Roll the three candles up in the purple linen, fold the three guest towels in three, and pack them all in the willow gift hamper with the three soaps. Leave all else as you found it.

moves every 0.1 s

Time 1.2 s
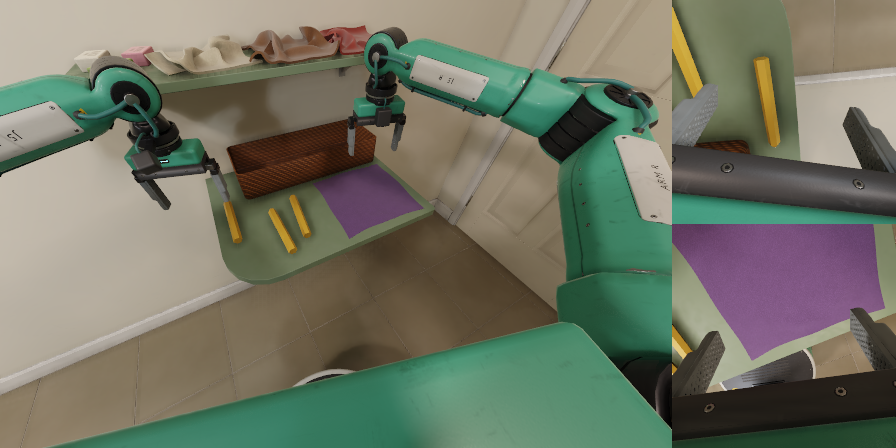C549 R524583386500600500598501521110e601542335 L426585336500600500402500480110e357542274

R500499499 L500499499
hold
B500499500
R500499498 B500498501
R500499498 B500498502
R499499498 B500497502
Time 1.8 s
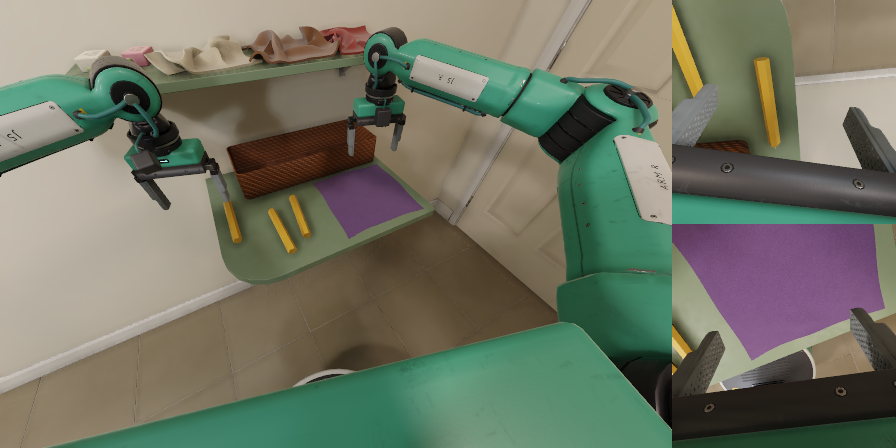C549 R523583386500600500598501521110e601542335 L426585336500600499402500480110e357542274

R498499497500501500500 B501496502
R498499497 B501495502
R499499497 B501494502
R498499496 B500493503
R498499496500501500500 B500493504
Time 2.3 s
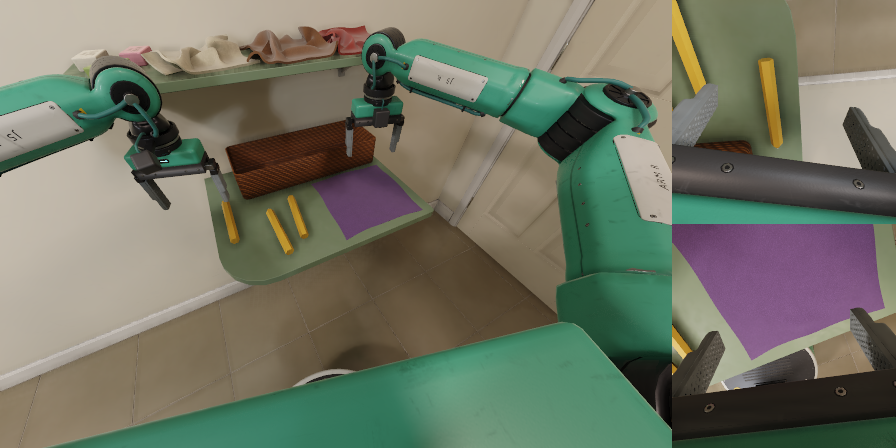C549 R522583384500600499598500520110e600542335 L426585336500600499402500480110e357541274

R497499496 B501492504
R497499496500501500500 B501491504
R497500497 B501491505
R497499495500501500500 B501490505
R496498494 B501489505
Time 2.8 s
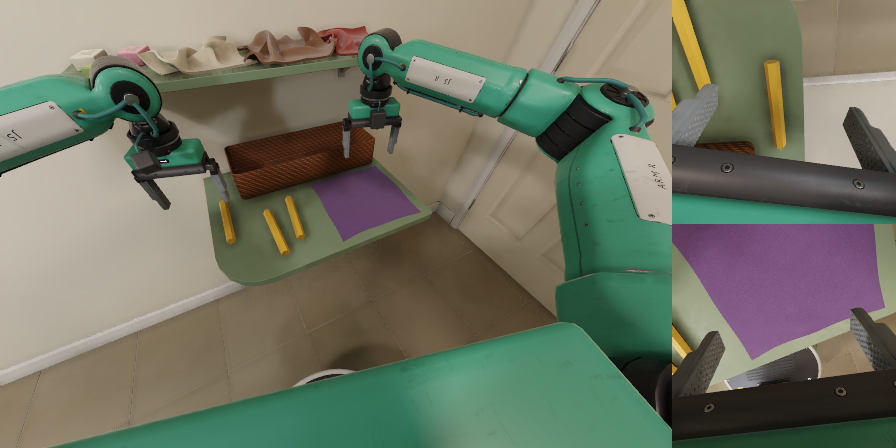C549 R520583383500600499598500518110e600542335 L426585336501600500402500480110e357542274

R496499495501501500500 B501489506
R496499495 B501488506
R495499495500502500500 B502487506
R496499495 B502487507
R496500495500501501500 B501487507
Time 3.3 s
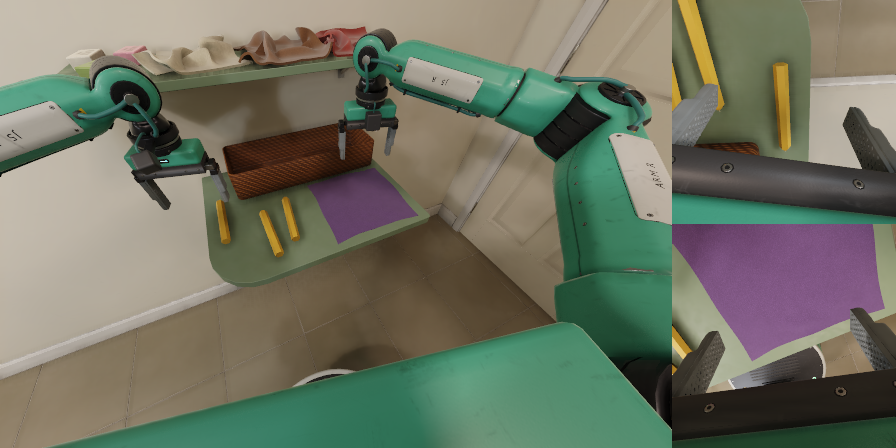C549 R518583380500600500599500516110e599541335 L426585336500600499402500480110e356541274

R495499494500501501500 B501486507
R495498493500502500500 B502485507
R495499494 B502485508
R494500495500502500500 B501485508
R494499494 B501484508
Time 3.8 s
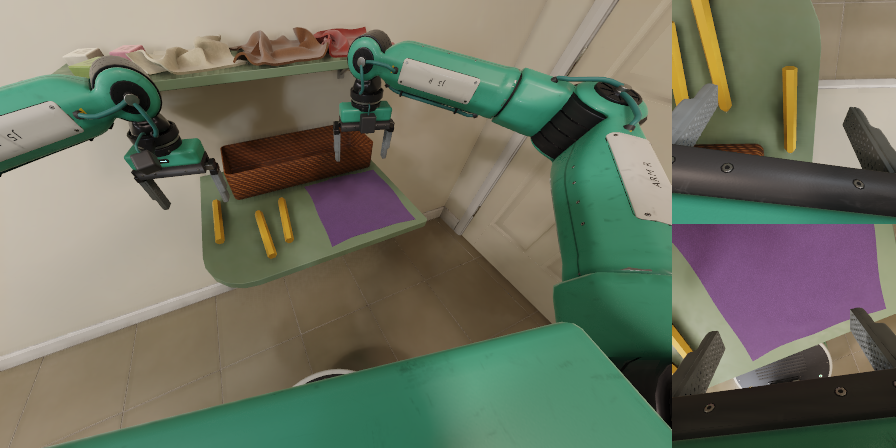C549 R515583377500600500599501513110e597541335 L426585336500600499402500480110e356542274

R494499493500501500500 B502484508
R494499493500502500500 B502483508
R493500494 B502483508
R494499494500501500500 B502483509
R494499494500502500500 B502483509
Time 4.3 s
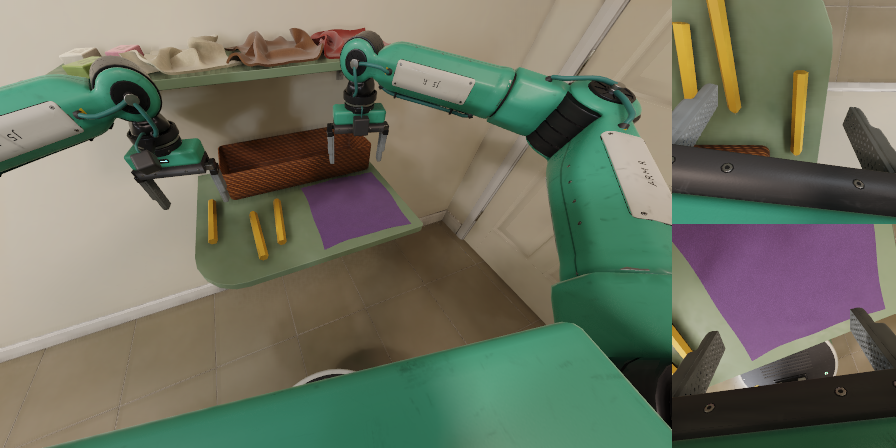C549 R511583374500600499599500510110e595541336 L426585336500600499402500480110e356542274

R493499493 B501483508
R494499493500502500500 B501483508
R494499494 B502483509
R493499494500502500500 B502483509
R493500494 B502483508
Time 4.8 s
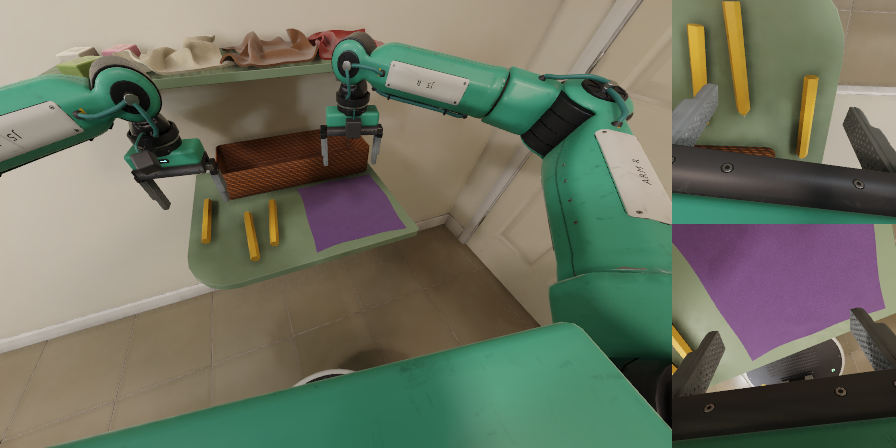C549 R508583372500600499600500507110e594541337 L426585336500600500402500480110e357542274

R493499493500502501500 B502483508
R494499494 B502483509
R494499494500502500500 B502483509
R493499494 B502483508
R493499494501502500500 B501483508
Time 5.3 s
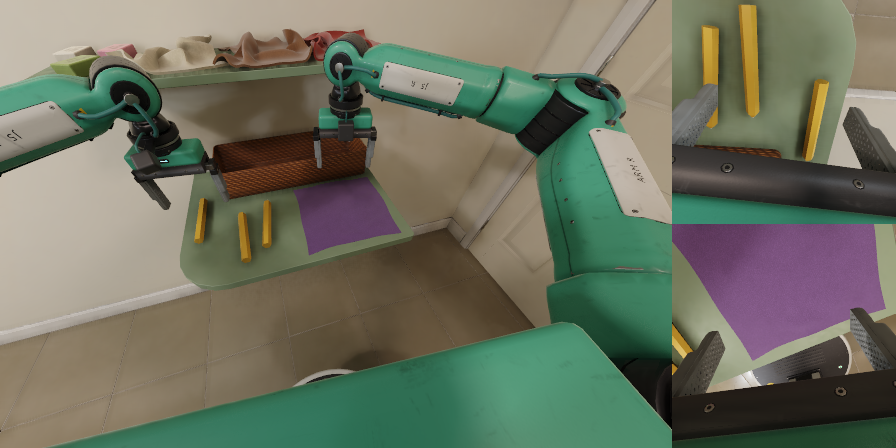C549 R503583369500600499600500503110e591540338 L426585336500600499402500480110e356542274

R494499494 B501483508
R494499494500501500500 B502484508
R494499495500502500500 B502485508
R493500495e494496501 B502485508
R493499494500501500500 B501485508
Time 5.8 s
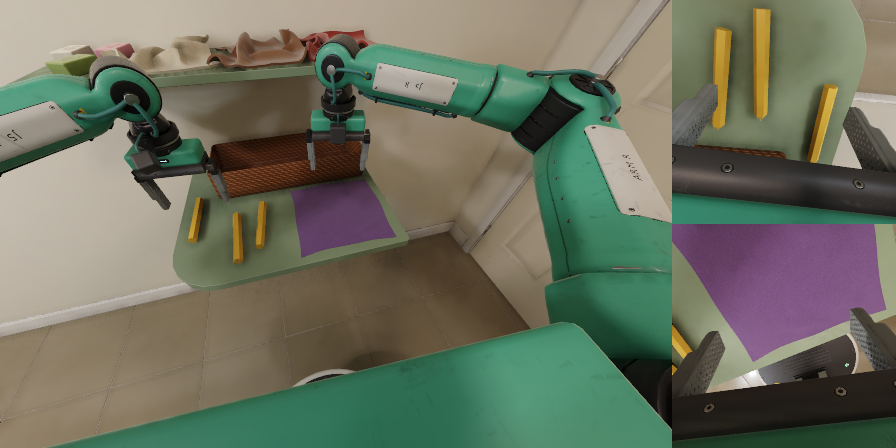C549 R500583366500600500600500500110e589539338 L426585336501600499402500480110e357541274

R495498495500501500500 B501485507
R495499495500502500500 B501485507
R495499496 B502486507
R494500496500501501500 B502487507
R494499496 B501488506
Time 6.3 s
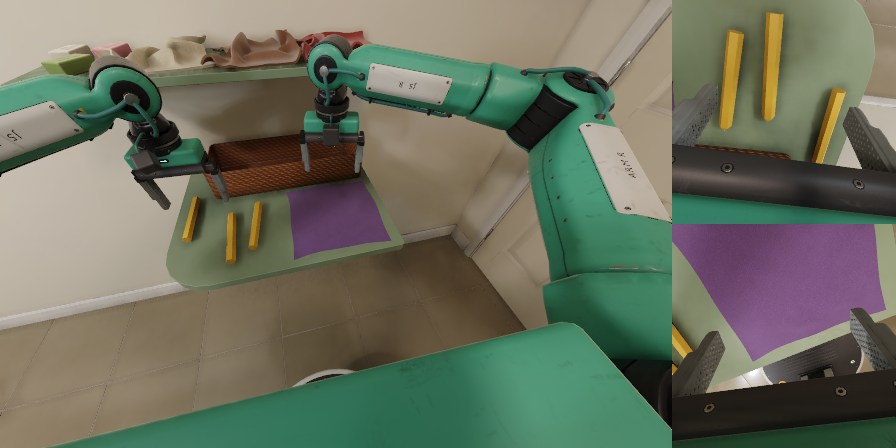C549 R497583364499600500600501498110e586538339 L426585336500600499402500480110e357541274

R495499496500501500500 B501488506
R496499495500502500500 B501489506
R496499496 B501489505
R496499497500501500500 B501490505
R497499497 B501491505
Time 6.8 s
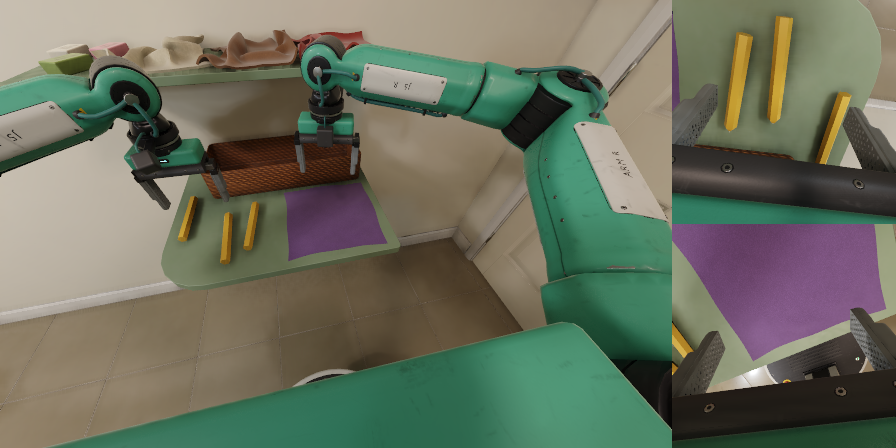C549 R494583362499600500600501496110e584538339 L426585336500600499402500480110e357542274

R497500497500501500500 B501491504
R497499497 B501492504
R498499497 B501493504
R497499497 B501494503
R497499497500501500500 B500494503
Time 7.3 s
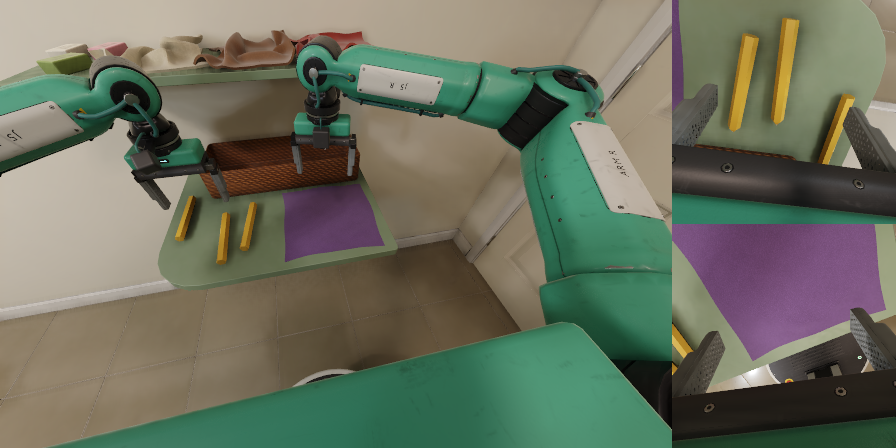C549 R492583361499600500600501495110e583538340 L426585336500600500402500480110e357542274

B500495503
R499499498 B500496502
B501497501
B501497501
R500499499
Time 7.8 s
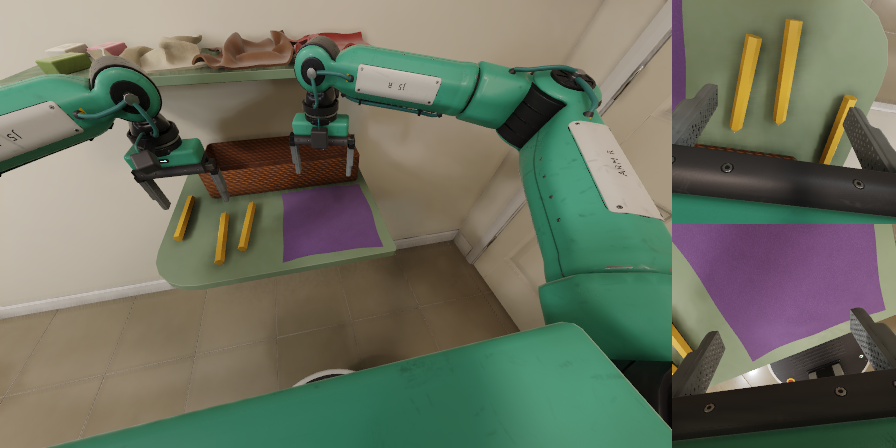C549 R492583361499600499600500494110e582538340 L426585336501600499402500480110e357541274

hold
R500499498
hold
hold
L501499500500500500496
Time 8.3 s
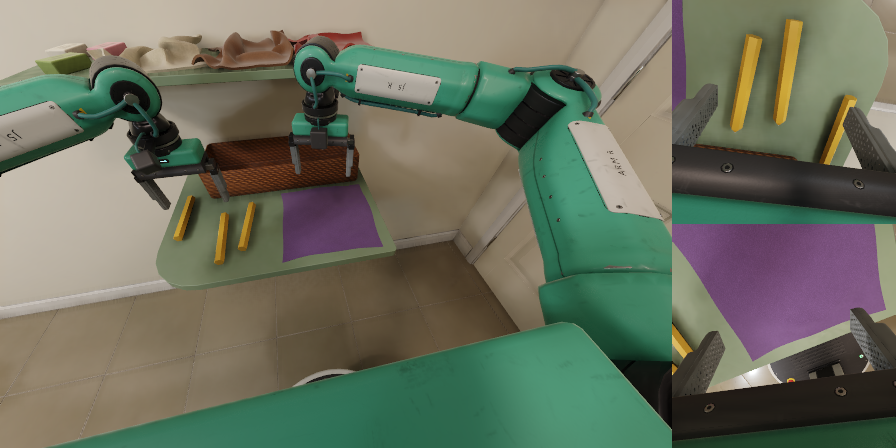C549 R491583361499600500600501494110e582538340 L426585336500600500402500480110e357542274

R505500498 L502501501
R510501496501499500492 L504504503500501500488
R518502494502498500500 L506507507500502500500
R525504492503497500493 L508511511500502500485
R532506490504496500500 L511514514501502500500
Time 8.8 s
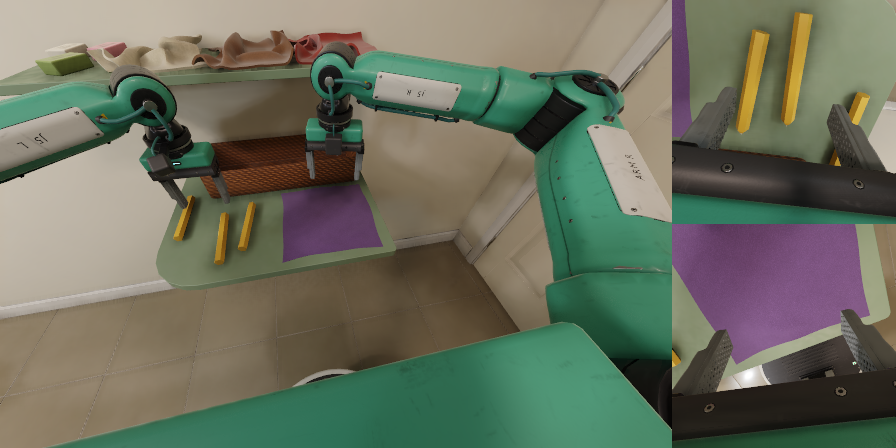C549 R498584359499600502600501497095e590539338 L428588339501600499402501482080e359543277

R537507489505495500490 L512517516501503501486
R542507487505495501500 L511519516500504501500
R544507486505495501490 L511520516500503500489
R546508485505494500500 L510520516501502500500
R547509485505494499491e546507472 L509521513501502500495
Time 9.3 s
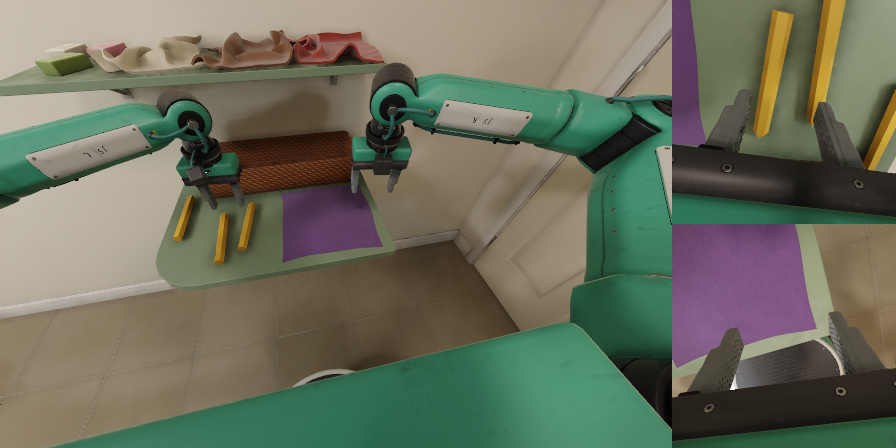C549 R521589352497599512600502507075e613543328 L434599349500600499401500487055e365548285

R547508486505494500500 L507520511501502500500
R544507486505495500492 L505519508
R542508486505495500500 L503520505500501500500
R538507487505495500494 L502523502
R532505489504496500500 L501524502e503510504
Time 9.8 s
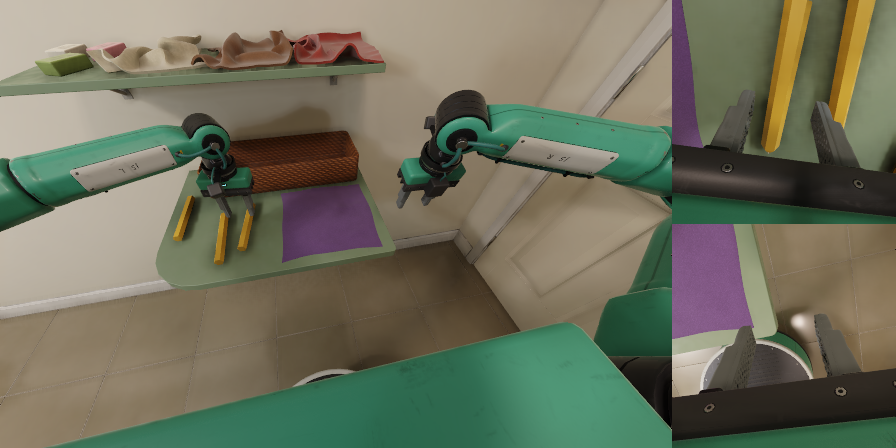C549 R546594345495597523598501518052e637549309 L436613353500600499401500490050e368553289

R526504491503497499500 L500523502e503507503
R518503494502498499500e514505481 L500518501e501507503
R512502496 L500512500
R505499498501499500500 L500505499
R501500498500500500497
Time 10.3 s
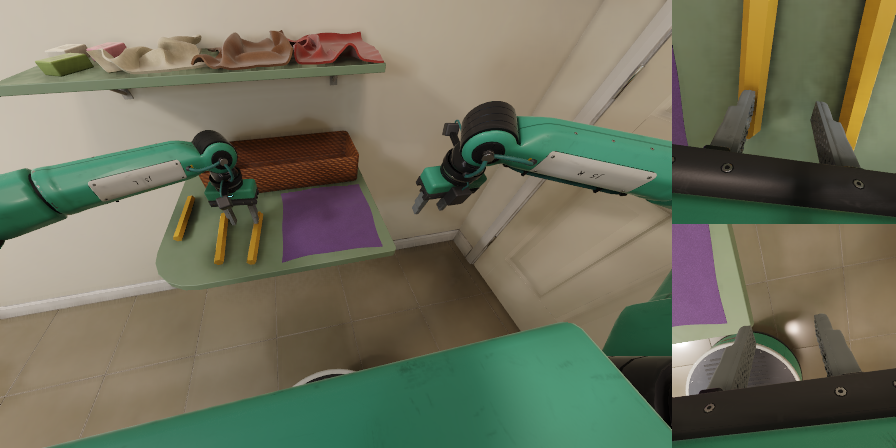C549 R554595343494597526598500521052e644551299 L436620354500600500401500490050e368556290

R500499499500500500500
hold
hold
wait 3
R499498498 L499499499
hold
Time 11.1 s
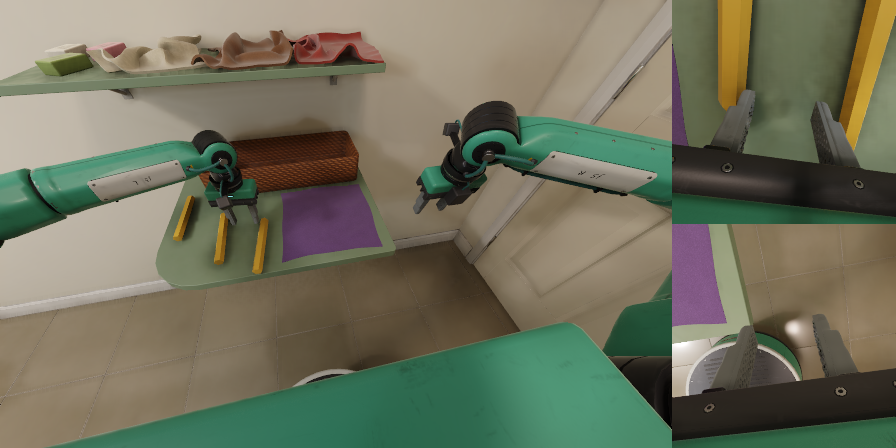C549 R554595343494597525598500521049e645551299 L436620354500600500401500490050e368556290

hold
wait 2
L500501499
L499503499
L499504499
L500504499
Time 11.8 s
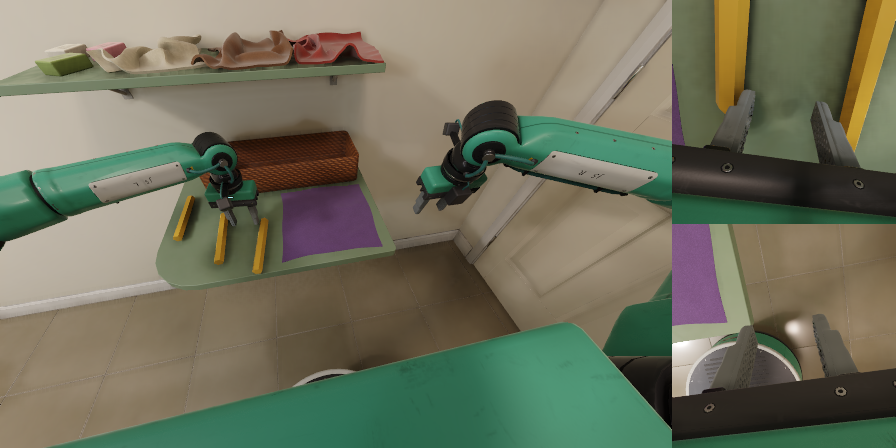C549 R554595343494597525598500521049e645551299 L436621354500600500401500490050e368557290

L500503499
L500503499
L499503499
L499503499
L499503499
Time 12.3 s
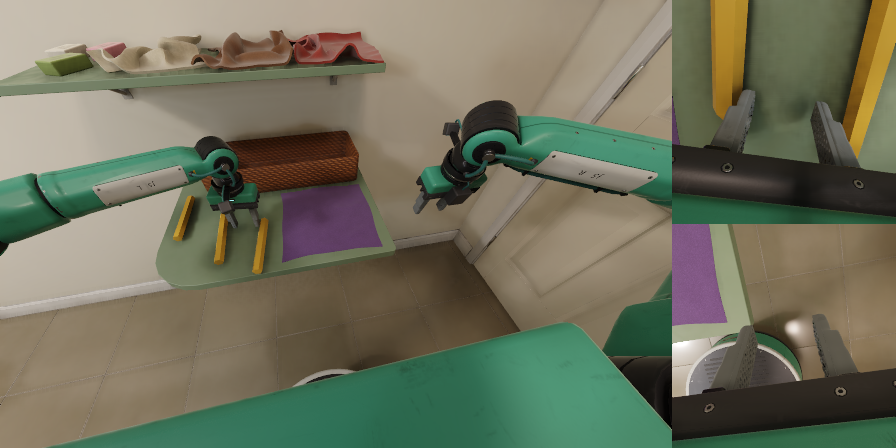C549 R554595343494597525598500521049e645551299 L436623354500600500401500490050e368558290

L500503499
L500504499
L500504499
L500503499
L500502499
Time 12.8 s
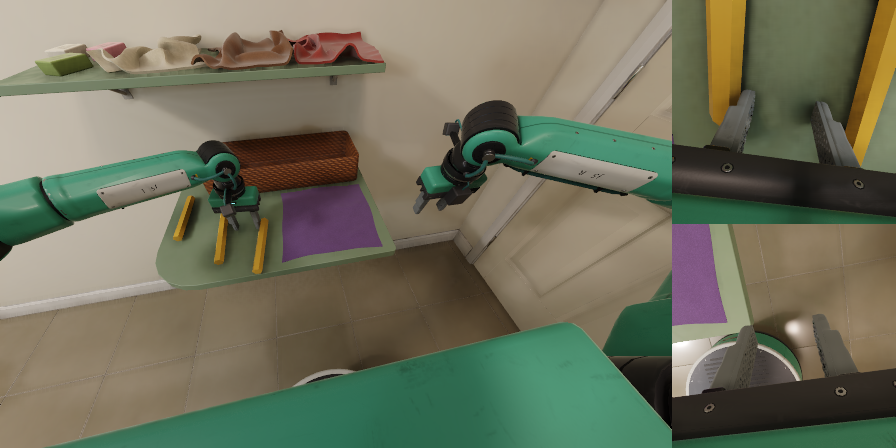C549 R554595343494597525598500521049e645551299 L436626354500600500401500490050e368559290

hold
L500499499
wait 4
L499499499
L499498499
L499494498
L500488498
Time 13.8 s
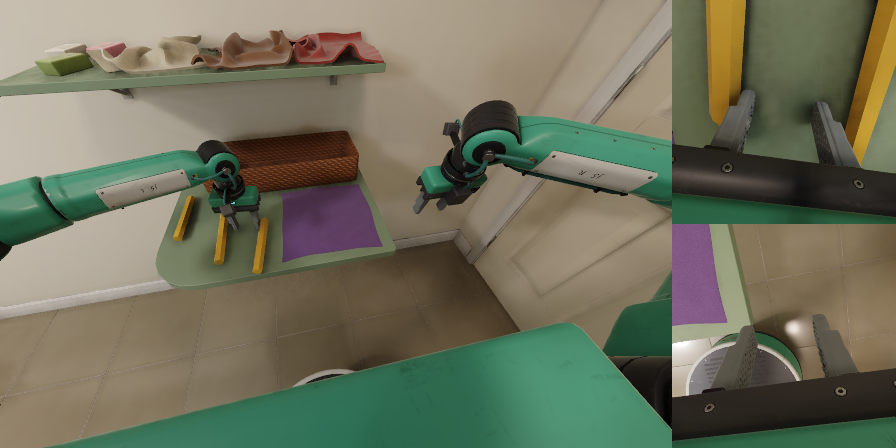C549 R554595343494597525598500521049e645551299 L436625354500600500401500490050e368559290

L501483497
L501481496
L501483496
L502486494
L506491489
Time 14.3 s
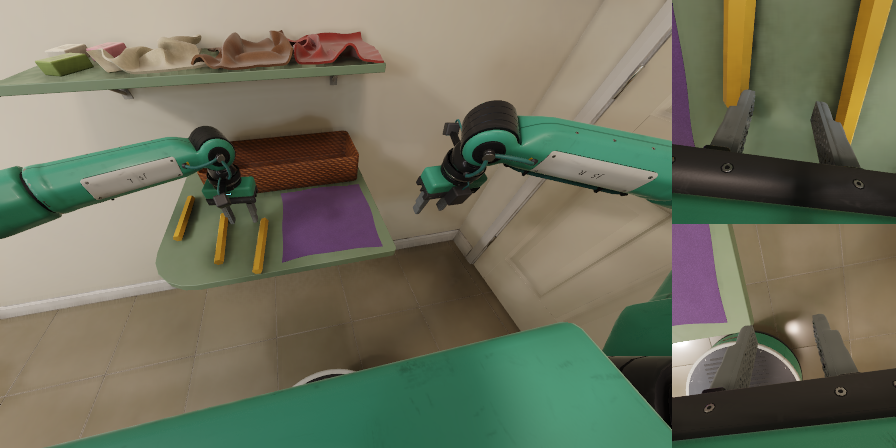C549 R554595343494597525598500521049e645551299 L437616352500600500401500490050e368555289

L512495484
L518497479
L521497477
L519498478
L514500482
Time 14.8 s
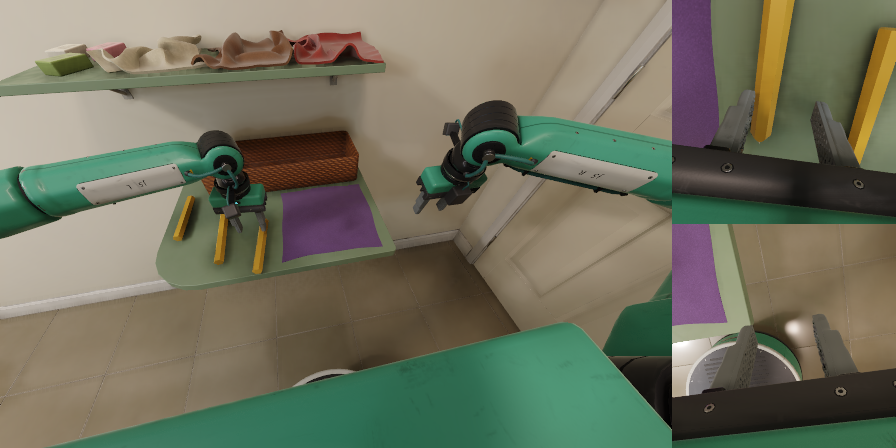C549 R554595343494597525598500521049e644551299 L446615342500600500401500490050e368555290

L509503488500499500500
L505506492
L503507495
L501506496
L500503497
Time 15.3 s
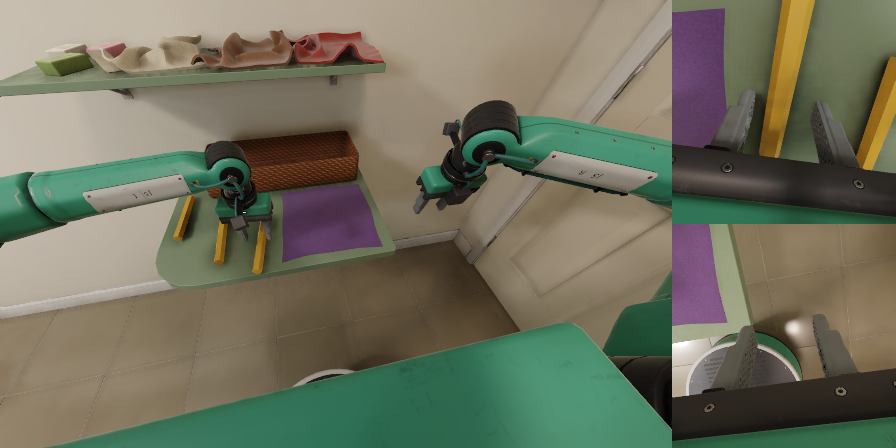C549 R554595343494597525598500521049e644551299 L449618338500600500401500489050e369556291

hold
L500499499
hold
L500500499
L500502499
L500504499501499500495
L500507499
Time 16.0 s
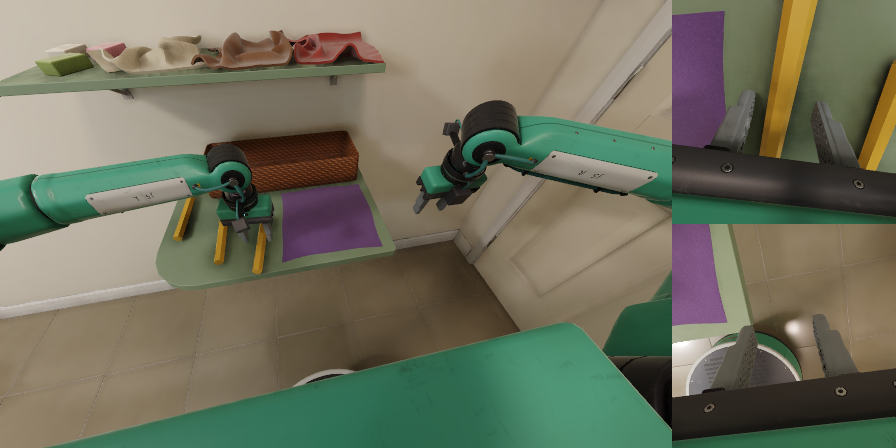C549 R554595343494597525598500521049e644551299 L450619338500600500401500488048e369557291

L500509500500500500493
L500510500e502503502
L500510499e501502501
L500507499
L500504499
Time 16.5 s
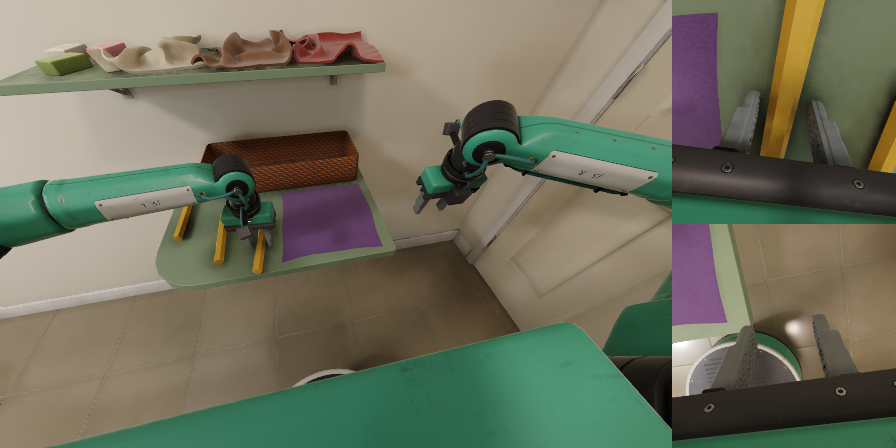C549 R554595343494597525598500521049e644551299 L450624338500600500401500488041e369558291

hold
L500500499
hold
hold
L500500499500500500496
hold
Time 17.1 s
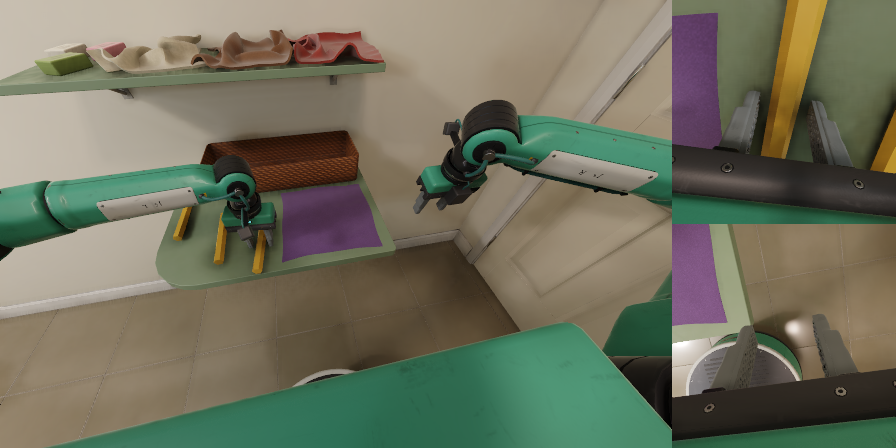C549 R554595343494597525598500521049e644551299 L450625338500600500401500488037e370559292

L499499499500500500496
hold
L500499499501500499496
hold
L499499499500500500496
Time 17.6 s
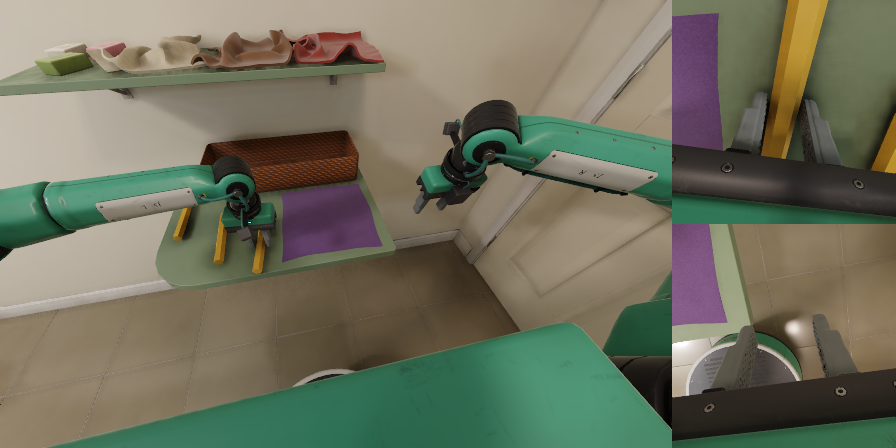C549 R554595343494597525598500521049e644551299 L450625338500600501401500488029e369559291

hold
L500499499500500500496
hold
hold
L500500499500500500496
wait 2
L499498499
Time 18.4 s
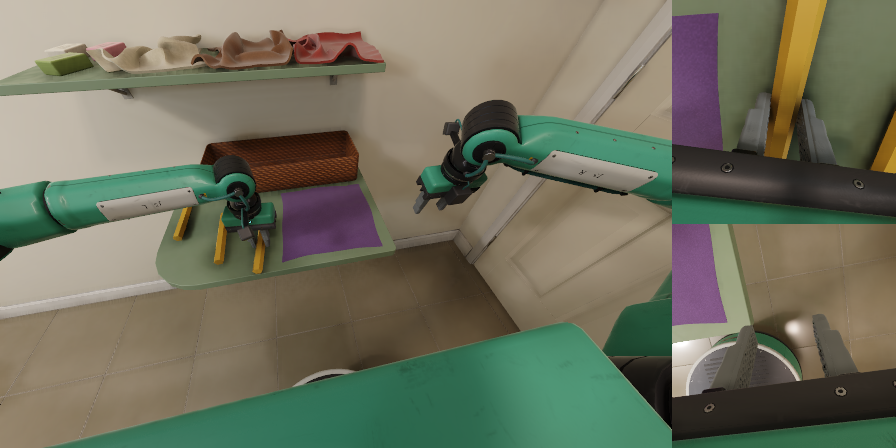C549 R554595343494597525598500521049e644551299 L450625338500600500401500488023e369559291

L499497500
L500494500
L500492499500499500500
L500490499
L500489500500499500500
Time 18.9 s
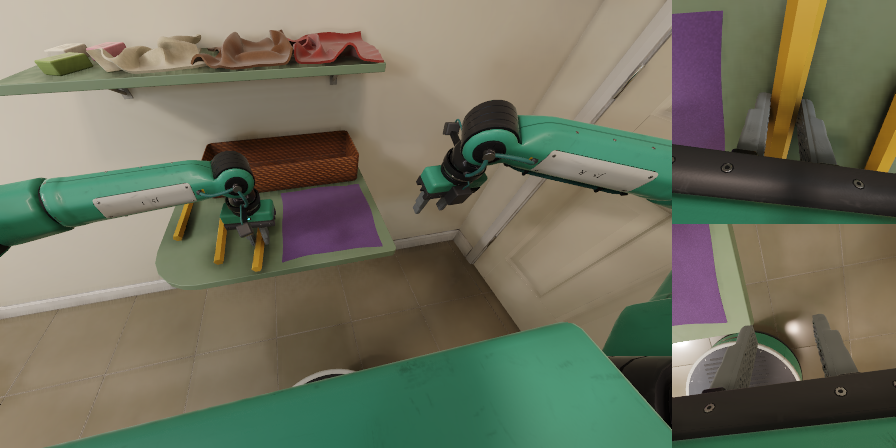C549 R554595343494597525598500521049e644551299 L450622338500600500401500487023e369557291

L500489500500499500500
L500489500500498500500
L501490500500498500500
L501491500500498500500
L500493500500498500500
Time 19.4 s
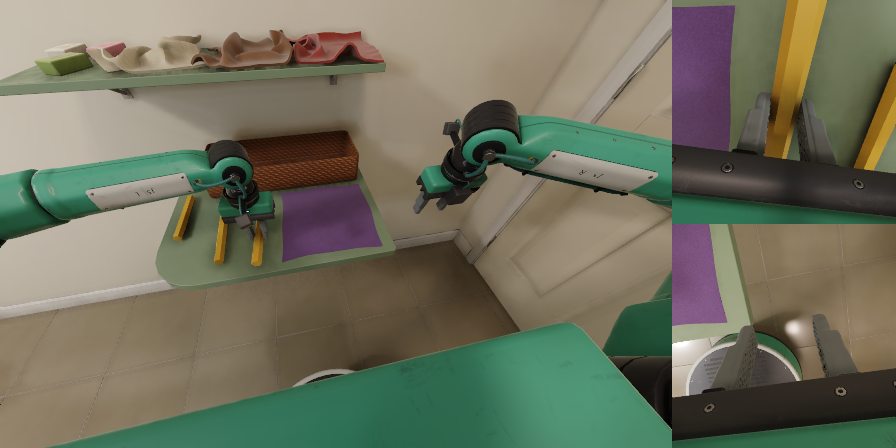C549 R554595343494597525598500521049e644551299 L451617338500600500401500484023e370555292

L500494500500498500500
L501495501500497500500
L502497502500496500500
L504498503500494500500
L506498504500492500500
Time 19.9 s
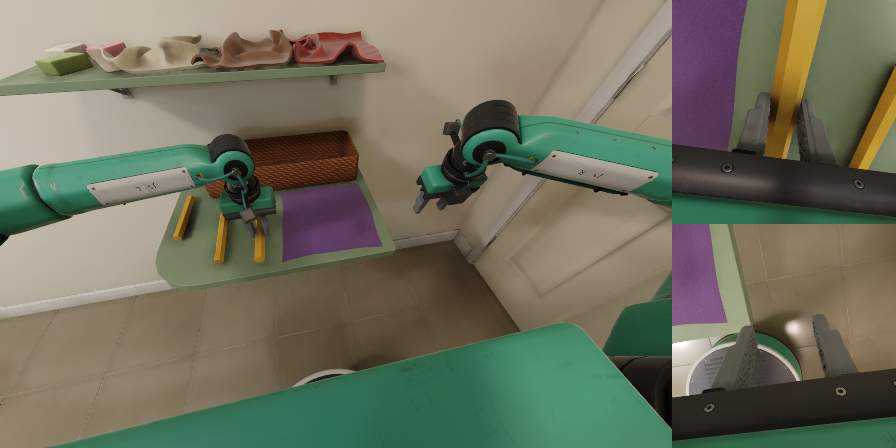C549 R554595343494597525598500521049e644551299 L452615340500600500403500477023e371554293

L507497505501491500500
L509497506501490499500
L510498507500488499500
L511498507500486500500
L512498508500485500500
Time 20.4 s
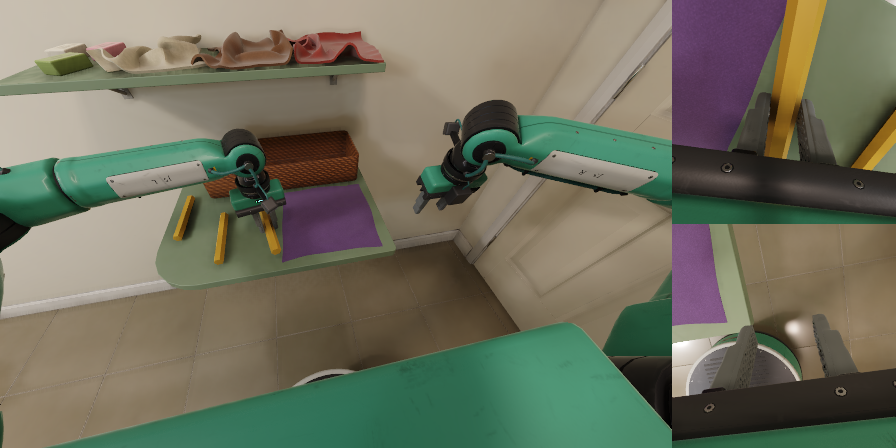C549 R554595343494597525598500521049e644551299 L457614344500600500410500457023e376554297

L513498509501484500500
L514498509501484500500
L514498510500483500500
L514498510500482500500e517496511
L515498510501482500500
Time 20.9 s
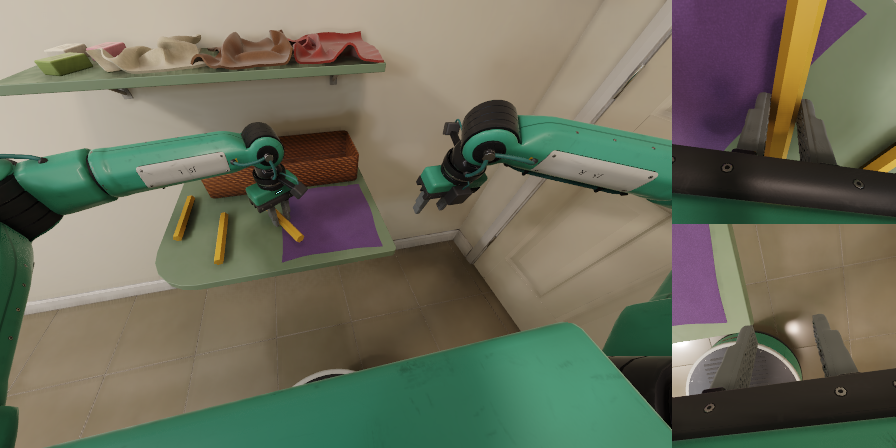C549 R554595343494597525598500521049e644551299 L465614349500600499428499431023e384553303

L515497511501482499500
L514498510501483499500
L509499505500490500500
L503499501500497500500
hold
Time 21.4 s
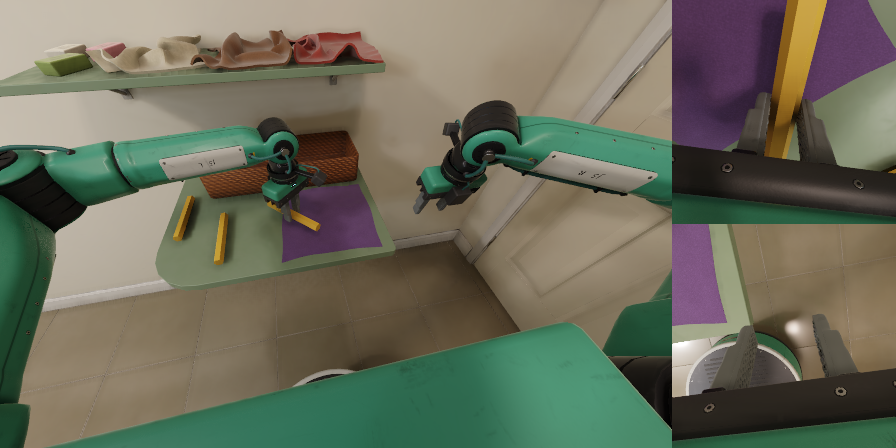C549 R554595343494597525598500521049e644551299 L471613354500600500446500416023e390553306

hold
L505499504500492500500
L512499509500484500500
L516498510500483500500
L515498509501484500500
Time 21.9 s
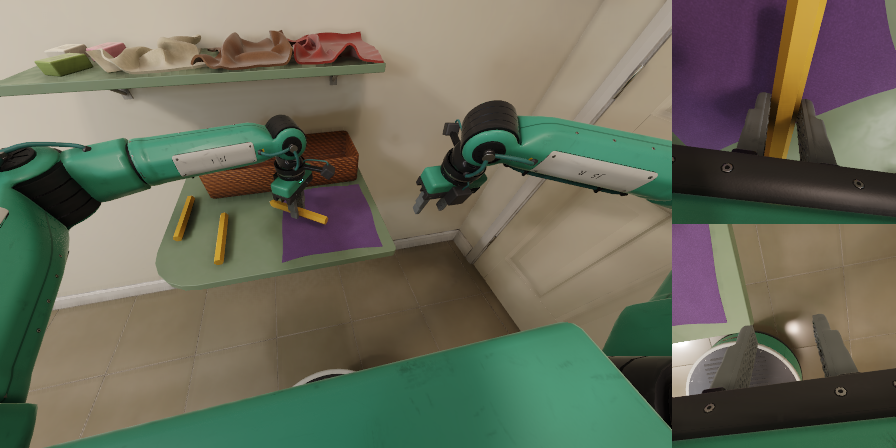C549 R554595343494597525598500521049e644551299 L475613357500600499462499408023e395553309

L513498509501484500500
L512498509501484500500
L512499508500486500500
L511499507500487500500
L510499507501488499500
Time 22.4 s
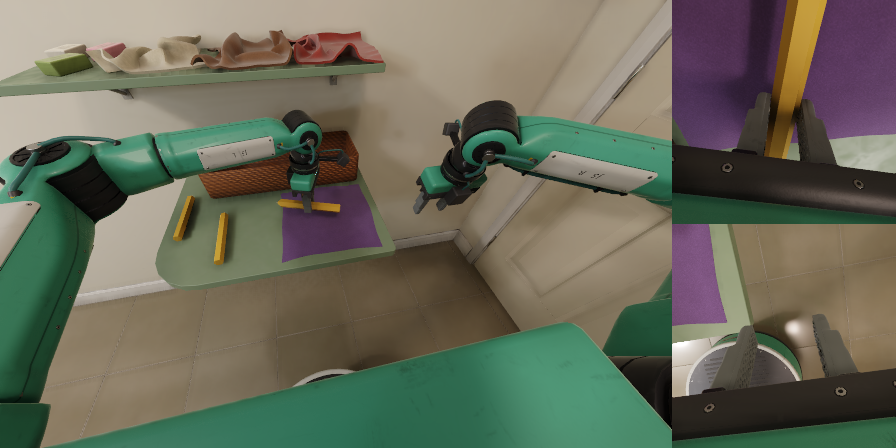C549 R554595343494597525598500521049e644551299 L482613362500600499487499401023e403553312

L509498506501490499500
L507498504500492500500
L506499503500493500500
L504500503501494500500
L504500503501495500500
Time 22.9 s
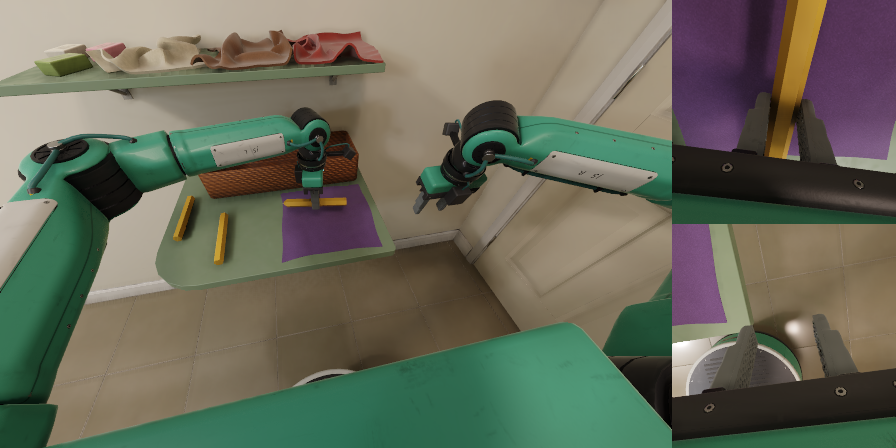C549 R554595343494597525598500521049e644551299 L486613365500600500505500400023e408553314

L503501502500496500500
L503503502500496500500
L503505502500496500500
L503505502500496500500
L503505502500497500500
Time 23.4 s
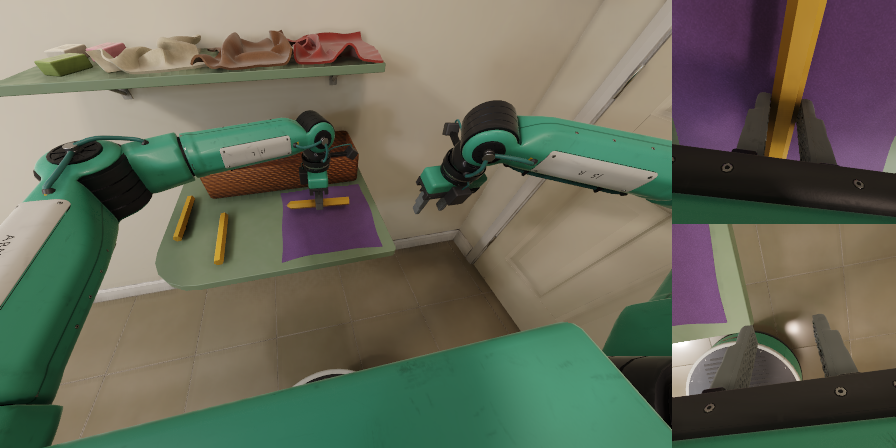C549 R554595343494597525598500521049e644551299 L488616367500600500513500401023e411554315

L503506502501497500500
L502507501501497499500
L502506501500497499500
L502506501500497500500
L502506501
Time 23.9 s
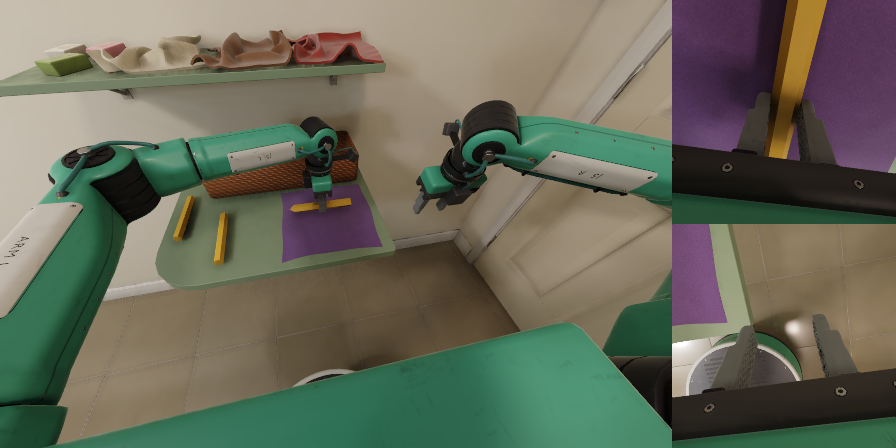C549 R554595343494597525598500521049e644551299 L490620368500600500518500402023e413557315

L501505500500498500500
L501503500
L500502499500499500500
L500501499
hold
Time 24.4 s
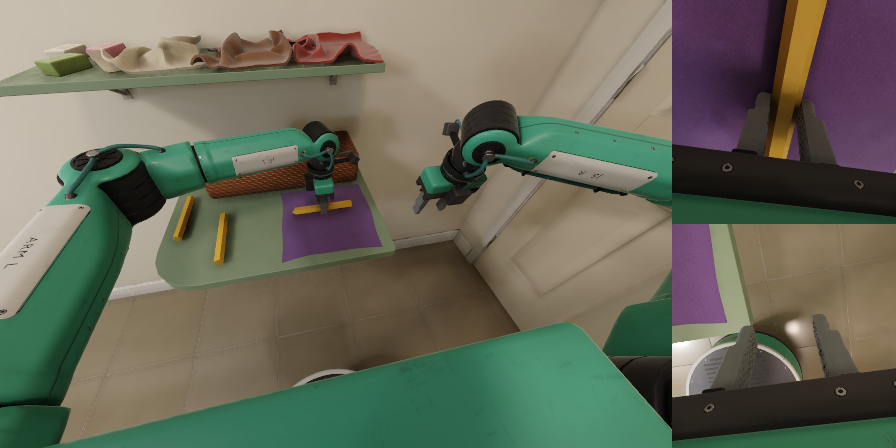C549 R554595343494597525598500521049e644551299 L491622369500600500520500402023e414558316

hold
hold
L501500499
L502501499
L503501500
L503500500
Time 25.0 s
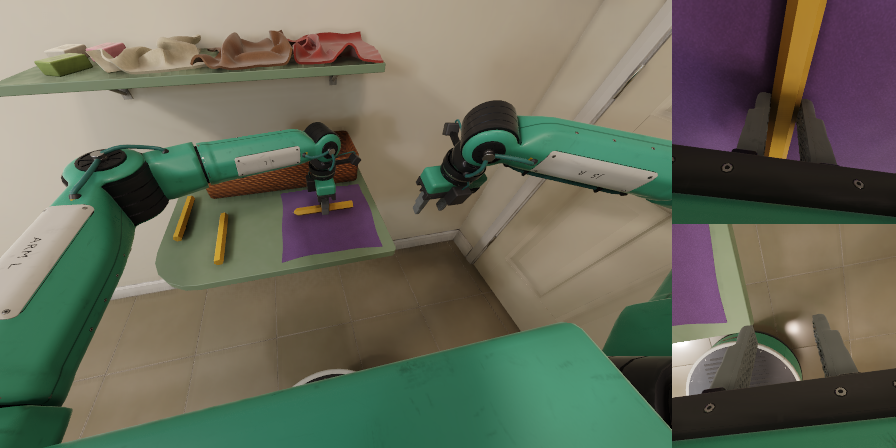C549 R554595343494597525598500521049e644551299 L492623369500600500520500402023e415558316

hold
hold
hold
L499500499
L499502499
L499502499
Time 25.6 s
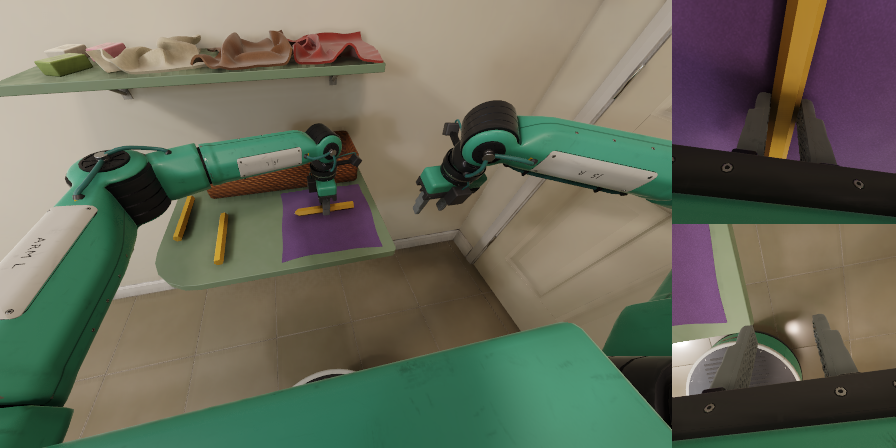C549 R554595343494597525598500521049e644551299 L492624369500600500520500402023e415559316

L500502499
L500502499
L499502499
L499501499
hold
L499499499
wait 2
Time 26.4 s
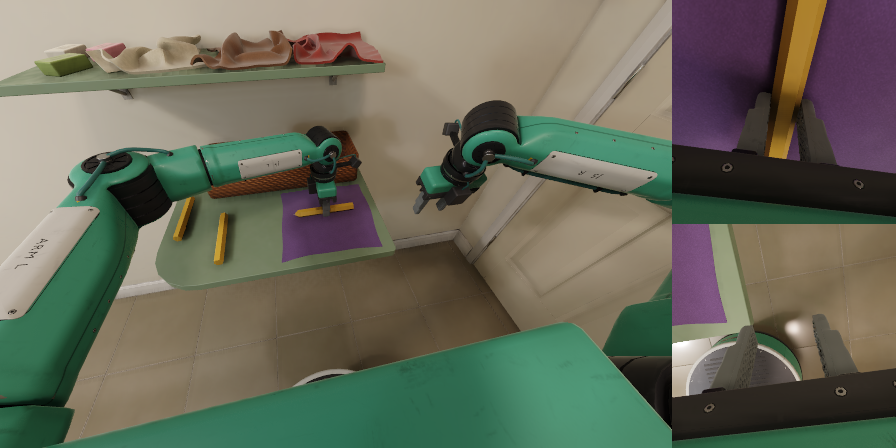C549 R553595343494597525598500521049e644551299 L492625369500600500520500402023e416559316

hold
hold
hold
L500499499500500500510
L500499499500500500508
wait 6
L499497499
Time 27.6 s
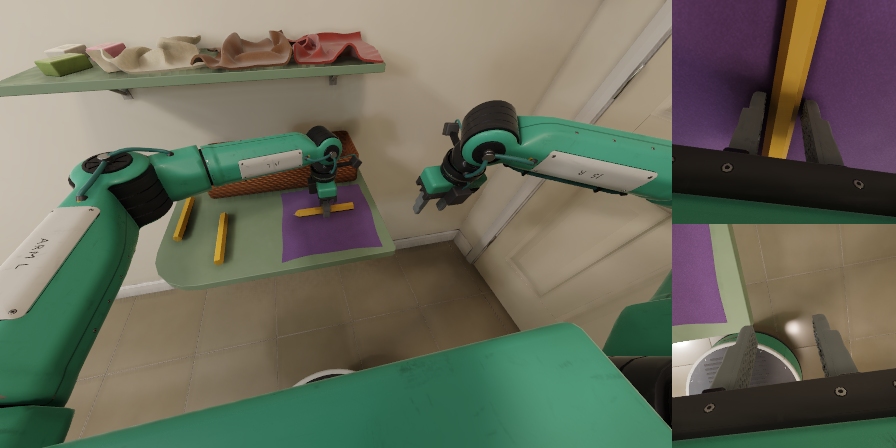C549 R554595343494597525598500521049e644551299 L492625369500600500520500402031e416559316

L499495499
L499493498
L499491498
L499489499
L499488499
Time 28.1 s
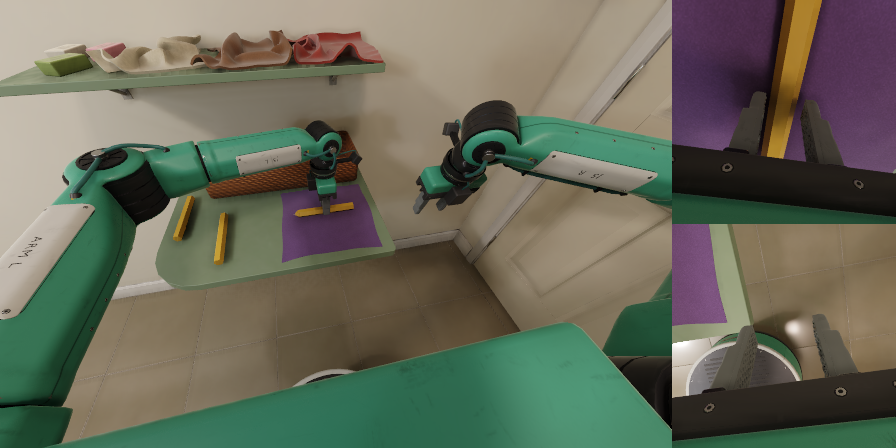C549 R554595343494597525598500521049e644551299 L492621369500600500520500402031e415557316

L499488499
L499488499500500500503
L499490499
L498492498
L497494498
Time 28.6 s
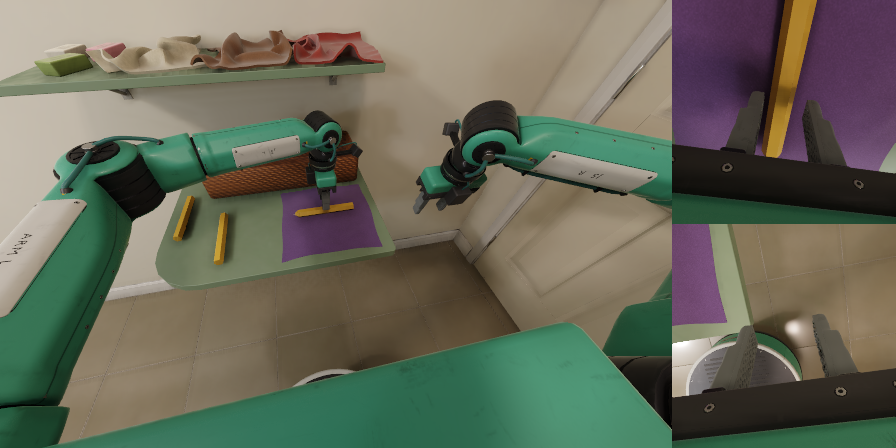C549 R554595343494597525598500521049e644551299 L492616369500600500520500402034e415555316

L496496498501501499500
L493497497501504499500
L489497495500506500503
L486496494500508500500
L484497493500509500500
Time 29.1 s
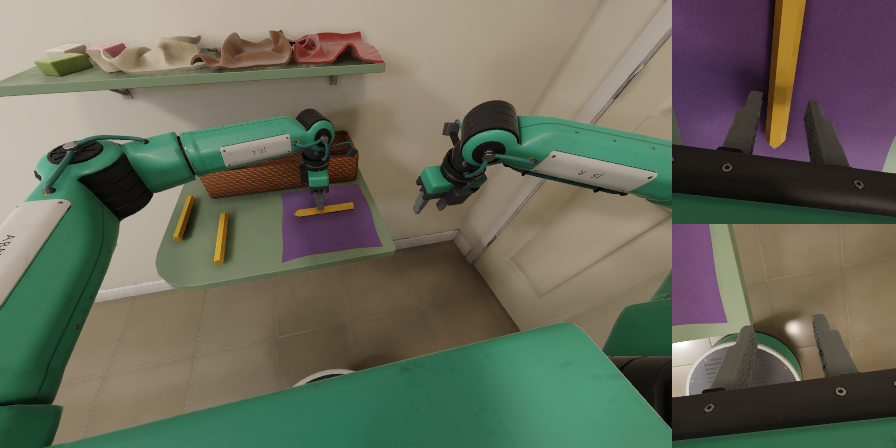C549 R553595343494597525598500521049e644551299 L487614367500600500512500401037e410554315

L481497492500511500500
L478497491500513500500
L476497490500514500500
L475498489500515500504
L474498489499516501500
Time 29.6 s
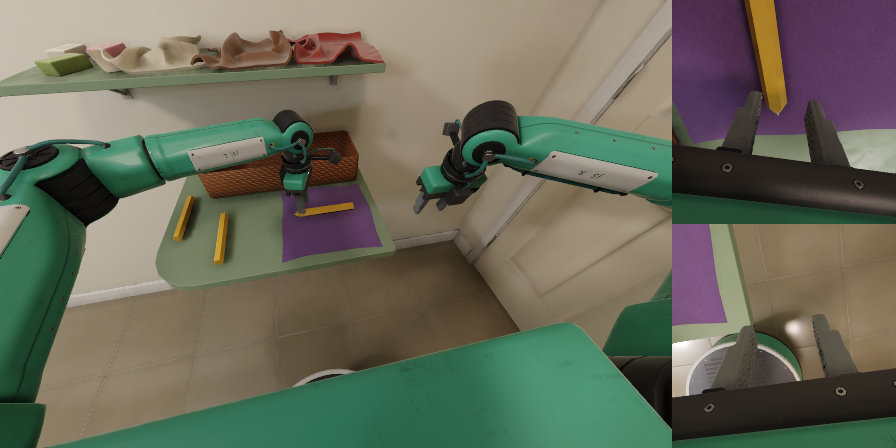C549 R554595343494597525598500521049e644551299 L476613363500600501487501401041e398554310

L472498489499517501500
L471498489500517500500
L470498488500518500503
L470498487500518500500
L470498487500518500500
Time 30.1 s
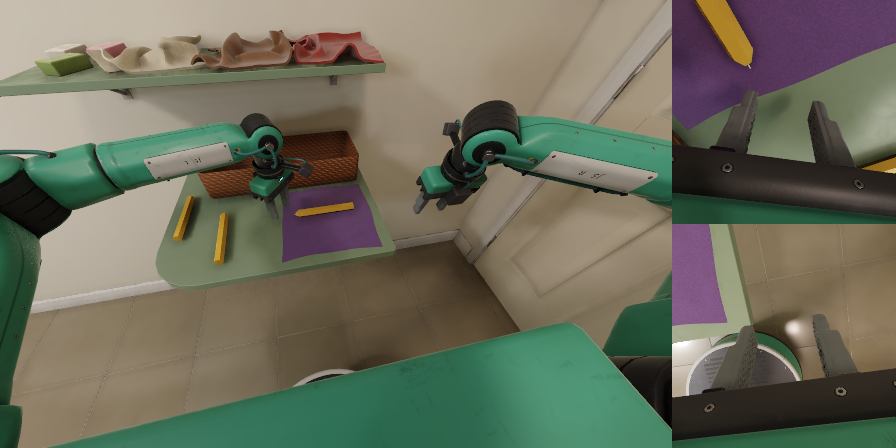C549 R554595343494597525598500521049e644551299 L460613357500600501455501411044e384553303

L470498488499519500500
L470498488499519500503
L471498488500517500500
L471499488500517500500
L472499489500517500500
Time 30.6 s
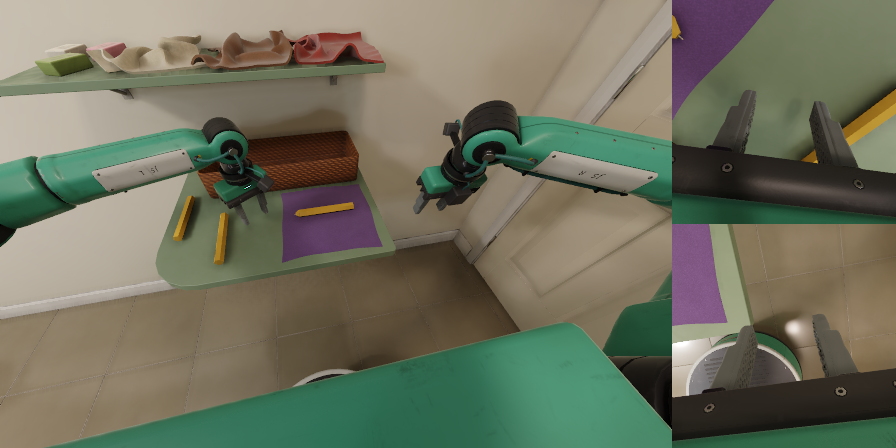C549 R554595343494597525598500521049e644551299 L445612351500600501428501431047e371554292

L474499490500516500500
L477498490500515501500e484497484
L478499491500513501503
L481499492500512500500
L483500493499511500500
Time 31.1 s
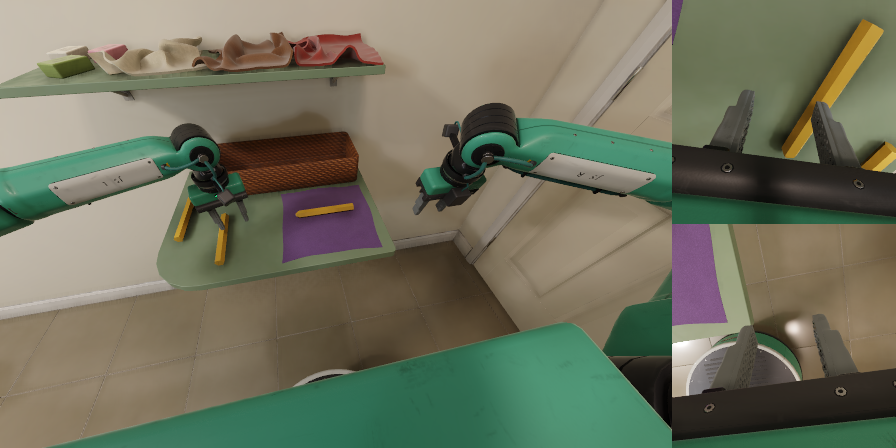C549 R554596343494597525598500521049e645552299 L432613346500600501412501453050e362555283

L486499495499509500500
L489499495500507500500
L490500495500506500500
L491502496500505500500
L492505497500505500500
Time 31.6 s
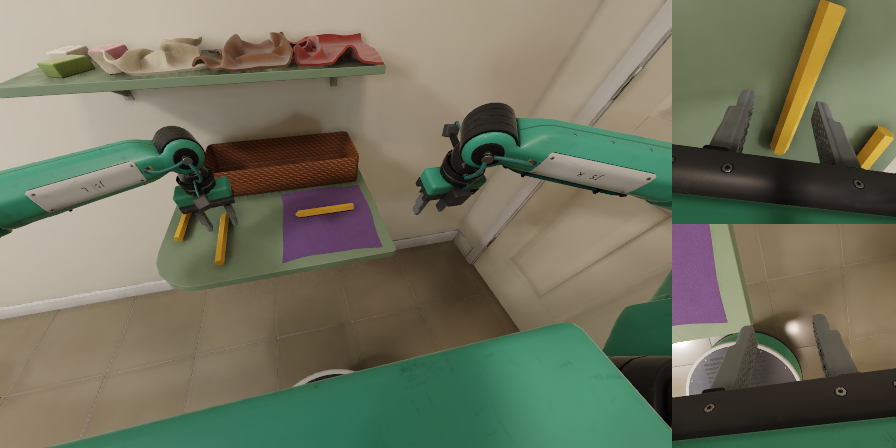C549 R554596343494597525598500521049e645552299 L426613344501600500406501466050e358555279

L493506497500505500500
L493507497500504500500
L494507497500504500500
L495507498500504500500
L496506498500503500500
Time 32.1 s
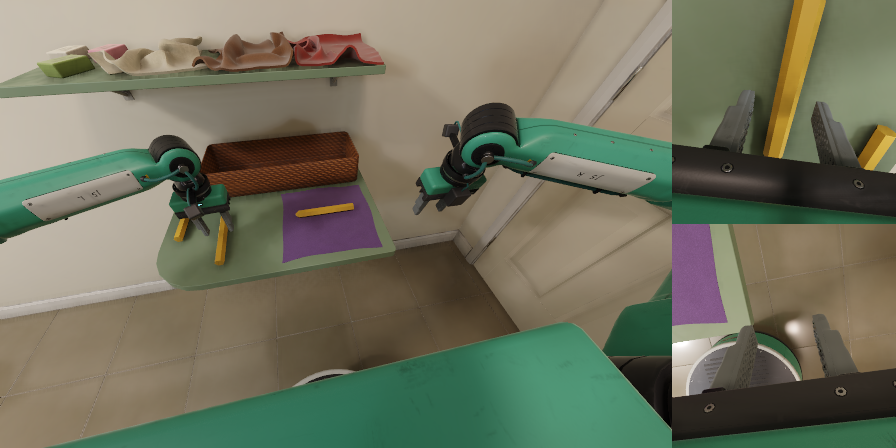C549 R554596343494597525598500521049e645552299 L423617343501600500403501474050e357557276

L497504498
L498502498501501500500
hold
L499500499
hold
hold
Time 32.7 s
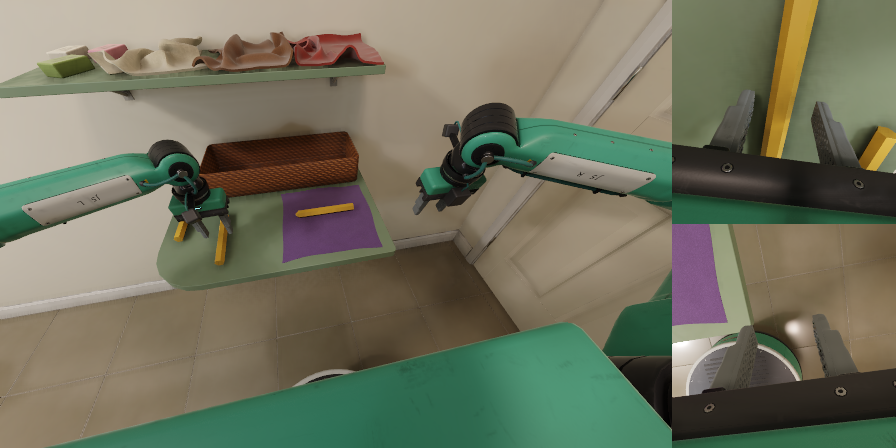C549 R554596343494597525598500521049e645552299 L422619343501600501403501476050e356558275

L500501499500500501497
L500503499
L500506500499500500496
L500509500499500500496
L500510499500500500496
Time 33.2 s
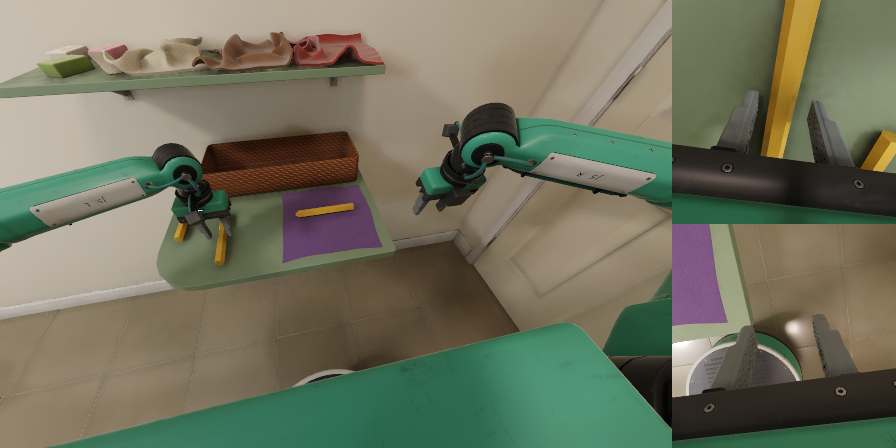C549 R554596343494597525598500521049e645552299 L422622343500600500403500476043e357559276

L500509499500500500496
L500506499
L500504500
L500502500
hold
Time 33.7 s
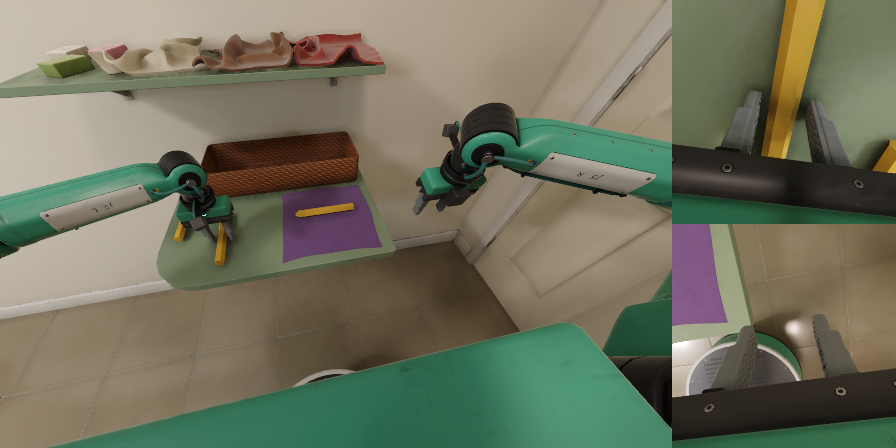C549 R554596343494597525598500521049e645552299 L422625343500600499403500476039e357561277

hold
L500499499500500500496
hold
hold
L499499499500500500496
hold
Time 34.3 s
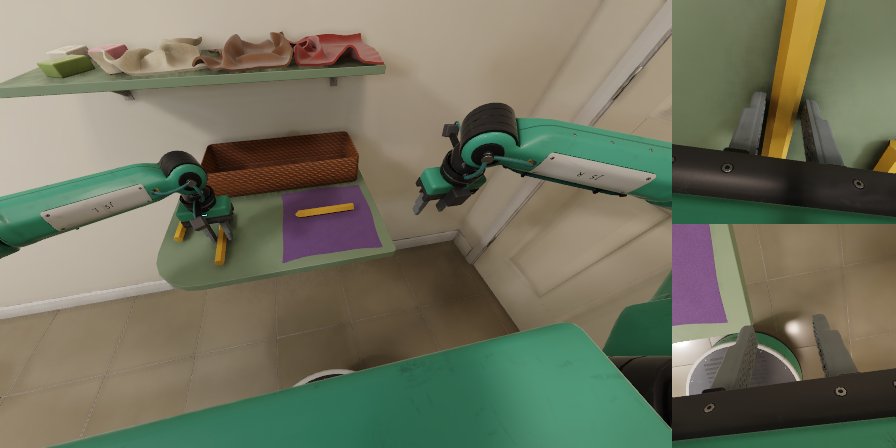C549 R554596343494597525598500521049e645552299 L422625343500600499403500476031e357561277

L500499499501500500496
hold
L500500499500500500496
hold
L500500499500500500496
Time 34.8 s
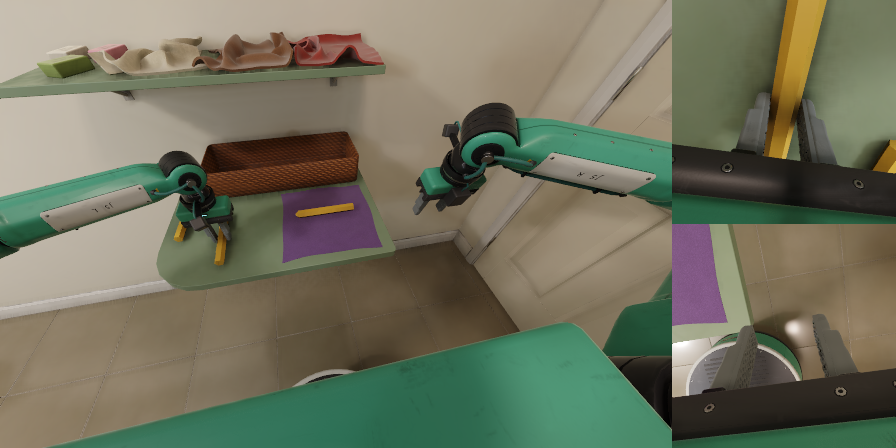C549 R554596343494597525598500521049e645552299 L422625343500600500403500476023e357561277

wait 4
L500498499
L500496499
L500493499
L501490499
L501488499500499500500
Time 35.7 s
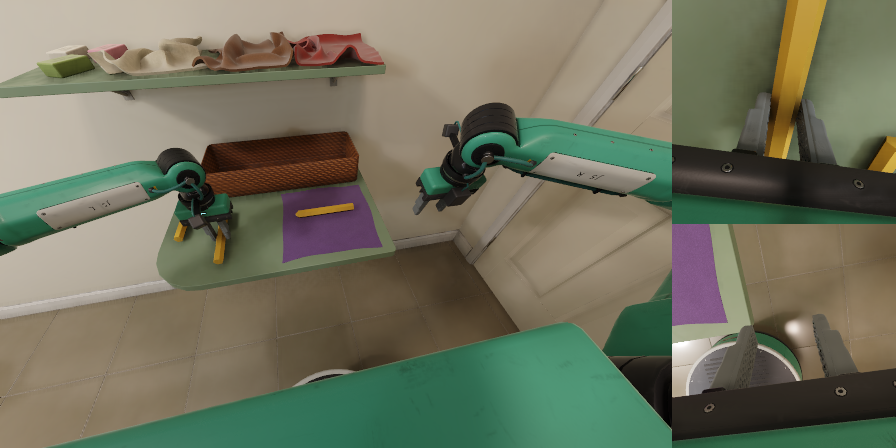C549 R554596343494597525598500521049e645552299 L422624343500600500403500476023e357560277

L502488500
L502488500500499500500
L502489499
L502490499500498500500
L503492500
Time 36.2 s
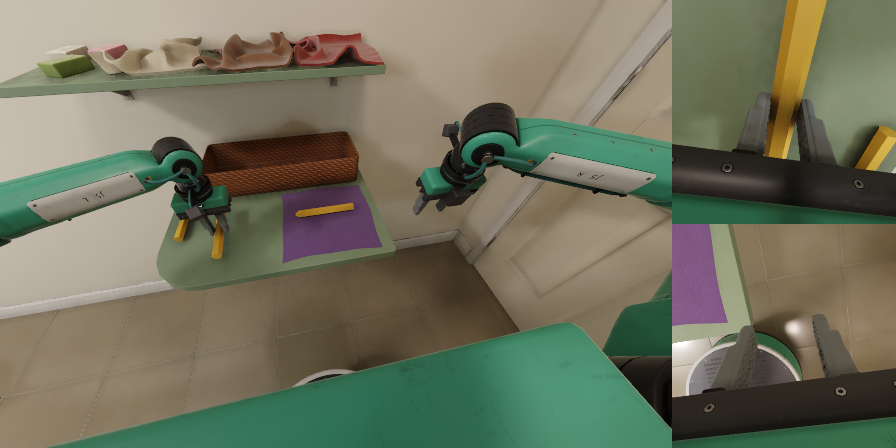C549 R554596343494597525598500521049e645552299 L423617343500600500404500474023e357558277

Re499499501 L504494500501498500500e503494503
L505495500501497500500
L507496500500495500500
L510496502500493500500
L514497503500491500500
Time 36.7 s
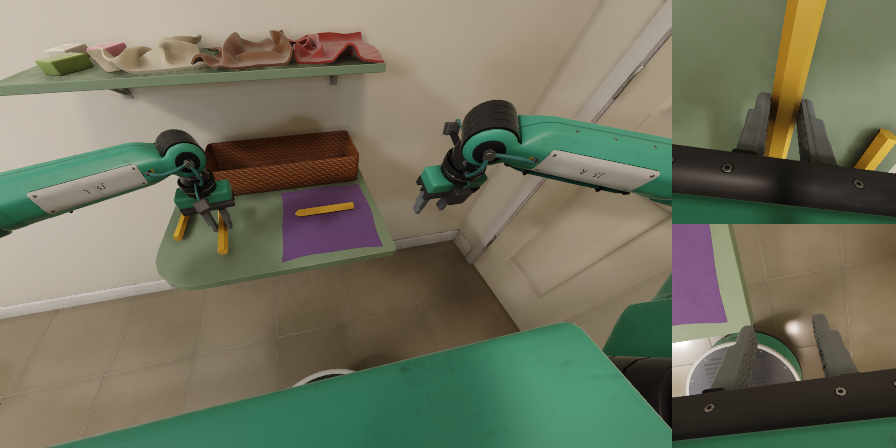C549 R554595343494597525598500521049e645551299 L427614344500600500406500466023e359555280

L517497503500490500500
L519498503500488500500
L521498503501487500500
L524497503501486500500
L525497504500485499500
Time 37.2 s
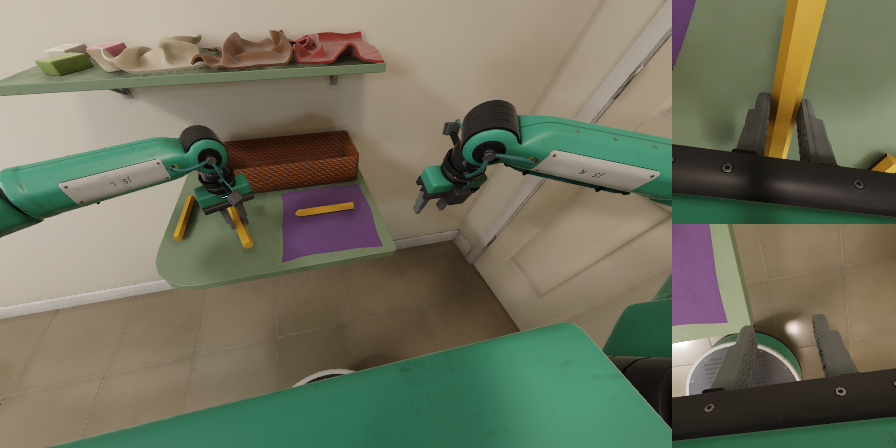C549 R554595343494597525598500521049e645551299 L436614346499600500415499448023e366554287

L526498505500484499500
L527498505501483500500
L529497505501482500500
L529497505500482500500
L529498505500482500500e522497517
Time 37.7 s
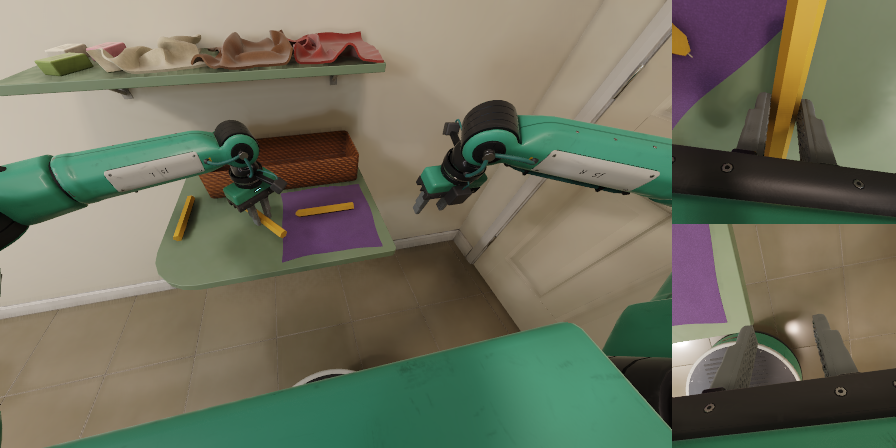C549 R554595343494597525598500521049e644551299 L453613350499600500439499421023e376554297

L528498505501483499500e522498516
L517498503501489499500e513499509
hold
hold
L499499499
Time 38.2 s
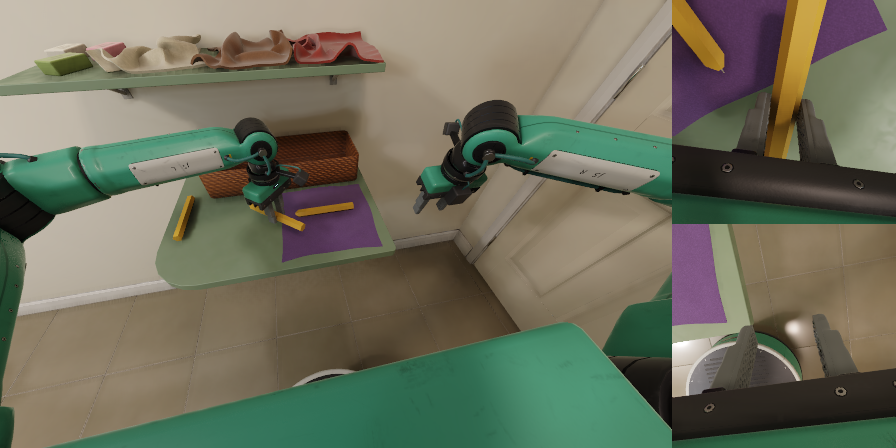C549 R554595343494597525598500521049e644550299 L461612351500600500453500412023e382553301

L502499500500499500500
L512499502500492500500
L523498504500486500500
L528498505500483500500
L527498505501483500500
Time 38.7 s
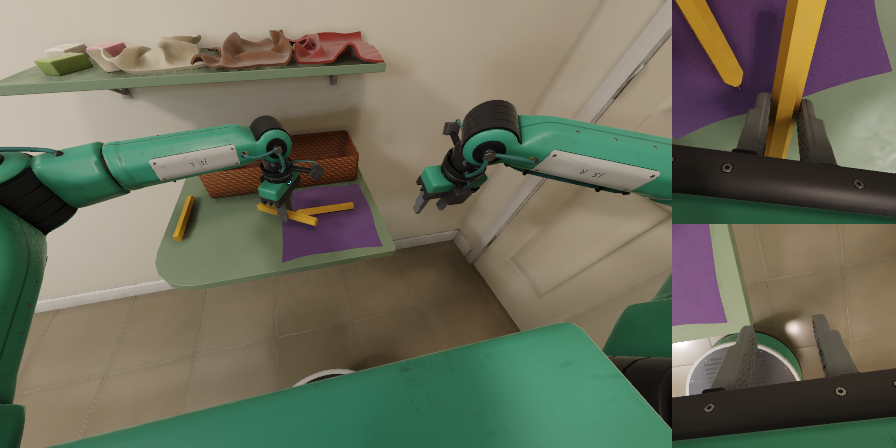C549 R554595343494597525598500521049e644551299 L469612353500600500469500405023e389553306

L526498504501484500500
L524498504500485500500
L522499504500486500500
L521499504501487500500
L518499503501489500500
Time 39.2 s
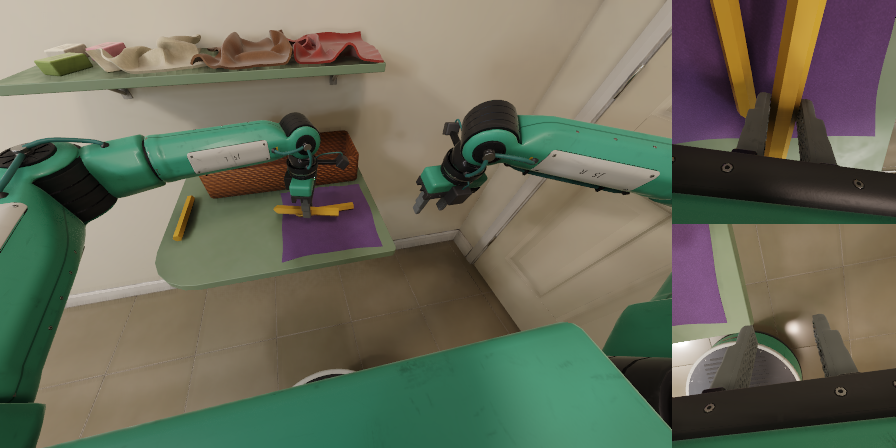C549 R554595343494597525598500521049e644550299 L482612356499600500497500400023e401552311

L515498503500490499500
L512498502500492499500
L510499501501494500500
L508500501501496500500
L506501501500497500500
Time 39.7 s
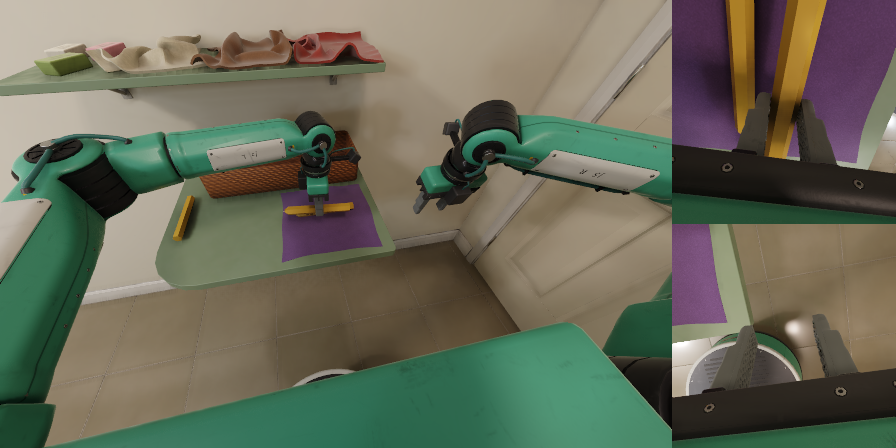C549 R554595343494597525598500521049e644550299 L489612358500600500511500401023e407553314

L505503501500497500500
L505505501500497500500
L504507501500497500500
L504508501500497500500
L504509501501498499500
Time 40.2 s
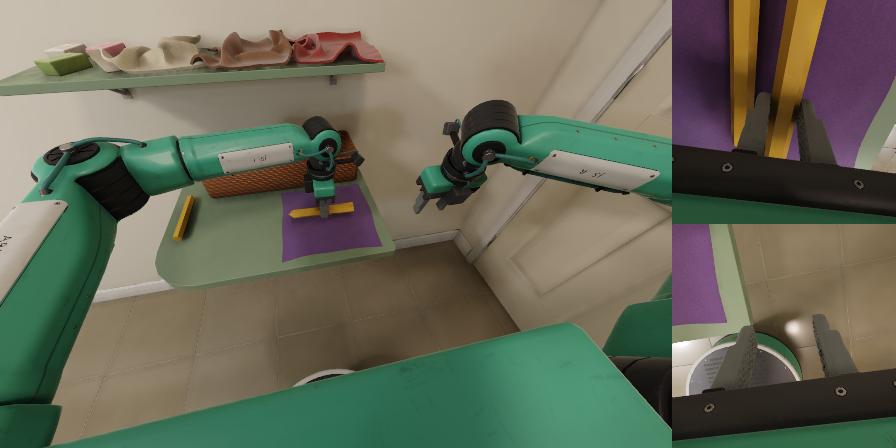C549 R554595343494597525598500521049e644550299 L492616359499600500516500401023e410555315

L504509501501498499500
L503509501500498500500
L502508501
L502507501500499500500
L502506500
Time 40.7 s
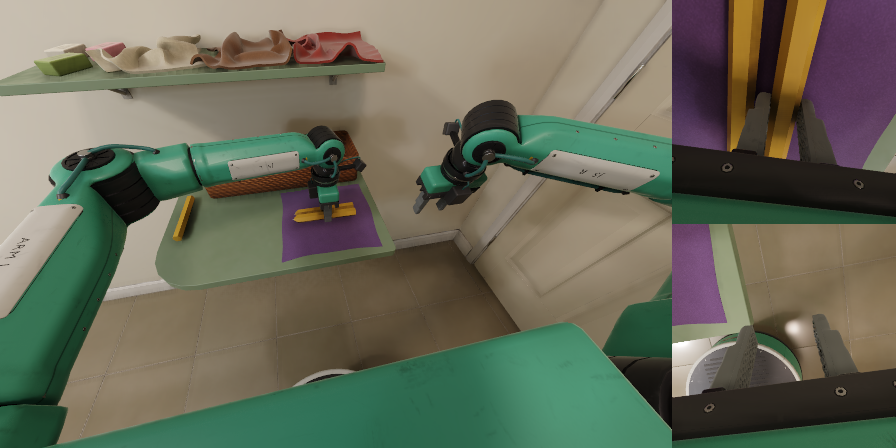C549 R554595343494597525598500521049e644550299 L494621360500600500519500402023e412557315

L501504500500499500500
L500502499
hold
L499500499
hold
hold
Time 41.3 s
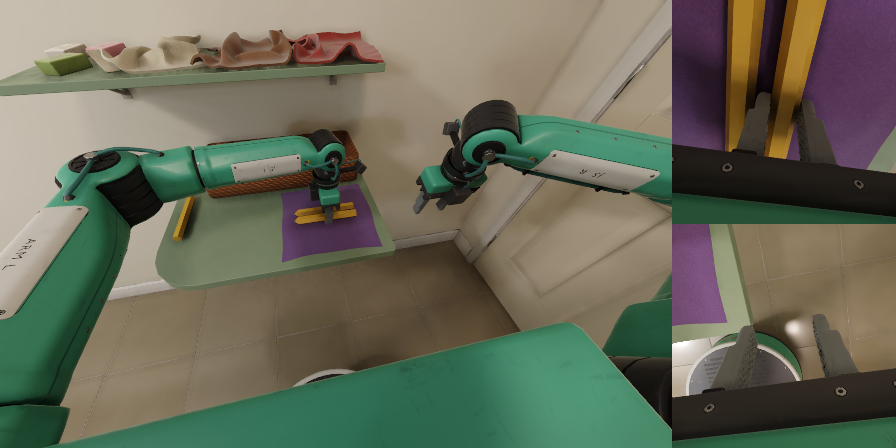C549 R554595343494597525598500521049e644550299 L494623360500600500520500402023e413558316

hold
L500500499
L500502499
L499504499
L499504499
L499503499
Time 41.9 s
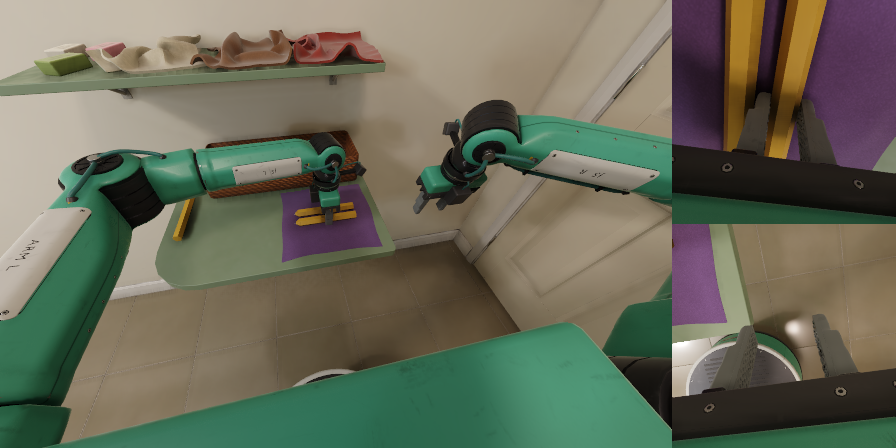C549 R554595343494597525598500521049e644550299 L494624360500600500520500402023e413559316

L499499499
hold
hold
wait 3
L500499499500500500510
L500499498500500500504
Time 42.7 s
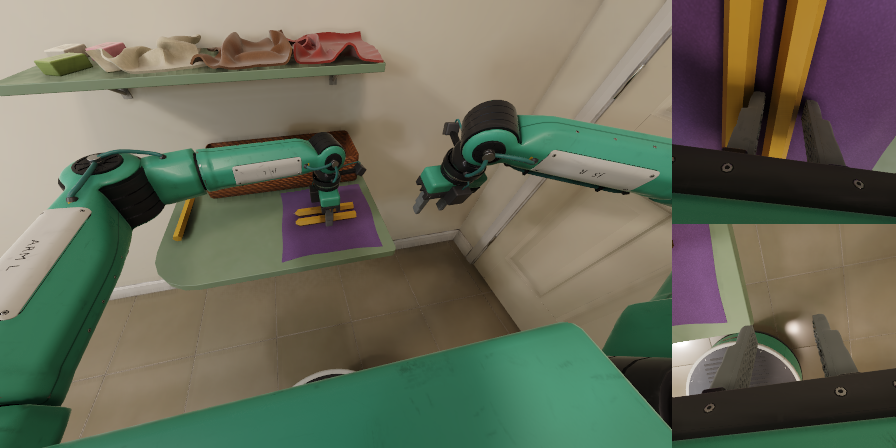C549 R554595343494597525598500521049e644550299 L494624360500600500520500402033e413559316

hold
L499499499501500500496
hold
hold
hold
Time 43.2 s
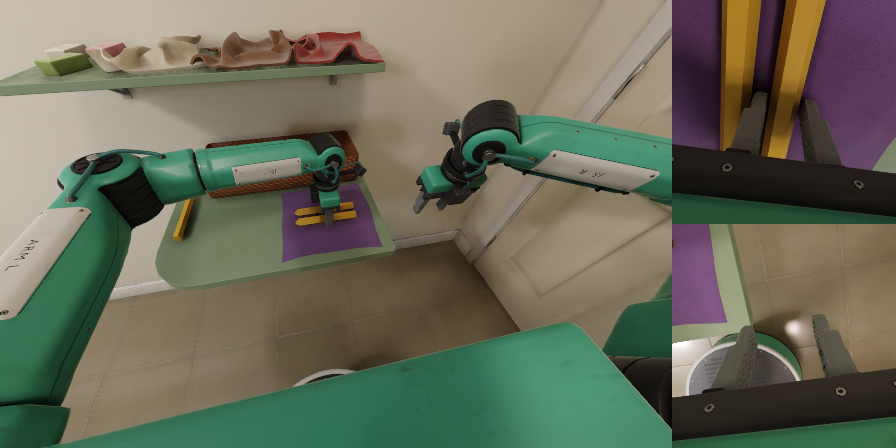C549 R554595343494597525598500521049e644550299 L494624360500600500520500402029e413559316

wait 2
L499497499
L499495499
L499493499
L500491499
L500489499
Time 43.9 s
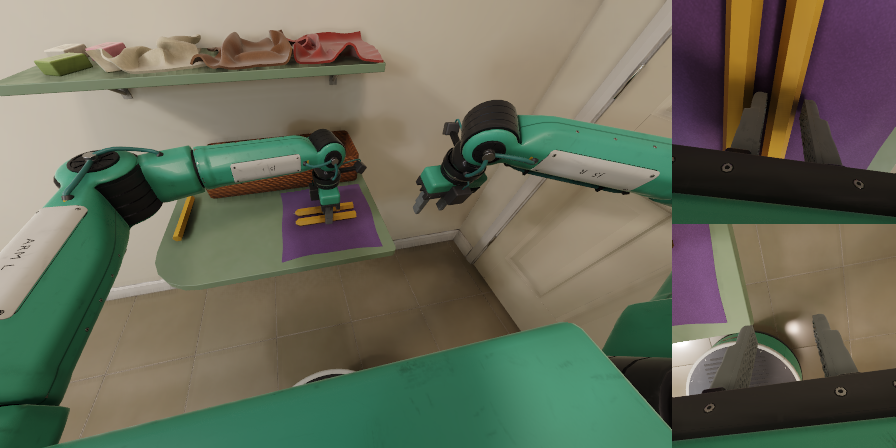C549 R554595343494597525598500521049e644550299 L494622360500600500520500402029e413558315

L499488499
L499487499
L499487500
L499489499
L498492499
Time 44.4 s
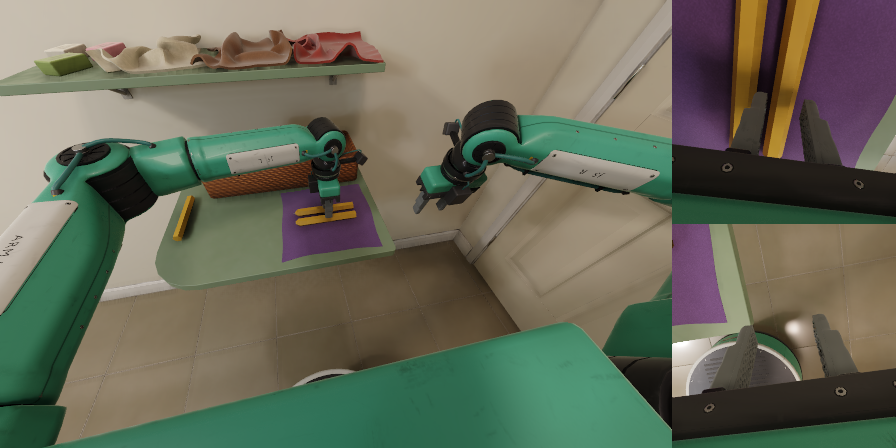C549 R554595343494597525598500521049e644550299 L494616360500600500520500402029e412555315

L495493498500501500500
L491493498500502500503
L488494497499504500500
L485494497499505500503
L484496497500505500500
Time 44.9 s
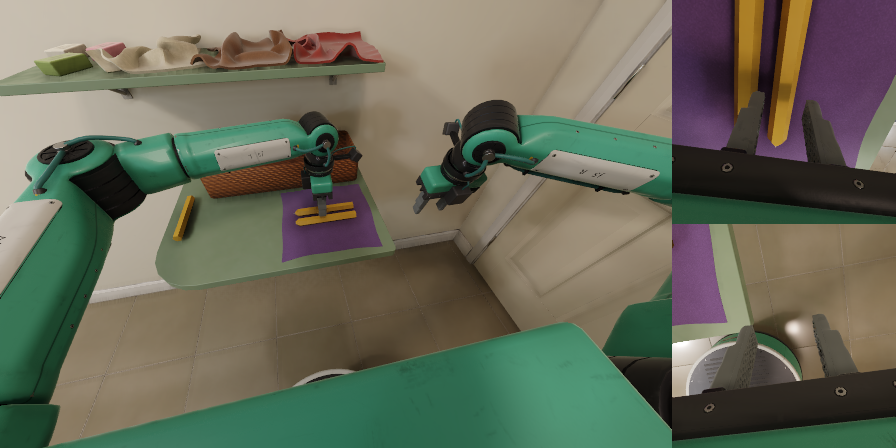C549 R554595343494597525598500521049e644550299 L489613360500600499515499401034e408553314

L482497497500506499500
L480498496500507499500
L477499497500508500504
L475499497500510500500
L472499497500511500500
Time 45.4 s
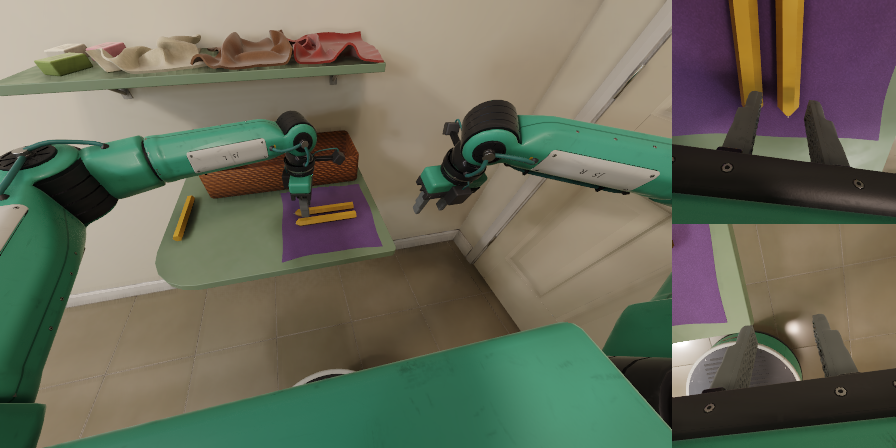C549 R554595343494597525598500521049e644550299 L478612358500600500500500400038e398553310

L468499498500513500500
L465500498500514500503
L462500498500516500500
L463499498500515501500
L477499498500509501500
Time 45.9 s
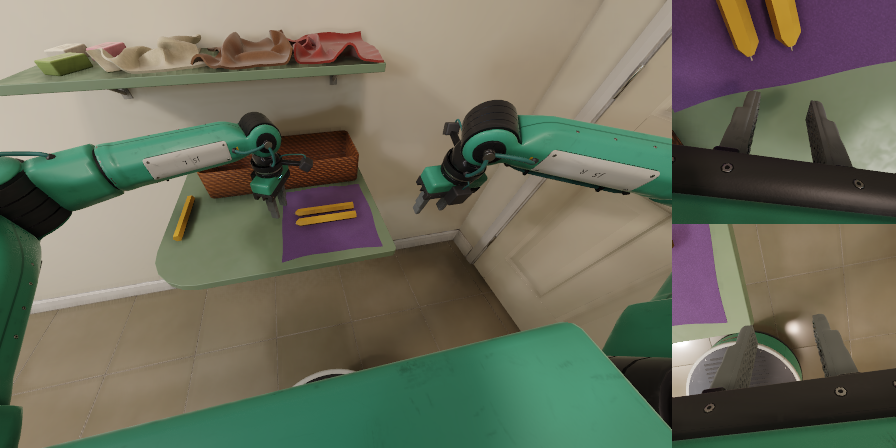C549 R554595343494597525598500521049e645551299 L459612358500600500474500404041e384554303

L492499499500503500500
hold
hold
L482499499500508500503
L464499499500516500500
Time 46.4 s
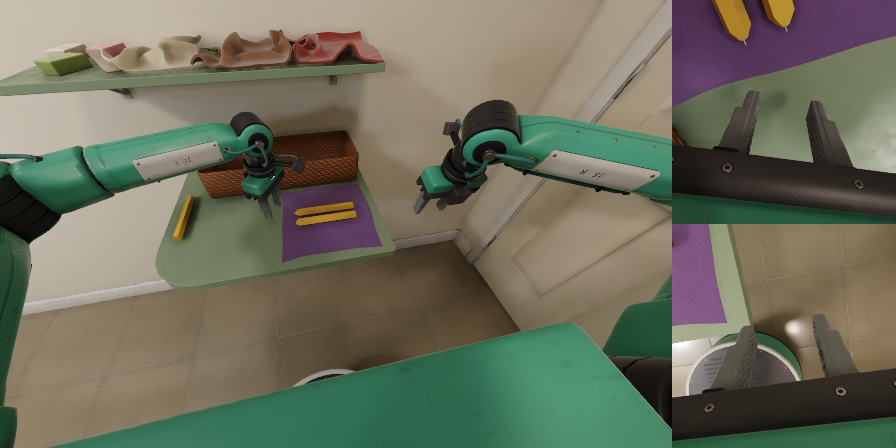C549 R554595343494597525598500521049e644551299 L455612358500600500466500406044e380554300

L456500499500518500500
L456500499500518500500
L457500499499519500500
L458500499499519500503
L458500500500518500500e481499481
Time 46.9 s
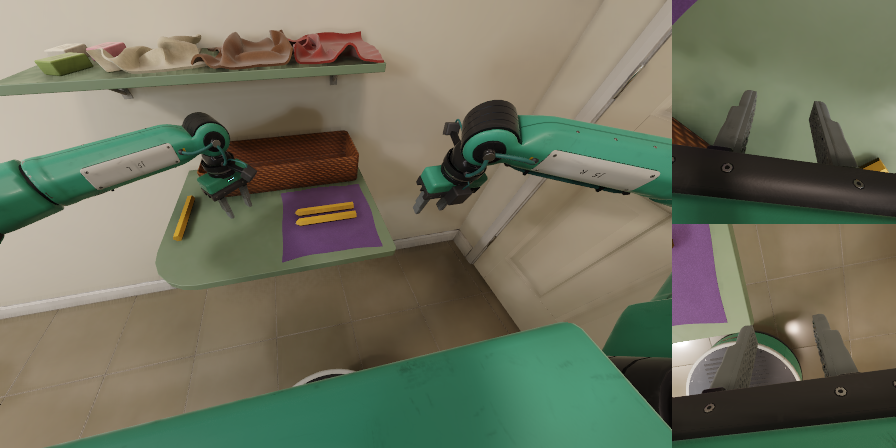C549 R554595343494597525598500521049e645551299 L431613358500600499436500423047e368556289

L458500500500518500500e483498482
L460499500500517500500
L462499500500516501500
L465500500500516501500
L468500500500515500503
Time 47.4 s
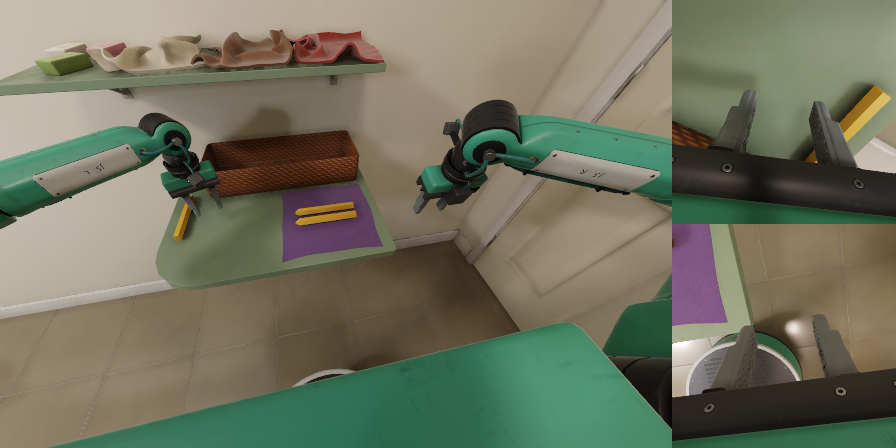C549 R554595343494597525598500521049e645551299 L410613358500600499415500448047e359555280

L470500501500513500500
L473500501500511500500
L478500501500510500500
L482500501500508500500
L485501501500506500500
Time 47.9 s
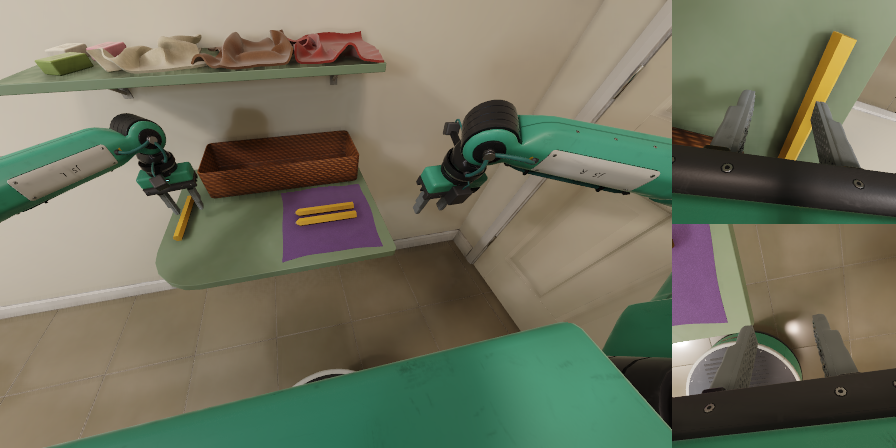C549 R554595343494597525598500521049e645551299 L397613359500600499406500467050e356556275

L488501501501505500500
L490502501501504501500
L490503501500504501500
L491505501500504500500
L492505501500503500500
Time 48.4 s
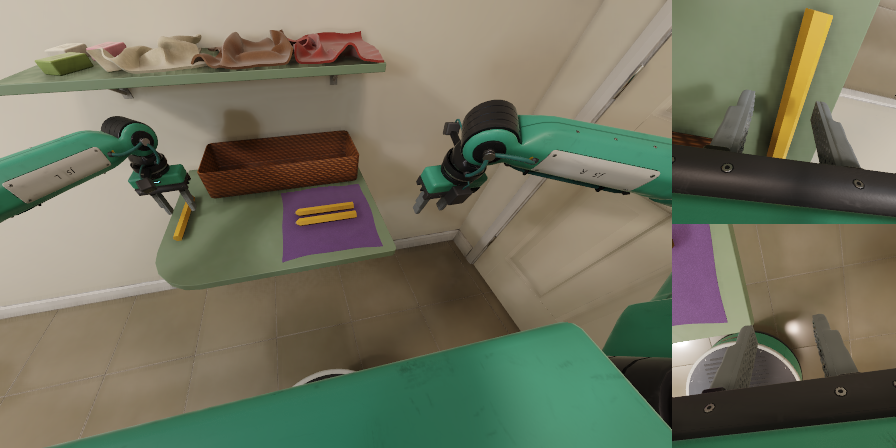C549 R554595343494597525598500521049e645551299 L391615360500600500403500475050e355557274

L493504501500503500500
L495504500500503500500
L496503500
L497501500
L499500499
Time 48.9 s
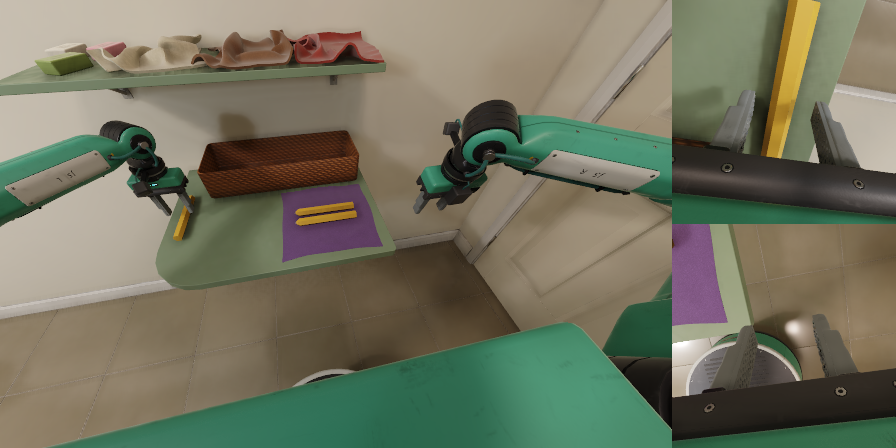C549 R554595343494597525598500521049e645551299 L388618361500600499402500478050e355558274

hold
hold
hold
L500501499
L500503499500500500496
L500506500
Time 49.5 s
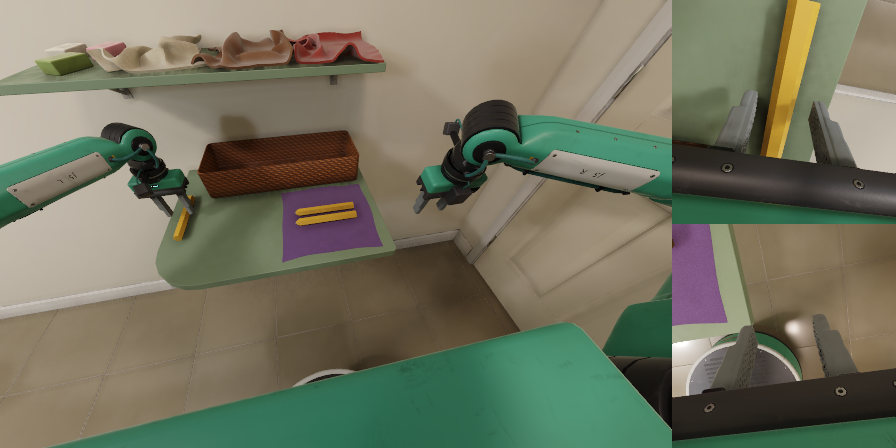C549 R554595343494597525598500521049e645551299 L388619361500600499402500478046e355559274

L500508500501500500496
L500509500
L499509499
L499507499
L500504500
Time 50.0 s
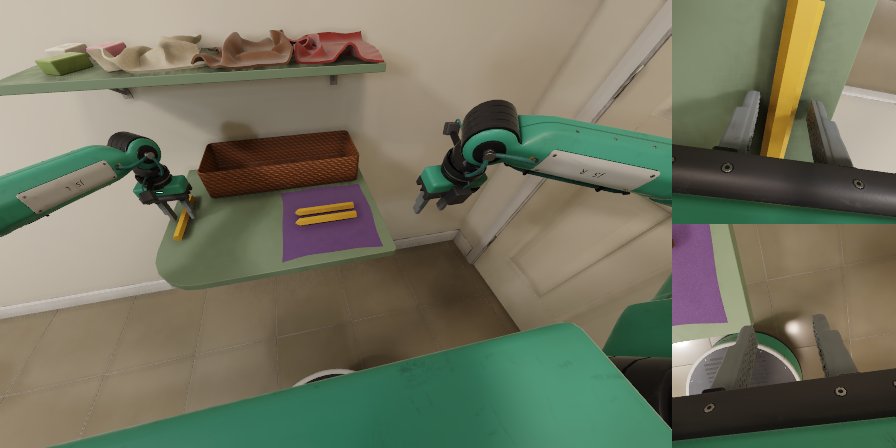C549 R554595343494597525598500521049e645551299 L388624361500600500402500478042e355561274

L500501500
L500500499500500500497
hold
hold
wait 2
L500499499500500500496
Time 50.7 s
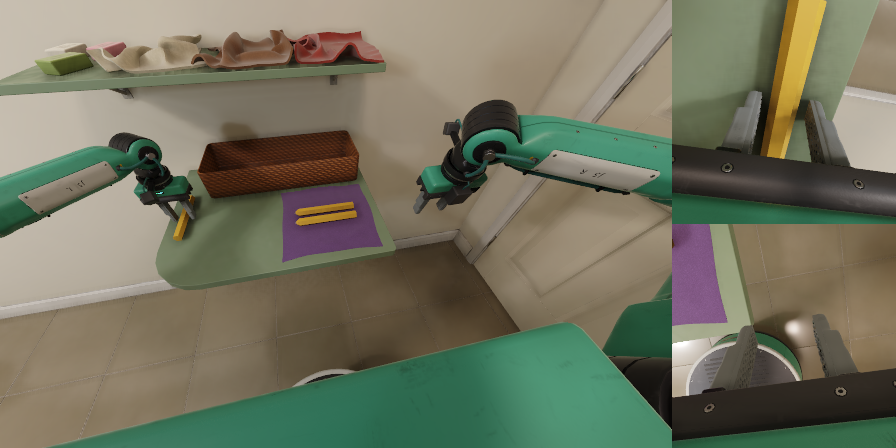C549 R554595343494597525598500521049e645551299 L388624361500600500402500478039e355561274

hold
L500499499500500500496
hold
L500499499500500500496
hold
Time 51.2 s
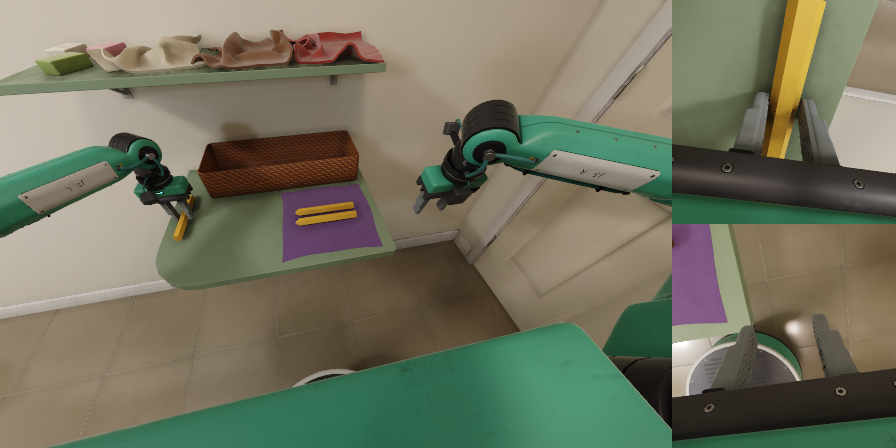C549 R554595343494597525598500521049e645551299 L388624361500600500402500478027e355561274

L500499500500500500496
hold
L501499499501500500496
hold
L500499499
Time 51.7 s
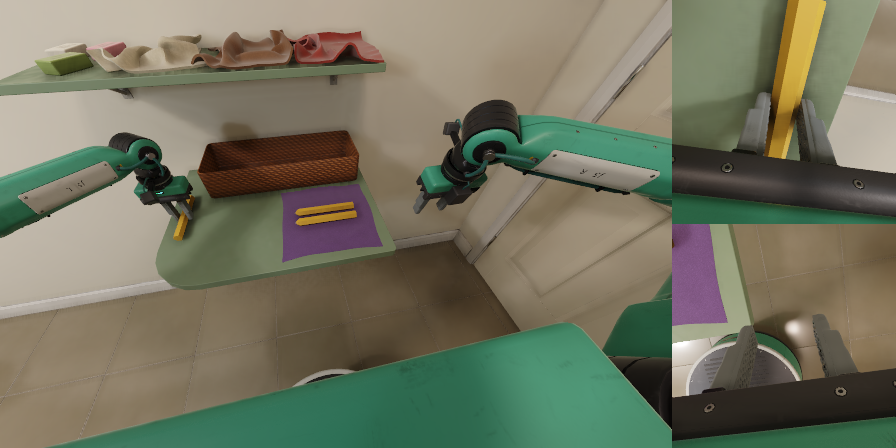C549 R554595343494597525598500521049e645551299 L388624361500600500402500478023e355561274

hold
hold
L500497498
L500495498
L501492497
L501490496500499500500
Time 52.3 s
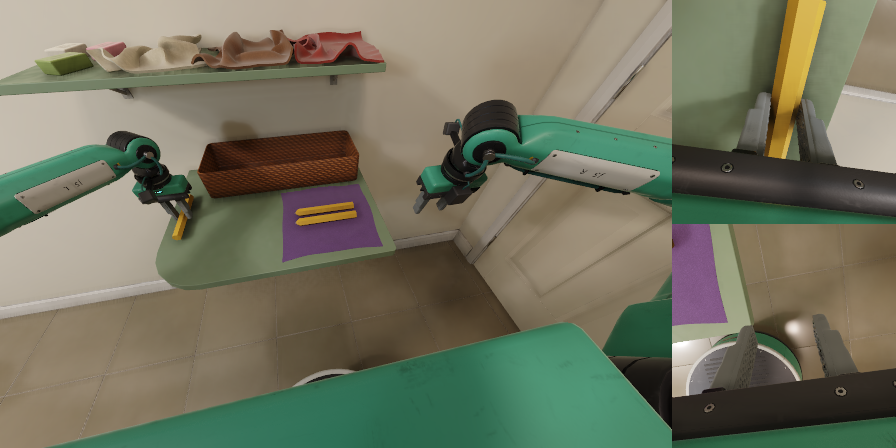C549 R554595343494597525598500521049e645550299 L388623361500600501402500478023e355560273

L501488495499498500500e499493500
L501488494499498500500e500493500
L502489494500497500500e499494498
L504491493500496500500
L507491491500494500500
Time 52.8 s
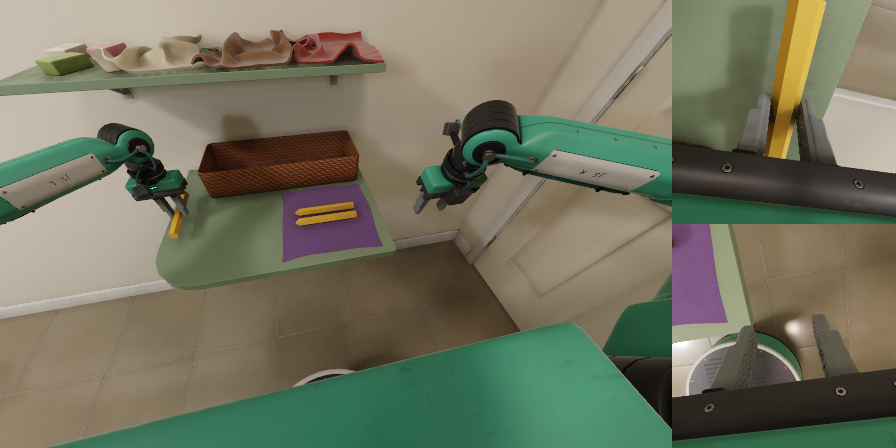C549 R554595343494597525598500521049e645551299 L389617358500600500404500473023e354557271

L511492490500491500500
L515492488500488500500
L520493487500485500500
L524493487500483500500
L526493488500482500500
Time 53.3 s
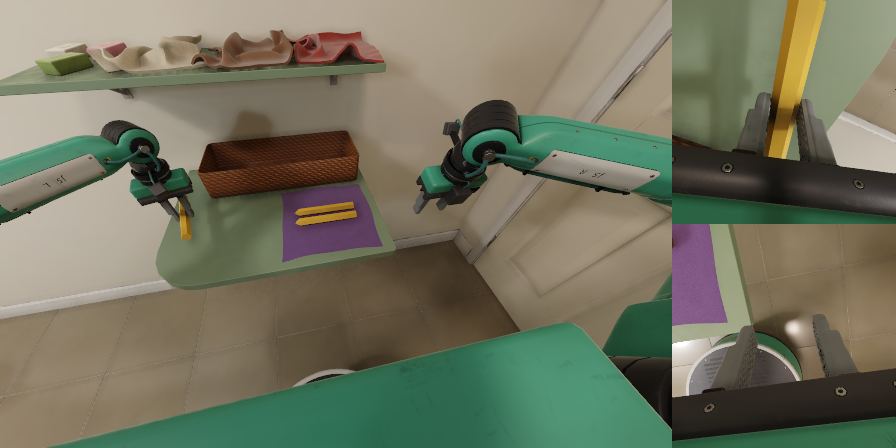C549 R554595343494597525598500521049e645551299 L398614352500600500413500451023e353556270

L528494490500482500500
L528495492500482500500
L528496496500483499500
L528496500500484499500
L531497503500484500500
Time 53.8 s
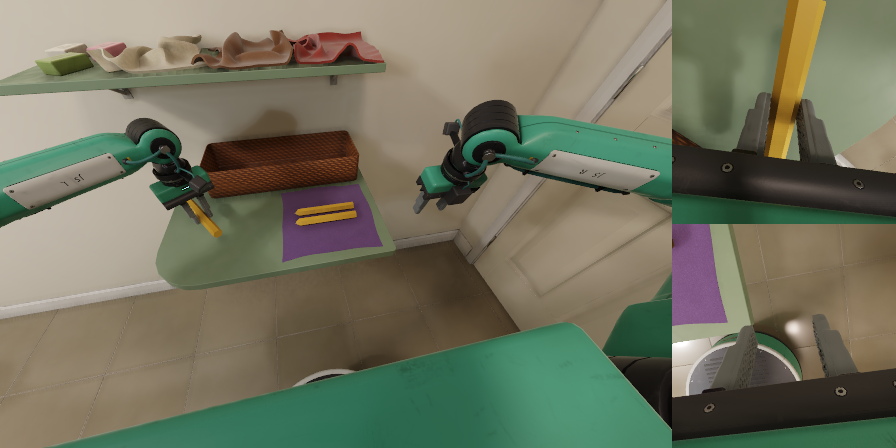C549 R554595343494597525598500521049e645551299 L413611350500600500434500425023e356555276

L536498504500484500500
L541498505501484500500e521497526
L545498506501483500500e525494528
L548498507500482500500
L550498508500482499500
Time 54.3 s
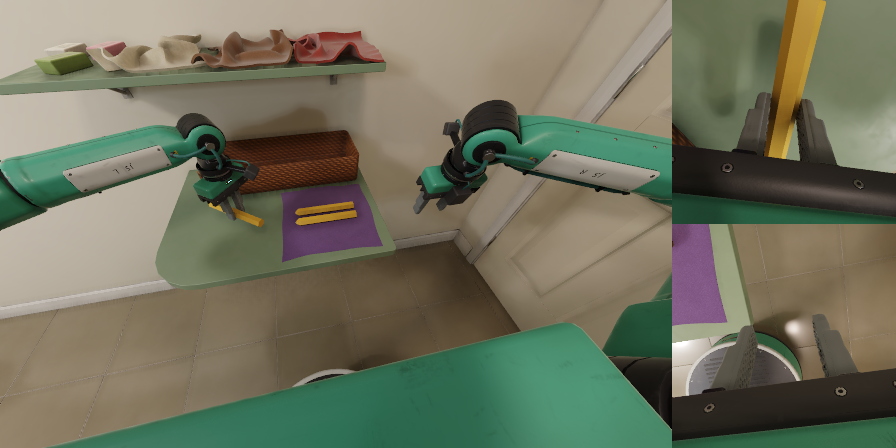C549 R554595343494597525598500521049e645550299 L436610353499600499461499408023e368553290

L552497509501483499500
L552498509501483500500
L551498509501484500500
L550498508501485500500
L547498508501486499500
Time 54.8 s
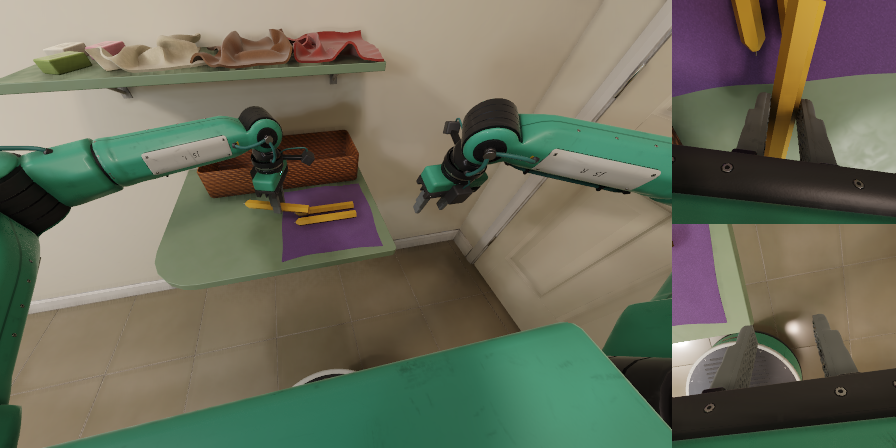C549 R554594343494597525598500521049e644550299 L464610358499600500491500400023e388552305

L544498507500487499500
L538499506500488500500
L533499505501490500500
L527499504501492500500
L521499503500494499500
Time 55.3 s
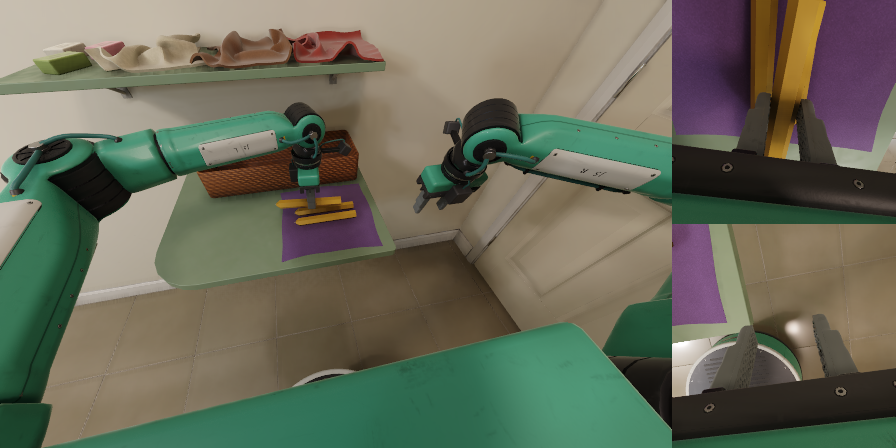C549 R554595343494597525598500521049e644550299 L483610362500600500511500401023e405552313

L514500502500496499500
L509502501501498500500
L507504501501498500500
L507507501500498500500
L506509501500498500500
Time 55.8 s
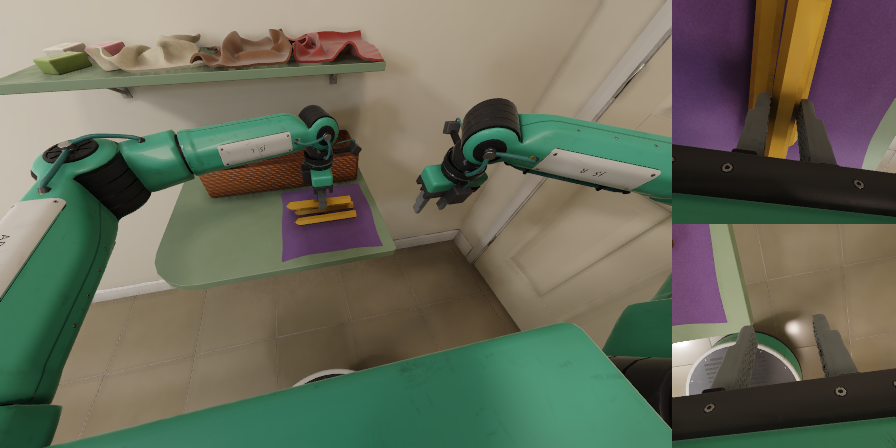C549 R554594343494597525598500521049e644550299 L491612364500600500518500402023e411554315

L505509501
L504508500501499500500
L504508499
L503506499500499500500
L501504500
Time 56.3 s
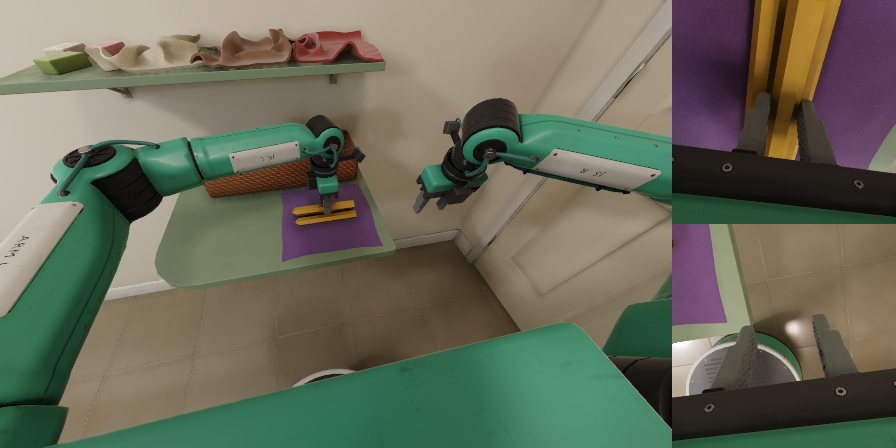C549 R554594343494597525598500521049e644550299 L493617364500600500520500402023e414556316

hold
hold
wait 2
L500499499
L500501499
L499503499
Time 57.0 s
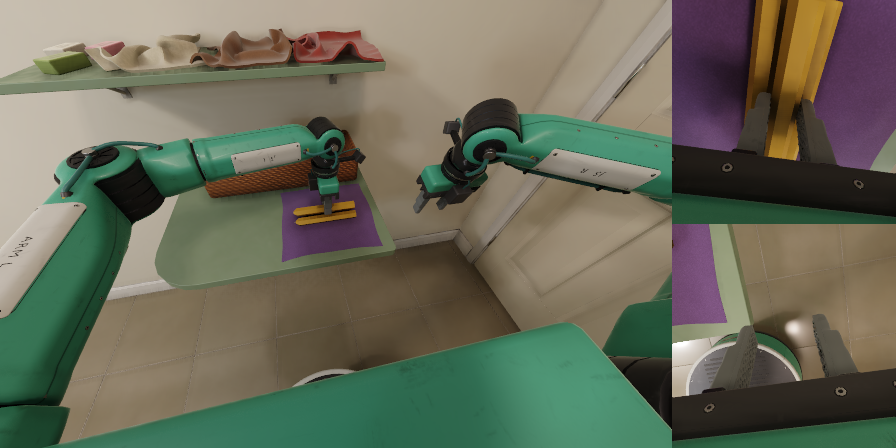C549 R554594343494597525598500521049e644550299 L494618364500600500521500402023e414557316

L499503499
L499503499
L499503499
L499503499
L499503498
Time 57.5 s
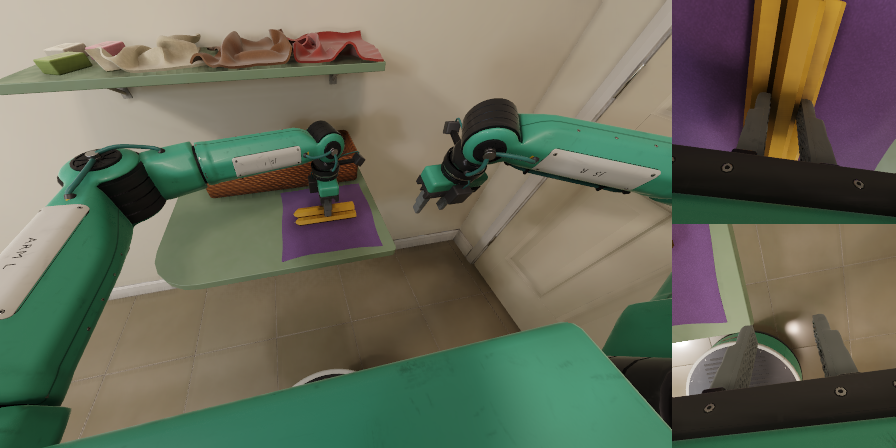C549 R554594343494597525598500521049e644550299 L494620365500600500521500402023e414558316

L499499499
hold
hold
hold
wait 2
L500500499500500500510
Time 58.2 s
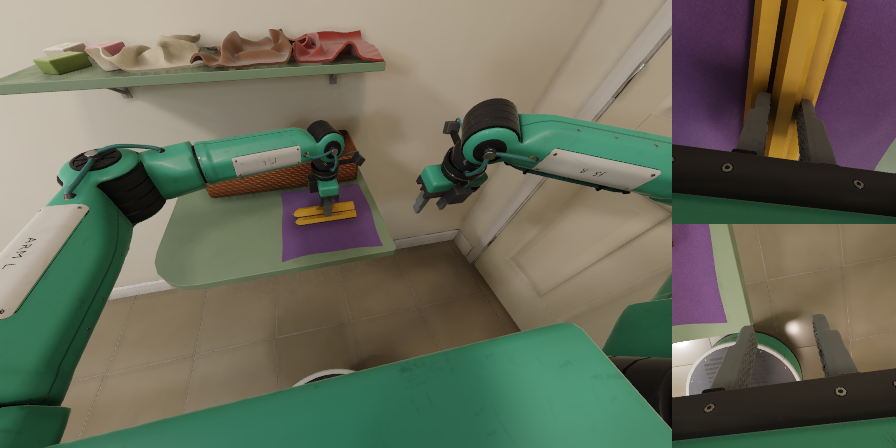C549 R554594343494597525598500521049e644550299 L493620365500600500521500402023e414558316

L500500498500500500506
L499499498
hold
hold
hold
hold
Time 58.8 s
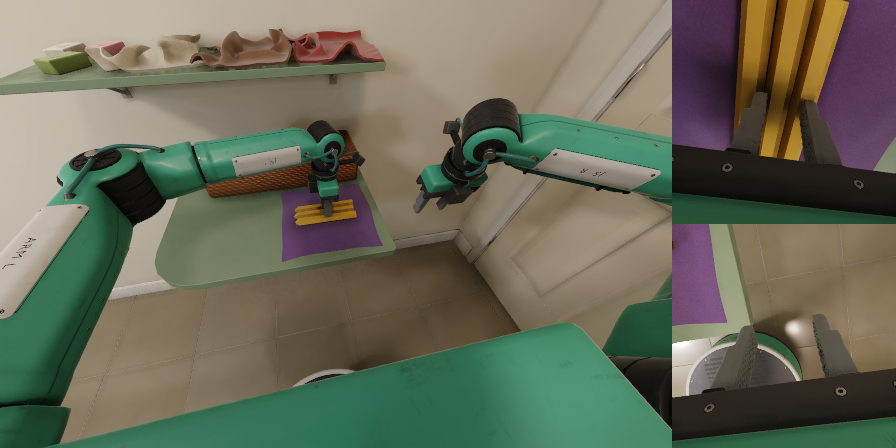C549 R554594343494597525598500521049e644550299 L493620364500600500521500402029e414558316

L500499499500500500503
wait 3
L499499499
hold
hold
R499499499500502500500 L499495499
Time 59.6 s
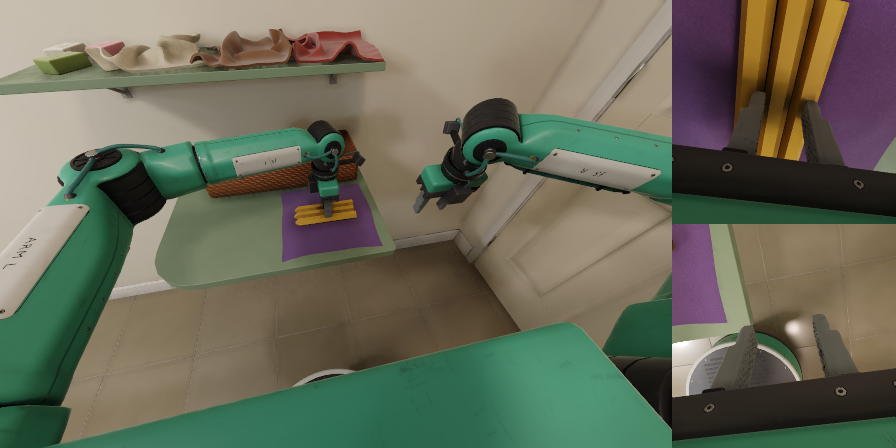C549 R554594343494597525598500521049e644550299 L494620364499600500521500402032e414558316

R498500499499504500500 L499489499
R497501499498506501500 L499484499
R496502500497509502500 L498481498
R495502500497512502500 L498482498
R494503500496515502497 L498486497500500500503
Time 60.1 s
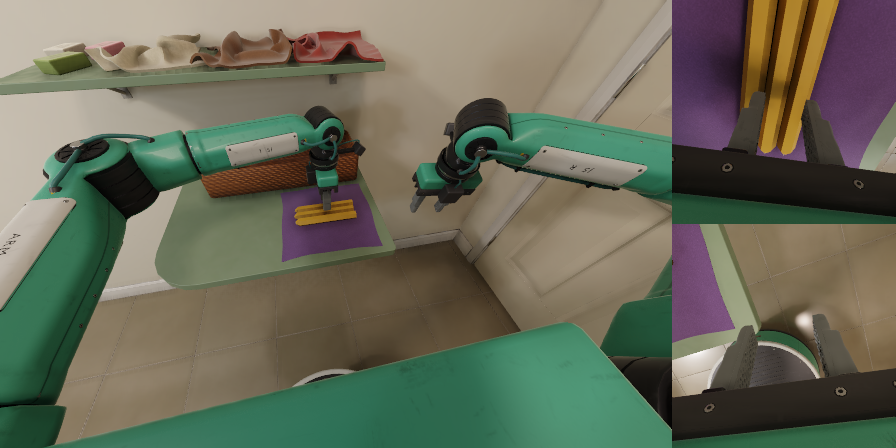C549 R552596343496598522600503504049e642550302 L493611364499600500521500402032e413554316

R493504500496516502500 L496493495
R493504500496516502500 L493497493500500499500
R493504500496517502500 L489499489
R493504499496517502500 L486500486501500498500
R492504499495516502500 L484500482501500498500
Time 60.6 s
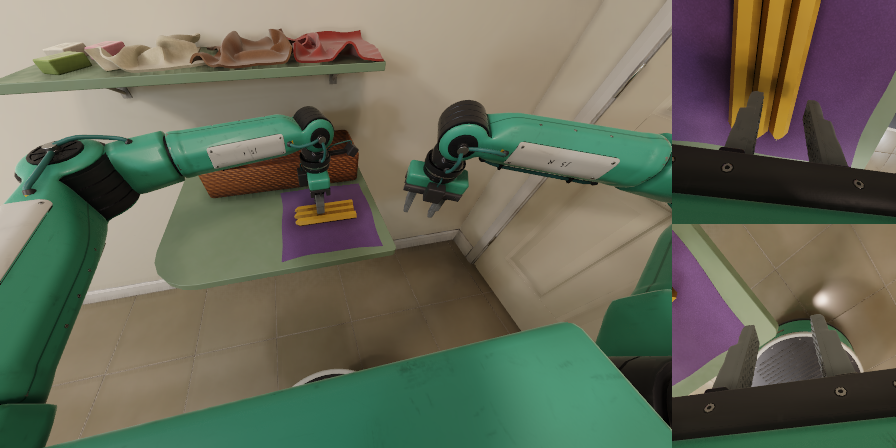C549 R548599344498599514596506472046e638550307 L488611359502600501520500402035e407553313

R492504500495516502500e493497509 L482500480500500498500
R492505500496517502497 L482499480500500498503
R492505500497517502500 L481500479500500498500
R492505500496517502500 L481500479500500498500
R491505500496516502500 L482500479500500498500
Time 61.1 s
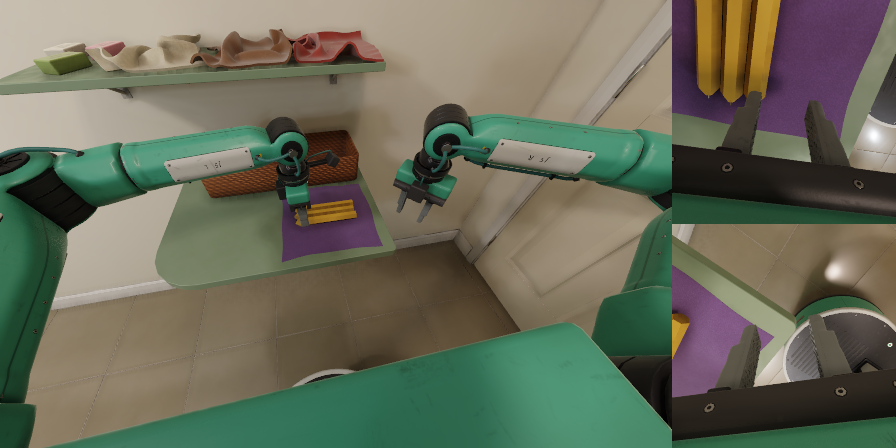C549 R544602344497600506582506443043e635550311 L478611348505600501521500402038e392554308

R491505500496516502500 L484500480
R491506499497517502500 L486500482500499499500
R490506499497517502500 L489500485
R489507500497517502497 L492501487500500499500
R489507500497517502500 L494502488
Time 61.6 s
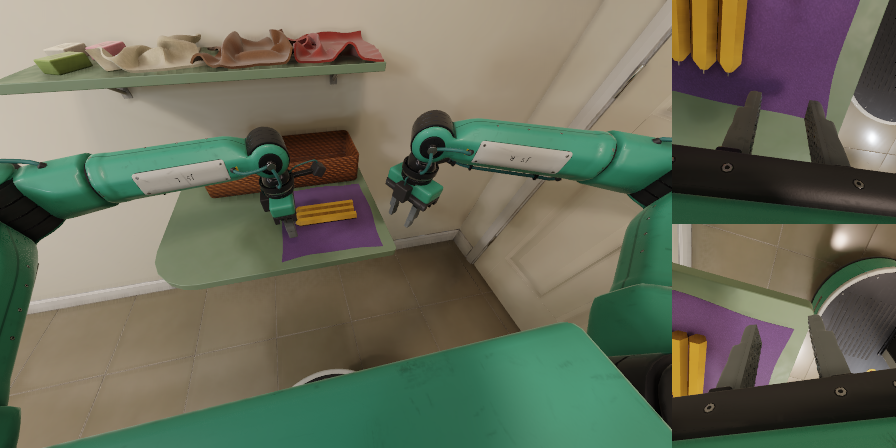C549 R539606345495600501559504419040e631552315 L472612340507600502521500402038e383555302

R489508500497516502500e491500508 L495504489
R488509499498515501500 L496507490
R487509499498514501500 L497509490
R485512499499513501500 L497510490
R483515498499512500500 L497511492
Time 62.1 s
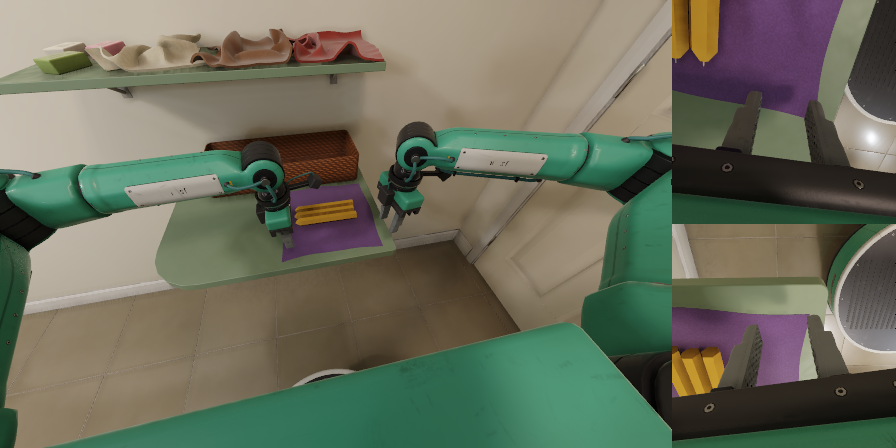C549 R532612345493600498535501406040e626553320 L471616335507600502521500402038e380557300

R481517497499511499500 L497511492
R481518497500510500500 L498509494
R484515498500507500500 L499506495
R489510498500505500500 L499504496
R494504499
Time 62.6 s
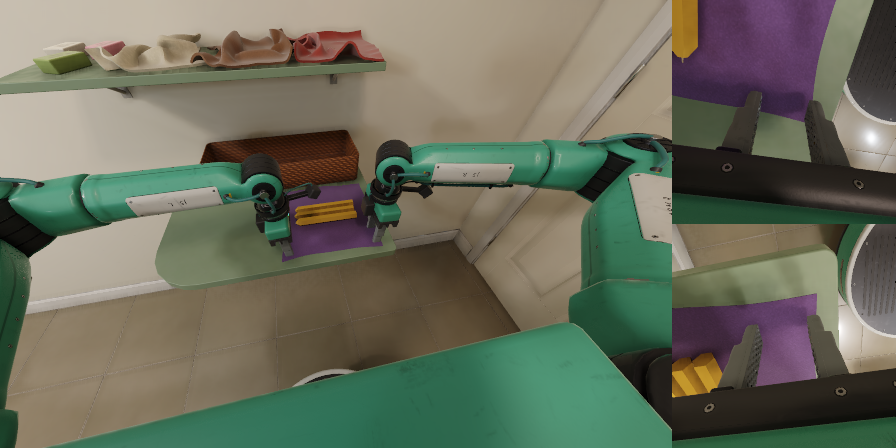C549 R524620344493600498521500402040e619556326 L470620333507600502521500402038e379560299

hold
hold
R500499499
R500500499
R500501499 L500501499
R500503499 L500503500
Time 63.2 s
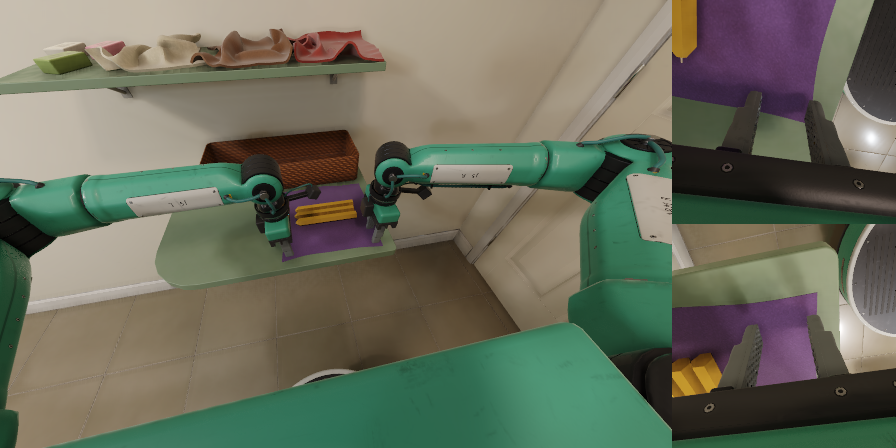C549 R524621344493600498521500402040e619556326 L470621333507600502521500402038e379560299

R500505499 L500505500
R500506500 L500505500
R500505500 L500505499
R500503499 L500503499
R500501499 L500501499
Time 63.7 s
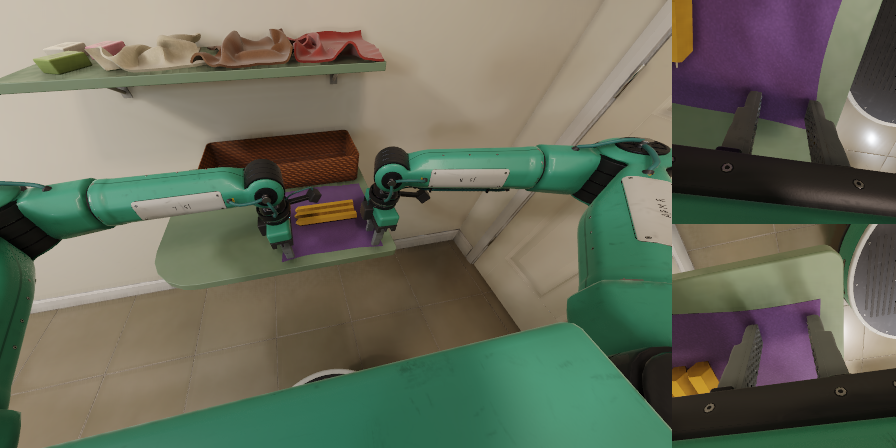C549 R524624344493600498521500402040e619558326 L470623333507600502521500402038e379562299

R499500499 L500500499
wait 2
R500499499
R500500499 L500500499
R500501499 L500502499
R500502499 L500502499
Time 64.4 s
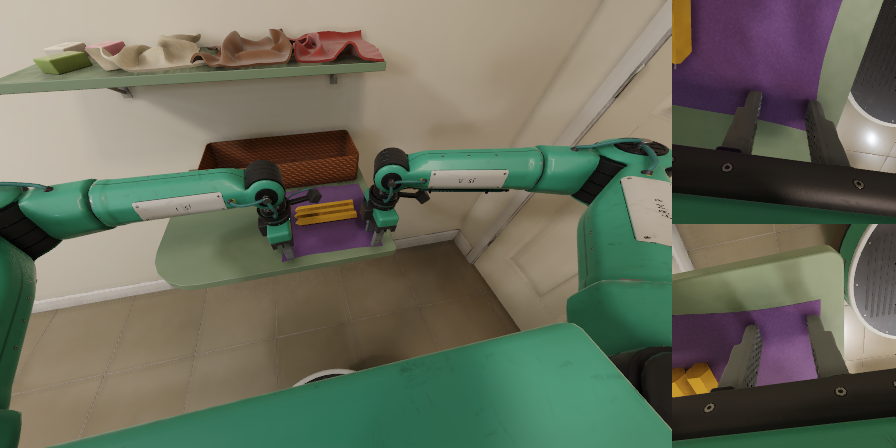C549 R524624344493600498521500402040e619558326 L470624333507600502521500402038e379562299

L500502499
R500502499 L500502500
L500503500
hold
hold
L500502499
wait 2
R499502500500500500494 L500502500501500500496
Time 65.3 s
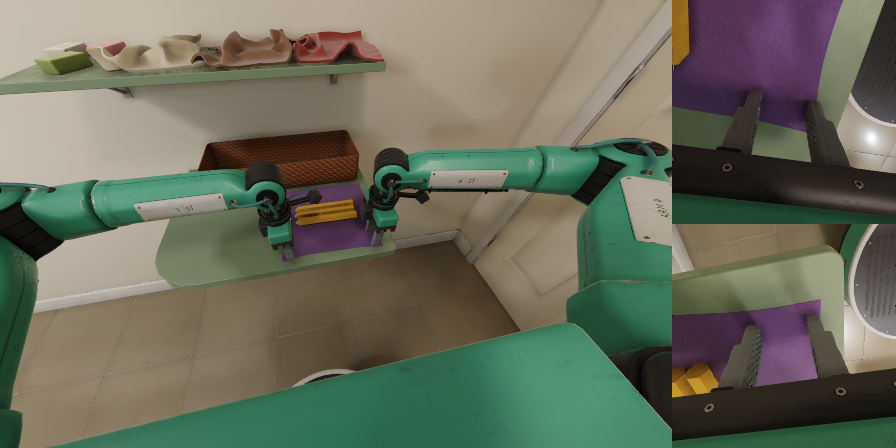C549 R524624344493600499521500402040e618558327 L470625333507600501521500402038e380562300

L500502501
R499501501500500500492 L499502502500500500490
R500501502 L499502502500500500494
R500502502500500501496 L499502502501500500497
R499502501 L499502502
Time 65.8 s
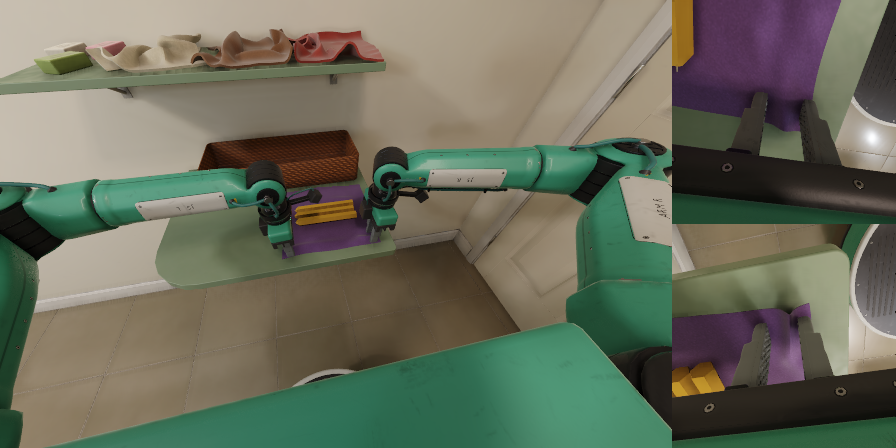C549 R524624345493600499521500402025e618558327 L470625334507600501521500402029e380562300

R499502501500500500495 L499501502500500500494
R499502502 L499502503
R500502502500500500495 L499502502500500500495
R500502502 L499502502
R500502502500500500495 L499502502501500500496
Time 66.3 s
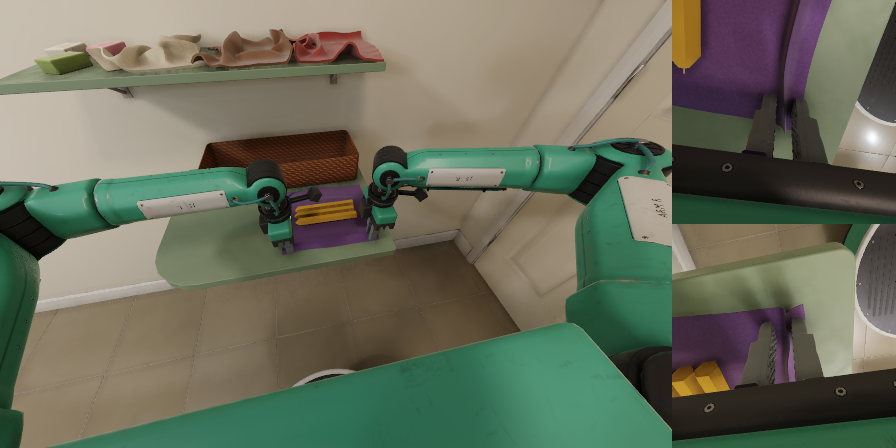C549 R524624346493600498521500402015e618558327 L470625336507600501521500402014e380562300

R499502502 L498502502
R499502501500500500497 L498502502500500500497
R499502501 L499502502
R500502502 L499502502500500500495
R500502502 L499502502
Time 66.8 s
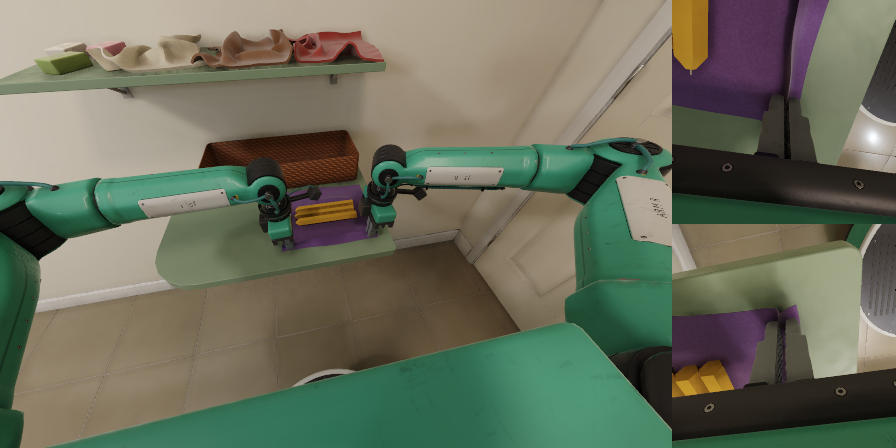C549 R523624348493600498521500402005e617559328 L470625337507600501521500402002e380562300

L499502502
R499502500
hold
R500502500
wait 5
L499501500
R500501499
L499500500
R500500500500500500495
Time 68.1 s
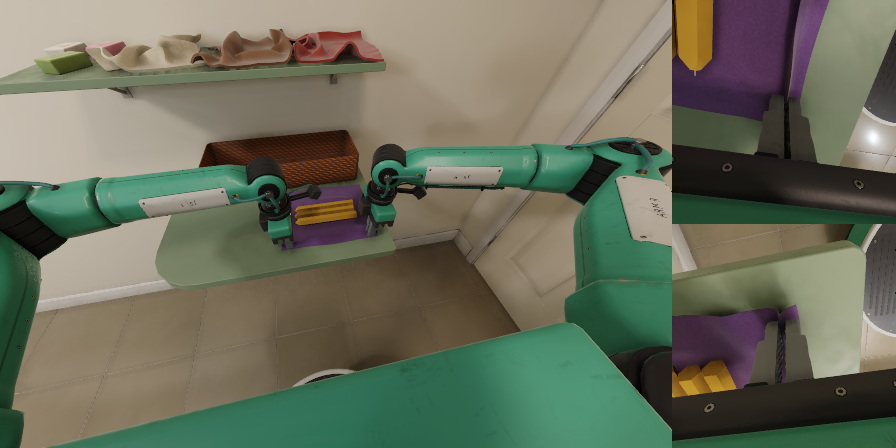C549 R523624348493600498521500402005e617558327 L470625337507600501521500402002e380562300

L499499499
R499499499
hold
hold
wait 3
R500498498 L500498499
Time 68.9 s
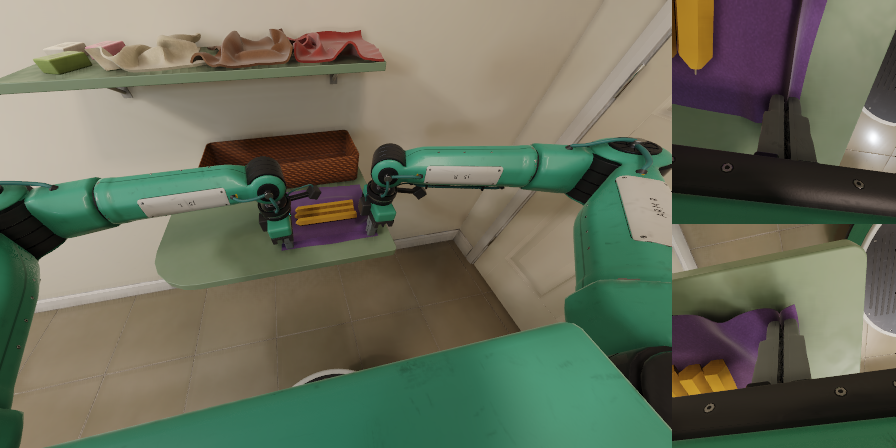C549 R523624348493600498521500402002e617558327 L470624337507600501521500402002e380562300

R500497498 L500497498
R500496498 L500496497
R500496497 L500496497
R501497496 L500497496
R501498495 L501499495
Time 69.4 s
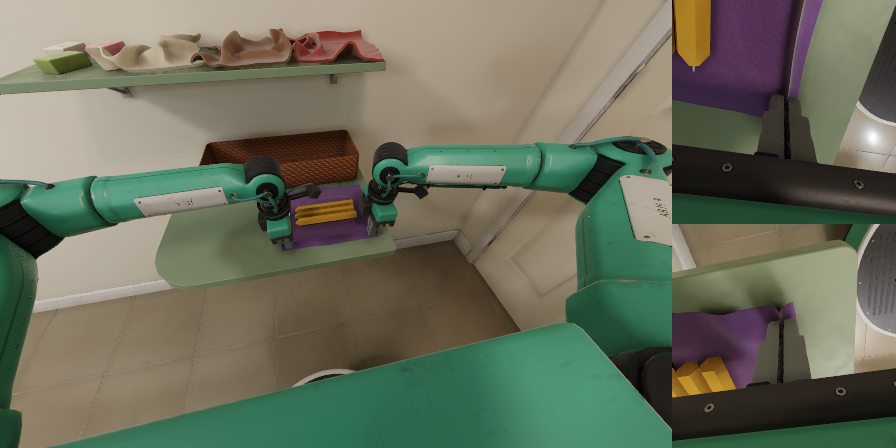C549 R524623347493600498521500402002e618558327 L470623336507600502521500402002e380562300

R501499494 L501499494
R501499493 L501499492
R501499491 L501499491
R502499490 L501499490
R502499489 L502499489
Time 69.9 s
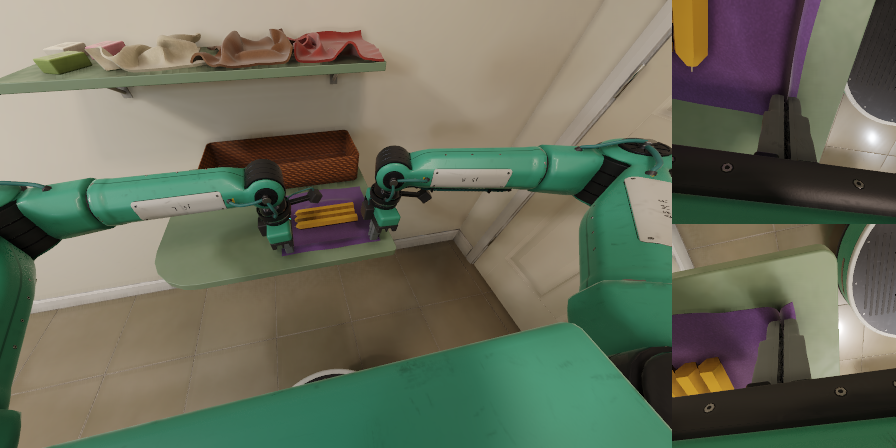C549 R524622343493600499521500402002e619558326 L471623332507600502521500402002e379562299

R502499489 L502499489
R501499489 L502499490
R501499490 L501500490
R502499490 L501500490
R502499491 L501499490
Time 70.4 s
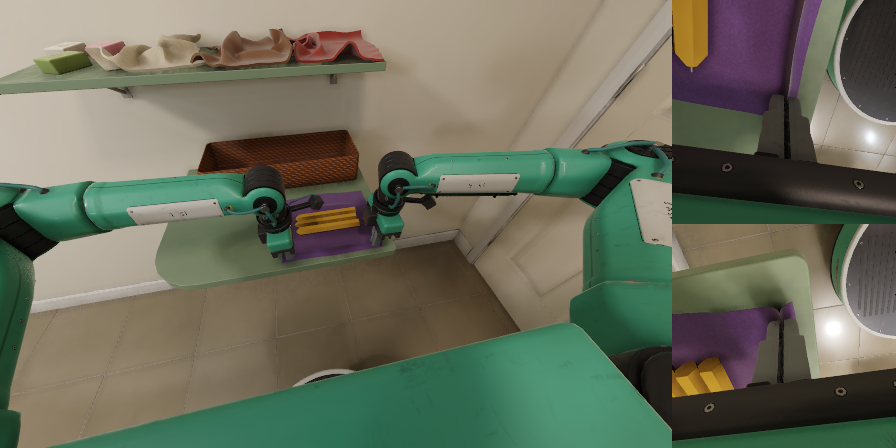C549 R526622337493600498521500402002e621558325 L472623327507600502521500402002e379562299

R501499492 L501499492
R501499493 L501499494
R500499495 L501499495
R500499496 L501499496
hold
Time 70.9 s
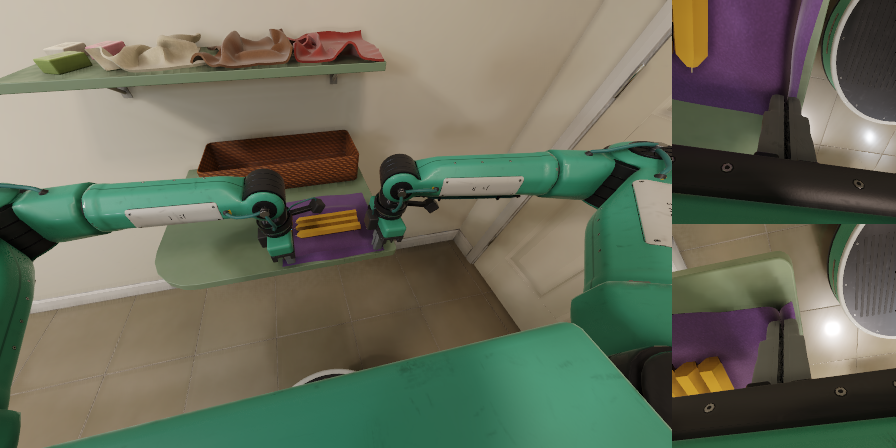C549 R526622335493600498521500402002e622558324 L472623324507600501521500402002e379562299

hold
hold
R500497500 L499498499
R499495500 L499496500
R499493501 L499493501
R499491503 L499490503
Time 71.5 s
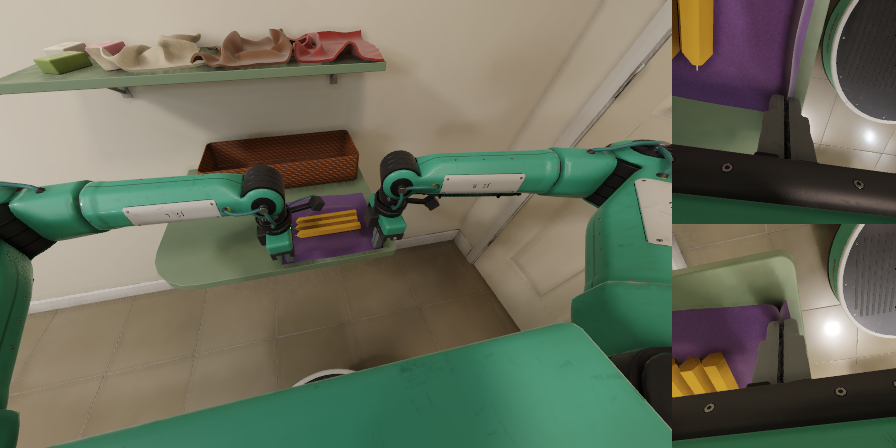C549 R526620336493600498521500402002e622558324 L472621325507600501521500402002e379561299

R499489504 L499489504
R499488505500501499500 L499489504
R499489505 L498489505
R498489506e495493503 L498489506
R498489507498500500500e495493503 L498489507498500499500
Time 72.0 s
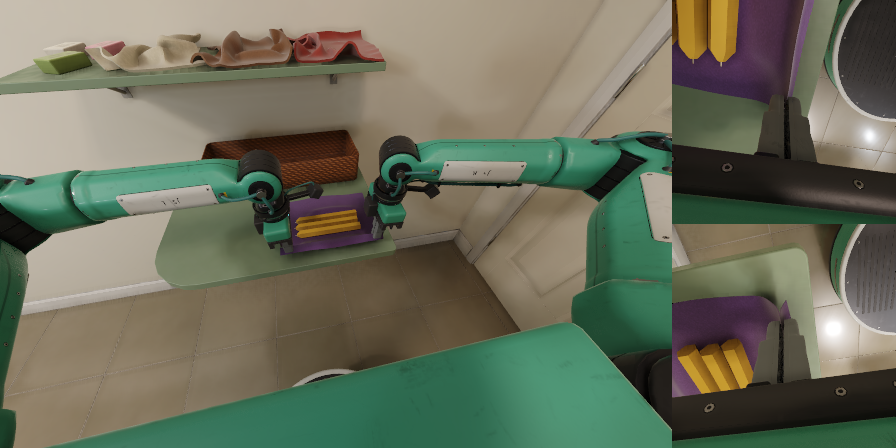C549 R525614339494600498520499402002e621555325 L472615328507600501521500402002e379558299

R498489508496499499500 L498489508496500499500
R497489510495499499500 L497489510495500499500
R497490511495500499500 L497490510495500499500
R497492511495500499500 L497492510495501499500
R498494511495500499500 L498494511495501499500
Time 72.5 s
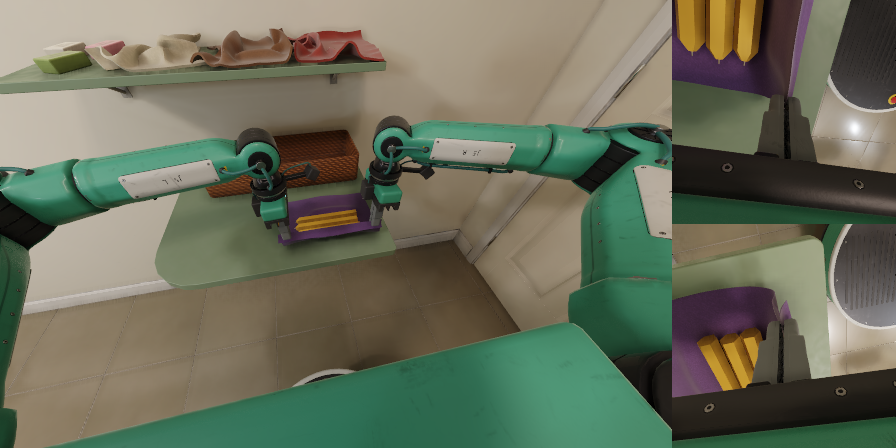C549 R524610345495599488521489403002e617553327 L470610334509599491520490402002e380557300

R497496512494500499500 L497496512494500499500
R497497512493499498500 L497497513493500499500
R497497513493499498500 L497497513493500498500
R497497513494500498500 L497497512493501498500
R497498512494500499500 L497498512494501499500
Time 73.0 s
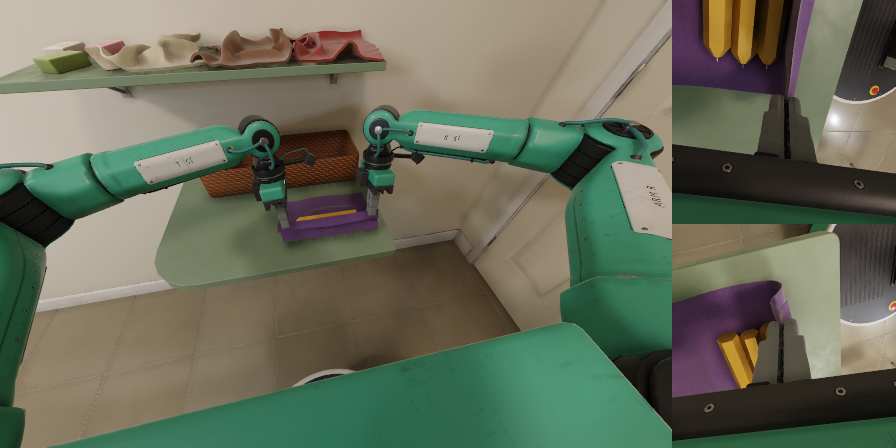C549 R522608352499597476521477405002e611553331 L469609341512597478518476405002e383558302

R498499511493499499500 L497499511493500499500
R498501511492499498500 L497501511493500498500
R497503510492500498500 L497503510493501498500
R498505509493500498500 L497505510493501499500
R498506509493499498500 L498506509493500499500
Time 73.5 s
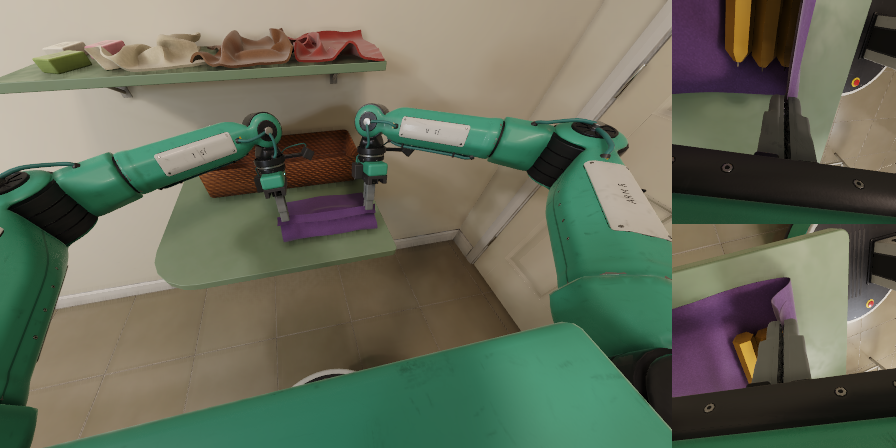C549 R521610359502592462521463410002e603555335 L468611348514593465517463409002e388561305

R498507508493499498500 L498506508493500499500
R498507507494500499500 L497507507493501498500
R499508507494500499500 L498508506493501499500
R499508506494499498500 L498508506494500499500
R499508506494499498500 L498509506494500499500
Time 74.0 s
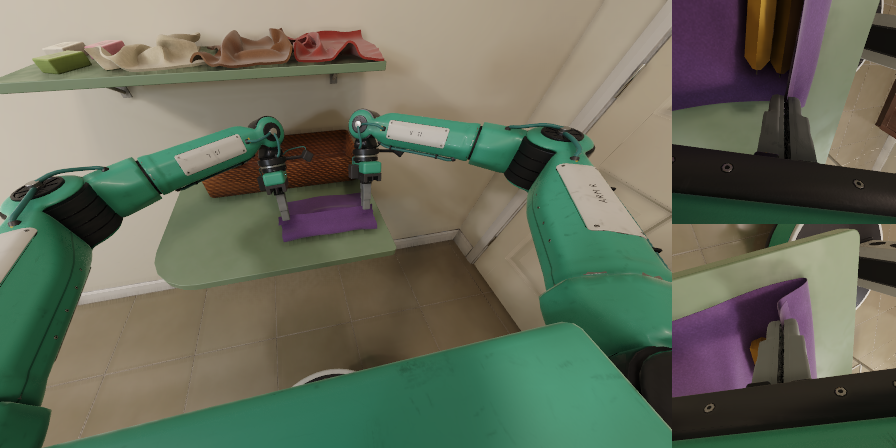C549 R520615363505587451521451415002e596559338 L467615352516587453515451414002e394565308

R498508505495500499500 L498508505495501499500
R499507503496500499500 L499506503496501499500
R500504502497500499500 L499504502
L499502500499500500500
L499500499
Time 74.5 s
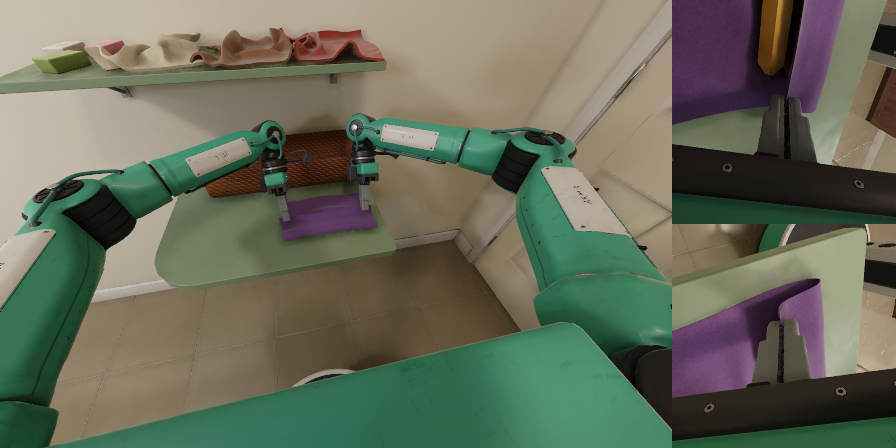C549 R520618365506584446520446419002e592561339 L466618354517584448514446417002e398568309

hold
hold
R500499499500500500510 L499499499500500500510
hold
hold
R499499499
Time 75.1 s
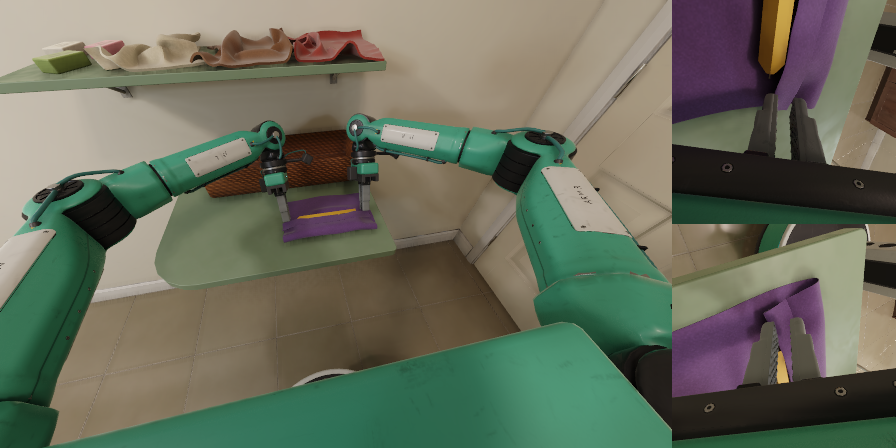C549 R520618365505584446520446419012e592561339 L466618354517584448514446417012e397568309

R499499499500500500510 L500499499500500500510
hold
hold
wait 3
R500497500501500500503e496496502 L500497500500500500503
R500495501501500500509 L500495501501500500509e503494502
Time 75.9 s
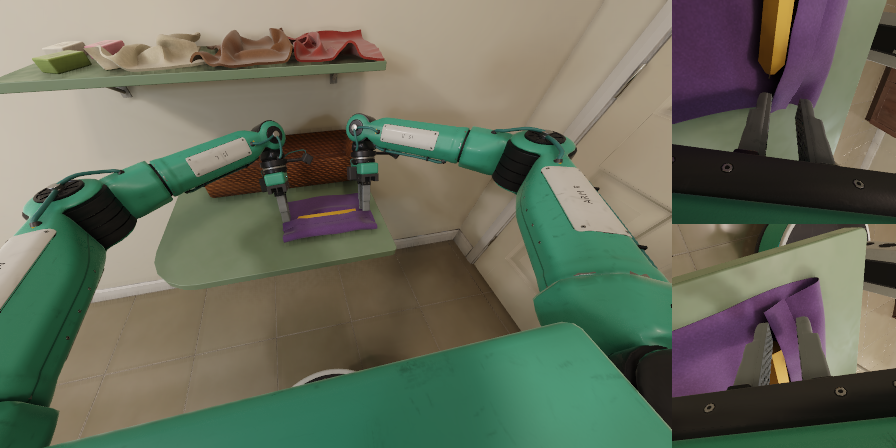C549 R520617365505584446521446418025e592560339 L466618354517584448514446417023e398568309

R499492503502499500500 L499492502502500500500e502491502
R499490504502499501506 L498490504502500501506e503495501
R499489506503500501500 L498490505503499501500e503495502
R499490507504500501503 L499490506503499500503
R499492506504500501500 L499492505504500500500
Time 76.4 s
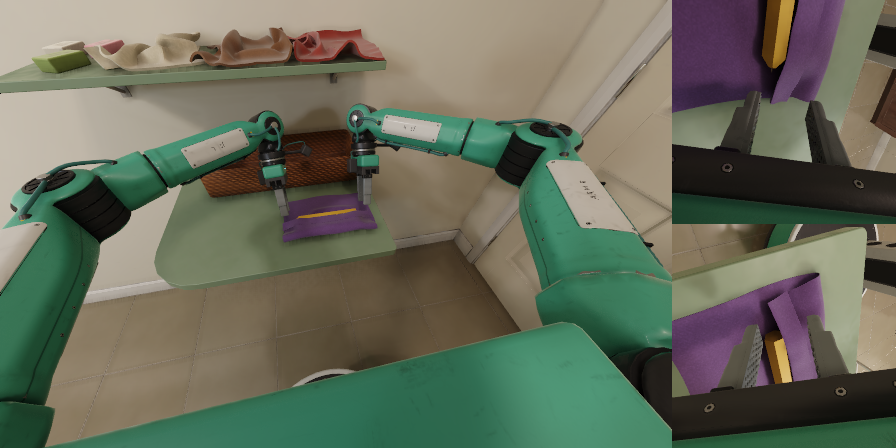C549 R519613368505586450522450416040e592557340 L465613357517586452515450415040e398563310

R499493507504500501500 L499494506505500501500
R498497507506500501500 L498497506506500502500
R498500508508501501500 L498499507507500502500
R498501509510501502500 L497500509510499502500
R498500509512501503500 L497501510513499502500
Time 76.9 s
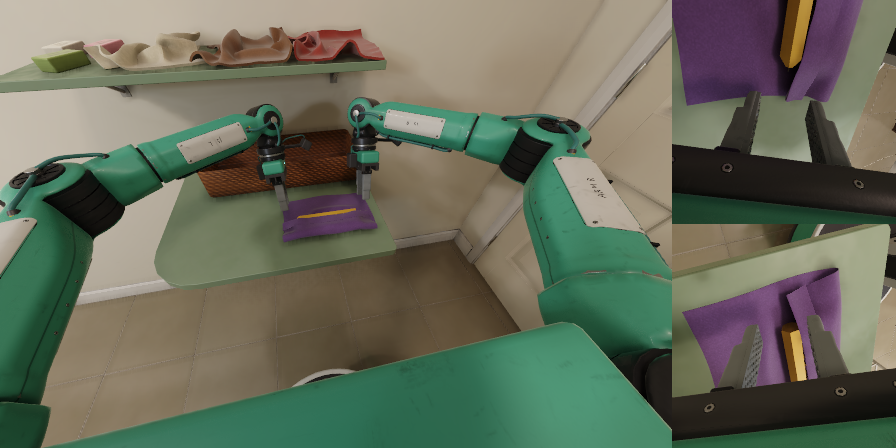C549 R518612373502592461522462410040e593555339 L465612361514592464517461409040e397560309

R497500510514501503500 L497501510514499502500
R497500510515501503500 L498500510514499503500
R498500509513501503500 L498500509513499503500
R498500508511501502500 L498500508512499502500
R498500506509500501500 L498500506509499501500
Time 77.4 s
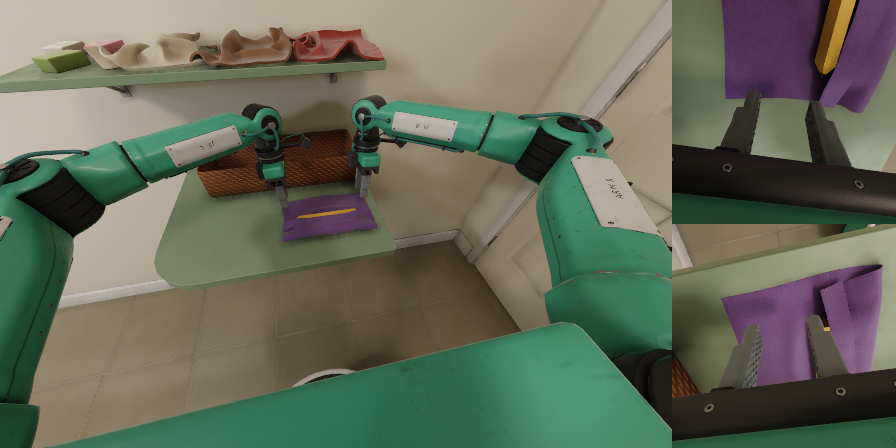C549 R517612378496599484522486403040e598554337 L463613367510599487520486403040e392557307

R499499503506500501500 L498500503506500501500
R499499501503500501500 L499499501
R500499500
hold
hold
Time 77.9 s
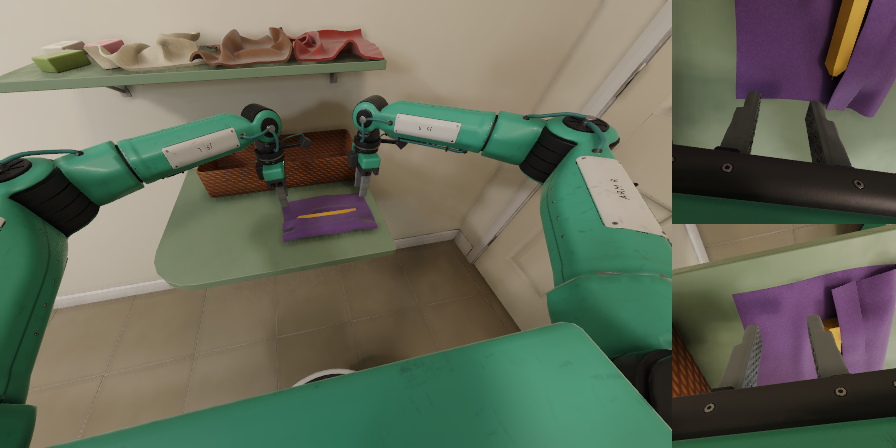C549 R517612380495599490522491403040e600553336 L463613368509599492520491402040e391557307

R500499497502500500500 L500499497502499500500
R500499495504501501500 L500500495504499501500
R501499492506501502500 L501500492507500502500
R502499490509501502497 L502499489509500502497
R503499488512501502500 L501499487511499502500
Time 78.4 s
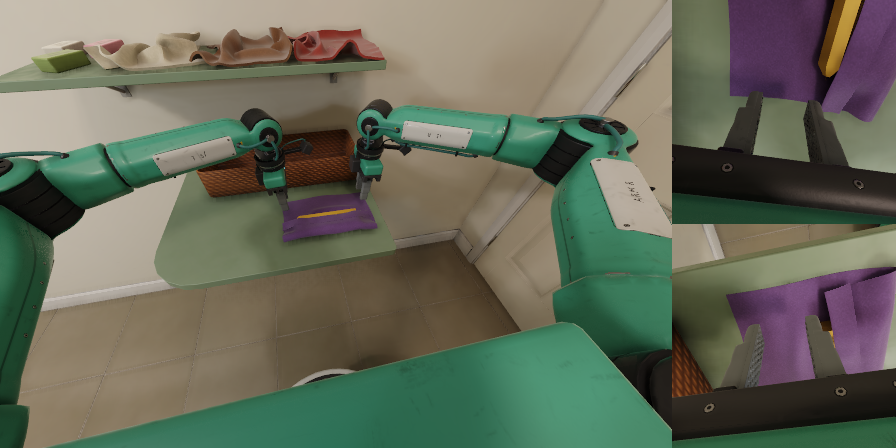C549 R518613376492600502521503402037e605553334 L464613365506600504521503402037e388556305

R503499486513501502500 L501500485513499502500
R503500484514501503500 L502500484515499503500
R503500484515501503496 L502499484515499503496
R503499484516501503500e518499489 L502499483515499503500
R503498484516501503500e517499489 L503499483516499503500
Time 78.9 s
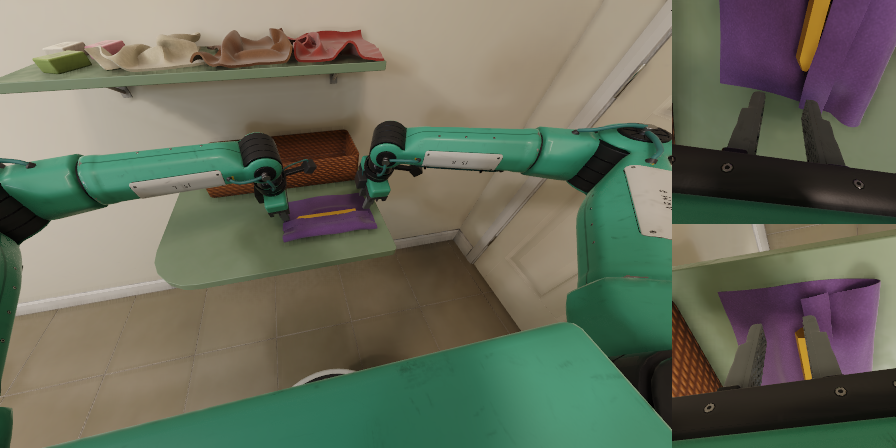C549 R520613368487595530518532407033e615553328 L465614356500595532522531408033e381553300

R503498485515501503500e515502490 L502499484515498503500
R502499486513501503497e512504492 L502500486514498503497
R502499489511501502500 L502499489512499503500
R502500491510501502500 L501499490510500502500
R501500494507500502500 L501500494507500501500
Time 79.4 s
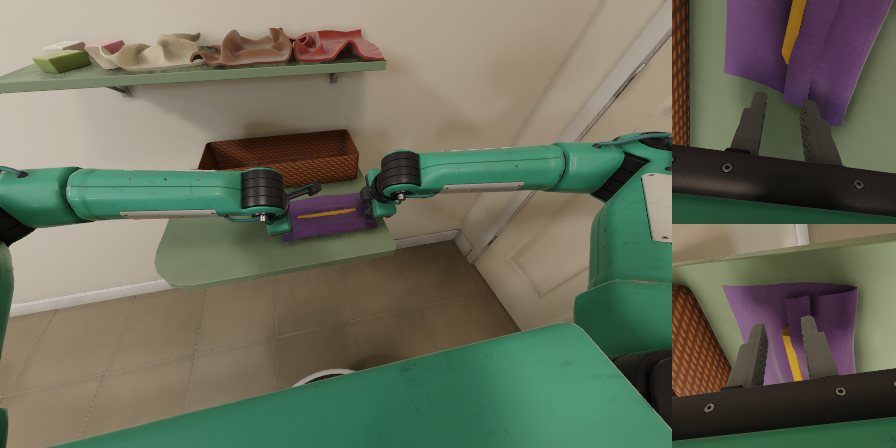C549 R521613363483585550514552416030e622554324 L466613350495585553522553418030e379552299

R500501496505500501500 L500501497504500501500
R499503499 L499504499503500501500
R499506500502500500500 L499506499503500501500
R499508500503500500500 L499508500
R500509499 L500509500502499500500
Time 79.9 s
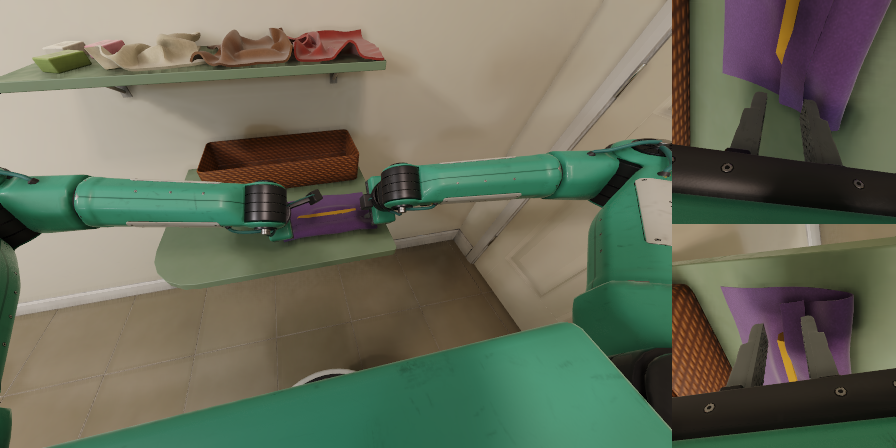C549 R521616363483582555513557419030e622557324 L466616351494582557521557421030e380554300

R500509499502500500500 L500509500
R500509500 L499509500501500500500
R499506500 L499507500501500500500
R499504500501500501500 L499504499
hold
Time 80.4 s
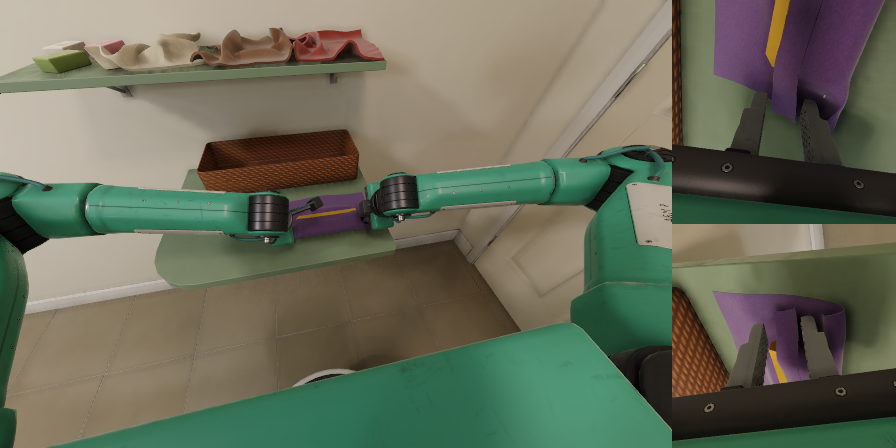C549 R521620363482581556513559420030e622560324 L466620351493581558522558422030e380558300

hold
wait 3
R501500500 L499500500501500501500
R501499501 L499499501
R501499501501500499500 L500498501501501501500
R500499502 L499498502502501501500
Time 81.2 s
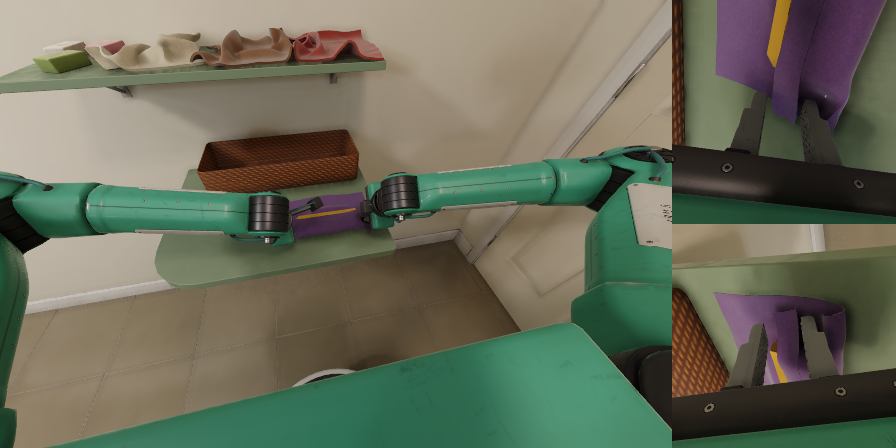C549 R521620364482580557513559420030e622560324 L466620351493580559521559422030e380557300

R499498502502500500500 L499498502502500500500
R499498502 L499498502502499500500e501497501
R499498502503501500500 L499498502503500501500
R499498503503501501497 L499498502503500501497
R499499503503500501500 L499499502503500500500
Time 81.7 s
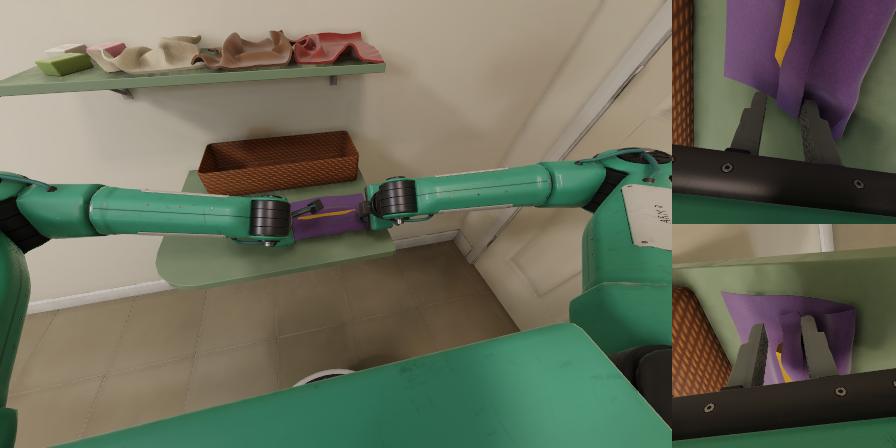C549 R521620365482578560512562423027e622561324 L465621353492577563520563425028e381558301

R499498503503500500500 L499498503503500500500
R499498502503500500500 L499499502503500501500
R499498502503500501500 L499499502503500501500
L499499501
R499499500501500500500 L499499501501500500500
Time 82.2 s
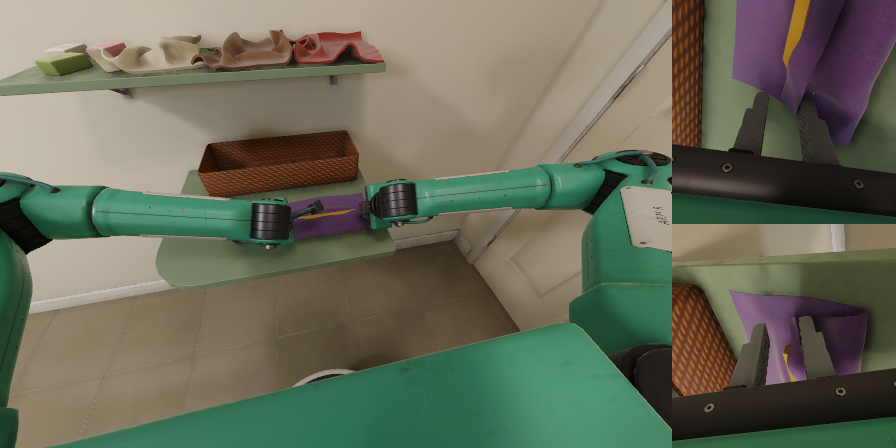C549 R521620367481575564511566426027e622562324 L465620354491574566519567428027e381558301

R499498500501500500500
hold
R500499499
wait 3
R499499500 L500499500
R499499501 L499498501
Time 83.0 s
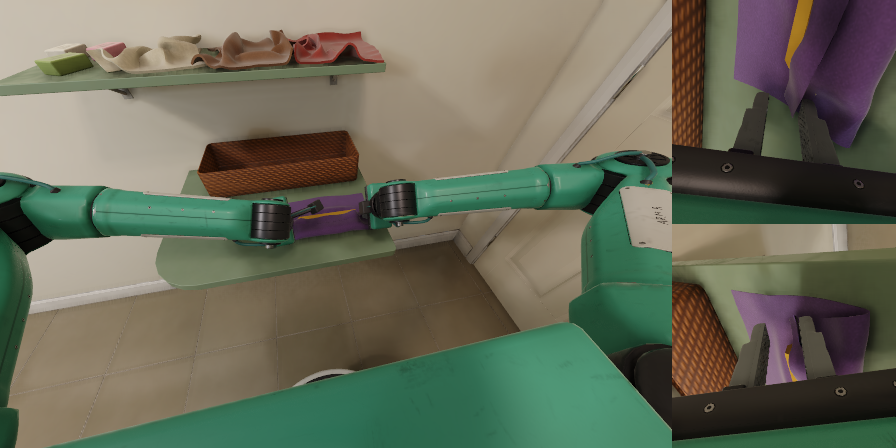C549 R521620367481574564511566426027e622562324 L465620355491574567519567428027e381558301

R499499502500500500497 L499498502500499500497
R499499502 L499499502
R499498502 L500499502
R498498502501500500500 L499499501
R498499502 L499499501500500499500
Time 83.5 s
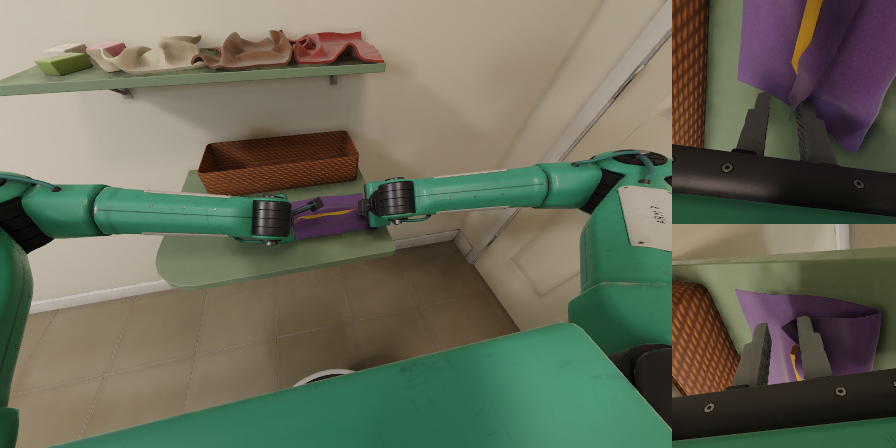C549 R520620369481574565511567426024e622562324 L465620356490574567520567428024e381558301

R499499501 L499499501
hold
L500499500
hold
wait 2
R500500499500500500494 L499500499500500500494
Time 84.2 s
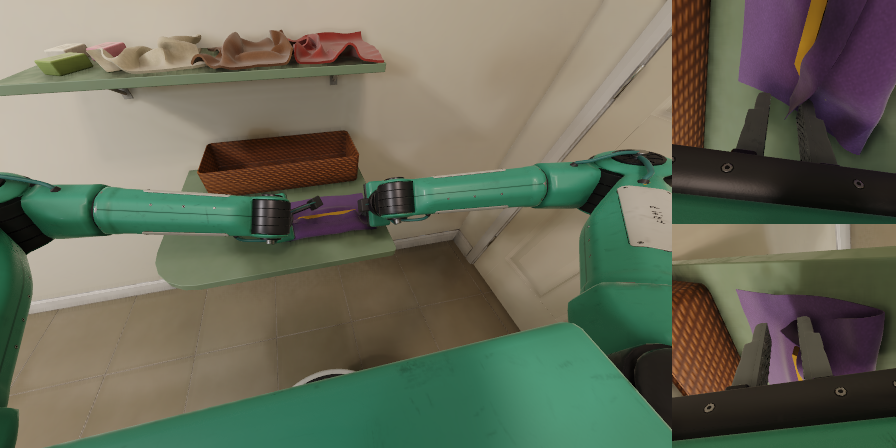C549 R520620369481574565511567426024e621562324 L465620357491574566520567428023e381558301

R500501499500500500488 L500500498500500500488
L500501498
R499501499500500500494 L500501499501500500494
R499501498500500500494 L499501499501500500494
R500501498500500500495 L500501498500500500495
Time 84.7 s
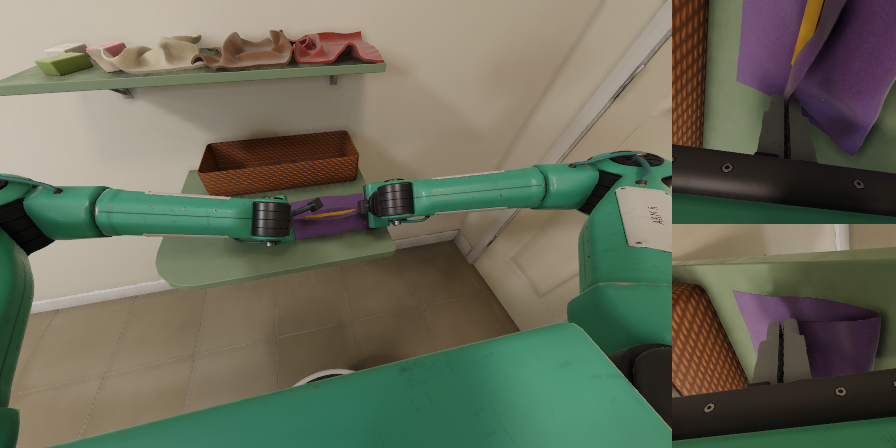C549 R520621369481574564511567426002e621563324 L465621357491574567520567429001e381559301

L500501498
R500500499
L499500499
hold
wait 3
R500498499499500500500 L500498499499500500500
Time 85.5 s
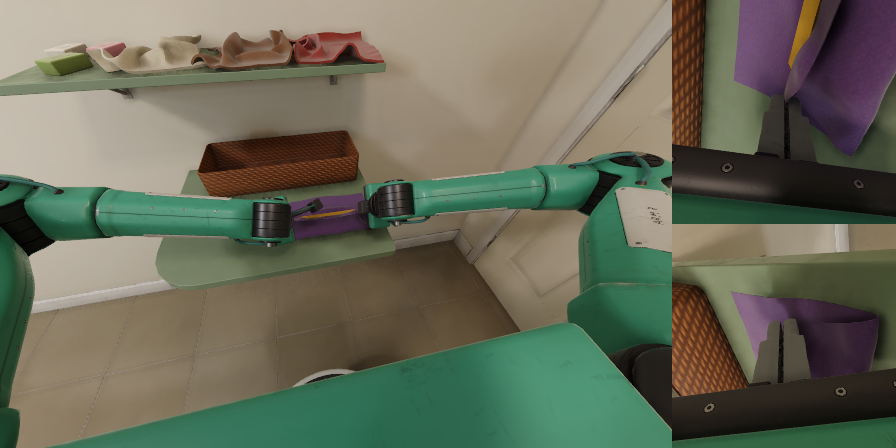C549 R520621369481574564511567426002e621563324 L465622357491574567520567429001e381559301

R500496499498500500500 L500496499498500499500
R501493500496499499500 L499493500496500499500
R501491501494499498500 L498492500494501499500
R501490501493500498500 L498490500492501499500
R501490501492500498500 L498490500491501498500
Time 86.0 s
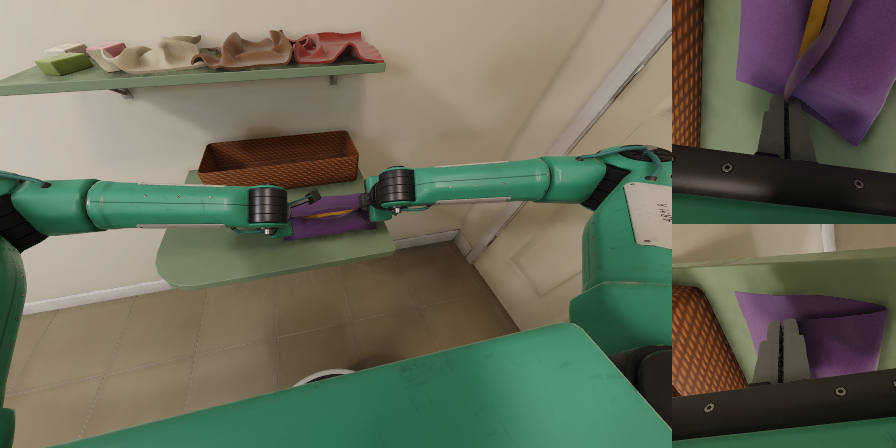C549 R521618370482580558513560421002e621559324 L464618357493580560521560422001e380556300

R501491501491499498500 L498491500491501498500
R500491501491499498500e496488503 L499492501491501498500e499498499
R500492500490499498500 L500492501490501498500e501492500
R500493500489499498500 L500493500489501497500
R500494501487499498500 L499494500488501497500
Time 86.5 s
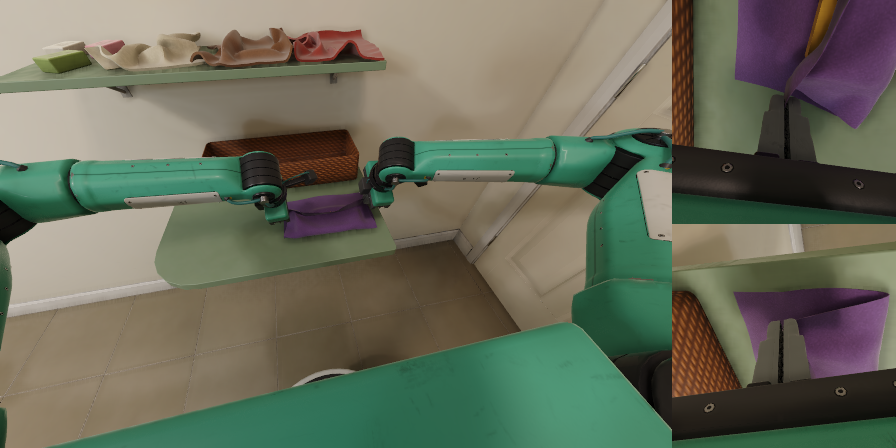C549 R521613370485590542516544412002e620553325 L464613358497590544522543413001e379551299

R499495501486499497500 L499495501486501497500
R499495501486499497500 L499495501485501497500
R499495501486500497500 L499495501485501497500
R499495500487499497500 L500495500487501497500
R499495500488499497500 L499496500489500498500
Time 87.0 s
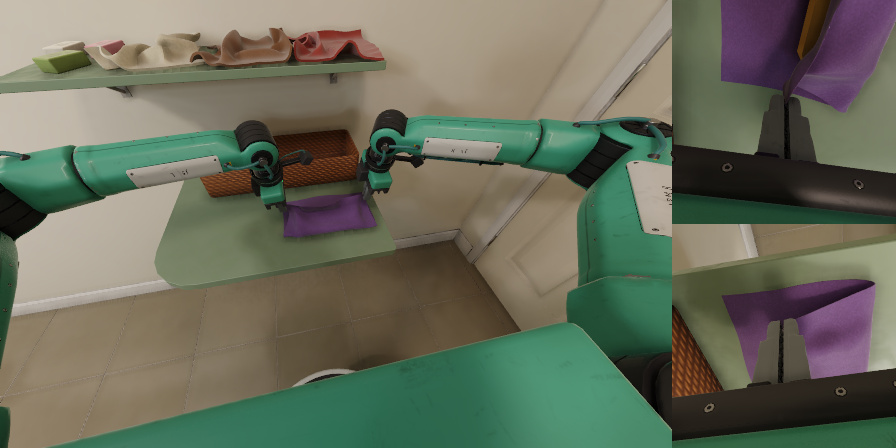C549 R521611371489598517520519404002e614551329 L464611358503598519521518404001e381551300

R500496500491500498500 L500497500492500498500
R500498500495500499500 L500497500495500499500
L500498499
R500498499499500500500 L499499499499500500500
hold
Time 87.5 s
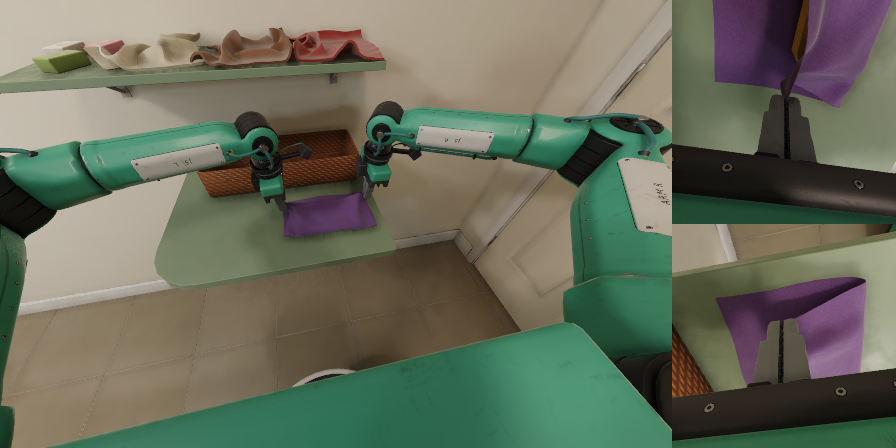C549 R521610372491599507520509402002e611551330 L464610359505599510522509403001e383552302

R499499499
L500499499
hold
hold
hold
R500500499498500499500e497498502 L499500498498500500500
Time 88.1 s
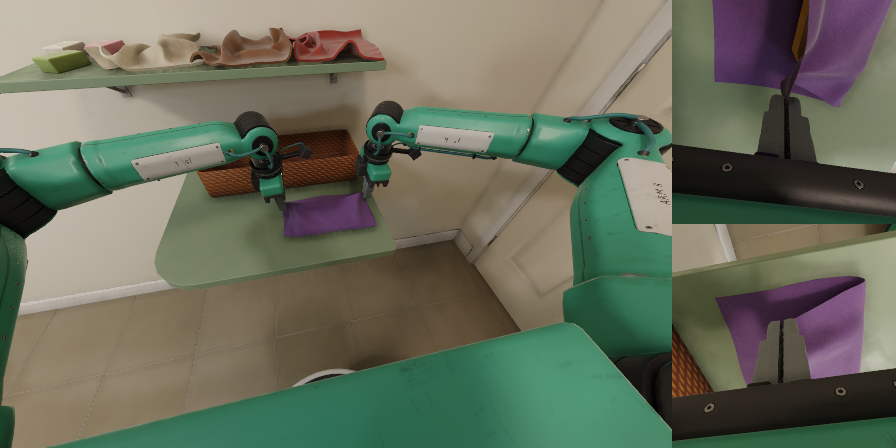C549 R521610371491599507520509402002e611551331 L464610359505599510522508403001e383552302

R501501498496500499500e495499503 L499501498496501499500
R500502497493499498500e491499505 L500503498493501498500
R501504497490499498500 L500504498490501498500
R501504498488499497500 L499504498488501497500
R501505497486499497500 L499504497486501497500
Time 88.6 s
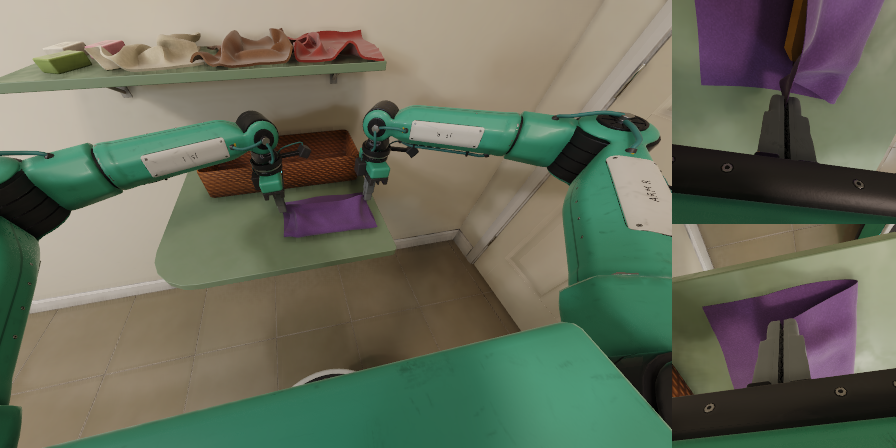C549 R521612371495600492521493403002e607551333 L463612358508599495520493402001e385555303

R501505496485499497500 L499504496486501497500
R501505496486499497500 L500505496486501497500
R501504496487499497500 L500505497487501498500
R501504497488499497500 L500504498488501498500
R501504498489500497500 L500504498489501498500
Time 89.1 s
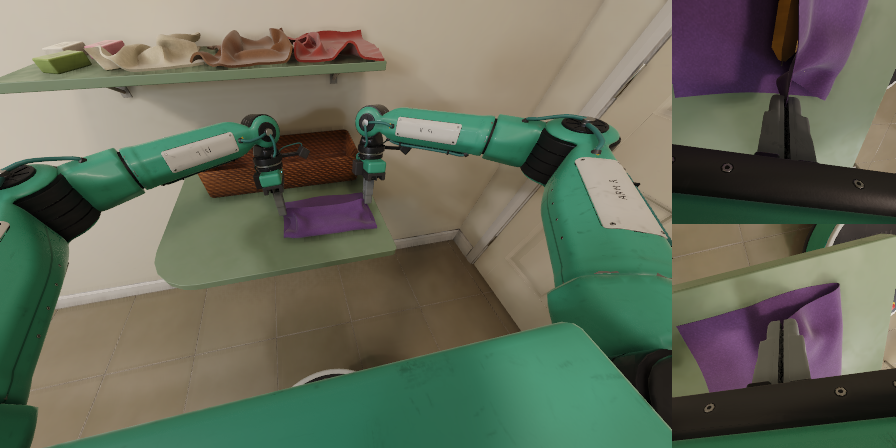C549 R522615369501594467522468408002e600554336 L463615357513594469517467407001e391560306

R500505498490500498500 L500504498490501498500
R500504498491499498500 L499504498491501498500
R499504498491499498500 L500505498491501498500
R499504498492499498500 L500504498492500498500
R500504498493500498500 L500504498493500499500
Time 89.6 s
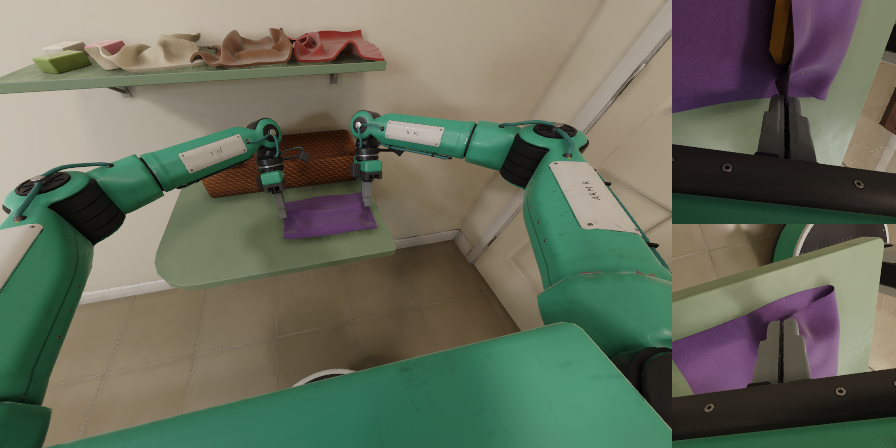C549 R522618369505587451522451416002e593558339 L464618356516587453514451414001e396564309

R500502498495500499500 L500502498495500499500
R500501499496500499500 L500501499496500499500
R500500499 L499500499
hold
hold
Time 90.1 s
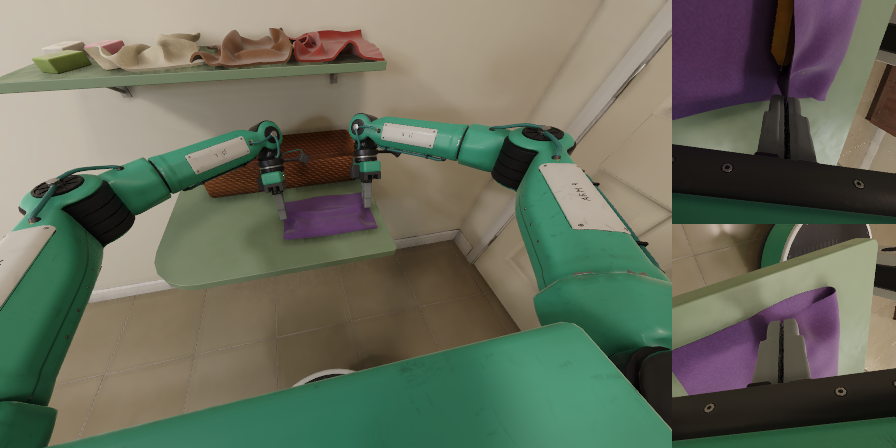C549 R522619369506584446521446419002e591559340 L463619356517584448514446417001e398566310

hold
R500499499500500500511 L500499499500500500510
hold
hold
hold
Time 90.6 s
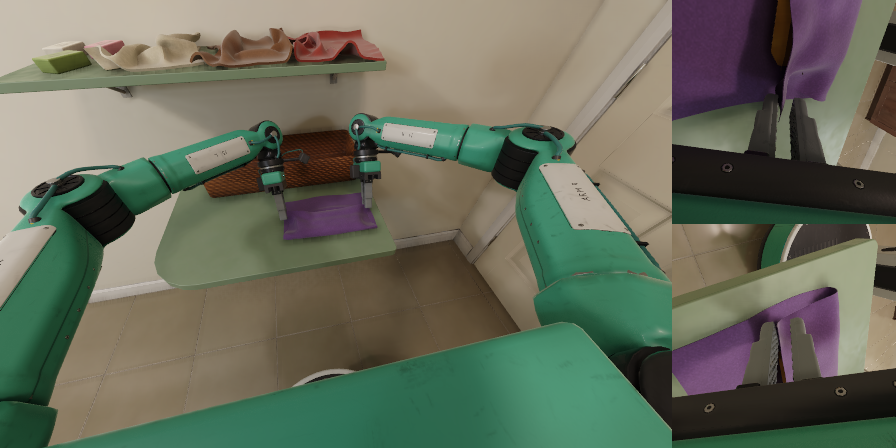C549 R522619369506584446521446419013e591559340 L464619356517584448514446417011e398566310

R499499499500500500508 L500499499500500500508
hold
hold
hold
R499497500501500500500 L500498500501500500500
R499495501 L500496502502500500500
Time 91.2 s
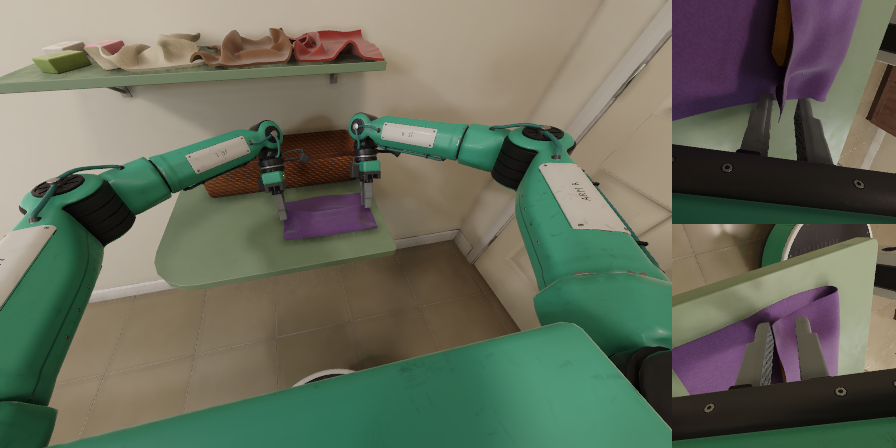C549 R522618369506584446521446418021e590559340 L464619357517584449514446417019e398566310

R498493504503500501500 L500493505503500501503
R497492506504500501503 L501492507503500501504
R497491507504500501500 L501492508504500501500
R497492508505500501500 L500492509505500501500
R497493508506500501500 L500493509506500501500
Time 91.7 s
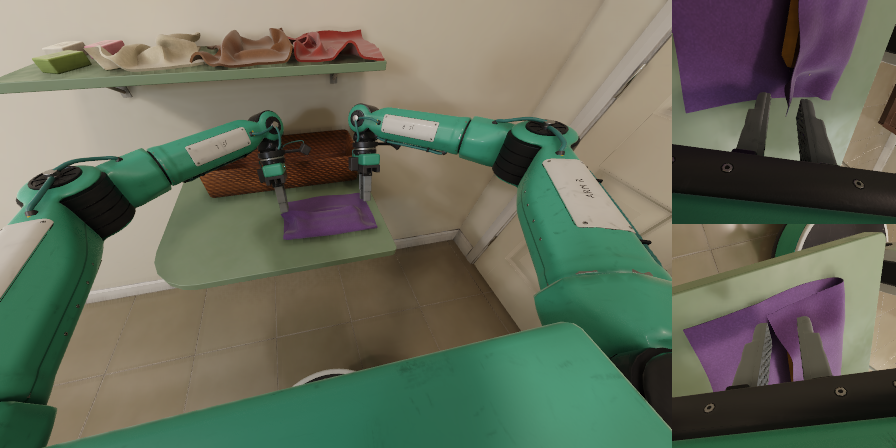C549 R520615373504588453522453415024e590557340 L464615361515588455515453413023e400562311

R497495508506500502500 L499495508506499501500
R498498508507501502500 L498499508508499501500
R498501509509501502500 L498501509510499502500
R497502510512501502500 L498502510512499503500
R497503511515501503500 L498503510514499503500
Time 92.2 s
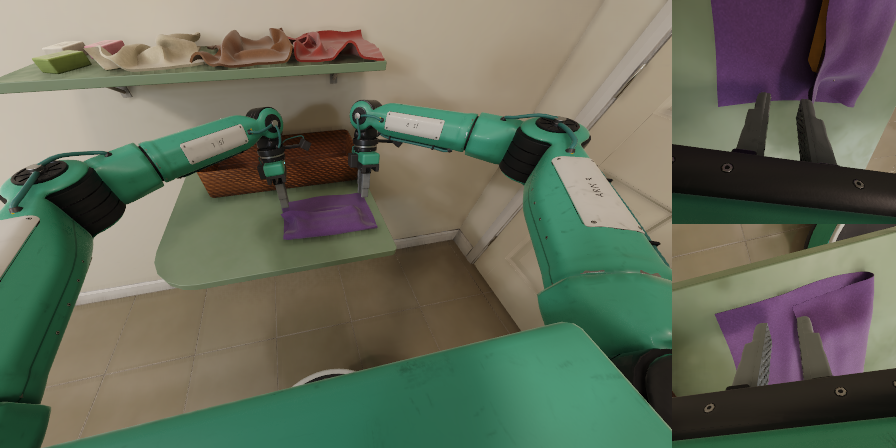C549 R519615378501594466522467408024e592555339 L464615366513594469518467407023e398560310

R497503511516501503500e510494496 L497504510515499503500
R497503510516501503500 L496504511516499503500e491493496
R498503510515501503500 L497503510515499502500
R498503509513501503500 L498502508513499502500
R498502506509500502500 L498502506510500502500
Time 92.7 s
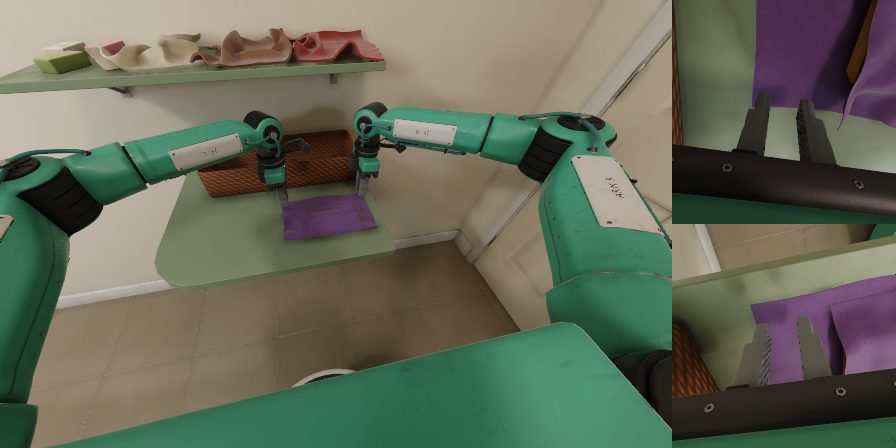C549 R518618385494600495521496402024e599553337 L462618373508600498520496402023e392556307

R499501503506500501500 L499501504506500501500
L499500501503500500500
R499499500501500501500
hold
R500499499 L500499499
hold
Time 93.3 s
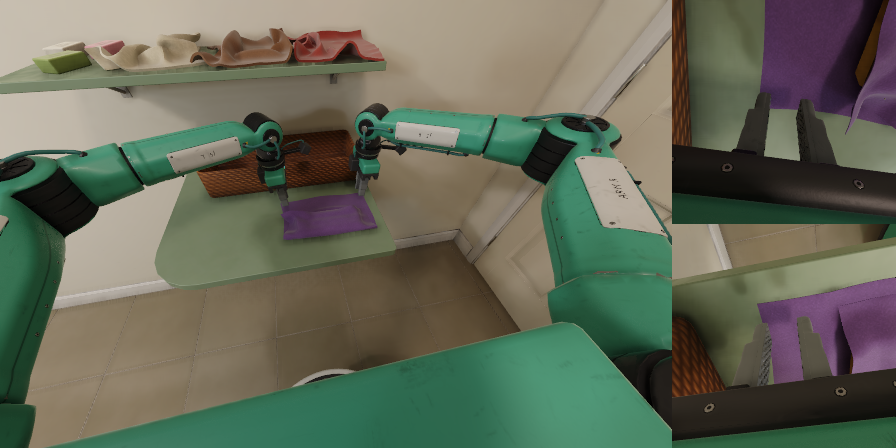C549 R518618385493600498521500402024e600553336 L462618374507600502520500402023e391556307

hold
R500499499500502499500 L500499499500497501500
R500500499500505499500 L500500499500495501500
R500500500501509499500 L499501499500492501500
R500501500500512499500 L499502500500488501500
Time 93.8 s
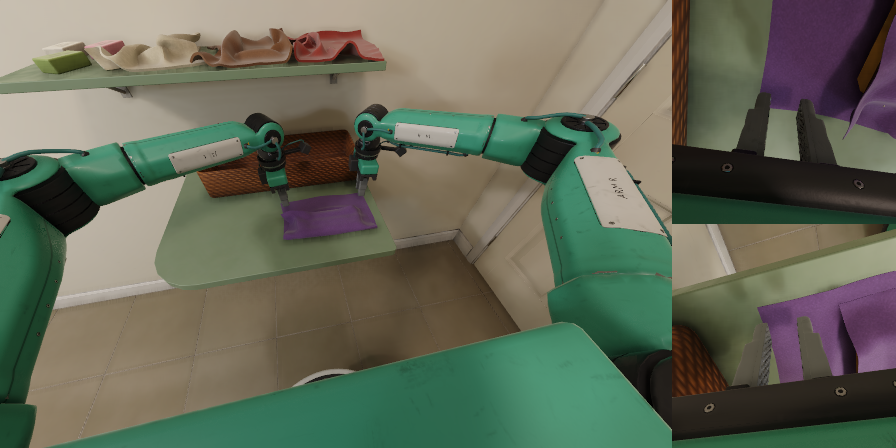C549 R518618386494600500511500401024e600553336 L462619374505600502530500405023e392556307

R500502500500514499500 L499502500499485501500
R500502500500516499500 L499502500499484501500
R500502500500517498500 L499502500499483501500
R500502500500517498503 L499502500500483501500
R500502501500517498500 L499502500500484501500
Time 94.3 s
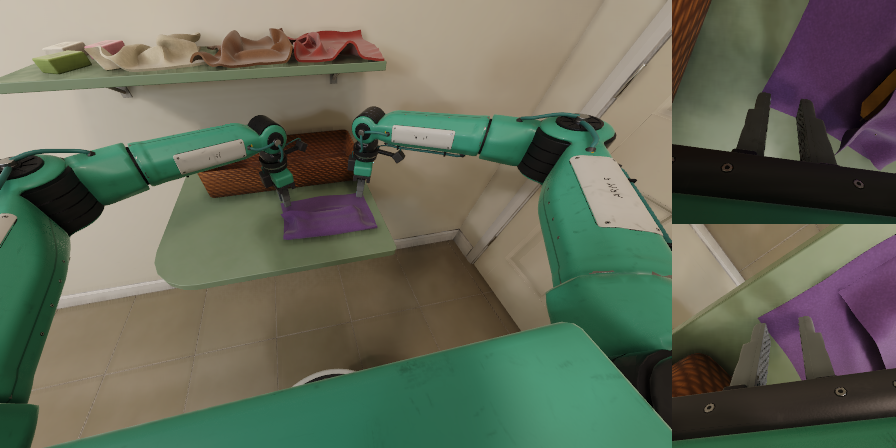C549 R518620386497600500481500402027e599553337 L461621374503600502558500418023e393556308

R501502501500516499500 L500502500499484501500
R501502500500516499500 L500502500499483501500
R501502500500516498500 L499502500499483501500
R500501500500515498500 L499502499500485501500
R499501500500514499500 L499502499500487501503
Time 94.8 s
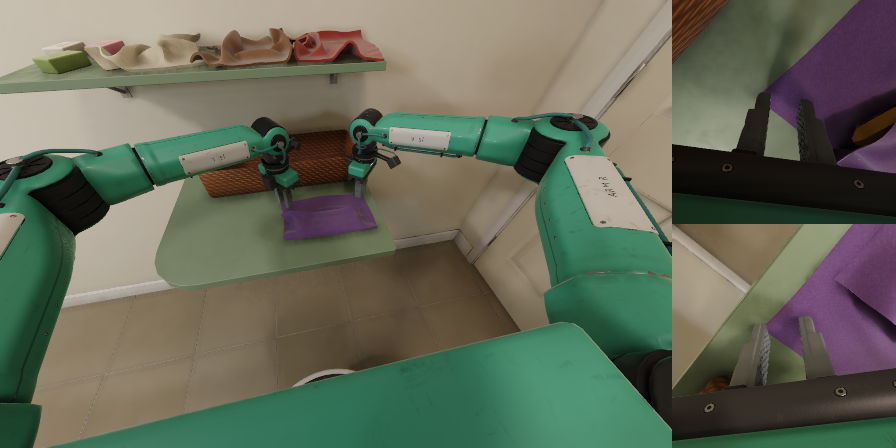C549 R518622387500600500453500412027e597553337 L461622375501600501579500439023e395556308

R499501500500510499500 L499501499500490501500
R500500499500506499500 L500500500499494501500
R500499499500503500500
L500499499500499500500
hold
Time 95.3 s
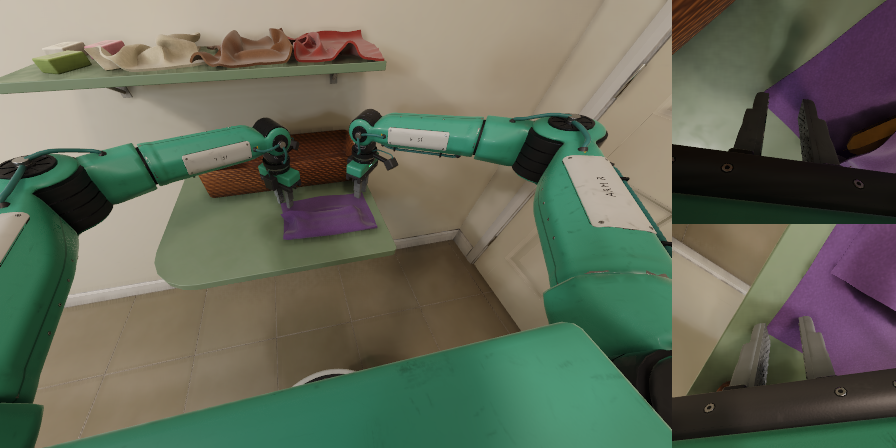C549 R518622387500600500445500416027e596554338 L461623375499600500584500446026e396556309

hold
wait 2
R500501499 L500501499
R500503499 L499502500
R500504499 L499503500
R500503499 L500502500
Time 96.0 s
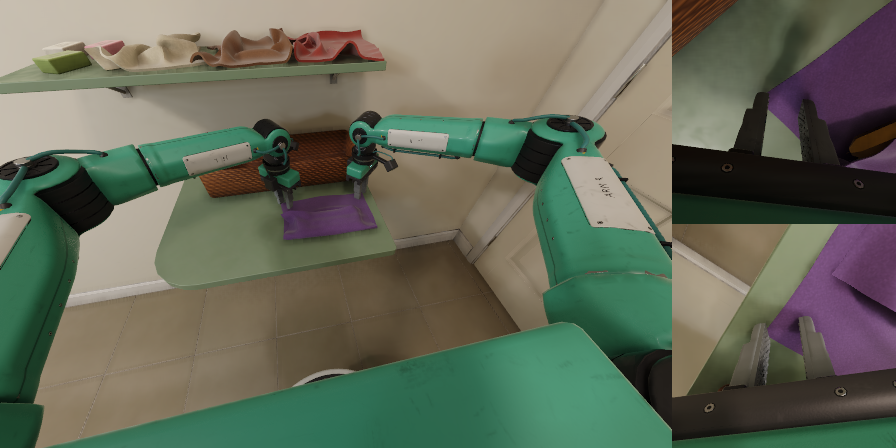C549 R518623387500600500446500416027e597554338 L461624375499600500584500446026e396557309

L500501500
hold
R499499499500500500497
R499499499500500500509
hold
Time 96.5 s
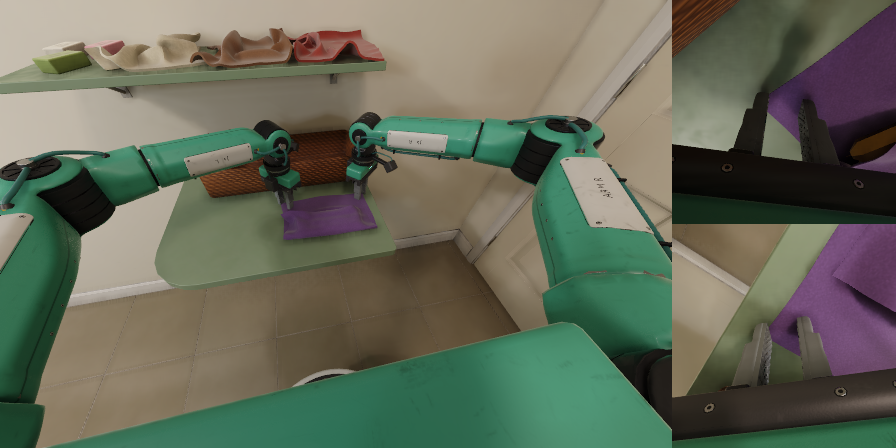C549 R518624387500600500446500416025e596555338 L461624375499600500584500446026e396557309

hold
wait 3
R500500499 L500501499
R500501499 L500502499
R500502499 L500502498
L499503499500500500497
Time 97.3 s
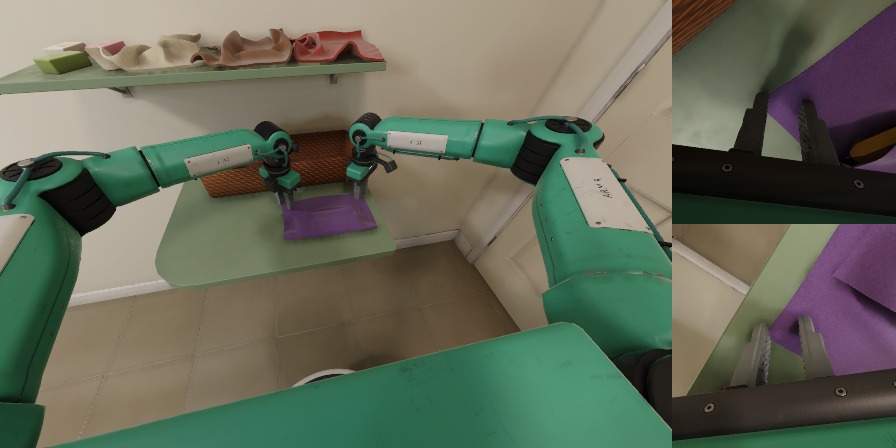C549 R518624388500600500445500416026e596555338 L461625376500600500584500446025e396558309

hold
hold
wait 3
R500502498500500499495 L500502499500500500496
R499502497 L501502498
R498502497500500500490 L501502497500500500492
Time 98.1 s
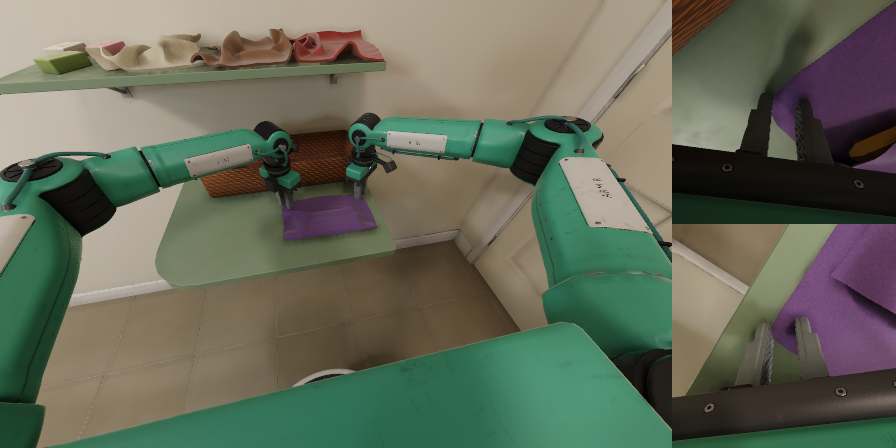C549 R518624387500600500445500416020e596555338 L461625376500600500584500446020e396558309

R499502497 L501503497
R499502497500500500496 L501502498500500501495
R499502496 L502502497
R499502497500500499497 L502503497500500500497
R499502497 L502502497
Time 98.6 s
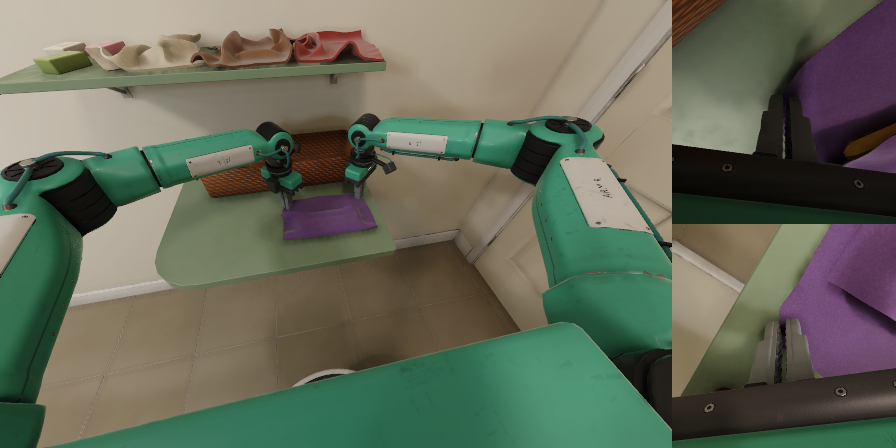C549 R517624386500600500446500416005e596555338 L463625375500600500584500446003e396558310

R499502497500500500495 L501502497500500500495
R498502497 L502502497
R499502497
hold
hold
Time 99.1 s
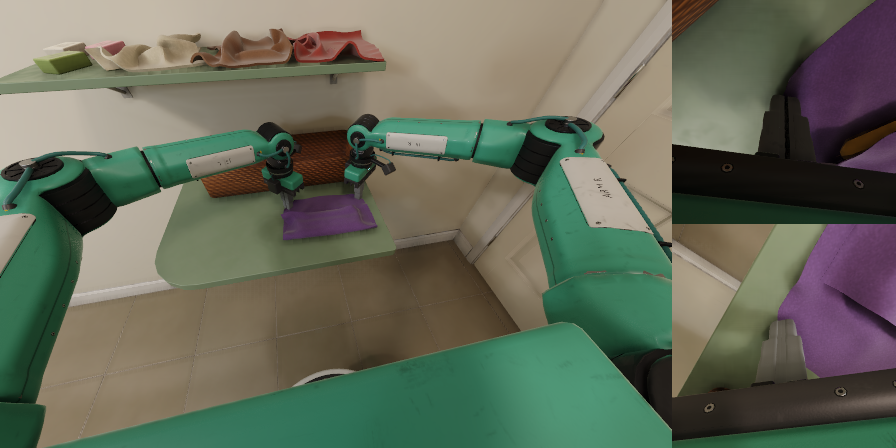C549 R517624385500600500445500416000e596555338 L463625374500600500584500446001e396558310

L500503498
hold
hold
R500501498 L500502499
hold
R500500499 L500501498
hold
R500499499 L500500499
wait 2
R499498499
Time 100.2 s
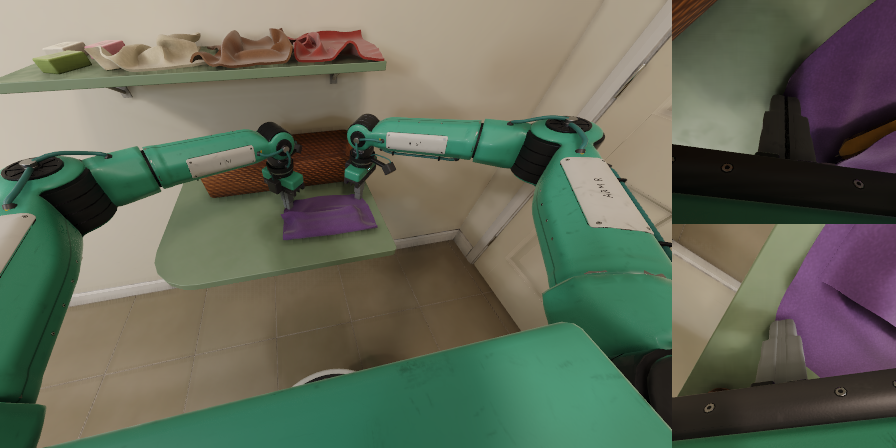C549 R517624385500600500446500416000e596555338 L463625374500600500584500446001e397558309

R499496499
R500495499
R500495499500500500510
hold
R499498499
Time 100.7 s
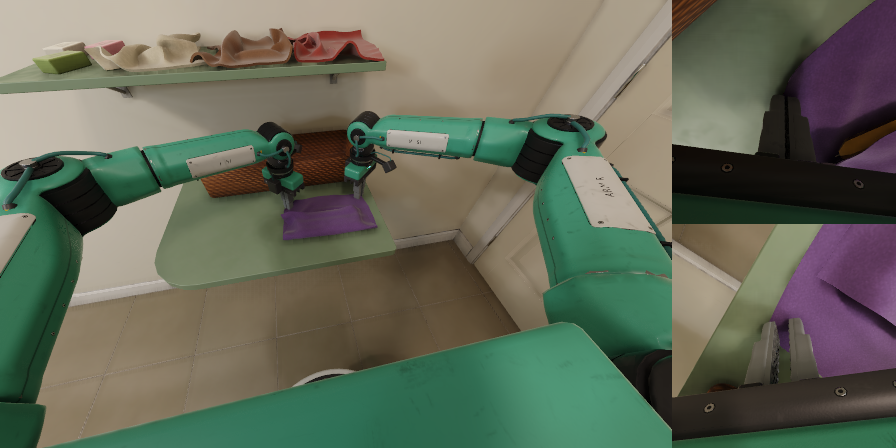C549 R517622385500600500446500416010e596554338 L463625374500600500584500446001e397558309

hold
R500499498501500500517
hold
R499499499
hold
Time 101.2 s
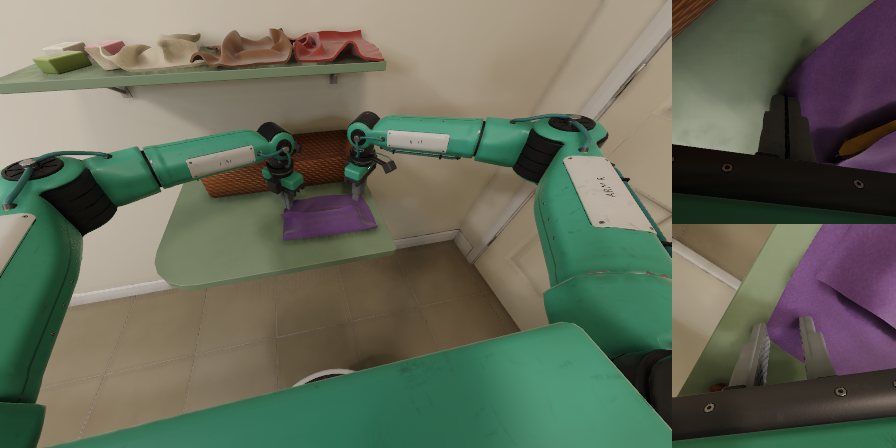C549 R517622385500600501446501416027e597554338 L463625374500600500584500446001e397558309

R499499499500500500509
hold
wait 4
R499500498
hold
R498501497
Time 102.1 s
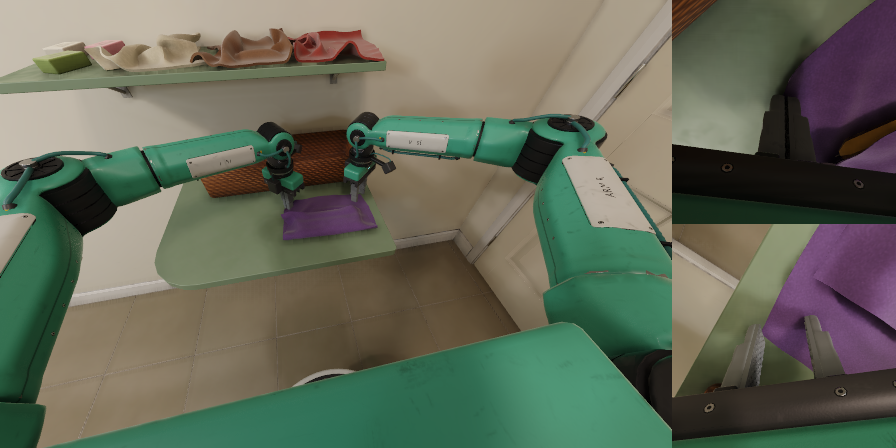C549 R516622384500600501446500416036e597554338 L463625374500600500584500446001e397558309

R497502497
R497502497
R498501498
hold
R500500499
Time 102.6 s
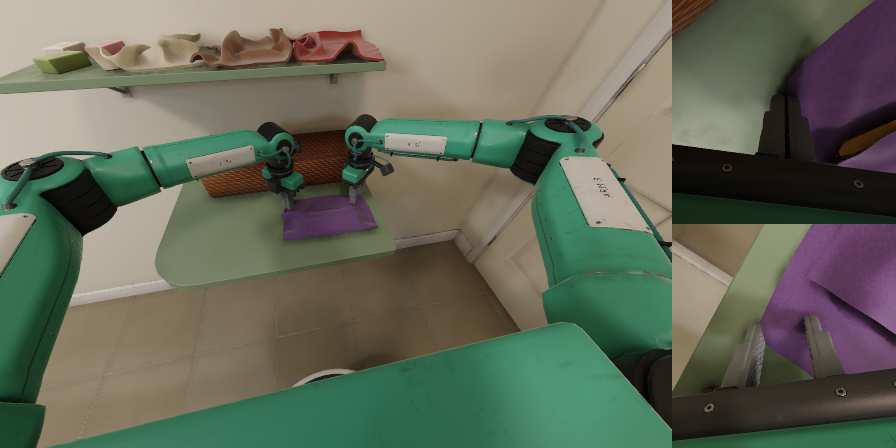C549 R515624384500600501446500416036e596554338 L463625374500600500584500446001e397558309

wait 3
R500500499
R500501499
R500502499
R500503499
hold
L499500499
R500503499500500499500
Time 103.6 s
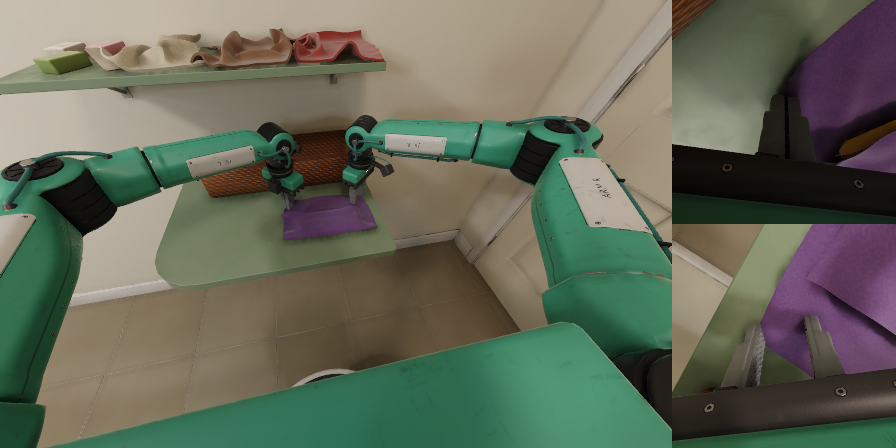C549 R515624384500600500446500416036e596555338 L463625374500600500584500446001e397558310

hold
hold
R500502499500500500494
hold
R500502498501500499495
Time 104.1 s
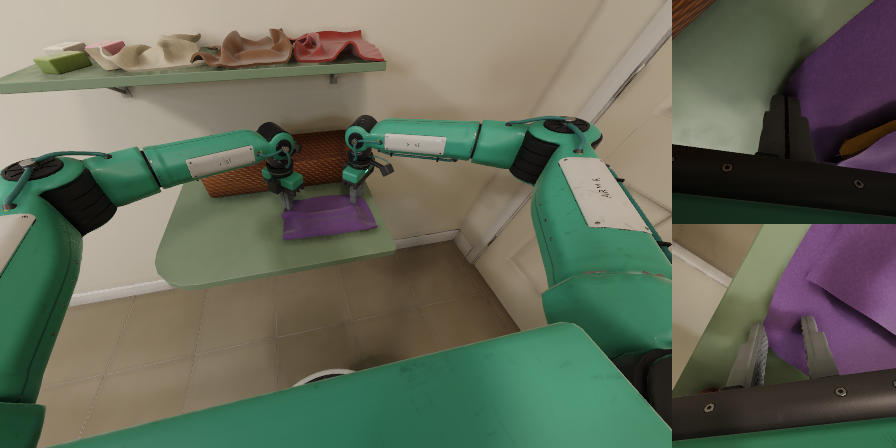C549 R515624384500600500446500416025e596555338 L463625374500600500584500446001e396558310

R499503498
R499503498500500500495
R499502497
R500502498500500500495
R499503498
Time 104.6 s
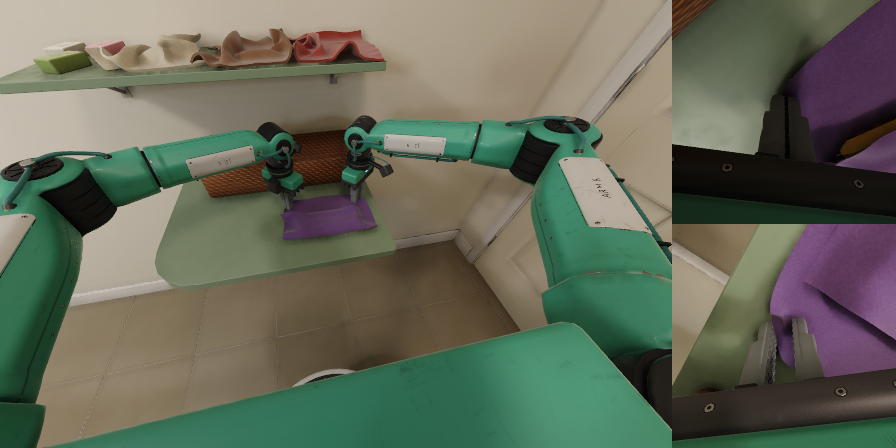C549 R515624383500600500446500416016e596555338 L463625374500600500584500446001e396558310

R499502498500500499494
hold
R500503498500500500497
hold
R500502497500500500495
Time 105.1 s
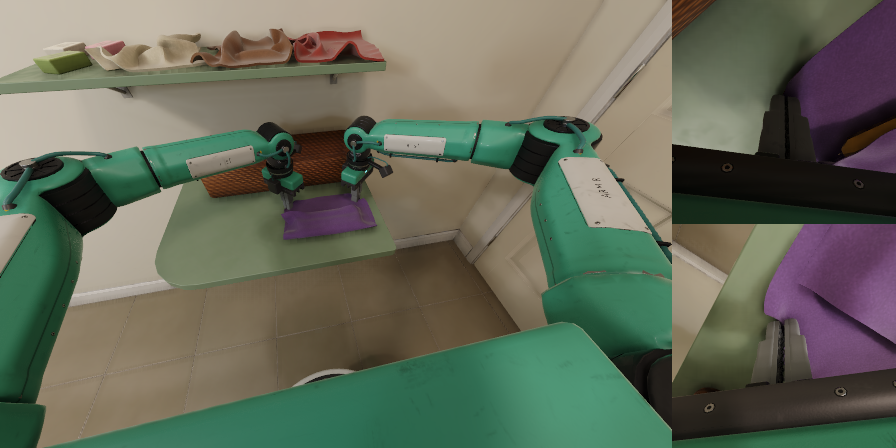C549 R515624383500600500446500416002e596555338 L463625374500600500584500446001e396558310

R499502497
R499503498
hold
hold
R500502498
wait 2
R500500499
R500501498
hold
R499500498
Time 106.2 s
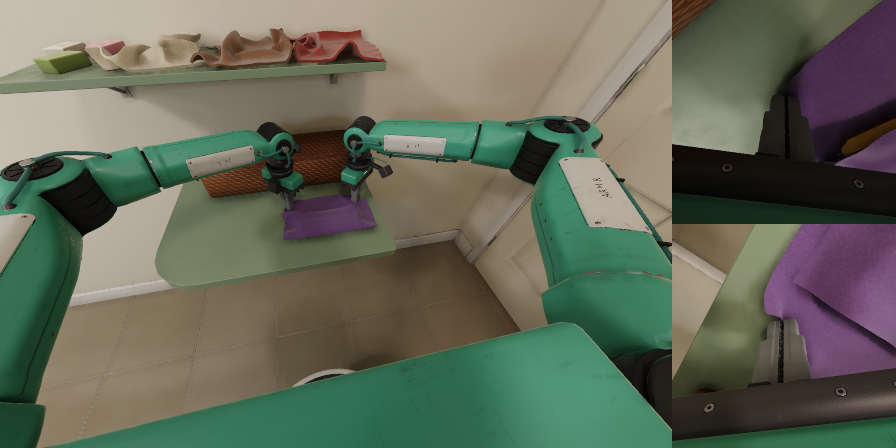C549 R514624382500600501446500416002e596555338 L463625374500600500584500446001e396558309

hold
R500500499
hold
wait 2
R500498499 L500498499
R501497500501500500500 L500497499501500500500
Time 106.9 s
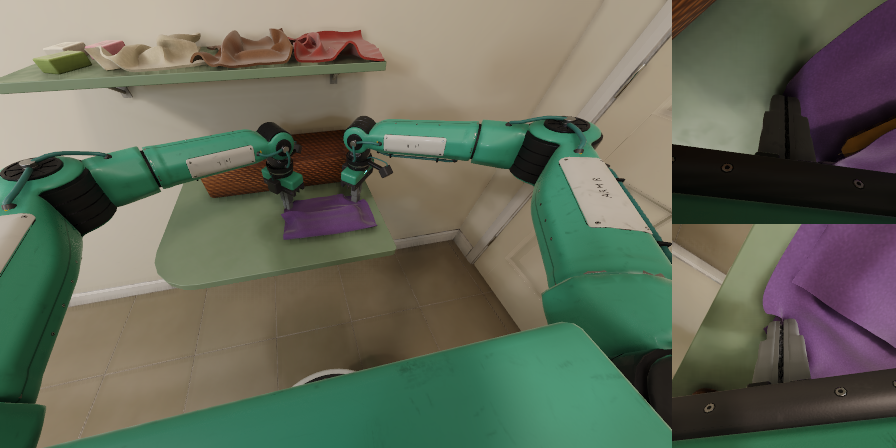C549 R514624382500600500446500416002e596555338 L463625374500600500584500446001e396557309

R502494500503500500500 L500494498503500501500
R502492499504500501500 L499491497504500501500
R503490499504500501500 L499490497504500501500
R503490500504500501500 L499490497504501500500
R504489500504500501500 L499490497504500500500
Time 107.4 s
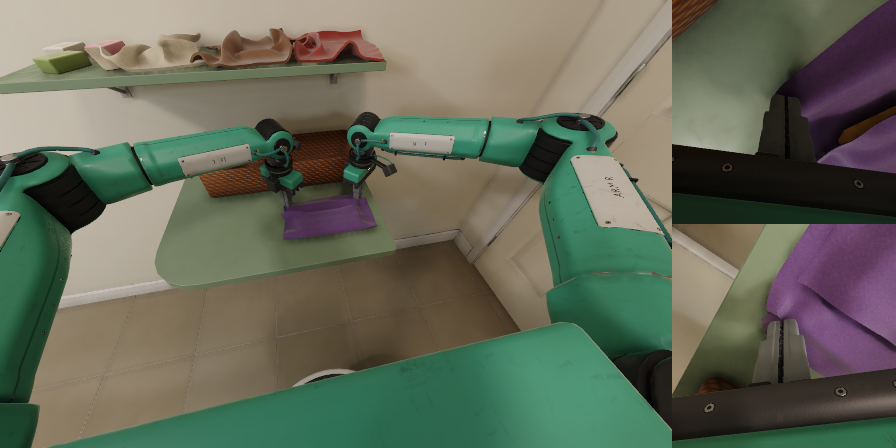C549 R516620382499600507446505416002e599553337 L463621373499600506584505446001e394555308

R504489500504500501500 L499489497504500501500
R503490500504501500500 L499490497504500501500
R503492500503500500500 L499492497503500501500
R503494500503500500500 L498494498502500501500
R503495500 L499496499502500501500
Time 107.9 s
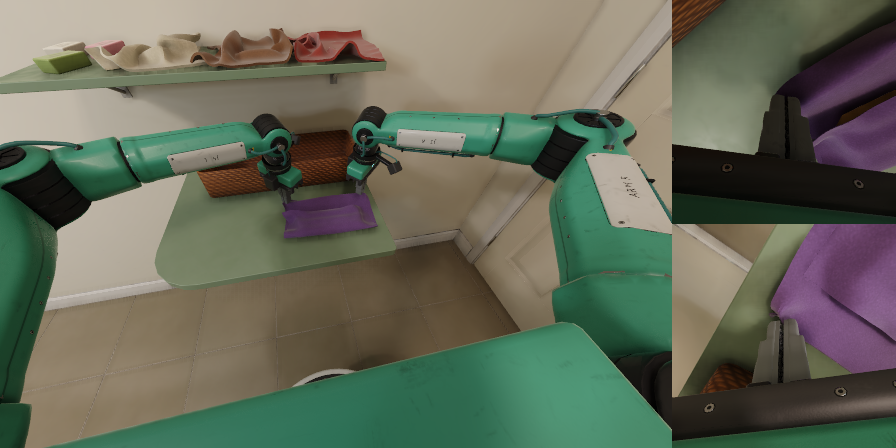C549 R517616383497599513445509417002e603551335 L463616372498599513584509446001e392552307

L499497499
hold
hold
hold
R500499499500499502500 L498499498501501498500
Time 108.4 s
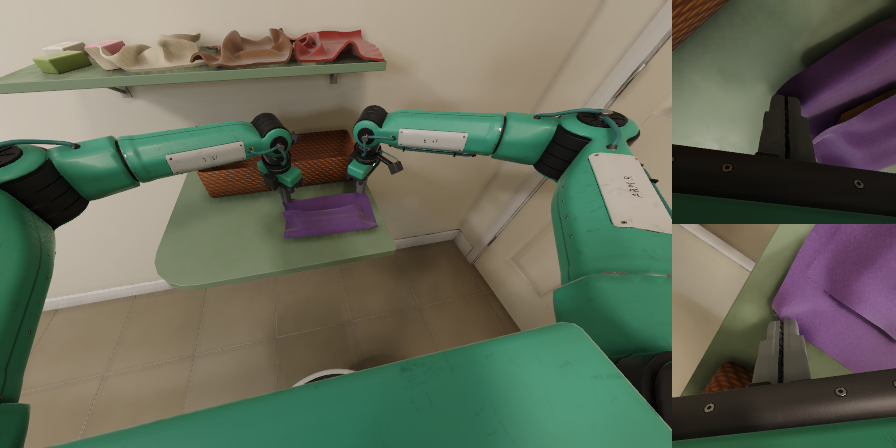C549 R518615383497599513445509417002e603551335 L463616372498599514584510446001e392551307

R500498499500498505500 L499499498502502496500
R500497498501497508500 L499498497503503493500
R501497497501495511500 L500497497504504490500
R501496496500494513500 L500496496505506487500
R500496496500493515500 L500496496506507486500
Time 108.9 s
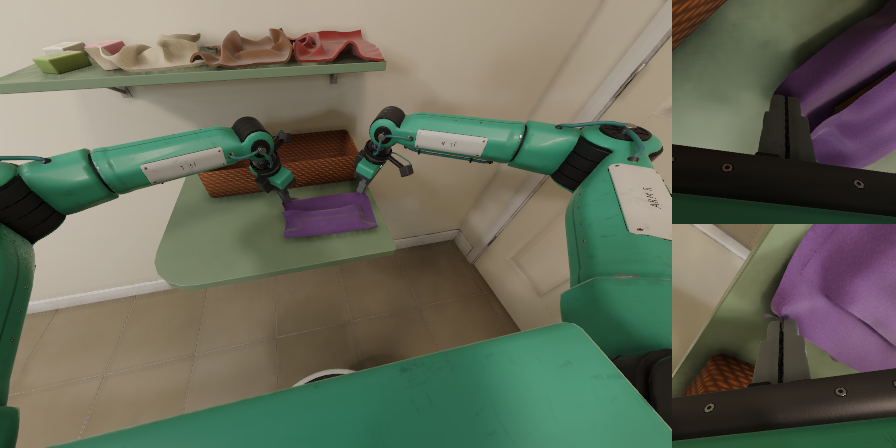C549 R518614382477596513451500413002e611554331 L464614371516596521580499440001e383555302

R500495497500493516500 L500495496507507486500
R501495496501492515500 L500495495507508486500
R501494495502492514500 L501495494507508487500
R500494495502492513500 L501495494506508489500
R500497497501495508500 L500497496504505494500
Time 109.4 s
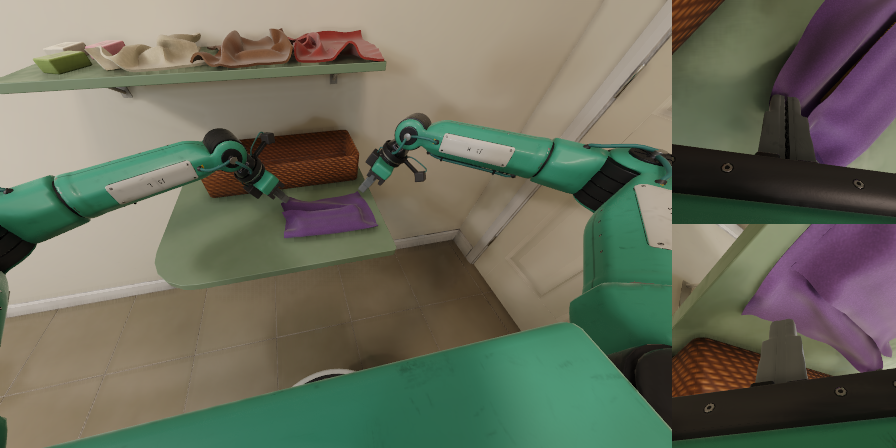C549 R518611380451587509465491407000e622561324 L464612369540587528570491429001e371563293

L500498499
L500499500500500499500
L500499499
hold
R500499499500500499510 L500499499
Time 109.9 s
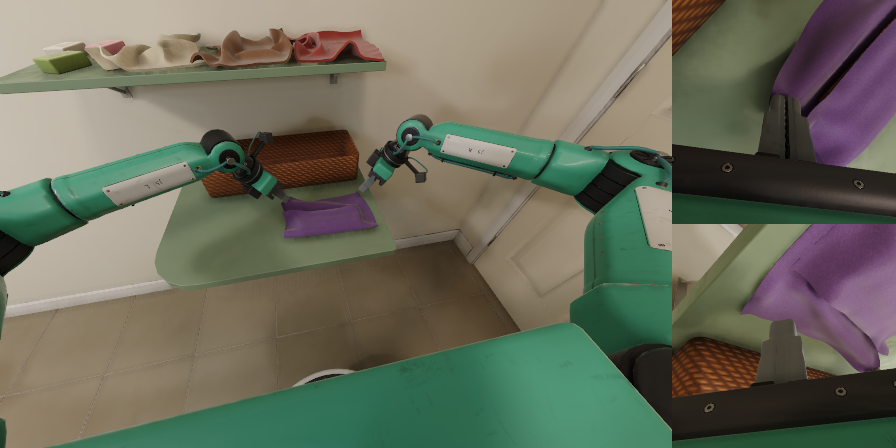C549 R518611380451586509466490406000e623561323 L464612369542586528569490429001e370564292

R499500500500502497507
R498501502499503494512
R498502504498505491500
R498504505497507488514
R497504506497507486500
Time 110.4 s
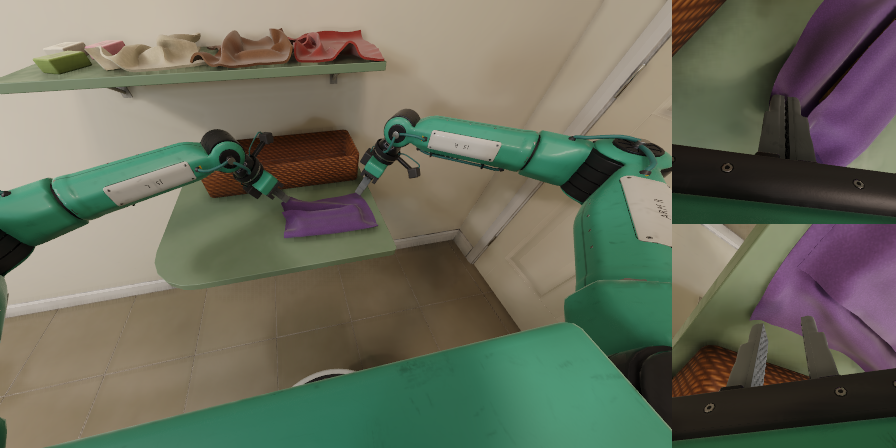C549 R517613382466593509457493410030e617559327 L464612369541586528569490429001e371564292

R497504506497508485511
R498504506497508486500
R498505505498506488505
R498504505499504491500
R499504504499503495500
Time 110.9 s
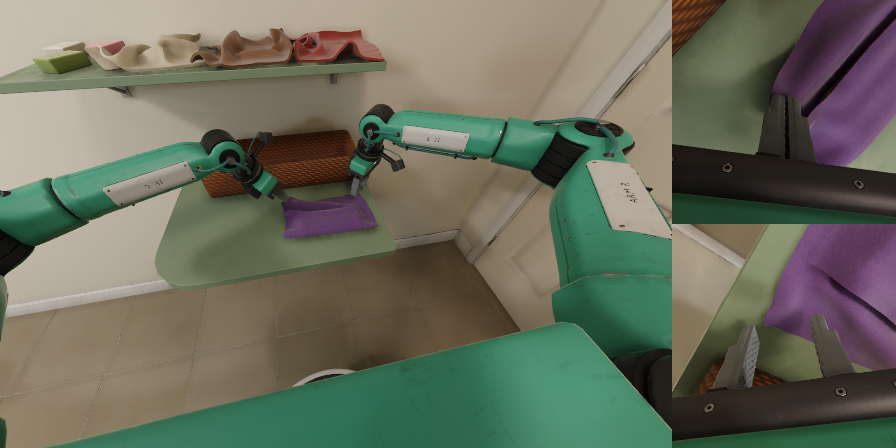C549 R516616386487599508446500416046e605554334 L464612369542586528569490429001e371564292

R499505503
R500507502
R500508502
R499507502
R499507501
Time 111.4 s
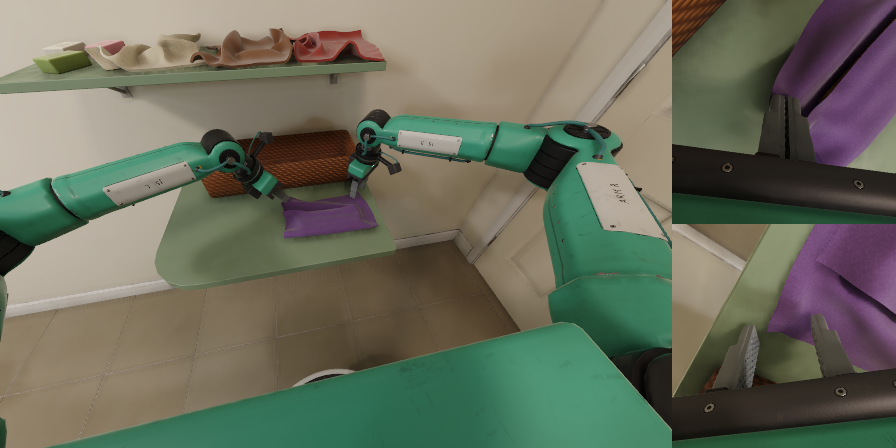C549 R516620388488599508446500416046e603556335 L464612369542586528569490429001e371564292

R499506501500500499500
R500505500
R500503500
hold
hold
hold
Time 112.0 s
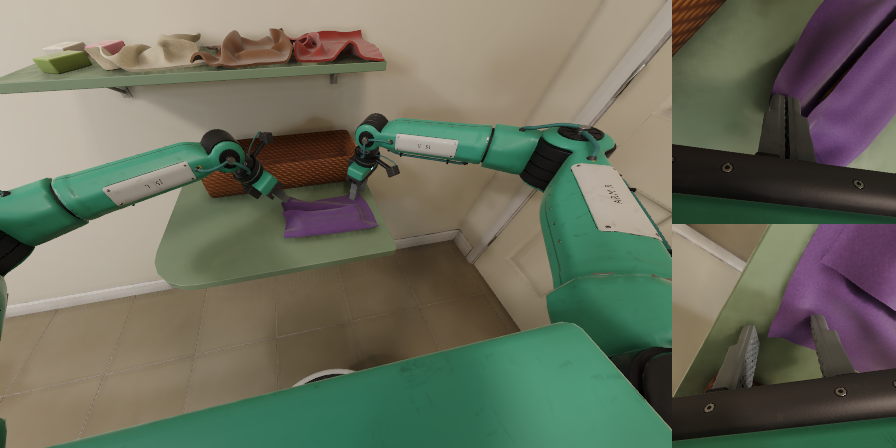C549 R516623388489599508446500416046e602557336 L464612369542586528569490429001e371564292

R500499499499500498500
R499500499497500496500
R498500499497500495500
R499501499497500495500
R500500500497500495500
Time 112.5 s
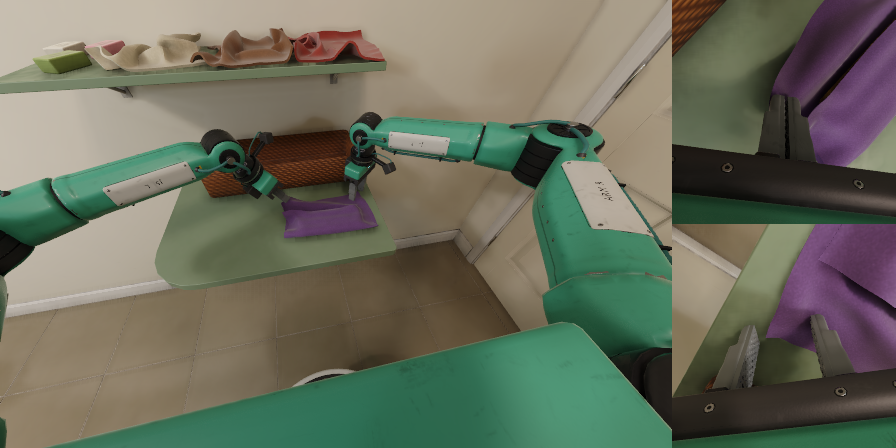C549 R515623388495600503446500416046e597556338 L464612369542586528569490429001e371564292

R499500500497500496500
hold
R500500499499500499500
hold
hold
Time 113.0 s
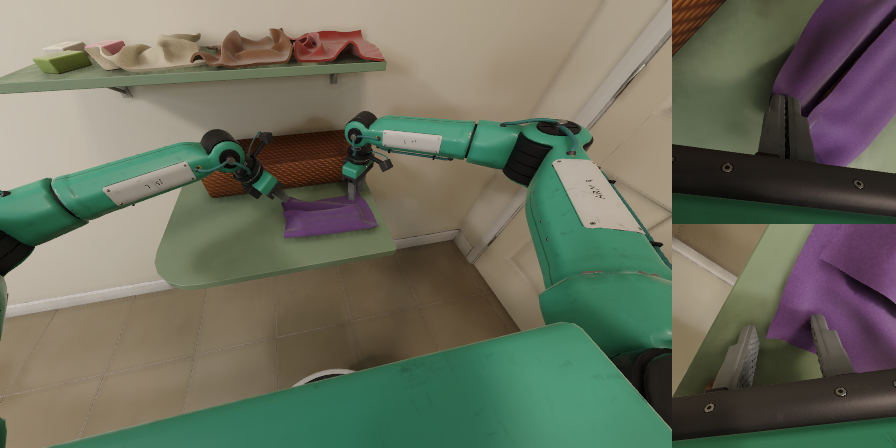C549 R515624388499600500446500416046e594556339 L464612369542586528569490429001e371564292

hold
R500500499
R500502499
R500503499
R500503499
R500504499
hold
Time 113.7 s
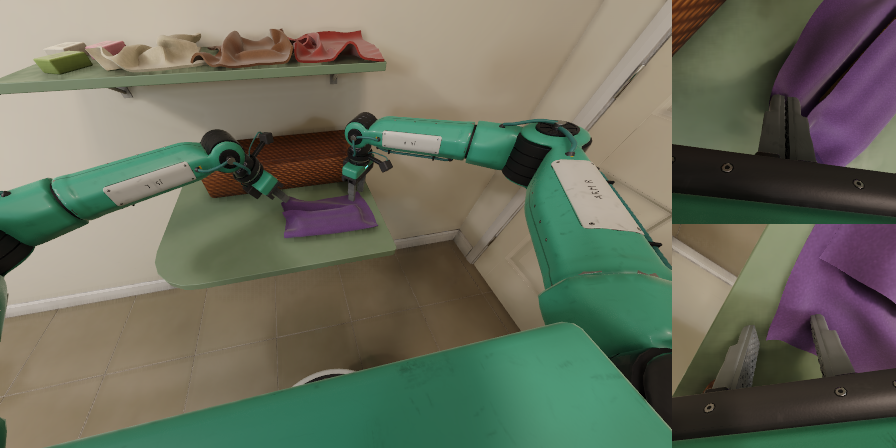C549 R515624389499600500446499416046e594557339 L464612369542586528569490429001e371564292

R500503499
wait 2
R500503498501500499495
hold
R500503498501500500494
R499503498
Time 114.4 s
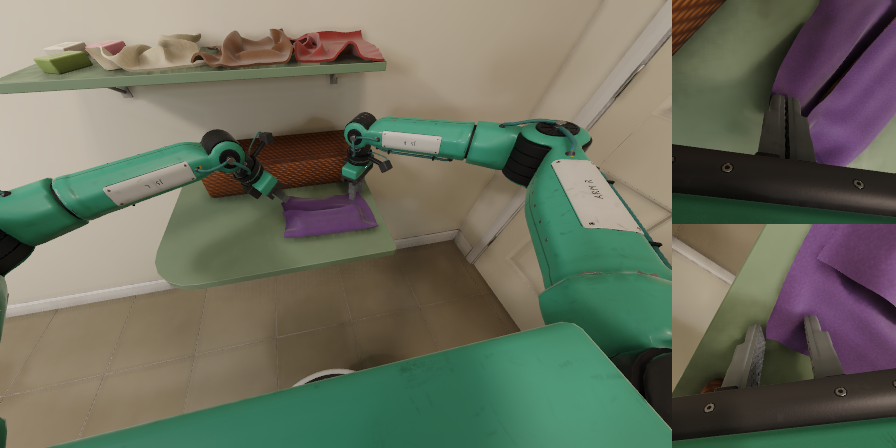C549 R515624388499600500446500416035e594557339 L464612369542586528569490429001e371564292

R500503498500500499495
R499502497
R499503497500500500495
hold
R500503497500500500495
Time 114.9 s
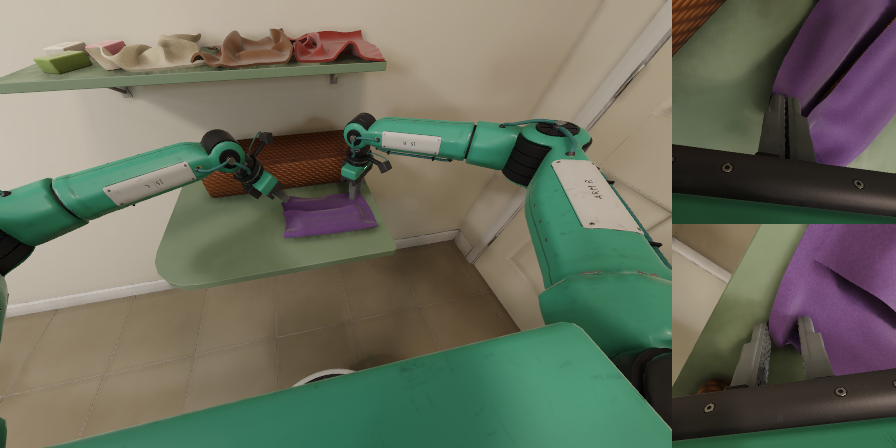C549 R514624387499600500446499416025e594557339 L464612369542586528569490429001e371564292

hold
R500502497501500499495
hold
R500503497500500500495
R499503497
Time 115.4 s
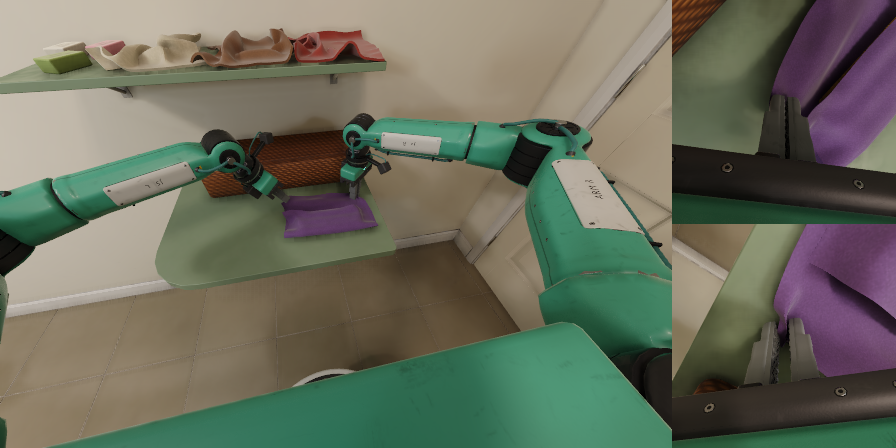C549 R514624387499600500446500416010e594557339 L464612369542586528569490429001e371564292

R500503497500500499497
R500503497
R500503497500500500495
R500503497
R500502498
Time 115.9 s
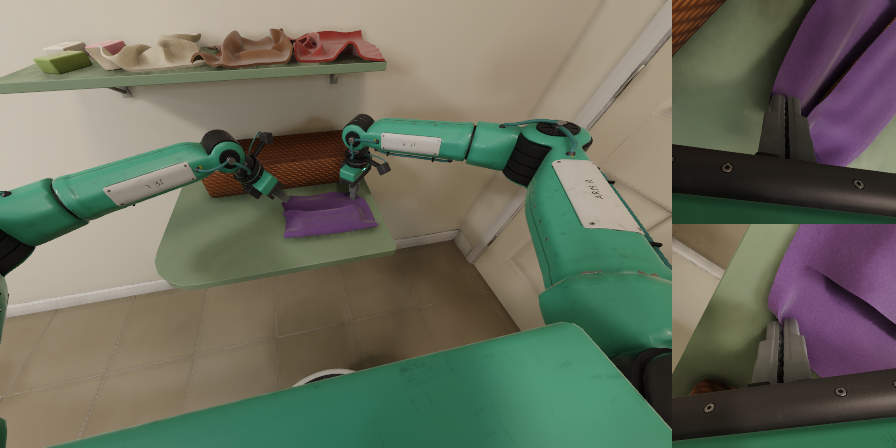C549 R513624386499600500446500416002e594557339 L464612369542586528569490429001e371564292

R500503498
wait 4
R500500499
R501501499
hold
hold
R501500499
hold
hold
R501498499501500502500
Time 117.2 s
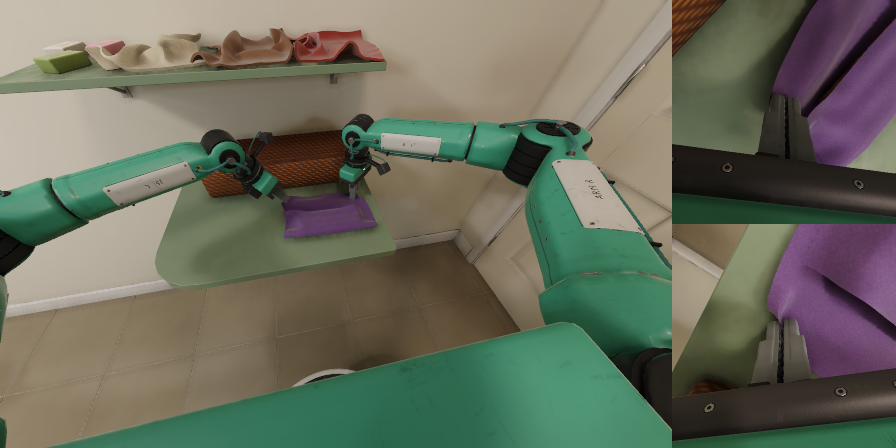C549 R513624385499600500446500416002e594557339 L464612369542586528569490429001e371564292

R502495498502500504500
R502491498503499508500
R502489497504498511500 L500499498501501500500
R503488496504498513500 L500499498501501499500
R502487496504497514500
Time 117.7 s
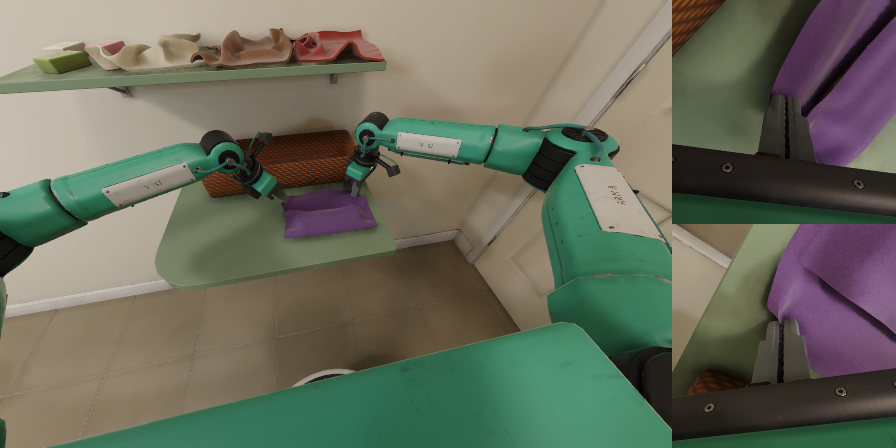C549 R514620384483598506448496415002e604558335 L464612369542586529569490428001e370564291

R502488496504496513500 L501499499501501499500
R502489496504495513500
R501490494504494513500 L500500499501501499500
R501489492504492513500 L500499499501502499500
R501489492504491513500 L500499498501502499500
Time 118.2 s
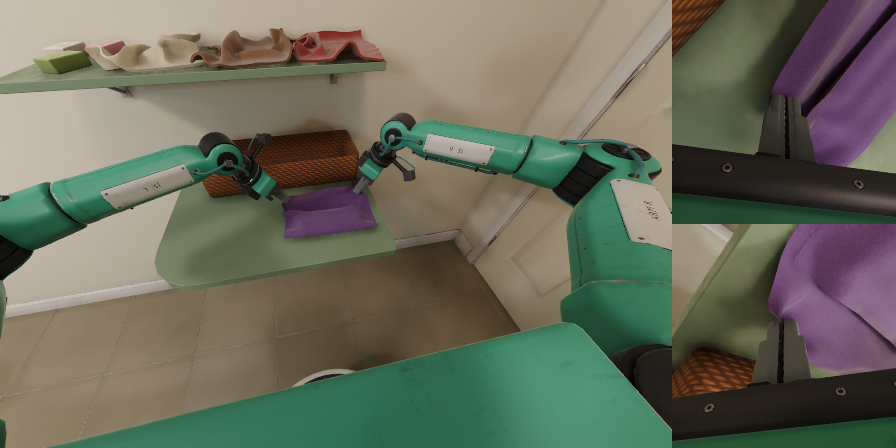C549 R515614382459591509459491409002e617561327 L464612369545585529567490426001e370565291

R501491492504490512500 L501499498501502499500
R501493492504490510500 L501499498502502498500
R501494492505490509500 L500498497503503498500
R501494491505490508500 L500497495504506498500
R501494492505489507500 L501497494506509497500
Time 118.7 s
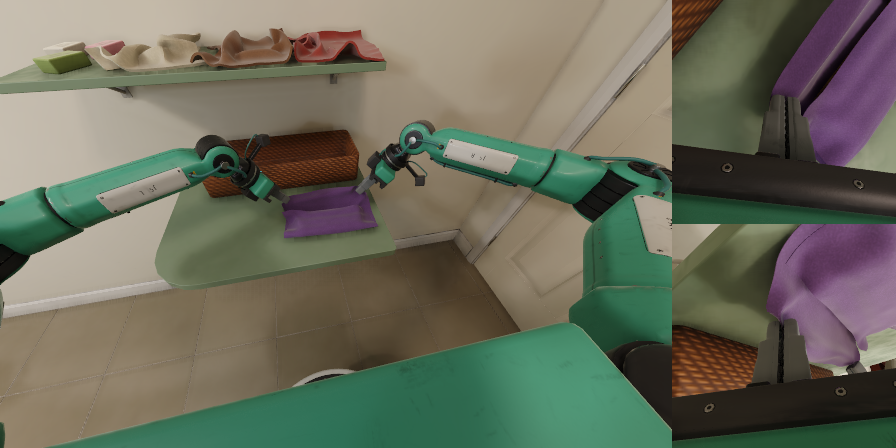C549 R516610378441580507478493403002e625566321 L465611368549582530562491422001e368567289

R501496492505489506500 L501496493507511496500
R501496492506488506500 L501495491508513496500
R501496492506488506500 L501495490509513496500
R501496492506489505500 L502495490510513497500
R501497491507489504500 L502496490510513498500
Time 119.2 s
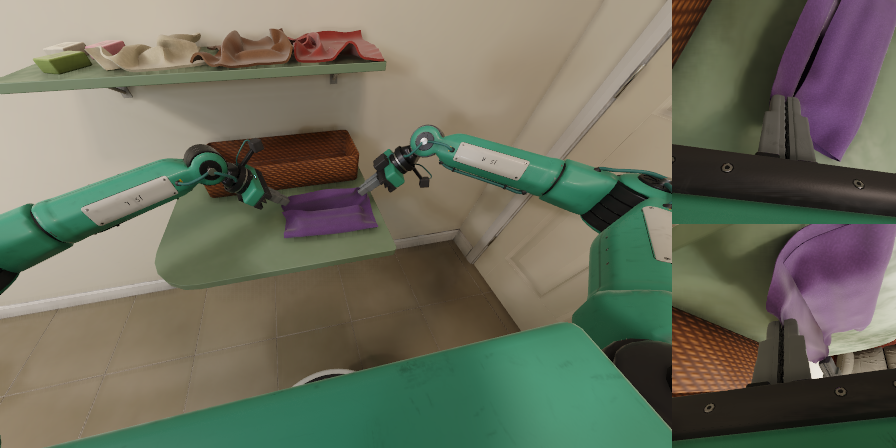C549 R516609374431573502500502400002e629570317 L466609364561574530542502409001e364572284

R501497491508489503500 L502497490509513499500
R502499490508489502500 L502498490509512500500
R502500490509489501500 L502499490510511502500
R502500490511489500500 L502501489511511504500
R501501489513489499500e503498497 L502501489511511505500
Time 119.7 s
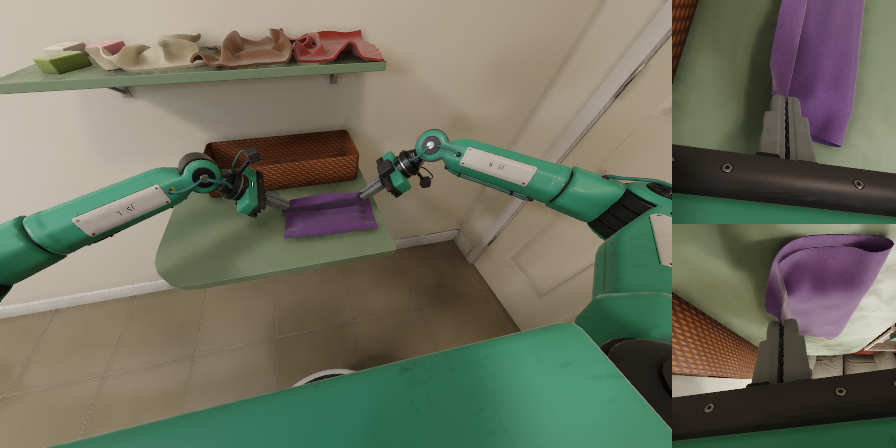C549 R517609369429570499520519404002e632572314 L467609359566570529521520404001e361575280

R501502489513490499500 L502502489511510506500
R502501489513491499500 L502502489511509507500
R502502490512491498500 L501502490511509507500
R501501491511492498500 L501502491510508506500
R501501493508494499500 L501501493507505504500
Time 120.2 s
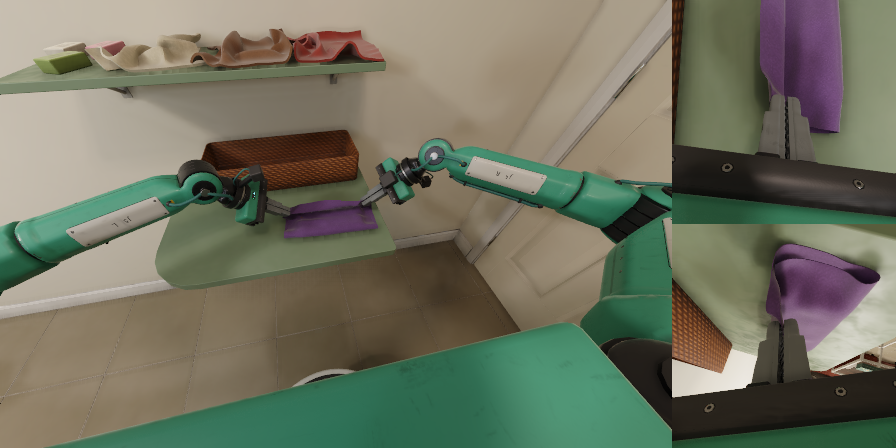C549 R518610364430572504536540416002e635571311 L468610354562571532501541409001e360574279

R501500495505496499500 L500500495504503503500
R501499497503498499500 L500500497502502502500
R500499499
hold
hold
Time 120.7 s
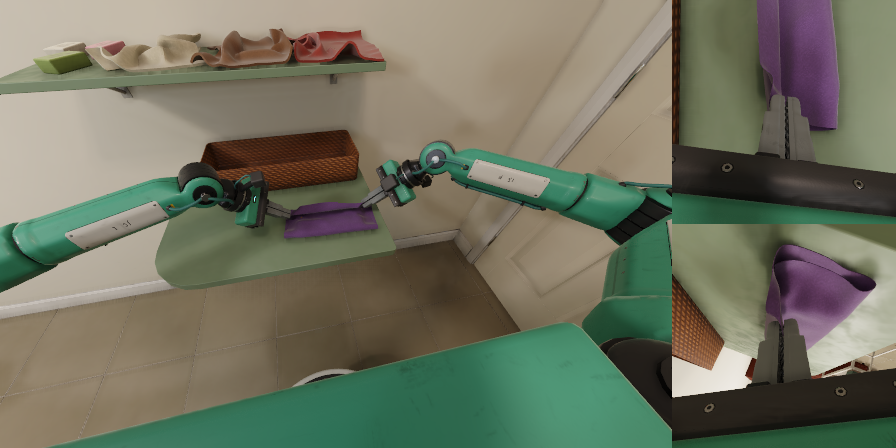C549 R519610363431572505540544419002e635571310 L468611353561572533497544410001e360574278

hold
R500499497502499500500 L500499498502501501500
R500500496505498500500 L500500497504502502500e499495500
R501501494509497499500 L501502495507503504500
R501502493511497498500 L501502494510503506500
R501503492513496498500 L501503493511504507500
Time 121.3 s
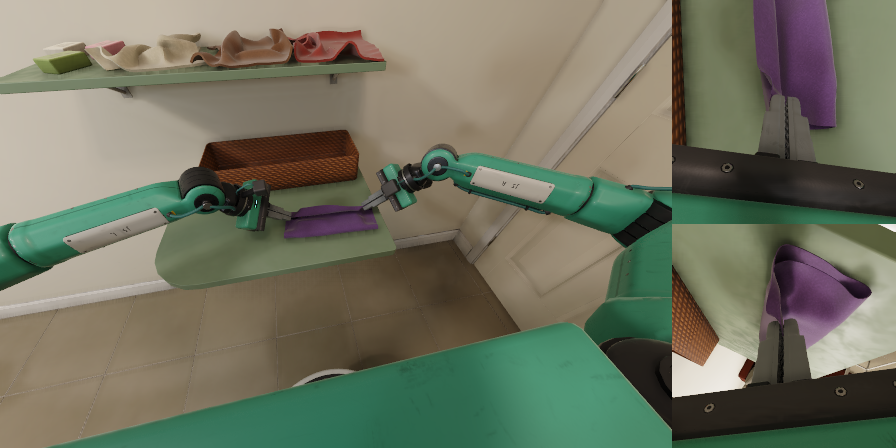C549 R519611361432572511543552427002e637571308 L469612351558572538490553415001e359572278

R501503491514496498500 L501503493512504508500
R501504491513496498500 L501504493511503508500
R502504492512497498500 L501504493510502507500
R502504494512498497500 L501504494510502507500
R501504494512499497500 L500505494511502507500
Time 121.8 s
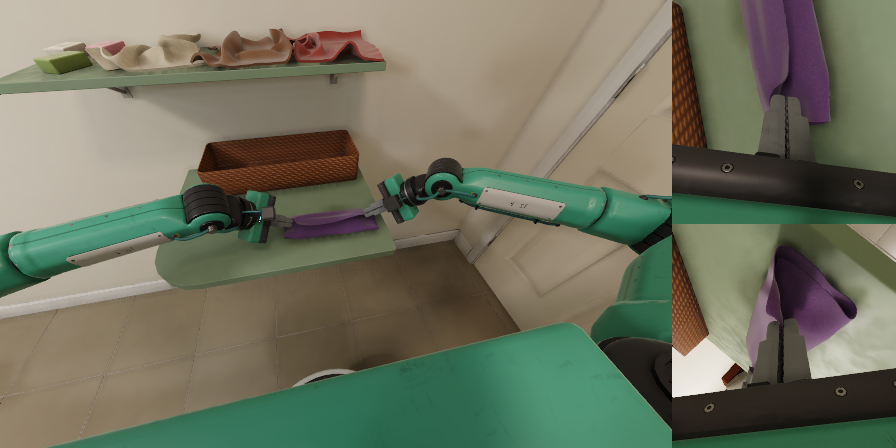C549 R520614358433570524550566444002e640571304 L469614348551571549477566429001e359573277

R500505494513499497500 L500506494511501507500
R501506493513499497500 L501506494510501507500
R501505494511499498500 L501504494509501507500
R501504495510499498500 L501504495509501507500
R500502496508499498500 L501503496507500505500
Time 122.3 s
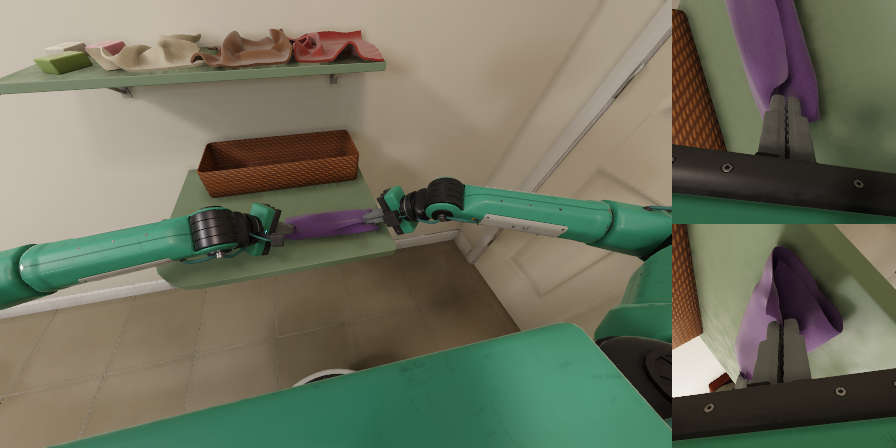C549 R520617355436566538554575461002e642573301 L470617346543567561466574442001e359578277

R500502497505500499500 L500502497504500503500
L500500498
R500499499501500499500
hold
R500499499500500500500
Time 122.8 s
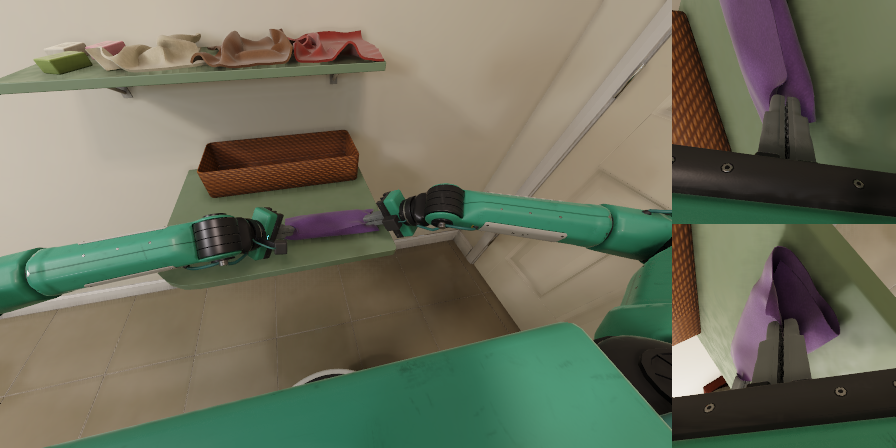C549 R520618355437565541555576464002e643574301 L470618345541566563464575445001e360579278

hold
hold
R500500498 L500500498
R500502498 L500502498
R500502497 L500503497
R500502497 L500502497
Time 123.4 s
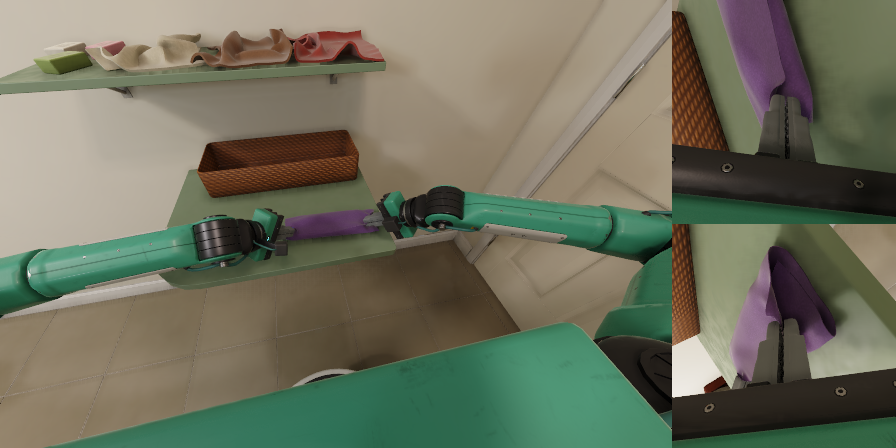C549 R520618354436565541555576464002e643574300 L470619344541566563464575445001e360580277

R500502498 L499502498
R500502498 L500502498
hold
hold
hold
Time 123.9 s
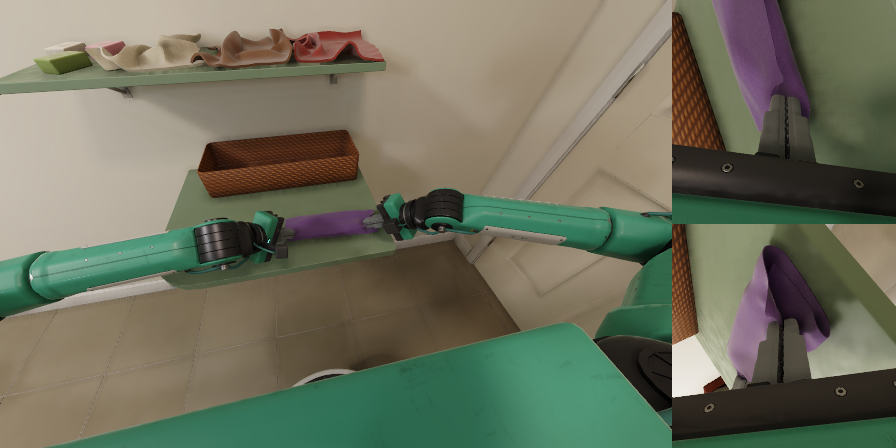C549 R520619354436565541555576464002e643574300 L470620344541566563464575445001e360580277

R500499499500500500510 L499499499500500500511
hold
hold
hold
R500499499500500500504 L500499499501500500504
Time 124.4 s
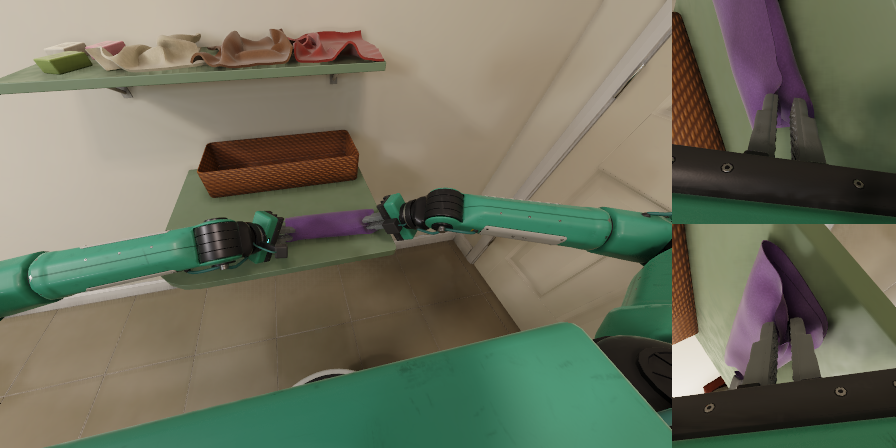C549 R521619354436565541555576464012e643574300 L470620344541566563464575445012e360580277

hold
hold
hold
R501498498 L499498498
R502497497 L498497497
R504496496 L497496495
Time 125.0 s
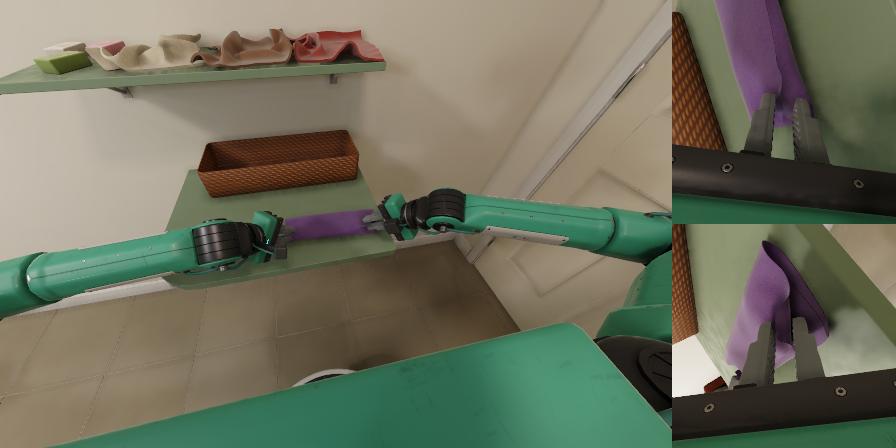C549 R521619353436565541555576464016e643574299 L470619343541565564464576445016e359580277

R505495495501500500503 L496495493500500500503
R506493494 L495494491
R507493494 L495493491
R508492494 L495492491
R508492494500500500504 L494492492500500500504e494492494
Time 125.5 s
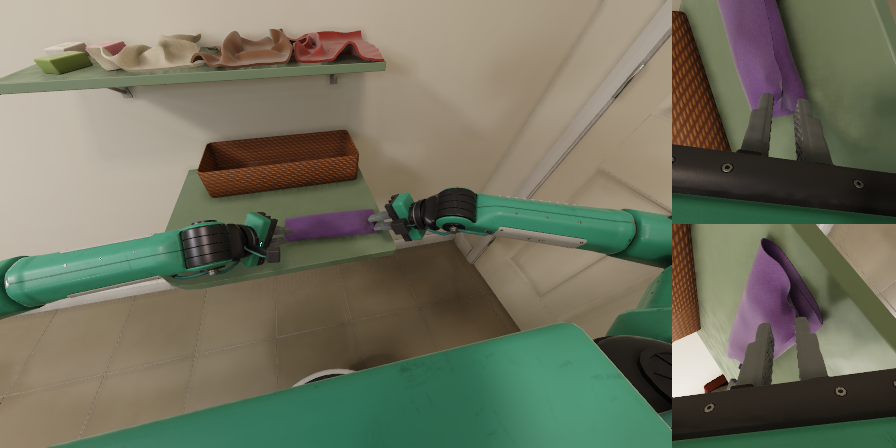C549 R525616351436565542555576464019e647571295 L467616340541565564464576445019e357578273

R508490494 L493491492e493491493
R508489495500500500505 L493489491500500500505e494491493
R509487495 L493488491
R509487495 L493487492
R507489496 L494489493
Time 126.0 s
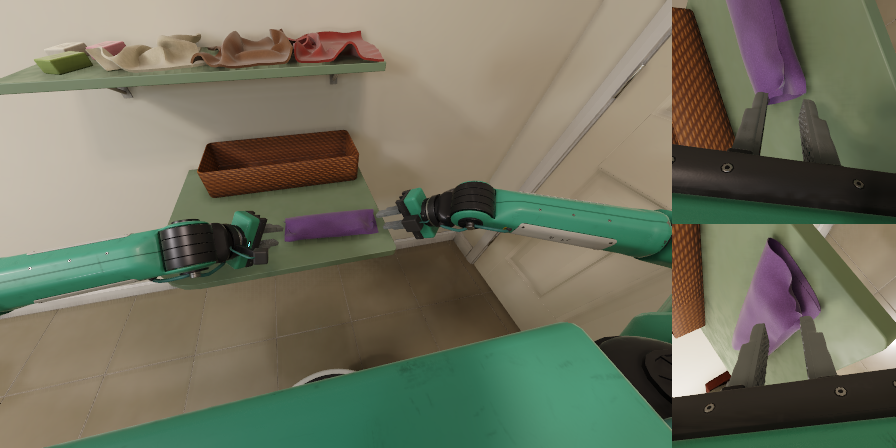C549 R530610348437565542554576464028e650567289 L464611335541565564464576445028e353574269

R505492497 L496492495
hold
R500498499500500500503 L499499499500500500503
hold
R500499499 L500499499
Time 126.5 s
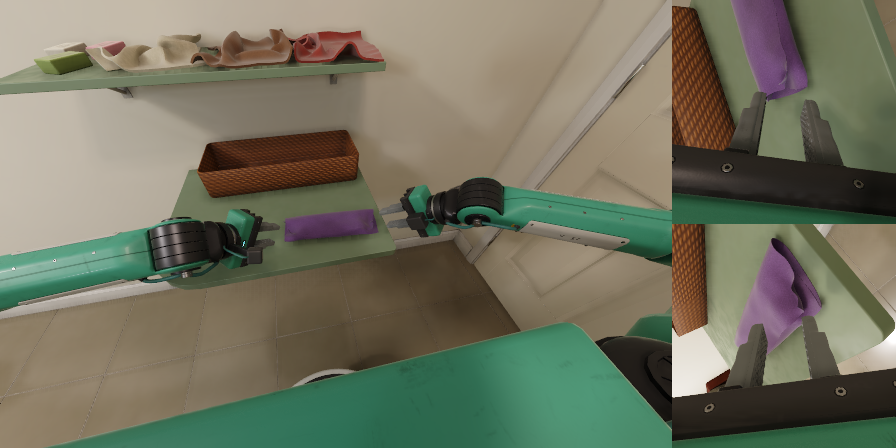C549 R531608348436565542555576464031e651566287 L462609334541565564464576445031e352573268

hold
hold
hold
L500498499
R499496499e499494502 L500496499e499496500
R499492499e499490502 L500492499e500492500
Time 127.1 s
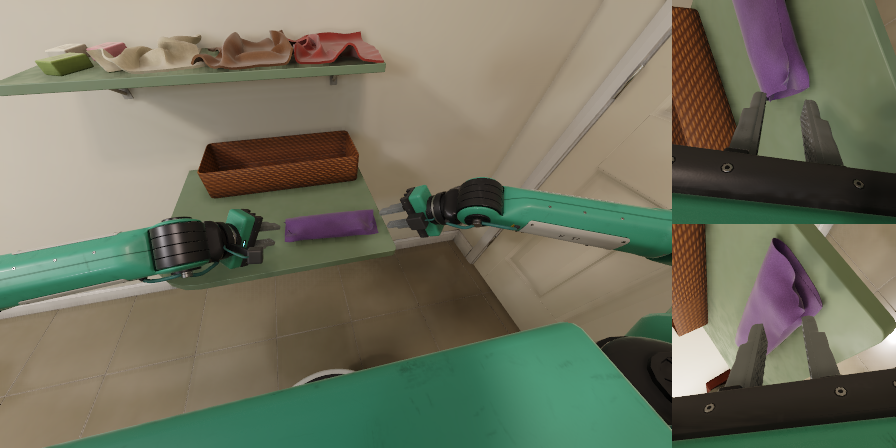C549 R531609348436565542555576464031e651566287 L463609334541565564464576445031e352573268

R500487499e499488502 L499488499e500488500
R500485499e499486501 L499485499e500485500
R500481499e499482501 L500481499e500482500
R500477499e499478502 L500477499e500478500
R500474499e499478502 L500476498e500477500
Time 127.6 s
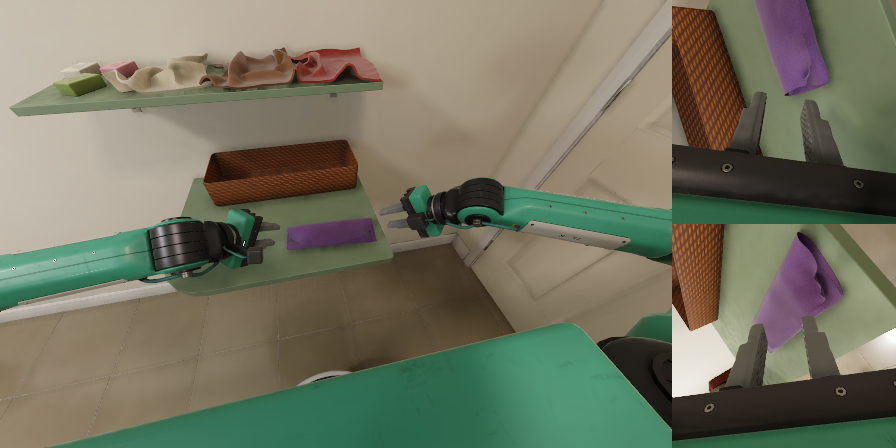C549 R531608348436565542555576464031e651567287 L463609334541565564464576445031e352573268

R499472499e499477502 L500472499e500475500
R500473498e499477502 L500472499e500475501
R500477499e499480501 L500477499e500479500
R500480499e499481502 L500480499e500481500
R499480499e499481502 L499479499e500480500
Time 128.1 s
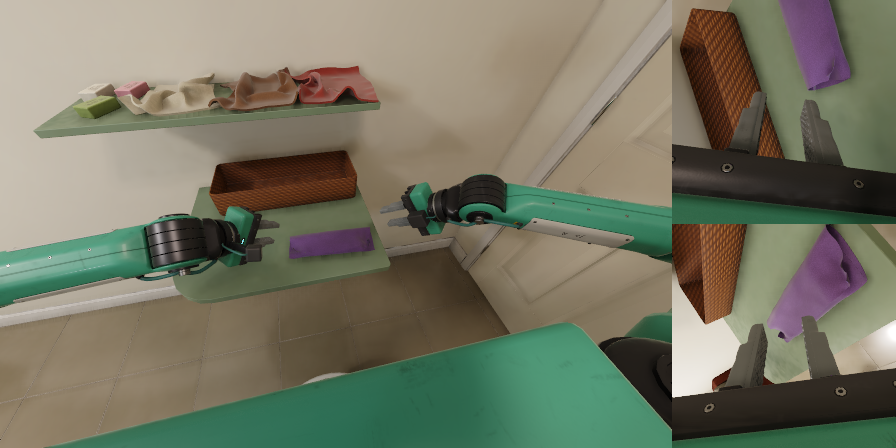C549 R531607348437565542555576464031e651566287 L463607334541565564464576445031e352572268

R499481499e499483502 L499482499e500482500
R500482499e499484501 L500482499e500484500
R500481499e499482501 L500482499e500482500
R500479499e499480502 L500479499e500480500
R499479499e499480502 L500479499e500480500
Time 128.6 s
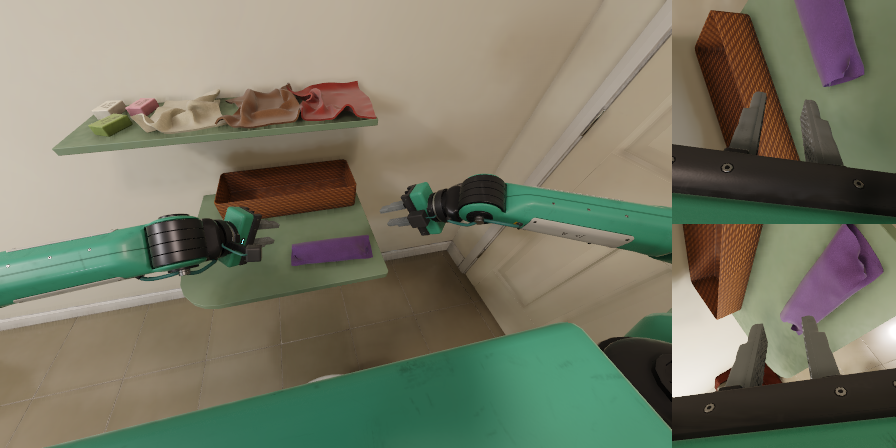C549 R531607348436565542555576464031e651566287 L463607334541565564464576445031e352572268

R500478498e499479502 L500478499e500479500
R500478499e499479501 L500479499e500479500
R500477499e499479502 L500477499e500478500
R499477499e499478502 L500476499e500478500
R499477498e499478502 L499476499e500477500
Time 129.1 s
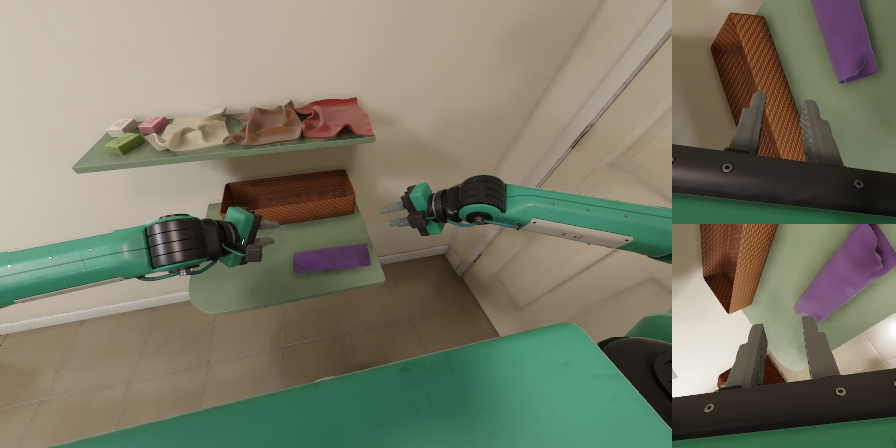C549 R531607348436565541555576464031e651566287 L463607334541565564464576445031e352573268

R500478499e499479502 L499479498e500479500
R500481499e499483501 L500482498e500482500
R500480499e499482502 L500481499e500481500
R500480499e499480502 L500480499e500481500
R500479499e499481502 L500479499e500481500
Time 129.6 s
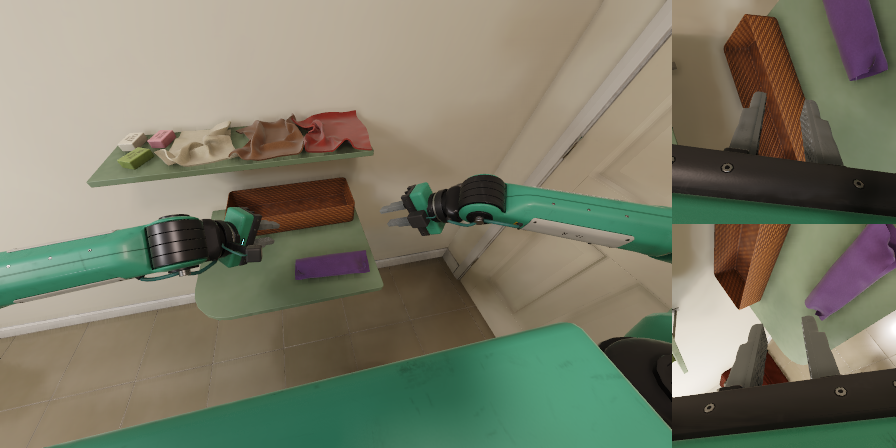C549 R531607348436565541555576464031e651566287 L463607334541565564464576445031e352572268

R499479498e499480502 L500478499e500479500
R499477498e499478502 L499477499e500478500
R500478499e499480502 L499479499e500479500
R500480499e499482502 L500480499e500481500
R500479499e499480502 L500479499e500480500
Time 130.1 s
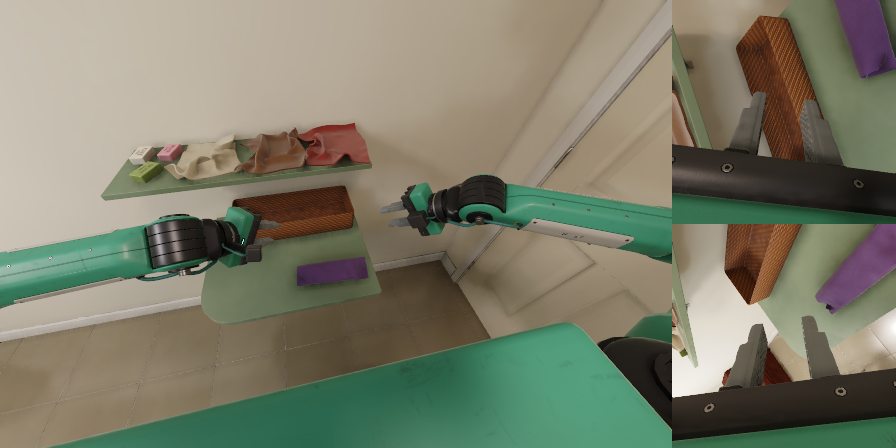C549 R531607348437565541555576464031e651566287 L463607334541565564464576445031e352573268

R500477499e499479502 L500478498e500479500
R500478499e499480502 L500478498e500479500
R499479498e499479502 L500478499e500479500
R499480498e499479502 L500480499e500480500
R500483499e499480502 L499483499e500481499
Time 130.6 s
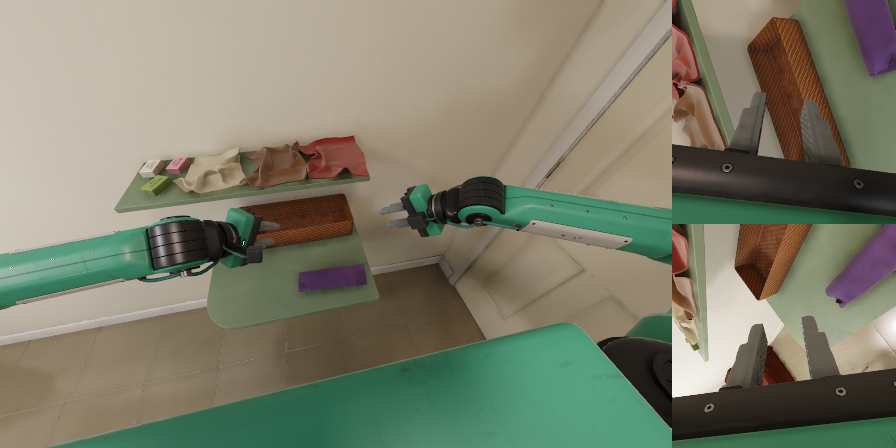C549 R531608348436565542555576464031e651567287 L463608334541565564464576445031e352573268

R500487499e499485502 L499487499e500485500
R499490499e499491502 L499491499e500491500
L500494498
R500497499
hold
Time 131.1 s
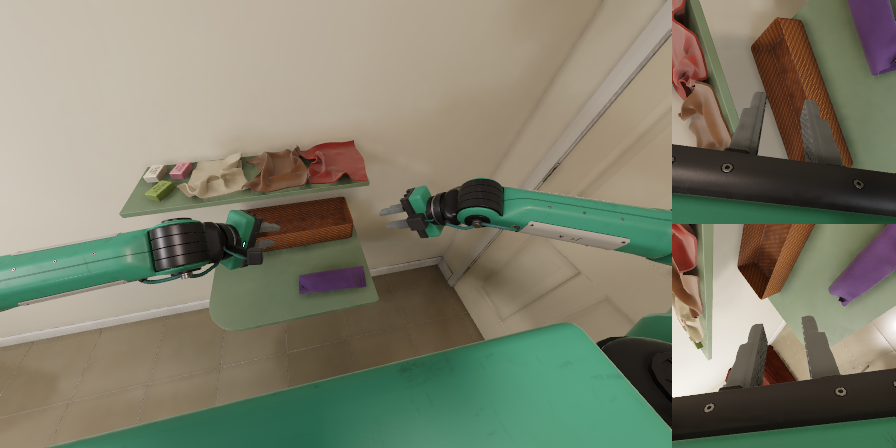C549 R531609348436565541555576464031e651566287 L463609334541565564464576445031e352572268

hold
R499498498
hold
B498503500
B493512500
B485524500
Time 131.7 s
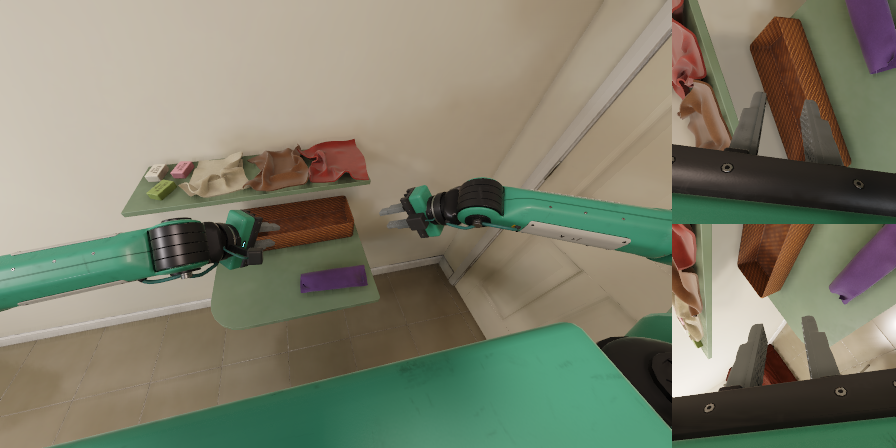C549 R531609347436565541554576464031e651565286 L462609333541566563464575445031e352572267

B478536500
L494498494 B473544501
B471547501
B472544501
B477537500
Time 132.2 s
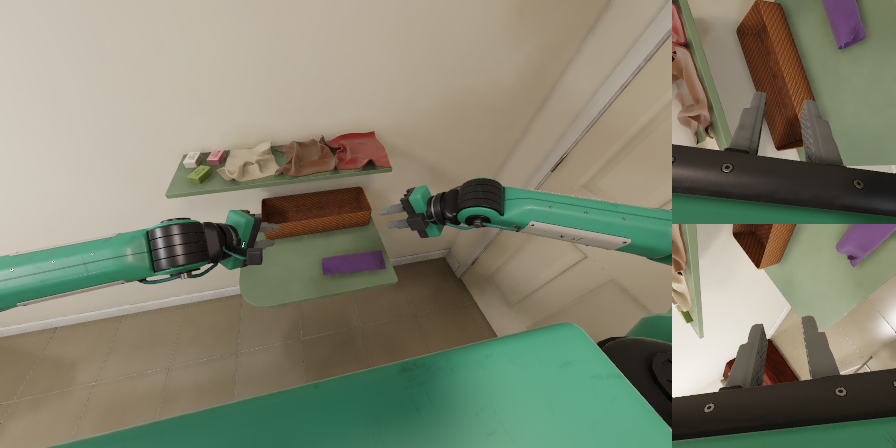C549 R532608348437565542555576465031e655566290 L463609334541565564465576445031e355573271

B484526500
B492513501
hold
hold
hold
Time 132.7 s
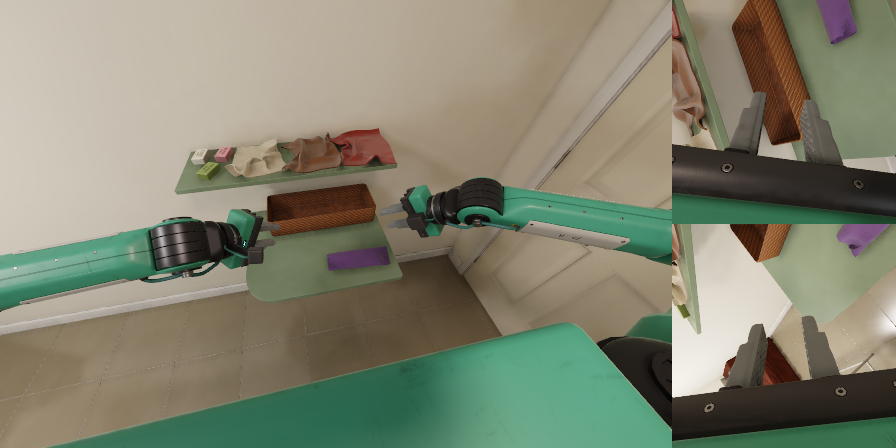C549 R531609348436565541554576464031e651566287 L463609334541566563464575445031e352572267

hold
hold
hold
hold
hold
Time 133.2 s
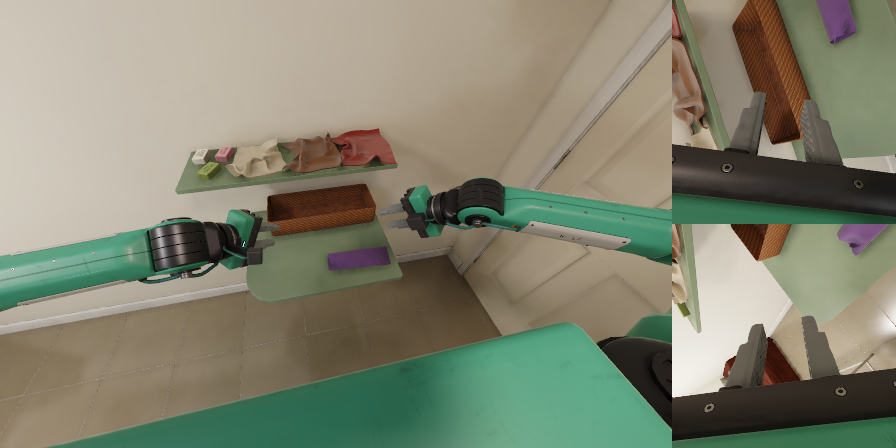C549 R531608348437565542555576464031e651566287 L463609334541565564464576445031e352572268

hold
R498499502501500499500 L499499502
R496498505502501499500 L498499506501499499500
R494499512504502498500 L497499513502497498500
R492499518506503497500 L497499519503497497500
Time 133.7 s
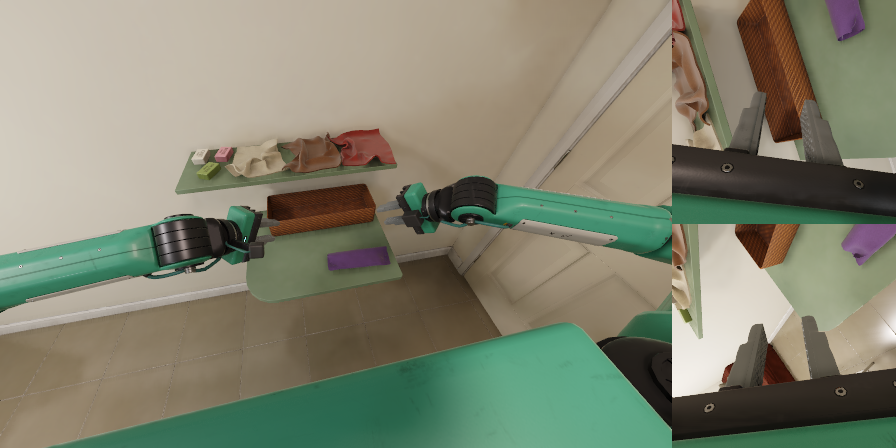C549 R529608352439565545556576467031e650567290 L462609339540564566467577446031e353573268

R490499524507503496500 L496498525504496496500
R488498528508503495500 L495497529505495495500
R486498532509504495500 L494498533505494495500
R485498535510505495500 L494498536506494495500e507509508
R485498537511505494500 L494498538506494494500e508509509
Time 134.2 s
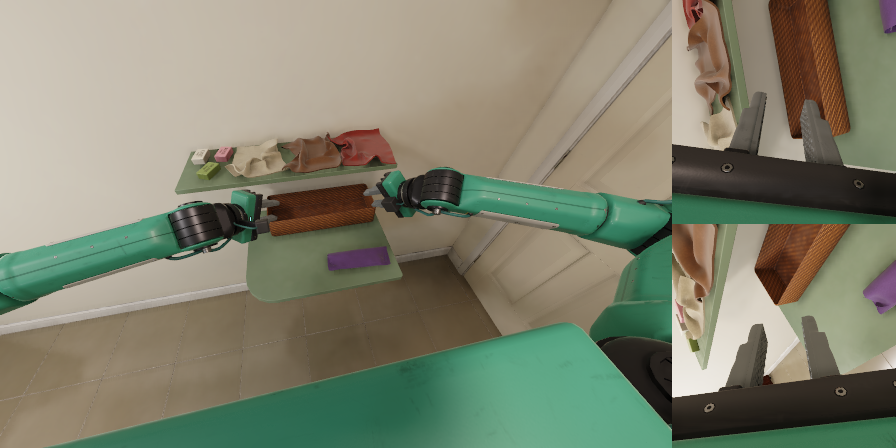C549 R522608369448561560560576475031e640572304 L459608357539553575480584450031e355578271

R484497538512505494500 L493498540506493494500e508511509
R484497538512505494500 L493497540506493494500
R484497537511505494500e470508528 L493497540506493494500
R485497536511505494500e470506526 L493497538507494494500
R485497535511505494500 L493497537507494494500
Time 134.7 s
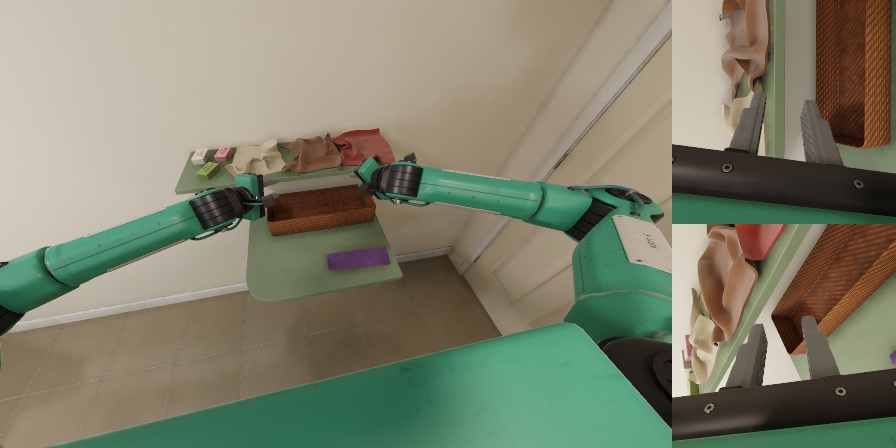C549 R514607390461552576567573484031e625577319 L455608379534540585495591459031e361585276

R486497532510505494500 L494497534506494495500
R488497529509504495500 L495497530505494495500
R490497524508503496500 L496497525504495496500
R492498519506503497500 L497498521503496497500e514517507
R495498513504502498500e486498509 L498497514503497498500e512520503
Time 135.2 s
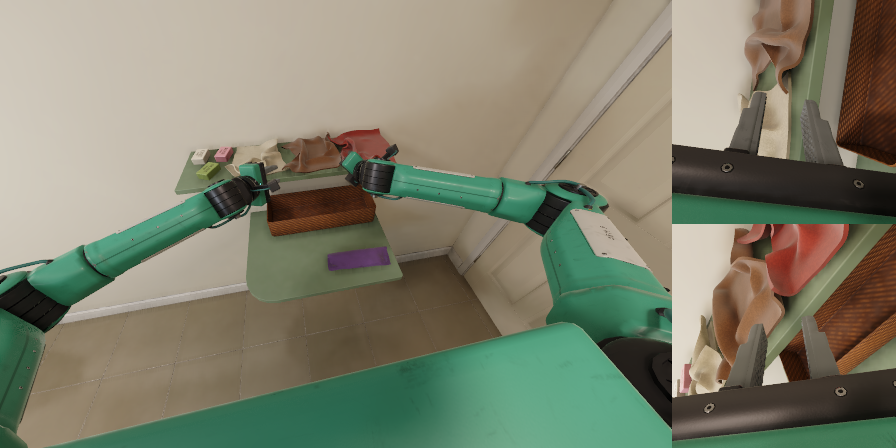C549 R508607404469544584571569489031e613581327 L453607393530532590505593465031e368593280

R497498508503501498500e491493507 L498499508502498498500e510518501
Re495495505 Le506511500
hold
hold
R500499499 L500498499
hold
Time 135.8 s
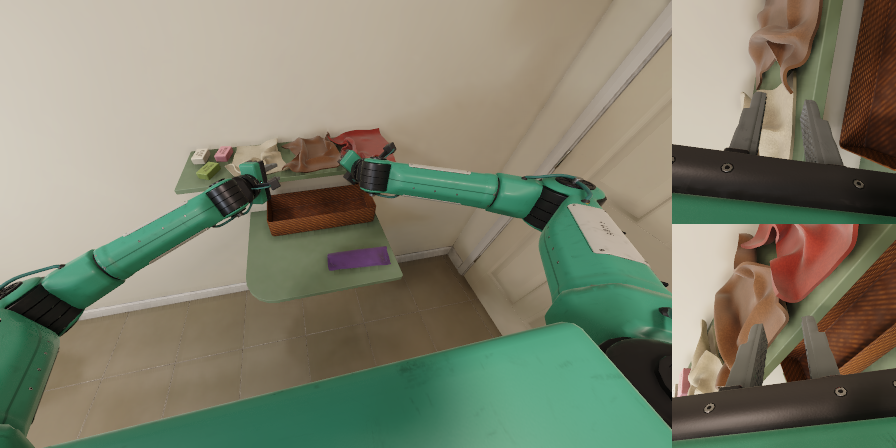C549 R507606406471543586572568490031e611579328 L453607396529530591507594466031e371598280

hold
hold
Re498502502 Le501501502
hold
R500498499e498504502 Le500503503
Re498505502 L500498499e500504503
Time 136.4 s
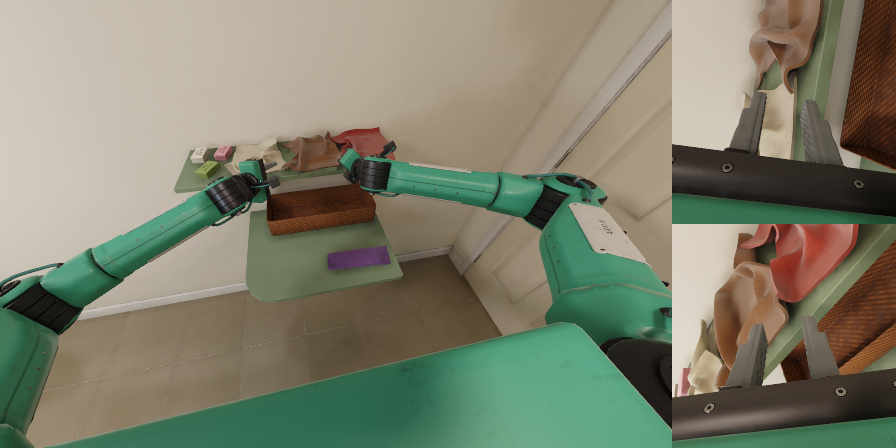C549 R507604406471543586572568490031e611578329 L453605396529530591507594467031e370597281

Re499506502 Le500504503
Re499505502 Le500503504
Re498506502 Le499505504
Re498507502 Le499505504
Re498508502 Le499506504
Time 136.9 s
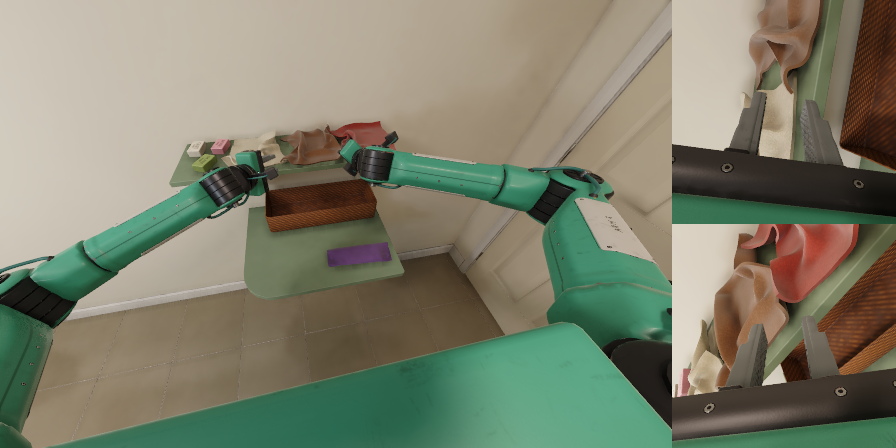C549 R507598406471543586572568490031e612574329 L453598396529530591507594466031e370593282

Re498508502 Le500506504
Re498509502 Le500507504
Re498509502 Le499507505
R500498499e498510503 Le499507505
Re498510503 Le500508505
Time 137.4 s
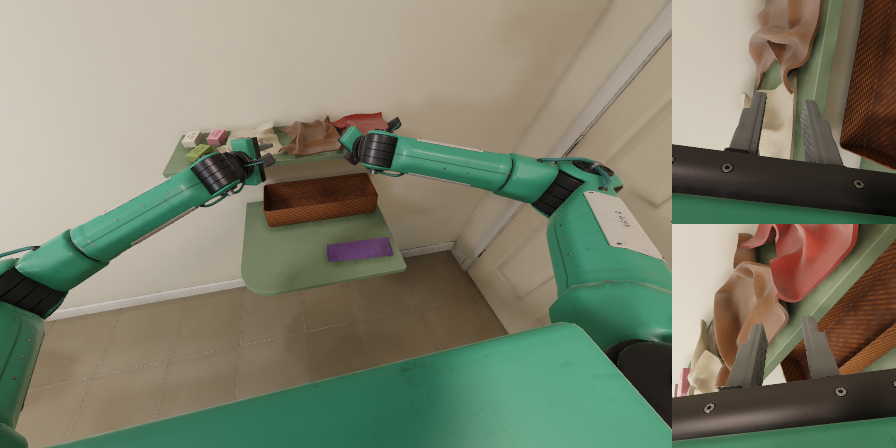C549 R507589406471543586572568491031e612570330 L453589396529530591507594466031e369588284

Re498510502 Le500508505
Re498511502 Le500508505
Re497511502 Le500509505
Re497512502 Le500509505
R500498499e497512502 Le501509505
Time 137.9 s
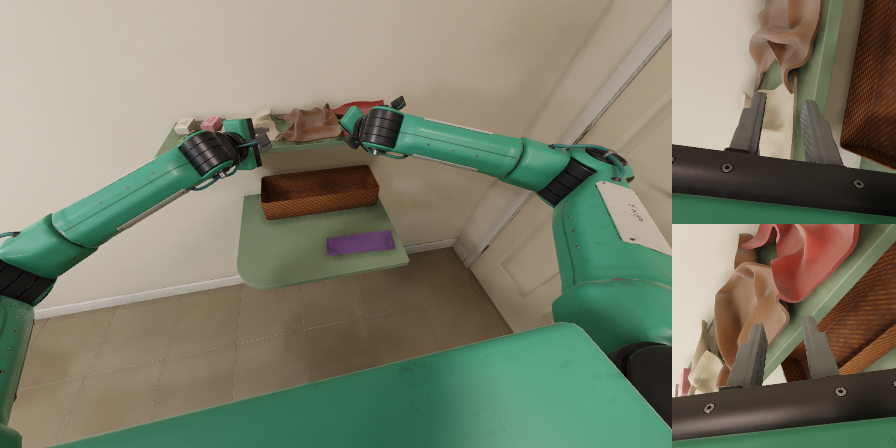C549 R507578406471543586572568491031e611565331 L453579396529530591507594466031e368582286

Re497512502 Le501509504
Re497510502 Le501508504
Re497510502 Le501508504
Re496511502 Le501509504
Re496512502 Le501509504
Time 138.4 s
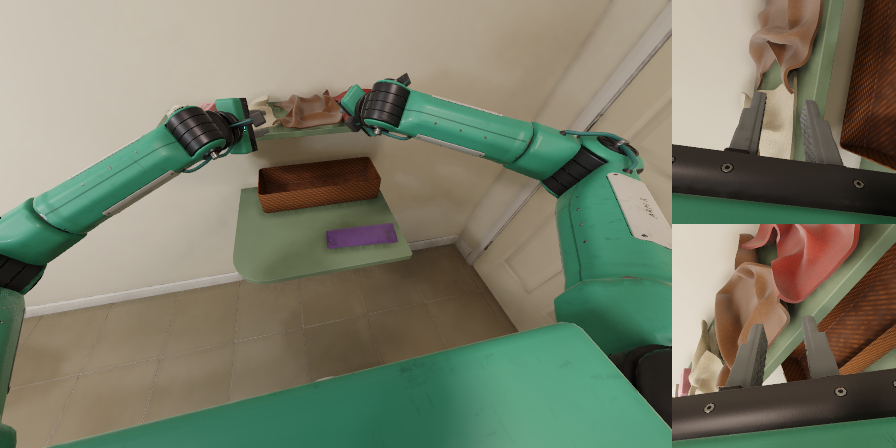C549 R507566406471543586572568491031e611559331 L453567396529530591507594466031e368574288

Re496512502 Le502510504
Re496510502 Le501509503
Re496510502 Le501509503
Re496511502 Le502508504
R500499499500501500500e496512502 Le502508504
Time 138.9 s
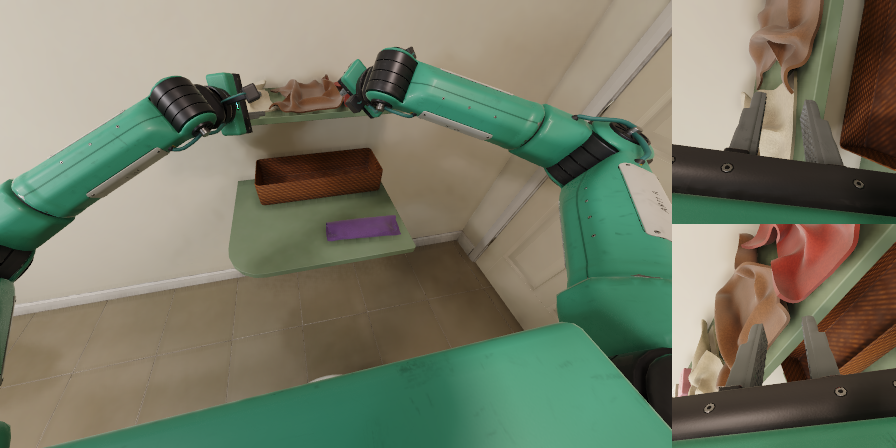C549 R507555406471543586573568491031e609553332 L453556396529530591507594466031e369568289

Re495512502 Le502510504
Re496513502 Le503511504
Re496511501 Le503509503
Re496511501 L500499498e503509503
Re496513501 Le503510503
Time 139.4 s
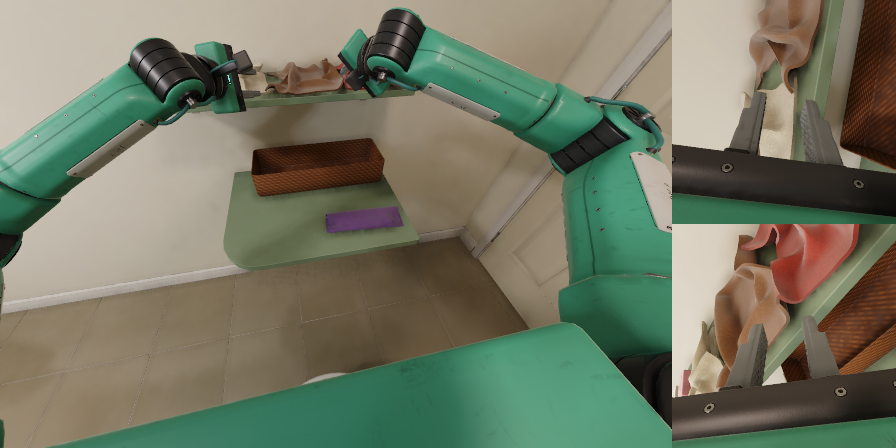C549 R507544406472543586572568490031e608548332 L453544396529530591507594466031e370561291

R500499499e495513501 Le504511504
Re495512501 Le504510504
Re496511501 Le503509503
Re496510501 Le503508502
Re496509501 Le503508502
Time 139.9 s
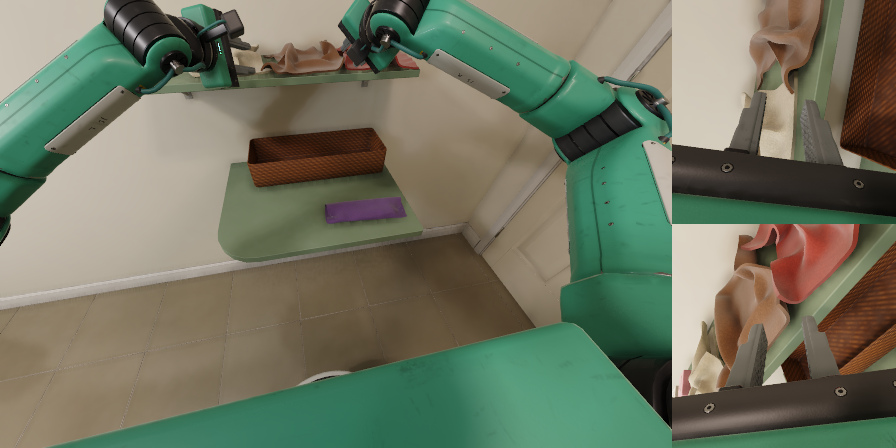C549 R507532406471543586572568490031e606542332 L453533396529530591507594466031e371555292

Re497509501 L500500499e503507502
Re497507501 L500500499e503506502
Re497507501 Le503506502
Re497507501 Le503506502
R500500499
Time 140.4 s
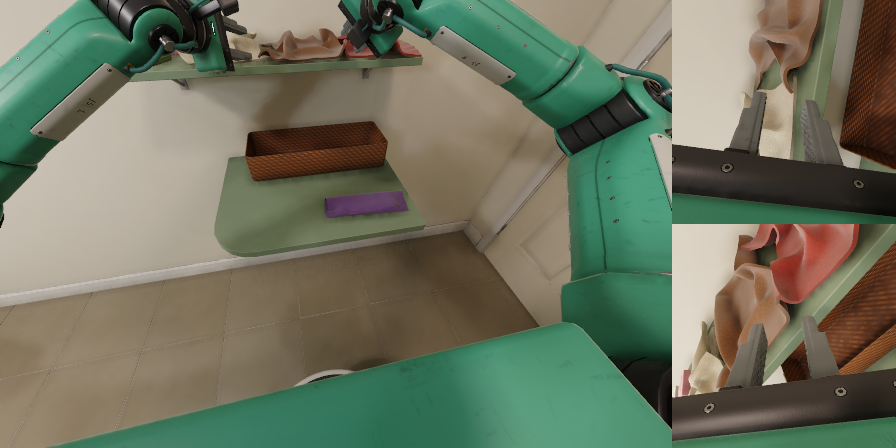C549 R507526406472543586572568490031e604539333 L453527396529530591507594466031e372551293

Re498505501 Le502504502
Re498505501 Le502504501
hold
hold
hold
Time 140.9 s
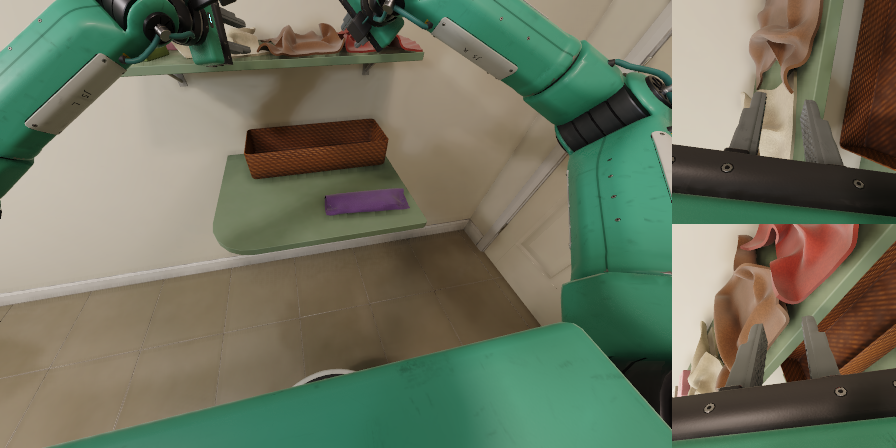C549 R507524406471543586572568490031e604539333 L453525396529530591507594466031e373550293

hold
hold
L501500500501500500500
L502501502502500500500
L503501504504500501500
L503502506505500501497
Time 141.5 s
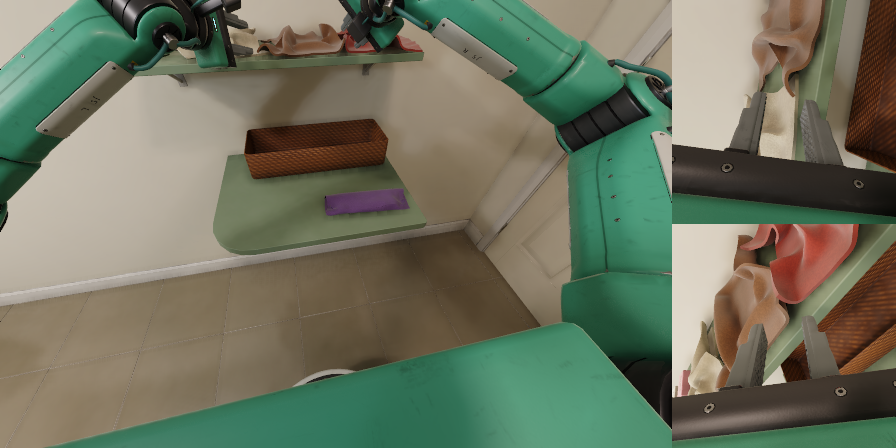C549 R507525407472543586572568490031e604539333 L454525398529527592506595470031e373551294

L504502508506500501500
L505502509506500501500
L505502509506500501500
L505502509505500501500
L505502508504500501500
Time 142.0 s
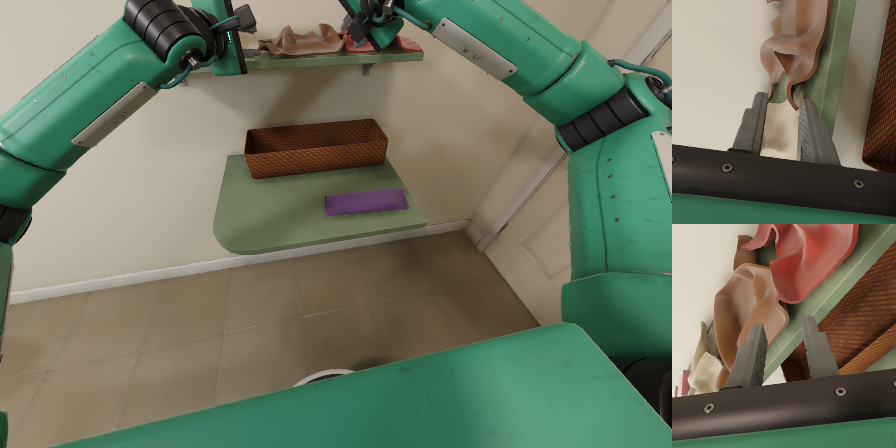C549 R507525406472543586572568490031e604539333 L456527403528518594504598480028e375555296

L504501507503500501500
L503500506
L502499506
L502499506
L502500506
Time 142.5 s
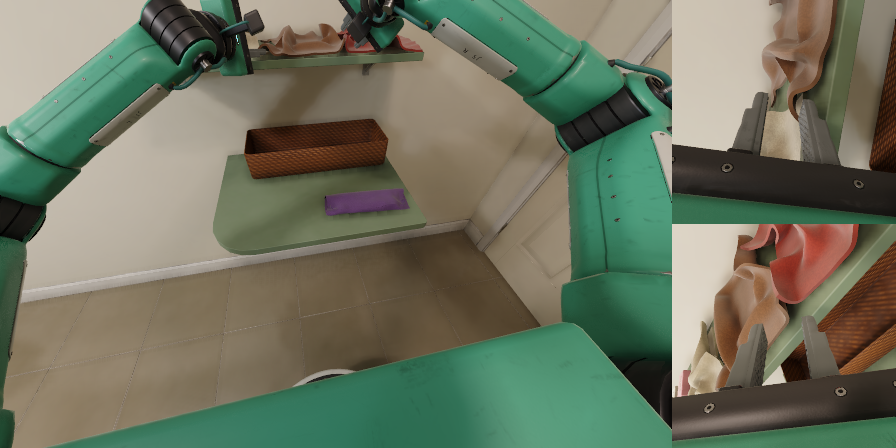C549 R507525406472543586572568490031e604539333 L458528408528517594504598481028e378556298

L501500505
L501499504
L501499503
L501499501
L500499500
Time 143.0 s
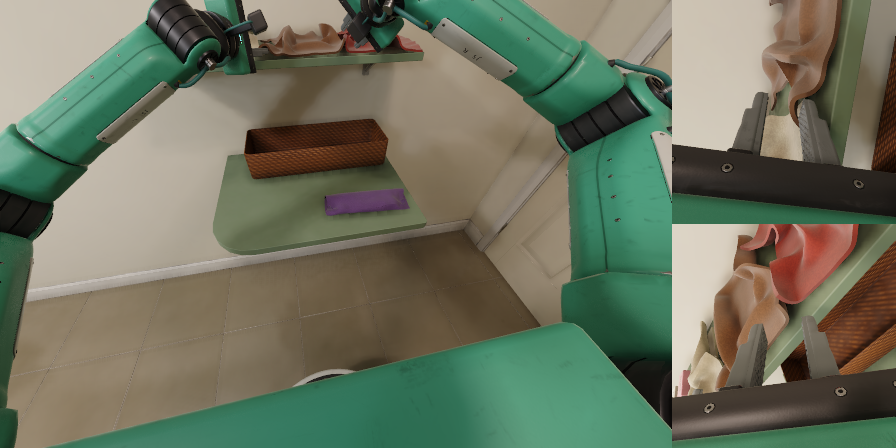C549 R507525406472543586572568490031e604539333 L458528410528517595504598481028e380555300

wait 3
L500499499
L500499500
L500499502
L500499503
L500499503
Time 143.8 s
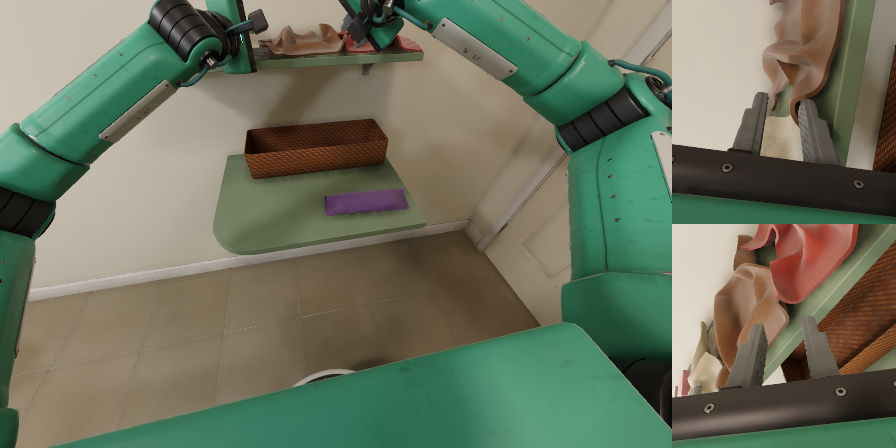C549 R507525406472543586572568490031e604539333 L458528411528517595504598481028e381555300

L500499504
L500498505
L500498504
L500499503
L500499503
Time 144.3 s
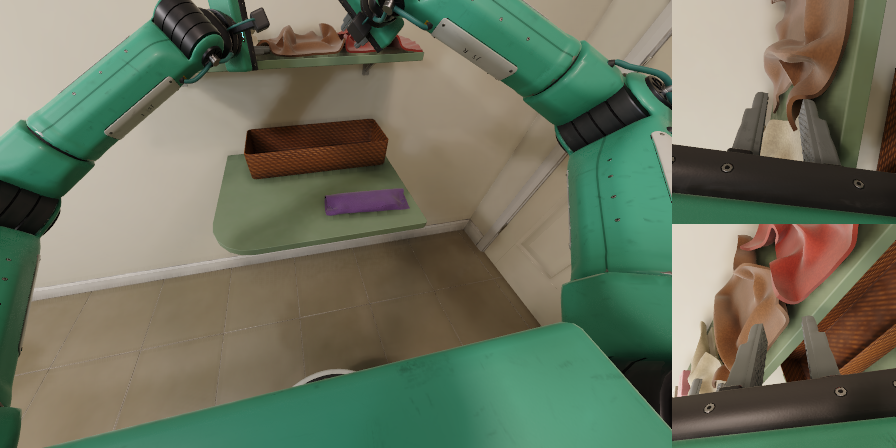C549 R507525406472543586572568490031e604539333 L458528414528517595504598481028e382555301

L500499502
L500499501
hold
hold
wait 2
L499498500
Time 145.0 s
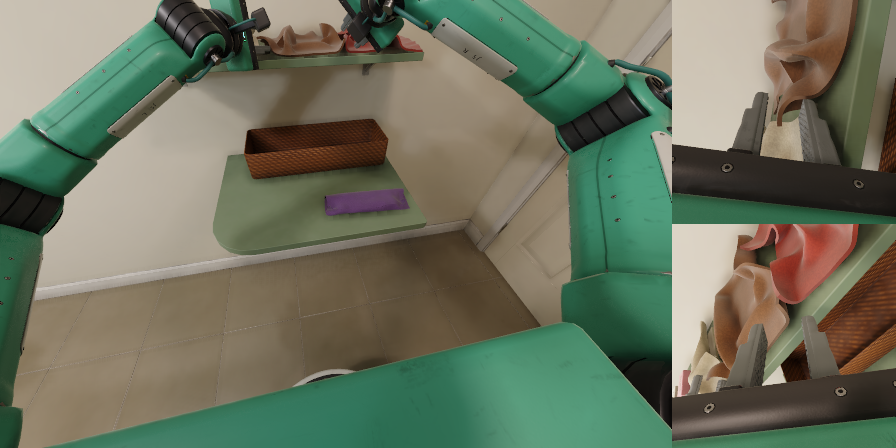C549 R507525406472543586572568490031e604539333 L458528415528517595504598481028e383555302

L498498501
L497498502
L496499503500500499500
L496498503
L497498503
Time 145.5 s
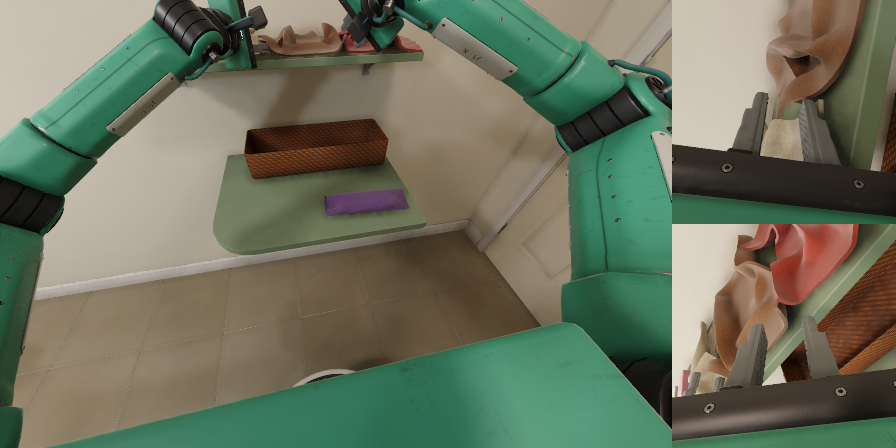C549 R507525406472543586572568490031e604539333 L457528417528517594504598481028e383555302

L497498503500500500503
L497498502
L497498502
L498498501
L499499500
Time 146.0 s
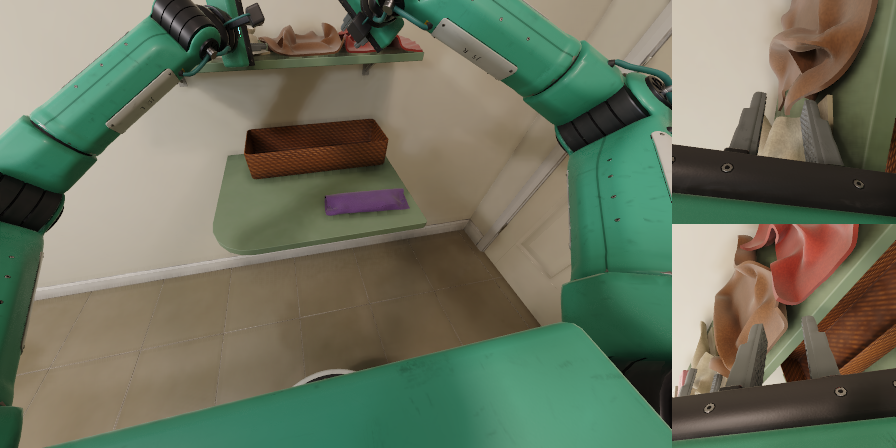C549 R507525406472543586572568490031e604539333 L455527419528517594504598481031e384554302

L499499499
hold
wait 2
R500499498500500501500 L499498496
R501499497500500502500 L499497493
R502499496500499502500 L499495490499500500500
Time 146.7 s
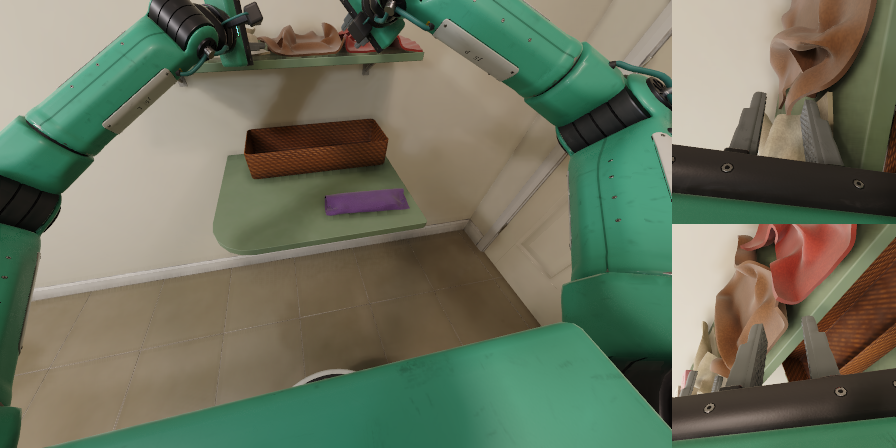C549 R507525406471542586571570490031e604539332 L455527418528517594504598481031e383554301

R502499494499499503500 L499493487498500500500
R503500493499500504500 L499492486497500499500
R504500493499500505503 L499492488496501499500
R504500493499499506500 L500493492496500500500
R504499492498499506500 L502493496495499500494
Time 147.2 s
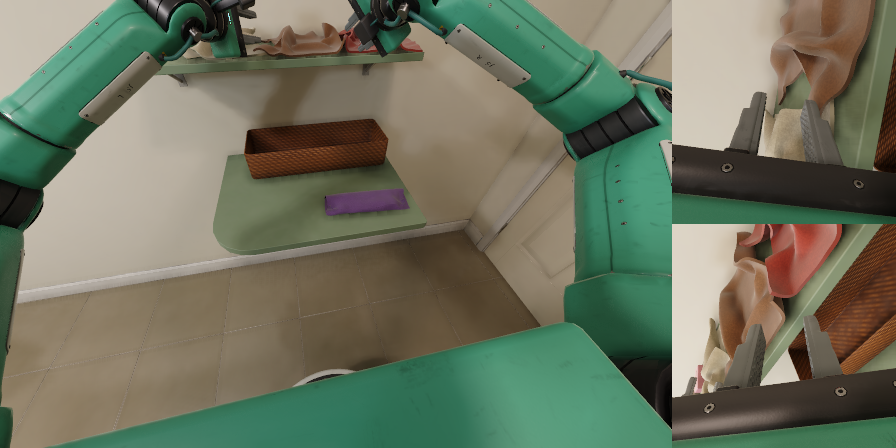C549 R509525403466541584565575489034e608541331 L455523413528523593505597475031e381550300

R505499491498499506500 L507494500493499499500
R505500491498499507500 L512493503491498499492
R505500491498499507500 L518493505489497499500
R506500491498499507504 L522493506488497499495
R505499490499499507500 L523495506488496499500
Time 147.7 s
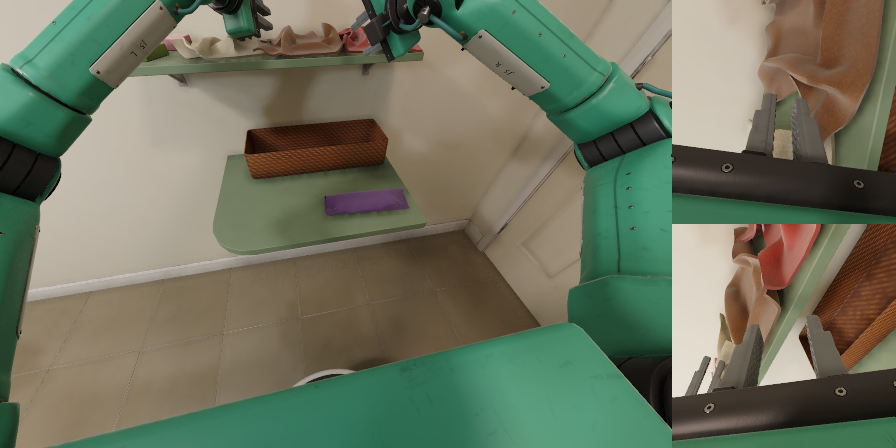C549 R512525398459540582555583487038e613545328 L463520416525540588509590457014e391541305

R505499491499499506500 L522495506488496499500
R503500492498499506500 L519496505489497500500
R503500493498499505500 L516498505491497500500
R503499494499499504500 L513502505493498500500
R502499494500500504500 L511505505494499500497
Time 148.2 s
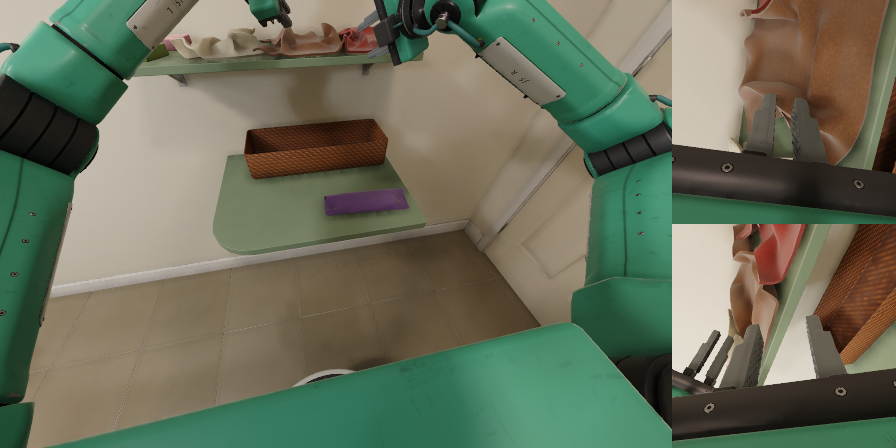C549 R514525395454538580547587486038e618548326 L473520420521556580512580441013e408533310

R500499495500500503500 L509509505495498500500
R500499497 L508512506496498499500
L507513506496499499500
L506512505496500500500
L504509503497500500500
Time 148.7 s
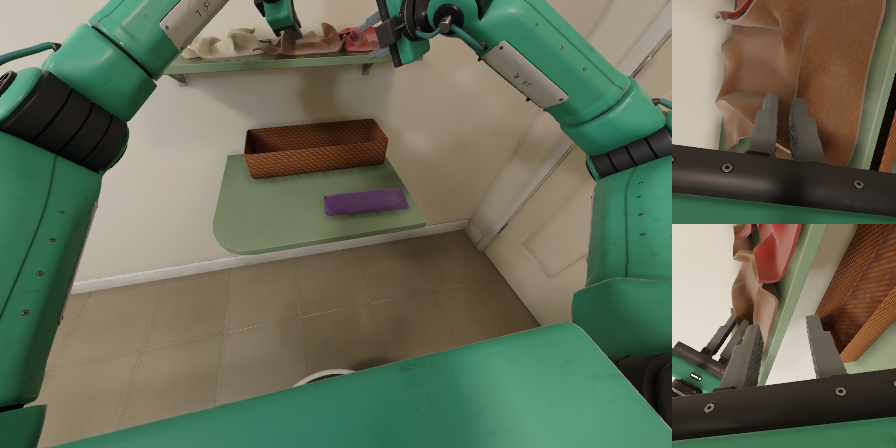C549 R515526395453537580545588486038e619548325 L477527423520562576513575435011e417533313

L502506501499499500500
hold
L499500499500500500500
hold
hold
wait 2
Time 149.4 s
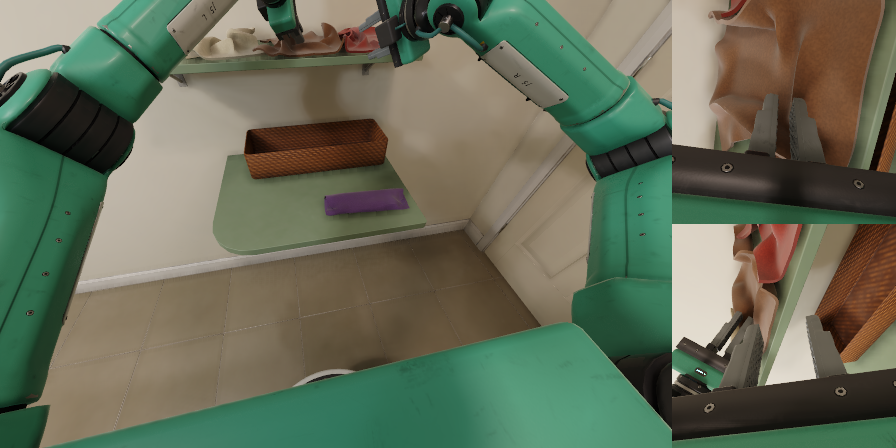C549 R515526395453537580545588486038e619548325 L478529424519563575513574435011e418533313

R499498498
L498498497
R498499498
R498499498
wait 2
L500500498
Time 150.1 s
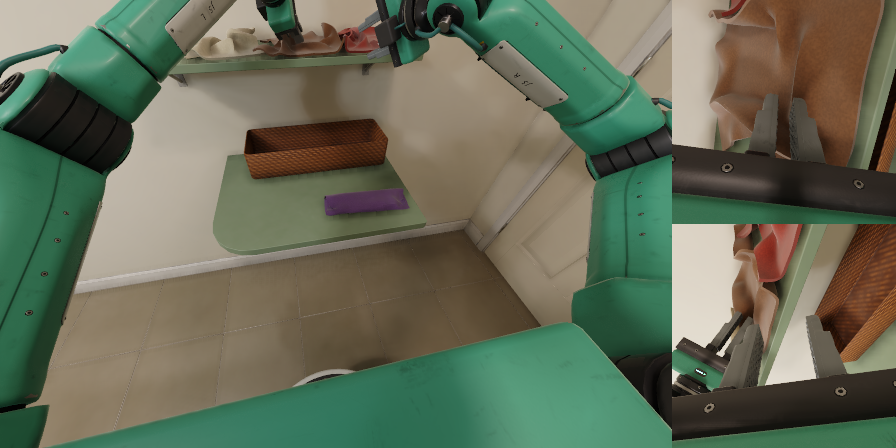C549 R514525394453537580545588486038e619548325 L478528424519563575513574435011e418533313

L499502498
L499504499
L499504499
L499504498
L499504498
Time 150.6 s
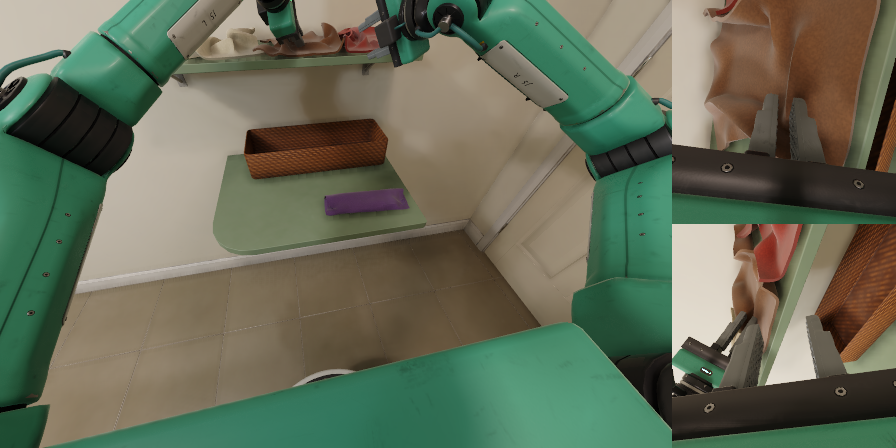C549 R515525394453537580545588486038e619548325 L478530424519563576513575435011e417534313

L499504498
L499503498
L499503498
L499504499
L499498499
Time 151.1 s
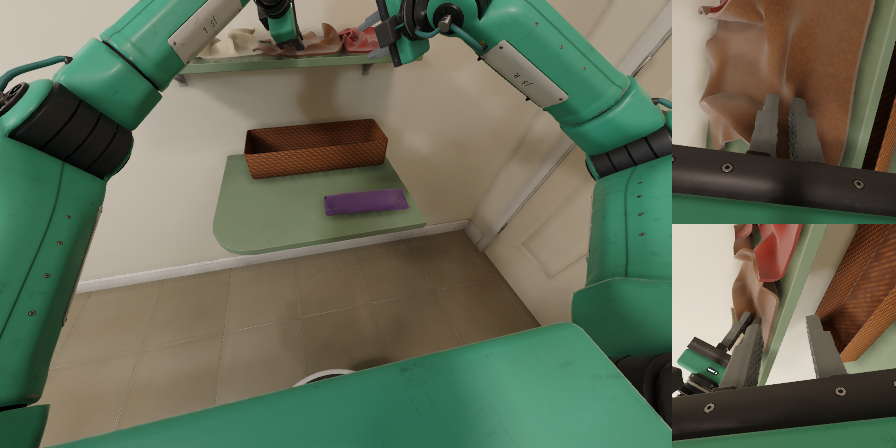C549 R515525394453537580545588486038e619548325 L478532424519562576513575435010e416536313

hold
hold
L499500498
hold
hold
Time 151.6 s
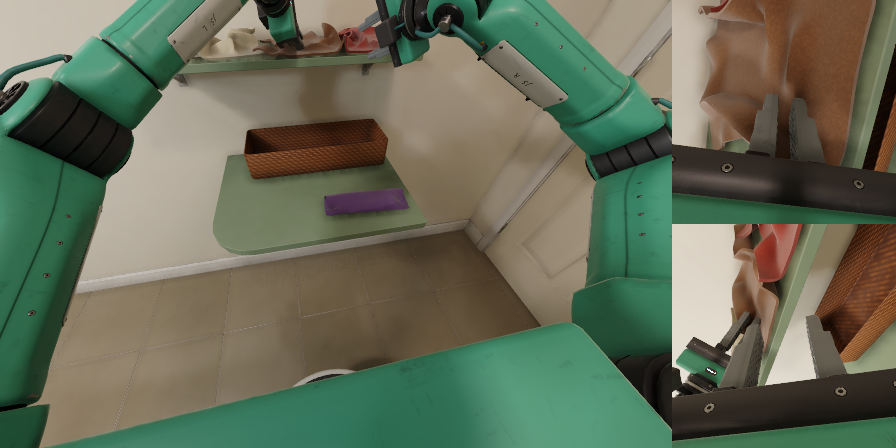C549 R515525394453537580545588486038e619548325 L478532424519563576513575435011e416535313

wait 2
L499500496
L499500494
L499500493
L499500492
L499500490
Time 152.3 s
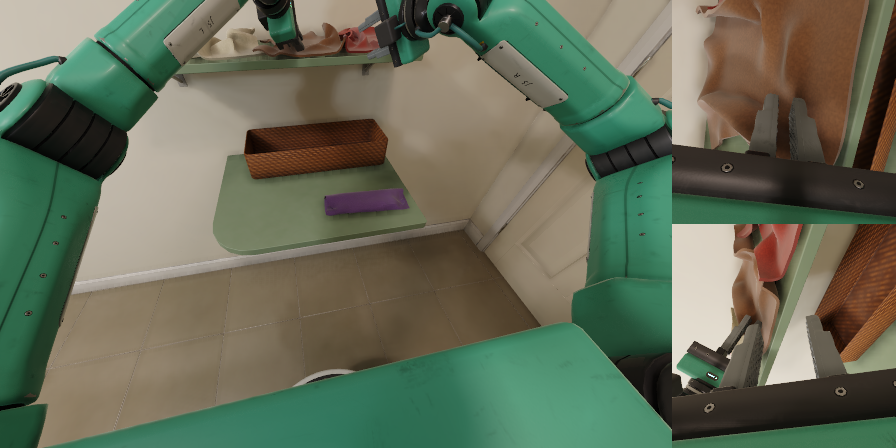C549 R514525394453537580545588486038e619548325 L478532422519562576513575435011e414536313

L499500489
L499500488
L499500488
L498500488
L499500487
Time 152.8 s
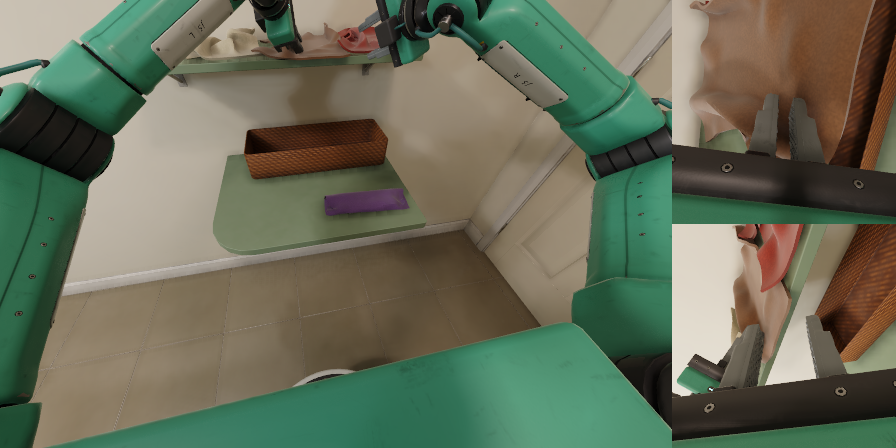C549 R515525394453537580545588486038e619548325 L478532416519562576514575435011e409536312

L499500487
L499500489
L499500490
L499500491
L499500493
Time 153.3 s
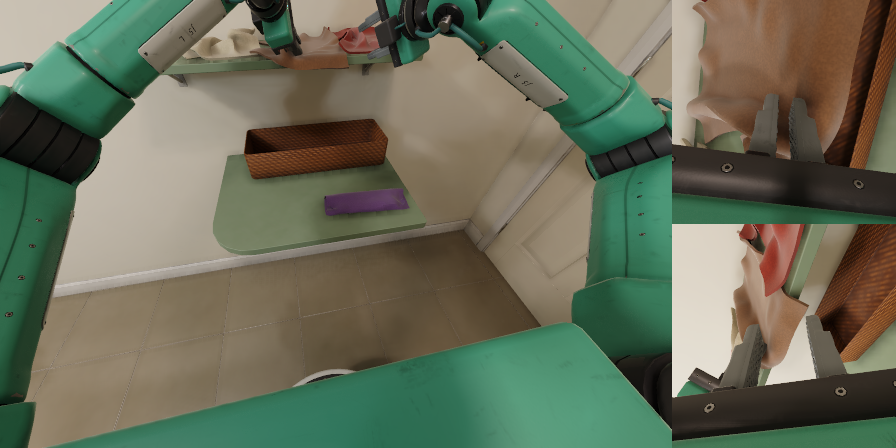C549 R515525394453537580545588486038e619548325 L478532411519562576513575435011e405536310

L499500495
L499500496
hold
hold
R499499499500500500503
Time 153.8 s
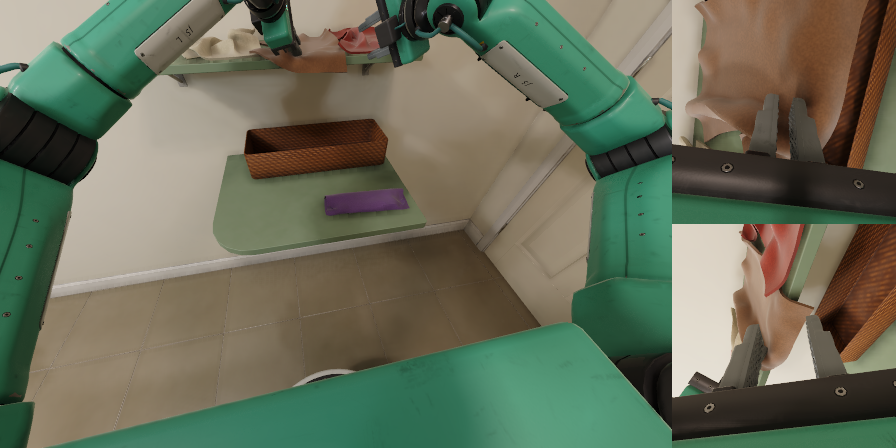C549 R515525394453537580545588486038e619548325 L478532410519562576513575435011e405536310

R498500499501499502500
R498503499502498504500
R497506501502497506500
R495508502503495509503
R494511503504494511500
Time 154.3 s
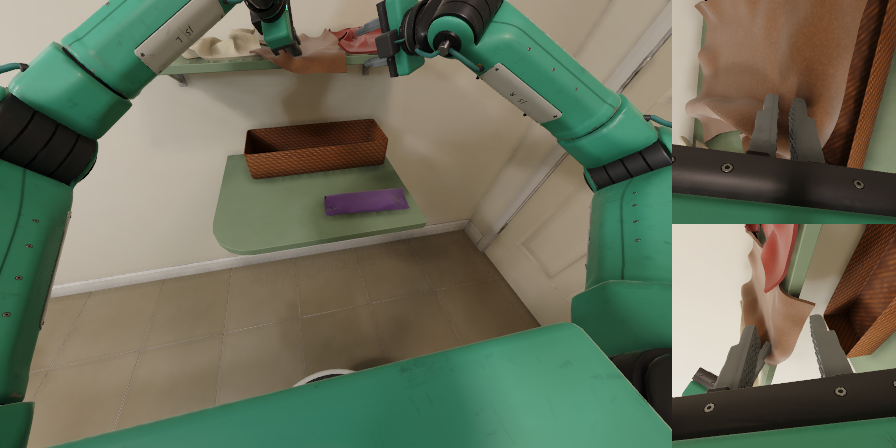C549 R513529396445528579535593491044e621553324 L478532409519562576513575435011e405536310

R495512503505494513500
R494512503505493514500
R494513504505493514504
R494512504505493513500
R494512504505493512500
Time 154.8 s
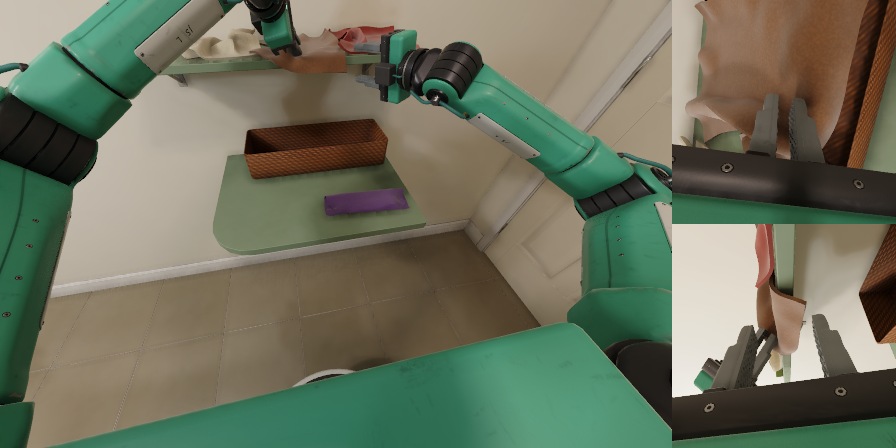C549 R511536398431506572511599502048e625567320 L478532409519562576513575435011e405536310

R494510505504495511500
R494508505503496509500
R494504505502497505500
R494501505502498503500
R493500506
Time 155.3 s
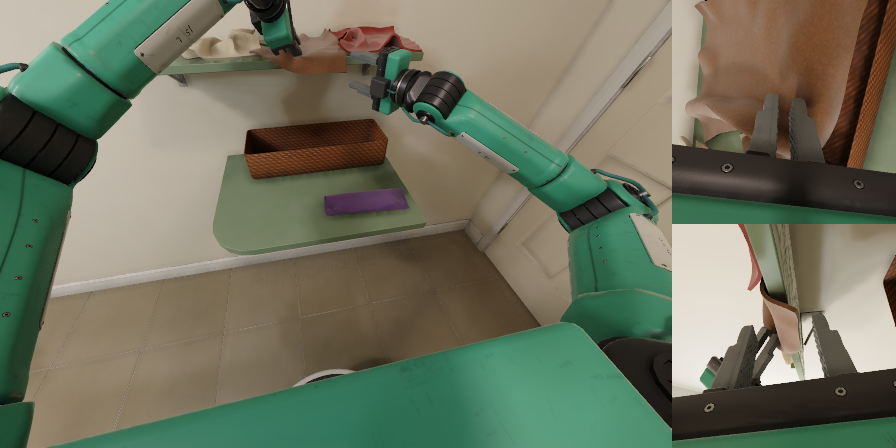C549 R508539402427494568498600507048e623576321 L478532409519562576513575435011e405536310

R492499508
R490498508
R489498508
R489498507
R490498506
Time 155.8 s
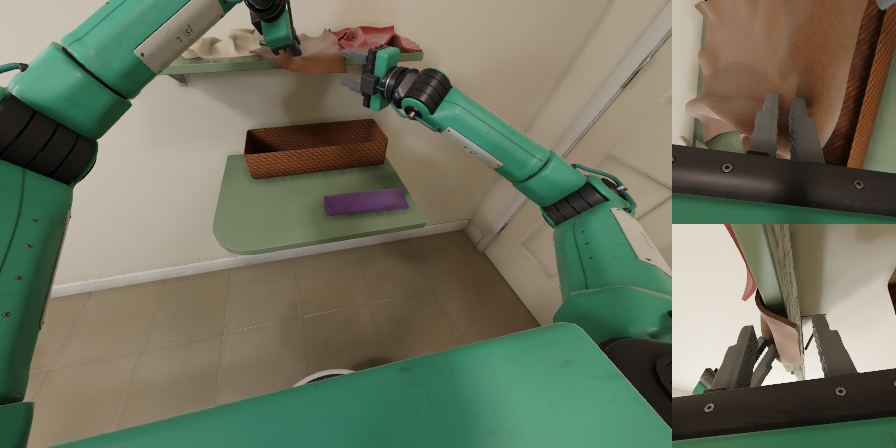C549 R503539407427494568498600507048e618576325 L478532409519562576513575435011e405536310

R493498504
R495498502
hold
hold
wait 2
R499497499500500500489
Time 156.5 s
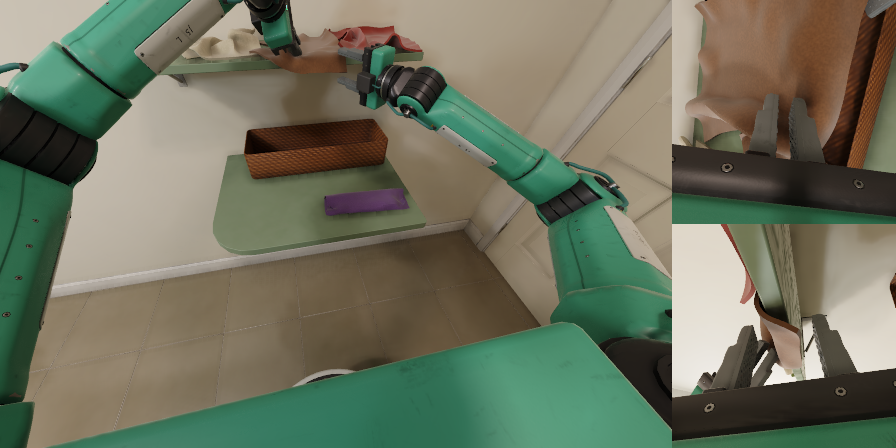C549 R501539408427494568498600507048e616576326 L478532409519562576513575435011e405536310

R499496499500500500477
R499496499
R499496499500500500490
R499495498500500500490
R499495498500500499492
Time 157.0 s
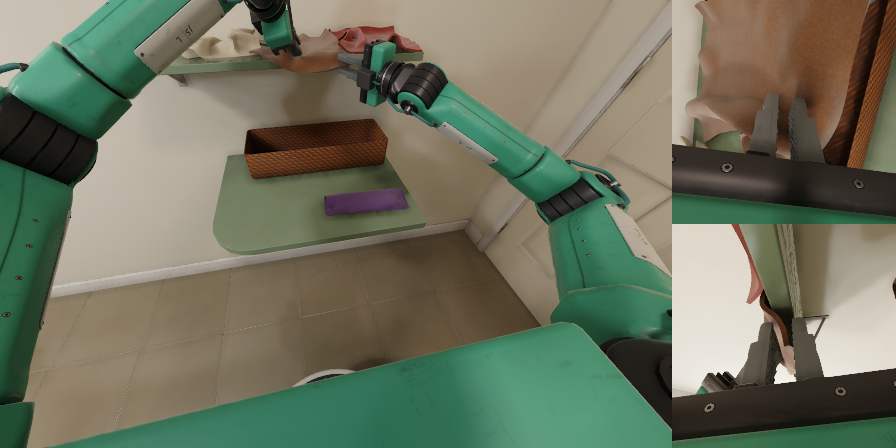C549 R501537408427494568498600507015e616575326 L478532409519562576513575435011e405536310

R499495499500500499492
R499496499500501500495
hold
hold
hold
hold
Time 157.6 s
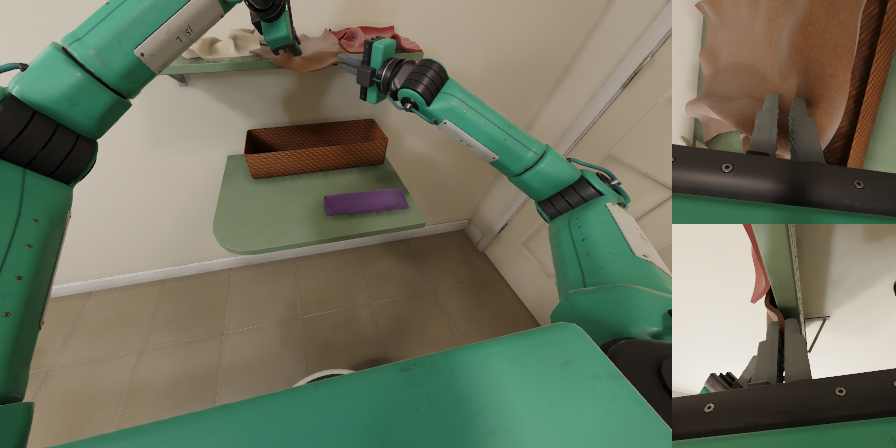C549 R501536408427494568499600507003e615574327 L478532409519562576513575435011e405536310

hold
L499495498500500500503
L498489497501500500506
L498482495502501499500
R499498498 L497478494503501499503
L496481493504501500500
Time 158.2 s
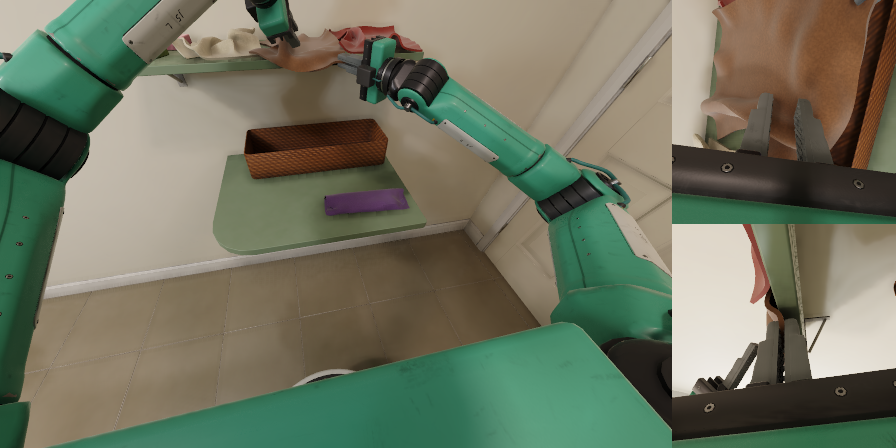C549 R501536408427494568498600507003e615574327 L477525408520560577513576437020e404534309

L496485492505502500505
R499499498 L493491491506503499500
R499498497 L488496489507503499506
R499498495499500500500 L483499485509504500500
R500497493498500499500e504491499 L479500481511505500507
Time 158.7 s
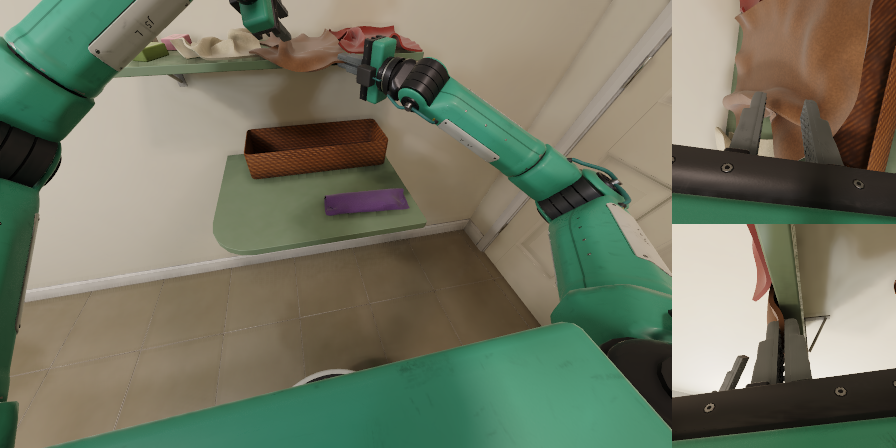C549 R501535407427495568498600506003e616574327 L472522403525550583510584446031e394536305

R500497491497500499500e504490499 L474500478513506500500
R500497490497500499500e503493499 L472501476514506500506
R499497489497499499500e502496499 L471502475514506500500
R500496489497499499500e502496499 L471502475514506500504
R501496488496500499500e502496499 L472502475514506501500
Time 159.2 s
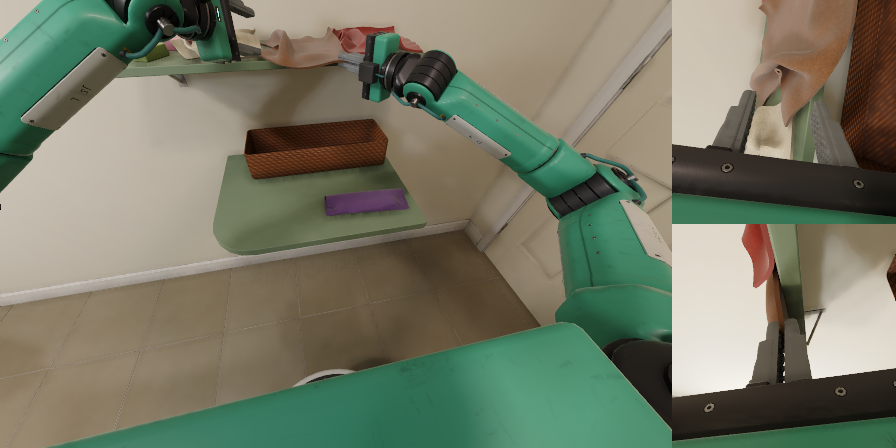C549 R502534402427500568500600501003e618571326 L458523391534528590506595469048e372549292

R501496487496500499500e503494499 L474503477513505501500
R501496487495500499500e503493499 L478503480511504500500
R501496487495500499500e503493499 L482504483509503500500
R501495486496500499500 L486504486507502501500
R501496487496500499500 L488507488505501501503
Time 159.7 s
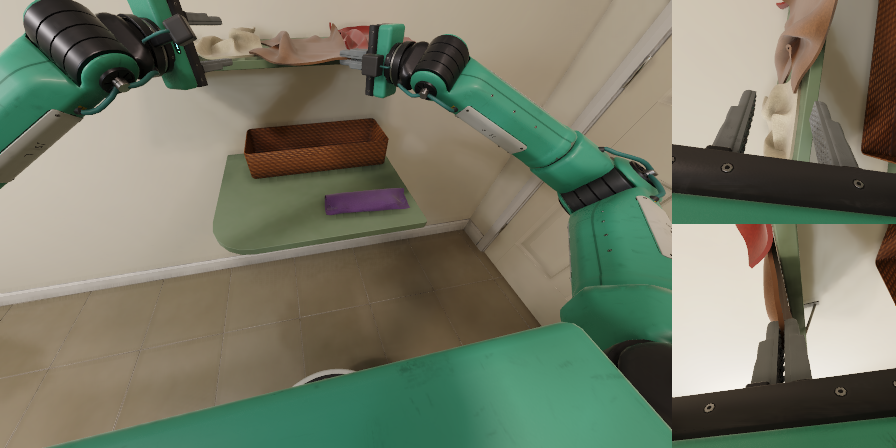C549 R502532396427506568502600493003e621567325 L446524381539510591503599488048e359559279

R501496488496500499500 L489509489505500501500
R501496488496500499500 L489511489505500501500
R501496489496500500500 L490512490504500501500
R501496490497500500500 L492511491504500501500
R501497492497500499500 L493510492504500501500
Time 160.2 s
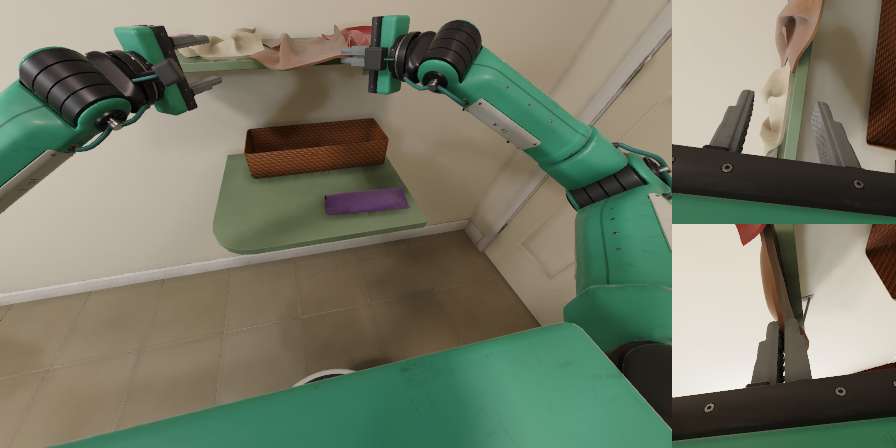C549 R503530390427512567503599486003e622564324 L441530376539503592501600496051e353566271

R500498493 L495509493503500501500
R500498494498499500500 L496506494502500500500
L497503496
L499502498
hold
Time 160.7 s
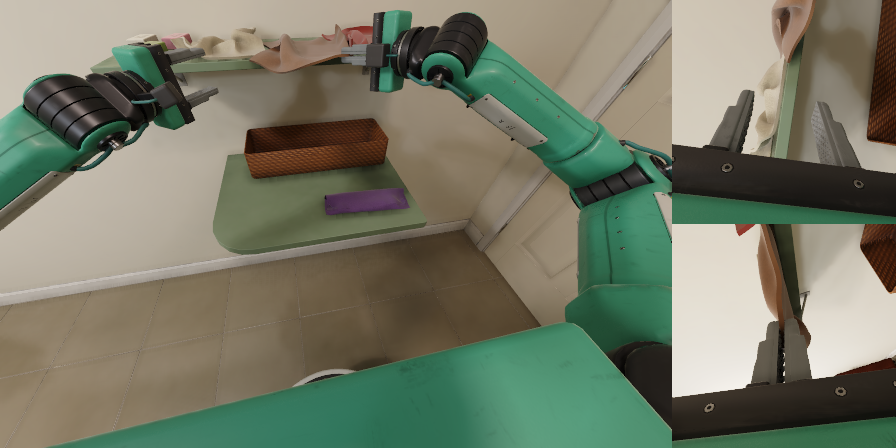C549 R503530389427514566504598483003e622563324 L439534374539500592500600499051e352569267

R500499498
R500499498
hold
hold
R501500499 L501499499
L502499499
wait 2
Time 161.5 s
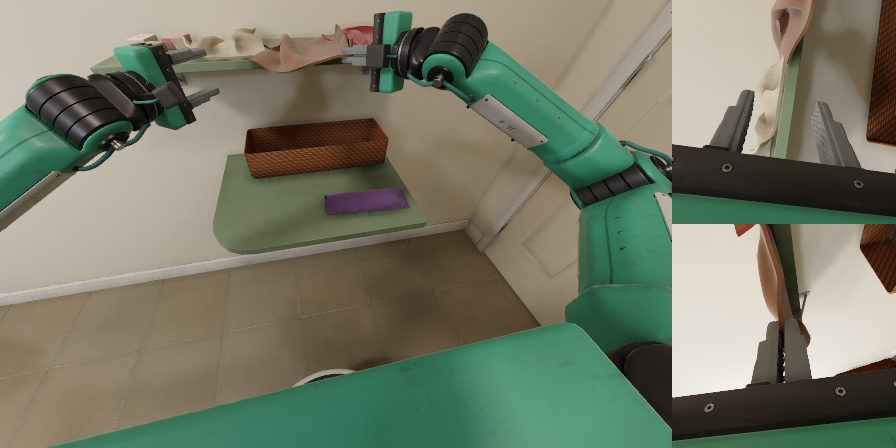C549 R503530388427514566504599483003e622563324 L439534374539501592500600499051e352569267

L500499499
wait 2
R500499497 L500499500501501500500
R501498496 L501500501501503500500
R501498495500499500500 L501501501500504500500
R501498493500498500500 L502500502500505501500
R501497491500498500500 L502500502500506501500
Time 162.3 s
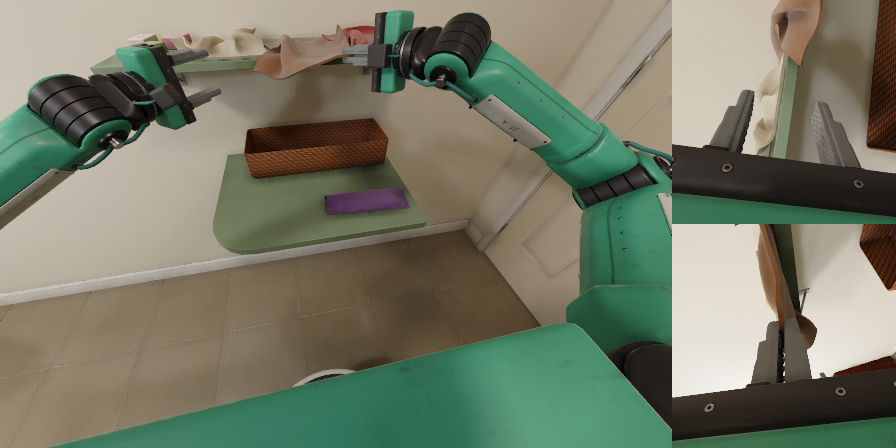C549 R504529387426514565504599483003e623563323 L440534375545500590500600500051e351568267

R501497491499498500500 L502501503500508500500
R500497491499497501500 L502502503500508500500
R500497490500497501500 L503502503500509500500e497481496
R501497490500497500500 L503501503500509500500
R501497490500497500500 L502501502500508500500
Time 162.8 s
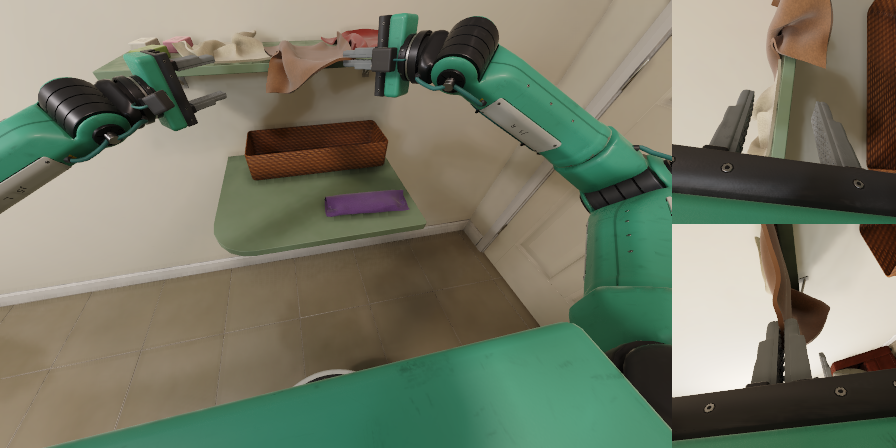C549 R504530382422513562504599483003e626563321 L441537377558500581500600500051e350562264

R501499491499497500500e500501499 L502502503500508500500e500481499
R501498492499498501500e503501498 L501500504500507500500
R501497492500498501500e502499498 L501500503500505500500
R500497493e501500499 L502499500501504500500e504508506
R500498495500499500500 L502499499501504500500e504510505
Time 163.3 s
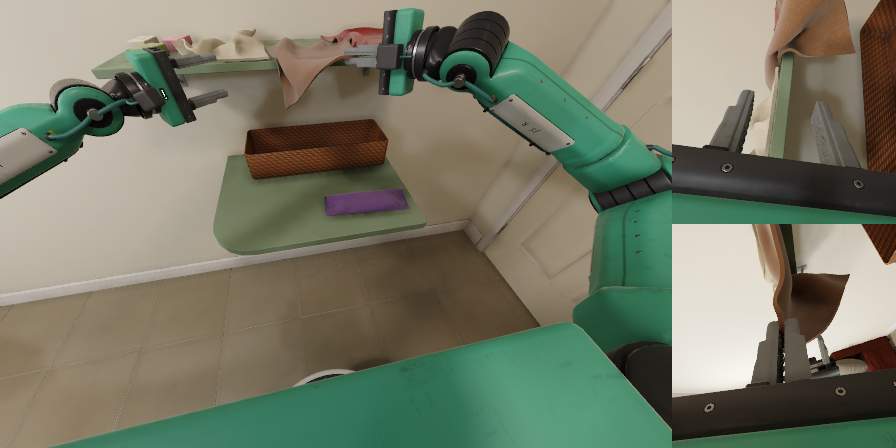C549 R504528378420513559504598483003e627562319 L441537379567500575500600501051e350557265

Le501509504
hold
hold
hold
hold
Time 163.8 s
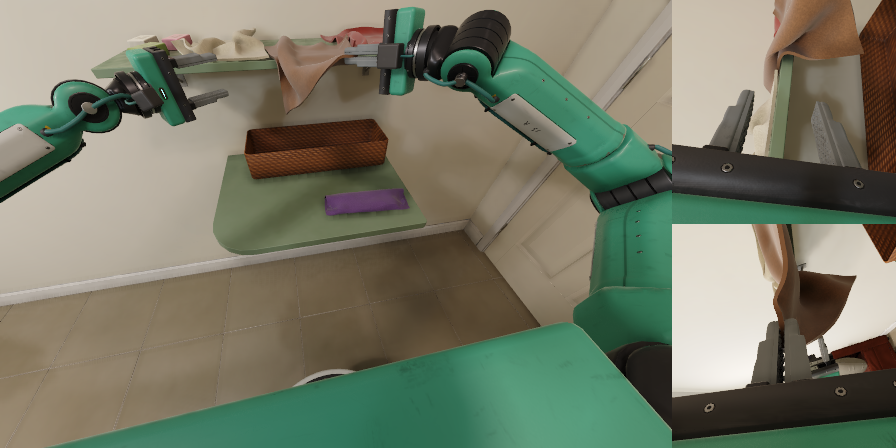C549 R504528378420513558504598483003e628562319 L441537379568500573500600501051e350558266

hold
hold
hold
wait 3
R499497498500500498500 L502500498500500498500
R498495499501500496500 L504501498499500495500
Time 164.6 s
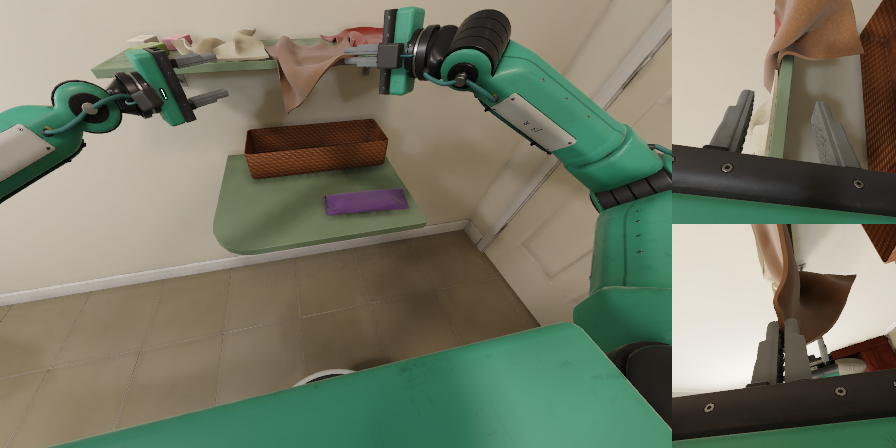C549 R504528378420514558505598483003e627561320 L442537379568499573501600501051e350559266

R497492500502500493500 L507503496499500491500
R496490500503500491500 L511505495499500488500
R495488500503501489500 L513506495500500485500
R495486500504501487500 L514506494500500484500e503481504
R495486500504500487500 L514507493499500483500e504487506
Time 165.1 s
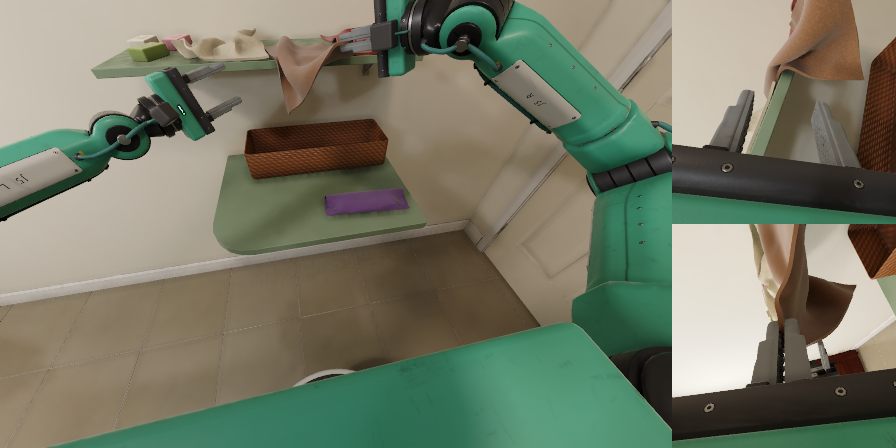C549 R502523379424524560522597489003e622554323 L447540378566484573524597499051e350554266

R495486500504500487500 L513507494499500483500e505500509
R495486501504501487500 L513508495499500483500e506513512
R494485501504501487500 L512507495499500483500
R495486501505501487500 L512507494499500484500
R495486500505500487500 L512507494499500484500
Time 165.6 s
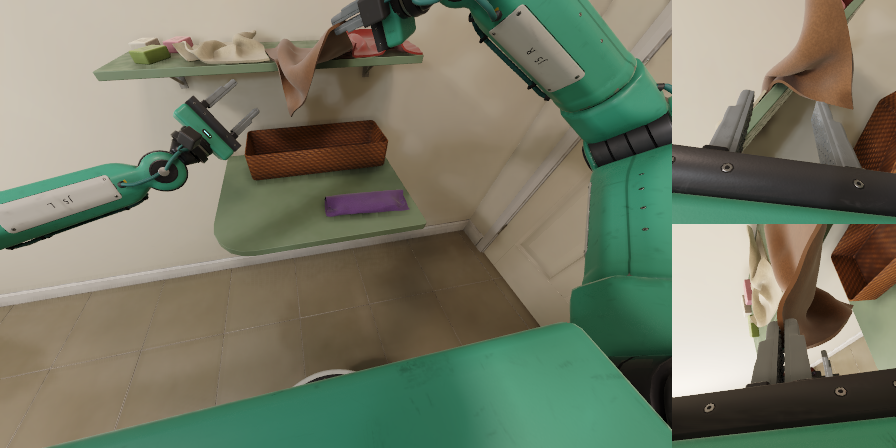C549 R499517380432537563545589496003e615543328 L454546375558465574554584497051e353560271

R496485501504500487500 L512507494499500483500
R495486501504501487500 L512508494499500483500e511520515
R495486500504501488500 L512508494500500483500e513521516
R495485500504501488500 L512507494499500483500
R496485501505501487500 L512507495499500483500
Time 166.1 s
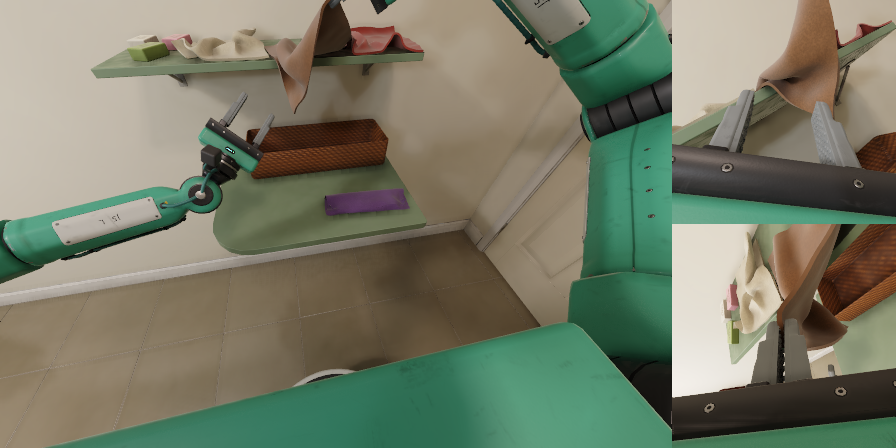C549 R496508381442547567564577502003e606531330 L460549373544450575578563496051e359570278

R495485500505501487500 L512508495499500483500
R495485501504500487500 L511508495500500484500
R496485501504500487500 L511508494500500484500
R496485501504501487500 L511509494499500483500
R496485500504501487500 L511509494499500483500e522525513
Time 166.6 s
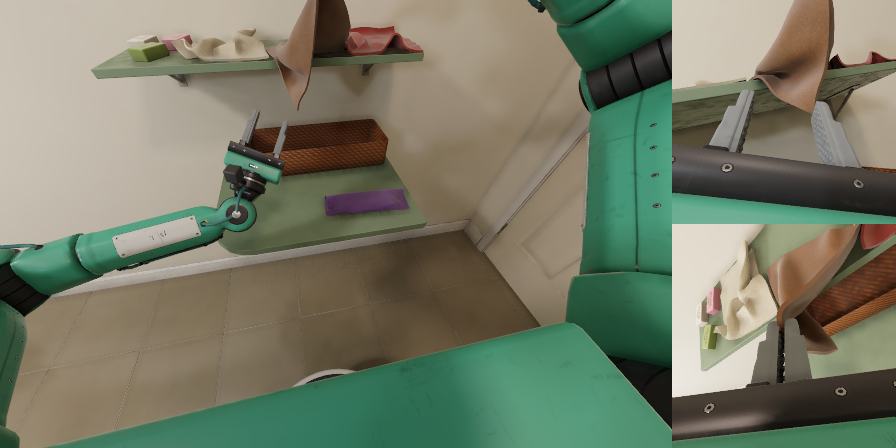C549 R493501382455554571581558507003e596520330 L466554370527440576593536495051e369584285

R496484500505501488500 L511509495499500483500e523523513
R496484501505501488500 L511509495499500483500e524524512
R496486501504500488500 L510508495499500485500
R496487500503500489500 L509507495500500486500
R497490499503501492500 L507505496500500490500
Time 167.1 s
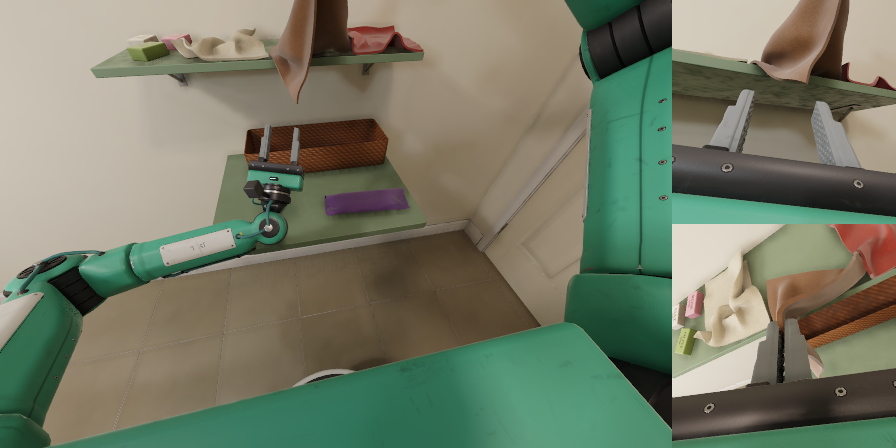C549 R491493383468557576592538510003e587510328 L471559368508436576600506495051e381596291

R498494499502501495500 L505503497500500494500
R500496499501500498500 L502501498500500497500
hold
R500499499
hold
hold
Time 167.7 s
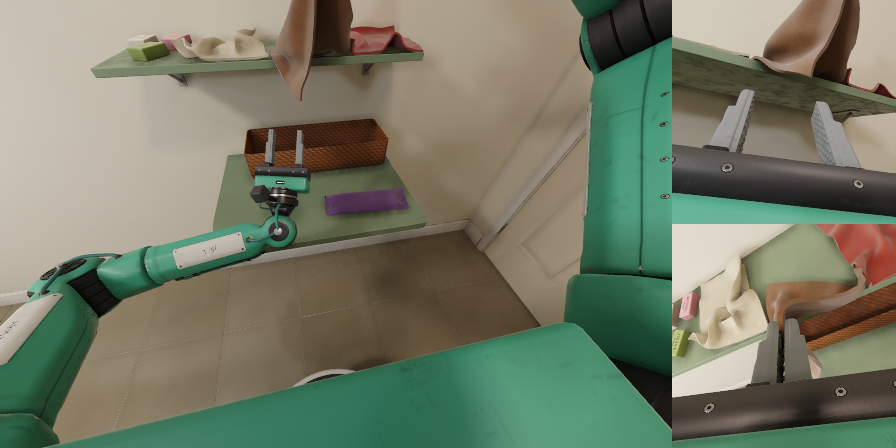C549 R491491383470557577593534511003e585508327 L473560368504436577600500495051e383599292

hold
L503496501500495500500
L507493503501489500500
L510492505501485500500
L511491506501483500500
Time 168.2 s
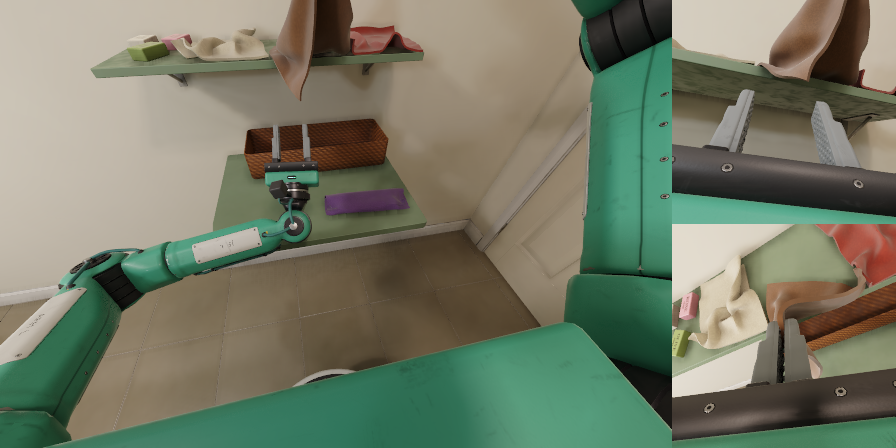C549 R490492383470557577593534511003e585508327 L475558370491435576599501512051e391601296

L511489506501483500500e535501518
R500499498 L510488506502482500500e535498517
L510487506502482500500e536497516
L509486507501484500500
L505485508501489500500
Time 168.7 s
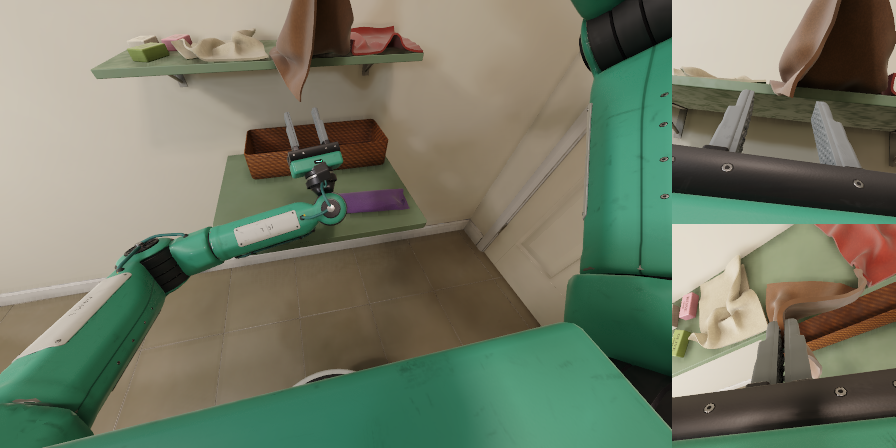C549 R491492383470557577593535511003e585508327 L481552374469433568591500542051e410600305

L501485508501494500497
L497486509
L494487510
L493487510500500500497
L493488510500500500496
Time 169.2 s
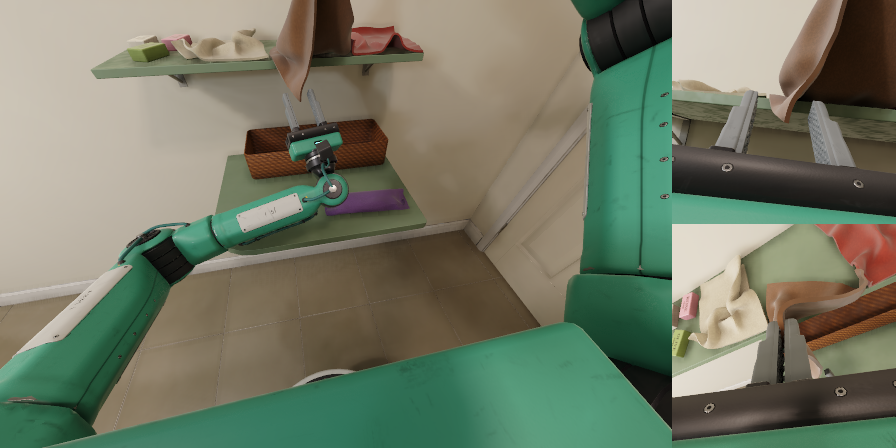C549 R491492383470557577593534511003e585508327 L479545380466433566589500545044e413596308

L495491507
L496494505
hold
L499498499
hold
hold
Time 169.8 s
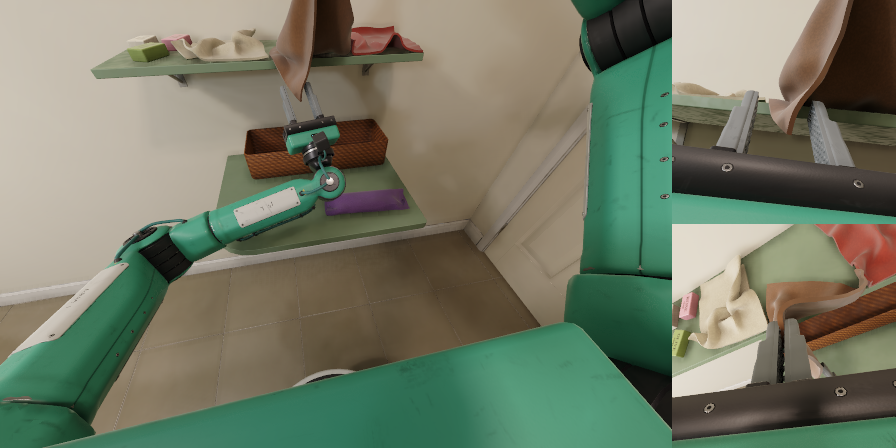C549 R491492383470557577593534511003e585508327 L478543382467433566589500545044e412595308

L499499499
L499499499500500499491
hold
L500499499500500500500
L500499499500500500492
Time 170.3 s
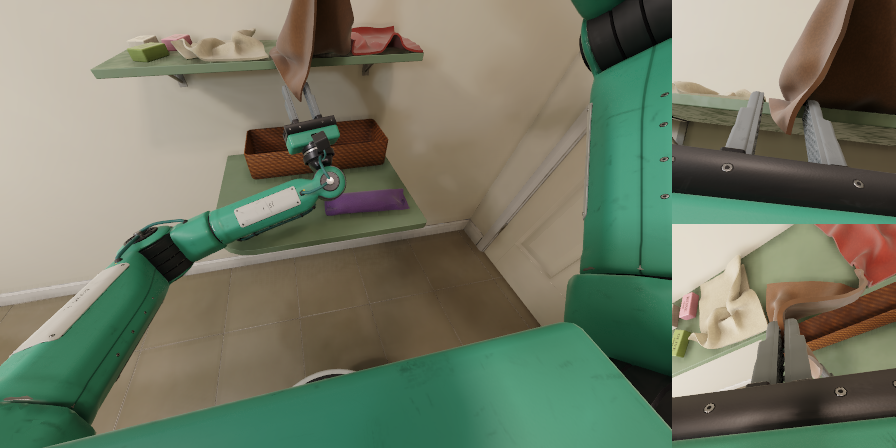C549 R491492383470557577593534511003e585508327 L478543382466433566589500545027e412595308

hold
L499499498500500500491
hold
hold
L500499499500500500491
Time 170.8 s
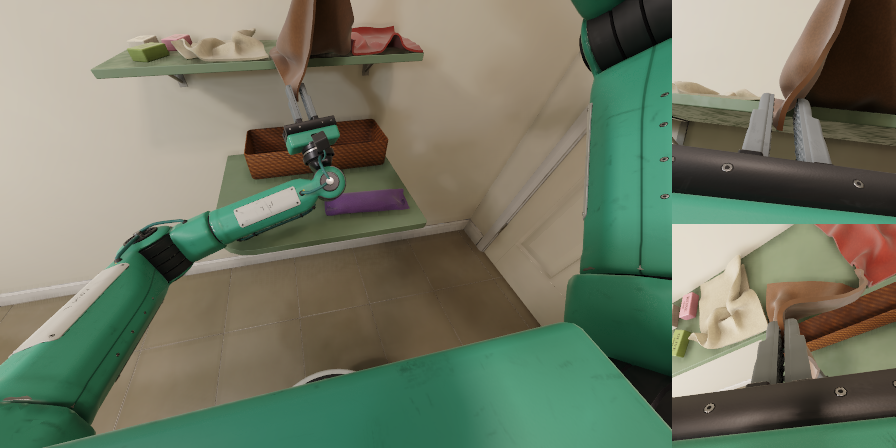C549 R491492383470557577593534511003e585508327 L477543382466433566589500545008e412595308

L500499499500500500491
L500499499500500500495
hold
hold
hold
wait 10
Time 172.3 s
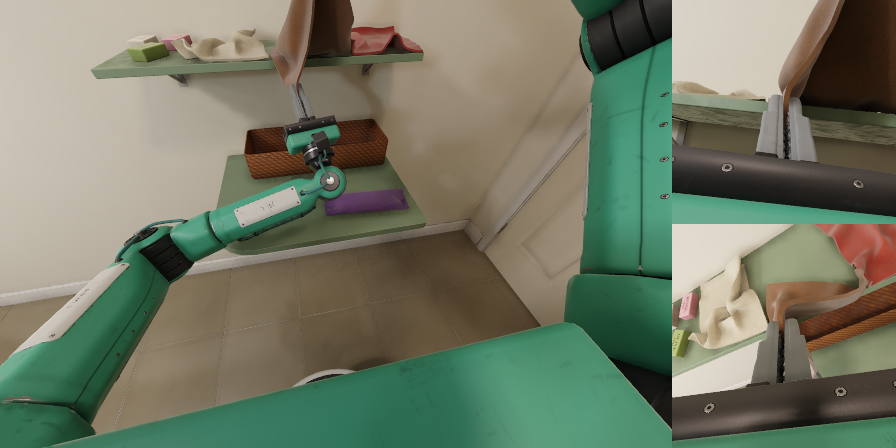C549 R491492383470557577593534511003e585508327 L478543382466433567589500545003e412595308

L498499498
hold
hold
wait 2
R500499498 L499498498500500502500
R502499498500500501500 L498496497500501504500
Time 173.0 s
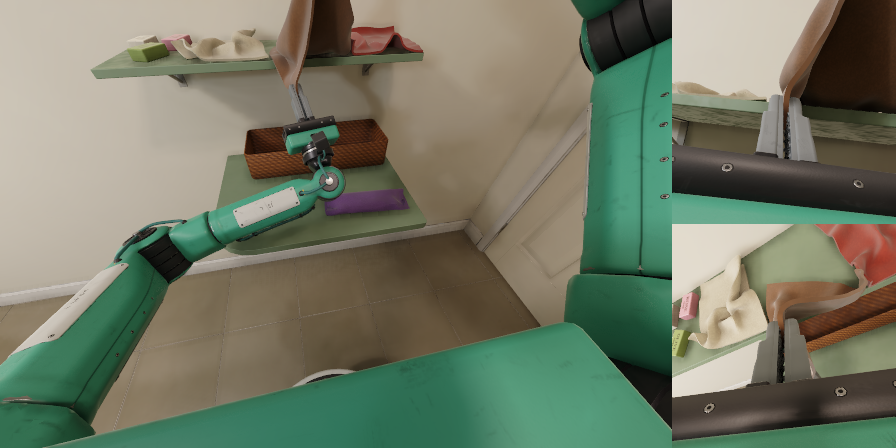C549 R491492383470557577593534511003e585508327 L477543382467433567589501545003e411595308

R504499498500500503500 L496495496499502506500
R505500498499500504500 L494493495497503509500
R507500497499500506500 L493491494496503512500e471487494
R508499496499500508500 L492491493496504514500e468483493
R509499496499500508500 L492490492496504515500
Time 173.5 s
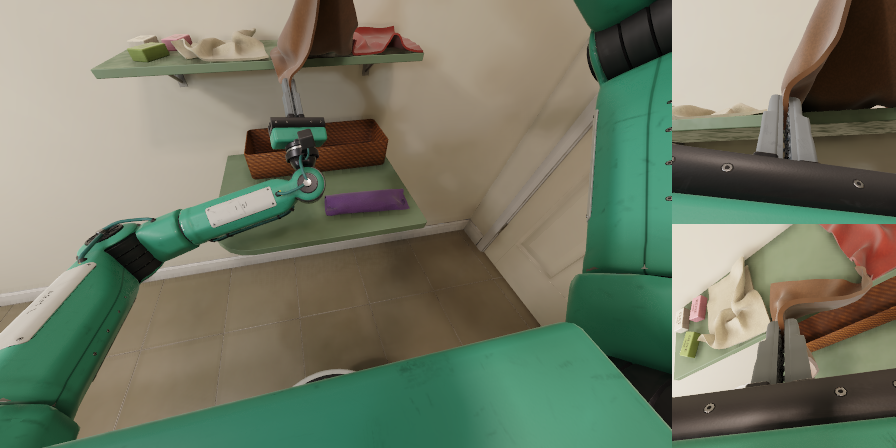C549 R494492382465554576589544510003e591512328 L474539380483432572590520540003e398589305

R510500497498500509500 L491489492495505516500
R510500496498499510500 L491488492495505516500
R510500496498499510500 L492489491495505517500
R510500496498500510500 L493489491495505517500
R509501496498500510500 L492489491495505516500
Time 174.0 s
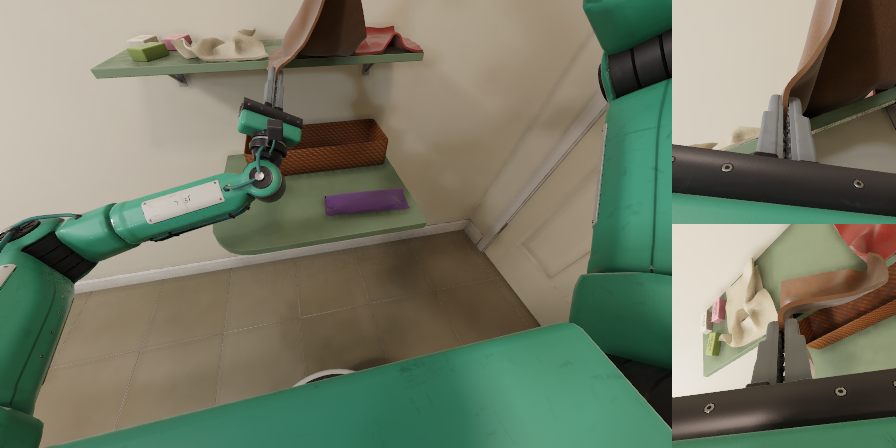C549 R500493381455550574580559508003e599518327 L470534376510438578582550529003e379578297

R509500495498500510500 L493489490495505516500
R510500495498500511500 L493489490495505517500e472465480
R509501494498500511500 L494488490494505516500e472464478
R509501494498500512500 L495488490494505516500
R508502493497500513500 L496487489494504516500
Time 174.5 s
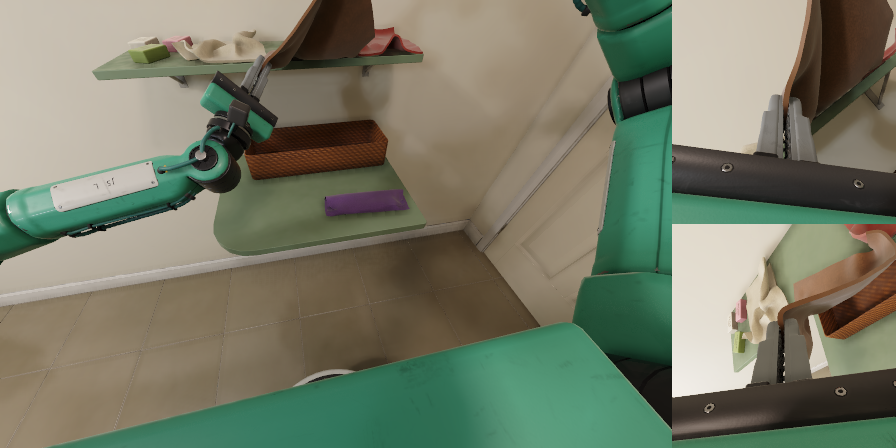C549 R505494379446543572567574505003e608526326 L467529371534453582565574515003e364561286

R507503492496500513500 L497486489493504516500
R507504491495501514500 L499484488492504516500
R508505490494501516500 L499483488492504516500
R508506489493501516500 L500482487492504516500
R507507489492501516500 L500482487492503516500
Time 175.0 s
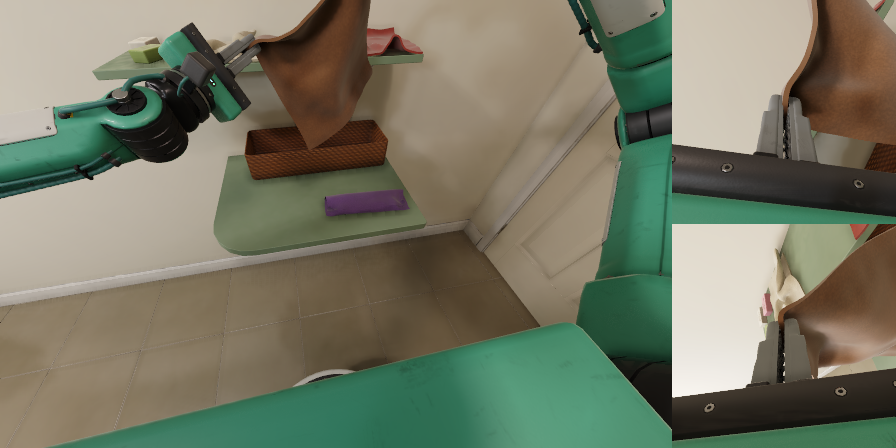C549 R509497375436535569544590496003e617534324 L466521365550477583541591500003e357536273

R506509488492501516500 L500482487492502515500
R507509487492501516500 L499483487491502514500
R508510487491502515500 L499484485490503514500
R507511487491502513500e514512490 L499485485491502513500
R504507491494501508500 L498488489494501508500e517460470
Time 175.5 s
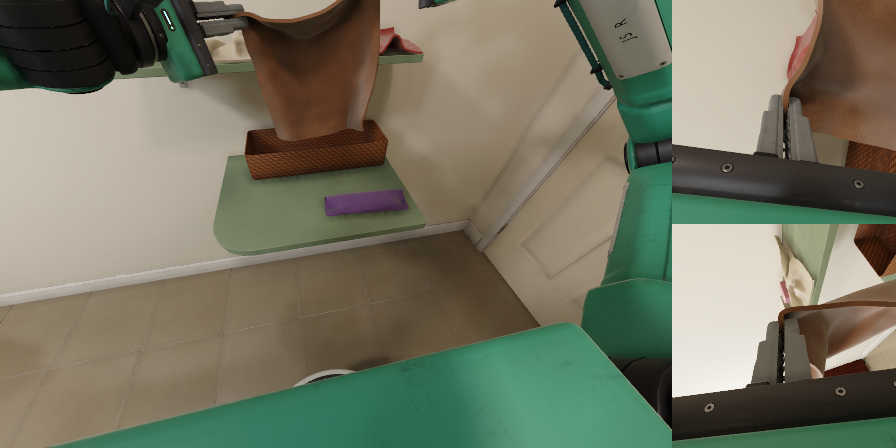C549 R512502369430527566519596481003e625543319 L466513359557502582518597485003e363503253

Le508485489
R498500500
hold
hold
hold
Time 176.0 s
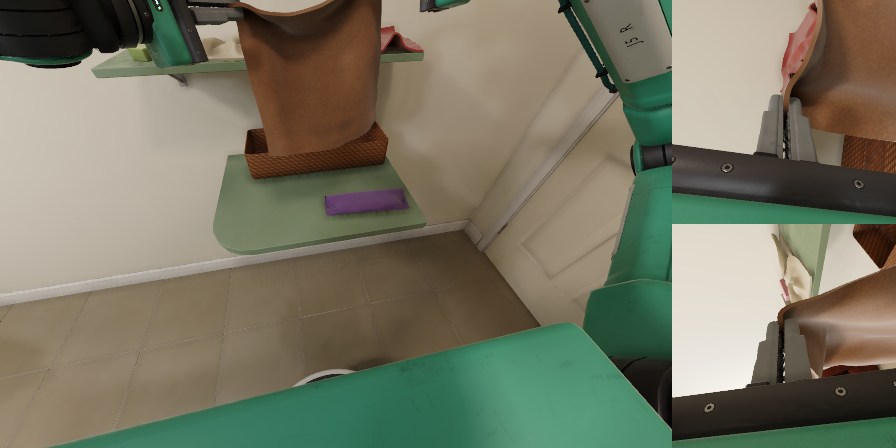C549 R513503368429527565515596477003e626543319 L465510357557508582513597481003e365499249

R501498498 L501498497
R501498498 L501499498
L501499498
hold
hold
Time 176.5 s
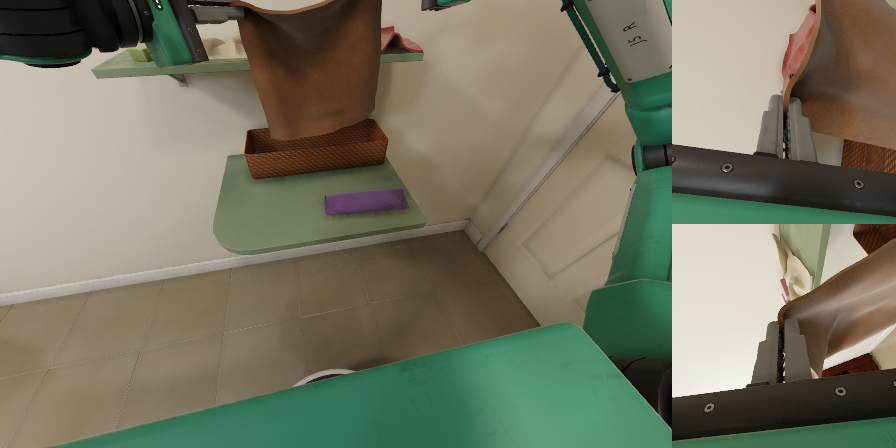C549 R513502367429527566515596477003e626542319 L466510357557508582513597481003e365498249

hold
hold
Le506491497
Le512482492
Le514481491
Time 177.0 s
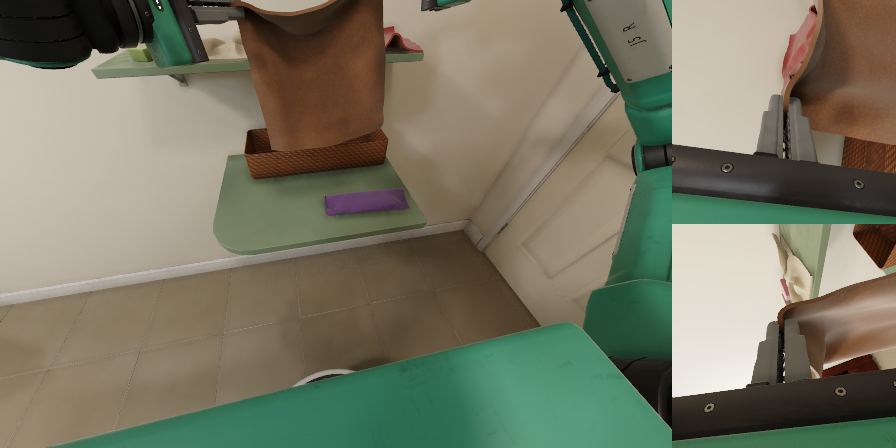C549 R513503367429527566515596477003e626542319 L466510357557508582513597481003e367495247

Le513483492
Le514484493
Le513484493
Le514485494
Le514486494
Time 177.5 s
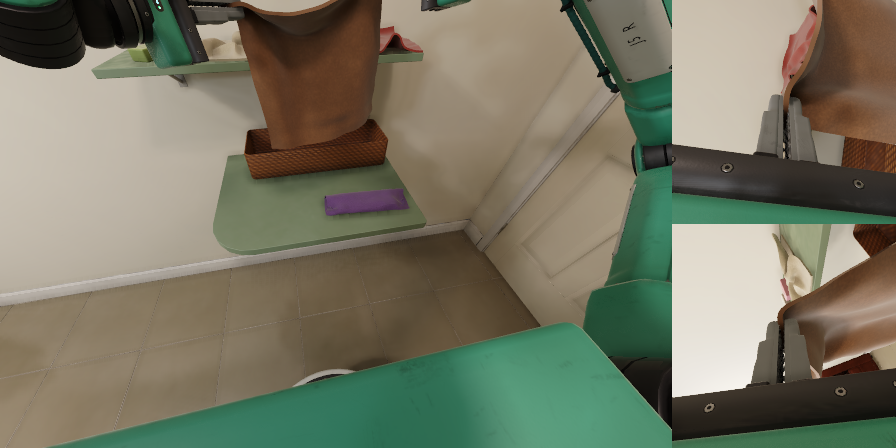C549 R513503368429527566515596477003e626542319 L466510357557508582513597481003e374486243

Le514486495
Le515486495
Le517486494
Le519486494
Le521484494
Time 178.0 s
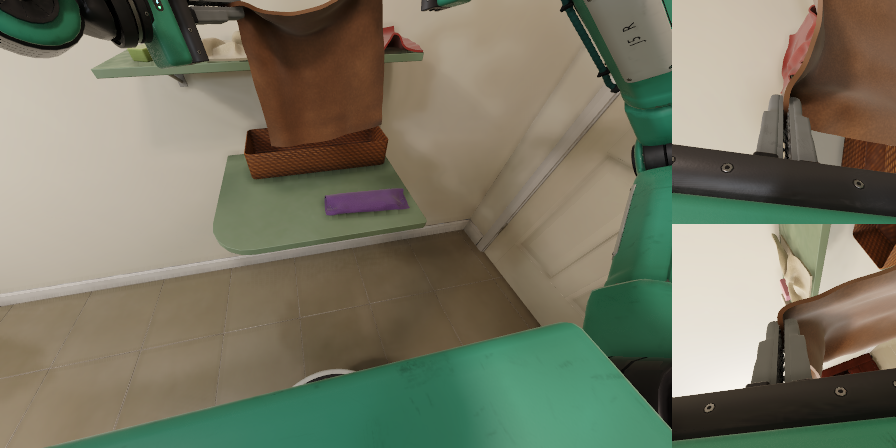C549 R513503368429527566515596477003e626542319 L466510357557508582513597481003e383478239

R500499498500500501500 Le522484494
R502504494497501503500 L499497494496500503500
R504511488493501506500 L497493487492500506500
R503514483491501506500 L495494481490500506500
R502515482490500503500 L494498480489500503500
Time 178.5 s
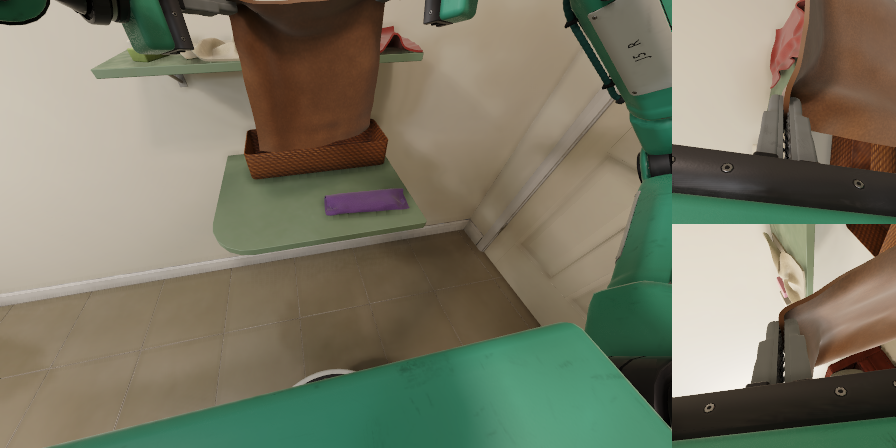C549 R515506364428527564509595471003e629545316 L465508354556517581508596474003e385475231

R499516482490500500500 L493505480489500500500
R496518481489500498500 L493511480488500499500
R493518480488500497500 L492516480487499498500
R491519478488500497500 L491520478486499498500
R490519478488500497500 L490522478487499498500e480516495
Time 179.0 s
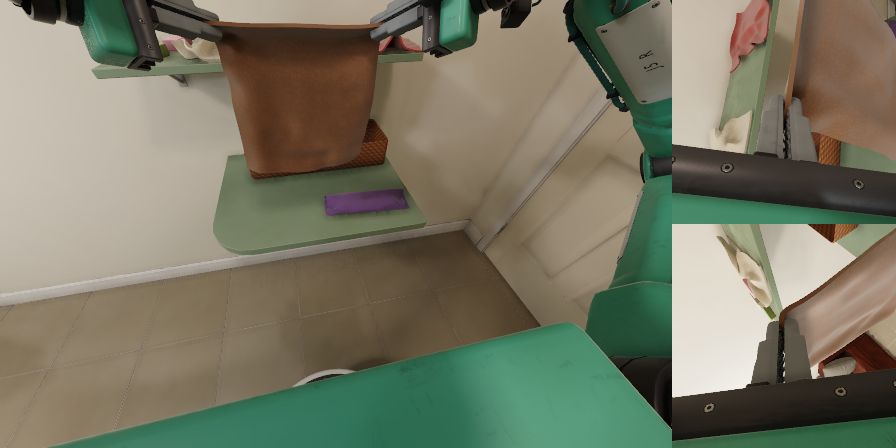C549 R513517353429542557511586450003e629544317 L461515342556536575509587451003e377480225

R488520479487500497500 L489524479487498498500e477519498
R487521481487500498500 L488526481487498498500e477520501
R487521482488500498500 L489526483487498499500e478521503
R488522484490500497500 L489525485488498500500e480521504
R489523487491500497500 L489525487489498500500e482519505
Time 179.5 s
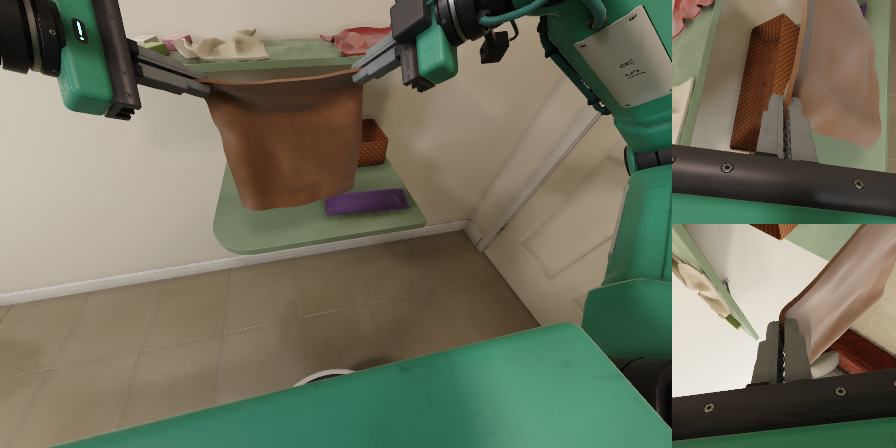C549 R506529344432557546515573433003e625543321 L455529333554551567514573433003e366490224

R488526489491500498500 L488526489490498500500e482520506
R487530490490501498500 L487530490490498501500e481523508
R485533490490501497500 L485533490490498501500e481526509
R485535490491500497500 L484535490490498501500e481528508
R485536490491500497500 L484536490490497502500e481529509
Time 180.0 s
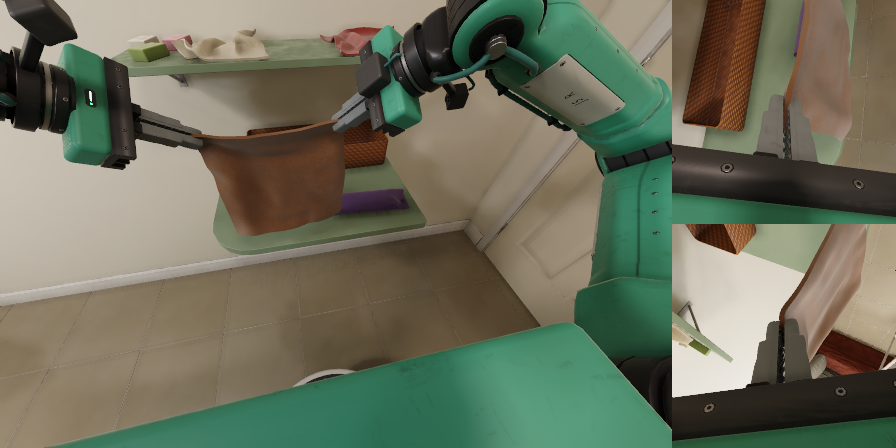C549 R499546339435567536517559421003e619546325 L447546327551563558516559421003e356503227

R485536490491500497500 L485535490491497502500e482531509
R486534491492501498500 L486534491491498502500e484530508
R487532492493501498500 L487532492492498502500e486530508
R489528493494500498500 L489528493493499502500e488527507
R491524494495500499500 L490524494494499501500e491522505
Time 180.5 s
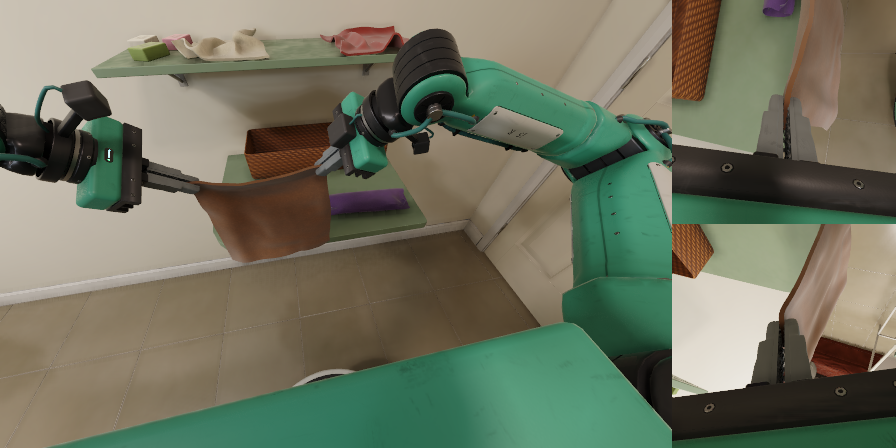C549 R491564334439575527519546413003e613552330 L440565323547573549518547413003e347520231

R494518495496500499500 L493517495496499501500e493517503
R496511496497500499500 L496511496497499501500e496511503
R499505498 L498505498
R501502499 L500501499
R501500499
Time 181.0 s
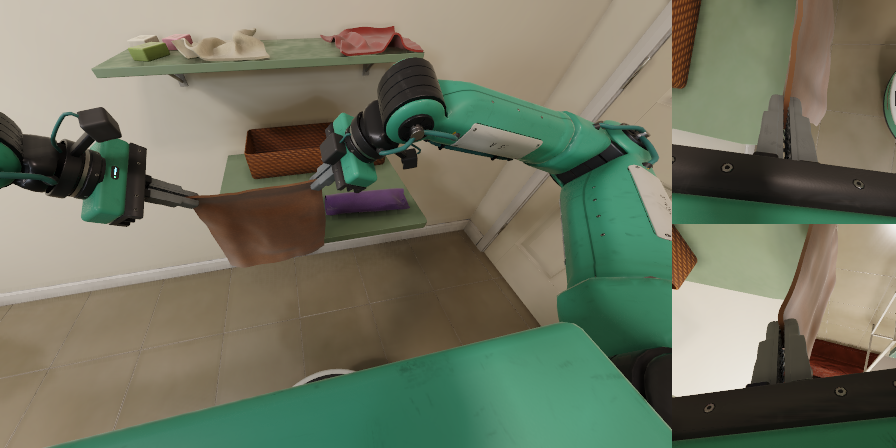C549 R489570333440576523519542411003e611554332 L437570322546576546519543412003e345525231

hold
hold
hold
L500500500
R501500501 L500500501
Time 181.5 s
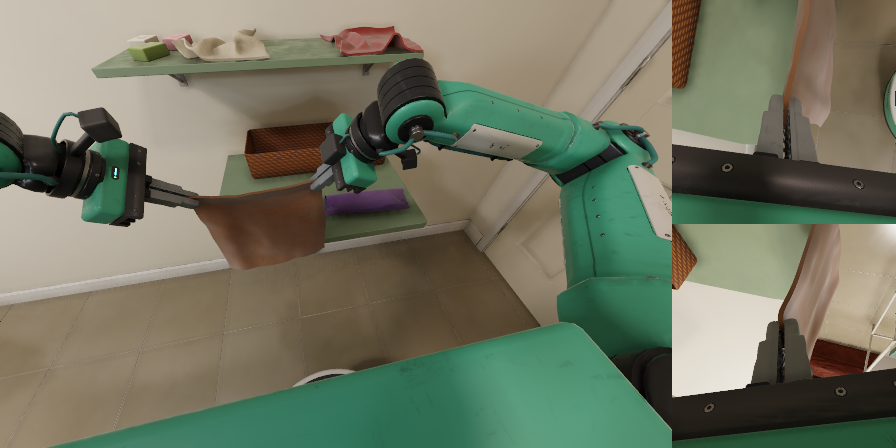C549 R489570333440576523519542411003e611554332 L437571322546576546519543412003e345525231

hold
hold
hold
hold
hold
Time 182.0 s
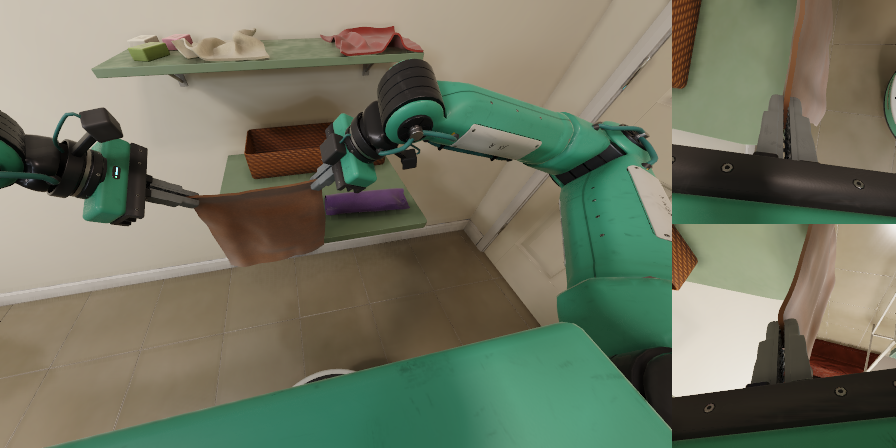C549 R489570334440576523519542411003e611555332 L437571323546576546519543412003e345525232

hold
hold
hold
hold
hold
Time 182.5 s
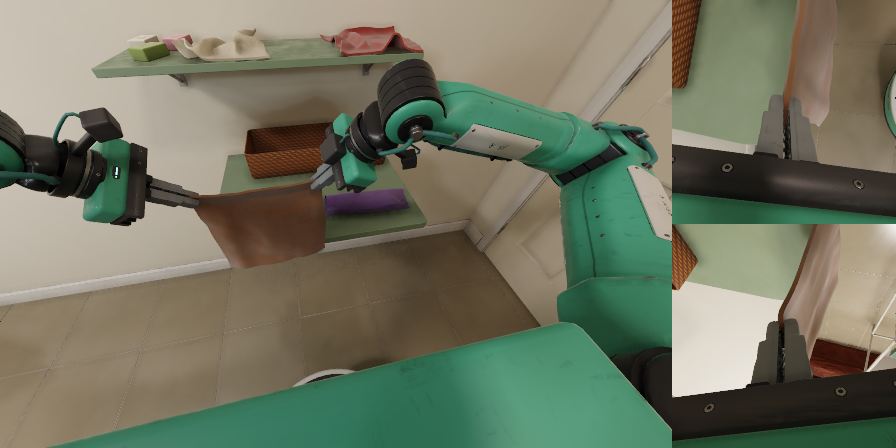C549 R489570334440576523519542411003e611555332 L437571323546576546519543412003e345525231

hold
hold
hold
hold
R500502500498500500500 L500503501498500499500
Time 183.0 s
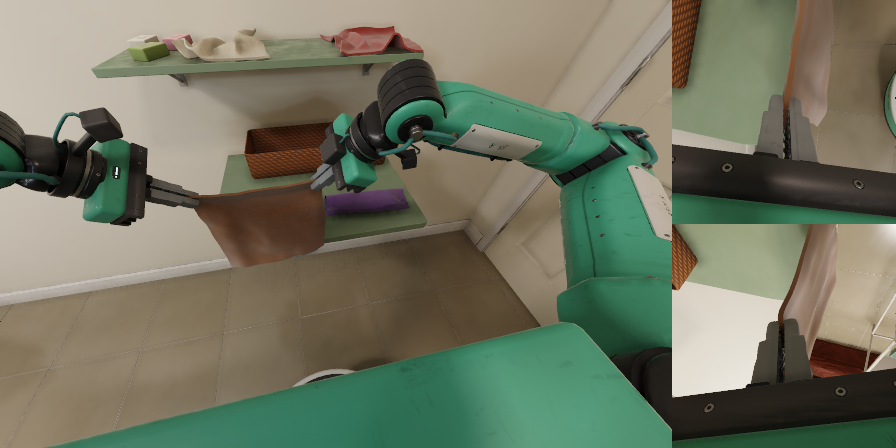C549 R489570334440576523519542411003e611555332 L437571323546576546519543412003e345525231

R500506501496500499500 L500506502496500499500
R499511504493500499500 L500511504493500499500
R499514506491501499500e498506501 L500514506491500498500
R499515507490501498500 L499515508490500498500
R498514508490500498500 L498514508490500498500
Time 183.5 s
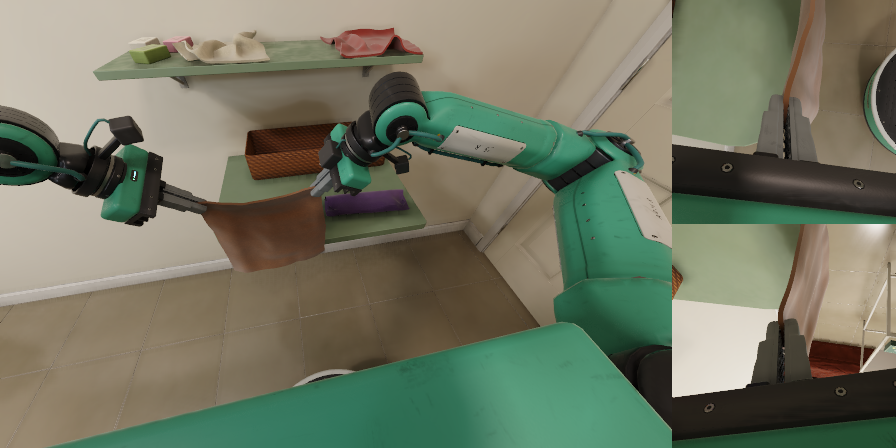C549 R488578337442580514519530407003e610559332 L436578326548580536520530407003e346525238

R498512510491500499500 L498512510491500498500
R498508512492500499500 L498508512492500498500
R498506515492500498500 L497506515492500499500
R497506517492500498500 L497505517492500499500
R497506519492500499500 L497505519492500498500
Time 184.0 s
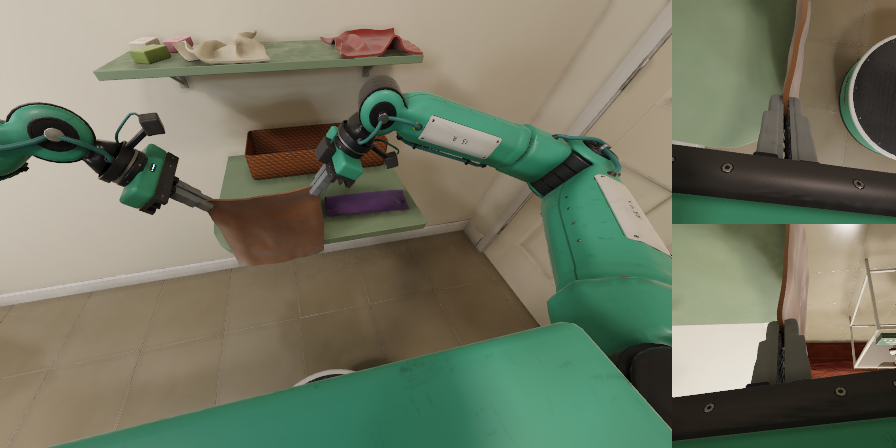C549 R486583344444583500520514403003e606562334 L435583333551583522520514403003e349525248

R496506520493500499500 L496506520493500498500
R496506519494500499500 L496506519494500499500
R497507517494500498500 L496507517494500499500
R498509517494500498500 L497509517494500499500
R498511517494501499500 L497511517494500499500e511503522
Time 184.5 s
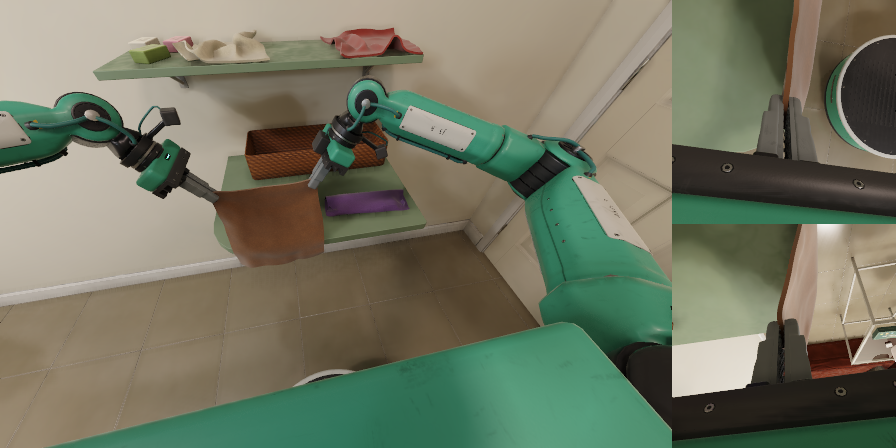C549 R484587355447584489521501402003e600565337 L432588344553584512520501402003e353527260

R497513516495501499500 L497512516494500499500
R497513516495500499500 L497513516495500499500
R497513515495500499500e489504504 L497513515496499499500
R498515514496500499500 L497514514496499500500
R499514512 L498514512497500500500
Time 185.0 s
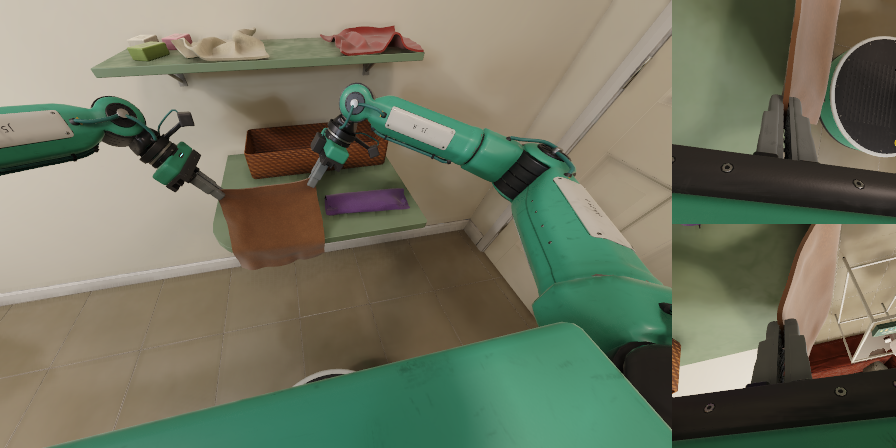C549 R482594364448584482520491403003e595568338 L431595353555583504521491403003e358529269

R499513510499500500500 L499513510
R499513509500500500500 L498513509501500500500
R499514509502500500500 L498514509502500500500
R499515508503500501500 L499514508503500501500
R499515508504501501500 L499514508504500501500e503504506
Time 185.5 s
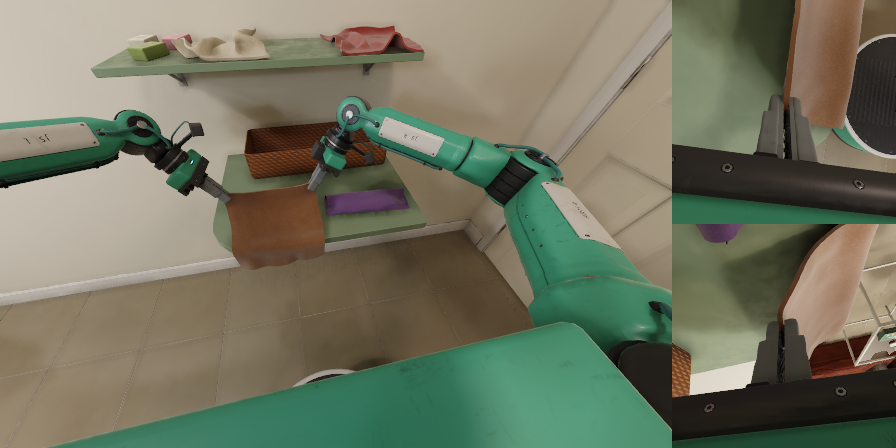C549 R481602369448583483521493402003e593572339 L430603358555584505520492402003e359534274

R499513507505500501500 L499513507505500501500
R499510506505500501500 L499511506505500501500
R500508504 L499508504503499501500
R500505502502500500500 L499505502502499501500
hold
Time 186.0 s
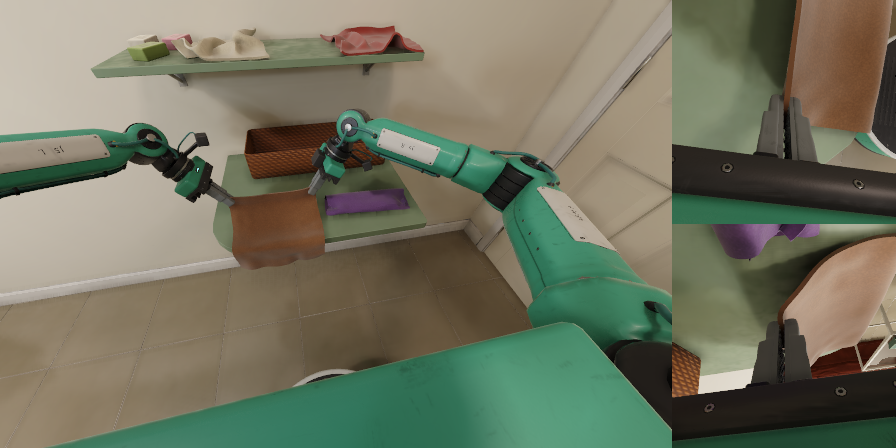C549 R480608373447584489520500402003e593574338 L429609362553584511521499402003e359535275

hold
R501499499
hold
hold
R500500501498500500500 L500500501498500499500
R500502504495500499500 L500502504495501499500
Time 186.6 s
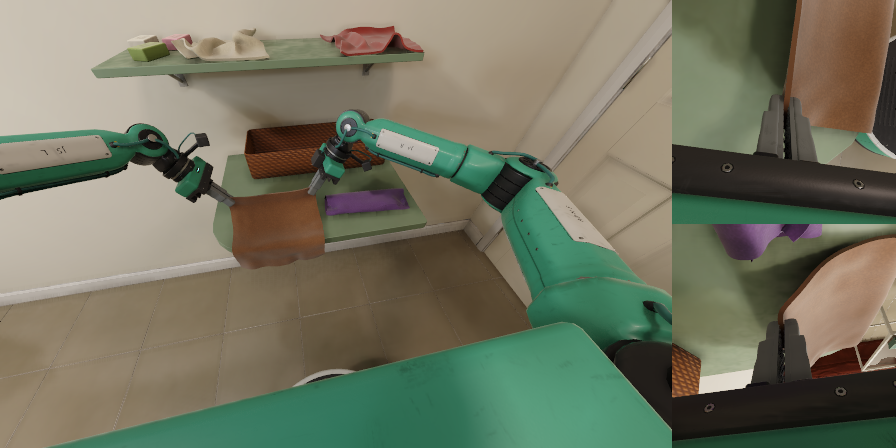C549 R480608373447584487520498402003e593574338 L428609362554584509521497402003e360536276

R499504508492500498500 L499504508492501498500
R498505510489500498500 L498505510489500498500
R499506511487500498500 L497506511488500498500
R499506511487500497500 L497505511488500498500
R499505509489500497500 L498505510489500498500
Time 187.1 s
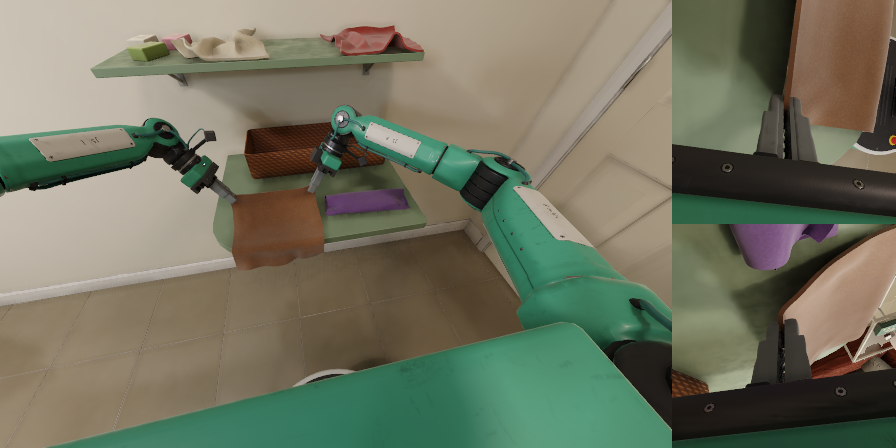C549 R479612379451581469520476405003e583576341 L427612368558581492519476405003e367541285

R499504508491500498500 L499504508490500498500
R499504508491500498500 L499504507491500498500
R499505508492500498500 L498504507491500499500
R499505507493500498500 L498505507492500499500
R500504506493500498500 L499504506493500499500
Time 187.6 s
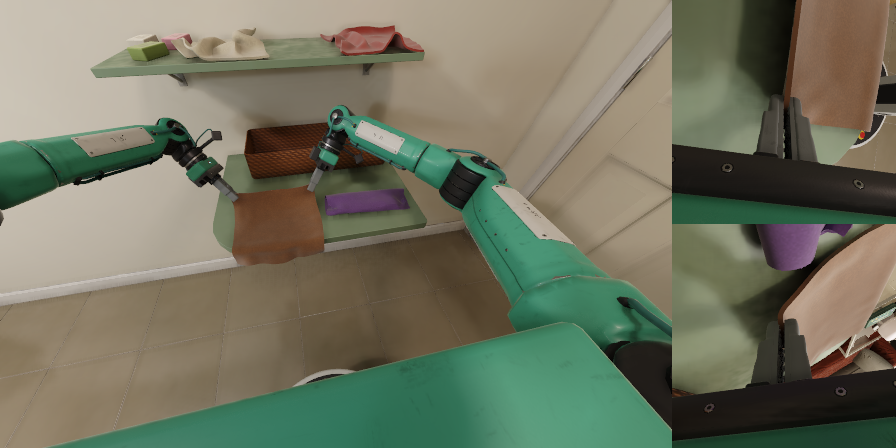C549 R478615384453577456519461410003e572576342 L426615373560577479518460410003e375547295

R500502503495500499500 L500503504495500499500
R500501502497500499500 L500501502497500500500
L500500500
R501499499499500500500
hold
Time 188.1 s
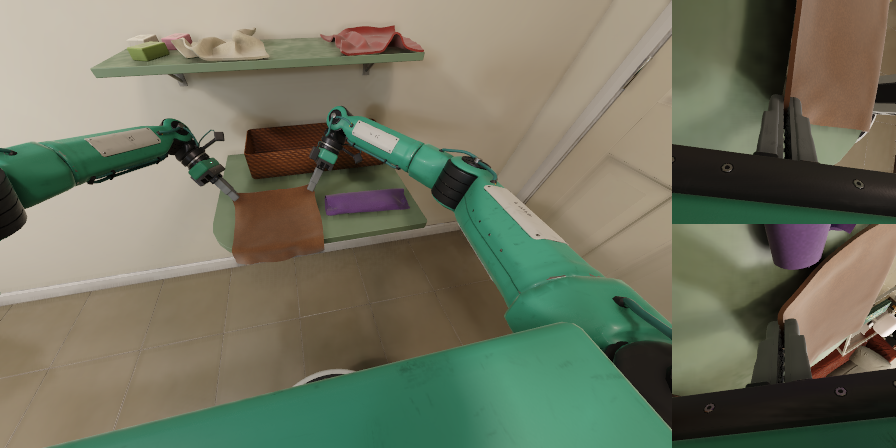C549 R478616385454575453519456412003e568577343 L426616374561576476518457412003e378550298

hold
hold
hold
hold
hold
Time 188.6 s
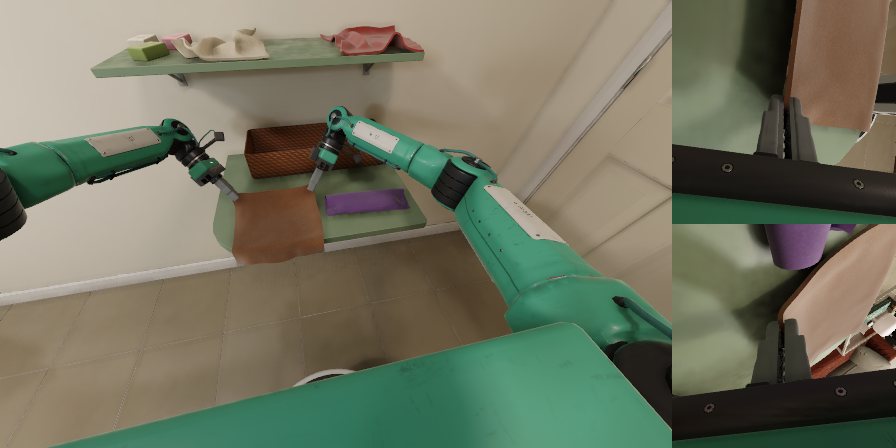C549 R478616385454575453519456412003e568577342 L426616374561576476518457412003e378550298

hold
hold
hold
hold
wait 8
R501497497503500500500 L501497497502500500500
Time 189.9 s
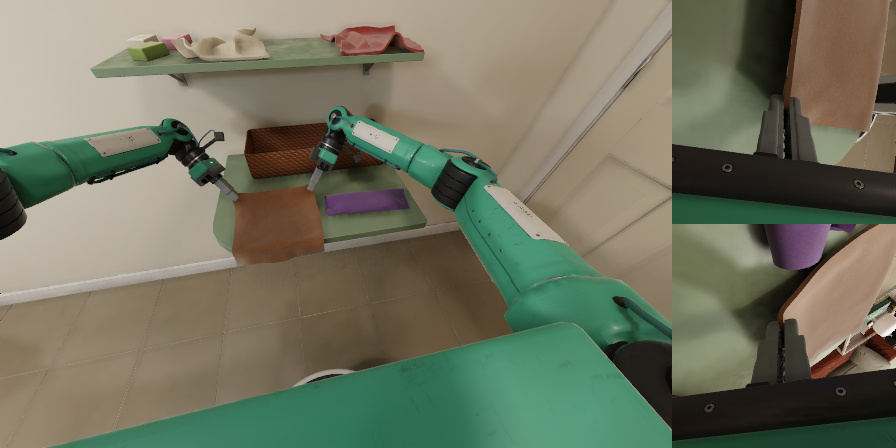C549 R478616385454575453519456412003e568577342 L426616374561576476518457412003e378550298

R502494495506500501500 L501494494505500501500
R503491491509500501500 L502491490509499502500e485485485
R503490488512500502500 L503489488512499503500
R503490487514500503500 L502489487514500503500
R503492487515500503500 L502492487515500503500
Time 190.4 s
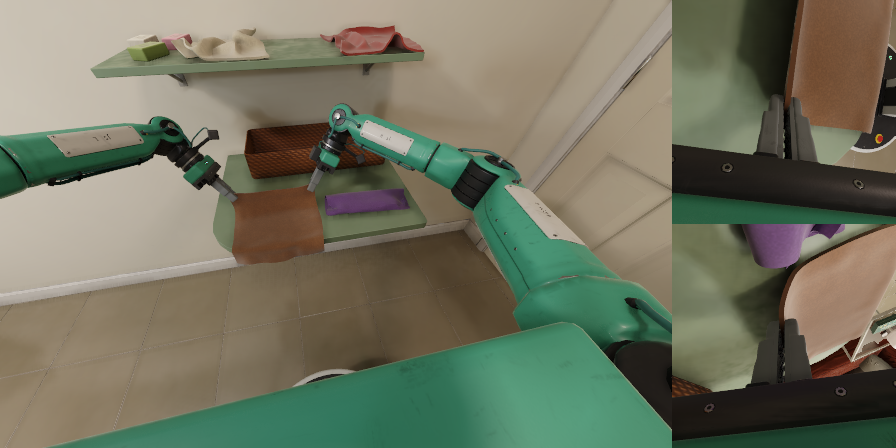C549 R479612380452581468520474405003e580575341 L427612369558581490520474406003e369542288

R503495488516500503500 L503495487516500503500
R503497488516500503500 L503497487516500503500
R504498488516499503500 L503497487516500503500
R503498488517499504500 L502497488517500503500e486490478
R503498488517500504500 L502498488517500504500e487490478
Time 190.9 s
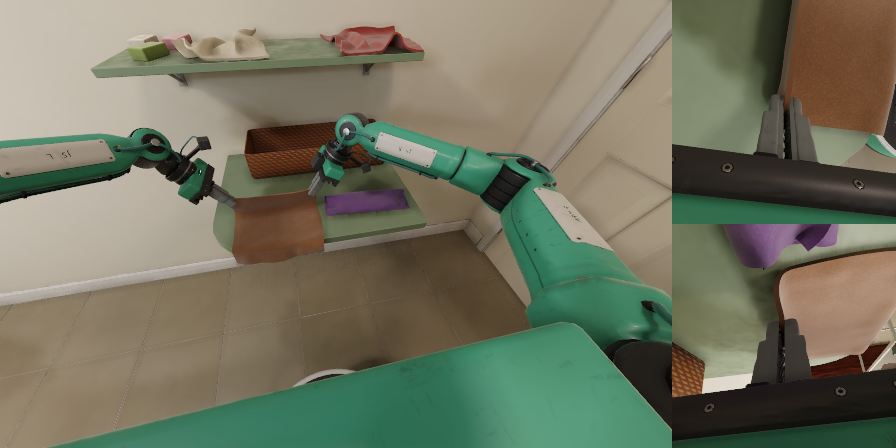C549 R480611374446584493521505402003e594575338 L428611363553584516521505402003e359536274

R503498487517500504500 L503498488517500504500e489494481
R503500488517500503500 L503500488517500503500e490495482
R503502489516500503500 L502501488517500503500e490499482
R503504489516500503500 L502503489516500504500e490504484
R503505490516499503500 L502505490515500504500e491507487
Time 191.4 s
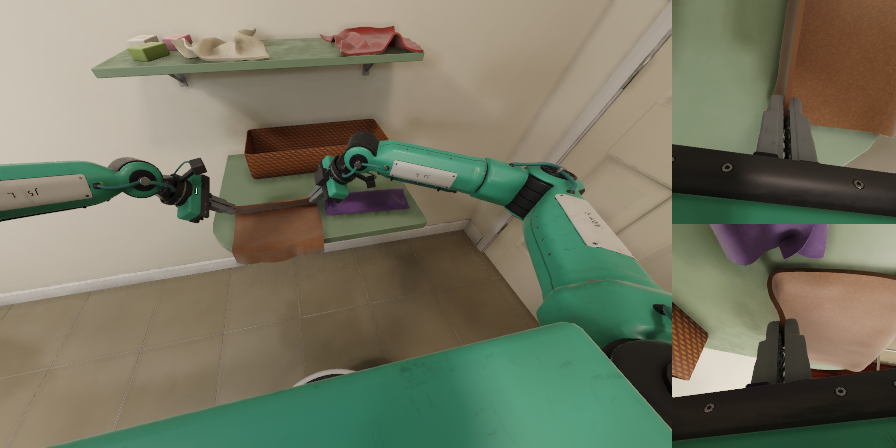C549 R482612368441579519519536409003e604576334 L429612357547578541520536409003e353534264

R502505491515499503500 L502506491515500503500e492508489
R502507491513500503500 L503507491514500502500e492512490
R502508491512500503500e508509493 L503507491512500502500e491520490
R502507492511500502500 L502507492511500503500
R502508493510500502500 L501508493510500503500
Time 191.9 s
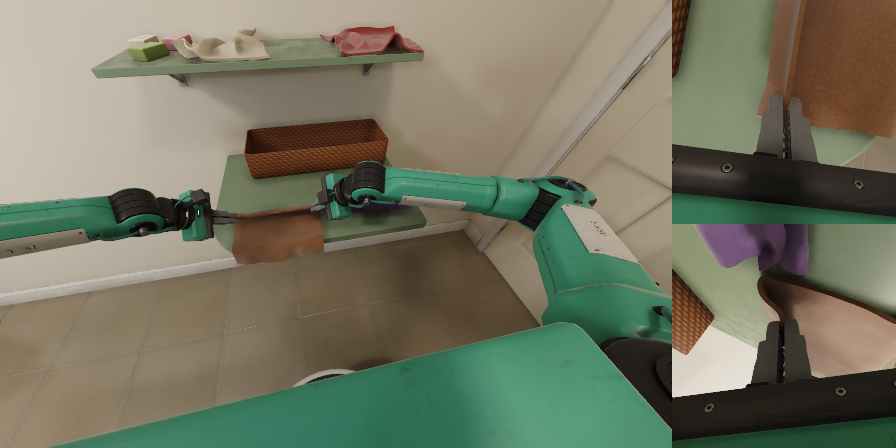C549 R482616364437569536517558421003e609581330 L431616353543568559517558420003e348542257

R501508493509500502500 L501508494509500502500
R501506494507500501500 L501506495507500501500
R501503496504500501500 L501503496505500501500
R501501498502500501500 L501501498
L501500499501500500500
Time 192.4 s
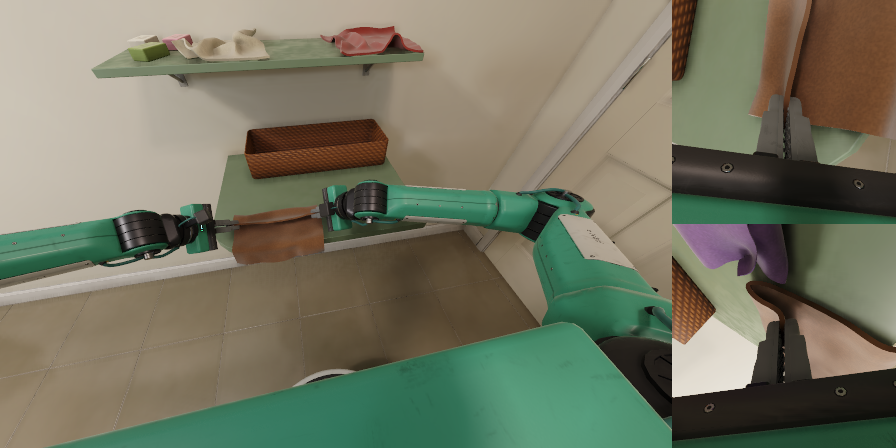C549 R483619362435563543516567427003e611586327 L431619351542563566516566427003e345552254

hold
hold
R501499499500500500510 L500499499500500500510
R501499499500500500509 L500498499500500500509
hold
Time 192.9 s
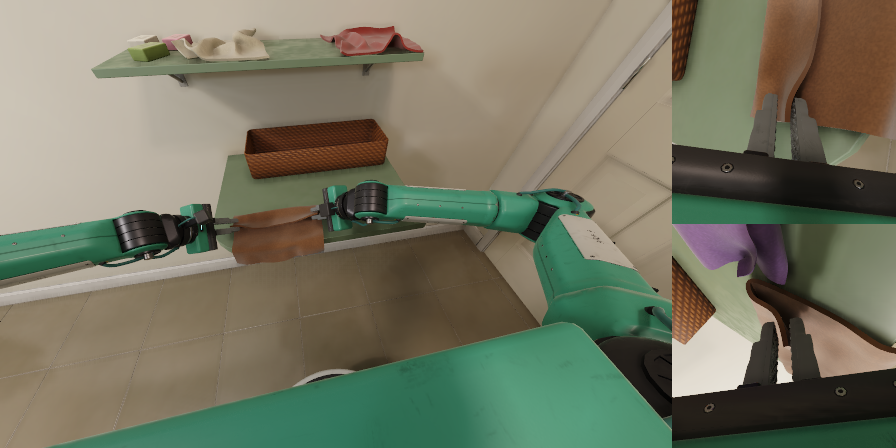C549 R483619362435563543516566427012e611586327 L431619351542562566516566427012e345552253

R501498499501500500507 L500497499501500501507
R501497498 L500497498
R501497498500500500511 L501497498500500500504
R501496498 L501496498
R502495497 L500495497
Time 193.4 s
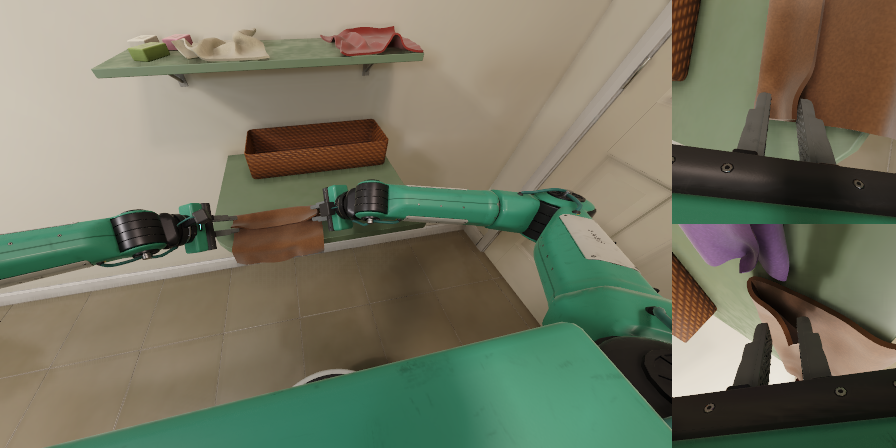C549 R483618361435563543516567427023e611585327 L431618350542562566516567427023e345551253

R504493496501500501500 L498493494502501500500
R507490495502499502500 L496490491
R510488492503499502500 L494488489503502499500e495494484
R512487491503498503504 L493487488504502498503e494495480
R512490490503498503500 L494490486504502499500
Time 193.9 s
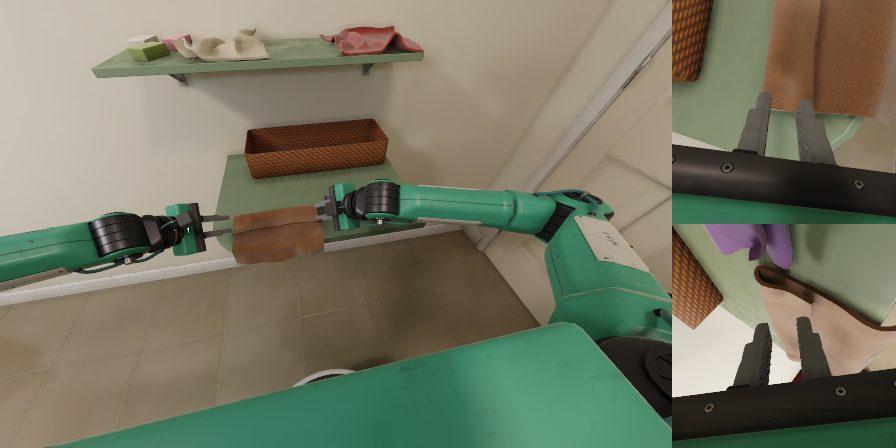C549 R487612358432559544515570430024e617584324 L428613346544558568515570430026e343549245

R511493488504498503506 L496493485505502500504
R510497484507497503500 L498497482507502500500
R509499481509497504504e516507484 L500499478510503500504
R509500477512497504500 L501499475513503500500
R508500474514497505504e515522476 L502500474514503500504
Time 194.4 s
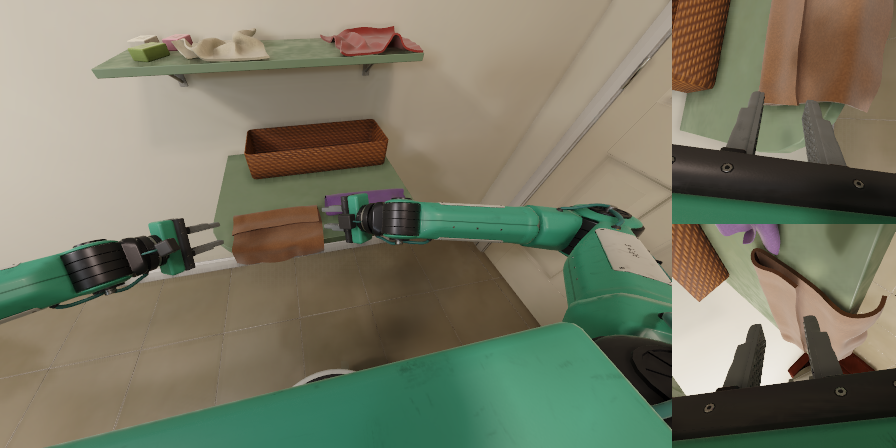C549 R493611349427548549513580442034e626587316 L427611336547547574512580442034e339558230

R505500480510497504500e510527478 L504501480511503500500e498524475
R503500489506498502500e504526483 L504500489507502500500e501522483
R502501494504499501500e501524485 L501500495505501501500e501519488
R502500495504500501500e501523484 L498500494504500501500e501516487
R501499493504499502500e499526482 L501499493504501501500e502517488
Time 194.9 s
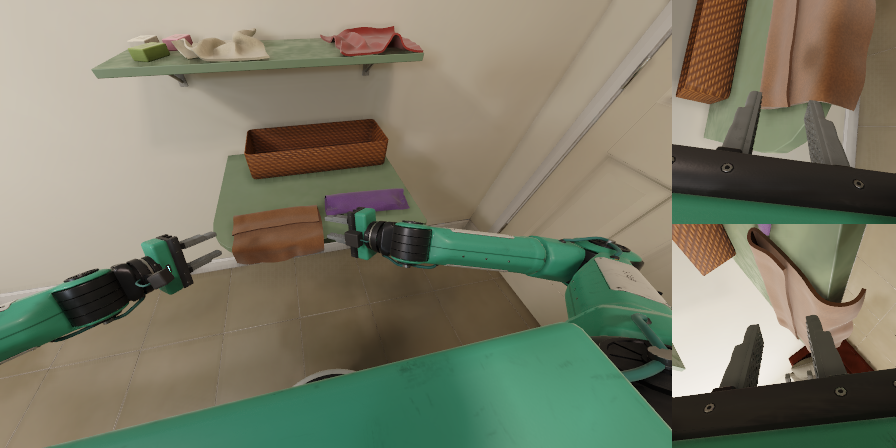C549 R495612343423538552511587453038e629600306 L428612329549537579510588453038e339569219

R501499492504499502500e498529480 L503499493504502500500e502518489
R502500493504499501500e497530478 L503500494504501500500e503518489
R503500495504500501503e496529476 L500500494504500501500e502517488
R503500495505500502500e495530474 L501500493505501501500e504520486
R502500494506499502500e493531472 L503500493506501500500e506524485
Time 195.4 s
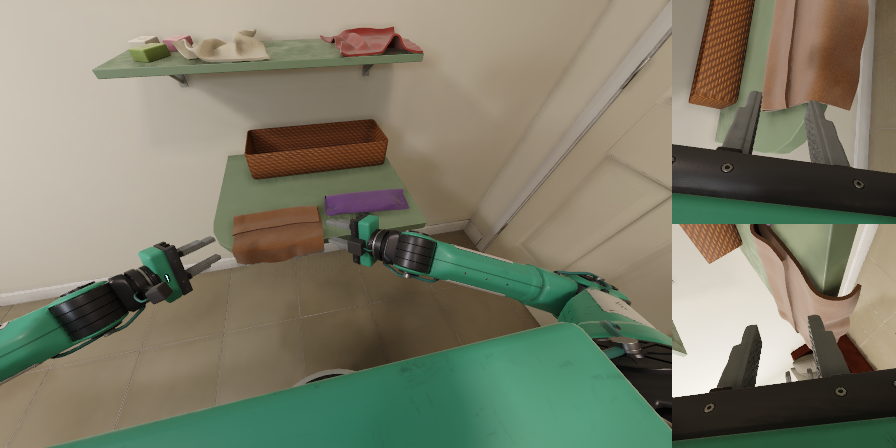C549 R496612340422531553509591460041e628616293 L428612326550531580507591460038e341578212

R502501494506500502500e492530470 L501501494506500501500e507525483
R502501493506500502500e492527471 L500500494506500501500e508523483
R502501493506499502500e492523472 L500500493506501500500e508520484
R502501494507499502500e491524469 L501501493507501501500e509522483
R502502494511500503500e486529457 L501503493511501502500e516533478
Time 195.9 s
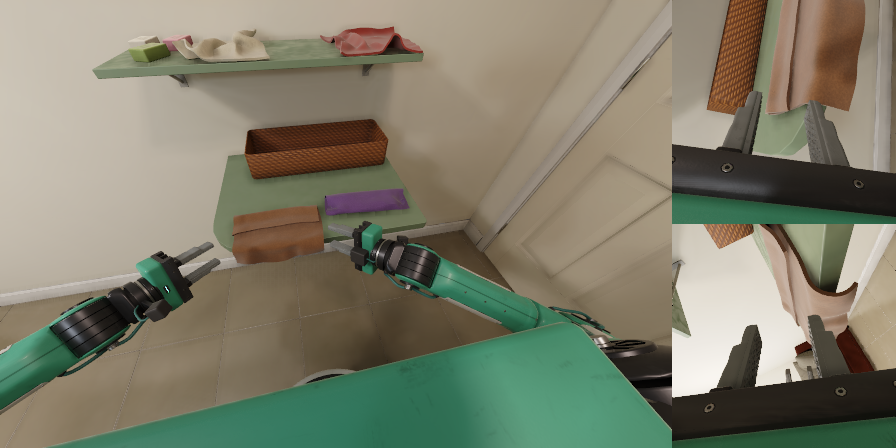C549 R497612337420522555507595471041e624630277 L428613323551522583506595471038e345590203

R503505493515500504500e484530448 L501505493515500502500e523542473
R503508493516500504500e485525448 L500508494517500502500
R503511495517500504500e488517456 L500510495517500503500
R502513496517500503500e492510465 L500512496517500503500
R502514496517500503500e495506473 L500514495517500503500
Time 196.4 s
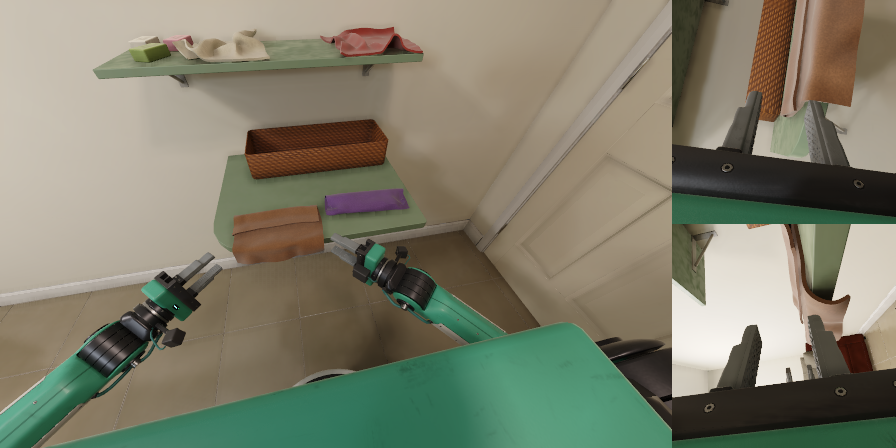C549 R498618335419500559500600501041e618641253 L428618320551499586500600501038e358611190

R502515496517500504500 L501515495517500503500
R502516495516500504500 L501515496517500504500
R502516495516500503500 L501516496516500504500
R502516496517500503500 L501517496516500503500
R502517496517500504500 L500517496516500503500
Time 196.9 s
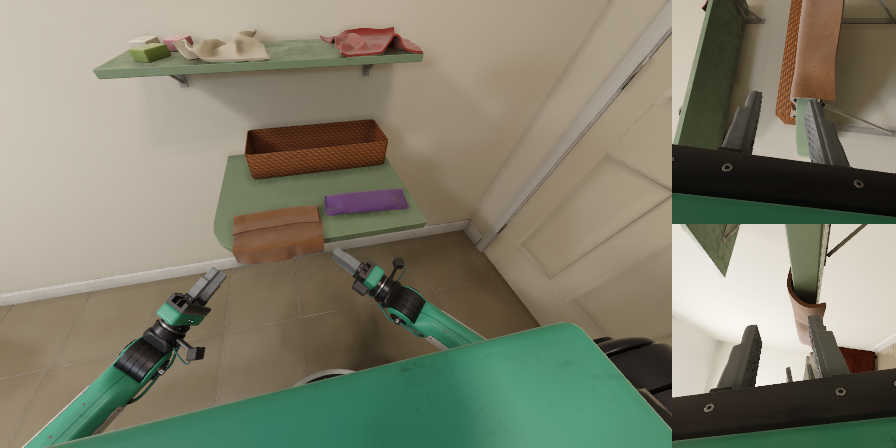C549 R499626333420476555494595532041e617642247 L428627318551476582494595532038e367621188

R502517496515500503500 L500516496515500503500
R501513497511500502500 L501512497512500502500
R501508497508500502500 L501508497508500502500
L500503498504500501500
R501500499 L500501499
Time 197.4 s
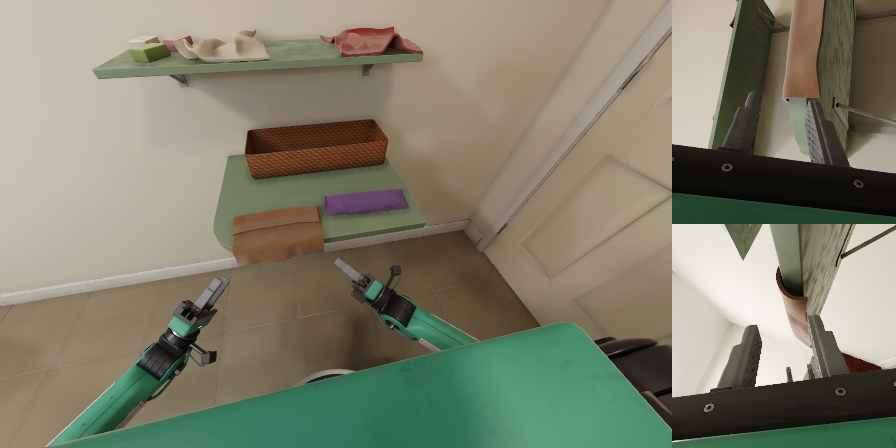C549 R499633332422463550490587549041e617642249 L428633316552463577490586549038e369625191

hold
hold
R500501500503500500500 L501501501502500501500
R500502501506500501497 L501503502505500501500
R499504503509499502500 L500507504509500502500e500506516
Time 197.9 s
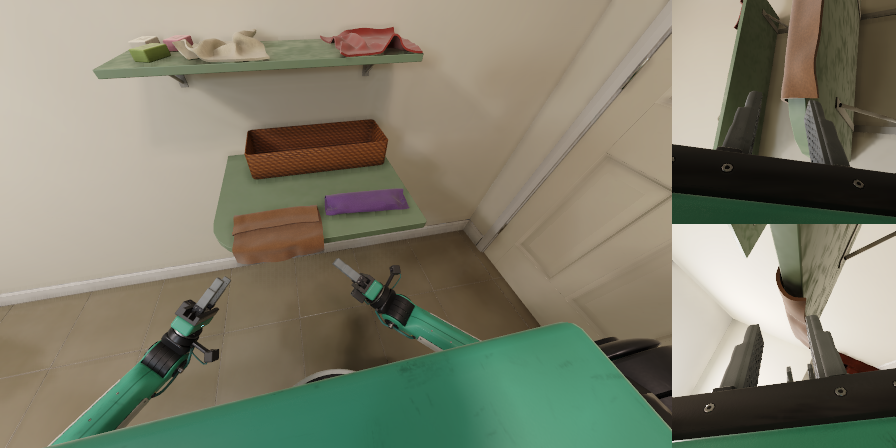C549 R499634332422459547489583554038e616642251 L428634317553459574489584554038e370626193

R499506503512499503500 L501510505513500503500e500507522
R499508504515500503500 L501511506515500503500e501509526
R498508504517500503500 L501511506516500503497e502510529
R498506505516500503500 L501510507516500503500e503509530
R498505505515500503497 L502508507514500503500e503507529
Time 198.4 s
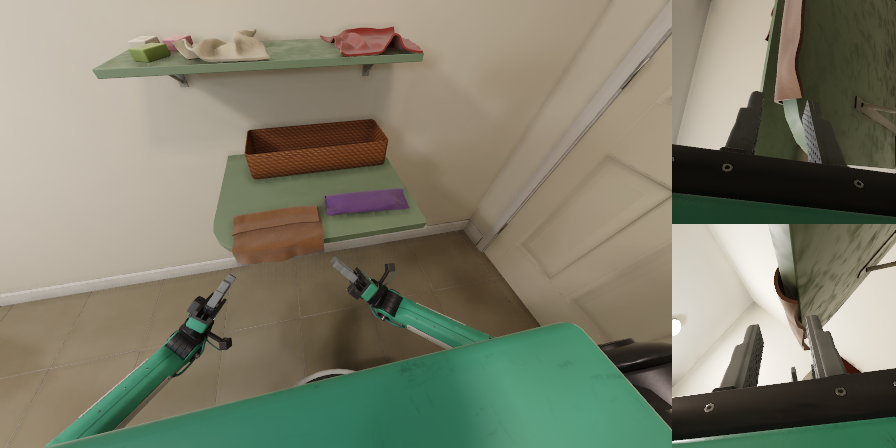C549 R498638335425443533484564575037e613643263 L428641321555443560484564575035e371631207

R497503504512499502497 L503504507512500503500e502505525
R495500503509499502500 L505500507510500503500e502504522
R492497503508500502500 L507497508508500502500e502503519
R490495503507500501500 L509495508506500501500e502503518
R488494502506500501500 L510494508505500501500e500500518
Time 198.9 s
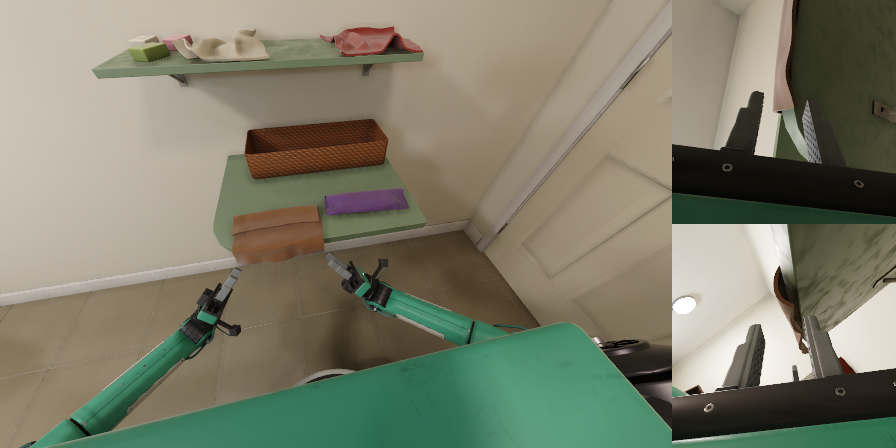C549 R494637337427436523482550585035e608643274 L432640325558436551482551584035e372633218

R488494502505500501500 L510493508505500501500e498498518
R490494501e494498514 L508493506503500501500e497497514
R493494501501500500500e498496512 L507493503e497496509
R495493500e500495509 L505491502e495494507
R496492499e501496508 L504490502e494494506
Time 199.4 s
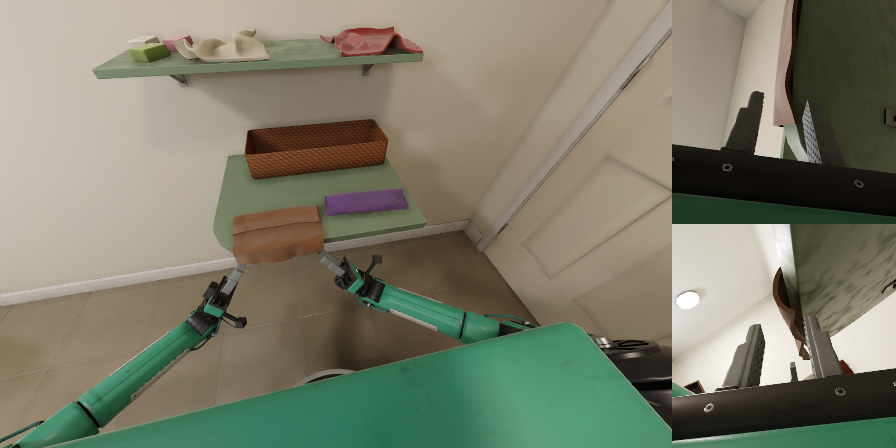C549 R489634337427435520482547586035e605642280 L435636328558435548482547586035e370631225

R498493499e502496508 L503491501e495495505
R499494500e502496507 L502493500e495495505
Re500498505 L501495500501500500500
R500499499
hold
hold
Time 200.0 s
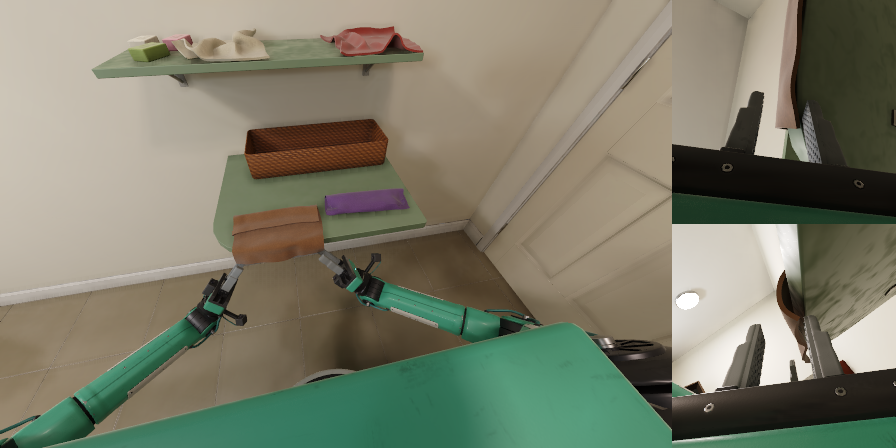C549 R489632337427435520482547586035e606640282 L436634329558434548482547586035e368629227

R500498500 L501498500
R500497500e500496507 L501497500e496495505
R500497500501500501500e501495509 L500496500e494493507
R500497500501500501496e501495508 L500496501500500500496e495494506
R500497499e502496507 L501498499e496495505
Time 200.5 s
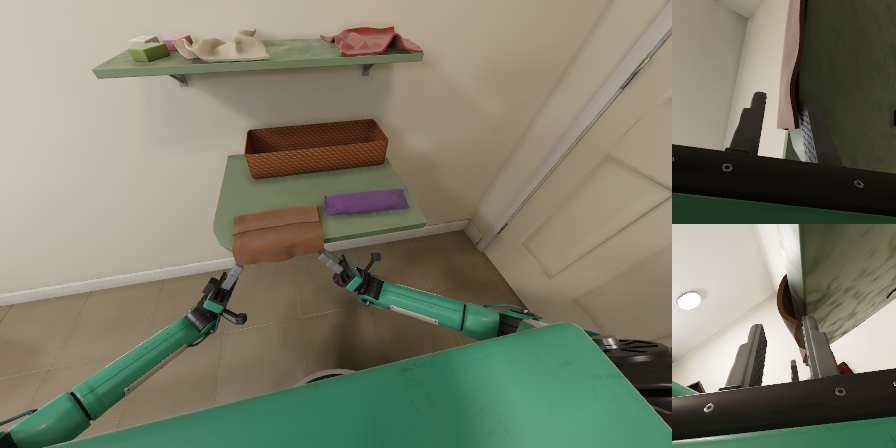C549 R489631338428434520481547587031e607639285 L436633329558434548482547586031e366627228

R501497498500500500493e503495506 L501498498500500500494e496495504
R501498498e503496505 L501498498e496495504
R501499497500500500497e502496505 L501498497500500500497e497496503
R501499497e502495506 L501498497e498497502
Re502495506 Le499499501
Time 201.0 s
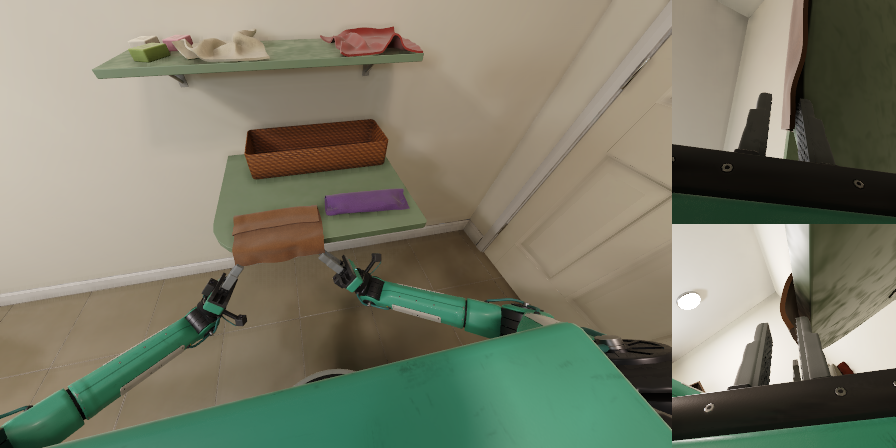C549 R489631337427434520481547586022e608636288 L437633328558434548482547586022e364625230

hold
R500499499
hold
hold
R501498499e502497503 L501498499
R501496499499500499500e503495505
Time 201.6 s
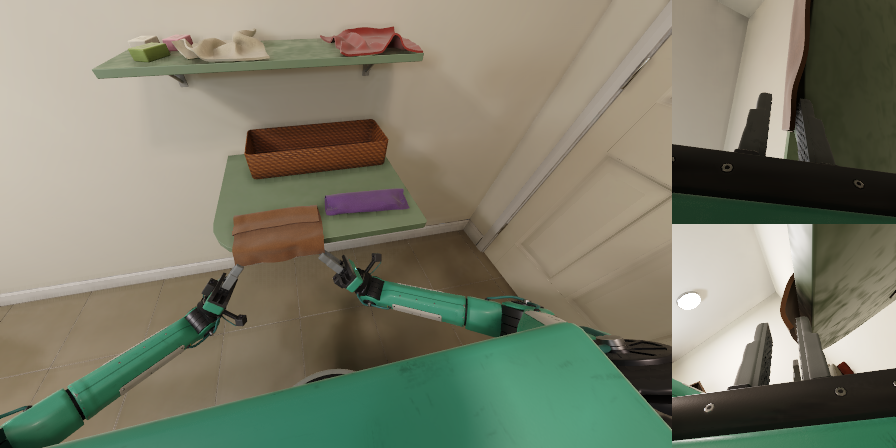C549 R489630336427434520482547586022e608635289 L437632328558434548482547586022e364625230

R500494499498500499500e505494505 L501497498499500500500
R501493499497501499500e505494505 L501495497
R501492499497500499500 L501495497499500500500
R501493499497500500500 L501495498499500500500
R500494499497500500500 L501496498499500500500
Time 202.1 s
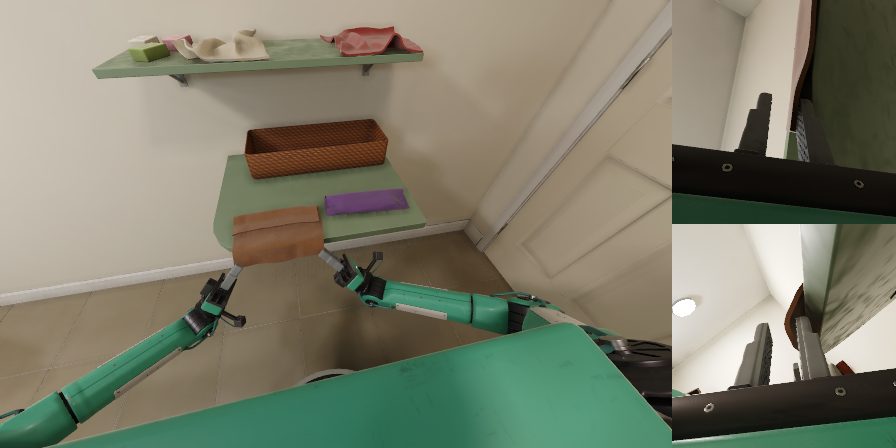C549 R489627336427437524482552584022e611632291 L437630327558435550482549585022e363623229

R500496499 L501497499499500500500
hold
hold
hold
R501499499500500500495 L500499499500500500495
R501499500
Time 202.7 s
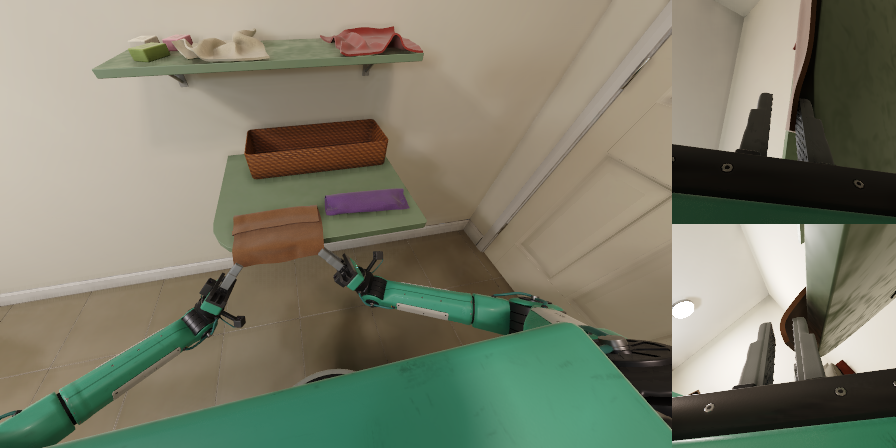C549 R489626336426437525483553583017e612632290 L437630327558436550482550585017e362623228

hold
hold
R500500499500500500494 L501500499500500500494
hold
R500500500500500500495 L500499500500500500495
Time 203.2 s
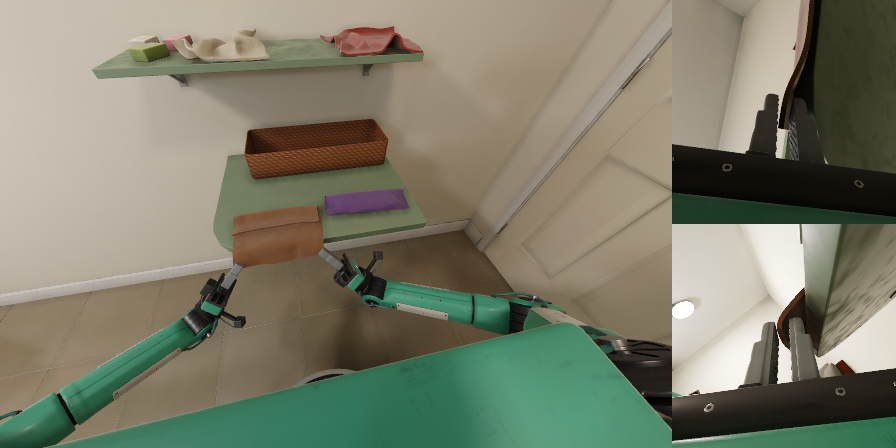C549 R489627336426437525483553583004e612632290 L437630327558436550482550585003e362623228

R500499500500500500495 L500499501500500500489
R500499500
hold
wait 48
L500500500
hold
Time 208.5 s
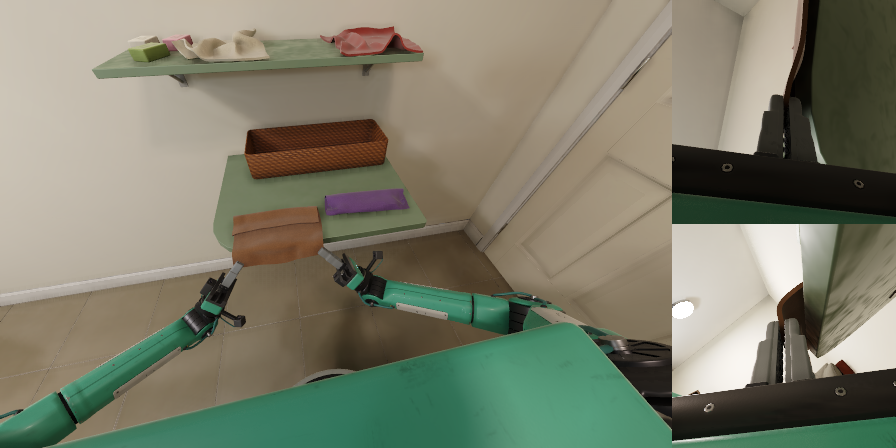C549 R489627337426437525483553583004e612632290 L437630328558436550482550585002e363623228

hold
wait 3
R501499499497500499500 L501497498497500500500
R501498499493500499500 L501495497493500499500
R501496498489500498500 L501493496489500499500
R500495498486501497500 L500493496485500498500
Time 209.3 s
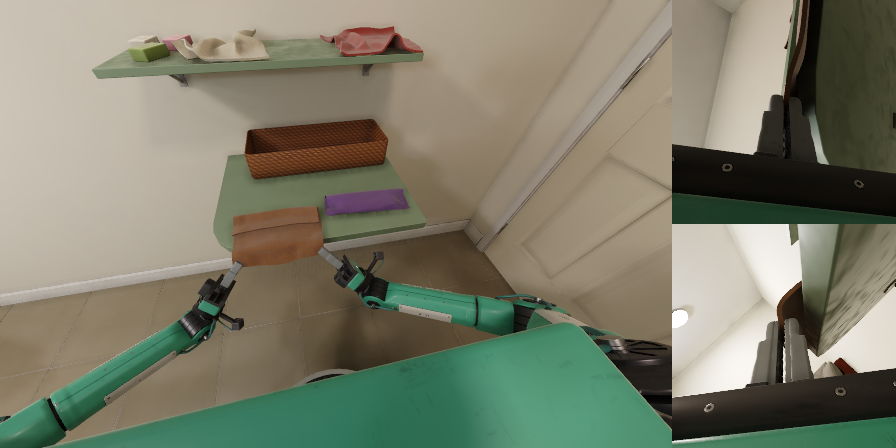C549 R489626337425441531484561577004e614632288 L437629327557440556483558580002e360621225

R500494498485501497500 L500492496483501497500
R500495498485500497500 L501491496483501497500
R500495499484500497500 L501491497483500498500
R500495499484501497500 L501492497483500498500
R501495499484501497500 L501492497483501497500
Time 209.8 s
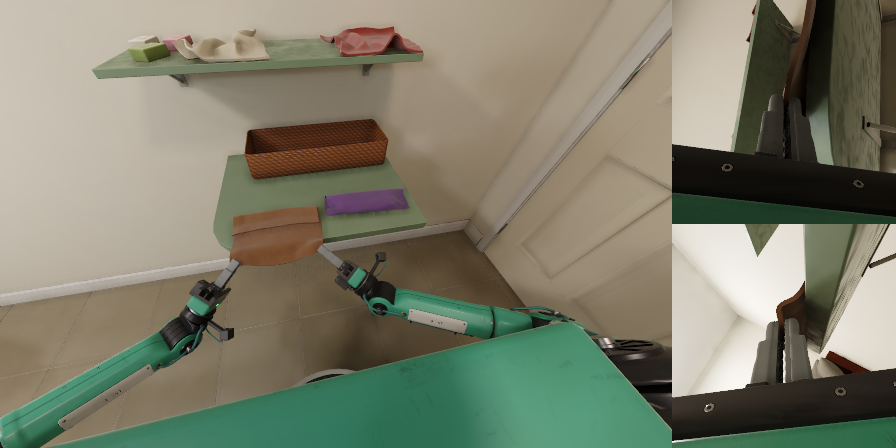C549 R488624336422458546489582556004e618633281 L437625325555458572487581557002e354612218

R501494499484500497500 L500492498483501496500
R500494500484500497500e499510477 L500492500483501497500
R499493500484500497500e495512476 L500493500483501497500
R499491500486499498500e506491511 L500493500485501497500
R499492500488499499500e518464551 L501493501487502498500
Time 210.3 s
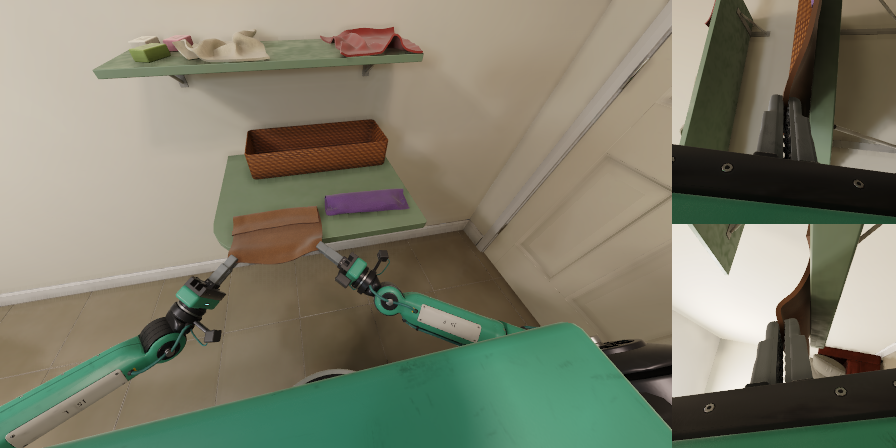C549 R488620336420477555493595530004e620635275 L437621326555478581494595529002e350604214

R501496504487501497500e518449566 L500494502487502498500
R502496504485501496500e512446563 L500494502486501497500
R502494503485500496500e506448554 L499493501485501497500
R501493503484500497500e502452545 L500492502484502497500e495490499
R501493504483501497500e499457536 L500492502484502497500e493483506
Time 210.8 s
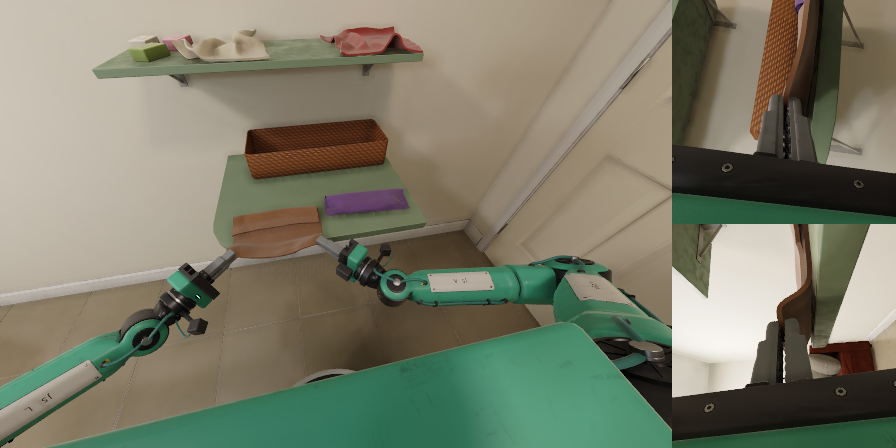C549 R488618338419495559498600507004e625608305 L437618327556496583499600506002e347598212

R500493504483500496500e498461529 L500492502484502497500e489473513
R500492503484500496500e498465524 L500492502484502497500e487466518
R500493502485500497500e497469520 L500493502485501497500e489465519
R500494502486500497500e497470517 L499495502486500497500e491468517
R500494502487500498500e497471515 L499496502487500498500
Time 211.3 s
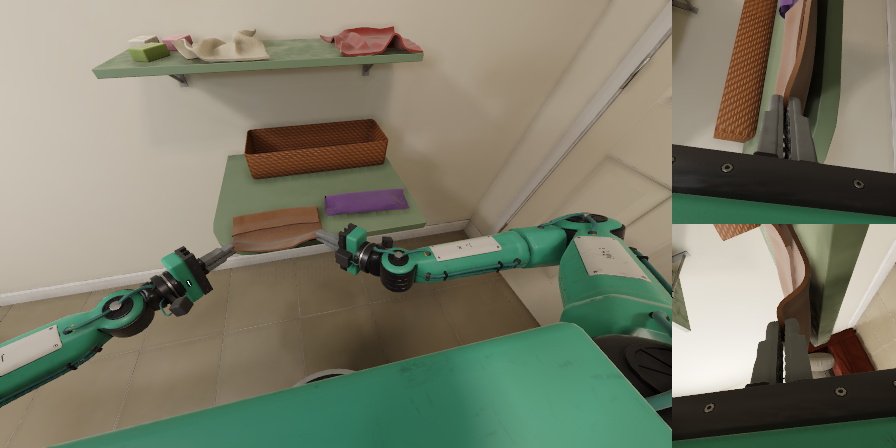C549 R488614340420519557505597474004e623590317 L437614328559517579505597475002e341582220

R500494502488500498500e496471514 L499496502487500498500
R500495502488500497500e496471513 L499495502488500498500
R499496502489500497500e496472512 L499495502488500497500
R499496502490500498500e497473510 L500496502489500497500
R500495502490500498500e497473508 L500496502489500498500
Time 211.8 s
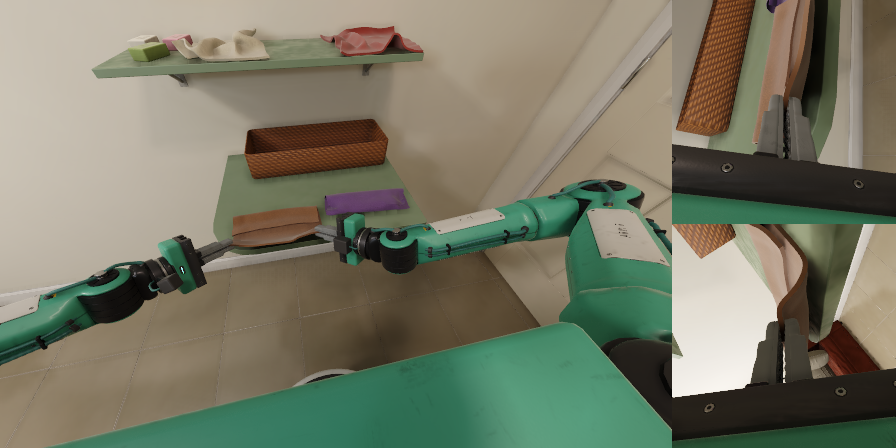C549 R487612341421535551509589454004e621575323 L436612330561531573510589455002e339568227

R500495503489500498500e496470508 L500495502489500498500
R500495504489500498500e496467508 L500495503489500498500
R500495504488500498500e493465508 L500495504488500498500
R500495503489500498500e493467506 L500495504489500498500e502475514
R500496502494500498500e496480503 L500496502493500499500e504477512
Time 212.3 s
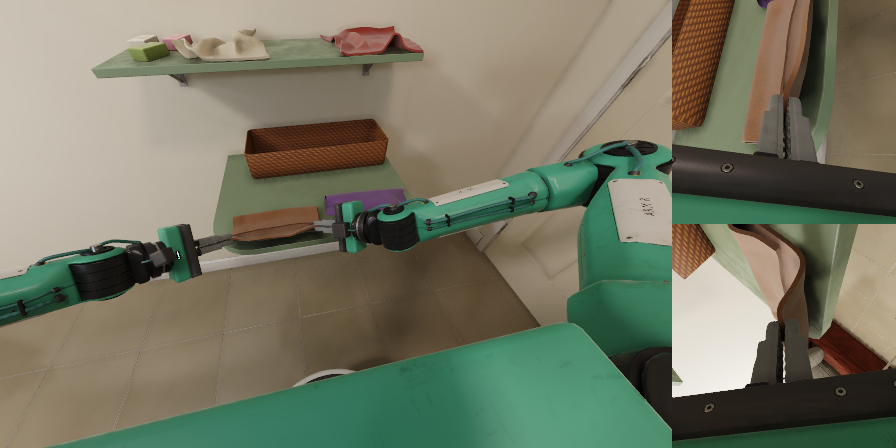C549 R487610343423547542512577437004e619557327 L436610332562542566513577438002e340550235

R500498500498500499500e498493501 L500498500e503488508
Le501495504
R501500499
hold
hold
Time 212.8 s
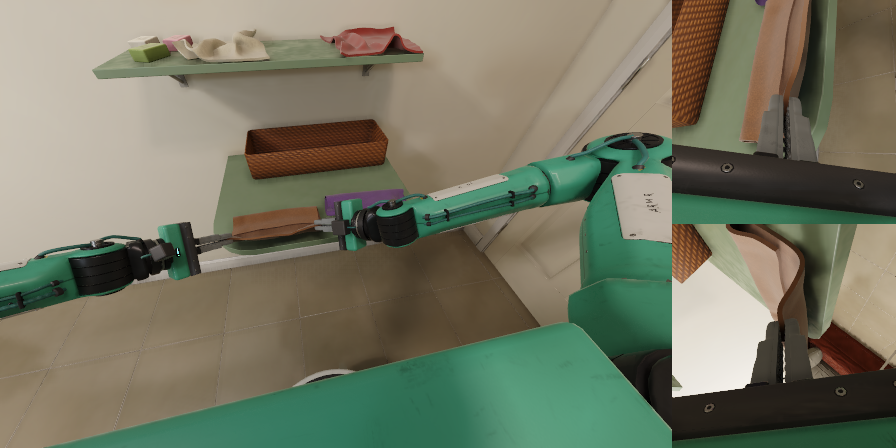C549 R487610343423549541513575436004e618556327 L436610332562544565513575436002e341547237

hold
Re496492502
Re492480504
Re491476504
R500499499e490475504
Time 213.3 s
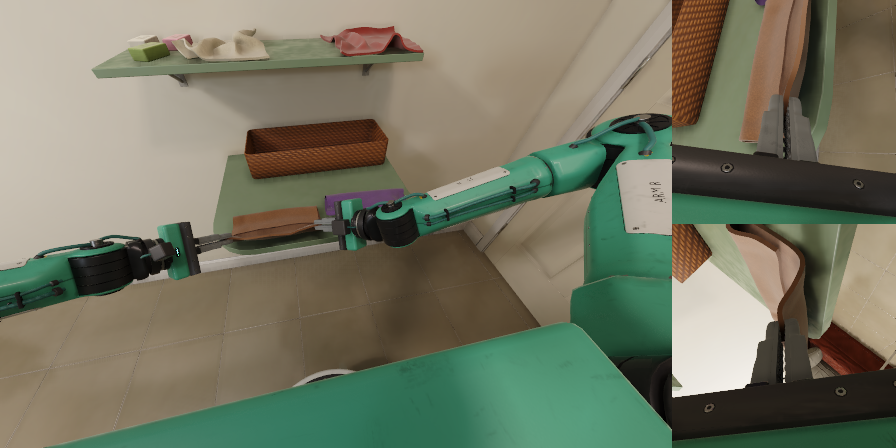C549 R487609343423549541513575436004e616549328 L436610332562544565513575436002e341547237

Re488472504
Re486471504
Re484472504
R500498501497500499500e485470502 L501498501497500499500
R500496504490500498500e487467498 L501497503490500498500
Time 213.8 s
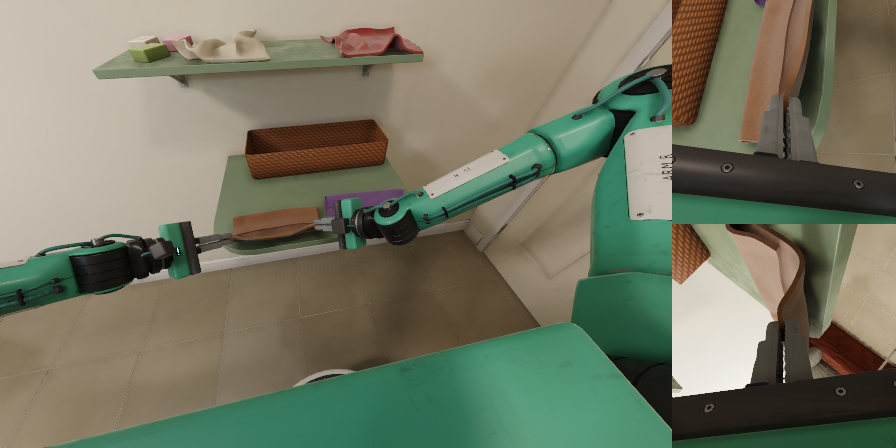C549 R487610344424551540514573433004e609535330 L436610332563546563514573433002e341546238

R500495506484500497500e486464495 L500496505488500498500
R500494507483500496500 L500496504492500499500
R499495506486500497500
hold
hold
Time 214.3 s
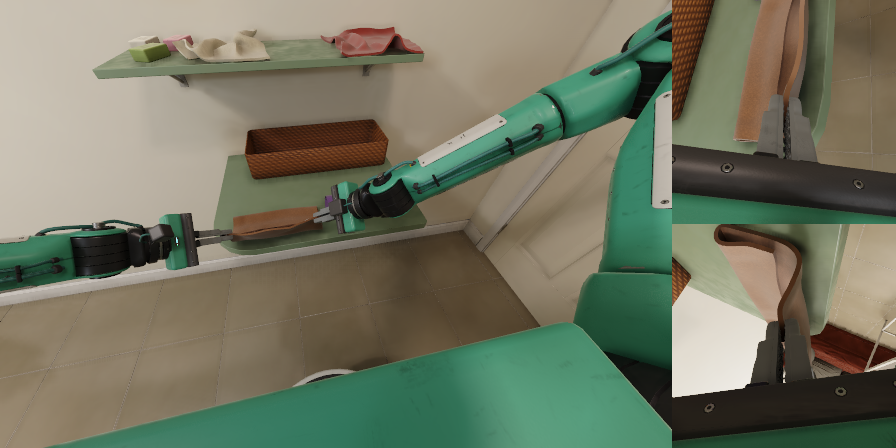C549 R487608347426562527517556419004e603519327 L436609334564551558515566426002e345534244

R501499499
R501499499500500500500
hold
R501499499499500500500 L501499500500500499500
R501499500497499501500 L501498501499501497500
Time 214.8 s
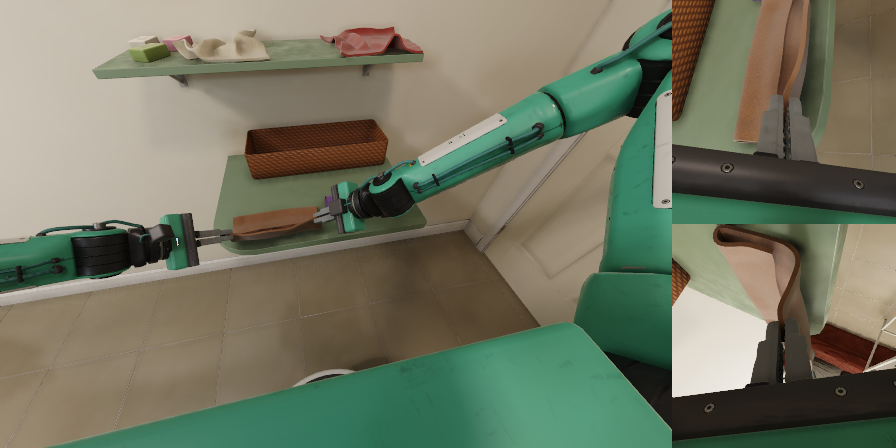C549 R486608346426562526517555418004e602518327 L436609334564550558516566426002e345535243

R500499500493498502500 L500498502497502496500e501501503
R501500501489497503500 L499498503495503495500
R501499502487496504500 L498498504493504494500
R500498502487496504500 L499497505492504494500e501502507
R500499503488497504500 L499498505492503495500e502502509
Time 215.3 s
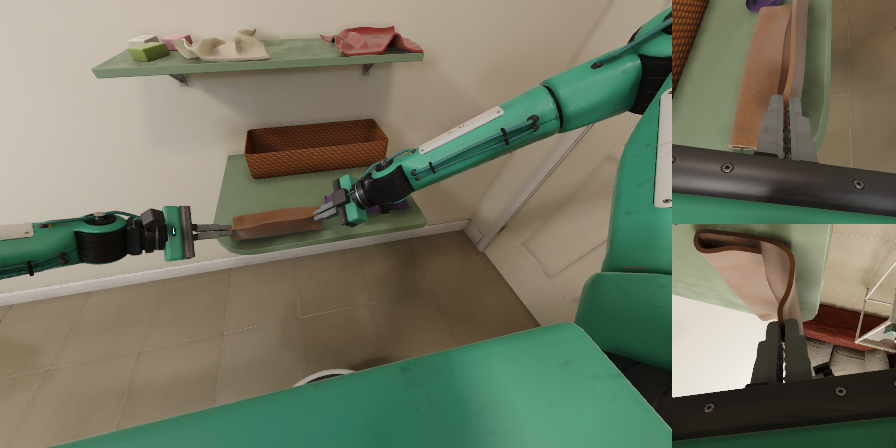C549 R486607348421561508519537409004e602517326 L435608337573549549517555419002e345535245

R500498503489498503500 L498499505491501497500e505494511
R500498504490499502500 L499498506491500498500e508487514
R500498505490499502500 L499497506490499500500e510484515
R500498507491499502500 L499497506489499500500e510486515
R499498507491499501500 L499497506489498500500e509488513
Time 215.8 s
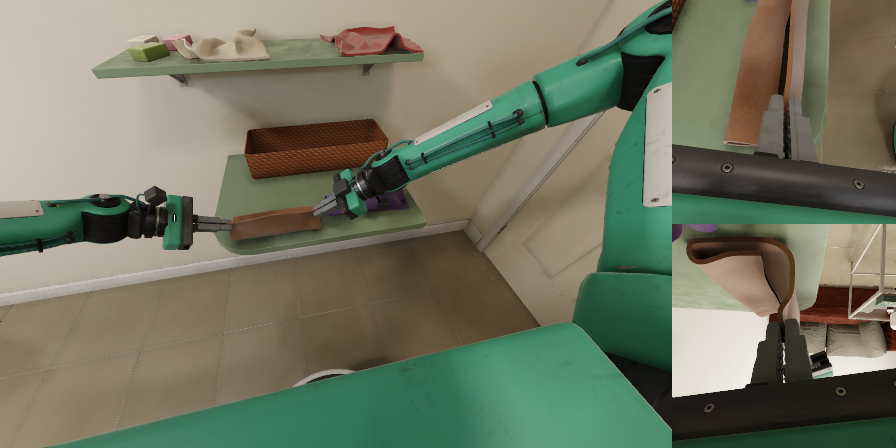C549 R486607351419558495520520404004e599516327 L434607340574555539519539410002e349529251

R499498507491500500500 L499498506488498501500e509489514
R499498507491500498500e488497504 L498498506488499501500e511489516
R500499506491500497500e488499504 L499499506487500501500e512490517
R500500506491500496500e486498504 L499500507486499502500e513490519
R499499507491500495500e484498505 L499500507486499502500e513491519
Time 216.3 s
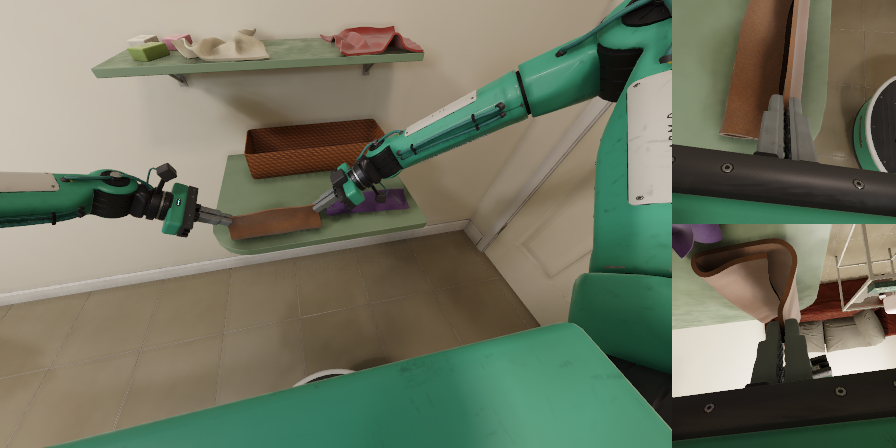C549 R485606355422561485521502402004e592514329 L433607344572565526521516404002e355523259

R499499507491500494500e483498505 L499499507486499502500e513494519
R499500507490500494500e484501506 L499500507486500502500e512498519
R499501507490500494500e485504507 L499500507486500502500e511502520
R499502508490500494500e485506508 L499501508485500501500e510506521
R499503508490499494500e484509509 L499503508485500500500e510510522
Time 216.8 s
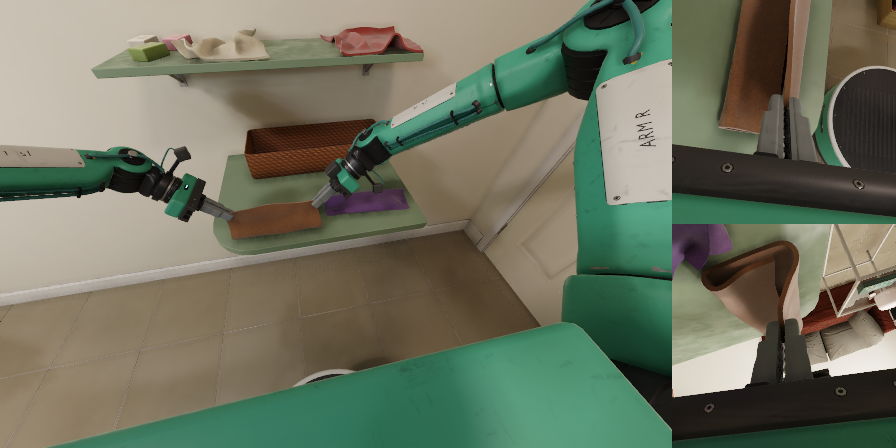C549 R484607359429565472520481404004e585515331 L432608349570571508521490403002e360522269

R499504509490499493500e483512510 L498505508485500500500e510514523
R498506509489499493500e483516511 L498505509485501501500e509517523
R498506509490499494500e485518512 L499505509486501500500e509519523
R499507507490499494500e487520511 L499506507487501500500e509520521
R500506506491499494500e488522511 L499507506487501500500e509522520
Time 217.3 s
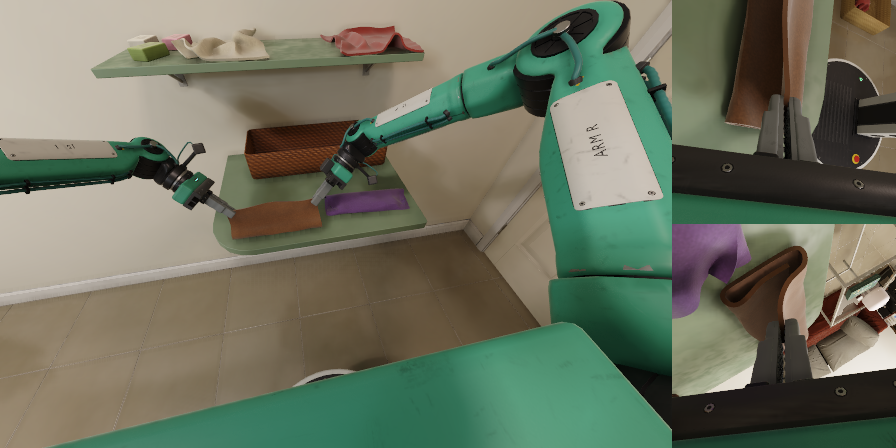C549 R483611364439567458519460410004e577522336 L431611353570570487519464408002e365530279

R500507506491498494500e488524511 L499507506487500500500e509524519
R499508505491498495500e488526511 L499508506488500499500e509525519
R499509504491498495500e488528510 L499509505489501499500e509526519
R500508504492499496500e489526509 L500508504490501499500e509525516
R500506503494499497500e491521506 L500506502492501500500e507520512
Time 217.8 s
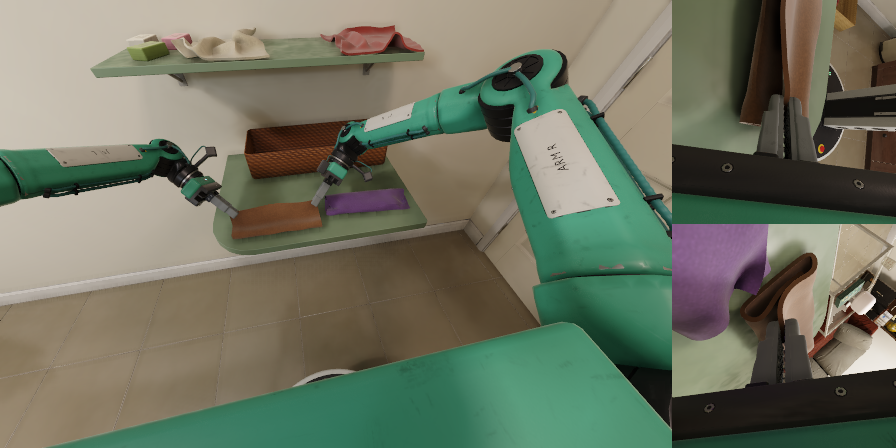C549 R482616367446564445517445419004e572534341 L431616356571565472517446418002e369542288

R500503501496499498500e495516504 L500503500495500500500
hold
L501499499499500500500
hold
R501500499
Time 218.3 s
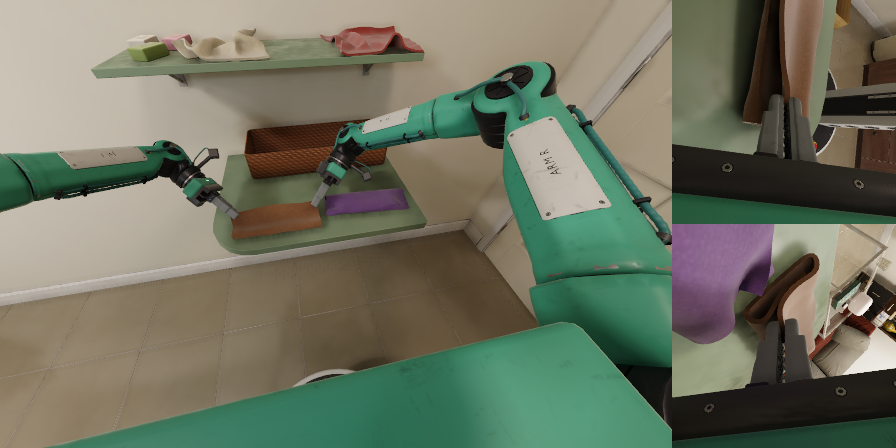C549 R482616368448564443517443420004e571537342 L431617357571564470517443420002e370545289

hold
R501499499500500500503 L500499499500500500510
R500499499 L500499499500500500504
R500499499500500500508e500506501 L500499499500500500504
R500499499e502508501 L500498500
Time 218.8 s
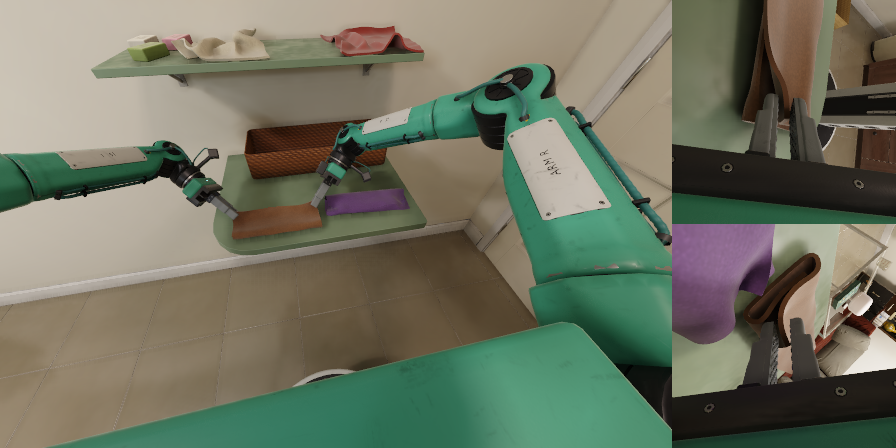C549 R482617368448564443517443420012e572538342 L431617357571564470517443420011e370545289

R500498499500500500507e502508501 L500498500500500500507
R499497499e501508501 L500497499
Re501507501 L500497499
R500497500e501507501 L499496500500501500500
R501496501e502508501 L498496501
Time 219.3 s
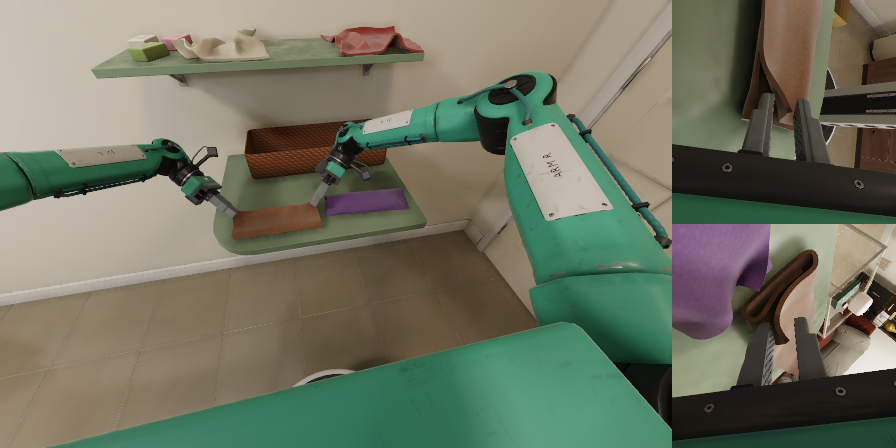C549 R482616368448564443517443420019e574541342 L430616357571564469517443420018e370545289

R503494503502500500500e504508501 L496495502502501501500
R505492507504500500500e504503500 L493492504503500501503
R507489509505500500500 L490489505505500502500
R508488510506499500500 L489488506506501503500
R507489508507499500500 L492489505506501503500
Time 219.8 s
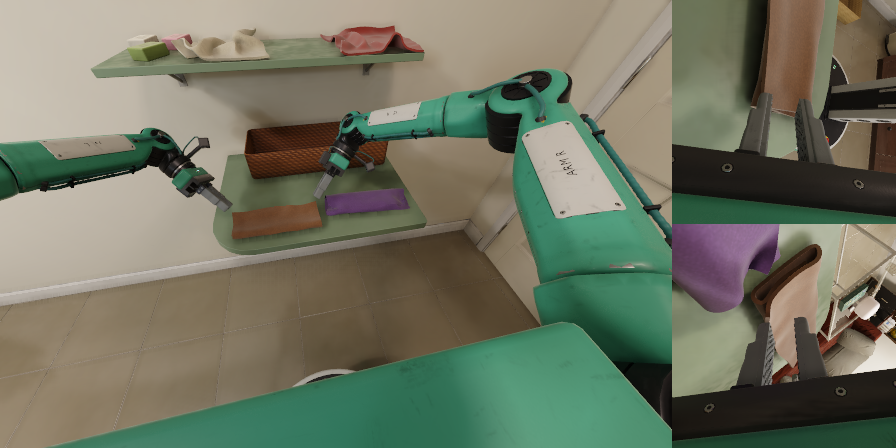C549 R485611372448568448518449416019e577539341 L425611360568568473518450415021e369542288

R505491505507499499500 L495490503507501503496
R501492500509499499500 L499491499508501504500
R499493495511499500494 L504493495509501504495
R498493491512499500500 L507494493511501504500
R497494488512499500497e511491495 L509494491512501505496e488496485
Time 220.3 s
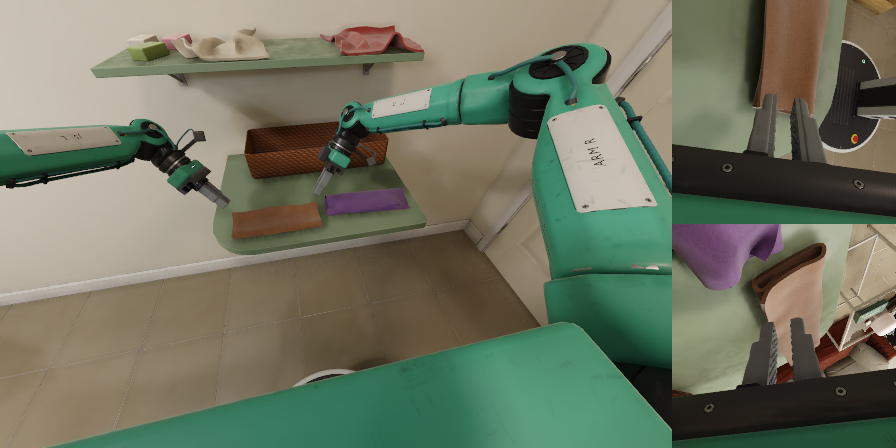C549 R485608371449576460519464409013e581532339 L426608359563576483519464409013e365536283

R495495487513499500500e511493495 L510494490512501505500e488497485
R494496487513499500500e506488495 L511496490511501505500
R493498487511499500500e501486495 L511498490510500505500
R494501487509500500500 L511501490509500504500
R493506486509500500500 L512506491508500504500
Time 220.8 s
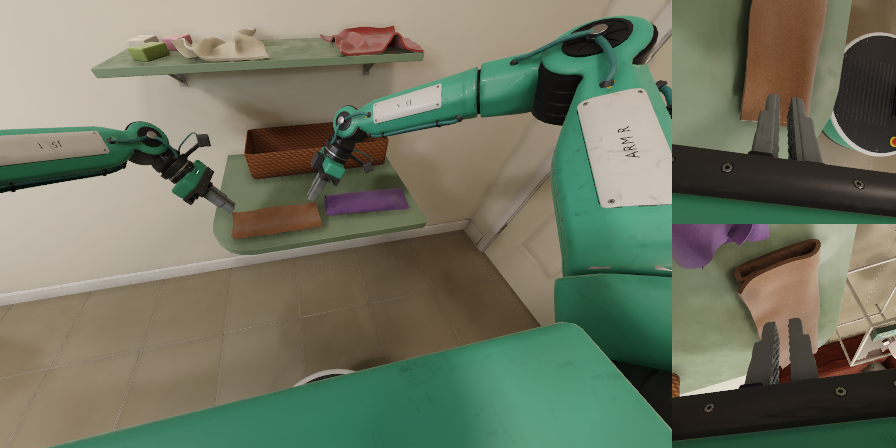C549 R481607364450584478520486403010e584525336 L432608354555584500520487403008e361532275

R491510486509500499503 L514511491508500504503
R491512486508500499503 L515513491507500504503e499502500
R492514487507500499494 L513514491506500504496e498508501
R493512490506499500500 L511512493505500503500
R495508493504499500500 L508508495504500501500
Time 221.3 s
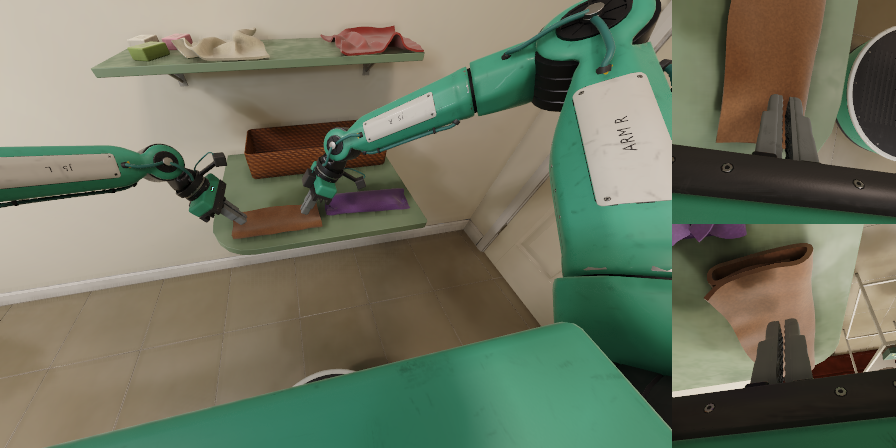C549 R476614358451586489521499402004e579519335 L439615350549586510521499402004e360532274

R499504496 L505503497
hold
R501499499
hold
R500499499
R500501499 L500501500
R500504499 L500504500500500501500
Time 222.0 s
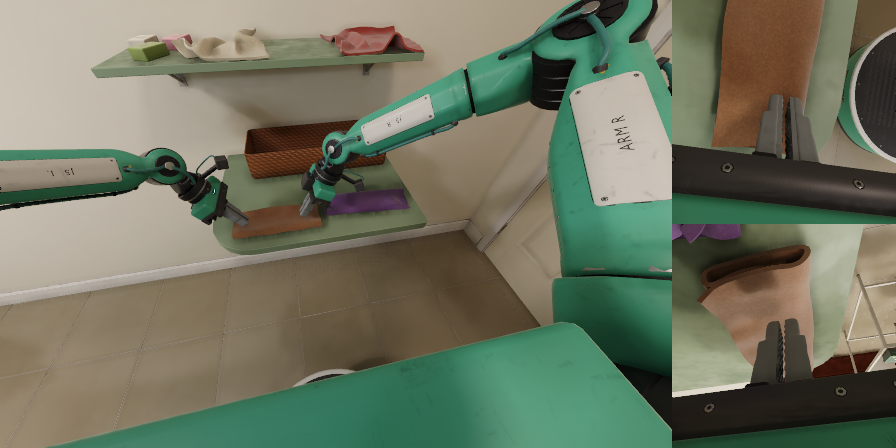C549 R476615357451587489521500402004e578519335 L439616350550586511521500402004e360533274

R501505499 L501505499
R501505499 L501505499
R501504499 L501505499
R500504500 L500505499
R501505500 L500505499
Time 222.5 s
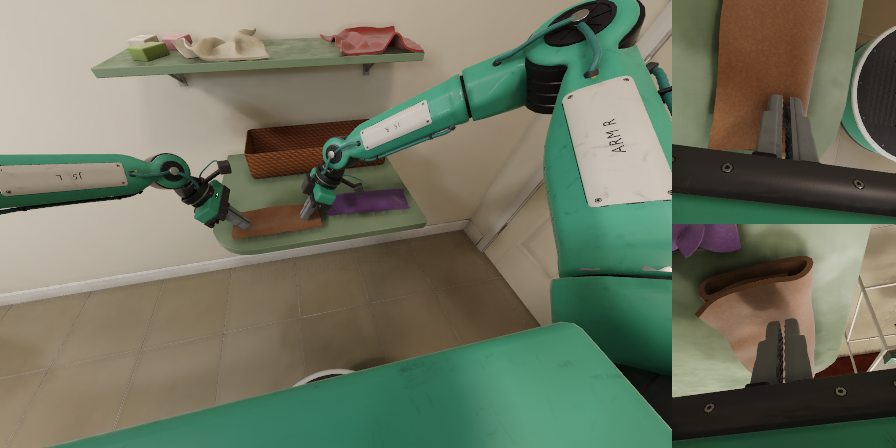C549 R476618358451586489521500402004e577521336 L439619350549587510521500402004e360534275

R501505499 L501505499
R501505498 L501504499
R501505499 L501504499
R501505499 L500505499
R500505499 L500505499
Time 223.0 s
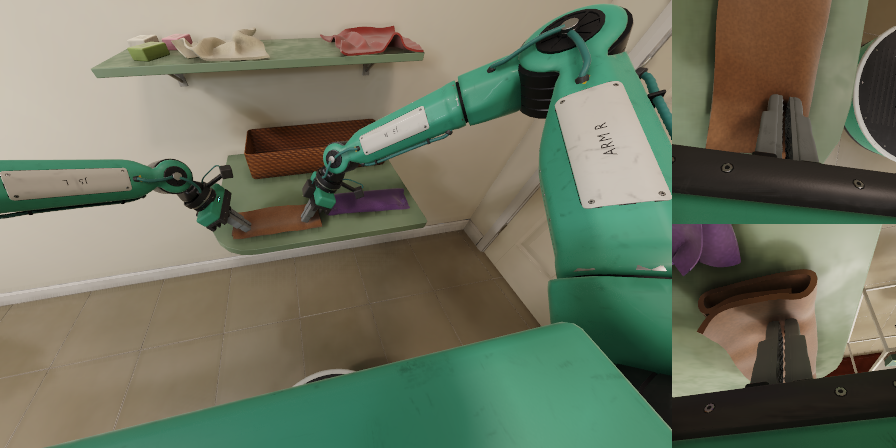C549 R476621358451586489521500402004e577523337 L439622350549587511521500402004e360535276

R501499499 L501499499
L501497499
hold
hold
hold
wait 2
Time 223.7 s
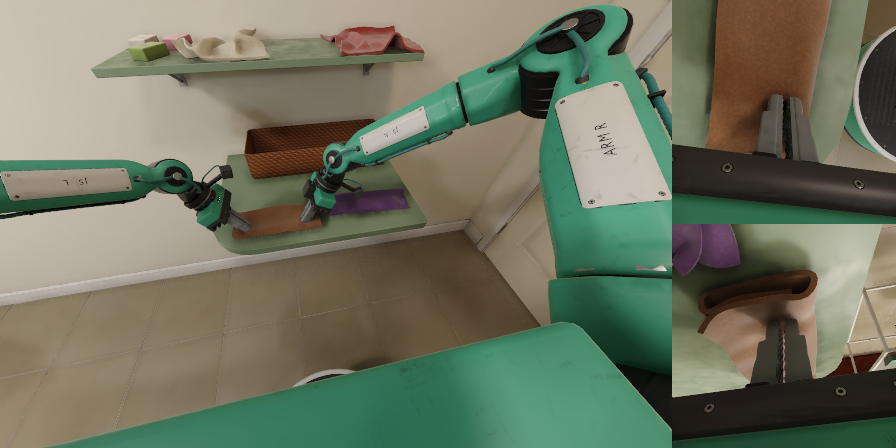C549 R476621357451586489521500402004e577523337 L439622350549587511521500402004e360535276

hold
hold
L501500499
R500500499
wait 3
R500500501 L500500501
R499500505 L499500506
R499500509 L498500510
R499500512 L498500511
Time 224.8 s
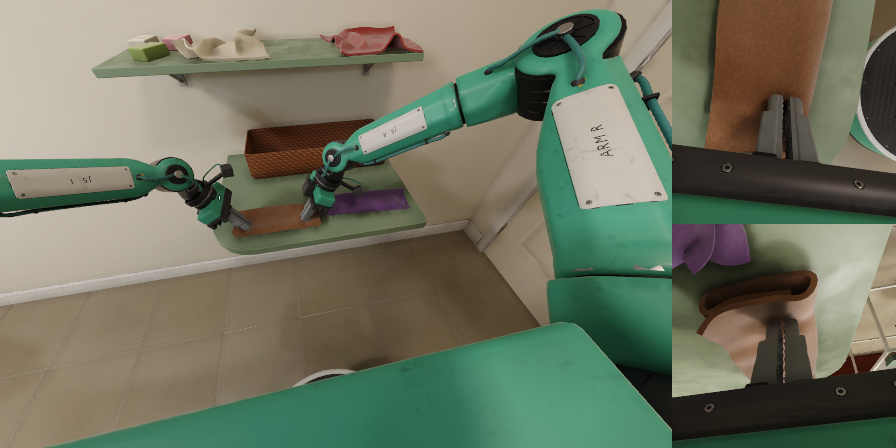C549 R475621360451587489521500402003e577524337 L438622352549587510521500402004e361536277

R498500511 L498499511
R498500511 L498499511
R498500511 L499500511
R498500511 L499500511
R498500510 L498500511
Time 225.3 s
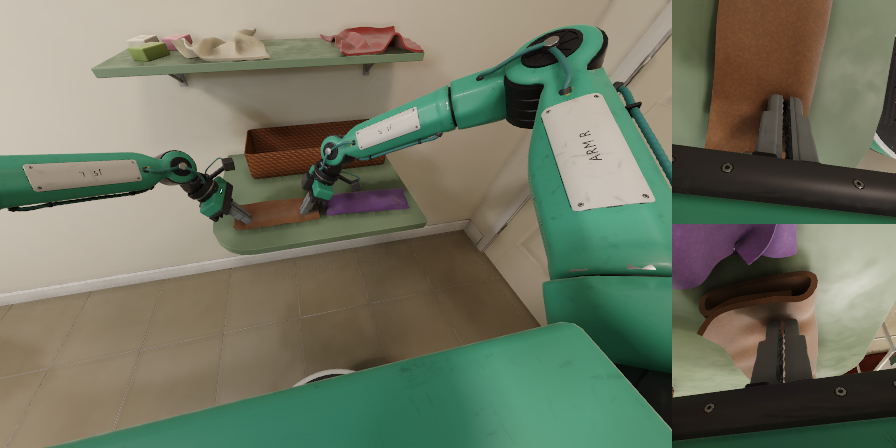C549 R474621366451586489521499402003e575528339 L437622359549587510521500402004e363538280

R498500510 L498499510
R498500511 L498499510
R499500511 L498500511
R499500509 L499500509
L500500504
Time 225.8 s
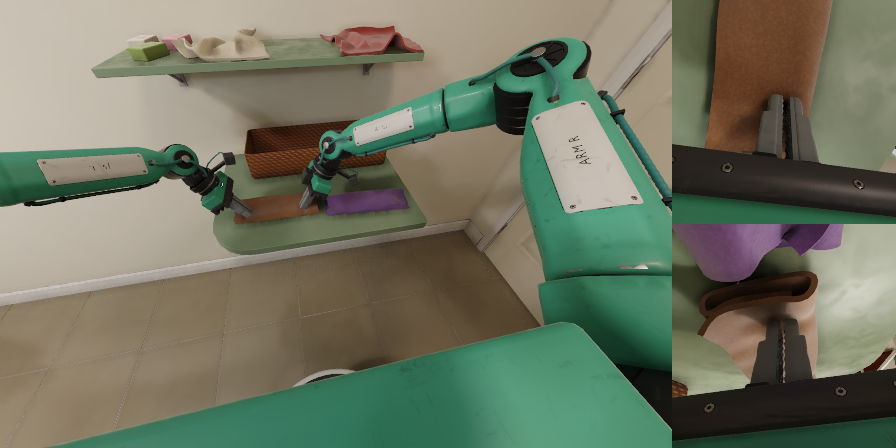C549 R473621372451586489521499402003e574531340 L436622364549587510521500402004e365540283

R500499501
hold
hold
L500500500
R500500501501500500500 L500499501501500500500
R500500503502500500500 L500499503
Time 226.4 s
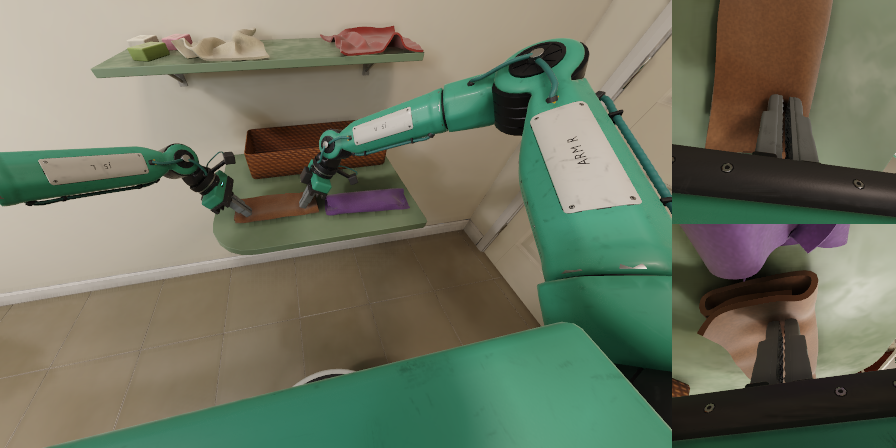C549 R473621372451586489521500402003e574531340 L436622365549586511521501402004e365540283

R499500506503501500500 L499500506502500501500
R499499508503501500500 L499500509503500501500
R499499510504500501500 L498499510504500501500
R498499512505500501500 L498499512505500501500
R498499513505500501500 L498499513505500501500
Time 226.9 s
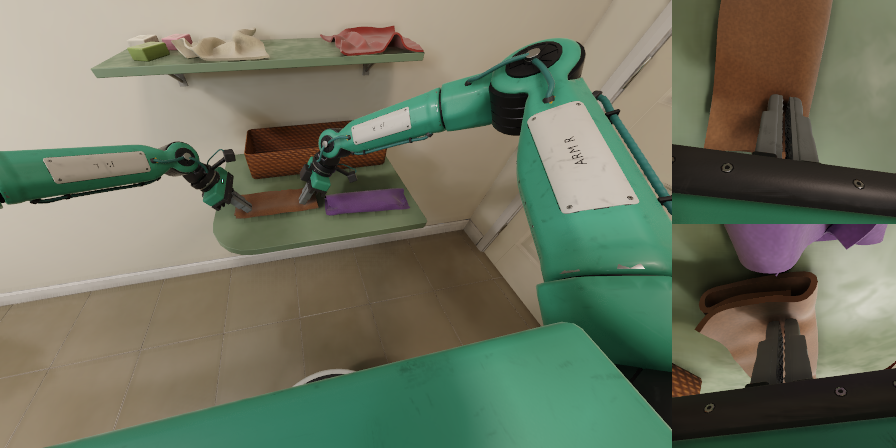C549 R472621377450586495520507402003e573531340 L435622370548586516521507402004e365541284

R498499514505500500500 L498499513505500501500
R497499514505500501500 L498499514505500501500
R497498514505500501500 L497498514505500501500
R498498513505500501500 L497498513505500501500
R498498512505500501500 L498498512505500501500
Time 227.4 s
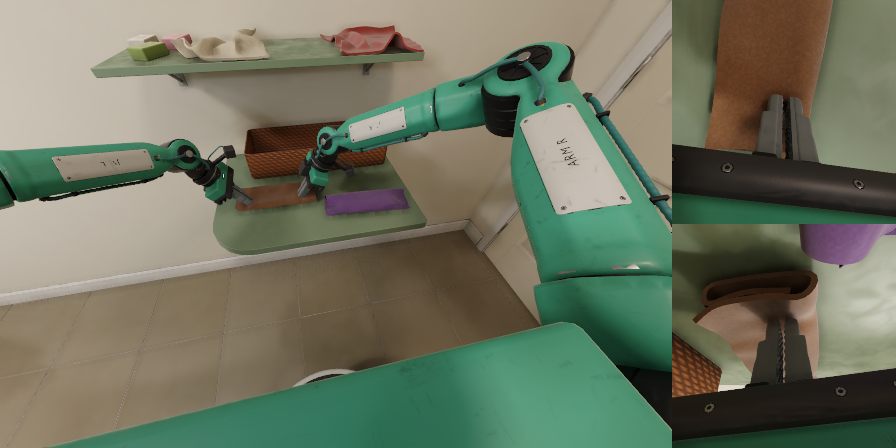C549 R470621385449586503520516403004e571532340 L433621377547585523520515403004e367542286

R498499512505500501500 L498498512504500501500
R498498513505500501500 L498498513504500501500
R498498514505500501500 L498498514505500501500
R498497514505500501500 L498498514506500501500
R498497514505500501500 L497498514505500501500
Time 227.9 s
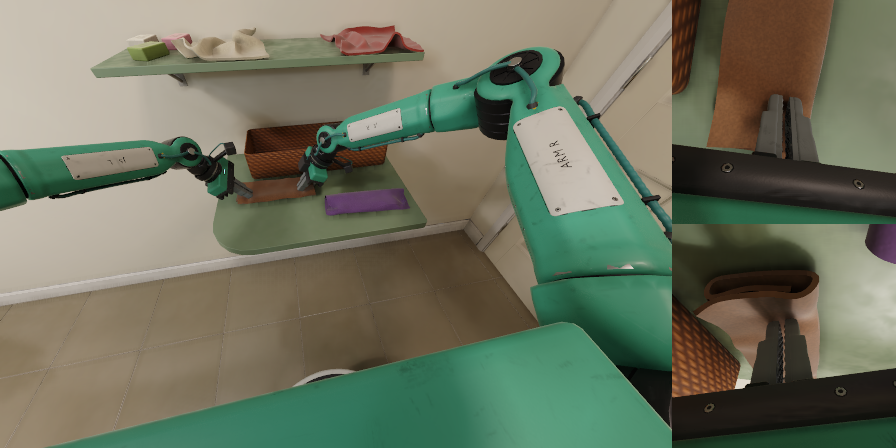C549 R469620393447584510520524405004e569533341 L432621385545584531520524405004e368544288

R498497514505500501500 L498497514505500501500
R498498513505500501500 L498497514505499501500
R498499512505501501500 L498497512504500501500
R498499510504500501500 L498498510504500501500
R498500509503500500500 L499498508504500501500
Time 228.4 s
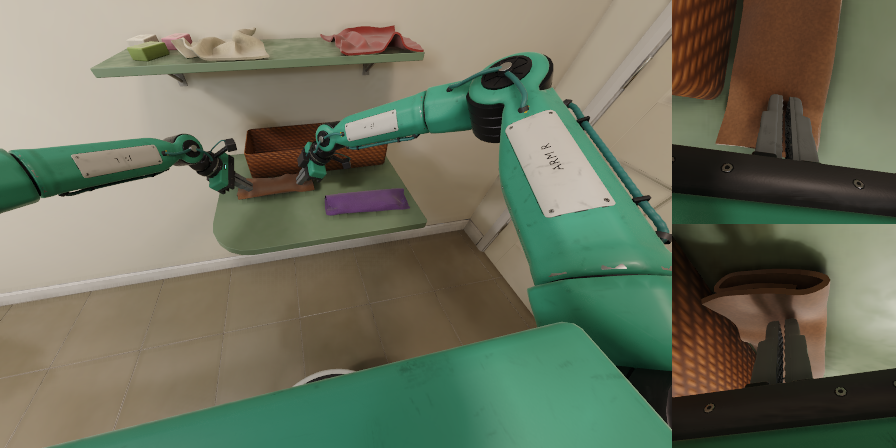C549 R467620400446582518519533407004e567535341 L430620392544582537519532407004e370546290

R500500507502500500500 L500498506
R500499503 L500498503
R500499501 L500499501
R500499500
hold
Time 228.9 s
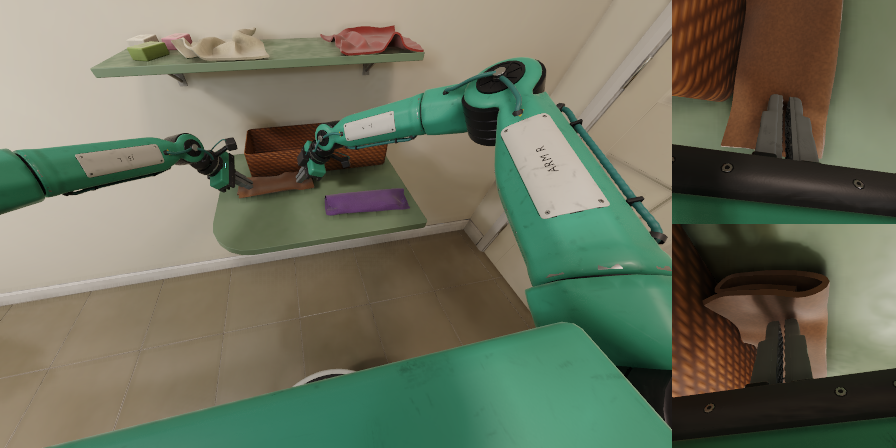C549 R467620402446582519520534408004e566536342 L430620394543581539519534408004e371546291

hold
R501496498501500501500 L501496498501499501500
R500492498 L501492498502499501500
R500487497502500501500 L500487497
R500484495502500501500 L500485496502500501500
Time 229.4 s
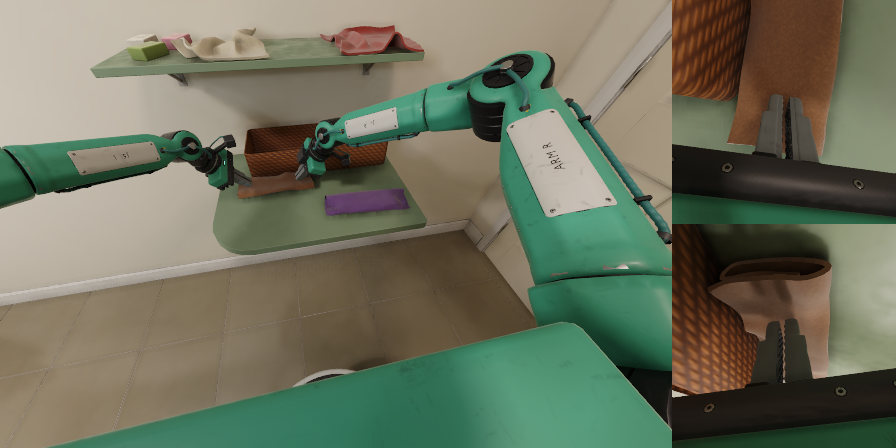C549 R466616401445581521519536409004e567534341 L430616394542581541520536409004e370544289

R501483494503500501500 L501483495503500501500
R502482494503500501504 L502481493503500500500
R504480490504499502500 L503479489504500500500
R505478486506499503504 L504477485505500501500
R507476482507498504500 L505474480506501501500
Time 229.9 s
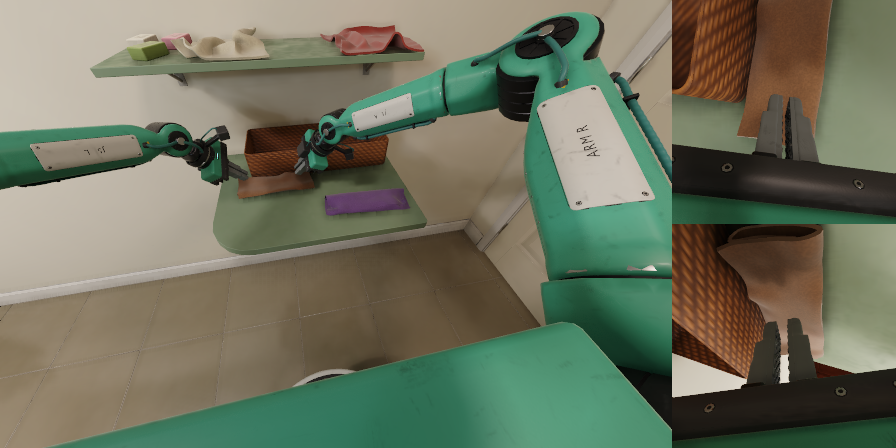C549 R468606396441576527518545412008e572524338 L431606388541578547519543412004e366537284

R508475479508498505500 L505473476506501500500e490480481
R509474477509498506500 L506472474507501500500
R510472476510497506505 L507470473507501500500
R510471476511497506500 L506468473507501500500
R508471476510497506504 L506468474507501500500
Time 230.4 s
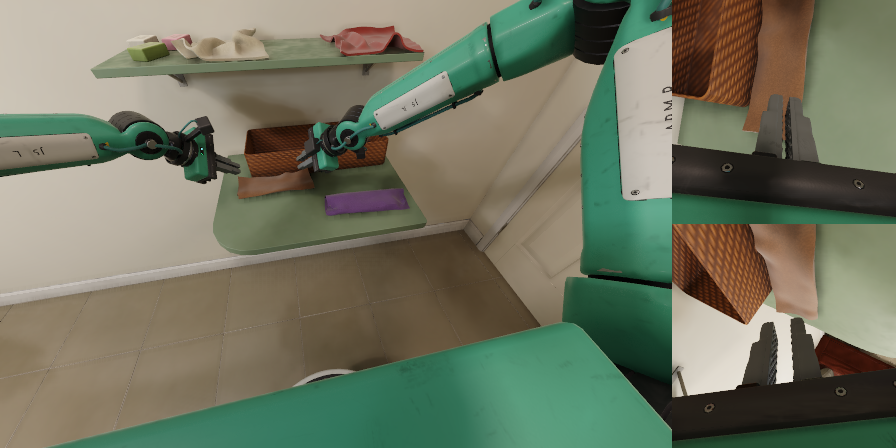C549 R473592385432563537516562423017e575504327 L434590375542571556517555418004e360525271

R506477482508497505500e503479484 L504475480506501500500
R505485489506498503500e513497495 L504482488504500500500e495498490
R505490494505499502500e512501498 L504487493502500501500e495504494
R504489494505499502500e509498496 L503487493502500501500
R503486491506499502503e509497495 L502483490503501500500
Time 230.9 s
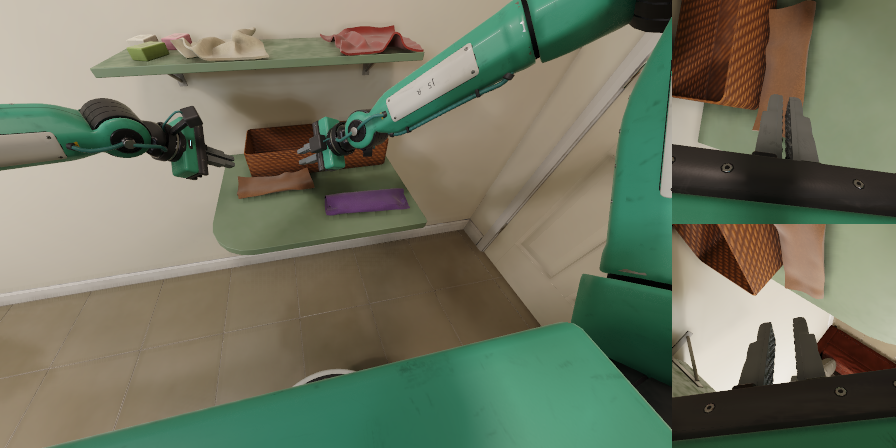C549 R476584380427555541514571431020e579496320 L435581369542568561517560422004e357522263

R503478491508499503500e511495493 L503474489504501500500
R503473492511499504503e512494492 L503467491505500501500
R502472495512499504500 L503463496505500501500
R501472499512499503505 L503461500505500501500
R500470501514499503500e505495493 L503457504504500501500
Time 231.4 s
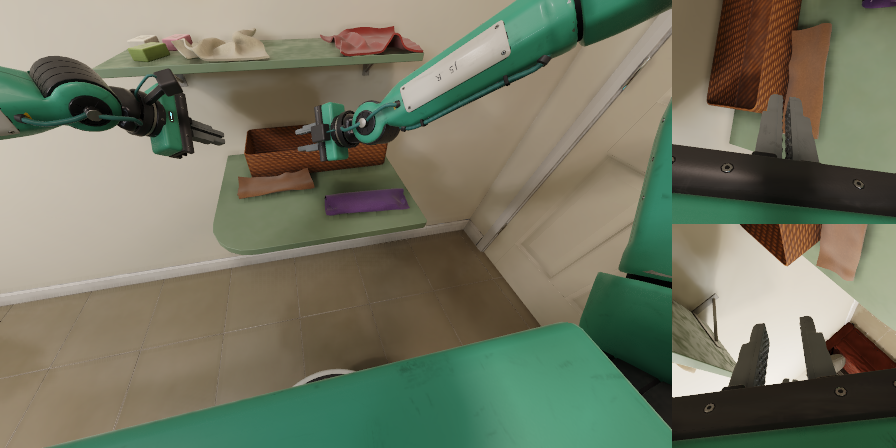C549 R476570378424541550511585448028e583491315 L436562367541562567515567428004e356518257

R500470501515499503504e506496494 L505452506504500501500
R500470501514499503500e505497495 L507450507504500501500
R499470500514499503504e506500497 L507450509504500501500
R499470500515500504500e509503500 L508451511504500500500
R499471501515500503503e511506502 L509454512504500500500
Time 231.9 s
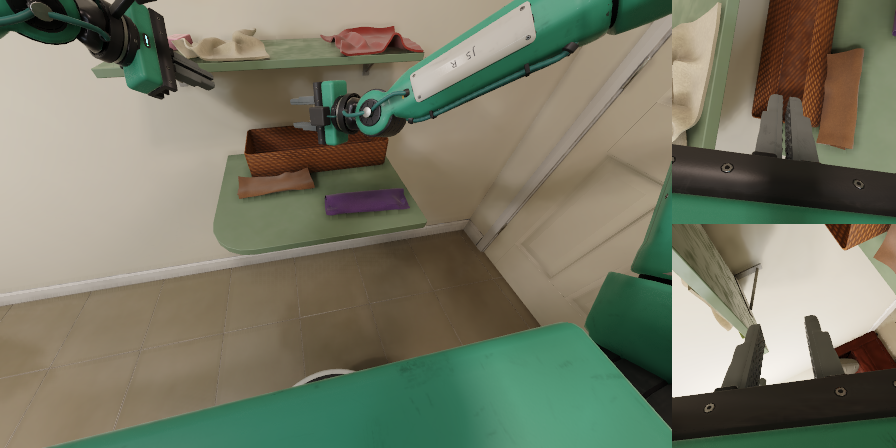C549 R476554379421521558506596473039e587489311 L439535372540558571515572432004e361510258

R500474501513500503500e512509504 L508459513503500501500
R499476501512500503500e511511506 L508465514503500501500
R499479501511500503500e509510506 L508474516
R498483501509500502500e506508506 L507485518
R497486503507500501500e502508507 L507494524
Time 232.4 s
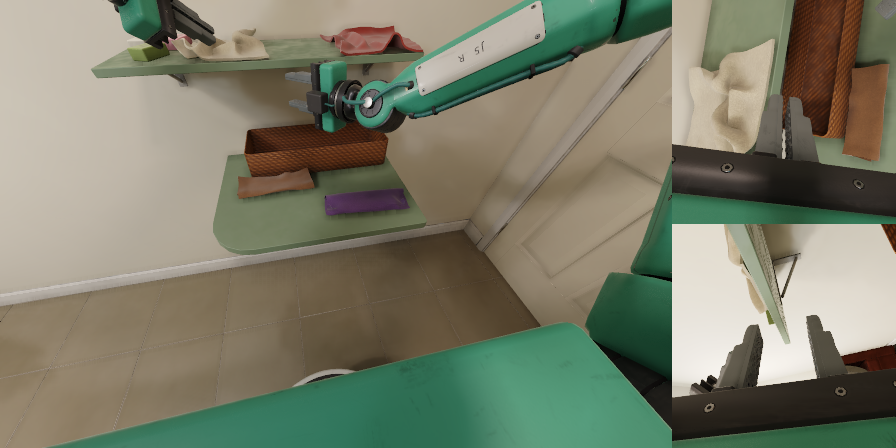C549 R475543380421506561502600493039e592493313 L443522382540556572514574435004e368505264

R496488505506501501500e499508508 L506499531
R494490507505501501500e498510510 L505502539
R493491509505502501500e496511511 L504503544
R493491510505502501500e494510511 L504503545
R493492508504502501500e494508510 L503502540
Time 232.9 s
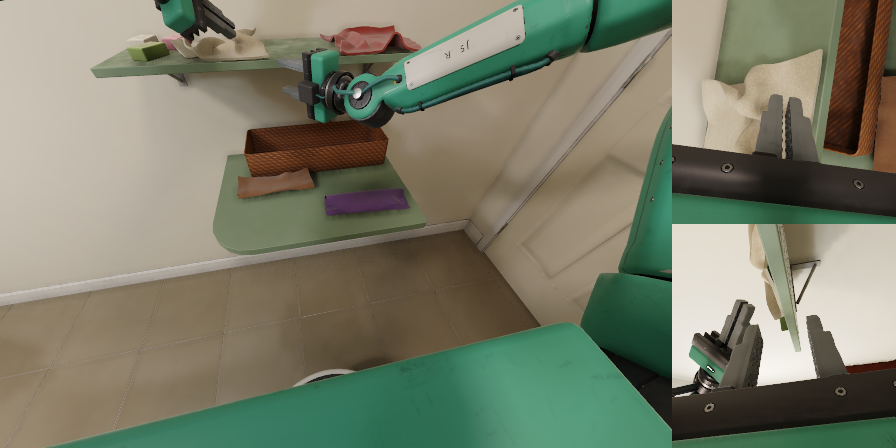C549 R471538385423498563500600502039e591496317 L445524404540557572514574434004e379508281

R495494505502502501500e495508509 L503501530
R497496503501501501500e497508507 L502500519
R499497501e499506505 L501499508
Re499503503
hold
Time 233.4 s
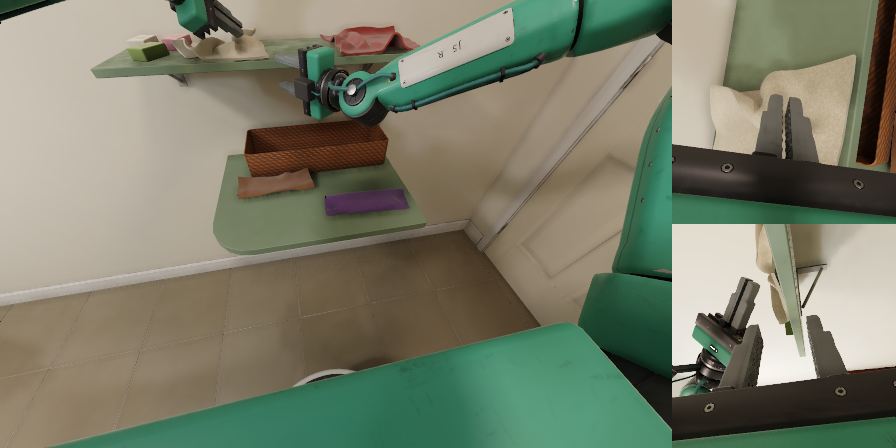C549 R470537386423497564499600504039e590498319 L446524412540556572514574435004e385511288

hold
L500499499
hold
L501501499
L501503499
L501504499
L501504499
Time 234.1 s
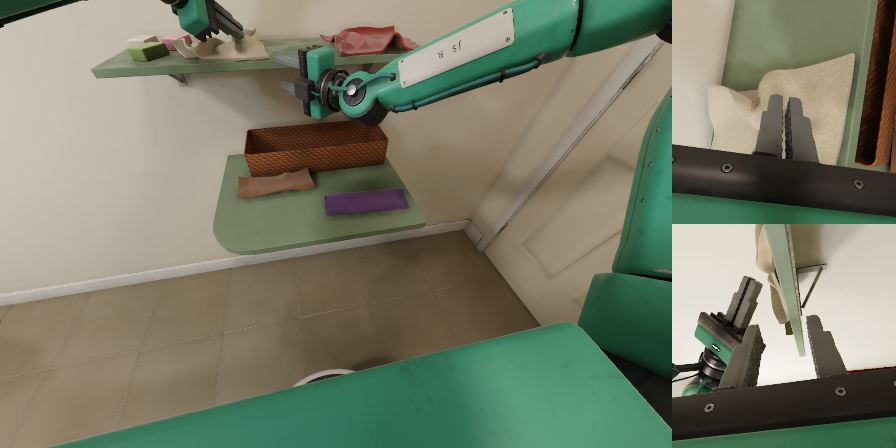C549 R470537386423497564499600504039e590498319 L446525412540556573514575435004e385511288

L502504499
L502505499
L502505499
L501505499
L501505499
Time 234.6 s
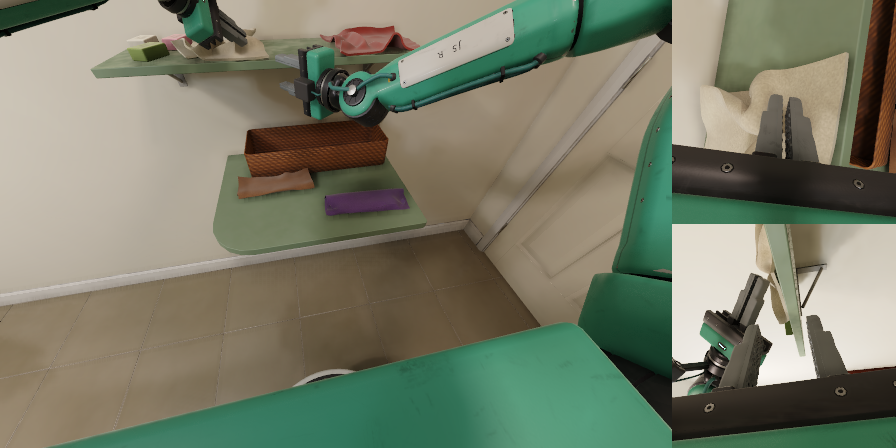C549 R470537386423497564499600504039e590498319 L447528412540556572514574435004e385512289

L501505499
L502504499
L502504498
L502505498
L501505499
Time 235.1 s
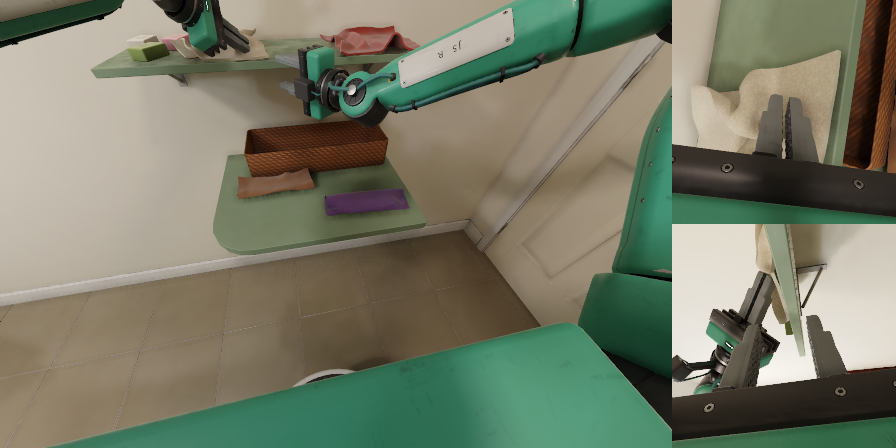C549 R470537386423497564499600504039e590498319 L448532412540556573514574435004e384513289

hold
L500499499
hold
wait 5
L501499497
L501500496
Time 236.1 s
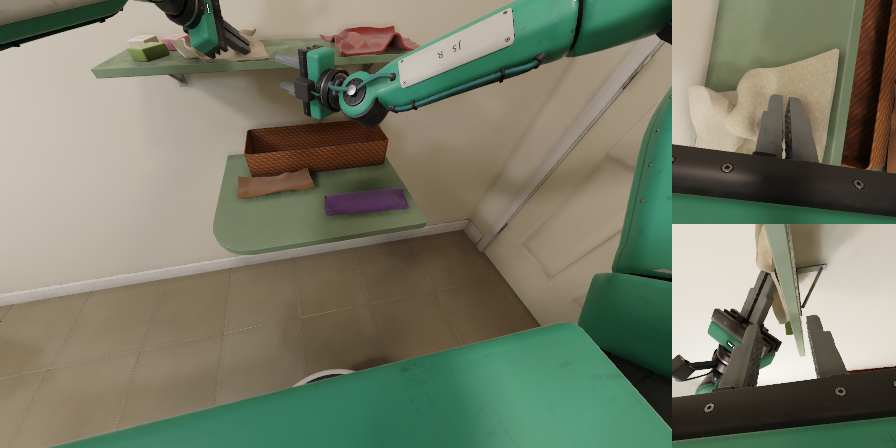C549 R470537386423497564499600504039e590498319 L448532412540556573514575435004e384513289

L502500493
L502500490
L502500488
L502500487
L503500487
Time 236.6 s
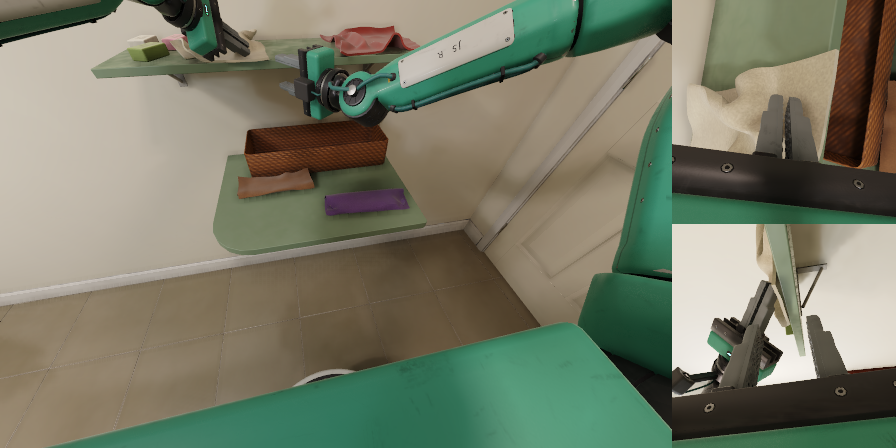C549 R470537386423497564499600504039e590498319 L449532407540556573514575435004e381511286

L503500488
L502500491
L501500494
hold
hold
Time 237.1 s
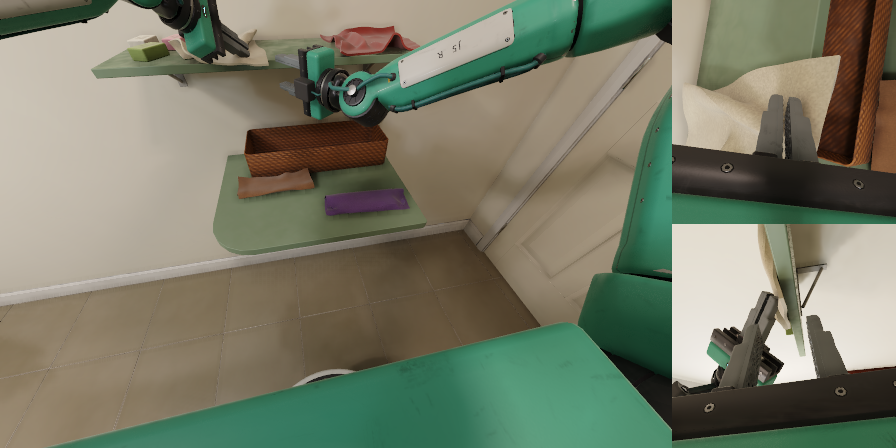C549 R470537386423497564499600504039e590498319 L449532404540556573514575435003e380510283

hold
hold
R499499501 L501500498
R497499504500500500497e499509507
R494499507e499514511 L501500498
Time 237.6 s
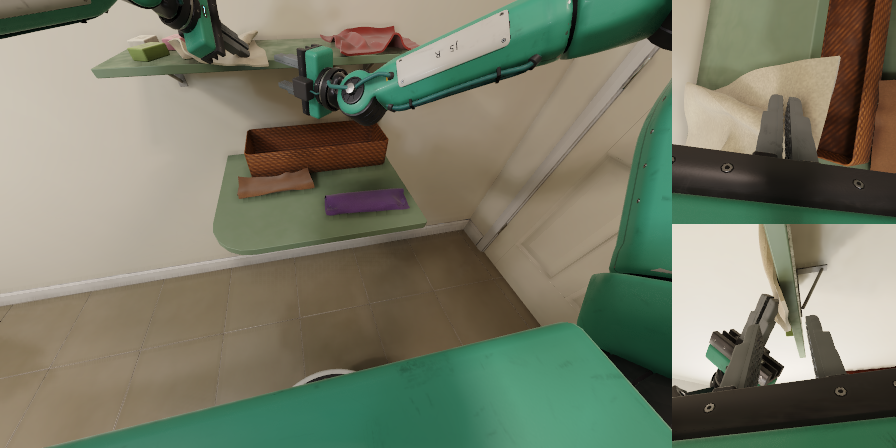C549 R469537388423497564499600504036e590499320 L449532404540556573514575435003e380510283

R492499510500500500497e498516513 L501500498
R491498511e494513512 L501500497
R490498512e490508509 L501500496
R490498510e488505508
R492499509e490505507 L501500498
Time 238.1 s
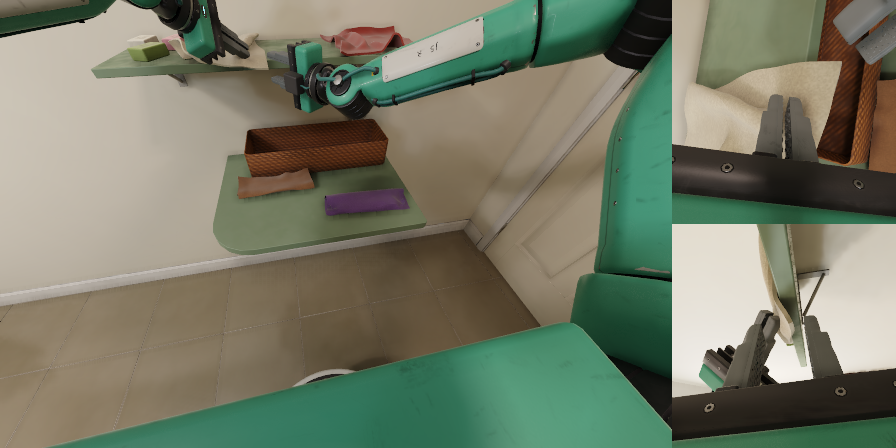C549 R463536394423497564499600503035e587504325 L450532403540556573514575435004e379510282

R492499508e490505506
R492499507e490505506
R492498506e490504506
R493499506e491504505
R495499504e493504504
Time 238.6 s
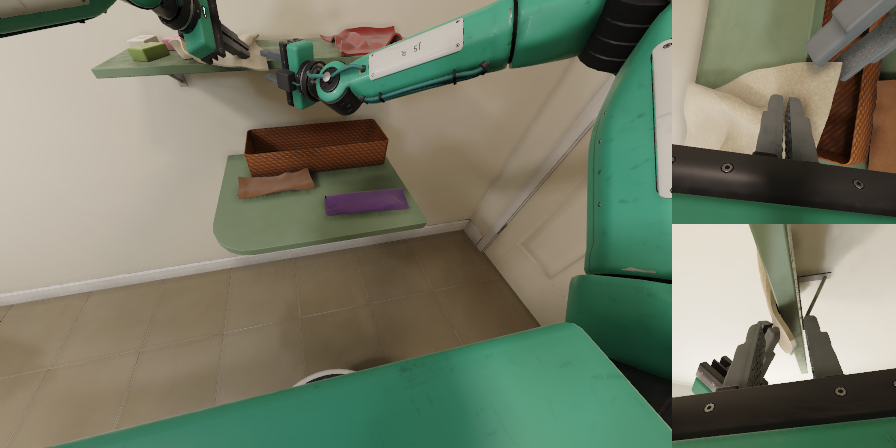C549 R459536398423497564499600503035e582506327 L450532403540556573514575435004e379510282

R497499502e495503503
R499498501e497503503
Re498503502
R500499499
hold
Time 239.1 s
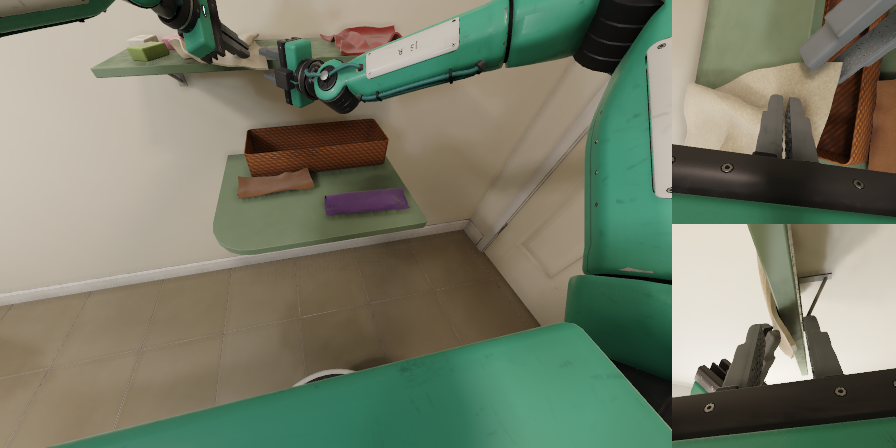C549 R458536399423497564499600503035e581506327 L450532403540556573514575435004e379510283

hold
hold
R501499499500500499491
hold
R500499498500500500500
hold
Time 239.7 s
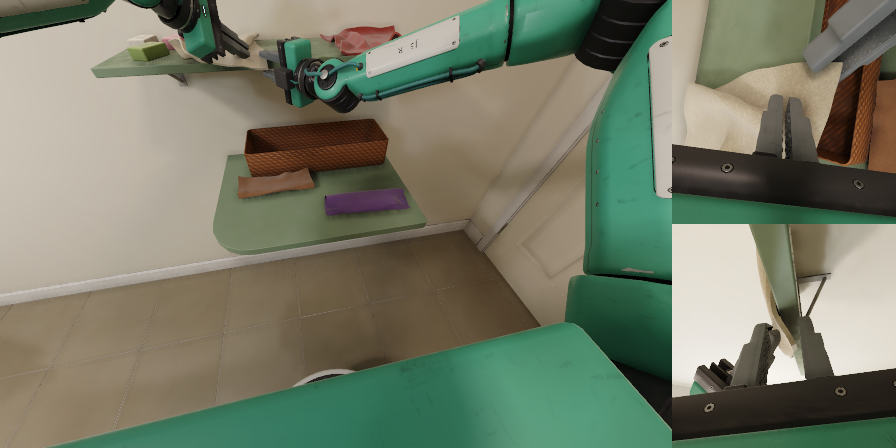C549 R458536399423497564499600503026e580505327 L450532403540556573514575435004e379510283

R500499499500500500492
hold
R501499499
hold
R501499499500500500483
hold
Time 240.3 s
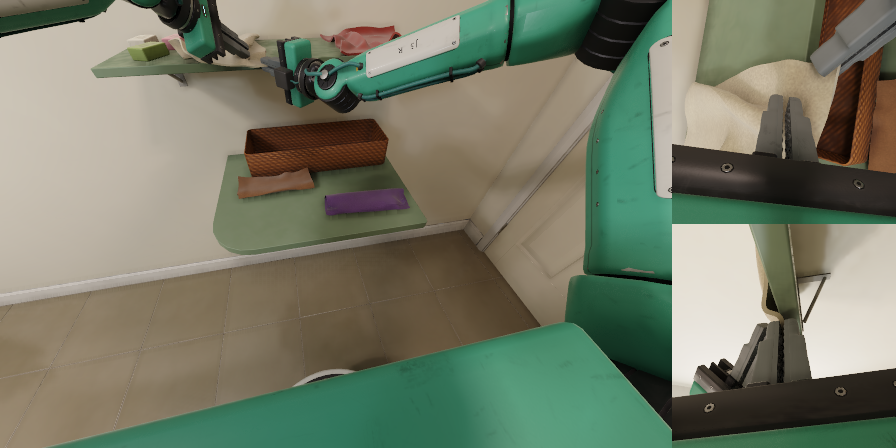C549 R458536399423498564500600503003e580505327 L450532403540556573514575435004e379510283

hold
hold
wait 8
L500494498
L499487497
L498480495500501499500
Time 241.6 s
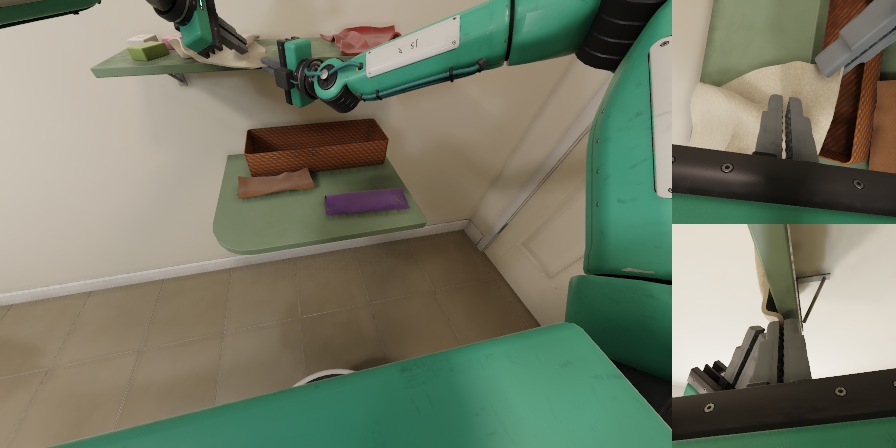C549 R458536399423498564500600503003e580505327 L450529402540556572514574435004e380509282

L497478494
L495483492501501499500
L494490490502502499504
L489494484504503498500
L483496477506504498503
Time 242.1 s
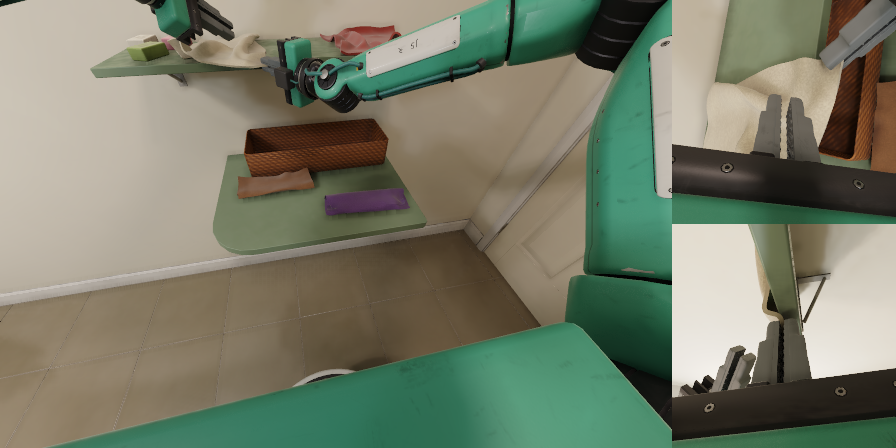C549 R458536399423498564500600503003e580505326 L445523396545552573513577437009e374510278

R500498498499499500500 L477497470508506498500
R501497497497498500500 L475496465510507497505e463521469
R503495495493497500500 L474497463512507498500
R504493493490495499500 L475496463513507498505
R505491492488494499500 L478497466513507499500
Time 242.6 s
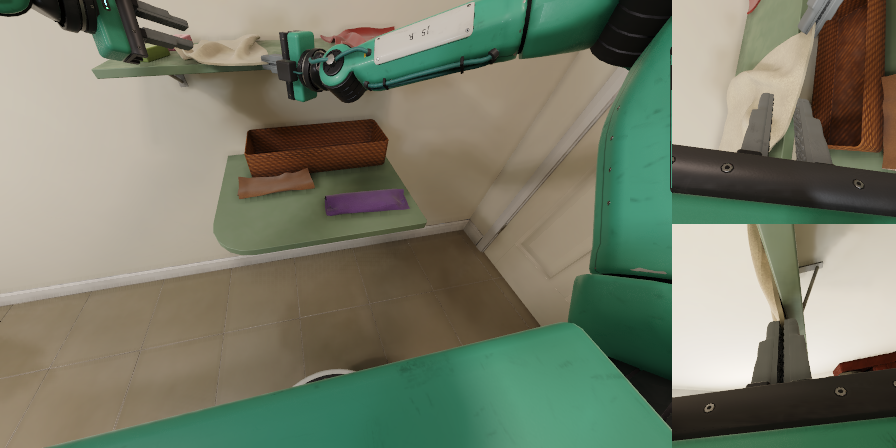C549 R459535397420504560500600494003e583504325 L433521380554536576510587452019e355522260

R506490491487493499500 L481498470514506500507
R506489490486492499500 L487500475514504501500
R506488489486493498500 L491502479514503502508
R506488489488494498500 L494507482515503503500
R505488489490495499500 L494512484516503503509
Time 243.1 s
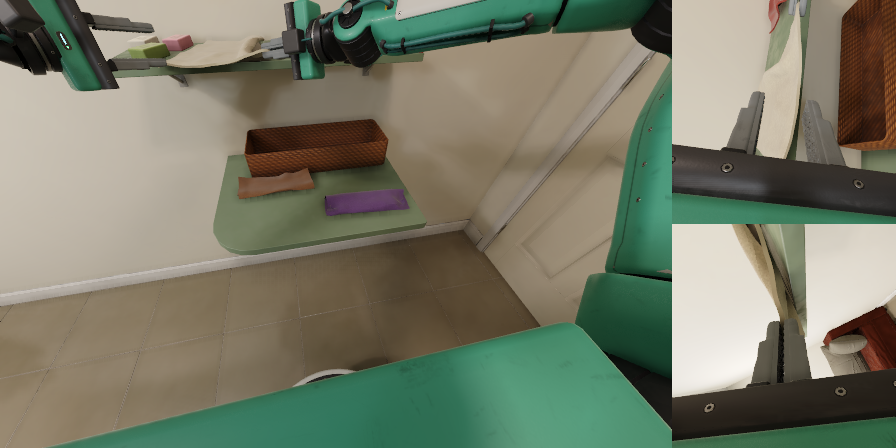C549 R462529392413521546506595469003e589500321 L424523366560514579504598479042e345536246

R503489489492497499500 L495516485517502503500
R502488489494499498500 L496518486517502503506
R502488486495500496500 L497519486515502503500
R501487483496500493500 L498520488513501502500
R500486482497500491500 L500518490508501501500
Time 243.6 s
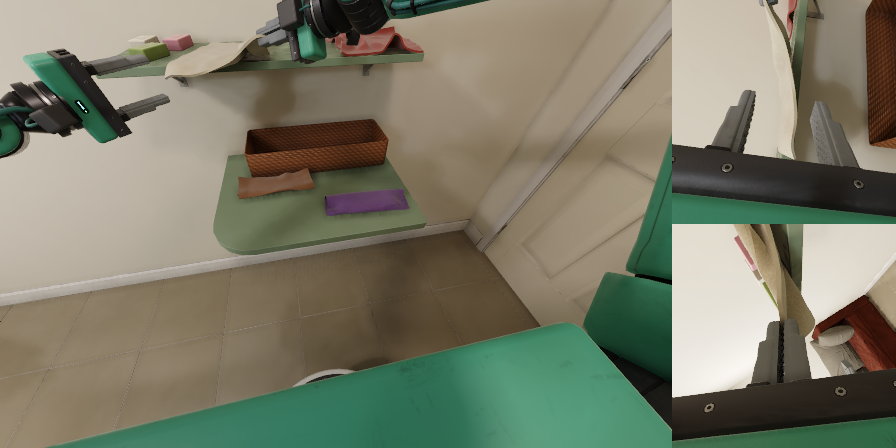C549 R462522385415532541514590459003e587490313 L422534359561496579499600507049e341552237

R500486482497500489500 L501516493504501500500
R500486481498501487500 L504514495501501497500
R500486482499501487500 L506514496499500493500
R499486483500501487500 L507513496498501490500
R499487485500501487500 L508512497498501488500
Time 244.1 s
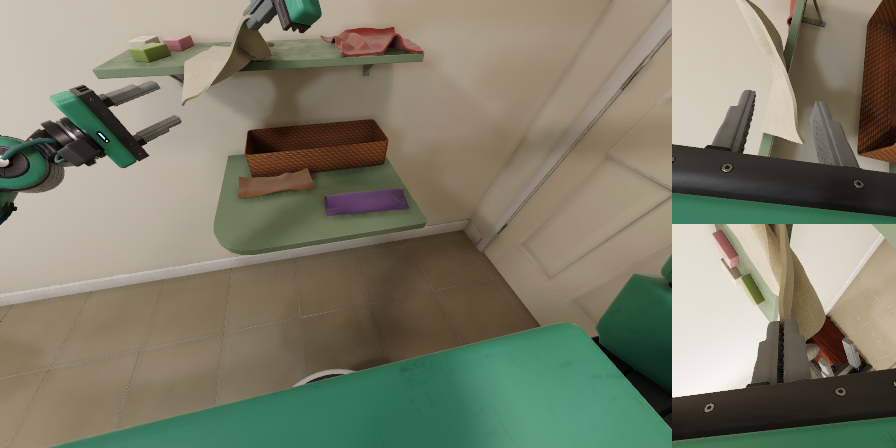C549 R461516376425551542534584457003e575473295 L423542357561488578510599506049e340563236

R498488489501501488500e479488482 L508512498498501485500
R499488491502500489500e484494490 L508511497498502483500
R499490494502500490500e487496494 L508511498497502483500
R498490495503500490500e488497497 L508509498497501483500
R498490495505499490500e489498498 L508507498498501483500
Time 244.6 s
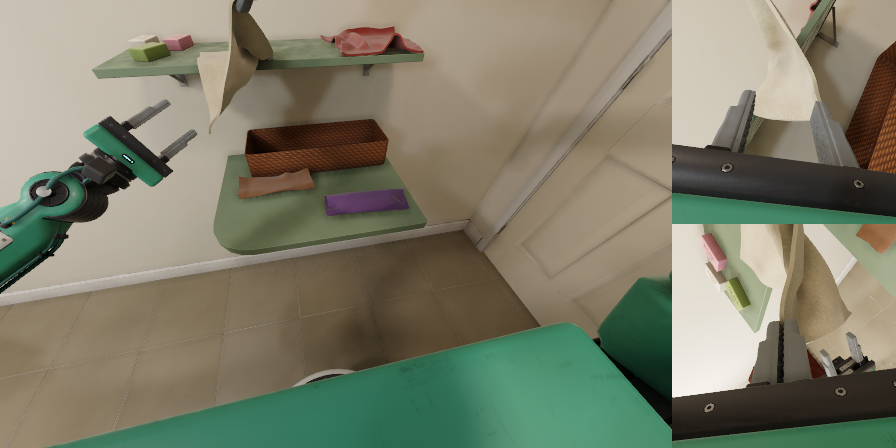C549 R460510372437564545550577461003e567469288 L427548356557473578541591501049e344582238

R498490494506499491500e491499498 L507508498498501483500
R498489495506499491500e491500499 L507508499498501483500
R498490496506499491500e491500501 L507506499498501483500
R498491497506499491500e491500502 L507506499498501483500
R498491496507499491500e492501502 L507506499498501483500
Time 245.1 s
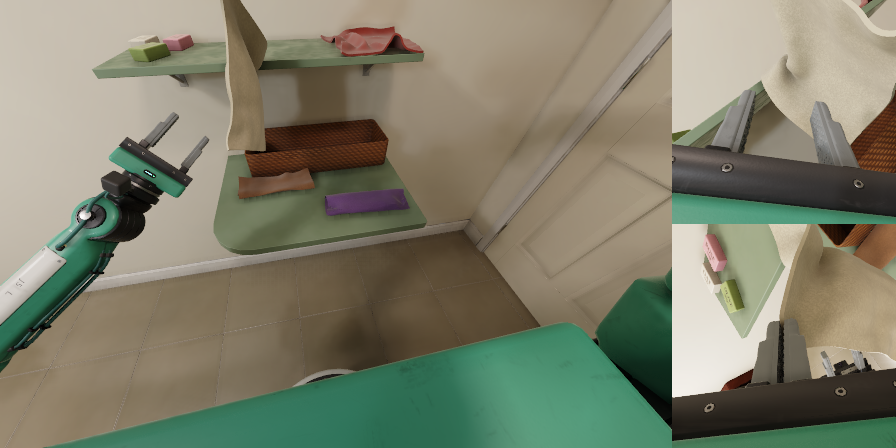C549 R458505370447568551564571471003e563468286 L429553356547459578568573497049e352604241

R498490496507498490500e492501502 L507506499498502483500
R498489496508498490500e492501503 L506505499498502483500
R498490497508498491500e492501503 L506505499499501483500
R498490497508498491500e492502503 L506506499499500483500e537542503
R498490497508498491500e492503504 L506506500498501483500e538539503
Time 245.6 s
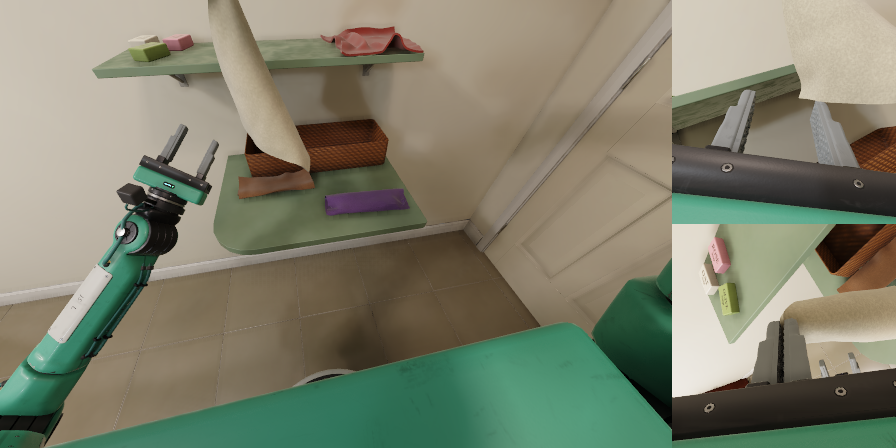C549 R456500369457568559577562483003e559468287 L432557356534448579588547493049e368626242

R497490497508498491500e492503505 L506505500498501483500e539536502
R497490497509498491500e492502505 L505505499499501483500e541533501
R497491497509498490500e493502505 L505505499499501483500e543531500
R498491497509498491500e493503506 L505505500498501483500e545529501
R498491497508498492500e494503506 L505504500499500484500e542524501
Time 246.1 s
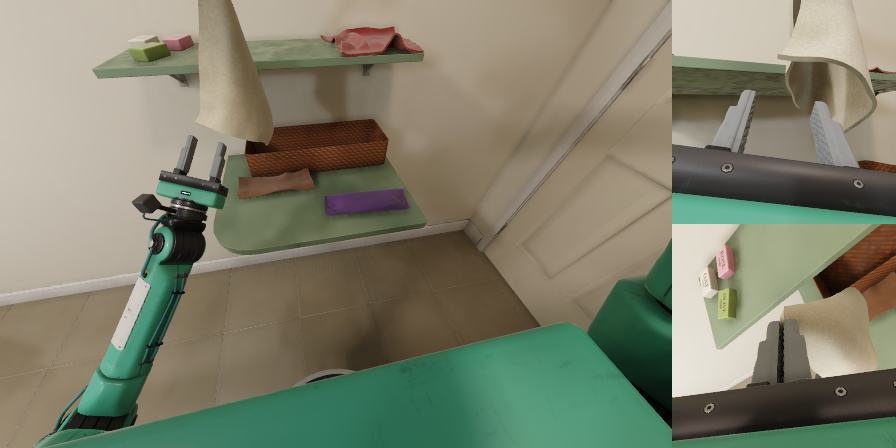C549 R454496368466564569587550495003e556469288 L434560356518442580598516490049e390643243

R499493498505499495500e496503505 L503502499500500491500e526514500
Re497502503 L502500499500500497500
L501499499
L501499499
hold
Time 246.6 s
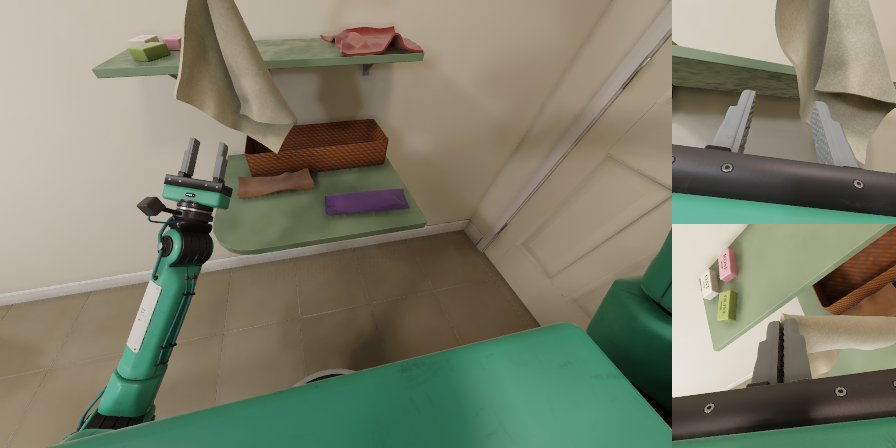C549 R453494368468563570588547497003e555469289 L434561356514442580599511490049e397646243

hold
R502499499
R503499498
hold
hold
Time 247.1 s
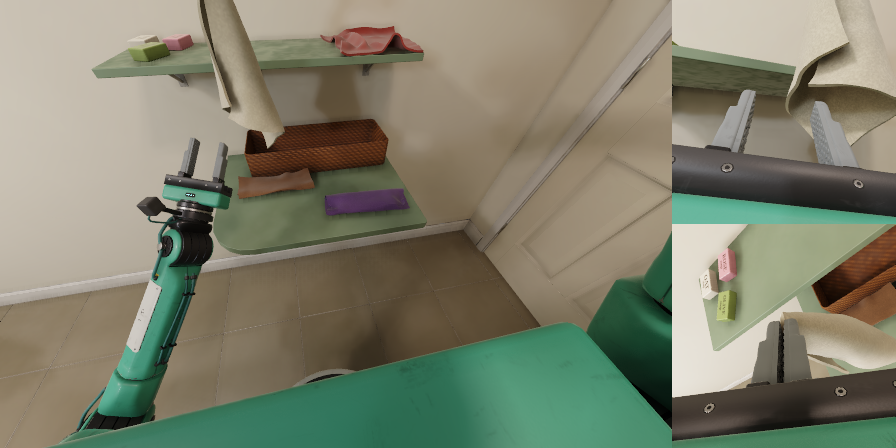C549 R454495367468563570588548497003e555469289 L434561356514442580599511490049e397646243

R501499499
hold
hold
hold
hold
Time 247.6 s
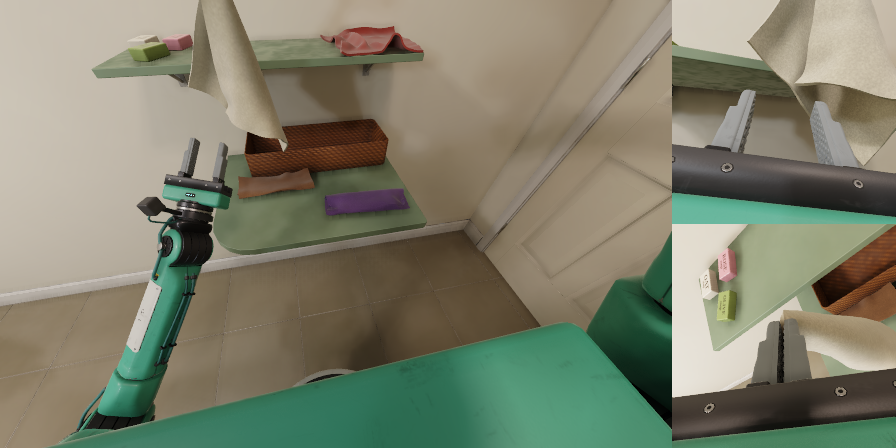C549 R454495367468563570588548497003e555469289 L434561356514442580599511490049e397646243

hold
hold
hold
hold
hold
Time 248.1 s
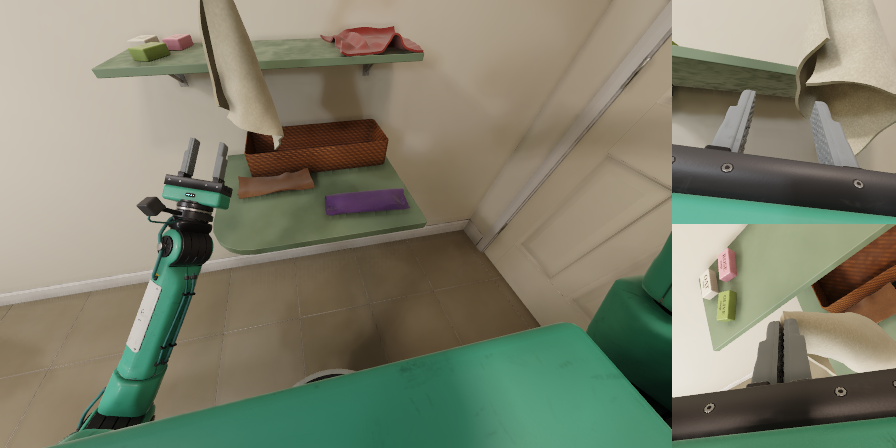C549 R454495367468563570588548497003e555469289 L434561356514442580599511490049e397646243

hold
hold
hold
hold
hold
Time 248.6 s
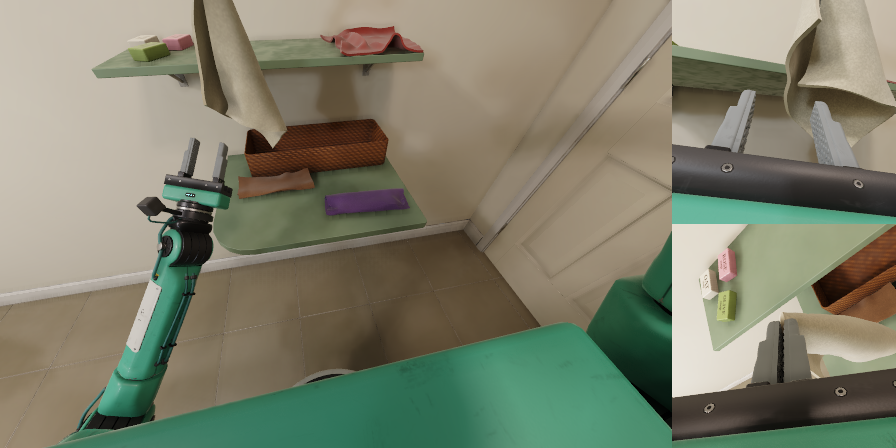C549 R454495367468563570588548497003e555469289 L434561356514442580599511490049e397646243

hold
hold
hold
hold
hold
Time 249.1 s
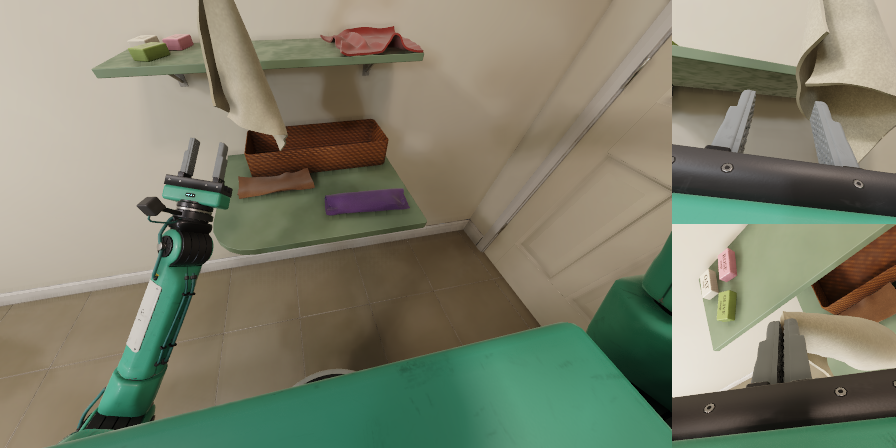C549 R454495367468563570588548497003e555469289 L434561356514442580599511490049e397646243

hold
hold
hold
hold
hold
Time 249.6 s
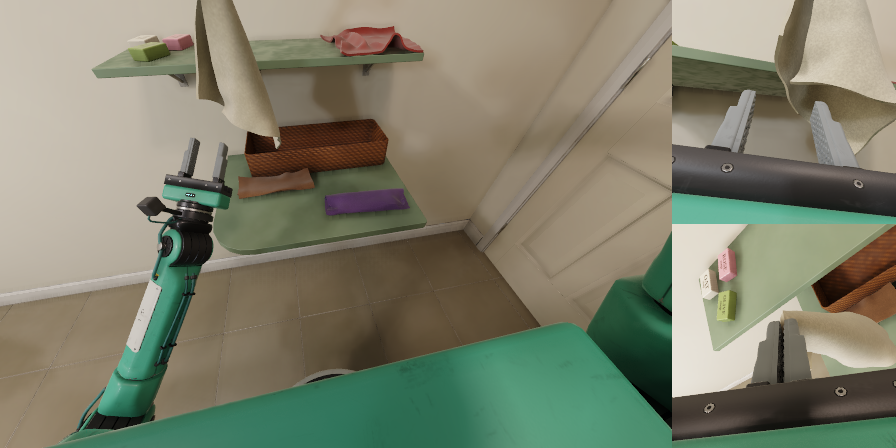C549 R454495367468563570588548497003e555469289 L434561356514442580599511490049e397646243

hold
hold
hold
hold
hold
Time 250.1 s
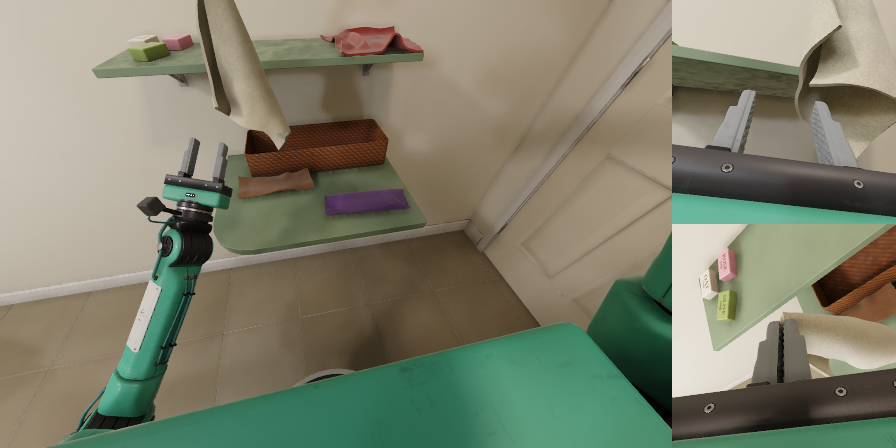C549 R454495367468563570588548497003e555469289 L434561356514442580599511490049e397646243

hold
hold
hold
hold
hold
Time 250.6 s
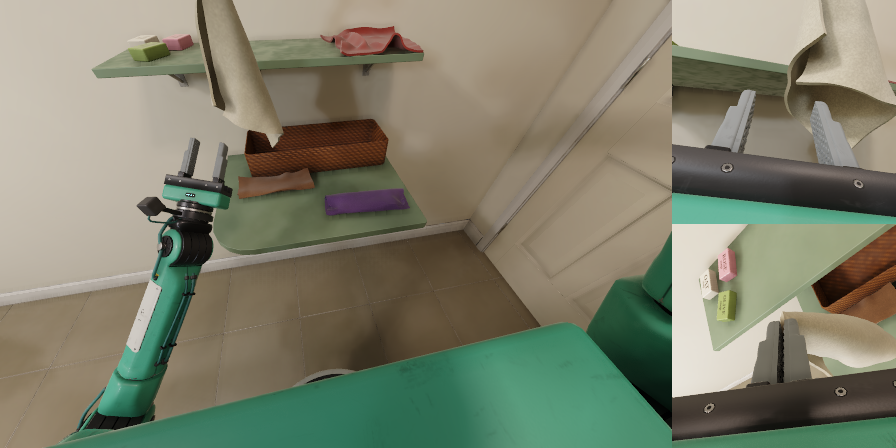C549 R454495367468563570588548497003e555469289 L434561356514442580599511490049e397646243

hold
hold
hold
hold
hold
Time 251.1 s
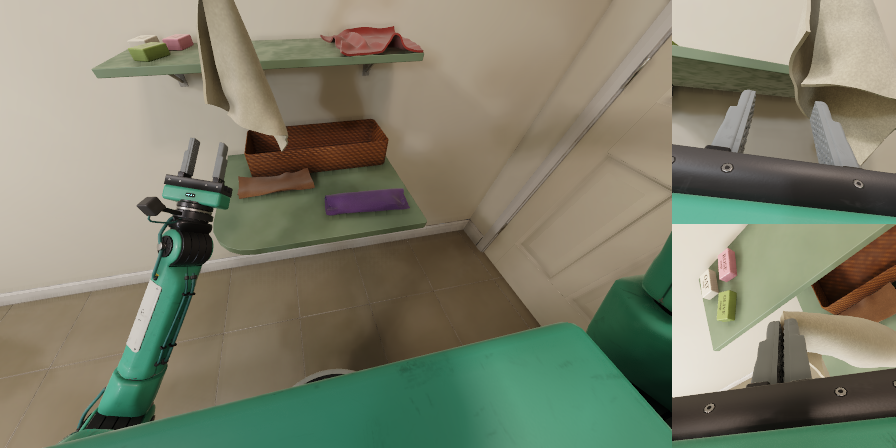C549 R454495367468563570588548497003e555469289 L434561356514442580599511490049e397646243

hold
hold
hold
hold
hold
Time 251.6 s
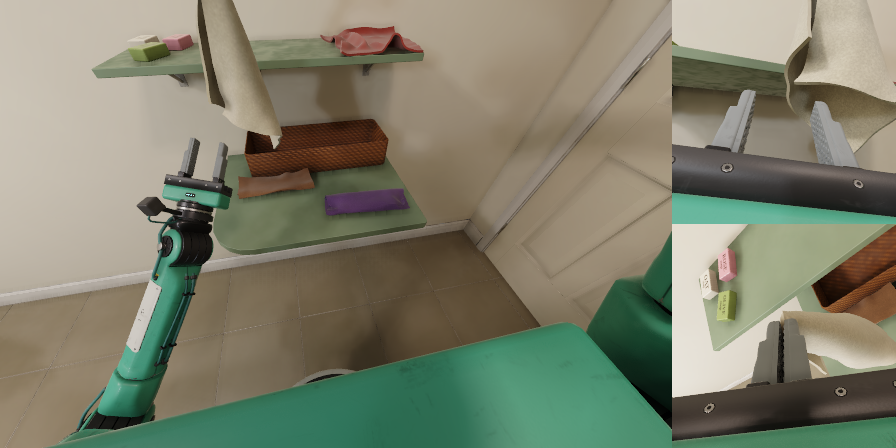C549 R454495367468563570588548497003e555469289 L434561356514442580599511490049e397646243

hold
hold
hold
hold
hold
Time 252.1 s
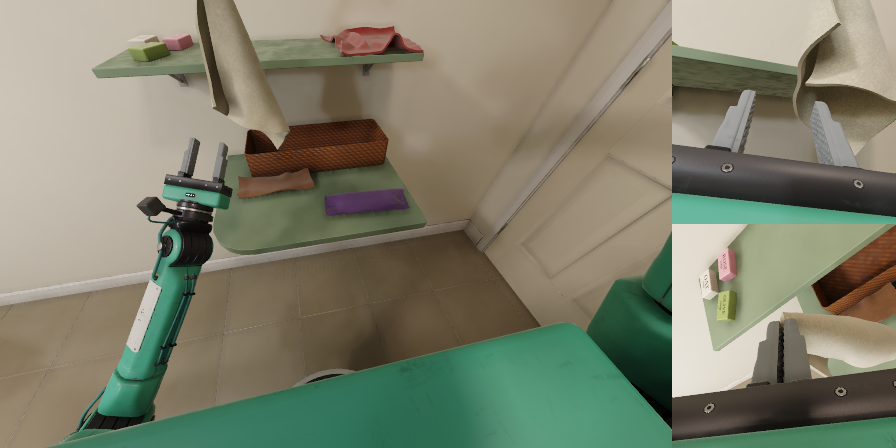C549 R454495367468563570588548497003e555469289 L434561356514442580599511490049e397646243

hold
hold
hold
hold
hold
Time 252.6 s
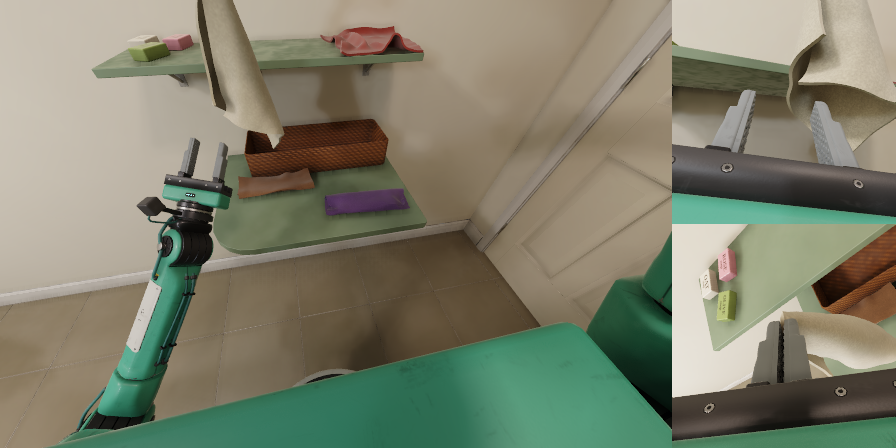C549 R454495367468563570588548497003e555469289 L434561356514442580599511490049e397646243

hold
hold
hold
hold
hold
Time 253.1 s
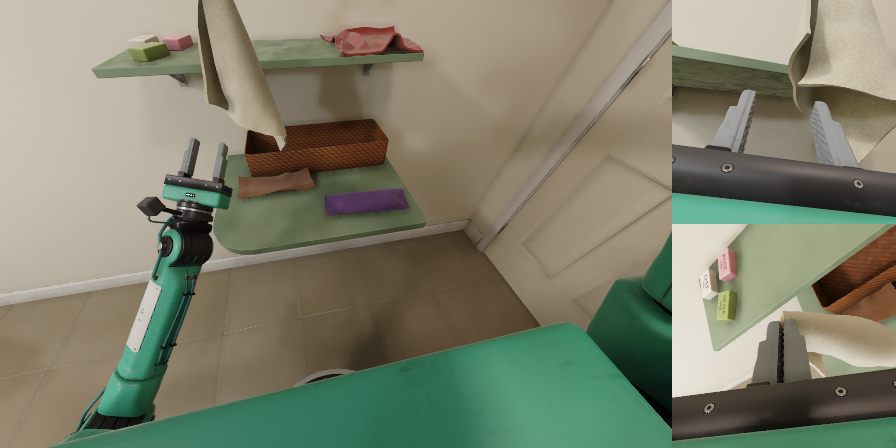C549 R454495367468563570588548497003e555469289 L434561356514442580599511490049e397646243

hold
hold
hold
hold
hold
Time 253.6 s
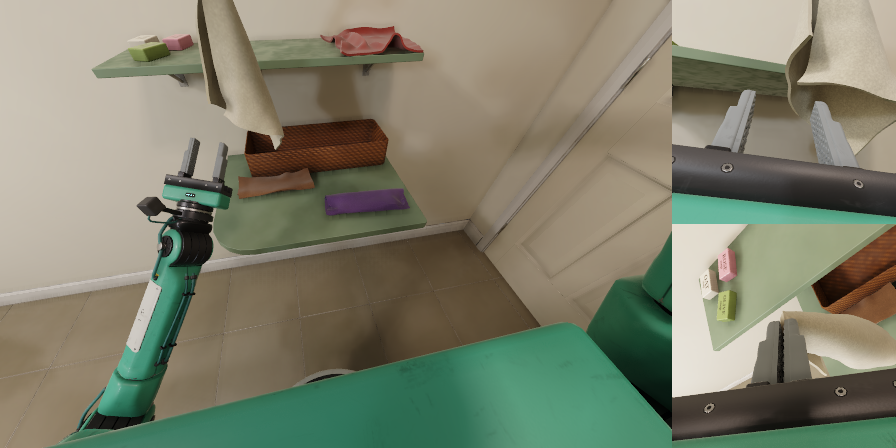C549 R454495367468563570588548497003e555469289 L434561356514442580599511490049e397646243

hold
hold
hold
hold
hold
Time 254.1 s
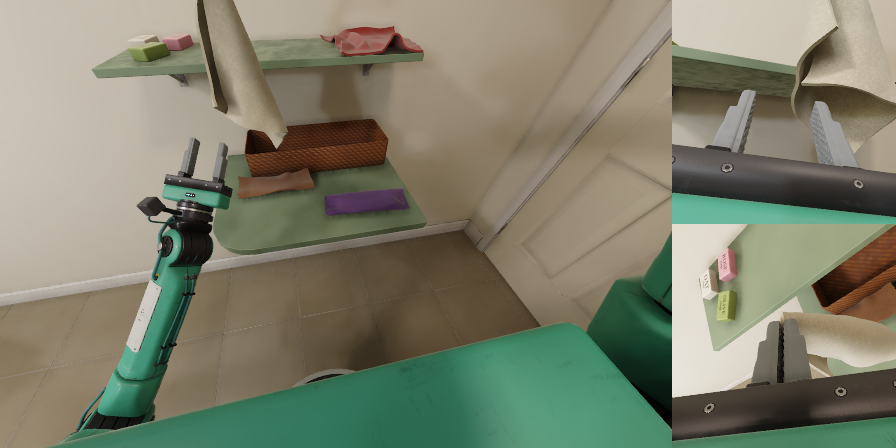C549 R454495367468563570588548497003e555469289 L434561356514442580599511490049e397646243

hold
hold
hold
hold
hold
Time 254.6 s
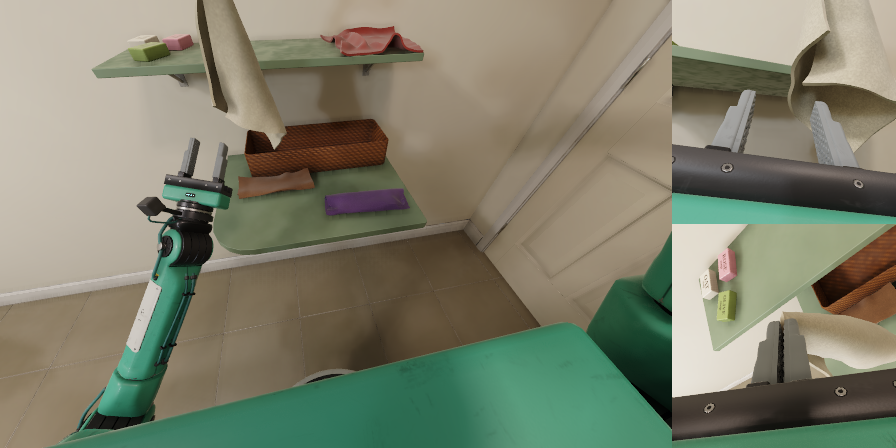C549 R454495367468563570588548497003e555469289 L434561356514442580599511490049e397646243

hold
hold
hold
hold
hold
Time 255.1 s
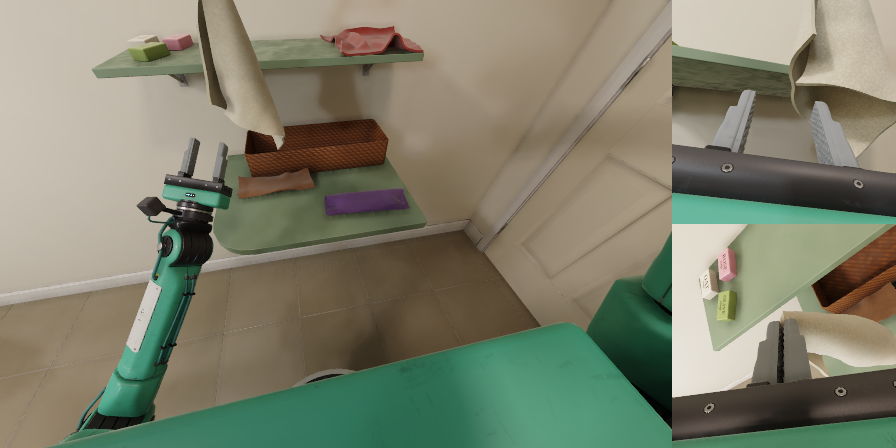C549 R454495367468563570588548497003e555469289 L434561356514442580599511490049e397646243

hold
hold
hold
hold
hold
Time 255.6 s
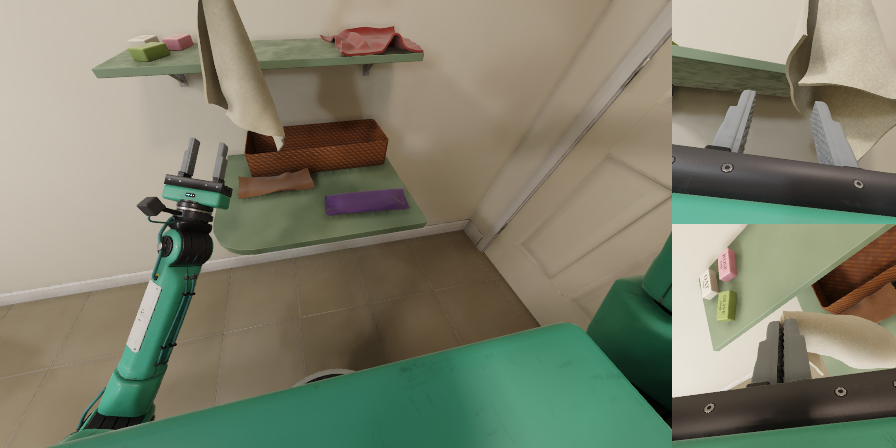C549 R454495367468563570588548497003e555469289 L434561356514442580599511490049e397646243

hold
hold
hold
hold
hold
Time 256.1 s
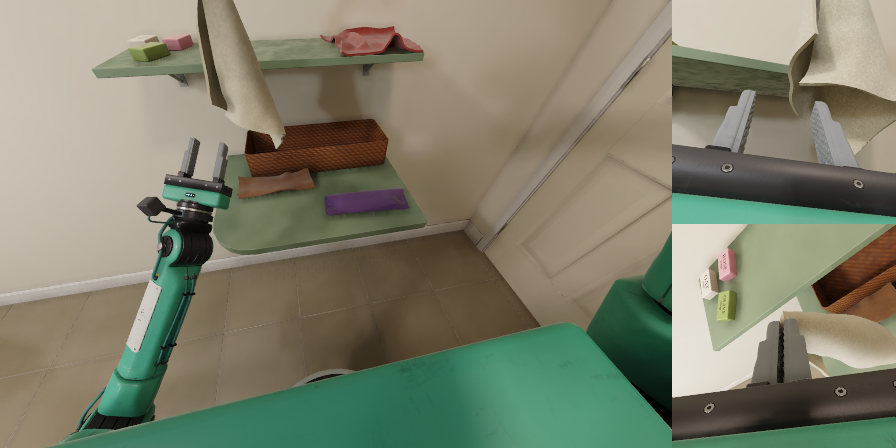C549 R454495367468563570588548497003e555469289 L434561356514442580599511490049e397646243

hold
hold
hold
hold
hold
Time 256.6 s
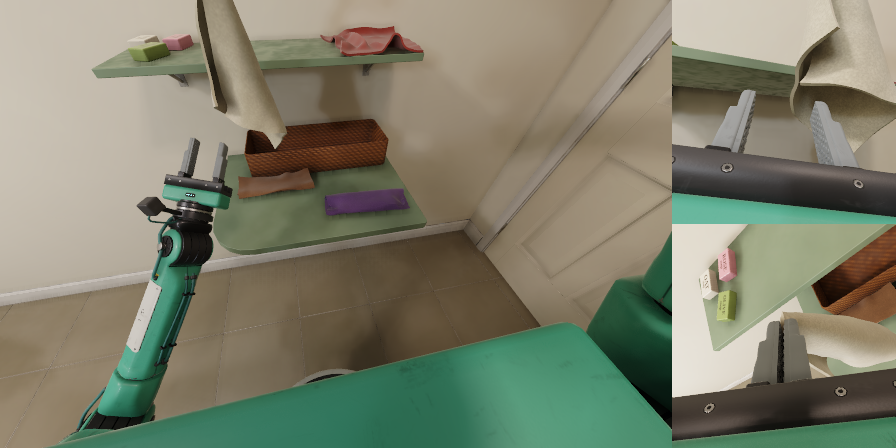C549 R454495367468563570588548497003e555469289 L434561356514442580599511490049e397646243

hold
hold
hold
hold
hold
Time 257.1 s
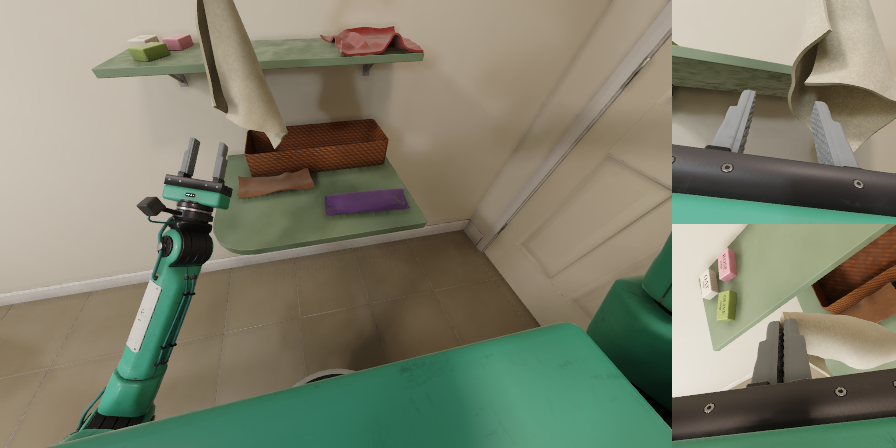C549 R454495367468563570588548497003e555469289 L434561356514442580599511490049e397646243

hold
hold
hold
hold
hold
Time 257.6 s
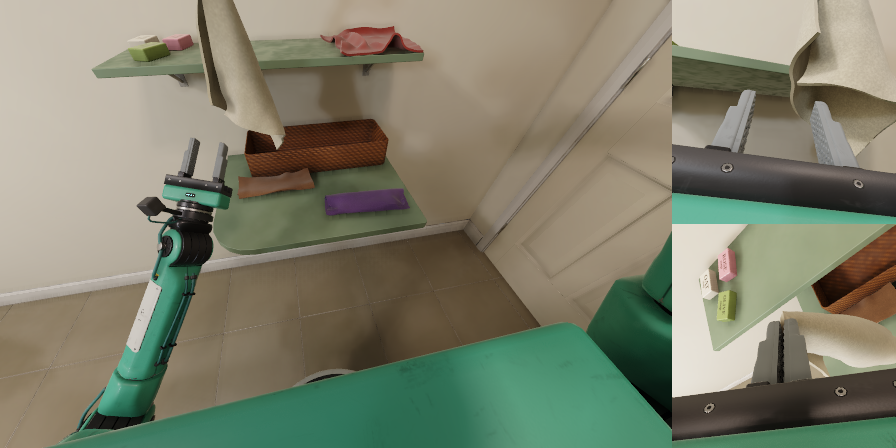C549 R454495367468563570588548497003e555469289 L434561356514442580599511490049e397646243

hold
hold
hold
hold
hold
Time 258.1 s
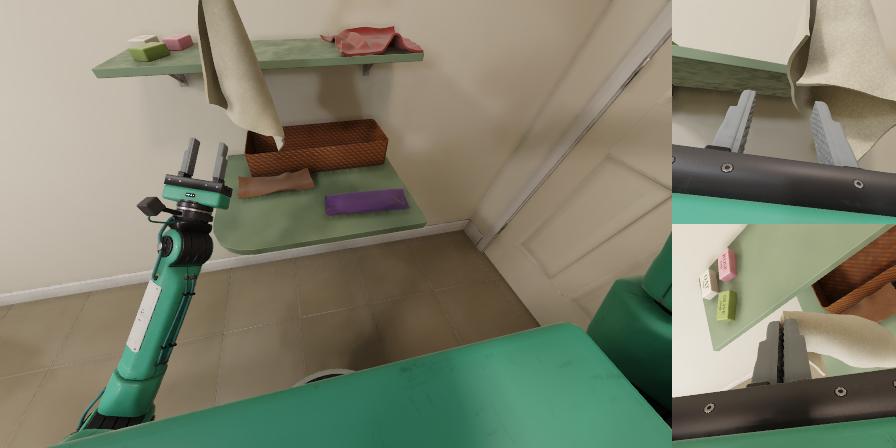C549 R454495367468563570588548497003e555469289 L434561356514442580599511490049e397646243

hold
hold
hold
hold
hold
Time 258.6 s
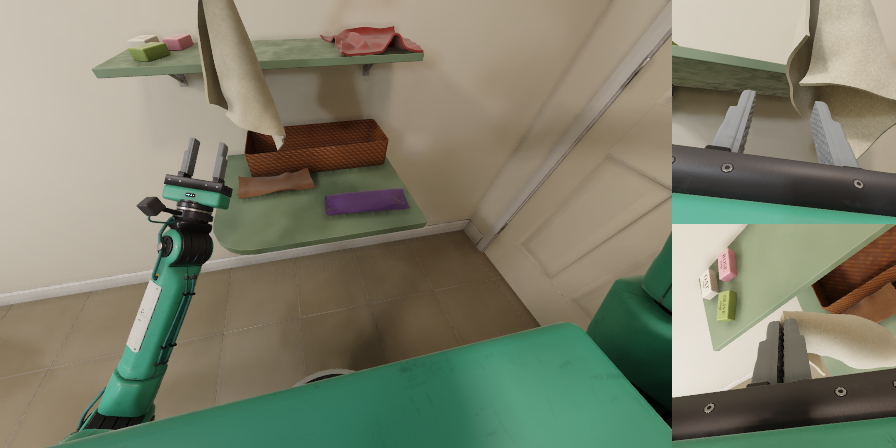C549 R454495367468563570588548497003e555469289 L434561356514442580599511490049e397646243

hold
hold
hold
hold
hold
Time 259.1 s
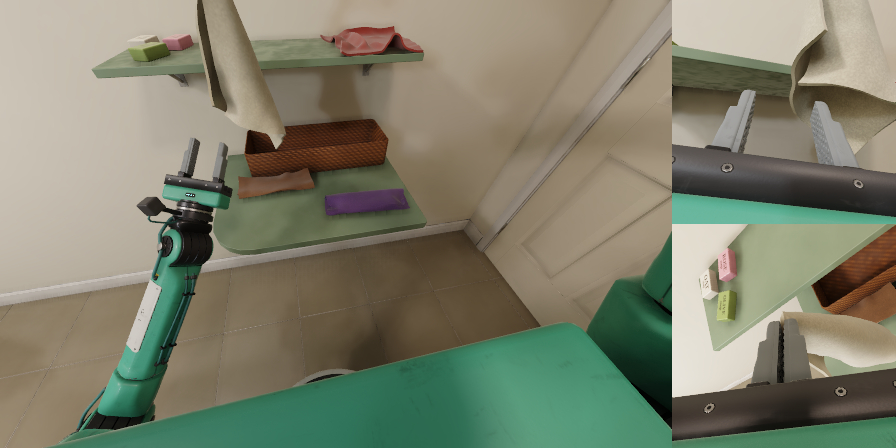C549 R454495367468563570588548497003e555469289 L434561356514442580599511490049e397646243

hold
hold
hold
hold
hold
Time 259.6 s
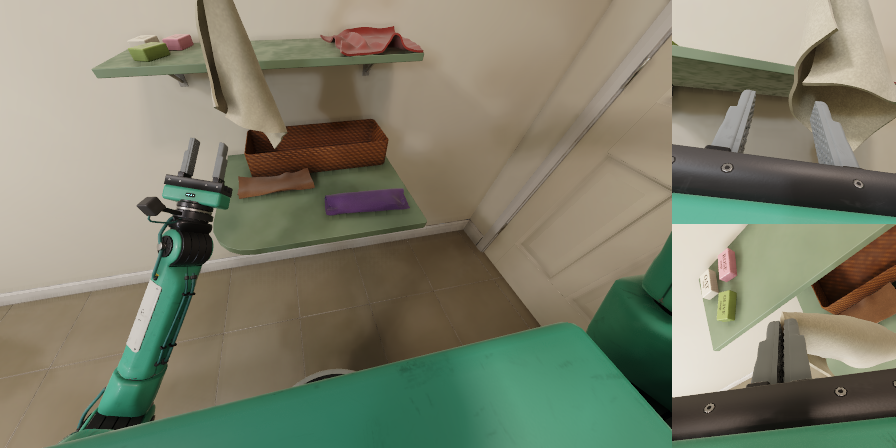C549 R454495367468563570588548497003e555469289 L434561356514442580599511490049e397646243

hold
hold
hold
hold
hold
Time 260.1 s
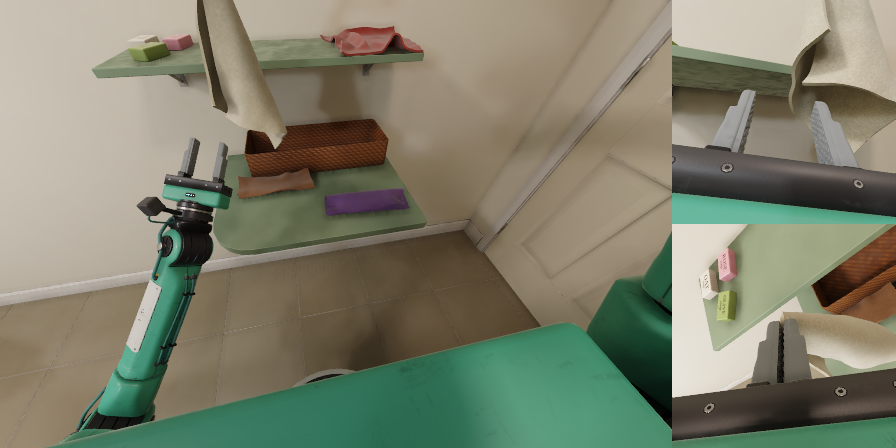C549 R454495367468563570588548497003e555469289 L434561356514442580599511490049e397646243

hold
hold
hold
hold
hold
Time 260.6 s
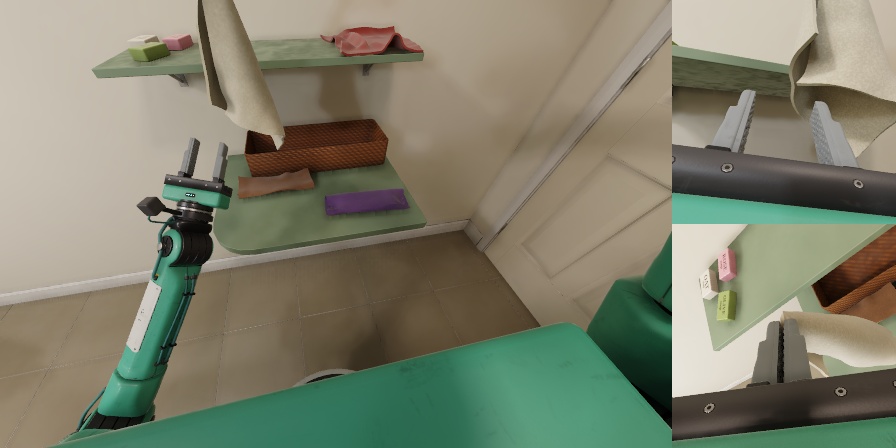C549 R454495367468563570588548497003e555469289 L434561356514442580599511490049e397646243

hold
hold
hold
hold
hold
hold
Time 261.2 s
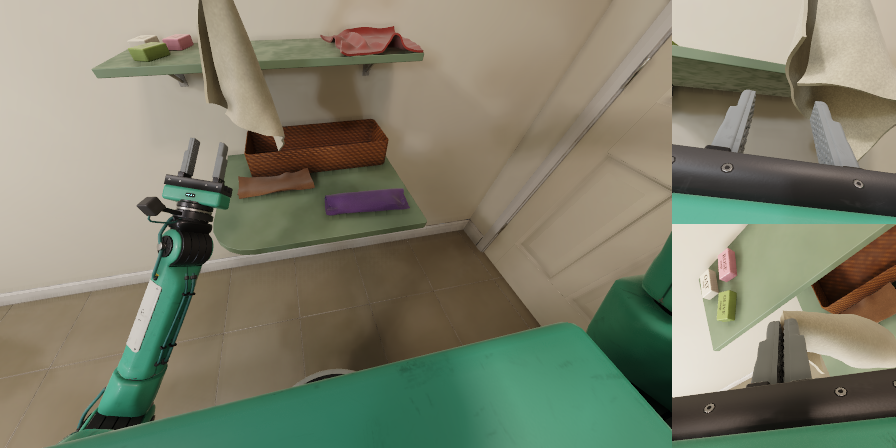C549 R454495367468563570588548497003e555469289 L434561356514442580599511490049e397646243

L500499500500502500500
L498500500499505500500
L495501501499508499500
L494501502499511498497
L493502503499515498500
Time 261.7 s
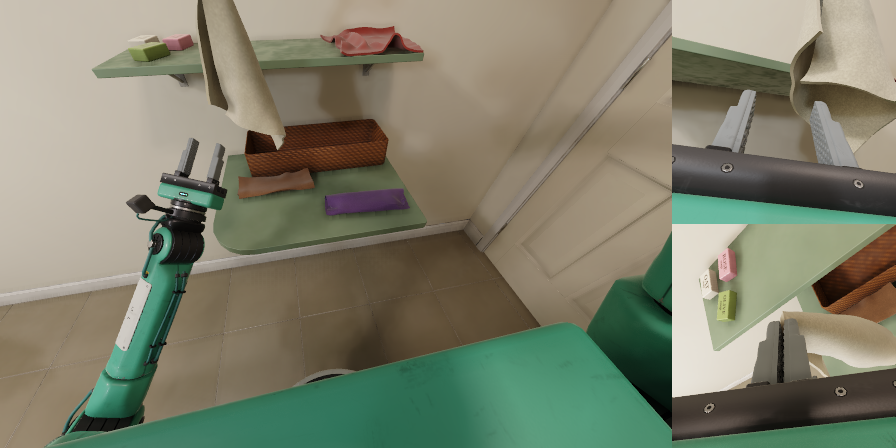C549 R454495367468563570588548497003e556469289 L432561357523442578597509479046e392644242

L492502503498516498500
L491502502498517498500
L491502502498517498500
L491501503499517499500
L493501503499517499497
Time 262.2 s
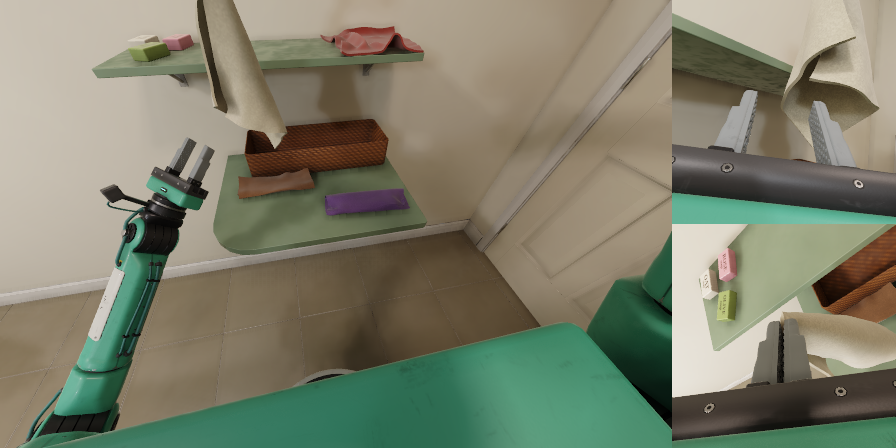C549 R454495367468563570588548497003e556469289 L427563359544443569586504449046e384639242

L493501503498517498500
L494501502498517498500e487487509
L495500502499517499500e488486512
L496501503499517500497e491487515
L498500503499517500500e493487517
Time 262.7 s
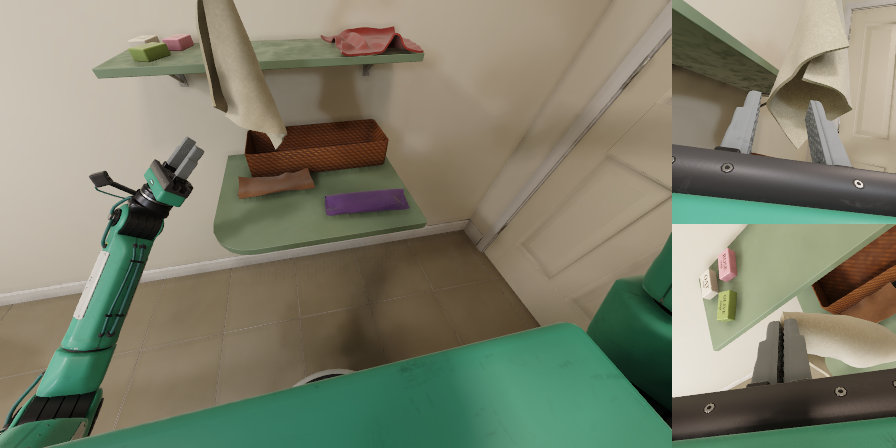C549 R454495367468563570588547497003e556469289 L423564361563443553565500424040e378633247

L500499503500517500500
L502498504500517500500
L504497504500517500497
L505496504500517501500
L506496504500517501500
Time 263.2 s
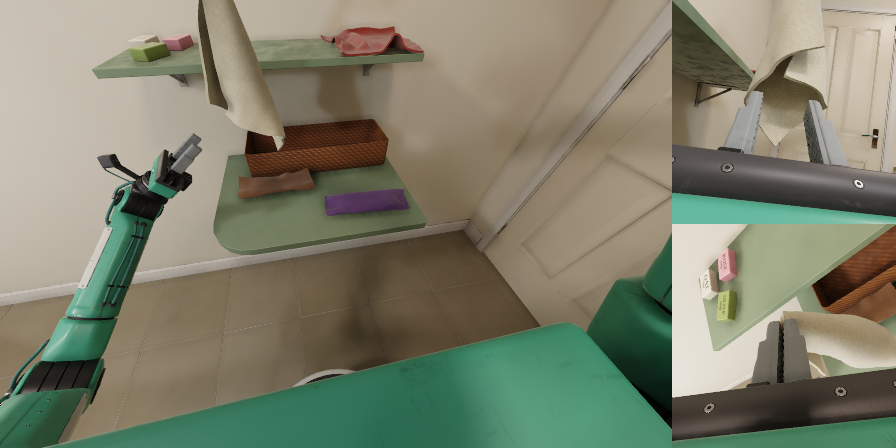C549 R454495367468563570588547497003e556469289 L424564363576443530537500407037e376626259

L507495505500517501500
L508494505500517501500
L509494505500517501500
L509494505499517501496
L509493505500517501500
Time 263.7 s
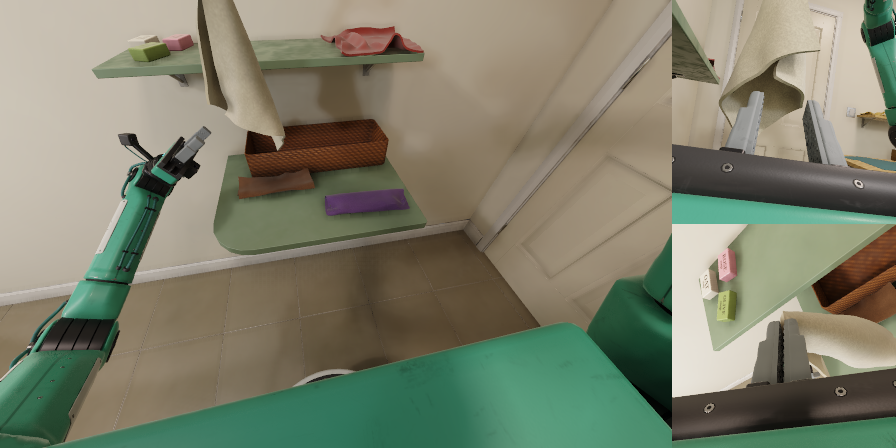C549 R454495367468563570588547497003e556469288 L428561366583444504505500400033e380617275

L509493504500517501500
L510493505500517501500
L510493505500516501500
L510493505500516501500
L509493504500515501497
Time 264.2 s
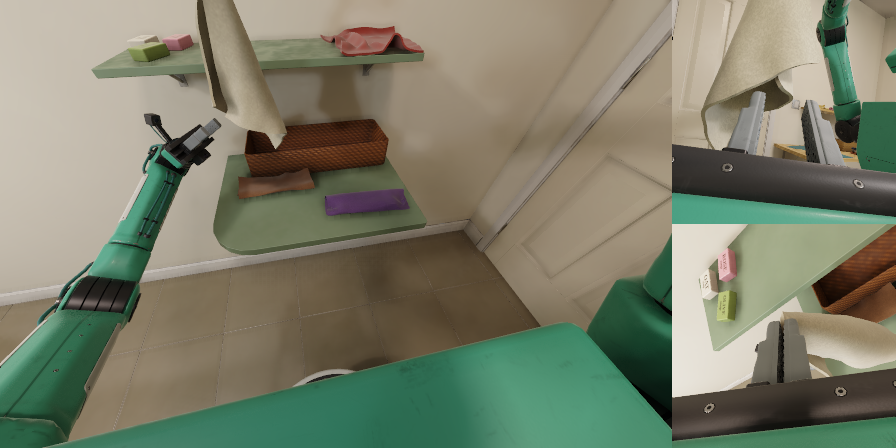C549 R454495367468563570588547497003e556469288 L432558369580445477473500404033e388607290

L508493504500513501500
L506494503500510501500
L505495502500507501500
L504497501500505500500
hold
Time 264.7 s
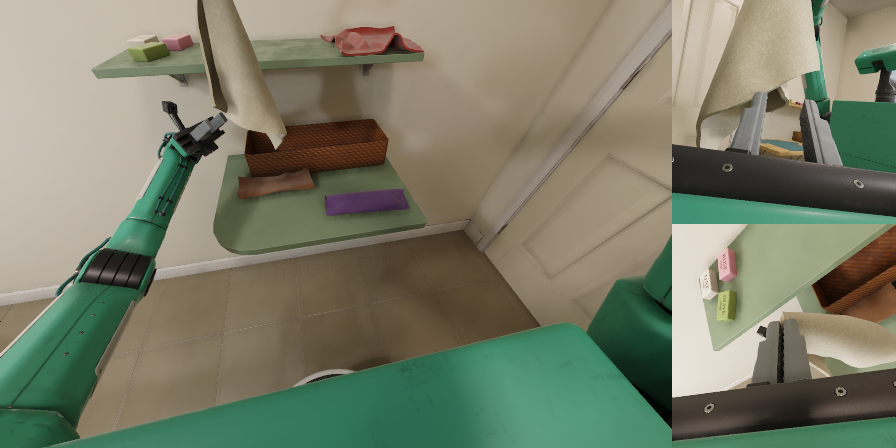C549 R454495367468563570588548497003e556469288 L435556371576446464456500410030e396600299

hold
hold
hold
hold
hold
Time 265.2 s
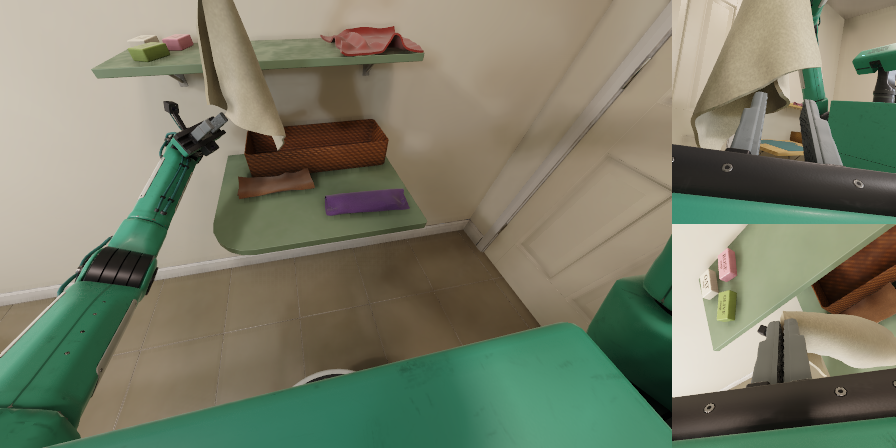C549 R454495367468563570588548497003e556469288 L435556371575445463456500410030e396600299

hold
hold
hold
hold
L503498497
L506497496
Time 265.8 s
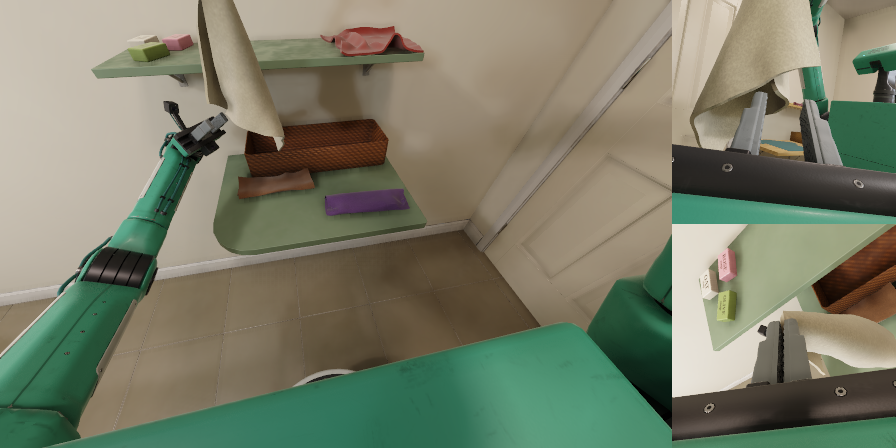C549 R454495367468564570588548497003e556469288 L435556371575445463456500410030e396600299

L509496495
L511496494
L511496494
L510495494
L511492493e498501499
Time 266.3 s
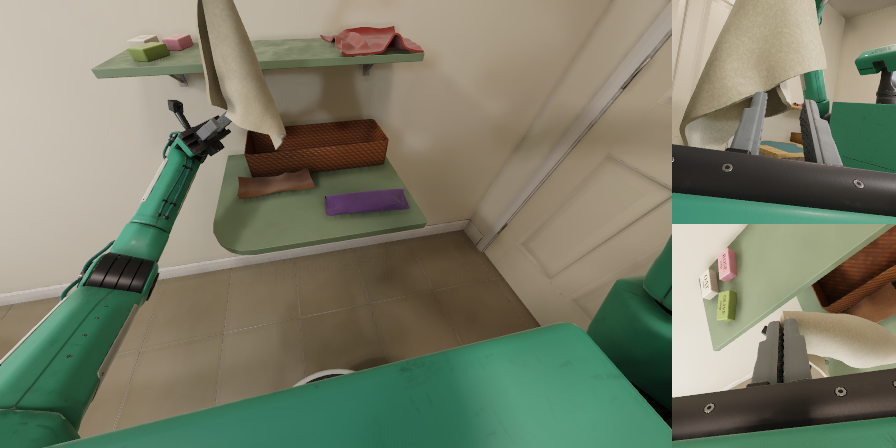C549 R454495367468564570588548497003e556469288 L440554369575445463456500410030e396602298

L512490493e497499499
L512490493e499500500
L511491494
L508493495
L506494496
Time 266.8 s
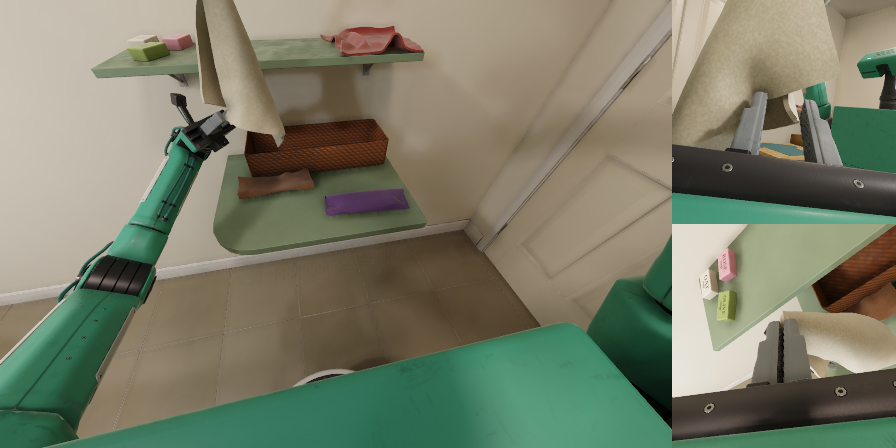C549 R454495367468563570588548497003e556469288 L445550366575446463456500410030e394603297

R501499499
hold
hold
hold
hold
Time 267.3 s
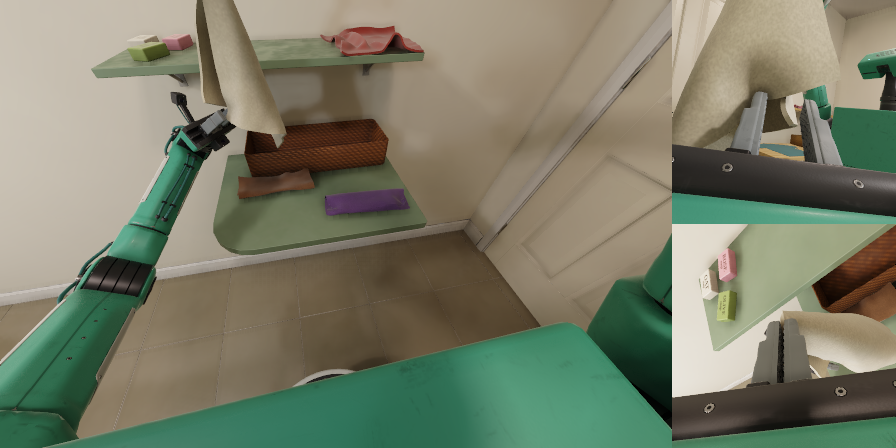C549 R454495367468563570588548497003e556469288 L446549366575445463456500410030e394603297

hold
hold
hold
hold
hold
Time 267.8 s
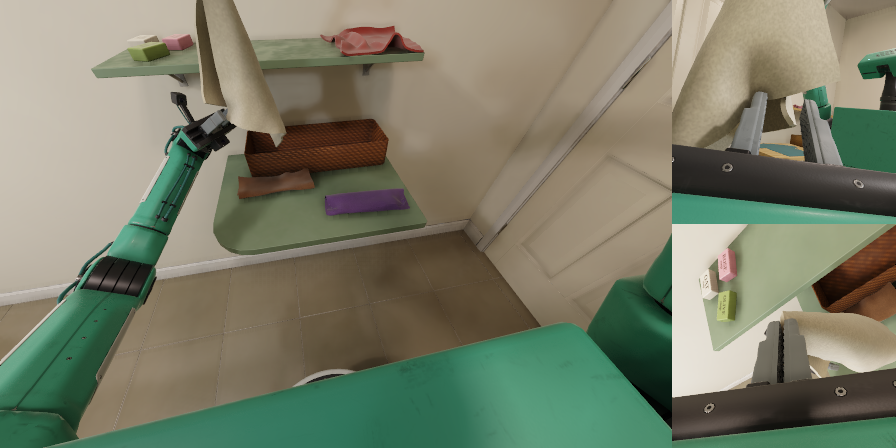C549 R454495367468564570588548497003e556469288 L446549366575445463456500410030e394603297

hold
L501499498500500500493
hold
hold
hold
hold
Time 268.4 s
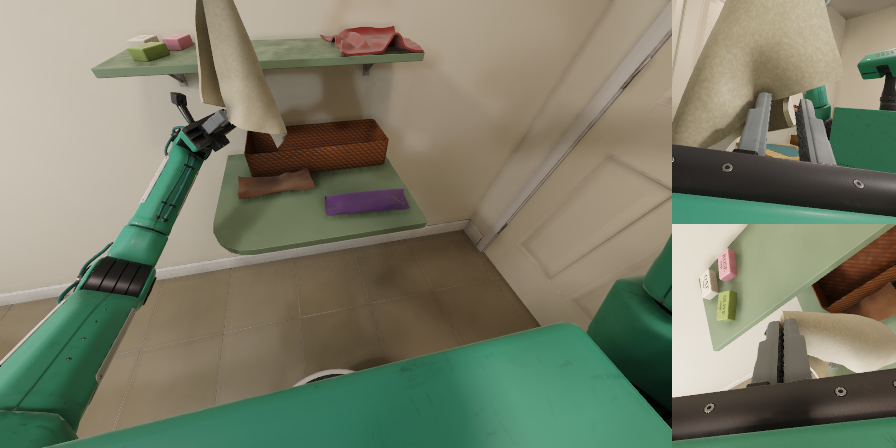C549 R454495367468563570588548497003e556469288 L446549366575445463456500410023e394603296

hold
hold
hold
hold
hold
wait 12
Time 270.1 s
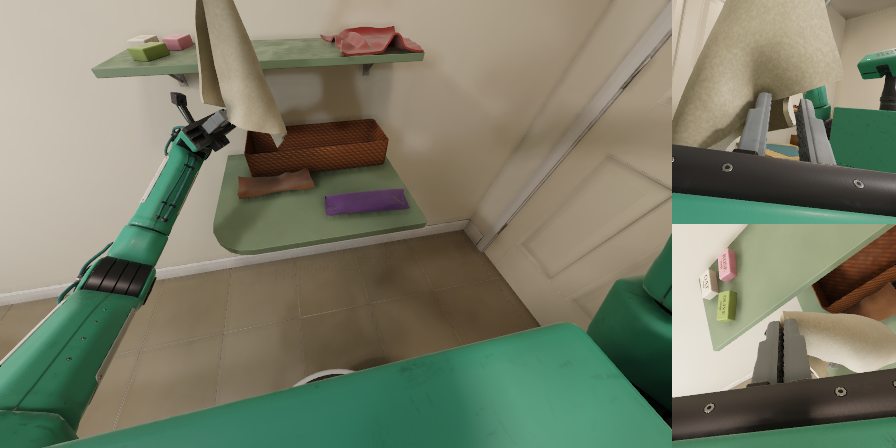C549 R454495367468563570588548497003e556469288 L446549366575445463456500410023e394603296

hold
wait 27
L501498499500500501493
L501498498
hold
hold
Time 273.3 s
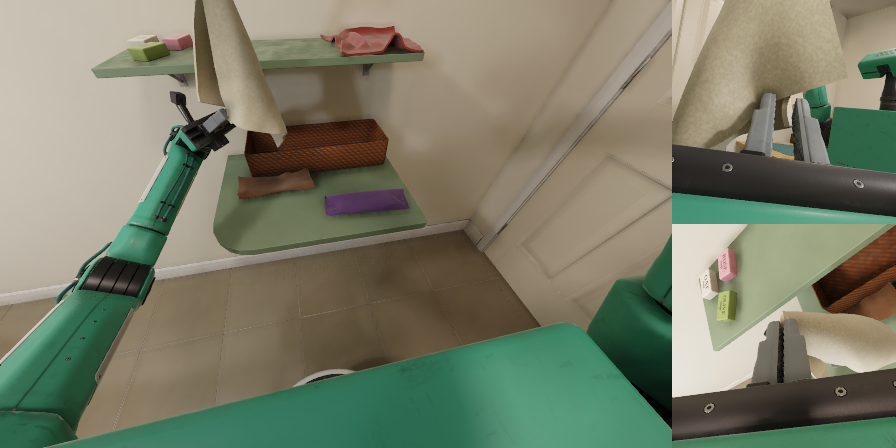C549 R454495367468563570588548497003e556469288 L446549365576446463456499410016e394603296

L501499499500500500495
hold
L502499498500500500495
L502498498501500500495
L501498498
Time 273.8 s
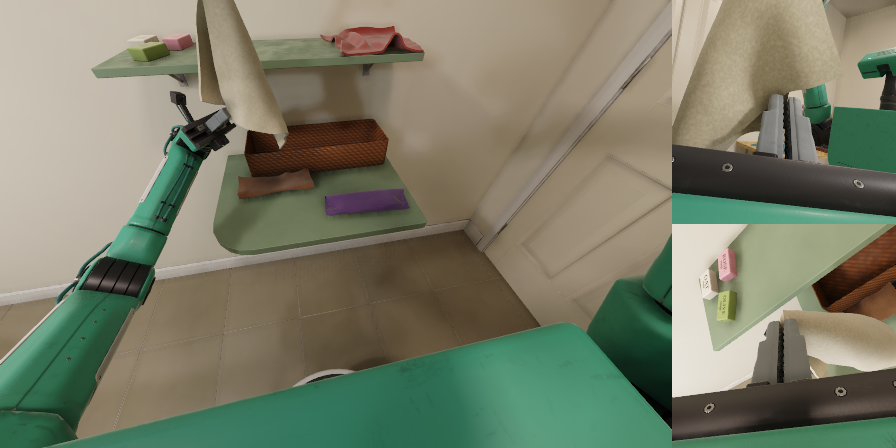C549 R454495367468563570588548497003e556469288 L446549365576446463456500410003e394603296

L501499498500500500500
hold
hold
hold
hold
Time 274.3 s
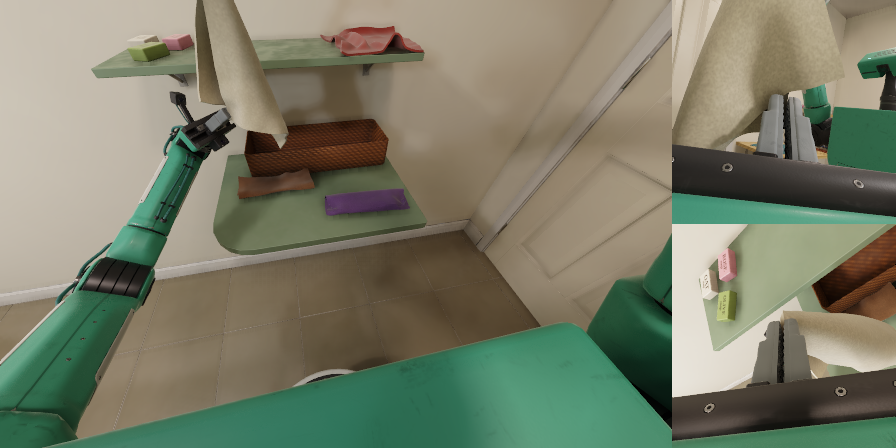C549 R454495367468563570588548497003e556469288 L446549365576446463456500410003e394604296

hold
hold
hold
hold
hold
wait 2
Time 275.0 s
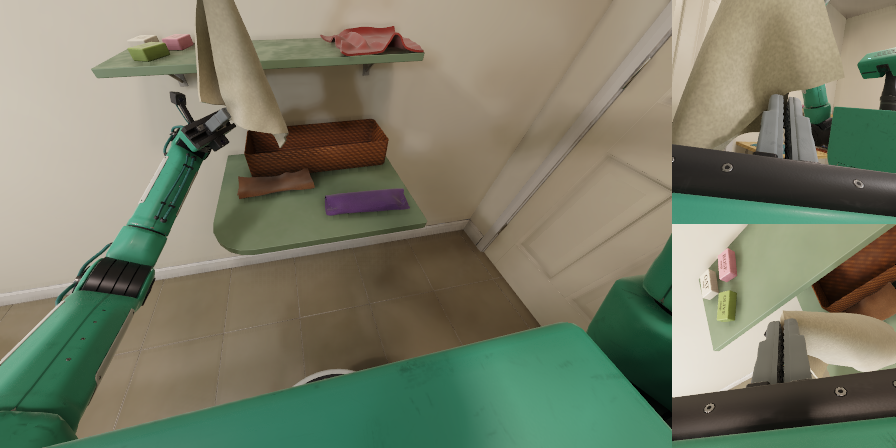C549 R454495367468563570588548497003e556469288 L446549365576446463456500410003e394604296

hold
hold
hold
hold
hold
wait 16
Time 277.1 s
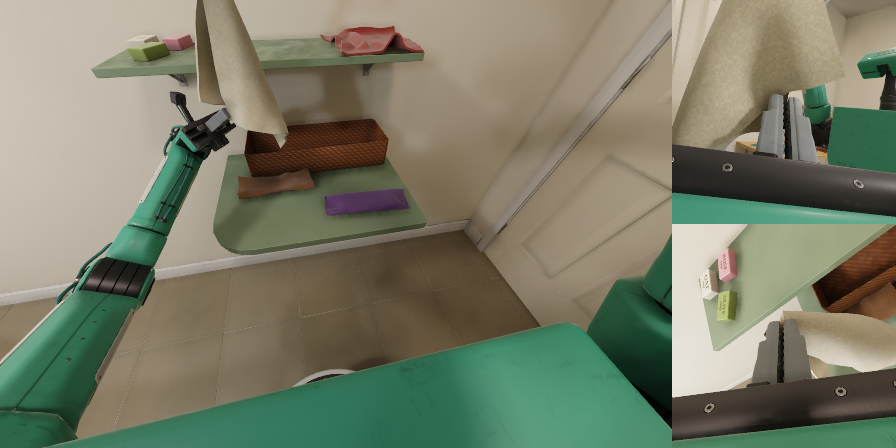C549 R454495367468563570588548497003e556469288 L446549365576446463456500410003e394604296

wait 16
L501498498
hold
hold
hold
hold
hold
R502500498 L501499498
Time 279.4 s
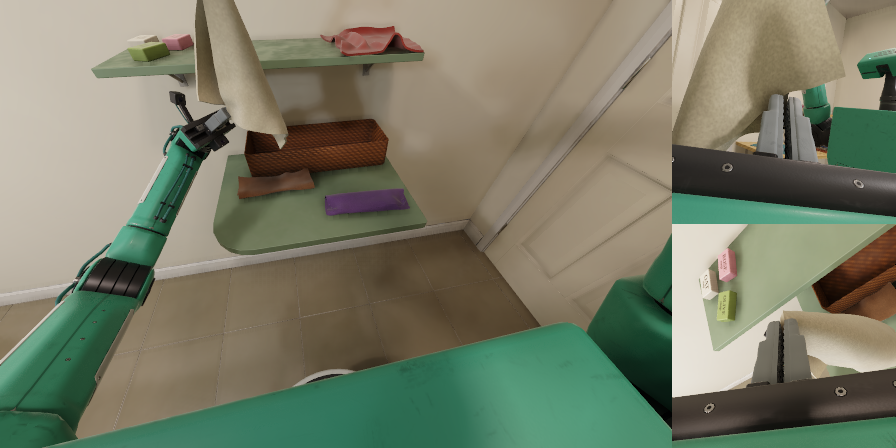C549 R454495367468563570588548497003e556469288 L446549365576446463456500410003e394604296

R503500498499501500500e501504508 L500499497500499502500
R504501498499502500500e503505510 L498499496500497503500
R505502498499503501500e503504509 L497499496499496505500
R506504495498503501500e504503506 L495499494499496506500
R508504494498504501500e504503506 L494498492499495507500
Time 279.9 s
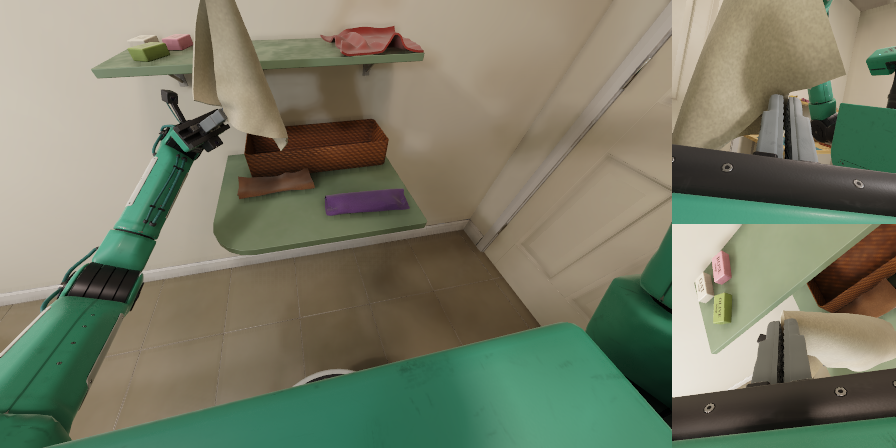C549 R455496366470565570587548492003e558470291 L444549363581451468461496408003e388604293

R510505494497505501500e505503506 L494498492499494508500
R510506495497506502500e505503505 L494498492499493509500
R510507495496506502500 L493499492499493510500
R511507493496506502500 L493500491499493510500
R512507493496506502500 L493499490499492511500
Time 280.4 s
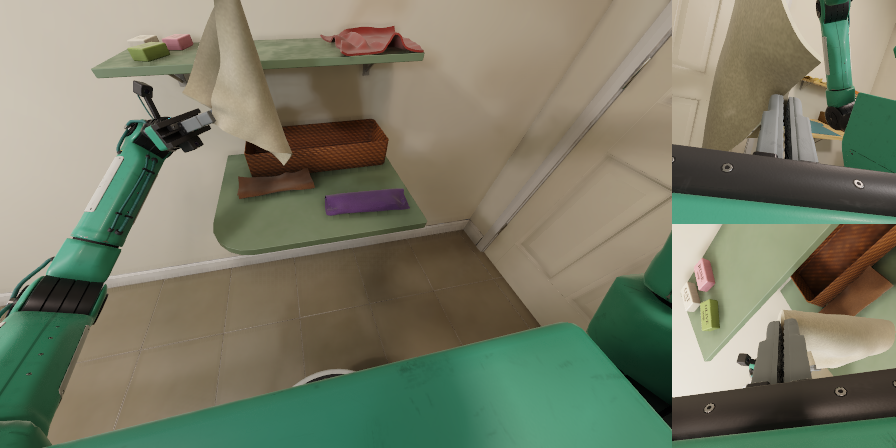C549 R460500364475568569584550480003e561470291 L440548359591465479474488404003e376601284

R512508493496507502500e506503505 L493500489499492511500
R512508493495507502500e507506511 L494500490499493511500
R512509493495507502500e507505508 L495500491499493511500
R512510493496506503500e506502503 L496500491499493511500
R511509492496506503500 L496500490499494510500
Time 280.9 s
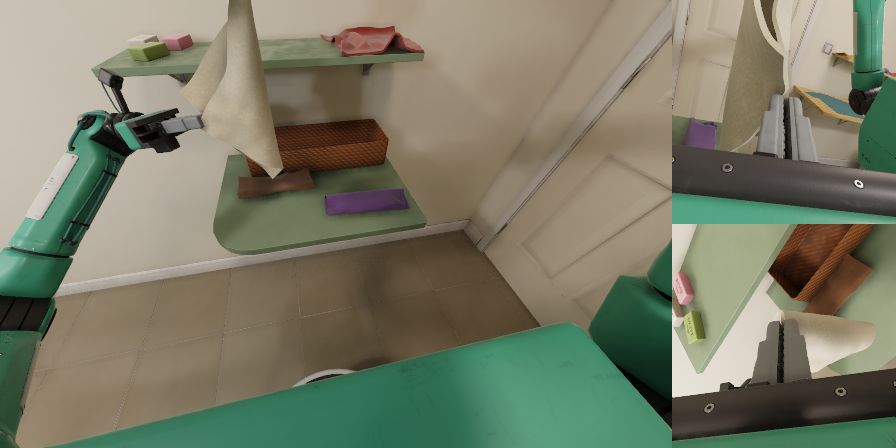C549 R466505360480573566579552467003e565471293 L437549354599484493491482402003e364595274

R511509492495505503500 L498500490500494510500
R511510493494505504500 L499501491501494510500
R512512493494505505500 L499502490502494511500
R512513492494505506500 L499501489503494512500
R512514490493505508500 L500501488504494512500
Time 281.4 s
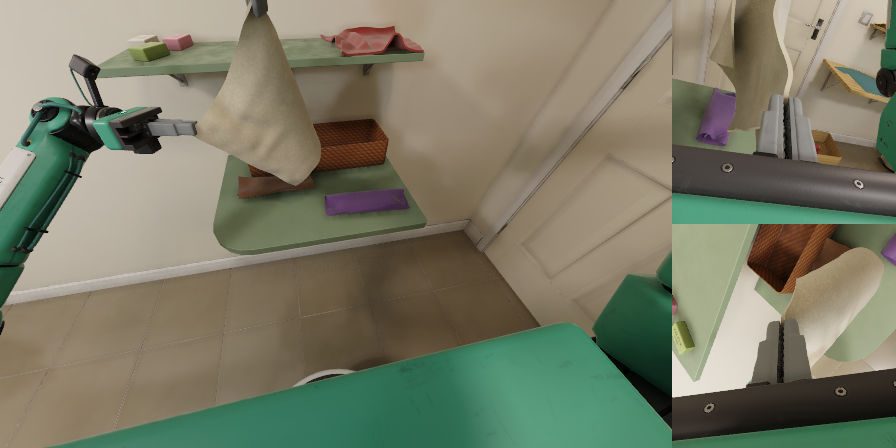C549 R472511357480578560571554454003e571472294 L435550349600504505505484401003e356588266

R512515490492505509500 L500502488505494512500
R512516490491505510500 L500502488506494513500
R512517490491505511500e520506503 L499501488506494514500
R512517489492505511500 L499501487507495514500
R512517488491505511500 L500501486507495513500
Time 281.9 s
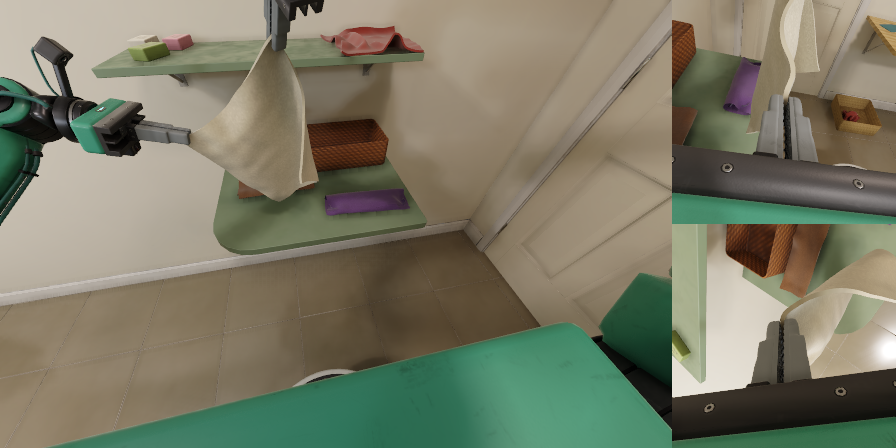C549 R477521352470582550555557439003e583475295 L434551343595527517518498402003e349580258

R511519489491504511500 L500502487507495513500
R511519490491504511500 L500501488506495513500
R511519490491504510500 L500501488506496513500
R510518490491503510500 L501501488505497512500
R508519490492503509500 L500501489504497511500
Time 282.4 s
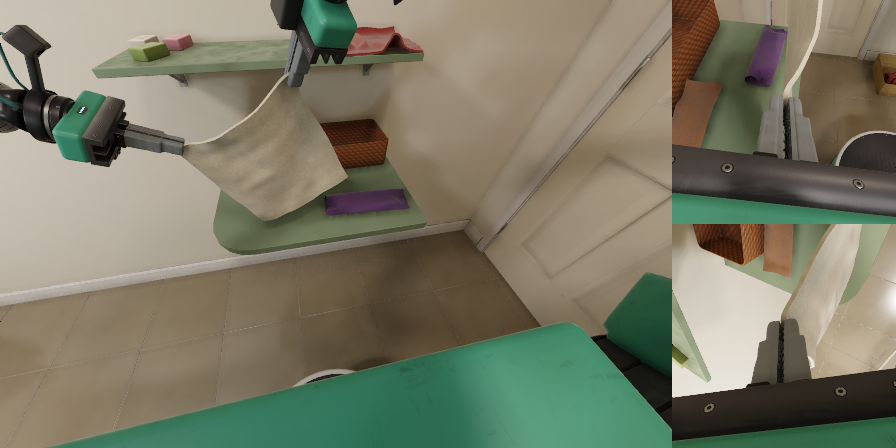C549 R483531347458582538539555426003e596481298 L434552336584546529525514404003e345573252

R508519491492503508500 L501501489503498510500
R507518491492502507500e513510505 L501501489502499509500
R506519491492502506500 L502502490501499509500
R505521490492502505500 L502505490500499509500
R506523491492502505500 L502507490500499509500
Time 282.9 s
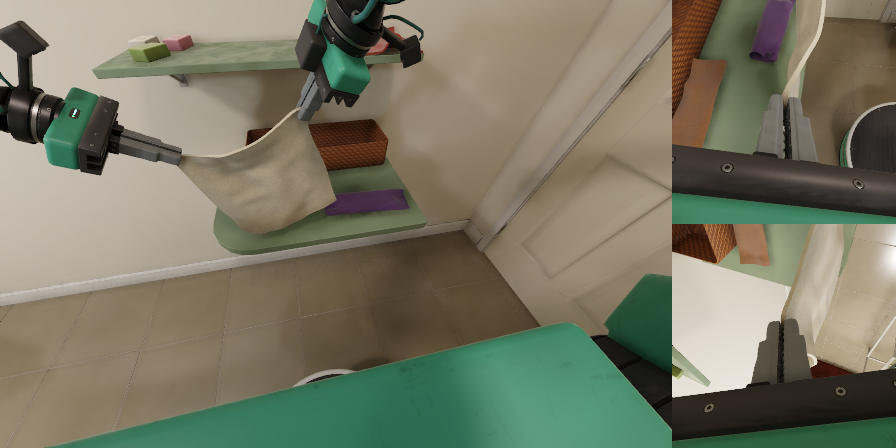C549 R486543342449581528529547417003e603487301 L434554331574559533525521406003e344569250

R506524491491501505500 L502509490500499509500
R506525490491501505500 L503511490500500508500
R505525490491502505500 L503512490500500508500
R504524491491501505500e507513508 L503512490500500508500
R504522491492501504500e506512507 L502512491499500507500
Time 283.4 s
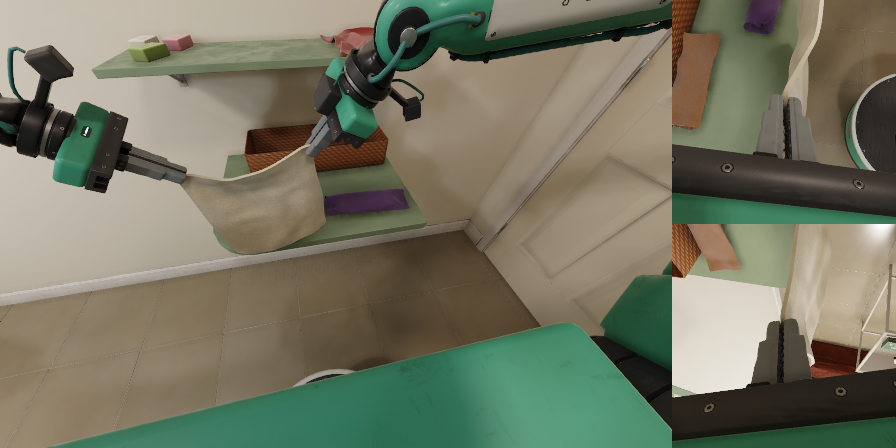C549 R488556337442580516523535409003e609495305 L435561326564570533522525406003e344567249

R504521492493501503500 L502512492499500506500
R504518493494501503500 L502510493500500505500e499497498
R503515494495501502500 L503508494500500505500
R502510495497500502500 L502506496
R502506497498500501500 L502504497500500502500
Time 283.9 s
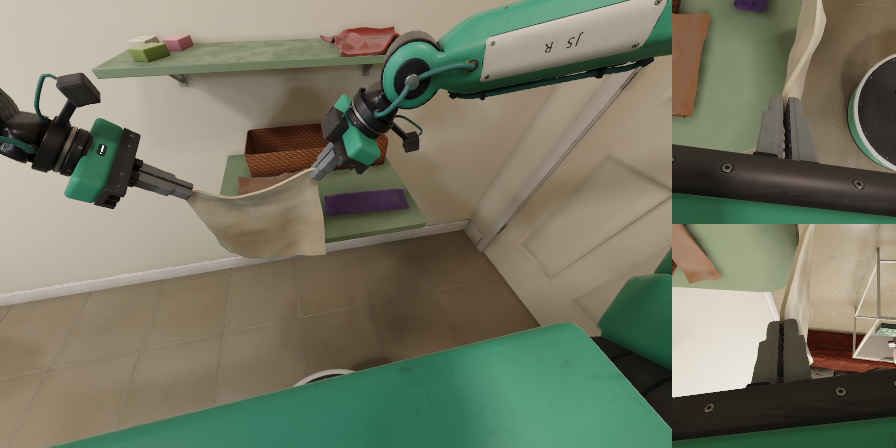C549 R489565334438578509521527406003e611500309 L436566323557575533520526405003e343566249

R501503498
hold
L500499499
hold
hold
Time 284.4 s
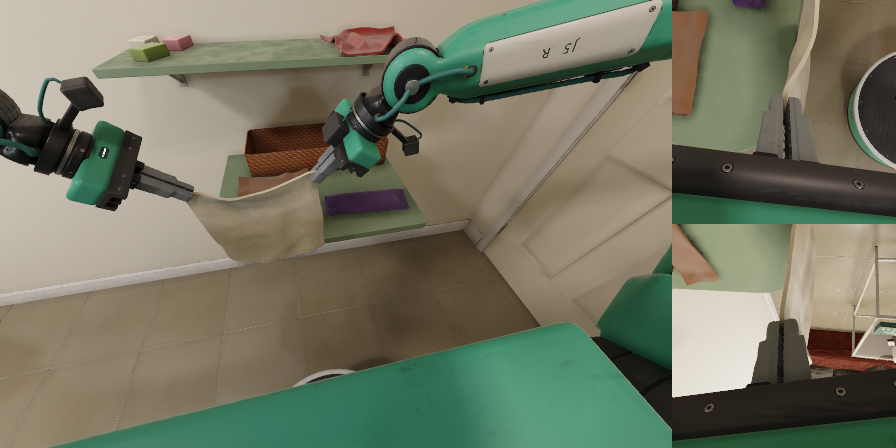C549 R489566334438578508520526406003e612501309 L436567323556576533519526405003e344566249

hold
hold
hold
hold
hold
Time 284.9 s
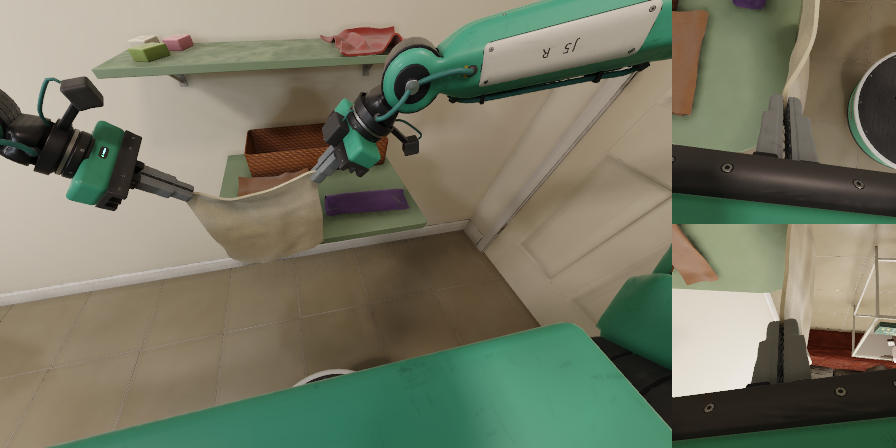C549 R489566334438578508520526406003e612501309 L436567323556576533520526405003e343566249

hold
hold
hold
hold
hold
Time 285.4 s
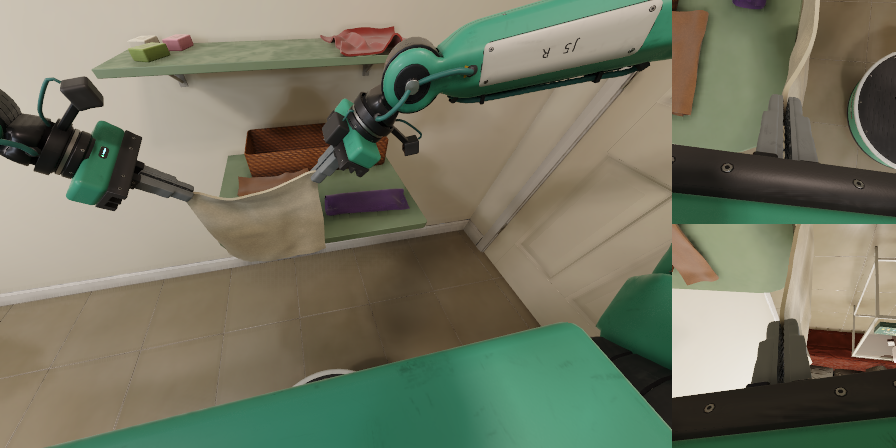C549 R489566334438578508520526406003e612501309 L436567323556576533520526405003e343566249

hold
hold
hold
hold
hold
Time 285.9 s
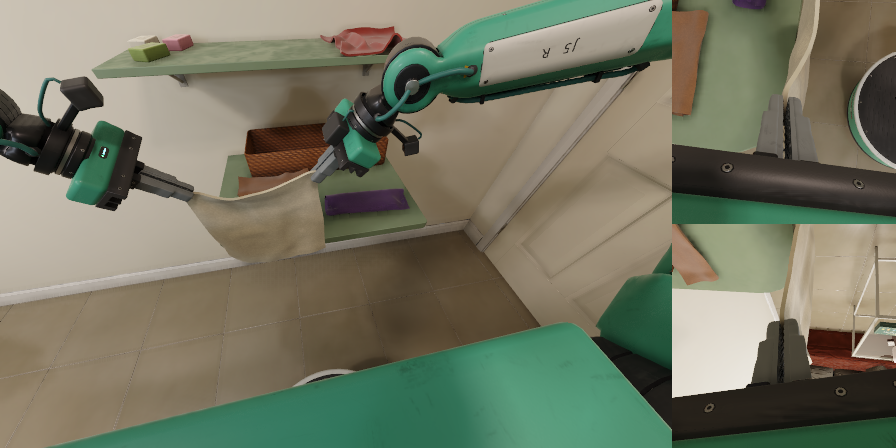C549 R489566334438578508520526406003e612501309 L436567323556576533520526405003e343566249

hold
hold
hold
hold
hold
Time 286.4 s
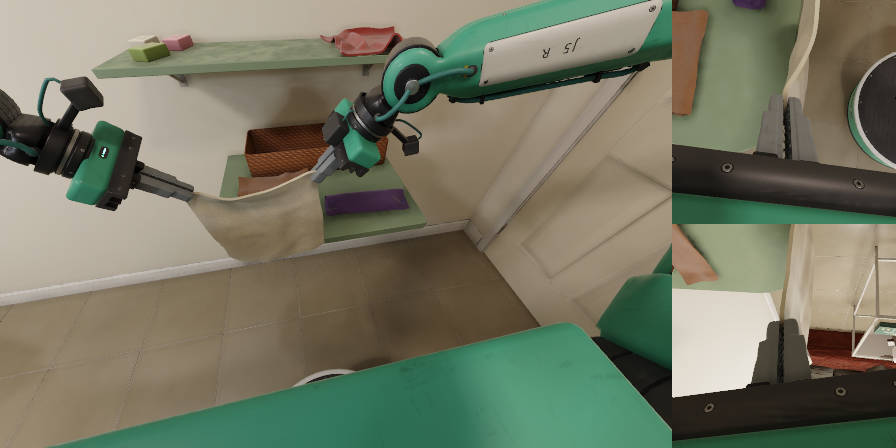C549 R489566334438578508520526406003e612501309 L436567323556576533520526405003e343566249

R500501501499500500500 L500500500499500500500
R500503502497500500500 L500501501498500500500
R500506504496500501500 L499503503496500500500
R500508505495500501500 L498504505495499500500
R500509506494500500500 L498505506495499500500
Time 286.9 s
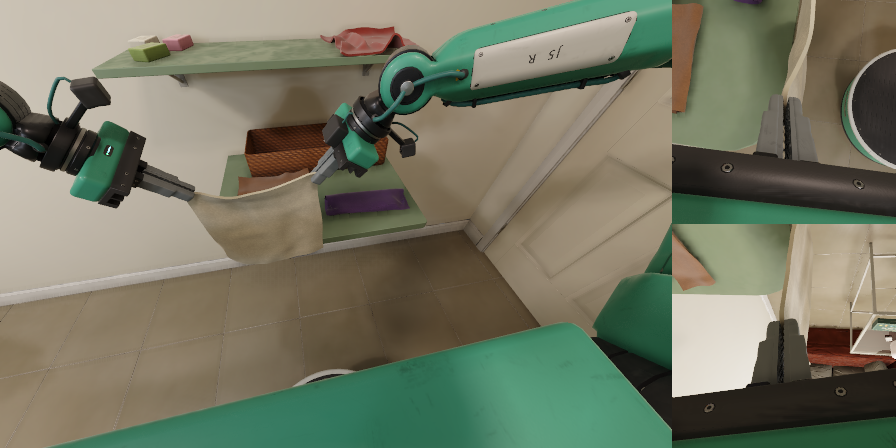C549 R489569336438578505520522405003e611504312 L436568324556577529520522404003e344566251

R500509507494500500500 L498505507494500500500
R499507509494500500500 L498504508494500500500
R499506510495501499500 L498504509495500500500
R498505511495501499500 L498504511495500499500
R497504513495500499500 L497503514495500499500
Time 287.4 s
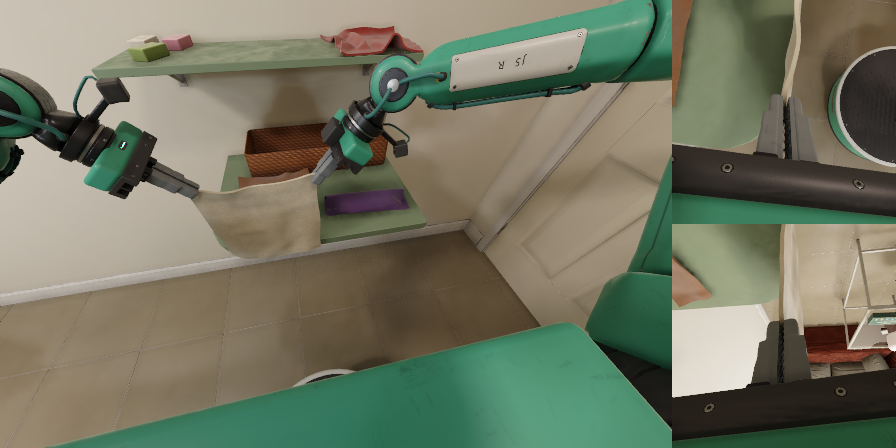C549 R488573341439579496520511403003e609510318 L434571330557580520520510403003e346567256

R498503516495500499500 L497503516495500499500
R498503518495500499500 L498504517495500499500
R497504517495500499500e488508512 L497504517495500499500
R497505517495500499500e487508512 L497505517495500499500
R497508517495500499500e488512513 L496507517495499499500
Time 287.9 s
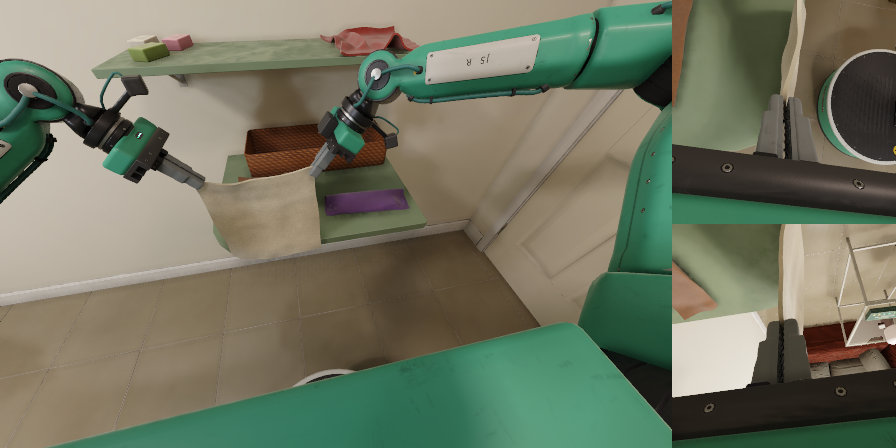C549 R486576351441580488521501402003e604515324 L432574339559580512520500402003e350569264

R497510517495500499500e487513513 L497510517495499499500
R497513517494500499500 L497513518495500499500
R497515517494501499500 L497515517495500499500
R497517517495500499500 L497517517495500499500
R497518517496500499500 L497517517496500500500
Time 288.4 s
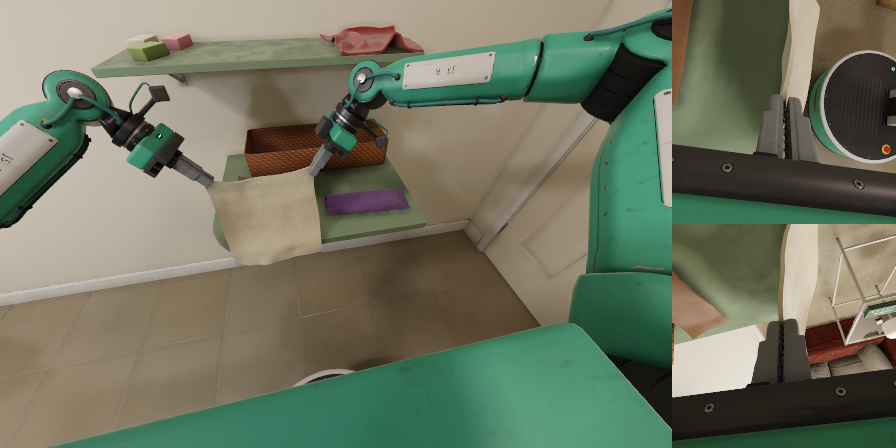C549 R484583361443579480521490403003e598522330 L430582349561579504520490403003e354572271

R497518516497500499500 L497517516497500500500
R498518515498500500500 L497518515498500500500
R498519515 L497519515
R498521515501501500500 L497520515501500500500
R497522514502500500500e488512508 L498522515502499501500
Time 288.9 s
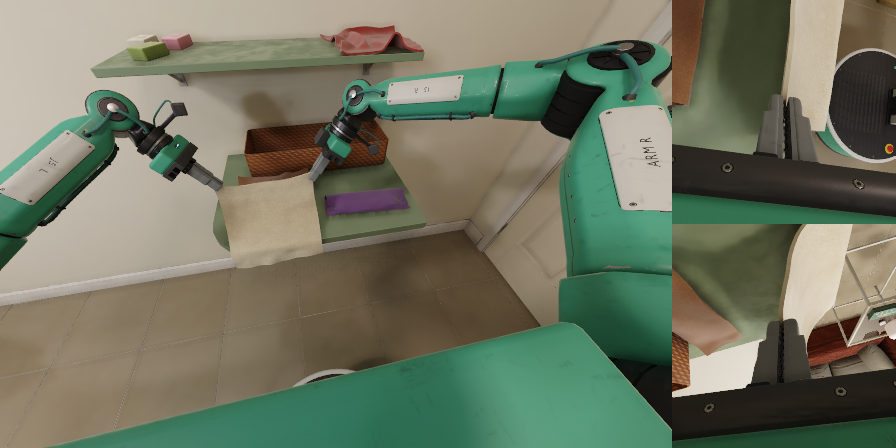C549 R482594370443579477520487403003e592530335 L428593358561579502520487403003e358576275

R497523514503500500500e488513508 L497523514503499501500
R498522513503501501500e491514507 L497521513504500501500
R498519511503500501500 L498519511504500501500
R499514509503500500500 L499514508
R500509505502500500500 L499509505502500500500
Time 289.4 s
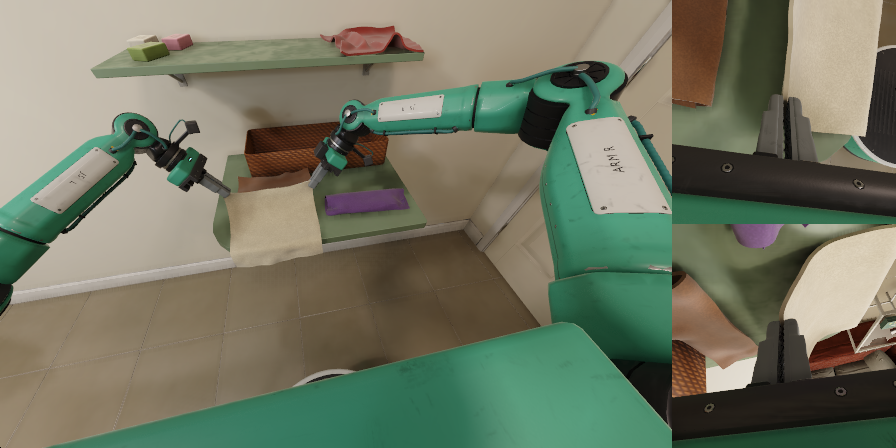C549 R480606377442579481521492402003e588536338 L426604365560580506521492403003e360580276

R501504502 L500504502
hold
hold
hold
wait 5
R500499499e500509502
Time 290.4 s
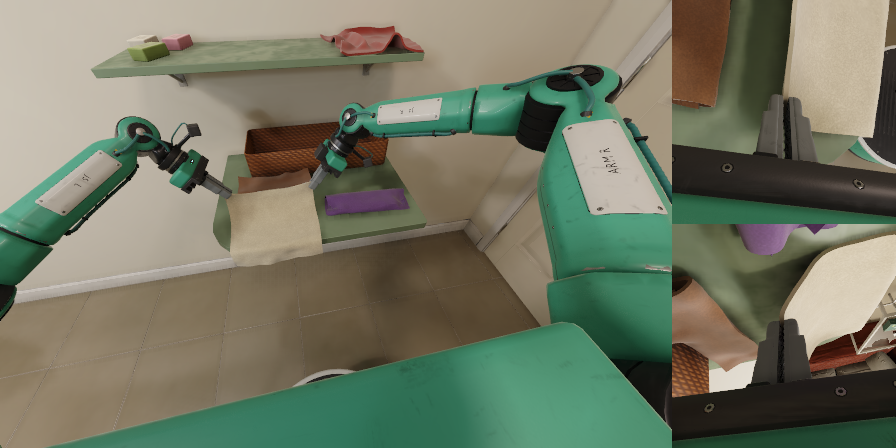C549 R480607377442579482521493402003e588537338 L426605366560580507521493402003e360581277

Re504521503
Re507530503
Re506533503
Re504535503
Re503538502
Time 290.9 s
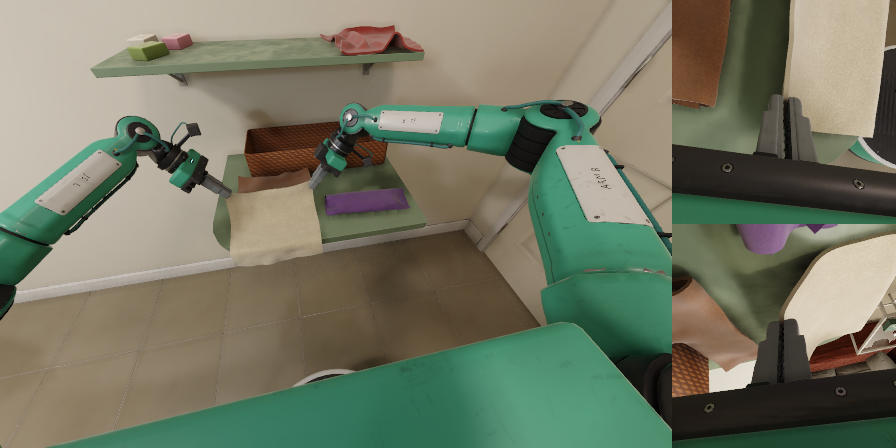C549 R480607378442579482521493402003e592551339 L426605366560580507521493402003e360581277

Re501537501 Le502502502
Re499536500 Le501497503
R500499499e497536499
Re494536499
Re492536498
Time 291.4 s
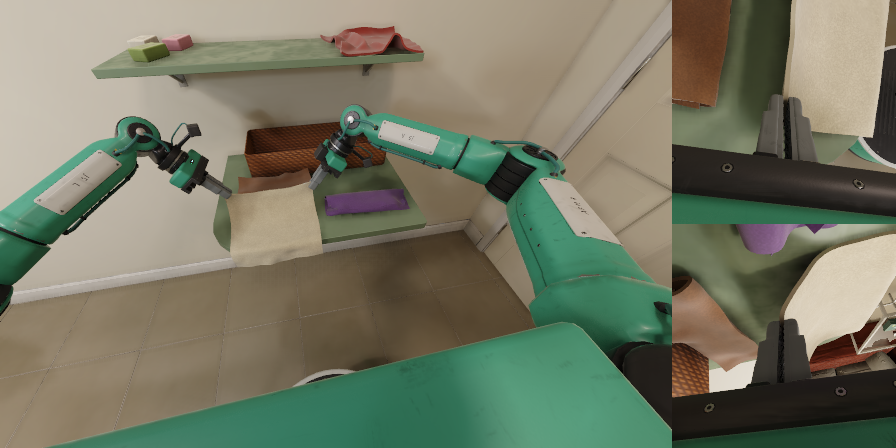C549 R480607378442579482521493402003e592570339 L426605366560580507521493402003e360580276

Re490536497
Re488536496
R500500498e485536496
R500500498501500500500e486531495
R501500497503500500500e494518496 L501499497502500501500
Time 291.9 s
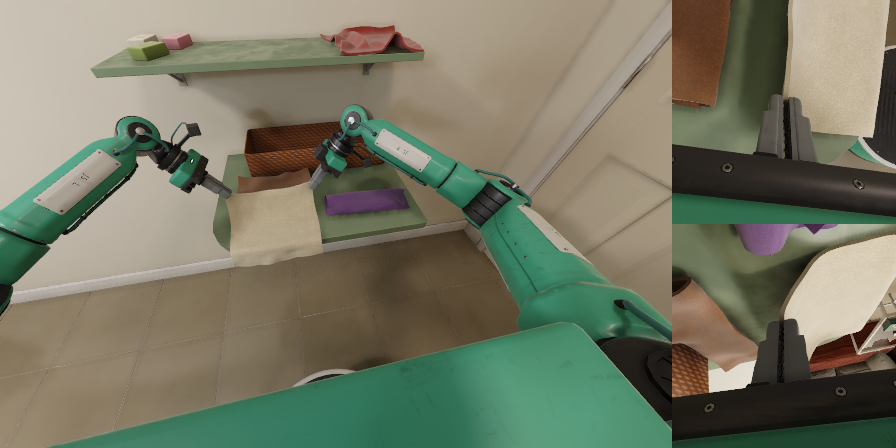C549 R480607377442579482521493402003e587589336 L426605366560580507521493402003e360580276

R501500494506500501500 L502499495506500502500
R501500491509500502500 L502500492509500502500
R502501490512500502500 L501500490512500503500
R503502489513500502500 L502501489513500503500
R502502489514500503500 L502502489513500503500
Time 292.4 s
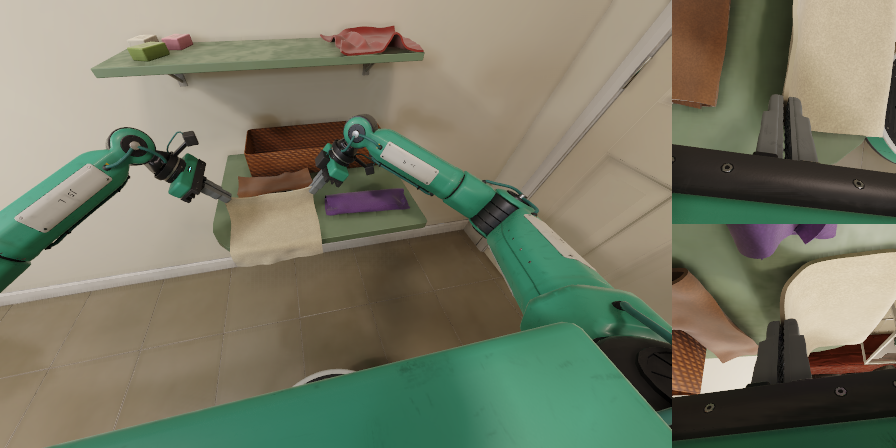C549 R481608373439580497520511403003e593592333 L427606362556580521521511403003e355581269

R502503489514500503500 L502503489514500503500
R503504488514500503500 L503504487514501502500
R503504488515499503500 L503504486515501502500
R503504489515499503500 L503505486515500503500
R502505488514500503500 L503506486514500503500
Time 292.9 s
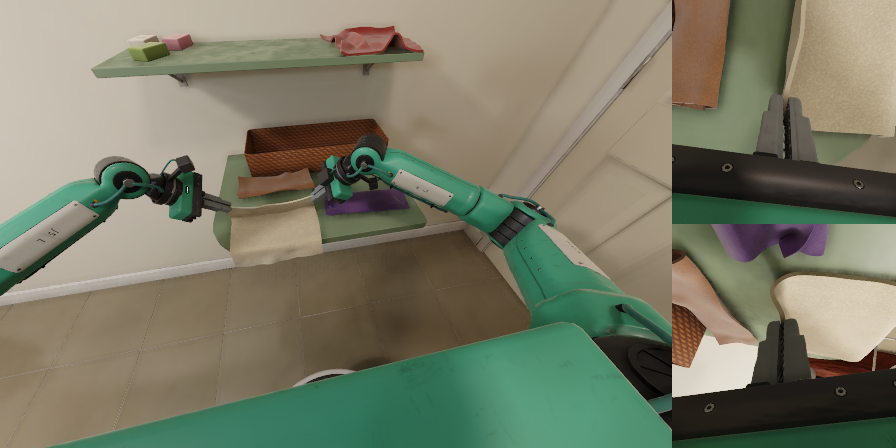C549 R482610368435574517519538410003e602596328 L428609356552574542519538409003e349583256

R503506489513500503500 L504506487513500503500
R502505489512500502500 L503507488512500503500
R502506490511500502500 L503507488511500502500
R502506491510500501500 L503508489509500502500
R502506492509501501500 L502508490508499503500
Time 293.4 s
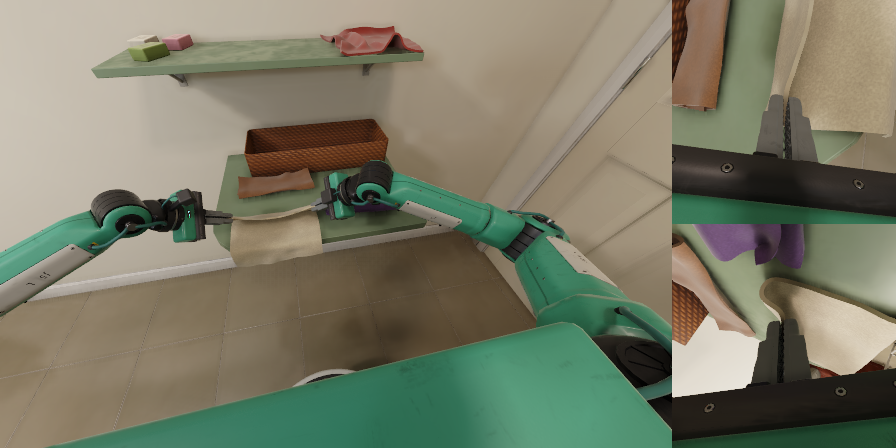C549 R483614363432566533517558420003e608601323 L430613350549566557517557420003e346585245

R502507492508501501500 L502508491507499503500
R502507493508501501500 L502509492507500502500
R502507494507501500500 L502509493506500502500
R501506495506500500500 L502508493505499502500
R501505495504500500500 L501506495504499501500
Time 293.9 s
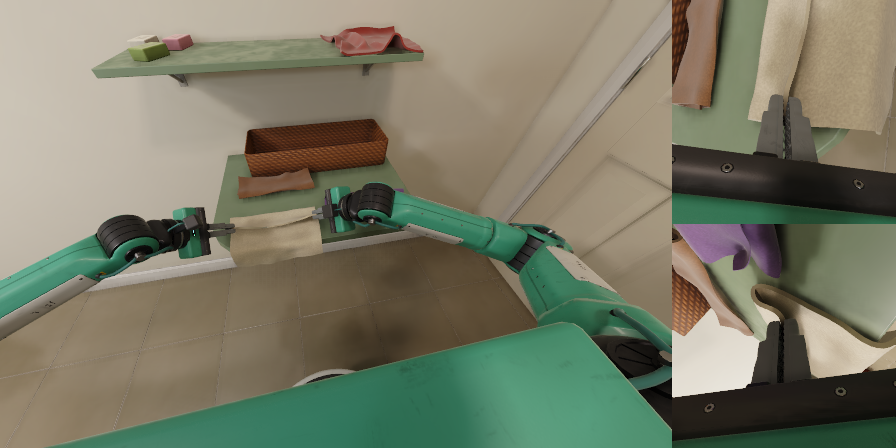C549 R484618359432560542515568428003e610605319 L430618346545561566515567428003e345587239

R501503497503501500500 L501504496503500501500
R501501498
hold
hold
R500499499500500501510 L501499500500500500504
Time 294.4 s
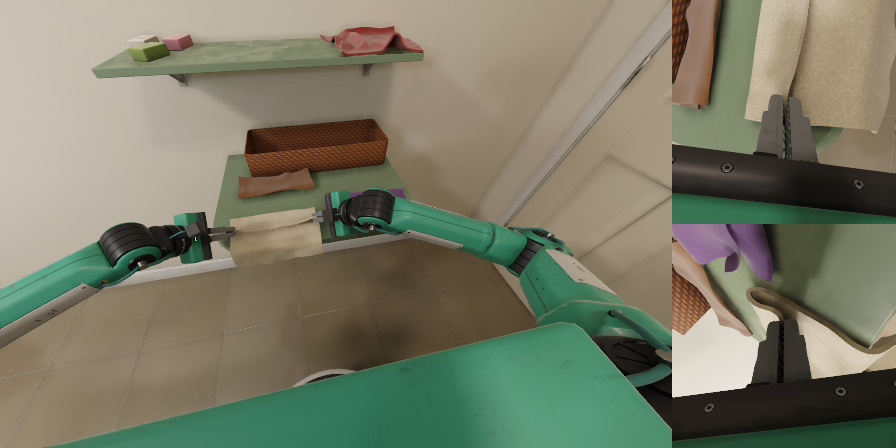C549 R484619359432559544515570430003e611607318 L431619345544559567514569429003e345587238

R500499499500500501504
R501499499500500500509 L500498499500499500507
hold
R501498499500499500508 L500498498500500500508
R501497499 L501498498
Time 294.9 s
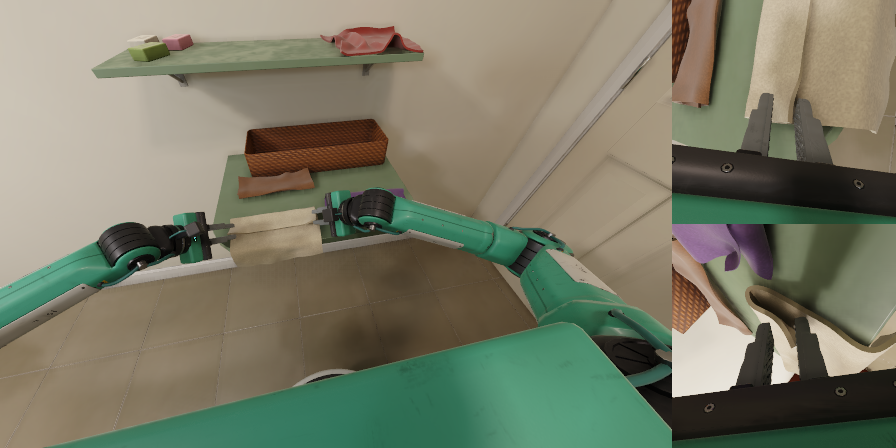C549 R484619359432559544515569430020e611606318 L430619345544559567515569429019e345587238

R501496498500500500503 L501497499501500500503
R501496497 L500496498
R501495497 L500496497
R504493497501499501500 L499493495
R507491495502499502500 L496490493502501499503
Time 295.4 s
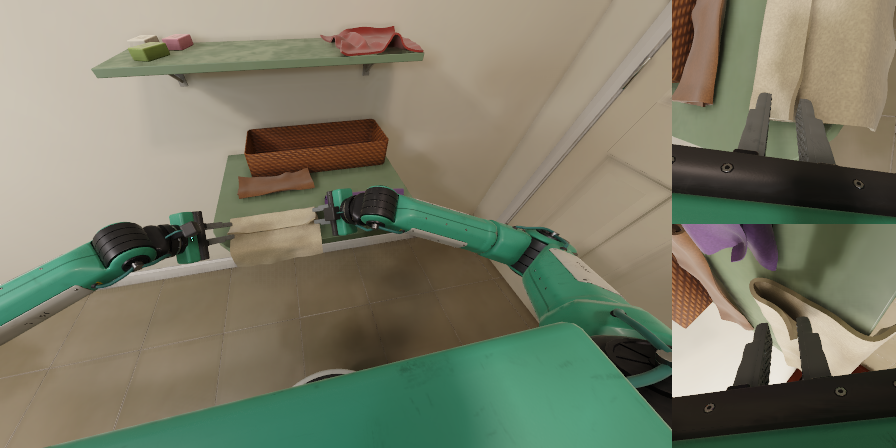C549 R485616357431558544515570430023e612605317 L430616343544558568515570430025e344586236

R511489492502499502500 L494488490503502499500
R512487490502498502504 L493488487503502499500
R512489490503498503500 L494490486504502499500
R511493488505498503503 L496493486505502499504
R510497485507498503500 L497496485508502500500
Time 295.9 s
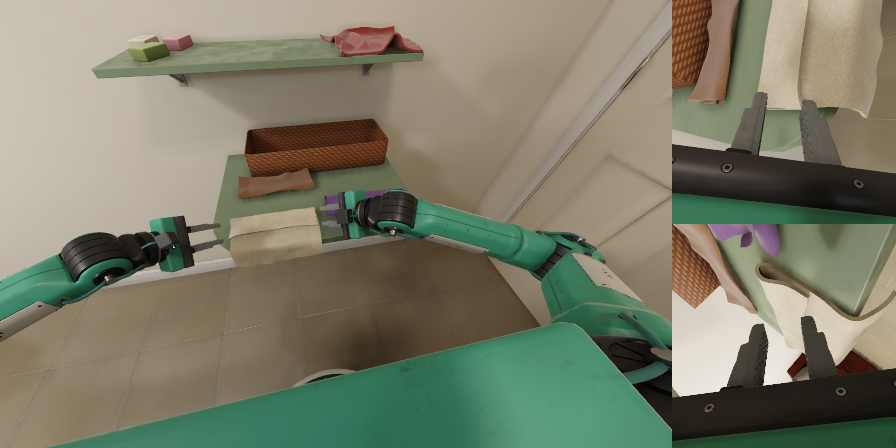C549 R491611353428553545514574435030e620603313 L427612337548553570514574434029e341580227

R509500482509498504503 L499499482510502500503
R509502479512497504500 L500501479513502501500
R509502477515497505500 L501502478516502502500
R506502481513498504500e511518472 L502502482513502502500
R503502487509499502500e504518478 L502502488509502501500
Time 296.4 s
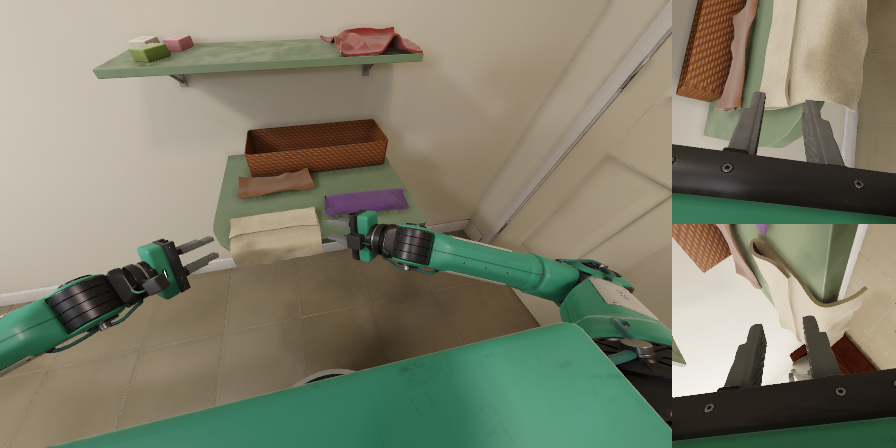C549 R495612343422536551510588453033e628609300 L426613328549537579510588453032e340577214

R502502492507499502500e501515483 L502502493507501501500
R501501493506499502503e499520481 L504501494506502501503
R501500492505499502500e494528474 L505500493505502501500
R503501492506500502500e492532468 L501501493506500501500e507522483
R503502491508500502500e489537458 L500502492508500501500e512534476
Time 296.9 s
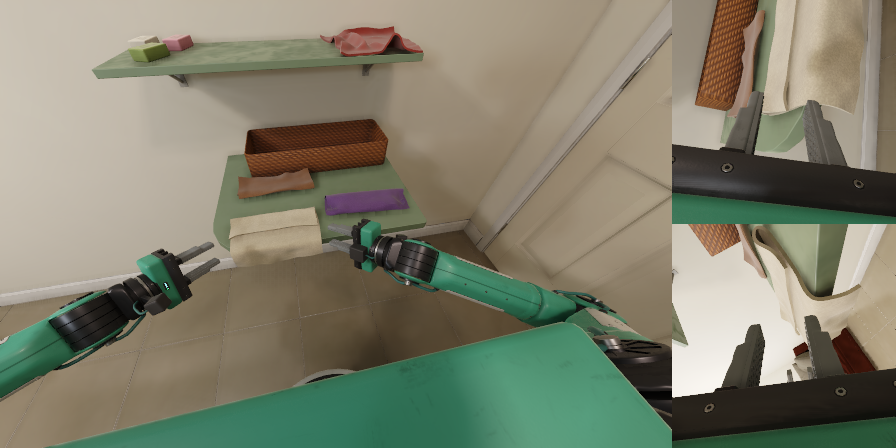C549 R496613338420527554507593465036e627622286 L427614324550527582507593465035e342583208

R503503490511499502500e485540450 L500503491511501501500e516539472
R504504490513499503500e484536445 L500504491513500502500e519539471
R503507492514500504500e484530445 L500507492515500503500e523541472
R502509494516501504500e484523449 L500509494516500504500
R502512494517501503500e488516456 L500513495517500503500
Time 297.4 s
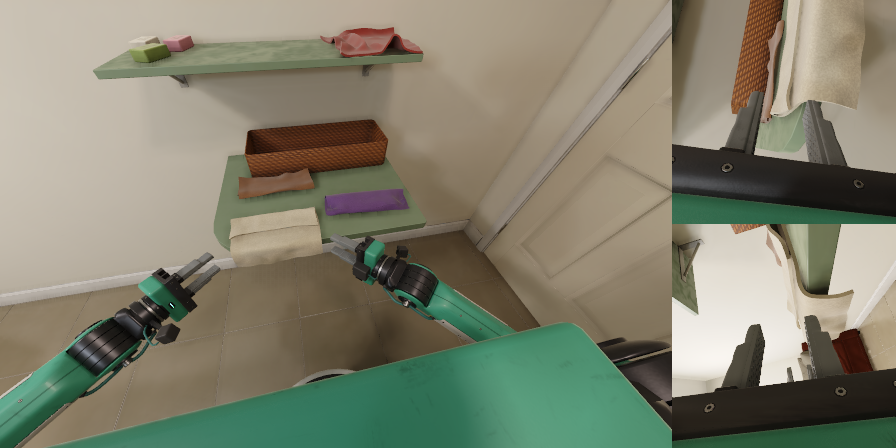C549 R498618335419507558502600491036e619639259 L427618320550507586502600491035e353604193

R502515494517500503500e492510465 L501516496517500503500
R502517495517500504500e496505474 L502518496517500503500
R502518495517500504500 L501519496517500504500
R501518495517500504500 L501519496517500504500
R501518495517500504500 L501520496517500503500
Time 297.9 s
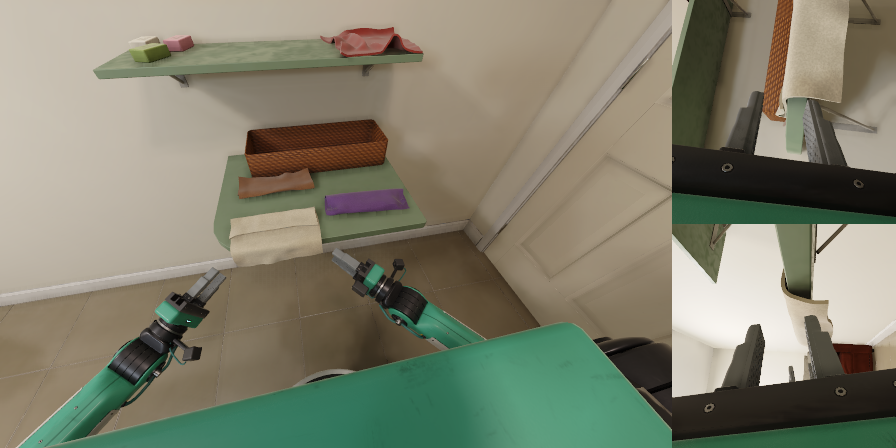C549 R499627332420482557495597523036e617642246 L427628318550483585495597523035e365619187

R502517496517500504500 L501519497517500503500
R501516496517500504500 L501518497517500503500
R501514498517500503500 L501517497516500503500
R500513499517500503500 L500515499516500504500
R499511500517499504500 L501513502517500504500e500509524
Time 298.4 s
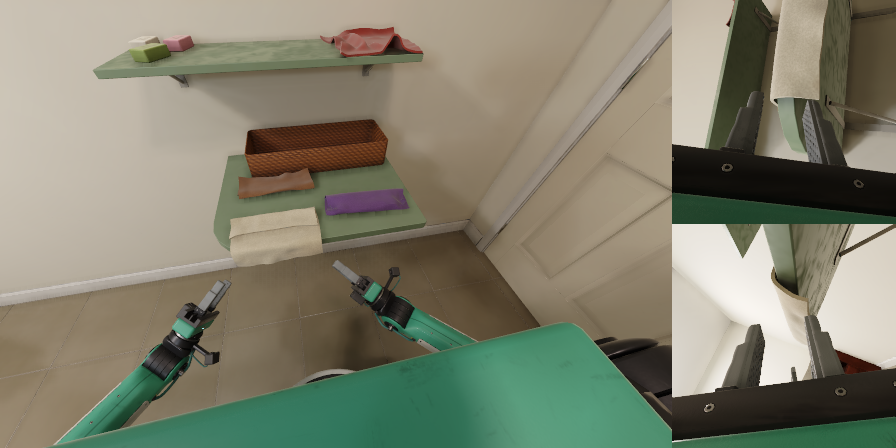C549 R499636331422460548489584553036e616642250 L427638317552460576488584552035e370627192

R497510502517499504500 L502512504517500504500e500510528
R496509504516500503500 L502512506517500504500e502511530
R495508505516500503500 L503511508517500503500e503511532
R495508505516500503500 L503510509516501503500e504509533
R495508506515500503500 L503510508514501503500e504508531
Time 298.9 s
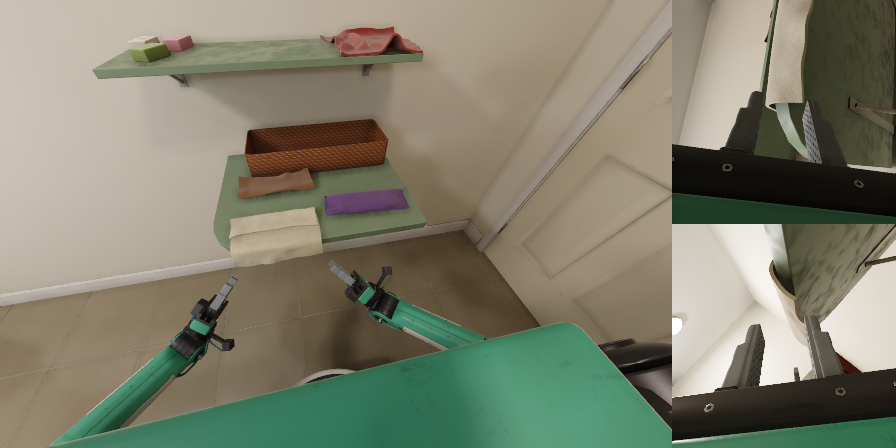C549 R496641334425442532484563576036e611644264 L429645321556442560484563576035e372632208

R496505504511500502500 L502507506510500503500e503505524
R497503502507499501500 L501504504507500502500e502503516
Le501501509
R500500500501500500500 L501500500
hold
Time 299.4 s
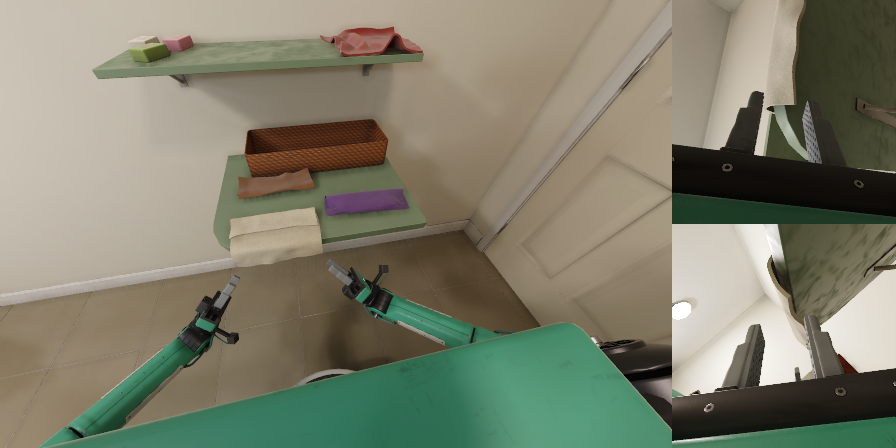C549 R495642335426438527483556581036e608644271 L429647323557438555483556581035e372634216

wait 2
L501499500
R500498501501500501500e500498507 L501498501501500500500
R499496502502500501500e500497512 L502497503503500500500e498499509
R497494503504500501500e498497513 L502495505504500501500e497498514
R496492504505500501500e496497513 L503493507505500501500e499498514
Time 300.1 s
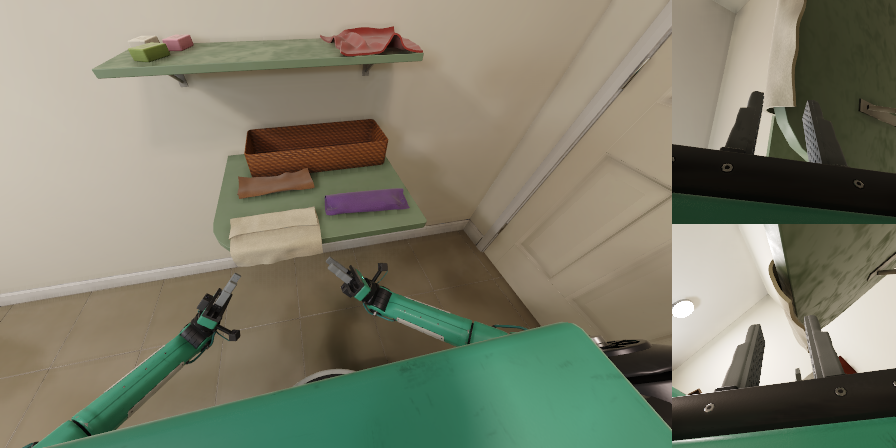C549 R494641336427437525482553583036e608643274 L429645324557437552482553583035e372633219

R495491504505500501500e496497514 L504492507505500501500e500499514
R495491504505500501500e496497514 L504492507505500501500e499499514
R496491503504500500500e497497513 L505492505504500501500e498498512
R496491502503500500500e499496511 L505491504503500501500e497497510
R496491501e499496510 L505490503502500501500e496496508
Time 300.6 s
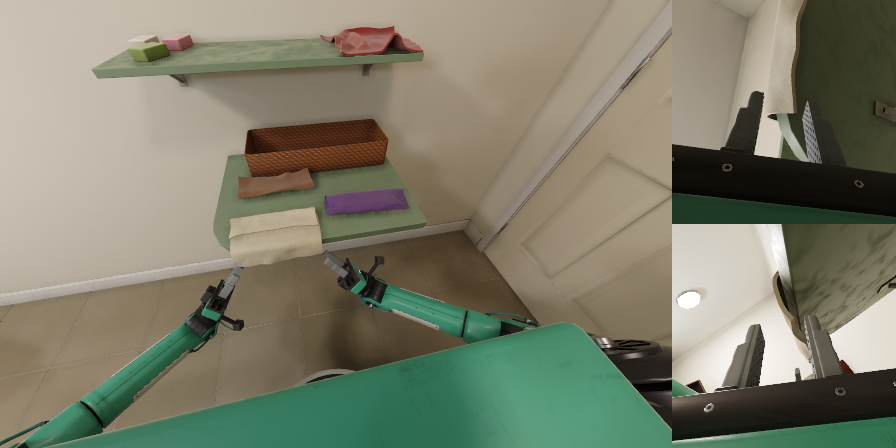C549 R492636338427434520481546587036e606641281 L432641328558434547482546587035e371632225

R495491501502500501500e499496510 L506489503e496495508
R496491501e499496510 L506489503501500500500e496495508
R496492501501500500500e500495510 L505489503502500500500e496495508
R497494500e500495509 L505492502e497496507
R498495500501500500500e500496507 L503494501e497496505
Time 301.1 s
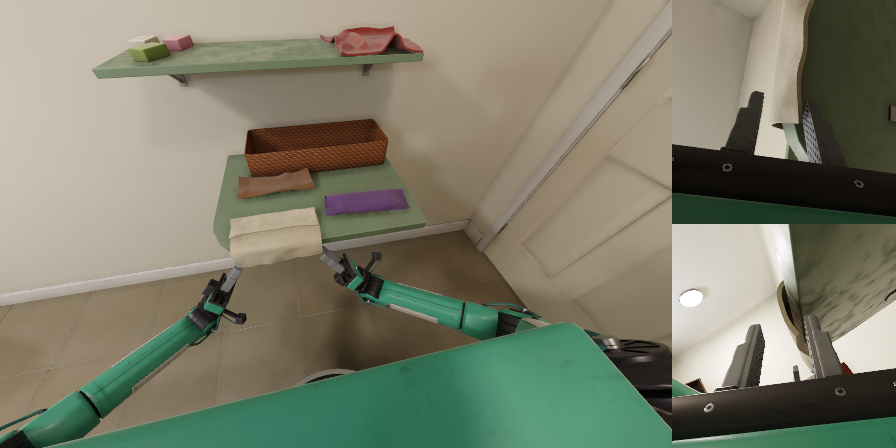C549 R489632339428433518481544588036e606638286 L434636330559433546481544588035e369630229

Re500498504 L502497500e498497503
hold
hold
L500499499
R500499499500500500497
R500499498500500500497e501498503
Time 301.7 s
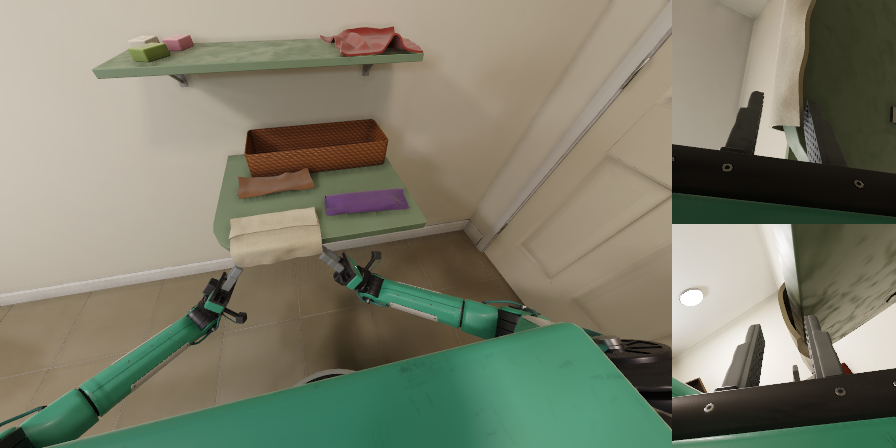C549 R489632339428433518481544588033e606638287 L435636330559433546482544588035e368629230

R501499498500500500496e502496505 L501499499500500500494e497496504
R501498497e502496505 L501498498e495494505
R501497497499500500495e503496505 L500498498500500501495e495494505
R500498496e503495505 L501499498e496495504
R501498497e503495505 Le497496505
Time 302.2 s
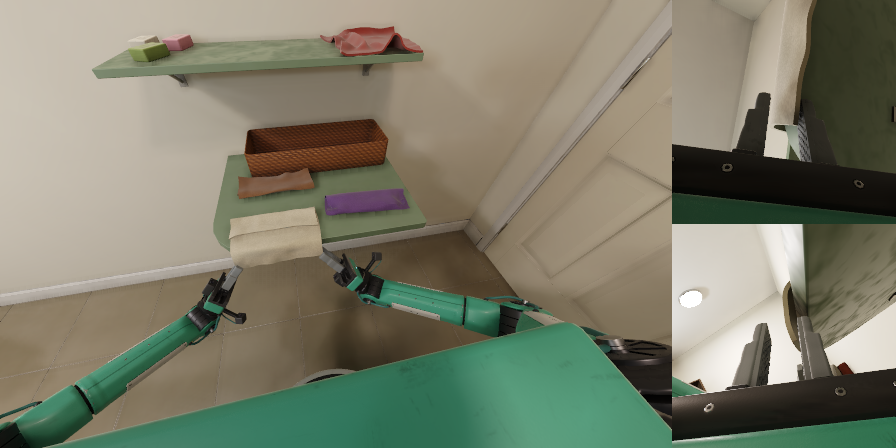C549 R489631337428433519481545587024e608635289 L435635329559433546481544588024e366626232

R501498497e502496505
R500498498499500500500e502496505 L500499499e497496505
Re501497504 Le497496504
R501499499500500500497 L500499499500500500497
R501499499
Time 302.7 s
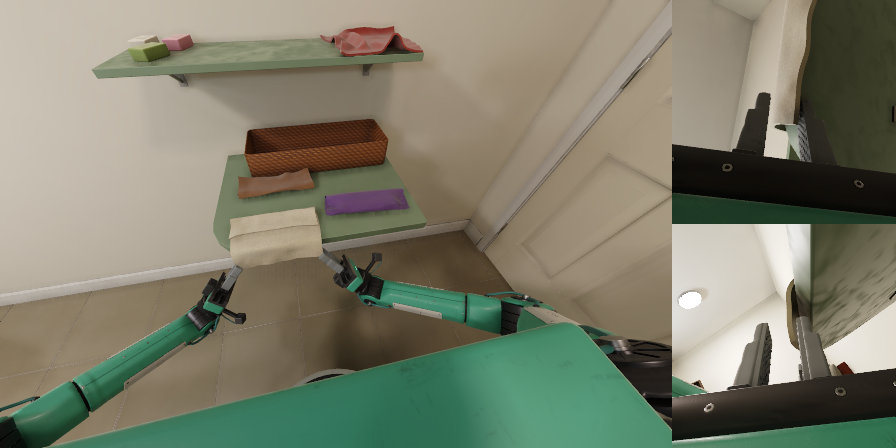C549 R489631337428434519481546587021e609634291 L435635329559434546481544588023e364624233

L501499499
L501499499
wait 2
R500498499
R499496499499500500500
R498494500497501499500
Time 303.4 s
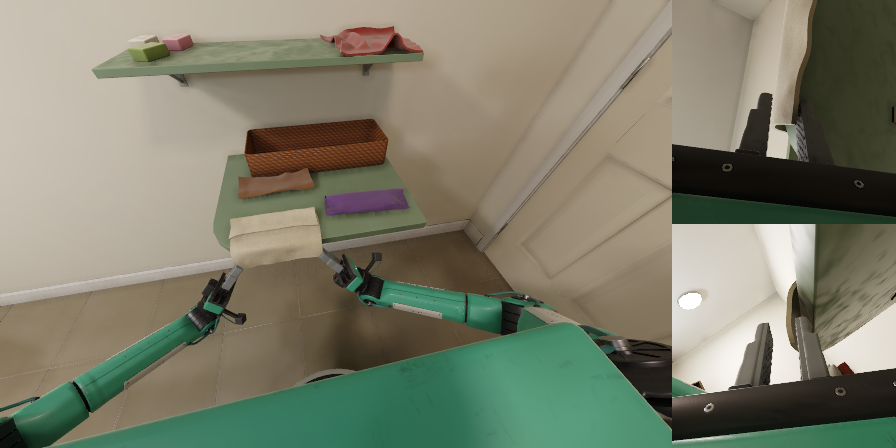C549 R489630337428434520482547586021e609634291 L435635329559433546481544588021e364625233

R497494499497501499500
R498495499498500500500
R499496499498500500500
hold
R500499499
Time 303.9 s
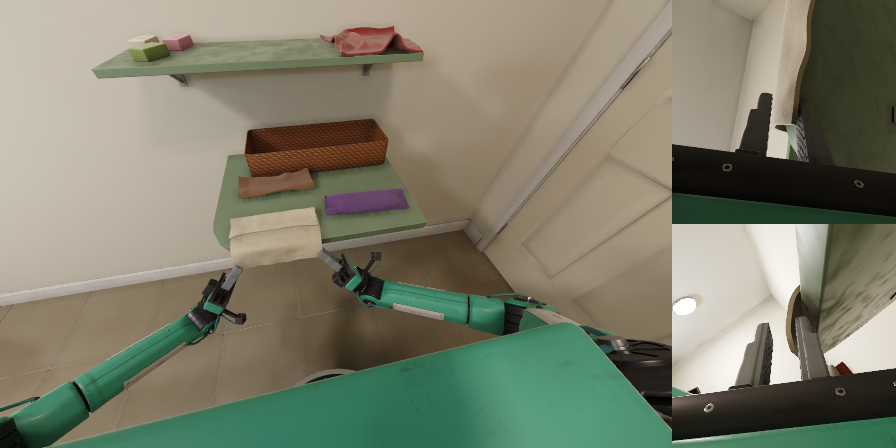C549 R488628337427436523483550585021e610634290 L435635329559433546481544588021e364625233

hold
hold
R500499499500500500496 L501499499500500500495
hold
R500499500 L500499500
hold
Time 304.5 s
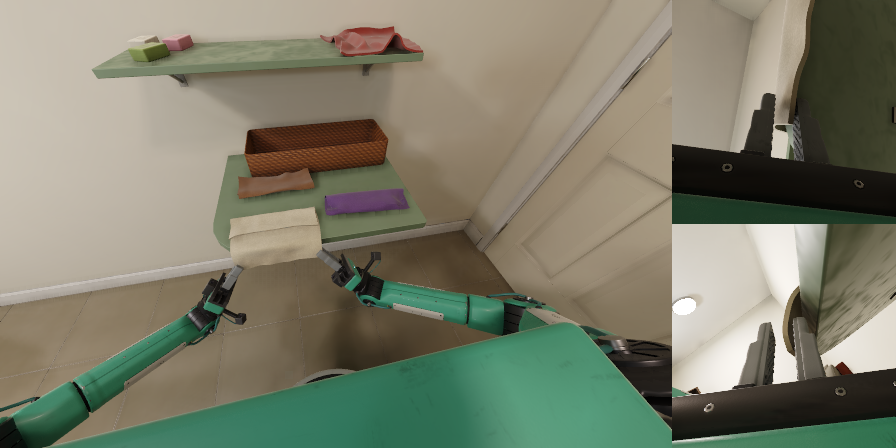C549 R488628337427436523483550585017e609634290 L435635329559434546481544588016e364625233

hold
R501499499500500500494 L501500499500500500495
L500500500
R501500500
hold
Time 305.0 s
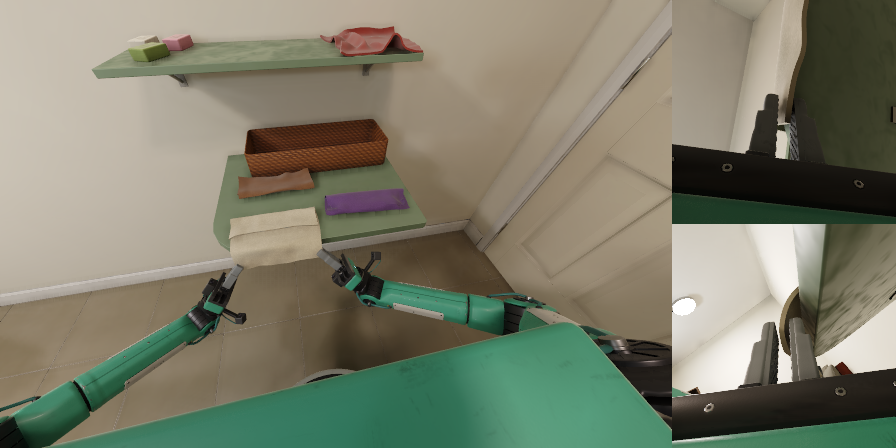C549 R488628337427436523483550585011e610634290 L435636329559433546481544588011e365625233

hold
R500499499500500500489 L501499499500500500494
L501499500500500500494
R500500500
hold
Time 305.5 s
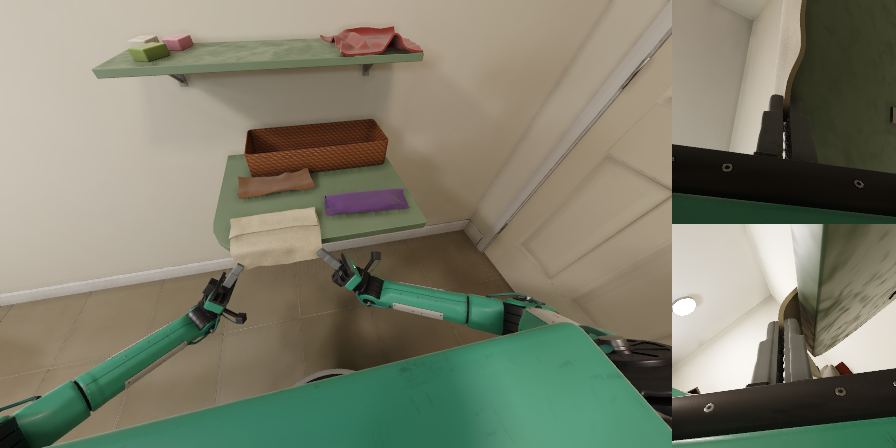C549 R487628337427436523483550585003e609634290 L435636329559433546481544588003e365625233

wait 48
L500500500
hold
hold
hold
hold
hold
R500499500499500500500 L501498498499500500500
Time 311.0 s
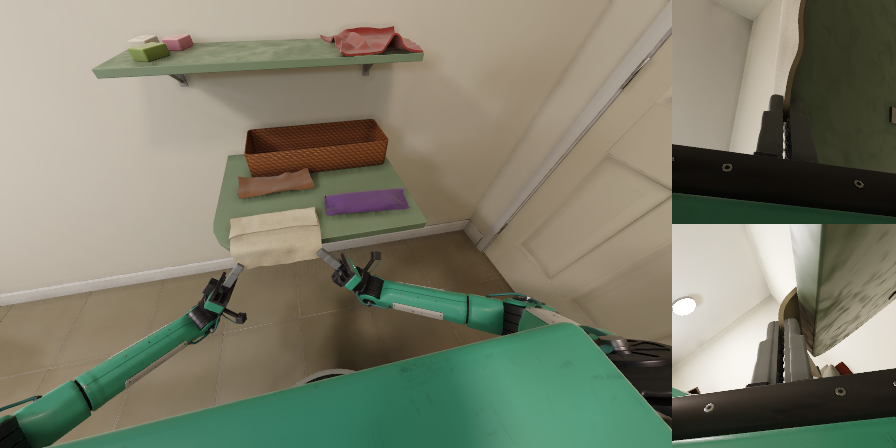C549 R488628337427436523483550585003e609634291 L435636330559433546481544588003e365625233

R501498499497500499500 L501496496496500499500
R501497497494500498500 L501495494492500498500
R501496497491500498500 L501493492489500498500
R501495497488500498500 L502491491487500498500
R501495497486500497500 L502491491485500497500
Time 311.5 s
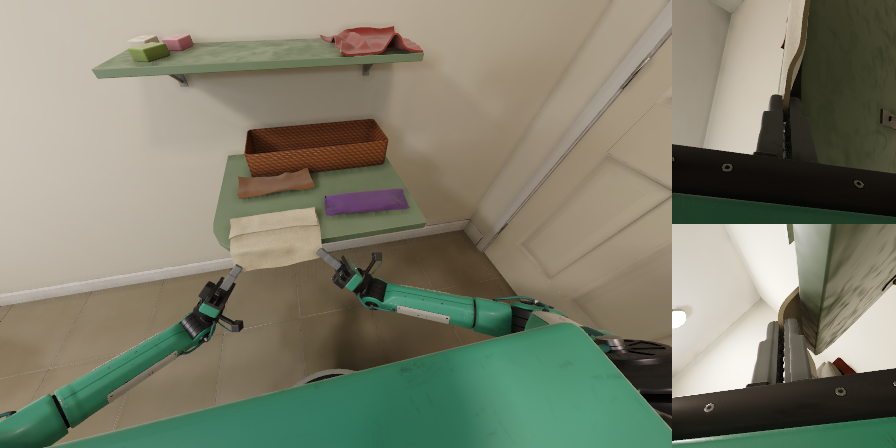C549 R488627336425442531484562577003e613633288 L435633327557440556483558579003e360621227

R501495497485500497500 L502490492484500496500
R501495498485500497500 L501490493483500496500
R501494499485500497500 L501490495483500497500
R500494499484500497500 L501491496483500497500
R500494500484500497500 L500490498483500496500
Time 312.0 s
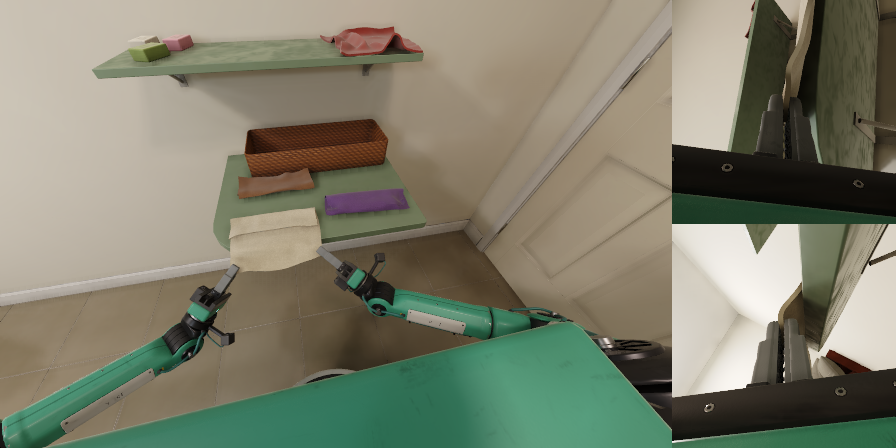C549 R488624336422458546488582556003e618633281 L436628324553457573488581557003e354612218

R500494501484500497500 L500489500482500496500
R500493501483500496500e499510477 L500489501482501497500
R500492501484499497500e494514473 L500489501484501497500
R500491500487499498500e500502492 L500491500487501498500
R499492499490499498500e510483523 L500493500489501498500
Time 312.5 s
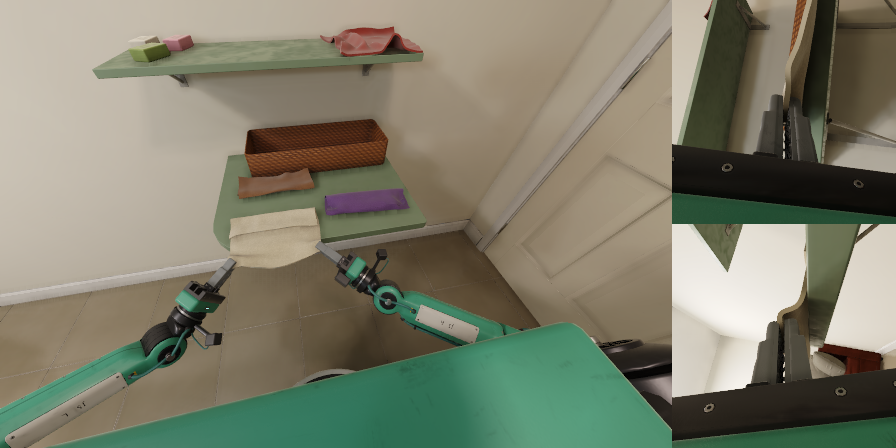C549 R487621337419475554492594532003e618637271 L436623325552476582494595532003e349603214

R498493499490498498500e518463552 L500494501491501498500
R501496502489499498500e519450564 L500493501490501498500
R503496504486499497500e515446560 L500491501487501498500
R503494503484499496500e509447551 L500490500484501498500e493484499
R502493502483498495500e505450543 L500490500484502497500
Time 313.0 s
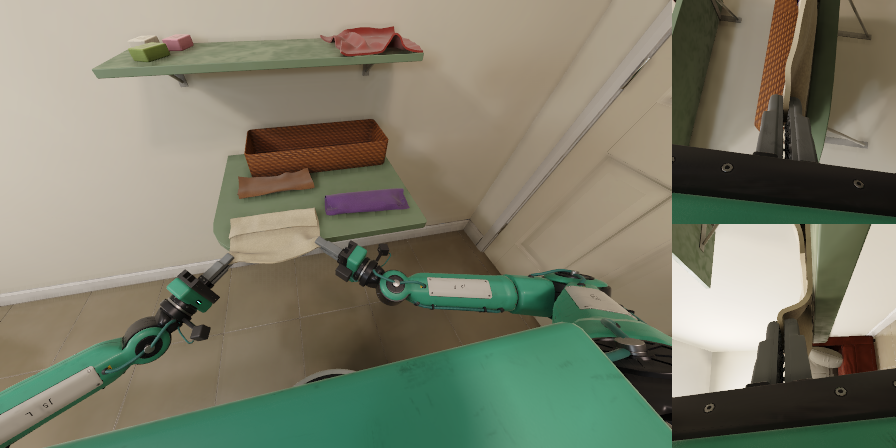C549 R487618337417493555497600508003e625613300 L435619325553495585499600507003e346596212

R501492502482498495500e502454535 L500489501484502497500
R500493502482498496500e500459528 L501490501483502497500
R500493501483498497500e499463523 L501491500483502497500
R500494502485498497500e500467519 L500493500485502496500
R500494501486498497500e499469516 L499494501487502496500
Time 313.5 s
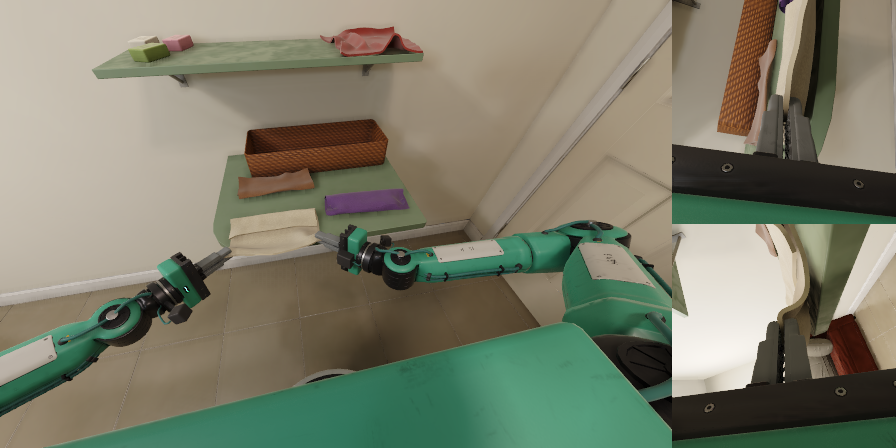C549 R487614338415516551505597477003e626592314 L436615326557516581505597477003e342583216

R500495502488498498500e498470514 L499495501488502497500
R500495502489498499500e499473511 L499494502489503497500
R500496502490497499500e499475509 L499495502490502497500
R500495502490497499500e499477507 L500495502491502497500
R500496503491498499500e497478507 L500495502491502497500
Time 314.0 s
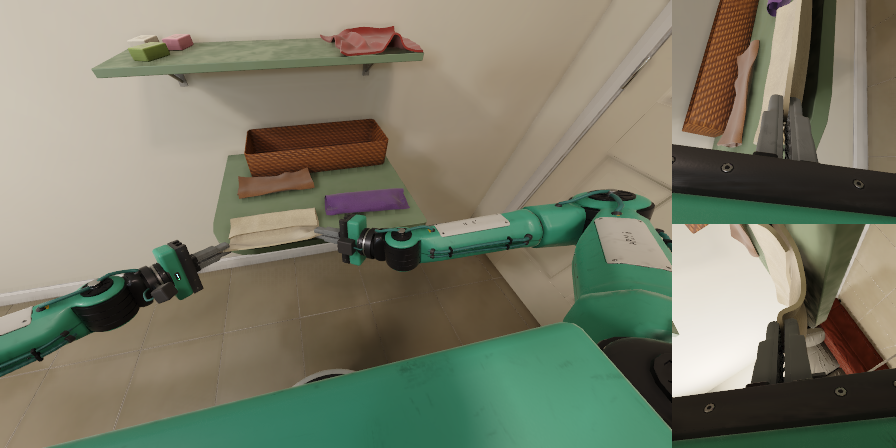C549 R487612340414528542509590458003e625578319 L435612327562528574509590458003e339570222

R500496503491498499500e497477507 L500496502492502497500
R500496502492498500500e498478506 L500496503492502497500
R500496502492498500500 L500496503492502497500
R500496503490498499500 L500495504491502497500
R500496504488498499500e494469508 L500495504489503497500
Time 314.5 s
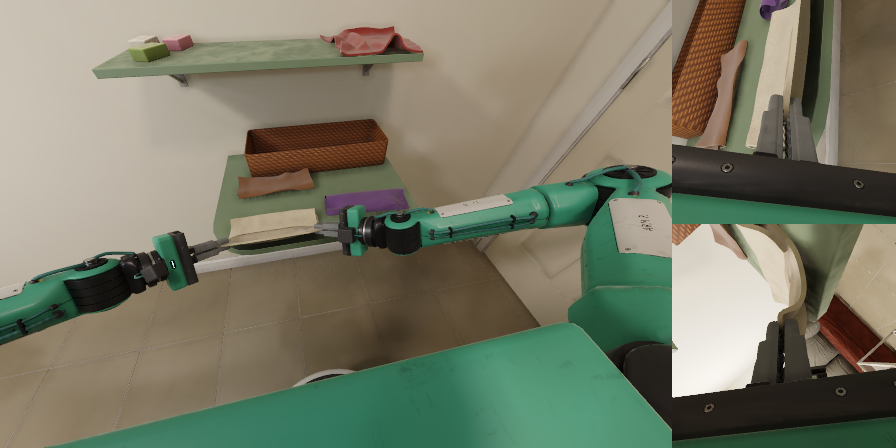C549 R486611341413536534512582444003e624566322 L435610329566535566513582444003e339558229

R500495505487498499500e492465508 L499495505488503496500e502475514
R499496506485498498500e489461508 L498495507486502496500e507463522
R498496506483498498500e485456508 L497496508482502495500e510454528
R500496508483499498500 L497494510482501496500e512460526
R500498508483499497500 L499498508482500496500e510474521
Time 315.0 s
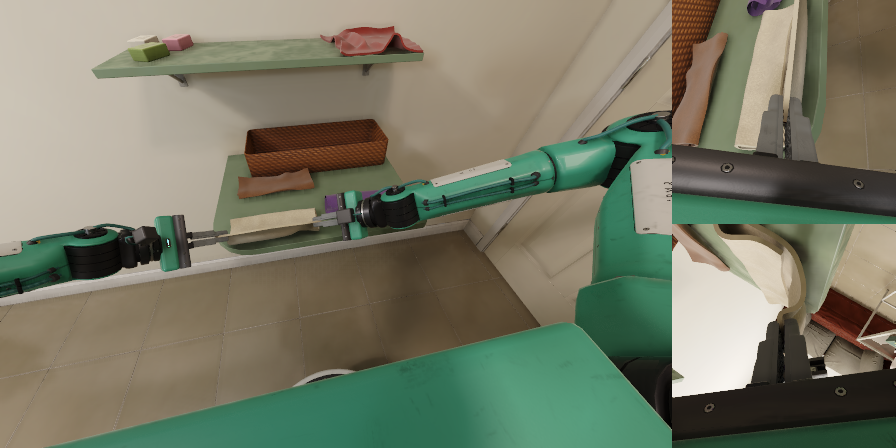C549 R486609345413546519516562423003e618546326 L434608333572546552516562423003e343538240

R499497509483500496500 L498497509483500497500e511480522
R498497509483500496500 L497498510483500497500e511482522
R498498510482500497500 L497498511483500497500e511485522
R499499510482500497500 L498498511483500496500e511489522
R499498510483500496500 L498498512483500497500e511492522
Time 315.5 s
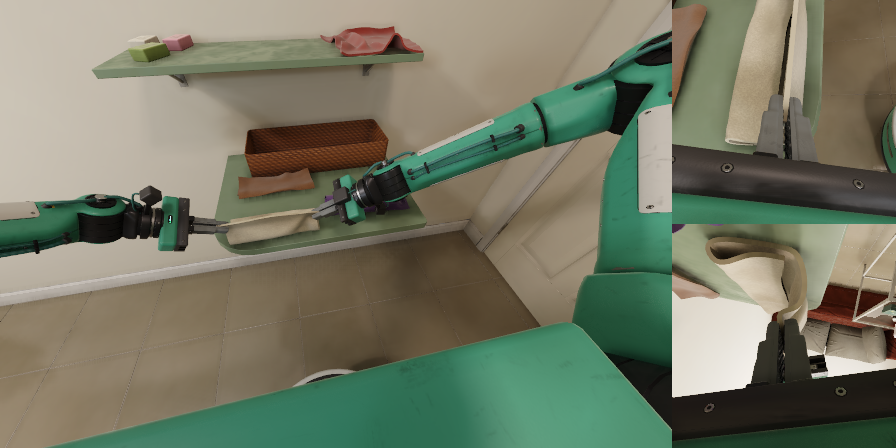C549 R484608351416555502519532407003e603523328 L433608339576555536519533408003e349529251

R499498510483500495500e464471503 L498498511482500497500e511495522
R499499510483500495500e470483504 L498499510482500498500e511497522
R500501509484500495500e476494506 L498500509483500499500e511499522
R500503508484500494500e479500507 L498502509483500500500e511500523
R499503508484500492500e479503508 L498503508483500501500e512502524
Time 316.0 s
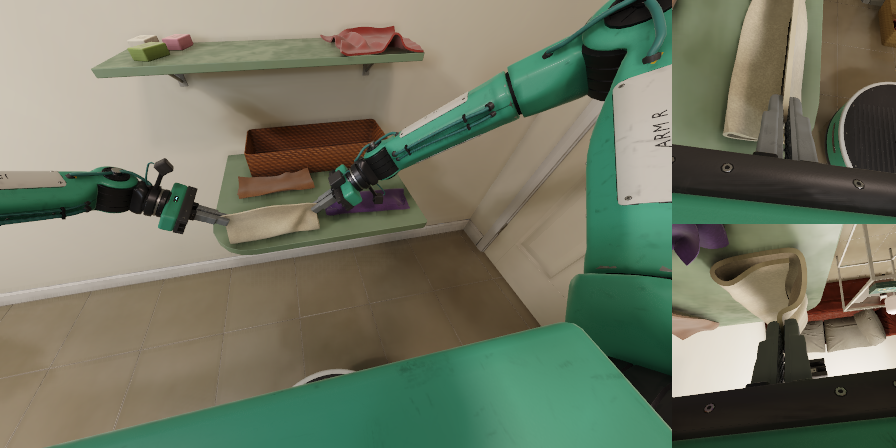C549 R483609356422560484521500402003e588514330 L431608345578561516520500402003e354527262

R499504508484499491500e478504509 L499504508483500502500e513503525
R500504508485499491500e477506509 L499505508483500502500e513506525
R500505508486499491500e477508509 L499505508483501503500e514508526
R499505507487499491500e479511509 L498505507485501503500e513510524
R499502504492500495500 L499503504491501502500
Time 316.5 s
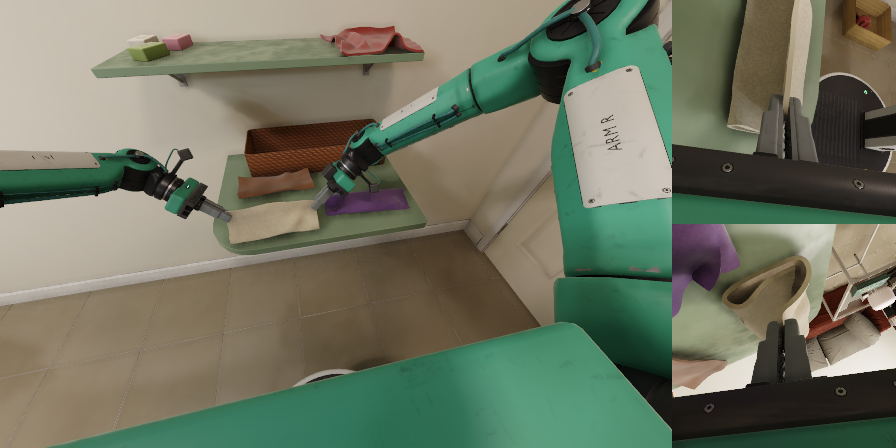C549 R483612361434566465520470407003e577517334 L430611350575566495520470407003e361530274

R500500500497500498500 L500501500
L501498498500500500500
L501498499
hold
hold
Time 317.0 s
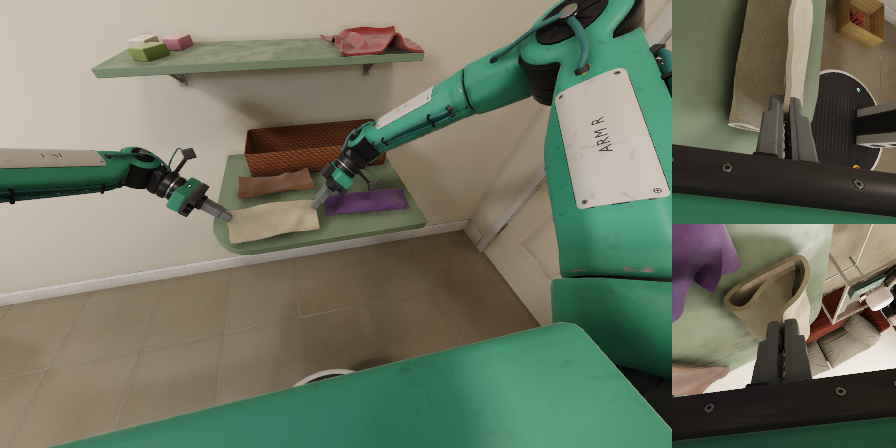C549 R482612361435566463520468407003e576518335 L430611350575566493519468407003e362530276

R500502501497499498500e495509505 L500502501496501502500e504507509
R500505503493498495500e490515508 L500506503492502503500e508513516
R500508506491497492500e484519510 L500509505488503504500e512516522
R499509506490497491500e481522511 L499510506486503505500e515518525
R499508505491497491500e483522510 L499509505488503505500e515518523
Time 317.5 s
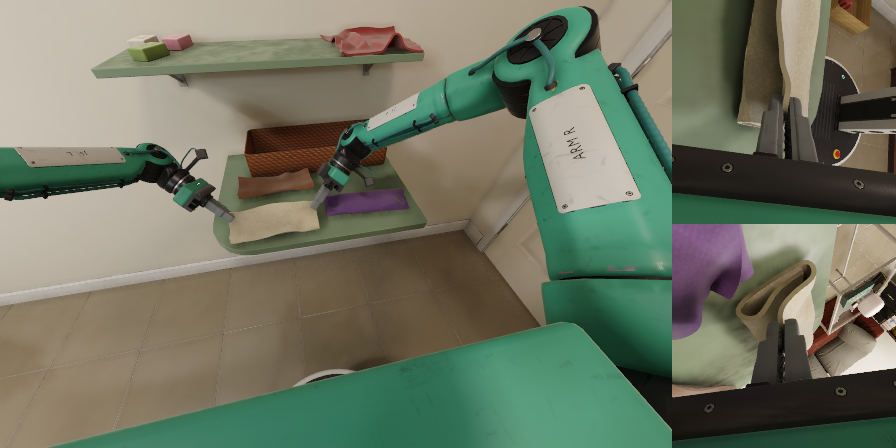C549 R482615363444567452519454413003e570524338 L430615352571568479518454413003e366536283

R500506503492498493500e487522508 L500507504491503504500e512518518
R501502501496499496500e492514505 L500503502495502502500
R501500500
R501498499500500500500 L501498498
hold
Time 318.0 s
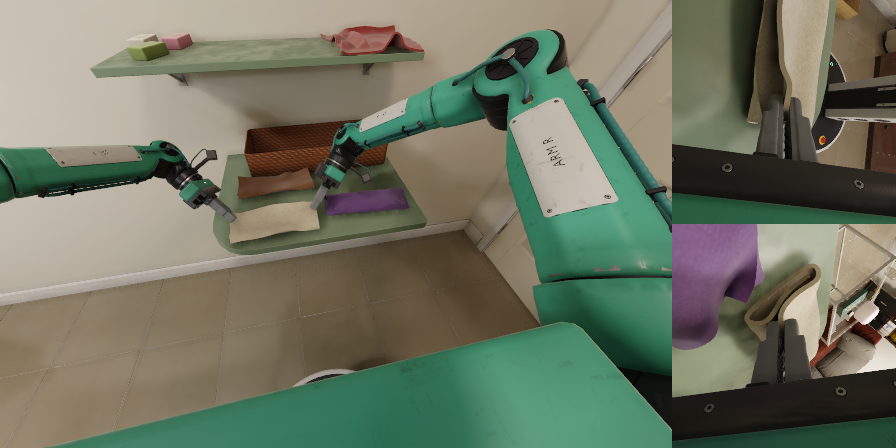C549 R482617364449568447517447417003e568529340 L430617354568568471517447417003e369540287

hold
hold
R500499499500500500510 L500499499500500500504
R500499499500500500504
R500499499500500500504e502509503 L500498499500500500507e499508501
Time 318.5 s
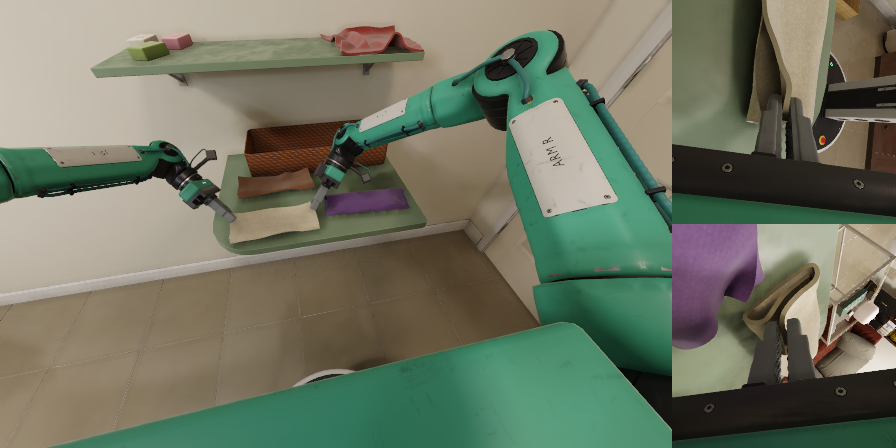C549 R482617365449568447517447417004e567529340 L430617353568568471517447417012e369540287

R500498499e505511503 Le497510500
R501498500499500500514e504509502 L500498499500499500506
R501497499e502508502 L501497499e498507501
R501497499e502507502 L500496500e499508501
R501496500e502507502 L499496500e500505501
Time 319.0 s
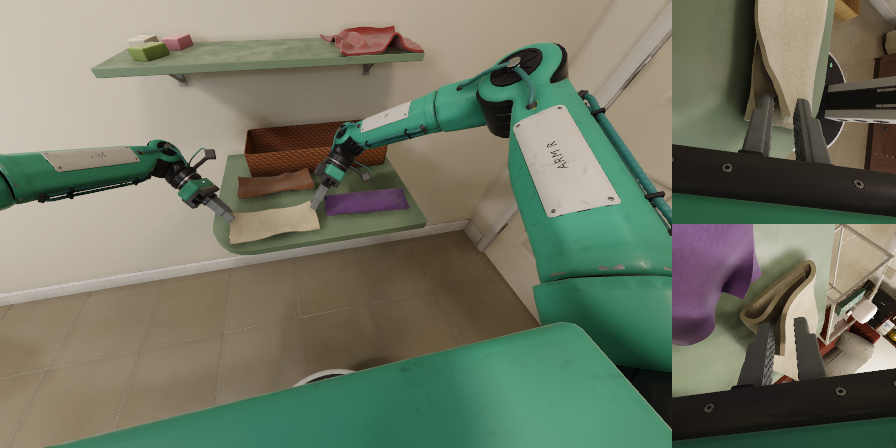C549 R482616365450567446517446417018e571532340 L429616354568567471518447417018e367543286

R502495502501500500500e504507502 L498494500500500501500e502502502
R505492505502500500500e507508501 L494492502502500501500e500499502
R508490508503499500503e509508501 L491489505503501501503
R509488510505499500500e511506500 L489488506504501502500
R508488510506500501500e513505499 L489488506505500502500
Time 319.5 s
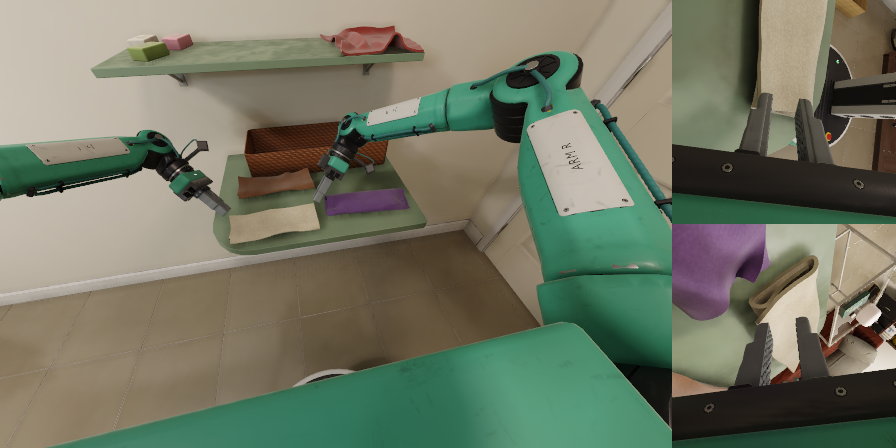C549 R485611369450570449518452414021e576534340 L425612356566570474518451415021e366541285

R506489506506500501500e510502499 L492489504506500502500
R504491503507499500496e508499498 L497490501507501502496
R500492499508499500500e509500498 L502492498508501503500
R498493494509500501496e511498497 L505494495509500504493
R496494490511500501500e509493496 L508495493510500504500
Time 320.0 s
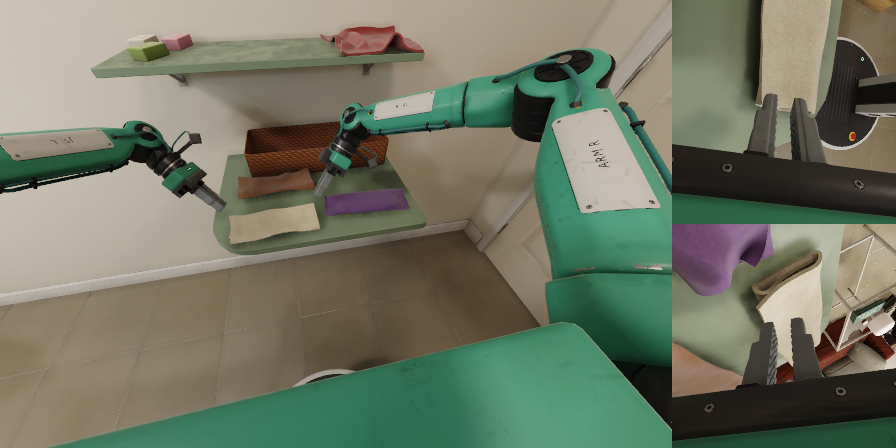C549 R485607369449576460519465408013e583533338 L425608356562577485520466408012e363537280

R495495488512499500496 L510494491510501504497
R494496487511499500500 L511495490510501504500
R493497487510500500500 L512498491510501504500
R493500488510500500500 L512500492509500504500
R493504489509499500500 L512503493508500504500e497498495
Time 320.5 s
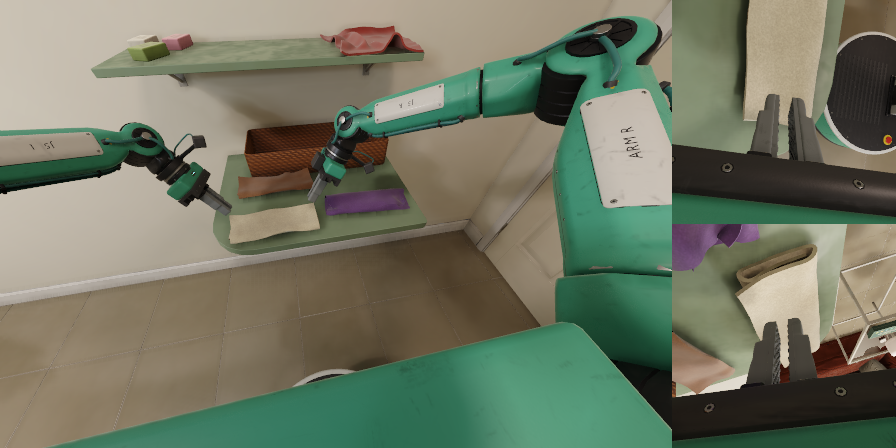C549 R481607363450583476520484403008e585525336 L430607352555583498521484403009e360531274

R492509488509499500500 L513508493508500504500
R490512488509500499503 L514514493507500504503
R490515488508500499503 L514516493507500504503e499507502
R491515490506500500496 L513515493506500503495e498511502
R494511492505500500500 L509511495504500502500
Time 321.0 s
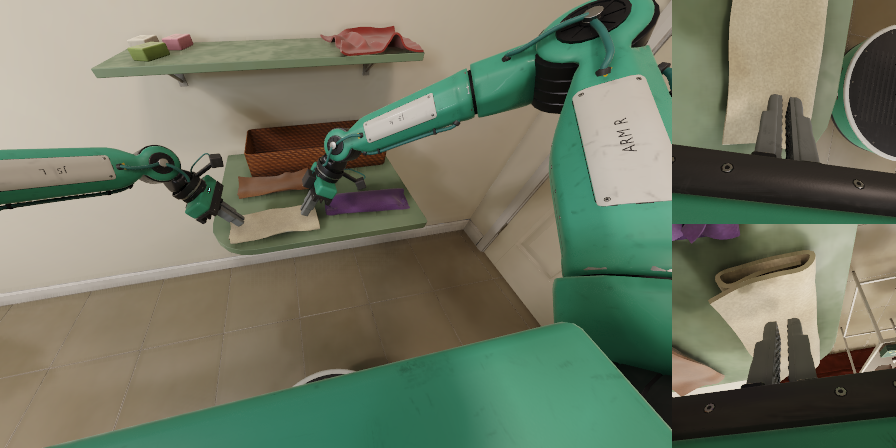C549 R476614357450586487521498402005e580520335 L437615349550586509521498402004e359533273

R497507494 L506506497503500501500
R499503497 L504502498
hold
R500499500501500500500
R501499499
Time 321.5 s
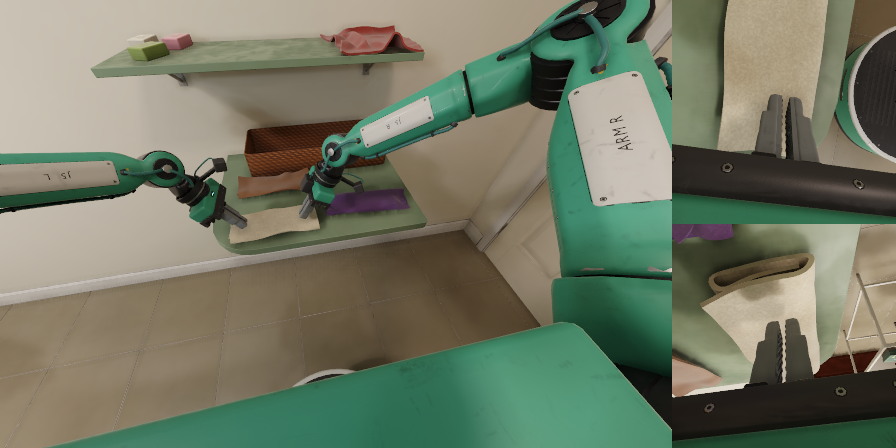C549 R475616356451586489521500402005e578519335 L438616348549586510521500402004e359533273

hold
hold
hold
R500501499 L500501499
R500503499 L500504499500500501500
R501505499 L500505499
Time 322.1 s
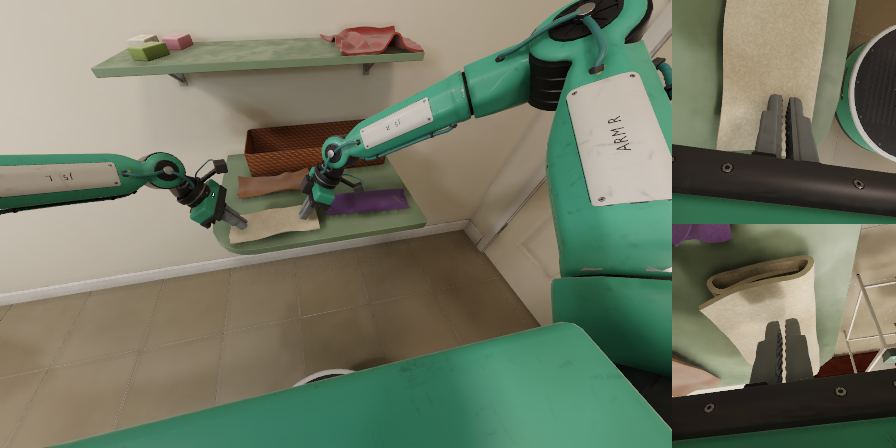C549 R475617356451586489521500402005e577519335 L438617348549587510521500402004e359533273

R501505499 L501505499
R501505499 L501505499
R500505500 L501505499
R500505500 L501505500
R501505499 L500505500
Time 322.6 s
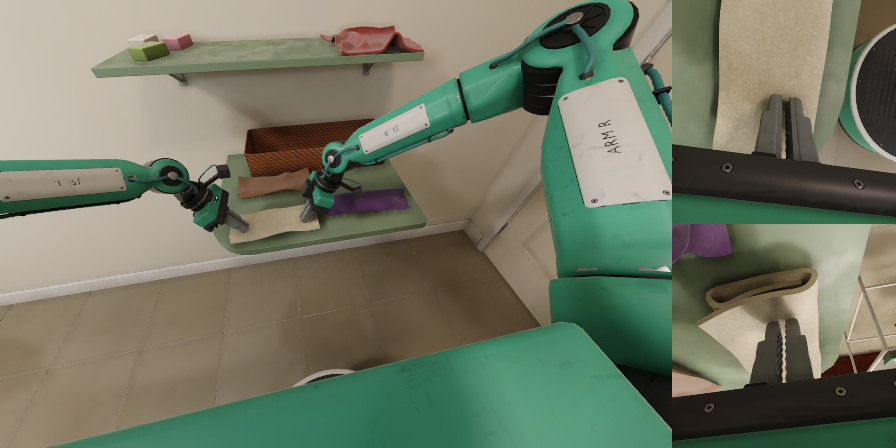C549 R475620356451586489521500402005e577521336 L438621348549587510521499402004e359535274

R501505499e496502502 L500504499
R501505499 L501504499
R501505499 L501505499
R501498499 L500498499
hold
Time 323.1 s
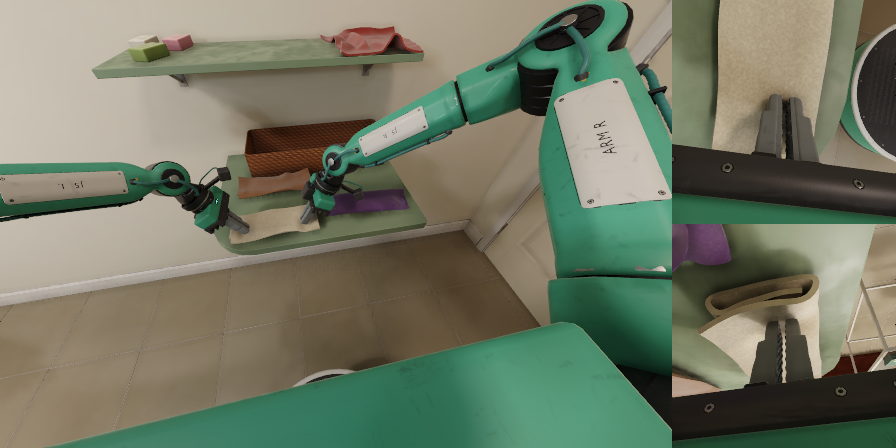C549 R475621356450586490521500402005e576521336 L438622348549587510521500402004e359536275

L501498499
hold
hold
hold
R500499502 L500499502
R499500507 L499500507
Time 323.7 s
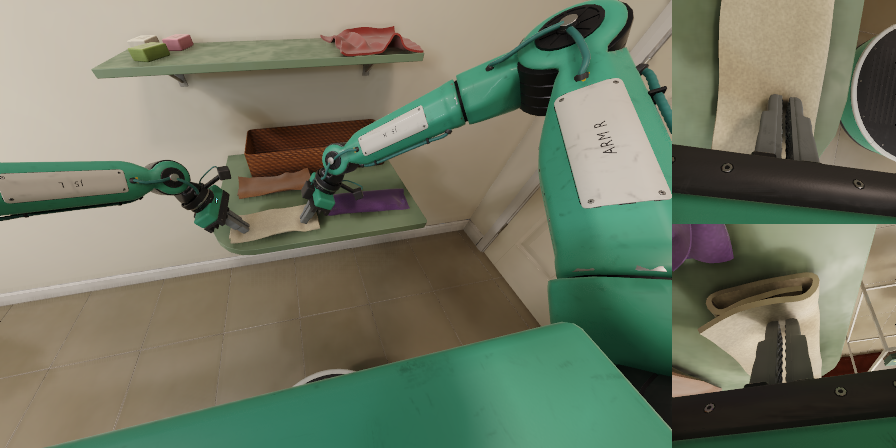C549 R475621357451586490521500402005e576521336 L438621349549587510521500402004e359536275

R499500511 L499500511
R499500511 L499500512
R499499512 L499499512
R498500511 L499499511
R498500511 L498500511
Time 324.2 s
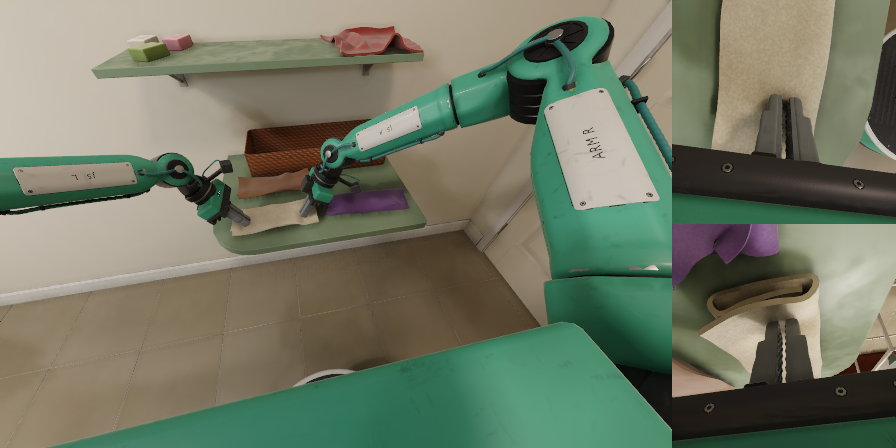C549 R474621364451586489521500402005e575525338 L437622356549587510521499402004e361538278

R499500512 L498500511
R499500512 L499499511
R499500511 L499500512
R498500511 L499500512
R498500512 L498500511
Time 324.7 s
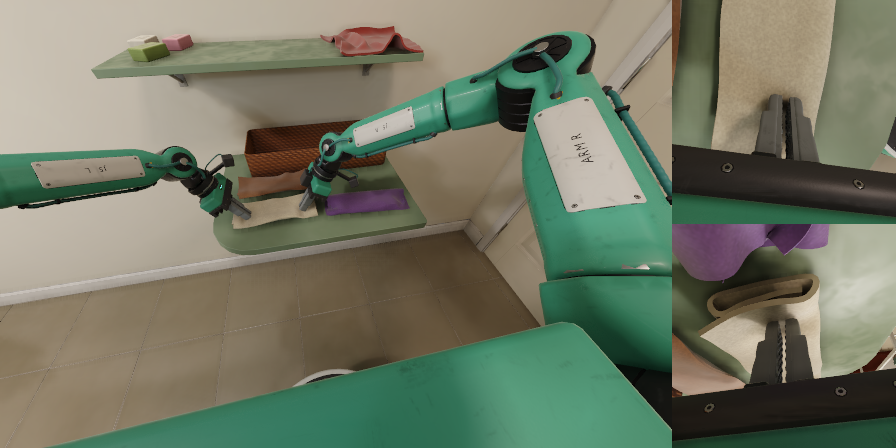C549 R473621370450586489521500402005e574529339 L436622362549587510521499402004e363540282

R499500512 L498500511
R499500511 L499499512
R499500511 L499499512
R499499512 L498500511
R499500509 L499500508
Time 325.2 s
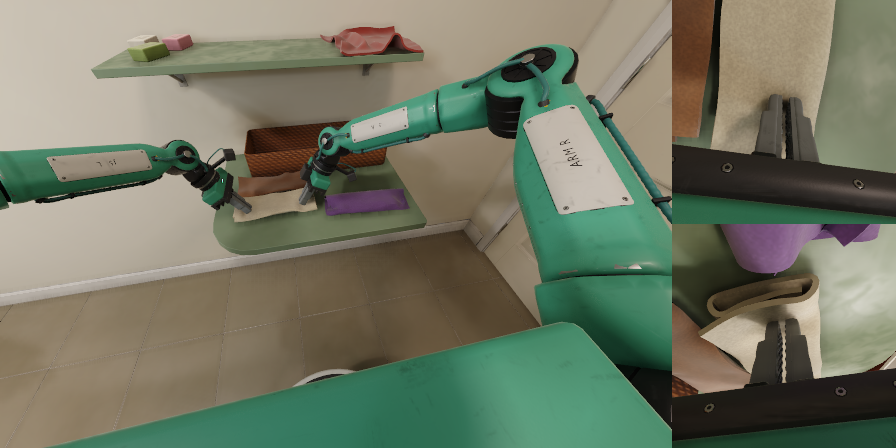C549 R472621376450586489521500402005e572532340 L435622368549587510521499402004e366542285

L500500504
hold
R500499500
hold
R500500500500500499500 L500500500
R500500501 L500499502
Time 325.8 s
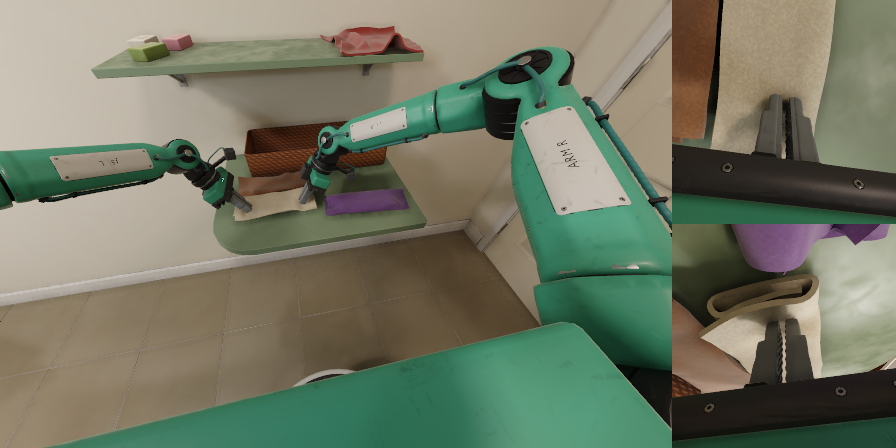C549 R472621377451586489521500402005e571533341 L435622369549587510521500402004e366542286

R500499503 L500499503501501500500
R500500503 L500500503
R500498502501501500500 L500498501501500500500
R501494500502501500500 L501494500502500501500
R502489499503500500500 L501489499503500501500
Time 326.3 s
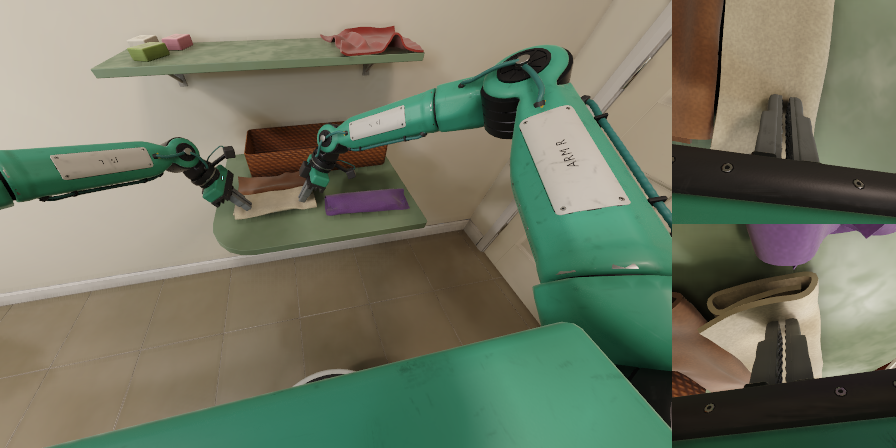C549 R472620379451587491520501402005e571532340 L434621371549587511520501402004e367542286

R502485498504500501500 L501483498504500501500
R503481497506500501500 L501479497506500501500
R504478497506500501500 L502478496506500501500
R506476498507500501500 L504476497507500501500
R510475498508500502500 L507474498508501500500e498485492
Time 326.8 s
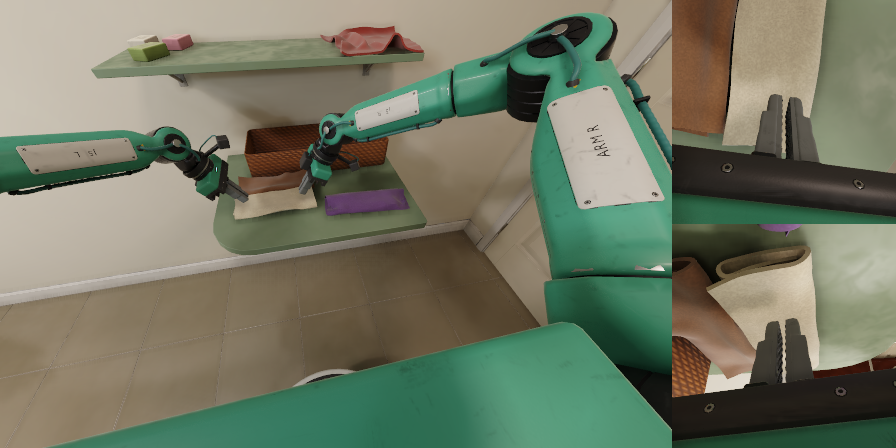C549 R473611378450586500520511403005e575523337 L435611370547586520520512403004e364536281

R514472498508500502500 L512471497509501500500e499485493
R518469498509499502500 L515469497510501500500e499485492
R521466498510499502500e529485485 L518466497511501499500
R524465498511500502500e536493485 L520465497511501499500
R526464498511500502500e537493483 L522464497512501499500
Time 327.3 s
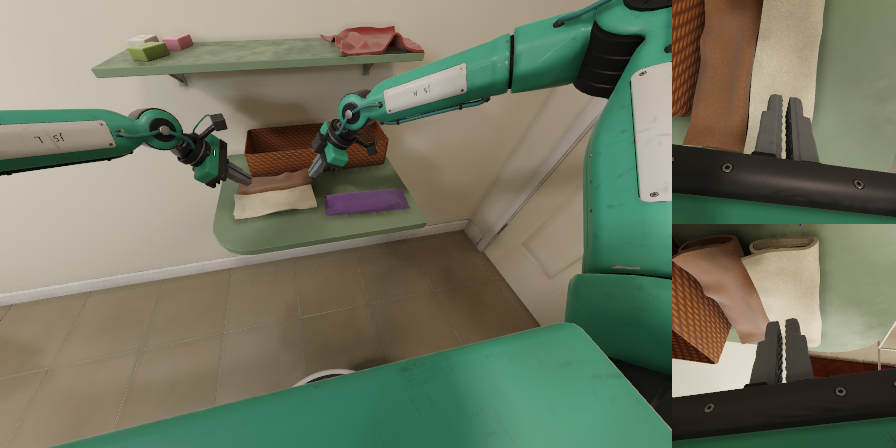C549 R482596377447584513520527406005e590513329 L442595369548581534519528406004e363526275

R528463499511500502500e538495482 L524462498512501499500
R529461500511500502500e538498481 L525461498512502499500
R530461500511500502500e539504481 L527462499512502499500
R530462501511500502500e537505480 L526463500511501499500
R530462502510500502500e532503479 L526463501510501499500
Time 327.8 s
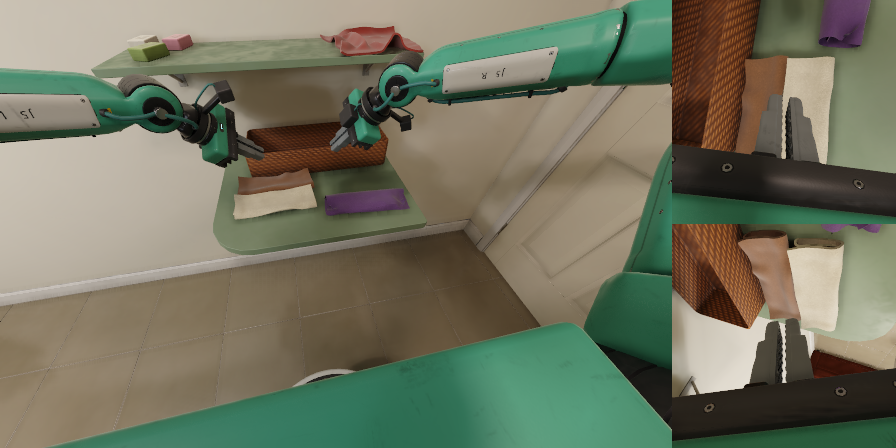C549 R499573378443575532518550415005e611512317 L457573369550569551517550415004e367514273

R528464503509500502500e527502480 L524464501509501500500
R526465504507500502500e523502482 L523465502508500501500
R526465506506500501500 L523464505507500501500
R526464508506500500500 L523464508507500501500
R526463511507501500500 L523463510506500501500
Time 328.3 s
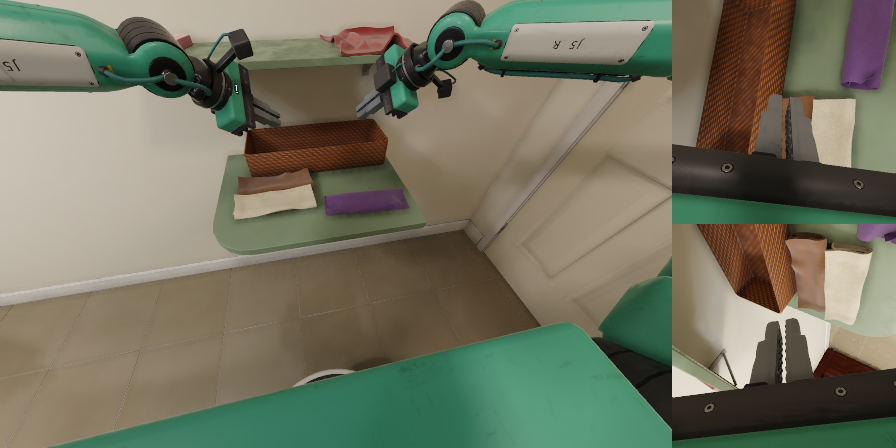C549 R514554382441569542517561423005e624513307 L469554372550562561516562423004e376502273

R527461513507501500500 L523461512506499501500
R528462515506501500500 L523461514506499502500
R528461517505502500500e506499493 L523462516506499502500e527485509
R527463518505502499500e502497495 L523463518506499501500e528487511
R525465519505502499500e500498498 L523464519505499501500e528491513
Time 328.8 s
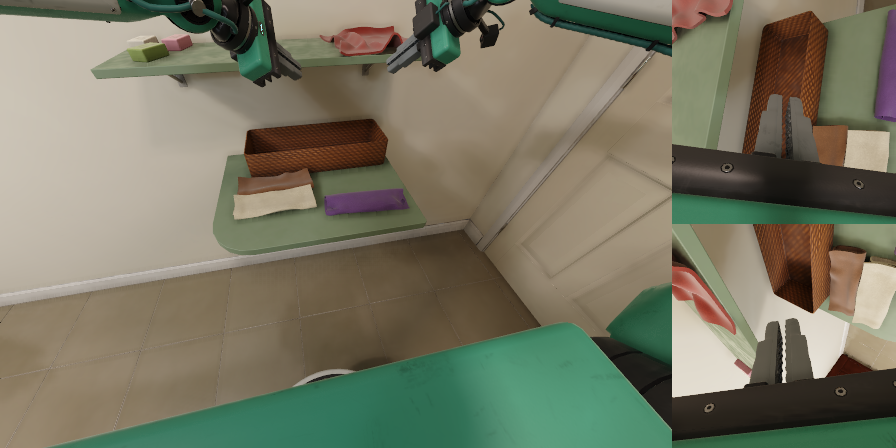C549 R527535390442564550515569429005e630514302 L481536380547558567515570430004e390494277

R524469521505502499500e498498500 L523469520504500501500e528496515
R523473522504502499500 L522473521504500501500e528498516
R519480521503502499500 L520480521503499501500e526501517
R515486520502502499500 L519486520502499501500
R513493523502502498500 L518492523
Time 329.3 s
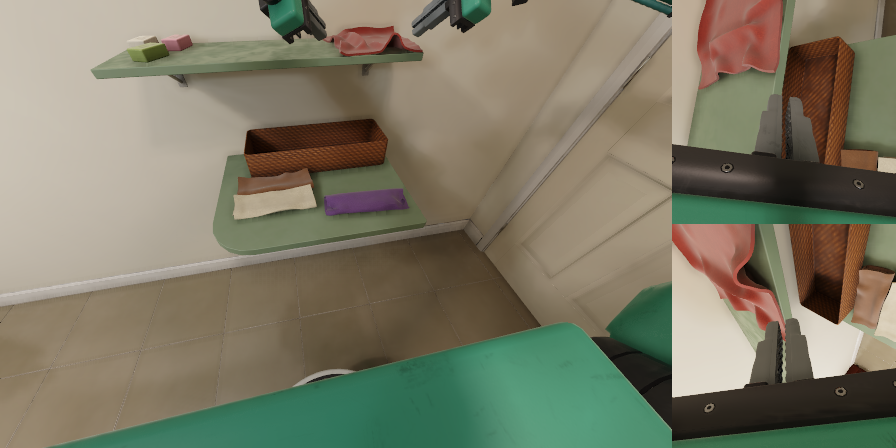C549 R541521403445561556514574434005e628513302 L494521393545555571514574434004e404493286

R510498528 L517498527
R507503534501501499500 L516502532
R505504539500502498500 L516504537
R505504540 L515505537
R503504538501502499500e474501523 L513504535
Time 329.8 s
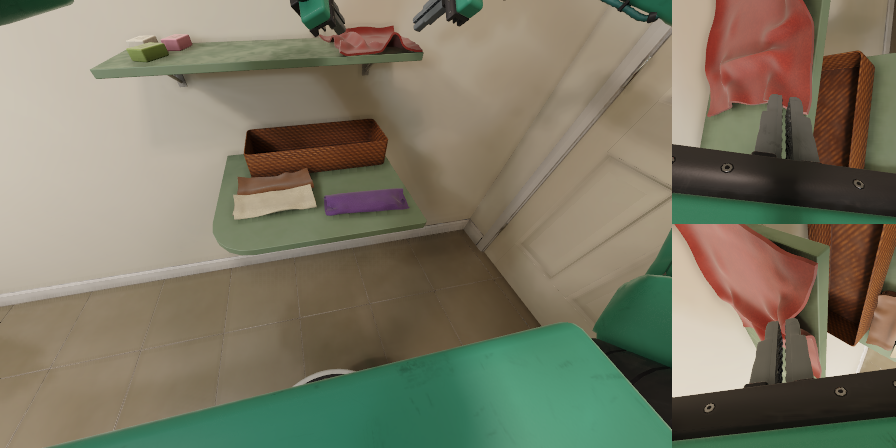C549 R545522422448563558514573434005e619514312 L504523411545555570513574434004e420503299

R502504531 L510503529
R500501521501501499500 L507502519
R499500512501501499500 L503500510
hold
R499498499
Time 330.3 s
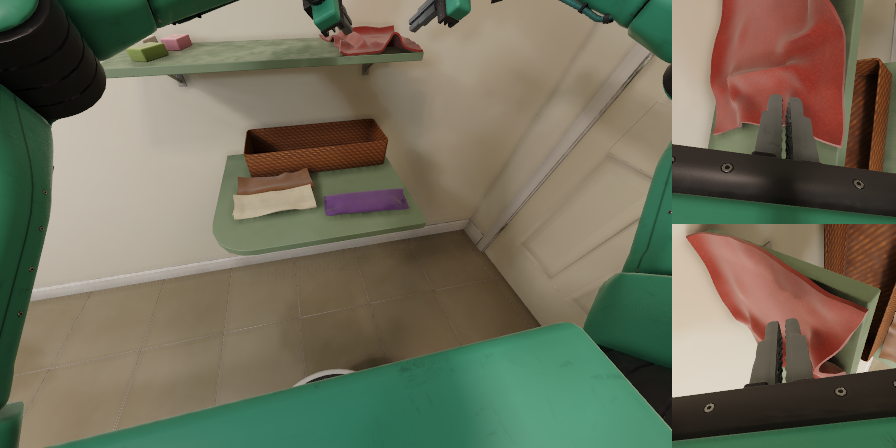C549 R545524434449562559514574434005e611514318 L507524421545554571514574434004e430510305

hold
L499499499
hold
hold
hold
hold
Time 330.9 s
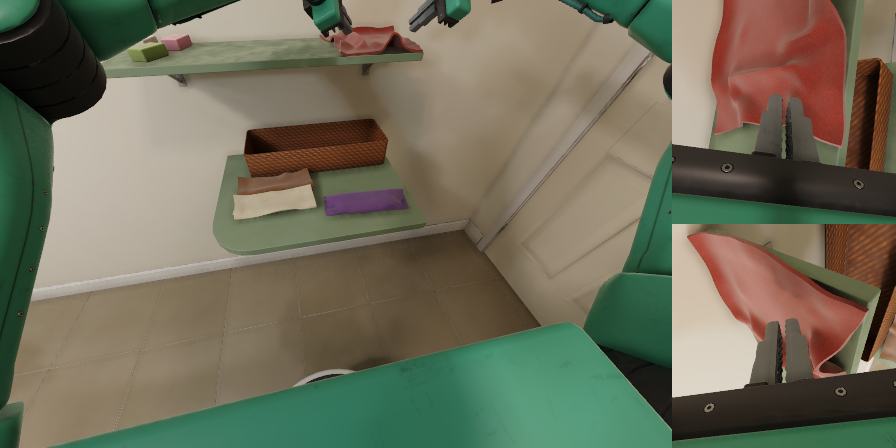C549 R545524434449562560514574434005e611514318 L507524421545554571514574434004e430510306

R498498497 L498498497
R497498497
L498498497
hold
hold
hold
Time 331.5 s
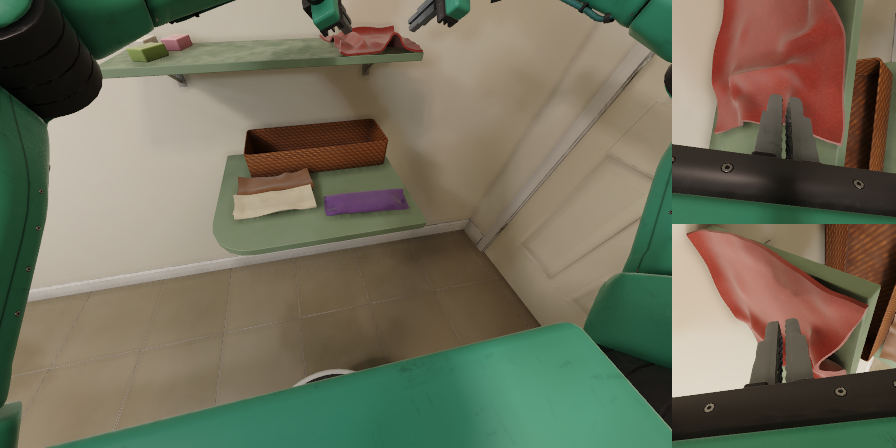C549 R545524433449562560514574434005e611514318 L507524421545554571514574435004e430510305

R499500498 L499501498
R499503498 L499504498
R499504499 L499505499
R500505499 L499505499
R499505498 L499505498
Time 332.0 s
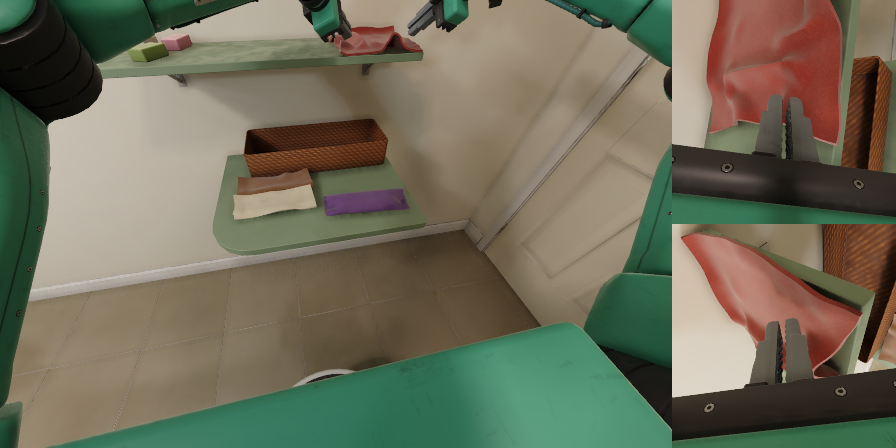C549 R545527433449562560514574434005e612515318 L507527421545554571514574435004e429510306

R499504498 L499504498
R499504498 L499504498
R499504498 L499505498
R499505499 L499505498
R500505499 L499505498
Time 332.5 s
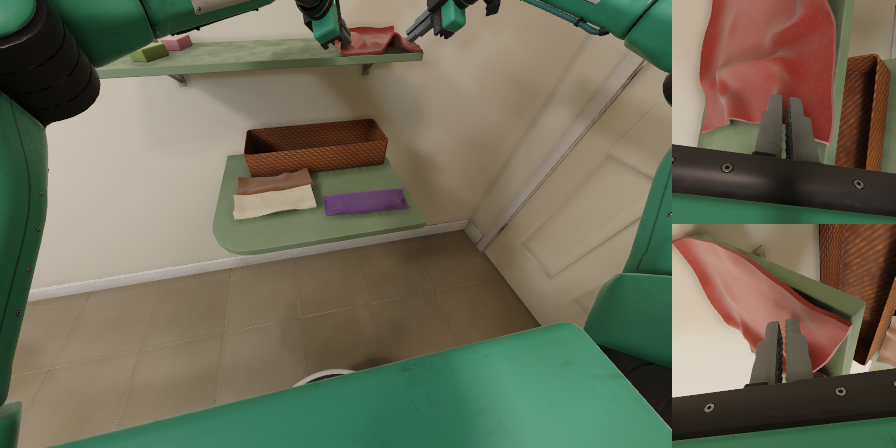C549 R545530433449562560514574434005e613516318 L507530421545554571514574435004e428511306

R500504498 L499505498
R499504498 L499505498
R498504498 L499504498
R499504498 L499504499
R499499499 L499499498
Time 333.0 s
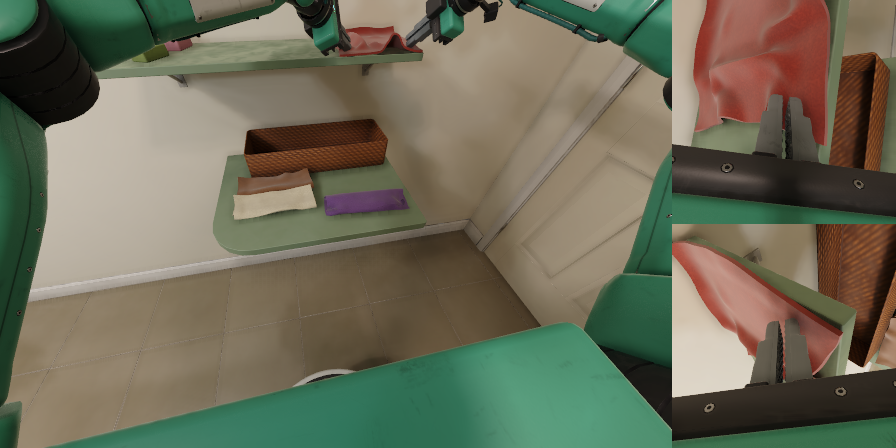C549 R545532433449562560514574435004e614517318 L507532421545554571514575435004e427512306

R499498499
L499499499
hold
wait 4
R499500498 L499500498
R499500496 L499500497
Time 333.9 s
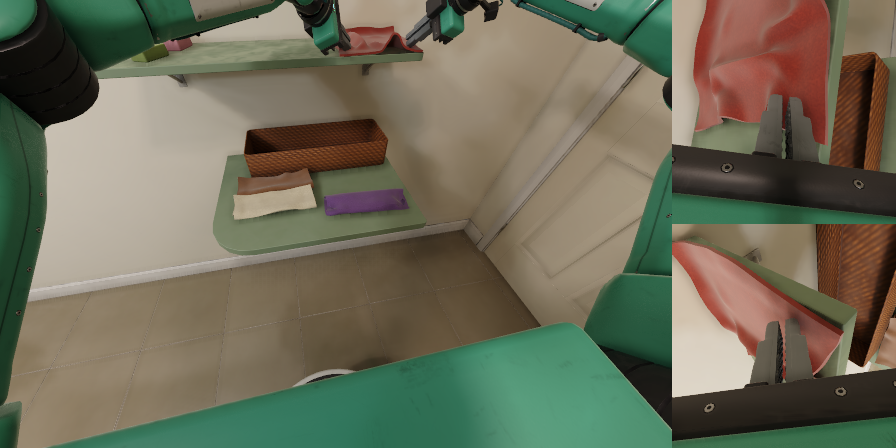C549 R545532433449562560514574434004e614517318 L507532421545554571514574435004e427512306

R500499493 L499500494
R501500491 L500500491
R501500489 L500499490
R501499488 L499500490
R501500489 L499500490
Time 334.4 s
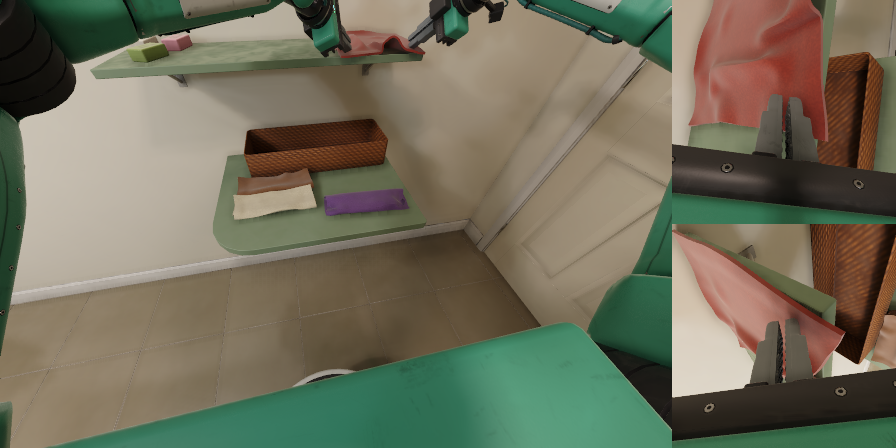C549 R546531429449562560514574435004e617517316 L507532417545554571514575435004e424509304

R501500490 L500500491
R501500492 L500500493
R501500494 L499499494
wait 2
R499499498
hold
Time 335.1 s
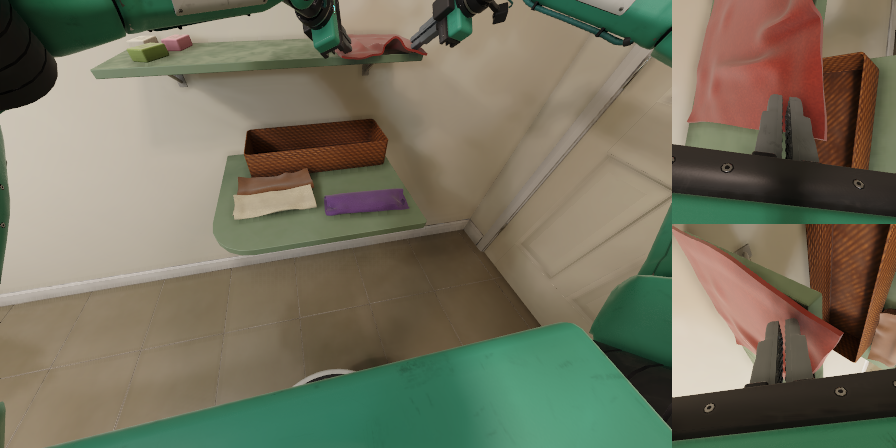C549 R547532426449562560514574435004e620517313 L507532415545554571514574435004e423507303

hold
R499495498 L500495498
R499490498 L500490498
R499484498 L499484497
R499482497 L499482496
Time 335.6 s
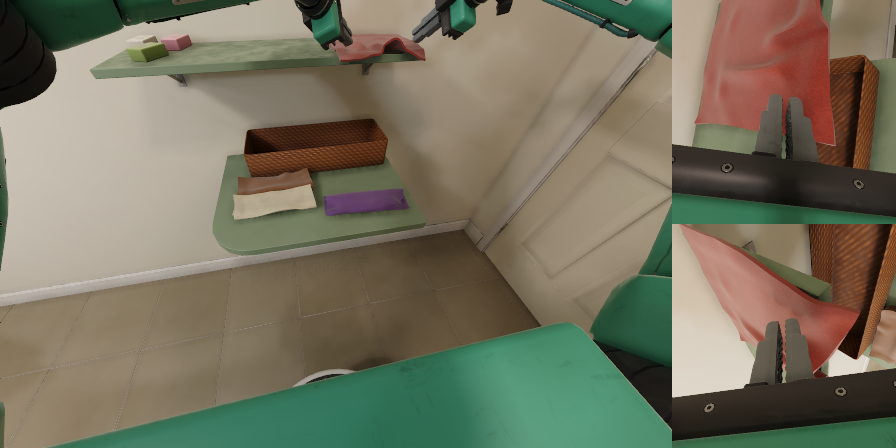C549 R547527426449562560514574434005e619516313 L507527414545554571514574434004e423506302

R499486495 L498487495501500500500
R501492493501499501504 L498493493502501500504
R506496488504498503500 L496496488505501500500
R510498483508496504506 L493497481508502500505
R513498477511495505500e530518480 L491497475511502501500
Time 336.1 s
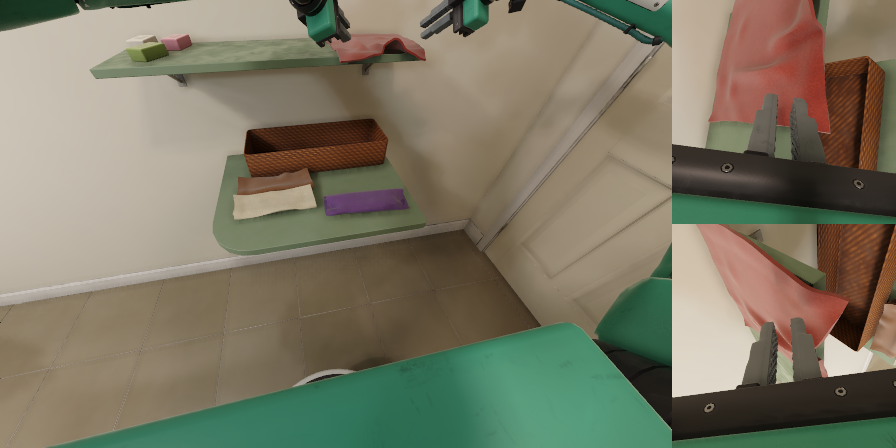C549 R550525420444555562513580441013e625519309 L505525408546548575512580441012e418501298

R513497475512494507505 L490497473513502501505
R512498478511494507500 L491498475513502501500
R511500483511495505500 L491499480512502501500e493481481
R508500486511495504504 L493502484511502502505e486497493
R505501489512495504500 L494504487511501502500e477515506
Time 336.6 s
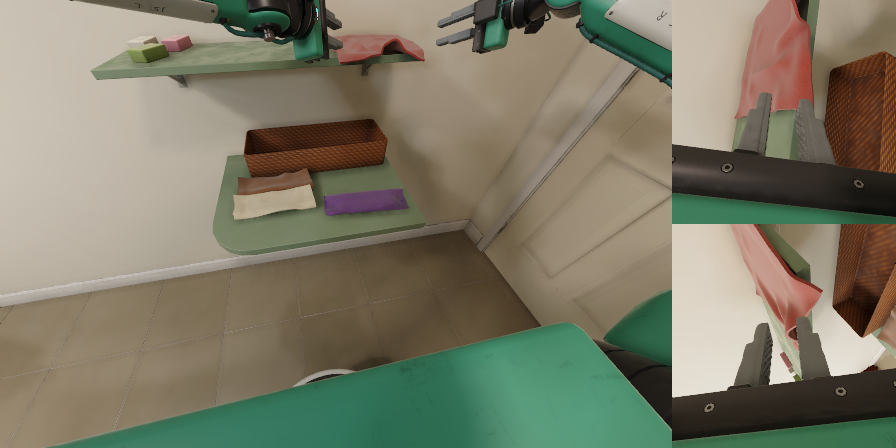C549 R556524411433534566509592461022e640531299 L501525398548531582507592461022e411490287

R503504492513495504505 L496505490513501502504e472529515
R503508494514495504500 L498506493515501502500
R503512494514496504504 L498510494516500503505
R503514494515496504500 L498513495516500503500
R502513495514496503504 L499512495514500503503
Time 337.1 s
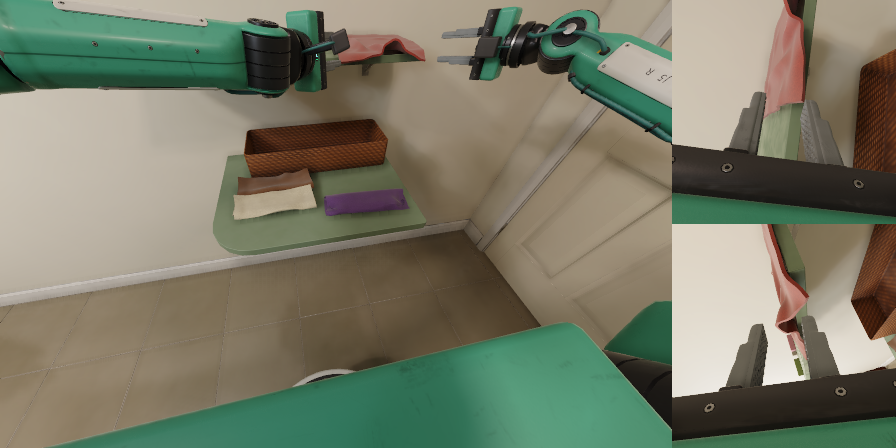C549 R558530408427513567504599485031e646544294 L500530395547512587503599485031e397510296

R501511497510497502500 L499509496511500502500e489540516
R500507497507498502500 L502507496508501501500e489553519
R499506497506499502500 L503508496506501501500e489577523
R499506497506499501500 L501507497506501501500e495597523
R499506497505498501500e500506501 L499506498506500501500e507608519
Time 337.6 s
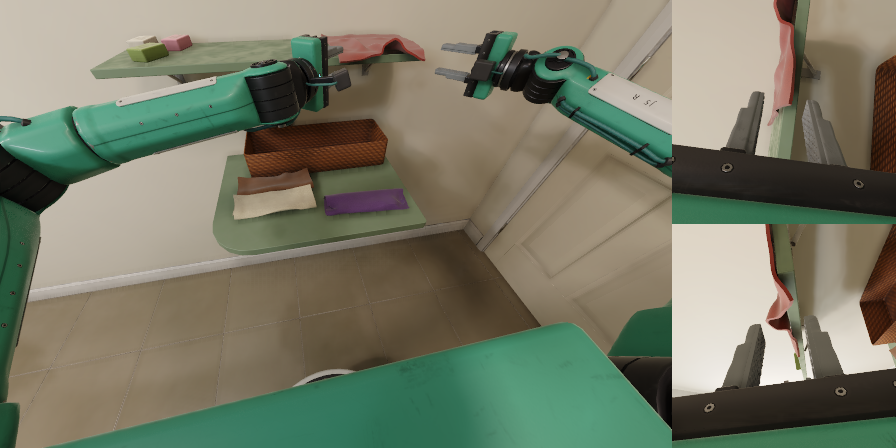C549 R559535407424500565500600500035e648552293 L502535393548500588499600500034e391544306

R500504497504499501500e500509501 L495504499505499501500e513592510
R500500498 L494502500e509549503
hold
hold
L500499499500500499500
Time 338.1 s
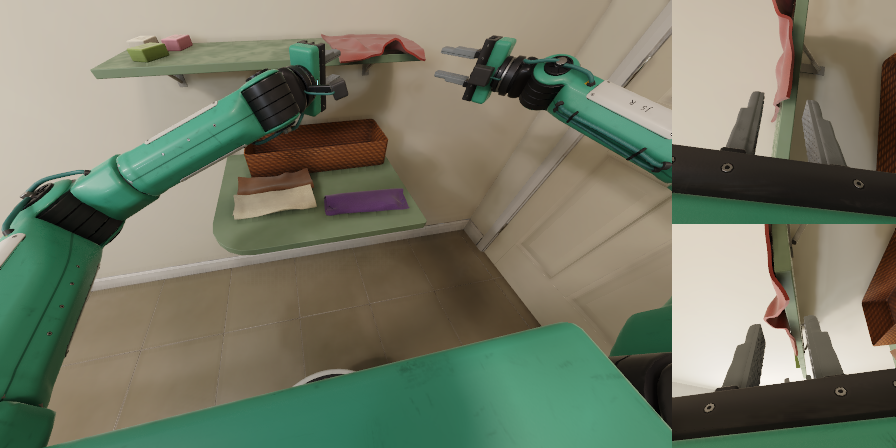C549 R559536407424498565500600503035e648555292 L500536393547497588499600504034e394567308

L500499500
R497499501 L500499502
R495499504 L501499505e505504502
R493499507501500500500 L503500509e510506504
R492498509 L504500512e513507505
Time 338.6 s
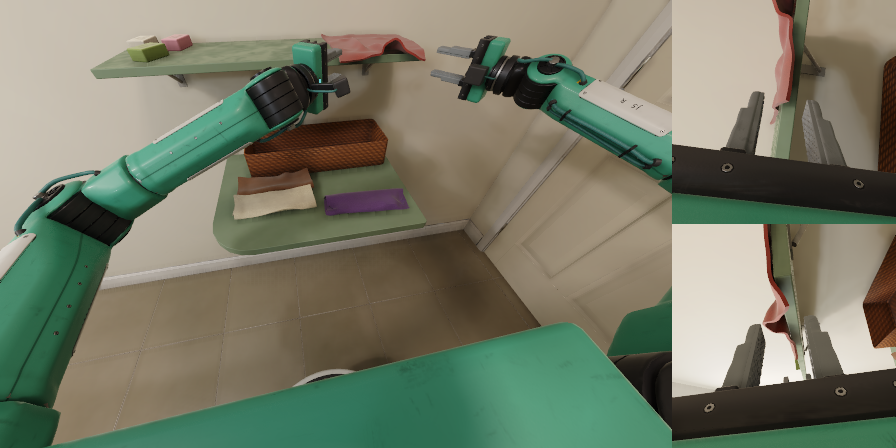C549 R557536410424497565500600504035e647555295 L501536397547497588499600503034e396569309

R492498511501500500500 L505499514501500500500e514508505
R490498512501500500497 L504499515e514506505
R490499513 L504500516e514504505
R490499512 L504500515501500500497
R492499510501500500500 L504499513
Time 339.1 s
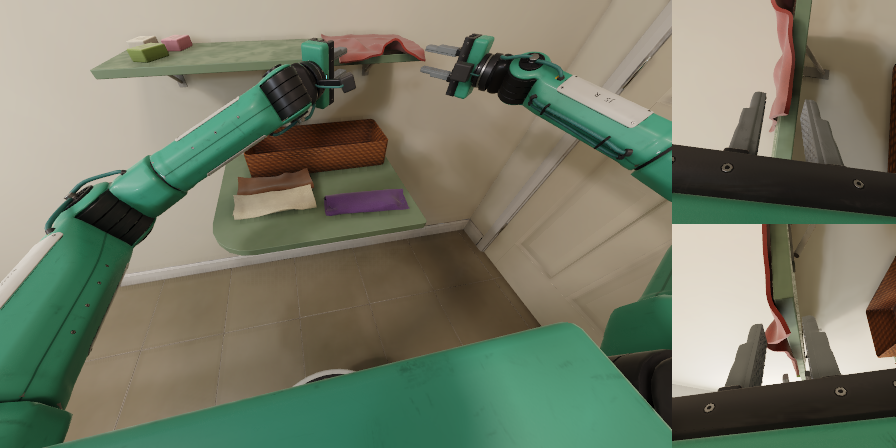C549 R553537417424497564499600504032e642555302 L504537406547496588499600505031e403571311

R493498507 L503499510
R495498505 L502499506
R496499502 L501499503
R498499500
hold
R499498499
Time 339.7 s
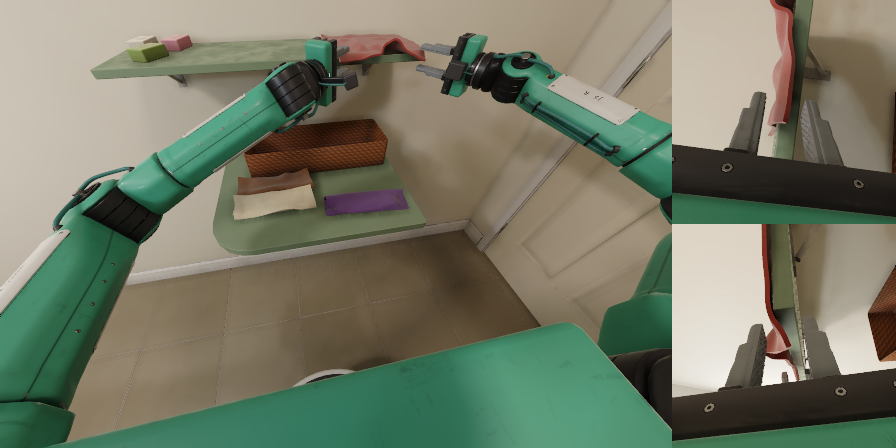C549 R551537419423496564499600505032e640555305 L505537409547496588499600505031e406571313

hold
hold
L499499499
R500499499 L499499500
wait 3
R499498498500500500492 L499498498500500499493
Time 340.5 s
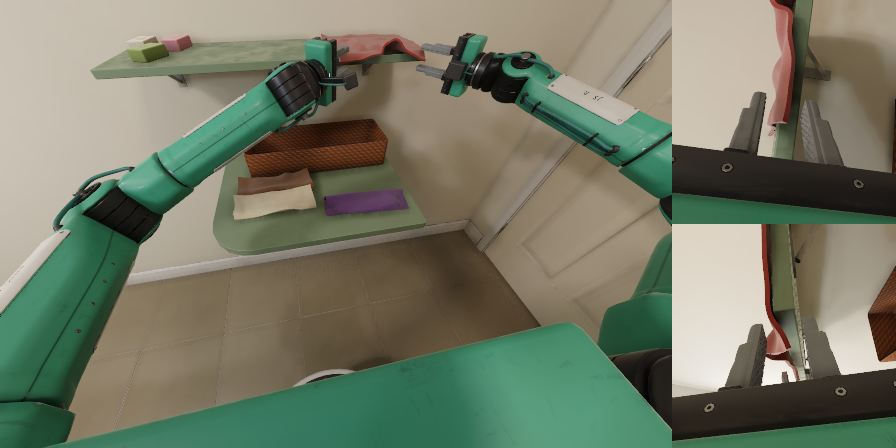C549 R551537420424496564499600505032e640555305 L505537409547496588499600505031e406571313

hold
hold
hold
R499498499500500500492 L499499498500500500492
L499498498
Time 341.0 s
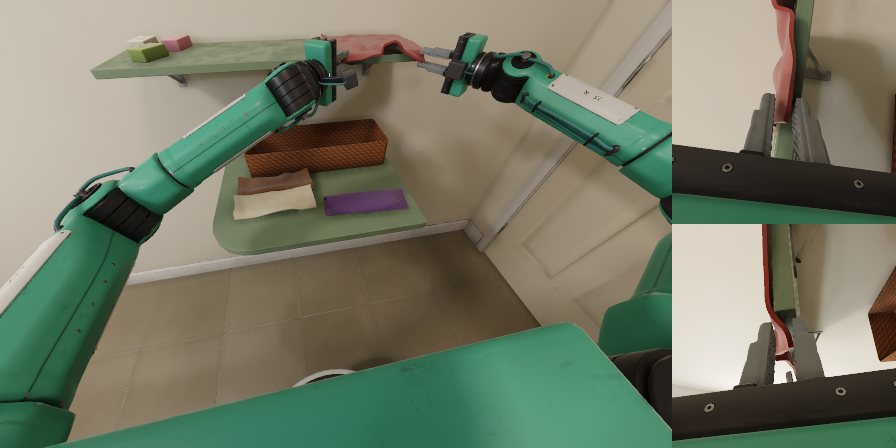C549 R551536420424496564499600505016e640555305 L505537409547496588500600505016e406571313

hold
R499498498
R499498498501500500492 L499499499501500500484
R499498499501500500492
R499498499500500500495 L499499499
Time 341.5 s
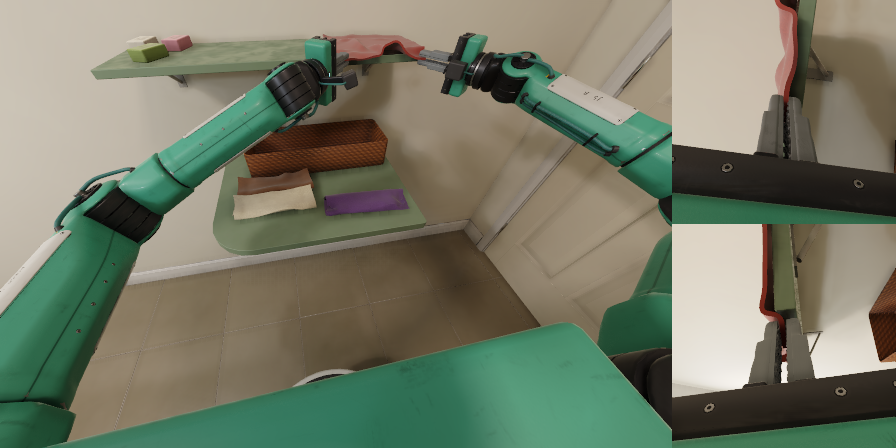C549 R551536420424496564499600506003e640556305 L505536409547495588500600506002e406571313

hold
hold
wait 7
R499496498499500500500 L499497498499500500500
R500494496 L499495496498500500500
R501492494498500499500 L498492493497500500500
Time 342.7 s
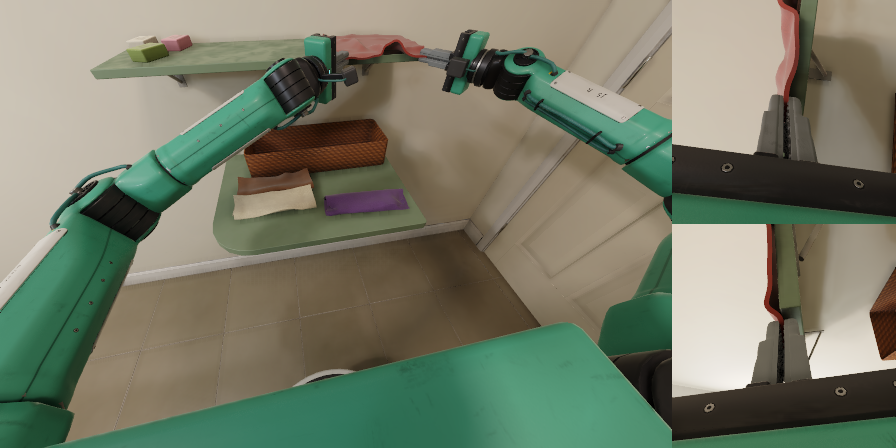C549 R551535419423496564499600504003e640554305 L505536409547497588500600504002e406570313

R502489492497500499500 L498490491497500500500
R502487490495500499500 L497488490496499499500
R502486490494500499500 L496487489495500499500
R502485489494500499500 L496485488494500499500
R502484488494500499500e502482493 L496485488494500499500
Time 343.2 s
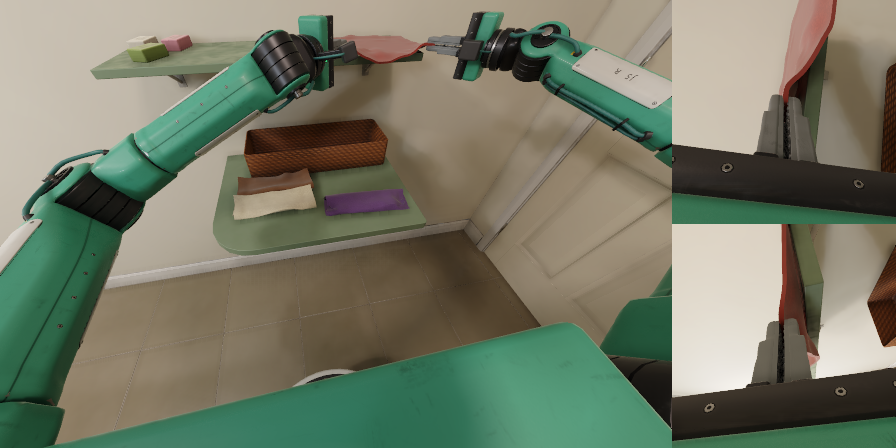C549 R553528414423504564501600494003e642547301 L504529404547504588501600494002e403563312

R503485487494500498500 L497485487494500499500
R502485486494500498500 L496486486493500499500
R500484485493500499500 L496485484492500499500
R499482483491500498500 L496483482492500498500
R498480481491500498500 L495481480491500498500
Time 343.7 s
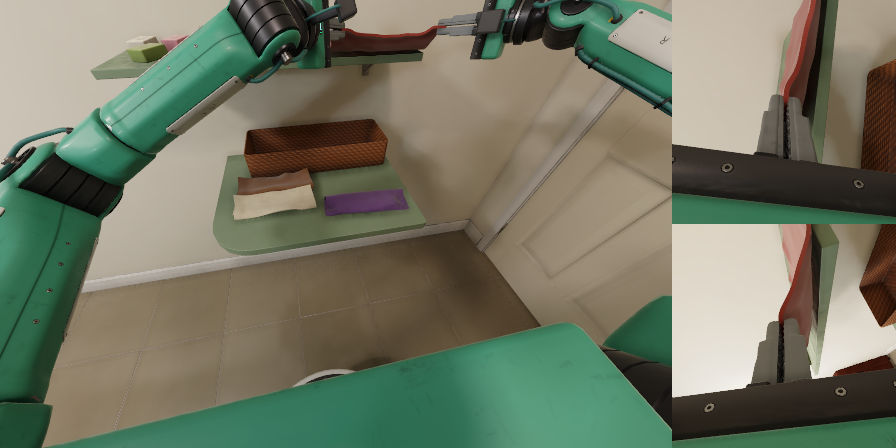C549 R554521408424514563504598482003e644538296 L502522397547514587503598482002e401554311

R497479479490500498500 L495480479490500498500
R497480478490500498500 L495479477490500498500
R496480476489500497500e498483494 L495480476490500498500
R495483476489500497500e497482494 L493482476489500498500
R494484476489500498500e497484495 L492485476489499498500
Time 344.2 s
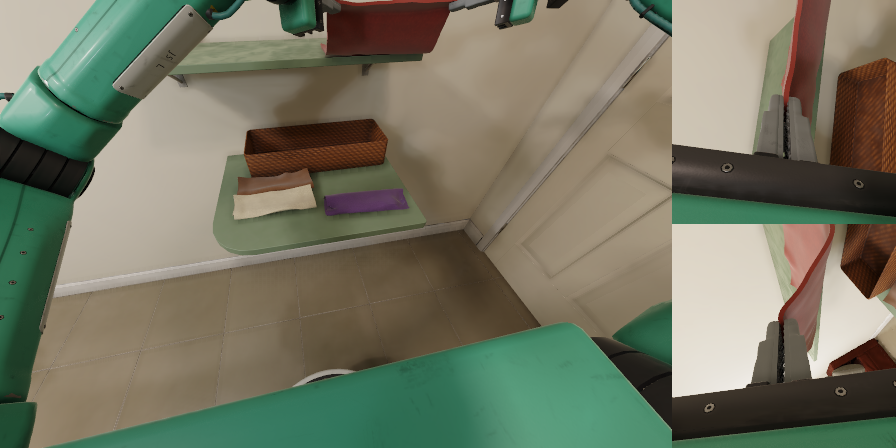C549 R553511396425529559508593464003e643529292 L500511385548528583507593464002e399543309

R493488476490500498500 L492488475489500498500
R493492476490500498500 L492493476490500498500
R493497477490500498500 L490497477490500498500
R491500478491500498500 L488501477491499498500
R488503477491500498500 L486503476491499498500
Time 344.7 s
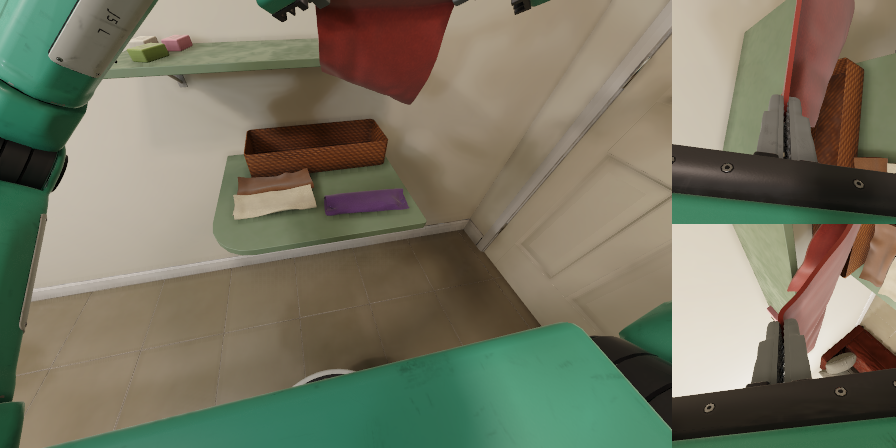C549 R549508383426543552511584446003e643525290 L495509371549542576512584446002e395539307

R486505475491500498500 L484506475491500499500
R484508475492500498500 L483508475491500499500
R483509475492500498500e498492497 L481509475491499498500
R481511475491499498500e497491498 L480511475491499499500
R479512474492499498500e497492499 L478513474492500499500
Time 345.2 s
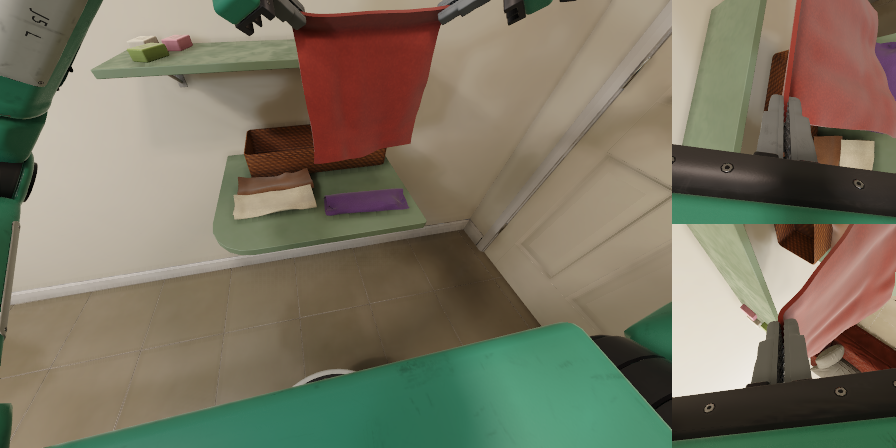C549 R540514370428553544514573434003e643521288 L486514358550552569514574434002e387540303

R479514475492500498500 L477514475492500499500
R478514476492500498500 L477515476491499499500
R477514477492500498500 L477515477491499499500
R477515478492500498500 L477515478492500499500
R478515480492500498500 L477516480492500499500
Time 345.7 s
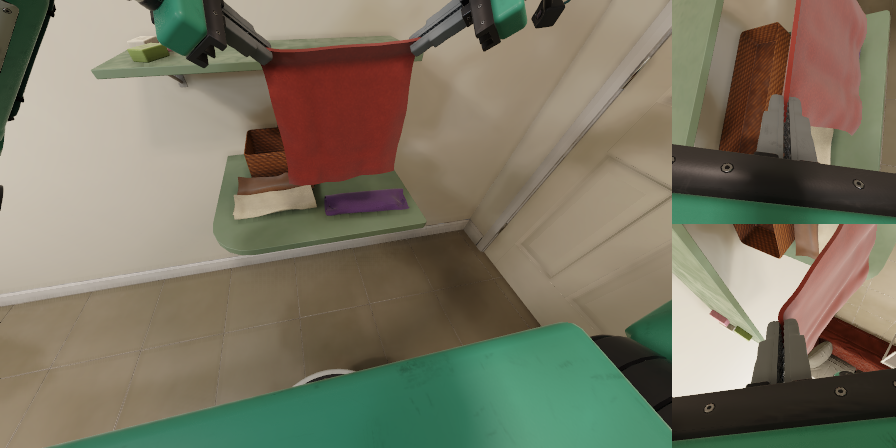C549 R528522358430562535516562423003e641518289 L474523346552560561516563424002e376546296

R477516481492500499500e491489505 L477516481492499499500
R476518482492500499500e490488506 L476519482492499499500
R475521482492500498500e489488508 L474522482491500499500
R473526481492500498500e486488511 L472526482491500499500
R471530481492500498500e484488512 L471529482491500499500
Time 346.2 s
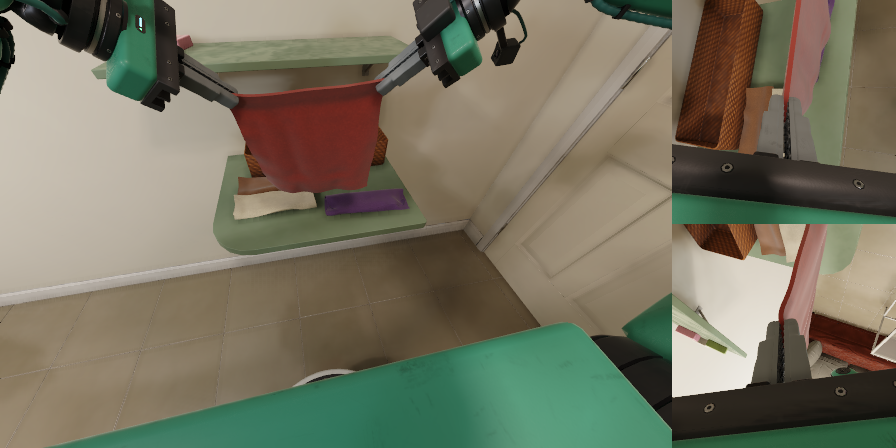C549 R515535348432568526518550415003e636512292 L461535337553568551518550415002e365555287

R470532482491500498500e481487515 L470531481491500499500
R470533482491500498500e479487517 L470533481491500499500
R470535482492500498500e477487518 L470534482491500499500
R471534483492500498500e475488519 L471534483491500499500
R473532484492499498500e474489519 L473532485492499499500
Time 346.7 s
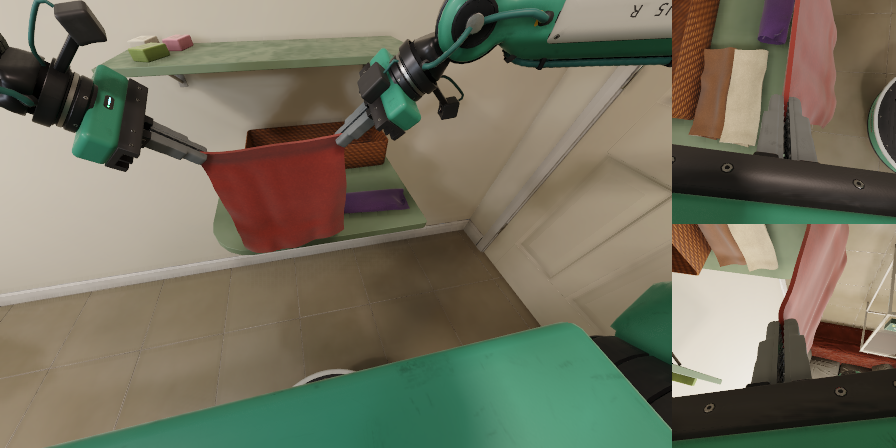C549 R499553339435575515519535408003e625504300 L445553328555573540519535408002e352567269

R476530486493499498500 L476529486493500500500
R480527488494500498500 L480525488493500500500
R484522490495500499500 L484520490494500500500
R488515492497500500500 L488514492496500500500
R493509495498500500500 L493509495
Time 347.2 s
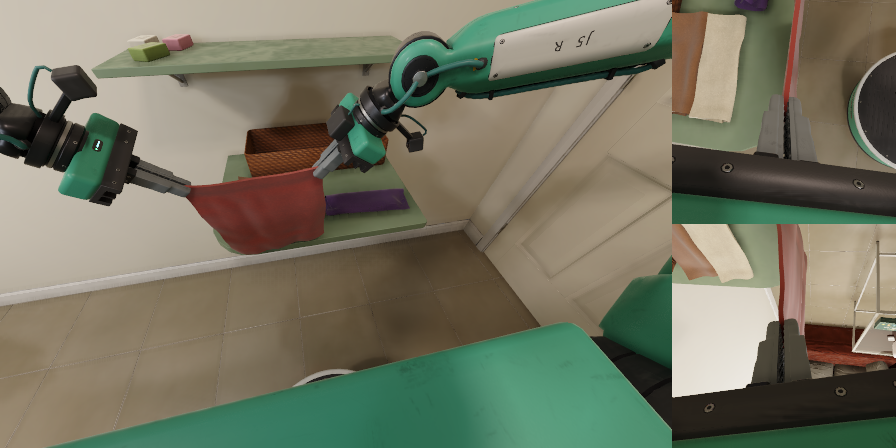C549 R490565334437577508520526406003e614501307 L436565323556576533520526405002e346573254

R497504497 L497504497
hold
hold
hold
hold
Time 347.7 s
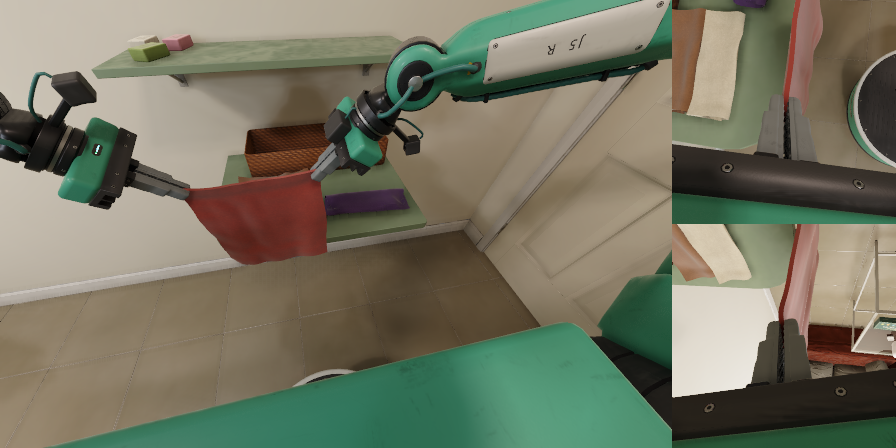C549 R489565334437577507520526405003e612500308 L435566322556576533520526405002e346573253

hold
hold
hold
hold
hold
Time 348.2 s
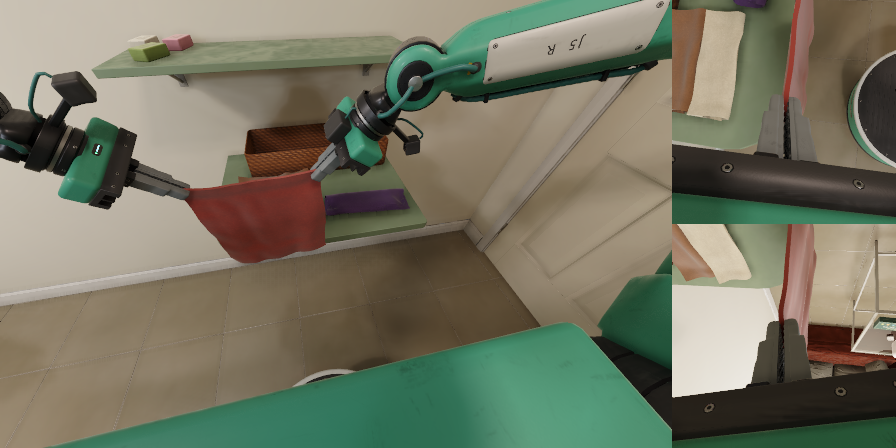C549 R489565334437577507520526405003e612500308 L435566322556576533520526406002e346573253

hold
hold
hold
hold
hold
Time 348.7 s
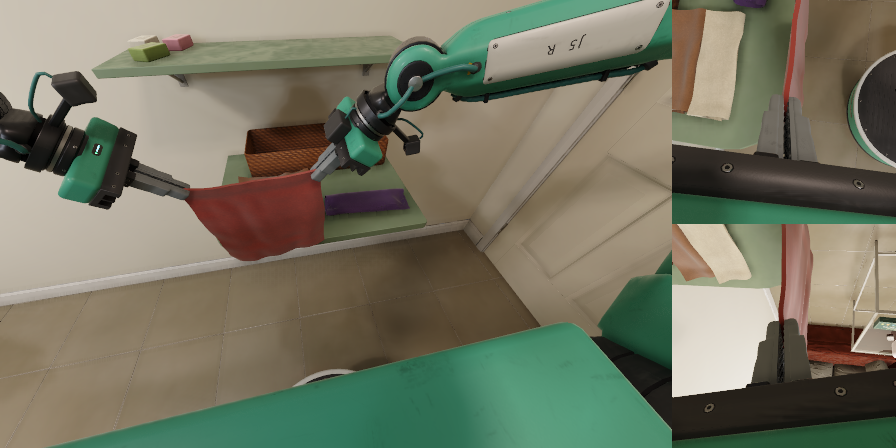C549 R489565334437577507520526405003e612500308 L435566322556576533520526406002e346573253

hold
hold
hold
hold
hold
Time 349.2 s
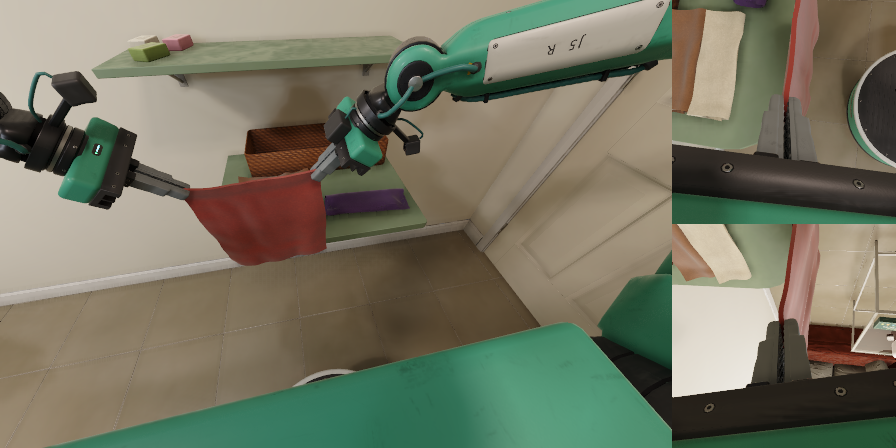C549 R489565334437577507520526405003e612500308 L435566322556576533520526406002e346573253

hold
hold
hold
hold
hold
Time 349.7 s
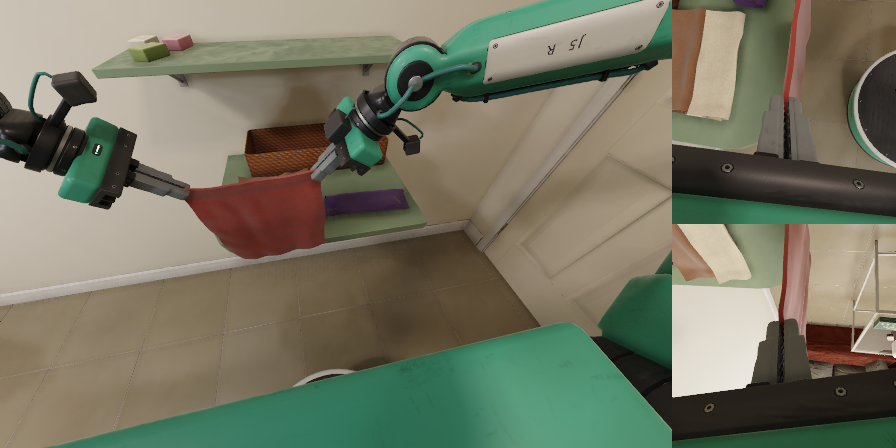C549 R489565334437577507520526405003e612500308 L435566322556576533520526406002e346573253

hold
hold
hold
Re501506505
Re505517511
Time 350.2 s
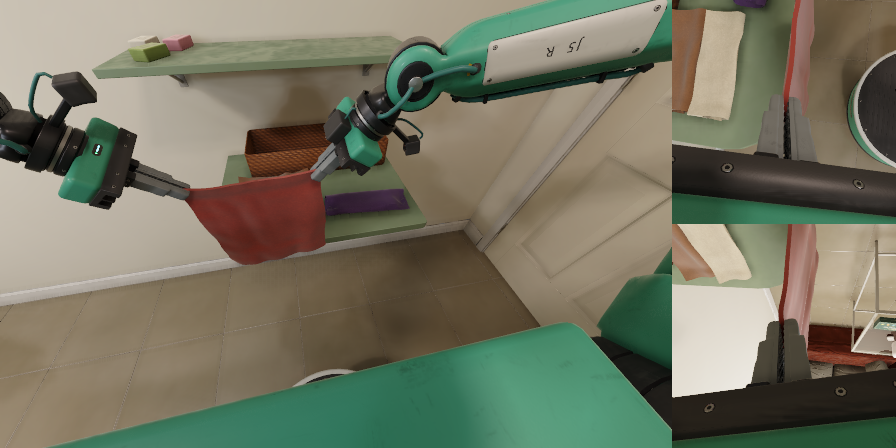C549 R489565334437577507520526406003e613501309 L435566322556576533520526406002e346573253

Re508527516
Re508531517
Re506531517
Re505531516
Re503532516
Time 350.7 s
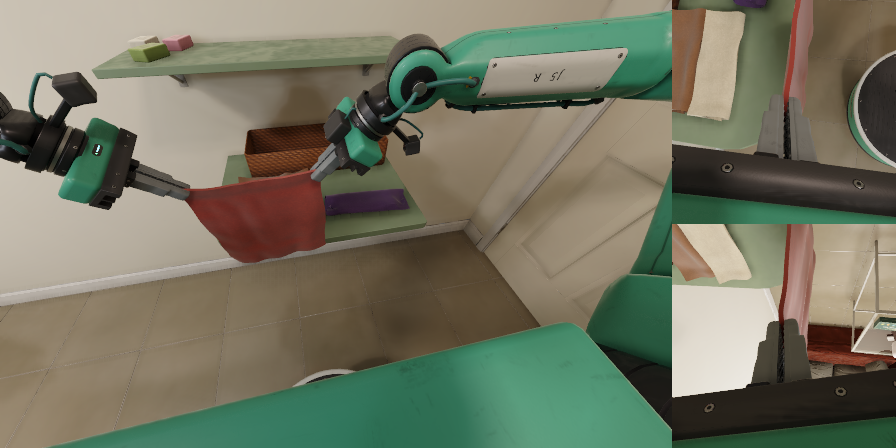C549 R490565334437577508520526406003e616516317 L435566322556576533520526406002e346573253

R501500499e502532515
Re500531514
Re499532514
Re497533514
Re496533513
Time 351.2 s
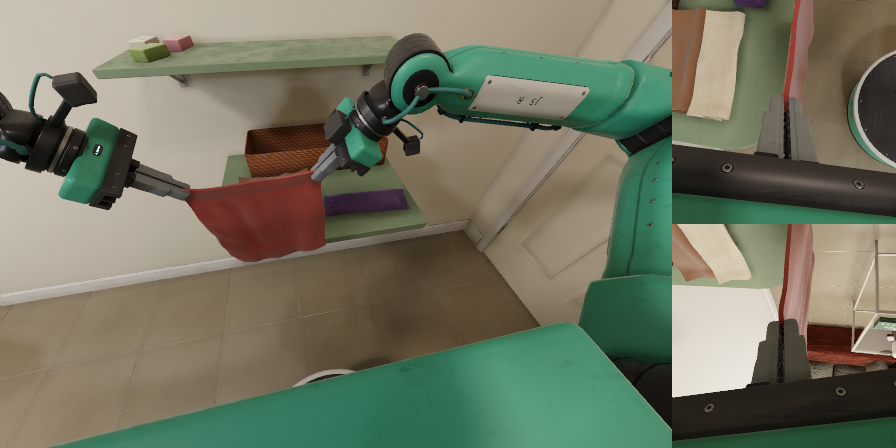C549 R490566334437577507520526406003e617534324 L435566322556576533520526406002e346573253

Re494532512
Re493531511
Re492533511
R500500499e490534511
Re486535511
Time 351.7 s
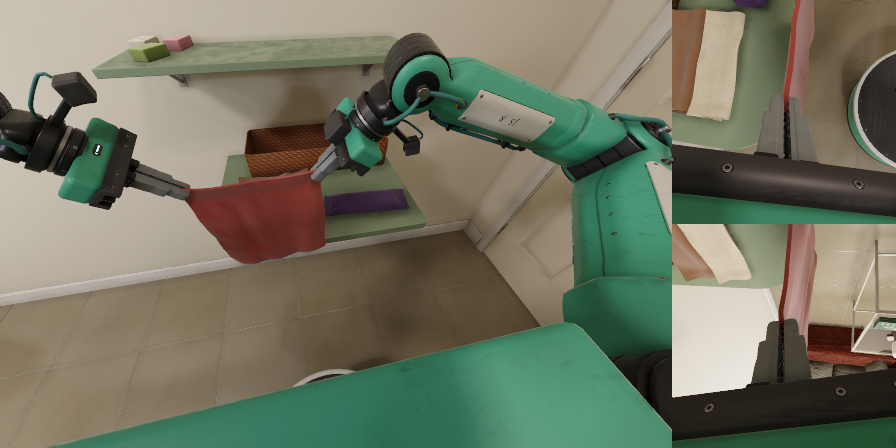C549 R489566334436577507520526406003e613551330 L435566322556576533520526406002e346573253

Re486535510 Le501501502
Re485534508
Re482534508 Le501502502
R501501499499500499500e485528506 L500500500499500500500
R500503501e489520504 L500502501498500500500
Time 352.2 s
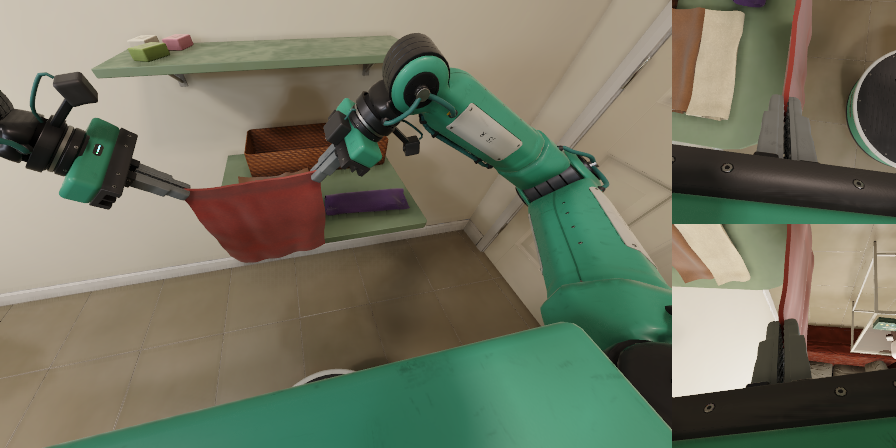C549 R490566334437577507520525405003e605569334 L435566323556576532520525405002e346574253

R500504503497501499500e493512502 L500503503497500500500
R500508504496501499500e498507500 L500506504495499500500
R499509506495500499500e498506500 L500508506494499500500
R499510507495500499500 L499508508494500500500
R499509508494500499500 L499508509495500499500
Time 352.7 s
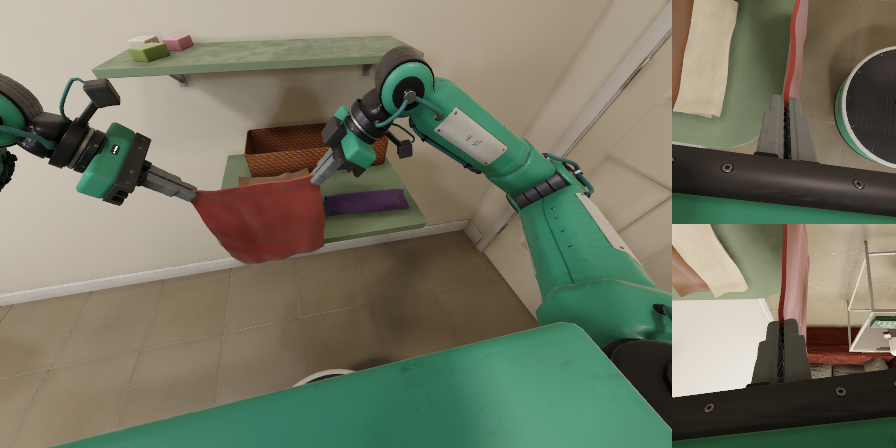C549 R489571338438579501520517404003e603573334 L435570326556579525520516403002e347575256

R499507508495500499500 L499506509495500499500
R499505510495500499500 L498504510495500499500
R498504512495500499500 L498503512495500499500
R498504515495500499500 L497503514495500499500
R497503516495500499500 L497503516495500500500
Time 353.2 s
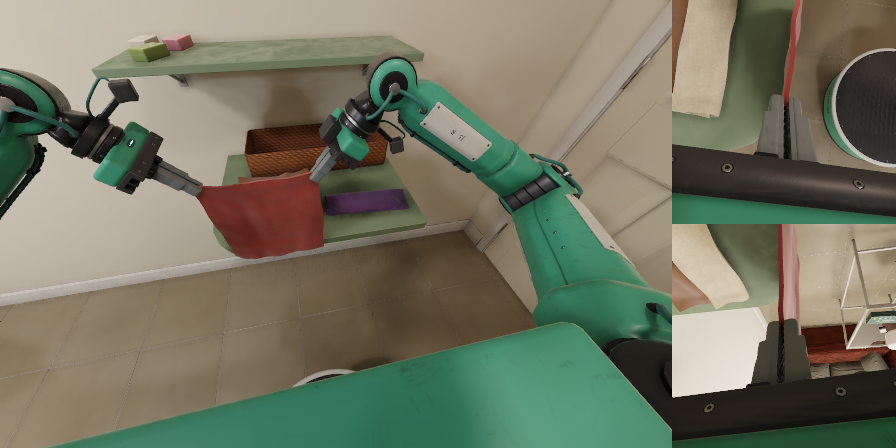C549 R487574345440580493521507402003e601576335 L433573333558579517520506402002e350577262

R497503517495500499500 L497504517495499500500
R498504517495500499500 L497505517495499499500
R497507517495501498500 L496506517495500499500
R497509517495501498500 L496508518494500499500
R497512519494500499500 L496512519494500499500
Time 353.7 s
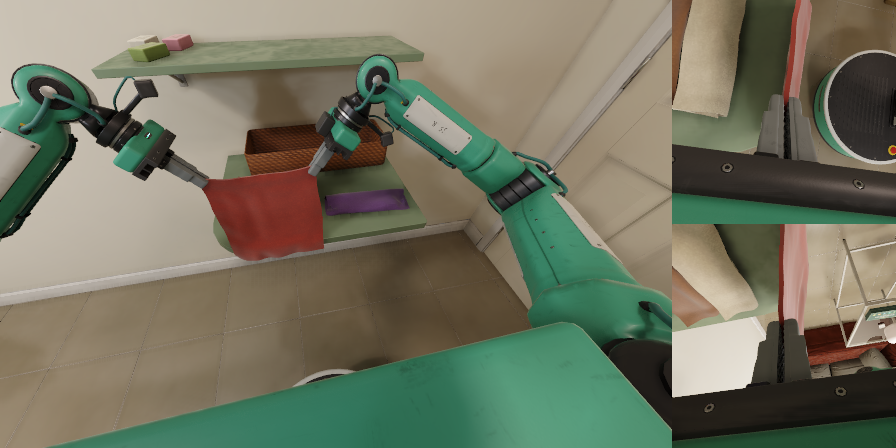C549 R485578355442580485520497402003e596577337 L431577344560580509521495402002e354578269

R497516520494500499500 L497516519494500499500
R497519520494500499500 L496519519494500499500
R497520519495500499500 L496520519495500499500
R497520516496500499500 L497519517496499500500
R498519514 L497519515
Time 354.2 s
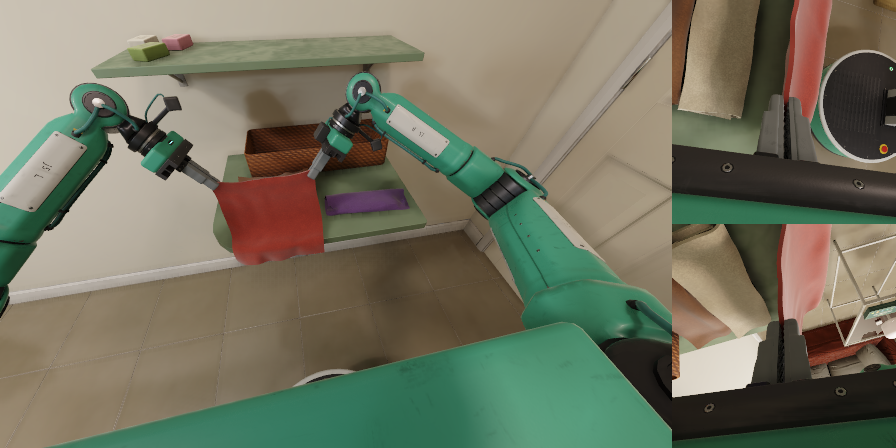C549 R483589365443579477521486403003e590581337 L429588354561579502521486403002e359581275

R499518513 L497518513
R498519513 L498518512
R498519512502500500500 L498519511502500500500
R499519511 L498519511503500500500
R499518509503500500500 L498517509503500501500
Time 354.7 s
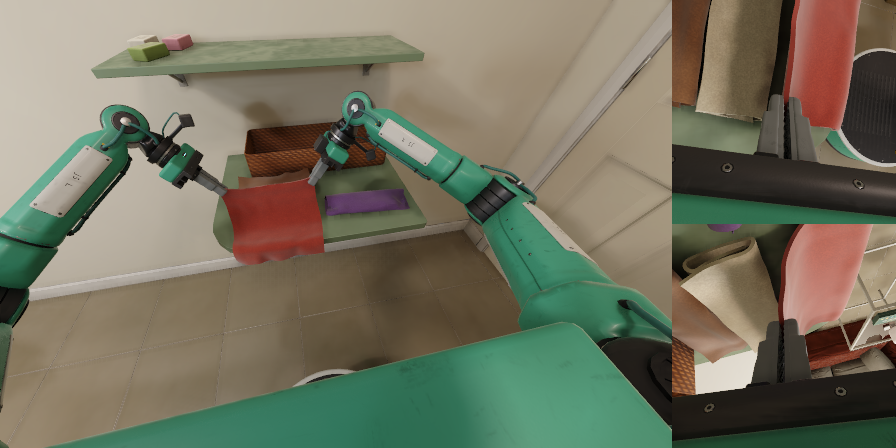C549 R481599372443579478521489403003e588585337 L428599361561579504521489403002e362585276

R499516507504500501500 L498515507503500501500
R500513504505501501500 L500514503505500501500
R501510500507501501500 L500511499507500502500
R502507495510500502500 L501508494510500503500
R503505491513500503500 L502507491513500503500
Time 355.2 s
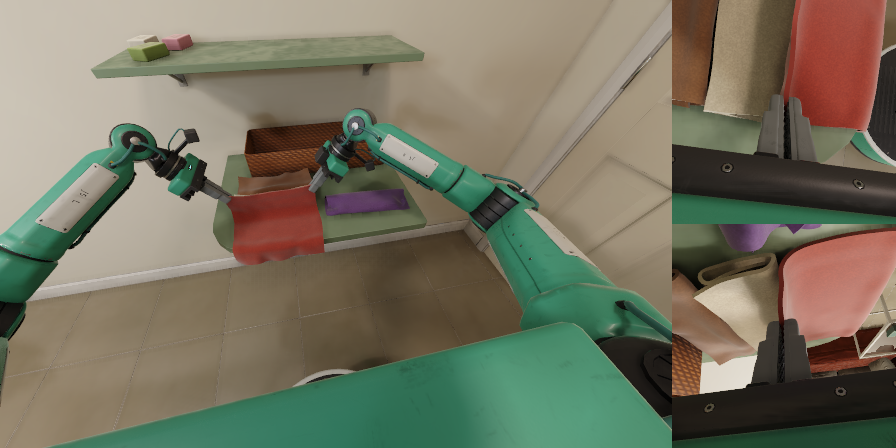C549 R481606373441580490520503402003e591589335 L428606361558580515521503402002e360589272

R503505488516500503500 L503506489515500503500
R503505487516500503500 L502505487516500503500
R503506487516500503500 L502506486517500503500
R503506487516499503500 L503506486516500503500
R504506486516499503500 L503507486516500504500
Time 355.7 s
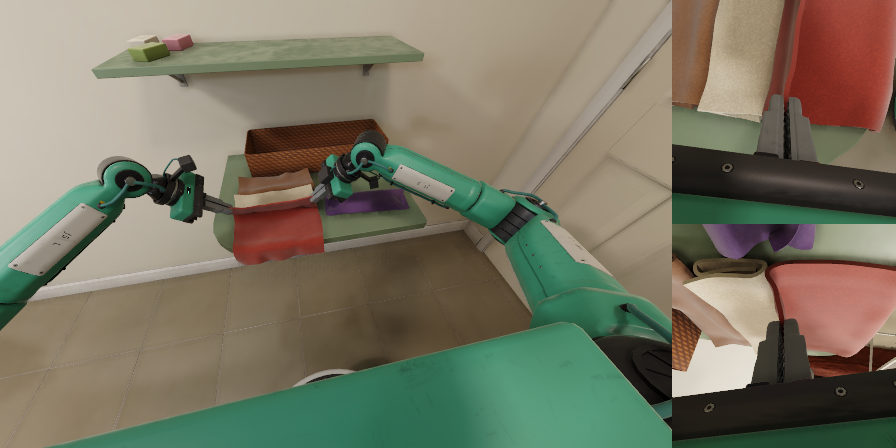C549 R483610366436575513520533408003e602593330 L429610355553575538520533408002e353593258

R504505486516500503500 L503506486515500504500
R503506487514500503500 L503506487514500503500
R503506488512500503500 L503506489513500502500
R502506490511500502500 L502506490511500502500
R502506491510500501500 L502506491509500503500
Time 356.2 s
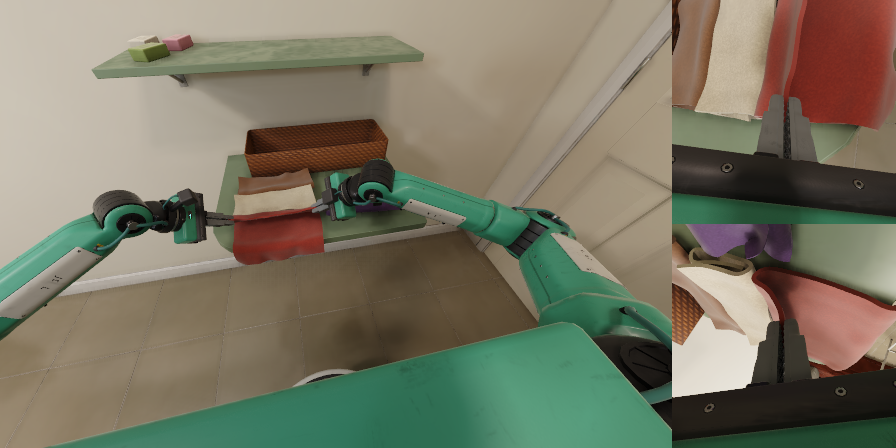C549 R484613360432567531517555418003e609598324 L430614349549567556518555418002e349594245

R502506491509501501500 L502506492508500503500
R502507492508501501500 L502507492508500503500
R502508493508501500500 L502508492508499503500
R502509493508501500500 L502509493507499502500
R502508494507501501500 L502508494506499502500
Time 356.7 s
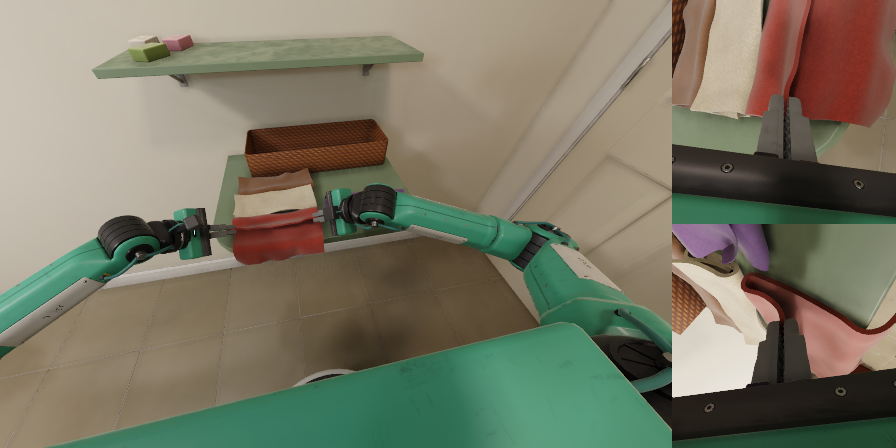C549 R485618356432561541515567427003e612603319 L431618345546561565516566427002e348596238

R502506495505501501500 L501506495505499502500
R501503496503500500500 L501503496
hold
L500499499501500500500
hold
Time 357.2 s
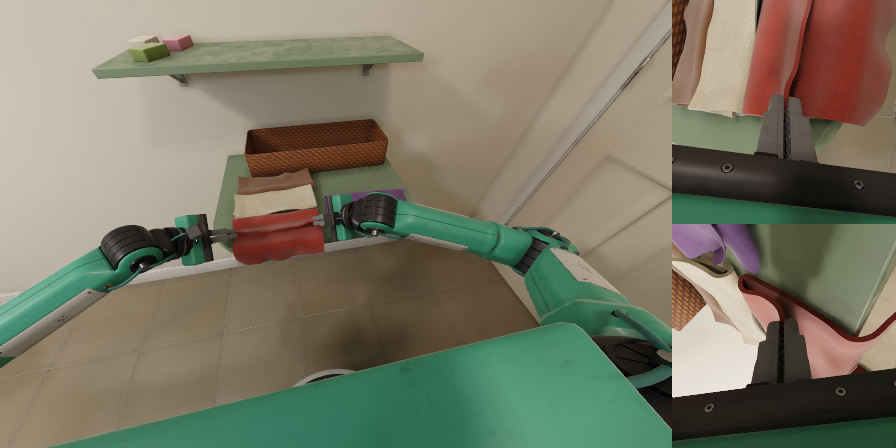C549 R485619355432559544515569429003e612605317 L431620344544559567515569429002e348597236

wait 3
R501500500 L501499500
R502500500 L501499501
R502500500
hold
hold
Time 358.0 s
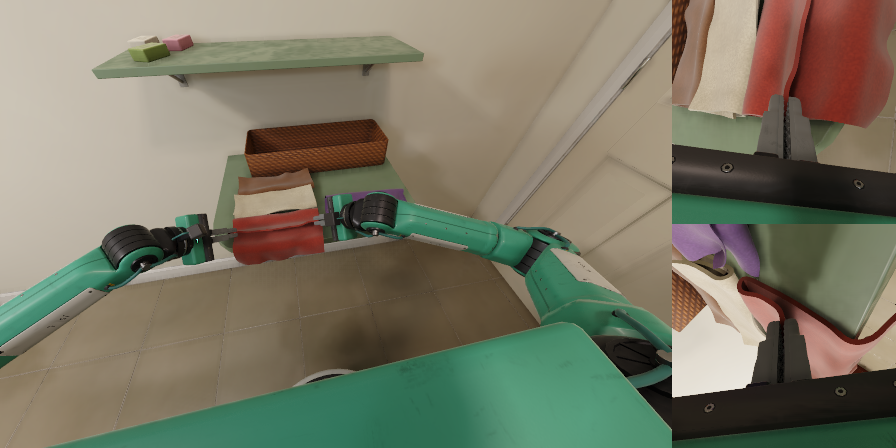C549 R485619356432559544515569429003e613605317 L431620344545559567515569429002e348597236

R501499499501500500510 L501499499500500501510
R501498499501500500509 L501499499500500500509
R501497499 L501498498
R501497498500500500508 L500497498500500500508
R501497498 L500496498
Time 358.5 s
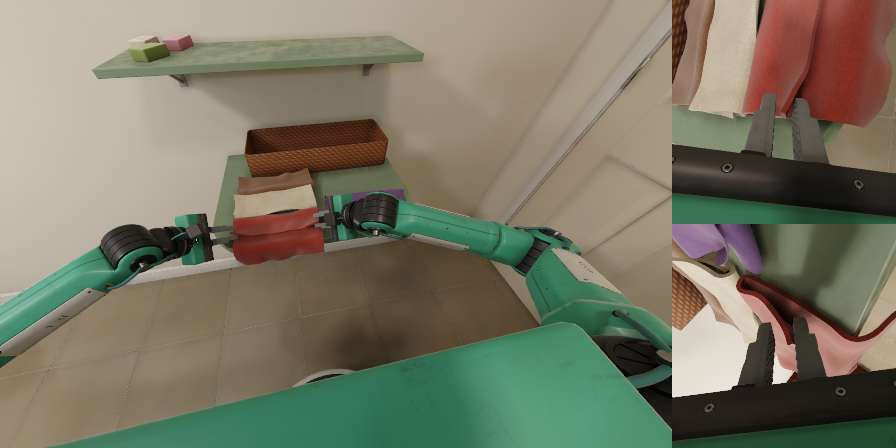C549 R485619355432559544515570430020e613605317 L431619344544559567515569429019e348597236

R501496498500501500505 L501496498501500501507
R501495498 L501495498
R501494497 L500494497
R505492495501499501500 L498492494501501499500
R509489493502498502500 L496490491502501499503
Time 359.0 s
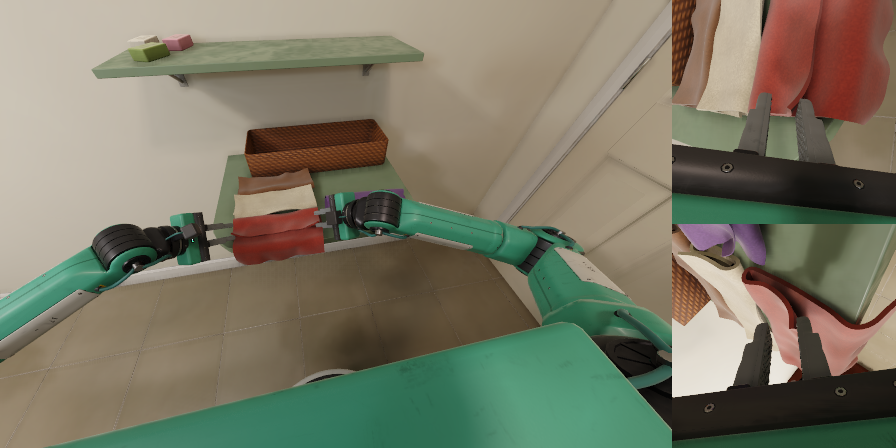C549 R487616354432558544515570431023e614604317 L431616342545558568515570430025e347595234

R511488491503498502500 L494488488503502499500
R512488490503498502504 L493488486504502499500
R512491490503498503500 L494491485505502499500
R510494488505498503504 L496494485505502499504
R509498485508498503500 L498498483508502500500
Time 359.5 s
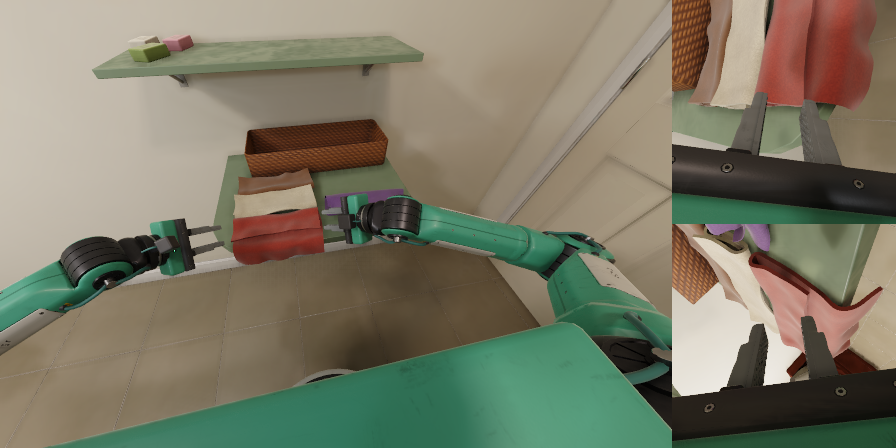C549 R493611349427551546514576437030e622602312 L427612335548551571513576436029e343588224

R509501482510498504503 L499500481511502501503
R508502480513497505500 L501501478514502501500
R507502479515497505500e513519470 L501502478516503502500
R505502482514498504500e504535462 L502503481514503502500e500495478
R503503485512498503500e495550452 L503503485512502501500e503504482
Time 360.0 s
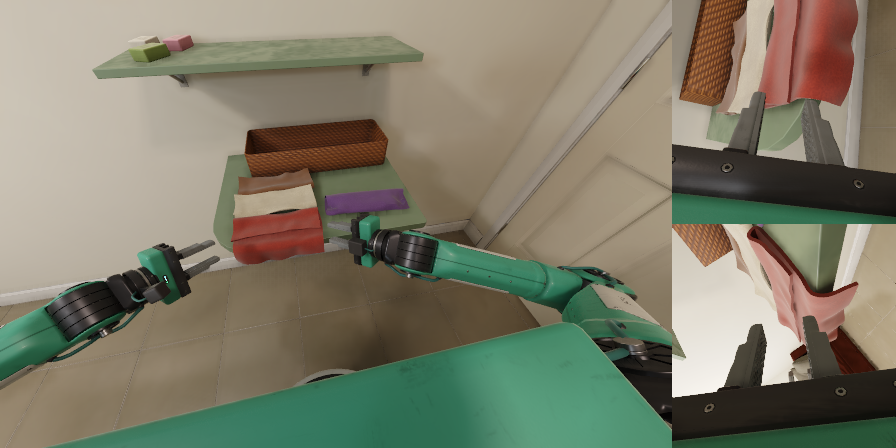C549 R496612339422533553509590458033e629612296 L428613325550533580509590457032e342582210

R504504488511499503503e488555443 L503503488512501501504e506515481
R504504490512499503500e484551440 L503503489512501502500e512529476
R504504491513500503500e483542443 L502503490512501503500e517537473
R503505492513500503500e483533446 L500505491513501503500e521539472
R502507493515500503500e484526448 L500507494515500503500
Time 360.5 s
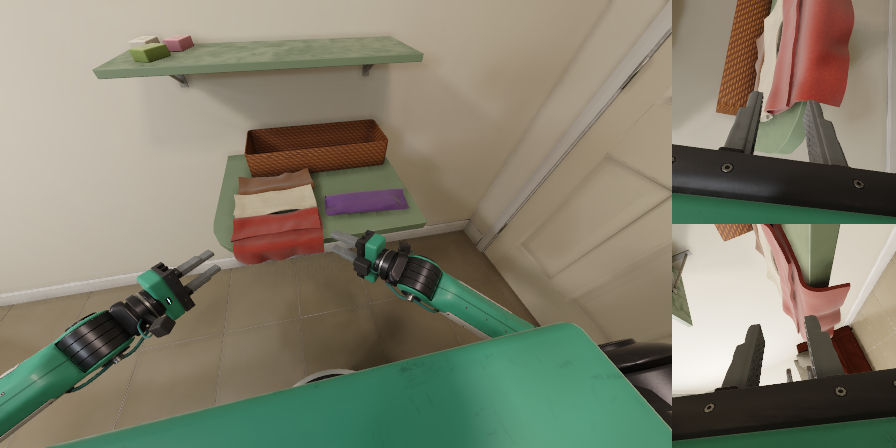C549 R498615334419516557505598480036e622636266 L428616320551516585504598479036e349597197

R502510494517500504500e486519452 L500510496517500503500
R502513495517500504500e490513459 L500514496517500503500
R502515496517500504500e493507468 L501516496517500503500
R502516496517500504500e496503477 L501518496517500503500
R501517496517500503500 L501519497517500503500
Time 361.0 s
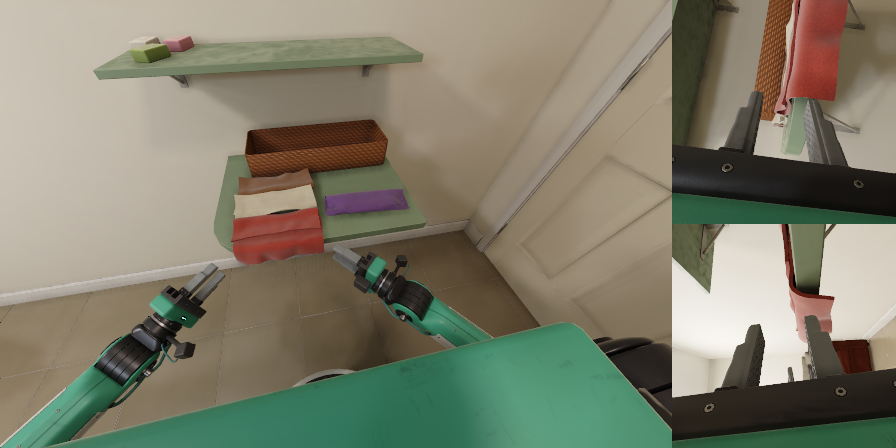C549 R499623333419491558497599512036e618641247 L428625318550491586497599512036e363615187

R501518496517500503500 L501520497517500503500
R501518496517500504500 L501520497517500504500
R501518496517500504500 L500520497517500504500
R501516496517500504500 L500518498517500503500
R501514498517500503500 L501516498516500503500
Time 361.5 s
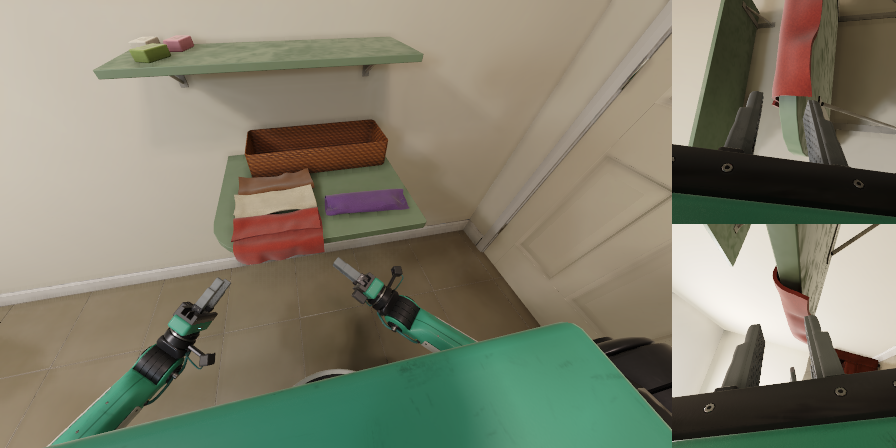C549 R500633331421467552491590543036e617642246 L428635317551467579491590543036e370625189

R500512499516499503500 L501514499516500504500
R499510501516499503500 L501513502517501504500e499509525
R497510503517500504500 L502512505517501503500e499510530
R496510505517500504500 L502511508517500503500e502511531
R495509506517500503500 L503511509516500504500e504510533
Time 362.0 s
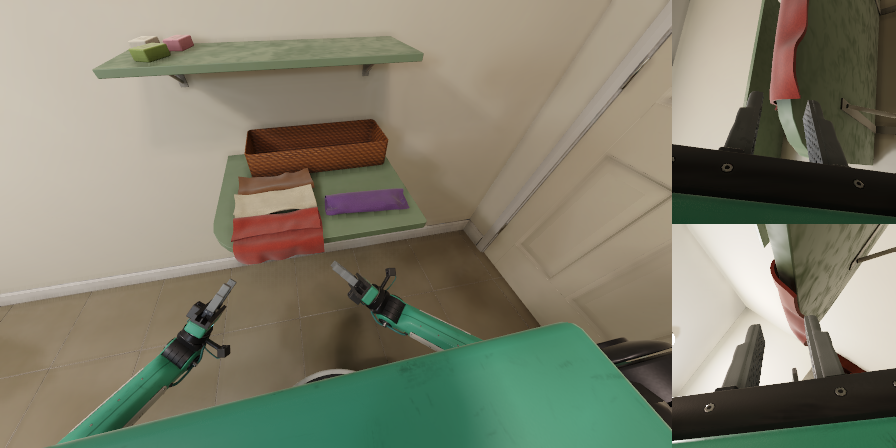C549 R498639333424448538486571569036e614643258 L429642319554448566485571569036e371630202

R495508506516500503500 L503511509515500504500e504509534
R495507506514499503500 L503509508514500503500e503507531
R496505504510499502500 L502506506510500502500e503505524
R497502503506500501500 L501503504506500501500e502503515
hold
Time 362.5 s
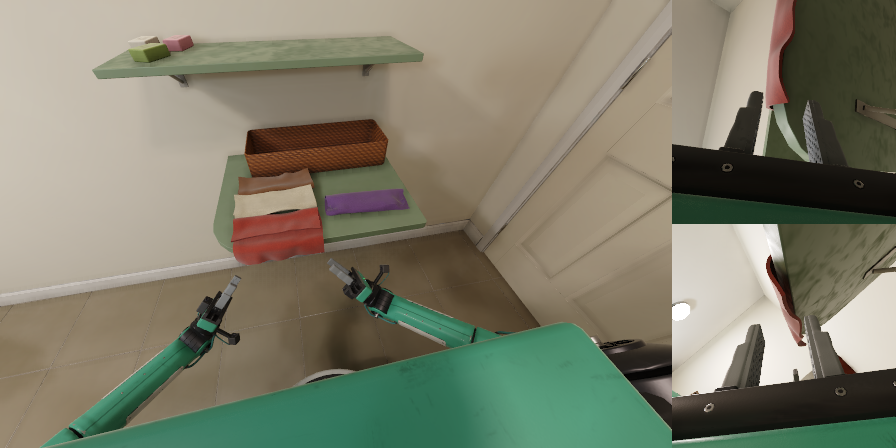C549 R496642335426438527483556581036e608644270 L430647322557438555483556581036e372634216

hold
hold
hold
R500498500501500500500e501497508 L501498501501500501503
R499497501502500500500e501495512 L502497503503500501507e498498509
R498494503503500501500e499496513 L503495505504500501500e498498513
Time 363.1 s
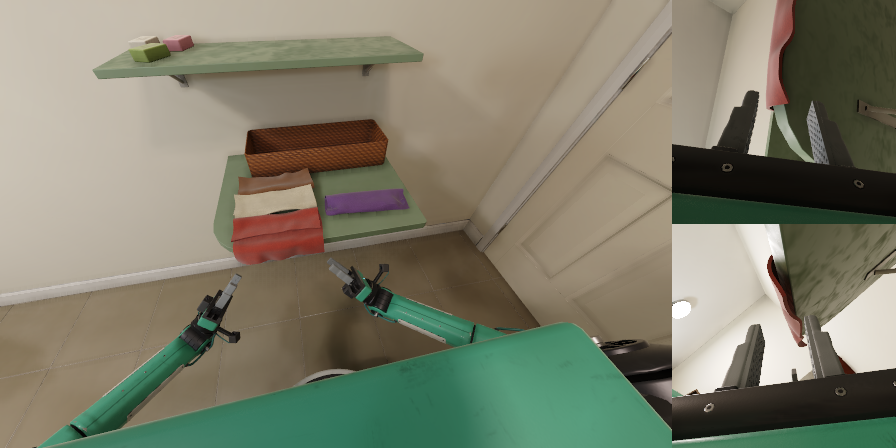C549 R495641335426438526483555582036e609643273 L430646323557438554482554582043e372634218

R497493503504500501500e498497513 L503493506505500501504e498498514
R497492503505500501500e498497513 L504492506505501501500e499499514
R497492503505500501500e497497513 L505491506505501501500e499499514
R497492503504500501500e498496512 L505491505505500501500e499498513
R496492502503499500500e499496511 L504491505504500501500e498497511
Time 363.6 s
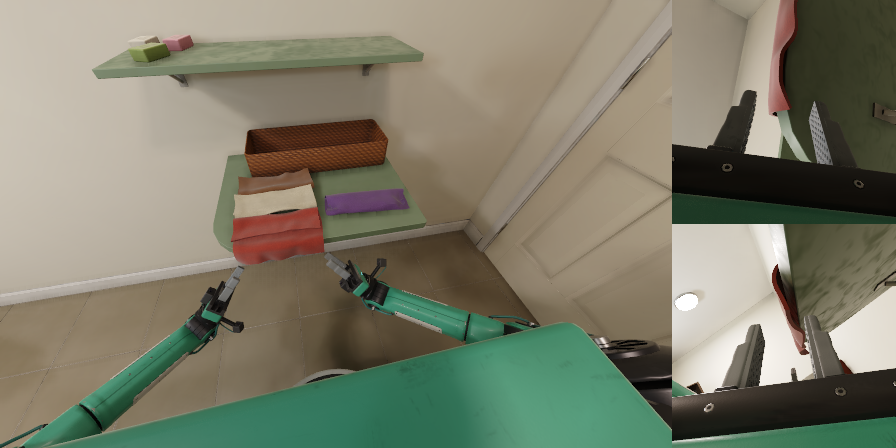C549 R494638337427435522482548586036e607641279 L432642326559435548482547586047e371633225

R496492501502500500500e499496510 L505490504503500501500e497496510
R496492500502500500500e499496510 L506489503e496496509
R496491500e499496510 L506487503502500500500e496495508
R496492500501500500500e499496510 L505487503502500500500e496495508
R496492501501500501500e499496509 L505488503502500501500e496495508
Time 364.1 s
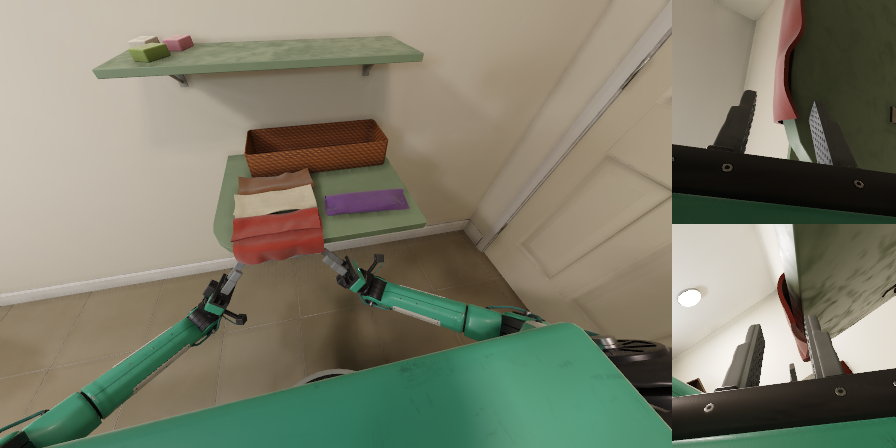C549 R491634338427434519482545587036e607638284 L435636329559433545481542589047e369630229

R497493500e499496509 L505490503502500501500e496495508
R498495499501500500500e500496508 L504492502e497495507
R499497500e500496507 L502494501e497495506
R499498499e499498505
L501498499
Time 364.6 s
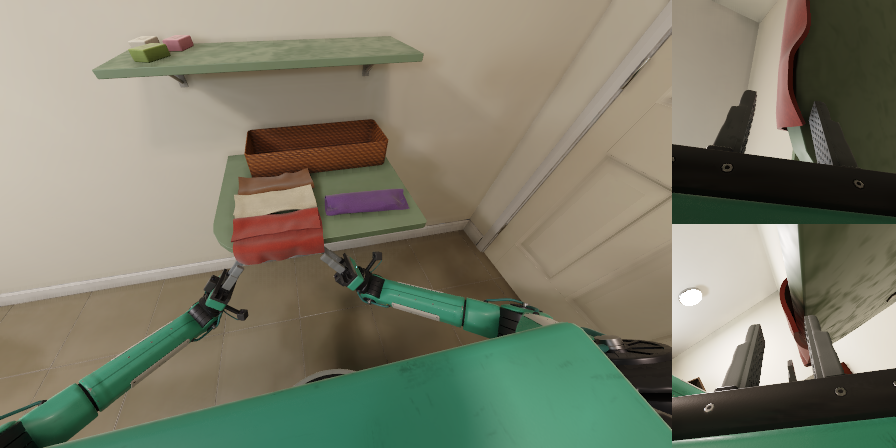C549 R490632338428433518482544588036e607637288 L436633330560432543481541589047e367628232

hold
hold
R501499500 L499498500
Re500497506 L498497500e497495505
L498497499e495493507
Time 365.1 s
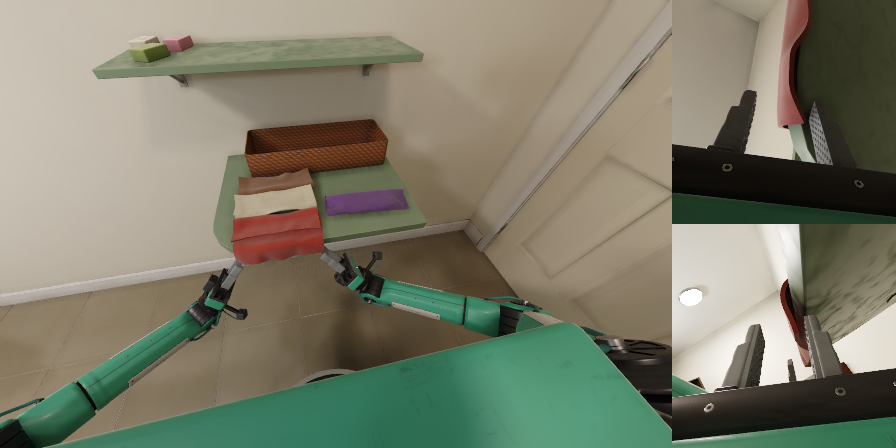C549 R490632338428433518482544588036e608636289 L436632330560432543481541589047e366627232

R501498499500500501497e500495508 L499498498500500500496e496494506
Re501495508 L499499497e497496504
R500498498500500500495 L499500496501500500493e497496503
R500499497 L500501495e498498501
R501499497500500500496 L500501495500500500495e499499499
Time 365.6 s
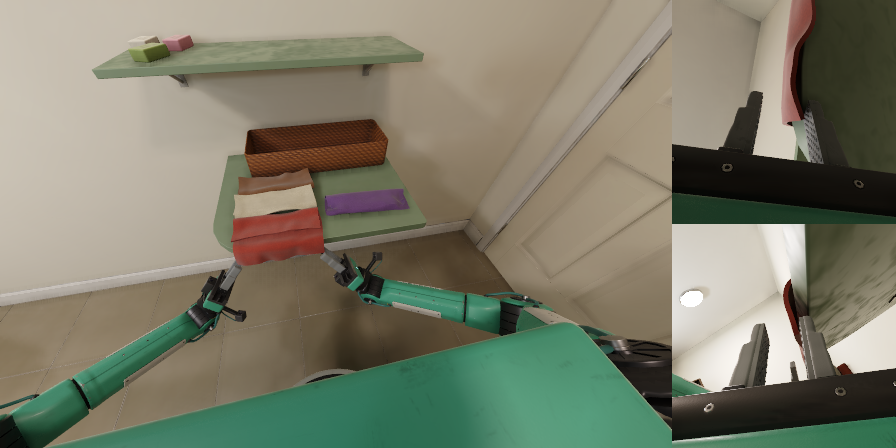C549 R490631338428433518481544588024e608634291 L435633329559432543481540590032e364624234

R501499497499500500500 L501501494
L501500494
R501499498 L501500495
hold
L500500498
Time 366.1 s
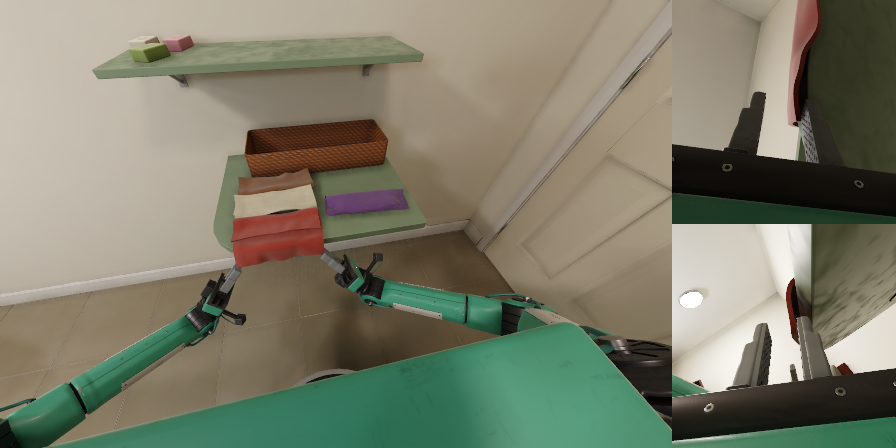C549 R490631337428433519481545587024e609634290 L436633327559432543481540590032e364624232

L500500499500500500497
L500500499500500500497
hold
L501499500
hold
hold
L500499499
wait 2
R500498499 L501498499
R499497499499500499500 L502497500499500500497
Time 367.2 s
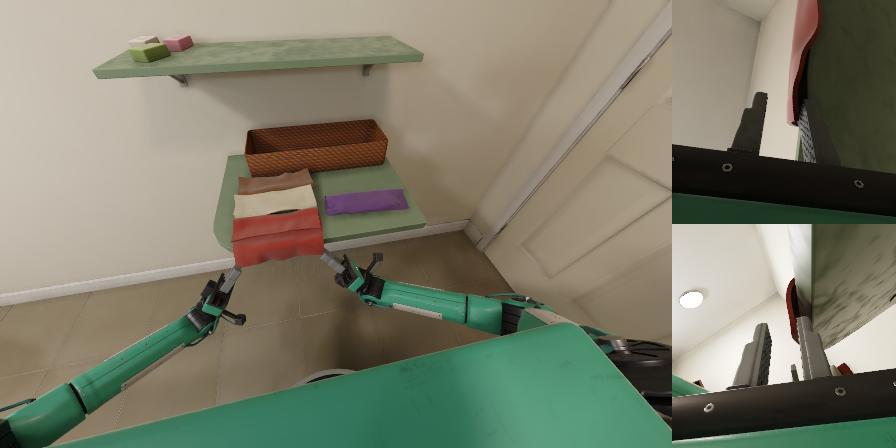C549 R490631337428433519481545587024e609634290 L436633327559432543481541589029e364624232

R499495499 L503495500
R498494498498500500500 L504494500499500500500
R498494498498500500500e501498503 L505494500499500499500
R498494499 L504494500498500499500
R498495499499500499500 L503495500
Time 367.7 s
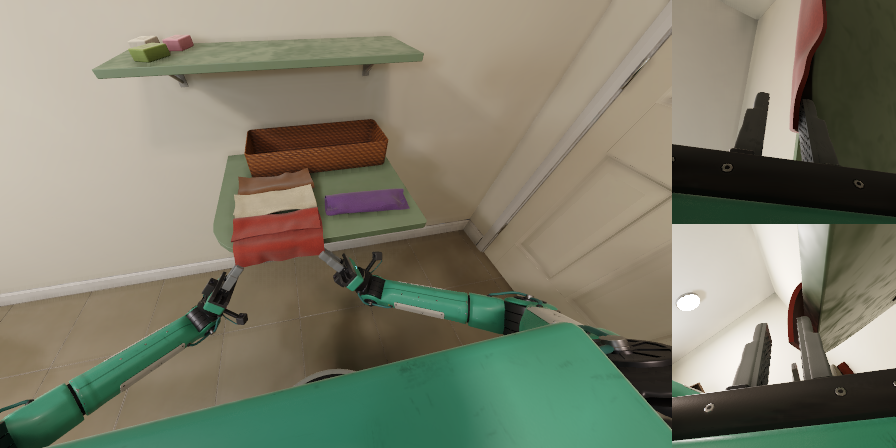C549 R489628336427435521482548586024e610633291 L437631327559433545482543588026e363623232

R498496499 L502496500499500500497
L502498500500500500497
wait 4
L500499499
hold
hold
hold
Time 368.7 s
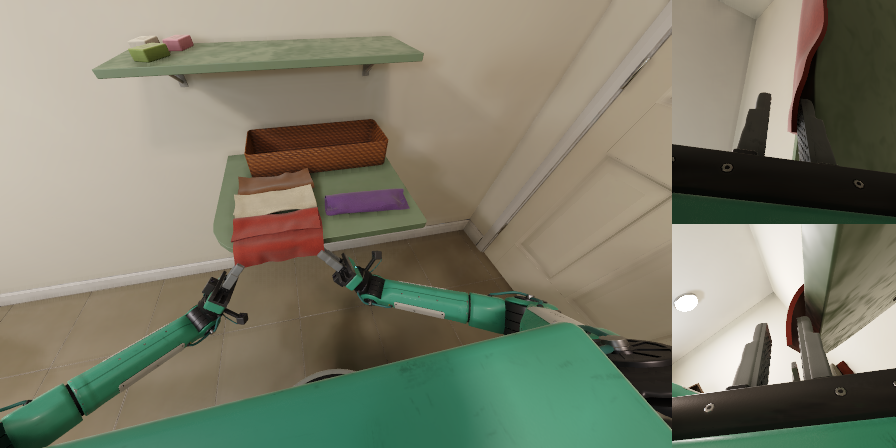C549 R488627336427435521482548586024e610633291 L438630327558433545482544588023e363623232

R501499499500500500493 L501499499500500500495
R500500500
R500500500 L500499500
hold
hold
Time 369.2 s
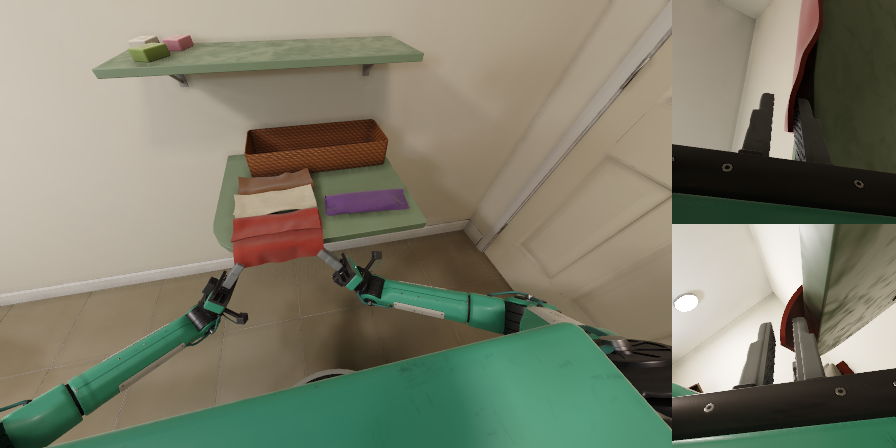C549 R488628336427435521482549586017e610633291 L438630327558433545482544588018e363623232

R501499499500500500494 L501500499500500501494
R501499500
L500499500
R500500500500500500495 L500499500500500500488
R500500500500500500495
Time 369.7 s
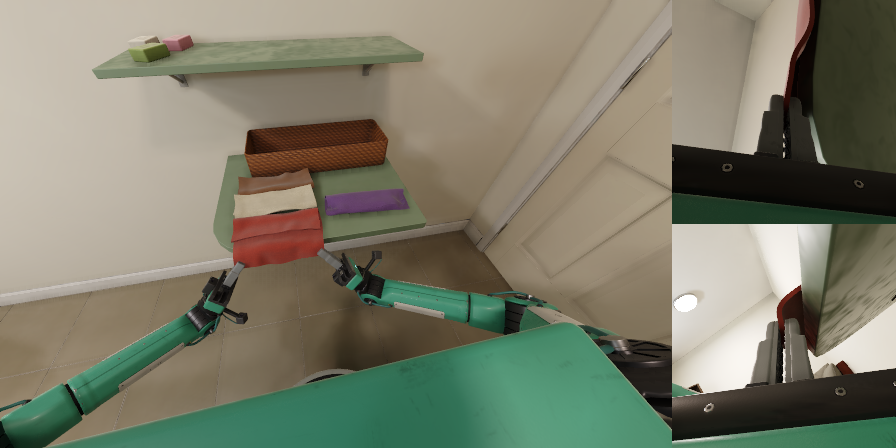C549 R488628337427436521482549586004e610633291 L438630328559433546481544588003e363623232

L500500500
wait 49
R500499500 L501499500
hold
hold
hold
hold
hold
R500499499498500500500 L500498499498500499500
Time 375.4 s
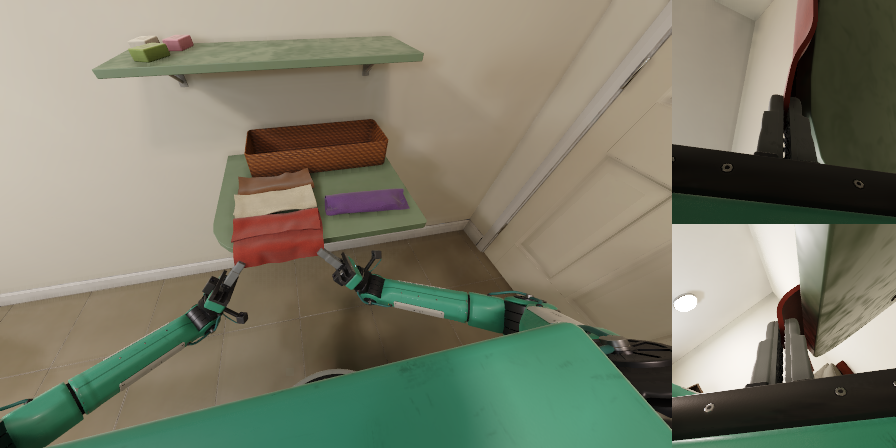C549 R488628337427436522482549585004e610633291 L438630328559433546482544588003e363623232

R500499499496500500500 L500497498496500499500
R501498498494500499500 L500496497493500499500
R501497497491500498500 L501495496489500498500
R500496497488500498500 L500494496486500497500
R500495498486501497500 L500493495484500497500
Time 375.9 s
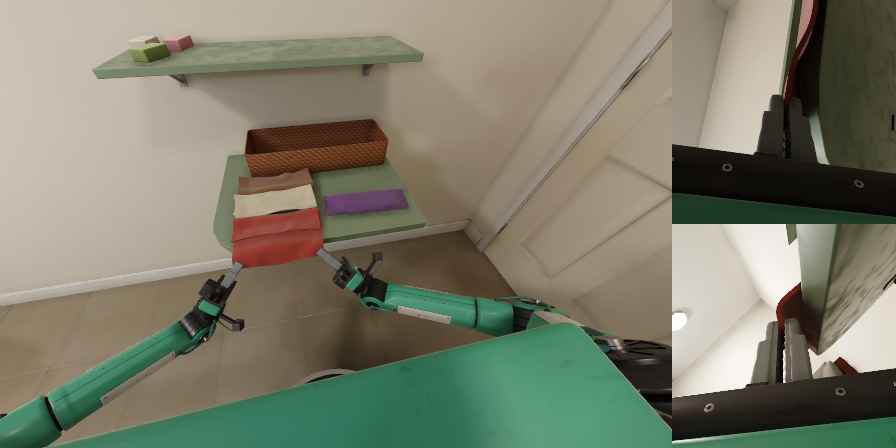C549 R488626336425442532484563576004e613633288 L438628327556441558484561578002e360620227

R500495498485501497500 L500493496484499497500
R500495498485500497500 L500493497484499496500
R501496499485500497500 L500493497483500496500
R501496500484500497500 L499493498483500497500
R500494500484500497500 L499493499483500497500
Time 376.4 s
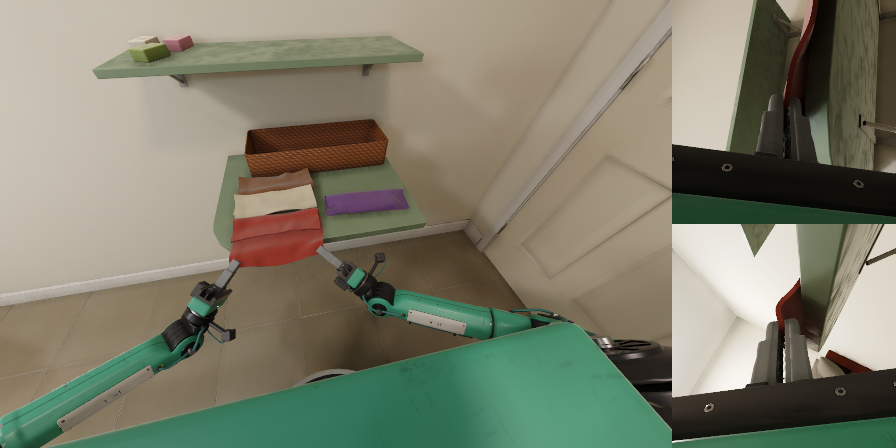C549 R488624336422459547489583554004e618633281 L437625326552458574488583555002e354612219

R500494501484500497500 L500493500483501496500
R500494501484500497500 L500493501483501496500
R500494501484500497500e495513474 L500494501484501497500
R500495501488500498500 L500495500488501498500
R500497500493500498500 L500496500493500499500
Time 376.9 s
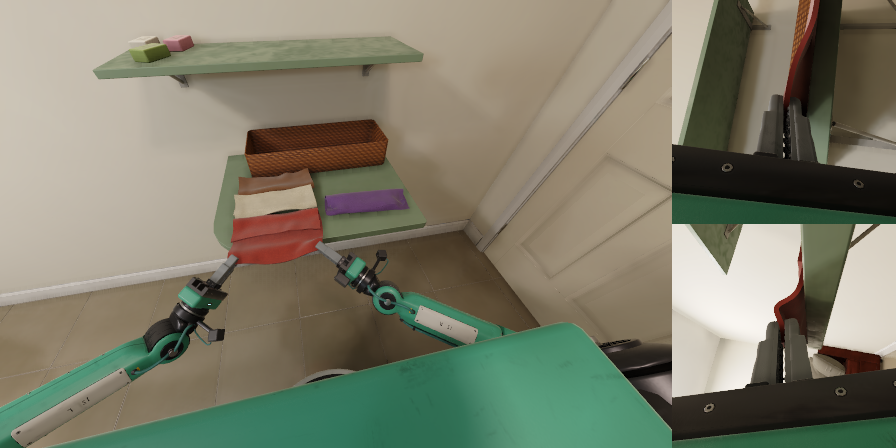C549 R487622337420477555493595531003e616639269 L437622326552476582494595531002e350605215

R501498500496499499500e495506489 L500497501495500499500
R497493497497498501500e501497508 L500497500496500499500
R488487494497496502500e509480543 L501498500495501499500
R488490494496496502500e517459570 L501498500495501499500e497494502
R503501501495500498500e523442574 L500498500495500500500
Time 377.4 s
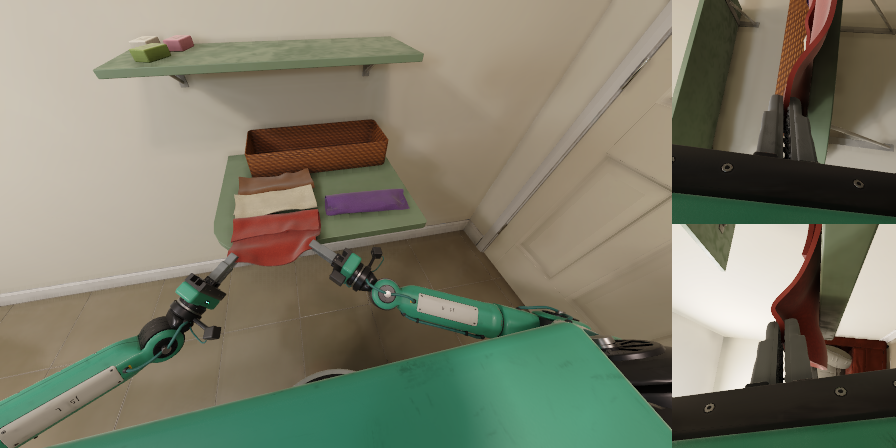C549 R484618335417479553491597523003e619632282 L437621327552483584496597522002e349603215

R515506507492503495500e521444555 L500496500493500499500
R513501507488502495500e514459534 L500494500489501498500
R504495504485499496500e507470525 L500493500485502497500
R500493501483498496500e504469526 L500493501483502497500
R500493501483498496500e502464529 L501493501483502497500
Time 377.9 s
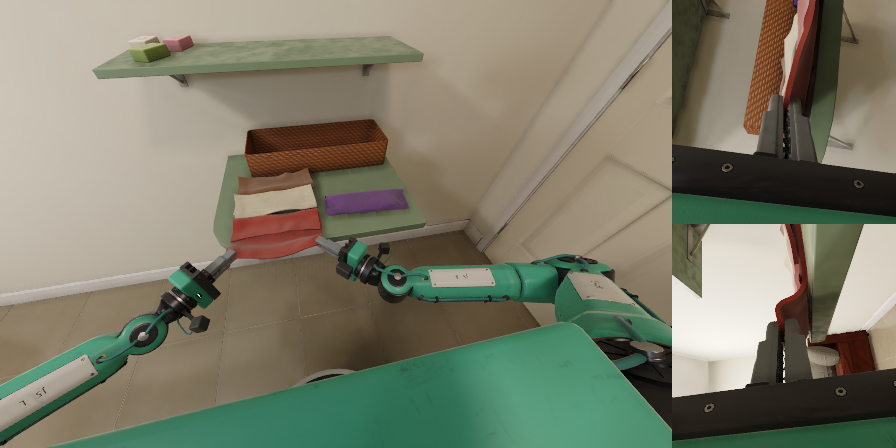C549 R487618338417501555500600498003e626609303 L437618328554501584501600498002e347598214

R500493501483498496500e501463527 L501494500483503497500
R500494501483497497500e500462524 L500495500483503497500
R500494501483497497500e500461522 L499494501483502496500
R501495502484497497500e499463519 L499495501484502496500
R500495502486497498500e499466516 L499496501486503496500
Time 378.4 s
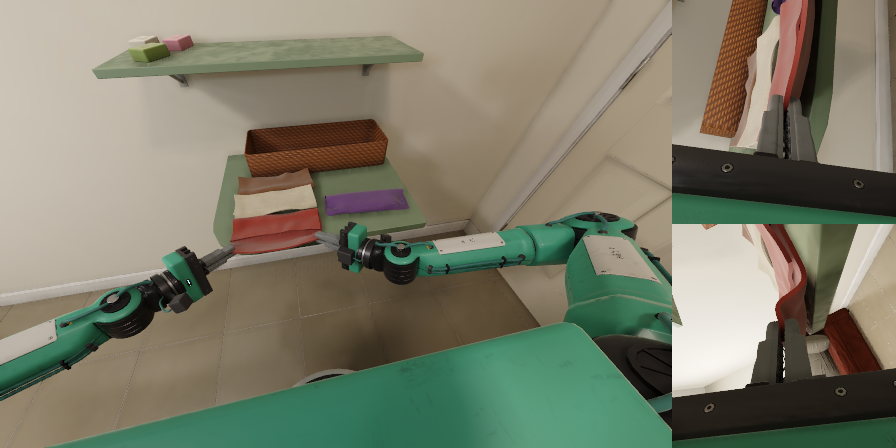C549 R487615339415522547506594468003e626589315 L437615328559522578507595468002e341581221

R500495502487497499500e498468513 L499496502487503496500
R500495503488498499500e498471511 L499496502488502496500
R500496503489498499500e498474509 L500496502489502497500
R500496502490497499500e496475508 L500496502490503497500
R500496502490497499500e497473508 L500495503490503496500
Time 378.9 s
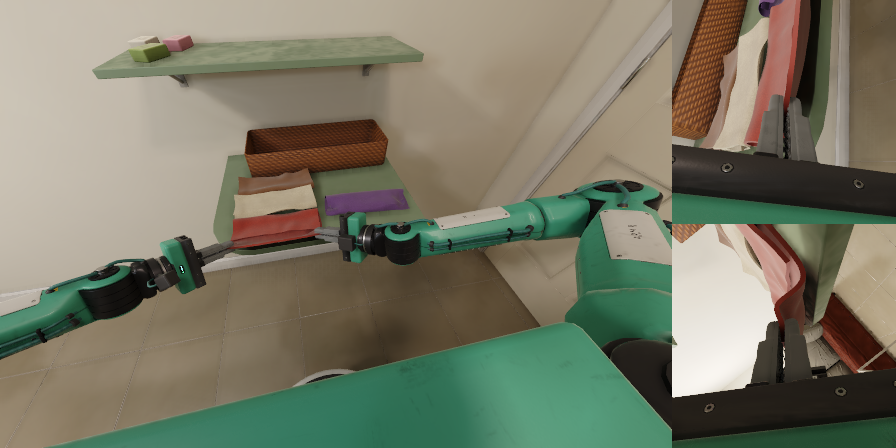C549 R487613340413532538510585449003e625574320 L437614330565533569511585449002e339567228

R500496503489498499500e496472508 L500496503490502496500
R500495504489498499500e495473507 L500496503489502496500
R499496504488497499500e494470508 L500496504488502496500
R499496504485497499500e490464509 L499496505486502496500e503478515
R500496506483498499500e487458509 L499496506484502496500e509460525
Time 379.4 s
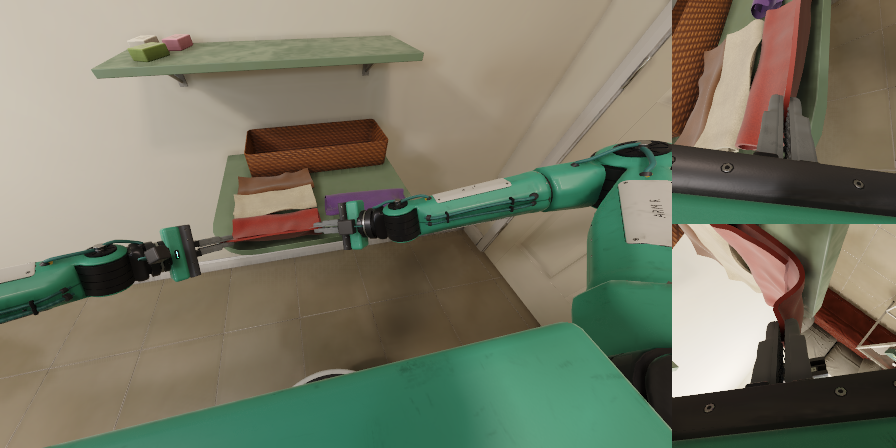C549 R486612343412542524514570430003e622558324 L436612332570540559515572433002e340552236

R499496506483499498500 L498499506480502495500e513452531
R500498507483500497500 L497497508481501496500e514458527
R499499507483500496500 L498498507483500496500e513471523
R499497507483499496500 L498498507483500497500e512478521
R499497507483500497500 L498498507483500497500e512484521
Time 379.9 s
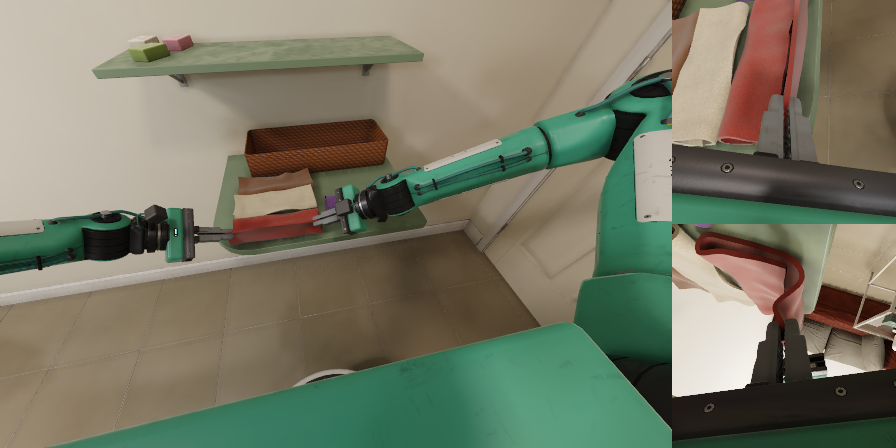C549 R485611347415552508518543412003e612535328 L435611336574552542519544412002e347533249

R499498508483500497500 L499498508483500497500e511488520
R499499508483500496500 L499498508482500497500e511490520
R499499508484500496500 L498499508483500497500e511493520
R499499508484500495500e467475504 L498499508483500497500e511495520
R499500509484500494500e469483504 L499499508483500498500e510497521
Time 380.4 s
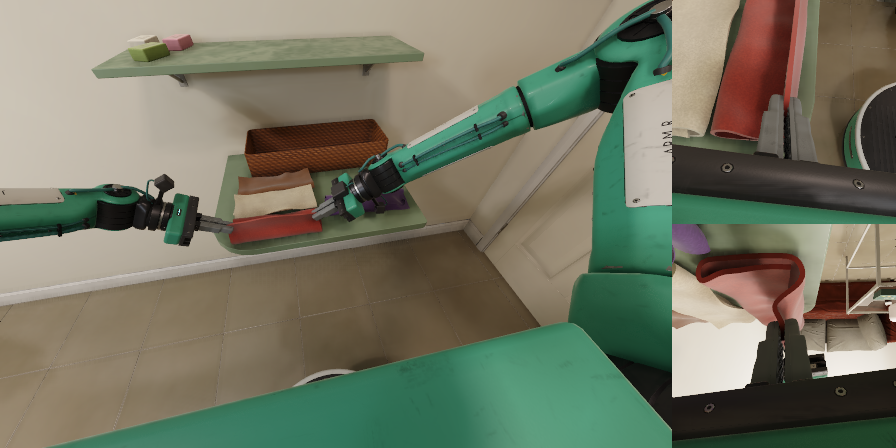C549 R484611352419558490520512403003e595518329 L434611341578558524521512403002e352528258

R499501509485500493500e474492506 L498501509483500500500e513497523
R499502509485499492500e477498506 L498502509483500502500e514497524
R500503509485499491500e477500507 L499502509483500504500e516498525
R500504509486500490500e476502508 L499503508483501504500e516500525
R499504508488499489500e476503508 L498504508484501504500e516502525
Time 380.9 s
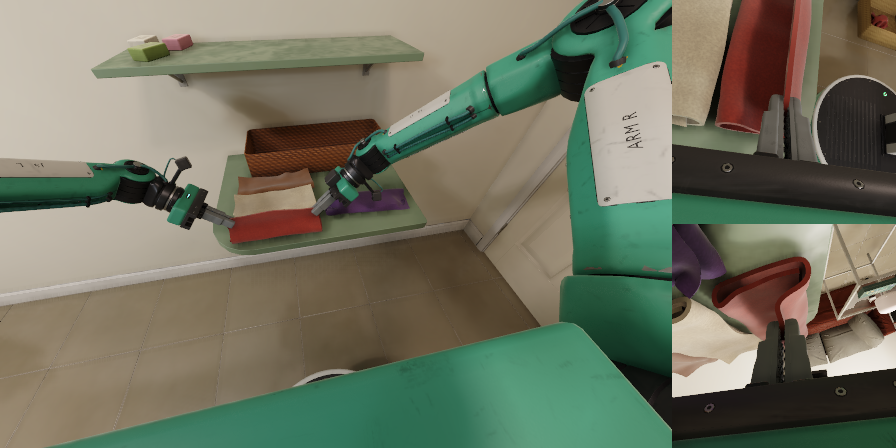C549 R483612357430566472520481404003e583515332 L433613346575566503520481404002e359526270

R499503506490499491500e479505507 L499504506487501504500e513504521
R500501502495500495500e488504504 L500501503
L501499500498500501500
R501498498500500500500 L501498498
hold
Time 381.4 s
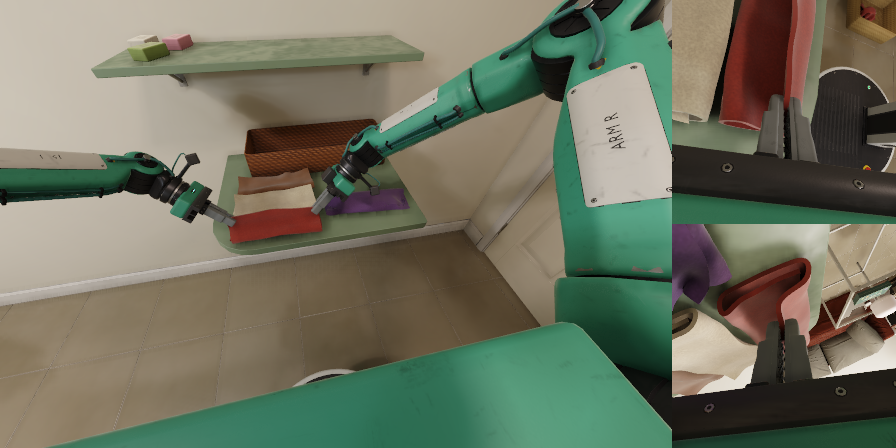C549 R483613358435569467519473406003e578516333 L433613348573568496520473406002e363526275

R500500500
hold
hold
hold
R500501501497499497500 L500501501496501502500e504506509
R500504503494498494500e483507506 L500504503492503504500e507509515
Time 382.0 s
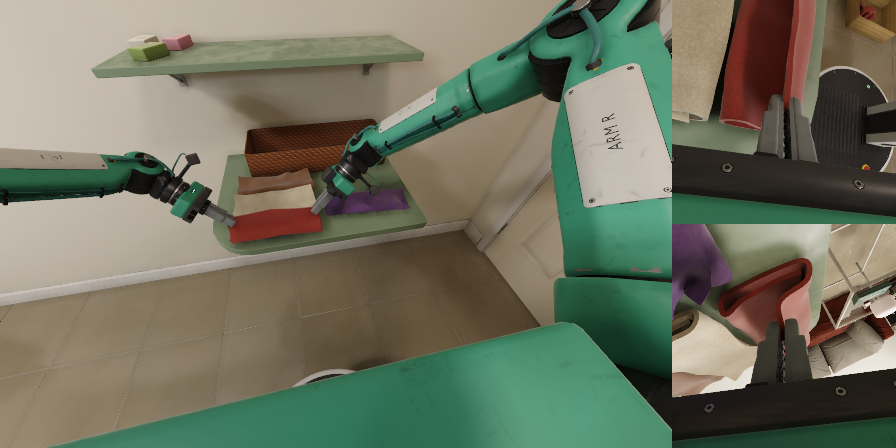C549 R483613359436569466520471406003e576516334 L433614348572569494520471406002e363527276

R499506506492497491500e479511508 L499507506489504505500e513512521
R499507506491496490500e476514509 L500507506487503506500e515513524
R499505505491497491500e479516509 L500505505488503506500e514514522
R500504503493498492500e486517508 L500504504491503505500e511514517
R501502502 L500503501495502503500
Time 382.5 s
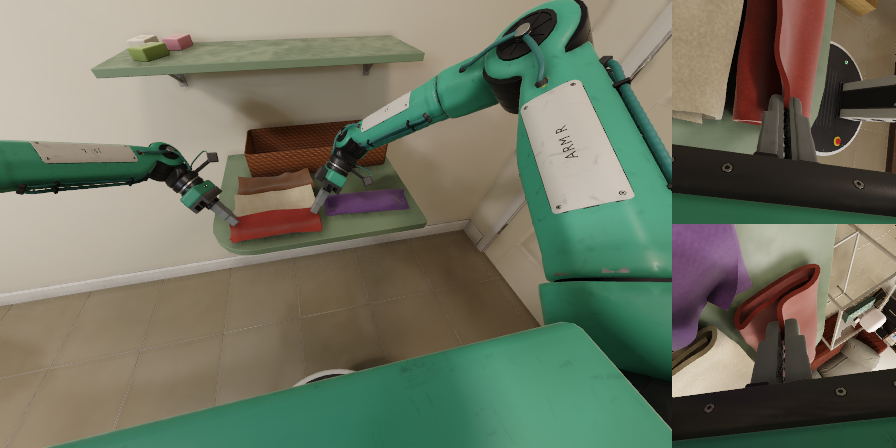C549 R482617361450572452518454413003e567522337 L432617351565572475518454413002e369533286

R500500500499499499500 L500500500498500501500
hold
hold
L501499499
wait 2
R501499499500500500504 L500499499500500500510
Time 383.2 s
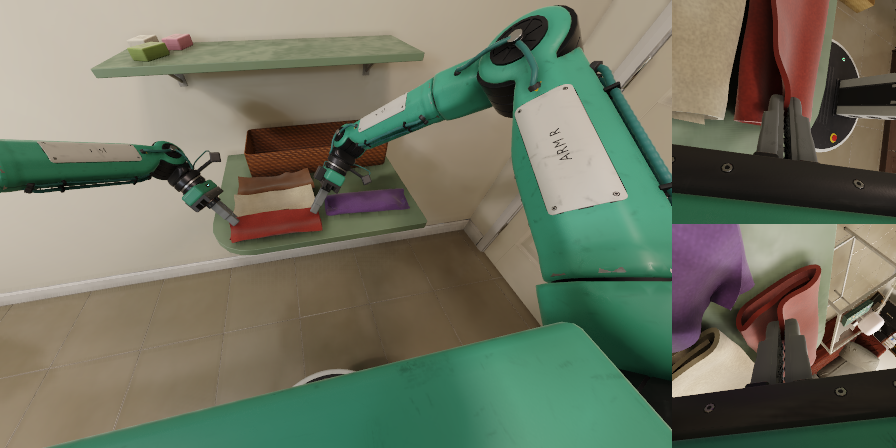C549 R482617362452572450519453414003e566523338 L432618351564572474518453414002e370534286

R501498499500500500508e503506502 L500498499500500500509e498508501
Re506508503 Le497510500
R501498500500500500507 L501498499500500500507
R501497500e504506502 L501497499e498508501
R501496500e506507502 L500496499e497509500
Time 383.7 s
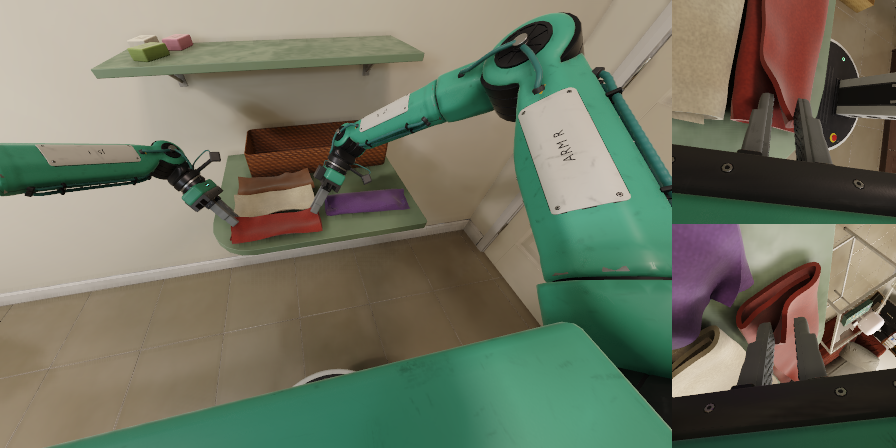C549 R482617362452572450519453414018e569525338 L432617351564572474518453413018e368537285

R502496500e505506502 L499496500e498508499
R502495501501501500500e505506501 L499494501e498507500
R505493504e509506501 L496492502501500500500e497508498
R507489507502500500503e513507501 L492490504503500500500e497504497
R509488509504500500500e515507500 L489488505504500501500e497499497
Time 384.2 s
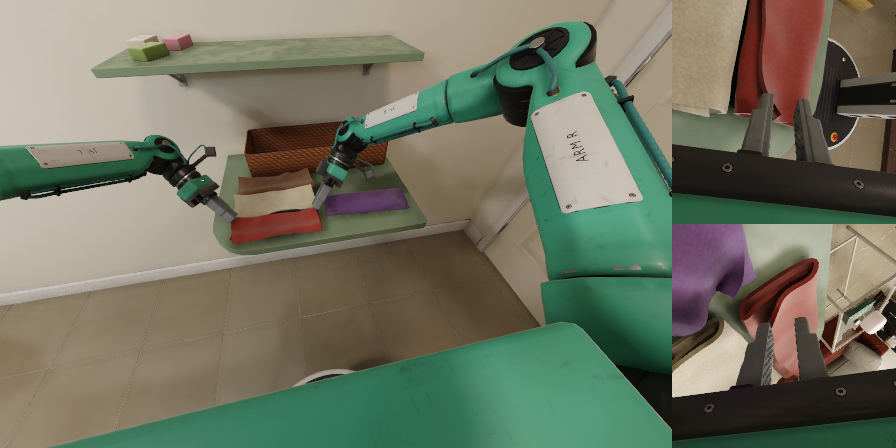C549 R484613364451573452518455413021e574527338 L430614352564573476518455413018e365539283

R509488509505500501500e514506500 L489487505504500501500
R507489507505500501500e511505500 L492488504505500501500
R504491504505500501496e510503499 L495491503505500501500
R501494500506500501500e507501499 L500493501506500502500
R499495498507500501495e507499498 L504494498507500502494
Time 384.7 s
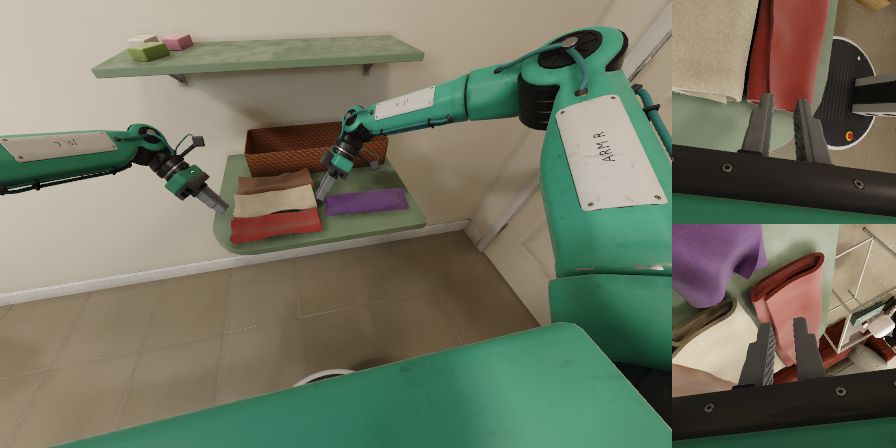C549 R487609367450577459519464409017e582527337 L426609355562576482519464409018e363536280

R496495495508499501500e507500498 L506496496508500503500
R495495493509499501496e508500498 L507496496509500503496
R495497493509500500500e506499498 L508497495509501503500
R494498493509500500500e503497498 L509498495508501504500
R494500492509500500500 L509500495507500504500
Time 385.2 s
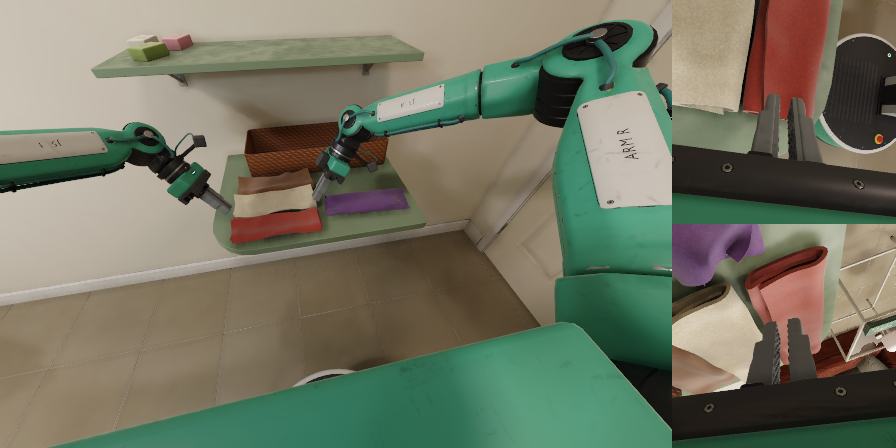C549 R484607365450582472520479404008e586525336 L430608353557582494520479404008e361532275

R493502492508500500500 L510502496508500503500e497500496
R491506492508499500500 L512506496508500503500e498503499
R490510491509499499503 L513510495507500504503
R490512491508500499503 L514512496507500504503e501503503
R491512492507500499500e489499502 L513512496506500503496e500508504
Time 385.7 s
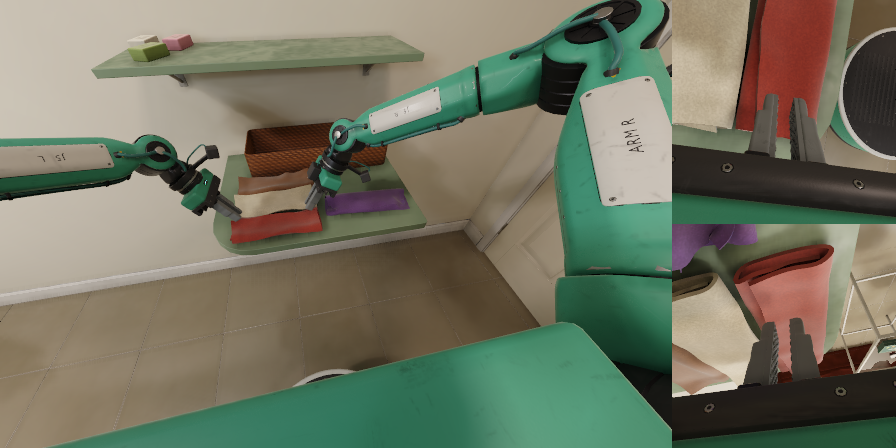C549 R479612360451586485520494402011e581520335 L436612351552585506521494402011e360531274

R492510493506500500496e493504503 L510510497505500503500e501507504
R495507495504500500500e495505503 L507506498504500502500e502503504
L505503498
hold
hold
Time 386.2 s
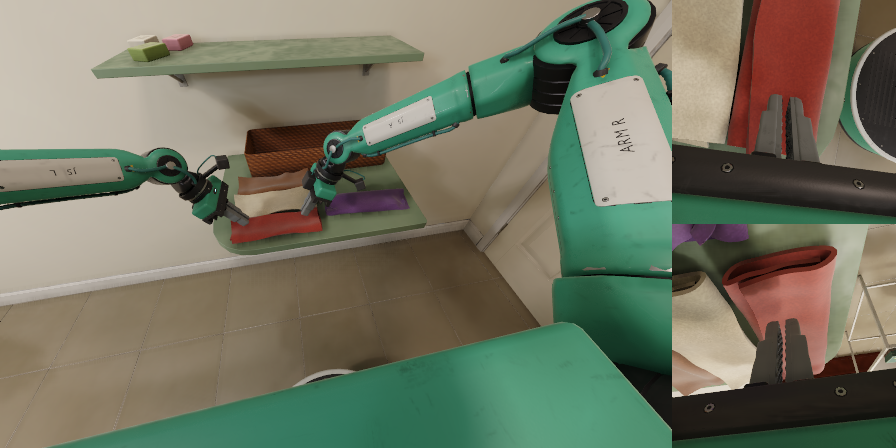C549 R476615358451587490520500402005e579520335 L439616350549586511521500402005e360533275

hold
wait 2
R500501499 L500500499
R500503499 L500502500
R501505499 L500504500
R501505500 L501505500
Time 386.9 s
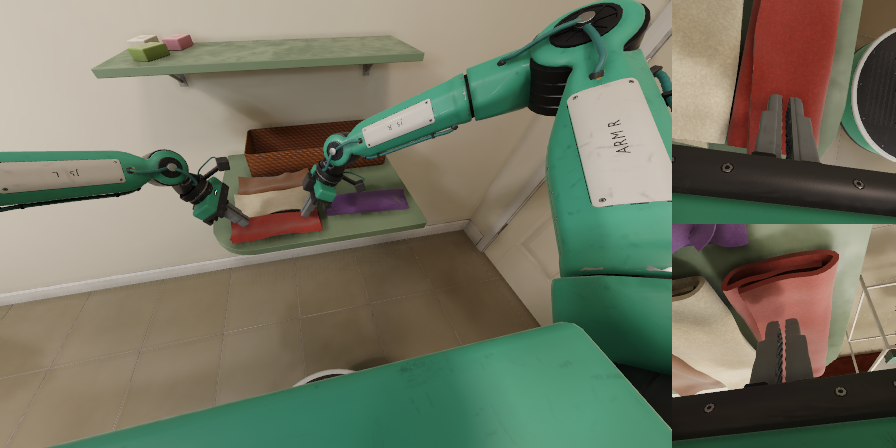C549 R476617359451587490520500402005e579521336 L439617351549586511521500402005e360533275

R501505500 L501505499
R500505499 L500505499
R500505499 L500505500
R501505500 L500505500
R501505500 L501505500
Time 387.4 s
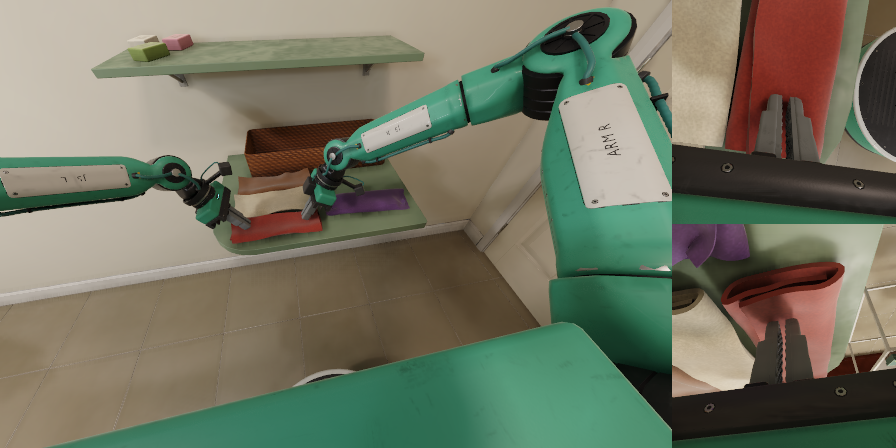C549 R476620359451587490520500402005e578523336 L439620351549586511521500402005e360535276

R501505500 L501505500
R500505500 L500504499500500500497
R500504499 L500503499
R501499499 L501499499500500500507
hold
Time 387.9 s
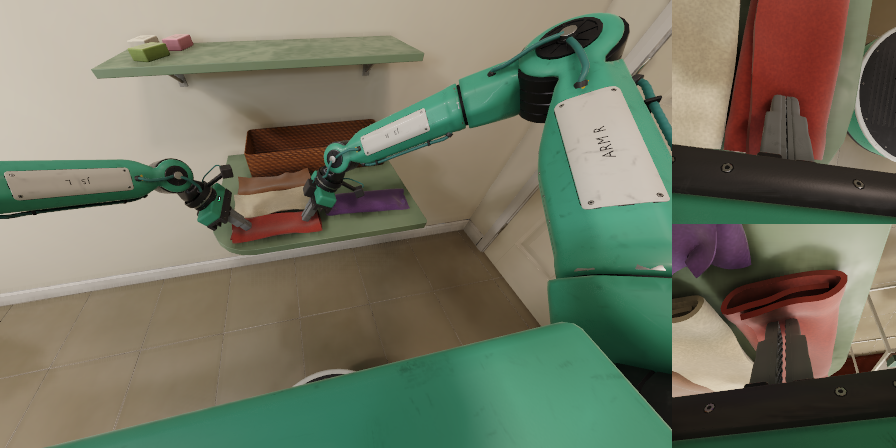C549 R476621359451587490520500402005e578524337 L439622351549586510521500402004e360536277

hold
hold
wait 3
R502500497 L501500497
R504500493 L503500494
R505499491 L505499491
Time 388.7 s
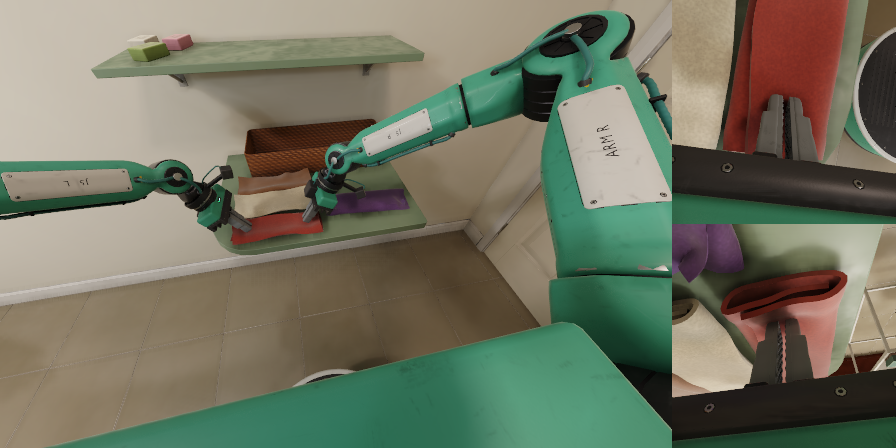C549 R477621357451587490520500402005e579524337 L440622349549586511521500402004e360536276

R505499490 L506499490
R505500490 L506500490
R505500490 L506500490
R505499491 L506500490
R506500490 L505500491
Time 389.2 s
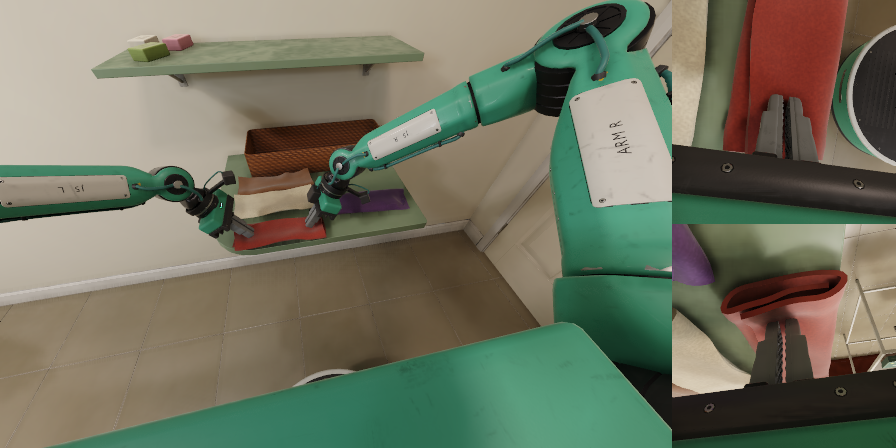C549 R480621353451587490520500402005e581521335 L443622345549586511521500402004e360534275

R506500491 L505499491
R505499490 L506499491
R505499490 L506500490
R505500490 L505500490
R505500491 L505500490
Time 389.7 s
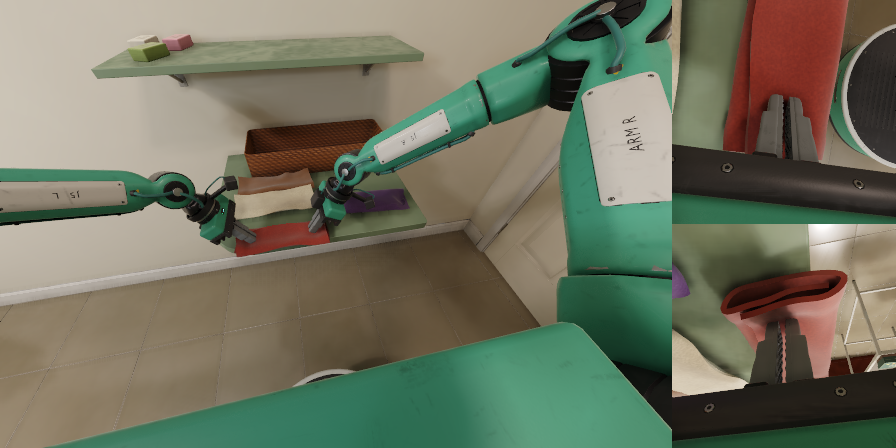C549 R482621348451587490520500402005e582519334 L445622340549586511521500402004e359533274

R505500490 L505500491
R504500493 L504499493
hold
L501500499
hold
hold
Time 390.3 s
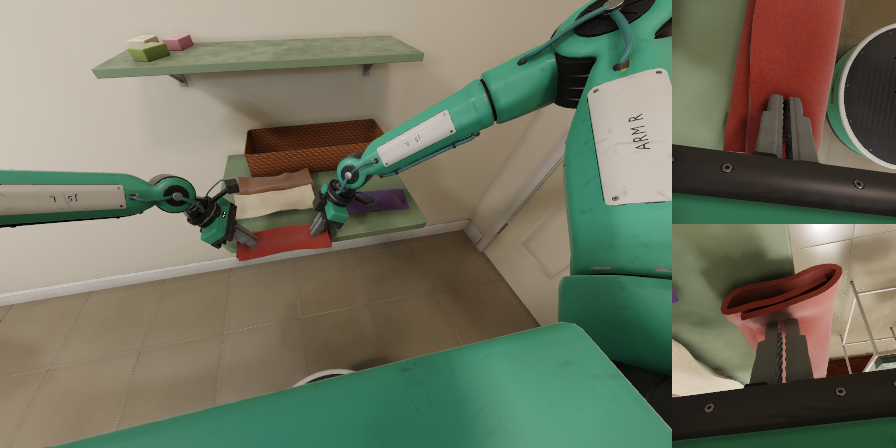C549 R484621346451587490520500402005e583518333 L446622338549586510521500402004e359532273

R501495498500500503504 L500495499501500498504
R502489498500500506506 L499489498502500495507
R504484499500500509500 L498484498504500492500
R504481498500499512511 L497482497505501489504
R504483497501499513500 L497483496506501489500
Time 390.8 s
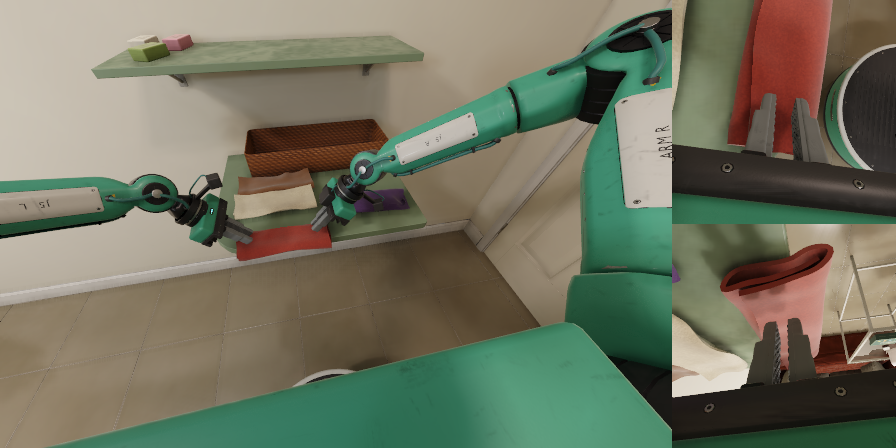C549 R485615345438578490521503402016e595523332 L445615337561578515520503402015e353537266

R505487496503499513512 L498486495507501489505
R506488494506499514500 L498488492510501490500
R506489492508499514505 L498490490513501490505
R506491490510498512500 L499491488515502492500
R506494489512498510504 L499493488515502496504
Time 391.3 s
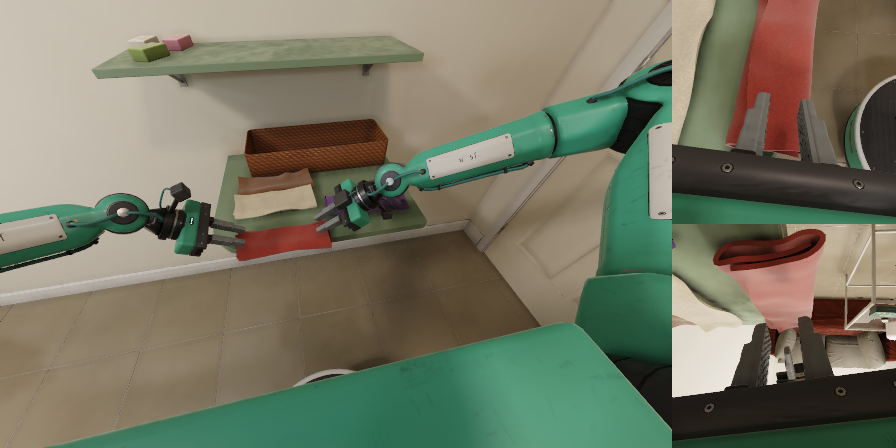C549 R488609342422562497521522405029e611532327 L444610333573562529519522404029e345548251

R505497489514499507500 L500496488515501499500
R504499488515500505505 L501499488516500501505e495501483
R502499489515500504500e474459498 L500501489515500503500
R503500491514500503500e485479499 L500501491514500503500
R504502492514500502504e499501501 L501502491514500503504e497505489
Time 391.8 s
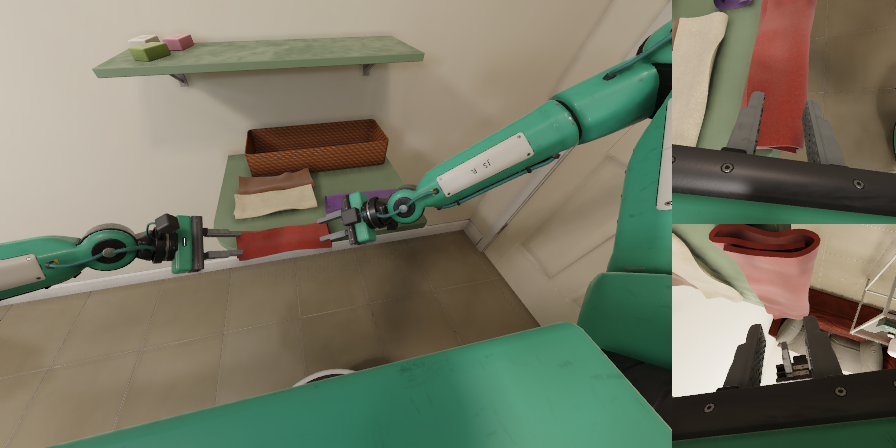C549 R490609337417553513518549415038e606518325 L444610327571554545518549414038e342549242

R504502492515500503500e505511503 L502502491515500503500e497508488
R504503491516500503504e505514504 L503502491516500503504e496513488
R503504491515500502500e503515505 L503503491514500503500
R502503492514500502504e501515506 L502503491513500503505
R501504493513501502500e499517507 L502505492513499504500
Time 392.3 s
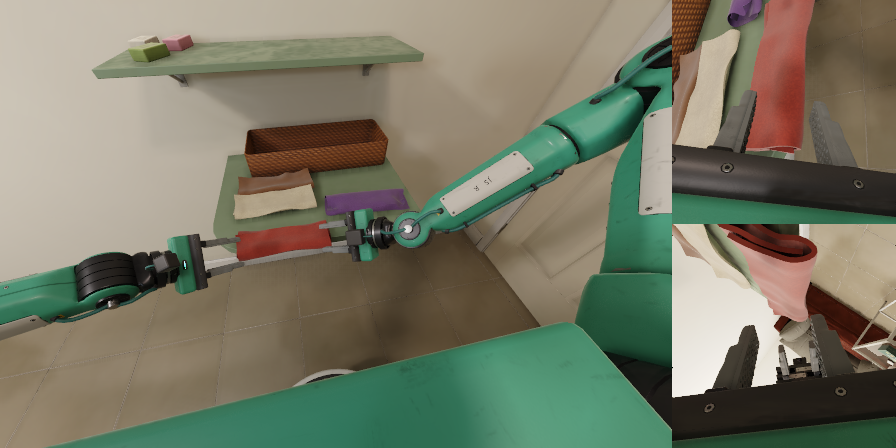C549 R491611333414544527515571431046e608525327 L444612323568544559514570430047e340558233

R501505493512502501500e497517508 L502506493512498505500
R501506493511503500504e494516509 L501506494511497505503
R501505495509503500500e493512509 L501504496509497504500
R501505496507503500500e494510508 L501504497507497503500
R501504497506502499500e494509506 L501503497505498503500e502517495
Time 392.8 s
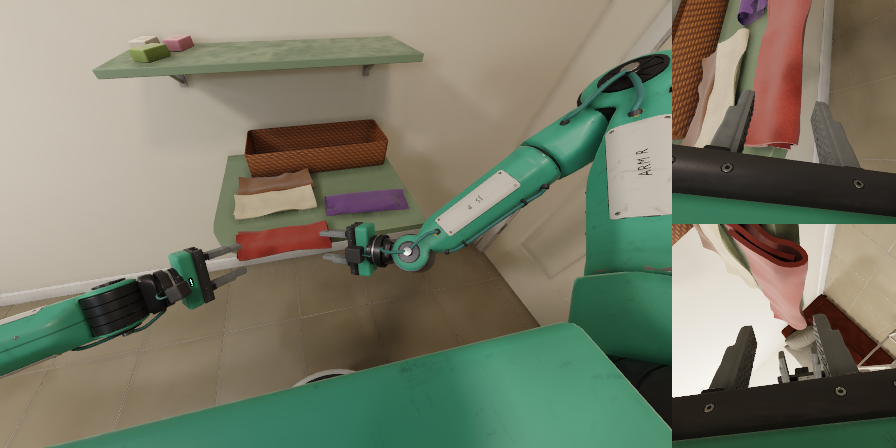C549 R492615330416538539512582444050e605532331 L445615321561538569512582444050e340572227

R501503497506502499500e495510505 L503503497505498503500
R501503497505502500500 L503503497505498503500
R501503497505503500500e496511506 L501504498505498503500
R501504498506503500500 L501504498505498503500e509537484
R500504499506503499500e496516506 L501504498506497502500e512543481
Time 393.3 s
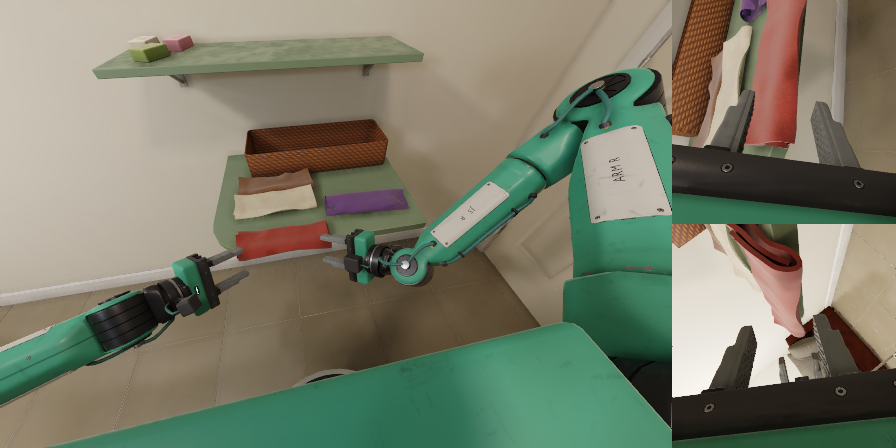C549 R492616330418535546510587452050e602538334 L445617320557536574509587451050e342586221

R500504499506503499500e497517505 L501504499506496502500e515544480
R501504499506504500500e496517505 L501504500506496503500e517542481
R501505499506504500500e495519506 L501505500506496503500e521543480
R500507500508506499500e493528507 L501507500507494504500e535559472
R499509500510508499500e490537508 L501508500509492505500e554573463
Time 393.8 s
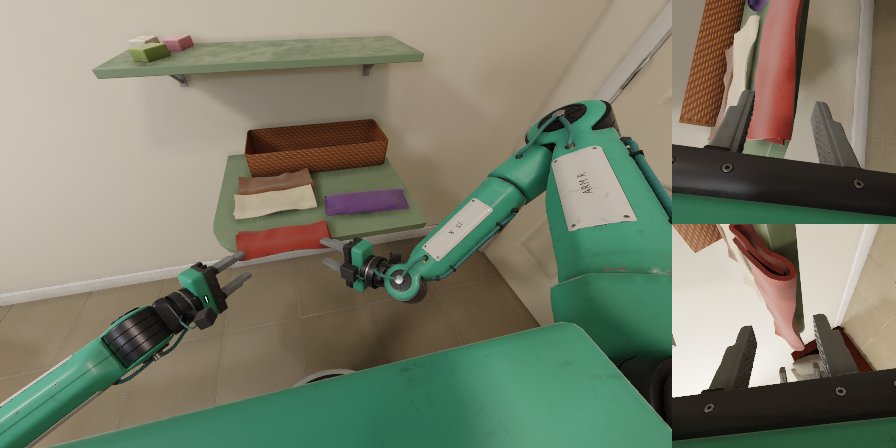C549 R492620330424529558508593464050e599549337 L445620320548529583507593464050e354611208

R499508501509508499500e490535506 L501508501508492505500e559567465
R499505503507506499500e493527504 L500506504505492504500e552550477
R498504506504505499500e497518501 L500504507503494502500e538533491
R497502508502503499500e501512500 L500502509502497501500e523520501
R498500506501502500500e502507499 L501500507
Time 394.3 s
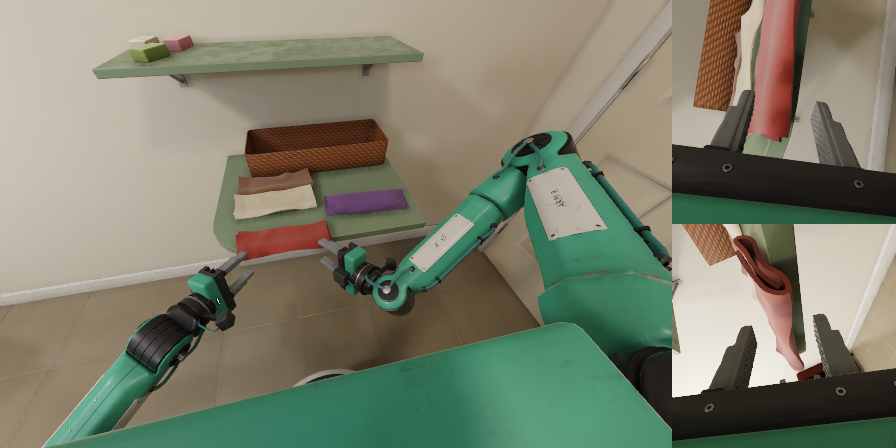C549 R490623333430525567507596471050e596562339 L445623324538525589506596471050e377635198

L501499503500499500500
R500500500
hold
hold
R500499501501499500500 L500500500501500500500
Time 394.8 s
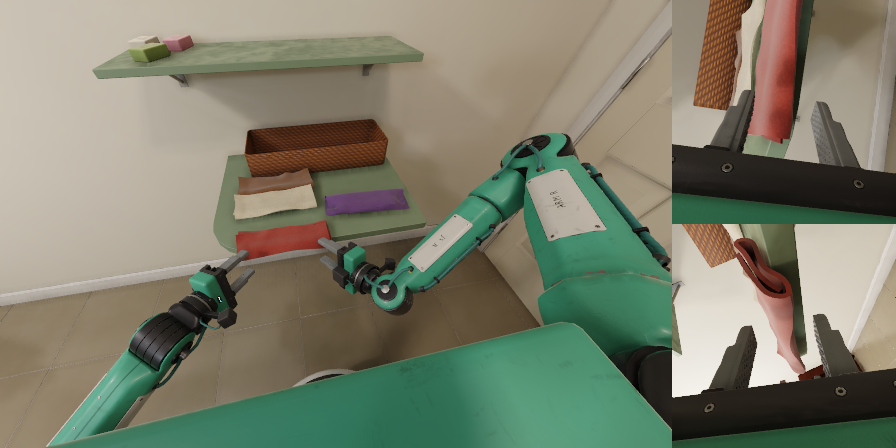C549 R490623333430524567506596472050e597563339 L445623324537525590506596471050e378636199

R499500503502499500500e505502499 L499500502502501500500
R499501504502499501500e506507497 L499500504503501501500e503502500
R500501504502499501500e506507497 L499501505503501501500e505504500
R500500504502499501500e506505497 L499500504
R499500505502499500500e505505497 L499499505502500500500
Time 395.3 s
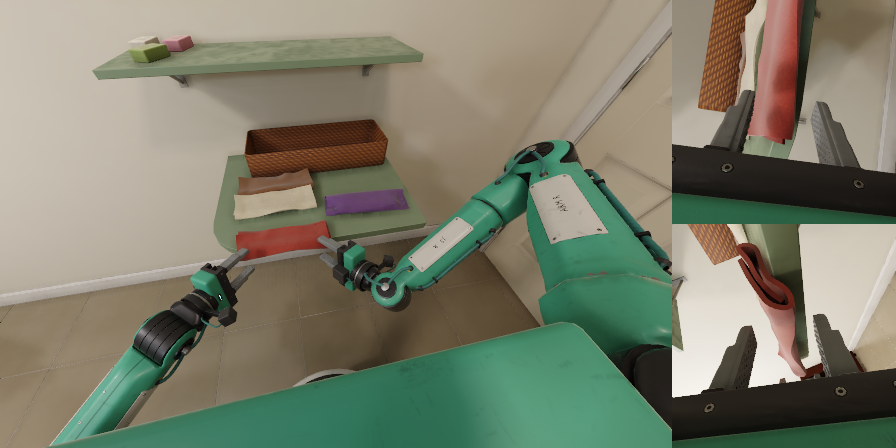C549 R489624336429521567505597475050e599565337 L444624327538521590505597475050e379637199

R499500505502499500500e504503498 L499499505
R499499504e504502498 L499500505502501500500e502503503
R499499505501499501500e504499499 L499500504
R500499505 L499499504
R499499505 L499499505e500502506
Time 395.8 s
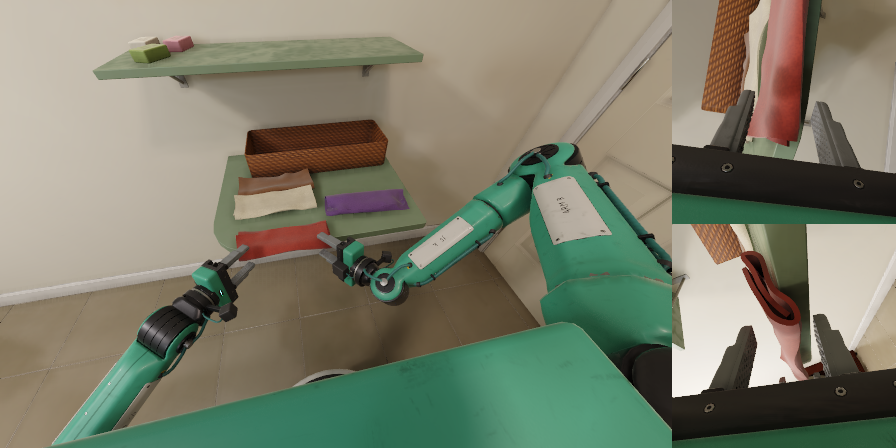C549 R489624339428519566505597477050e601566337 L444625329539519590504597477050e380638201

R499499504 L499499505501501500500e501504506
R499499504501499500500 L499499505e502504505
R500499504 L500499503e503503504
Le502501502
hold
hold
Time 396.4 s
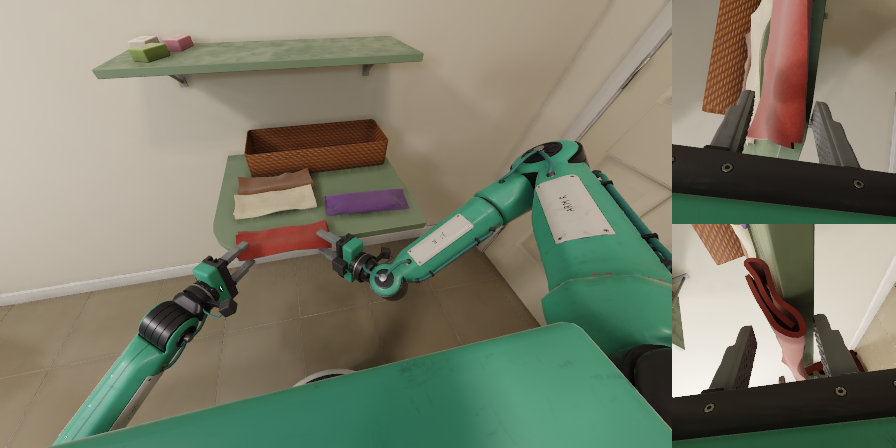C549 R488624341427519566505597478050e601565336 L443624331539519590504597478050e381639202

R500499499500500500497 L500499500500500500497
Le504503500
R500499499500500500496 L500499499500500500497
L501499499500500500496
hold
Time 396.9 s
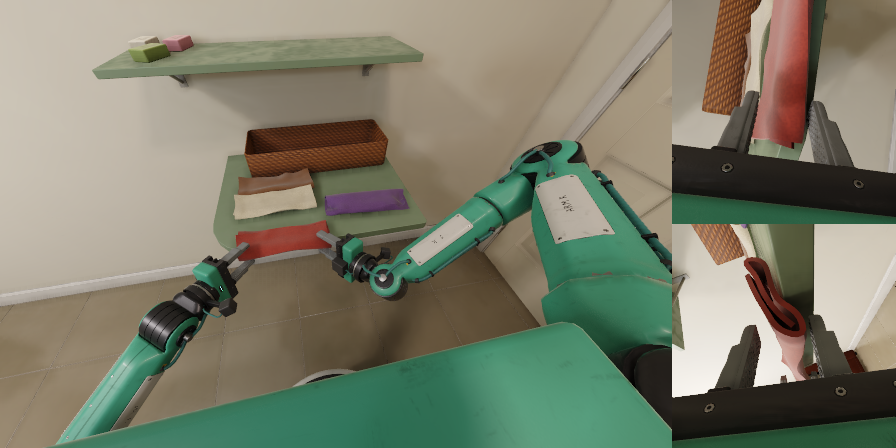C549 R488624341427519566505597478043e601565336 L443624332540519590504597478043e382639202

R500499499500500500497 L500499499500500500497
Le504503499
R500499500500500500497 L500499499501500500497
hold
L500499500500500500500
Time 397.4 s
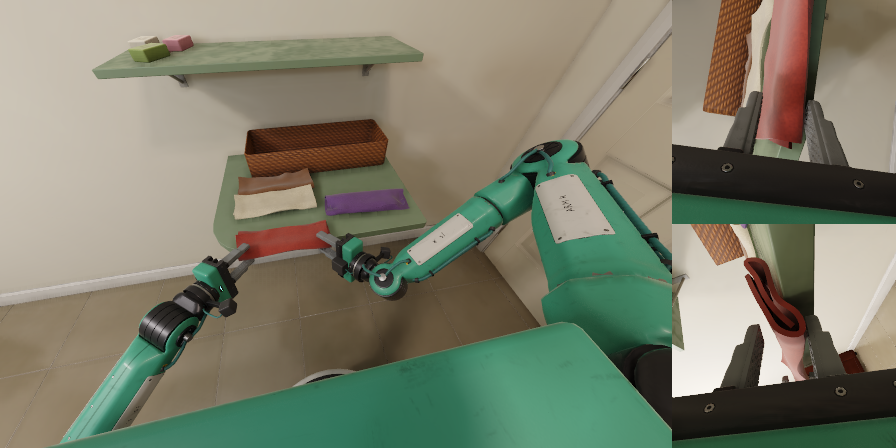C549 R488624341427519566505597478037e601565336 L443624332540518590504598478037e383640202

R500499499500500500497 L500499500500500500497
Le505503500
R500498499501500501497 L500499499500500500497
Le505504500
R501499500500500500497 L501499499500500500497
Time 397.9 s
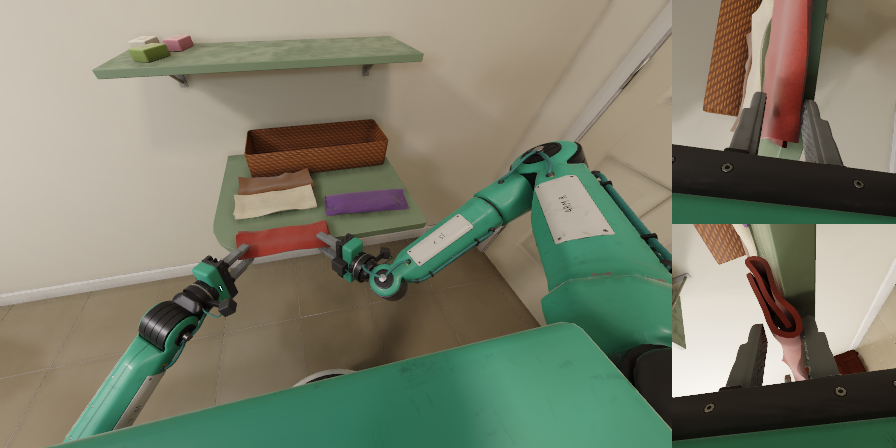C549 R488623341427518566504598478031e601565336 L443624332540518590504597478031e385641201

hold
hold
R500500499500500500497 L500499500500500500497
hold
R500499499500500500497 L500499500500500500497e504502500
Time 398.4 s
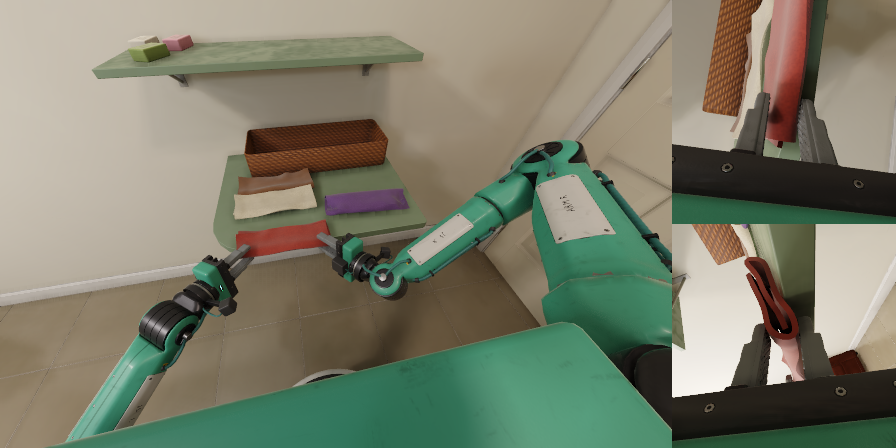C549 R488623341427519566505597478025e601565336 L443624332540518590505597478025e385642202

L500499499e505503499
R500499499500500500497 L500499499500500500497e503502500
hold
R500499500500500500497 L501499499500500500497
L501499499
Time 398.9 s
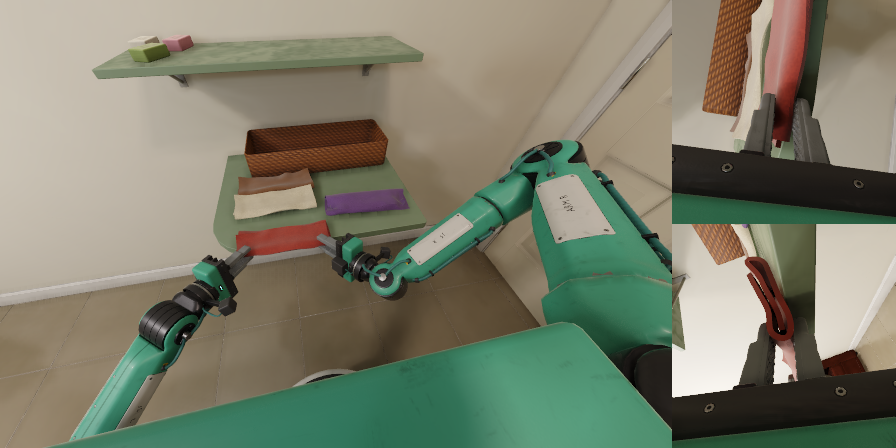C549 R488623341427519566505597478016e601565336 L443624332540519590504597478016e387643201

R501499499
R501499499500500500497 L500499499500500500497
hold
R500499499500500500497 L500499500500500500497e504503500
Le505503500
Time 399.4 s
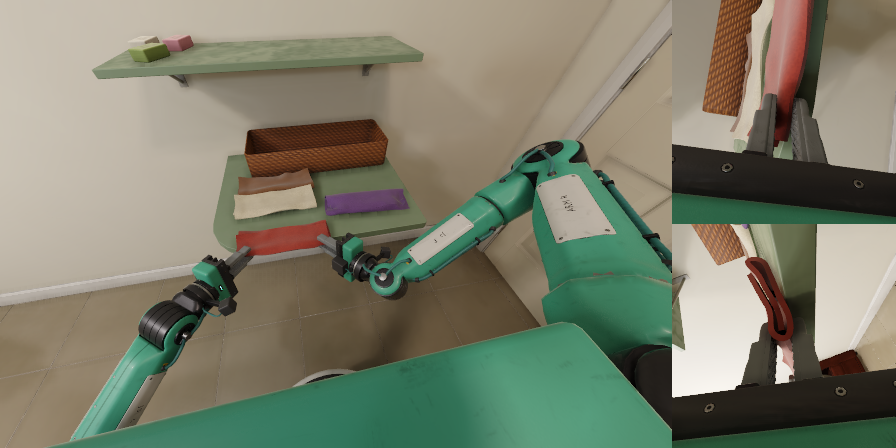C549 R488623341427519566505597477014e602565336 L443624332540519590505597478014e388643201

R500499499501500500497 L500499499500500500497
Le503502500
R500499500500500500497 Le506504500
hold
hold
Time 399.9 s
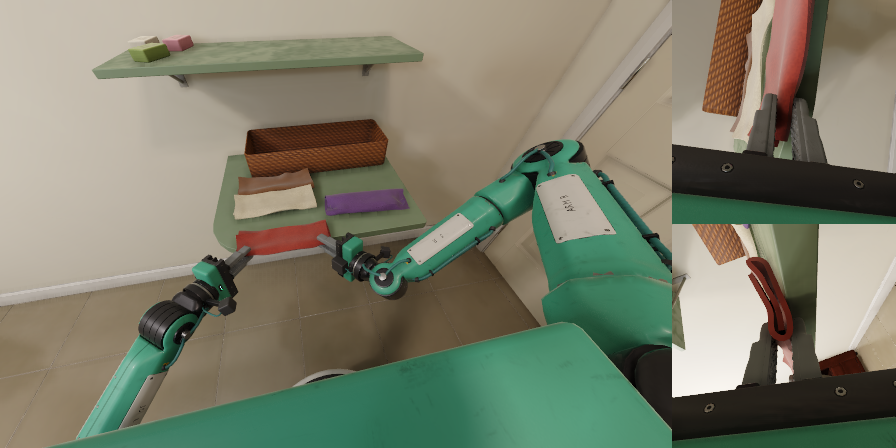C549 R488623342427519566505597478013e601565336 L443624332540519590505597478013e390644201

hold
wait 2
R500495499 L500495500
R501490499 L500490500
R501484499500501500500 L501484499
R500480499 L501480499501500500497
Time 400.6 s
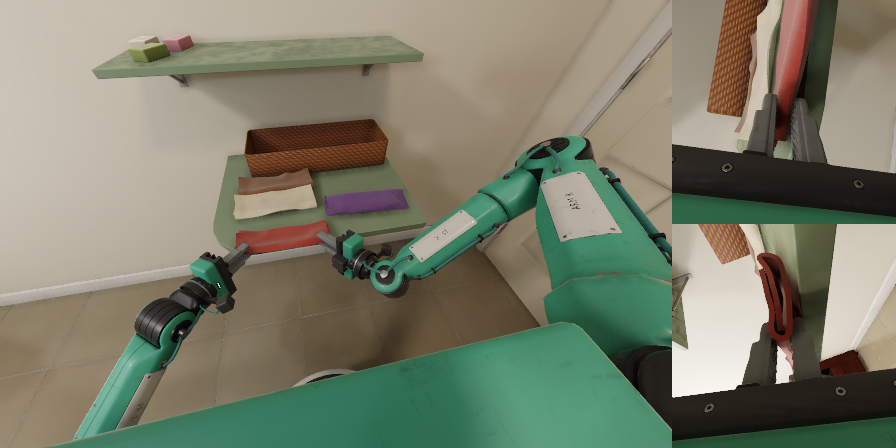C549 R488619341427519566505597478013e602562336 L443620332540519590505597478013e389644203

R500478500 L500479500
R500479501 L500479501
R500479505500499501500 L500478503
R500478508500498501500 L500478506499499500500
R500478511500497501500 L501477509
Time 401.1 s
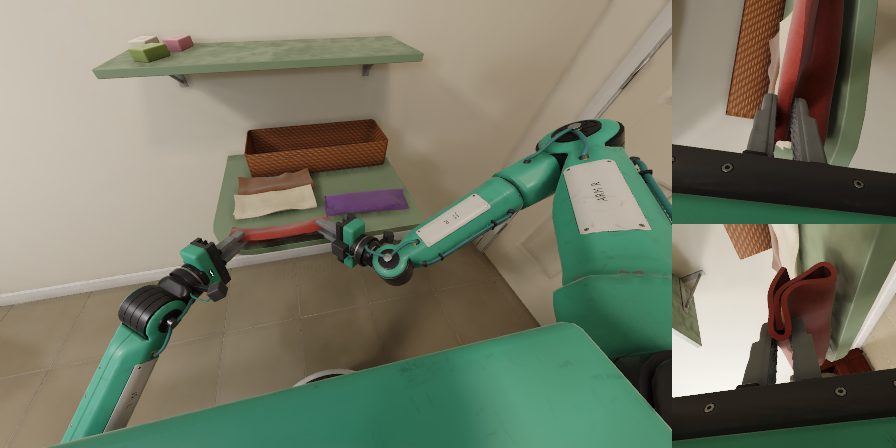C549 R488608344426518565504597478013e606554334 L443609334539519590505597478013e389645211

R500478514499497501500 L501476511499499500500
R500479517499498500500 L500478513
R500480519499498500500e508477493 L500480515499499500500
R500480523e508480493 L501480520499498501500
R501481528499498500500 L501480525
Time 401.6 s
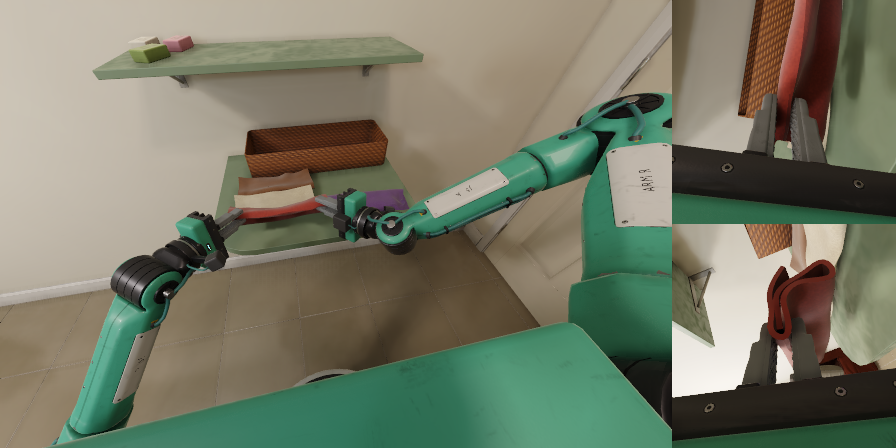C549 R488598354424519562505597476013e611543330 L443598342537521590505597476013e390646230

R502482533499498500500 L502481530500498500500
R503482536500498501500 L502481532500498500500
R503483537500498501500 L502482534499498500500e510493546
R502484538499499500500 L502482535499498500500e511491545
R502485535 L501483533499498500500e509488540
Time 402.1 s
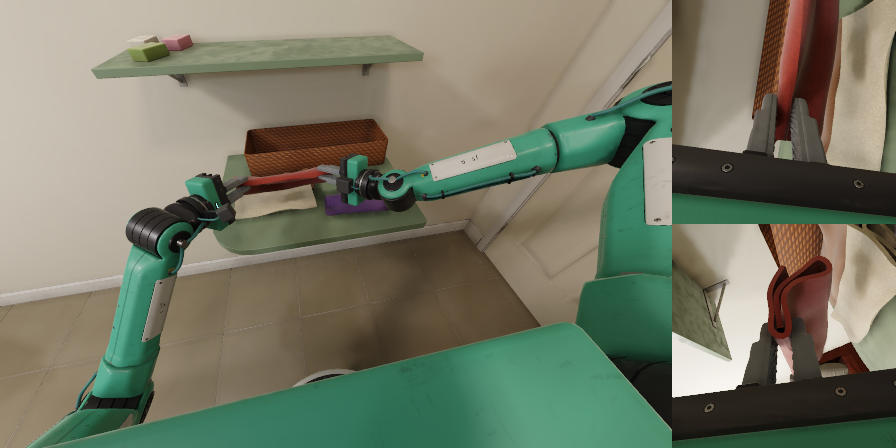C549 R489588374421520559505597474013e615537326 L444587361534522591506597475013e394642254

R501484532499499499500 L500484531499499500500e507485536
R502485530497500499500 L501485531497500500500e506483535
R502485530495501499500 L500485531495500499500e505481535
R502485530493502498500 L500485532494501498500e505478536
R501486529492503497500 L500487532492501498500e505476535
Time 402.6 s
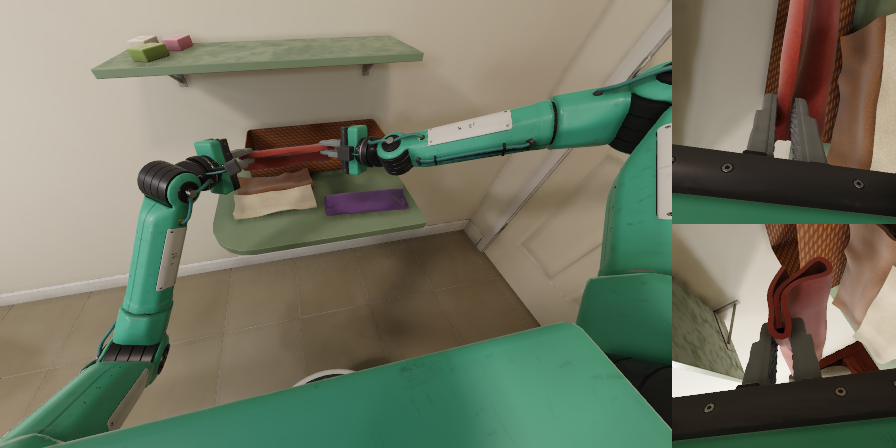C549 R489581391422526557507594467013e611530326 L445580379535528589507594467013e397632273

R501487526492504497500 L499488529491501498500e505475533
R502488522492503497500 L499489525492501498500
R502491516494502497497 L500491518494501498500
R501493510496502498500 L500493511496501499500
R501496504 L499497505
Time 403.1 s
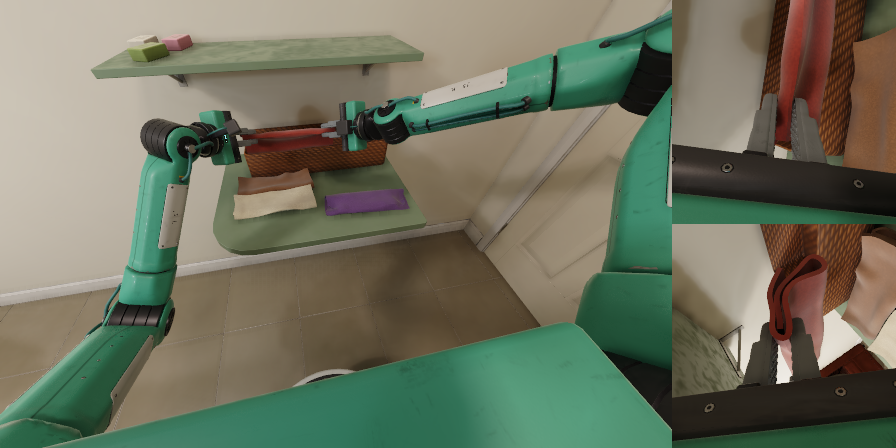C549 R490576402426537557509589455012e602517325 L445575391538539584509589455013e399621286

L499498500
hold
R500499499
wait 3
L500499499
hold
R500498498
hold
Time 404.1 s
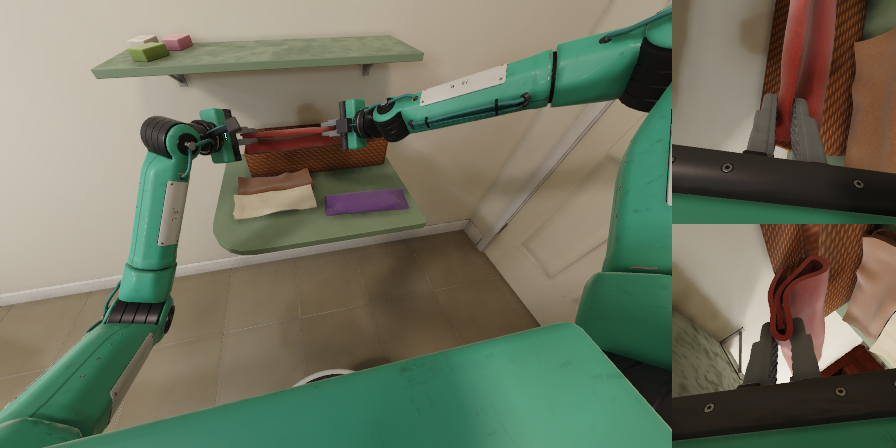C549 R490576403427537557509588454012e602516325 L445575392538539584509589455013e399621287

hold
hold
B503497500
B512488500
L500500500499500500500 B522477501
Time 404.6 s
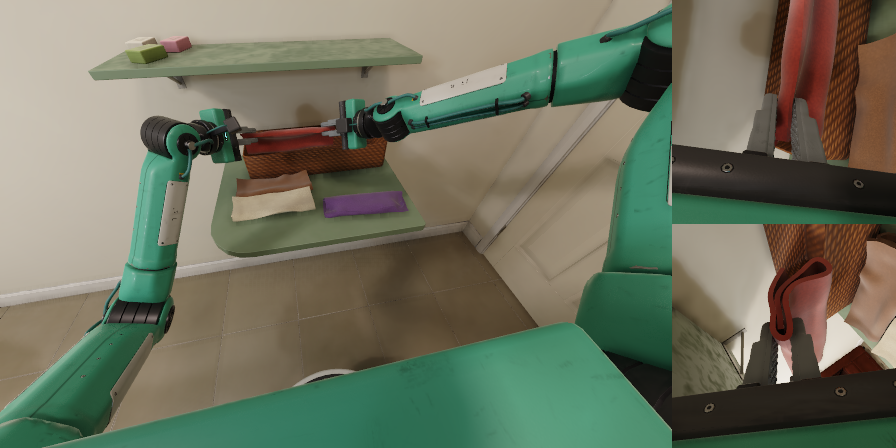C549 R490575403427537557510589455012e602516325 L445575392538538584509589455013e399621287

L503501503499500500500 B529470501
R503502502 L503500502 B530470501
B524476500
B513487500
hold
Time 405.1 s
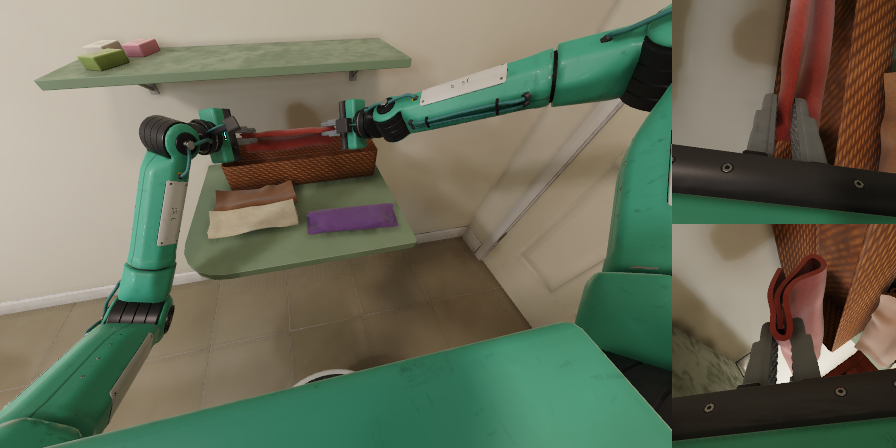C549 R489576402426537557509588454012e601516323 L445576391538540584509588454013e398620285

hold
hold
hold
hold
hold
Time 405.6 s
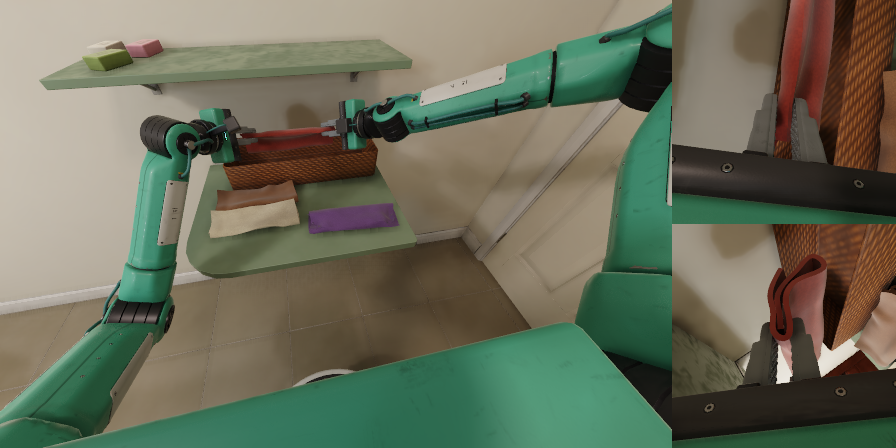C549 R490576403427537557509588454012e602516325 L445575392538539584509588454013e399621286

hold
hold
hold
hold
R500500504 L500500505
R500501510500501499500 L499502512500501499500
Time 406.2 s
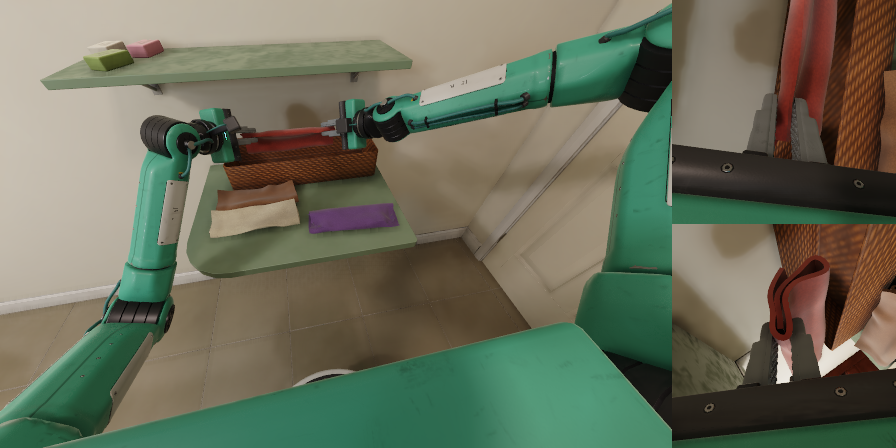C549 R490576403427537557509589454012e602516326 L445575393538539584509589454013e399620287

R499504518499501499500 L499505520499502499500
R499505524498502499500 L498507526498502499500
R499507526498502499500 L498508529498501499500
R498507526498501498500 L497508528498501498500e510491512
R497508524498501498497 L496509525497500499500e510491512
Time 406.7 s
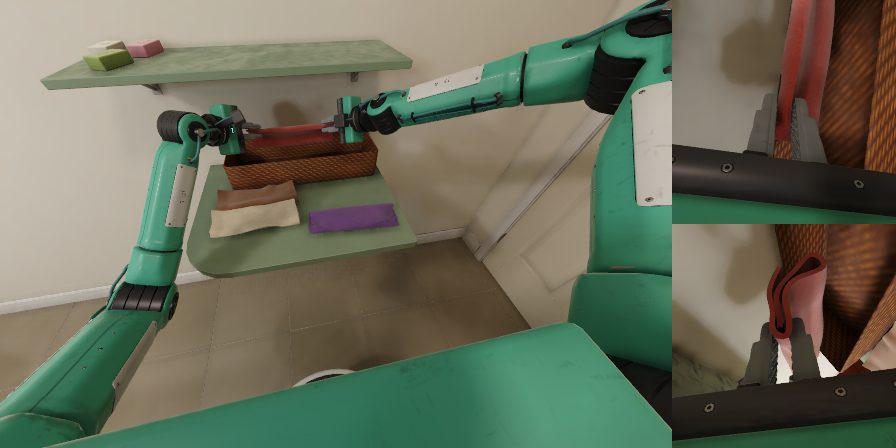C549 R489579416429541557511587451012e594519330 L444580407542541581510587451013e402615292

R496509522497502499500 L495510523497499500500e508490511
R496511521496502499500 L495511521496499500500
R496512520496501498500 L495511520496499499500
R496512518495501498500 L496512517495499499500
R497512516494501499500 L496513515494499499500
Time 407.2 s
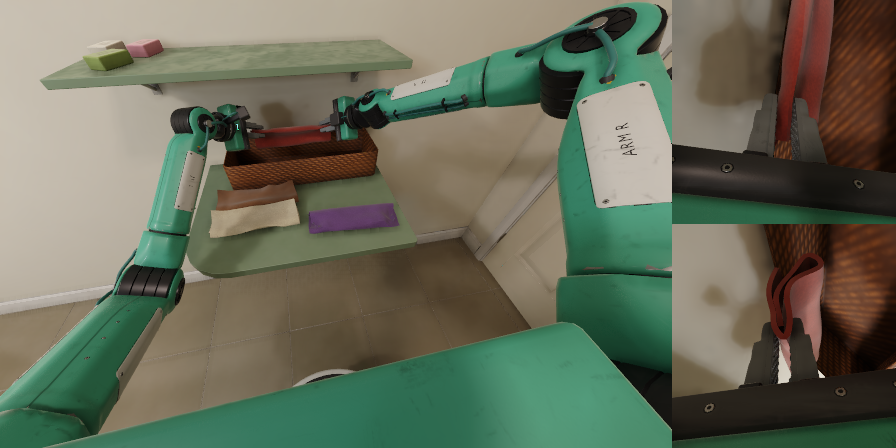C549 R486586428431547555512582444010e583522335 L442587419542547578512582444013e405610298

R498513513494500499497 L496513513493499499500
R498515511493500498500 L497514511493500499500
R498514510492500498500 L497514509492500499497
R498514507491500498500 L497514507491500498500
R499514504491500498500 L499514504491500498500
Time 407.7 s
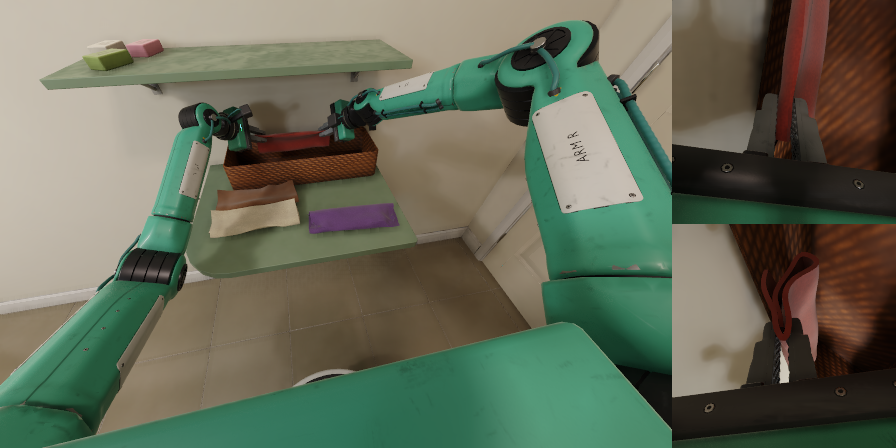C549 R485595435433557547514573433008e573527338 L440595425543557570514572432012e408603303

R500514502490501498500e483514506 L499514502490499498500e509488509
R500514501489501498500e485517507 L499514501489499498500e510487510
R500513501489500497500e484518506 L500513501489500498497
R500511500492500498500e487517506 L499510500492500499500
R501506499494500499500e492514504 L499506499494500499497
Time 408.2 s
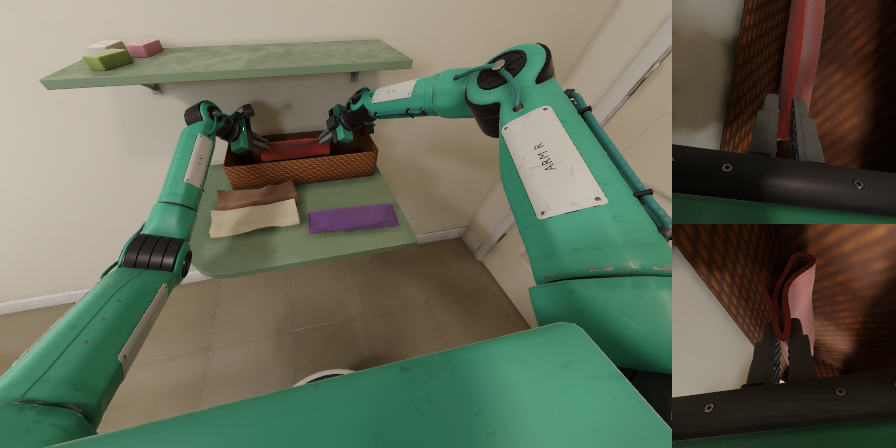C549 R485602436435567536517558421008e566533340 L440603427545567559517558420010e411597306

R501502498497500499500 L499502499
R501499499
hold
hold
L500499498
hold
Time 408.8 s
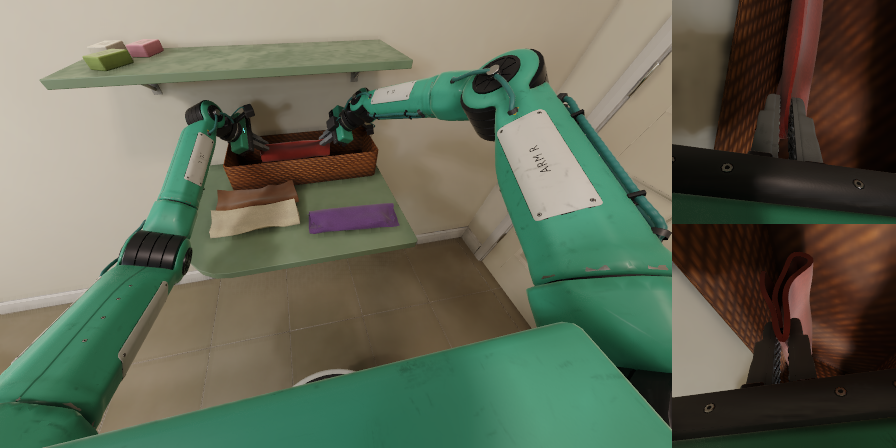C549 R485603436436569534517556419008e566534341 L440604427546569557517556419008e412596307

hold
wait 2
R500500499499500500500
R500502499497501500500 L499501499498500500500
R500504499496501499500 L499504499496500500500
R500505500496500499500e491515504 L500505499496500499500
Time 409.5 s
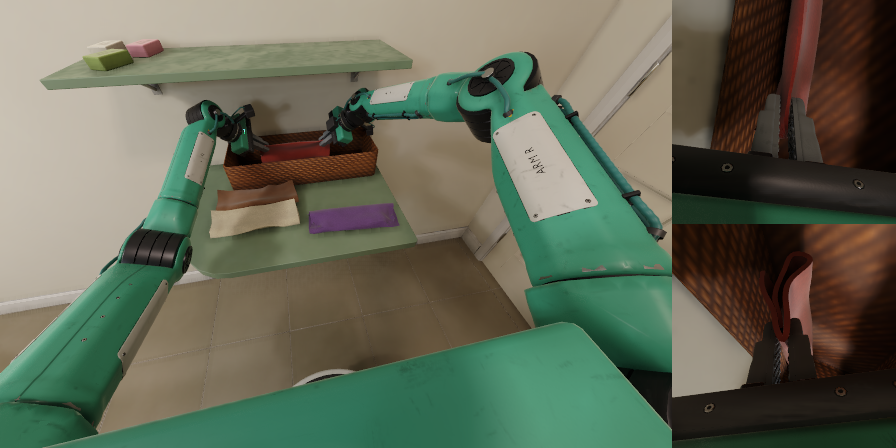C549 R485605436436570532517553417008e564535341 L440605427546570555517553417008e412595308

R501505500496500499500e493517504 L500504499496499499500
R501505499496500499500 L500504499496499500500
R500504498496500499500 L500504498495500500500
R500505498495501499500 L499504497495500499500
R501505498495501499500 L499504497496500499500
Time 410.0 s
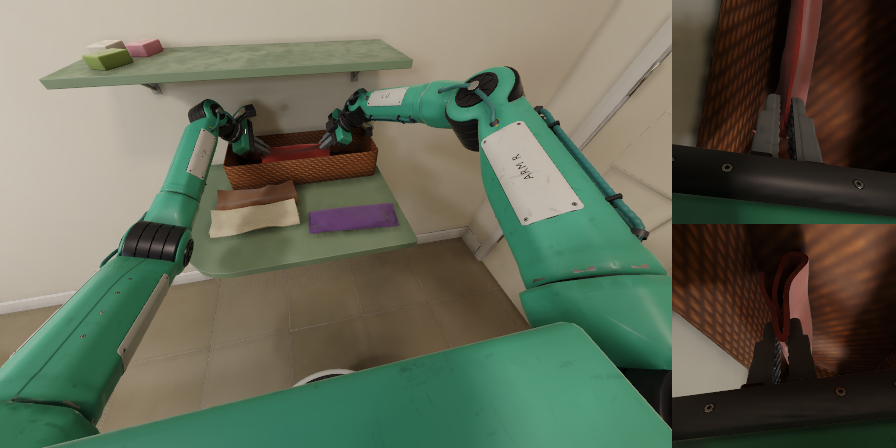C549 R485608436437574526518546413008e561540342 L440608427547574549518546413008e414591310

R501505497496500499500e493515503 L500505497496500499500
R501504496496500499500e494515503 L501504497496500499500
R502504495496500499500e495514503 L501504496496500500500
R501504495496500499500 L500504495496500500500
R501504495496500499500 L500504495496500499500
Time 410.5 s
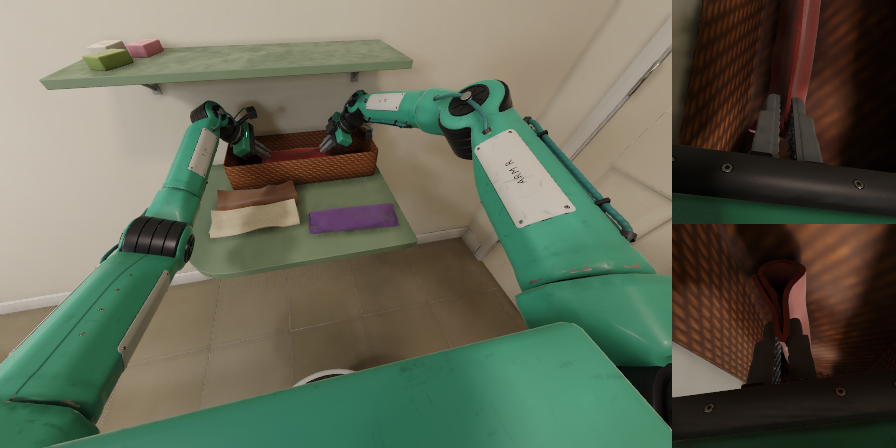C549 R485611435439576520518539410008e560544343 L440612426548577543519539410008e415589311

R501504495496500499500 L500504495496500499500
R501503495496500499500 L500504494496500499500
R501504494495500499500e493515501 L501504494496500499500
R502504494495500499500e493516502 L501503494495500499500
R502504494496500499500e493513502 L501503494495500500500
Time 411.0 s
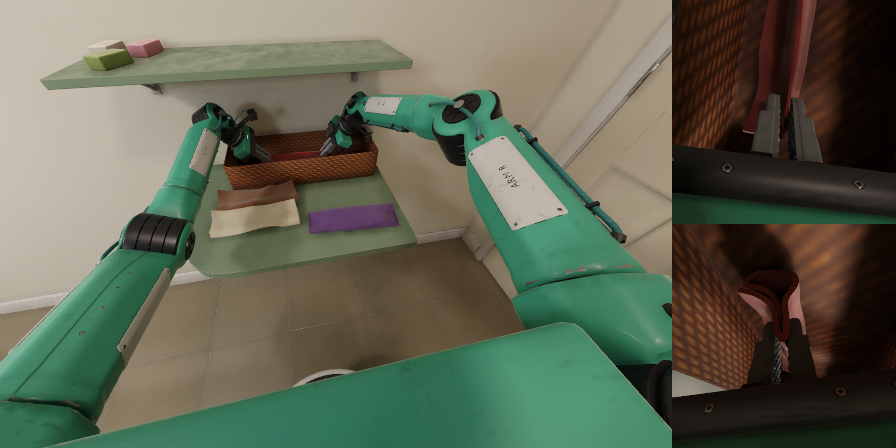C549 R485614433440579513519530407008e559548344 L441614424550579537519531407008e416587311

R501502494497500499500e494510501 L500503494496500500500
R501502494497500499500e494511501 L500502494497500499500
R501501496497500499500e492511500 L500501496
L500500497499500500500
hold
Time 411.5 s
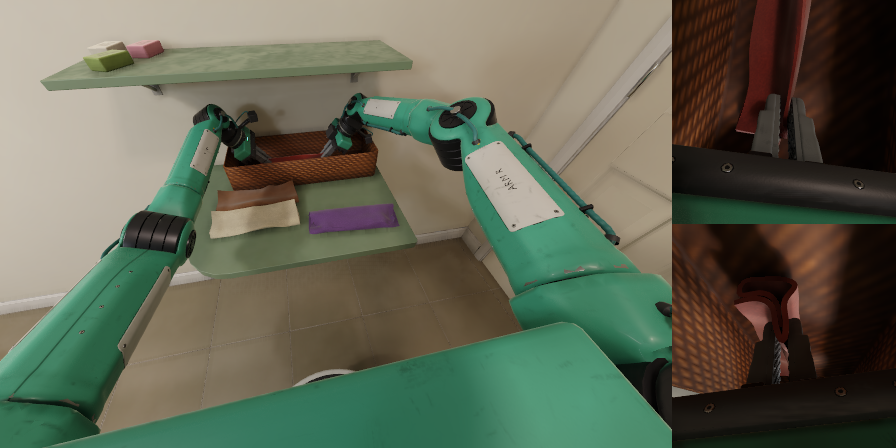C549 R486616432441580509520525405008e558550344 L441616422550580533519526406008e416587312

R501499498
hold
R501498498500500500505 L499498498500500500505
R501498497
R502498496500501500517 L499498497499499500517
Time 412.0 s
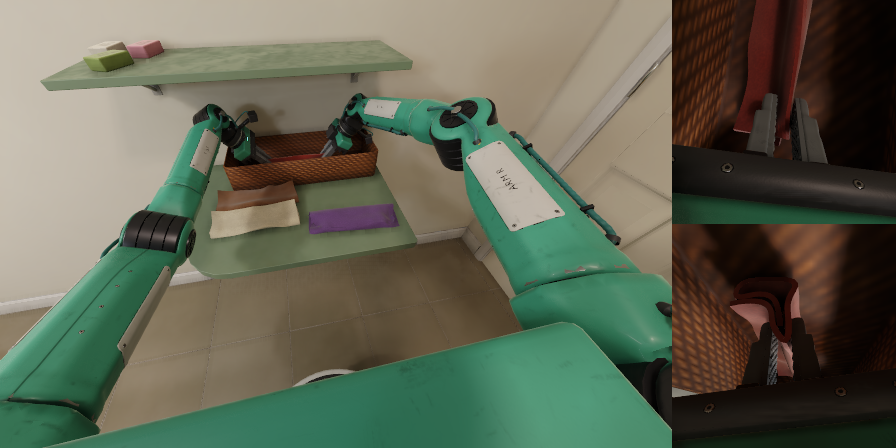C549 R486616431441580509520525405023e558550344 L441616422550580532520526405024e416587312

R502498496e500508500 L500497496
R501496495499500499507e498509501 L501496496498500499506e503493502
R501495495497500499500e495506501 L500495496497500499500e504487503
R502490496498500500503 L501490495498500499503e503487504
R501492494498500500500 L501492493498500500500e502495502
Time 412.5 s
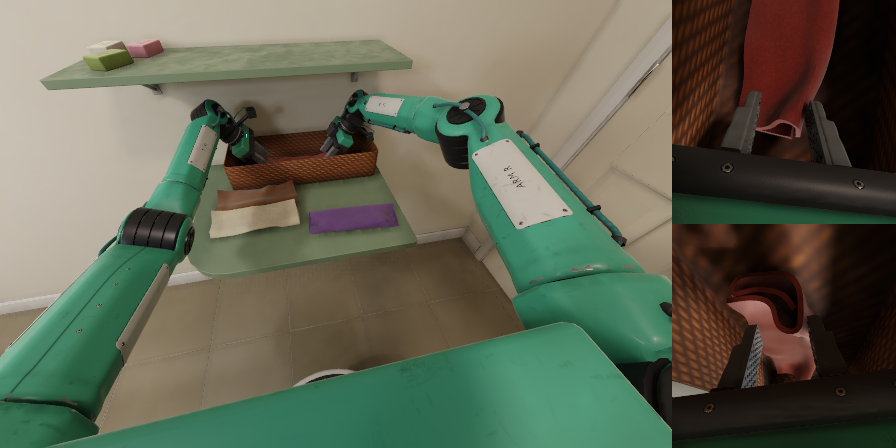C549 R487613430441581507519522405040e560549344 L441614420551581529520522405039e416585312

R500488495 L501488495499500500500
R500487495 L501487495
R501486495501500500500 L501487495501500500500
R501486495502500500500 L501486495502500500500
R501487496 L501487496502500500500
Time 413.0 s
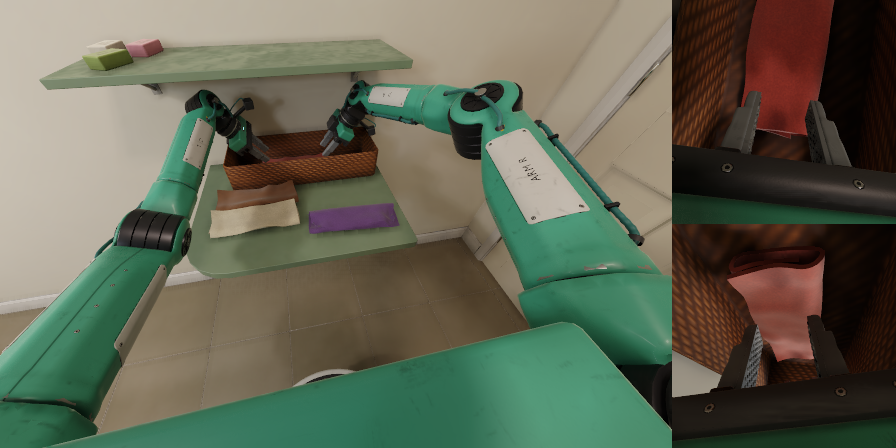C549 R487607428441581508519523405040e564544343 L441607419551581530521523405039e414586312

R501489497501500500500 L500490497
R500493497501499500500 L500493497501500500500
hold
hold
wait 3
L500498498
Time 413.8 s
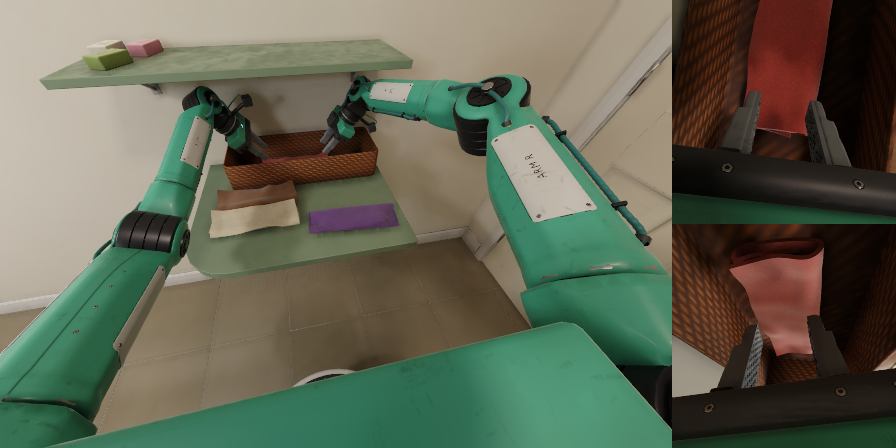C549 R487604428441581508520524405040e565542343 L441605418551580531521524405039e414586311

hold
hold
hold
R500498499503500501497 L500498499503500501497
R500496500507500502500 L501497499507501502500
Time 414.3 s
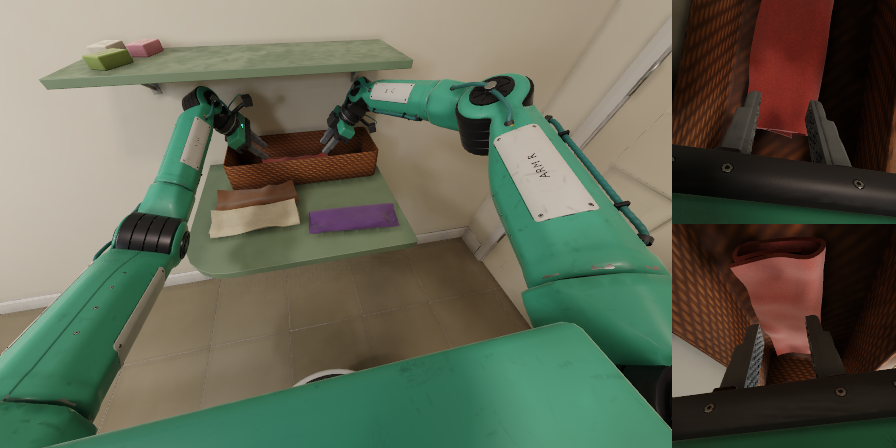C549 R487604428441580511520527406037e566541342 L441604418550580534520527406036e413587311

R500494500511500502497 L501495500511501502500
R499493501514500503500 L500494501514500503497
R499492501515500503497 L500493501515500503500
R499490500515500503500 L500492500515501503497e497520491
R499489499515500504497 L500489499515501502500
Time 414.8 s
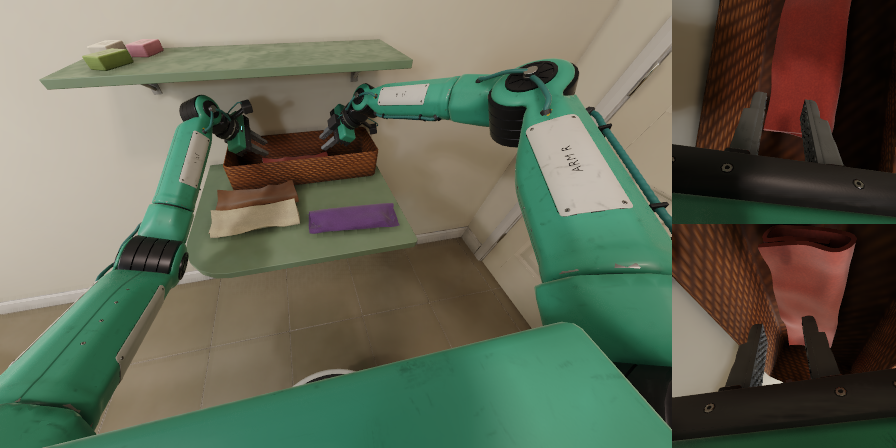C549 R486600429436571531517552416028e576536341 L441601419546571553517552416030e409598306

R499487497515500504500 L500487497515501502497
R499484495514499504497e513492495 L499485495514501502500
R499483492513499503500e512491495 L498484493513501502497
R498484490511500503497e510491495 L498484490511500501500
R497485487509500502500 L499485487509500501497
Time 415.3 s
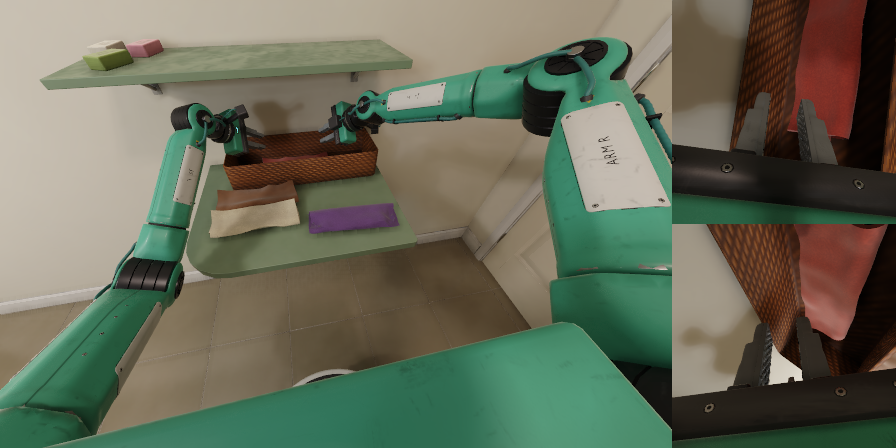C549 R486593426432557546513571431022e584530337 L440593416544558568514571431021e405607300

R494486481507499501497 L498486482508500501500
R492486475506500501500 L496486476507500501497
R490489470504500501497 L495490471e491515485
R487492467 L494493469502501500497e491514485
R484499466498500500497 L491500468498500500500e488512484
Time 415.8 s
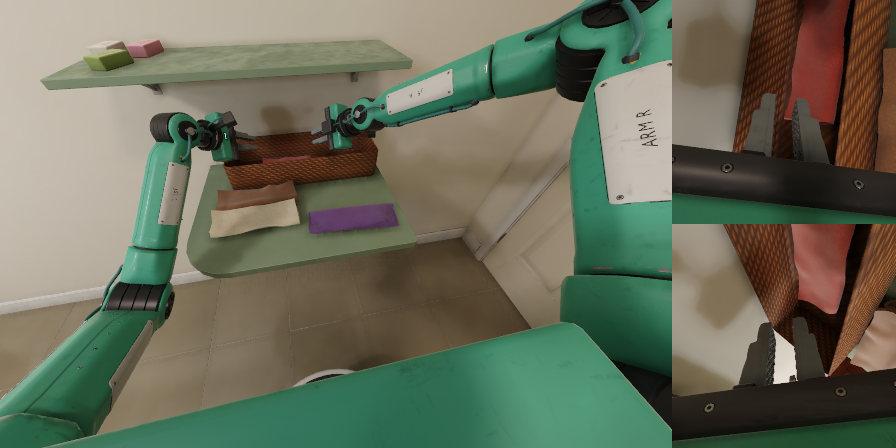C549 R481587411431553550513576437013e583515332 L438588402543553573513576437015e400615292

R481504464494500499500 L486505465494500499497e485510484
R478509462491500497497 L483509462490500498500e484508483
R477512460488501496500 L482512461488500498497e483506483
R478513461487501497497 L482514462486500498500e484505484
R480514462487500497500 L483516463485500498497e486505485
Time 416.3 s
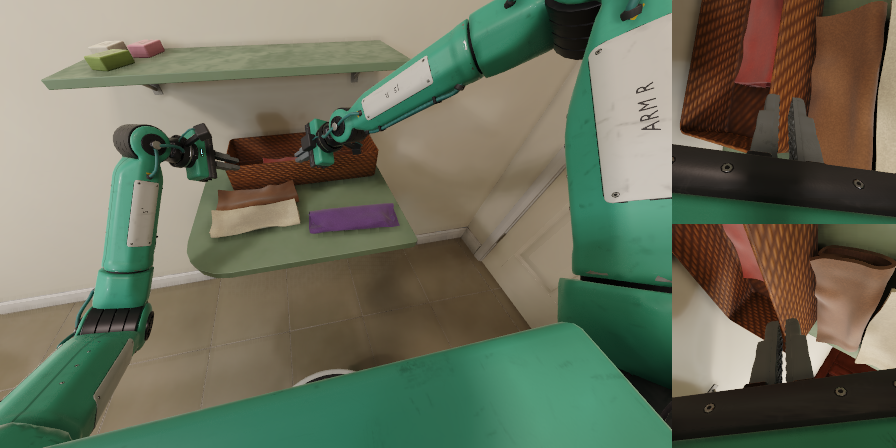C549 R470594391434565539515562423005e569502327 L429594382545565562516562423002e391620282

R483516464486500497500 L487517465485500498500
R484518465486500497500 L489519466486499498505
R486520466486500496500 L489521467485499498500
R487521468486500496500 L491522468485500498500
R489521472487500497500 L492522472486500498500e488502486
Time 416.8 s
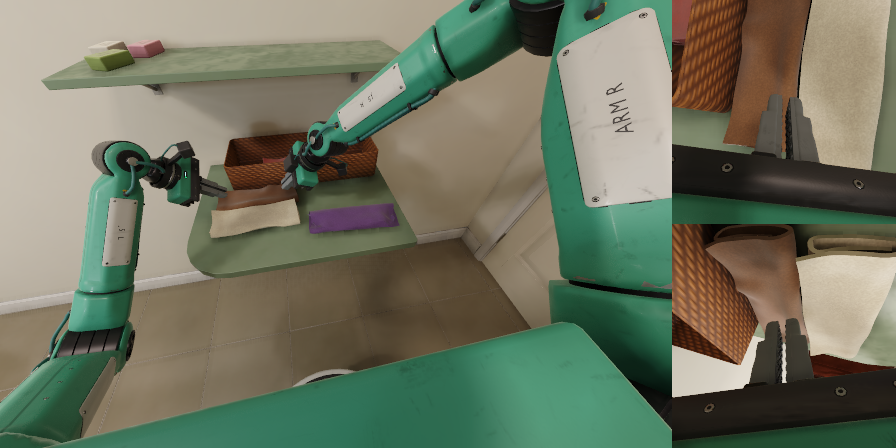C549 R461605373440577520519538410005e559502327 L423605365547577543519539410005e384623273

R492521477489500497500 L495521477487500498500e483497486
R496520483490500497500 L496519483489500499500e481492488
R498518488491500497500 L497518488491500500500e483491491
R499514492494501498500 L498515492493500500500e490495495
R499511494496501499500 L499511494495500500500
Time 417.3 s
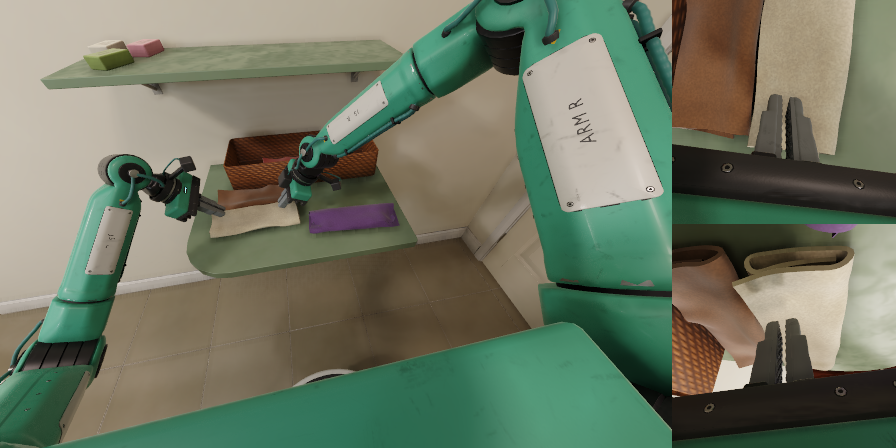C549 R459614366444582509519523405005e554507330 L421615358548582530520523405005e376621266

R500505497498500499500 L500505496497500500500
hold
R501499499
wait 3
R502499500 L502499500
hold
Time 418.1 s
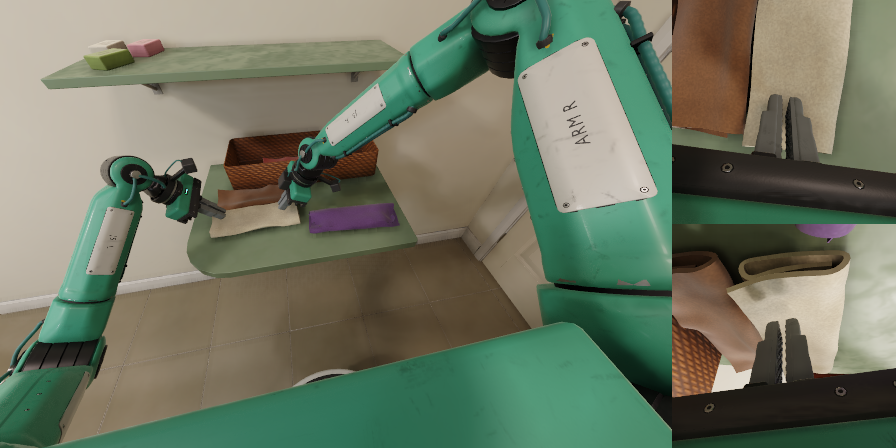C549 R459616365444583507520522404005e553508331 L421616357548583528520521404005e376621266

hold
L501499500
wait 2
R501500500
R501501500 L501500499
R501502500 L501502500
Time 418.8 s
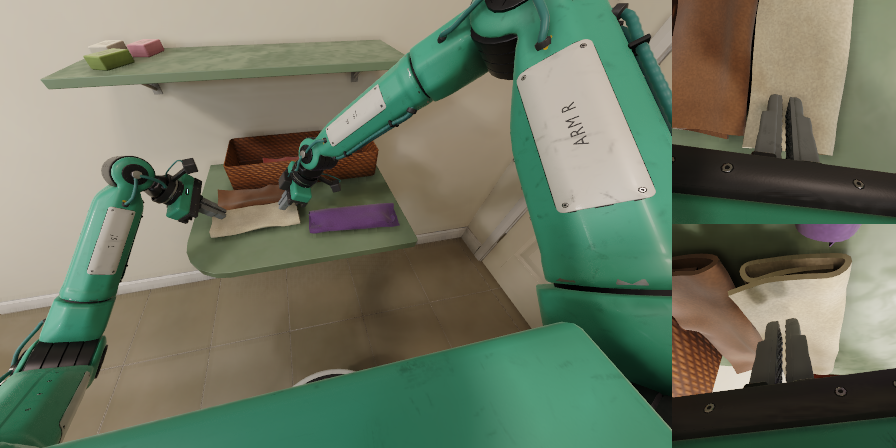C549 R459616366444583507520521404005e553509331 L421617357548583528520521404005e376621266

R501503501 L500503500
R500504501 L500504500
R500505501 L501504500
R500504502 L501504500
R501504502 L500504501
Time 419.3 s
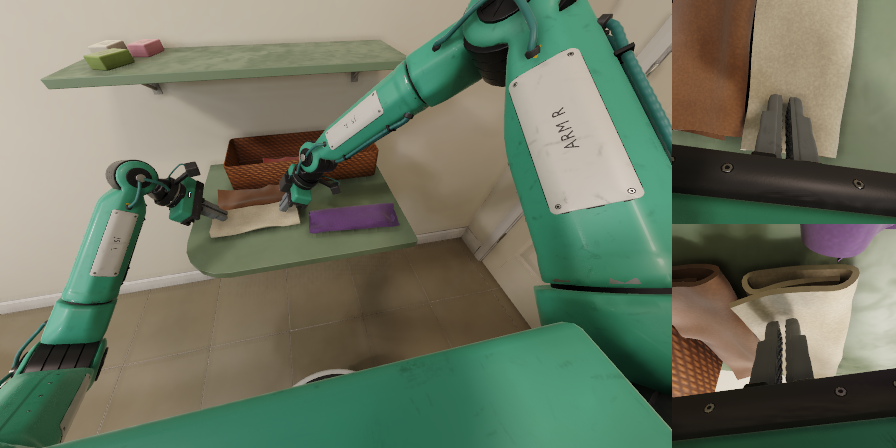C549 R459619367444583507520522404005e553511332 L421619358548583528520521404005e376622265

R501504501 L500505501
R500504501 L501504500
R500504501 L501504500
R500505501 L500504501
R501499499 L501498499500500500497
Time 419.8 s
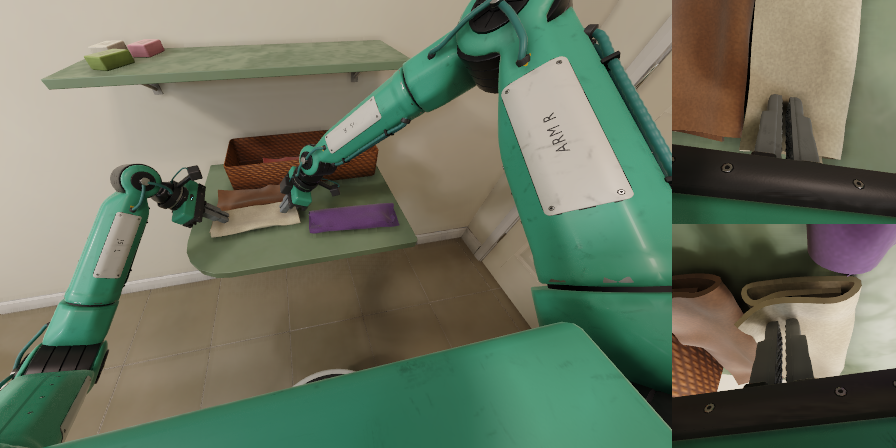C549 R459621368444583507520522404005e552513333 L421622359548583528520521404003e376622265

hold
L501498500500500500507
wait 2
R501499499
hold
R501499498 L501499498
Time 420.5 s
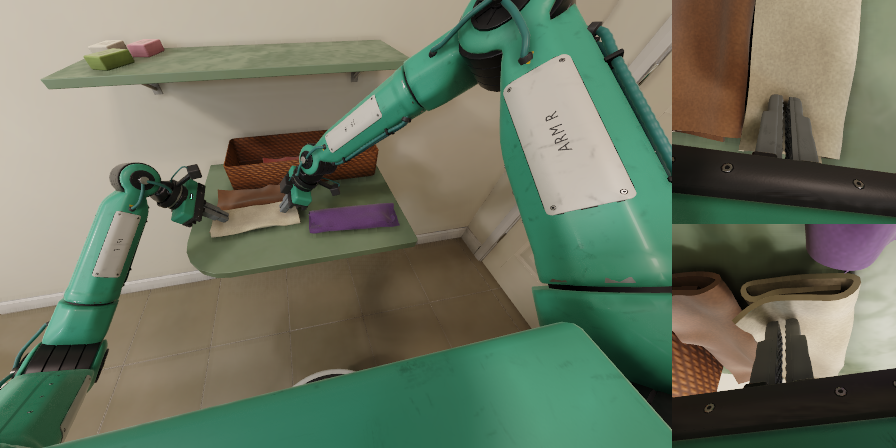C549 R459621367444583507520522404005e552513333 L421621358549583528520521404004e376622265

R502500497 L502500496
R503500494 L503500494
R504500491 L503500492
R504500488 L504500489
R505501486 L505501487
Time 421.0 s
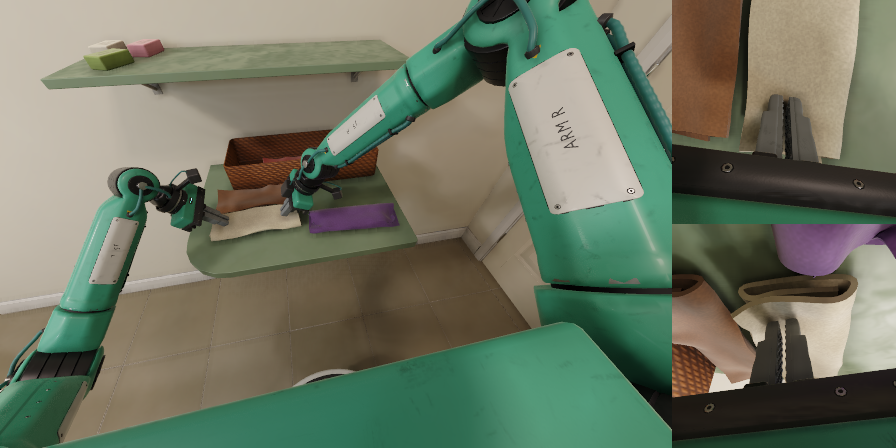C549 R460621364444583507519522404005e553511332 L422621355548583528520521404004e376623262

R506501484 L506501485
R506502482 L506501483
R506502481 L507502481
R507502480 L507502481
R507502478 L508503480
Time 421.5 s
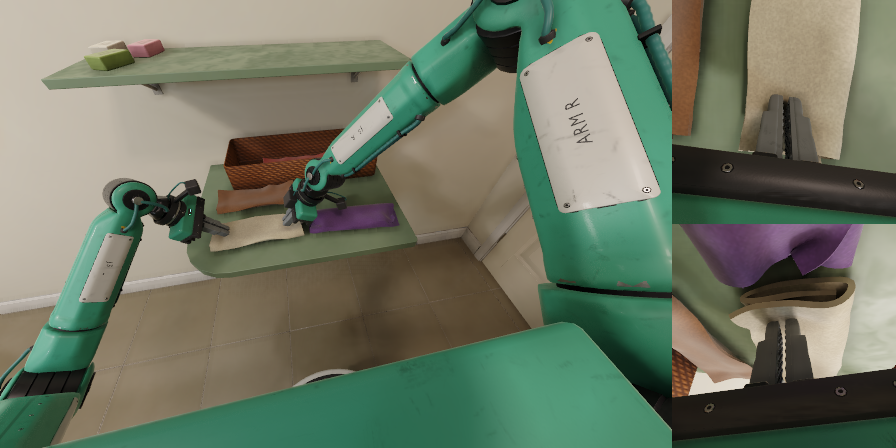C549 R463622354444583508519522404004e553507330 L425622345548583528520521404003e374625256

R507503478499500500500 L508503479
R507503478 L508504478
R508504478 L508504478
R508504477497503500500 L508504478
R505504484498502500500 L508504480
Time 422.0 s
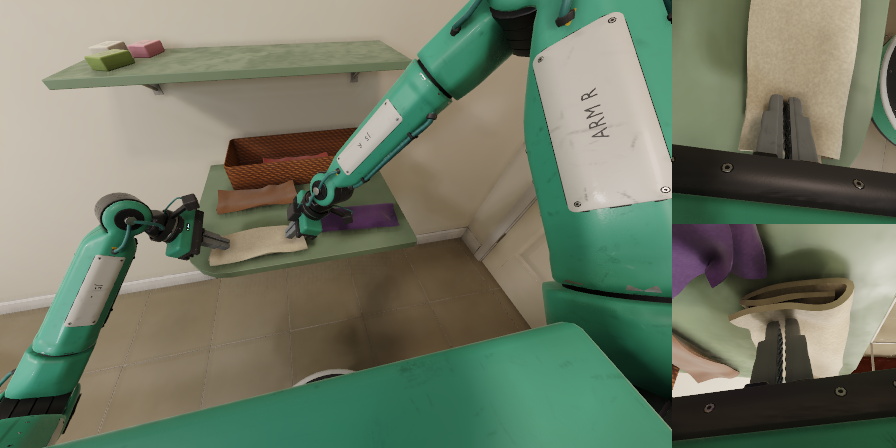C549 R467622343444582508516520403004e552502327 L429622335549583529520522404003e371627248

R502504493501497499500 L506504486
hold
hold
R501503498
R502502496498499499500 L502503497500501501500
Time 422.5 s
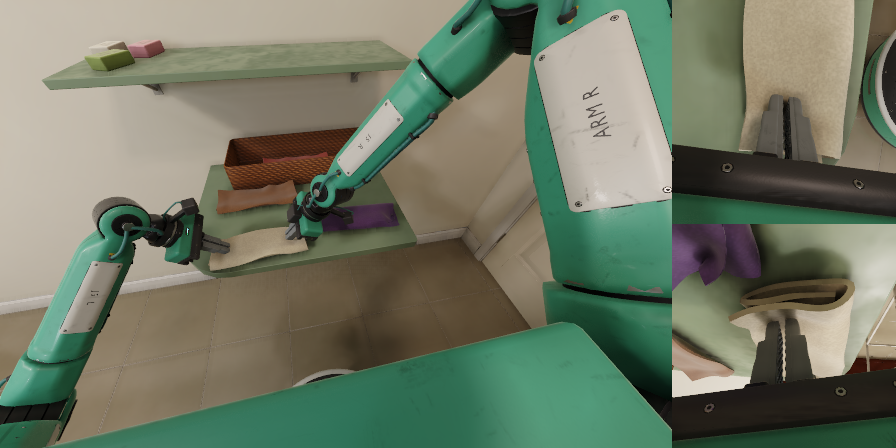C549 R467622343444582507519522404004e552502327 L429622332549582529520522404003e371627246

R503501493497499500500 L503501494
R504500491496499500500 L503501492
R504501489496499500500 L504501492499500501500
R504501489496499501500 L504501491
R505501488496499501500 L504502490
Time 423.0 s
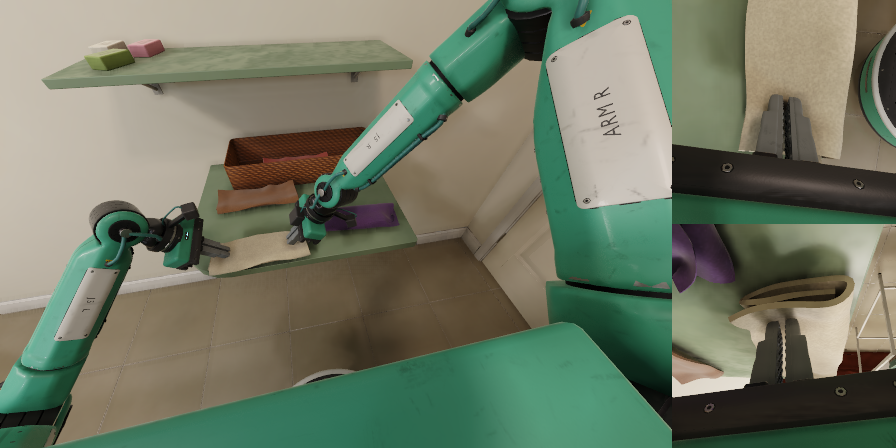C549 R469622339443582502521516403004e557503328 L431622329548583529520522404003e370627244

R505501487496500501500 L504502490
R505501486496500501500 L504502489
R505501486496499501500 L504502489
R505501486497499501500 L504502490
R504501488497500501500 L504502491
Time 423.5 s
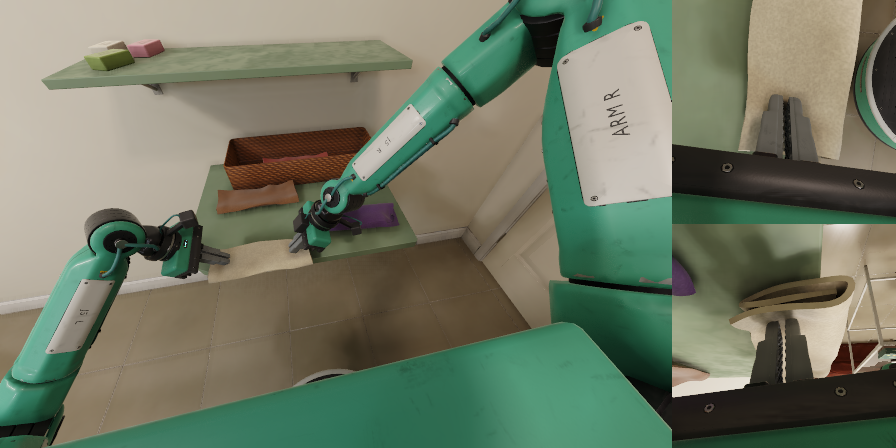C549 R471622331441581496521510403004e562505329 L432622323548583529520522404003e369627240

R504501490497500501500 L503502491
R503501491 L502502493
R502501494 L502502495
R501501497499500500500 L502502497
hold
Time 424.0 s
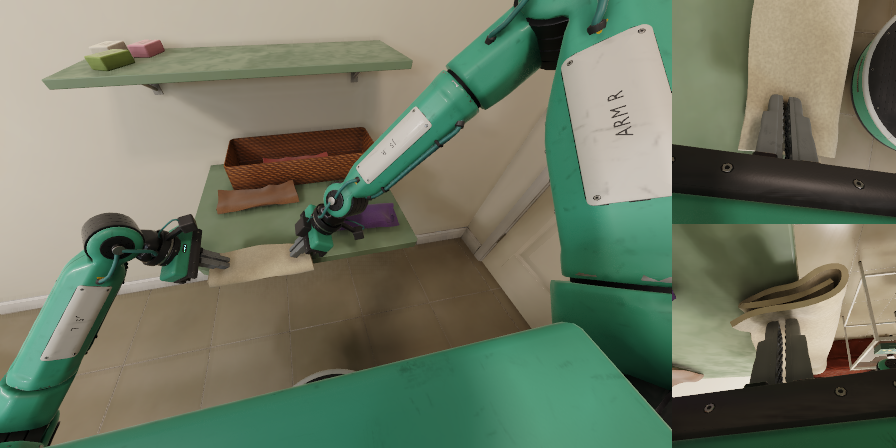C549 R472622328440580494521508402004e564506330 L433622321548583529520522404003e369627238

hold
R501501499
L501499499500500500504
L501497499500500498500
L501494498500501496505
L502489498501502493500
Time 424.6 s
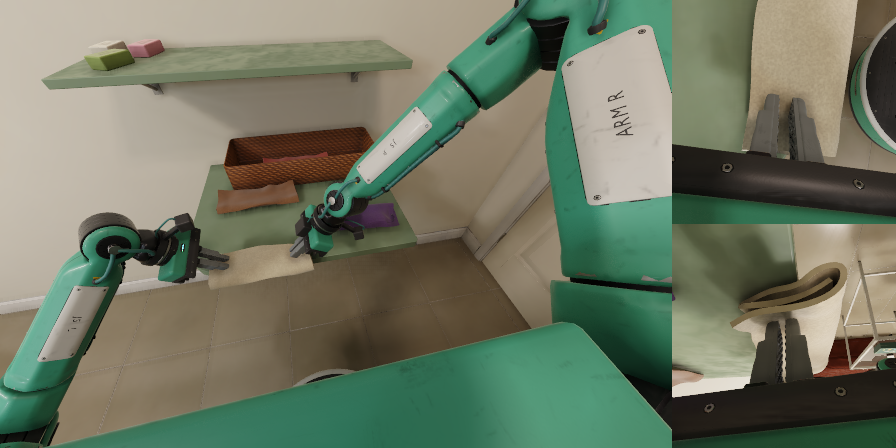C549 R472622328440580493521507402004e564506330 L433621321550582529520521404010e368628238

L502484497502503490500
L501484496502503489500
L500487495502502490505
L500490493504502491500
L500491490505502492504
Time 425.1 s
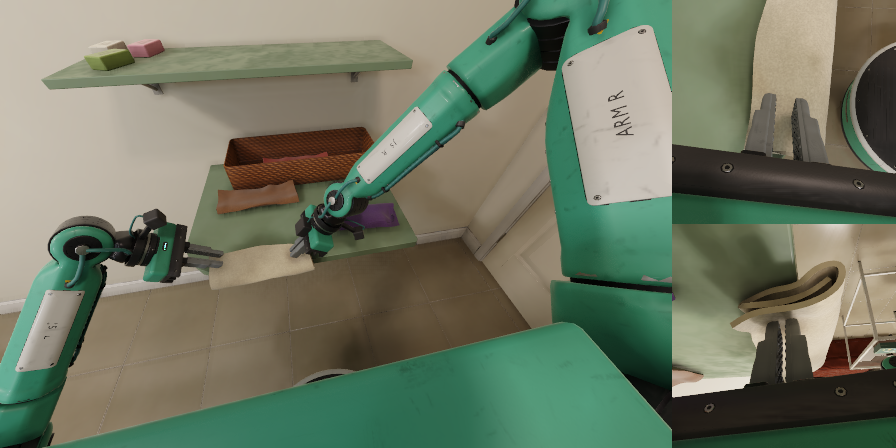C549 R472622328440580493521507402004e564506330 L433614319566569530519523405015e369629232

L500493488506502493500
L500494487508502494505e508510478
L501497486509502495500
L501499485510502497506
L501500484512502498500
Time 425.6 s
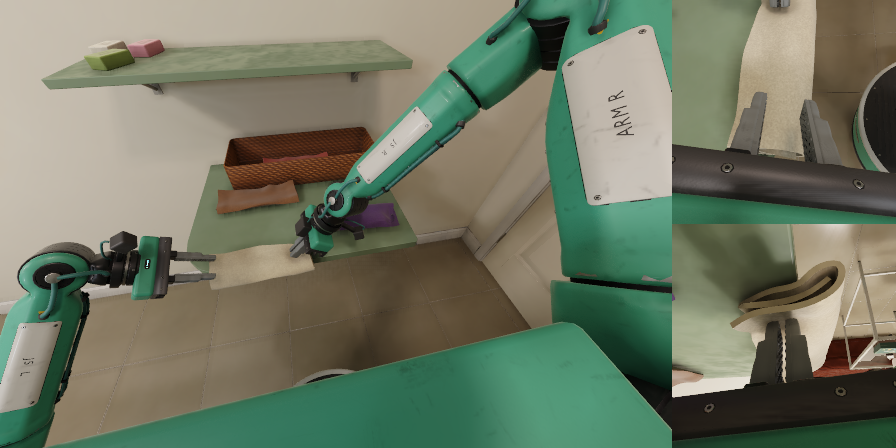C549 R472622328440580493521507402004e565506330 L433611312573557537519535408030e373634219

L502502484515502499505
L502504485517502501500
L502504486517502502505
L503505488517501503500
L503507490517499504504e529512469
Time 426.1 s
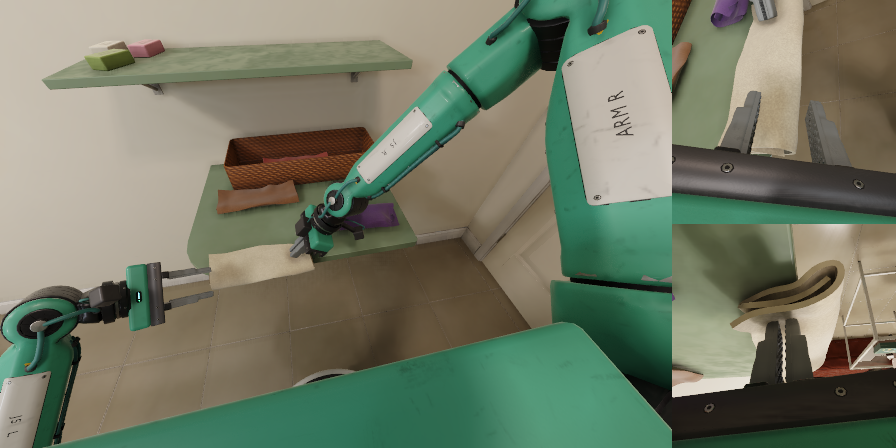C549 R472622328440580493521507402004e565506330 L433614304574545550515562423040e383640200

L503509492516498505500e531511470
L503509493515497506504
L502510494515497506500
L501510495516496506500
L501509496515495507500
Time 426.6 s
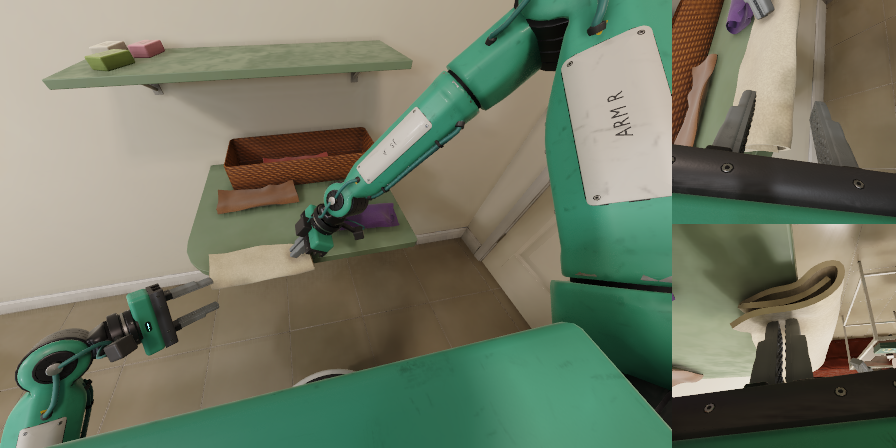C549 R472622328440580493521507402004e564506330 L434619301566535567511583446048e401644183

L501509498515494507504
L501509499514493506500
L502508500514492506500
L503507500513491506500e542500481
L502507500513491505500e543499483
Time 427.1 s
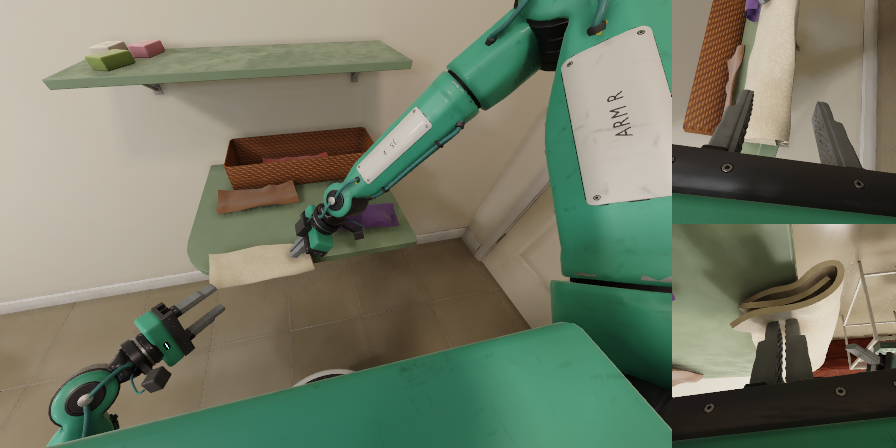C549 R472622329440580493521507402004e564506330 L434624301553524581506595468052e421644170

L502505503510492504500e535499489
L501503506506493503503
L500501508504495502500
L500501510502496501500
L500500508
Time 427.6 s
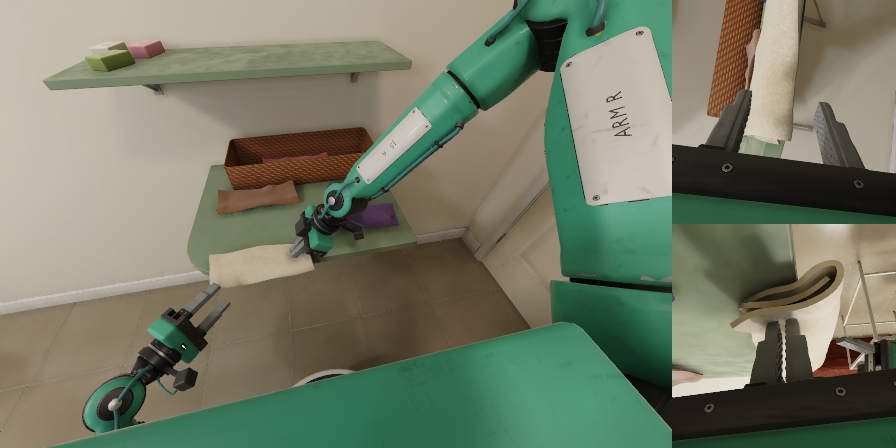C549 R472622329440580493521507402004e564506330 L434626304540515590503598483055e434645169

hold
hold
hold
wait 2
L500500499501500500500
hold
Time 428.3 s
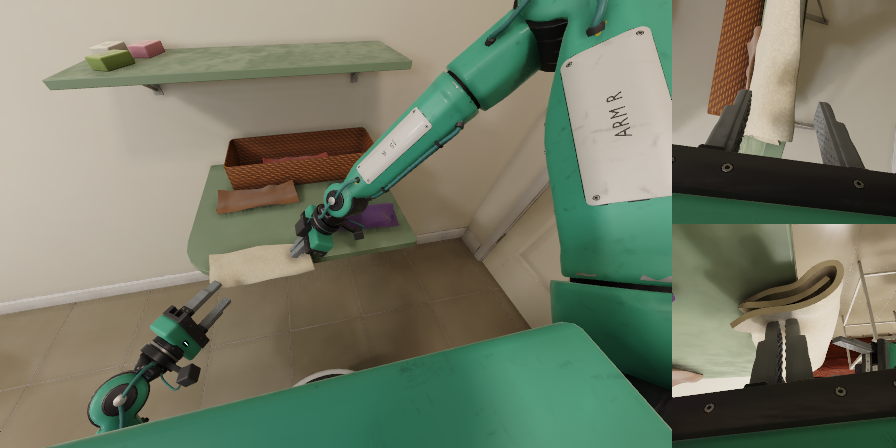C549 R472622329440580493521507402005e564506330 L434626305540514591503598483055e434646170

L500500499
hold
hold
L500499500500500500503
L500499502501500501500
L499499504501500501504
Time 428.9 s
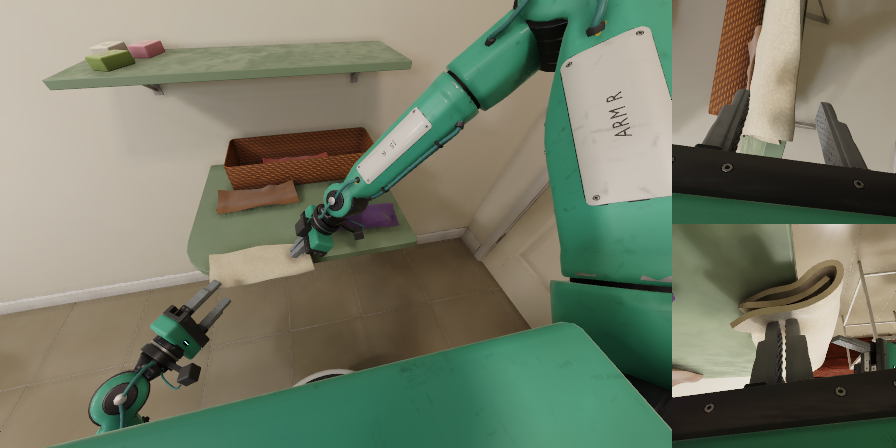C549 R472622329440580493521507402005e564506330 L434627306540514591503599484062e434646170

L499499505501500500500
L499499505502500500500
L499500505
L499500505501499500500
L499499505
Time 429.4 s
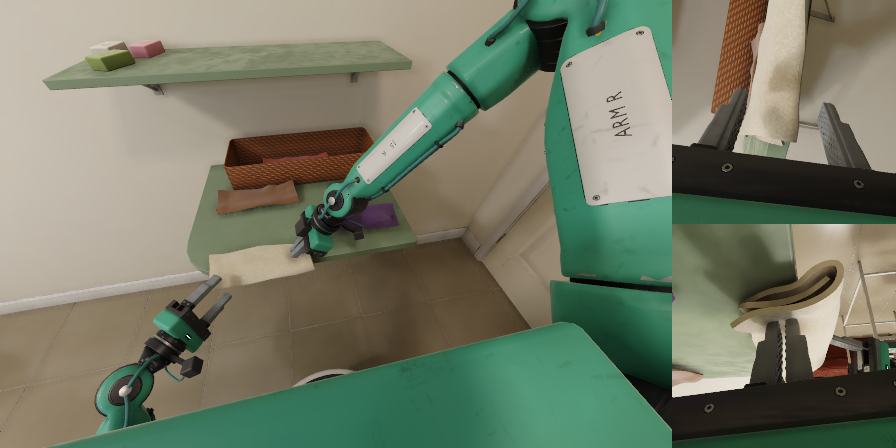C549 R472622329440580493521507402005e564506330 L433627309539512591503599486062e433647173

L499499505
L499499505
L499499505
L499499504
L499499505
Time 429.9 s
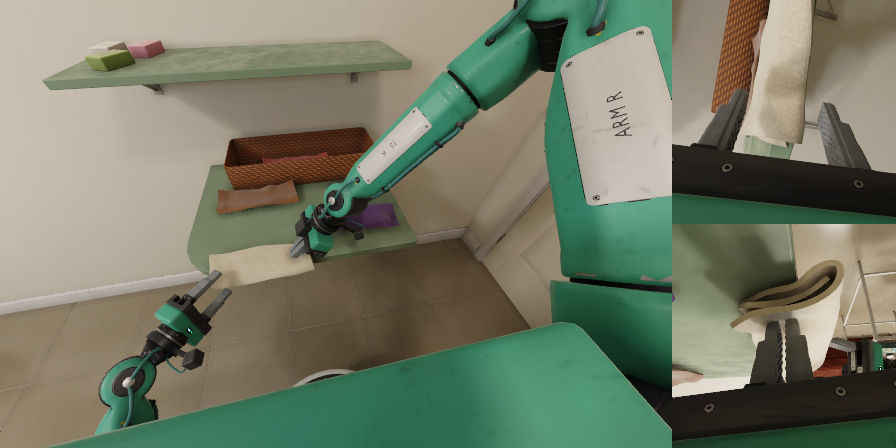C549 R472622329440580493521507402005e564506330 L432626312539512591503599486062e432649176

L499499505
L500499504
L500499503
L500499502
hold
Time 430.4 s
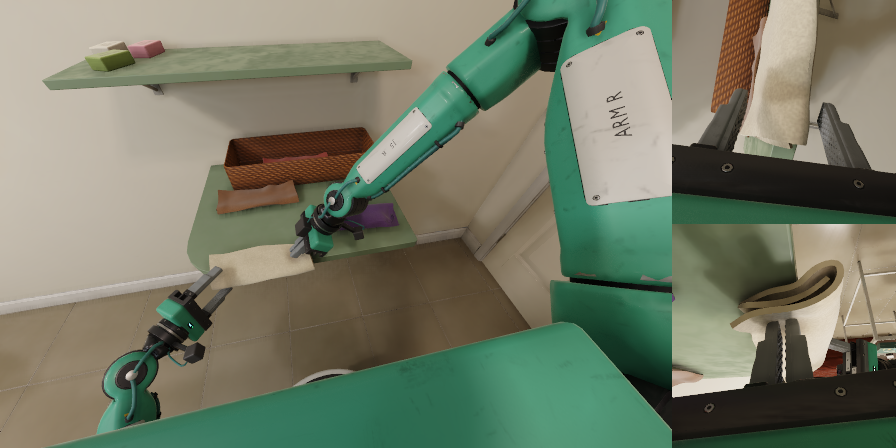C549 R472622329440580493521507402005e564506330 L432626314539512591503599486062e431650179

hold
L501498500500500500497
L501496500
L501495499499501500497
L500495499498501500500
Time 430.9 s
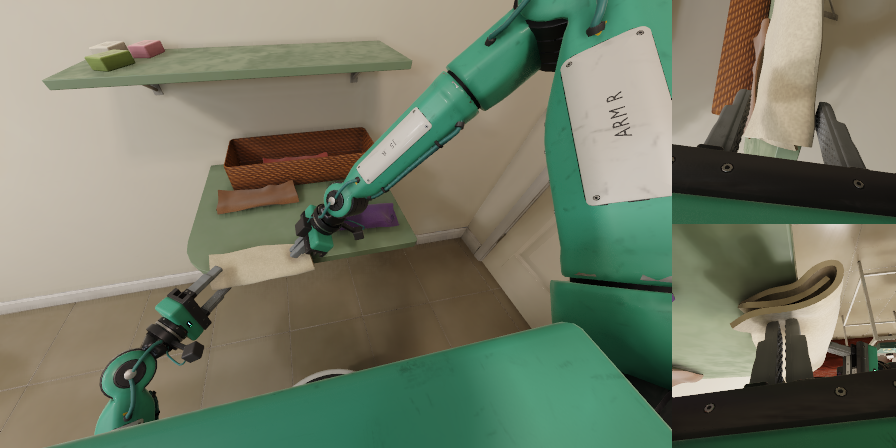C549 R472622329440580493521507402005e564506330 L432625314540513591503599485056e431650180

L500496499498500500497
L501497499
L501498499499500500497
hold
L500499500500500500497
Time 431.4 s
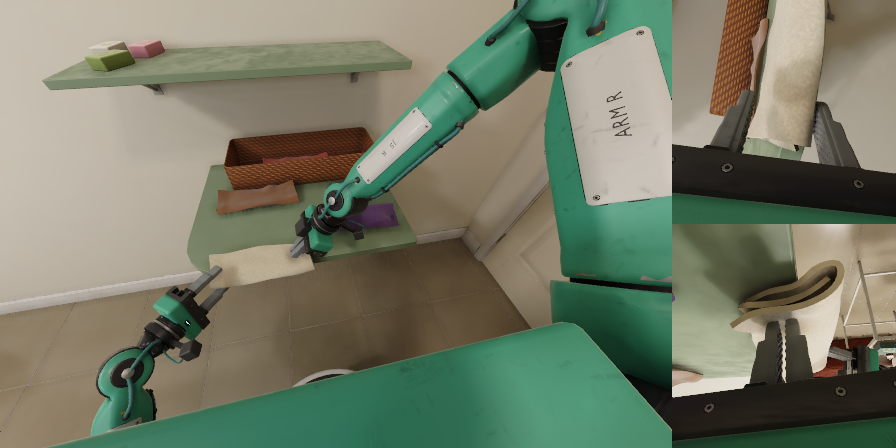C549 R472622328440580493521507402005e564506330 L432624314540515591503598483047e430651181

hold
L500499500501500500497
hold
L501499499500500500497
L501499499
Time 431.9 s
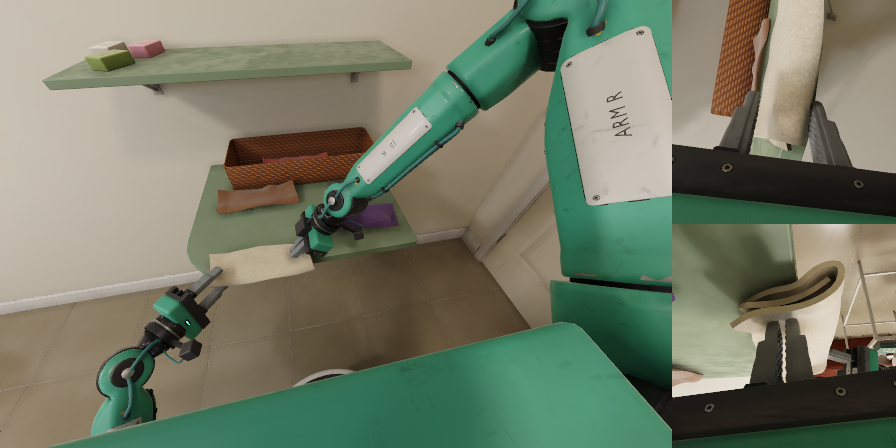C549 R472622328440580493521507402005e564506330 L432624314540514591503599483041e430651181

L500499499500500500497
L500499500
L501499500500500500497
hold
L500499499500500500497
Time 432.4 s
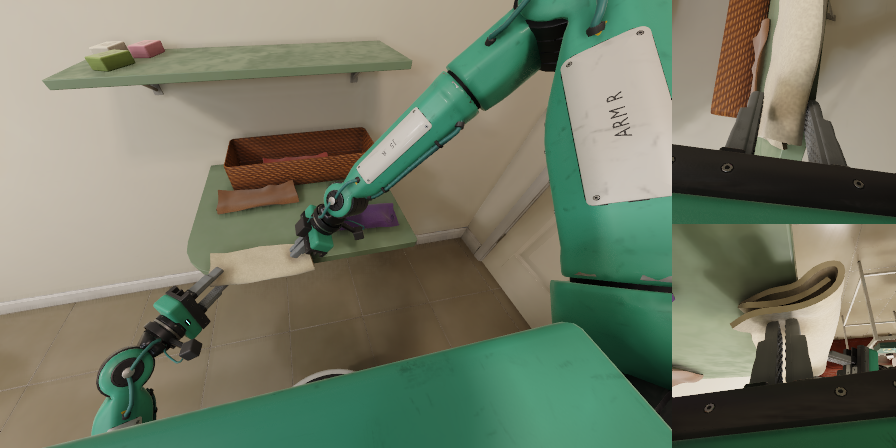C549 R472622328440580493521507402005e564506330 L432624314540514591503599483032e430651181

hold
L500500499500500500497
hold
L501499500500500500497
hold
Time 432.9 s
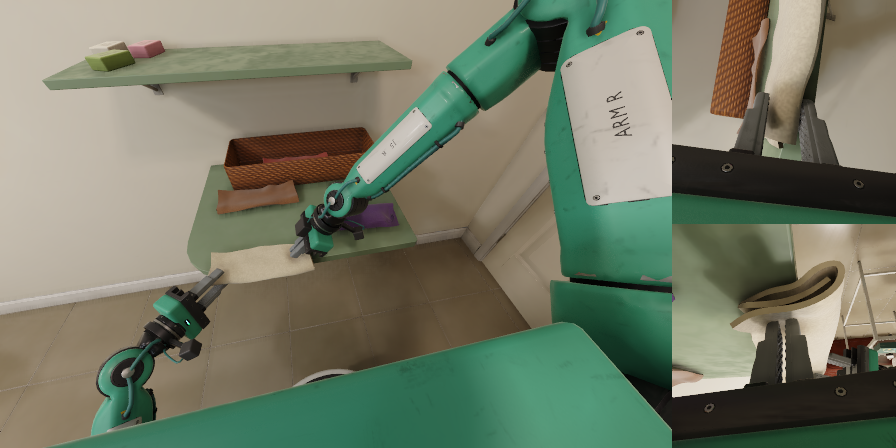C549 R472622329440580493521507402005e564506330 L432624314540514591503598483026e430651181

L501499499500500500497
hold
L500499499500500500497
hold
hold
hold
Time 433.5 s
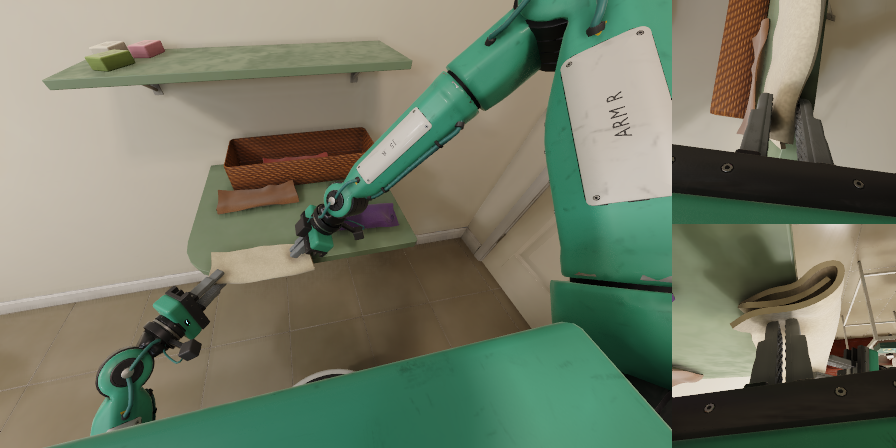C549 R472622328440580493521507402005e564506330 L432624314540514591503598483020e430651181

L500499500500500500497
Le503502503
L501500500501500501497
hold
L500499499500500500500
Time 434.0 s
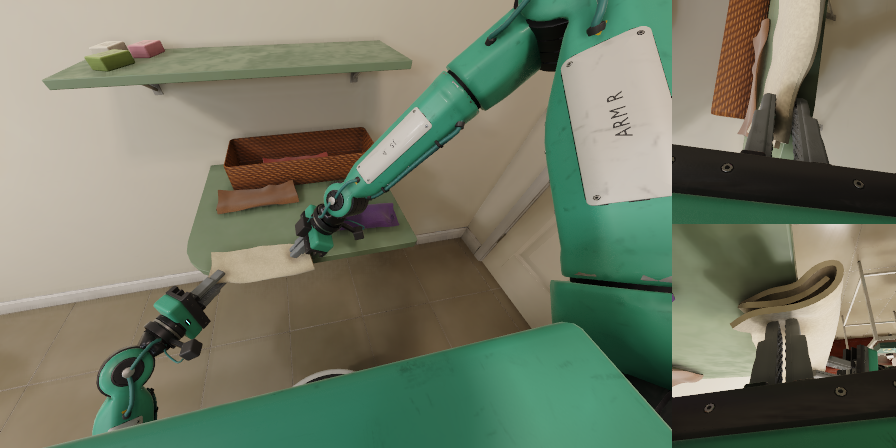C549 R472622328440580493521507402005e564506330 L432624314540514591503599484015e431651181

L500499499
L500499499500500500497
L500499500
L500499500500500500497
hold
L501499499500500500497
hold
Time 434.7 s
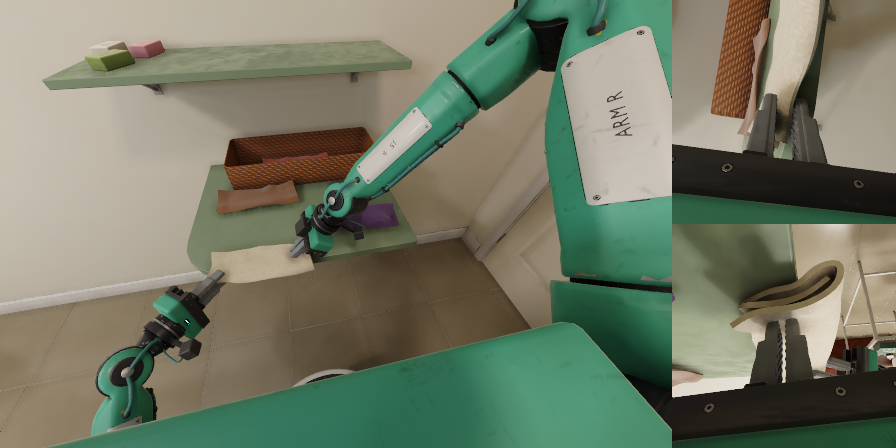C549 R472622328440580493521507402005e564506330 L432624314540514591503599483013e431651181

hold
L500499500
hold
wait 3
R501495500501500502500
R502490500502500505505
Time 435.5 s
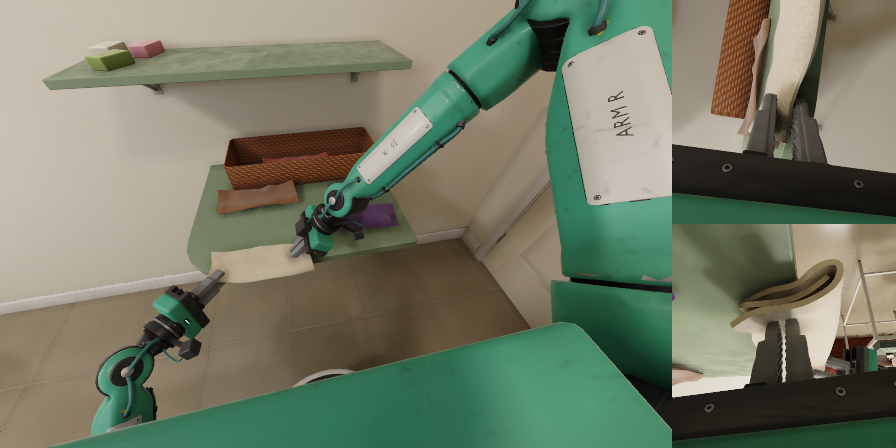C549 R472621328439579494521508402005e566506330 L432624314540514591503599483013e431651182

R504485499502499507500
R505482499502499509504
R505484498503499509500
R504488496504499509504
R504490494505499509500
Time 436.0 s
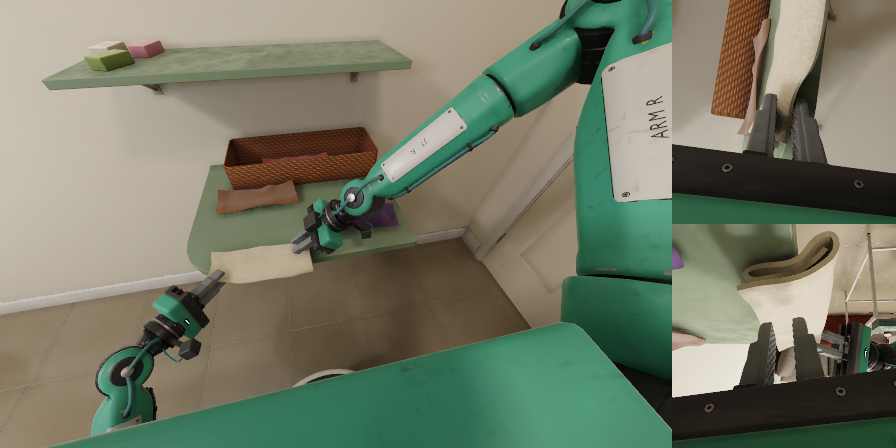C549 R474613328428569496520516403016e580510330 L432624314540514591503599483013e430651182

R505492491506498509503
R506494489507498509500
R506495488508498509505
R505497487509498508500
R505499486511498507506
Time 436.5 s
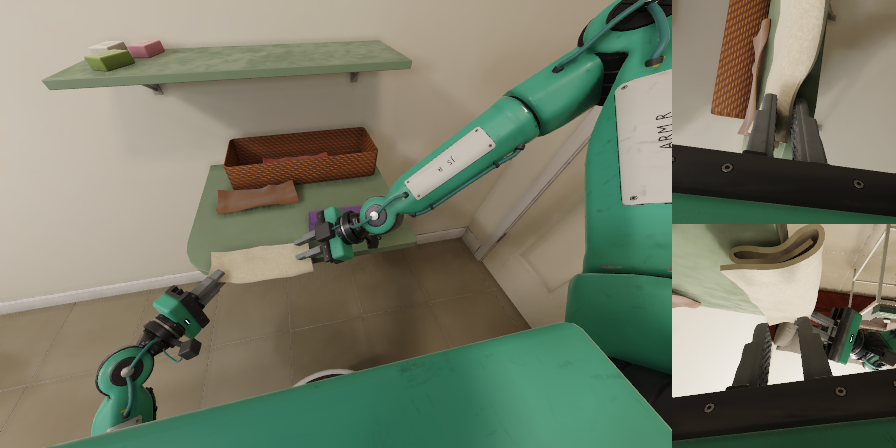C549 R477611323418558502520531407024e590516331 L432624314540514591503599483013e430651182

R505502484513498507500e502511505
R505503484515498507505e503517507
R504504485516499506500e502520509
R503505487516500505505e497522510
R502508489517500503500e494524511
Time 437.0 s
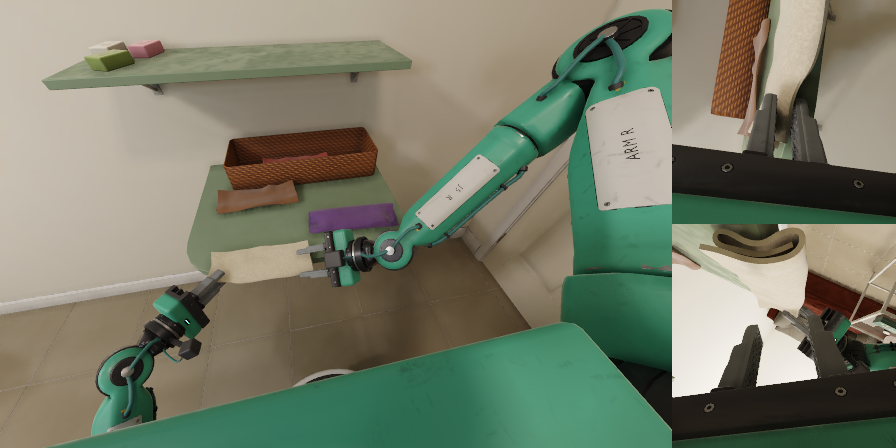C549 R479612316412545513517557419040e590525335 L432624314540514591503599483013e430651182

R502510491517501502504e492527512
R501511492517502501500e491532512
R501511493517503501504e492536512
R501511495517503501500e493539510
R501511496517504501504e494542509
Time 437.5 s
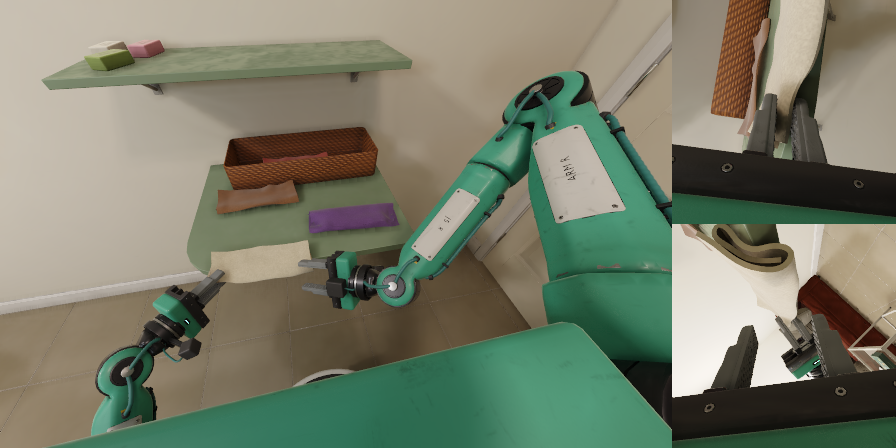C549 R480619311411534531512582444048e585542341 L432623314540514591503599483013e431651182

R501510497516505501500e496545506
R500509498516505501503e499547504
R500508499516506500500e499546501
R500507499515508500503e496547499
R500506499514509500500e489540500
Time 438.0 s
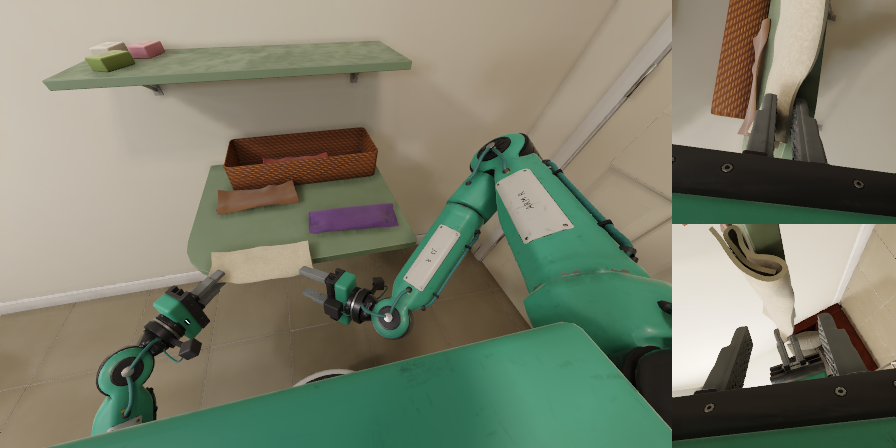C549 R480624311416522549507595469058e583567342 L432624314540514591503599483013e431651182

R500504500512509500500
R499503504509509500500
R498502507506509500500
R498500507504508499500
R498500506503506499503
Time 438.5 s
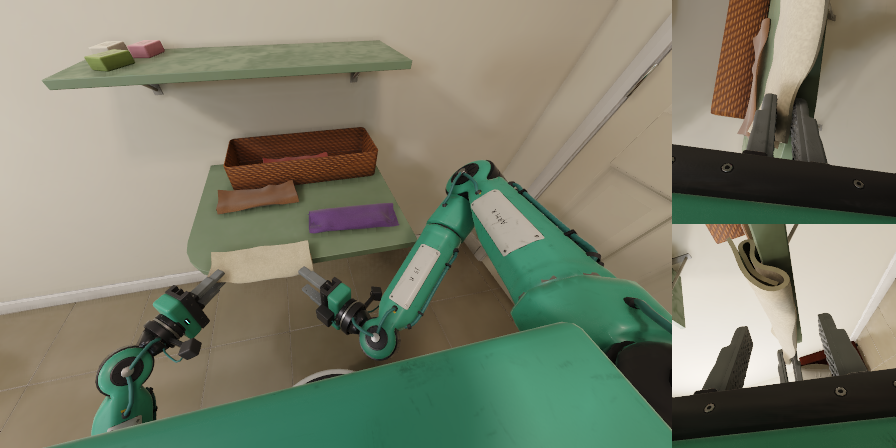C549 R480625314425514565504599484058e576579342 L432624314540514591503599483013e431651182

R499500504501504500500
hold
hold
hold
R500499499
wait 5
R499500499
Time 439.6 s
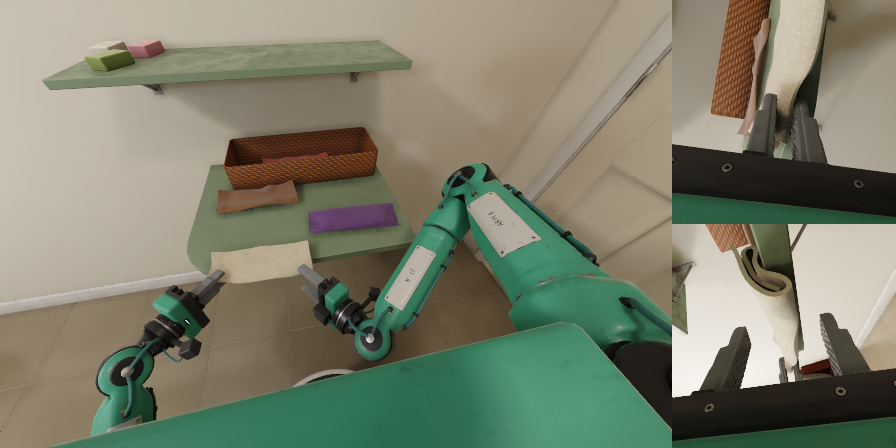C549 R479626315427513567503599484061e575581342 L432624314540514591503599483013e431651182

hold
R500499499
hold
R501499500
R500499502501500500500
R500498504
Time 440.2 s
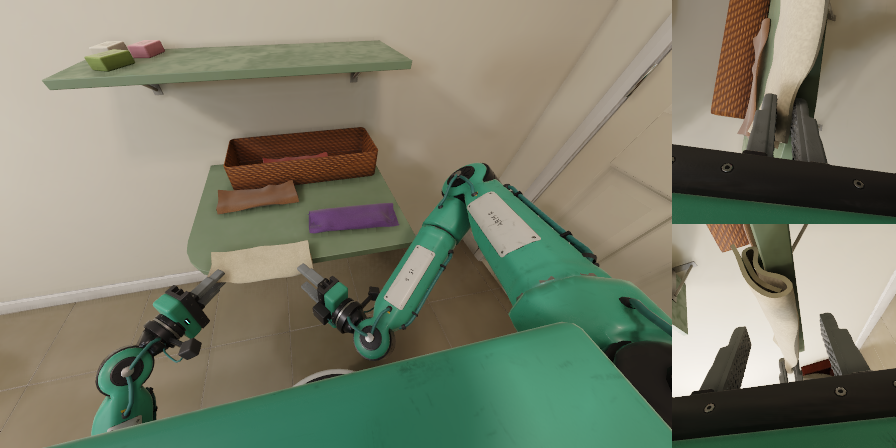C549 R479625315427513568503599485061e574581342 L432624314540514591503599483013e431651182

R500497504
R500498504
R499498505
R499498505
R499498505
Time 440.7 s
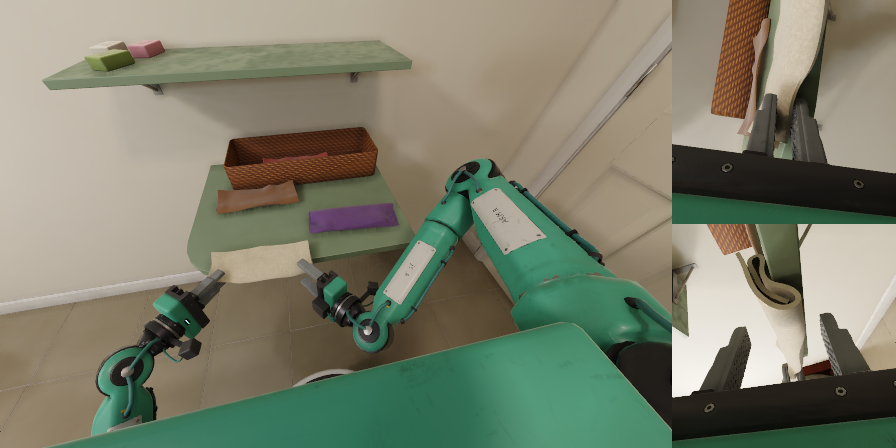C549 R478625318427513567504599485061e576578342 L432624314540514591503599483013e431651182

R500499505
R500499505
R499499505
R499499505499500500500
R499499505
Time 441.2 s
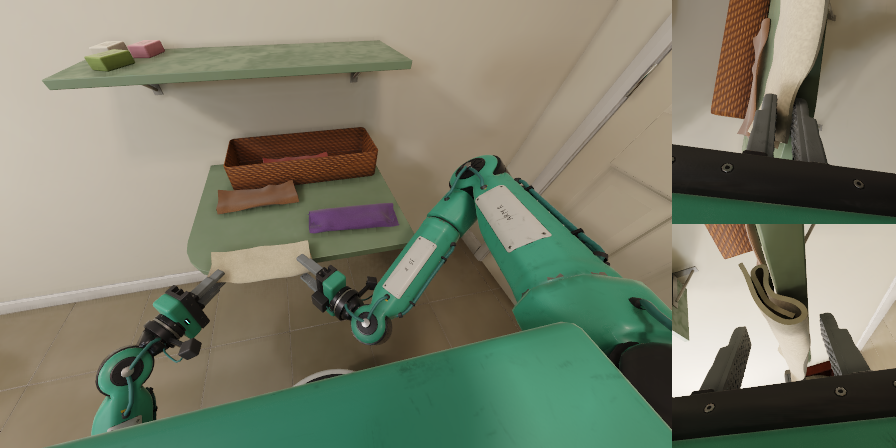C549 R478624322427513568503599484061e577576342 L432624314540514591503599483013e431651182

R499499504
R499500504
R499500504499500500500
R500499503
hold
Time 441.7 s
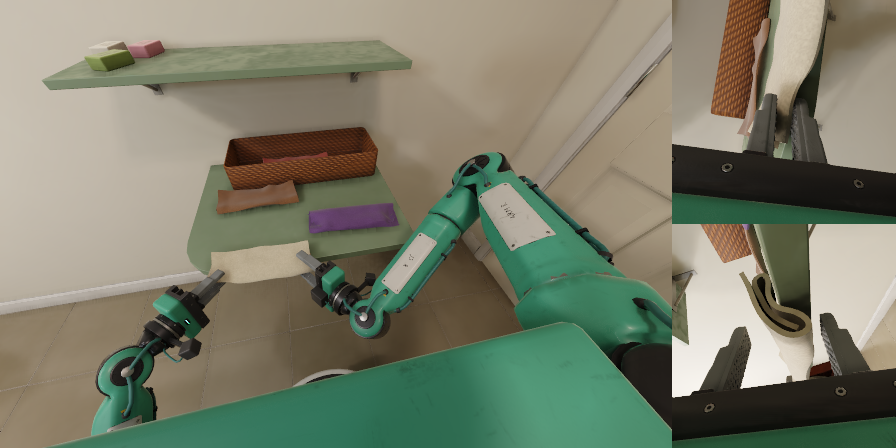C549 R477625324427514567503599483061e578575342 L432624314540514591503599483013e431651182

hold
hold
R500499499500500500497
hold
R500498499500500500497
hold
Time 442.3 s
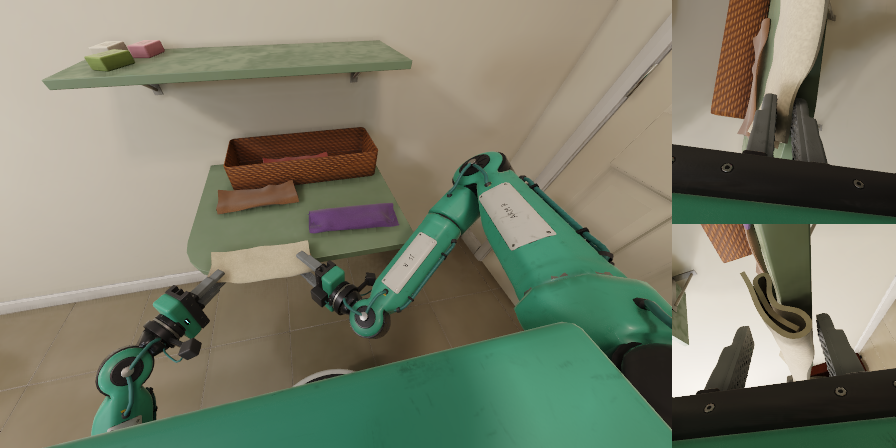C549 R477624324427514567503599483055e578575342 L432624314540514591503599483013e431651182

R500498500501500500497
R500498500
R500498499500500500497
hold
R501498499500500500497
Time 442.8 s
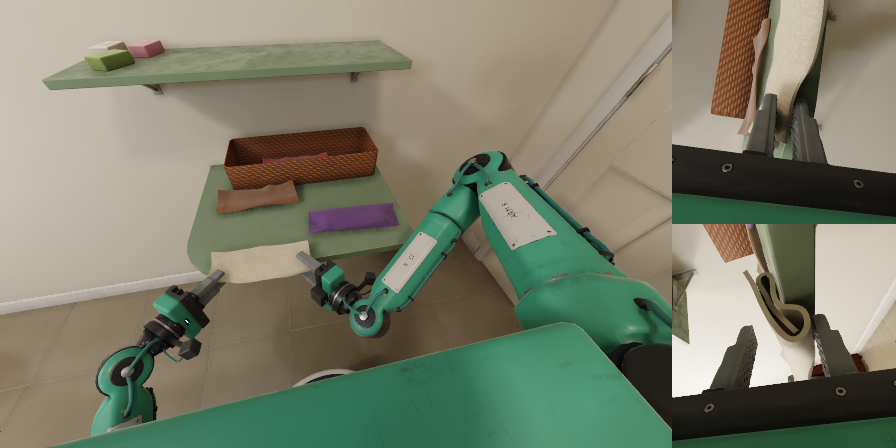C549 R477624324427514567504599484046e578574343 L432624314540514591503599483013e431651182

hold
R500498499500500500497
R500498499
R500498499500500500497
hold
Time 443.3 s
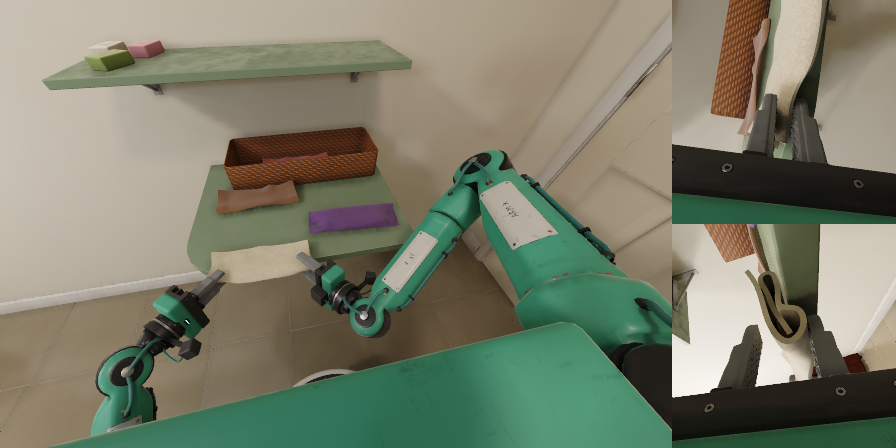C549 R477623324427514567504599483040e578574343 L432624314540514591503599483013e431651182

R500499500500500500497
hold
R500499499500500500497
hold
R501500499500500500497
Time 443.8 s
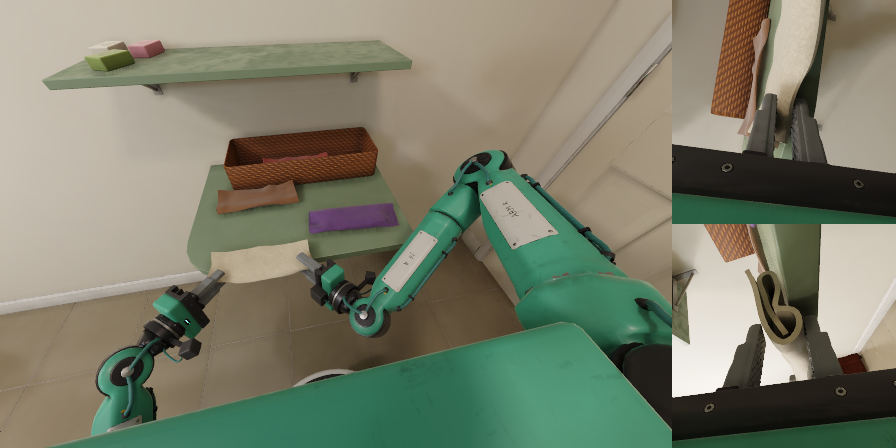C549 R477623324427514567504599483031e578574343 L432624314540514591503599483013e431651182

hold
R500499499500500500497
R500499499
R500499499501500500497
hold
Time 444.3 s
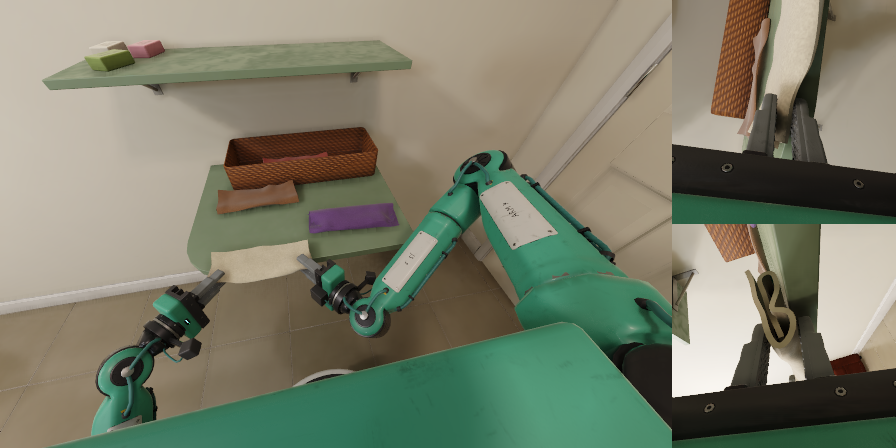C549 R477623324427514567504599484026e578574343 L432624314540514591503599483013e431651182

R500499499500500500497
hold
R501499500500500501497
hold
R500500499500500500497
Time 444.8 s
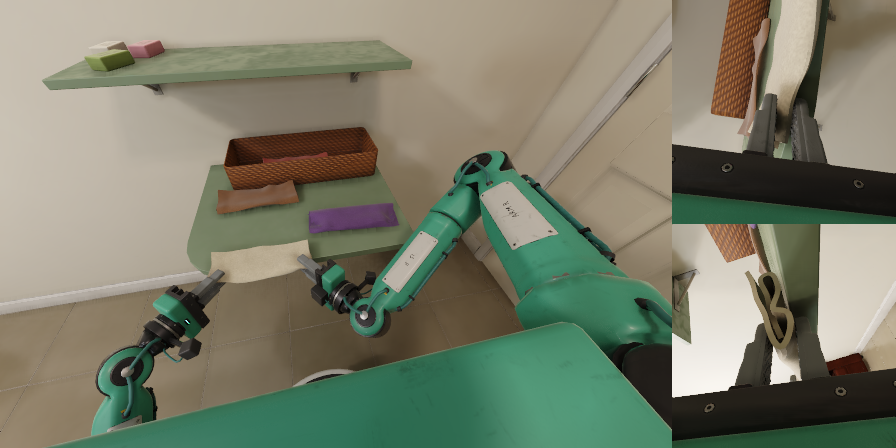C549 R477623324427514567503599484019e579574342 L432624314540514591503599483013e431651182

hold
R500499499500500500497
hold
R501499500500500500497
hold
R500499499500500500497
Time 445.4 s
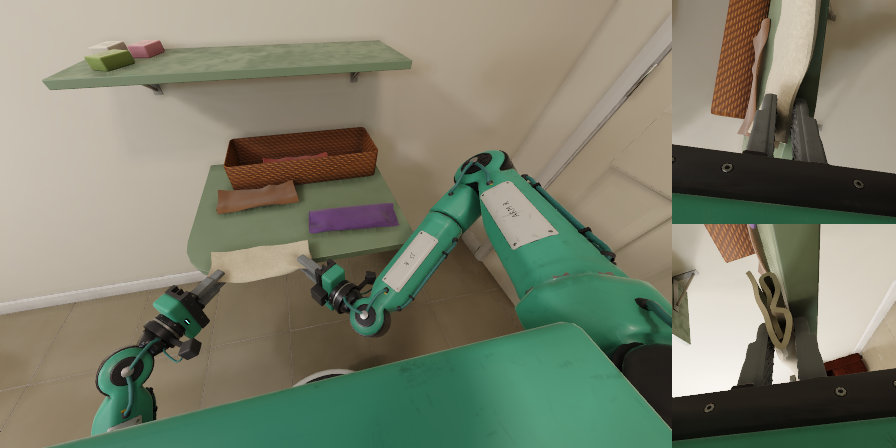C549 R477623324427514567503599483018e579574343 L432624314540514591503599483013e431651182

hold
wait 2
R500496499 L500496500
R500492500 L500492500
R500487501500499500500e502487501 L500487500499501500500
R500483501499499500500e503481502 L500484500
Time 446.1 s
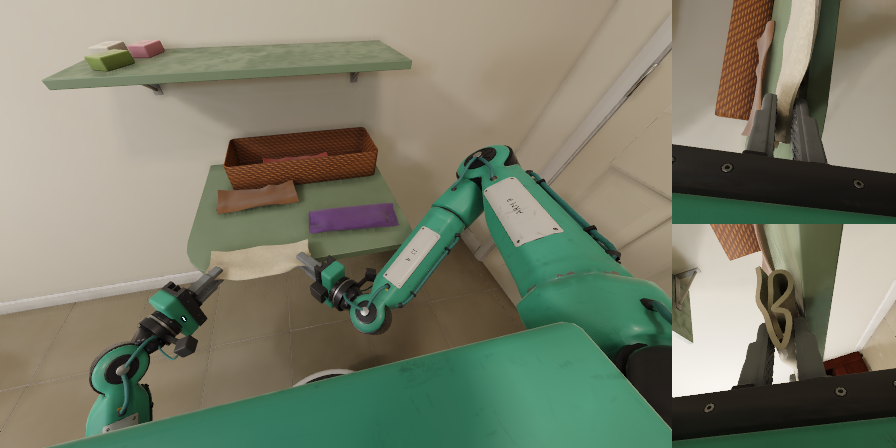C549 R477619324427514567504598483018e579571343 L432620315541515590503598482013e429652184

R500482501499499500497e504482501 L500482502
R500482502499499500500 L500482503499500499500
R500482507499498500500 L501481505
R500482511499498500500 L501481508499499500500
R501482515499498500500 L501481512499498501500
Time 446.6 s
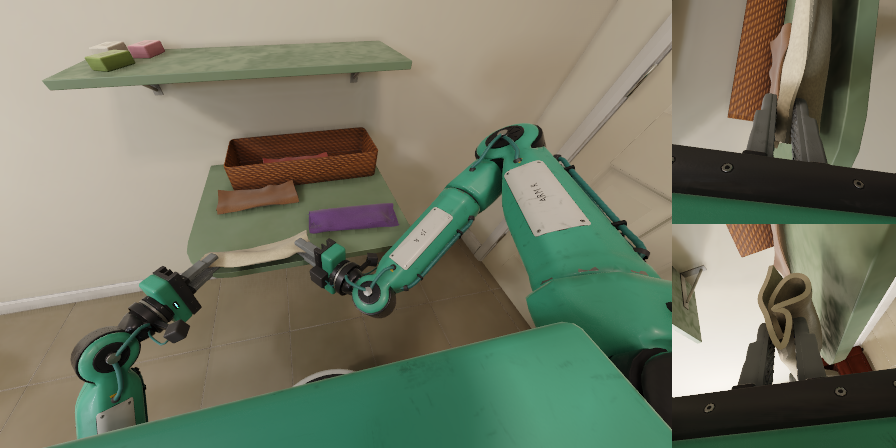C549 R477610328425516564504598480017e584560343 L432610318540516590504598480013e426655193

R502481519498498500500 L502481515499497501500
R502481522498498500500 L502481517498497500500
R502482523499498500497 L503481519498497500500e500507545
R503483526499498500500 L503481522e501505547
R505483529499498501500 L505482525499498500500
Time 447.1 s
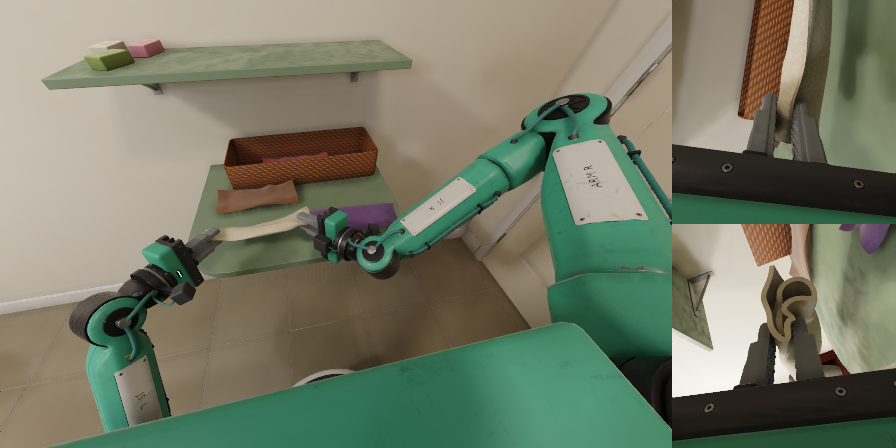C549 R478600342423518561505597477016e595547338 L433600329536519591504597478013e425658215

R506482533499498501497 L507482530499498500500
R507483537499498500500 L508482533499498500500
R509483540499498500497 L508482536499498500500e504493552
R510484540499498500500 L509483538499498500500e507491551
R510484540499499500497 L509484538e506488548
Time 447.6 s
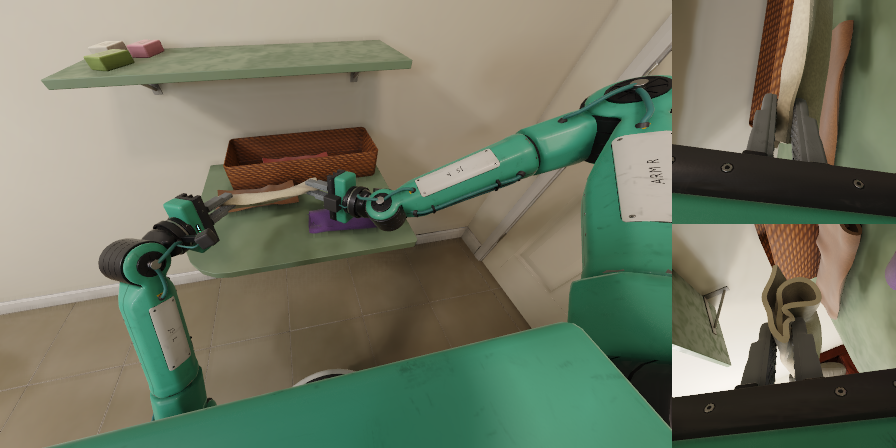C549 R482592363420519557505597475014e607538331 L438591349533521592505597476013e426655243

R509484539499499500500 L509484537499499500500e505487545
R508485536499499499497 L508485534498499500500e505485541
R508486533498500499500 L507486532497499500500e504484538
R508487530496501499500 L506486531496500499500e503482537
R507487529495501499497 L506486531495501499500e502480537
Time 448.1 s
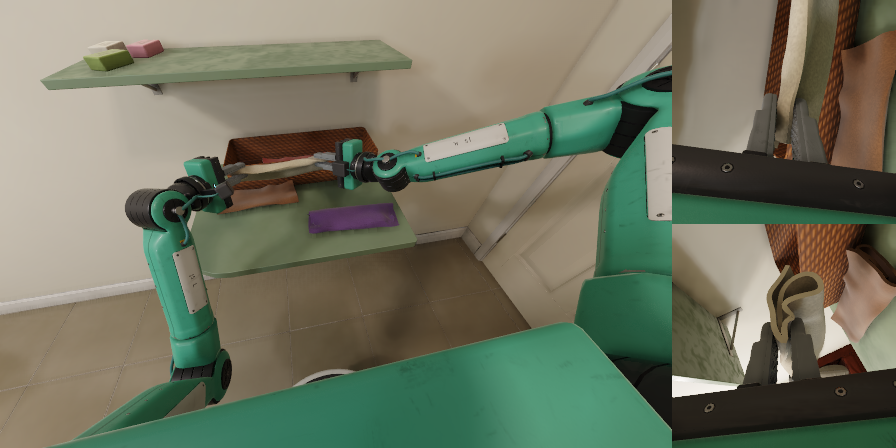C549 R486585382420523556506595470010e611534327 L442584368533527591506595470013e428647265

R506489524495501499500 L505489525495501499500e501482531
R504492517495501499497 L503492518496500499500
R502495508 L501495509498500499500
hold
hold
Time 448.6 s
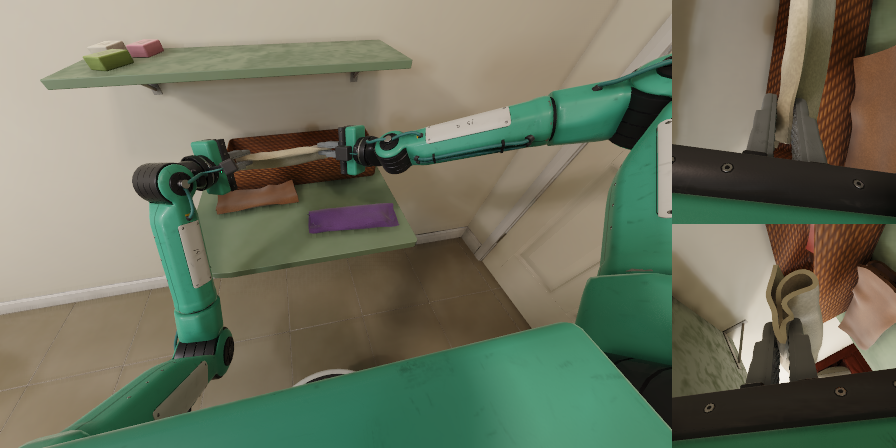C549 R488582388421527555507593465009e611530326 L443581375534531589507593465013e428641275

hold
hold
R499499498 L498499498
R498499498
hold
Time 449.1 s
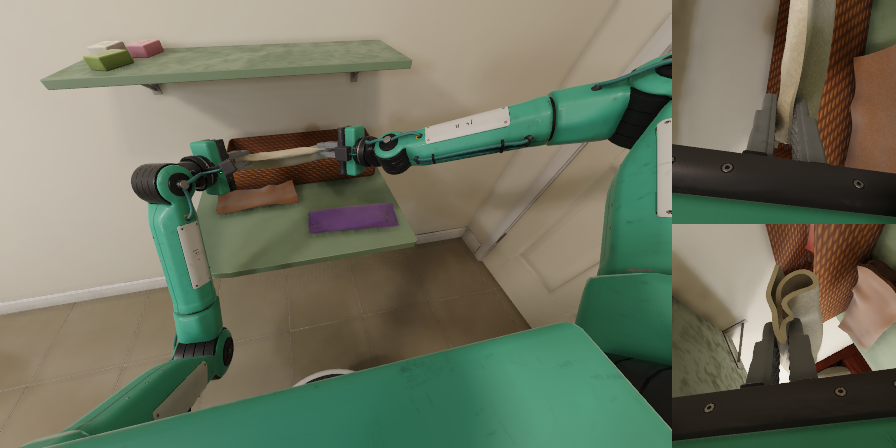C549 R487582388421527555507594465009e610530327 L443581375534531589507594465013e428641275

L499499499
hold
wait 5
Le492499500
Le475497498
Le461495496
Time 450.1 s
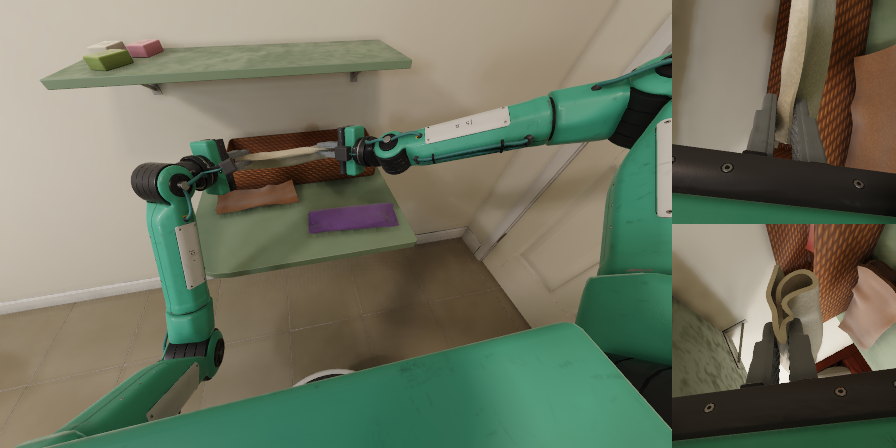C549 R487582388421527555507594465009e610530326 L443581375534531589507593465013e423641274

Le456492495
Le456489495
Le457487495
L500499499e458485496
Le460482496
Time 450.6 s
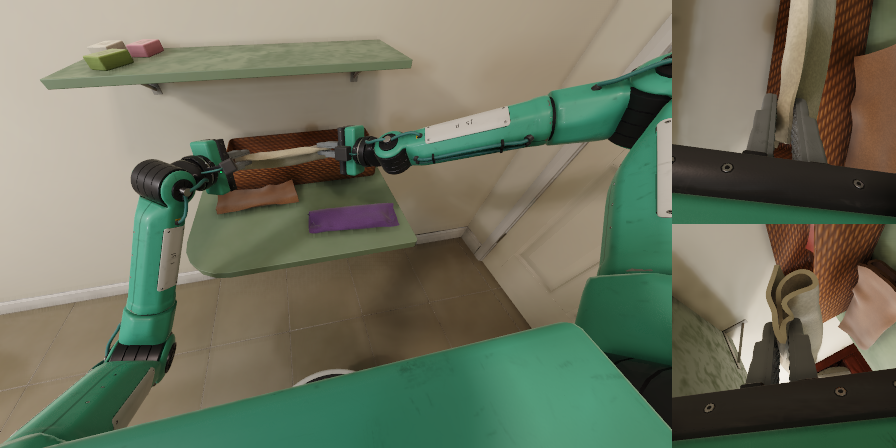C549 R487582388421527555507594465009e610530327 L443581375534531589507594465013e400635272

Le464481496
hold
Le492496499
hold
hold
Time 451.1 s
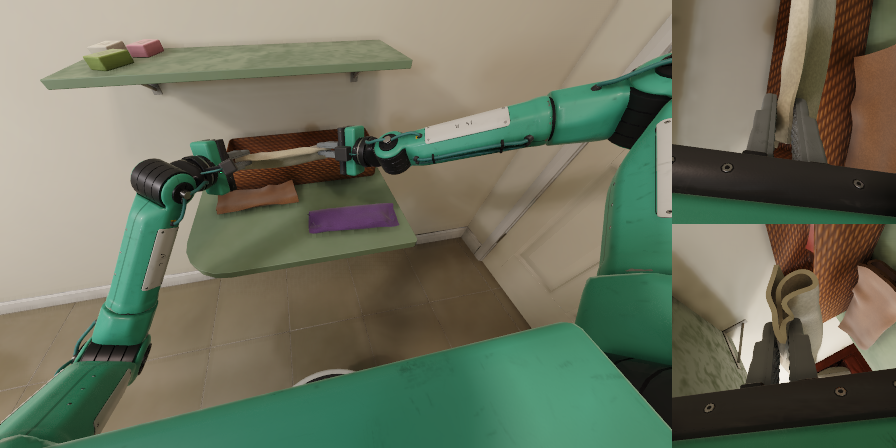C549 R487582388421527555507594465009e610530327 L443581375534530589507594465013e390629270

hold
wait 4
R502497505498501499500 L501498505498500499500
R504494512497501499500 L502496513497501499500
R505493521495501498500 L503493523496502499500
R506493527494502498500 L504493530494502498500
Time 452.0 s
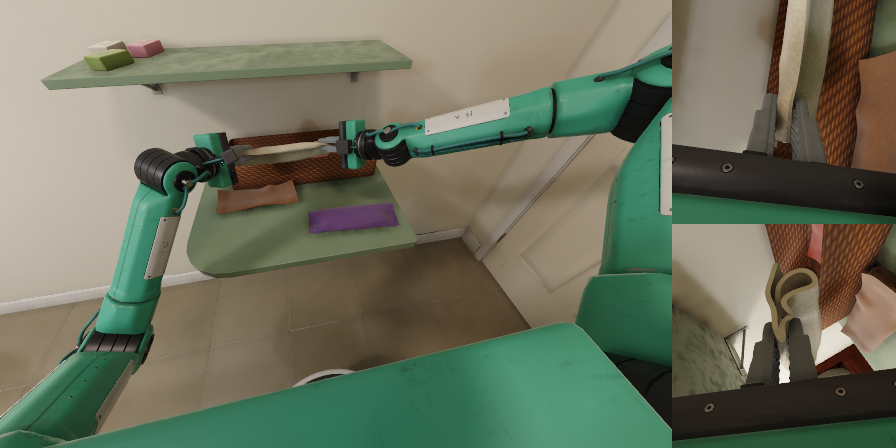C549 R489581394422531555509592461009e609526326 L444580381536534587508592461013e391626276

R504493530494503498500 L503494532494502498500
R503496529495503498500 L501496532495502498500e511484524
R501497528497504497500 L499498532497502498500e512486521
R501499528497504497500 L498501532497502498500e510486518
R498499527497504497500 L497502532498501498500e509485517
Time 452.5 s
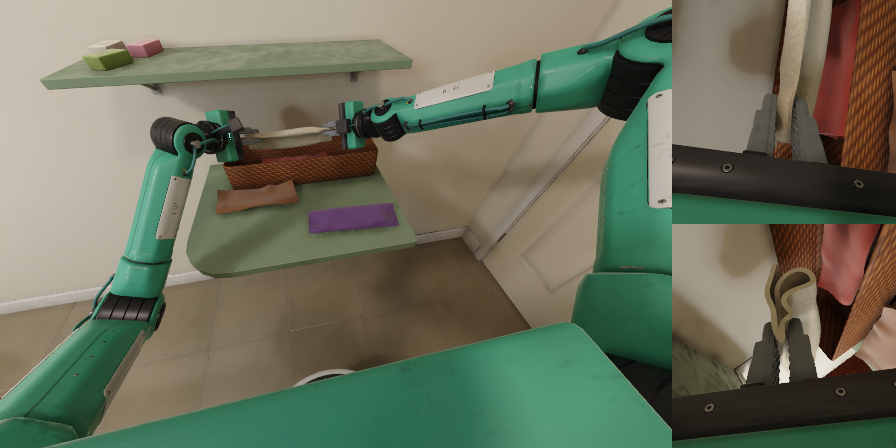C549 R490579410427538556510588453009e599520328 L445579400541540582510588453013e396617288

R498501527497504498500 L496504531498501499500e509486516
R496504526497502498500 L495507528497500499500e509487515
R496509525496501498500 L495509526496500499500e509487514
R496512524496501499500 L494512525495499500500e509487513
R496515523495501499500 L494514523495499500500e510488513
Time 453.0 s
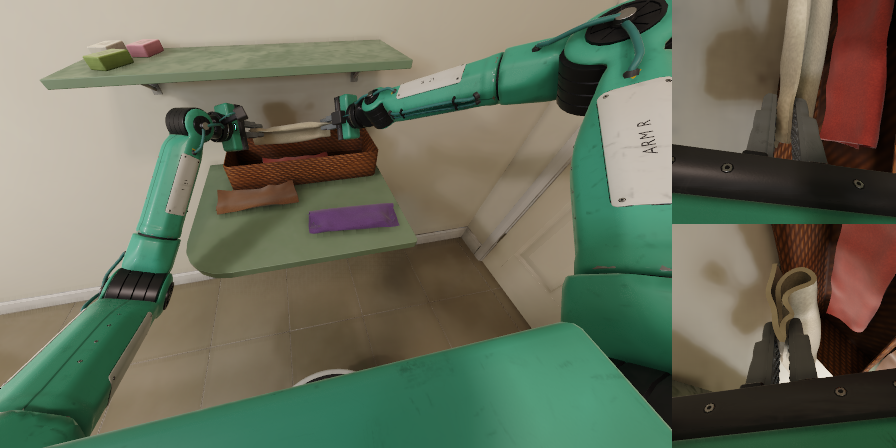C549 R487583425430545556511584447009e587521333 L442584416542545579511584446013e401609296

R496515520494501498500 L495514519494499499500
R497514518493501498500 L496514517493499499500
R497514515492501498500 L496514514492499499500
R498514513491501498500 L496514512491499499497
R498513509491500498500 L497513510491500498500
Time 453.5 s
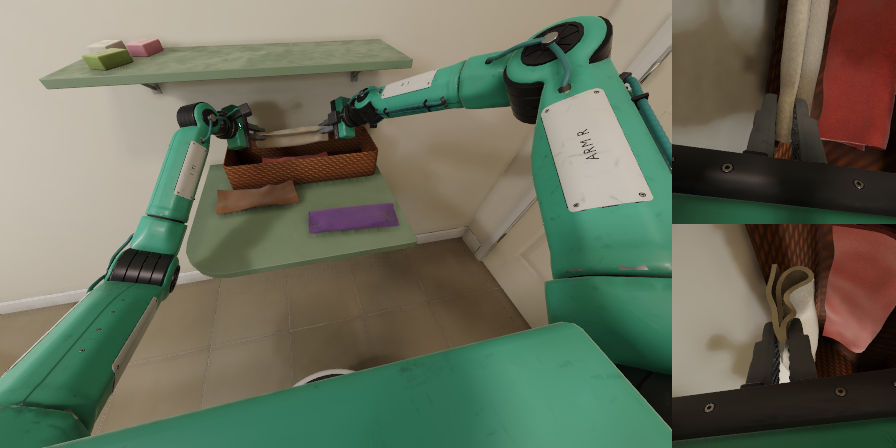C549 R485592435433555550513575435009e575525338 L440593425542555572513575435013e405602302

R499512506491500498500e480513507 L498512507491500498500
R499512505491501498500e483516507 L498512504491499499500
R500512504491501498500e485518507 L499511503491499499500
R500511502491500498500e485517506 L499511502491500498500
R501510500491500498500e485516506 L499510501491500498500
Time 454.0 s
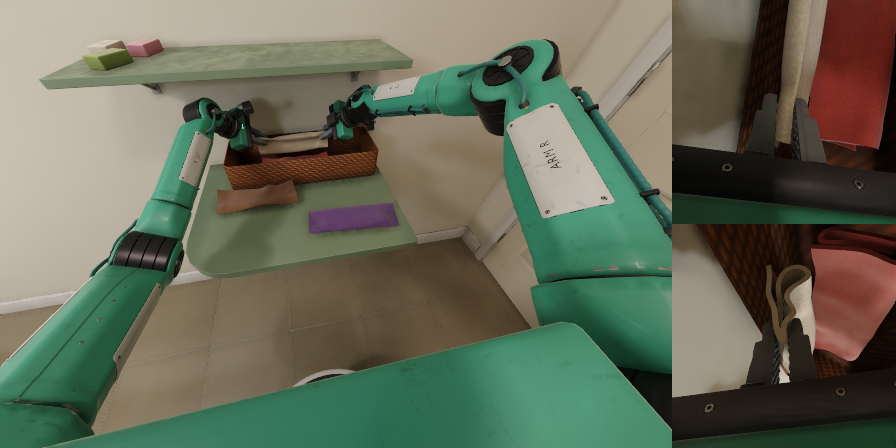C549 R485599438435565539516562423009e567532340 L439600428544565562516562423013e408595306

R501509499492500498500e487516505 L499508499492500499500
R501508498493500498500e489516504 L500507497493500499500
R500506497493501498500e490515504 L500507497493500499500
R500506497493501499500 L500506497494500499497
R501506496494500499500 L501506496494500499500
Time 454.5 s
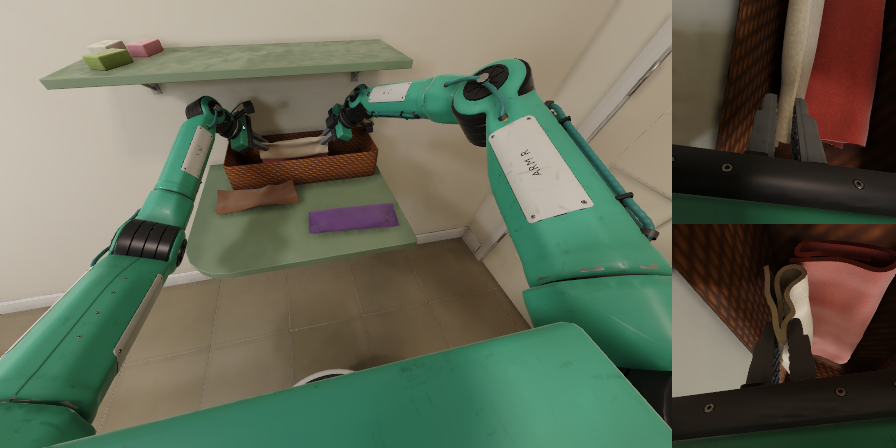C549 R485604437437572530517550415009e563537342 L439605428546572552517551415012e411590309

R501507496494500499500 L501507496494500499500
R501506495494500498500 L501505495494499499500
R501506494494500498500e493516503 L501505494494499499500
R501505493494500499500 L501506493494500499500
R502506493493500499500 L501505493494500499500
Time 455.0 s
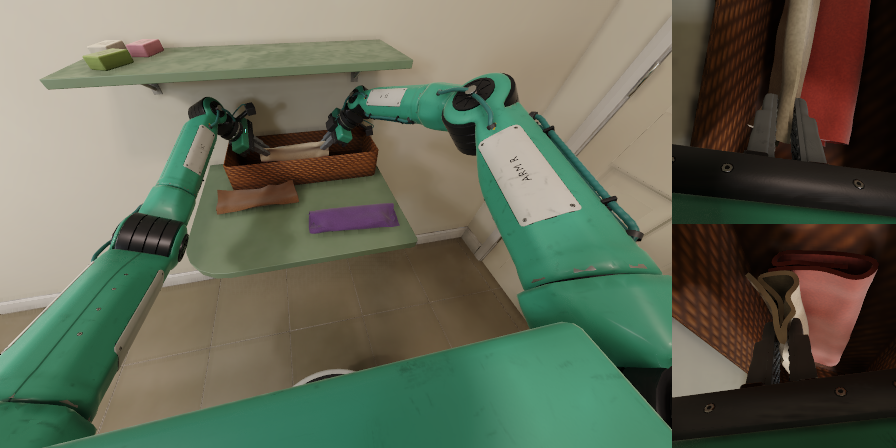C549 R485608435439576521518540410009e561542343 L440609426548576544519540410012e413587311

R501504493494500499500 L501505493493500499500
R501504492494500499500e494514502 L500504493494500498500
R502504492494500499500e493515503 L501503492494500498497
R502505492494500498500e493514501 L501504492494500499500
R501502493495500499500 L501503493495500500500
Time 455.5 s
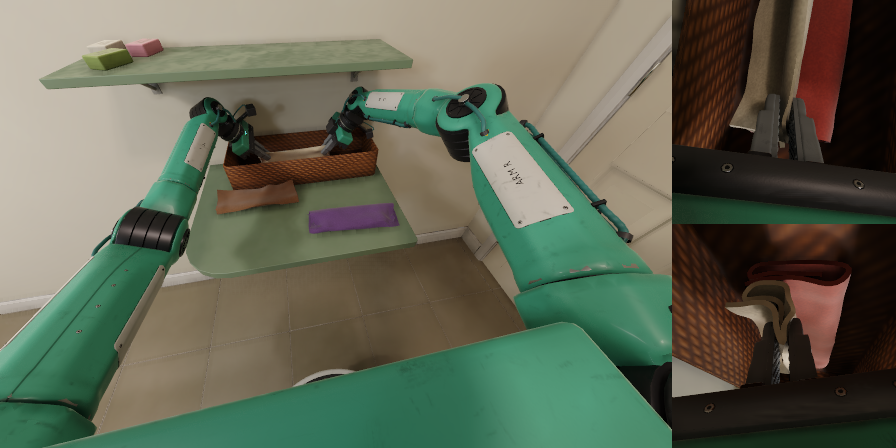C549 R486611432441580512519529406009e559546343 L441612423550579535520528406009e414585312

R501501494496500499500 L501501494497500500500
R501501496 L500500496
hold
L500499498
hold
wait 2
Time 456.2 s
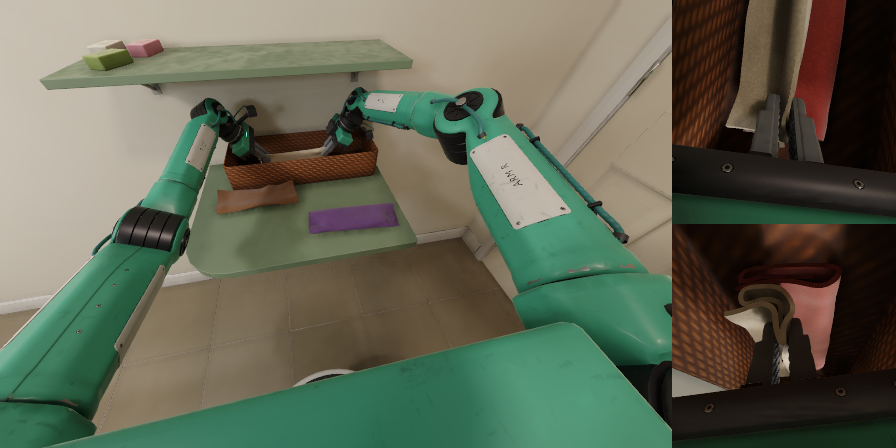C549 R486612431441580510520526405009e559547343 L441613422550580532520526405009e414585312

R501498498 L500498497
R502498498
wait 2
L500499498
hold
R501499497499500500500 L500499497499500499500
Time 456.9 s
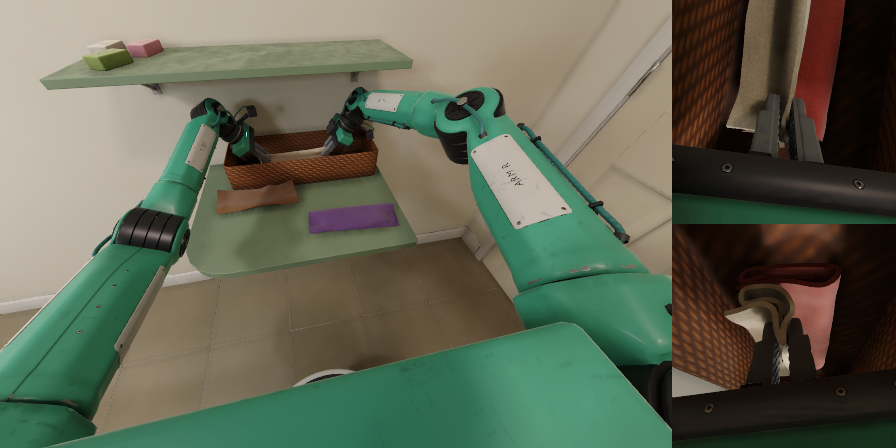C549 R486612431441580509520525405009e559546343 L441613422550580532520526405009e414585312

R500499495497500500500e496510500 L500498496497500499500
R500499494496500499500e495511500 L501498495496500499500
R501499494496500499500e495510501 L501498494496500499500e506493504
R501500494497500500514 L501499495497500499513
R500499496498500500500 L500499496
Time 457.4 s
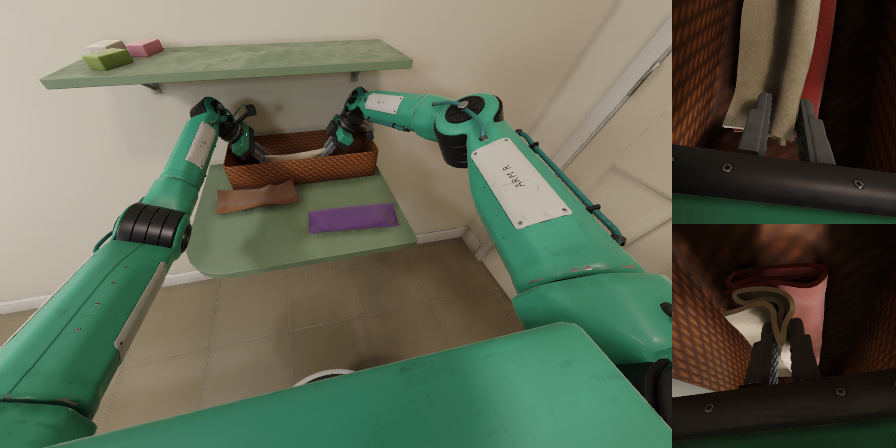C549 R486612429442581505520520404011e559549344 L441613420552581527520520404022e415583313

R500496497499500499525 L500496497499500500514
R500497496499500499500 L500497496499500500500
R501495495499500500505 L501495496499500499505
R502493495500500501500 L500493495500500499500
R502490495501500502500 L500490494501500499500
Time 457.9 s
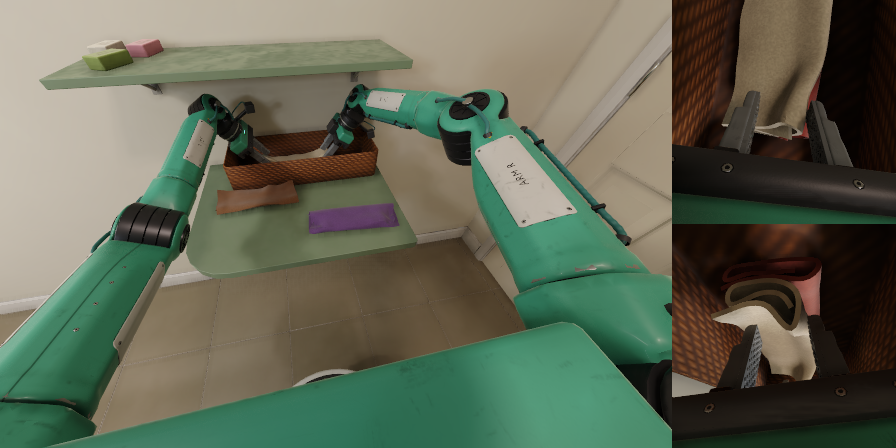C549 R487610428442581504520519404041e560547343 L441610419553581526520518404041e415583312

R502489495501499502500 L499490494502500499500
R502490496502499502500 L499490495503501499500
R502491496504500502500 L499491495505501500500
R502491496505500502500 L500491496505500500500
R501492496505500502500 L500492496505500500500
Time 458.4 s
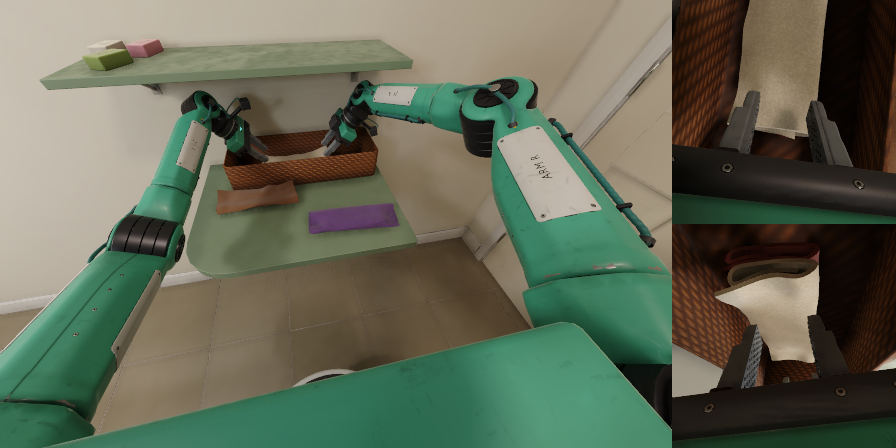C549 R488605427438578508519525405041e568542343 L441605417553578532520525405041e411588310

R501495497503500501500 L500495497504500500500
L500498498
R500498499
hold
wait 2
R500497500504500501497 L500497500503500501497
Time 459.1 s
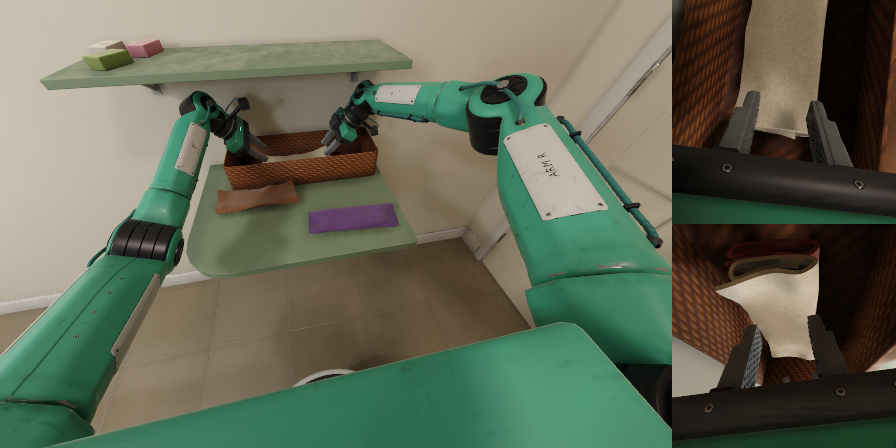C549 R488604426438578510519527406041e570541342 L441605417553578534520527406041e410590309

R500495501509500501500 L499495501507500502500
R500492502513500501500 L499492502512500503497
R499489503515500502497 L499489503515500504500
R498487503516500503500 L499488502516500504497
R498487501516500503497 L499487501516500504500
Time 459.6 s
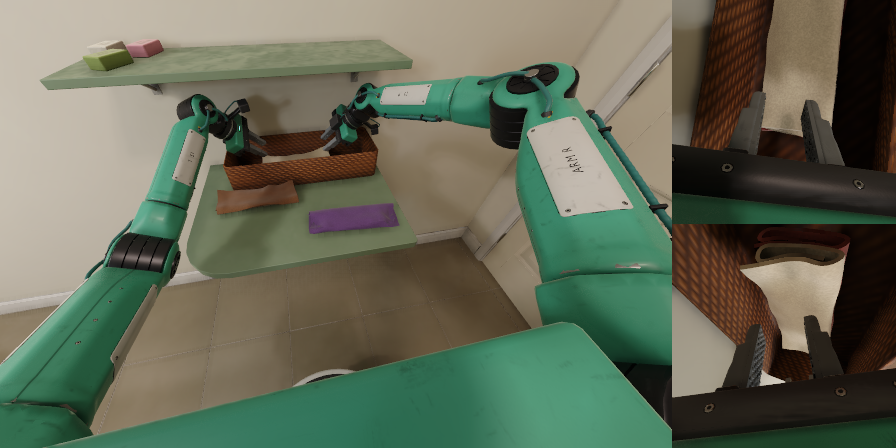C549 R487600428435571528518549415035e578537340 L440601419548571550517549414032e406597305

R497485497516500503500 L500486498516500503497e495518490
R496483493516500503497 L499483494516500503500e495519489
R495483489513500503500 L499484490513500502497
R495484487511500502497 L498485488511500502500
R493485483508500501500 L498487484508500502497
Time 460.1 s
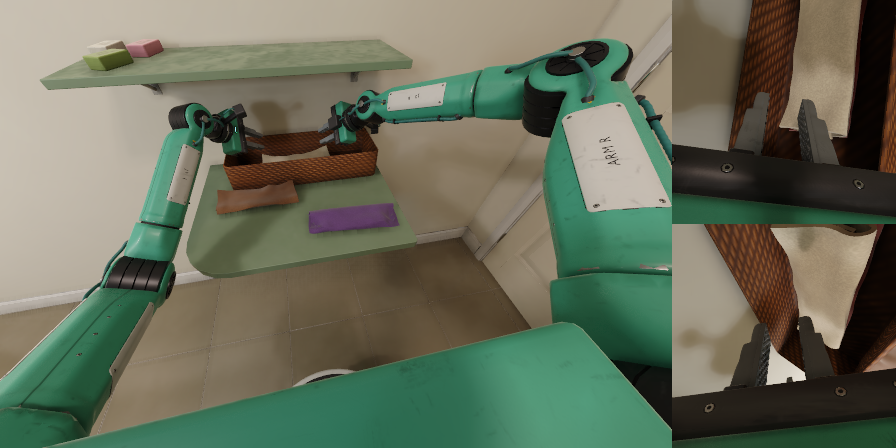C549 R485592425432558545514571431026e585529337 L440593416544559568514570430026e401606298

R491487478506500501497 L497487479506500501500
R489489473504499501500 L494489475504500500497
R487492470503499501497 L492492472503500500500
R483497468500500500500 L488498469500500500497e487514482
R478503465497501499497 L484504466497500500500
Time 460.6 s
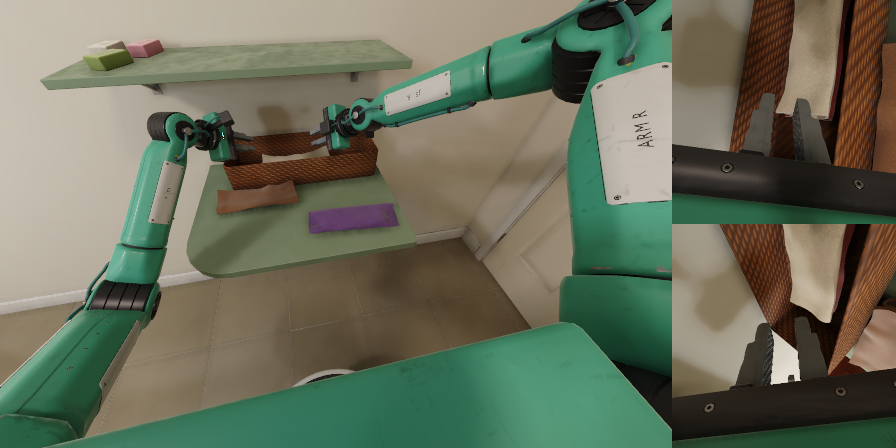C549 R479588411431554549513575436020e581514332 L436589402543554572514575435017e394613290

R473509463495501498500 L479509465495500499497
R471512464494500498497 L476512465493500499500
R471515468493500498500 L476515469492500499497
R473517475493501498497 L479517475492499499500e487507482
R475520481493501498500 L481520482493499500497e491507485
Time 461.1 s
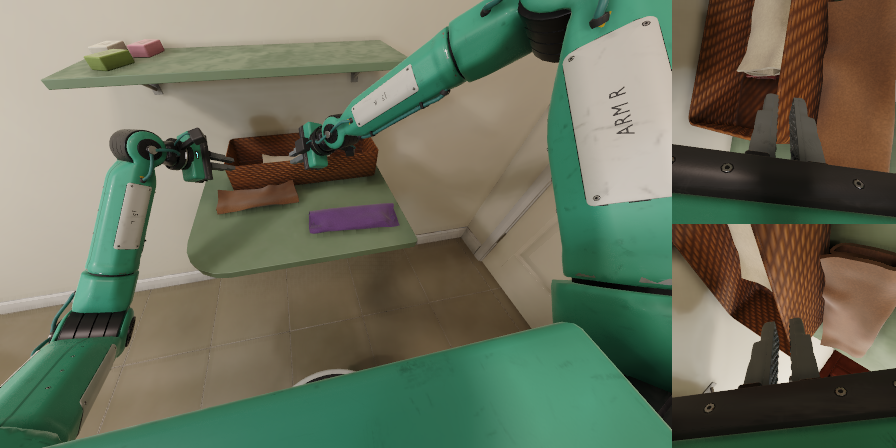C549 R465596394434561543515567428011e561503328 L424596385544562566516567427011e384618278

R478522485493501498497e474511506 L483523486493500500500e492506487
R483523488494500498500e480515508 L486524490493500500500e494505489
R487523491495500498500e483516508 L489523493494500500500e497505491
R491522496496500499500e487517509 L493522496496500500500
R495521499497500499500e491518509 L495521498497500499500
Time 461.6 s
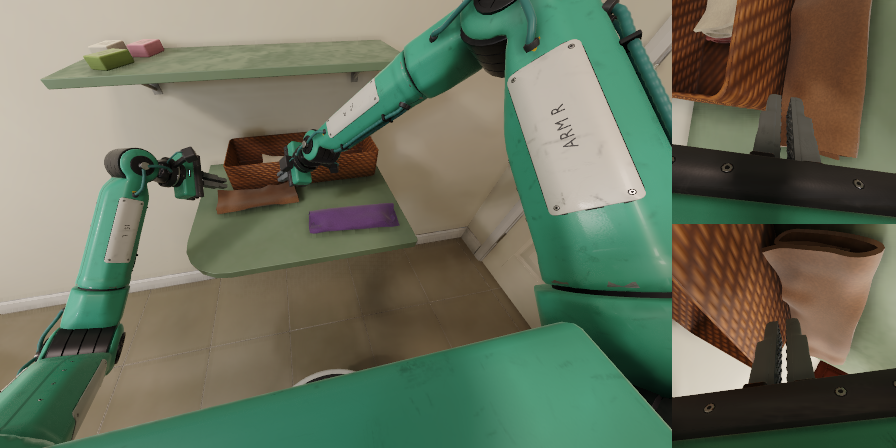C549 R455609388436568536517558421006e550509331 L417609381544568559516558420006e381622271

R497517500498500499500e494516508 L497517500497500500504
R498512500 L498513501498500500504
R500505500 L500505500
L501501499500500500497
hold
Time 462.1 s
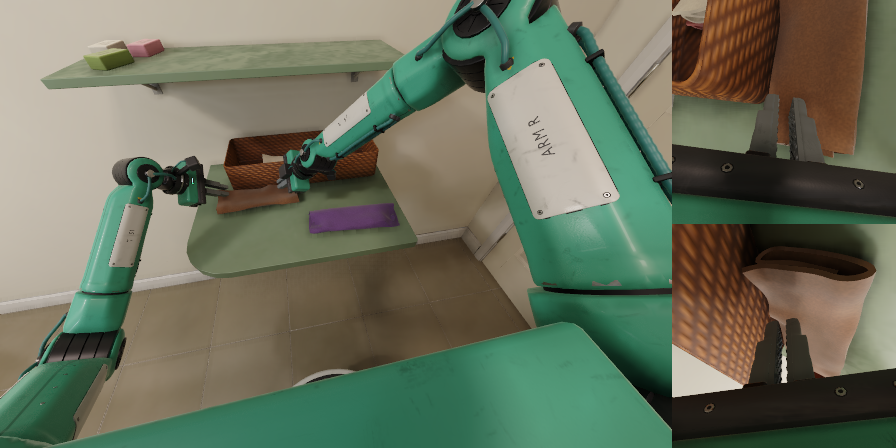C549 R454614389437569535517557419006e548513333 L416615381544569557517556419007e382623270

hold
hold
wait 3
R501499500 L502498500
R501499501
hold
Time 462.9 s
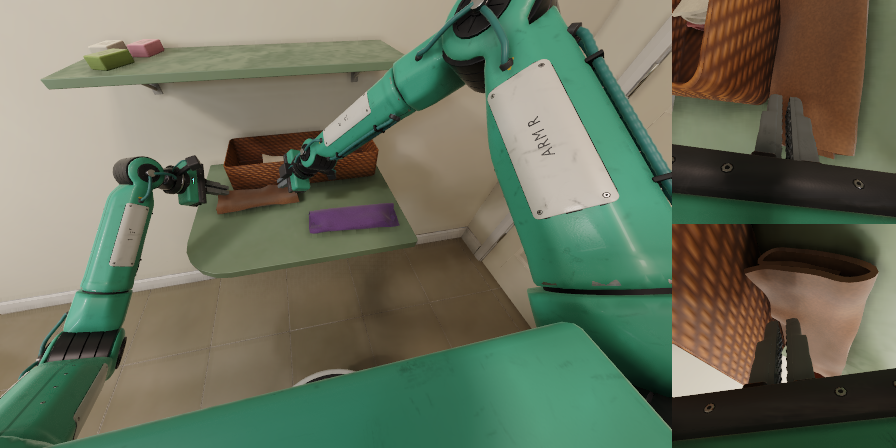C549 R454614389437569535517557419006e548513333 L416615381544570557517556419004e382623270

L501499500
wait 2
R501500499 L501500499
R500501500 L501501499
R500503500 L501502499
R501504499 L500504499
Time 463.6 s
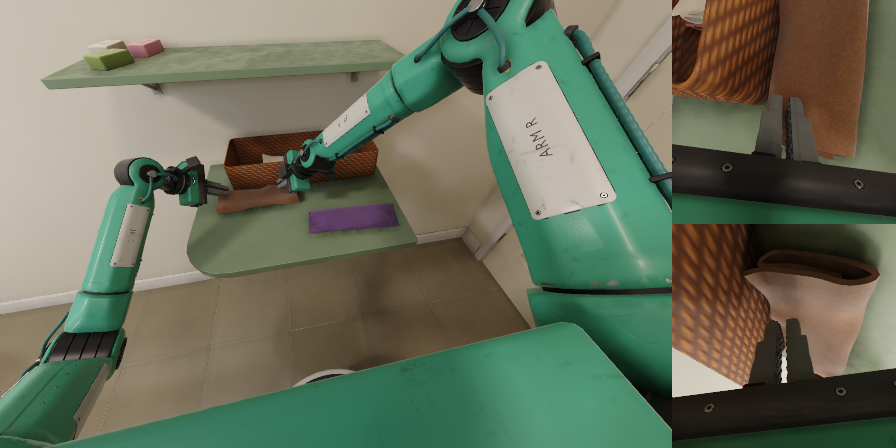C549 R454615389437569535517557419006e548514333 L416616381544569557517556419004e382623270

R501505499 L500505499
R501505500501500500500 L501504499
R501504500 L501504499
R501504500 L501505499
R501504500 L501505500
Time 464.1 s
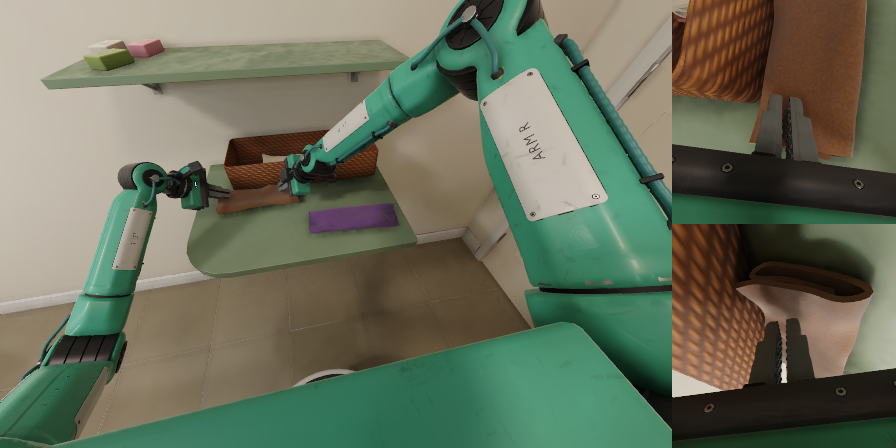C549 R454618390437569536517557420006e547516334 L416619381544570557517556419004e382624269

R501505500 L501504500
R501505500 L501504499
R501505500 L501504499
R501499499 L501498499
hold
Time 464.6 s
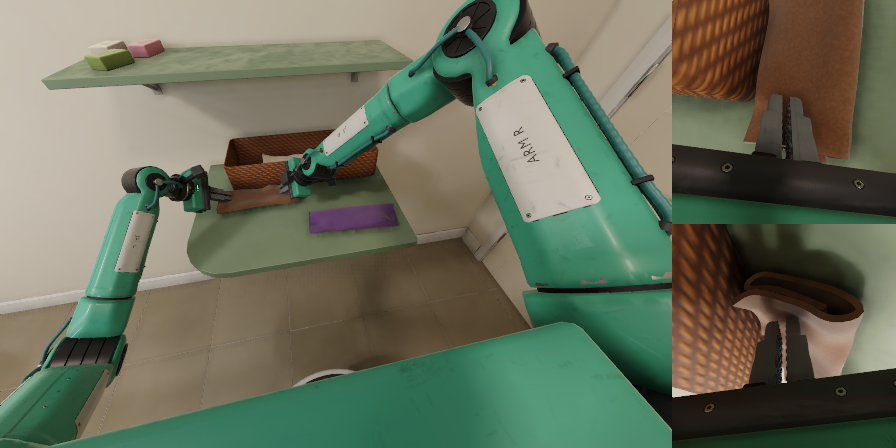C549 R454621390437569536517557420005e547518335 L416621381544569557517556419004e382625268

hold
hold
hold
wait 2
R501499498498500500500 L501499498499500500500
R501500495497500500500 L502500495498499500500
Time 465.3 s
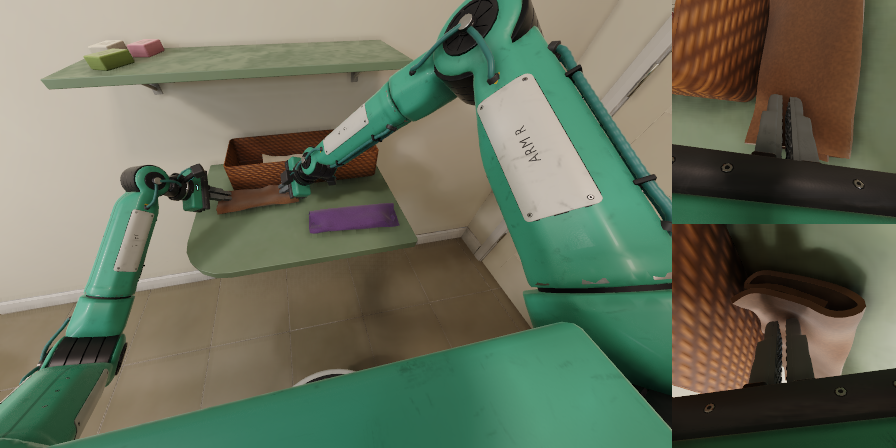C549 R454620389437570535517556419005e548518335 L416620381544570556517555418004e382625268

R502501491495500500500 L503500492497499500500
R503501488492499499500 L503501489495500499500
R504502485491499499500 L504502486494500499500
R504504484490500500500 L504503484493500499500
R504504483490500500500 L504504484493500499500
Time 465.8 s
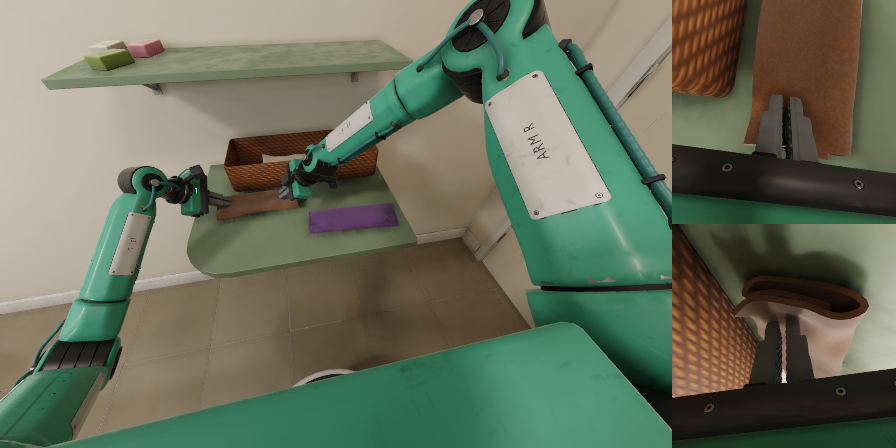C549 R456621383437574524518543412005e550517335 L417621374545574549518546413004e380625267

R505505483491499499500 L504504485494500499500
R505505482492499499497 L505504484494500499500
R504505481492499499500 L505505483494500499500
R504506479492499499505 L505506482494500499500
R505505479492499499507 L505506481494500499500
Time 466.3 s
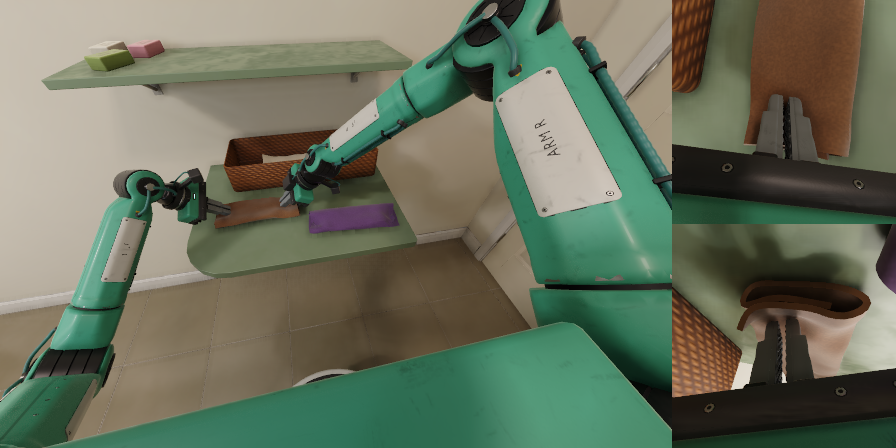C549 R457622374438577512519531407005e553517335 L419622366547578543520538410003e378625264

R506506478492500499500 L506506480494501499500
R505506478493500499500 L506507480494501499500
R505506477494499499500 L506507479494500499500
R505506477494499499500 L505507479494500500500
R506505478494499498500 L506507480494501500500
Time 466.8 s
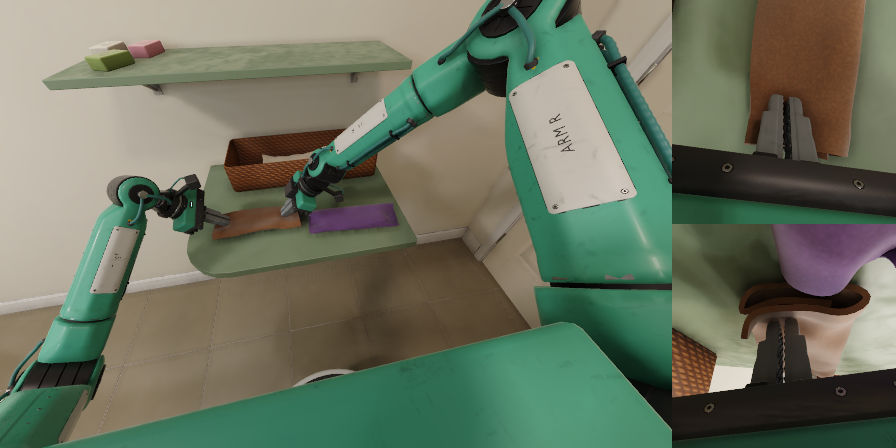C549 R460622364438578504520520404003e556515335 L422622356548580536520530407003e376626259

R506505478494499498500 L506507480495501500500
R505505478494500499500 L506506479495500500500
R505504477495500499500 L506506479495500499500
R505504477495499499500 L506506480495501499500
R505504478496499499500 L506506479496501500500
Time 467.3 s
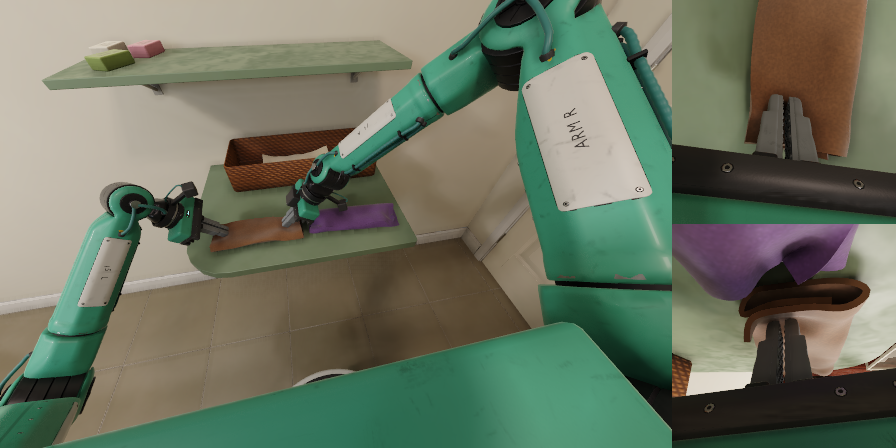C549 R463622353439579497520512403003e559513334 L424622346550581531521523405003e374627254

R506503479496499499500 L507505480496500500500
R506503479 L506505481
R505503481497500499500 L506505481497501500500
R505502481 L506504481
R506502480498500499500 L507504481
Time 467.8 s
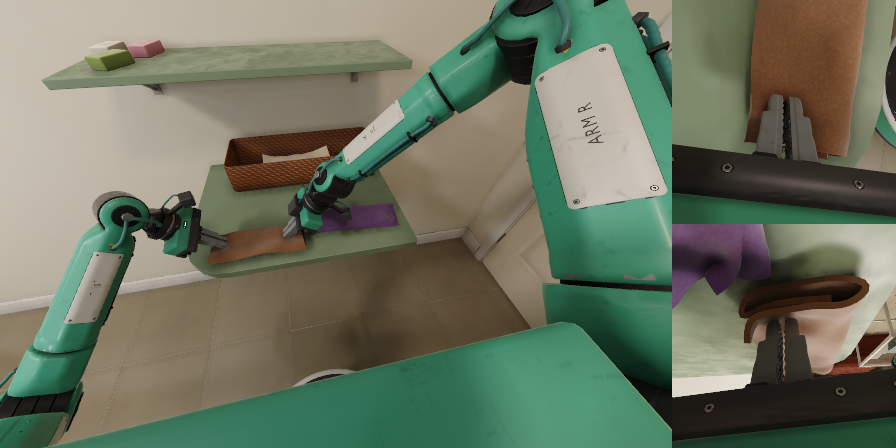C549 R465622343439579494520508402004e561510332 L427622336550582528521520404004e372627248

R507502480 L507504481498500500500
R507502480499500500500 L507504481
R506502480498499500500 L507504481
R506502482 L507504482498501501500
R505502484 L506504485
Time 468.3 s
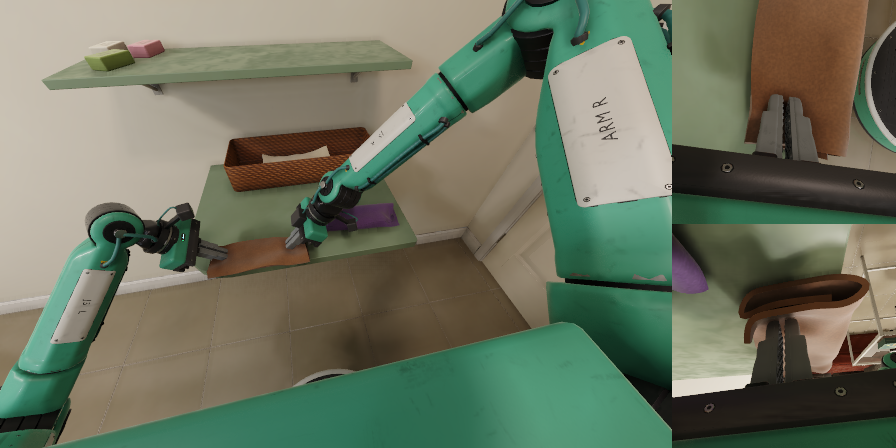C549 R469622334439579492521506402004e563508331 L430622327550582527521519404004e370628242

R504501488 L505504488
R503501491 L504503491499500500500
L503503495
hold
hold
R502502497 L502503498
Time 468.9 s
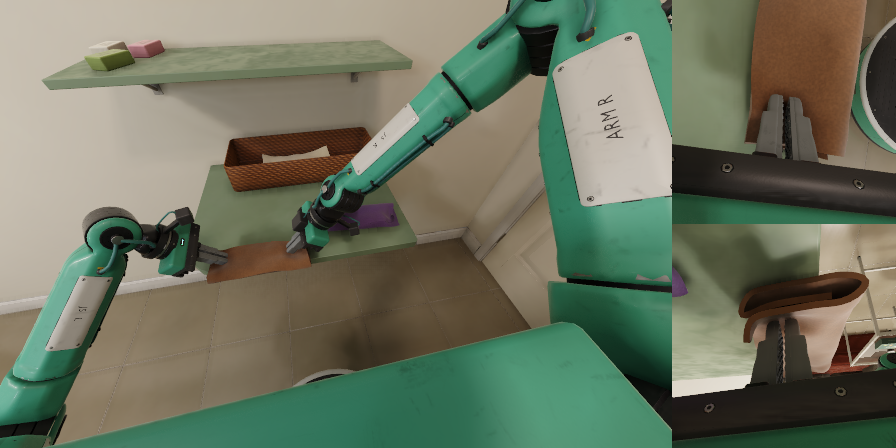C549 R469622331439579492521505402004e563507331 L431622324550582526521518404004e370628240

R502501496 L503502496
R502501496 L503502495
R502500496500500500505 L502501496499501499504
R503494497501500502500 L502495496499501496500
R504488498503500504503 L502489497500502493505
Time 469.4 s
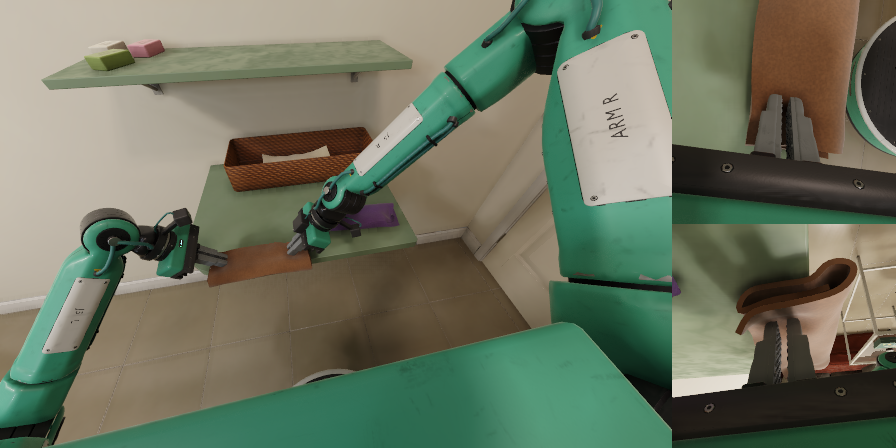C549 R470621330439578492521506402007e565507330 L431621323552581525521517404006e370628239

R505483499505500507500 L502484497501503490500
R506482499506500508503 L502482496501502488500
R506485498506499508500 L503485495502502489500
R506489495505499508504 L502489493504502491505e506508491
R506492492504499509500 L501492491506502493500e507509486
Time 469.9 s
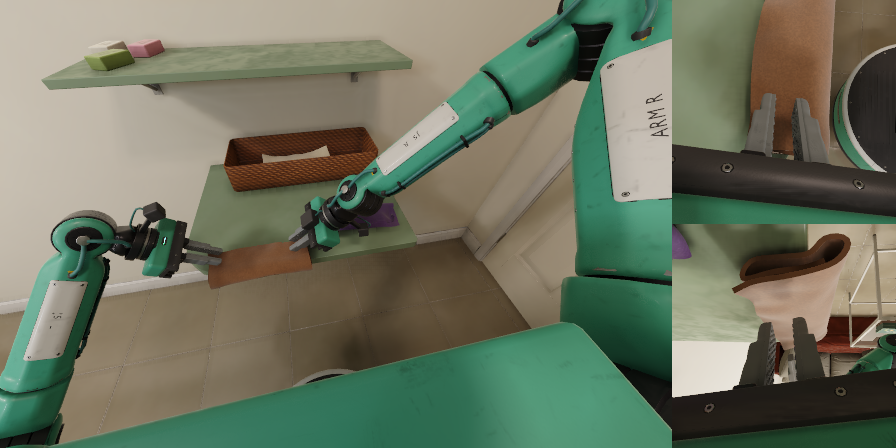C549 R473613329429571498520517404016e579509330 L432614321567570525520516403015e371630235

R507493489504498509503 L502493489508502494504
R507494488505498509500 L502494487509502495500
R506496486506498509505 L502495486510502495504
R506497485508498508500 L502497485511502496500
R506499485510498507505 L502499484512502498506
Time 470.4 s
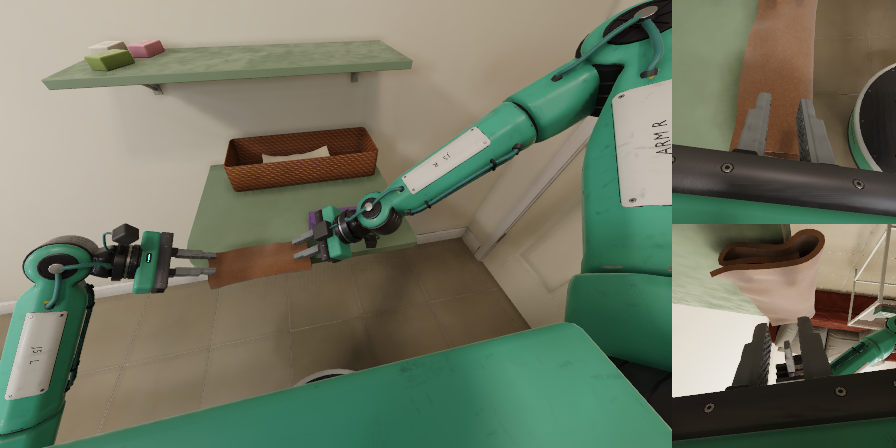C549 R476610323418557503519532407024e593521332 L432611314575557534519532407023e374635222

R506502484512498507500 L501501484514502499500
R505503484515498507506 L502503484516502499505
R504504485516498506500e503520507 L502504484516501500500
R503505486516499505504e500522508 L502505486517501502505
R503507489517500503500e498527508 L502507489517500504500
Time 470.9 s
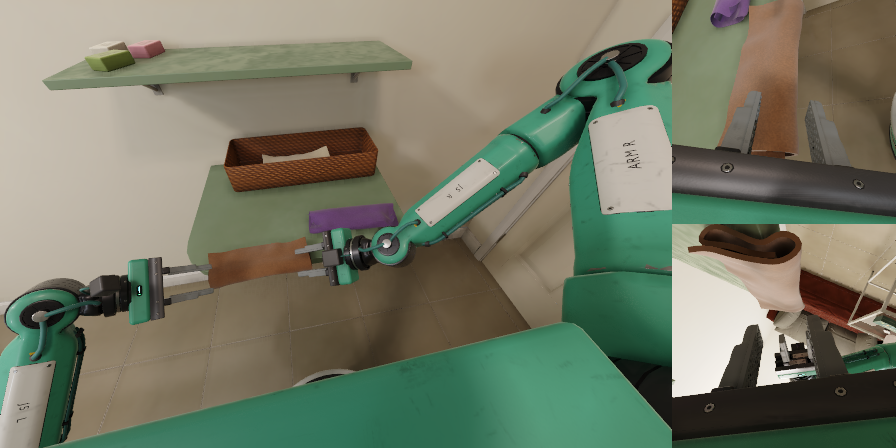C549 R479612315412545514517558420039e596531335 L433613306576545548516558420039e384641204

R503509490517501502504e496530509 L503509491516499504504
R503510492517502502500e494533509 L503510492516498505500
R502511493517503501504e494537509 L501511493516498506504
R502512494517503501500e495541507 L501511494516497506500
R501511495517504501504e495541506 L501511496516496505504e536506473
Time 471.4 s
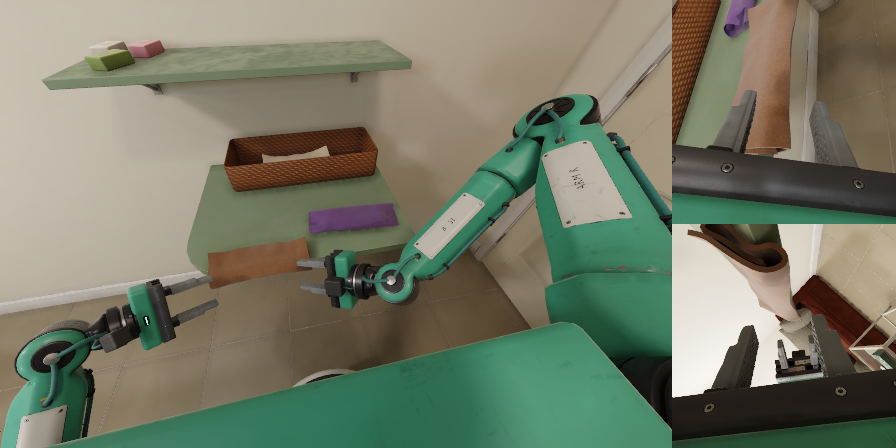C549 R480618311411535530512581442047e593550339 L433619302569535563512581442047e400645187

R501510497516505500500e495542503 L501510497515496506500e537505476
R501508498516505500503e495542501 L501508498515495506503e535503478
R500507499516506500500e490537501 L501507499515494506500e536501479
R500507499516508500500e482533502 L501506500514493505500e537500481
R500505500514509500500e478530502 L501505501512491505500e536499483
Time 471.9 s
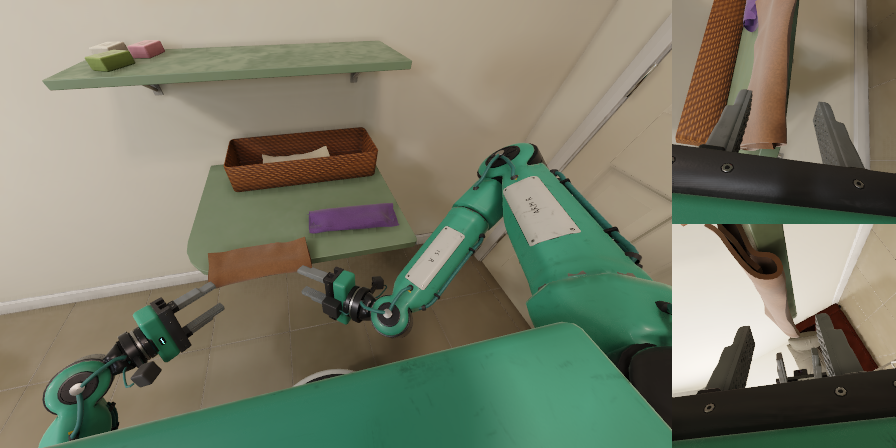C549 R480623311416523549507595469054e587571341 L433624301559522578507594468054e420647175

R500504501510509500500 L501504501510490505500e534499486
R499503503506509499500 L500502503506491504500e530501494
R498502506504510499503 L499501507503491503500
R497501508502509499500 L499501508501492502500
R498500506501506499500 L500500507500494501500
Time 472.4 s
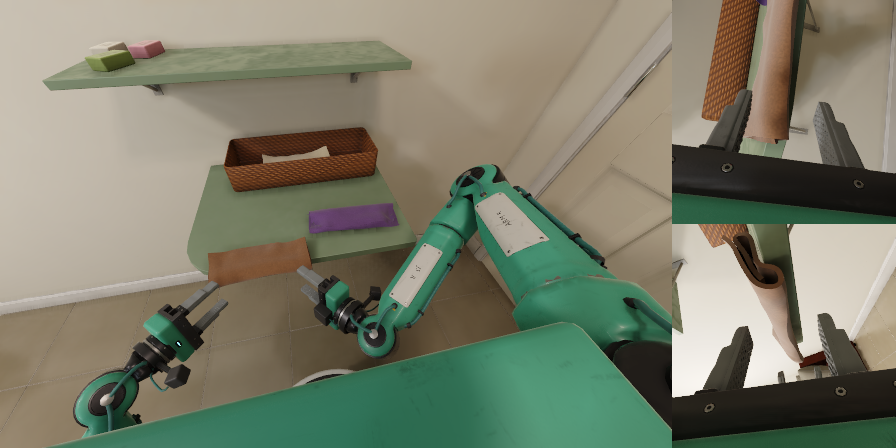C549 R479625314426517565504598479057e578581341 L433625304543518588504598478054e435647172

R499499503
L500499501501499500500
hold
hold
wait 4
R499500500 L500500499
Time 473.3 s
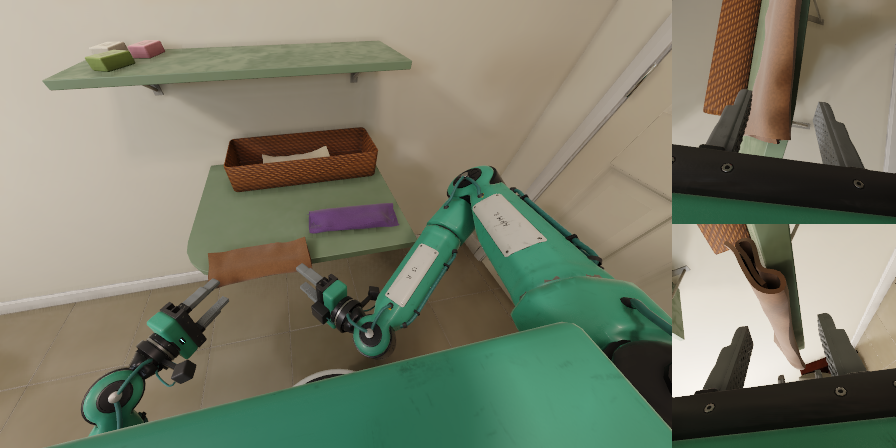C549 R478625315427517567504598479057e578582341 L433625305540517590504598479054e437648173

L500501499
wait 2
L500499499
hold
R500499501501501500500 L500499502
R500499504 L499498504501499500500
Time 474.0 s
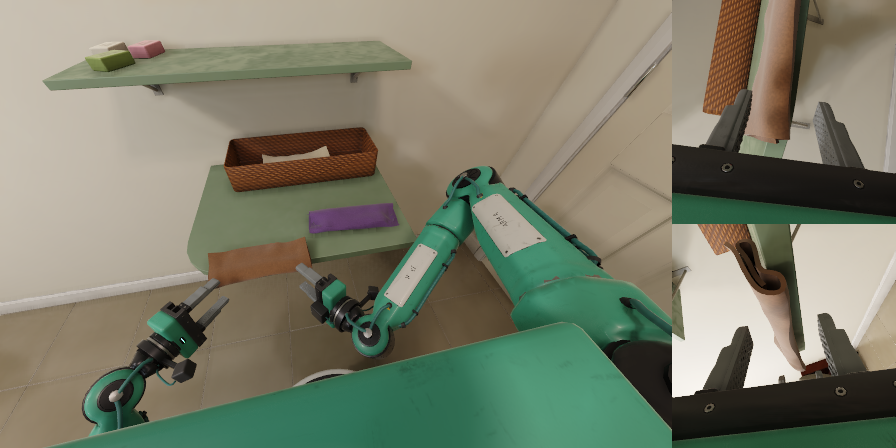C549 R478625315428517567504598480057e577582341 L433626306540517590504598479054e437648174

R499499505501500500500 L499498505
R499499505 L499498505
R499499505501500500500 L499499505501500501500
R499499505 L499499504
R499499505501500500500 L499498504
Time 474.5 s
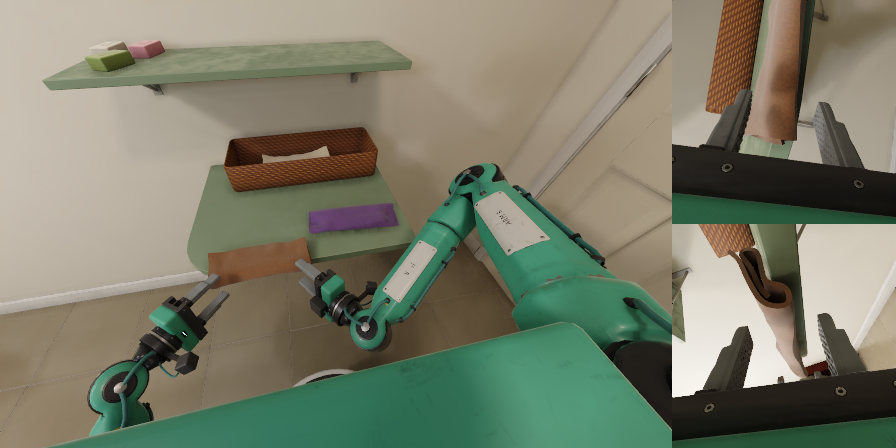C549 R477625318428516567504598481057e578580341 L432625309540516590504598481054e436649177

R500499505 L499499505
R500499505 L499500505
R499499505500500500497 L499499505
R499499505 L499499505
R499500505 L499499505
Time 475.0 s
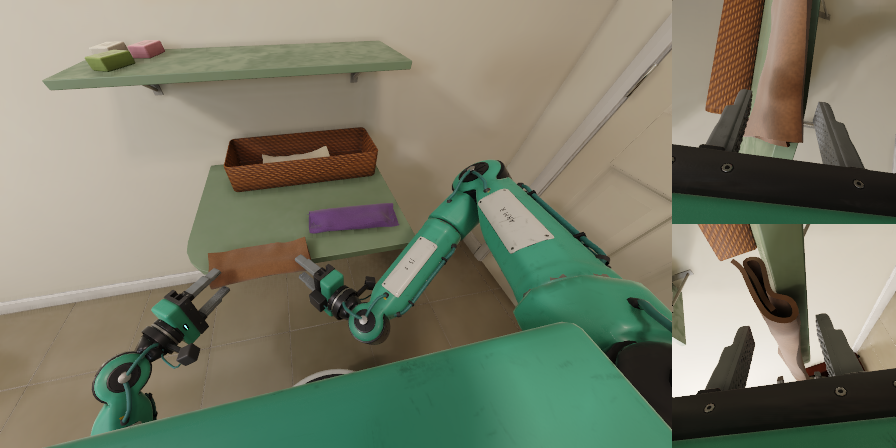C549 R477625322428516567504598481054e579579342 L432625312540516590504598481054e435651180

R499500505 L499499504
R499499504 L499499504
R500498503 L499499503
hold
L500500500
R500500499
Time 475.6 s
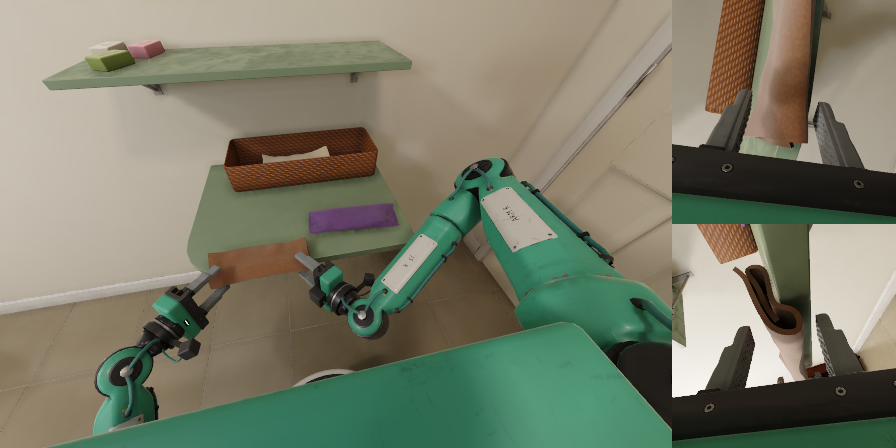C549 R477625323428516567504598481054e580577342 L431625314540516590504598481054e434652183

hold
hold
R500499499500500500497 L500499499500500500497
hold
R500498499500500500496 L500499499500500500497
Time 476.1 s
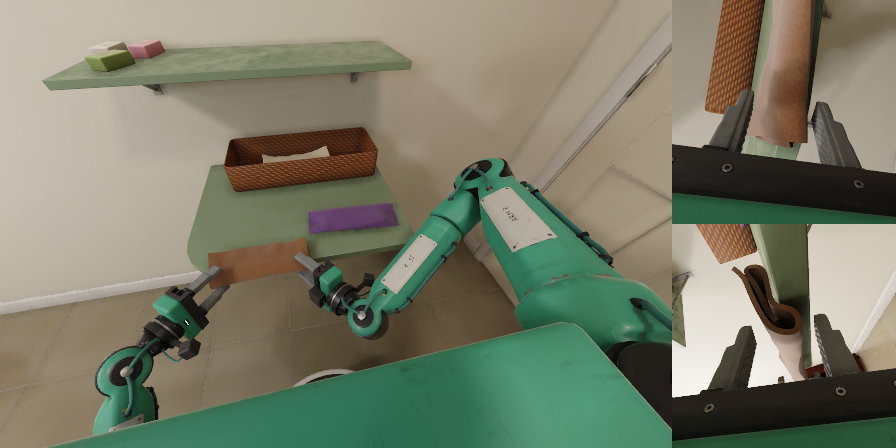C549 R476625323428516567504598481051e580578342 L431625314540516590504598481051e434652183

L500499499500500500497
L500499499500500500497
R501499500500500500497 L501499500501500500497
L501498500501500500497
R500499499500500500496 L500499499500500500497
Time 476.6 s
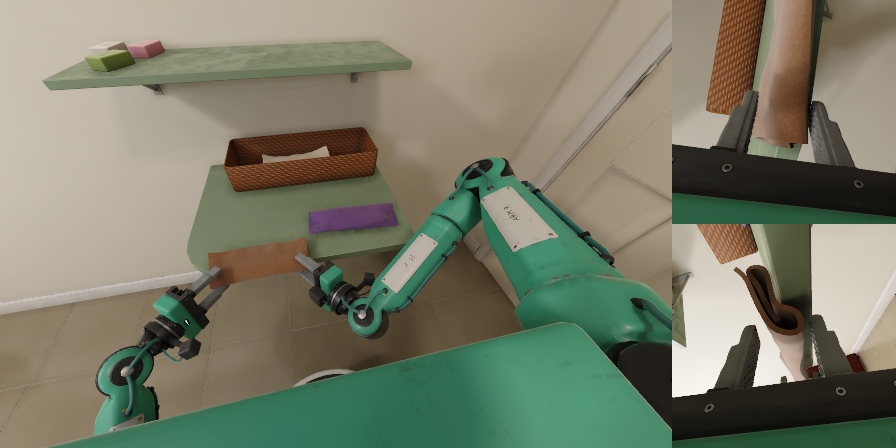C549 R477624324428516567504598481044e580577342 L431625314540516590504598481044e434652183

L500499499500500500496
hold
R500499499500500500497 L500499499500500500497
L500499499
R500499499501500500497 L500499499500500500497
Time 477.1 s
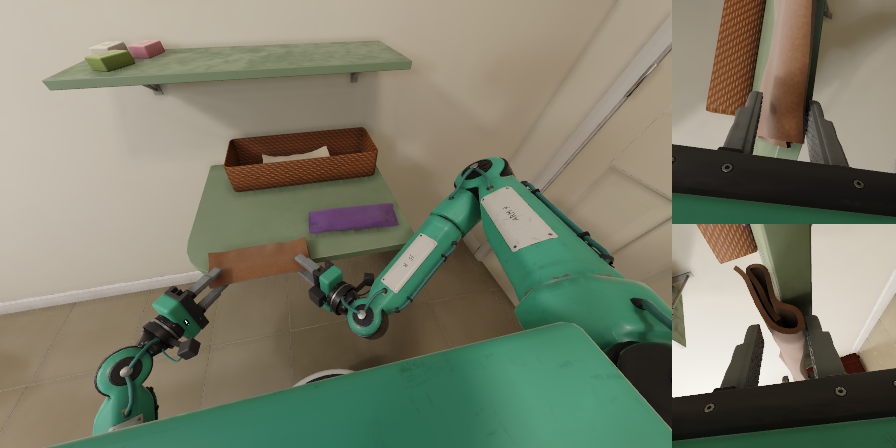C549 R476624323428516567504598481037e580577342 L431625314540516590504598481037e434652183

hold
R501499500500500500497 L500499500500500500497
L500498500
R500499499500500500497 L501498499500500500497
R500499499
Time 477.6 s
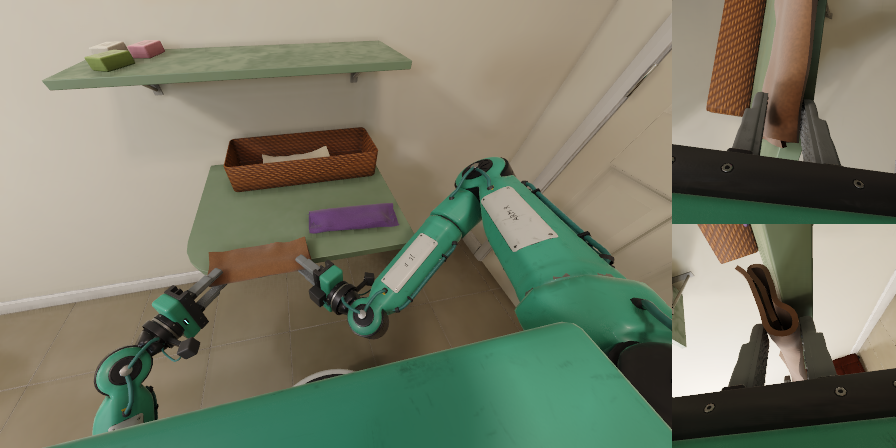C549 R476624324428516567504598481028e580577342 L431624314540516590504598481028e434652183

R500499499500500500497 L500500499500500500497
hold
hold
R500499499500500500497 L500499499500500500497
hold
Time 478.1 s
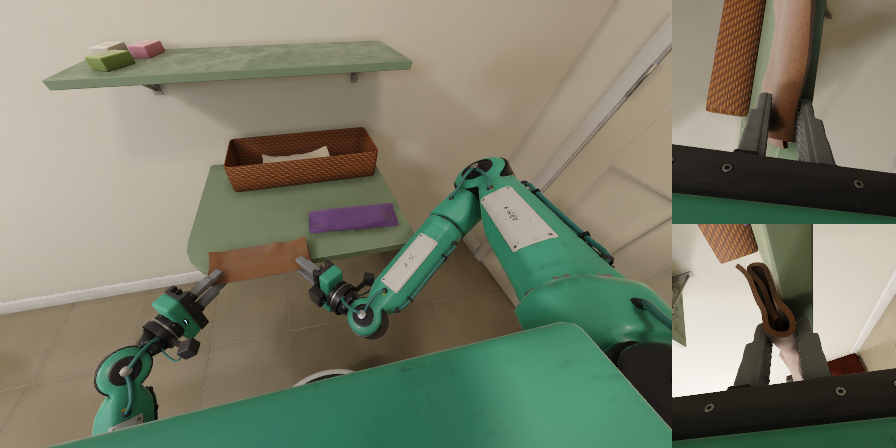C549 R476624323428516567504598481022e580577342 L431625314540516590504598481022e434652183

R501499500500500500497 L501498500500500500497
R501499500
L500499499
hold
hold
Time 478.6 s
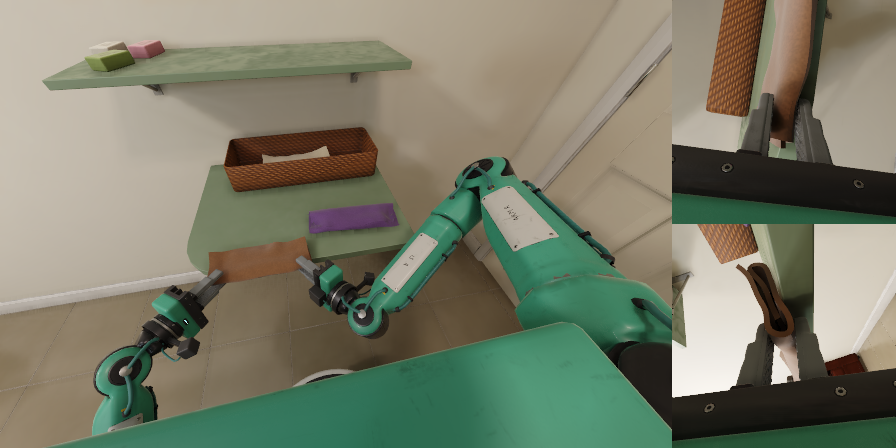C549 R477624324428516567504598481019e580577342 L431624314540516590504598481019e434652183

R500499499500500500497 L500499499500500500497
hold
R500499499500500500497 L501499500501500500497
hold
L500499499500500500500
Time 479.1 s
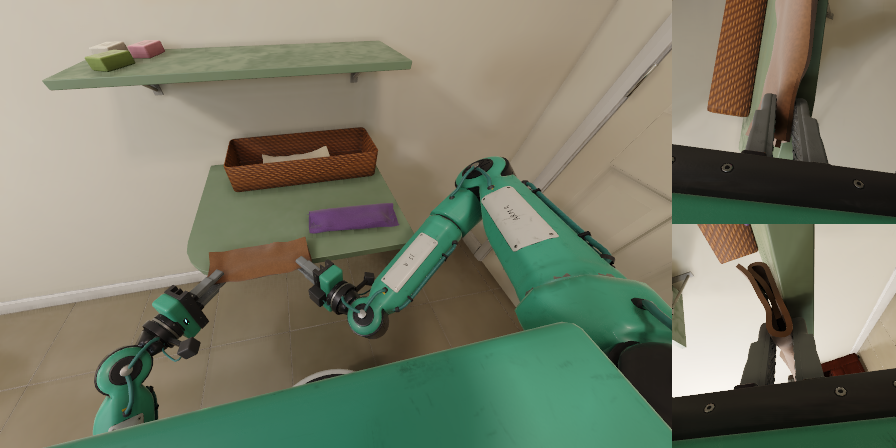C549 R476624324428516567505598481015e580577342 L431624314540516590504598481014e434652183

R500499499501500500497 L500499499500500500497
hold
R500499500500500500497 L500499499500500500497
hold
L500499499500500500497
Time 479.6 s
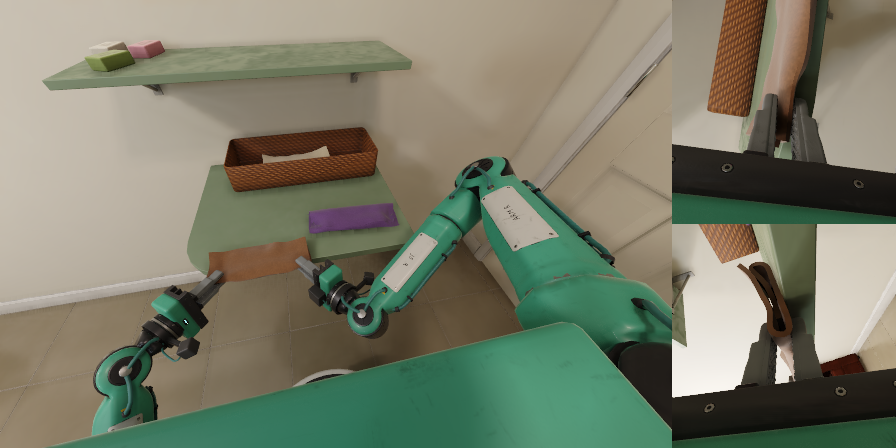C549 R476624324428516567505598481014e580577342 L431624314540516590504598481012e434652183

R501499499
hold
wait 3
R500495500 L500495500
R500491500500499501500 L500491500
R500487500 L500486500500501500500
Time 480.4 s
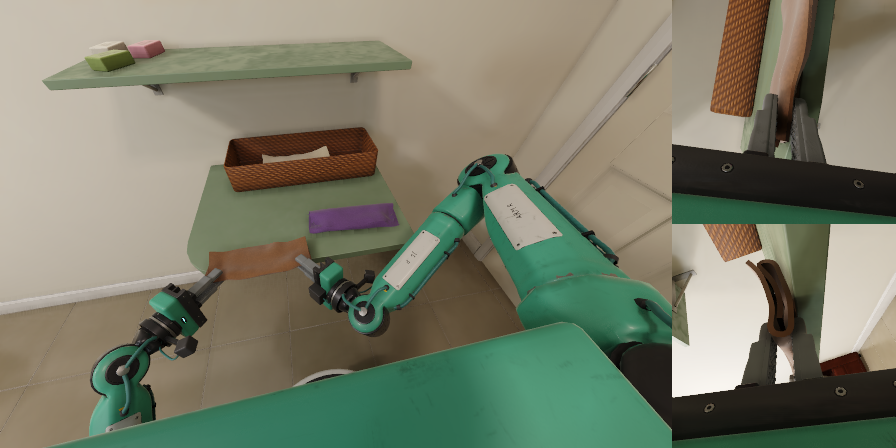C549 R476621324427516567504598481014e581575342 L431622314540516590504598481012e433652184

R500483501500499501497e502485502 L500483501e494505513
R499481502 L500482502501501500500e495505516
R500481503500499500500 L500481503
R500481507500498500500 L500481505500500500500
R501481511499498501500 L501481508499499500500
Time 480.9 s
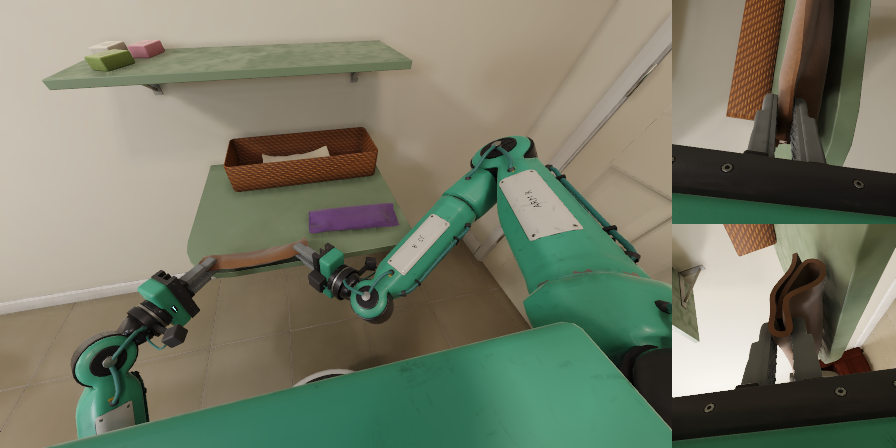C549 R476611327425516565504598481014e584566342 L431612317541516590504598481012e429655192

R501482516498498501500 L502481512499498500500
R501482520498498500500 L502480515498497501500
R501482522499497500500 L502481518498497501500
R502482523499498500500 L502482519499497500500e500505542
R504482526499498500500 L504482522499498500500e501503545
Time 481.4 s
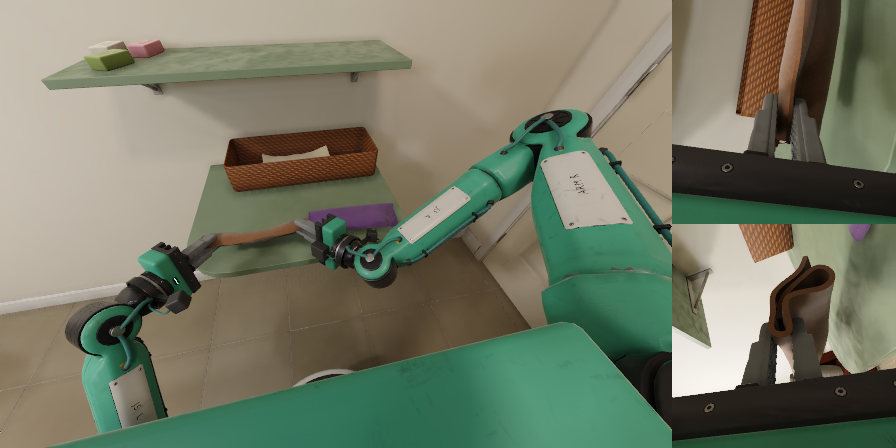C549 R477603337423517562504598478014e594553339 L432603325537519591504598478012e427658211

R505483529499498500500 L506482525499498500500e500500548
R507483533498498500500 L507482530499498500500e500497550
R508483537 L508482533499498500500e502495552
R510483540499498500500 L510482536499498501500e504492552
R511485541499498500500 L510483538499498501500e505490550
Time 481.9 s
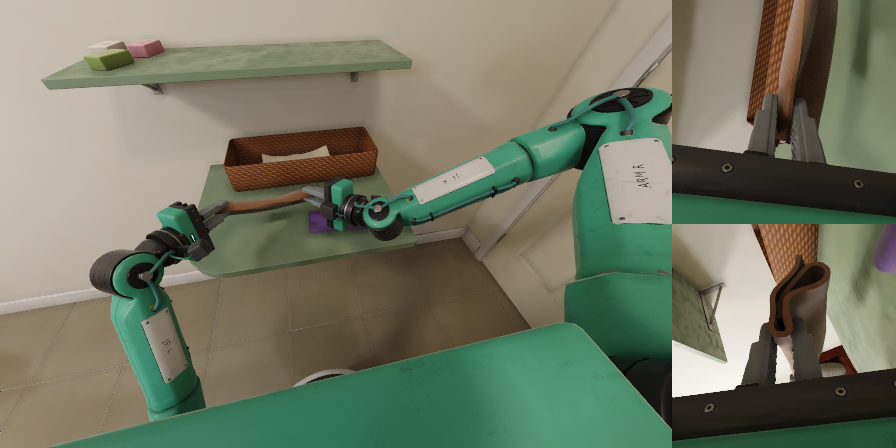C549 R481593358421519558505597476014e606542333 L436593345533521592505597476012e428657238

R511485540499499500500 L510483538499499500500e506488547
R510485539499499500500 L510484537499499500500e506486544
R509485536498499500500 L509485535498499500500e505485540
R509486533498500500500 L507486533498499499500e504484537
R508486531496501499500 L506486532497500499500e503483537
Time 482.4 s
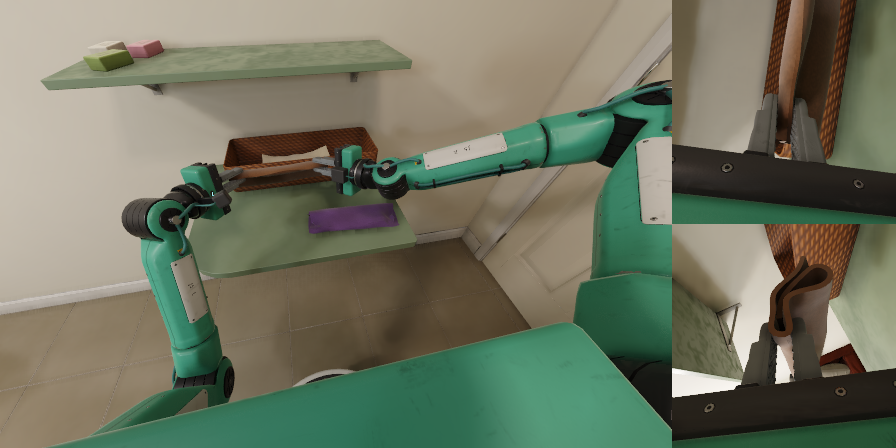C549 R485586379420521556505596472014e613538328 L441585365532525591506596472012e430649261

R507487529495501498500 L506487531495501499500e502480537
R505489524495501498500 L505489525495501499500
R504492517496501499500 L503492517496500498500
R503495508 L501496508497500499500
R501497501499501500500
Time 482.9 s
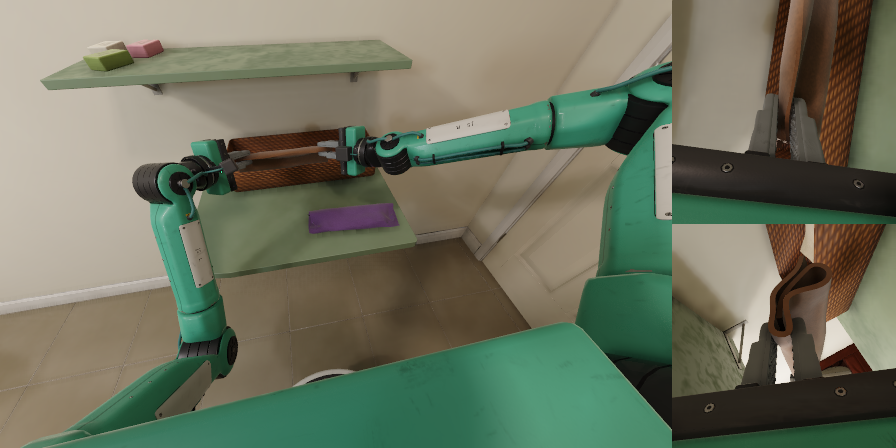C549 R488582389421526555507593465014e612532326 L443581375534531589507593465011e430641275

L499499499500500500497
L499499499501500500507
L499499499500500500507
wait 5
L499499498
hold
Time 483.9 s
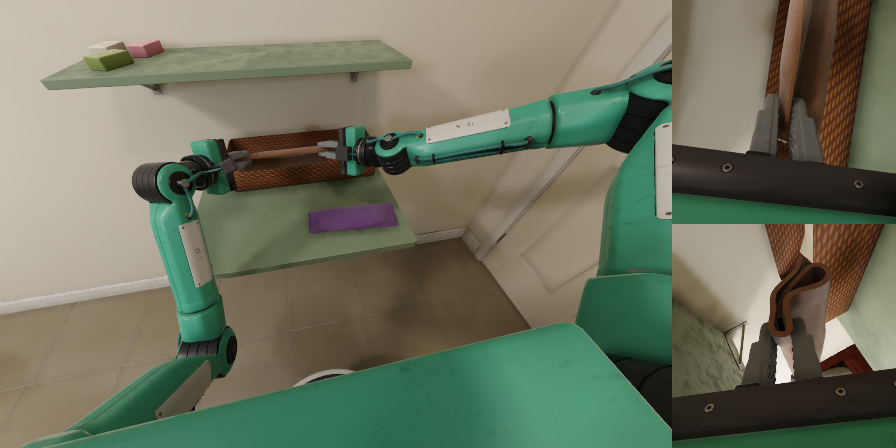C549 R488582389421527556507593465014e611532327 L443581375534531589507593465010e430641275

hold
hold
L499498499e491500499
Le472498497
Le458496495
Le455494494
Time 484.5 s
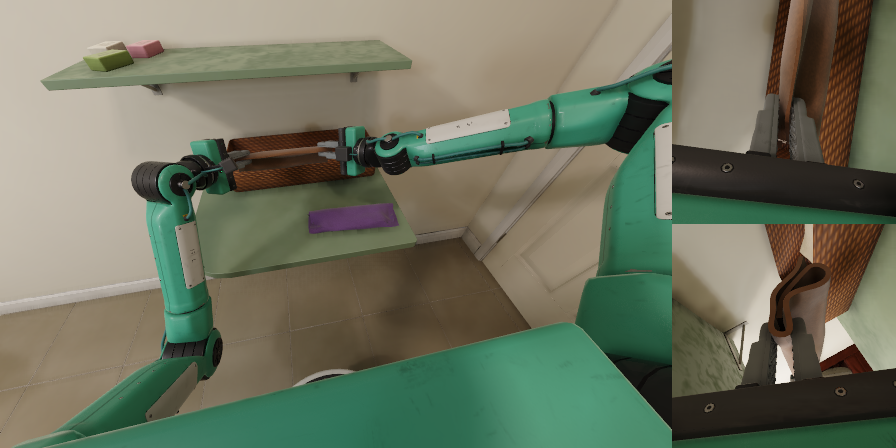C549 R488582389421527556507593465014e611532327 L443581375533531589507593465010e420640274

Le455491494
Le455488494
Le456486495
Le457483495
L500500498e459480495
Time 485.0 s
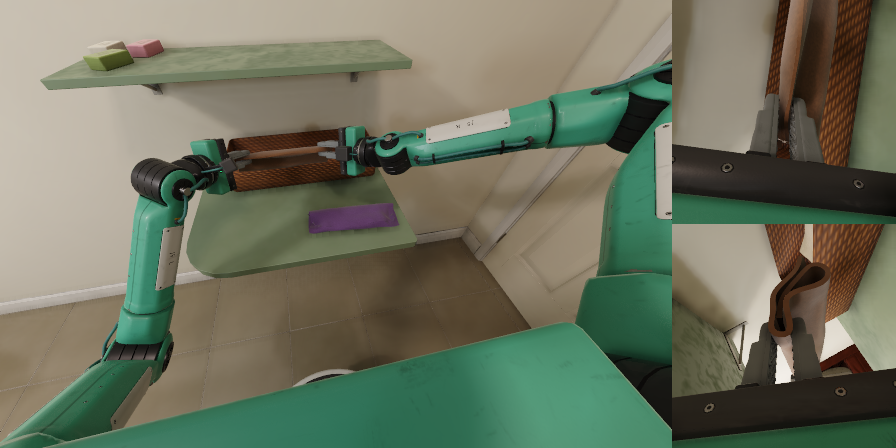C549 R488582389421527556507593465014e612532326 L443581375534531589507593465010e396633272

Le466481496
hold
L499499499
hold
hold
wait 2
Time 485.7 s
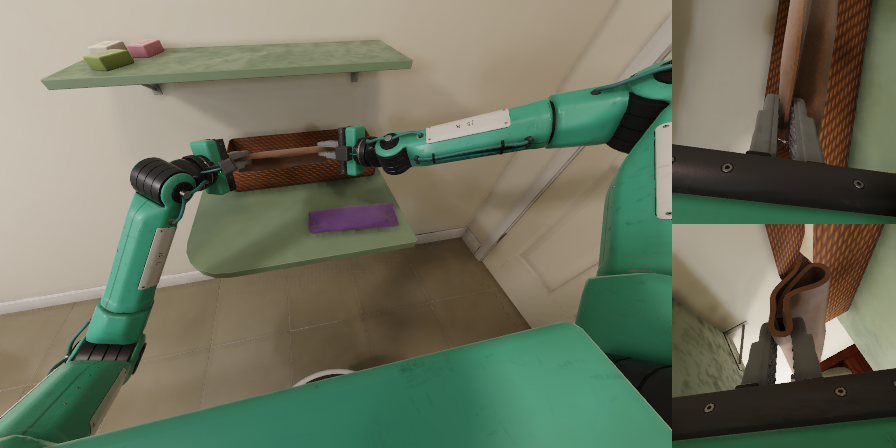C549 R488582389421527556507593465014e612532327 L443581375534531589507593465010e388628270

hold
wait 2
R501497505499500499500 L501497505499500499500
R503495512498500499500 L502495513498501499500
R504493520496501498500 L503494522496501499500
R504492526495502498500 L504493528495502498500
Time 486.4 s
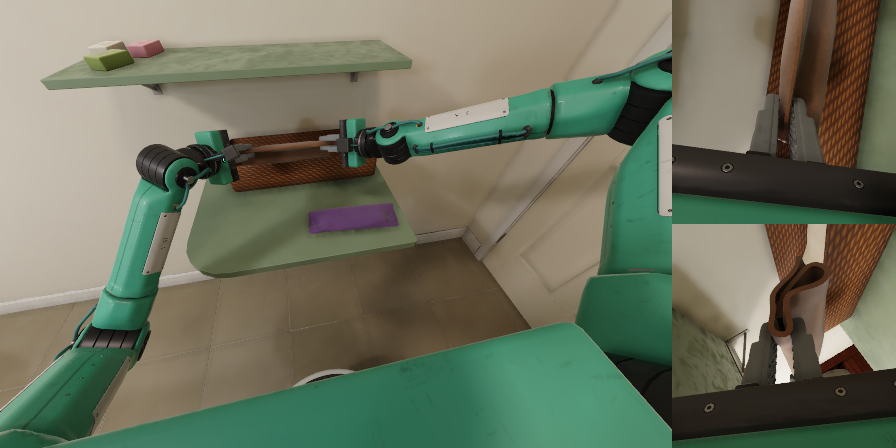C549 R489580395422531555508591460014e610528327 L444580383536534587508591460010e389625276

R503492528495502498500 L503493531495502498500
R503495528495502497500 L502496531495502498500
R501497527496503497500 L500498531496502498500
R499498526498504498500 L498500531497502498500
R499500526498504498500 L497502531498502498500
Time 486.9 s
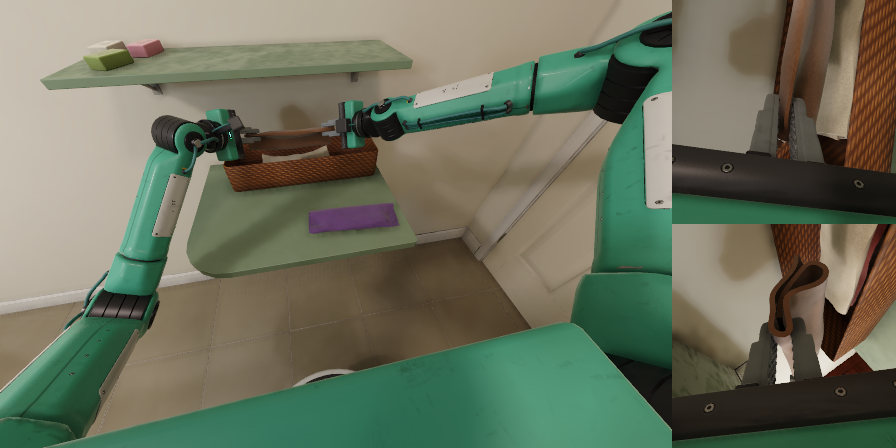C549 R489579411427538556510588453014e600521329 L444579401541540582510588453010e393615288

R498501527498503498500 L497503530498502498500e512489516
R496503526497502498500 L496506528497501499500
R496507525496501498500 L495508527496500499500
R495509524496501498500 L495510525496499499500
R495513523496501499500 L495513523496499499500
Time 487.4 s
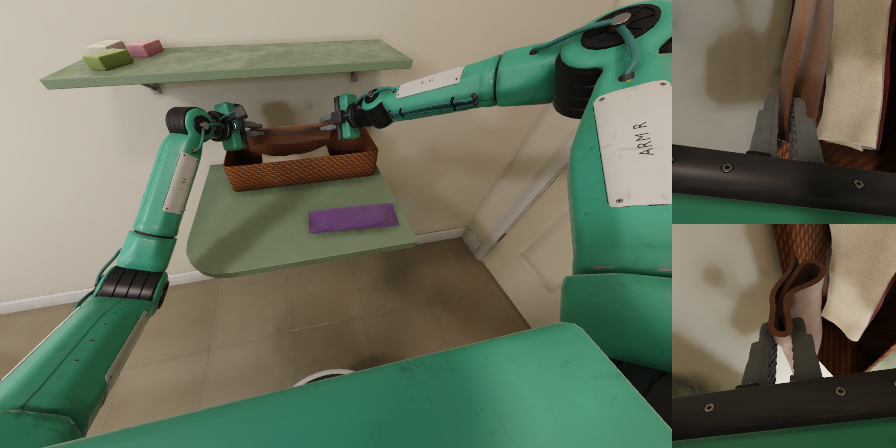C549 R487583425430545555512584447014e588521333 L442584416543544579511584447010e398608295

R495514521495501499500 L495514520495499500500
R496513519494500499500 L496512518494500499500
R497511516494500498500 L496511516494500499500
R498512514494500498500 L496511514494500499500
R497511511494501499500 L498511511493500499500
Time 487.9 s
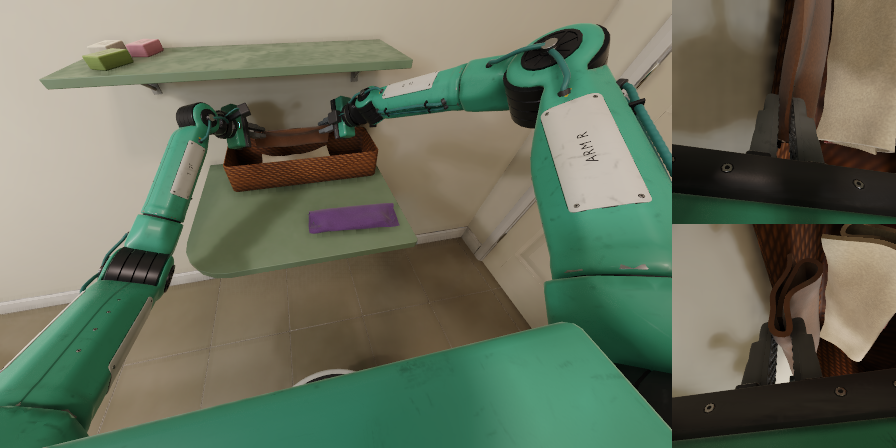C549 R485591435431553549514577438014e577527338 L440591426544552573513577437010e402602301

R498511508493501499497 L498511508493499499500
R499510505493500498500 L498510505493499499500
R500508503494500498500 L499509503493500498500
R500509501494500499500 L500508501493500498500
R500509500493500499500e488513505 L499508500493500499500
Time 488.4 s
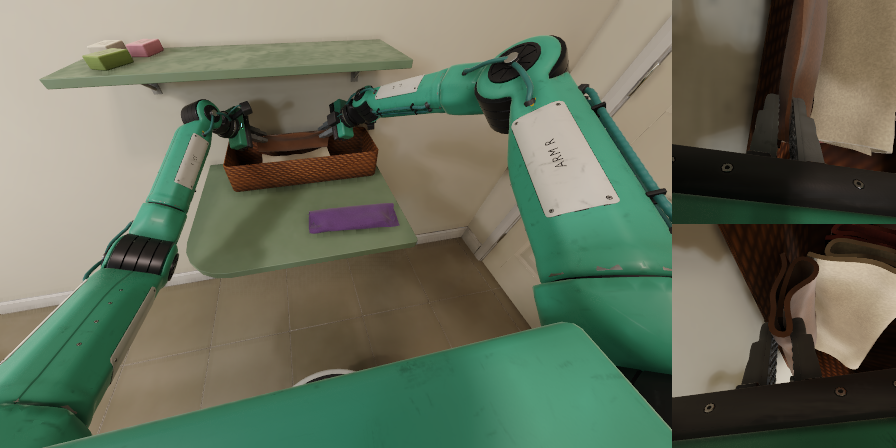C549 R484597438432560542515568428013e569530340 L440597429545560566515567428010e405596305

R500509499493500498500e488513505 L500509498493500499500
R500508498493501498500e490511503 L500508497493500499500
R501508496493501498500 L500507496493500499500
R501507495492500498500 L501507496492500498500
R501506495492500499500 L501507495492500498500
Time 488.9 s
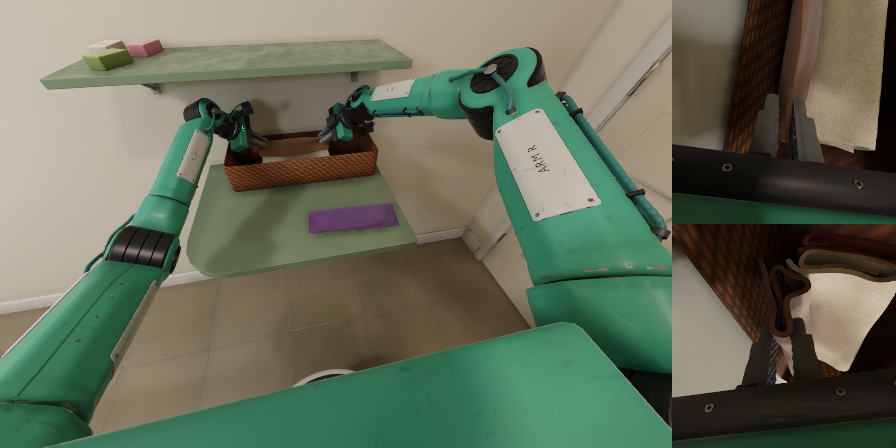C549 R484602437435568533517556419013e565533341 L440602428547568557517556419010e407593307

R501506495492500499500e493515504 L500506495492500499500
R501506495492500498497e493517504 L500505495492500499500
R502506495492500498500 L501505494492500498500
R501504494493500498500 L501505494492500498500
R501504493493500498500 L501504494492500499500
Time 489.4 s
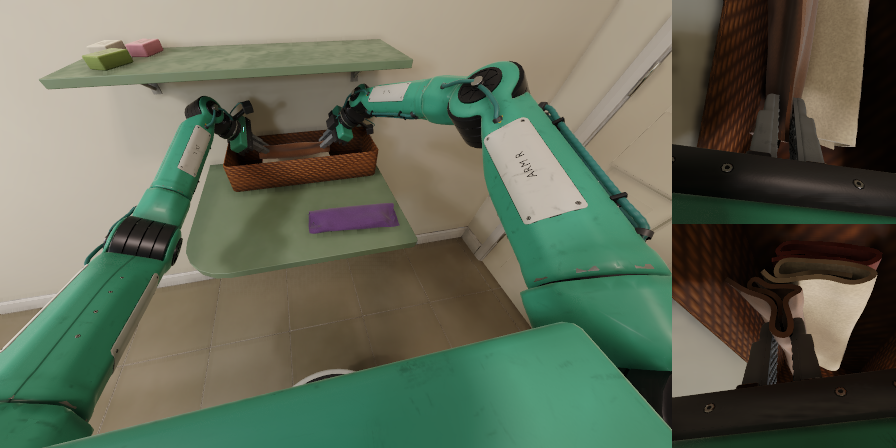C549 R485605435437574523519543412013e562538342 L440606425549574546518543411010e409589309

R501504493492500499500 L501503493492500499500
R502504493491500499500e491518503 L501504492492500498500
R501503492492500498500e493517503 L501504492492500498500
R502503492493500498500 L501503493492500499500
R502502494494500499497 L501501494494500499500
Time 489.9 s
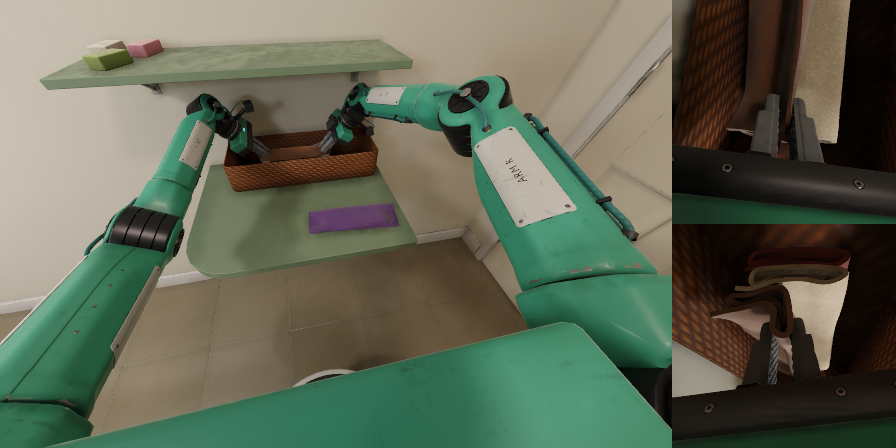C549 R486608431439579511520529406013e559542343 L441609422552578534519529406008e412584311

R501501495496500499500 L501501494496500499500
L500500496498500500507
hold
L500498498500500500507
hold
L500499498
hold
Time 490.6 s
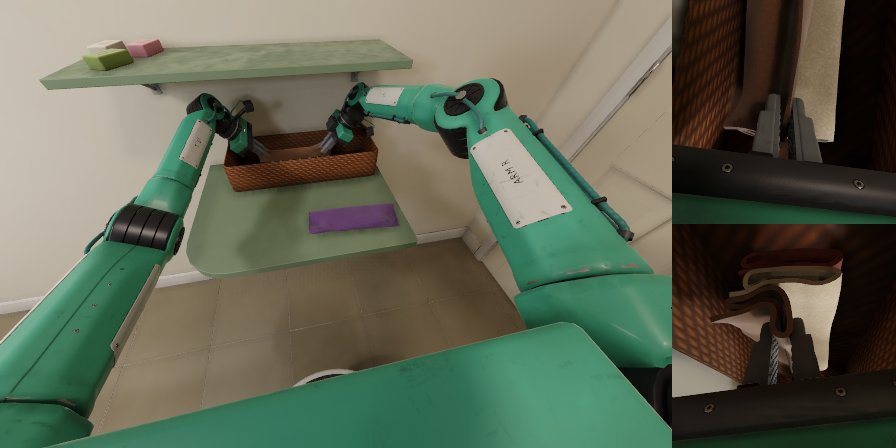C549 R486608431440579509520526406012e558543343 L441609422552579533520526405008e412583312

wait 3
L501499498
R501499497
hold
R500498498
hold
hold
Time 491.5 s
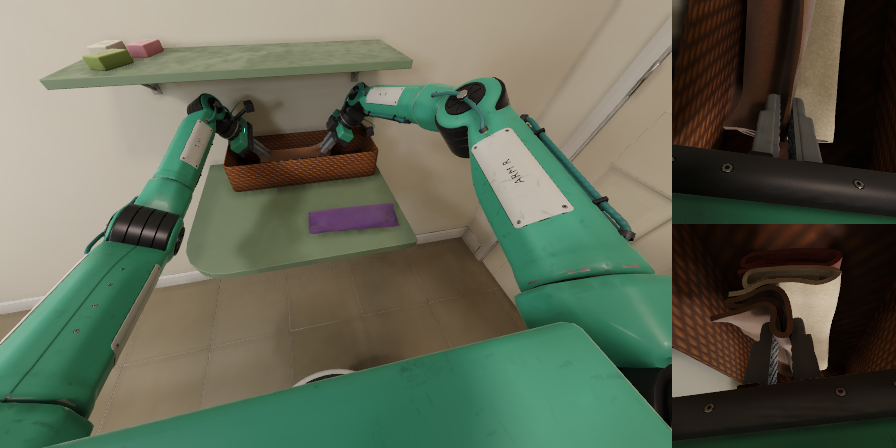C549 R486608431440579509520526406012e558543343 L441609422552579533520526405008e412583312

R501500496498500500500e497511501 L500499495498500500500
R501500493495501499500e496513502 L501499493496500499500
R502500492495501499500 L501499492495500499500
R502499493496500500508 L501499492495500499512
R501498494497500500500
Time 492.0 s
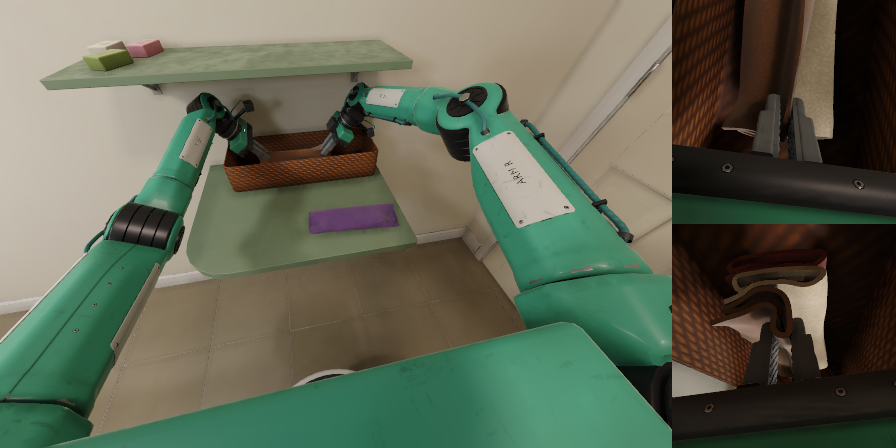C549 R486609428440580504520520404014e559545343 L442609419553580527520520404008e412582312

R500498496498500500523e496510500 L500499496499500500529
R500498497e498512501 L500498496
R502498497500500501505 L500497496500500499533
R502494496 L501494496
R502491495501500502500 L500492494501500498500e501503500
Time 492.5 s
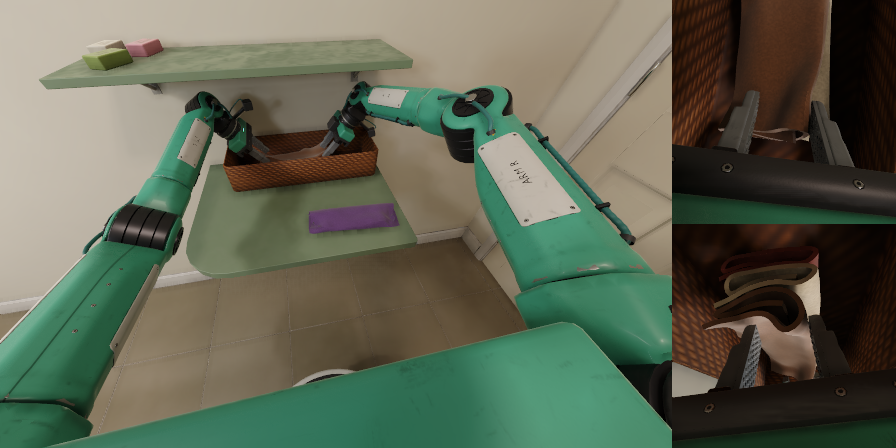C549 R487608427440580503520518404043e562545343 L442608418554580527520519404043e411583311

R502490495502499502500 L499490494503501498500
R503490496503499503500 L498490495504501499500
R503489496505499504500 L499490495506501499500
R503489495507500504500 L499489494508500499500
R503490496507500503500 L499491495508500499500
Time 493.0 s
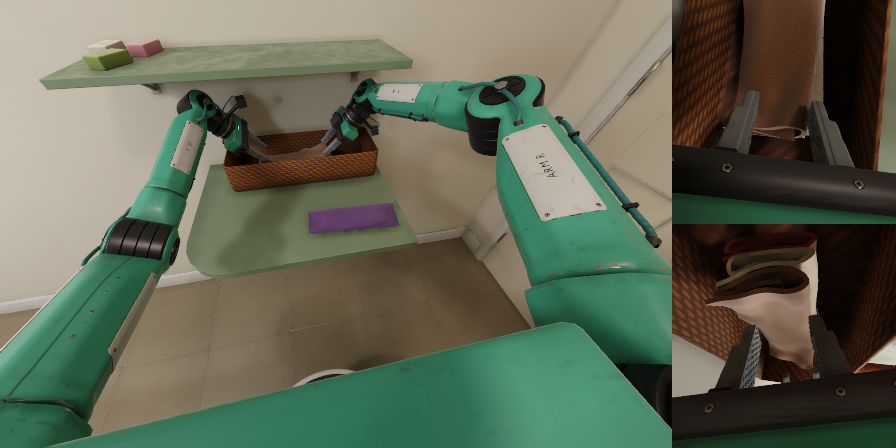C549 R488603426435576508519527406043e571541342 L441603416556576534520527406043e408590308

R502493496506499502500 L499493496506501500500
L500497497503501500500
R500498499501500501500
hold
L500498499
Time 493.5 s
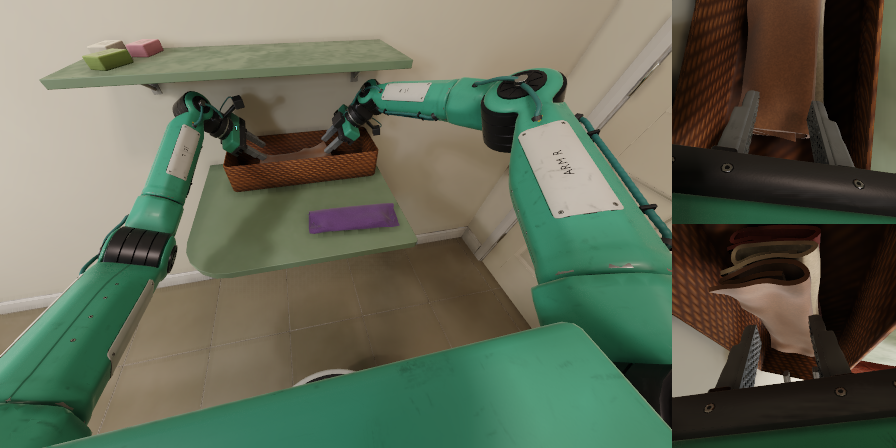C549 R489601425433573512519532407043e575539341 L441602415556574537519532407043e406593307

R500498498501500500497 L500498499501500500496
R500496499504500500500 L500496500504500501500
R500494500508500501493 L500494500508500502489
R501491501513500502500 L499491501513499503500
R501489501516501502500 L499489501516499504487
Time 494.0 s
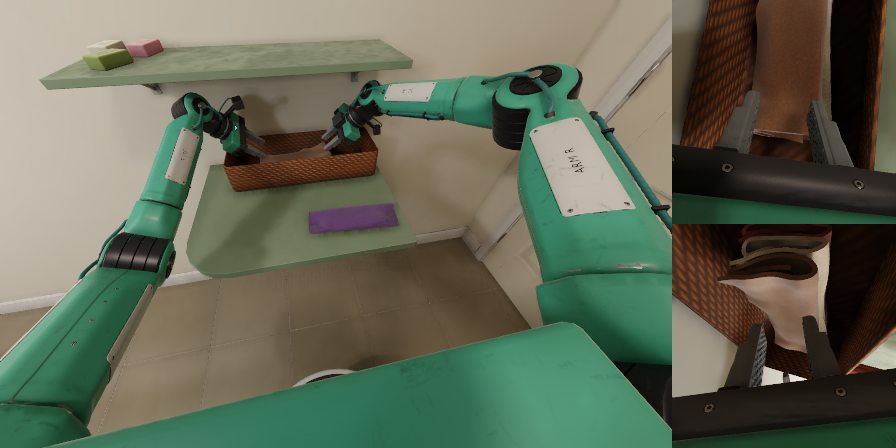C549 R489599426432570520518543412033e579537340 L441599416554570546519544412032e404596304

R500487500517501502500 L500487500516500504500e497516492
R500486498516500502500 L500486499515500504500
R503486495515501502500 L500486496514499503500
R503485491514501501497 L500486491513499503500
R504486486510501500500 L500487485510499504500
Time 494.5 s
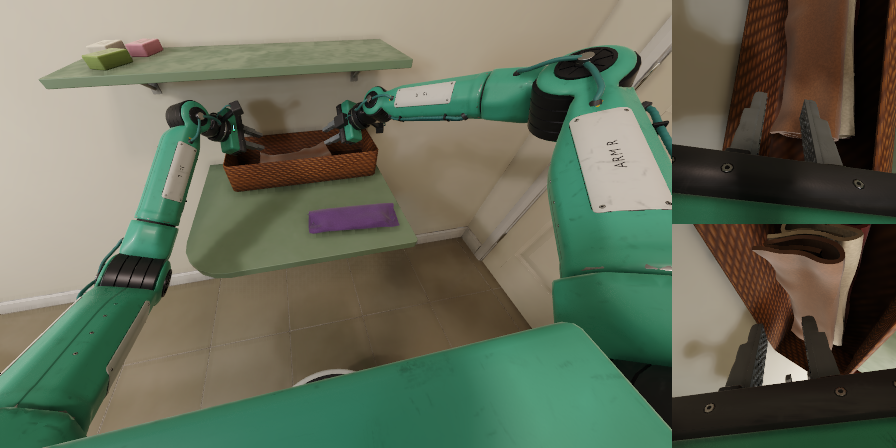C549 R489592424430559541515568428030e589531336 L440592414548559565515567427030e400605298

R506487483507501500504 L500488482507498503504
R509489479504502499500 L500490478503498502500
R511491475501502498506 L500493473501498502506
R513492471500502498500 L499494468500498502500e491511487
R514494468500502498512 L498494464499498502506e491511486
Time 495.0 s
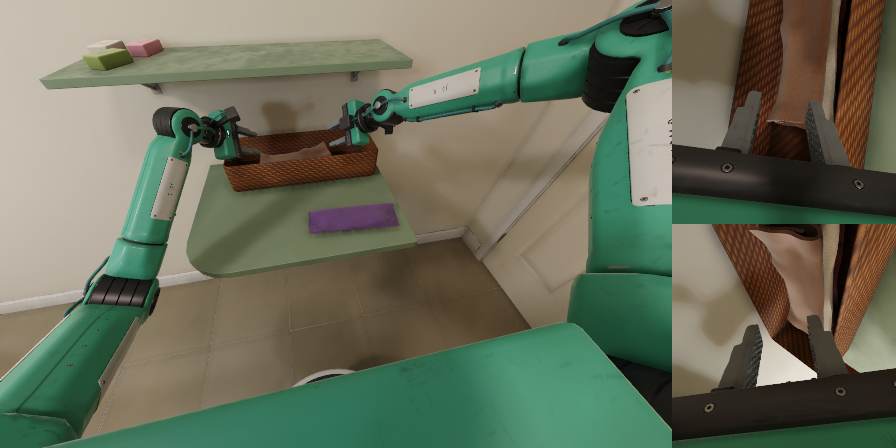C549 R495587413433557547514572432040e594516328 L440588402543557570514572433039e394611291

R512498467498502497500 L494491462499499502500e486507486
R509502465495502497518 L489489460498499503506e482503485
R508507465491502496500e504486489 L483489458497500503500e479500485
R508510465488502496516e509496493 L479486457496500503507e477497485
R509512466486502495500e509499495 L477485458495500504500
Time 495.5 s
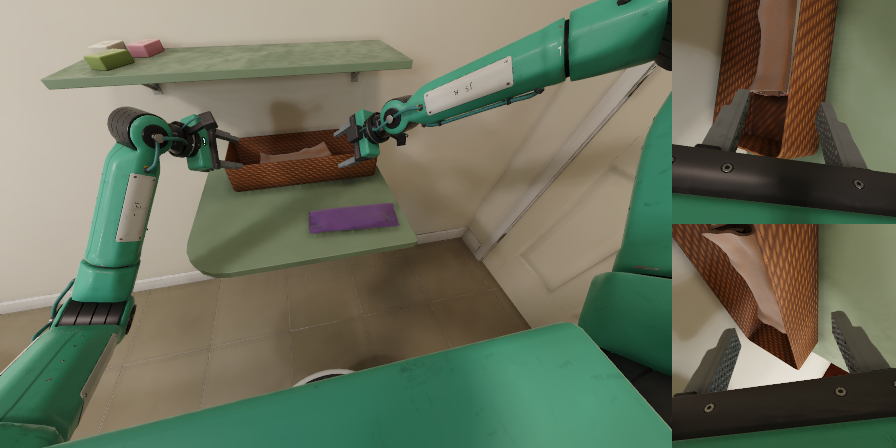C549 R501589395438566542515563424086e596504320 L433582380538562569512571430058e384613283

R508513465484502495510e510503497 L476483460495500504507
R507514465484502496500e513510500 L475480463495500504500
R506514466485502496507e516515503 L475478465495500504507
R507515467484502496500e517520505 L475474467494500505500
R507515468484502496505e516523506 L475471468493501506508e468462491
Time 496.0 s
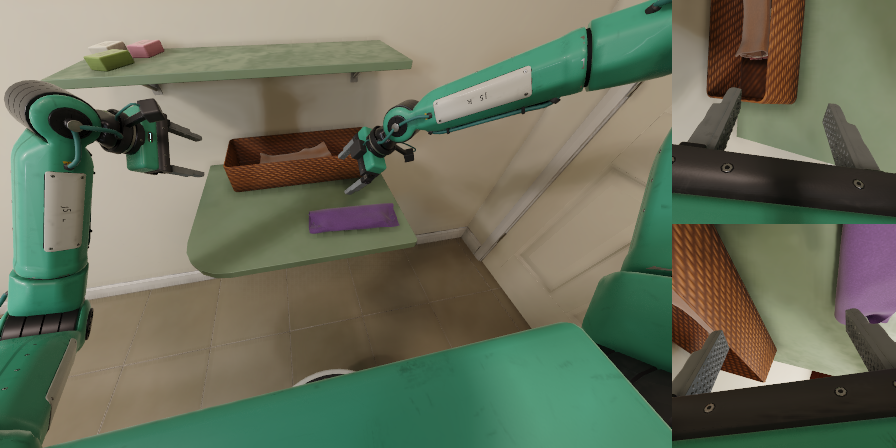C549 R505597376446581523516537408103e604508319 L420572360532570563507565424072e372605277

R506516470484501496500e513524507 L474468470493501506500e458447484
R505515472485501496500e510523508 L473466470494500506508e458441478
R504515476487501497500e508524508 L474466471493501506500e465442477
R504515481489501498500e507524509 L476466473493501506505e471445478
R503515486490501498500e506525509 L479470477494501505500e480453479
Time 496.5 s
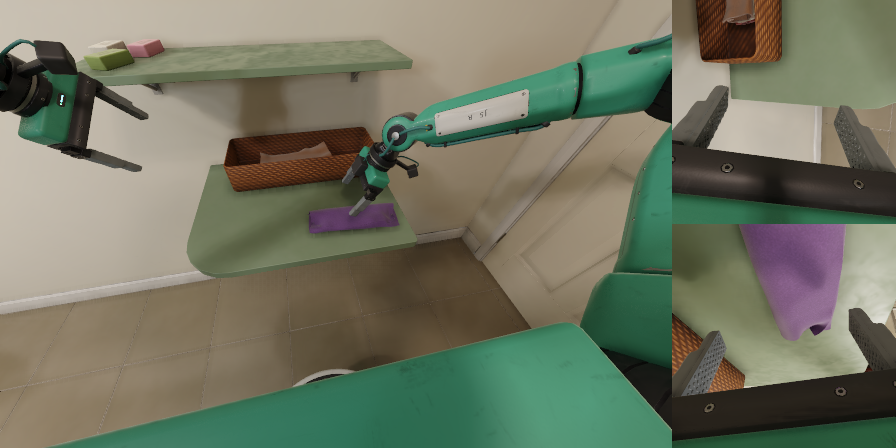C549 R508606363452588502515511402108e610520323 L407554345524581553499555417093e352575266

R502513490492500499500e504524509 L482474481495501504500e485462483
R502511493494500499500e503520507 L487481487497500503500e491474490
R501508495496500499500e502516505 L492487491498500502500e496484494
R501504497498500500500e500509503 Le499493498
Re498503502 L500497498500500500503
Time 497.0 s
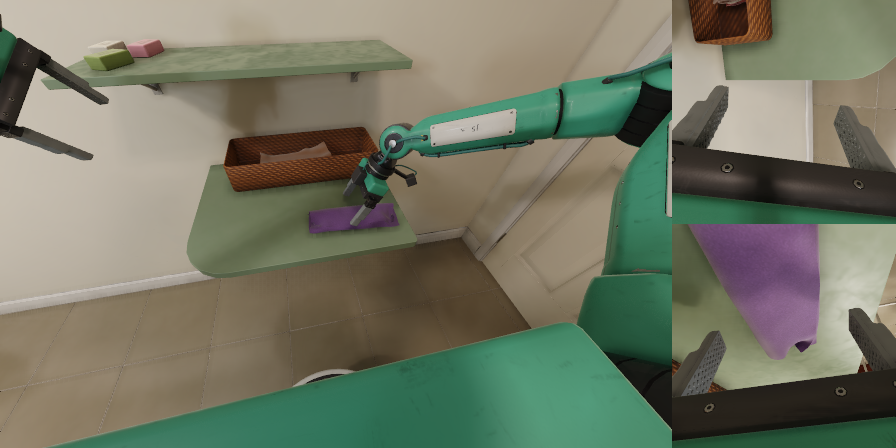C549 R508612360454588493515500401108e612528325 L400546339520585548495550414093e347562259

L501499499500500500500
hold
hold
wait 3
R500499500 L501499500
hold
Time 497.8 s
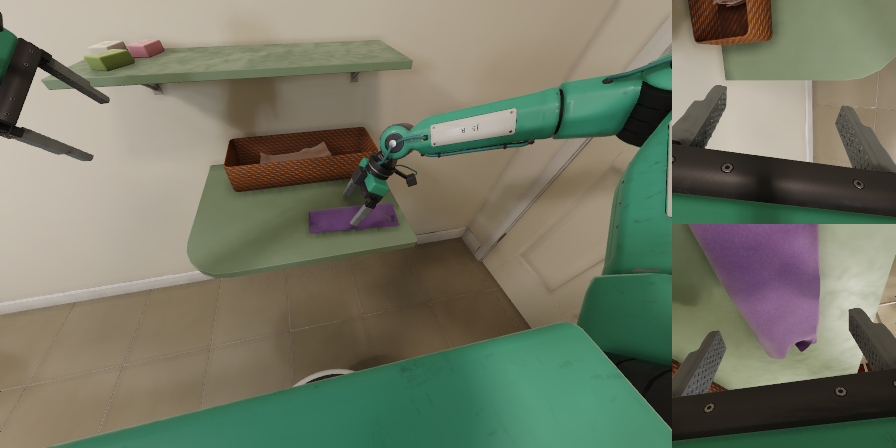C549 R508612360454588493515500401108e612528325 L400546339520585548495550414096e347562259

hold
hold
R501503500
R501508501
R501512502
R501514502e498515506
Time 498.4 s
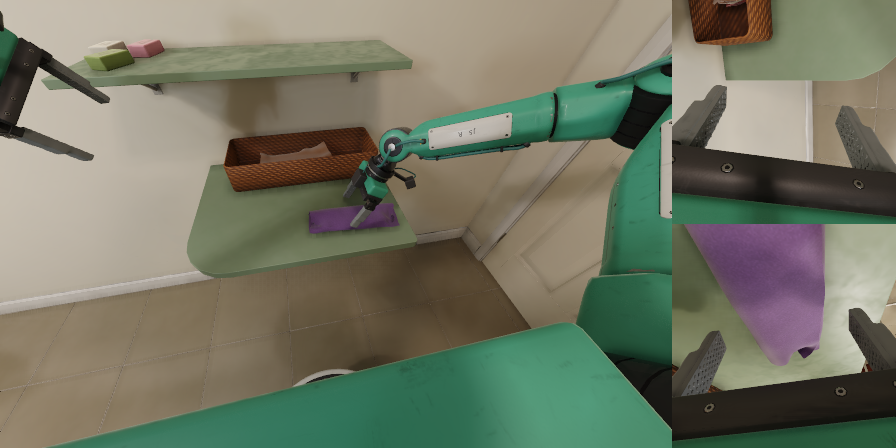C549 R509615361454588493515500401108e611530326 L400546339520585548495550414096e347562259

R501513501e501517505
R501509501e500514504
R501504500e500507502 L501499499
Re498504502
R500499499
hold
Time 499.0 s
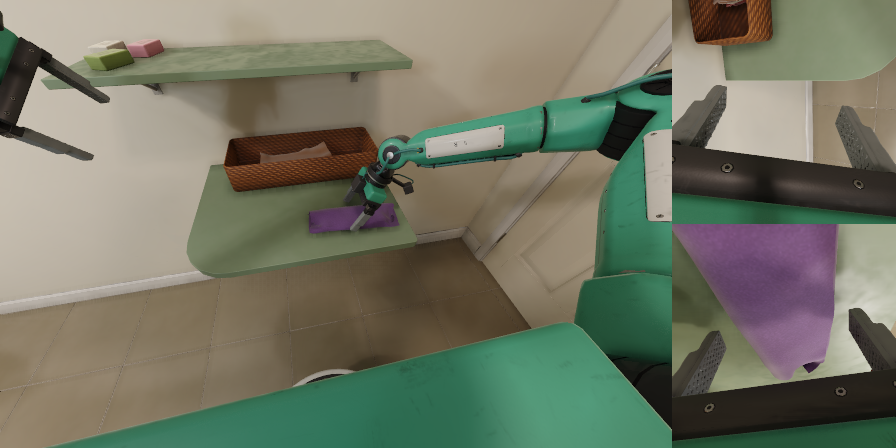C549 R509619361454588493515500401108e612535327 L401546339520585548495550414096e347562260

hold
R500500499
R500502499
R501504499
R501504499
R500504499
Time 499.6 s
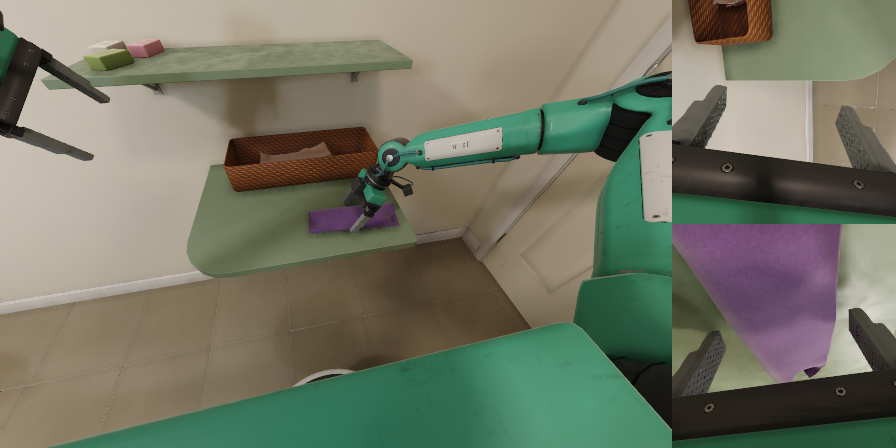C549 R509621361454588493515500401108e612536328 L401546339520585548495550414096e347562260

R500505499
R500505499
R501504499
R501502499
hold
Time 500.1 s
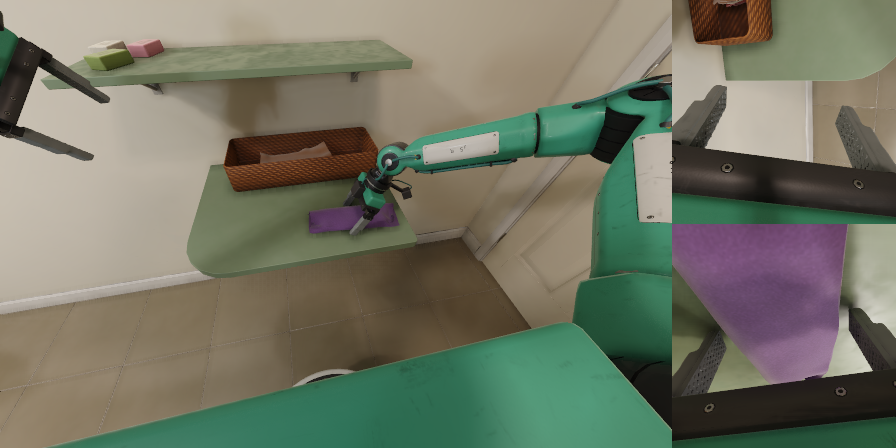C549 R509624361454588493515500401108e612537328 L401546339520585548495550414096e347562260

hold
R500499499500500500497
R500499499500500500496
hold
R501499500500500500497
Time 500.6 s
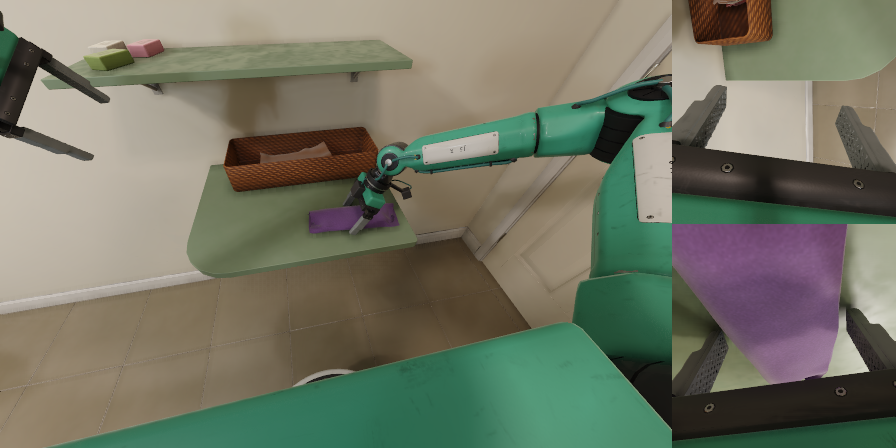C549 R508624361454588493515500401101e611537328 L401546339520585548495550414096e347562260

hold
R500499499500500500497
hold
R500499499501500500497
hold
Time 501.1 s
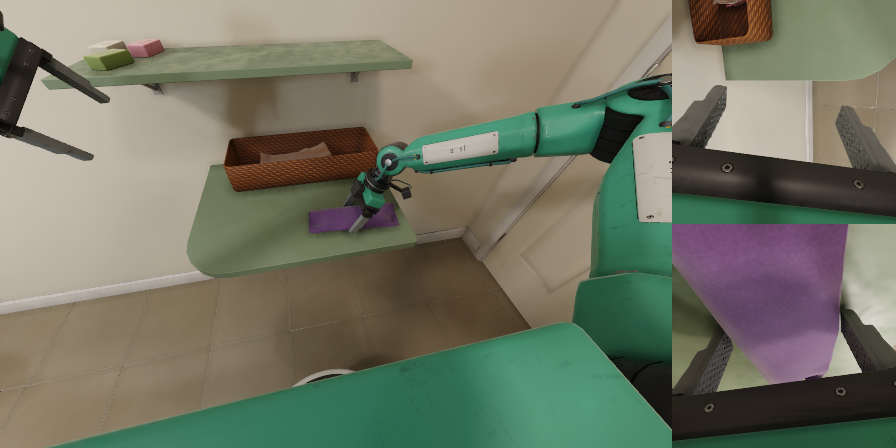C549 R508623361454588493515500401095e611537328 L401546339520585548495550414096e347562260

R501499499500500500497
hold
R501500499500500500497
hold
R500499499500500500497
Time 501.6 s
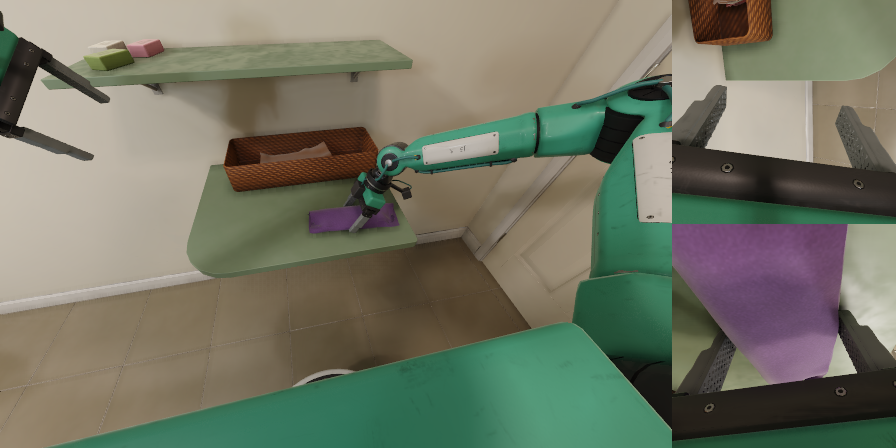C549 R509624361454588493515500401086e611537328 L401546339520585548495550414096e347562260

hold
R500499499500500500497
hold
R501499500500500500497
hold
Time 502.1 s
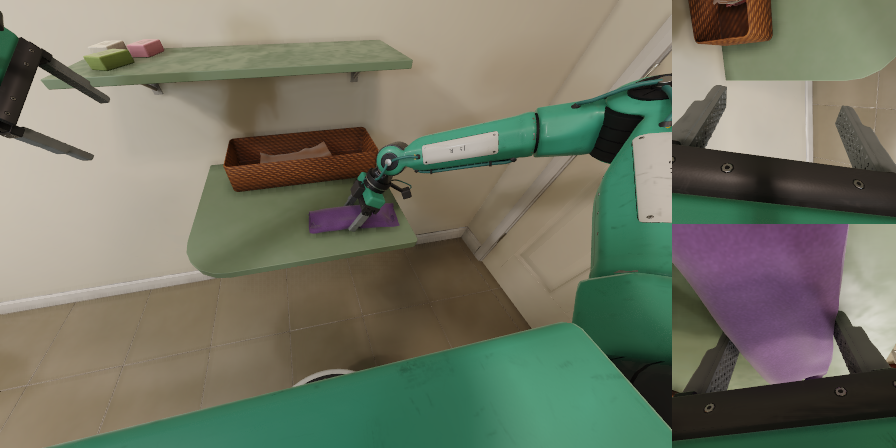C549 R509624361454588493515500401080e611537328 L401546339520585548495550414096e347562260

R501499499500500500497
hold
R500499499500500500497
hold
R500500499500500500497
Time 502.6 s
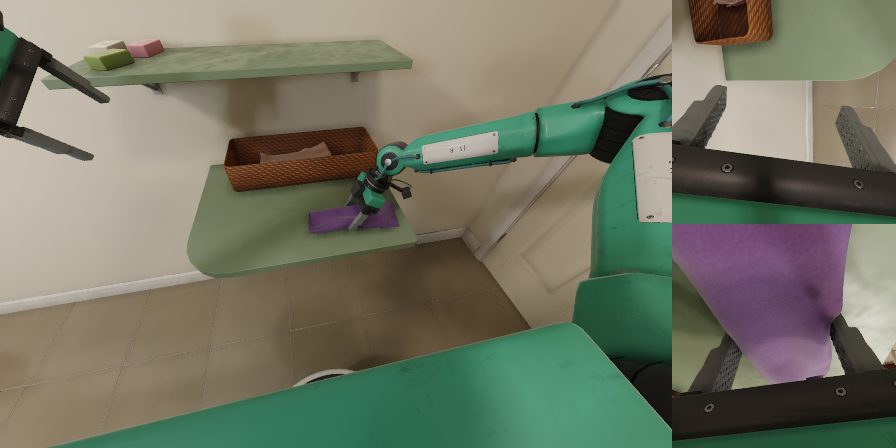C549 R508623361454588493515500401072e611537329 L401546339520585548495550414096e347562260

hold
hold
R501499499500500500497
hold
R500499500501500500497
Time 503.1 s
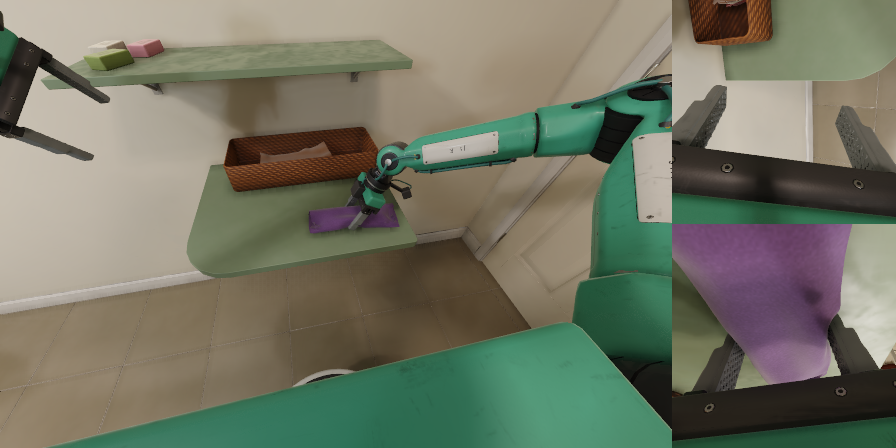C549 R509624361454588493515500401067e611537328 L401546339520585548495550414096e347562260

hold
R500499499500500500497
hold
hold
R501499499500500500496
R501499499500500500508
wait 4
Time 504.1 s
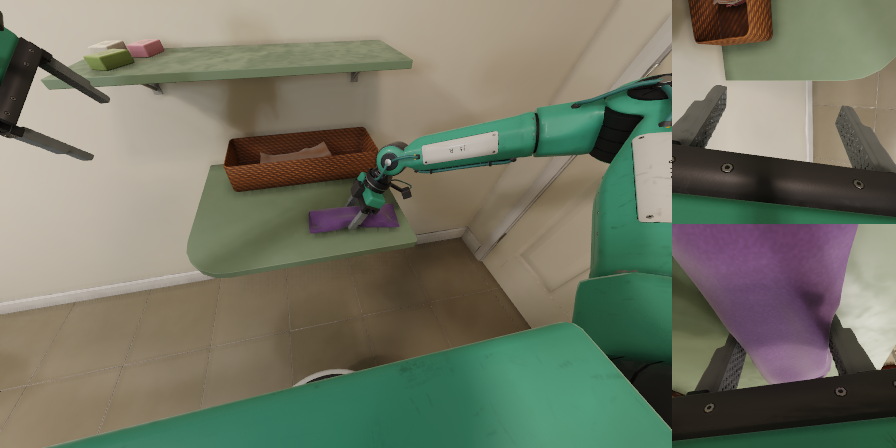C549 R509624361454589493515500401066e611537329 L401546339520585548495550414096e347562260

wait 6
R500498499
R500497499
R501496499500500501500
R501494499
R501493499
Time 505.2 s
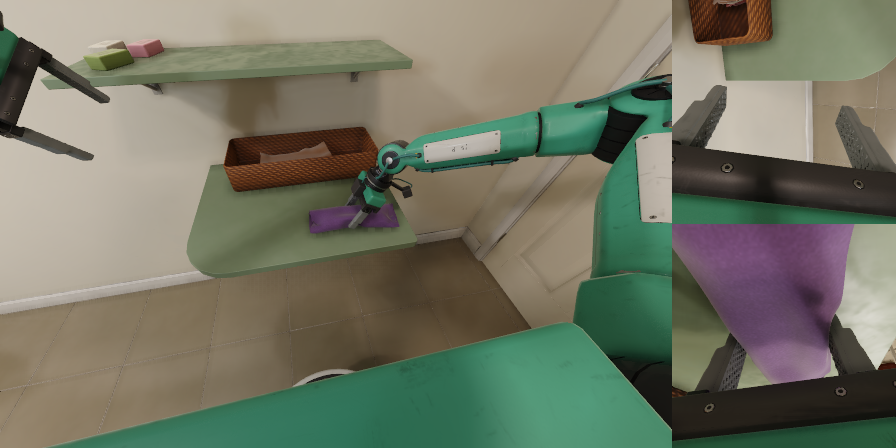C549 R509622361453588493515500401066e612537328 L401546339520585548495550414096e347562259

R500492499
R500491499
R500490500
R500488500
R499486500
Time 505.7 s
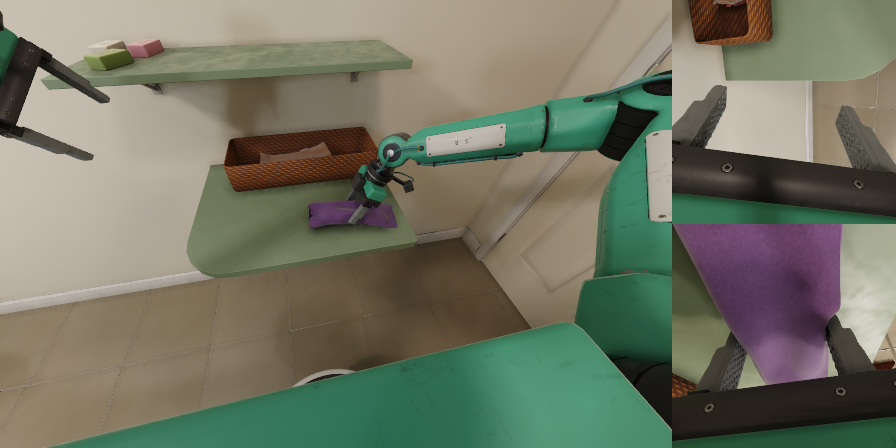C549 R508617361454588493515500401066e613535327 L401546339520585548495550414096e347562259

R499487500
R499490500
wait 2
R501499499
hold
R501498499
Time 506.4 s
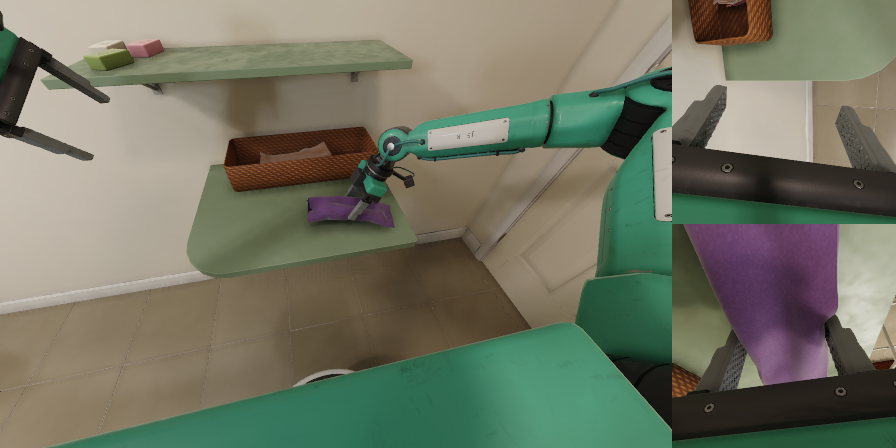C549 R508614362453588493515500401066e613534327 L401546339520585548495550414096e347562259

R500497499
R500495499
R500493499
R500491499
R500491500
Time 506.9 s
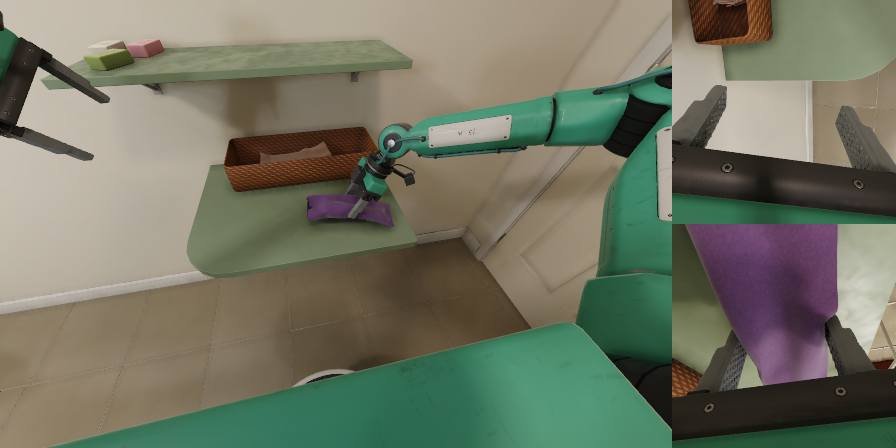C549 R508612362454588493515500401066e613533326 L401546339520585548495550414096e347562259

R500491500
R500492500500499500500e498496500
R500494499
hold
R501498499
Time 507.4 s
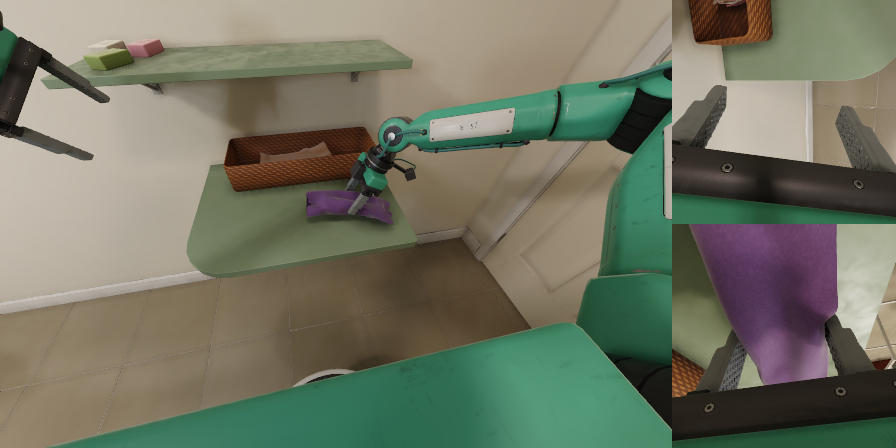C549 R508609362454588492516500401066e613531326 L401545339520585548495550414096e347562260

hold
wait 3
B501500500
B503500500
B505500500
B506500500
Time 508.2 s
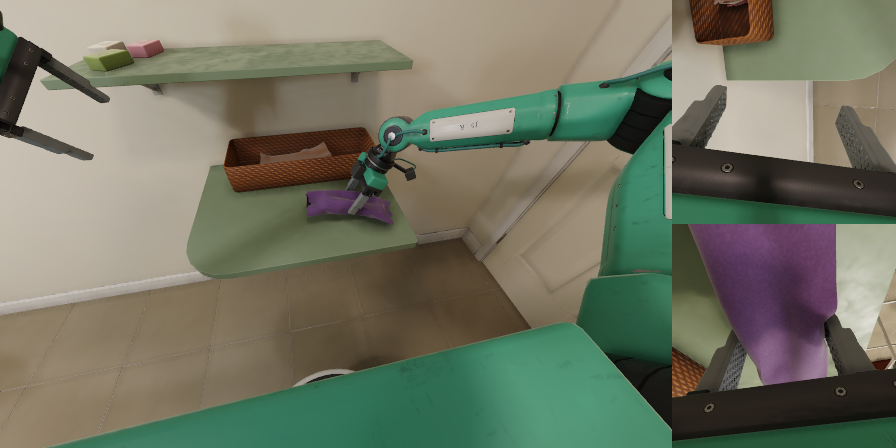C549 R508609362454588492516500401066e613531326 L401545339520585548495550414096e347562260

B507500500
B509500500
B510501499
B510501499
B510500500
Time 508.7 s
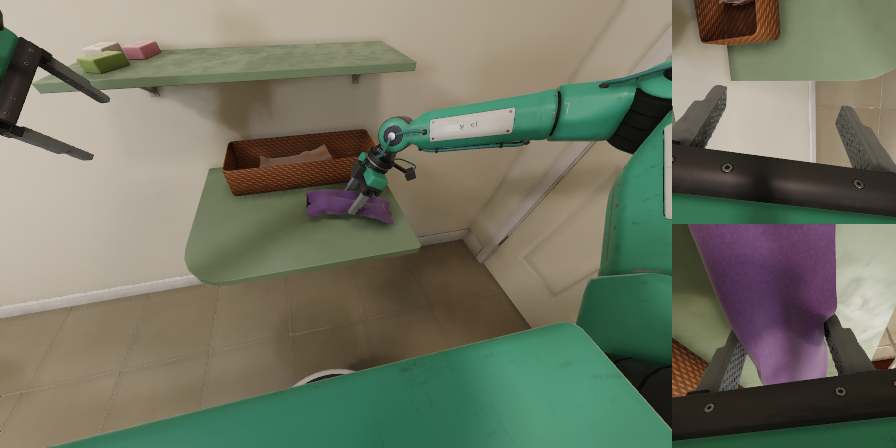C549 R508609362454588492516500401066e613531326 L401546339520585548495550414096e347562259

B510500500
B510500500
B509500500
B509500500
B508501499
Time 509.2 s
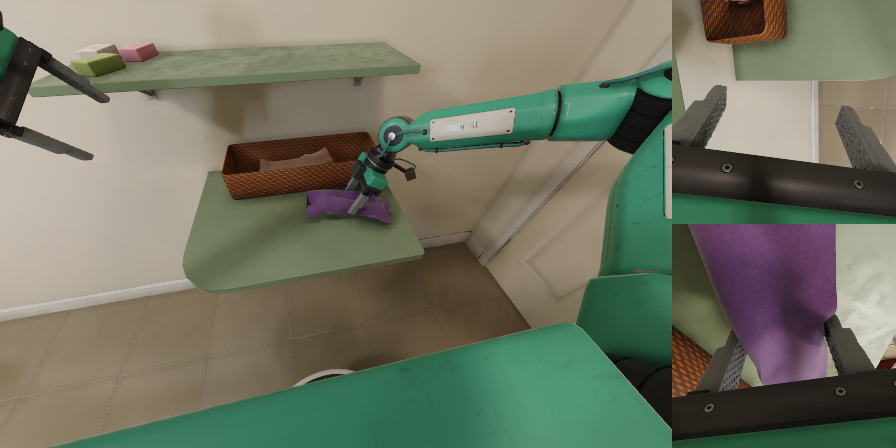C549 R508609362454588492516500401066e613531326 L401545339520585548495550414096e347562260

B507501499
B505500500
B504500500
hold
B501500500
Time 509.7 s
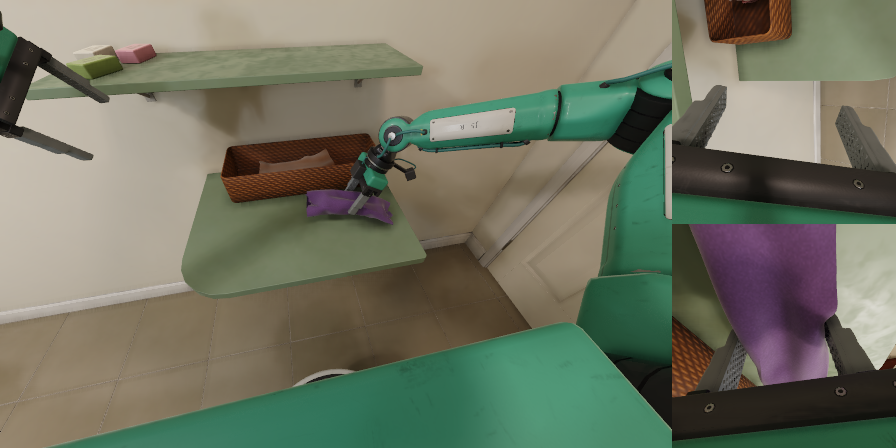C549 R508609362454588492516500401066e613531326 L401545339520585548495550414096e347562259

B502500500
B505500500
B507500500
B508500500
B507500500
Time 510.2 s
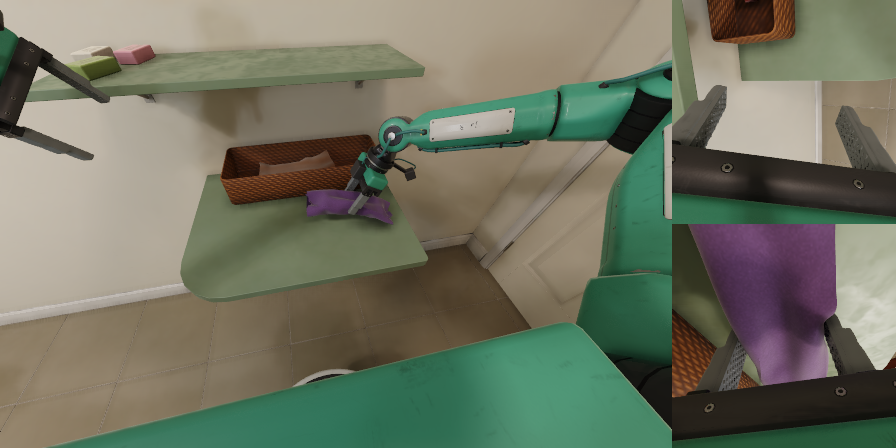C549 R508609362454588492516500401066e613531326 L401546339520585548495550414096e347562259

hold
hold
R501498498
hold
hold
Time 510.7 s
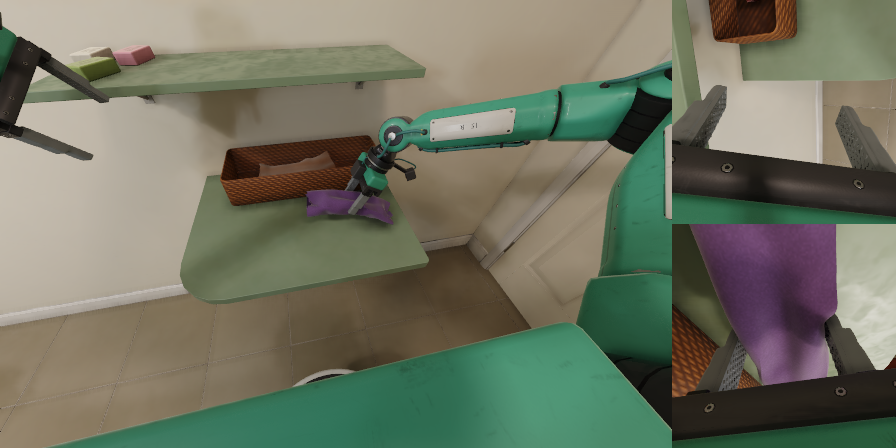C549 R508609362454588493516500401066e613531326 L401545339520585548495550414096e347562260

hold
hold
hold
R498496501501500500500
R496492503503500499500
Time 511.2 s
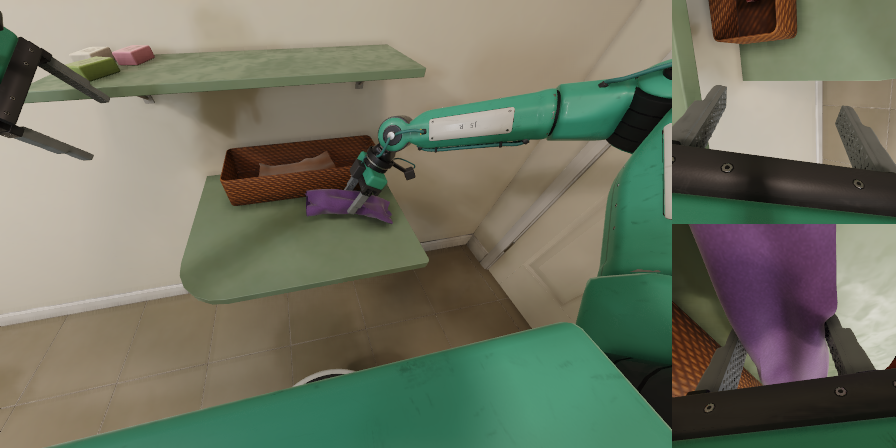C549 R507608363454588493516501401066e612531326 L401545339520585548495550414096e347562260

R492487506506499498500
R489483508507499498500
R487480510509499498500
R486479512510499498500
R485480511510499499500
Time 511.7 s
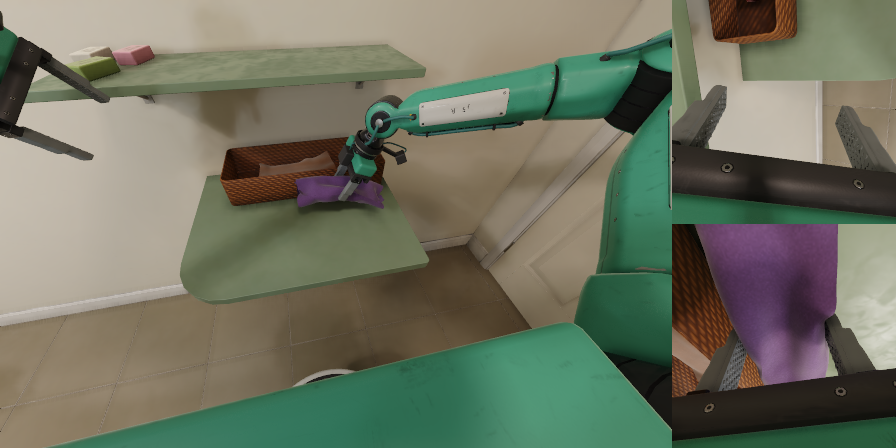C549 R501600367457590505518514403066e606524327 L401545339520585548495550414096e347562260

R485482511511499499500
R486483510512499500500e484483500
R486484510513500500500
R485484511514500501500
R483483512515500501500
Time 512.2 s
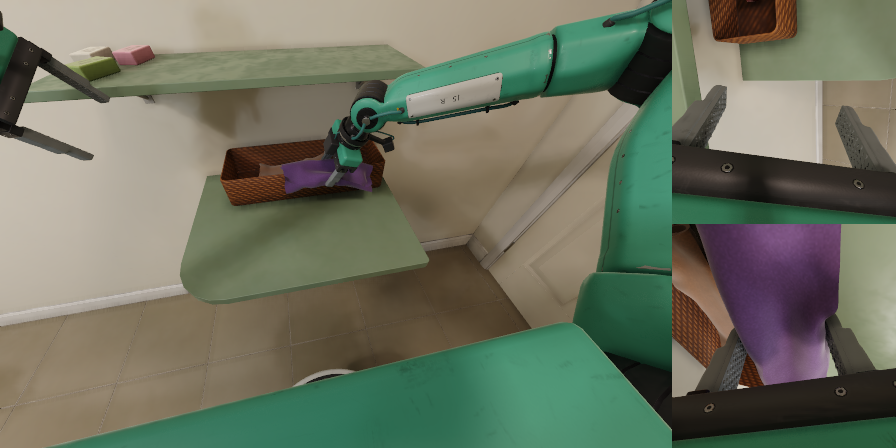C549 R492591374457586527519538409066e598514326 L401545339520585548495550414096e348562260

R484484512516500501500e485490501
R484485510516499502500e489497503
R485486509515499502500e489497503
R488487508513500502500
R491490505510500501500
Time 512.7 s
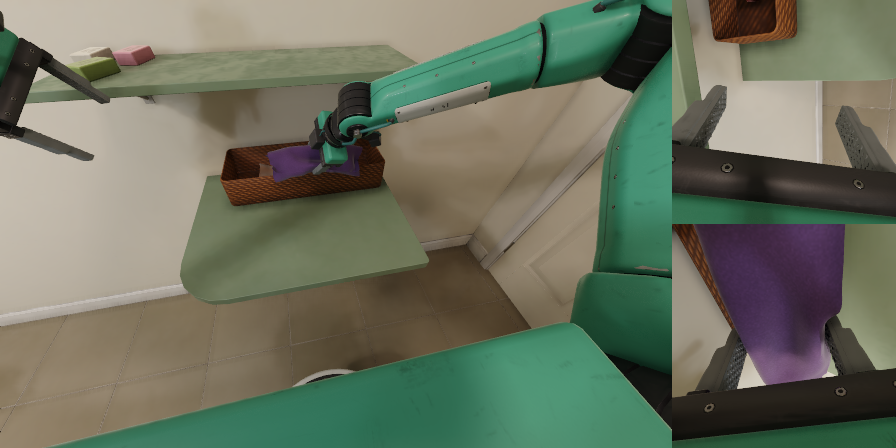C549 R483585380454575549518561423066e592510326 L401546339520585548495550414096e348562259

R494493503506499501500
hold
R501498500501500500500
hold
hold
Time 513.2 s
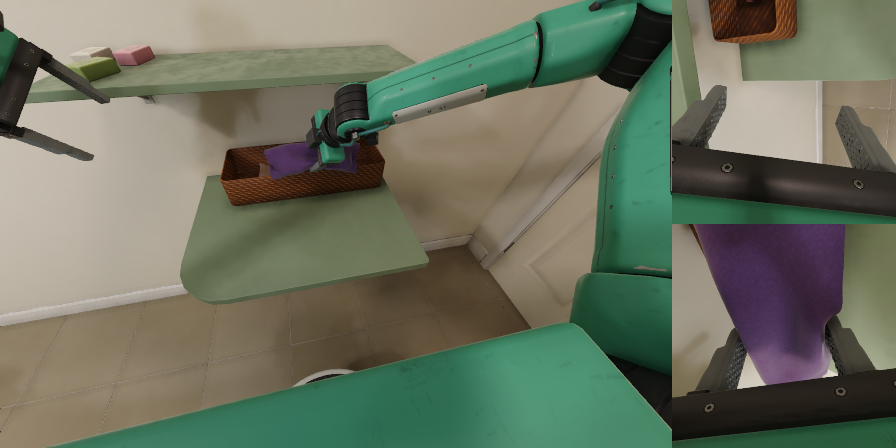C549 R482584381454573551518564426066e591510327 L401546339520585548495550414096e348562259

hold
hold
hold
hold
hold
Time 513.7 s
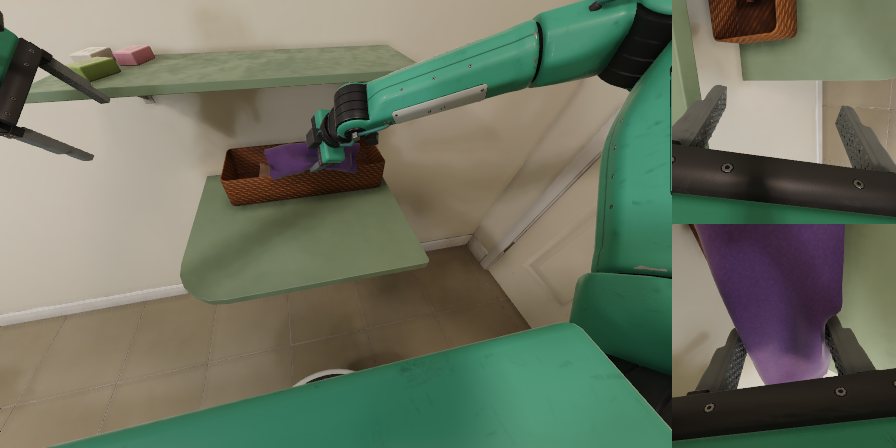C549 R482584381454573551518564425066e591510327 L401546339520585548495550414096e348562259

hold
hold
hold
hold
hold
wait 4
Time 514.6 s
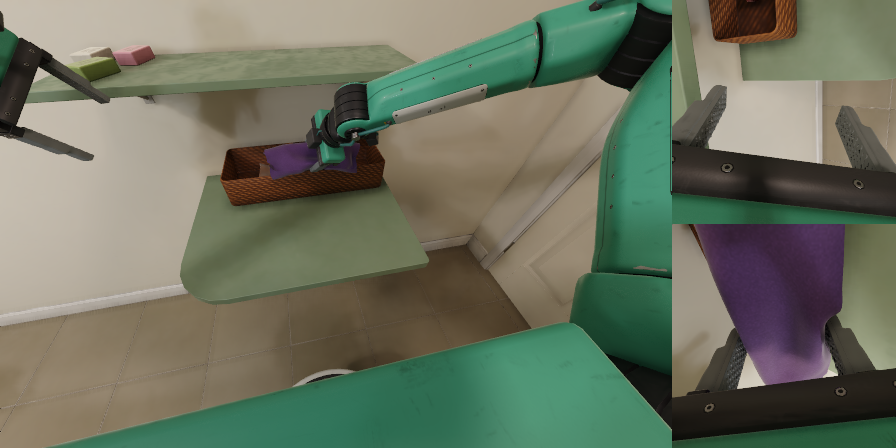C549 R482584381454573551518564425066e591510327 L401546339520585548495550414096e348562259

Re503510504
Re510525510
Re514536513
Re512539513
R501500499e510540512
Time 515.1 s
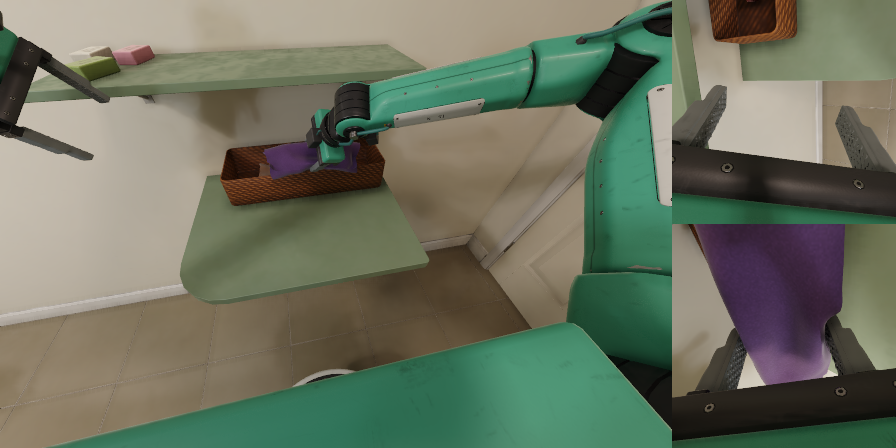C549 R482583381454573551518564425066e596522331 L401545339520585548495550414096e347562259

Re508540511
Re506541510
Re503541509
Re500541508
Re500541506
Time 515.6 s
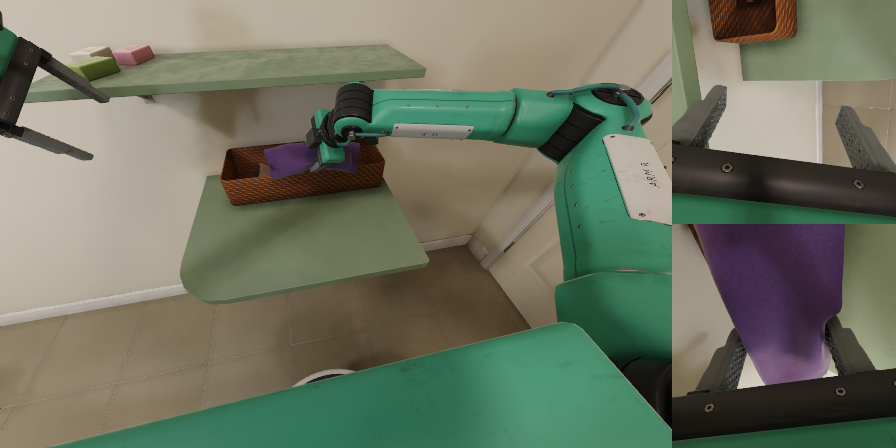C549 R482583381454573551518564425066e599544336 L401545339520585548495550414096e348562259

Re498540505
Re495540505
Re492539504
Re490539503 Le501501500
Re490538501
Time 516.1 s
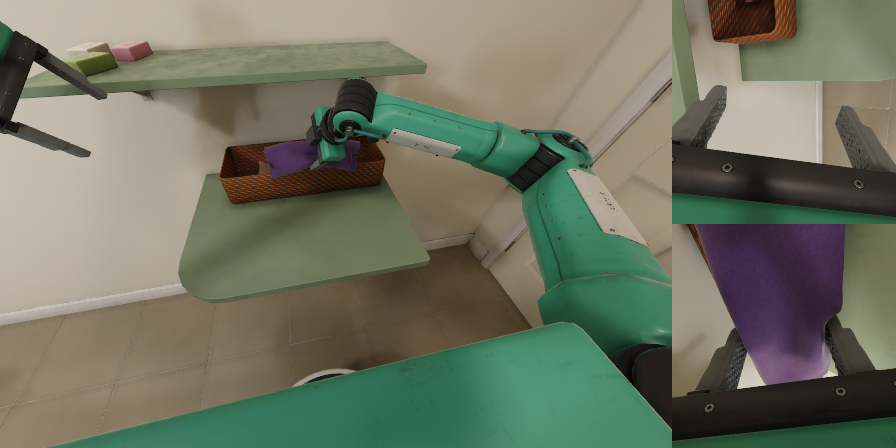C549 R482582381454573551518564425066e597564338 L401544339520585548495550414096e348561260

Re492525500
hold
hold
hold
hold
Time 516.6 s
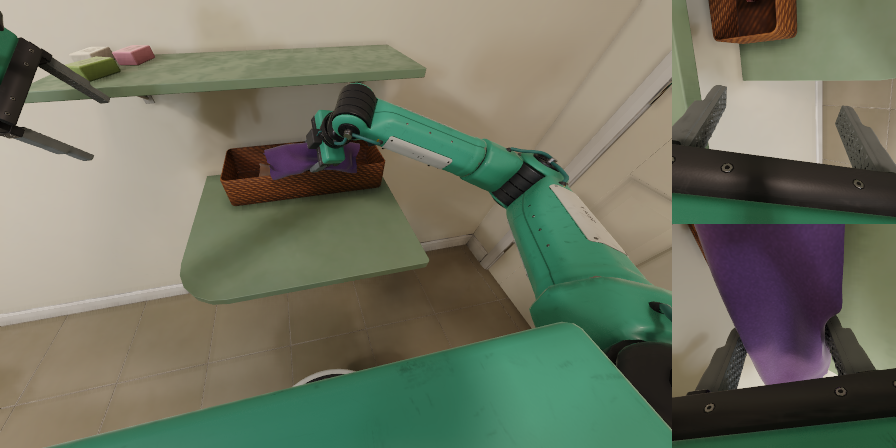C549 R482584381454572551518564426066e595572338 L401546339520585548495550414096e347562259

R499499502502501500500
R496498505504501500500
R493498510506500501500
R491498515508499502500
R490499518509500502500
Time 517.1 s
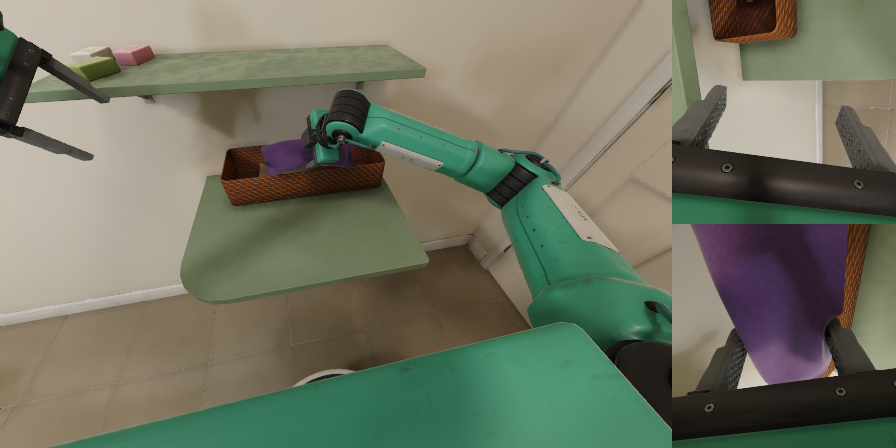C549 R478583386453566558517572432066e593573338 L401546339520585548495550414096e347562259

R489498519509500501500
R489498519507500501500
R492499519505500501500
R495502518
R496505517500500500500
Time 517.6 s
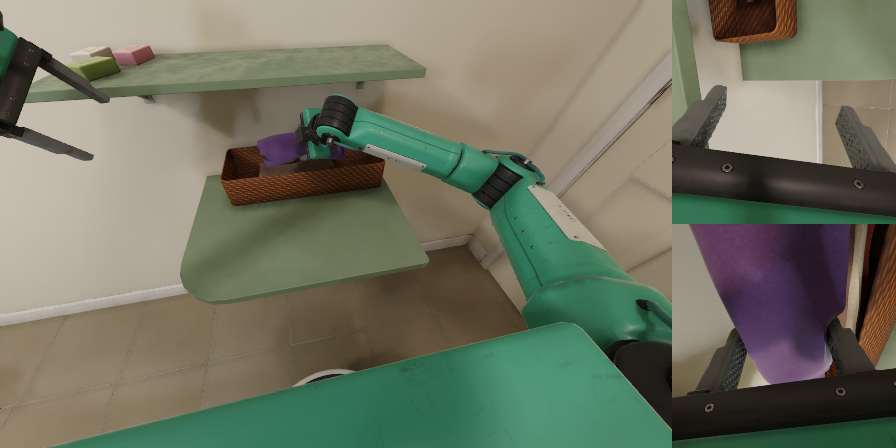C549 R473584397452560564516578439066e588574340 L401546339520585548495550414096e348562259

R497508516498500500500
R497509515498500500500
R497510513497500499500
R497511512496500499500
R498511511495500499500
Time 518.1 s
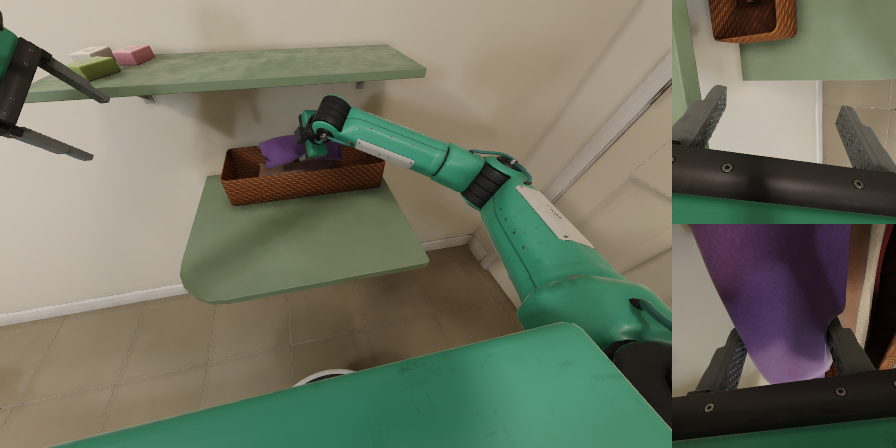C549 R471591405453565560517573434066e583576341 L401546339520585548495550414096e348562259

R498512510493500499500
R499509508494500499500
R500506505496500499500
hold
hold
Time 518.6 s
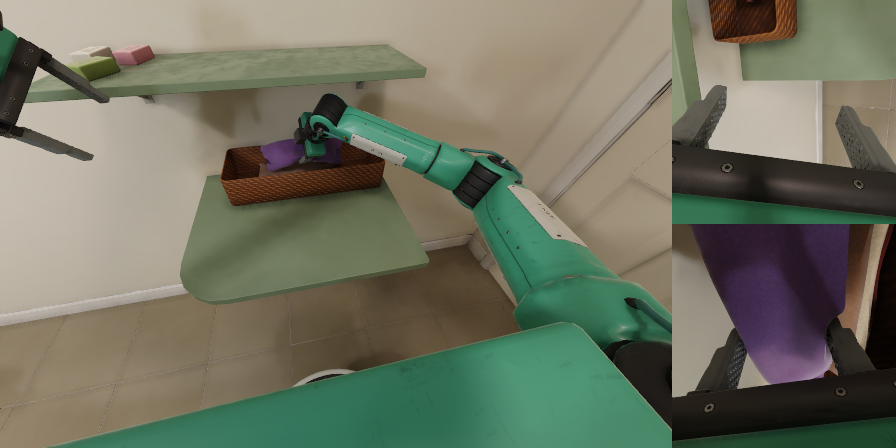C549 R470595409454571554518567428066e579576342 L401546339520585548495550414096e348562259

R501498499
hold
hold
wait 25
R501501500498500499500
R500504501495500499500
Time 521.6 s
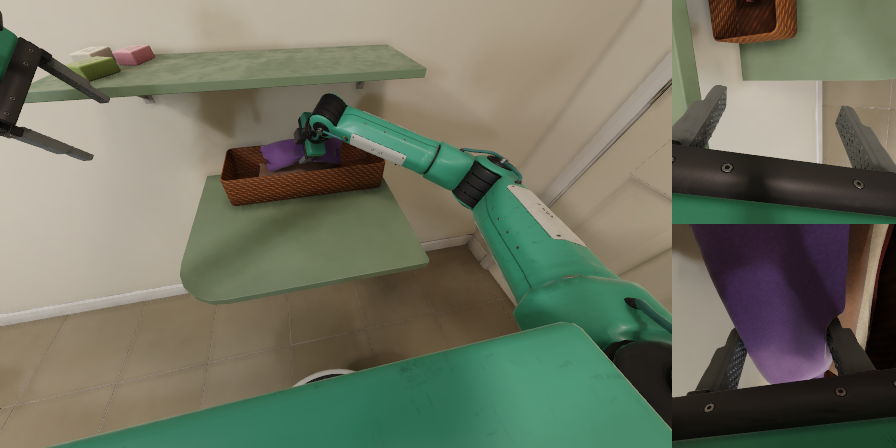C549 R470595409454571554519567428066e578575342 L401546339520585548495550414096e348562259

R500508502492500498500
R500510502489500497500
R499510502488500497500
R500510501489500498500
R500509500489500498500
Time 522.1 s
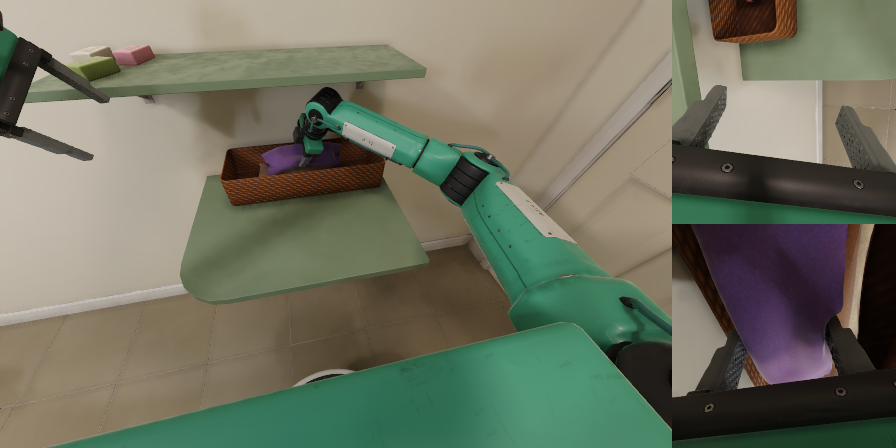C549 R469601410458583538522550416066e571574343 L401546339520585548495550414096e348562259

R500507499489500497500
R499505498490500497500
R499505497490501497500
R500504497490501498500
R500504498491500498500
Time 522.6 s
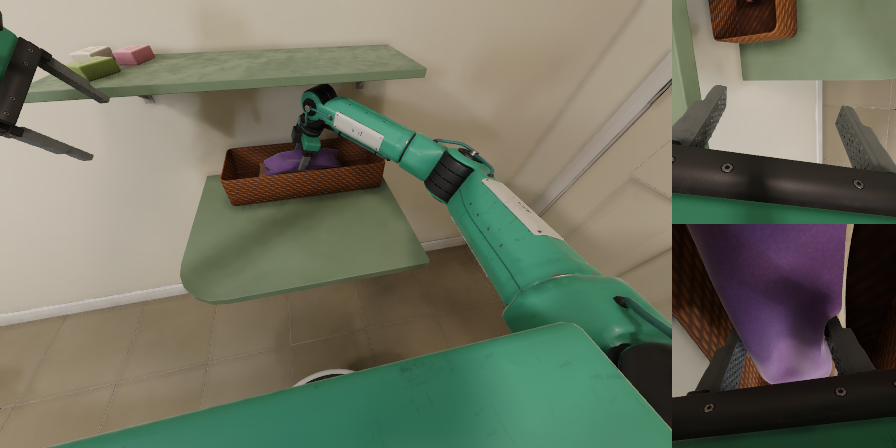C549 R468606410463591520524530408066e563573344 L401546339520585548495550414096e348562259

R500504498492500498500
R499504497492500498500
R500504497492500498500
R499504498492500498500
R500503498493500498500
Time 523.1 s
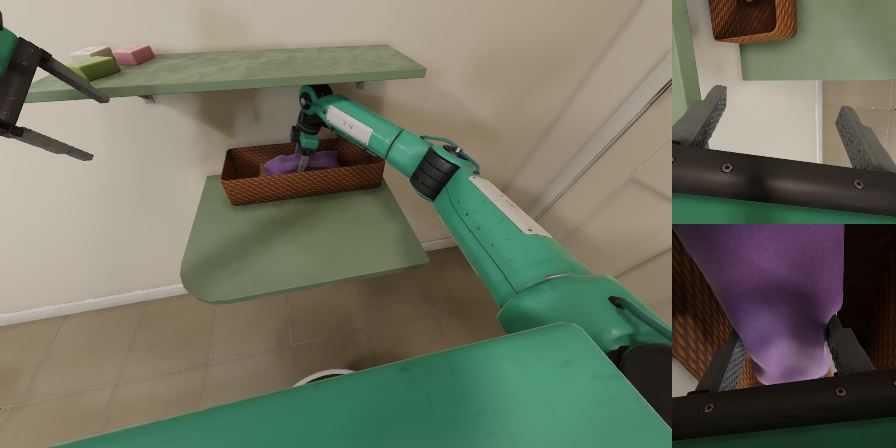C549 R467608409467594505525514404066e554571344 L401546339520585548495550414096e348562259

R500503497494500499500
R500502498496501499500
R500502498
R501501498499500500500
hold
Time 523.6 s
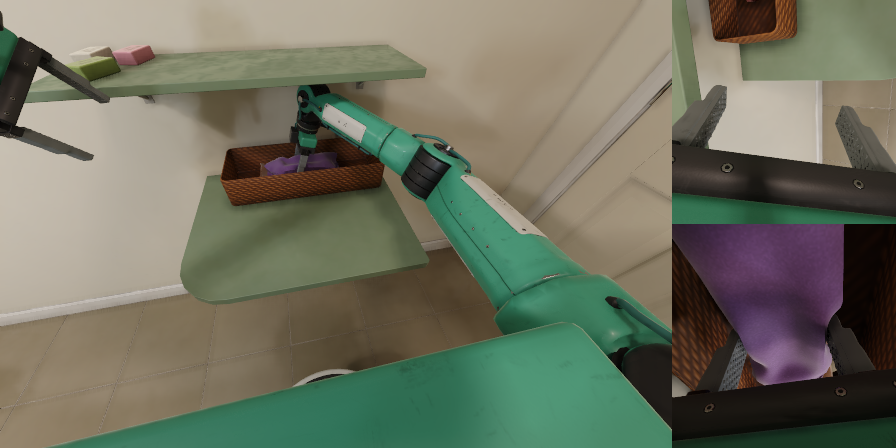C549 R467610409468595499525508403066e550570343 L401546339520585548495550414096e348562259

hold
hold
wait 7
R501498499
hold
hold
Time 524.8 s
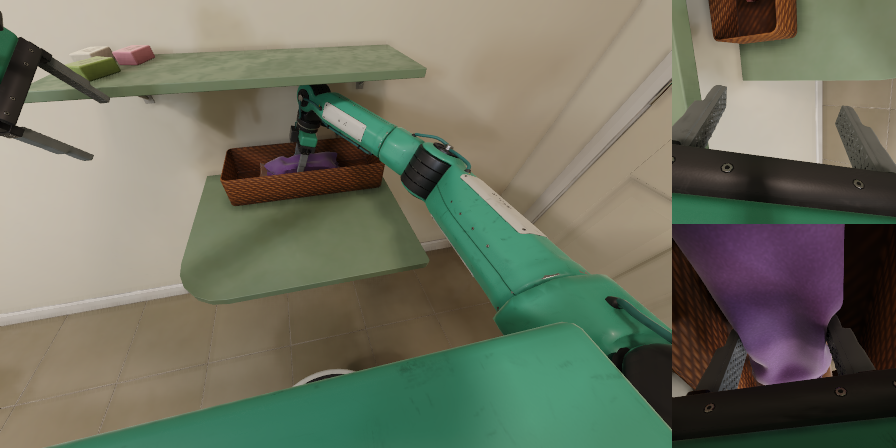C549 R467609409468595499525507403066e550570343 L401546339520585548495550414096e348562259

hold
R501498499
hold
hold
hold
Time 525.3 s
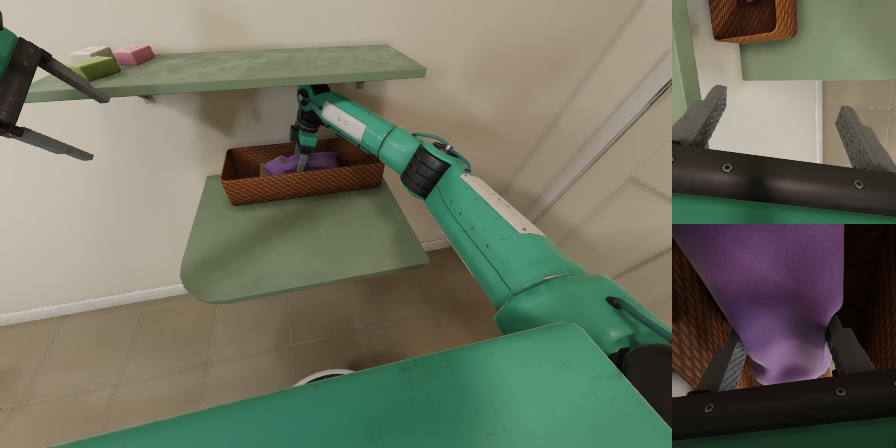C549 R467609409468595499525507403066e550569343 L401546339520585548495550414096e348562259

R501500499500500500510
R501501499500500500505
R501502498500500500511
R501502498
R501500499500500500507
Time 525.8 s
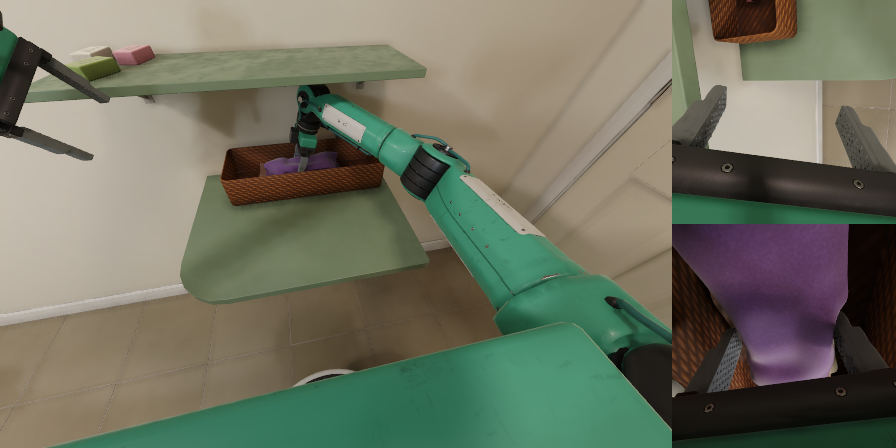C549 R467610409469595499525507403085e550570343 L401546339520585548495550414096e348562259

hold
R501498499500500500507
R502499498
R502499498500500500507
hold
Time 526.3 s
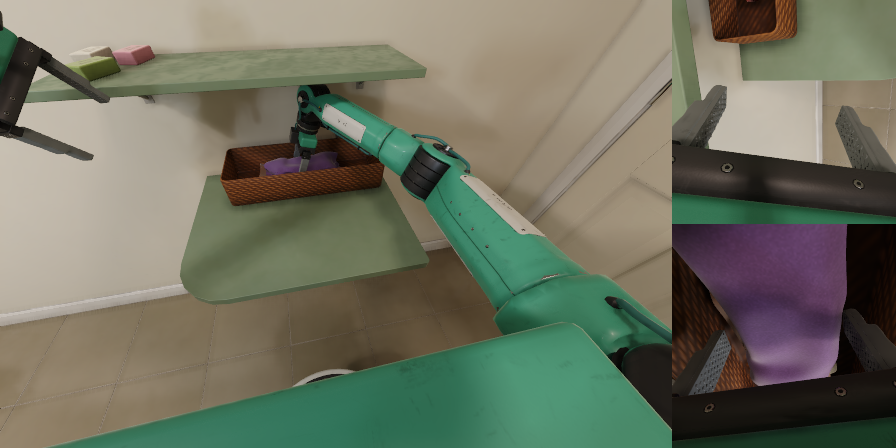C549 R467610409469595499525507403099e550570343 L401546339520585548495550414096e348562259

hold
hold
R501497499501500503500
R501495498501500506504
R501493498501499509500
R500490498502498511500
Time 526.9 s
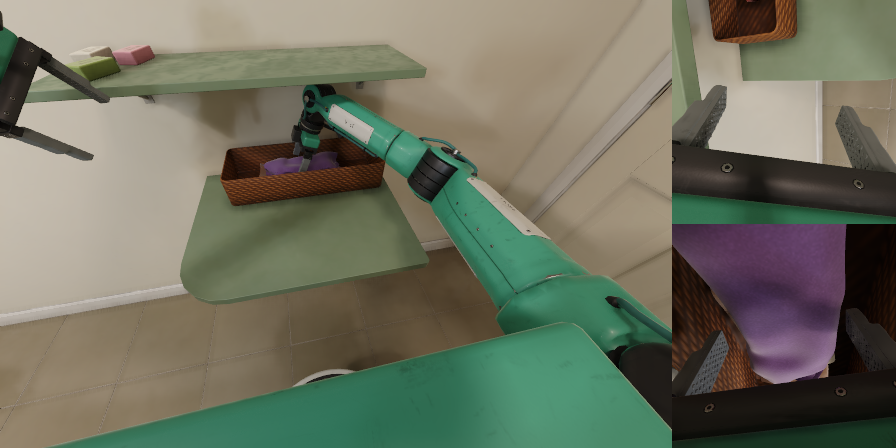C549 R467608408462592499525510404103e554572343 L401546339520585548495550414096e348562259

R500489498503498512500
R499488497504498513500
R498488497505499512500
R498489497505499511500
R497488496506498510500
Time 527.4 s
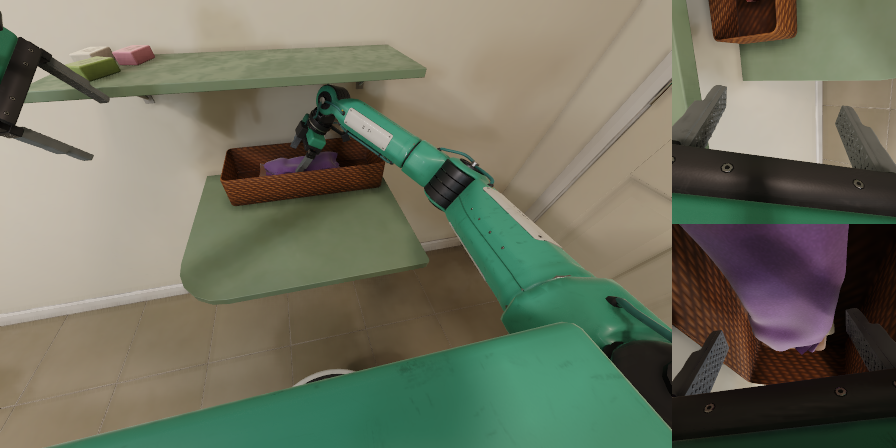C549 R466602407441580506524524406103e565578343 L401546339520585548495550414096e348562259

R497488496507497509500
R498488496508498508500
R499488496509499508494
R500487495511499507500
R501487494511499506490
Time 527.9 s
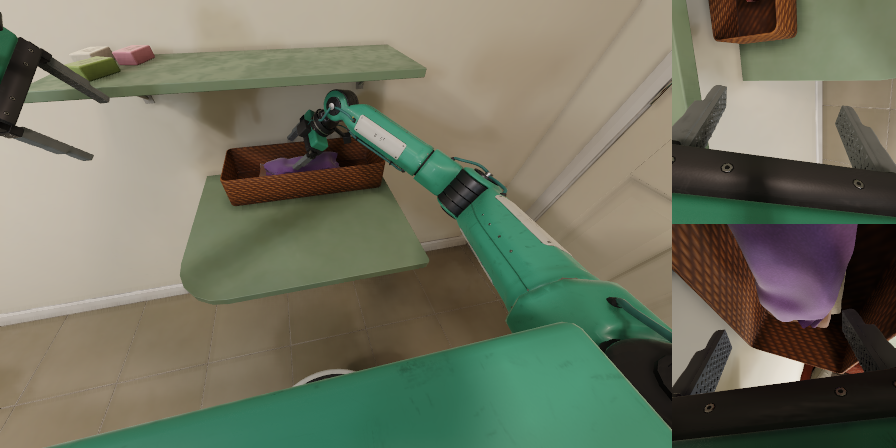C549 R464595405430569517522544413090e573583341 L401546339520585548495550414096e348562259

R502487493511499505500
R502487493511499505493
R504488491511500503500
R505489488511501502491
R507488486511502501500
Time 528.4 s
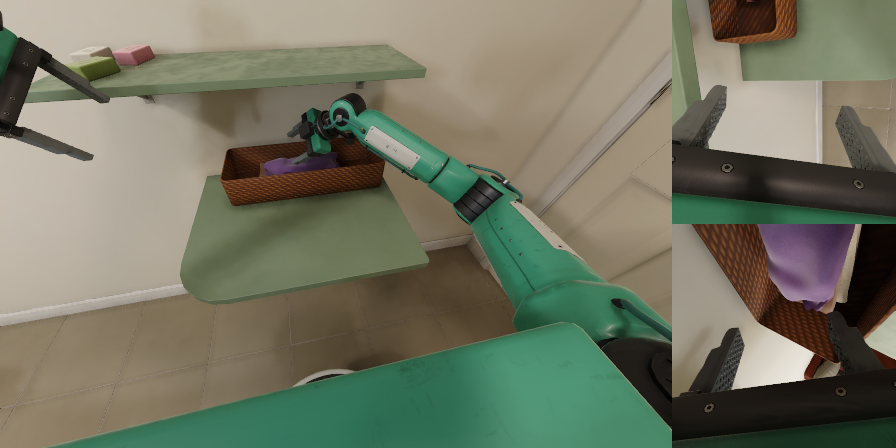C549 R466589401426560531518562424074e582586339 L401546339520585548495550414096e348562259

R509489484510503501496
R511489482507504500500
R512491480505504499503
R514491478503504497500
R518492476500504496507
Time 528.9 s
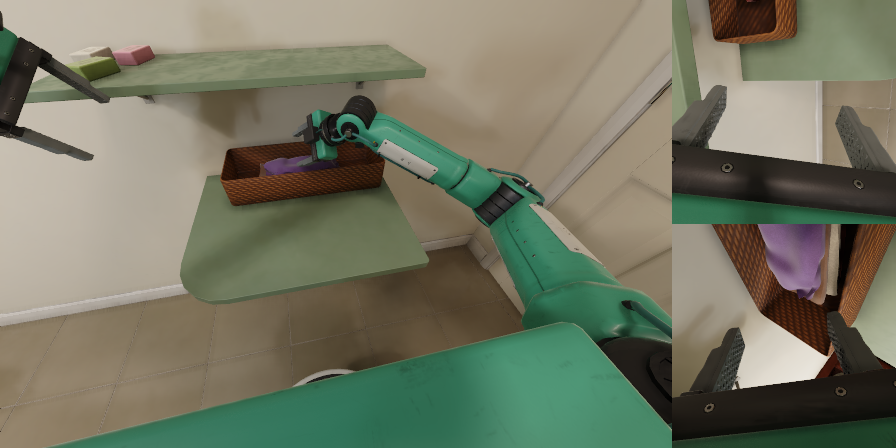C549 R471585391429557542515570430073e592585336 L401546339520585548495550414096e347562259

R523492474499505495500
R526493473498505494507
R529493472498505494500
R530493471498505494506
R530495472497504493500
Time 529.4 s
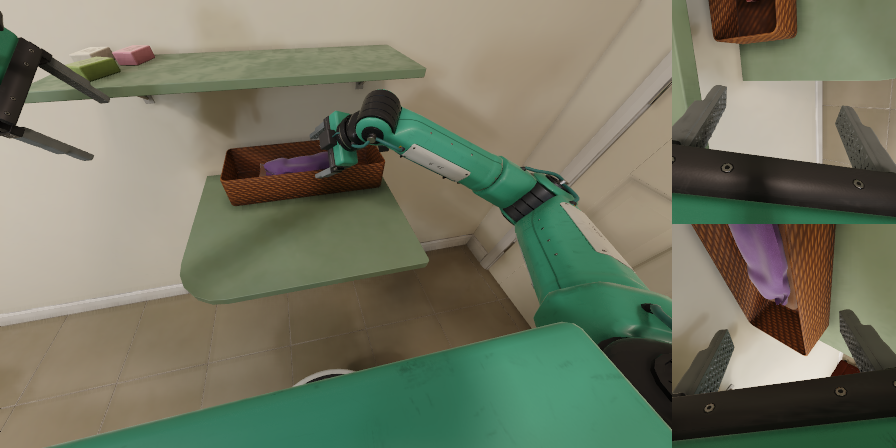C549 R487581375441566547515566426093e603580333 L401546339520585548495550414096e347562259

R530496473496504493506
R532496472496503494500
R535497470495503494505
R537497470494503494500
R537497471494503494505
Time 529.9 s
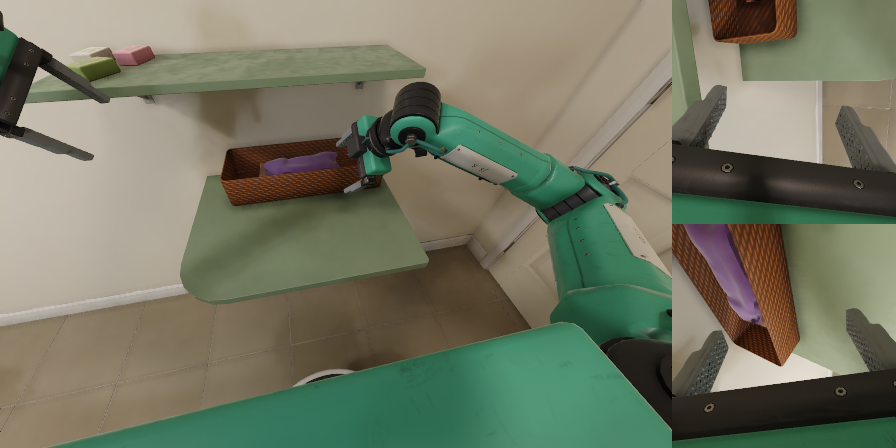C549 R506580361452576545517558420109e616575327 L401546339520585548495550414096e347562259

R534498473494503494500
R529498477494503495500
R522498483495502497500
R514499489497501498500
R507499494
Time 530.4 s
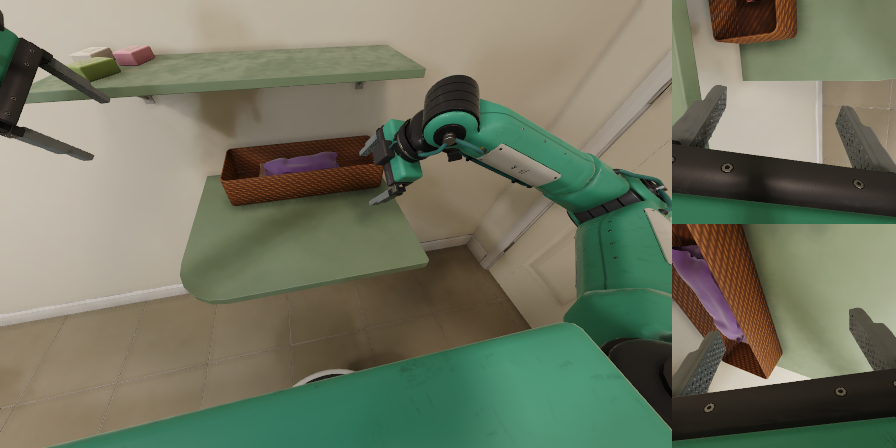C549 R518579351459582541517551415109e625571321 L401546339520585548495550414096e347562260

hold
hold
L500492498e499492499
R501499499e498501501 L499483497500501501500e499481499
Re500499500 L497472496499501502500e500471500
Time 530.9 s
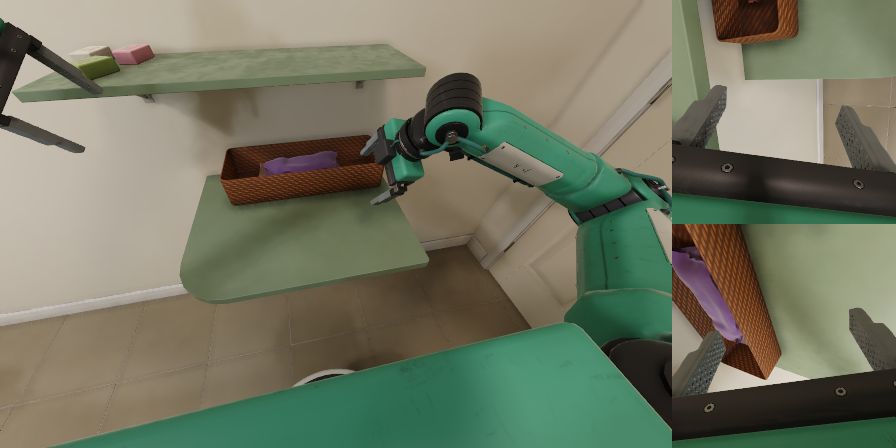C549 R518579351459582540517550415109e625571321 L400541339520586548494550413096e347558259

L497466496498501502503e502465500
L496465496498501503500e503466500
L495467497498501503500e505467501
L493470501498502503500e506469501
L491474506497502503500e509471506
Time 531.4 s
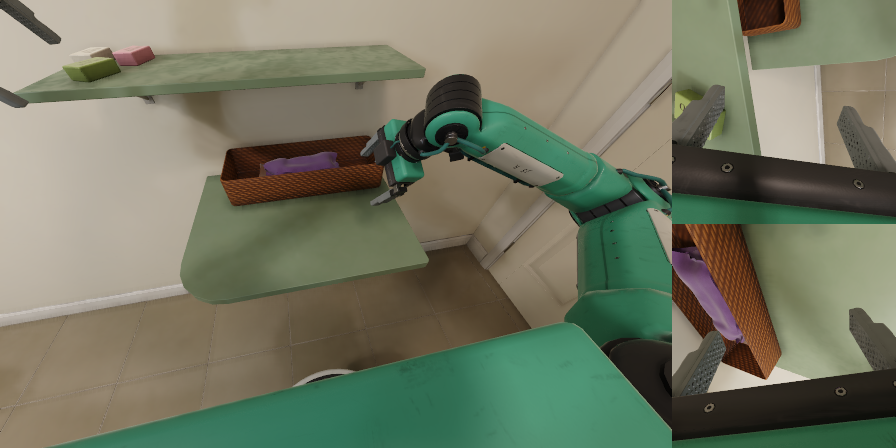C549 R518579351459582540517550415109e625571321 L397524339516589543489545411099e349540259

L488477513495502504500e512470509
L487479519494502504500e515467511
L488483522494501504500e517468511
L489488522494501504500e518470511
L490495522494501505500e518474512
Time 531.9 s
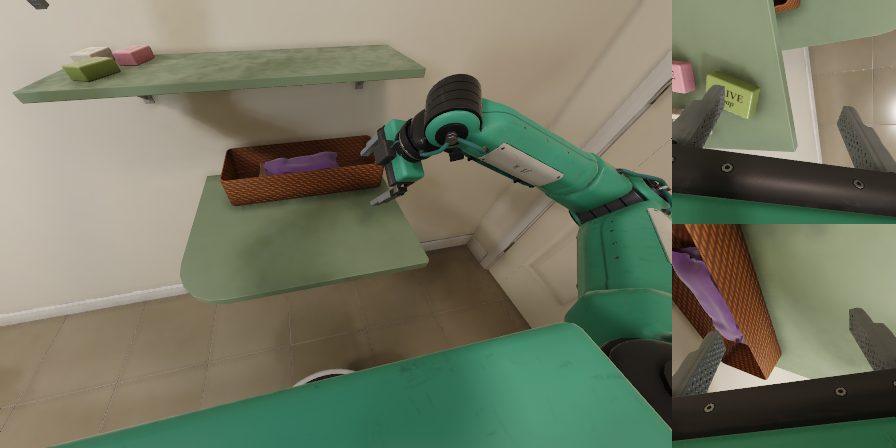C549 R518579351459582540517550415109e625571320 L390515350511594532484533407099e357523264

L491500523494501505500e520477516
L492503525493500505500e524478518
L492504526492500505500e528476520
L493504526492500506500e531477522
L493504525492500506500e535480525
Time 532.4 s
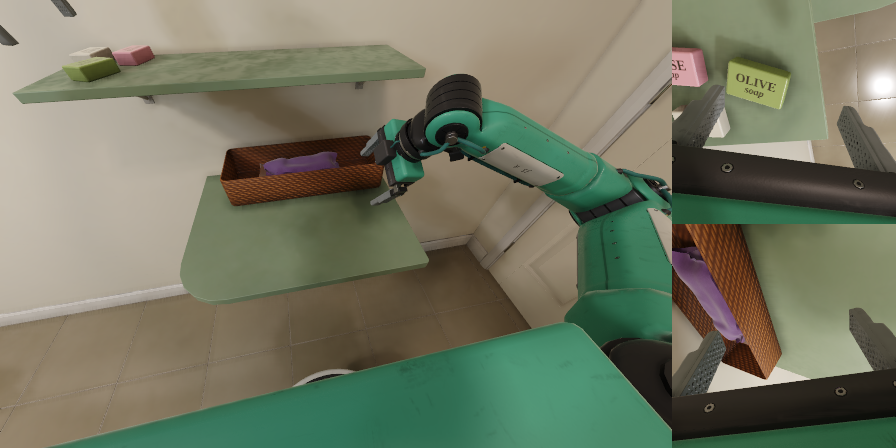C549 R518579351459582540517550415109e625571320 L385517364502599517480517403099e370510273

L493504523493500505500e535488527
L494504520494500504500
L496504515496501504500
L498503509498500503500
L498501503499500501500
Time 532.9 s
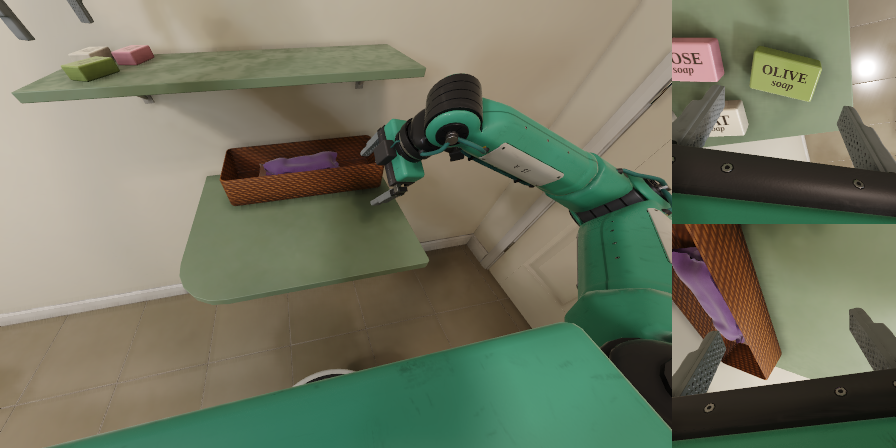C549 R518579351459582540517550415109e625571320 L383519373496600508479507402099e384506284

L499500499
hold
hold
L502502499499500501497
L503506499498501501493
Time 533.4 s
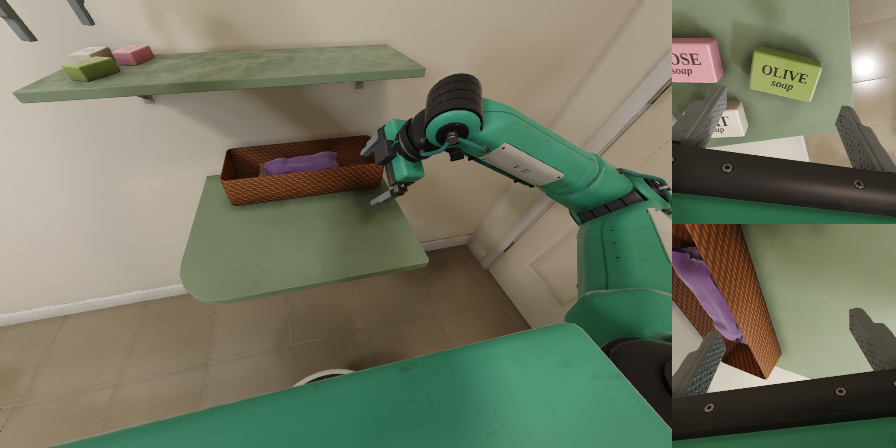C549 R518579351459582540517550415109e625571320 L383520373496600507479506402092e385506285

L504510500498502501500
L504512499497503501500
L503512499
L502512499498501500497
L501512498
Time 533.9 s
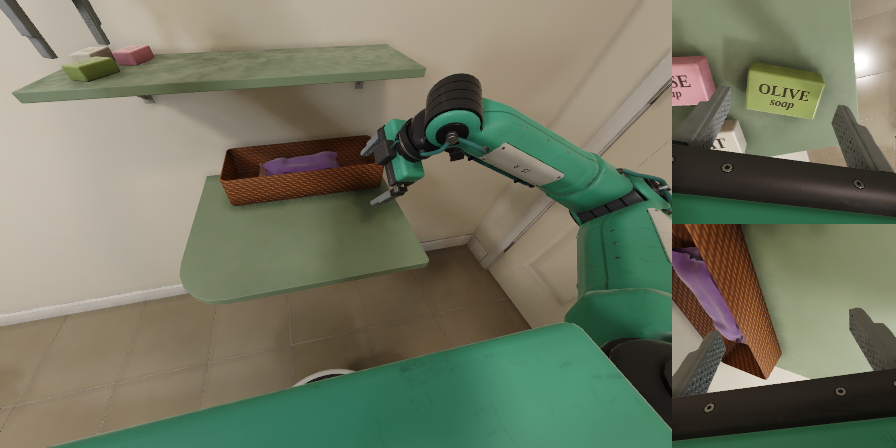C549 R518579351459582540517550415109e625571320 L384527373495600502475501403089e384509286

L501512498499500500500
L501512499
L501511499
L501508498
L500505498500500500500
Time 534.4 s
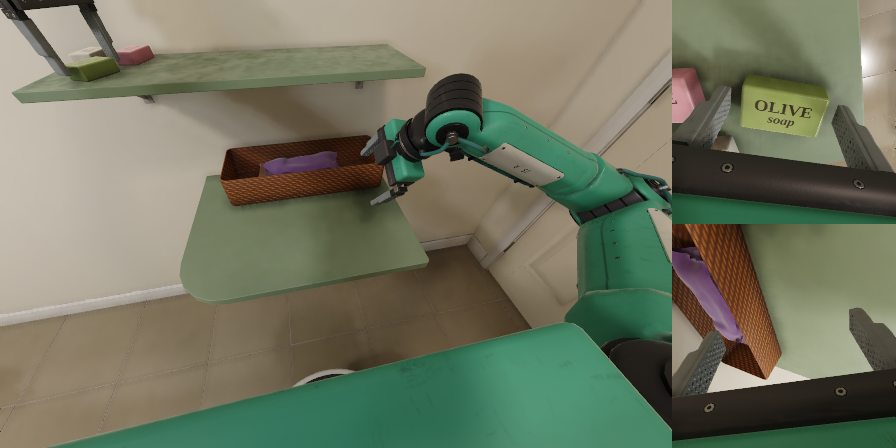C549 R518579351459582540517550415109e625571320 L385532373495600502476500403089e380512285

hold
L500500499
hold
hold
L500499499500500500496
hold
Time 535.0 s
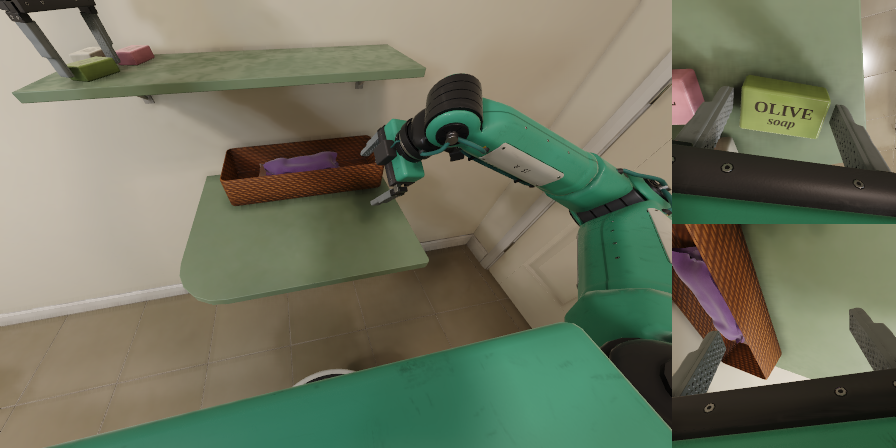C549 R518579351459582540517550415109e625571320 L385533373495600502475500403085e380512285

L500499498500500500496
hold
L500499498500500500496
hold
L501499499500500500496
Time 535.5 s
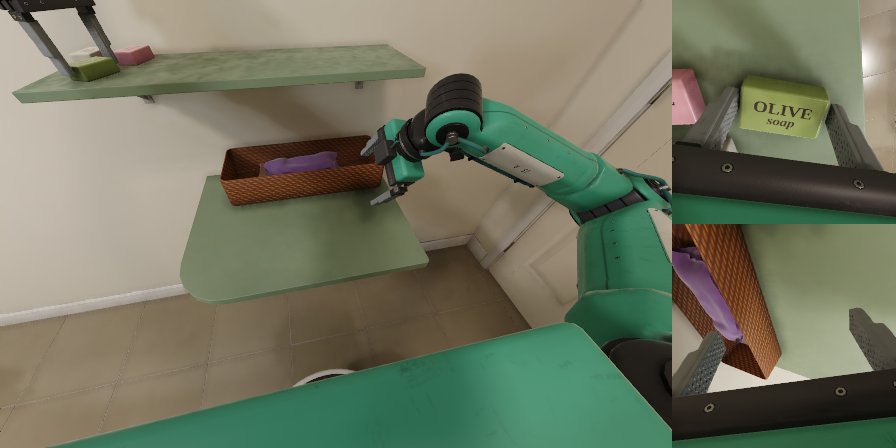C549 R518579351459582540517550415109e625571320 L385533373495600501475500403077e380512285

hold
L500499499500500500496
hold
L500499498500500500496
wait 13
L500499498
hold
hold
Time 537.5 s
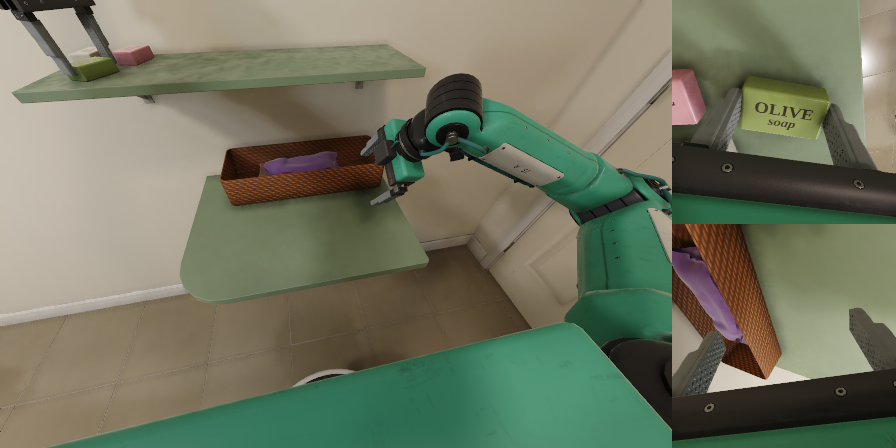C549 R518579351459582540517550415109e625571320 L385533373495600501475500403069e380512285

L500494498501500500500
L501488497
L502483495502499499500
L503481493503498498500
L503486491504498497500
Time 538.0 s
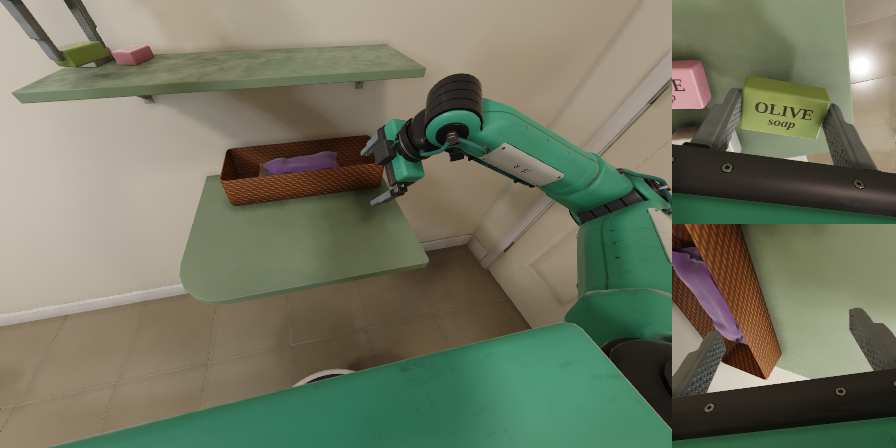C549 R518579351459582540517550415109e625571320 L385526371497600505477504403069e380510284

L504493488505499497500
L507497478507498496500
L511499468509497495500e464505464
L513499459511496494500e461508456
L516499455513496493500
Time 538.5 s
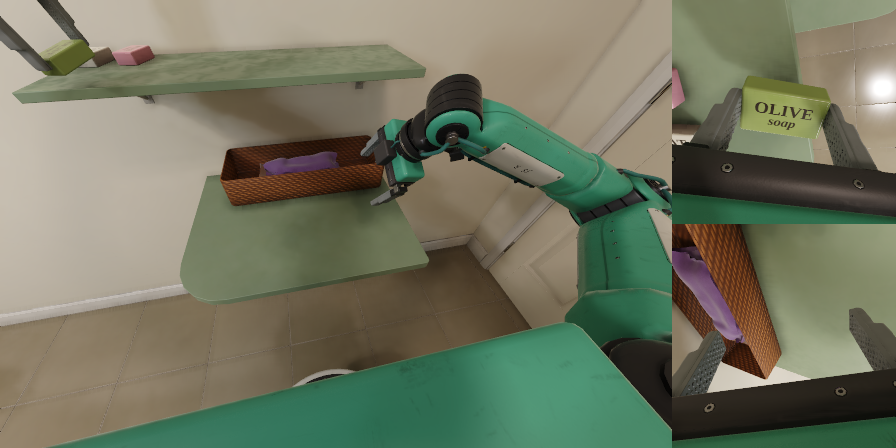C549 R518579351459582540517550415109e626571320 L391525356504598522484522404069e365512267

R500499499500500499500 L517500457513496493500
L517502461512496494500
L518510467512496495500
L519519472512495496500
L519530478511495497500e483520472
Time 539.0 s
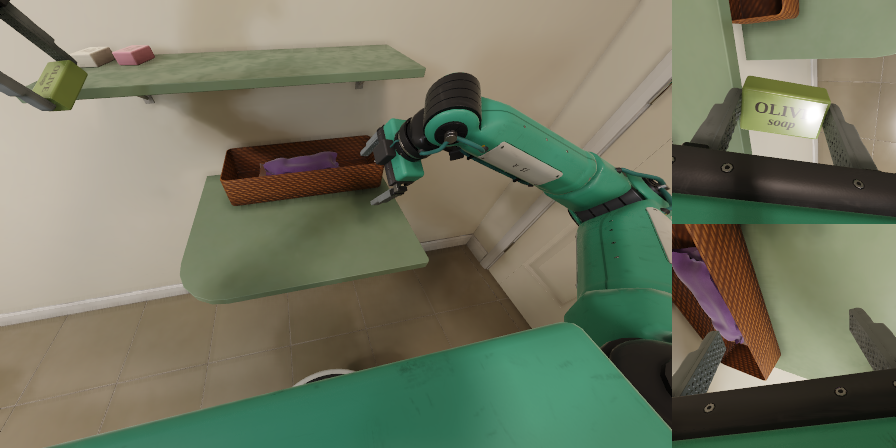C549 R518579351460582540518550415109e625571321 L400531339509589545495546411069e350522246

L519537485511495497500
L520540494510495497500
L520540502510495498500
L521540508510496499500
L521539512509496499500
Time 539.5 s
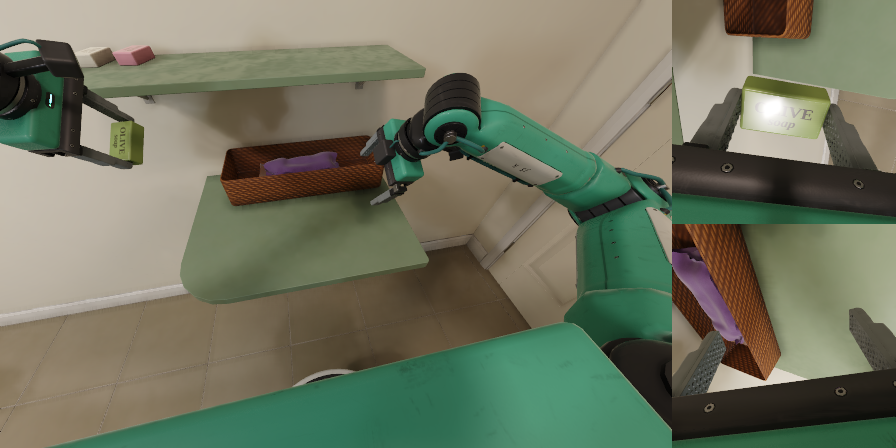C549 R518579351460582540518550415109e625571321 L410551338507579560503560420069e344532239

L521537515509496499500e503505515
L521534517509496500500e505502520
L520530518508496500500e506503524
L518526521507497500500e508504528
L516523526507497500500e510504531
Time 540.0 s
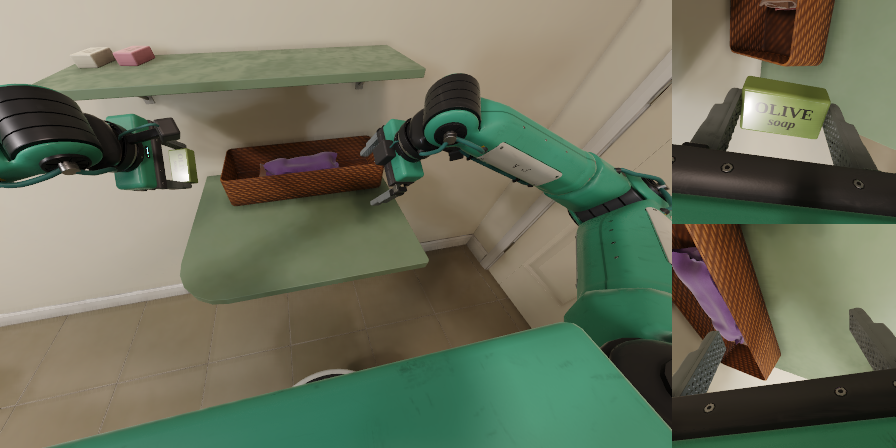C549 R518579351460582540518550415109e625571321 L421571350502569573510572431069e347535250

L514519532507497501500e512505534
L513517538507497501500e515504536
L512515543507498501500
L510512544507498501500
L507510540506498501500
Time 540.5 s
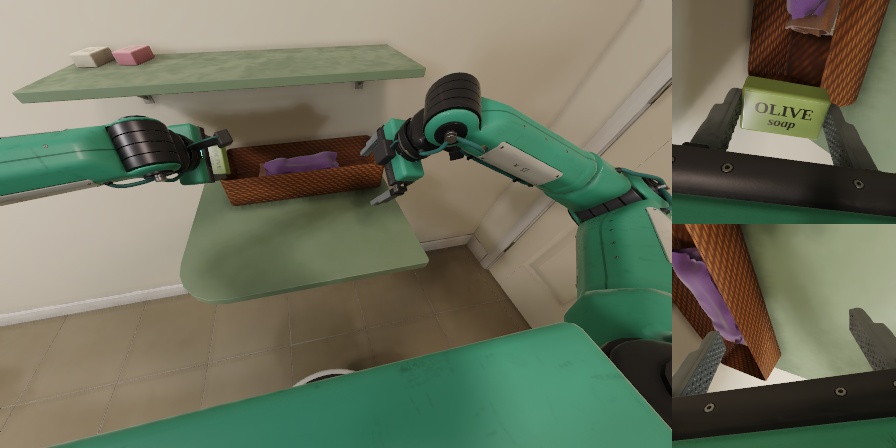C549 R518579351460582540518550415109e625571321 L428580371498560580511580441069e355537269

L504507531504499501500
L503504521503499500500
L501501510
hold
hold
L499498499
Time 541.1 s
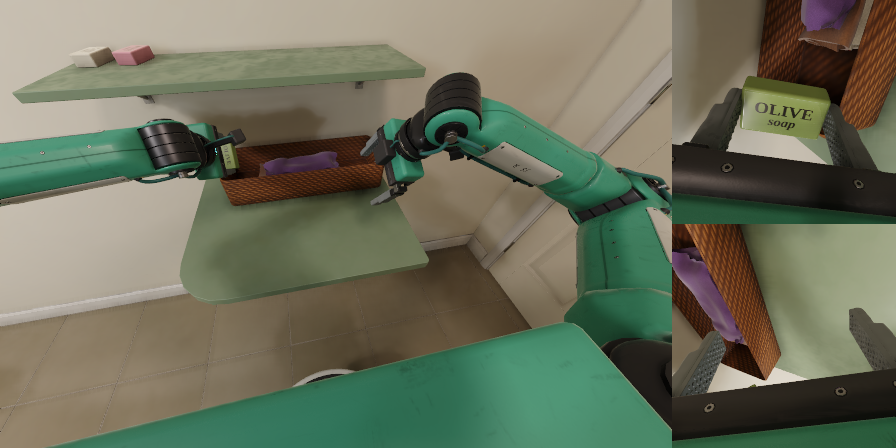C549 R518579351460582540518550415109e625571321 L429583379497557582512582444069e358540276

hold
hold
hold
L499498500
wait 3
L499502503
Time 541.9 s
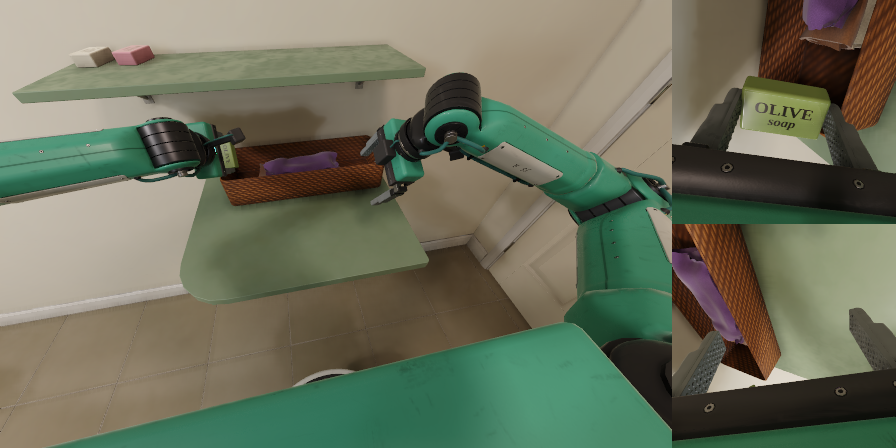C549 R518579351460582540518550415109e625571321 L429582380497557582512582444069e358540276

L499505509499500500500e505500507
L498509517498500500500e508500511
L497511522497500500500e509503513
L496514524497500499500e511505515
L496515524496500499500
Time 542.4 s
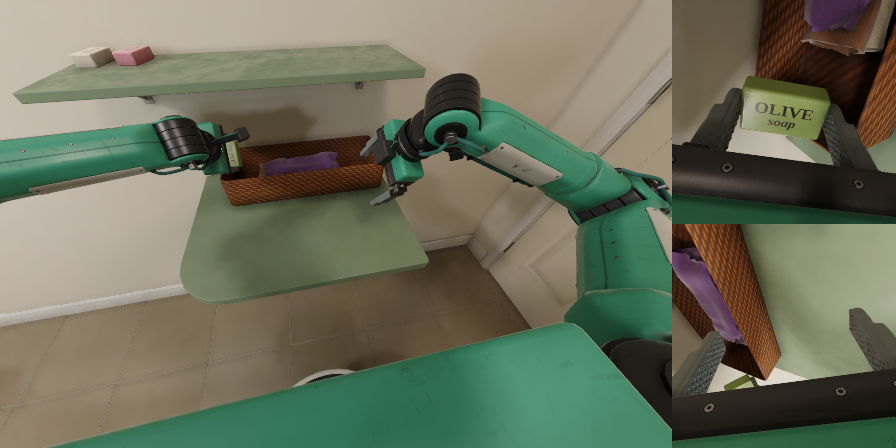C549 R518579351460582540518550415109e625571321 L427588390497560580513579440069e362541281

L497515521495500499500
L498515517494500499500
L498517514490499499500
L498519512487498500500
L499515509488497500500
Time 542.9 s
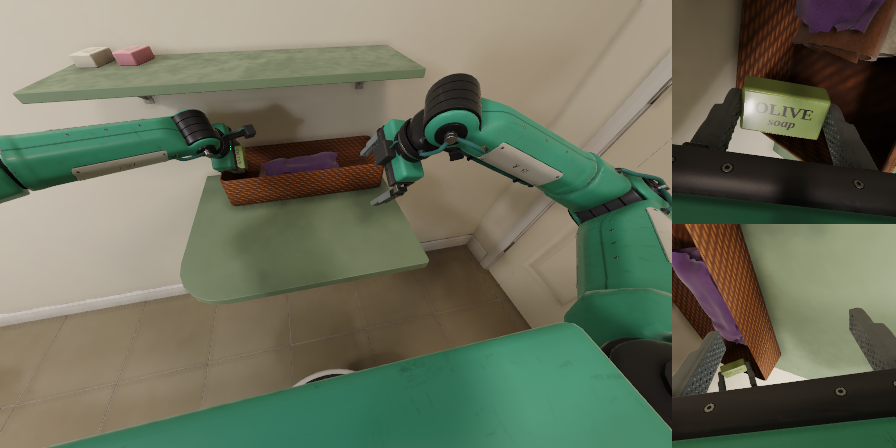C549 R518579351460582540518550415109e625571321 L426598400497573568515568428069e370543290

L499510505491498500500
L499504501
L500501499499500500500
hold
hold
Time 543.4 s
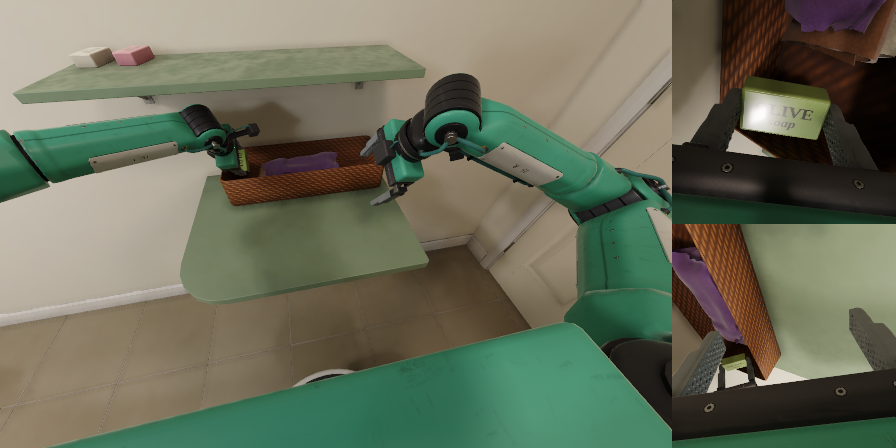C549 R518579351460582540518550415109e625571321 L426602401496578562516562423069e373543293

L500502500497499500500
L500506501493498501500
L500511502489498501500
L500514502486497501500
L500513501485497501500
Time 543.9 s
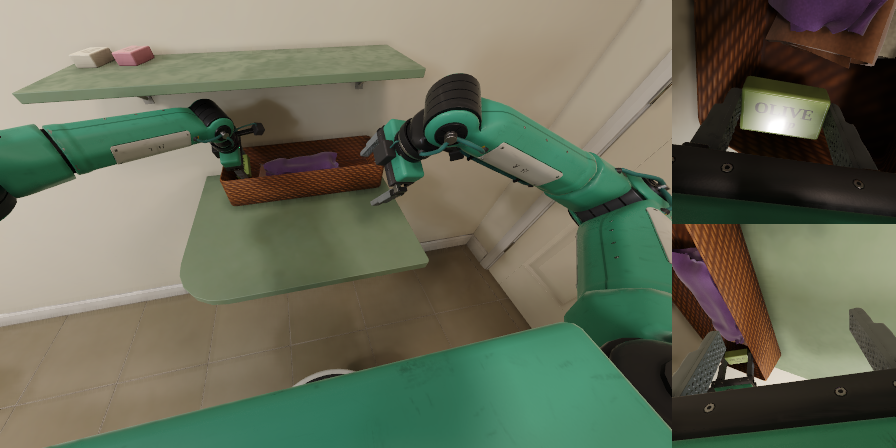C549 R518579351460582540518550415109e625571320 L426607402493589546519546413069e379544298

L501511499486499500500
L501510497487499500500
L500510496487499500500
L500509497488499500500
L500509497488499500500
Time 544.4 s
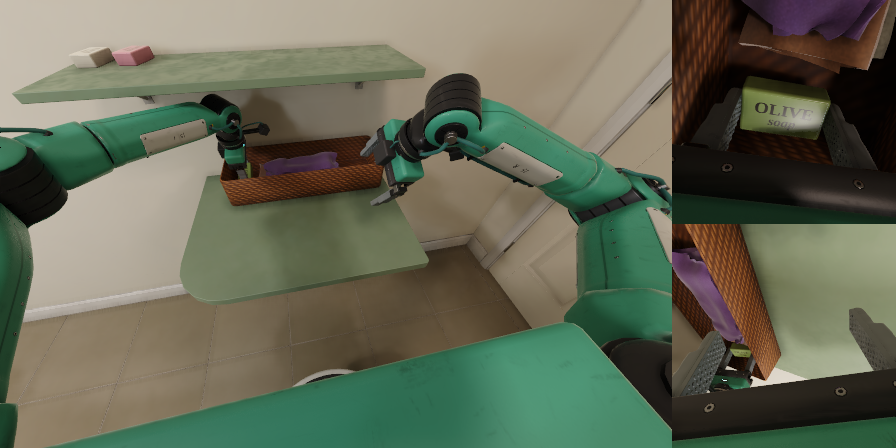C549 R518579351460582540518550415109e625571320 L426613401493597522520524405069e388547304

L500509496489500499500
L500508496490500499500
L500507497490500499500
L501507497490500500500
L500506497492500500500
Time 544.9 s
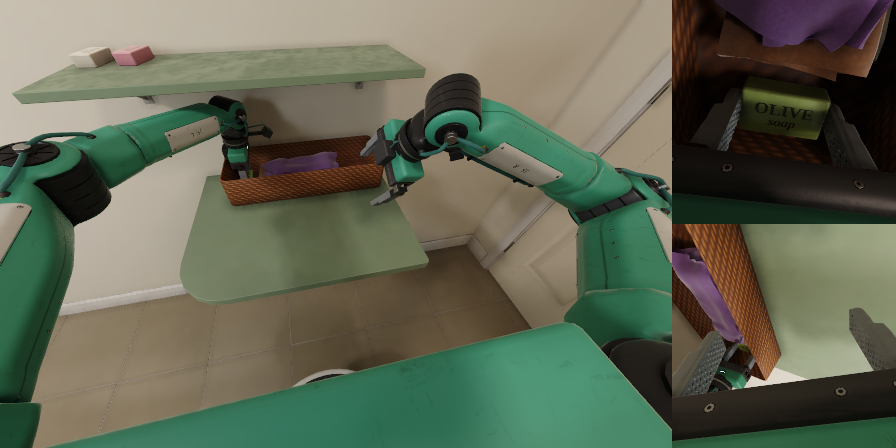C549 R518579351460582540518550415109e625571320 L426618400494600503521504402069e398552310

L500504497495500500500
L500501498497500499500
hold
hold
L500499498
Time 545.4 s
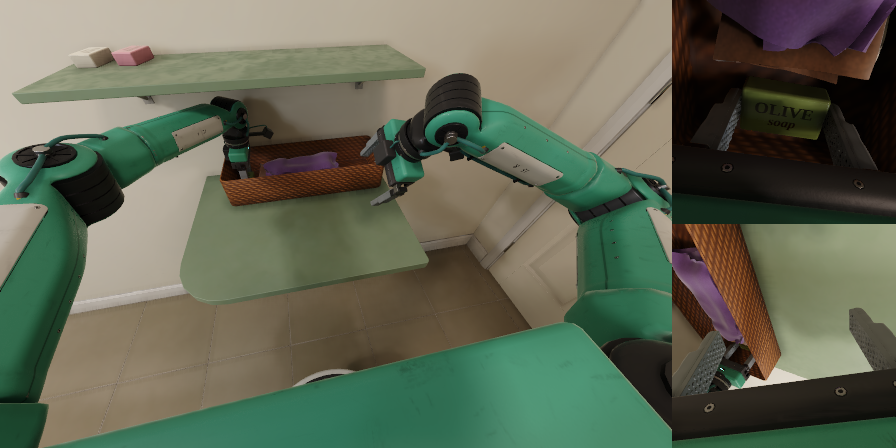C549 R518579351460582540518550415109e625571320 L427619400495600499521500402069e401553311

hold
L499499499
L499500499
L499501499
L499502499
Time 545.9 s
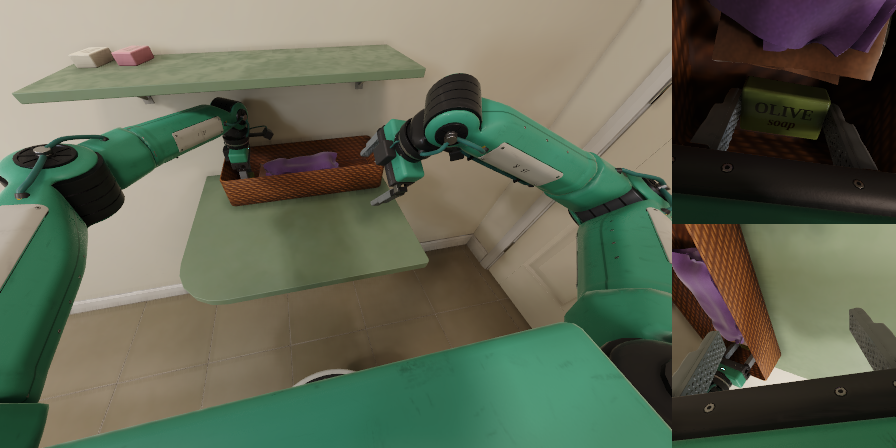C549 R518579351460582540518550415109e625571320 L426620400495600499521500402069e401554311

L500502498
L500502498
L499501499
L499501499
L500501499
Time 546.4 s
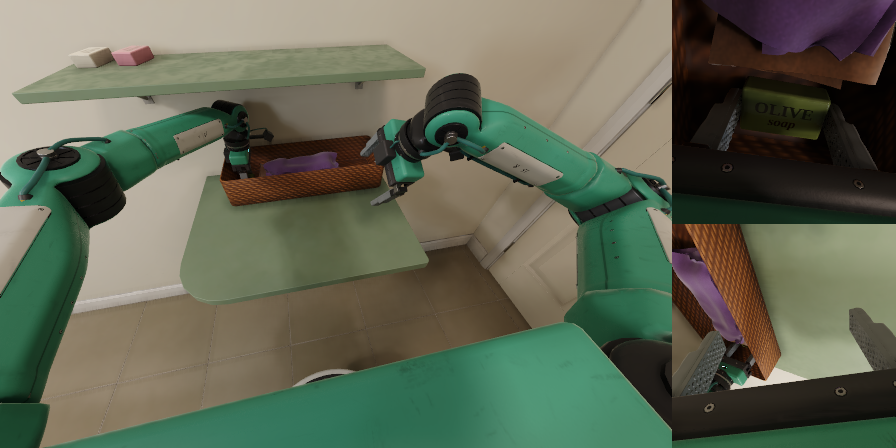C549 R518579351460582540518550415109e625571320 L426622400495600499521500402069e401555311

L500502498
L500502498
L500499499
hold
hold
L499499498
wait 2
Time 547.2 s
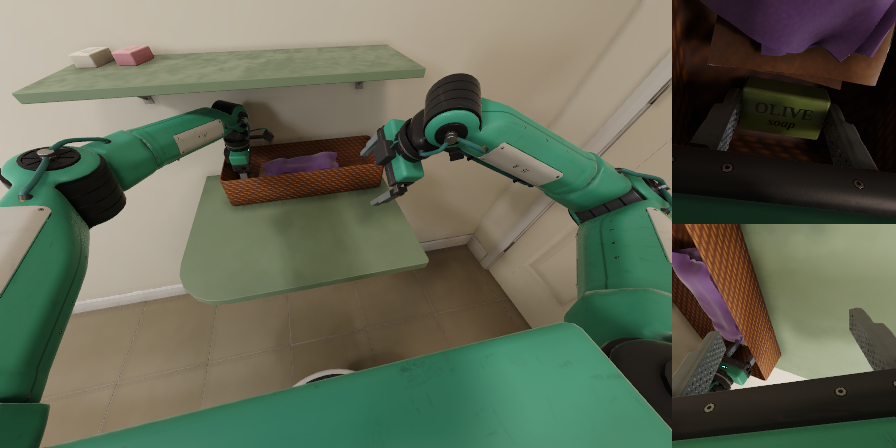C549 R518579351460582540518550415109e625571320 L426622400495600499521500402069e401555311

L500499499500500500510
L500499499500500500504
hold
L499499498
L499499498500499500509
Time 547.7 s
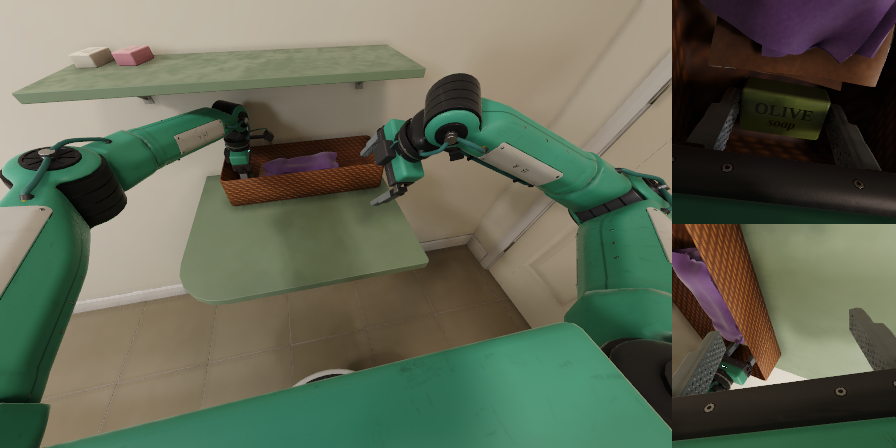C549 R518579351460582540518550415109e625571320 L426622400495600499521500402073e402555312

hold
L500499499501500500500
hold
L499496499502500501500
L499491499504500501500
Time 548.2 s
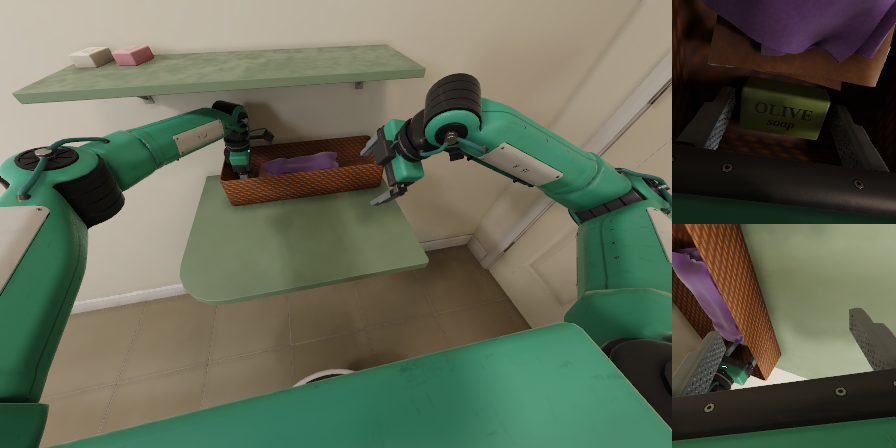C549 R518579351460582540518550415109e625571320 L426621400494600500521501402082e401554311

L499487499507500500500
L499485499509500500500
L499486500510500501500
L499487501511501501500
L499488501513501500496
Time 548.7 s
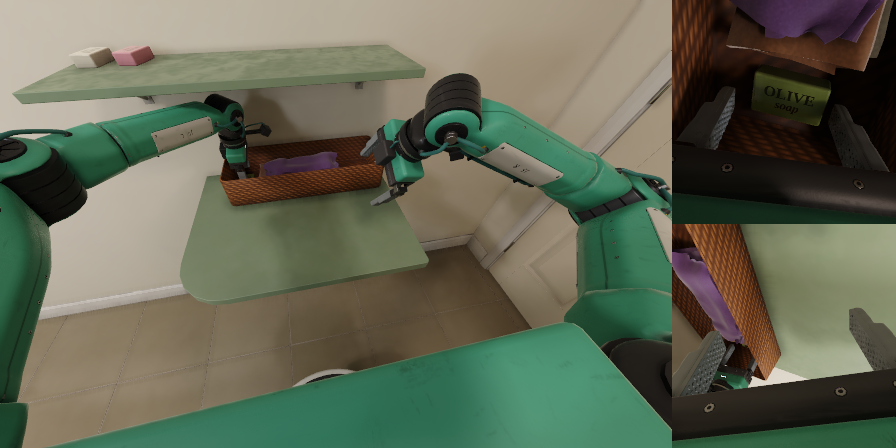C549 R518579351460582540518550415109e625571320 L426615401493598517520518404082e391549306

L499488502516501500500
L499488501517501500496
L499487501517501500500
L499485500517501499496
L500484498517501499500
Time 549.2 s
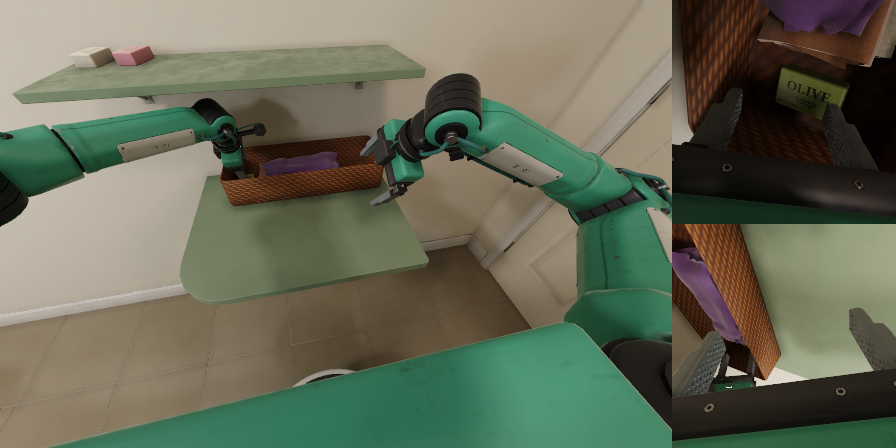C549 R518579351460582540518550415109e625571320 L426608402493588546519547414070e379545298

L500482496517501499496
L501480494517501499500
L501478490517501499496
L501478487516501498500e482498483
L502478485514500497500e483499483
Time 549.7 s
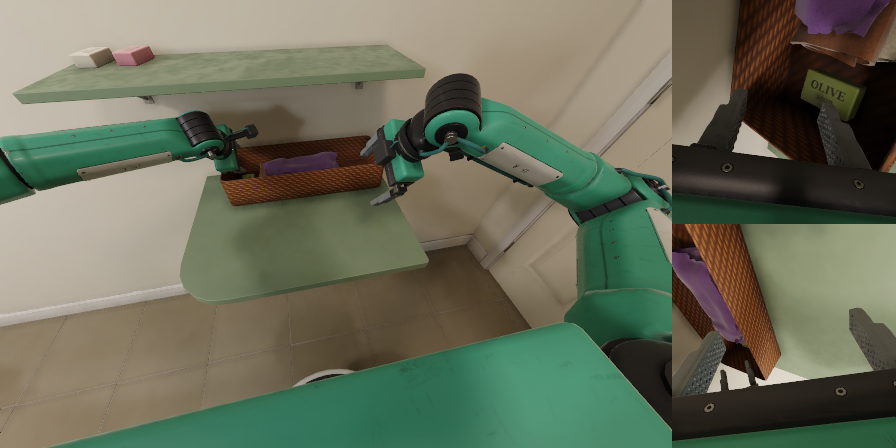C549 R518579351460582540518550415109e625571320 L426597398496569572519571432062e369543288

L503478482511499495500e485500484
L504480479508498494500
L504481475506495492500
L504482470505492491500
L503483468503491490500
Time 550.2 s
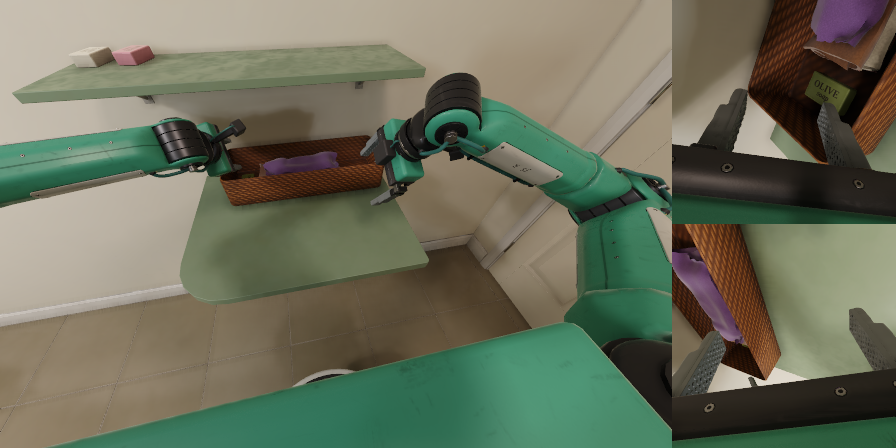C549 R518579351460582540518550415109e625571321 L428586386497558581533577446062e360543279

L502482465502491489500e489499485
L500482461500491489500e487495481
L496482457497492489500e486494477
L493483456495492489500e485495474
L491483455494493488500e485496471
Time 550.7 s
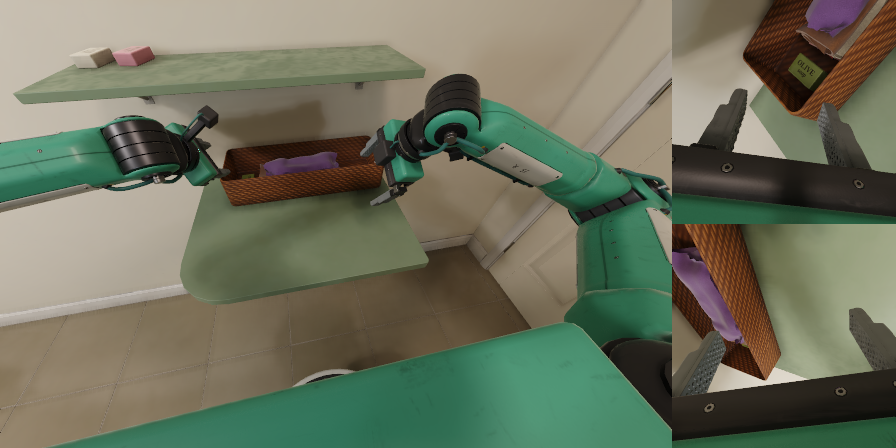C549 R518579351460582540518550415109e625571321 L427577365496560580556567452062e353541267

L490484455494493488500e485497469
L490486460494494490500e488497472
L492489469494496492500
L496494481496497495500
L499497492
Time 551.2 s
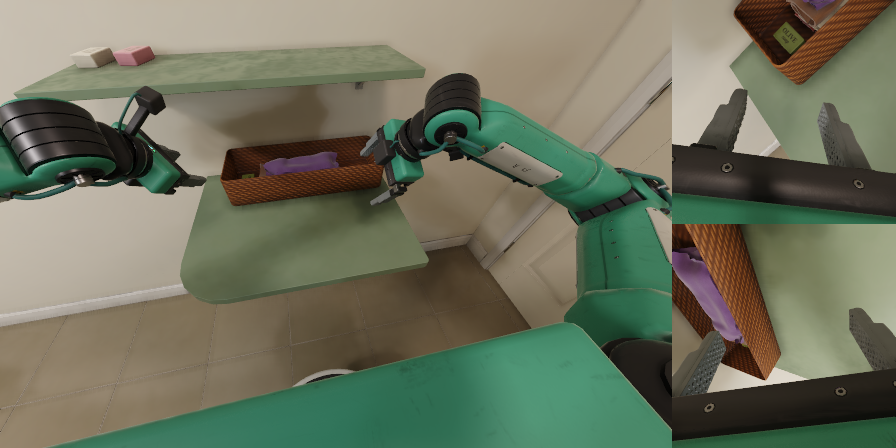C549 R518579351460582540518550415109e625571321 L423571347500567574571552453062e347540253

L500499498
hold
hold
L497492496499499498500
L493482492497496496500
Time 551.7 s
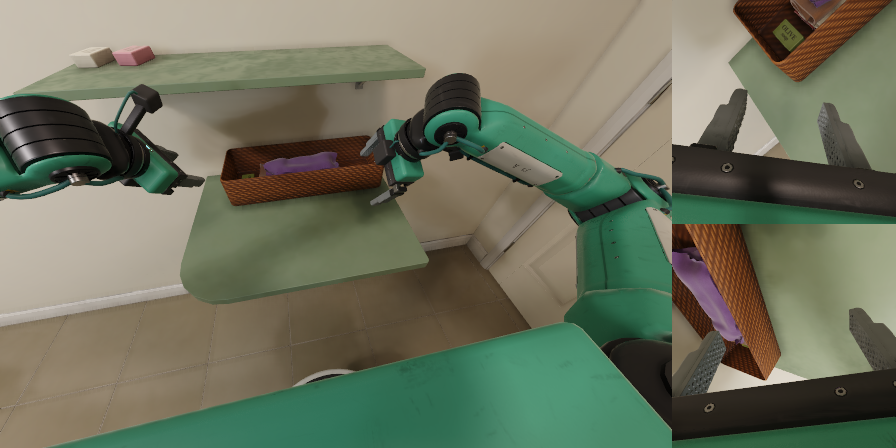C549 R518579351460582540518550415109e625571321 L423569346500568573572551453062e346540252

L488471487495493493500
L484463485494492491500
L482459484493491490500e498488485
L482457485493490490500e500486488
L484458488493489491500e502485494
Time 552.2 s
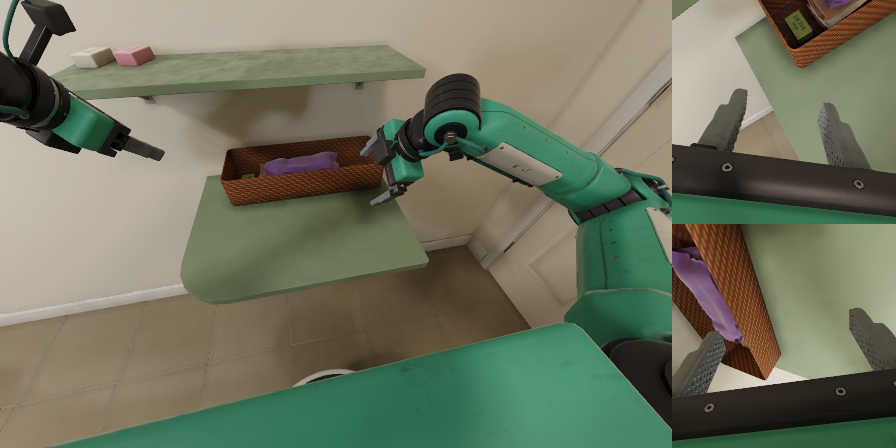C549 R518579351460582540518550415109e625571321 L414550339501576565586533461062e345534245

L485460493493489491500
L485460503494489492500
L484461512494489494500
L483463521494489494500
L484467528494490495500
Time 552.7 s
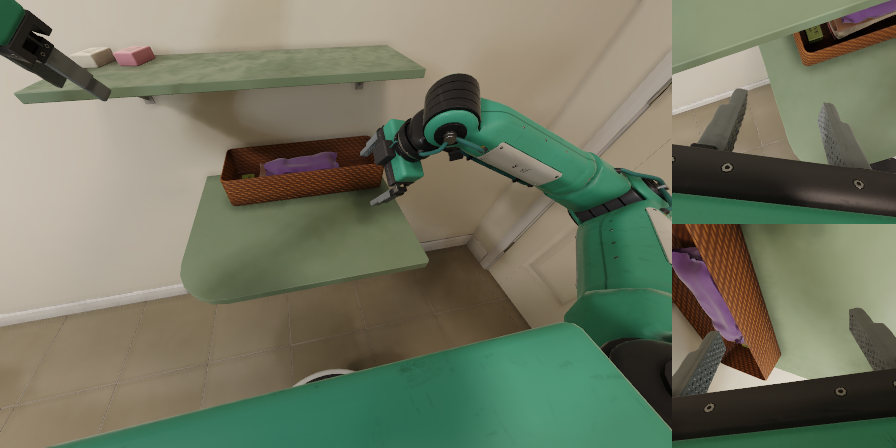C549 R518579351460582540518550415109e625571321 L406531341500583556595517475062e350526250

L485473531494491496500
L485480532495491496500e519482525
L486488534495492497500
L486492536495494497500
L487495539495494497500
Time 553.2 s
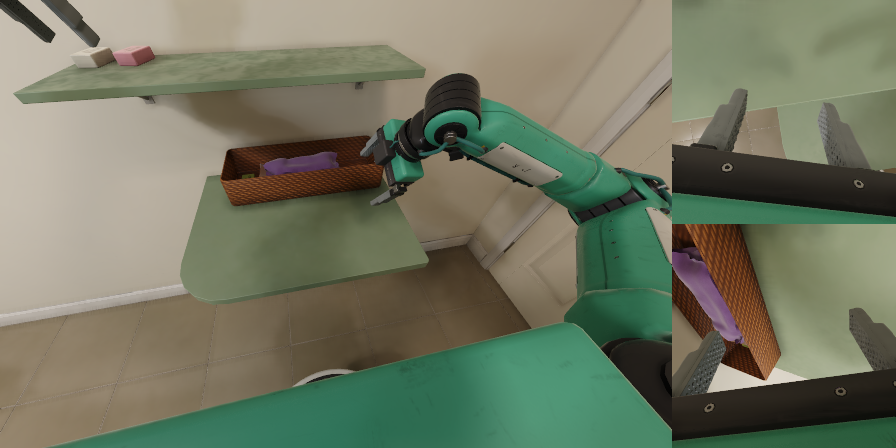C549 R518579351460582540518550415109e625571321 L397519361500589545599505490062e360517264

L487496542495494498500
L488497541496496499500
L489498538496496499500
L491500533497497499500
L494503530498498500500
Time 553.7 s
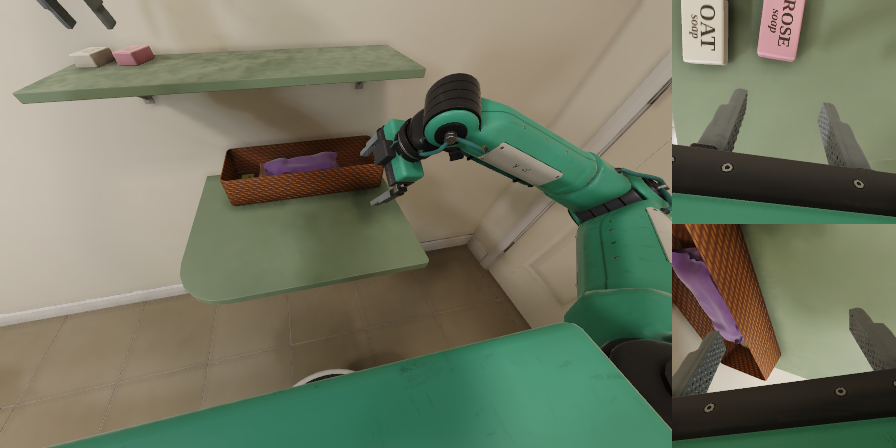C549 R518579351460582540518550415109e625571321 L391518382501593537600500498062e375513281

L495508528499498500500
L496512526499499500500
L497511520499499501500
L498508513
L499504505
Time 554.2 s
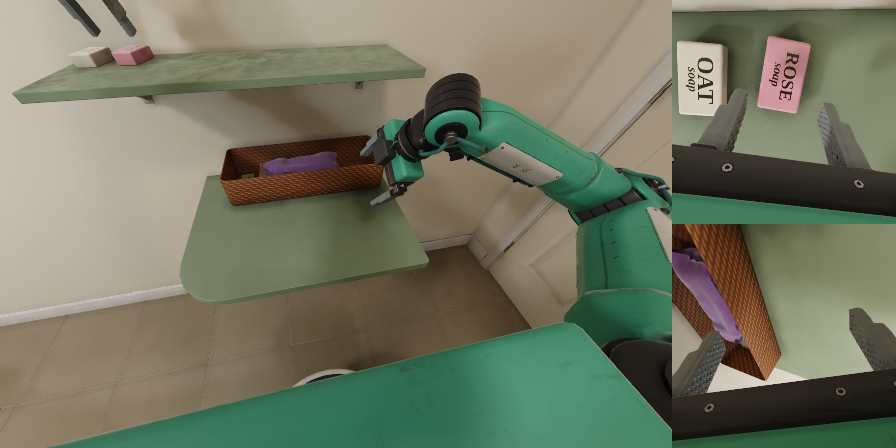C549 R518579351460582540518550415109e625571320 L389524394500594534600500500062e387514292

hold
L499499498500500500500
hold
L501500499
hold
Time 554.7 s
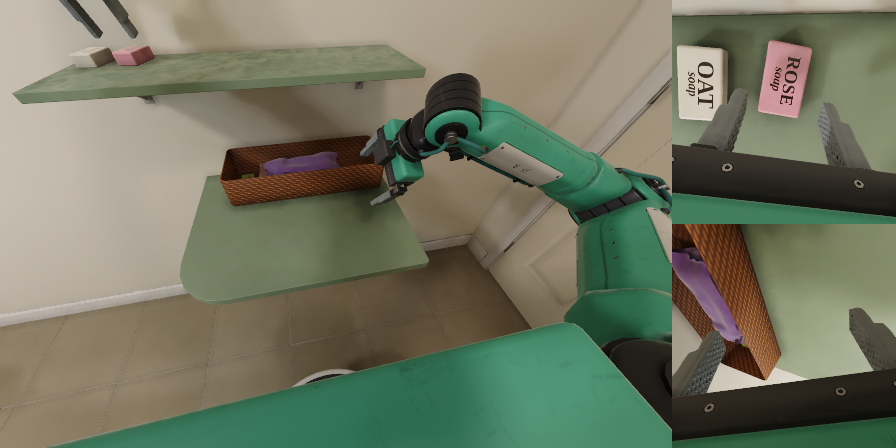C549 R518579351460582540518550415109e625571320 L389524395500594534600500500062e388514293

hold
hold
L500500497
hold
L500499498
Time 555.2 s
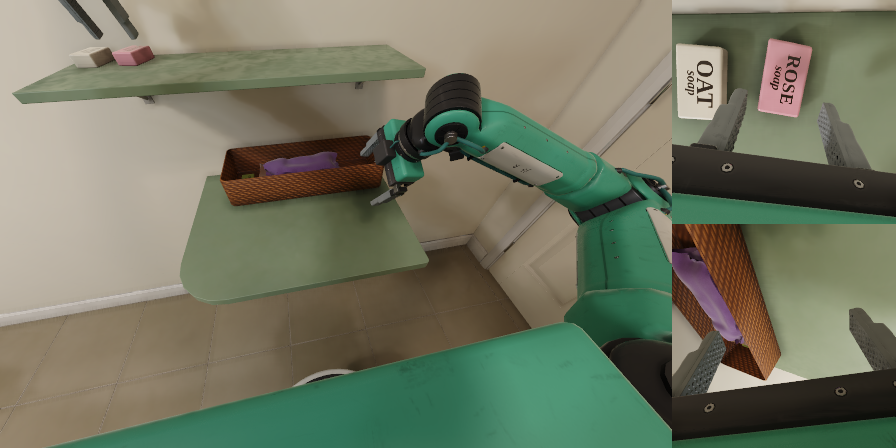C549 R518579351460582540518550415109e625571321 L388524395500594534600500500062e387514292

hold
hold
L500501499
L500503500
L499506501501500500500
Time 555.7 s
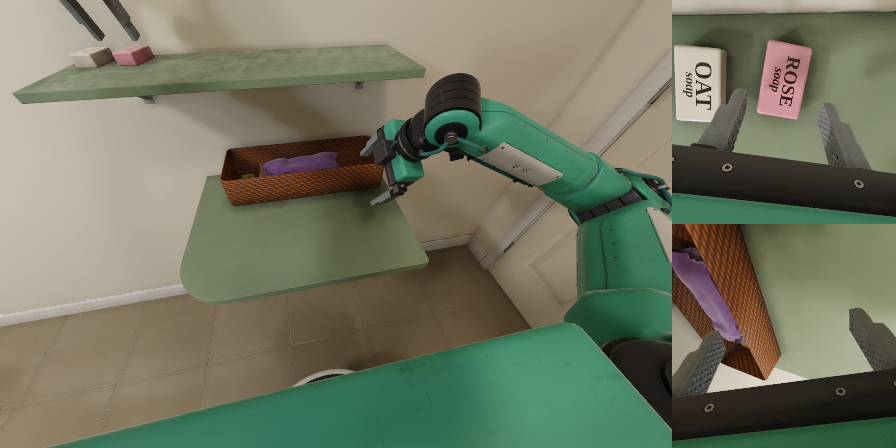C549 R518579351460582540518550415109e625571321 L389525395500594534600500500062e387515292

L499508502501501500497
L499509503501501500500
L500510504
L500510503501500500500
L499508503
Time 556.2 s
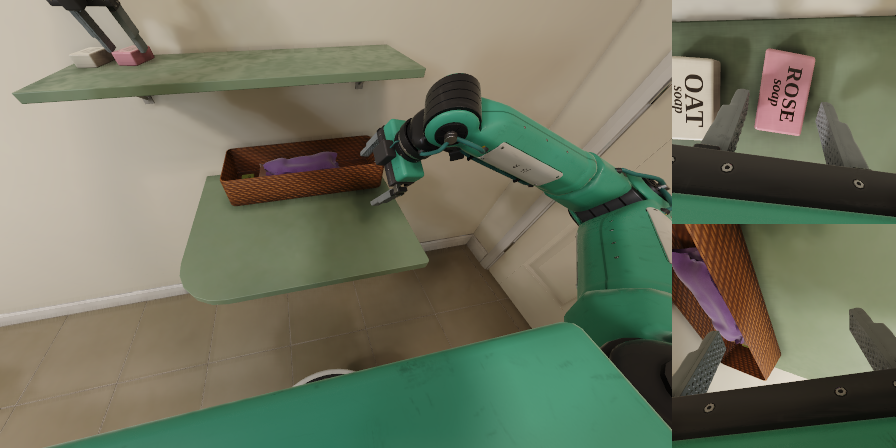C549 R518579351460582540518550415109e625571320 L388531398500594535600500499059e385518293

L499505502
L500504500
L500502499
hold
hold
L500499498501500500496
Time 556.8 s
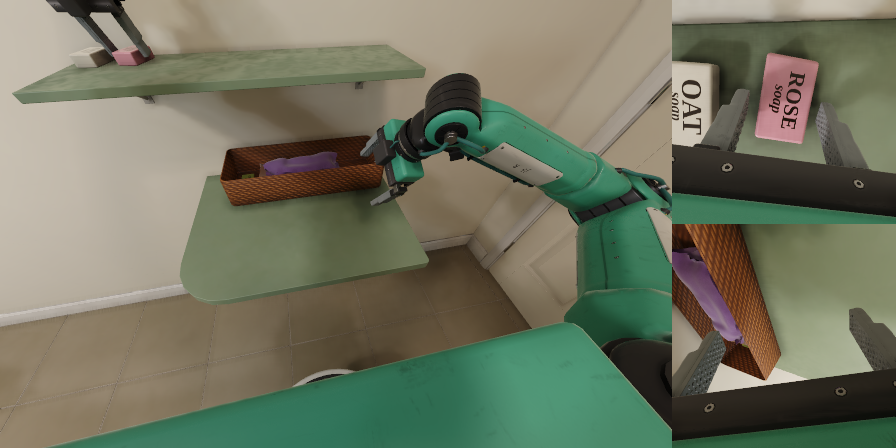C549 R518579351460582540518550415109e625571320 L388532399500593536600500499059e385519293

hold
L500499498500500500496
hold
L501499499500500500496
hold
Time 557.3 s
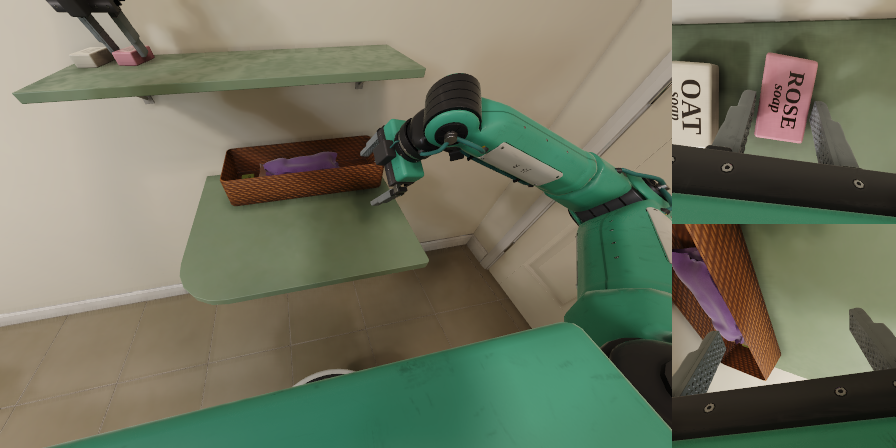C549 R518579351460582540518550415109e625571320 L388532399500593536600500499048e385519293

L500499498500500500496
hold
L500499498500500500496
hold
L500500499500500500497
hold
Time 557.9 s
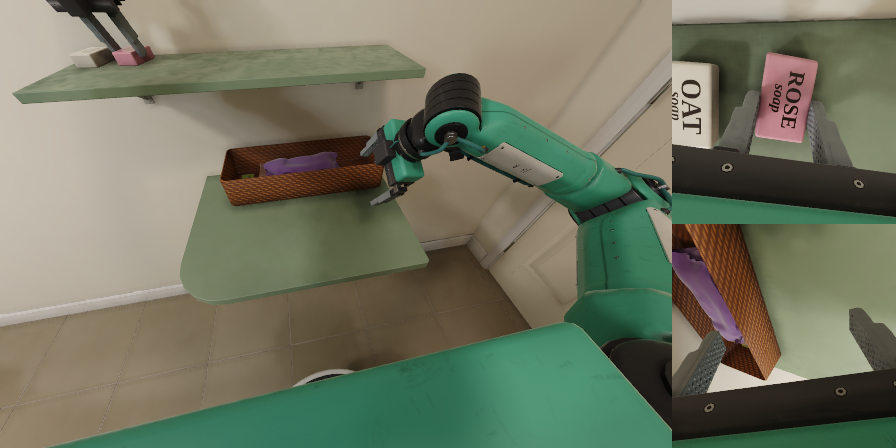C549 R518579351460582540518550415109e625571321 L388532399500593536600500499041e385519293

hold
L500500498500500500506
hold
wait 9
L500494498
L500488496
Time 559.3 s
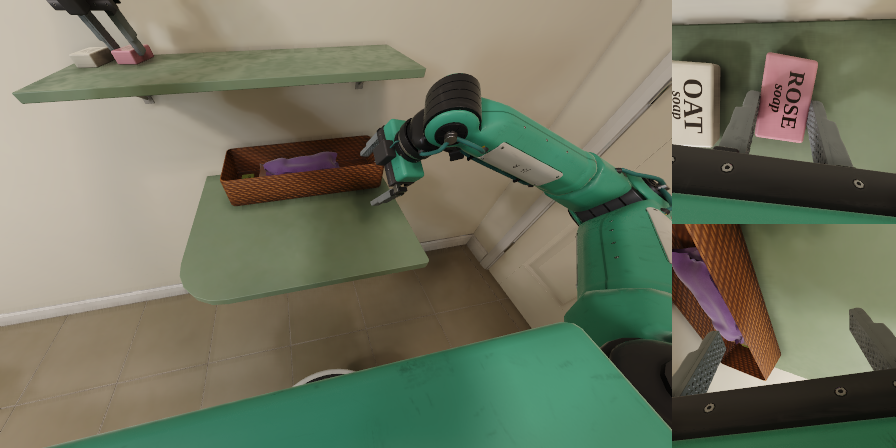C549 R518579351460582540518550415109e625571320 L388531398500593536600500499041e385518293

L501482494501500500500
L500481492502500500500
L501485490502499499500
L502492487502499499500
L504496479503500500500
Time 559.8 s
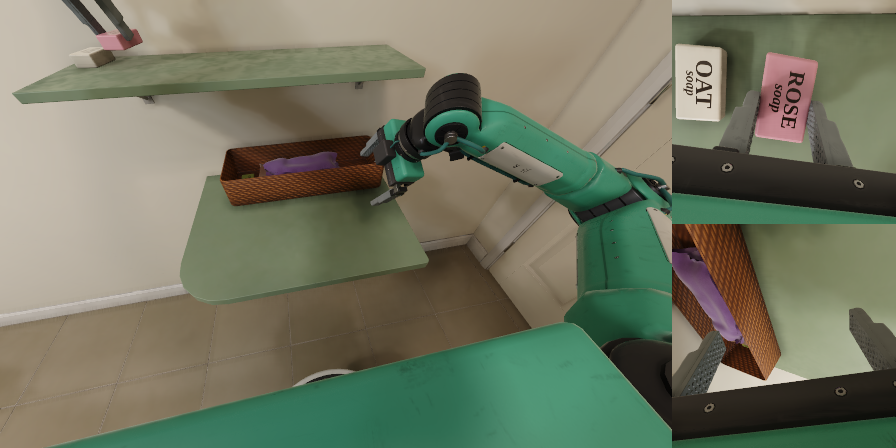C549 R518579351460582540518550415109e625571320 L389525393500592539600500500041e383516290

L507498469504500500500
L509498459504499499500e463503466
L510498453504499499500
L512499451505500499500
L512499452506500500500
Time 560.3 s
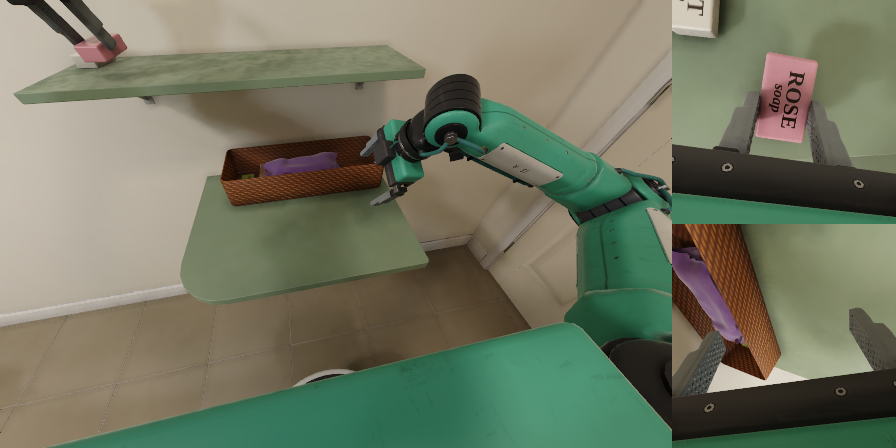C549 R518579351460582540518550415109e625571321 L394524371500588548600500501041e363518271

L512499452505499500500
L513498452505499499500
L513498454506499499500
L513500458507499500500
L514509463508499500500e486509472
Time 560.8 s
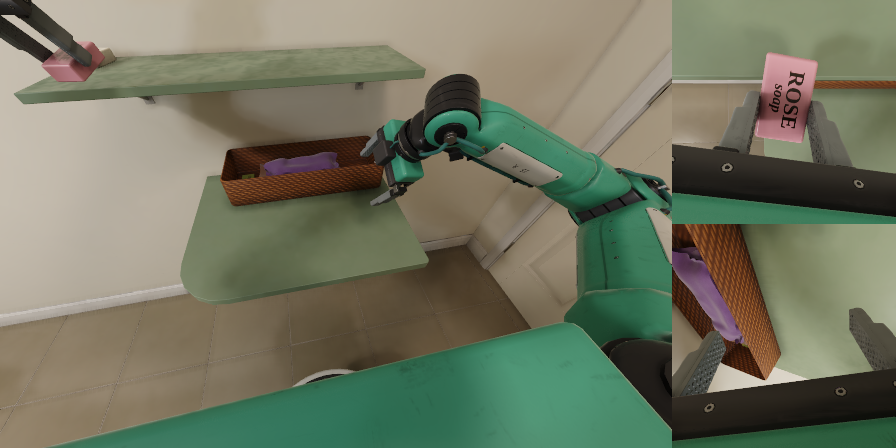C549 R518579351460582540518550415109e625571321 L401525347498581558600500504041e351523253

L516519467508499500500
L518529472507499500500
L519536479507498500500
L519540489507498500500
L520542497508498501500
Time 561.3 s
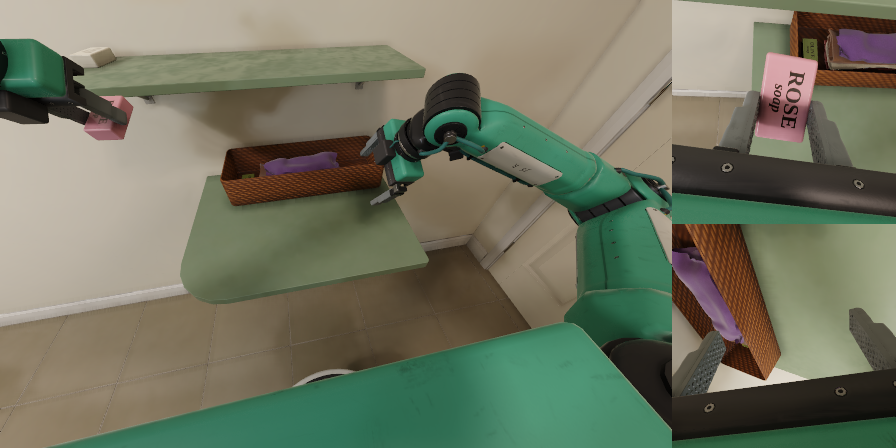C549 R518579351460582540518550415109e625571321 L411543337495572569600500507041e345532242

L520542504508498501500e499511507
L520541509508498500500e502508513
L519541512507497500500
L519540514507497501500
L520538518507497501500
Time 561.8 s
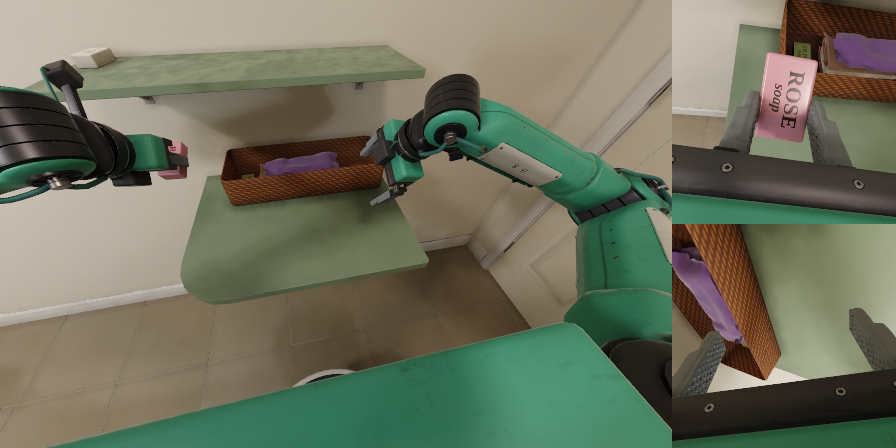C549 R518579351460582540518550415109e625571321 L421566344490561578599500512041e346537251

L519536520507497501500
L517530523507497501500e513511534
L515524527507497501500e515509534
L513518534507498501500e518509534
L511515540506498501500e518510533
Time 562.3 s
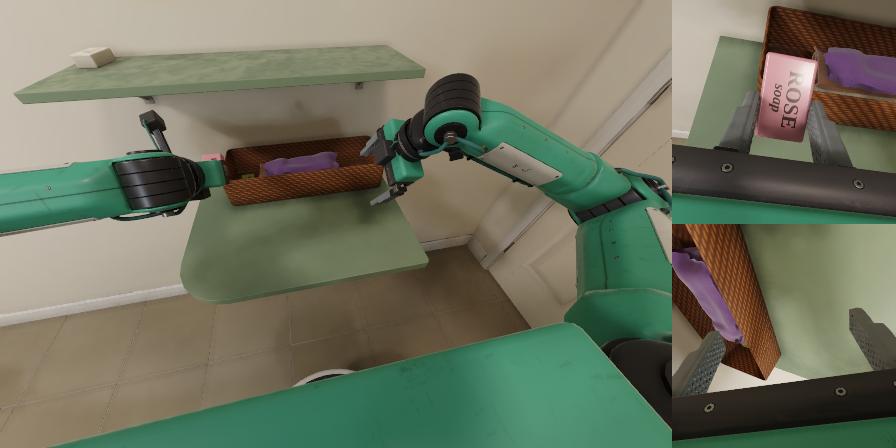C549 R518579351460582540518550415109e625571321 L429581360485551585598500518041e354543270

L508513544505498501500e519510531
L505511545505498501500e520511529
L501511543504498501500e517511524
L497511540e513511518
L494512537499500500500e512509515
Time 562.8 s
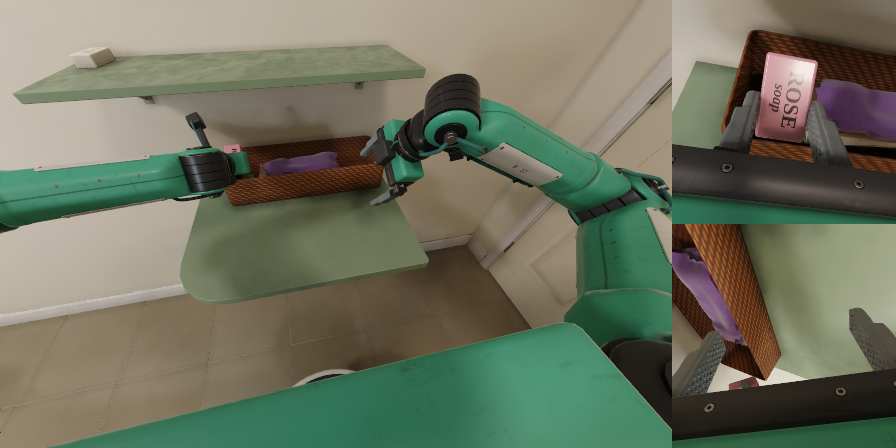C549 R518579351460582540518550415109e625571321 L431588383482546587598500521041e363549284

L492512535496500499500e511505513
L492513532493500498500e511501512
L493513528491500498500e513499513
L494513521489500498500
L496513514488500497500
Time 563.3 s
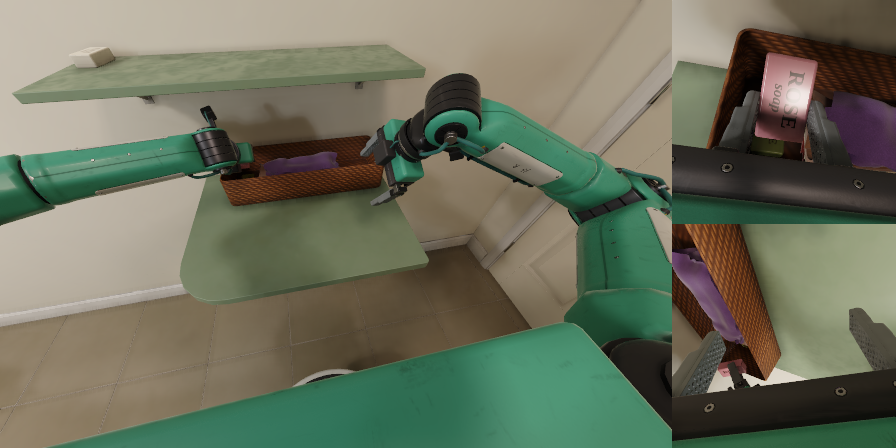C549 R518579351460582540518550415109e625571320 L427597398483560578598500521041e369549290

L497515509486500497500
L498516506485500497500
L499512503487500497500
L500508501490500497500
L500504500494500499500
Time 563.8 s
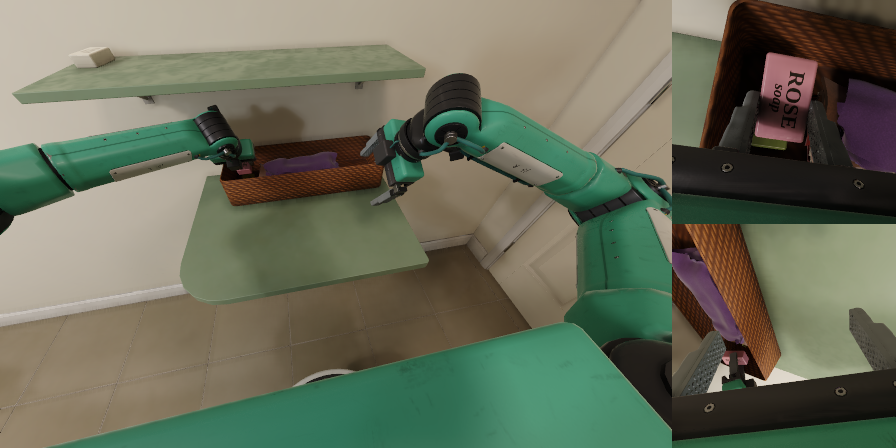C549 R518579351460582540518550415109e625571320 L427604401487577563598499521041e374550295

L500500499
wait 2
L499499499
hold
L499499499
L499499500
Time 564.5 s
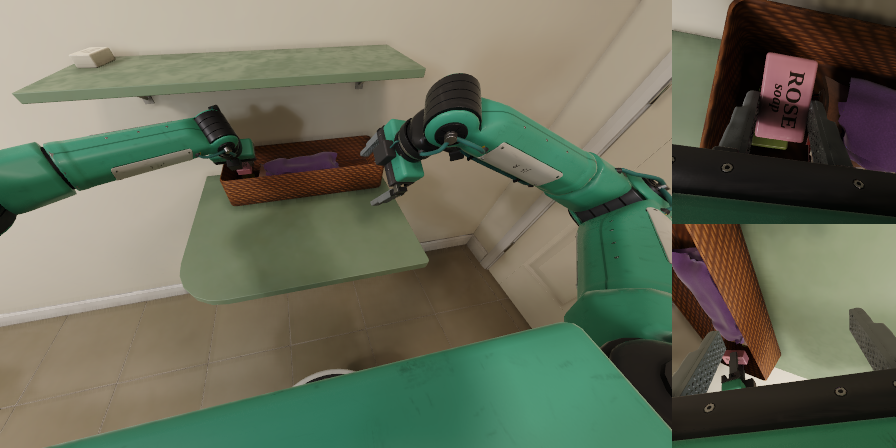C549 R518579351460582540518550415109e625571320 L427604402487578561598500521041e375549295

hold
hold
hold
L499502498497500499500
L498505497494500499500
L498509496490500498500
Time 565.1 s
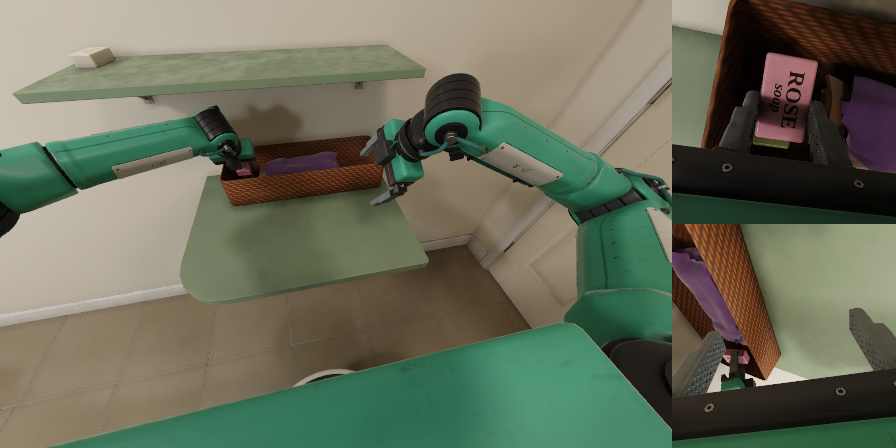C549 R518579351460582540518550415109e625571321 L426605402488580559598500521041e376550296

L498511496488500497500
L499510496488500497500
L500509496490500498500e510500507
L501507495492500499500e510501508
L501506495494500499500e507504506
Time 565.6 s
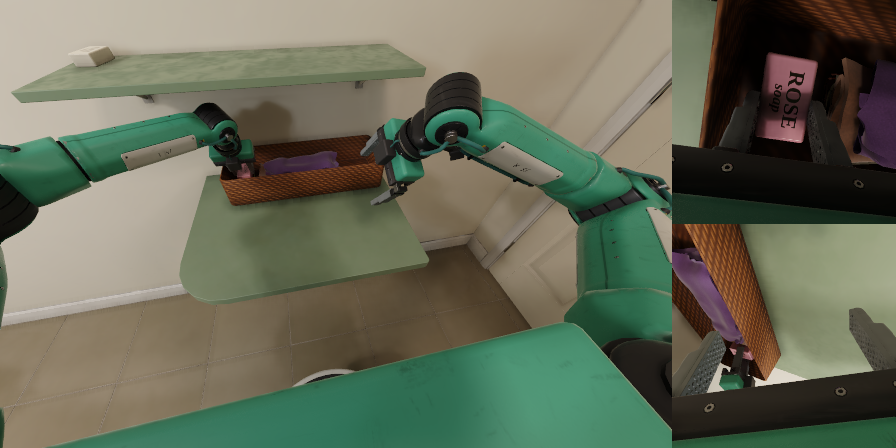C549 R518579351460582540518550415109e625570320 L426611400492591540598500521041e379550299

L501505496495500499500
L500503497497500499500
L500500498
hold
L499499499500500500500
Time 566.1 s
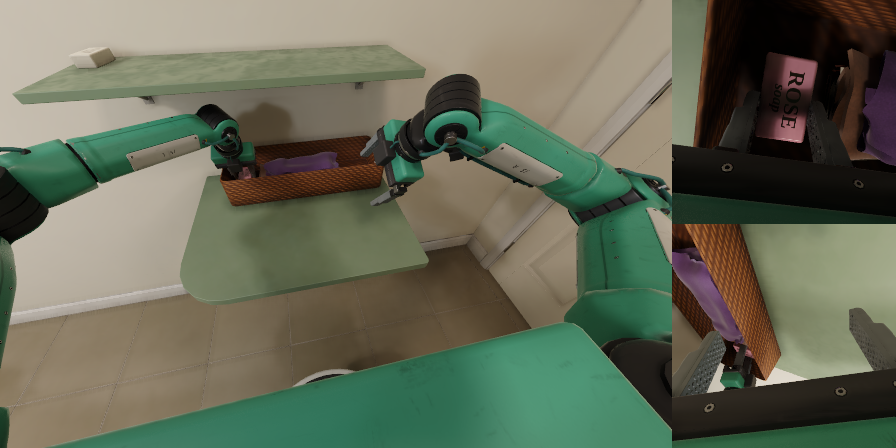C549 R518580351460582540518550415109e625571320 L426614399493593536598500521041e380552300

hold
L500499499
L500500499
L500501499
L500501499
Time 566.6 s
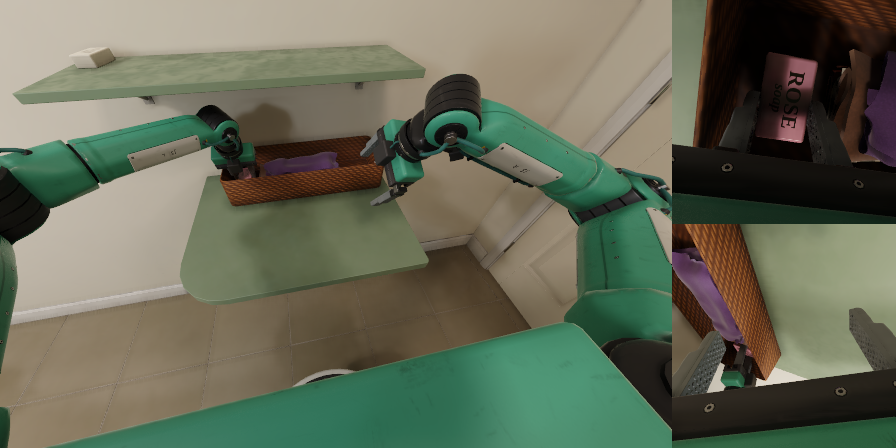C549 R518579351460582540518550415109e625571320 L426614399493593536598500521041e381552300

L500501499
L500502498
L500502498
L500499499
hold
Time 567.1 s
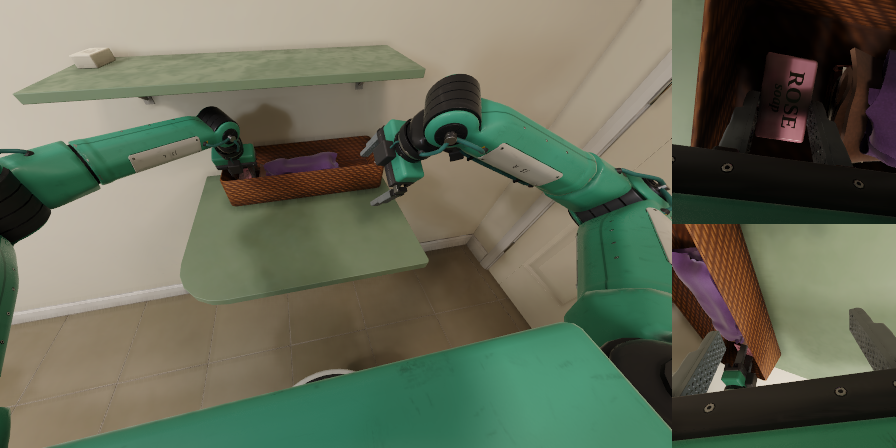C549 R518580351460582540518550415109e625571320 L426615399493593536598500521041e381552300

hold
hold
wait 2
L499499499500500500510
L499499499500500500509
hold
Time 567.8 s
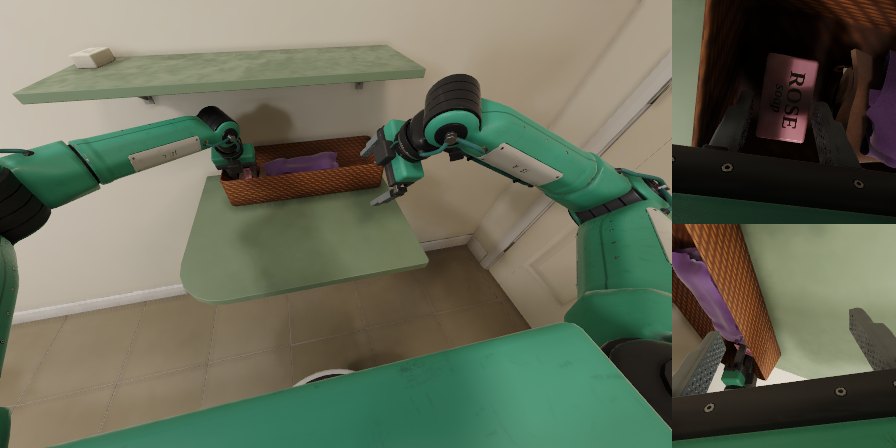C549 R518579351460582540518550415109e625571320 L426615399493593535598500521050e381552300

L500499499500499500500
hold
L500497499
L499492500503500501500
L500487500506500501500
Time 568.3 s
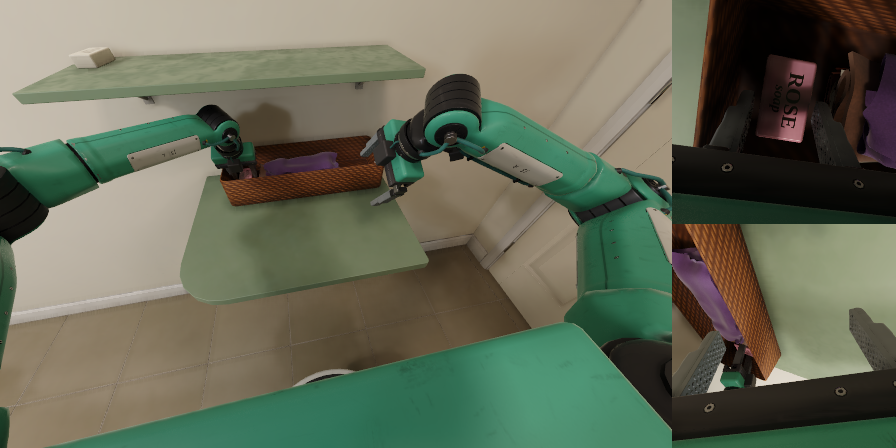C549 R518580351460582540518550415109e625571320 L426613399491592538598500521050e380552300

L500485500508500501500
L499485501509500502500
L499486502512500503500
L499487502514500503500
L499487501514500503500
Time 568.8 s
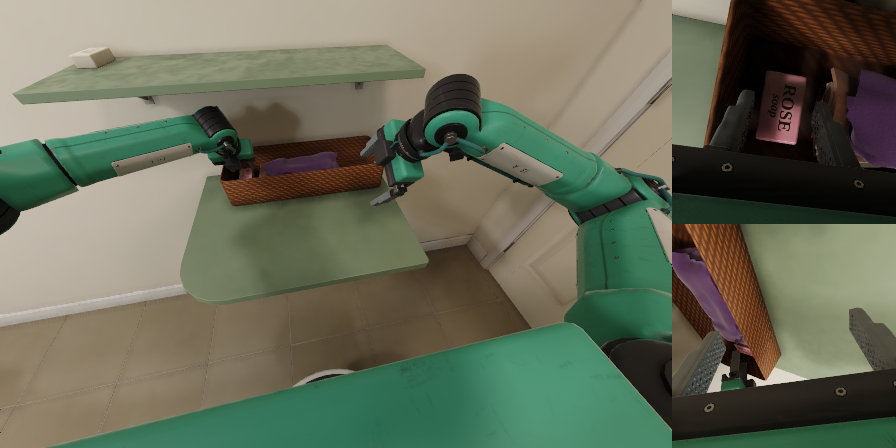C549 R518579351460582540518550415109e625571320 L426606400487582556598500521050e376549296

L499486500514500503500
L500486498515500503500
L501486495514501503500
L501486493513501502500
L502486491512500502500e493498493
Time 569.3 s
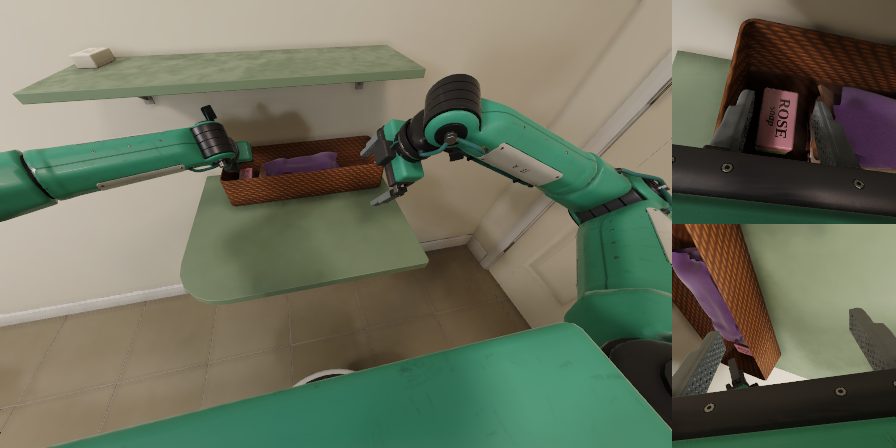C549 R518579351460582540518550415109e625571320 L426598399484564575598500521050e370549291

L502487487510500502500
L504487484509500502503
L504487478508500502500
L505488472507500502500
L506487469506500501500
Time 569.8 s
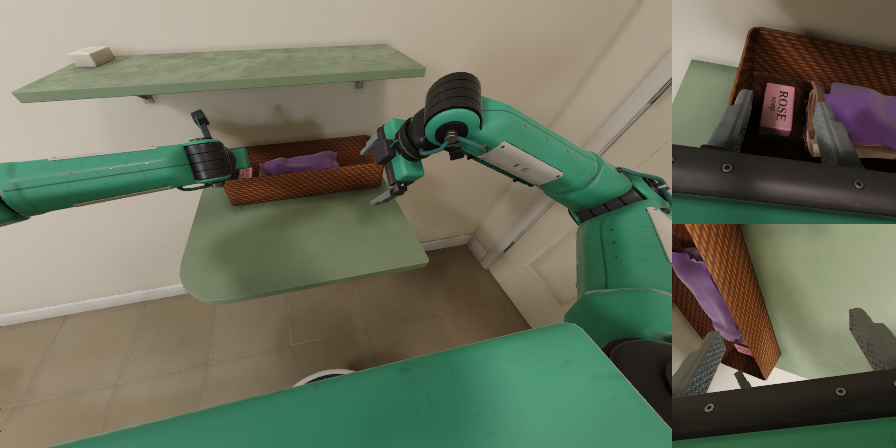C549 R518579351460582540518550415109e625570321 L429591387482551584598500521053e365548286

L506486466e492496490
L502484463e488491485
L497482459498501500503e485488479
L492482457496501499500e481489473
L488480457495502499504e481488469
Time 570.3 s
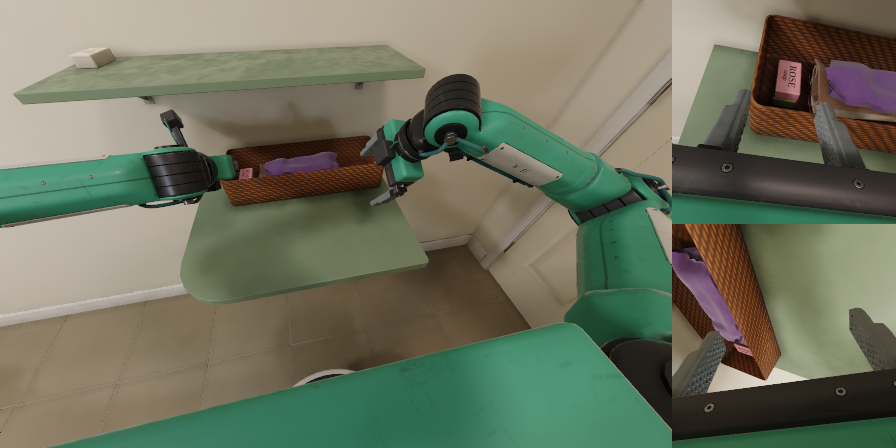C549 R518580351460582540518550415109e625571321 L428583366484552584598500519057e357544275

L486480458495502499500e481489466
L485481459494502499500e481492464
L487485466495502500500e485494469
L490488476496501500500
L495493487
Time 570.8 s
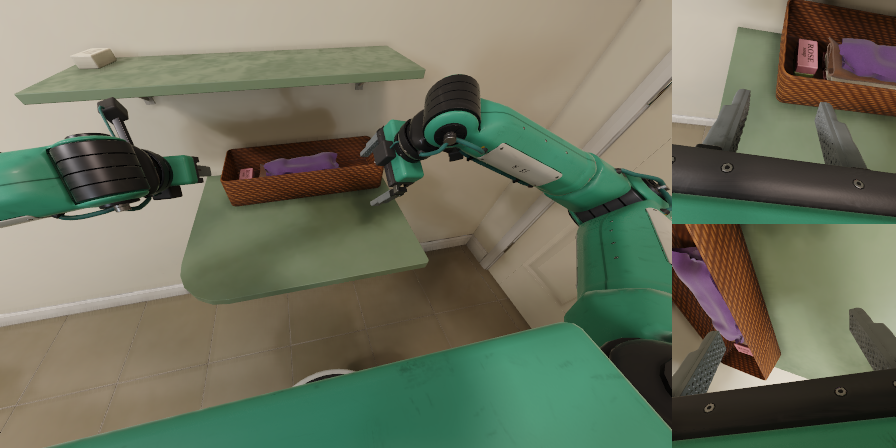C549 R518580351460582540518550415109e625571321 L421575349487558580599500516057e349540258

hold
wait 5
L501499499
hold
hold
hold
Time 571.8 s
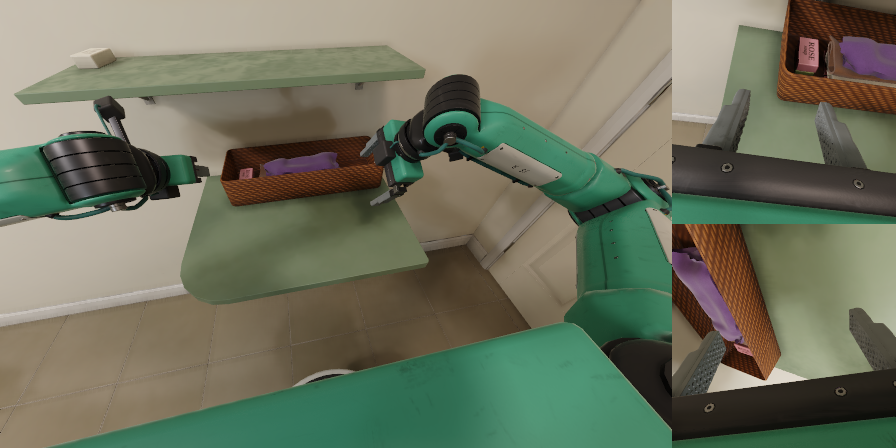C549 R518580351460582540518550415109e625571321 L421574349487559580599500516057e348539257

L495490494498501499500
L489480489496501499500
L483471485495501499500
L479465482494501499503
L477463481493501499500
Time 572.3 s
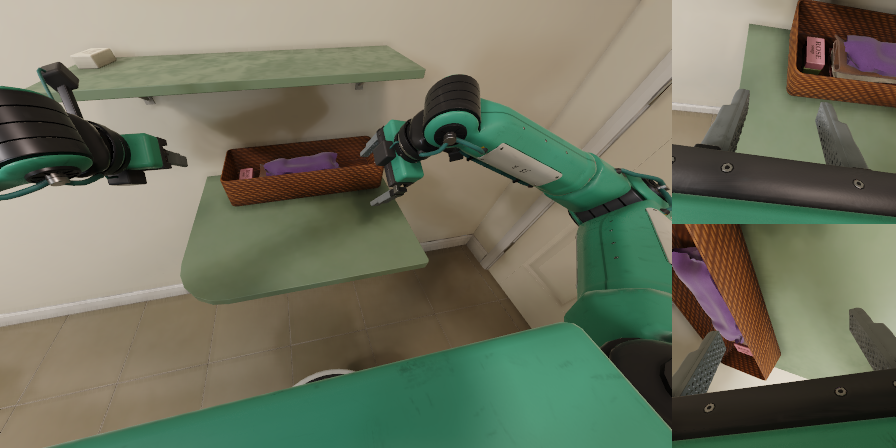C549 R518580351460582540518550415109e625571321 L414563343489565575599500515060e345537247

L477462482493502499500e496491475
L477462483492502499500
L476461485492501499500
L476462490492501499500
L475463496492501499500
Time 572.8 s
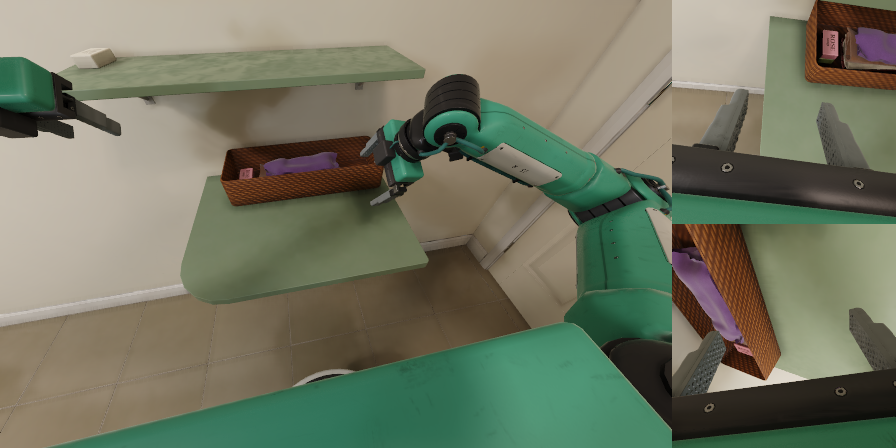C549 R518580351460582540518550415109e625571321 L401542335493575566599499512060e344533237

L474463505492500499500
L474465513492500500500e508482513
L475468521492501500500
L475471525493501500500
L477477528494500500500
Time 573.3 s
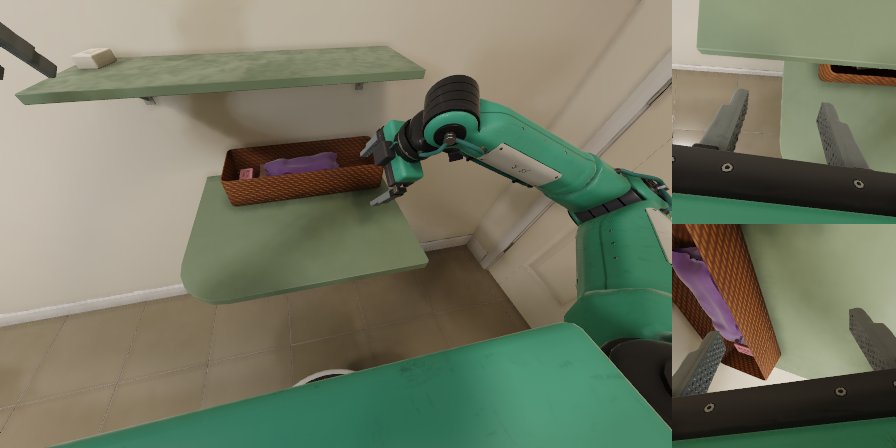C549 R518580351460582540518550415109e625571321 L387525343495584553600499510060e348525244

L480483530494500500500
L483489533495500500500
L484493536495500500500
L485495539496500500500
L486496540496500500500e526487535
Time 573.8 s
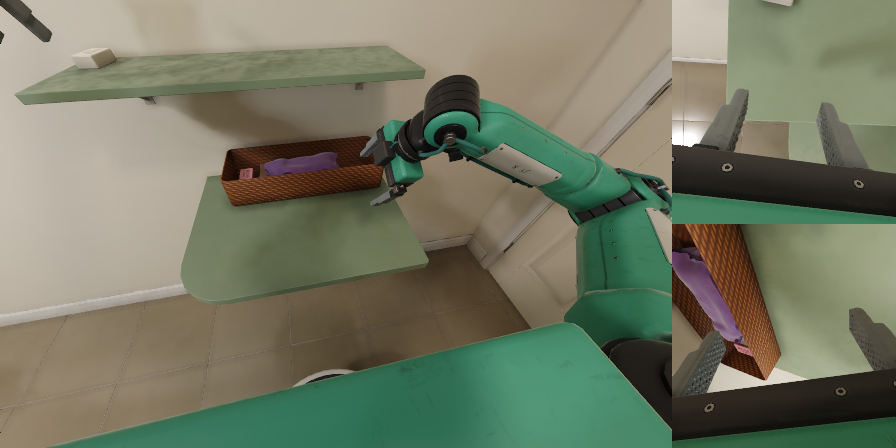C549 R518580351460582540518550415109e625571321 L377519362497590544600499509060e358518261

L487497539497499501500
L489498537497499501500
L492501533497500501500
L494503530498500501500
L494507528499499501500
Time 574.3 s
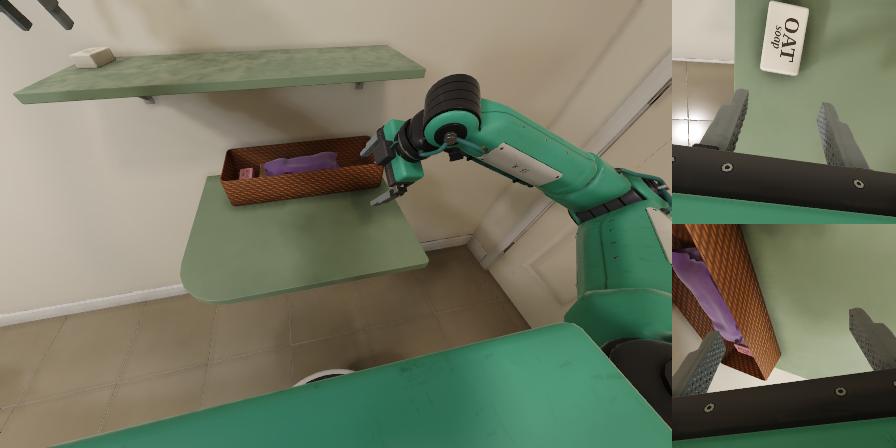C549 R518580351460582540518550415109e625571321 L371519381497593537600499509060e373513279

L495511526499499500500
L497511520499500500500
L498509513
L499504505
L499501500
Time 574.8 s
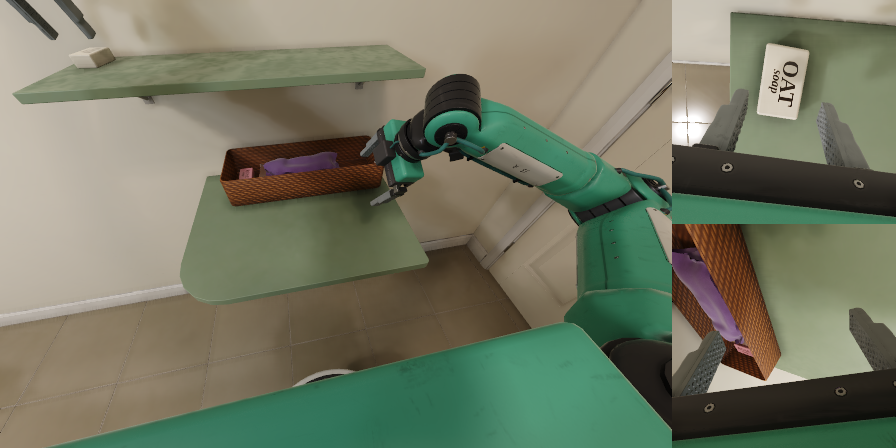C549 R518580351460582540518550415109e625571320 L369524391498593536600499509060e382514288

L500500499
hold
hold
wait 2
L501499498
hold
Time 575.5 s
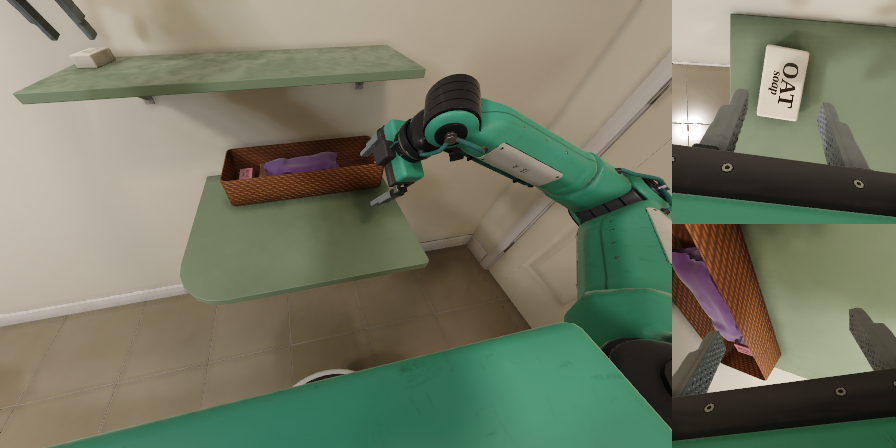C549 R518579351460582540518550415109e625571320 L370524391497593536600499509060e382514289

hold
hold
L500501498
L500503499
L499506501
L499508502500500501500
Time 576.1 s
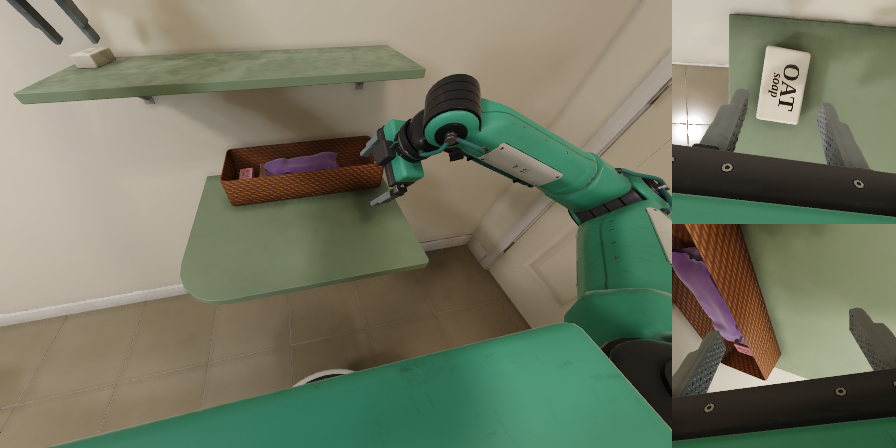C549 R518579351460582540518550415109e625571321 L369526392497593536600499509060e382515289

L499510502
L499510501500500500497
L499510501
L499509502500500500500
L499507501
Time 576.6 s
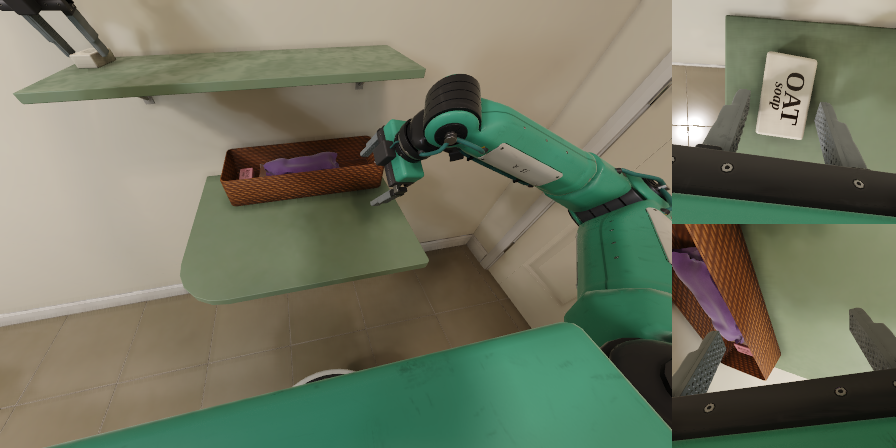C549 R518579351460582540518550415109e625571320 L369532394497593536600500509057e380518289

L500504500
hold
hold
L500499498
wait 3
L501499499500500500496
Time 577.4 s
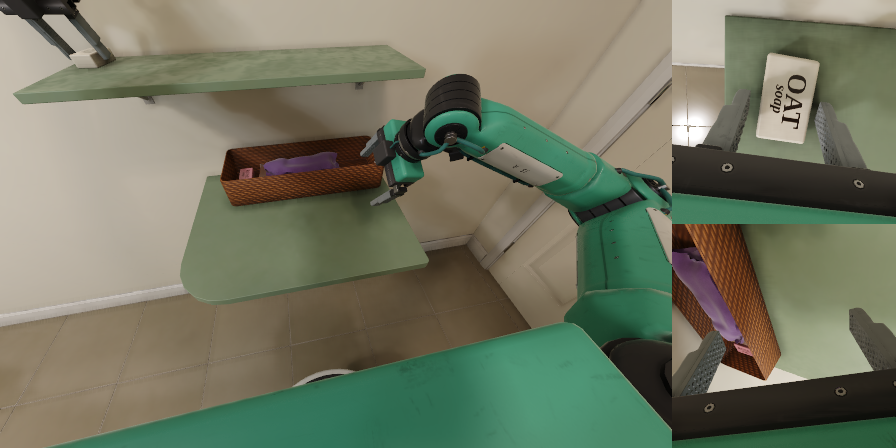C549 R518579351460582540518550415109e625571320 L368533394497593536600500509057e380519289

hold
L500499498500500500496
hold
L500499498500500500496
hold
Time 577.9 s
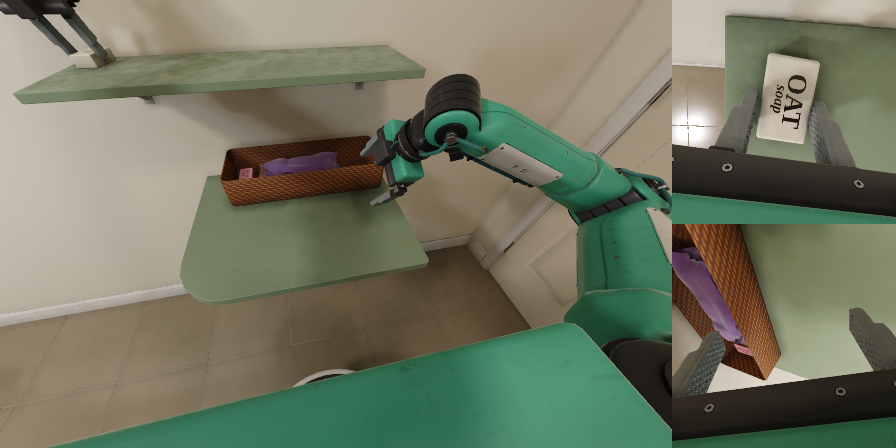C549 R518579351460582540518550415109e625571320 L368533394497593535600500509045e380519289

L501499499500500500496
hold
L500499498500500500496
hold
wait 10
L501494497
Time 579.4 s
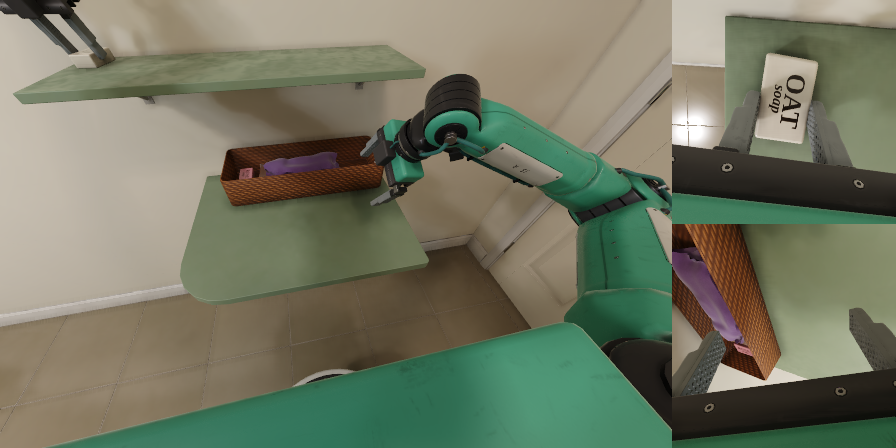C549 R518579351460582540518550415109e625571320 L368532394497594535600500509041e381519289

L501489496501500500500
L502483495
L502481493502500500500
L503485491
L503491488502500500500
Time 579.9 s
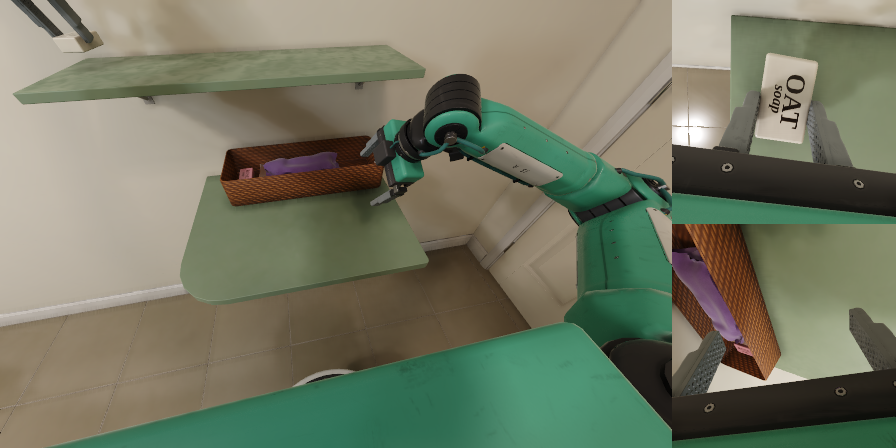C549 R518579351460582540518550415109e625571320 L369525391497593537600500509041e381515288

L506496480503500500500
L508499471504500500500
L511499462505500500500
L514499456505500500500
L515499454505500500500
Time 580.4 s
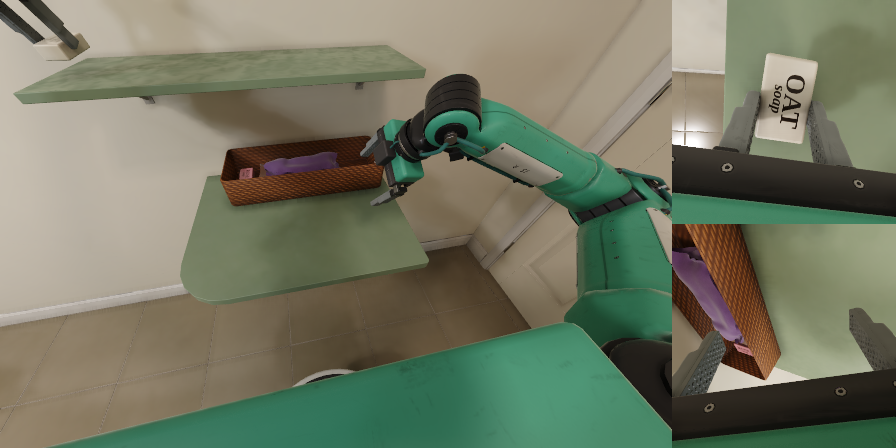C549 R518579351460582540518550415109e625571321 L374524376495589545600501510041e362519269

L515499454504500500500e474508461
L516499454505500500500e478506463
L517499454505500500500
L518498456506500500500
L519499458506500500500
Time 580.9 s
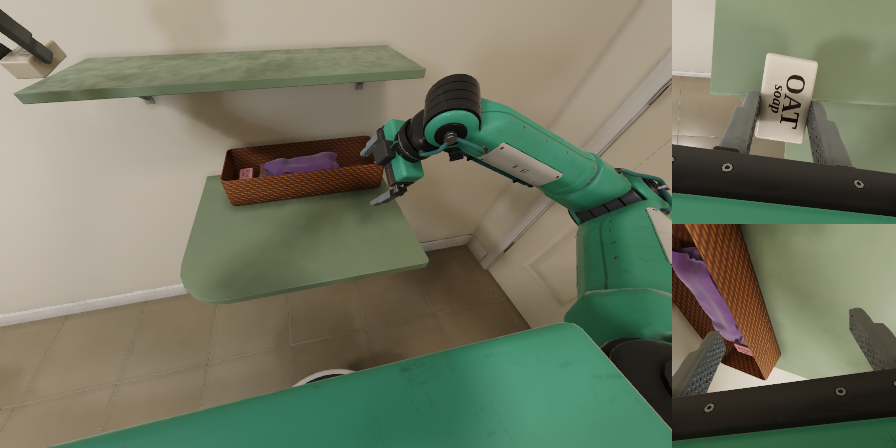C549 R518579351460582540518550415109e625571321 L384524350494583555599500510041e350523249

L521506463507499500500
L523514468507499501500
L524523473507500501500
L525530479507500500500
L525535486507499500500e494513488
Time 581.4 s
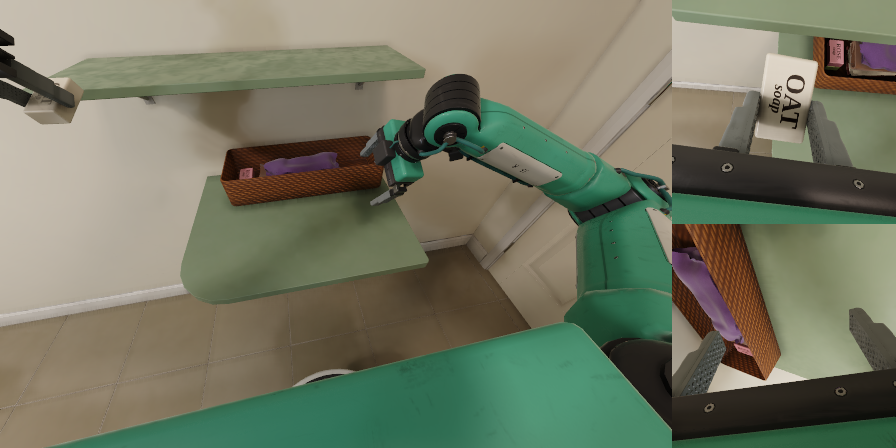C549 R518579351460582540518550415109e625571321 L396536336492575566599500512041e344532237

L525538492506499501500e496510494
L526538500507499501500e499508504
L526537507507499501500e501505512
L527537511507499501500
L527536513507499501500
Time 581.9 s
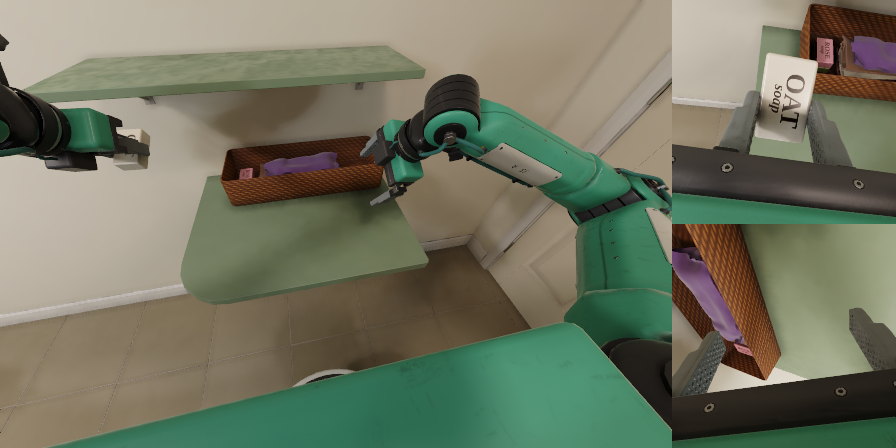C549 R518580351460582540518550415109e625571321 L410557338489565575599501514041e344536239

L526535515506499501500
L525535516506499500500
L524534518507498500500
L524531521507498501500e514506539
L522526525506499501500
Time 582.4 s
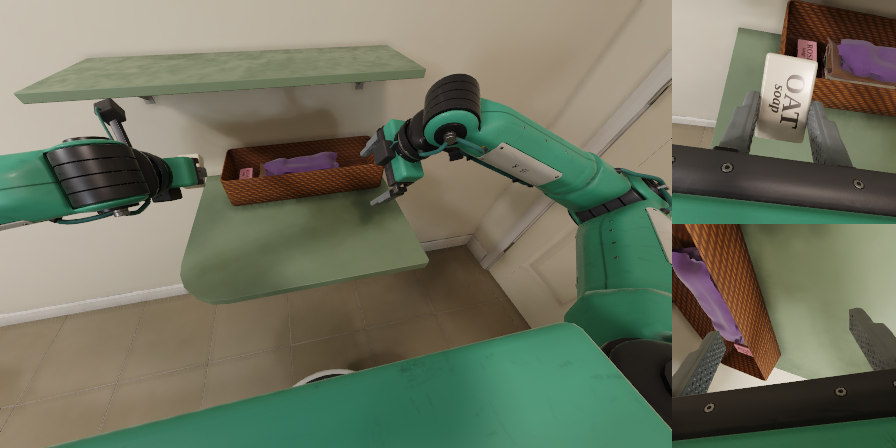C549 R518579351460582540518550415109e625571321 L424576349486556582598500517041e349539258

L518520529506499501500
L514516536506498501500
L511514541506498501500e520509535
L509512544505499501500e520507531
L506510544505499501500e518509527
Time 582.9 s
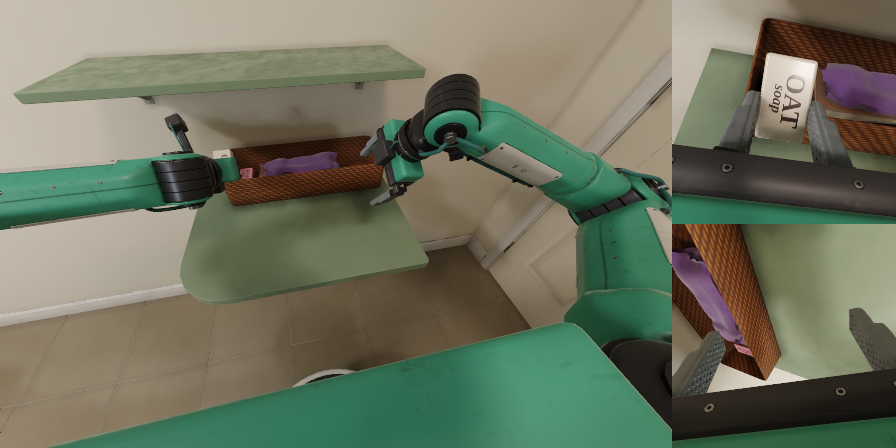C549 R518579351460582540518550415109e625571321 L430585371482548586598500520041e358543277

L501511541e517510523
L497510538e513507517
L494510536499500500500
L492511534496500500500
L492511530493500499500
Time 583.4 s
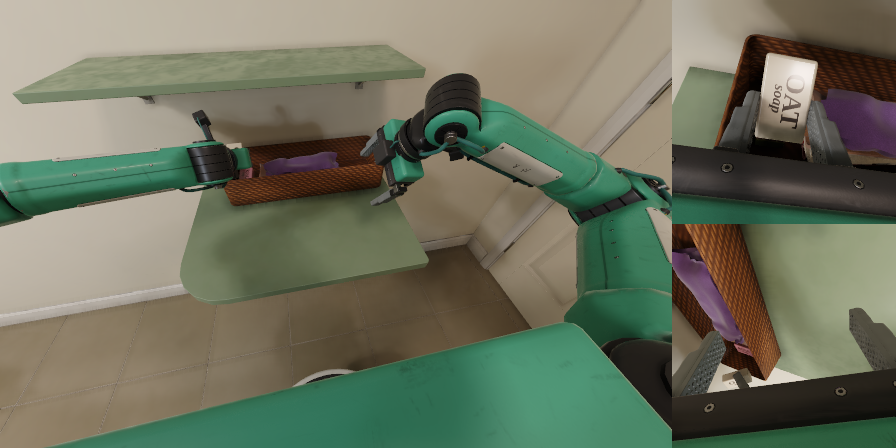C549 R518579351460582540518550415109e625571321 L429591390482549585598500521041e366548286

L493510525491500498500
L494510518489500497500e512495511
L496510512488500497500
L497510508487500497500
L498511504486500497500
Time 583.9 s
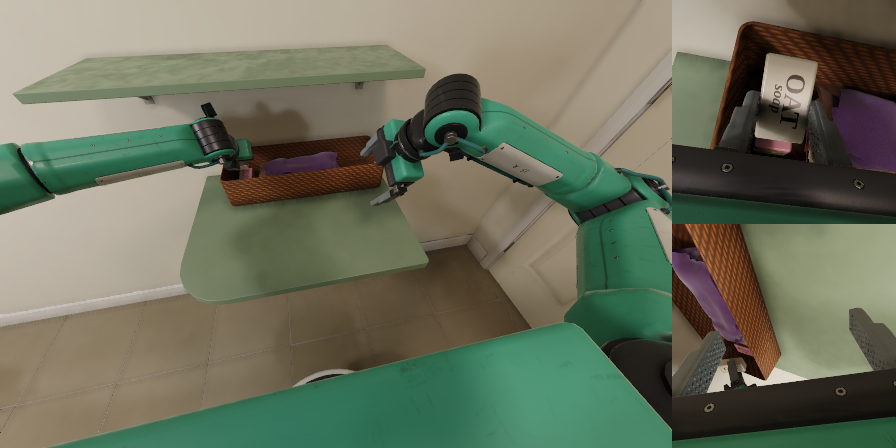C549 R518579351460582540518550415109e625571321 L426599400485568571598500521041e371546292

L499509502488500498500
L500505501491500498500
L500502500495500499500
hold
hold
hold
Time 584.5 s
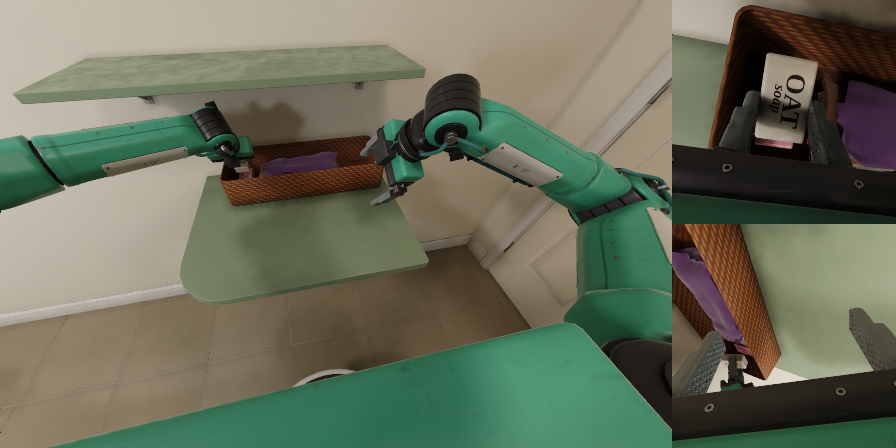C549 R518579351460582540518550415109e625571320 L426601401487577563598500521041e374546294

hold
hold
L499498499
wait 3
L499501498497500499500
L500504498494500499500
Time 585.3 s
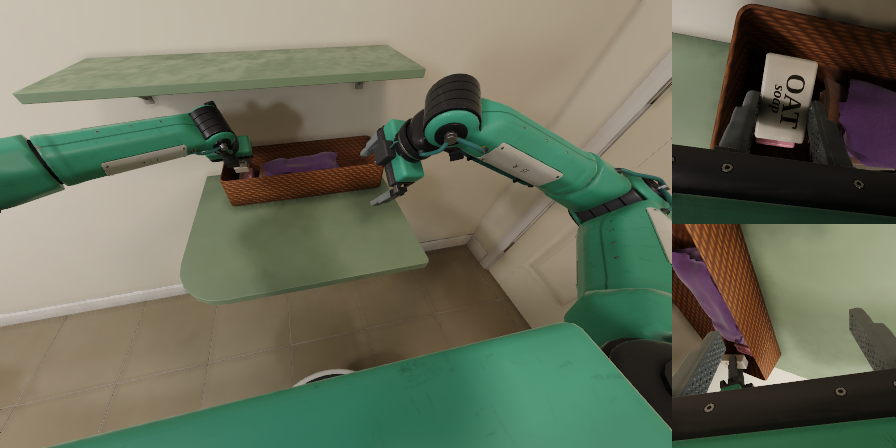C549 R518579351460582540518550415109e625571321 L426602401487578561598500521041e374546294

L501507497491500498500
L501508497489500497500
L500507497489500497500
L499505497490500498500
L500505496491500499500
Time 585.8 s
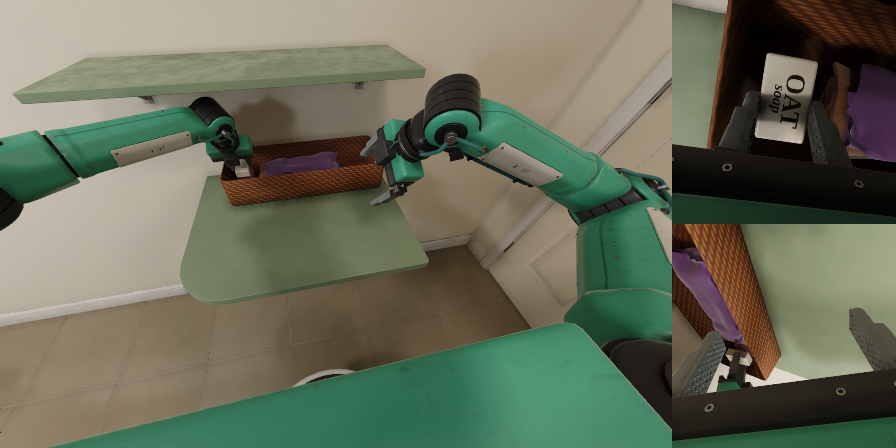C549 R518579351460582540518550415109e625571320 L426606400491588546598500521041e378547297

L500504496492500499500
L500503497493500499500
L500502498495499499500
hold
hold
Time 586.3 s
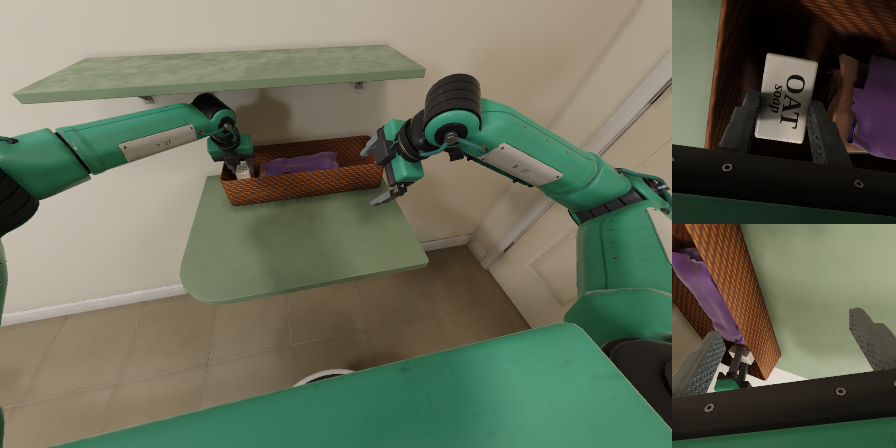C549 R518579351460582540518550415109e625571320 L426608399492593536598500521041e381548300

hold
L500499499
L500500499
L500501499
L499502499
hold
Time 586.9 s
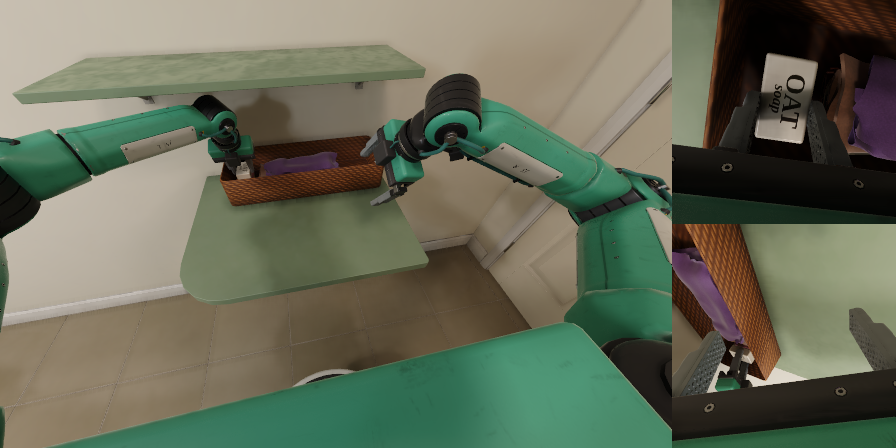C549 R518579351460582540518550415109e625571320 L426609399492593536598500521041e381548300

L500501499
L500499499
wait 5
L500499499500501500510
L500499499500501500512
hold
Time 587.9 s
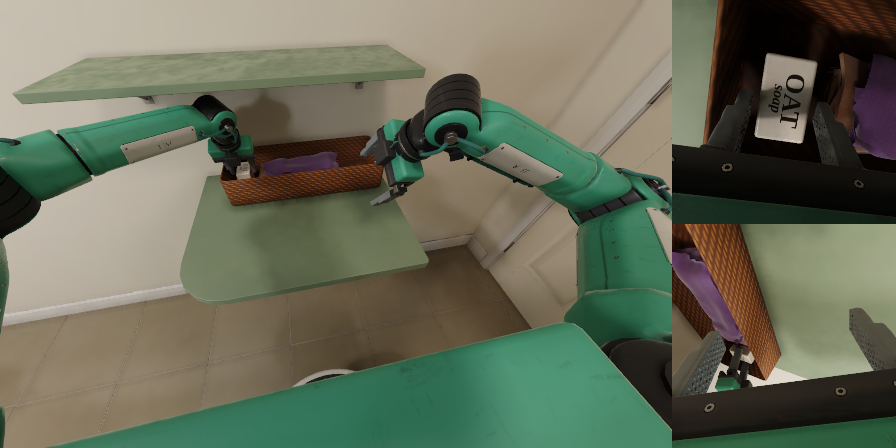C549 R518579351460582540518550415109e625571320 L426609399492593536598500520053e381548300

L499499498501500500500
hold
L499497499503500500500
L500494500506500501500
L500492501509500502500
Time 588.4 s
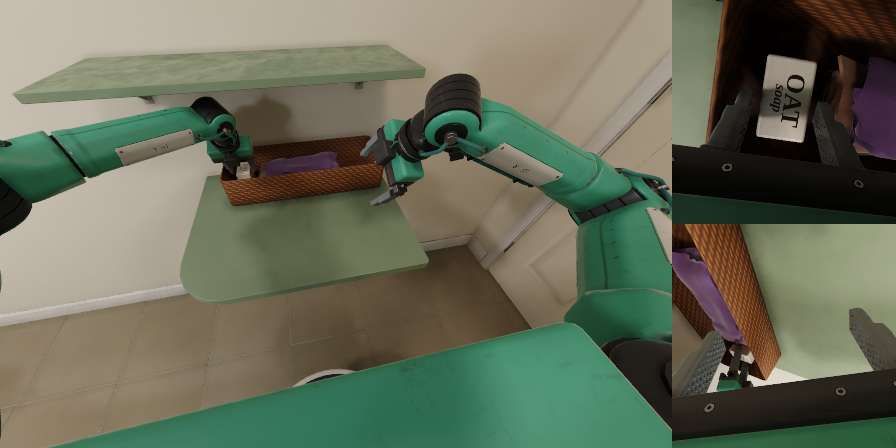C549 R518579351460582540518550415109e625571320 L426607399491590542598500520053e379548298

L500490501511500502500
L499490500512500502500
L499489500513500502500
L500489500514500503500
L500488499514500503500
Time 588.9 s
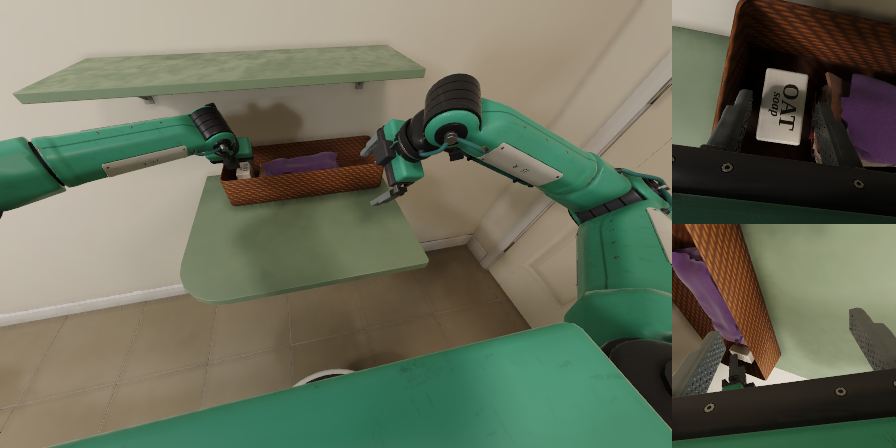C549 R518579351460582540518550415109e625571320 L426603400488579560598500521053e374547294

L500488497514500503500
L500488495514500503500
L502488493513500503500
L502488490512500502500e492502493
L503488487512500502503e491502492
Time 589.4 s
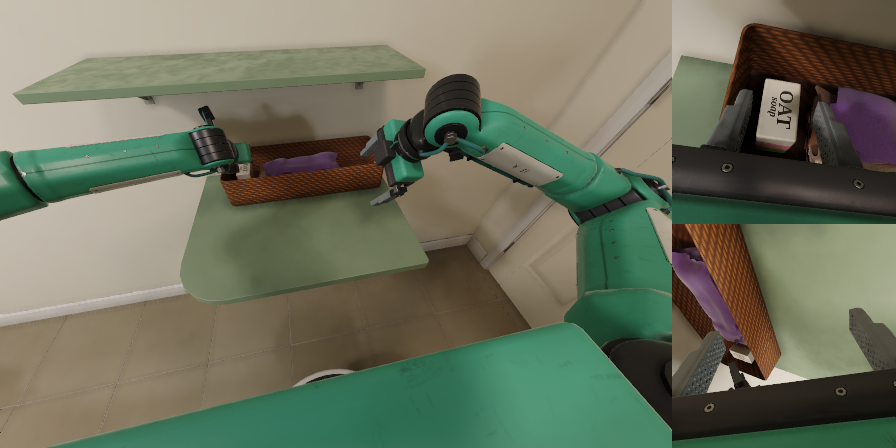C549 R518580351460582540518550415109e625571320 L427596396484559579598500521054e369547290

L503488482510501502500e491501491
L504489477508501501503e489501489
L505488473507501501500e490501489
L506488469507502501506e490499488
L506489468505503501500
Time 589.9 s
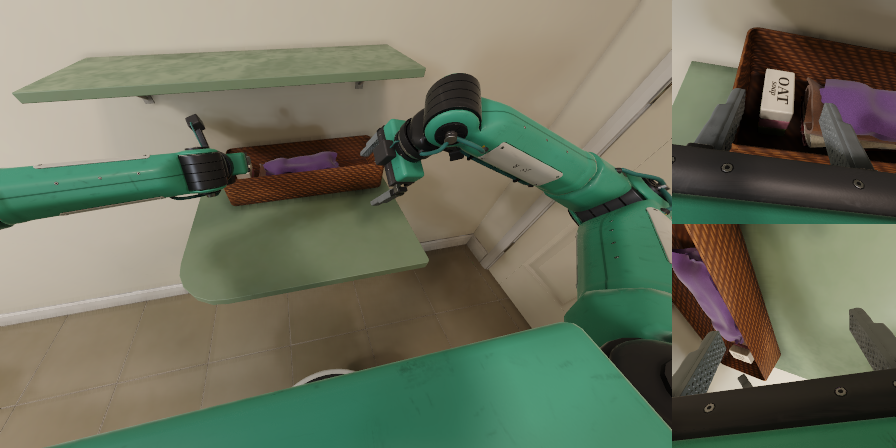C549 R518579351460582540518550415109e625571321 L430590382485546587598499518065e363547283

L506490470503503501509
L505491471502504501500
L505490471502505500512
L505490471502505500500e489496484
L505490472501506500509
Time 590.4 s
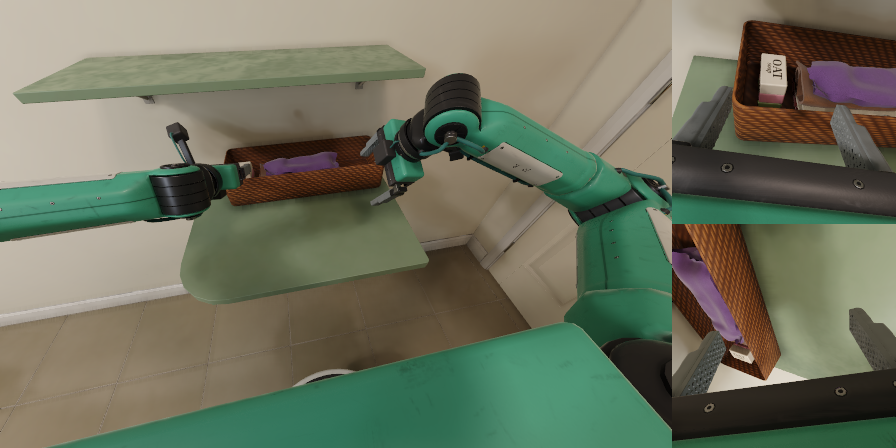C549 R518579351460582540518550415109e625571321 L433585367492543590600500509095e357546275

L505490473501507500500
L504489474500507500506
L505487474500508500500
L505485474500509500506e489493477
L505484474500510500500e488492474
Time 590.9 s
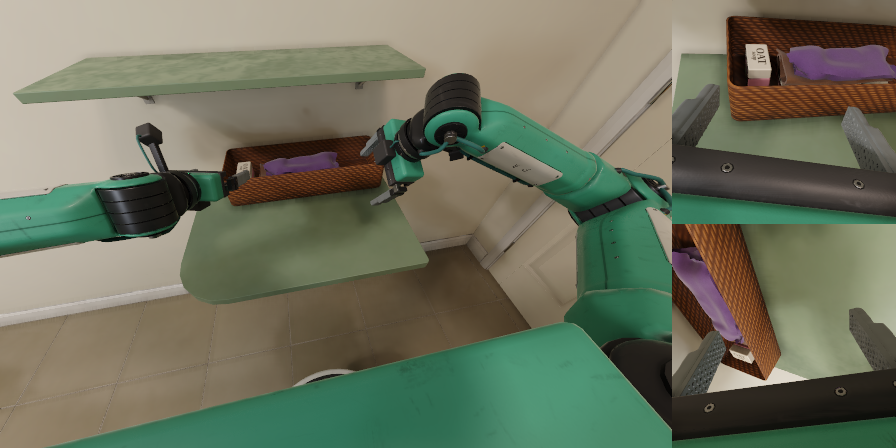C549 R518579351460582540518550415109e625571321 L435578353506542590600500494107e350544263

L505483475500510500500e489494474
L504486480500509500500e492496478
L503490487500506500500
L502495493500503500500
hold
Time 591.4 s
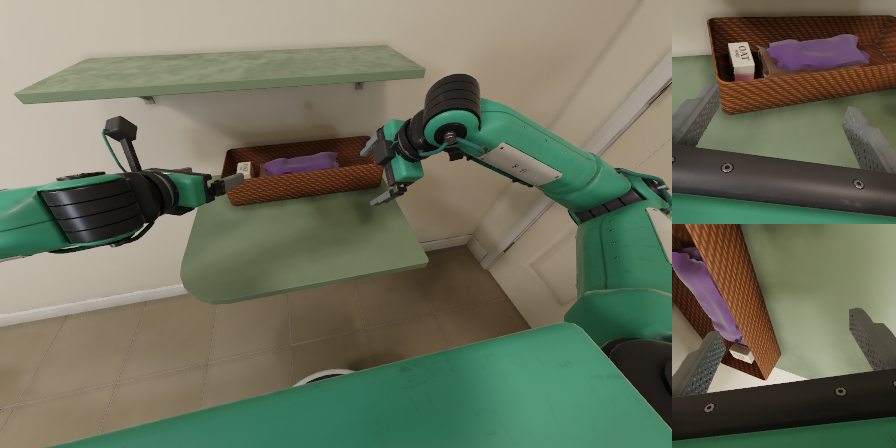C549 R518579351460582540518550415109e625571321 L437573345516542589598500482107e346542253

hold
hold
hold
hold
hold
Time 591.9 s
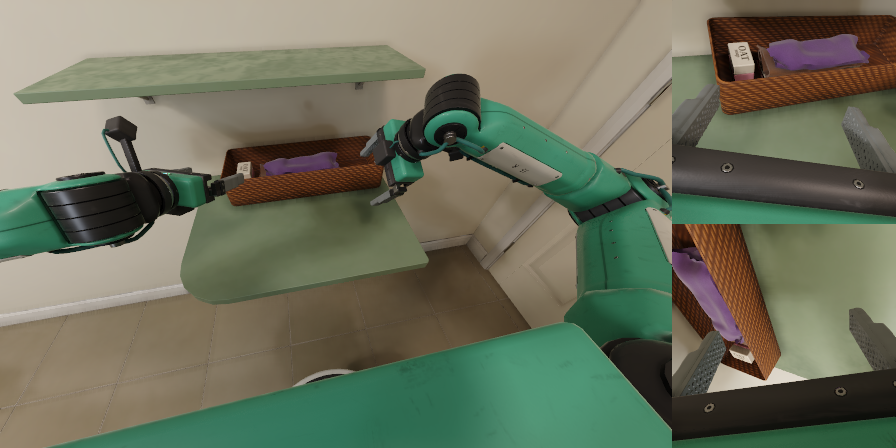C549 R518579351460582540518550415109e625571321 L437573346516542589598500482107e346542253

hold
hold
hold
hold
hold
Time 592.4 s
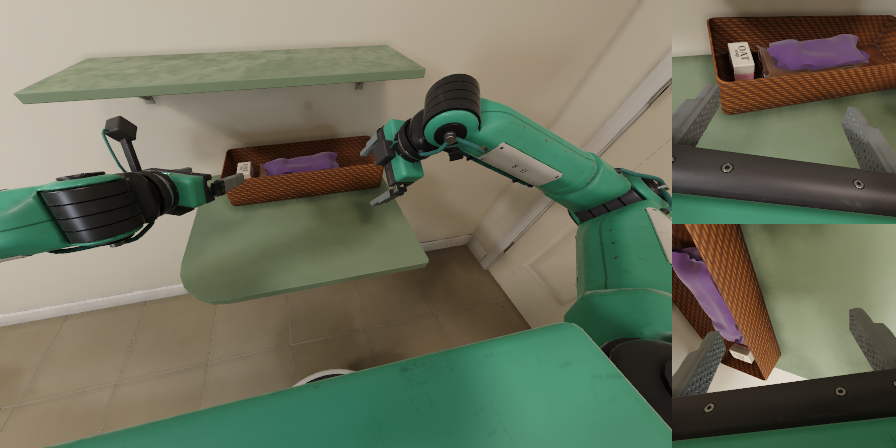C549 R518579351460582540518550415109e625571321 L437573346516542589598500482107e346542253

done
